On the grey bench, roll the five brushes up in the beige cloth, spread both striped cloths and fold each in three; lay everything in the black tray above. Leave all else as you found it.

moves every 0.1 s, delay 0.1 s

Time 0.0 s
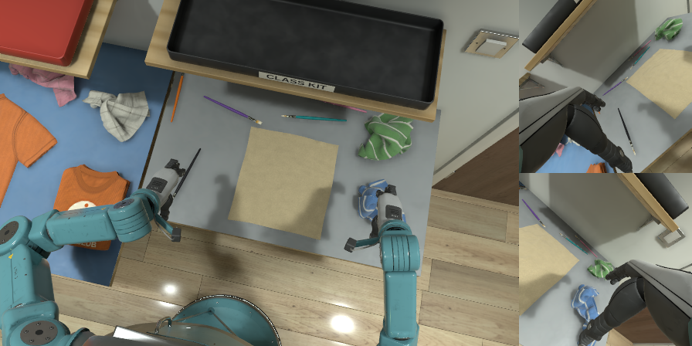C574 R568773297500600500526500597096t515488623i521606624m504606625e570766215 L448773310500600500474500403096t515512623i521394624m504394625e374753278

hold
B505500500
B517500500
B532500500
B545500500
B553500500
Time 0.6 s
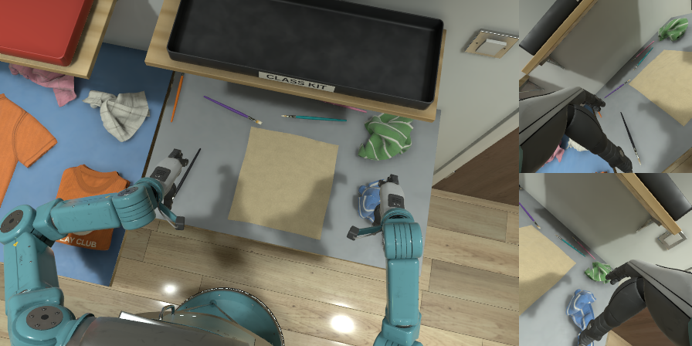C574 R570773305500600500526500597096t515488623i521606624m504606625e572766221 L451773319500600500474500403096t515512623i521394624m504394625e376753285

B556500500
B552500500
B543500500
B529500500
B513500500
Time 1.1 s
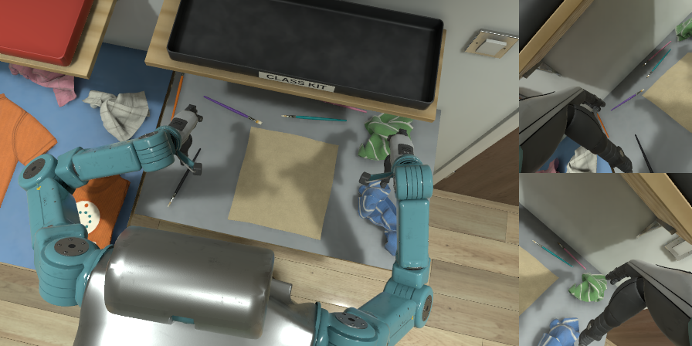C574 R577773331500600500526500597096t515488623i521606624m504606625e579766248 L457773345500600500474500403096t515512623i521394624m504394625e383753312

hold
hold
hold
hold
hold
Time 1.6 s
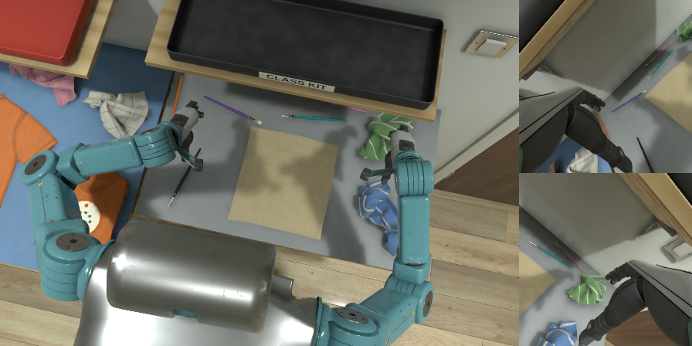C574 R578773333500600500526500597096t515488623i521606624m504606625e580766251 L458773347500600500474500403096t515512623i521394624m504394625e384753315

hold
hold
R500503500 L500503500e502506499
R500510500e502508500 L500510500e504517498
R500518500e504515500 L500517500e506527497
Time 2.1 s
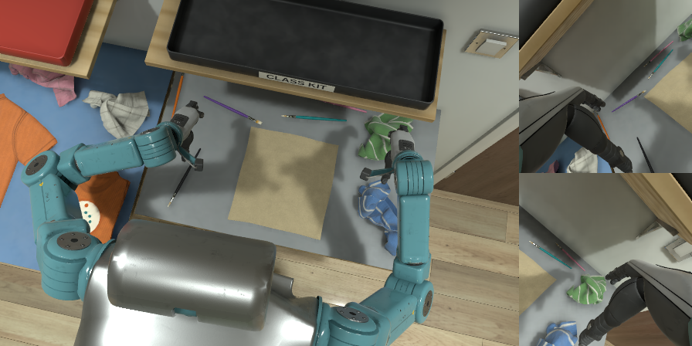C574 R578774333500600500526500597096t515488623i521606624m504606625e580767251 L458774347500600500474500403096t515512623i521394624m504394625e384754315

R500524501e504520500 L500523501e506532497
R500528501e503523499 L500528501e505534496
R500527500e503523499 L500527501e505533497
R500523500500500500500e504522501 L500523500499500500500e505530500
R500522500e504522502 L500522500e505529501
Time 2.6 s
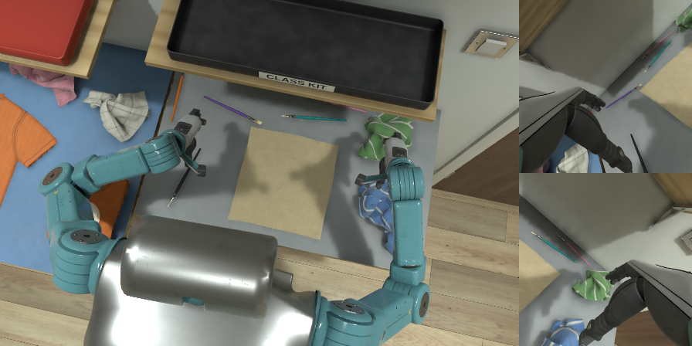C574 R578787334500600500526500597096t515488623i521606624m504606625e582777251 L458787347500600500474500403096t515512623i521394624m504394625e387770313

R500521500e504522502 L501522500e505529501
R500522500e504522501 L500522500e504529500
R500522500e504521501 L500522500e504529500
R500521500e504521502 L500521500e505529501
R501520500e505521502 L500520500e506529501
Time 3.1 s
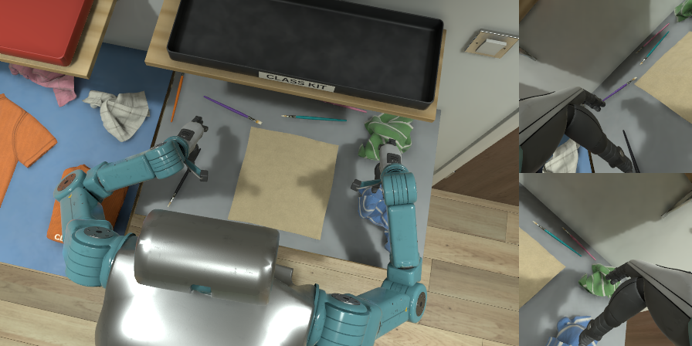C574 R578799334500600500526500597096t515488623i521606624m504606625e584789251 L458799347500600499474499403096t515512623i521394624m504394625e389785313

R500518500e505520502 L500518500501500500500e508530500
R500514500e506518504 L500515500e516535498
Re506511504 L500509500e515527497
hold
R500499499 L500500500
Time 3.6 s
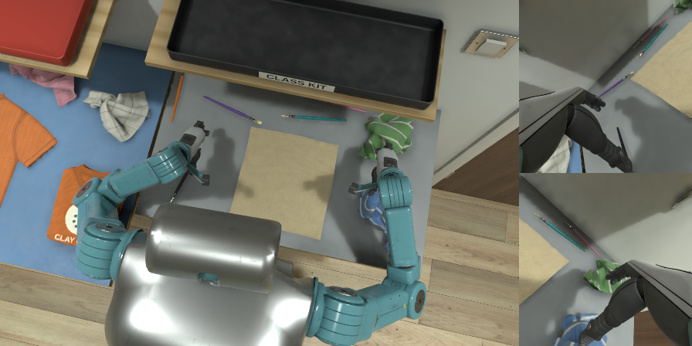C574 R578806334500600500526500597096t515488623i521606624m504606625e587799252 L458806348500600500474500403096t515512623i521394624m504394625e394801312

hold
hold
hold
hold
L500500500
Le489488510
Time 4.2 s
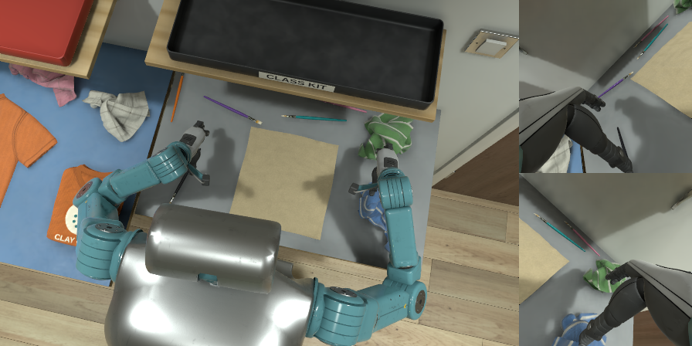C574 R578806333500600500526500597096t515488623i521606624m504606625e587798252 L458806347500600500474500403096t515512623i521394624m504394625e395801312

Le480476518
Le478470521
L500500500e480469519
Le483469518
Le485470516
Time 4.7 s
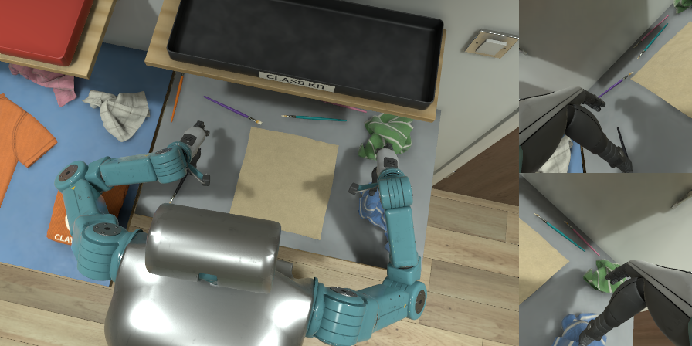C574 R578806333500600500526500597096t515488623i521606624m504606625e587798252 L458806347500600500474500403096t515512623i521394624m504394625e387790320

hold
Le496491504
hold
hold
hold
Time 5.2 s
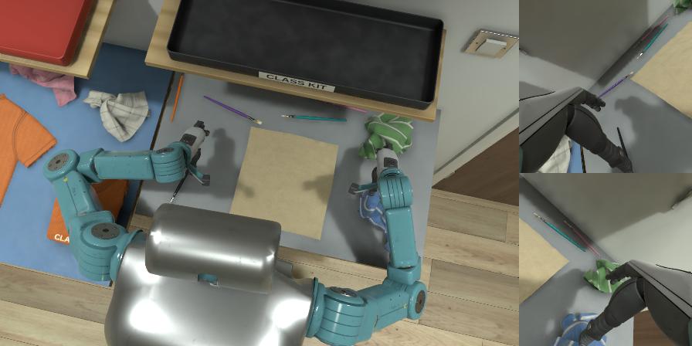C574 R578806333500600500526500597096t515488623i521606624m504606625e587798252 L458806347500600500474500403096t515512623i521394624m504394625e382782325

Re508494497
Re518484493
Re524476491
Re525473491
Re524472493
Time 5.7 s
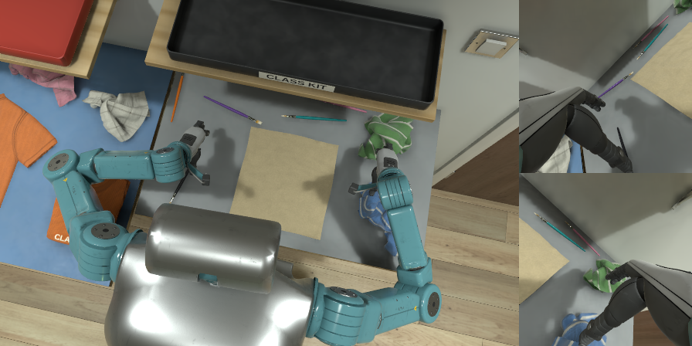C574 R578806333500600500526500597096t515488623i521606624m504606625e593793250 L458806347500600500474500403096t515512623i521394624m504394625e382782325

Re521473494
hold
hold
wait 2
Lm500501500
Li498500500m500515500
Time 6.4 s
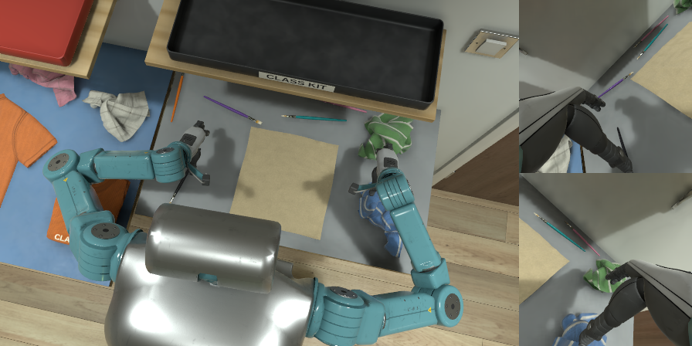C574 R578806333500600500526500597096t515488623i521606624m504606625e601783248 L458806347500600500474500403096t515512623i521394624m504394625e383782325

Li496500500m500547485
Li495500500m501555465
Lm502541453
Li498500500m502517465
hold
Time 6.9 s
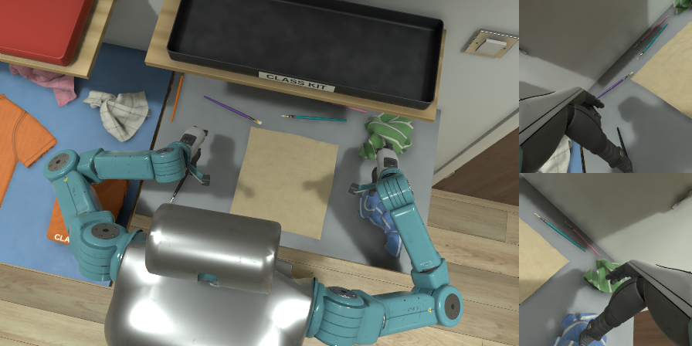C574 R578806333500600500526500597096t515488623i521606624m504606625e601783248 L458806347500600500474500403076t515512623i517395624m505447601e383782325

hold
Lm500500498
Rm500499500 Lm500500499
Ri498500500m500485500
Ri496500500m500453485
Ri495500500m501445465
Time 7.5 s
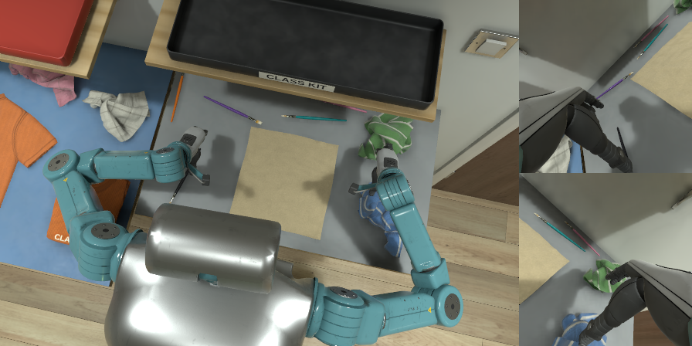C574 R578806333500600500526500597096t515488623i521606624m504602625e601783248 L458806347500600500474500403072t515512623i516394624m506456574e383782325

Rm502459453
Ri498500500m502483465
hold
Rm501499494
hold
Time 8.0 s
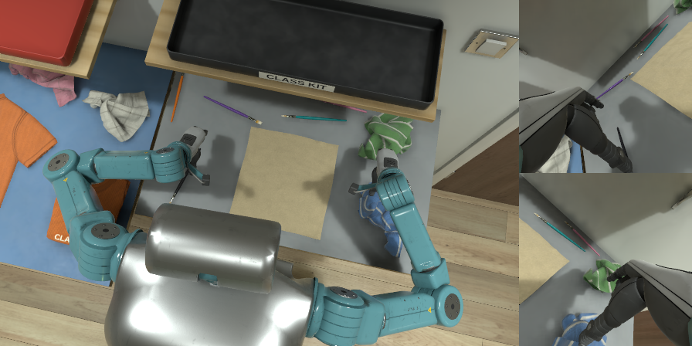C574 R578806333500600500526500597072t515488623i516605624m506544576e601783248 L458806347500600500474500403072t515512623i516394624m506456574e383782325

R497500503t500505501i500495501m500500499 L501500502t500495501i500505501
R493500507500499500500t500511501i500489501 L504500506500501500500t500489501i500511501
R487500513500498500500t500512501i500488501 L507501512500502500500t500489501i500512501
R482500519500498500500t500511499i499487495 L510501517500503500500t500489500i500513495
R478501522500497500500t500510494i500487487 L512501519500504500500t500490494i500513487
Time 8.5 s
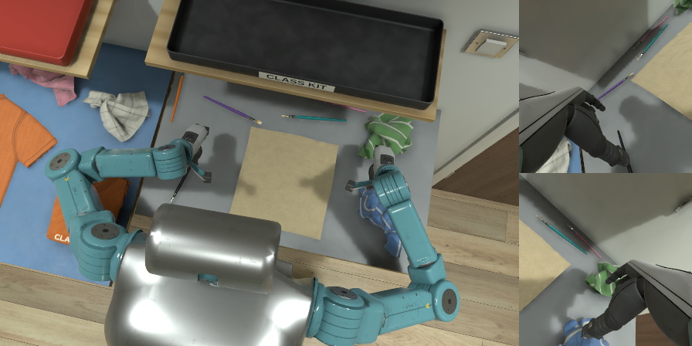C574 R576806335500600500525500597059t515496624i516597625m506544574e599785252 L459806349500600500473500404059t515504624i516403625m506456574e384782326

R478501522500497500500t500512486i501487483 L513501519500504500500t500488486i501513483
R479500522501497500500t500511484i501490488 L512501519500503500500t501489484i501510488
R480500522501497500500t501509488i501490495 L512502519500503500500t501491488i501510495
R480501521t501511494i501490499 L511503518500503500500t501489494i501510499
R480501521500498500500t501510498i501495500 L511503518500503499500t500490498i500505500
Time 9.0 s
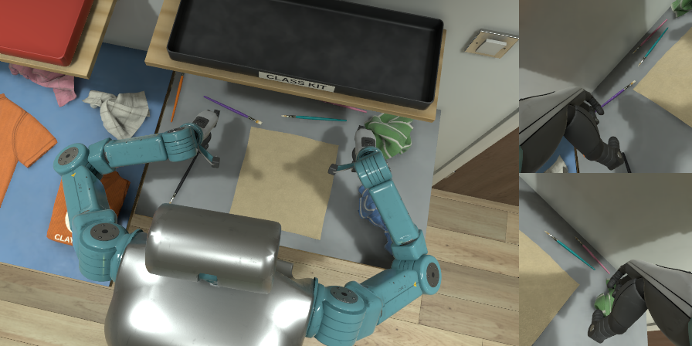C574 R565806347500600500520500598031t516514610i516576608m506544574e592789266 L466806359500600499468499405031t516486610i517424608m506456574e389782329

R481501521500497500500t500504500i500496500 L510503517501503499500t500495499i500504500
R482501520t500501500i500498500 L509503517501503500500
R483502520501498500500 L509504516
R483502520501498500500t500503500 L509504517500502500500t500498500
R484502519500498500500t500500499i500499500 L508504516500503500500
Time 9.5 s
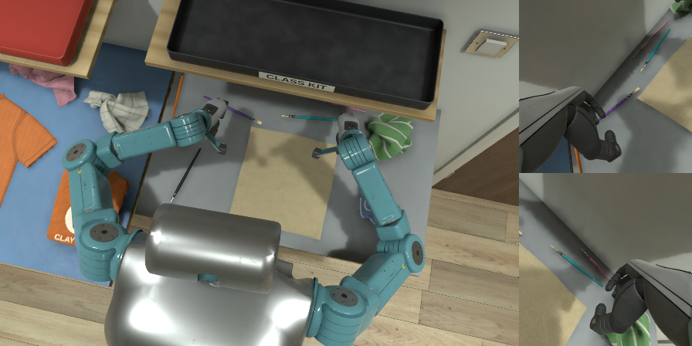C574 R554807359500600500516500599017t517523607i517567608m506544574e584789278 L471808369500600500463500407017t517477606i517433608m506456574e394782332

R485502518500498500500t501503499i501496499m500500499 L507505516t500497500
R486503519500498500500t501502500i500500499m500500501 L507506515500502499500t500500499i500502499
R486507518500498500500t500502500i500499499m500499500 L507507515500502500500t501498499i501505498m500500498
R486510518501498500500t500501500i500502500m500500501 L506509515501502500500t501500500i500501500m499500500
R487516517501498500500 L506513514501502500500t500497500i500502500m500500499
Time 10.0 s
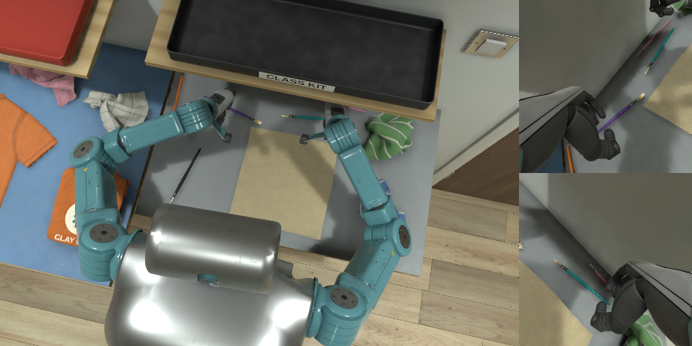C574 R547808368500600500513500599013t517526606i518565607m506544574e577789286 L475811377500600499459499409014t517474606i517434607m506456574e398782333

R488519517500498501500 L506516513500502500500t500500501i500498501m500500501
R489523517 L505518513e505502501
R490521515501499500500 L504517511500501499500e504501500
R492517511 L503514509
R495511506501499500500 L502509505501501500500
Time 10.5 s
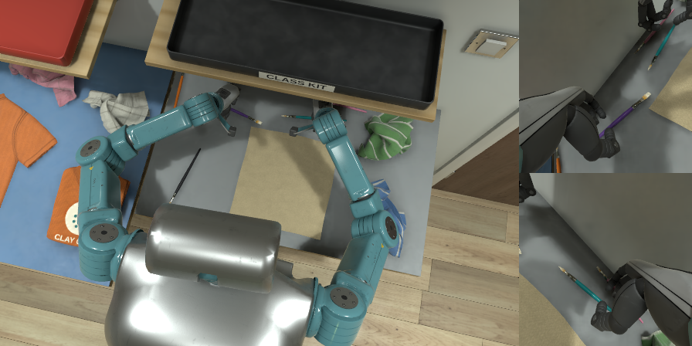C574 R540819378500600500509500600013t517527606i518567607m506544575e570790291 L478819384500600499456499410012t517473607i518434608m506456574e401783334

hold
R500501501
R500499500500500500500
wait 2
R501501500 L500501500
R501503500 L500503501
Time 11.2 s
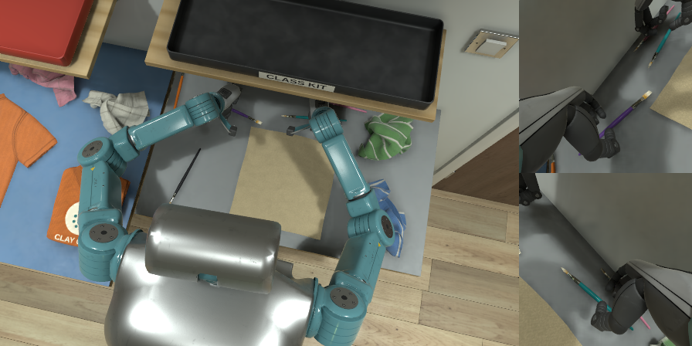C574 R539821379500600500508500600013t517527606i518567607m506544575e568791291 L479822386500600500455500411012t517473607i518434608m506456574e402783334

R500505500 L501505501
R500507500 L501506500
R500507500 L500506500
R500507500 L500506500500500499500
R500506500 L500505500
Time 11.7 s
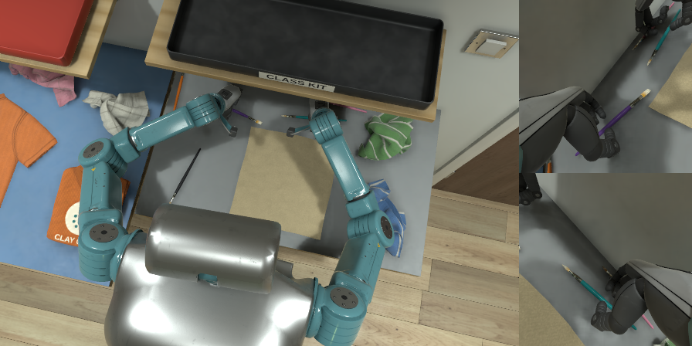C574 R539824379500600500509500600013t517527606i518567607m506544575e568791290 L479824386500600500455500411012t517473607i518434608m506456574e402784333

R500504500 L500504500
R500502500
hold
hold
hold
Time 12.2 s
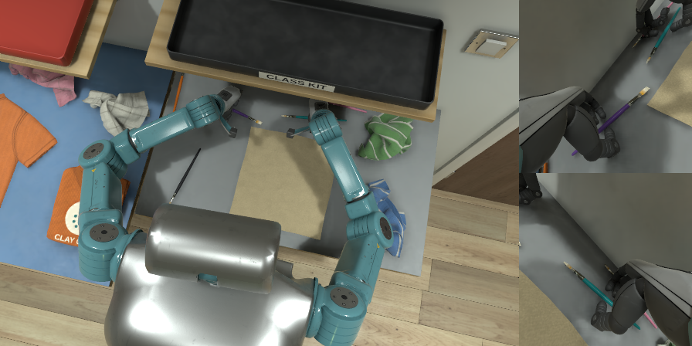C574 R539826379500600500509500600013t517527606i518567607m506544575e567792290 L479826386500600500455500411012t517473607i518434608m506456574e402785332

hold
R500500500 L500501500
R500501500
L500502500
R500502500
L500502500
R500502500
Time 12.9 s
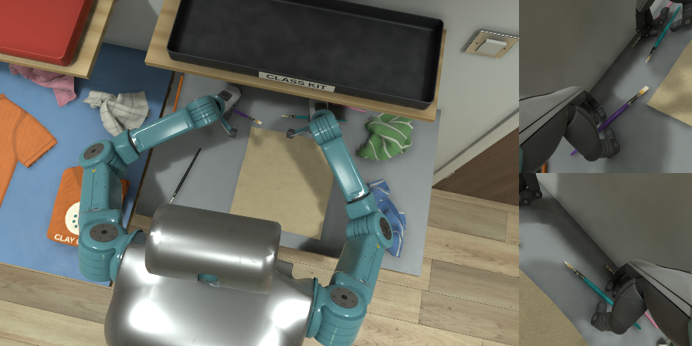C574 R539826379500600500509500600013t517527606i518567607m506544575e567792290 L479826386500600500455500411012t517473607i518434608m506456574e402785332

L500501500
R500501500 L500501500
R500501500 L500502500
hold
R500501500 Li499499500
hold
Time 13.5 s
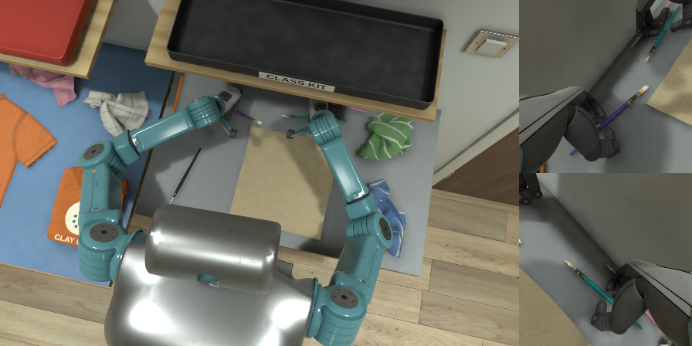C574 R539827379500600500508500600013t517527606i518567607m506544575e567792290 L479827386500600500455500411012t517473607i518434608m506456574e402785332

Ri499500501 Lt500500499
hold
Rt500502500i500498501 Lt500497500i500502501
Rt500505500i500495500 Lt500495501i500504501
Li500505500
Ri500495500 Lt500497500i500505500
Rt500502500i500496500 Li500505500
R500501500i500496500 Lt500498500i500505501
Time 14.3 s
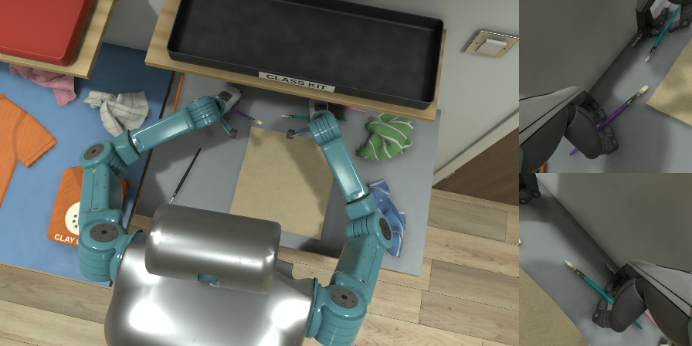C574 R539827379500600500509500600006t517532606i518562607m506544575e567792290 L479827386501600500455500411006t517468607i518438608m506456574e402785332

Rt500502500i500496500 Lt500498500i500505500
Rt500503500i500496501 Lt500497500i500505500
Rt500503500i500496501 Lt500497500i500505500
R500502500t500503500i500496500 Lt500497500i500505500
Rt500503500 Lt500500499i500501499
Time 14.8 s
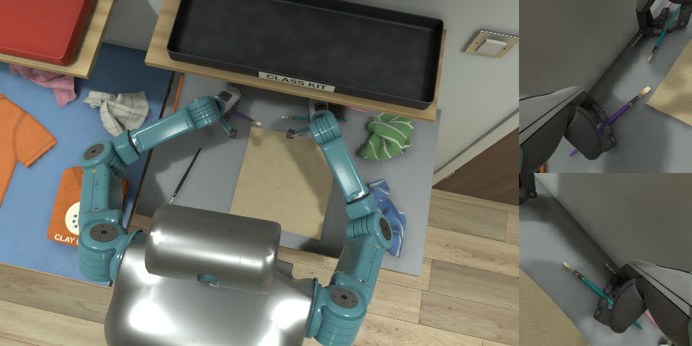C574 R539827379500600501509499600001t517535606i519557608m506544575e567792290 L479827386501600500455500411000t517465607i519444608m506456574e402785332

Rt500500499i500499499m500500499 Lt501498498i501502498m500500498
R500501499t501502498i501497498m500500497 Lm500500497
Lt501497498i501504499m500500497
R500501500t501503499m500500497 Lm500500497
Ri500497499m500500497 Lt500497499i500503499m500500497
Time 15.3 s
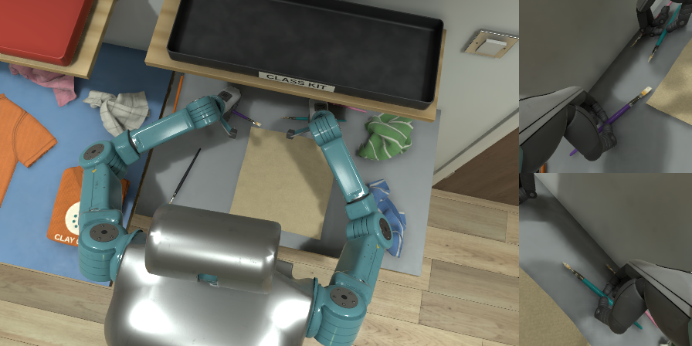C574 R539827379500600500509500600000t518536606i519555607m506544572e567792290 L479827386500600500455500411000t518465606i519446607m506456571e402785332

Rm500500497 Li500503499m500500497
Rm500500497
Rm500500497 Lm500500497
R500502500
Rm500500497
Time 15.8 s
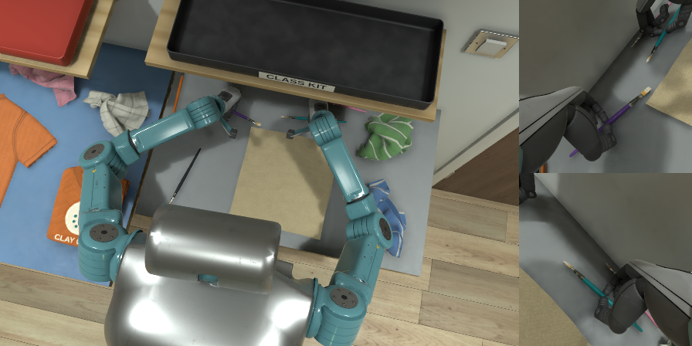C574 R539827379500600500508500600000t518536606i519554607m507544568e567792290 L479827386501600500455500411000t518465606i519446608m506456567e402785332

Lm500499498
hold
hold
R500500500 L500500501
R500499500 L500498501
R500496500 L500495501
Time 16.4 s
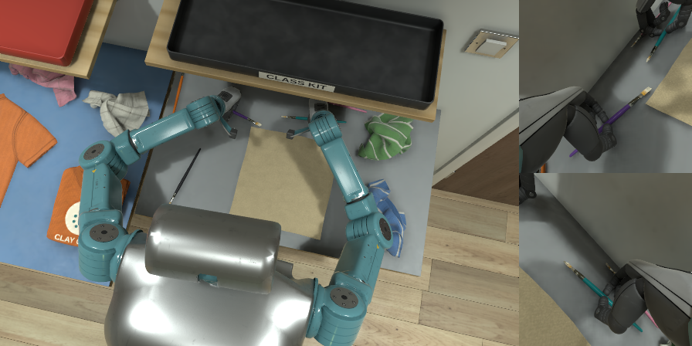C574 R539827379500600500509500600000t518536606i519554607m507544565e567792290 L479827386500600500455500411000t518465606i519446608m506455564e402785332

R500492500 L500492500
R500490501 L500491500
R500490500 L500490500
R499488499499500500500 L499488500499499500500
R498486496 L498487499499498500500
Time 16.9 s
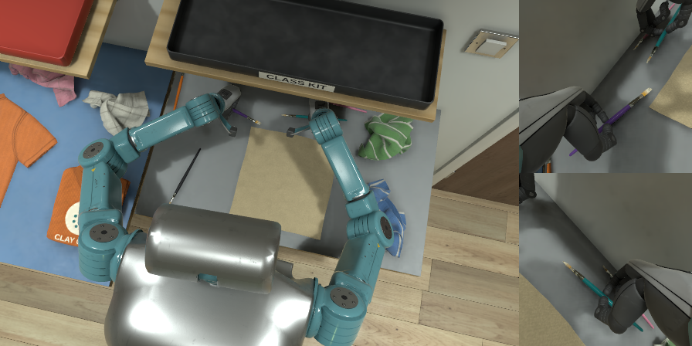C574 R539823379500600500508500600000t518536606i519554607m507544565e568791290 L479823386500600500455500411000t518465606i519446608m506455564e402784333

R495485491500502499500 L497485498500495500500i501504498
R492485485500503499500 L496484497500492501500
R489489481499503500500 L494487496500491501500
R486495478499504500500 L493492494500492500500
R482500474499505500500 L490497492500493500500
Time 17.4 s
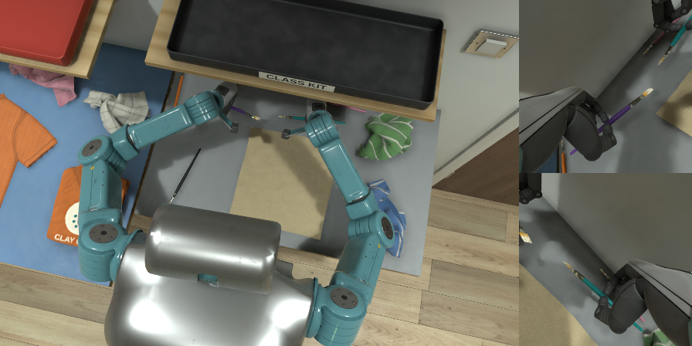C574 R536816375501600500511500599000t518536606i519554607m507544565e568791290 L478816385500600500463500407000t518465606i519447608m506455564e402782334

R479502470500505500500 L487498489500493500500
R479504469500505500500 L487498488500494500500
R480505470500505500500 L488498487500495500500
R483506475 L491499489500496501500
R488507481499501500500e498507493 L495500491
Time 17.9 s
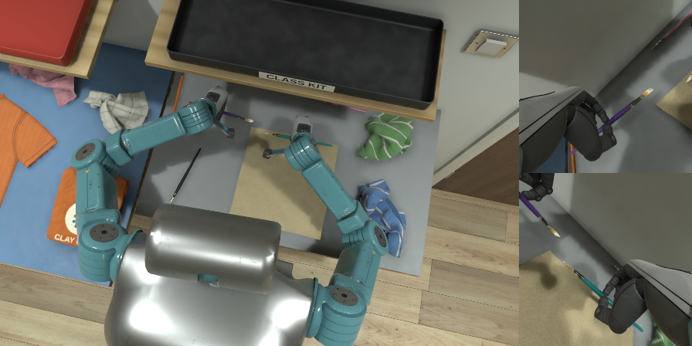C574 R527817360500600500520500598000t518536606i519554607m507544565e565798284 L472814380500600500475500403000t518465606i519447608m506455564e397784332

R493510487e501505493 L498500492
R496513490e501505492 L498500494
R497512493 L499500496
R498510497 L499501497
R499506499
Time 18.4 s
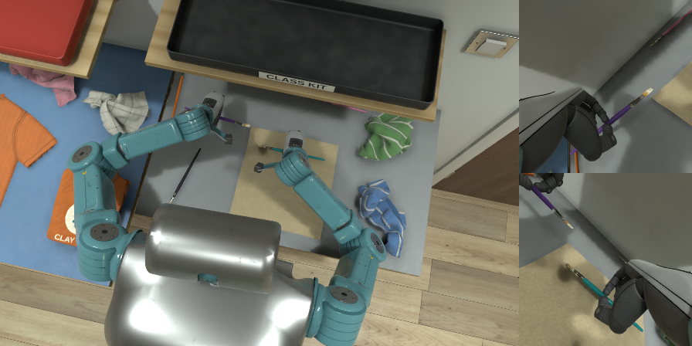C574 R522822351500600499522501598000t518536606i519554607m507544565e565801280 L469814376500600500477500403000t518465606i519447608m506455564e396784331

R500502500
hold
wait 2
R500501500
R500503500501501500500
R501504500
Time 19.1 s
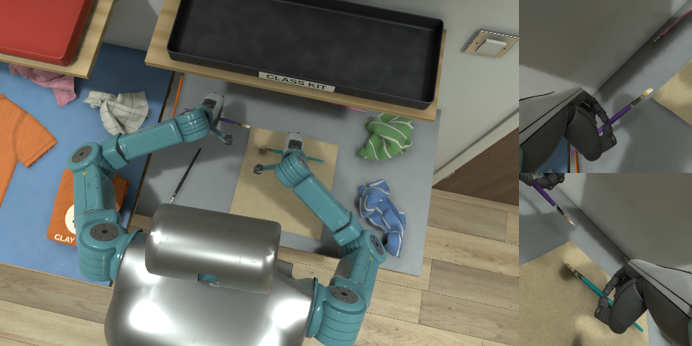C574 R521824351500600499522501598000t518536606i519554607m507544565e565802279 L469814375499600500477500403000t518465606i519447608m506455564e396784331

R501503500
R500502500
hold
hold
hold
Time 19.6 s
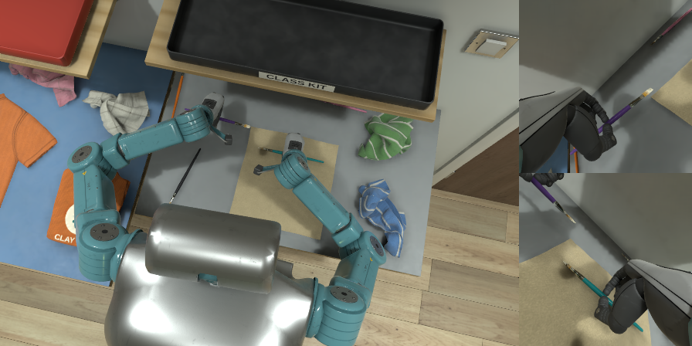C574 R522825351500600500523500597000t518536606i519554607m507544565e565802278 L469814375499600500477500403000t518465606i519447608m506455564e396784331

Rt500502499i501498499
Rt501500500i500499500
Rt500499500i500501500
Rt500498500i499502500
Rt500497500i500503500
Rt500496501i500505500m500500501
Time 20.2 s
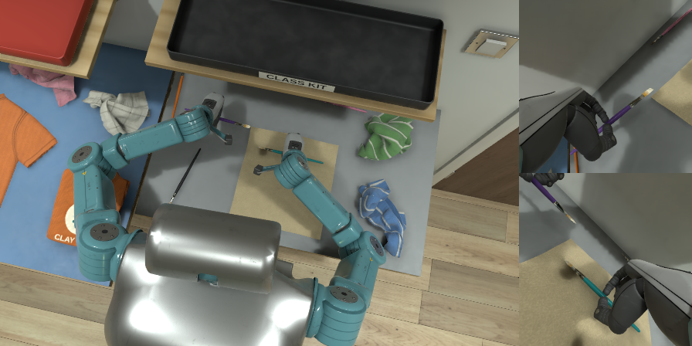C574 R522825351500600500523500597000t518535606i519556608m507544565e565802278 L469814375499600500477500403000t518465606i519447608m506455564e396784331

Rt499497500i499506500m500500505
Rm500500506
Rm500500506
Rm500500505
Rm500500502
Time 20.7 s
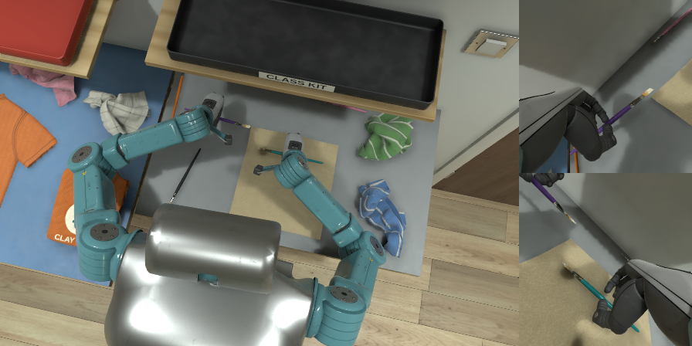C574 R522825351500600500523500597007t517531606i518562608m507544571e565802278 L469814375499600500477500403000t518465606i519447608m506455564e396784331

Rm500500502
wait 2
R500498500
R500496500
R500492500
R500489500
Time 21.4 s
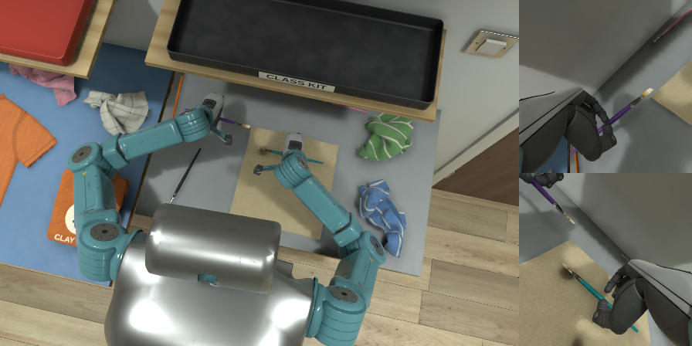C574 R522824351500600500523500597007t517531606i518563608m507543574e565802279 L469814375499600500477500403000t518465606i519447608m506455564e396784331

R502486501
R506484503
R514482506
R520482509500501501500
R521484510
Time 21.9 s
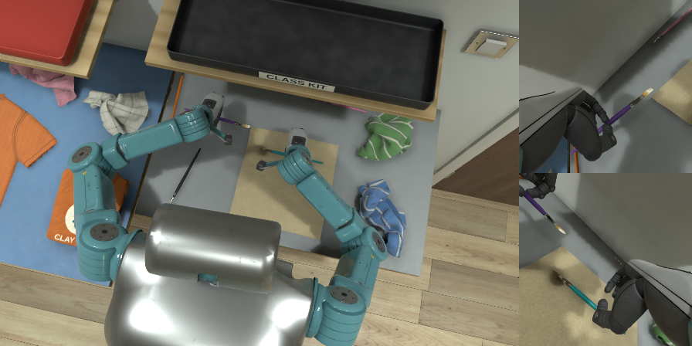C574 R523818352500600500523500597007t517531606i518563608m507543574e566800281 L469814375499600500477500403000t518465606i519447608m506455564e396784331

R518488508500501500500
R511493505
hold
R500500500
hold
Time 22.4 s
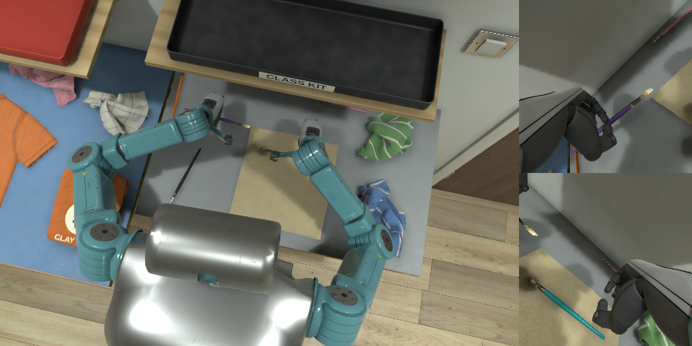C574 R532812356500600500524500597007t517531606i518563608m507543574e569797283 L469814375499600500477500403000t518465606i519447608m506455564e396784331

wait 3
Rt501498504i499504506m499500504
Rt501486514i497517515m499502519
Rt502471518i499531516m497522542
Rt498463512i502533509m497555545
Rt499472504i505524501m497553529
Rt497485499i505509500m501536508
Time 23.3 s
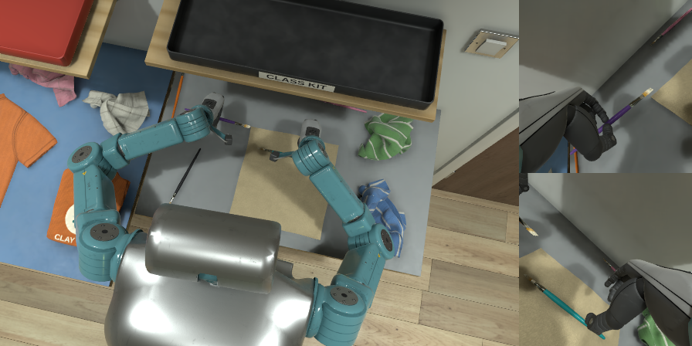C574 R532812356500600500524500597061t518503625i516594626m503565617e569797283 L469814375499600500477500403000t518465606i519447608m506455564e396784331

Rt498494498i503504499m501518499
Rm501509499
hold
R501500501t500506501i500498500m500496500
R506500505t500511501i500493500m500489500
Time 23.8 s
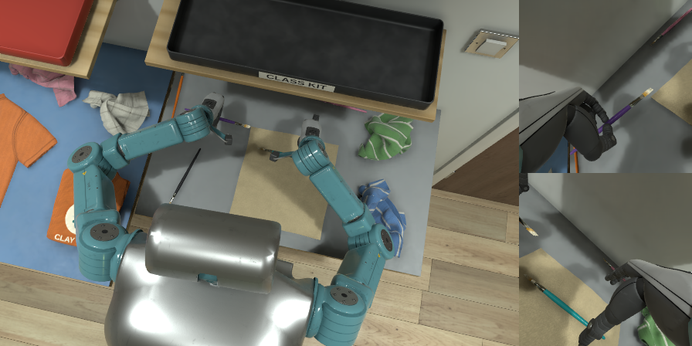C574 R532812356500600500524500597096t515487623i521603625m504606625e569797283 L469814375499600500477500403000t518465606i519447608m506455564e396784331

R512500510t500515501i500490500m500487500 L500499500
R519500515500501500500t500511501i501492499m500487500 L502499499500500499500
R523499519i501491499m500488500 L503499498
R524499520i500490500m500494501 L504500496500499500500
R523499520t500502498i500495500m500495500 L505500496500499500500
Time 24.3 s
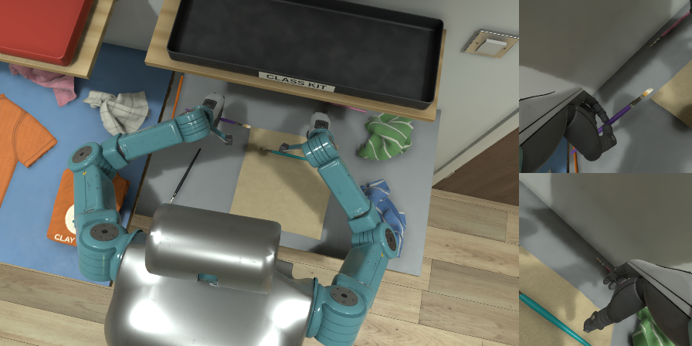C574 R537812360500600500525500597072t516504627i521591625m504590625e571795284 L470814375500600500477500403000t518465606i519447608m506455564e396784330

R520500519501501500500t500507499i500496500m500496500 L507499496
R516500517t500502500i500497500m500497500e505491506 L508500495500499500500
R512500515t500501500i500498500 L509500494
R509500514500501500500t499500500 L510500493500499500500
R506500512t500505500i500498500m500499500 L513500492500499500500e511501504
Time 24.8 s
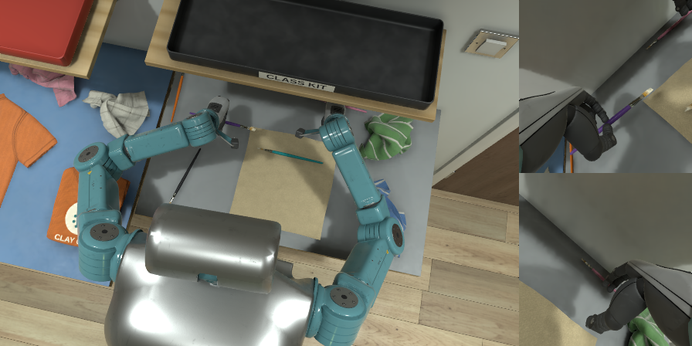C574 R548811371500600500526500597059t515508624i521582625m504582625e574790287 L474814372500600500479500402000t518465606i519447608m506455564e399786331

R504501511t500502500i500499500m500500499 L517500489500499500500
R504502510t500502500i500499500m500499500 L522501487500498500500
R504502510t500501500i500501500m500501500 L525501485
R503502509 L527501485500498500500
R503503508500501500500 L529501485500498500500
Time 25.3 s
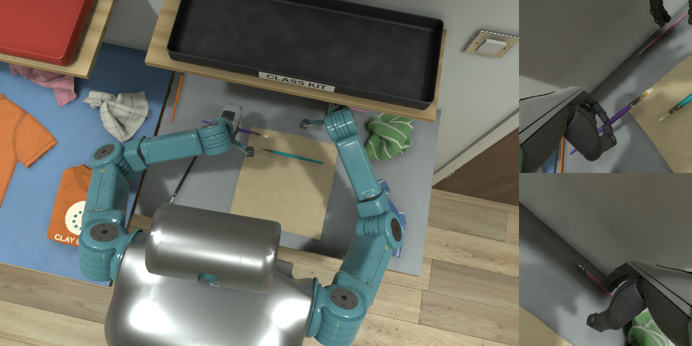C574 R551812376500600500526500596056t515511624i521581625m504581625e573789290 L482814367500600500481500402000t518465606i519447608m506455564e409788332

R503504508 L529501484
R502503508 L528501484500499500500
R502503507 L527502486
R502504506 L526503488e525499499
R502505506500501499500 L525504488
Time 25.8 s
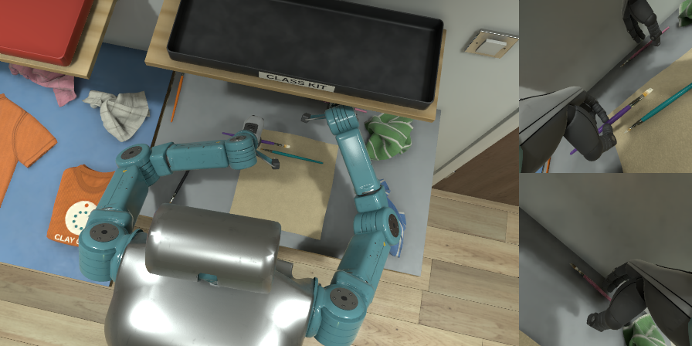C574 R552814381500600500527500596056t515511624i521582625m504582625e571787292 L498815358500600500484500401000t518465606i519447608m506455564e424790332

R501505506 L525504488
R501505505 L525505489
R501505505 L525505489
R501506505 L525506489500500499500
R501507504501501500500 L524506490
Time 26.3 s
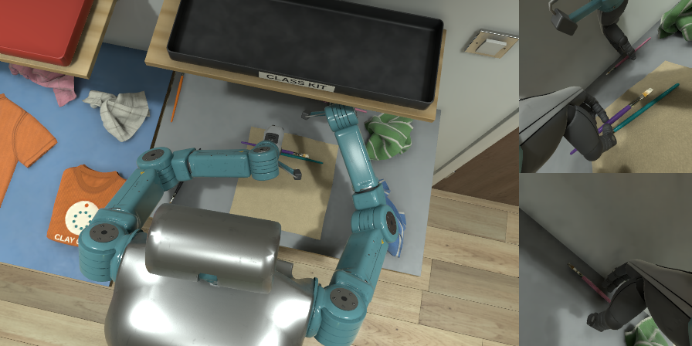C574 R553816384500600500528500596056t515511624i521582625m504582625e569787294 L511817352500600500484500401000t518465606i519447608m506455564e437790329

R501506503 L520506492e518496497
R501504502 L515504494e513493501
L508502497
hold
hold
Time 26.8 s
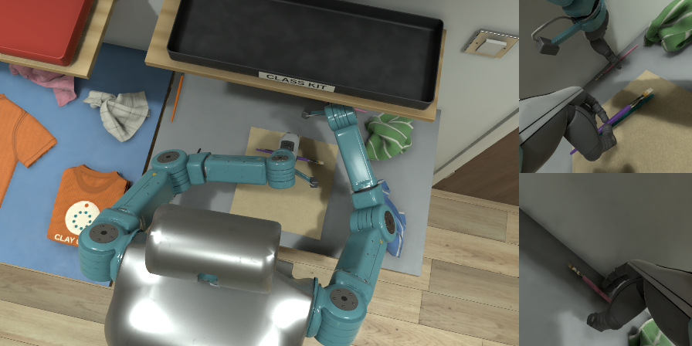C574 R554819385500600500529499596056t515511624i521582625m504582625e569787294 L520820349501600500484500401000t518465606i519447608m506455564e445789328

hold
R500501500 L500501500
R500503501 L500503500500499500500
R500504501499500501500 L500504500500499501500
R500505501 L500505499
R500504502 L500506499
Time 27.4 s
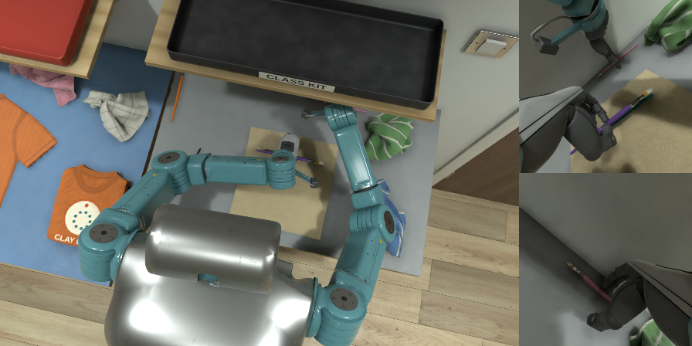C574 R554820386500600500529500596056t515511624i521582625m504582625e568787294 L520820349501600500485500401000t518465606i519447608m506455564e445789328

R500505501 L500506499
R500504501 L501504500
R501504501 L501503500
hold
R500500500
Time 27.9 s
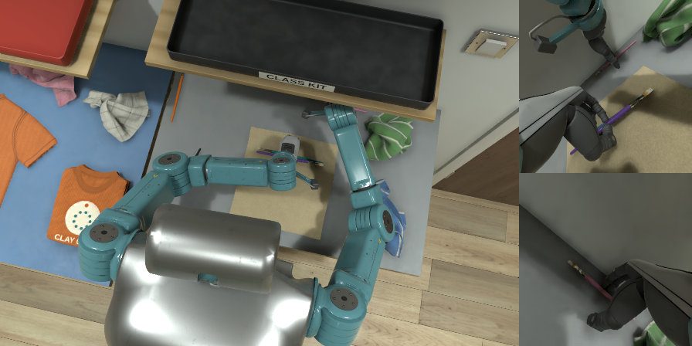C574 R554822386500600500529501596056t515511624i521582625m504582625e568787294 L521823348500600500485500401000t518465606i519447608m506455564e445790327

hold
hold
hold
R500501500
R500502500
R500503500
hold
R500500500500500500500m500500501
Rt500501500
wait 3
Rm500500499
Rt500502500i500498500m500498499 Lt501497500
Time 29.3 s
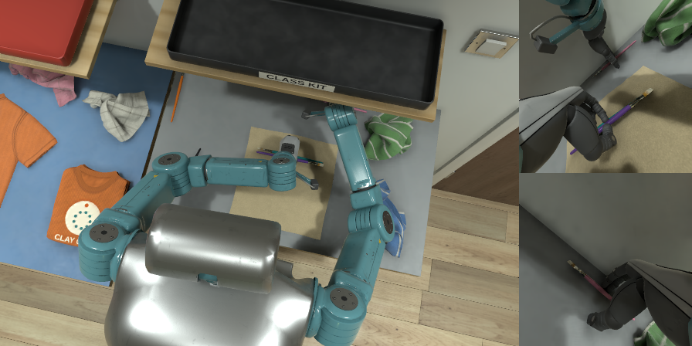C574 R554822386500600500529500596055t515512624i521582625m504582626e568788294 L521823348500600500485500401000t518465606i519447608m506455564e445790327

R500501499499500500500t500505500i500495500m500495500 Lt500499500i500502499
Lt500500499i500499500
Rt500505500i500495500m500495500 Lt500501499
Rt500504500i500495500m500495500 Lt500502500i500498500
Rt500504500i500495500m500495500 Lt500503500i500498500
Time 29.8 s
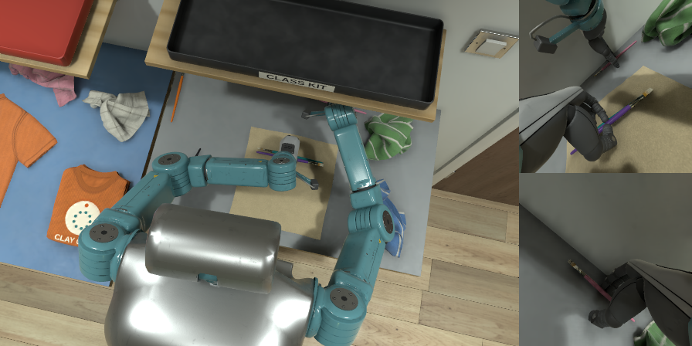C574 R554822386500600500529500596044t516517625i521577625m504576625e568788294 L521823348500600500485500401000t518466606i519445608m506455564e445790327

Rt500504500i500495500m500495500 Lt500505500i500494500m500500501
Rt500504500i500495500m500495500 Lt500503500i499493500m500501505
Rt499504500i500495500m500495500 Lt500500501m500500506
Rt499504500i500494500m500495500 Lt500499500m500500506
Rt500505500i500494500m500495500 Lt500499500m500500505
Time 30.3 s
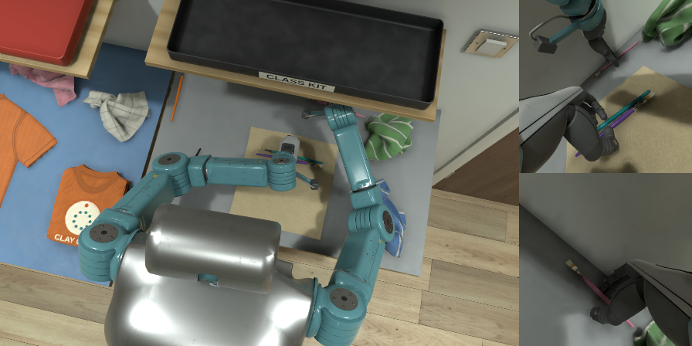C574 R554822386500600500529500596031t515523625i521570626m504568625e568788294 L521823348500600500485500401007t518469607i518438608m506456569e445790327

Rt500505500i500494500m500495500 Lm500501504
R500501500t500505500i500494500m500495500
Rt500505500i500494500m500495500
Rt500505500i500493500m500495500
Rt500505500i500493500m500495500
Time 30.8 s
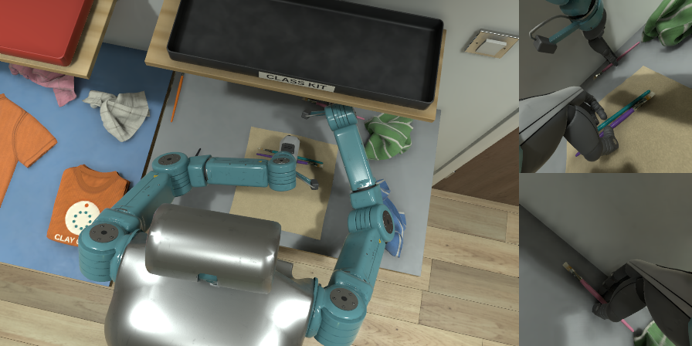C574 R554822386500600500529500596016t515530625i521562626m504560625e568788294 L521823348500600500485500401007t518469606i518437608m506457574e445790327

Rt500505500i500493500m500495500
Rt500505500i500492499m500495500
Rt500505500i500493499m500494500
Rt500502500i500497499m500498500
Rt500505498i499496498m500499499
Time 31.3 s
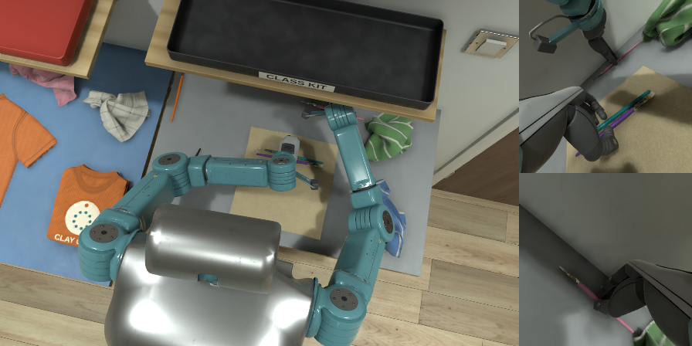C574 R554822386500600500529500596003t515535625i521554626m504553626e568788294 L521823348500600500485500401007t518469606i518437608m506457574e445790327

Rt500508497i499495498m500499498
hold
Rt501508498i500494498m500497499
Ri500493498
hold
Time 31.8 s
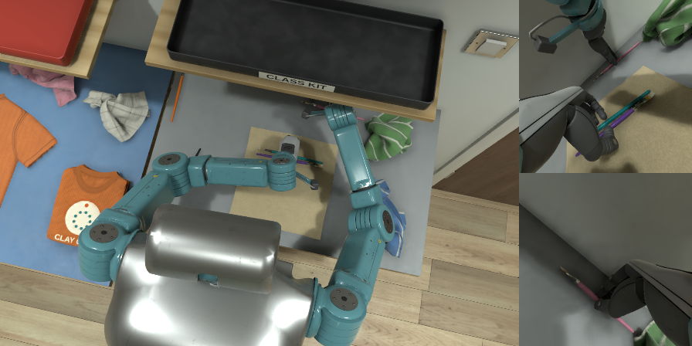C574 R554822386500600499529501596002t515536624i521554626m504554625e568788294 L521823348500600500485500401007t518469606i518437608m506457574e445790327

hold
R500500500 L500498500t500501500i499499500
R500498500 L500495500t500502500i499498499
R499496500 L500492500
R498494500 L500490500e501492506
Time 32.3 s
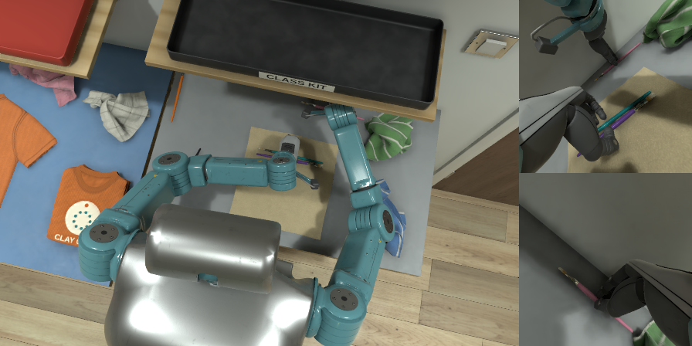C574 R554821386500600499529501596000t515538624i521552626m504552625e568787294 L521822348500600500485500401009t518470606i518436608m506457574e445790327

R498493499t500506498 L500490500i500499500e501489509
R498492499 L499490501e500489509
R498491499 L495489503500503500500
R497490499t501504499 L489488505500506500500
R496490499 L481489508500510500500
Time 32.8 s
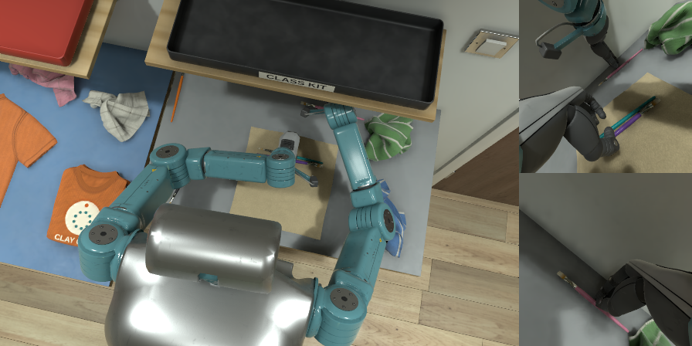C574 R553817386500600499529501596000t515541623i521550625m504551624e568787295 L519816349500600500482500402010t518471606i518435607m506457574e444785331

R496491498 L475489511500514500500
R495492497i499496499m500499500 L471491513500515500500
R495493497t501501499i499498499m500500501 L471493513500516500500
R495495496t500501500i500497499 L471496513500516500500
R495496495i500497499m501500500 L471497513500515500500
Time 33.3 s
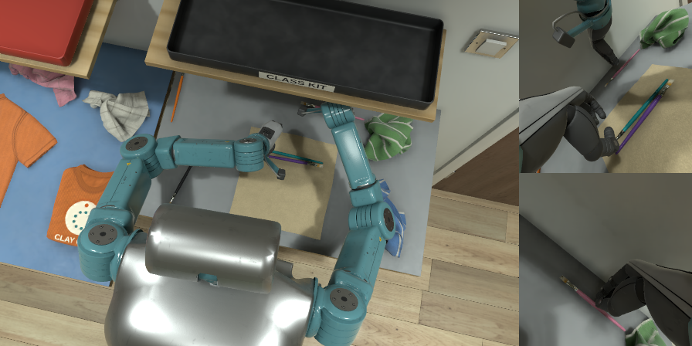C574 R550813385500600500529501596000t515540624i521550625m504551625e568786295 L507812354500600500461501408010t518471606i518435607m506457574e427784336

R495497494m500500499 L471498513499515500500
R494497494t501503499 L470499513499515501500
R494497493500499500500 L469499514500516500500
R493497492 L468499515500516500500
R493498490500499500500 L467499515500517500500
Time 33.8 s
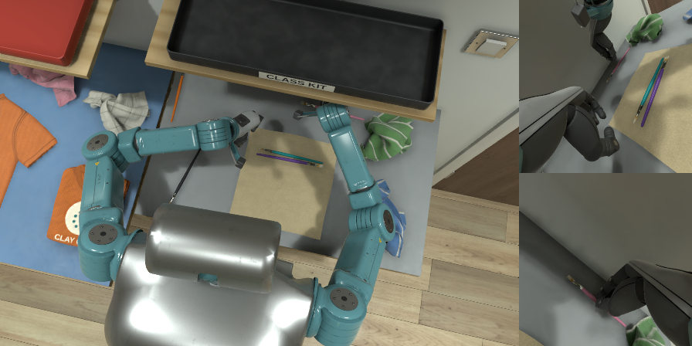C574 R547811382500600500528500596000t515540624i521550625m504551624e568787295 L492811361500600500436500423010t518471606i518435607m506457574e405780337

R492499490 L467500516500517500500
R492499489500499499500 L467500517500517500500
R491499489 L468500517500516500500
R490499487500499500500 L469499517500516500500
R489500486 L469500518500517500500
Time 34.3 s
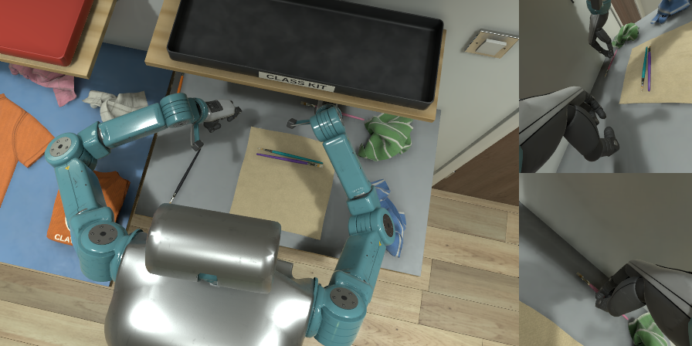C574 R543811376501600500527500596000t515540624i521550625m504551624e568789292 L475810369500600500416500445010t518471606i518435607m506457574e386773333

R487501483500499500500 L469501520500517500500
R483501480500498500500 L468502523500518501500
R480502477 L468503525500519501500
R478502475 L469504526500519500500
R478503474499499500500 L470505525500519500500
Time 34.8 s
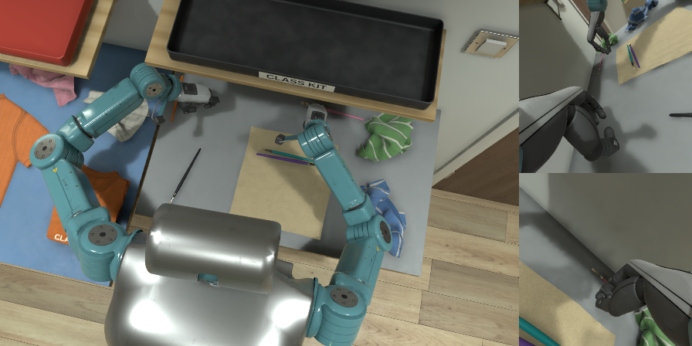C574 R535811366500600501525499597000t515540624i521550625m504551624e567794288 L458811381500600500403500474010t518471606i518435607m506457574e380769331

R479503474e497507493 L472505524500518501500
R481503477500499500500 L477505522500515501500
R484503479500499500500 L481506519501512500500
R487504482 L485507515501510500500
R490505485499499500500 L487508512500508501500
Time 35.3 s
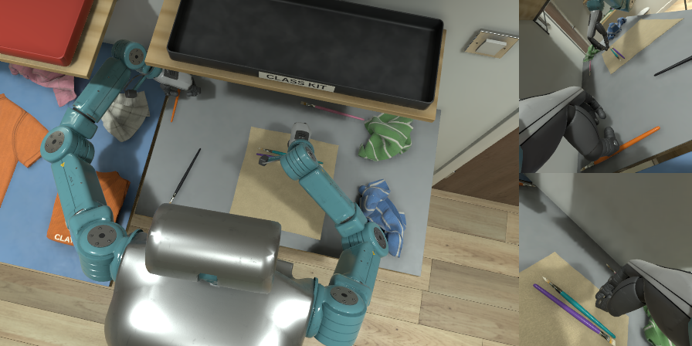C574 R524812353501600501523499597000t515540624i521550625m504551624e565798284 L444814393501600500400501505010t518471606i518435607m506457574e386768335

R492506487 L490510511500506501500
R493506488 L491512510500505500500
R494507489 L493513508500505500500
R495508491 L495513507501504501500
R497507493 L497511504
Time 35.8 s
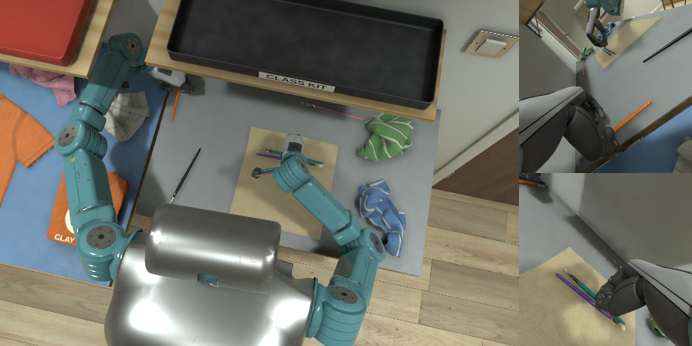C574 R521815347501600500522500597000t515540624i521550625m504551624e564801280 L439819398501600499401501515010t518471606i518435607m506457574e394767339

R498505496 L498509502
R499503498 L499505501500500500500
hold
hold
L500500500
hold
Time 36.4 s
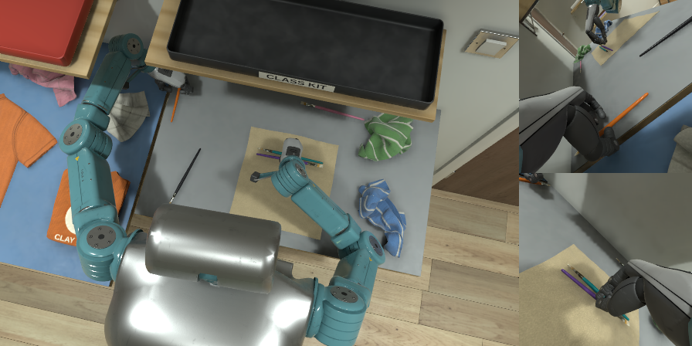C574 R520818345500600500522500597000t515540624i521550625m504551624e564803279 L438823399500600500401500517010t518471606i518435607m506457574e396768340

R502498502
R505495505
R509492510500501500500
R514488514
R514487514500501501500
R512490512500501501500
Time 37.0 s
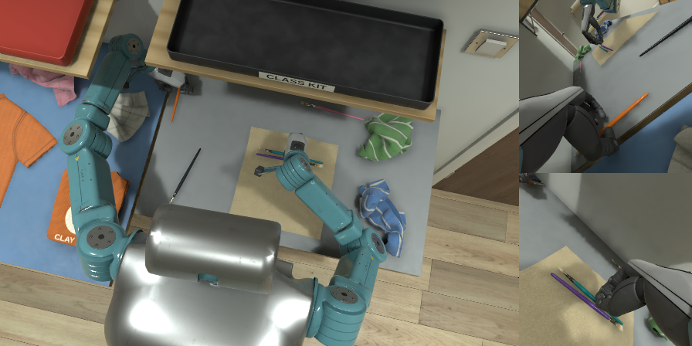C574 R523814348500600500523500597000t515540624i521550625m504551624e565801281 L438823399500600500401500517010t518471606i518435607m506457574e396768340

R507493508
hold
hold
hold
Rt501501500i500501500m500499500
Rt500490502i501514503m501493493
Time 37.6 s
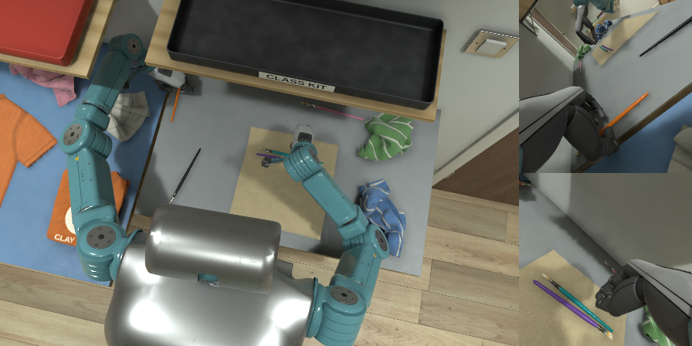C574 R527811352500600500524500597000t515540624i521550625m504551624e566799283 L438823399500600500401500517010t518471606i518435607m506457574e396768340

Rt500477504i499534504m502487476
Rt500460502i498547500m502491460
Rt501463499i496539496m501499463
Rt501471495i495522495
Rt500484496i496510497
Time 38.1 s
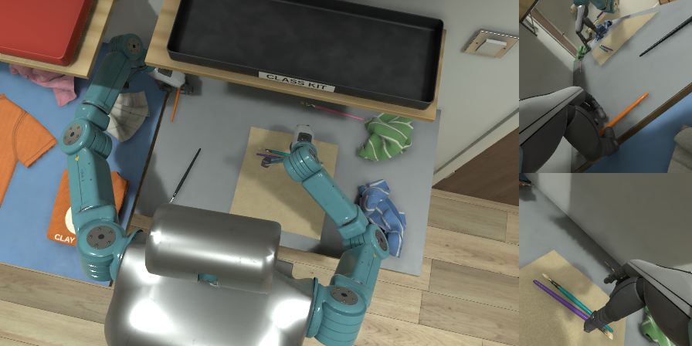C574 R526811352500600500524500597055t515500626i519599626m506540581e566799283 L438823399500600500401500517010t518471606i518435607m506457574e396768340

Rm500502497
Rm500502497
hold
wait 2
R503500502t500507501i499497501
R505500505t500512501i499491501
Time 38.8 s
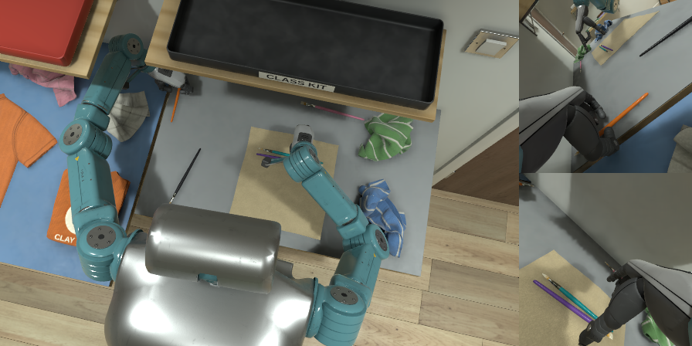C574 R526811352500600500524500597070t515488623i516604624m506543575e566799283 L438823399500600500401500517010t518471606i518435607m506457574e396768340

R508500508t500514500i500487501
R510500511500501500500t500512495i500489497
R511500512t500512488i500490491
R511500511t500512484i500489483
R510500511t501510487i501489485
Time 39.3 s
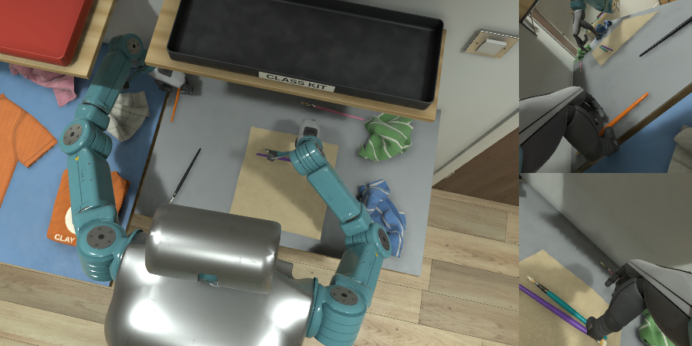C574 R530811356500600500525500597045t515506622i515589624m506543575e567797284 L438823399500600500401500517010t518471606i518435607m506457574e396768340

R510500511t501511493i501490491
R510500512t501510498i502490498
R511500512501501499500t501509499e505494504
R510500511t500500499i500499499m500500499
R510500511t500496500i500498500
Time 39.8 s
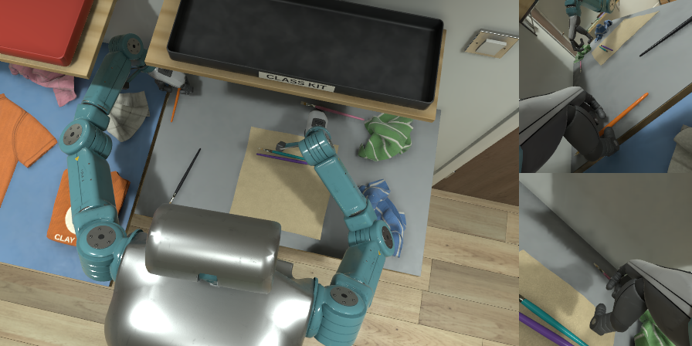C574 R536811362500600500525500597017t517524607i517570608m506543575e569795285 L438823399500600500401500517010t518471606i518435607m506457574e396768340

R510500512t500498500i500496500
R510500512t500503500
R509500512500501500500m500500501
R509500512t500504500
R509501512t500499500
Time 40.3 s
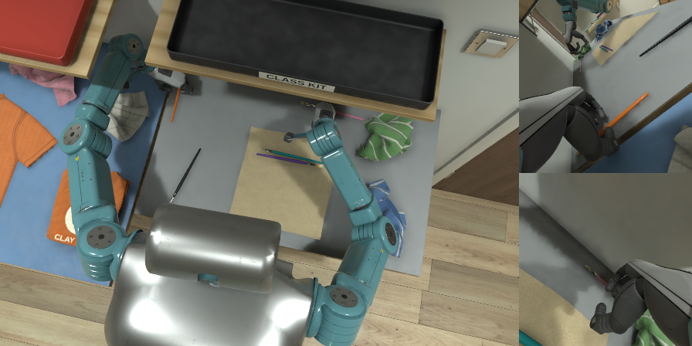C574 R541812368500600500526500597015t517525606i517566608m506543574e570793288 L438823399500600500401500517010t518471606i518435607m506457574e396768340

R510502512t500501499i500497499m500500498
R510503512500501500500t500501500i500499500m500501500
R510504513i500498499m500500499
R509505513500501500500i500501500m500500501
R509505512t501501500
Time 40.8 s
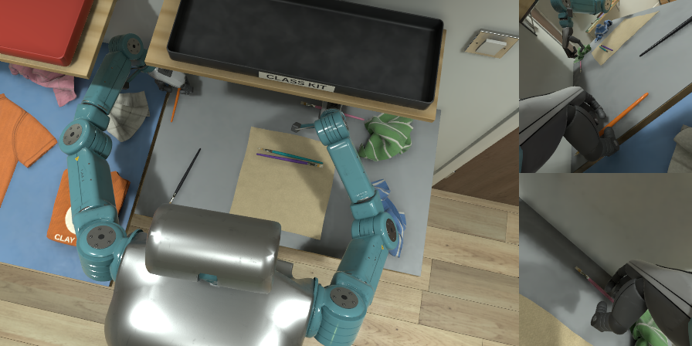C574 R547813375500600500527500596012t517527606i518564607m506543573e570790290 L438823399500600500401500517010t518471606i518435607m506457574e396768340

R508506511
R507506511501501500500t500501500
R507507510
R507508510
R506510509
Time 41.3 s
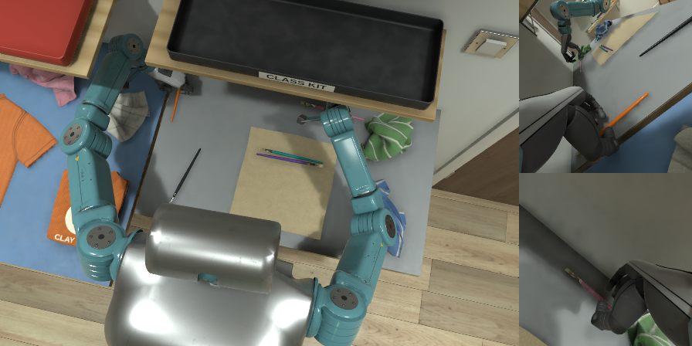C574 R551816381500600500529500596011t517528606i518565607m506543574e569789292 L438823399500600500401500517010t518471606i518435607m506457574e396768340

R504511508
R503510506
R502508504
R501505502
hold
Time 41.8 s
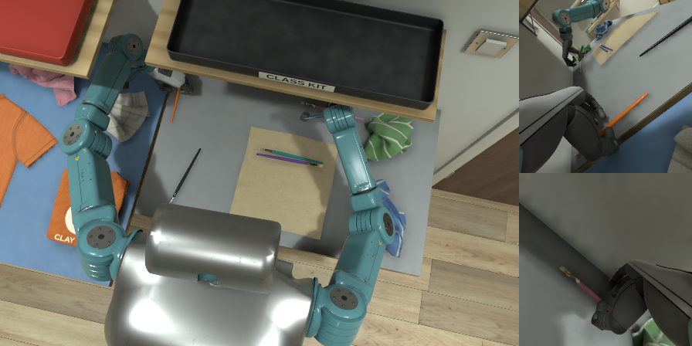C574 R553821384500600500529500596011t517528606i518565607m506543574e568789293 L438823399500600500401500517010t518471606i518435607m506457574e396768340

hold
hold
R500501500 L500501500
R500503500 L500502500
R500505500 L500504500
R500507500499500500500 L500505500
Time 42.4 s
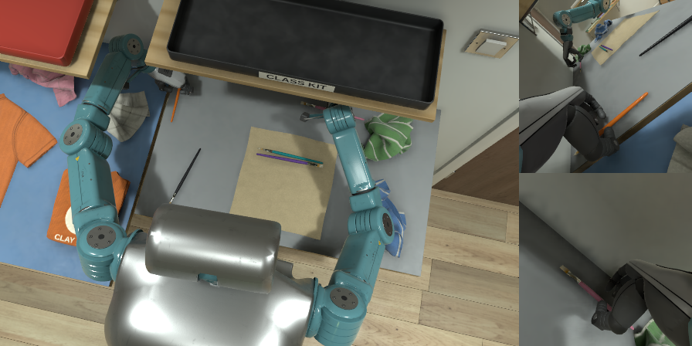C574 R553822385500600501529499596011t517528606i518565607m506543574e568789293 L438823399500600500401500517010t518471606i518435607m506457574e396768340

R500507500 L500505500
R499507500 L500505500
R499506500 L500504500
R500504500 L500503500
R500502500
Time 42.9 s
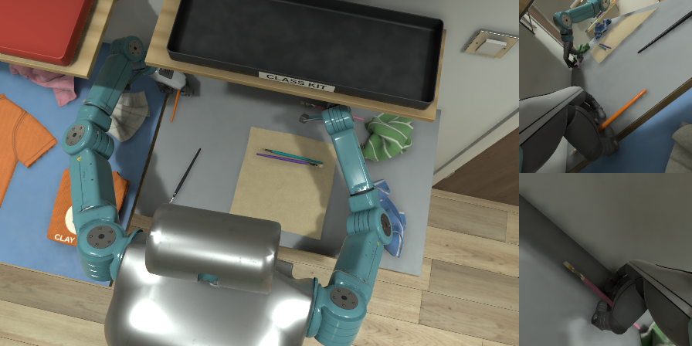C574 R553825385500600500529500596011t517528606i518565607m506543574e567790293 L438826399500600500401500517010t518471606i518435607m506457574e397769340

hold
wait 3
R500501500 L500501500
hold
R500502500
L501501500
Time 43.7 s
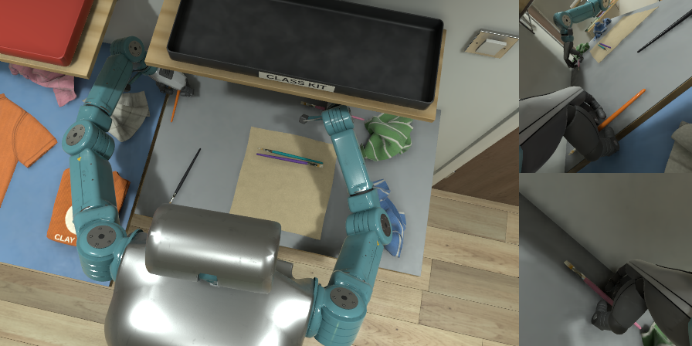C574 R553826385500600500529500596011t517528606i518565607m506543574e567790292 L438826399500600500401500517010t518471606i518435607m506457574e397769340

R500501500 L501502500
R500501500 L500502500
hold
R500501500 L500501500
R500501500 L500502500
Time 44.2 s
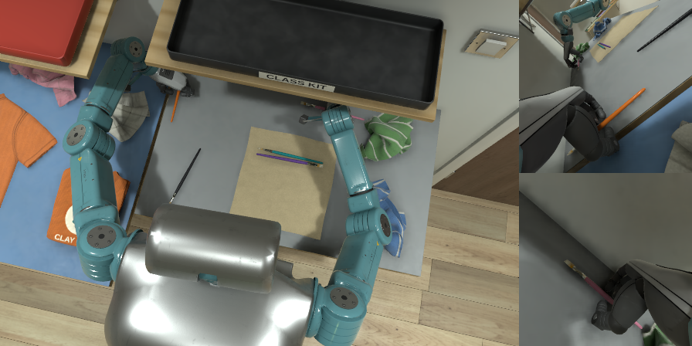C574 R553827385500600500529500596011t517528606i518565607m506543574e567790292 L438827399500600500401500517010t518471606i518435607m506457574e398770340

R500502500
R500502500 L500502500
Ri500501501
Li500500501
hold
Ri499501501 Lt500501500
Li499499501
Rt501503500i500498501 Lt500497500i500502501
Rt500505500i500496501 Lt500495500i500504501
hold
Rt500503500i501495500 Lt500497500i501505500
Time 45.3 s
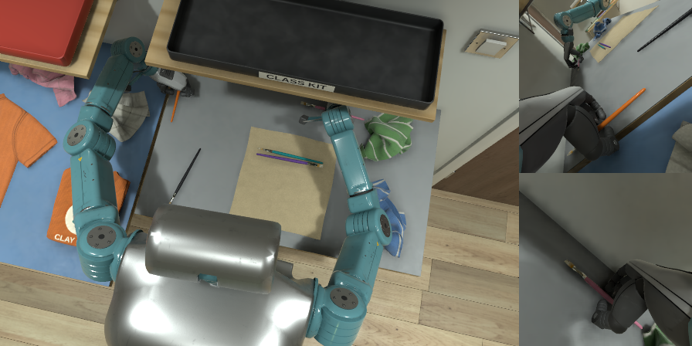C574 R553827385500600500529500596009t518530606i518565607m506543574e567790292 L438827399500600500401500517008t518470606i518436607m506457574e398770340

Ri500495500 L499502500t500498500i501505500
Rt500502500i500495500 L499501500t500498500
R500501499t500502500i500496501 Lt500498500i500504501
Rt500503500i500496501 L499502500t500498500i500504501
Rt500503500i500495500 Lt500497500i500504500
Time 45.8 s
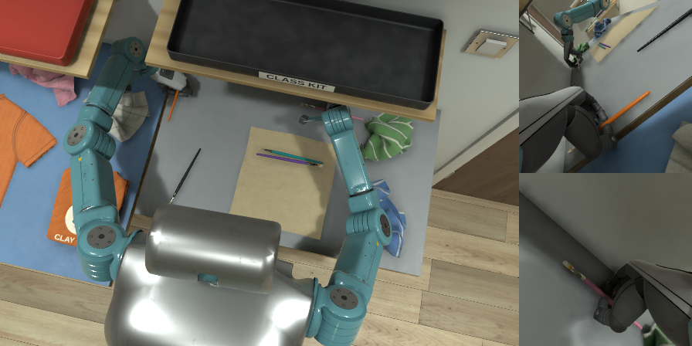C574 R553827385500600500529500596001t517534606i518558607m506543574e567790292 L438827399500600500401500517000t518465606i519443607m506457574e398770340

R500502500t500499500i500499500 L499502500t500501499i500501499
Rt500500499i500498499m500500499 Lt500499498i500502498m500500498
Rt501502498i501497498m500500497 L499501500t500498498m500500497
Li500503499m500500497
Rt500504499m500500497 L500501500m500500497
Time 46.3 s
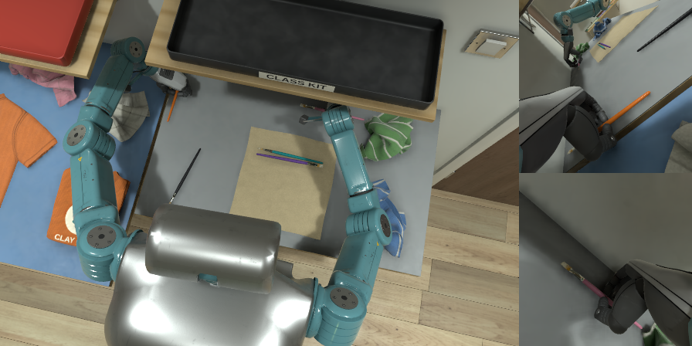C574 R553827385500600500529500596000t518535606i519555608m506543573e567790292 L438827399500600500401500517000t518464605i519445607m506457572e398770340

Rt500503499i500497499m500500497 Lt500497499m500500497
Rm500500497 Lm500500497
R500501500m500500497 Lm500500497
Rm500500497 Lm500500497
hold
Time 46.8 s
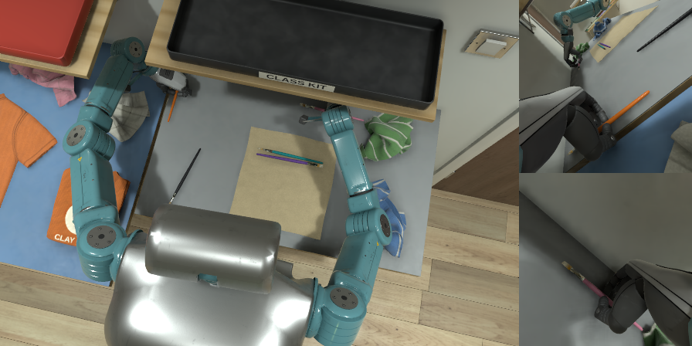C574 R553827385500600500529500596000t518536606i519555608m506543568e567790292 L438827399500600500401500517000t518464605i519446607m507457568e398770340

Rm500501498
Lm500499498
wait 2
R500499500 L500499500
R500497500 L500497500
R499494500 L500494501
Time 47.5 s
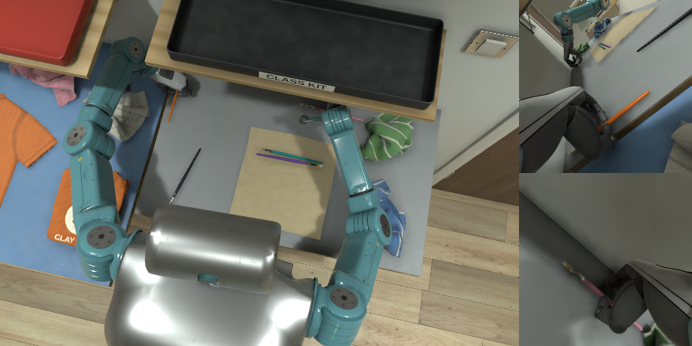C574 R553827385500600500529500596000t518536606i519555608m506544565e567790292 L438827399500600500401500517000t518464605i519446607m507456564e398770340

R499492501 L500492501
R499492501 L500492500
R499492501 L500493500
R499492500 L500493500
R499493500 L500493500
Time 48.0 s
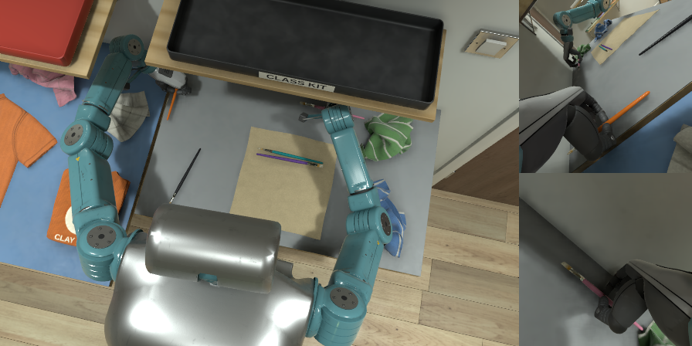C574 R552823385500600500529500596000t518536606i519554608m506544565e567789293 L438823399500600500401500517000t517464605i519445608m507456564e397769340

R499495500 L500495500
R499497501 L500497500
hold
hold
hold
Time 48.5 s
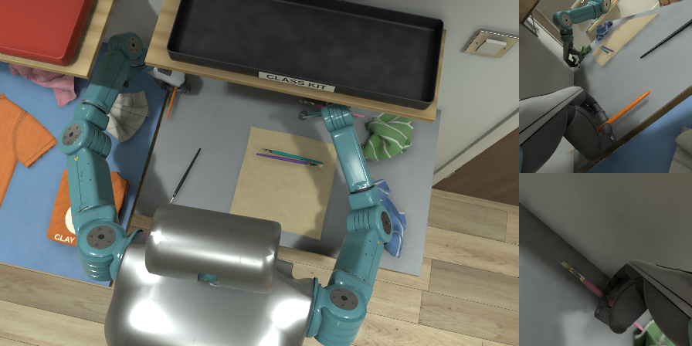C574 R552821385500600500529500596000t518536606i519554608m506544565e567789294 L438821399500600500401500517000t517464605i519445608m507456564e396768340

R498495498 L501496499499499500500
R495490496 L503491497499498500500
R493486494 L505486495500496500500t501498500i501504498
R490485493 L506485493500494500500
R489489491500499500500 L506489492500492499500
R488495489 L507494491500490499500
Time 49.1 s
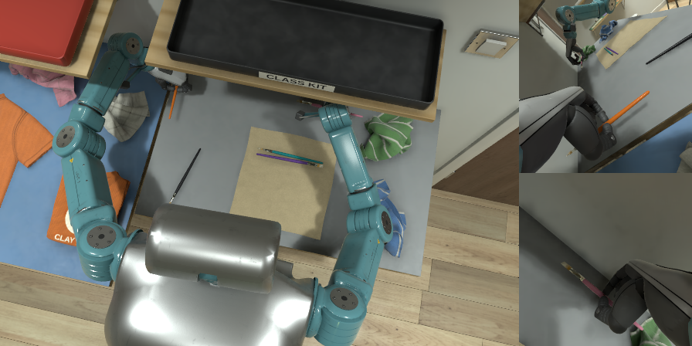C574 R549816383500600500529500596000t518536606i519554608m506544565e567788294 L440816398500600500401500511000t518464606i519446608m507456564e392767338

R488499487 L509497489500488500500
R487499486500499500500 L510496488500486500500
R487500485 L510497487500484500500
R486500484500498500500 L511497486500483499500
R486500483 L512498485499482499500
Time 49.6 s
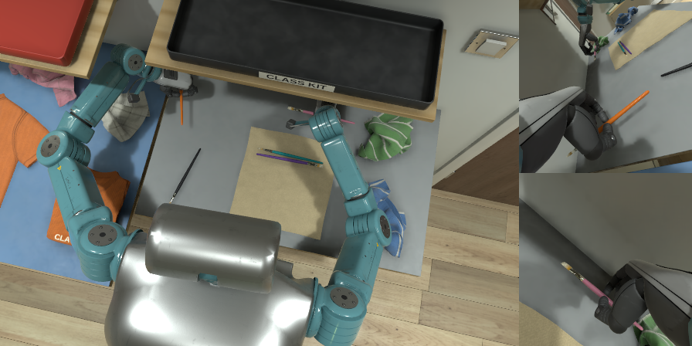C574 R542814376500600500527500596000t518536606i519554608m506544565e567791291 L445814392500600500401500488000t518464606i519446608m507456564e383769332

R487499483499498500500 L512498485499481500500e485497490
R487499483499498501500 L512499485500480500500e487496492
R487500482500498501500 L512499485500480499500
R487500482500498500500 L512500485499481499500
R487500483 L511499485499481500500
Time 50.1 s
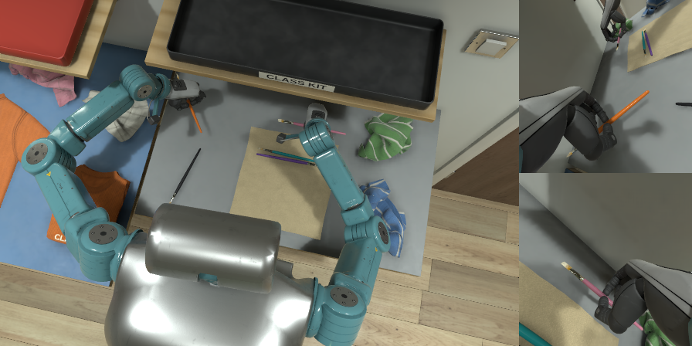C574 R535814367500600500524500597000t518536606i519554608m506544565e566795287 L451813384500600500411500455000t518464606i519446608m507456564e375768327

R487500483 L511500486500482500500
R488501483500499500500e501504494 L511500486500482500500
R488501483 L511500486500482500500
R488502482 L510500486500481500500
R487503481499499500500 L510500486499480500500
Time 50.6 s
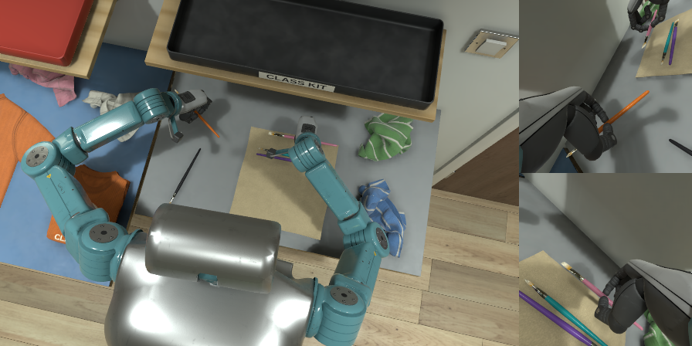C574 R529814359500600501522499598000t518536606i519554608m506544565e566798284 L456813377500600500428500431000t518464606i519446608m507456564e375771326

R488503482 L511500486499480500500
R489505483 L510501486500482500500
R490505485 L509501488500483500500
R492505488 L508501490500486500500
R494505491500499500500 L507501492500488500500
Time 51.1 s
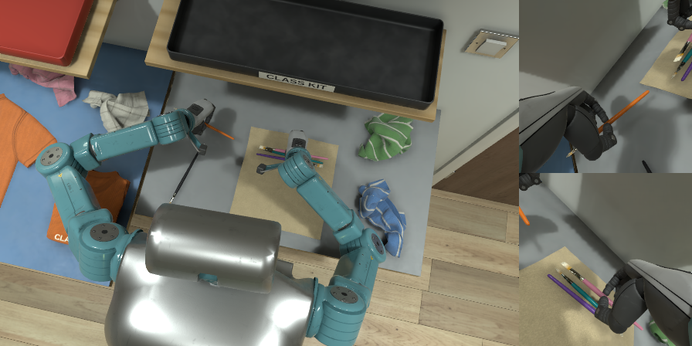C574 R523816349500600500521500598000t518536606i519554608m506544565e564802280 L462813369500600500458500409000t518464606i519446608m507456564e381777328

R496507494 L506501494500491500500
R498509496 L505501495500492500500
R498510497 L504501496500494501500
R499511497 L504502497500495501500
R499510498 L503501498500497500500
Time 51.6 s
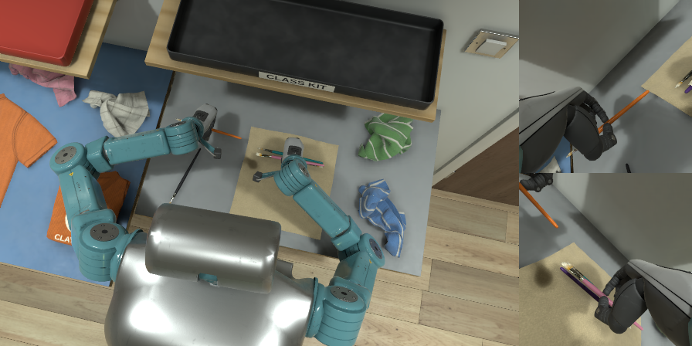C574 R520820346500600500520500598000t518536606i519554608m506544565e564804277 L465813366500600500474500403000t518464606i519446608m507456564e387780329

R500508499 L501501499
R500504500 L500500500500499500500
hold
hold
L500500500
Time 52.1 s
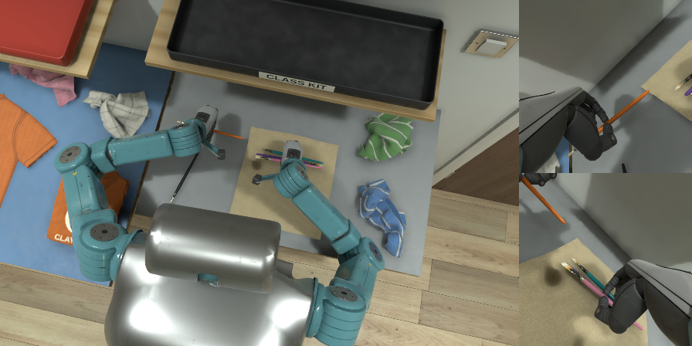C574 R520823345500600500520500598000t518536606i519554608m506544565e564805275 L465814366500600500477500403000t518464606i519446608m507456564e389781329

Rt500501500i500499500
Rt500499500i500501500
Rt500498500
Rt500498500i500502499
Rt500497500i500503500
Rt500496501i499507500m500499503
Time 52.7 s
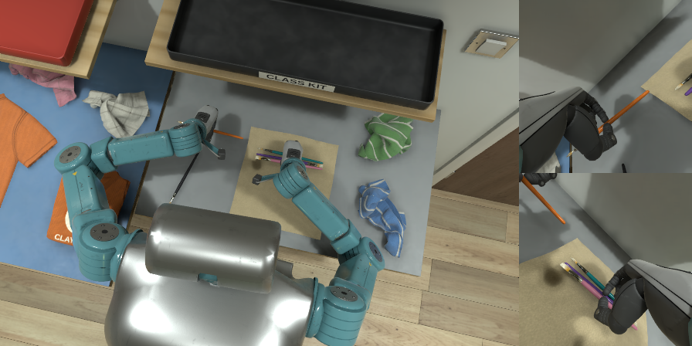C574 R520823345500600500520500598001t518534606i519556608m506544565e564805275 L465814366500600500477500403000t518464606i519446608m507456564e389781329

Rt500498500m500500506
Rm500500506
Rm500500505
hold
Rm500500502
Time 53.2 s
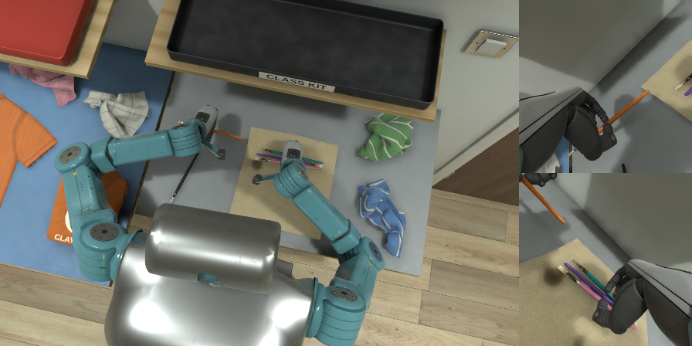C574 R520823345500600500520500598007t518532606i518563608m506544572e564805275 L465814366500600500477500403000t518464606i519446608m507456564e389781329

Rm500500502
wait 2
R500497500
R500494500 L501501500
R500490500 L502501499
R501487500 L502501498
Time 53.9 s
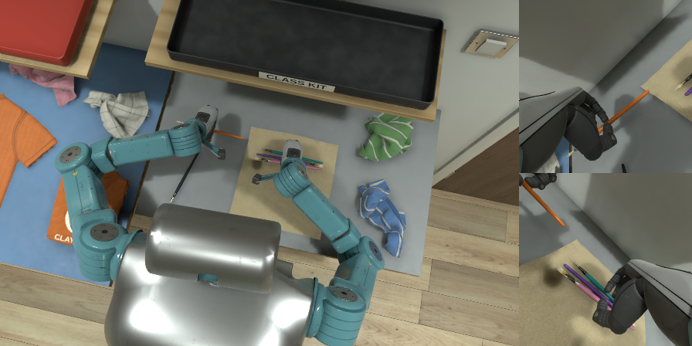C574 R520822345500600500520500598007t518532606i518563608m506543574e564804275 L466814366500600500477500403000t518464606i519446608m507456564e389781329

R501486500 L503500498
R503485500 L504500497
R512484501 L507500496
R523484502e516491502 L511500494e510501505
R533484502e523490497 L515500493500499500500
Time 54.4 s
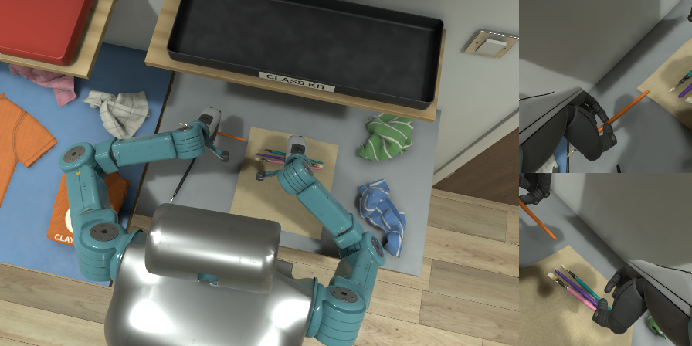C574 R524814345500600500520500598007t518532606i518563608m506543574e565802278 L468814364500600500477500403000t518464606i519446608m507456564e391782330

R538485502500501501500e525490493 L518500492
R538487501 L521500490500499500500
R536491501 L523500488
R535493501 L529500487500498500500
R535494502 L536501485
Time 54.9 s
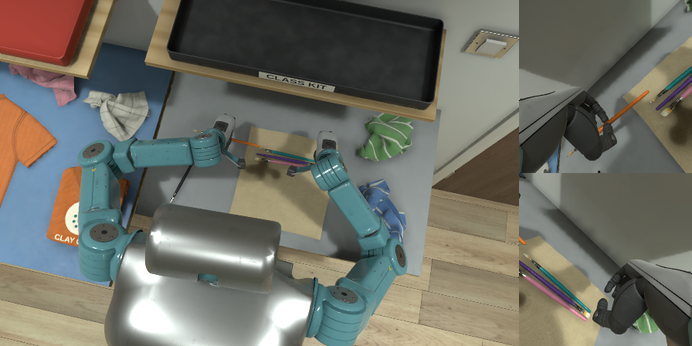C574 R541808346499600500521500598007t518532606i518563608m506543574e577798275 L477814360500600500479500402000t518464606i519446608m507456564e401785332

R535495502 L542502482500498500500
R534496502 L544502481e548504502
R531496501 L544502482500499500500e547501500
R527497500 L542502483500499500500e545501496
R521498499 L537503485e539501494
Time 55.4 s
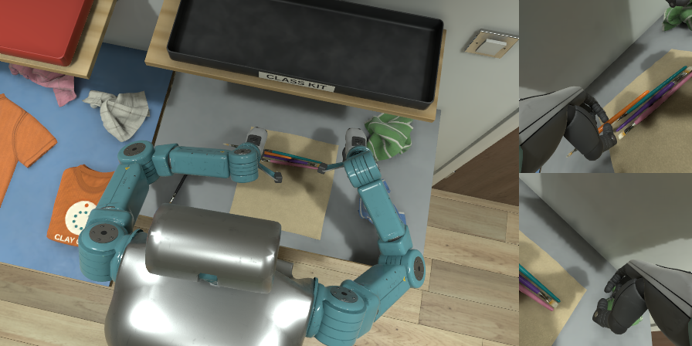C574 R560805347499600500521500598007t518532606i518563608m506543574e586793269 L501815350500600500482499402000t518464606i519446608m507456564e424788333

R516499499 L531503487e531500494
R511499499 L525504490
R508500499 L520506492
R505500499 L517508494
R504500499 L514508495
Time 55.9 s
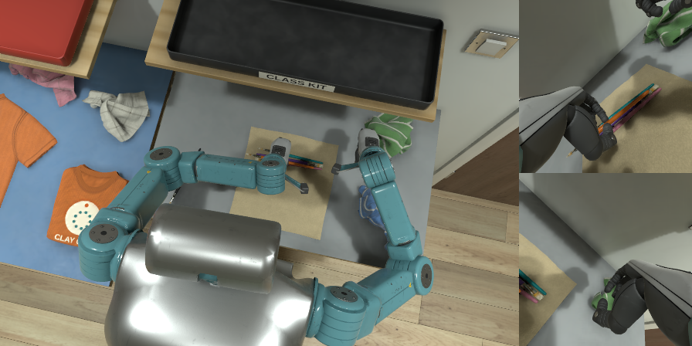C574 R567804346499600500521500598007t518532606i518563608m506543574e590792265 L515817344500600500482500402000t518464606i519446608m507456564e440788330

R503500499 L510507496
L506505498
L503503499
L500501500500499500500
hold
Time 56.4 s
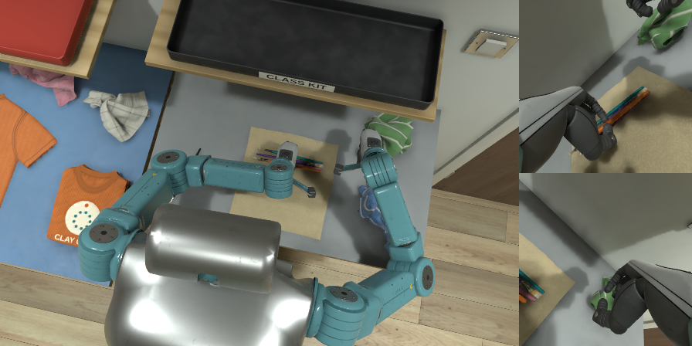C574 R568804346499600500521500598007t518532606i518563608m506543574e590791264 L519820343500600500483500402000t518464606i519446608m507456564e444789328

hold
L500500500
L500501500
L500502500
L500503500
L500504500
L501504500
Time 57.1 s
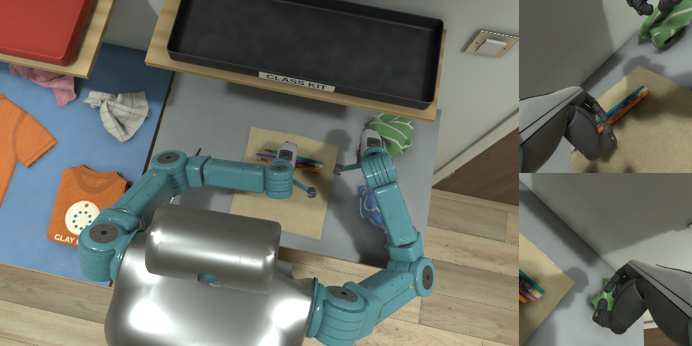C574 R568804346499600500521500598007t518532606i518563608m506543574e590791264 L519821343500600500483500401000t518464606i519446608m507456564e444789328

L501505500
L501504499
L500503499
L500502500
hold
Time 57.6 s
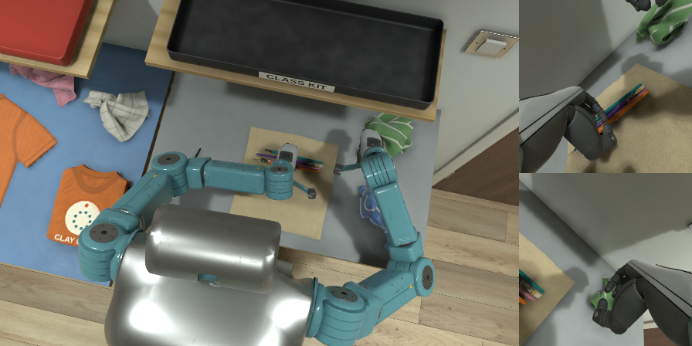C574 R568804346499600500521500598007t518532606i518563608m506543574e590791264 L519823342500600500483500401000t518464606i519446608m507456564e444790327

hold
hold
Lt500498499i500502499
Lt501500500i500501500
Lt500501500i500499500
Lt500502500i500498500
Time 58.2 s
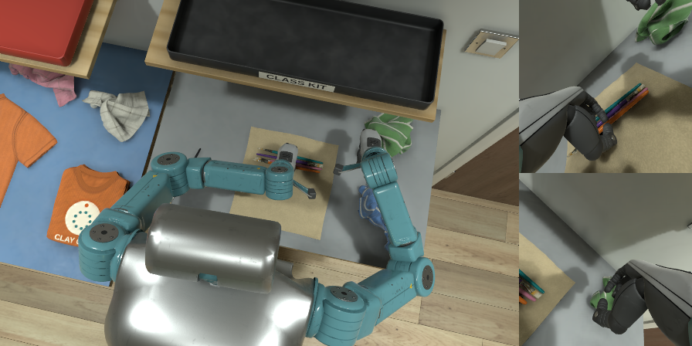C574 R568804346499600500521500598007t518532606i518563608m506543574e590791264 L519823342500600500483500401000t518465606i519446608m507456564e444790327

Lt500503501i500497500
Lt500504500i500494500m500500502
Li499494500m500501505
Lt499501500i499495500m500500506
Lm500500506
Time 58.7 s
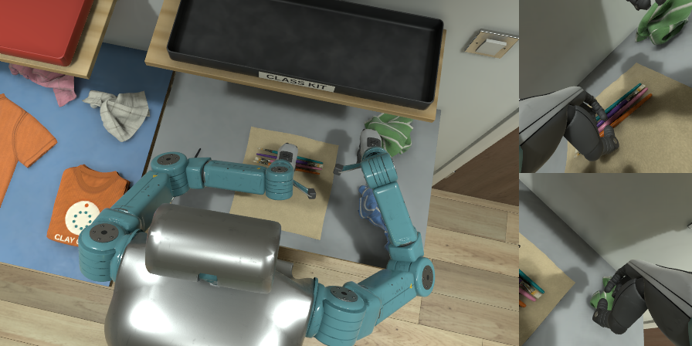C574 R568804346499600500521500598007t518532606i518563608m506543574e590791264 L519823342500600500483500401006t518469606i518439608m507456567e444790327

Lm500500505
hold
Lm500500502
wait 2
L500497500t500503500i500498500
L500494500
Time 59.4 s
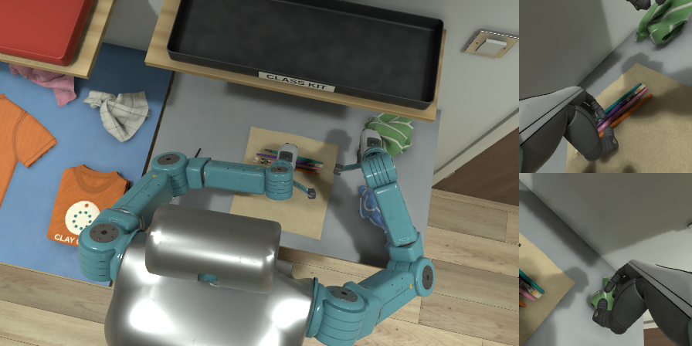C574 R568804346499600500521500598007t518532606i518563608m506543574e590791264 L519823342500600500483500401007t517469607i518437608m507456574e444790327

L500491500
L500489500
L500488500
L499489500500501500500
L495490500500504500500e494494507
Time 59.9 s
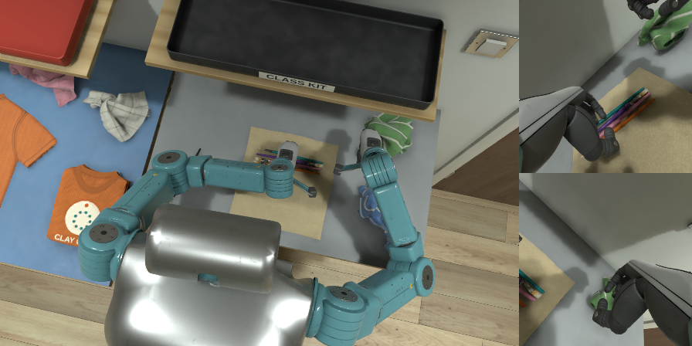C574 R568804346499600500521500598007t518532606i518563608m506543574e590791264 L519819342500600500483500401010t518471607i518435608m507456574e445789328

L491491502500507500500
L485491503500511500500
L481492504500515500500
L477492504500518500500
L476494504500519500500
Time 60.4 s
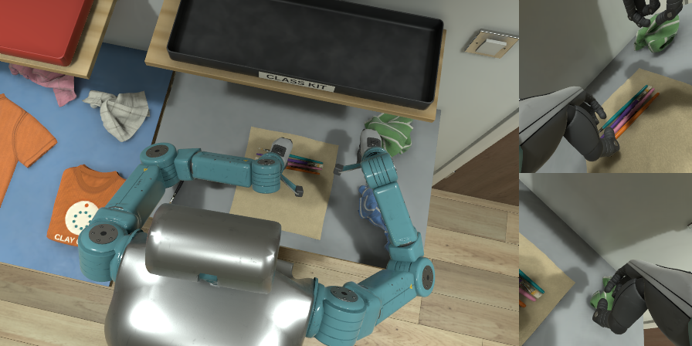C574 R568804346499600500521500598007t518532606i518563608m506543574e590791264 L514814343500600500471500404010t518471607i518435608m507456574e436787332

L476496504500518500500
L477497504500517500500
L478498503500516500500
L479500502500515500500
L479500501500515500500e466491501
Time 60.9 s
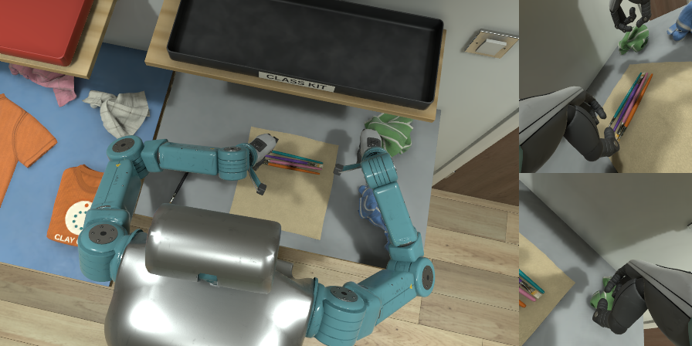C574 R568804346499600500521500598007t518532606i518563608m506543574e590791264 L501811345500600501439501420010t518471607i518435608m507456574e416785335

L479500500500515500500e466489500
L479500499499515500500
L478500499499515500500
L478501498500516500500
L478500498500516500500
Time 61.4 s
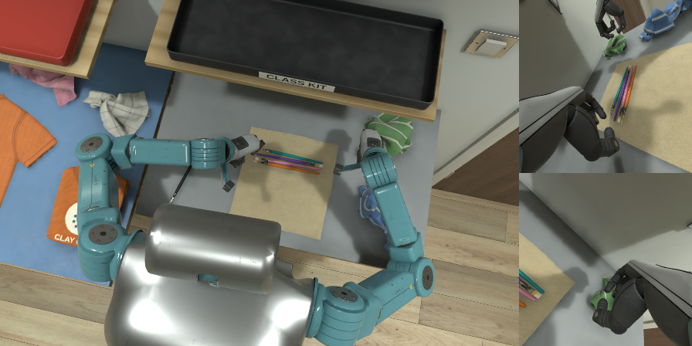C574 R568804346499600500521500598007t518532606i518563608m506543574e590791264 L490811345500600500420500440010t518471607i518435608m507456574e399780335

L478500497500515500500
L478500497500515500500
L478501496500515500500
L478500496499515500500
L478500496499515501500
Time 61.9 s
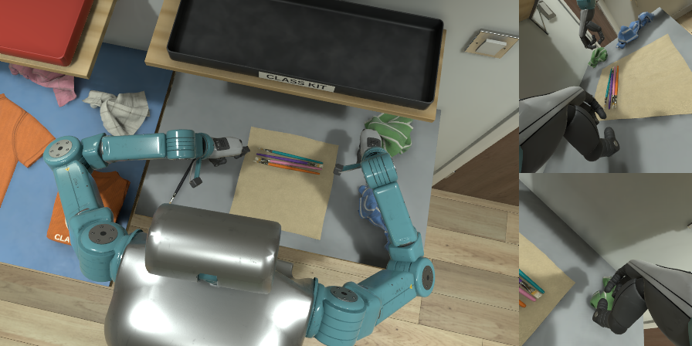C574 R568804346499600500521500598007t518532606i518563608m506543574e590791264 L478812344501600501406501465010t518471607i518435608m507456574e384774331

L478500496500515501500
L478500496500514500500
L478500496500515500500
L478502495500516500500
L477503494500517501500
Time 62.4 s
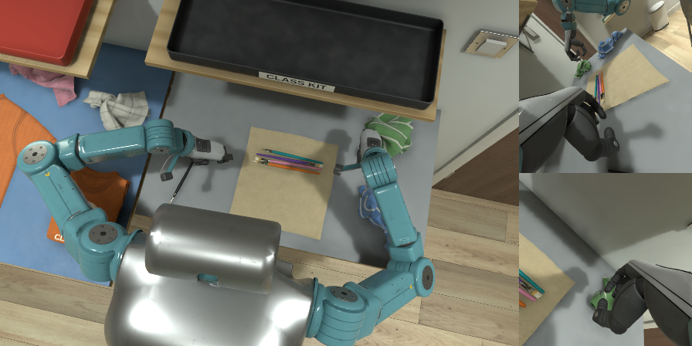C574 R568804346499600500521500598007t518532606i518563608m506543574e590791264 L467811341500600500400500491010t518471607i518435608m507456574e373767325

L476503493500518501500
L476503493500518500500
L477504493499517500500
L479505493499516500500
L482506493500514500500
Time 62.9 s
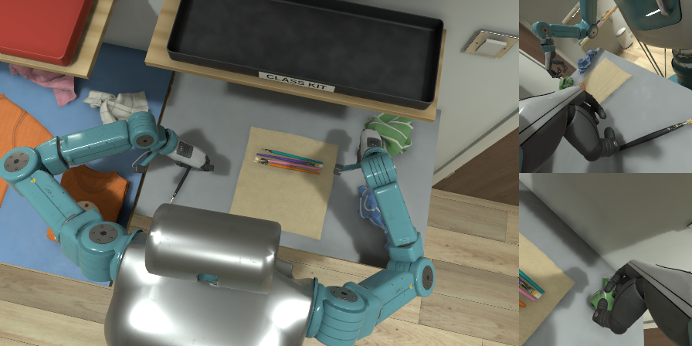C574 R568804346499600500521500598007t518532606i518563608m506543574e590791264 L455813338500600500403500522010t518471607i518435608m507456574e365763320

L485507494501511500500
L489508495500508501500
L492509496500506501500
L494512497500505500500
L494514498500504500500
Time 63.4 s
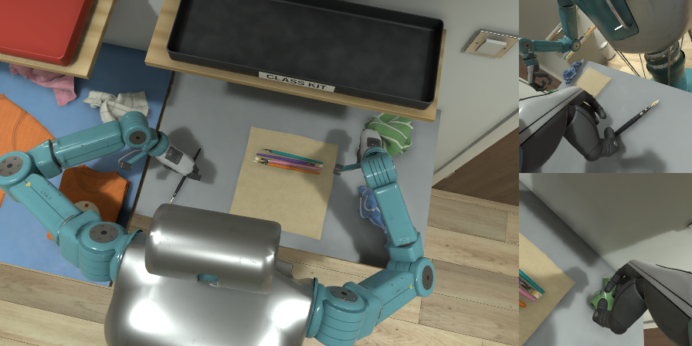C574 R568804346499600500521500598007t518532606i518563608m506543574e590791264 L448816335500600500408500539010t518471607i518435608m507456574e363762317

L496513498
L499510499500501500500
hold
L500502500
hold
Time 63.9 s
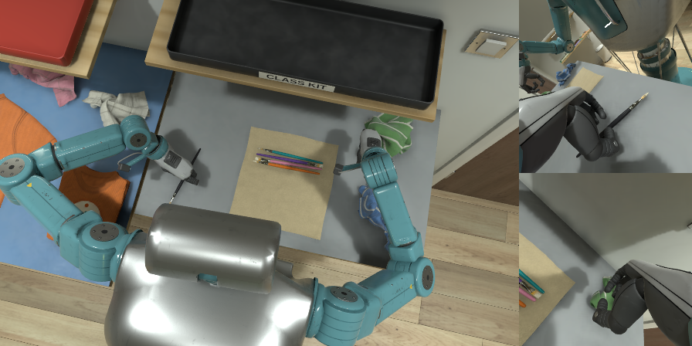C574 R568804346499600500521500598007t518532606i518563608m506543574e590791264 L446822334500600500410500544010t518471607i518435608m507456574e363763316

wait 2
L500501500
L500503500
L500506500
L500507500500500501500
L500506500
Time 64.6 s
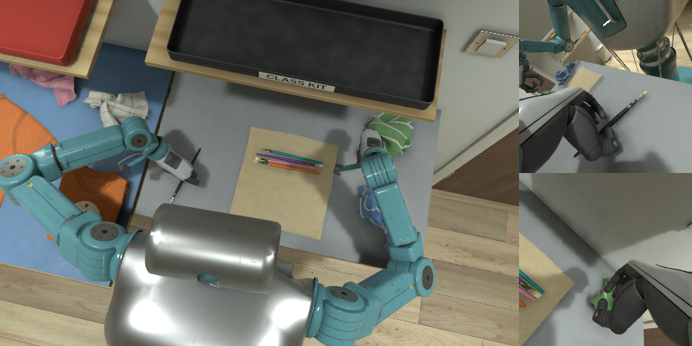C574 R568804346499600500521500598007t518532606i518563608m506543574e590791264 L446824334500600500410500544010t518471607i518435608m507456574e363764316

L500505500
hold
hold
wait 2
L500501500
hold
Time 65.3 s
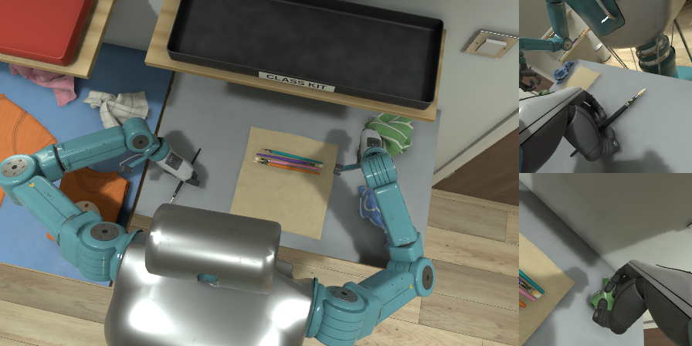C574 R568804346499600500521500598007t518532606i518563608m506543574e590791264 L446826334500600500410499544010t518471607i518435608m507456574e363765316

L500501500
L500501500
L500502500
hold
L500501500
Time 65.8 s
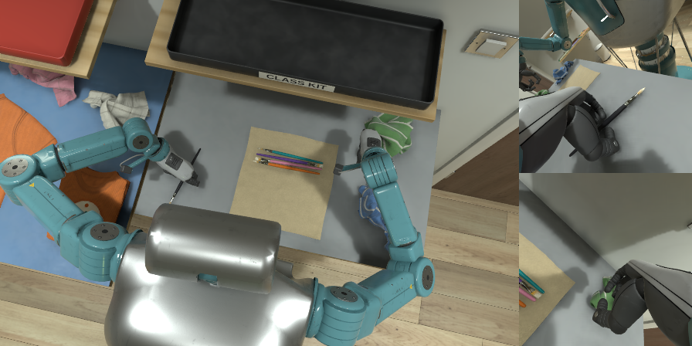C574 R568804346499600500521500598007t518532606i518563608m506543574e590791264 L446827334500600500410499544010t518471607i518435608m507456574e363765316

L500501500
hold
L500501500
Li499499500
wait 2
Lt500495500i500504501
L500501500
Li500505500
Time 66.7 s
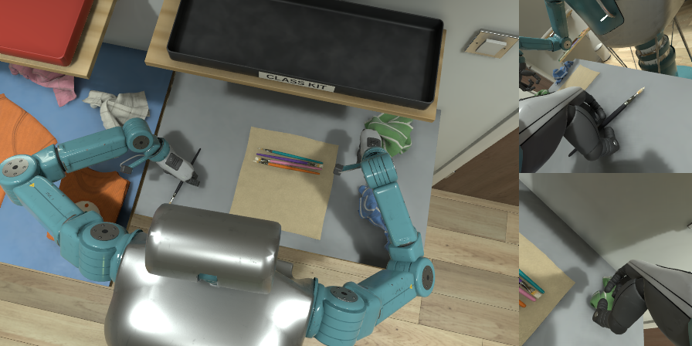C574 R568804346499600500521500598007t518532606i518563608m506543574e590791264 L446827334500600500410500544007t517469607i518437608m507456574e363765316

Lt500498500i501505500
Lt500498500i501505500
Li500505500
Lt500498499i500505500
Lt500497499i500504500
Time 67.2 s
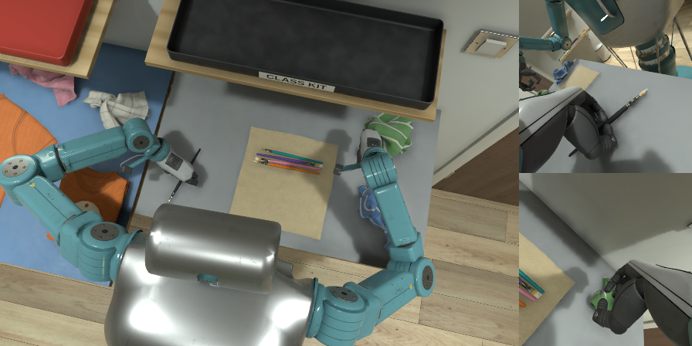C574 R568804346499600500521500598007t518532606i518563608m506543574e590791264 L446827334500600500410500544000t518465607i519444608m507456574e363765316

Lt500501499i500500499
Lt500499498i500502498m500500498
Lt501498498m500500497
Lm500500497
Lm500500497
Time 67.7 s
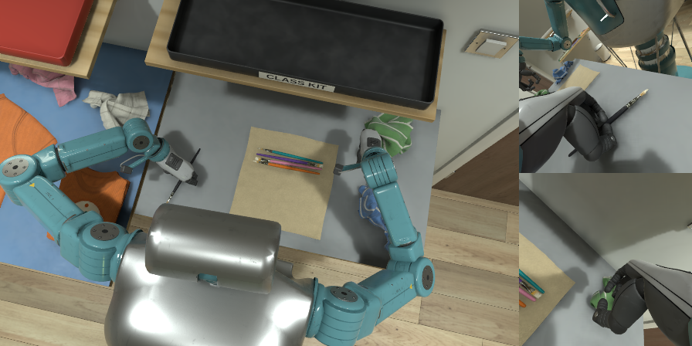C574 R568804346499600500521500598007t518532606i518563608m506543574e590791264 L446827334500600500410500544000t518465605i519445607m507456572e363765316

Lt500498500i500503500m500500497
Lm500500497
Lt500497500m500500497
Lt500496499m500500497
L500500500i501503499m500500497
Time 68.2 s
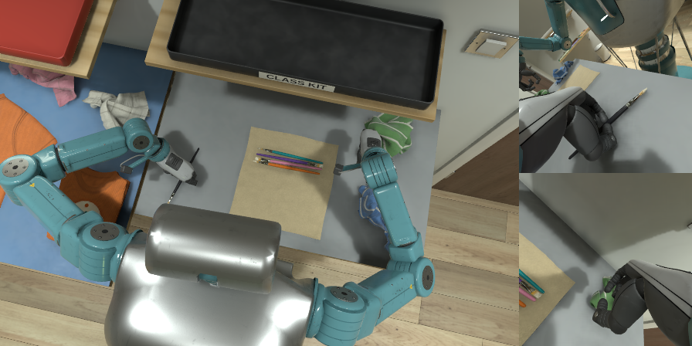C574 R568804346499600500521500598007t518532606i518563608m506543574e590791264 L446827334500600500410500544000t518465606i519446607m507456567e363765316

L500499500
L499497500
L499494500
L500491500
L500490500
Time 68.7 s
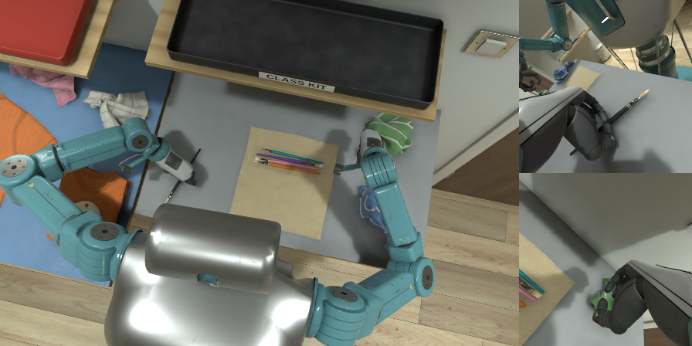C574 R568804346499600500521500598007t518532606i518563608m506543574e590791264 L446825334500600500410499544000t518464606i519446608m507456565e363765316

L500490500
L500492500
L500495500
L500498500
L500499500
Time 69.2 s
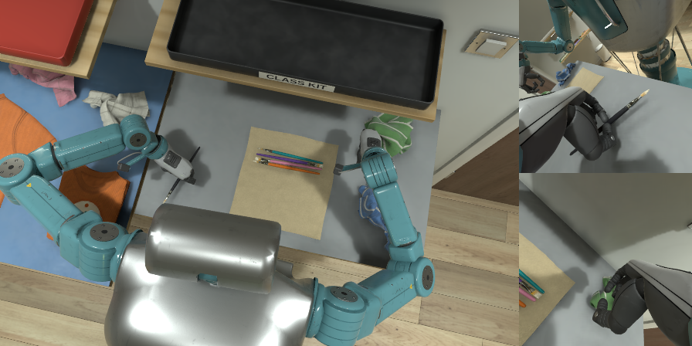C574 R568804346499600500521500598007t518532606i518563608m506543574e590791264 L445821334500600500410499544000t518464606i519446608m507456565e363763316

hold
hold
hold
L503495501499498500500
L506490502499495500500
L510487503500492499500i500504497
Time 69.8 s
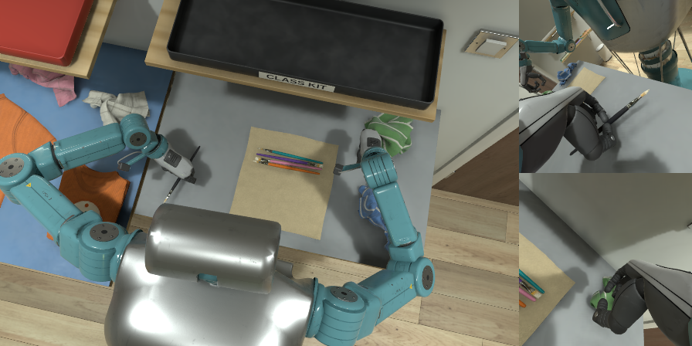C574 R568804346499600500521500598007t518532606i518563608m506543574e590791264 L446820334500600500409500542000t518464606i519446608m507456565e363763316

L512486503500489499500
L514488503500488500500
L515493504500487500500
L516496504500486500500
L517497504500486500500
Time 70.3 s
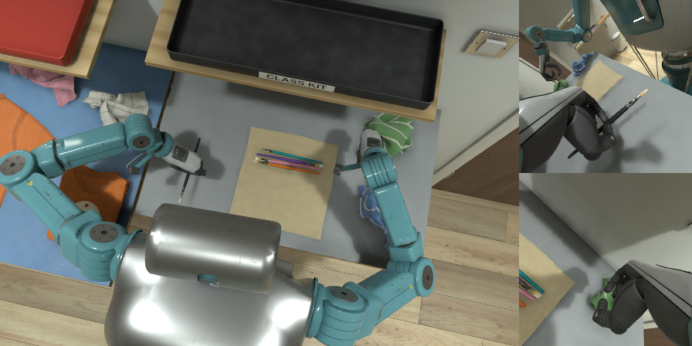C574 R568804346499600500521500598007t518532606i518563608m506543574e590791264 L453814336500600500403500522000t518464606i519446608m507456565e364763318

L517497503500485500500
L517497503500484499500
L517497503500484499500
L517498503500485500500
L518499504500484501500
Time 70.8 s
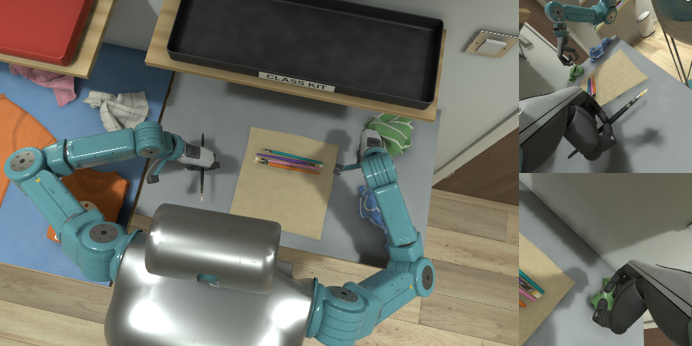C574 R568804346499600500521500598007t518532606i518563608m506543574e590791264 L462813338501600499400500495000t518464606i519446608m507456565e368766321

L519499503500484500500t501498499m500499500
L519499503500484500500
L519499503500485500500
L519499503500485500500
L519499502500485500500e521511510
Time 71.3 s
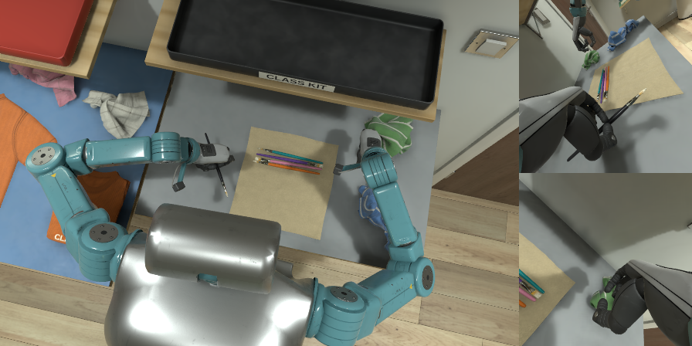C574 R568804346499600500521500598007t518532606i518563608m506543574e590791264 L472812339500600499406500467000t518465606i519446607m507455564e376772326

L519500502501485500500
L520500502501484500500
L521501501500484500500
L521501501500483500500
L522501501500483500500
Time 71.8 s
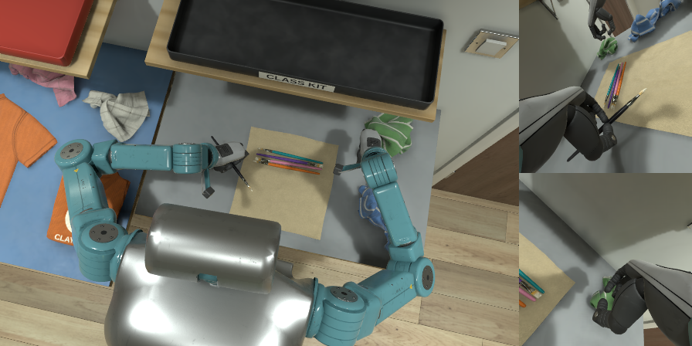C574 R568804346499600500521500598007t518532606i518563608m506543574e590791264 L482812340500600499419500442000t518465606i519446607m507455564e389779331

L523500502500482500500
L523500502500482500500
L523501501500483500500
L522501500501483500500
L522501500501483500500
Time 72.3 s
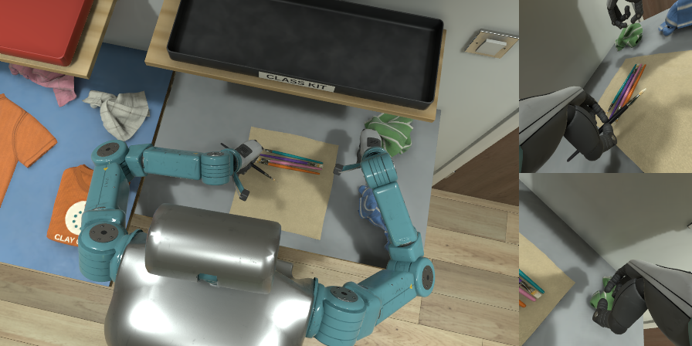C574 R568804346499600500521500598007t518532606i518563608m506543574e590791264 L494813341500600499441499419000t518465606i519446607m507455564e409786333

L522501500500485500500e536503500
L521501500500486500500
L520502500500487500500
L520502499500489500500
L519502499500491500500
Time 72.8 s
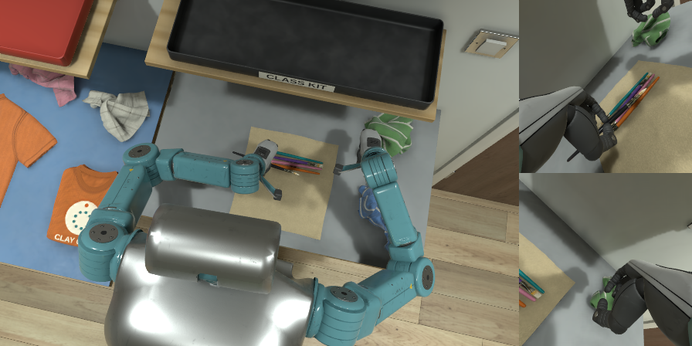C574 R568804346499600500521500598007t518532606i518563608m506543574e590791264 L506814341500600499465499406000t518465606i519446607m507455564e427789332

L517503499501493500500
L516506499500494500500
L515508499500495500500
L515510499500496500500
L514511499501497500500
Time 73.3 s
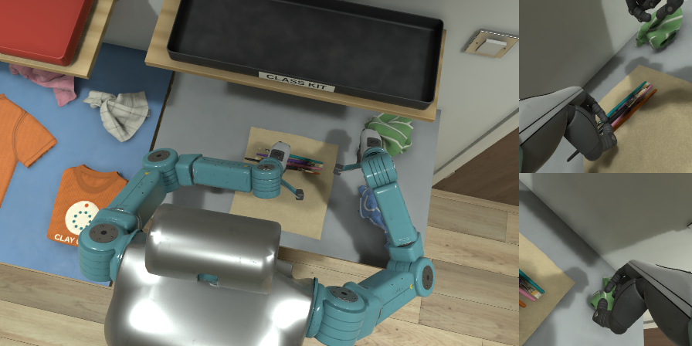C574 R568804346499600500521500598007t518532606i518563608m506543574e590791264 L514816341500600499476499403000t518465606i519446607m507455564e438790329

L511510499500498500500
L508507499
L504504499
hold
hold
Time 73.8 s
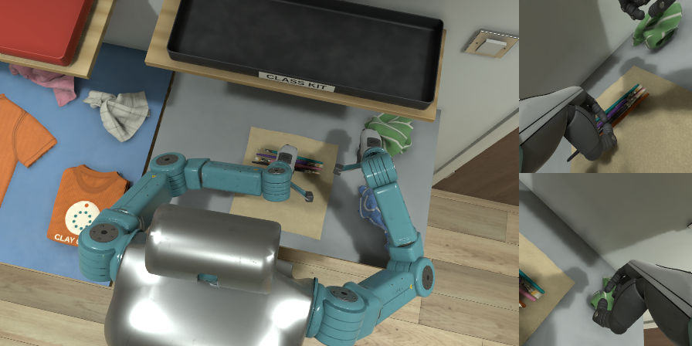C574 R568804346499600500521500598007t518532606i518563608m506543574e590791264 L519820340500600499479499402000t518465606i519446607m507455564e443791327

hold
L499501500
L500502500
L500504499
L500505499
L500505499501500500500
L500504499
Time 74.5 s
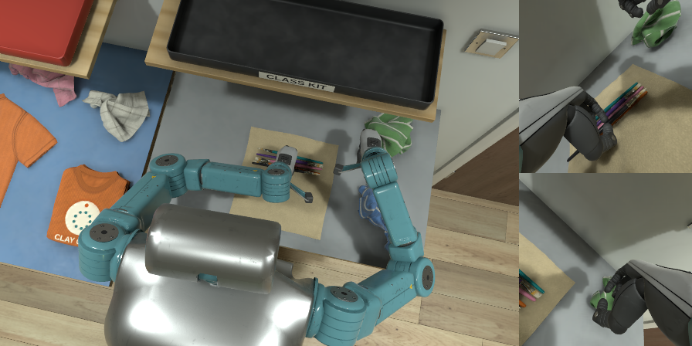C574 R568804346499600500521500598007t518532606i518563608m506543574e590791264 L519822340500600499479499402000t518465606i519446607m507455564e443791326

L501503499
L500503500e500498502
hold
Lt499497499
hold
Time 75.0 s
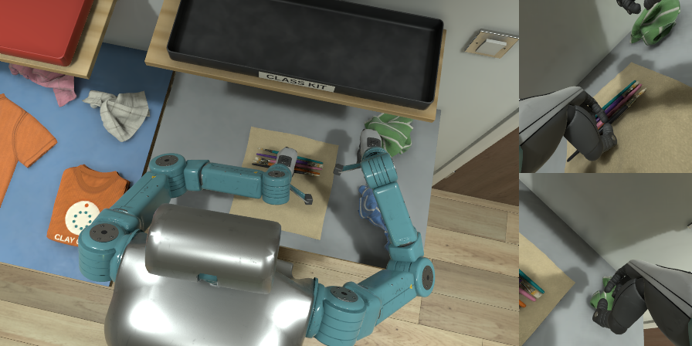C574 R568804346499600500521500598007t518532606i518563608m506543574e590791264 L519823340500600500479500402000t518465606i519446607m507455564e442791326

hold
Lt500499500i500502499
Lt501500500i500501500
Lt501501500i500499500
Lt501502500i500498500
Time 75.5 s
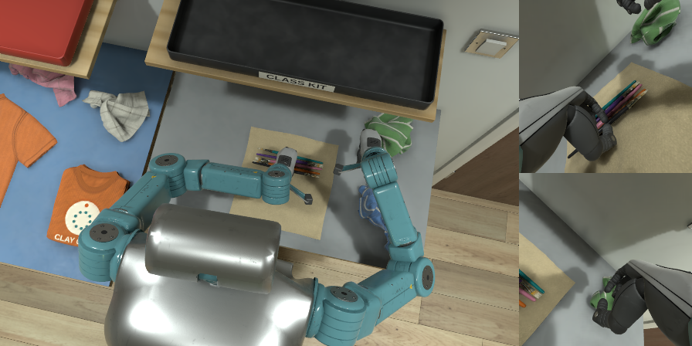C574 R568804346499600500521500598007t518532606i518563608m506543574e590791264 L519823340500600500479500402000t518465607i519446608m507455564e442791326

Lt500502500i500497500
Lt499504500i499494500m500500501
Li499494500m500501505
Lt499501500i499495500m500501507
Lm499501507
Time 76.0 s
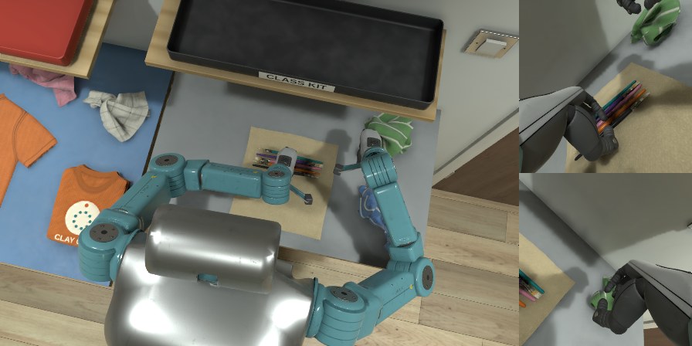C574 R568804346499600500521500598007t518532606i518563608m506543574e590791264 L519823340500600500479500402006t518469606i518440608m507456566e442791326

hold
hold
Lm500500502
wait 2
L500498500
L501495499
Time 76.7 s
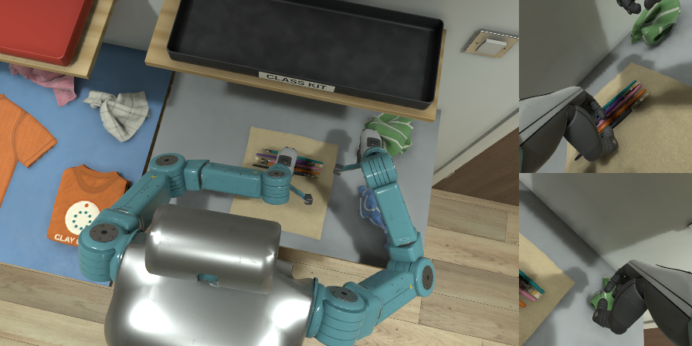C574 R568804346499600500521500598007t518532606i518563608m506543574e590791264 L519823340500600500479500402007t517469606i518437608m506457574e442791326

L501491499
L500488500
L500487500
L499487501
L494486505
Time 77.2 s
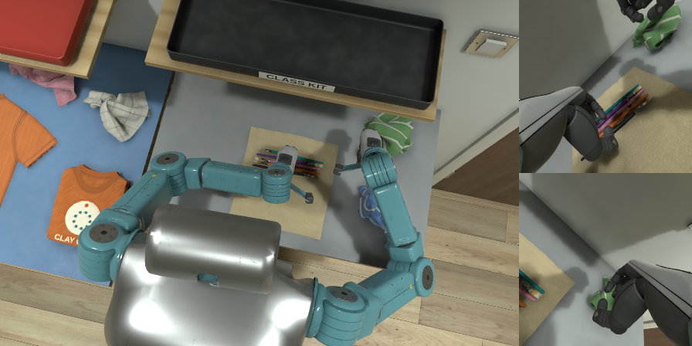C574 R568804346499600500521500598007t518532606i518563608m506543574e590791264 L519819339500600500479500402007t517469606i518437608m506457574e444790327

L488486510500501500500
L481486516500502500500
L476486520500503500500e474488517
L477488519500503500500e474482520
L482492514e478482517
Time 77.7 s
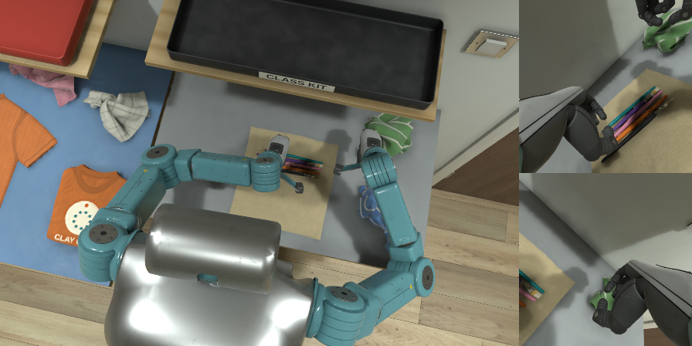C574 R568804346499600500521500598007t518532606i518563608m506543574e590791264 L512811345501600500476500403007t517469606i518437608m506457574e437787332

L490496507499501501500e488489509
hold
L500499501500500500500
hold
hold
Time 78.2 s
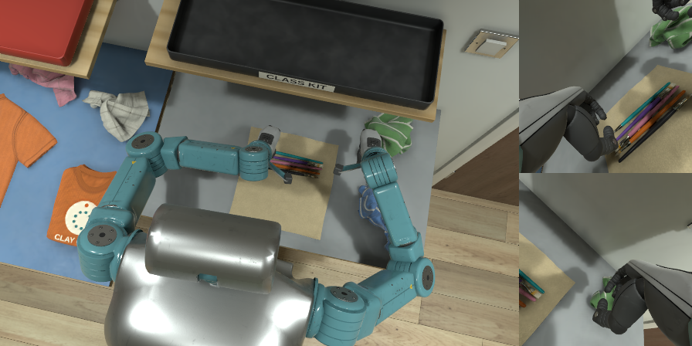C574 R568804346499600500521500598007t518532606i518563608m506543574e590791264 L507809349500600500474500403007t517469606i518437608m506457574e431782337

Lt500501501i500499502
Lt501507509i499491511m500499512
Lt501520517i498476517m499490532
Lt501534516i501465513m497462547
Lt499532508i503471505m498441537
Lt497523500i504486500m499448517
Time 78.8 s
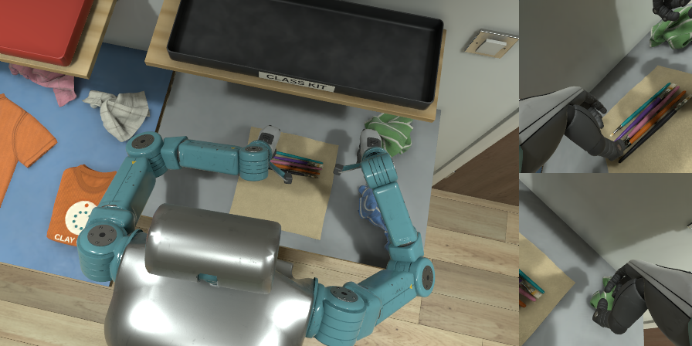C574 R568804346499600500521500598007t518532606i518563608m506543574e590791264 L507809349500600500474500403061t518496625i517405626m504435618e431782337

Li503494498m500472502
Li502497499m501490499
Lt499502499
hold
hold
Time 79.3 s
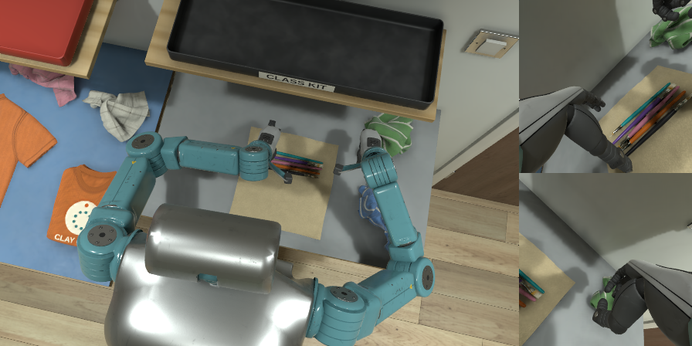C574 R568804346499600500521500598007t518532606i518563608m506543574e590791264 L507809349500600500474500403096t515511623i521394624m504394626e431782337

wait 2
Rt500499501i500501501
Rt501494507i499508510m499500508
Rt500480516i499524517m498512532
Rt499466516i499535514m497541547
Rt500465509i503531505m498554539
Rt499477502i504514500m500546518
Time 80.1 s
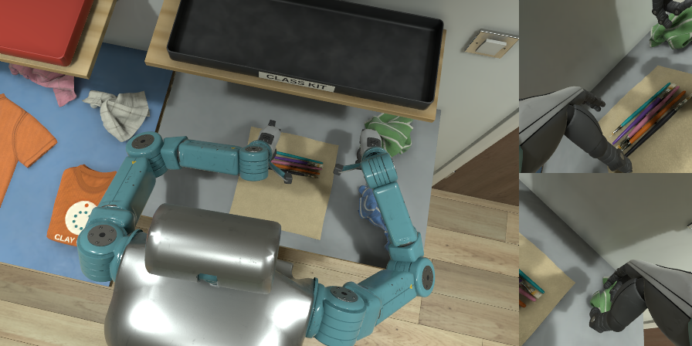C574 R568804346499600500521500598045t518512622i516588625m504555608e590791264 L507809349500600500474500403096t515512623i521394624m505394626e431782337

Rt498490499i504506499m501527503
Rt498496499m501513499
Rm500506499
hold
hold
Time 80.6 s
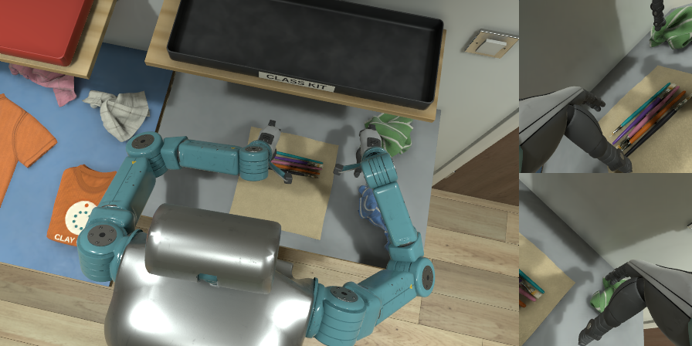C574 R568804346499600500521500598096t516488623i521604625m504606625e590791264 L507809349500600500474500403096t515512623i521394624m505394626e431782337

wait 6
R497500501t499505501i500495500m500494500 L499500501t500489502i500510502m500505500e497497503
R493500502501499500500t499511501i500489500m500488500 L497501503501501500500t500483502i500515502m500511500e494494505
R489500504501498499500t500512501m500487500 L495501506t500484501i500514501m500511500e491492506
R487501504501498499500t500513500i500494499m500488500 L494500507501501500500t500488500i500510500m500511500e490492505
R486501505t500512500i500493499m500488500 L494500508501502499500t500489500i500509500m500512500e490494504
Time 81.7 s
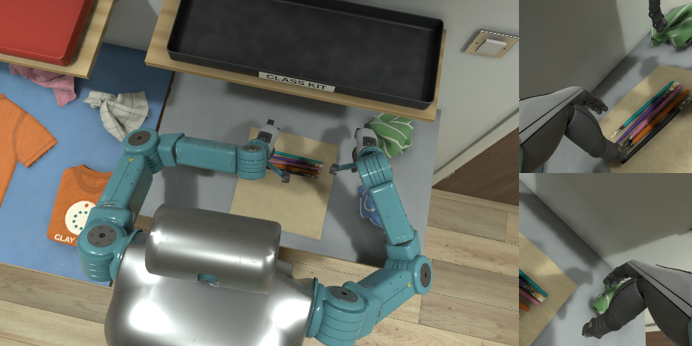C574 R565804347500600501519499598078t515499624i521592626m504593625e589792265 L505809351500600501473501404073t515496625i521410626m505405626e429780338

R487501505501499500500t500512500i500488500m500488500 L495500507501502499500t500487500i500509500m500512500
R488502505501498500500t500512500i500488500m500488500 L495500507501501500500t500487500i500509500m500512500
R488502504502498500500t500511500i501488500m500488500 L495500507501501500500t500490500i500510500m499512500
R489502503t500510500i500489500m500490500 L495501507501501500500t500498500m499512500
R488503503501499500500t500507500i500495500m500495500 L495501507501501500500t500498500i500507500m500506500
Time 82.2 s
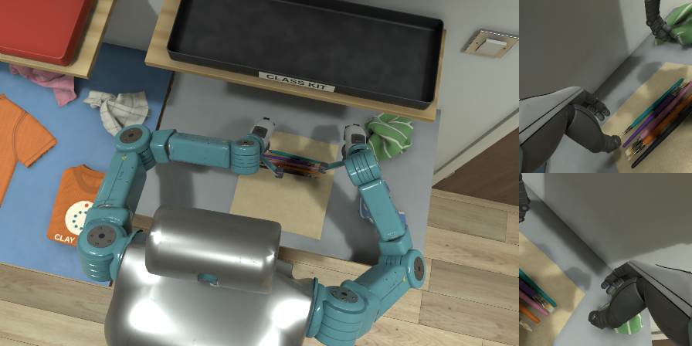C574 R558805349500600503517497598043t515517624i521576625m504575625e586793269 L502809355501600503471503404040t515479625i521424626m504424626e424778340

R489503504501498499500t500502500i500496500m500497500 L496501507501501500500t500501499i500503499m500501499
R490503504t500499500i500499500m499500500 L497501507t500495499i500505499m500501499
R491504503t500503499i500496499m500498499 L497501506501501499500t500499500i500501500m500502500
R492504503501499500500t500502500i500499500m500499500 L497501506t500499500i500502500m500501500
R492504503t500503500i500498500 L498501506t500496499i500504499m500502500
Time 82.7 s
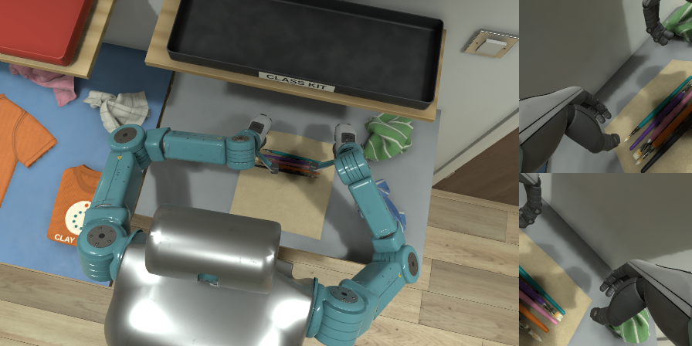C574 R553807351501600504515495599033t515522624i521570625m504570625e583795271 L501810358502600504469505405032t515477624i521430625m504429625e421777340

R492504503t500505499i500497500m500498500 L499501506t500499500i500499500m500501500
R493504503t499500500i500501500m500501500 L499501505i500498500
R494504502t500499500i500502500m500501500 L499502505501500500500t500502501
R495505502 L500503505
R495507502 L500504504
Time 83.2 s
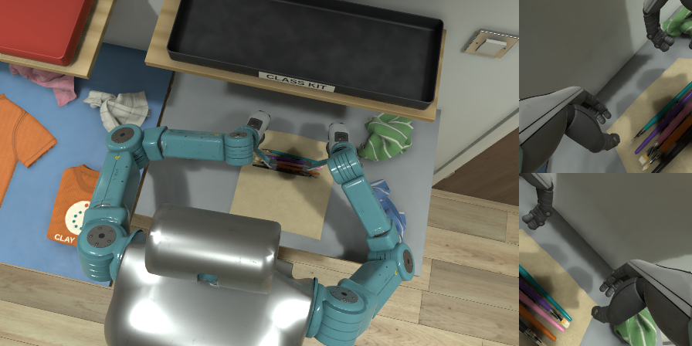C574 R549809353501600505514495599031t515524624i521570625m504570625e581796272 L500810361502600505469505405031t515477624i521430625m504430625e419777340

R495509502 L500506504
R495510501 L500508504
R496511501 L501510504
R497511501 L501511504
R497510501 L500509503
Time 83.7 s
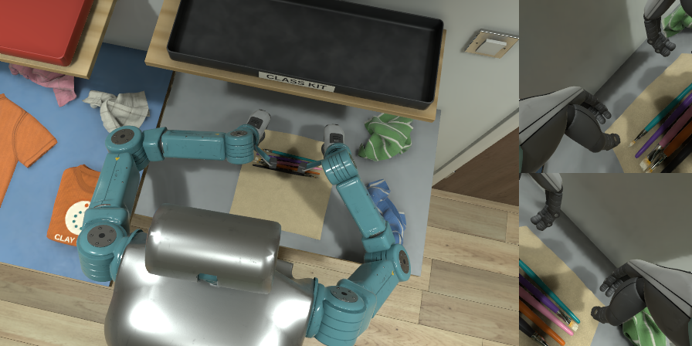C574 R547814354501600505514495599032t515524624i521571625m504570625e579798271 L500814364502600505469506405032t515477625i521430625m504430625e419779339

R498508500 L500506502
hold
L500501501
hold
R500500501
hold
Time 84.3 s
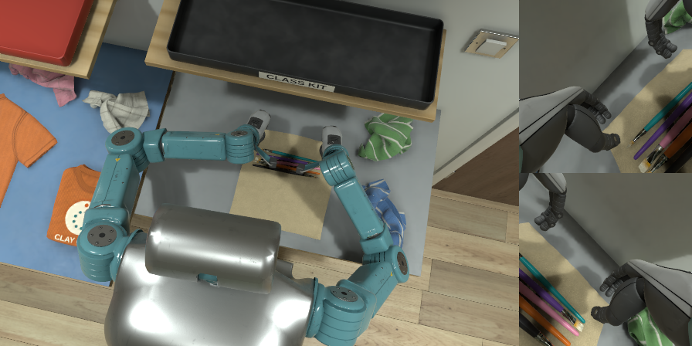C574 R546817354501600505514495599032t515524624i521571625m504570625e578799270 L500817365502600505469506405032t515477625i521430625m504430625e419780339

R500500500
L500501500
R501502500 L500502500499500500500
R501504500499501500500 L500504500
R501506500498501501500 L500505500498499501500
R500506499498501501500 L500506499498498501500
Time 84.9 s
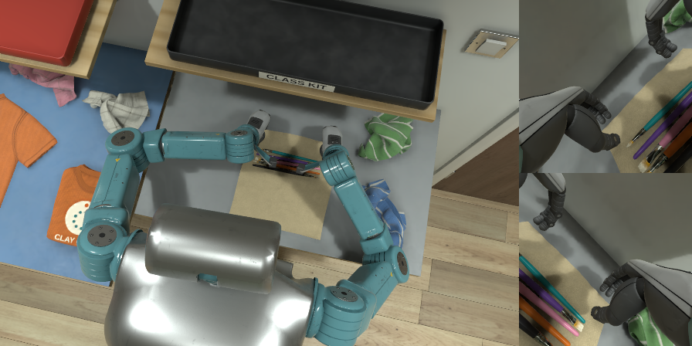C574 R546817354501600505515495599032t515524624i521571625m504570625e578799270 L500817365502600505469505405032t515477625i521430625m504430625e418780339

R501507499498502501500 L500506499498498501500
R501506500498502500500 L500506500498499500500
R500505500 L500505500498499500500
L500503500
L500501500
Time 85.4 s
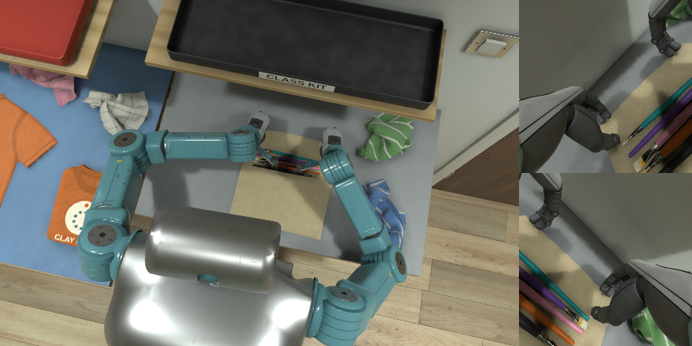C574 R547820353500600501517499599032t515524624i521571625m504570625e577800270 L500820364501600501471501404032t515477625i521430625m504430625e420781338

hold
hold
R500501500 L500501500
R500502500 L500502500
R500503500 L500503500
R500504500 L500503500
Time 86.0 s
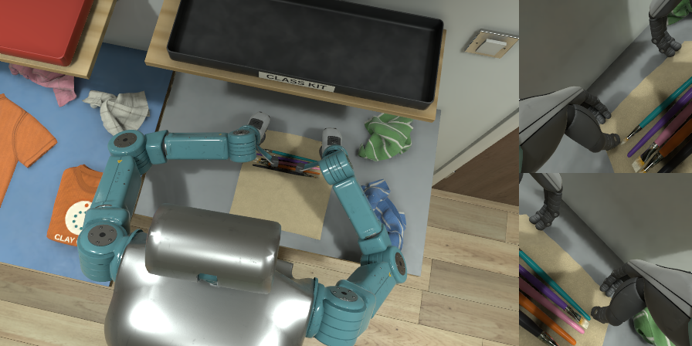C574 R546821353500600501517498599032t515524624i521571625m504570625e577800270 L500821364500600501472501404032t515477625i521430625m504430625e420781338

R500504500 L500503500
R500504500 L500504500
R500504500 L500504500
hold
hold
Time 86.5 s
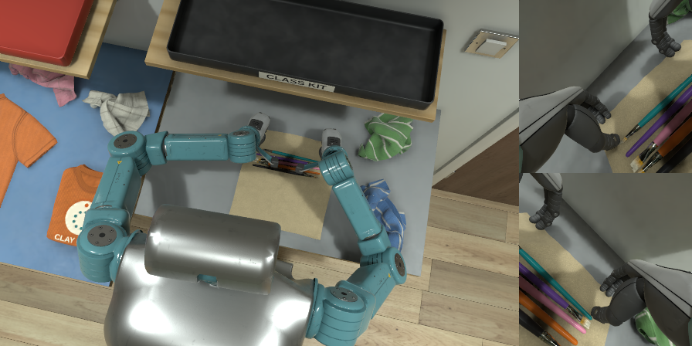C574 R546822353500600502517498599032t515524624i521571625m504570625e577800269 L500822364501600501472501404032t515477624i521430625m504430625e419782337

Rt500499500
Rt500499501
hold
Rm500500501
Lt501500500m500499501
Li501500501
Rt500498500
hold
Rm500501499
Li500499500
Rt500501500i500498500m500499500 Lt500498500i500501500m500501500
Rt500504500 Lt500496499i500504499m500502499
Rt501511498i500494499m500496499 Lt501492498i500507498m500503499
Rt502519495i500490497m500494498 Lt501490498i500507498m500503499
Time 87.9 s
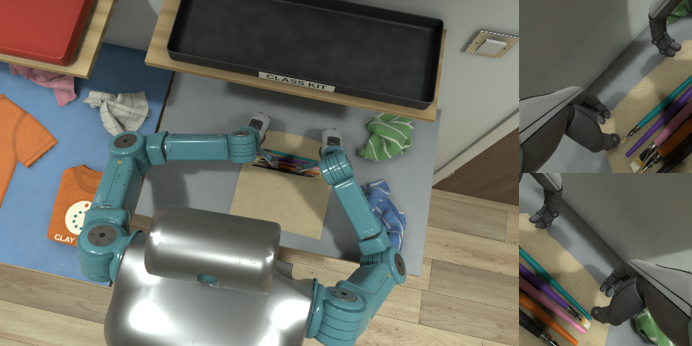C574 R546822353500600501517499599031t515524624i521570625m504570625e577800270 L500822364501600501472501404031t515476624i521431626m504430625e419782337

R501503500t502518495i500489497m500494498 Lt501491498i499506498m500503499
Rm500495499 Lt501488497i499508498m500504499
R500502500t500504499 L499503500t501489497i499508498m500504499
R500502500t499498501i500500501m500499501 Lt500493498i500505499m500503500
R500503500t499495503i500502502 L499503500t500499501i500501501
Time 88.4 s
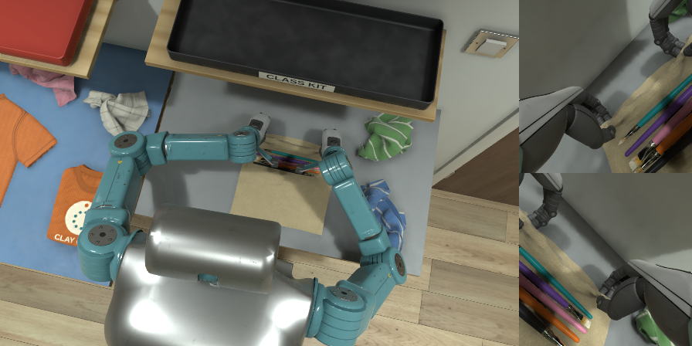C574 R546823353500600502517498599002t517543620i521558622m504561623e577800269 L500823364501600501472501404005t517460621i520443622m504437623e419782337

Rt499494503i500503502m500501502 L500503500t499504502i500499502m500500502
Rt499495503m500500502 Lt499505502i500498501
Rt500495502 L500504500i501498502
R500505500 Lt500503501m500500501
Rt500495501i500503501m500502501 Lt500504501i500496501m500499501
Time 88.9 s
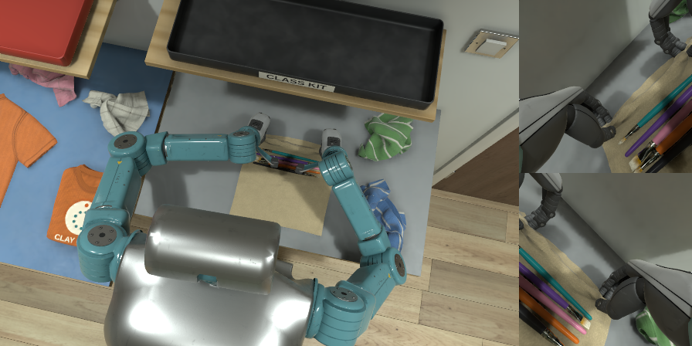C574 R546822354500600502517498599006t516539623i521559624m504560624e577800269 L500823364501600501472501404006t516463622i521444624m504439624e419782337

Rt499492502i500504501m500503501 Lt499506502i500493501m500497501
R500504499t499491502i500505501m500504501 Lt499507502i500492501m500496501
Rt499493502i500502501m500502501 L499504499t499505502i500495502m500498502
Rt500494502i500501501 L499504500t500505502i501496502
R500504500t500494502 L499504500t500500501i500499501m500499501
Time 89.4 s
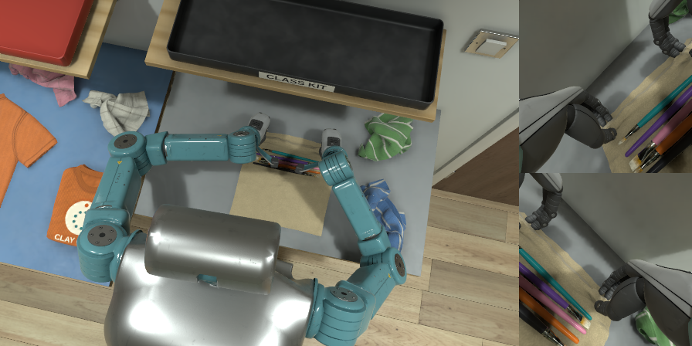C574 R546822353500600502517498599012t515535623i521562625m504562625e577800269 L500822364501600501472501404013t515467624i521439625m504438625e420782337

Rt500493502m500501501 Lt501494499i500503499m500502499
Rt500497501i500499500m500499500 Lt501492498i500504499
Rt500503499i500497499 L500504500t501491497i500506498m500503499
R500504499t501510497i500493498m500497499 L500503500
Rt501513495i500492497m500496498 Lt500497499
Rt501513496i500493498m500496499 Lt500497499i500502500m500501500
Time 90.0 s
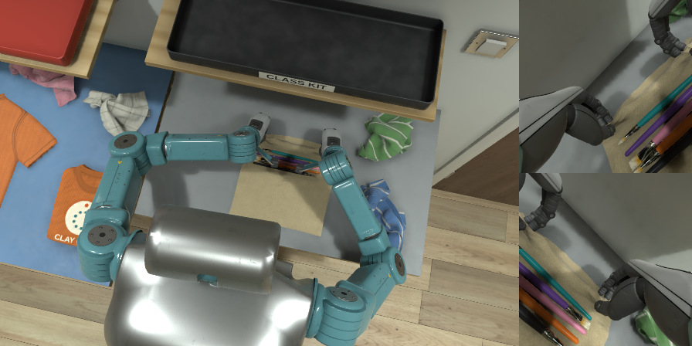C574 R546822353500600502517498599008t515537623i521559624m504561625e577800270 L500822364501600501472501404001t516458622i521444623m504441624e420782337

Rt501510497i500494498m500497499 L499503500t501490496i500506498m500503499
R500503500t501509497 Lt501489496m500503499
Rt501510496i499492497m500498499 Lt501489496i499507497m500503499
Rm500497499 L500504499
R500504500 L500504500i499508497m500502500
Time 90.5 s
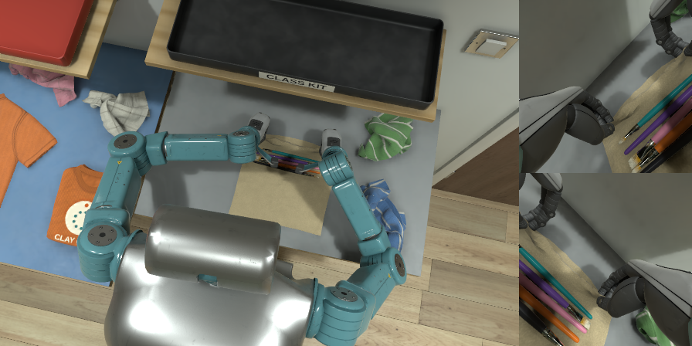C574 R546823353500600502517498599000t516544621i521556623m504557623e577800269 L500822364501600501472501404000t516457621i521444624m504444623e419782337

Rm500498500 Lt501490496
Rt502510496
Lt501489496i500509497
hold
Ri500491497m500498499
Rt502511496 Lm500502500
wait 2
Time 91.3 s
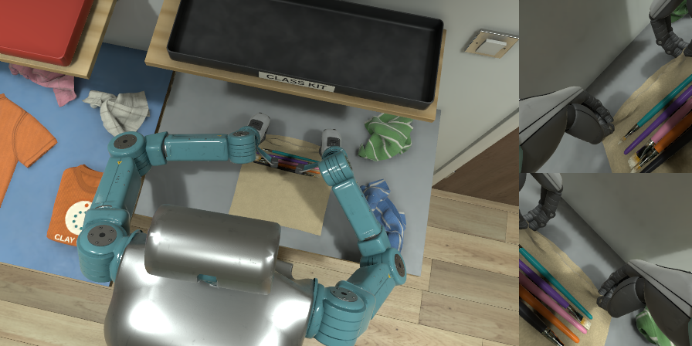C574 R546823353500600502517498599000t516543622i521556624m504555623e577801269 L500822364501600501472501404000t516456622i521444624m504445623e419782337

Lt501488495i499510497
hold
Rm500498499
Lm500502499
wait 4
R500504500
hold
Ri499491497
hold
Lt501487495
Rt502512495
hold
Rm501497500 Li499510496
hold
hold
R500502500i499491497m500497499 L499503500
R501500500 L499501499500500501500
R501498499t502513495i499490497 L499498499t502487495
R501495498501501500500 L499495498501499500500
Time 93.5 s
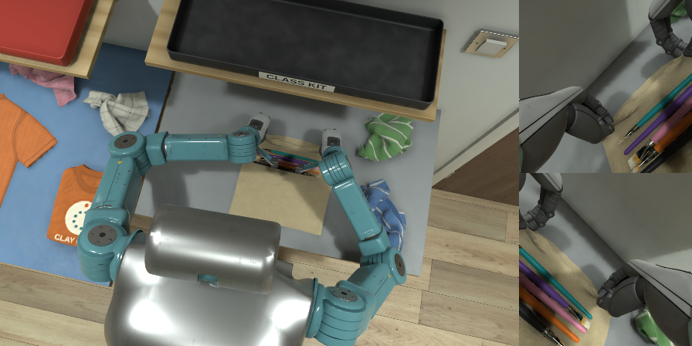C574 R546822353500600502517498599000t515543622i521555624m505554624e577800269 L500822364501600501472501404000t515457622i520444624m504446623e419782337

R500492498i500490496 L499493497502499500500m500502499
R500492497502500500500t502514495m500497499 L499493497503500500500i500511496
R500493497502500499500 L499493497503500500500
R499494497503500499500i499489496m500496498 L499493496503500499500
R498493496504500499500t502514494 L499494495503500499500
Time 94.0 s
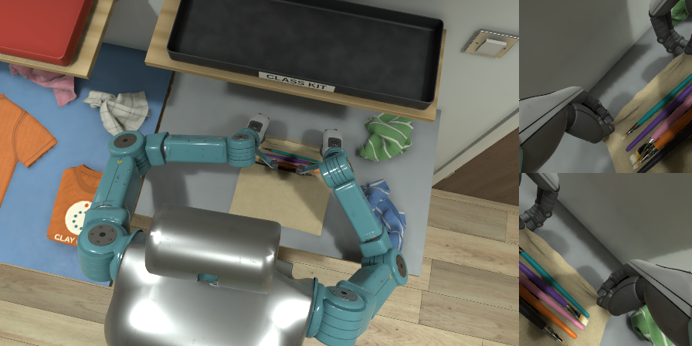C574 R547819352501600504518496598000t515544623i521555625m504555624e577800269 L500819363501600505472505404000t516457622i521444625m504446623e419782337

R499494495504500499500 L499494494504500499500t501486494
R499494494505500499500 L499494494505500499500m500502499
R498495493505500500500 L498495493505500499500
R498496492505500500500 L498496493505500498500
R498497492504500499500 L498497493504500498500
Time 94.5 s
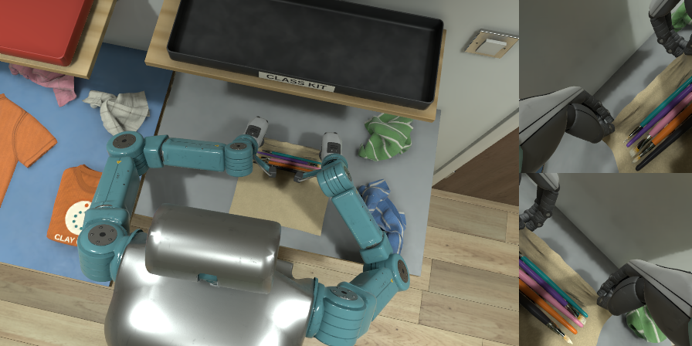C574 R546815350502599513518487598000t515544623i521555625m504554624e578801265 L499816360503599513473513405000t516457622i521444625m504447623e418782337

R498497493504500499500 L498498493504500499500
R498498493504500499500 L498498493504500499500
R498498493505500499500 L498498492505500499500
R498499492505500499500 L498498492505500499500
R498499492504500499500 L498499492504500499500
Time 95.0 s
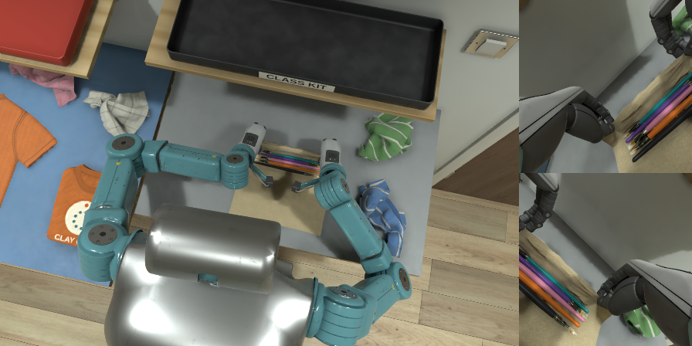C574 R545814346504598521517479596000t515544622i521555625m504554624e579802260 L498814357506598521473521406000t516457622i521444625m504447623e417784336

R498500492504500499500 L498500492504500499500
R498500493503500500500 L498500493503500499500e499500500
R499500494502500500500 L498500494502500500500
L499500498501500500500
hold
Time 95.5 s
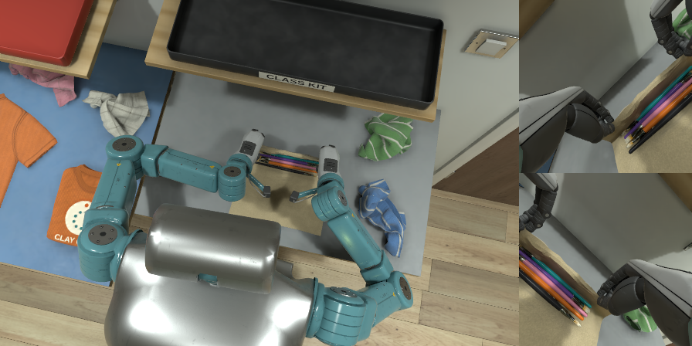C574 R544813343505596527517473595000t515544622i521555625m504554624e580803254 L497814353507596527474528408000t516456622i521444625m504447623e416784336

R500501500
hold
hold
hold
hold
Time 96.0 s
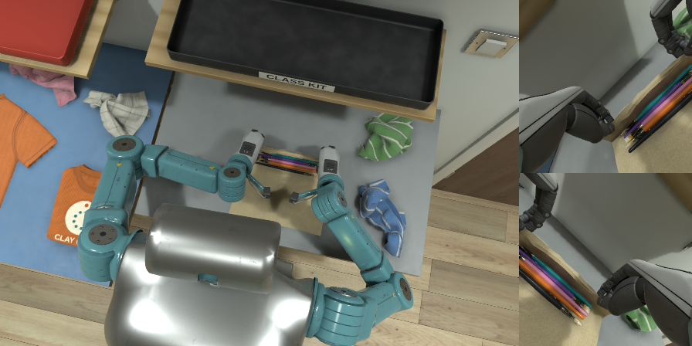C574 R544814342505596527517472595000t515544622i521555625m504554624e580803254 L497814353507596527473528408000t516456622i521444625m504447623e416785336

R500500500501500500500
hold
hold
R499500498 L500500498501500500500
R499500496501500499500 L499500496502500499500
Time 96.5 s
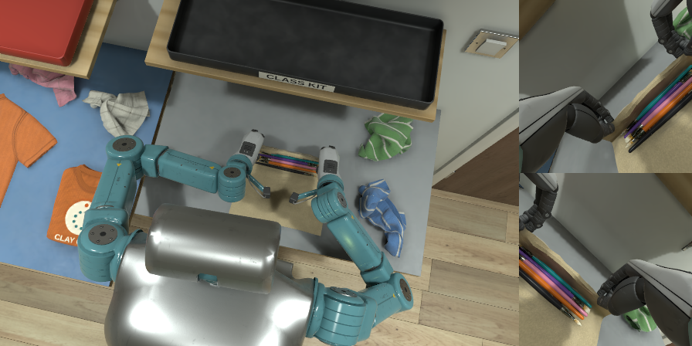C574 R544814342505596528517472594000t515544622i521555625m504554624e580803253 L497814353507596527473528408000t516456622i521444625m504447623e416785336

R499500494502500499500 L498500494502500499500
R498501493503500500500 L497501493502500499500
R498501493503500500500i499488495 L498501493503500499500
R498501493503500499500 L498501493503500499500
R498502492503499499500 L498501493503500499500
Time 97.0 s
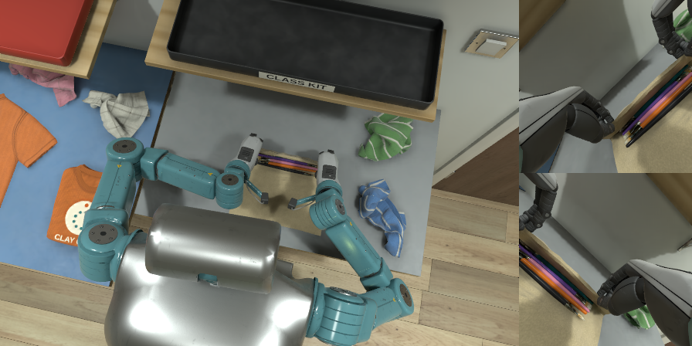C574 R543814340505595532517468593000t515544622i521555625m504554624e580804249 L496814350509595531474532409000t516456622i521444625m504447623e416786334

R498502493503499500500 L498501493503500499500
R499502493503500500500 L498501493
R498502493503500499500 L498502493502500499500
R498503493502500499500 L498502493502500499500
R498503493502500500500 L498503493502500500500
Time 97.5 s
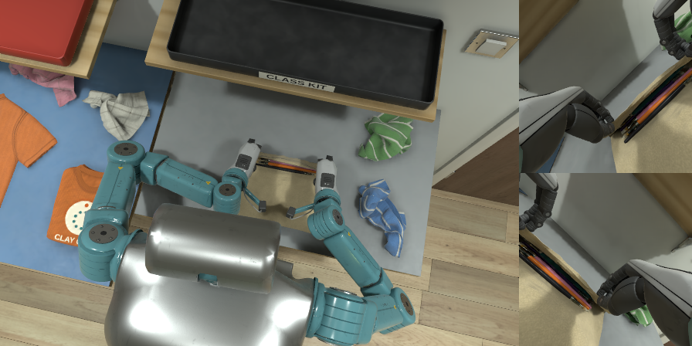C574 R542815336506593537516463591000t515544622i522555625m504554624e580804243 L495814347511593535474537411000t516456622i521444625m504447623e416788333

R498503494502500500500 L498504493502500500500
R499504494502500499500 L498504494502500499500
R499504495502500499500 L498504495502500499500
R499503496 L499503497
Re502498498 L500502498
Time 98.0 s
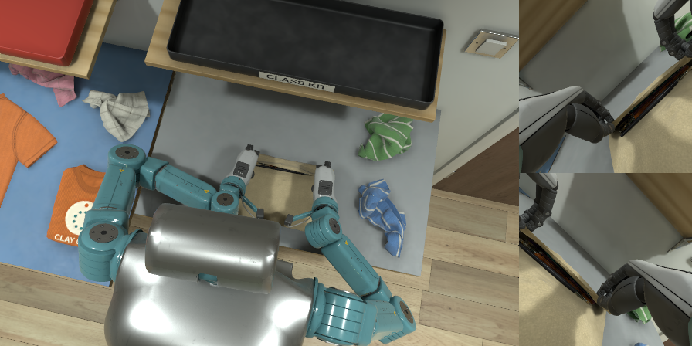C574 R541816333507592540515460590000t515544622i522555625m504554624e580804238 L494816344512592538475540412000t516456622i521444625m504447623e415790331

hold
R500500500
hold
hold
hold
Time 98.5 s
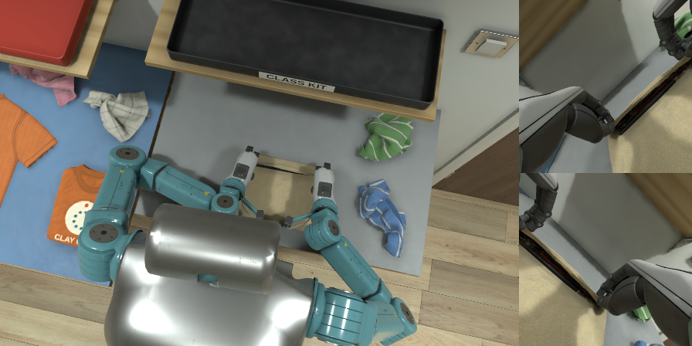C574 R541817332507591540515459590000t515545622i522555625m504554624e581804238 L494817343512591539475541412000t516456622i521444625m504447623e415790331

hold
hold
hold
R500500500498500501500 L500500499499500501500
R500501499496500501500 L499500499496500502500e501497503
R500502498494500501500 L499501499494500502500
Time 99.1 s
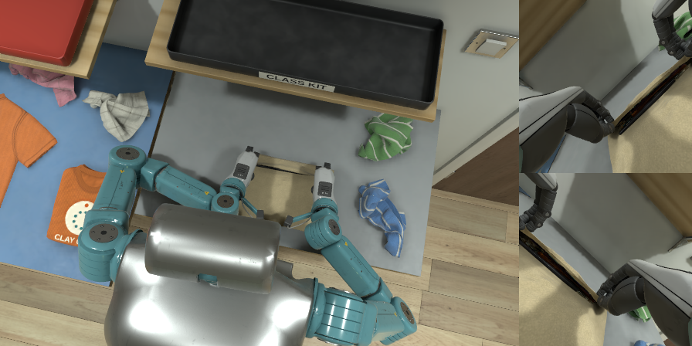C574 R541817332507592539516460590000t515545622i522555625m504554624e581804238 L494817343511592539475540412000t516456622i521444625m504447623e415790331

R499502498492500502500 L499502498492500502500
R499501498492501502500 L499502498493500502500
R500501498494501501500 L499501499494500502500
R500501499497500500500
R500500500
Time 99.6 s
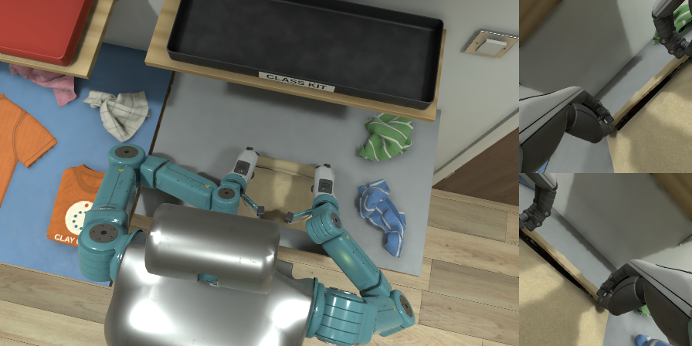C574 R541818331505596528517471594000t514545622i522555625m504554624e580804243 L494818342508596528473529408000t516456622i521444625m504447623e416789332

hold
L500500500
hold
hold
hold
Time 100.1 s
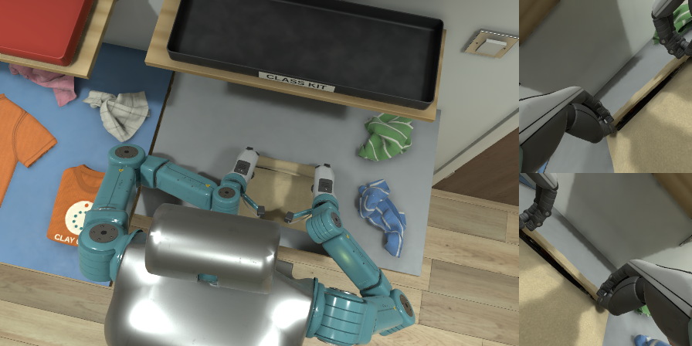C574 R541818331505596527517472595000t514545622i522555625m504554624e580804243 L494818342507596527473528408000t516456622i521444625m504447623e416789332

hold
hold
R500500500499500500500t502511496i499491496m500497499 L500500499t501489495i499510496m500501499
R500500499t502500499i499499498m500503500 L500500499499500500500t500499499i499502499m500496501
R500500498498500501500t501488502i499507500m500509501 L500500498498500501500t499511501i500494500m500490501
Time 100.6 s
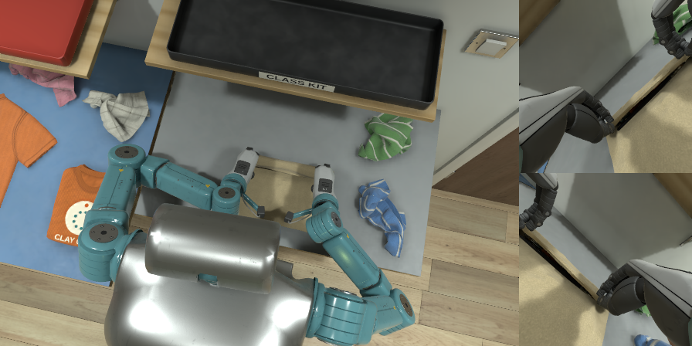C574 R541818331505596527517473595000t514545622i522555625m504554624e580804243 L494818341507596527473528408000t516457622i521444625m504446623e416789332

R500500497497500501500t501483502i499510501m500510501 L499500498497500501500t499515502i500491501m500489502
R500499497496500500500t500484502i500510501m500508501 L499500497497500501500t500514502i500491501
R499499498496500500500t500492501i500505501 L499500497496500501500
R499499497496500501500t500498500i500501500 L500499497496500501500t500503500i500499500
R499499496496500501500 L499499496496500501500
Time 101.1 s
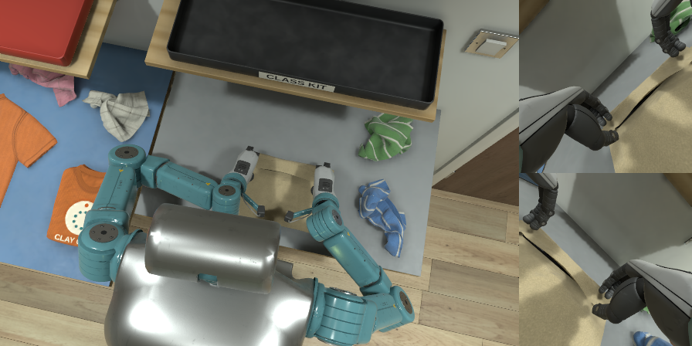C574 R541818329504598521517479596023t515528624i521566626m504565625e580804245 L493817340506598521473522406022t515472624i521434625m504435625e416790332

R499499496495500501500 L499499495496500501500
R499499496495500501500 L499499495495500501500
R499499495495500501500 L499499496494500502500
R498498495495500501500 L499498495494500502500
R498496495494500501500 L499496494494500502500e503497503
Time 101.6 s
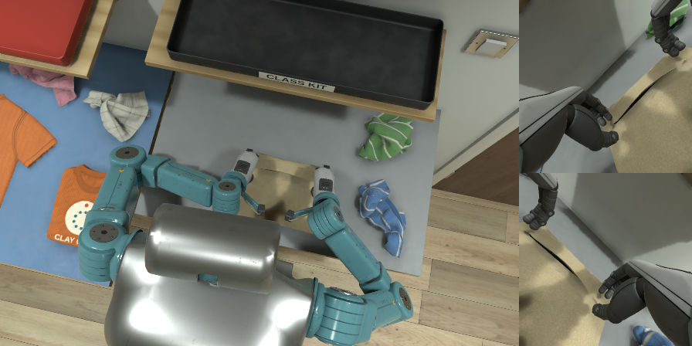C574 R540817327502599513518487598022t515528624i521565625m504566625e580804248 L493817337503599512473513405022t515472624i521435625m504435625e417790331

R498494494493500501500 L498494494494500502500
R498491494493500501500 L498491495494500502500
R499489495493500501500 L499489495493500502500
R499487496492500501500 L499487496493500502500e506492507
R499486498492500502500 L500486498493500502500e505482514
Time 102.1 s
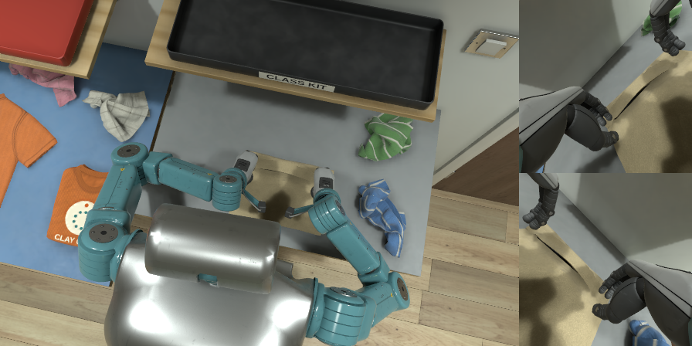C574 R539813323500600501518499598022t515528624i521565625m504566625e578804254 L492813334500600500472500404022t515472624i521435625m504435625e419789332

R499487499493500501500e501493522 L500487499493500502500e504479515
R500490500495500501500e504491518 L500490500495500501500e503483511
R501494500497500500500 L500494500497500501500e501491506
hold
hold
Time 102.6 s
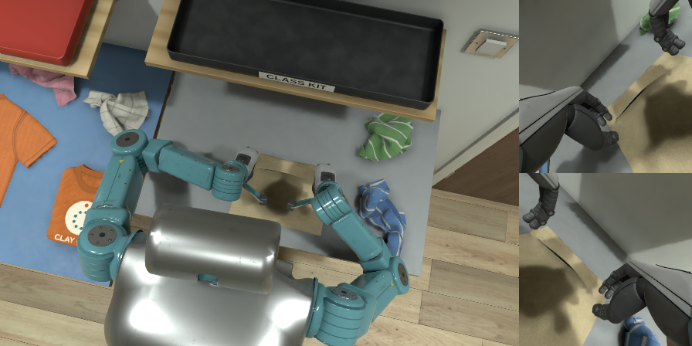C574 R539808322499600491518509598022t515528624i521565625m504566625e578802264 L492808333497600492472491404022t515472624i521435625m504435625e421781338

hold
R499500500500497500500t500498500i500502500m500502500e505497499 L500500500500503500500t500502500i500498500m500498500e496496503
R499501500500493500500e511493498 L500500500500507500500e492491505
R500501501499488500500e518488497 L499500500500511500500e488486507
R500501500499485500500e522484496 L499501499500514500500
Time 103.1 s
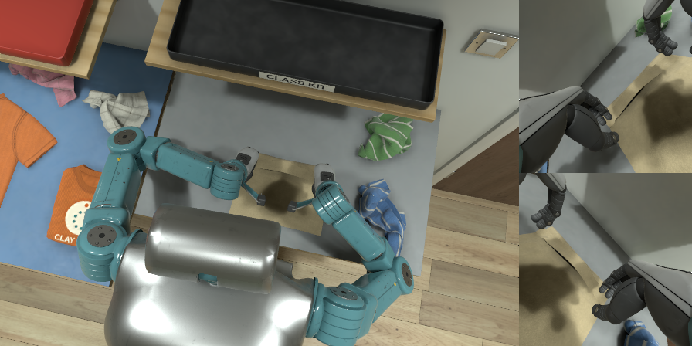C574 R539808322499600491511509599025t515527624i521567625m504567625e580800264 L492808333497600492466491406025t515473624i521433625m504433625e420779339

R500501500499484500500e523482495 L499501499500516500500
R500502499499484500500 L499501499500516500500
R500502499500484500500 L498501499499516500500
R500501500500484501500 L498501498499516500500
R500501500500484501500 L499500498500515500500
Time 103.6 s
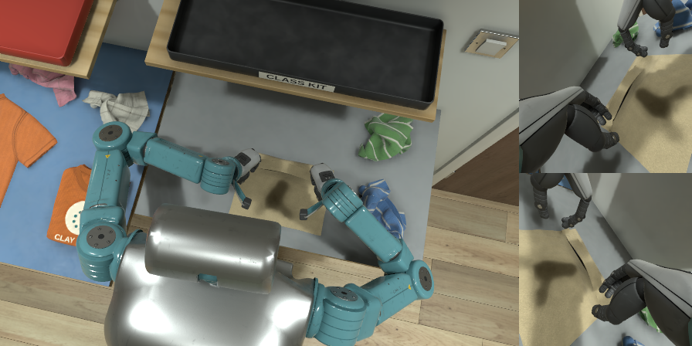C574 R539809322503599490482510598026t515527624i521567625m504568625e590793261 L491808333494600493441491420026t515474624i521433625m504433625e412775341

R501502499500485500500 L499501498500515499500
R500502498500485500500 L499501498500515499500
R500501499500485500500 L499501498500515500500
R500501499500485501500 L499501497500515500500
R501502499500485501500 L499501497500515500500
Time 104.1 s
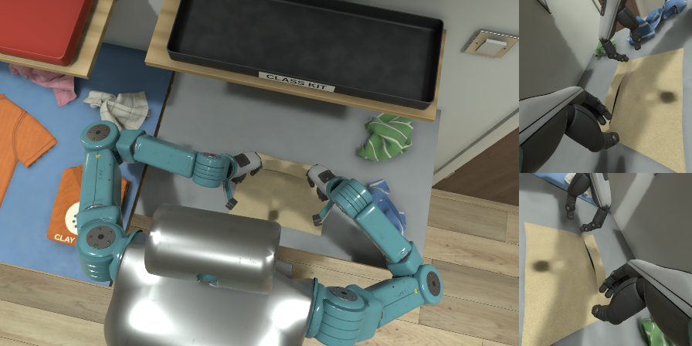C574 R539809322505599491455510589026t515527624i521567625m504568625e593790259 L490809331493600495421491439026t515474624i521433625m504433625e406773340

R500502498500484501500 L499501496500515499500
R500501497500484500500 L499501496500515499500
R499501495501484501500 L499502495500516499500
R499501493501483502500 L498502494500516498500
R499501491502482503500 L498501492500517498500
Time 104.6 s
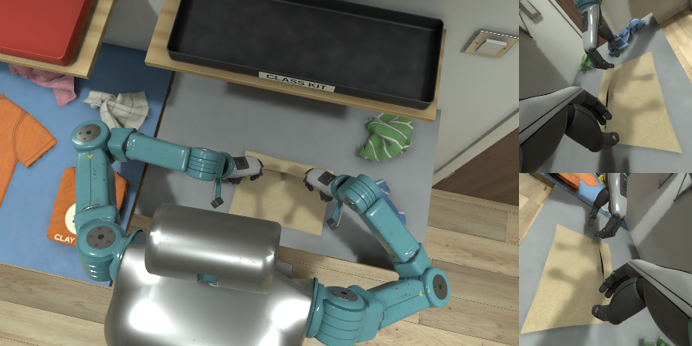C574 R539810320506600493434509574026t515527624i521567625m504568625e596787257 L490809330493600497408492461026t515474624i521433625m504433625e401771340

R499501490502481503500 L497501491500518497500
R499501488502482503500 L497502490501517497500
R499501487502483503500 L497503489501516497500
R498501485502484503500 L497502488500516497500
R499502485501485502500 L497502487500515498500
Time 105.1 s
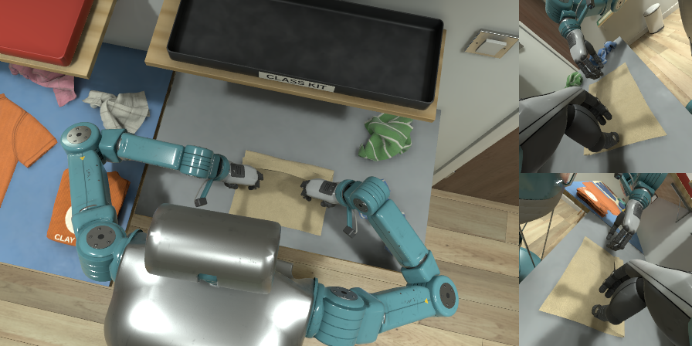C574 R538811314502600499411502546026t515527624i521567625m504568625e599784252 L488810324498600500400498494026t515474624i521433625m504433625e395770338

R498502485501487501500 L497503487500513498500
R498503484500490501500 L497504486500511499500
R497504482500492501500 L496505484500509500500
R497506481500493500500 L495507481500507500500
R497510478500495500500 L495509479500506500500
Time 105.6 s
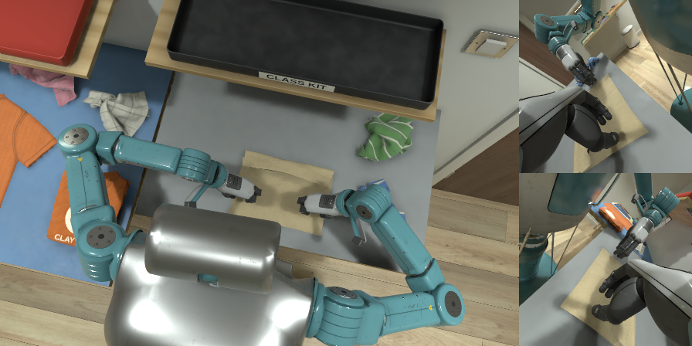C574 R537812306500600500404500528026t515527624i521567625m504568625e601782247 L487812316500600500401500515026t515474624i521433625m504433625e393771337

R496512477500496500500 L494511477499505500500
R497511480 L495510480499504500500
R498508485499498500500 L496508485500503500500
R499504492 L498505492
L500502497
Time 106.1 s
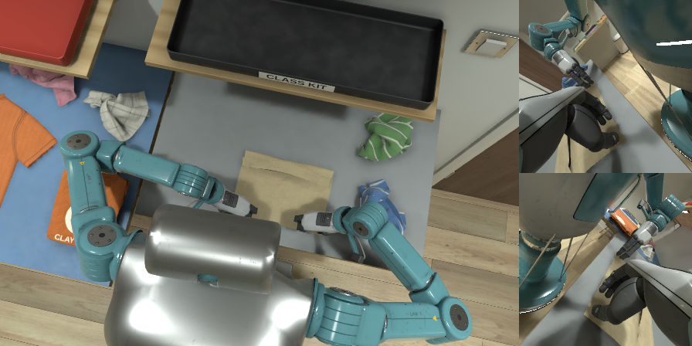C574 R535817296500600500402500522026t515527624i521567625m504568625e603779239 L484817307500600500403500522026t515474624i521433625m504433625e392775335

hold
R500500500
hold
R500501500
R500502501 L500502501
R499504501 L501503501
R499505501 L502505502
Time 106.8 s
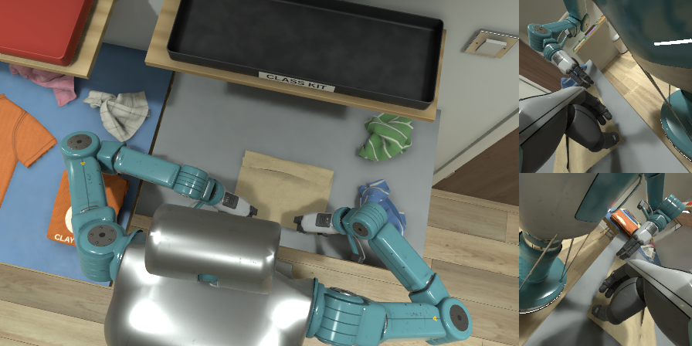C574 R535818296500600500402500522026t515527624i521567625m504568625e603779238 L484818307500600500403500522026t515474624i521433625m504433625e392775334

R499505501501500500500 L502505502
R499506502 L502506502
R499505502 L502505502500499500500
R499504501 L501504501
L501503500
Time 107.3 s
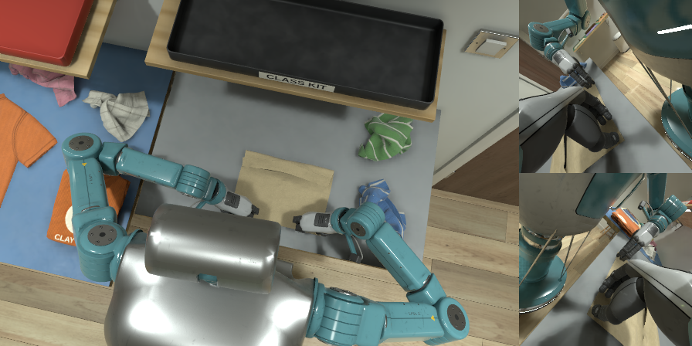C574 R535820297500600500402500522026t515527624i521567625m504568625e602781238 L485820308500600500402500521026t515474624i521433625m504433625e393777334

R500501500
L500500500
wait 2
R500501500 L500501500
R500502500 L500502500
R500503500 L500503500
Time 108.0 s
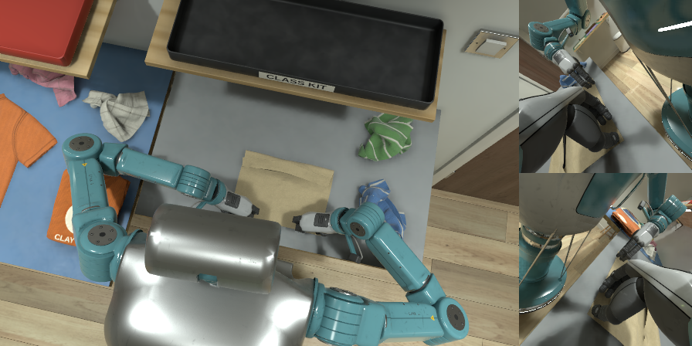C574 R535821297500600500402500522026t515527624i521567625m504568625e602781238 L485821308500600500402500521026t515474624i521433625m504433625e393777334

R500503500 L500503500
R500503500 L500503500
R500503500 L500503500
R500503500 L500503500
Lt500500501
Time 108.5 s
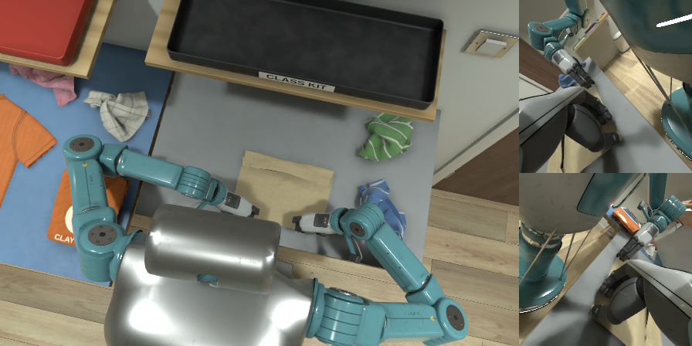C574 R534822297500600501402500522026t515526624i521567625m504567625e601781238 L486822308500600500402500521026t515474624i521433625m504433625e393778333

L500503501m500499500
Rt500500501 Li500499500
Rt500502500i500498500m500499500 Lt501497500i500502500m500501500
R499503500t501510498i500494499m500496499 L501503500t501491498i500506499m500503499
R498503501t501517495i500489497m500494498 L502503500t502484495i500510497m500506498
R498502501t502519494i499488496m500493498 L502502500t502481494i500512496m500507498
R499501500 L502501500
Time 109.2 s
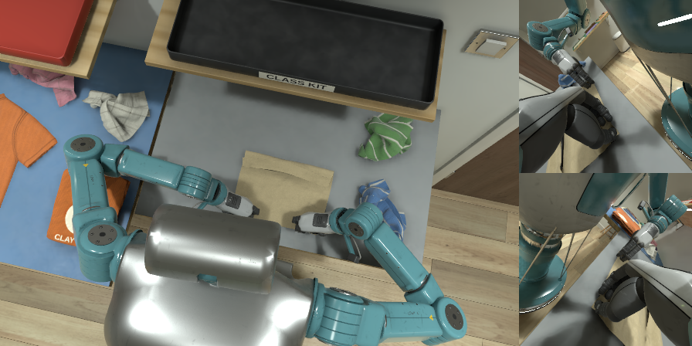C574 R534822297500600500402500522008t516538621i521560624m504563624e601782238 L486822308500600500402500521009t516462622i521439624m504437624e393778333

R499501500t501506498i500494498m501497499 L502501500
R498501500m500498500 L503502499i499505499m500502500
R496501501t500504499i500496499m500498500 L503502499t500494498i499506499
R501500500t498491505i500504503m500500502 L499500500m500502500
Rt499492505m500500502 L498500501t501492498i500506498m500502500
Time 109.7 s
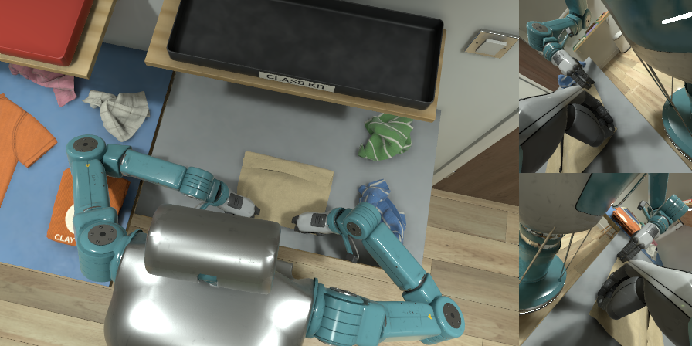C574 R533823297500600500402500522000t516544620i521555622m504558623e600783239 L487823307500600500402500521000t516458620i520444623m504442623e395779334

Rt499495504i500502503m500499502 Li500507498m500503500
Rt500500502i500499502m500497501 Lt501491498i500508498
Rt500502501i500498501m500496500 Lt501491497m500502500
Rt500503500i500495500m500495500 Lt501490496i499509497m500503499
Rt500504500i500494500m500495500 Li499509497
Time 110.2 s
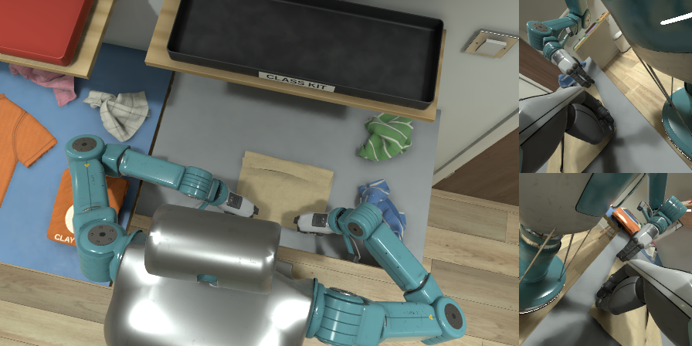C574 R533822297500600501402499522000t515541624i521555626m504555625e601782239 L487822308500600500402500521000t515456621i521445624m504445623e394778334

Rt500504500i500494499m500495500 Lt502490496i499509497
Rt500504500i500494499m500495500
Rt500501500i500500499m500502500 Lt502489496i500510497m501503500
R501502500t500491499i500507499m500508499
R501501500t501485498i500509498m500512500
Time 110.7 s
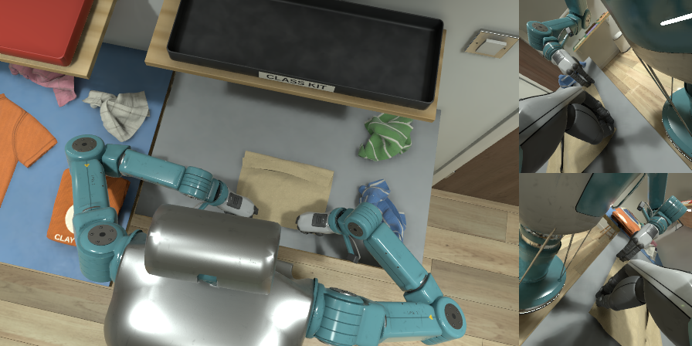C574 R533822297500600501402500522000t515543625i521552626m504551626e601782239 L487822307501600500402501521000t515457622i521446624m504446624e394778334

R500499501t501478497i500518499m500513499 Lt502487495i499510496m500504498
R500496501t500476497i500519499m500514500
R500495501t499488500i500511500
R500496501t499499502
R500497501i500499501
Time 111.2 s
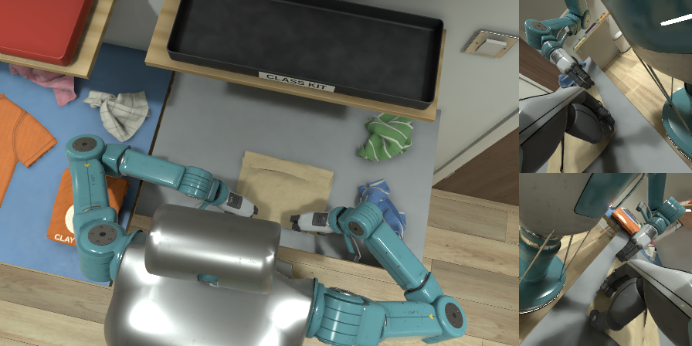C574 R533821297500600500402500522038t516517622i521572624m504569625e601782239 L487822307501600500402501521000t514457622i521447624m504446624e394778334

R500498501500500501500t500504501
R500500502
R500501503500500502500
Rt500501500
hold
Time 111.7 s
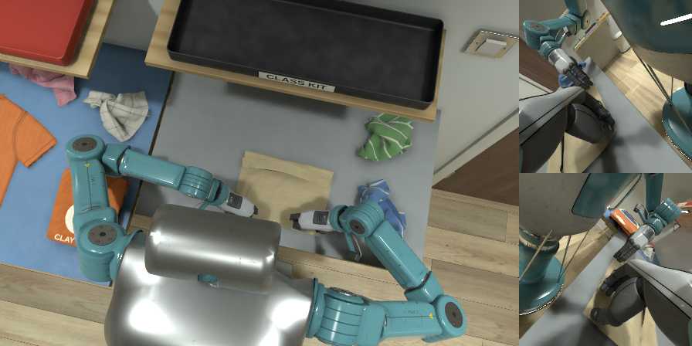C574 R533820298498600501402498522035t515522624i521571625m504571625e601782240 L487822307500600500402500521000t514456622i521447624m504446624e394778334

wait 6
R500501500
R500502500
R499503500
hold
hold
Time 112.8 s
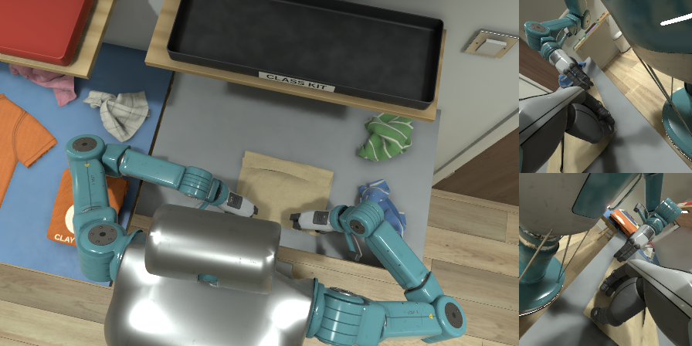C574 R533821298498600501402498522034t515522624i521571625m504571625e601783239 L487822307500600500402500521000t514456622i521448624m504446624e394778334

hold
R500500500
R500501500
R500503500
R500503500
R500503500
R500503500
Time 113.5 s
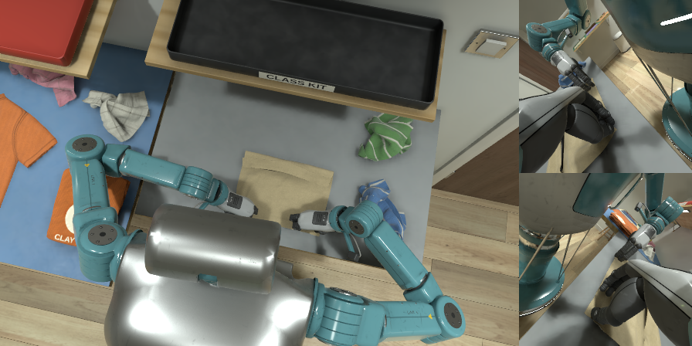C574 R533822298498600501403497522034t515522624i521571625m504571625e601783239 L487822307500600500402500521000t514456622i521448624m504446624e394778334

R500504500
hold
R500503500
hold
Ri500499500
R499502500t501508499i500494499m500498500
R498502501t502515497i500490498m500495499
Rt502519495i500488497m500493498
R498502501t501515496i500490497m500494498
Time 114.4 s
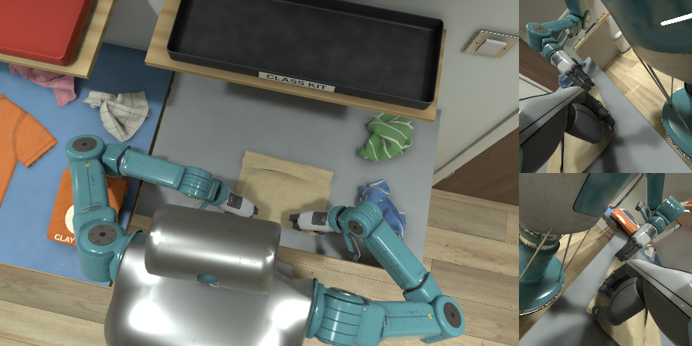C574 R533822298498600501402498522024t516529623i521565625m504569625e600783239 L487822307500600500402500521000t514456622i521448624m504446624e394778334

R498501500t500509497i500493498m500495499
R498502500t500505499m500496500
R498502501i499497500m500497500
R498503501t500505499i499496499m500497500
R498504500t500506499i500495499m500497500
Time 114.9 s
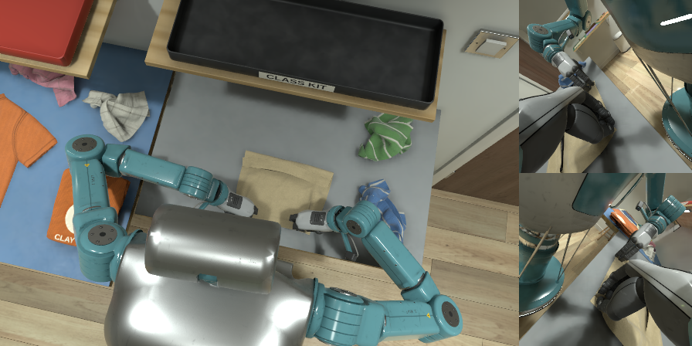C574 R532823298497600501402497522002t516542620i521556622m504561623e600784240 L487822307500600500402500521000t514456622i521448624m504446624e394778334

R498503500i500494499m500497500
R497503501t501507498
R497503501t501508497i500493498m500497500
Rt501509497i500493498
Rt501510497
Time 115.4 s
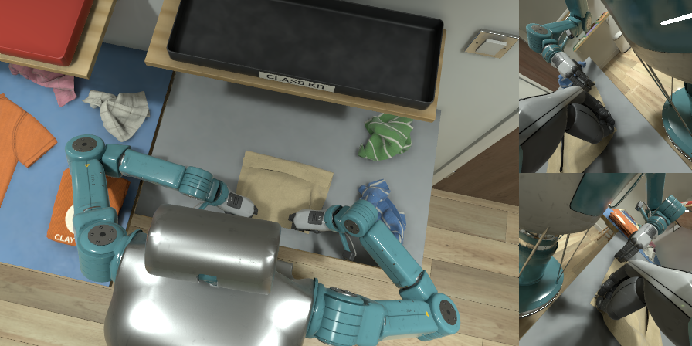C574 R530823299497600501403497522000t516542621i521555623m504557623e599785241 L487822307500600500402500521000t514456622i521448624m504446624e394778334

Ri499492498m500498500
Rt501511496
Ri499491497m500498500
Rt501512496
hold
R500500501i500491497m500499500 L500499501
R500497501499500499500t501513495i500490496m500498499 L500497502
R500494503499500498500 L500493504
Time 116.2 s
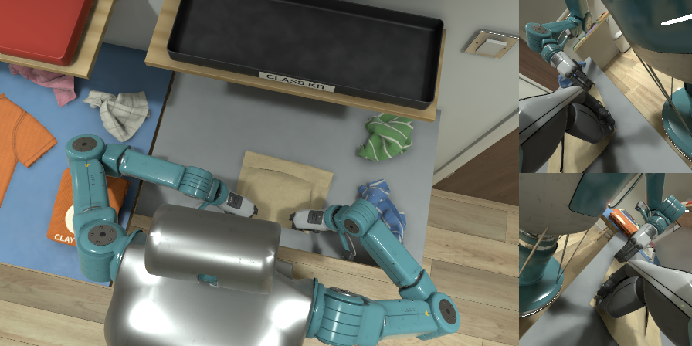C574 R530822299497600500403497522000t516542622i521555624m504553623e599786241 L487822308500600500402500521000t514456622i521448624m504446624e394778334

R501491504i499489496 L500491505
R501490506500500499500 L501490506500501501500
R502490507500500499500 L502490507
R502489508 L502489508
R502488508t501513495 L502489508
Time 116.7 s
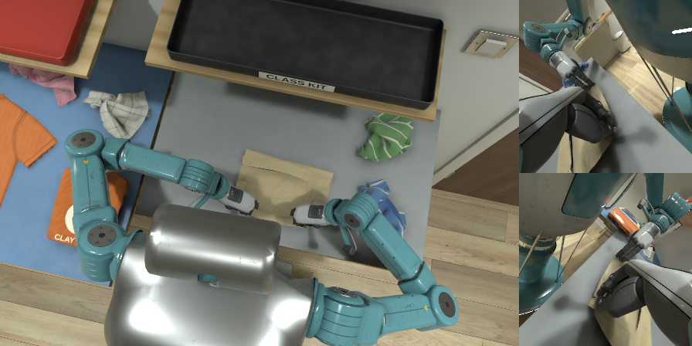C574 R531818301500600500402500522000t516542622i522555625m504553623e599786245 L487818310499600500402499522000t514455622i521449624m504446624e395775336

R502488510 L502489510
R502488511501500499500i499489496m500498500 L503488512501500500500
R503487513502500499500 L503486514503500499500
R503486515503500499500 L503485514503500499500
R504485516504500499500t502514495i498488496m501497499 L503485516504500499500
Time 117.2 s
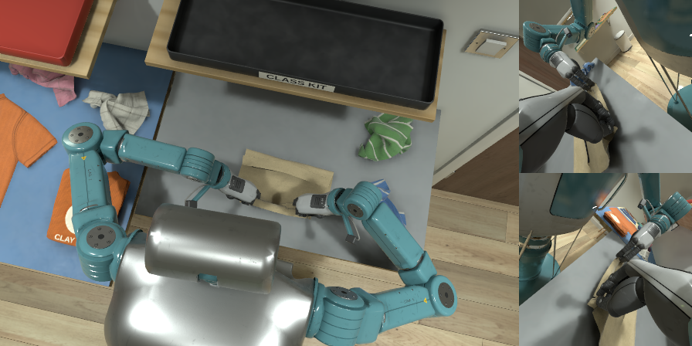C574 R532811307501600502402501522000t516543622i522555625m504553624e599785252 L489811317500600503403500522000t514455622i521449624m504446624e396771338

R504485516504500499500 L503486516504500499500
R504486515504500499500i499488495 L504486516504500499500
R503486515504500499500t502515494i499487495m500496499 L504486516504500499500
R503485515505500499500 L503485515505500499500
R503484515506500499500m500496498 L503484514506500499500
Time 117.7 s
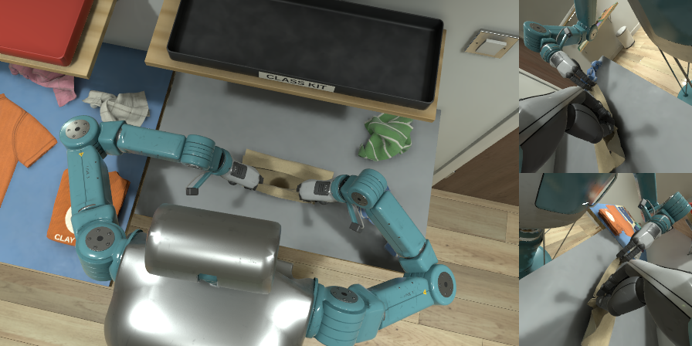C574 R534803316503600509402501522000t515542623i521554625m504552624e598783259 L490803325502600510403500522000t514455622i521449624m504446624e397766341

R504484514507500499500 L503484515507500499500
R504484514508500498500t502516494i500486494 L504484515508500498500
R503484515508500498500 L504484515508500498500
R503485515508500498500 L503485514508500498500
R504487515507500498500m500496498 L503487515507500498500
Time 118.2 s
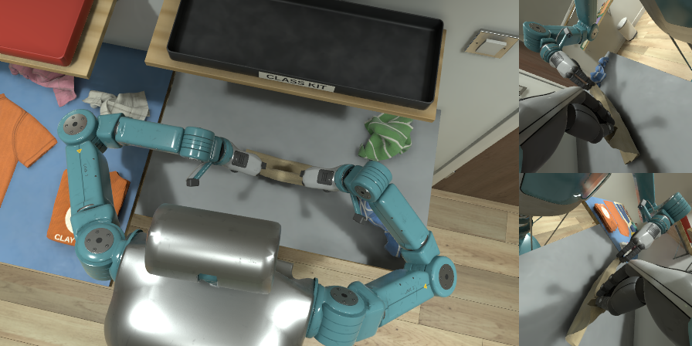C574 R536794324506597522402501522000t516543623i522554626m504552624e598781264 L492794334505597523403500522000t514455622i521449624m504446624e398761342

R504489515507500499500 L503489515506500499500
R503493515505500499500 L503492516505500499500
R504496515504500499500 L504496516504500499500
R504500516 L504500517
R504504517501500500500 L504504517502500500500
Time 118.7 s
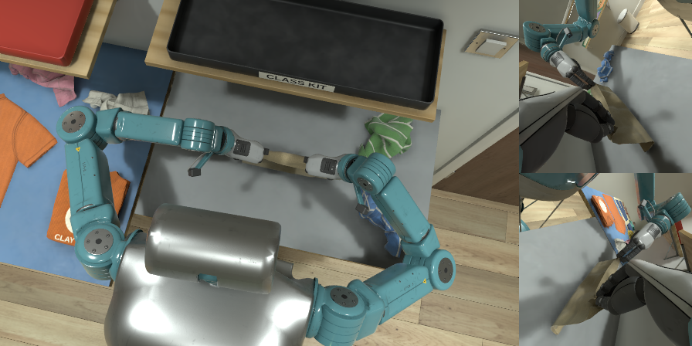C574 R538790332508595531402501522000t516543623i522554626m504552624e597779268 L494790342507595531403500522000t514455622i521449624m504446624e398758343

R504508518501500500500 L504508518
R504511518 L504511518e500502500
R504513517501500500500 L503513518501500499500e500503499
R504515516501500500500 L503514517
R504515516 L503515517
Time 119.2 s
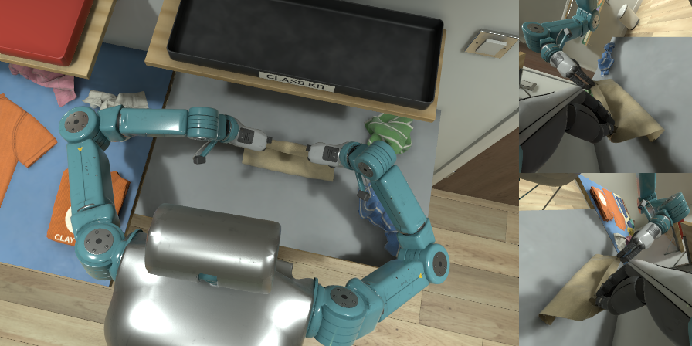C574 R540795342507594532402500522000t516543623i522554626m504552624e595781271 L496795352507594533403500522000t514455622i521449624m504446624e399759343

R504514515 L504514516
R504513514 L504513514499500500500
R503512513499500500500 L503513513498500501500
R503512513497500500500 L503513513497500501500
R503513513496500501500 L503513513497500501500
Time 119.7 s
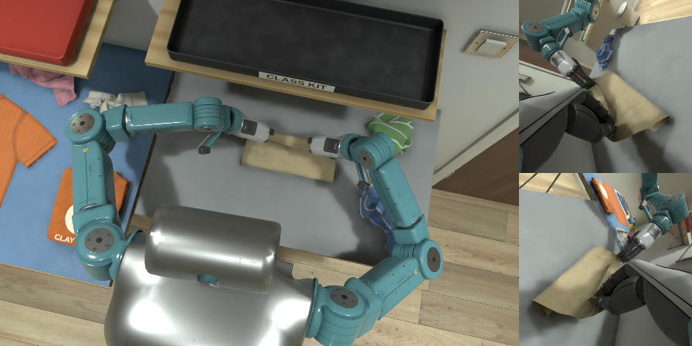C574 R542802349507595531402500522000t516543623i522554626m504552624e592783273 L498802359507595531403499522000t514455622i521449624m504446624e401762343

R503514512495500501500 L502513513496500501500
R503513511495500501500 L502513512495500501500
R502512511495500501500 L502513511495499501500
R502512511495501501500 L503512511495499501500
R502512510496501501500 L503511510496500501500
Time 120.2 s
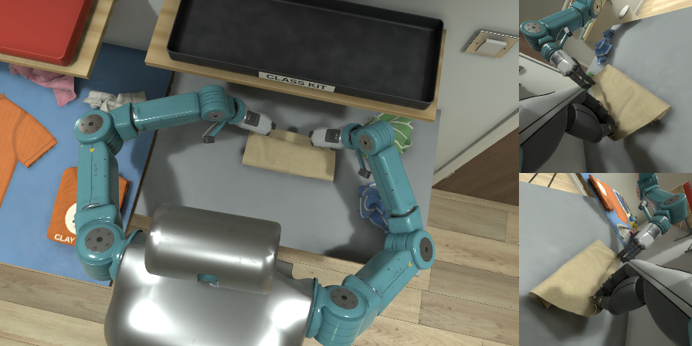C574 R543809355505597522402500522000t516543623i522554626m504552624e588783279 L499809365505597523402499522000t514455622i521449624m504446624e405764343

R502511509496500501500 L502511509496500500500
R502511508497500501500 L501510508496500500500
R502510508497500500500 L501510509497500501500
R502510507497500500500 L502510508497500501500
R502509507496500501500 L502510507497500501500
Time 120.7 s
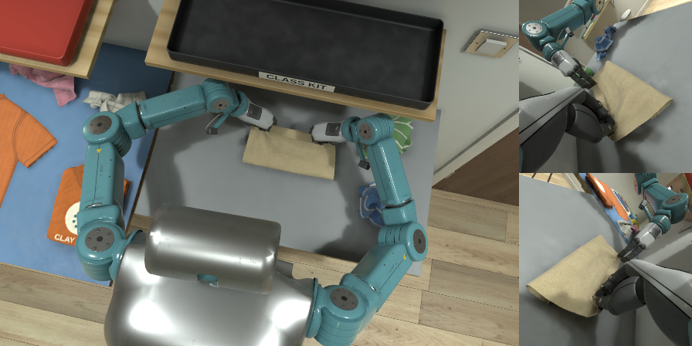C574 R544815359504599516402500522000t516543623i522554626m504552624e585784283 L500814370504598517402500522000t514455622i521449624m504446624e409766344

R502509507497500501500 L501509507497500501500
R502508506497500500500 L501508506497500501500
R501507504497500500500 L501506505497500501500
R500504503 L501504504
R501502502 L501502502499500500500
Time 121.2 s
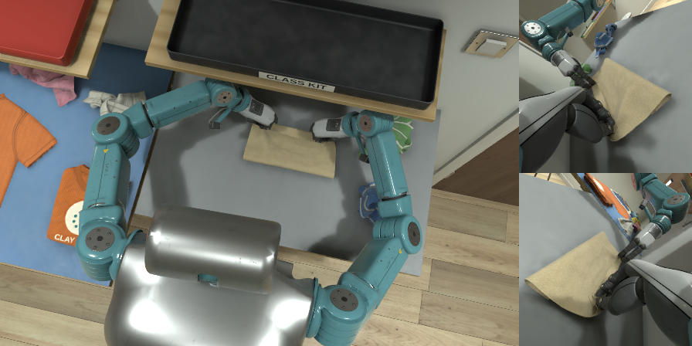C574 R545819362503599510402501522000t516543623i522554626m504552624e582783287 L501819373502599511402499522000t514455622i521449624m504446624e413768344

hold
R500500500
hold
hold
R501501500499500501500 L499501501
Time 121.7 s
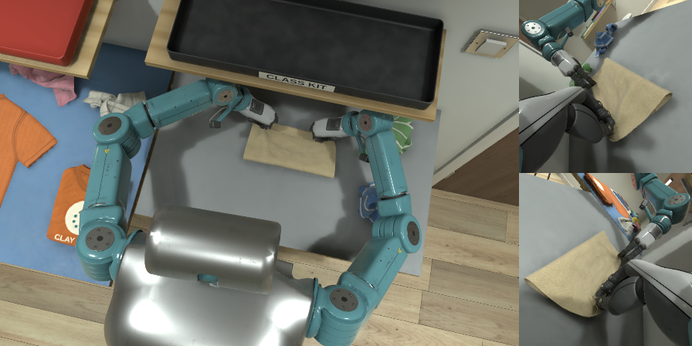C574 R545820362503599510402501522000t516543623i522554626m504552624e581783288 L501819373502599510402500522000t514455622i521449624m504446624e414768344

R501501501498500501500 L499502501499500500500
R501502502497500501500 L500503502497500500500
R501502502497501501500 L500503502497500501500
R501502502498501501500 L500503502497500501500
R501501501498500501500 L500502502
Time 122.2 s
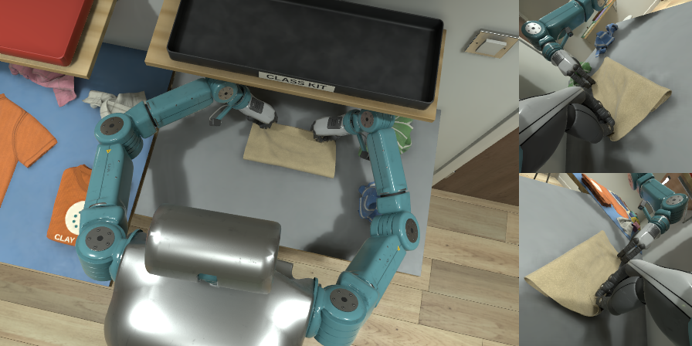C574 R546821363501600506403500523000t516543623i522554626m504552624e580782289 L501821374501600507402500522000t514455622i521449624m504446624e415769343

L500502501499500500500
hold
hold
hold
Rt501513494i498488495m500497498 Lt502491496i499506497m500503499
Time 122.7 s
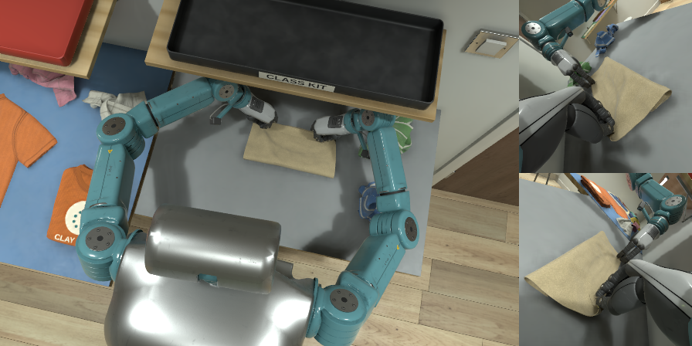C574 R546821363501600504403500522000t516543623i522554626m504552624e580782290 L501821374501600505402500522000t514455622i521449624m504446624e417769343

R500500501t500502498i499497498m500504500 L500499501t502501500i500498500m500497501
Rt500490501i500507500m500511501 Lt501512502i500489501m500491501
Rt500486502i500511500m500513502 Lt501516503i500487502m500489502
Rt500485502i500512500 Lt500514502m500492501
Rt500492500i500506500
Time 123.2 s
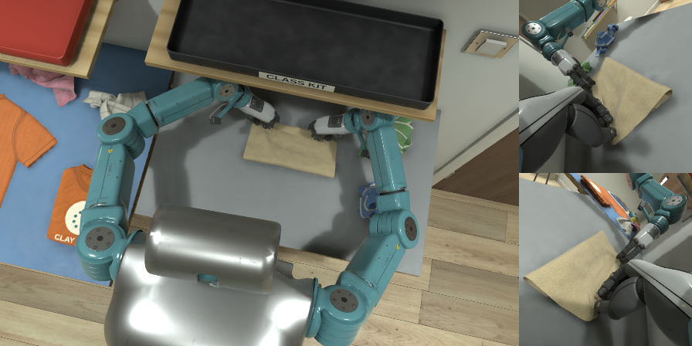C574 R546821363501600504403500522015t515533624i521562625m504563625e580782290 L501821374501600505402500522015t515467624i521437625m504437625e417769344

Rt500498500
hold
R501500500
R501500501 L500499501
R501499502
L500498501
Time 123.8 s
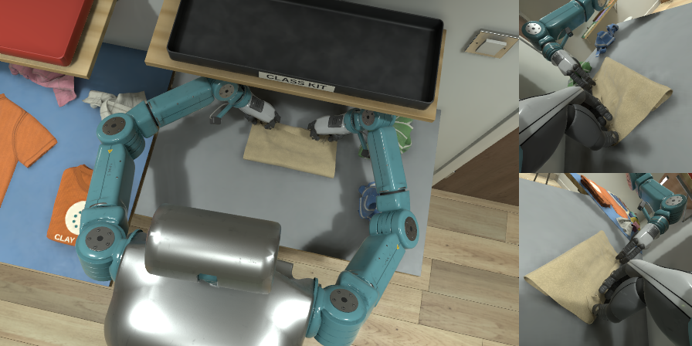C574 R546821363501600504403500522023t515528625i521566625m504566626e580782290 L501821374501600505402500522022t515472624i521435626m504435625e417769344

R500498501 L500498501
R500498501 L501498501
R501498501 L501498501
R501498501 L500498501
L500497501
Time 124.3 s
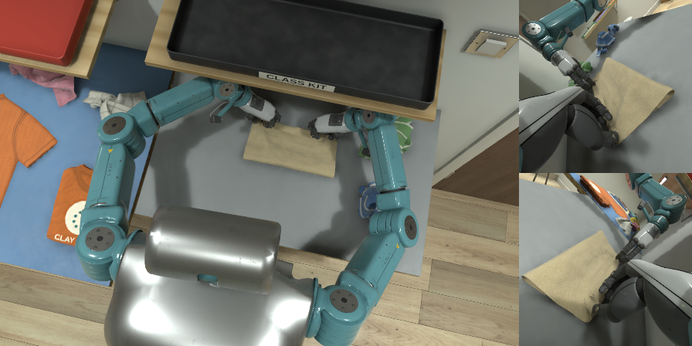C574 R546820364501600504403500522022t515528625i521566625m504566626e579781291 L501820375501600505402500522022t515472624i521435626m504435625e417768344

R500498501
R500498501 L500498501
R500498500
hold
L500499500
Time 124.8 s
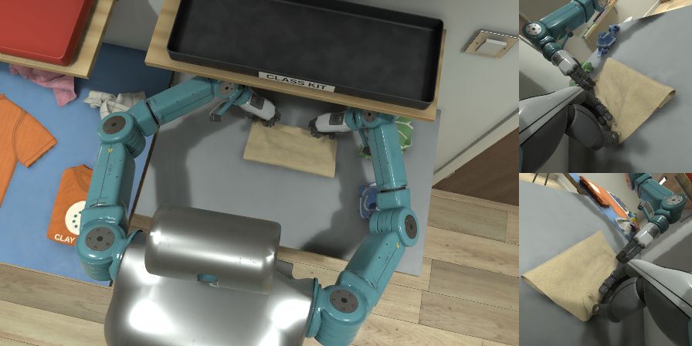C574 R547819364501600504403500522022t515528625i521566625m504566626e579780291 L501819375501600505402500522022t515472624i521435626m504435625e417768344

hold
hold
hold
R501493500499503500500t500495500i500505500m500505500 L499494500498497500500t500505500i500495500m500495500
R501486500498506500500t500489500i500510500m500511500 L499487500497494500500t500511500i500489500m500489500e496491503
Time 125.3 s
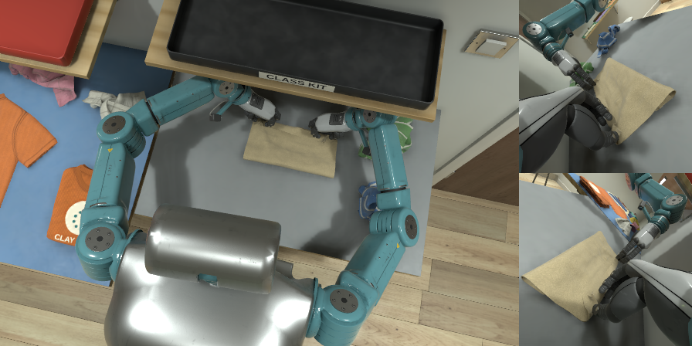C574 R547819364501600504403500523023t515528625i521566625m504566626e580780291 L501818375501600505402500522022t515472624i521435626m504434625e417768344

R500482499497510501500t500484500i500515500m500515500 L499484499496491501500t500515500i500485500m500485500
R500485497496513501500t500486500i500514500m500514500 L499486497496488501500t500514500i500486500m500486500
R499490495497515501500 L499490495497486500500
R498493494498515501500 L499493494498485500500
R498495492499516501500 L499495492498484500500
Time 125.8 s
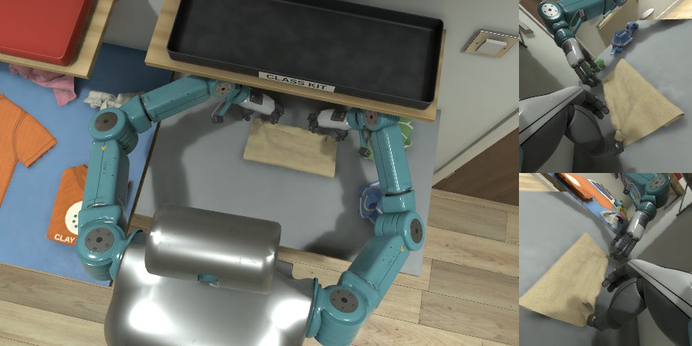C574 R546812363500600499410500543058t515511625i521584625m504584626e582780289 L500812374500600499400500502058t515489624i521417626m504416625e413764345

R498496491499516501500t500499500 L499495491498484500500
R497497490499516501500 L499496489498483499500
R497497489499517501500 L499497489499482499500
R497498488499517501500 L499498487499482500500
R497498488499517501500 L499498487499482500500
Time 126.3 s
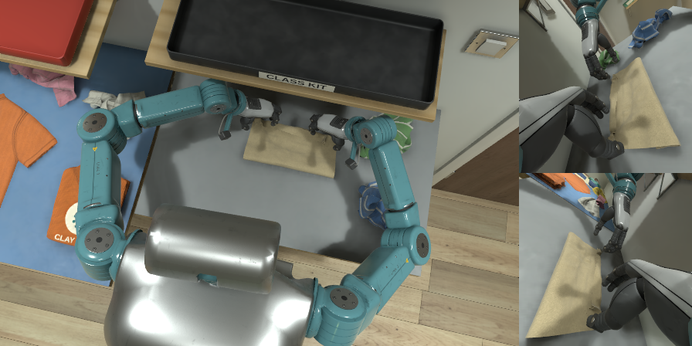C574 R545810358498600498424500565060t515509625i521584625m504584626e586783281 L500810369501600497403500474059t515490624i521416626m504416625e407764344

R497498488499517501500 L499499487499483500500e495499499
R497499488500516501500 L499500488499483500500
R497500489500516501500 L499500488499483500500
R497500490499516501500 L500500488499483499500
R497501490499516501500 L501500489499484499500
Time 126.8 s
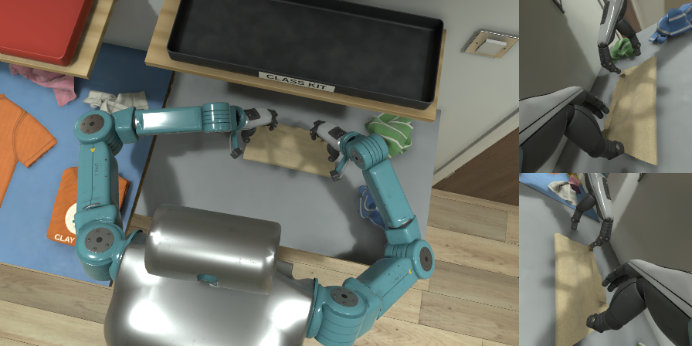C574 R543809351495600498450499587060t515509625i521584625m504584626e589787273 L499809362503600496418500443059t515490624i521416626m504416625e405764343

R497502490499516500500 L501501489499484499500
R496503490499516501500 L501502488499484500500
R495502490500516501500 L502503488499484499500
R495503490500517501500 L502503489499483499500
R495504490500517501500 L502504488499483499500e513507500
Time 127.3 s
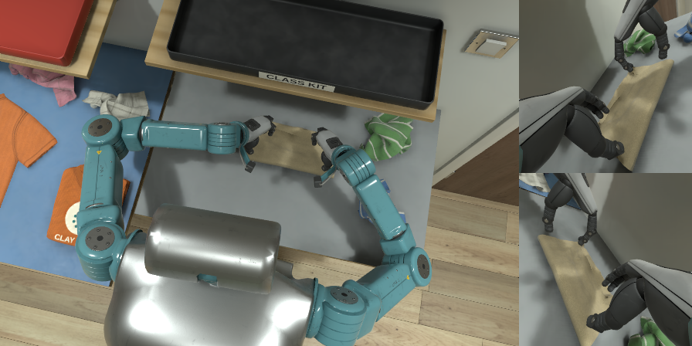C574 R541810347493600499474500597060t515509625i521584625m504584626e588791269 L500810356505600496435500424059t515490624i521416626m504416625e408769342

R495505491500517501500 L503505488500483500500
R495506491500516501500 L503505488500484500500
R495505492500514501500 L503504490500487499500
R496504494500510500500 L502504493500490499500
R498502497499505500500 L501502496
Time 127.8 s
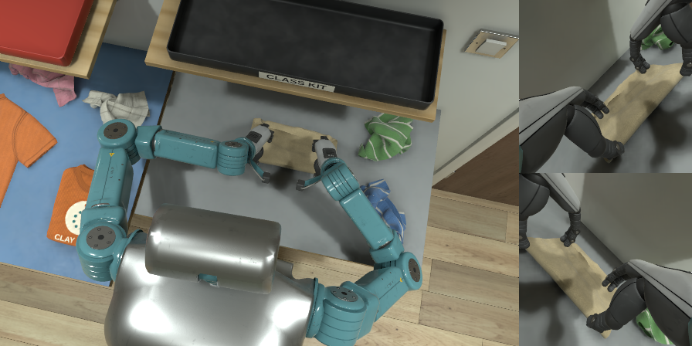C574 R539812342491600501506499600060t515509625i521584625m504584626e584796266 L501812350508600497462501408059t515490624i521416626m504416625e415773342

hold
R500500500500500500500
hold
R500500500
R500501500 L500501501
R500503500 L500503501
R500506500 L500506500499500500500
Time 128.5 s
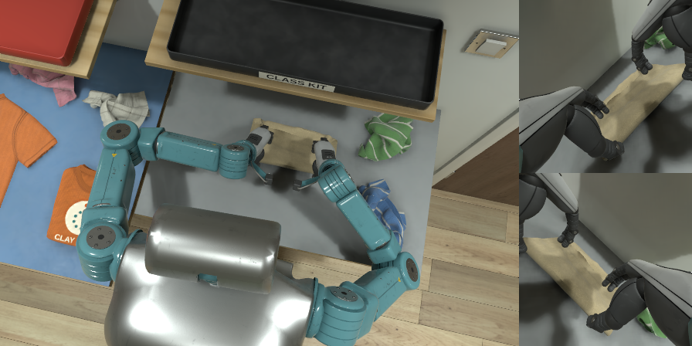C574 R538813341491600501509499600060t515509625i521584625m504584626e583797266 L502813350509600497464501407059t515490624i521416626m504416625e417774341

R500507500 L500508500
R500508500 L500509500
R500509500 L500509500
R500509500 L500509500
R500509500 L500509501500500501500
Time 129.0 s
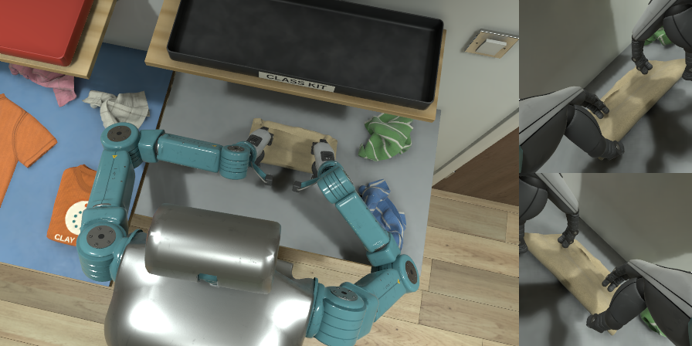C574 R538816341491600501508499600060t515509625i521584625m504584626e583798264 L502817350509600496464500407059t515490624i521416626m504416625e416776340

R500508501 L500508501
R500506500 L500506500
R500504500 L500504500
L500502500
R500501500499500500500
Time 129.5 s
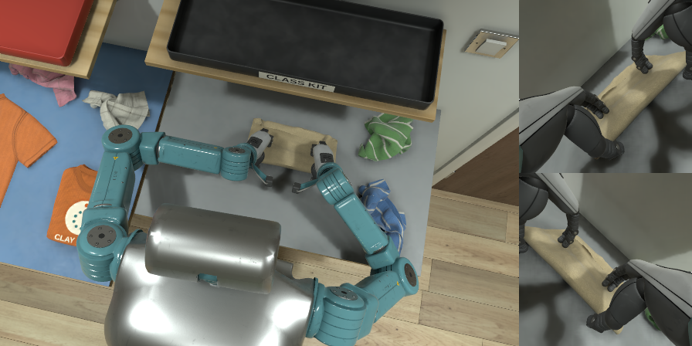C574 R538820341491600501508499600060t515509625i521584625m504584626e583799263 L502820350508600496464499407059t515490624i521416626m504416625e416778339

R500500500
hold
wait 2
R500501500 L500501500
hold
R500502500 L500501500
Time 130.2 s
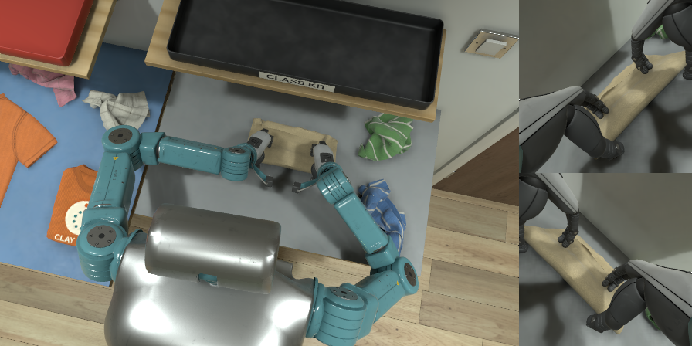C574 R538820341491600500508500600060t515509625i521584625m504584626e582799263 L502820350508600497464499407059t515490624i521416626m504416625e416778339

L500501500
R500502500 L500502500
hold
R500501500 L500501500
R500501500 L500501500
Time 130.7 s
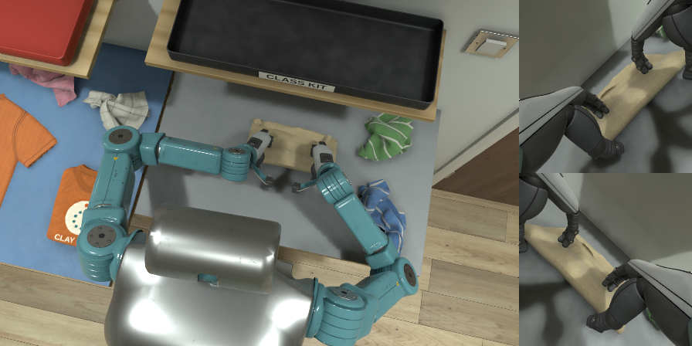C574 R538821341491600500508500600060t515509625i521584625m504584626e582799262 L502821350508600497464499407059t515490624i521416626m504416625e416778339

L500502500
R500501500
hold
hold
hold
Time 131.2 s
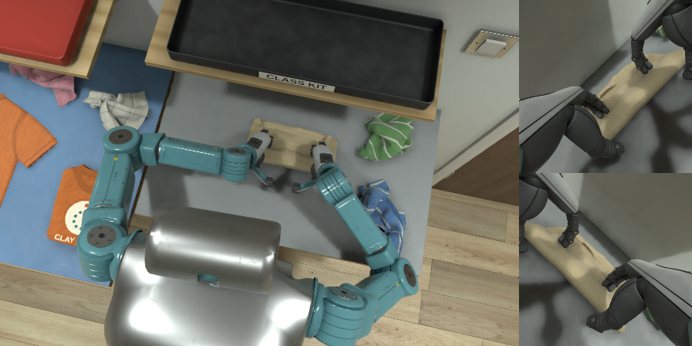C574 R538822341491600500508500600060t515509625i521584625m504584626e582799262 L502822350508600497464500407059t515490624i521416626m504416625e416778339

Rm501500499
hold
hold
Ri500499500m500499500 Lt500498500m500501500
Rt500501500 Lt500497500
R500501500t501506500i500496500m500498500 Lt501493500i500503500m500502500
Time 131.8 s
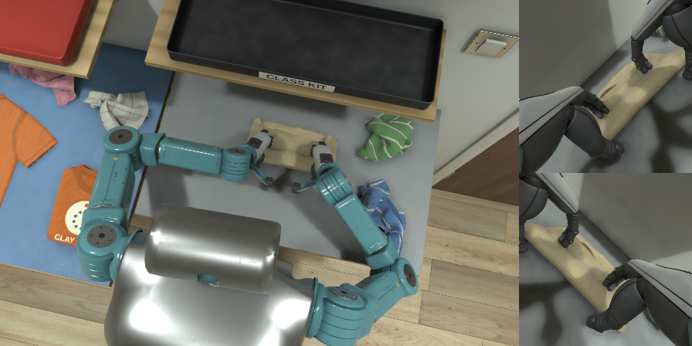C574 R538822341491600500508500600060t515509625i521584625m505584625e582799262 L502822350508600497464499407058t515490624i521416626m504416625e416778339

Rt500502500i500498500 L500501500t500499500i500502500
R499502500t500503500i500497500 Lt500497500m500502500
Rt500499500i500499500 L500502500t500501500m500501500
Rt500501500 Lt500499500
Rt500505500i500497500m500499501 Lt500495500i500503500m500502500
R500502500t500508499i500495500m500498500 Lt500492499i500505499m500503499
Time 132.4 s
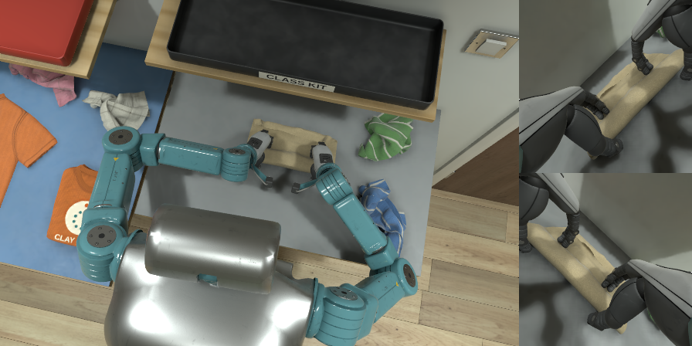C574 R538822341492600501508500600054t515513625i521581625m505582625e582799262 L502822350508600497464500407053t515486624i521418626m504418625e416779339

Rt500501500i500499500m500497501 Lt500493499i500506499
R500501499t499500500i500499500m500499501 Lt500501500i500501500m500501500
Rt500499500 Lt500502501i500500501m500499501
Rt500504500i500497500 Lt500498500i500502500m500501501
Rt501500500i500499500m500496500 Lt500493499i500505499m500502500
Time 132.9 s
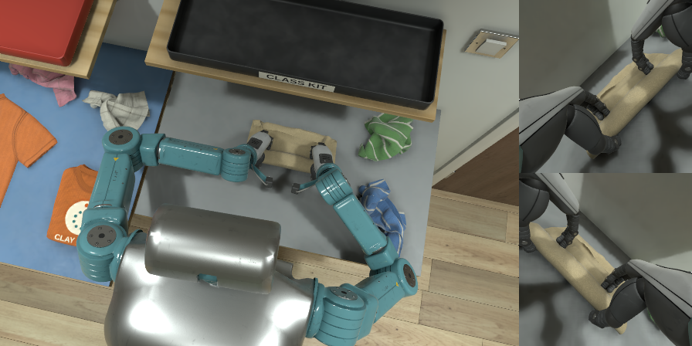C574 R538822341492600501508500600047t515517624i521578625m505581625e582799262 L502822350508600497464500407044t515481624i521422625m504420624e416779339

Rt500502500i500498500m500498500 Lt500501500i500502500m500500501
Rt500499500i500499500m500499500 Lt500503500i500501500m500504500
Rt500501500i500498500m500496500 Lt500499500i500501500m500501500
Rt500503500i500498500m500498500 Lt500493499i500504499m500501500
Rt499500500i500499500m499500500 Lt500492499
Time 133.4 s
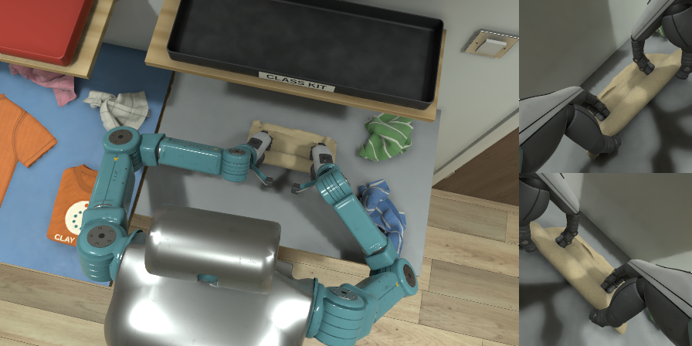C574 R538822341492600501508500600043t515518624i521575625m505578625e582799262 L502822350508600497464500407040t515480624i521426625m504423625e416779339

Rt499500500m499500500 Li500503500m500501501
Rt500501500i500499500m500499500 Li500502500m500502500
Rt500502500i500498500m500496500 Lt500497500i500503500
Li500503500m500502500
Rm500496501 Lt500497500i500503500m500502500
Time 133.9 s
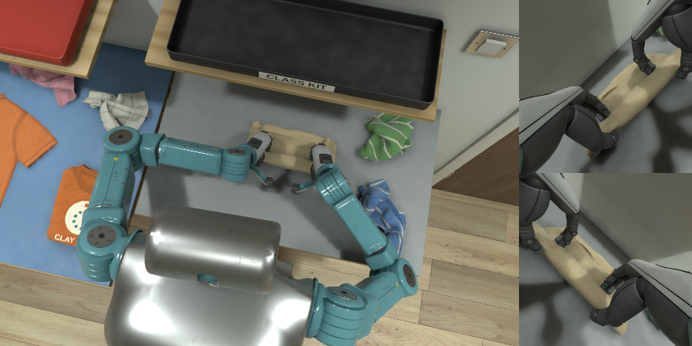C574 R538822341492600501508500600040t515520624i521573625m504576625e582799262 L502822350508600497464500407030t515472623i521429625m504425625e416779339

Rt500504499i500497499m500501500 Lt500499500
Rt501509499i500495499m500499500
hold
Ri500496500 Lt500497499i500504499m500501500
Rt500506499i500495500m500499500
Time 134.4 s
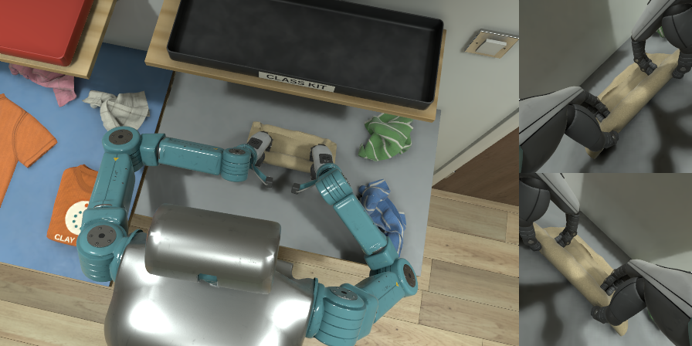C574 R538822341492600501508500600033t515524624i521571625m504573625e582799262 L502822350508600497464500407029t515472623i521429625m504427625e416779339

Ri500494499m500498500
Rt500506499
Lt500496500
Ri499494499
Rt500506499m500499500
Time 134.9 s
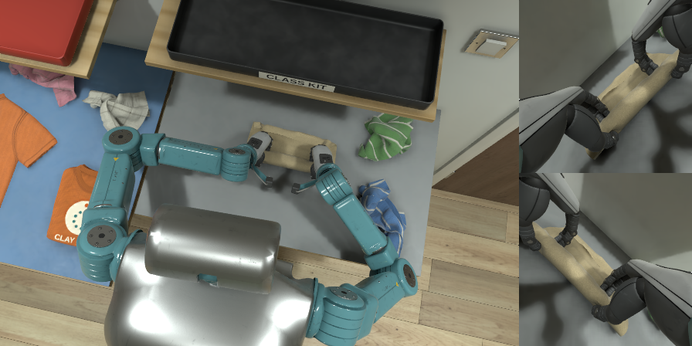C574 R538822341491600501508500600029t515526624i521570625m504571624e582799262 L502822350508600497464500407029t515473623i522429625m504427624e416779339

hold
Rt500505499i500495499m500499500 L500501500m500501500
R501502501m500499500
L500500500
R500501500
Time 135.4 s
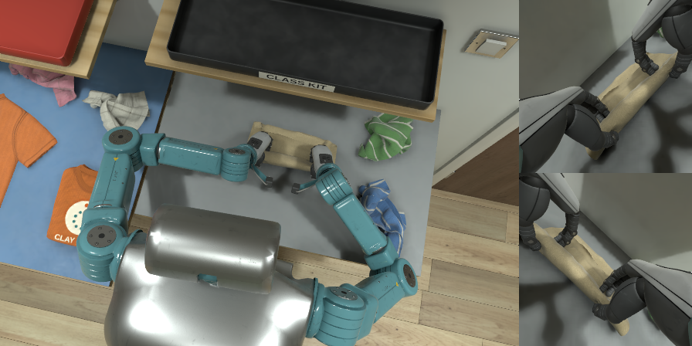C574 R538822341491600501508500600025t515529624i521568625m504570624e582799262 L502822350508600496464499407028t515472624i522429625m504428624e416779339

L500501500
Rt500505499
Rm500499500
hold
Ri500495499
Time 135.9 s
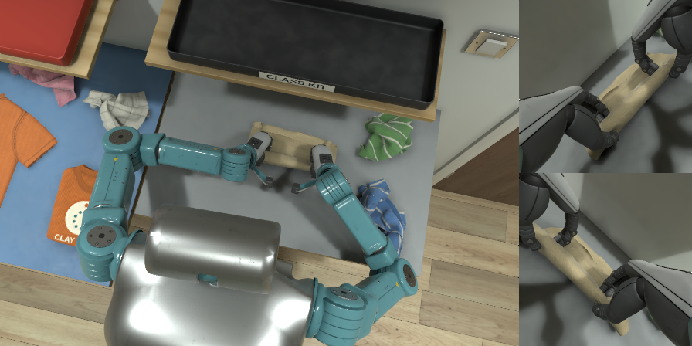C574 R538822341491600501508500600024t515530624i521567625m504569624e582799262 L502822350508600496464499407028t515472624i522429625m504428624e416779339

hold
R500499500 L500499500
R500497500 L500496501
R501495501 L501494501t501495499i499505499
R501493501i500497500 L501493501t501495499i499505500m500501500
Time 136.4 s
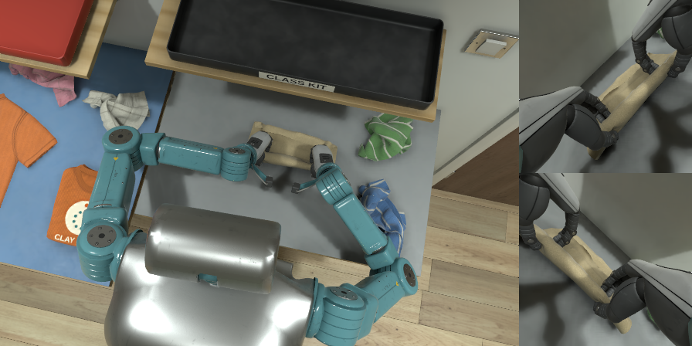C574 R538821341491600500508500600020t515532623i521565624m504568624e582799262 L502821350508600496464499407026t515471624i522430625m504428624e416778339

R500492501i500498500m500499500 L501492501
R500493501t500502500 L500492501500499499500t500497499i500503500m500502500
R500493501m500499500 L500493501m500502500
R500492501t500502500i500499500m500499500 L500493501t500498500
R500492501i500498500m500498500 L501493501i500501500m500501500
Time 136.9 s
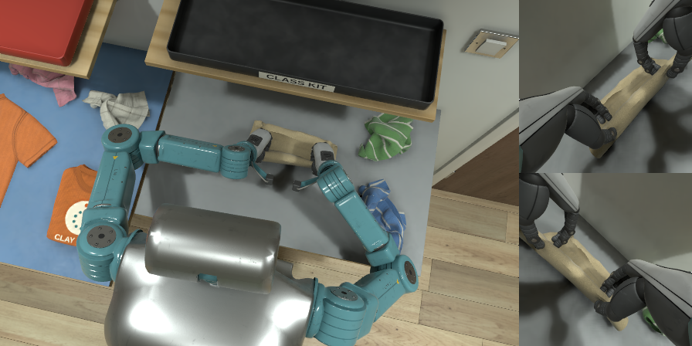C574 R538818342492600500508500600015t516535623i521562624m504568624e582798264 L502817350508600496465500406017t516465622i521436624m504430624e416777340

R500493501 L501493501i500501500m500501500
R500493501t500502500i500498500 L500493501t500498500i500502500m500502500
R500493501m500499500 L500493500t499503502i500500501m500501501
Rt499498501i500500501m500498501 Lt499501502i500502501m500503501
Rt499499501i500499501m500497501 Lt499500501i500503501m500504501
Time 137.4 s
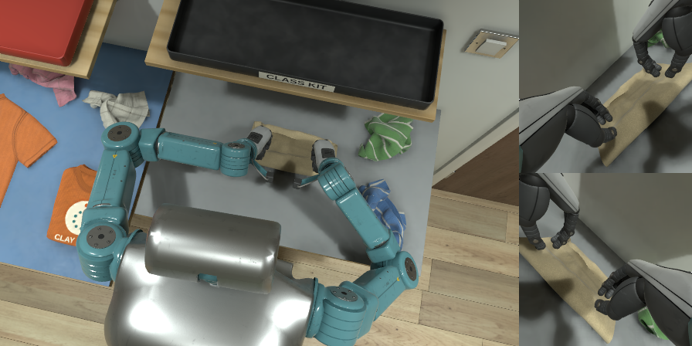C574 R538814342492600501508500600010t516537623i521559624m504565624e582797266 L502813351508600496465500406015t516465624i521437625m504432625e417776341

Rt499500501i500498501m500497501 Lt500496500i500505500m500505500
R500500500t500502501i500496500m500496500 L500500500t500495500i500506500m500505500
Rt500503501i500495500m500495500 Li500506500m500506500
Rt500504500i500495500m500495500 Lt500496500i500506500m500505500
Rt500505500i500495500m500495500 Lt500495500i500506500m500506500
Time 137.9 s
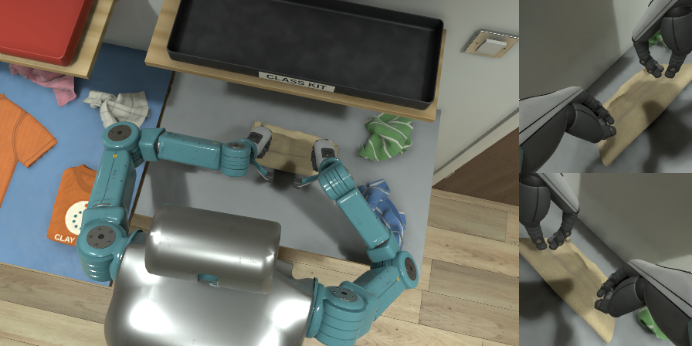C574 R538814342491600500508500600005t515538625i521555625m504559625e582797267 L502813351508600496465500406003t515461625i521445626m504440626e417775341

Rt500505500i500496500m500495500 Lm500506500
Rm500495500 L500500501m500506500
R501500502m500495500 L500500502t500498499m500501499 B498500500
R501500504t500505498i500496498m500499499 L501500504t500495498i500504498m500501499 B496500500
R501500506t501506498i499495498m500500499 L502500506 B494500500
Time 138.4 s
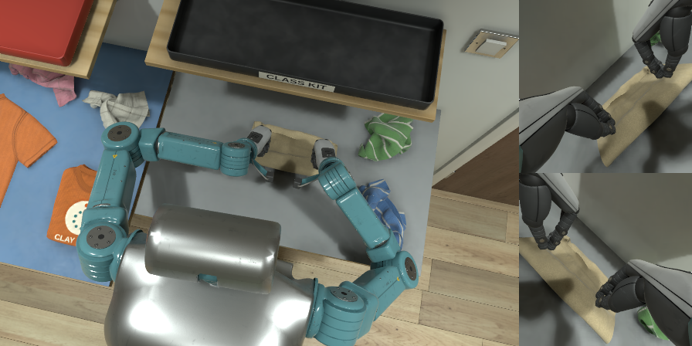C574 R538814342491600500508500600000t515541625i521552626m504553625e582797267 L502813351508600496465500406000t515459625i521448626m504447625e417775340

R502500508 L503500508t501494499 B492500500
R503500511 L503500510t501495499i499504499 B490500500
R503499512i500496499 L503499512 B488500500
R504500513 L503499513 B486500500
R504500514 L504500514i500505498 B485500500
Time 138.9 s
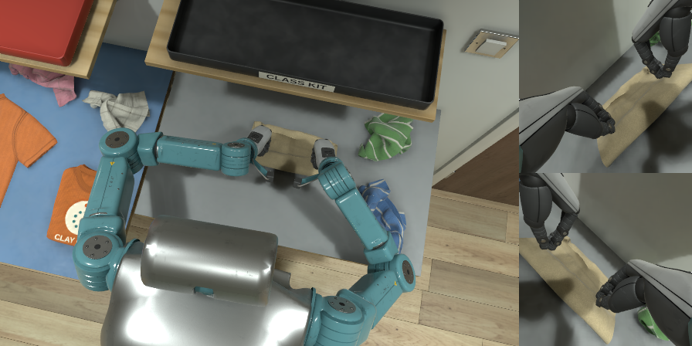C574 R538814342491600500508501600000t515543624i521552626m504553625e580796265 L502813351508600496465500406000t515457625i521447626m504447625e416775336

R504500515 L504500515 B485500500
R504500516t501504498 L504501516t501496498 B485500500
R504500516 L504501516i500504499 B485500500
R504500515 L504500515 B485500500
R504500514 L504499514t500497499 B486500500
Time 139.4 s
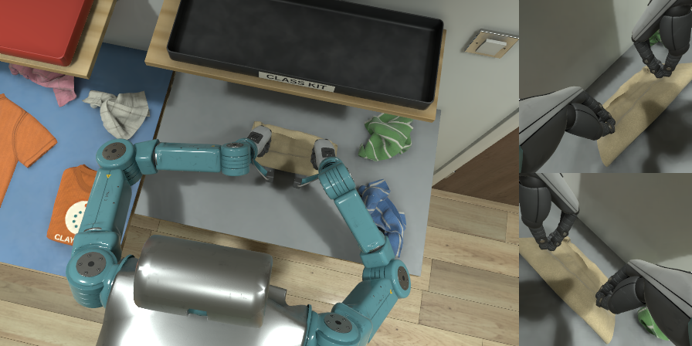C574 R538814342491600500508501600000t515542624i521552626m504553625e577795262 L502814351508600496465499406000t515457624i522448626m504447625e416774329

R504500513i500497499 L503499513 B487500500
R503500512 L503500512 B488500500
R503500511t500504499 L503500511e503495502 B489500500
R502500509 L502500509 B491500500
R502500507 L502500507 B493500500
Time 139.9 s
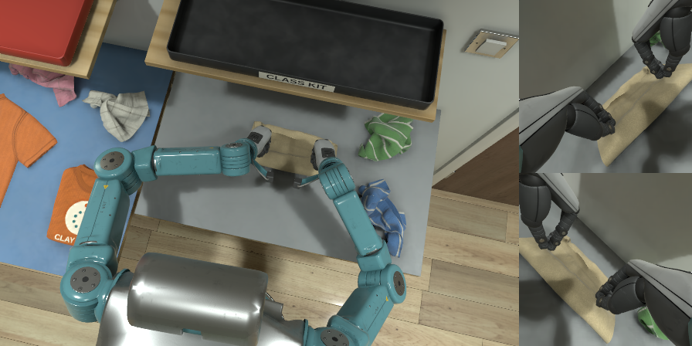C574 R538814342491600500508501600000t514542624i522552626m504553625e573793259 L502813351508600496465500406000t514458624i522449626m504447625e416772323

R501500505 L501501505 B495500500
Rt501504499
hold
hold
hold
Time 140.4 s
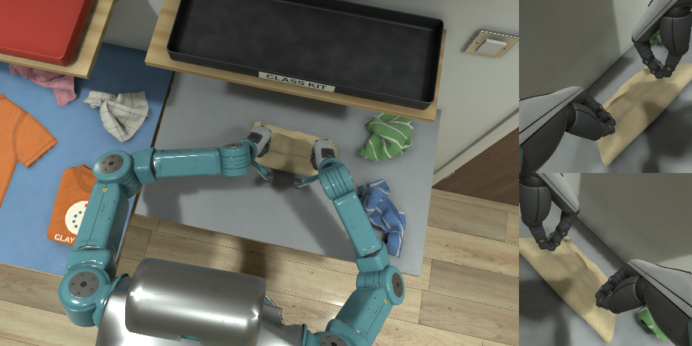C574 R538814342491600500508500600000t514542624i522552626m504553625e572793258 L502813351508600496465500406000t514458624i522449626m504447625e416771321

hold
R500501500 L500501500
Re499498498 Le500498498
R500501500e498494496 L500501500e500495496
Re497489494 Le500491493
Re496487493 Le501489492
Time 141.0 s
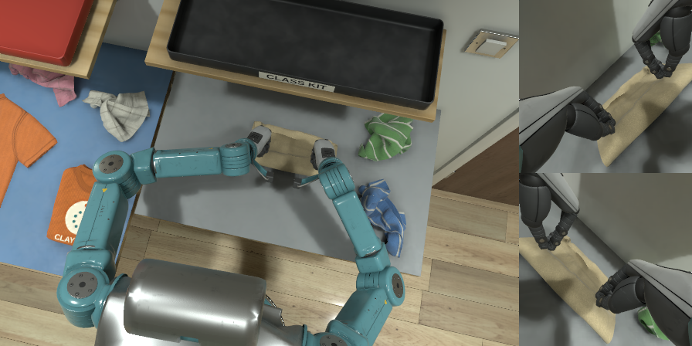C574 R538814342491600500508500600000t514542624i522552626m504553625e572792257 L502813351508600496465500406000t514458624i522449626m504447625e416770320

Re495486492 Le501488492
R500501500e496487493 L500501500e501490492
R500500500e497490495 L500500500e501492494
R500499500e498494497 L500499500e500495497
R500499500
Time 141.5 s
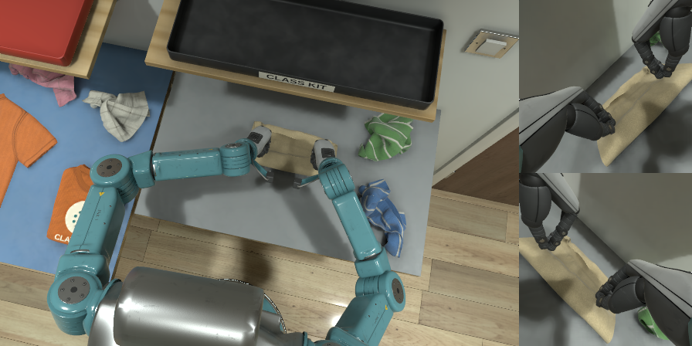C574 R538814342491600500508500600000t514542624i522552626m504553625e570785254 L502813350508600496465500406000t514458624i522449626m504447625e416765316

R500500500
hold
hold
R501498502 L500499502i499503499
R501498504t500500499i500501499m500502500 L501499505t501500499i500499499m500498500
R502498507t500492500i500511502m500508501 L502499507t500508500i500492500m500492501
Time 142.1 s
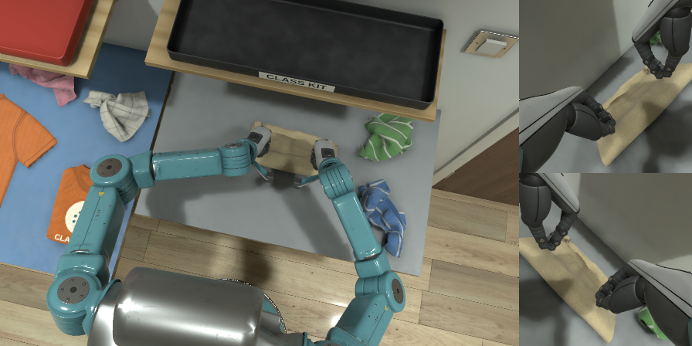C574 R538814342491600500508500600000t514542624i522552626m504553625e570785254 L502813351508600496465500406000t514458624i522448626m504447625e416764316

R502498508t500486500i500514501m500512501 L502499508t500514500i500487501m500488501
R502499507t500487500i500512500 L502500508i500487500m500490500
R502501506501500500500 L502501507
R502504505i499502499 L502504505t501503500i499498499m500498500
R501507505t501499500i499500499 L502506504501501500500
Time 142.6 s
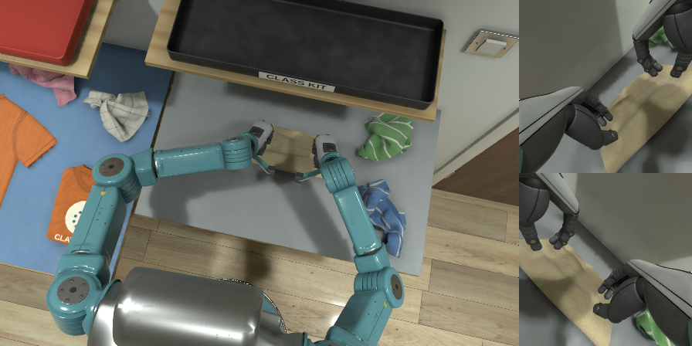C574 R539813346491600501508500600021t514529624i522565626m504565626e569783256 L503813355508600496465499406021t514471624i522435626m504435625e418764316

R500507503 L501507503
R500506502 L500506502500500500500
L500504501
hold
R500500500
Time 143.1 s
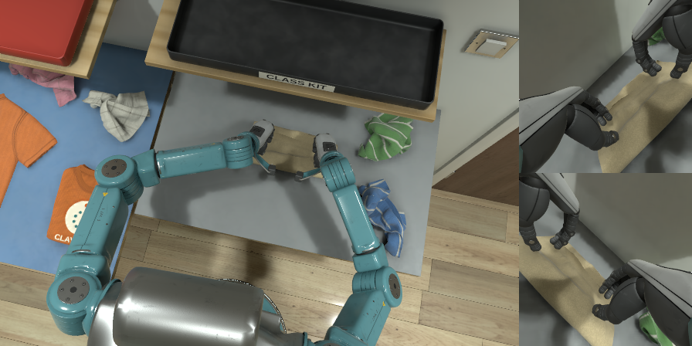C574 R540816348491600501508500600022t515528624i521565625m504565626e568784256 L503816356508600497464500407022t515472624i521435625m504434625e419765316

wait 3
R500501500 L500501500
hold
R500501500 L500501500
R500501500 L500501500
R500502500
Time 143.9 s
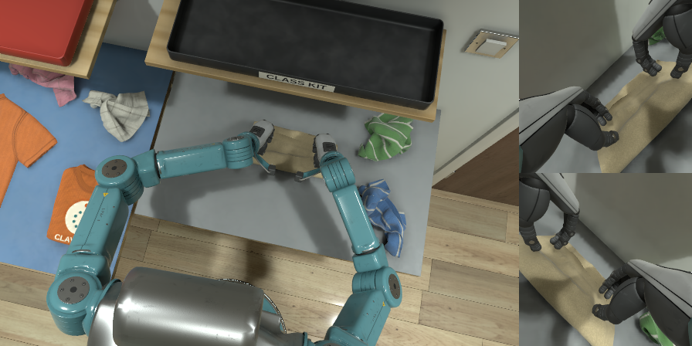C574 R540817348491600501508500600022t515528624i521565625m504565626e568784256 L503817356508600497465500407022t515472624i521435625m504434625e419765316

L500501500
R500501500 L500501500
R500501500 L500502500
R500502500
L500501500
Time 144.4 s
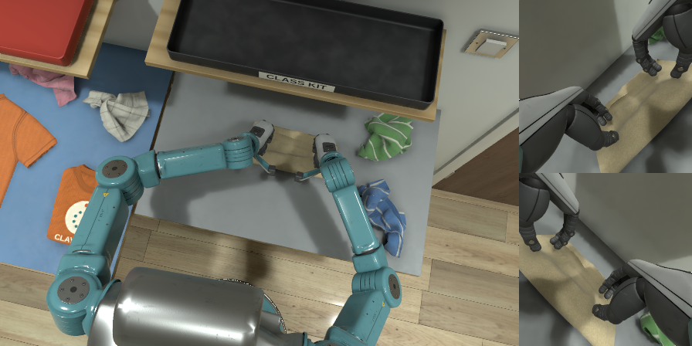C574 R540817348491600501508500600022t515528624i521565625m504565626e568784256 L503817356508600497465500407022t515472624i521435625m504434625e419765316

R500502500 L500501500
hold
R499502500 L501501500
L501501500
hold
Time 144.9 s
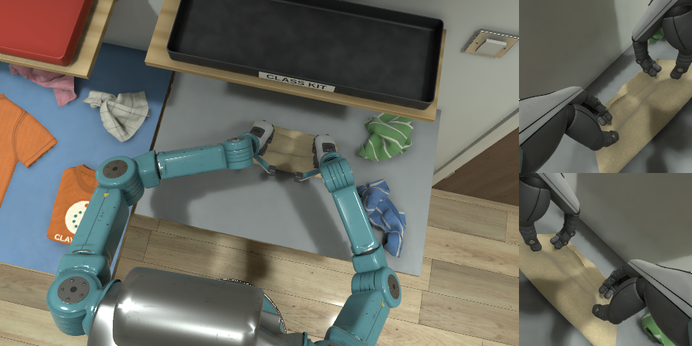C574 R540818348491600501508500600022t515528624i521565625m504565626e568785256 L503818356508600497465500406022t515472624i521435625m504434625e419765315

hold
hold
hold
R500501500 L500501500
hold
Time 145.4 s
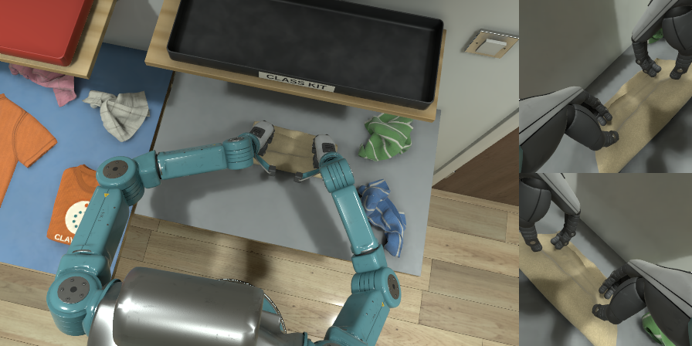C574 R539818348491600501508500600022t515528624i521565625m504565626e567785256 L504818356508600497465500407022t515472624i521435625m504434625e420766315

R500502500 L500502500
hold
R500502500 L500502499
hold
R500502500 L500502500
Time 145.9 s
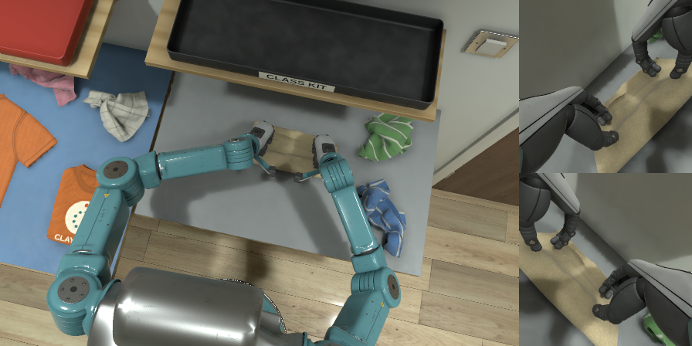C574 R540819348491600501509500600022t515528624i521565625m504565626e567785256 L503819356508600497465500407022t515472624i521435625m504434625e420766315

hold
R500502500 L500502500
R499502499 L500501498
R499502496 L500501496
R498501494 L499502495
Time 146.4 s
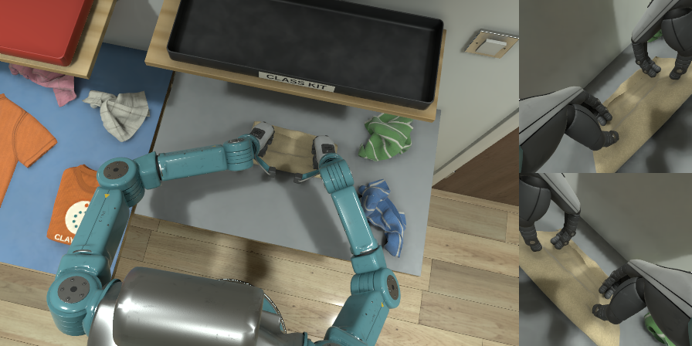C574 R539820347491600501508500600022t515528624i521565625m504565626e567785256 L504820356508600497465500407022t515472624i521435625m504434625e420766315

R499501494 L498502494
R499501494t500500501 L498502494
R499502494 L499502494
R499502494 L499502494
R499502494 L498502495
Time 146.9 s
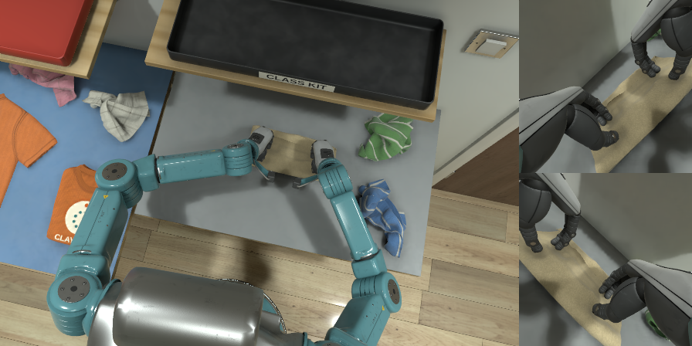C574 R539820344491600501508499600021t515529624i521565625m504565626e568786253 L503820352508600497465500407021t515471624i521435625m504434625e418768314

R499502494 L498502494
R499502494 L499501494
R499502494 L499501494t499501501
R499502494t500497500 L499501494
R498502494 L499502494t499502501
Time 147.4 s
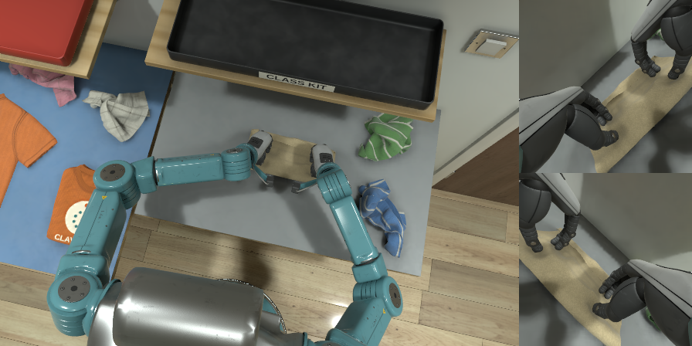C574 R538820341491600501508499600020t515530624i521565625m504565626e569787251 L502821349508600497465500407020t515470624i521435625m504434625e417768314

R498502494 L499502494
R499502493t499496501 L499501494
R499501493 L498501494t500503500
R499501494 L498501494
R499502494 L498502494t500503500
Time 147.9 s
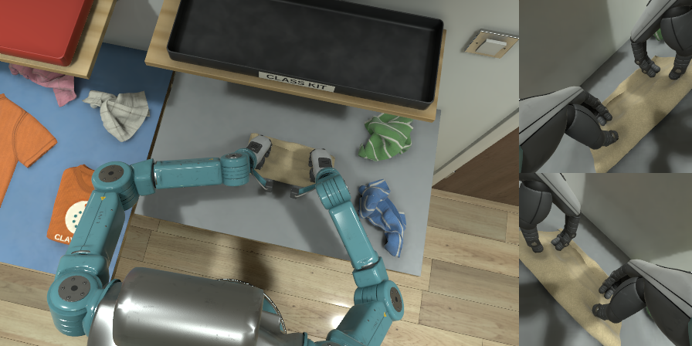C574 R537820338491600501508499600022t515528625i521565625m504565626e569788249 L501821346508600497464500407021t515471624i521435625m504434625e416769313

R499502494 L499501495
R499502494 L499501495t500503501
R499502494 L499501494
R499501494 L498502494
R499502494 L498502494
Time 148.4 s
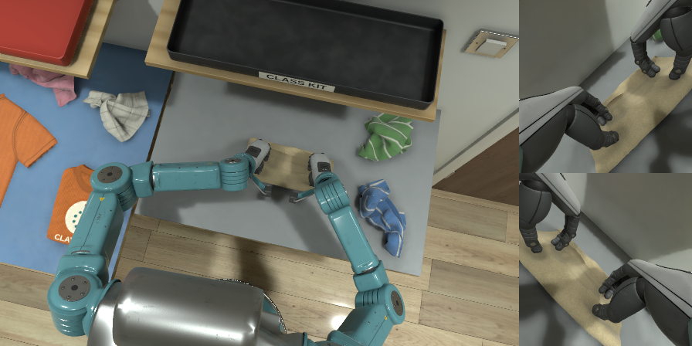C574 R536820335491600501508499600022t515528625i521565625m504565626e570789246 L501821343508600497464500407022t515472625i521435625m504434625e415770313

R499502494 L499501494
R500502495t500499500 L499501495
R500502497
Lt500502500
hold
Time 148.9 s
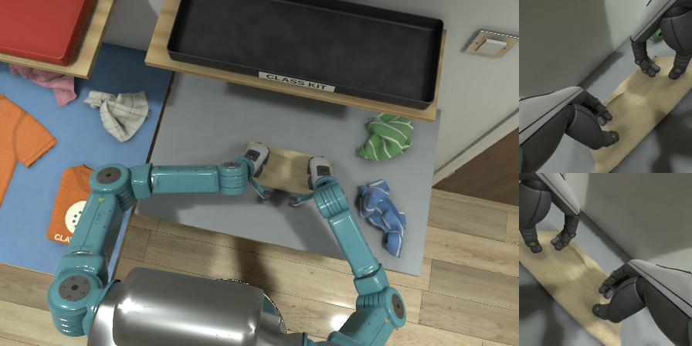C574 R536820333491600501508499600022t515529624i521565625m504565626e571789245 L500821341508600497465500407022t515472625i521435625m504434625e414771313

hold
hold
R500499500t500492500i500506500m500506500 L500499500t500508500i500494500m500494500
R500497500t500484500i500511501m500512500 L500497500t500515500i500489500m500489500
R500495500t500477499i500515500m500516500 L501495500t500522499i500484500m500485500
R500494500t500476498i500514500m500515500 L501493500t500519499i500485500m500486500
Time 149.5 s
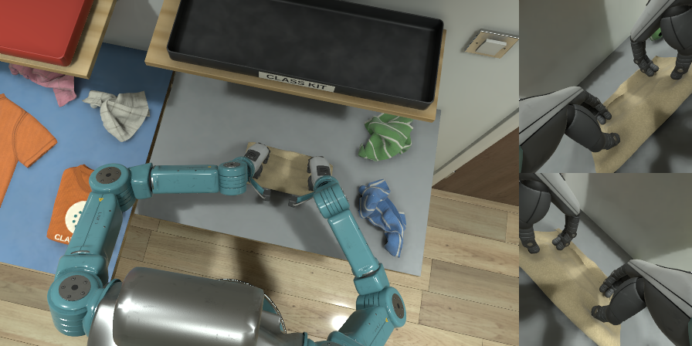C574 R536820333491600501508500600034t515522624i521571625m504571626e571789245 L500820341508600497465500407034t515479624i521430625m504429625e414771313

R500494500t500491500 L501493500t500508500
R500494500499500500500t500501501i500505500 L500494500t500500501
R500495499t500506501 L500495499m500498500
R500496499 L500496499
R500497498 L499497498t500499500
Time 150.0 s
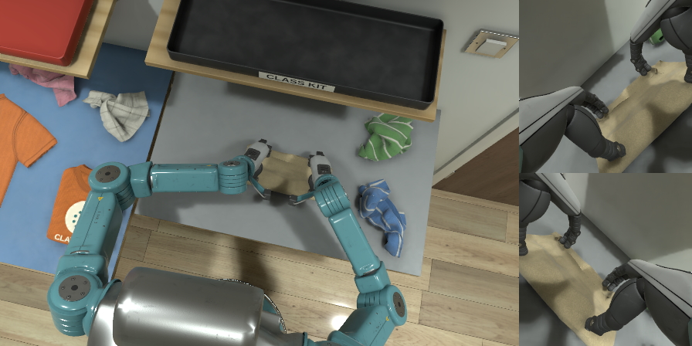C574 R536817333492600500508500600064t515506625i521585625m504585626e571788246 L500817341508600497464500407063t515493625i521415625m504415625e414770313

R499497497 L499497497
R499498495 L499497496
R499498494 L499498495
R499498494 L498499494
R498499494 L498499494
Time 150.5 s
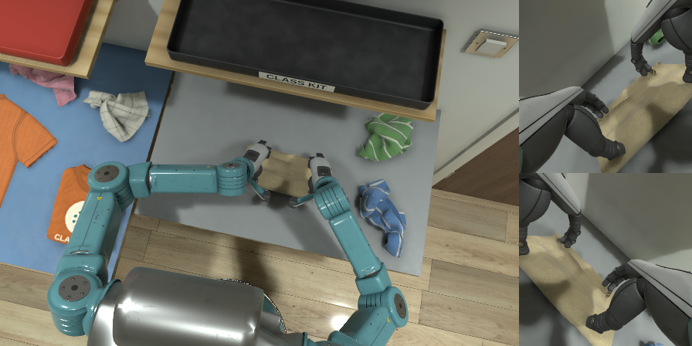C574 R536816331491600500509500600062t515508624i521585625m504585626e572788245 L500815339508600497464500407062t515492625i521415625m504415625e413770313

R498500495 L498500494
R499502495 L499501495
R499503496 L499503496
R499504496 L499504497
R500504497 L499505497
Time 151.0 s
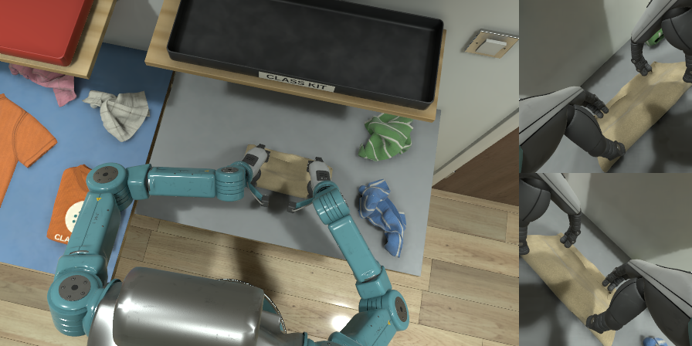C574 R535816328491600500508501600062t515508624i521585625m504585626e572789243 L499816337508600497465500407062t515492625i521415625m504415625e412770313

R500504498 L500504498
L500502499
hold
hold
R499500498 L500500498
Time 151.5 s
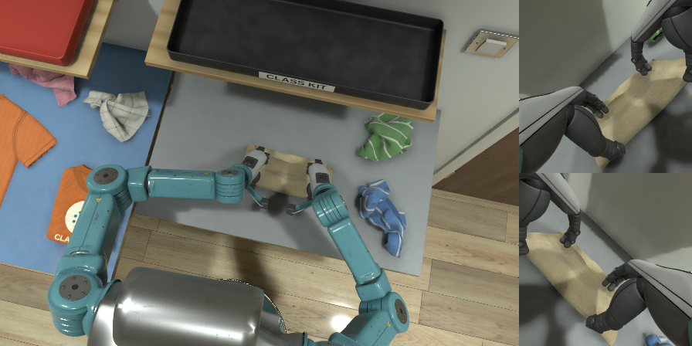C574 R535817327491600500508501600062t515508624i521585625m504585626e572789242 L499817335508600497465500407062t515492625i521415625m504415625e412771312

R498500496 L499500496
R498500494501500500500 L498500494
R498500493 L498500494
R499501495 L499501496500500501500
R499503498 L500503498
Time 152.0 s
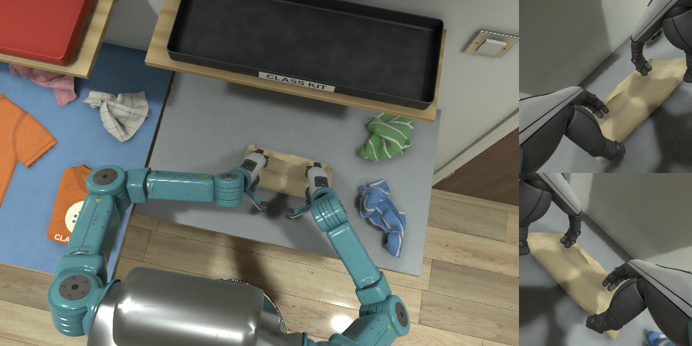C574 R534817324491600501508500600062t515508624i521585625m504585626e573790240 L498817333508600497465500407062t515492625i521415625m504415625e412772312

R499506500 L500506500
R500508500 L500508500e500501500
R500508500 L500508500
R500507500 L500506500
L500504500
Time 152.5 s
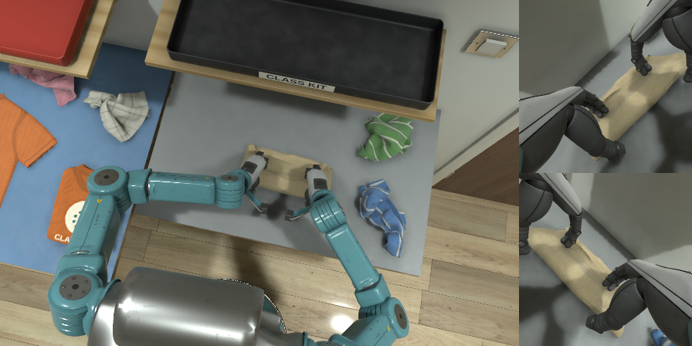C574 R534821324491600501508500600062t515508624i521585625m504585626e572791239 L498821333508600497464500407062t515492625i521415625m504415625e412772312

R500501500
L500500500
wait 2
R500501500
L500501500
R500502500 L500502500
R500502500 L500503500
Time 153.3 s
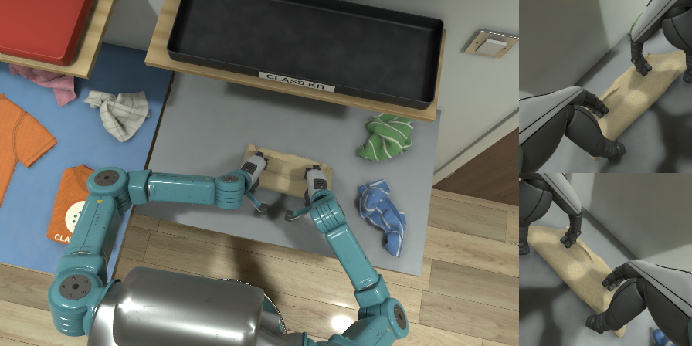C574 R534821324491600501508500600062t515508624i521585625m504585626e572791238 L498821333507600497464500407062t515492625i521415625m504415625e412773311

R500502500
R500503500 L500502500
hold
L500502500
Rm499500500 Lt500497500i500503500m500503500
Rt500506500i500496500m500498500 Lt500495500i500504500m500502500
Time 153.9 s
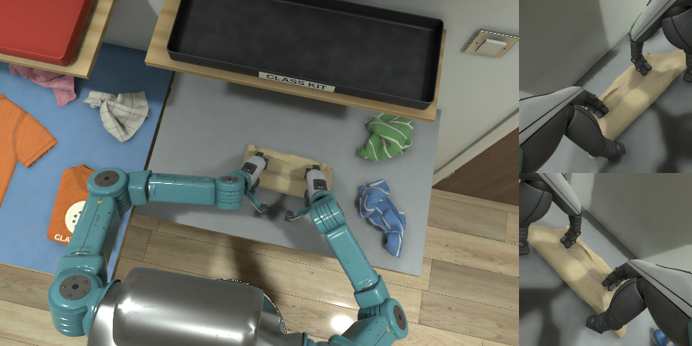C574 R534822324492600502508499600062t515508624i521585625m504585625e572791238 L498822333508600497464500407062t515492625i521415625m504415625e412773311

Rt501515499i500490500m500495500 Lt500487499i500509500m500505500
Rt501523497i500485499m500491499 Lt501478497i500514499m500508499
Rt500497500i500501500m500498500 L500502499t500502500i500498500m500501501
Lt499510501m500498501
Rt499487501i500507500m500504501 Lt499512501m500495501
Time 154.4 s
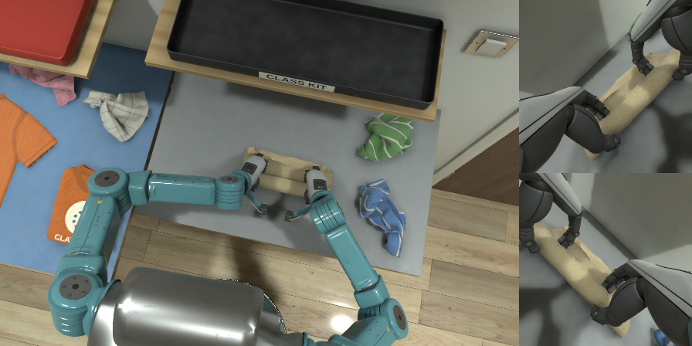C574 R534822324492600502508499600039t516523623i521576625m504579624e572791238 L498822333508600497464500407040t516478624i521424625m504421624e412773311

Rm500504501 Lt500505500
Lm500496501
Rt500499500m500504502 Lm500496501
R500502500t500503500i500499500m500501501 Lt500498500i500501500m500499501
Rt501511499i500494500m500498500 Lt500492499i500504500m500502500
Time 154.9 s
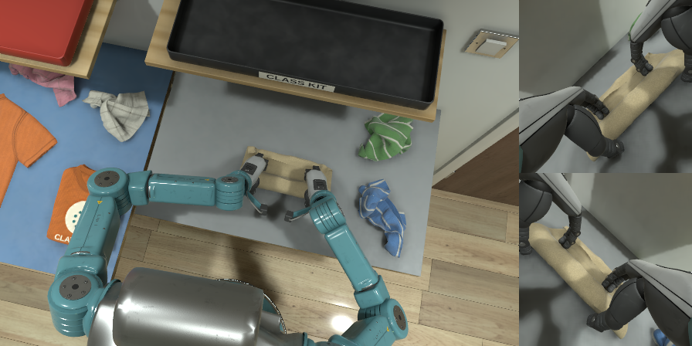C574 R534822324492600502508499600057t515510624i521582625m504581625e572791238 L498822333508600497464500407055t515489625i521418625m504418625e412773311

Rt501519498i500489499m500495499 Lt501485498i500509499m500505499
Rt501523496i500485498m500492499 Lt501478496i500514498m500508499
Ri500488498m500491499 Lt501482496i500513498m500509499
Rt500507499m500493500 Lt501487498i500510499m500508500
Rt500501500i500496500 Lt500496500i500506500
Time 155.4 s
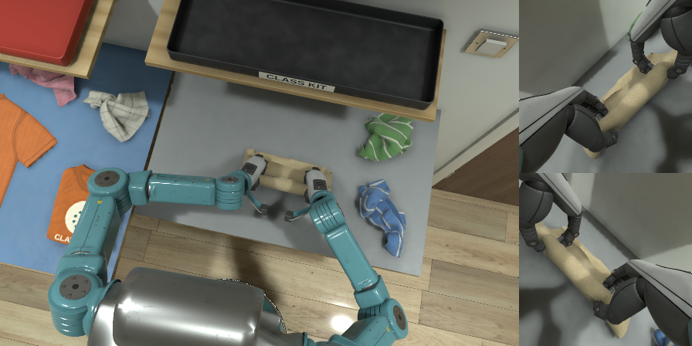C574 R534822324491600501508499600022t516533621i521568624m504573624e572791238 L498822333508600497464500407022t516467621i521432624m504428624e412773311

Rt500496502i500500501m500497501 L500501500t499502502i500501501m500503501
R500502500t500496502i500501501 L500502500t499504502m500502501
Rt500496501 Lt499504502
L500502500m500502501
Lt500502501
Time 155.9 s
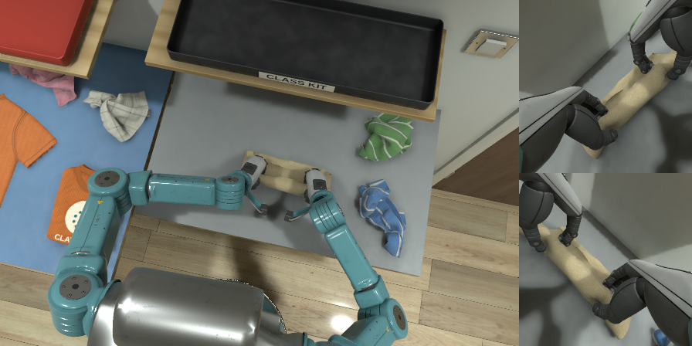C574 R534822324492600502508499600024t516529623i521567625m505568624e572791238 L498822333508600497464500407020t516469623i521434625m505433624e412774311

Rt500498500i500501500m500500501 Lt500502500i500499500m500500501
Rt499496501i500503501m500502502 Lt500505501i500496501m500497501
Rt499493501i500505501m500504501 Lt500508501i500494501m500494501
Rt500493501i500505500m500505501 Lt500508501i500494501m500493501
Rm499505501 Lt500507500i500495500m499493501
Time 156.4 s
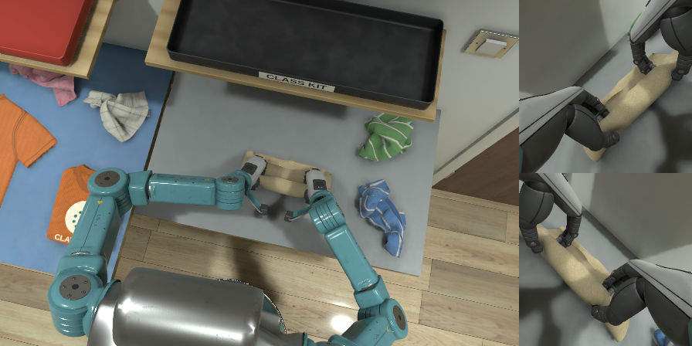C574 R533822324492600502508499600031t515524624i521571625m505569624e572791238 L498822333508600497464500407029t515475624i521430625m505432624e412773311

Rm499505501 Lt500506500m499494501
Rt500497500 Li500497499m499495501
R500502500t500497500m500505501 Lt500503500m500495502
Rt500501500i500501500m500502501 Lt500496500i500501500m500498501
Rt501510499i500496500m500499501 L500501501t501486498i500508499m500502500
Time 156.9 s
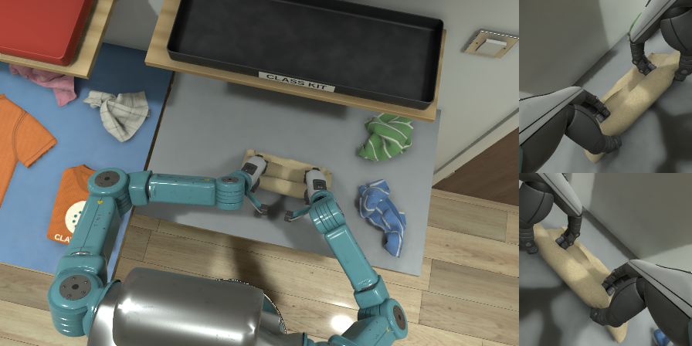C574 R533822324492600501508499600037t515521624i521573625m504573624e572791238 L498822333508600497464500407039t515481624i521426625m504428624e412774311

Rt501519496i499490498m500495499 Lt502478495i500513498m500505499
Rt502523494i499486497m500493499 L500502500t502477494i500514497m500507499
Rt501518494i500488497m500493498 Lt501484495i500511498m500507499
Rt501513496i500490498m500494499 Li500509498m500505499
Rt501505499i500493499m500497500 Lt500494499i499508499m500503500
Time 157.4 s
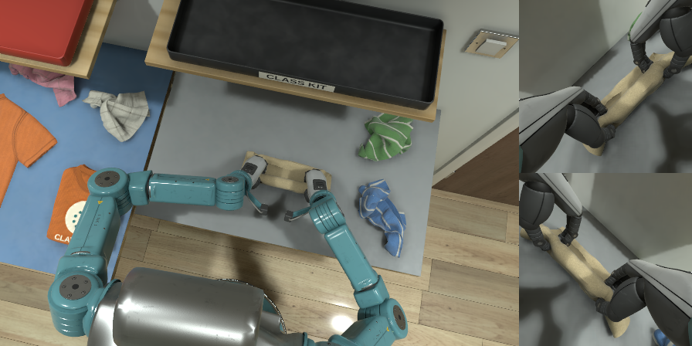C574 R533822324492600501508499600011t516539620i521565623m504565623e572792238 L498822333508600497464500407009t517460621i521436624m504435623e412774311

Rt500500501i500497500m500500501 Lt500498500i499505499
Rt500496502i500499501m500501502 L499503500500500500500t500493498i500508498m500503500
L499503500t500494498
L499502500t501489496i500511497m500504499
Rt500501500i500497499m500499500
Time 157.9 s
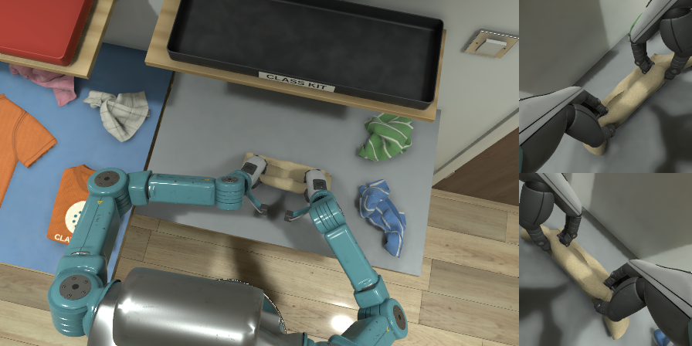C574 R533822324491600501509499600015t516535623i521565625m504565625e572791238 L498822333508600497465500406006t517460621i521438624m504439623e412774311

R501502500 Lt501489496i499511496
Lt501488495i499513496m500503499
Lt501487495
hold
Lm500504500
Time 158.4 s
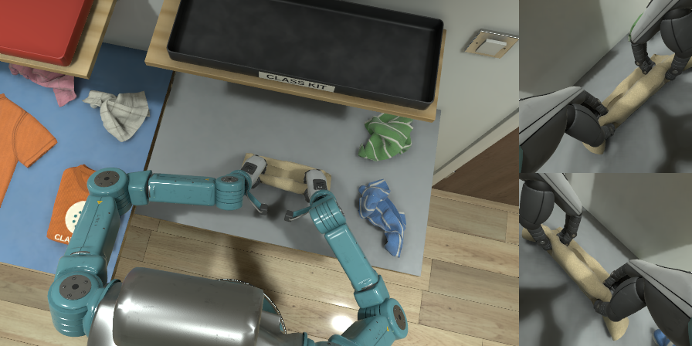C574 R533822324491600501508499600015t516535623i521564625m504564625e572791238 L498822333508600497465500406004t517458621i521438625m504440623e412773311

Lm500504499
Li499514496
Lt501487495i499514495
L499503500
Li500514495m501504499
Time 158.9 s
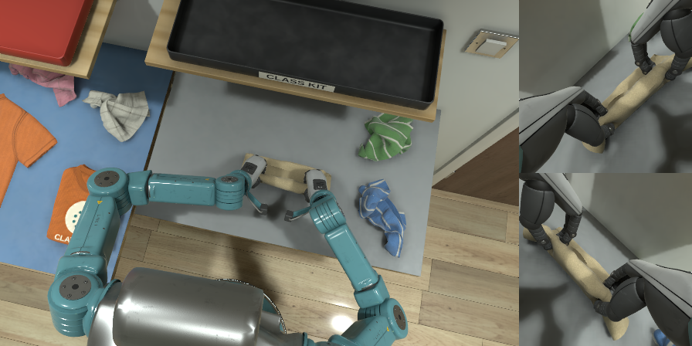C574 R533822324491600501508499600015t516535623i521564625m504564625e572791238 L498822333508600497465500406002t517457621i520439625m504441623e412773311

hold
hold
L500503500i499514495m500504499
hold
hold
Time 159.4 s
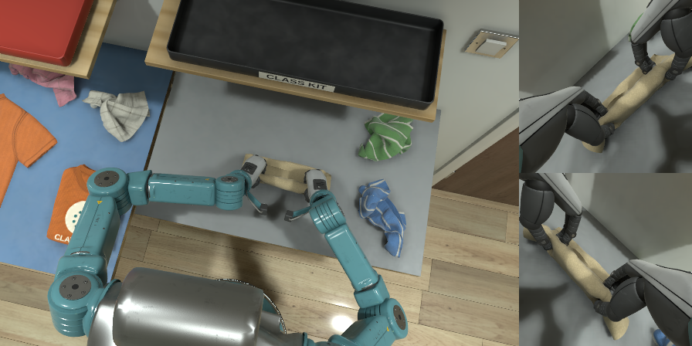C574 R533822324491600501508499600015t516535623i521565625m504564625e572791238 L498821333508600497465500406001t517457621i521439625m505442624e412773311

Lt501487495
hold
hold
Lm500504498
Lt501486495i500514495
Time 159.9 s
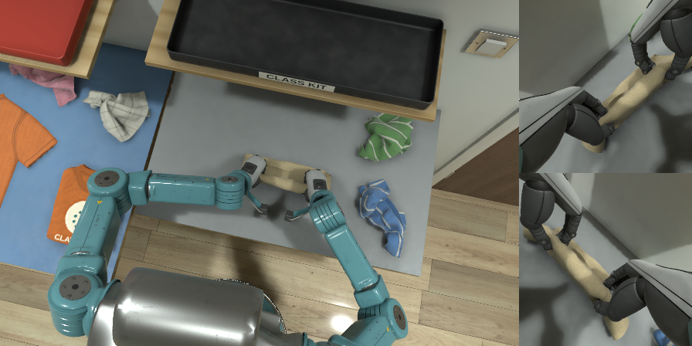C574 R533822324491600501508499600015t516535623i521565625m504564625e572791238 L498821333508600497465500406001t517457621i521439625m504442624e412773311

R501502500 L499502500
hold
Li499515495m500505499
L500502500
hold
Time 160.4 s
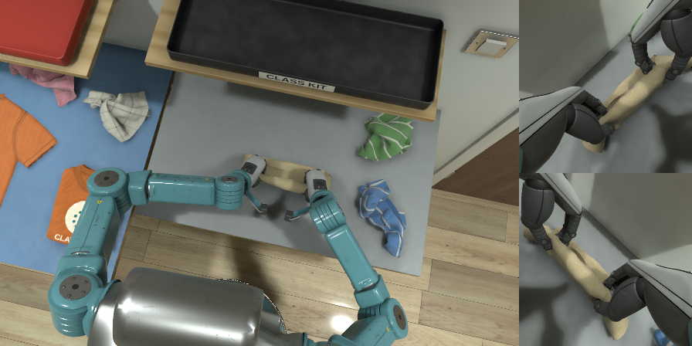C574 R533822324491600501508499600015t516534623i521565625m504564625e572791238 L498821333508600497465500406001t517457622i522439625m504443624e412773311

Lt501485494m500505498
Li498516495
Li498516494
R500501500 L499502500i499516494
R500499500 L499500500t501484493i500516494m501505498
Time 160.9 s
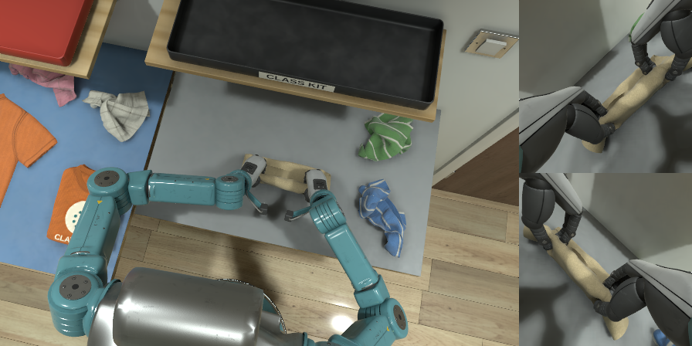C574 R533822324491600501508499600015t516534623i521565625m504564625e572791238 L498821333508600497465500406001t517457622i520440625m504443624e412773311

R501499500
R501498500t500503500m500499500 L500499500
R501498500t500504499i500496499 L500498500m500505498
R500498500t500505498m500498499 L500498500
R500498500t500506498i500495499 L500498500
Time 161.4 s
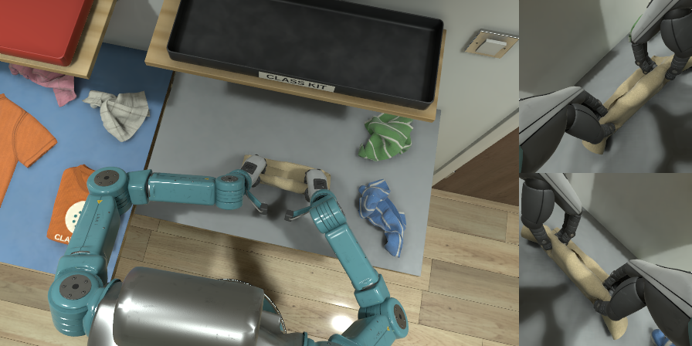C574 R534821324491600501508500600013t516536623i521564624m504563625e572791238 L498820333508600497465500406000t517457622i521441625m504444624e412773311

R500498500t500506498i499495499m500498499 L500498501
R500498500t500505499i499495499 L500497501
R500497500t500505499m500498500 Lt500489496i499512496m500502499
Rt500506499i500495499m500498500 L500498500t499496499i499508498m500501500
R500498501t500507498i500494498m500498500 L500498500i499507498m500501500
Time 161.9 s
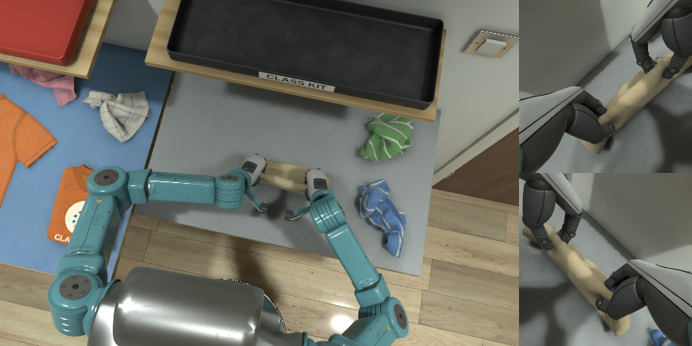C574 R534820324491600501508500600006t516540622i520561624m504561624e572791239 L498819333508600497465500406000t517457622i521441625m504445624e412773312

R500498501t501509497i500492498m500497500 L500497500
R500498500t501510496i500491497m500497499 Lt500493498i500508498
R500498500t501511496i500490497m500497499 L500498500i500508497
R500498500t501512495i499489496m500497499 L500498500t500492497
R500498500t501513495i499488496 L500498500t500491497i500509497m500502499
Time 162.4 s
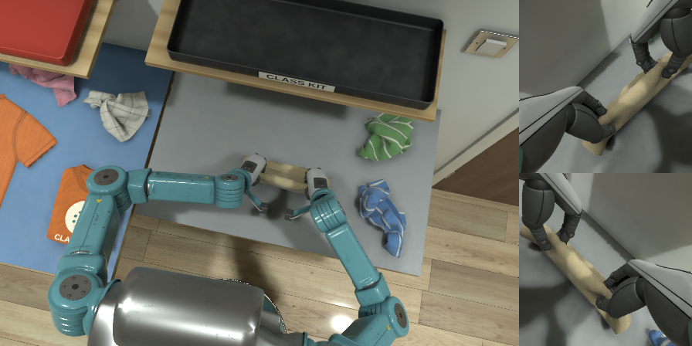C574 R534819324491600501509500600003t516541622i521561625m504558624e572791239 L498818333508600497465500406000t516459623i521442625m504445624e412772312

R500498500499499500500t501514495i499487496m500496499 L500498500
R500498500t501515494i500486495 L500498500t500490497
Rt502516494i500485495m501495498 L500498499t500488495i499511496m500503499
Rt502516493 Lt501486494i499512495
Lt501483493i499514494m500504498
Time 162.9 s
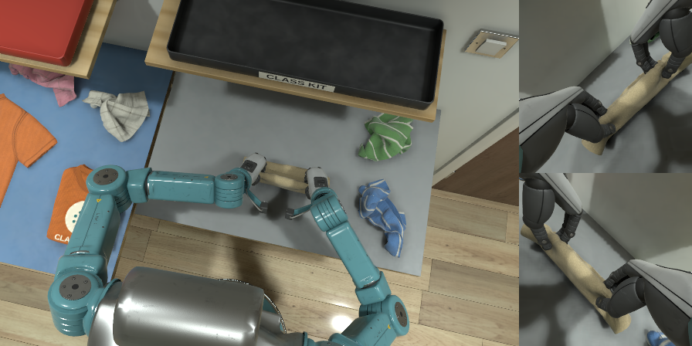C574 R534818324492600500508500600003t516542622i522561625m504558624e572790240 L498817333508600497465500406000t517458623i521442626m504445624e412772312

Rm500495498 Lt501481492i499515494m500505498
hold
hold
Ri498484494 Li498516494
R500499500 Lm501504498
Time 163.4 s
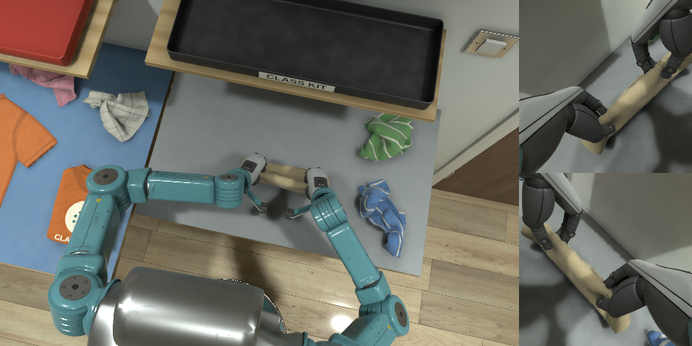C574 R534818324491600500508501600003t516542622i522561625m504558624e572790240 L498817333508600497465500406000t517457623i522442625m504446624e412772312

hold
hold
hold
hold
hold
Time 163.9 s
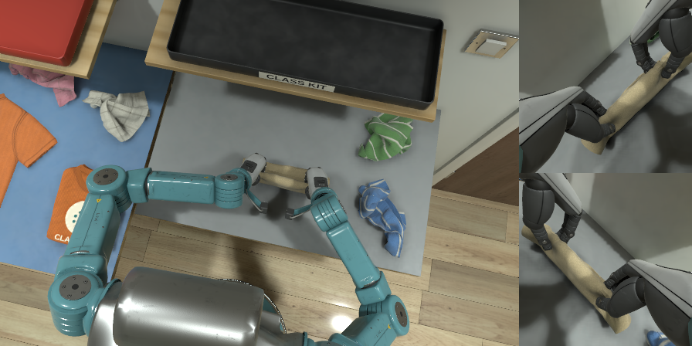C574 R534818324491600500508501600003t516542622i521561625m504558624e572790240 L498817333508600497465500406000t516458623i521442626m504446624e412772312

hold
hold
hold
hold
hold
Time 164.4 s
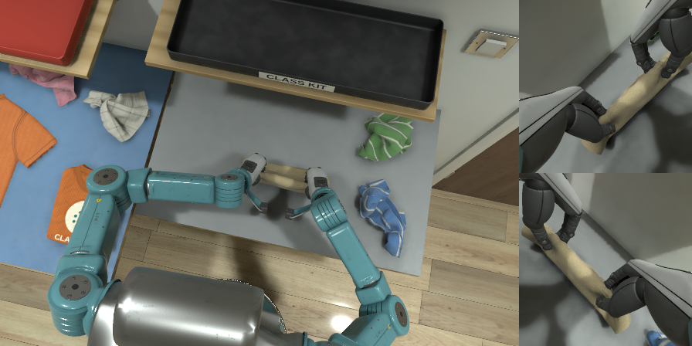C574 R534818324491600500508501600003t516542622i521561625m504558624e572790240 L498817333508600497465500406000t516458623i521442626m504446624e412772312

hold
hold
hold
hold
hold
hold
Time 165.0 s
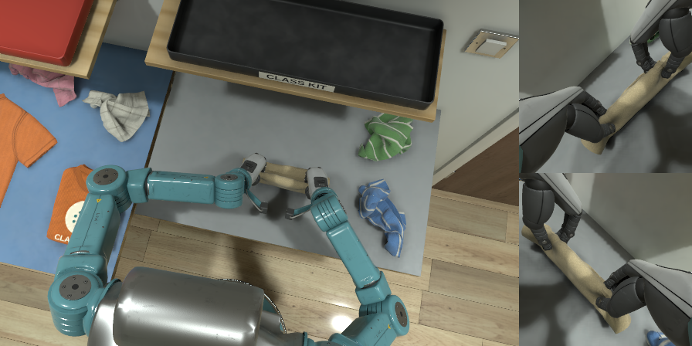C574 R534818324491600500508501600003t516542622i521561625m504558624e572790240 L498817333508600497465500406000t516458623i521442626m504446624e412772312

hold
hold
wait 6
R500498500 L500498501
R500495500 L500495501
R500492501 L500492501
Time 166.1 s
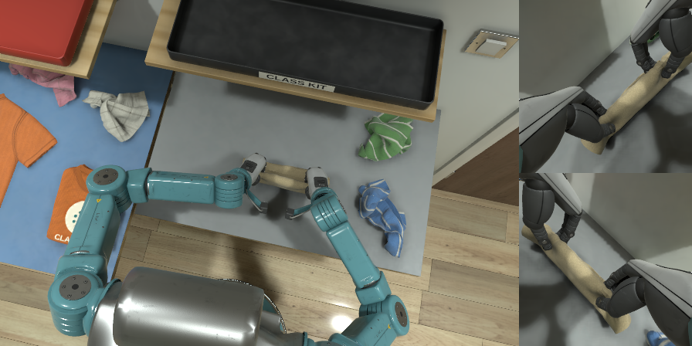C574 R534818324491600500508501600003t516542622i521561625m504558624e572790240 L498817333508600497465500406000t516457623i521442626m504446624e412772312

R500490502 L500490502
R501488503 L501490503499500500500
R502488504501501500500 L501490504
R502489504 L501490505
R501490505 L501490505
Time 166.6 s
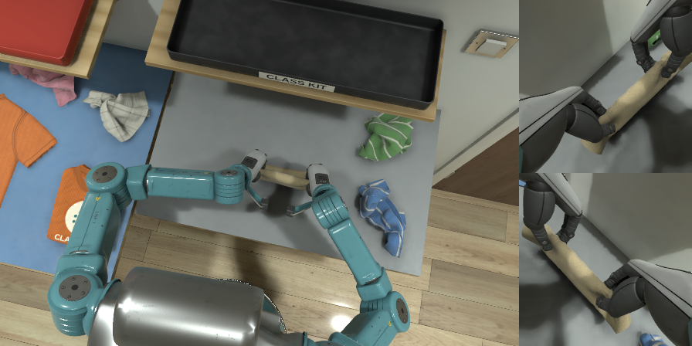C574 R534812325491600501508500600003t516542622i521561625m504558624e573789242 L499812334508600496465499406000t516458623i521442626m504446624e412770313

R502490506 L501490506
R502490506 L502490506
R502489507501500500500 L502490508501500499500
R503489509 L502490509e501491504
R503489511502500500500 L503489511502501499500
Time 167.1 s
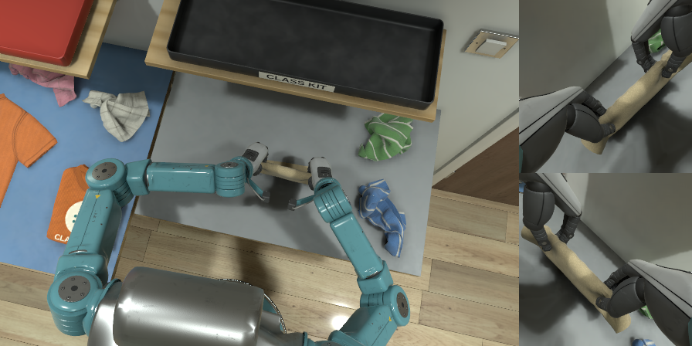C574 R535807329491600501509499600003t516542622i521561625m504558624e573787246 L499807337508600497465500406000t516458623i521442626m504446624e413767315

R504489513502500500500 L503489513
R504490514503500499500 L504490515503500499500
R504490516503500499500 L504490516504500499500
R504492516503500499500 L504491516504500499500
R505493516504500499500 L504493516503500499500
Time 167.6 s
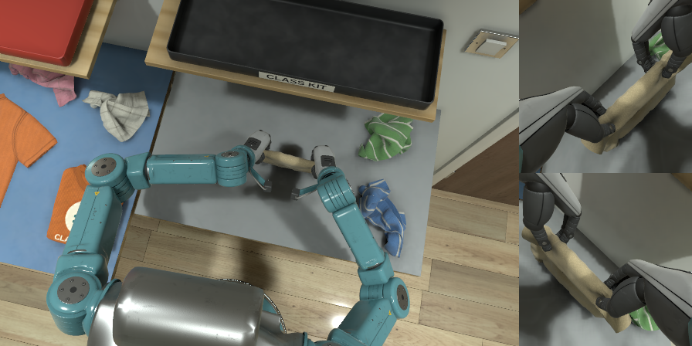C574 R537801336492600505509495600003t516542622i521561625m504558624e572784251 L501802345510600501464504407000t516457623i521442626m504446624e414763317

R505497516504500499500 L504497516503500499500
R504499516504500499500 L504499515504500499500
R504499515504500499500 L504500515504500499500
R504499515504500499500t502517493 L504500516504500499500
R505500516504500499500 L505499516504500499500
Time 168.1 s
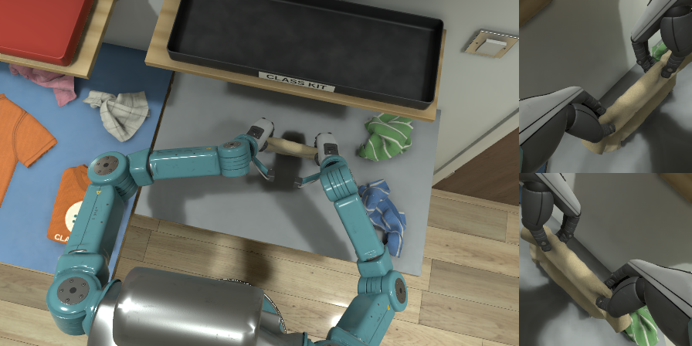C574 R539799344494599512509489599003t516542622i521561625m504558624e571783255 L504800353511599507465511407000t516457623i521442626m504446624e416762317

R504500516504500499500m500494497 L504500516504500499500t501481492
R504500516504500499500 L504500516504500499500e503497501
R504500515504500499500 L504500515504500499500e503497501
R504500513504500499500 L504500513504500499500m500505498e503498501
R503500509503500499500 L503500509503500499500
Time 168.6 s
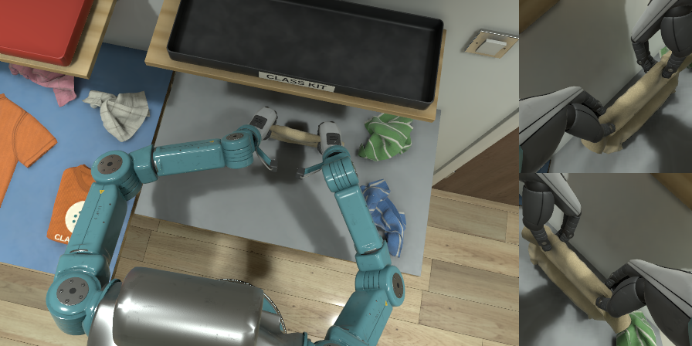C574 R541799353496598518509482598003t516542622i521561625m504558624e569782258 L506800362513598514465518408000t516457623i521442626m504446624e419761317

R501500505 L501500505
hold
hold
hold
hold
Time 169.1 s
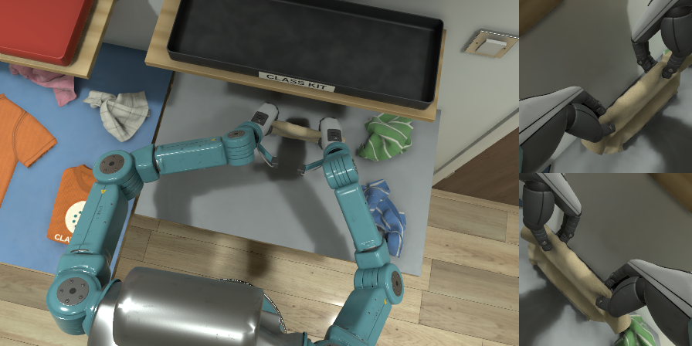C574 R542800356497598521508479597003t516542622i521561625m504558624e569782258 L507800364514598516465520408000t516457623i521442626m504446624e420761318

hold
hold
hold
hold
hold
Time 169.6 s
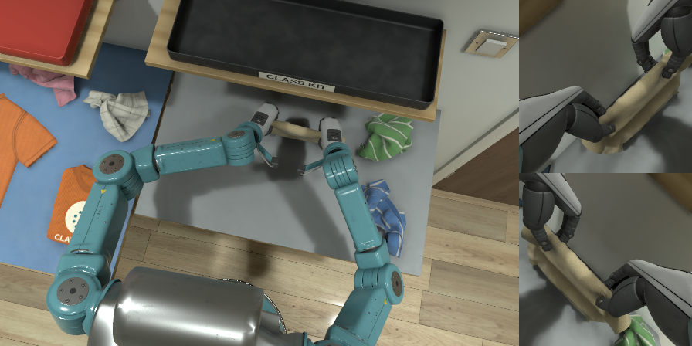C574 R542800356497598521508479597003t516542622i521561625m504558624e569782258 L507800364514598516465520408000t516457623i521442626m504446624e420761318

hold
hold
hold
hold
hold
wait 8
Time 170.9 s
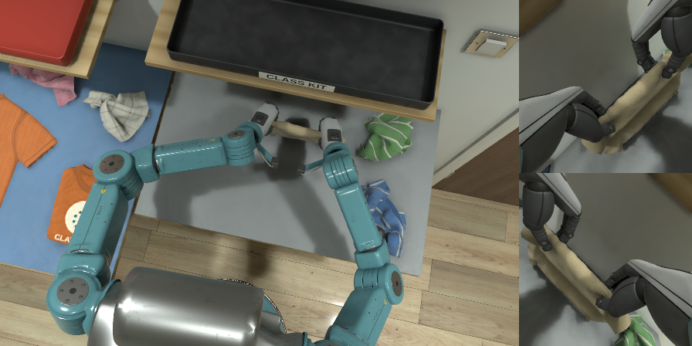C574 R542800356497598521508479597003t516542622i521561625m504558624e569782258 L507800364514598516465520408000t516457623i521442626m504446624e420761318

hold
hold
hold
hold
hold
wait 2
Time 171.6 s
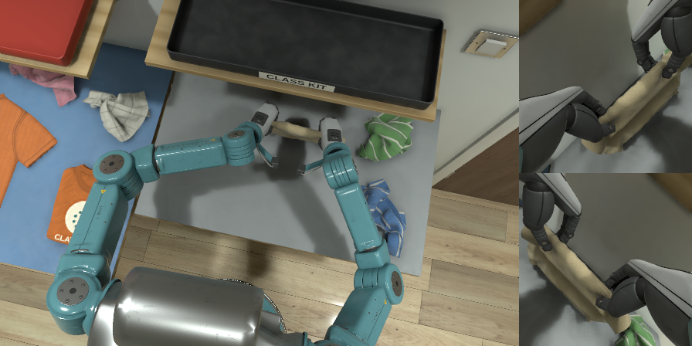C574 R542800356497598521508479597003t516542622i521561625m504558624e569782258 L507800364514598516465520408000t516457623i521442626m504446624e420761318

hold
hold
hold
hold
hold
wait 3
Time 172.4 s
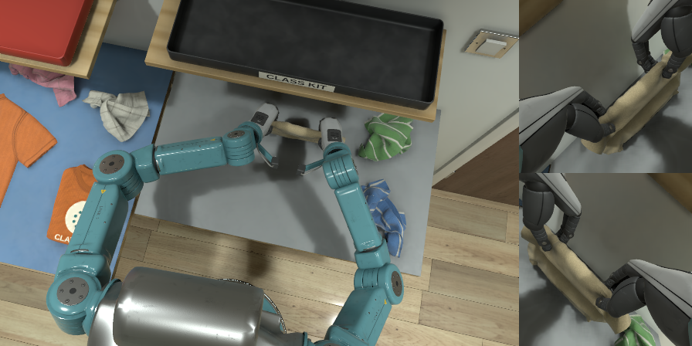C574 R542800356497598521508479597003t516542622i521561625m504558624e569782258 L507800364514598516465520408000t516457623i521442626m504446624e420761318

hold
hold
hold
hold
hold
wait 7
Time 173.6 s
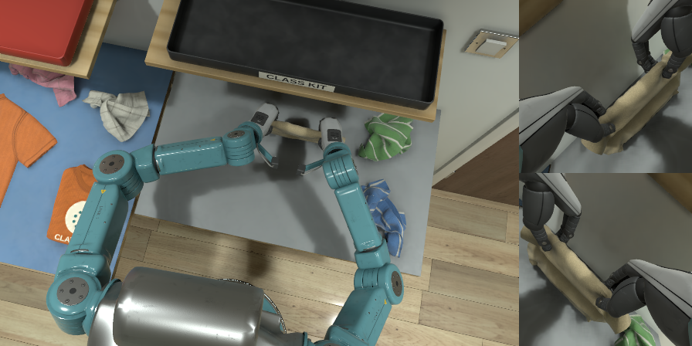C574 R542800356497598521508479597003t516542622i521561625m504558624e569782258 L507800364514598516465520408000t516457623i521442626m504446624e420761318

hold
hold
hold
hold
hold
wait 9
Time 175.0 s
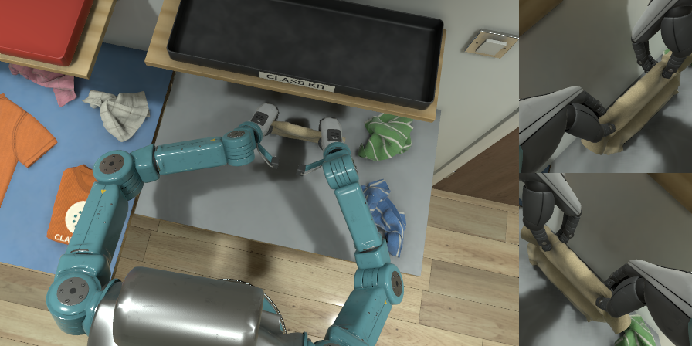C574 R542800356497598521508479597003t516542622i521561625m504558624e569782258 L507800364514598516465520408000t516457623i521442626m504446624e420761318

hold
hold
hold
R501501502 L500501502
R502502505501499500500 L501503505501500500500
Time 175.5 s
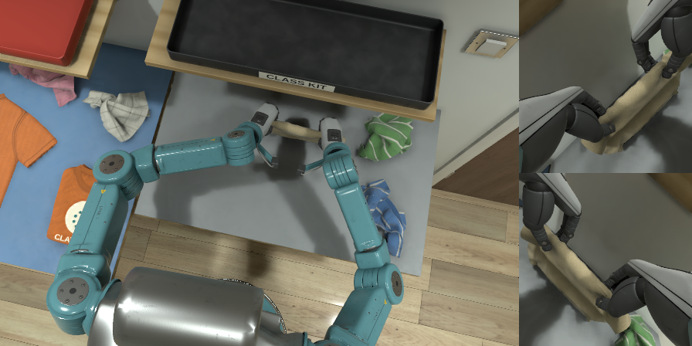C574 R542800356497598521508479597003t516542622i521561625m504558624e569782258 L507800364514598516465520408000t516457623i521442626m504446624e420761318

R502504508502499499500 L502504507502501500500
R503506509 L502505508503501499500t501484493i500515494m500504498
R503507510502500499500 L502506509t501486494i500513495m500503498
R503507510 L503507510502500499500t501484493i499515494m500504498
R503507509502500500500 L503507510502500500500t501482492i498516494
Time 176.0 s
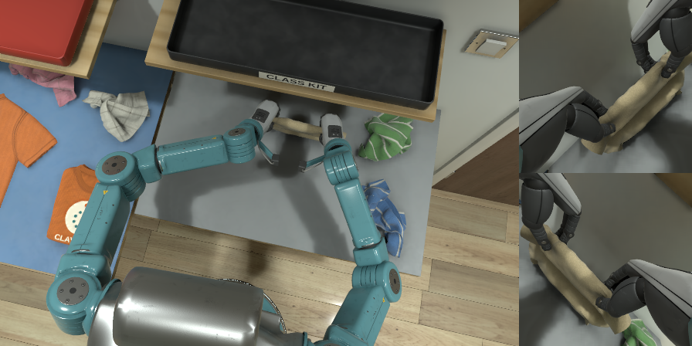C574 R543802360498597524507477597003t516542622i521561625m504558624e567782260 L508802369515597519465523409000t517457623i522442626m504447624e421762317

R502507509503500500500 L502507509503500500500t501481491i498517493m501505498
R502508509 L502508508
R502508509502500499500 L502508508502500499500t501484493i500515494m501504498
R503508509502500499500 L502508509502500499500t500487495i500512496m500503499
R502509508503500499500 L502508509502500499500
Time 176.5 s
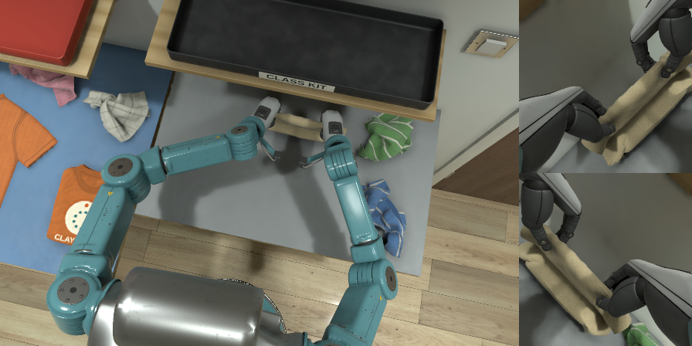C574 R545806365498596527507473596002t516542622i521561625m504558624e565782261 L509806374515596523465527410000t517457623i521442626m505446624e423763316

R502509508 L503509509503501499500i499513495
R502509508502500500500 L502509508t500486494
R502508509502500500500 L502509508502500500500
R502509508502500499500 L502509508502500499500t501485494i499514495m500503498
R503509508502500499500 L503509508502500499500t501484493i499514494m500504498
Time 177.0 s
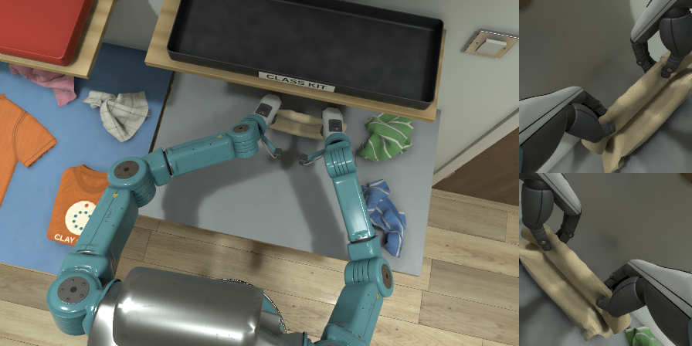C574 R546810369499595530507470595002t516542622i521561625m504558624e563783262 L510811378516595526465530411000t517458623i521442626m504446624e426765315

R502509509503500499500 L503508508502500499500t501481492i499516494
R502508509 L503508508502500500500
R502508509502499500500 L502508509502500500500t501480491i499517493m501505497
R502508509502500500500 L503508509502500499500
R502508508502500499500 L503509509502500499500
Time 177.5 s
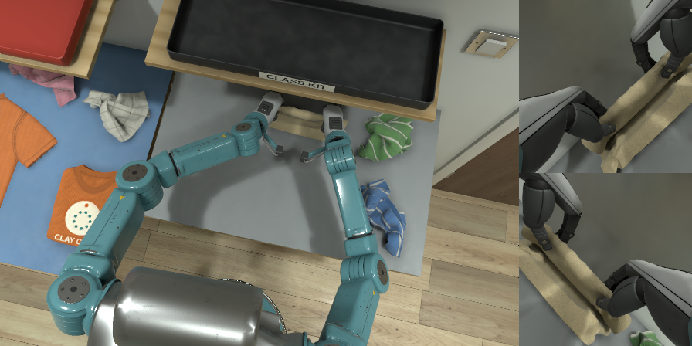C574 R547816375500594534506466594002t516542622i521561625m504558624e561782264 L512816383517594530466534412000t517457623i521442626m504447624e431766313

R502508508502500499500 L503509508502500499500m500505498
R502508509 L502508508
R502507507501500500500 L502507506502500500500
R501505505501500500500 L501504505
L501502502
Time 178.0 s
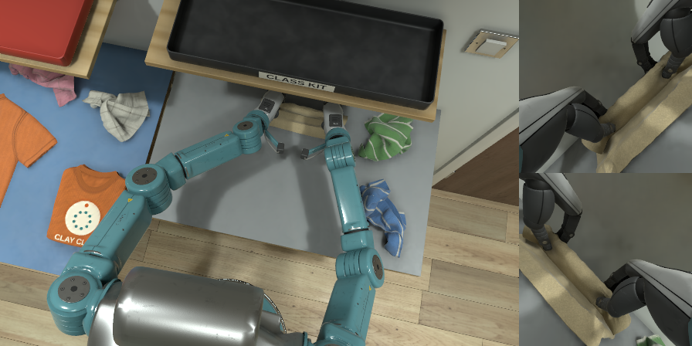C574 R548819378501593536506464593002t516542622i521561625m504558624e558781267 L513819387518593533466537413000t517457623i521443626m504447624e436767311

hold
R500501501
hold
hold
L500501500
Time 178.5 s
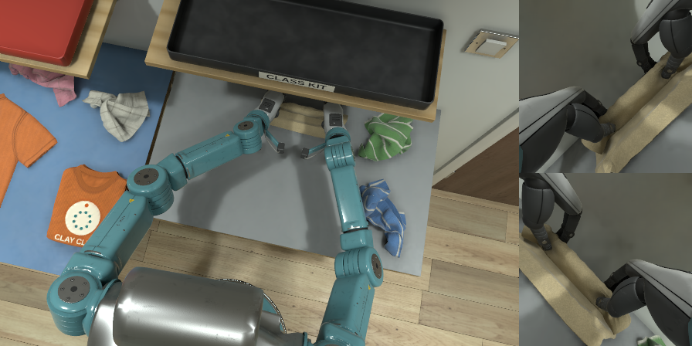C574 R548820379501593537506463593002t516542622i521561625m504558624e557781267 L513820388518593533466537414000t517457623i521443626m504447624e437767311

hold
R500500500
hold
hold
hold
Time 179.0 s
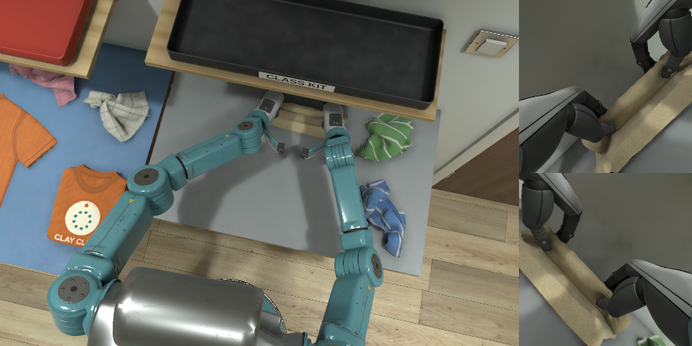C574 R548820379501593537506463593002t516542622i521561625m504558624e557781267 L513820388518593533466537414000t517457623i521443626m504447624e437767311

hold
hold
hold
hold
hold
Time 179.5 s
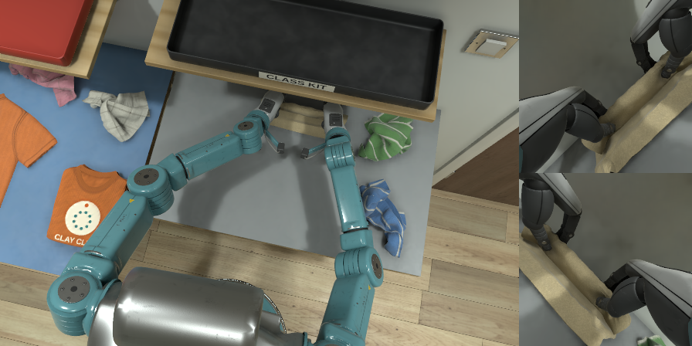C574 R548820379501593537506463593002t516542622i521561625m504558624e557781267 L513820387518593533466537414000t517457623i521443626m504447624e437767311

hold
hold
hold
L500500500500501500500
hold
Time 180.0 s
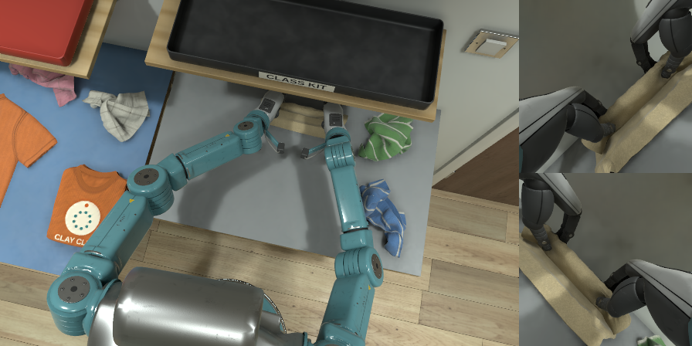C574 R548820379501593537506463593002t516542622i521561625m504558624e557781267 L513820388518593533466537414000t517457623i521443626m504447624e437767311

hold
hold
hold
hold
hold
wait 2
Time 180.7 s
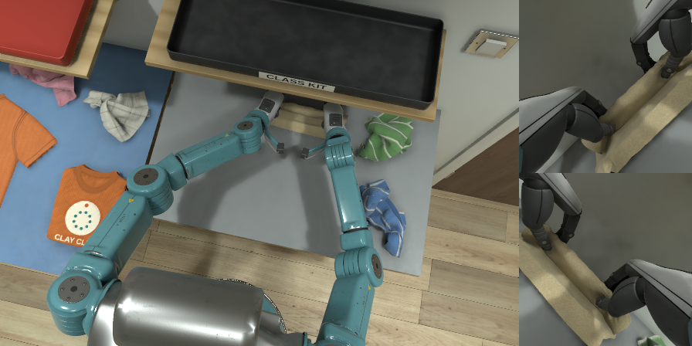C574 R548820379501593537506463593002t516542622i521561625m504558624e557781267 L513820388518593533466537414000t517457623i521443626m504447624e437767311

hold
hold
hold
hold
hold
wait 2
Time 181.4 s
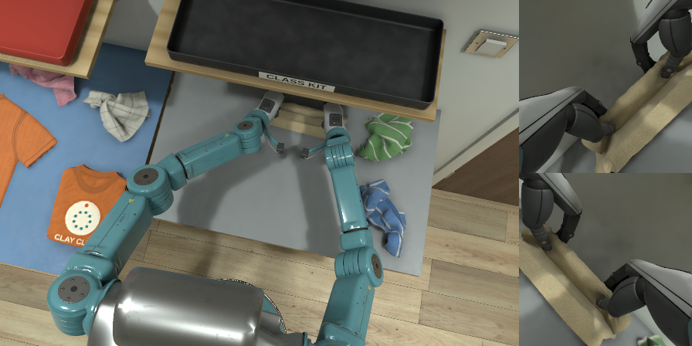C574 R548820379501593537506463593002t516542622i521561625m504558624e557781267 L513820388518593533466537414000t517457623i521443626m504447624e437767311

hold
hold
hold
hold
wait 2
Rt502516493m500495498 Lt501481492i499516494m500504498
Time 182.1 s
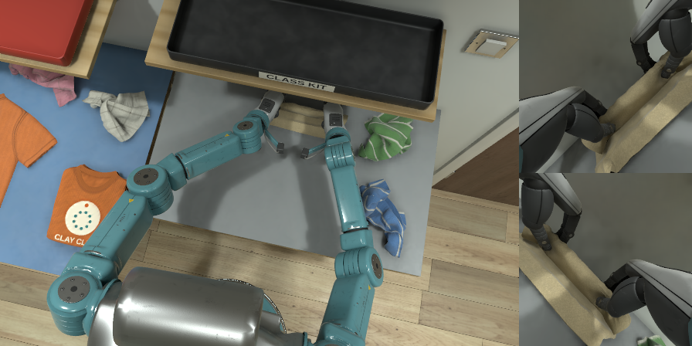C574 R548820379501593537506463593002t516542622i521561625m504558624e557781267 L513820388518593533466537414000t517457623i521443626m504447624e437767311

Rt501506497i500493497m500501499 Lt500492496i499507496m500497499
Rt500489501i500505500m500510501 Lt498511500i500493499m500486501
Rt499478502i500513500m500516501 Lt498523502i499484500m500484501
R500500499t499477502i500514500 Lt498525502i500483501m500484502
Rt499486501 Lt499515501
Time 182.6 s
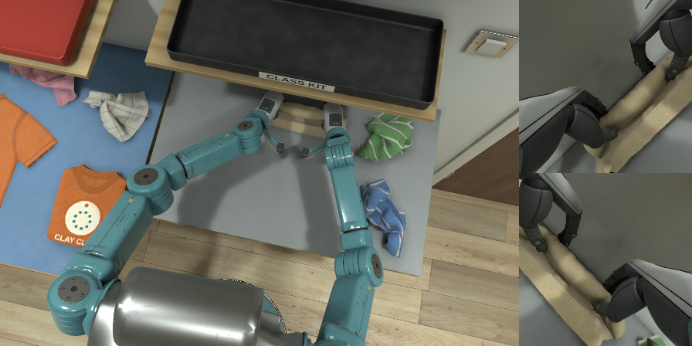C574 R548820379501593537506463593026t515528624i521569625m504570625e557781267 L513820387518593533466537414024t515472624i521432625m504433625e437767311

Rt500495500i500503500 Li500497500m500495500
Rt500498500 Lt500504500
Lt500504500
hold
Rt500498501 Lt500505500
Rt500497501 L500501499
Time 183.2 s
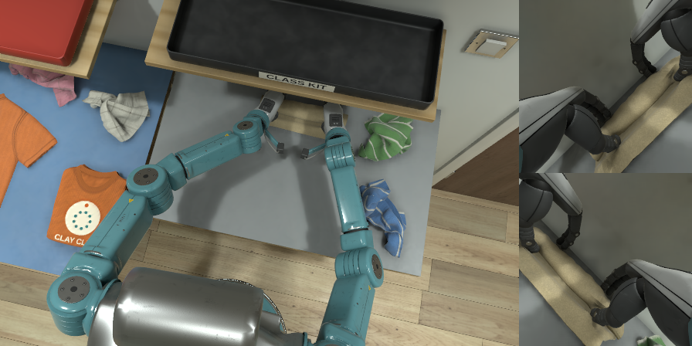C574 R548820379501593537506463593039t515520624i521574625m504574625e558781267 L513820387518593533466537414038t515479624i521426626m504426625e437767311

R500501499 L499501498
R499501498 L499501498
R499500497 L499500498t499504501
R499500497 L499500497
R500500497t500497500 L499500497499500500500t499503501
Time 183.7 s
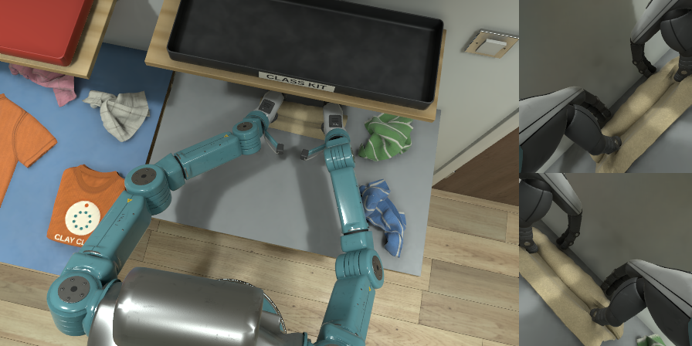C574 R548819378501593537506463593040t515520625i521574625m504574625e558782266 L513819387518593533466537414041t515482624i521426626m504426625e435767311

R499499497 L499500497e497497502
R499499496499500500500 L499499497
R499499496 L499499496t499502501
R499498496t500501500 L499499496t499500500
R499498497t500502500 L499498496499500500500t500498500
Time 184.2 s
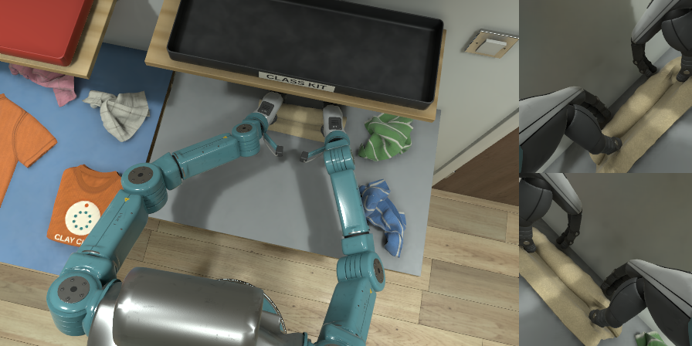C574 R548819376501593536506464593042t515517625i521574625m504574625e559782265 L512819385518593532466537413042t515483625i521426626m504426625e433767312

R499498496 L499498496
R498498496499500500500 L499498496t501498499
R499498496 L499498496499500500500
R499498495498500501500 L499497495498500501500
R498498494498500501500 L499497495498500501500
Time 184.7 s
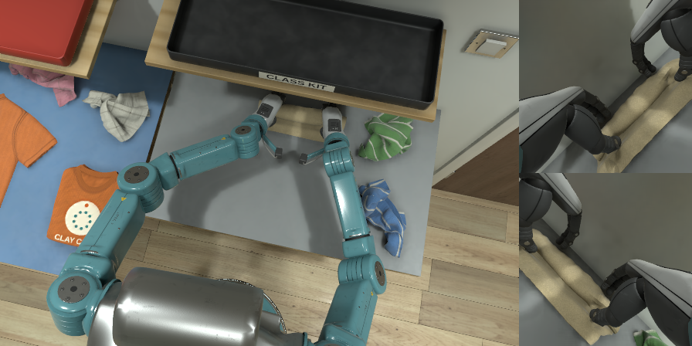C574 R547818374501594535506465593040t515519625i521574625m504574625e560783263 L511818382518594530466535413040t515481624i521426626m504426625e431767312

R498497494497500501500 L499497494497500501500
R498496494497500501500 L498497494497500501500
R499495495496500501500 L498496494497500501500
R498495495496500501500 L498495495496500501500
R499494495496500501500 L499493495495500501500
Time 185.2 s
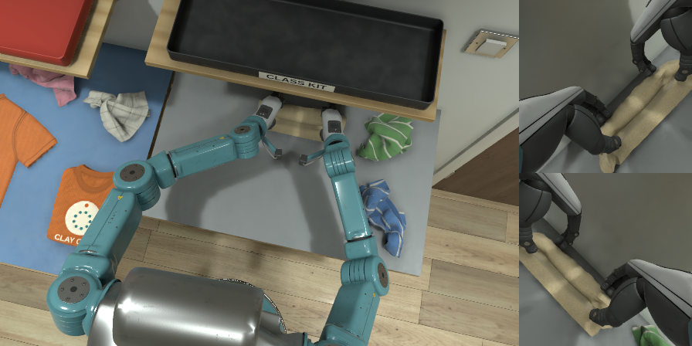C574 R546816371499595530507470595040t515519625i521574625m504574625e561783263 L511817379516595526465531411040t515481624i521426626m504426625e429767313

R499493495495500501500 L499492496495500501500
R499490496494500502500e506491505 L499490496494500502500
R499489496494500502500 L499489496494500502500
R499490497495500501500 L499491497495500501500
R499492498496500501500 L499493498496500501500
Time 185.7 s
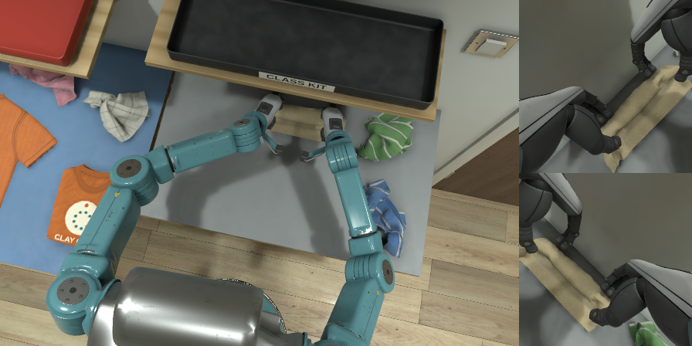C574 R545812368497598521508479597040t515519625i521574625m504574625e563780264 L510812377514598517465521409040t515481624i521426626m504426625e428763315

hold
hold
L500500500
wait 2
Lt506497501i500495500m500499500
Lt530483498i501481499m500488502
Lt549462485i503453489m500456500
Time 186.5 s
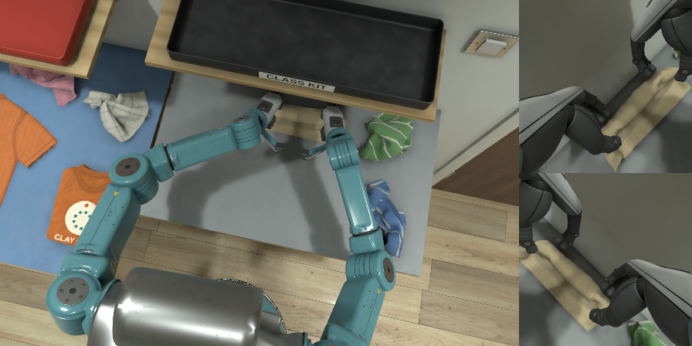C574 R545810367496598518508482598040t515519625i521574625m504574625e564779265 L510810376513598514464517408040t515481624i521426626m504426625e428762316

Lt545444467i504445479m500436487
Lt517437456i504454473m500440475
Lt489449463i502477482
Lt484470477i501491491
Lt491488490i501497496m500495495
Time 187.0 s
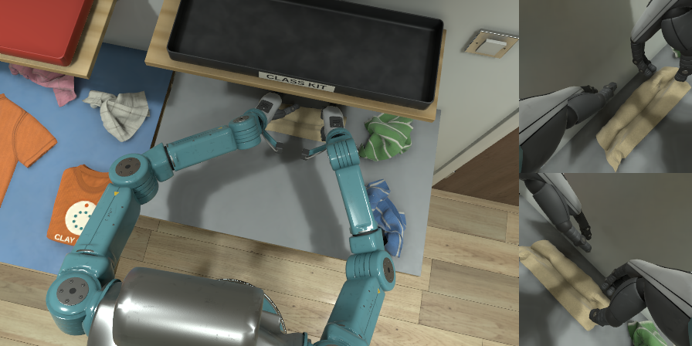C574 R545810368496598518508482598040t515519625i521574625m504574625e564779265 L510810376513598514464517408041t571415588i526362603m504356611e428762316

Lt496497499
Rt506503500i501505501m500502501 Lt498499500
Rt532519497i502523499m500512502 Lt498500501
Rt549540483i503545490m500541500 Lt499500501
Rt544558466i504553480m500562488
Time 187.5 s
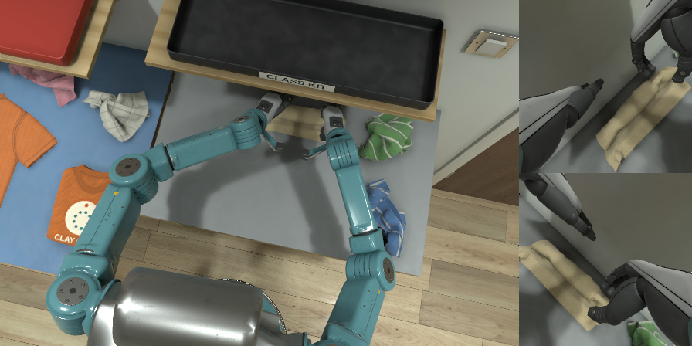C574 R545810367496598518508482598042t526524625i522582626m504578626e564779265 L510810376513598514464517408028t556396574i527357597m504347602e428762316

Rt515563456i503540478m501561476
Rt489549464i502520485m501532483 Lt501500500
Rt485526480i501508493m501511491
Rt490510493i501507493m500507493 Lt499500500
Rt496503498 Lt497499500
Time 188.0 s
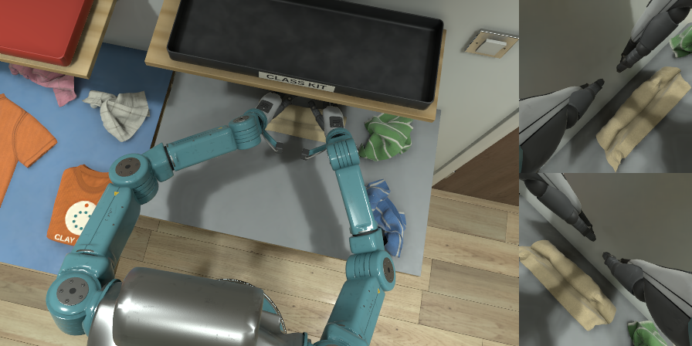C574 R545810368496598518508482598029t563598578i526638603m504647609e564779265 L510810376513598514464517408029t557396574i527357597m504347602e428762316

R501502500 L500502500501500500500
R502505501502500500500t498500501 L500505501502500499500t499500500
R503509502504500499500t499500500i500502498 L499509502504500499500
R504512502506500499500 L498512504506499499500
R504514503506500499500i500502497 L498513504507499499500t501500500
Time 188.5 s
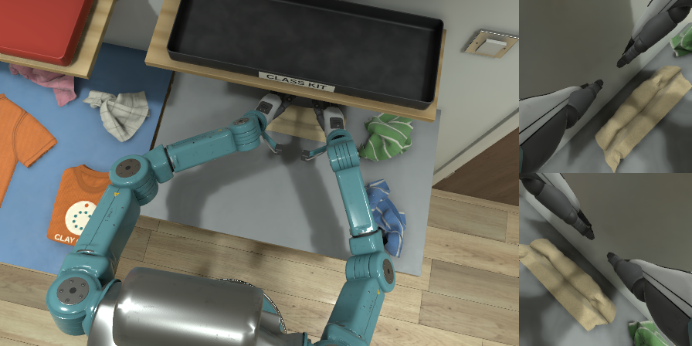C574 R546812368496598521508480598030t555604575i527643598m504653602e564780264 L510812377514598517465520409028t554396574i527357597m504347602e428763315

R504514504506501499500 L499514504506499499500
R503514504506501499500i500500499 L500514504506499499500
R503514504506500498500i500499501 L500514504506500499500e503506496
R503515504505500498500 L500514504506500500500e504505496
R503514504505500498500 L500514505505499500500e506507495
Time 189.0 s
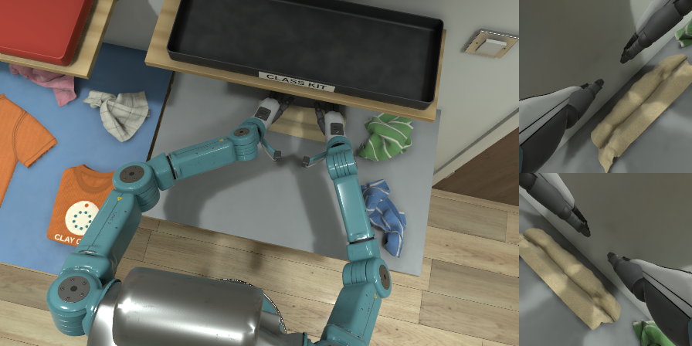C574 R548819370499595531508469595030t555604574i527644596m504654602e562784261 L509819379515595528466531411029t556396574i527357597m504347602e428768313

R503515504504501499500 L501515505504499500500e507508494
R503515504504501499500 L501515505504500499500e508507494
R502514505504500498500 L501514505505500499500
R501514505504500498500 L501514505504499500500t501500500
R501513504503501499500 L501513505503499500500
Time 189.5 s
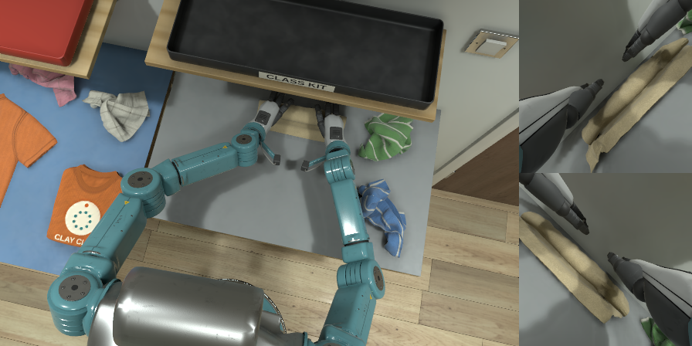C574 R549826373501593538508462592030t555604574i526643597m504654602e559786261 L509826382515592535467538414029t556396574i527357597m504347602e432771310

R502510503502501499500 L501509504502500500500
R501506502 L500506502502500500500t497499500
Lt496499500
Lt498499500
Lt501500500
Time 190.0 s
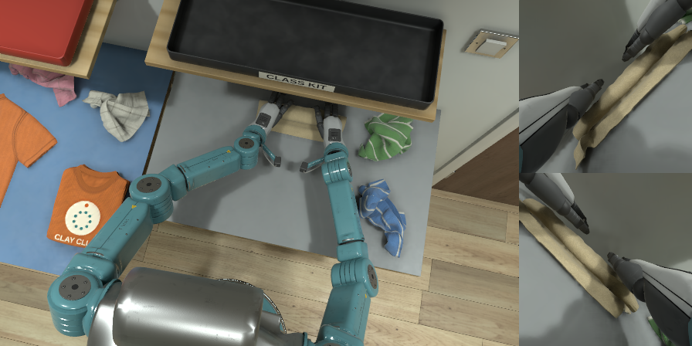C574 R550831374503591541508459591030t555604574i526643597m504654602e556787262 L510831384515591539468542415028t554396574i527357597m504347602e436773307

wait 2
Lt501501500
R500501500
hold
R500501500 L500501500
R500501500
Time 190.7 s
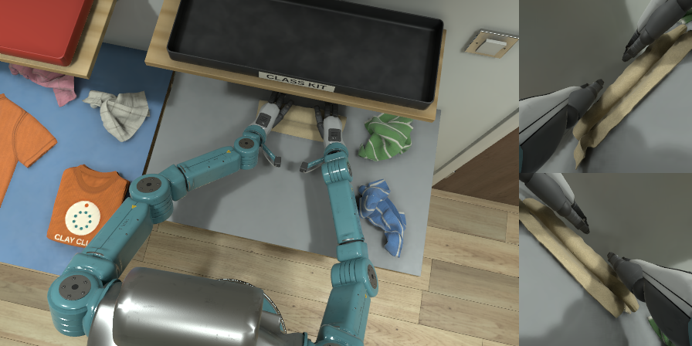C574 R550831374503591541508459591030t555604574i526643597m504654602e556787262 L510831384515591539468542415029t556396574i527357597m504347602e436773307

L500500500t500499500
R500501500
L500500500
R500501500 L500501500
hold
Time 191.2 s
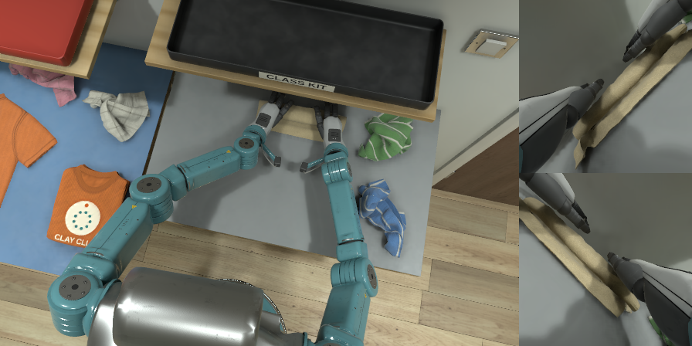C574 R550832374503591541508459591030t555604574i526643597m504654602e556787262 L510831384515591539468542415029t556396574i527357597m504347602e436773307

R500501500
hold
R500501500
hold
R500501500
L500501500
R500501500
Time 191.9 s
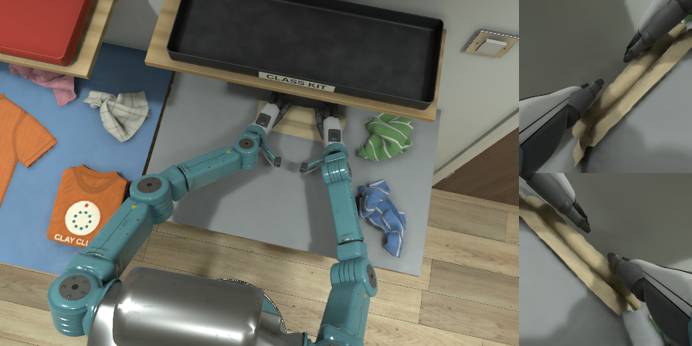C574 R550832374503591541508459591030t555604574i526643597m504654602e555787262 L510831384515591539468542415029t556396574i527357597m504347602e437773307

hold
R499501500
R499501500
R500502499
hold
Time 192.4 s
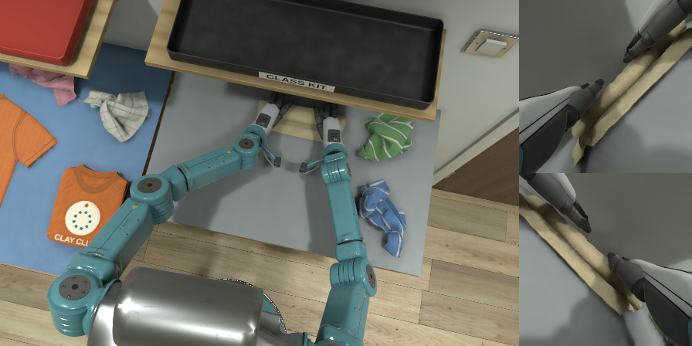C574 R550833375503591541508459591030t555604574i526643597m504654602e555787262 L510832384515591539468542415029t556396574i527357597m504347602e437773307

L500501500
hold
R500501500
hold
hold
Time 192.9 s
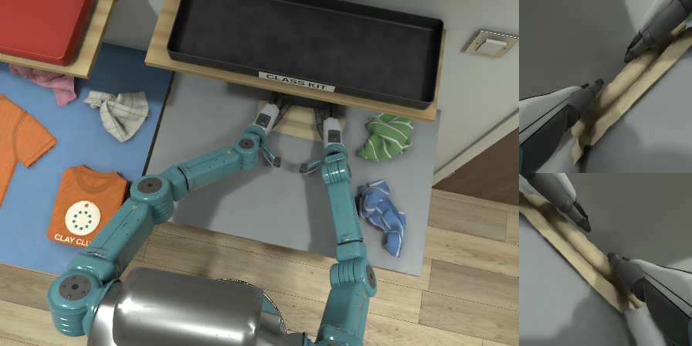C574 R550833374503591541508459591030t555604574i526643597m504654602e555787262 L510832384515591539468542415029t556396574i527357597m504347602e437773307

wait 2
R500500501501500500500 L500501500
R500501501 L500503500
L500504500
R500501500 L500504501
R500501500
L500501500
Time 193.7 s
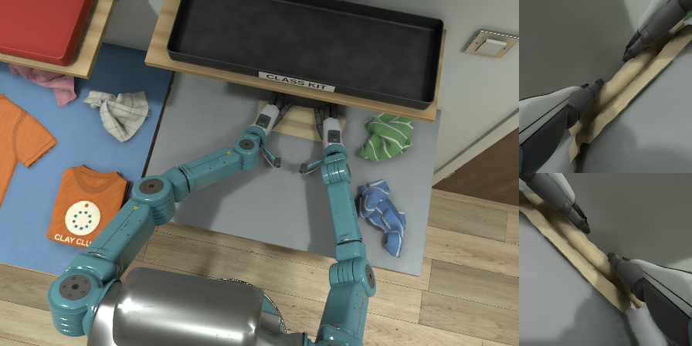C574 R550834375503591542508458590030t555604574i526643597m504654602e555787262 L510833384515591539468542415029t556396574i527357597m504347602e438774306

hold
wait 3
R500501500 L500501500
hold
R500502500
hold
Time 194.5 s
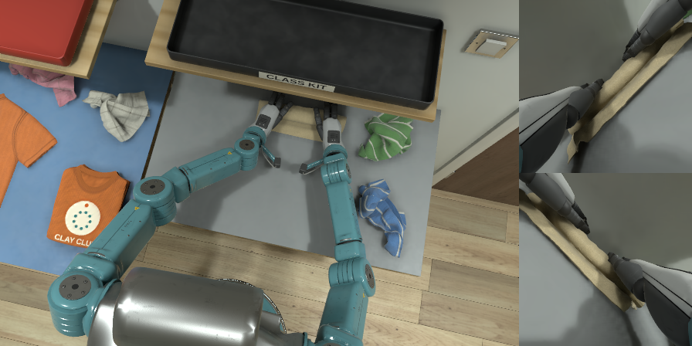C574 R550834375503591542508458590030t555604574i526643597m504654602e554787262 L510834384515591539468542415029t556396574i527357597m504347602e438774306

R500501500
R500501500 L500501500
R500502500
hold
R500501500
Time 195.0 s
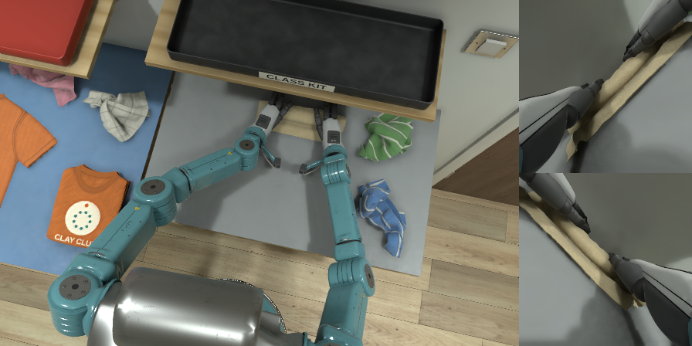C574 R550835375503591542508458590030t555604574i526643597m504654602e554787262 L510834384515591539468542415029t556396574i527357597m504347602e439774306

R500501500 L500501500
hold
R500501500
hold
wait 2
R500500498 L500500499
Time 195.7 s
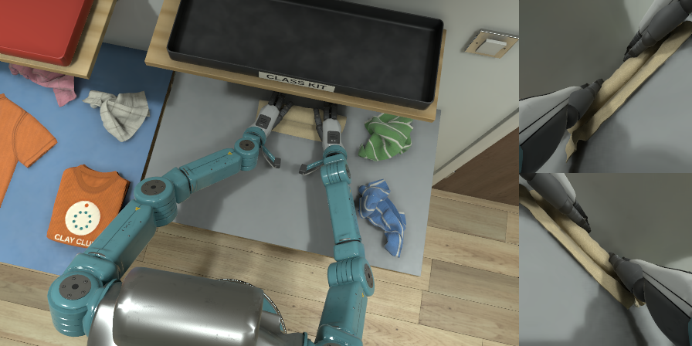C574 R550836375503591542508458590030t555604574i526643597m504654602e554787262 L510834384515591539468542415029t556396574i527357597m504347602e439774306

R499501496 L499500497
R499502495 L499501495
R499501495501500500500 L498501494
R499501494 L499501494
R499502493 L499501494
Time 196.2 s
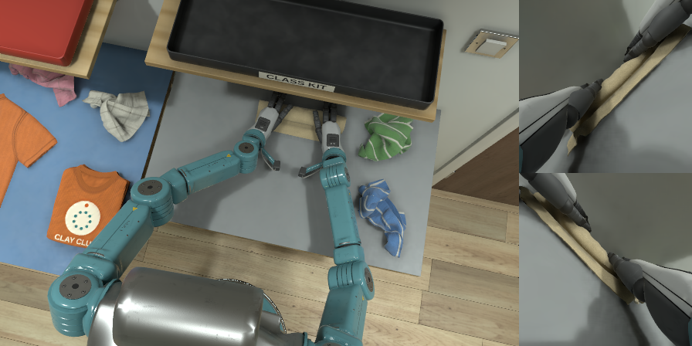C574 R549836372503590543508457590030t555604574i526643597m504654602e554789260 L509835382515591539468542415029t556396574i527357597m504347602e437775306

R499501494 L498501494
R498502494 L498501494
R498502494 L499501494
R499501494t500500501 L499501494
R499501494 L499500494
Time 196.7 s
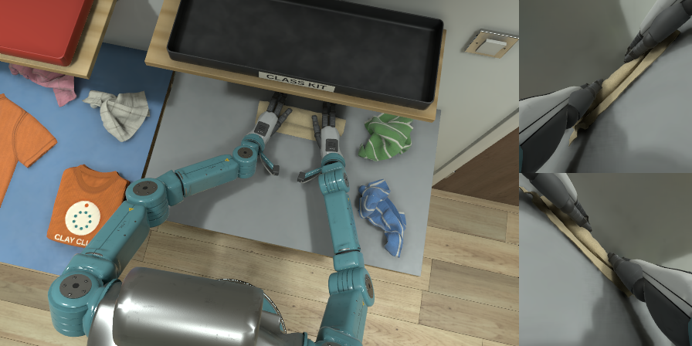C574 R549837369503590543508457590030t555604574i526643597m504654602e554791256 L509835379515591540468542415028t556396574i527357597m504347602e433777306

R499501495 L499500494
R499502495 L498501494
R499502494t501500500 L499501494
R499502493 L499501495
R499501494 L499501495
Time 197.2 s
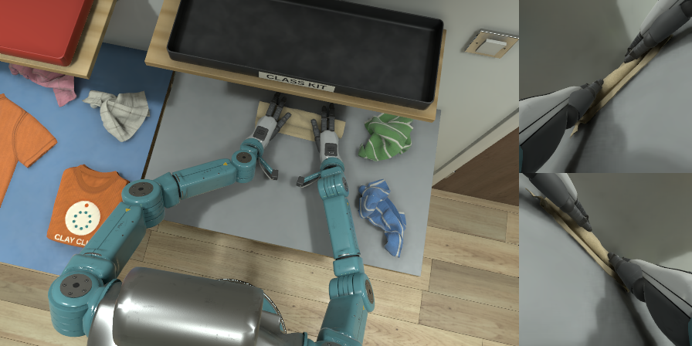C574 R548837366503590543508457590029t555604574i526643597m504654602e555793253 L508835375515591539468542415028t556396574i527357597m504347602e431778305

R498501494t501500500 L498502494
R498501494t501499500 L499501494
R498501494t502499500 L499501494
R499501495t500500501 L499501494
R499501494t500500501 L498501494
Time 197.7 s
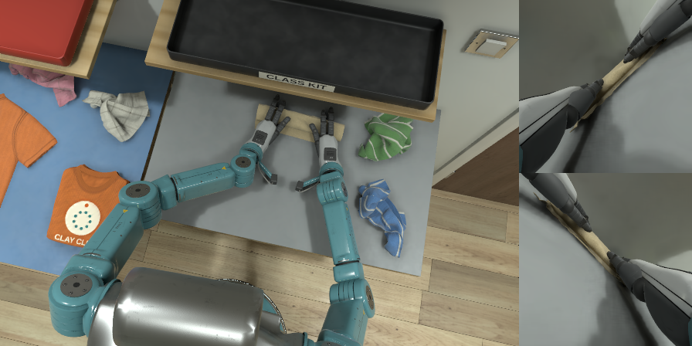C574 R547837363503590543508457590030t557604574i526643597m504654602e555795250 L507836372515591540468542415028t556396574i527357597m504347602e428779305

R499501494t501499501 L498501495
R499501494t498500501 L498501495
R499501494t499499501 L499501494
R499501496 L500501495
R500501498
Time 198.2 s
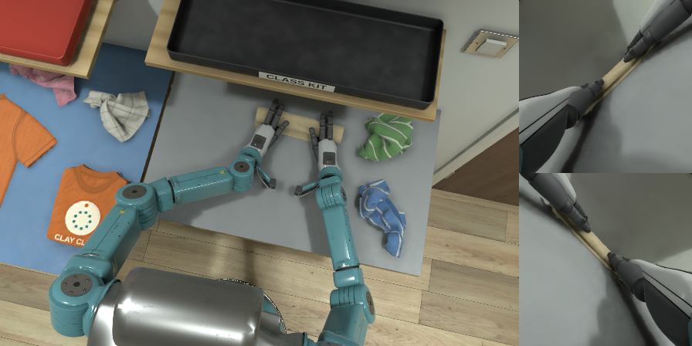C574 R547837360503590543508457590030t555604574i527643597m504654602e556796247 L506836369515591540468542415029t556396574i527357597m504347602e426781304

L500500500
Rt500500501
hold
Ri501500500
hold
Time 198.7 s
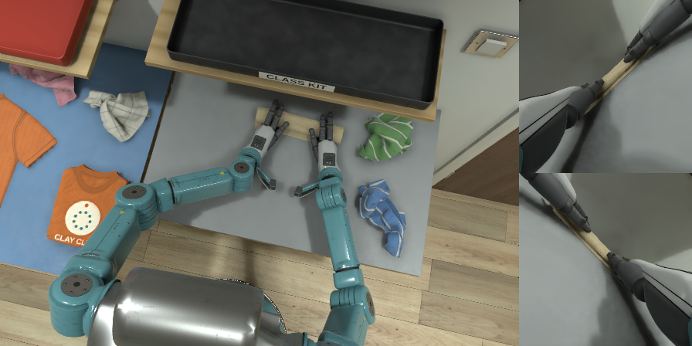C574 R547838360503590543508457590030t556604574i527643597m504654602e556796246 L506836369515591539468542415029t556396574i527357597m504347602e426781304

hold
hold
R499500499 L500500499
R499500497 L499500497
R499499495 L499500495
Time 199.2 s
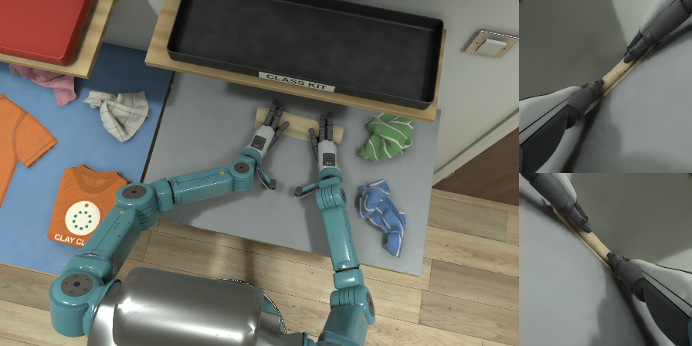C574 R546837359503590543508457590030t555604575i527644597m504654602e556797246 L506836369515591539468542415029t556396574i527357597m504347602e426781304

R499499494499500499500i499500500 L498500494
R498499494 L499499493
R498498494 L498500493i499500500
R499498494t500500499i500499501 L499500493
R499499493 L499500493
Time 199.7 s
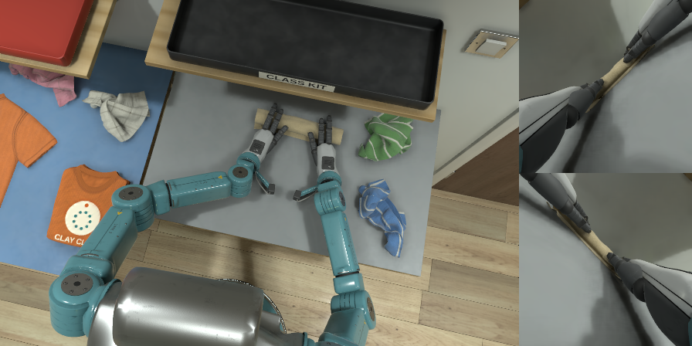C574 R546837356504591542507458590030t555604575i526644596m504654602e556798243 L505836366515591540468542415029t556396574i527357596m504347602e423782303

R498499493 L499500493
R498499493 L498500494
R499499493 L498500493
R499500493 L498500493
R498500494 L499500493
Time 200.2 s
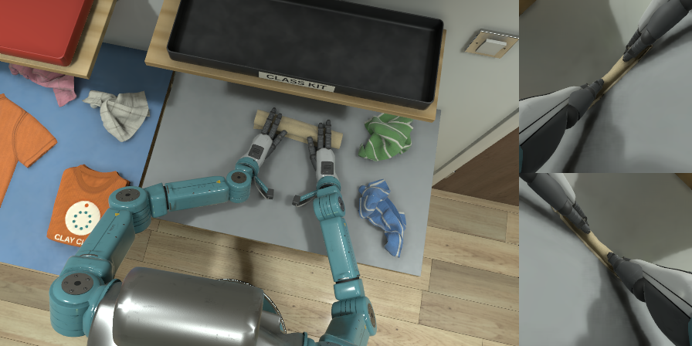C574 R545836353504591542507458590030t555604574i527643597m504654602e557799240 L505836362515591539468542415029t556396574i526357596m504347602e421783302

R498500494 L499500493
R498500493 L498500493
R498499493 L498500493
R498499493 L498500494
R499500493 L499500494
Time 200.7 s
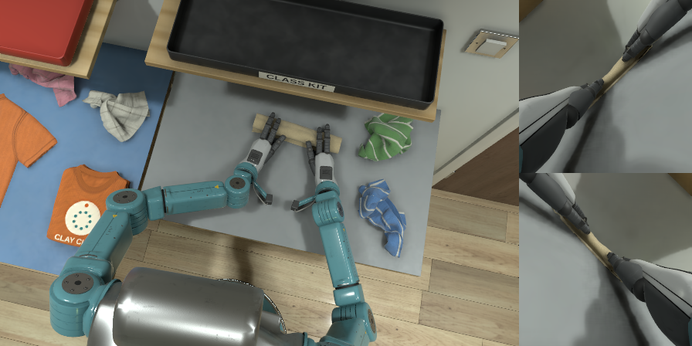C574 R544836349504591542507458590030t555604574i527643597m504654602e557800236 L504836358515591539468542415029t556396574i526357596m504347602e419785301

R499500493 L499500493e497500501
R499500493 L499500492
R498500493 L498500493
R498500494 L498500493
R498500494 L498500493
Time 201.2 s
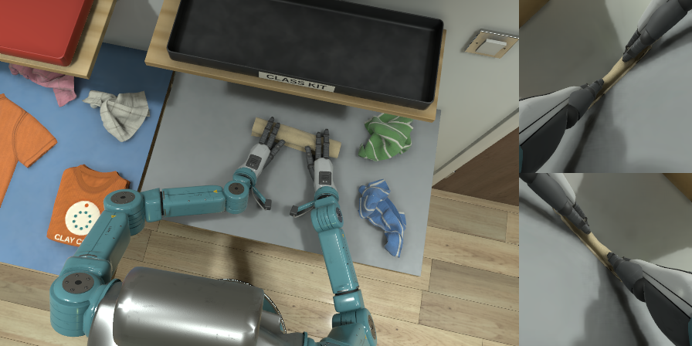C574 R543836345504591542507458590030t555604574i527643597m504654602e557801233 L503836355515591540468542415029t556396574i526357596m504347602e418785301

R499500493 L498501493
R499500493 L499501493
R498500493 L499500493
R498500493 L499499493
R498500493 L498500493
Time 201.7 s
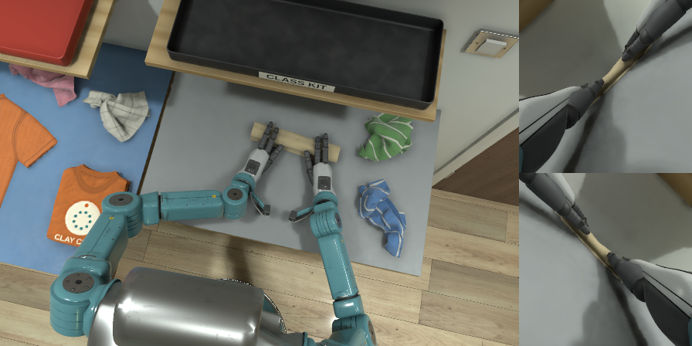C574 R543836342504591542507458590030t555604574i527643597m504654602e557801229 L502836351515591539468542415029t556396574i526357596m504347602e416787300

R498500493 L498500493
R498500493 L498500493
R498500493 L498500493
R499500493 L499500494
R499500494 L499500495
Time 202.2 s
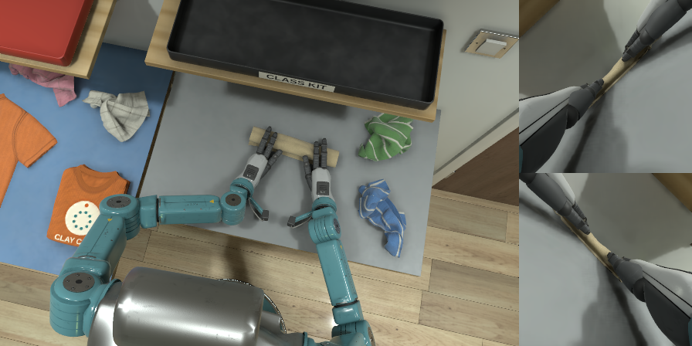C574 R541836338504591542507458590030t555604574i527643597m504654602e556802226 L501836348515591539468542415029t556396574i526357596m504347602e414788299

R499500496 L499500496
hold
hold
hold
R500497500 L500497500
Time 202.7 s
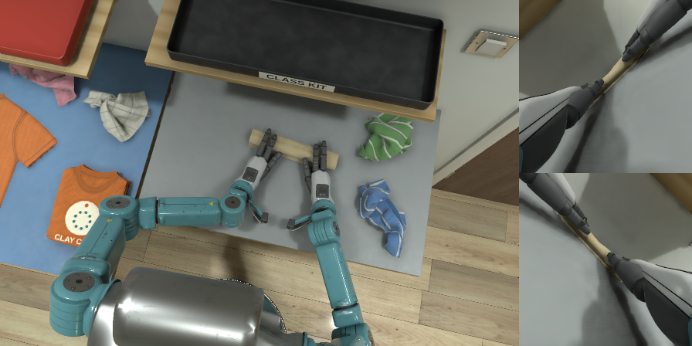C574 R541836337504591542507458590030t555604574i527643597m504654602e556802224 L501836346515591539468542415029t556396574i526357596m504347602e414788298

R500493500 L500493500e499496504
R501490501 L500490502e499495506
R501489503 L501490504e500495505
R501492506500500501500 L502492508e502496504
R502495510 L503494513e504495505
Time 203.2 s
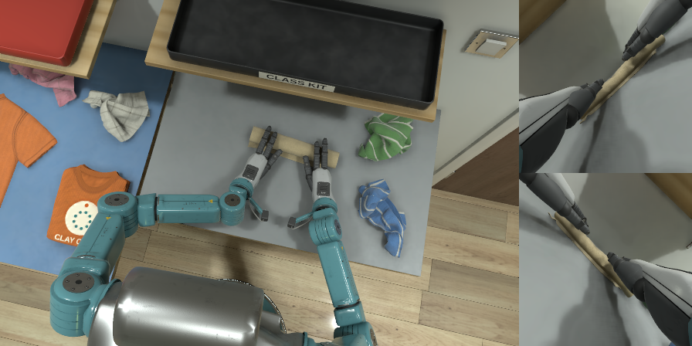C574 R541832337504591542507458590030t555604574i527643597m504654602e558802225 L501832347515591539468542415029t556396574i526357596m504347602e413787300

R504497517 L505497519e507494506
R505498522 L506498524e509493507
R505499522 L505499525e509493506
R504500519 L504499522e509494505
R503500514 L504500515e507496503
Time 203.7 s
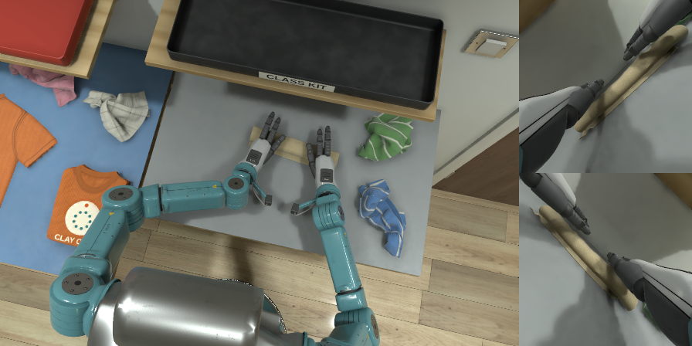C574 R544831347503591542508458590030t555604574i527643597m504654602e558800233 L504830358515591539468542415029t556396574i526357596m504347602e417783303

R502501508 L502502509e505498502
R501504504 L502504505
R501506503 L501506504
R501509503 L501509503
R501510503 L500510503
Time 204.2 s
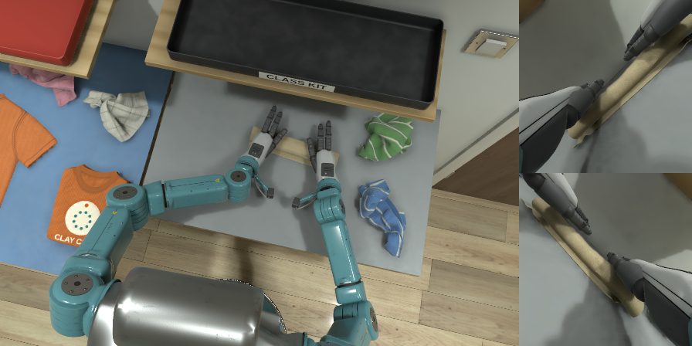C574 R544832350503591542508458590030t555604574i527643597m504654602e558799237 L505832362515591539468542415029t556396574i526357596m504347602e420782304

R500510501 L500509501
R500507500 L501506501
R500504500 L500504500
hold
hold
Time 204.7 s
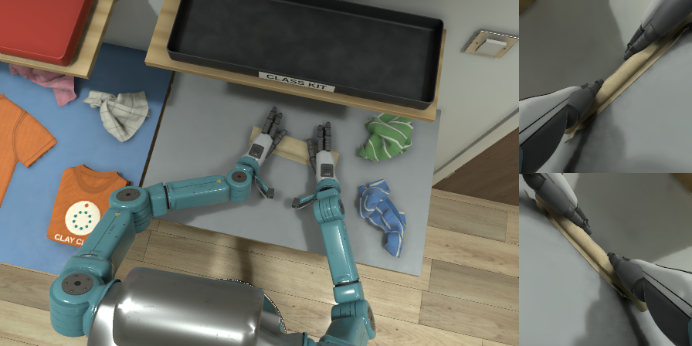C574 R545836351503591542508458590030t555604574i527643597m504654602e556799238 L505836363515591539468542415029t556396574i526357596m504347602e422783303

Rt500500501
Lt499500501
R500501499
R500501498 L500500498
R500500496 L499500496t501501500
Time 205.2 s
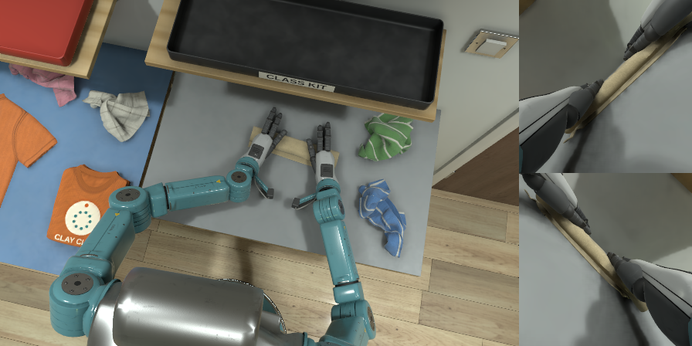C574 R544836351503591542508458590030t556604574i527643597m504654602e556800238 L505836363515591539468542415029t556396574i526357596m504347602e421783303

R499500495 L499501494
R498500494 L498501494t500501500
R498501493 L499500493
R499501493 L498500493
R499501494 L498501493t500499501
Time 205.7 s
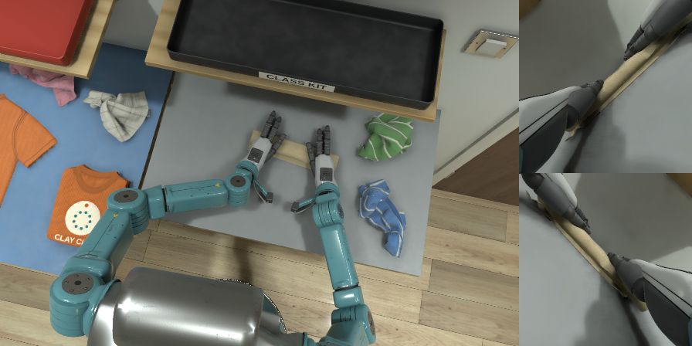C574 R544836348503591542508458590029t555604574i527643597m504654602e556800235 L504836359515591539468542415029t555397574i526357596m504347602e420784302

R498501493 L498501493t499499501
R498501493 L499501493t500499500
R499501493 L499501493
R499501494 L498501494t502501500e497500500
R499500494 L498500493e497500501
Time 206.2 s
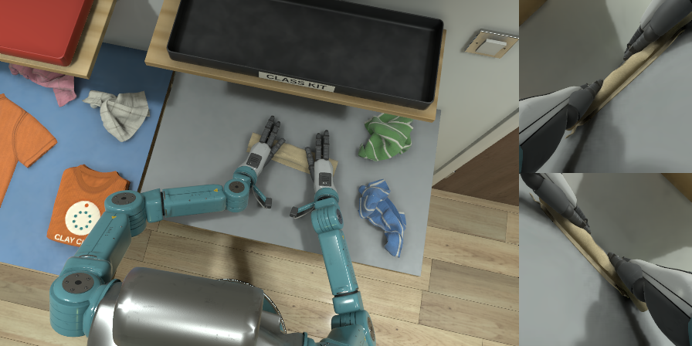C574 R543836344503591542508458590029t555604574i527643597m504654602e556801232 L503836356515591539468542415028t555396574i526357596m504347602e418786301

R499500494 L499500493t501501501e497501500
R499501494t501499500 L499501493e497502498
R498501493 L498501493e497502498
R498501493 L498500493
R498500494499500499500 L499501494t499500500
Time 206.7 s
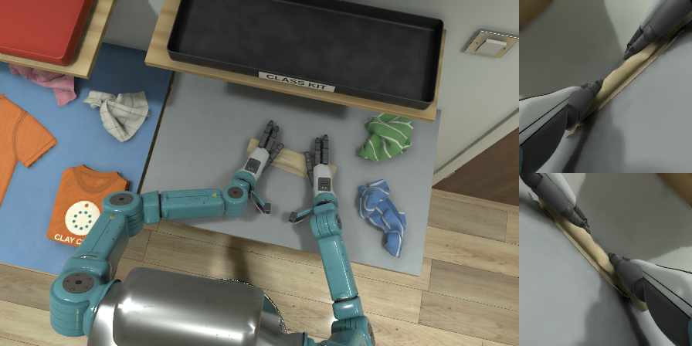C574 R542836341503591542508458590030t555604574i527643597m504654602e556802228 L502836352515591539468542415029t556396575i526357596m504347602e416786300

R499500494 L499500494
R499500493e503499495 L498500493
R498500493t499500500e503499494 L498500493
R498500494t498501500 L499501493t501500500
R498501494t496501500 L499501493
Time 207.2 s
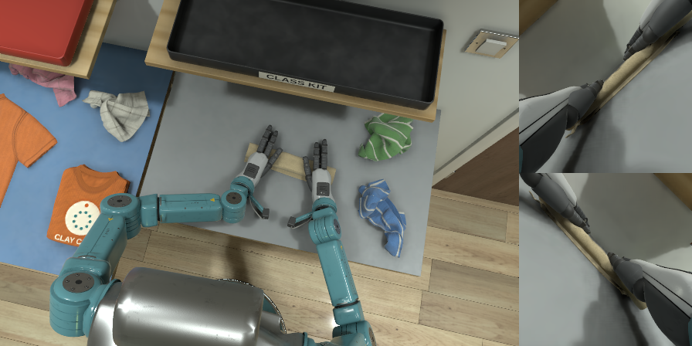C574 R541836337504591541508458591030t555604574i527643597m504654602e557802225 L502836349515591539468542415029t555396575i526357596m504347602e415787299

R499500494t496501500 L498500493
R499500493t496501500 L498500493
R499500494t499500500 L498500494
R499500494t503500501 L499500494
R499500493t505499501 L499500493
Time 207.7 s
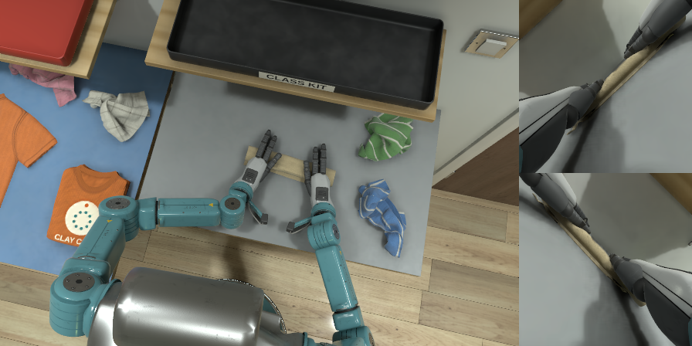C574 R541836334504591541507458591029t551605574i527643597m504654602e557802222 L501836345515591540468542415029t556396574i526357596m504347602e414788298

R498500493 L499501493
R498500494t502499500 L498501493
R498501495t502499500 L498500494
R499501495 L499500495
L500500497
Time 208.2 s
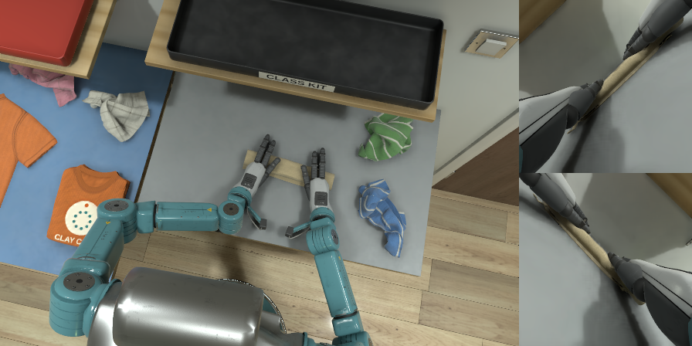C574 R540836331504591541508458591029t555604574i527643597m504654602e557802219 L500836342515591539468542415029t556396574i526357596m504347602e412789297

Rt501500500
hold
hold
hold
R500497500 L500497500
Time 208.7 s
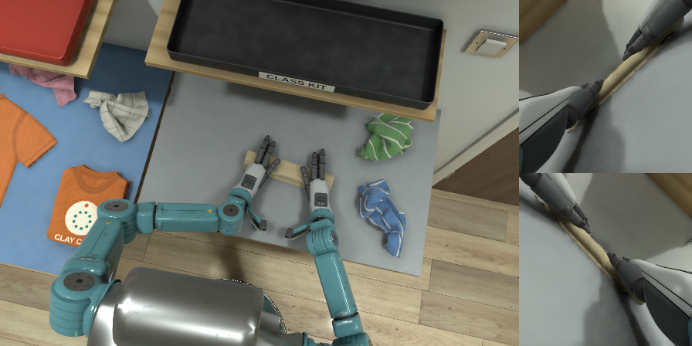C574 R540836330504591541508458591030t556604574i527643597m504654602e557803218 L500836341515591539468542415029t556396574i526357596m504347602e412790296

R499494500 L500494500
R499490499499500500500 L500490499499500500500e499495506
R500488499498500501500 L499488499498500501500
R500486499497500501500 L499487499497500501500
R499487497497500500500 L499488497496500501500
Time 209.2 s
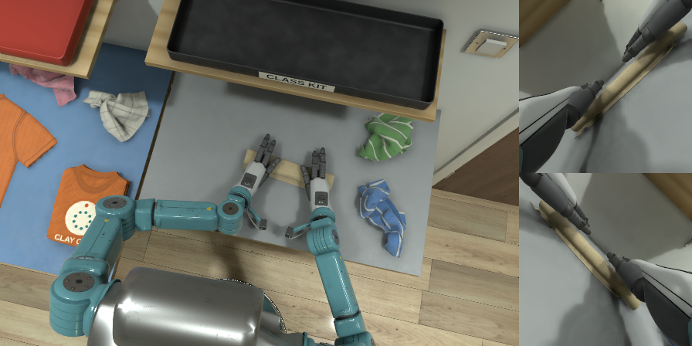C574 R540833330503592540508460591030t557604574i527643597m504654602e558802219 L500832341515591538468541415029t556396574i526357596m504347602e412788298

R497487492496500500500 L498487492496500502500
R496487486495500501500 L496486487495500502500
R494486477493500501500 L494486478493500503500
R492487469492500501500 L492486471492500503500
R490488465491500500500 L491488466492500503500e497501499
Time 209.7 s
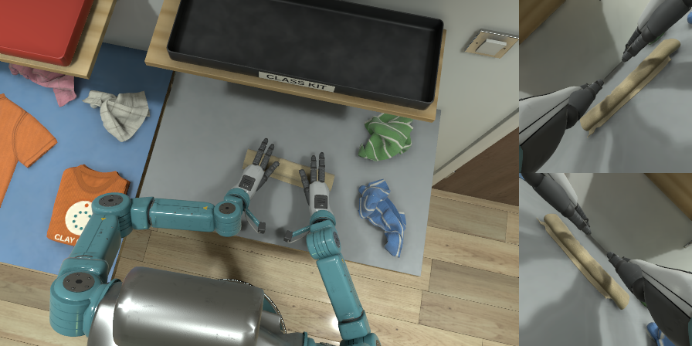C574 R537825322502595531508469595030t557604574i527643597m504654602e561801218 L498825333511595528466530411029t556396574i526357596m504347602e410787299

R490490464491500500500 L490491466492500503500e498501498
R491494467491500501500 L491495469493500503500e500503496
R492498470492500501500 L492498472493500503500e501505495
R493501473493500500500 L494501474493500503500e502505495
R493502476494500500500 L494502476494500503500
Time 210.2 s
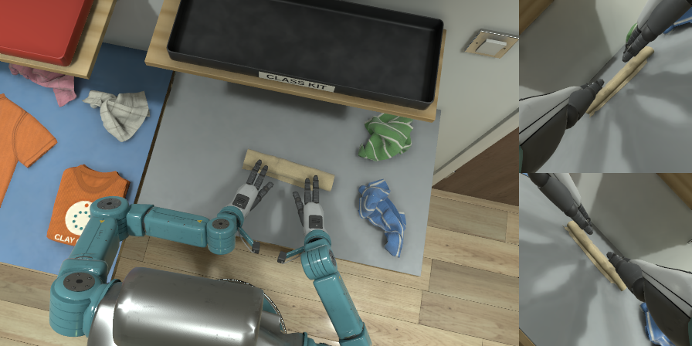C574 R533822306501598518508482598030t557604574i527643597m504654602e562800211 L493822317507598517465518408029t556396575i526357596m504347602e409788298

R495503481495500501500 L495503481496500502500
R496503488e503498494 L497504488497500501500
R498505494498500500500 L499504495
R499506498 L500505498
R500507500 L500507500
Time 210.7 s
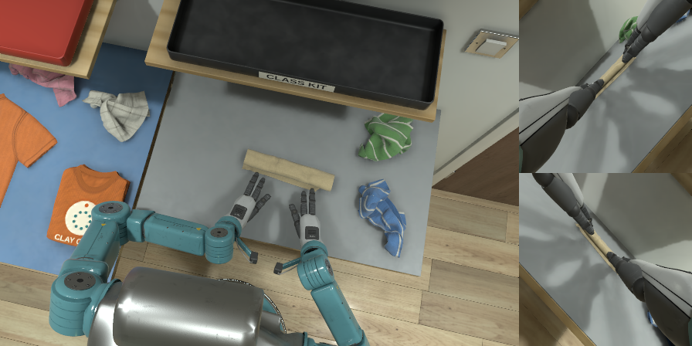C574 R531824297501599511509489599030t557604574i527643597m504654602e563799206 L491823309504599510465511407029t556396575i526357596m504347602e409790295

R500508500 L500509500
R500510500 L500510500
R500511500 L500510500
R500509500 L500509500
R500507500 L500507500
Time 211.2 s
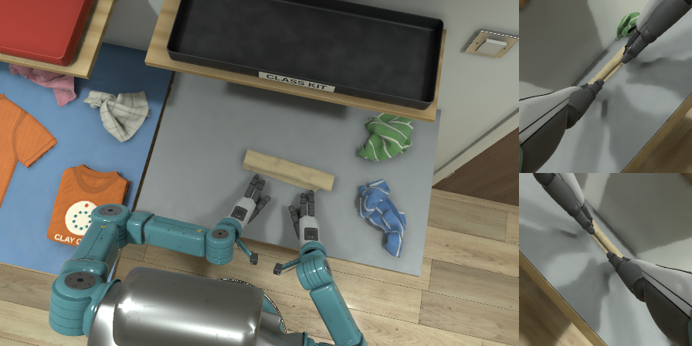C574 R531828297501599510508490599030t557604574i527643597m504654602e562799205 L491828309504599510465511407029t556396574i526357596m504347602e408792294

hold
L500501500
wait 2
R501500502 L500500502
R501500503 L501500503
R501500505 L501500504
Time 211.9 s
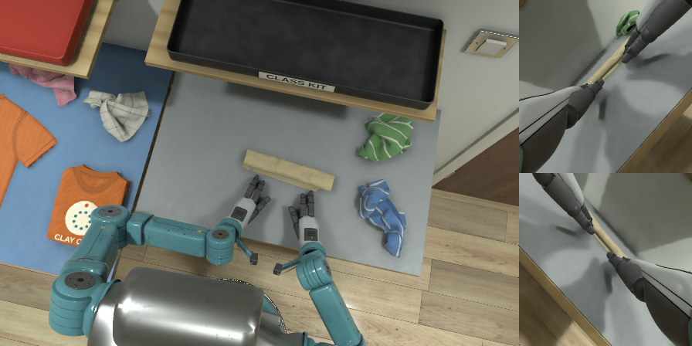C574 R531830297501599510508490599030t557604574i527643597m504654602e562799204 L491830309504599510465511407029t556396575i526357596m504347602e408792293

R502500506 L501500505
R502500507 L501500506
R502500508 L502500507
R502500509 L502499508
R502500509 L502499508e502495506
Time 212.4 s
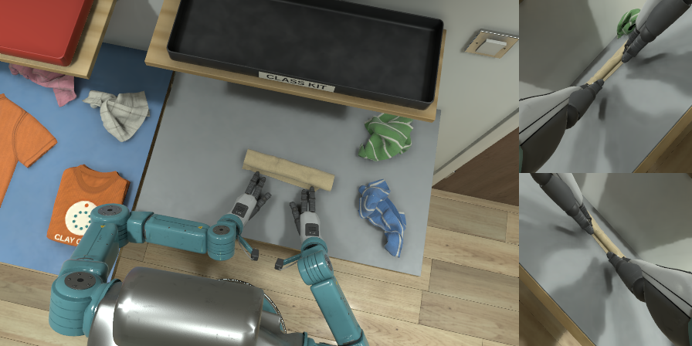C574 R531830300501599510508490599030t557604574i527643597m504654602e562800207 L492830312504599510465511407029t556396575i526357596m504347602e408791294

R502500509 L502500508
R502500509 L502500508
R503500509 L502500509
R503499510 L502499510
R503500511 L502500510500500501500
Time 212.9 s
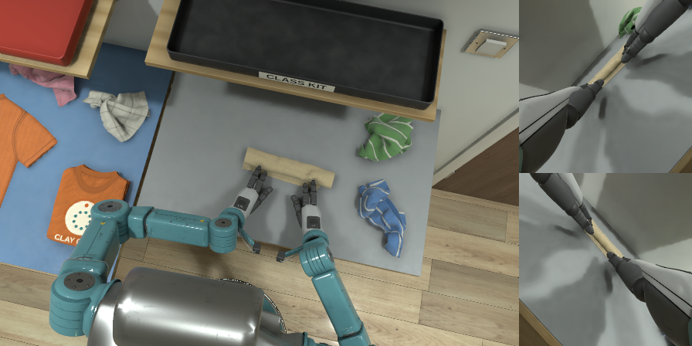C574 R533830305501599510508490599030t557604574i527643597m504654602e562800212 L493829316504599510465511407029t556396574i526357596m504347602e409790296

R502500511 L502500510
R503500511 L503500510
R503500511 L503500511
R503500512 L503500511
R503500513 L502500512
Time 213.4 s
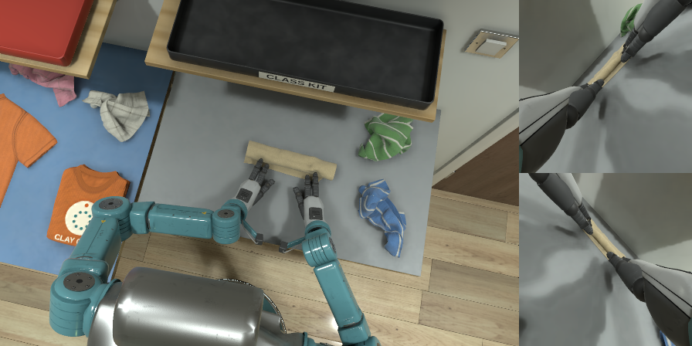C574 R534830311501599510508490599030t557604574i527643597m504654602e562801217 L494829321503599510465510407029t556396575i526357596m504347602e410788298

R503500514 L503500512
R503500514 L503500513
R504500514 L503500513
R504500514 L503500514
R504500515 L504500514
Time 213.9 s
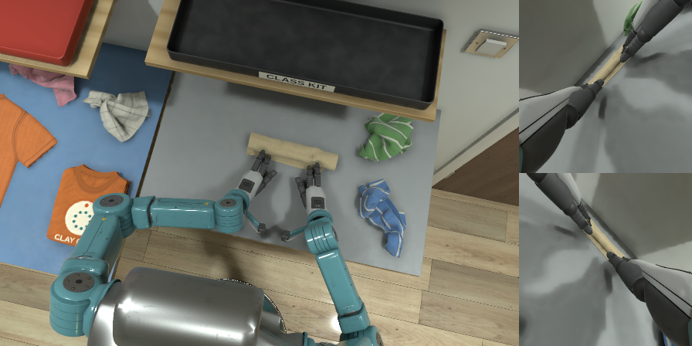C574 R536830318501599510508490599030t557604574i527643597m504654602e561800223 L495829328503599510465510407029t556396574i526357596m504347602e411787299

R504500516 L504500515e504494506
R503500517 L503500515e503493507
R503500517 L503500516
R504500517 L504500517
R505500517 L505500517
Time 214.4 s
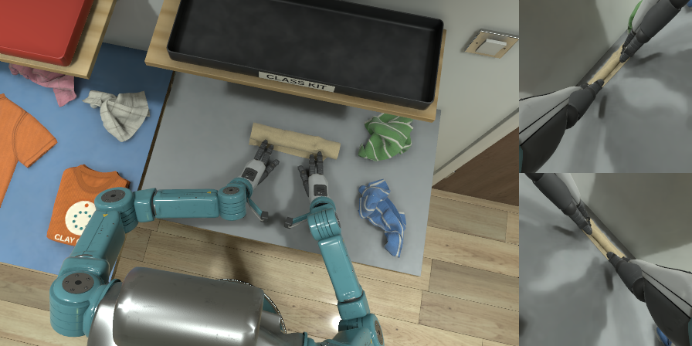C574 R538830326501599510508490599030t557604574i527643597m504654602e560800230 L497829336503599510465510407029t556396574i526357596m504347602e413784302

R505500518 L504500517
R504500519 L504500517
R504499519 L504500518
R504500519 L505500519
R505500520 L505500519
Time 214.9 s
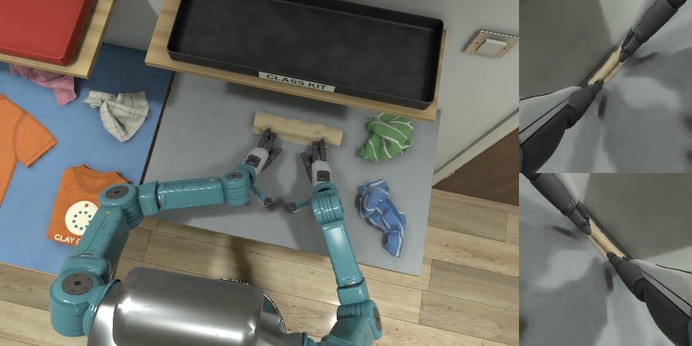C574 R540830336501599510508490599030t557604574i527643597m504654602e559798239 L500830345503599510465510407029t556396575i526357596m504347602e417782304

R505500520 L505500519
R504500516 L504500516
R502500512 L503499511
R501499506 L501500506
R501499502
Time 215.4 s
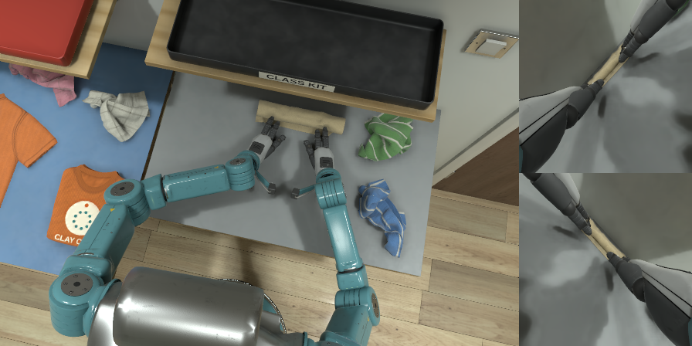C574 R542830345501599510508490599030t557604574i527643597m504654602e558796246 L502829354503599510465510407029t556396574i526357596m504347602e421780306

L500500500
hold
hold
hold
R499495495 L498494495e496497503
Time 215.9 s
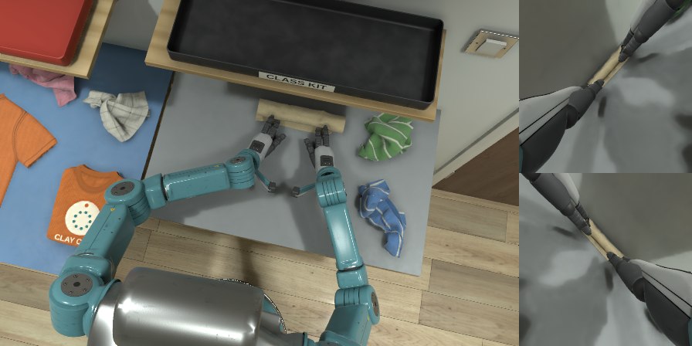C574 R542829345501599510508489599030t557604574i527643597m504654602e558795247 L502829354503599510465510407029t556396575i526357596m504347602e421780306

R499487490500499500500 L497487490
R500478488 L495478488
R502472489500499500500 L495472490
R506469491500498500500e516492499 L493469495500502500500
R509467494501495500500 L492468498501505499500
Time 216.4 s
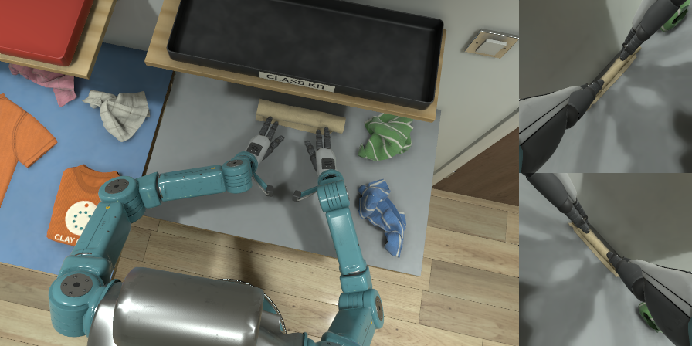C574 R542821341501599511507489599030t557604574i527643597m504654602e561795244 L500821350503599510465511407029t556396575i526357596m504347602e417778308

R513466495501492500500 L489468500501508499500
R514467495502491501500 L488469501501509499500
R513472496502491500500 L489474502501508499500e482486508
R511479497501493500500 L491481502501506500500
R506488499 L495490502501504500500
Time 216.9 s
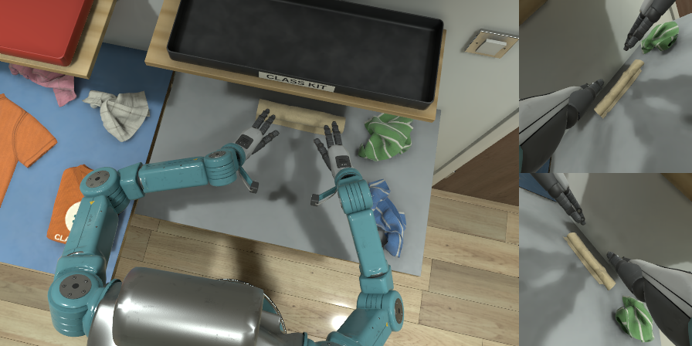C574 R548805338499599514494486599030t557604574i527643597m504654602e571789244 L495805350507599512454513412029t556396575i526357596m504347602e408772311

hold
L500500500
hold
R500500500500499500500
hold
R500500500500500500500
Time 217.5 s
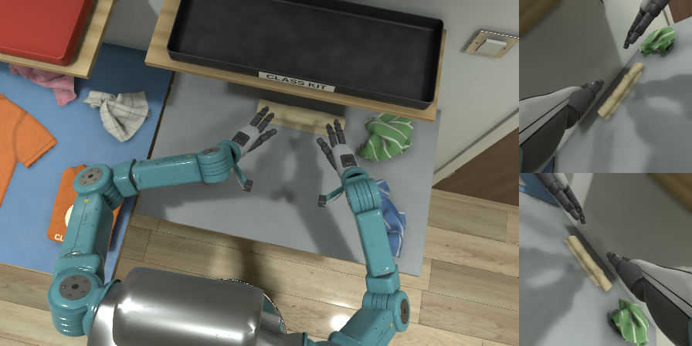C574 R550802338499599514491486599030t557604574i527643597m504654602e573787245 L494803350507599512450514414029t556396575i526357596m504347602e406770312

B497500500
B486500500
R500500499 B471500500
B457500500
B448500500
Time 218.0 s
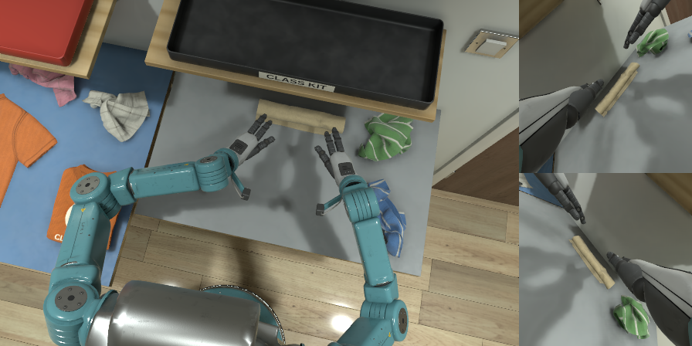C574 R548802330499599514491486599030t557604574i527643597m504654602e572787239 L492803342507599512450514414029t556396575i526357596m504347602e405770306

B443500501
B443500501
B447500500
B455500500
B467500500
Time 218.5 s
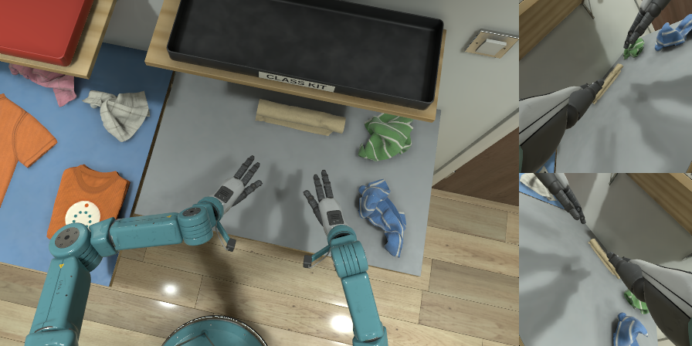C574 R540801303499599514491486599030t557604574i527643597m504654602e564787210 L484803315507599512451514414029t556396575i526357596m504347602e397770278

B482500500
hold
hold
hold
hold
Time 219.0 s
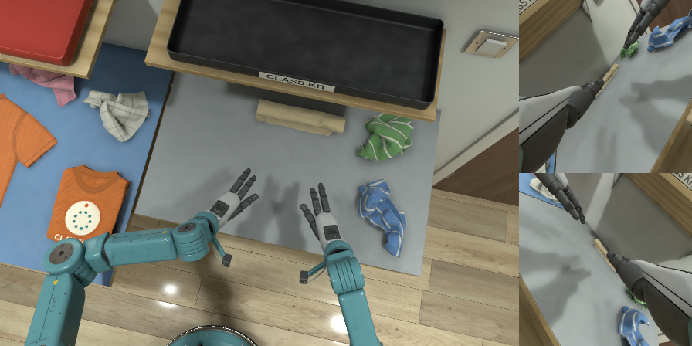C574 R538802295499599514491486599030t557604574i527643597m504654602e561787201 L482803307507599512451514414029t556396575i526357596m504347602e394770269

L500499499
hold
hold
Lt502501501i500501502
Lt517517510i499508510m500505505
Lt522545528i497520519m500516514
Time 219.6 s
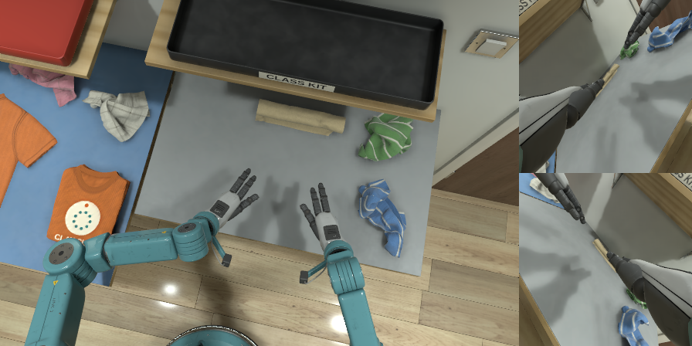C574 R538802294499599514491486599030t557604574i527643597m504654602e562787201 L482803307507599512451514414030t557397575i526357597m504347602e394770269

Lt503573542i496529522m500532519
Lt461589540i496528517m500534516
Lt441575523i498519510m500529509
Lt453543506i499509504
Lt475521497
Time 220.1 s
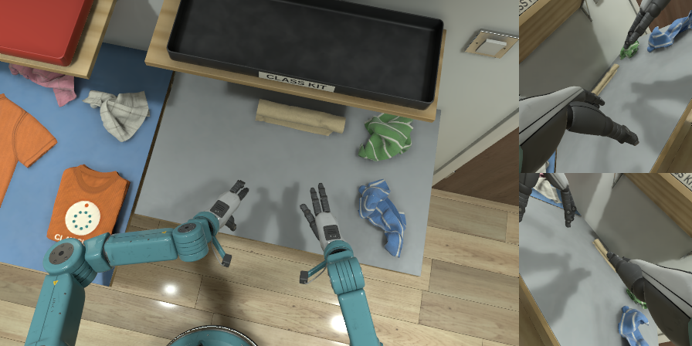C574 R538802294499599514491486599030t557604574i527643597m504654602e561787201 L482803307507599512451514414093t531500626i522392623m504390625e394770269

hold
Rt502499501i500499501
Rt517484510i499492509m500494505
Rt521456528i496479519m500484513
Rt502427543i495470523m500470519
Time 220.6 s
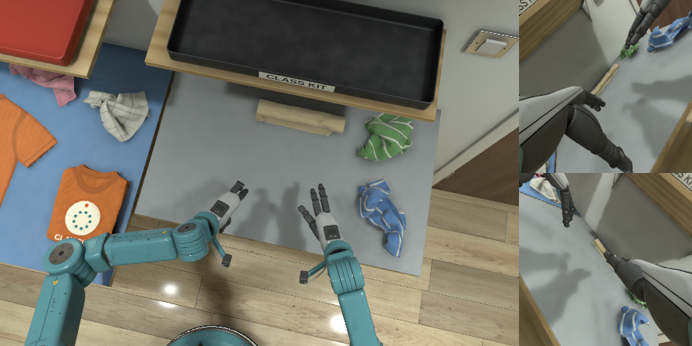C574 R538802294499599514491486599031t562600576i526641599m504652604e562787201 L482803307507599512451514414096t516512623i521394624m504393625e394770269

Rt461411541i496477515m500466515
Rt442425522i498482509m500473510
Rt457457506m500483504
Rt480479497
Rt494491498
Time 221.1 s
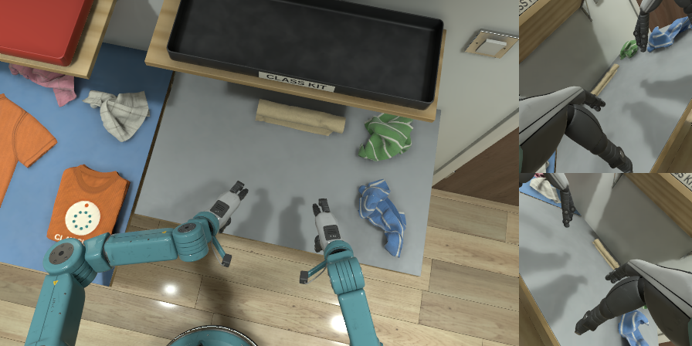C574 R538802294499599514491486599096t523494625i521604625m504609625e561787201 L482803307507599512451514414096t515513623i521394624m504393625e394770269

R504499498500499500500t493504500i500496500m500494500
R511499494500498500500t494513501i500491500m500489500
R520498489499496500500t496512501i500491500m500488500
R529497485499494500500t499510500i500494499m500488500 L500500500
R536497483499493500500i500492499m500488500
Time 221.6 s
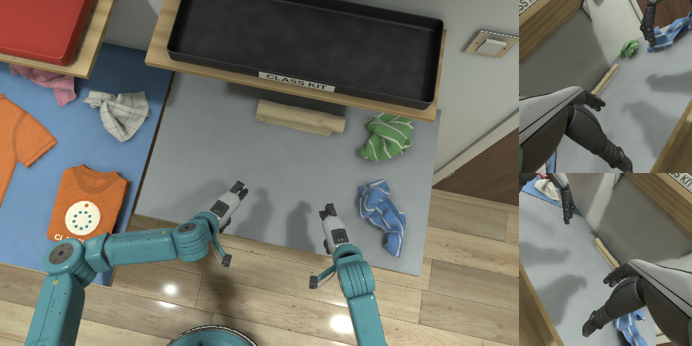C574 R542801292498599513488486598081t515499626i521593626m504597625e565786198 L482803307507599512451514414096t515513623i521394624m504393625e394770269

R538498483499492500500t500504498i500490500m500488500
R538499484499491500500t500508500i500489500m500488500
R538499485499491499500t500512500i500489500m500488500
R538500486498491499500t500511500i500489500m500489500
R538500488498491500500t500510500i500495500m500495500
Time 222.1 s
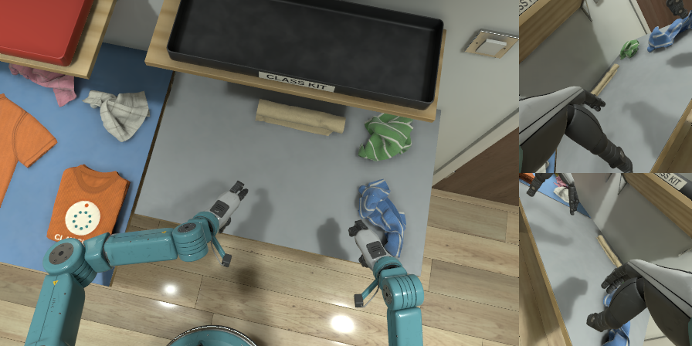C574 R564800282497599511471488595049t515513625i521578626m505576625e576779188 L482803307507599512451514414096t515513623i521394624m504393625e394770269

R538502490498491500500t499500500m500499500
R539505491499490499500t500504499i500495499m500497499
R539510491499490499500t500501500i500497500m500498500
R538513492498490499500t500505500
R534514494498490499500t500508499i500495499m500498499
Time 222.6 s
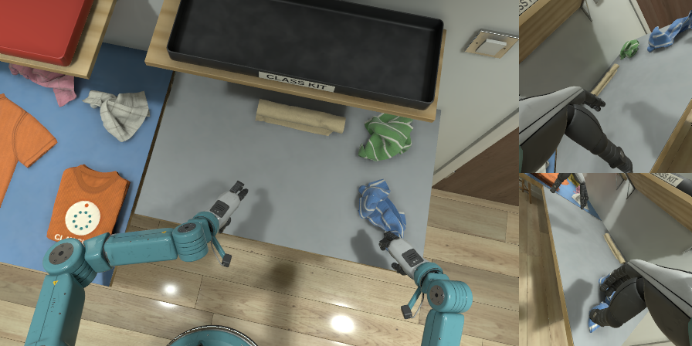C574 R582802278496600508457491590037t515519624i521571625m505571625e581773186 L482803307507599512451514414096t515513623i521394624m504393625e394770269

R527512496499491499500t500501500i501500500m499500500
R518509497499494499500t500500501
Rt500498501m500501501
hold
hold
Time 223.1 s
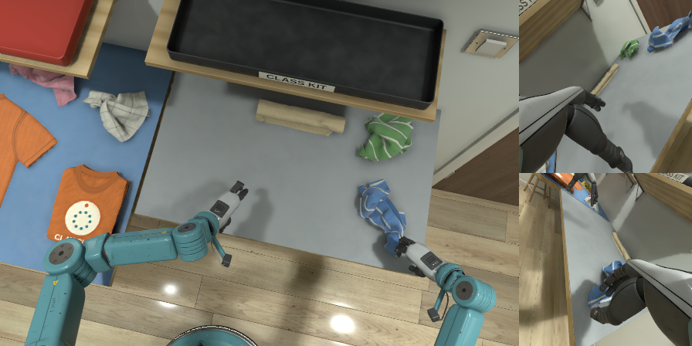C574 R594808275496600506446493584034t515522625i522570625m504571625e582770191 L482803307507599512451514414096t515513623i521394624m504393625e394770269

hold
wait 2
R501500500
R501500501
hold
hold
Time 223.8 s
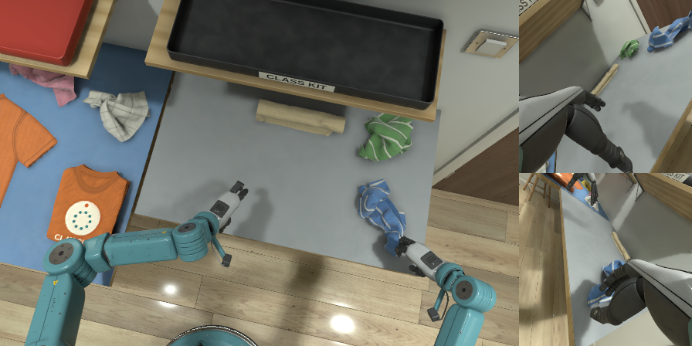C574 R594808276496600506446493584034t515522625i522571625m504571626e582770191 L482803307507599512451514414096t515513623i521394624m504393625e394770269

hold
R501500500498503502500t500507500i499495500m500494500
R503501500496506505500
R504501501494509509500t500503500i500499500m500499500
R505501501492511511500t500507498i500496499m500498499
R505501502492512512500t500501500i500498500
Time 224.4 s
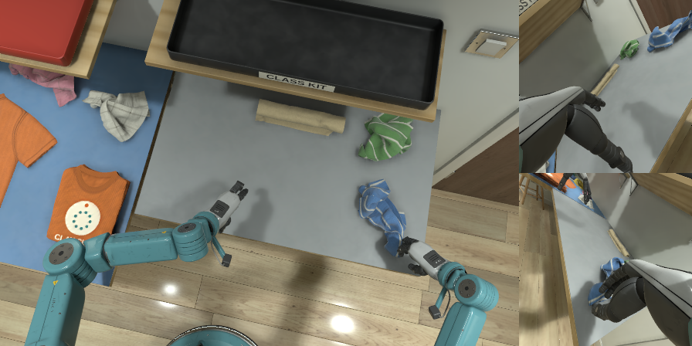C574 R595808275489599501453494588024t515528625i521567626m504566626e581769193 L482803307507599512451514414096t515513623i521394624m504393625e394770269

R505502501492513512500m500498500
R505502501493513512500
R505503501493512512500t500499500
R505503501494512512500
R504503501494512512500
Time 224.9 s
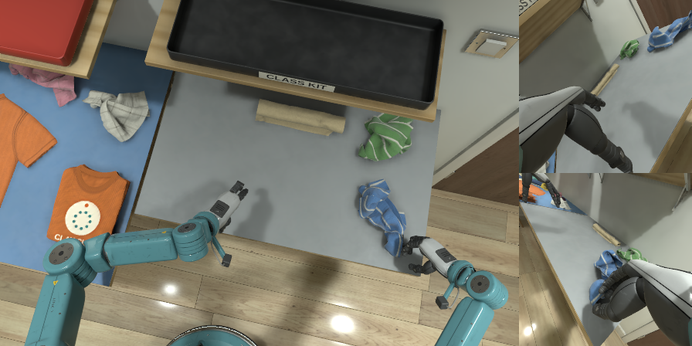C574 R597809276467594492475499597021t515529625i521565625m504565625e580767200 L482803307507599512451514414096t515513623i521394624m504393625e394770269

R504503501495512512500
R503503501496512512500
R503503500496513511500
R503503500496513511500
R503504500497512511500
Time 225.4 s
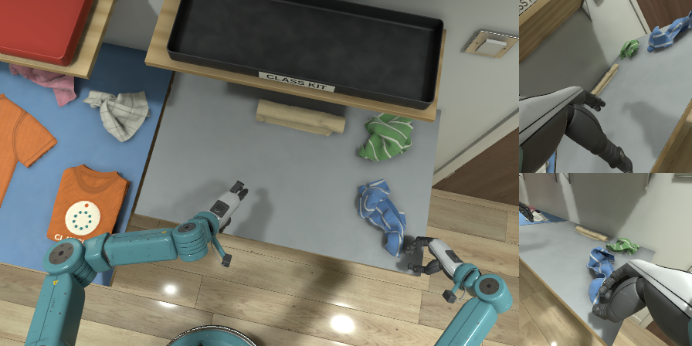C574 R598810276445583494496504600021t515529625i521565625m504565625e580765203 L482803307507599512451514414096t515513623i521394624m504393625e394770269

R503504501498512510500
R502504501499512510500
R501504500499512510500
R501504500499512511500
R501504500500513511500
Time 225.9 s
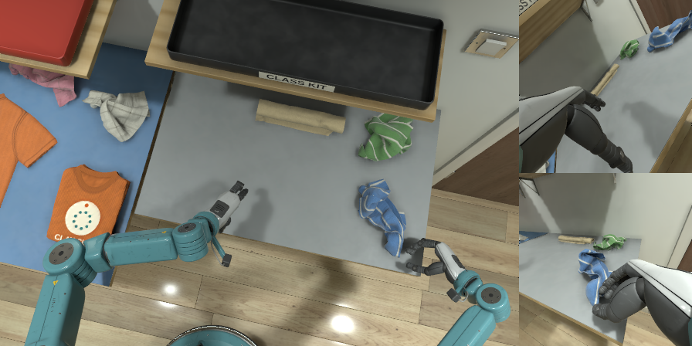C574 R598811277430571505517510598021t515529625i521565625m504565625e579768201 L482803307507599512451514414096t515513623i521394624m504393625e394770269

R500505501500514511500
R499505500500514511500
R499506500501514511500
R499506501502515511500
R498506501502515511500
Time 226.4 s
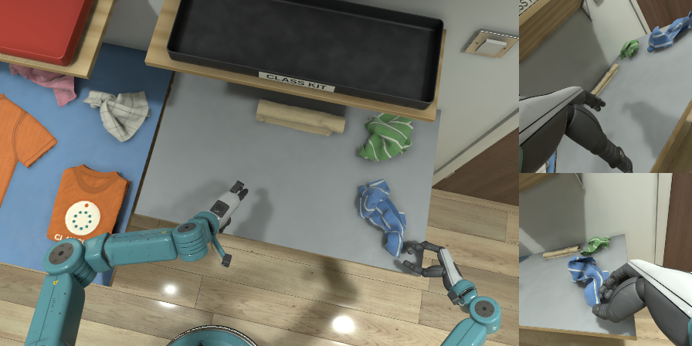C574 R598813278421556524538515591021t515529625i521565625m504565625e577775194 L482803307507599512451514414096t515513623i521394624m504393625e394770269

R498506500502515511500
R498505500502512509500
R498504500502509507500
hold
R499501500500502501500
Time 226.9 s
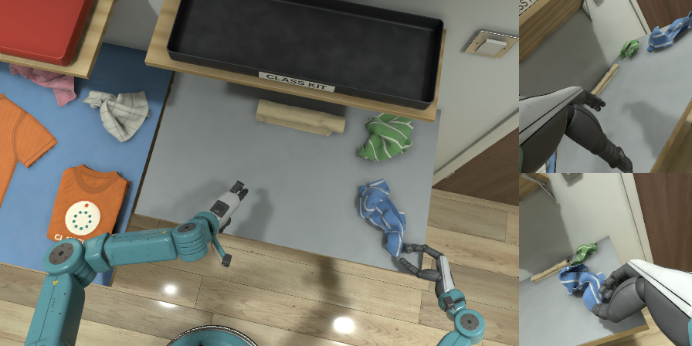C574 R597815279420541544555520581021t515529625i521565625m504565625e573783186 L482803307507599512451514414096t515513623i521394624m504393625e394770269

hold
R500500500500500500500
hold
hold
hold
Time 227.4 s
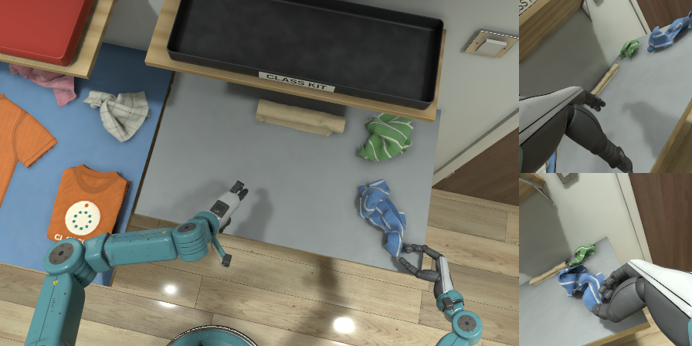C574 R597815279421540546557521580021t515529625i521565625m504565625e572783185 L482803307507599512451514414096t515513623i521394624m504393625e394770269

R500502501
R499504501
R499506502
R498507502
R498505502
R497503502
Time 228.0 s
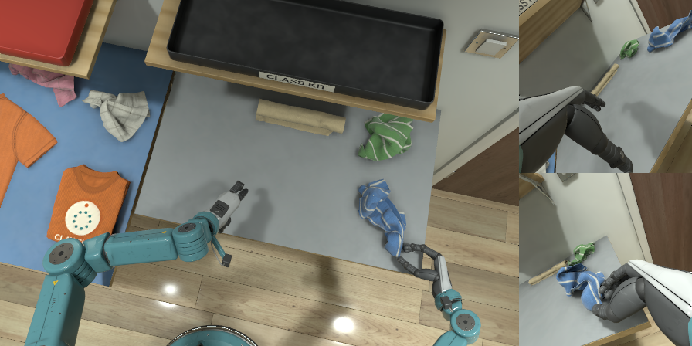C574 R596817280421540546556521580021t515529625i521565625m504565625e572784187 L482803307507599512451514414096t515513623i521394624m504393625e394770269

R496501503
R495501503
R495501502
R494501502
R493500503
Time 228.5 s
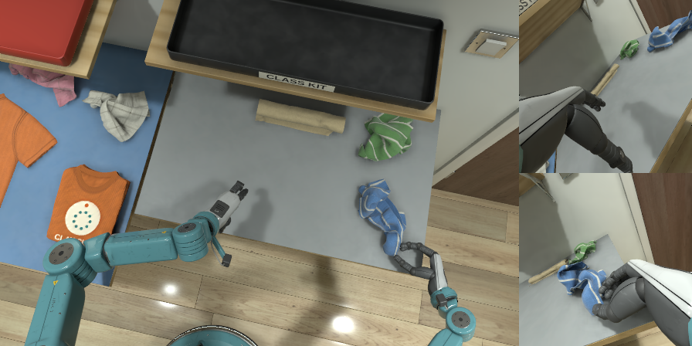C574 R594818281421540546556521580021t515529625i521565625m504565625e571785187 L482803307507599512451514414096t515513623i521394624m504393625e394770269

R492500503
R493500502
R495500501
R497500501
hold
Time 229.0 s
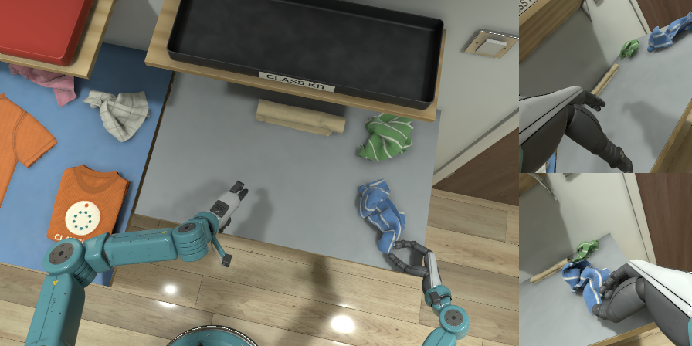C574 R591818282421540546556521580021t515529625i521565625m504565625e570786186 L482803307507599512451514414096t515513623i521394624m504393625e394770269

hold
hold
R501493497501499497500t500495500i500505500m500505500
R502485495501499493500t500492500i500508500m500508500
R502479493502499488500
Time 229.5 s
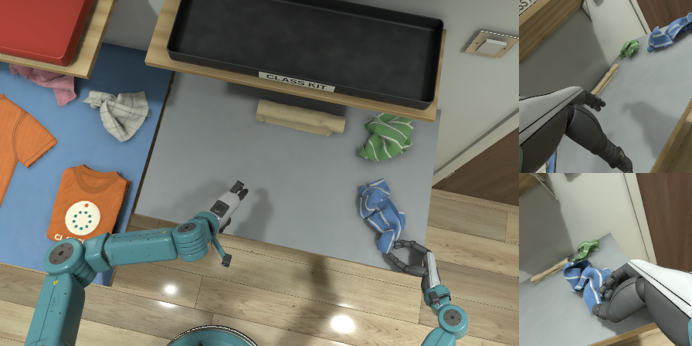C574 R590818282421541546556520580023t515528625i521566626m504566625e570786185 L482803307507599512451514414096t515513623i521394624m504393625e394770269

R501477493502500485500i500504500m500504500
R498482496502501483500
R495488499502502483500
R492491501501503483500
R489492502501504483500
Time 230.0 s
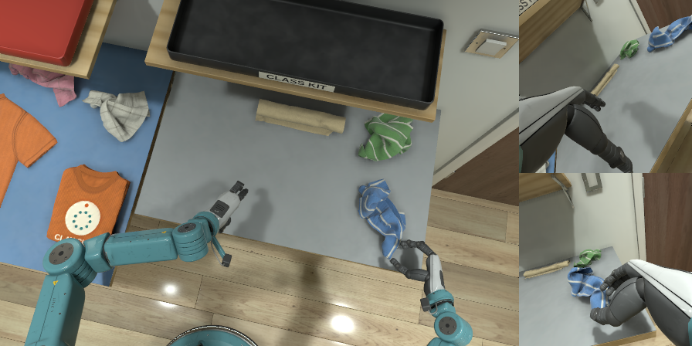C574 R591809279435559548560501580037t515521625i521573626m504573625e572786174 L482803307507599512451514414096t515513623i521394624m504393625e394770269

R486493503500504483500e501499486
R485494504500504483500
R484495505500504482500
R482496505500504482500
R482496505500504482500
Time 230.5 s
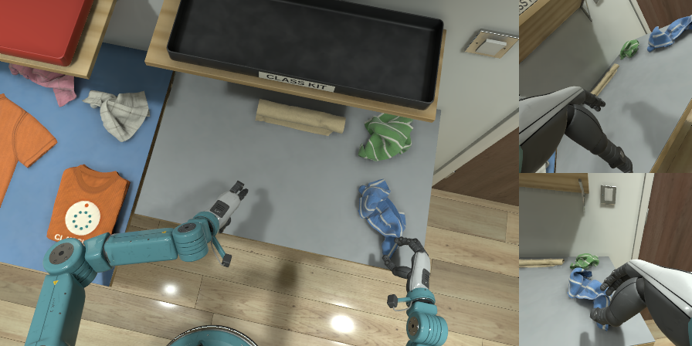C574 R585806281460576552563481575037t515521625i521573626m504573625e570787168 L482803307507599512451514414096t515513623i521394624m504393625e394771269

R483497505500505483500
R484498505500505483500
R486499504500505483500
R487500504500506483500
R489502505500507483500
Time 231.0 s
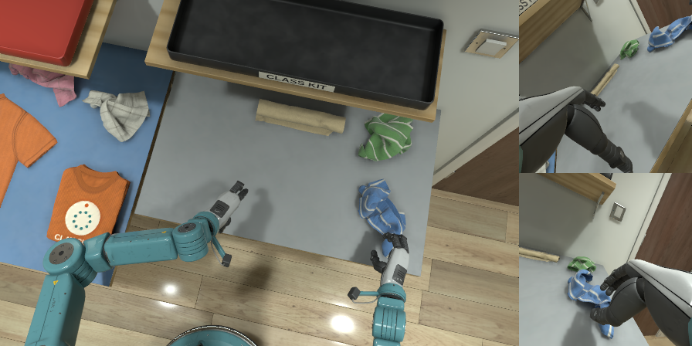C574 R578805284487583554561464571037t515521625i521573626m504573625e560795171 L482803307507599512451514414096t515513623i521394624m504393625e394771269

R490505507500507484500
R491508508501508484500
R492511510501509484500
R493513511501510484500
R494515512502510485500e464508514
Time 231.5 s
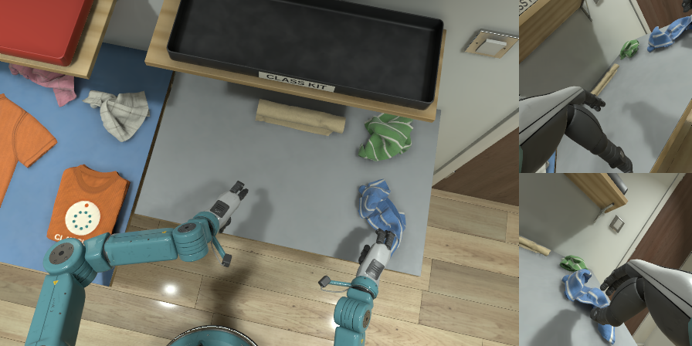C574 R573808287522581554556444561037t515521625i521573626m504573625e542804177 L482803307507599512451514414096t515513623i521394624m504393625e394771269

R494516512502510485500e471504514
R495513510502509488500e479502513
R496509508501507491500e486501511
R499505504
R500502501500501498500
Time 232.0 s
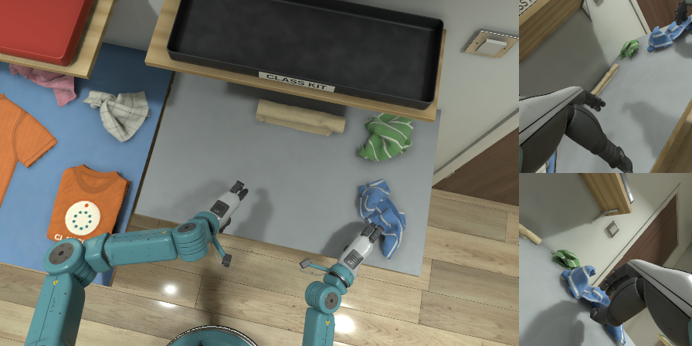C574 R571814293548572550551431551037t515521625i521573626m504573625e528806184 L482803307507599512451514414096t515513623i521394624m504393625e394771269

hold
hold
hold
R502501501
R504502501e508498500
R506503502e513498501
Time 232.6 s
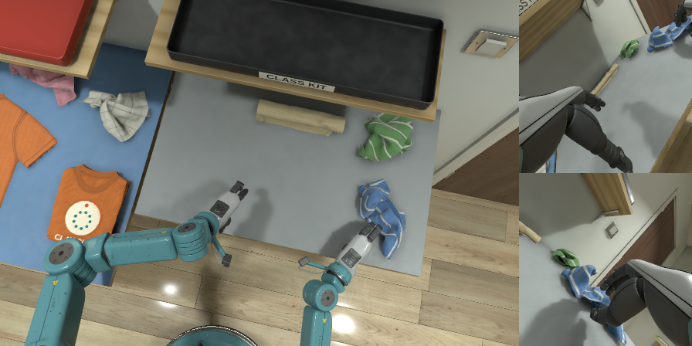C574 R571815293549571550550430551037t515521625i521573626m504573625e528806184 L482803307507599512451514414096t515513623i521394624m504393625e394770269

R507504503e513498502
R508504504501500500500e512498503
R508503504e512497503
R507502504e512496504
R507502504e511496504
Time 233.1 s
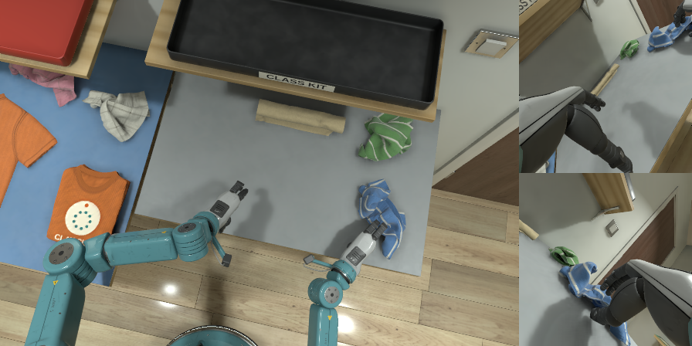C574 R575817295550571551550429550037t515521625i521573626m504573625e534805185 L482803307507599512451514414096t515513623i521394624m504393625e394770269

R507501505e508497505
R507501505e505498506
R507500506e504498507
R507500506
R507499506
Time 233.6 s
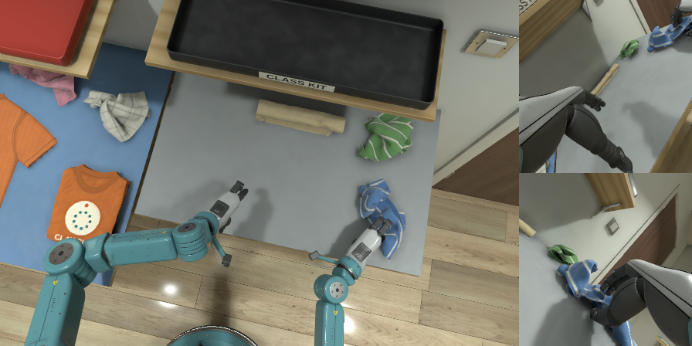C574 R579818298550571550550429550037t515521625i521573626m504573625e538803188 L482803307507599512451514414096t515513623i521394624m504393625e394770269

R506500506
R504500506
R503500505
hold
hold
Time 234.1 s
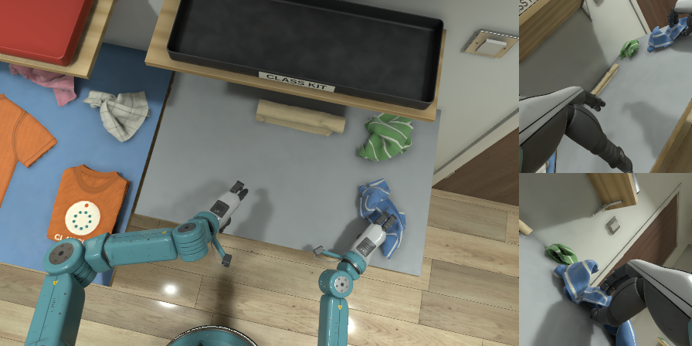C574 R581817301550571550550429550037t515521625i521573626m504573625e539802191 L482803307507599512451514414096t515513623i521394624m504393625e394770269

R500500500
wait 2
Rt500506500i500494500m500495500
hold
Ri500495500m500495500
Rt500505499i500497499m500498499
Rt501510498i500494499m500497499
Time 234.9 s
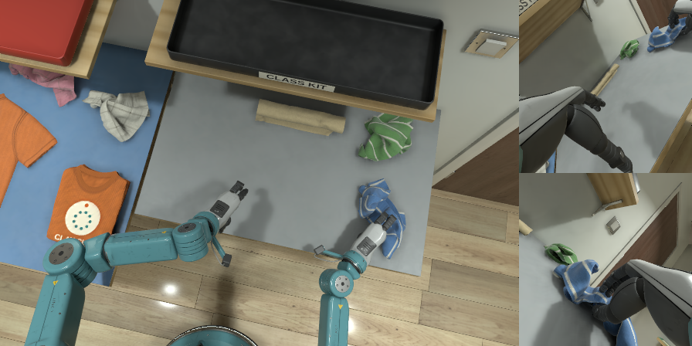C574 R582817301550571551550429550026t515526625i521567626m504568625e539802191 L482803307507599512451514414096t515513623i521394624m504393625e394770269

Rt501514497i500492498m500496499
Rt501513497i500492498m500496499
Rt501509497i500493498m500496499
Rt500506498i500495499m500496499
Rt500504499
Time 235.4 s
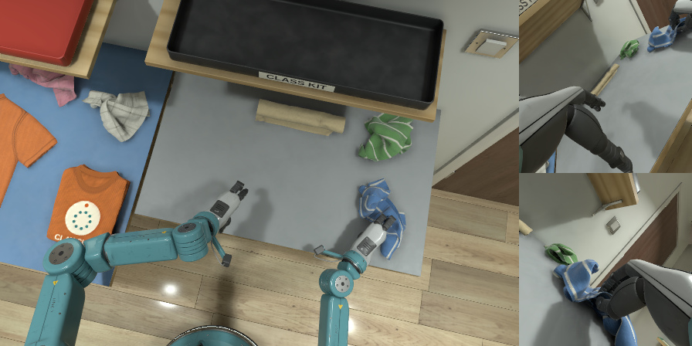C574 R582817301550571551550429550002t516542621i521557623m504562624e539802191 L482803307507599512451514414096t515513623i521394624m504393625e394770269

Ri500497499m500497500
Rt500504499i500496499
Rt500505499i499495499m500498500
Rm500498500
Rt500506498i500494498
Rt501507498m500497500
Ri500493498
hold
R500499500i499492498m500499500
R499496500t501508497m500498499
R499493499499499500500
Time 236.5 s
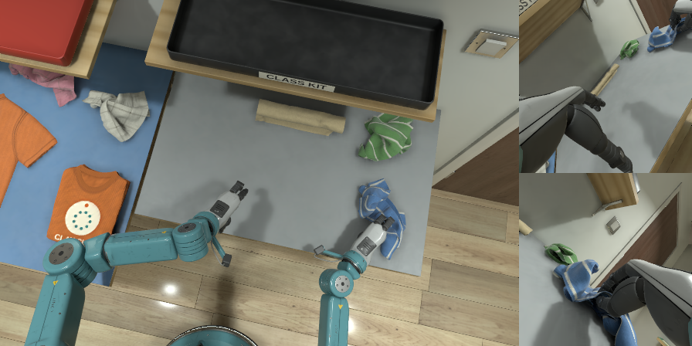C574 R582817301550571551550429550000t516543622i521556624m504556624e539802191 L482803307507599512451514414096t515513623i521394624m504393625e394770269

R498488499t501509497i499492497
R497485499498498501500m500499500
R496482500498497501500
R497482500498497501500
R497482500499497501500t501509496i500491497
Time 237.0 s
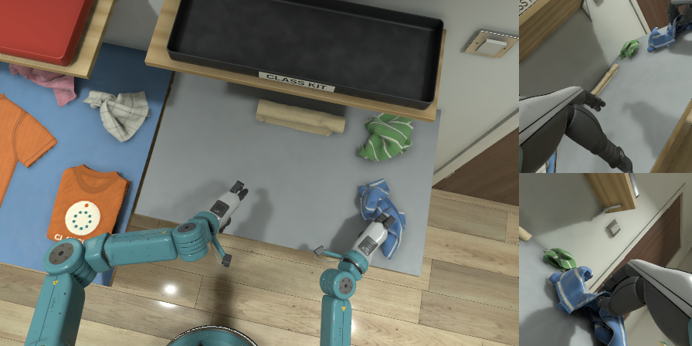C574 R580811300547572550549431553000t516543622i520556625m504554623e542802190 L482803307507599512451514414096t515513623i521394624m504393625e394770269

R497483499499497501500m500499500
R498486499499498501500
R498490500499498501500
hold
R500498500
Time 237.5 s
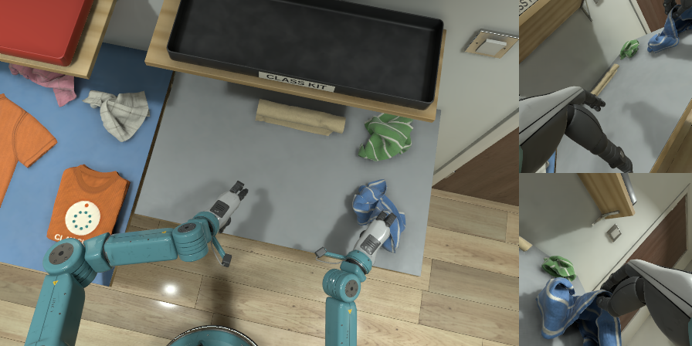C574 R579803300544574551548433557000t516543622i521555625m504554623e545800190 L482803307507599512451514414096t515513623i521394624m504393625e394770269

hold
hold
hold
hold
hold
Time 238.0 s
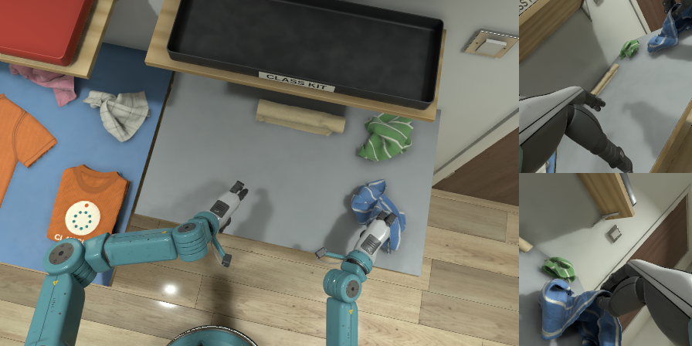C574 R579803300544574551548433557000t516543622i521555625m504554623e546800190 L482803307507599512451514414096t515513623i521394624m504393625e394770269

hold
hold
hold
hold
R499499500
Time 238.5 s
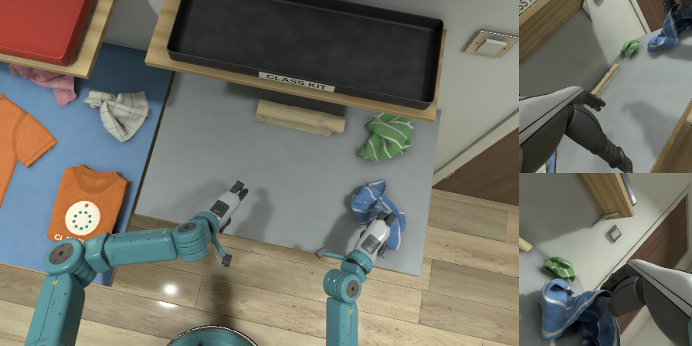C574 R579803300544574551548433557000t516543622i521555625m504554623e545800190 L482803307507599512451514414096t515513623i521394624m504393625e394770269

R497492500500499501500
R494484500499497501500e510496502
R490474500498495501500e514493503
R486467500498494501500e514492506
R483463500498493502500
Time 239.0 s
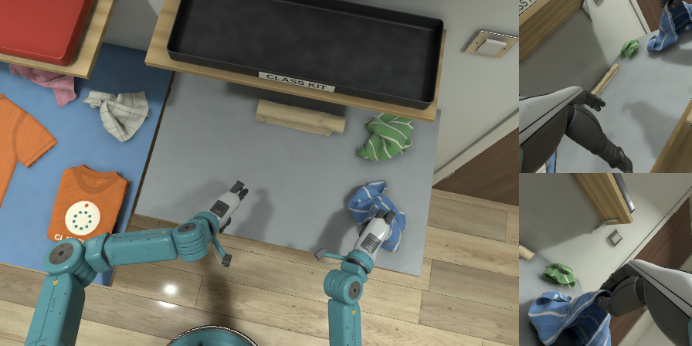C574 R576797300541576551546434560000t516543622i521555625m504554623e549799191 L482803307507599512451514414096t515513623i521394624m504393625e394770269

R483463500498493502500
R484463501498494501500
R484463501499494501500
R483464501499494501500
R482464500499494501500
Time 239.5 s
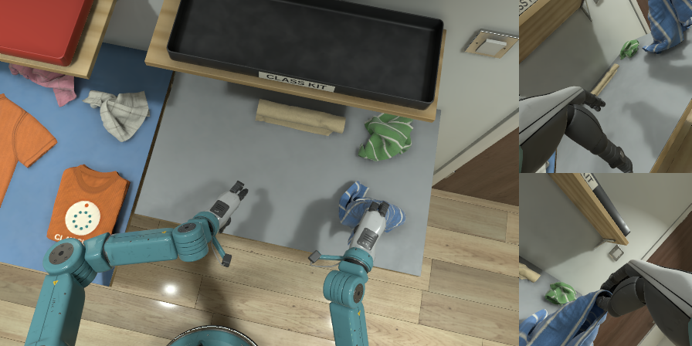C574 R566776301532578554540438567000t516543622i521555625m504554623e554794198 L482803307507599512451514414096t515513623i521394624m504393625e394770269

R482464501499494501500e507486521
R482464501499494501500
R483464501500495500500
R482464501500495500500
R482465501500495500500
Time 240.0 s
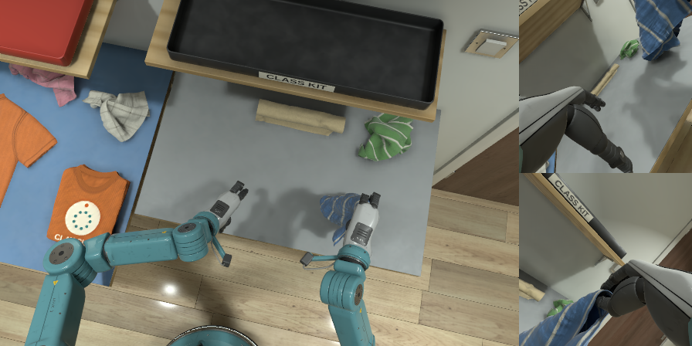C574 R556757301526579556533439572000t516543622i521555625m504554623e556787209 L482803307507599512451514414096t515513623i521394624m504393625e394770269

R481465501500495501500
R480465501500495501500
R481464501500495500500
R481465502500495500500
R480465502500495500500
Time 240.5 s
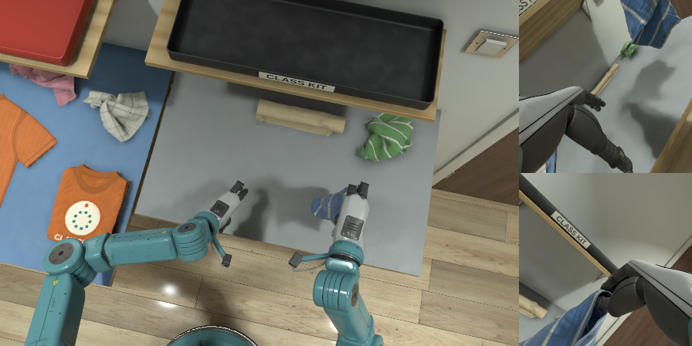C574 R546738302520579558527439574000t515543622i521555625m504554623e554777222 L482803307507599512451514414096t515513623i521394624m504393625e394770269

R480465501500496500500
R480467501500496500500
R484473501501497500500
R489480501501497500500
R494489501
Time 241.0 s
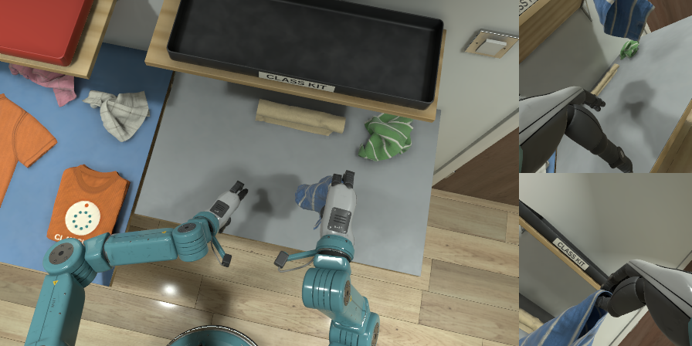C574 R537722302516579559522439576000t515543622i521555625m504554623e550764234 L482803307507599512451514414096t515513623i521394624m504393625e394770269

hold
R500500500
hold
hold
hold
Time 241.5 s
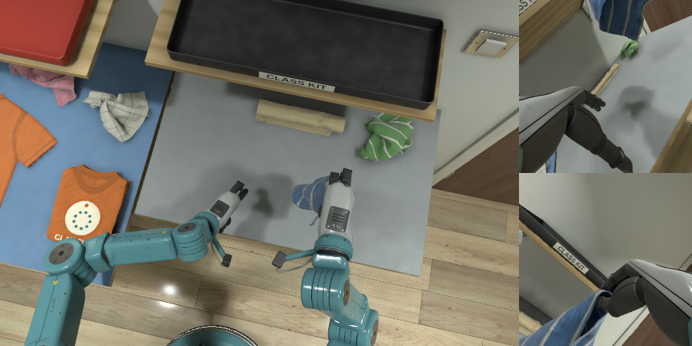C574 R535720303516579560521438576000t515543622i521555625m504554623e549762236 L482803307507599512451514414096t515513623i521394624m504393625e394770269

hold
hold
hold
hold
hold
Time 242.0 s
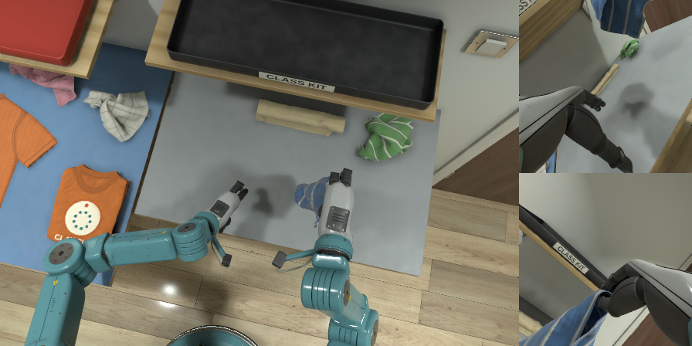C574 R535720303516579560521438576000t515543622i521555625m504554623e549762236 L482803307507599512451514414096t515513623i521394624m504393625e394770269

hold
hold
hold
hold
hold
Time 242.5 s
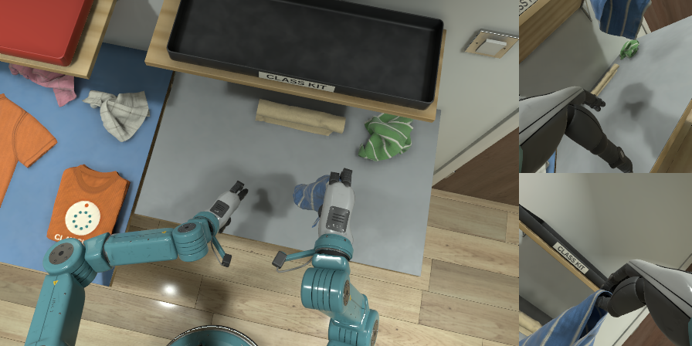C574 R536720303516579560521438576000t515543622i521555625m504554623e549762236 L482803307507599512451514414096t515513623i521394624m504393625e394770269

hold
hold
hold
hold
hold
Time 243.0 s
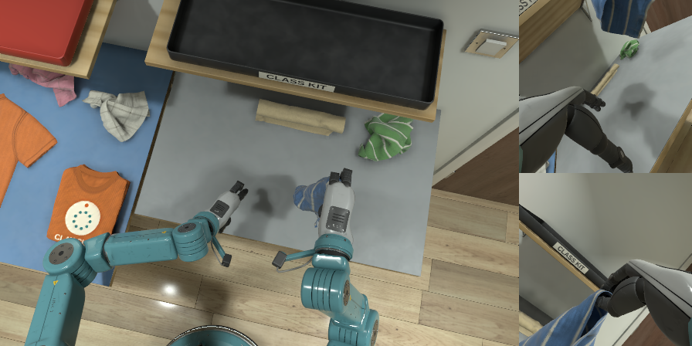C574 R536720303516579560521438576000t515543622i521555625m504554623e549762236 L482803307507599512451514414096t515513623i521394624m504393625e394770269

hold
hold
hold
hold
hold
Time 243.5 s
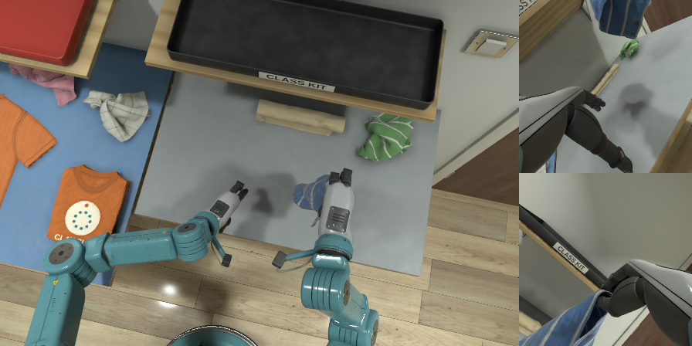C574 R536720303516579560521438576000t515543622i521555625m504554623e549762236 L482803307507599512451514414096t515513623i521394624m504393625e394770269

hold
hold
hold
hold
hold
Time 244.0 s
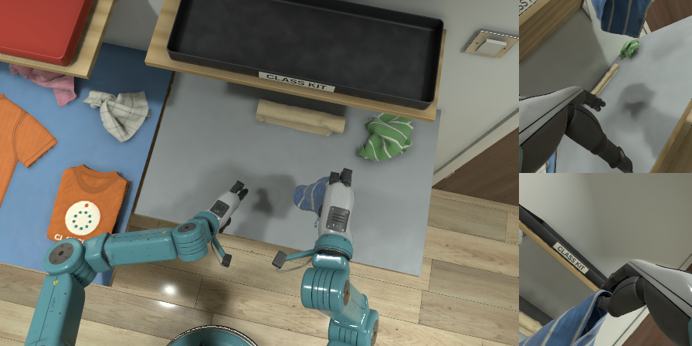C574 R536720303516579560521438576000t515543622i521555625m504554623e549762236 L482803307507599512451514414096t515513623i521394624m504393625e394770269

hold
hold
hold
hold
hold
hold
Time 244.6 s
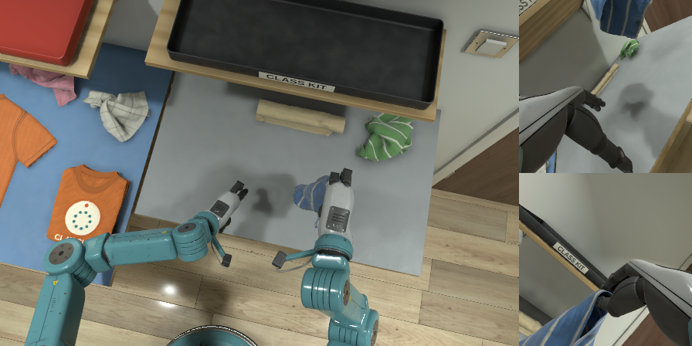C574 R536720303516579560521438576000t515543622i521555625m504554623e549762236 L482803307507599512451514414096t515513623i521394624m504393625e394770269

hold
hold
L499500500t500499500i500501500m500501500
R498501501500501500500 L495499498500499496500t500494501i500506501m500506500
R496502502500502500500e500498501 L490497496499498492500t500489501i500511501m500512500
R492503503500503499500e501497501 L484495494498496488500t500485501i500514501m500512500
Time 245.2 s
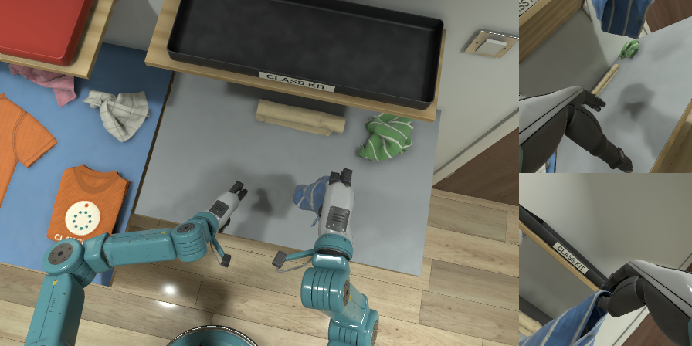C574 R535720303516579560521438576000t515543622i521555625m504554623e549762236 L481802306509599512451515414096t516510623i521397625m504395625e393771268

R491504504500503500500e501497501 L481494493498495485500t499486500i500512500m500512500
R490505504500503500500e500496501 L480494492498495483500t499487500i500512500m500512500
R490505504500503500500e500496502 L481493492498496482500t500487500i500511500m500512500
R490504505500504500500e499495503 L483492493498496483500t500493500i500505500m500511500
R490505505500504500500e499495503 L484492493498495483500t500495500i500505500m500505500
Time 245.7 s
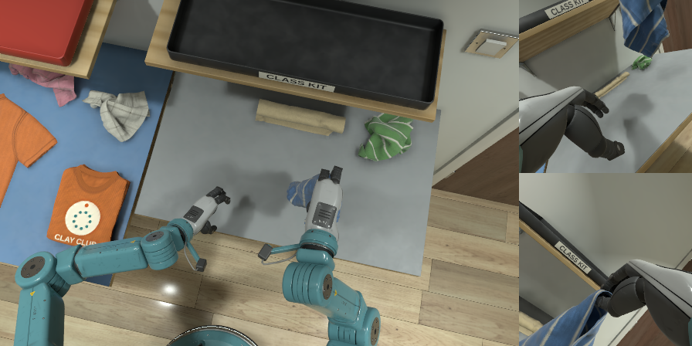C574 R531722304519579559525438575000t515543622i521555625m504554623e549760236 L474800303531594511462523410062t515491624i521415625m504413625e376775261

R490505505500503500500e498495503 L486491494498495483500t500501500i500501500m500500499
R490505505500503500500e498495503 L487492495498496483500t500494500i500505500m500501500
R489505505500503500500e497494503 L488492496498496484500t500499500i500502500m500502500
R489505505500503500500e497494503 L490492496498495484500t500495500i500504500
R489505505500503500500e496494504 L492491496498495484500t500501500i500500499
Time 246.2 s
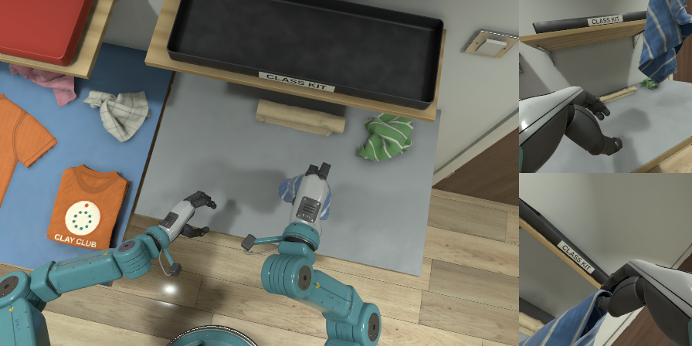C574 R526725307523579557530438573000t515543622i521555625m504554623e548758238 L466794300560579511479529407046t515483624i521423626m504421625e363777250

R489505505500504500500e494494505 L493491497498495484500i500499500m500501500
R489506506500504500500e493496505 L495491499498495484500i500499500
R488506506500503500500 L497491499498495484500
R488505505500503500500 L499490499498495484500
R488505505500503500500 L500490500498495484500
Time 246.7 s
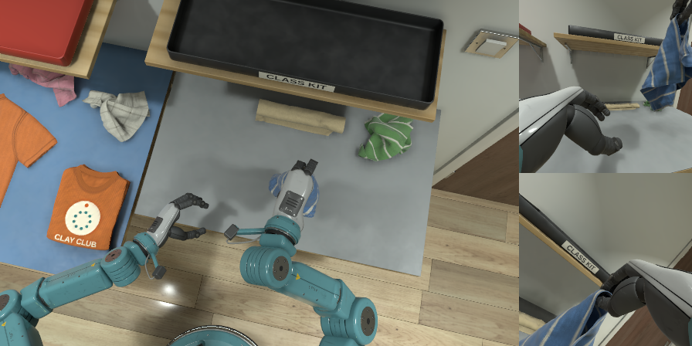C574 R520728310527579555534438571000t515543622i521555625m504554623e545755240 L464788299579559515496529404046t515484624i521423625m504423625e359782240

R488506505500504500500 L501490500498495484500
R489506506500504500500 L502490501498495484500
R488506506500503500500 L503489501498496484500
R488506506500503500500 L504488502498496484500
R487506506500503500500 L505488503499495484500
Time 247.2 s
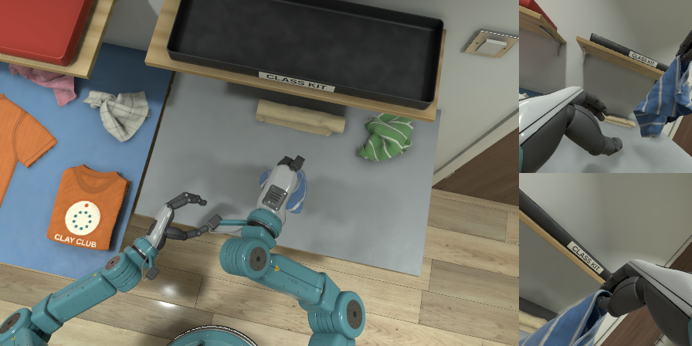C574 R514731313531579553539438568000t515543622i521555625m504554623e538755243 L465782299591535520512524404046t515484624i521423625m504423625e364792230

R487506506500503500500 L507488503499495484500
R488506506500504500500 L508488503498495483500e531518481
R487506506500504500500 L510487504498495483500e534517482
R487506506501503500500e491493504 L511487504498495483500e540517482
R487507506500503500500e495489504 L512487505498495483500e544515481
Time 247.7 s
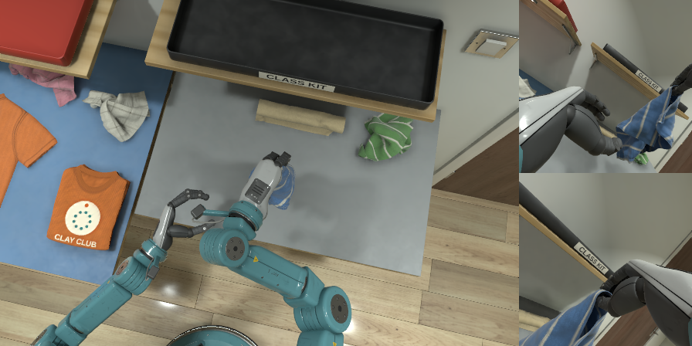C574 R507734316534579551543438566000t515543622i521555625m504554623e531754244 L469774301596507528526515405046t515484624i521423625m504423625e379801220

R488506507500503500500e494486505 L514486505498495482500e548512481
R487506507500503500500e493487504 L515485505498495483500e551508482
R489506505500503501500t501510497e493489504 L513488505498495486500e544504486
R492503503e495492502 L510491504499497490500e533501490
R496501502500501500500e497496501 L506496502500498494500e519500494
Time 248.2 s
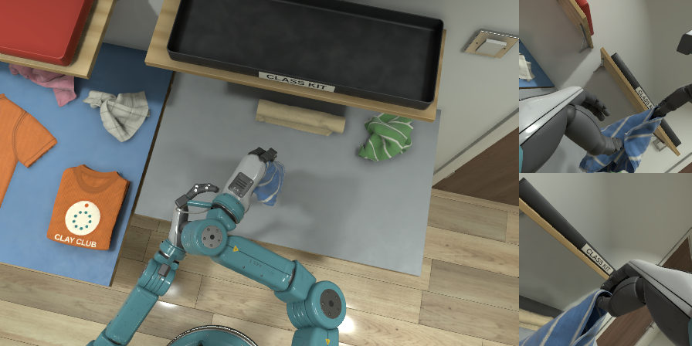C574 R501738319537579549547438563000t515543622i521555625m504554623e528748247 L476766304591480536537502407046t515484624i521423625m504423625e402807211

R498501501t501510496m500498499e499499501 L502498501500499498500e507500498
Ri499490496
hold
hold
hold
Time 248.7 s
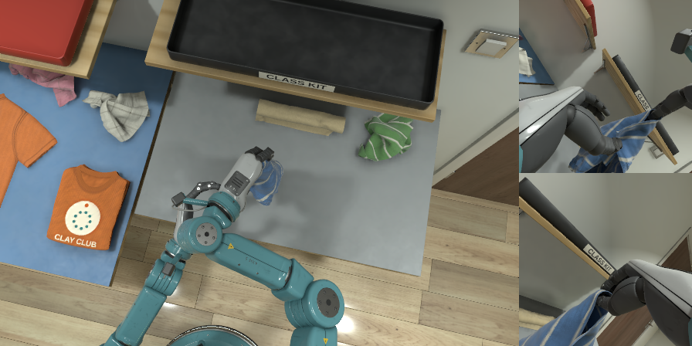C574 R500738320537579549548438562000t515543623i521555625m504554623e527747247 L477765305589476538539500408046t515484624i521423625m504423625e407807210

hold
hold
hold
hold
hold
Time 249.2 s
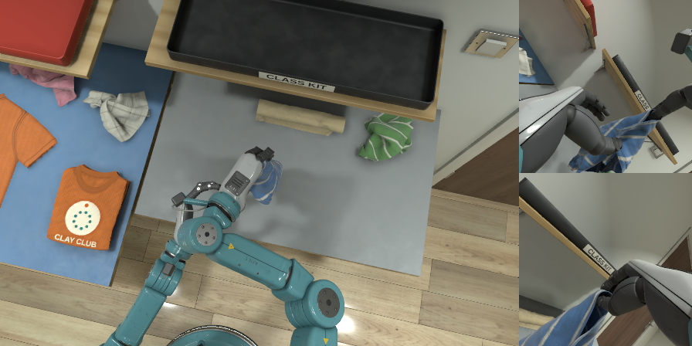C574 R500738320537579549548438563000t515543623i521555625m504554623e527747247 L477765305589476538539500408046t515484624i521423625m504423625e407807210

hold
hold
hold
hold
hold
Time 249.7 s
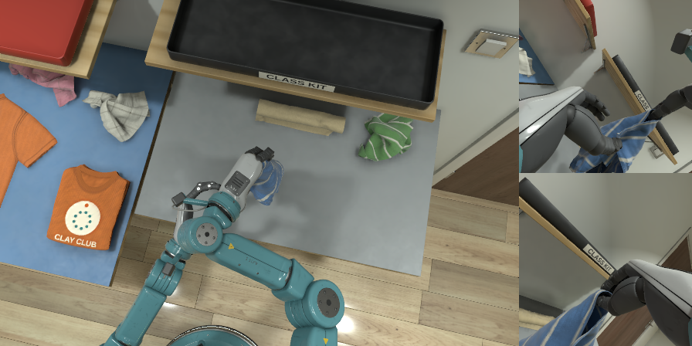C574 R500738320537579549548438563000t515543623i521555625m504554623e527747247 L477765305589476538539500408046t515484624i521423625m504423625e407807210

hold
hold
hold
hold
hold
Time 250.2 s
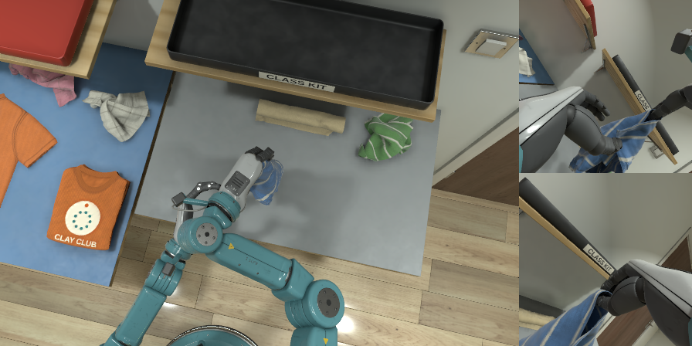C574 R500738320537579549548438563000t515543623i521555625m504554623e527747247 L477765305589476538539500408046t515484624i521423625m504423625e407807210

hold
hold
L503499501t500499500
L506498503t500493500i500504500m500502500
L510497505t500498500i500502500
L512496506t500494500i500504500m500502500e507498511
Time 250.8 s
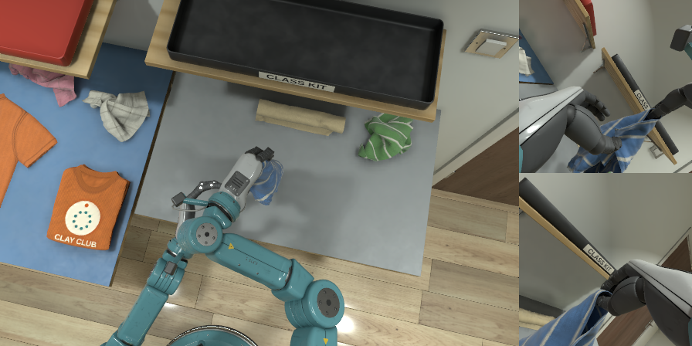C574 R500738320537579549548438563000t515543623i521555625m504554623e527747247 L479764305589476538539500408041t515481624i521425625m504424625e408807211

L514496506t500501500i500501500e506498513
L514496506t500501500m500501500e506498513
L514496506i500499500e506497513
L514496506e505497513
L511497505e504497510
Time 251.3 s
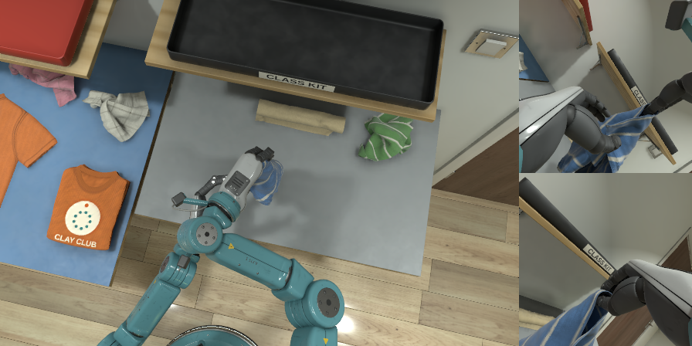C574 R500738320537579549548438562000t515543623i521555625m504554623e527747247 L486762309589476538539500408040t515481624i521426625m504425625e412806217

R500500500 L508498503e503498507
hold
L501500501
hold
hold
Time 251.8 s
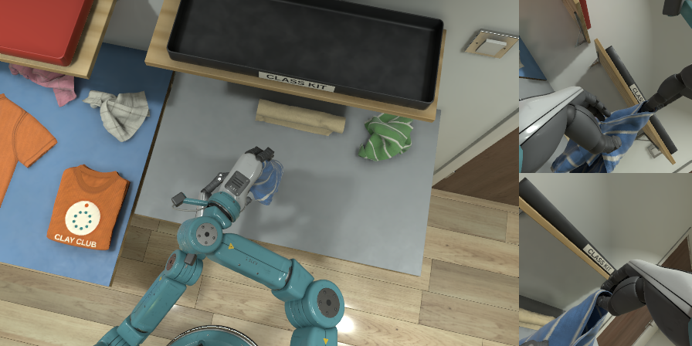C574 R500738320537579549548438563000t515543623i521555625m504554623e527747247 L489761310589476538539500408040t515481624i521426625m504425625e414805220

hold
Lt500495500i500505500m500505500
Li500510500m500510500
Lt500495500i500505500m500505500
Lt500495500i500505500m500505500
Lt500496500
Lt500496500
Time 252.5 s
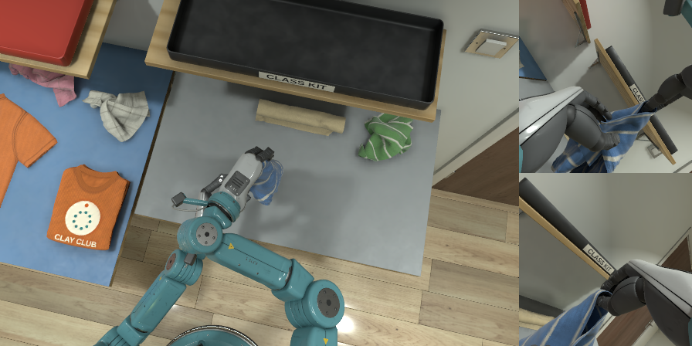C574 R500738320537579549548438563000t515543623i521555625m504554623e527747247 L489761310589476538539500408027t515475624i521433625m504433625e413805220

Lt500496499i500503499
Lt500498500i500501500
Lt500496500i500504500m500505500
hold
Lt500496500i500505500m500505500
Lt500496500i500505500m500505500
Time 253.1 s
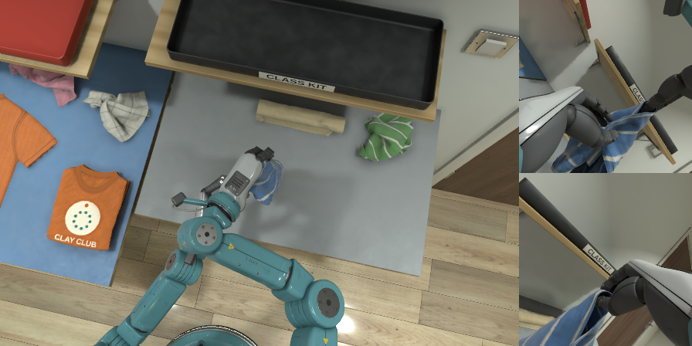C574 R500738320537579549548438563000t515543623i521555625m504554623e527747247 L489761310589476538539500408015t515469624i521439625m504439625e413805220

Lt500496500i500505500m500505500
Lt500496500i500505500m500505500
Lt500496500i500505500m500505500
Lt500496500i500505500m500505500
Lt500495500i500506500m500505500
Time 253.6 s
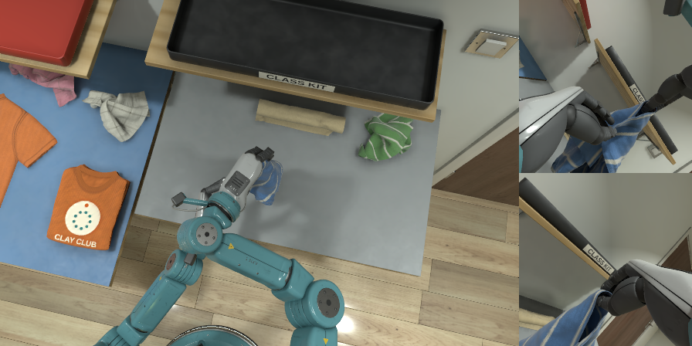C574 R500738320537579549548438563000t515543623i521555625m504554623e527747247 L489761310589476538539500408002t516463624i521446626m504446626e413805220

Lt500495500i500506499m500505500
Lt500493500m500505500
Lt500494499m500501499
Lt501488496i499509497m500504498
Lt501482493i498513495m500506496
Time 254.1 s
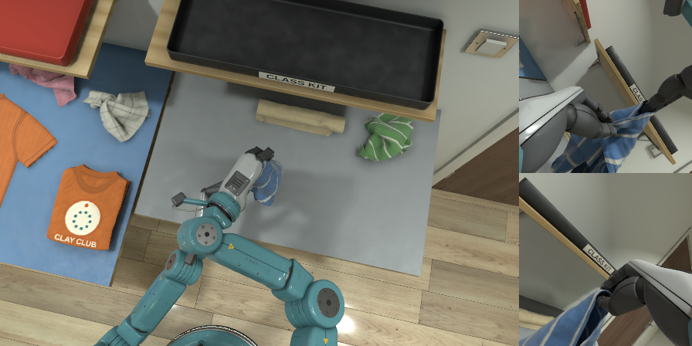C574 R500738320537579549548438563000t515543623i521555625m504554623e527747247 L489761310589476538539500408000t515462626i522448626m504451627e414805220

Lt502479492i498515494m500507496
hold
Lm501506497
Li495510495
hold
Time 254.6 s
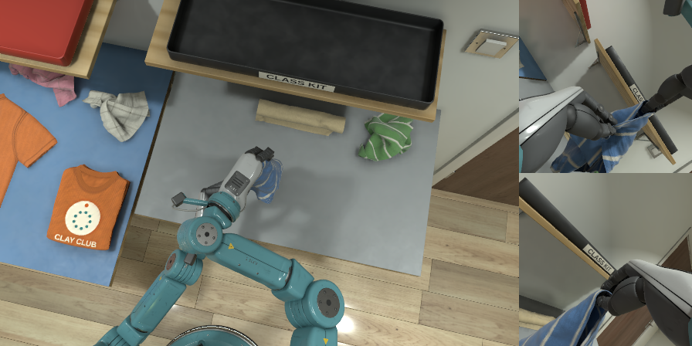C574 R500738320537579549548438563000t515543623i521555625m504554623e527747247 L489761310589476538539500408000t515460625i525453625m503452625e414805220

hold
Li496512495
Lt503482493
hold
hold
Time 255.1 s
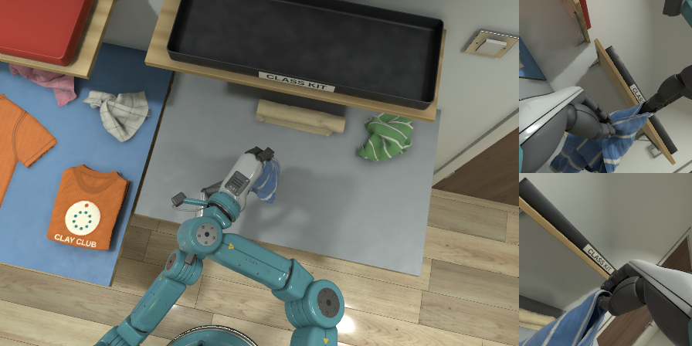C574 R500738320537579549548438563000t515543623i521555625m504554623e527747247 L489761310589476538539500408000t513459625i519450625m504452625e414805220

hold
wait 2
R501500499500498500500 L498498500501500502500
R502501499499495500500e512499499 L496495500501500505500
R503503498499492501500e520498498 L494494500501500509500
R503504498498489501500 L492493500502500512500
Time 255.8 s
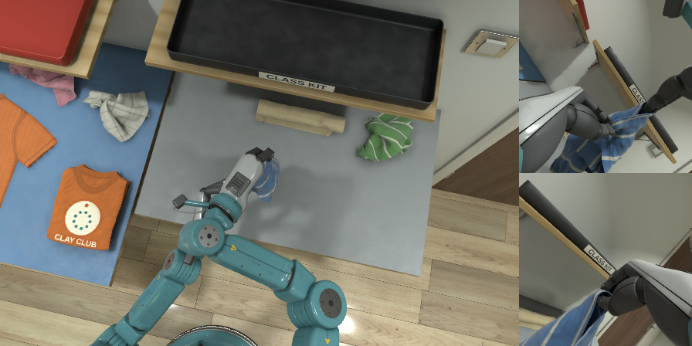C574 R500738320536579550546439564000t515543623i521555625m504554623e529747247 L488760310590479538539502408000t513459625i518450625m504452625e411805222

R504504498498488501500 L491493501502499513500
R504504498498488501500 L492493501502499513500
R504504498498489501500 L492492501503500513500
R504504498498489501500 L492492500503500513500
R504504498498488501500 L491493501502500513500
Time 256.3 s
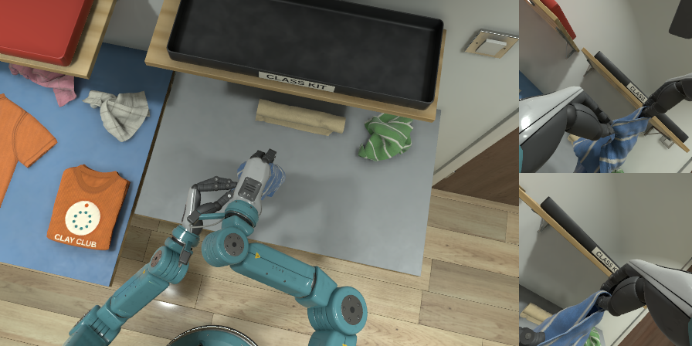C574 R501740319525581553534441573000t515543623i521555625m504554623e539750244 L484758310592496538538513409000t513460625i518451625m504452625e400801234

R504503498498489501500 L492494501502499512500e482487521
R504503498499491501500 L494494501502499510500e485488517
R503502499499493501500 L495496500501500508500e490491511
L496498500e494496505
Le497499501
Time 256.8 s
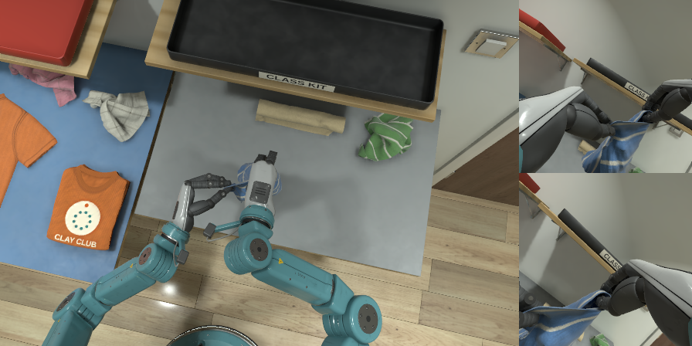C574 R502742318513583555519444581000t515543623i521555625m504553623e547753240 L481755311591515539535525410000t513460625i518451625m504452625e392796243

hold
hold
hold
L499501500
hold
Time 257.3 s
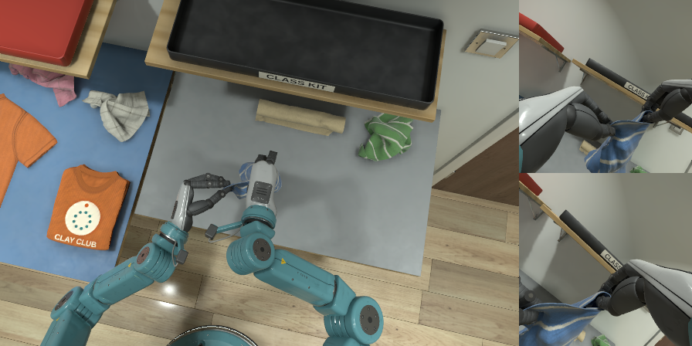C574 R502742318512583554519444581000t515543623i521555625m504553623e547753240 L480755311591516539534525410000t513461625i518451625m504452625e391795243

hold
hold
hold
hold
hold
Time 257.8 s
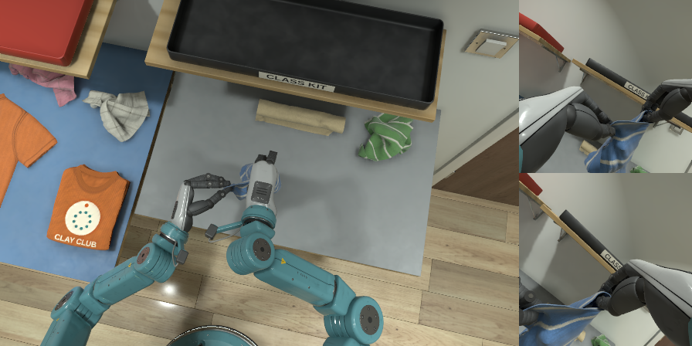C574 R502742318512583554519444581000t515543623i521555625m504553623e547753240 L480755311591516539534525410000t513461625i518451625m504452625e392795243

hold
hold
hold
hold
hold
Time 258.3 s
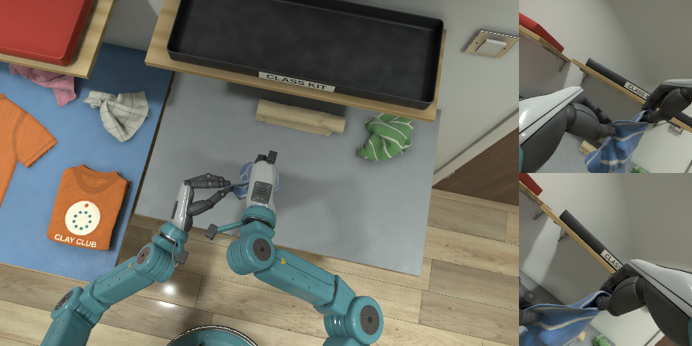C574 R502742318512583554519444581000t515543623i521555625m504553623e547753240 L480755311591516539534525410000t513461625i518451625m504452625e392795243

hold
hold
hold
hold
hold
R500500500500500500500
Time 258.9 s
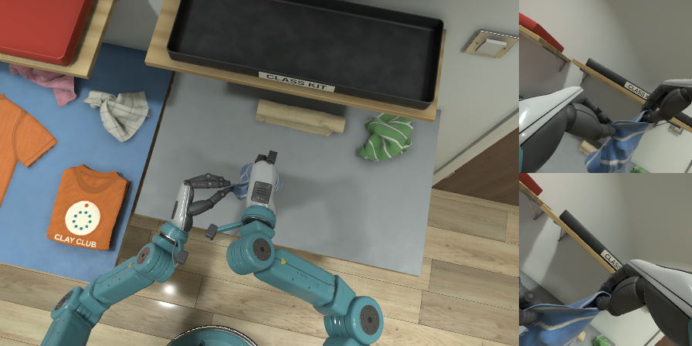C574 R502742318512583554519444581000t515543623i521555625m504553623e547753240 L480755311591516539534525410000t513461625i518451625m504452625e392795243

hold
hold
hold
hold
Rt501507497i500494497m500501500
Rt500496500i500502499m500507501
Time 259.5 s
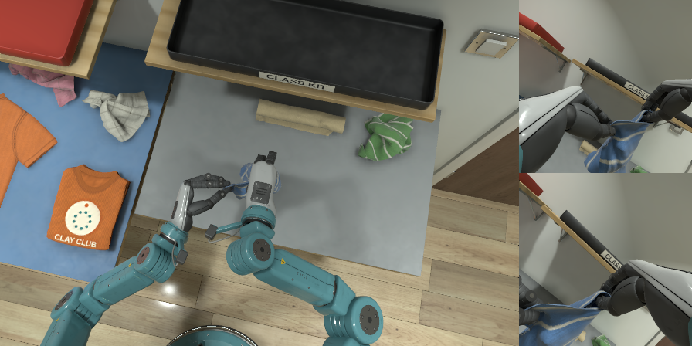C574 R502743318512583554519444581000t515543623i521555625m504553623e547753240 L480755311591516539534525410000t513461625i518451625m504452625e391795243

Rt500486502i500510501m500512502
Rt499484502i500511501m500512502
Rt499486501i500509501m500507501
Rt499490500
Rt500494500
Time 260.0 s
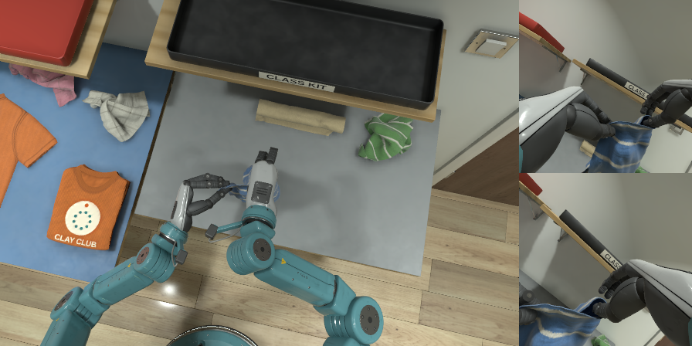C574 R502742318512583554519444581023t515528624i521565625m504566625e547753240 L480755311591516539535525410000t513461625i518451625m504452625e391796243

Rt501500500
Rt500503500
Rt500504500
hold
hold
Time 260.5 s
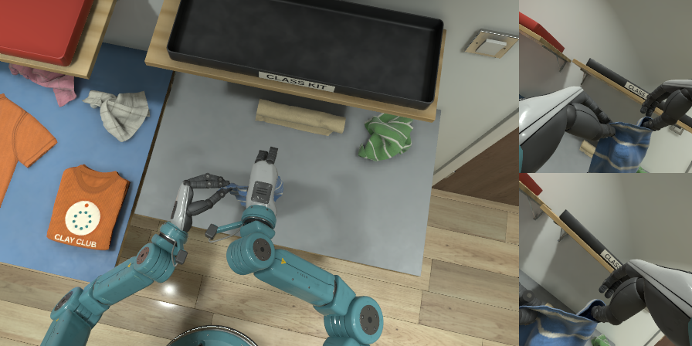C574 R502742318512583554519444581027t515525624i521567625m504567625e547753240 L480755311591516539535525410000t513461625i518451625m504452625e391796243

hold
hold
hold
R499500499
hold
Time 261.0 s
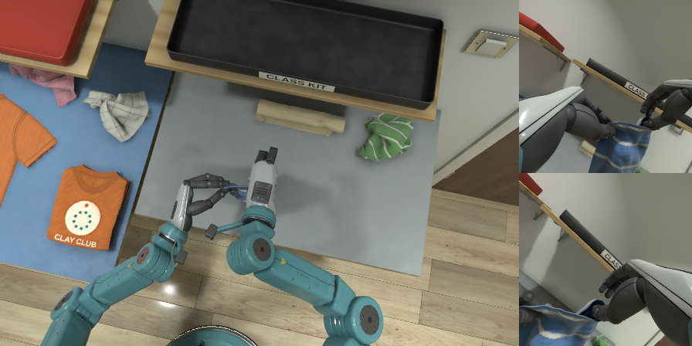C574 R502742318512583554519444581026t515526624i521567625m504567625e547753240 L480755311591516539535525410000t513461625i518451625m504452625e391796243

R500500500500500499500
hold
R500500500
hold
hold
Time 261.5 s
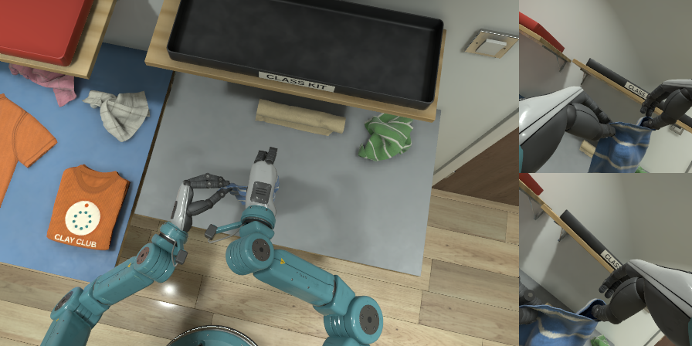C574 R502743318513583554518444581026t515526624i521567625m504567625e547753240 L480755311591515539535525410000t513461625i518451625m504452625e391796243

hold
hold
Ri500501500m500501500
R501499498t500494500i500506500m500506500 L501500500
R502499496t500493500i500507500m500507500 L502499501
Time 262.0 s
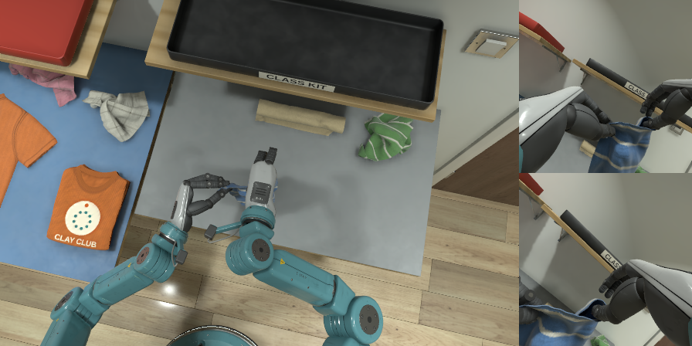C574 R502743317513583554518444581026t515526624i521567625m504567625e547753240 L480755311591515539535525410000t513461625i518451625m504452625e391796243

R502499494 L503499501
R502500492t500499500i500501500m500501500 L503499500
R502499490t500496500i500504500m500504500 L502498500
R504500489 L502497501
R506500489500499501500 L501496502501500502500
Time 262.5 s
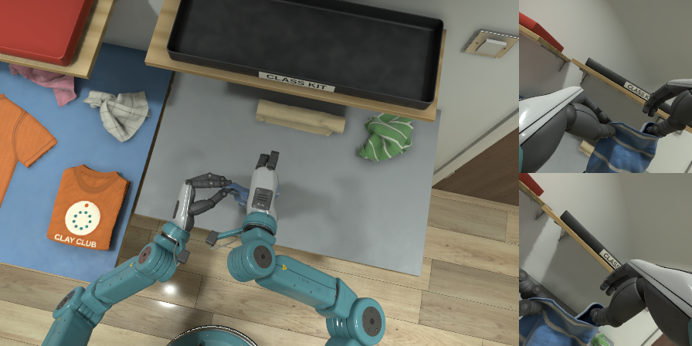C574 R503742315512583554518444581039t515520624i521574625m504573625e549754239 L481755311591516539535525410000t513461625i518451625m504452625e393795243

R508501488500498501500 L501495502501500505500
R511502486499497502500 L500492502501499508500
R514503485499495502500 L499490503502499510500
R517503485499494503500 L499488504502500513500
R519504485499493504500 L500487504502500515500
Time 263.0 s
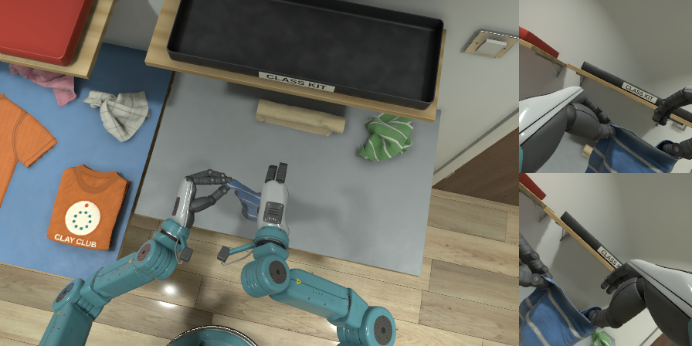C574 R508743307508583555516445582046t515516625i521577625m504577625e555757234 L481751312588524540533530410000t513461625i518451625m504452625e393792249

R519505486499493505500e526506477 L500485504503499516500
R519506486498493505500 L500485504503499517500
R518506487498493505500 L500485504503499517500e500473525
R516506488499493505500 L500486504503500516500
R514506491499494506500 L500487504503500515500
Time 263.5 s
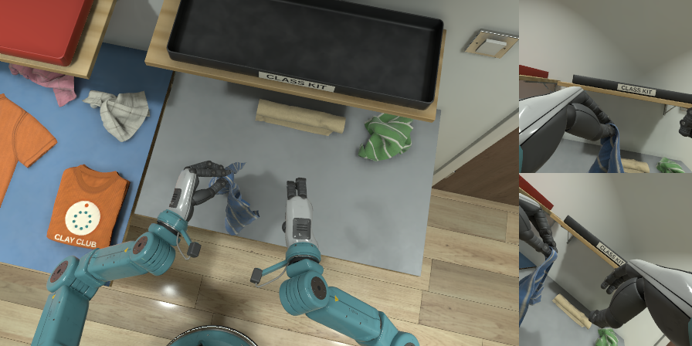C574 R517746299494585553510448585046t515516625i521577625m504577625e568761222 L481745314578546543523543413000t513461625i518451625m504452625e393780262

R511505493499495507500 L500488504502499513500
R508505495499497507500 L500489503502499511500
R506506496499498506500 L500489503502500510500
R505506497499499506500 L500490503502500509500
R506506498499499507500 L500491504502500509500
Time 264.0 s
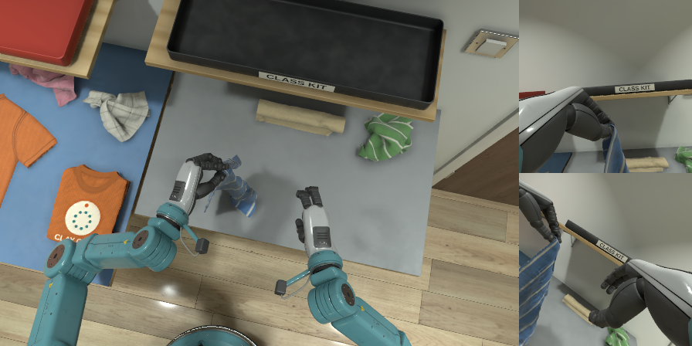C574 R522748296480584551509450586046t515516625i521577625m504577625e575764213 L480739316565560546513551415000t513461625i518452625m504452625e395769269

R505507498499500508500 L500491503501500509500
R505507498500500508500 L500491503501500509500
R505508497500500509500 L501491503502500509500
R505508497500501509500 L501491503502499508500
R504508498500502509500 L501491503502499508500
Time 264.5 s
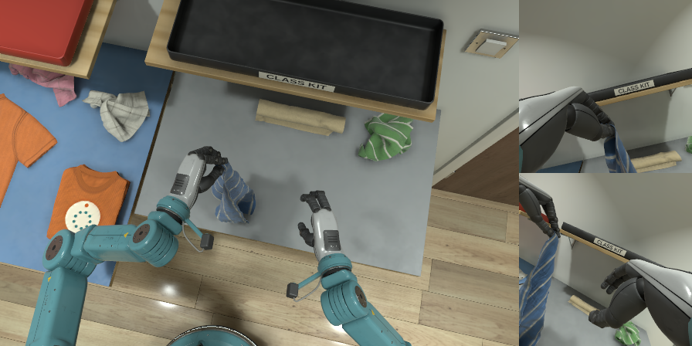C574 R524752294468581550515453587046t515516625i521577625m504577625e576768206 L480735318554569548505555416000t513461625i518452625m504452625e397762273

R504508498500502510500 L500491504502500508500
R504509498500502511500 L500492503502500508500
R504510498500502511500 L500492503501500508500
R504510498501503511500 L500492503501500508500e503483506
R504510498501504511500 L500492503501499508500
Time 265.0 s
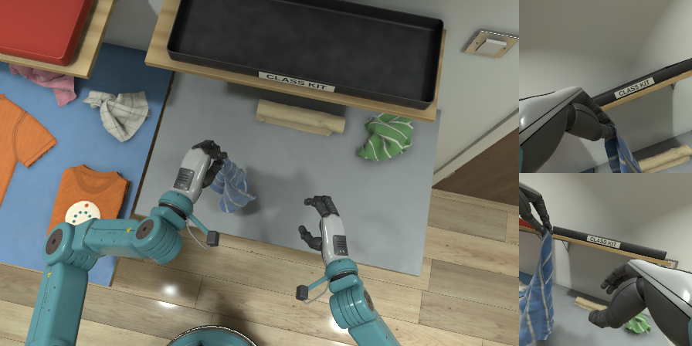C574 R526756293455574551527456586046t515516625i521577625m504577625e576774199 L480731320544574551497557418000t513461625i518452625m504452625e400755276

R503510498500504512500 L500492503502499507500
R503510498500505513500 L501492503502500507500
R503511498500505514500 L501493503501500507500
R502511498501506514500 L501493503501500507500
R502511498501506514500 L500493503501500507500
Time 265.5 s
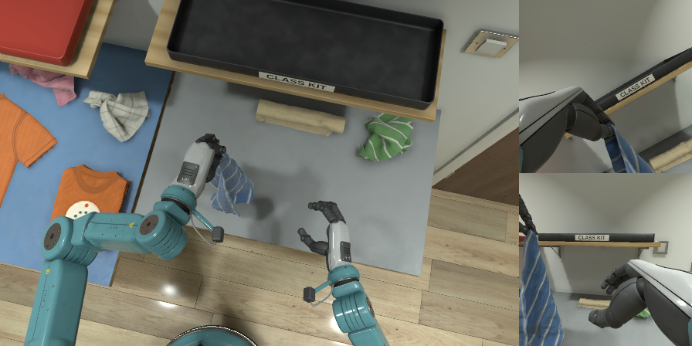C574 R527761292444562556542464583046t515516625i521577625m504577625e573782192 L480727322533578553490559420000t512461625i518452625m504452625e402747278

R502511499500507514500 L500493503501499506500
R502512499500507515500 L500493503501499506500
R502513499500508515500 L501493503501500506500
R501513499500508516500 L501494503501500506500
R500513499500509516500e474518488 L500494503501500505500
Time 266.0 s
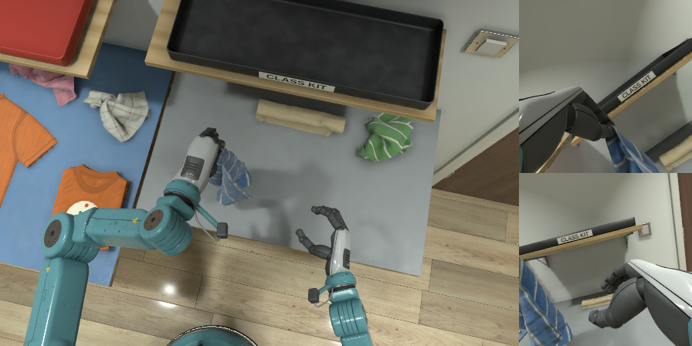C574 R528766292437545563560477576046t515516625i521577625m504577625e563792185 L479723324523581554484558420000t512461625i518452625m504452625e404742279

R500514499500509516500e471517489 L500495503501499505500
R500512498500509516500 L500494503501499505500
R500511499499508513500 L501496502
R500508500499506510500 L501497502500500502500
R500504500
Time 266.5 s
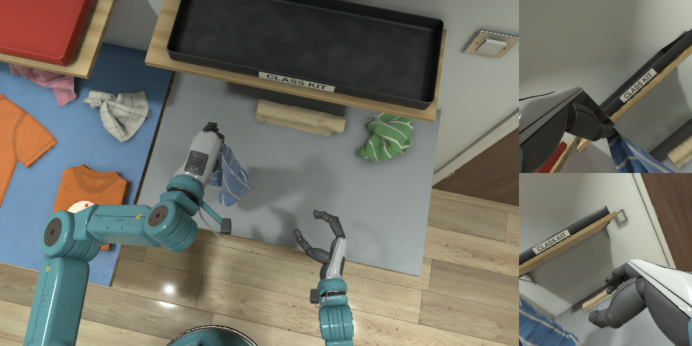C574 R528772292437529572574495567046t515516625i521577625m504577625e548801180 L479721325516581556480558421000t512461625i518452625m504452625e406737280

L500499500500500501500
R500500500
R500500500500500500500
hold
hold
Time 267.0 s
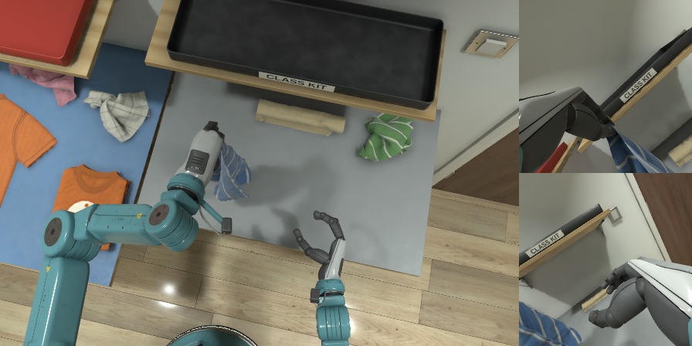C574 R528773292438525574577500564046t515516625i521577625m504577625e545802179 L479720325515582556479558421000t512461625i518452625m504452625e407737280

hold
hold
hold
hold
hold
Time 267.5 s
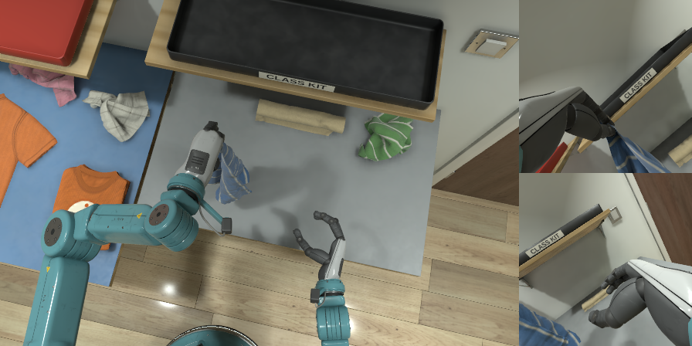C574 R528773292438525575577500564046t515516625i521577625m504577625e545802179 L479720325515582556479558421000t512461625i518452625m504452625e407737280

hold
hold
hold
hold
hold
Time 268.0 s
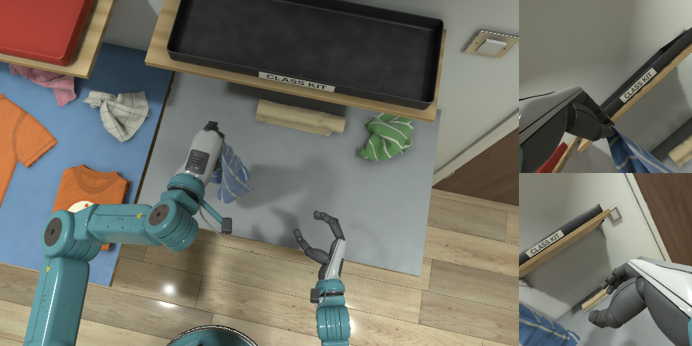C574 R528773292438525575577500564046t515516625i521577625m504577625e545802179 L479720325515582556479558421000t512461625i518452625m504452625e407737280

hold
hold
hold
hold
hold
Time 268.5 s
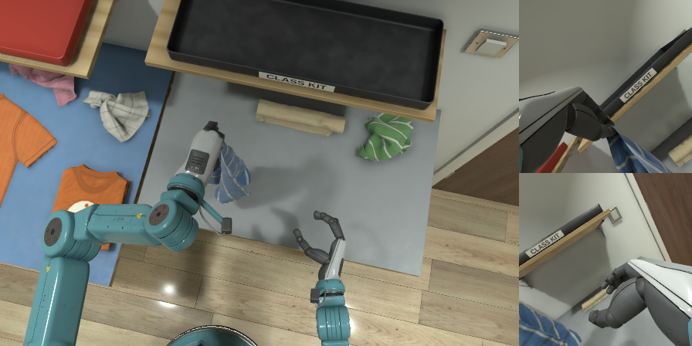C574 R528773292438525575577500564046t515516625i521577625m504577625e545802179 L479720325515582556479558421000t512461625i518452625m504452625e407737280

hold
hold
hold
hold
hold
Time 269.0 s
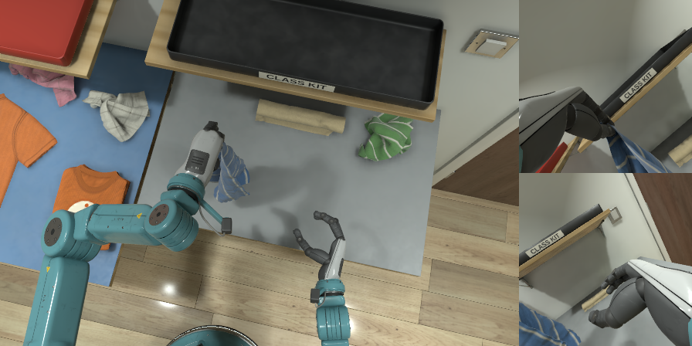C574 R528773292438525575577500564046t515516625i521577625m504577625e545802179 L479720325515582556479558421000t512461625i518452625m504452625e407737280

hold
hold
hold
hold
hold
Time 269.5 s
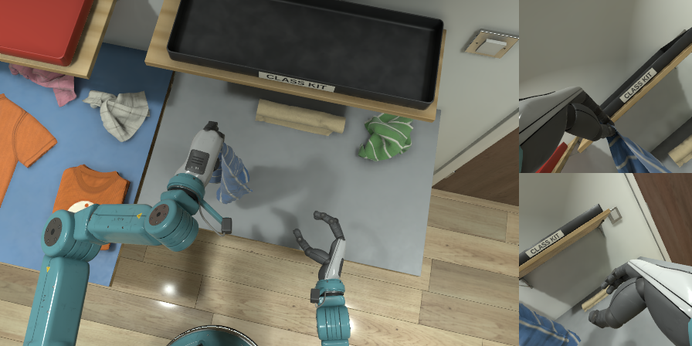C574 R528773292438525575577500564046t515516625i521577625m504577625e545802179 L479720325515582556479558421000t512461625i518452625m504452625e407737280

hold
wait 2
R499500501t500503500i500499500m500499500 L500500499500503500500
R498501502500499500500t500507499i500496499m500498499 L499501498500507500500
R496501504501497501500t500503500i500498500m500498500 L498501498500512500500
R495501505501496501500t500504500i500498500m500498500 L498501497500515500500
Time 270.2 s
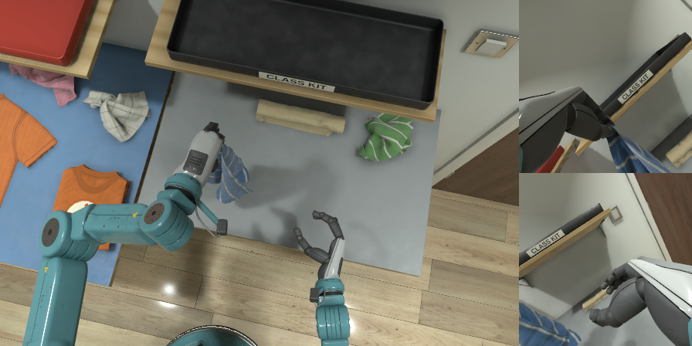C574 R528773292438525574577500564042t515519624i521576625m504576625e545802180 L480720325517582555475558422000t512461625i518452625m504452625e405738280

R495501505501497501500t500508499i500495500m500497500 L499502497500517500500
R495502505501497501500t500498500i500499500m500499500 L499502496500517500500
R495502505501496501500t500496500i500501500 L498502497500516500500
R495502506501496501500 L499501497500516500500
R494502506500497501500 L499501497500516500500e483503498
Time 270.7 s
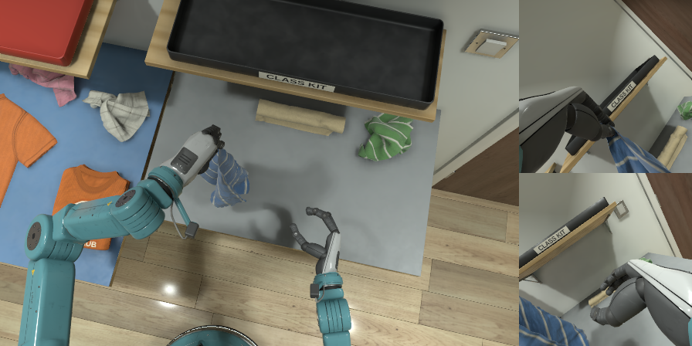C574 R525774295432522570572501570038t515521624i521574625m504574625e547801181 L479721323533582547452558434000t512461625i518453624m504452625e396742279

R494501506500497501500 L498501497500516500500
R494501506501497501500 L498501497499516500500
R494502506501496500500 L500502496499516500500
R493502505501496501500 L499502497500515500500
R494502506501497501500 L499502497500515500500
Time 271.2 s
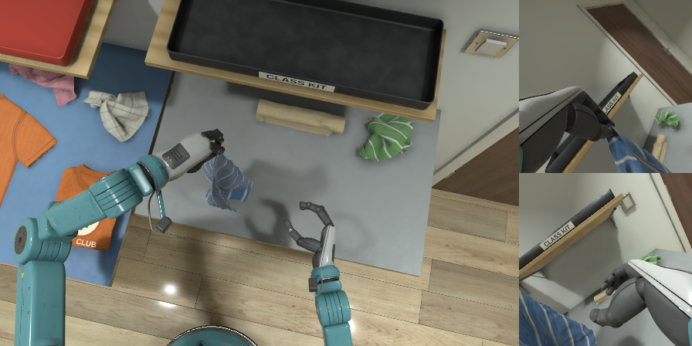C574 R521775298428521566568501573040t515519624i521574625m504574625e549800184 L479722321544582536436557448000t512461625i518453624m504451625e389744278

R493501506501497501500 L499501497500515500500
R493502507501497501500 L499501497500514500500
R494502507501496501500 L499502497500514499500
R493502507500496501500 L499502497500514499500
R493502506500497501500 L500502498500515500500
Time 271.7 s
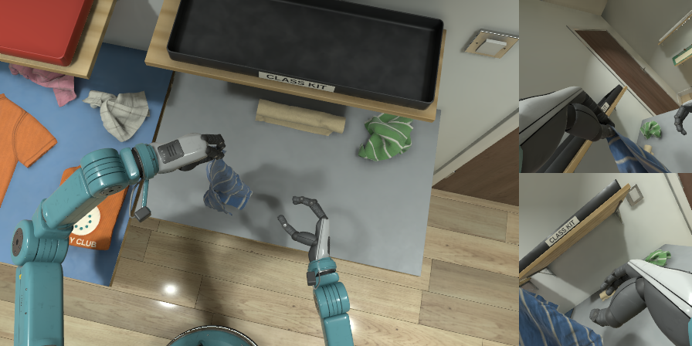C574 R518776301424518562563501578040t515519624i521574625m504574625e550799187 L479723319553582524425558467000t512462625i518453624m504451626e387745277

R493502506501497500500 L500501497500515500500
R492501507501496500500 L500501497500515500500
R493502507501496501500 L500502497500515500500
R493502507501497501500 L500502498500515501500
R492502507501497501500 L500502497500515501500
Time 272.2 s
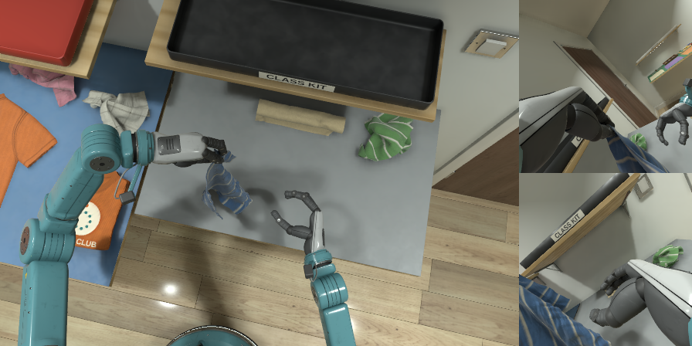C574 R513777305419516557557500582040t515519624i521574625m504574625e552797191 L479724316558581507419558490000t511462625i518454624m504451626e391745278

R491501508500497501500 L500501497500516500500
R491502508501496501500 L500501497500516500500
R492502508501496501500 L500502497500516500500
R492502508501497501500 L501502497500516500500
R491502508500497501500 L501501497500516500500
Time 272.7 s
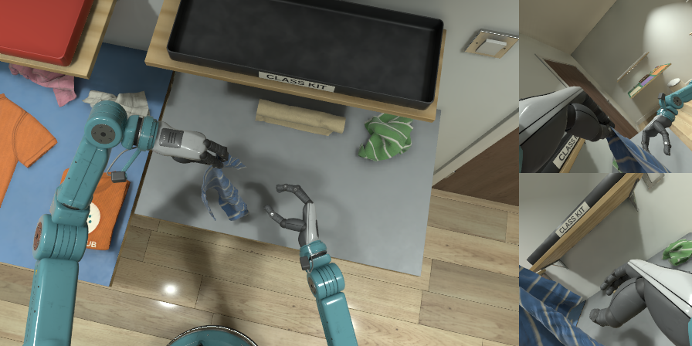C574 R509777309415514552552500585040t515519624i521574625m504574625e552796196 L479724314557581490420558514000t511462625i518454624m504451626e398742279

R490502508500496501500e504493510 L500501498500516501500
R490502508501496501500e505492511 L500501498500516501500
R491502508501497501500e503493510 L501501497500516500500
R493502507501498500500 L501502498500513500500
R495501505500498500500 L501501498500509500500
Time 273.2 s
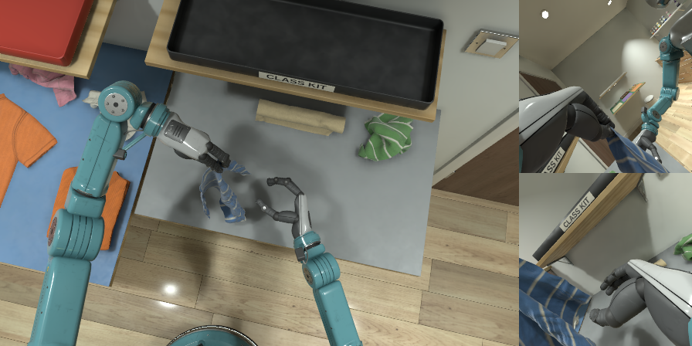C574 R504779313412512547547500588040t515519624i521574625m504574625e554793201 L479725312552581474427558536000t511462625i518454624m504451626e410732280

L500501499500505501500
hold
R500500500 L500500500
hold
hold
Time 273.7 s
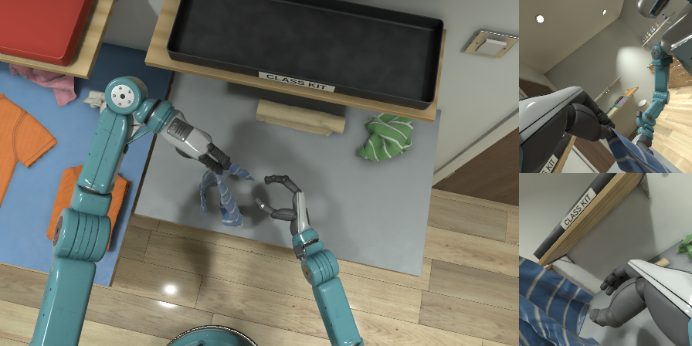C574 R503779313412512545546500589040t515519624i521574625m504574625e554791203 L479725312550582471429558541000t510462625i518454624m504451626e415726279

hold
hold
hold
hold
hold
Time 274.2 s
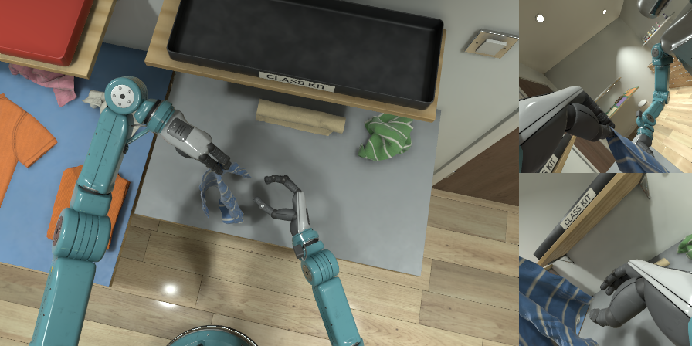C574 R503779313412512545546500589040t515519624i521574625m504574625e554791203 L479725312550582471429557541000t510462625i518454624m504451626e415726279

hold
hold
hold
hold
hold
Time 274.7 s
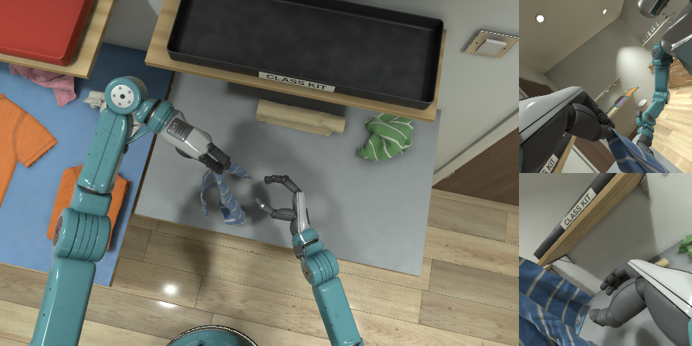C574 R503779313412512545546500589040t515519624i521574625m504574625e554791203 L479725312550582471429557541000t510462625i518454624m504451626e415726279

hold
hold
hold
hold
hold
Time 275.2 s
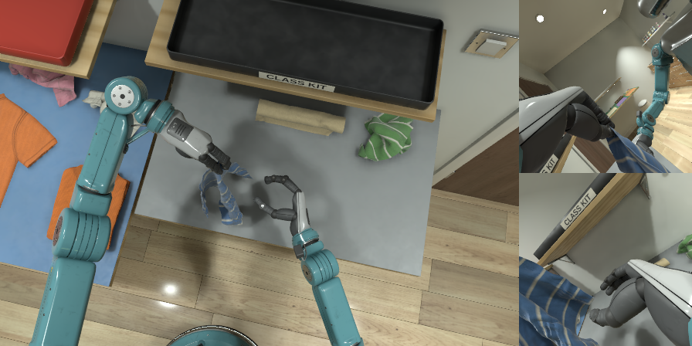C574 R503779313412512545546500589040t515519624i521574625m504574625e554791203 L479725312550582471429557541000t510462625i518454624m504451626e415726279

hold
hold
hold
hold
hold
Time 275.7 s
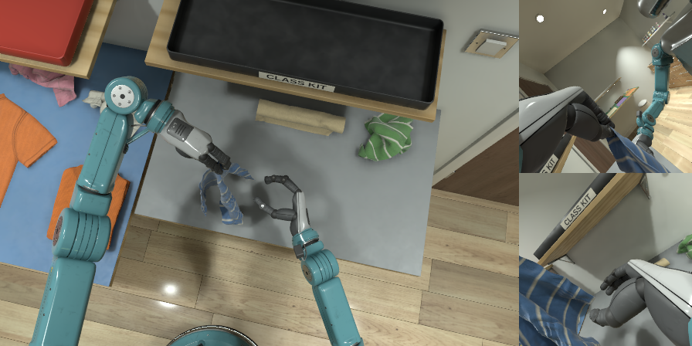C574 R503779313412512545546500589040t515519624i521574625m504574625e554791203 L479725312550582471429557541000t510462625i518454624m504451626e415726279

hold
hold
hold
hold
hold
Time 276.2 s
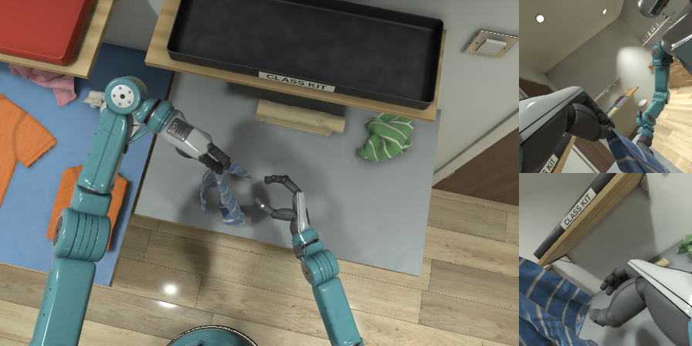C574 R503779313412512545546500589040t515519624i521574625m504574625e554791203 L479725312550582471429557541000t510462625i518454624m504451626e415726279

hold
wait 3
R498499502
R495498504t500504500i500498500m500499500
R492497507t500501500i500499500
R491496508t500503500i500498500
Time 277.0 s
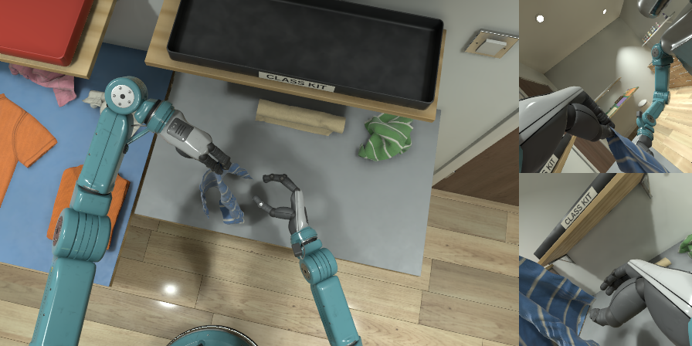C574 R501778315412512545546500589037t515521624i521573625m504574625e553792204 L479725312550582471429557541000t510462625i518454624m504451626e415726279

R490496508t500499500i500500501
R489497507i500501500
R488497507t500499500i500499500m500499500
R488497507i500499500
R488498506
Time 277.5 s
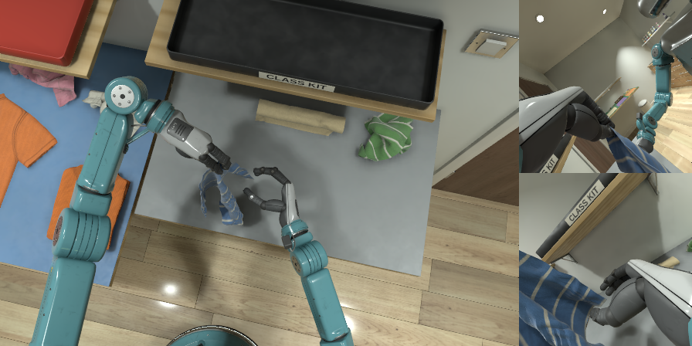C574 R496776319412512545546500589037t515521624i521573625m504573625e548792208 L479725312550582471429557541000t510462625i518454624m504451626e415726279

R488498505
R489499504
R492499503
R496500501
hold
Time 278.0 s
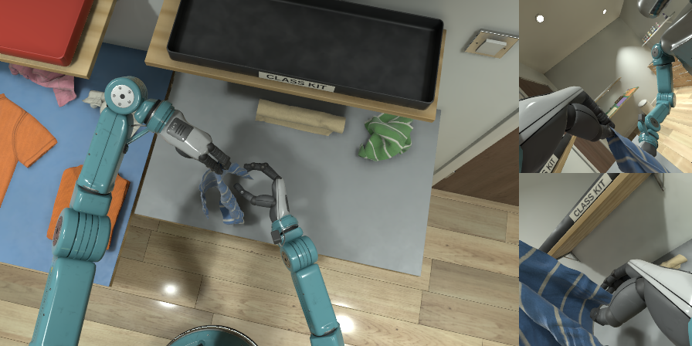C574 R490775321412512545546500589036t515521624i521572626m504572625e542792211 L479725312550582471429557541000t510462625i518454624m504451626e415726279

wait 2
Rt500505500i500494500m500495500
Rt500509500
Rt500504500i500494499m500495500
Rt500503500i500495499m500495500
Rt500499500i500499500m500501500
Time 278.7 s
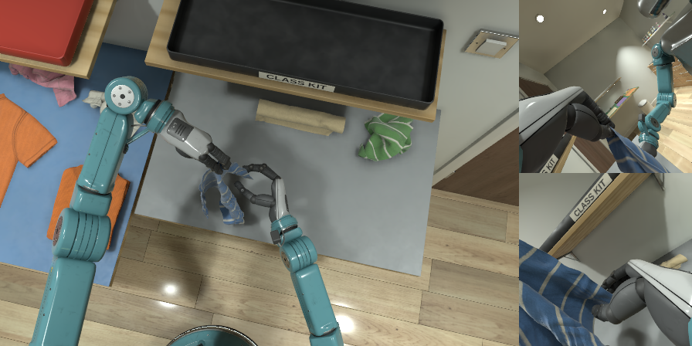C574 R490776321412512545546500589025t515527624i521566625m504567625e542793211 L479725312550582471429557541000t510462625i518454624m504451626e415726279

Rt500504500i500498500m500500499
Rt500501500i500499500m500498500
Rt500501500m500499500
Rt500506499i500496499m500497500
Rt499500500i500501500m500501500
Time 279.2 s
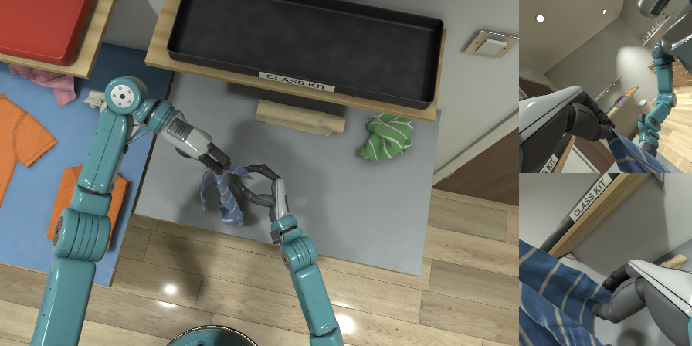C574 R490776321412512545546500589021t515529624i521563625m504565625e542793211 L479725312550582471429557541000t510462625i518454624m504451626e415726279

Rt500504499i500498500m500499500
Rt500499501i500502501
Rt500502500i500499500
Rt500500501i500499500m500499500
Rt500504500i500495500m500496500
Rt500504500
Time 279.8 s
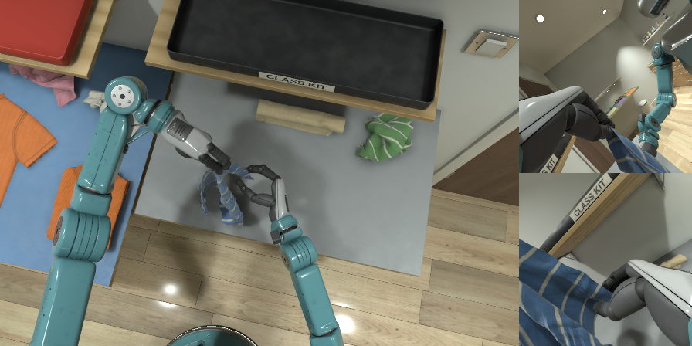C574 R490776321412512545546500589016t515532624i521562625m504564625e542793211 L479725312550582471429557541000t510462625i518454624m504451626e415726279

Rt500505500i500495500m500496500
Rt500504500i500495500m500496500
Rt500504500i500495500m500496500
Rt500504500i500495500m500496500
Rt500504500i500495500m500496500
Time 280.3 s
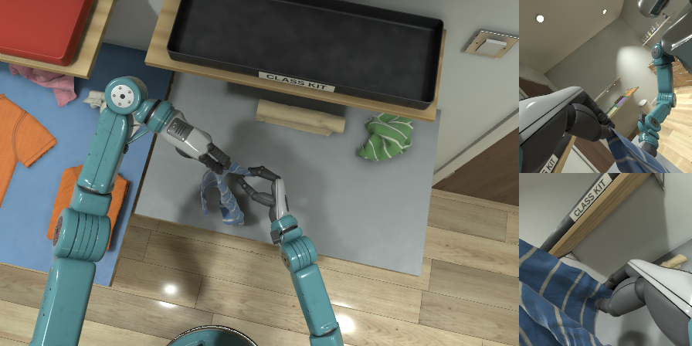C574 R490776321412512545546500589002t515539624i521554626m504557625e542793211 L479725312550582471429557541000t510462625i518454624m504451626e415726279

Rt500505500i500494499m500495500
Rt500507499i500493498m500495500
Rt500504499m500495500
Ri499496499m500493499
Rt500506498i499495498m500497498
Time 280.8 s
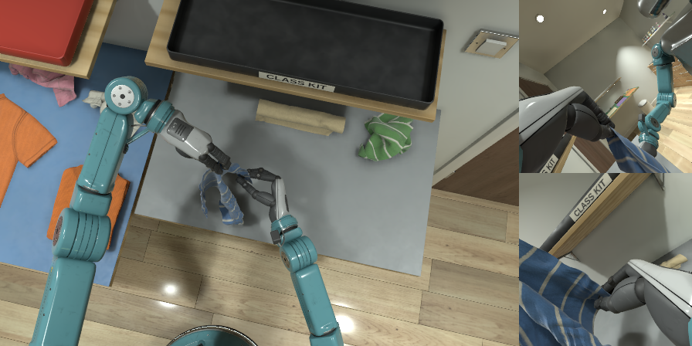C574 R490776321412512545546500589000t516538626i522553626m504553627e542793211 L479725312550582471429557541000t510462625i518454624m504451626e415726279

Rt500513496i498492497m500497497
Rt501518494i499489496m501496497
Rt501520493i499489496m501494497
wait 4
R502496499500500497500 L497503501500498500500
R505491498500501493500 L493506501499497501500
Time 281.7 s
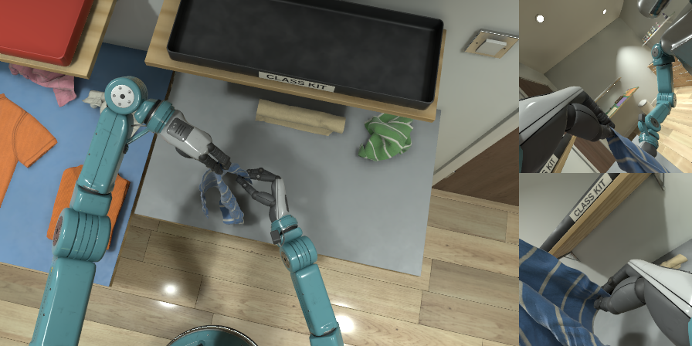C574 R490776321412512545546500589000t516537626i522551626m504552626e542793211 L479725312550582471429557541000t510462625i518454624m504451626e415726279

R509485497500502488500 L488510502498495502500
R511481495500503485500 L486512503497493502500
R513479494500503483500 L485514504497492502500
R512479494500503483500 L485513504497492503500
R512479495500503483500 L485513504497493503500
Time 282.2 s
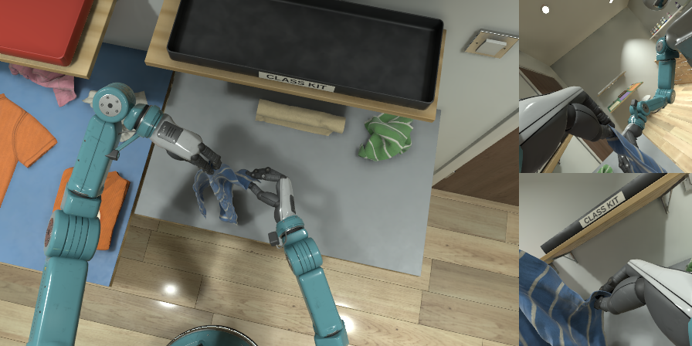C574 R494770319417528548548492587000t516538626i522551626m504552626e545790213 L474730313550582473424557533000t511462625i518454624m504451626e406736280

R512479495499503483500 L485514503497493503500
R512479494499503483500 L485514504497492503500
R511479494500503483500 L484514504498492503500e477512497
R511479495500503483500 L484513504498492503500
R511480495499503484500 L485513503497493503500
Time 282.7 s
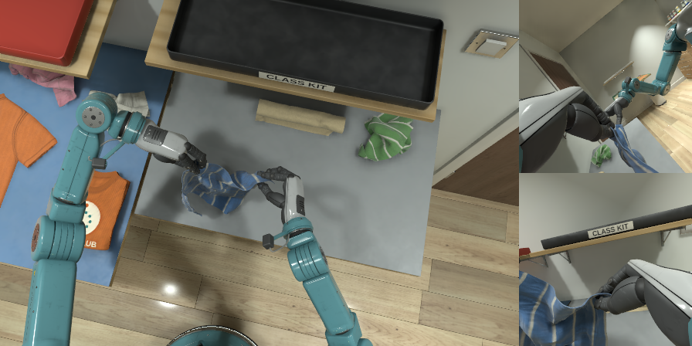C574 R502759316434554553548476584000t516537626i522551626m504552626e551783218 L465738315549584477417553518000t511462625i518454624m504451626e395744279

R509484496499503487500 L488511503497494502500
R507489497500502490500 L492508502498495502500
R503494498 L496504501
R501498499500500498500
hold
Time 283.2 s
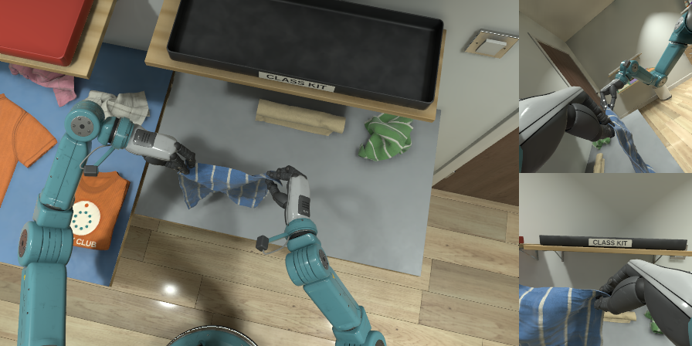C574 R507752314449566555545466583000t516537626i522551626m504552626e555776223 L460743317548585478414550507000t511462625i518454624m504451626e389748277

L500500500
hold
hold
hold
hold
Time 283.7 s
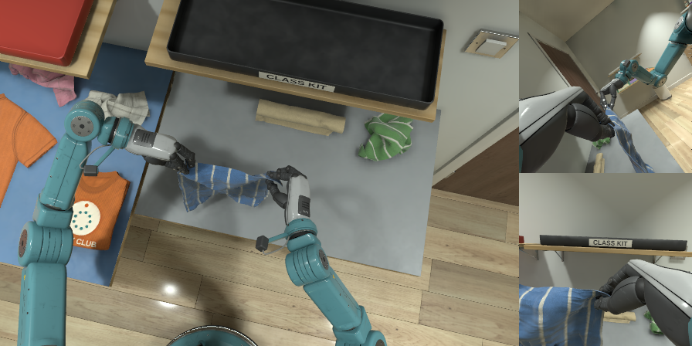C574 R507752314449567555545466583000t516537626i522551626m504552626e555776223 L460743317548585478414550508000t511462625i518454624m504451626e389748277

hold
hold
hold
hold
hold
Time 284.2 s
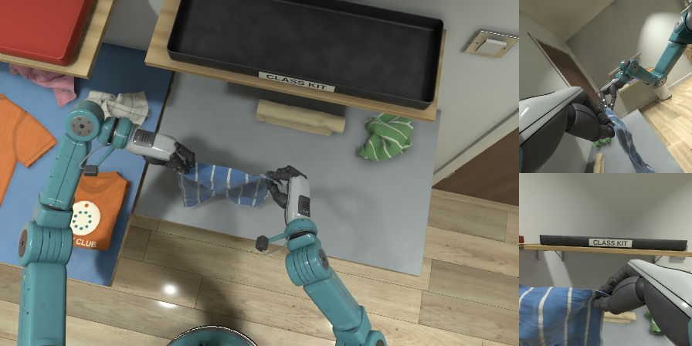C574 R507752314449567555545466583000t516537626i522551626m504552626e555776223 L460743317548585478414550508000t511462625i518454624m504451626e389748277

hold
hold
hold
hold
hold
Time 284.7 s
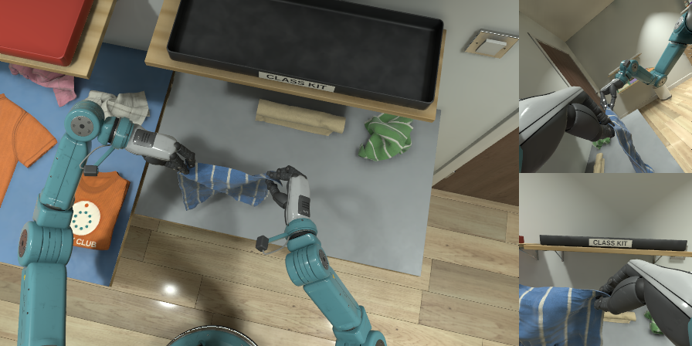C574 R507752314449567555545466583000t516537626i522551626m504552626e555776223 L460743317548585478414550508000t511462625i518454624m504451626e389748277

hold
hold
Lt505487495i502503499m500501498
Lt505501498i502490501m500490499
Lt504510499i502485501m500484499
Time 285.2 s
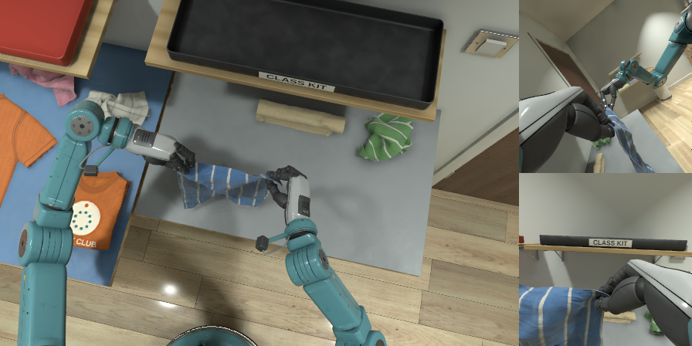C574 R507752314449567555545466583000t516537626i522551626m504552626e555776223 L460743317548585478414550508000t511462625i519454624m504450626e389748277

Lt504512500i501481502m501484500
Lt502511500i501484500m500490500
Lt500505500i501492500m500497500
Lt500501500i500498499
hold
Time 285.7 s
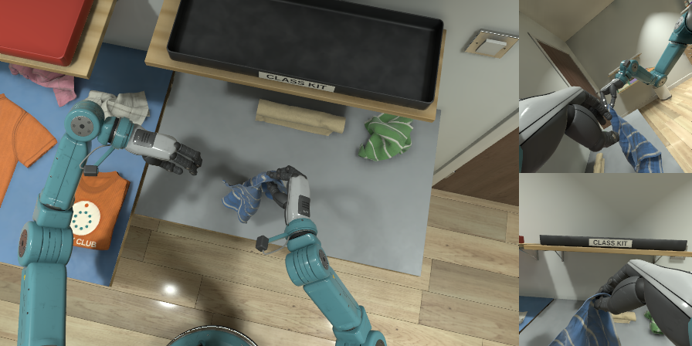C574 R507752314449567555545466583000t516537626i522551626m504552626e555776223 L460743317548585478414550507026t516474624i521433625m504433625e389748277

Li500501500
hold
hold
hold
hold
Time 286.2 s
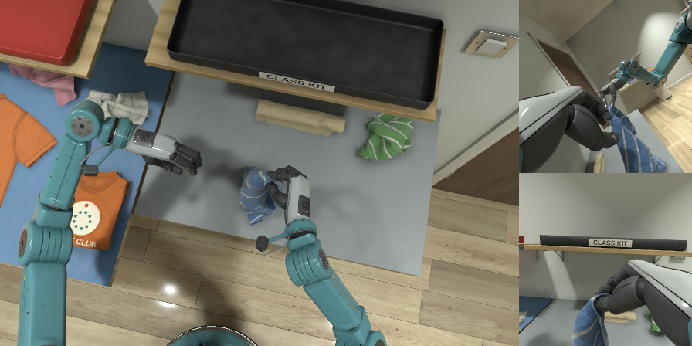C574 R507752314449567555545466583000t516538626i522551626m504552626e555776223 L460743317548585478414550507025t515474624i521433625m504433625e389748277

hold
hold
R500496500500501498500 L497499501499499500500t500504500i500496500m500496500
R500490500500501494500 L494499501498498501500t500507500i500492500m500492500
R500484500499501491500e503481512 L489498502496496502500
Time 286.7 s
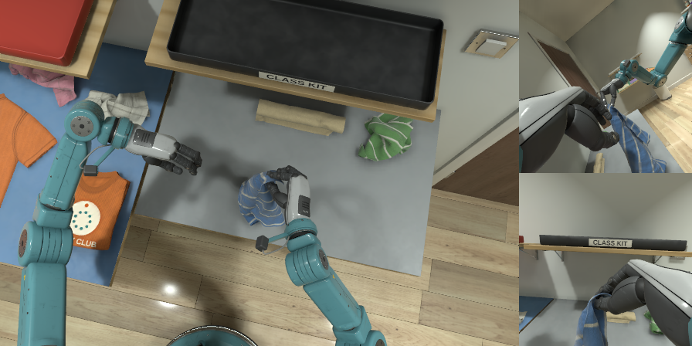C574 R507752314449567555545466583000t516538626i522551626m504552626e555775223 L460743317548585478414550507025t515474624i521433625m504433625e388748277

R501480501499502489500 L487497502494495503500
R501481501499503488500 L488498501493495503500
R500483500500502489500 L491499501494494503500
R500486500500501491500 L495500500494494502500
R500489500500501493500 L498500499494494501500
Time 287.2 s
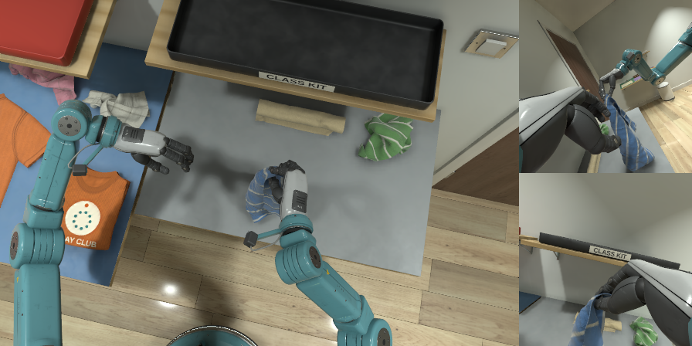C574 R507743314465576556541459581000t515537626i522551626m504552626e555765230 L454742317546585474411546494039t515480624i521426625m504426625e384747276

R500491500500502494500 L499500498494494501500
R499491501500502493500 L499501498495493501500
R499491501499501493500 L499501498495493500500
R499491500499501494500 L499502499494493500500
R499493500500501494500 L500503499494493500500
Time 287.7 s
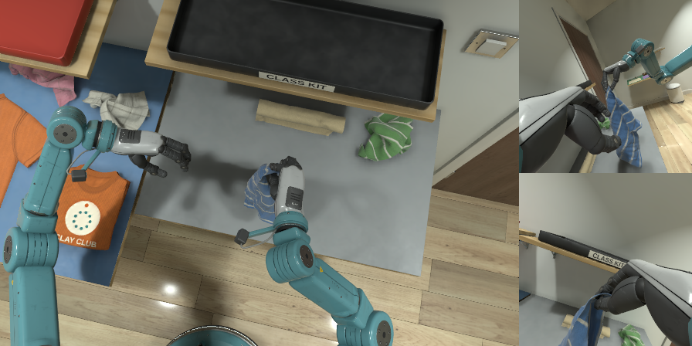C574 R508737315477580556537454581000t515537626i522551626m504552626e554759234 L453742316548583471412543479039t515480624i521426625m504425625e380749274

R499493500500501494500 L499503499494493499500
R499492500500501495500 L499503498494492499500
R499492500500501495500 L499504498493492499500
R499493501500501495500 L499504498493492498500
R499493501500501494500 L499504499494492498500
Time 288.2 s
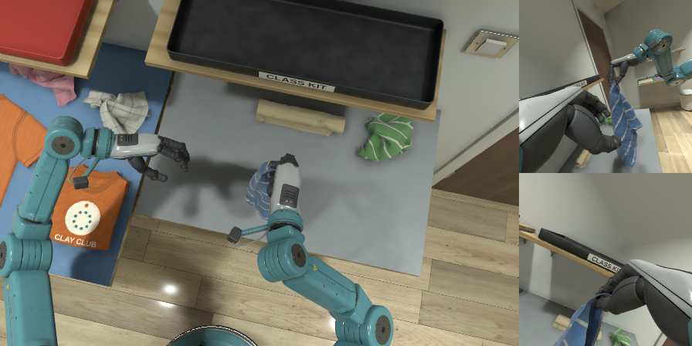C574 R508734315486582556534451580000t515537626i522551626m504552626e553754237 L453743316553579468417541463039t515480624i521426625m504425625e376753272

R499493500500501494500 L499505499494491498500
R499493500500501495500 L499505498493491497500
R499494500500501496500 L499506498493491497500
R500494500500501495500 L499506498493491497500
R500494500499501495500 L499507498493490496500
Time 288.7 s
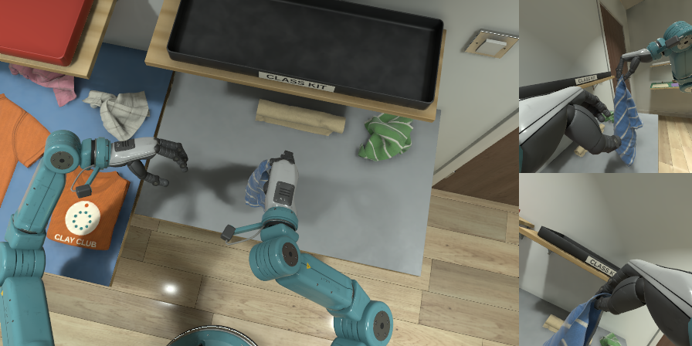C574 R507731315494582556531448580000t515537626i522551626m504552626e551750239 L453745315560573468425539447039t515480624i521426625m504425625e370757268

R500494500499501496500 L499507498493490496500
R499494500500501496500 L499507498493490496500
R499495500500501496500 L499507498493489495500
R499495501500501496500 L499509497493489495500e484506486
R499495501500501496500 L499510497493488495500
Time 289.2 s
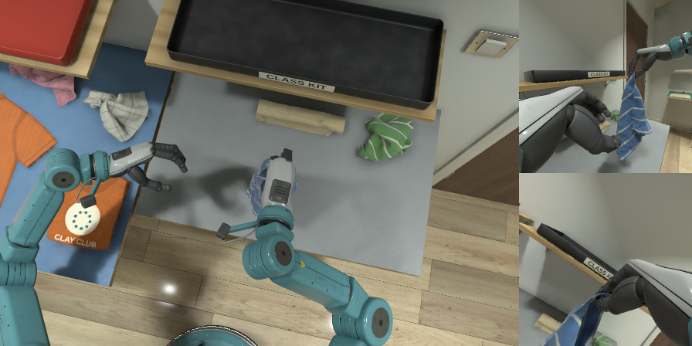C574 R508727315503583556528446580000t515537626i522551626m504552626e550746240 L453749314572564472441535428039t515480624i521426625m504425625e364762261

R500496500500501496500 L500510498493488495500
R500496500500500497500 L500510498493488494500
R500496500500500497500 L500511497493487493500
R499497500500500497500 L499511497492486493500
R499497500500501497500 L499511497492486493500
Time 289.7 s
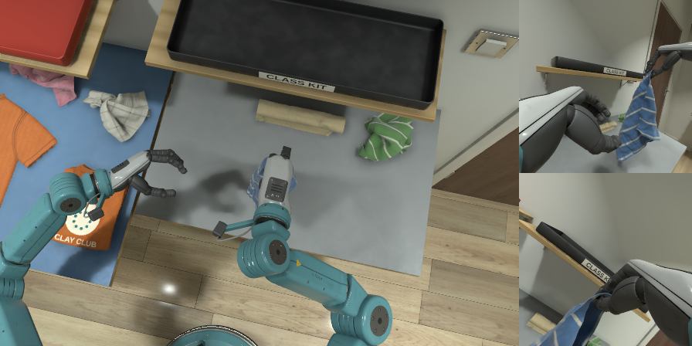C574 R508725315508583556525444579000t515537626i522551626m504552626e549743242 L453754313583553482462530413039t515480624i521426625m504425625e356765254

R500497500 L500512497493486493500
R500497500500500498500 L501513496493486492500
R500498500500500498500 L501513496493486492500
R499498500500500498500 L501514496493485492500
R500498500500500498500 L501514497493484492500
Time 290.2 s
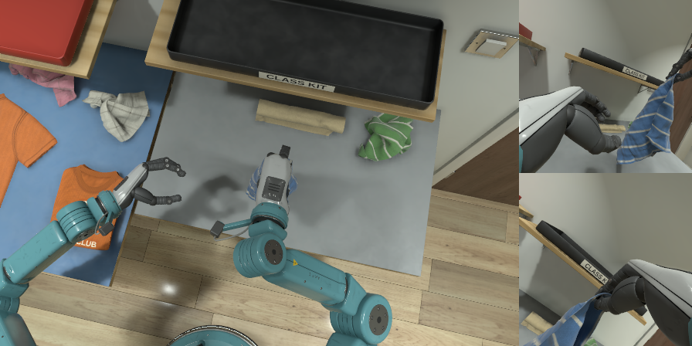C574 R508724315512582555523443579000t515537626i522551626m504552626e549742242 L453760312592539498489521403039t515480624i521426625m504425625e353771246

R500498500 L501514497493484491500
R500499500500500499500e502495500 L501514497493484491500
L501516497493484492500
R500499500500500499500 L501516497494484492500
L501513497495486493500
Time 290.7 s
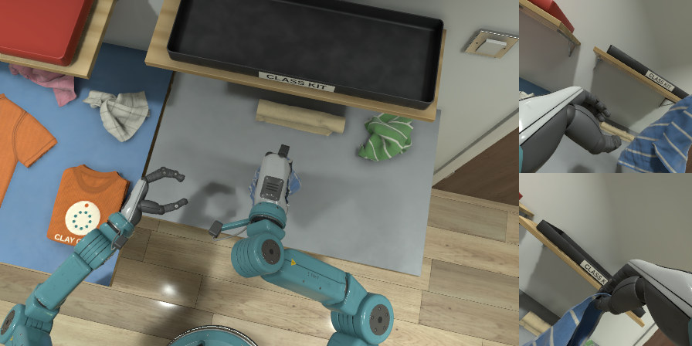C574 R507723315514582555522443579000t515537626i522551626m504552626e549740242 L454767311594526521519508402039t515480624i521426625m504425625e367792233

L501509498496490495500
L501505499498495497500
hold
hold
hold
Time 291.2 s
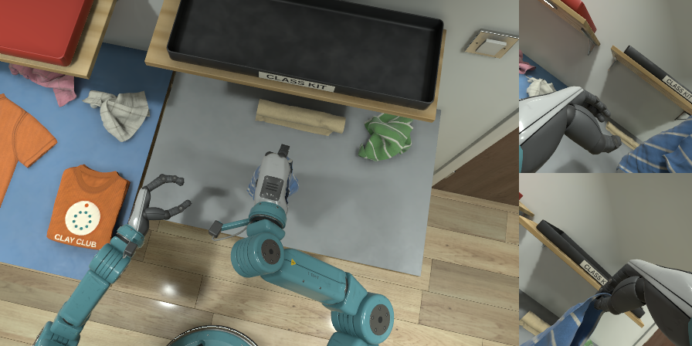C574 R508723315515582555521443579000t515537626i522551626m504552626e549740242 L454771310592520534534500406039t515480624i521426625m504425625e378800224

hold
hold
hold
hold
hold
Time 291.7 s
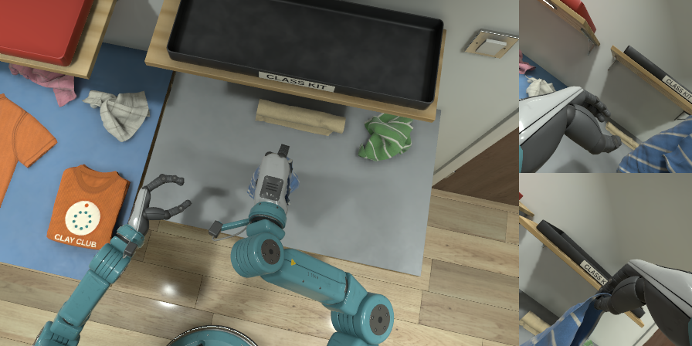C574 R508723315515582555521443579000t515537626i522551626m504552626e549740242 L454771310592520534534500406039t515480624i521426625m504425625e378800224

hold
hold
hold
hold
hold
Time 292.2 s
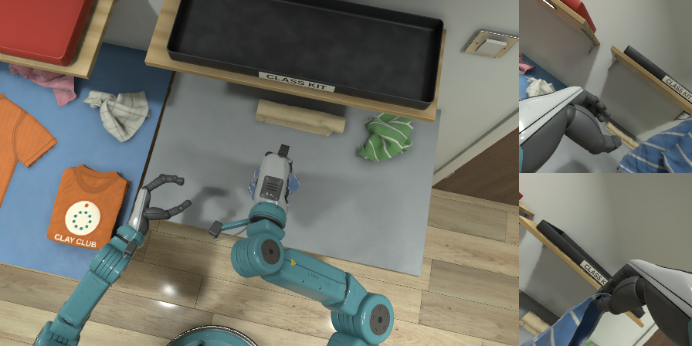C574 R508723315515582555521443579000t515537626i522551626m504552626e549740242 L454771310592520534534500406039t515480624i521426625m504425625e378800224

hold
hold
R500501499499497501500 Lt500495500i500504500m500504500
R500501498498492501500 L501501500500500499500
R501501496497488501500 L501502499501500498500t500496500i500504500m500504500
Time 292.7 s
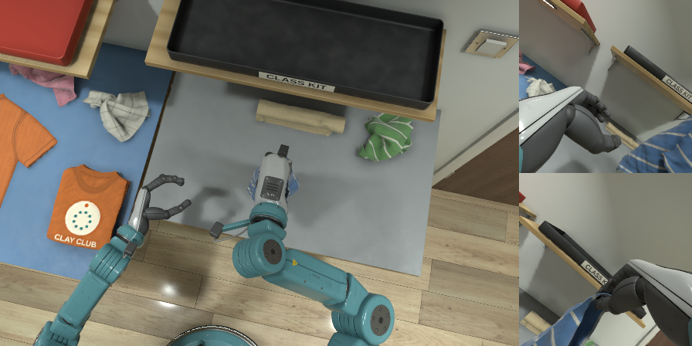C574 R507723315513583555519444580000t515537626i522551626m504552626e549740242 L454771310592520534534500406035t515478624i521428625m504427625e378800224

R501502495496485502500 L502503498501500497500t500496500m500501500
R501502495496483502500 L502503498501500497500t499500500m500501500
R501502496496482502500 L503504498501500497500t500496499i500502500m500501500
R501502496496483502500 L504504498502500497500t500501500i500501500
R500502495496483503500 L504503497501500496500e503502493
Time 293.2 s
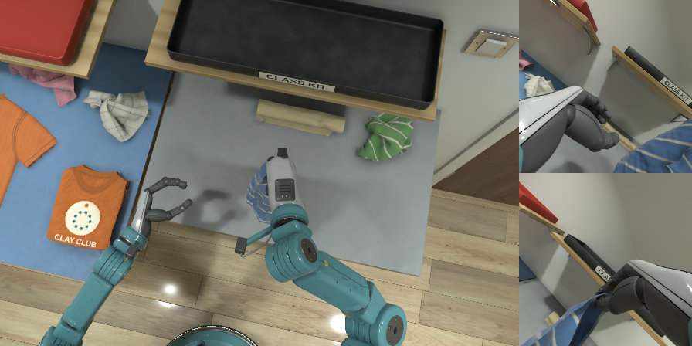C574 R507724313497586551499449586000t515538626i522551626m504552626e556743238 L455772309593515534534500406029t515474624i521431625m504430625e379802221

R500501495496483502500 L504503496501500496500
R500502496496484502500 L504503496501500497500
R501503496496484502500 L505504496501500497500
R500502496496484503500 L505504496501500497500
R500502496496484503500 L505504496501500497500
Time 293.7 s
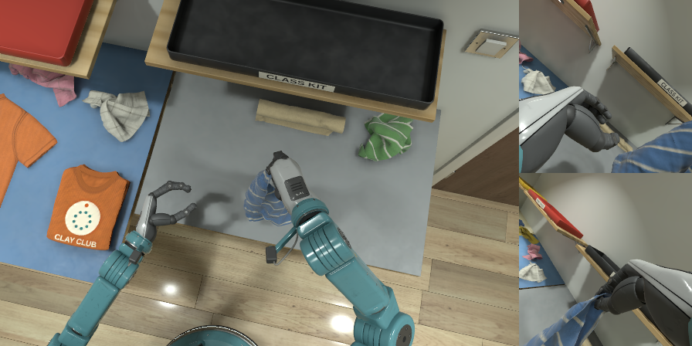C574 R506725310478589540472455585000t515538626i522551626m504552626e560745235 L458774307594508534534500406029t515475624i521431625m504431625e382803217

R500502496496484502500 L505503496502500497500
R500502496497485502500 L506504495501500497500
R500502496497485503500 L507504495501500497500
R500502496496484503500 L507503494501500497500
R499502496496484502500 L507504494501500497500
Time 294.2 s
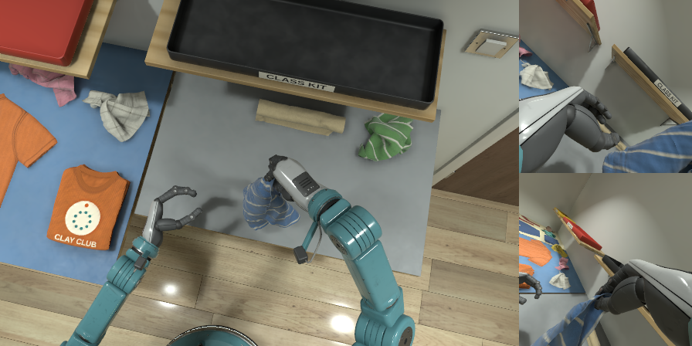C574 R506726307464590526451458577000t515538626i522550626m504552626e561746234 L461775305594502534534500406029t515475624i521431625m504431625e386805212

R499502496496484502500 L508504493501501496500
R499503496496484502500 L510504492501501497500
R499503497496483502500 L510504492502500497500
R499502497496483502500 L511505491502500497500
R499502497496483502500 L511505491501500497500
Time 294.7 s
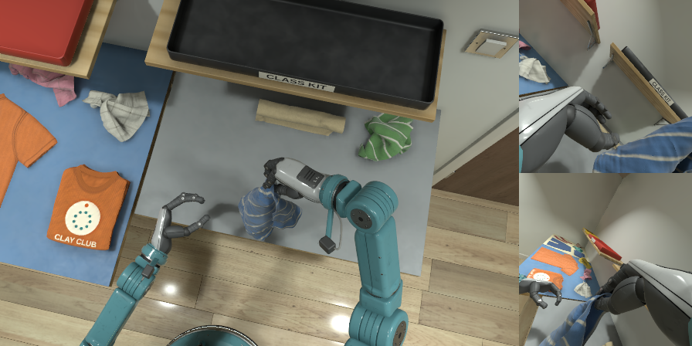C574 R505728304456589507431461562000t515538626i522550626m504552626e557743237 L466777301594496534534500406029t515475624i521431625m504431625e391806206

R499502496496484501500 L511505491501500497500
R499503496496484501500 L512505490501500496500
R499502497496484502500 L512504490501500497500
R498502497496486502500 L510503491501500498500
R499501498497490501500e492484504 L507503494501500498500
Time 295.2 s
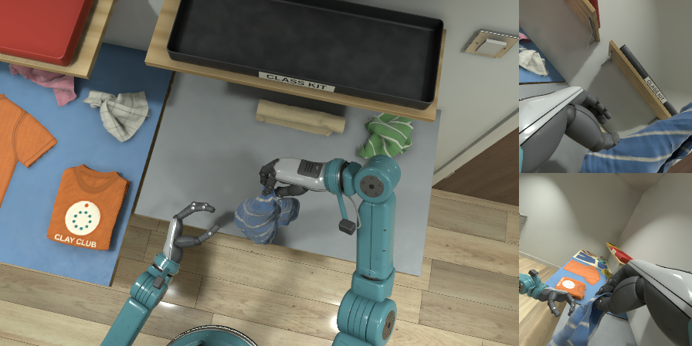C574 R504729302453587487417462542000t515538626i522550626m504552626e551737242 L472779296594490534534500406029t515475624i521431625m504431625e398807199

R500501499499495500500 L504502497
hold
hold
R499500500500500500500
L500499500
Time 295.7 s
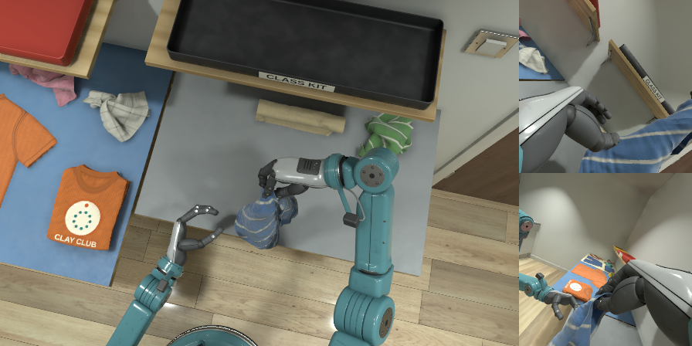C574 R504729301454587483415462537000t515538626i522550626m504552626e549733243 L473780295593488534534500406029t515475624i521431625m504431625e400807197

hold
hold
hold
hold
hold
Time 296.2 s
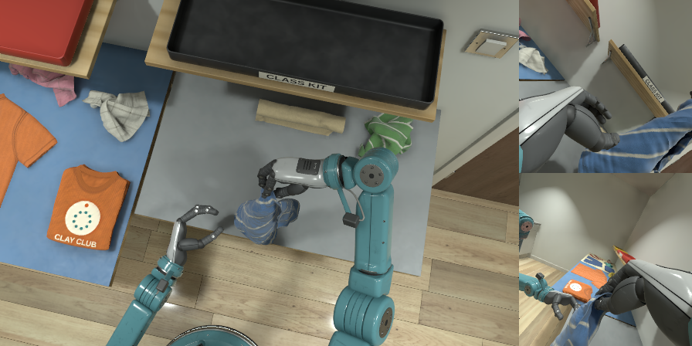C574 R504729301454587483415462537000t515538626i522550626m504552626e548733243 L473780295593488534534501406029t515475624i521431625m504431625e400807197

hold
hold
hold
hold
hold
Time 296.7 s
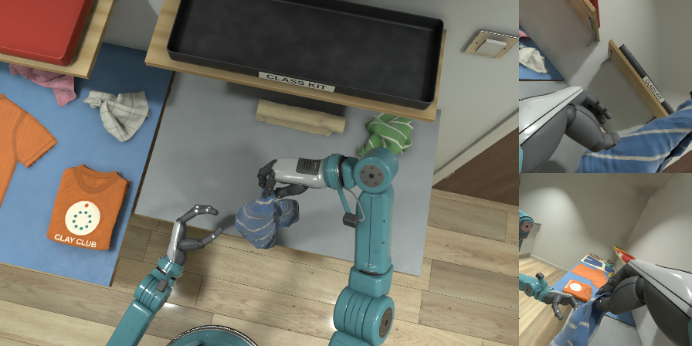C574 R504729301454587483415462537000t515538626i522550626m504552626e548733243 L473780295593488534534501406029t515475624i521431625m504431625e400807197

hold
hold
hold
hold
hold
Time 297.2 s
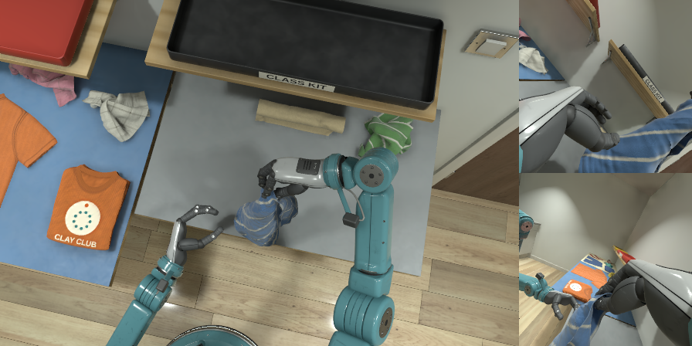C574 R504729301454587483415462537000t515538626i522550626m504552626e548733243 L473780295593488534534500406029t515475624i521431625m504431625e400807197

hold
hold
hold
hold
hold
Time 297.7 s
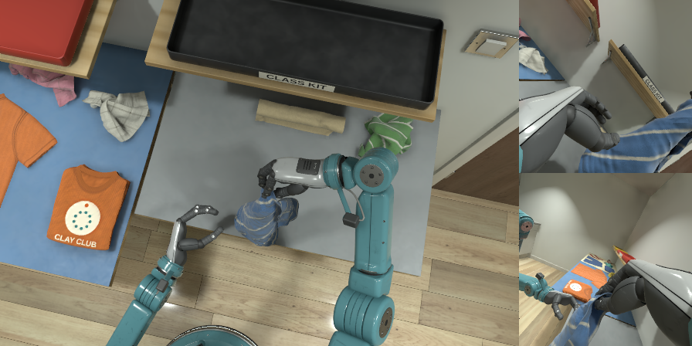C574 R504729301454587483415462537000t515538626i522550626m504552626e548733243 L473780295593488534534501406029t515475624i521431625m504431625e400807197

hold
hold
hold
hold
R500499501502502498500
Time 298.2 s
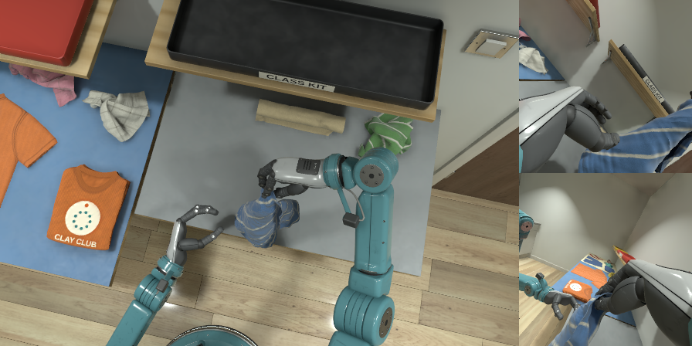C574 R504729301454587483415462537000t515538626i522550626m504552626e548733243 L473780295593488534534501406029t515475624i521431625m504431625e400807197

R500499501504506495500e511503495
R501499501506510492500
R501498502508512491500
R500498502509513490500
R499499502509514490500
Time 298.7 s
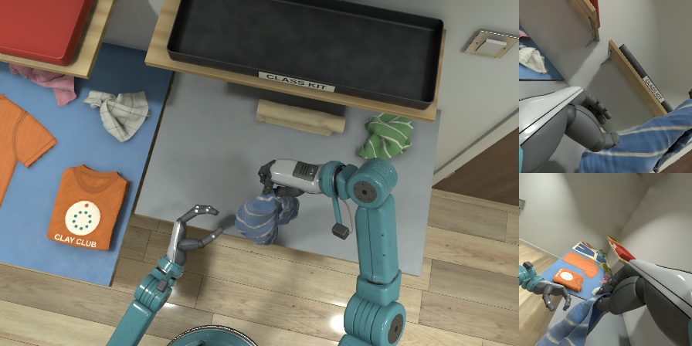C574 R505729302463593498417468546000t515538626i522550626m504552626e554735240 L473780295593488533534500406029t515475624i521431625m504431625e400807197

R499499502509513490500
R499498502509513490500
R499498503509513489500
R499499503509513489500
R499499503509512490500
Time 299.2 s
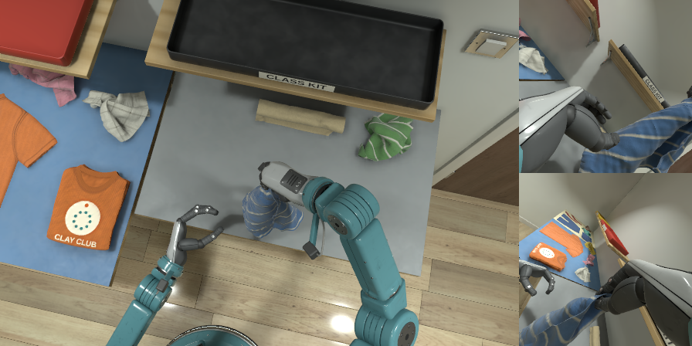C574 R505728304482597518423475559000t515538625i522550626m504553626e559735237 L473780295593488533534501406029t515475624i521431625m504431625e400807197

R499499502509512490500
R499499502509512490500
R499499503508512490500
R499500504508512489500
R499500504508512489500
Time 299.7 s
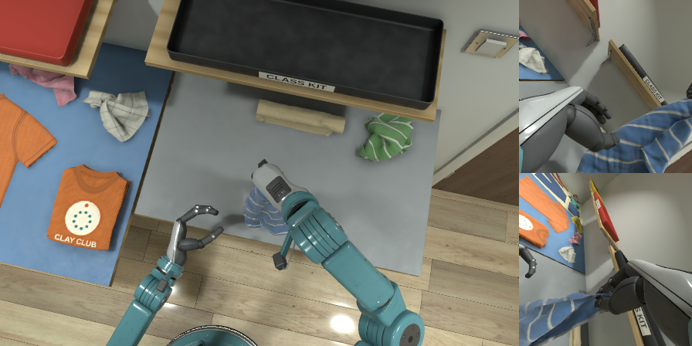C574 R505728306506594535434478571000t515538625i522550626m504553626e561733236 L473780295593488534534501406029t515475624i521431625m504431625e400807197

R499499503508512490500
R499500503509512490500
R498500503509513489500
R498500504509513489500e491489505
R498500504509513490500e492487504
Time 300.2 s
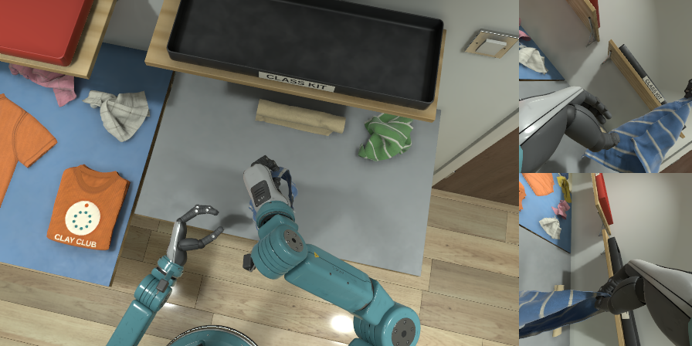C574 R506727309535582545448477583000t515538625i522550626m504553626e558729238 L473780295593488534534501406029t515475624i521431625m504431625e400807197

R499500504509513489500e489488505
R499500504510513489500e485491507
R498501504509513489500
R499501504508511491500
R499500503506508494500
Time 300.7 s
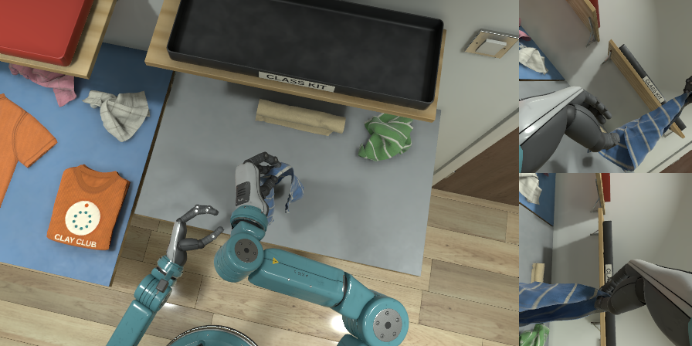C574 R506727311560566546464471589000t515538625i522550626m504553626e551724241 L473780295593488534534500406029t515475624i521431625m504431625e400807197

R500500501503504497500
hold
hold
hold
hold
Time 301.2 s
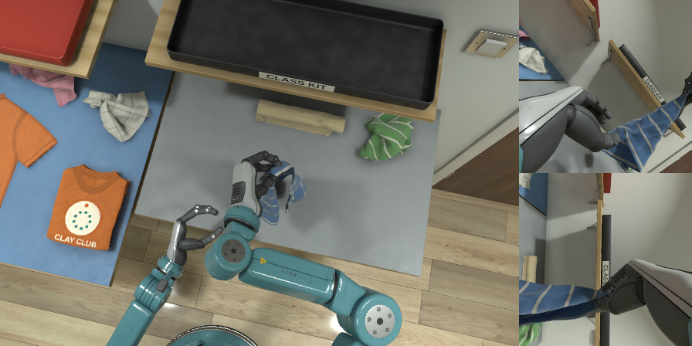C574 R506727312565561545467469589000t515538625i522550626m504553626e548723243 L473780295593488534534500406029t515475624i521431625m504431625e400807197

hold
hold
hold
hold
hold
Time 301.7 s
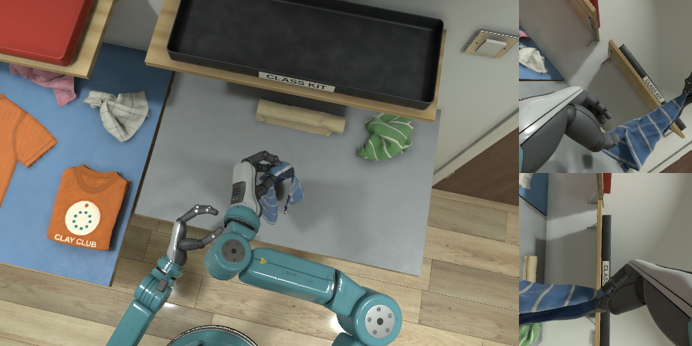C574 R506727312565561545467469589000t515538625i522550626m504553626e548723243 L473780295593488534534501406029t515475624i521431625m504431625e400807197

hold
hold
hold
hold
hold
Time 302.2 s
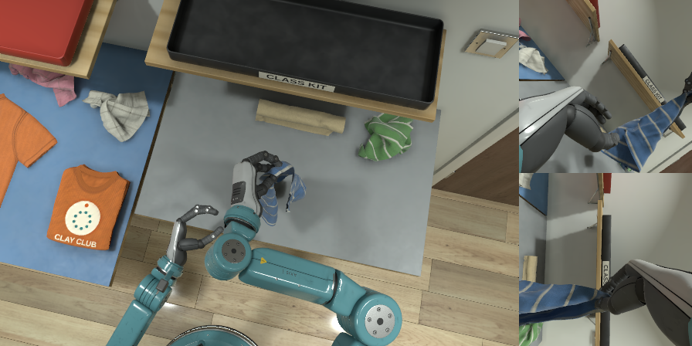C574 R506727312565561545467469589000t515538625i522550626m504553626e548723243 L473780295593488534534501406029t515475624i521431625m504431625e400807197

hold
hold
hold
hold
hold
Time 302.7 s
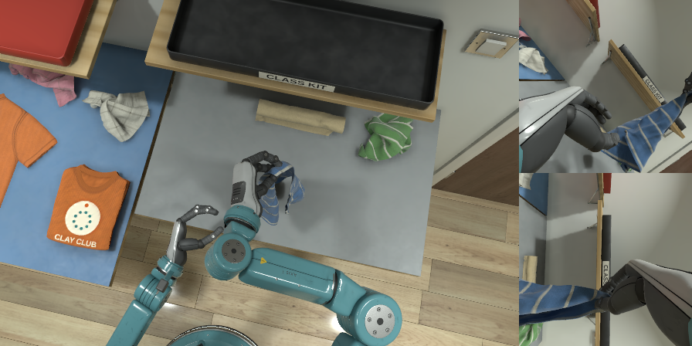C574 R506727312565561545467469589000t515538625i522550626m504553626e548723243 L473780295593488534534500406029t515475624i521431625m504431625e400807197

hold
hold
hold
hold
hold
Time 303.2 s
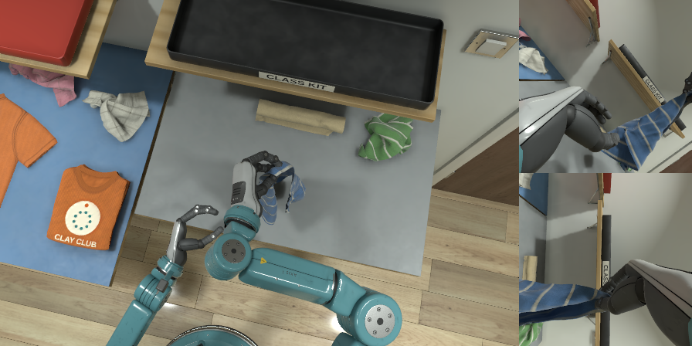C574 R506727312565561545467469589000t515538625i522550626m504553626e548723243 L473780295593488534534500406029t515475624i521431625m504431625e400807197

hold
hold
hold
hold
hold
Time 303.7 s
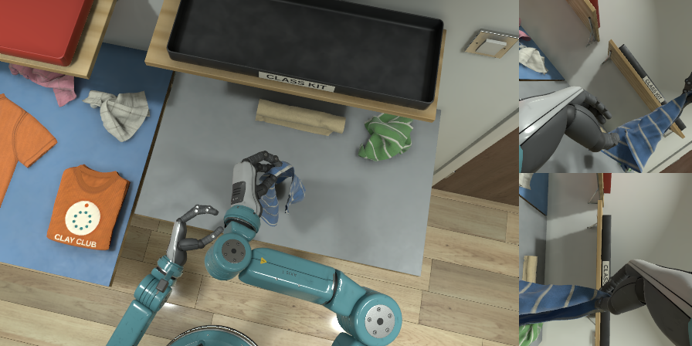C574 R506727312565561545467469589000t515538625i522550626m504553626e548723243 L473780295593488534534500406029t515475624i521431625m504431625e400807197

hold
hold
hold
hold
hold
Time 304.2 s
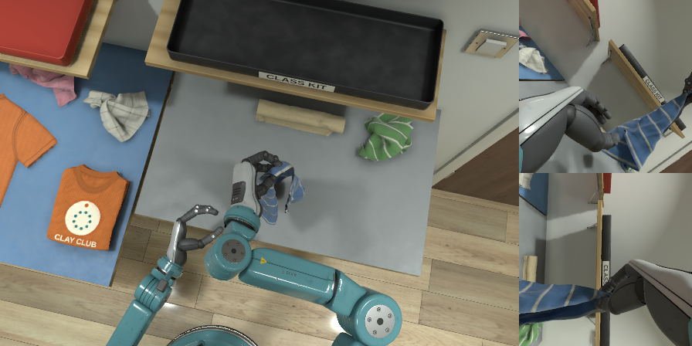C574 R506727312565561545467469589000t515538625i522550626m504553626e548723243 L473780295593488534534500406029t515475624i521431625m504431625e400807197

hold
hold
R498498500500499500500 L500500501499504501500t500499500
R497495500500497500500 L499499503498508503500t500495499i500503500m500501500
R494492499500495500500 L498498506497512504500t500499500i500501500
R493491499500493500500 L499498508496515505500t500497500i500502500
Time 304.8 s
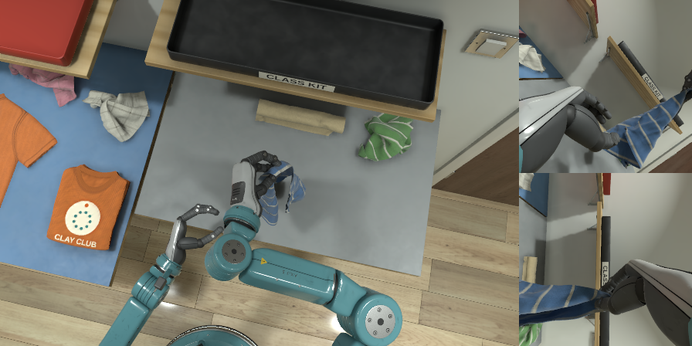C574 R506726312564561546465469589000t515538625i522550626m504553626e548723242 L473780295595490529529500404027t515474624i521432625m504431625e395807202

R493491499500493500500 L500499508496516504500t501492499i500505499m500503500
R494491499500493500500 L499499508495516503500t500499500i500501500m500500501
R494491499500494500500 L500498507495515502500t500503500i500498500m500501500
R494492499500494500500 L500499507495513502500t499505501
R495494499500495500500 L500499507495512500500
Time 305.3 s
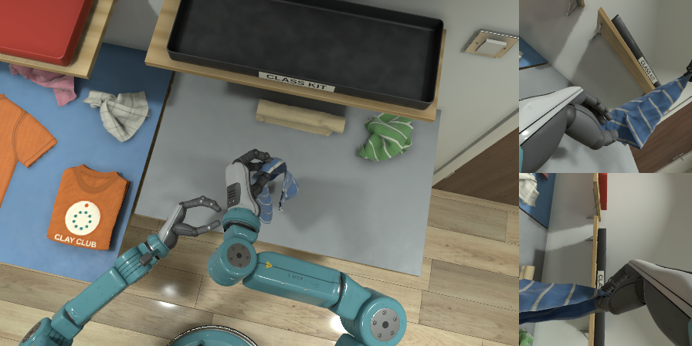C574 R502721311558561554455469584000t515538625i522550626m504553626e550722242 L473779298600497502502493400022t516470624i521434625m504432625e372797228

R497495499500496500500 L501499506494511498500
R497496500500497500500 L501499505494510497500
R498496500500497500500 L502499505494509496500
R498497500 L503499505494508495500
R499498500500498500500 L505499504493508494500
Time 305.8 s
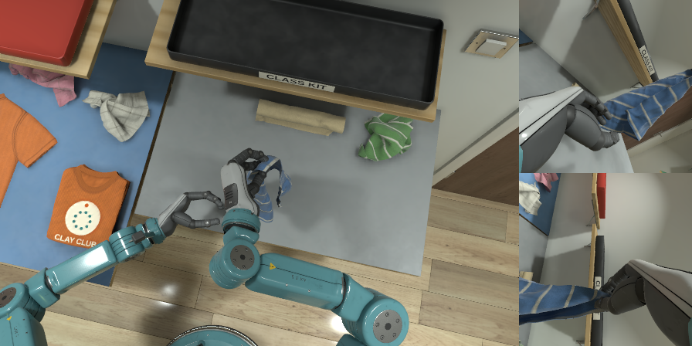C574 R500719311554561558449469581000t515538625i522550626m504553626e550721241 L474778300599494485484484403025t515473624i521432625m504433625e362779246

R498498500 L506500502492507493500
R499498500500499500500 L507500502492507493500
R499498499500499500500 L509501501492507492500
R499498499500498500500 L511500500491506491500
R499499500 L513500499490505489500
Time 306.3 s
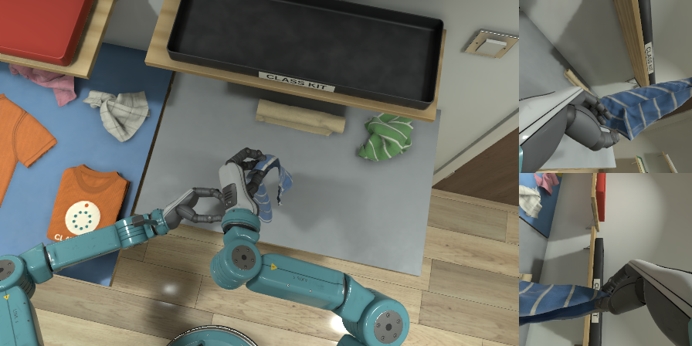C574 R499717311553561559447469579000t515538625i522550626m504553626e550721241 L477777302593477473467474409025t515473625i521432625m504433625e364765260

R499499500 L513500499489504488500
L514500499488504488500
R500499500500499500500 L514500498488503488500
R500499500 L512500498490502489500
L509500498493501492500
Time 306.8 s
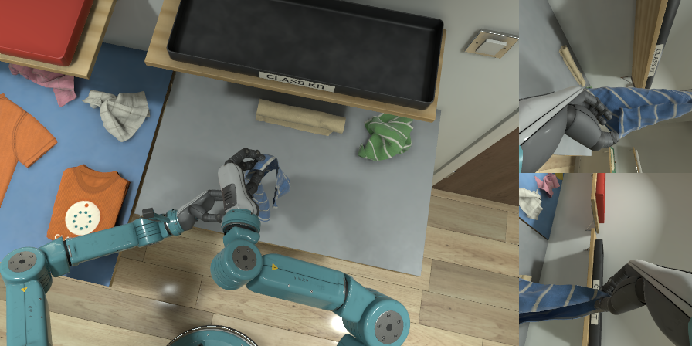C574 R499717311552561560445469578000t515538625i522550626m504553626e551720241 L483776301584452473454465418025t515473625i521432625m504433625e373768263

L505500499496501495500
hold
hold
hold
hold
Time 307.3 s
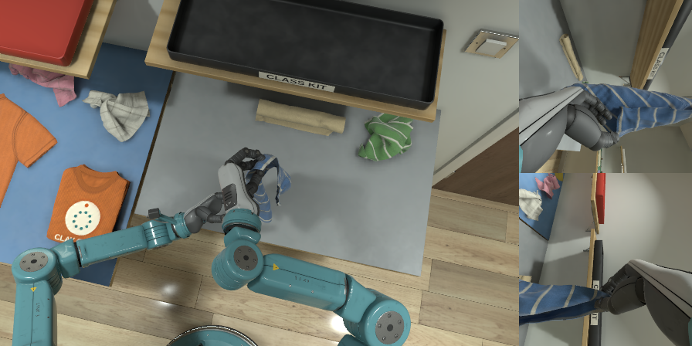C574 R499717311551561560445469578000t515538625i522550626m504553626e551720241 L486776301579444476450464422025t515473625i521432625m504433625e376771263

hold
hold
hold
hold
hold
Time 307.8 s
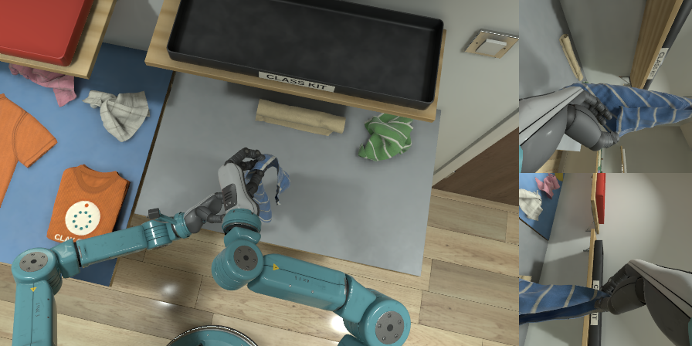C574 R499717311551561560445469578000t515538625i522550626m504553626e551721241 L486776301579444476450464422025t515473625i521432625m504433625e376771263

hold
hold
hold
hold
hold
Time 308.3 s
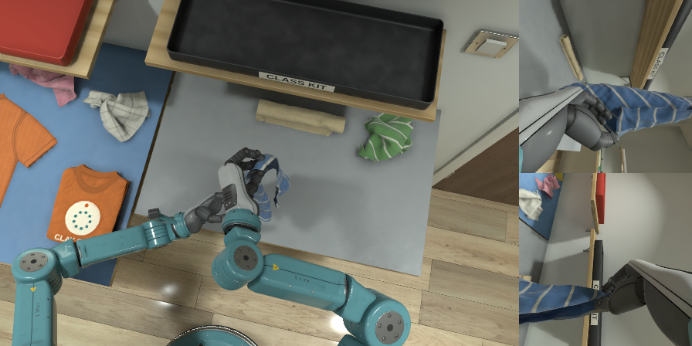C574 R499717311551561560445469578000t515538625i522550626m504553626e551721241 L486776301579444476450464422025t515473624i521432625m504433625e376771263

hold
hold
hold
hold
hold
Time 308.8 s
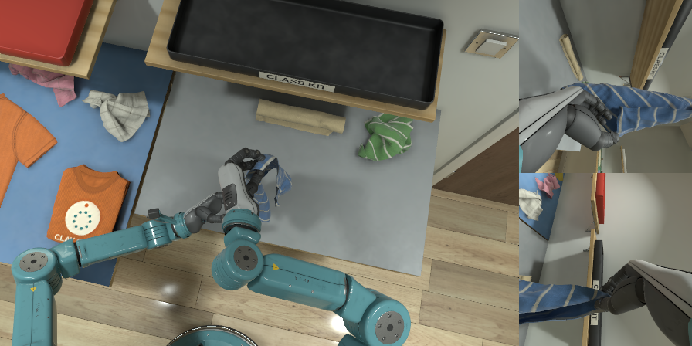C574 R499717311551561560445469578000t515538625i522550626m504553626e551721241 L486776301579444476450464422025t515473624i521432625m504433625e376771263

hold
hold
L502499501
L504498502
L507497504
L508498504500499501500
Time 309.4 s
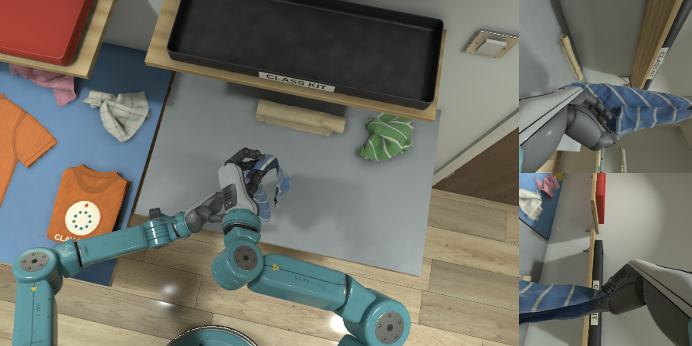C574 R498717311551561560445469578000t515538625i522550626m504553626e551720241 L486776301579444475450464422025t515473624i521432625m504433625e377771264

L507497504
L506497503
L504496501
L503496500
L502494500
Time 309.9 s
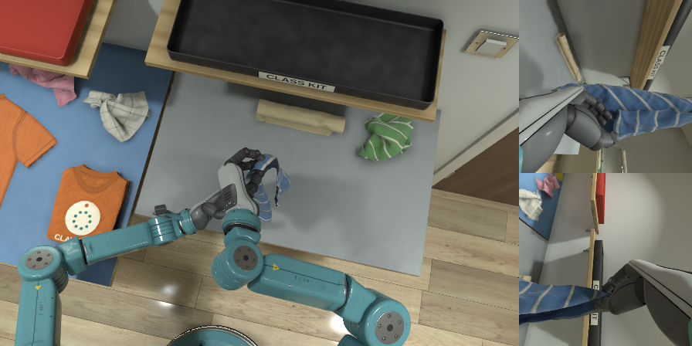C574 R499717311551561560445469578000t515538625i522550626m504553626e551720241 L490774303580444476451463421025t515473625i521432625m504433625e379771265

L501492500
L500491500
L500491500
L501490499
L501490499
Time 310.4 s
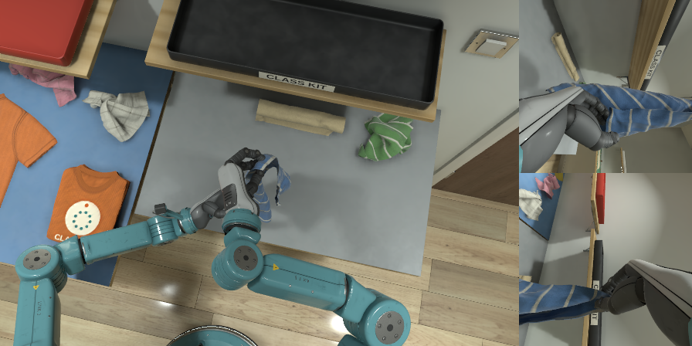C574 R498717311551561560445469578000t515538625i522550626m504553626e551721241 L490770303580444476451463421025t515473625i521432625m504433625e379770265

L500491500
L500493500
hold
L500499500
hold
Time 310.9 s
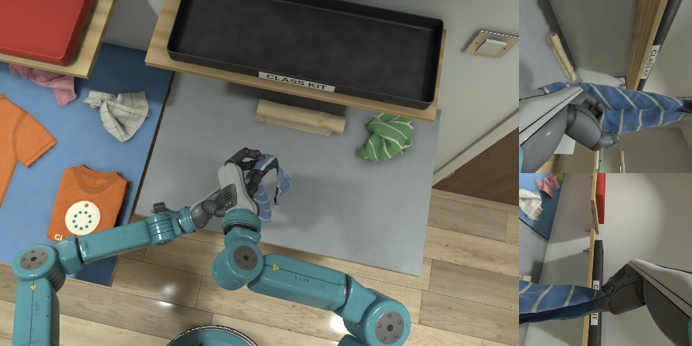C574 R499717311551561560445469578000t515538625i522550626m504553626e551721241 L491766302580444476451463421025t515473625i521432625m504433625e378769265

hold
L501500501t500496500i500504500m500504500
L502500502t500494500
L503501502t500494500m500504500
L503501502t500495500i500504500m500504500
L502501502t500495500m500504500
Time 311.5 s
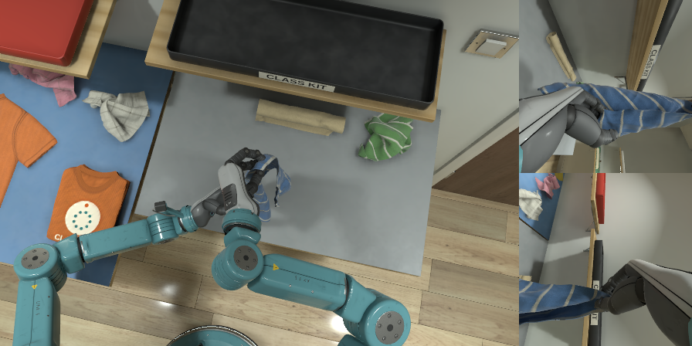C574 R499717311551561560445469578000t515538625i522550626m504553626e551720241 L491766303580444476451463421016t515468625i521436625m504437625e379769265

Lt500495500i500504500m500504500
L501501501t500495500i500504500m500505500
Lt500495500i500504500m500505500
L500500500t500495500i500504500m500505500
Lt500495500i500504500m500505500
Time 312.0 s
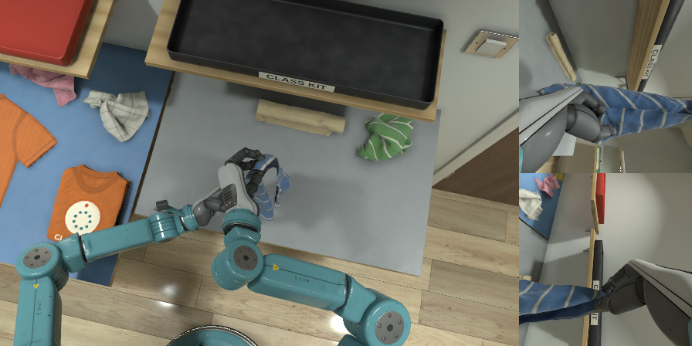C574 R499717311551561560445469578000t515538625i522550626m504553626e551720241 L492766304580444476451463421003t515461625i521442625m504444625e380769266

Lt500494500i500504500m500505500
Li500505500m500505500
Lt500494499i500506500m500506500
Lt500497499i500507499
Lt500496498m500503498
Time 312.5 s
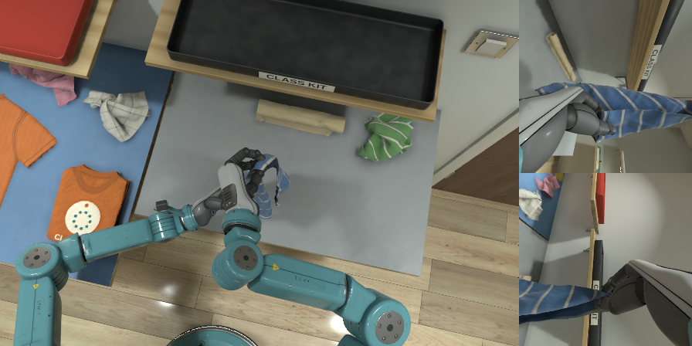C574 R499717311551561560445469578000t515538625i522550626m504553626e551721241 L492766304580444476451463421000t515459626i522446627m504449627e379769266

Lt500487496i499507497m501505497
Lt501482495i498509497m501506497
Lt502479494i498511496m501507497
hold
Lt502480493
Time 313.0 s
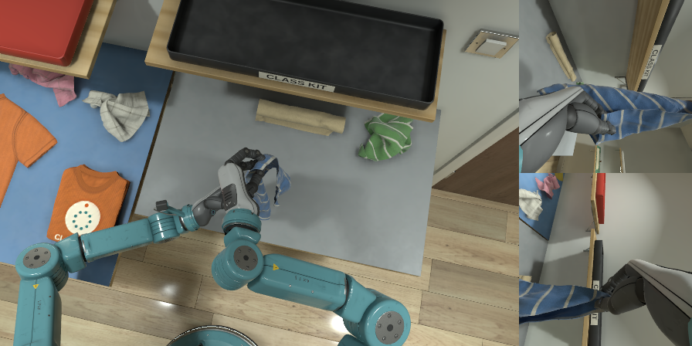C574 R499717311551561560445469578000t515538625i522550626m504553626e551721241 L492766304580444476451463421000t515459626i521448626m504449627e379769266

hold
hold
hold
hold
hold
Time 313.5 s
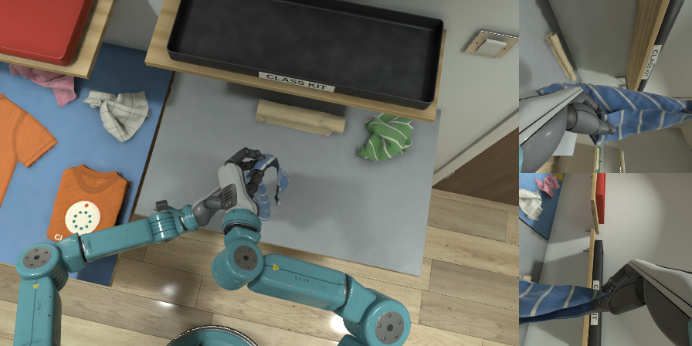C574 R499717311551561560445469578000t515538625i522550626m504553626e551721241 L492766304580444476451463421000t515459626i521448626m504449627e379769266

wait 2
R501500499500501502500 L497498501502500502500
R503501498499502504500 L493495501505499506500
R504502497499503507500 L489492502508498510500
R505503496499503509500 L487490502510498513500
R506503495499503510500 L486489502511498514500
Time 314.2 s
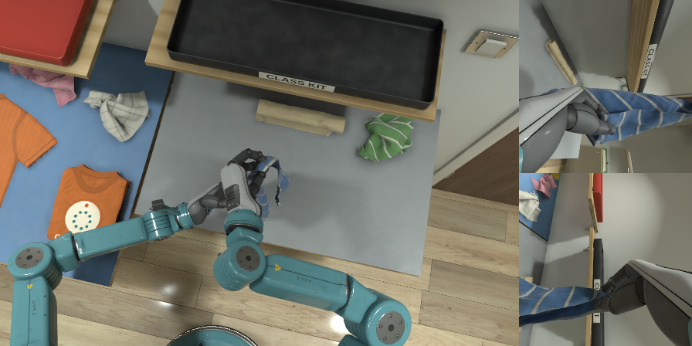C574 R499717310549564558449467579000t515538625i522550626m504553626e551721241 L489765304584452474455465418000t515459626i521448626m504449627e375766266

R506504495499504510500e507503497 L486489502512498514500
R505504495499504509500e505504498 L486489502512498513500
R505504495499504509500e505506498 L486489502511498513500
R505505495498503509500 L487489501510498513500
R506505495498503510500 L487490501511498513500
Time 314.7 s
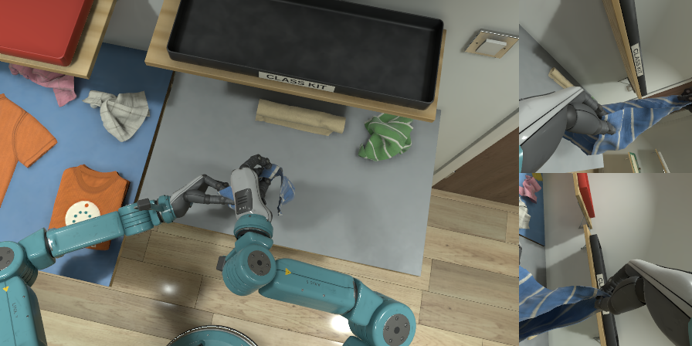C574 R502720308541573554460460583000t515538625i522550626m504553626e554724240 L482760305594480471466472410000t515458626i521448626m504449627e366756265

R505505495499504510500 L488490501511498513500
R505506495499504509500 L488490501511498513500
R505506495499503509500 L488490500510498512500
R505506495498503509500 L489490500510498512500
R504506494498503509500 L489490499511498512500
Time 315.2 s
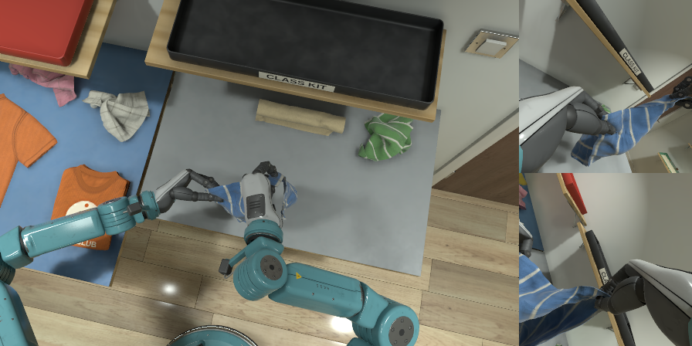C574 R504723305531581550473457586000t515538625i522550626m504553626e557729238 L476756306596508473475483405000t515458626i521448626m504449627e359746264

R504507495498503509500 L489490499511498512500
R504507495499503510500 L490490499511498511500e492480497
R504507495499503509500 L491490499510498511500e493480497
R504507494498503509500 L490491500510498512500e493483496
R503507494498504509500 L490491499510498512500
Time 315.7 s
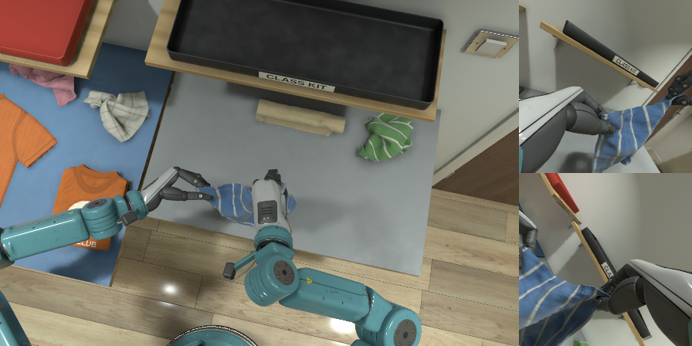C574 R506727302519586547485455588000t515538625i522550626m504553626e560734237 L470752306593532481481498402000t515458626i521448626m504449627e354736263

R503509494499504509500 L491491498511498513500
R503509495499503509500 L491490499511498513500
R503510494499503510500 L492491498511498513500
R503510494498504510500 L491491498510498513500
R503511494498504509500 L491491498510498513500
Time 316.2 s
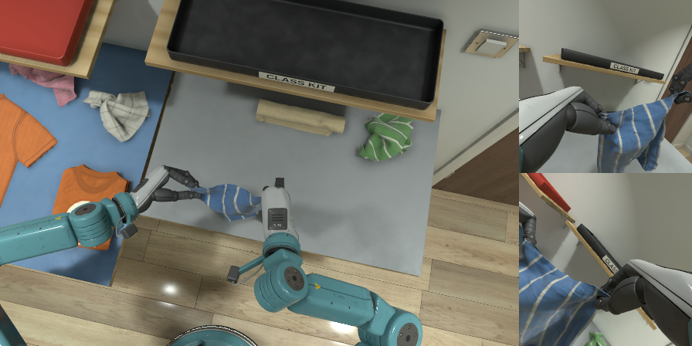C574 R507731299506590544498456590000t515538625i522550626m504553626e562740235 L465748305583555494484513402000t515458626i521448626m504449627e352729261

R503511494499504509500 L492491498511498513500
R503511494499503510500 L493492498511498514500
R503511494499503510500e505511493 L493492497511498514500
R502512493498504509500e506511493 L493492497511497514500e503486501
R502512493498504509500 L494492497511497513500e503485501
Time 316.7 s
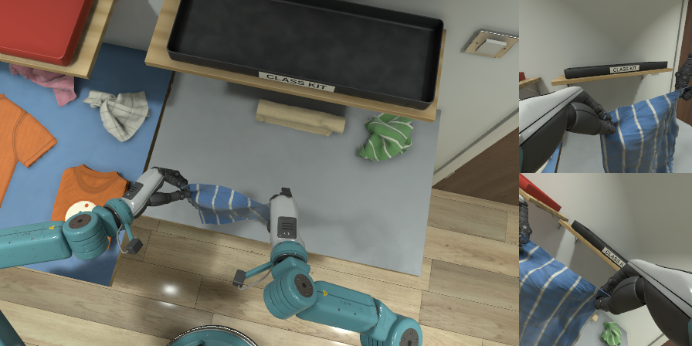C574 R508737295493591542511459591000t515538625i522550626m504553626e564747232 L460744305567574509483528405000t515458626i521448626m504449627e352724261

R501510495499503508500 L495493497509498511500e503489501
R501507497499502506500 L496496498506499508500
R501503498 L498498500503499504500
L499499500
L499500500500500501500
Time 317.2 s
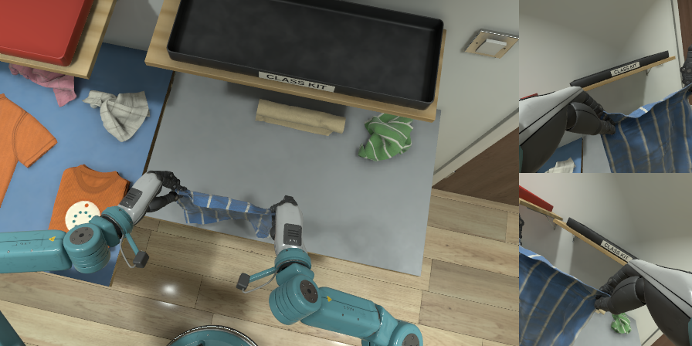C574 R508741293484590540520463591000t515538625i522551626m504553626e566751229 L457742304553582522480537409000t515458626i521448626m504449627e354719261

hold
L499500501500500500500
hold
hold
hold
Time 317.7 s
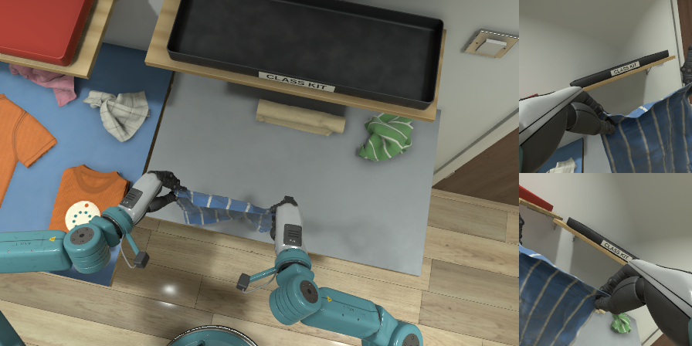C574 R508742293484590540520463591000t515538625i522551626m504553626e566751229 L457742304553582522480537409000t515458626i521448626m504449627e354719261

hold
hold
hold
hold
hold
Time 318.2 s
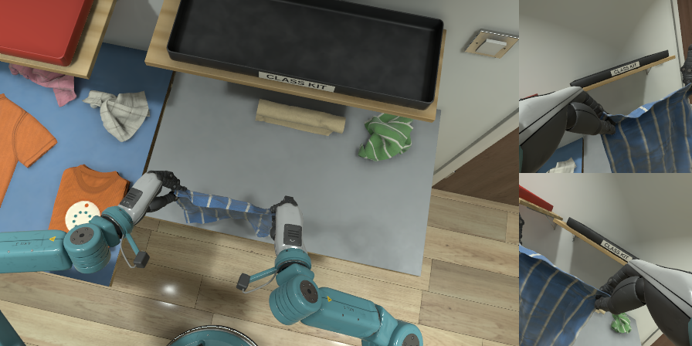C574 R508742293484590540520463591000t515538625i522551626m504553626e566751229 L457742304553582522480537409000t515458626i521448626m504449627e354719261

hold
hold
hold
hold
hold
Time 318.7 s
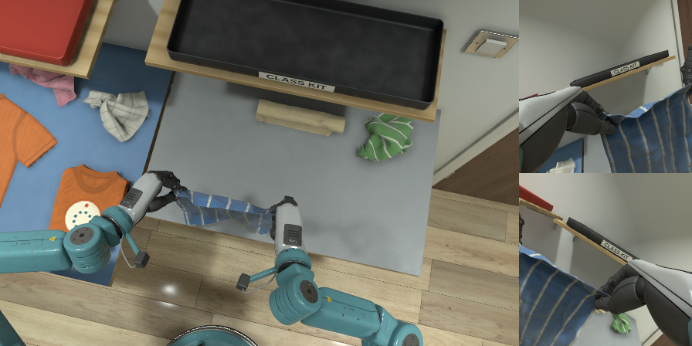C574 R508742293484590540520463591000t515538625i522551626m504553626e566751229 L457742304553582522480537409000t515458626i521448626m504449627e354719261

hold
hold
hold
hold
hold
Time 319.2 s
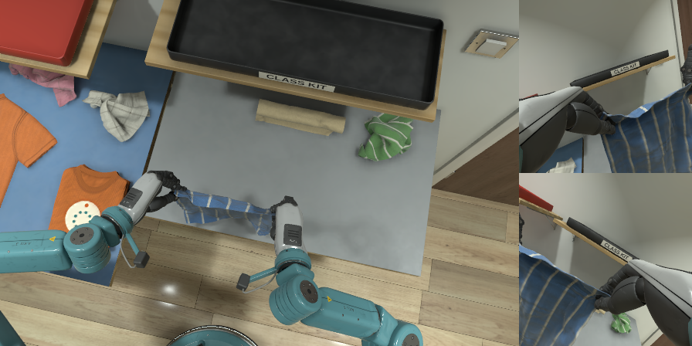C574 R508742293484590540520463591000t515538625i522551626m504553626e566751229 L457742304553582522480537409000t515458626i521448626m504449627e354719261

hold
R499501496 L499501495
R498504490 L498504489
R497508484 L496507484499500500500
R496511481499500500500 L496511481
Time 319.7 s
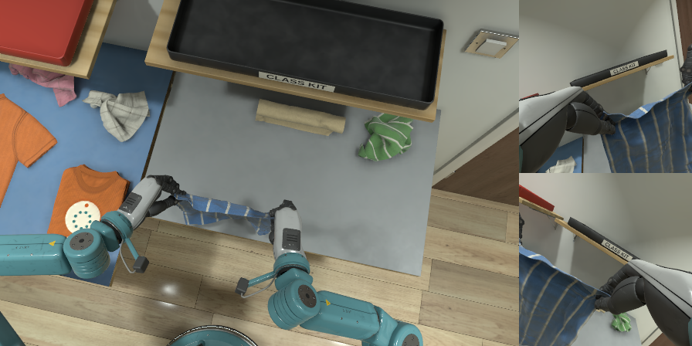C574 R508743290484590540520463591000t515538625i522551626m504553626e566752229 L457743301553582522480537409000t515458626i521448626m504449627e353719261

R496513482498500500500 L496514482498500501500
R496515484497500500500 L497516484497500501500
R497518487497500501500 L497518487496500501500
R498521490497500501500 L498521490496500501500
R499525493495499501500 L498524492496500501500
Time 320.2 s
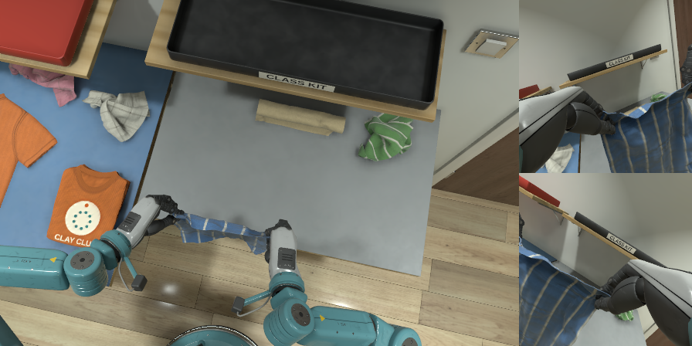C574 R506750282484591538521466592000t515538625i522551626m504553626e567757226 L455750293552583519480534408000t515458626i521448626m504449627e351722259

R499527494494500501500 L499527493495500501500e501507501
R499529495494500501500 L499530494494500502500e502507502
R499531496494500501500 L499531496494500502500e500509502
R500533497494500501500 L499532498494500501500e502512502
R500533499495500501500 L499533499495500501500e502513502
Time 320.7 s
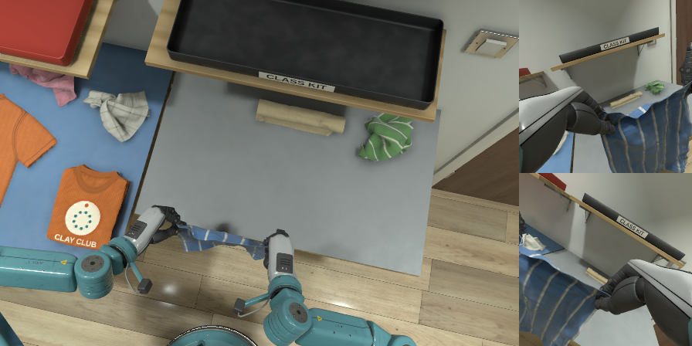C574 R505766279482594528521476595000t515538625i522551626m504553626e568764221 L454766289550586510479523405000t515458626i521448626m504449627e351727260

R500534500495500501500 L500534500495500501500e504513503
R501535501495500501500 L500536500495500501500
R501538501496500501500 L500538501496500501500
R501538501496500501500e503512484 L500538501496500501500
R500537501497500501500e502510486 L500537501497500501500
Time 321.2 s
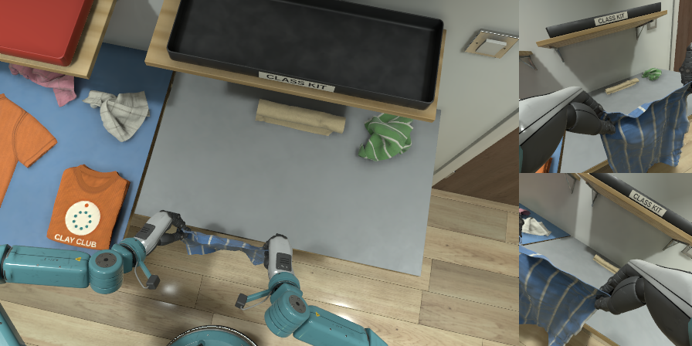C574 R505783278480596520521484596000t515538625i522551626m504553626e568772214 L454783289549587503479516404000t515458626i521448626m504449627e353735261

R500535502497500501500 L500535501497500501500
R501532502 L500532502
R501529503498500500500 L500529504498500500500
R502527508 L502527509498500500500e507509504
R503525515499500501500 L503525516
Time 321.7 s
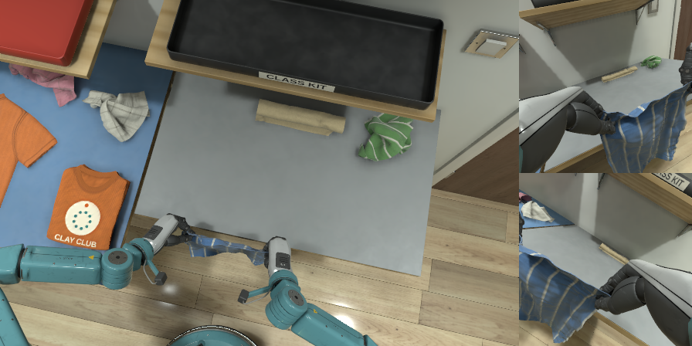C574 R505801279479597515521489597000t515538625i522551626m504553626e568778207 L455801290548588499478510403000t515458626i521448626m504449627e355743262

R505523522499500501500 L504522522499500501500
R506519525 L505519525
R506513526 L505514526
R506508526500500500500 L505509525
R506504526 L505505526e512499508
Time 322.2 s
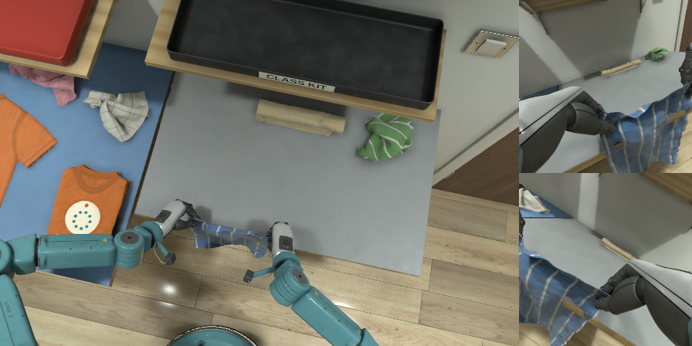C574 R508812291478597514521491597000t515538625i522551626m504553626e565780209 L457812302547588497478508403000t515458626i521448626m504449627e361747266

R506504526 L506504527e513497509
R506503528 L506503528e514496509
R506503529 L506503528e515496509
R507501530 L506502530e516496509
R507501529 L506502529e517496509
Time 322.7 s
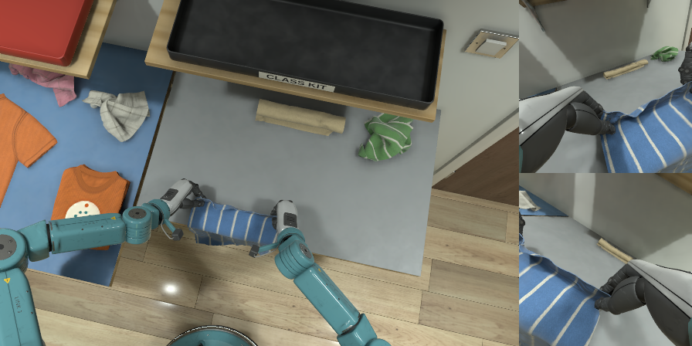C574 R511814306478597513521491597000t515538625i522551626m504553626e561778216 L460814316547588497478508403000t515458626i521448626m504449627e369745271

R505500525 L505500525e516496508
R504500518 L503500519e512497506
R503500509 L501500511e506498503
R501500503 Le502500501
hold
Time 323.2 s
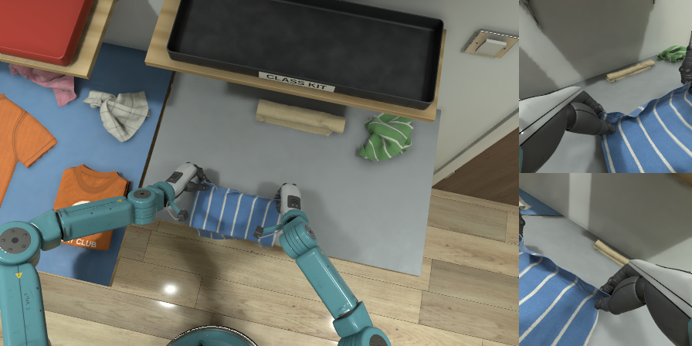C574 R513815315478597513521491597000t515538625i522551626m504553626e557775222 L462815326548588497478509403000t515458626i521448626m504449627e376744274

R500500500
hold
L500500500
hold
hold
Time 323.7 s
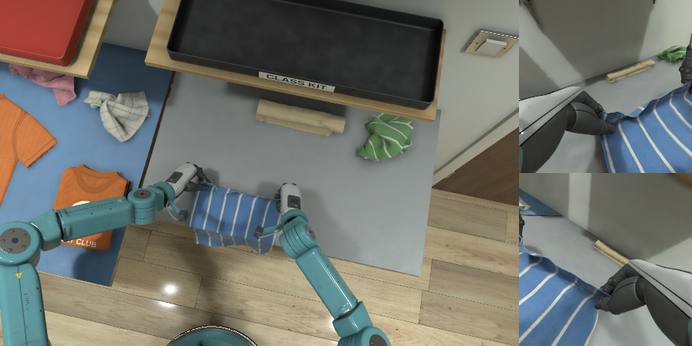C574 R513815316478597514521491597000t515538625i522551626m504553626e557775222 L462815326547588497478509403000t515458626i521448626m504449627e376744274

hold
B503500500
B515501500
B531502500
B544502500
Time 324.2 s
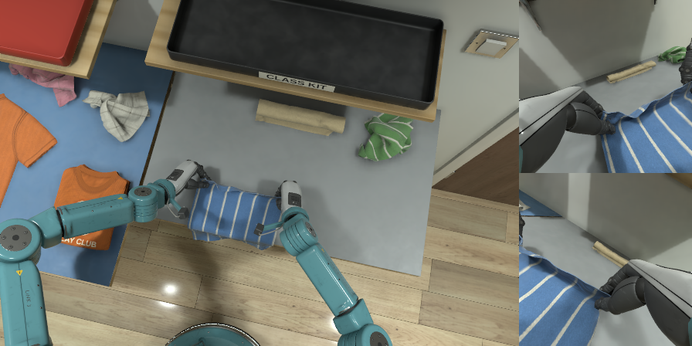C574 R514814319479597514521490597000t515538625i522551626m504553626e557775225 L463814330548588498478509403000t515458626i521448626m504449627e376744276

B551502500
B551502500
B543502500
B530502500
B513501499
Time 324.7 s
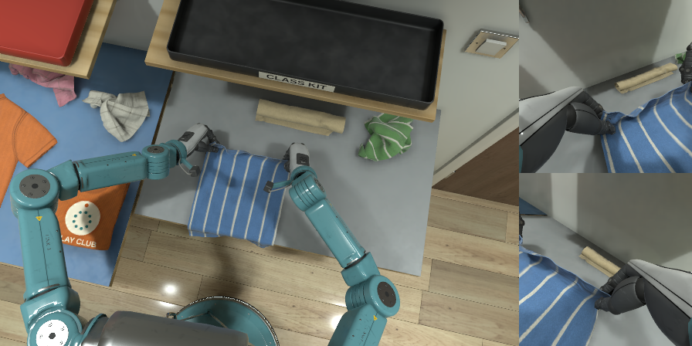C574 R519815345478597513521491597000t515538625i522551626m504553626e563775249 L469815356547588497478508403000t515458626i521448626m504449627e381744301

hold
hold
hold
hold
hold
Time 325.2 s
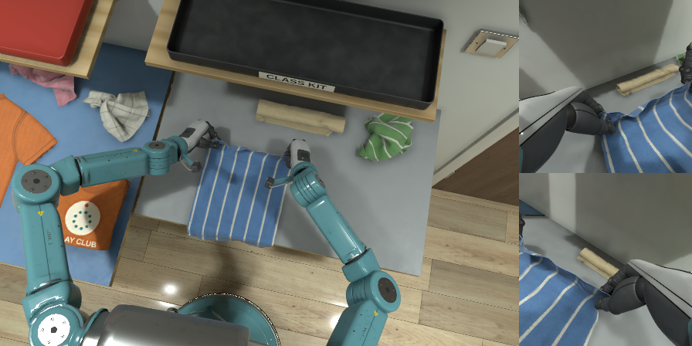C574 R520815346478597514522491597000t515538625i522551626m504553626e563775252 L469815357547588497478509403000t515458626i521448626m504449627e382744304

hold
R500500500 L500500500
hold
hold
hold
R501500502 L500500502
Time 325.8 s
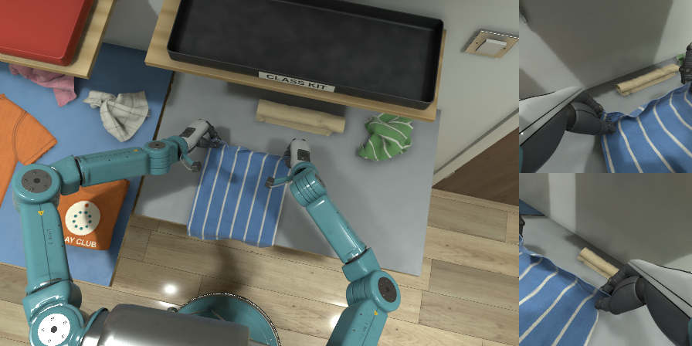C574 R520815346478597514522491597000t515538625i522551626m504553626e563775252 L469815357547588497478509403000t515458626i521448626m504449627e382744304

R501500505 L501500505
R502500508 L502501508
R502501509 L502501509
R502502509 L502502510
R502503509 L502503509
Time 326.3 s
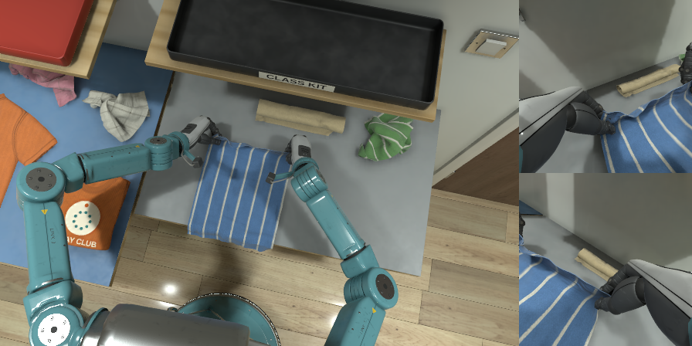C574 R521815349478597514522491597000t515538625i522551626m504553626e562774254 L470815360547588497478509403000t515458626i521448626m504449627e384744305

R502504508 L502504508
R502505507 L502504507
R502506506 L501506507
R502507506 L501507506
R501507504 L501507504
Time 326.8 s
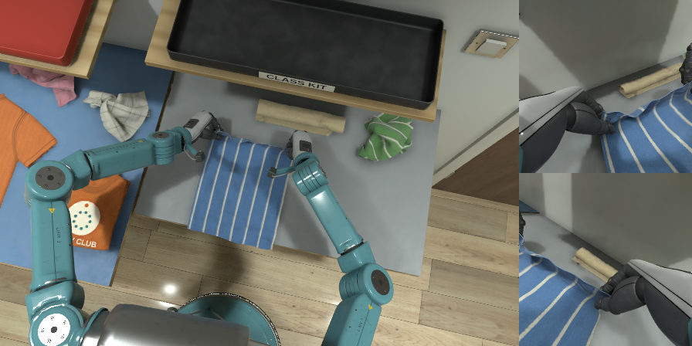C574 R521818353478597514522491597000t515538625i522551626m504553626e559774256 L471818364547588497478509403000t515458626i521448626m504449627e388744306

R501506503 L501505502
L500503501
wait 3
R500500500
L500500500
hold
hold
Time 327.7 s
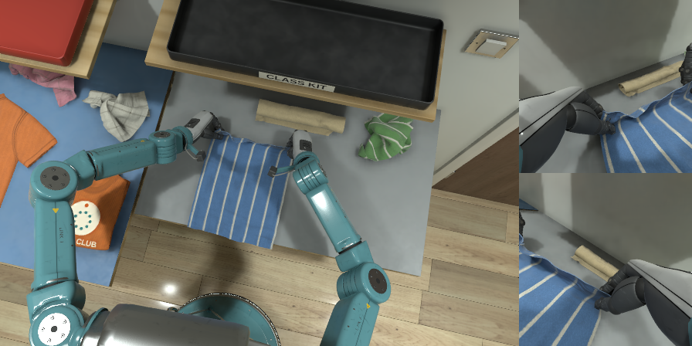C574 R522820354478597514522491597000t515538625i522551626m504553626e558774257 L471819365547588497478509403000t515458626i521448626m504449627e390746307

R500500502499500500500 L501500501499500501500
R501500505498500500500 L501500503498500502500
R501500508496500500500 L502500504497500503500
R502500510495500500500 L502501505496500504500
R502501510494500499500 L503501505495500505500
R502501509493500499500 L502500506494499505500
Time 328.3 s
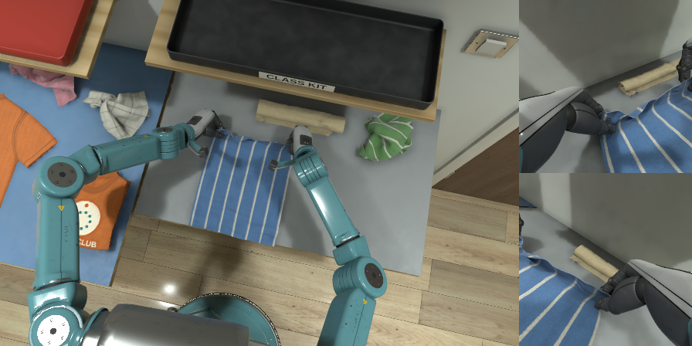C574 R522820356478597510522495598000t515538625i522551626m504553626e555771261 L472820366545589494478505403000t515458626i521448626m504449627e395741309

R500501507492500500500 L501500505494499506500e526481504
R500501506492500500500 L501500505494500506500e522488502
R501502505492500499500 L502501504493500506500
R501502504492500499500 L503501504493500506500
R500502503493500500500 L502502502494500505500
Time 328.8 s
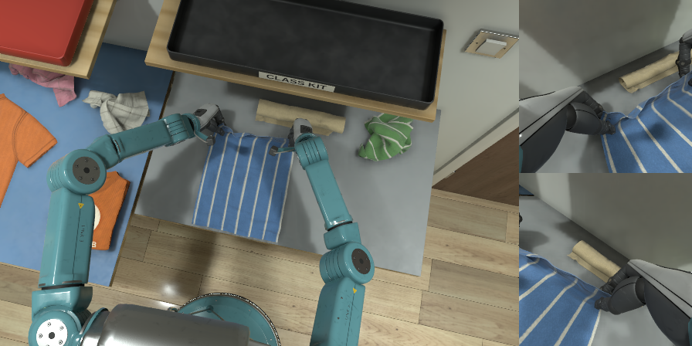C574 R523821360479598495521510597000t515538625i522551626m504553626e546765268 L473820369535592484479491403000t515458626i521448626m504449627e407734310

R500502502495500500500 L501502500495501504500
R500501501497500500500
hold
L500501500t502483494i499510496
Lt501487496i499507497m500506497
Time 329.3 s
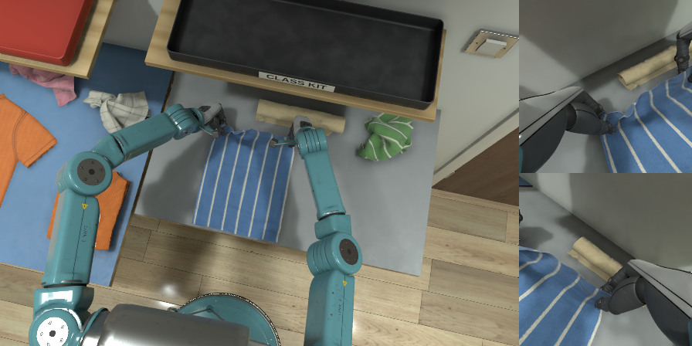C574 R523821360479597487521517596000t515538625i522551626m504553626e540760272 L473821369530593477479483404000t515458626i521448626m504449627e409737310

Lt501488497i499506498
hold
Lt501486496i499507498
Lt501485495i499508497m501506497
Lt502484495i499509497
Lt502482494i499510496m501507496
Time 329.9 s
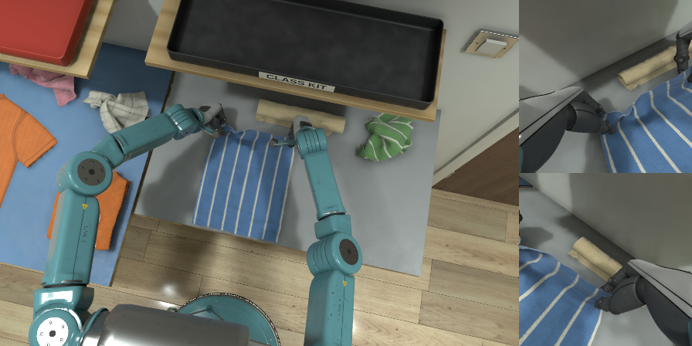C574 R523821360479597487521517596000t515538625i522551626m504553626e540760272 L473821369530593477479483404000t514458626i521448626m503449627e409737310

Lt502481494i499511496m501508496
Lt502480493
hold
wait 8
R500500499t502518494 L500501499t502482493m501507496
R499500497t501512496i498495498m500498498 L499500498t501489496i499506497m501502497e495503500
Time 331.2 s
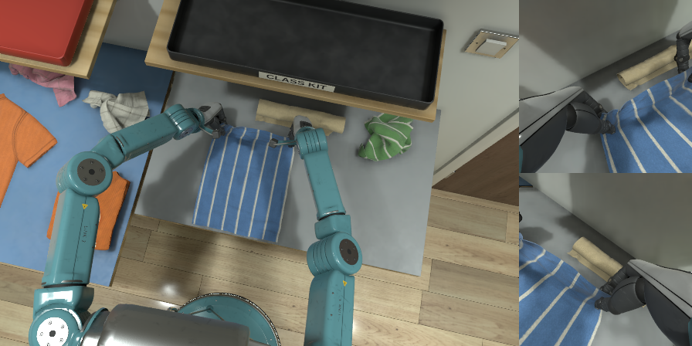C574 R523821360479597487521517596000t515538625i522551626m504553626e540760272 L473821369530593477479483404000t515458626i522448626m503449627e409737310

R500500497t501501498i499505500m500504499 L499500497t500502499i499497499m500495499e494504500
R500500497t500495499i499510501m500508499 L499500497t500509499i500491500m501489500e495503500
Rt501494499i500513501m500508500 L500500498t500512499i500491499m501490499
R499500498i500513500 L500500499
Ri500509499m500502500 Lt500504500i500498500m501496500
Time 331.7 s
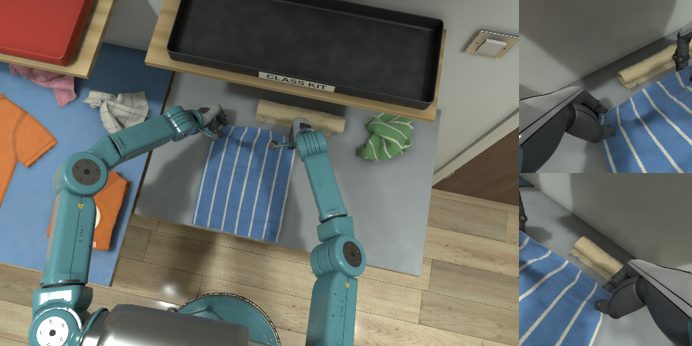C574 R522821359479597487521517596009t515535624i521557627m504560625e542762271 L472821367529593477479483404008t515464625i521441626m504441625e407738310

R500500500t500499500i500501498 Lm500499500
Ri500498499
Lm500501500
Rt500501500
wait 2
R500499501t500504500i500496500m500496500 L500499501t500496500i500504500m500504501
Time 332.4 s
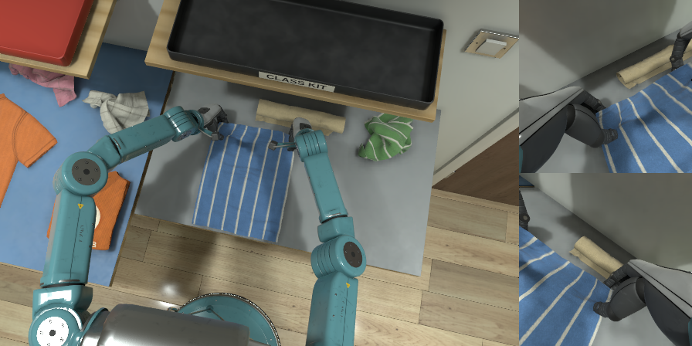C574 R522821359479597487521517596014t515532624i521562625m504562625e542762271 L473821367530593477479483404014t515468625i521438626m504439625e407738310

R500499502t500503500i500498500m500499500 L500499502t501495499i500503499m500501500
R501499502t500501500m500499500 L500500502t500498500i500503500m500501500
R501500502t500504500i500495500m500495500 L501500502t500495500i500505500m500506500
Rm500495500 Lt500496500m500505500
Rt500504500i500495500m500495500 Lt500495500i500506500m500505500
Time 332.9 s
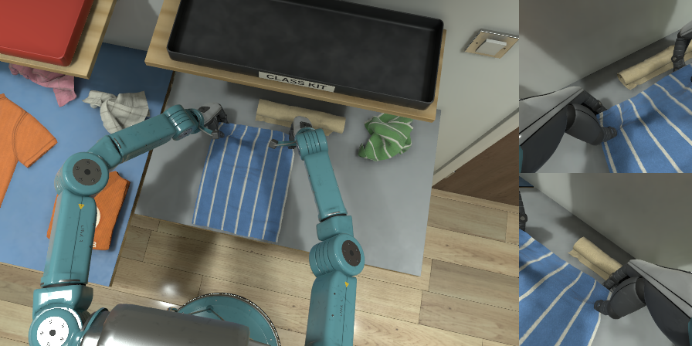C574 R522821360479597487521517596006t515536624i521557626m504557625e541761271 L473820368530593477479483404004t515463624i521444626m504443626e407739310

Rt500504500i500494500m500495500 Lt500495500i500506500m500506500
Rt500504500i500495500m500495500 Li500506499
Rt500504500i500493499m500495500 Lt500494499i500507498m500506499
Rt500506500m500495500 Lt500493499m500505499
Ri500496499m500498500 Lt501493497i499505498m500503498
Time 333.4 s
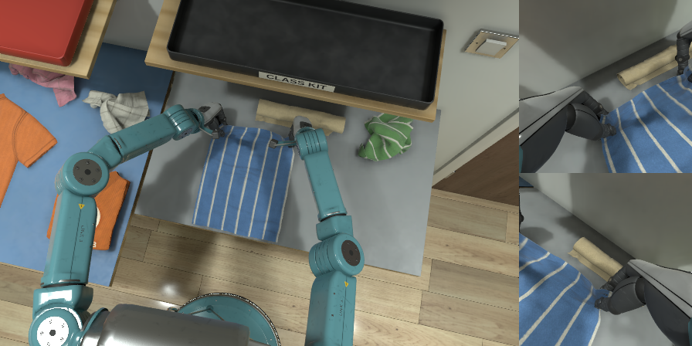C574 R522821360479597487521517596000t515538625i522552626m504550626e541761271 L473820368530593477479483404000t515461625i522449626m504449626e407739310

Rt501510497i499493497m500498498 Lt501487496i498508497m500505497
Rt501515495i498489496m500495497 Lt502483494i498511496m501506497
Rt502518493i498486494m500494496 Lm501506497
hold
Ri498487495 Lt502483494i498510496m500507497
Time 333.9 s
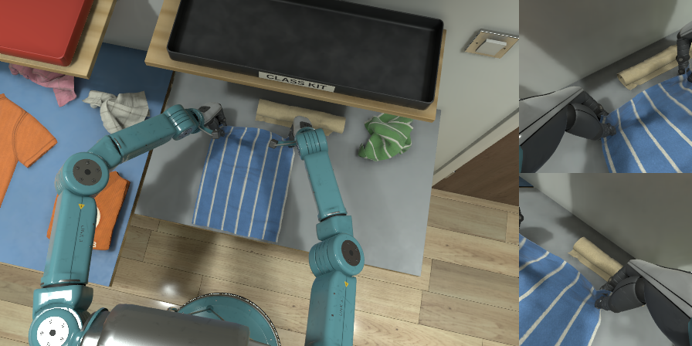C574 R523821360479597487521517596000t515539626i522551626m504549625e541761271 L473820368530593477479483404000t515460625i522450625m504450626e407739310

Rm501495498
R500498500501500500500 L499498499
R500496498503499499500 L499495498502500499500
R499493496505499499500 L499492496505500499500e490489500
R498489493506500499500 L499489494507500498500e487486500
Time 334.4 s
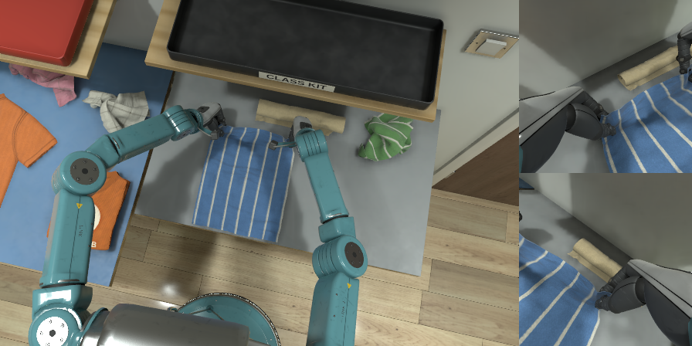C574 R523820359480597490521514597000t514539625i520550626m504549625e543762270 L472819368530593479479485403000t515460625i522451625m504450626e406738310

R498488492507500498500 L498489492507500498500e487486500
R498489491507500498500e522506488 L498489491506500498500i498510496e485489499
R498491490506500499500 L498491490506500499500e483495498
R498491490506500499500 L498490491506500499500
R498491489506500499500 L498491491506500498500
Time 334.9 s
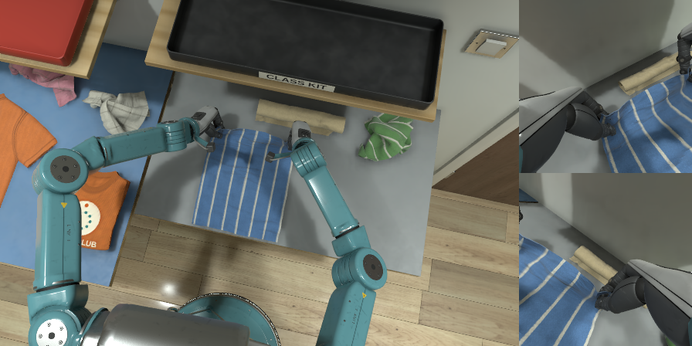C574 R522814355483598502521502598000t514539625i520550626m504549625e554766264 L472814364533594490478498402000t515460625i522451625m504450626e399732310

R498490489506500499500 L498490491505500498500
R497491488505500499500 L498492490505500499500
R497492487505500499500 L498492490505500499500
R497494487505500499500 L498493489505500499500
R497494487505500499500 L498494489506500499500
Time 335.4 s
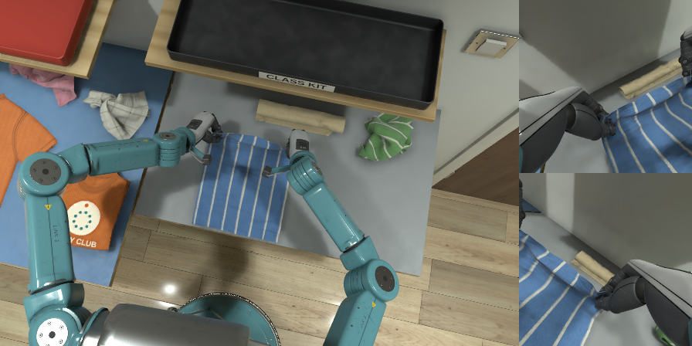C574 R521810350485598511521492597000t514539625i520550625m504549625e561770258 L471809360535594499479507403000t515460625i522451625m504450626e390733308

R497496487505500499500 L497496489506500499500
R497498487506500499500 L497498489506500498500t502482494
R497500486506500499500 L498500489506500498500
R497501486507500498500 L498501489507500499500
R497503486507500498500 L498503488507500499500
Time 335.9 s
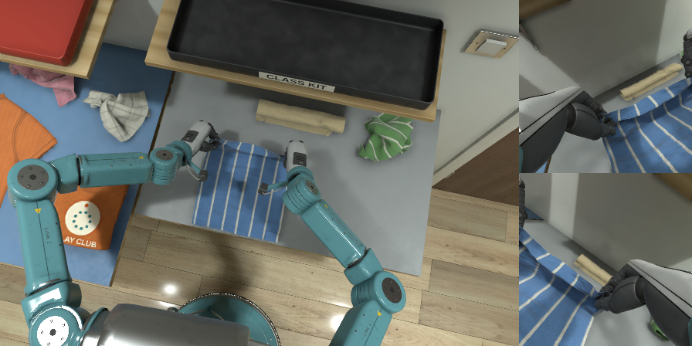C574 R519808343487597523521480596000t514539625i520550625m504549625e566774252 L469807354538592510479519404000t515460625i522451625m504450626e383738305

R497504486508499498500e507508486 L497505487508500498500e491512495
R497505486508499498500e506508485 L497505488508500498500
R497506486508500499500e504510484 L497505488508500498500
R497506486508500499500 L498506488508500498500
R497507487508500498500 L498507487508500498500
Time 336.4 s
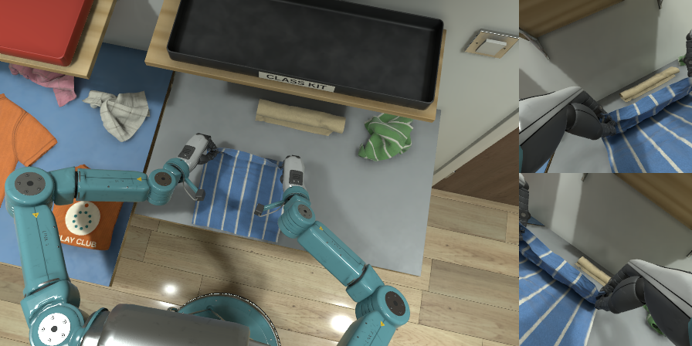C574 R518810337490593535520467592000t514539626i520549625m504549625e569779244 L468809349540589522480532407000t515460625i522451625m504450627e379744303

R497507487508500498500 L497507488508500498500
R496507487508500498500 L497507489508500498500
R497507488507500498500 L498507489507500498500
R498508488507500499500 L498508489507500499500
R498509488507500499500 L498509490508500499500
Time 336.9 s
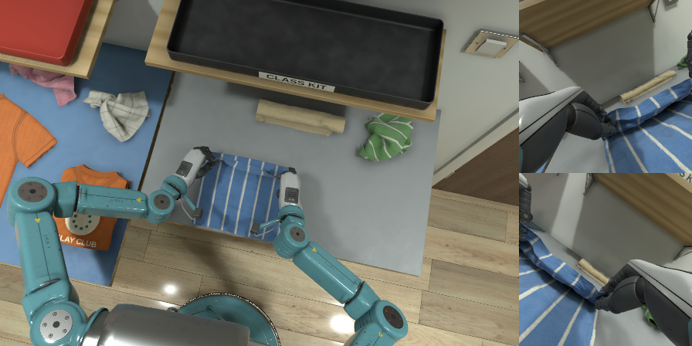C574 R516813330493587549518453586000t514538626i520549625m504548625e569785235 L467813342543583535481547413000t514460625i522451625m504450627e376753299

R497509488508500498500 L498510490508500498500
R497508490507500498500 L498509491506500498500
R498507493505500499500 L499506493504500499500
R499504496 L500504496503500499500
R500502498501500500500 L500502498
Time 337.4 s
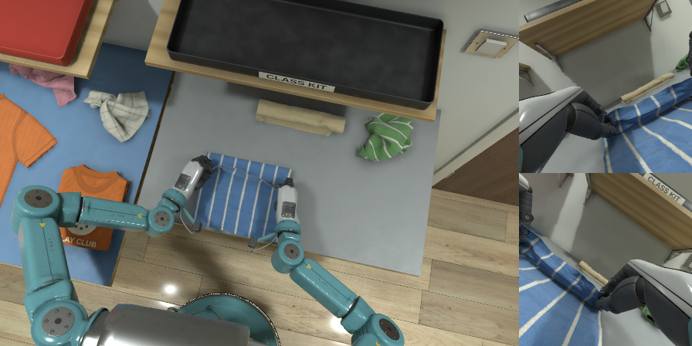C574 R515817325495581558517443581000t514538626i520549625m504548625e568790228 L466816338545578544483556419000t514460625i522451625m504450627e376760297

hold
hold
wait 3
R500500500502500500500 L500500500502500500500
R500501500505500499500e500501498 L500501500505500500500
R500502500507500498500 L500503499507500499500
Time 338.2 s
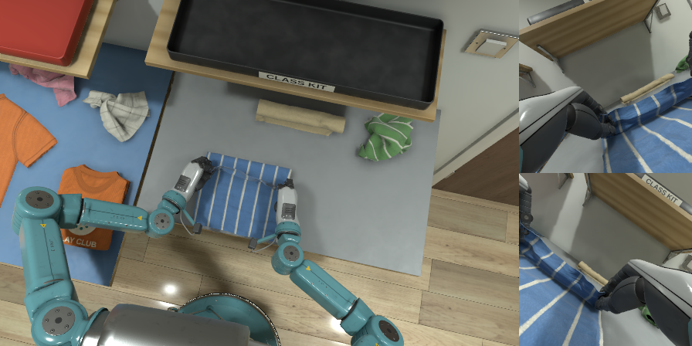C574 R515817325495580560517441579000t514538626i520549625m504548625e567790227 L466817338545576547483559421000t514460625i522451625m504450627e376761296

R500503499509500498500 L500503499509500498500
R499503498510500498500 L500503499510500498500e505509498
R499503499510500498500 L501503498510501498500
R500503500508500498500 L501503499509500499500
R500502500506500499500 L500502499506500499500
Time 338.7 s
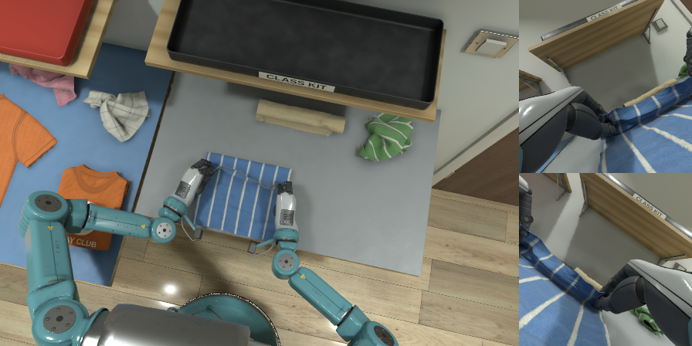C574 R515818325498570571515430569000t514538626i520549625m504548625e565793223 L466818338548567557484570430000t514460625i522451625m504450627e378765295

R499501499 L500501500503500499500
hold
hold
hold
hold
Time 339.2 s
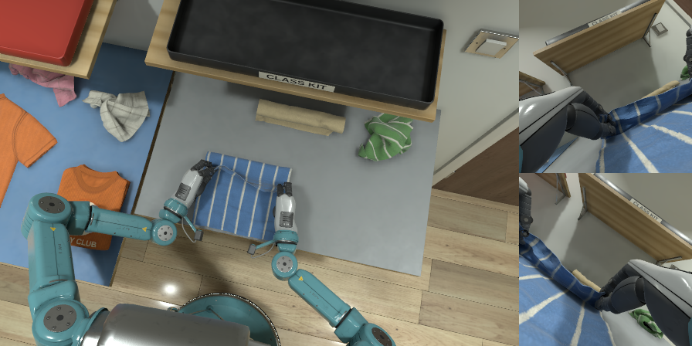C574 R515819325498566575514426566000t514538626i520549625m504548625e564794222 L466818338548563561485574435000t514460625i522451625m504450627e379767294

hold
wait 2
Rt502518494i500491496m500497498 Lt502484494i498509496m501506496
R500500500501501500500t502509496i501499499m500503499 Lt501492497i499501499m500499498
R500499500t501497498i501510501m500512500 L500499499t501505499i500488502m500490499
R500499499t501492499i500516501m500512500 Lt501511499i500485501m500489499
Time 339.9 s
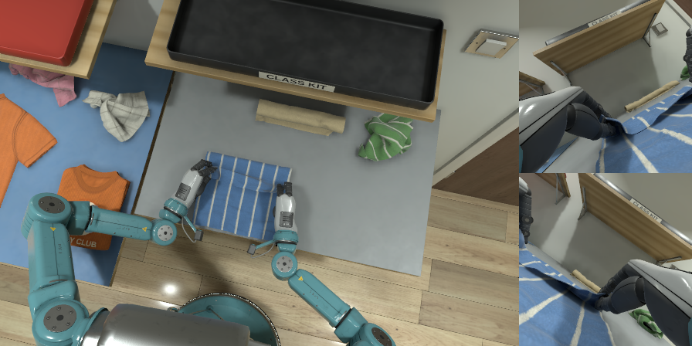C574 R515819325498566575514426566000t514538626i521548625m504548625e564794222 L466818338548563561485574435000t514460625i521451625m504450626e379767294

Rt502491499i499517500m500512501 Lt502512500i500486500m501488500
R499500498t501493500i500510499 L499500499t500508500i500493499
R499500497i500503499 L499500497t500503500i500498499m500497500
R499500497i500499500 L499500496
R499500496 L500500496i500501500
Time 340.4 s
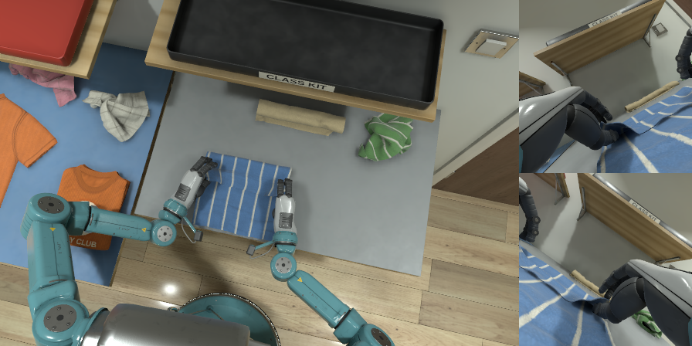C574 R514818324499566576515425565020t515529624i521565625m504564625e564794222 L466818337548563561485574435021t515471624i521435625m504435625e378767294

R499500495 L499500495
R499500493t500501500 L499500493
R498500492 L498500492
R498500491 L498500492
R498500491 L498500491t500499500
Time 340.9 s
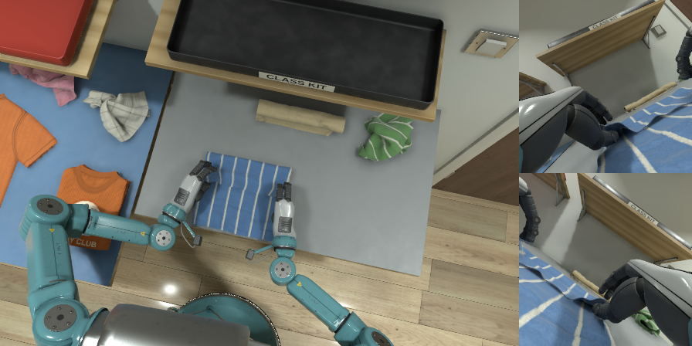C574 R514818321499566576515425565020t516529624i521564625m504564625e564795220 L466818334548563561485574435020t515471624i521436625m504435625e377768293

R498500492 L498499492
R499500494 L498499494e500499500
L499500496
R500500499 L501500499500500499500
hold
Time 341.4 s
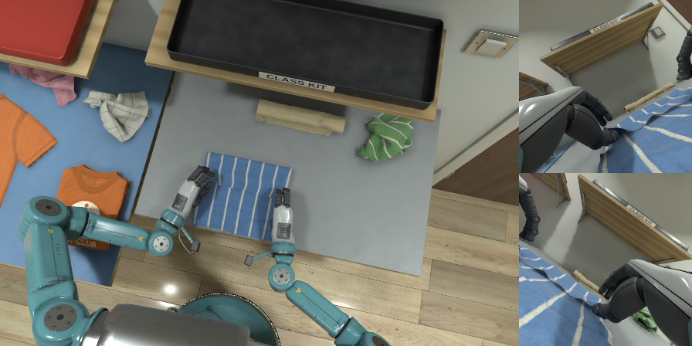C574 R513818318499566576515425565020t516530624i521564625m504564625e565795217 L465818331548563561485574435019t515470624i521436625m504435625e376768292

L500500500
hold
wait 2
R499497496499499501500t500494500i500506500m500506500 L499498497500499501500t500506500i500494500m500495500
R498494491498498502500t500488500i500511500m500512500 L498495492499498503500t500512500i500489500m500489500
R498492486498496503500t500484500i500516500m500516500e512493494 L496493487498497504500t500516500i500484500m500484500
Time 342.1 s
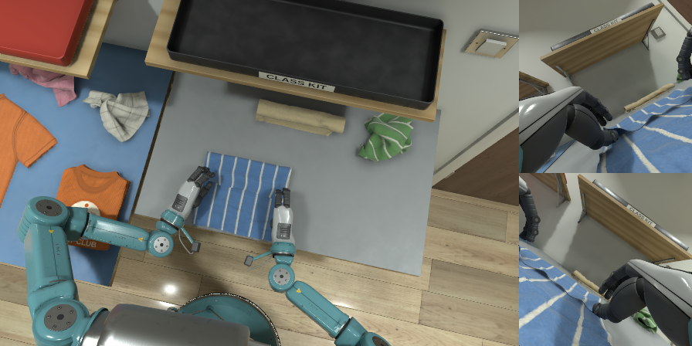C574 R513818317498566575515426565022t515528624i521565625m504565625e565795217 L465817330548563561486574435022t515472624i521435626m504434625e376768292

R497492482498496504500t500485500i500515500m500515500e514492492 L495492483498496504500t500515500i500485500m500485500
R496492480498496504500m500509500 L495493480498496504500
R495495479498497503500 L495495478498497503500
R494498477i500501500 L494498475e498504496
R493500475 L493500472e498506495
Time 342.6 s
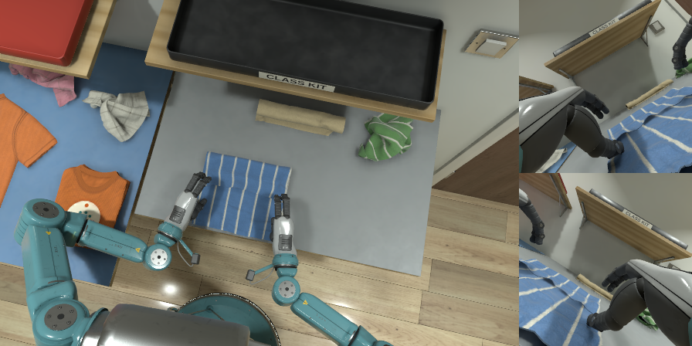C574 R511814308490568572515429569059t515510624i521584626m504584625e571792212 L462814321540568561485571431059t515490624i521416626m504416625e375769291

R493501472 L493502469e497509492
R493502471 L492503467e497511490
R492503474 L493503469e499511490
R494504478 L495504474e500511492
R496506486 L497505483
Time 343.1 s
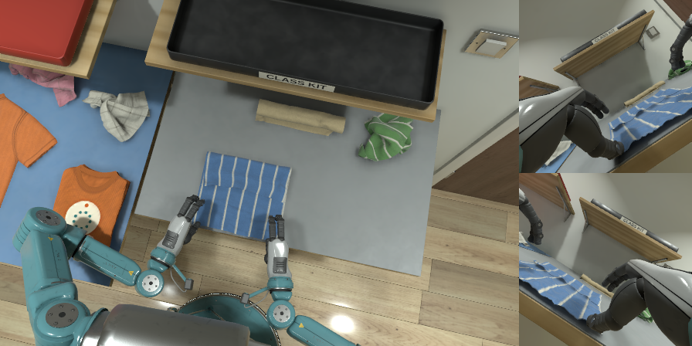C574 R507815293489568572515429569060t515509624i521584626m504584625e571792203 L458815305540568561485571431059t515490624i521416626m504416625e373773287

R498508492 L498508491
R499513497 L499513496
R499518498 L500517498
R500519499 L500519499
R500518500 L500519500
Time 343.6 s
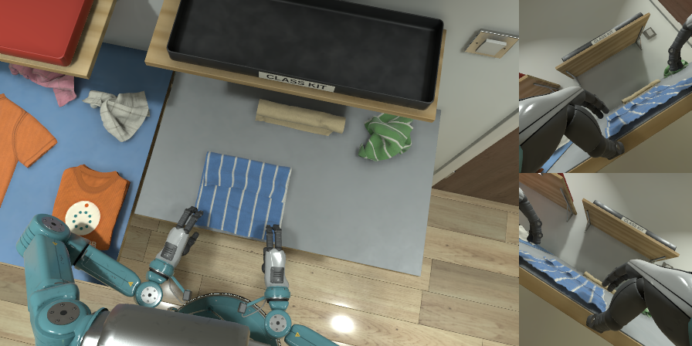C574 R506820289489568572515429569060t515509624i521584626m504584625e569793200 L457820300540568561485571431059t515490624i521416626m504416625e374778284

R500515500 L500515500e505504499
R499511500 L500510500
R500508500 L500507500
R500506500 L500506500
R500504500 L500505500
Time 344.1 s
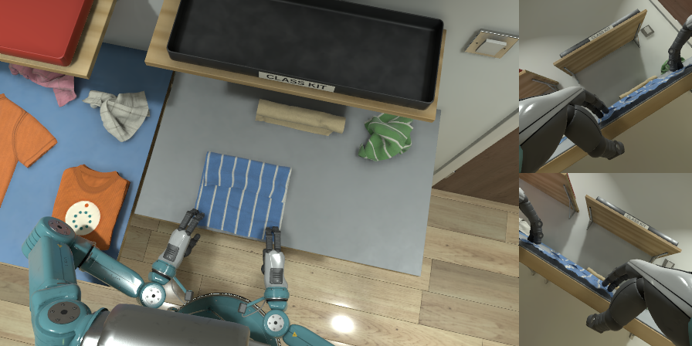C574 R506827289489568572515429569060t515509624i521584626m504584625e567794200 L457827300540568561485571431059t515490624i521416626m504416625e376780283

R500503500 L500504500
hold
R500501500 L500501500
R500501500
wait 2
R500500499 L500500499
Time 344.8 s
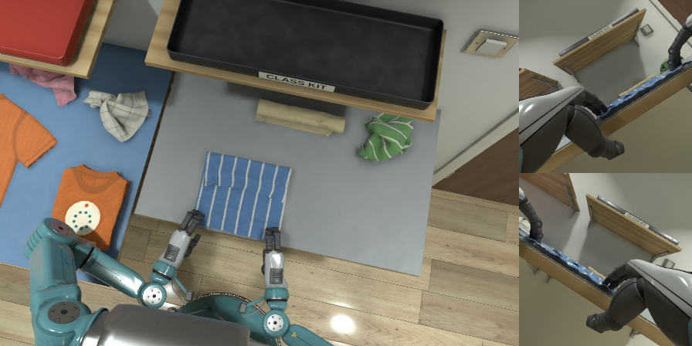C574 R506829289489568572515429569060t515509624i521584626m504585625e567795200 L457829300540568561485571431060t515490624i521416626m504415625e377781282

R500500497 L499500497
R499501495 L499500495
R499501494 L499501494m500501500
R498500494 L499501494
R498500493 L499500494
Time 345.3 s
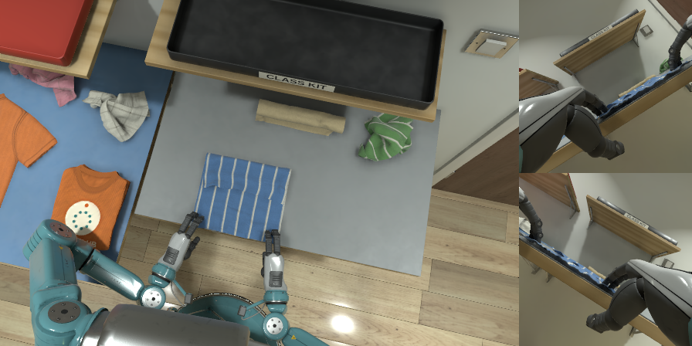C574 R505829287489568572515429569061t515509624i521584626m504585625e567794198 L457829298540568561485571431060t515491624i521416626m504415625e377781282

R498500493e502499499 L498500493m501502500e495504492
R499501493m500498499 L498501493e494505490
R499501494 L498501494
R499501494 L499501494m500502500
R499500495 L499501495
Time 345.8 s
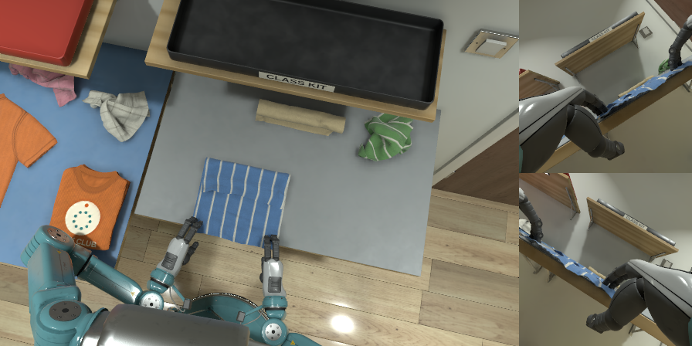C574 R504829283489568572515429569060t515509624i521584626m504585625e568794197 L456829294540568561485571431060t515491624i521416626m505415625e375783278

R499500496m500498500 L499500496m499503500
hold
Rm500498501
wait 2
Lm500503500
Rt500502500i500499500 Lt500498500i500501500m500501500
R500499502t500507500i500496500m500498500 L500498501t500494500i500504500m500502500
R500498503t500505500m500495500 L501497502t500495500m500505500
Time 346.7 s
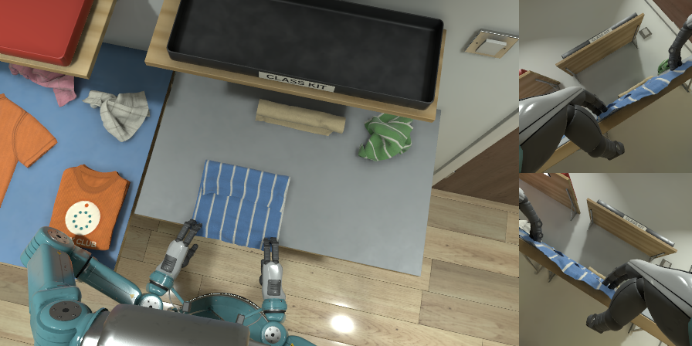C574 R504829282489568572515429569060t515509624i521584626m504584626e568794196 L455829293540568561485571431060t515491624i521416626m504415625e375783278

R500497503i500499500m500498500 L501497503t501500500i500500499m500502500
R500497502t500506500i500496500m500496500 L501498502t500496500i500503500m500502500
R501497502t500503500i500496500m500495500 L500498502t500499500m500502500
R501498502t500504500i500495500m500495500 L501498502t500496500i500505500m500505500
R500498502t500499500i500499500m500499500 L501498502t500496500i500505500m500505500
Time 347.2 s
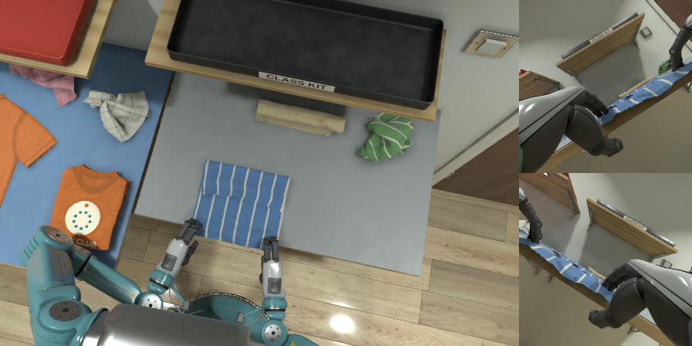C574 R504828283489568572515429569048t516517624i521579626m504580626e568794197 L456828294540568561485571431051t515485624i521420625m504419626e374783278

R500498502t500504500i500497500m500499500 L501498502i500505500m500505500
R501498502t499501500i500497500m500497500 L500498502t500496500i500505500m500505500
R501498502t499504500i500494500m500494500 L500498502t500496500i500505500m500505500
R501498502t500504500i500494500 L500498502t500496500i500504500m500505500
R500498502t500504500i500494500m500494500 L501497503t500496500i500505500m500506500
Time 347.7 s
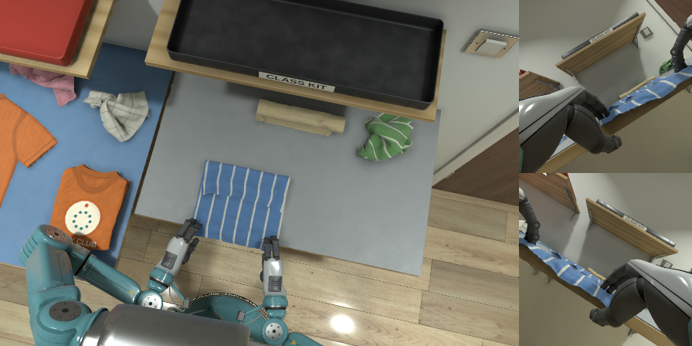C574 R505827284489568572515429569039t515520624i521573626m504574626e568794197 L456827295540568561485571431037t516480624i521428625m504427626e374782279

R500498502t500504500i500496500m500494500 Lt500496500
R500497502t500504500i500495500m500494500 L500497502t499496500i500505500m500506500
R500496502t500504500m500495500 L500496501t499496500
R501496501t500504500i500495500m500495500 L500496501t500495500i500505500m500506500
R501496501t500504500 L500496501t500495500
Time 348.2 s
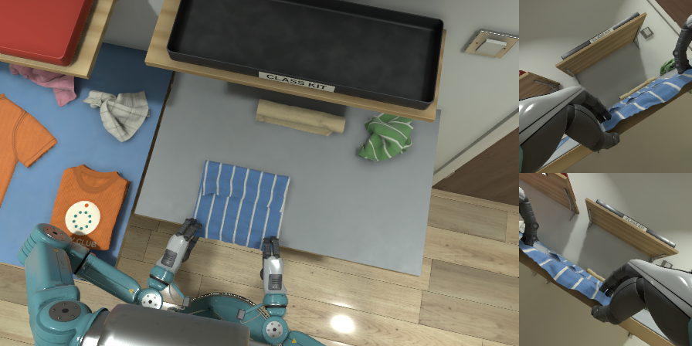C574 R505825285489568572515429569025t515526624i521565626m504566626e568794198 L456825296540568561485571431024t515474625i521435625m504435626e373781279

R500496501t500504500i500495500m500495500 L500496502t500495500i500505500m500505500
R500496502t500504500 L500496502t500495500
R500496502t500504500i500495500m500495500 L500496501t500495500i500505500m500504500
R500496501t500505500 L501496501t500495500i500503500
R500495501t500505500i500494500m500494500 L501496501t500496499i500503499m500503499
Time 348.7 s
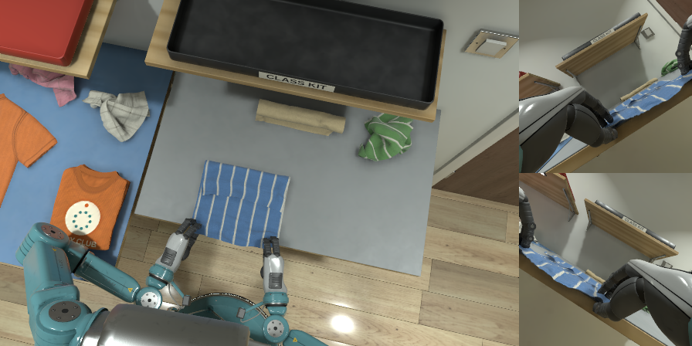C574 R505823286489568572515429569012t515532624i521559626m504559626e569793198 L456823297540568561485571431010t515467625i521441625m504441626e373780280

R501495501t500505500i500494500m500494500 L500496501t500498500i500502500m500503500
Rt500505500i500493499m500494499 L500497501t500496500i500504500m500506500
R500499500t500505500i500493498m500494499
Rt500506500i500494499m500494500 Lt500495500i500505500m500506500
Rt500503499i500496499m500499499 Lt500495500i500505500m500506500
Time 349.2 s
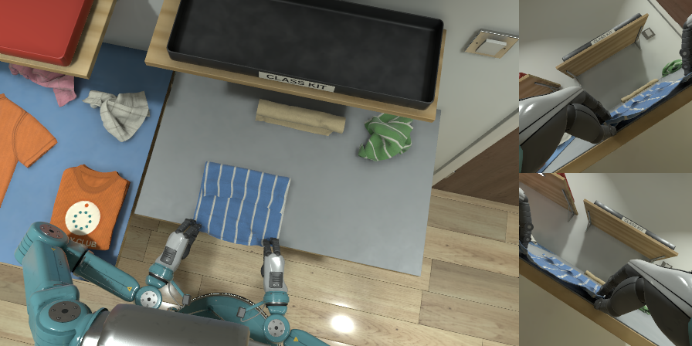C574 R505821286489568572515429569000t515537625i521553626m504552626e569793198 L456821297540568561485571431001t515462624i521446625m504447626e372780280

Rt500510497i499493498m500496498 Lt500493499i500506498m500505499
Rt501516495i498489496m500495497 Lt500493499m500502498
Rt501519494i498487495m501493497 Lt501490497i499507498m500504498
Lt501484495i499509497m500506497
Lt502481493i499511496m501507497
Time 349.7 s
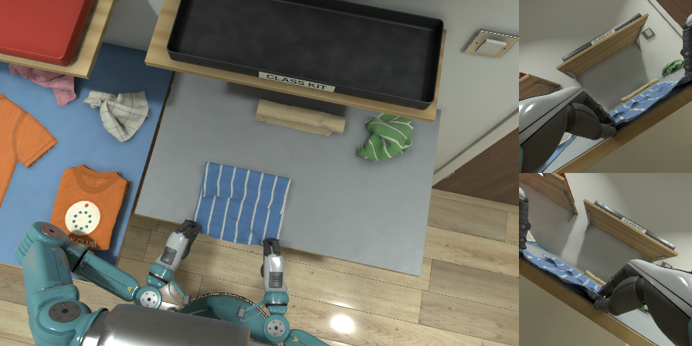C574 R505821286489568572515429569000t515536626i521552626m504550626e569793198 L456821297540568561485571431000t514463626i521449626m504451626e372780280

Lm501506497
hold
hold
R501497502498500500500 L500497502498500501500
R501494505496500501500 L500493504496500501500
R502491508494500502500 L501489507494500501500e496489508
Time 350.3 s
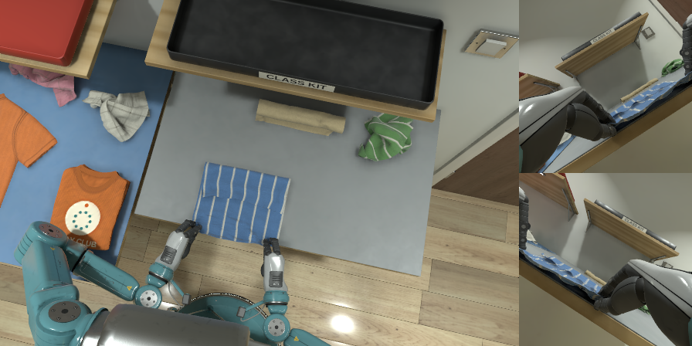C574 R505820287489570571515431571000t515536626i520551626m505550626e569793198 L456821297539570560484569429000t514462626i522450626m504452626e372779280

R503489509492500502500 L502488509492500502500e496486510
R503488510490500502500 L502487510491500502500e495485510
R503488511490500502500 L502487511490500502500
R502488512490500502500 L502488512489500502500
R503488513489501502500 L503488512489500502500
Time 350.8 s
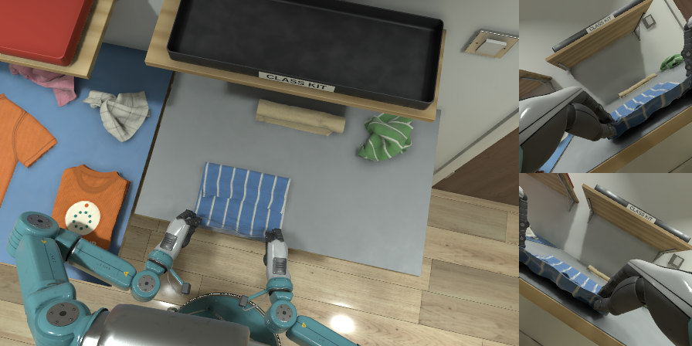C574 R506816291487578561517442579000t515536626i520551626m505550626e571792204 L457815302537578550483558421000t514462626i522450626m504452626e370773285

R503488513488501503500 L502488512489500503500
R503488513488500503500e504493526 L503488513488500503500
R503489514488500503500e504492528 L503488514488500503500
R503489515487500503500 L503489514488500503500
R503490515487500503500 L503491514487500502500
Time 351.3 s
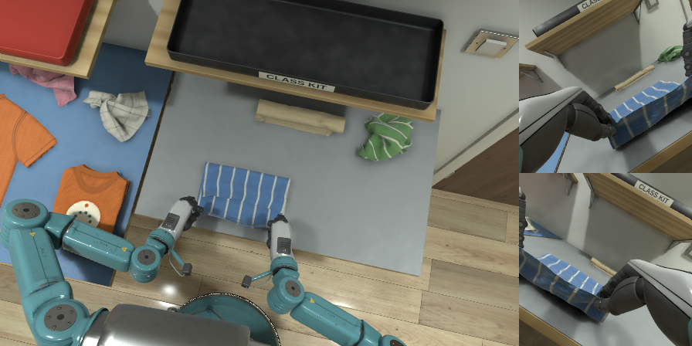C574 R508810298483589541521462590000t515536626i520551626m505550626e573789216 L459809308532590530480538410000t514462626i522450626m504452626e368764290

R503492515487500503500 L503492514487500503500
R503494515487500503500 L503494515487500503500e502479511
R503496515486499502500 L503496515486500503500
R504499516486499503500 L503498515486500503500
R504500516487500503500 L503501515486501503500
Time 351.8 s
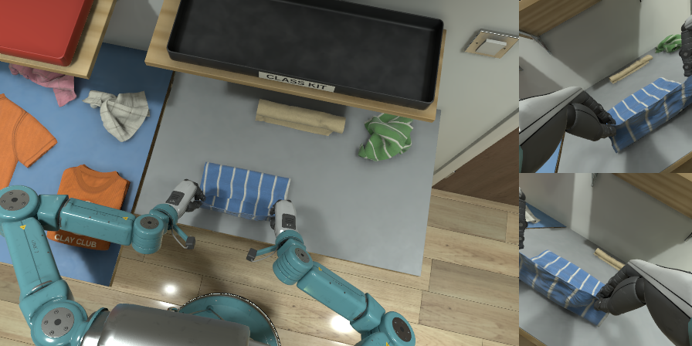C574 R509806305478596518521486597000t515536626i520551626m505550626e572785230 L460806315528596508479514403000t514462626i522450626m504452626e369754295

R504502517487500503500 L503503516486500503500
R503504517486500503500 L503504516486500503500
R504505517486500503500 L504505516486500503500
R504506517486500503500 L504506516486500503500
R504506516486500503500 L503506515486500503500
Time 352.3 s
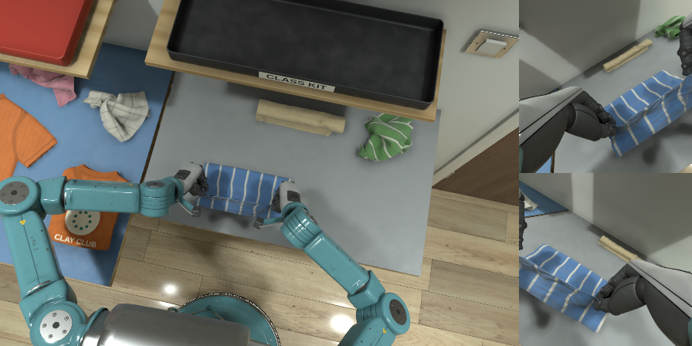C574 R511808313473596494521512597000t515536626i520551626m505550626e569781241 L462808322523596483478488403000t515462625i522450626m504452626e372748299

R503507515486500503500 L503507514486500503500e514493509
R503509514486500503500 L503508514487500503500
R503510514487501503500 L502510513487500503500
R503511512488501503500 L502512511487500503500
R503512511488500502500 L502513510487499503500
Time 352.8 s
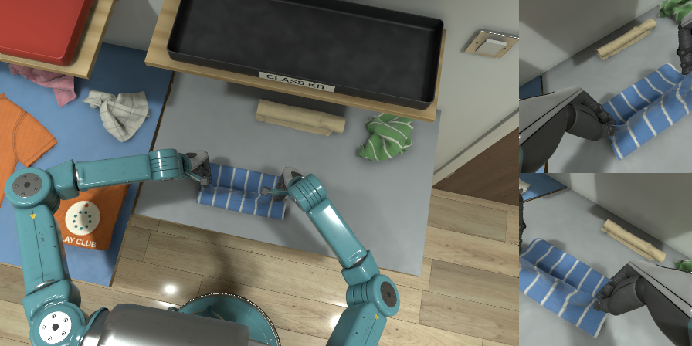C574 R512812320467590470520537591000t515536626i520550626m505549626e563777251 L463812329517590460480463409000t515461625i522450626m504452626e380746303

R502511509490500502500 L502511508490499503500
R501508506493500501500 L501508506493500502500
R501505502496500501500 L500505503
R501502501499500500500 L500502500499500500500
R500500500
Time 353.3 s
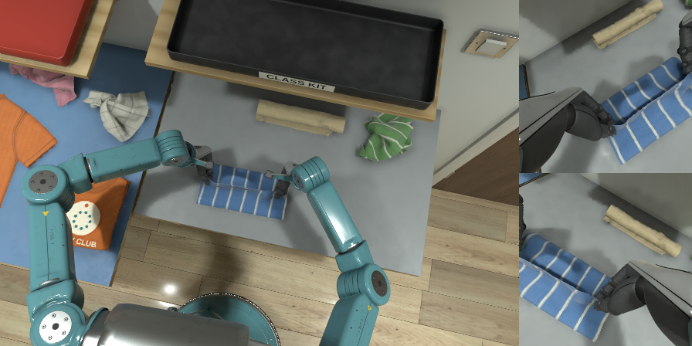C574 R513817322464583458518550584000t515536626i520550626m505549626e558775257 L464816332515584448481450415000t515461625i522450626m504452626e387748305

L500500500
hold
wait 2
R500500501 L500500501
R501500502 L501500503
R501501504 L501501505
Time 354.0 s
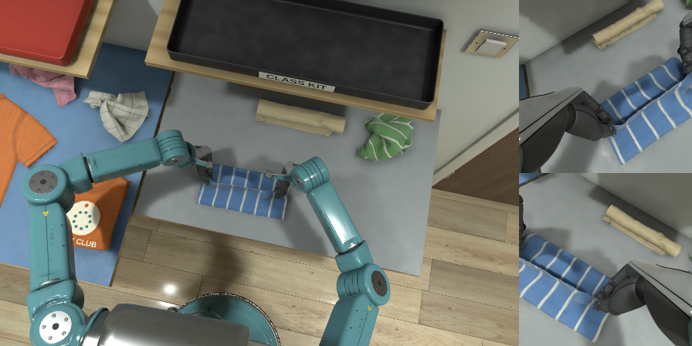C574 R513817322465584458519550585000t515536626i520550626m505549626e558775257 L464816332515584448482450415000t515461625i522450626m504452626e387748305

R501501505 L501501506
R501501505 L501501506
R501501505 L502501506
R501501505 L502502507
R501501506 L501501507
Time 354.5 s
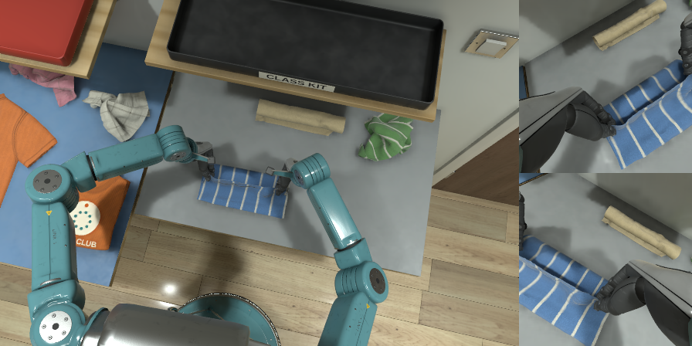C574 R514817325465584458519550585000t515536626i520550626m505549626e557774258 L465817335515584447482450415000t515461625i522450626m504452626e389749306

R501501506 L501501507
R501500505 L501501506
R501500504 L501501505
R501500503 L501501504
hold
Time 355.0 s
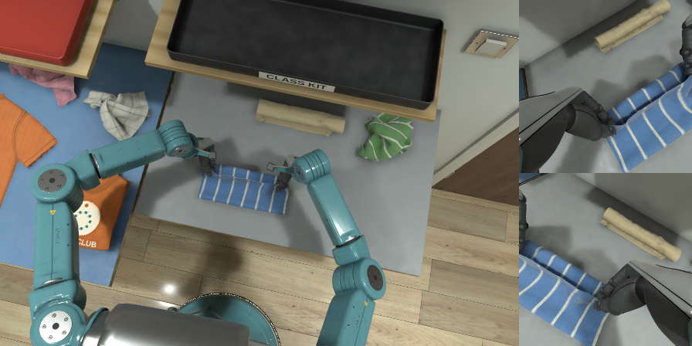C574 R514817328465584458519550585000t515536626i520550626m505549626e555773260 L465817338515584447482450415000t515461625i522450626m504452626e391749306

hold
hold
Rt502517494i500491496m500496497 Lt502484495i498509497m500504498
Rt501508497i501500499m499504499 L500499500t501494497i499498500m500496499
Rt500497498i501512501m499512500 Lt501505499i499490500m500489499
Rt500493499i500514501m500513500 Lt501509499i499487500m500489499
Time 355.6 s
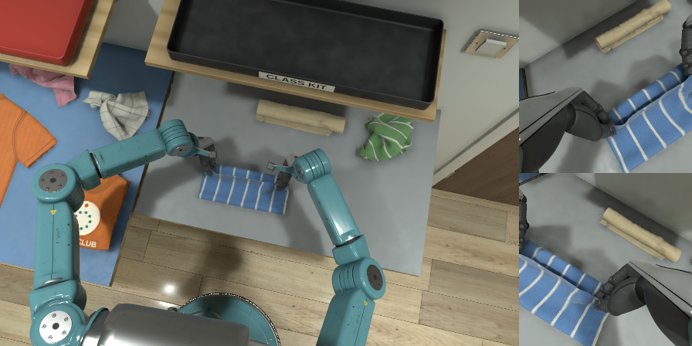C574 R514817328465584459519550585000t515537625i521552626m504552625e555773260 L465817338515584448482450415000t514462625i521449626m504449625e391749306

Rt500491499i500512499m500512500 Lt501511499i500489498m500487500
Rt500494500i500505499m500505500 Lt500506500i500492499m500492500
Ri500501499 Li500497500
hold
hold
L500500501
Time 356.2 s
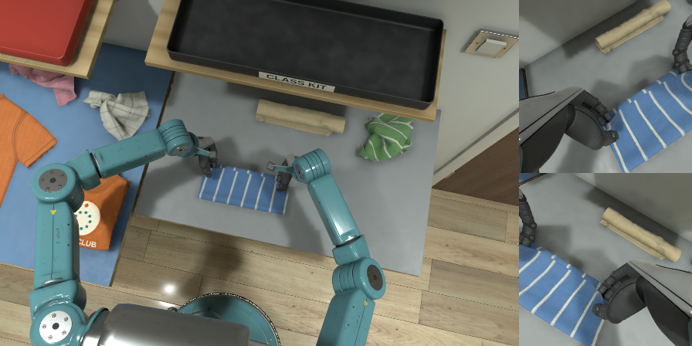C574 R514817328465584459519550585021t515529624i521565625m504564625e555773260 L465817338515584448482450415020t515471624i521435625m504435625e391749306

R500500501
R500500502 L501499501
R500500502 L501499502
R501500502
R501500503 L501500503
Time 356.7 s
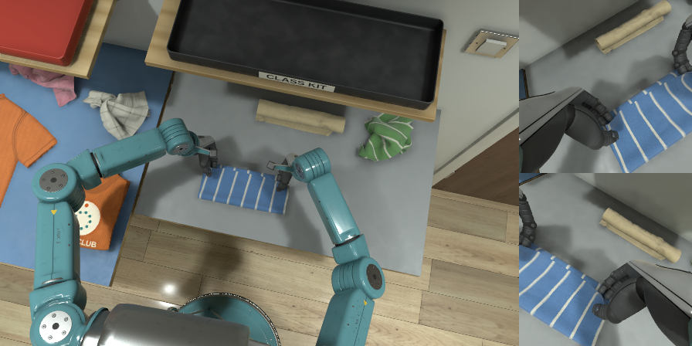C574 R514817328465584458519550585021t515529624i521565625m504564625e555772260 L466817339515584448482450415020t515471624i521436625m504435625e392749306

R501500504 L501500504
R501500505 L501500505
R501500505 L501501505
R501500506 L502501506
R502501508 L502501508
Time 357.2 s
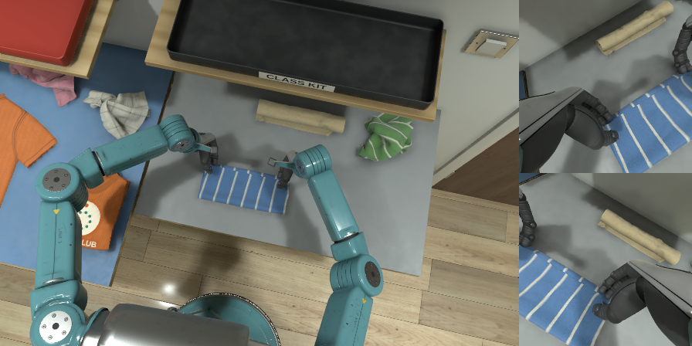C574 R515817331465584458518550585021t515529624i521565625m504564625e554771262 L466817341515584448482450415020t515471624i521436625m504435625e393749307

R502501509 L502501509
R502501510 L502501510
R502501509 L502501509
R502501508 L501501508
R501501505 L501501505
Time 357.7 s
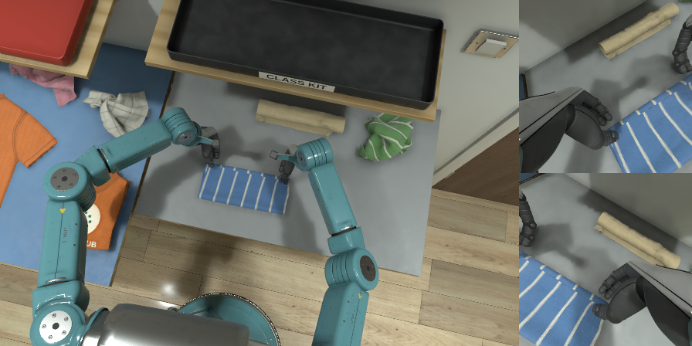C574 R516818335465584458519550585021t515529624i521565625m504564625e551769265 L467817346515584447482450415020t515471624i521436625m504435625e397750307

hold
hold
hold
R500497501502500499500 L500497501502501500500
R500493501504500499500 L500493501504501500500e495492501
R501489501506500498500e511499495 L500488500506502500500
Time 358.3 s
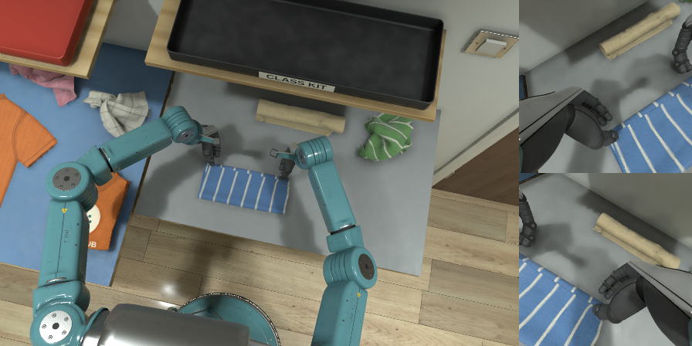C574 R516818336465584459519550585021t515529624i521565625m504564625e550768265 L467818347515584448481450415020t515471624i521436625m504435625e398750307

R501487501508500498500 L501485500508503499500
R500486501509499498500 L501485501509503499500
R499488499508500499500t500497500i500503500m500504500 L500489501508503499500
R500490498507500500500t500491500i500509500m500509500 L500492500508504499500
R501491498507500501500i500509500m500509500 L501495500508504499500
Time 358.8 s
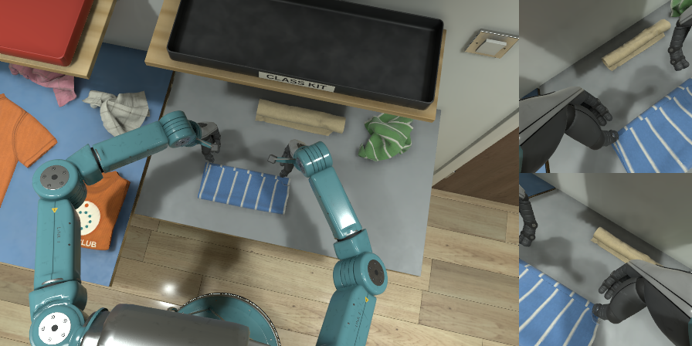C574 R516812337468590470520537591021t515529624i521565625m504564625e556769262 L468811348514590459477462410020t515471624i521436625m504435625e393745307

R502490497507501502500 L502497500507505499500
R503491495507501502500 L502498500507506499500
R504491494507500503500 L503498500507506499500
R504492492507500503500 L504498499507507499500
R505492490507500503500 L505498499507508499500
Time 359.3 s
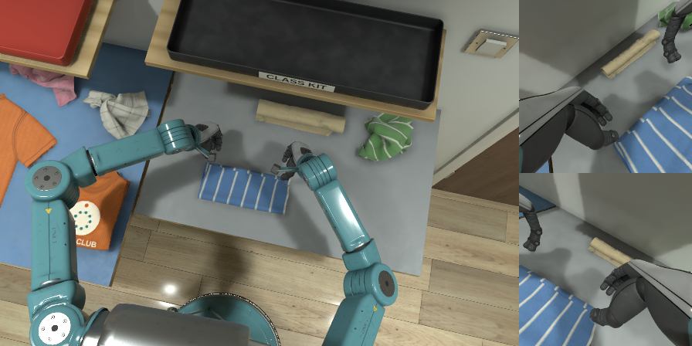C574 R517807336465592484520524595039t515520624i521574625m504574625e562772256 L468809348512595471467476408020t515471624i521436625m504435625e390745307

R506492488507500503500 L505498499507508498500
R507492487507500502500 L506498499507509498500
R508493485507500503500 L506498499507510498500
R509493484507500503500 L507498499507510498500
R509493482507500503500 L508499498506511498500
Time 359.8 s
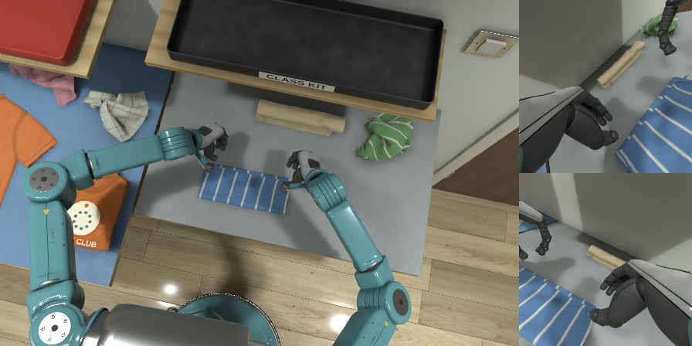C574 R521802330461592496519512597039t515520624i521574625m504574625e570775246 L471808348511598482453489413020t515471624i521436625m504435625e388745306

R510493481507500504500 L509499498506512498500
R511494480507499504500 L509499498506513498500e500498500
R512495479507499504500 L509499498507513498500
R512495477508500504500 L510499498507514498500
R513496475508500504500 L511499497506515498500
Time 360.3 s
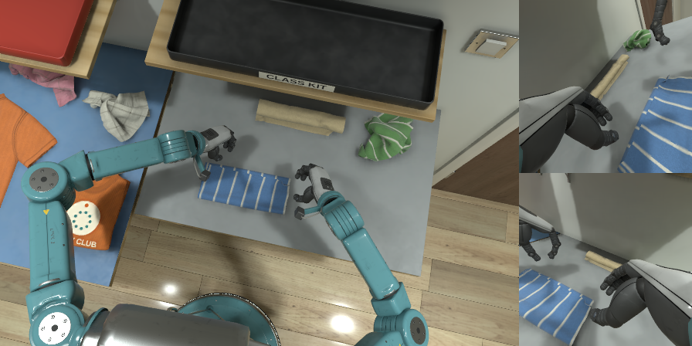C574 R526799320455589508518501598039t515520624i521574625m504574625e579777231 L476808348511599491434501425020t515471624i521436625m504435625e388745306

R514496474507499504500 L511499498506515498500
R515496473507499504500e520487459 L511499498506516498500
R515497471507499504500 L512500497505517498500
R515498470508499505500 L513500497505518498500
R516498469508499505500 L513500497505518498500
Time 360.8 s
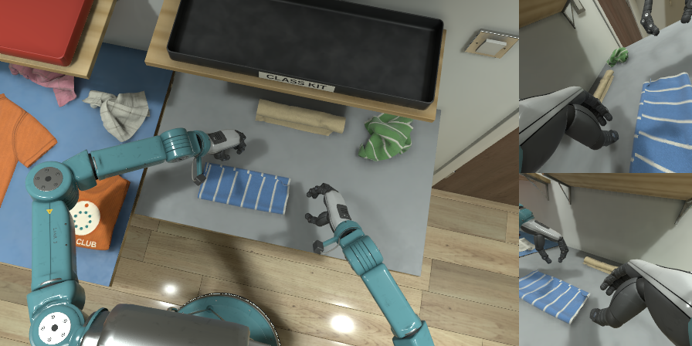C574 R533796307449584520518488598039t515520624i521574625m504574625e589773210 L482807347514599498416511447020t515471624i521436625m504435625e390746307

R517499467508499505500 L513500497506519498500
R517499467508499505500 L513500497505519498500
R514500473506499504500 L511500497504516499500
R509500480504498503500 L508500498503511499500
R504501489502499502500 L505500499502506500500
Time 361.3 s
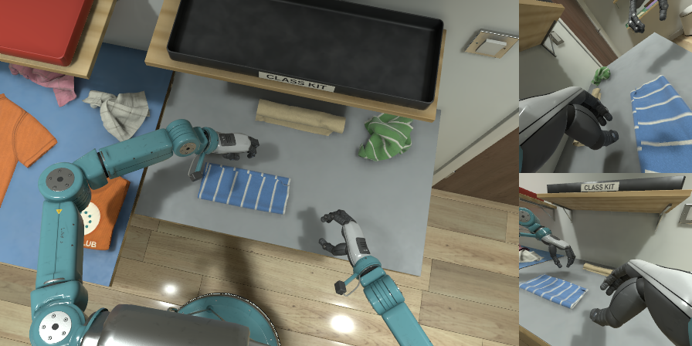C574 R541795291442576530518476595039t515520624i521574625m504574625e596754189 L489807345517599502404517477020t515471624i521436625m504435625e396750307

hold
hold
R500500500500500500500
hold
hold
B500497500
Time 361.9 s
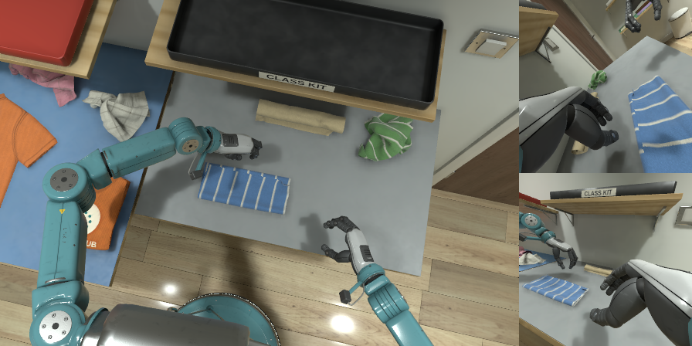C574 R542795288440574531517474595039t515520624i521574625m504574625e597750186 L490807345517599503403517483020t515471624i521436625m504435625e397750307

B503490500
B506479500
B510467500
B512457500
B515449500
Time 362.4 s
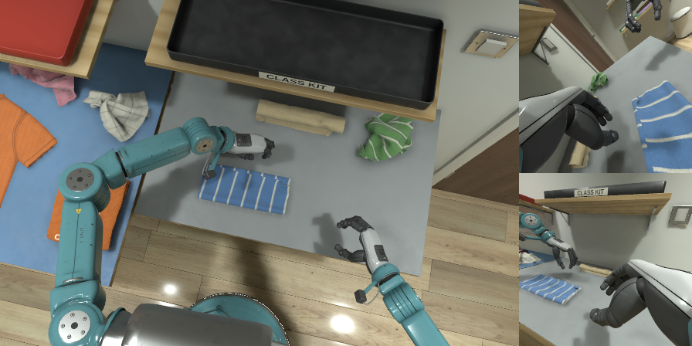C574 R553795288440574531517474595039t515520624i521574625m504574625e605750186 L501807345517598503403517483020t515471624i521436625m504435625e406750307

B517443500
B518440500
B518438500
B518439500
B517441500
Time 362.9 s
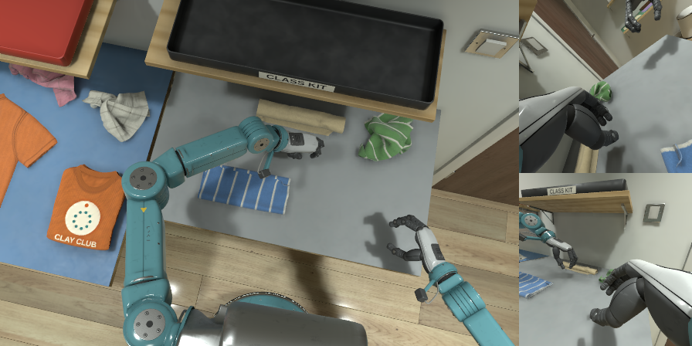C574 R587795289440574531517474595039t515520624i521574625m504574625e638750187 L534807346517599503403517483020t515471624i521436625m504435625e438750308

B515446500
B514453500
B512462500
B508471500
R499500500 B505482500
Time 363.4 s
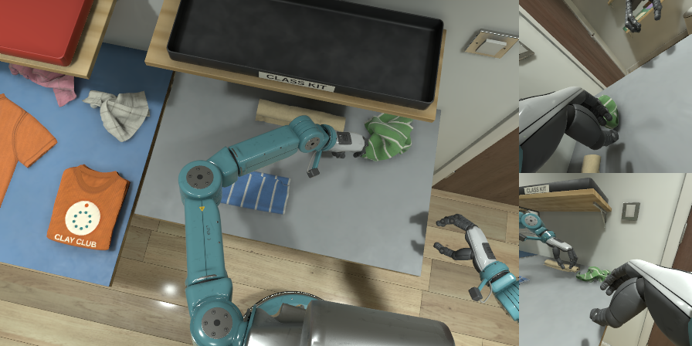C574 R613795289440574531517474595039t515520624i521574625m504574625e667750188 L560807346517599503403517483020t515471624i521436625m504435625e467750309

B502493500
hold
hold
hold
hold
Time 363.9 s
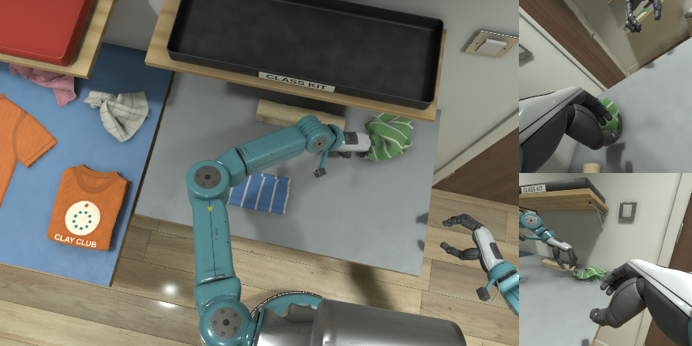C574 R617795290440574531517474595039t515520624i521574625m504574625e672750188 L564807346517599503403517483020t515471624i521436625m504435625e472750308

hold
hold
L504502504499499504500t500502500i500498500m500498500
L509504508499499508500
L514507512498498511500
L514509513498497512500
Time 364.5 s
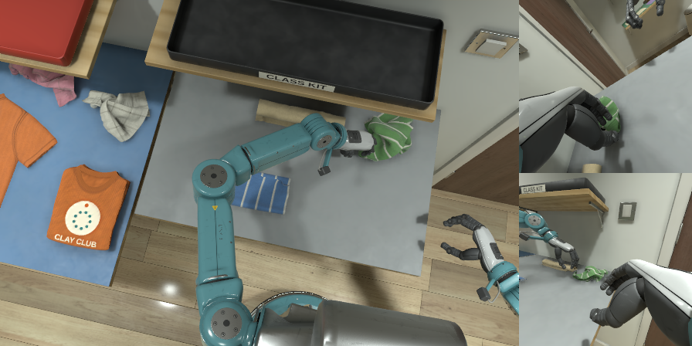C574 R617795289440574531517474595039t515520624i521574625m504574625e672750188 L566808347513599502403513482022t515471624i521435625m504434625e476749309

L510509509499498508500
L504508505
L500509502500500501500
L500509501
L501509501
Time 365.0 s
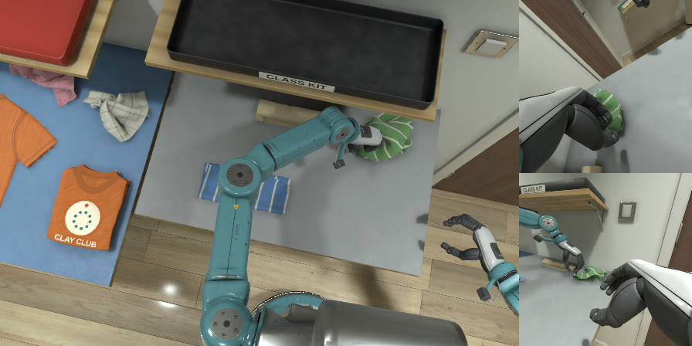C574 R617795289440574531517474595039t515520624i521574625m504574625e672750188 L570813352500600500402500479024t515473624i521434625m504433625e489749310

L500509500
L500509500
L500509500
L500507501
L500505501
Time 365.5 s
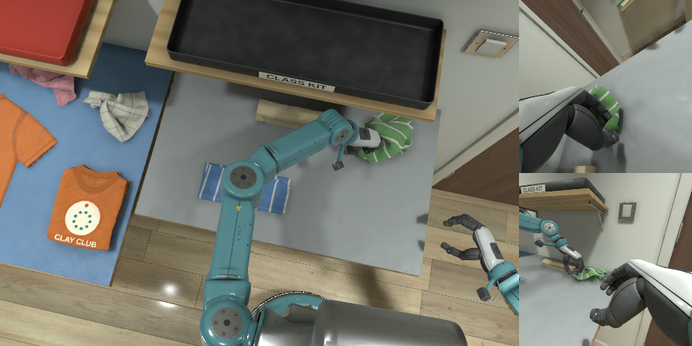C574 R617795289440574531517474595039t515520624i521574625m504574625e672750188 L570817352500600500402500479024t515473624i521434625m504433625e490752309

L500502500
hold
hold
hold
L500498500
L501495500
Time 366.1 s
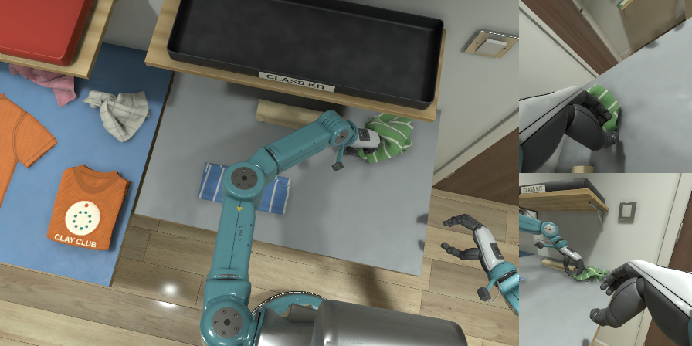C574 R617795289440574531517474595039t515520624i521574625m504574625e672750188 L570818352500600500402500479024t515473624i521434625m504433625e490753309

L501493501
L501492501
L501493502
L501494503
L501496505
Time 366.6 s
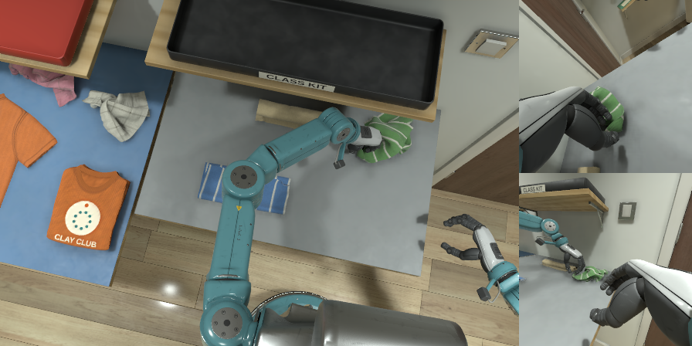C574 R617795289440574531517474595039t515520624i521574625m504574625e672750188 L571815353500600500402500479024t515473624i521434625m504433625e490751309

L501497507
L501498510
L501498511
L500499509
L500500507
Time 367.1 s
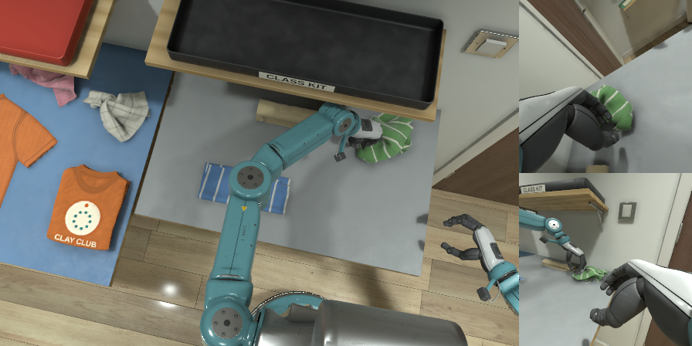C574 R617795289440574531517474595039t515520624i521574625m504574625e672750188 L571814357500600500402500479024t515473624i521434625m504433625e494751309

hold
hold
hold
L499501502500504500500t500499500i500501500m500499500
L497502504501509500500t500494499i500503499m500501500
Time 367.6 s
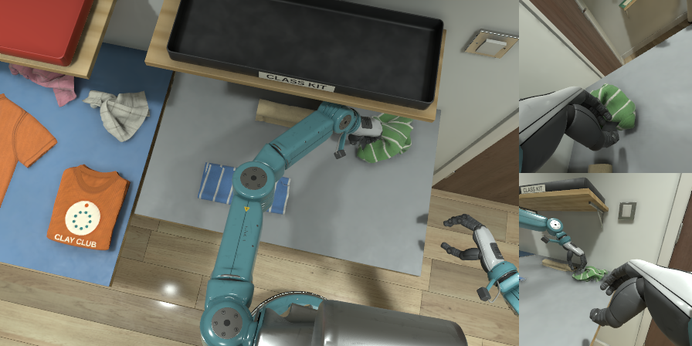C574 R617795289440574531517474595039t515520624i521574625m504574625e672750188 L571814359500600500402500480024t515473624i521434625m504433625e496751308

L496504505501513500500t500498500i500502500
L496505506500515500500t500498500i500501500m500501500
L497506504500511500500t501494499i500504500m500501500
L499506499500506500500t500501500i501500500m500499500e530496490
L498505500i500499500m500502500e515498494
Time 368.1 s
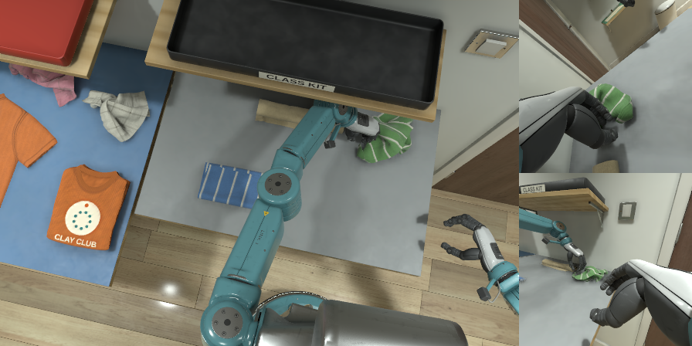C574 R617795289440574531517474595039t515520624i521574625m504574625e672750188 L569816361500600500400500499018t515468624i521437625m504434625e510751304

L499502500e507499497
hold
hold
hold
hold
L500501502503500500500e481505506
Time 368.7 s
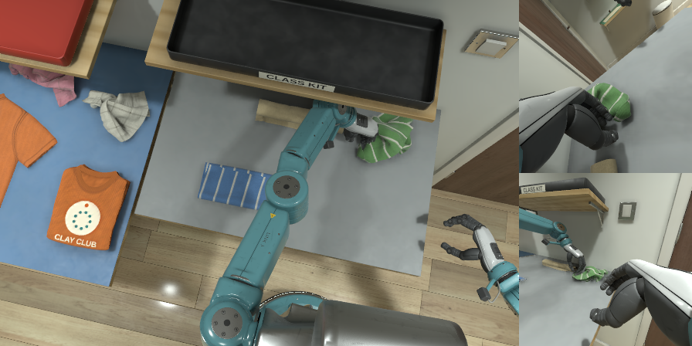C574 R617795289440574531517474595039t515520624i521574625m504574625e672750188 L569817361500600500400500501019t515470624i521436625m504436625e514751303

L499502500505500500500e463509511
L498504499507499500500e458510511
L499506496508499500500
L500505495507500500500
L499503495505500499500
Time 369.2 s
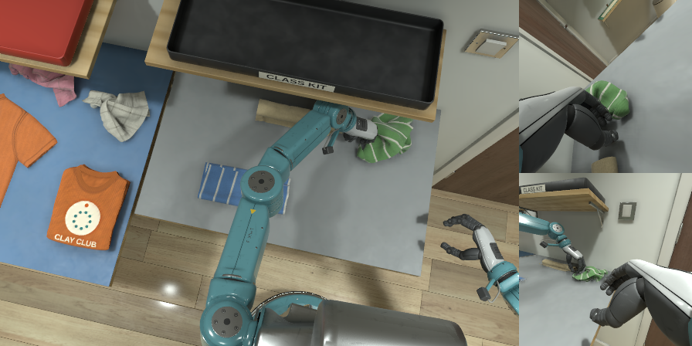C574 R617795289440574531517474595039t515520624i521574625m504574625e672750188 L569818361500600508400499500019t515470624i521436625m504436625e499754307

L499502496
L499501496
L499501496
L499501495
L499500494
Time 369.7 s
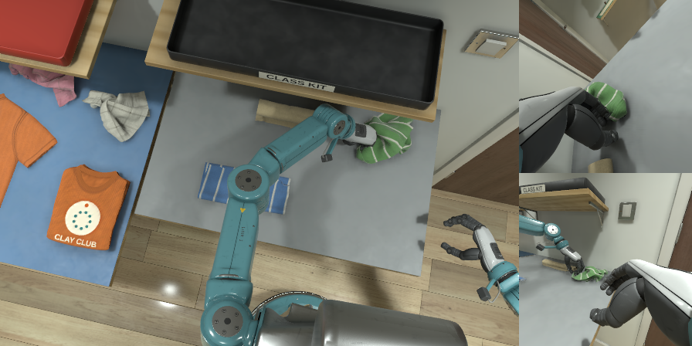C574 R617795289440574531517474595039t515520624i521574625m504574625e672750188 L568819359500599514400500500019t515470624i521436625m504436625e493755308

L499500493
L499500492
L500500492
L499500493
L499500495
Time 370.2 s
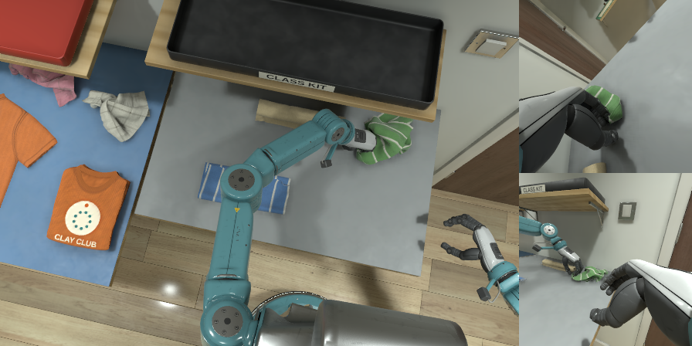C574 R617795289440574531517474595039t515520624i521574625m504574625e672750188 L568820355500599514400500500019t515470624i521436625m504436625e489755308

hold
hold
hold
L501499501t500502500i500498500m500498500
L502497502t500504500i500496500m500496500
L503496502
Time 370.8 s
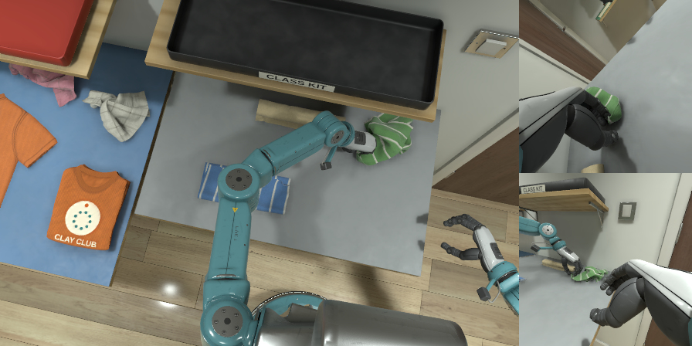C574 R617795289440574531517474595039t515520624i521574625m504574625e672750188 L568819354500599514400500500021t515471624i521435625m504435625e488755308

L504495502499500501500
L504495501499499502500
L504495500499498503500
L504495498498497504500
L505495498497496504500
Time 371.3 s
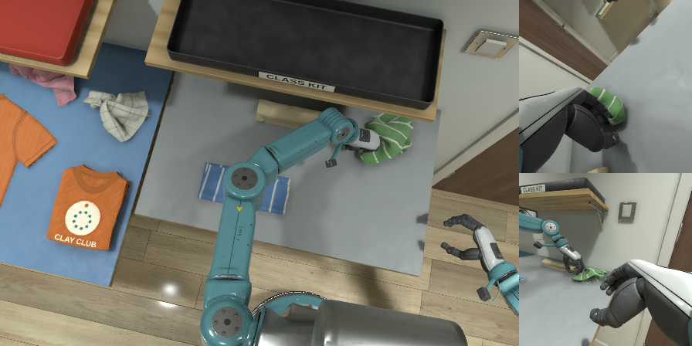C574 R617795289440574531517474595039t515520624i521574625m504574625e672750188 L569817354497599512400497498027t515474624i521432625m504432625e491753308

L505495497497495505500
L505496495497494506500
L505496495497494506500
L503498496497496505500
hold
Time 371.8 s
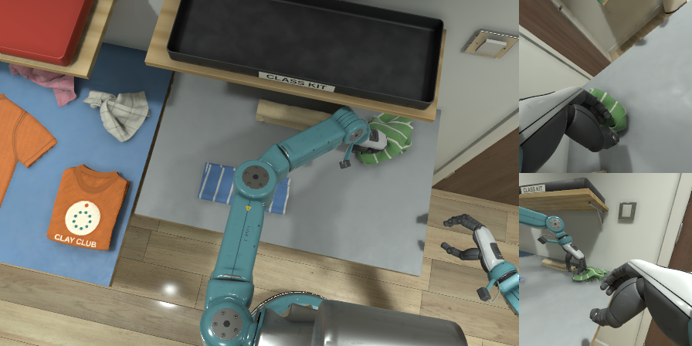C574 R617795289440574531517474595039t515520624i521574625m504574625e672750188 L572815352486599506401487489027t515474624i521432625m504432625e497750309

L500499500500499501500
hold
hold
hold
L500500498500497499500
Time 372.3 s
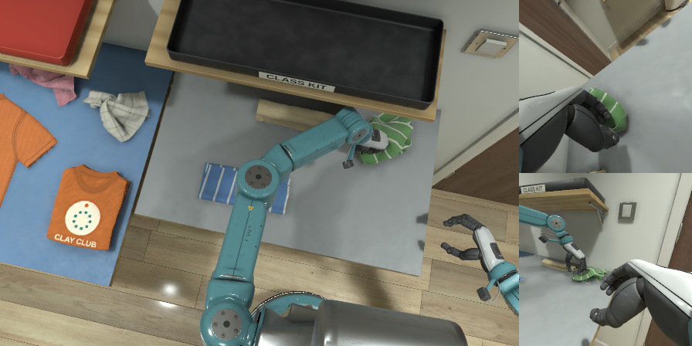C574 R617795289440574531517474595039t515520624i521574625m504574625e672750188 L572814352485599506402486488027t515474624i521432625m504432625e498749309

L499501496500495499500
L498501495500492500500e492495502
L498502494499491500500e492494502
L498502496499493500500
L498503498500496500500
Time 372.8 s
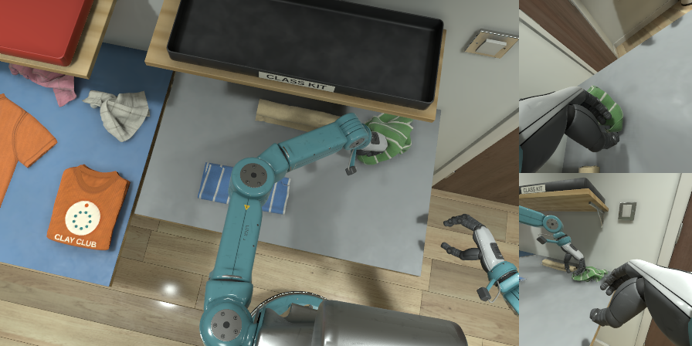C574 R617795289440574531517474595039t515520624i521574625m504574625e672750188 L571815349485599503404486477027t515474624i521432625m504432625e495747309

L499504499
L500506499
L500508499
L500508500
L500507500
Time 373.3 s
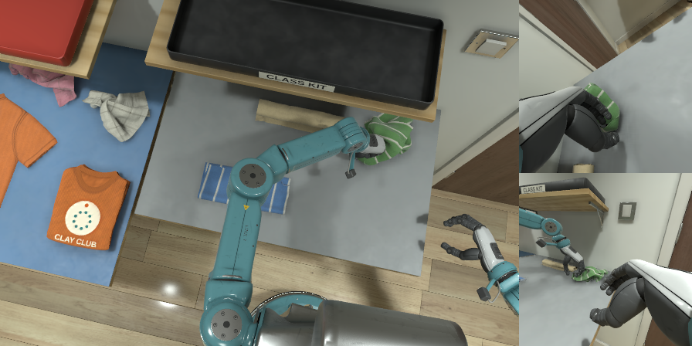C574 R617795289440574531517474595039t515520624i521574625m504574625e672750188 L571818349485599503404486475027t515474624i521432625m504432625e494748309

L500506500
hold
hold
L500500500
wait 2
L499500500
L498500500
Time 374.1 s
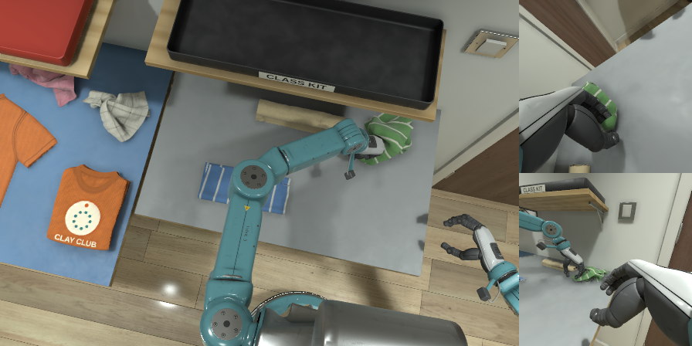C574 R617795289440574531517474595039t515520624i521574625m504574625e672750188 L571820349485599503404486475027t515474624i521432625m504432625e495750309

L497500500
L497500499
L497500499
L497500499
L496500500
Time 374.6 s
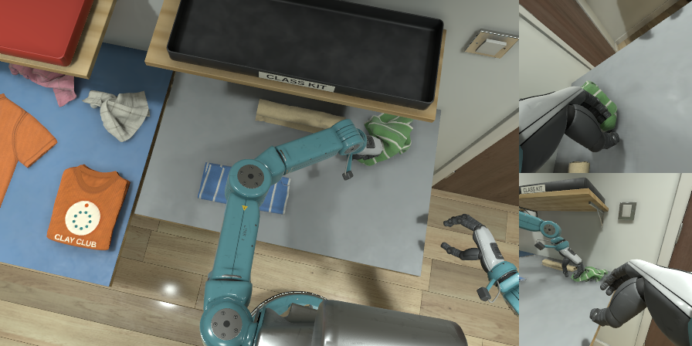C574 R617795289440574531517474595039t515520624i521574625m504574625e672750188 L569820348485599503404486475027t515474624i521432625m504432625e493750309

L496500500
L497500500
hold
L499500499
hold
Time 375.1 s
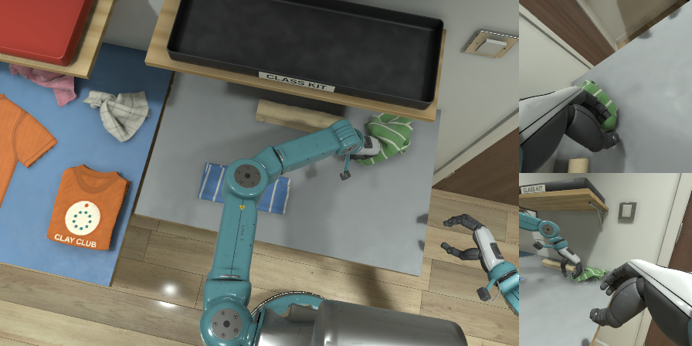C574 R617795289440574531517474595039t515520624i521574625m504574625e672750188 L568820348485599503404486475027t515474624i521432625m504432625e491749309

hold
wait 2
L501500500t500499500m500499500
L502500501t501495500i500502500m500501500
L503501501t500498500i500501500
L503501500t500496500i500504500m500504500
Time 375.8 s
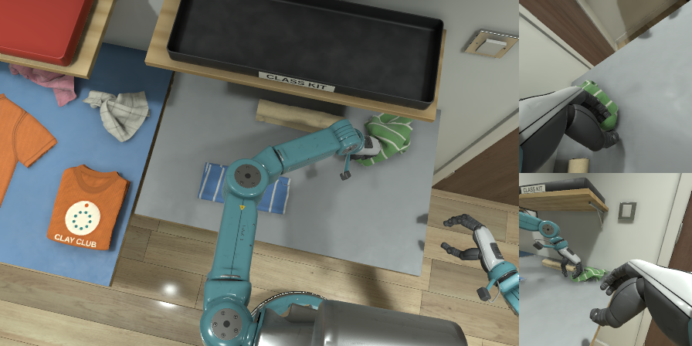C574 R617795289440574531517474595039t515520624i521574625m504574625e672750188 L568820348485599503404486475024t515472624i521433625m504432625e491749309

L502500500i500504500m500504500
L502500501t500497500i500504500m500504500
L502500501t500497500i500504500m500504500
L503500501t500499500i500501500m500499500
Lt500494499i500504499m500501500
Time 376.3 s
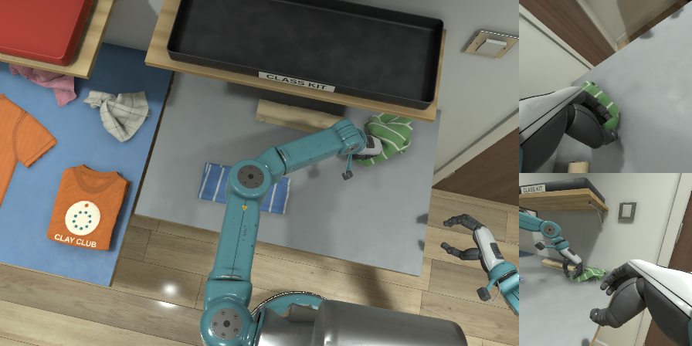C574 R617795289440574531517474595039t515520624i521574625m504574625e672750188 L569820349485599503404486475015t515468624i521437625m504437625e493750309

L502500501t500497500i500504500m500504500
L502500501m500504500
L503500500t500498501i500503501m500504501
L503500500i500504500m500504500
Lt500496500i500505500m500505500
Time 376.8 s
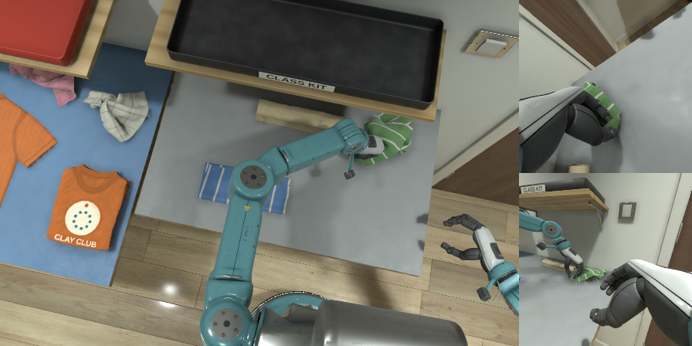C574 R617795289440574531517474595039t515520624i521574625m504574625e672750188 L571820349485599503404486475007t515464624i521442626m504442625e494750309

L501500501t500495500i500506500m500505500
Lt500495500i500505500m500505500
Lt500495500i500506499m500505500
Lt500492499i500507498m500506499
Lt500497499m500507499
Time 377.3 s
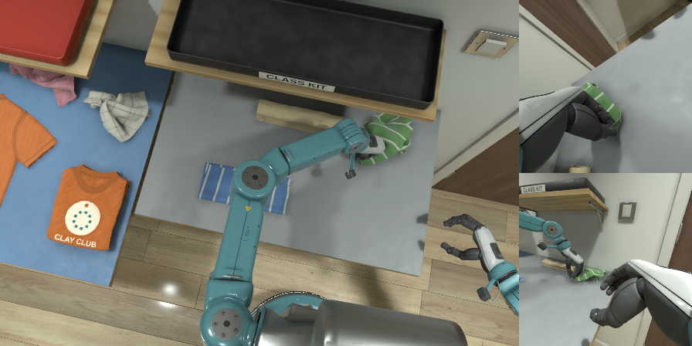C574 R617795289440574531517474595039t515520624i521574625m504574625e672750188 L571820349485599503404486475000t516462626i521447626m504447627e495750309

Lt500489496i499508497m500504497
Lt501482494i498511496m501506497
Lt501477492i498513495m501506496
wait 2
L500499500
L500498500
L500497500
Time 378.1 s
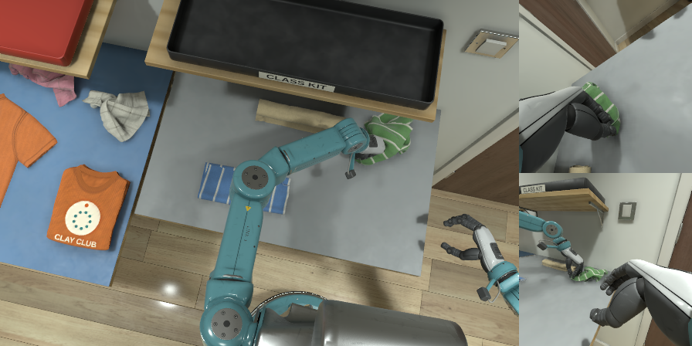C574 R617795289440574531517474595039t515520624i521574625m504574625e672750188 L571820349485599503404486475000t515461626i521450626m505449626e495750309

L500496500
L500495500
L500495500
L500495500
L500496500
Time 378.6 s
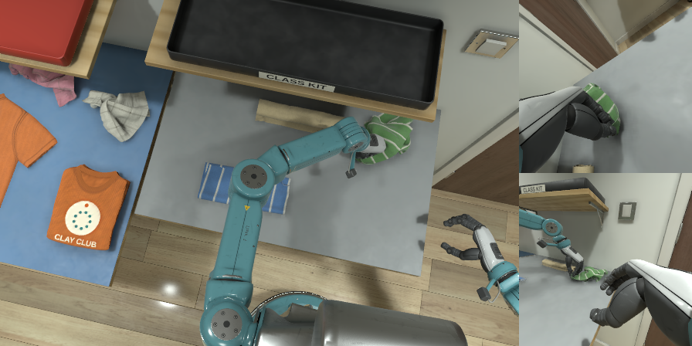C574 R617795289440574531517474595039t515520624i521574625m504574625e672750188 L571818349485599503404486475000t515461626i521450626m505449626e495749309

L500496499
L499496499
L499495499
L499495499
L500496498
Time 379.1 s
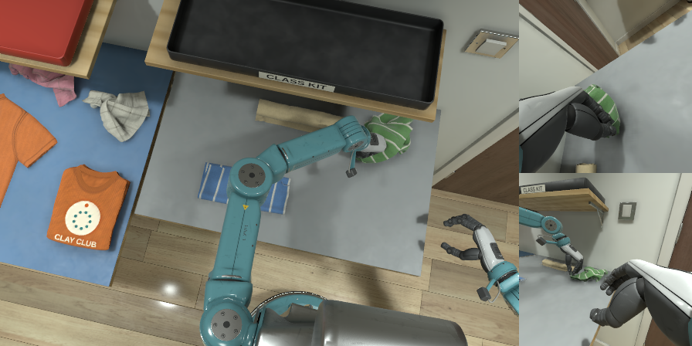C574 R617795289440574531517474595039t515520624i521574625m504574625e672750188 L571815349485599503404486475000t515461626i521450626m505449626e494748310

L499496498
L499496498
L498496498
L499497498
L499498498
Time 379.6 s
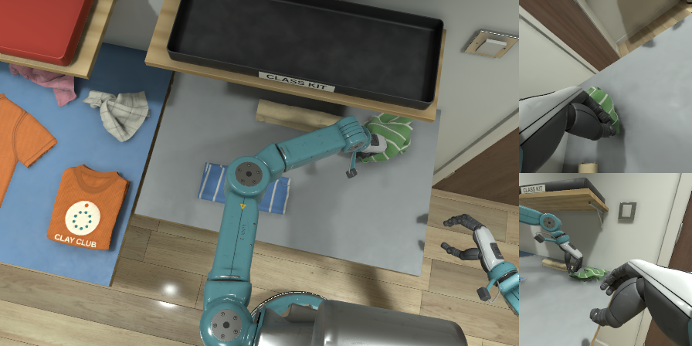C574 R617795289440574531517474595039t515520624i521574625m504574625e672750188 L570813348485599503404486475000t515461626i521450626m505449626e492746310

hold
hold
hold
hold
B496500500
B487500500
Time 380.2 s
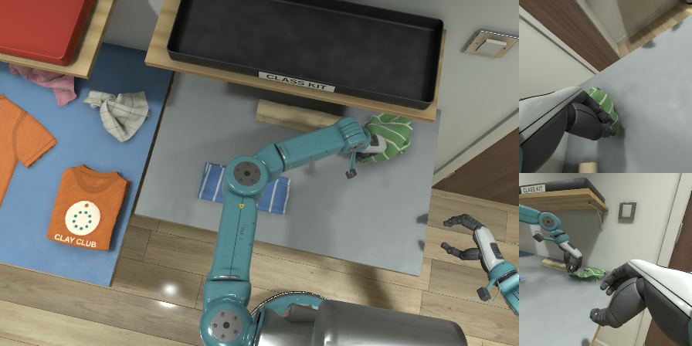C574 R617795289440574531517474595039t515520624i521574625m504574625e672750188 L570813347485599503404486475000t515461626i521450626m505449626e491746310

B473500500
B459500500
B448500500
B442500501
B440500501
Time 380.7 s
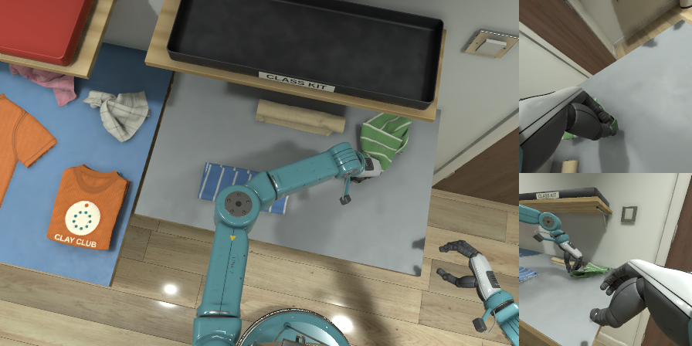C574 R612795270440574531517474595039t515520624i521574625m504574625e667750172 L565813328485599503404486475000t515461626i521450626m505449626e487746294

B442500501
B447500500
B456500500
B468500500
B482500500
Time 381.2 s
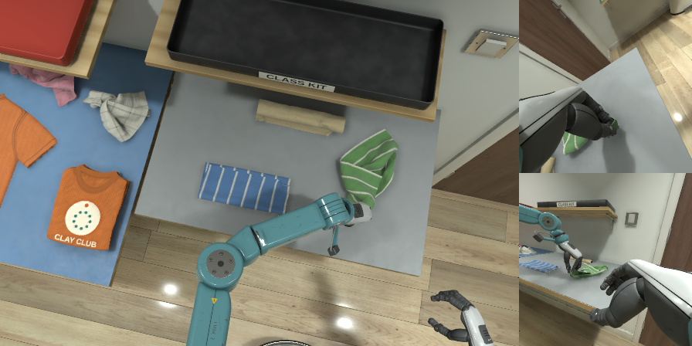C574 R605795244440574531517474595039t515520624i521574625m504574625e660750143 L558812302485599503404486475000t515461626i521450626m505449626e479746265

hold
hold
hold
hold
hold
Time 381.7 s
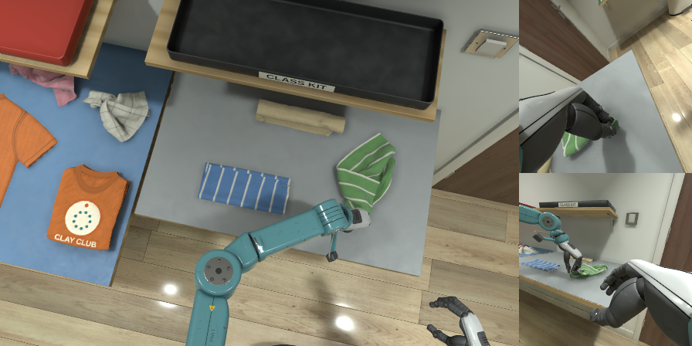C574 R604795240440574531517474595039t515520624i521574625m504574625e659750139 L556813298485599503404486475000t515461626i521450626m505449626e478746261

hold
L500500500
hold
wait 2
R500499502500501501500 L500495501500500498500
R501497504500502503500 L500490502500499496500
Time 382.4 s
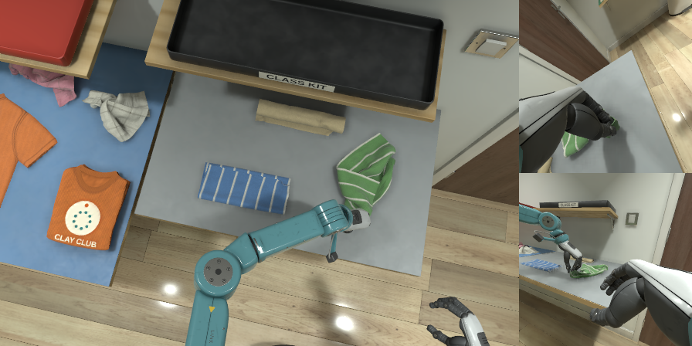C574 R604795240440574531517474595039t515520624i521574625m504574625e659750139 L556813298485599503404486475000t515461626i521450626m505449626e478746261

R501495506500503505500 L500484504500498494500
R502494508501503506500 L500480505500498493500
R502494509501503507500 L500477505500498492500
R501494509501504507500 L500477505500498492500
R501493509501504506500 L500477505501498493500
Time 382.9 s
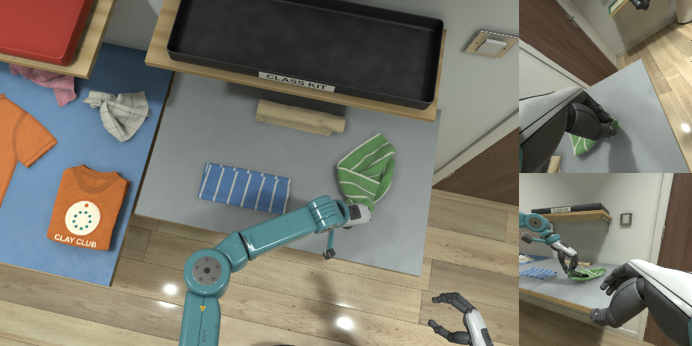C574 R604793244435568534524475594039t515520624i521574625m504574625e658753139 L557804300495600503404496472000t515461626i521450626m505449626e472744261

R501494509500503506500 L500477504501498493500
R501494509500503506500 L499478503500497493500
R501494509501504506500 L499478503500497493500e487492500
R501494509501504506500 L499478502501498493500
R500495508501503506500 L499477500501498493500
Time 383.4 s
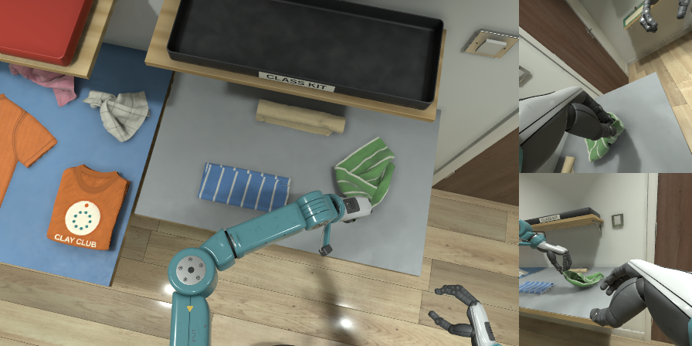C574 R605789249431560539532477592039t515520624i521574625m504574625e656758140 L557792302508600504406509468000t515461626i520450626m505449626e466741262

R500495509501503506500 L498478500500497493500
R500495509500503505500 L499477500501497493500
R500495509500503505500 L499477500502497494500
R500495509501503505500 L499477500502497494500
R500495509501503505500 L498477500502496494500
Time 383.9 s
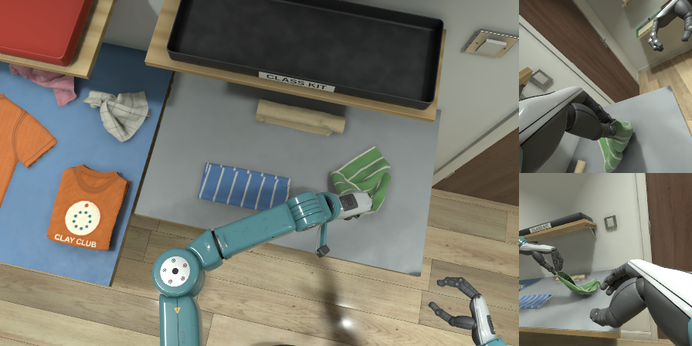C574 R604786253427553544540480590039t515520624i521574625m504574625e654764142 L557780302520598507409521464000t516461626i520450625m505450626e460738261

R499495509500502505500 L498478500502496494500e490491499
R499495509500502504500 L498478500503496495500
R499495509500503504500 L498477499503497495500
R499495509501503505500 L498477499503497494500
R498495509501503505500 L498478500503496494500
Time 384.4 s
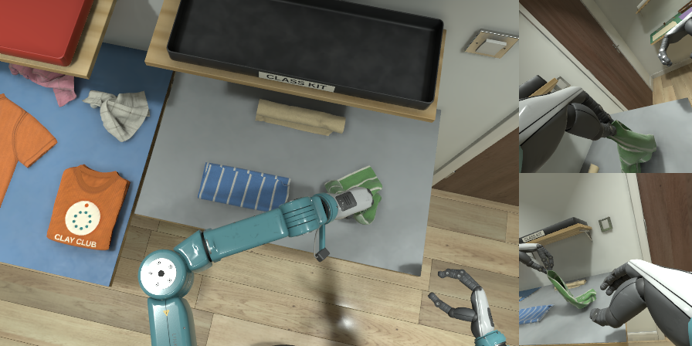C574 R604783258425546547545483588039t515520624i521574625m504574625e651770145 L556768302529595513415532459000t516461626i520450625m505450625e454734260

R498496509500503505500 L498478500503496495500
R499496509500503505500 L499477499503496496500
R499497509501503505500 L499478499503496496500
R498497509501503505500 L499478500502496496500
R497496509501503505500 L498478499502496496500
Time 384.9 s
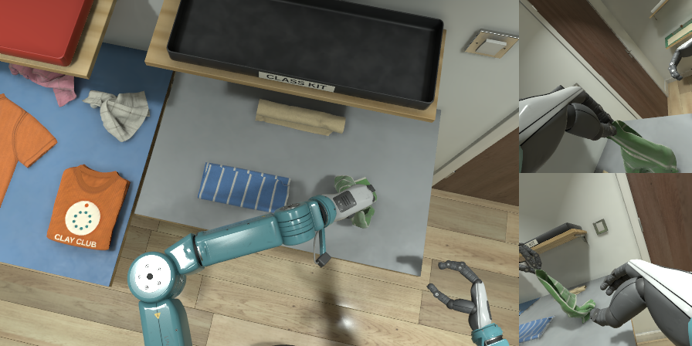C574 R603781263424539551551487585039t515520624i521574625m504574625e647778148 L556757302536591520420541455000t516461626i520450625m505450625e451732260

R497496509501503505500 L498477498502496496500e494491498
R497496509500503505500 L498477497503496496500
R497496509500503506500 L498478497503496496500
R497497509501503506500 L498478497502496497500
R496497508501503506500 L498478496502497497500
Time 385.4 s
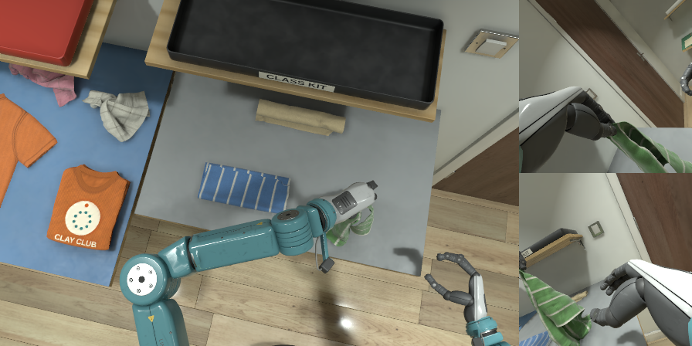C574 R602778268423531556557492582039t515520624i521574625m504574625e641785153 L555744301541587527428549451000t516461626i520450625m505450625e448728259

R496497508500503506500 L498478495502496497500
R496497509500503505500 L497478494502496497500
R496497509501504505500 L497478494502496497500
R495497508501504506500 L498479495502496497500
R496498507500503505500 L498482496502497498500
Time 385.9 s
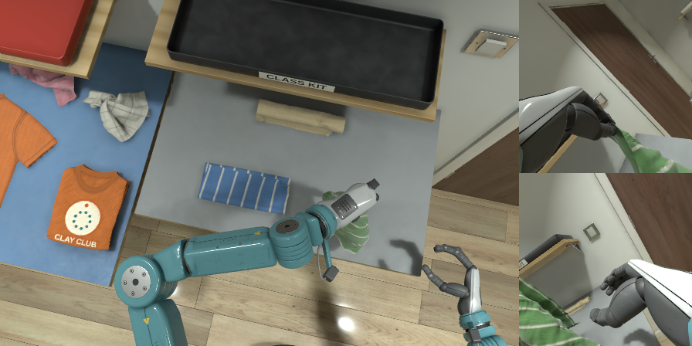C574 R600777273424522561562497579039t515520624i521574625m504574625e633791157 L554732299543584533434555448000t516461626i520451625m505450625e447725258

R497499505500502503500 L499487496502498499500
R499499503500501502500 L500493498
hold
R500500500 L500500500
hold
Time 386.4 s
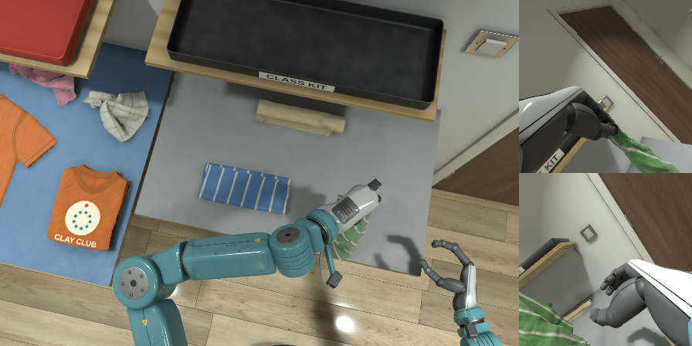C574 R598776275425518563564500577039t515520624i521574625m504574625e629795159 L553726298544582537437557448000t516461626i520451625m505450625e448723258

hold
hold
hold
hold
hold
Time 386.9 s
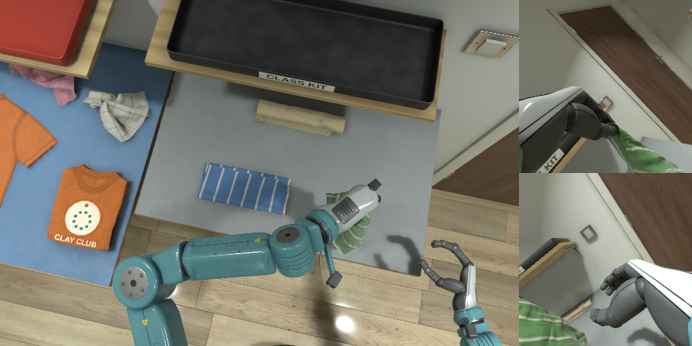C574 R598776275425517563564500577039t515520624i521574625m504574625e629795159 L553726298544582537437557448000t516461626i520451625m505450625e447723258

hold
hold
hold
hold
hold
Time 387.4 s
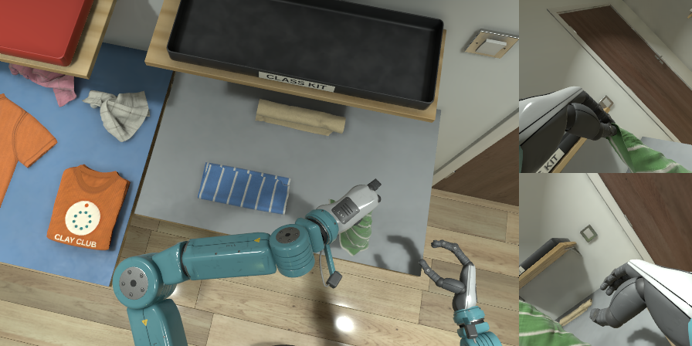C574 R598776275425517563564500577039t515520624i521574625m504574625e629795159 L553727298544582537437557448000t516461626i520451625m505450625e447723258

hold
hold
hold
hold
hold
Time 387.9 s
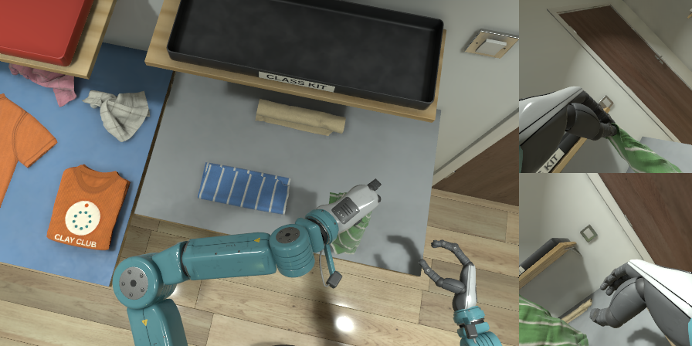C574 R598776275425518563564500577039t515520624i521574625m504574625e629795159 L553727298544582537437557448000t516461626i520451625m505450625e447723258

hold
hold
hold
hold
hold
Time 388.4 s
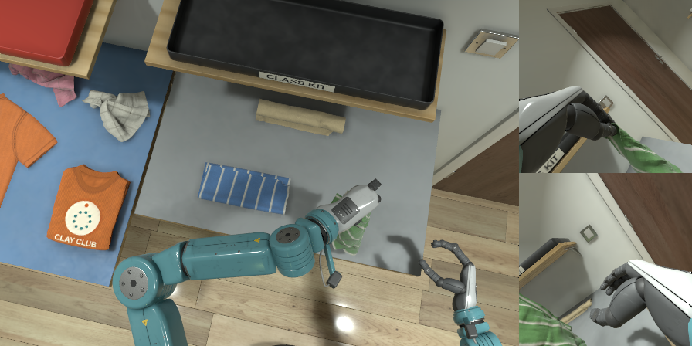C574 R598776275425518563564500577039t515520624i521574625m504574625e629795159 L553727298544582537437557448000t516461626i520451625m505450625e447723258

hold
hold
hold
hold
hold
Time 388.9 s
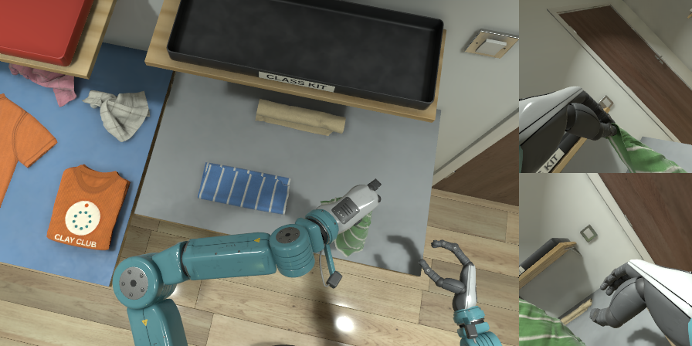C574 R598776275425518563564500577039t515520624i521574625m504574625e629795159 L553727298544582537437557448000t516461626i520451625m505450625e447723258

hold
hold
hold
hold
hold
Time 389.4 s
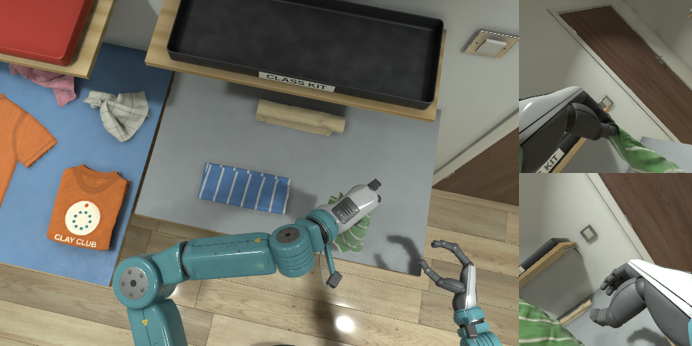C574 R598776275425518563564500577039t515520624i521574625m504574625e629795159 L553727298544582537437557448000t516461626i520451625m505450625e447723258

hold
hold
hold
hold
hold
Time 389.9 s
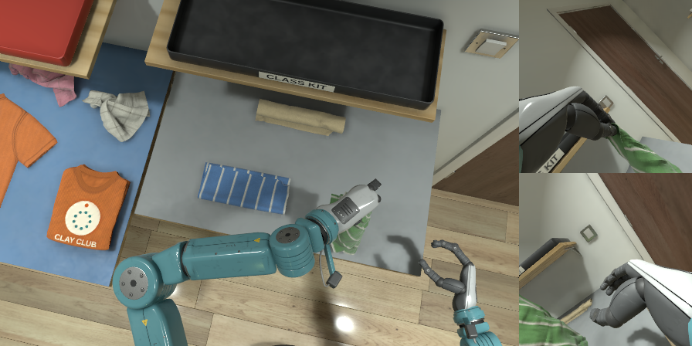C574 R598776275425518563564500577039t515520624i521574625m504574625e629795159 L553727298544582537437557448000t516461626i520451625m505450625e447723258

hold
hold
hold
hold
hold
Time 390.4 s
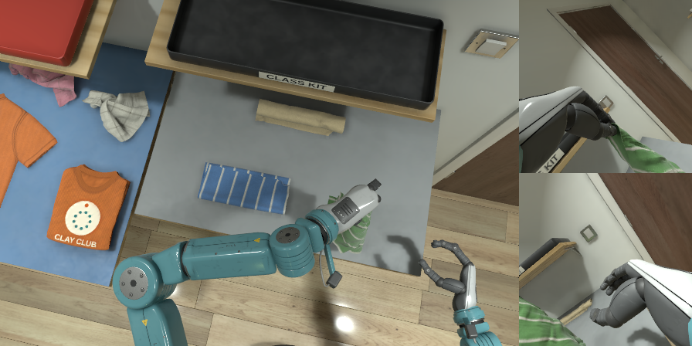C574 R598776275425518563564500577039t515520624i521574625m504574625e629795159 L553727298544582537437557448000t516461626i520451625m505450625e447723258

hold
hold
hold
hold
hold
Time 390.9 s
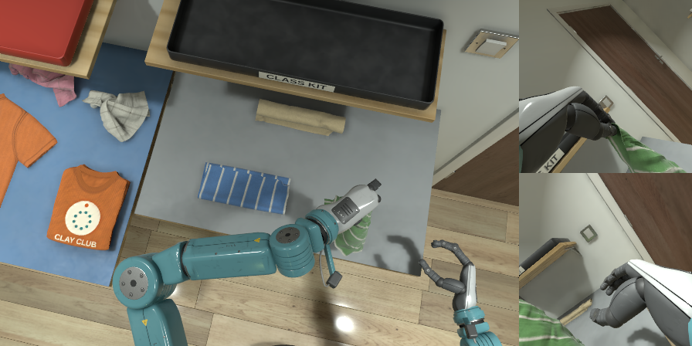C574 R598776275425518563564500577039t515520624i521574625m504574625e629795159 L553727298544582537437557448000t516461626i520451625m505450625e447723258

hold
hold
hold
hold
hold
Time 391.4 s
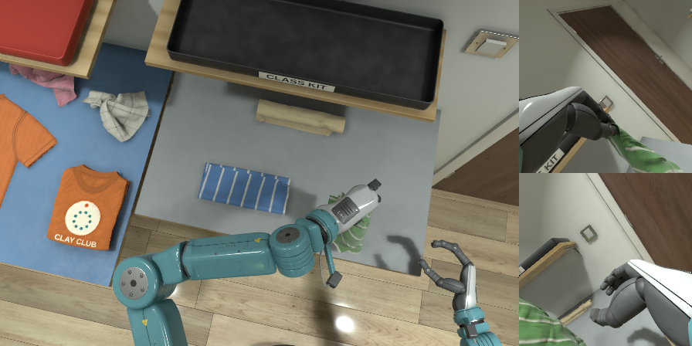C574 R598776275425518563564500577039t515520624i521574625m504574625e629795159 L553727298544582537437557448000t516461626i520451625m505450625e447723258

hold
hold
hold
hold
R499500501500499500500 L499500500500501500500
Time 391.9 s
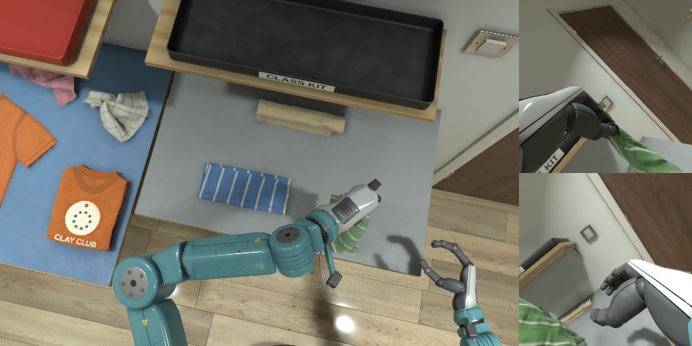C574 R598776275425518563564500577039t515520624i521574625m504574625e629795159 L553727298544582537437557448000t516461626i520451625m505450625e447723258

R498500502500498500500 L499500499500504500500
R497499503500497500500 L498500498500506500500e492497497
R496499504500496500500 L497500498500508500500
R495499505501495501500 L497499498500509500500
R495500505501495501500 L497499498499509500500
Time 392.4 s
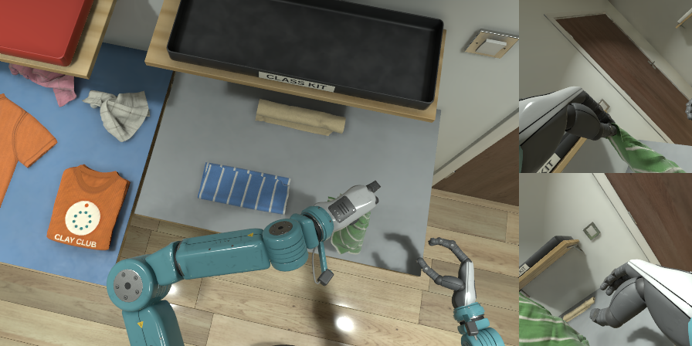C574 R597775277421517559560500580039t515520624i521574625m504574625e631793161 L552726297547582533432557454000t516461626i520451625m505450625e445723257

R495500504500495500500 L497499498499509500500
R496499504500495500500 L497499498500510499500
R496499505500495501500 L497499497500510499500
R495500505500495501500 L497499498500509500500
R495499504500495500500 L497499498500509500500
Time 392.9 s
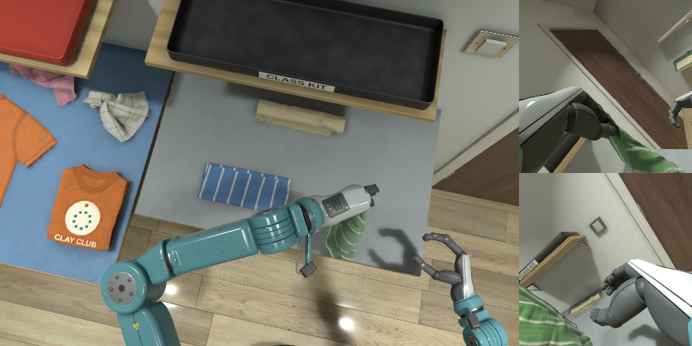C574 R594775279416516552553501585039t515520624i521574625m504574625e636788164 L551726295552582523425557466000t515461626i520451625m505450625e442724256

R496499504500496500500 L497499498500510500500
R496499505500496501500 L497500498500510500500
R495500505500495501500 L498500498500510500500
R495499505501495501500 L498500498500510500500
R496499505501495500500e510486509 L498499497500510500500
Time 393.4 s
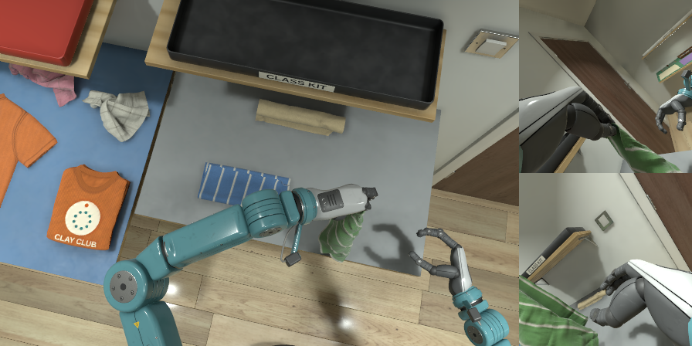C574 R592775281412515546546501589039t515520624i521574625m504574625e641784169 L550726294555582515421557478000t515461626i520451625m505450625e443727257

R495500504500495500500e509487509 L498500497500510500500
R496500504500495500500e507489509 L498499498500510500500
R495500505500495501500e503493509 L497500498500510500500
R496499505500496501500e500496509 L497499498500510500500
R495499505500496501500e498500509 L497500498500509500500
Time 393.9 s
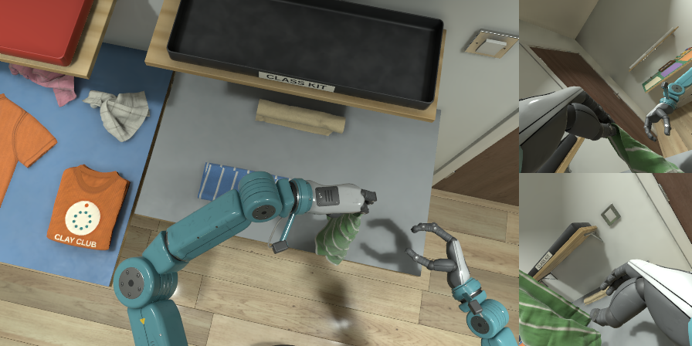C574 R589774283408513537537501593039t515520624i521574625m504574625e644778173 L549725292557582504418557494000t515461626i520451625m505450625e446731258

R495499505500495500500e496502509 L498499498500509500500
R495500505500495500500e494503509 L498500498500510500500
R495499504500495501500 L498499498500510500500
R495499504500495501500 L498500497500510500500
R496499505500495500500 L498499498500510500500
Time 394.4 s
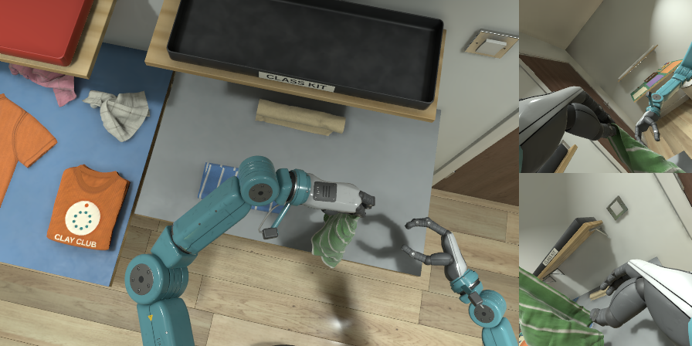C574 R586774285405512529529501596039t515520624i521574625m504574625e642779178 L547725291557582494419558509000t515461626i520451625m505450625e451732260

R495499505500495500500 L498500498500510500500
R495500505500495501500 L498499498500510500500
R495499505501496501500 L498500498500510500500
R495499505501496501500 L498499498500509500500
R495500505500495500500 L498499497500509501500
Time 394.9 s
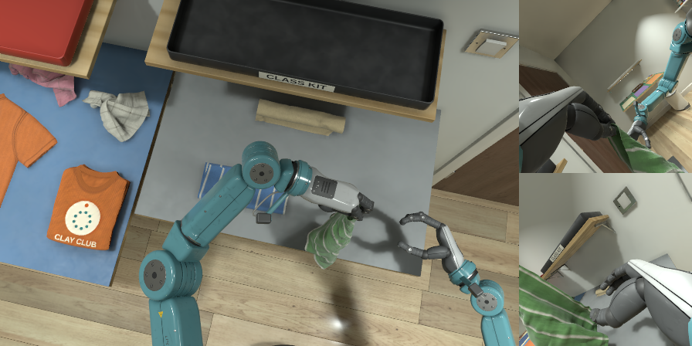C574 R583774288403511521521500598039t515520624i521574625m504574625e637781183 L546725289556582483422558524000t514462626i520451625m505450625e457733261

R495500505500495500500 L498499498500510501500
R496499505500495500500 L498500498500510500500
R495499504500495501500 L498500498500509500500
R495499504500496501500 L498499498500509500500
R495499505500496501500 L498499497500509500500
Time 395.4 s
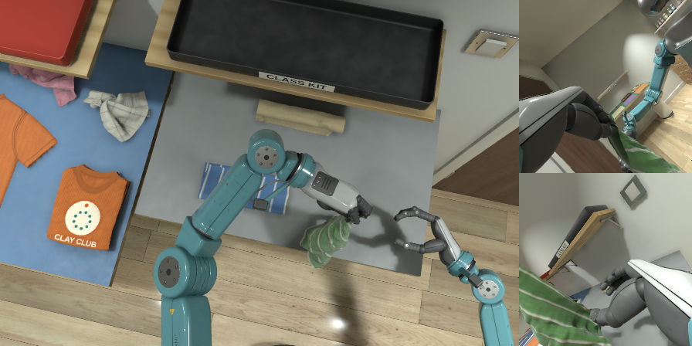C574 R581773290401510511512501599039t515520624i521574625m504574625e634781189 L545725288552582474427558537000t514462626i520451625m505450625e464731262

R495499505500495500500 L499500497500509500500
R495500505500495500500 L498500498500509500500
R495500505501496500500 L498499498500510501500
R495500504501496501500 L499499498500509501500
R496499504500496501500 L499499498500507500500
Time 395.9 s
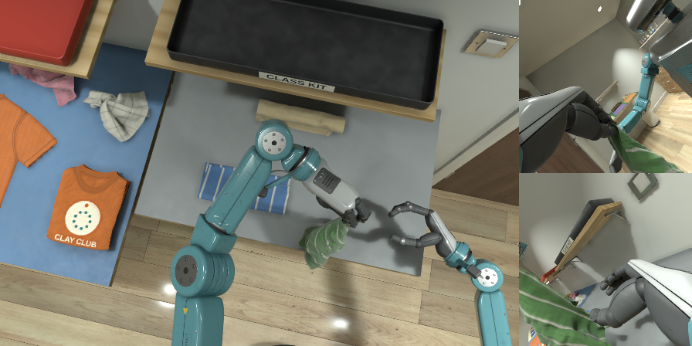C574 R578773292401509504504500600039t515520624i521574625m504574625e630780194 L544724286546582466434558548000t514462626i520451625m505450625e473727262

R497499503500497500500 L499499498500505500500
L499500499
hold
R500500500
hold
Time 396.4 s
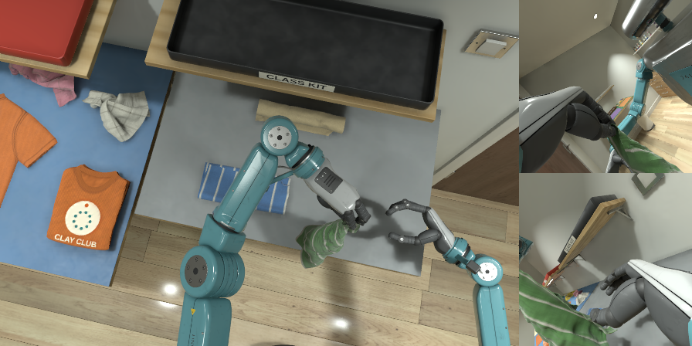C574 R577773293400509500500499600039t515520624i521574625m504574625e628780197 L543724285544582463437558552000t514462626i520451625m505450625e478724262

hold
hold
hold
hold
hold
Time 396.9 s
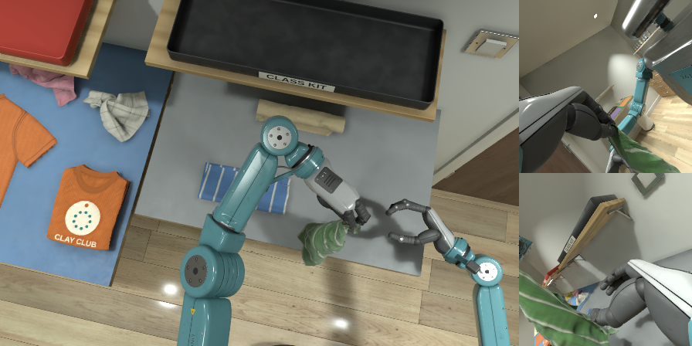C574 R577773293400509500500499600039t515520624i521574625m504574625e628780197 L543724285544582463437557552000t514462626i520451625m505450625e478724262

hold
hold
hold
hold
hold
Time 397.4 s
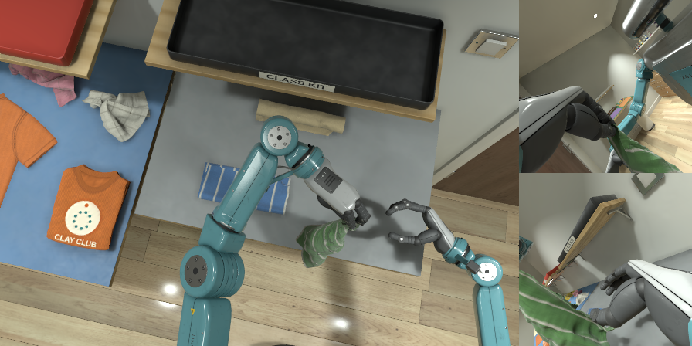C574 R577773293400509500500500600039t515520624i521574625m504574625e628780197 L543724285544582463437557552000t514462626i520451625m505450625e478724262

hold
hold
hold
hold
hold
R498501502
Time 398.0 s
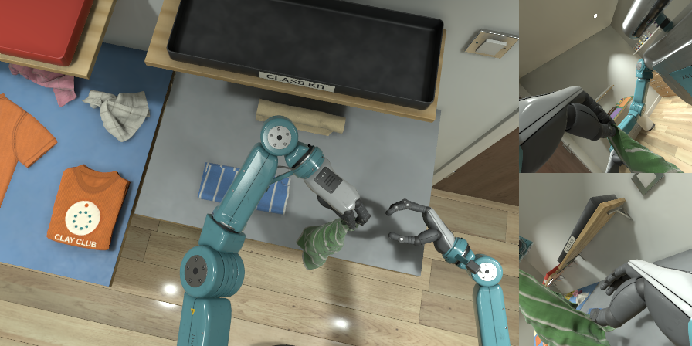C574 R577773293400509500500500600039t515520624i521574625m504574625e628780197 L543724285544582463437557552000t514462626i520451625m505450625e478724262

R496502504
R494503506
R492503507
R492503507
R491504507499500500500
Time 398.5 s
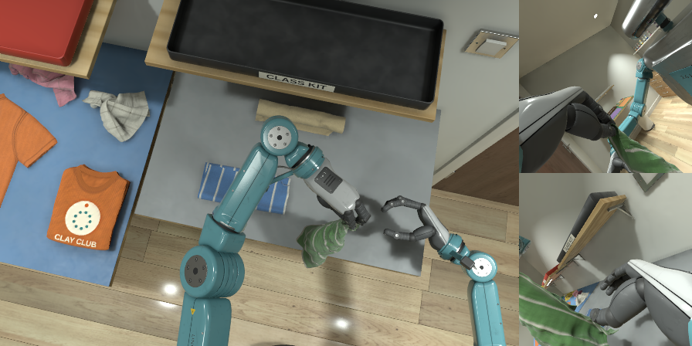C574 R574774295400509500500499600039t515520624i521574625m504574625e626780199 L543724285544582463437557552000t514462626i520451625m505450625e478724262

R491504506
R491503506
R491503506
R491503506
R491502505
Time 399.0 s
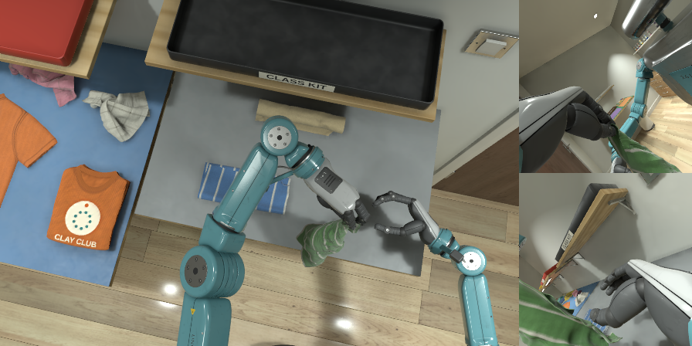C574 R570776298400509500500500600039t515520624i521574625m504574625e622779202 L543724285544582463437557552000t514462626i520451625m505450625e478724262

R490502504
R490502504
R490502504
R490502504
R489501503
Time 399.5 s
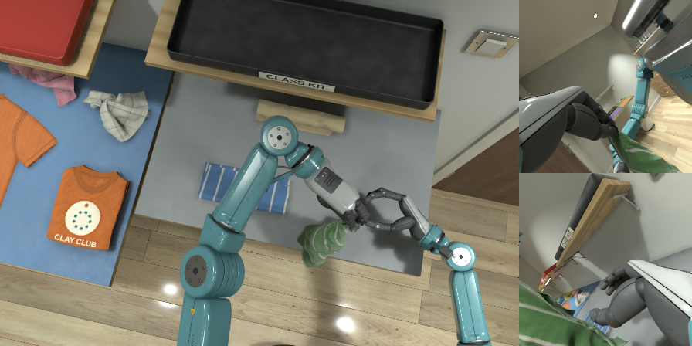C574 R564777301400509500500500600039t515520624i521574625m504574625e619779205 L543724285544582463437557552000t514462626i520451625m505450625e478724262

R487501503
R487501503
R487501503
R487501502
R488501501
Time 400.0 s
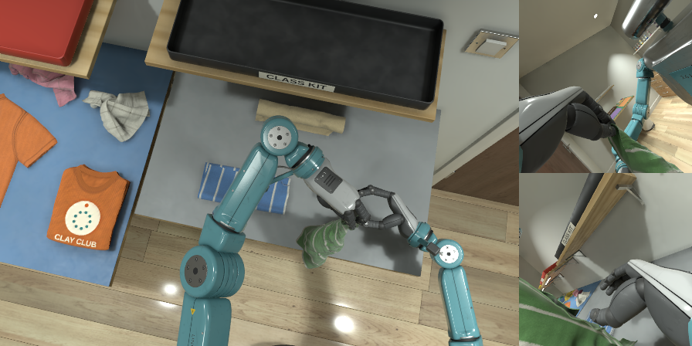C574 R558777302400509500500500600039t515520624i521574625m504574625e615780207 L543724285544582463437557552000t514462626i520451625m505450625e478724262

R490501501e498499502
R492500500e499499501
R495500499
R495500496
R495500493
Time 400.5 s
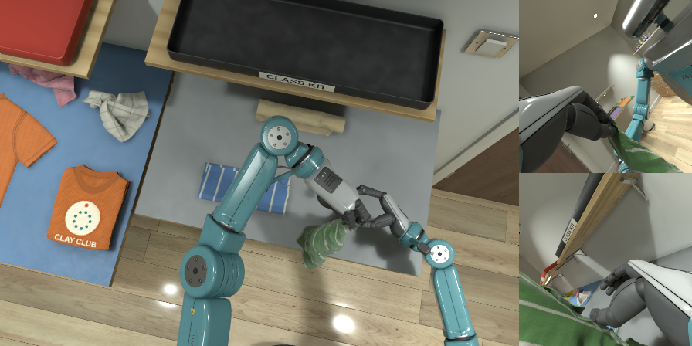C574 R553778302400509500500500600039t515520624i521574625m504574625e614780207 L543724285544582463437557552000t514462626i520451625m505450625e478724262

R496500490
R497500489
R497500490
R497500492
R498500495
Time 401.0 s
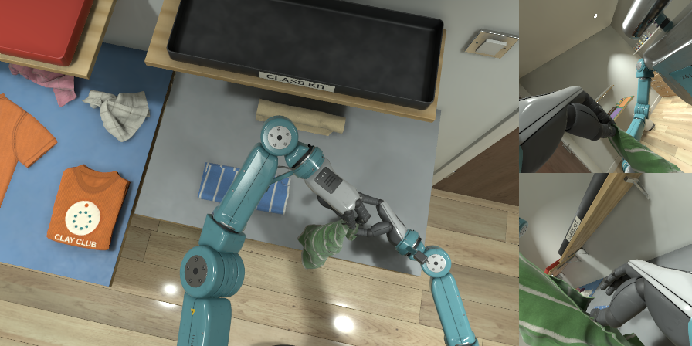C574 R551778297400509500500500600039t515520624i521574625m504574625e616782204 L543724285544582463437557552000t514462626i520451625m505450625e478724262

R500500498
hold
hold
hold
hold
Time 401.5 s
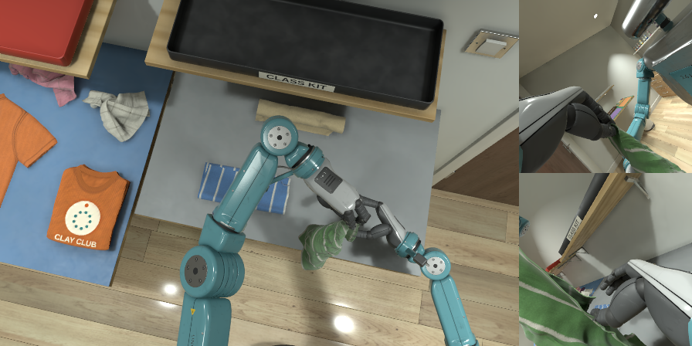C574 R551778297400509500500500600039t515520624i521574625m504574625e617783203 L543724285544582463437557552000t514462626i520451625m505450625e478724262

hold
hold
hold
hold
hold
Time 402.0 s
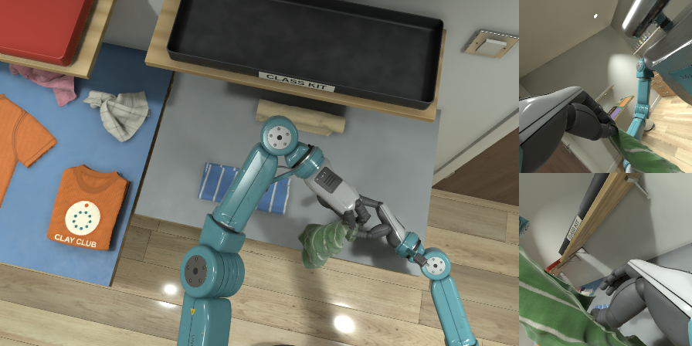C574 R551778297400509500500500600039t515520624i521574625m504574625e616783203 L543724285544582463437557552000t514462626i520451625m505450625e478724262

hold
hold
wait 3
R500499499
R500497499
R499495498
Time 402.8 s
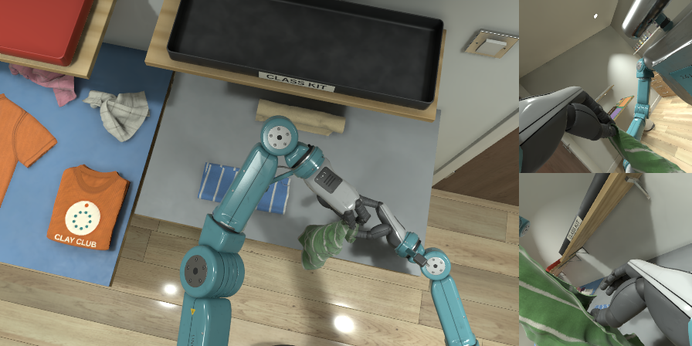C574 R551777296400509500500500600039t515520624i521574625m504574625e617783203 L543724285544582463437557552000t514462626i520451625m505450625e478724262

R499494497500500501500
R499493497
R499493498
R499493499
R499493499
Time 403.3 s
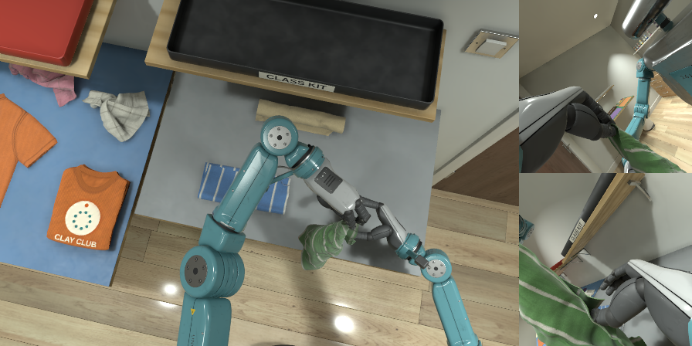C574 R550774295400508500500500600039t515520624i521574625m504574625e618782202 L543724285544582463437557552000t514462626i520451625m505450625e478724262

R499493499
R498493499
R498493499
R498493500e505495502
R499494500
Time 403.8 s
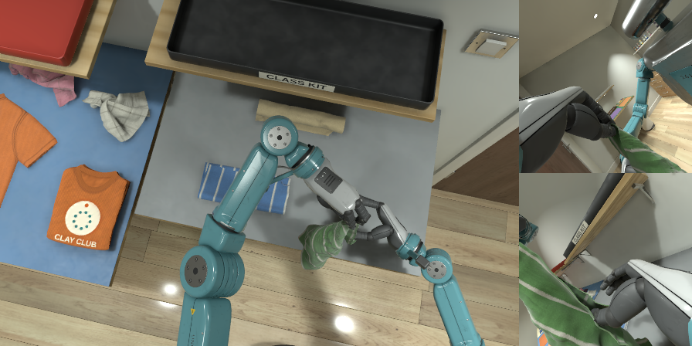C574 R550770295400508500500500600039t515520624i521574625m504574625e619781203 L543724285544582463437557552000t514462626i520451625m505450625e478724262

R499496500
R499498500
hold
hold
hold
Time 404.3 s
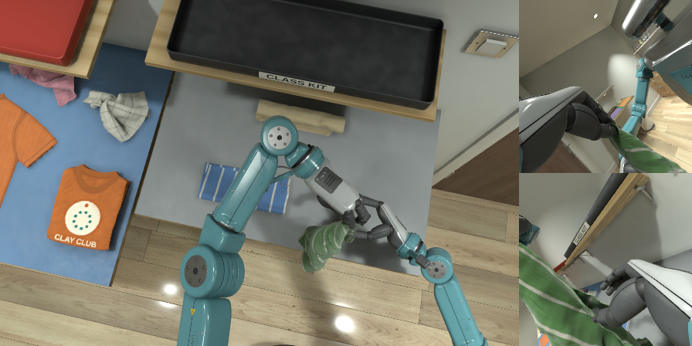C574 R549769295400508500500500600039t515520624i521574625m504574625e621780203 L543724285544582463437557552000t514462626i520451625m505450625e478724262

hold
hold
hold
hold
hold
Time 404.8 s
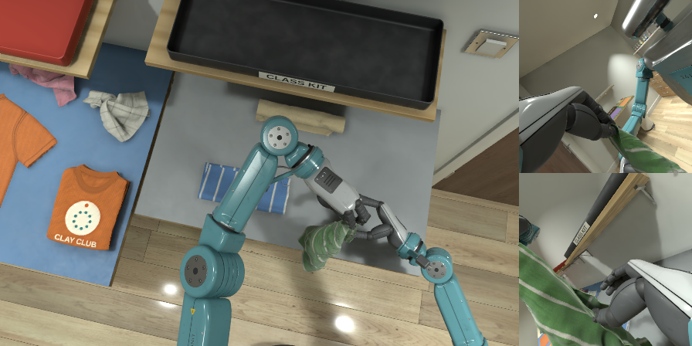C574 R549769295400508500500500600039t515520624i521574625m504574625e621780203 L543724285544582463437557552000t514462626i520451625m505450625e478724262

hold
hold
hold
hold
hold
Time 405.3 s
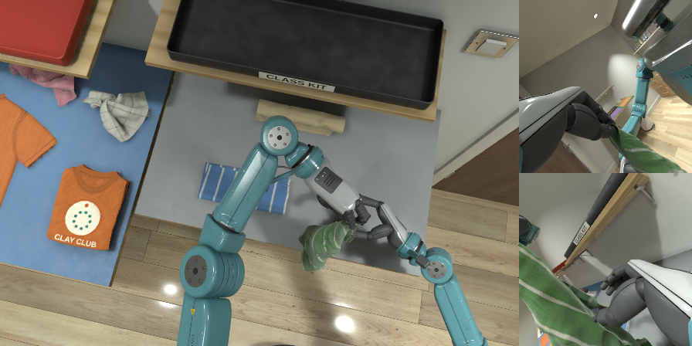C574 R549769295400508500500500600039t515520624i521574625m504574625e621780203 L543724285544582463437557552000t514462626i520451625m505450625e478724262

hold
hold
hold
Rt500501500i500499500m500499500
R500500499t500502500
Rt500508499i499496499m500498499
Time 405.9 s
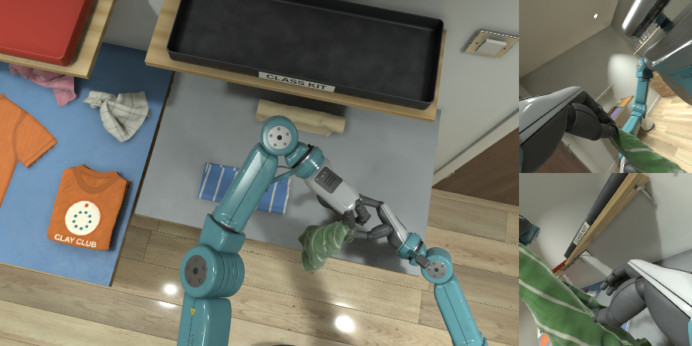C574 R549769295400508500500500600039t515520624i521574625m504574625e621780203 L543724285544582463437557552000t514462626i520451625m505450625e478724262

R500500498t500504500i500496500m500496500
Rt500503500m500496500
R500500498t500502501i500497501m500496501
Ri500496500m500496500
R500500499t500503500i500495500m500495500
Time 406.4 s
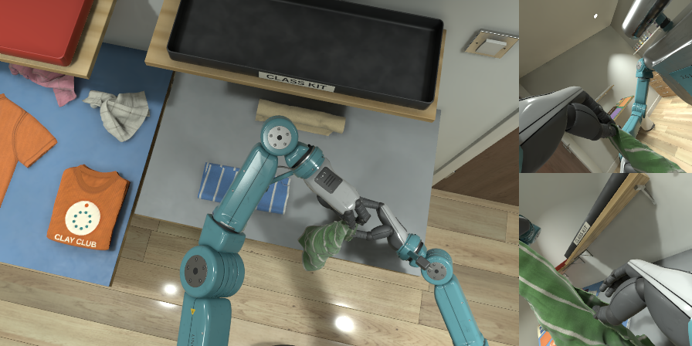C574 R549769294400508500500500600029t515526624i521569625m504569625e621780203 L543724285544582463437557552000t514462626i520451625m505450625e478724262

R500500499t500504500i500495500m500495500
R500500498t500504500i500496500m500495500
R500500498t500504500i500495500m500495500
R500500498t500504500i500495500m500495500
Rt500504500i500495500m500495500
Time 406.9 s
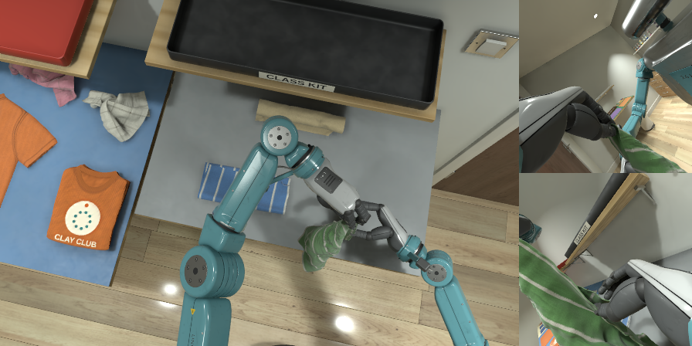C574 R549769293400508500500500600016t515531624i521562625m504562625e622780202 L543724285544582463437557552000t514462626i520451625m505450625e478724262

R500500499t500504500i500495500m500495500
R500500499t500504500i500495500m500495500
R500500498t500504500i500495500m500495500
Rt499504500i500494500m500495500
Rt499505500i500494500m500495500
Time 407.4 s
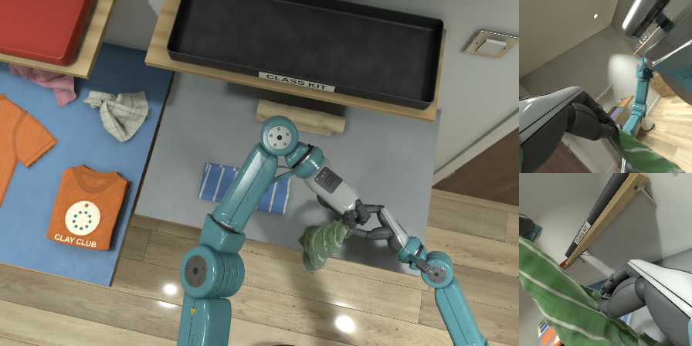C574 R549769293400508500500500600004t516536624i521555626m504555625e622780202 L543724285544582463437557552000t514462626i520451625m505450625e478724262

Rt500505500i500493499m500494500
Rt500507499
Rt501508498i499494498m500497498
Rt502515495i498491497m501495497
Rt502520493i498487495m501494496
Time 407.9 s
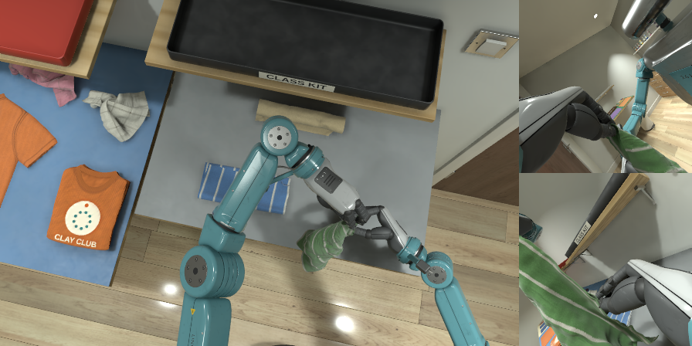C574 R549769292400508500500500600000t514537626i522550626m504550627e622780202 L543724285544582463437557552000t514462626i520451625m505450625e478724262

Rt503521492i498487494m501493496
hold
hold
hold
Rt504520493
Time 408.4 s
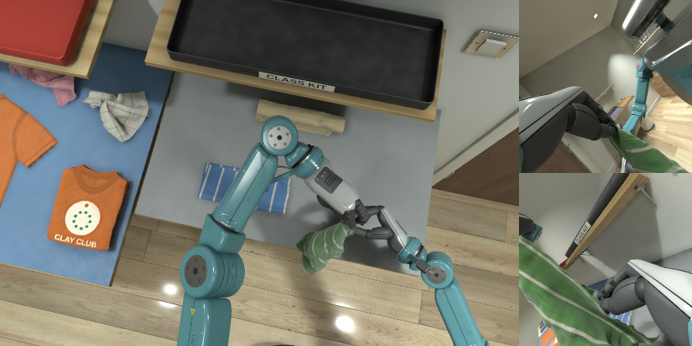C574 R549769292400508500500500600000t513538625i518550625m504550626e622780202 L543724285544582463437557552000t514462626i520451625m505450625e478724262

hold
R502500501
R504499501
R506498501
R508497502
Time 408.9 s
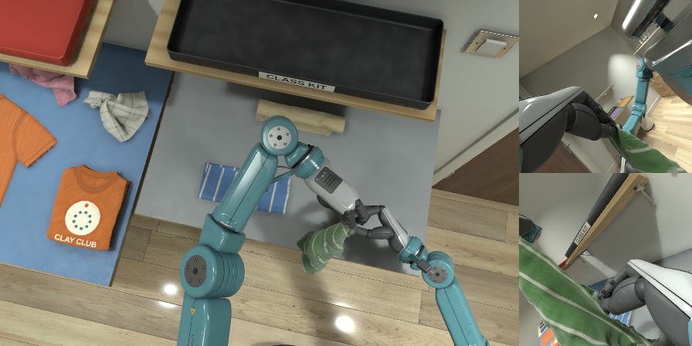C574 R550768293400508500500500600000t513538625i517551625m504550626e622780202 L543724285544582463437557552000t514462626i520451625m505450625e478724262

R509496503
R509496503
R509496502
R509496502
R509497502
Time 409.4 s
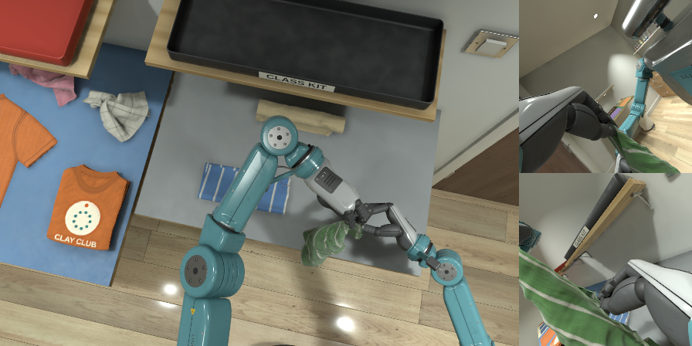C574 R554767294400508500500500600000t513538625i517551625m504550626e624779202 L543724285544582463437557552000t514462626i520451625m505450625e478724262

R509497502
R508497502
R506497502
R504498501
hold
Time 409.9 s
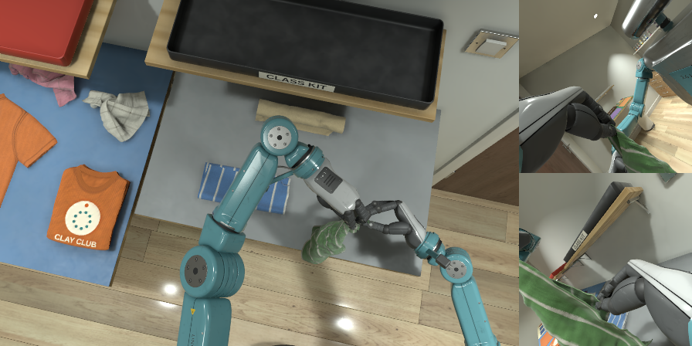C574 R559765295400508500500500600000t513538625i517551625m504550626e625778202 L543724285544582463437557552000t514462626i520451625m505450625e478724262

hold
hold
hold
hold
hold
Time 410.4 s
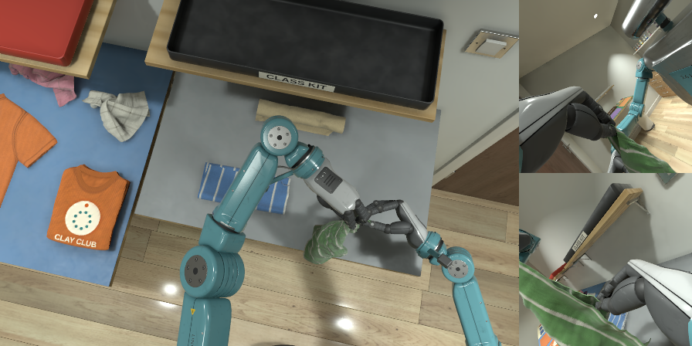C574 R559765295400508500500500600000t513538625i517551625m504550626e625778202 L543724285544582463437557552000t514462626i520451625m505450625e478724262

hold
hold
hold
hold
hold
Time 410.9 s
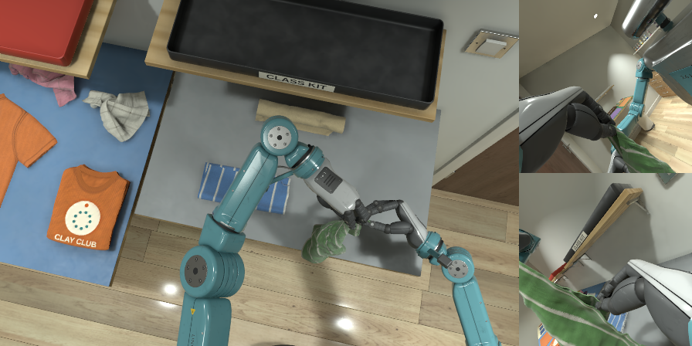C574 R559765295400508500500500600000t513538625i517551625m504550626e625778202 L543724285544582463437557552000t514462626i520451625m505450625e478724262

hold
hold
hold
hold
hold
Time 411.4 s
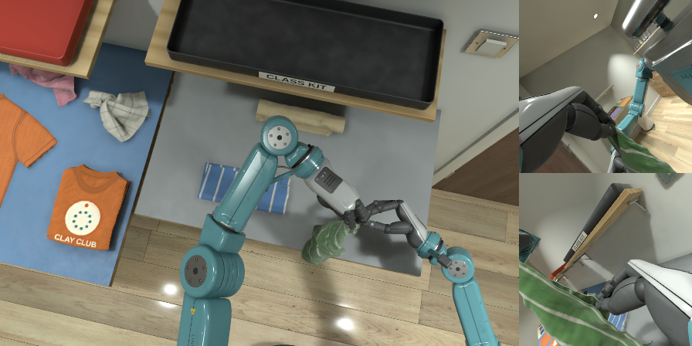C574 R559765295400508500500500600000t513538625i517551625m504550626e625778202 L543724285544582463437557552000t514462626i520451625m505450625e478724262

hold
hold
hold
hold
hold
hold
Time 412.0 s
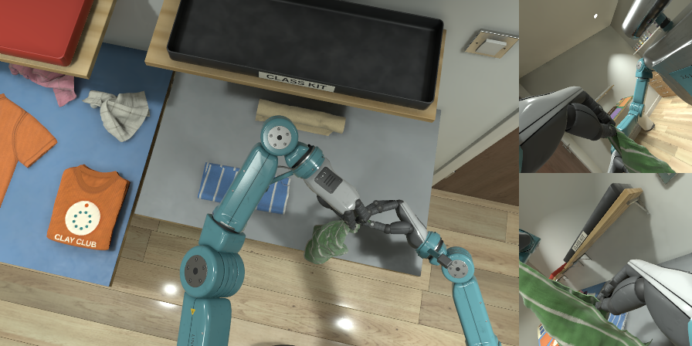C574 R559765295400508500500500600000t513538625i517551625m504550626e625778202 L543724285544582463437557552000t514462626i520451625m505450625e478724262

hold
hold
hold
hold
hold
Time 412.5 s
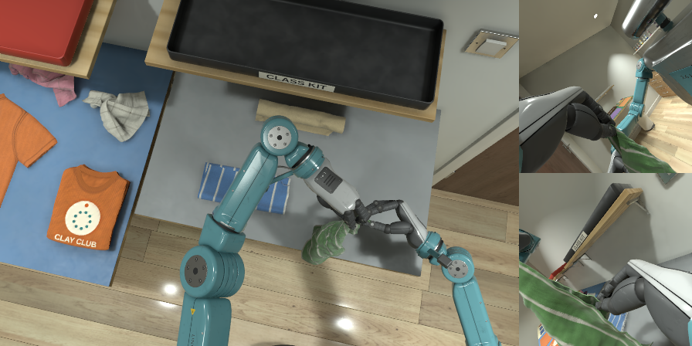C574 R559765295400508500500500600000t513538625i517551625m504550626e625778202 L543724285544582463437557552000t514462626i520451625m505450625e478724262

hold
hold
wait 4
R501498501501499497500 L499500499
R503496501501497494500 L499500498
R505493502502495491500 L498501497501500500500
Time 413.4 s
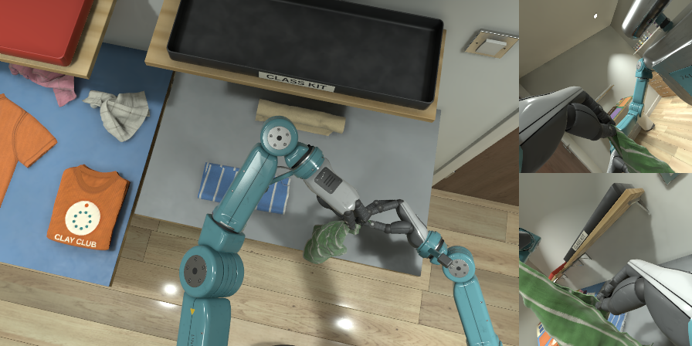C574 R559764295401511499499500600000t513538625i517551625m504550626e625777203 L543724285544582463437557552000t514462626i520451625m505450625e477724262

R506491503502494489500 L498502496501499501500e488502501
R506489503503494487500 L497502496
R505489502503494487500 L497501496
R505489502503494487500 L498502496501500501500
R505489502503494487500 L498502496501499501500
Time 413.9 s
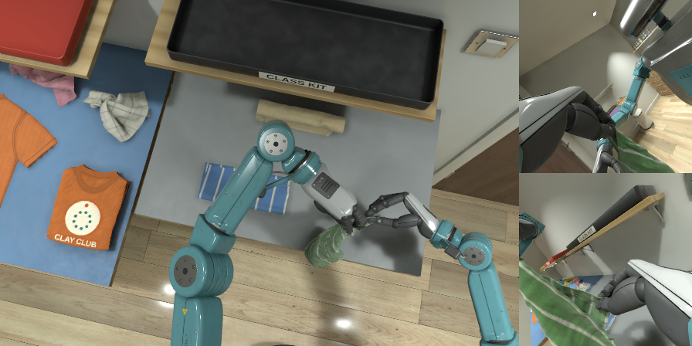C574 R562761296405529491489497599000t513538625i517550625m504550626e627768208 L542725283544583465436556552000t514462626i520451625m505450625e472726262

R505489501503494487500 L498502496501499501500
R505489501503494488500 L498502496
R505490501504495488500 L499502496501500501500
R505490500504495487500 L499503497501499501500
R505489499504495487500 L499503497501499501500
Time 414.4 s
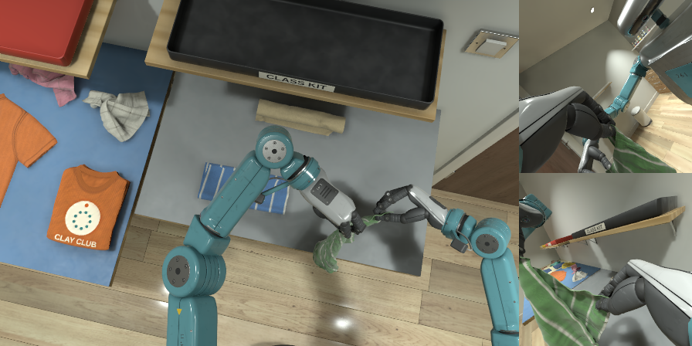C574 R566756296417553483477494597000t513538625i517550625m504550626e628757214 L541726281542584467434554553000t514461626i520451625m505450625e469728262

R505489500504495488500 L499502496
R505490500504495488500 L499502496501500501500
R504490499505495488500 L499503497501500502500
R504490499505495487500 L499504497
R504490499505495487500 L499504496501500501500
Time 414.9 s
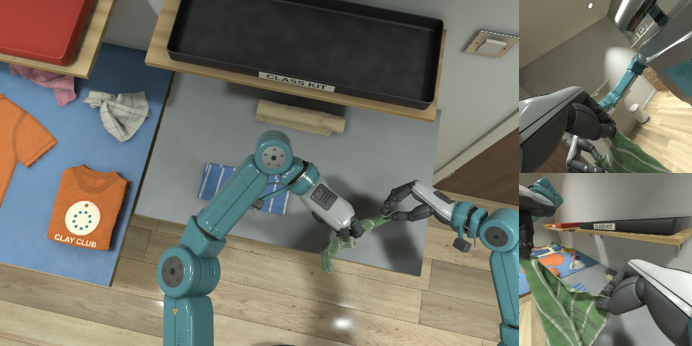C574 R569751296432571481467493594000t513538625i517550625m504550626e628747218 L540728280541586469432551553000t514461626i520451625m505450625e466729262

R505490499506495488500 L499504497501500501500
R504490498507495488500 L500504497501499501500
R504490499507495488500 L500504497501499501500
R504490498506495488500 L499504497501500502500
R503490498506496488500 L499504498
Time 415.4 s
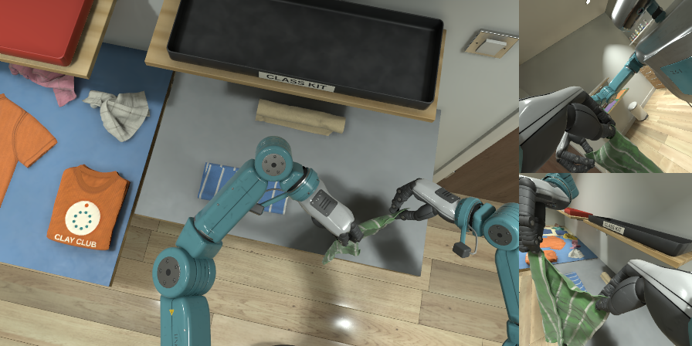C574 R572746295452586485457491590000t513538625i517550625m504550626e627739219 L540730278539587470431549553000t514461626i520451625m505449625e464731262

R503490498507496488500 L500504498501500501500
R502491499507496489500e501485500 L500504498501499501500
R502491498507496489500 L500503498501499501500
R502490498507496489500 L500503498
R502491497507496489500 L500504499501500501500
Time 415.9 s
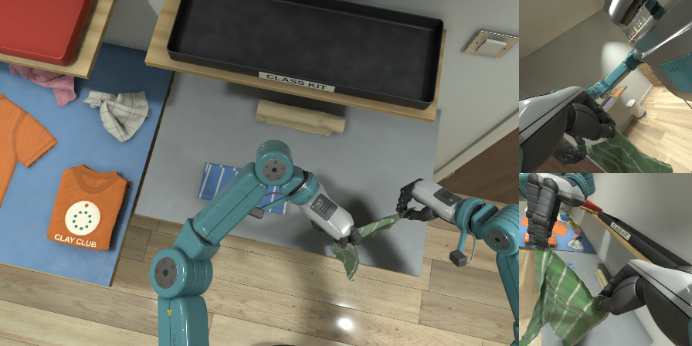C574 R574742294472596494448491585000t513538625i517550625m504550626e627731220 L540732277538588472430547554000t514461626i520451625m505449625e462731262

R501491497507495489500 L500504499501499501500
R501491497507495489500 L500504499501499501500
R501491497508495489500 L500504498500499501500
R501491497508496489500 L501504498500499501500
R501491497508496490500 L501503498501499501500
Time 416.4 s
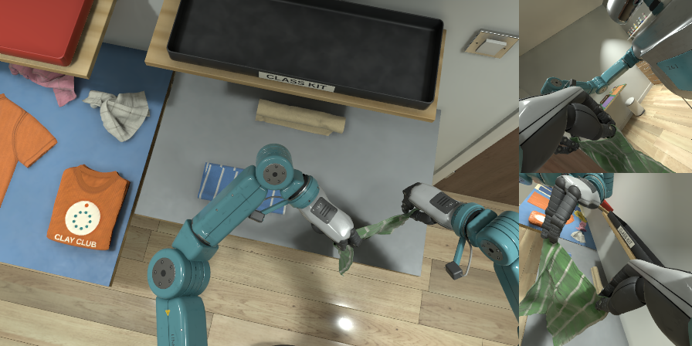C574 R575737293492600505440491579000t513538625i517550625m504550626e627726219 L540734276536589474428545553000t514461626i520451625m505449625e461733262

R501491497509495490500 L501503499
R500492496509495489500 L501503499501499501500
R500492496509495489500 L502504499
R500493497507496492500 L501503499
R500495498505497494500 L501502500500500501500
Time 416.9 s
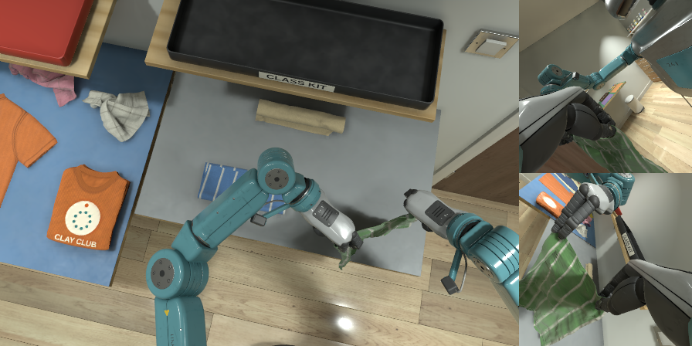C574 R576733292509597521431491572000t513538625i517550625m504550626e629723218 L541736276535590475427543553000t514461626i520451625m505449625e460733261

hold
hold
R500500500500500500500
hold
hold
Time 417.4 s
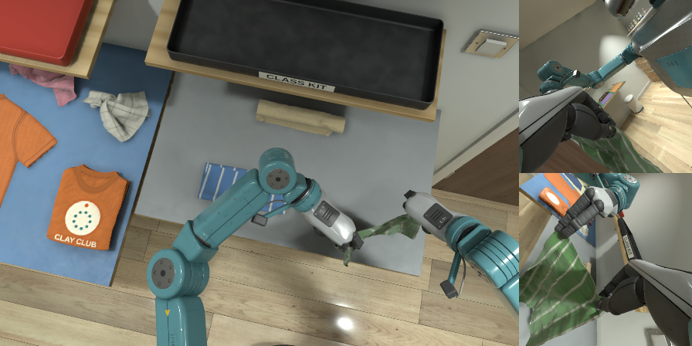C574 R576732292513596524430491571000t513538625i517550625m504550626e629722218 L541736276535591475426542553000t514461626i520451625m505449625e460733262

hold
hold
hold
hold
hold
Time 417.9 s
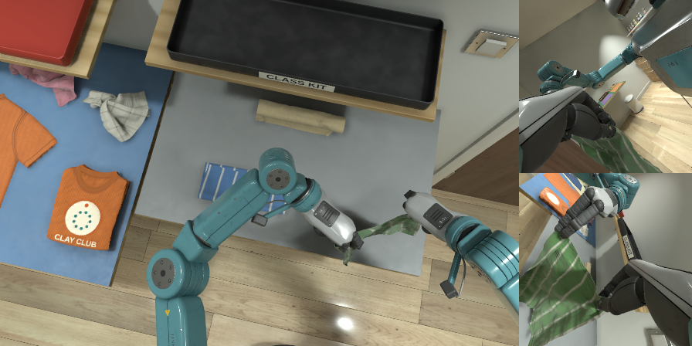C574 R576732292513596524430491571000t513538625i517550625m504550626e629722218 L541736276535591475426542553000t514461626i520451625m505449625e461733262

hold
hold
hold
hold
hold
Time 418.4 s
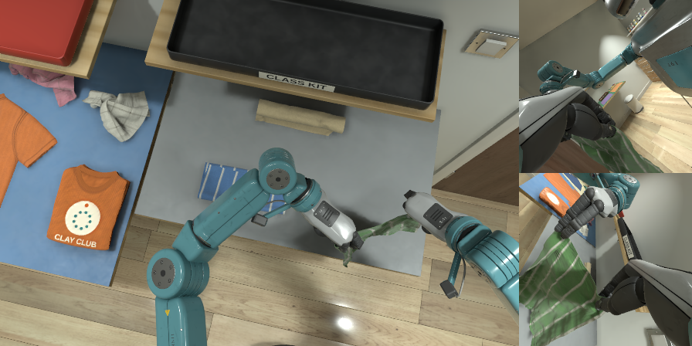C574 R576732292513596524430491571000t513538625i517550625m504550626e629722218 L541736276535591475426542553000t514461626i520451625m505449625e461733262

hold
hold
hold
hold
hold
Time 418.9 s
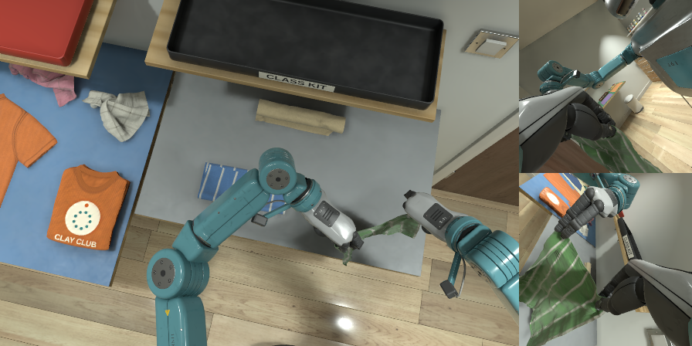C574 R576732292513596524430491571000t513538625i517550625m504550626e629722218 L541736276535591475426542553000t514461626i520451625m505449625e461733262

hold
Lt503482494i500509497m500504498
Lt502494497i501496500m500496499
Lt501506499i500488501m500489500
Lt501509499i499485500m500488500
Lt501511499i499486498m500490500
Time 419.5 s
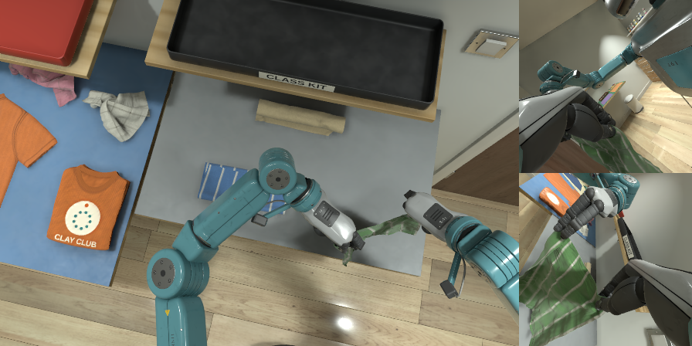C574 R576732292513596524430491571000t513538625i517550625m504550626e629722218 L541736276535591475426542553000t514461625i521447626m504445625e461733262

Lt501506500i500492499m500495500
Lt500502500i500498500m500499500
hold
hold
hold
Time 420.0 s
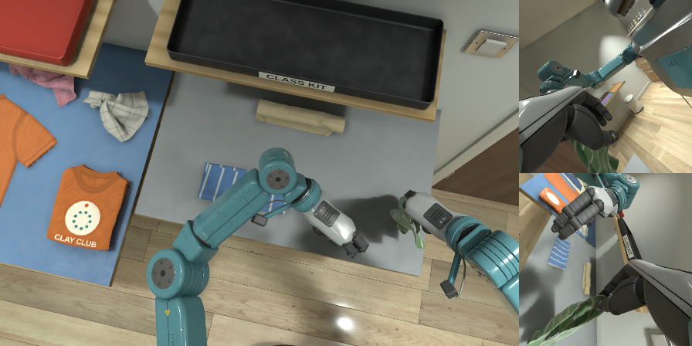C574 R576732292513596524430491571000t513538625i517550625m504550626e629722218 L541736276535591475426542553021t515471624i521435625m504435625e460733262

hold
hold
hold
hold
hold
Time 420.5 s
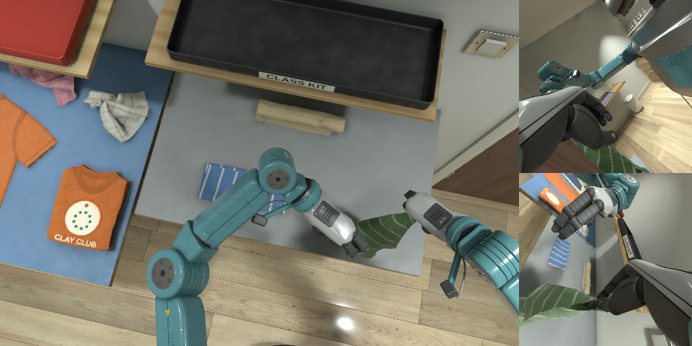C574 R576732292513596524430491571000t513538625i517550625m504550626e629722218 L541736276535591475426542553020t515471624i521436625m504436625e460733262

hold
hold
R500499500501500499500
R500498499503501498500
R499497498504501496500
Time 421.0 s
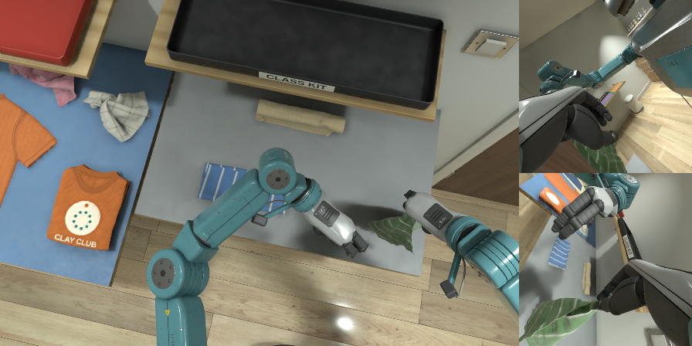C574 R576731292513596525430491571000t513538625i517550625m504550626e629722218 L541736276535591475426542553020t515471624i521436625m504436625e460733262

R499496498505501495500 L500499500t500503500i500497500m500497500
R499496498505502494500 L500498500t500505500i500495500m500495500
R499496498505502494500 L500497500
R499496498505502495500 L499495501
R499497498505502495500 L499493501
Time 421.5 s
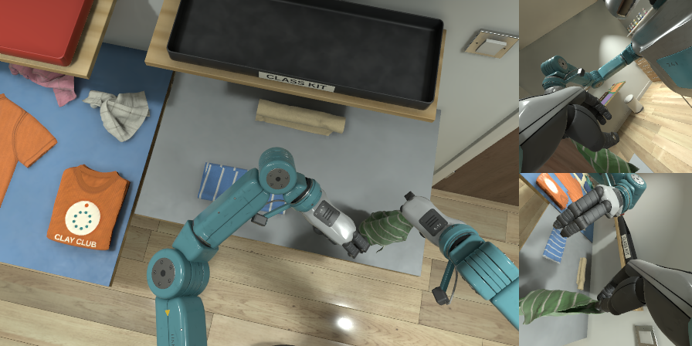C574 R576730291521592532431491572000t513538625i517550625m504550626e630720217 L541736276535591475426542553027t515474624i521432625m504432625e461733262

R499497498506502494500 L498492501
R498497498506502494500 L498492502
R498497498505502494500 L497493502
R498498499505502495500 L497494502t500503500i500497500m500497500
R499498499505502495500e501494498 L496496502500499500500t500505500i500495500m500495500
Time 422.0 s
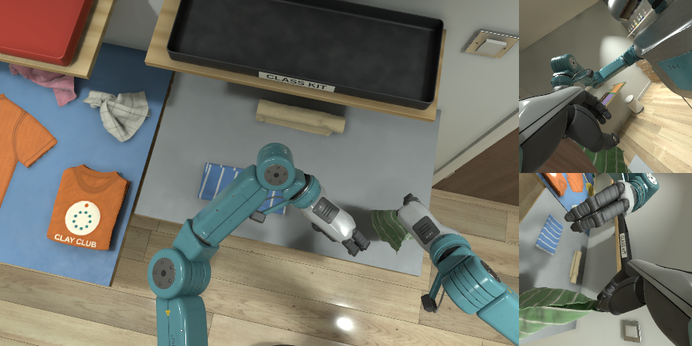C574 R576728291533586540433491574000t513538625i517550625m504549626e630718217 L540732276535591475426542553029t515476624i521431625m504431625e461731262

R499498498505502494500 L495498502e494497499
R499497498505502494500 L494499502500498499500
R498497498505502494500 L493499502500496499500
R499498498504503494500 L491500502499494499500
R499498498504503495500 L490500502499494499500
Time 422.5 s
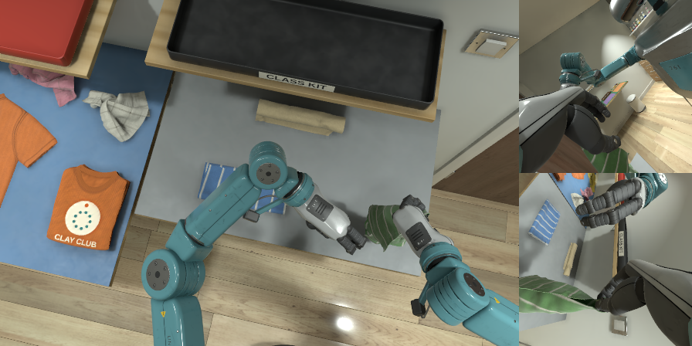C574 R576726290543578546435491575000t513538625i517550625m504549626e629716216 L537731278536590477425543550039t515480624i521426625m504426625e458730261

R499498498505503495500 L489500503499493499500
R499498498505503494500 L488500504499491499500
R499498499504503494500 L487500503499490498500
R498498499504503494500 L486500503499490498500
R498498499504503496500 L488500503500492499500
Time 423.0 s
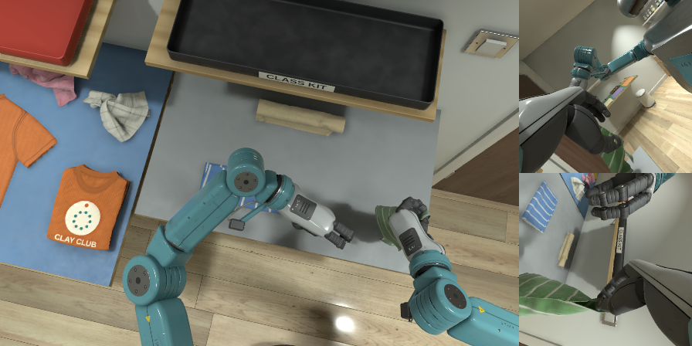C574 R576725289553569550438491578000t513538625i517550625m504549626e627714217 L531730279541589481419546538039t515480624i521426625m504426625e448733259

R500499499503502497500 L492500502500494499500
R501499499501501498500 L496500501
R500500500
hold
hold
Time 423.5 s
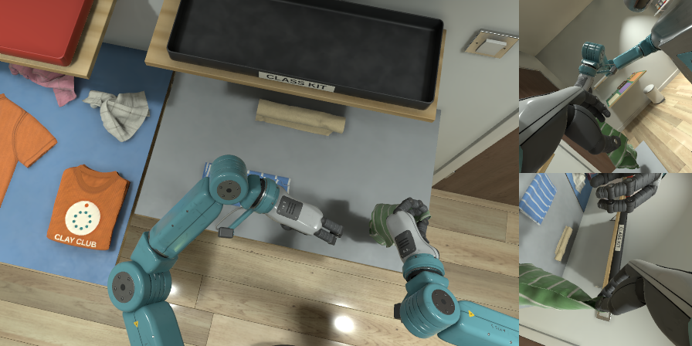C574 R575724289558564551440491580000t513538625i517550625m504549626e626713218 L528730280544588484417547530039t515480624i521426625m504426625e442734257

hold
hold
hold
hold
hold
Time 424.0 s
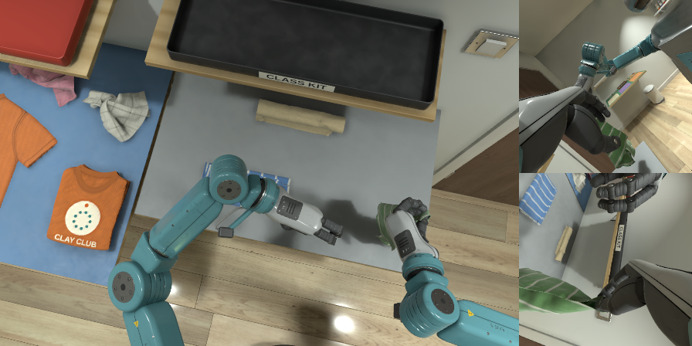C574 R575724289558564550440491580000t513538625i517550625m504549626e626713218 L528730280544588484417547530039t515480624i521426625m504426625e442734257

hold
hold
hold
hold
hold
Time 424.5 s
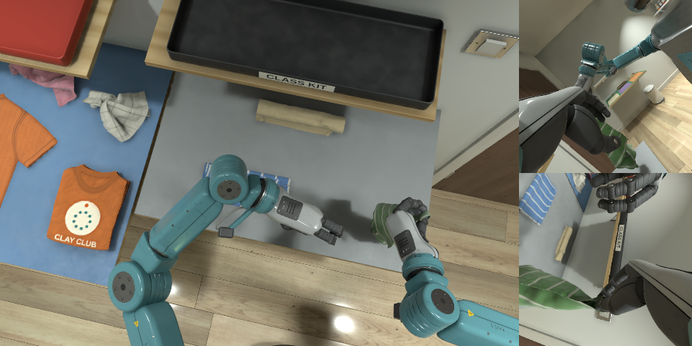C574 R575724289558564550440491580000t513538625i517550625m504549626e626713218 L528730280544588484417547530039t515480624i521426625m504426625e442734257

hold
hold
hold
hold
hold
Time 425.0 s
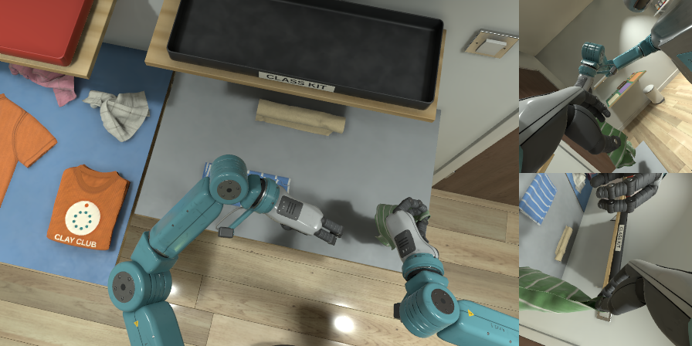C574 R575724289558564550440491580000t513538625i517550625m504549626e626713218 L528730280544588484417547530039t515480624i521426625m504426625e442734257

hold
hold
hold
hold
hold
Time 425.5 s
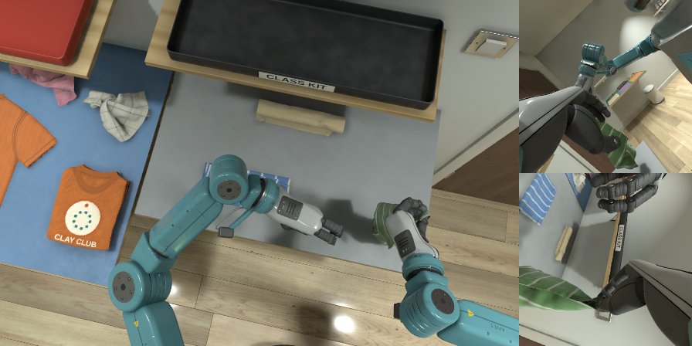C574 R575724289558564550440491580000t513538625i517550625m504549626e626713218 L528730280544588484417547530039t515480624i521426625m504426625e442734257

hold
hold
hold
hold
hold
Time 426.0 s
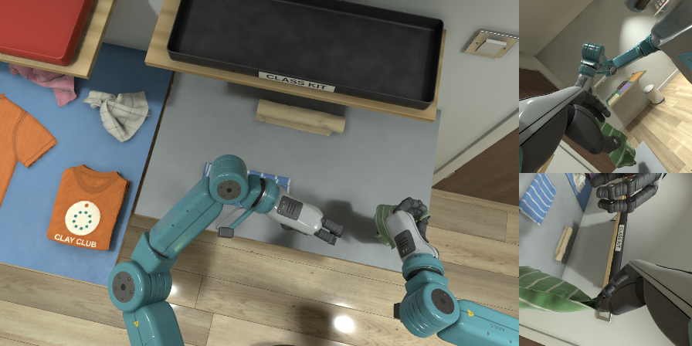C574 R575724289558564550440491580000t513538625i517550625m504549626e626713218 L528730280544588484417547530039t515480624i521426625m504426625e442734257

hold
hold
hold
hold
hold
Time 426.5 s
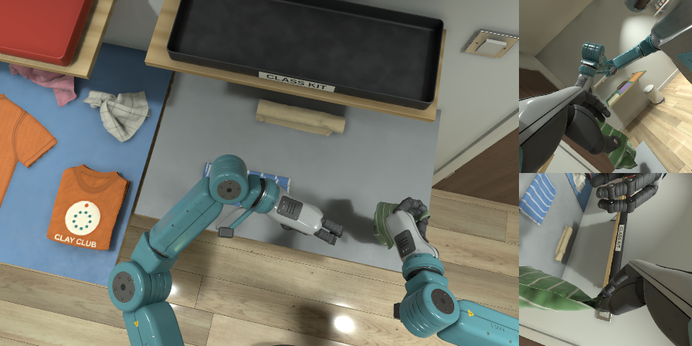C574 R575724289558564550440491580000t513538625i517550625m504549626e626713218 L528730280544588484417547530039t515480624i521426625m504426625e442734257

hold
hold
hold
hold
hold
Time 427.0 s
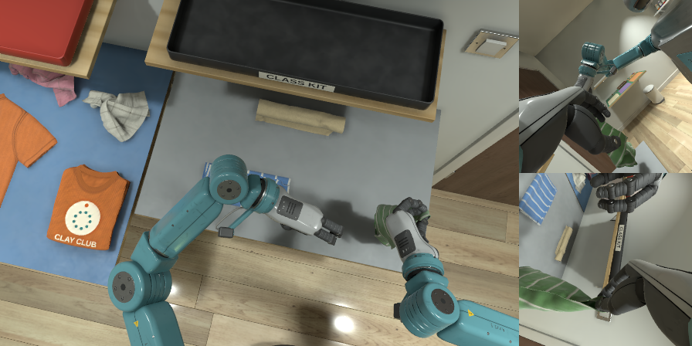C574 R575724289558564550440491580000t513538625i517550625m504549626e626713218 L528730280544588484417547530039t515480624i521426625m504426625e442734257

hold
hold
hold
hold
hold
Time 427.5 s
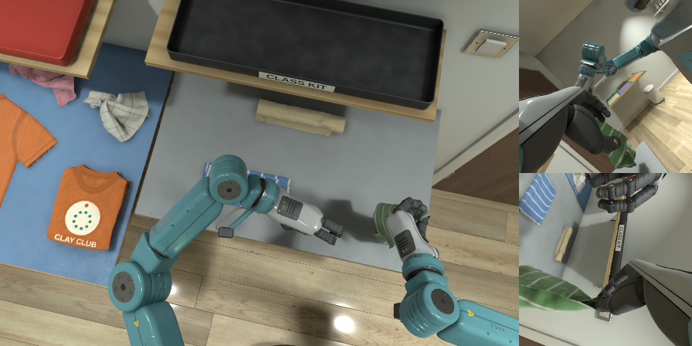C574 R575724289558564550440491580000t513538625i517550625m504549626e626713218 L528730280544588484417547530039t515480624i521426625m504426625e442734257

hold
hold
hold
hold
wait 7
L499502500500496500500t501503500i500497500m500497500
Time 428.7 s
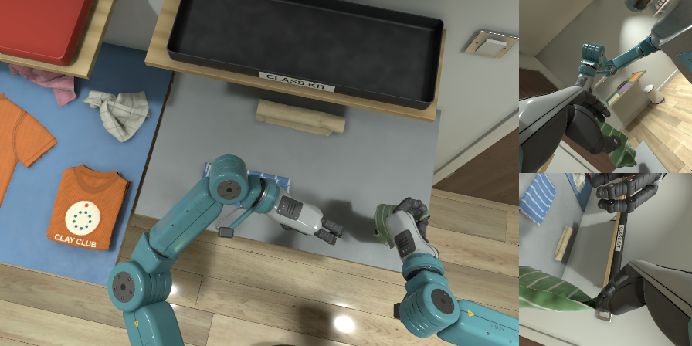C574 R575724289558564550440491580000t513538625i517550625m504549626e626713218 L528730280544588484417547530039t515480624i521426625m504426625e442734257

R500500501501501500500 L498504501500491500500
R500500503501503501500 L497507503499485501500e479500490
R501500504500503501500 L497509504499482501500t500501500e476499488
R501500504500503501500 L497509503499481501500
R501500504501503501500 L498509503499481500500
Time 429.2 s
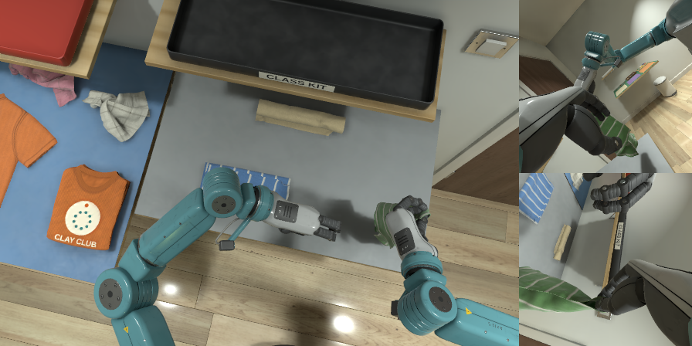C574 R575724290559564549442490581000t513538625i517550625m504549626e625713218 L527733281545589491413546517044t515483624i521423625m504423625e435734253

R501500504501504501500 L498509504499481500500
R501500503501504501500 L498509504498481500500
R501500504501503501500 L499509503498482500500
R501500504501503501500 L499509503498482500500
R501501504501503501500 L500509503498483500500
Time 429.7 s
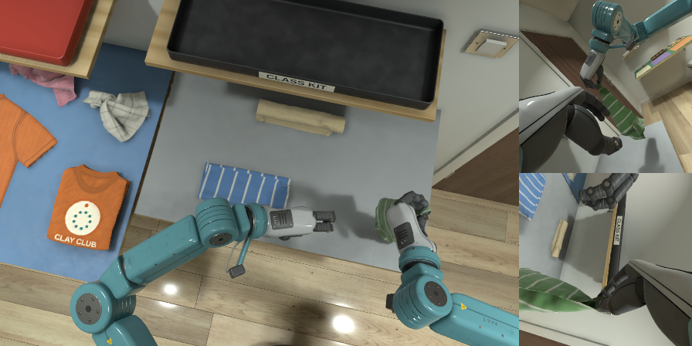C574 R576724292560565546448488585000t513538625i517550625m504549626e623713219 L526738284545589505413546482045t515483624i521423625m504423625e425734247

R501501504501503501500 L500509503498484500500
R501500504501504502500 L500509503497484500500
R501500504501504502500 L500509503497484499500e495496496
R500500504501503501500 L500508503497485499500e498496498
R501500504500503501500 L501508503497486499500e500498500
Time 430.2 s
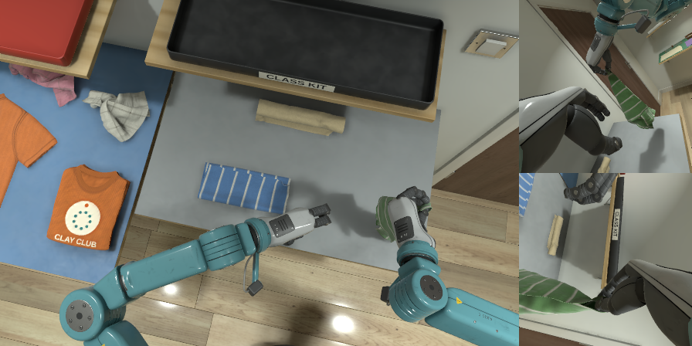C574 R577724294561566544454485588000t513538625i517550625m504549626e621713221 L526743286543589515422544455045t515483624i521423625m504423625e422732244

R501500504500504501500 L501509503497486499500
R501500504501504501500 L501509504498486499500
R501500504501503501500 L501508504498487499500
R501500504501503501500 L501508503497488499500
R501500504501504502500 L501508503497488498500
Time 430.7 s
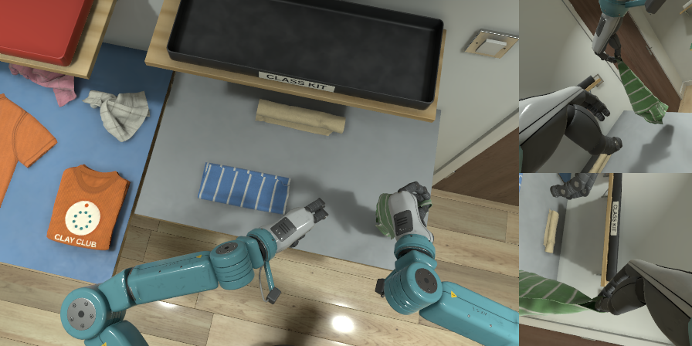C574 R577725296563566541459484590000t513538625i517550625m504549626e619713222 L526747288540589520435543437045t515483624i521423625m504423625e423732245

R501500504501504502500 L502508503498489498500
R501500505501503501500 L502508503498489498500
R501501505501503501500 L503508502498490497500
R501501505501504501500 L505508502498490495500
R501500505501505502500 L506509502498490494500
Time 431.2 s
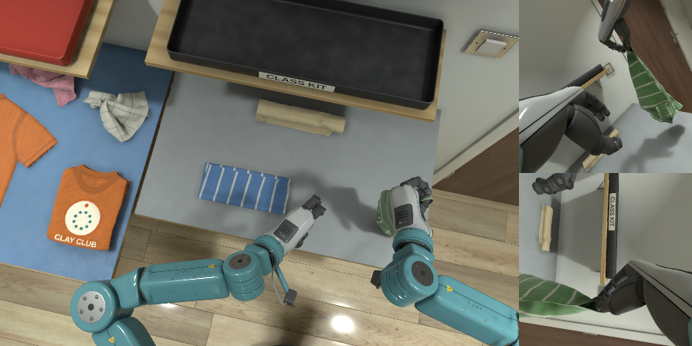C574 R578725298564568537466481592000t513538625i517550625m504549626e617714223 L527751290539589525453542422045t515483624i521423625m504423625e426735247

R501500506501505502500 L508509501497490492500
R501500506501505502500 L510509501497489490500
R501501506501505502500 L511508500498489489500
R502501506501505502500 L512509499498489488500
R502500506501505501500 L513509499497490486500e514518504
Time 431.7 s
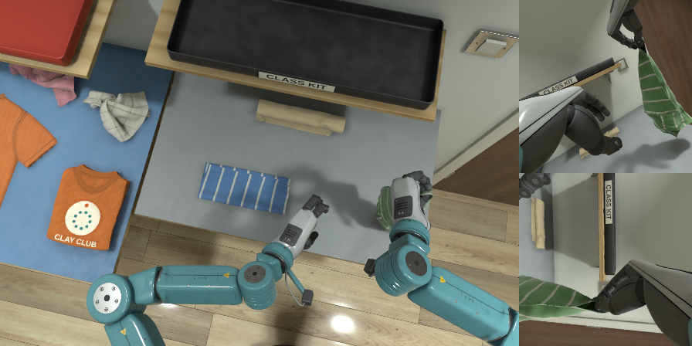C574 R579725301564569533475478594000t513538625i517550625m504549626e613714224 L532756290547583529476544413045t515483624i521423625m504423625e431742250

R501500505501505501500 L514509499497490485500e515518504
R501500505502505502500 L515509499498489485500
R501500505502504502500 L516509499498489485500
R502500505501504501500 L516509499498490485500
R501500505501504501500 L515509498498490485500
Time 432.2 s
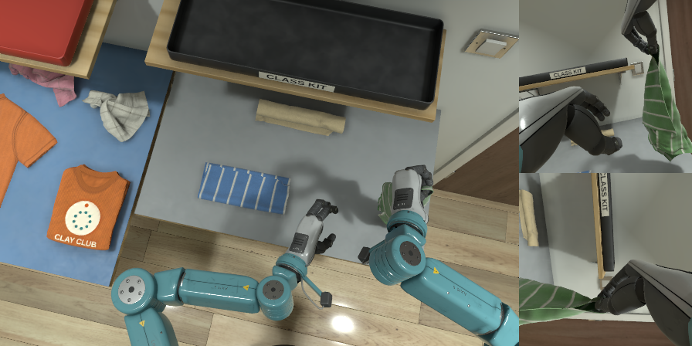C574 R579725304565571529484475596000t514538625i517550625m504549626e610714226 L540760290561570536504542409045t515483624i521423625m504423625e440753252

R501500504501504501500 L515509498498490485500
R501500503500503501500 L515509498498490485500
R501500503500502501500 L515508499498490485500e524521497
R500500502 L514508499498490486500e524518497
L513508499498490487500
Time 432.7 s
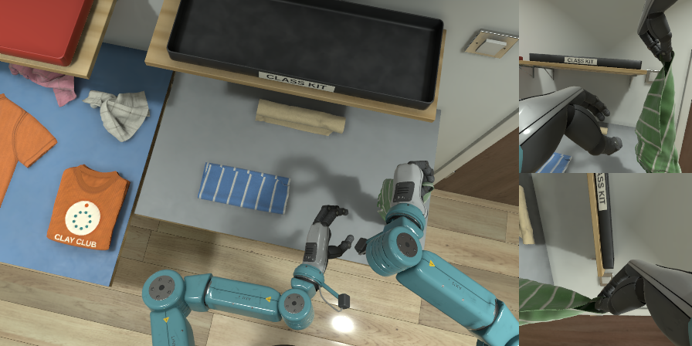C574 R580725306565572525491475596000t514538625i517550625m504549626e607714227 L548764290571553545531534411045t515483624i521423625m504423625e452766251

L512508499497491488500
R500500500500501500500 L512507499497491488500
L511507499497490488500
L511506499497490488500
L511506500497490488500
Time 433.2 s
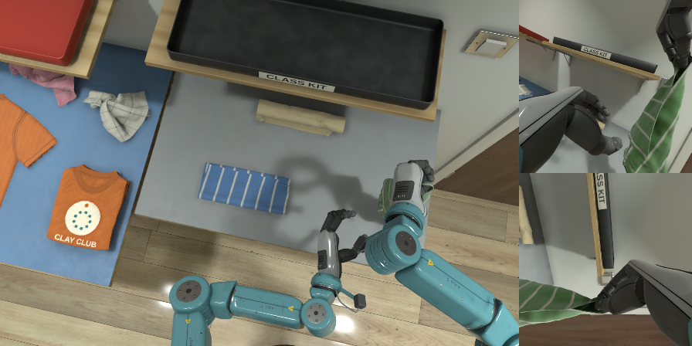C574 R580725306565572524492475596000t514538625i517550625m504549626e606714227 L555767290573539556553519417045t515483624i521423625m504423625e464775248

L511506500497490488500e525510493
L511506499497490489500e525508493
L509505499498492491500
L507503499498494493500
L503501500499497496500
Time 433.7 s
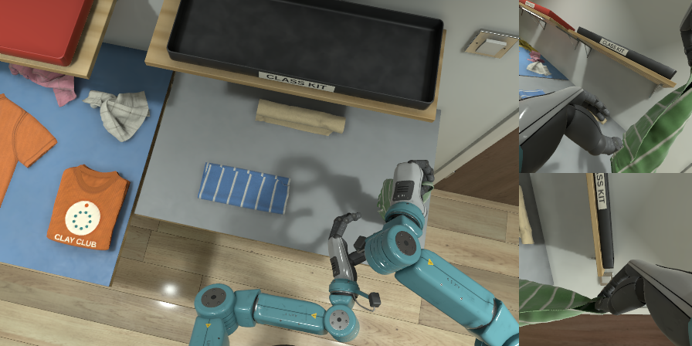C574 R580725306565572524492475596000t514538625i517550625m504549626e606714227 L560770290569528567569503427045t515483624i521423625m504423625e477781244

L501501500
hold
L500500500500500500500
hold
hold
L504500499500499500500
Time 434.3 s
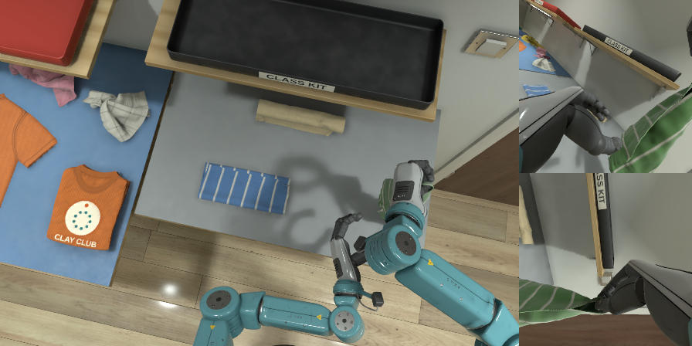C574 R580725306565572525492475596000t514538625i517550625m504549626e606714227 L561770290568526568571500429045t515483624i521423625m504423625e479782243

L509501498
L514502497501498499500
L516503497501497499500
L517504497501496499500
L516503498501496499500e519497497
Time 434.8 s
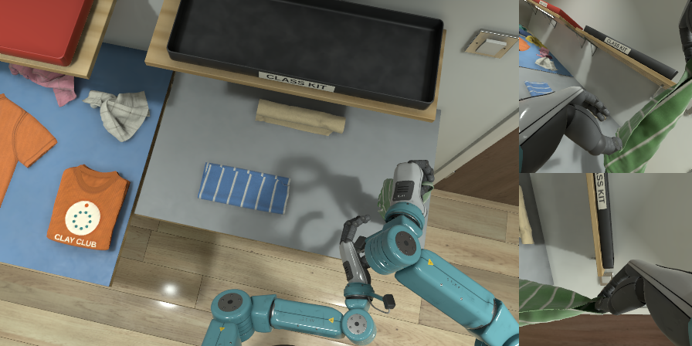C574 R580725306565572524492475596000t514538625i517550625m504549626e606714227 L567771289566525571573500432045t515483624i521423625m504423625e485782241

L513503499501497499500
L511503501501497499500
L509503502
L507503504501498500500e509494502
L505503508501497499500e508490505
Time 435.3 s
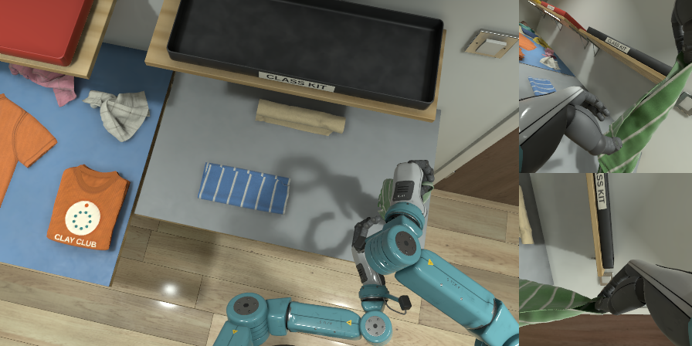C574 R580725306565572525492475596000t514538625i517550625m504549626e606714227 L573772289562523575577500436045t515483624i521423625m504423625e493781239

L505503511501497499500e508489505
L506503513500498499500e507489506
L505502514500498500500e506491505
L502502514e503494504
L498502513
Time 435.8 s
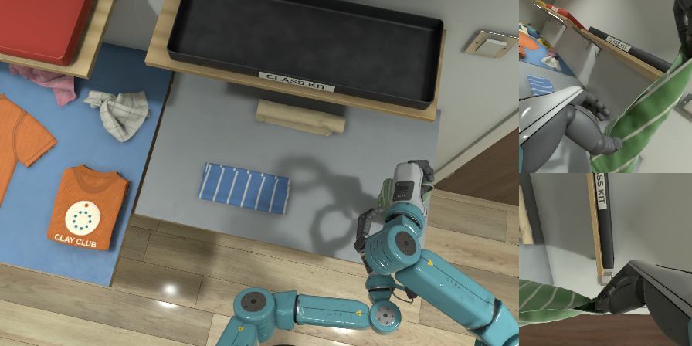C574 R580725306565572525492475596000t514538625i517550625m504549626e606714227 L575774295559521578580500440045t515483624i521423625m504423625e497776242

L494501512
L491500509e492505500
L491500506e492508497
L492501503e493507497
Le496504498
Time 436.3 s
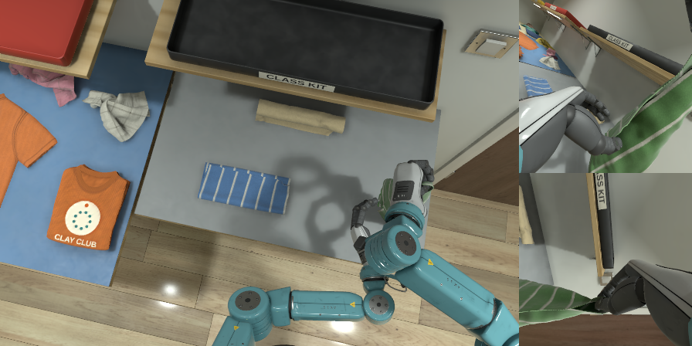C574 R580725306565572525492475596000t514538625i517550625m504549626e606714227 L572774300559521578580500440045t515483624i521423625m504423625e495777242

hold
L500500500
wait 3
Lt500499500
Lt500494500i500503500m500502500
L501500500t500498500i500502500
Lt500496500i500502500
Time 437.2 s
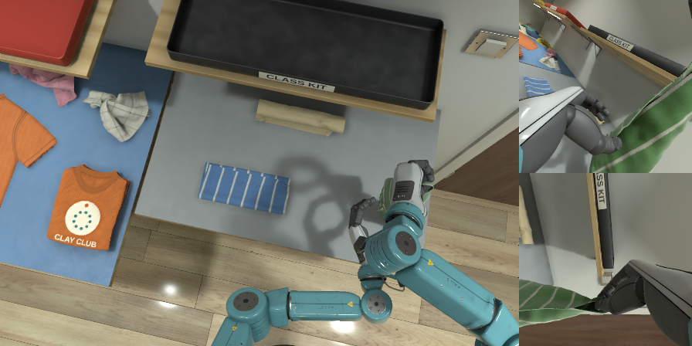C574 R580725306565572525492475596000t514538625i517550625m504549626e606714227 L571774301559521578580500440043t515482624i521424625m504423625e494778242

Lt500493499i500505500m500503500
L500500499t500501500i501500500m500501500
Lt500496500i500503500m500503500
Lt500502500i500501500
L501500500t500497500i500502500m500501500
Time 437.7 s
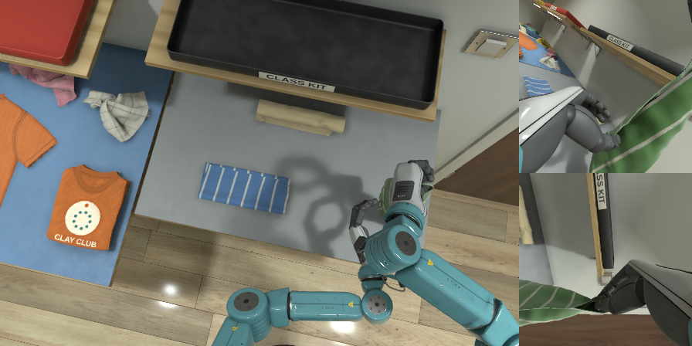C574 R580725306565572525492475596000t514538625i517550625m504549626e606714227 L571774300559521578580500440035t515477624i521427625m504427625e494778242

Lt500499500i500501500m500502500
Lt500498500i500502500m500501500
Lt500492498i500506499m500503499
L500500499t500498500i500504500m500504500
L501500499t500499500i500501500m500501500
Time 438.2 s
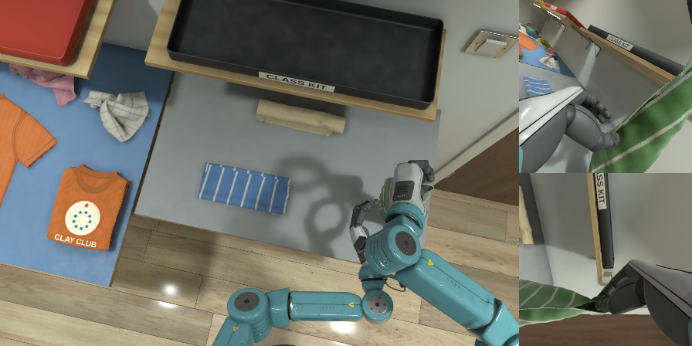C574 R580725306565572525492475596000t514538625i517550625m504549626e606714227 L572774300559521578580500440028t516474624i521431625m504429625e494778242

Lt499503501m500501500
Lt500499500i500501500
Lt500493498i500505499m500503499
Lt500499500i500499500m500500501
Lt500496500i500502500m500501500
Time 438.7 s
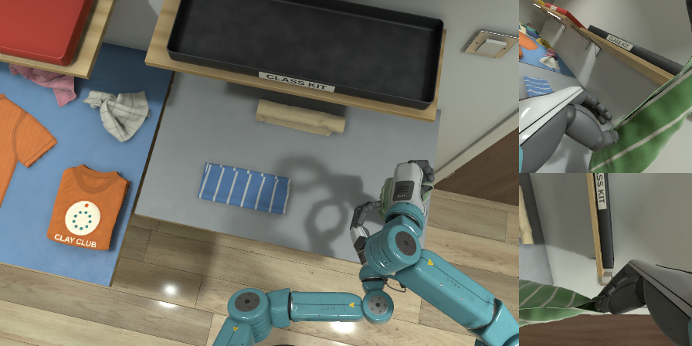C574 R580725306565572525492475596000t514538625i517550625m504549626e606714227 L572774300559521578580500440020t515469623i521435625m504433624e494778242

Lt500503502i500499501m500501501
L501500499t500501500m500501500
Lt500494498i500504499m500504499
Lt500499500i500501500m500501500
Lt500495499i500503499m500502499
Lt500503502i500500501m500501501
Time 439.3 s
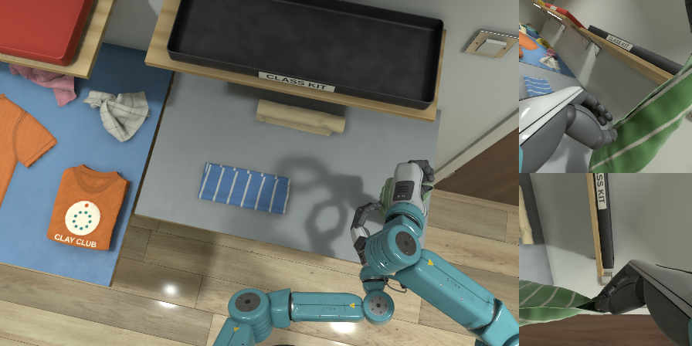C574 R580725306565572525492475596000t514538625i517550625m504549626e606714227 L572774300559521578580500440016t515467623i521437625m504435625e495778241

L501500500t500501500i500501500m500501500
Lt501495499i500504499m500502500
Lt500499500i500501500m499500500
Lt500496499i500502499m500501499
L500500499t499502501i500499501m500502500
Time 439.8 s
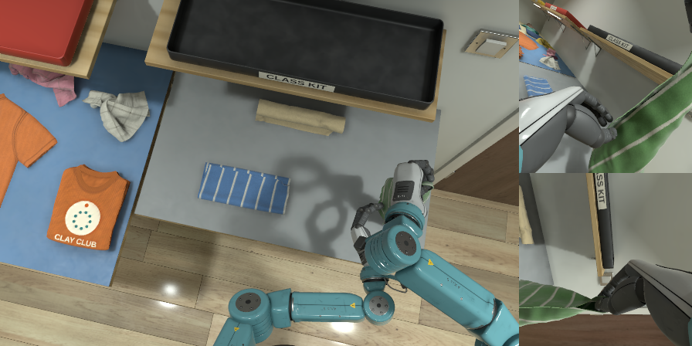C574 R580725306565572525492475596000t514538625i517550625m504549626e606714227 L572774300559521578580500440012t516466623i521439624m504437625e495778241

Lt500501500m500501500
Lt500495499i500503500m500501500
Lt500500501i500502500m500503500
Lt500497500i500503499m500501500
Lt500502501i500500501
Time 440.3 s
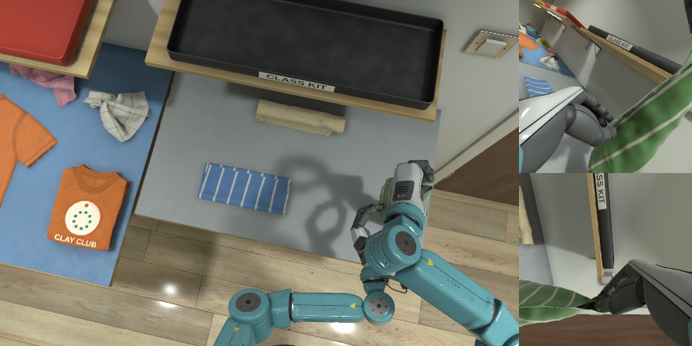C574 R580725306565572525492475596000t514538625i517550625m504549626e606714227 L572774300559521578580500440009t515464624i521441625m504440625e495778241

Lm500501500
L501500500t500499500i500501500
Li500502499m500500501e500497502
Lt500493498i500505498m500501499
L500500500t500501500i500499500m500501500
Lt500497499i500502499m500502499
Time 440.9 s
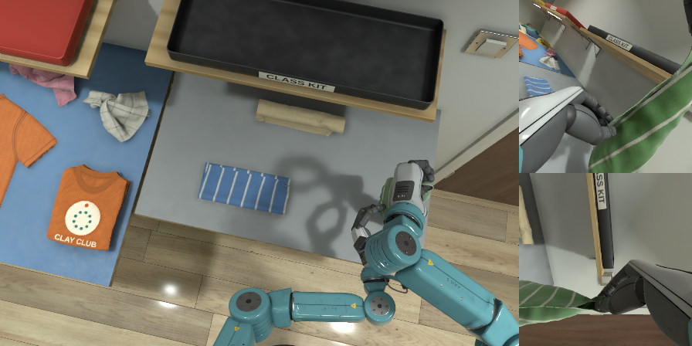C574 R580725306565572525492474596000t514538625i517550625m504549626e606714227 L573774300559521578580500440003t515461623i521444624m504441625e495777242

Lt501492497i500505498m500503499
Lt501487495i499508497m500504498
Lm500503499
Lt501490496
hold
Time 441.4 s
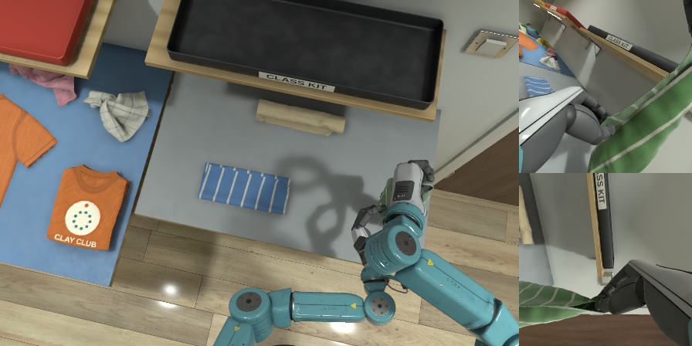C574 R580725306565572525492475596000t514538625i517550625m504549626e606714227 L573774300559521578580500440000t515459623i520445624m504443624e495777242

L501500499
Li500507498
hold
hold
hold
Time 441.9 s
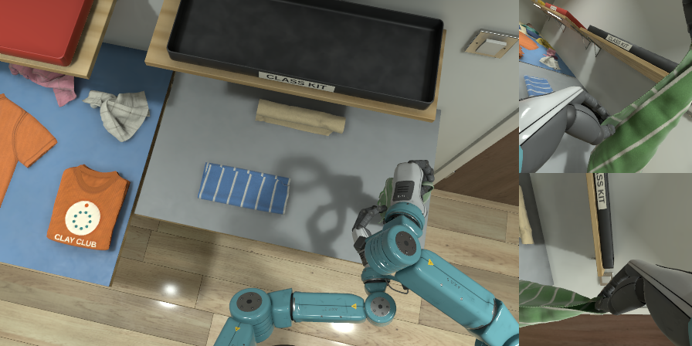C574 R580725306565572525492475596000t514538625i517550625m504549626e606714227 L573774299559521578580500440000t515459623i521445624m504443624e495777242

hold
hold
hold
hold
L497498500500501501500e496497504
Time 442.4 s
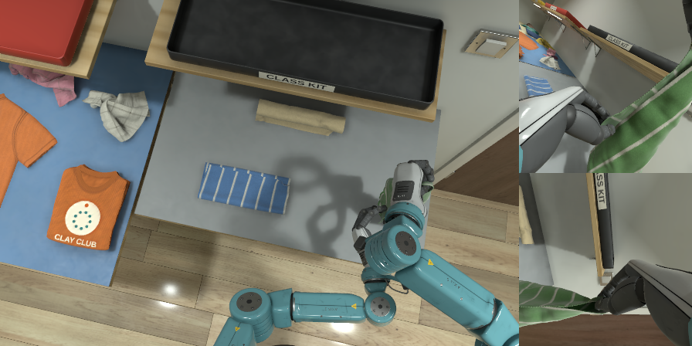C574 R580725306565572525492475596000t514538625i517550625m504549626e606714227 L573774299559521578580500440000t515459623i521445624m504443624e495777242

L495497500500501502500e493497506
L492495501500502503500
L490495501500503504500
L489494501500503505500
L488495501500503505500
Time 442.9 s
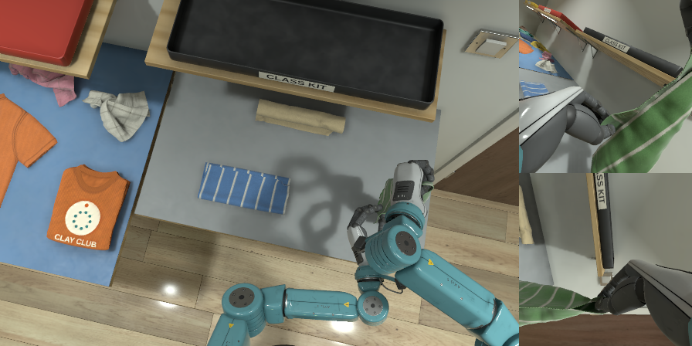C574 R580725306565572525492475596000t514538625i517550625m504549626e606714227 L569772299561524576577504437000t515459623i521445624m504443624e491776244

L489495501499503505500
L489495501499503505500
L489494501500503506500
L489495501500503505500t501490496
L491496501500503504500
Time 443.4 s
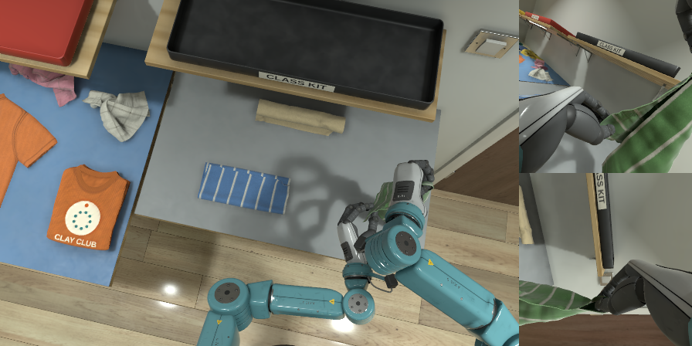C574 R580725306565572525492474596000t514538625i517550625m504549626e606714227 L564770300562531572573511433000t515459623i521445624m504443624e484775247

L494497501500502503500
L497498500
hold
hold
hold
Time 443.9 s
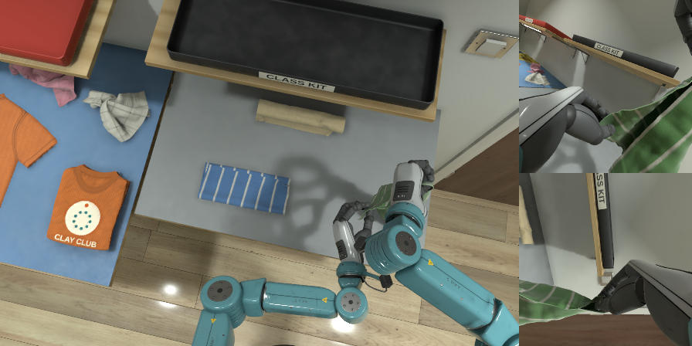C574 R580725306565572525492475596000t514538625i517550625m504549626e606714227 L561769300563533571571513431000t515459623i521445624m504443624e480775248

hold
hold
hold
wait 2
R502500500501500504500 L498498501499501502500
R504499499502499508500e511500497 L495495501499503504500e491492506
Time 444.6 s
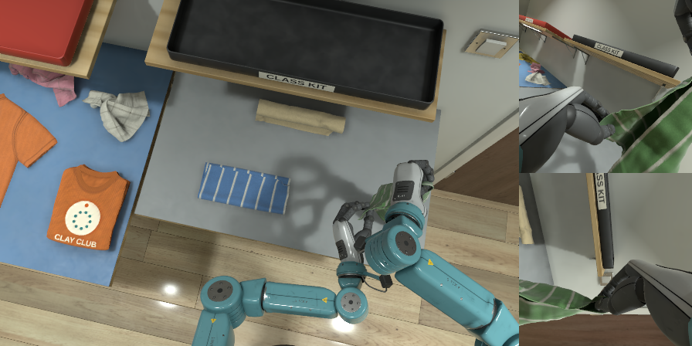C574 R580725306565572525492474596000t514538625i517550625m504549626e606714227 L561769300563533571571513431000t515459623i521445624m504443624e480775248

R506500497503499512500e518503495 L491492502500505507500
R508500496504500514500e521506494 L489490502500505509500
R508501496503500515500 L489489502500506510500
R508501495503500515500 L489488502500506510500
R507502494503500515500 L489488501500506511500
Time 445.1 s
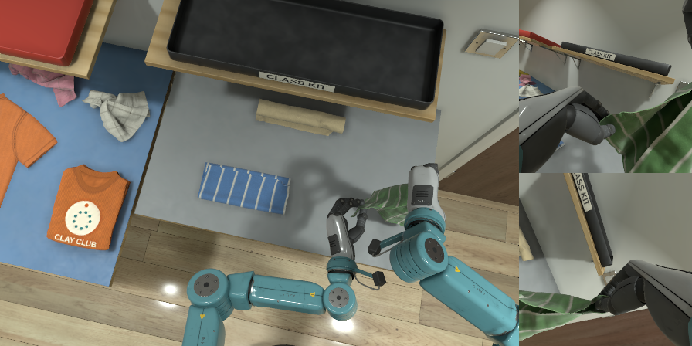C574 R583726304546583530498468595000t514538625i517550625m504549626e614716224 L556765301563543565562522425000t515459622i521445624m504443624e473770252

R507502493504499514500 L490488500499506511500
R507502493503499513500 L490487500499506511500
R507503493503500513500 L490487500499506511500
R507503493502500512500 L491487500499506511500
R507503492502499511500 L491487500499506511500e488481506
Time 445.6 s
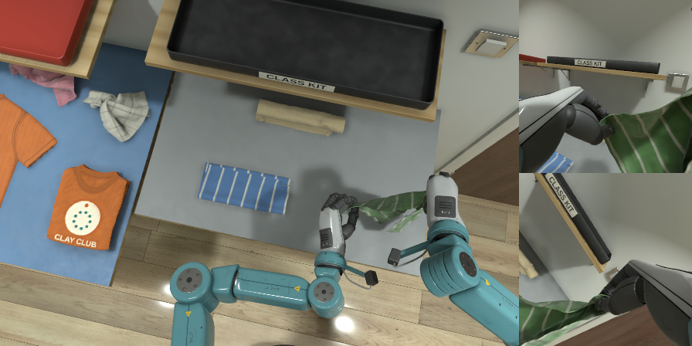C574 R585727301525590535506462592000t514538625i517550625m504549625e624722221 L551759301560556557548532418000t515459622i521445624m504443624e466763255

R506503492502499510500 L492486499499506511500e488480506
R505504491502499509500 L491485498499506512500
R505505490502499509500 L491485498499507512500
R506505489502500509500 L491484498500507512500
R505506488502500509500 L492483496500507512500
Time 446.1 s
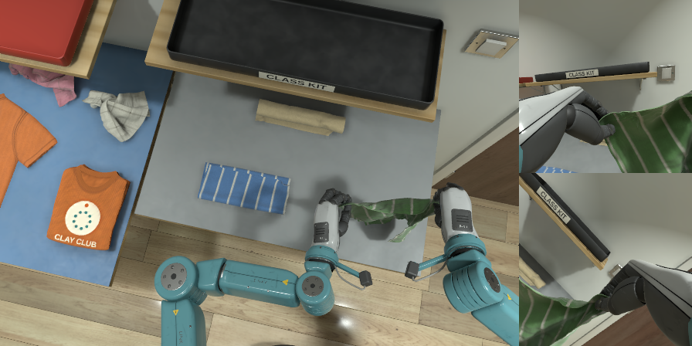C574 R588729296508592539511460591000t514538625i517550625m504549625e632728216 L546752300553569550530539413000t515459622i521445624m504443624e460754258

R504506487502500508500 L492483495499507512500
R504507486501500507500 L493485495499507513500
R503506486501500506500e513507488 L494486494499507513500
R503507486501500505500 L496488493499507512500
R502507485501500505500 L498489492499507512500e498481503
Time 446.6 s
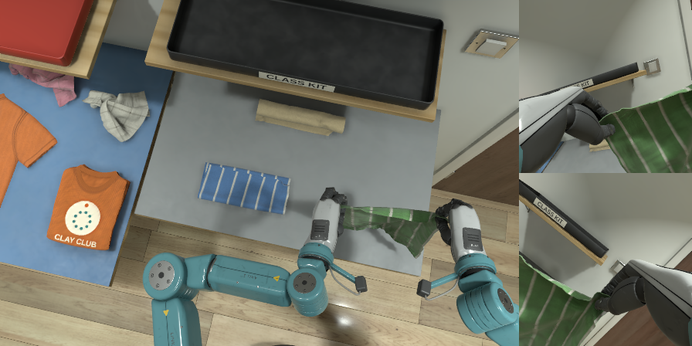C574 R589733289496591542516459590000t514538625i517550625m504549625e639734210 L542744296542580543509543410000t515459622i521445624m504443624e456744260

R501508484500500504500 L498491490499507512500e499481502
R500508483500499504500 L498492489500507512500
R499509482501500503500 L498493487500507512500
R499509482501500503500 L498495487499507512500
R499508485 L499496489499506510500
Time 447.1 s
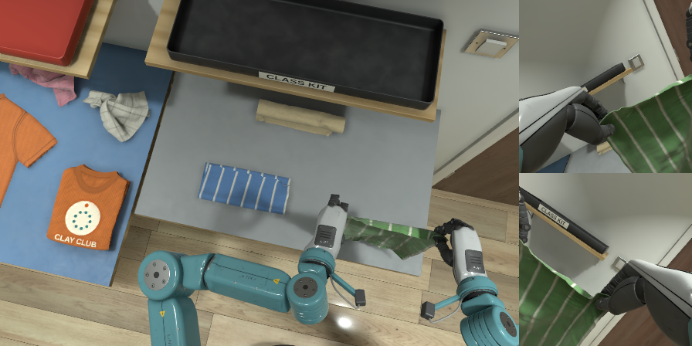C574 R589736282490590543519459589000t514538625i517550625m504549625e645738204 L541740291530587538490543410000t515459622i521445624m504443624e456736261

R499506489 L499497492499504507500
R500503494 L499499495500502504500
R500501498
L500500500
hold
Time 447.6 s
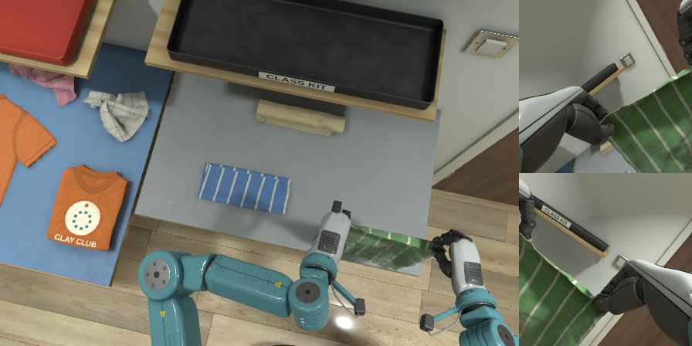C574 R589739277488589544519459589000t514538625i517550625m504549625e647740201 L540739287522591536480540411000t516459622i521445624m504443624e457732261

hold
hold
hold
hold
hold
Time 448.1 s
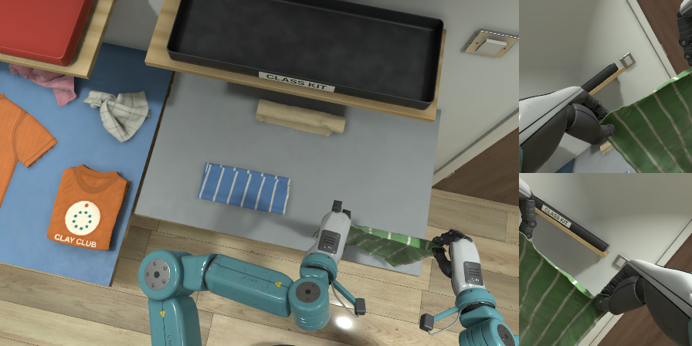C574 R589739277488589544519459589000t514538625i517550625m504549625e647740201 L540739287522591536480540411000t516459622i521445624m504443624e457732261

hold
hold
hold
hold
hold
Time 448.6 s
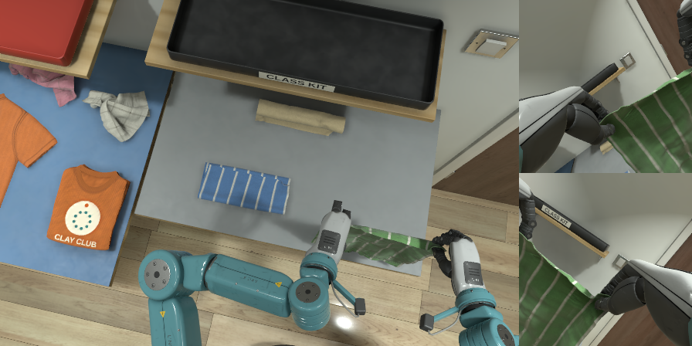C574 R589739277488589544519459589000t514538625i517550625m504549625e647740201 L540739287522591536480540411000t516459622i521445624m504443624e457732261

hold
hold
hold
hold
hold
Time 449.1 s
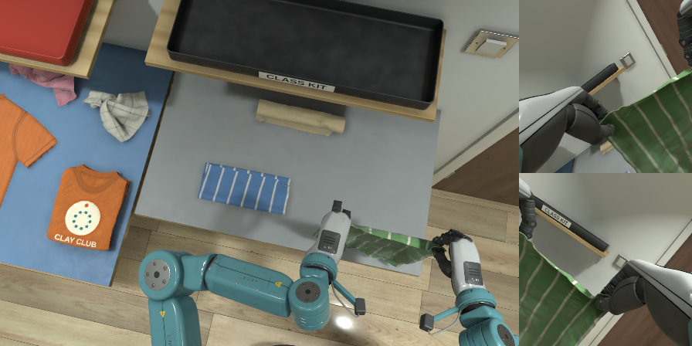C574 R589739277488589544519459589000t514538625i517550625m504549625e647740201 L540739287522591536480540411000t516459622i521445624m504443624e457732261

hold
hold
hold
hold
hold
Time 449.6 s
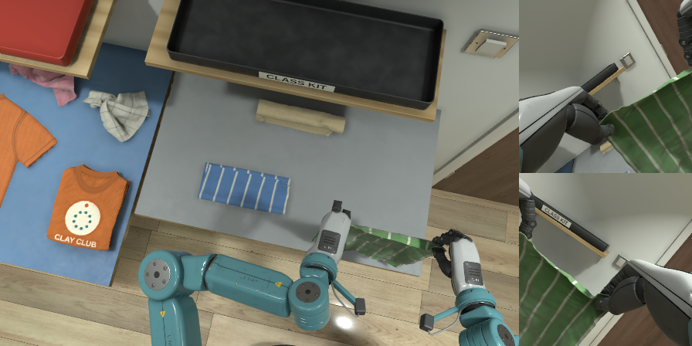C574 R589739277488589544519459589000t514538625i517550625m504549625e647740201 L540739287522591536480540411000t516459622i521445624m504443624e457732261

hold
R500501494499500501500 L498500494499500500500
R499501487 L496501488
R497503480498500500500 L494503481498500499500
R496504476498500500500 L493505477497500499500
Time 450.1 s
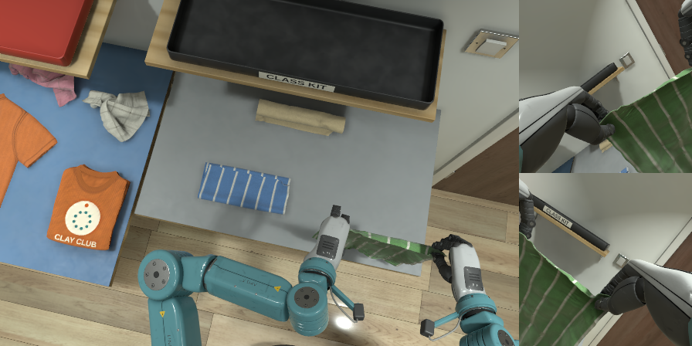C574 R588739273487590543520460590000t514538625i517550625m504549625e647740200 L539739284523591535480540410000t516459622i521445624m504443624e457732261

R497506477497500500500 L494506478497500499500
R498508481497500500500 L495507482497500499500
R499510487496500501500 L496509487497501499500e496502499
R499512492496500501500e504501495 L497512492497500500500
R500515495496500501500 L497515496496500501500
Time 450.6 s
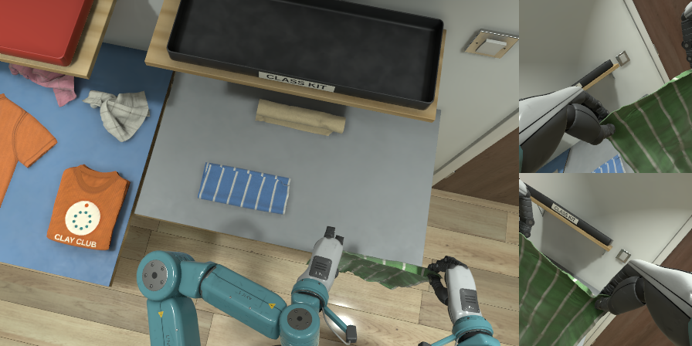C574 R586743263486591538520465592000t514538625i517550625m504549625e649741198 L537743274525592530480535409000t516459622i521445624m504443624e456734261

R500518496496500500500 L498518497496500501500
R500522497496501500500 L498522497496500501500
R500524497496501501500 L499524497496500501500
R501526498496500501500 L499526498495500501500
R501527498495500501500 L499527499496500501500
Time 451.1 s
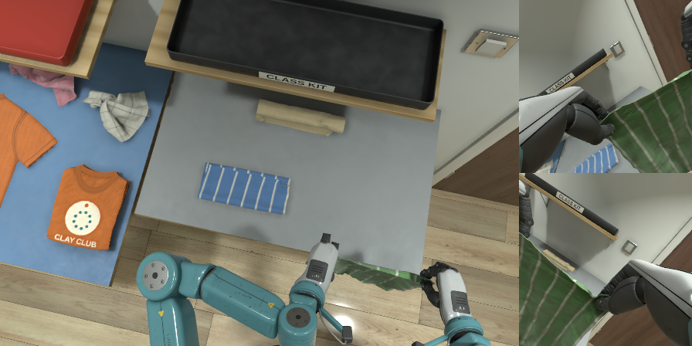C574 R586754261485594532521471594000t514538625i517550625m504549625e650745196 L536754272524594523480528406000t516459622i521445624m504443624e454739260

R500528498495500500500 L499528499496500501500
R500528499496500500500 L499528499496500502500
R501527500497500501500 L499527500496500501500e495511496
R501526500497500501500 L499526501497499501500e495510496
R501526500497500500500 L499525502497499501500e496511496
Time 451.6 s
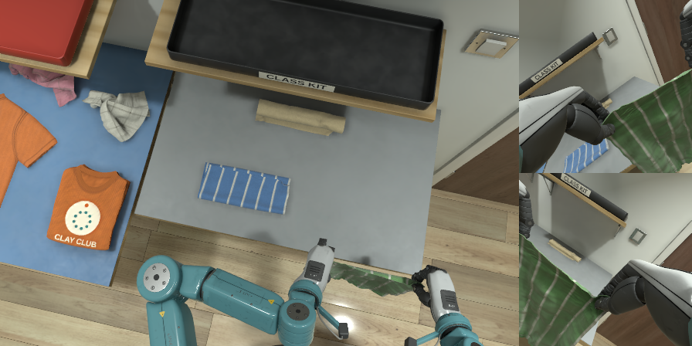C574 R586767260484595526521478595000t514538625i517550625m504549626e650751192 L536767271522596517479522405000t516459622i521445624m504443624e452747258

R501525501497500500500 L500525501497500501500e496512496
R502526501497500500500 L500525501497500501500e495512496
R501525501497500501500 L499525501497500501500e495512495
R501526501497500501500 L499525502497500501500e495512495
R501526501497500500500 L499526502e496511495
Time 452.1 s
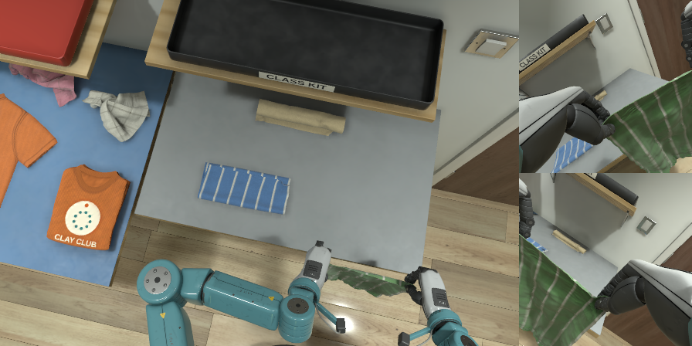C574 R586781260482596520521484596000t514538625i517550625m504549626e650756189 L536781271520597511479516404000t516458622i521445624m504443624e450753256

R501525501497500500500 L500526502498500500500
R501525501 L499525501498500500500
R501524502498500500500 L499524501497500501500
R501524501498500500500 L500523502
R501522501498500500500e499505497 L500522502
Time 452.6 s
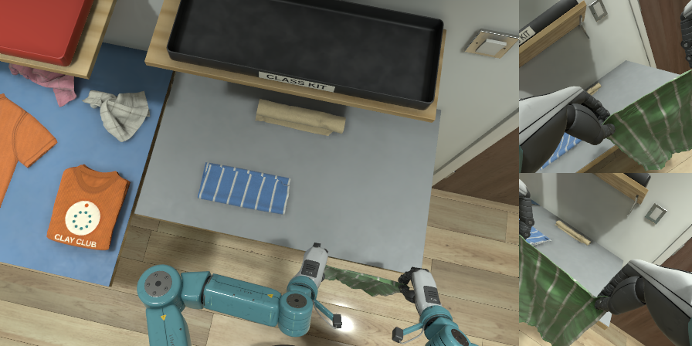C574 R586793261482597516521488597000t514538625i517550625m504549626e649762187 L536793271520598508479512403000t516458622i521445624m504443624e449759254

R501521502e499505498 L500521502499500500500
R502521505499500500500e498506499 L500521505
R503522508 L501522509499500500500
R504521513499501500500 L502521514499500500500
R504519517 L503519518
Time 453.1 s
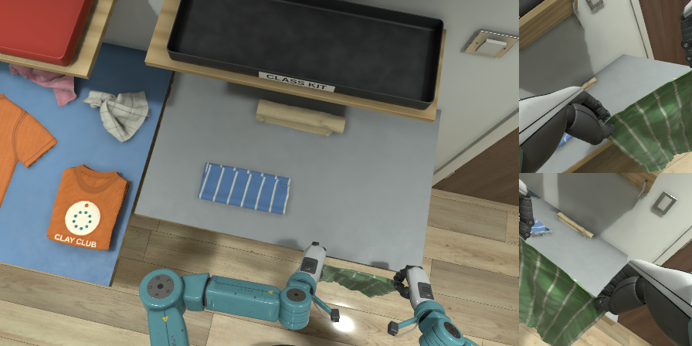C574 R586805263481597514521490597000t514538625i517550625m504549626e648765186 L537805274519598505479510403000t516458622i521445624m504443624e448763252

R505517521499500500500 L503517521499500501500e504500501
R506515522 L504515522e505498502
R506511522 L504510522500500500500e505499502
R505507521 L504507521e505500502
R505505521 L504505522e506499503
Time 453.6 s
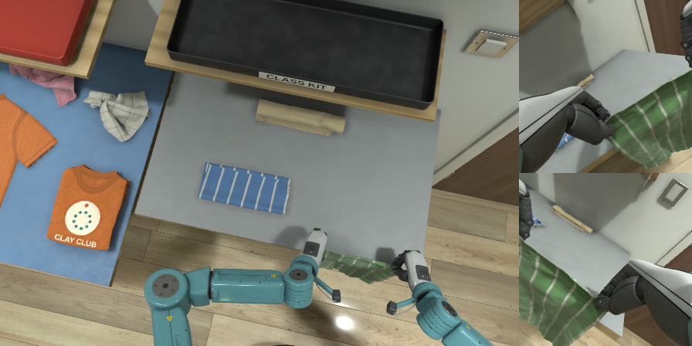C574 R588812272481597512521492597000t514538625i517550625m504549626e644767190 L539812283519598504479508403000t516458622i521445624m504443624e451764252

R506504521 L504504522e506498503
R506503522 L504503523e507498503
R506503523 L504502524e508497503
R506502524 L504503524
R506502524 L504503525
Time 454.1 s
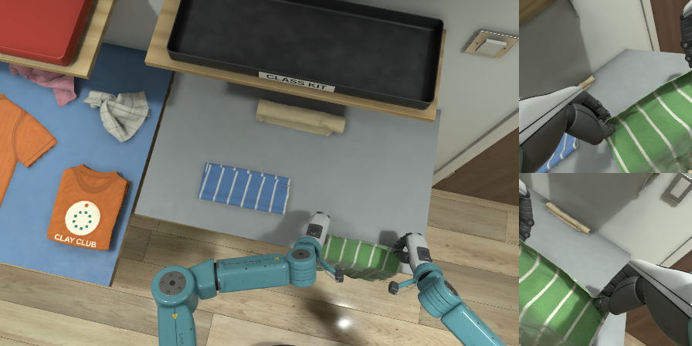C574 R591814285481597512521492597000t514538625i517550625m504549626e640767196 L541814295519598504479508403000t516458622i521445624m504443624e454763253

R506502525 L504502526
R506501525 L504501526
R506500521 L504500522
R505500516 L503499517
R503500509 L501499509
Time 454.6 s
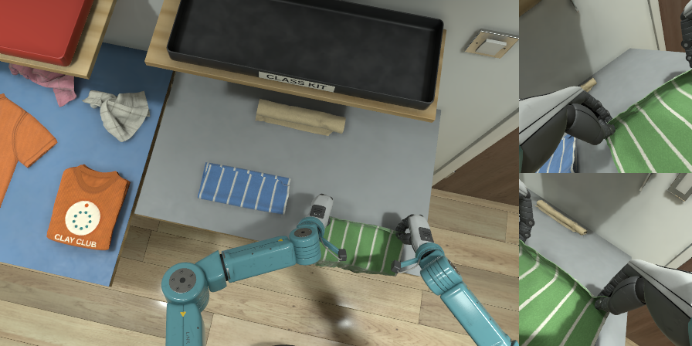C574 R593815296481597512521492597000t514538625i517550625m504549626e635766202 L544815307519598504479508403000t516458622i521445624m504443624e460762255

R502500504 L499500504
hold
hold
hold
L499500501
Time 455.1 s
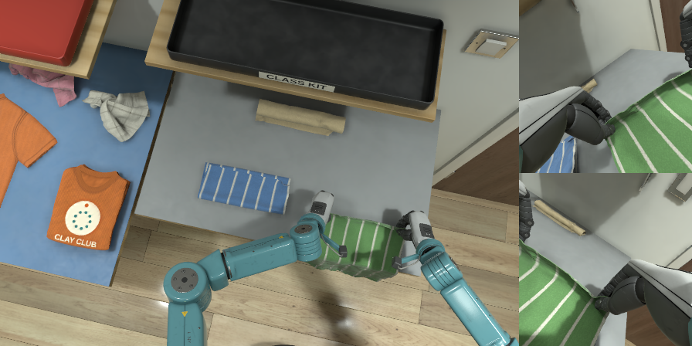C574 R594815298481597513521491597000t514538625i517550625m504549626e634766204 L544815308519598504479508403000t516458622i521445624m504443624e461762255

hold
hold
hold
hold
hold
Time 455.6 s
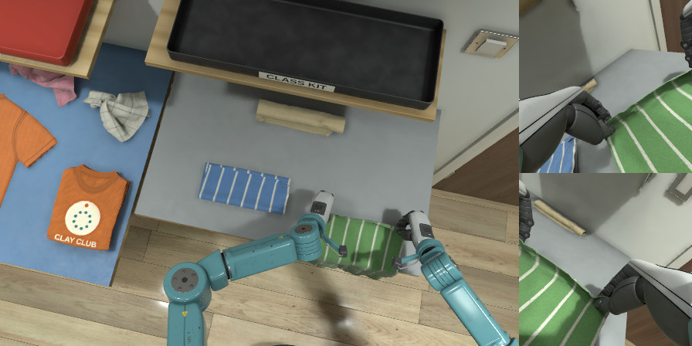C574 R594815298481597513521491597000t514538625i517550625m504549626e634766204 L544815308519598504479508403000t516458622i521445624m504443624e461762255

hold
hold
hold
hold
hold
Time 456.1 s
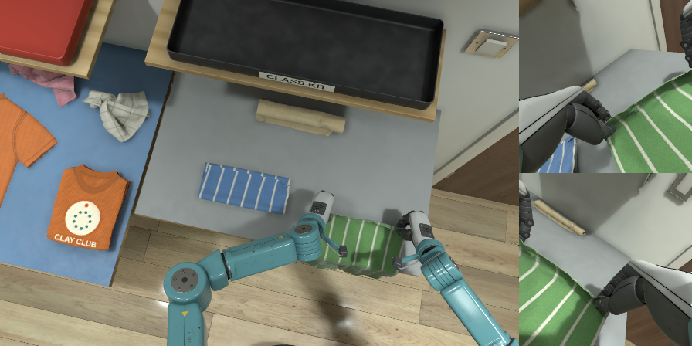C574 R594815298481597513521491597000t514538625i517550625m504549626e634766204 L544815308519598504479508403000t516458622i521445624m504443624e461762255

hold
hold
hold
hold
hold
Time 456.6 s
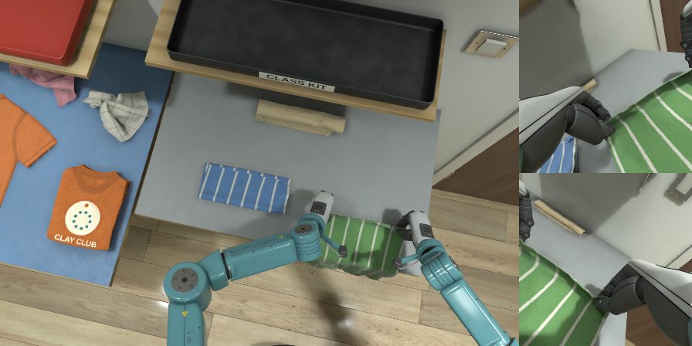C574 R594815298481597513521491597000t514538625i517550625m504549626e634766204 L544815308519598504479508403000t516458622i521445624m504443624e461762255

hold
B503500500
B513501500
B529501500
B543502501
B551502501
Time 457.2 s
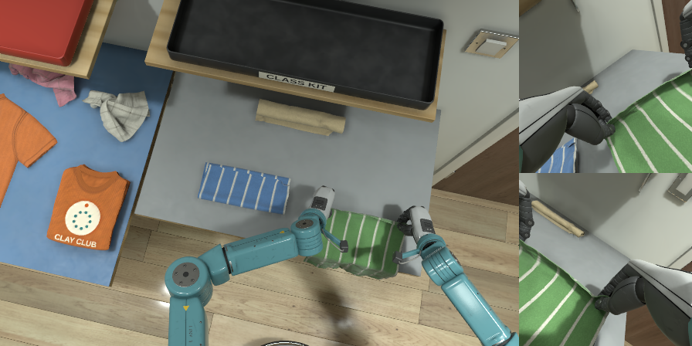C574 R594814301481597513521491597000t514538625i517550625m504549626e635766209 L545814311519598505479509403000t516458622i521445624m504443624e463762261

B550502501
B542502501
B528501500
B512500500
hold
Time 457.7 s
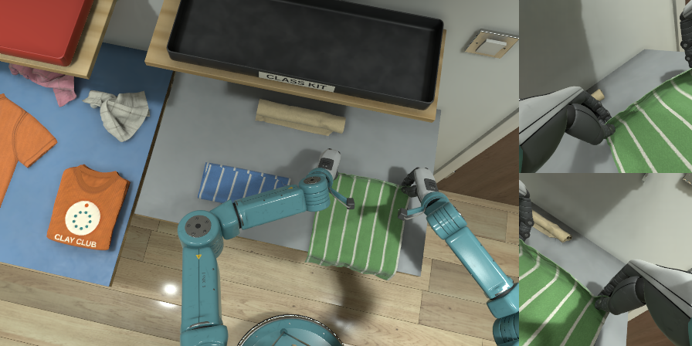C574 R600815327481597512521492597000t514538625i517550625m504549626e640766233 L550815338519598504479508403000t516458622i521445624m504443624e467762284

hold
hold
hold
hold
hold
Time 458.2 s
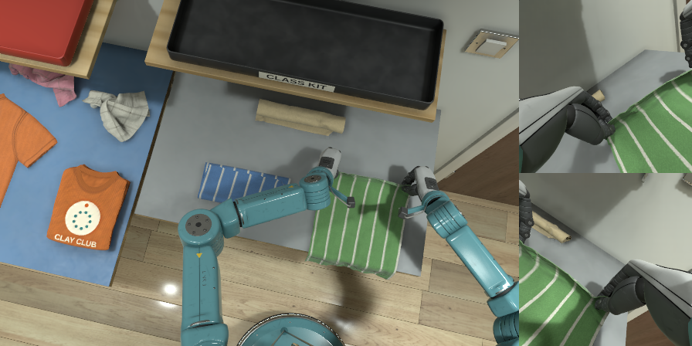C574 R600815327481597513521491597000t514538625i517550625m504549626e640766233 L550815337519598504479508403000t516458622i521445624m504443624e468762284

R500500500 L500500500
hold
hold
hold
hold
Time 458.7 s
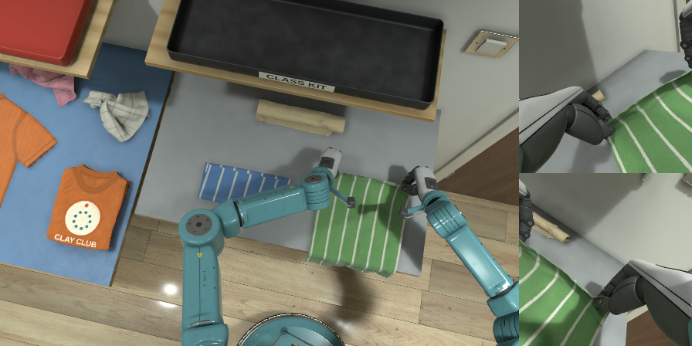C574 R600815327481597513521491597000t514538625i517550625m504549626e640766233 L550815337519598504479508403000t516458622i521445624m504443624e468762284

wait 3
R501501502499500500500 L500501503498500500500
R501501505497500501500 L501501506497500500500
R502503509495500501500 L502502510496500501500
R503503512494500501500 L502503512495500502500
R504504512494501501500 L503504513494500502500
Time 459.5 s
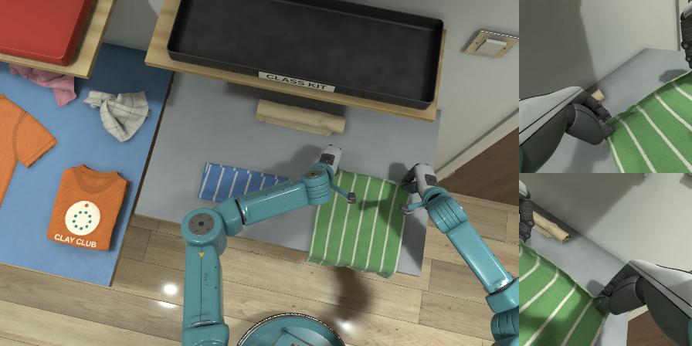C574 R600815329480598509521495598000t514538625i517550625m504549626e638765236 L551815339518598501479505402000t516458622i521445624m504443624e470762285

R504504512494501501500 L503504513494501501500
R503504512494500501500 L502504513494501501500
R503504513494500501500 L502504513494500501500
R503504513495500501500 L502504513495500501500
R503504512495500501500 L502504513495500501500
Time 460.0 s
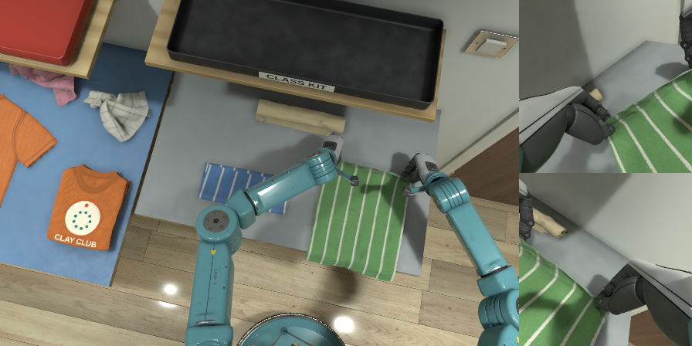C574 R601817334478598499521506597000t514538625i517551625m504549626e631762243 L552817345516598491478494403000t516458622i521445624m504443624e479759286

R503504513495500500500 L502504513495500502500
R503505512495500500500 L503504513495500501500
R503504510496500501500 L502504511496499501500
R502503507497500501500 L501503507497499501500
hold
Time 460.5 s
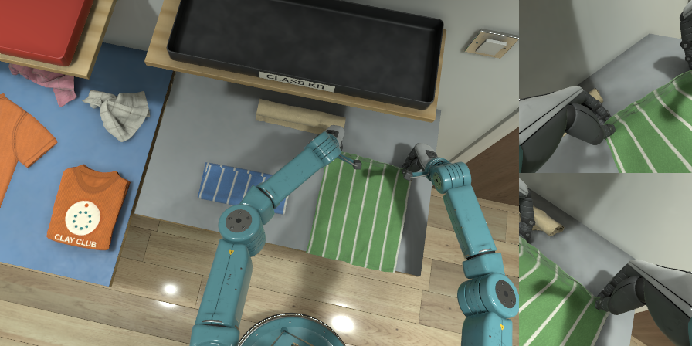C574 R603820341476596489521516596000t514538625i517551625m504549626e619758251 L553820352514597480479483404000t516458622i521445624m504443624e491757285

R501501501 L500500501
hold
hold
hold
hold
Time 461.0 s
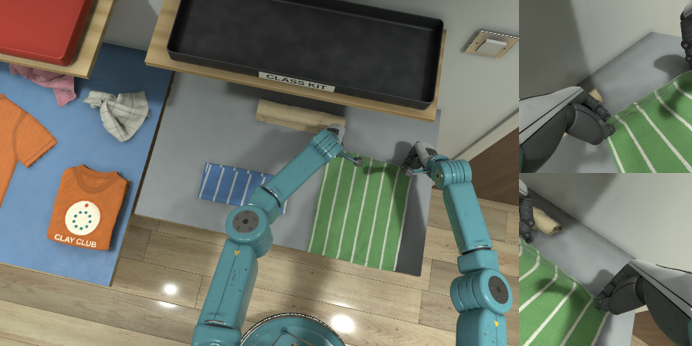C574 R603820342476596488521517596000t514538625i517551625m504549626e615757253 L553820352513597479479482404000t516458622i521445624m504443624e494756285

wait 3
Re503494501
hold
Re503491502
R500500500
Re502490503
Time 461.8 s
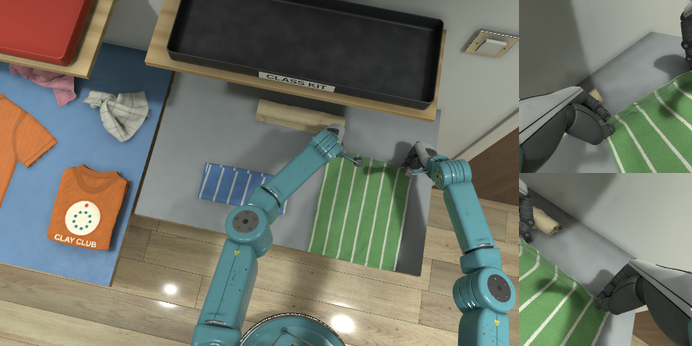C574 R603820342476596488521517596000t514538625i517551625m504549626e616755253 L553820352513597479479482404000t516458622i521445624m504443624e494756285

L500501501
R501500501499500500500
R501501502498500500500 L500501502499501500500
R501501504498500500500 L500501504498501500500
R501501503498500500500 L501502504
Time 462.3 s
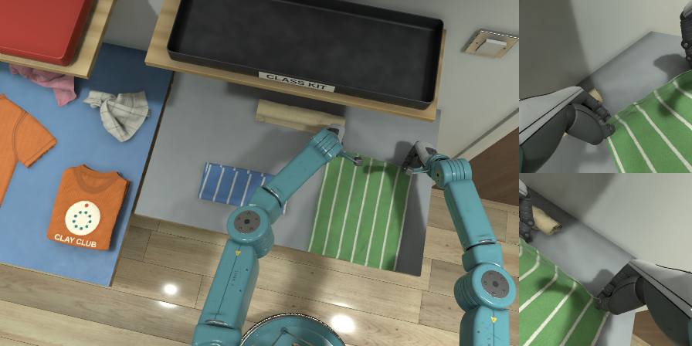C574 R603820342475596487521519596000t514538625i517551625m504549626e614752255 L553820353513597479479482404000t516458622i521445624m504443624e495756285

L501502502499500501500
R500501500 L500501501
hold
hold
hold
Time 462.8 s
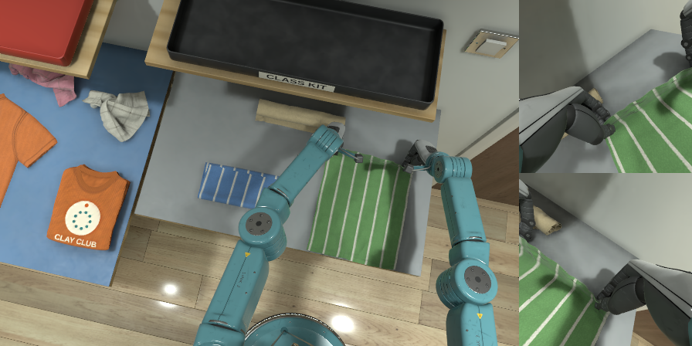C574 R603821343475596485521520596000t514538625i517551625m504549626e606752257 L554821354512596477479480404000t516458622i521445624m504443624e501754284

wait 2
Rt502518493i503487495m500495497 Lt500492497i500506497
R500500499t501512496i503492497m500498498 L499500499t500499500i500501499m500499500
R500500498t500500498i502506500m500507499 Lt499507502i500495501m500497501
R500500497t499502499i499503500m500504500 L500499498t499510502i500494501m500496501
R500499497t499496499i500508499m501509500 L501499497t499511502i500493501m500495501
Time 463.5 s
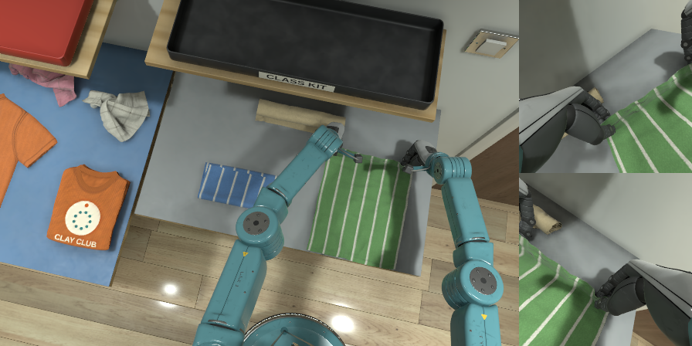C574 R603821342476596485521520596000t515539624i521553625m504553625e609752256 L553821354512597477479480404004t516461623i521443625m504441625e500755284

R499499498t500493500i500509499m500508500 Lt500506501
Ri500507500
hold
Ri500500501
hold
hold
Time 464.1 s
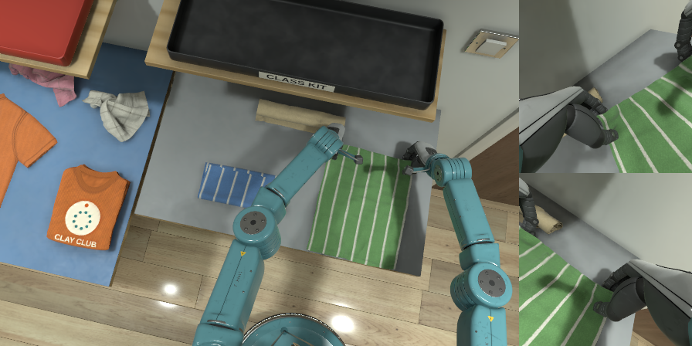C574 R603821341476596485521520596014t515532624i521561626m504562625e613752255 L554821353512596477479480404017t515469625i521437625m504437625e498755284

Rt500501500i500498499 L500500501t500497500m500501500
R500500501t500506499i500496499m500499500 Lt500493498i500503499m500502499
R500500502t500503500i500497500m500497500 L500500502t500497500i500502500m500502500
R500500502t500502500i500498500m500499500 L501500502t500496500i500504500m500505500
R500500503t500499501m500499500 L501500502
Rt500499500e476497506 L501499502i500504500m500504500
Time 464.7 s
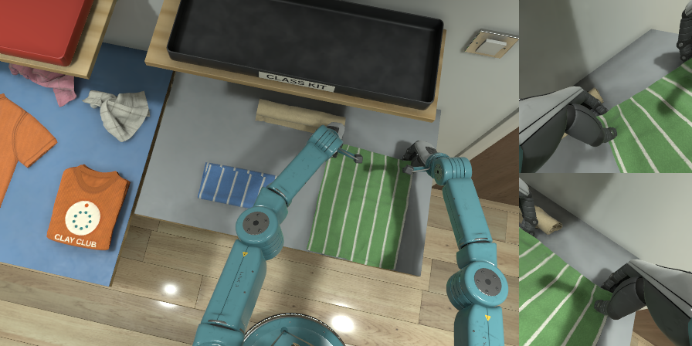C574 R603821342475596485521520596008t515536624i521558625m504560625e611752256 L553821354512596477479480404010t515465624i521439625m504440625e500755284

Rt500505499i500496499m500498500 Lt500497499i500502500m500501500
Rt500501500i500499500 Lt501491497i500505498m500503499
Rt500501500m501500500 Lt501486495i500508497m500504498
R500500501t500504499i500498500m500498500e494500502 L500501501t501487496i500508497m500504498
Rt500503501i500497501m500496501e491500502 L500500502t501489496
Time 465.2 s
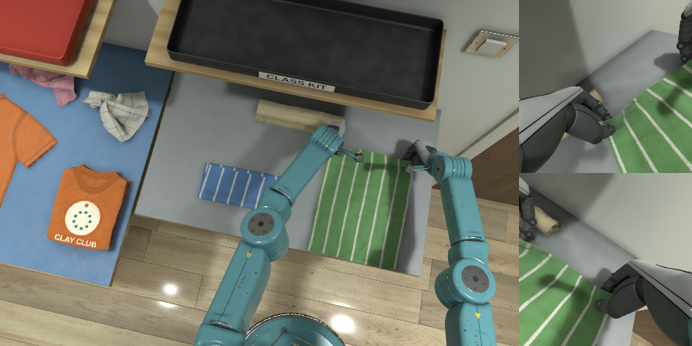C574 R603821343475596485521520596005t515537624i521556625m504558625e605751257 L554821354512596477479480404000t516458623i521444624m504445624e503754283

R500499500
Rt500502501i500496500m500495500 Lt501489496m500502499
Rt500505500i500494499m500494499
Rt500507500i500494499m500494500 L500501500
Ri500494498m500494499 Li499509497
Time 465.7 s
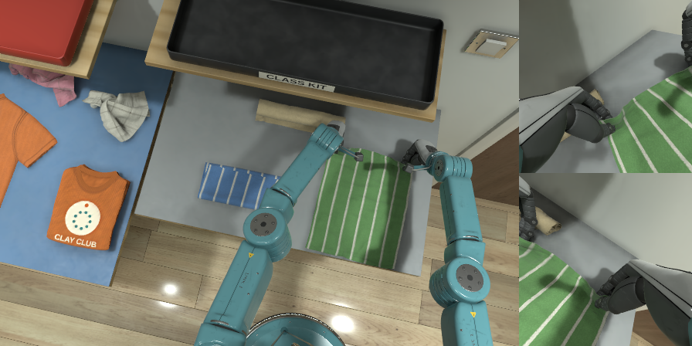C574 R603820343475596485521520596000t515540625i521553626m504553626e602751258 L554821355512596477479480404000t516457623i522444625m504446624e504753283

Rt500508497i499493498m500497499
Rt501517495i499488496m501494497
Rt502523492i498486494m501492496
Ri498485494
hold
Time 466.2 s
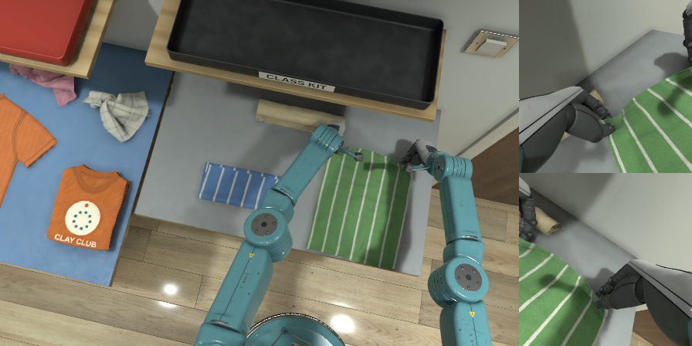C574 R603820343475596485521520596000t515540626i522551626m504550626e601751258 L554821355512596477479480404000t516458623i521444625m504447623e504753283

Rt502523492
Ri494488495
hold
hold
Ri500486494
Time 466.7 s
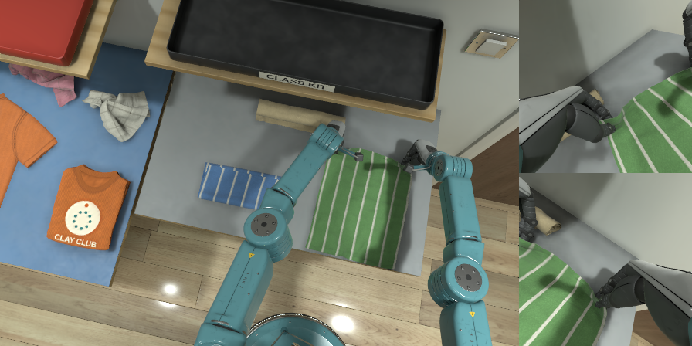C574 R603820343475596485521520596000t514541626i520550625m504549626e601751258 L554821355512596477479480404000t516458623i521444625m504447623e504753283

Rm501492496
R501499502501500499500e514501498 L500499500
R500498502e533502493 L500497499501500499500
R500497498502501499500e544501491 L500495497503500499500
R499496495504501500500 L498496495504500499500
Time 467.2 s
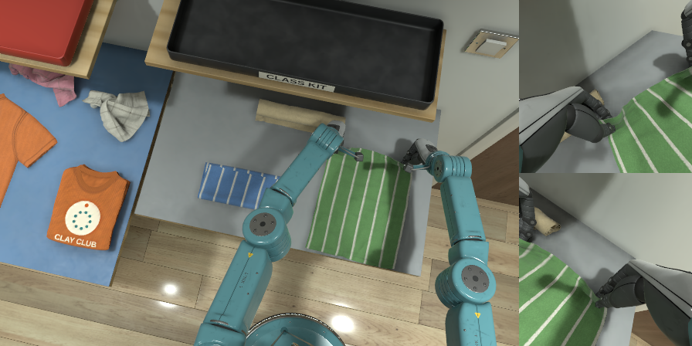C574 R603820343476596486521519596000t514541626i522550626m505550627e607751257 L554820355513596477479480404000t516458623i521444625m504447623e502754284

R498494494505501500500 L498493494505501499500
R498495493505501499500 L498494493505501499500
R497495494504500499500 L499494494504500498500
R497494494504500500500 L499494494504500498500
R498493494504500500500 L498494494504500499500
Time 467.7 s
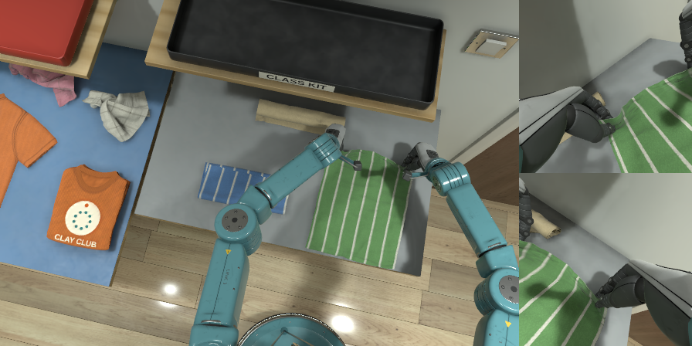C574 R603818341478597494523511597000t514541626i522550625m505550627e625750251 L553817352515598485478489403000t516457623i521444625m504447623e487757286

R499493494504500499500 L498494493504500499500
R499495494504500499500 L499495494503500499500
R498496495503500500500 L499496496502500499500
L500497498
L500499499
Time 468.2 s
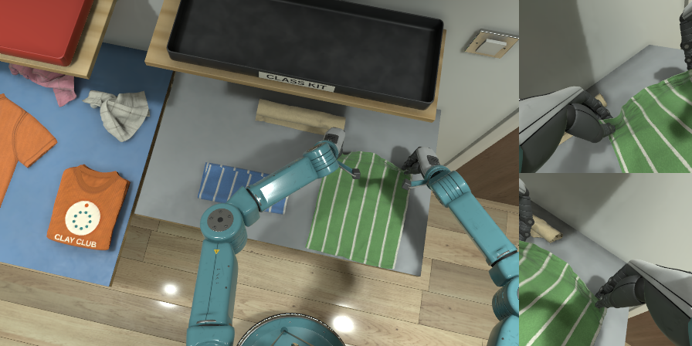C574 R602815338479598500523505597000t514541626i522550625m505550627e632748248 L553815349516598492478495403000t516457623i521444625m504447623e480758286

R500500500
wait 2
L500500500501500500500
R500499499501500500500
R500497498503500500500 L498498498502500498500
R501495496505500501500 L497495496503500495500
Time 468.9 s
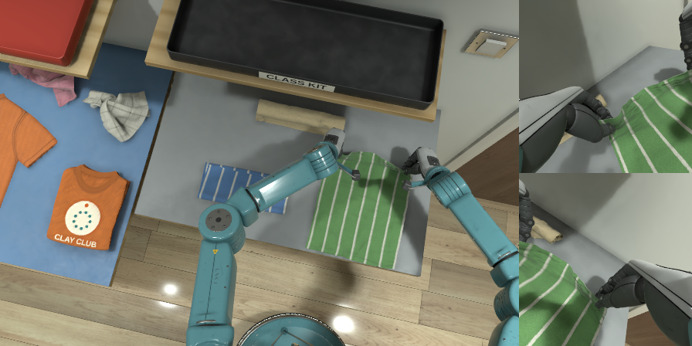C574 R602814338479598501523504597000t514541626i522550625m505550627e633748248 L553814349517598493478497403000t516457623i521444625m504447623e479758286

R500493492507499503500 L496493493505501493500
R500493489508499503500 L496493491506501491500
R500493488508500503500 L496493490506501492500m501502500
R498493488508500502500 L496493490505500493500e478503495
R498494488507499501500 L496493489505500495500
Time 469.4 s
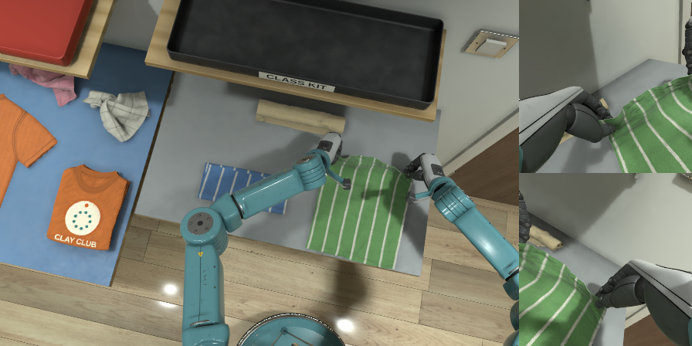C574 R602811334476596512523494597000t514541626i522549625m505550627e641748241 L551811346527596500477507403000t516457623i521443625m504447623e468762285

R498494487507499500500 L496494488506500497500t500488496m500502499
R497495487507500499500 L497496487506500498500
R497496487507500498500e510504488 L497496487507500499500i499510497
R497498487507500498500 L497498486507500499500m500503499
R497499487507500498500 L497499487507500498500t501488495i499511496
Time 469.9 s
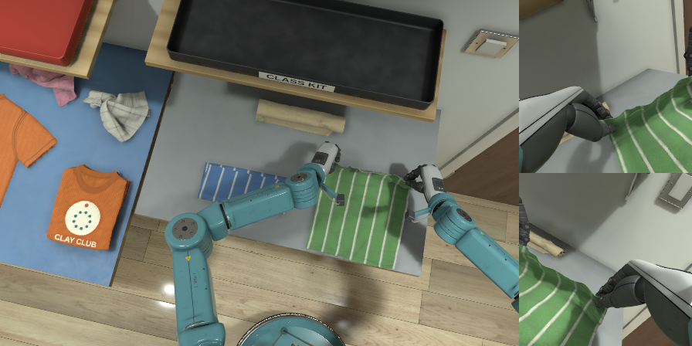C574 R600808328475594524522481596000t514541626i522549625m505550627e648751234 L550808340534593510478519404000t516457623i522443625m504447624e460764282

R497501486507500498500 L497502487507500498500
R497502487507500498500 L497503487507500499500i499511496
R497504487507500499500 L496504487507500499500
R497506487507500499500 L497505487507500498500
R497507487507500498500 L497507487507500498500
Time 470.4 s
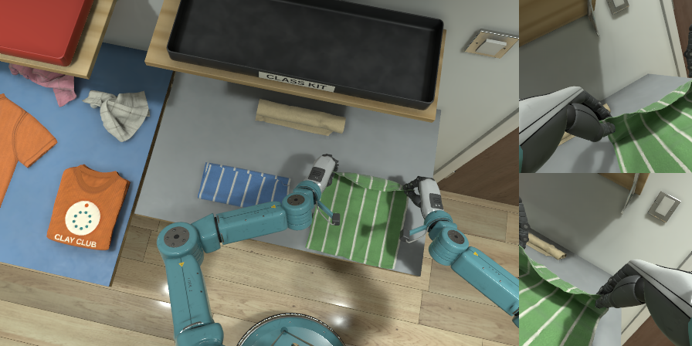C574 R599808321479590537521467592000t514540626i522549625m505550627e651757227 L548808333537590524478533408000t516457623i521444626m504447624e455770277

R497507487507500498500 L497507487507501498500e493510490
R497507489506500499500 L498506489506501499500e494507492
R498505493505500499500 L499505492505500499500e497506494
R499503497
L499502499
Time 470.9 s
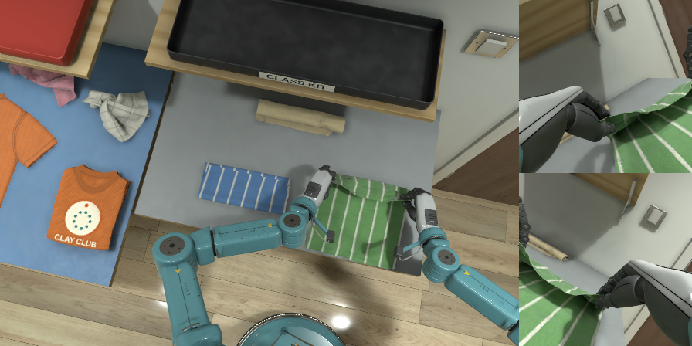C574 R598811316481586548520456587000t514540626i522549625m505550627e652763221 L547811328539586534479544413000t516457623i521443626m504447624e452774272

R500500500
L500500500
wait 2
R500501499 L500501499
R499503497502500499500 L499503497502500500500
R498506494504501498500 L499505494504500499500
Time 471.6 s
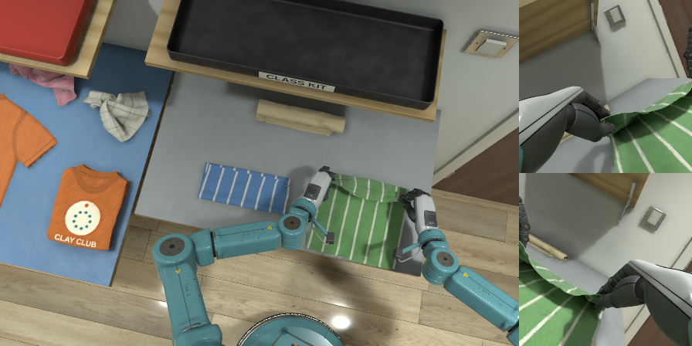C574 R597811316481586548520455587000t514540626i522549625m505550627e652764221 L547811327539585534479545413000t516457623i521443626m504447624e452775272

R497507492505501498500 L498507492505500498500
R497507491506501498500e498509493 L498508491506500498500
R497507490507501497500 L497507490507500498500
R497508489507501497500 L498507490507500498500
R496507489507500498500 L497507489508500498500
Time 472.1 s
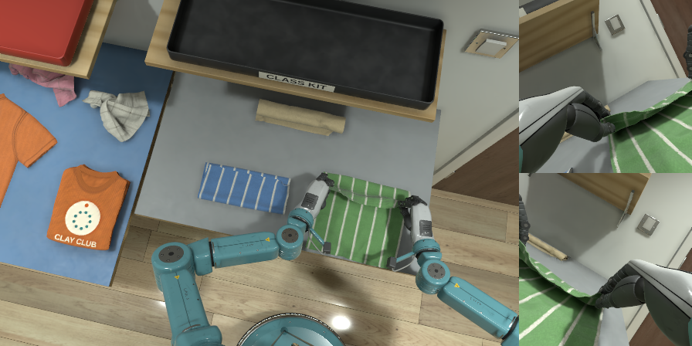C574 R596814312486582556519447582000t514540626i522549625m505550627e651769217 L546815324542581542481553418000t516457623i521443626m504447624e450780267

R497506490508500498500 L497506489508500498500
R497505489509501498500 L497505489508500498500
R497505488509501498500 L498505489509500498500
R497505488509500498500 L498506488510500498500
R498505490508499498500 L498505489509500498500
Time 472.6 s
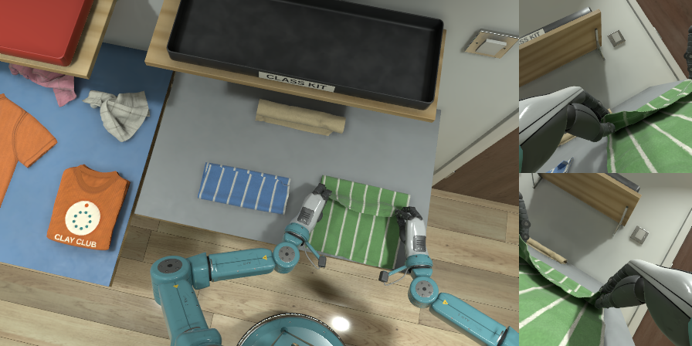C574 R595817306489573568518435574000t514540626i522549625m505550627e649775211 L545817318544572554483566426000t516457623i521443626m504447624e448785260

R498503492507500498500 L498503492506500498500
R499502495505500499500 L499502495504500499500
hold
hold
hold
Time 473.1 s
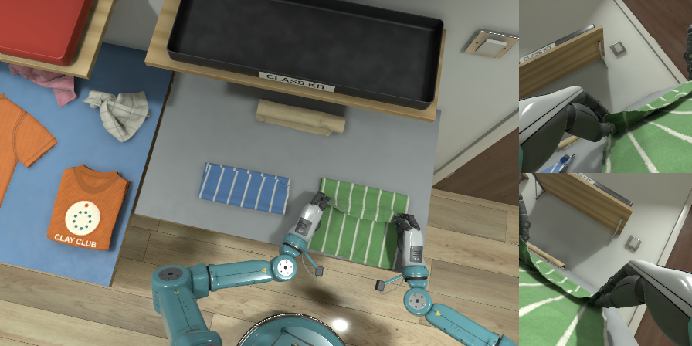C574 R594818303491566575516427566000t514540626i522549625m505550626e648779208 L544818315546565561484573434000t516457623i521443626m504447624e448788256

R500499501t503523492i498488495m500492496 L500499501i499511496
R500498501t502514495i499495497m499498497 L500498501t500495497i499506497m500499499
R500498502t501499498i499507500m499509499 L500498502t499506500i500498499m500493501
R500498502t501490498i500515501m500511498 Lt499513501i500493500m500489501
R500498502t502489498i500516501m500514500 L500498502t499514502i500492501m500490502
Rt501489499i500512499m500509500 Lt500509501
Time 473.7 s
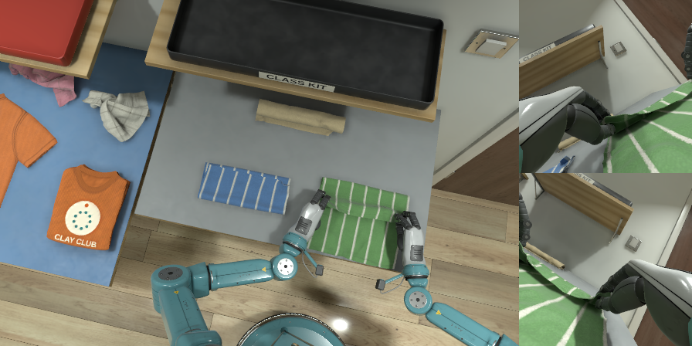C574 R594818304491566575516427566002t514538625i521554626m504556625e648778208 L544818316546565561484573434006t515462623i521441625m504441625e448788256

R501499501t500496500i500504499m500504501 L501498502i500498500m500498500
R501498502 L501498502
hold
R500498501 L500498501
hold
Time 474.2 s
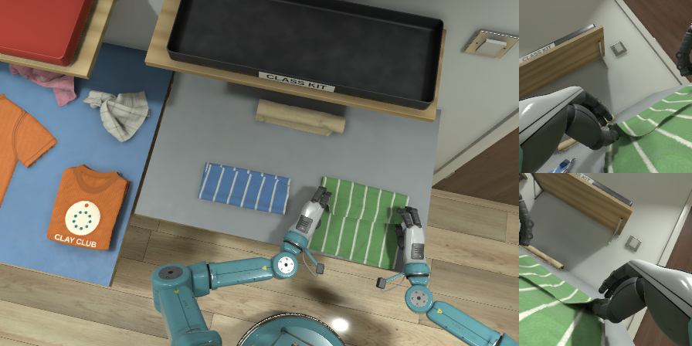C574 R595817304491566575516427566021t515529624i521565625m504565625e648778209 L544817316546565561484573434020t515471624i521436625m504436625e448788256

hold
hold
R500500499 L500500499
R499500497 L499500497
R498500494 L498500494
R498500492e503498499 L498500492e496499500
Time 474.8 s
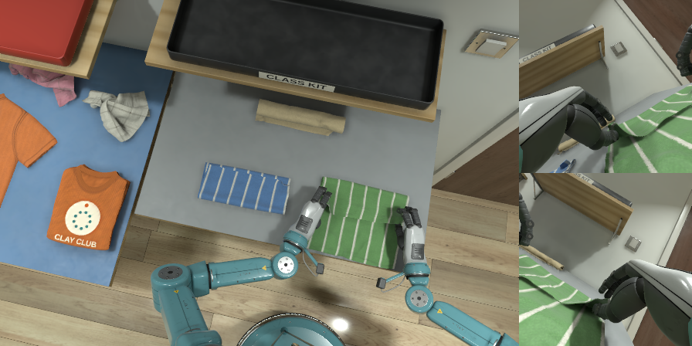C574 R594816304491566575516427566021t515529624i521565625m504564625e648778209 L544816316546565561484573434020t515471624i521436625m504436625e448788256

R498500492 L498499492
R498499493 L498499493
R498499492 L498499492
R498499492 L498499492
R498500492 L498500492
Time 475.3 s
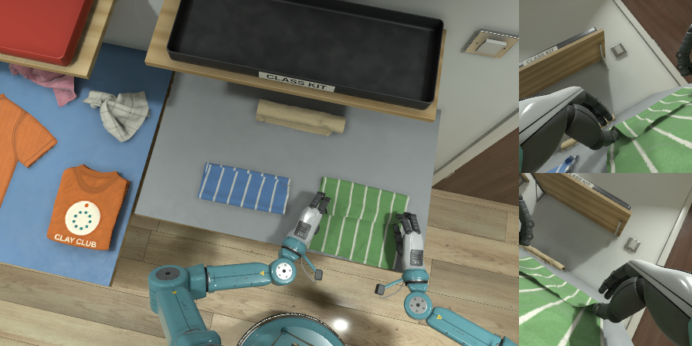C574 R593816300491566575516427566021t515529624i521565625m504564625e649778207 L543816313546565561484573434020t515471624i521436625m504436625e446788255

R498500492 L498500492
R498500493 L499500493
R499499495 L499500496
R500500498 L499500498
hold
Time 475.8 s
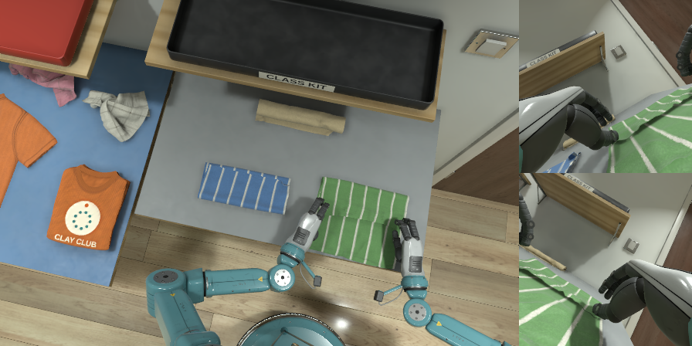C574 R592816296491566575516427566021t515529624i521565625m504564625e650778205 L542816308546565561484573434020t515471624i521436625m504436625e445788254

hold
hold
R498498497t500495500i500504500m500505500 L500499497t500505500i500495500m500495500
R497496494499500500500 L500497494499499501500
R496495490 L500495490
R494494488499499500500 L499493487499498501500
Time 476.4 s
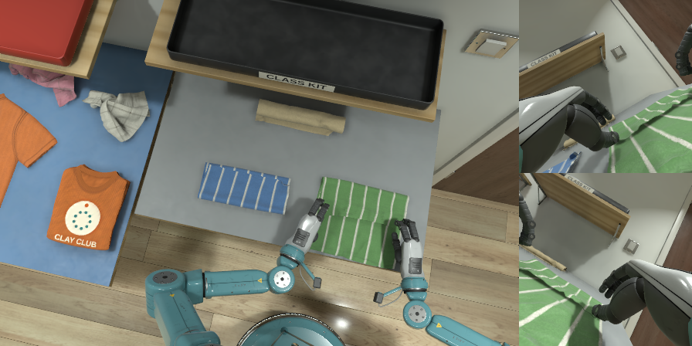C574 R592816295491566575516427567025t515527624i521567625m504567626e650778205 L542816308546565561484573434025t515473624i521433625m504433625e445788253

R493494487499499500500 L499494486
R494495487499500500500 L499495486499498502500
R495496487499500500500 L499497486e500501498
R495497486 L499497486499499501500
R495498486499500500500e502498497 L498497486500499501500
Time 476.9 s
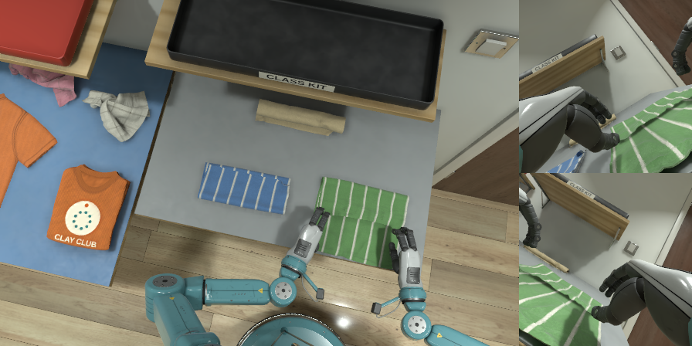C574 R589813288490568573515429568030t515524624i521569625m504569626e651778202 L541813300542568561484571432029t515476624i521431625m504431625e444789251

R495498487 L497499486
R495498487 L497499486500499500500
R496500487t500497500i500503500m500503500 L497500486t500503500i500497500m500497500
R496501486t500491500i500509500m500508500 L498501486t500508500i500491500m500492500
R496502486t500490500i500510500m500509500 L497502487t500510500i500490500m500491500
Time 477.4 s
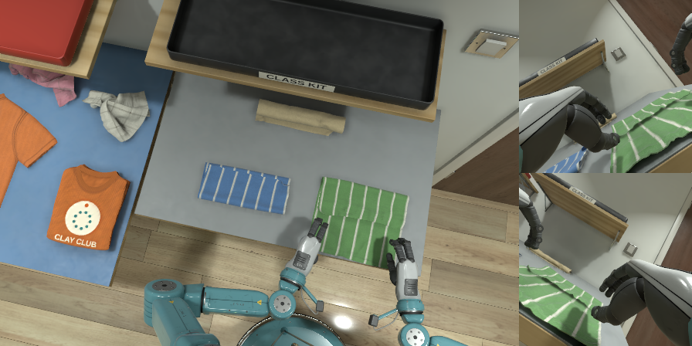C574 R586812281490568572516429569031t515524624i521569625m504570626e651778199 L540812293540568561485571431031t515476624i521430625m504430625e443791248

R496504486500499500500 L496504487m500493500
R497506487 L496505487
R497507487 L497507486e498502496
R496507487 L497507487
R497506489 L497506490
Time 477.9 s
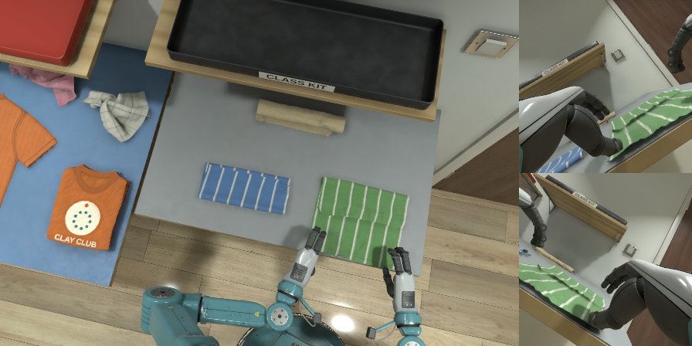C574 R584814274490568572515429569050t515514624i521579625m504579626e651779195 L538814285540568561485571431050t515486624i521421625m504421625e442792244

R498505492 L498505492
R499503496 L499503496
hold
hold
hold
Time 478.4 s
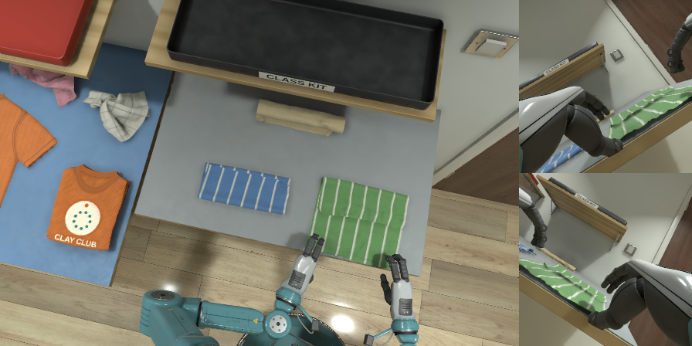C574 R583816270490568572515429569050t515514624i521579625m504579626e651781193 L537816282540568561485571431050t515486624i521420625m504421625e441792242

R500502500t500495500i500505500m500505499 L500502500t500505500i500495500m500495500
R500504500 L500504500
R500506500m500504500 L500507500499500501500
R501508500e499500503 L500508500
R501509500499500500500 L500508500
R500509500 L500508499
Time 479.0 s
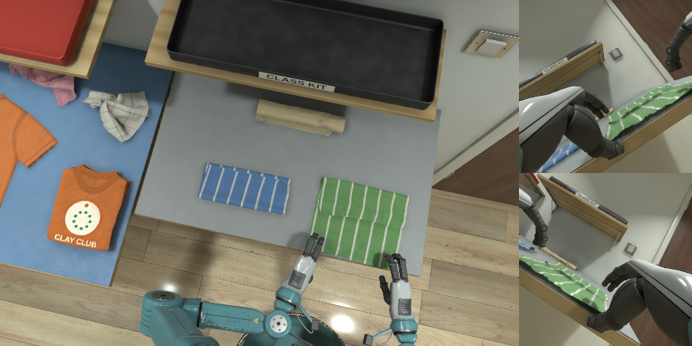C574 R583818270490568572515429569059t515510624i521584625m504584625e650781194 L537819282540569561484570431059t515490624i521416625m504416625e442793242

R500509500 L500509499
R500508500 L500509500
R500508500 L500509500
R500509500 L500508500
R500509500 L500508500
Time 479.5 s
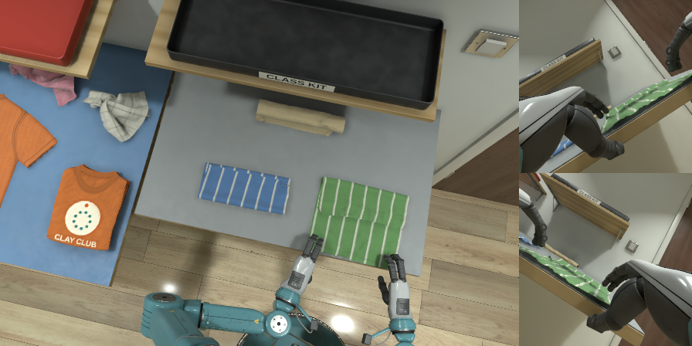C574 R584823270490569572515430570060t515509624i521584625m504584625e649782194 L537823282540569561484570431060t515491624i521416625m504416625e442793241

R500509500 L500509500
R500509500 L500509501
R500508501 L500508501
R500506501 L500507501
R500504501 L500505501
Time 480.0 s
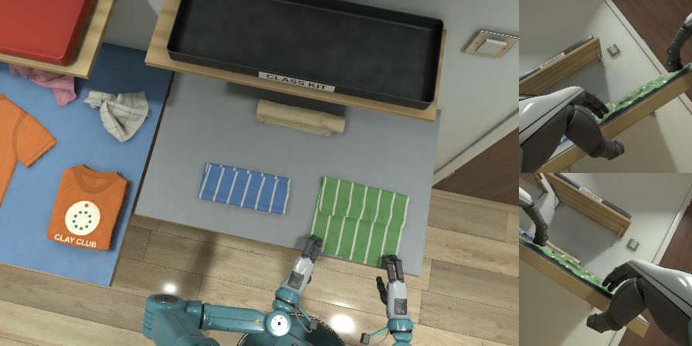C574 R584828270490569572515430570060t515509624i521584625m504584625e647784194 L537828282540569561485570431060t515491624i521416625m504416625e443794240

R501503501
L500501500
hold
R500500500
hold
Lm500501500
R500501499501500501500 L500500499
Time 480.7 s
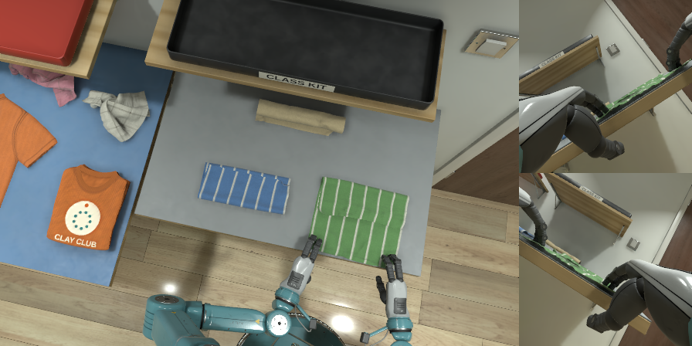C574 R584829271490569572515430570060t515509624i521584625m504585625e647784194 L537829282540569561484570431060t515491624i521416625m504415625e443794240

R499501497 L499500498
R499501496 L499500496
R499501496 L499500495m500502500
R499501496m501499500 L499500495
R499500495 L499500495
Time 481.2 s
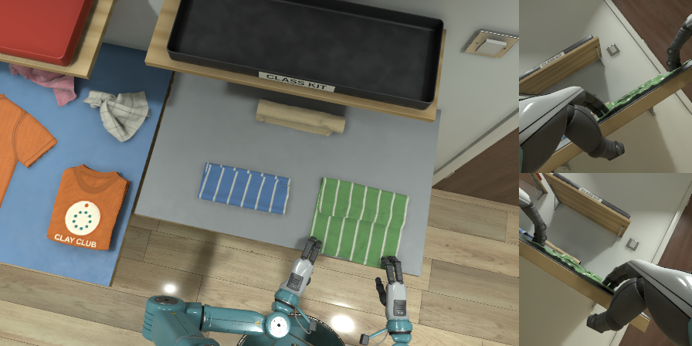C574 R583829269489568573516429569060t515509624i521584625m504585625e647785193 L537829281540569561484570431060t515491624i521416625m504415625e443795239

R499500495 L499500495
R499500495 L499500495
R498500495m500498499 L498501495e500500500
R498500495 L498501494
R499500495m499498500 L498500494m499502500
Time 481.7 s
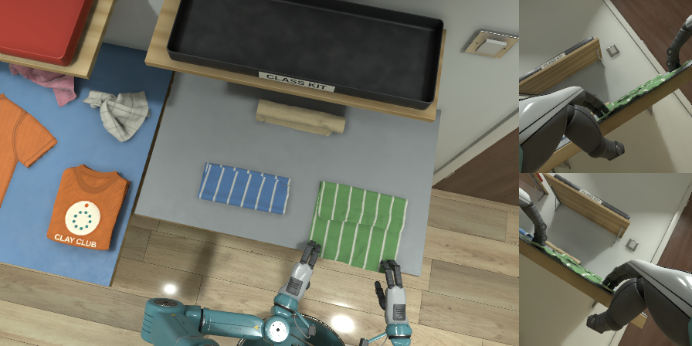C574 R583829267489568572515429569061t515509624i521584625m505585625e647785192 L536829278540569561484570431060t515491624i521416625m504416625e442795238

R499501495 L499500494
R499501494 L499501493
R499500495e500500501 L499501494
R499500496m500497500e500499502 L499500495
R499500498 L499500497m501502500
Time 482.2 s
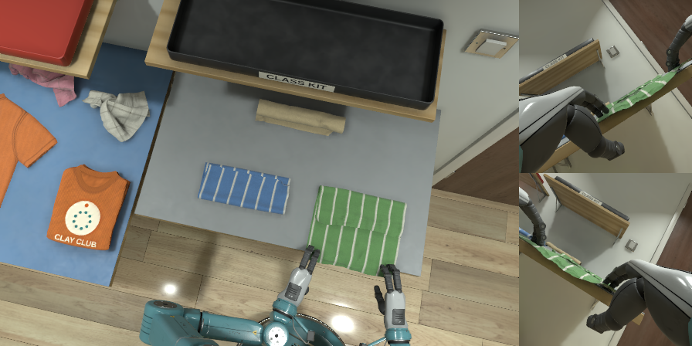C574 R582829264489568573515429569060t515509624i521584625m504585625e647785191 L535829275540569561484570431060t515491624i521416625m503415625e442795237

hold
hold
R500501500 Lm500502500
hold
hold
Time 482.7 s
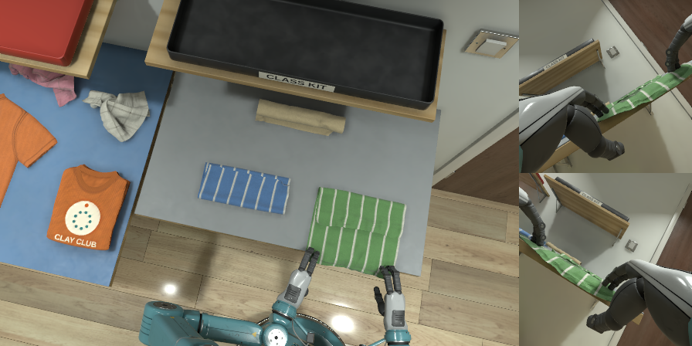C574 R582829263489568573515429569060t515509624i521584625m504584625e647785191 L535829274540569561484570431060t515491624i521416625m504415625e442795236

hold
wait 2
R500500501t500497500i500503500m500501499 L501499501t500502500i500498500m500499500
R501499502499500499500t500498500 L501498502501499499500i500497500
R501498504t500497500i500503500m500502499 L501497503t500503500i500497500m500497500
R501498505m500503500 L501498503
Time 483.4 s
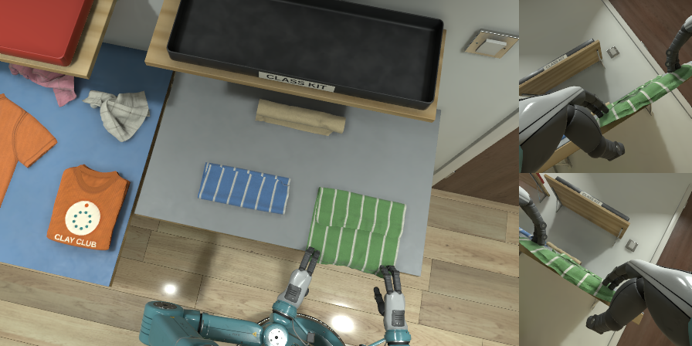C574 R582829264489568572515429569063t515508624i521586625m504585625e647785191 L535828274540568561485571431062t515492624i521414625m504415625e442795236

R501498505 L501498504m500498500
R502499505m500502501 L501499504
R502500505 L501499505
R502500505 L501500505
R501500506 L501500505
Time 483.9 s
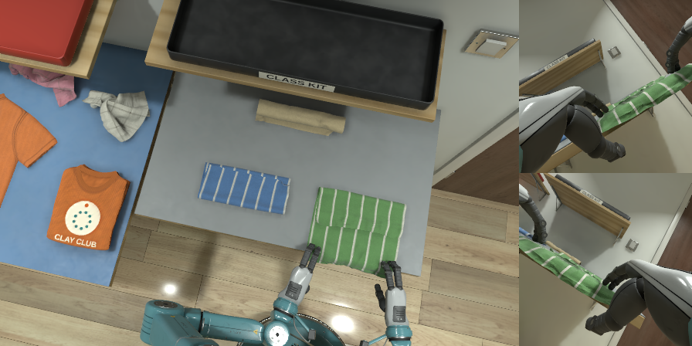C574 R583828266490569572515430569067t515506624i522588625m504589625e647784192 L536828276540568562486571431066t515494624i521412625m504413625e442795237

R501500506 L501500505
R501500506 L502500505
R501500505m500499500 L502500505t500499500i500501500m500501500
R502500505 L501500505
R502500505m500499500 L501500505
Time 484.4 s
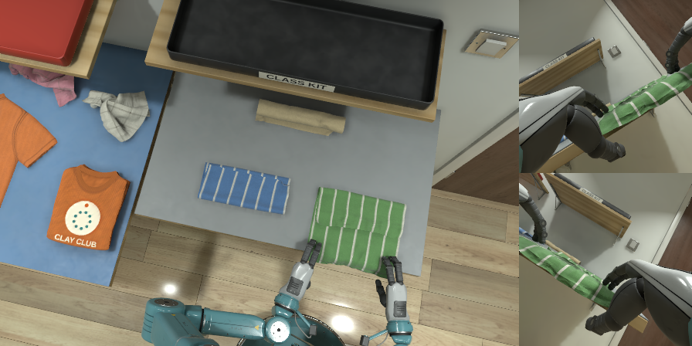C574 R583828269490569572515429569067t515506624i522588625m504589625e647784193 L537828279540568562486571431066t515494624i521413625m504413625e443795238

R502500506 L501500505
R501500506 L501500505
R501499506 L501500505
R501499505 L502500505
R502500505 L502500505e502499506
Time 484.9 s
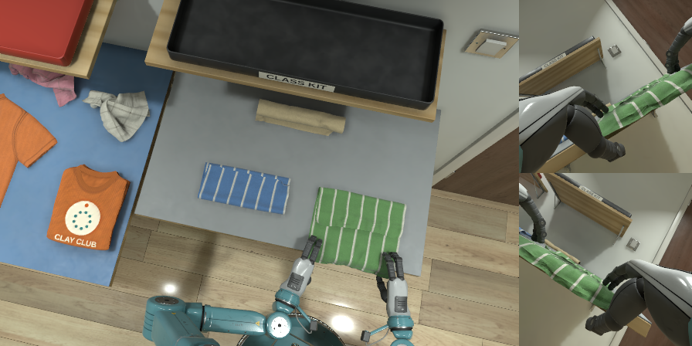C574 R584828272490569572515429569067t515506624i522588625m504588625e647784195 L537828282540568562486571431065t515493624i521413625m504413625e443795240

R502500505 L501499504
R501500504 L501499504
R500500503 L501500503
hold
hold
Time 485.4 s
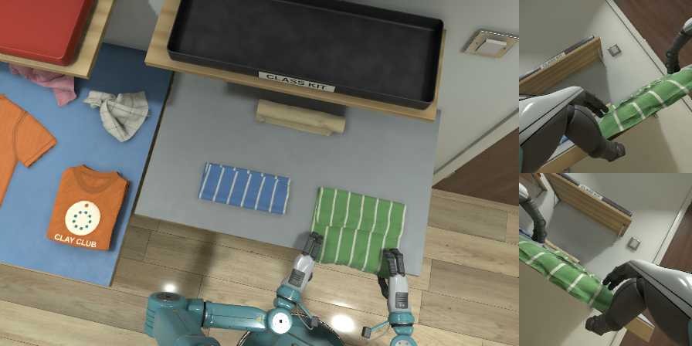C574 R585828274490569572515430569067t515506624i522588625m504588625e647784195 L538827284540568562486571431065t515493624i521413625m504413625e444794241

R501500500
hold
hold
R500499499t500502500i500498500 Lt500497500i500501500m500501500
R500497498t501507500i499495500m500498499 L500499499499501501500t500493500i500504500m500502500
R500497498500500501500t500505500i500495500m500495500 Lt500496500m500504500
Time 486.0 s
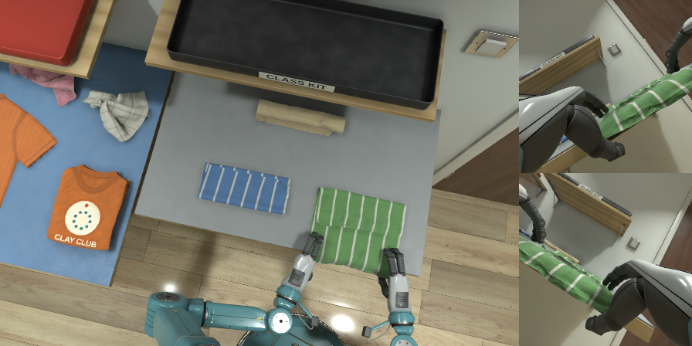C574 R585828274490569572515429569065t515507624i521587625m504588625e648783195 L538827284540568562485571431063t515492624i521414625m504414625e444794241

R499498498t500504500m500498500 L500498499t500495500m500502500
R499499498t500501500i500498500m500498500 L499499499t500499500i500502500m500502500
R499498497t500504500i500496500m500495500 L499499499t500499500
R499498496 L499499498t500494500i500505500m500503500
R499499496t500504500i500495500m500495500 L500498498t500496500m500505500
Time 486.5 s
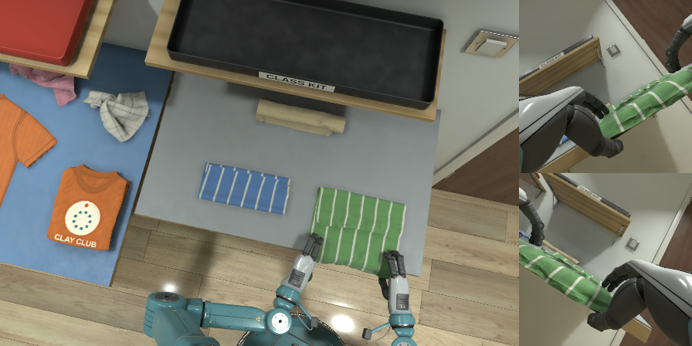C574 R585827273489568572515430569055t515512624i521581625m504583625e648783195 L538827283540569561484570431055t515487624i521418625m504417625e443794242

R499499496t500501500i500499500m500499500 L499498497i500505500m500505500
R499498496t500504500i500497500m500499500 L499498497i500502500m500501500
R499498496t500501500m500498500 L499498496t500493499i500505499m500502499
R499498497t500504500i500496500m500495500 L499498496t500497500i500505500m500505500
R499499497t500504500i500496500m500495500e501499502 L499499497t500497500
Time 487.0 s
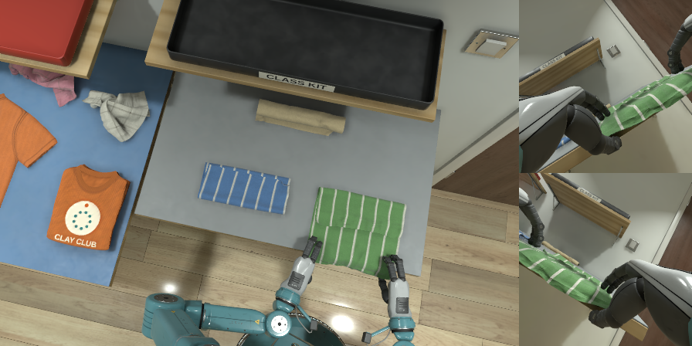C574 R584826271489569572515430569046t515517624i521576625m504579625e648783193 L537826282540569561484570431044t515482624i521424625m504422625e443794241

R500499497t500504500i500496500m500495500 L499499497t500497500i500504500m500505500
R500498498t500504500i500496500m500495500 L500499497t500499500i500501500m500501500
R499498498t500504500i500496500m500495500 L500499497t500495499i500503499m500502499
R499499497t500504500i500496500m500496500 L500499498t500500501i500502500m500502500
R499499497t500504500i500496500m500496500 L499498498t500497500i500504500m500505500
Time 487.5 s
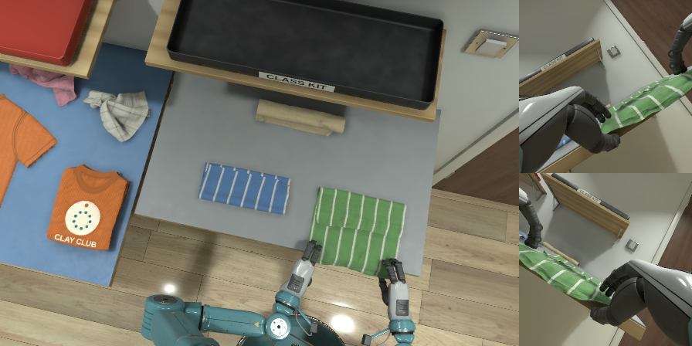C574 R584825270489569572515430569032t515523624i521570625m504570625e649783194 L537825280540569561484570431032t515476624i521430625m504428625e442794240

R500499497t500504500m500497500 L499498497t500497501
R500498498i500499500m500499500 L499499497t500496500i500504500m500505500
R499498498t500508498i500496499m500497499 L500499498t500496500i500504500m500505500
R499498498t500504500i500496500m500495500 L500499498i500501500m500501500
Rt500503500 L500498498t500492498i500504499m500502499
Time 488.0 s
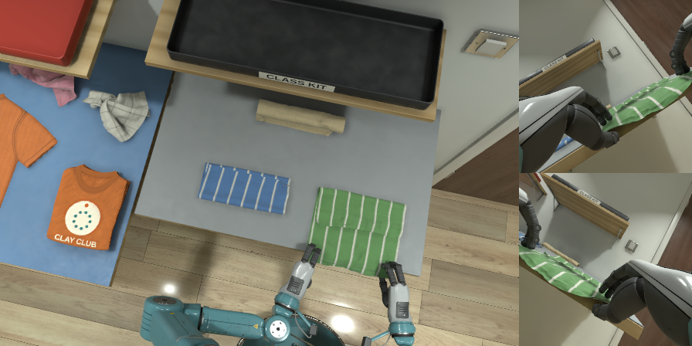C574 R583824268489569572515430569020t516530624i521565625m504565625e649783193 L537824279540569561484570431022t515472624i521436625m504435625e442794239

R500499499t500501501i500498501m500496501 Lt500496500i500504500m500504500
R500499499t500503500i500496500m500497500 L499499499t500497500
R500499498t500504500i500496500m500496500 L499499499t500499501i500503501m500504501
R499499498t499504500i500496500 L500498499t500497500i500504500m500505500
R499499499t500503499i500498499 L500498499t500496500i500505500m500505500
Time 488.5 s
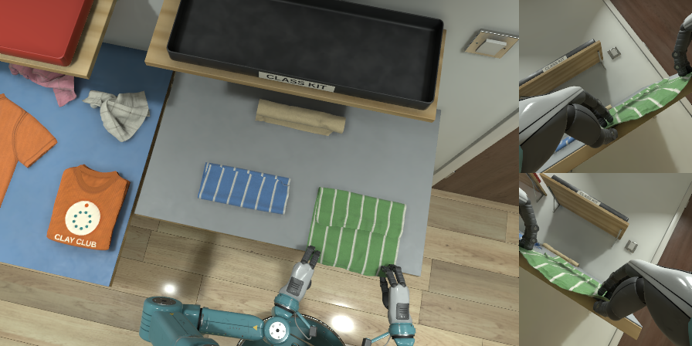C574 R583824268489569572515430569012t516533624i521560625m504560625e649782192 L536824278540569561484570431013t516467624i521440625m504439625e442794239

R499499499t500508498i500495499m500497499 L500499499t500496500m500504500
R500499499t500503500i500497500m500497500 L500499499t499500500i500501500m500501500
Rt500502500i500499500m500499500 Lt500495499i500503499m500502499
Rt501507498i499495498m500497499 Lt500499500i500501500m500501500
Rt501513496i499491497m500495498 Lt500498499i500502499
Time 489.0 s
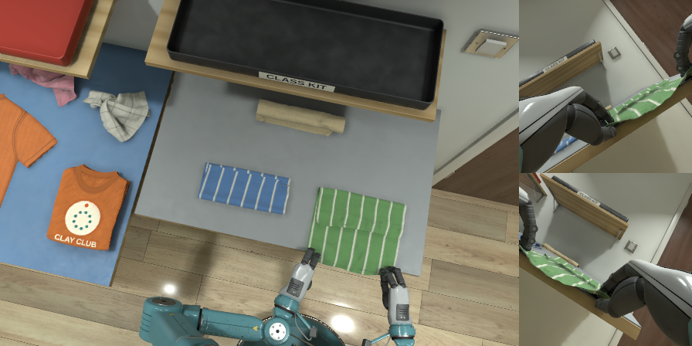C574 R583823267489569572515430569002t515539623i521555625m504556625e649782192 L536823278540569561484570431002t515462624i521445625m504444625e441794239

R500499500t501512496 Lt500493498i499505498m500503499
Lt501487496i499509497m500505498
Rt501513495i500491496m500495498 L500500499t501487495
Lt501487495i500509497m500504498
Li500510496
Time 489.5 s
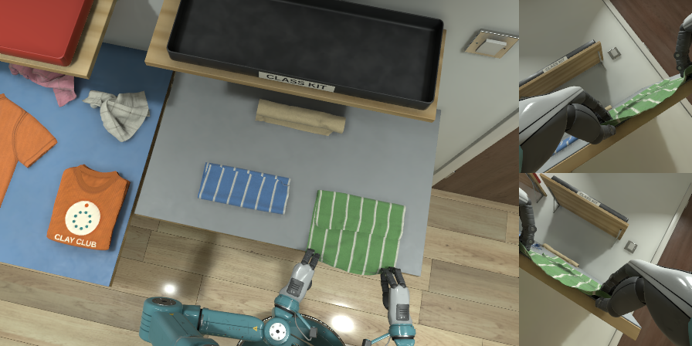C574 R583823267489569572515430569000t515540624i521555625m504554624e649782192 L536823278540569561484570431000t515461624i521446625m504447624e442794239

hold
Lm500503499
Lt502487495
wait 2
R500497501499500500500 L500496501499500500500
R501493503497500500500 L500492502497500500500
R502488505495500501500 L500488503495499501500
R503486507493500501500 L500486504493499502500
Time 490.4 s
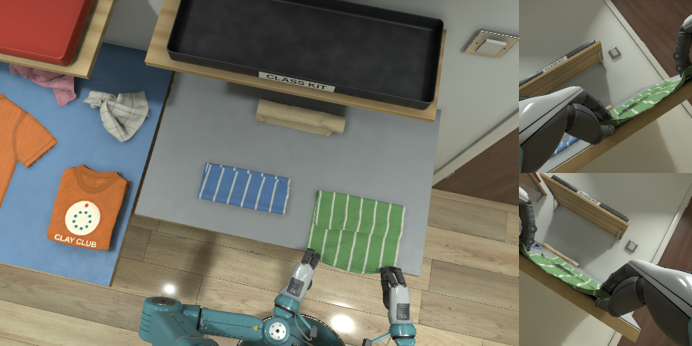C574 R583822267489569571515430570000t516540623i521555625m504553624e650782192 L536822278540569560484570430000t514460623i522447625m504448624e441794239

R503485509491499502500 L500485506491499502500e501496510
R503485510491499502500 L501485507491499502500e502496512
R503486510490500502500 L502486508491499502500e503496512
R503486511490500502500 L502486509490500502500e504496513
R503486512489500502500 L502486511489500502500
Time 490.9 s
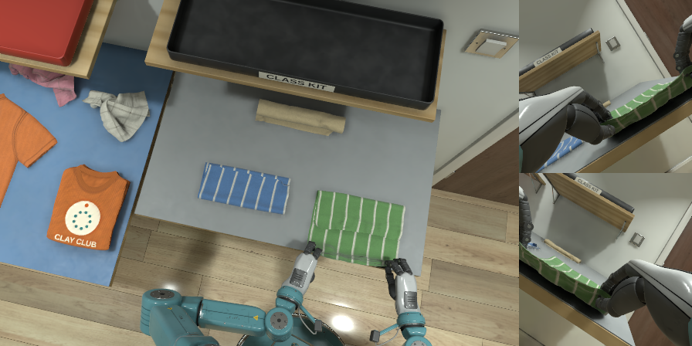C574 R585815272486579559517443580000t516540623i521555625m504553624e654776196 L537814280536579549484557420000t514460623i522447625m504448624e442792244

R503487513488500502500 L503487513488500502500
R503488514488500502500 L503488514488500503500
R504489514488500503500e505483520 L504489515488500503500
R504492515487500503500e504483520 L504491515487500502500
R504495515487500503500e502485518 L504494516487500502500
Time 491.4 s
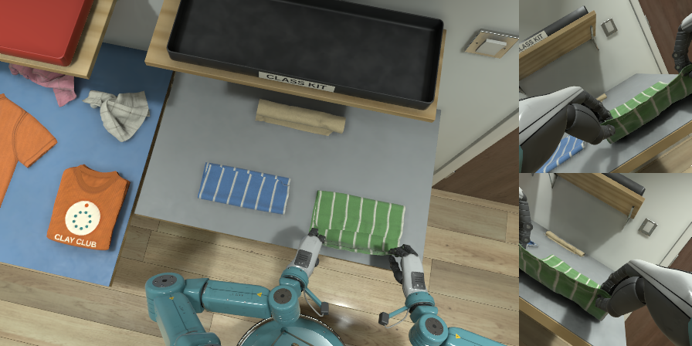C574 R586808278482589542519462590000t516540623i521555625m504553624e656769204 L538808286532589531482538409000t514460623i522447625m504448624e446789253

R504496516487500503500t501513495 L503496516488500503500
R504497517487500502500 L504497517488500503500
R504497518488500502500 L504498518487500503500
R504498518488500503500 L504498519487500502500e510488518
R504498518487500503500 L504498518487500502500
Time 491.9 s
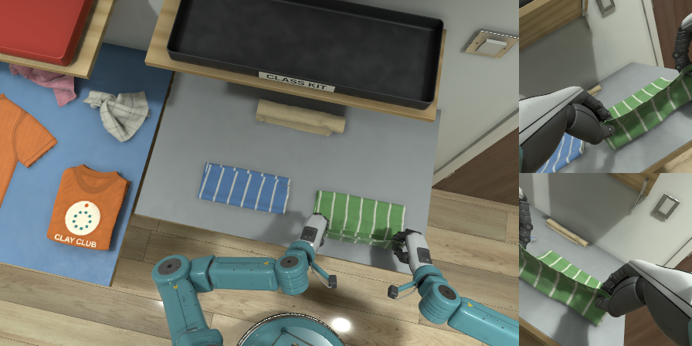C574 R588806286479596520520484597000t516540623i521555625m504553624e657762214 L540806294528596510480516403000t514460623i522447625m504448624e451785262

R505499518487500503500 L504499518488500502500
R505501517488500503500i499491497 L504501517488500503500
R504503517488500502500 L504503517488500503500
R504505517488500502500 L504505517488500502500
R504507516488500502500 L504507517488500502500
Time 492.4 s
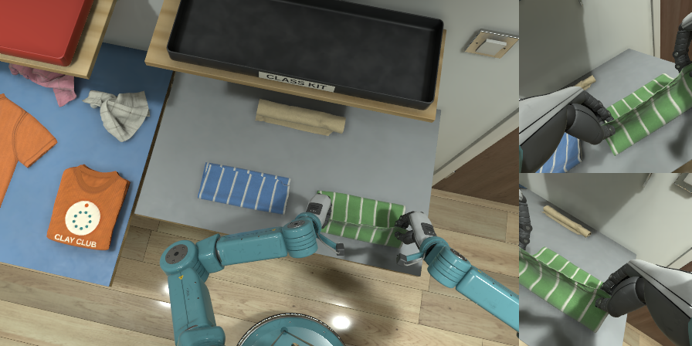C574 R590807294474596498520507598000t516540624i521555625m504553624e654757223 L542806303523596488480492402000t515460623i522447625m504448624e457780270

R504509516488500503500 L503509516488500502500
R504509516488500503500 L504509515488500503500
R504510515488500502500 L503510515488500503500
R504510514488500502500 L503510515489500502500
R503511513488501502500 L503511513489500502500
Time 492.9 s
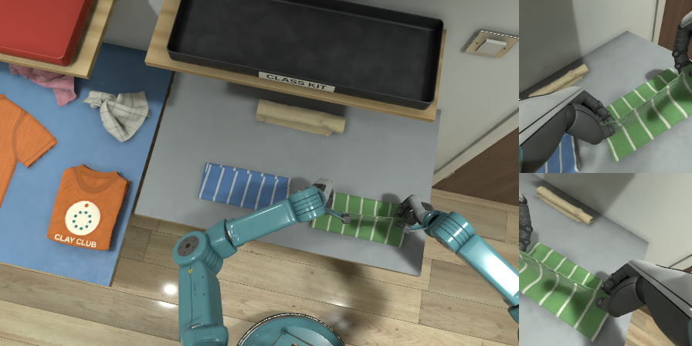C574 R592811302469592477519530593000t515540624i521555625m504552624e648756232 L544811310519592466481470407000t514460623i522447625m504448624e465778274

R503512512489501502500 L503512512489500502500
R503511509491500502500e486498514 L502510510491500502500
R502508507494500501500 L502508507493500502500
R501504504497500500500 L501504504
L500502501499500500500
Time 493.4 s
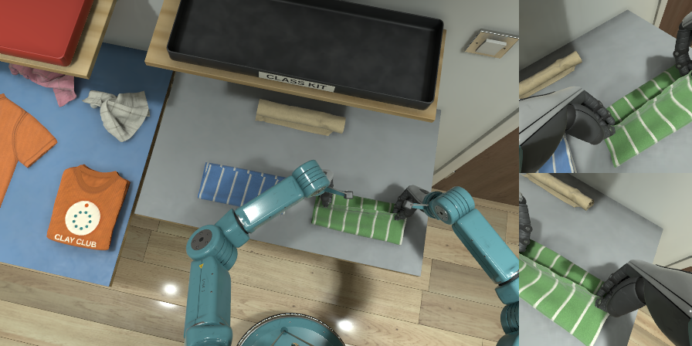C574 R593816306466585461518547587000t515540624i521555625m504552624e640756240 L545816315516586451482454413000t515460623i522447625m504448624e473775277

hold
hold
hold
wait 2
R500500501
R501501503499500501500 L500501499
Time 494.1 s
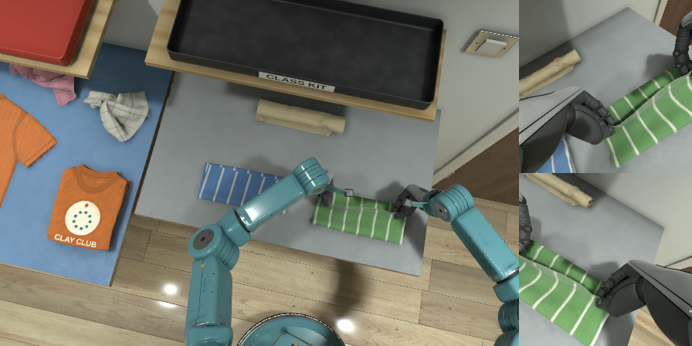C574 R593816307466585460518548586000t515540624i521555625m504552624e639756240 L545816316516585449482452414000t514460623i522447625m504448624e473775277

R501501504
R501501504
L499501500
hold
hold
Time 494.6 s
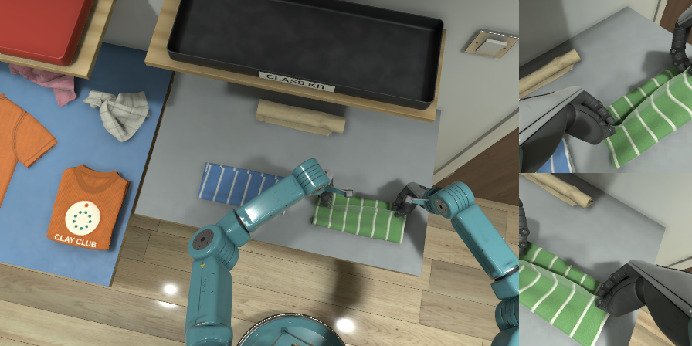C574 R593817308465584459518549585000t515540624i521555625m504552624e638756241 L545817315516585449482452414000t515460623i522447625m504448624e473775277

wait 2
R501501501t501511496i499492497m501498499 L500499501t502489496i498507497m500502499
R501500502501499500500t500503498i499499499m500503500 Lt501497499i499500499m500497500
R501500503t500494500i500506500m500509501 L501500502t501506501i499493501m500491501
Rt500491501i500508501m500510501 L501500502t501510502i500490501m500490501
R500500502t500490502i500508501 L501500502t500510501
R500500502t500495501 L500500502501500500500
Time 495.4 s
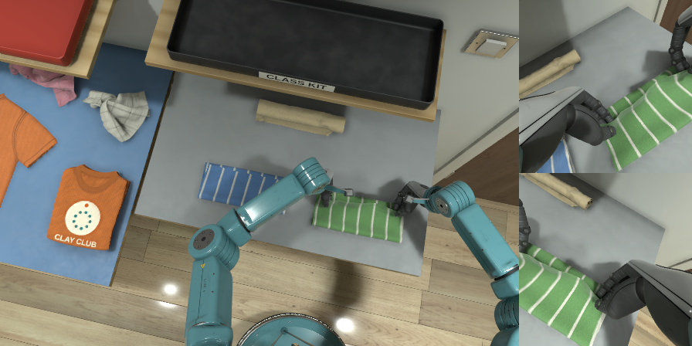C574 R594817309465585460517548586005t515537623i521558625m504558625e637756241 L545817316516585449482452414004t515462624i521443625m504442625e474775278

R500499503501500500500i500501500 L500500502t500502500
hold
R501500502 L501499501
R501500502 L501499502
hold
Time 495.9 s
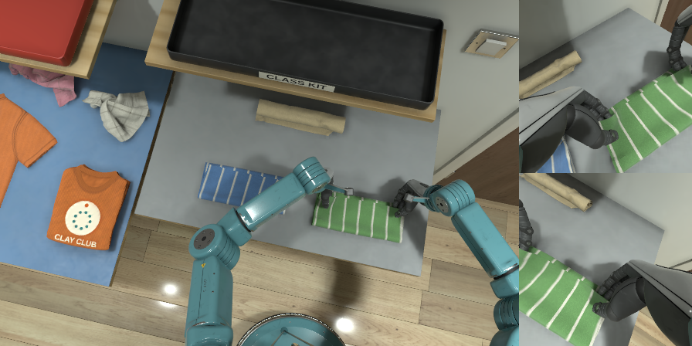C574 R594817310465585460517547586018t516531624i521563625m504563625e637756242 L545817317516585450482453414018t515470625i521436626m504437626e474775278

R500500500500500499500
hold
R500500500
hold
R500500501501500500500t500499500i500501500m500501500 L500500500501500500500t500501500i500499500m500499500
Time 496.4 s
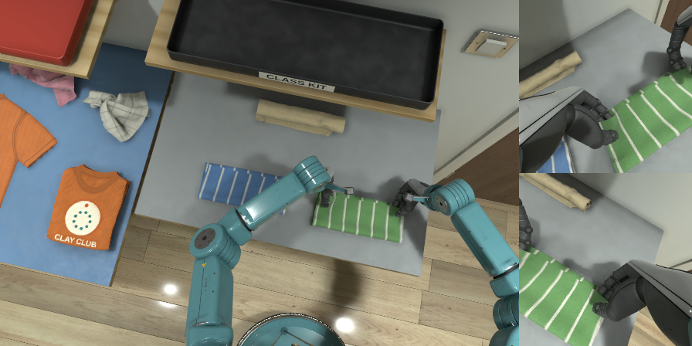C574 R594817311466585460517547586018t515531624i521563625m504563625e637756242 L546816317516585450482453414018t515470625i521436626m504437626e474774278

R500500502502500500500 L501500502502500500500
R501500504503500500500 L501501504503499500500
R501500505505500500500 L501501505505500499500
R501500506506500499500 L501501506506500498500
R501500506506500499500 L501501507506500498500
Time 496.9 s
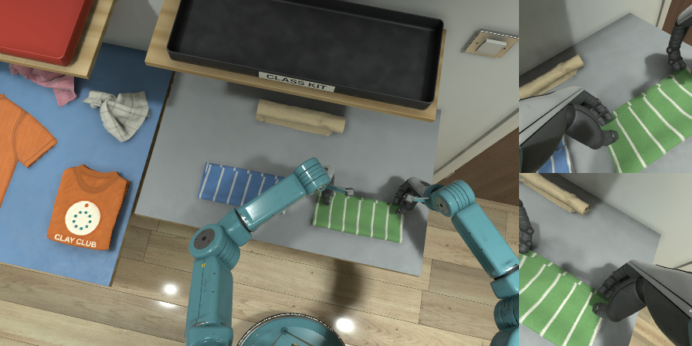C574 R595817312466587464517543589019t515530624i521564625m504564625e637756242 L546817319517587454482457412020t515471625i521435626m504436626e474775278

R501501507507501499500 L502501507507500499500
R501502507508501499500 L502502506508500499500
R502503507508500498500 L501502506508500498500
R502503506508500498500 L501503507508500498500
R501502506508500498500 L501502506508500498500
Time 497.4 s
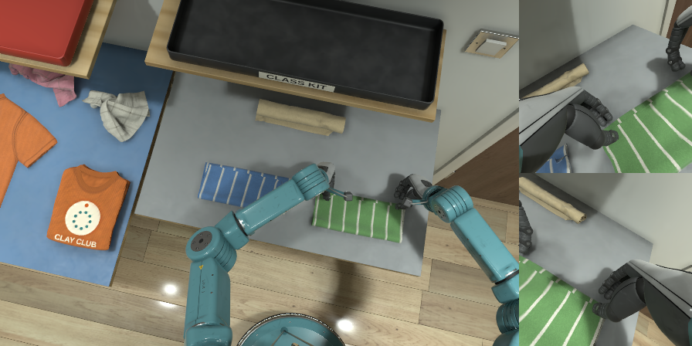C574 R595818317469592477519529594019t515530624i521564625m504564625e639758240 L547818323520592467481471406020t515471625i521435626m504436626e472776276

R501501505508500499500 L501502505508500499500
R501500504507500499500 L501500504507500499500
R501499504506500499500 L501499504506500499500e495499500
R501497504505500499500 L501497503505500499500
R500496503504500499500 L501495503504500499500
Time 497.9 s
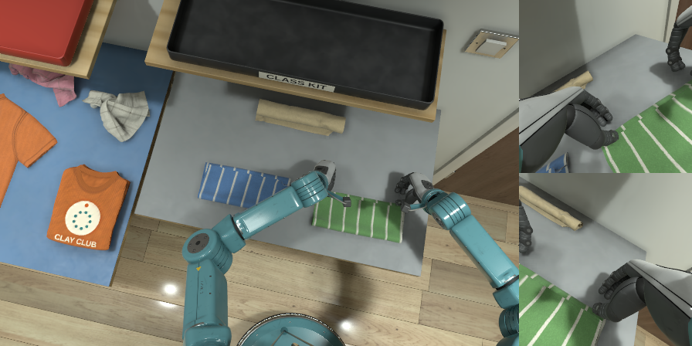C574 R596818320471595489520517597019t515530624i521564625m504564625e640759237 L547818326521595479481483403020t515471625i521435626m504436626e470777275

R500494503504500499500 L501494503504500499500
R501493502504500499500 L501493503504500499500
R501491502503500499500 L501492502503500499500
R501490502503500500500 L500490502503500499500
R501490502 L500490502
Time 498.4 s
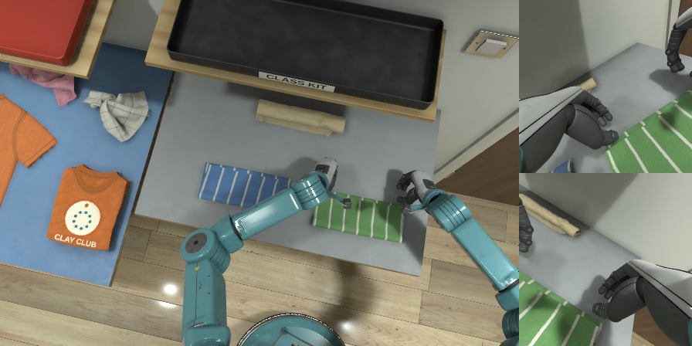C574 R596814321472596496520510598019t515530624i521564625m504564625e642759236 L548815328523596485480490403020t515471625i521435626m504436626e468777275

R501492501501500500500 L500492501
R500495500 L501494500
R500498500
hold
hold
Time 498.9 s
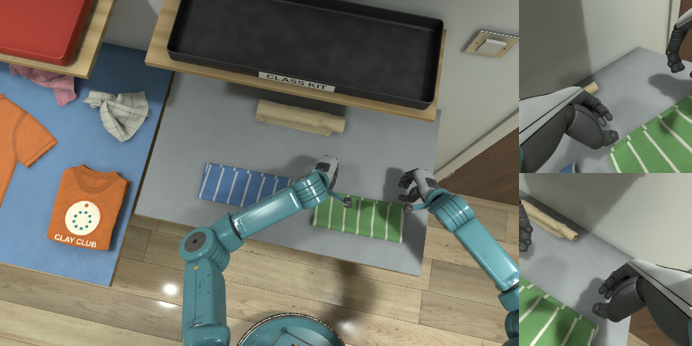C574 R597811322472596497520509598019t515530624i521564625m504564625e643758236 L548811328523596486480491402020t515471625i521435626m504436626e468776276

R499500497501500498500 L499501498502500501500
R498500493502500497500e504497497 L499500495503500502500
R497500488503500496500 L498500491504500503500
R496500486503501495500 L499500489505500503500
R496502485503501495500 L498501488505500503500
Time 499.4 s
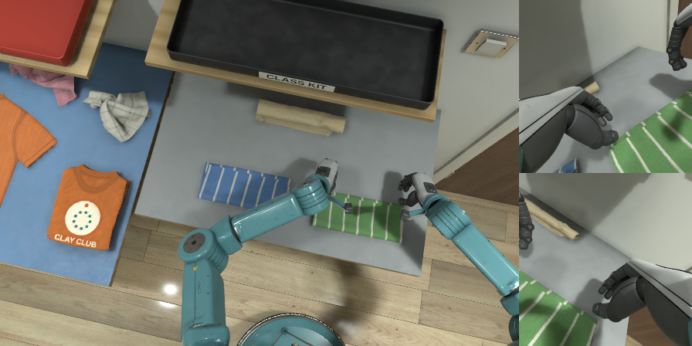C574 R596811318477597500520504598019t515530624i521564625m504564625e644757235 L547811326521597491480495402020t515471625i521435626m504436626e467777275

R496502486503500495500 L498501489505501503500
R497501486502500495500 L498502489504501503500
R496501486502500496500 L498502489504500502500
R496502487502500497500 L498502489503500502500
R496502487502500498500 L498503489502500502500
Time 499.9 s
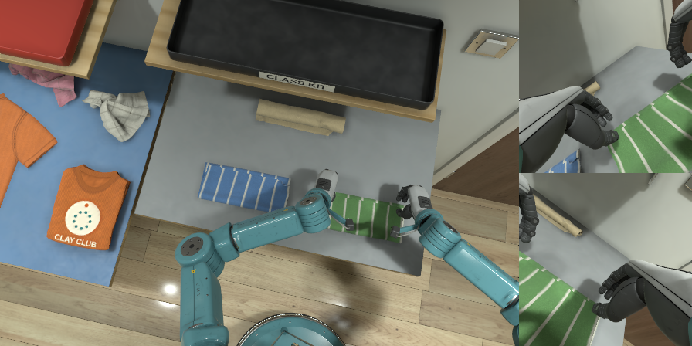C574 R594812311485599505521498598019t515530624i521564625m504564625e647759231 L546812320516599499480502402020t515471625i521435626m504436626e465779273

R497502488 L498503489
R497503488500500499500 L497503489501500501500
R497505488 L497504489
R496506488 L497506489
R497508489 L497508489
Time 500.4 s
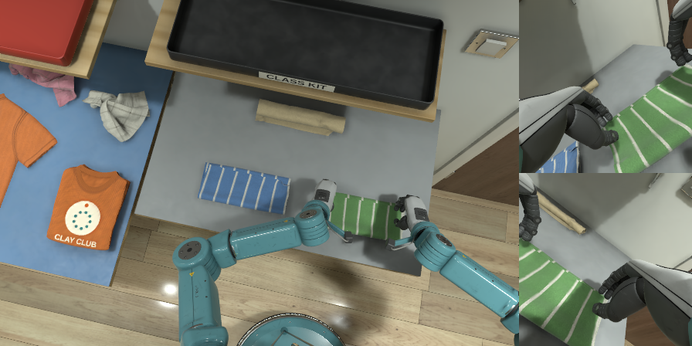C574 R593814305487599507521496598019t515530624i521564625m504564625e648761228 L545814314514599501480504402020t515471625i521435626m504436626e463781271

R497510490e502502497 L497510490
R498511494 L498511493
R499511498 L499511497
R500511499 L500511499e498500499
R500508500 L500509500e498500500
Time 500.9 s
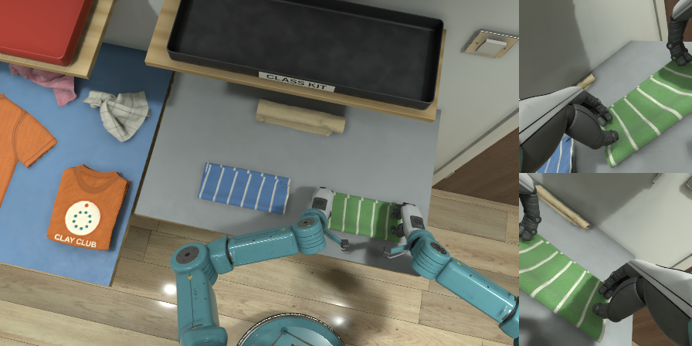C574 R592819301487599507521496598019t515530624i521564625m504564625e648763227 L544819311514599501480504402020t515471625i521435626m504436626e461784268

R500505500 L500504501
hold
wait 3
L500501500
R500501500
R500502500 L501502500
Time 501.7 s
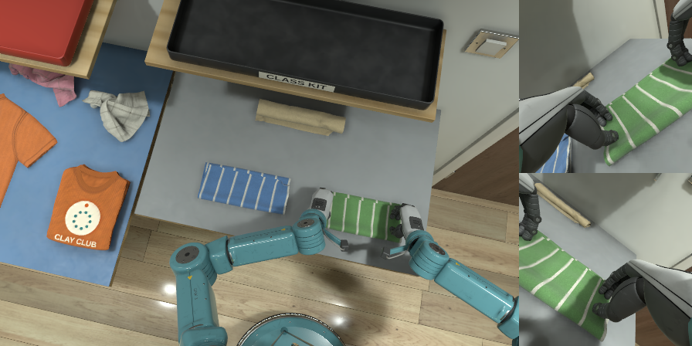C574 R592821301487599507521496598019t515530624i521564625m504564625e648764226 L544821311514599501480504402020t515471625i521435626m504436625e461784268

Lm501500500
R500502500 L500501500
Lm501499500
hold
R499502499 L500502499m500499500
R499502496 L499501496
R499501494t499499500 L499501494m499499500
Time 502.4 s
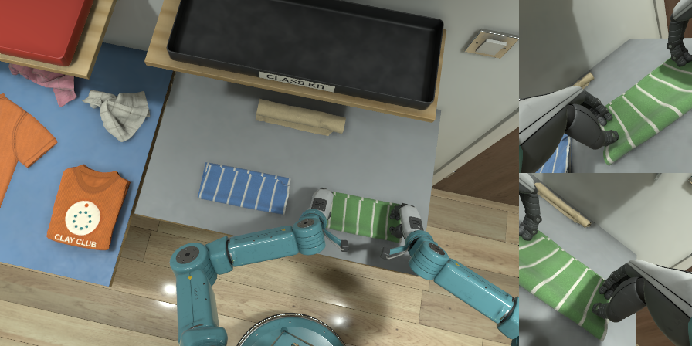C574 R592821301487599507521496598019t515530624i521564625m504564625e648764226 L544821311514599501480504402020t515471624i521435626m505436625e461784268

R499501493 L499502494m499500500
R498502494 L499502494
R498502494 L498501494t500501500
R498502493 L498501494
R499502493t500499500 L499502494
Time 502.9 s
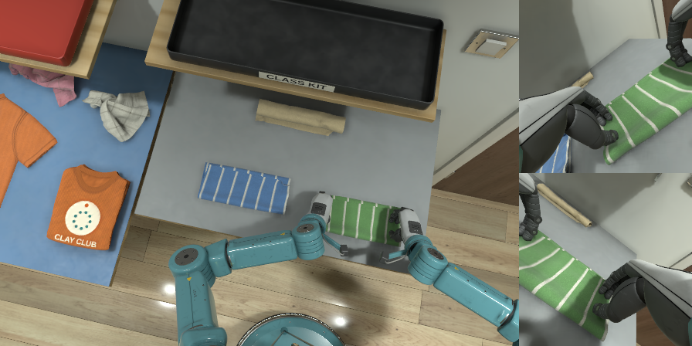C574 R591821299487599507521496598020t515530624i521564625m504564625e649765225 L543821308514599501480504402019t515470624i521435626m504435625e460785267

R499502493 L499502494
R499502493m500500501 L499502494
R499502493 L498502494t500502500
R499502493 L498502494m500501500
R498502495 L499502495m500501501
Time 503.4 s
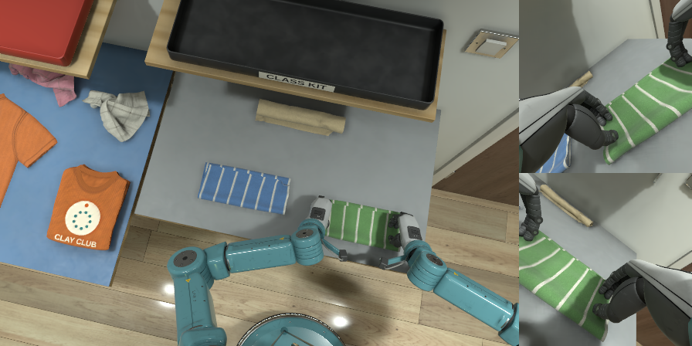C574 R590821295487599507521496598020t515529624i521564625m504564625e649765223 L543821305514599501480504402019t515470624i521435626m504435625e459785266

R499502497
hold
L500502499t500501501
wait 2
R499502497t501499500 L499502497
R499502494 L498502494
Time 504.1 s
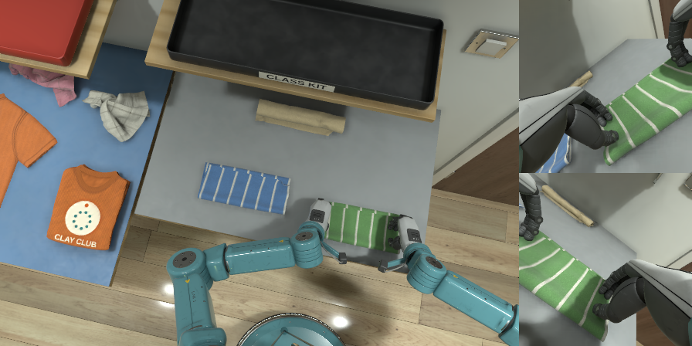C574 R590821294487599507521496598020t515529624i521564625m504564626e650765223 L542821304514599501480504402020t515471625i521435626m504436625e459786265

R498502491m499501500 L498502492
R498502491 L498502491
R498502492t500500501 L498502491
R499502492 L498502492m501499500
R499502491m501500500 L499502492
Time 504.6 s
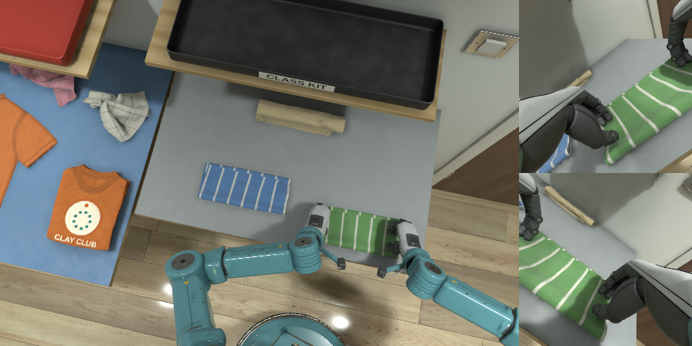C574 R589821291487599507521496598021t516529624i521564625m503565625e650766221 L542821300514599501480504402020t515471625i521435626m504436626e458786264

R499502491t499500500 L499502491
R498502492 L498502491t499501500
R498502492t499499500 L498502492
R498502491 L498502492m499500500
R498502491 L498502492
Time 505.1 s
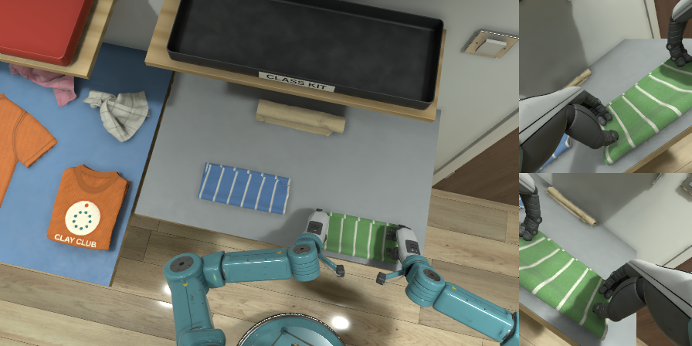C574 R588821286487599507521496598019t515530625i521564625m504565625e651767220 L541821296514599501480504402020t515470625i521435626m505435625e457788262

R498502492t500498500 L498502492
R498502492 L498502492t500502500
R498502491 L498502492m500501500
R499502491 L498502492
R499502491 L498502492
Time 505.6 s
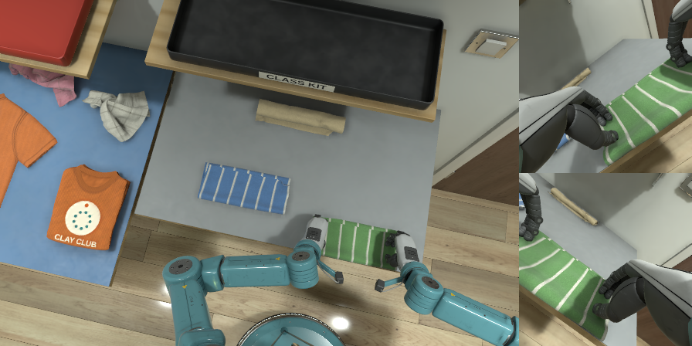C574 R587821282487599507521496598020t515529624i521564625m504565625e652767218 L540821292514599501480504402020t515471624i521435626m504435625e456788261

R498502492 L498502492
R498502492 L498502492
R498502492m499500501 L498502492t501501500
R498502491 L499502491
R498502492 L499502492m500500501
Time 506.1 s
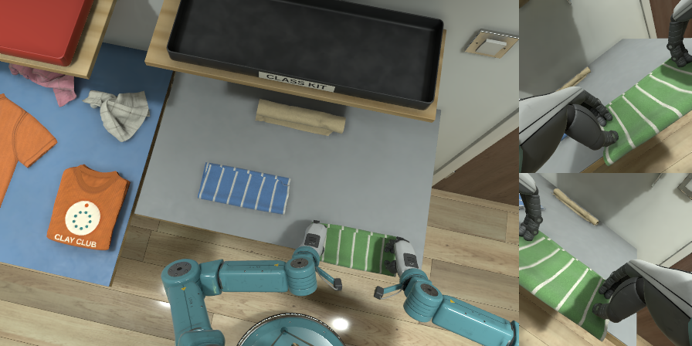C574 R586821278487599507521496598020t515529624i521564625m504565625e652768216 L539821288514599501480504402020t515471624i521435626m504436625e455789259

R499503494m500499501 L499502495
L499502498
Lm500499500
Lt499500500
Rm500501500
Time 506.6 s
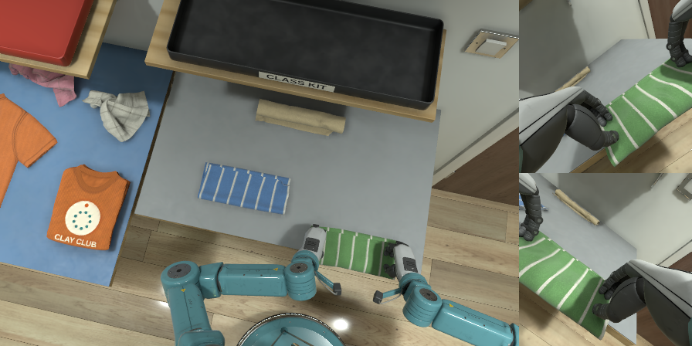C574 R586821276487599507521496598020t515529624i521564625m504563626e652769215 L539821286514599501480504402020t516471624i521435626m504436625e454790258

hold
hold
hold
R500502499t500499500i500501500m501502501 L500501500t500501501i500499500m500498501
R500499499500500501500t500495500i500504500m501506501 L500498500500501498500t500504501i500496500m500495501
R500495499501500502500m501506500 L499494500500501497500t500505501m500494501
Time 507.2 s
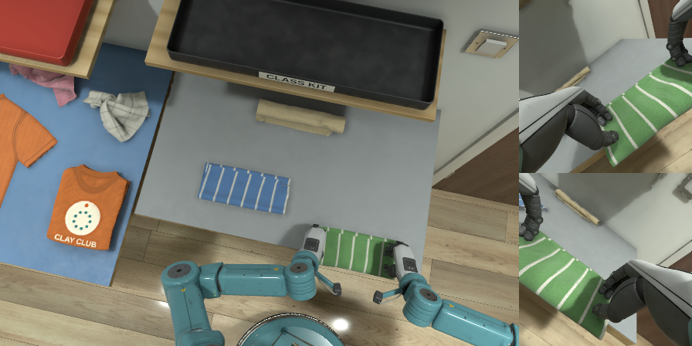C574 R586821276487599507521496598021t515529624i521565625m504564625e652769215 L539821286514599501480504402021t515472624i521435626m504435625e454790258

R500491498503500504500m500506500 L498491499501501495500t500504500
R500490497504500504500i500502500 L498491498502501494500t500501500m500499500
R500493495505500503500t500494500i500507500m499505500 L498494497503500495500t500505499i500494499m500496499
R499497494505499502500t500492500i500509500m499507500 L498496495504500496500t500508499i500491499m500493499
R498499491505499501500 L497499492505500497500i500492500
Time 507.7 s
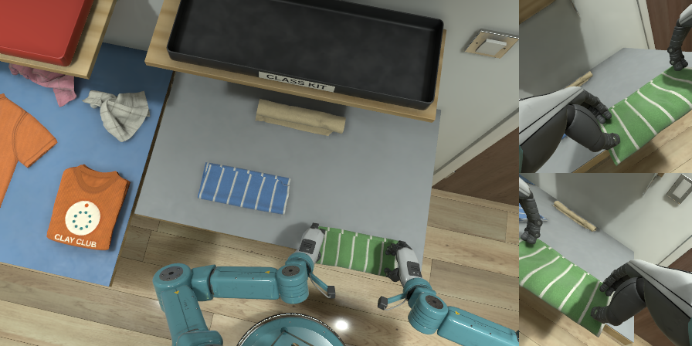C574 R585817275482597513521491597036t515522624i521572625m504573625e655768212 L538818285523597504479509403034t515478625i521429625m504428625e450789257

R497499489506500500500m500503500 L497499489505500498500m500496500
R496500487506500499500 L496500487506500499500t500502500
R496500487506500498500 L496500487507500499500
R497500488507500497500 L497500488507500499500
R497500489507501497500t500498500i500502500m500502500 L497500489507500499500t500502500i500498500m500497500
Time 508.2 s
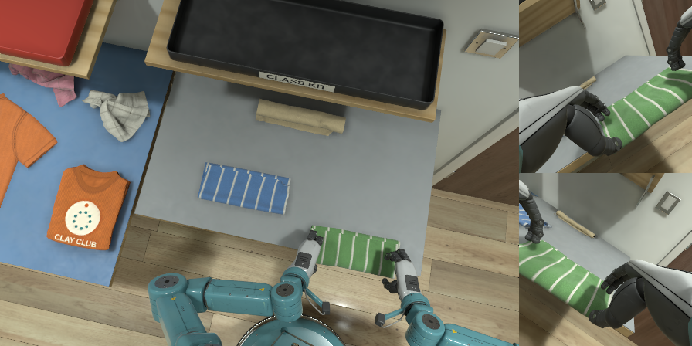C574 R584817270483596522520481596046t515517624i521577625m504577625e655771206 L536817280525596514479519404046t515484624i521422626m504423625e446791251

R498501492507500498500t500494500i500506500m500506500e498505494 L498501491508500499500t500506500i500494500m500494500e496502493
R498501494508500498500e499504494 L499501494508500499500e497501494
R499503495508500498500 L499503496508500499500e497502492
R499505495508500498500 L498505495508500498500e496502490
R499506497509500499500 L498506496509500498500e495502490
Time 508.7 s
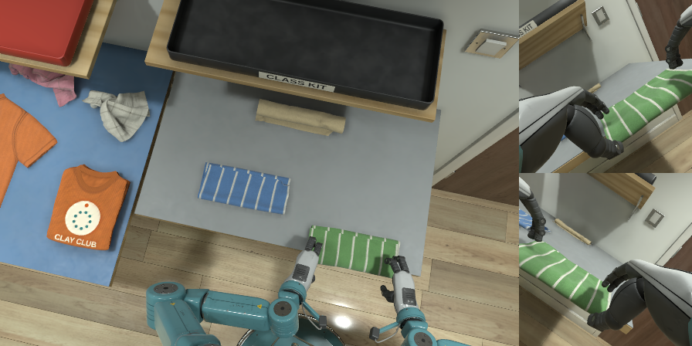C574 R583818266487592537520466592057t515511624i521583625m504583625e654774202 L535818276528592528480534408057t515489624i522417626m504417625e444792247

R499507497509500498500 L499507497509500498500e496502490
R499508497509500498500 L500508497509500498500e497502491
R499508497509500498500t500498500i500502500m500502500 L500508497509500498500t500502500i500498500m500497500
R499508498510500498500t500496500i500504500m500504500 L500508498509500498500t500504500i500497500m500496500
R499509498510500498500 L500509498510500498500
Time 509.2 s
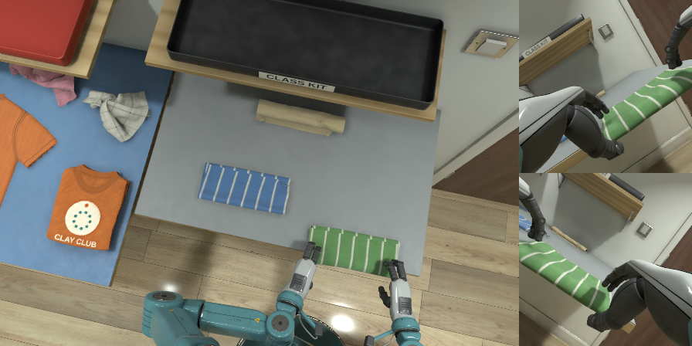C574 R583821265490585552518451585059t515510624i521584625m504584625e652778198 L535821275531585543481550415060t515491624i522416626m504416625e442793242

R500511500510500498500 L500510500511500497500
R501511502511500498500 L500511502511500497500
R501510504510500498500 L501510504509500498500
R502508505507500498500m500499500 L502509505507500499500t501499500
R502505506504500499500 L502505506504500499500
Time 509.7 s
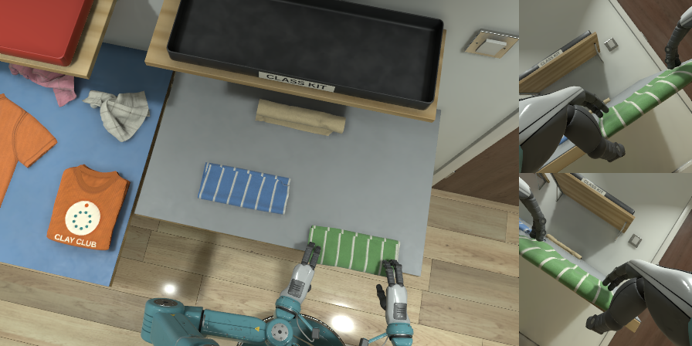C574 R583826266493575566516435574065t515507624i521587625m504587625e649782195 L535826276534574557484565426064t515493624i522414626m504413625e442795238

R502502507 L502502507
R502500508 L502500508
R503500509 L502500509
R503500510 L503500510
R503500511 L503500511
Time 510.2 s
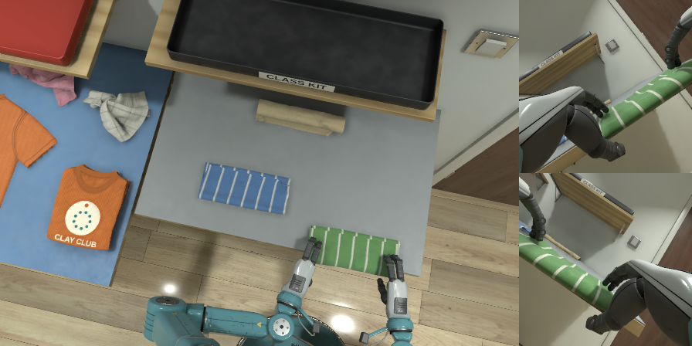C574 R584827270494573568516433573064t515507624i521587625m504586625e648783196 L537827280535573559484567427064t515493624i522414626m504413625e444795239

R502499509 L502499509e503498508
R502499507 L502499507
R501500504 L501500504
hold
hold
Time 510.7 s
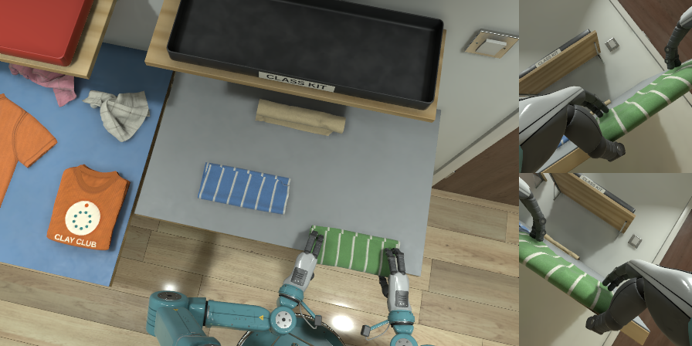C574 R585826274494573568516433573064t515507624i521587625m504586625e648782198 L538826284535573559484567427064t515493624i522414626m504413625e445795242

hold
R500498499t501502500i500499500m500499500 L499499500t500497500i500501500m500501500
R500497499t501506500i500496500m500498500 L499497500501499501500t500493500i499504500m500502500
R500497499t500504500m500496500 L499497499t500496500m500504500
R500498499t500504500m500498500 L500497498t500494500i500503500m500502500
R500498499t500501500i500498500m500498500 Lt500488500i500507500m500505500
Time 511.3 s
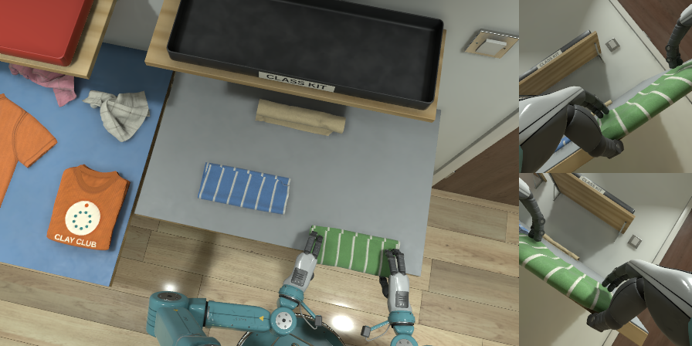C574 R585825274494573568516433573057t515511624i521583625m504583626e648782198 L537826284534573560484567428056t515488624i521417626m504416625e445795242

R499498499t500501500e501498503 L500498499t500499500i500502500m500502500
R499498499t500506500i500495500m500497500 L500498498t499500500i500503500m500505500
R499498498t500504500m500495500 Lt499500500i500502500m500501500
Rt500504500i500495500m500495500 L499499498t500492499i500506499m500502500
R500499498t500504500i500495500m500495500 L499498498t500497500i500504500m500504500
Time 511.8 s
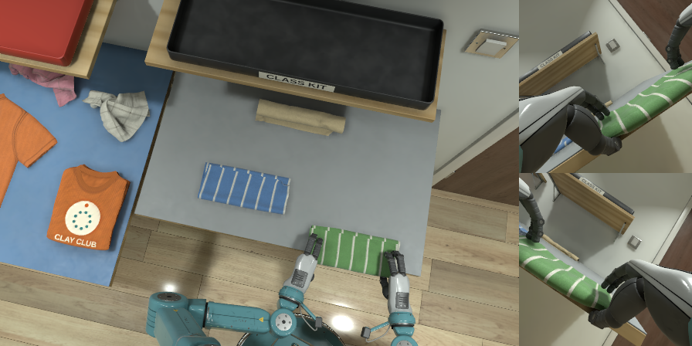C574 R585824273494573568516433573048t515516624i521578625m504579626e649781198 L537825283534573560484567428046t515482624i521422626m504420625e445795242

R500498498i500495500m500495500 L500498498t500499500i500503500m500505500
R500498497t500504500i500495500m500495500 L500498498t500499500i500504500m500505500
R499498498t500504500m500495500 L500498498t500498500m500505500
R499498498t500502500m500499500 L499498498t500497500i500505500m500505500
R499498498t500507499i500495499m500497499 L499498498t500497500i500503500m500505500
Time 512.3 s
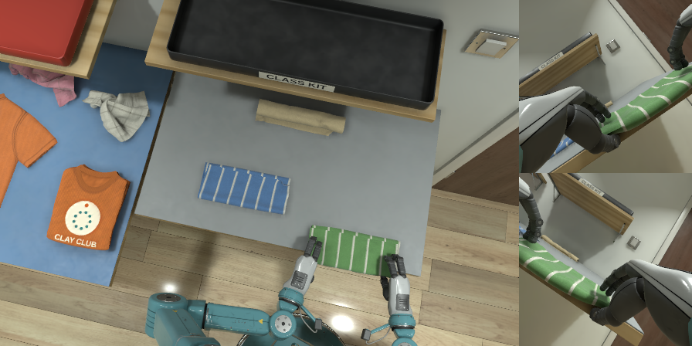C574 R585823272494573568516433573036t516521624i521571625m504572626e649781197 L537824282534573560484567428035t515478624i521429625m504427625e444795241

R500498497t500504500i500495500m500495500 L499498498t500497500i500504500m500505500
Rt500504500 L500498498t500497500m500504500
R500499498t500501500i501500500m500499500 L500499497t500497500i500504500m500505500
R499498498t500507499i500496499m500498499 L500499497t500497500m500503500
R499498498t499504500i500495500m500495500 L500498498t500497500i500504500m500504500
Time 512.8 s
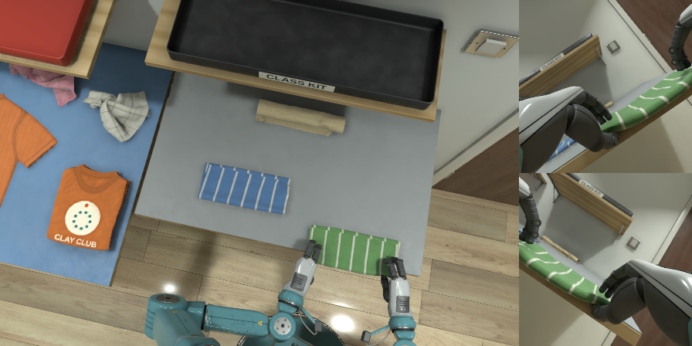C574 R584823271494573568516433573026t516526624i521567625m504567625e649781197 L537823281533573560484567428024t515474624i521435625m504435625e444795241

R500498498t499503500i500496500 L500498499t500496500
Rt500502500i500497500m500496500 L500498499t500496500i500504500m500504500
R500498499t500503500i500497500m500496500 L500498499t500496500m500503500
R500498499t500503500i500496500m500495500 L499498499t500496500i500505500m500504500
R500498499t500503500i500496500 L499499499t500496500m500503500
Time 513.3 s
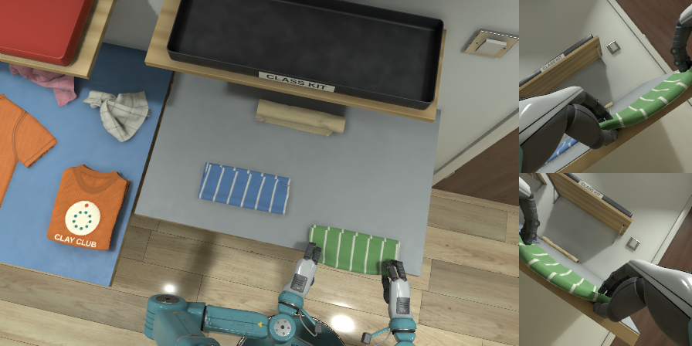C574 R584822270494573568516433573015t515531624i521561625m504561625e650781196 L537822280534573560484567428015t515469624i521439625m504439625e444795240

R500499499t500503500 L500499498t500496500
Rt500501500i500499500 Lt500498500
Rt500506498i500496499m500497499 Lt500493498i500506498m500503499
Rt501512496i499492497m500495498 Lt501487496i500510497m500505498
Rt501514496i499491497m500495498 Lt501487495i500509497m500505498
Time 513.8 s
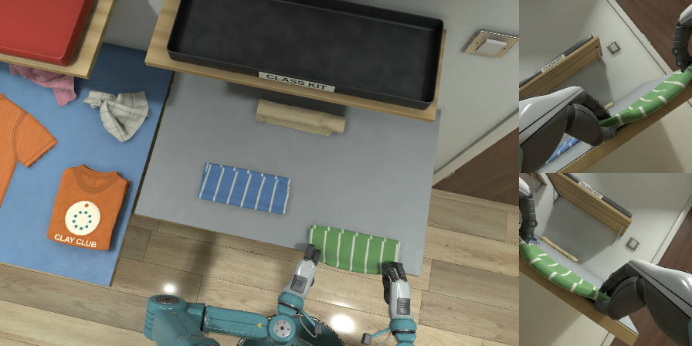C574 R584821269494573568516433573007t515535624i521557625m504557625e650781196 L537821279534573560484567428005t516464624i521444625m504443625e444795240

Li499508497m500504498
Rm500496498 Lt501488496m500504499
Rt501511496i500491497m500495498
hold
Li500508497m501504498
Rt501512496 Li500509497
Lt501487496
hold
Lt501487495m500504498
Rm501495498 Lt501487495m500505498
R500498500 L500498501
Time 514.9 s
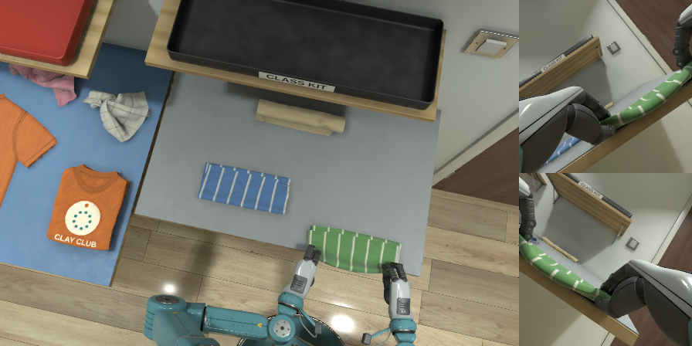C574 R584821269494573568516433573001t516539623i521555625m503555624e650781196 L537821280534573560484567428000t516462624i521447625m505446624e444795240

R500495501500499501500i499490496 L500495502499500500500
R501492502 L500492503498501499500
R501489503499499501500 L500489504498501499500
R501488504 L500488505498501499500
R502487504499500501500 L500487506498501500500
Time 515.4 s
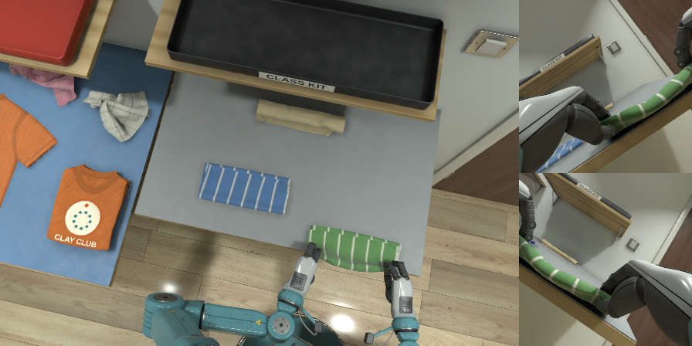C574 R584817270492574567516434574001t516539623i521555625m504554625e651779196 L537817281535574558484565426000t516462624i521447625m505446625e443794241

R502487505498500501500 L501487506498501500500
R502487506498500501500 L501487506e500496509
R502488507498500501500 L501488507498500500500
R502488508e504493508 L502488508498500500500
R502488508498500500500 L502488508498500501500
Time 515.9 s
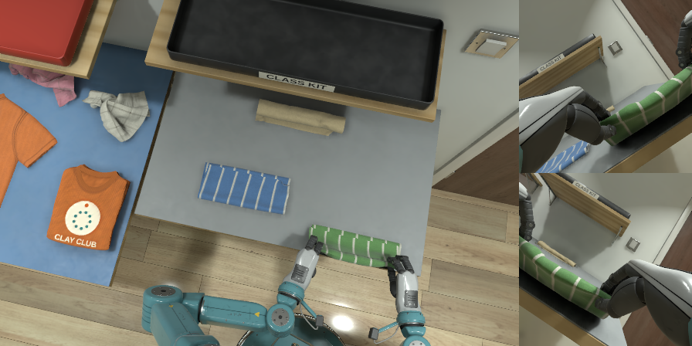C574 R585811273491575565517437576001t516539623i521555625m504554625e653776198 L537811284536576555483563424000t516462624i521447625m505446625e442792245

R502488508498500500500 L502488509498500501500
R502488508498500501500 L502489509497500500500
R501488508497500501500 L502488508497500500500
R501488509497500500500 L502488508498500501500
R501488508498500500500 L502488508498500501500
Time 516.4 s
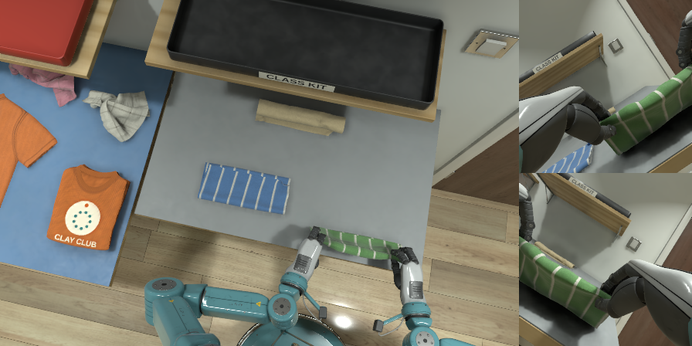C574 R586806277490578562517440578001t516539623i521555625m504554625e655773201 L538806288535578552483559421000t516462624i521447625m505446625e444791249

R502488507498500501500 L501488507498500501500
R502488507497500501500 L501488507497500500500
R502487507 L501487507
R501487507498500500500 L502488507498500501500
R501487507497500500500 L502487507497500501500e506494513
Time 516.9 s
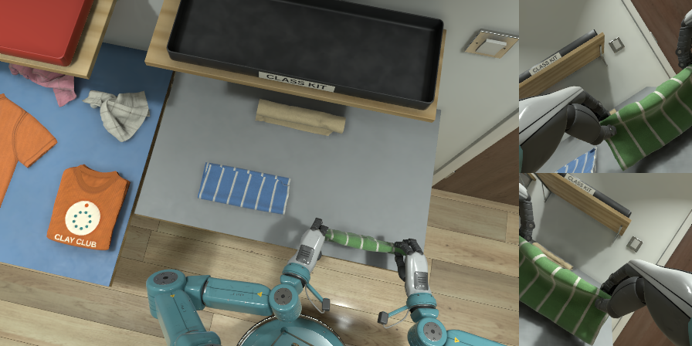C574 R587798281489580558518444581001t516539623i521555625m504554625e656770205 L539799292534581548482556419000t516462624i521447625m505446624e446789253

R501488507497500501500 L502488507497500501500
R502487507497500501500 L501487507497500501500
R502487506 L501487506497500500500
R501488506498500500500e502490509 L501488505498500500500
R501491504498500500500 L501491505499500500500
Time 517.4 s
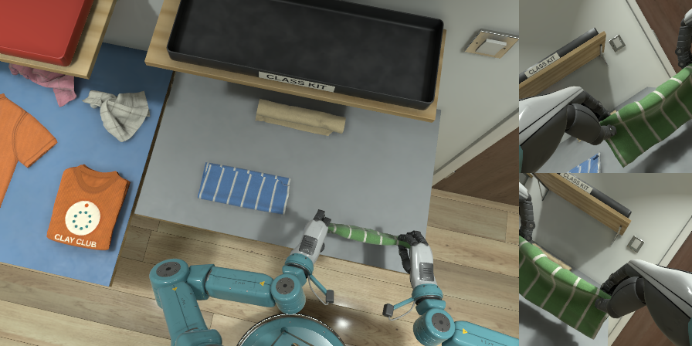C574 R588792285488583554518448583001t516539623i521555625m504554625e657766208 L540792295533584544482551416000t516462624i521447625m505446624e448786259

R500495503 L500495503499500501500
R500498501 L500498501
hold
hold
hold
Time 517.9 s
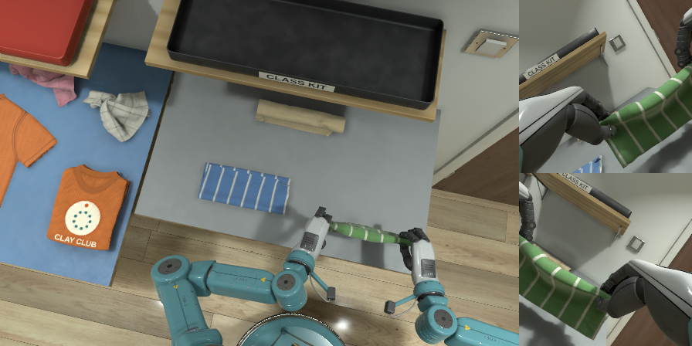C574 R588790285488584553518449584001t516539623i521555625m504554625e657764211 L540790296532584543481550416000t516462624i521447625m505446624e450785261

hold
hold
hold
hold
hold
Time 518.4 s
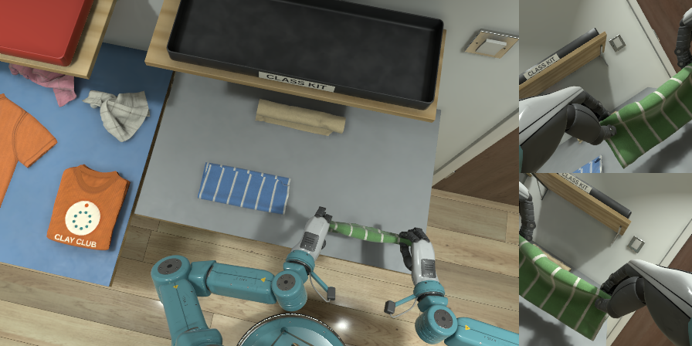C574 R588790286488584553518449584001t516539623i521555625m504554625e657764210 L540790296532584543481550416000t516462624i521447625m505446624e450785261

hold
R501497504 L501497505
R503493510 L502493510
R504489516 L503489515500500499500
R504486519 L504485518
R504484520 L505483520501500500500
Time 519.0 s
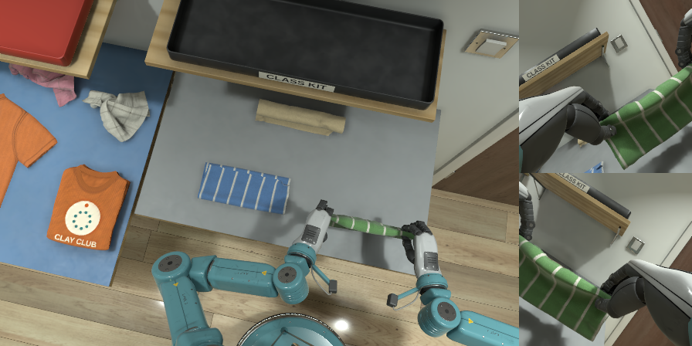C574 R589787290488584553518449584001t516539623i521555625m504554625e657762212 L541787301533584543481550416000t516462624i521447625m505446624e451784263

R505483519501500500500 L504483519501499500500e507489514
R505482518 L504483517501499499500
R504482516501500500500 L503482516501500499500
R503482514501500500500 L503481515
R503481512502501500500e500489509 L502481513502500500500
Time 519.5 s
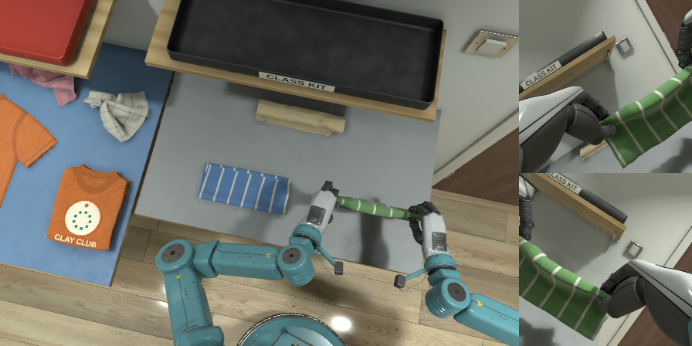C574 R591778300488583554518448584001t516539623i521555625m504554625e657757217 L543778310533583544482552416000t516462624i521447625m505446624e454779269

R503480511 L502481510
R502480509501500500500 L502479509502500500500
R502479508501500500500 L502478508
R502478507502500500500 L502478507502500499500
R501477507 L501478507e505488510
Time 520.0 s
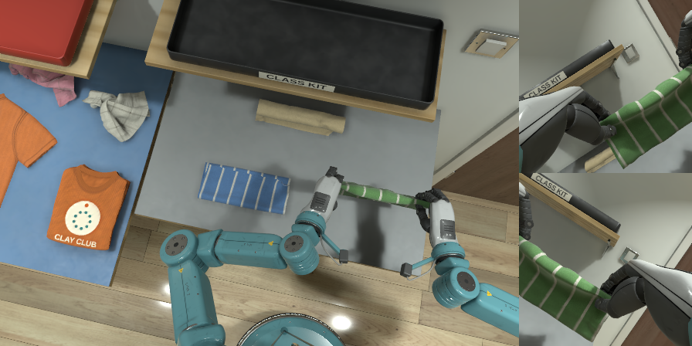C574 R593767305489582556519446582001t516539623i521555625m504554625e657752221 L544767316533582547482554418000t516462624i521447625m505446624e457775274

R501476507502500499500 L501477506502500499500e505486510
R501476506502500499500 L501475506502500500500
R502475505502500499500 L501475505502500500500
R502475505502500500500 L501476505502500500500
R501475505503500500500e500486504 L501475505502500499500
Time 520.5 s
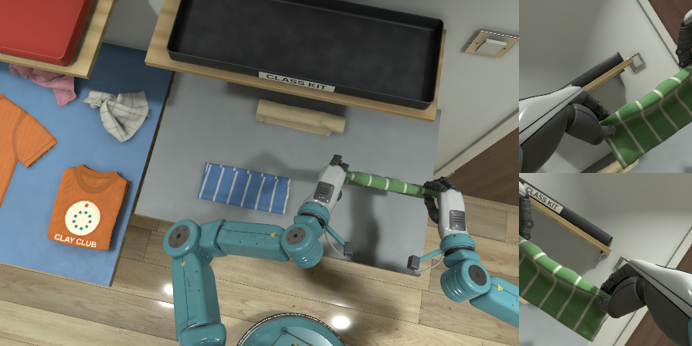C574 R593756308490581558518444581001t516539623i521555625m504554625e657747224 L545756318534580549483557419000t516462624i521447625m505446624e461768279

R501475504 L501475505502500499500
R501475504502500499500 L500474504503500499500
R501475504502500499500 L500475504
R501475504502500500500 L501475504502500500500
R501475503502500500500 L501475503502500500500
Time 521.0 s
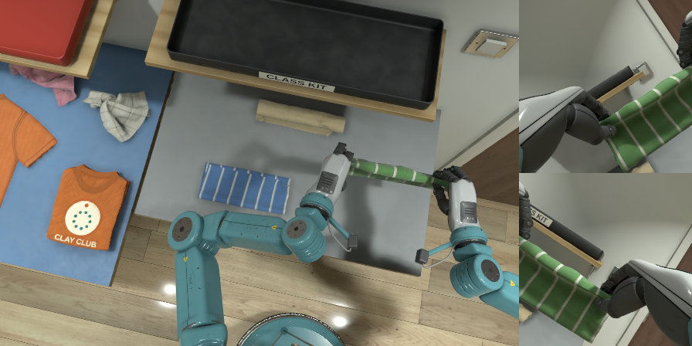C574 R594741311490578562517440578001t516539623i521555625m504554625e656740227 L545741321535578552483560422000t516462624i521447625m505446625e464762283

R501476503502500499500 L501476502502500500500e505484508
R501475503502500499500 L500476503502500499500
R501476503502500500500 L500476504502500499500
R500475502502500500500e499487503 L500475503502500500500
R501475502502500500500e498485503 L501475502502500500500
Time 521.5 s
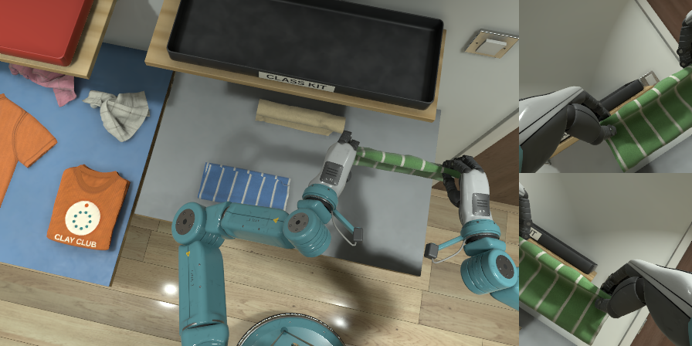C574 R594728312491576564517437576001t516539623i521555625m504554625e655735229 L545728323536576555484563424000t516462624i521447625m505446625e467754287

R501476503502500499500e498487503 L501475502502500499500
R500476503502500499500e497488504 L500476503502500499500
R500476503502500500500 L500476503502500500500
R500475502502500500500 L500476502502500500500
R501475502502500500500 L501475502502500499500
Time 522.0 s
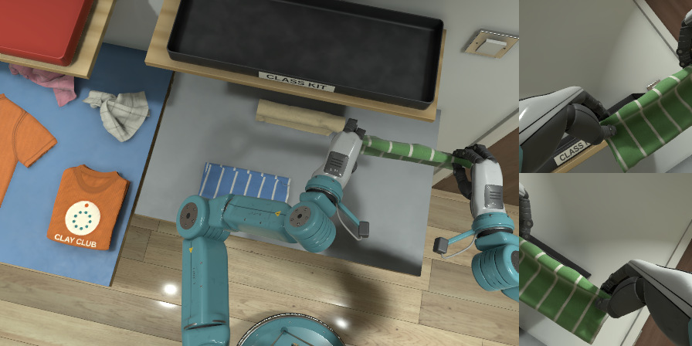C574 R595715314491574567516435574001t516539623i521555625m504554625e654728231 L546715324536574557484565426000t516462624i521447625m505446625e471746290

R501476502502500500500 L501475501502500499500
R501475502502500499500 L500475502502500500500
R500475501502500499500 L500476502502500500500
R500475501502500500500 L500476501502500499500
R500477501502500500500e496486501 L500476501e503482501
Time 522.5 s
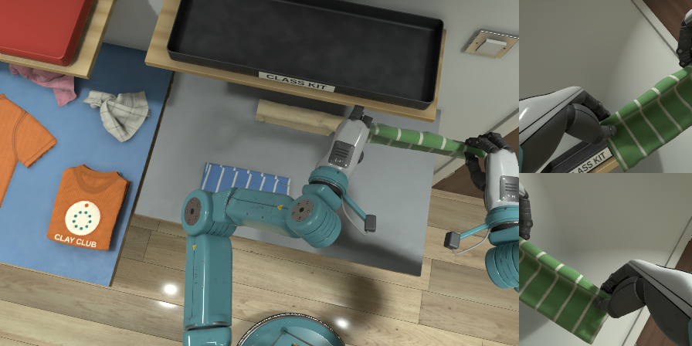C574 R595702315492572569516432572001t516539623i521555625m504554625e651722233 L546702325536571560485568428000t516462624i521447625m505446625e474738291

R501480501 L500480500502500500500
R500485500 L500486500
R500493500501500500500 L500493500
hold
hold
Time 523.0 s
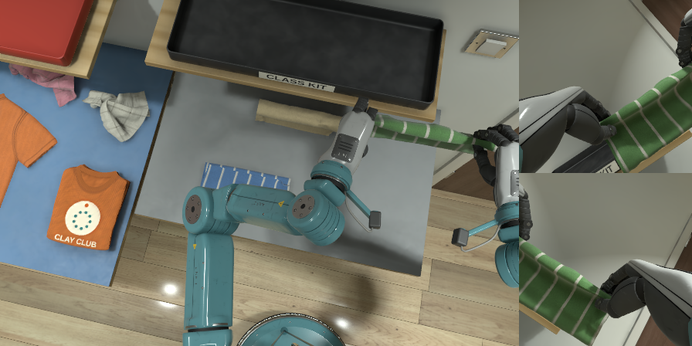C574 R595694315492570571516431571001t516539623i521555625m504554625e650717234 L546694326537570561485569430000t516462624i521447625m505446625e476731291

hold
hold
hold
hold
hold
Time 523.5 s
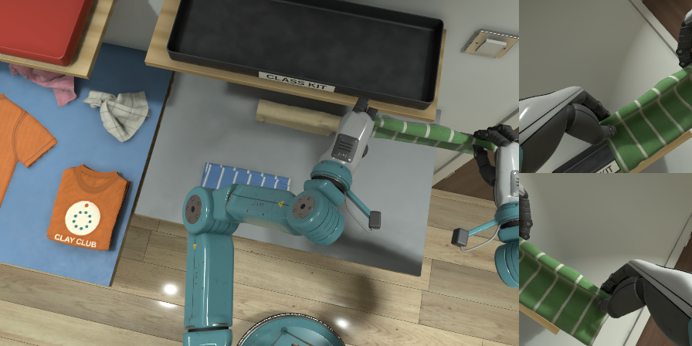C574 R595694315492570571516431570001t516539623i521555625m504554625e650717234 L546694326537570561485569430000t516462624i521447625m505446625e476731291

B501502500
B508510500
B518522500
B527533501
B532540501
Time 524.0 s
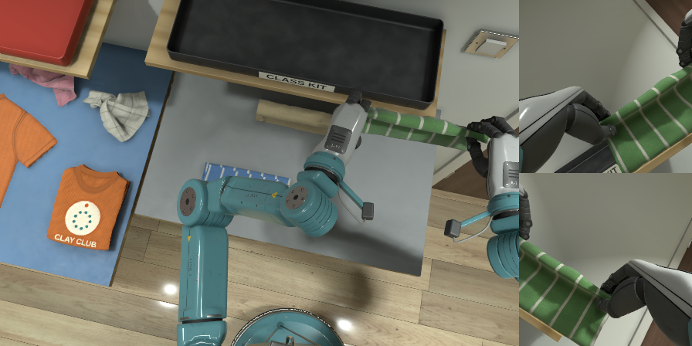C574 R591694321492570571516431570001t516539623i521555625m504554625e646717238 L542694331536570561485570430000t516462624i521447625m505446625e473731296

B533541501
B530537500
R501499499 B524529500
B514517500
hold
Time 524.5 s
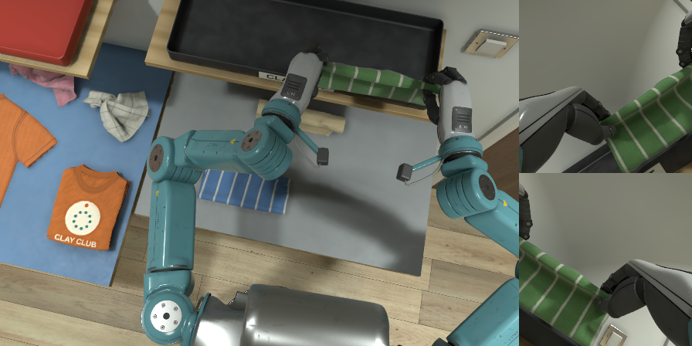C574 R575694342492570571515431571001t516539623i521555625m504554625e631717259 L526695353537570561485569429000t516462624i521447625m505446625e457731317

hold
hold
hold
hold
hold
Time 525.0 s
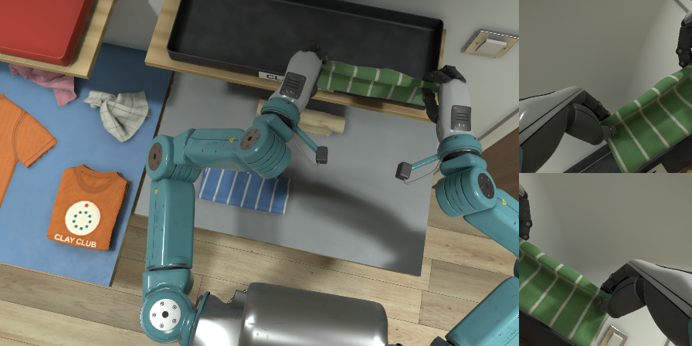C574 R575694342492570571515431570001t516539623i521555625m504554625e630717260 L526694352536570561485569430000t516462624i521447625m505446625e456731318

hold
hold
hold
hold
hold
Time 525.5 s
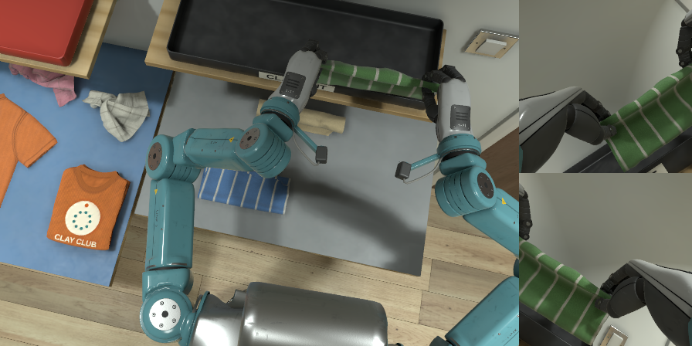C574 R575694342492570571515431570001t516539623i521555625m504554625e630717261 L526694352536570561485569430000t516462624i521447625m505446625e456731318

hold
hold
hold
hold
hold
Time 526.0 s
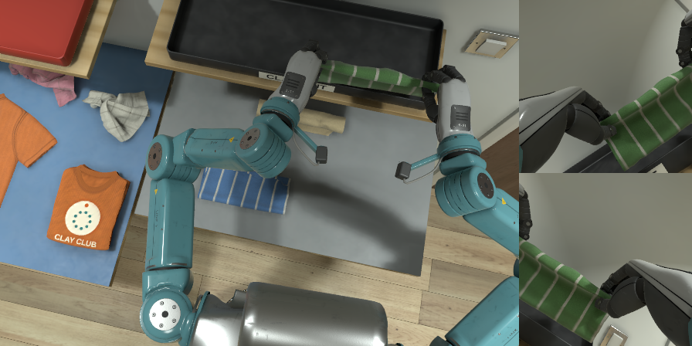C574 R575694342492570571515431570001t516539623i521555625m504554625e630717261 L526694352536570561485569430000t516462624i521447625m505446625e456731318

hold
hold
hold
hold
hold
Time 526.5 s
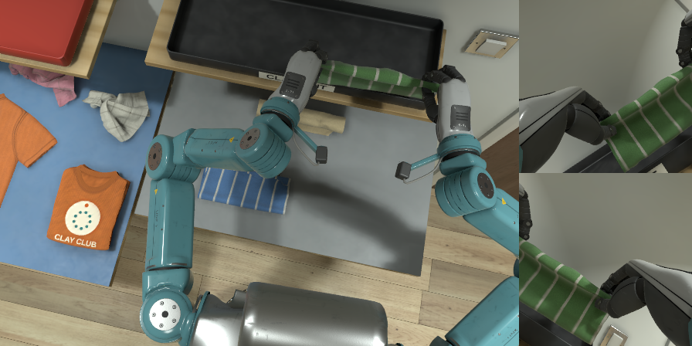C574 R575694342492570571515431570001t516539623i521555625m504554625e630717261 L526694352536570561485569430000t516462624i521447625m505446625e456731318

hold
hold
hold
R501500503 L501500503
R502500507 L503500507
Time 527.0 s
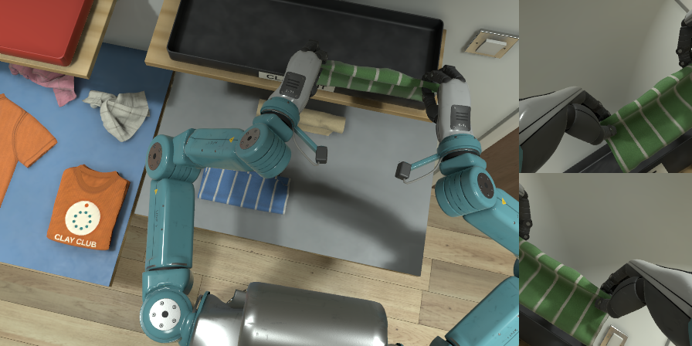C574 R575694342492570571515431570001t516539623i521555625m504554625e630717261 L526694352536570561485569430000t516462624i521447625m505446625e456731318

R503501511501501499500 L504501511501499500500
R504501513 L505501514502499501500
R504501514501501499500 L505501515
R505500515502501499500 L505500515502500500500
R504501515 L505501515
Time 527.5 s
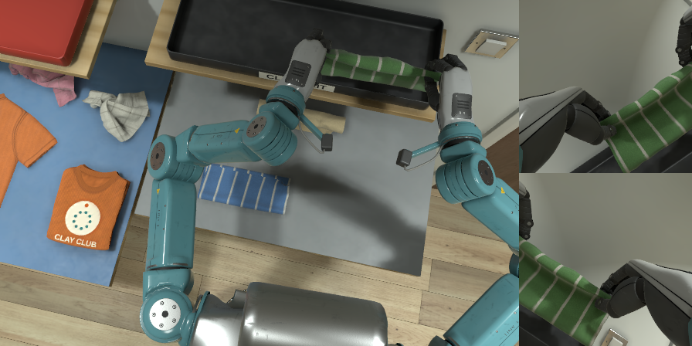C574 R577694348494569572516430569001t516539623i521555625m504554625e629718262 L528695359535569563485571431000t516462624i521447625m505446625e457732318

R504502515501500499500 L505501515502499500500
R504501515501501499500 L505501515
R505501515502501499500 L505501515
R504501515 L505501515501500500500
R504502515501500499500 L505501515502500501500
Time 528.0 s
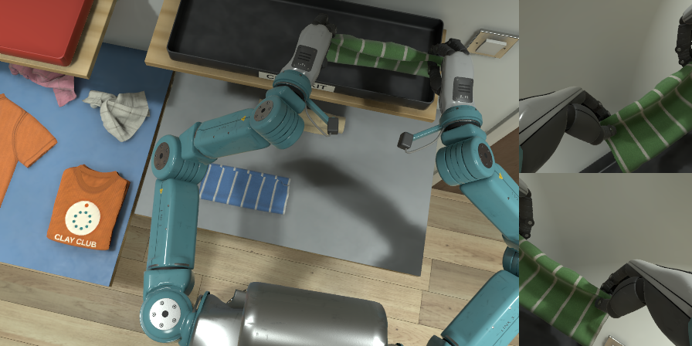C574 R579695356496568574515428567001t516539623i521555625m504554625e627719265 L531695367535568565485572432000t516462624i521447625m505446625e459732318

R504501515502501499500 L504501515502500501500
R504501515 L504501515502499500500
R504502516502500499500e496500504 L504502516502499499500
R504502516502500499500e496501504 L504502516502500499500
R504502516502500500500e495502505 L504503516503500500500
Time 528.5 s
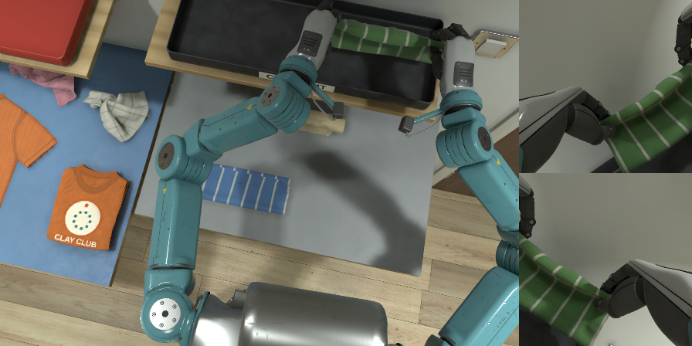C574 R582696365497566575514426565001t516539623i521555625m504554625e624720267 L533696375534566567486574434000t516462624i521447625m505446625e461733318

R503502516502500500500e495501504 L503502516503500500500
R504503516503500499500e495503505 L503503516502500499500
R503503516503500499500e494504506 L503503516502500499500
R503505517502500500500 L504505517502500499500
R503503516502500500500 L504503516503500499500
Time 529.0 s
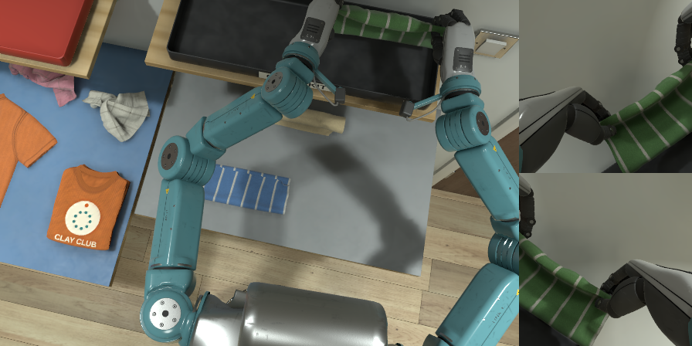C574 R583697373498563578514423562001t516539623i521555625m504554625e621722270 L535697384534563570486577437000t516462624i521447625m505446625e462734318

R503503514502500500500 L503504514
R503504514502500500500 L503504514502501500500
R503505514 L502504514
R503506513501500500500 L502505513
R503506511 L502506511
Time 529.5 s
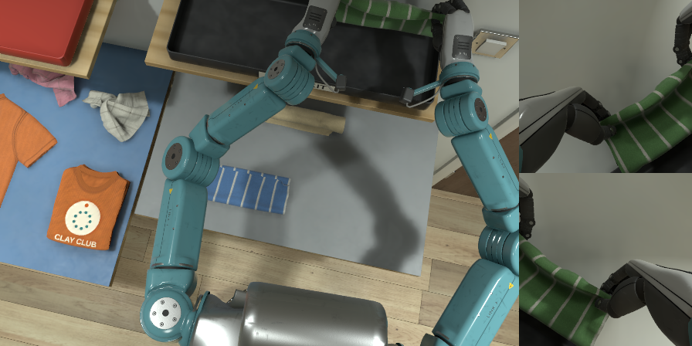C574 R585699381498561579514421560001t516539623i521555625m504554625e618723273 L536699392535561571486579440000t516462624i521447625m505446625e464735318

R502508510 L503508510e501500500
R502511510 L502511510
R502514510 L502513510
R502512508 L502513507
R501508505 L502509504
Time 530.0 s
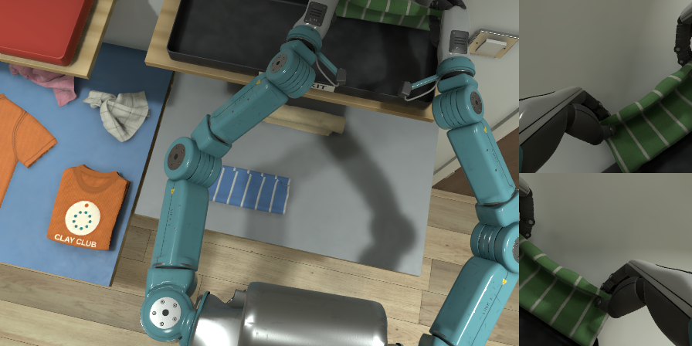C574 R586705387498560580514421560001t516539623i521555625m504554625e616726275 L538705397535561571486579440000t516462624i521447625m505446625e465736317

R500504502 L500505502
hold
hold
L500499500
hold
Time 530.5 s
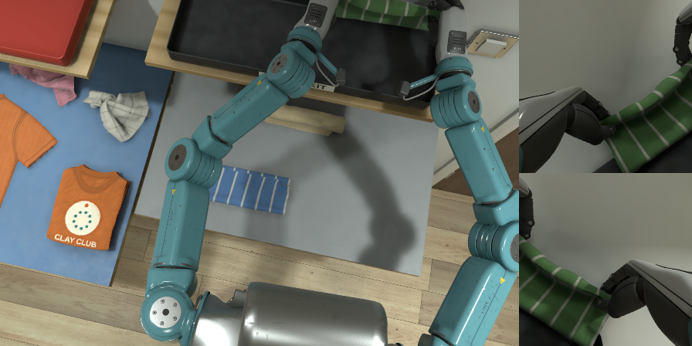C574 R586706387498560580514421560001t516539623i521555625m504554625e615727275 L538706398535561571486579440000t516462624i521447625m505446625e465737317

hold
hold
R500502500 L500502500
R500504500499500500500 L500504500499500500500
R500506499498500500500 L500506500498499500500
R500507498497500500500 L500507499497499500500
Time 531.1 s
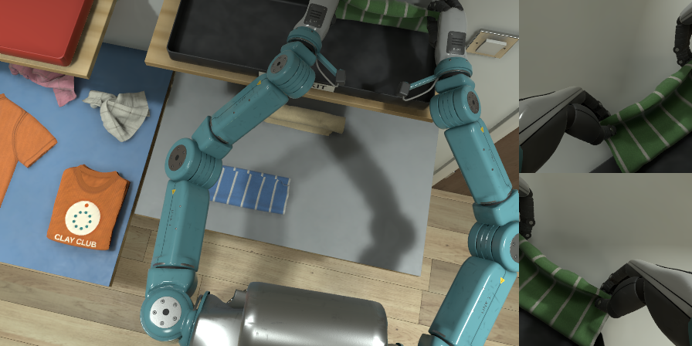C574 R586707387498561579514422561001t516539623i521555625m504554625e615727275 L538707398535561571486578439000t516462624i521447625m505446625e465738317

R500508498496500500500 L500507497497500500500
R499507497496500500500 L499507497496500500500
R499506495496500501500e504496497 L498506496496500501500
R499506493496500501500 L499506494496500501500
R499506493496500501500 L499506493496500501500
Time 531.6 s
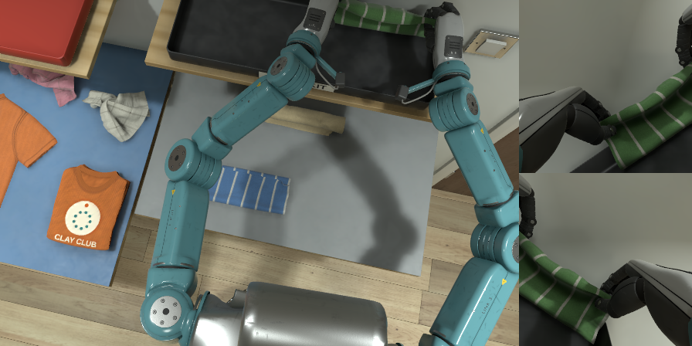C574 R586711385497566575514426566001t516539623i521555625m504554625e616727275 L537711396534566567486574434000t516462624i521447625m505446625e465738317

R498506494496500501500 L498506493496500501500
R498505494496500501500 L498505493496500501500
R499505493497500501500 L498505494496500501500
R499505493497500501500 L499506494497500501500
R499506494496500501500 L499506494497500501500
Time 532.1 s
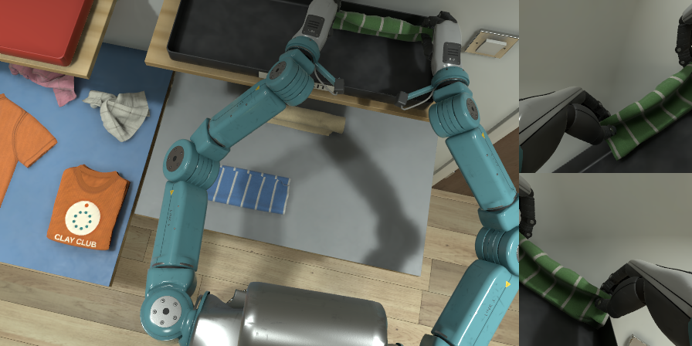C574 R585715382496571571516431570001t516539623i521555625m504554625e618727273 L537714392533571562485569429000t516462624i521447625m505446625e464739317

R498505494496500500500 L499506494496500501500
R499505494497500500500 L499504493497500501500
R499505493497500501500 L499505493497500501500
R499506493497500501500 L499506494497500500500
R499506494497500500500 L498506494497500500500
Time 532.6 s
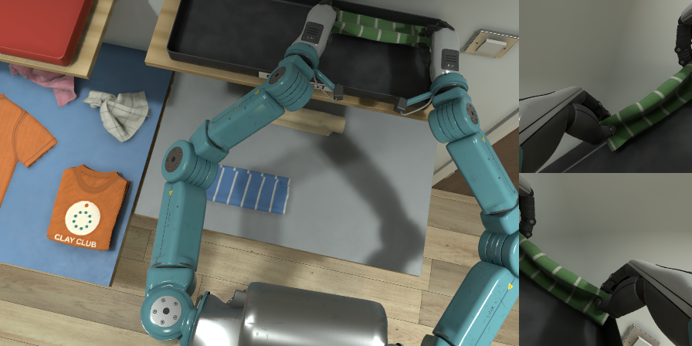C574 R584717378495575566516435574001t516539623i521555625m504554625e620727272 L536717389532575558484565426000t516462624i521447625m505446625e463740317

R499506494497500500500 L498505493497500501500
R498505494497500501500 L498505493497500501500
R498505493497500501500 L499505494497500501500
R498505493497500501500 L499506494497500500500
R499505494497500501500 L499505494497500500500
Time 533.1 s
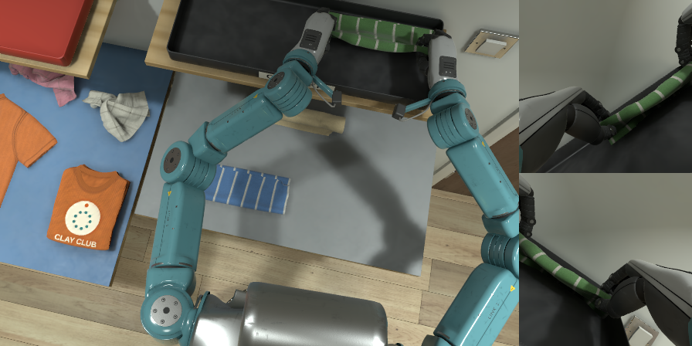C574 R584720375495578563517439577001t516539623i521555625m504554625e621728271 L535720386531578555483561423000t516462624i521447625m505446624e462742317

R499505494497500501500 L498505493497500501500e496499500
R499505494497500500500 L498505494497500501500e496498500
R499504495497500500500 L499504495497500501500
R499503496 L500503496
Li499509496
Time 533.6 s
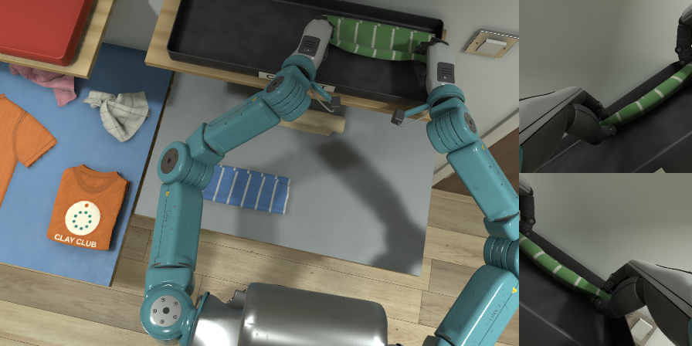C574 R583723371494581558518444581001t516539623i521555625m504554625e622728270 L534723382531581550483556419000t516462624i521447625m505446625e460742317

R500500499 L500501499499500500500
hold
L500500500
hold
R500500501t501511496i499492497m500496498 L500499501t501488496i499508497m500503499
R500499501t500503499i499499499m500502500 Lt500496498i500500499m500498500
R500498502499500501500t500494500i500506500m500508500 L501499502t499506500i500492500m499492500
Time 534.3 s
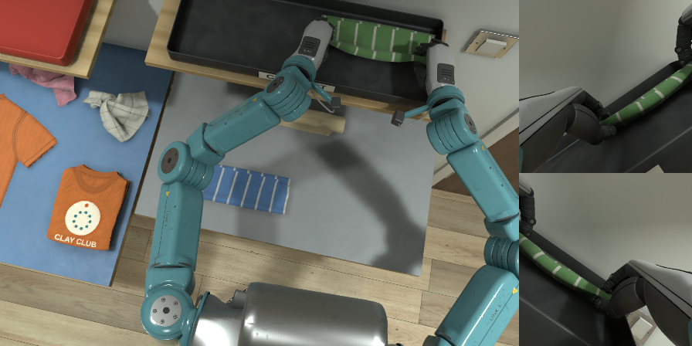C574 R583723371494581558518444581001t516539623i521555625m504554625e622728270 L534723382531581549483556419000t516462624i521447625m505446625e460742317

R500498502t499491501i500509500m500510500 L501499502t499509501i501489501m500490501
R500498502t499490502i500509501 L501498502t499510501i500490501m500492501
R500499502t500494501i500504501 Lt500505501i500495501
R500498502t500498500 L501499502501500500500i500499500m500499500
R500498502 L501499502
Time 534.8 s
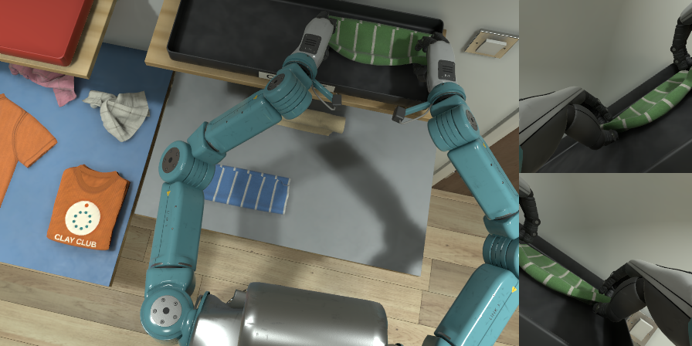C574 R583722372493582557518445581020t515529625i521565626m504564625e621727271 L535722383531581549483556419020t515471624i521435626m504435626e461741317

R500499502 L501499502
L500499501
hold
R500500500
hold
Rt500499500i500501499 Lt500501500i500499500m500499500
R500500499499499501500 L500501499498500501500
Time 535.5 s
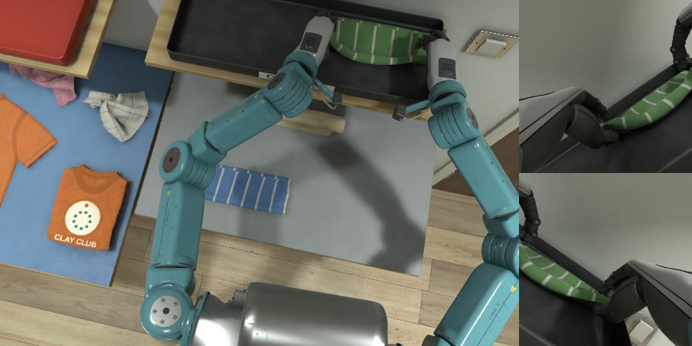C574 R583722373493582557518445581020t515529624i521564626m504565625e621727271 L535722383531581550483556419020t515471625i521436625m504435626e461741317

R499500498497499501500i500501500 L499501498497500501500
R499500497496500501500 L499501496495501501500
R498501495495500501500 L499501495494501501500
R499501494494500501500 L499501494494500501500
R499500494494500501500 L498501494494500502500
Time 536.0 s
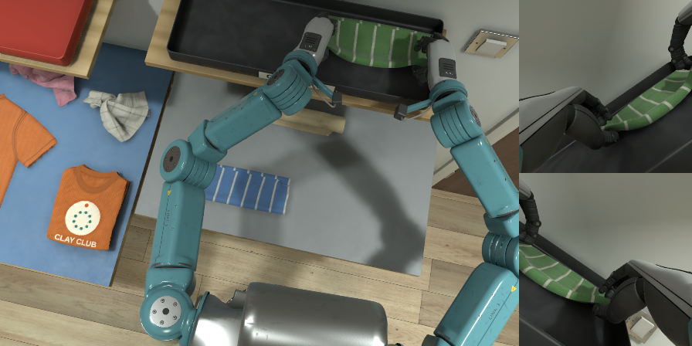C574 R582722371491585552518450585022t515528624i521565625m504565625e621726271 L535723381529585543481550415022t515472625i521435625m504435626e462739317

R498500494494500501500 L498500493493500502500
R498500493493500501500 L498500493493500502500
R498500492493500502500 L498500492493500501500
R498499492494500502500 L498500492494500501500
R498500494496500501500 L498499494496500501500
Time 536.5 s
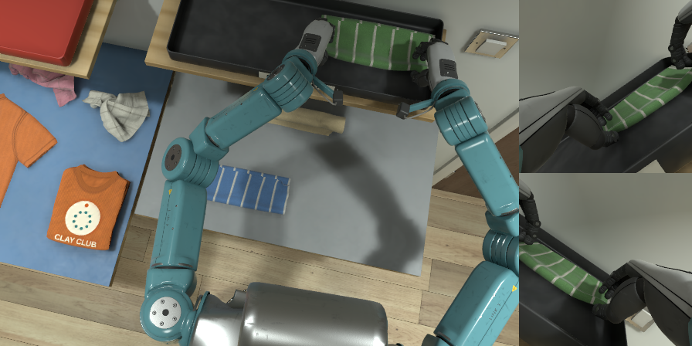C574 R581723367489590542520461590022t515528624i521565625m504565625e620723272 L533723377527590533480539410022t515472625i521435625m504434626e463736317

R499500495497500500500e502494497 L499499495498500501500
R499499496e502495497 L499498496
R500495497500500500500 L499496497
R499494498 L499494498
R500492498 L499493499
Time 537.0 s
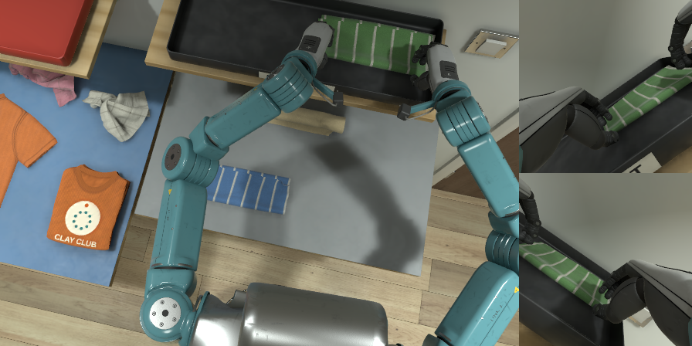C574 R581721364488591539520464591022t515528624i521565625m504565625e620721271 L533722375526592530479536409022t515472625i521435625m504434626e464735317

R500491498 L500491499
R500490498501500500500 L500490498
R499490499 L500490498501500500500
R499490499 L499490498
R499490498501500500500 L499491498501500499500
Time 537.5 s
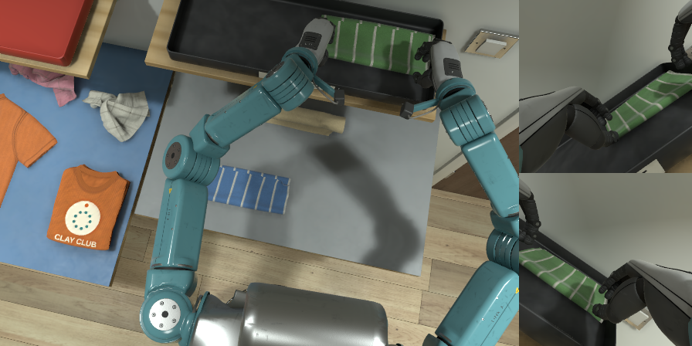C574 R580717364488591539520463591022t515528624i521565625m504565625e619719271 L533717374526591531479537409022t515472625i521435625m504434626e465732317

R499491498 L500491498
R500492498501500499500 L500492498501500500500
R500493498501500499500 L499492498501500500500
R499492497 L499493498502500500500
R499492497502500500500 L499492498
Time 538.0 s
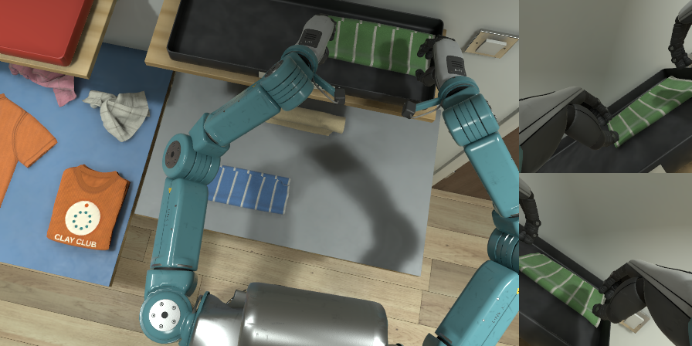C574 R580712363489591541519461590022t515528624i521565625m504565625e619716271 L532713373527591533480538410022t515472625i521435625m504434626e465730317

R499492498502500500500 L500492497502500500500
R500493498502500500500 L500492497502500499500
R500492498502500499500 L499493498502500499500
R500492497502500499500 L499492498502500499500
R499492497502500500500 L499492497502500500500
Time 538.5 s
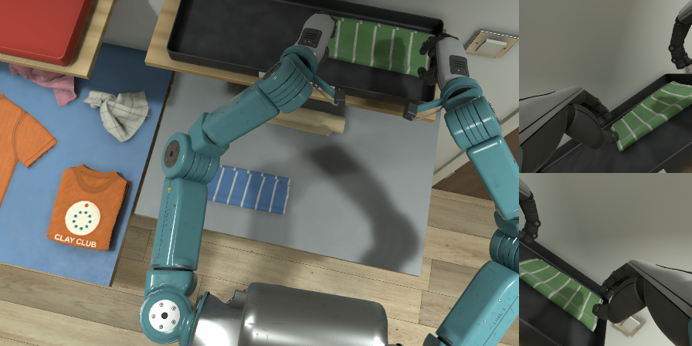C574 R580708362490589544519458589022t515528624i521565625m504565625e619715270 L532709372528589535480541411022t515472625i521435625m504434626e465728317

R499493497503500500500 L500492497502500500500
R499493498503500499500 L500492498503500499500
R500493498502500499500 L500493498503500499500
R500493498502500500500 L499494498
R500495498 L499496498501500500500
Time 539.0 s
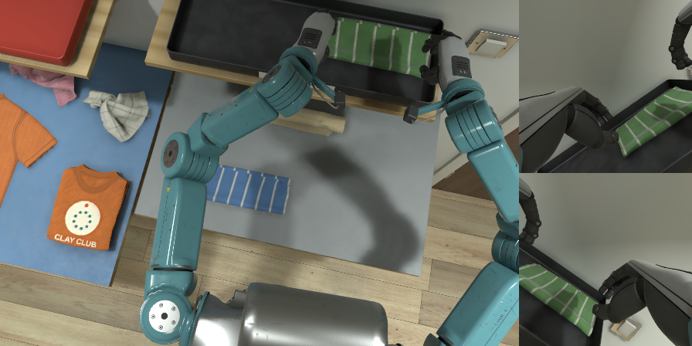C574 R580704360491587548519454587022t515528624i521565625m504565625e620714270 L532705371528587540481546413022t515472625i521435625m504434626e464727317

R500498499501500500500 L500498499501500500500
hold
hold
hold
hold
B497506500
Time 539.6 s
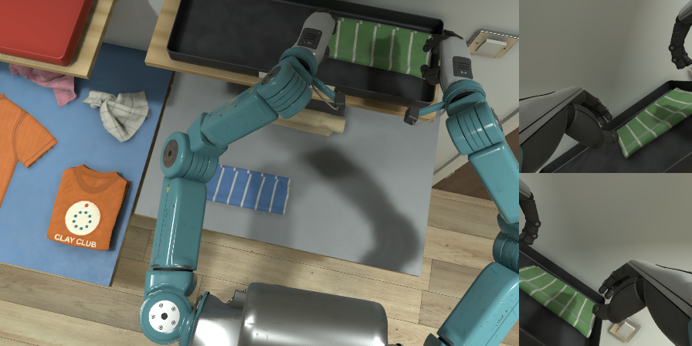C574 R580703360490587549519453586022t515528624i521565625m504565625e620714269 L532704370528587541481547414022t515472625i521435625m504434626e464727317

B492518500
B487531500
B483542499
B480549499
B477554499
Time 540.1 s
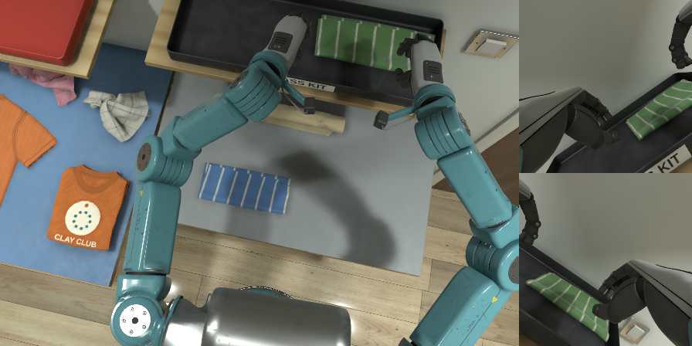C574 R564703358490587549519453586022t515528624i521565625m504565625e607714267 L516704368528587541481547414022t515472625i521435625m504434626e452727316

B476556499
B477555499
B480551500
B483543500
B486533499
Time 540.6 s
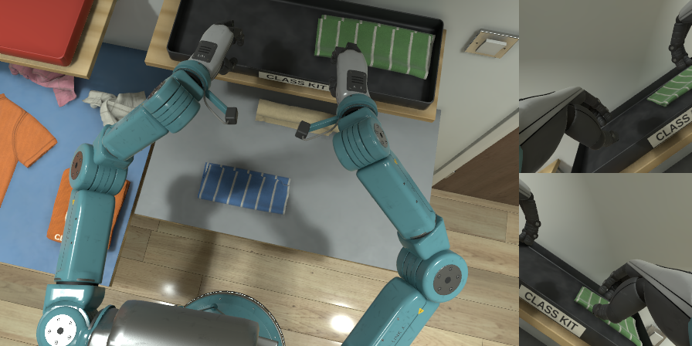C574 R532703353491587549519453586022t515528624i521565625m504565625e576714263 L485704364529587541480547414022t515472625i521435625m504434626e420727311

B491521499
B496509500
hold
hold
hold
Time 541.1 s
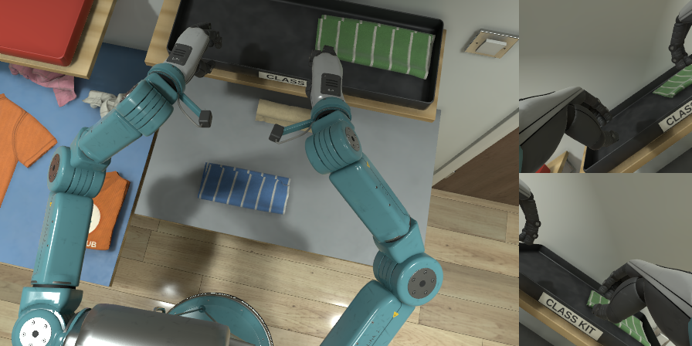C574 R525703352491587549519453586022t515528624i521565625m504565625e565714261 L477704363529587540480547414022t515472625i521435625m504434626e409727310

hold
hold
hold
R496501491501500500500 L496501491501500500500
R491503481503500499500 L490503481503500499500
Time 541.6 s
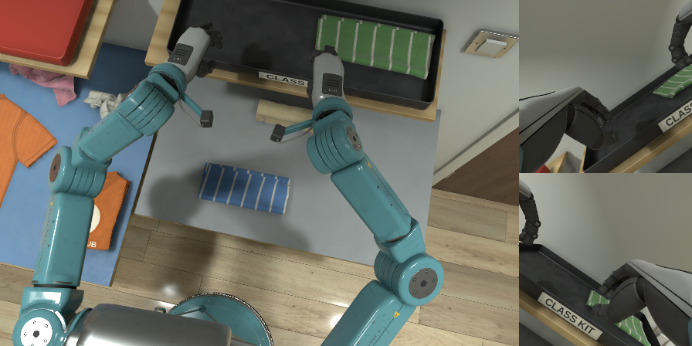C574 R525703352491587549519453586022t515528624i521565625m504565625e565714261 L477704362529587541480547414022t515472625i521435625m504434626e409727310

R486507471504500499500 L484506471504499499500
R484511467504500499500 L482510466504499499500
R486514470503500499500 L485513469503500499500
R489517476 L489516476502500500500
R493522483 L494521483
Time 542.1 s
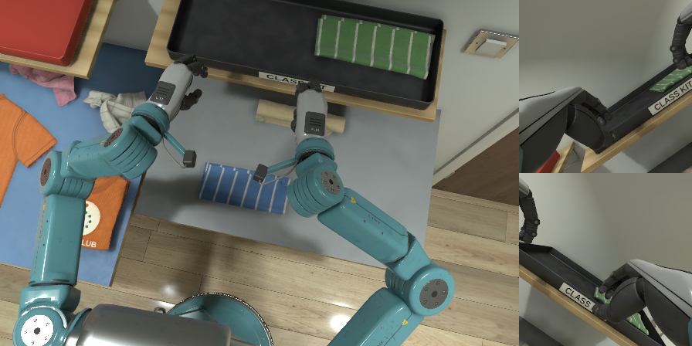C574 R518707338492583555518447583022t515528624i521565625m504565625e571718257 L470707349530583546482553417022t515472625i521435625m504434626e402734310

R496527488e509511493 L497526488499500501500
R498533491498500500500e509513493 L498533491498500500500
R498538492 L498538492497500500500
R499542493497500501500 L498542493497500501500e488526494
R499544494497500501500 L499543494497500501500e487525493
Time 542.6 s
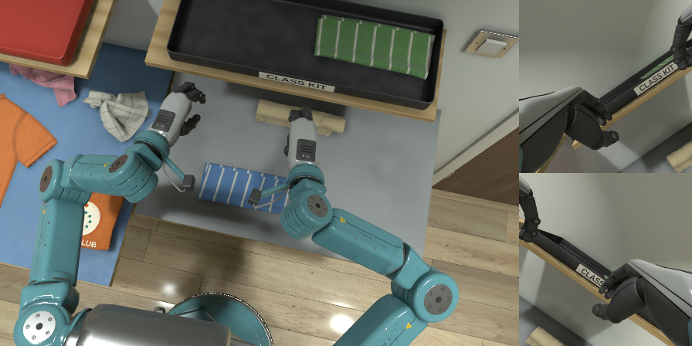C574 R516725331492584554518448584022t515528624i521565625m504565625e575725254 L468725342530584545482551416022t515472625i521435625m504434626e397746309

R499544494497500501500 L499544494497500501500e487526491
R499543495497500500500 L499544495497500501500
R499541495496500501500 L499542495497500501500
R499540495496500501500 L499540496496500501500
R499539496496500501500e502516495 L499539496495500501500
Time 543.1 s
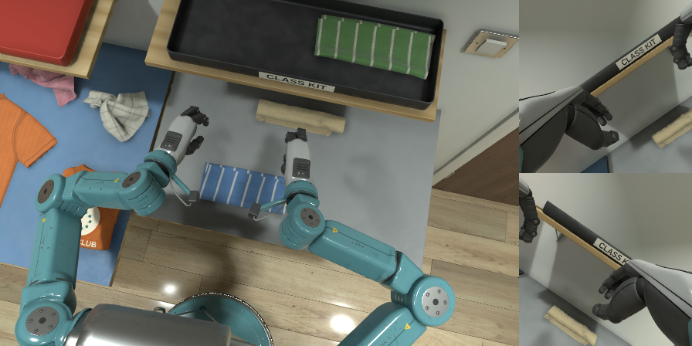C574 R515747328491587549519454586022t515528624i521565625m504565625e578737251 L467747339528587541481547414022t515472625i521435625m504434626e390759304

R499539496495500501500e502514495 L499538496495500501500
R499538497494500501500 L499538496494500501500
R499538497494500502500 L499538497494500501500
R499539497493500502500 L500538497493500501500e491513489
R500538497493500502500 L500539497493500501500
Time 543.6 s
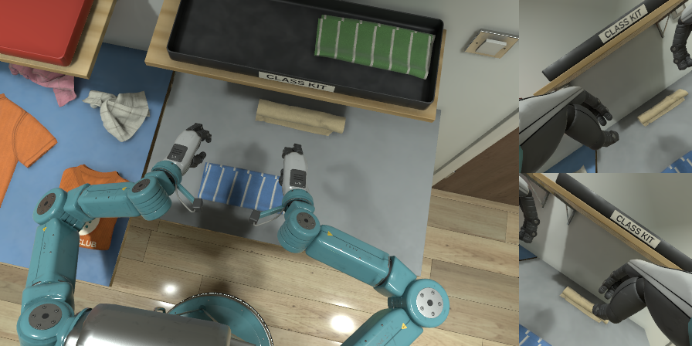C574 R515768326489591540520463590022t515528624i521565625m504565625e578745248 L466768337527591532480537409022t515472625i521435625m504434626e386770298

R500538497492500501500 L499538497493500502500
R499539497492500501500 L499539497492500502500
R498538496492500501500e498511498 L499538497492500502500
R499538495492499501500e498510498 L499538497492500502500
R499537495492499500500e497510499 L499537496492499503500
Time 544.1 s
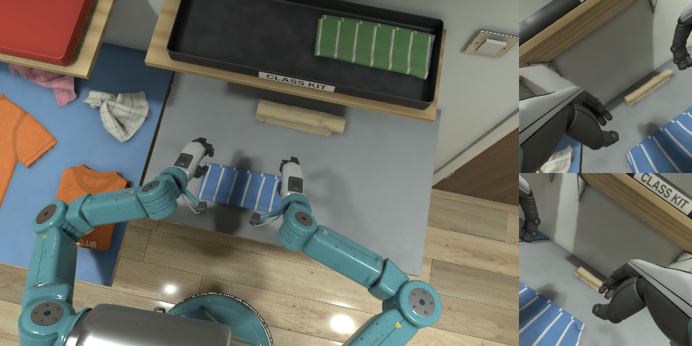C574 R514788324486595527521476595022t515528624i521565625m504565625e577753246 L466788334524595519479524405022t515472625i521435625m504434626e382776292

R499538495491500500500e496511500 L499538496492499504500
R498538494490500500500e494511502 L499537496492499504500
R497536493490499500500e494510502 L499537496491499505500
R498530494492499499500 L499530496492499504500
R499521496494500499500 L500521497494499503500
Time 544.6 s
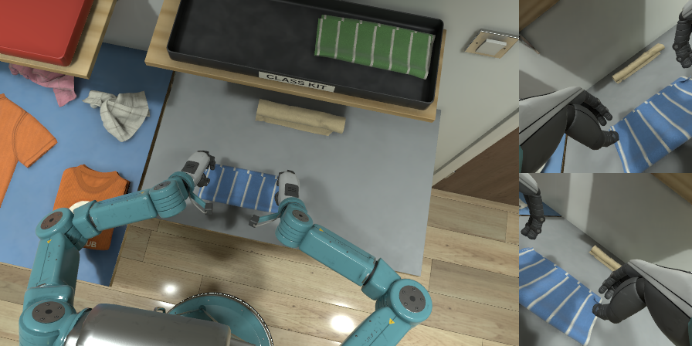C574 R513808320486599510520492598022t515528624i521565625m504565625e575758247 L465808332516599504480507402022t515472625i521435625m504434626e383781288

R499511498 L500511499
R500504499499500500500 L500504500
hold
hold
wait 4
R500499501
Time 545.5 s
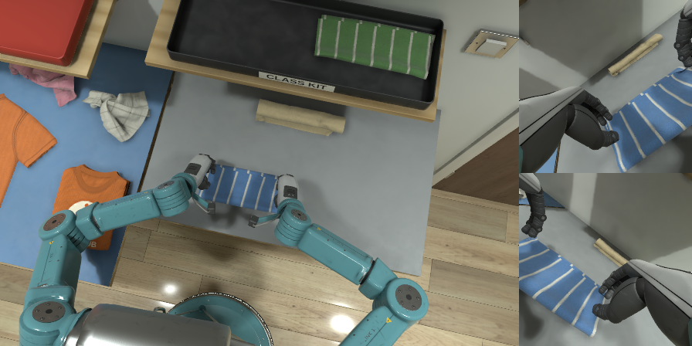C574 R513812319487599506520496598022t515528624i521565625m504565625e573760247 L465812331514599501480504402022t515472625i521435625m504434626e384783287

hold
hold
hold
R500503500 L500502500
R500507500 L500504500
R500510500 L500507499
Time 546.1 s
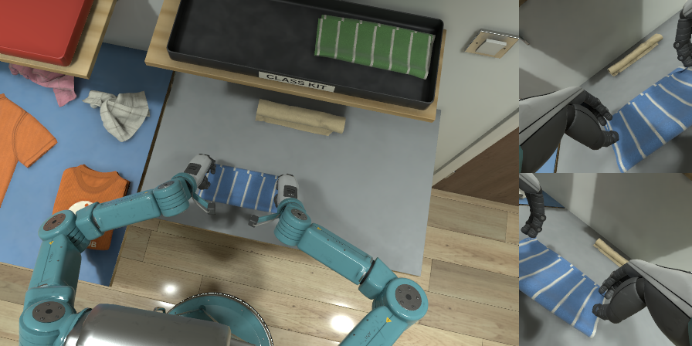C574 R513812319487599506520496598022t515528624i521565625m504565625e573760247 L465812331514599501480504402022t515472625i521435625m504434626e384783287

R500512500 L500509499
R500512499 L500510499
R500511500 L500509499
R500509500 L500507499
R500507500 L500506500
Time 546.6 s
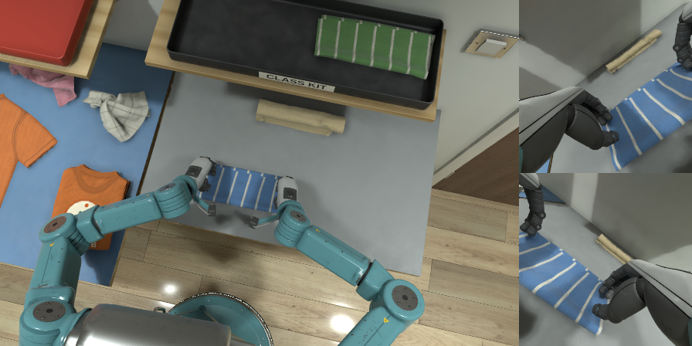C574 R513818319487599506520496598022t515528624i521565625m504565625e572763246 L465816331514599501480504402022t515472625i521435625m504434626e384784286

R501505501 L500505500
R501503502 L500504500
R501501503
R502500506 L500501500
R503500509 L500501500
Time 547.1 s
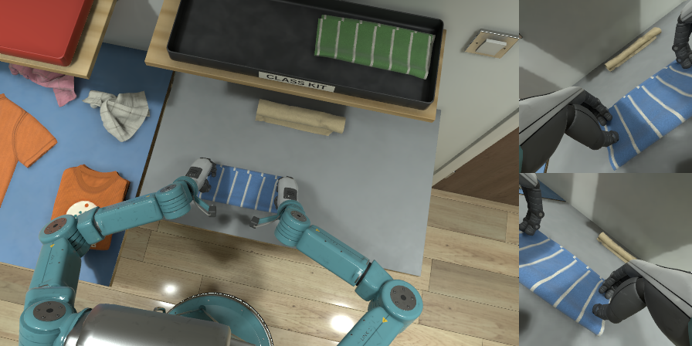C574 R514820320487599506520496598022t515528624i521565625m504565625e572764246 L465819331514599501480504402022t515472625i521435625m504434626e384785285

R503500510 L500502500
R503500510 L500502500
R503501509 L500503500
R502502507e498496505 L500504500
R501502504e499497504 L500504500
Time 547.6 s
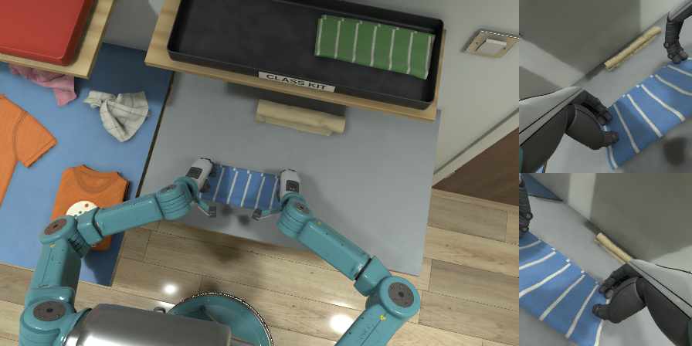C574 R515821325487599506520496598022t515528624i521565625m504565625e571764248 L465820331514599501480504402022t515472625i521435625m504434626e384785285

R500501502 L500503500e499498502
hold
hold
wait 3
R500501500
R500502500 L500501500
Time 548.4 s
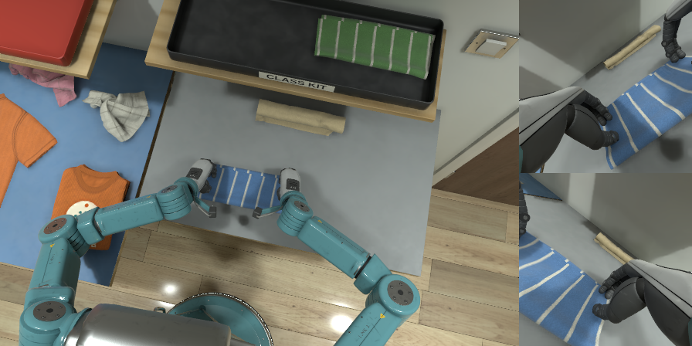C574 R515821326487599506520496598022t515528624i521565625m504565625e570763249 L465821331514599501480504402022t515472625i521435625m504435626e383785285

hold
R500502500m500501501 L500502500
hold
hold
R500502500499500500500 L501502500
Rm500502501
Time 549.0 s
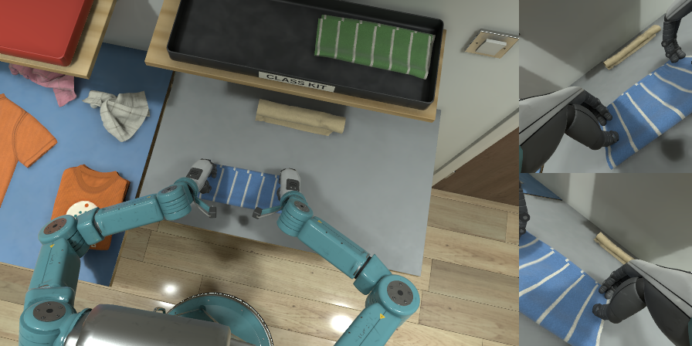C574 R515821326487599506520496598021t515528624i521565625m504565625e570763249 L465821331514599501480504402022t515472625i521435625m504435625e383785285

R499502497 L500501497
R498501493 L499501494m499500500
R498502491 L498501492
R498502491 L498502491
R499502491 L498502492
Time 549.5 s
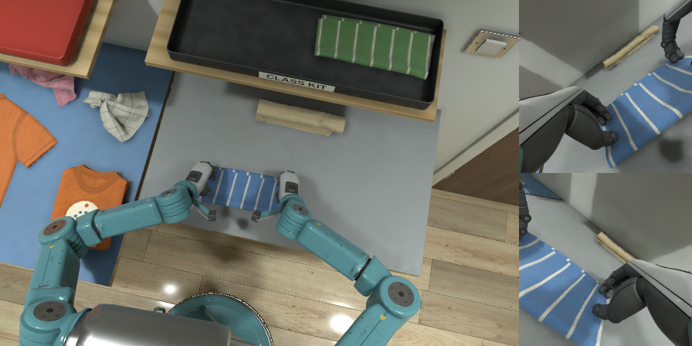C574 R515821323487599506520496598022t515529624i521565625m504566625e571763248 L465821328515599501480504402021t515471624i521435625m504435625e383785284

R499502491 L498501492t500501500
R499502491 L498502492
R498502491 L498502492m501500500
R498502491 L498501492t500501500
R498502491 L498502492
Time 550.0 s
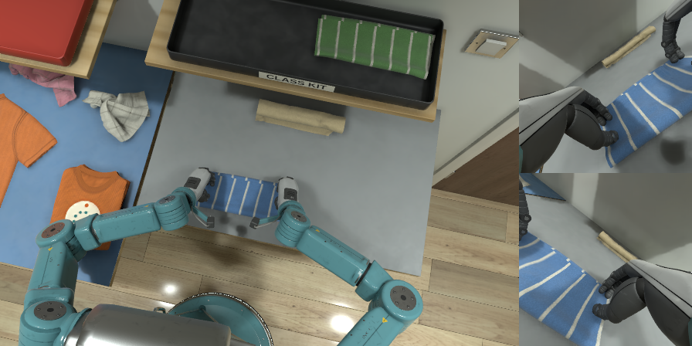C574 R514821319487599506520496598022t515529624i521565625m504566625e572764246 L464821324515599501480504402021t515471624i521435625m504435625e381786282

R498502491m500499500 L498502492
R499502491 L498501492t500502500
R499502491 L498501492
R499502491 L498502492
R498502491 L498502492
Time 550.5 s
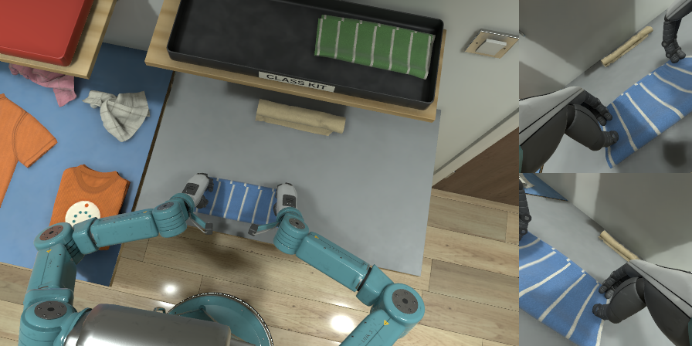C574 R513821315487599506520496598022t515529624i521565625m504565625e573765244 L463821320515599501480504402022t515472624i521435625m504435625e380787281

R498503491 L498501492
R498502491 L498502492
R499502491 L498502492
R499502491 L498502491
R498502491 L498502491t500502501m499500500
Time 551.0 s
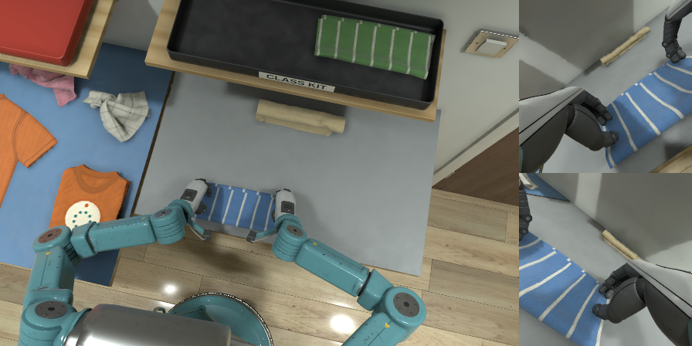C574 R512821311487599506520496598022t515529624i521565625m504565625e574766242 L462821316515599501480504402022t515472624i521435625m504435625e379788279

R498502491 L498502492
R498502491 L498502492
R499503491 L498502492
R499502491 L498502492
R498502491 L498502492
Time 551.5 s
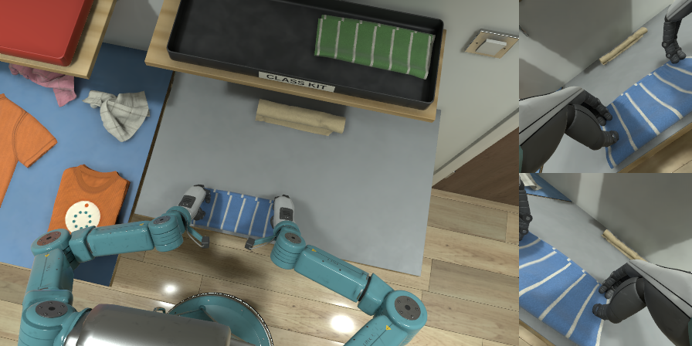C574 R511821307487599506520496598022t515529624i521565625m504565625e574767240 L461821313515599501480504402022t515472624i521435625m504435625e378789277

R498503491t500499501 L498502492m501500501
R498502491 L498502492
R499502491 L498502492
R499503491 L498502491
R499503491 L498502491
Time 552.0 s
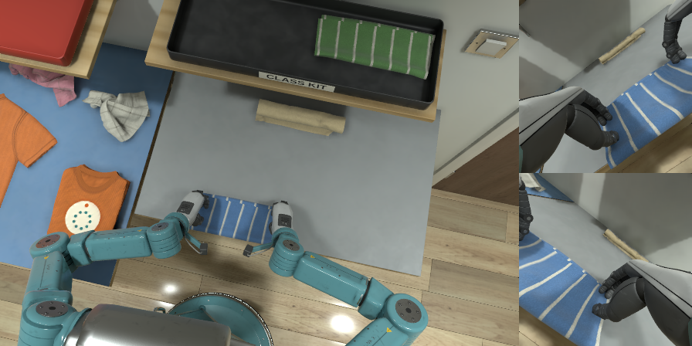C574 R510821303487599506520496598022t515529625i521565625m504565625e575767239 L460821308515599501480504402022t515472624i521435625m504434626e377790276

R498502490t500498500 L498502492
R498502490m500501501 L498501492
R498502491 L498502492m499500500
R499503492 L499502492m499500499
R499503494t500499499 L499502495t500501500
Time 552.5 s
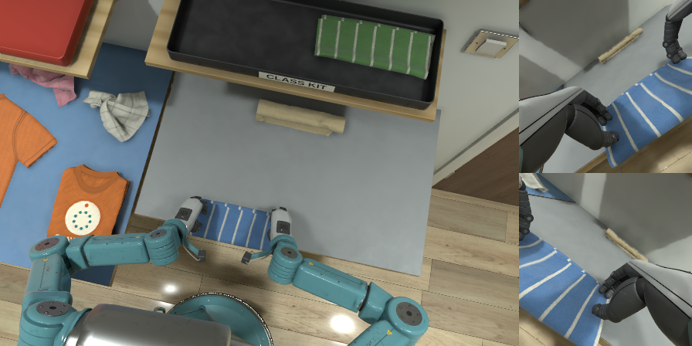C574 R509821298487599506520496598023t515528625i521565625m504566626e576768237 L459821304515599501480504402022t515472625i521435625m504435626e376791274

hold
L500501500
Lt499500500
Ri500499500m500499500 Lm501500501
Rt500504499i500496499m500498499
R500500499500500500500t500503499i500497499 L500499501500500499500t500503500i500497500m501496501
R500497499501500501500t500501500i500501500m500501500 L500496501500500498500
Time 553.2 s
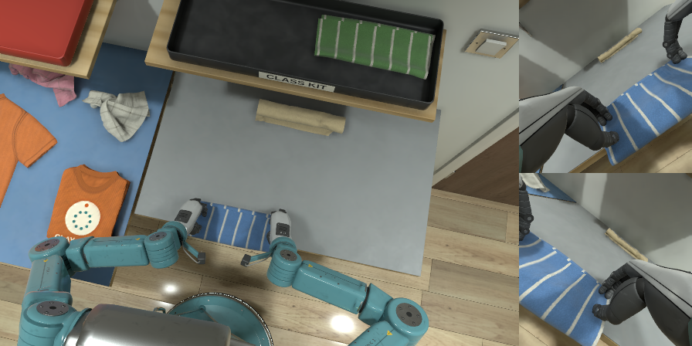C574 R509821297487599506520496598020t515529623i521563625m504564625e576769236 L459821303514599501480504402023t515473625i521435625m504435625e375791273

R500493498502500501500t500496501i500505501m500504501 L501493501501501497500t500503500m500495501
R500490497503501502500i500506501 L501491500502501495500t500501500m499498500
R499491495504501502500t500493501i500508500m500507500 L500492500503501495500t500504500i500495500m499496500
R498495494504501501500t500489501i500511500m500510500 L500495499503501495500t500508500i500491500m500492500
R497498493504500501500t500491500 L500498498503501496500m500493500
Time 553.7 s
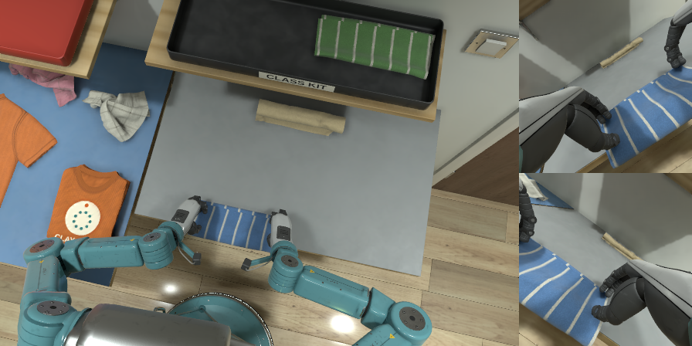C574 R508818296485598511521492598031t515524624i521570625m504570625e577768234 L460818303521598504479508402033t515477625i521429626m504429626e373790272

R497500492504500501500i500505500 L499499496503500497500
R497501489505500500500 L498500493504500498500
R497501488505500500500 L497501491505500499500
R496501487505500500500 L497501490505500499500
R496501487505500499500 L497501489506499500500
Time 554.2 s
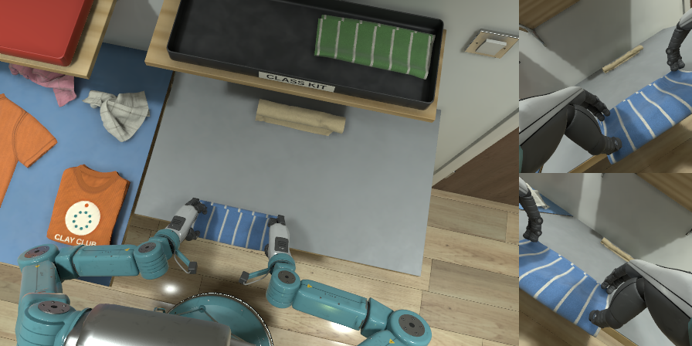C574 R507817291484597520521484596045t515517624i521577625m504577625e577771230 L459817301526596511479516403045t515483624i521423626m504423626e370791269

R496501487506500499500e500504493 L497501489506499500500
R497501489506500499500e500504492 L498500489506500500500
R497501490506499499500t500494500i500505500m500505500e500505491 L498501491506500500500t501505500i500496500m500496500
R498502492506499499500t500492500i500507500m500508500 L498501493507500499500t501508500i500492500m500492500
R498502494507500499500 L498502494507500499500i500493500
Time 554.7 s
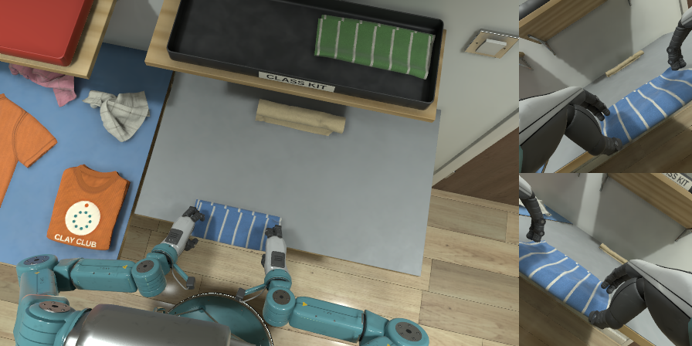C574 R505818285486594530520473594051t515514624i521580626m504580625e577774226 L458818296526594521480527406050t515486625i521421626m504421626e368792263

R498503495508500499500 L498503494507500498500t500504500
R498504495509500499500 L499504495508500498500e495500493
R499505495509500498500i500501500 L499506496509500498500
R499507495509500498500 L499507496510500498500
R499508496509500498500 L499508496510500498500
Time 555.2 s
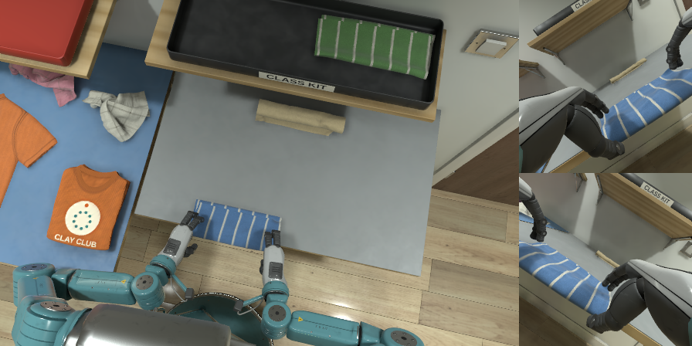C574 R504820283488589544519459589061t515509624i521584625m504585625e576777221 L457819294529589535481541411061t515491625i521415626m504415626e365793259

R499508497510500498500t500495500i500505500m500505500 L499508497510500498500t500505500i500495500m500495500
R500508498510500498500 L499508498509500498500
R500509499509500498500 L500509499509500498500
R500511501510500498500e494507499 L501511500510500498500
R501511503510500498500 L501511503510500498500
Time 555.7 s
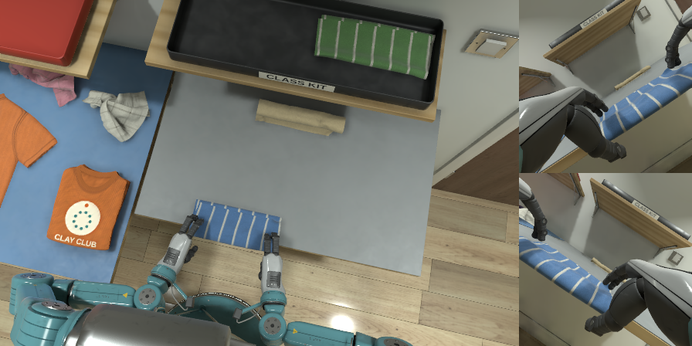C574 R504824282491581558517443581070t515504624i521589626m504590625e574782216 L457824293532580550483557420070t515496625i521411626m504410626e364794253

R501511505509500498500 L501511505509500498500
R501508506507500499500t500499500i500501500 L502508506507500498500t500501500i500499500
R502504507 L502504506
R503502508501500499500 L502501508501500500500
R503500509 L502500509
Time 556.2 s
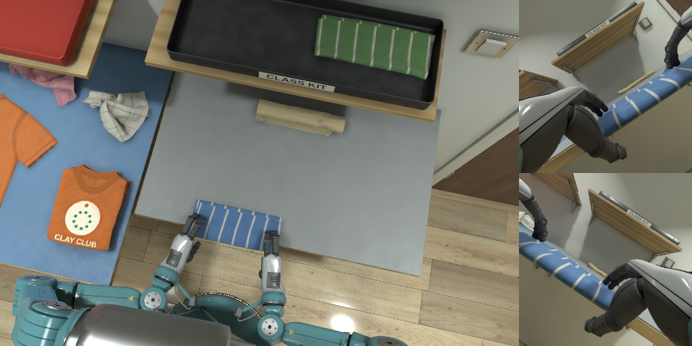C574 R505827286493573568516434573071t515503624i521590626m504590625e571784217 L458827296534573559485567427071t515497625i521410626m504410626e365795252

R502500509500500500500 L503500510
R503500510 L503500510e503499508
R503500510 L502500510e503499508
R502500508 L502500508e502499506
R501500505 L501500505
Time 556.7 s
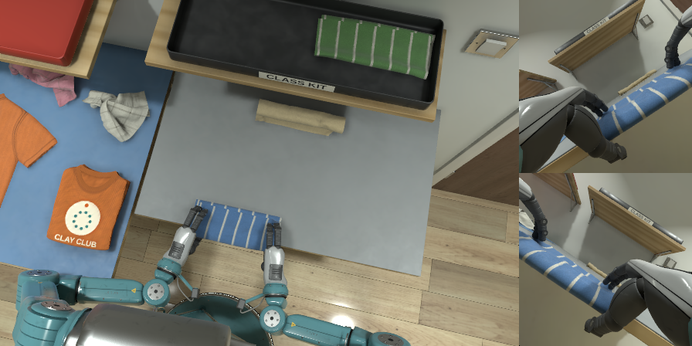C574 R506827290493573568515433573072t515503624i521590626m504590625e571784219 L459827301534573559485567427072t515497625i521410626m504410626e367795255

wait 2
L500500500
hold
Rt500502500i500498500m500499500 Lt500498500i500502500m500501500
R500498500t500505500 L500499500t500497500
R500497500t500503500m500498500 L500498500t500499500i500501500m500502500
R500497499t500503500i500499500m500499500 L500497499t500499500i500501500m500501500
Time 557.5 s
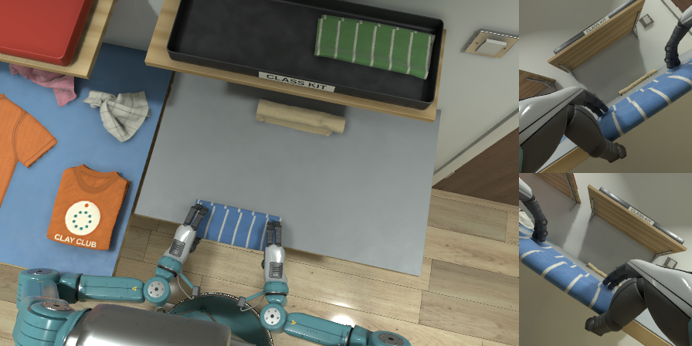C574 R506827292493573568515433573068t515506624i521589626m504589625e571783219 L459827302534573559485567427069t515495625i521411626m504411626e367795256

R500497499t500508500i500495500m500497500 L499497498t500494500i500504500m500502499
R500497498t500503500m500496500 L499498498t500496500m500505500
Rt500504500i500498500m500498500 L500498499t500496500i500504500m500505500
R499499498t500501500i500499500m500498500 L500498499t500497500i500504500m500505500
R499498498t500503500i500495500m500495500 L500498498t500496500i500502500m500501500
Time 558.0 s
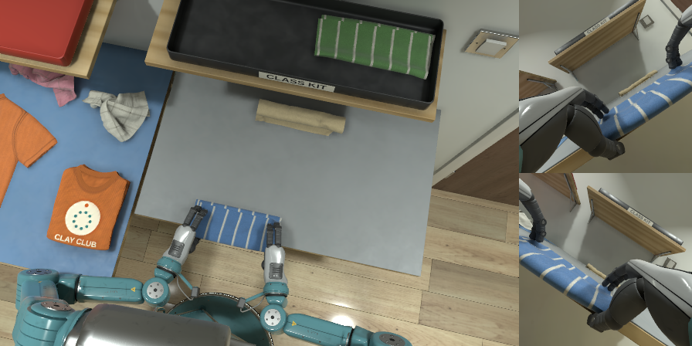C574 R506826291493573568515433573059t515511624i521584625m504585625e572783219 L459826301534573559485567427060t515491625i521415626m504416625e366795256

L499498498t500499500i500501500m500502500
R500498499t500504500i500495500m500495500 L499498498t500496500i500505500m500505500
R500498498t500501500i500499500m500499500
R500498498t500505500i500497500m500498500 L500499498t500496500i500505500m500505500
R499499498t500501500m500498500 L500498498t500496500i500504500m500504500
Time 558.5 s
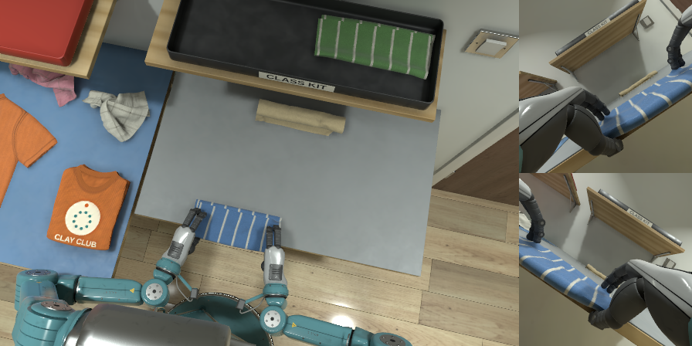C574 R506825290493573568515433573050t515515624i521579626m504580625e572783218 L459825300534573559485567427049t516486625i521421626m504422625e366794255

R499499498t500504500i500495500m500495500 L500498498t500496500i500505500m500505500
R499498498t500504500i500495500m500495500 L500498498t500496500
R500498498i500494500m500495500 L499498498t500496500i500505500m500504500
R500498498t500504500m500495500 L499498498t500495500m500503500
R499498498t500503500i500496500m500495500 L499498498t500498500m500501500
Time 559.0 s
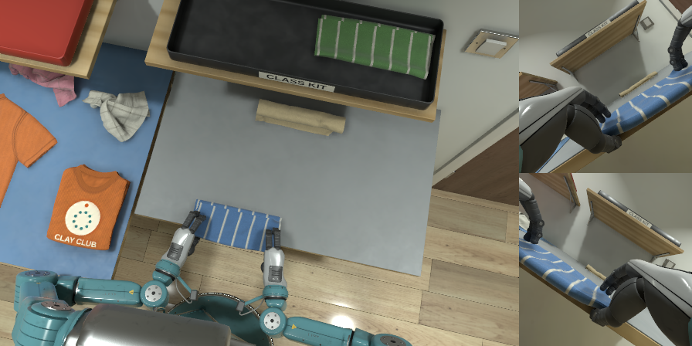C574 R506824289493573568515433573038t515520624i521572626m504574625e572783218 L459824299534573559485567427038t516481625i521427626m504428625e366794255

R499498497t500504500i500497500m500495500 L500498497t500492498i500505499m500503499
Rt500504500i500496500m500495500 Lt499496500i500505500m500505500
R500499498t500504500 L500499498t499496500
R500498498t500504500i500496500m500496500 L500498498t500498500i500504500m500504500
R500498497t500504500i500497500 L499498497t500496500m500503500
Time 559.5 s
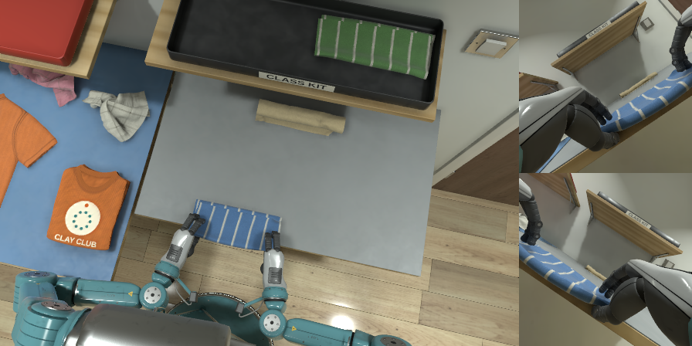C574 R506823288493573568515433573026t515525624i521566626m504566625e572783217 L458823298534573559485567427025t515474624i521434626m504434625e365794254

R500498498t500504500i500495500m500496500 L499498498t500497500m500501500
R499498498t500504500i500497500 L500498498t500500501i500502500m500502500
Rt500504500i500496500m500495500 L500498499t500496500i500504500m500505500
R500499499t500504500i500497500 L500498499t500495500i500504500
R500498499t500504500i500496500m500496500e501499503 L500499499t500494500i500505500m500505500
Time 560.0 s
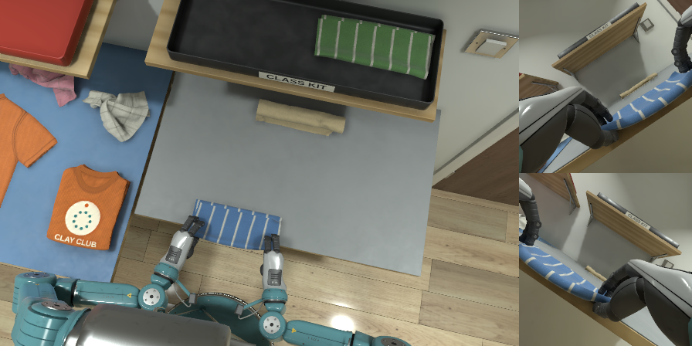C574 R505822287493573568515433573016t516531624i521561626m504561626e573783217 L458822297534573559485567427018t515471625i521438625m504437625e365794254

R500498499t499504500i500497500m500497500e501499503 L500499499t500495500m500504500
Rt500502499i500497499m500499499e500499502 L500499499t500497499m500501499
R500499500t500507498i500494498m500497499 Lt500492497i500505498m500503499
Rt500501500i500499500m500499500 L500499500t500498500i500501500m500501500
Rt500504499i500497499m500498499 Lt500495499i500503499m500502500
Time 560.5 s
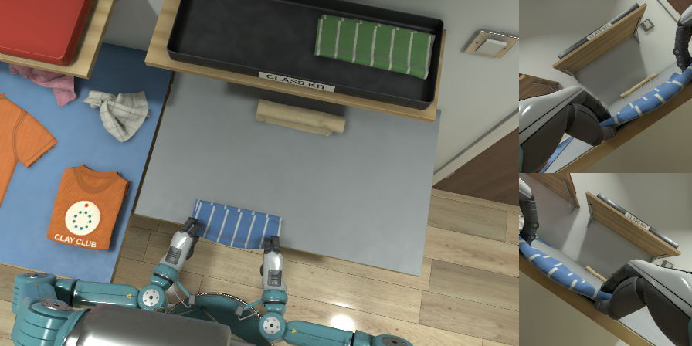C574 R505821286493573568515433573005t516536624i521555625m504557625e573782217 L458821297534573559485567427004t516463623i521444625m504443625e365794254

Rt501508498i500494498m500497499 Lt501491497i499506498m500503499
Rt501513495i499491496m500495498 Lt501487495i499509497m500505498
Ri499492497
Rt501512496
hold
Lt501487496
Ri500491497
Li500509496
Rt501513495 Lt501487495m500505498
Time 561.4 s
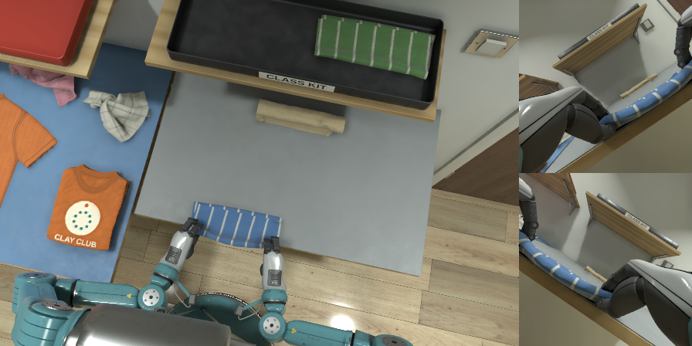C574 R505821286493573568515433573001t516539623i521554625m504555625e573782217 L458821297534573559485567427000t516460624i521445625m504445625e365794254

Rm500495498
hold
R501499501 L500499500m501505498
R501496501 L500496501
R501492502i499491496 L500493503
R501489504499500501500 L500490504499501499500
R501488505 L500488505498501499500
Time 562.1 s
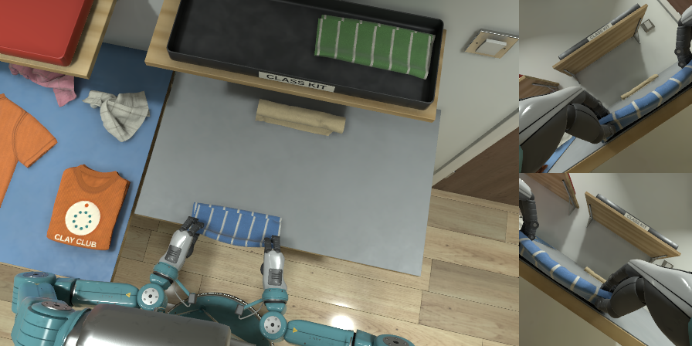C574 R506819287493573568516434573001t516539623i521554625m504555625e573782217 L458819298534573559485567427000t516460623i522445625m504445625e365794254

R501488505499500501500 L500487506498501500500
R502488506498500501500 L501488507498501500500
R502488508498500501500 L501488507498501500500
R502489508498500501500 L502489508498501500500e501496511
R502489508497500501500 L502489508497500501500
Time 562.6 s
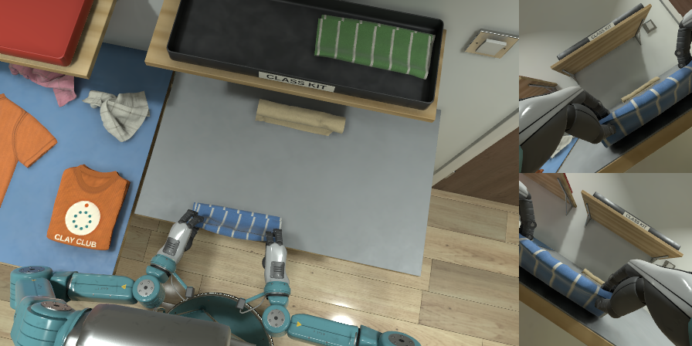C574 R506813290492575566517436575001t516539623i521554625m504555625e575779219 L459813300536575556484564425000t516460624i522445625m504445625e364792257

R503489509497500501500 L502489509497500501500
R502490510497500501500 L502490510497500501500
R502490510497500500500 L502490510497500501500
R502489509497500500500e503492510 L502489509497500500500
R502489509498500501500 L502489509498500500500
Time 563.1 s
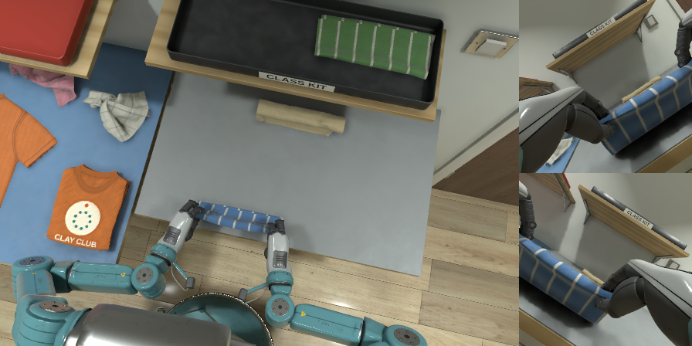C574 R508808295491579561517441579001t516539623i521554625m504555625e577776222 L460807306534579551482559421000t516460624i522445625m504445625e365791262

R502489509498500501500 L502489509498500501500
R502489508498500500500 L502489508498500501500
R502488508498500500500 L502489508498500500500
R502489508497500501500 L502488508498500500500
R502489508 L502489508498500501500
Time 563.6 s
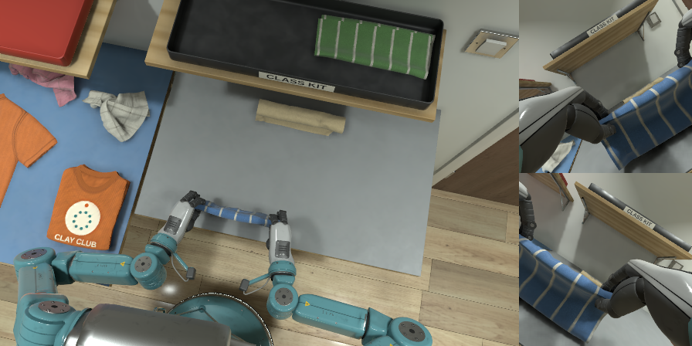C574 R509802299490581558518444581001t516539623i521554625m504555625e578772226 L461802310534581548482556419000t516460624i522445625m504445625e367790267

R501489508498500500500 L502489508498500501500
R501488508498500500500 L501489507498500500500
R501488508 L501488508498499500500e505495512
R502488507498500501500 L502488507498500500500
R502488507 L502488507498500500500
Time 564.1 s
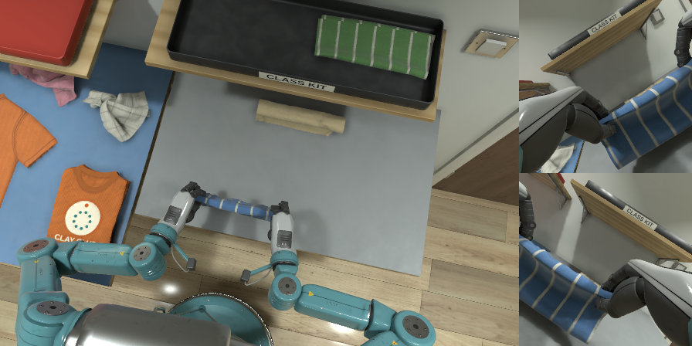C574 R509796303489583555518447583001t516539623i521554625m504555625e579769230 L462796314533583546482553417000t516460624i522445625m504445625e369788272

R502488507499500500500e502490508 L501488507
R501490506499500500500 L501489506499500501500
R501492505 L501491505
R501495503499500500500 L501495503
R500497501
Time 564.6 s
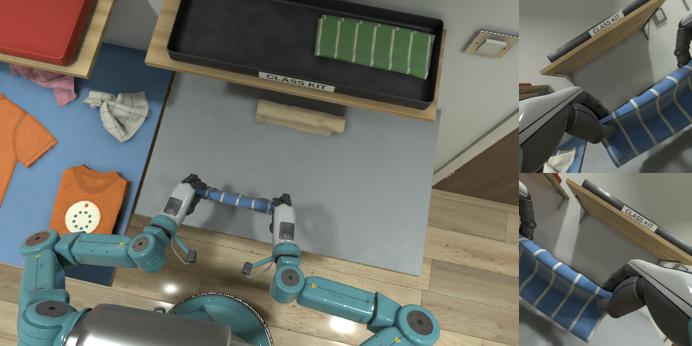C574 R510791306489584553519449584001t516539623i521554625m504555625e580765233 L462791317533584544481551416000t516460624i522445625m504445625e372786277

hold
hold
L500500500
hold
hold
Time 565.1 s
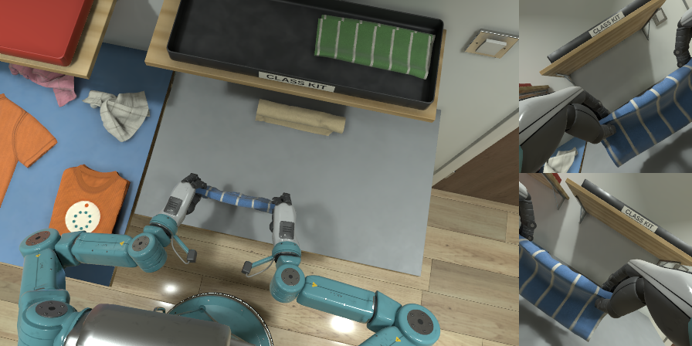C574 R510790306489584553519450584001t516539623i521554625m504555625e580764233 L462790317532584544481551416000t516460624i522445625m504445625e372786277

hold
hold
hold
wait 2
R501497505 L501496505
R502493510 L502492510
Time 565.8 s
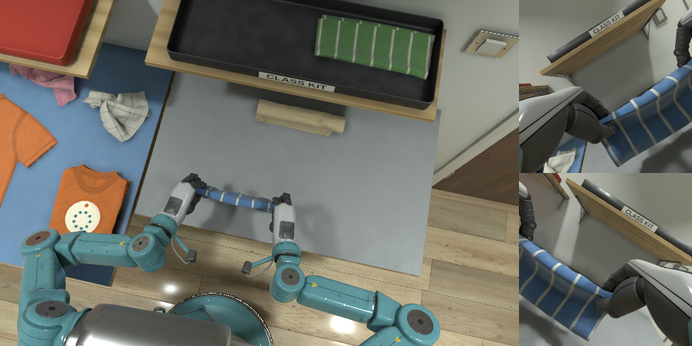C574 R510790306489584553519450584001t516539623i521554625m504555625e580764233 L462790317532584544481551416000t516460624i522445625m504445625e372786277

R504488515 L503488516
R504484519501500500500 L504485519
R505482520 L505482520
R504482519501500500500 L504481520
R504481517e501487509 L503481518501500499500e506489515
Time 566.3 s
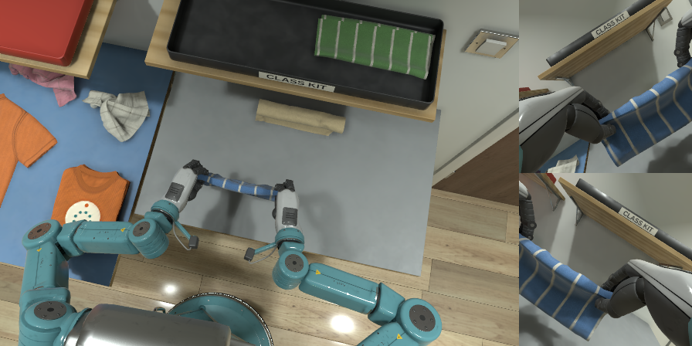C574 R512784314489584553519449584001t516539623i521554625m504555625e580761237 L464784325532584544481551416000t516460624i522445625m504445625e375783282

R503480516501500500500e501487509 L503481515
R503480513502500500500e501488507 L503480513502500500500
R502480510 L503479511
R502479508501500500500 L502478509501500500500
R502477508502500500500 L501477508501500499500
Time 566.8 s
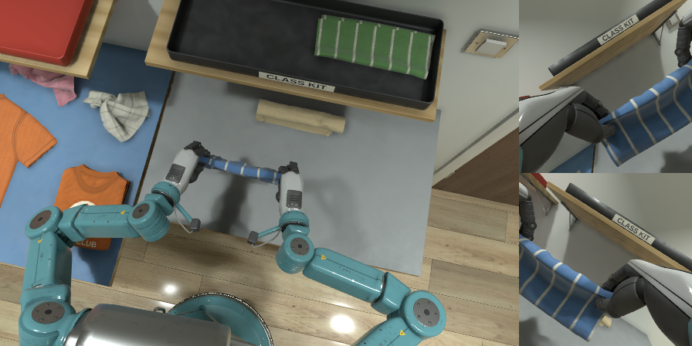C574 R513775322489583555519447583001t516539623i521554625m504555625e580755241 L466775332533583545482552417000t516460624i522445625m504445625e379778289

R502477507 L501477506502500499500
R502476506502500499500 L501476505
R501476505502500499500 L501475505502500500500
R501475505502500499500 L501475505502500500500
R501474504502500500500e501485505 L501475505503500499500e507486511
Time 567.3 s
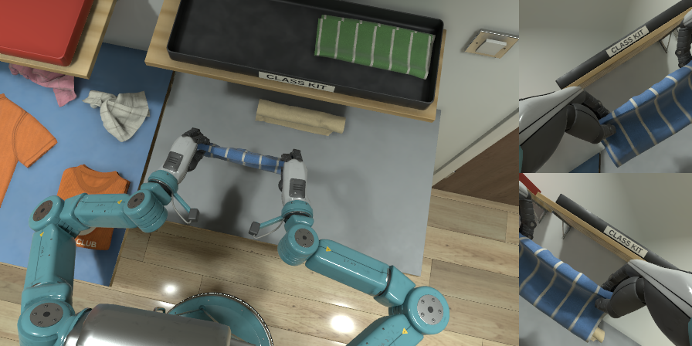C574 R514761326490581558518444581001t516539623i521554625m504555625e580750244 L466761336533582547482555418000t516460624i522445625m504445625e382773295

R501474504502500500500 L501474504e506485511
R501474504502500500500 L501473504502500500500
R501473503503500499500 L501473504503500500500
R501473503 L500474503
R501473503502500499500 L500474503502500499500
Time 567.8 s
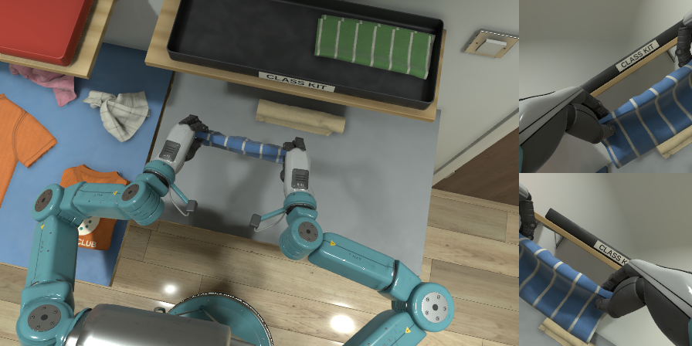C574 R515747328490579561518441579001t516539623i521554625m504555625e579743247 L467747339534579551482558421000t516460624i522445625m504445625e386766300

R500474503502500500500 L501474503502500499500
R500474503503500500500 L501474503503500499500
R501475503e499485503 L501474503
R501475503502500499500 L500475503502500500500
R501474502502500499500 L500474502502500500500
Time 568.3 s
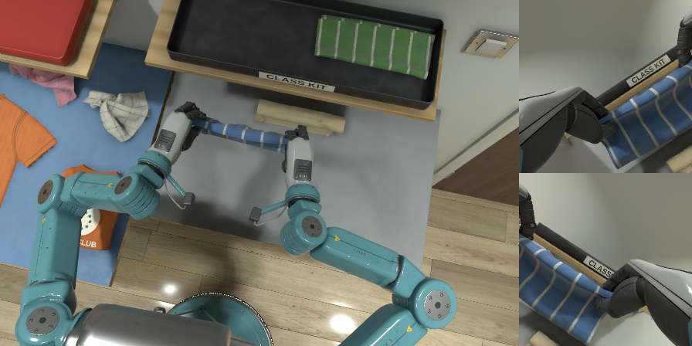C574 R515733330491576564517438577000t516539623i521554625m504555625e578736250 L467733340535577554483562423000t516460624i522445625m504445625e391759304

R501474502502500500500 L501475502502500499500e506482507
R501475502502500500500 L501475503502500499500
R500475503502500499500 L500475503
R500474503502500499500 L500474502502500500500
R501474502502500500500 L500474502503500500500
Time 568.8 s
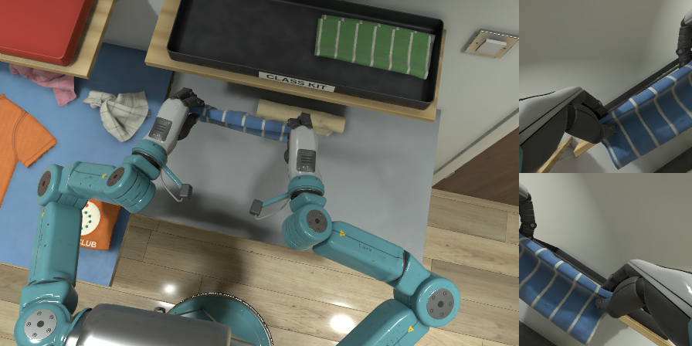C574 R516720331492574566516435575000t516539623i521554625m504555625e577730252 L468720342535575556484564425000t516460624i522445625m504445625e394750308

R501474501502500500500e498485501 L501474502
R500475502502500500500 L501474502502500499500
R500475502502500500500 L500474502
R500475502502500500500 L500475502502500499500
R501474501502500499500 L501475501502500499500
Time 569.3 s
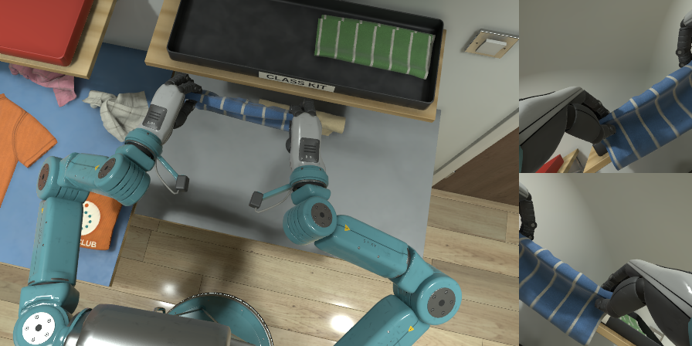C574 R516707332492572569516433572000t516539623i521554625m504555625e575723253 L468706343536572559484567427000t516460623i522445625m504445625e398741310

R501475501502500499500 L500475501502500500500
R500479501 L500479501502500500500
R500485500501500500500 L500485501
R500492500501500500500 L500493500
hold
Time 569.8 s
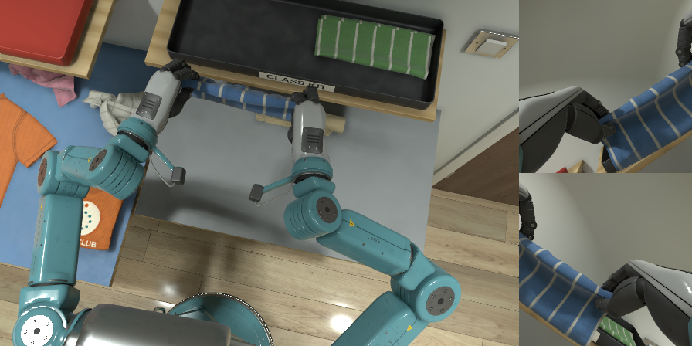C574 R516695333492570571516431571000t516539623i521554625m504555625e573717255 L468695344536571561484569429000t516460623i522445625m504445625e401733310

L500500500
hold
hold
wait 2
B504502500
B515508500
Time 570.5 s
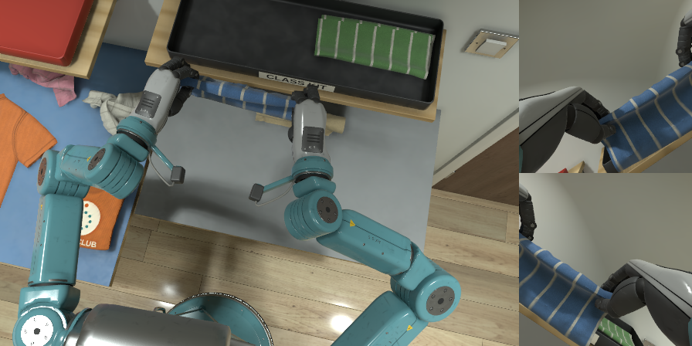C574 R516694333492570571516430570000t516539623i521554625m504555625e573717255 L468694344536570561484569429000t516460623i522445625m504445625e401733310

B528515500
B538521500
B541523500
B535520500
B523513500
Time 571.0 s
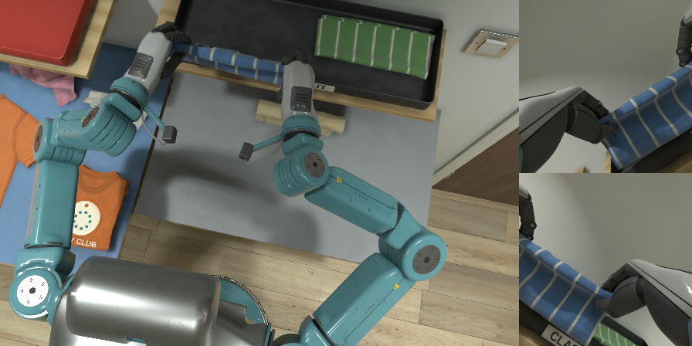C574 R511695352492570571516431570000t516539623i521554625m504555625e568717271 L463695363536571561484569429000t516460623i522445625m504445625e397733327

hold
hold
hold
hold
hold
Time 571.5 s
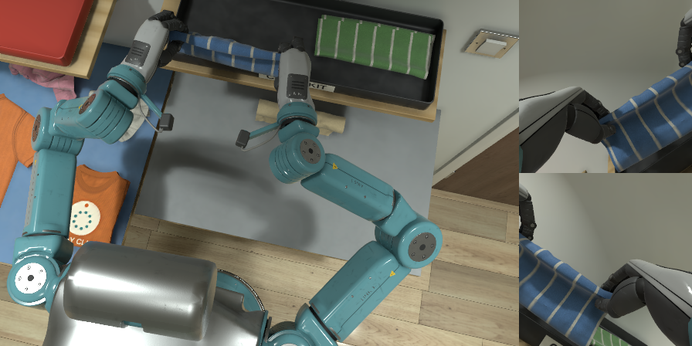C574 R510694355492570571516430570000t516539623i521554625m504555625e567717278 L462694366536570561484569430000t516460623i522445625m504445625e395733333

hold
hold
hold
hold
hold
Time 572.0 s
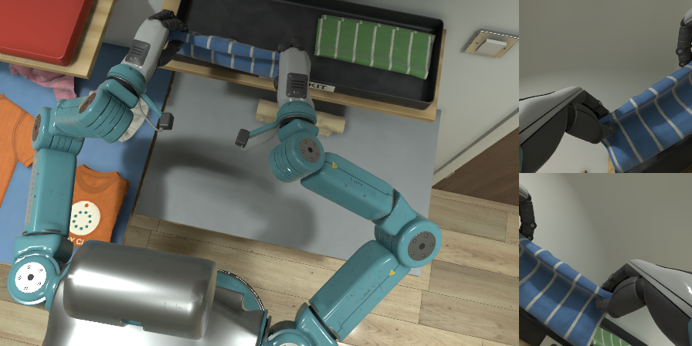C574 R510694356492570571516431570000t516539623i521554625m504555625e567717278 L462694367536571561484569429000t516460623i522445625m504445625e395733333

hold
hold
hold
hold
hold
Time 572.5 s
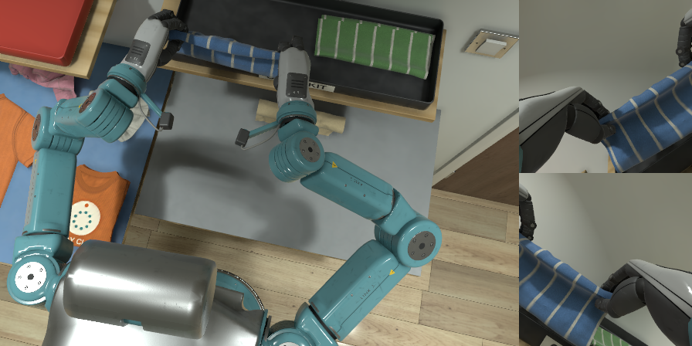C574 R510694356492570571516431570000t516539623i521554625m504555625e567717278 L462694367536571561484569429000t516460623i522445625m504445625e395733333

hold
hold
hold
hold
hold
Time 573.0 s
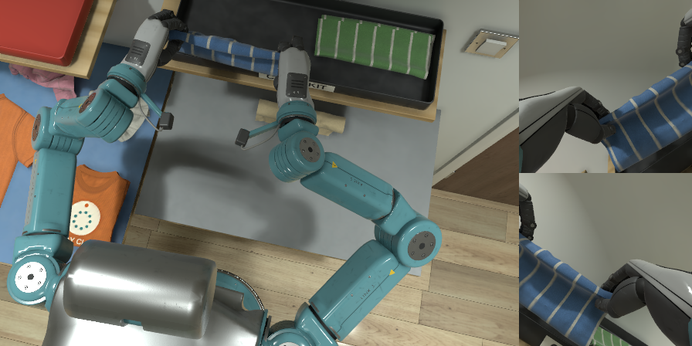C574 R510694356492570571516431570000t516539623i521554625m504555625e567717278 L462694367536571561484569429000t516460623i522445625m504445625e395733333

hold
R501500503 L501500503
R502500507 L502500507
R503501511501501499500 L503501511501499500500
R503501514 L504501514502499501500
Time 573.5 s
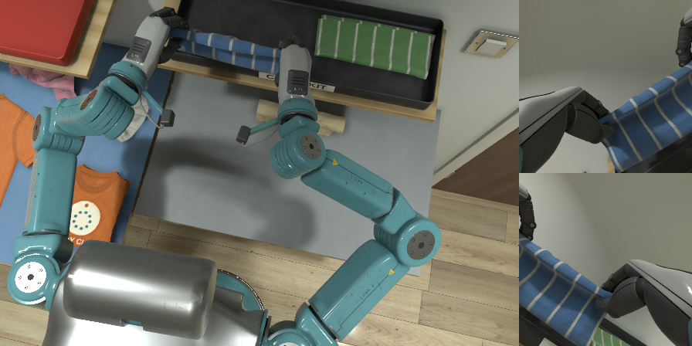C574 R511694358492570571516430570000t516539623i521554625m504555625e567717278 L463694369536570561484569429000t516460623i522445625m504445625e395733333

R504501516501501499500 L504501515
R504501516 L504500515502499500500
R504501516501500499500 L504501515
R503501515502500499500 L504501515502499500500
R504501515502501499500 L504501515
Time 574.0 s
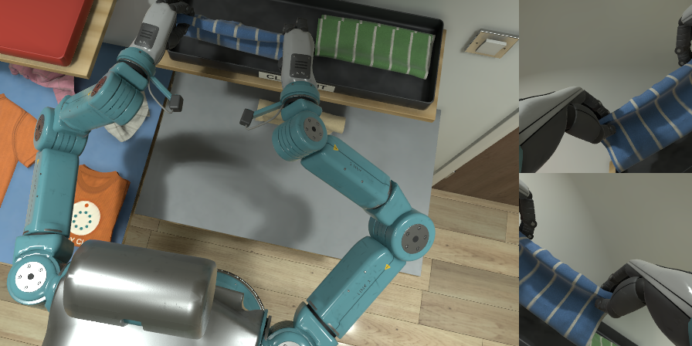C574 R513695366495569572515429569000t516539623i521554625m504555625e565718280 L465695377535569564485571431000t516460623i522445625m504445625e396734333

R504501515501501499500 L504501515502500500500
R504501516501501499500 L504501515502500500500
R503502516 L504502515502499500500
R503502516502500499500 L504502515
R504502515e497501503 L505502516502500500500
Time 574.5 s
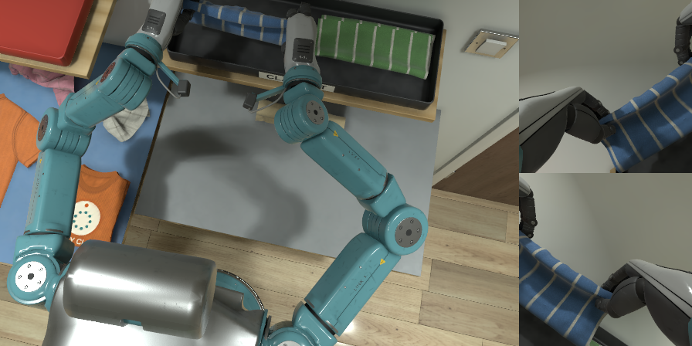C574 R515695374497567574515427567000t516539623i521554625m504555625e562720283 L467695385534567566486573433000t516460623i522445625m504445625e397735333

R504502516502500499500e497501503 L504502516502500500500
R504501516502501499500e496500503 L503502516502500500500
R503502516502501500500 L503502516503500499500
R503502516503500500500 L504502516503500499500
R503503517 L504504517502500499500
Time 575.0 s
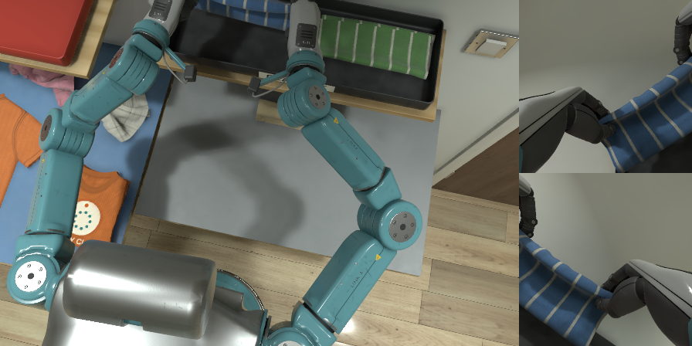C574 R517696383498565576515425564000t516539623i521554625m504555625e560720285 L469696393534564569486576436000t516460623i522445625m504445625e398735333

R504503517503500499500 L504503517502500499500
R504503516503500499500 L503503516503500500500
R503504515 L503503515
R504504514502500500500 L503504515502500499500
R504504514 L502504514
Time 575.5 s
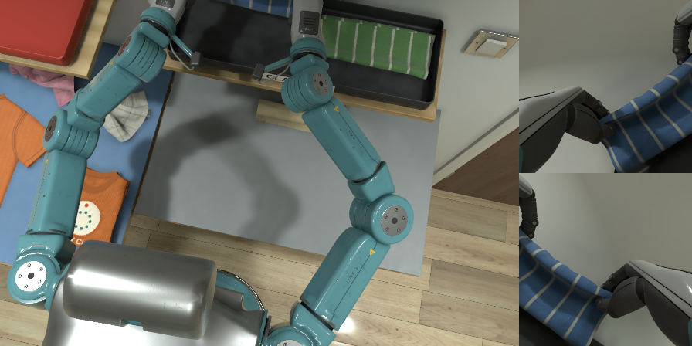C574 R519698391498562579513422562000t516539623i521554625m504555625e557722288 L471698402534562571486578439000t516459623i522445625m504445625e400737333

R503504513 L502505513
R502505512501500500500 L502505512501500500500
R502508511 L503507511e500500500
R502510511 L503510511
R502512510 L502512510
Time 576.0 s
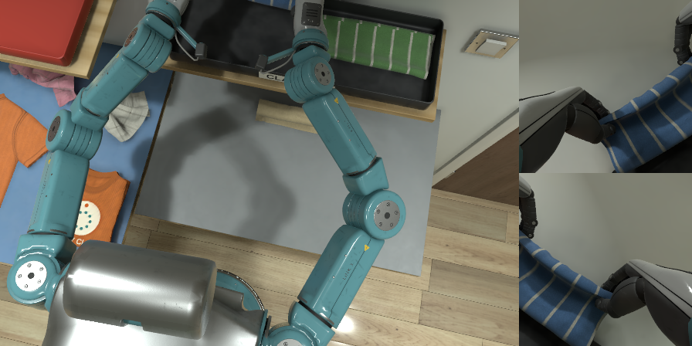C574 R520700397498560580513421560000t516539623i521554625m504555625e554724290 L472700408535560572487579440000t516459623i522445625m504445625e401737333

R502513509 L502514509
R502512507 L501512507
R501510504 L501509504
R500505502
hold
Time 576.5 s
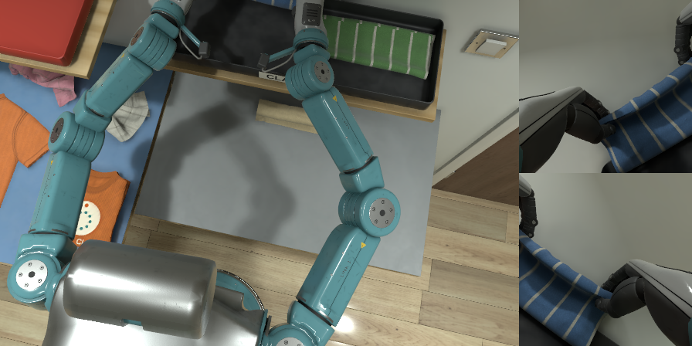C574 R521707402498560580513421560000t516539623i521554625m504555625e552727291 L473706412535560572487579440000t516459623i522445625m504445625e402740333

L500500500
hold
hold
hold
hold
R500500499
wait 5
R500502500499500500500 L500501500499500500500
R500504500 L500503500498500500500
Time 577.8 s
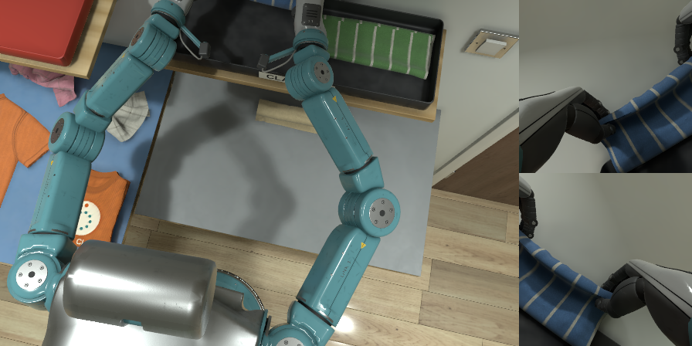C574 R521707402498560580513421560000t516539623i521554625m504555625e552728291 L473707412535560572487579440000t516459623i522445625m504445625e402740333

R500506500498499501500 L500506500497501500500
R499508499497499501500e502497499 L500507499497501501500
R499507498496500501500 L500507497497500501500
R499506496496500501500 L500506495496500501500
R499506494496500501500 L499506494496500501500
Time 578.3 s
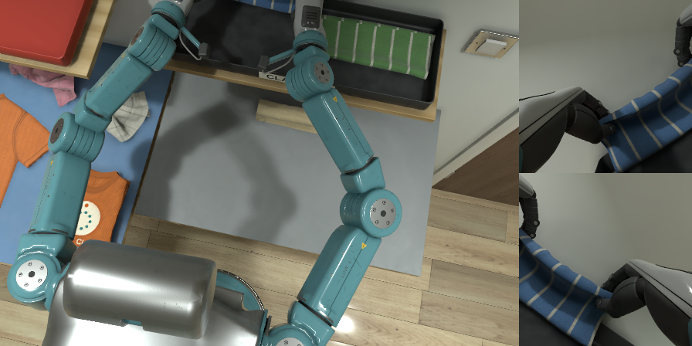C574 R520710401497564577514424563000t516539623i521554625m504555625e553727291 L473710412535564569486576437000t516459623i522445625m504445625e402741333

R499506493496500501500 L498505494496500501500
R499505493496500501500 L498506494496500501500
R498505494496500500500 L498506494496500501500
R499505494496500500500 L498505494496500501500
R499505494496500501500 L499505494497500500500
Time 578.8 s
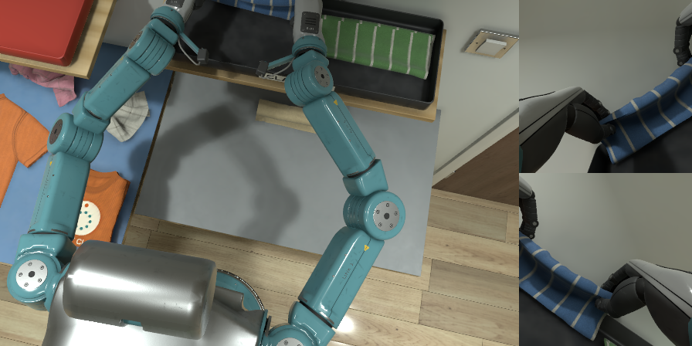C574 R520713398496569572515429569000t516539623i521554625m504555625e555727290 L472713408534569564485571431000t516460623i522445625m504445625e401741333

R499505494497500501500 L499505493497500500500
R499505494497500501500 L499506494497500501500
R499506494497500501500 L498506494496500501500
R498506493497500500500 L499505494496500501500
R498506493497500500500 L498505493497500501500
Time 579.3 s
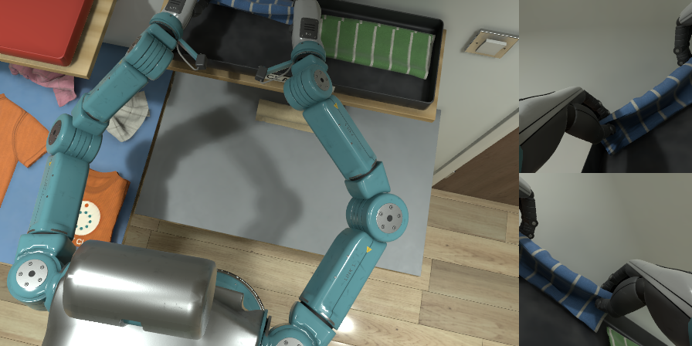C574 R519716394495573568516433573000t516539623i521554625m504555625e556727289 L472716405533573560484567427000t516460623i522445625m504445625e400742333

R498505494497500501500 L499505493497500501500
R499505494497500501500 L499506494
R499505494497500501500 L499505494497500501500
R499505493497500500500 L498505494497500501500
R499505493497500500500 L498504493497500500500
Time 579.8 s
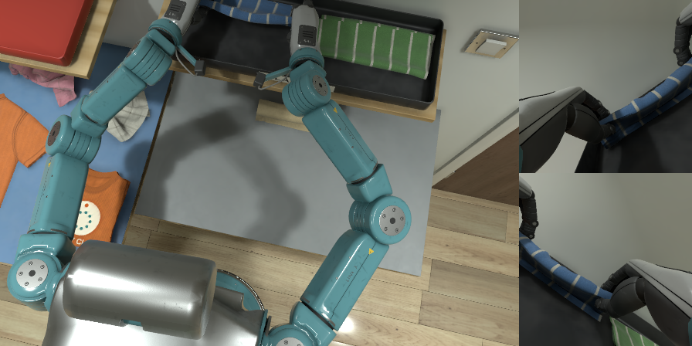C574 R518719391494576564517437576000t516539623i521554625m504555625e558728288 L471719401532577556483562424000t516460623i522445625m504445625e399743332

R498506494497500501500 L499506493497500500500
R498506494497500501500 L499506494497500501500
R499505494497500501500 L499506494497500501500
R499504494497500501500 L498505494497500501500
R499504495497500500500 L498503495497500501500
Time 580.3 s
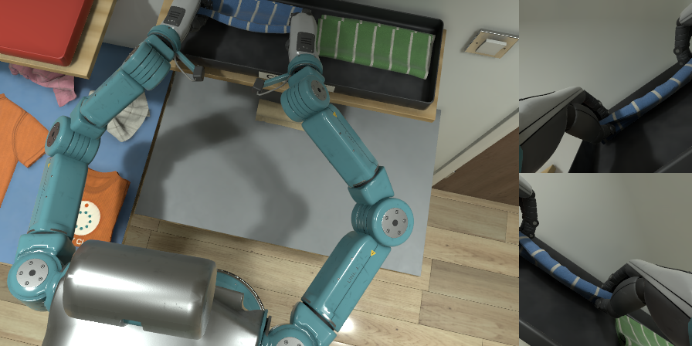C574 R518722387493580560517442579000t516539623i521554625m504555625e559729287 L470722398531580552482558421000t516460623i522445625m504445625e398745332

R499503496498500500500 L499502496
L500501498499500500500
hold
R500500500
hold
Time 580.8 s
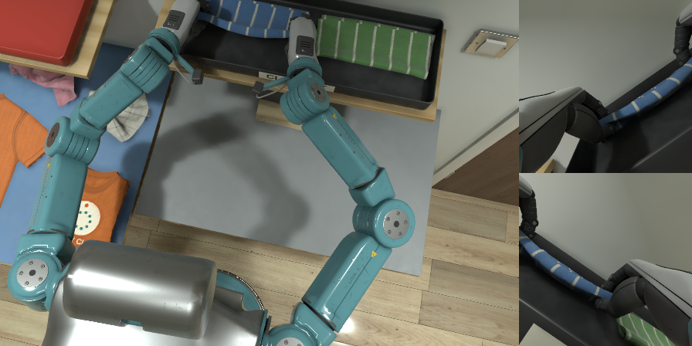C574 R517723385493581558518444581000t516539623i521554625m504555625e559729286 L470723396531582549482556419000t516460623i522445625m504445625e398745332

hold
R500500501t501511496i499493497m501497498 Lt501489496i499508497m500503498
R500499502t500503498i500500499m500502499 L501499502t500498498i499501499m500498499
R500498502t500494500i500507500m500508500 L501498502t499508500i499494500m500493500
R500498502t499490501i500510501m500509501 L501498502t499511501i500491501m500491501
R501499502t499490502i500509501m500507501 Lt499511502i500491501
R500499502 L500499502t500506501i500496501
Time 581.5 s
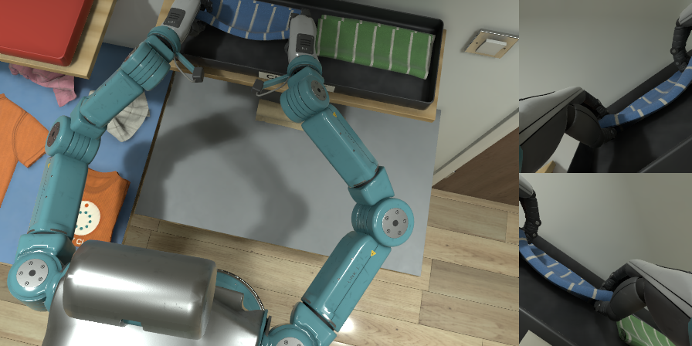C574 R517723386493581558518444581015t515532624i521562625m504563625e559728287 L470722397531582549482556419015t515467624i521438625m504437625e398744332

R500498502t500498500i500501500m500501500 L501499502t500502500i500499500
R500498502 L501498502
R500498502 L501498502
R500499502
L500499501
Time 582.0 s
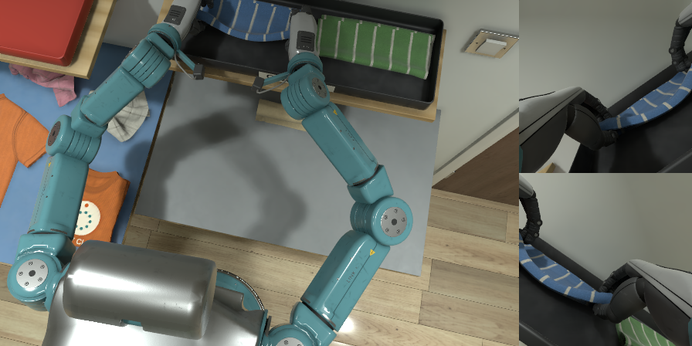C574 R517722387493581558518444581020t515529624i521564625m504565625e558728287 L470722398531582549482556419020t515471624i521436625m504435625e399743332

hold
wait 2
R500500499498500501500t500499500i500501500m500501500 L500500499499500500500t500501500i500499500m500499500
R499500498496500501500 L500501498498499501500
R499500497495500501500 L499501496496499501500
R499501495494500501500e500492499 L499501495494500502500
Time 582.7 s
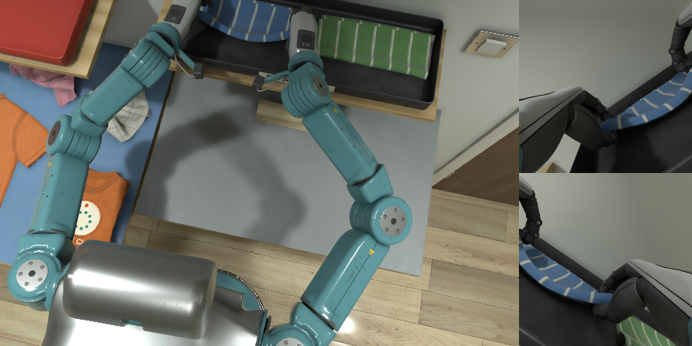C574 R517722387492583556518446582022t515528624i521565625m504565625e557727288 L470722397530582548482554418021t515471624i521435625m504435625e399743332

R499501494494500501500 L498501495493500502500
R499501494494500501500 L498501494494500501500e500492502
R498500494493500502500 L498501493494500501500
R497500493493500502500 L498500493494500502500
R497499492494499501500 L498499493493500502500
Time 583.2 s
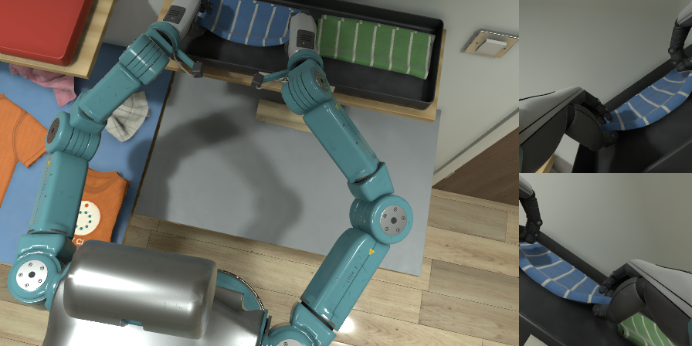C574 R517723384491587548519455587022t515528624i521565625m504565625e557724288 L470722394528587540481546413022t515472624i521435625m504435625e400740333

R498500492494500501500 L498499492494500501500
R499500494496500501500 L498500494496500500500
R499500495498500500500 L499500495497500500500
R500498496499500500500 L499498497
R499496497 L500496497
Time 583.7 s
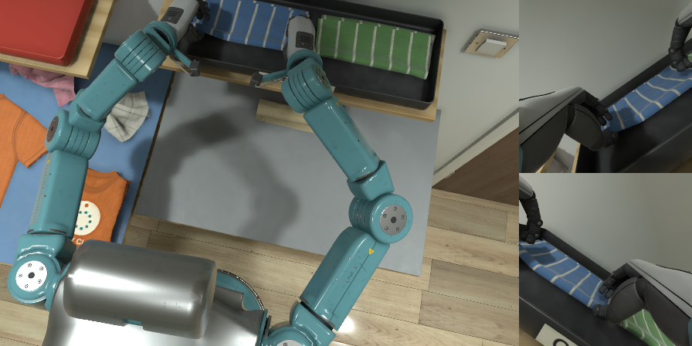C574 R515723380489591539520464591022t515528624i521565625m504566625e556722288 L468722390526591531480537409022t515472624i521435625m504435625e401737333

R499493498 L499494498
R499492498 L500492498501500500500
R499491498 L500491498
R499490498501500500500 L500490498501500500500
R500490499 L499490498
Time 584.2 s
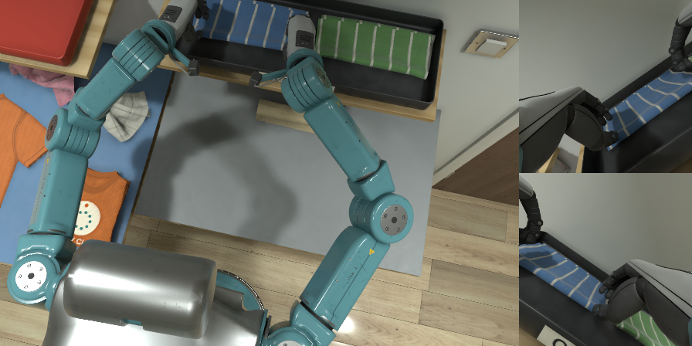C574 R515720379488592538520464591022t515528624i521565625m504566625e556720288 L468720389526591531480537409022t515472624i521435625m504435625e401735333

R500490499 L499490498
R500491498501500500500 L500491498501500500500
R499491498 L500492498
R500492498501500499500 L499492498501500500500
R499492498501500499500 L499492498501500500500
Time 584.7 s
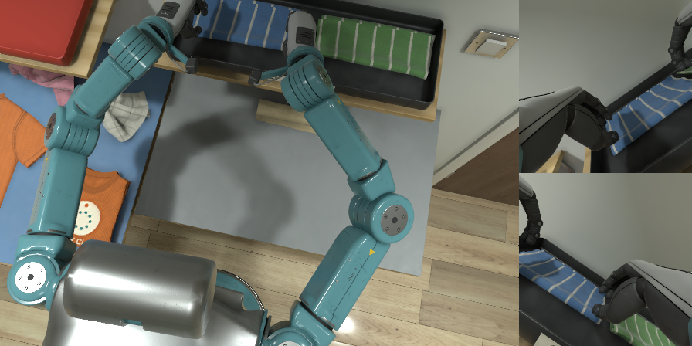C574 R515715378489591540520463591022t515528624i521565625m504566625e555718288 L468715388526591532480538410022t515472624i521435625m504435625e402732333

R499493498 L499492498502500500500
R500493498502500500500 L500492497502500499500
R500492497 L499492498502500499500
R500492497502500500500 L499493498
R499492498502500499500e502495497 L499493498502500500500
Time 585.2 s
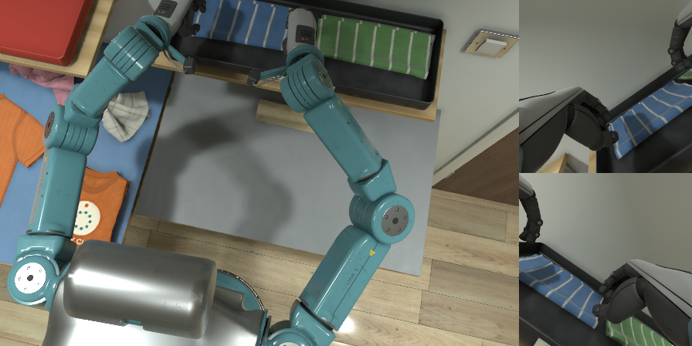C574 R515710377489590542519460590022t515528624i521565625m504566625e555716287 L468710387527590535481541411022t515472624i521435625m504435625e402730333

R499492498503500499500e502494497 L500493497502500500500
R499493498 L500492497502500500500
R499492497502500500500 L499491497503500499500
R499493497502500500500 L499493498503500499500
R500493498503500499500 L499494498502500499500
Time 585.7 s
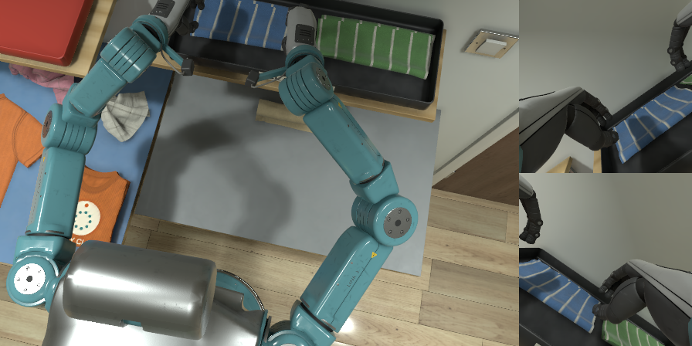C574 R514706376490588546519457588022t515528624i521565625m504566625e556714286 L467706386528588539481544412022t515472624i521435625m504435625e402729333

R500494498 L500494498502500500500
R500495498502500500500 L500495498502500500500
hold
hold
hold
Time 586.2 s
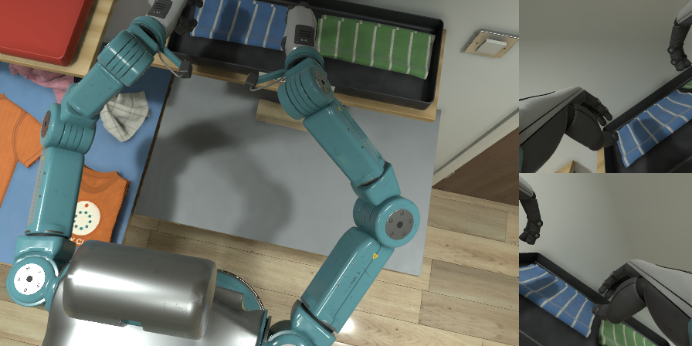C574 R514703375491587549519453586022t515528624i521565625m504566625e557714286 L467703385528586542481547414022t515472624i521435625m504435625e402728333

hold
R500500500 L500500500 B500499500
B500491500
B500477500
B501461501
B502450501
B502445500
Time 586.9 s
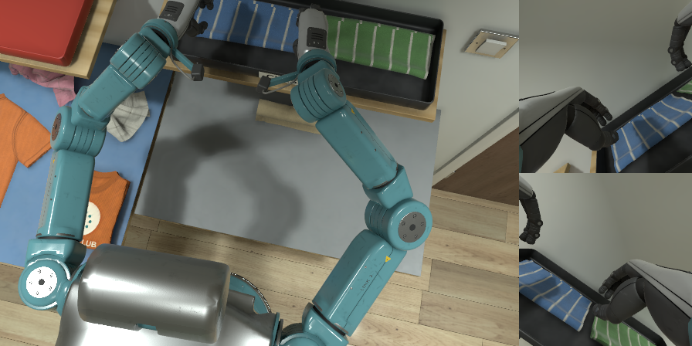C574 R522703373491587549518453586022t515528624i521565625m504566625e565714284 L475703383528586541481547414022t515472624i521435625m504435625e410728331

B502448500
B502456501
B501468501
B500484500
hold
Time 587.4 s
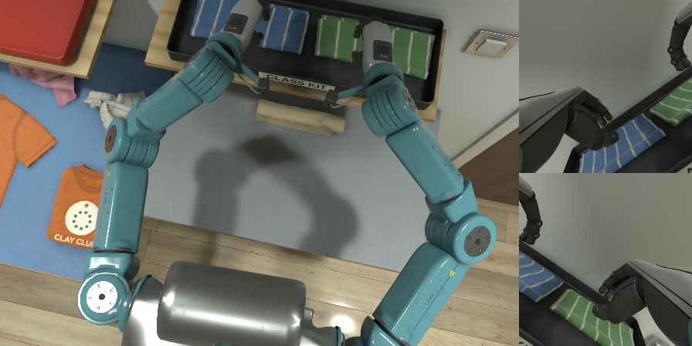C574 R548703367490587549519453586022t515528624i521565625m504566625e590714278 L501703377528587542481547414022t515472624i521435625m504435625e435728325

hold
hold
hold
hold
hold
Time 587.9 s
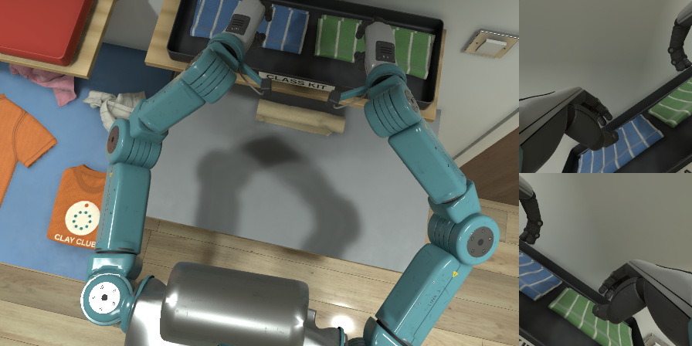C574 R548703367490587549518453586022t515528624i521565625m504566625e591714278 L501703377528587542482547414022t515472624i521435625m504435625e436728325

hold
hold
R497499492501499498500t500498500i500502500m500502500 L503499491502501502500t500501500i500499500m500499500
R493497483502499495500t500493500i500507500m500507500 L505497481503502504500t500507500i500493500m500493500
R490496473502498493500t500491500i500509500m500508500 L507496470505503506500t500509500i500491500m500491500
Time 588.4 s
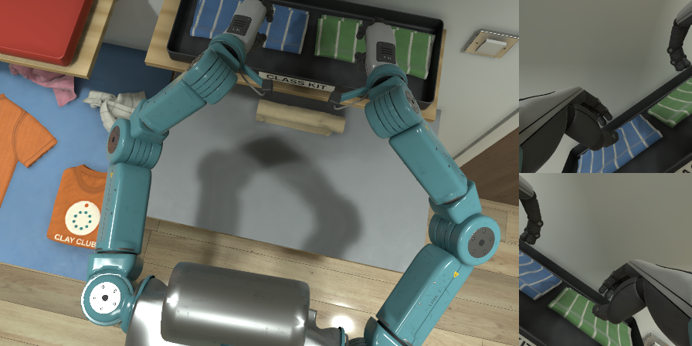C574 R548703367491587549518453586022t515528624i521565625m504566625e591714278 L501703377528587542481547414022t515472624i521435625m504435625e436728325

R488496468503497491500 L509496464506504507500
R489498468503497491500m500503500 L509498464505504507500
R490499470502498493500m500502500 L507499467504503506500
R491500474501499495500t500495500i500505500m500506500 L503500471503502504500t500506500i500495500m500495500
R492502477500499497500m500505500e506495493 L500502475502502502500
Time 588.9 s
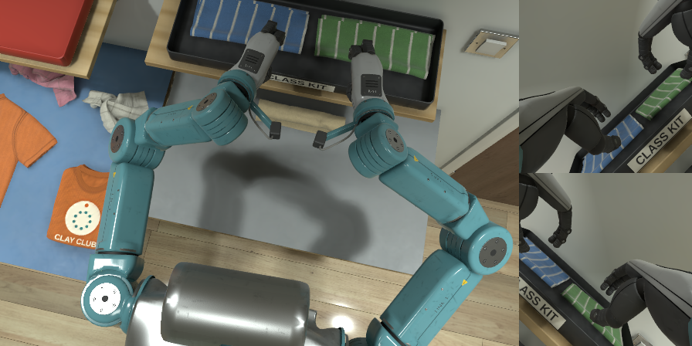C574 R543702352500585553508447584040t515519624i521574625m504574625e596712274 L505702361521585548471553420039t515480624i521426625m504426625e438727325

R494509480 L498509479
R496518481 L497518481e491505501
R496529483 L497528483e482505502
R497535485 L496535486e477505501
R497538488 L497539488e476506500
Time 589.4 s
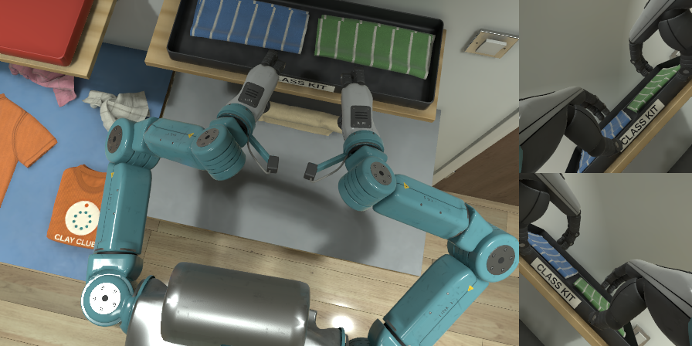C574 R540709340503584554505446584049t515515624i521579625m504579625e599714271 L504708348520584551468554422050t515486624i521421625m504421625e435728325

R498539491t501497500i500502500m500502500 L497539490t500502500i500498500m500498500e479511500
R498539493t501494500i500506500m500506500 L498539493498500500500t500506500i500494500m500494500e488516499
R499538496498500500500 L499538496497500501500i500494500
R499538497495500501500 L499538497496500501500
R499540497494500501500 L499539497494500501500
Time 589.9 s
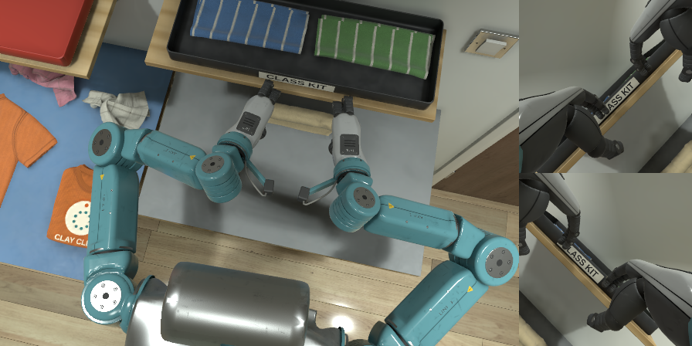C574 R539727336503584554505446584057t515511624i521583625m504583625e603724269 L503727343520585549468553422057t515489624i521417626m504417626e426735325

R500540498493500502500 L500540498493500502500
R500541499492500502500e503516497 L500540499492500502500
R500541499492500502500 L500541499492500502500
R500540500492500501500 L499541500492500502500e492519495
R500540502492500501500 L500540502492500502500e492518494
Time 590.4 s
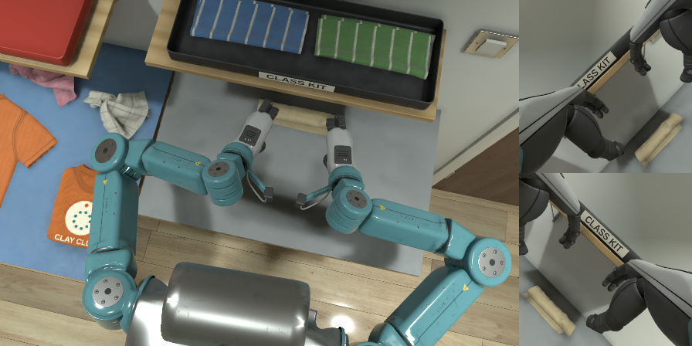C574 R538748334501590543506457590061t515509624i521585625m504585625e605734268 L503748342518590539467543416061t515491624i521415625m504415625e423748323

R501540504492500502500 L501540504492500502500e493518493
R501541507492500502500 L502541506492500501500e493518493
R502541509491500502500 L502541509492500501500
R503541512491500502500 L502540513491500502500
R503539514492500502500 L503539515491500502500
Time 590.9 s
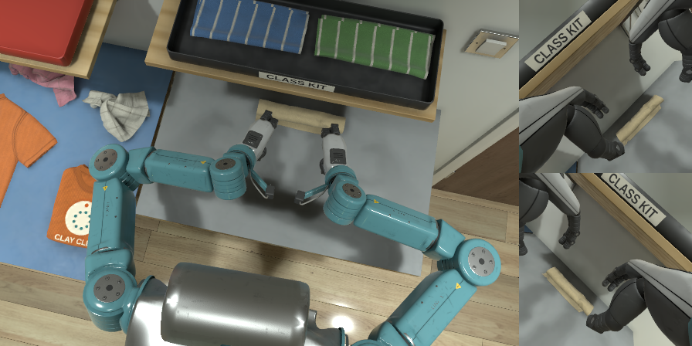C574 R539770336498595530508471595061t515509624i521585625m504585625e604743267 L503770343515595526466529411061t515492624i521415625m504415625e419757320

R504536515493500502500 L504536515492500502500
R504533516493500502500e494508503 L504533515494500501500
R504530517494500501500e493506505 L504529517495500501500
R504527519495500501500 L504528519495500501500
R505525522496500501500 L504526522495500501500
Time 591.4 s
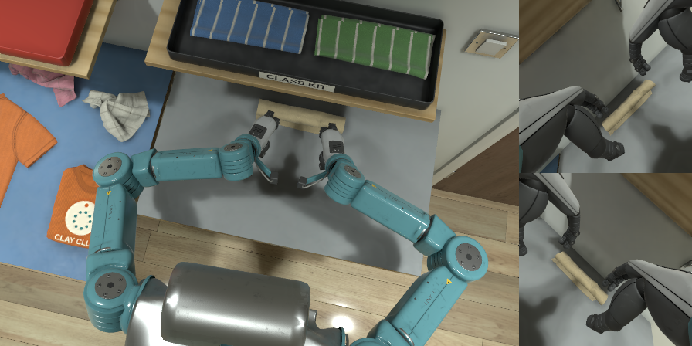C574 R540789343494599515508485599061t515509624i521585625m504585625e601749269 L505789350511599512465515408061t515492624i521415625m504415625e419763317

R505524525496500501500 L505524524496500501500
R505522526496500501500 L506522526496500500500
R506520527497500501500 L506520526496500500500
R506518526498500501500 L505518526497500500500e513497503
R506516525498500501500 L505515525498500500500
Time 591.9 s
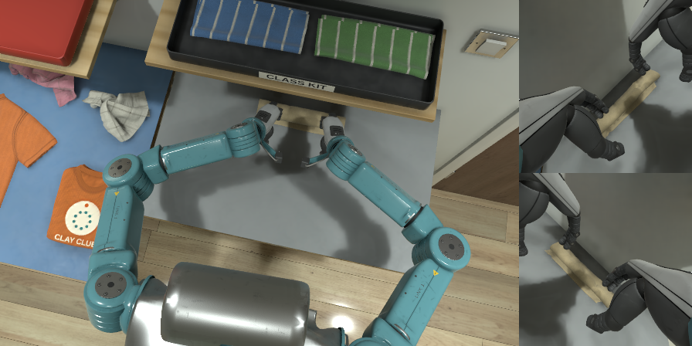C574 R543803356493600507508494599061t515509624i521585625m504585625e594753274 L508803364509600502465505407061t515492624i521415625m504415625e425765317

R505514523498500500500 L505513524498500500500
R504511521498500500500 L505511522
R504510520 L504510520499500501500
R505509520499500500500 L504509519499500501500
R505508518 L504508519499500500500
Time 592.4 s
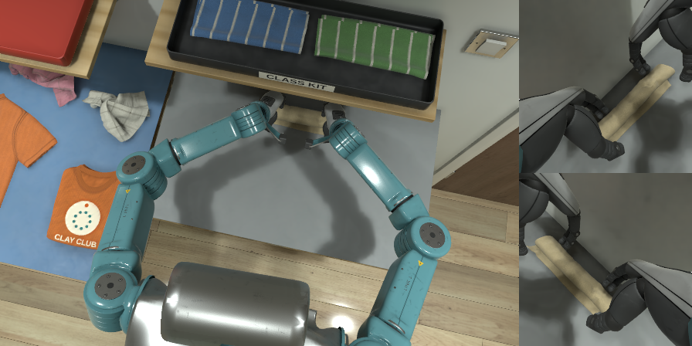C574 R546810368492600503508498600061t515509624i521585625m504585625e585755280 L510810376508600498464501407061t515492624i521415625m504415625e433764318

R504506517499500500500 L504506518
R503504514 L503504514
R502502510 L502502509500500500500
R501500505 L501501505
hold
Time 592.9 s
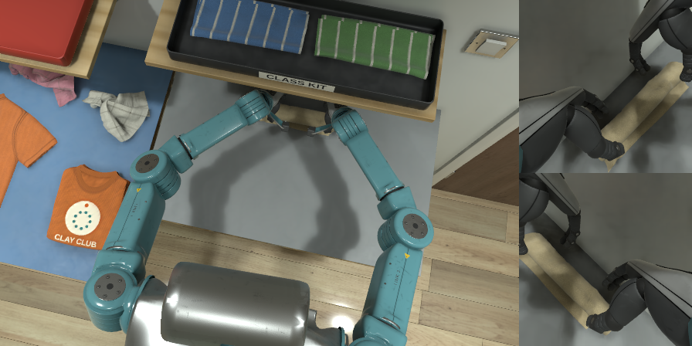C574 R548813376492600501508500600061t515509624i521585625m504585625e577755284 L512813384508600497464500407061t515492624i521415625m504415625e441762318

hold
hold
R500502501 L500502500
R500505501e498498501 L500504500
R499508500 L500507500
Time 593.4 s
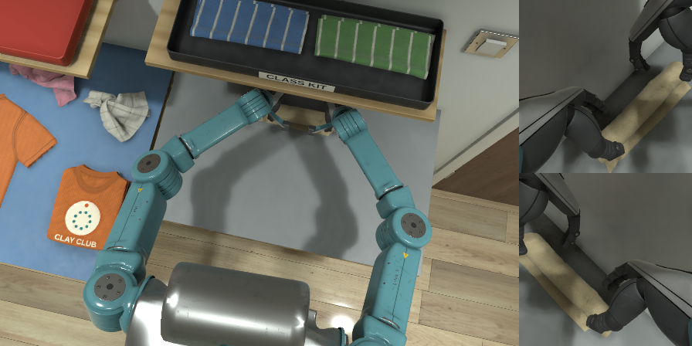C574 R548814377492600501508500600061t515509624i521585625m504585625e577755284 L512814384508600497464500407061t515492624i521415625m504415625e441762318

R500508500500500501500 L500509501
R500509500 L500510501
R500509501 L500510501
R499510501 L500509500500499500500
R500510501 L499509500
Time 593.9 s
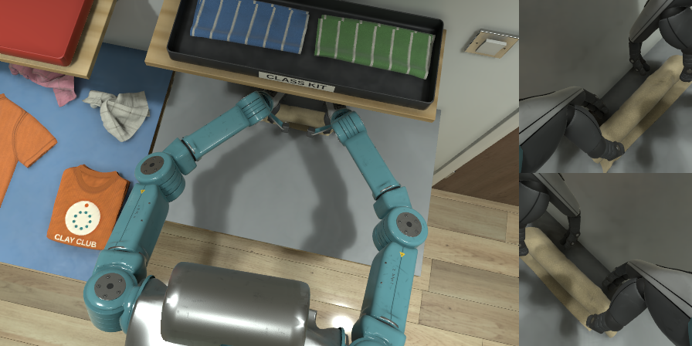C574 R548818377491600501508500600061t515509624i521585625m504585625e575756285 L512818384508600497464500407061t515492624i521415625m504415625e443763317

R500508500 L500507500
R500505500 L500505500
R500503500 L500503500
hold
hold
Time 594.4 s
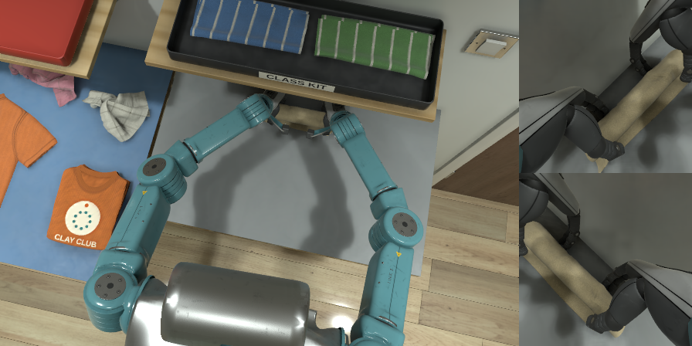C574 R548821377491600501508500600061t515509624i521585625m504585625e573758285 L512821384508600497465500406061t515492624i521415625m504415625e444764316

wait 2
R500501500 L500501500
R500502500 L500502500
R500502500
R500502500 L501502500
R500502500 L501502500
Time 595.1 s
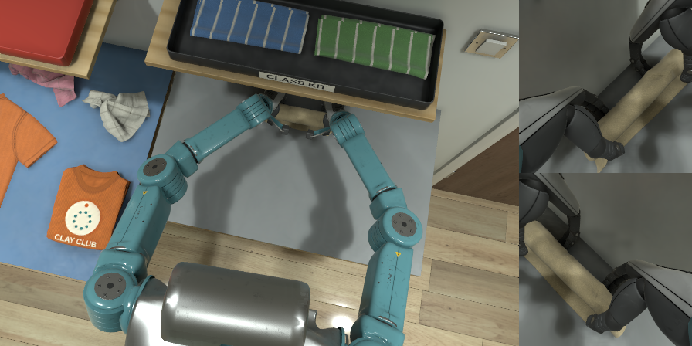C574 R547822377491600501508500600061t515509624i521585625m504585625e573758285 L512822384508600497465500406061t515492624i521415625m504415625e444764316

R500503500 L500502500
L500503500
Rt500503500i500499500m500499500 Lt501497500i500501500m500501500
Rt500508500i500496500m500498500 Lt501492500i500503500m500502500
R499503500t500514500i500492500m500496500 Lt501486500i500507500m500504500
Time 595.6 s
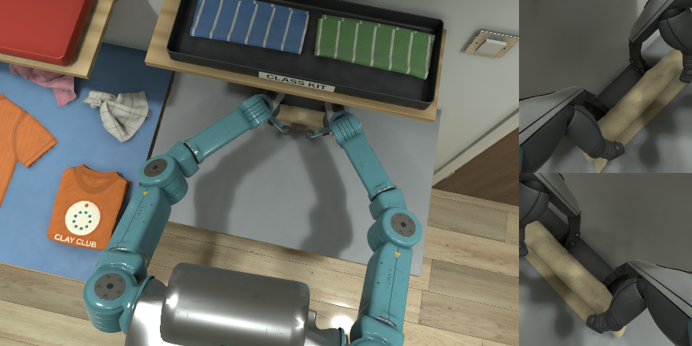C574 R547822377491600501508499600060t515509624i521585625m504585625e573758285 L512822385508600498465501406061t515491624i521415625m504415625e444764316

Rt501520498i500487499m500493500 Lt501480498i500512499m500507499
R500503499t501522496i500485498m500490499 Lt501478496i499515498m500510499
Rt499492500i500503500m500497500 Lt499507500i500499500m500502500
R500502499t499488502i500504501m500498501 L500502500499500500500t499511502i500497501m500502501
Rt499486502i500506501 Lt499504502i500500501m500499501
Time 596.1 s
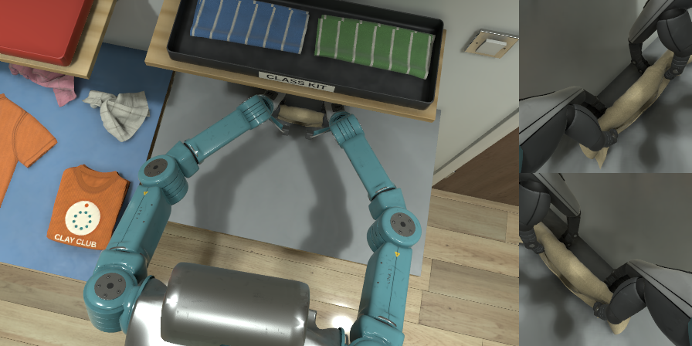C574 R547822377491600501508499600027t516531622i521570624m504577624e572758285 L512822384508600498465501406028t516469622i521429624m504423624e444765316

Rt500498501i500498500m500496501 Lt500491499i500507499m500501500
R500503500t500507499i500495499m500499500 Lt501483497i500511498m500503500
Rt501517497i500490498m500496499 Lt501485496i500510498m500504500
R500503499t502522495i500487498m500494499 Lt501494498i500505499
Rt502520495i500488498m500493499 Lt500495499i500505499m500504500
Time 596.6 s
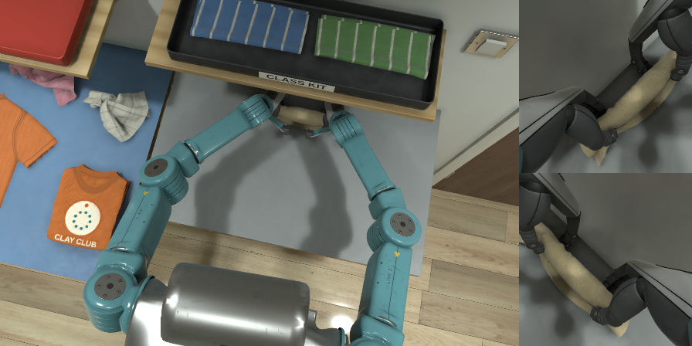C574 R547822377491600501508499600034t515525623i521571624m504575625e572758285 L512822385508600497465500406022t516467622i521433624m504425624e445764316

Rt501514496i499490498m500493499 Lt500499500i500502500
Rt500510497i499492498m500493499 Lt500493499i500505499m500504500
Rt500508498 Lt501489496i500508498m500506499
R500502500t500505499i500493499 Lt501491497
Rt500502500i500494499m500499500 L499502500t500495499i500505499m500503500
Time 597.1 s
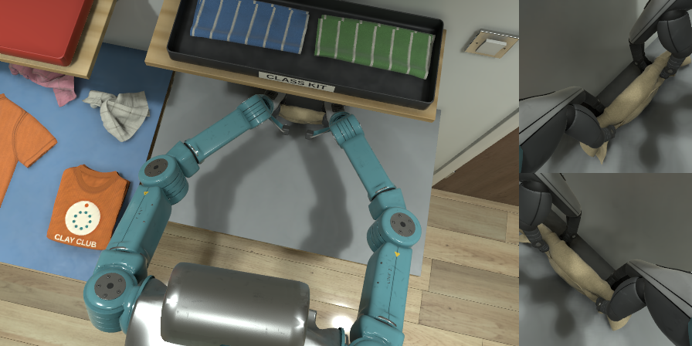C574 R547822377491600501508500600010t516540620i520564624m504566623e572758285 L512822385508600497465500406013t516461621i521437623m504430624e445764316

Rt500499501i500496500m500500501 Lt500500501i500503500m500499501
Rt499497501i500498500m500501501 L500502500t499502501i500501500
Rt499497501i500499500m500501501 Lt499503501
R500503499t499496501 Lt499504502i500500501
Rt500501501i500498500m500500501 Lt500499500i500502500m500499501
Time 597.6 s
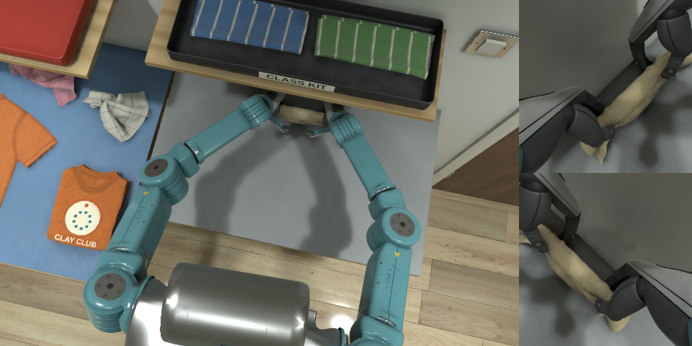C574 R547822377491600501508500600012t516537622i521563624m504565624e572758285 L512822384508600497465500406011t516462622i521438624m504433623e445764316

Rt500504499i500496499m500499500 Lt500494499i499505499m500501501
R500503500t501510497i500493498m500497500 Lt501487496i499510497m500504500
Rt501516494i500488496m501494499 Lt501484494i499511496m500505499
Rt501516494 Lt502484494i500512496m500505499
Ri499487496m500496499 Li500513496
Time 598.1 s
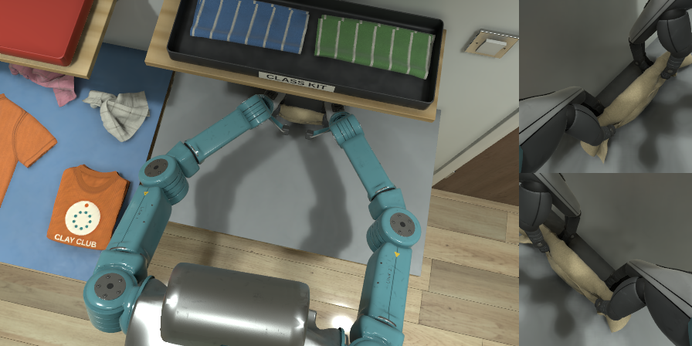C574 R547822377491600501508499600009t516538622i521562624m504563624e572758285 L512822384508600497465500406007t516460622i521439624m504436623e445764316

R500502500t501516494m500497499 Lt502484494m500502500
Rm500497499 Lt501484493i499514495
Ri500486496m500496499 Li499515495m500502499
Rt502517493 Lt501484493
Ri500485495
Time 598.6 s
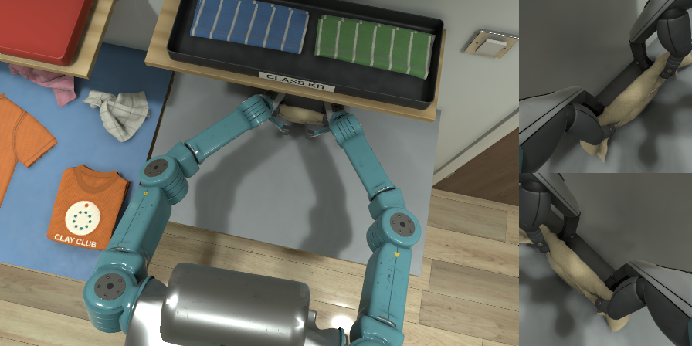C574 R547822377491600501508500600007t516539622i521562625m504561624e572758285 L512822384508600497465500406005t516459622i521438625m504439623e445764316

Ri499485495 Lm500502500
Rm500496499 Lt501483493
Rt501518493
Li499516495
R500502500 L500501500
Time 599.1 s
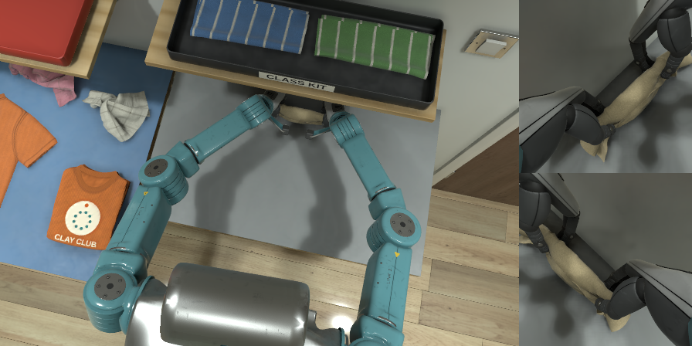C574 R547822377491600501508500600007t516539623i521561625m504560624e572758285 L512822384508600497465500406005t516459622i521438625m504440623e445764316

R500501500i499485495m500496498
L500501500m500502499
R500501499 L500500500
R500500499
R500500500i500484494 L500499500500501500500t501482493
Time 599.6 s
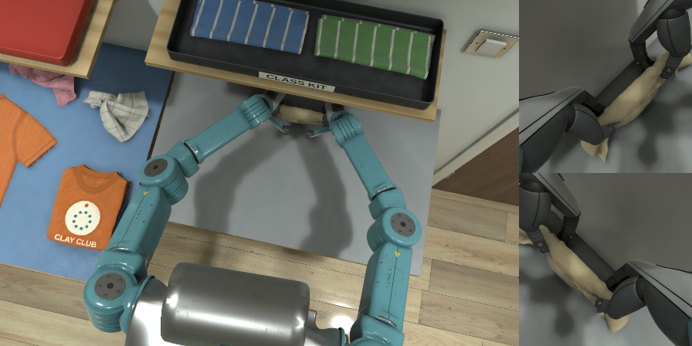C574 R547822377491600501508500600007t516539623i521561625m504560624e573758285 L512822384508600497465500406004t516459623i521438625m504440623e444764316

R500499500 L500498500
R500498500 Li499516494
R500498500 L500498500i499517494m500503499
R500497501 L500497500t501482492
R500497500 L500497500
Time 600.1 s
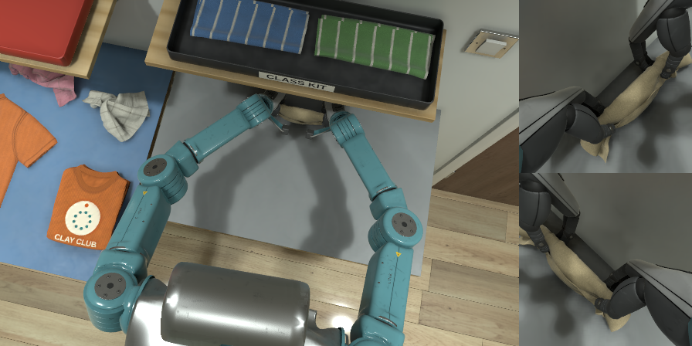C574 R547821377491600501508500600007t517539623i522561625m504559624e573758285 L512822384508600497465500406002t516458623i521440625m504441623e444764316

R500497500 L500497501
R500497500 L500497501
R500497500 L500497500
R500497500 L500497500
R500496500 L500496500
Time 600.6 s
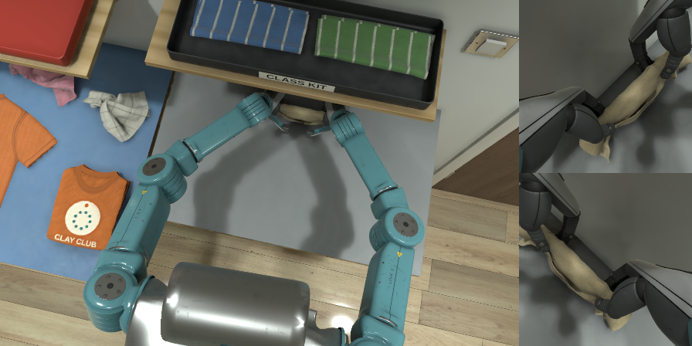C574 R547820377491600501508500600006t517539623i522561625m504559623e574757285 L512820384508600497465500406001t516457623i521440625m504441623e444764316

R500496500 L500496500
R500496500 L500496500
R500496500 L500495500
R500495500i498485495 L500495500
R499495500 L500495499
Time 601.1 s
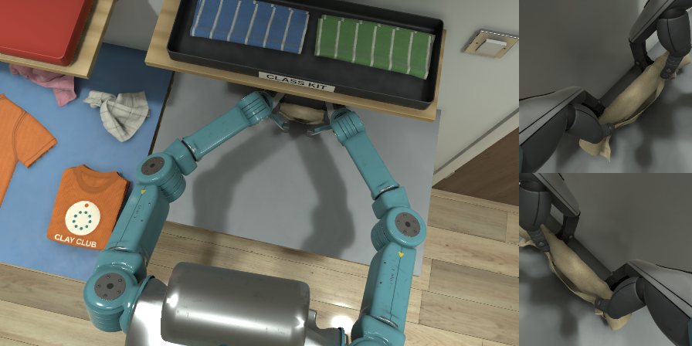C574 R547818377491600501508500600006t517539623i522561625m504559623e574756285 L512818384508600497465500406001t516457623i521440625m504441623e443763317

R499494499 L500494499
R500494499 L500493499500501500500
R500493499t501519493 L500493499
R500493499m501496499 L500493499
R500492499t501519492 L500492499
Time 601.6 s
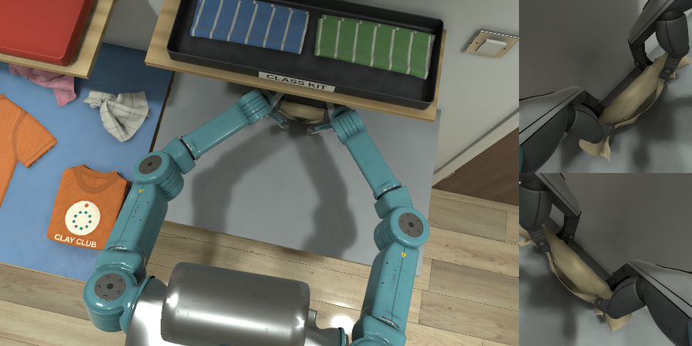C574 R547815377491600501508500600006t517539623i520561625m504559624e576755285 L512815384508600497464500407001t516457622i521440625m504441623e442762317

R500491499i500484494 L500492499
R499491499m500495498 L499492499
R499493499t500519492 L499493499
R500495499 L500495499
L501497500
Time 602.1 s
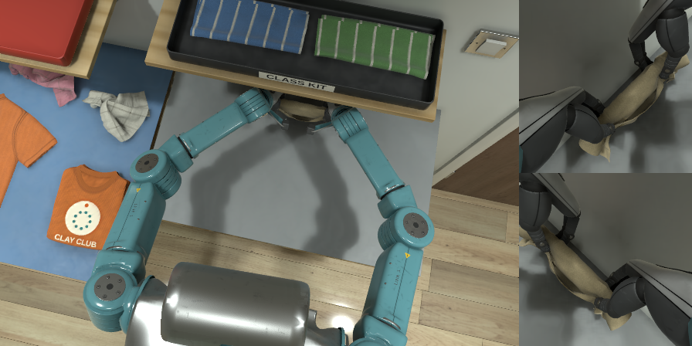C574 R547811376491600501508500600006t518539623i521561625m504559624e578754284 L512811384508600497464500407001t516457622i521440625m504441623e440761318

R500500500499500500500
L500500500
hold
hold
hold
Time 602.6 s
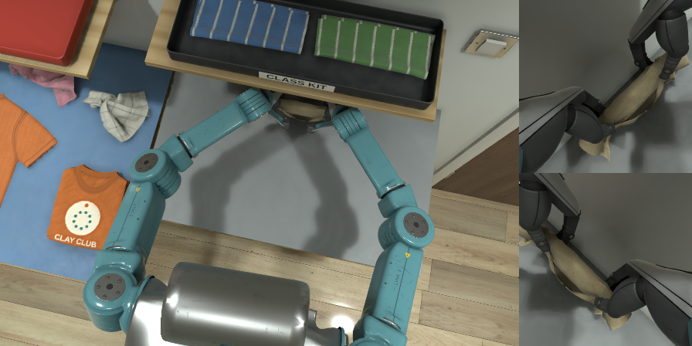C574 R547810376491600500508501600006t518539623i521561625m504559624e578753285 L512810384508600497464500407001t516457622i521440625m504441623e440761318

hold
hold
hold
hold
hold
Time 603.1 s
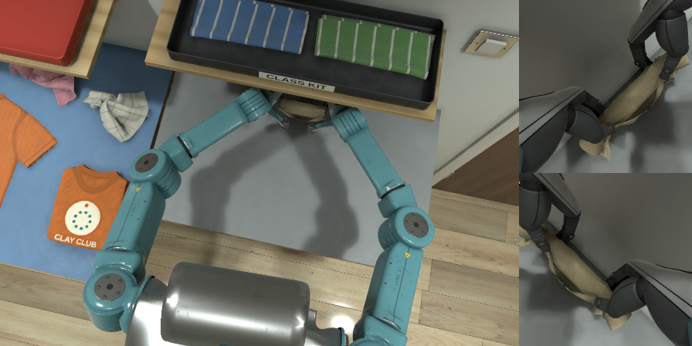C574 R547810376491600500508501600006t518539623i521561625m504559624e578753285 L512810383508600497464500407001t516457622i521440625m504441623e440761318

hold
hold
hold
hold
hold
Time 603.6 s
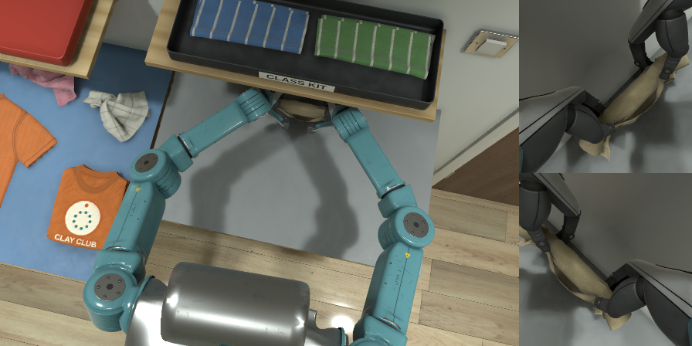C574 R547810376491600500508501600006t518539623i521561625m504559624e578753285 L512810383508600497464500407001t516457622i521440625m504441623e440761318

hold
hold
hold
hold
hold
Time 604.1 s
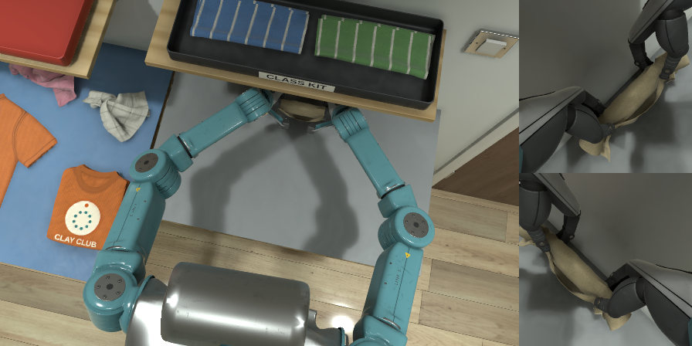C574 R547810376491600500508501600006t518539623i521561625m504559624e578753285 L512810383508600497464500407001t516457622i521440625m504441623e440761318

hold
hold
hold
hold
hold
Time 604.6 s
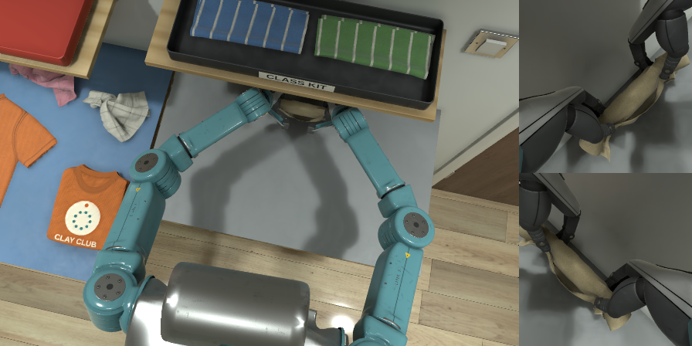C574 R547810376491600500508501600006t518539623i521561625m504559624e578753285 L512810383508600497464500407001t516457622i521440625m504441623e440761318

hold
hold
hold
hold
hold
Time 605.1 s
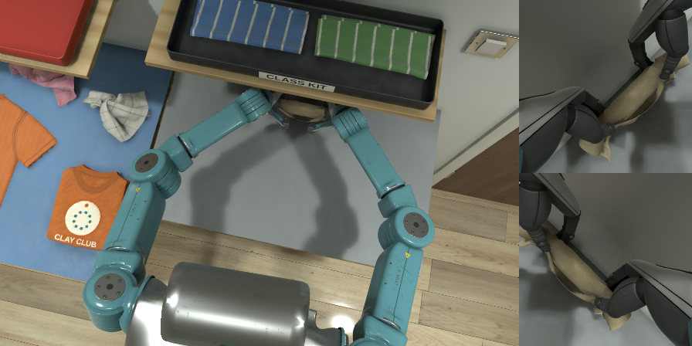C574 R547810376491600500508501600006t518539623i521561625m504559624e578753285 L512810383508600497464500407001t516457622i521440625m504441623e440761318

hold
hold
hold
hold
hold
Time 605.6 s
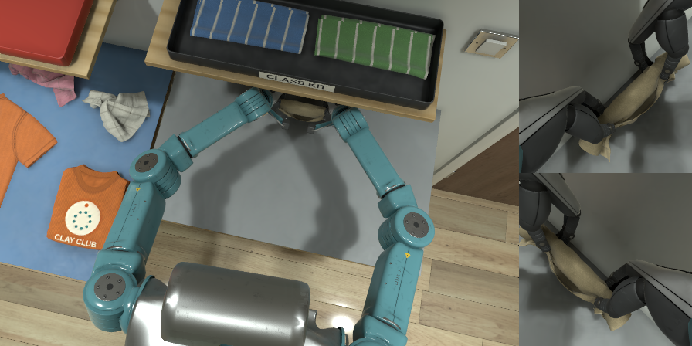C574 R547810376491600500508501600006t518539623i521561625m504559624e578753285 L512810383508600497464500407001t516457622i521440625m504441623e440761318

hold
hold
hold
hold
hold
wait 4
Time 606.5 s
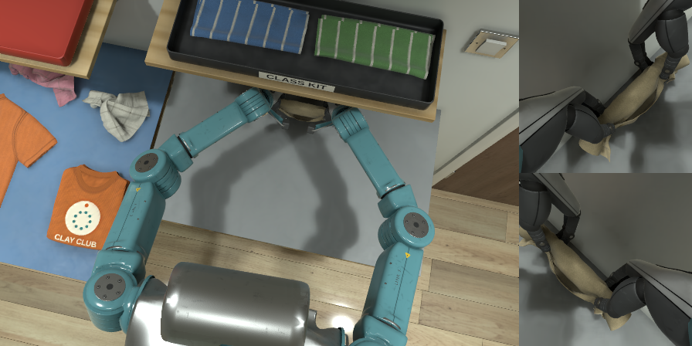C574 R547810376491600500508501600006t518539623i521561625m504559624e578753285 L512810383508600497464500407001t516457622i521440625m504441623e440761318

hold
hold
hold
hold
hold
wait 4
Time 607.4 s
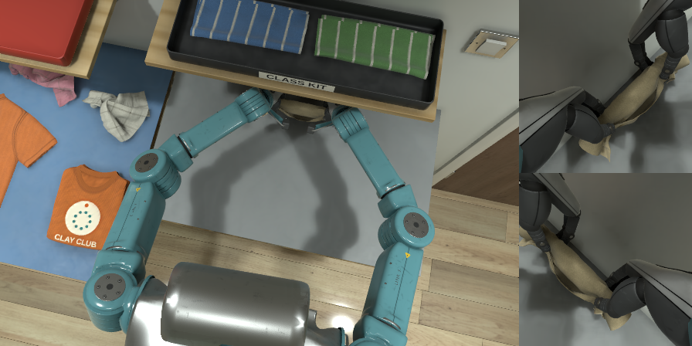C574 R547810376491600500508501600006t518539623i521561625m504559624e578753285 L512810383508600497464500407001t516457622i521440625m504441623e440761318

hold
hold
hold
hold
hold
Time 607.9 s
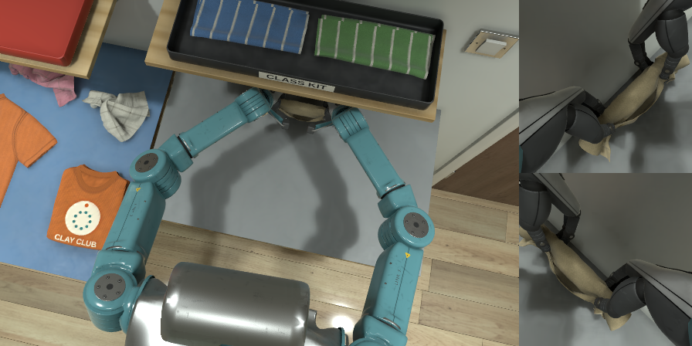C574 R547810376491600500508501600006t518539623i521561625m504559624e578753285 L512810383508600497464500407001t516457622i521440625m504441623e440761318

hold
hold
hold
hold
hold
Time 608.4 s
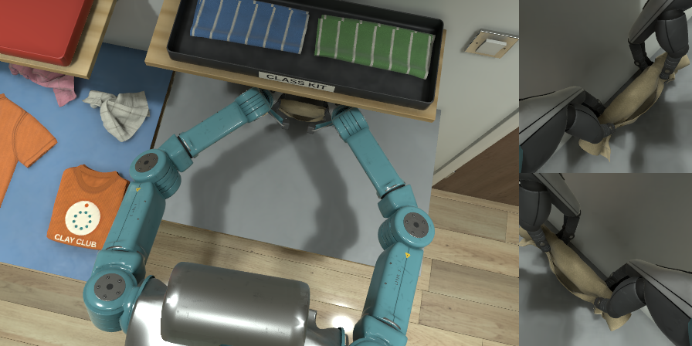C574 R547810376491600500508501600006t518539623i521561625m504559624e578753285 L512810383508600497464500407001t516457622i521440625m504441623e440761318

hold
hold
hold
hold
hold
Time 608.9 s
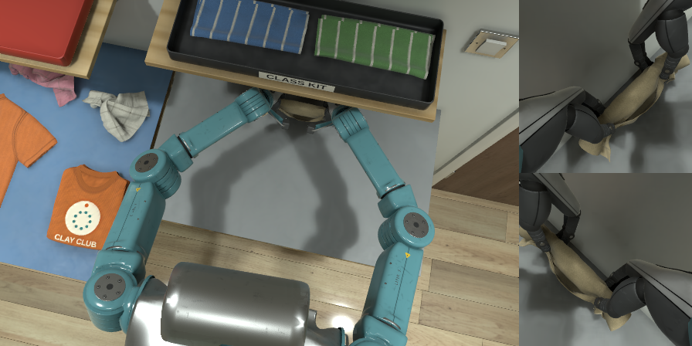C574 R547810376491600500508501600006t518539623i521561625m504559624e578753285 L512810383508600497464500407001t516457622i521440625m504441623e440761318

hold
hold
hold
hold
hold
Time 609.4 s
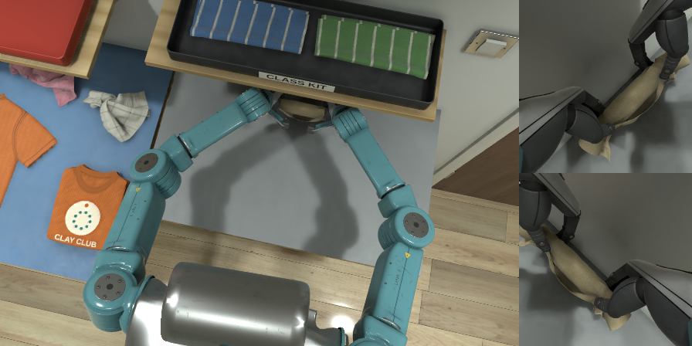C574 R547810376491600500508501600006t518539623i521561625m504559624e578753285 L512810383508600497464500407001t516457622i521440625m504441623e440761318

hold
hold
hold
hold
hold
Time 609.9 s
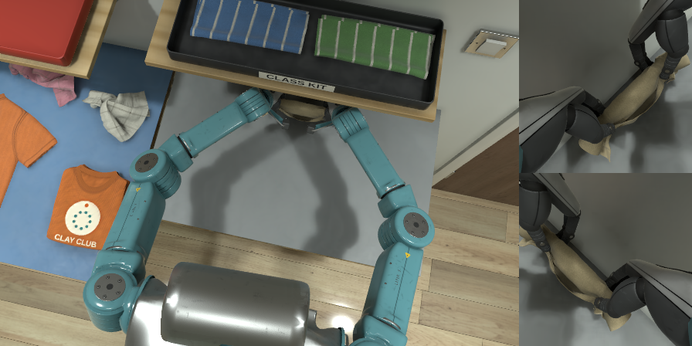C574 R547810376491600500508501600006t518539623i521561625m504559624e578753285 L512810383508600497464500407001t516457622i521440625m504441623e440761318

hold
hold
hold
hold
hold
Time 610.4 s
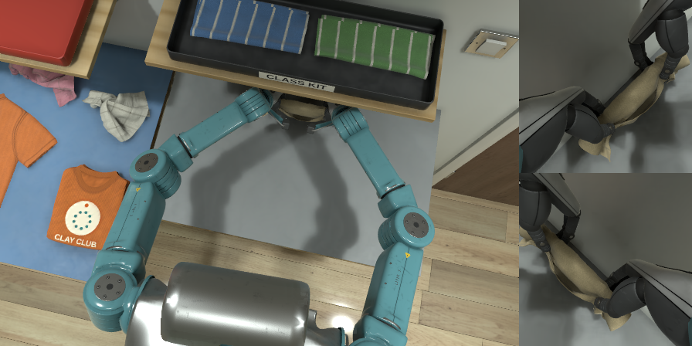C574 R547810376491600500508501600006t518539623i521561625m504559624e578753285 L512810383508600497464500407001t516457622i521440625m504441623e440761318

hold
hold
hold
hold
hold
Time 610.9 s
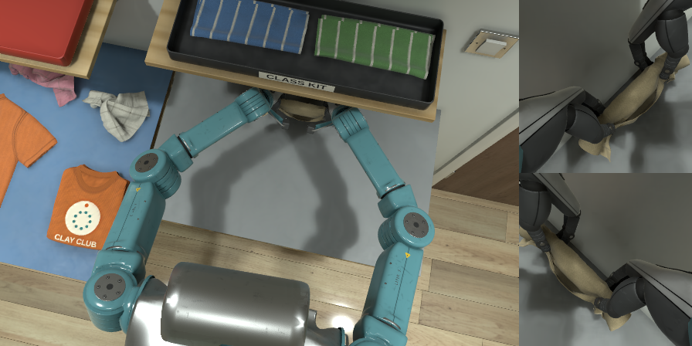C574 R547810376491600500508501600006t518539623i521561625m504559624e578753285 L512810383508600497464500407001t516457622i521440625m504441623e440761318

hold
hold
hold
hold
hold
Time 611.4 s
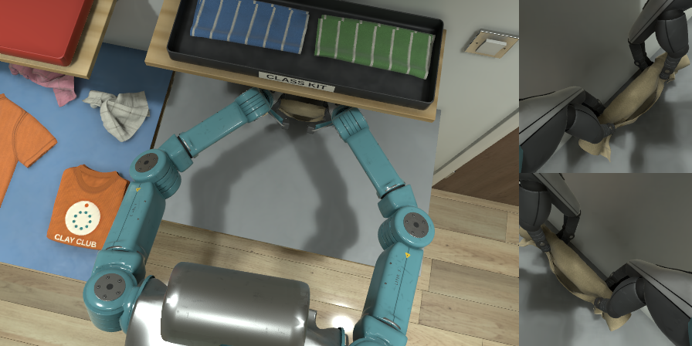C574 R547810376491600500508501600006t518539623i521561625m504559624e578753285 L512810383508600497464500407001t516457622i521440625m504441623e440761318

hold
hold
hold
hold
hold
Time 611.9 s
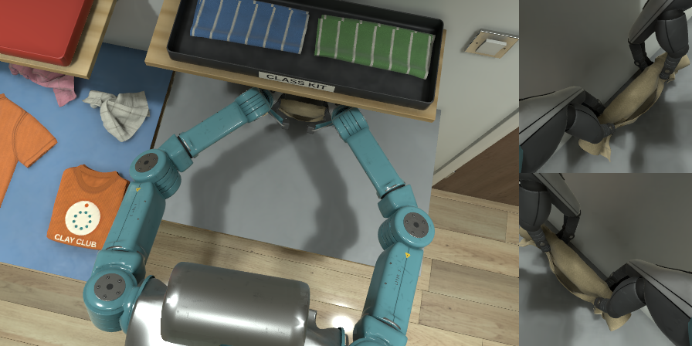C574 R547810376491600500508501600006t518539623i521561625m504559624e578753285 L512810383508600497464500407001t516457622i521440625m504441623e440761318

hold
hold
hold
hold
hold
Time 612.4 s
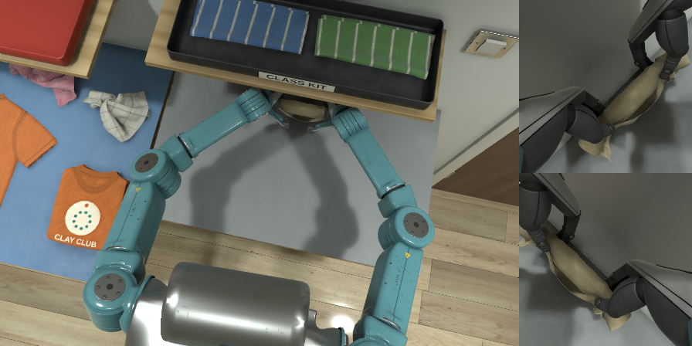C574 R547810376491600500508501600006t518539623i521561625m504559624e578753285 L512810383508600497464500407001t516457622i521440625m504441623e440761318

hold
hold
hold
hold
hold
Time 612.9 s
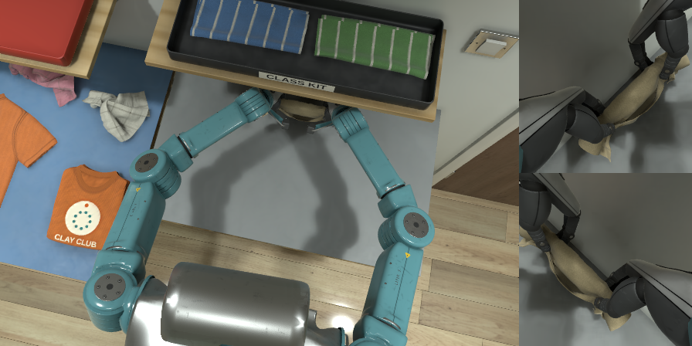C574 R547810376491600500508501600006t518539623i521561625m504559624e577753285 L512810383508600497464500407001t517457622i521440625m504441623e440761318

hold
hold
hold
hold
hold
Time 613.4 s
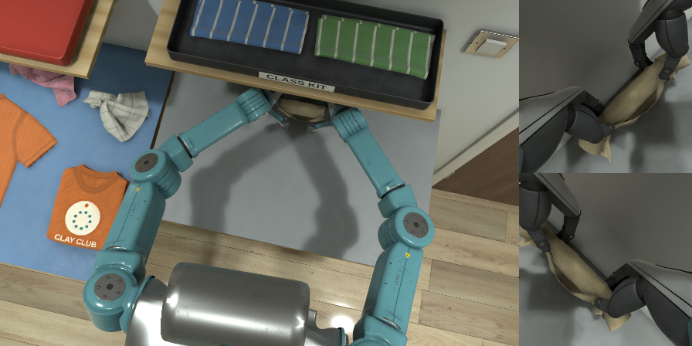C574 R547810376491600500508501600006t518539623i521561625m504559624e577753285 L512810383508600497464500407001t517457622i521440625m504441623e440761318

hold
hold
hold
hold
R499499497 L499499497
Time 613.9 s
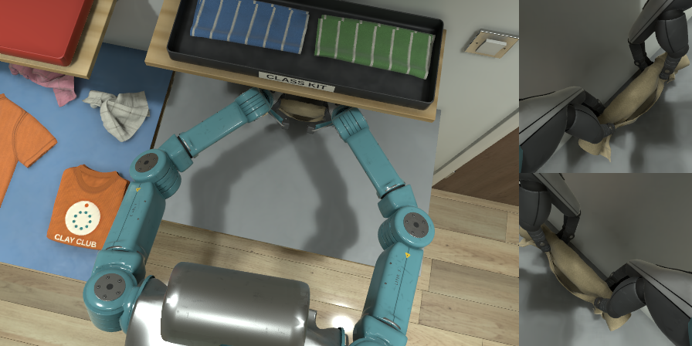C574 R547810376491600500508501600006t518539623i521561625m504559624e578753285 L512810383508600497464500407001t517457622i521440625m504441623e440761318

R499498494501500499500 L499498494501500500500
R498497490 L498497490
R497495487502499499500 L497496487501500500500
R497494485 L497495485501500500500
R497494485502500500500 L497494485502500500500
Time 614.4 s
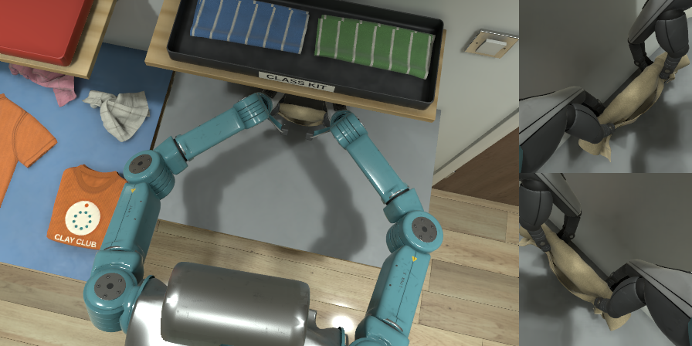C574 R546809372492600502508499600006t518539623i521561625m504559624e582754282 L511809380508600498464501407001t517457622i521440625m504441623e437763318

R497493485502500500500e515497492 L497493485
R497493485 L497493485501500499500
R497492485502499499500 L497493485502500499500e487501500
R496492484502500499500 L496492484502500500500
R496491483502500500500 L496490483502500500500
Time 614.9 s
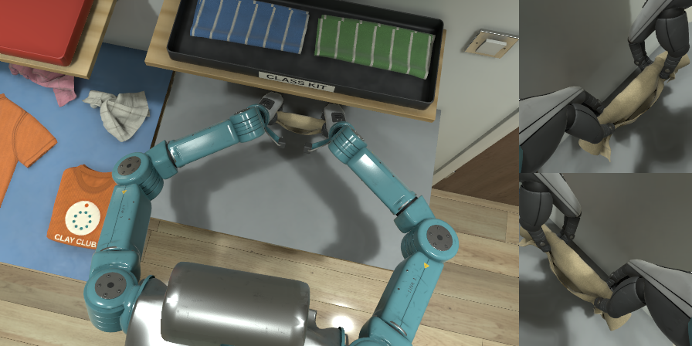C574 R545805364493600506508494600006t518539623i521561625m504559624e589753278 L509805371509600502464505407001t517457622i521440625m504441623e430765317

R496490482502500500500 L496490482502500500500
R496489481502500499500 L496489482502500499500
R496488481502500499500 L496488481502500499500
R496487481503499499500 L496487481503500500500
R496487481503499499500 L496487481503500500500
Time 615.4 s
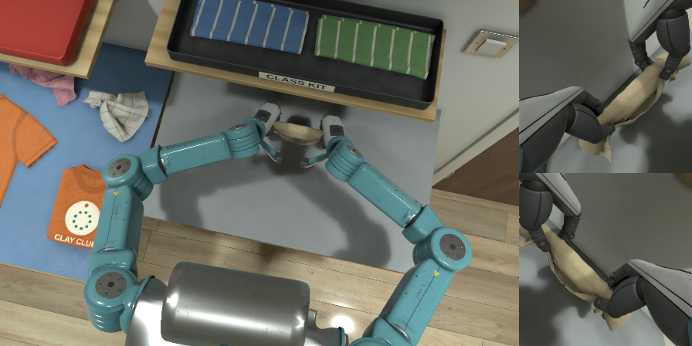C574 R542799354494599511508490599006t518539623i521561625m504559624e595753273 L507799362510599507465510407001t517457622i521440625m504441623e424765317

R496486482503500500500 L496486482503500500500
R496485483503500500500e508493494 L496485483503500499500
R496484484503500499500 L497483485503500499500
R497483486503500499500 L497483486503500499500
R497483487503500499500 L498483487503500500500e497493503
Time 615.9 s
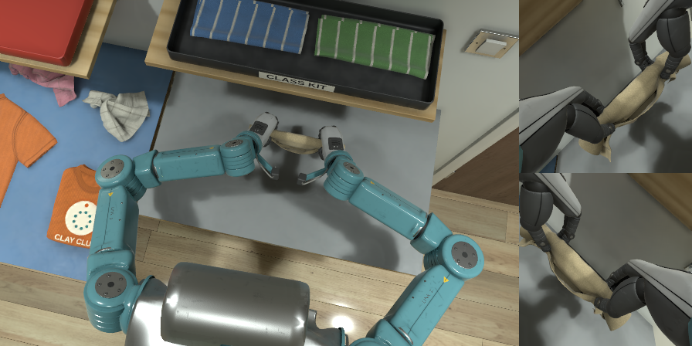C574 R541792346495599516508484598006t518539623i521561625m504559624e600750269 L505792354511599512465515408001t517457622i521440625m504441623e420765316

R497482488503499499500 L498482489503501500500e498492504
R498480489504499499500 L498480489504501499500e499493504
R498479489504500499500 L498479489504500499500
R497477489504500499500 L498477489504500499500
R497476490504500499500 L498476489504500499500
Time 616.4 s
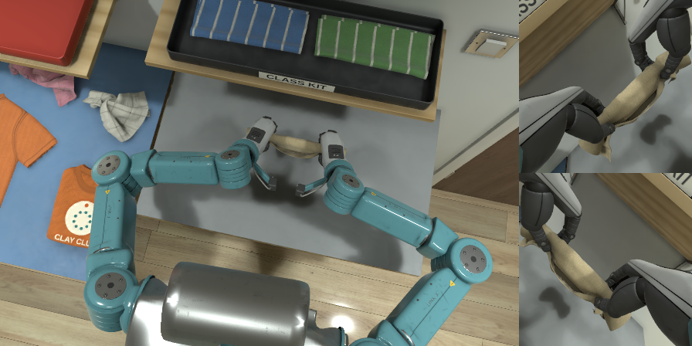C574 R539781339497597524507477597006t518539623i521561625m504559624e603748268 L504781347513597519465523409001t517457622i521440625m504441623e419762318

R498475491505500499500 L498475490505500499500
R498475491505500499500 L499474491505500499500
R498475492504500499500e503487500 L499474492505500499500
R498474493504500499500e502485501 L499474493505500499500
R498475494505499499500 L499475495504500500500
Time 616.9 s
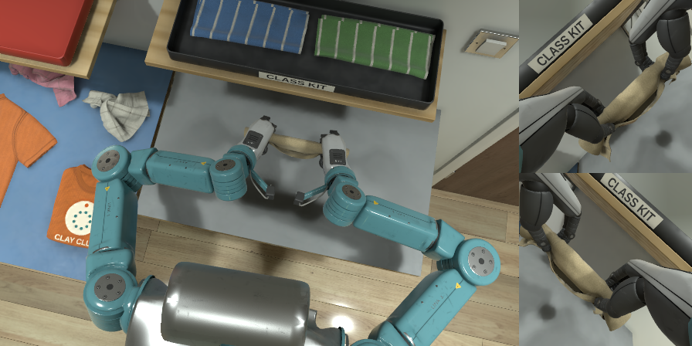C574 R538769335498595531507469595006t518539623i521561625m504559624e604743267 L503769343515595527466531411001t517457622i521440625m504441623e420758320

R499475496505499498500 L499475496504501500500
R499475498504500498500 L500475498504501499500
R499475499504500499500 L500475498505500499500
R499475499504500499500 L500475499505500499500e505484505
R500474499505500499500 L500474499505500499500e504483505
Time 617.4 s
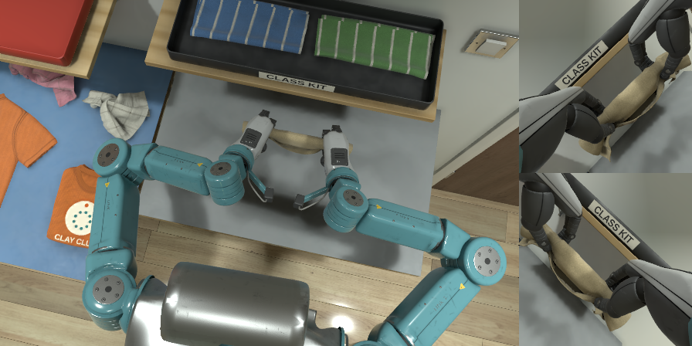C574 R538754334500592540506460592006t518539623i521561625m504559624e604737268 L503754341516592536466539414001t516457622i521440625m504441623e423752322

R499474499505500499500 L500474500504500499500e504484504
R499474499505500499500 L500474499504500499500
R499474499504500499500 L500474499505500499500
R500475500504499499500e499484500 L500475499505500499500
R500475500504499499500e499485500 L501475500504500499500
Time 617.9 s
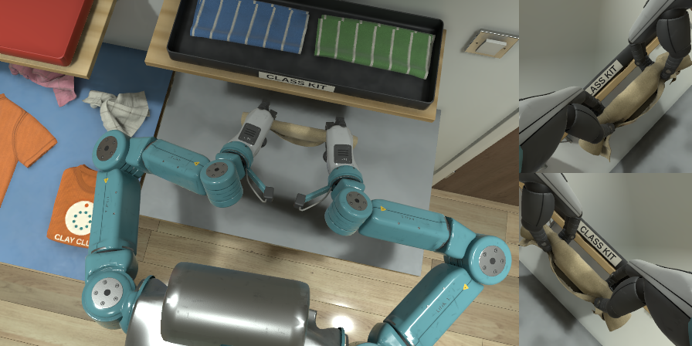C574 R538740333502588547506453588006t518539623i521561625m504559624e604731269 L503740341518588543467547418001t516457622i521440625m504441623e425744324

R500475499504500499500e498487501 L501475500504500500500
R499475499503500499500 L500475500503500500500
R499476500503500499500 L500476499502500499500e500478501
R499477500 L500477499502500500500e496473501
R500477500 L501478500502500500500e495471500
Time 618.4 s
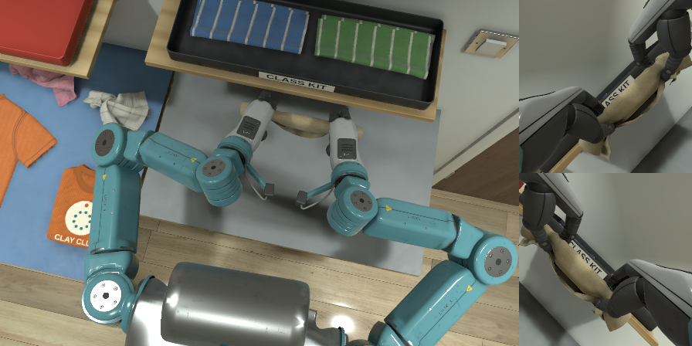C574 R538727333503585552505448585006t518539623i521561625m504559624e603724270 L503727341519586548468552421001t516457622i521440625m504441623e427735325

R500478501501500500500 L501479502e495473499
R500479503 L501479503e494473498
R500479504 L501479504e495474497
R501479505501499500500 L501479505501501500500e498481497
R501480506 L502480506e500487498
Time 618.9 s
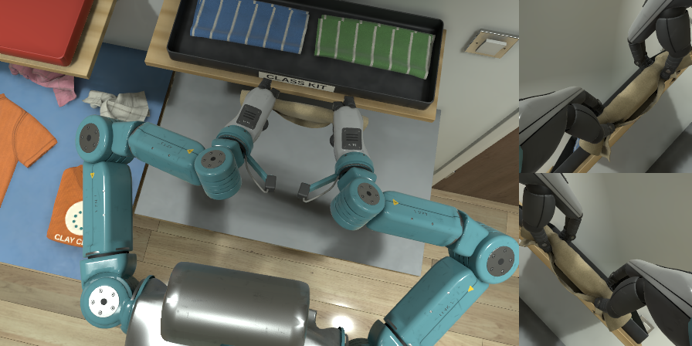C574 R538716335503585553505447585006t518539623i521561625m504559624e601718270 L503716343519585549468553421001t516457622i521440625m504441623e425721324

R501481507 L502481507
R501481508 L502481508
R501482508 L502482508
R501486506 L502485506
R501490505 L501490504
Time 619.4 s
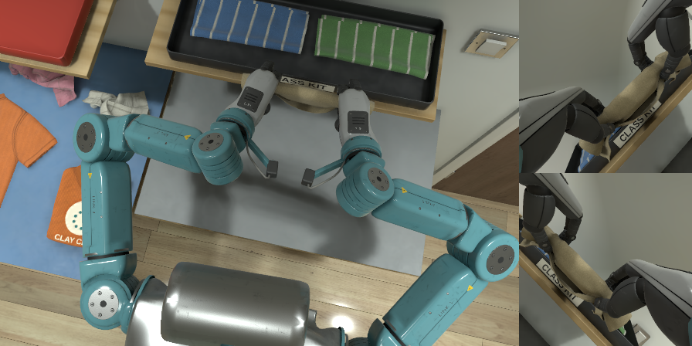C574 R539706338503584553504446584006t518539623i521561625m504559624e599713271 L504706347519585550468553422001t516457622i521440625m504441623e426715323

L501495502
R500498501
hold
hold
L500500500
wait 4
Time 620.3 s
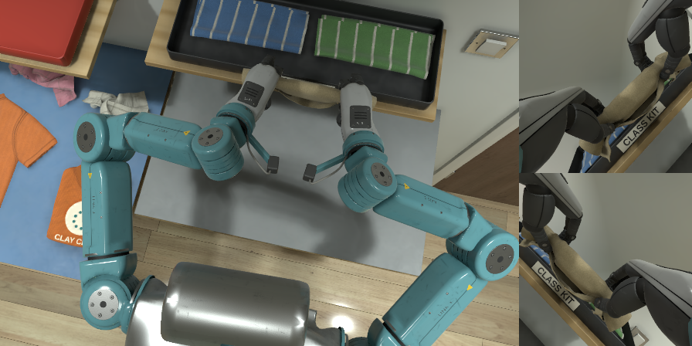C574 R539704339503584554504446584006t518539623i521561625m504559624e598712272 L504704347519585550468553422001t516457622i521440625m504441623e426713323

hold
hold
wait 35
R500500504499500500500 L501500504499500500500
R502500508498500500500 L502500508498500500500
R503500513496500501500 L503500513496500501500
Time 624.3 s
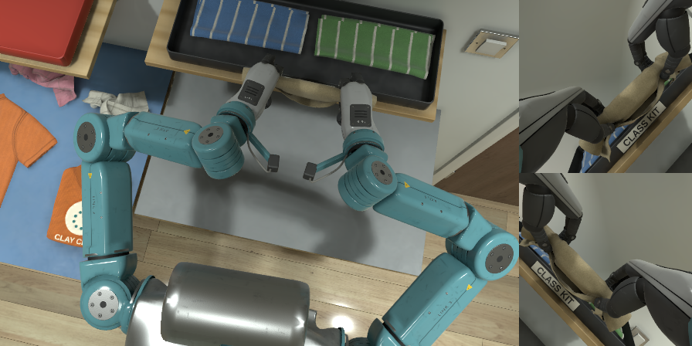C574 R539704340503585553504447585006t518539623i521561625m504559624e598712272 L505704348519585549468553421001t516457622i521440625m504441623e426713323

R504499517494500501500 L503499516494500501500
R504499518493500501500 L503498517494500501500
R504499517493500501500 L503499517494500501500
R504500516494501502500 L503499517494500501500
R504500516494501502500 L503500516493500501500
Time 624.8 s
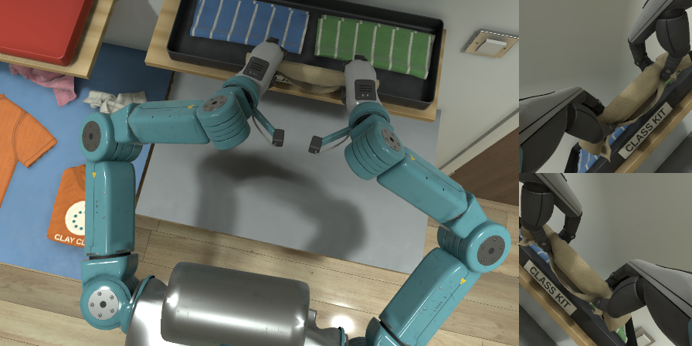C574 R541704348501590544505456590006t518539623i521561625m504559624e594711275 L506704356518590541467544417001t516457622i521440625m504441623e429713323

R504500516493500501500 L503500516493500502500
R504500516492500501500 L503500516493500502500
R504502516492500502500 L503502516492500501500
R504504516492500502500 L503504516491500501500
R504506516491500502500e488494506 L503506516491500502500e507498498
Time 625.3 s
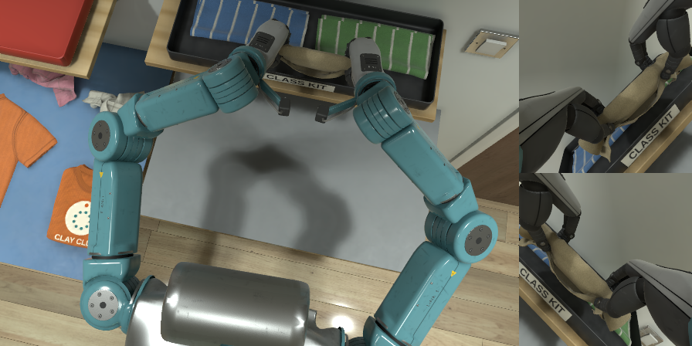C574 R543705356498595531508469595006t518539623i521561625m504559624e588709279 L508705364515595528466531411001t516457622i521440625m504441623e434711323

R504508515491500502500 L503507515491500502500e509493497
R503509513492500501500 L503508513492500502500e512496498
R503509511493500501500 L502509512493500502500e512497499
R502509509493500501500 L502509510493500501500
R501507507494500502500 L501507507494500501500
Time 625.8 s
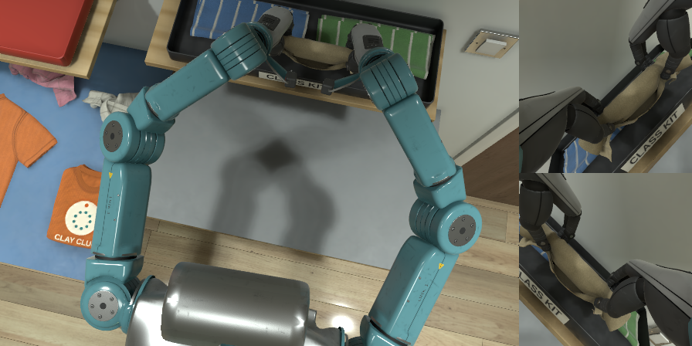C574 R544710363495599515508486599006t518539623i521561625m504559624e580707282 L509710371511599511465514407001t516457622i521441625m504441623e440709321

R501507504495500501500t499517493i499485495m500496498 L501507504496500501500
R501508503496500501500t499514495i499487496m500497499 L501508503496500501500
R501509504497500501500t498508498i500491498m500499500 L501509504496500501500
R501509504497500501500t498507498 L500508503497500500500
R501507502498500500500t498508497 L500507502498500500500
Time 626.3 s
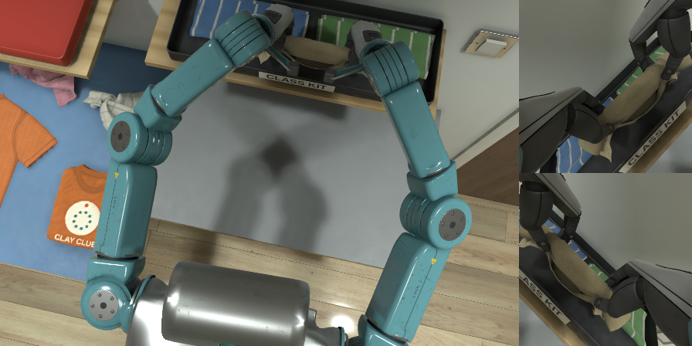C574 R545714365493599507509494599007t518538624i521561626m504559625e576707284 L510714373510600503465506407001t516457622i521441625m504441623e444709321

R500505500499500500500t499509497 L500505501
Rt499510496i499490496m500498499
Rt499513496i499488496m500497499
Rt499515495i499487496
Rt500517493i499486495m500496498
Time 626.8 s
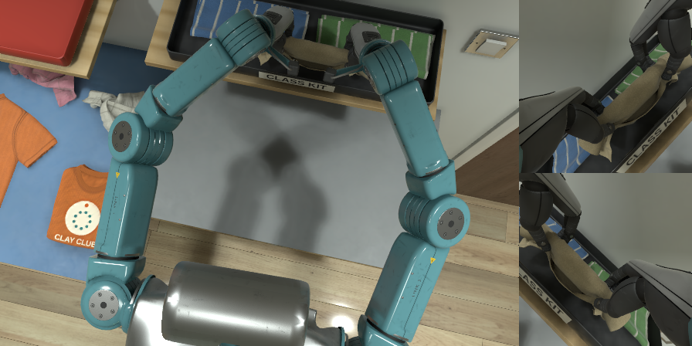C574 R545715365492600505509496600007t518538624i521561626m504559624e576708285 L510715373510600501465505406001t516457622i521441625m504441623e444710321

Rt500520492i499484494m500495498 L500500500499500500500
Rt500522491i499482493m500494497
hold
hold
hold
R500502500499500500500 L500501500
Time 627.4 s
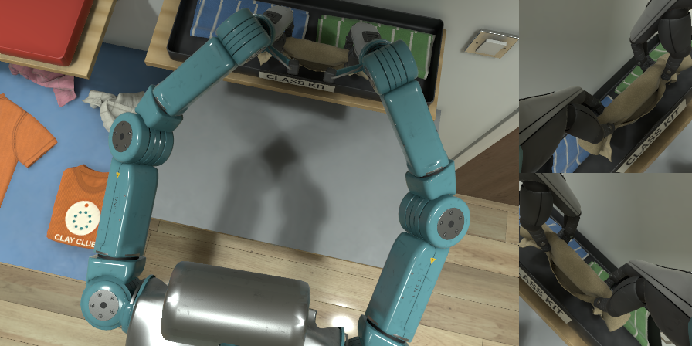C574 R545715365492600505509495600006t518539624i522561626m504558624e576708285 L510715373510600501465504406001t516457622i521441625m504441623e444710321

R500503501 L500503500
R500505501498499500500 L499505500499501501500
R500507500498499500500 L499507500
R500507500498500500500 L500507500498500501500
R500507500498500501500 L500506500
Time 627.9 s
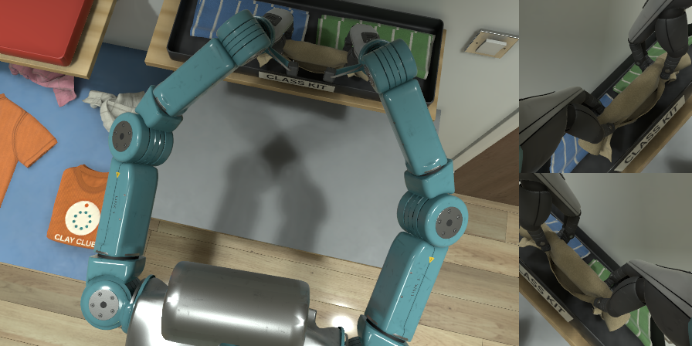C574 R545718365492600503508498600006t518539624i522561626m504558624e576708285 L510718373509600499464503407001t516457622i521441625m504441623e444711321

R500506500 L500506500
R500506500499499500500 L500506500499501500500
R500505500499499500500 L500505500498501500500
R500505500498500500500 L500505499
R500505500 L500505499499500501500
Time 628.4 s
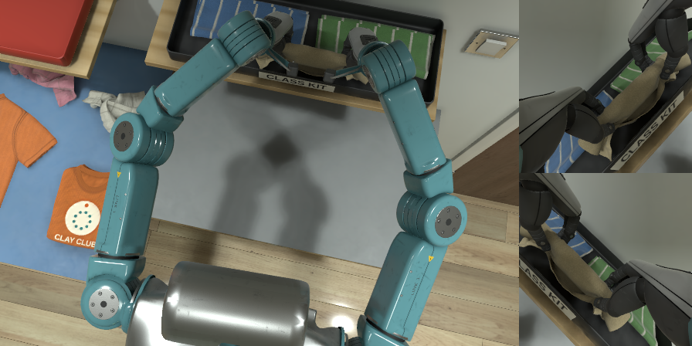C574 R545721365491600500508501600006t518539624i522561626m504558624e576710286 L510721373508600497464500407001t516457622i521441625m504441623e444713322

R500505499499500500500 L499504500
R500505499 L500504499499500500500
R500504499499500501500 L500504499
R500504499 L499504499499500500500
R500504499499499500500 L499504499
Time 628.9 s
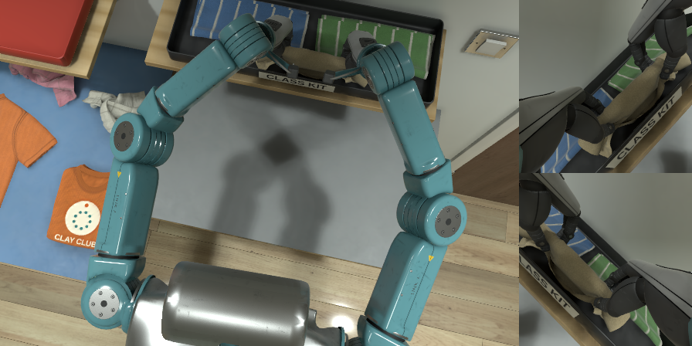C574 R545723365491600498508502600006t518539624i522561626m504558624e576711286 L510723373507600495464498407001t516457622i521441625m504441623e443714322

R500504498 L500504499499500500500
R500503498499500500500 L500503499
R500502499 L500502499499500500500
R500502499499500500500 L499502499
hold
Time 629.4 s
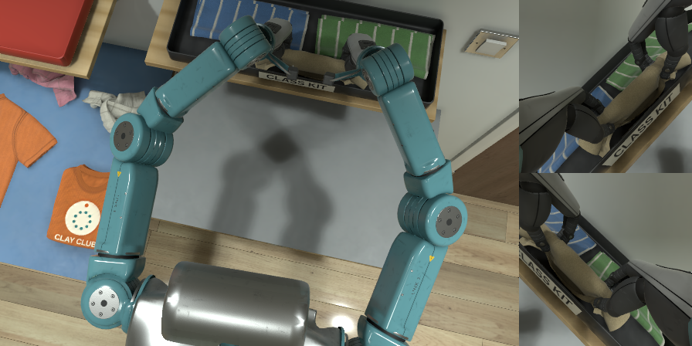C574 R545725364490599497508504600006t518538624i522561626m504558624e577712286 L509725372507600494464497407001t516457622i521441625m504441623e443715323

hold
Rt499520492i498484494m501495498
Rt500522491i498483494m501494498
hold
Ri499482493
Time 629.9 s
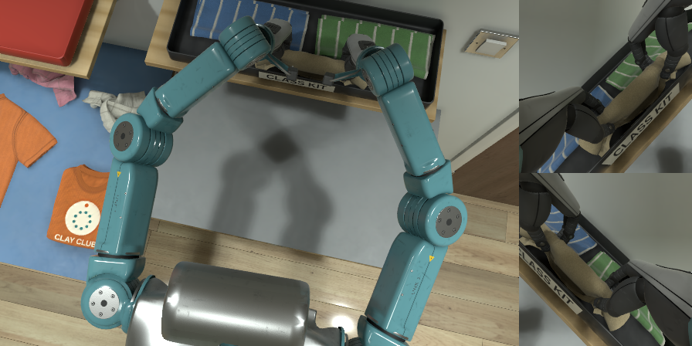C574 R545725364490599497508504600006t518538624i521561626m504558625e577712286 L509725372507600494464497407001t516457622i521441625m504441623e443715323

hold
hold
hold
R500501500
Rt499520492i498484494m500495497 L500500501t501486494i499513495m500502500
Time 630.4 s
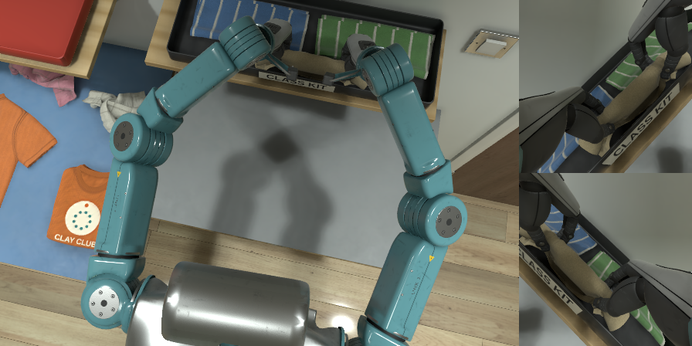C574 R545725364491599497508504600006t519538624i522560626m505558625e577712286 L509725372507600494464497407001t516457622i521441625m504441623e443715323

R500502500501500500500t498509496i498491497m500498499 Lt500496498i499507497m500500501
Rt497498499i499498499m500502500 Lt499507501i500501499m500498502
Rt497495501i499500500m500503501 Lt499511502i500497500m500497502
Rt497494501i500503500m500505501 Lt499512502i500496501m500497502
R500500501t497494501m500503501 L501500500
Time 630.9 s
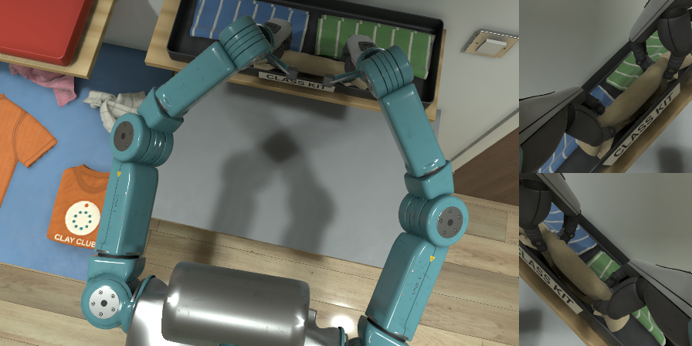C574 R545725364491600498508503600011t516534624i521560626m504560625e578713286 L509725372507600494464497407010t515465624i521440625m504439625e443715323

Rt499497499 L501500500t500503500m500499500
Rt500499500i500502500m500501500 Lt500501500i500499500m500498500
Rt500499500m500501500 Li500499500
Rt500498500i500502500m500503500 Lt500502500i500498500m500497500
Li500498500
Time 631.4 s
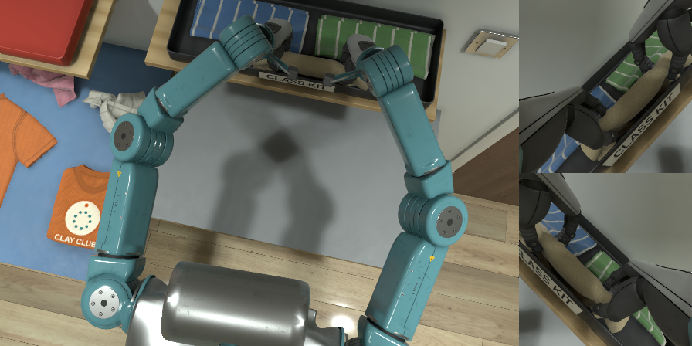C574 R545725364491600498508503600019t515530625i521564626m504563626e578713286 L509725372507600494464497407019t515471624i521436626m504436626e443715323

L500500501t500501500
hold
Rt501498500i500502500m500502500 Lt500501500i500498500m500498500
L501499500
R500499501 Lt500502500i500498500m500498500
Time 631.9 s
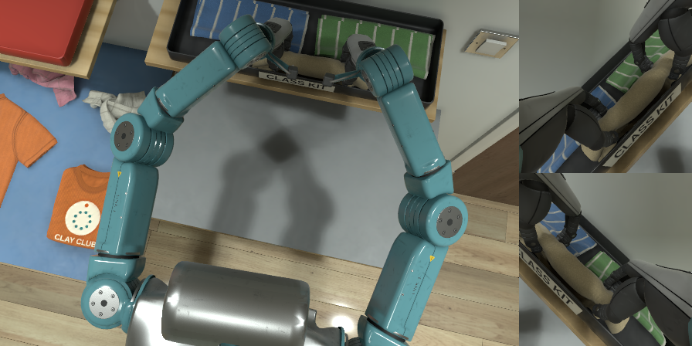C574 R545725364491600498508503600024t515527624i521566626m504566626e578713286 L509725372507600494464497407023t515472624i521434626m504434626e443715323

Rt500498500i500502500m500502500 L500499500t500502500i500498500m500498500
R500499500 L500499500t500502500
R500499500
Rt500498500i500502500m500502500 Lt500502500i500498500m500498500
hold
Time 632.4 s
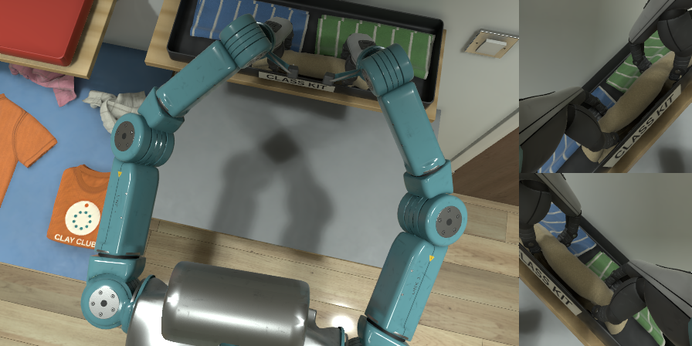C574 R545725365491600498508503600028t515525624i521568626m504569626e577713286 L510725372507600494464497407027t515474624i521432626m504432626e444715322

R500499500 L500499501i500499500
Re501496498
Rt500498500i500502500m500501500 Lt500502500i500499500m500499500
hold
R500501501
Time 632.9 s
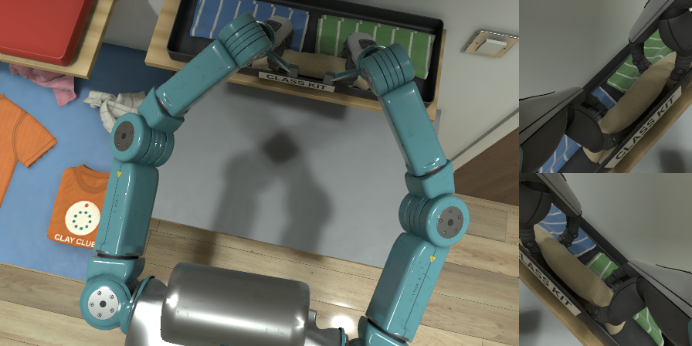C574 R545724365490600498508503600032t515524624i521570626m504570626e577711285 L510724373507600494464497407031t515476624i521430626m504430626e444714322

L500500501
Rt500498500i500501500m500502500 Lt501502500i500498500m500498500
L500498499
R500499500 L500499500
Lt500501500
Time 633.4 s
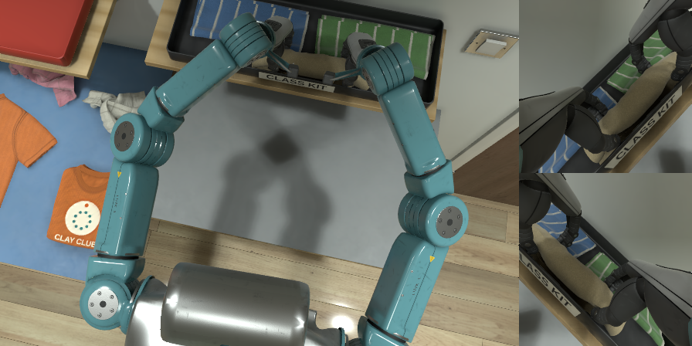C574 R545724365490600498508503600036t515522624i522572626m504573626e577711286 L510724373507600494464497407036t515478624i521428626m504427626e444714322

Rt500498500i500502500m500502500 Lt500502500i500498500m501498500
L500499500
R501499500t500498500 Lm500499500
Rt500498500 L500499500
hold
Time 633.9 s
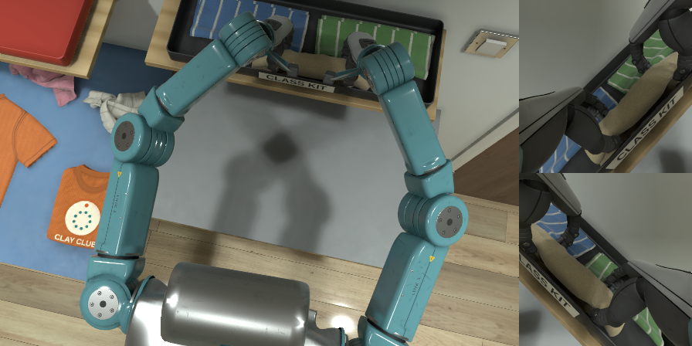C574 R545724365491600498508503600039t515520624i522574626m504575626e577711286 L510724373507600494464497407039t515480624i521426626m504426626e444714322

hold
R500499501 L500499500
hold
hold
L500500501
hold
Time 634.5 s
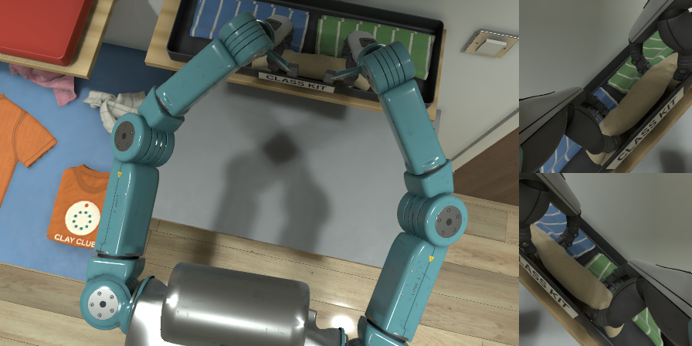C574 R545724365491600498508503600040t515519624i522574626m504575626e577711286 L510723373507600494464497407039t515480624i521426626m504426626e444714322

hold
hold
hold
R500499500 L500499500
R500498500
R500497500 L500498500
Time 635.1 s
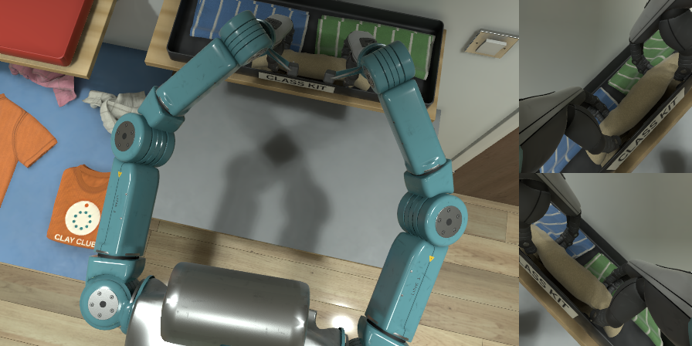C574 R545724365491600498508503600041t515519624i522574626m504575626e576711286 L510723373507600494464497407039t515480624i521426626m504426626e444713322

R500497501 L500497500
R500497501 L500496500
R499496500 L500497500
R500496500t500498500i500502499m500502499 L500497500t500503500i500498500m500498500
R500496501t500497500i500503499m500503499 L500496501i500497500m500497500
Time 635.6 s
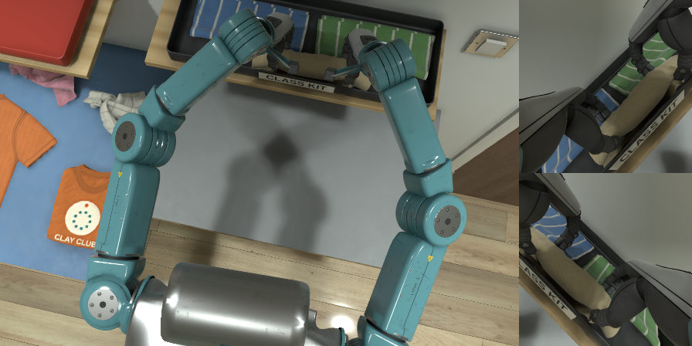C574 R545722365490600498508503600041t515519624i522574626m504575626e576710286 L510722373507600494464497407040t515480624i521425626m504426626e445712322

R500496501i500503500m500502500 L500496501
R500496500 L500495501
R500496500 L500495500
R500495501501501500500 L501495500501500500500
R500494501 L501495500
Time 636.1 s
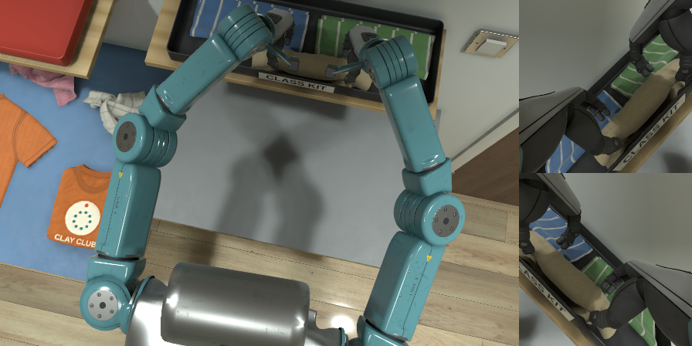C574 R545720366490600498508503600046t514516624i522578625m504577625e574708286 L510719373507600494464497407045t515483624i522423626m504423626e446710321

R500494500502500499500 L500494501502500499500
R500493500 L500494500502500499500
R500493500502500499500 L500493500502500499500
R500492499503500500500 L500491499503500500500
R500490498504500499500 L499489498504500499500
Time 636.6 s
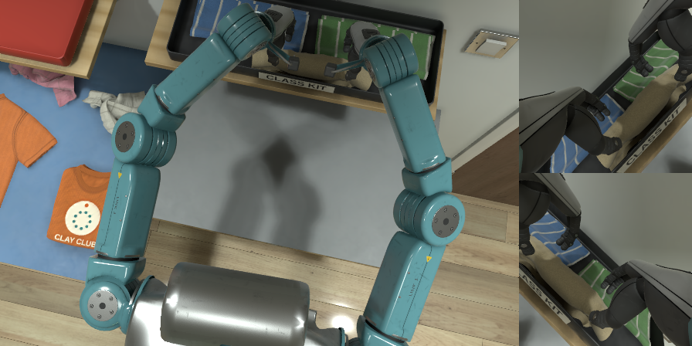C574 R545716366492600500509500600046t514516624i522578625m504577625e573706286 L510717374508600497464500407045t515483624i522423626m504423626e446709320

R499487496505500499500 L499488496505499499500
R498486495506500499500 L498487495506500499500
R499486495507500499500 L498486495507500499500
R500486495507500498500 L499486495507500498500
R499485494507500498500 L499486494507500498500
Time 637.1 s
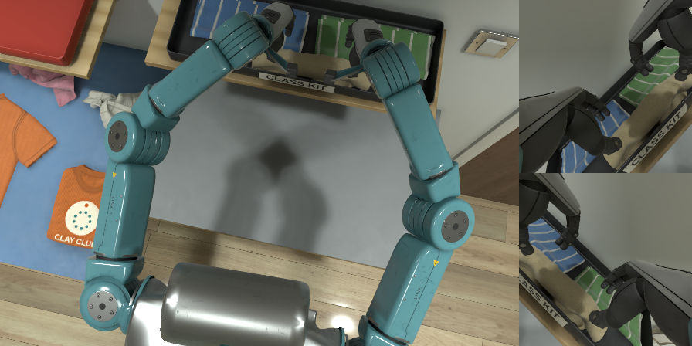C574 R545709364494599512509489599046t514516624i522578625m504577625e577706284 L509709372510599508465511407045t515483624i522423626m504423626e443708321

R498485493507500498500 L498485493507500498500
R498485492507500499500 L498484492507500498500
R498485491508500499500 L499484491508500499500
R498485491508500498500 L498485491508500499500
R498487492506500498500 L498487492506500499500
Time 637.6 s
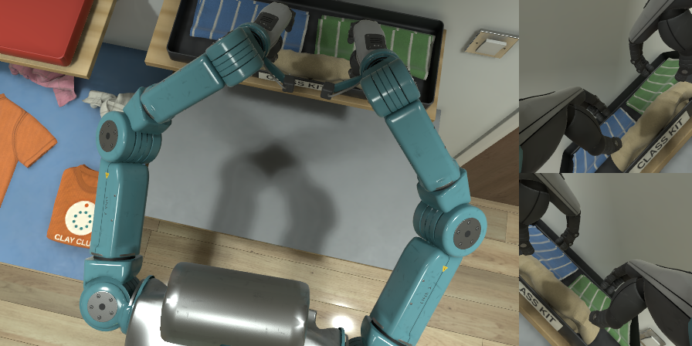C574 R544701361497597525508475596046t514516624i522578625m504577625e581704281 L509701368513597522465525410045t515483624i522423626m504423626e439707321

R498490494505500499500 L498490494504500499500
L500495496502500499500
R500499499
hold
hold
hold
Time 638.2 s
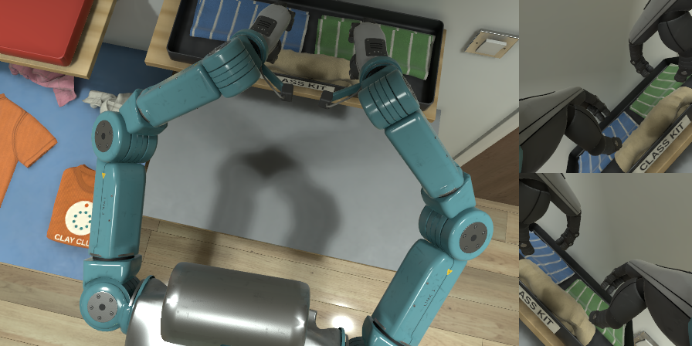C574 R543698359498595531508469595046t514516624i522578625m504577625e583704280 L508698366515595527466530411045t515483624i522423626m504423626e437706321

R502499495501500500500t501498500i499502500m500503500e506497495 L496500497501500500500t500503500i500498500m500498500
R504498490502500500500t501492500i499508500m500508500e511499493 L491499494502500499500t500508500i500493500m500492500e486500500
R507497484503500500500t500487500i500513500m500513500 L485497490503499499500t500513500i500487500m500487500e482500501
R507497480503501500500t500483500i500516500m500516500 L482495486504499499500t500516500i500484500m500484500
R509496478504501500500t500485500i500514500m500515500 L481496485504499499500t500515500i500485499m500485499
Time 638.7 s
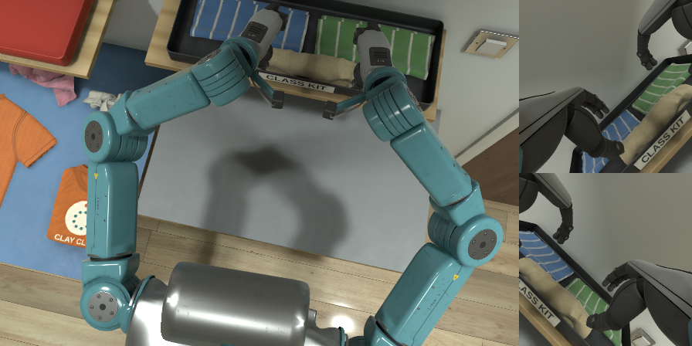C574 R545697354498594534508466594066t515507624i521588626m504587626e587704277 L504697363516594530467534412065t515493624i522413626m504413626e433706321

R509495478504501499500 L481496485504499498500t500510500
R509496478504501499500 L480496485503499498500
R509496478503501500500 L480496485503499499500
R509496478503500500500 L480496485503499499500
R509496478504500500500 L481497485504499499500
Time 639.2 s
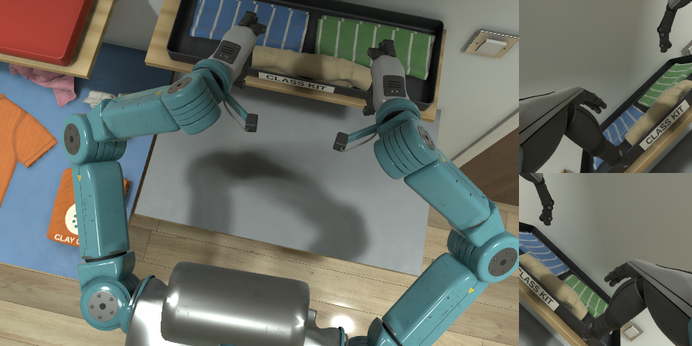C574 R550695343500591541509459591090t515494624i521599626m504599626e596706271 L494695355518591537469541414090t515506624i522401625m504401625e423708321

R508496478504501500500 L480496485504499499500e478497495
R508496477504501500500 L480496485504499499500e473493492
R508496477504501499500 L480496485503499498500e476494492
R509496478503501499500 L481496485503500498500
R507497483502500500500 L485497489503500499500
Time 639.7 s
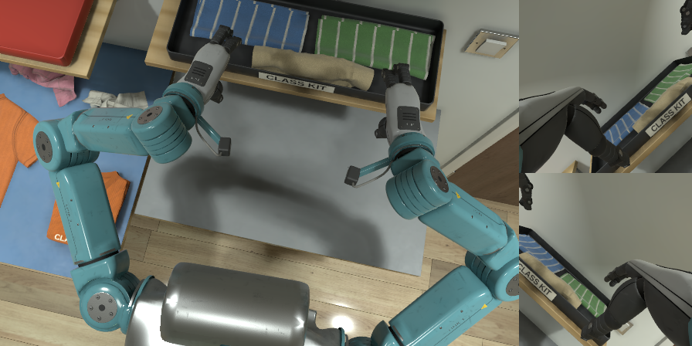C574 R554692331501588548510452587090t515494624i521599626m504600626e604707263 L483692348520588544472548417090t515506624i522401625m504400625e411707319

R505498488502500500500 L489498492e487498495
R503499494 L494499496e492495495
L498500498500499500500
hold
L501500501500500500500
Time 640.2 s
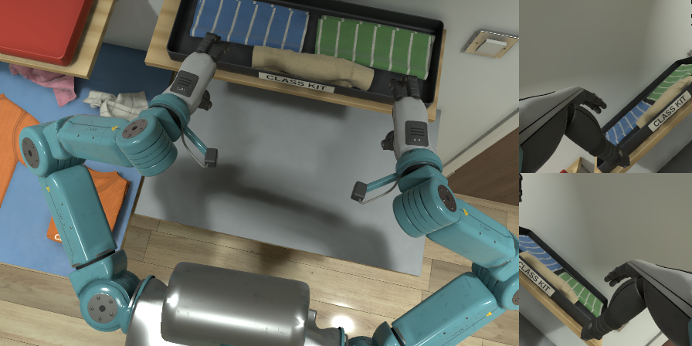C574 R556691327501586550510450586090t515494624i521599626m504600626e606708260 L479692345520586546473550418090t515506624i522401625m504400625e405706316

hold
L500500500
hold
hold
hold
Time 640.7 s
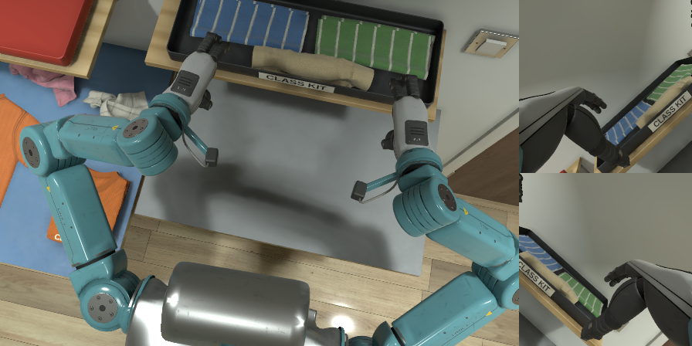C574 R556691327501587550510450586090t515494624i521599626m504600626e606708260 L479692345520586546473550418090t515506624i522401625m504400625e406706316

hold
hold
hold
hold
hold
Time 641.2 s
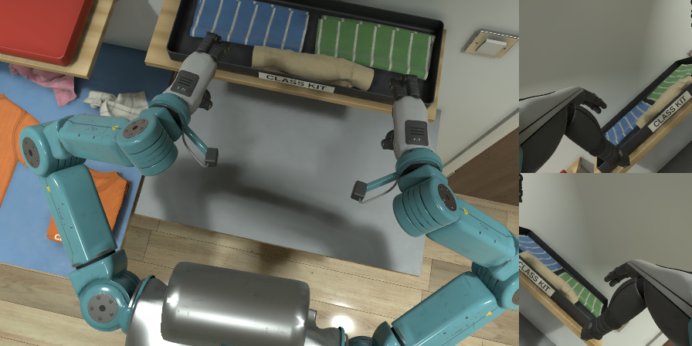C574 R556691327501587550510450586090t515494624i521599626m504600626e606708260 L479692345520586546473550418090t515506624i522401625m504400625e406706316

done
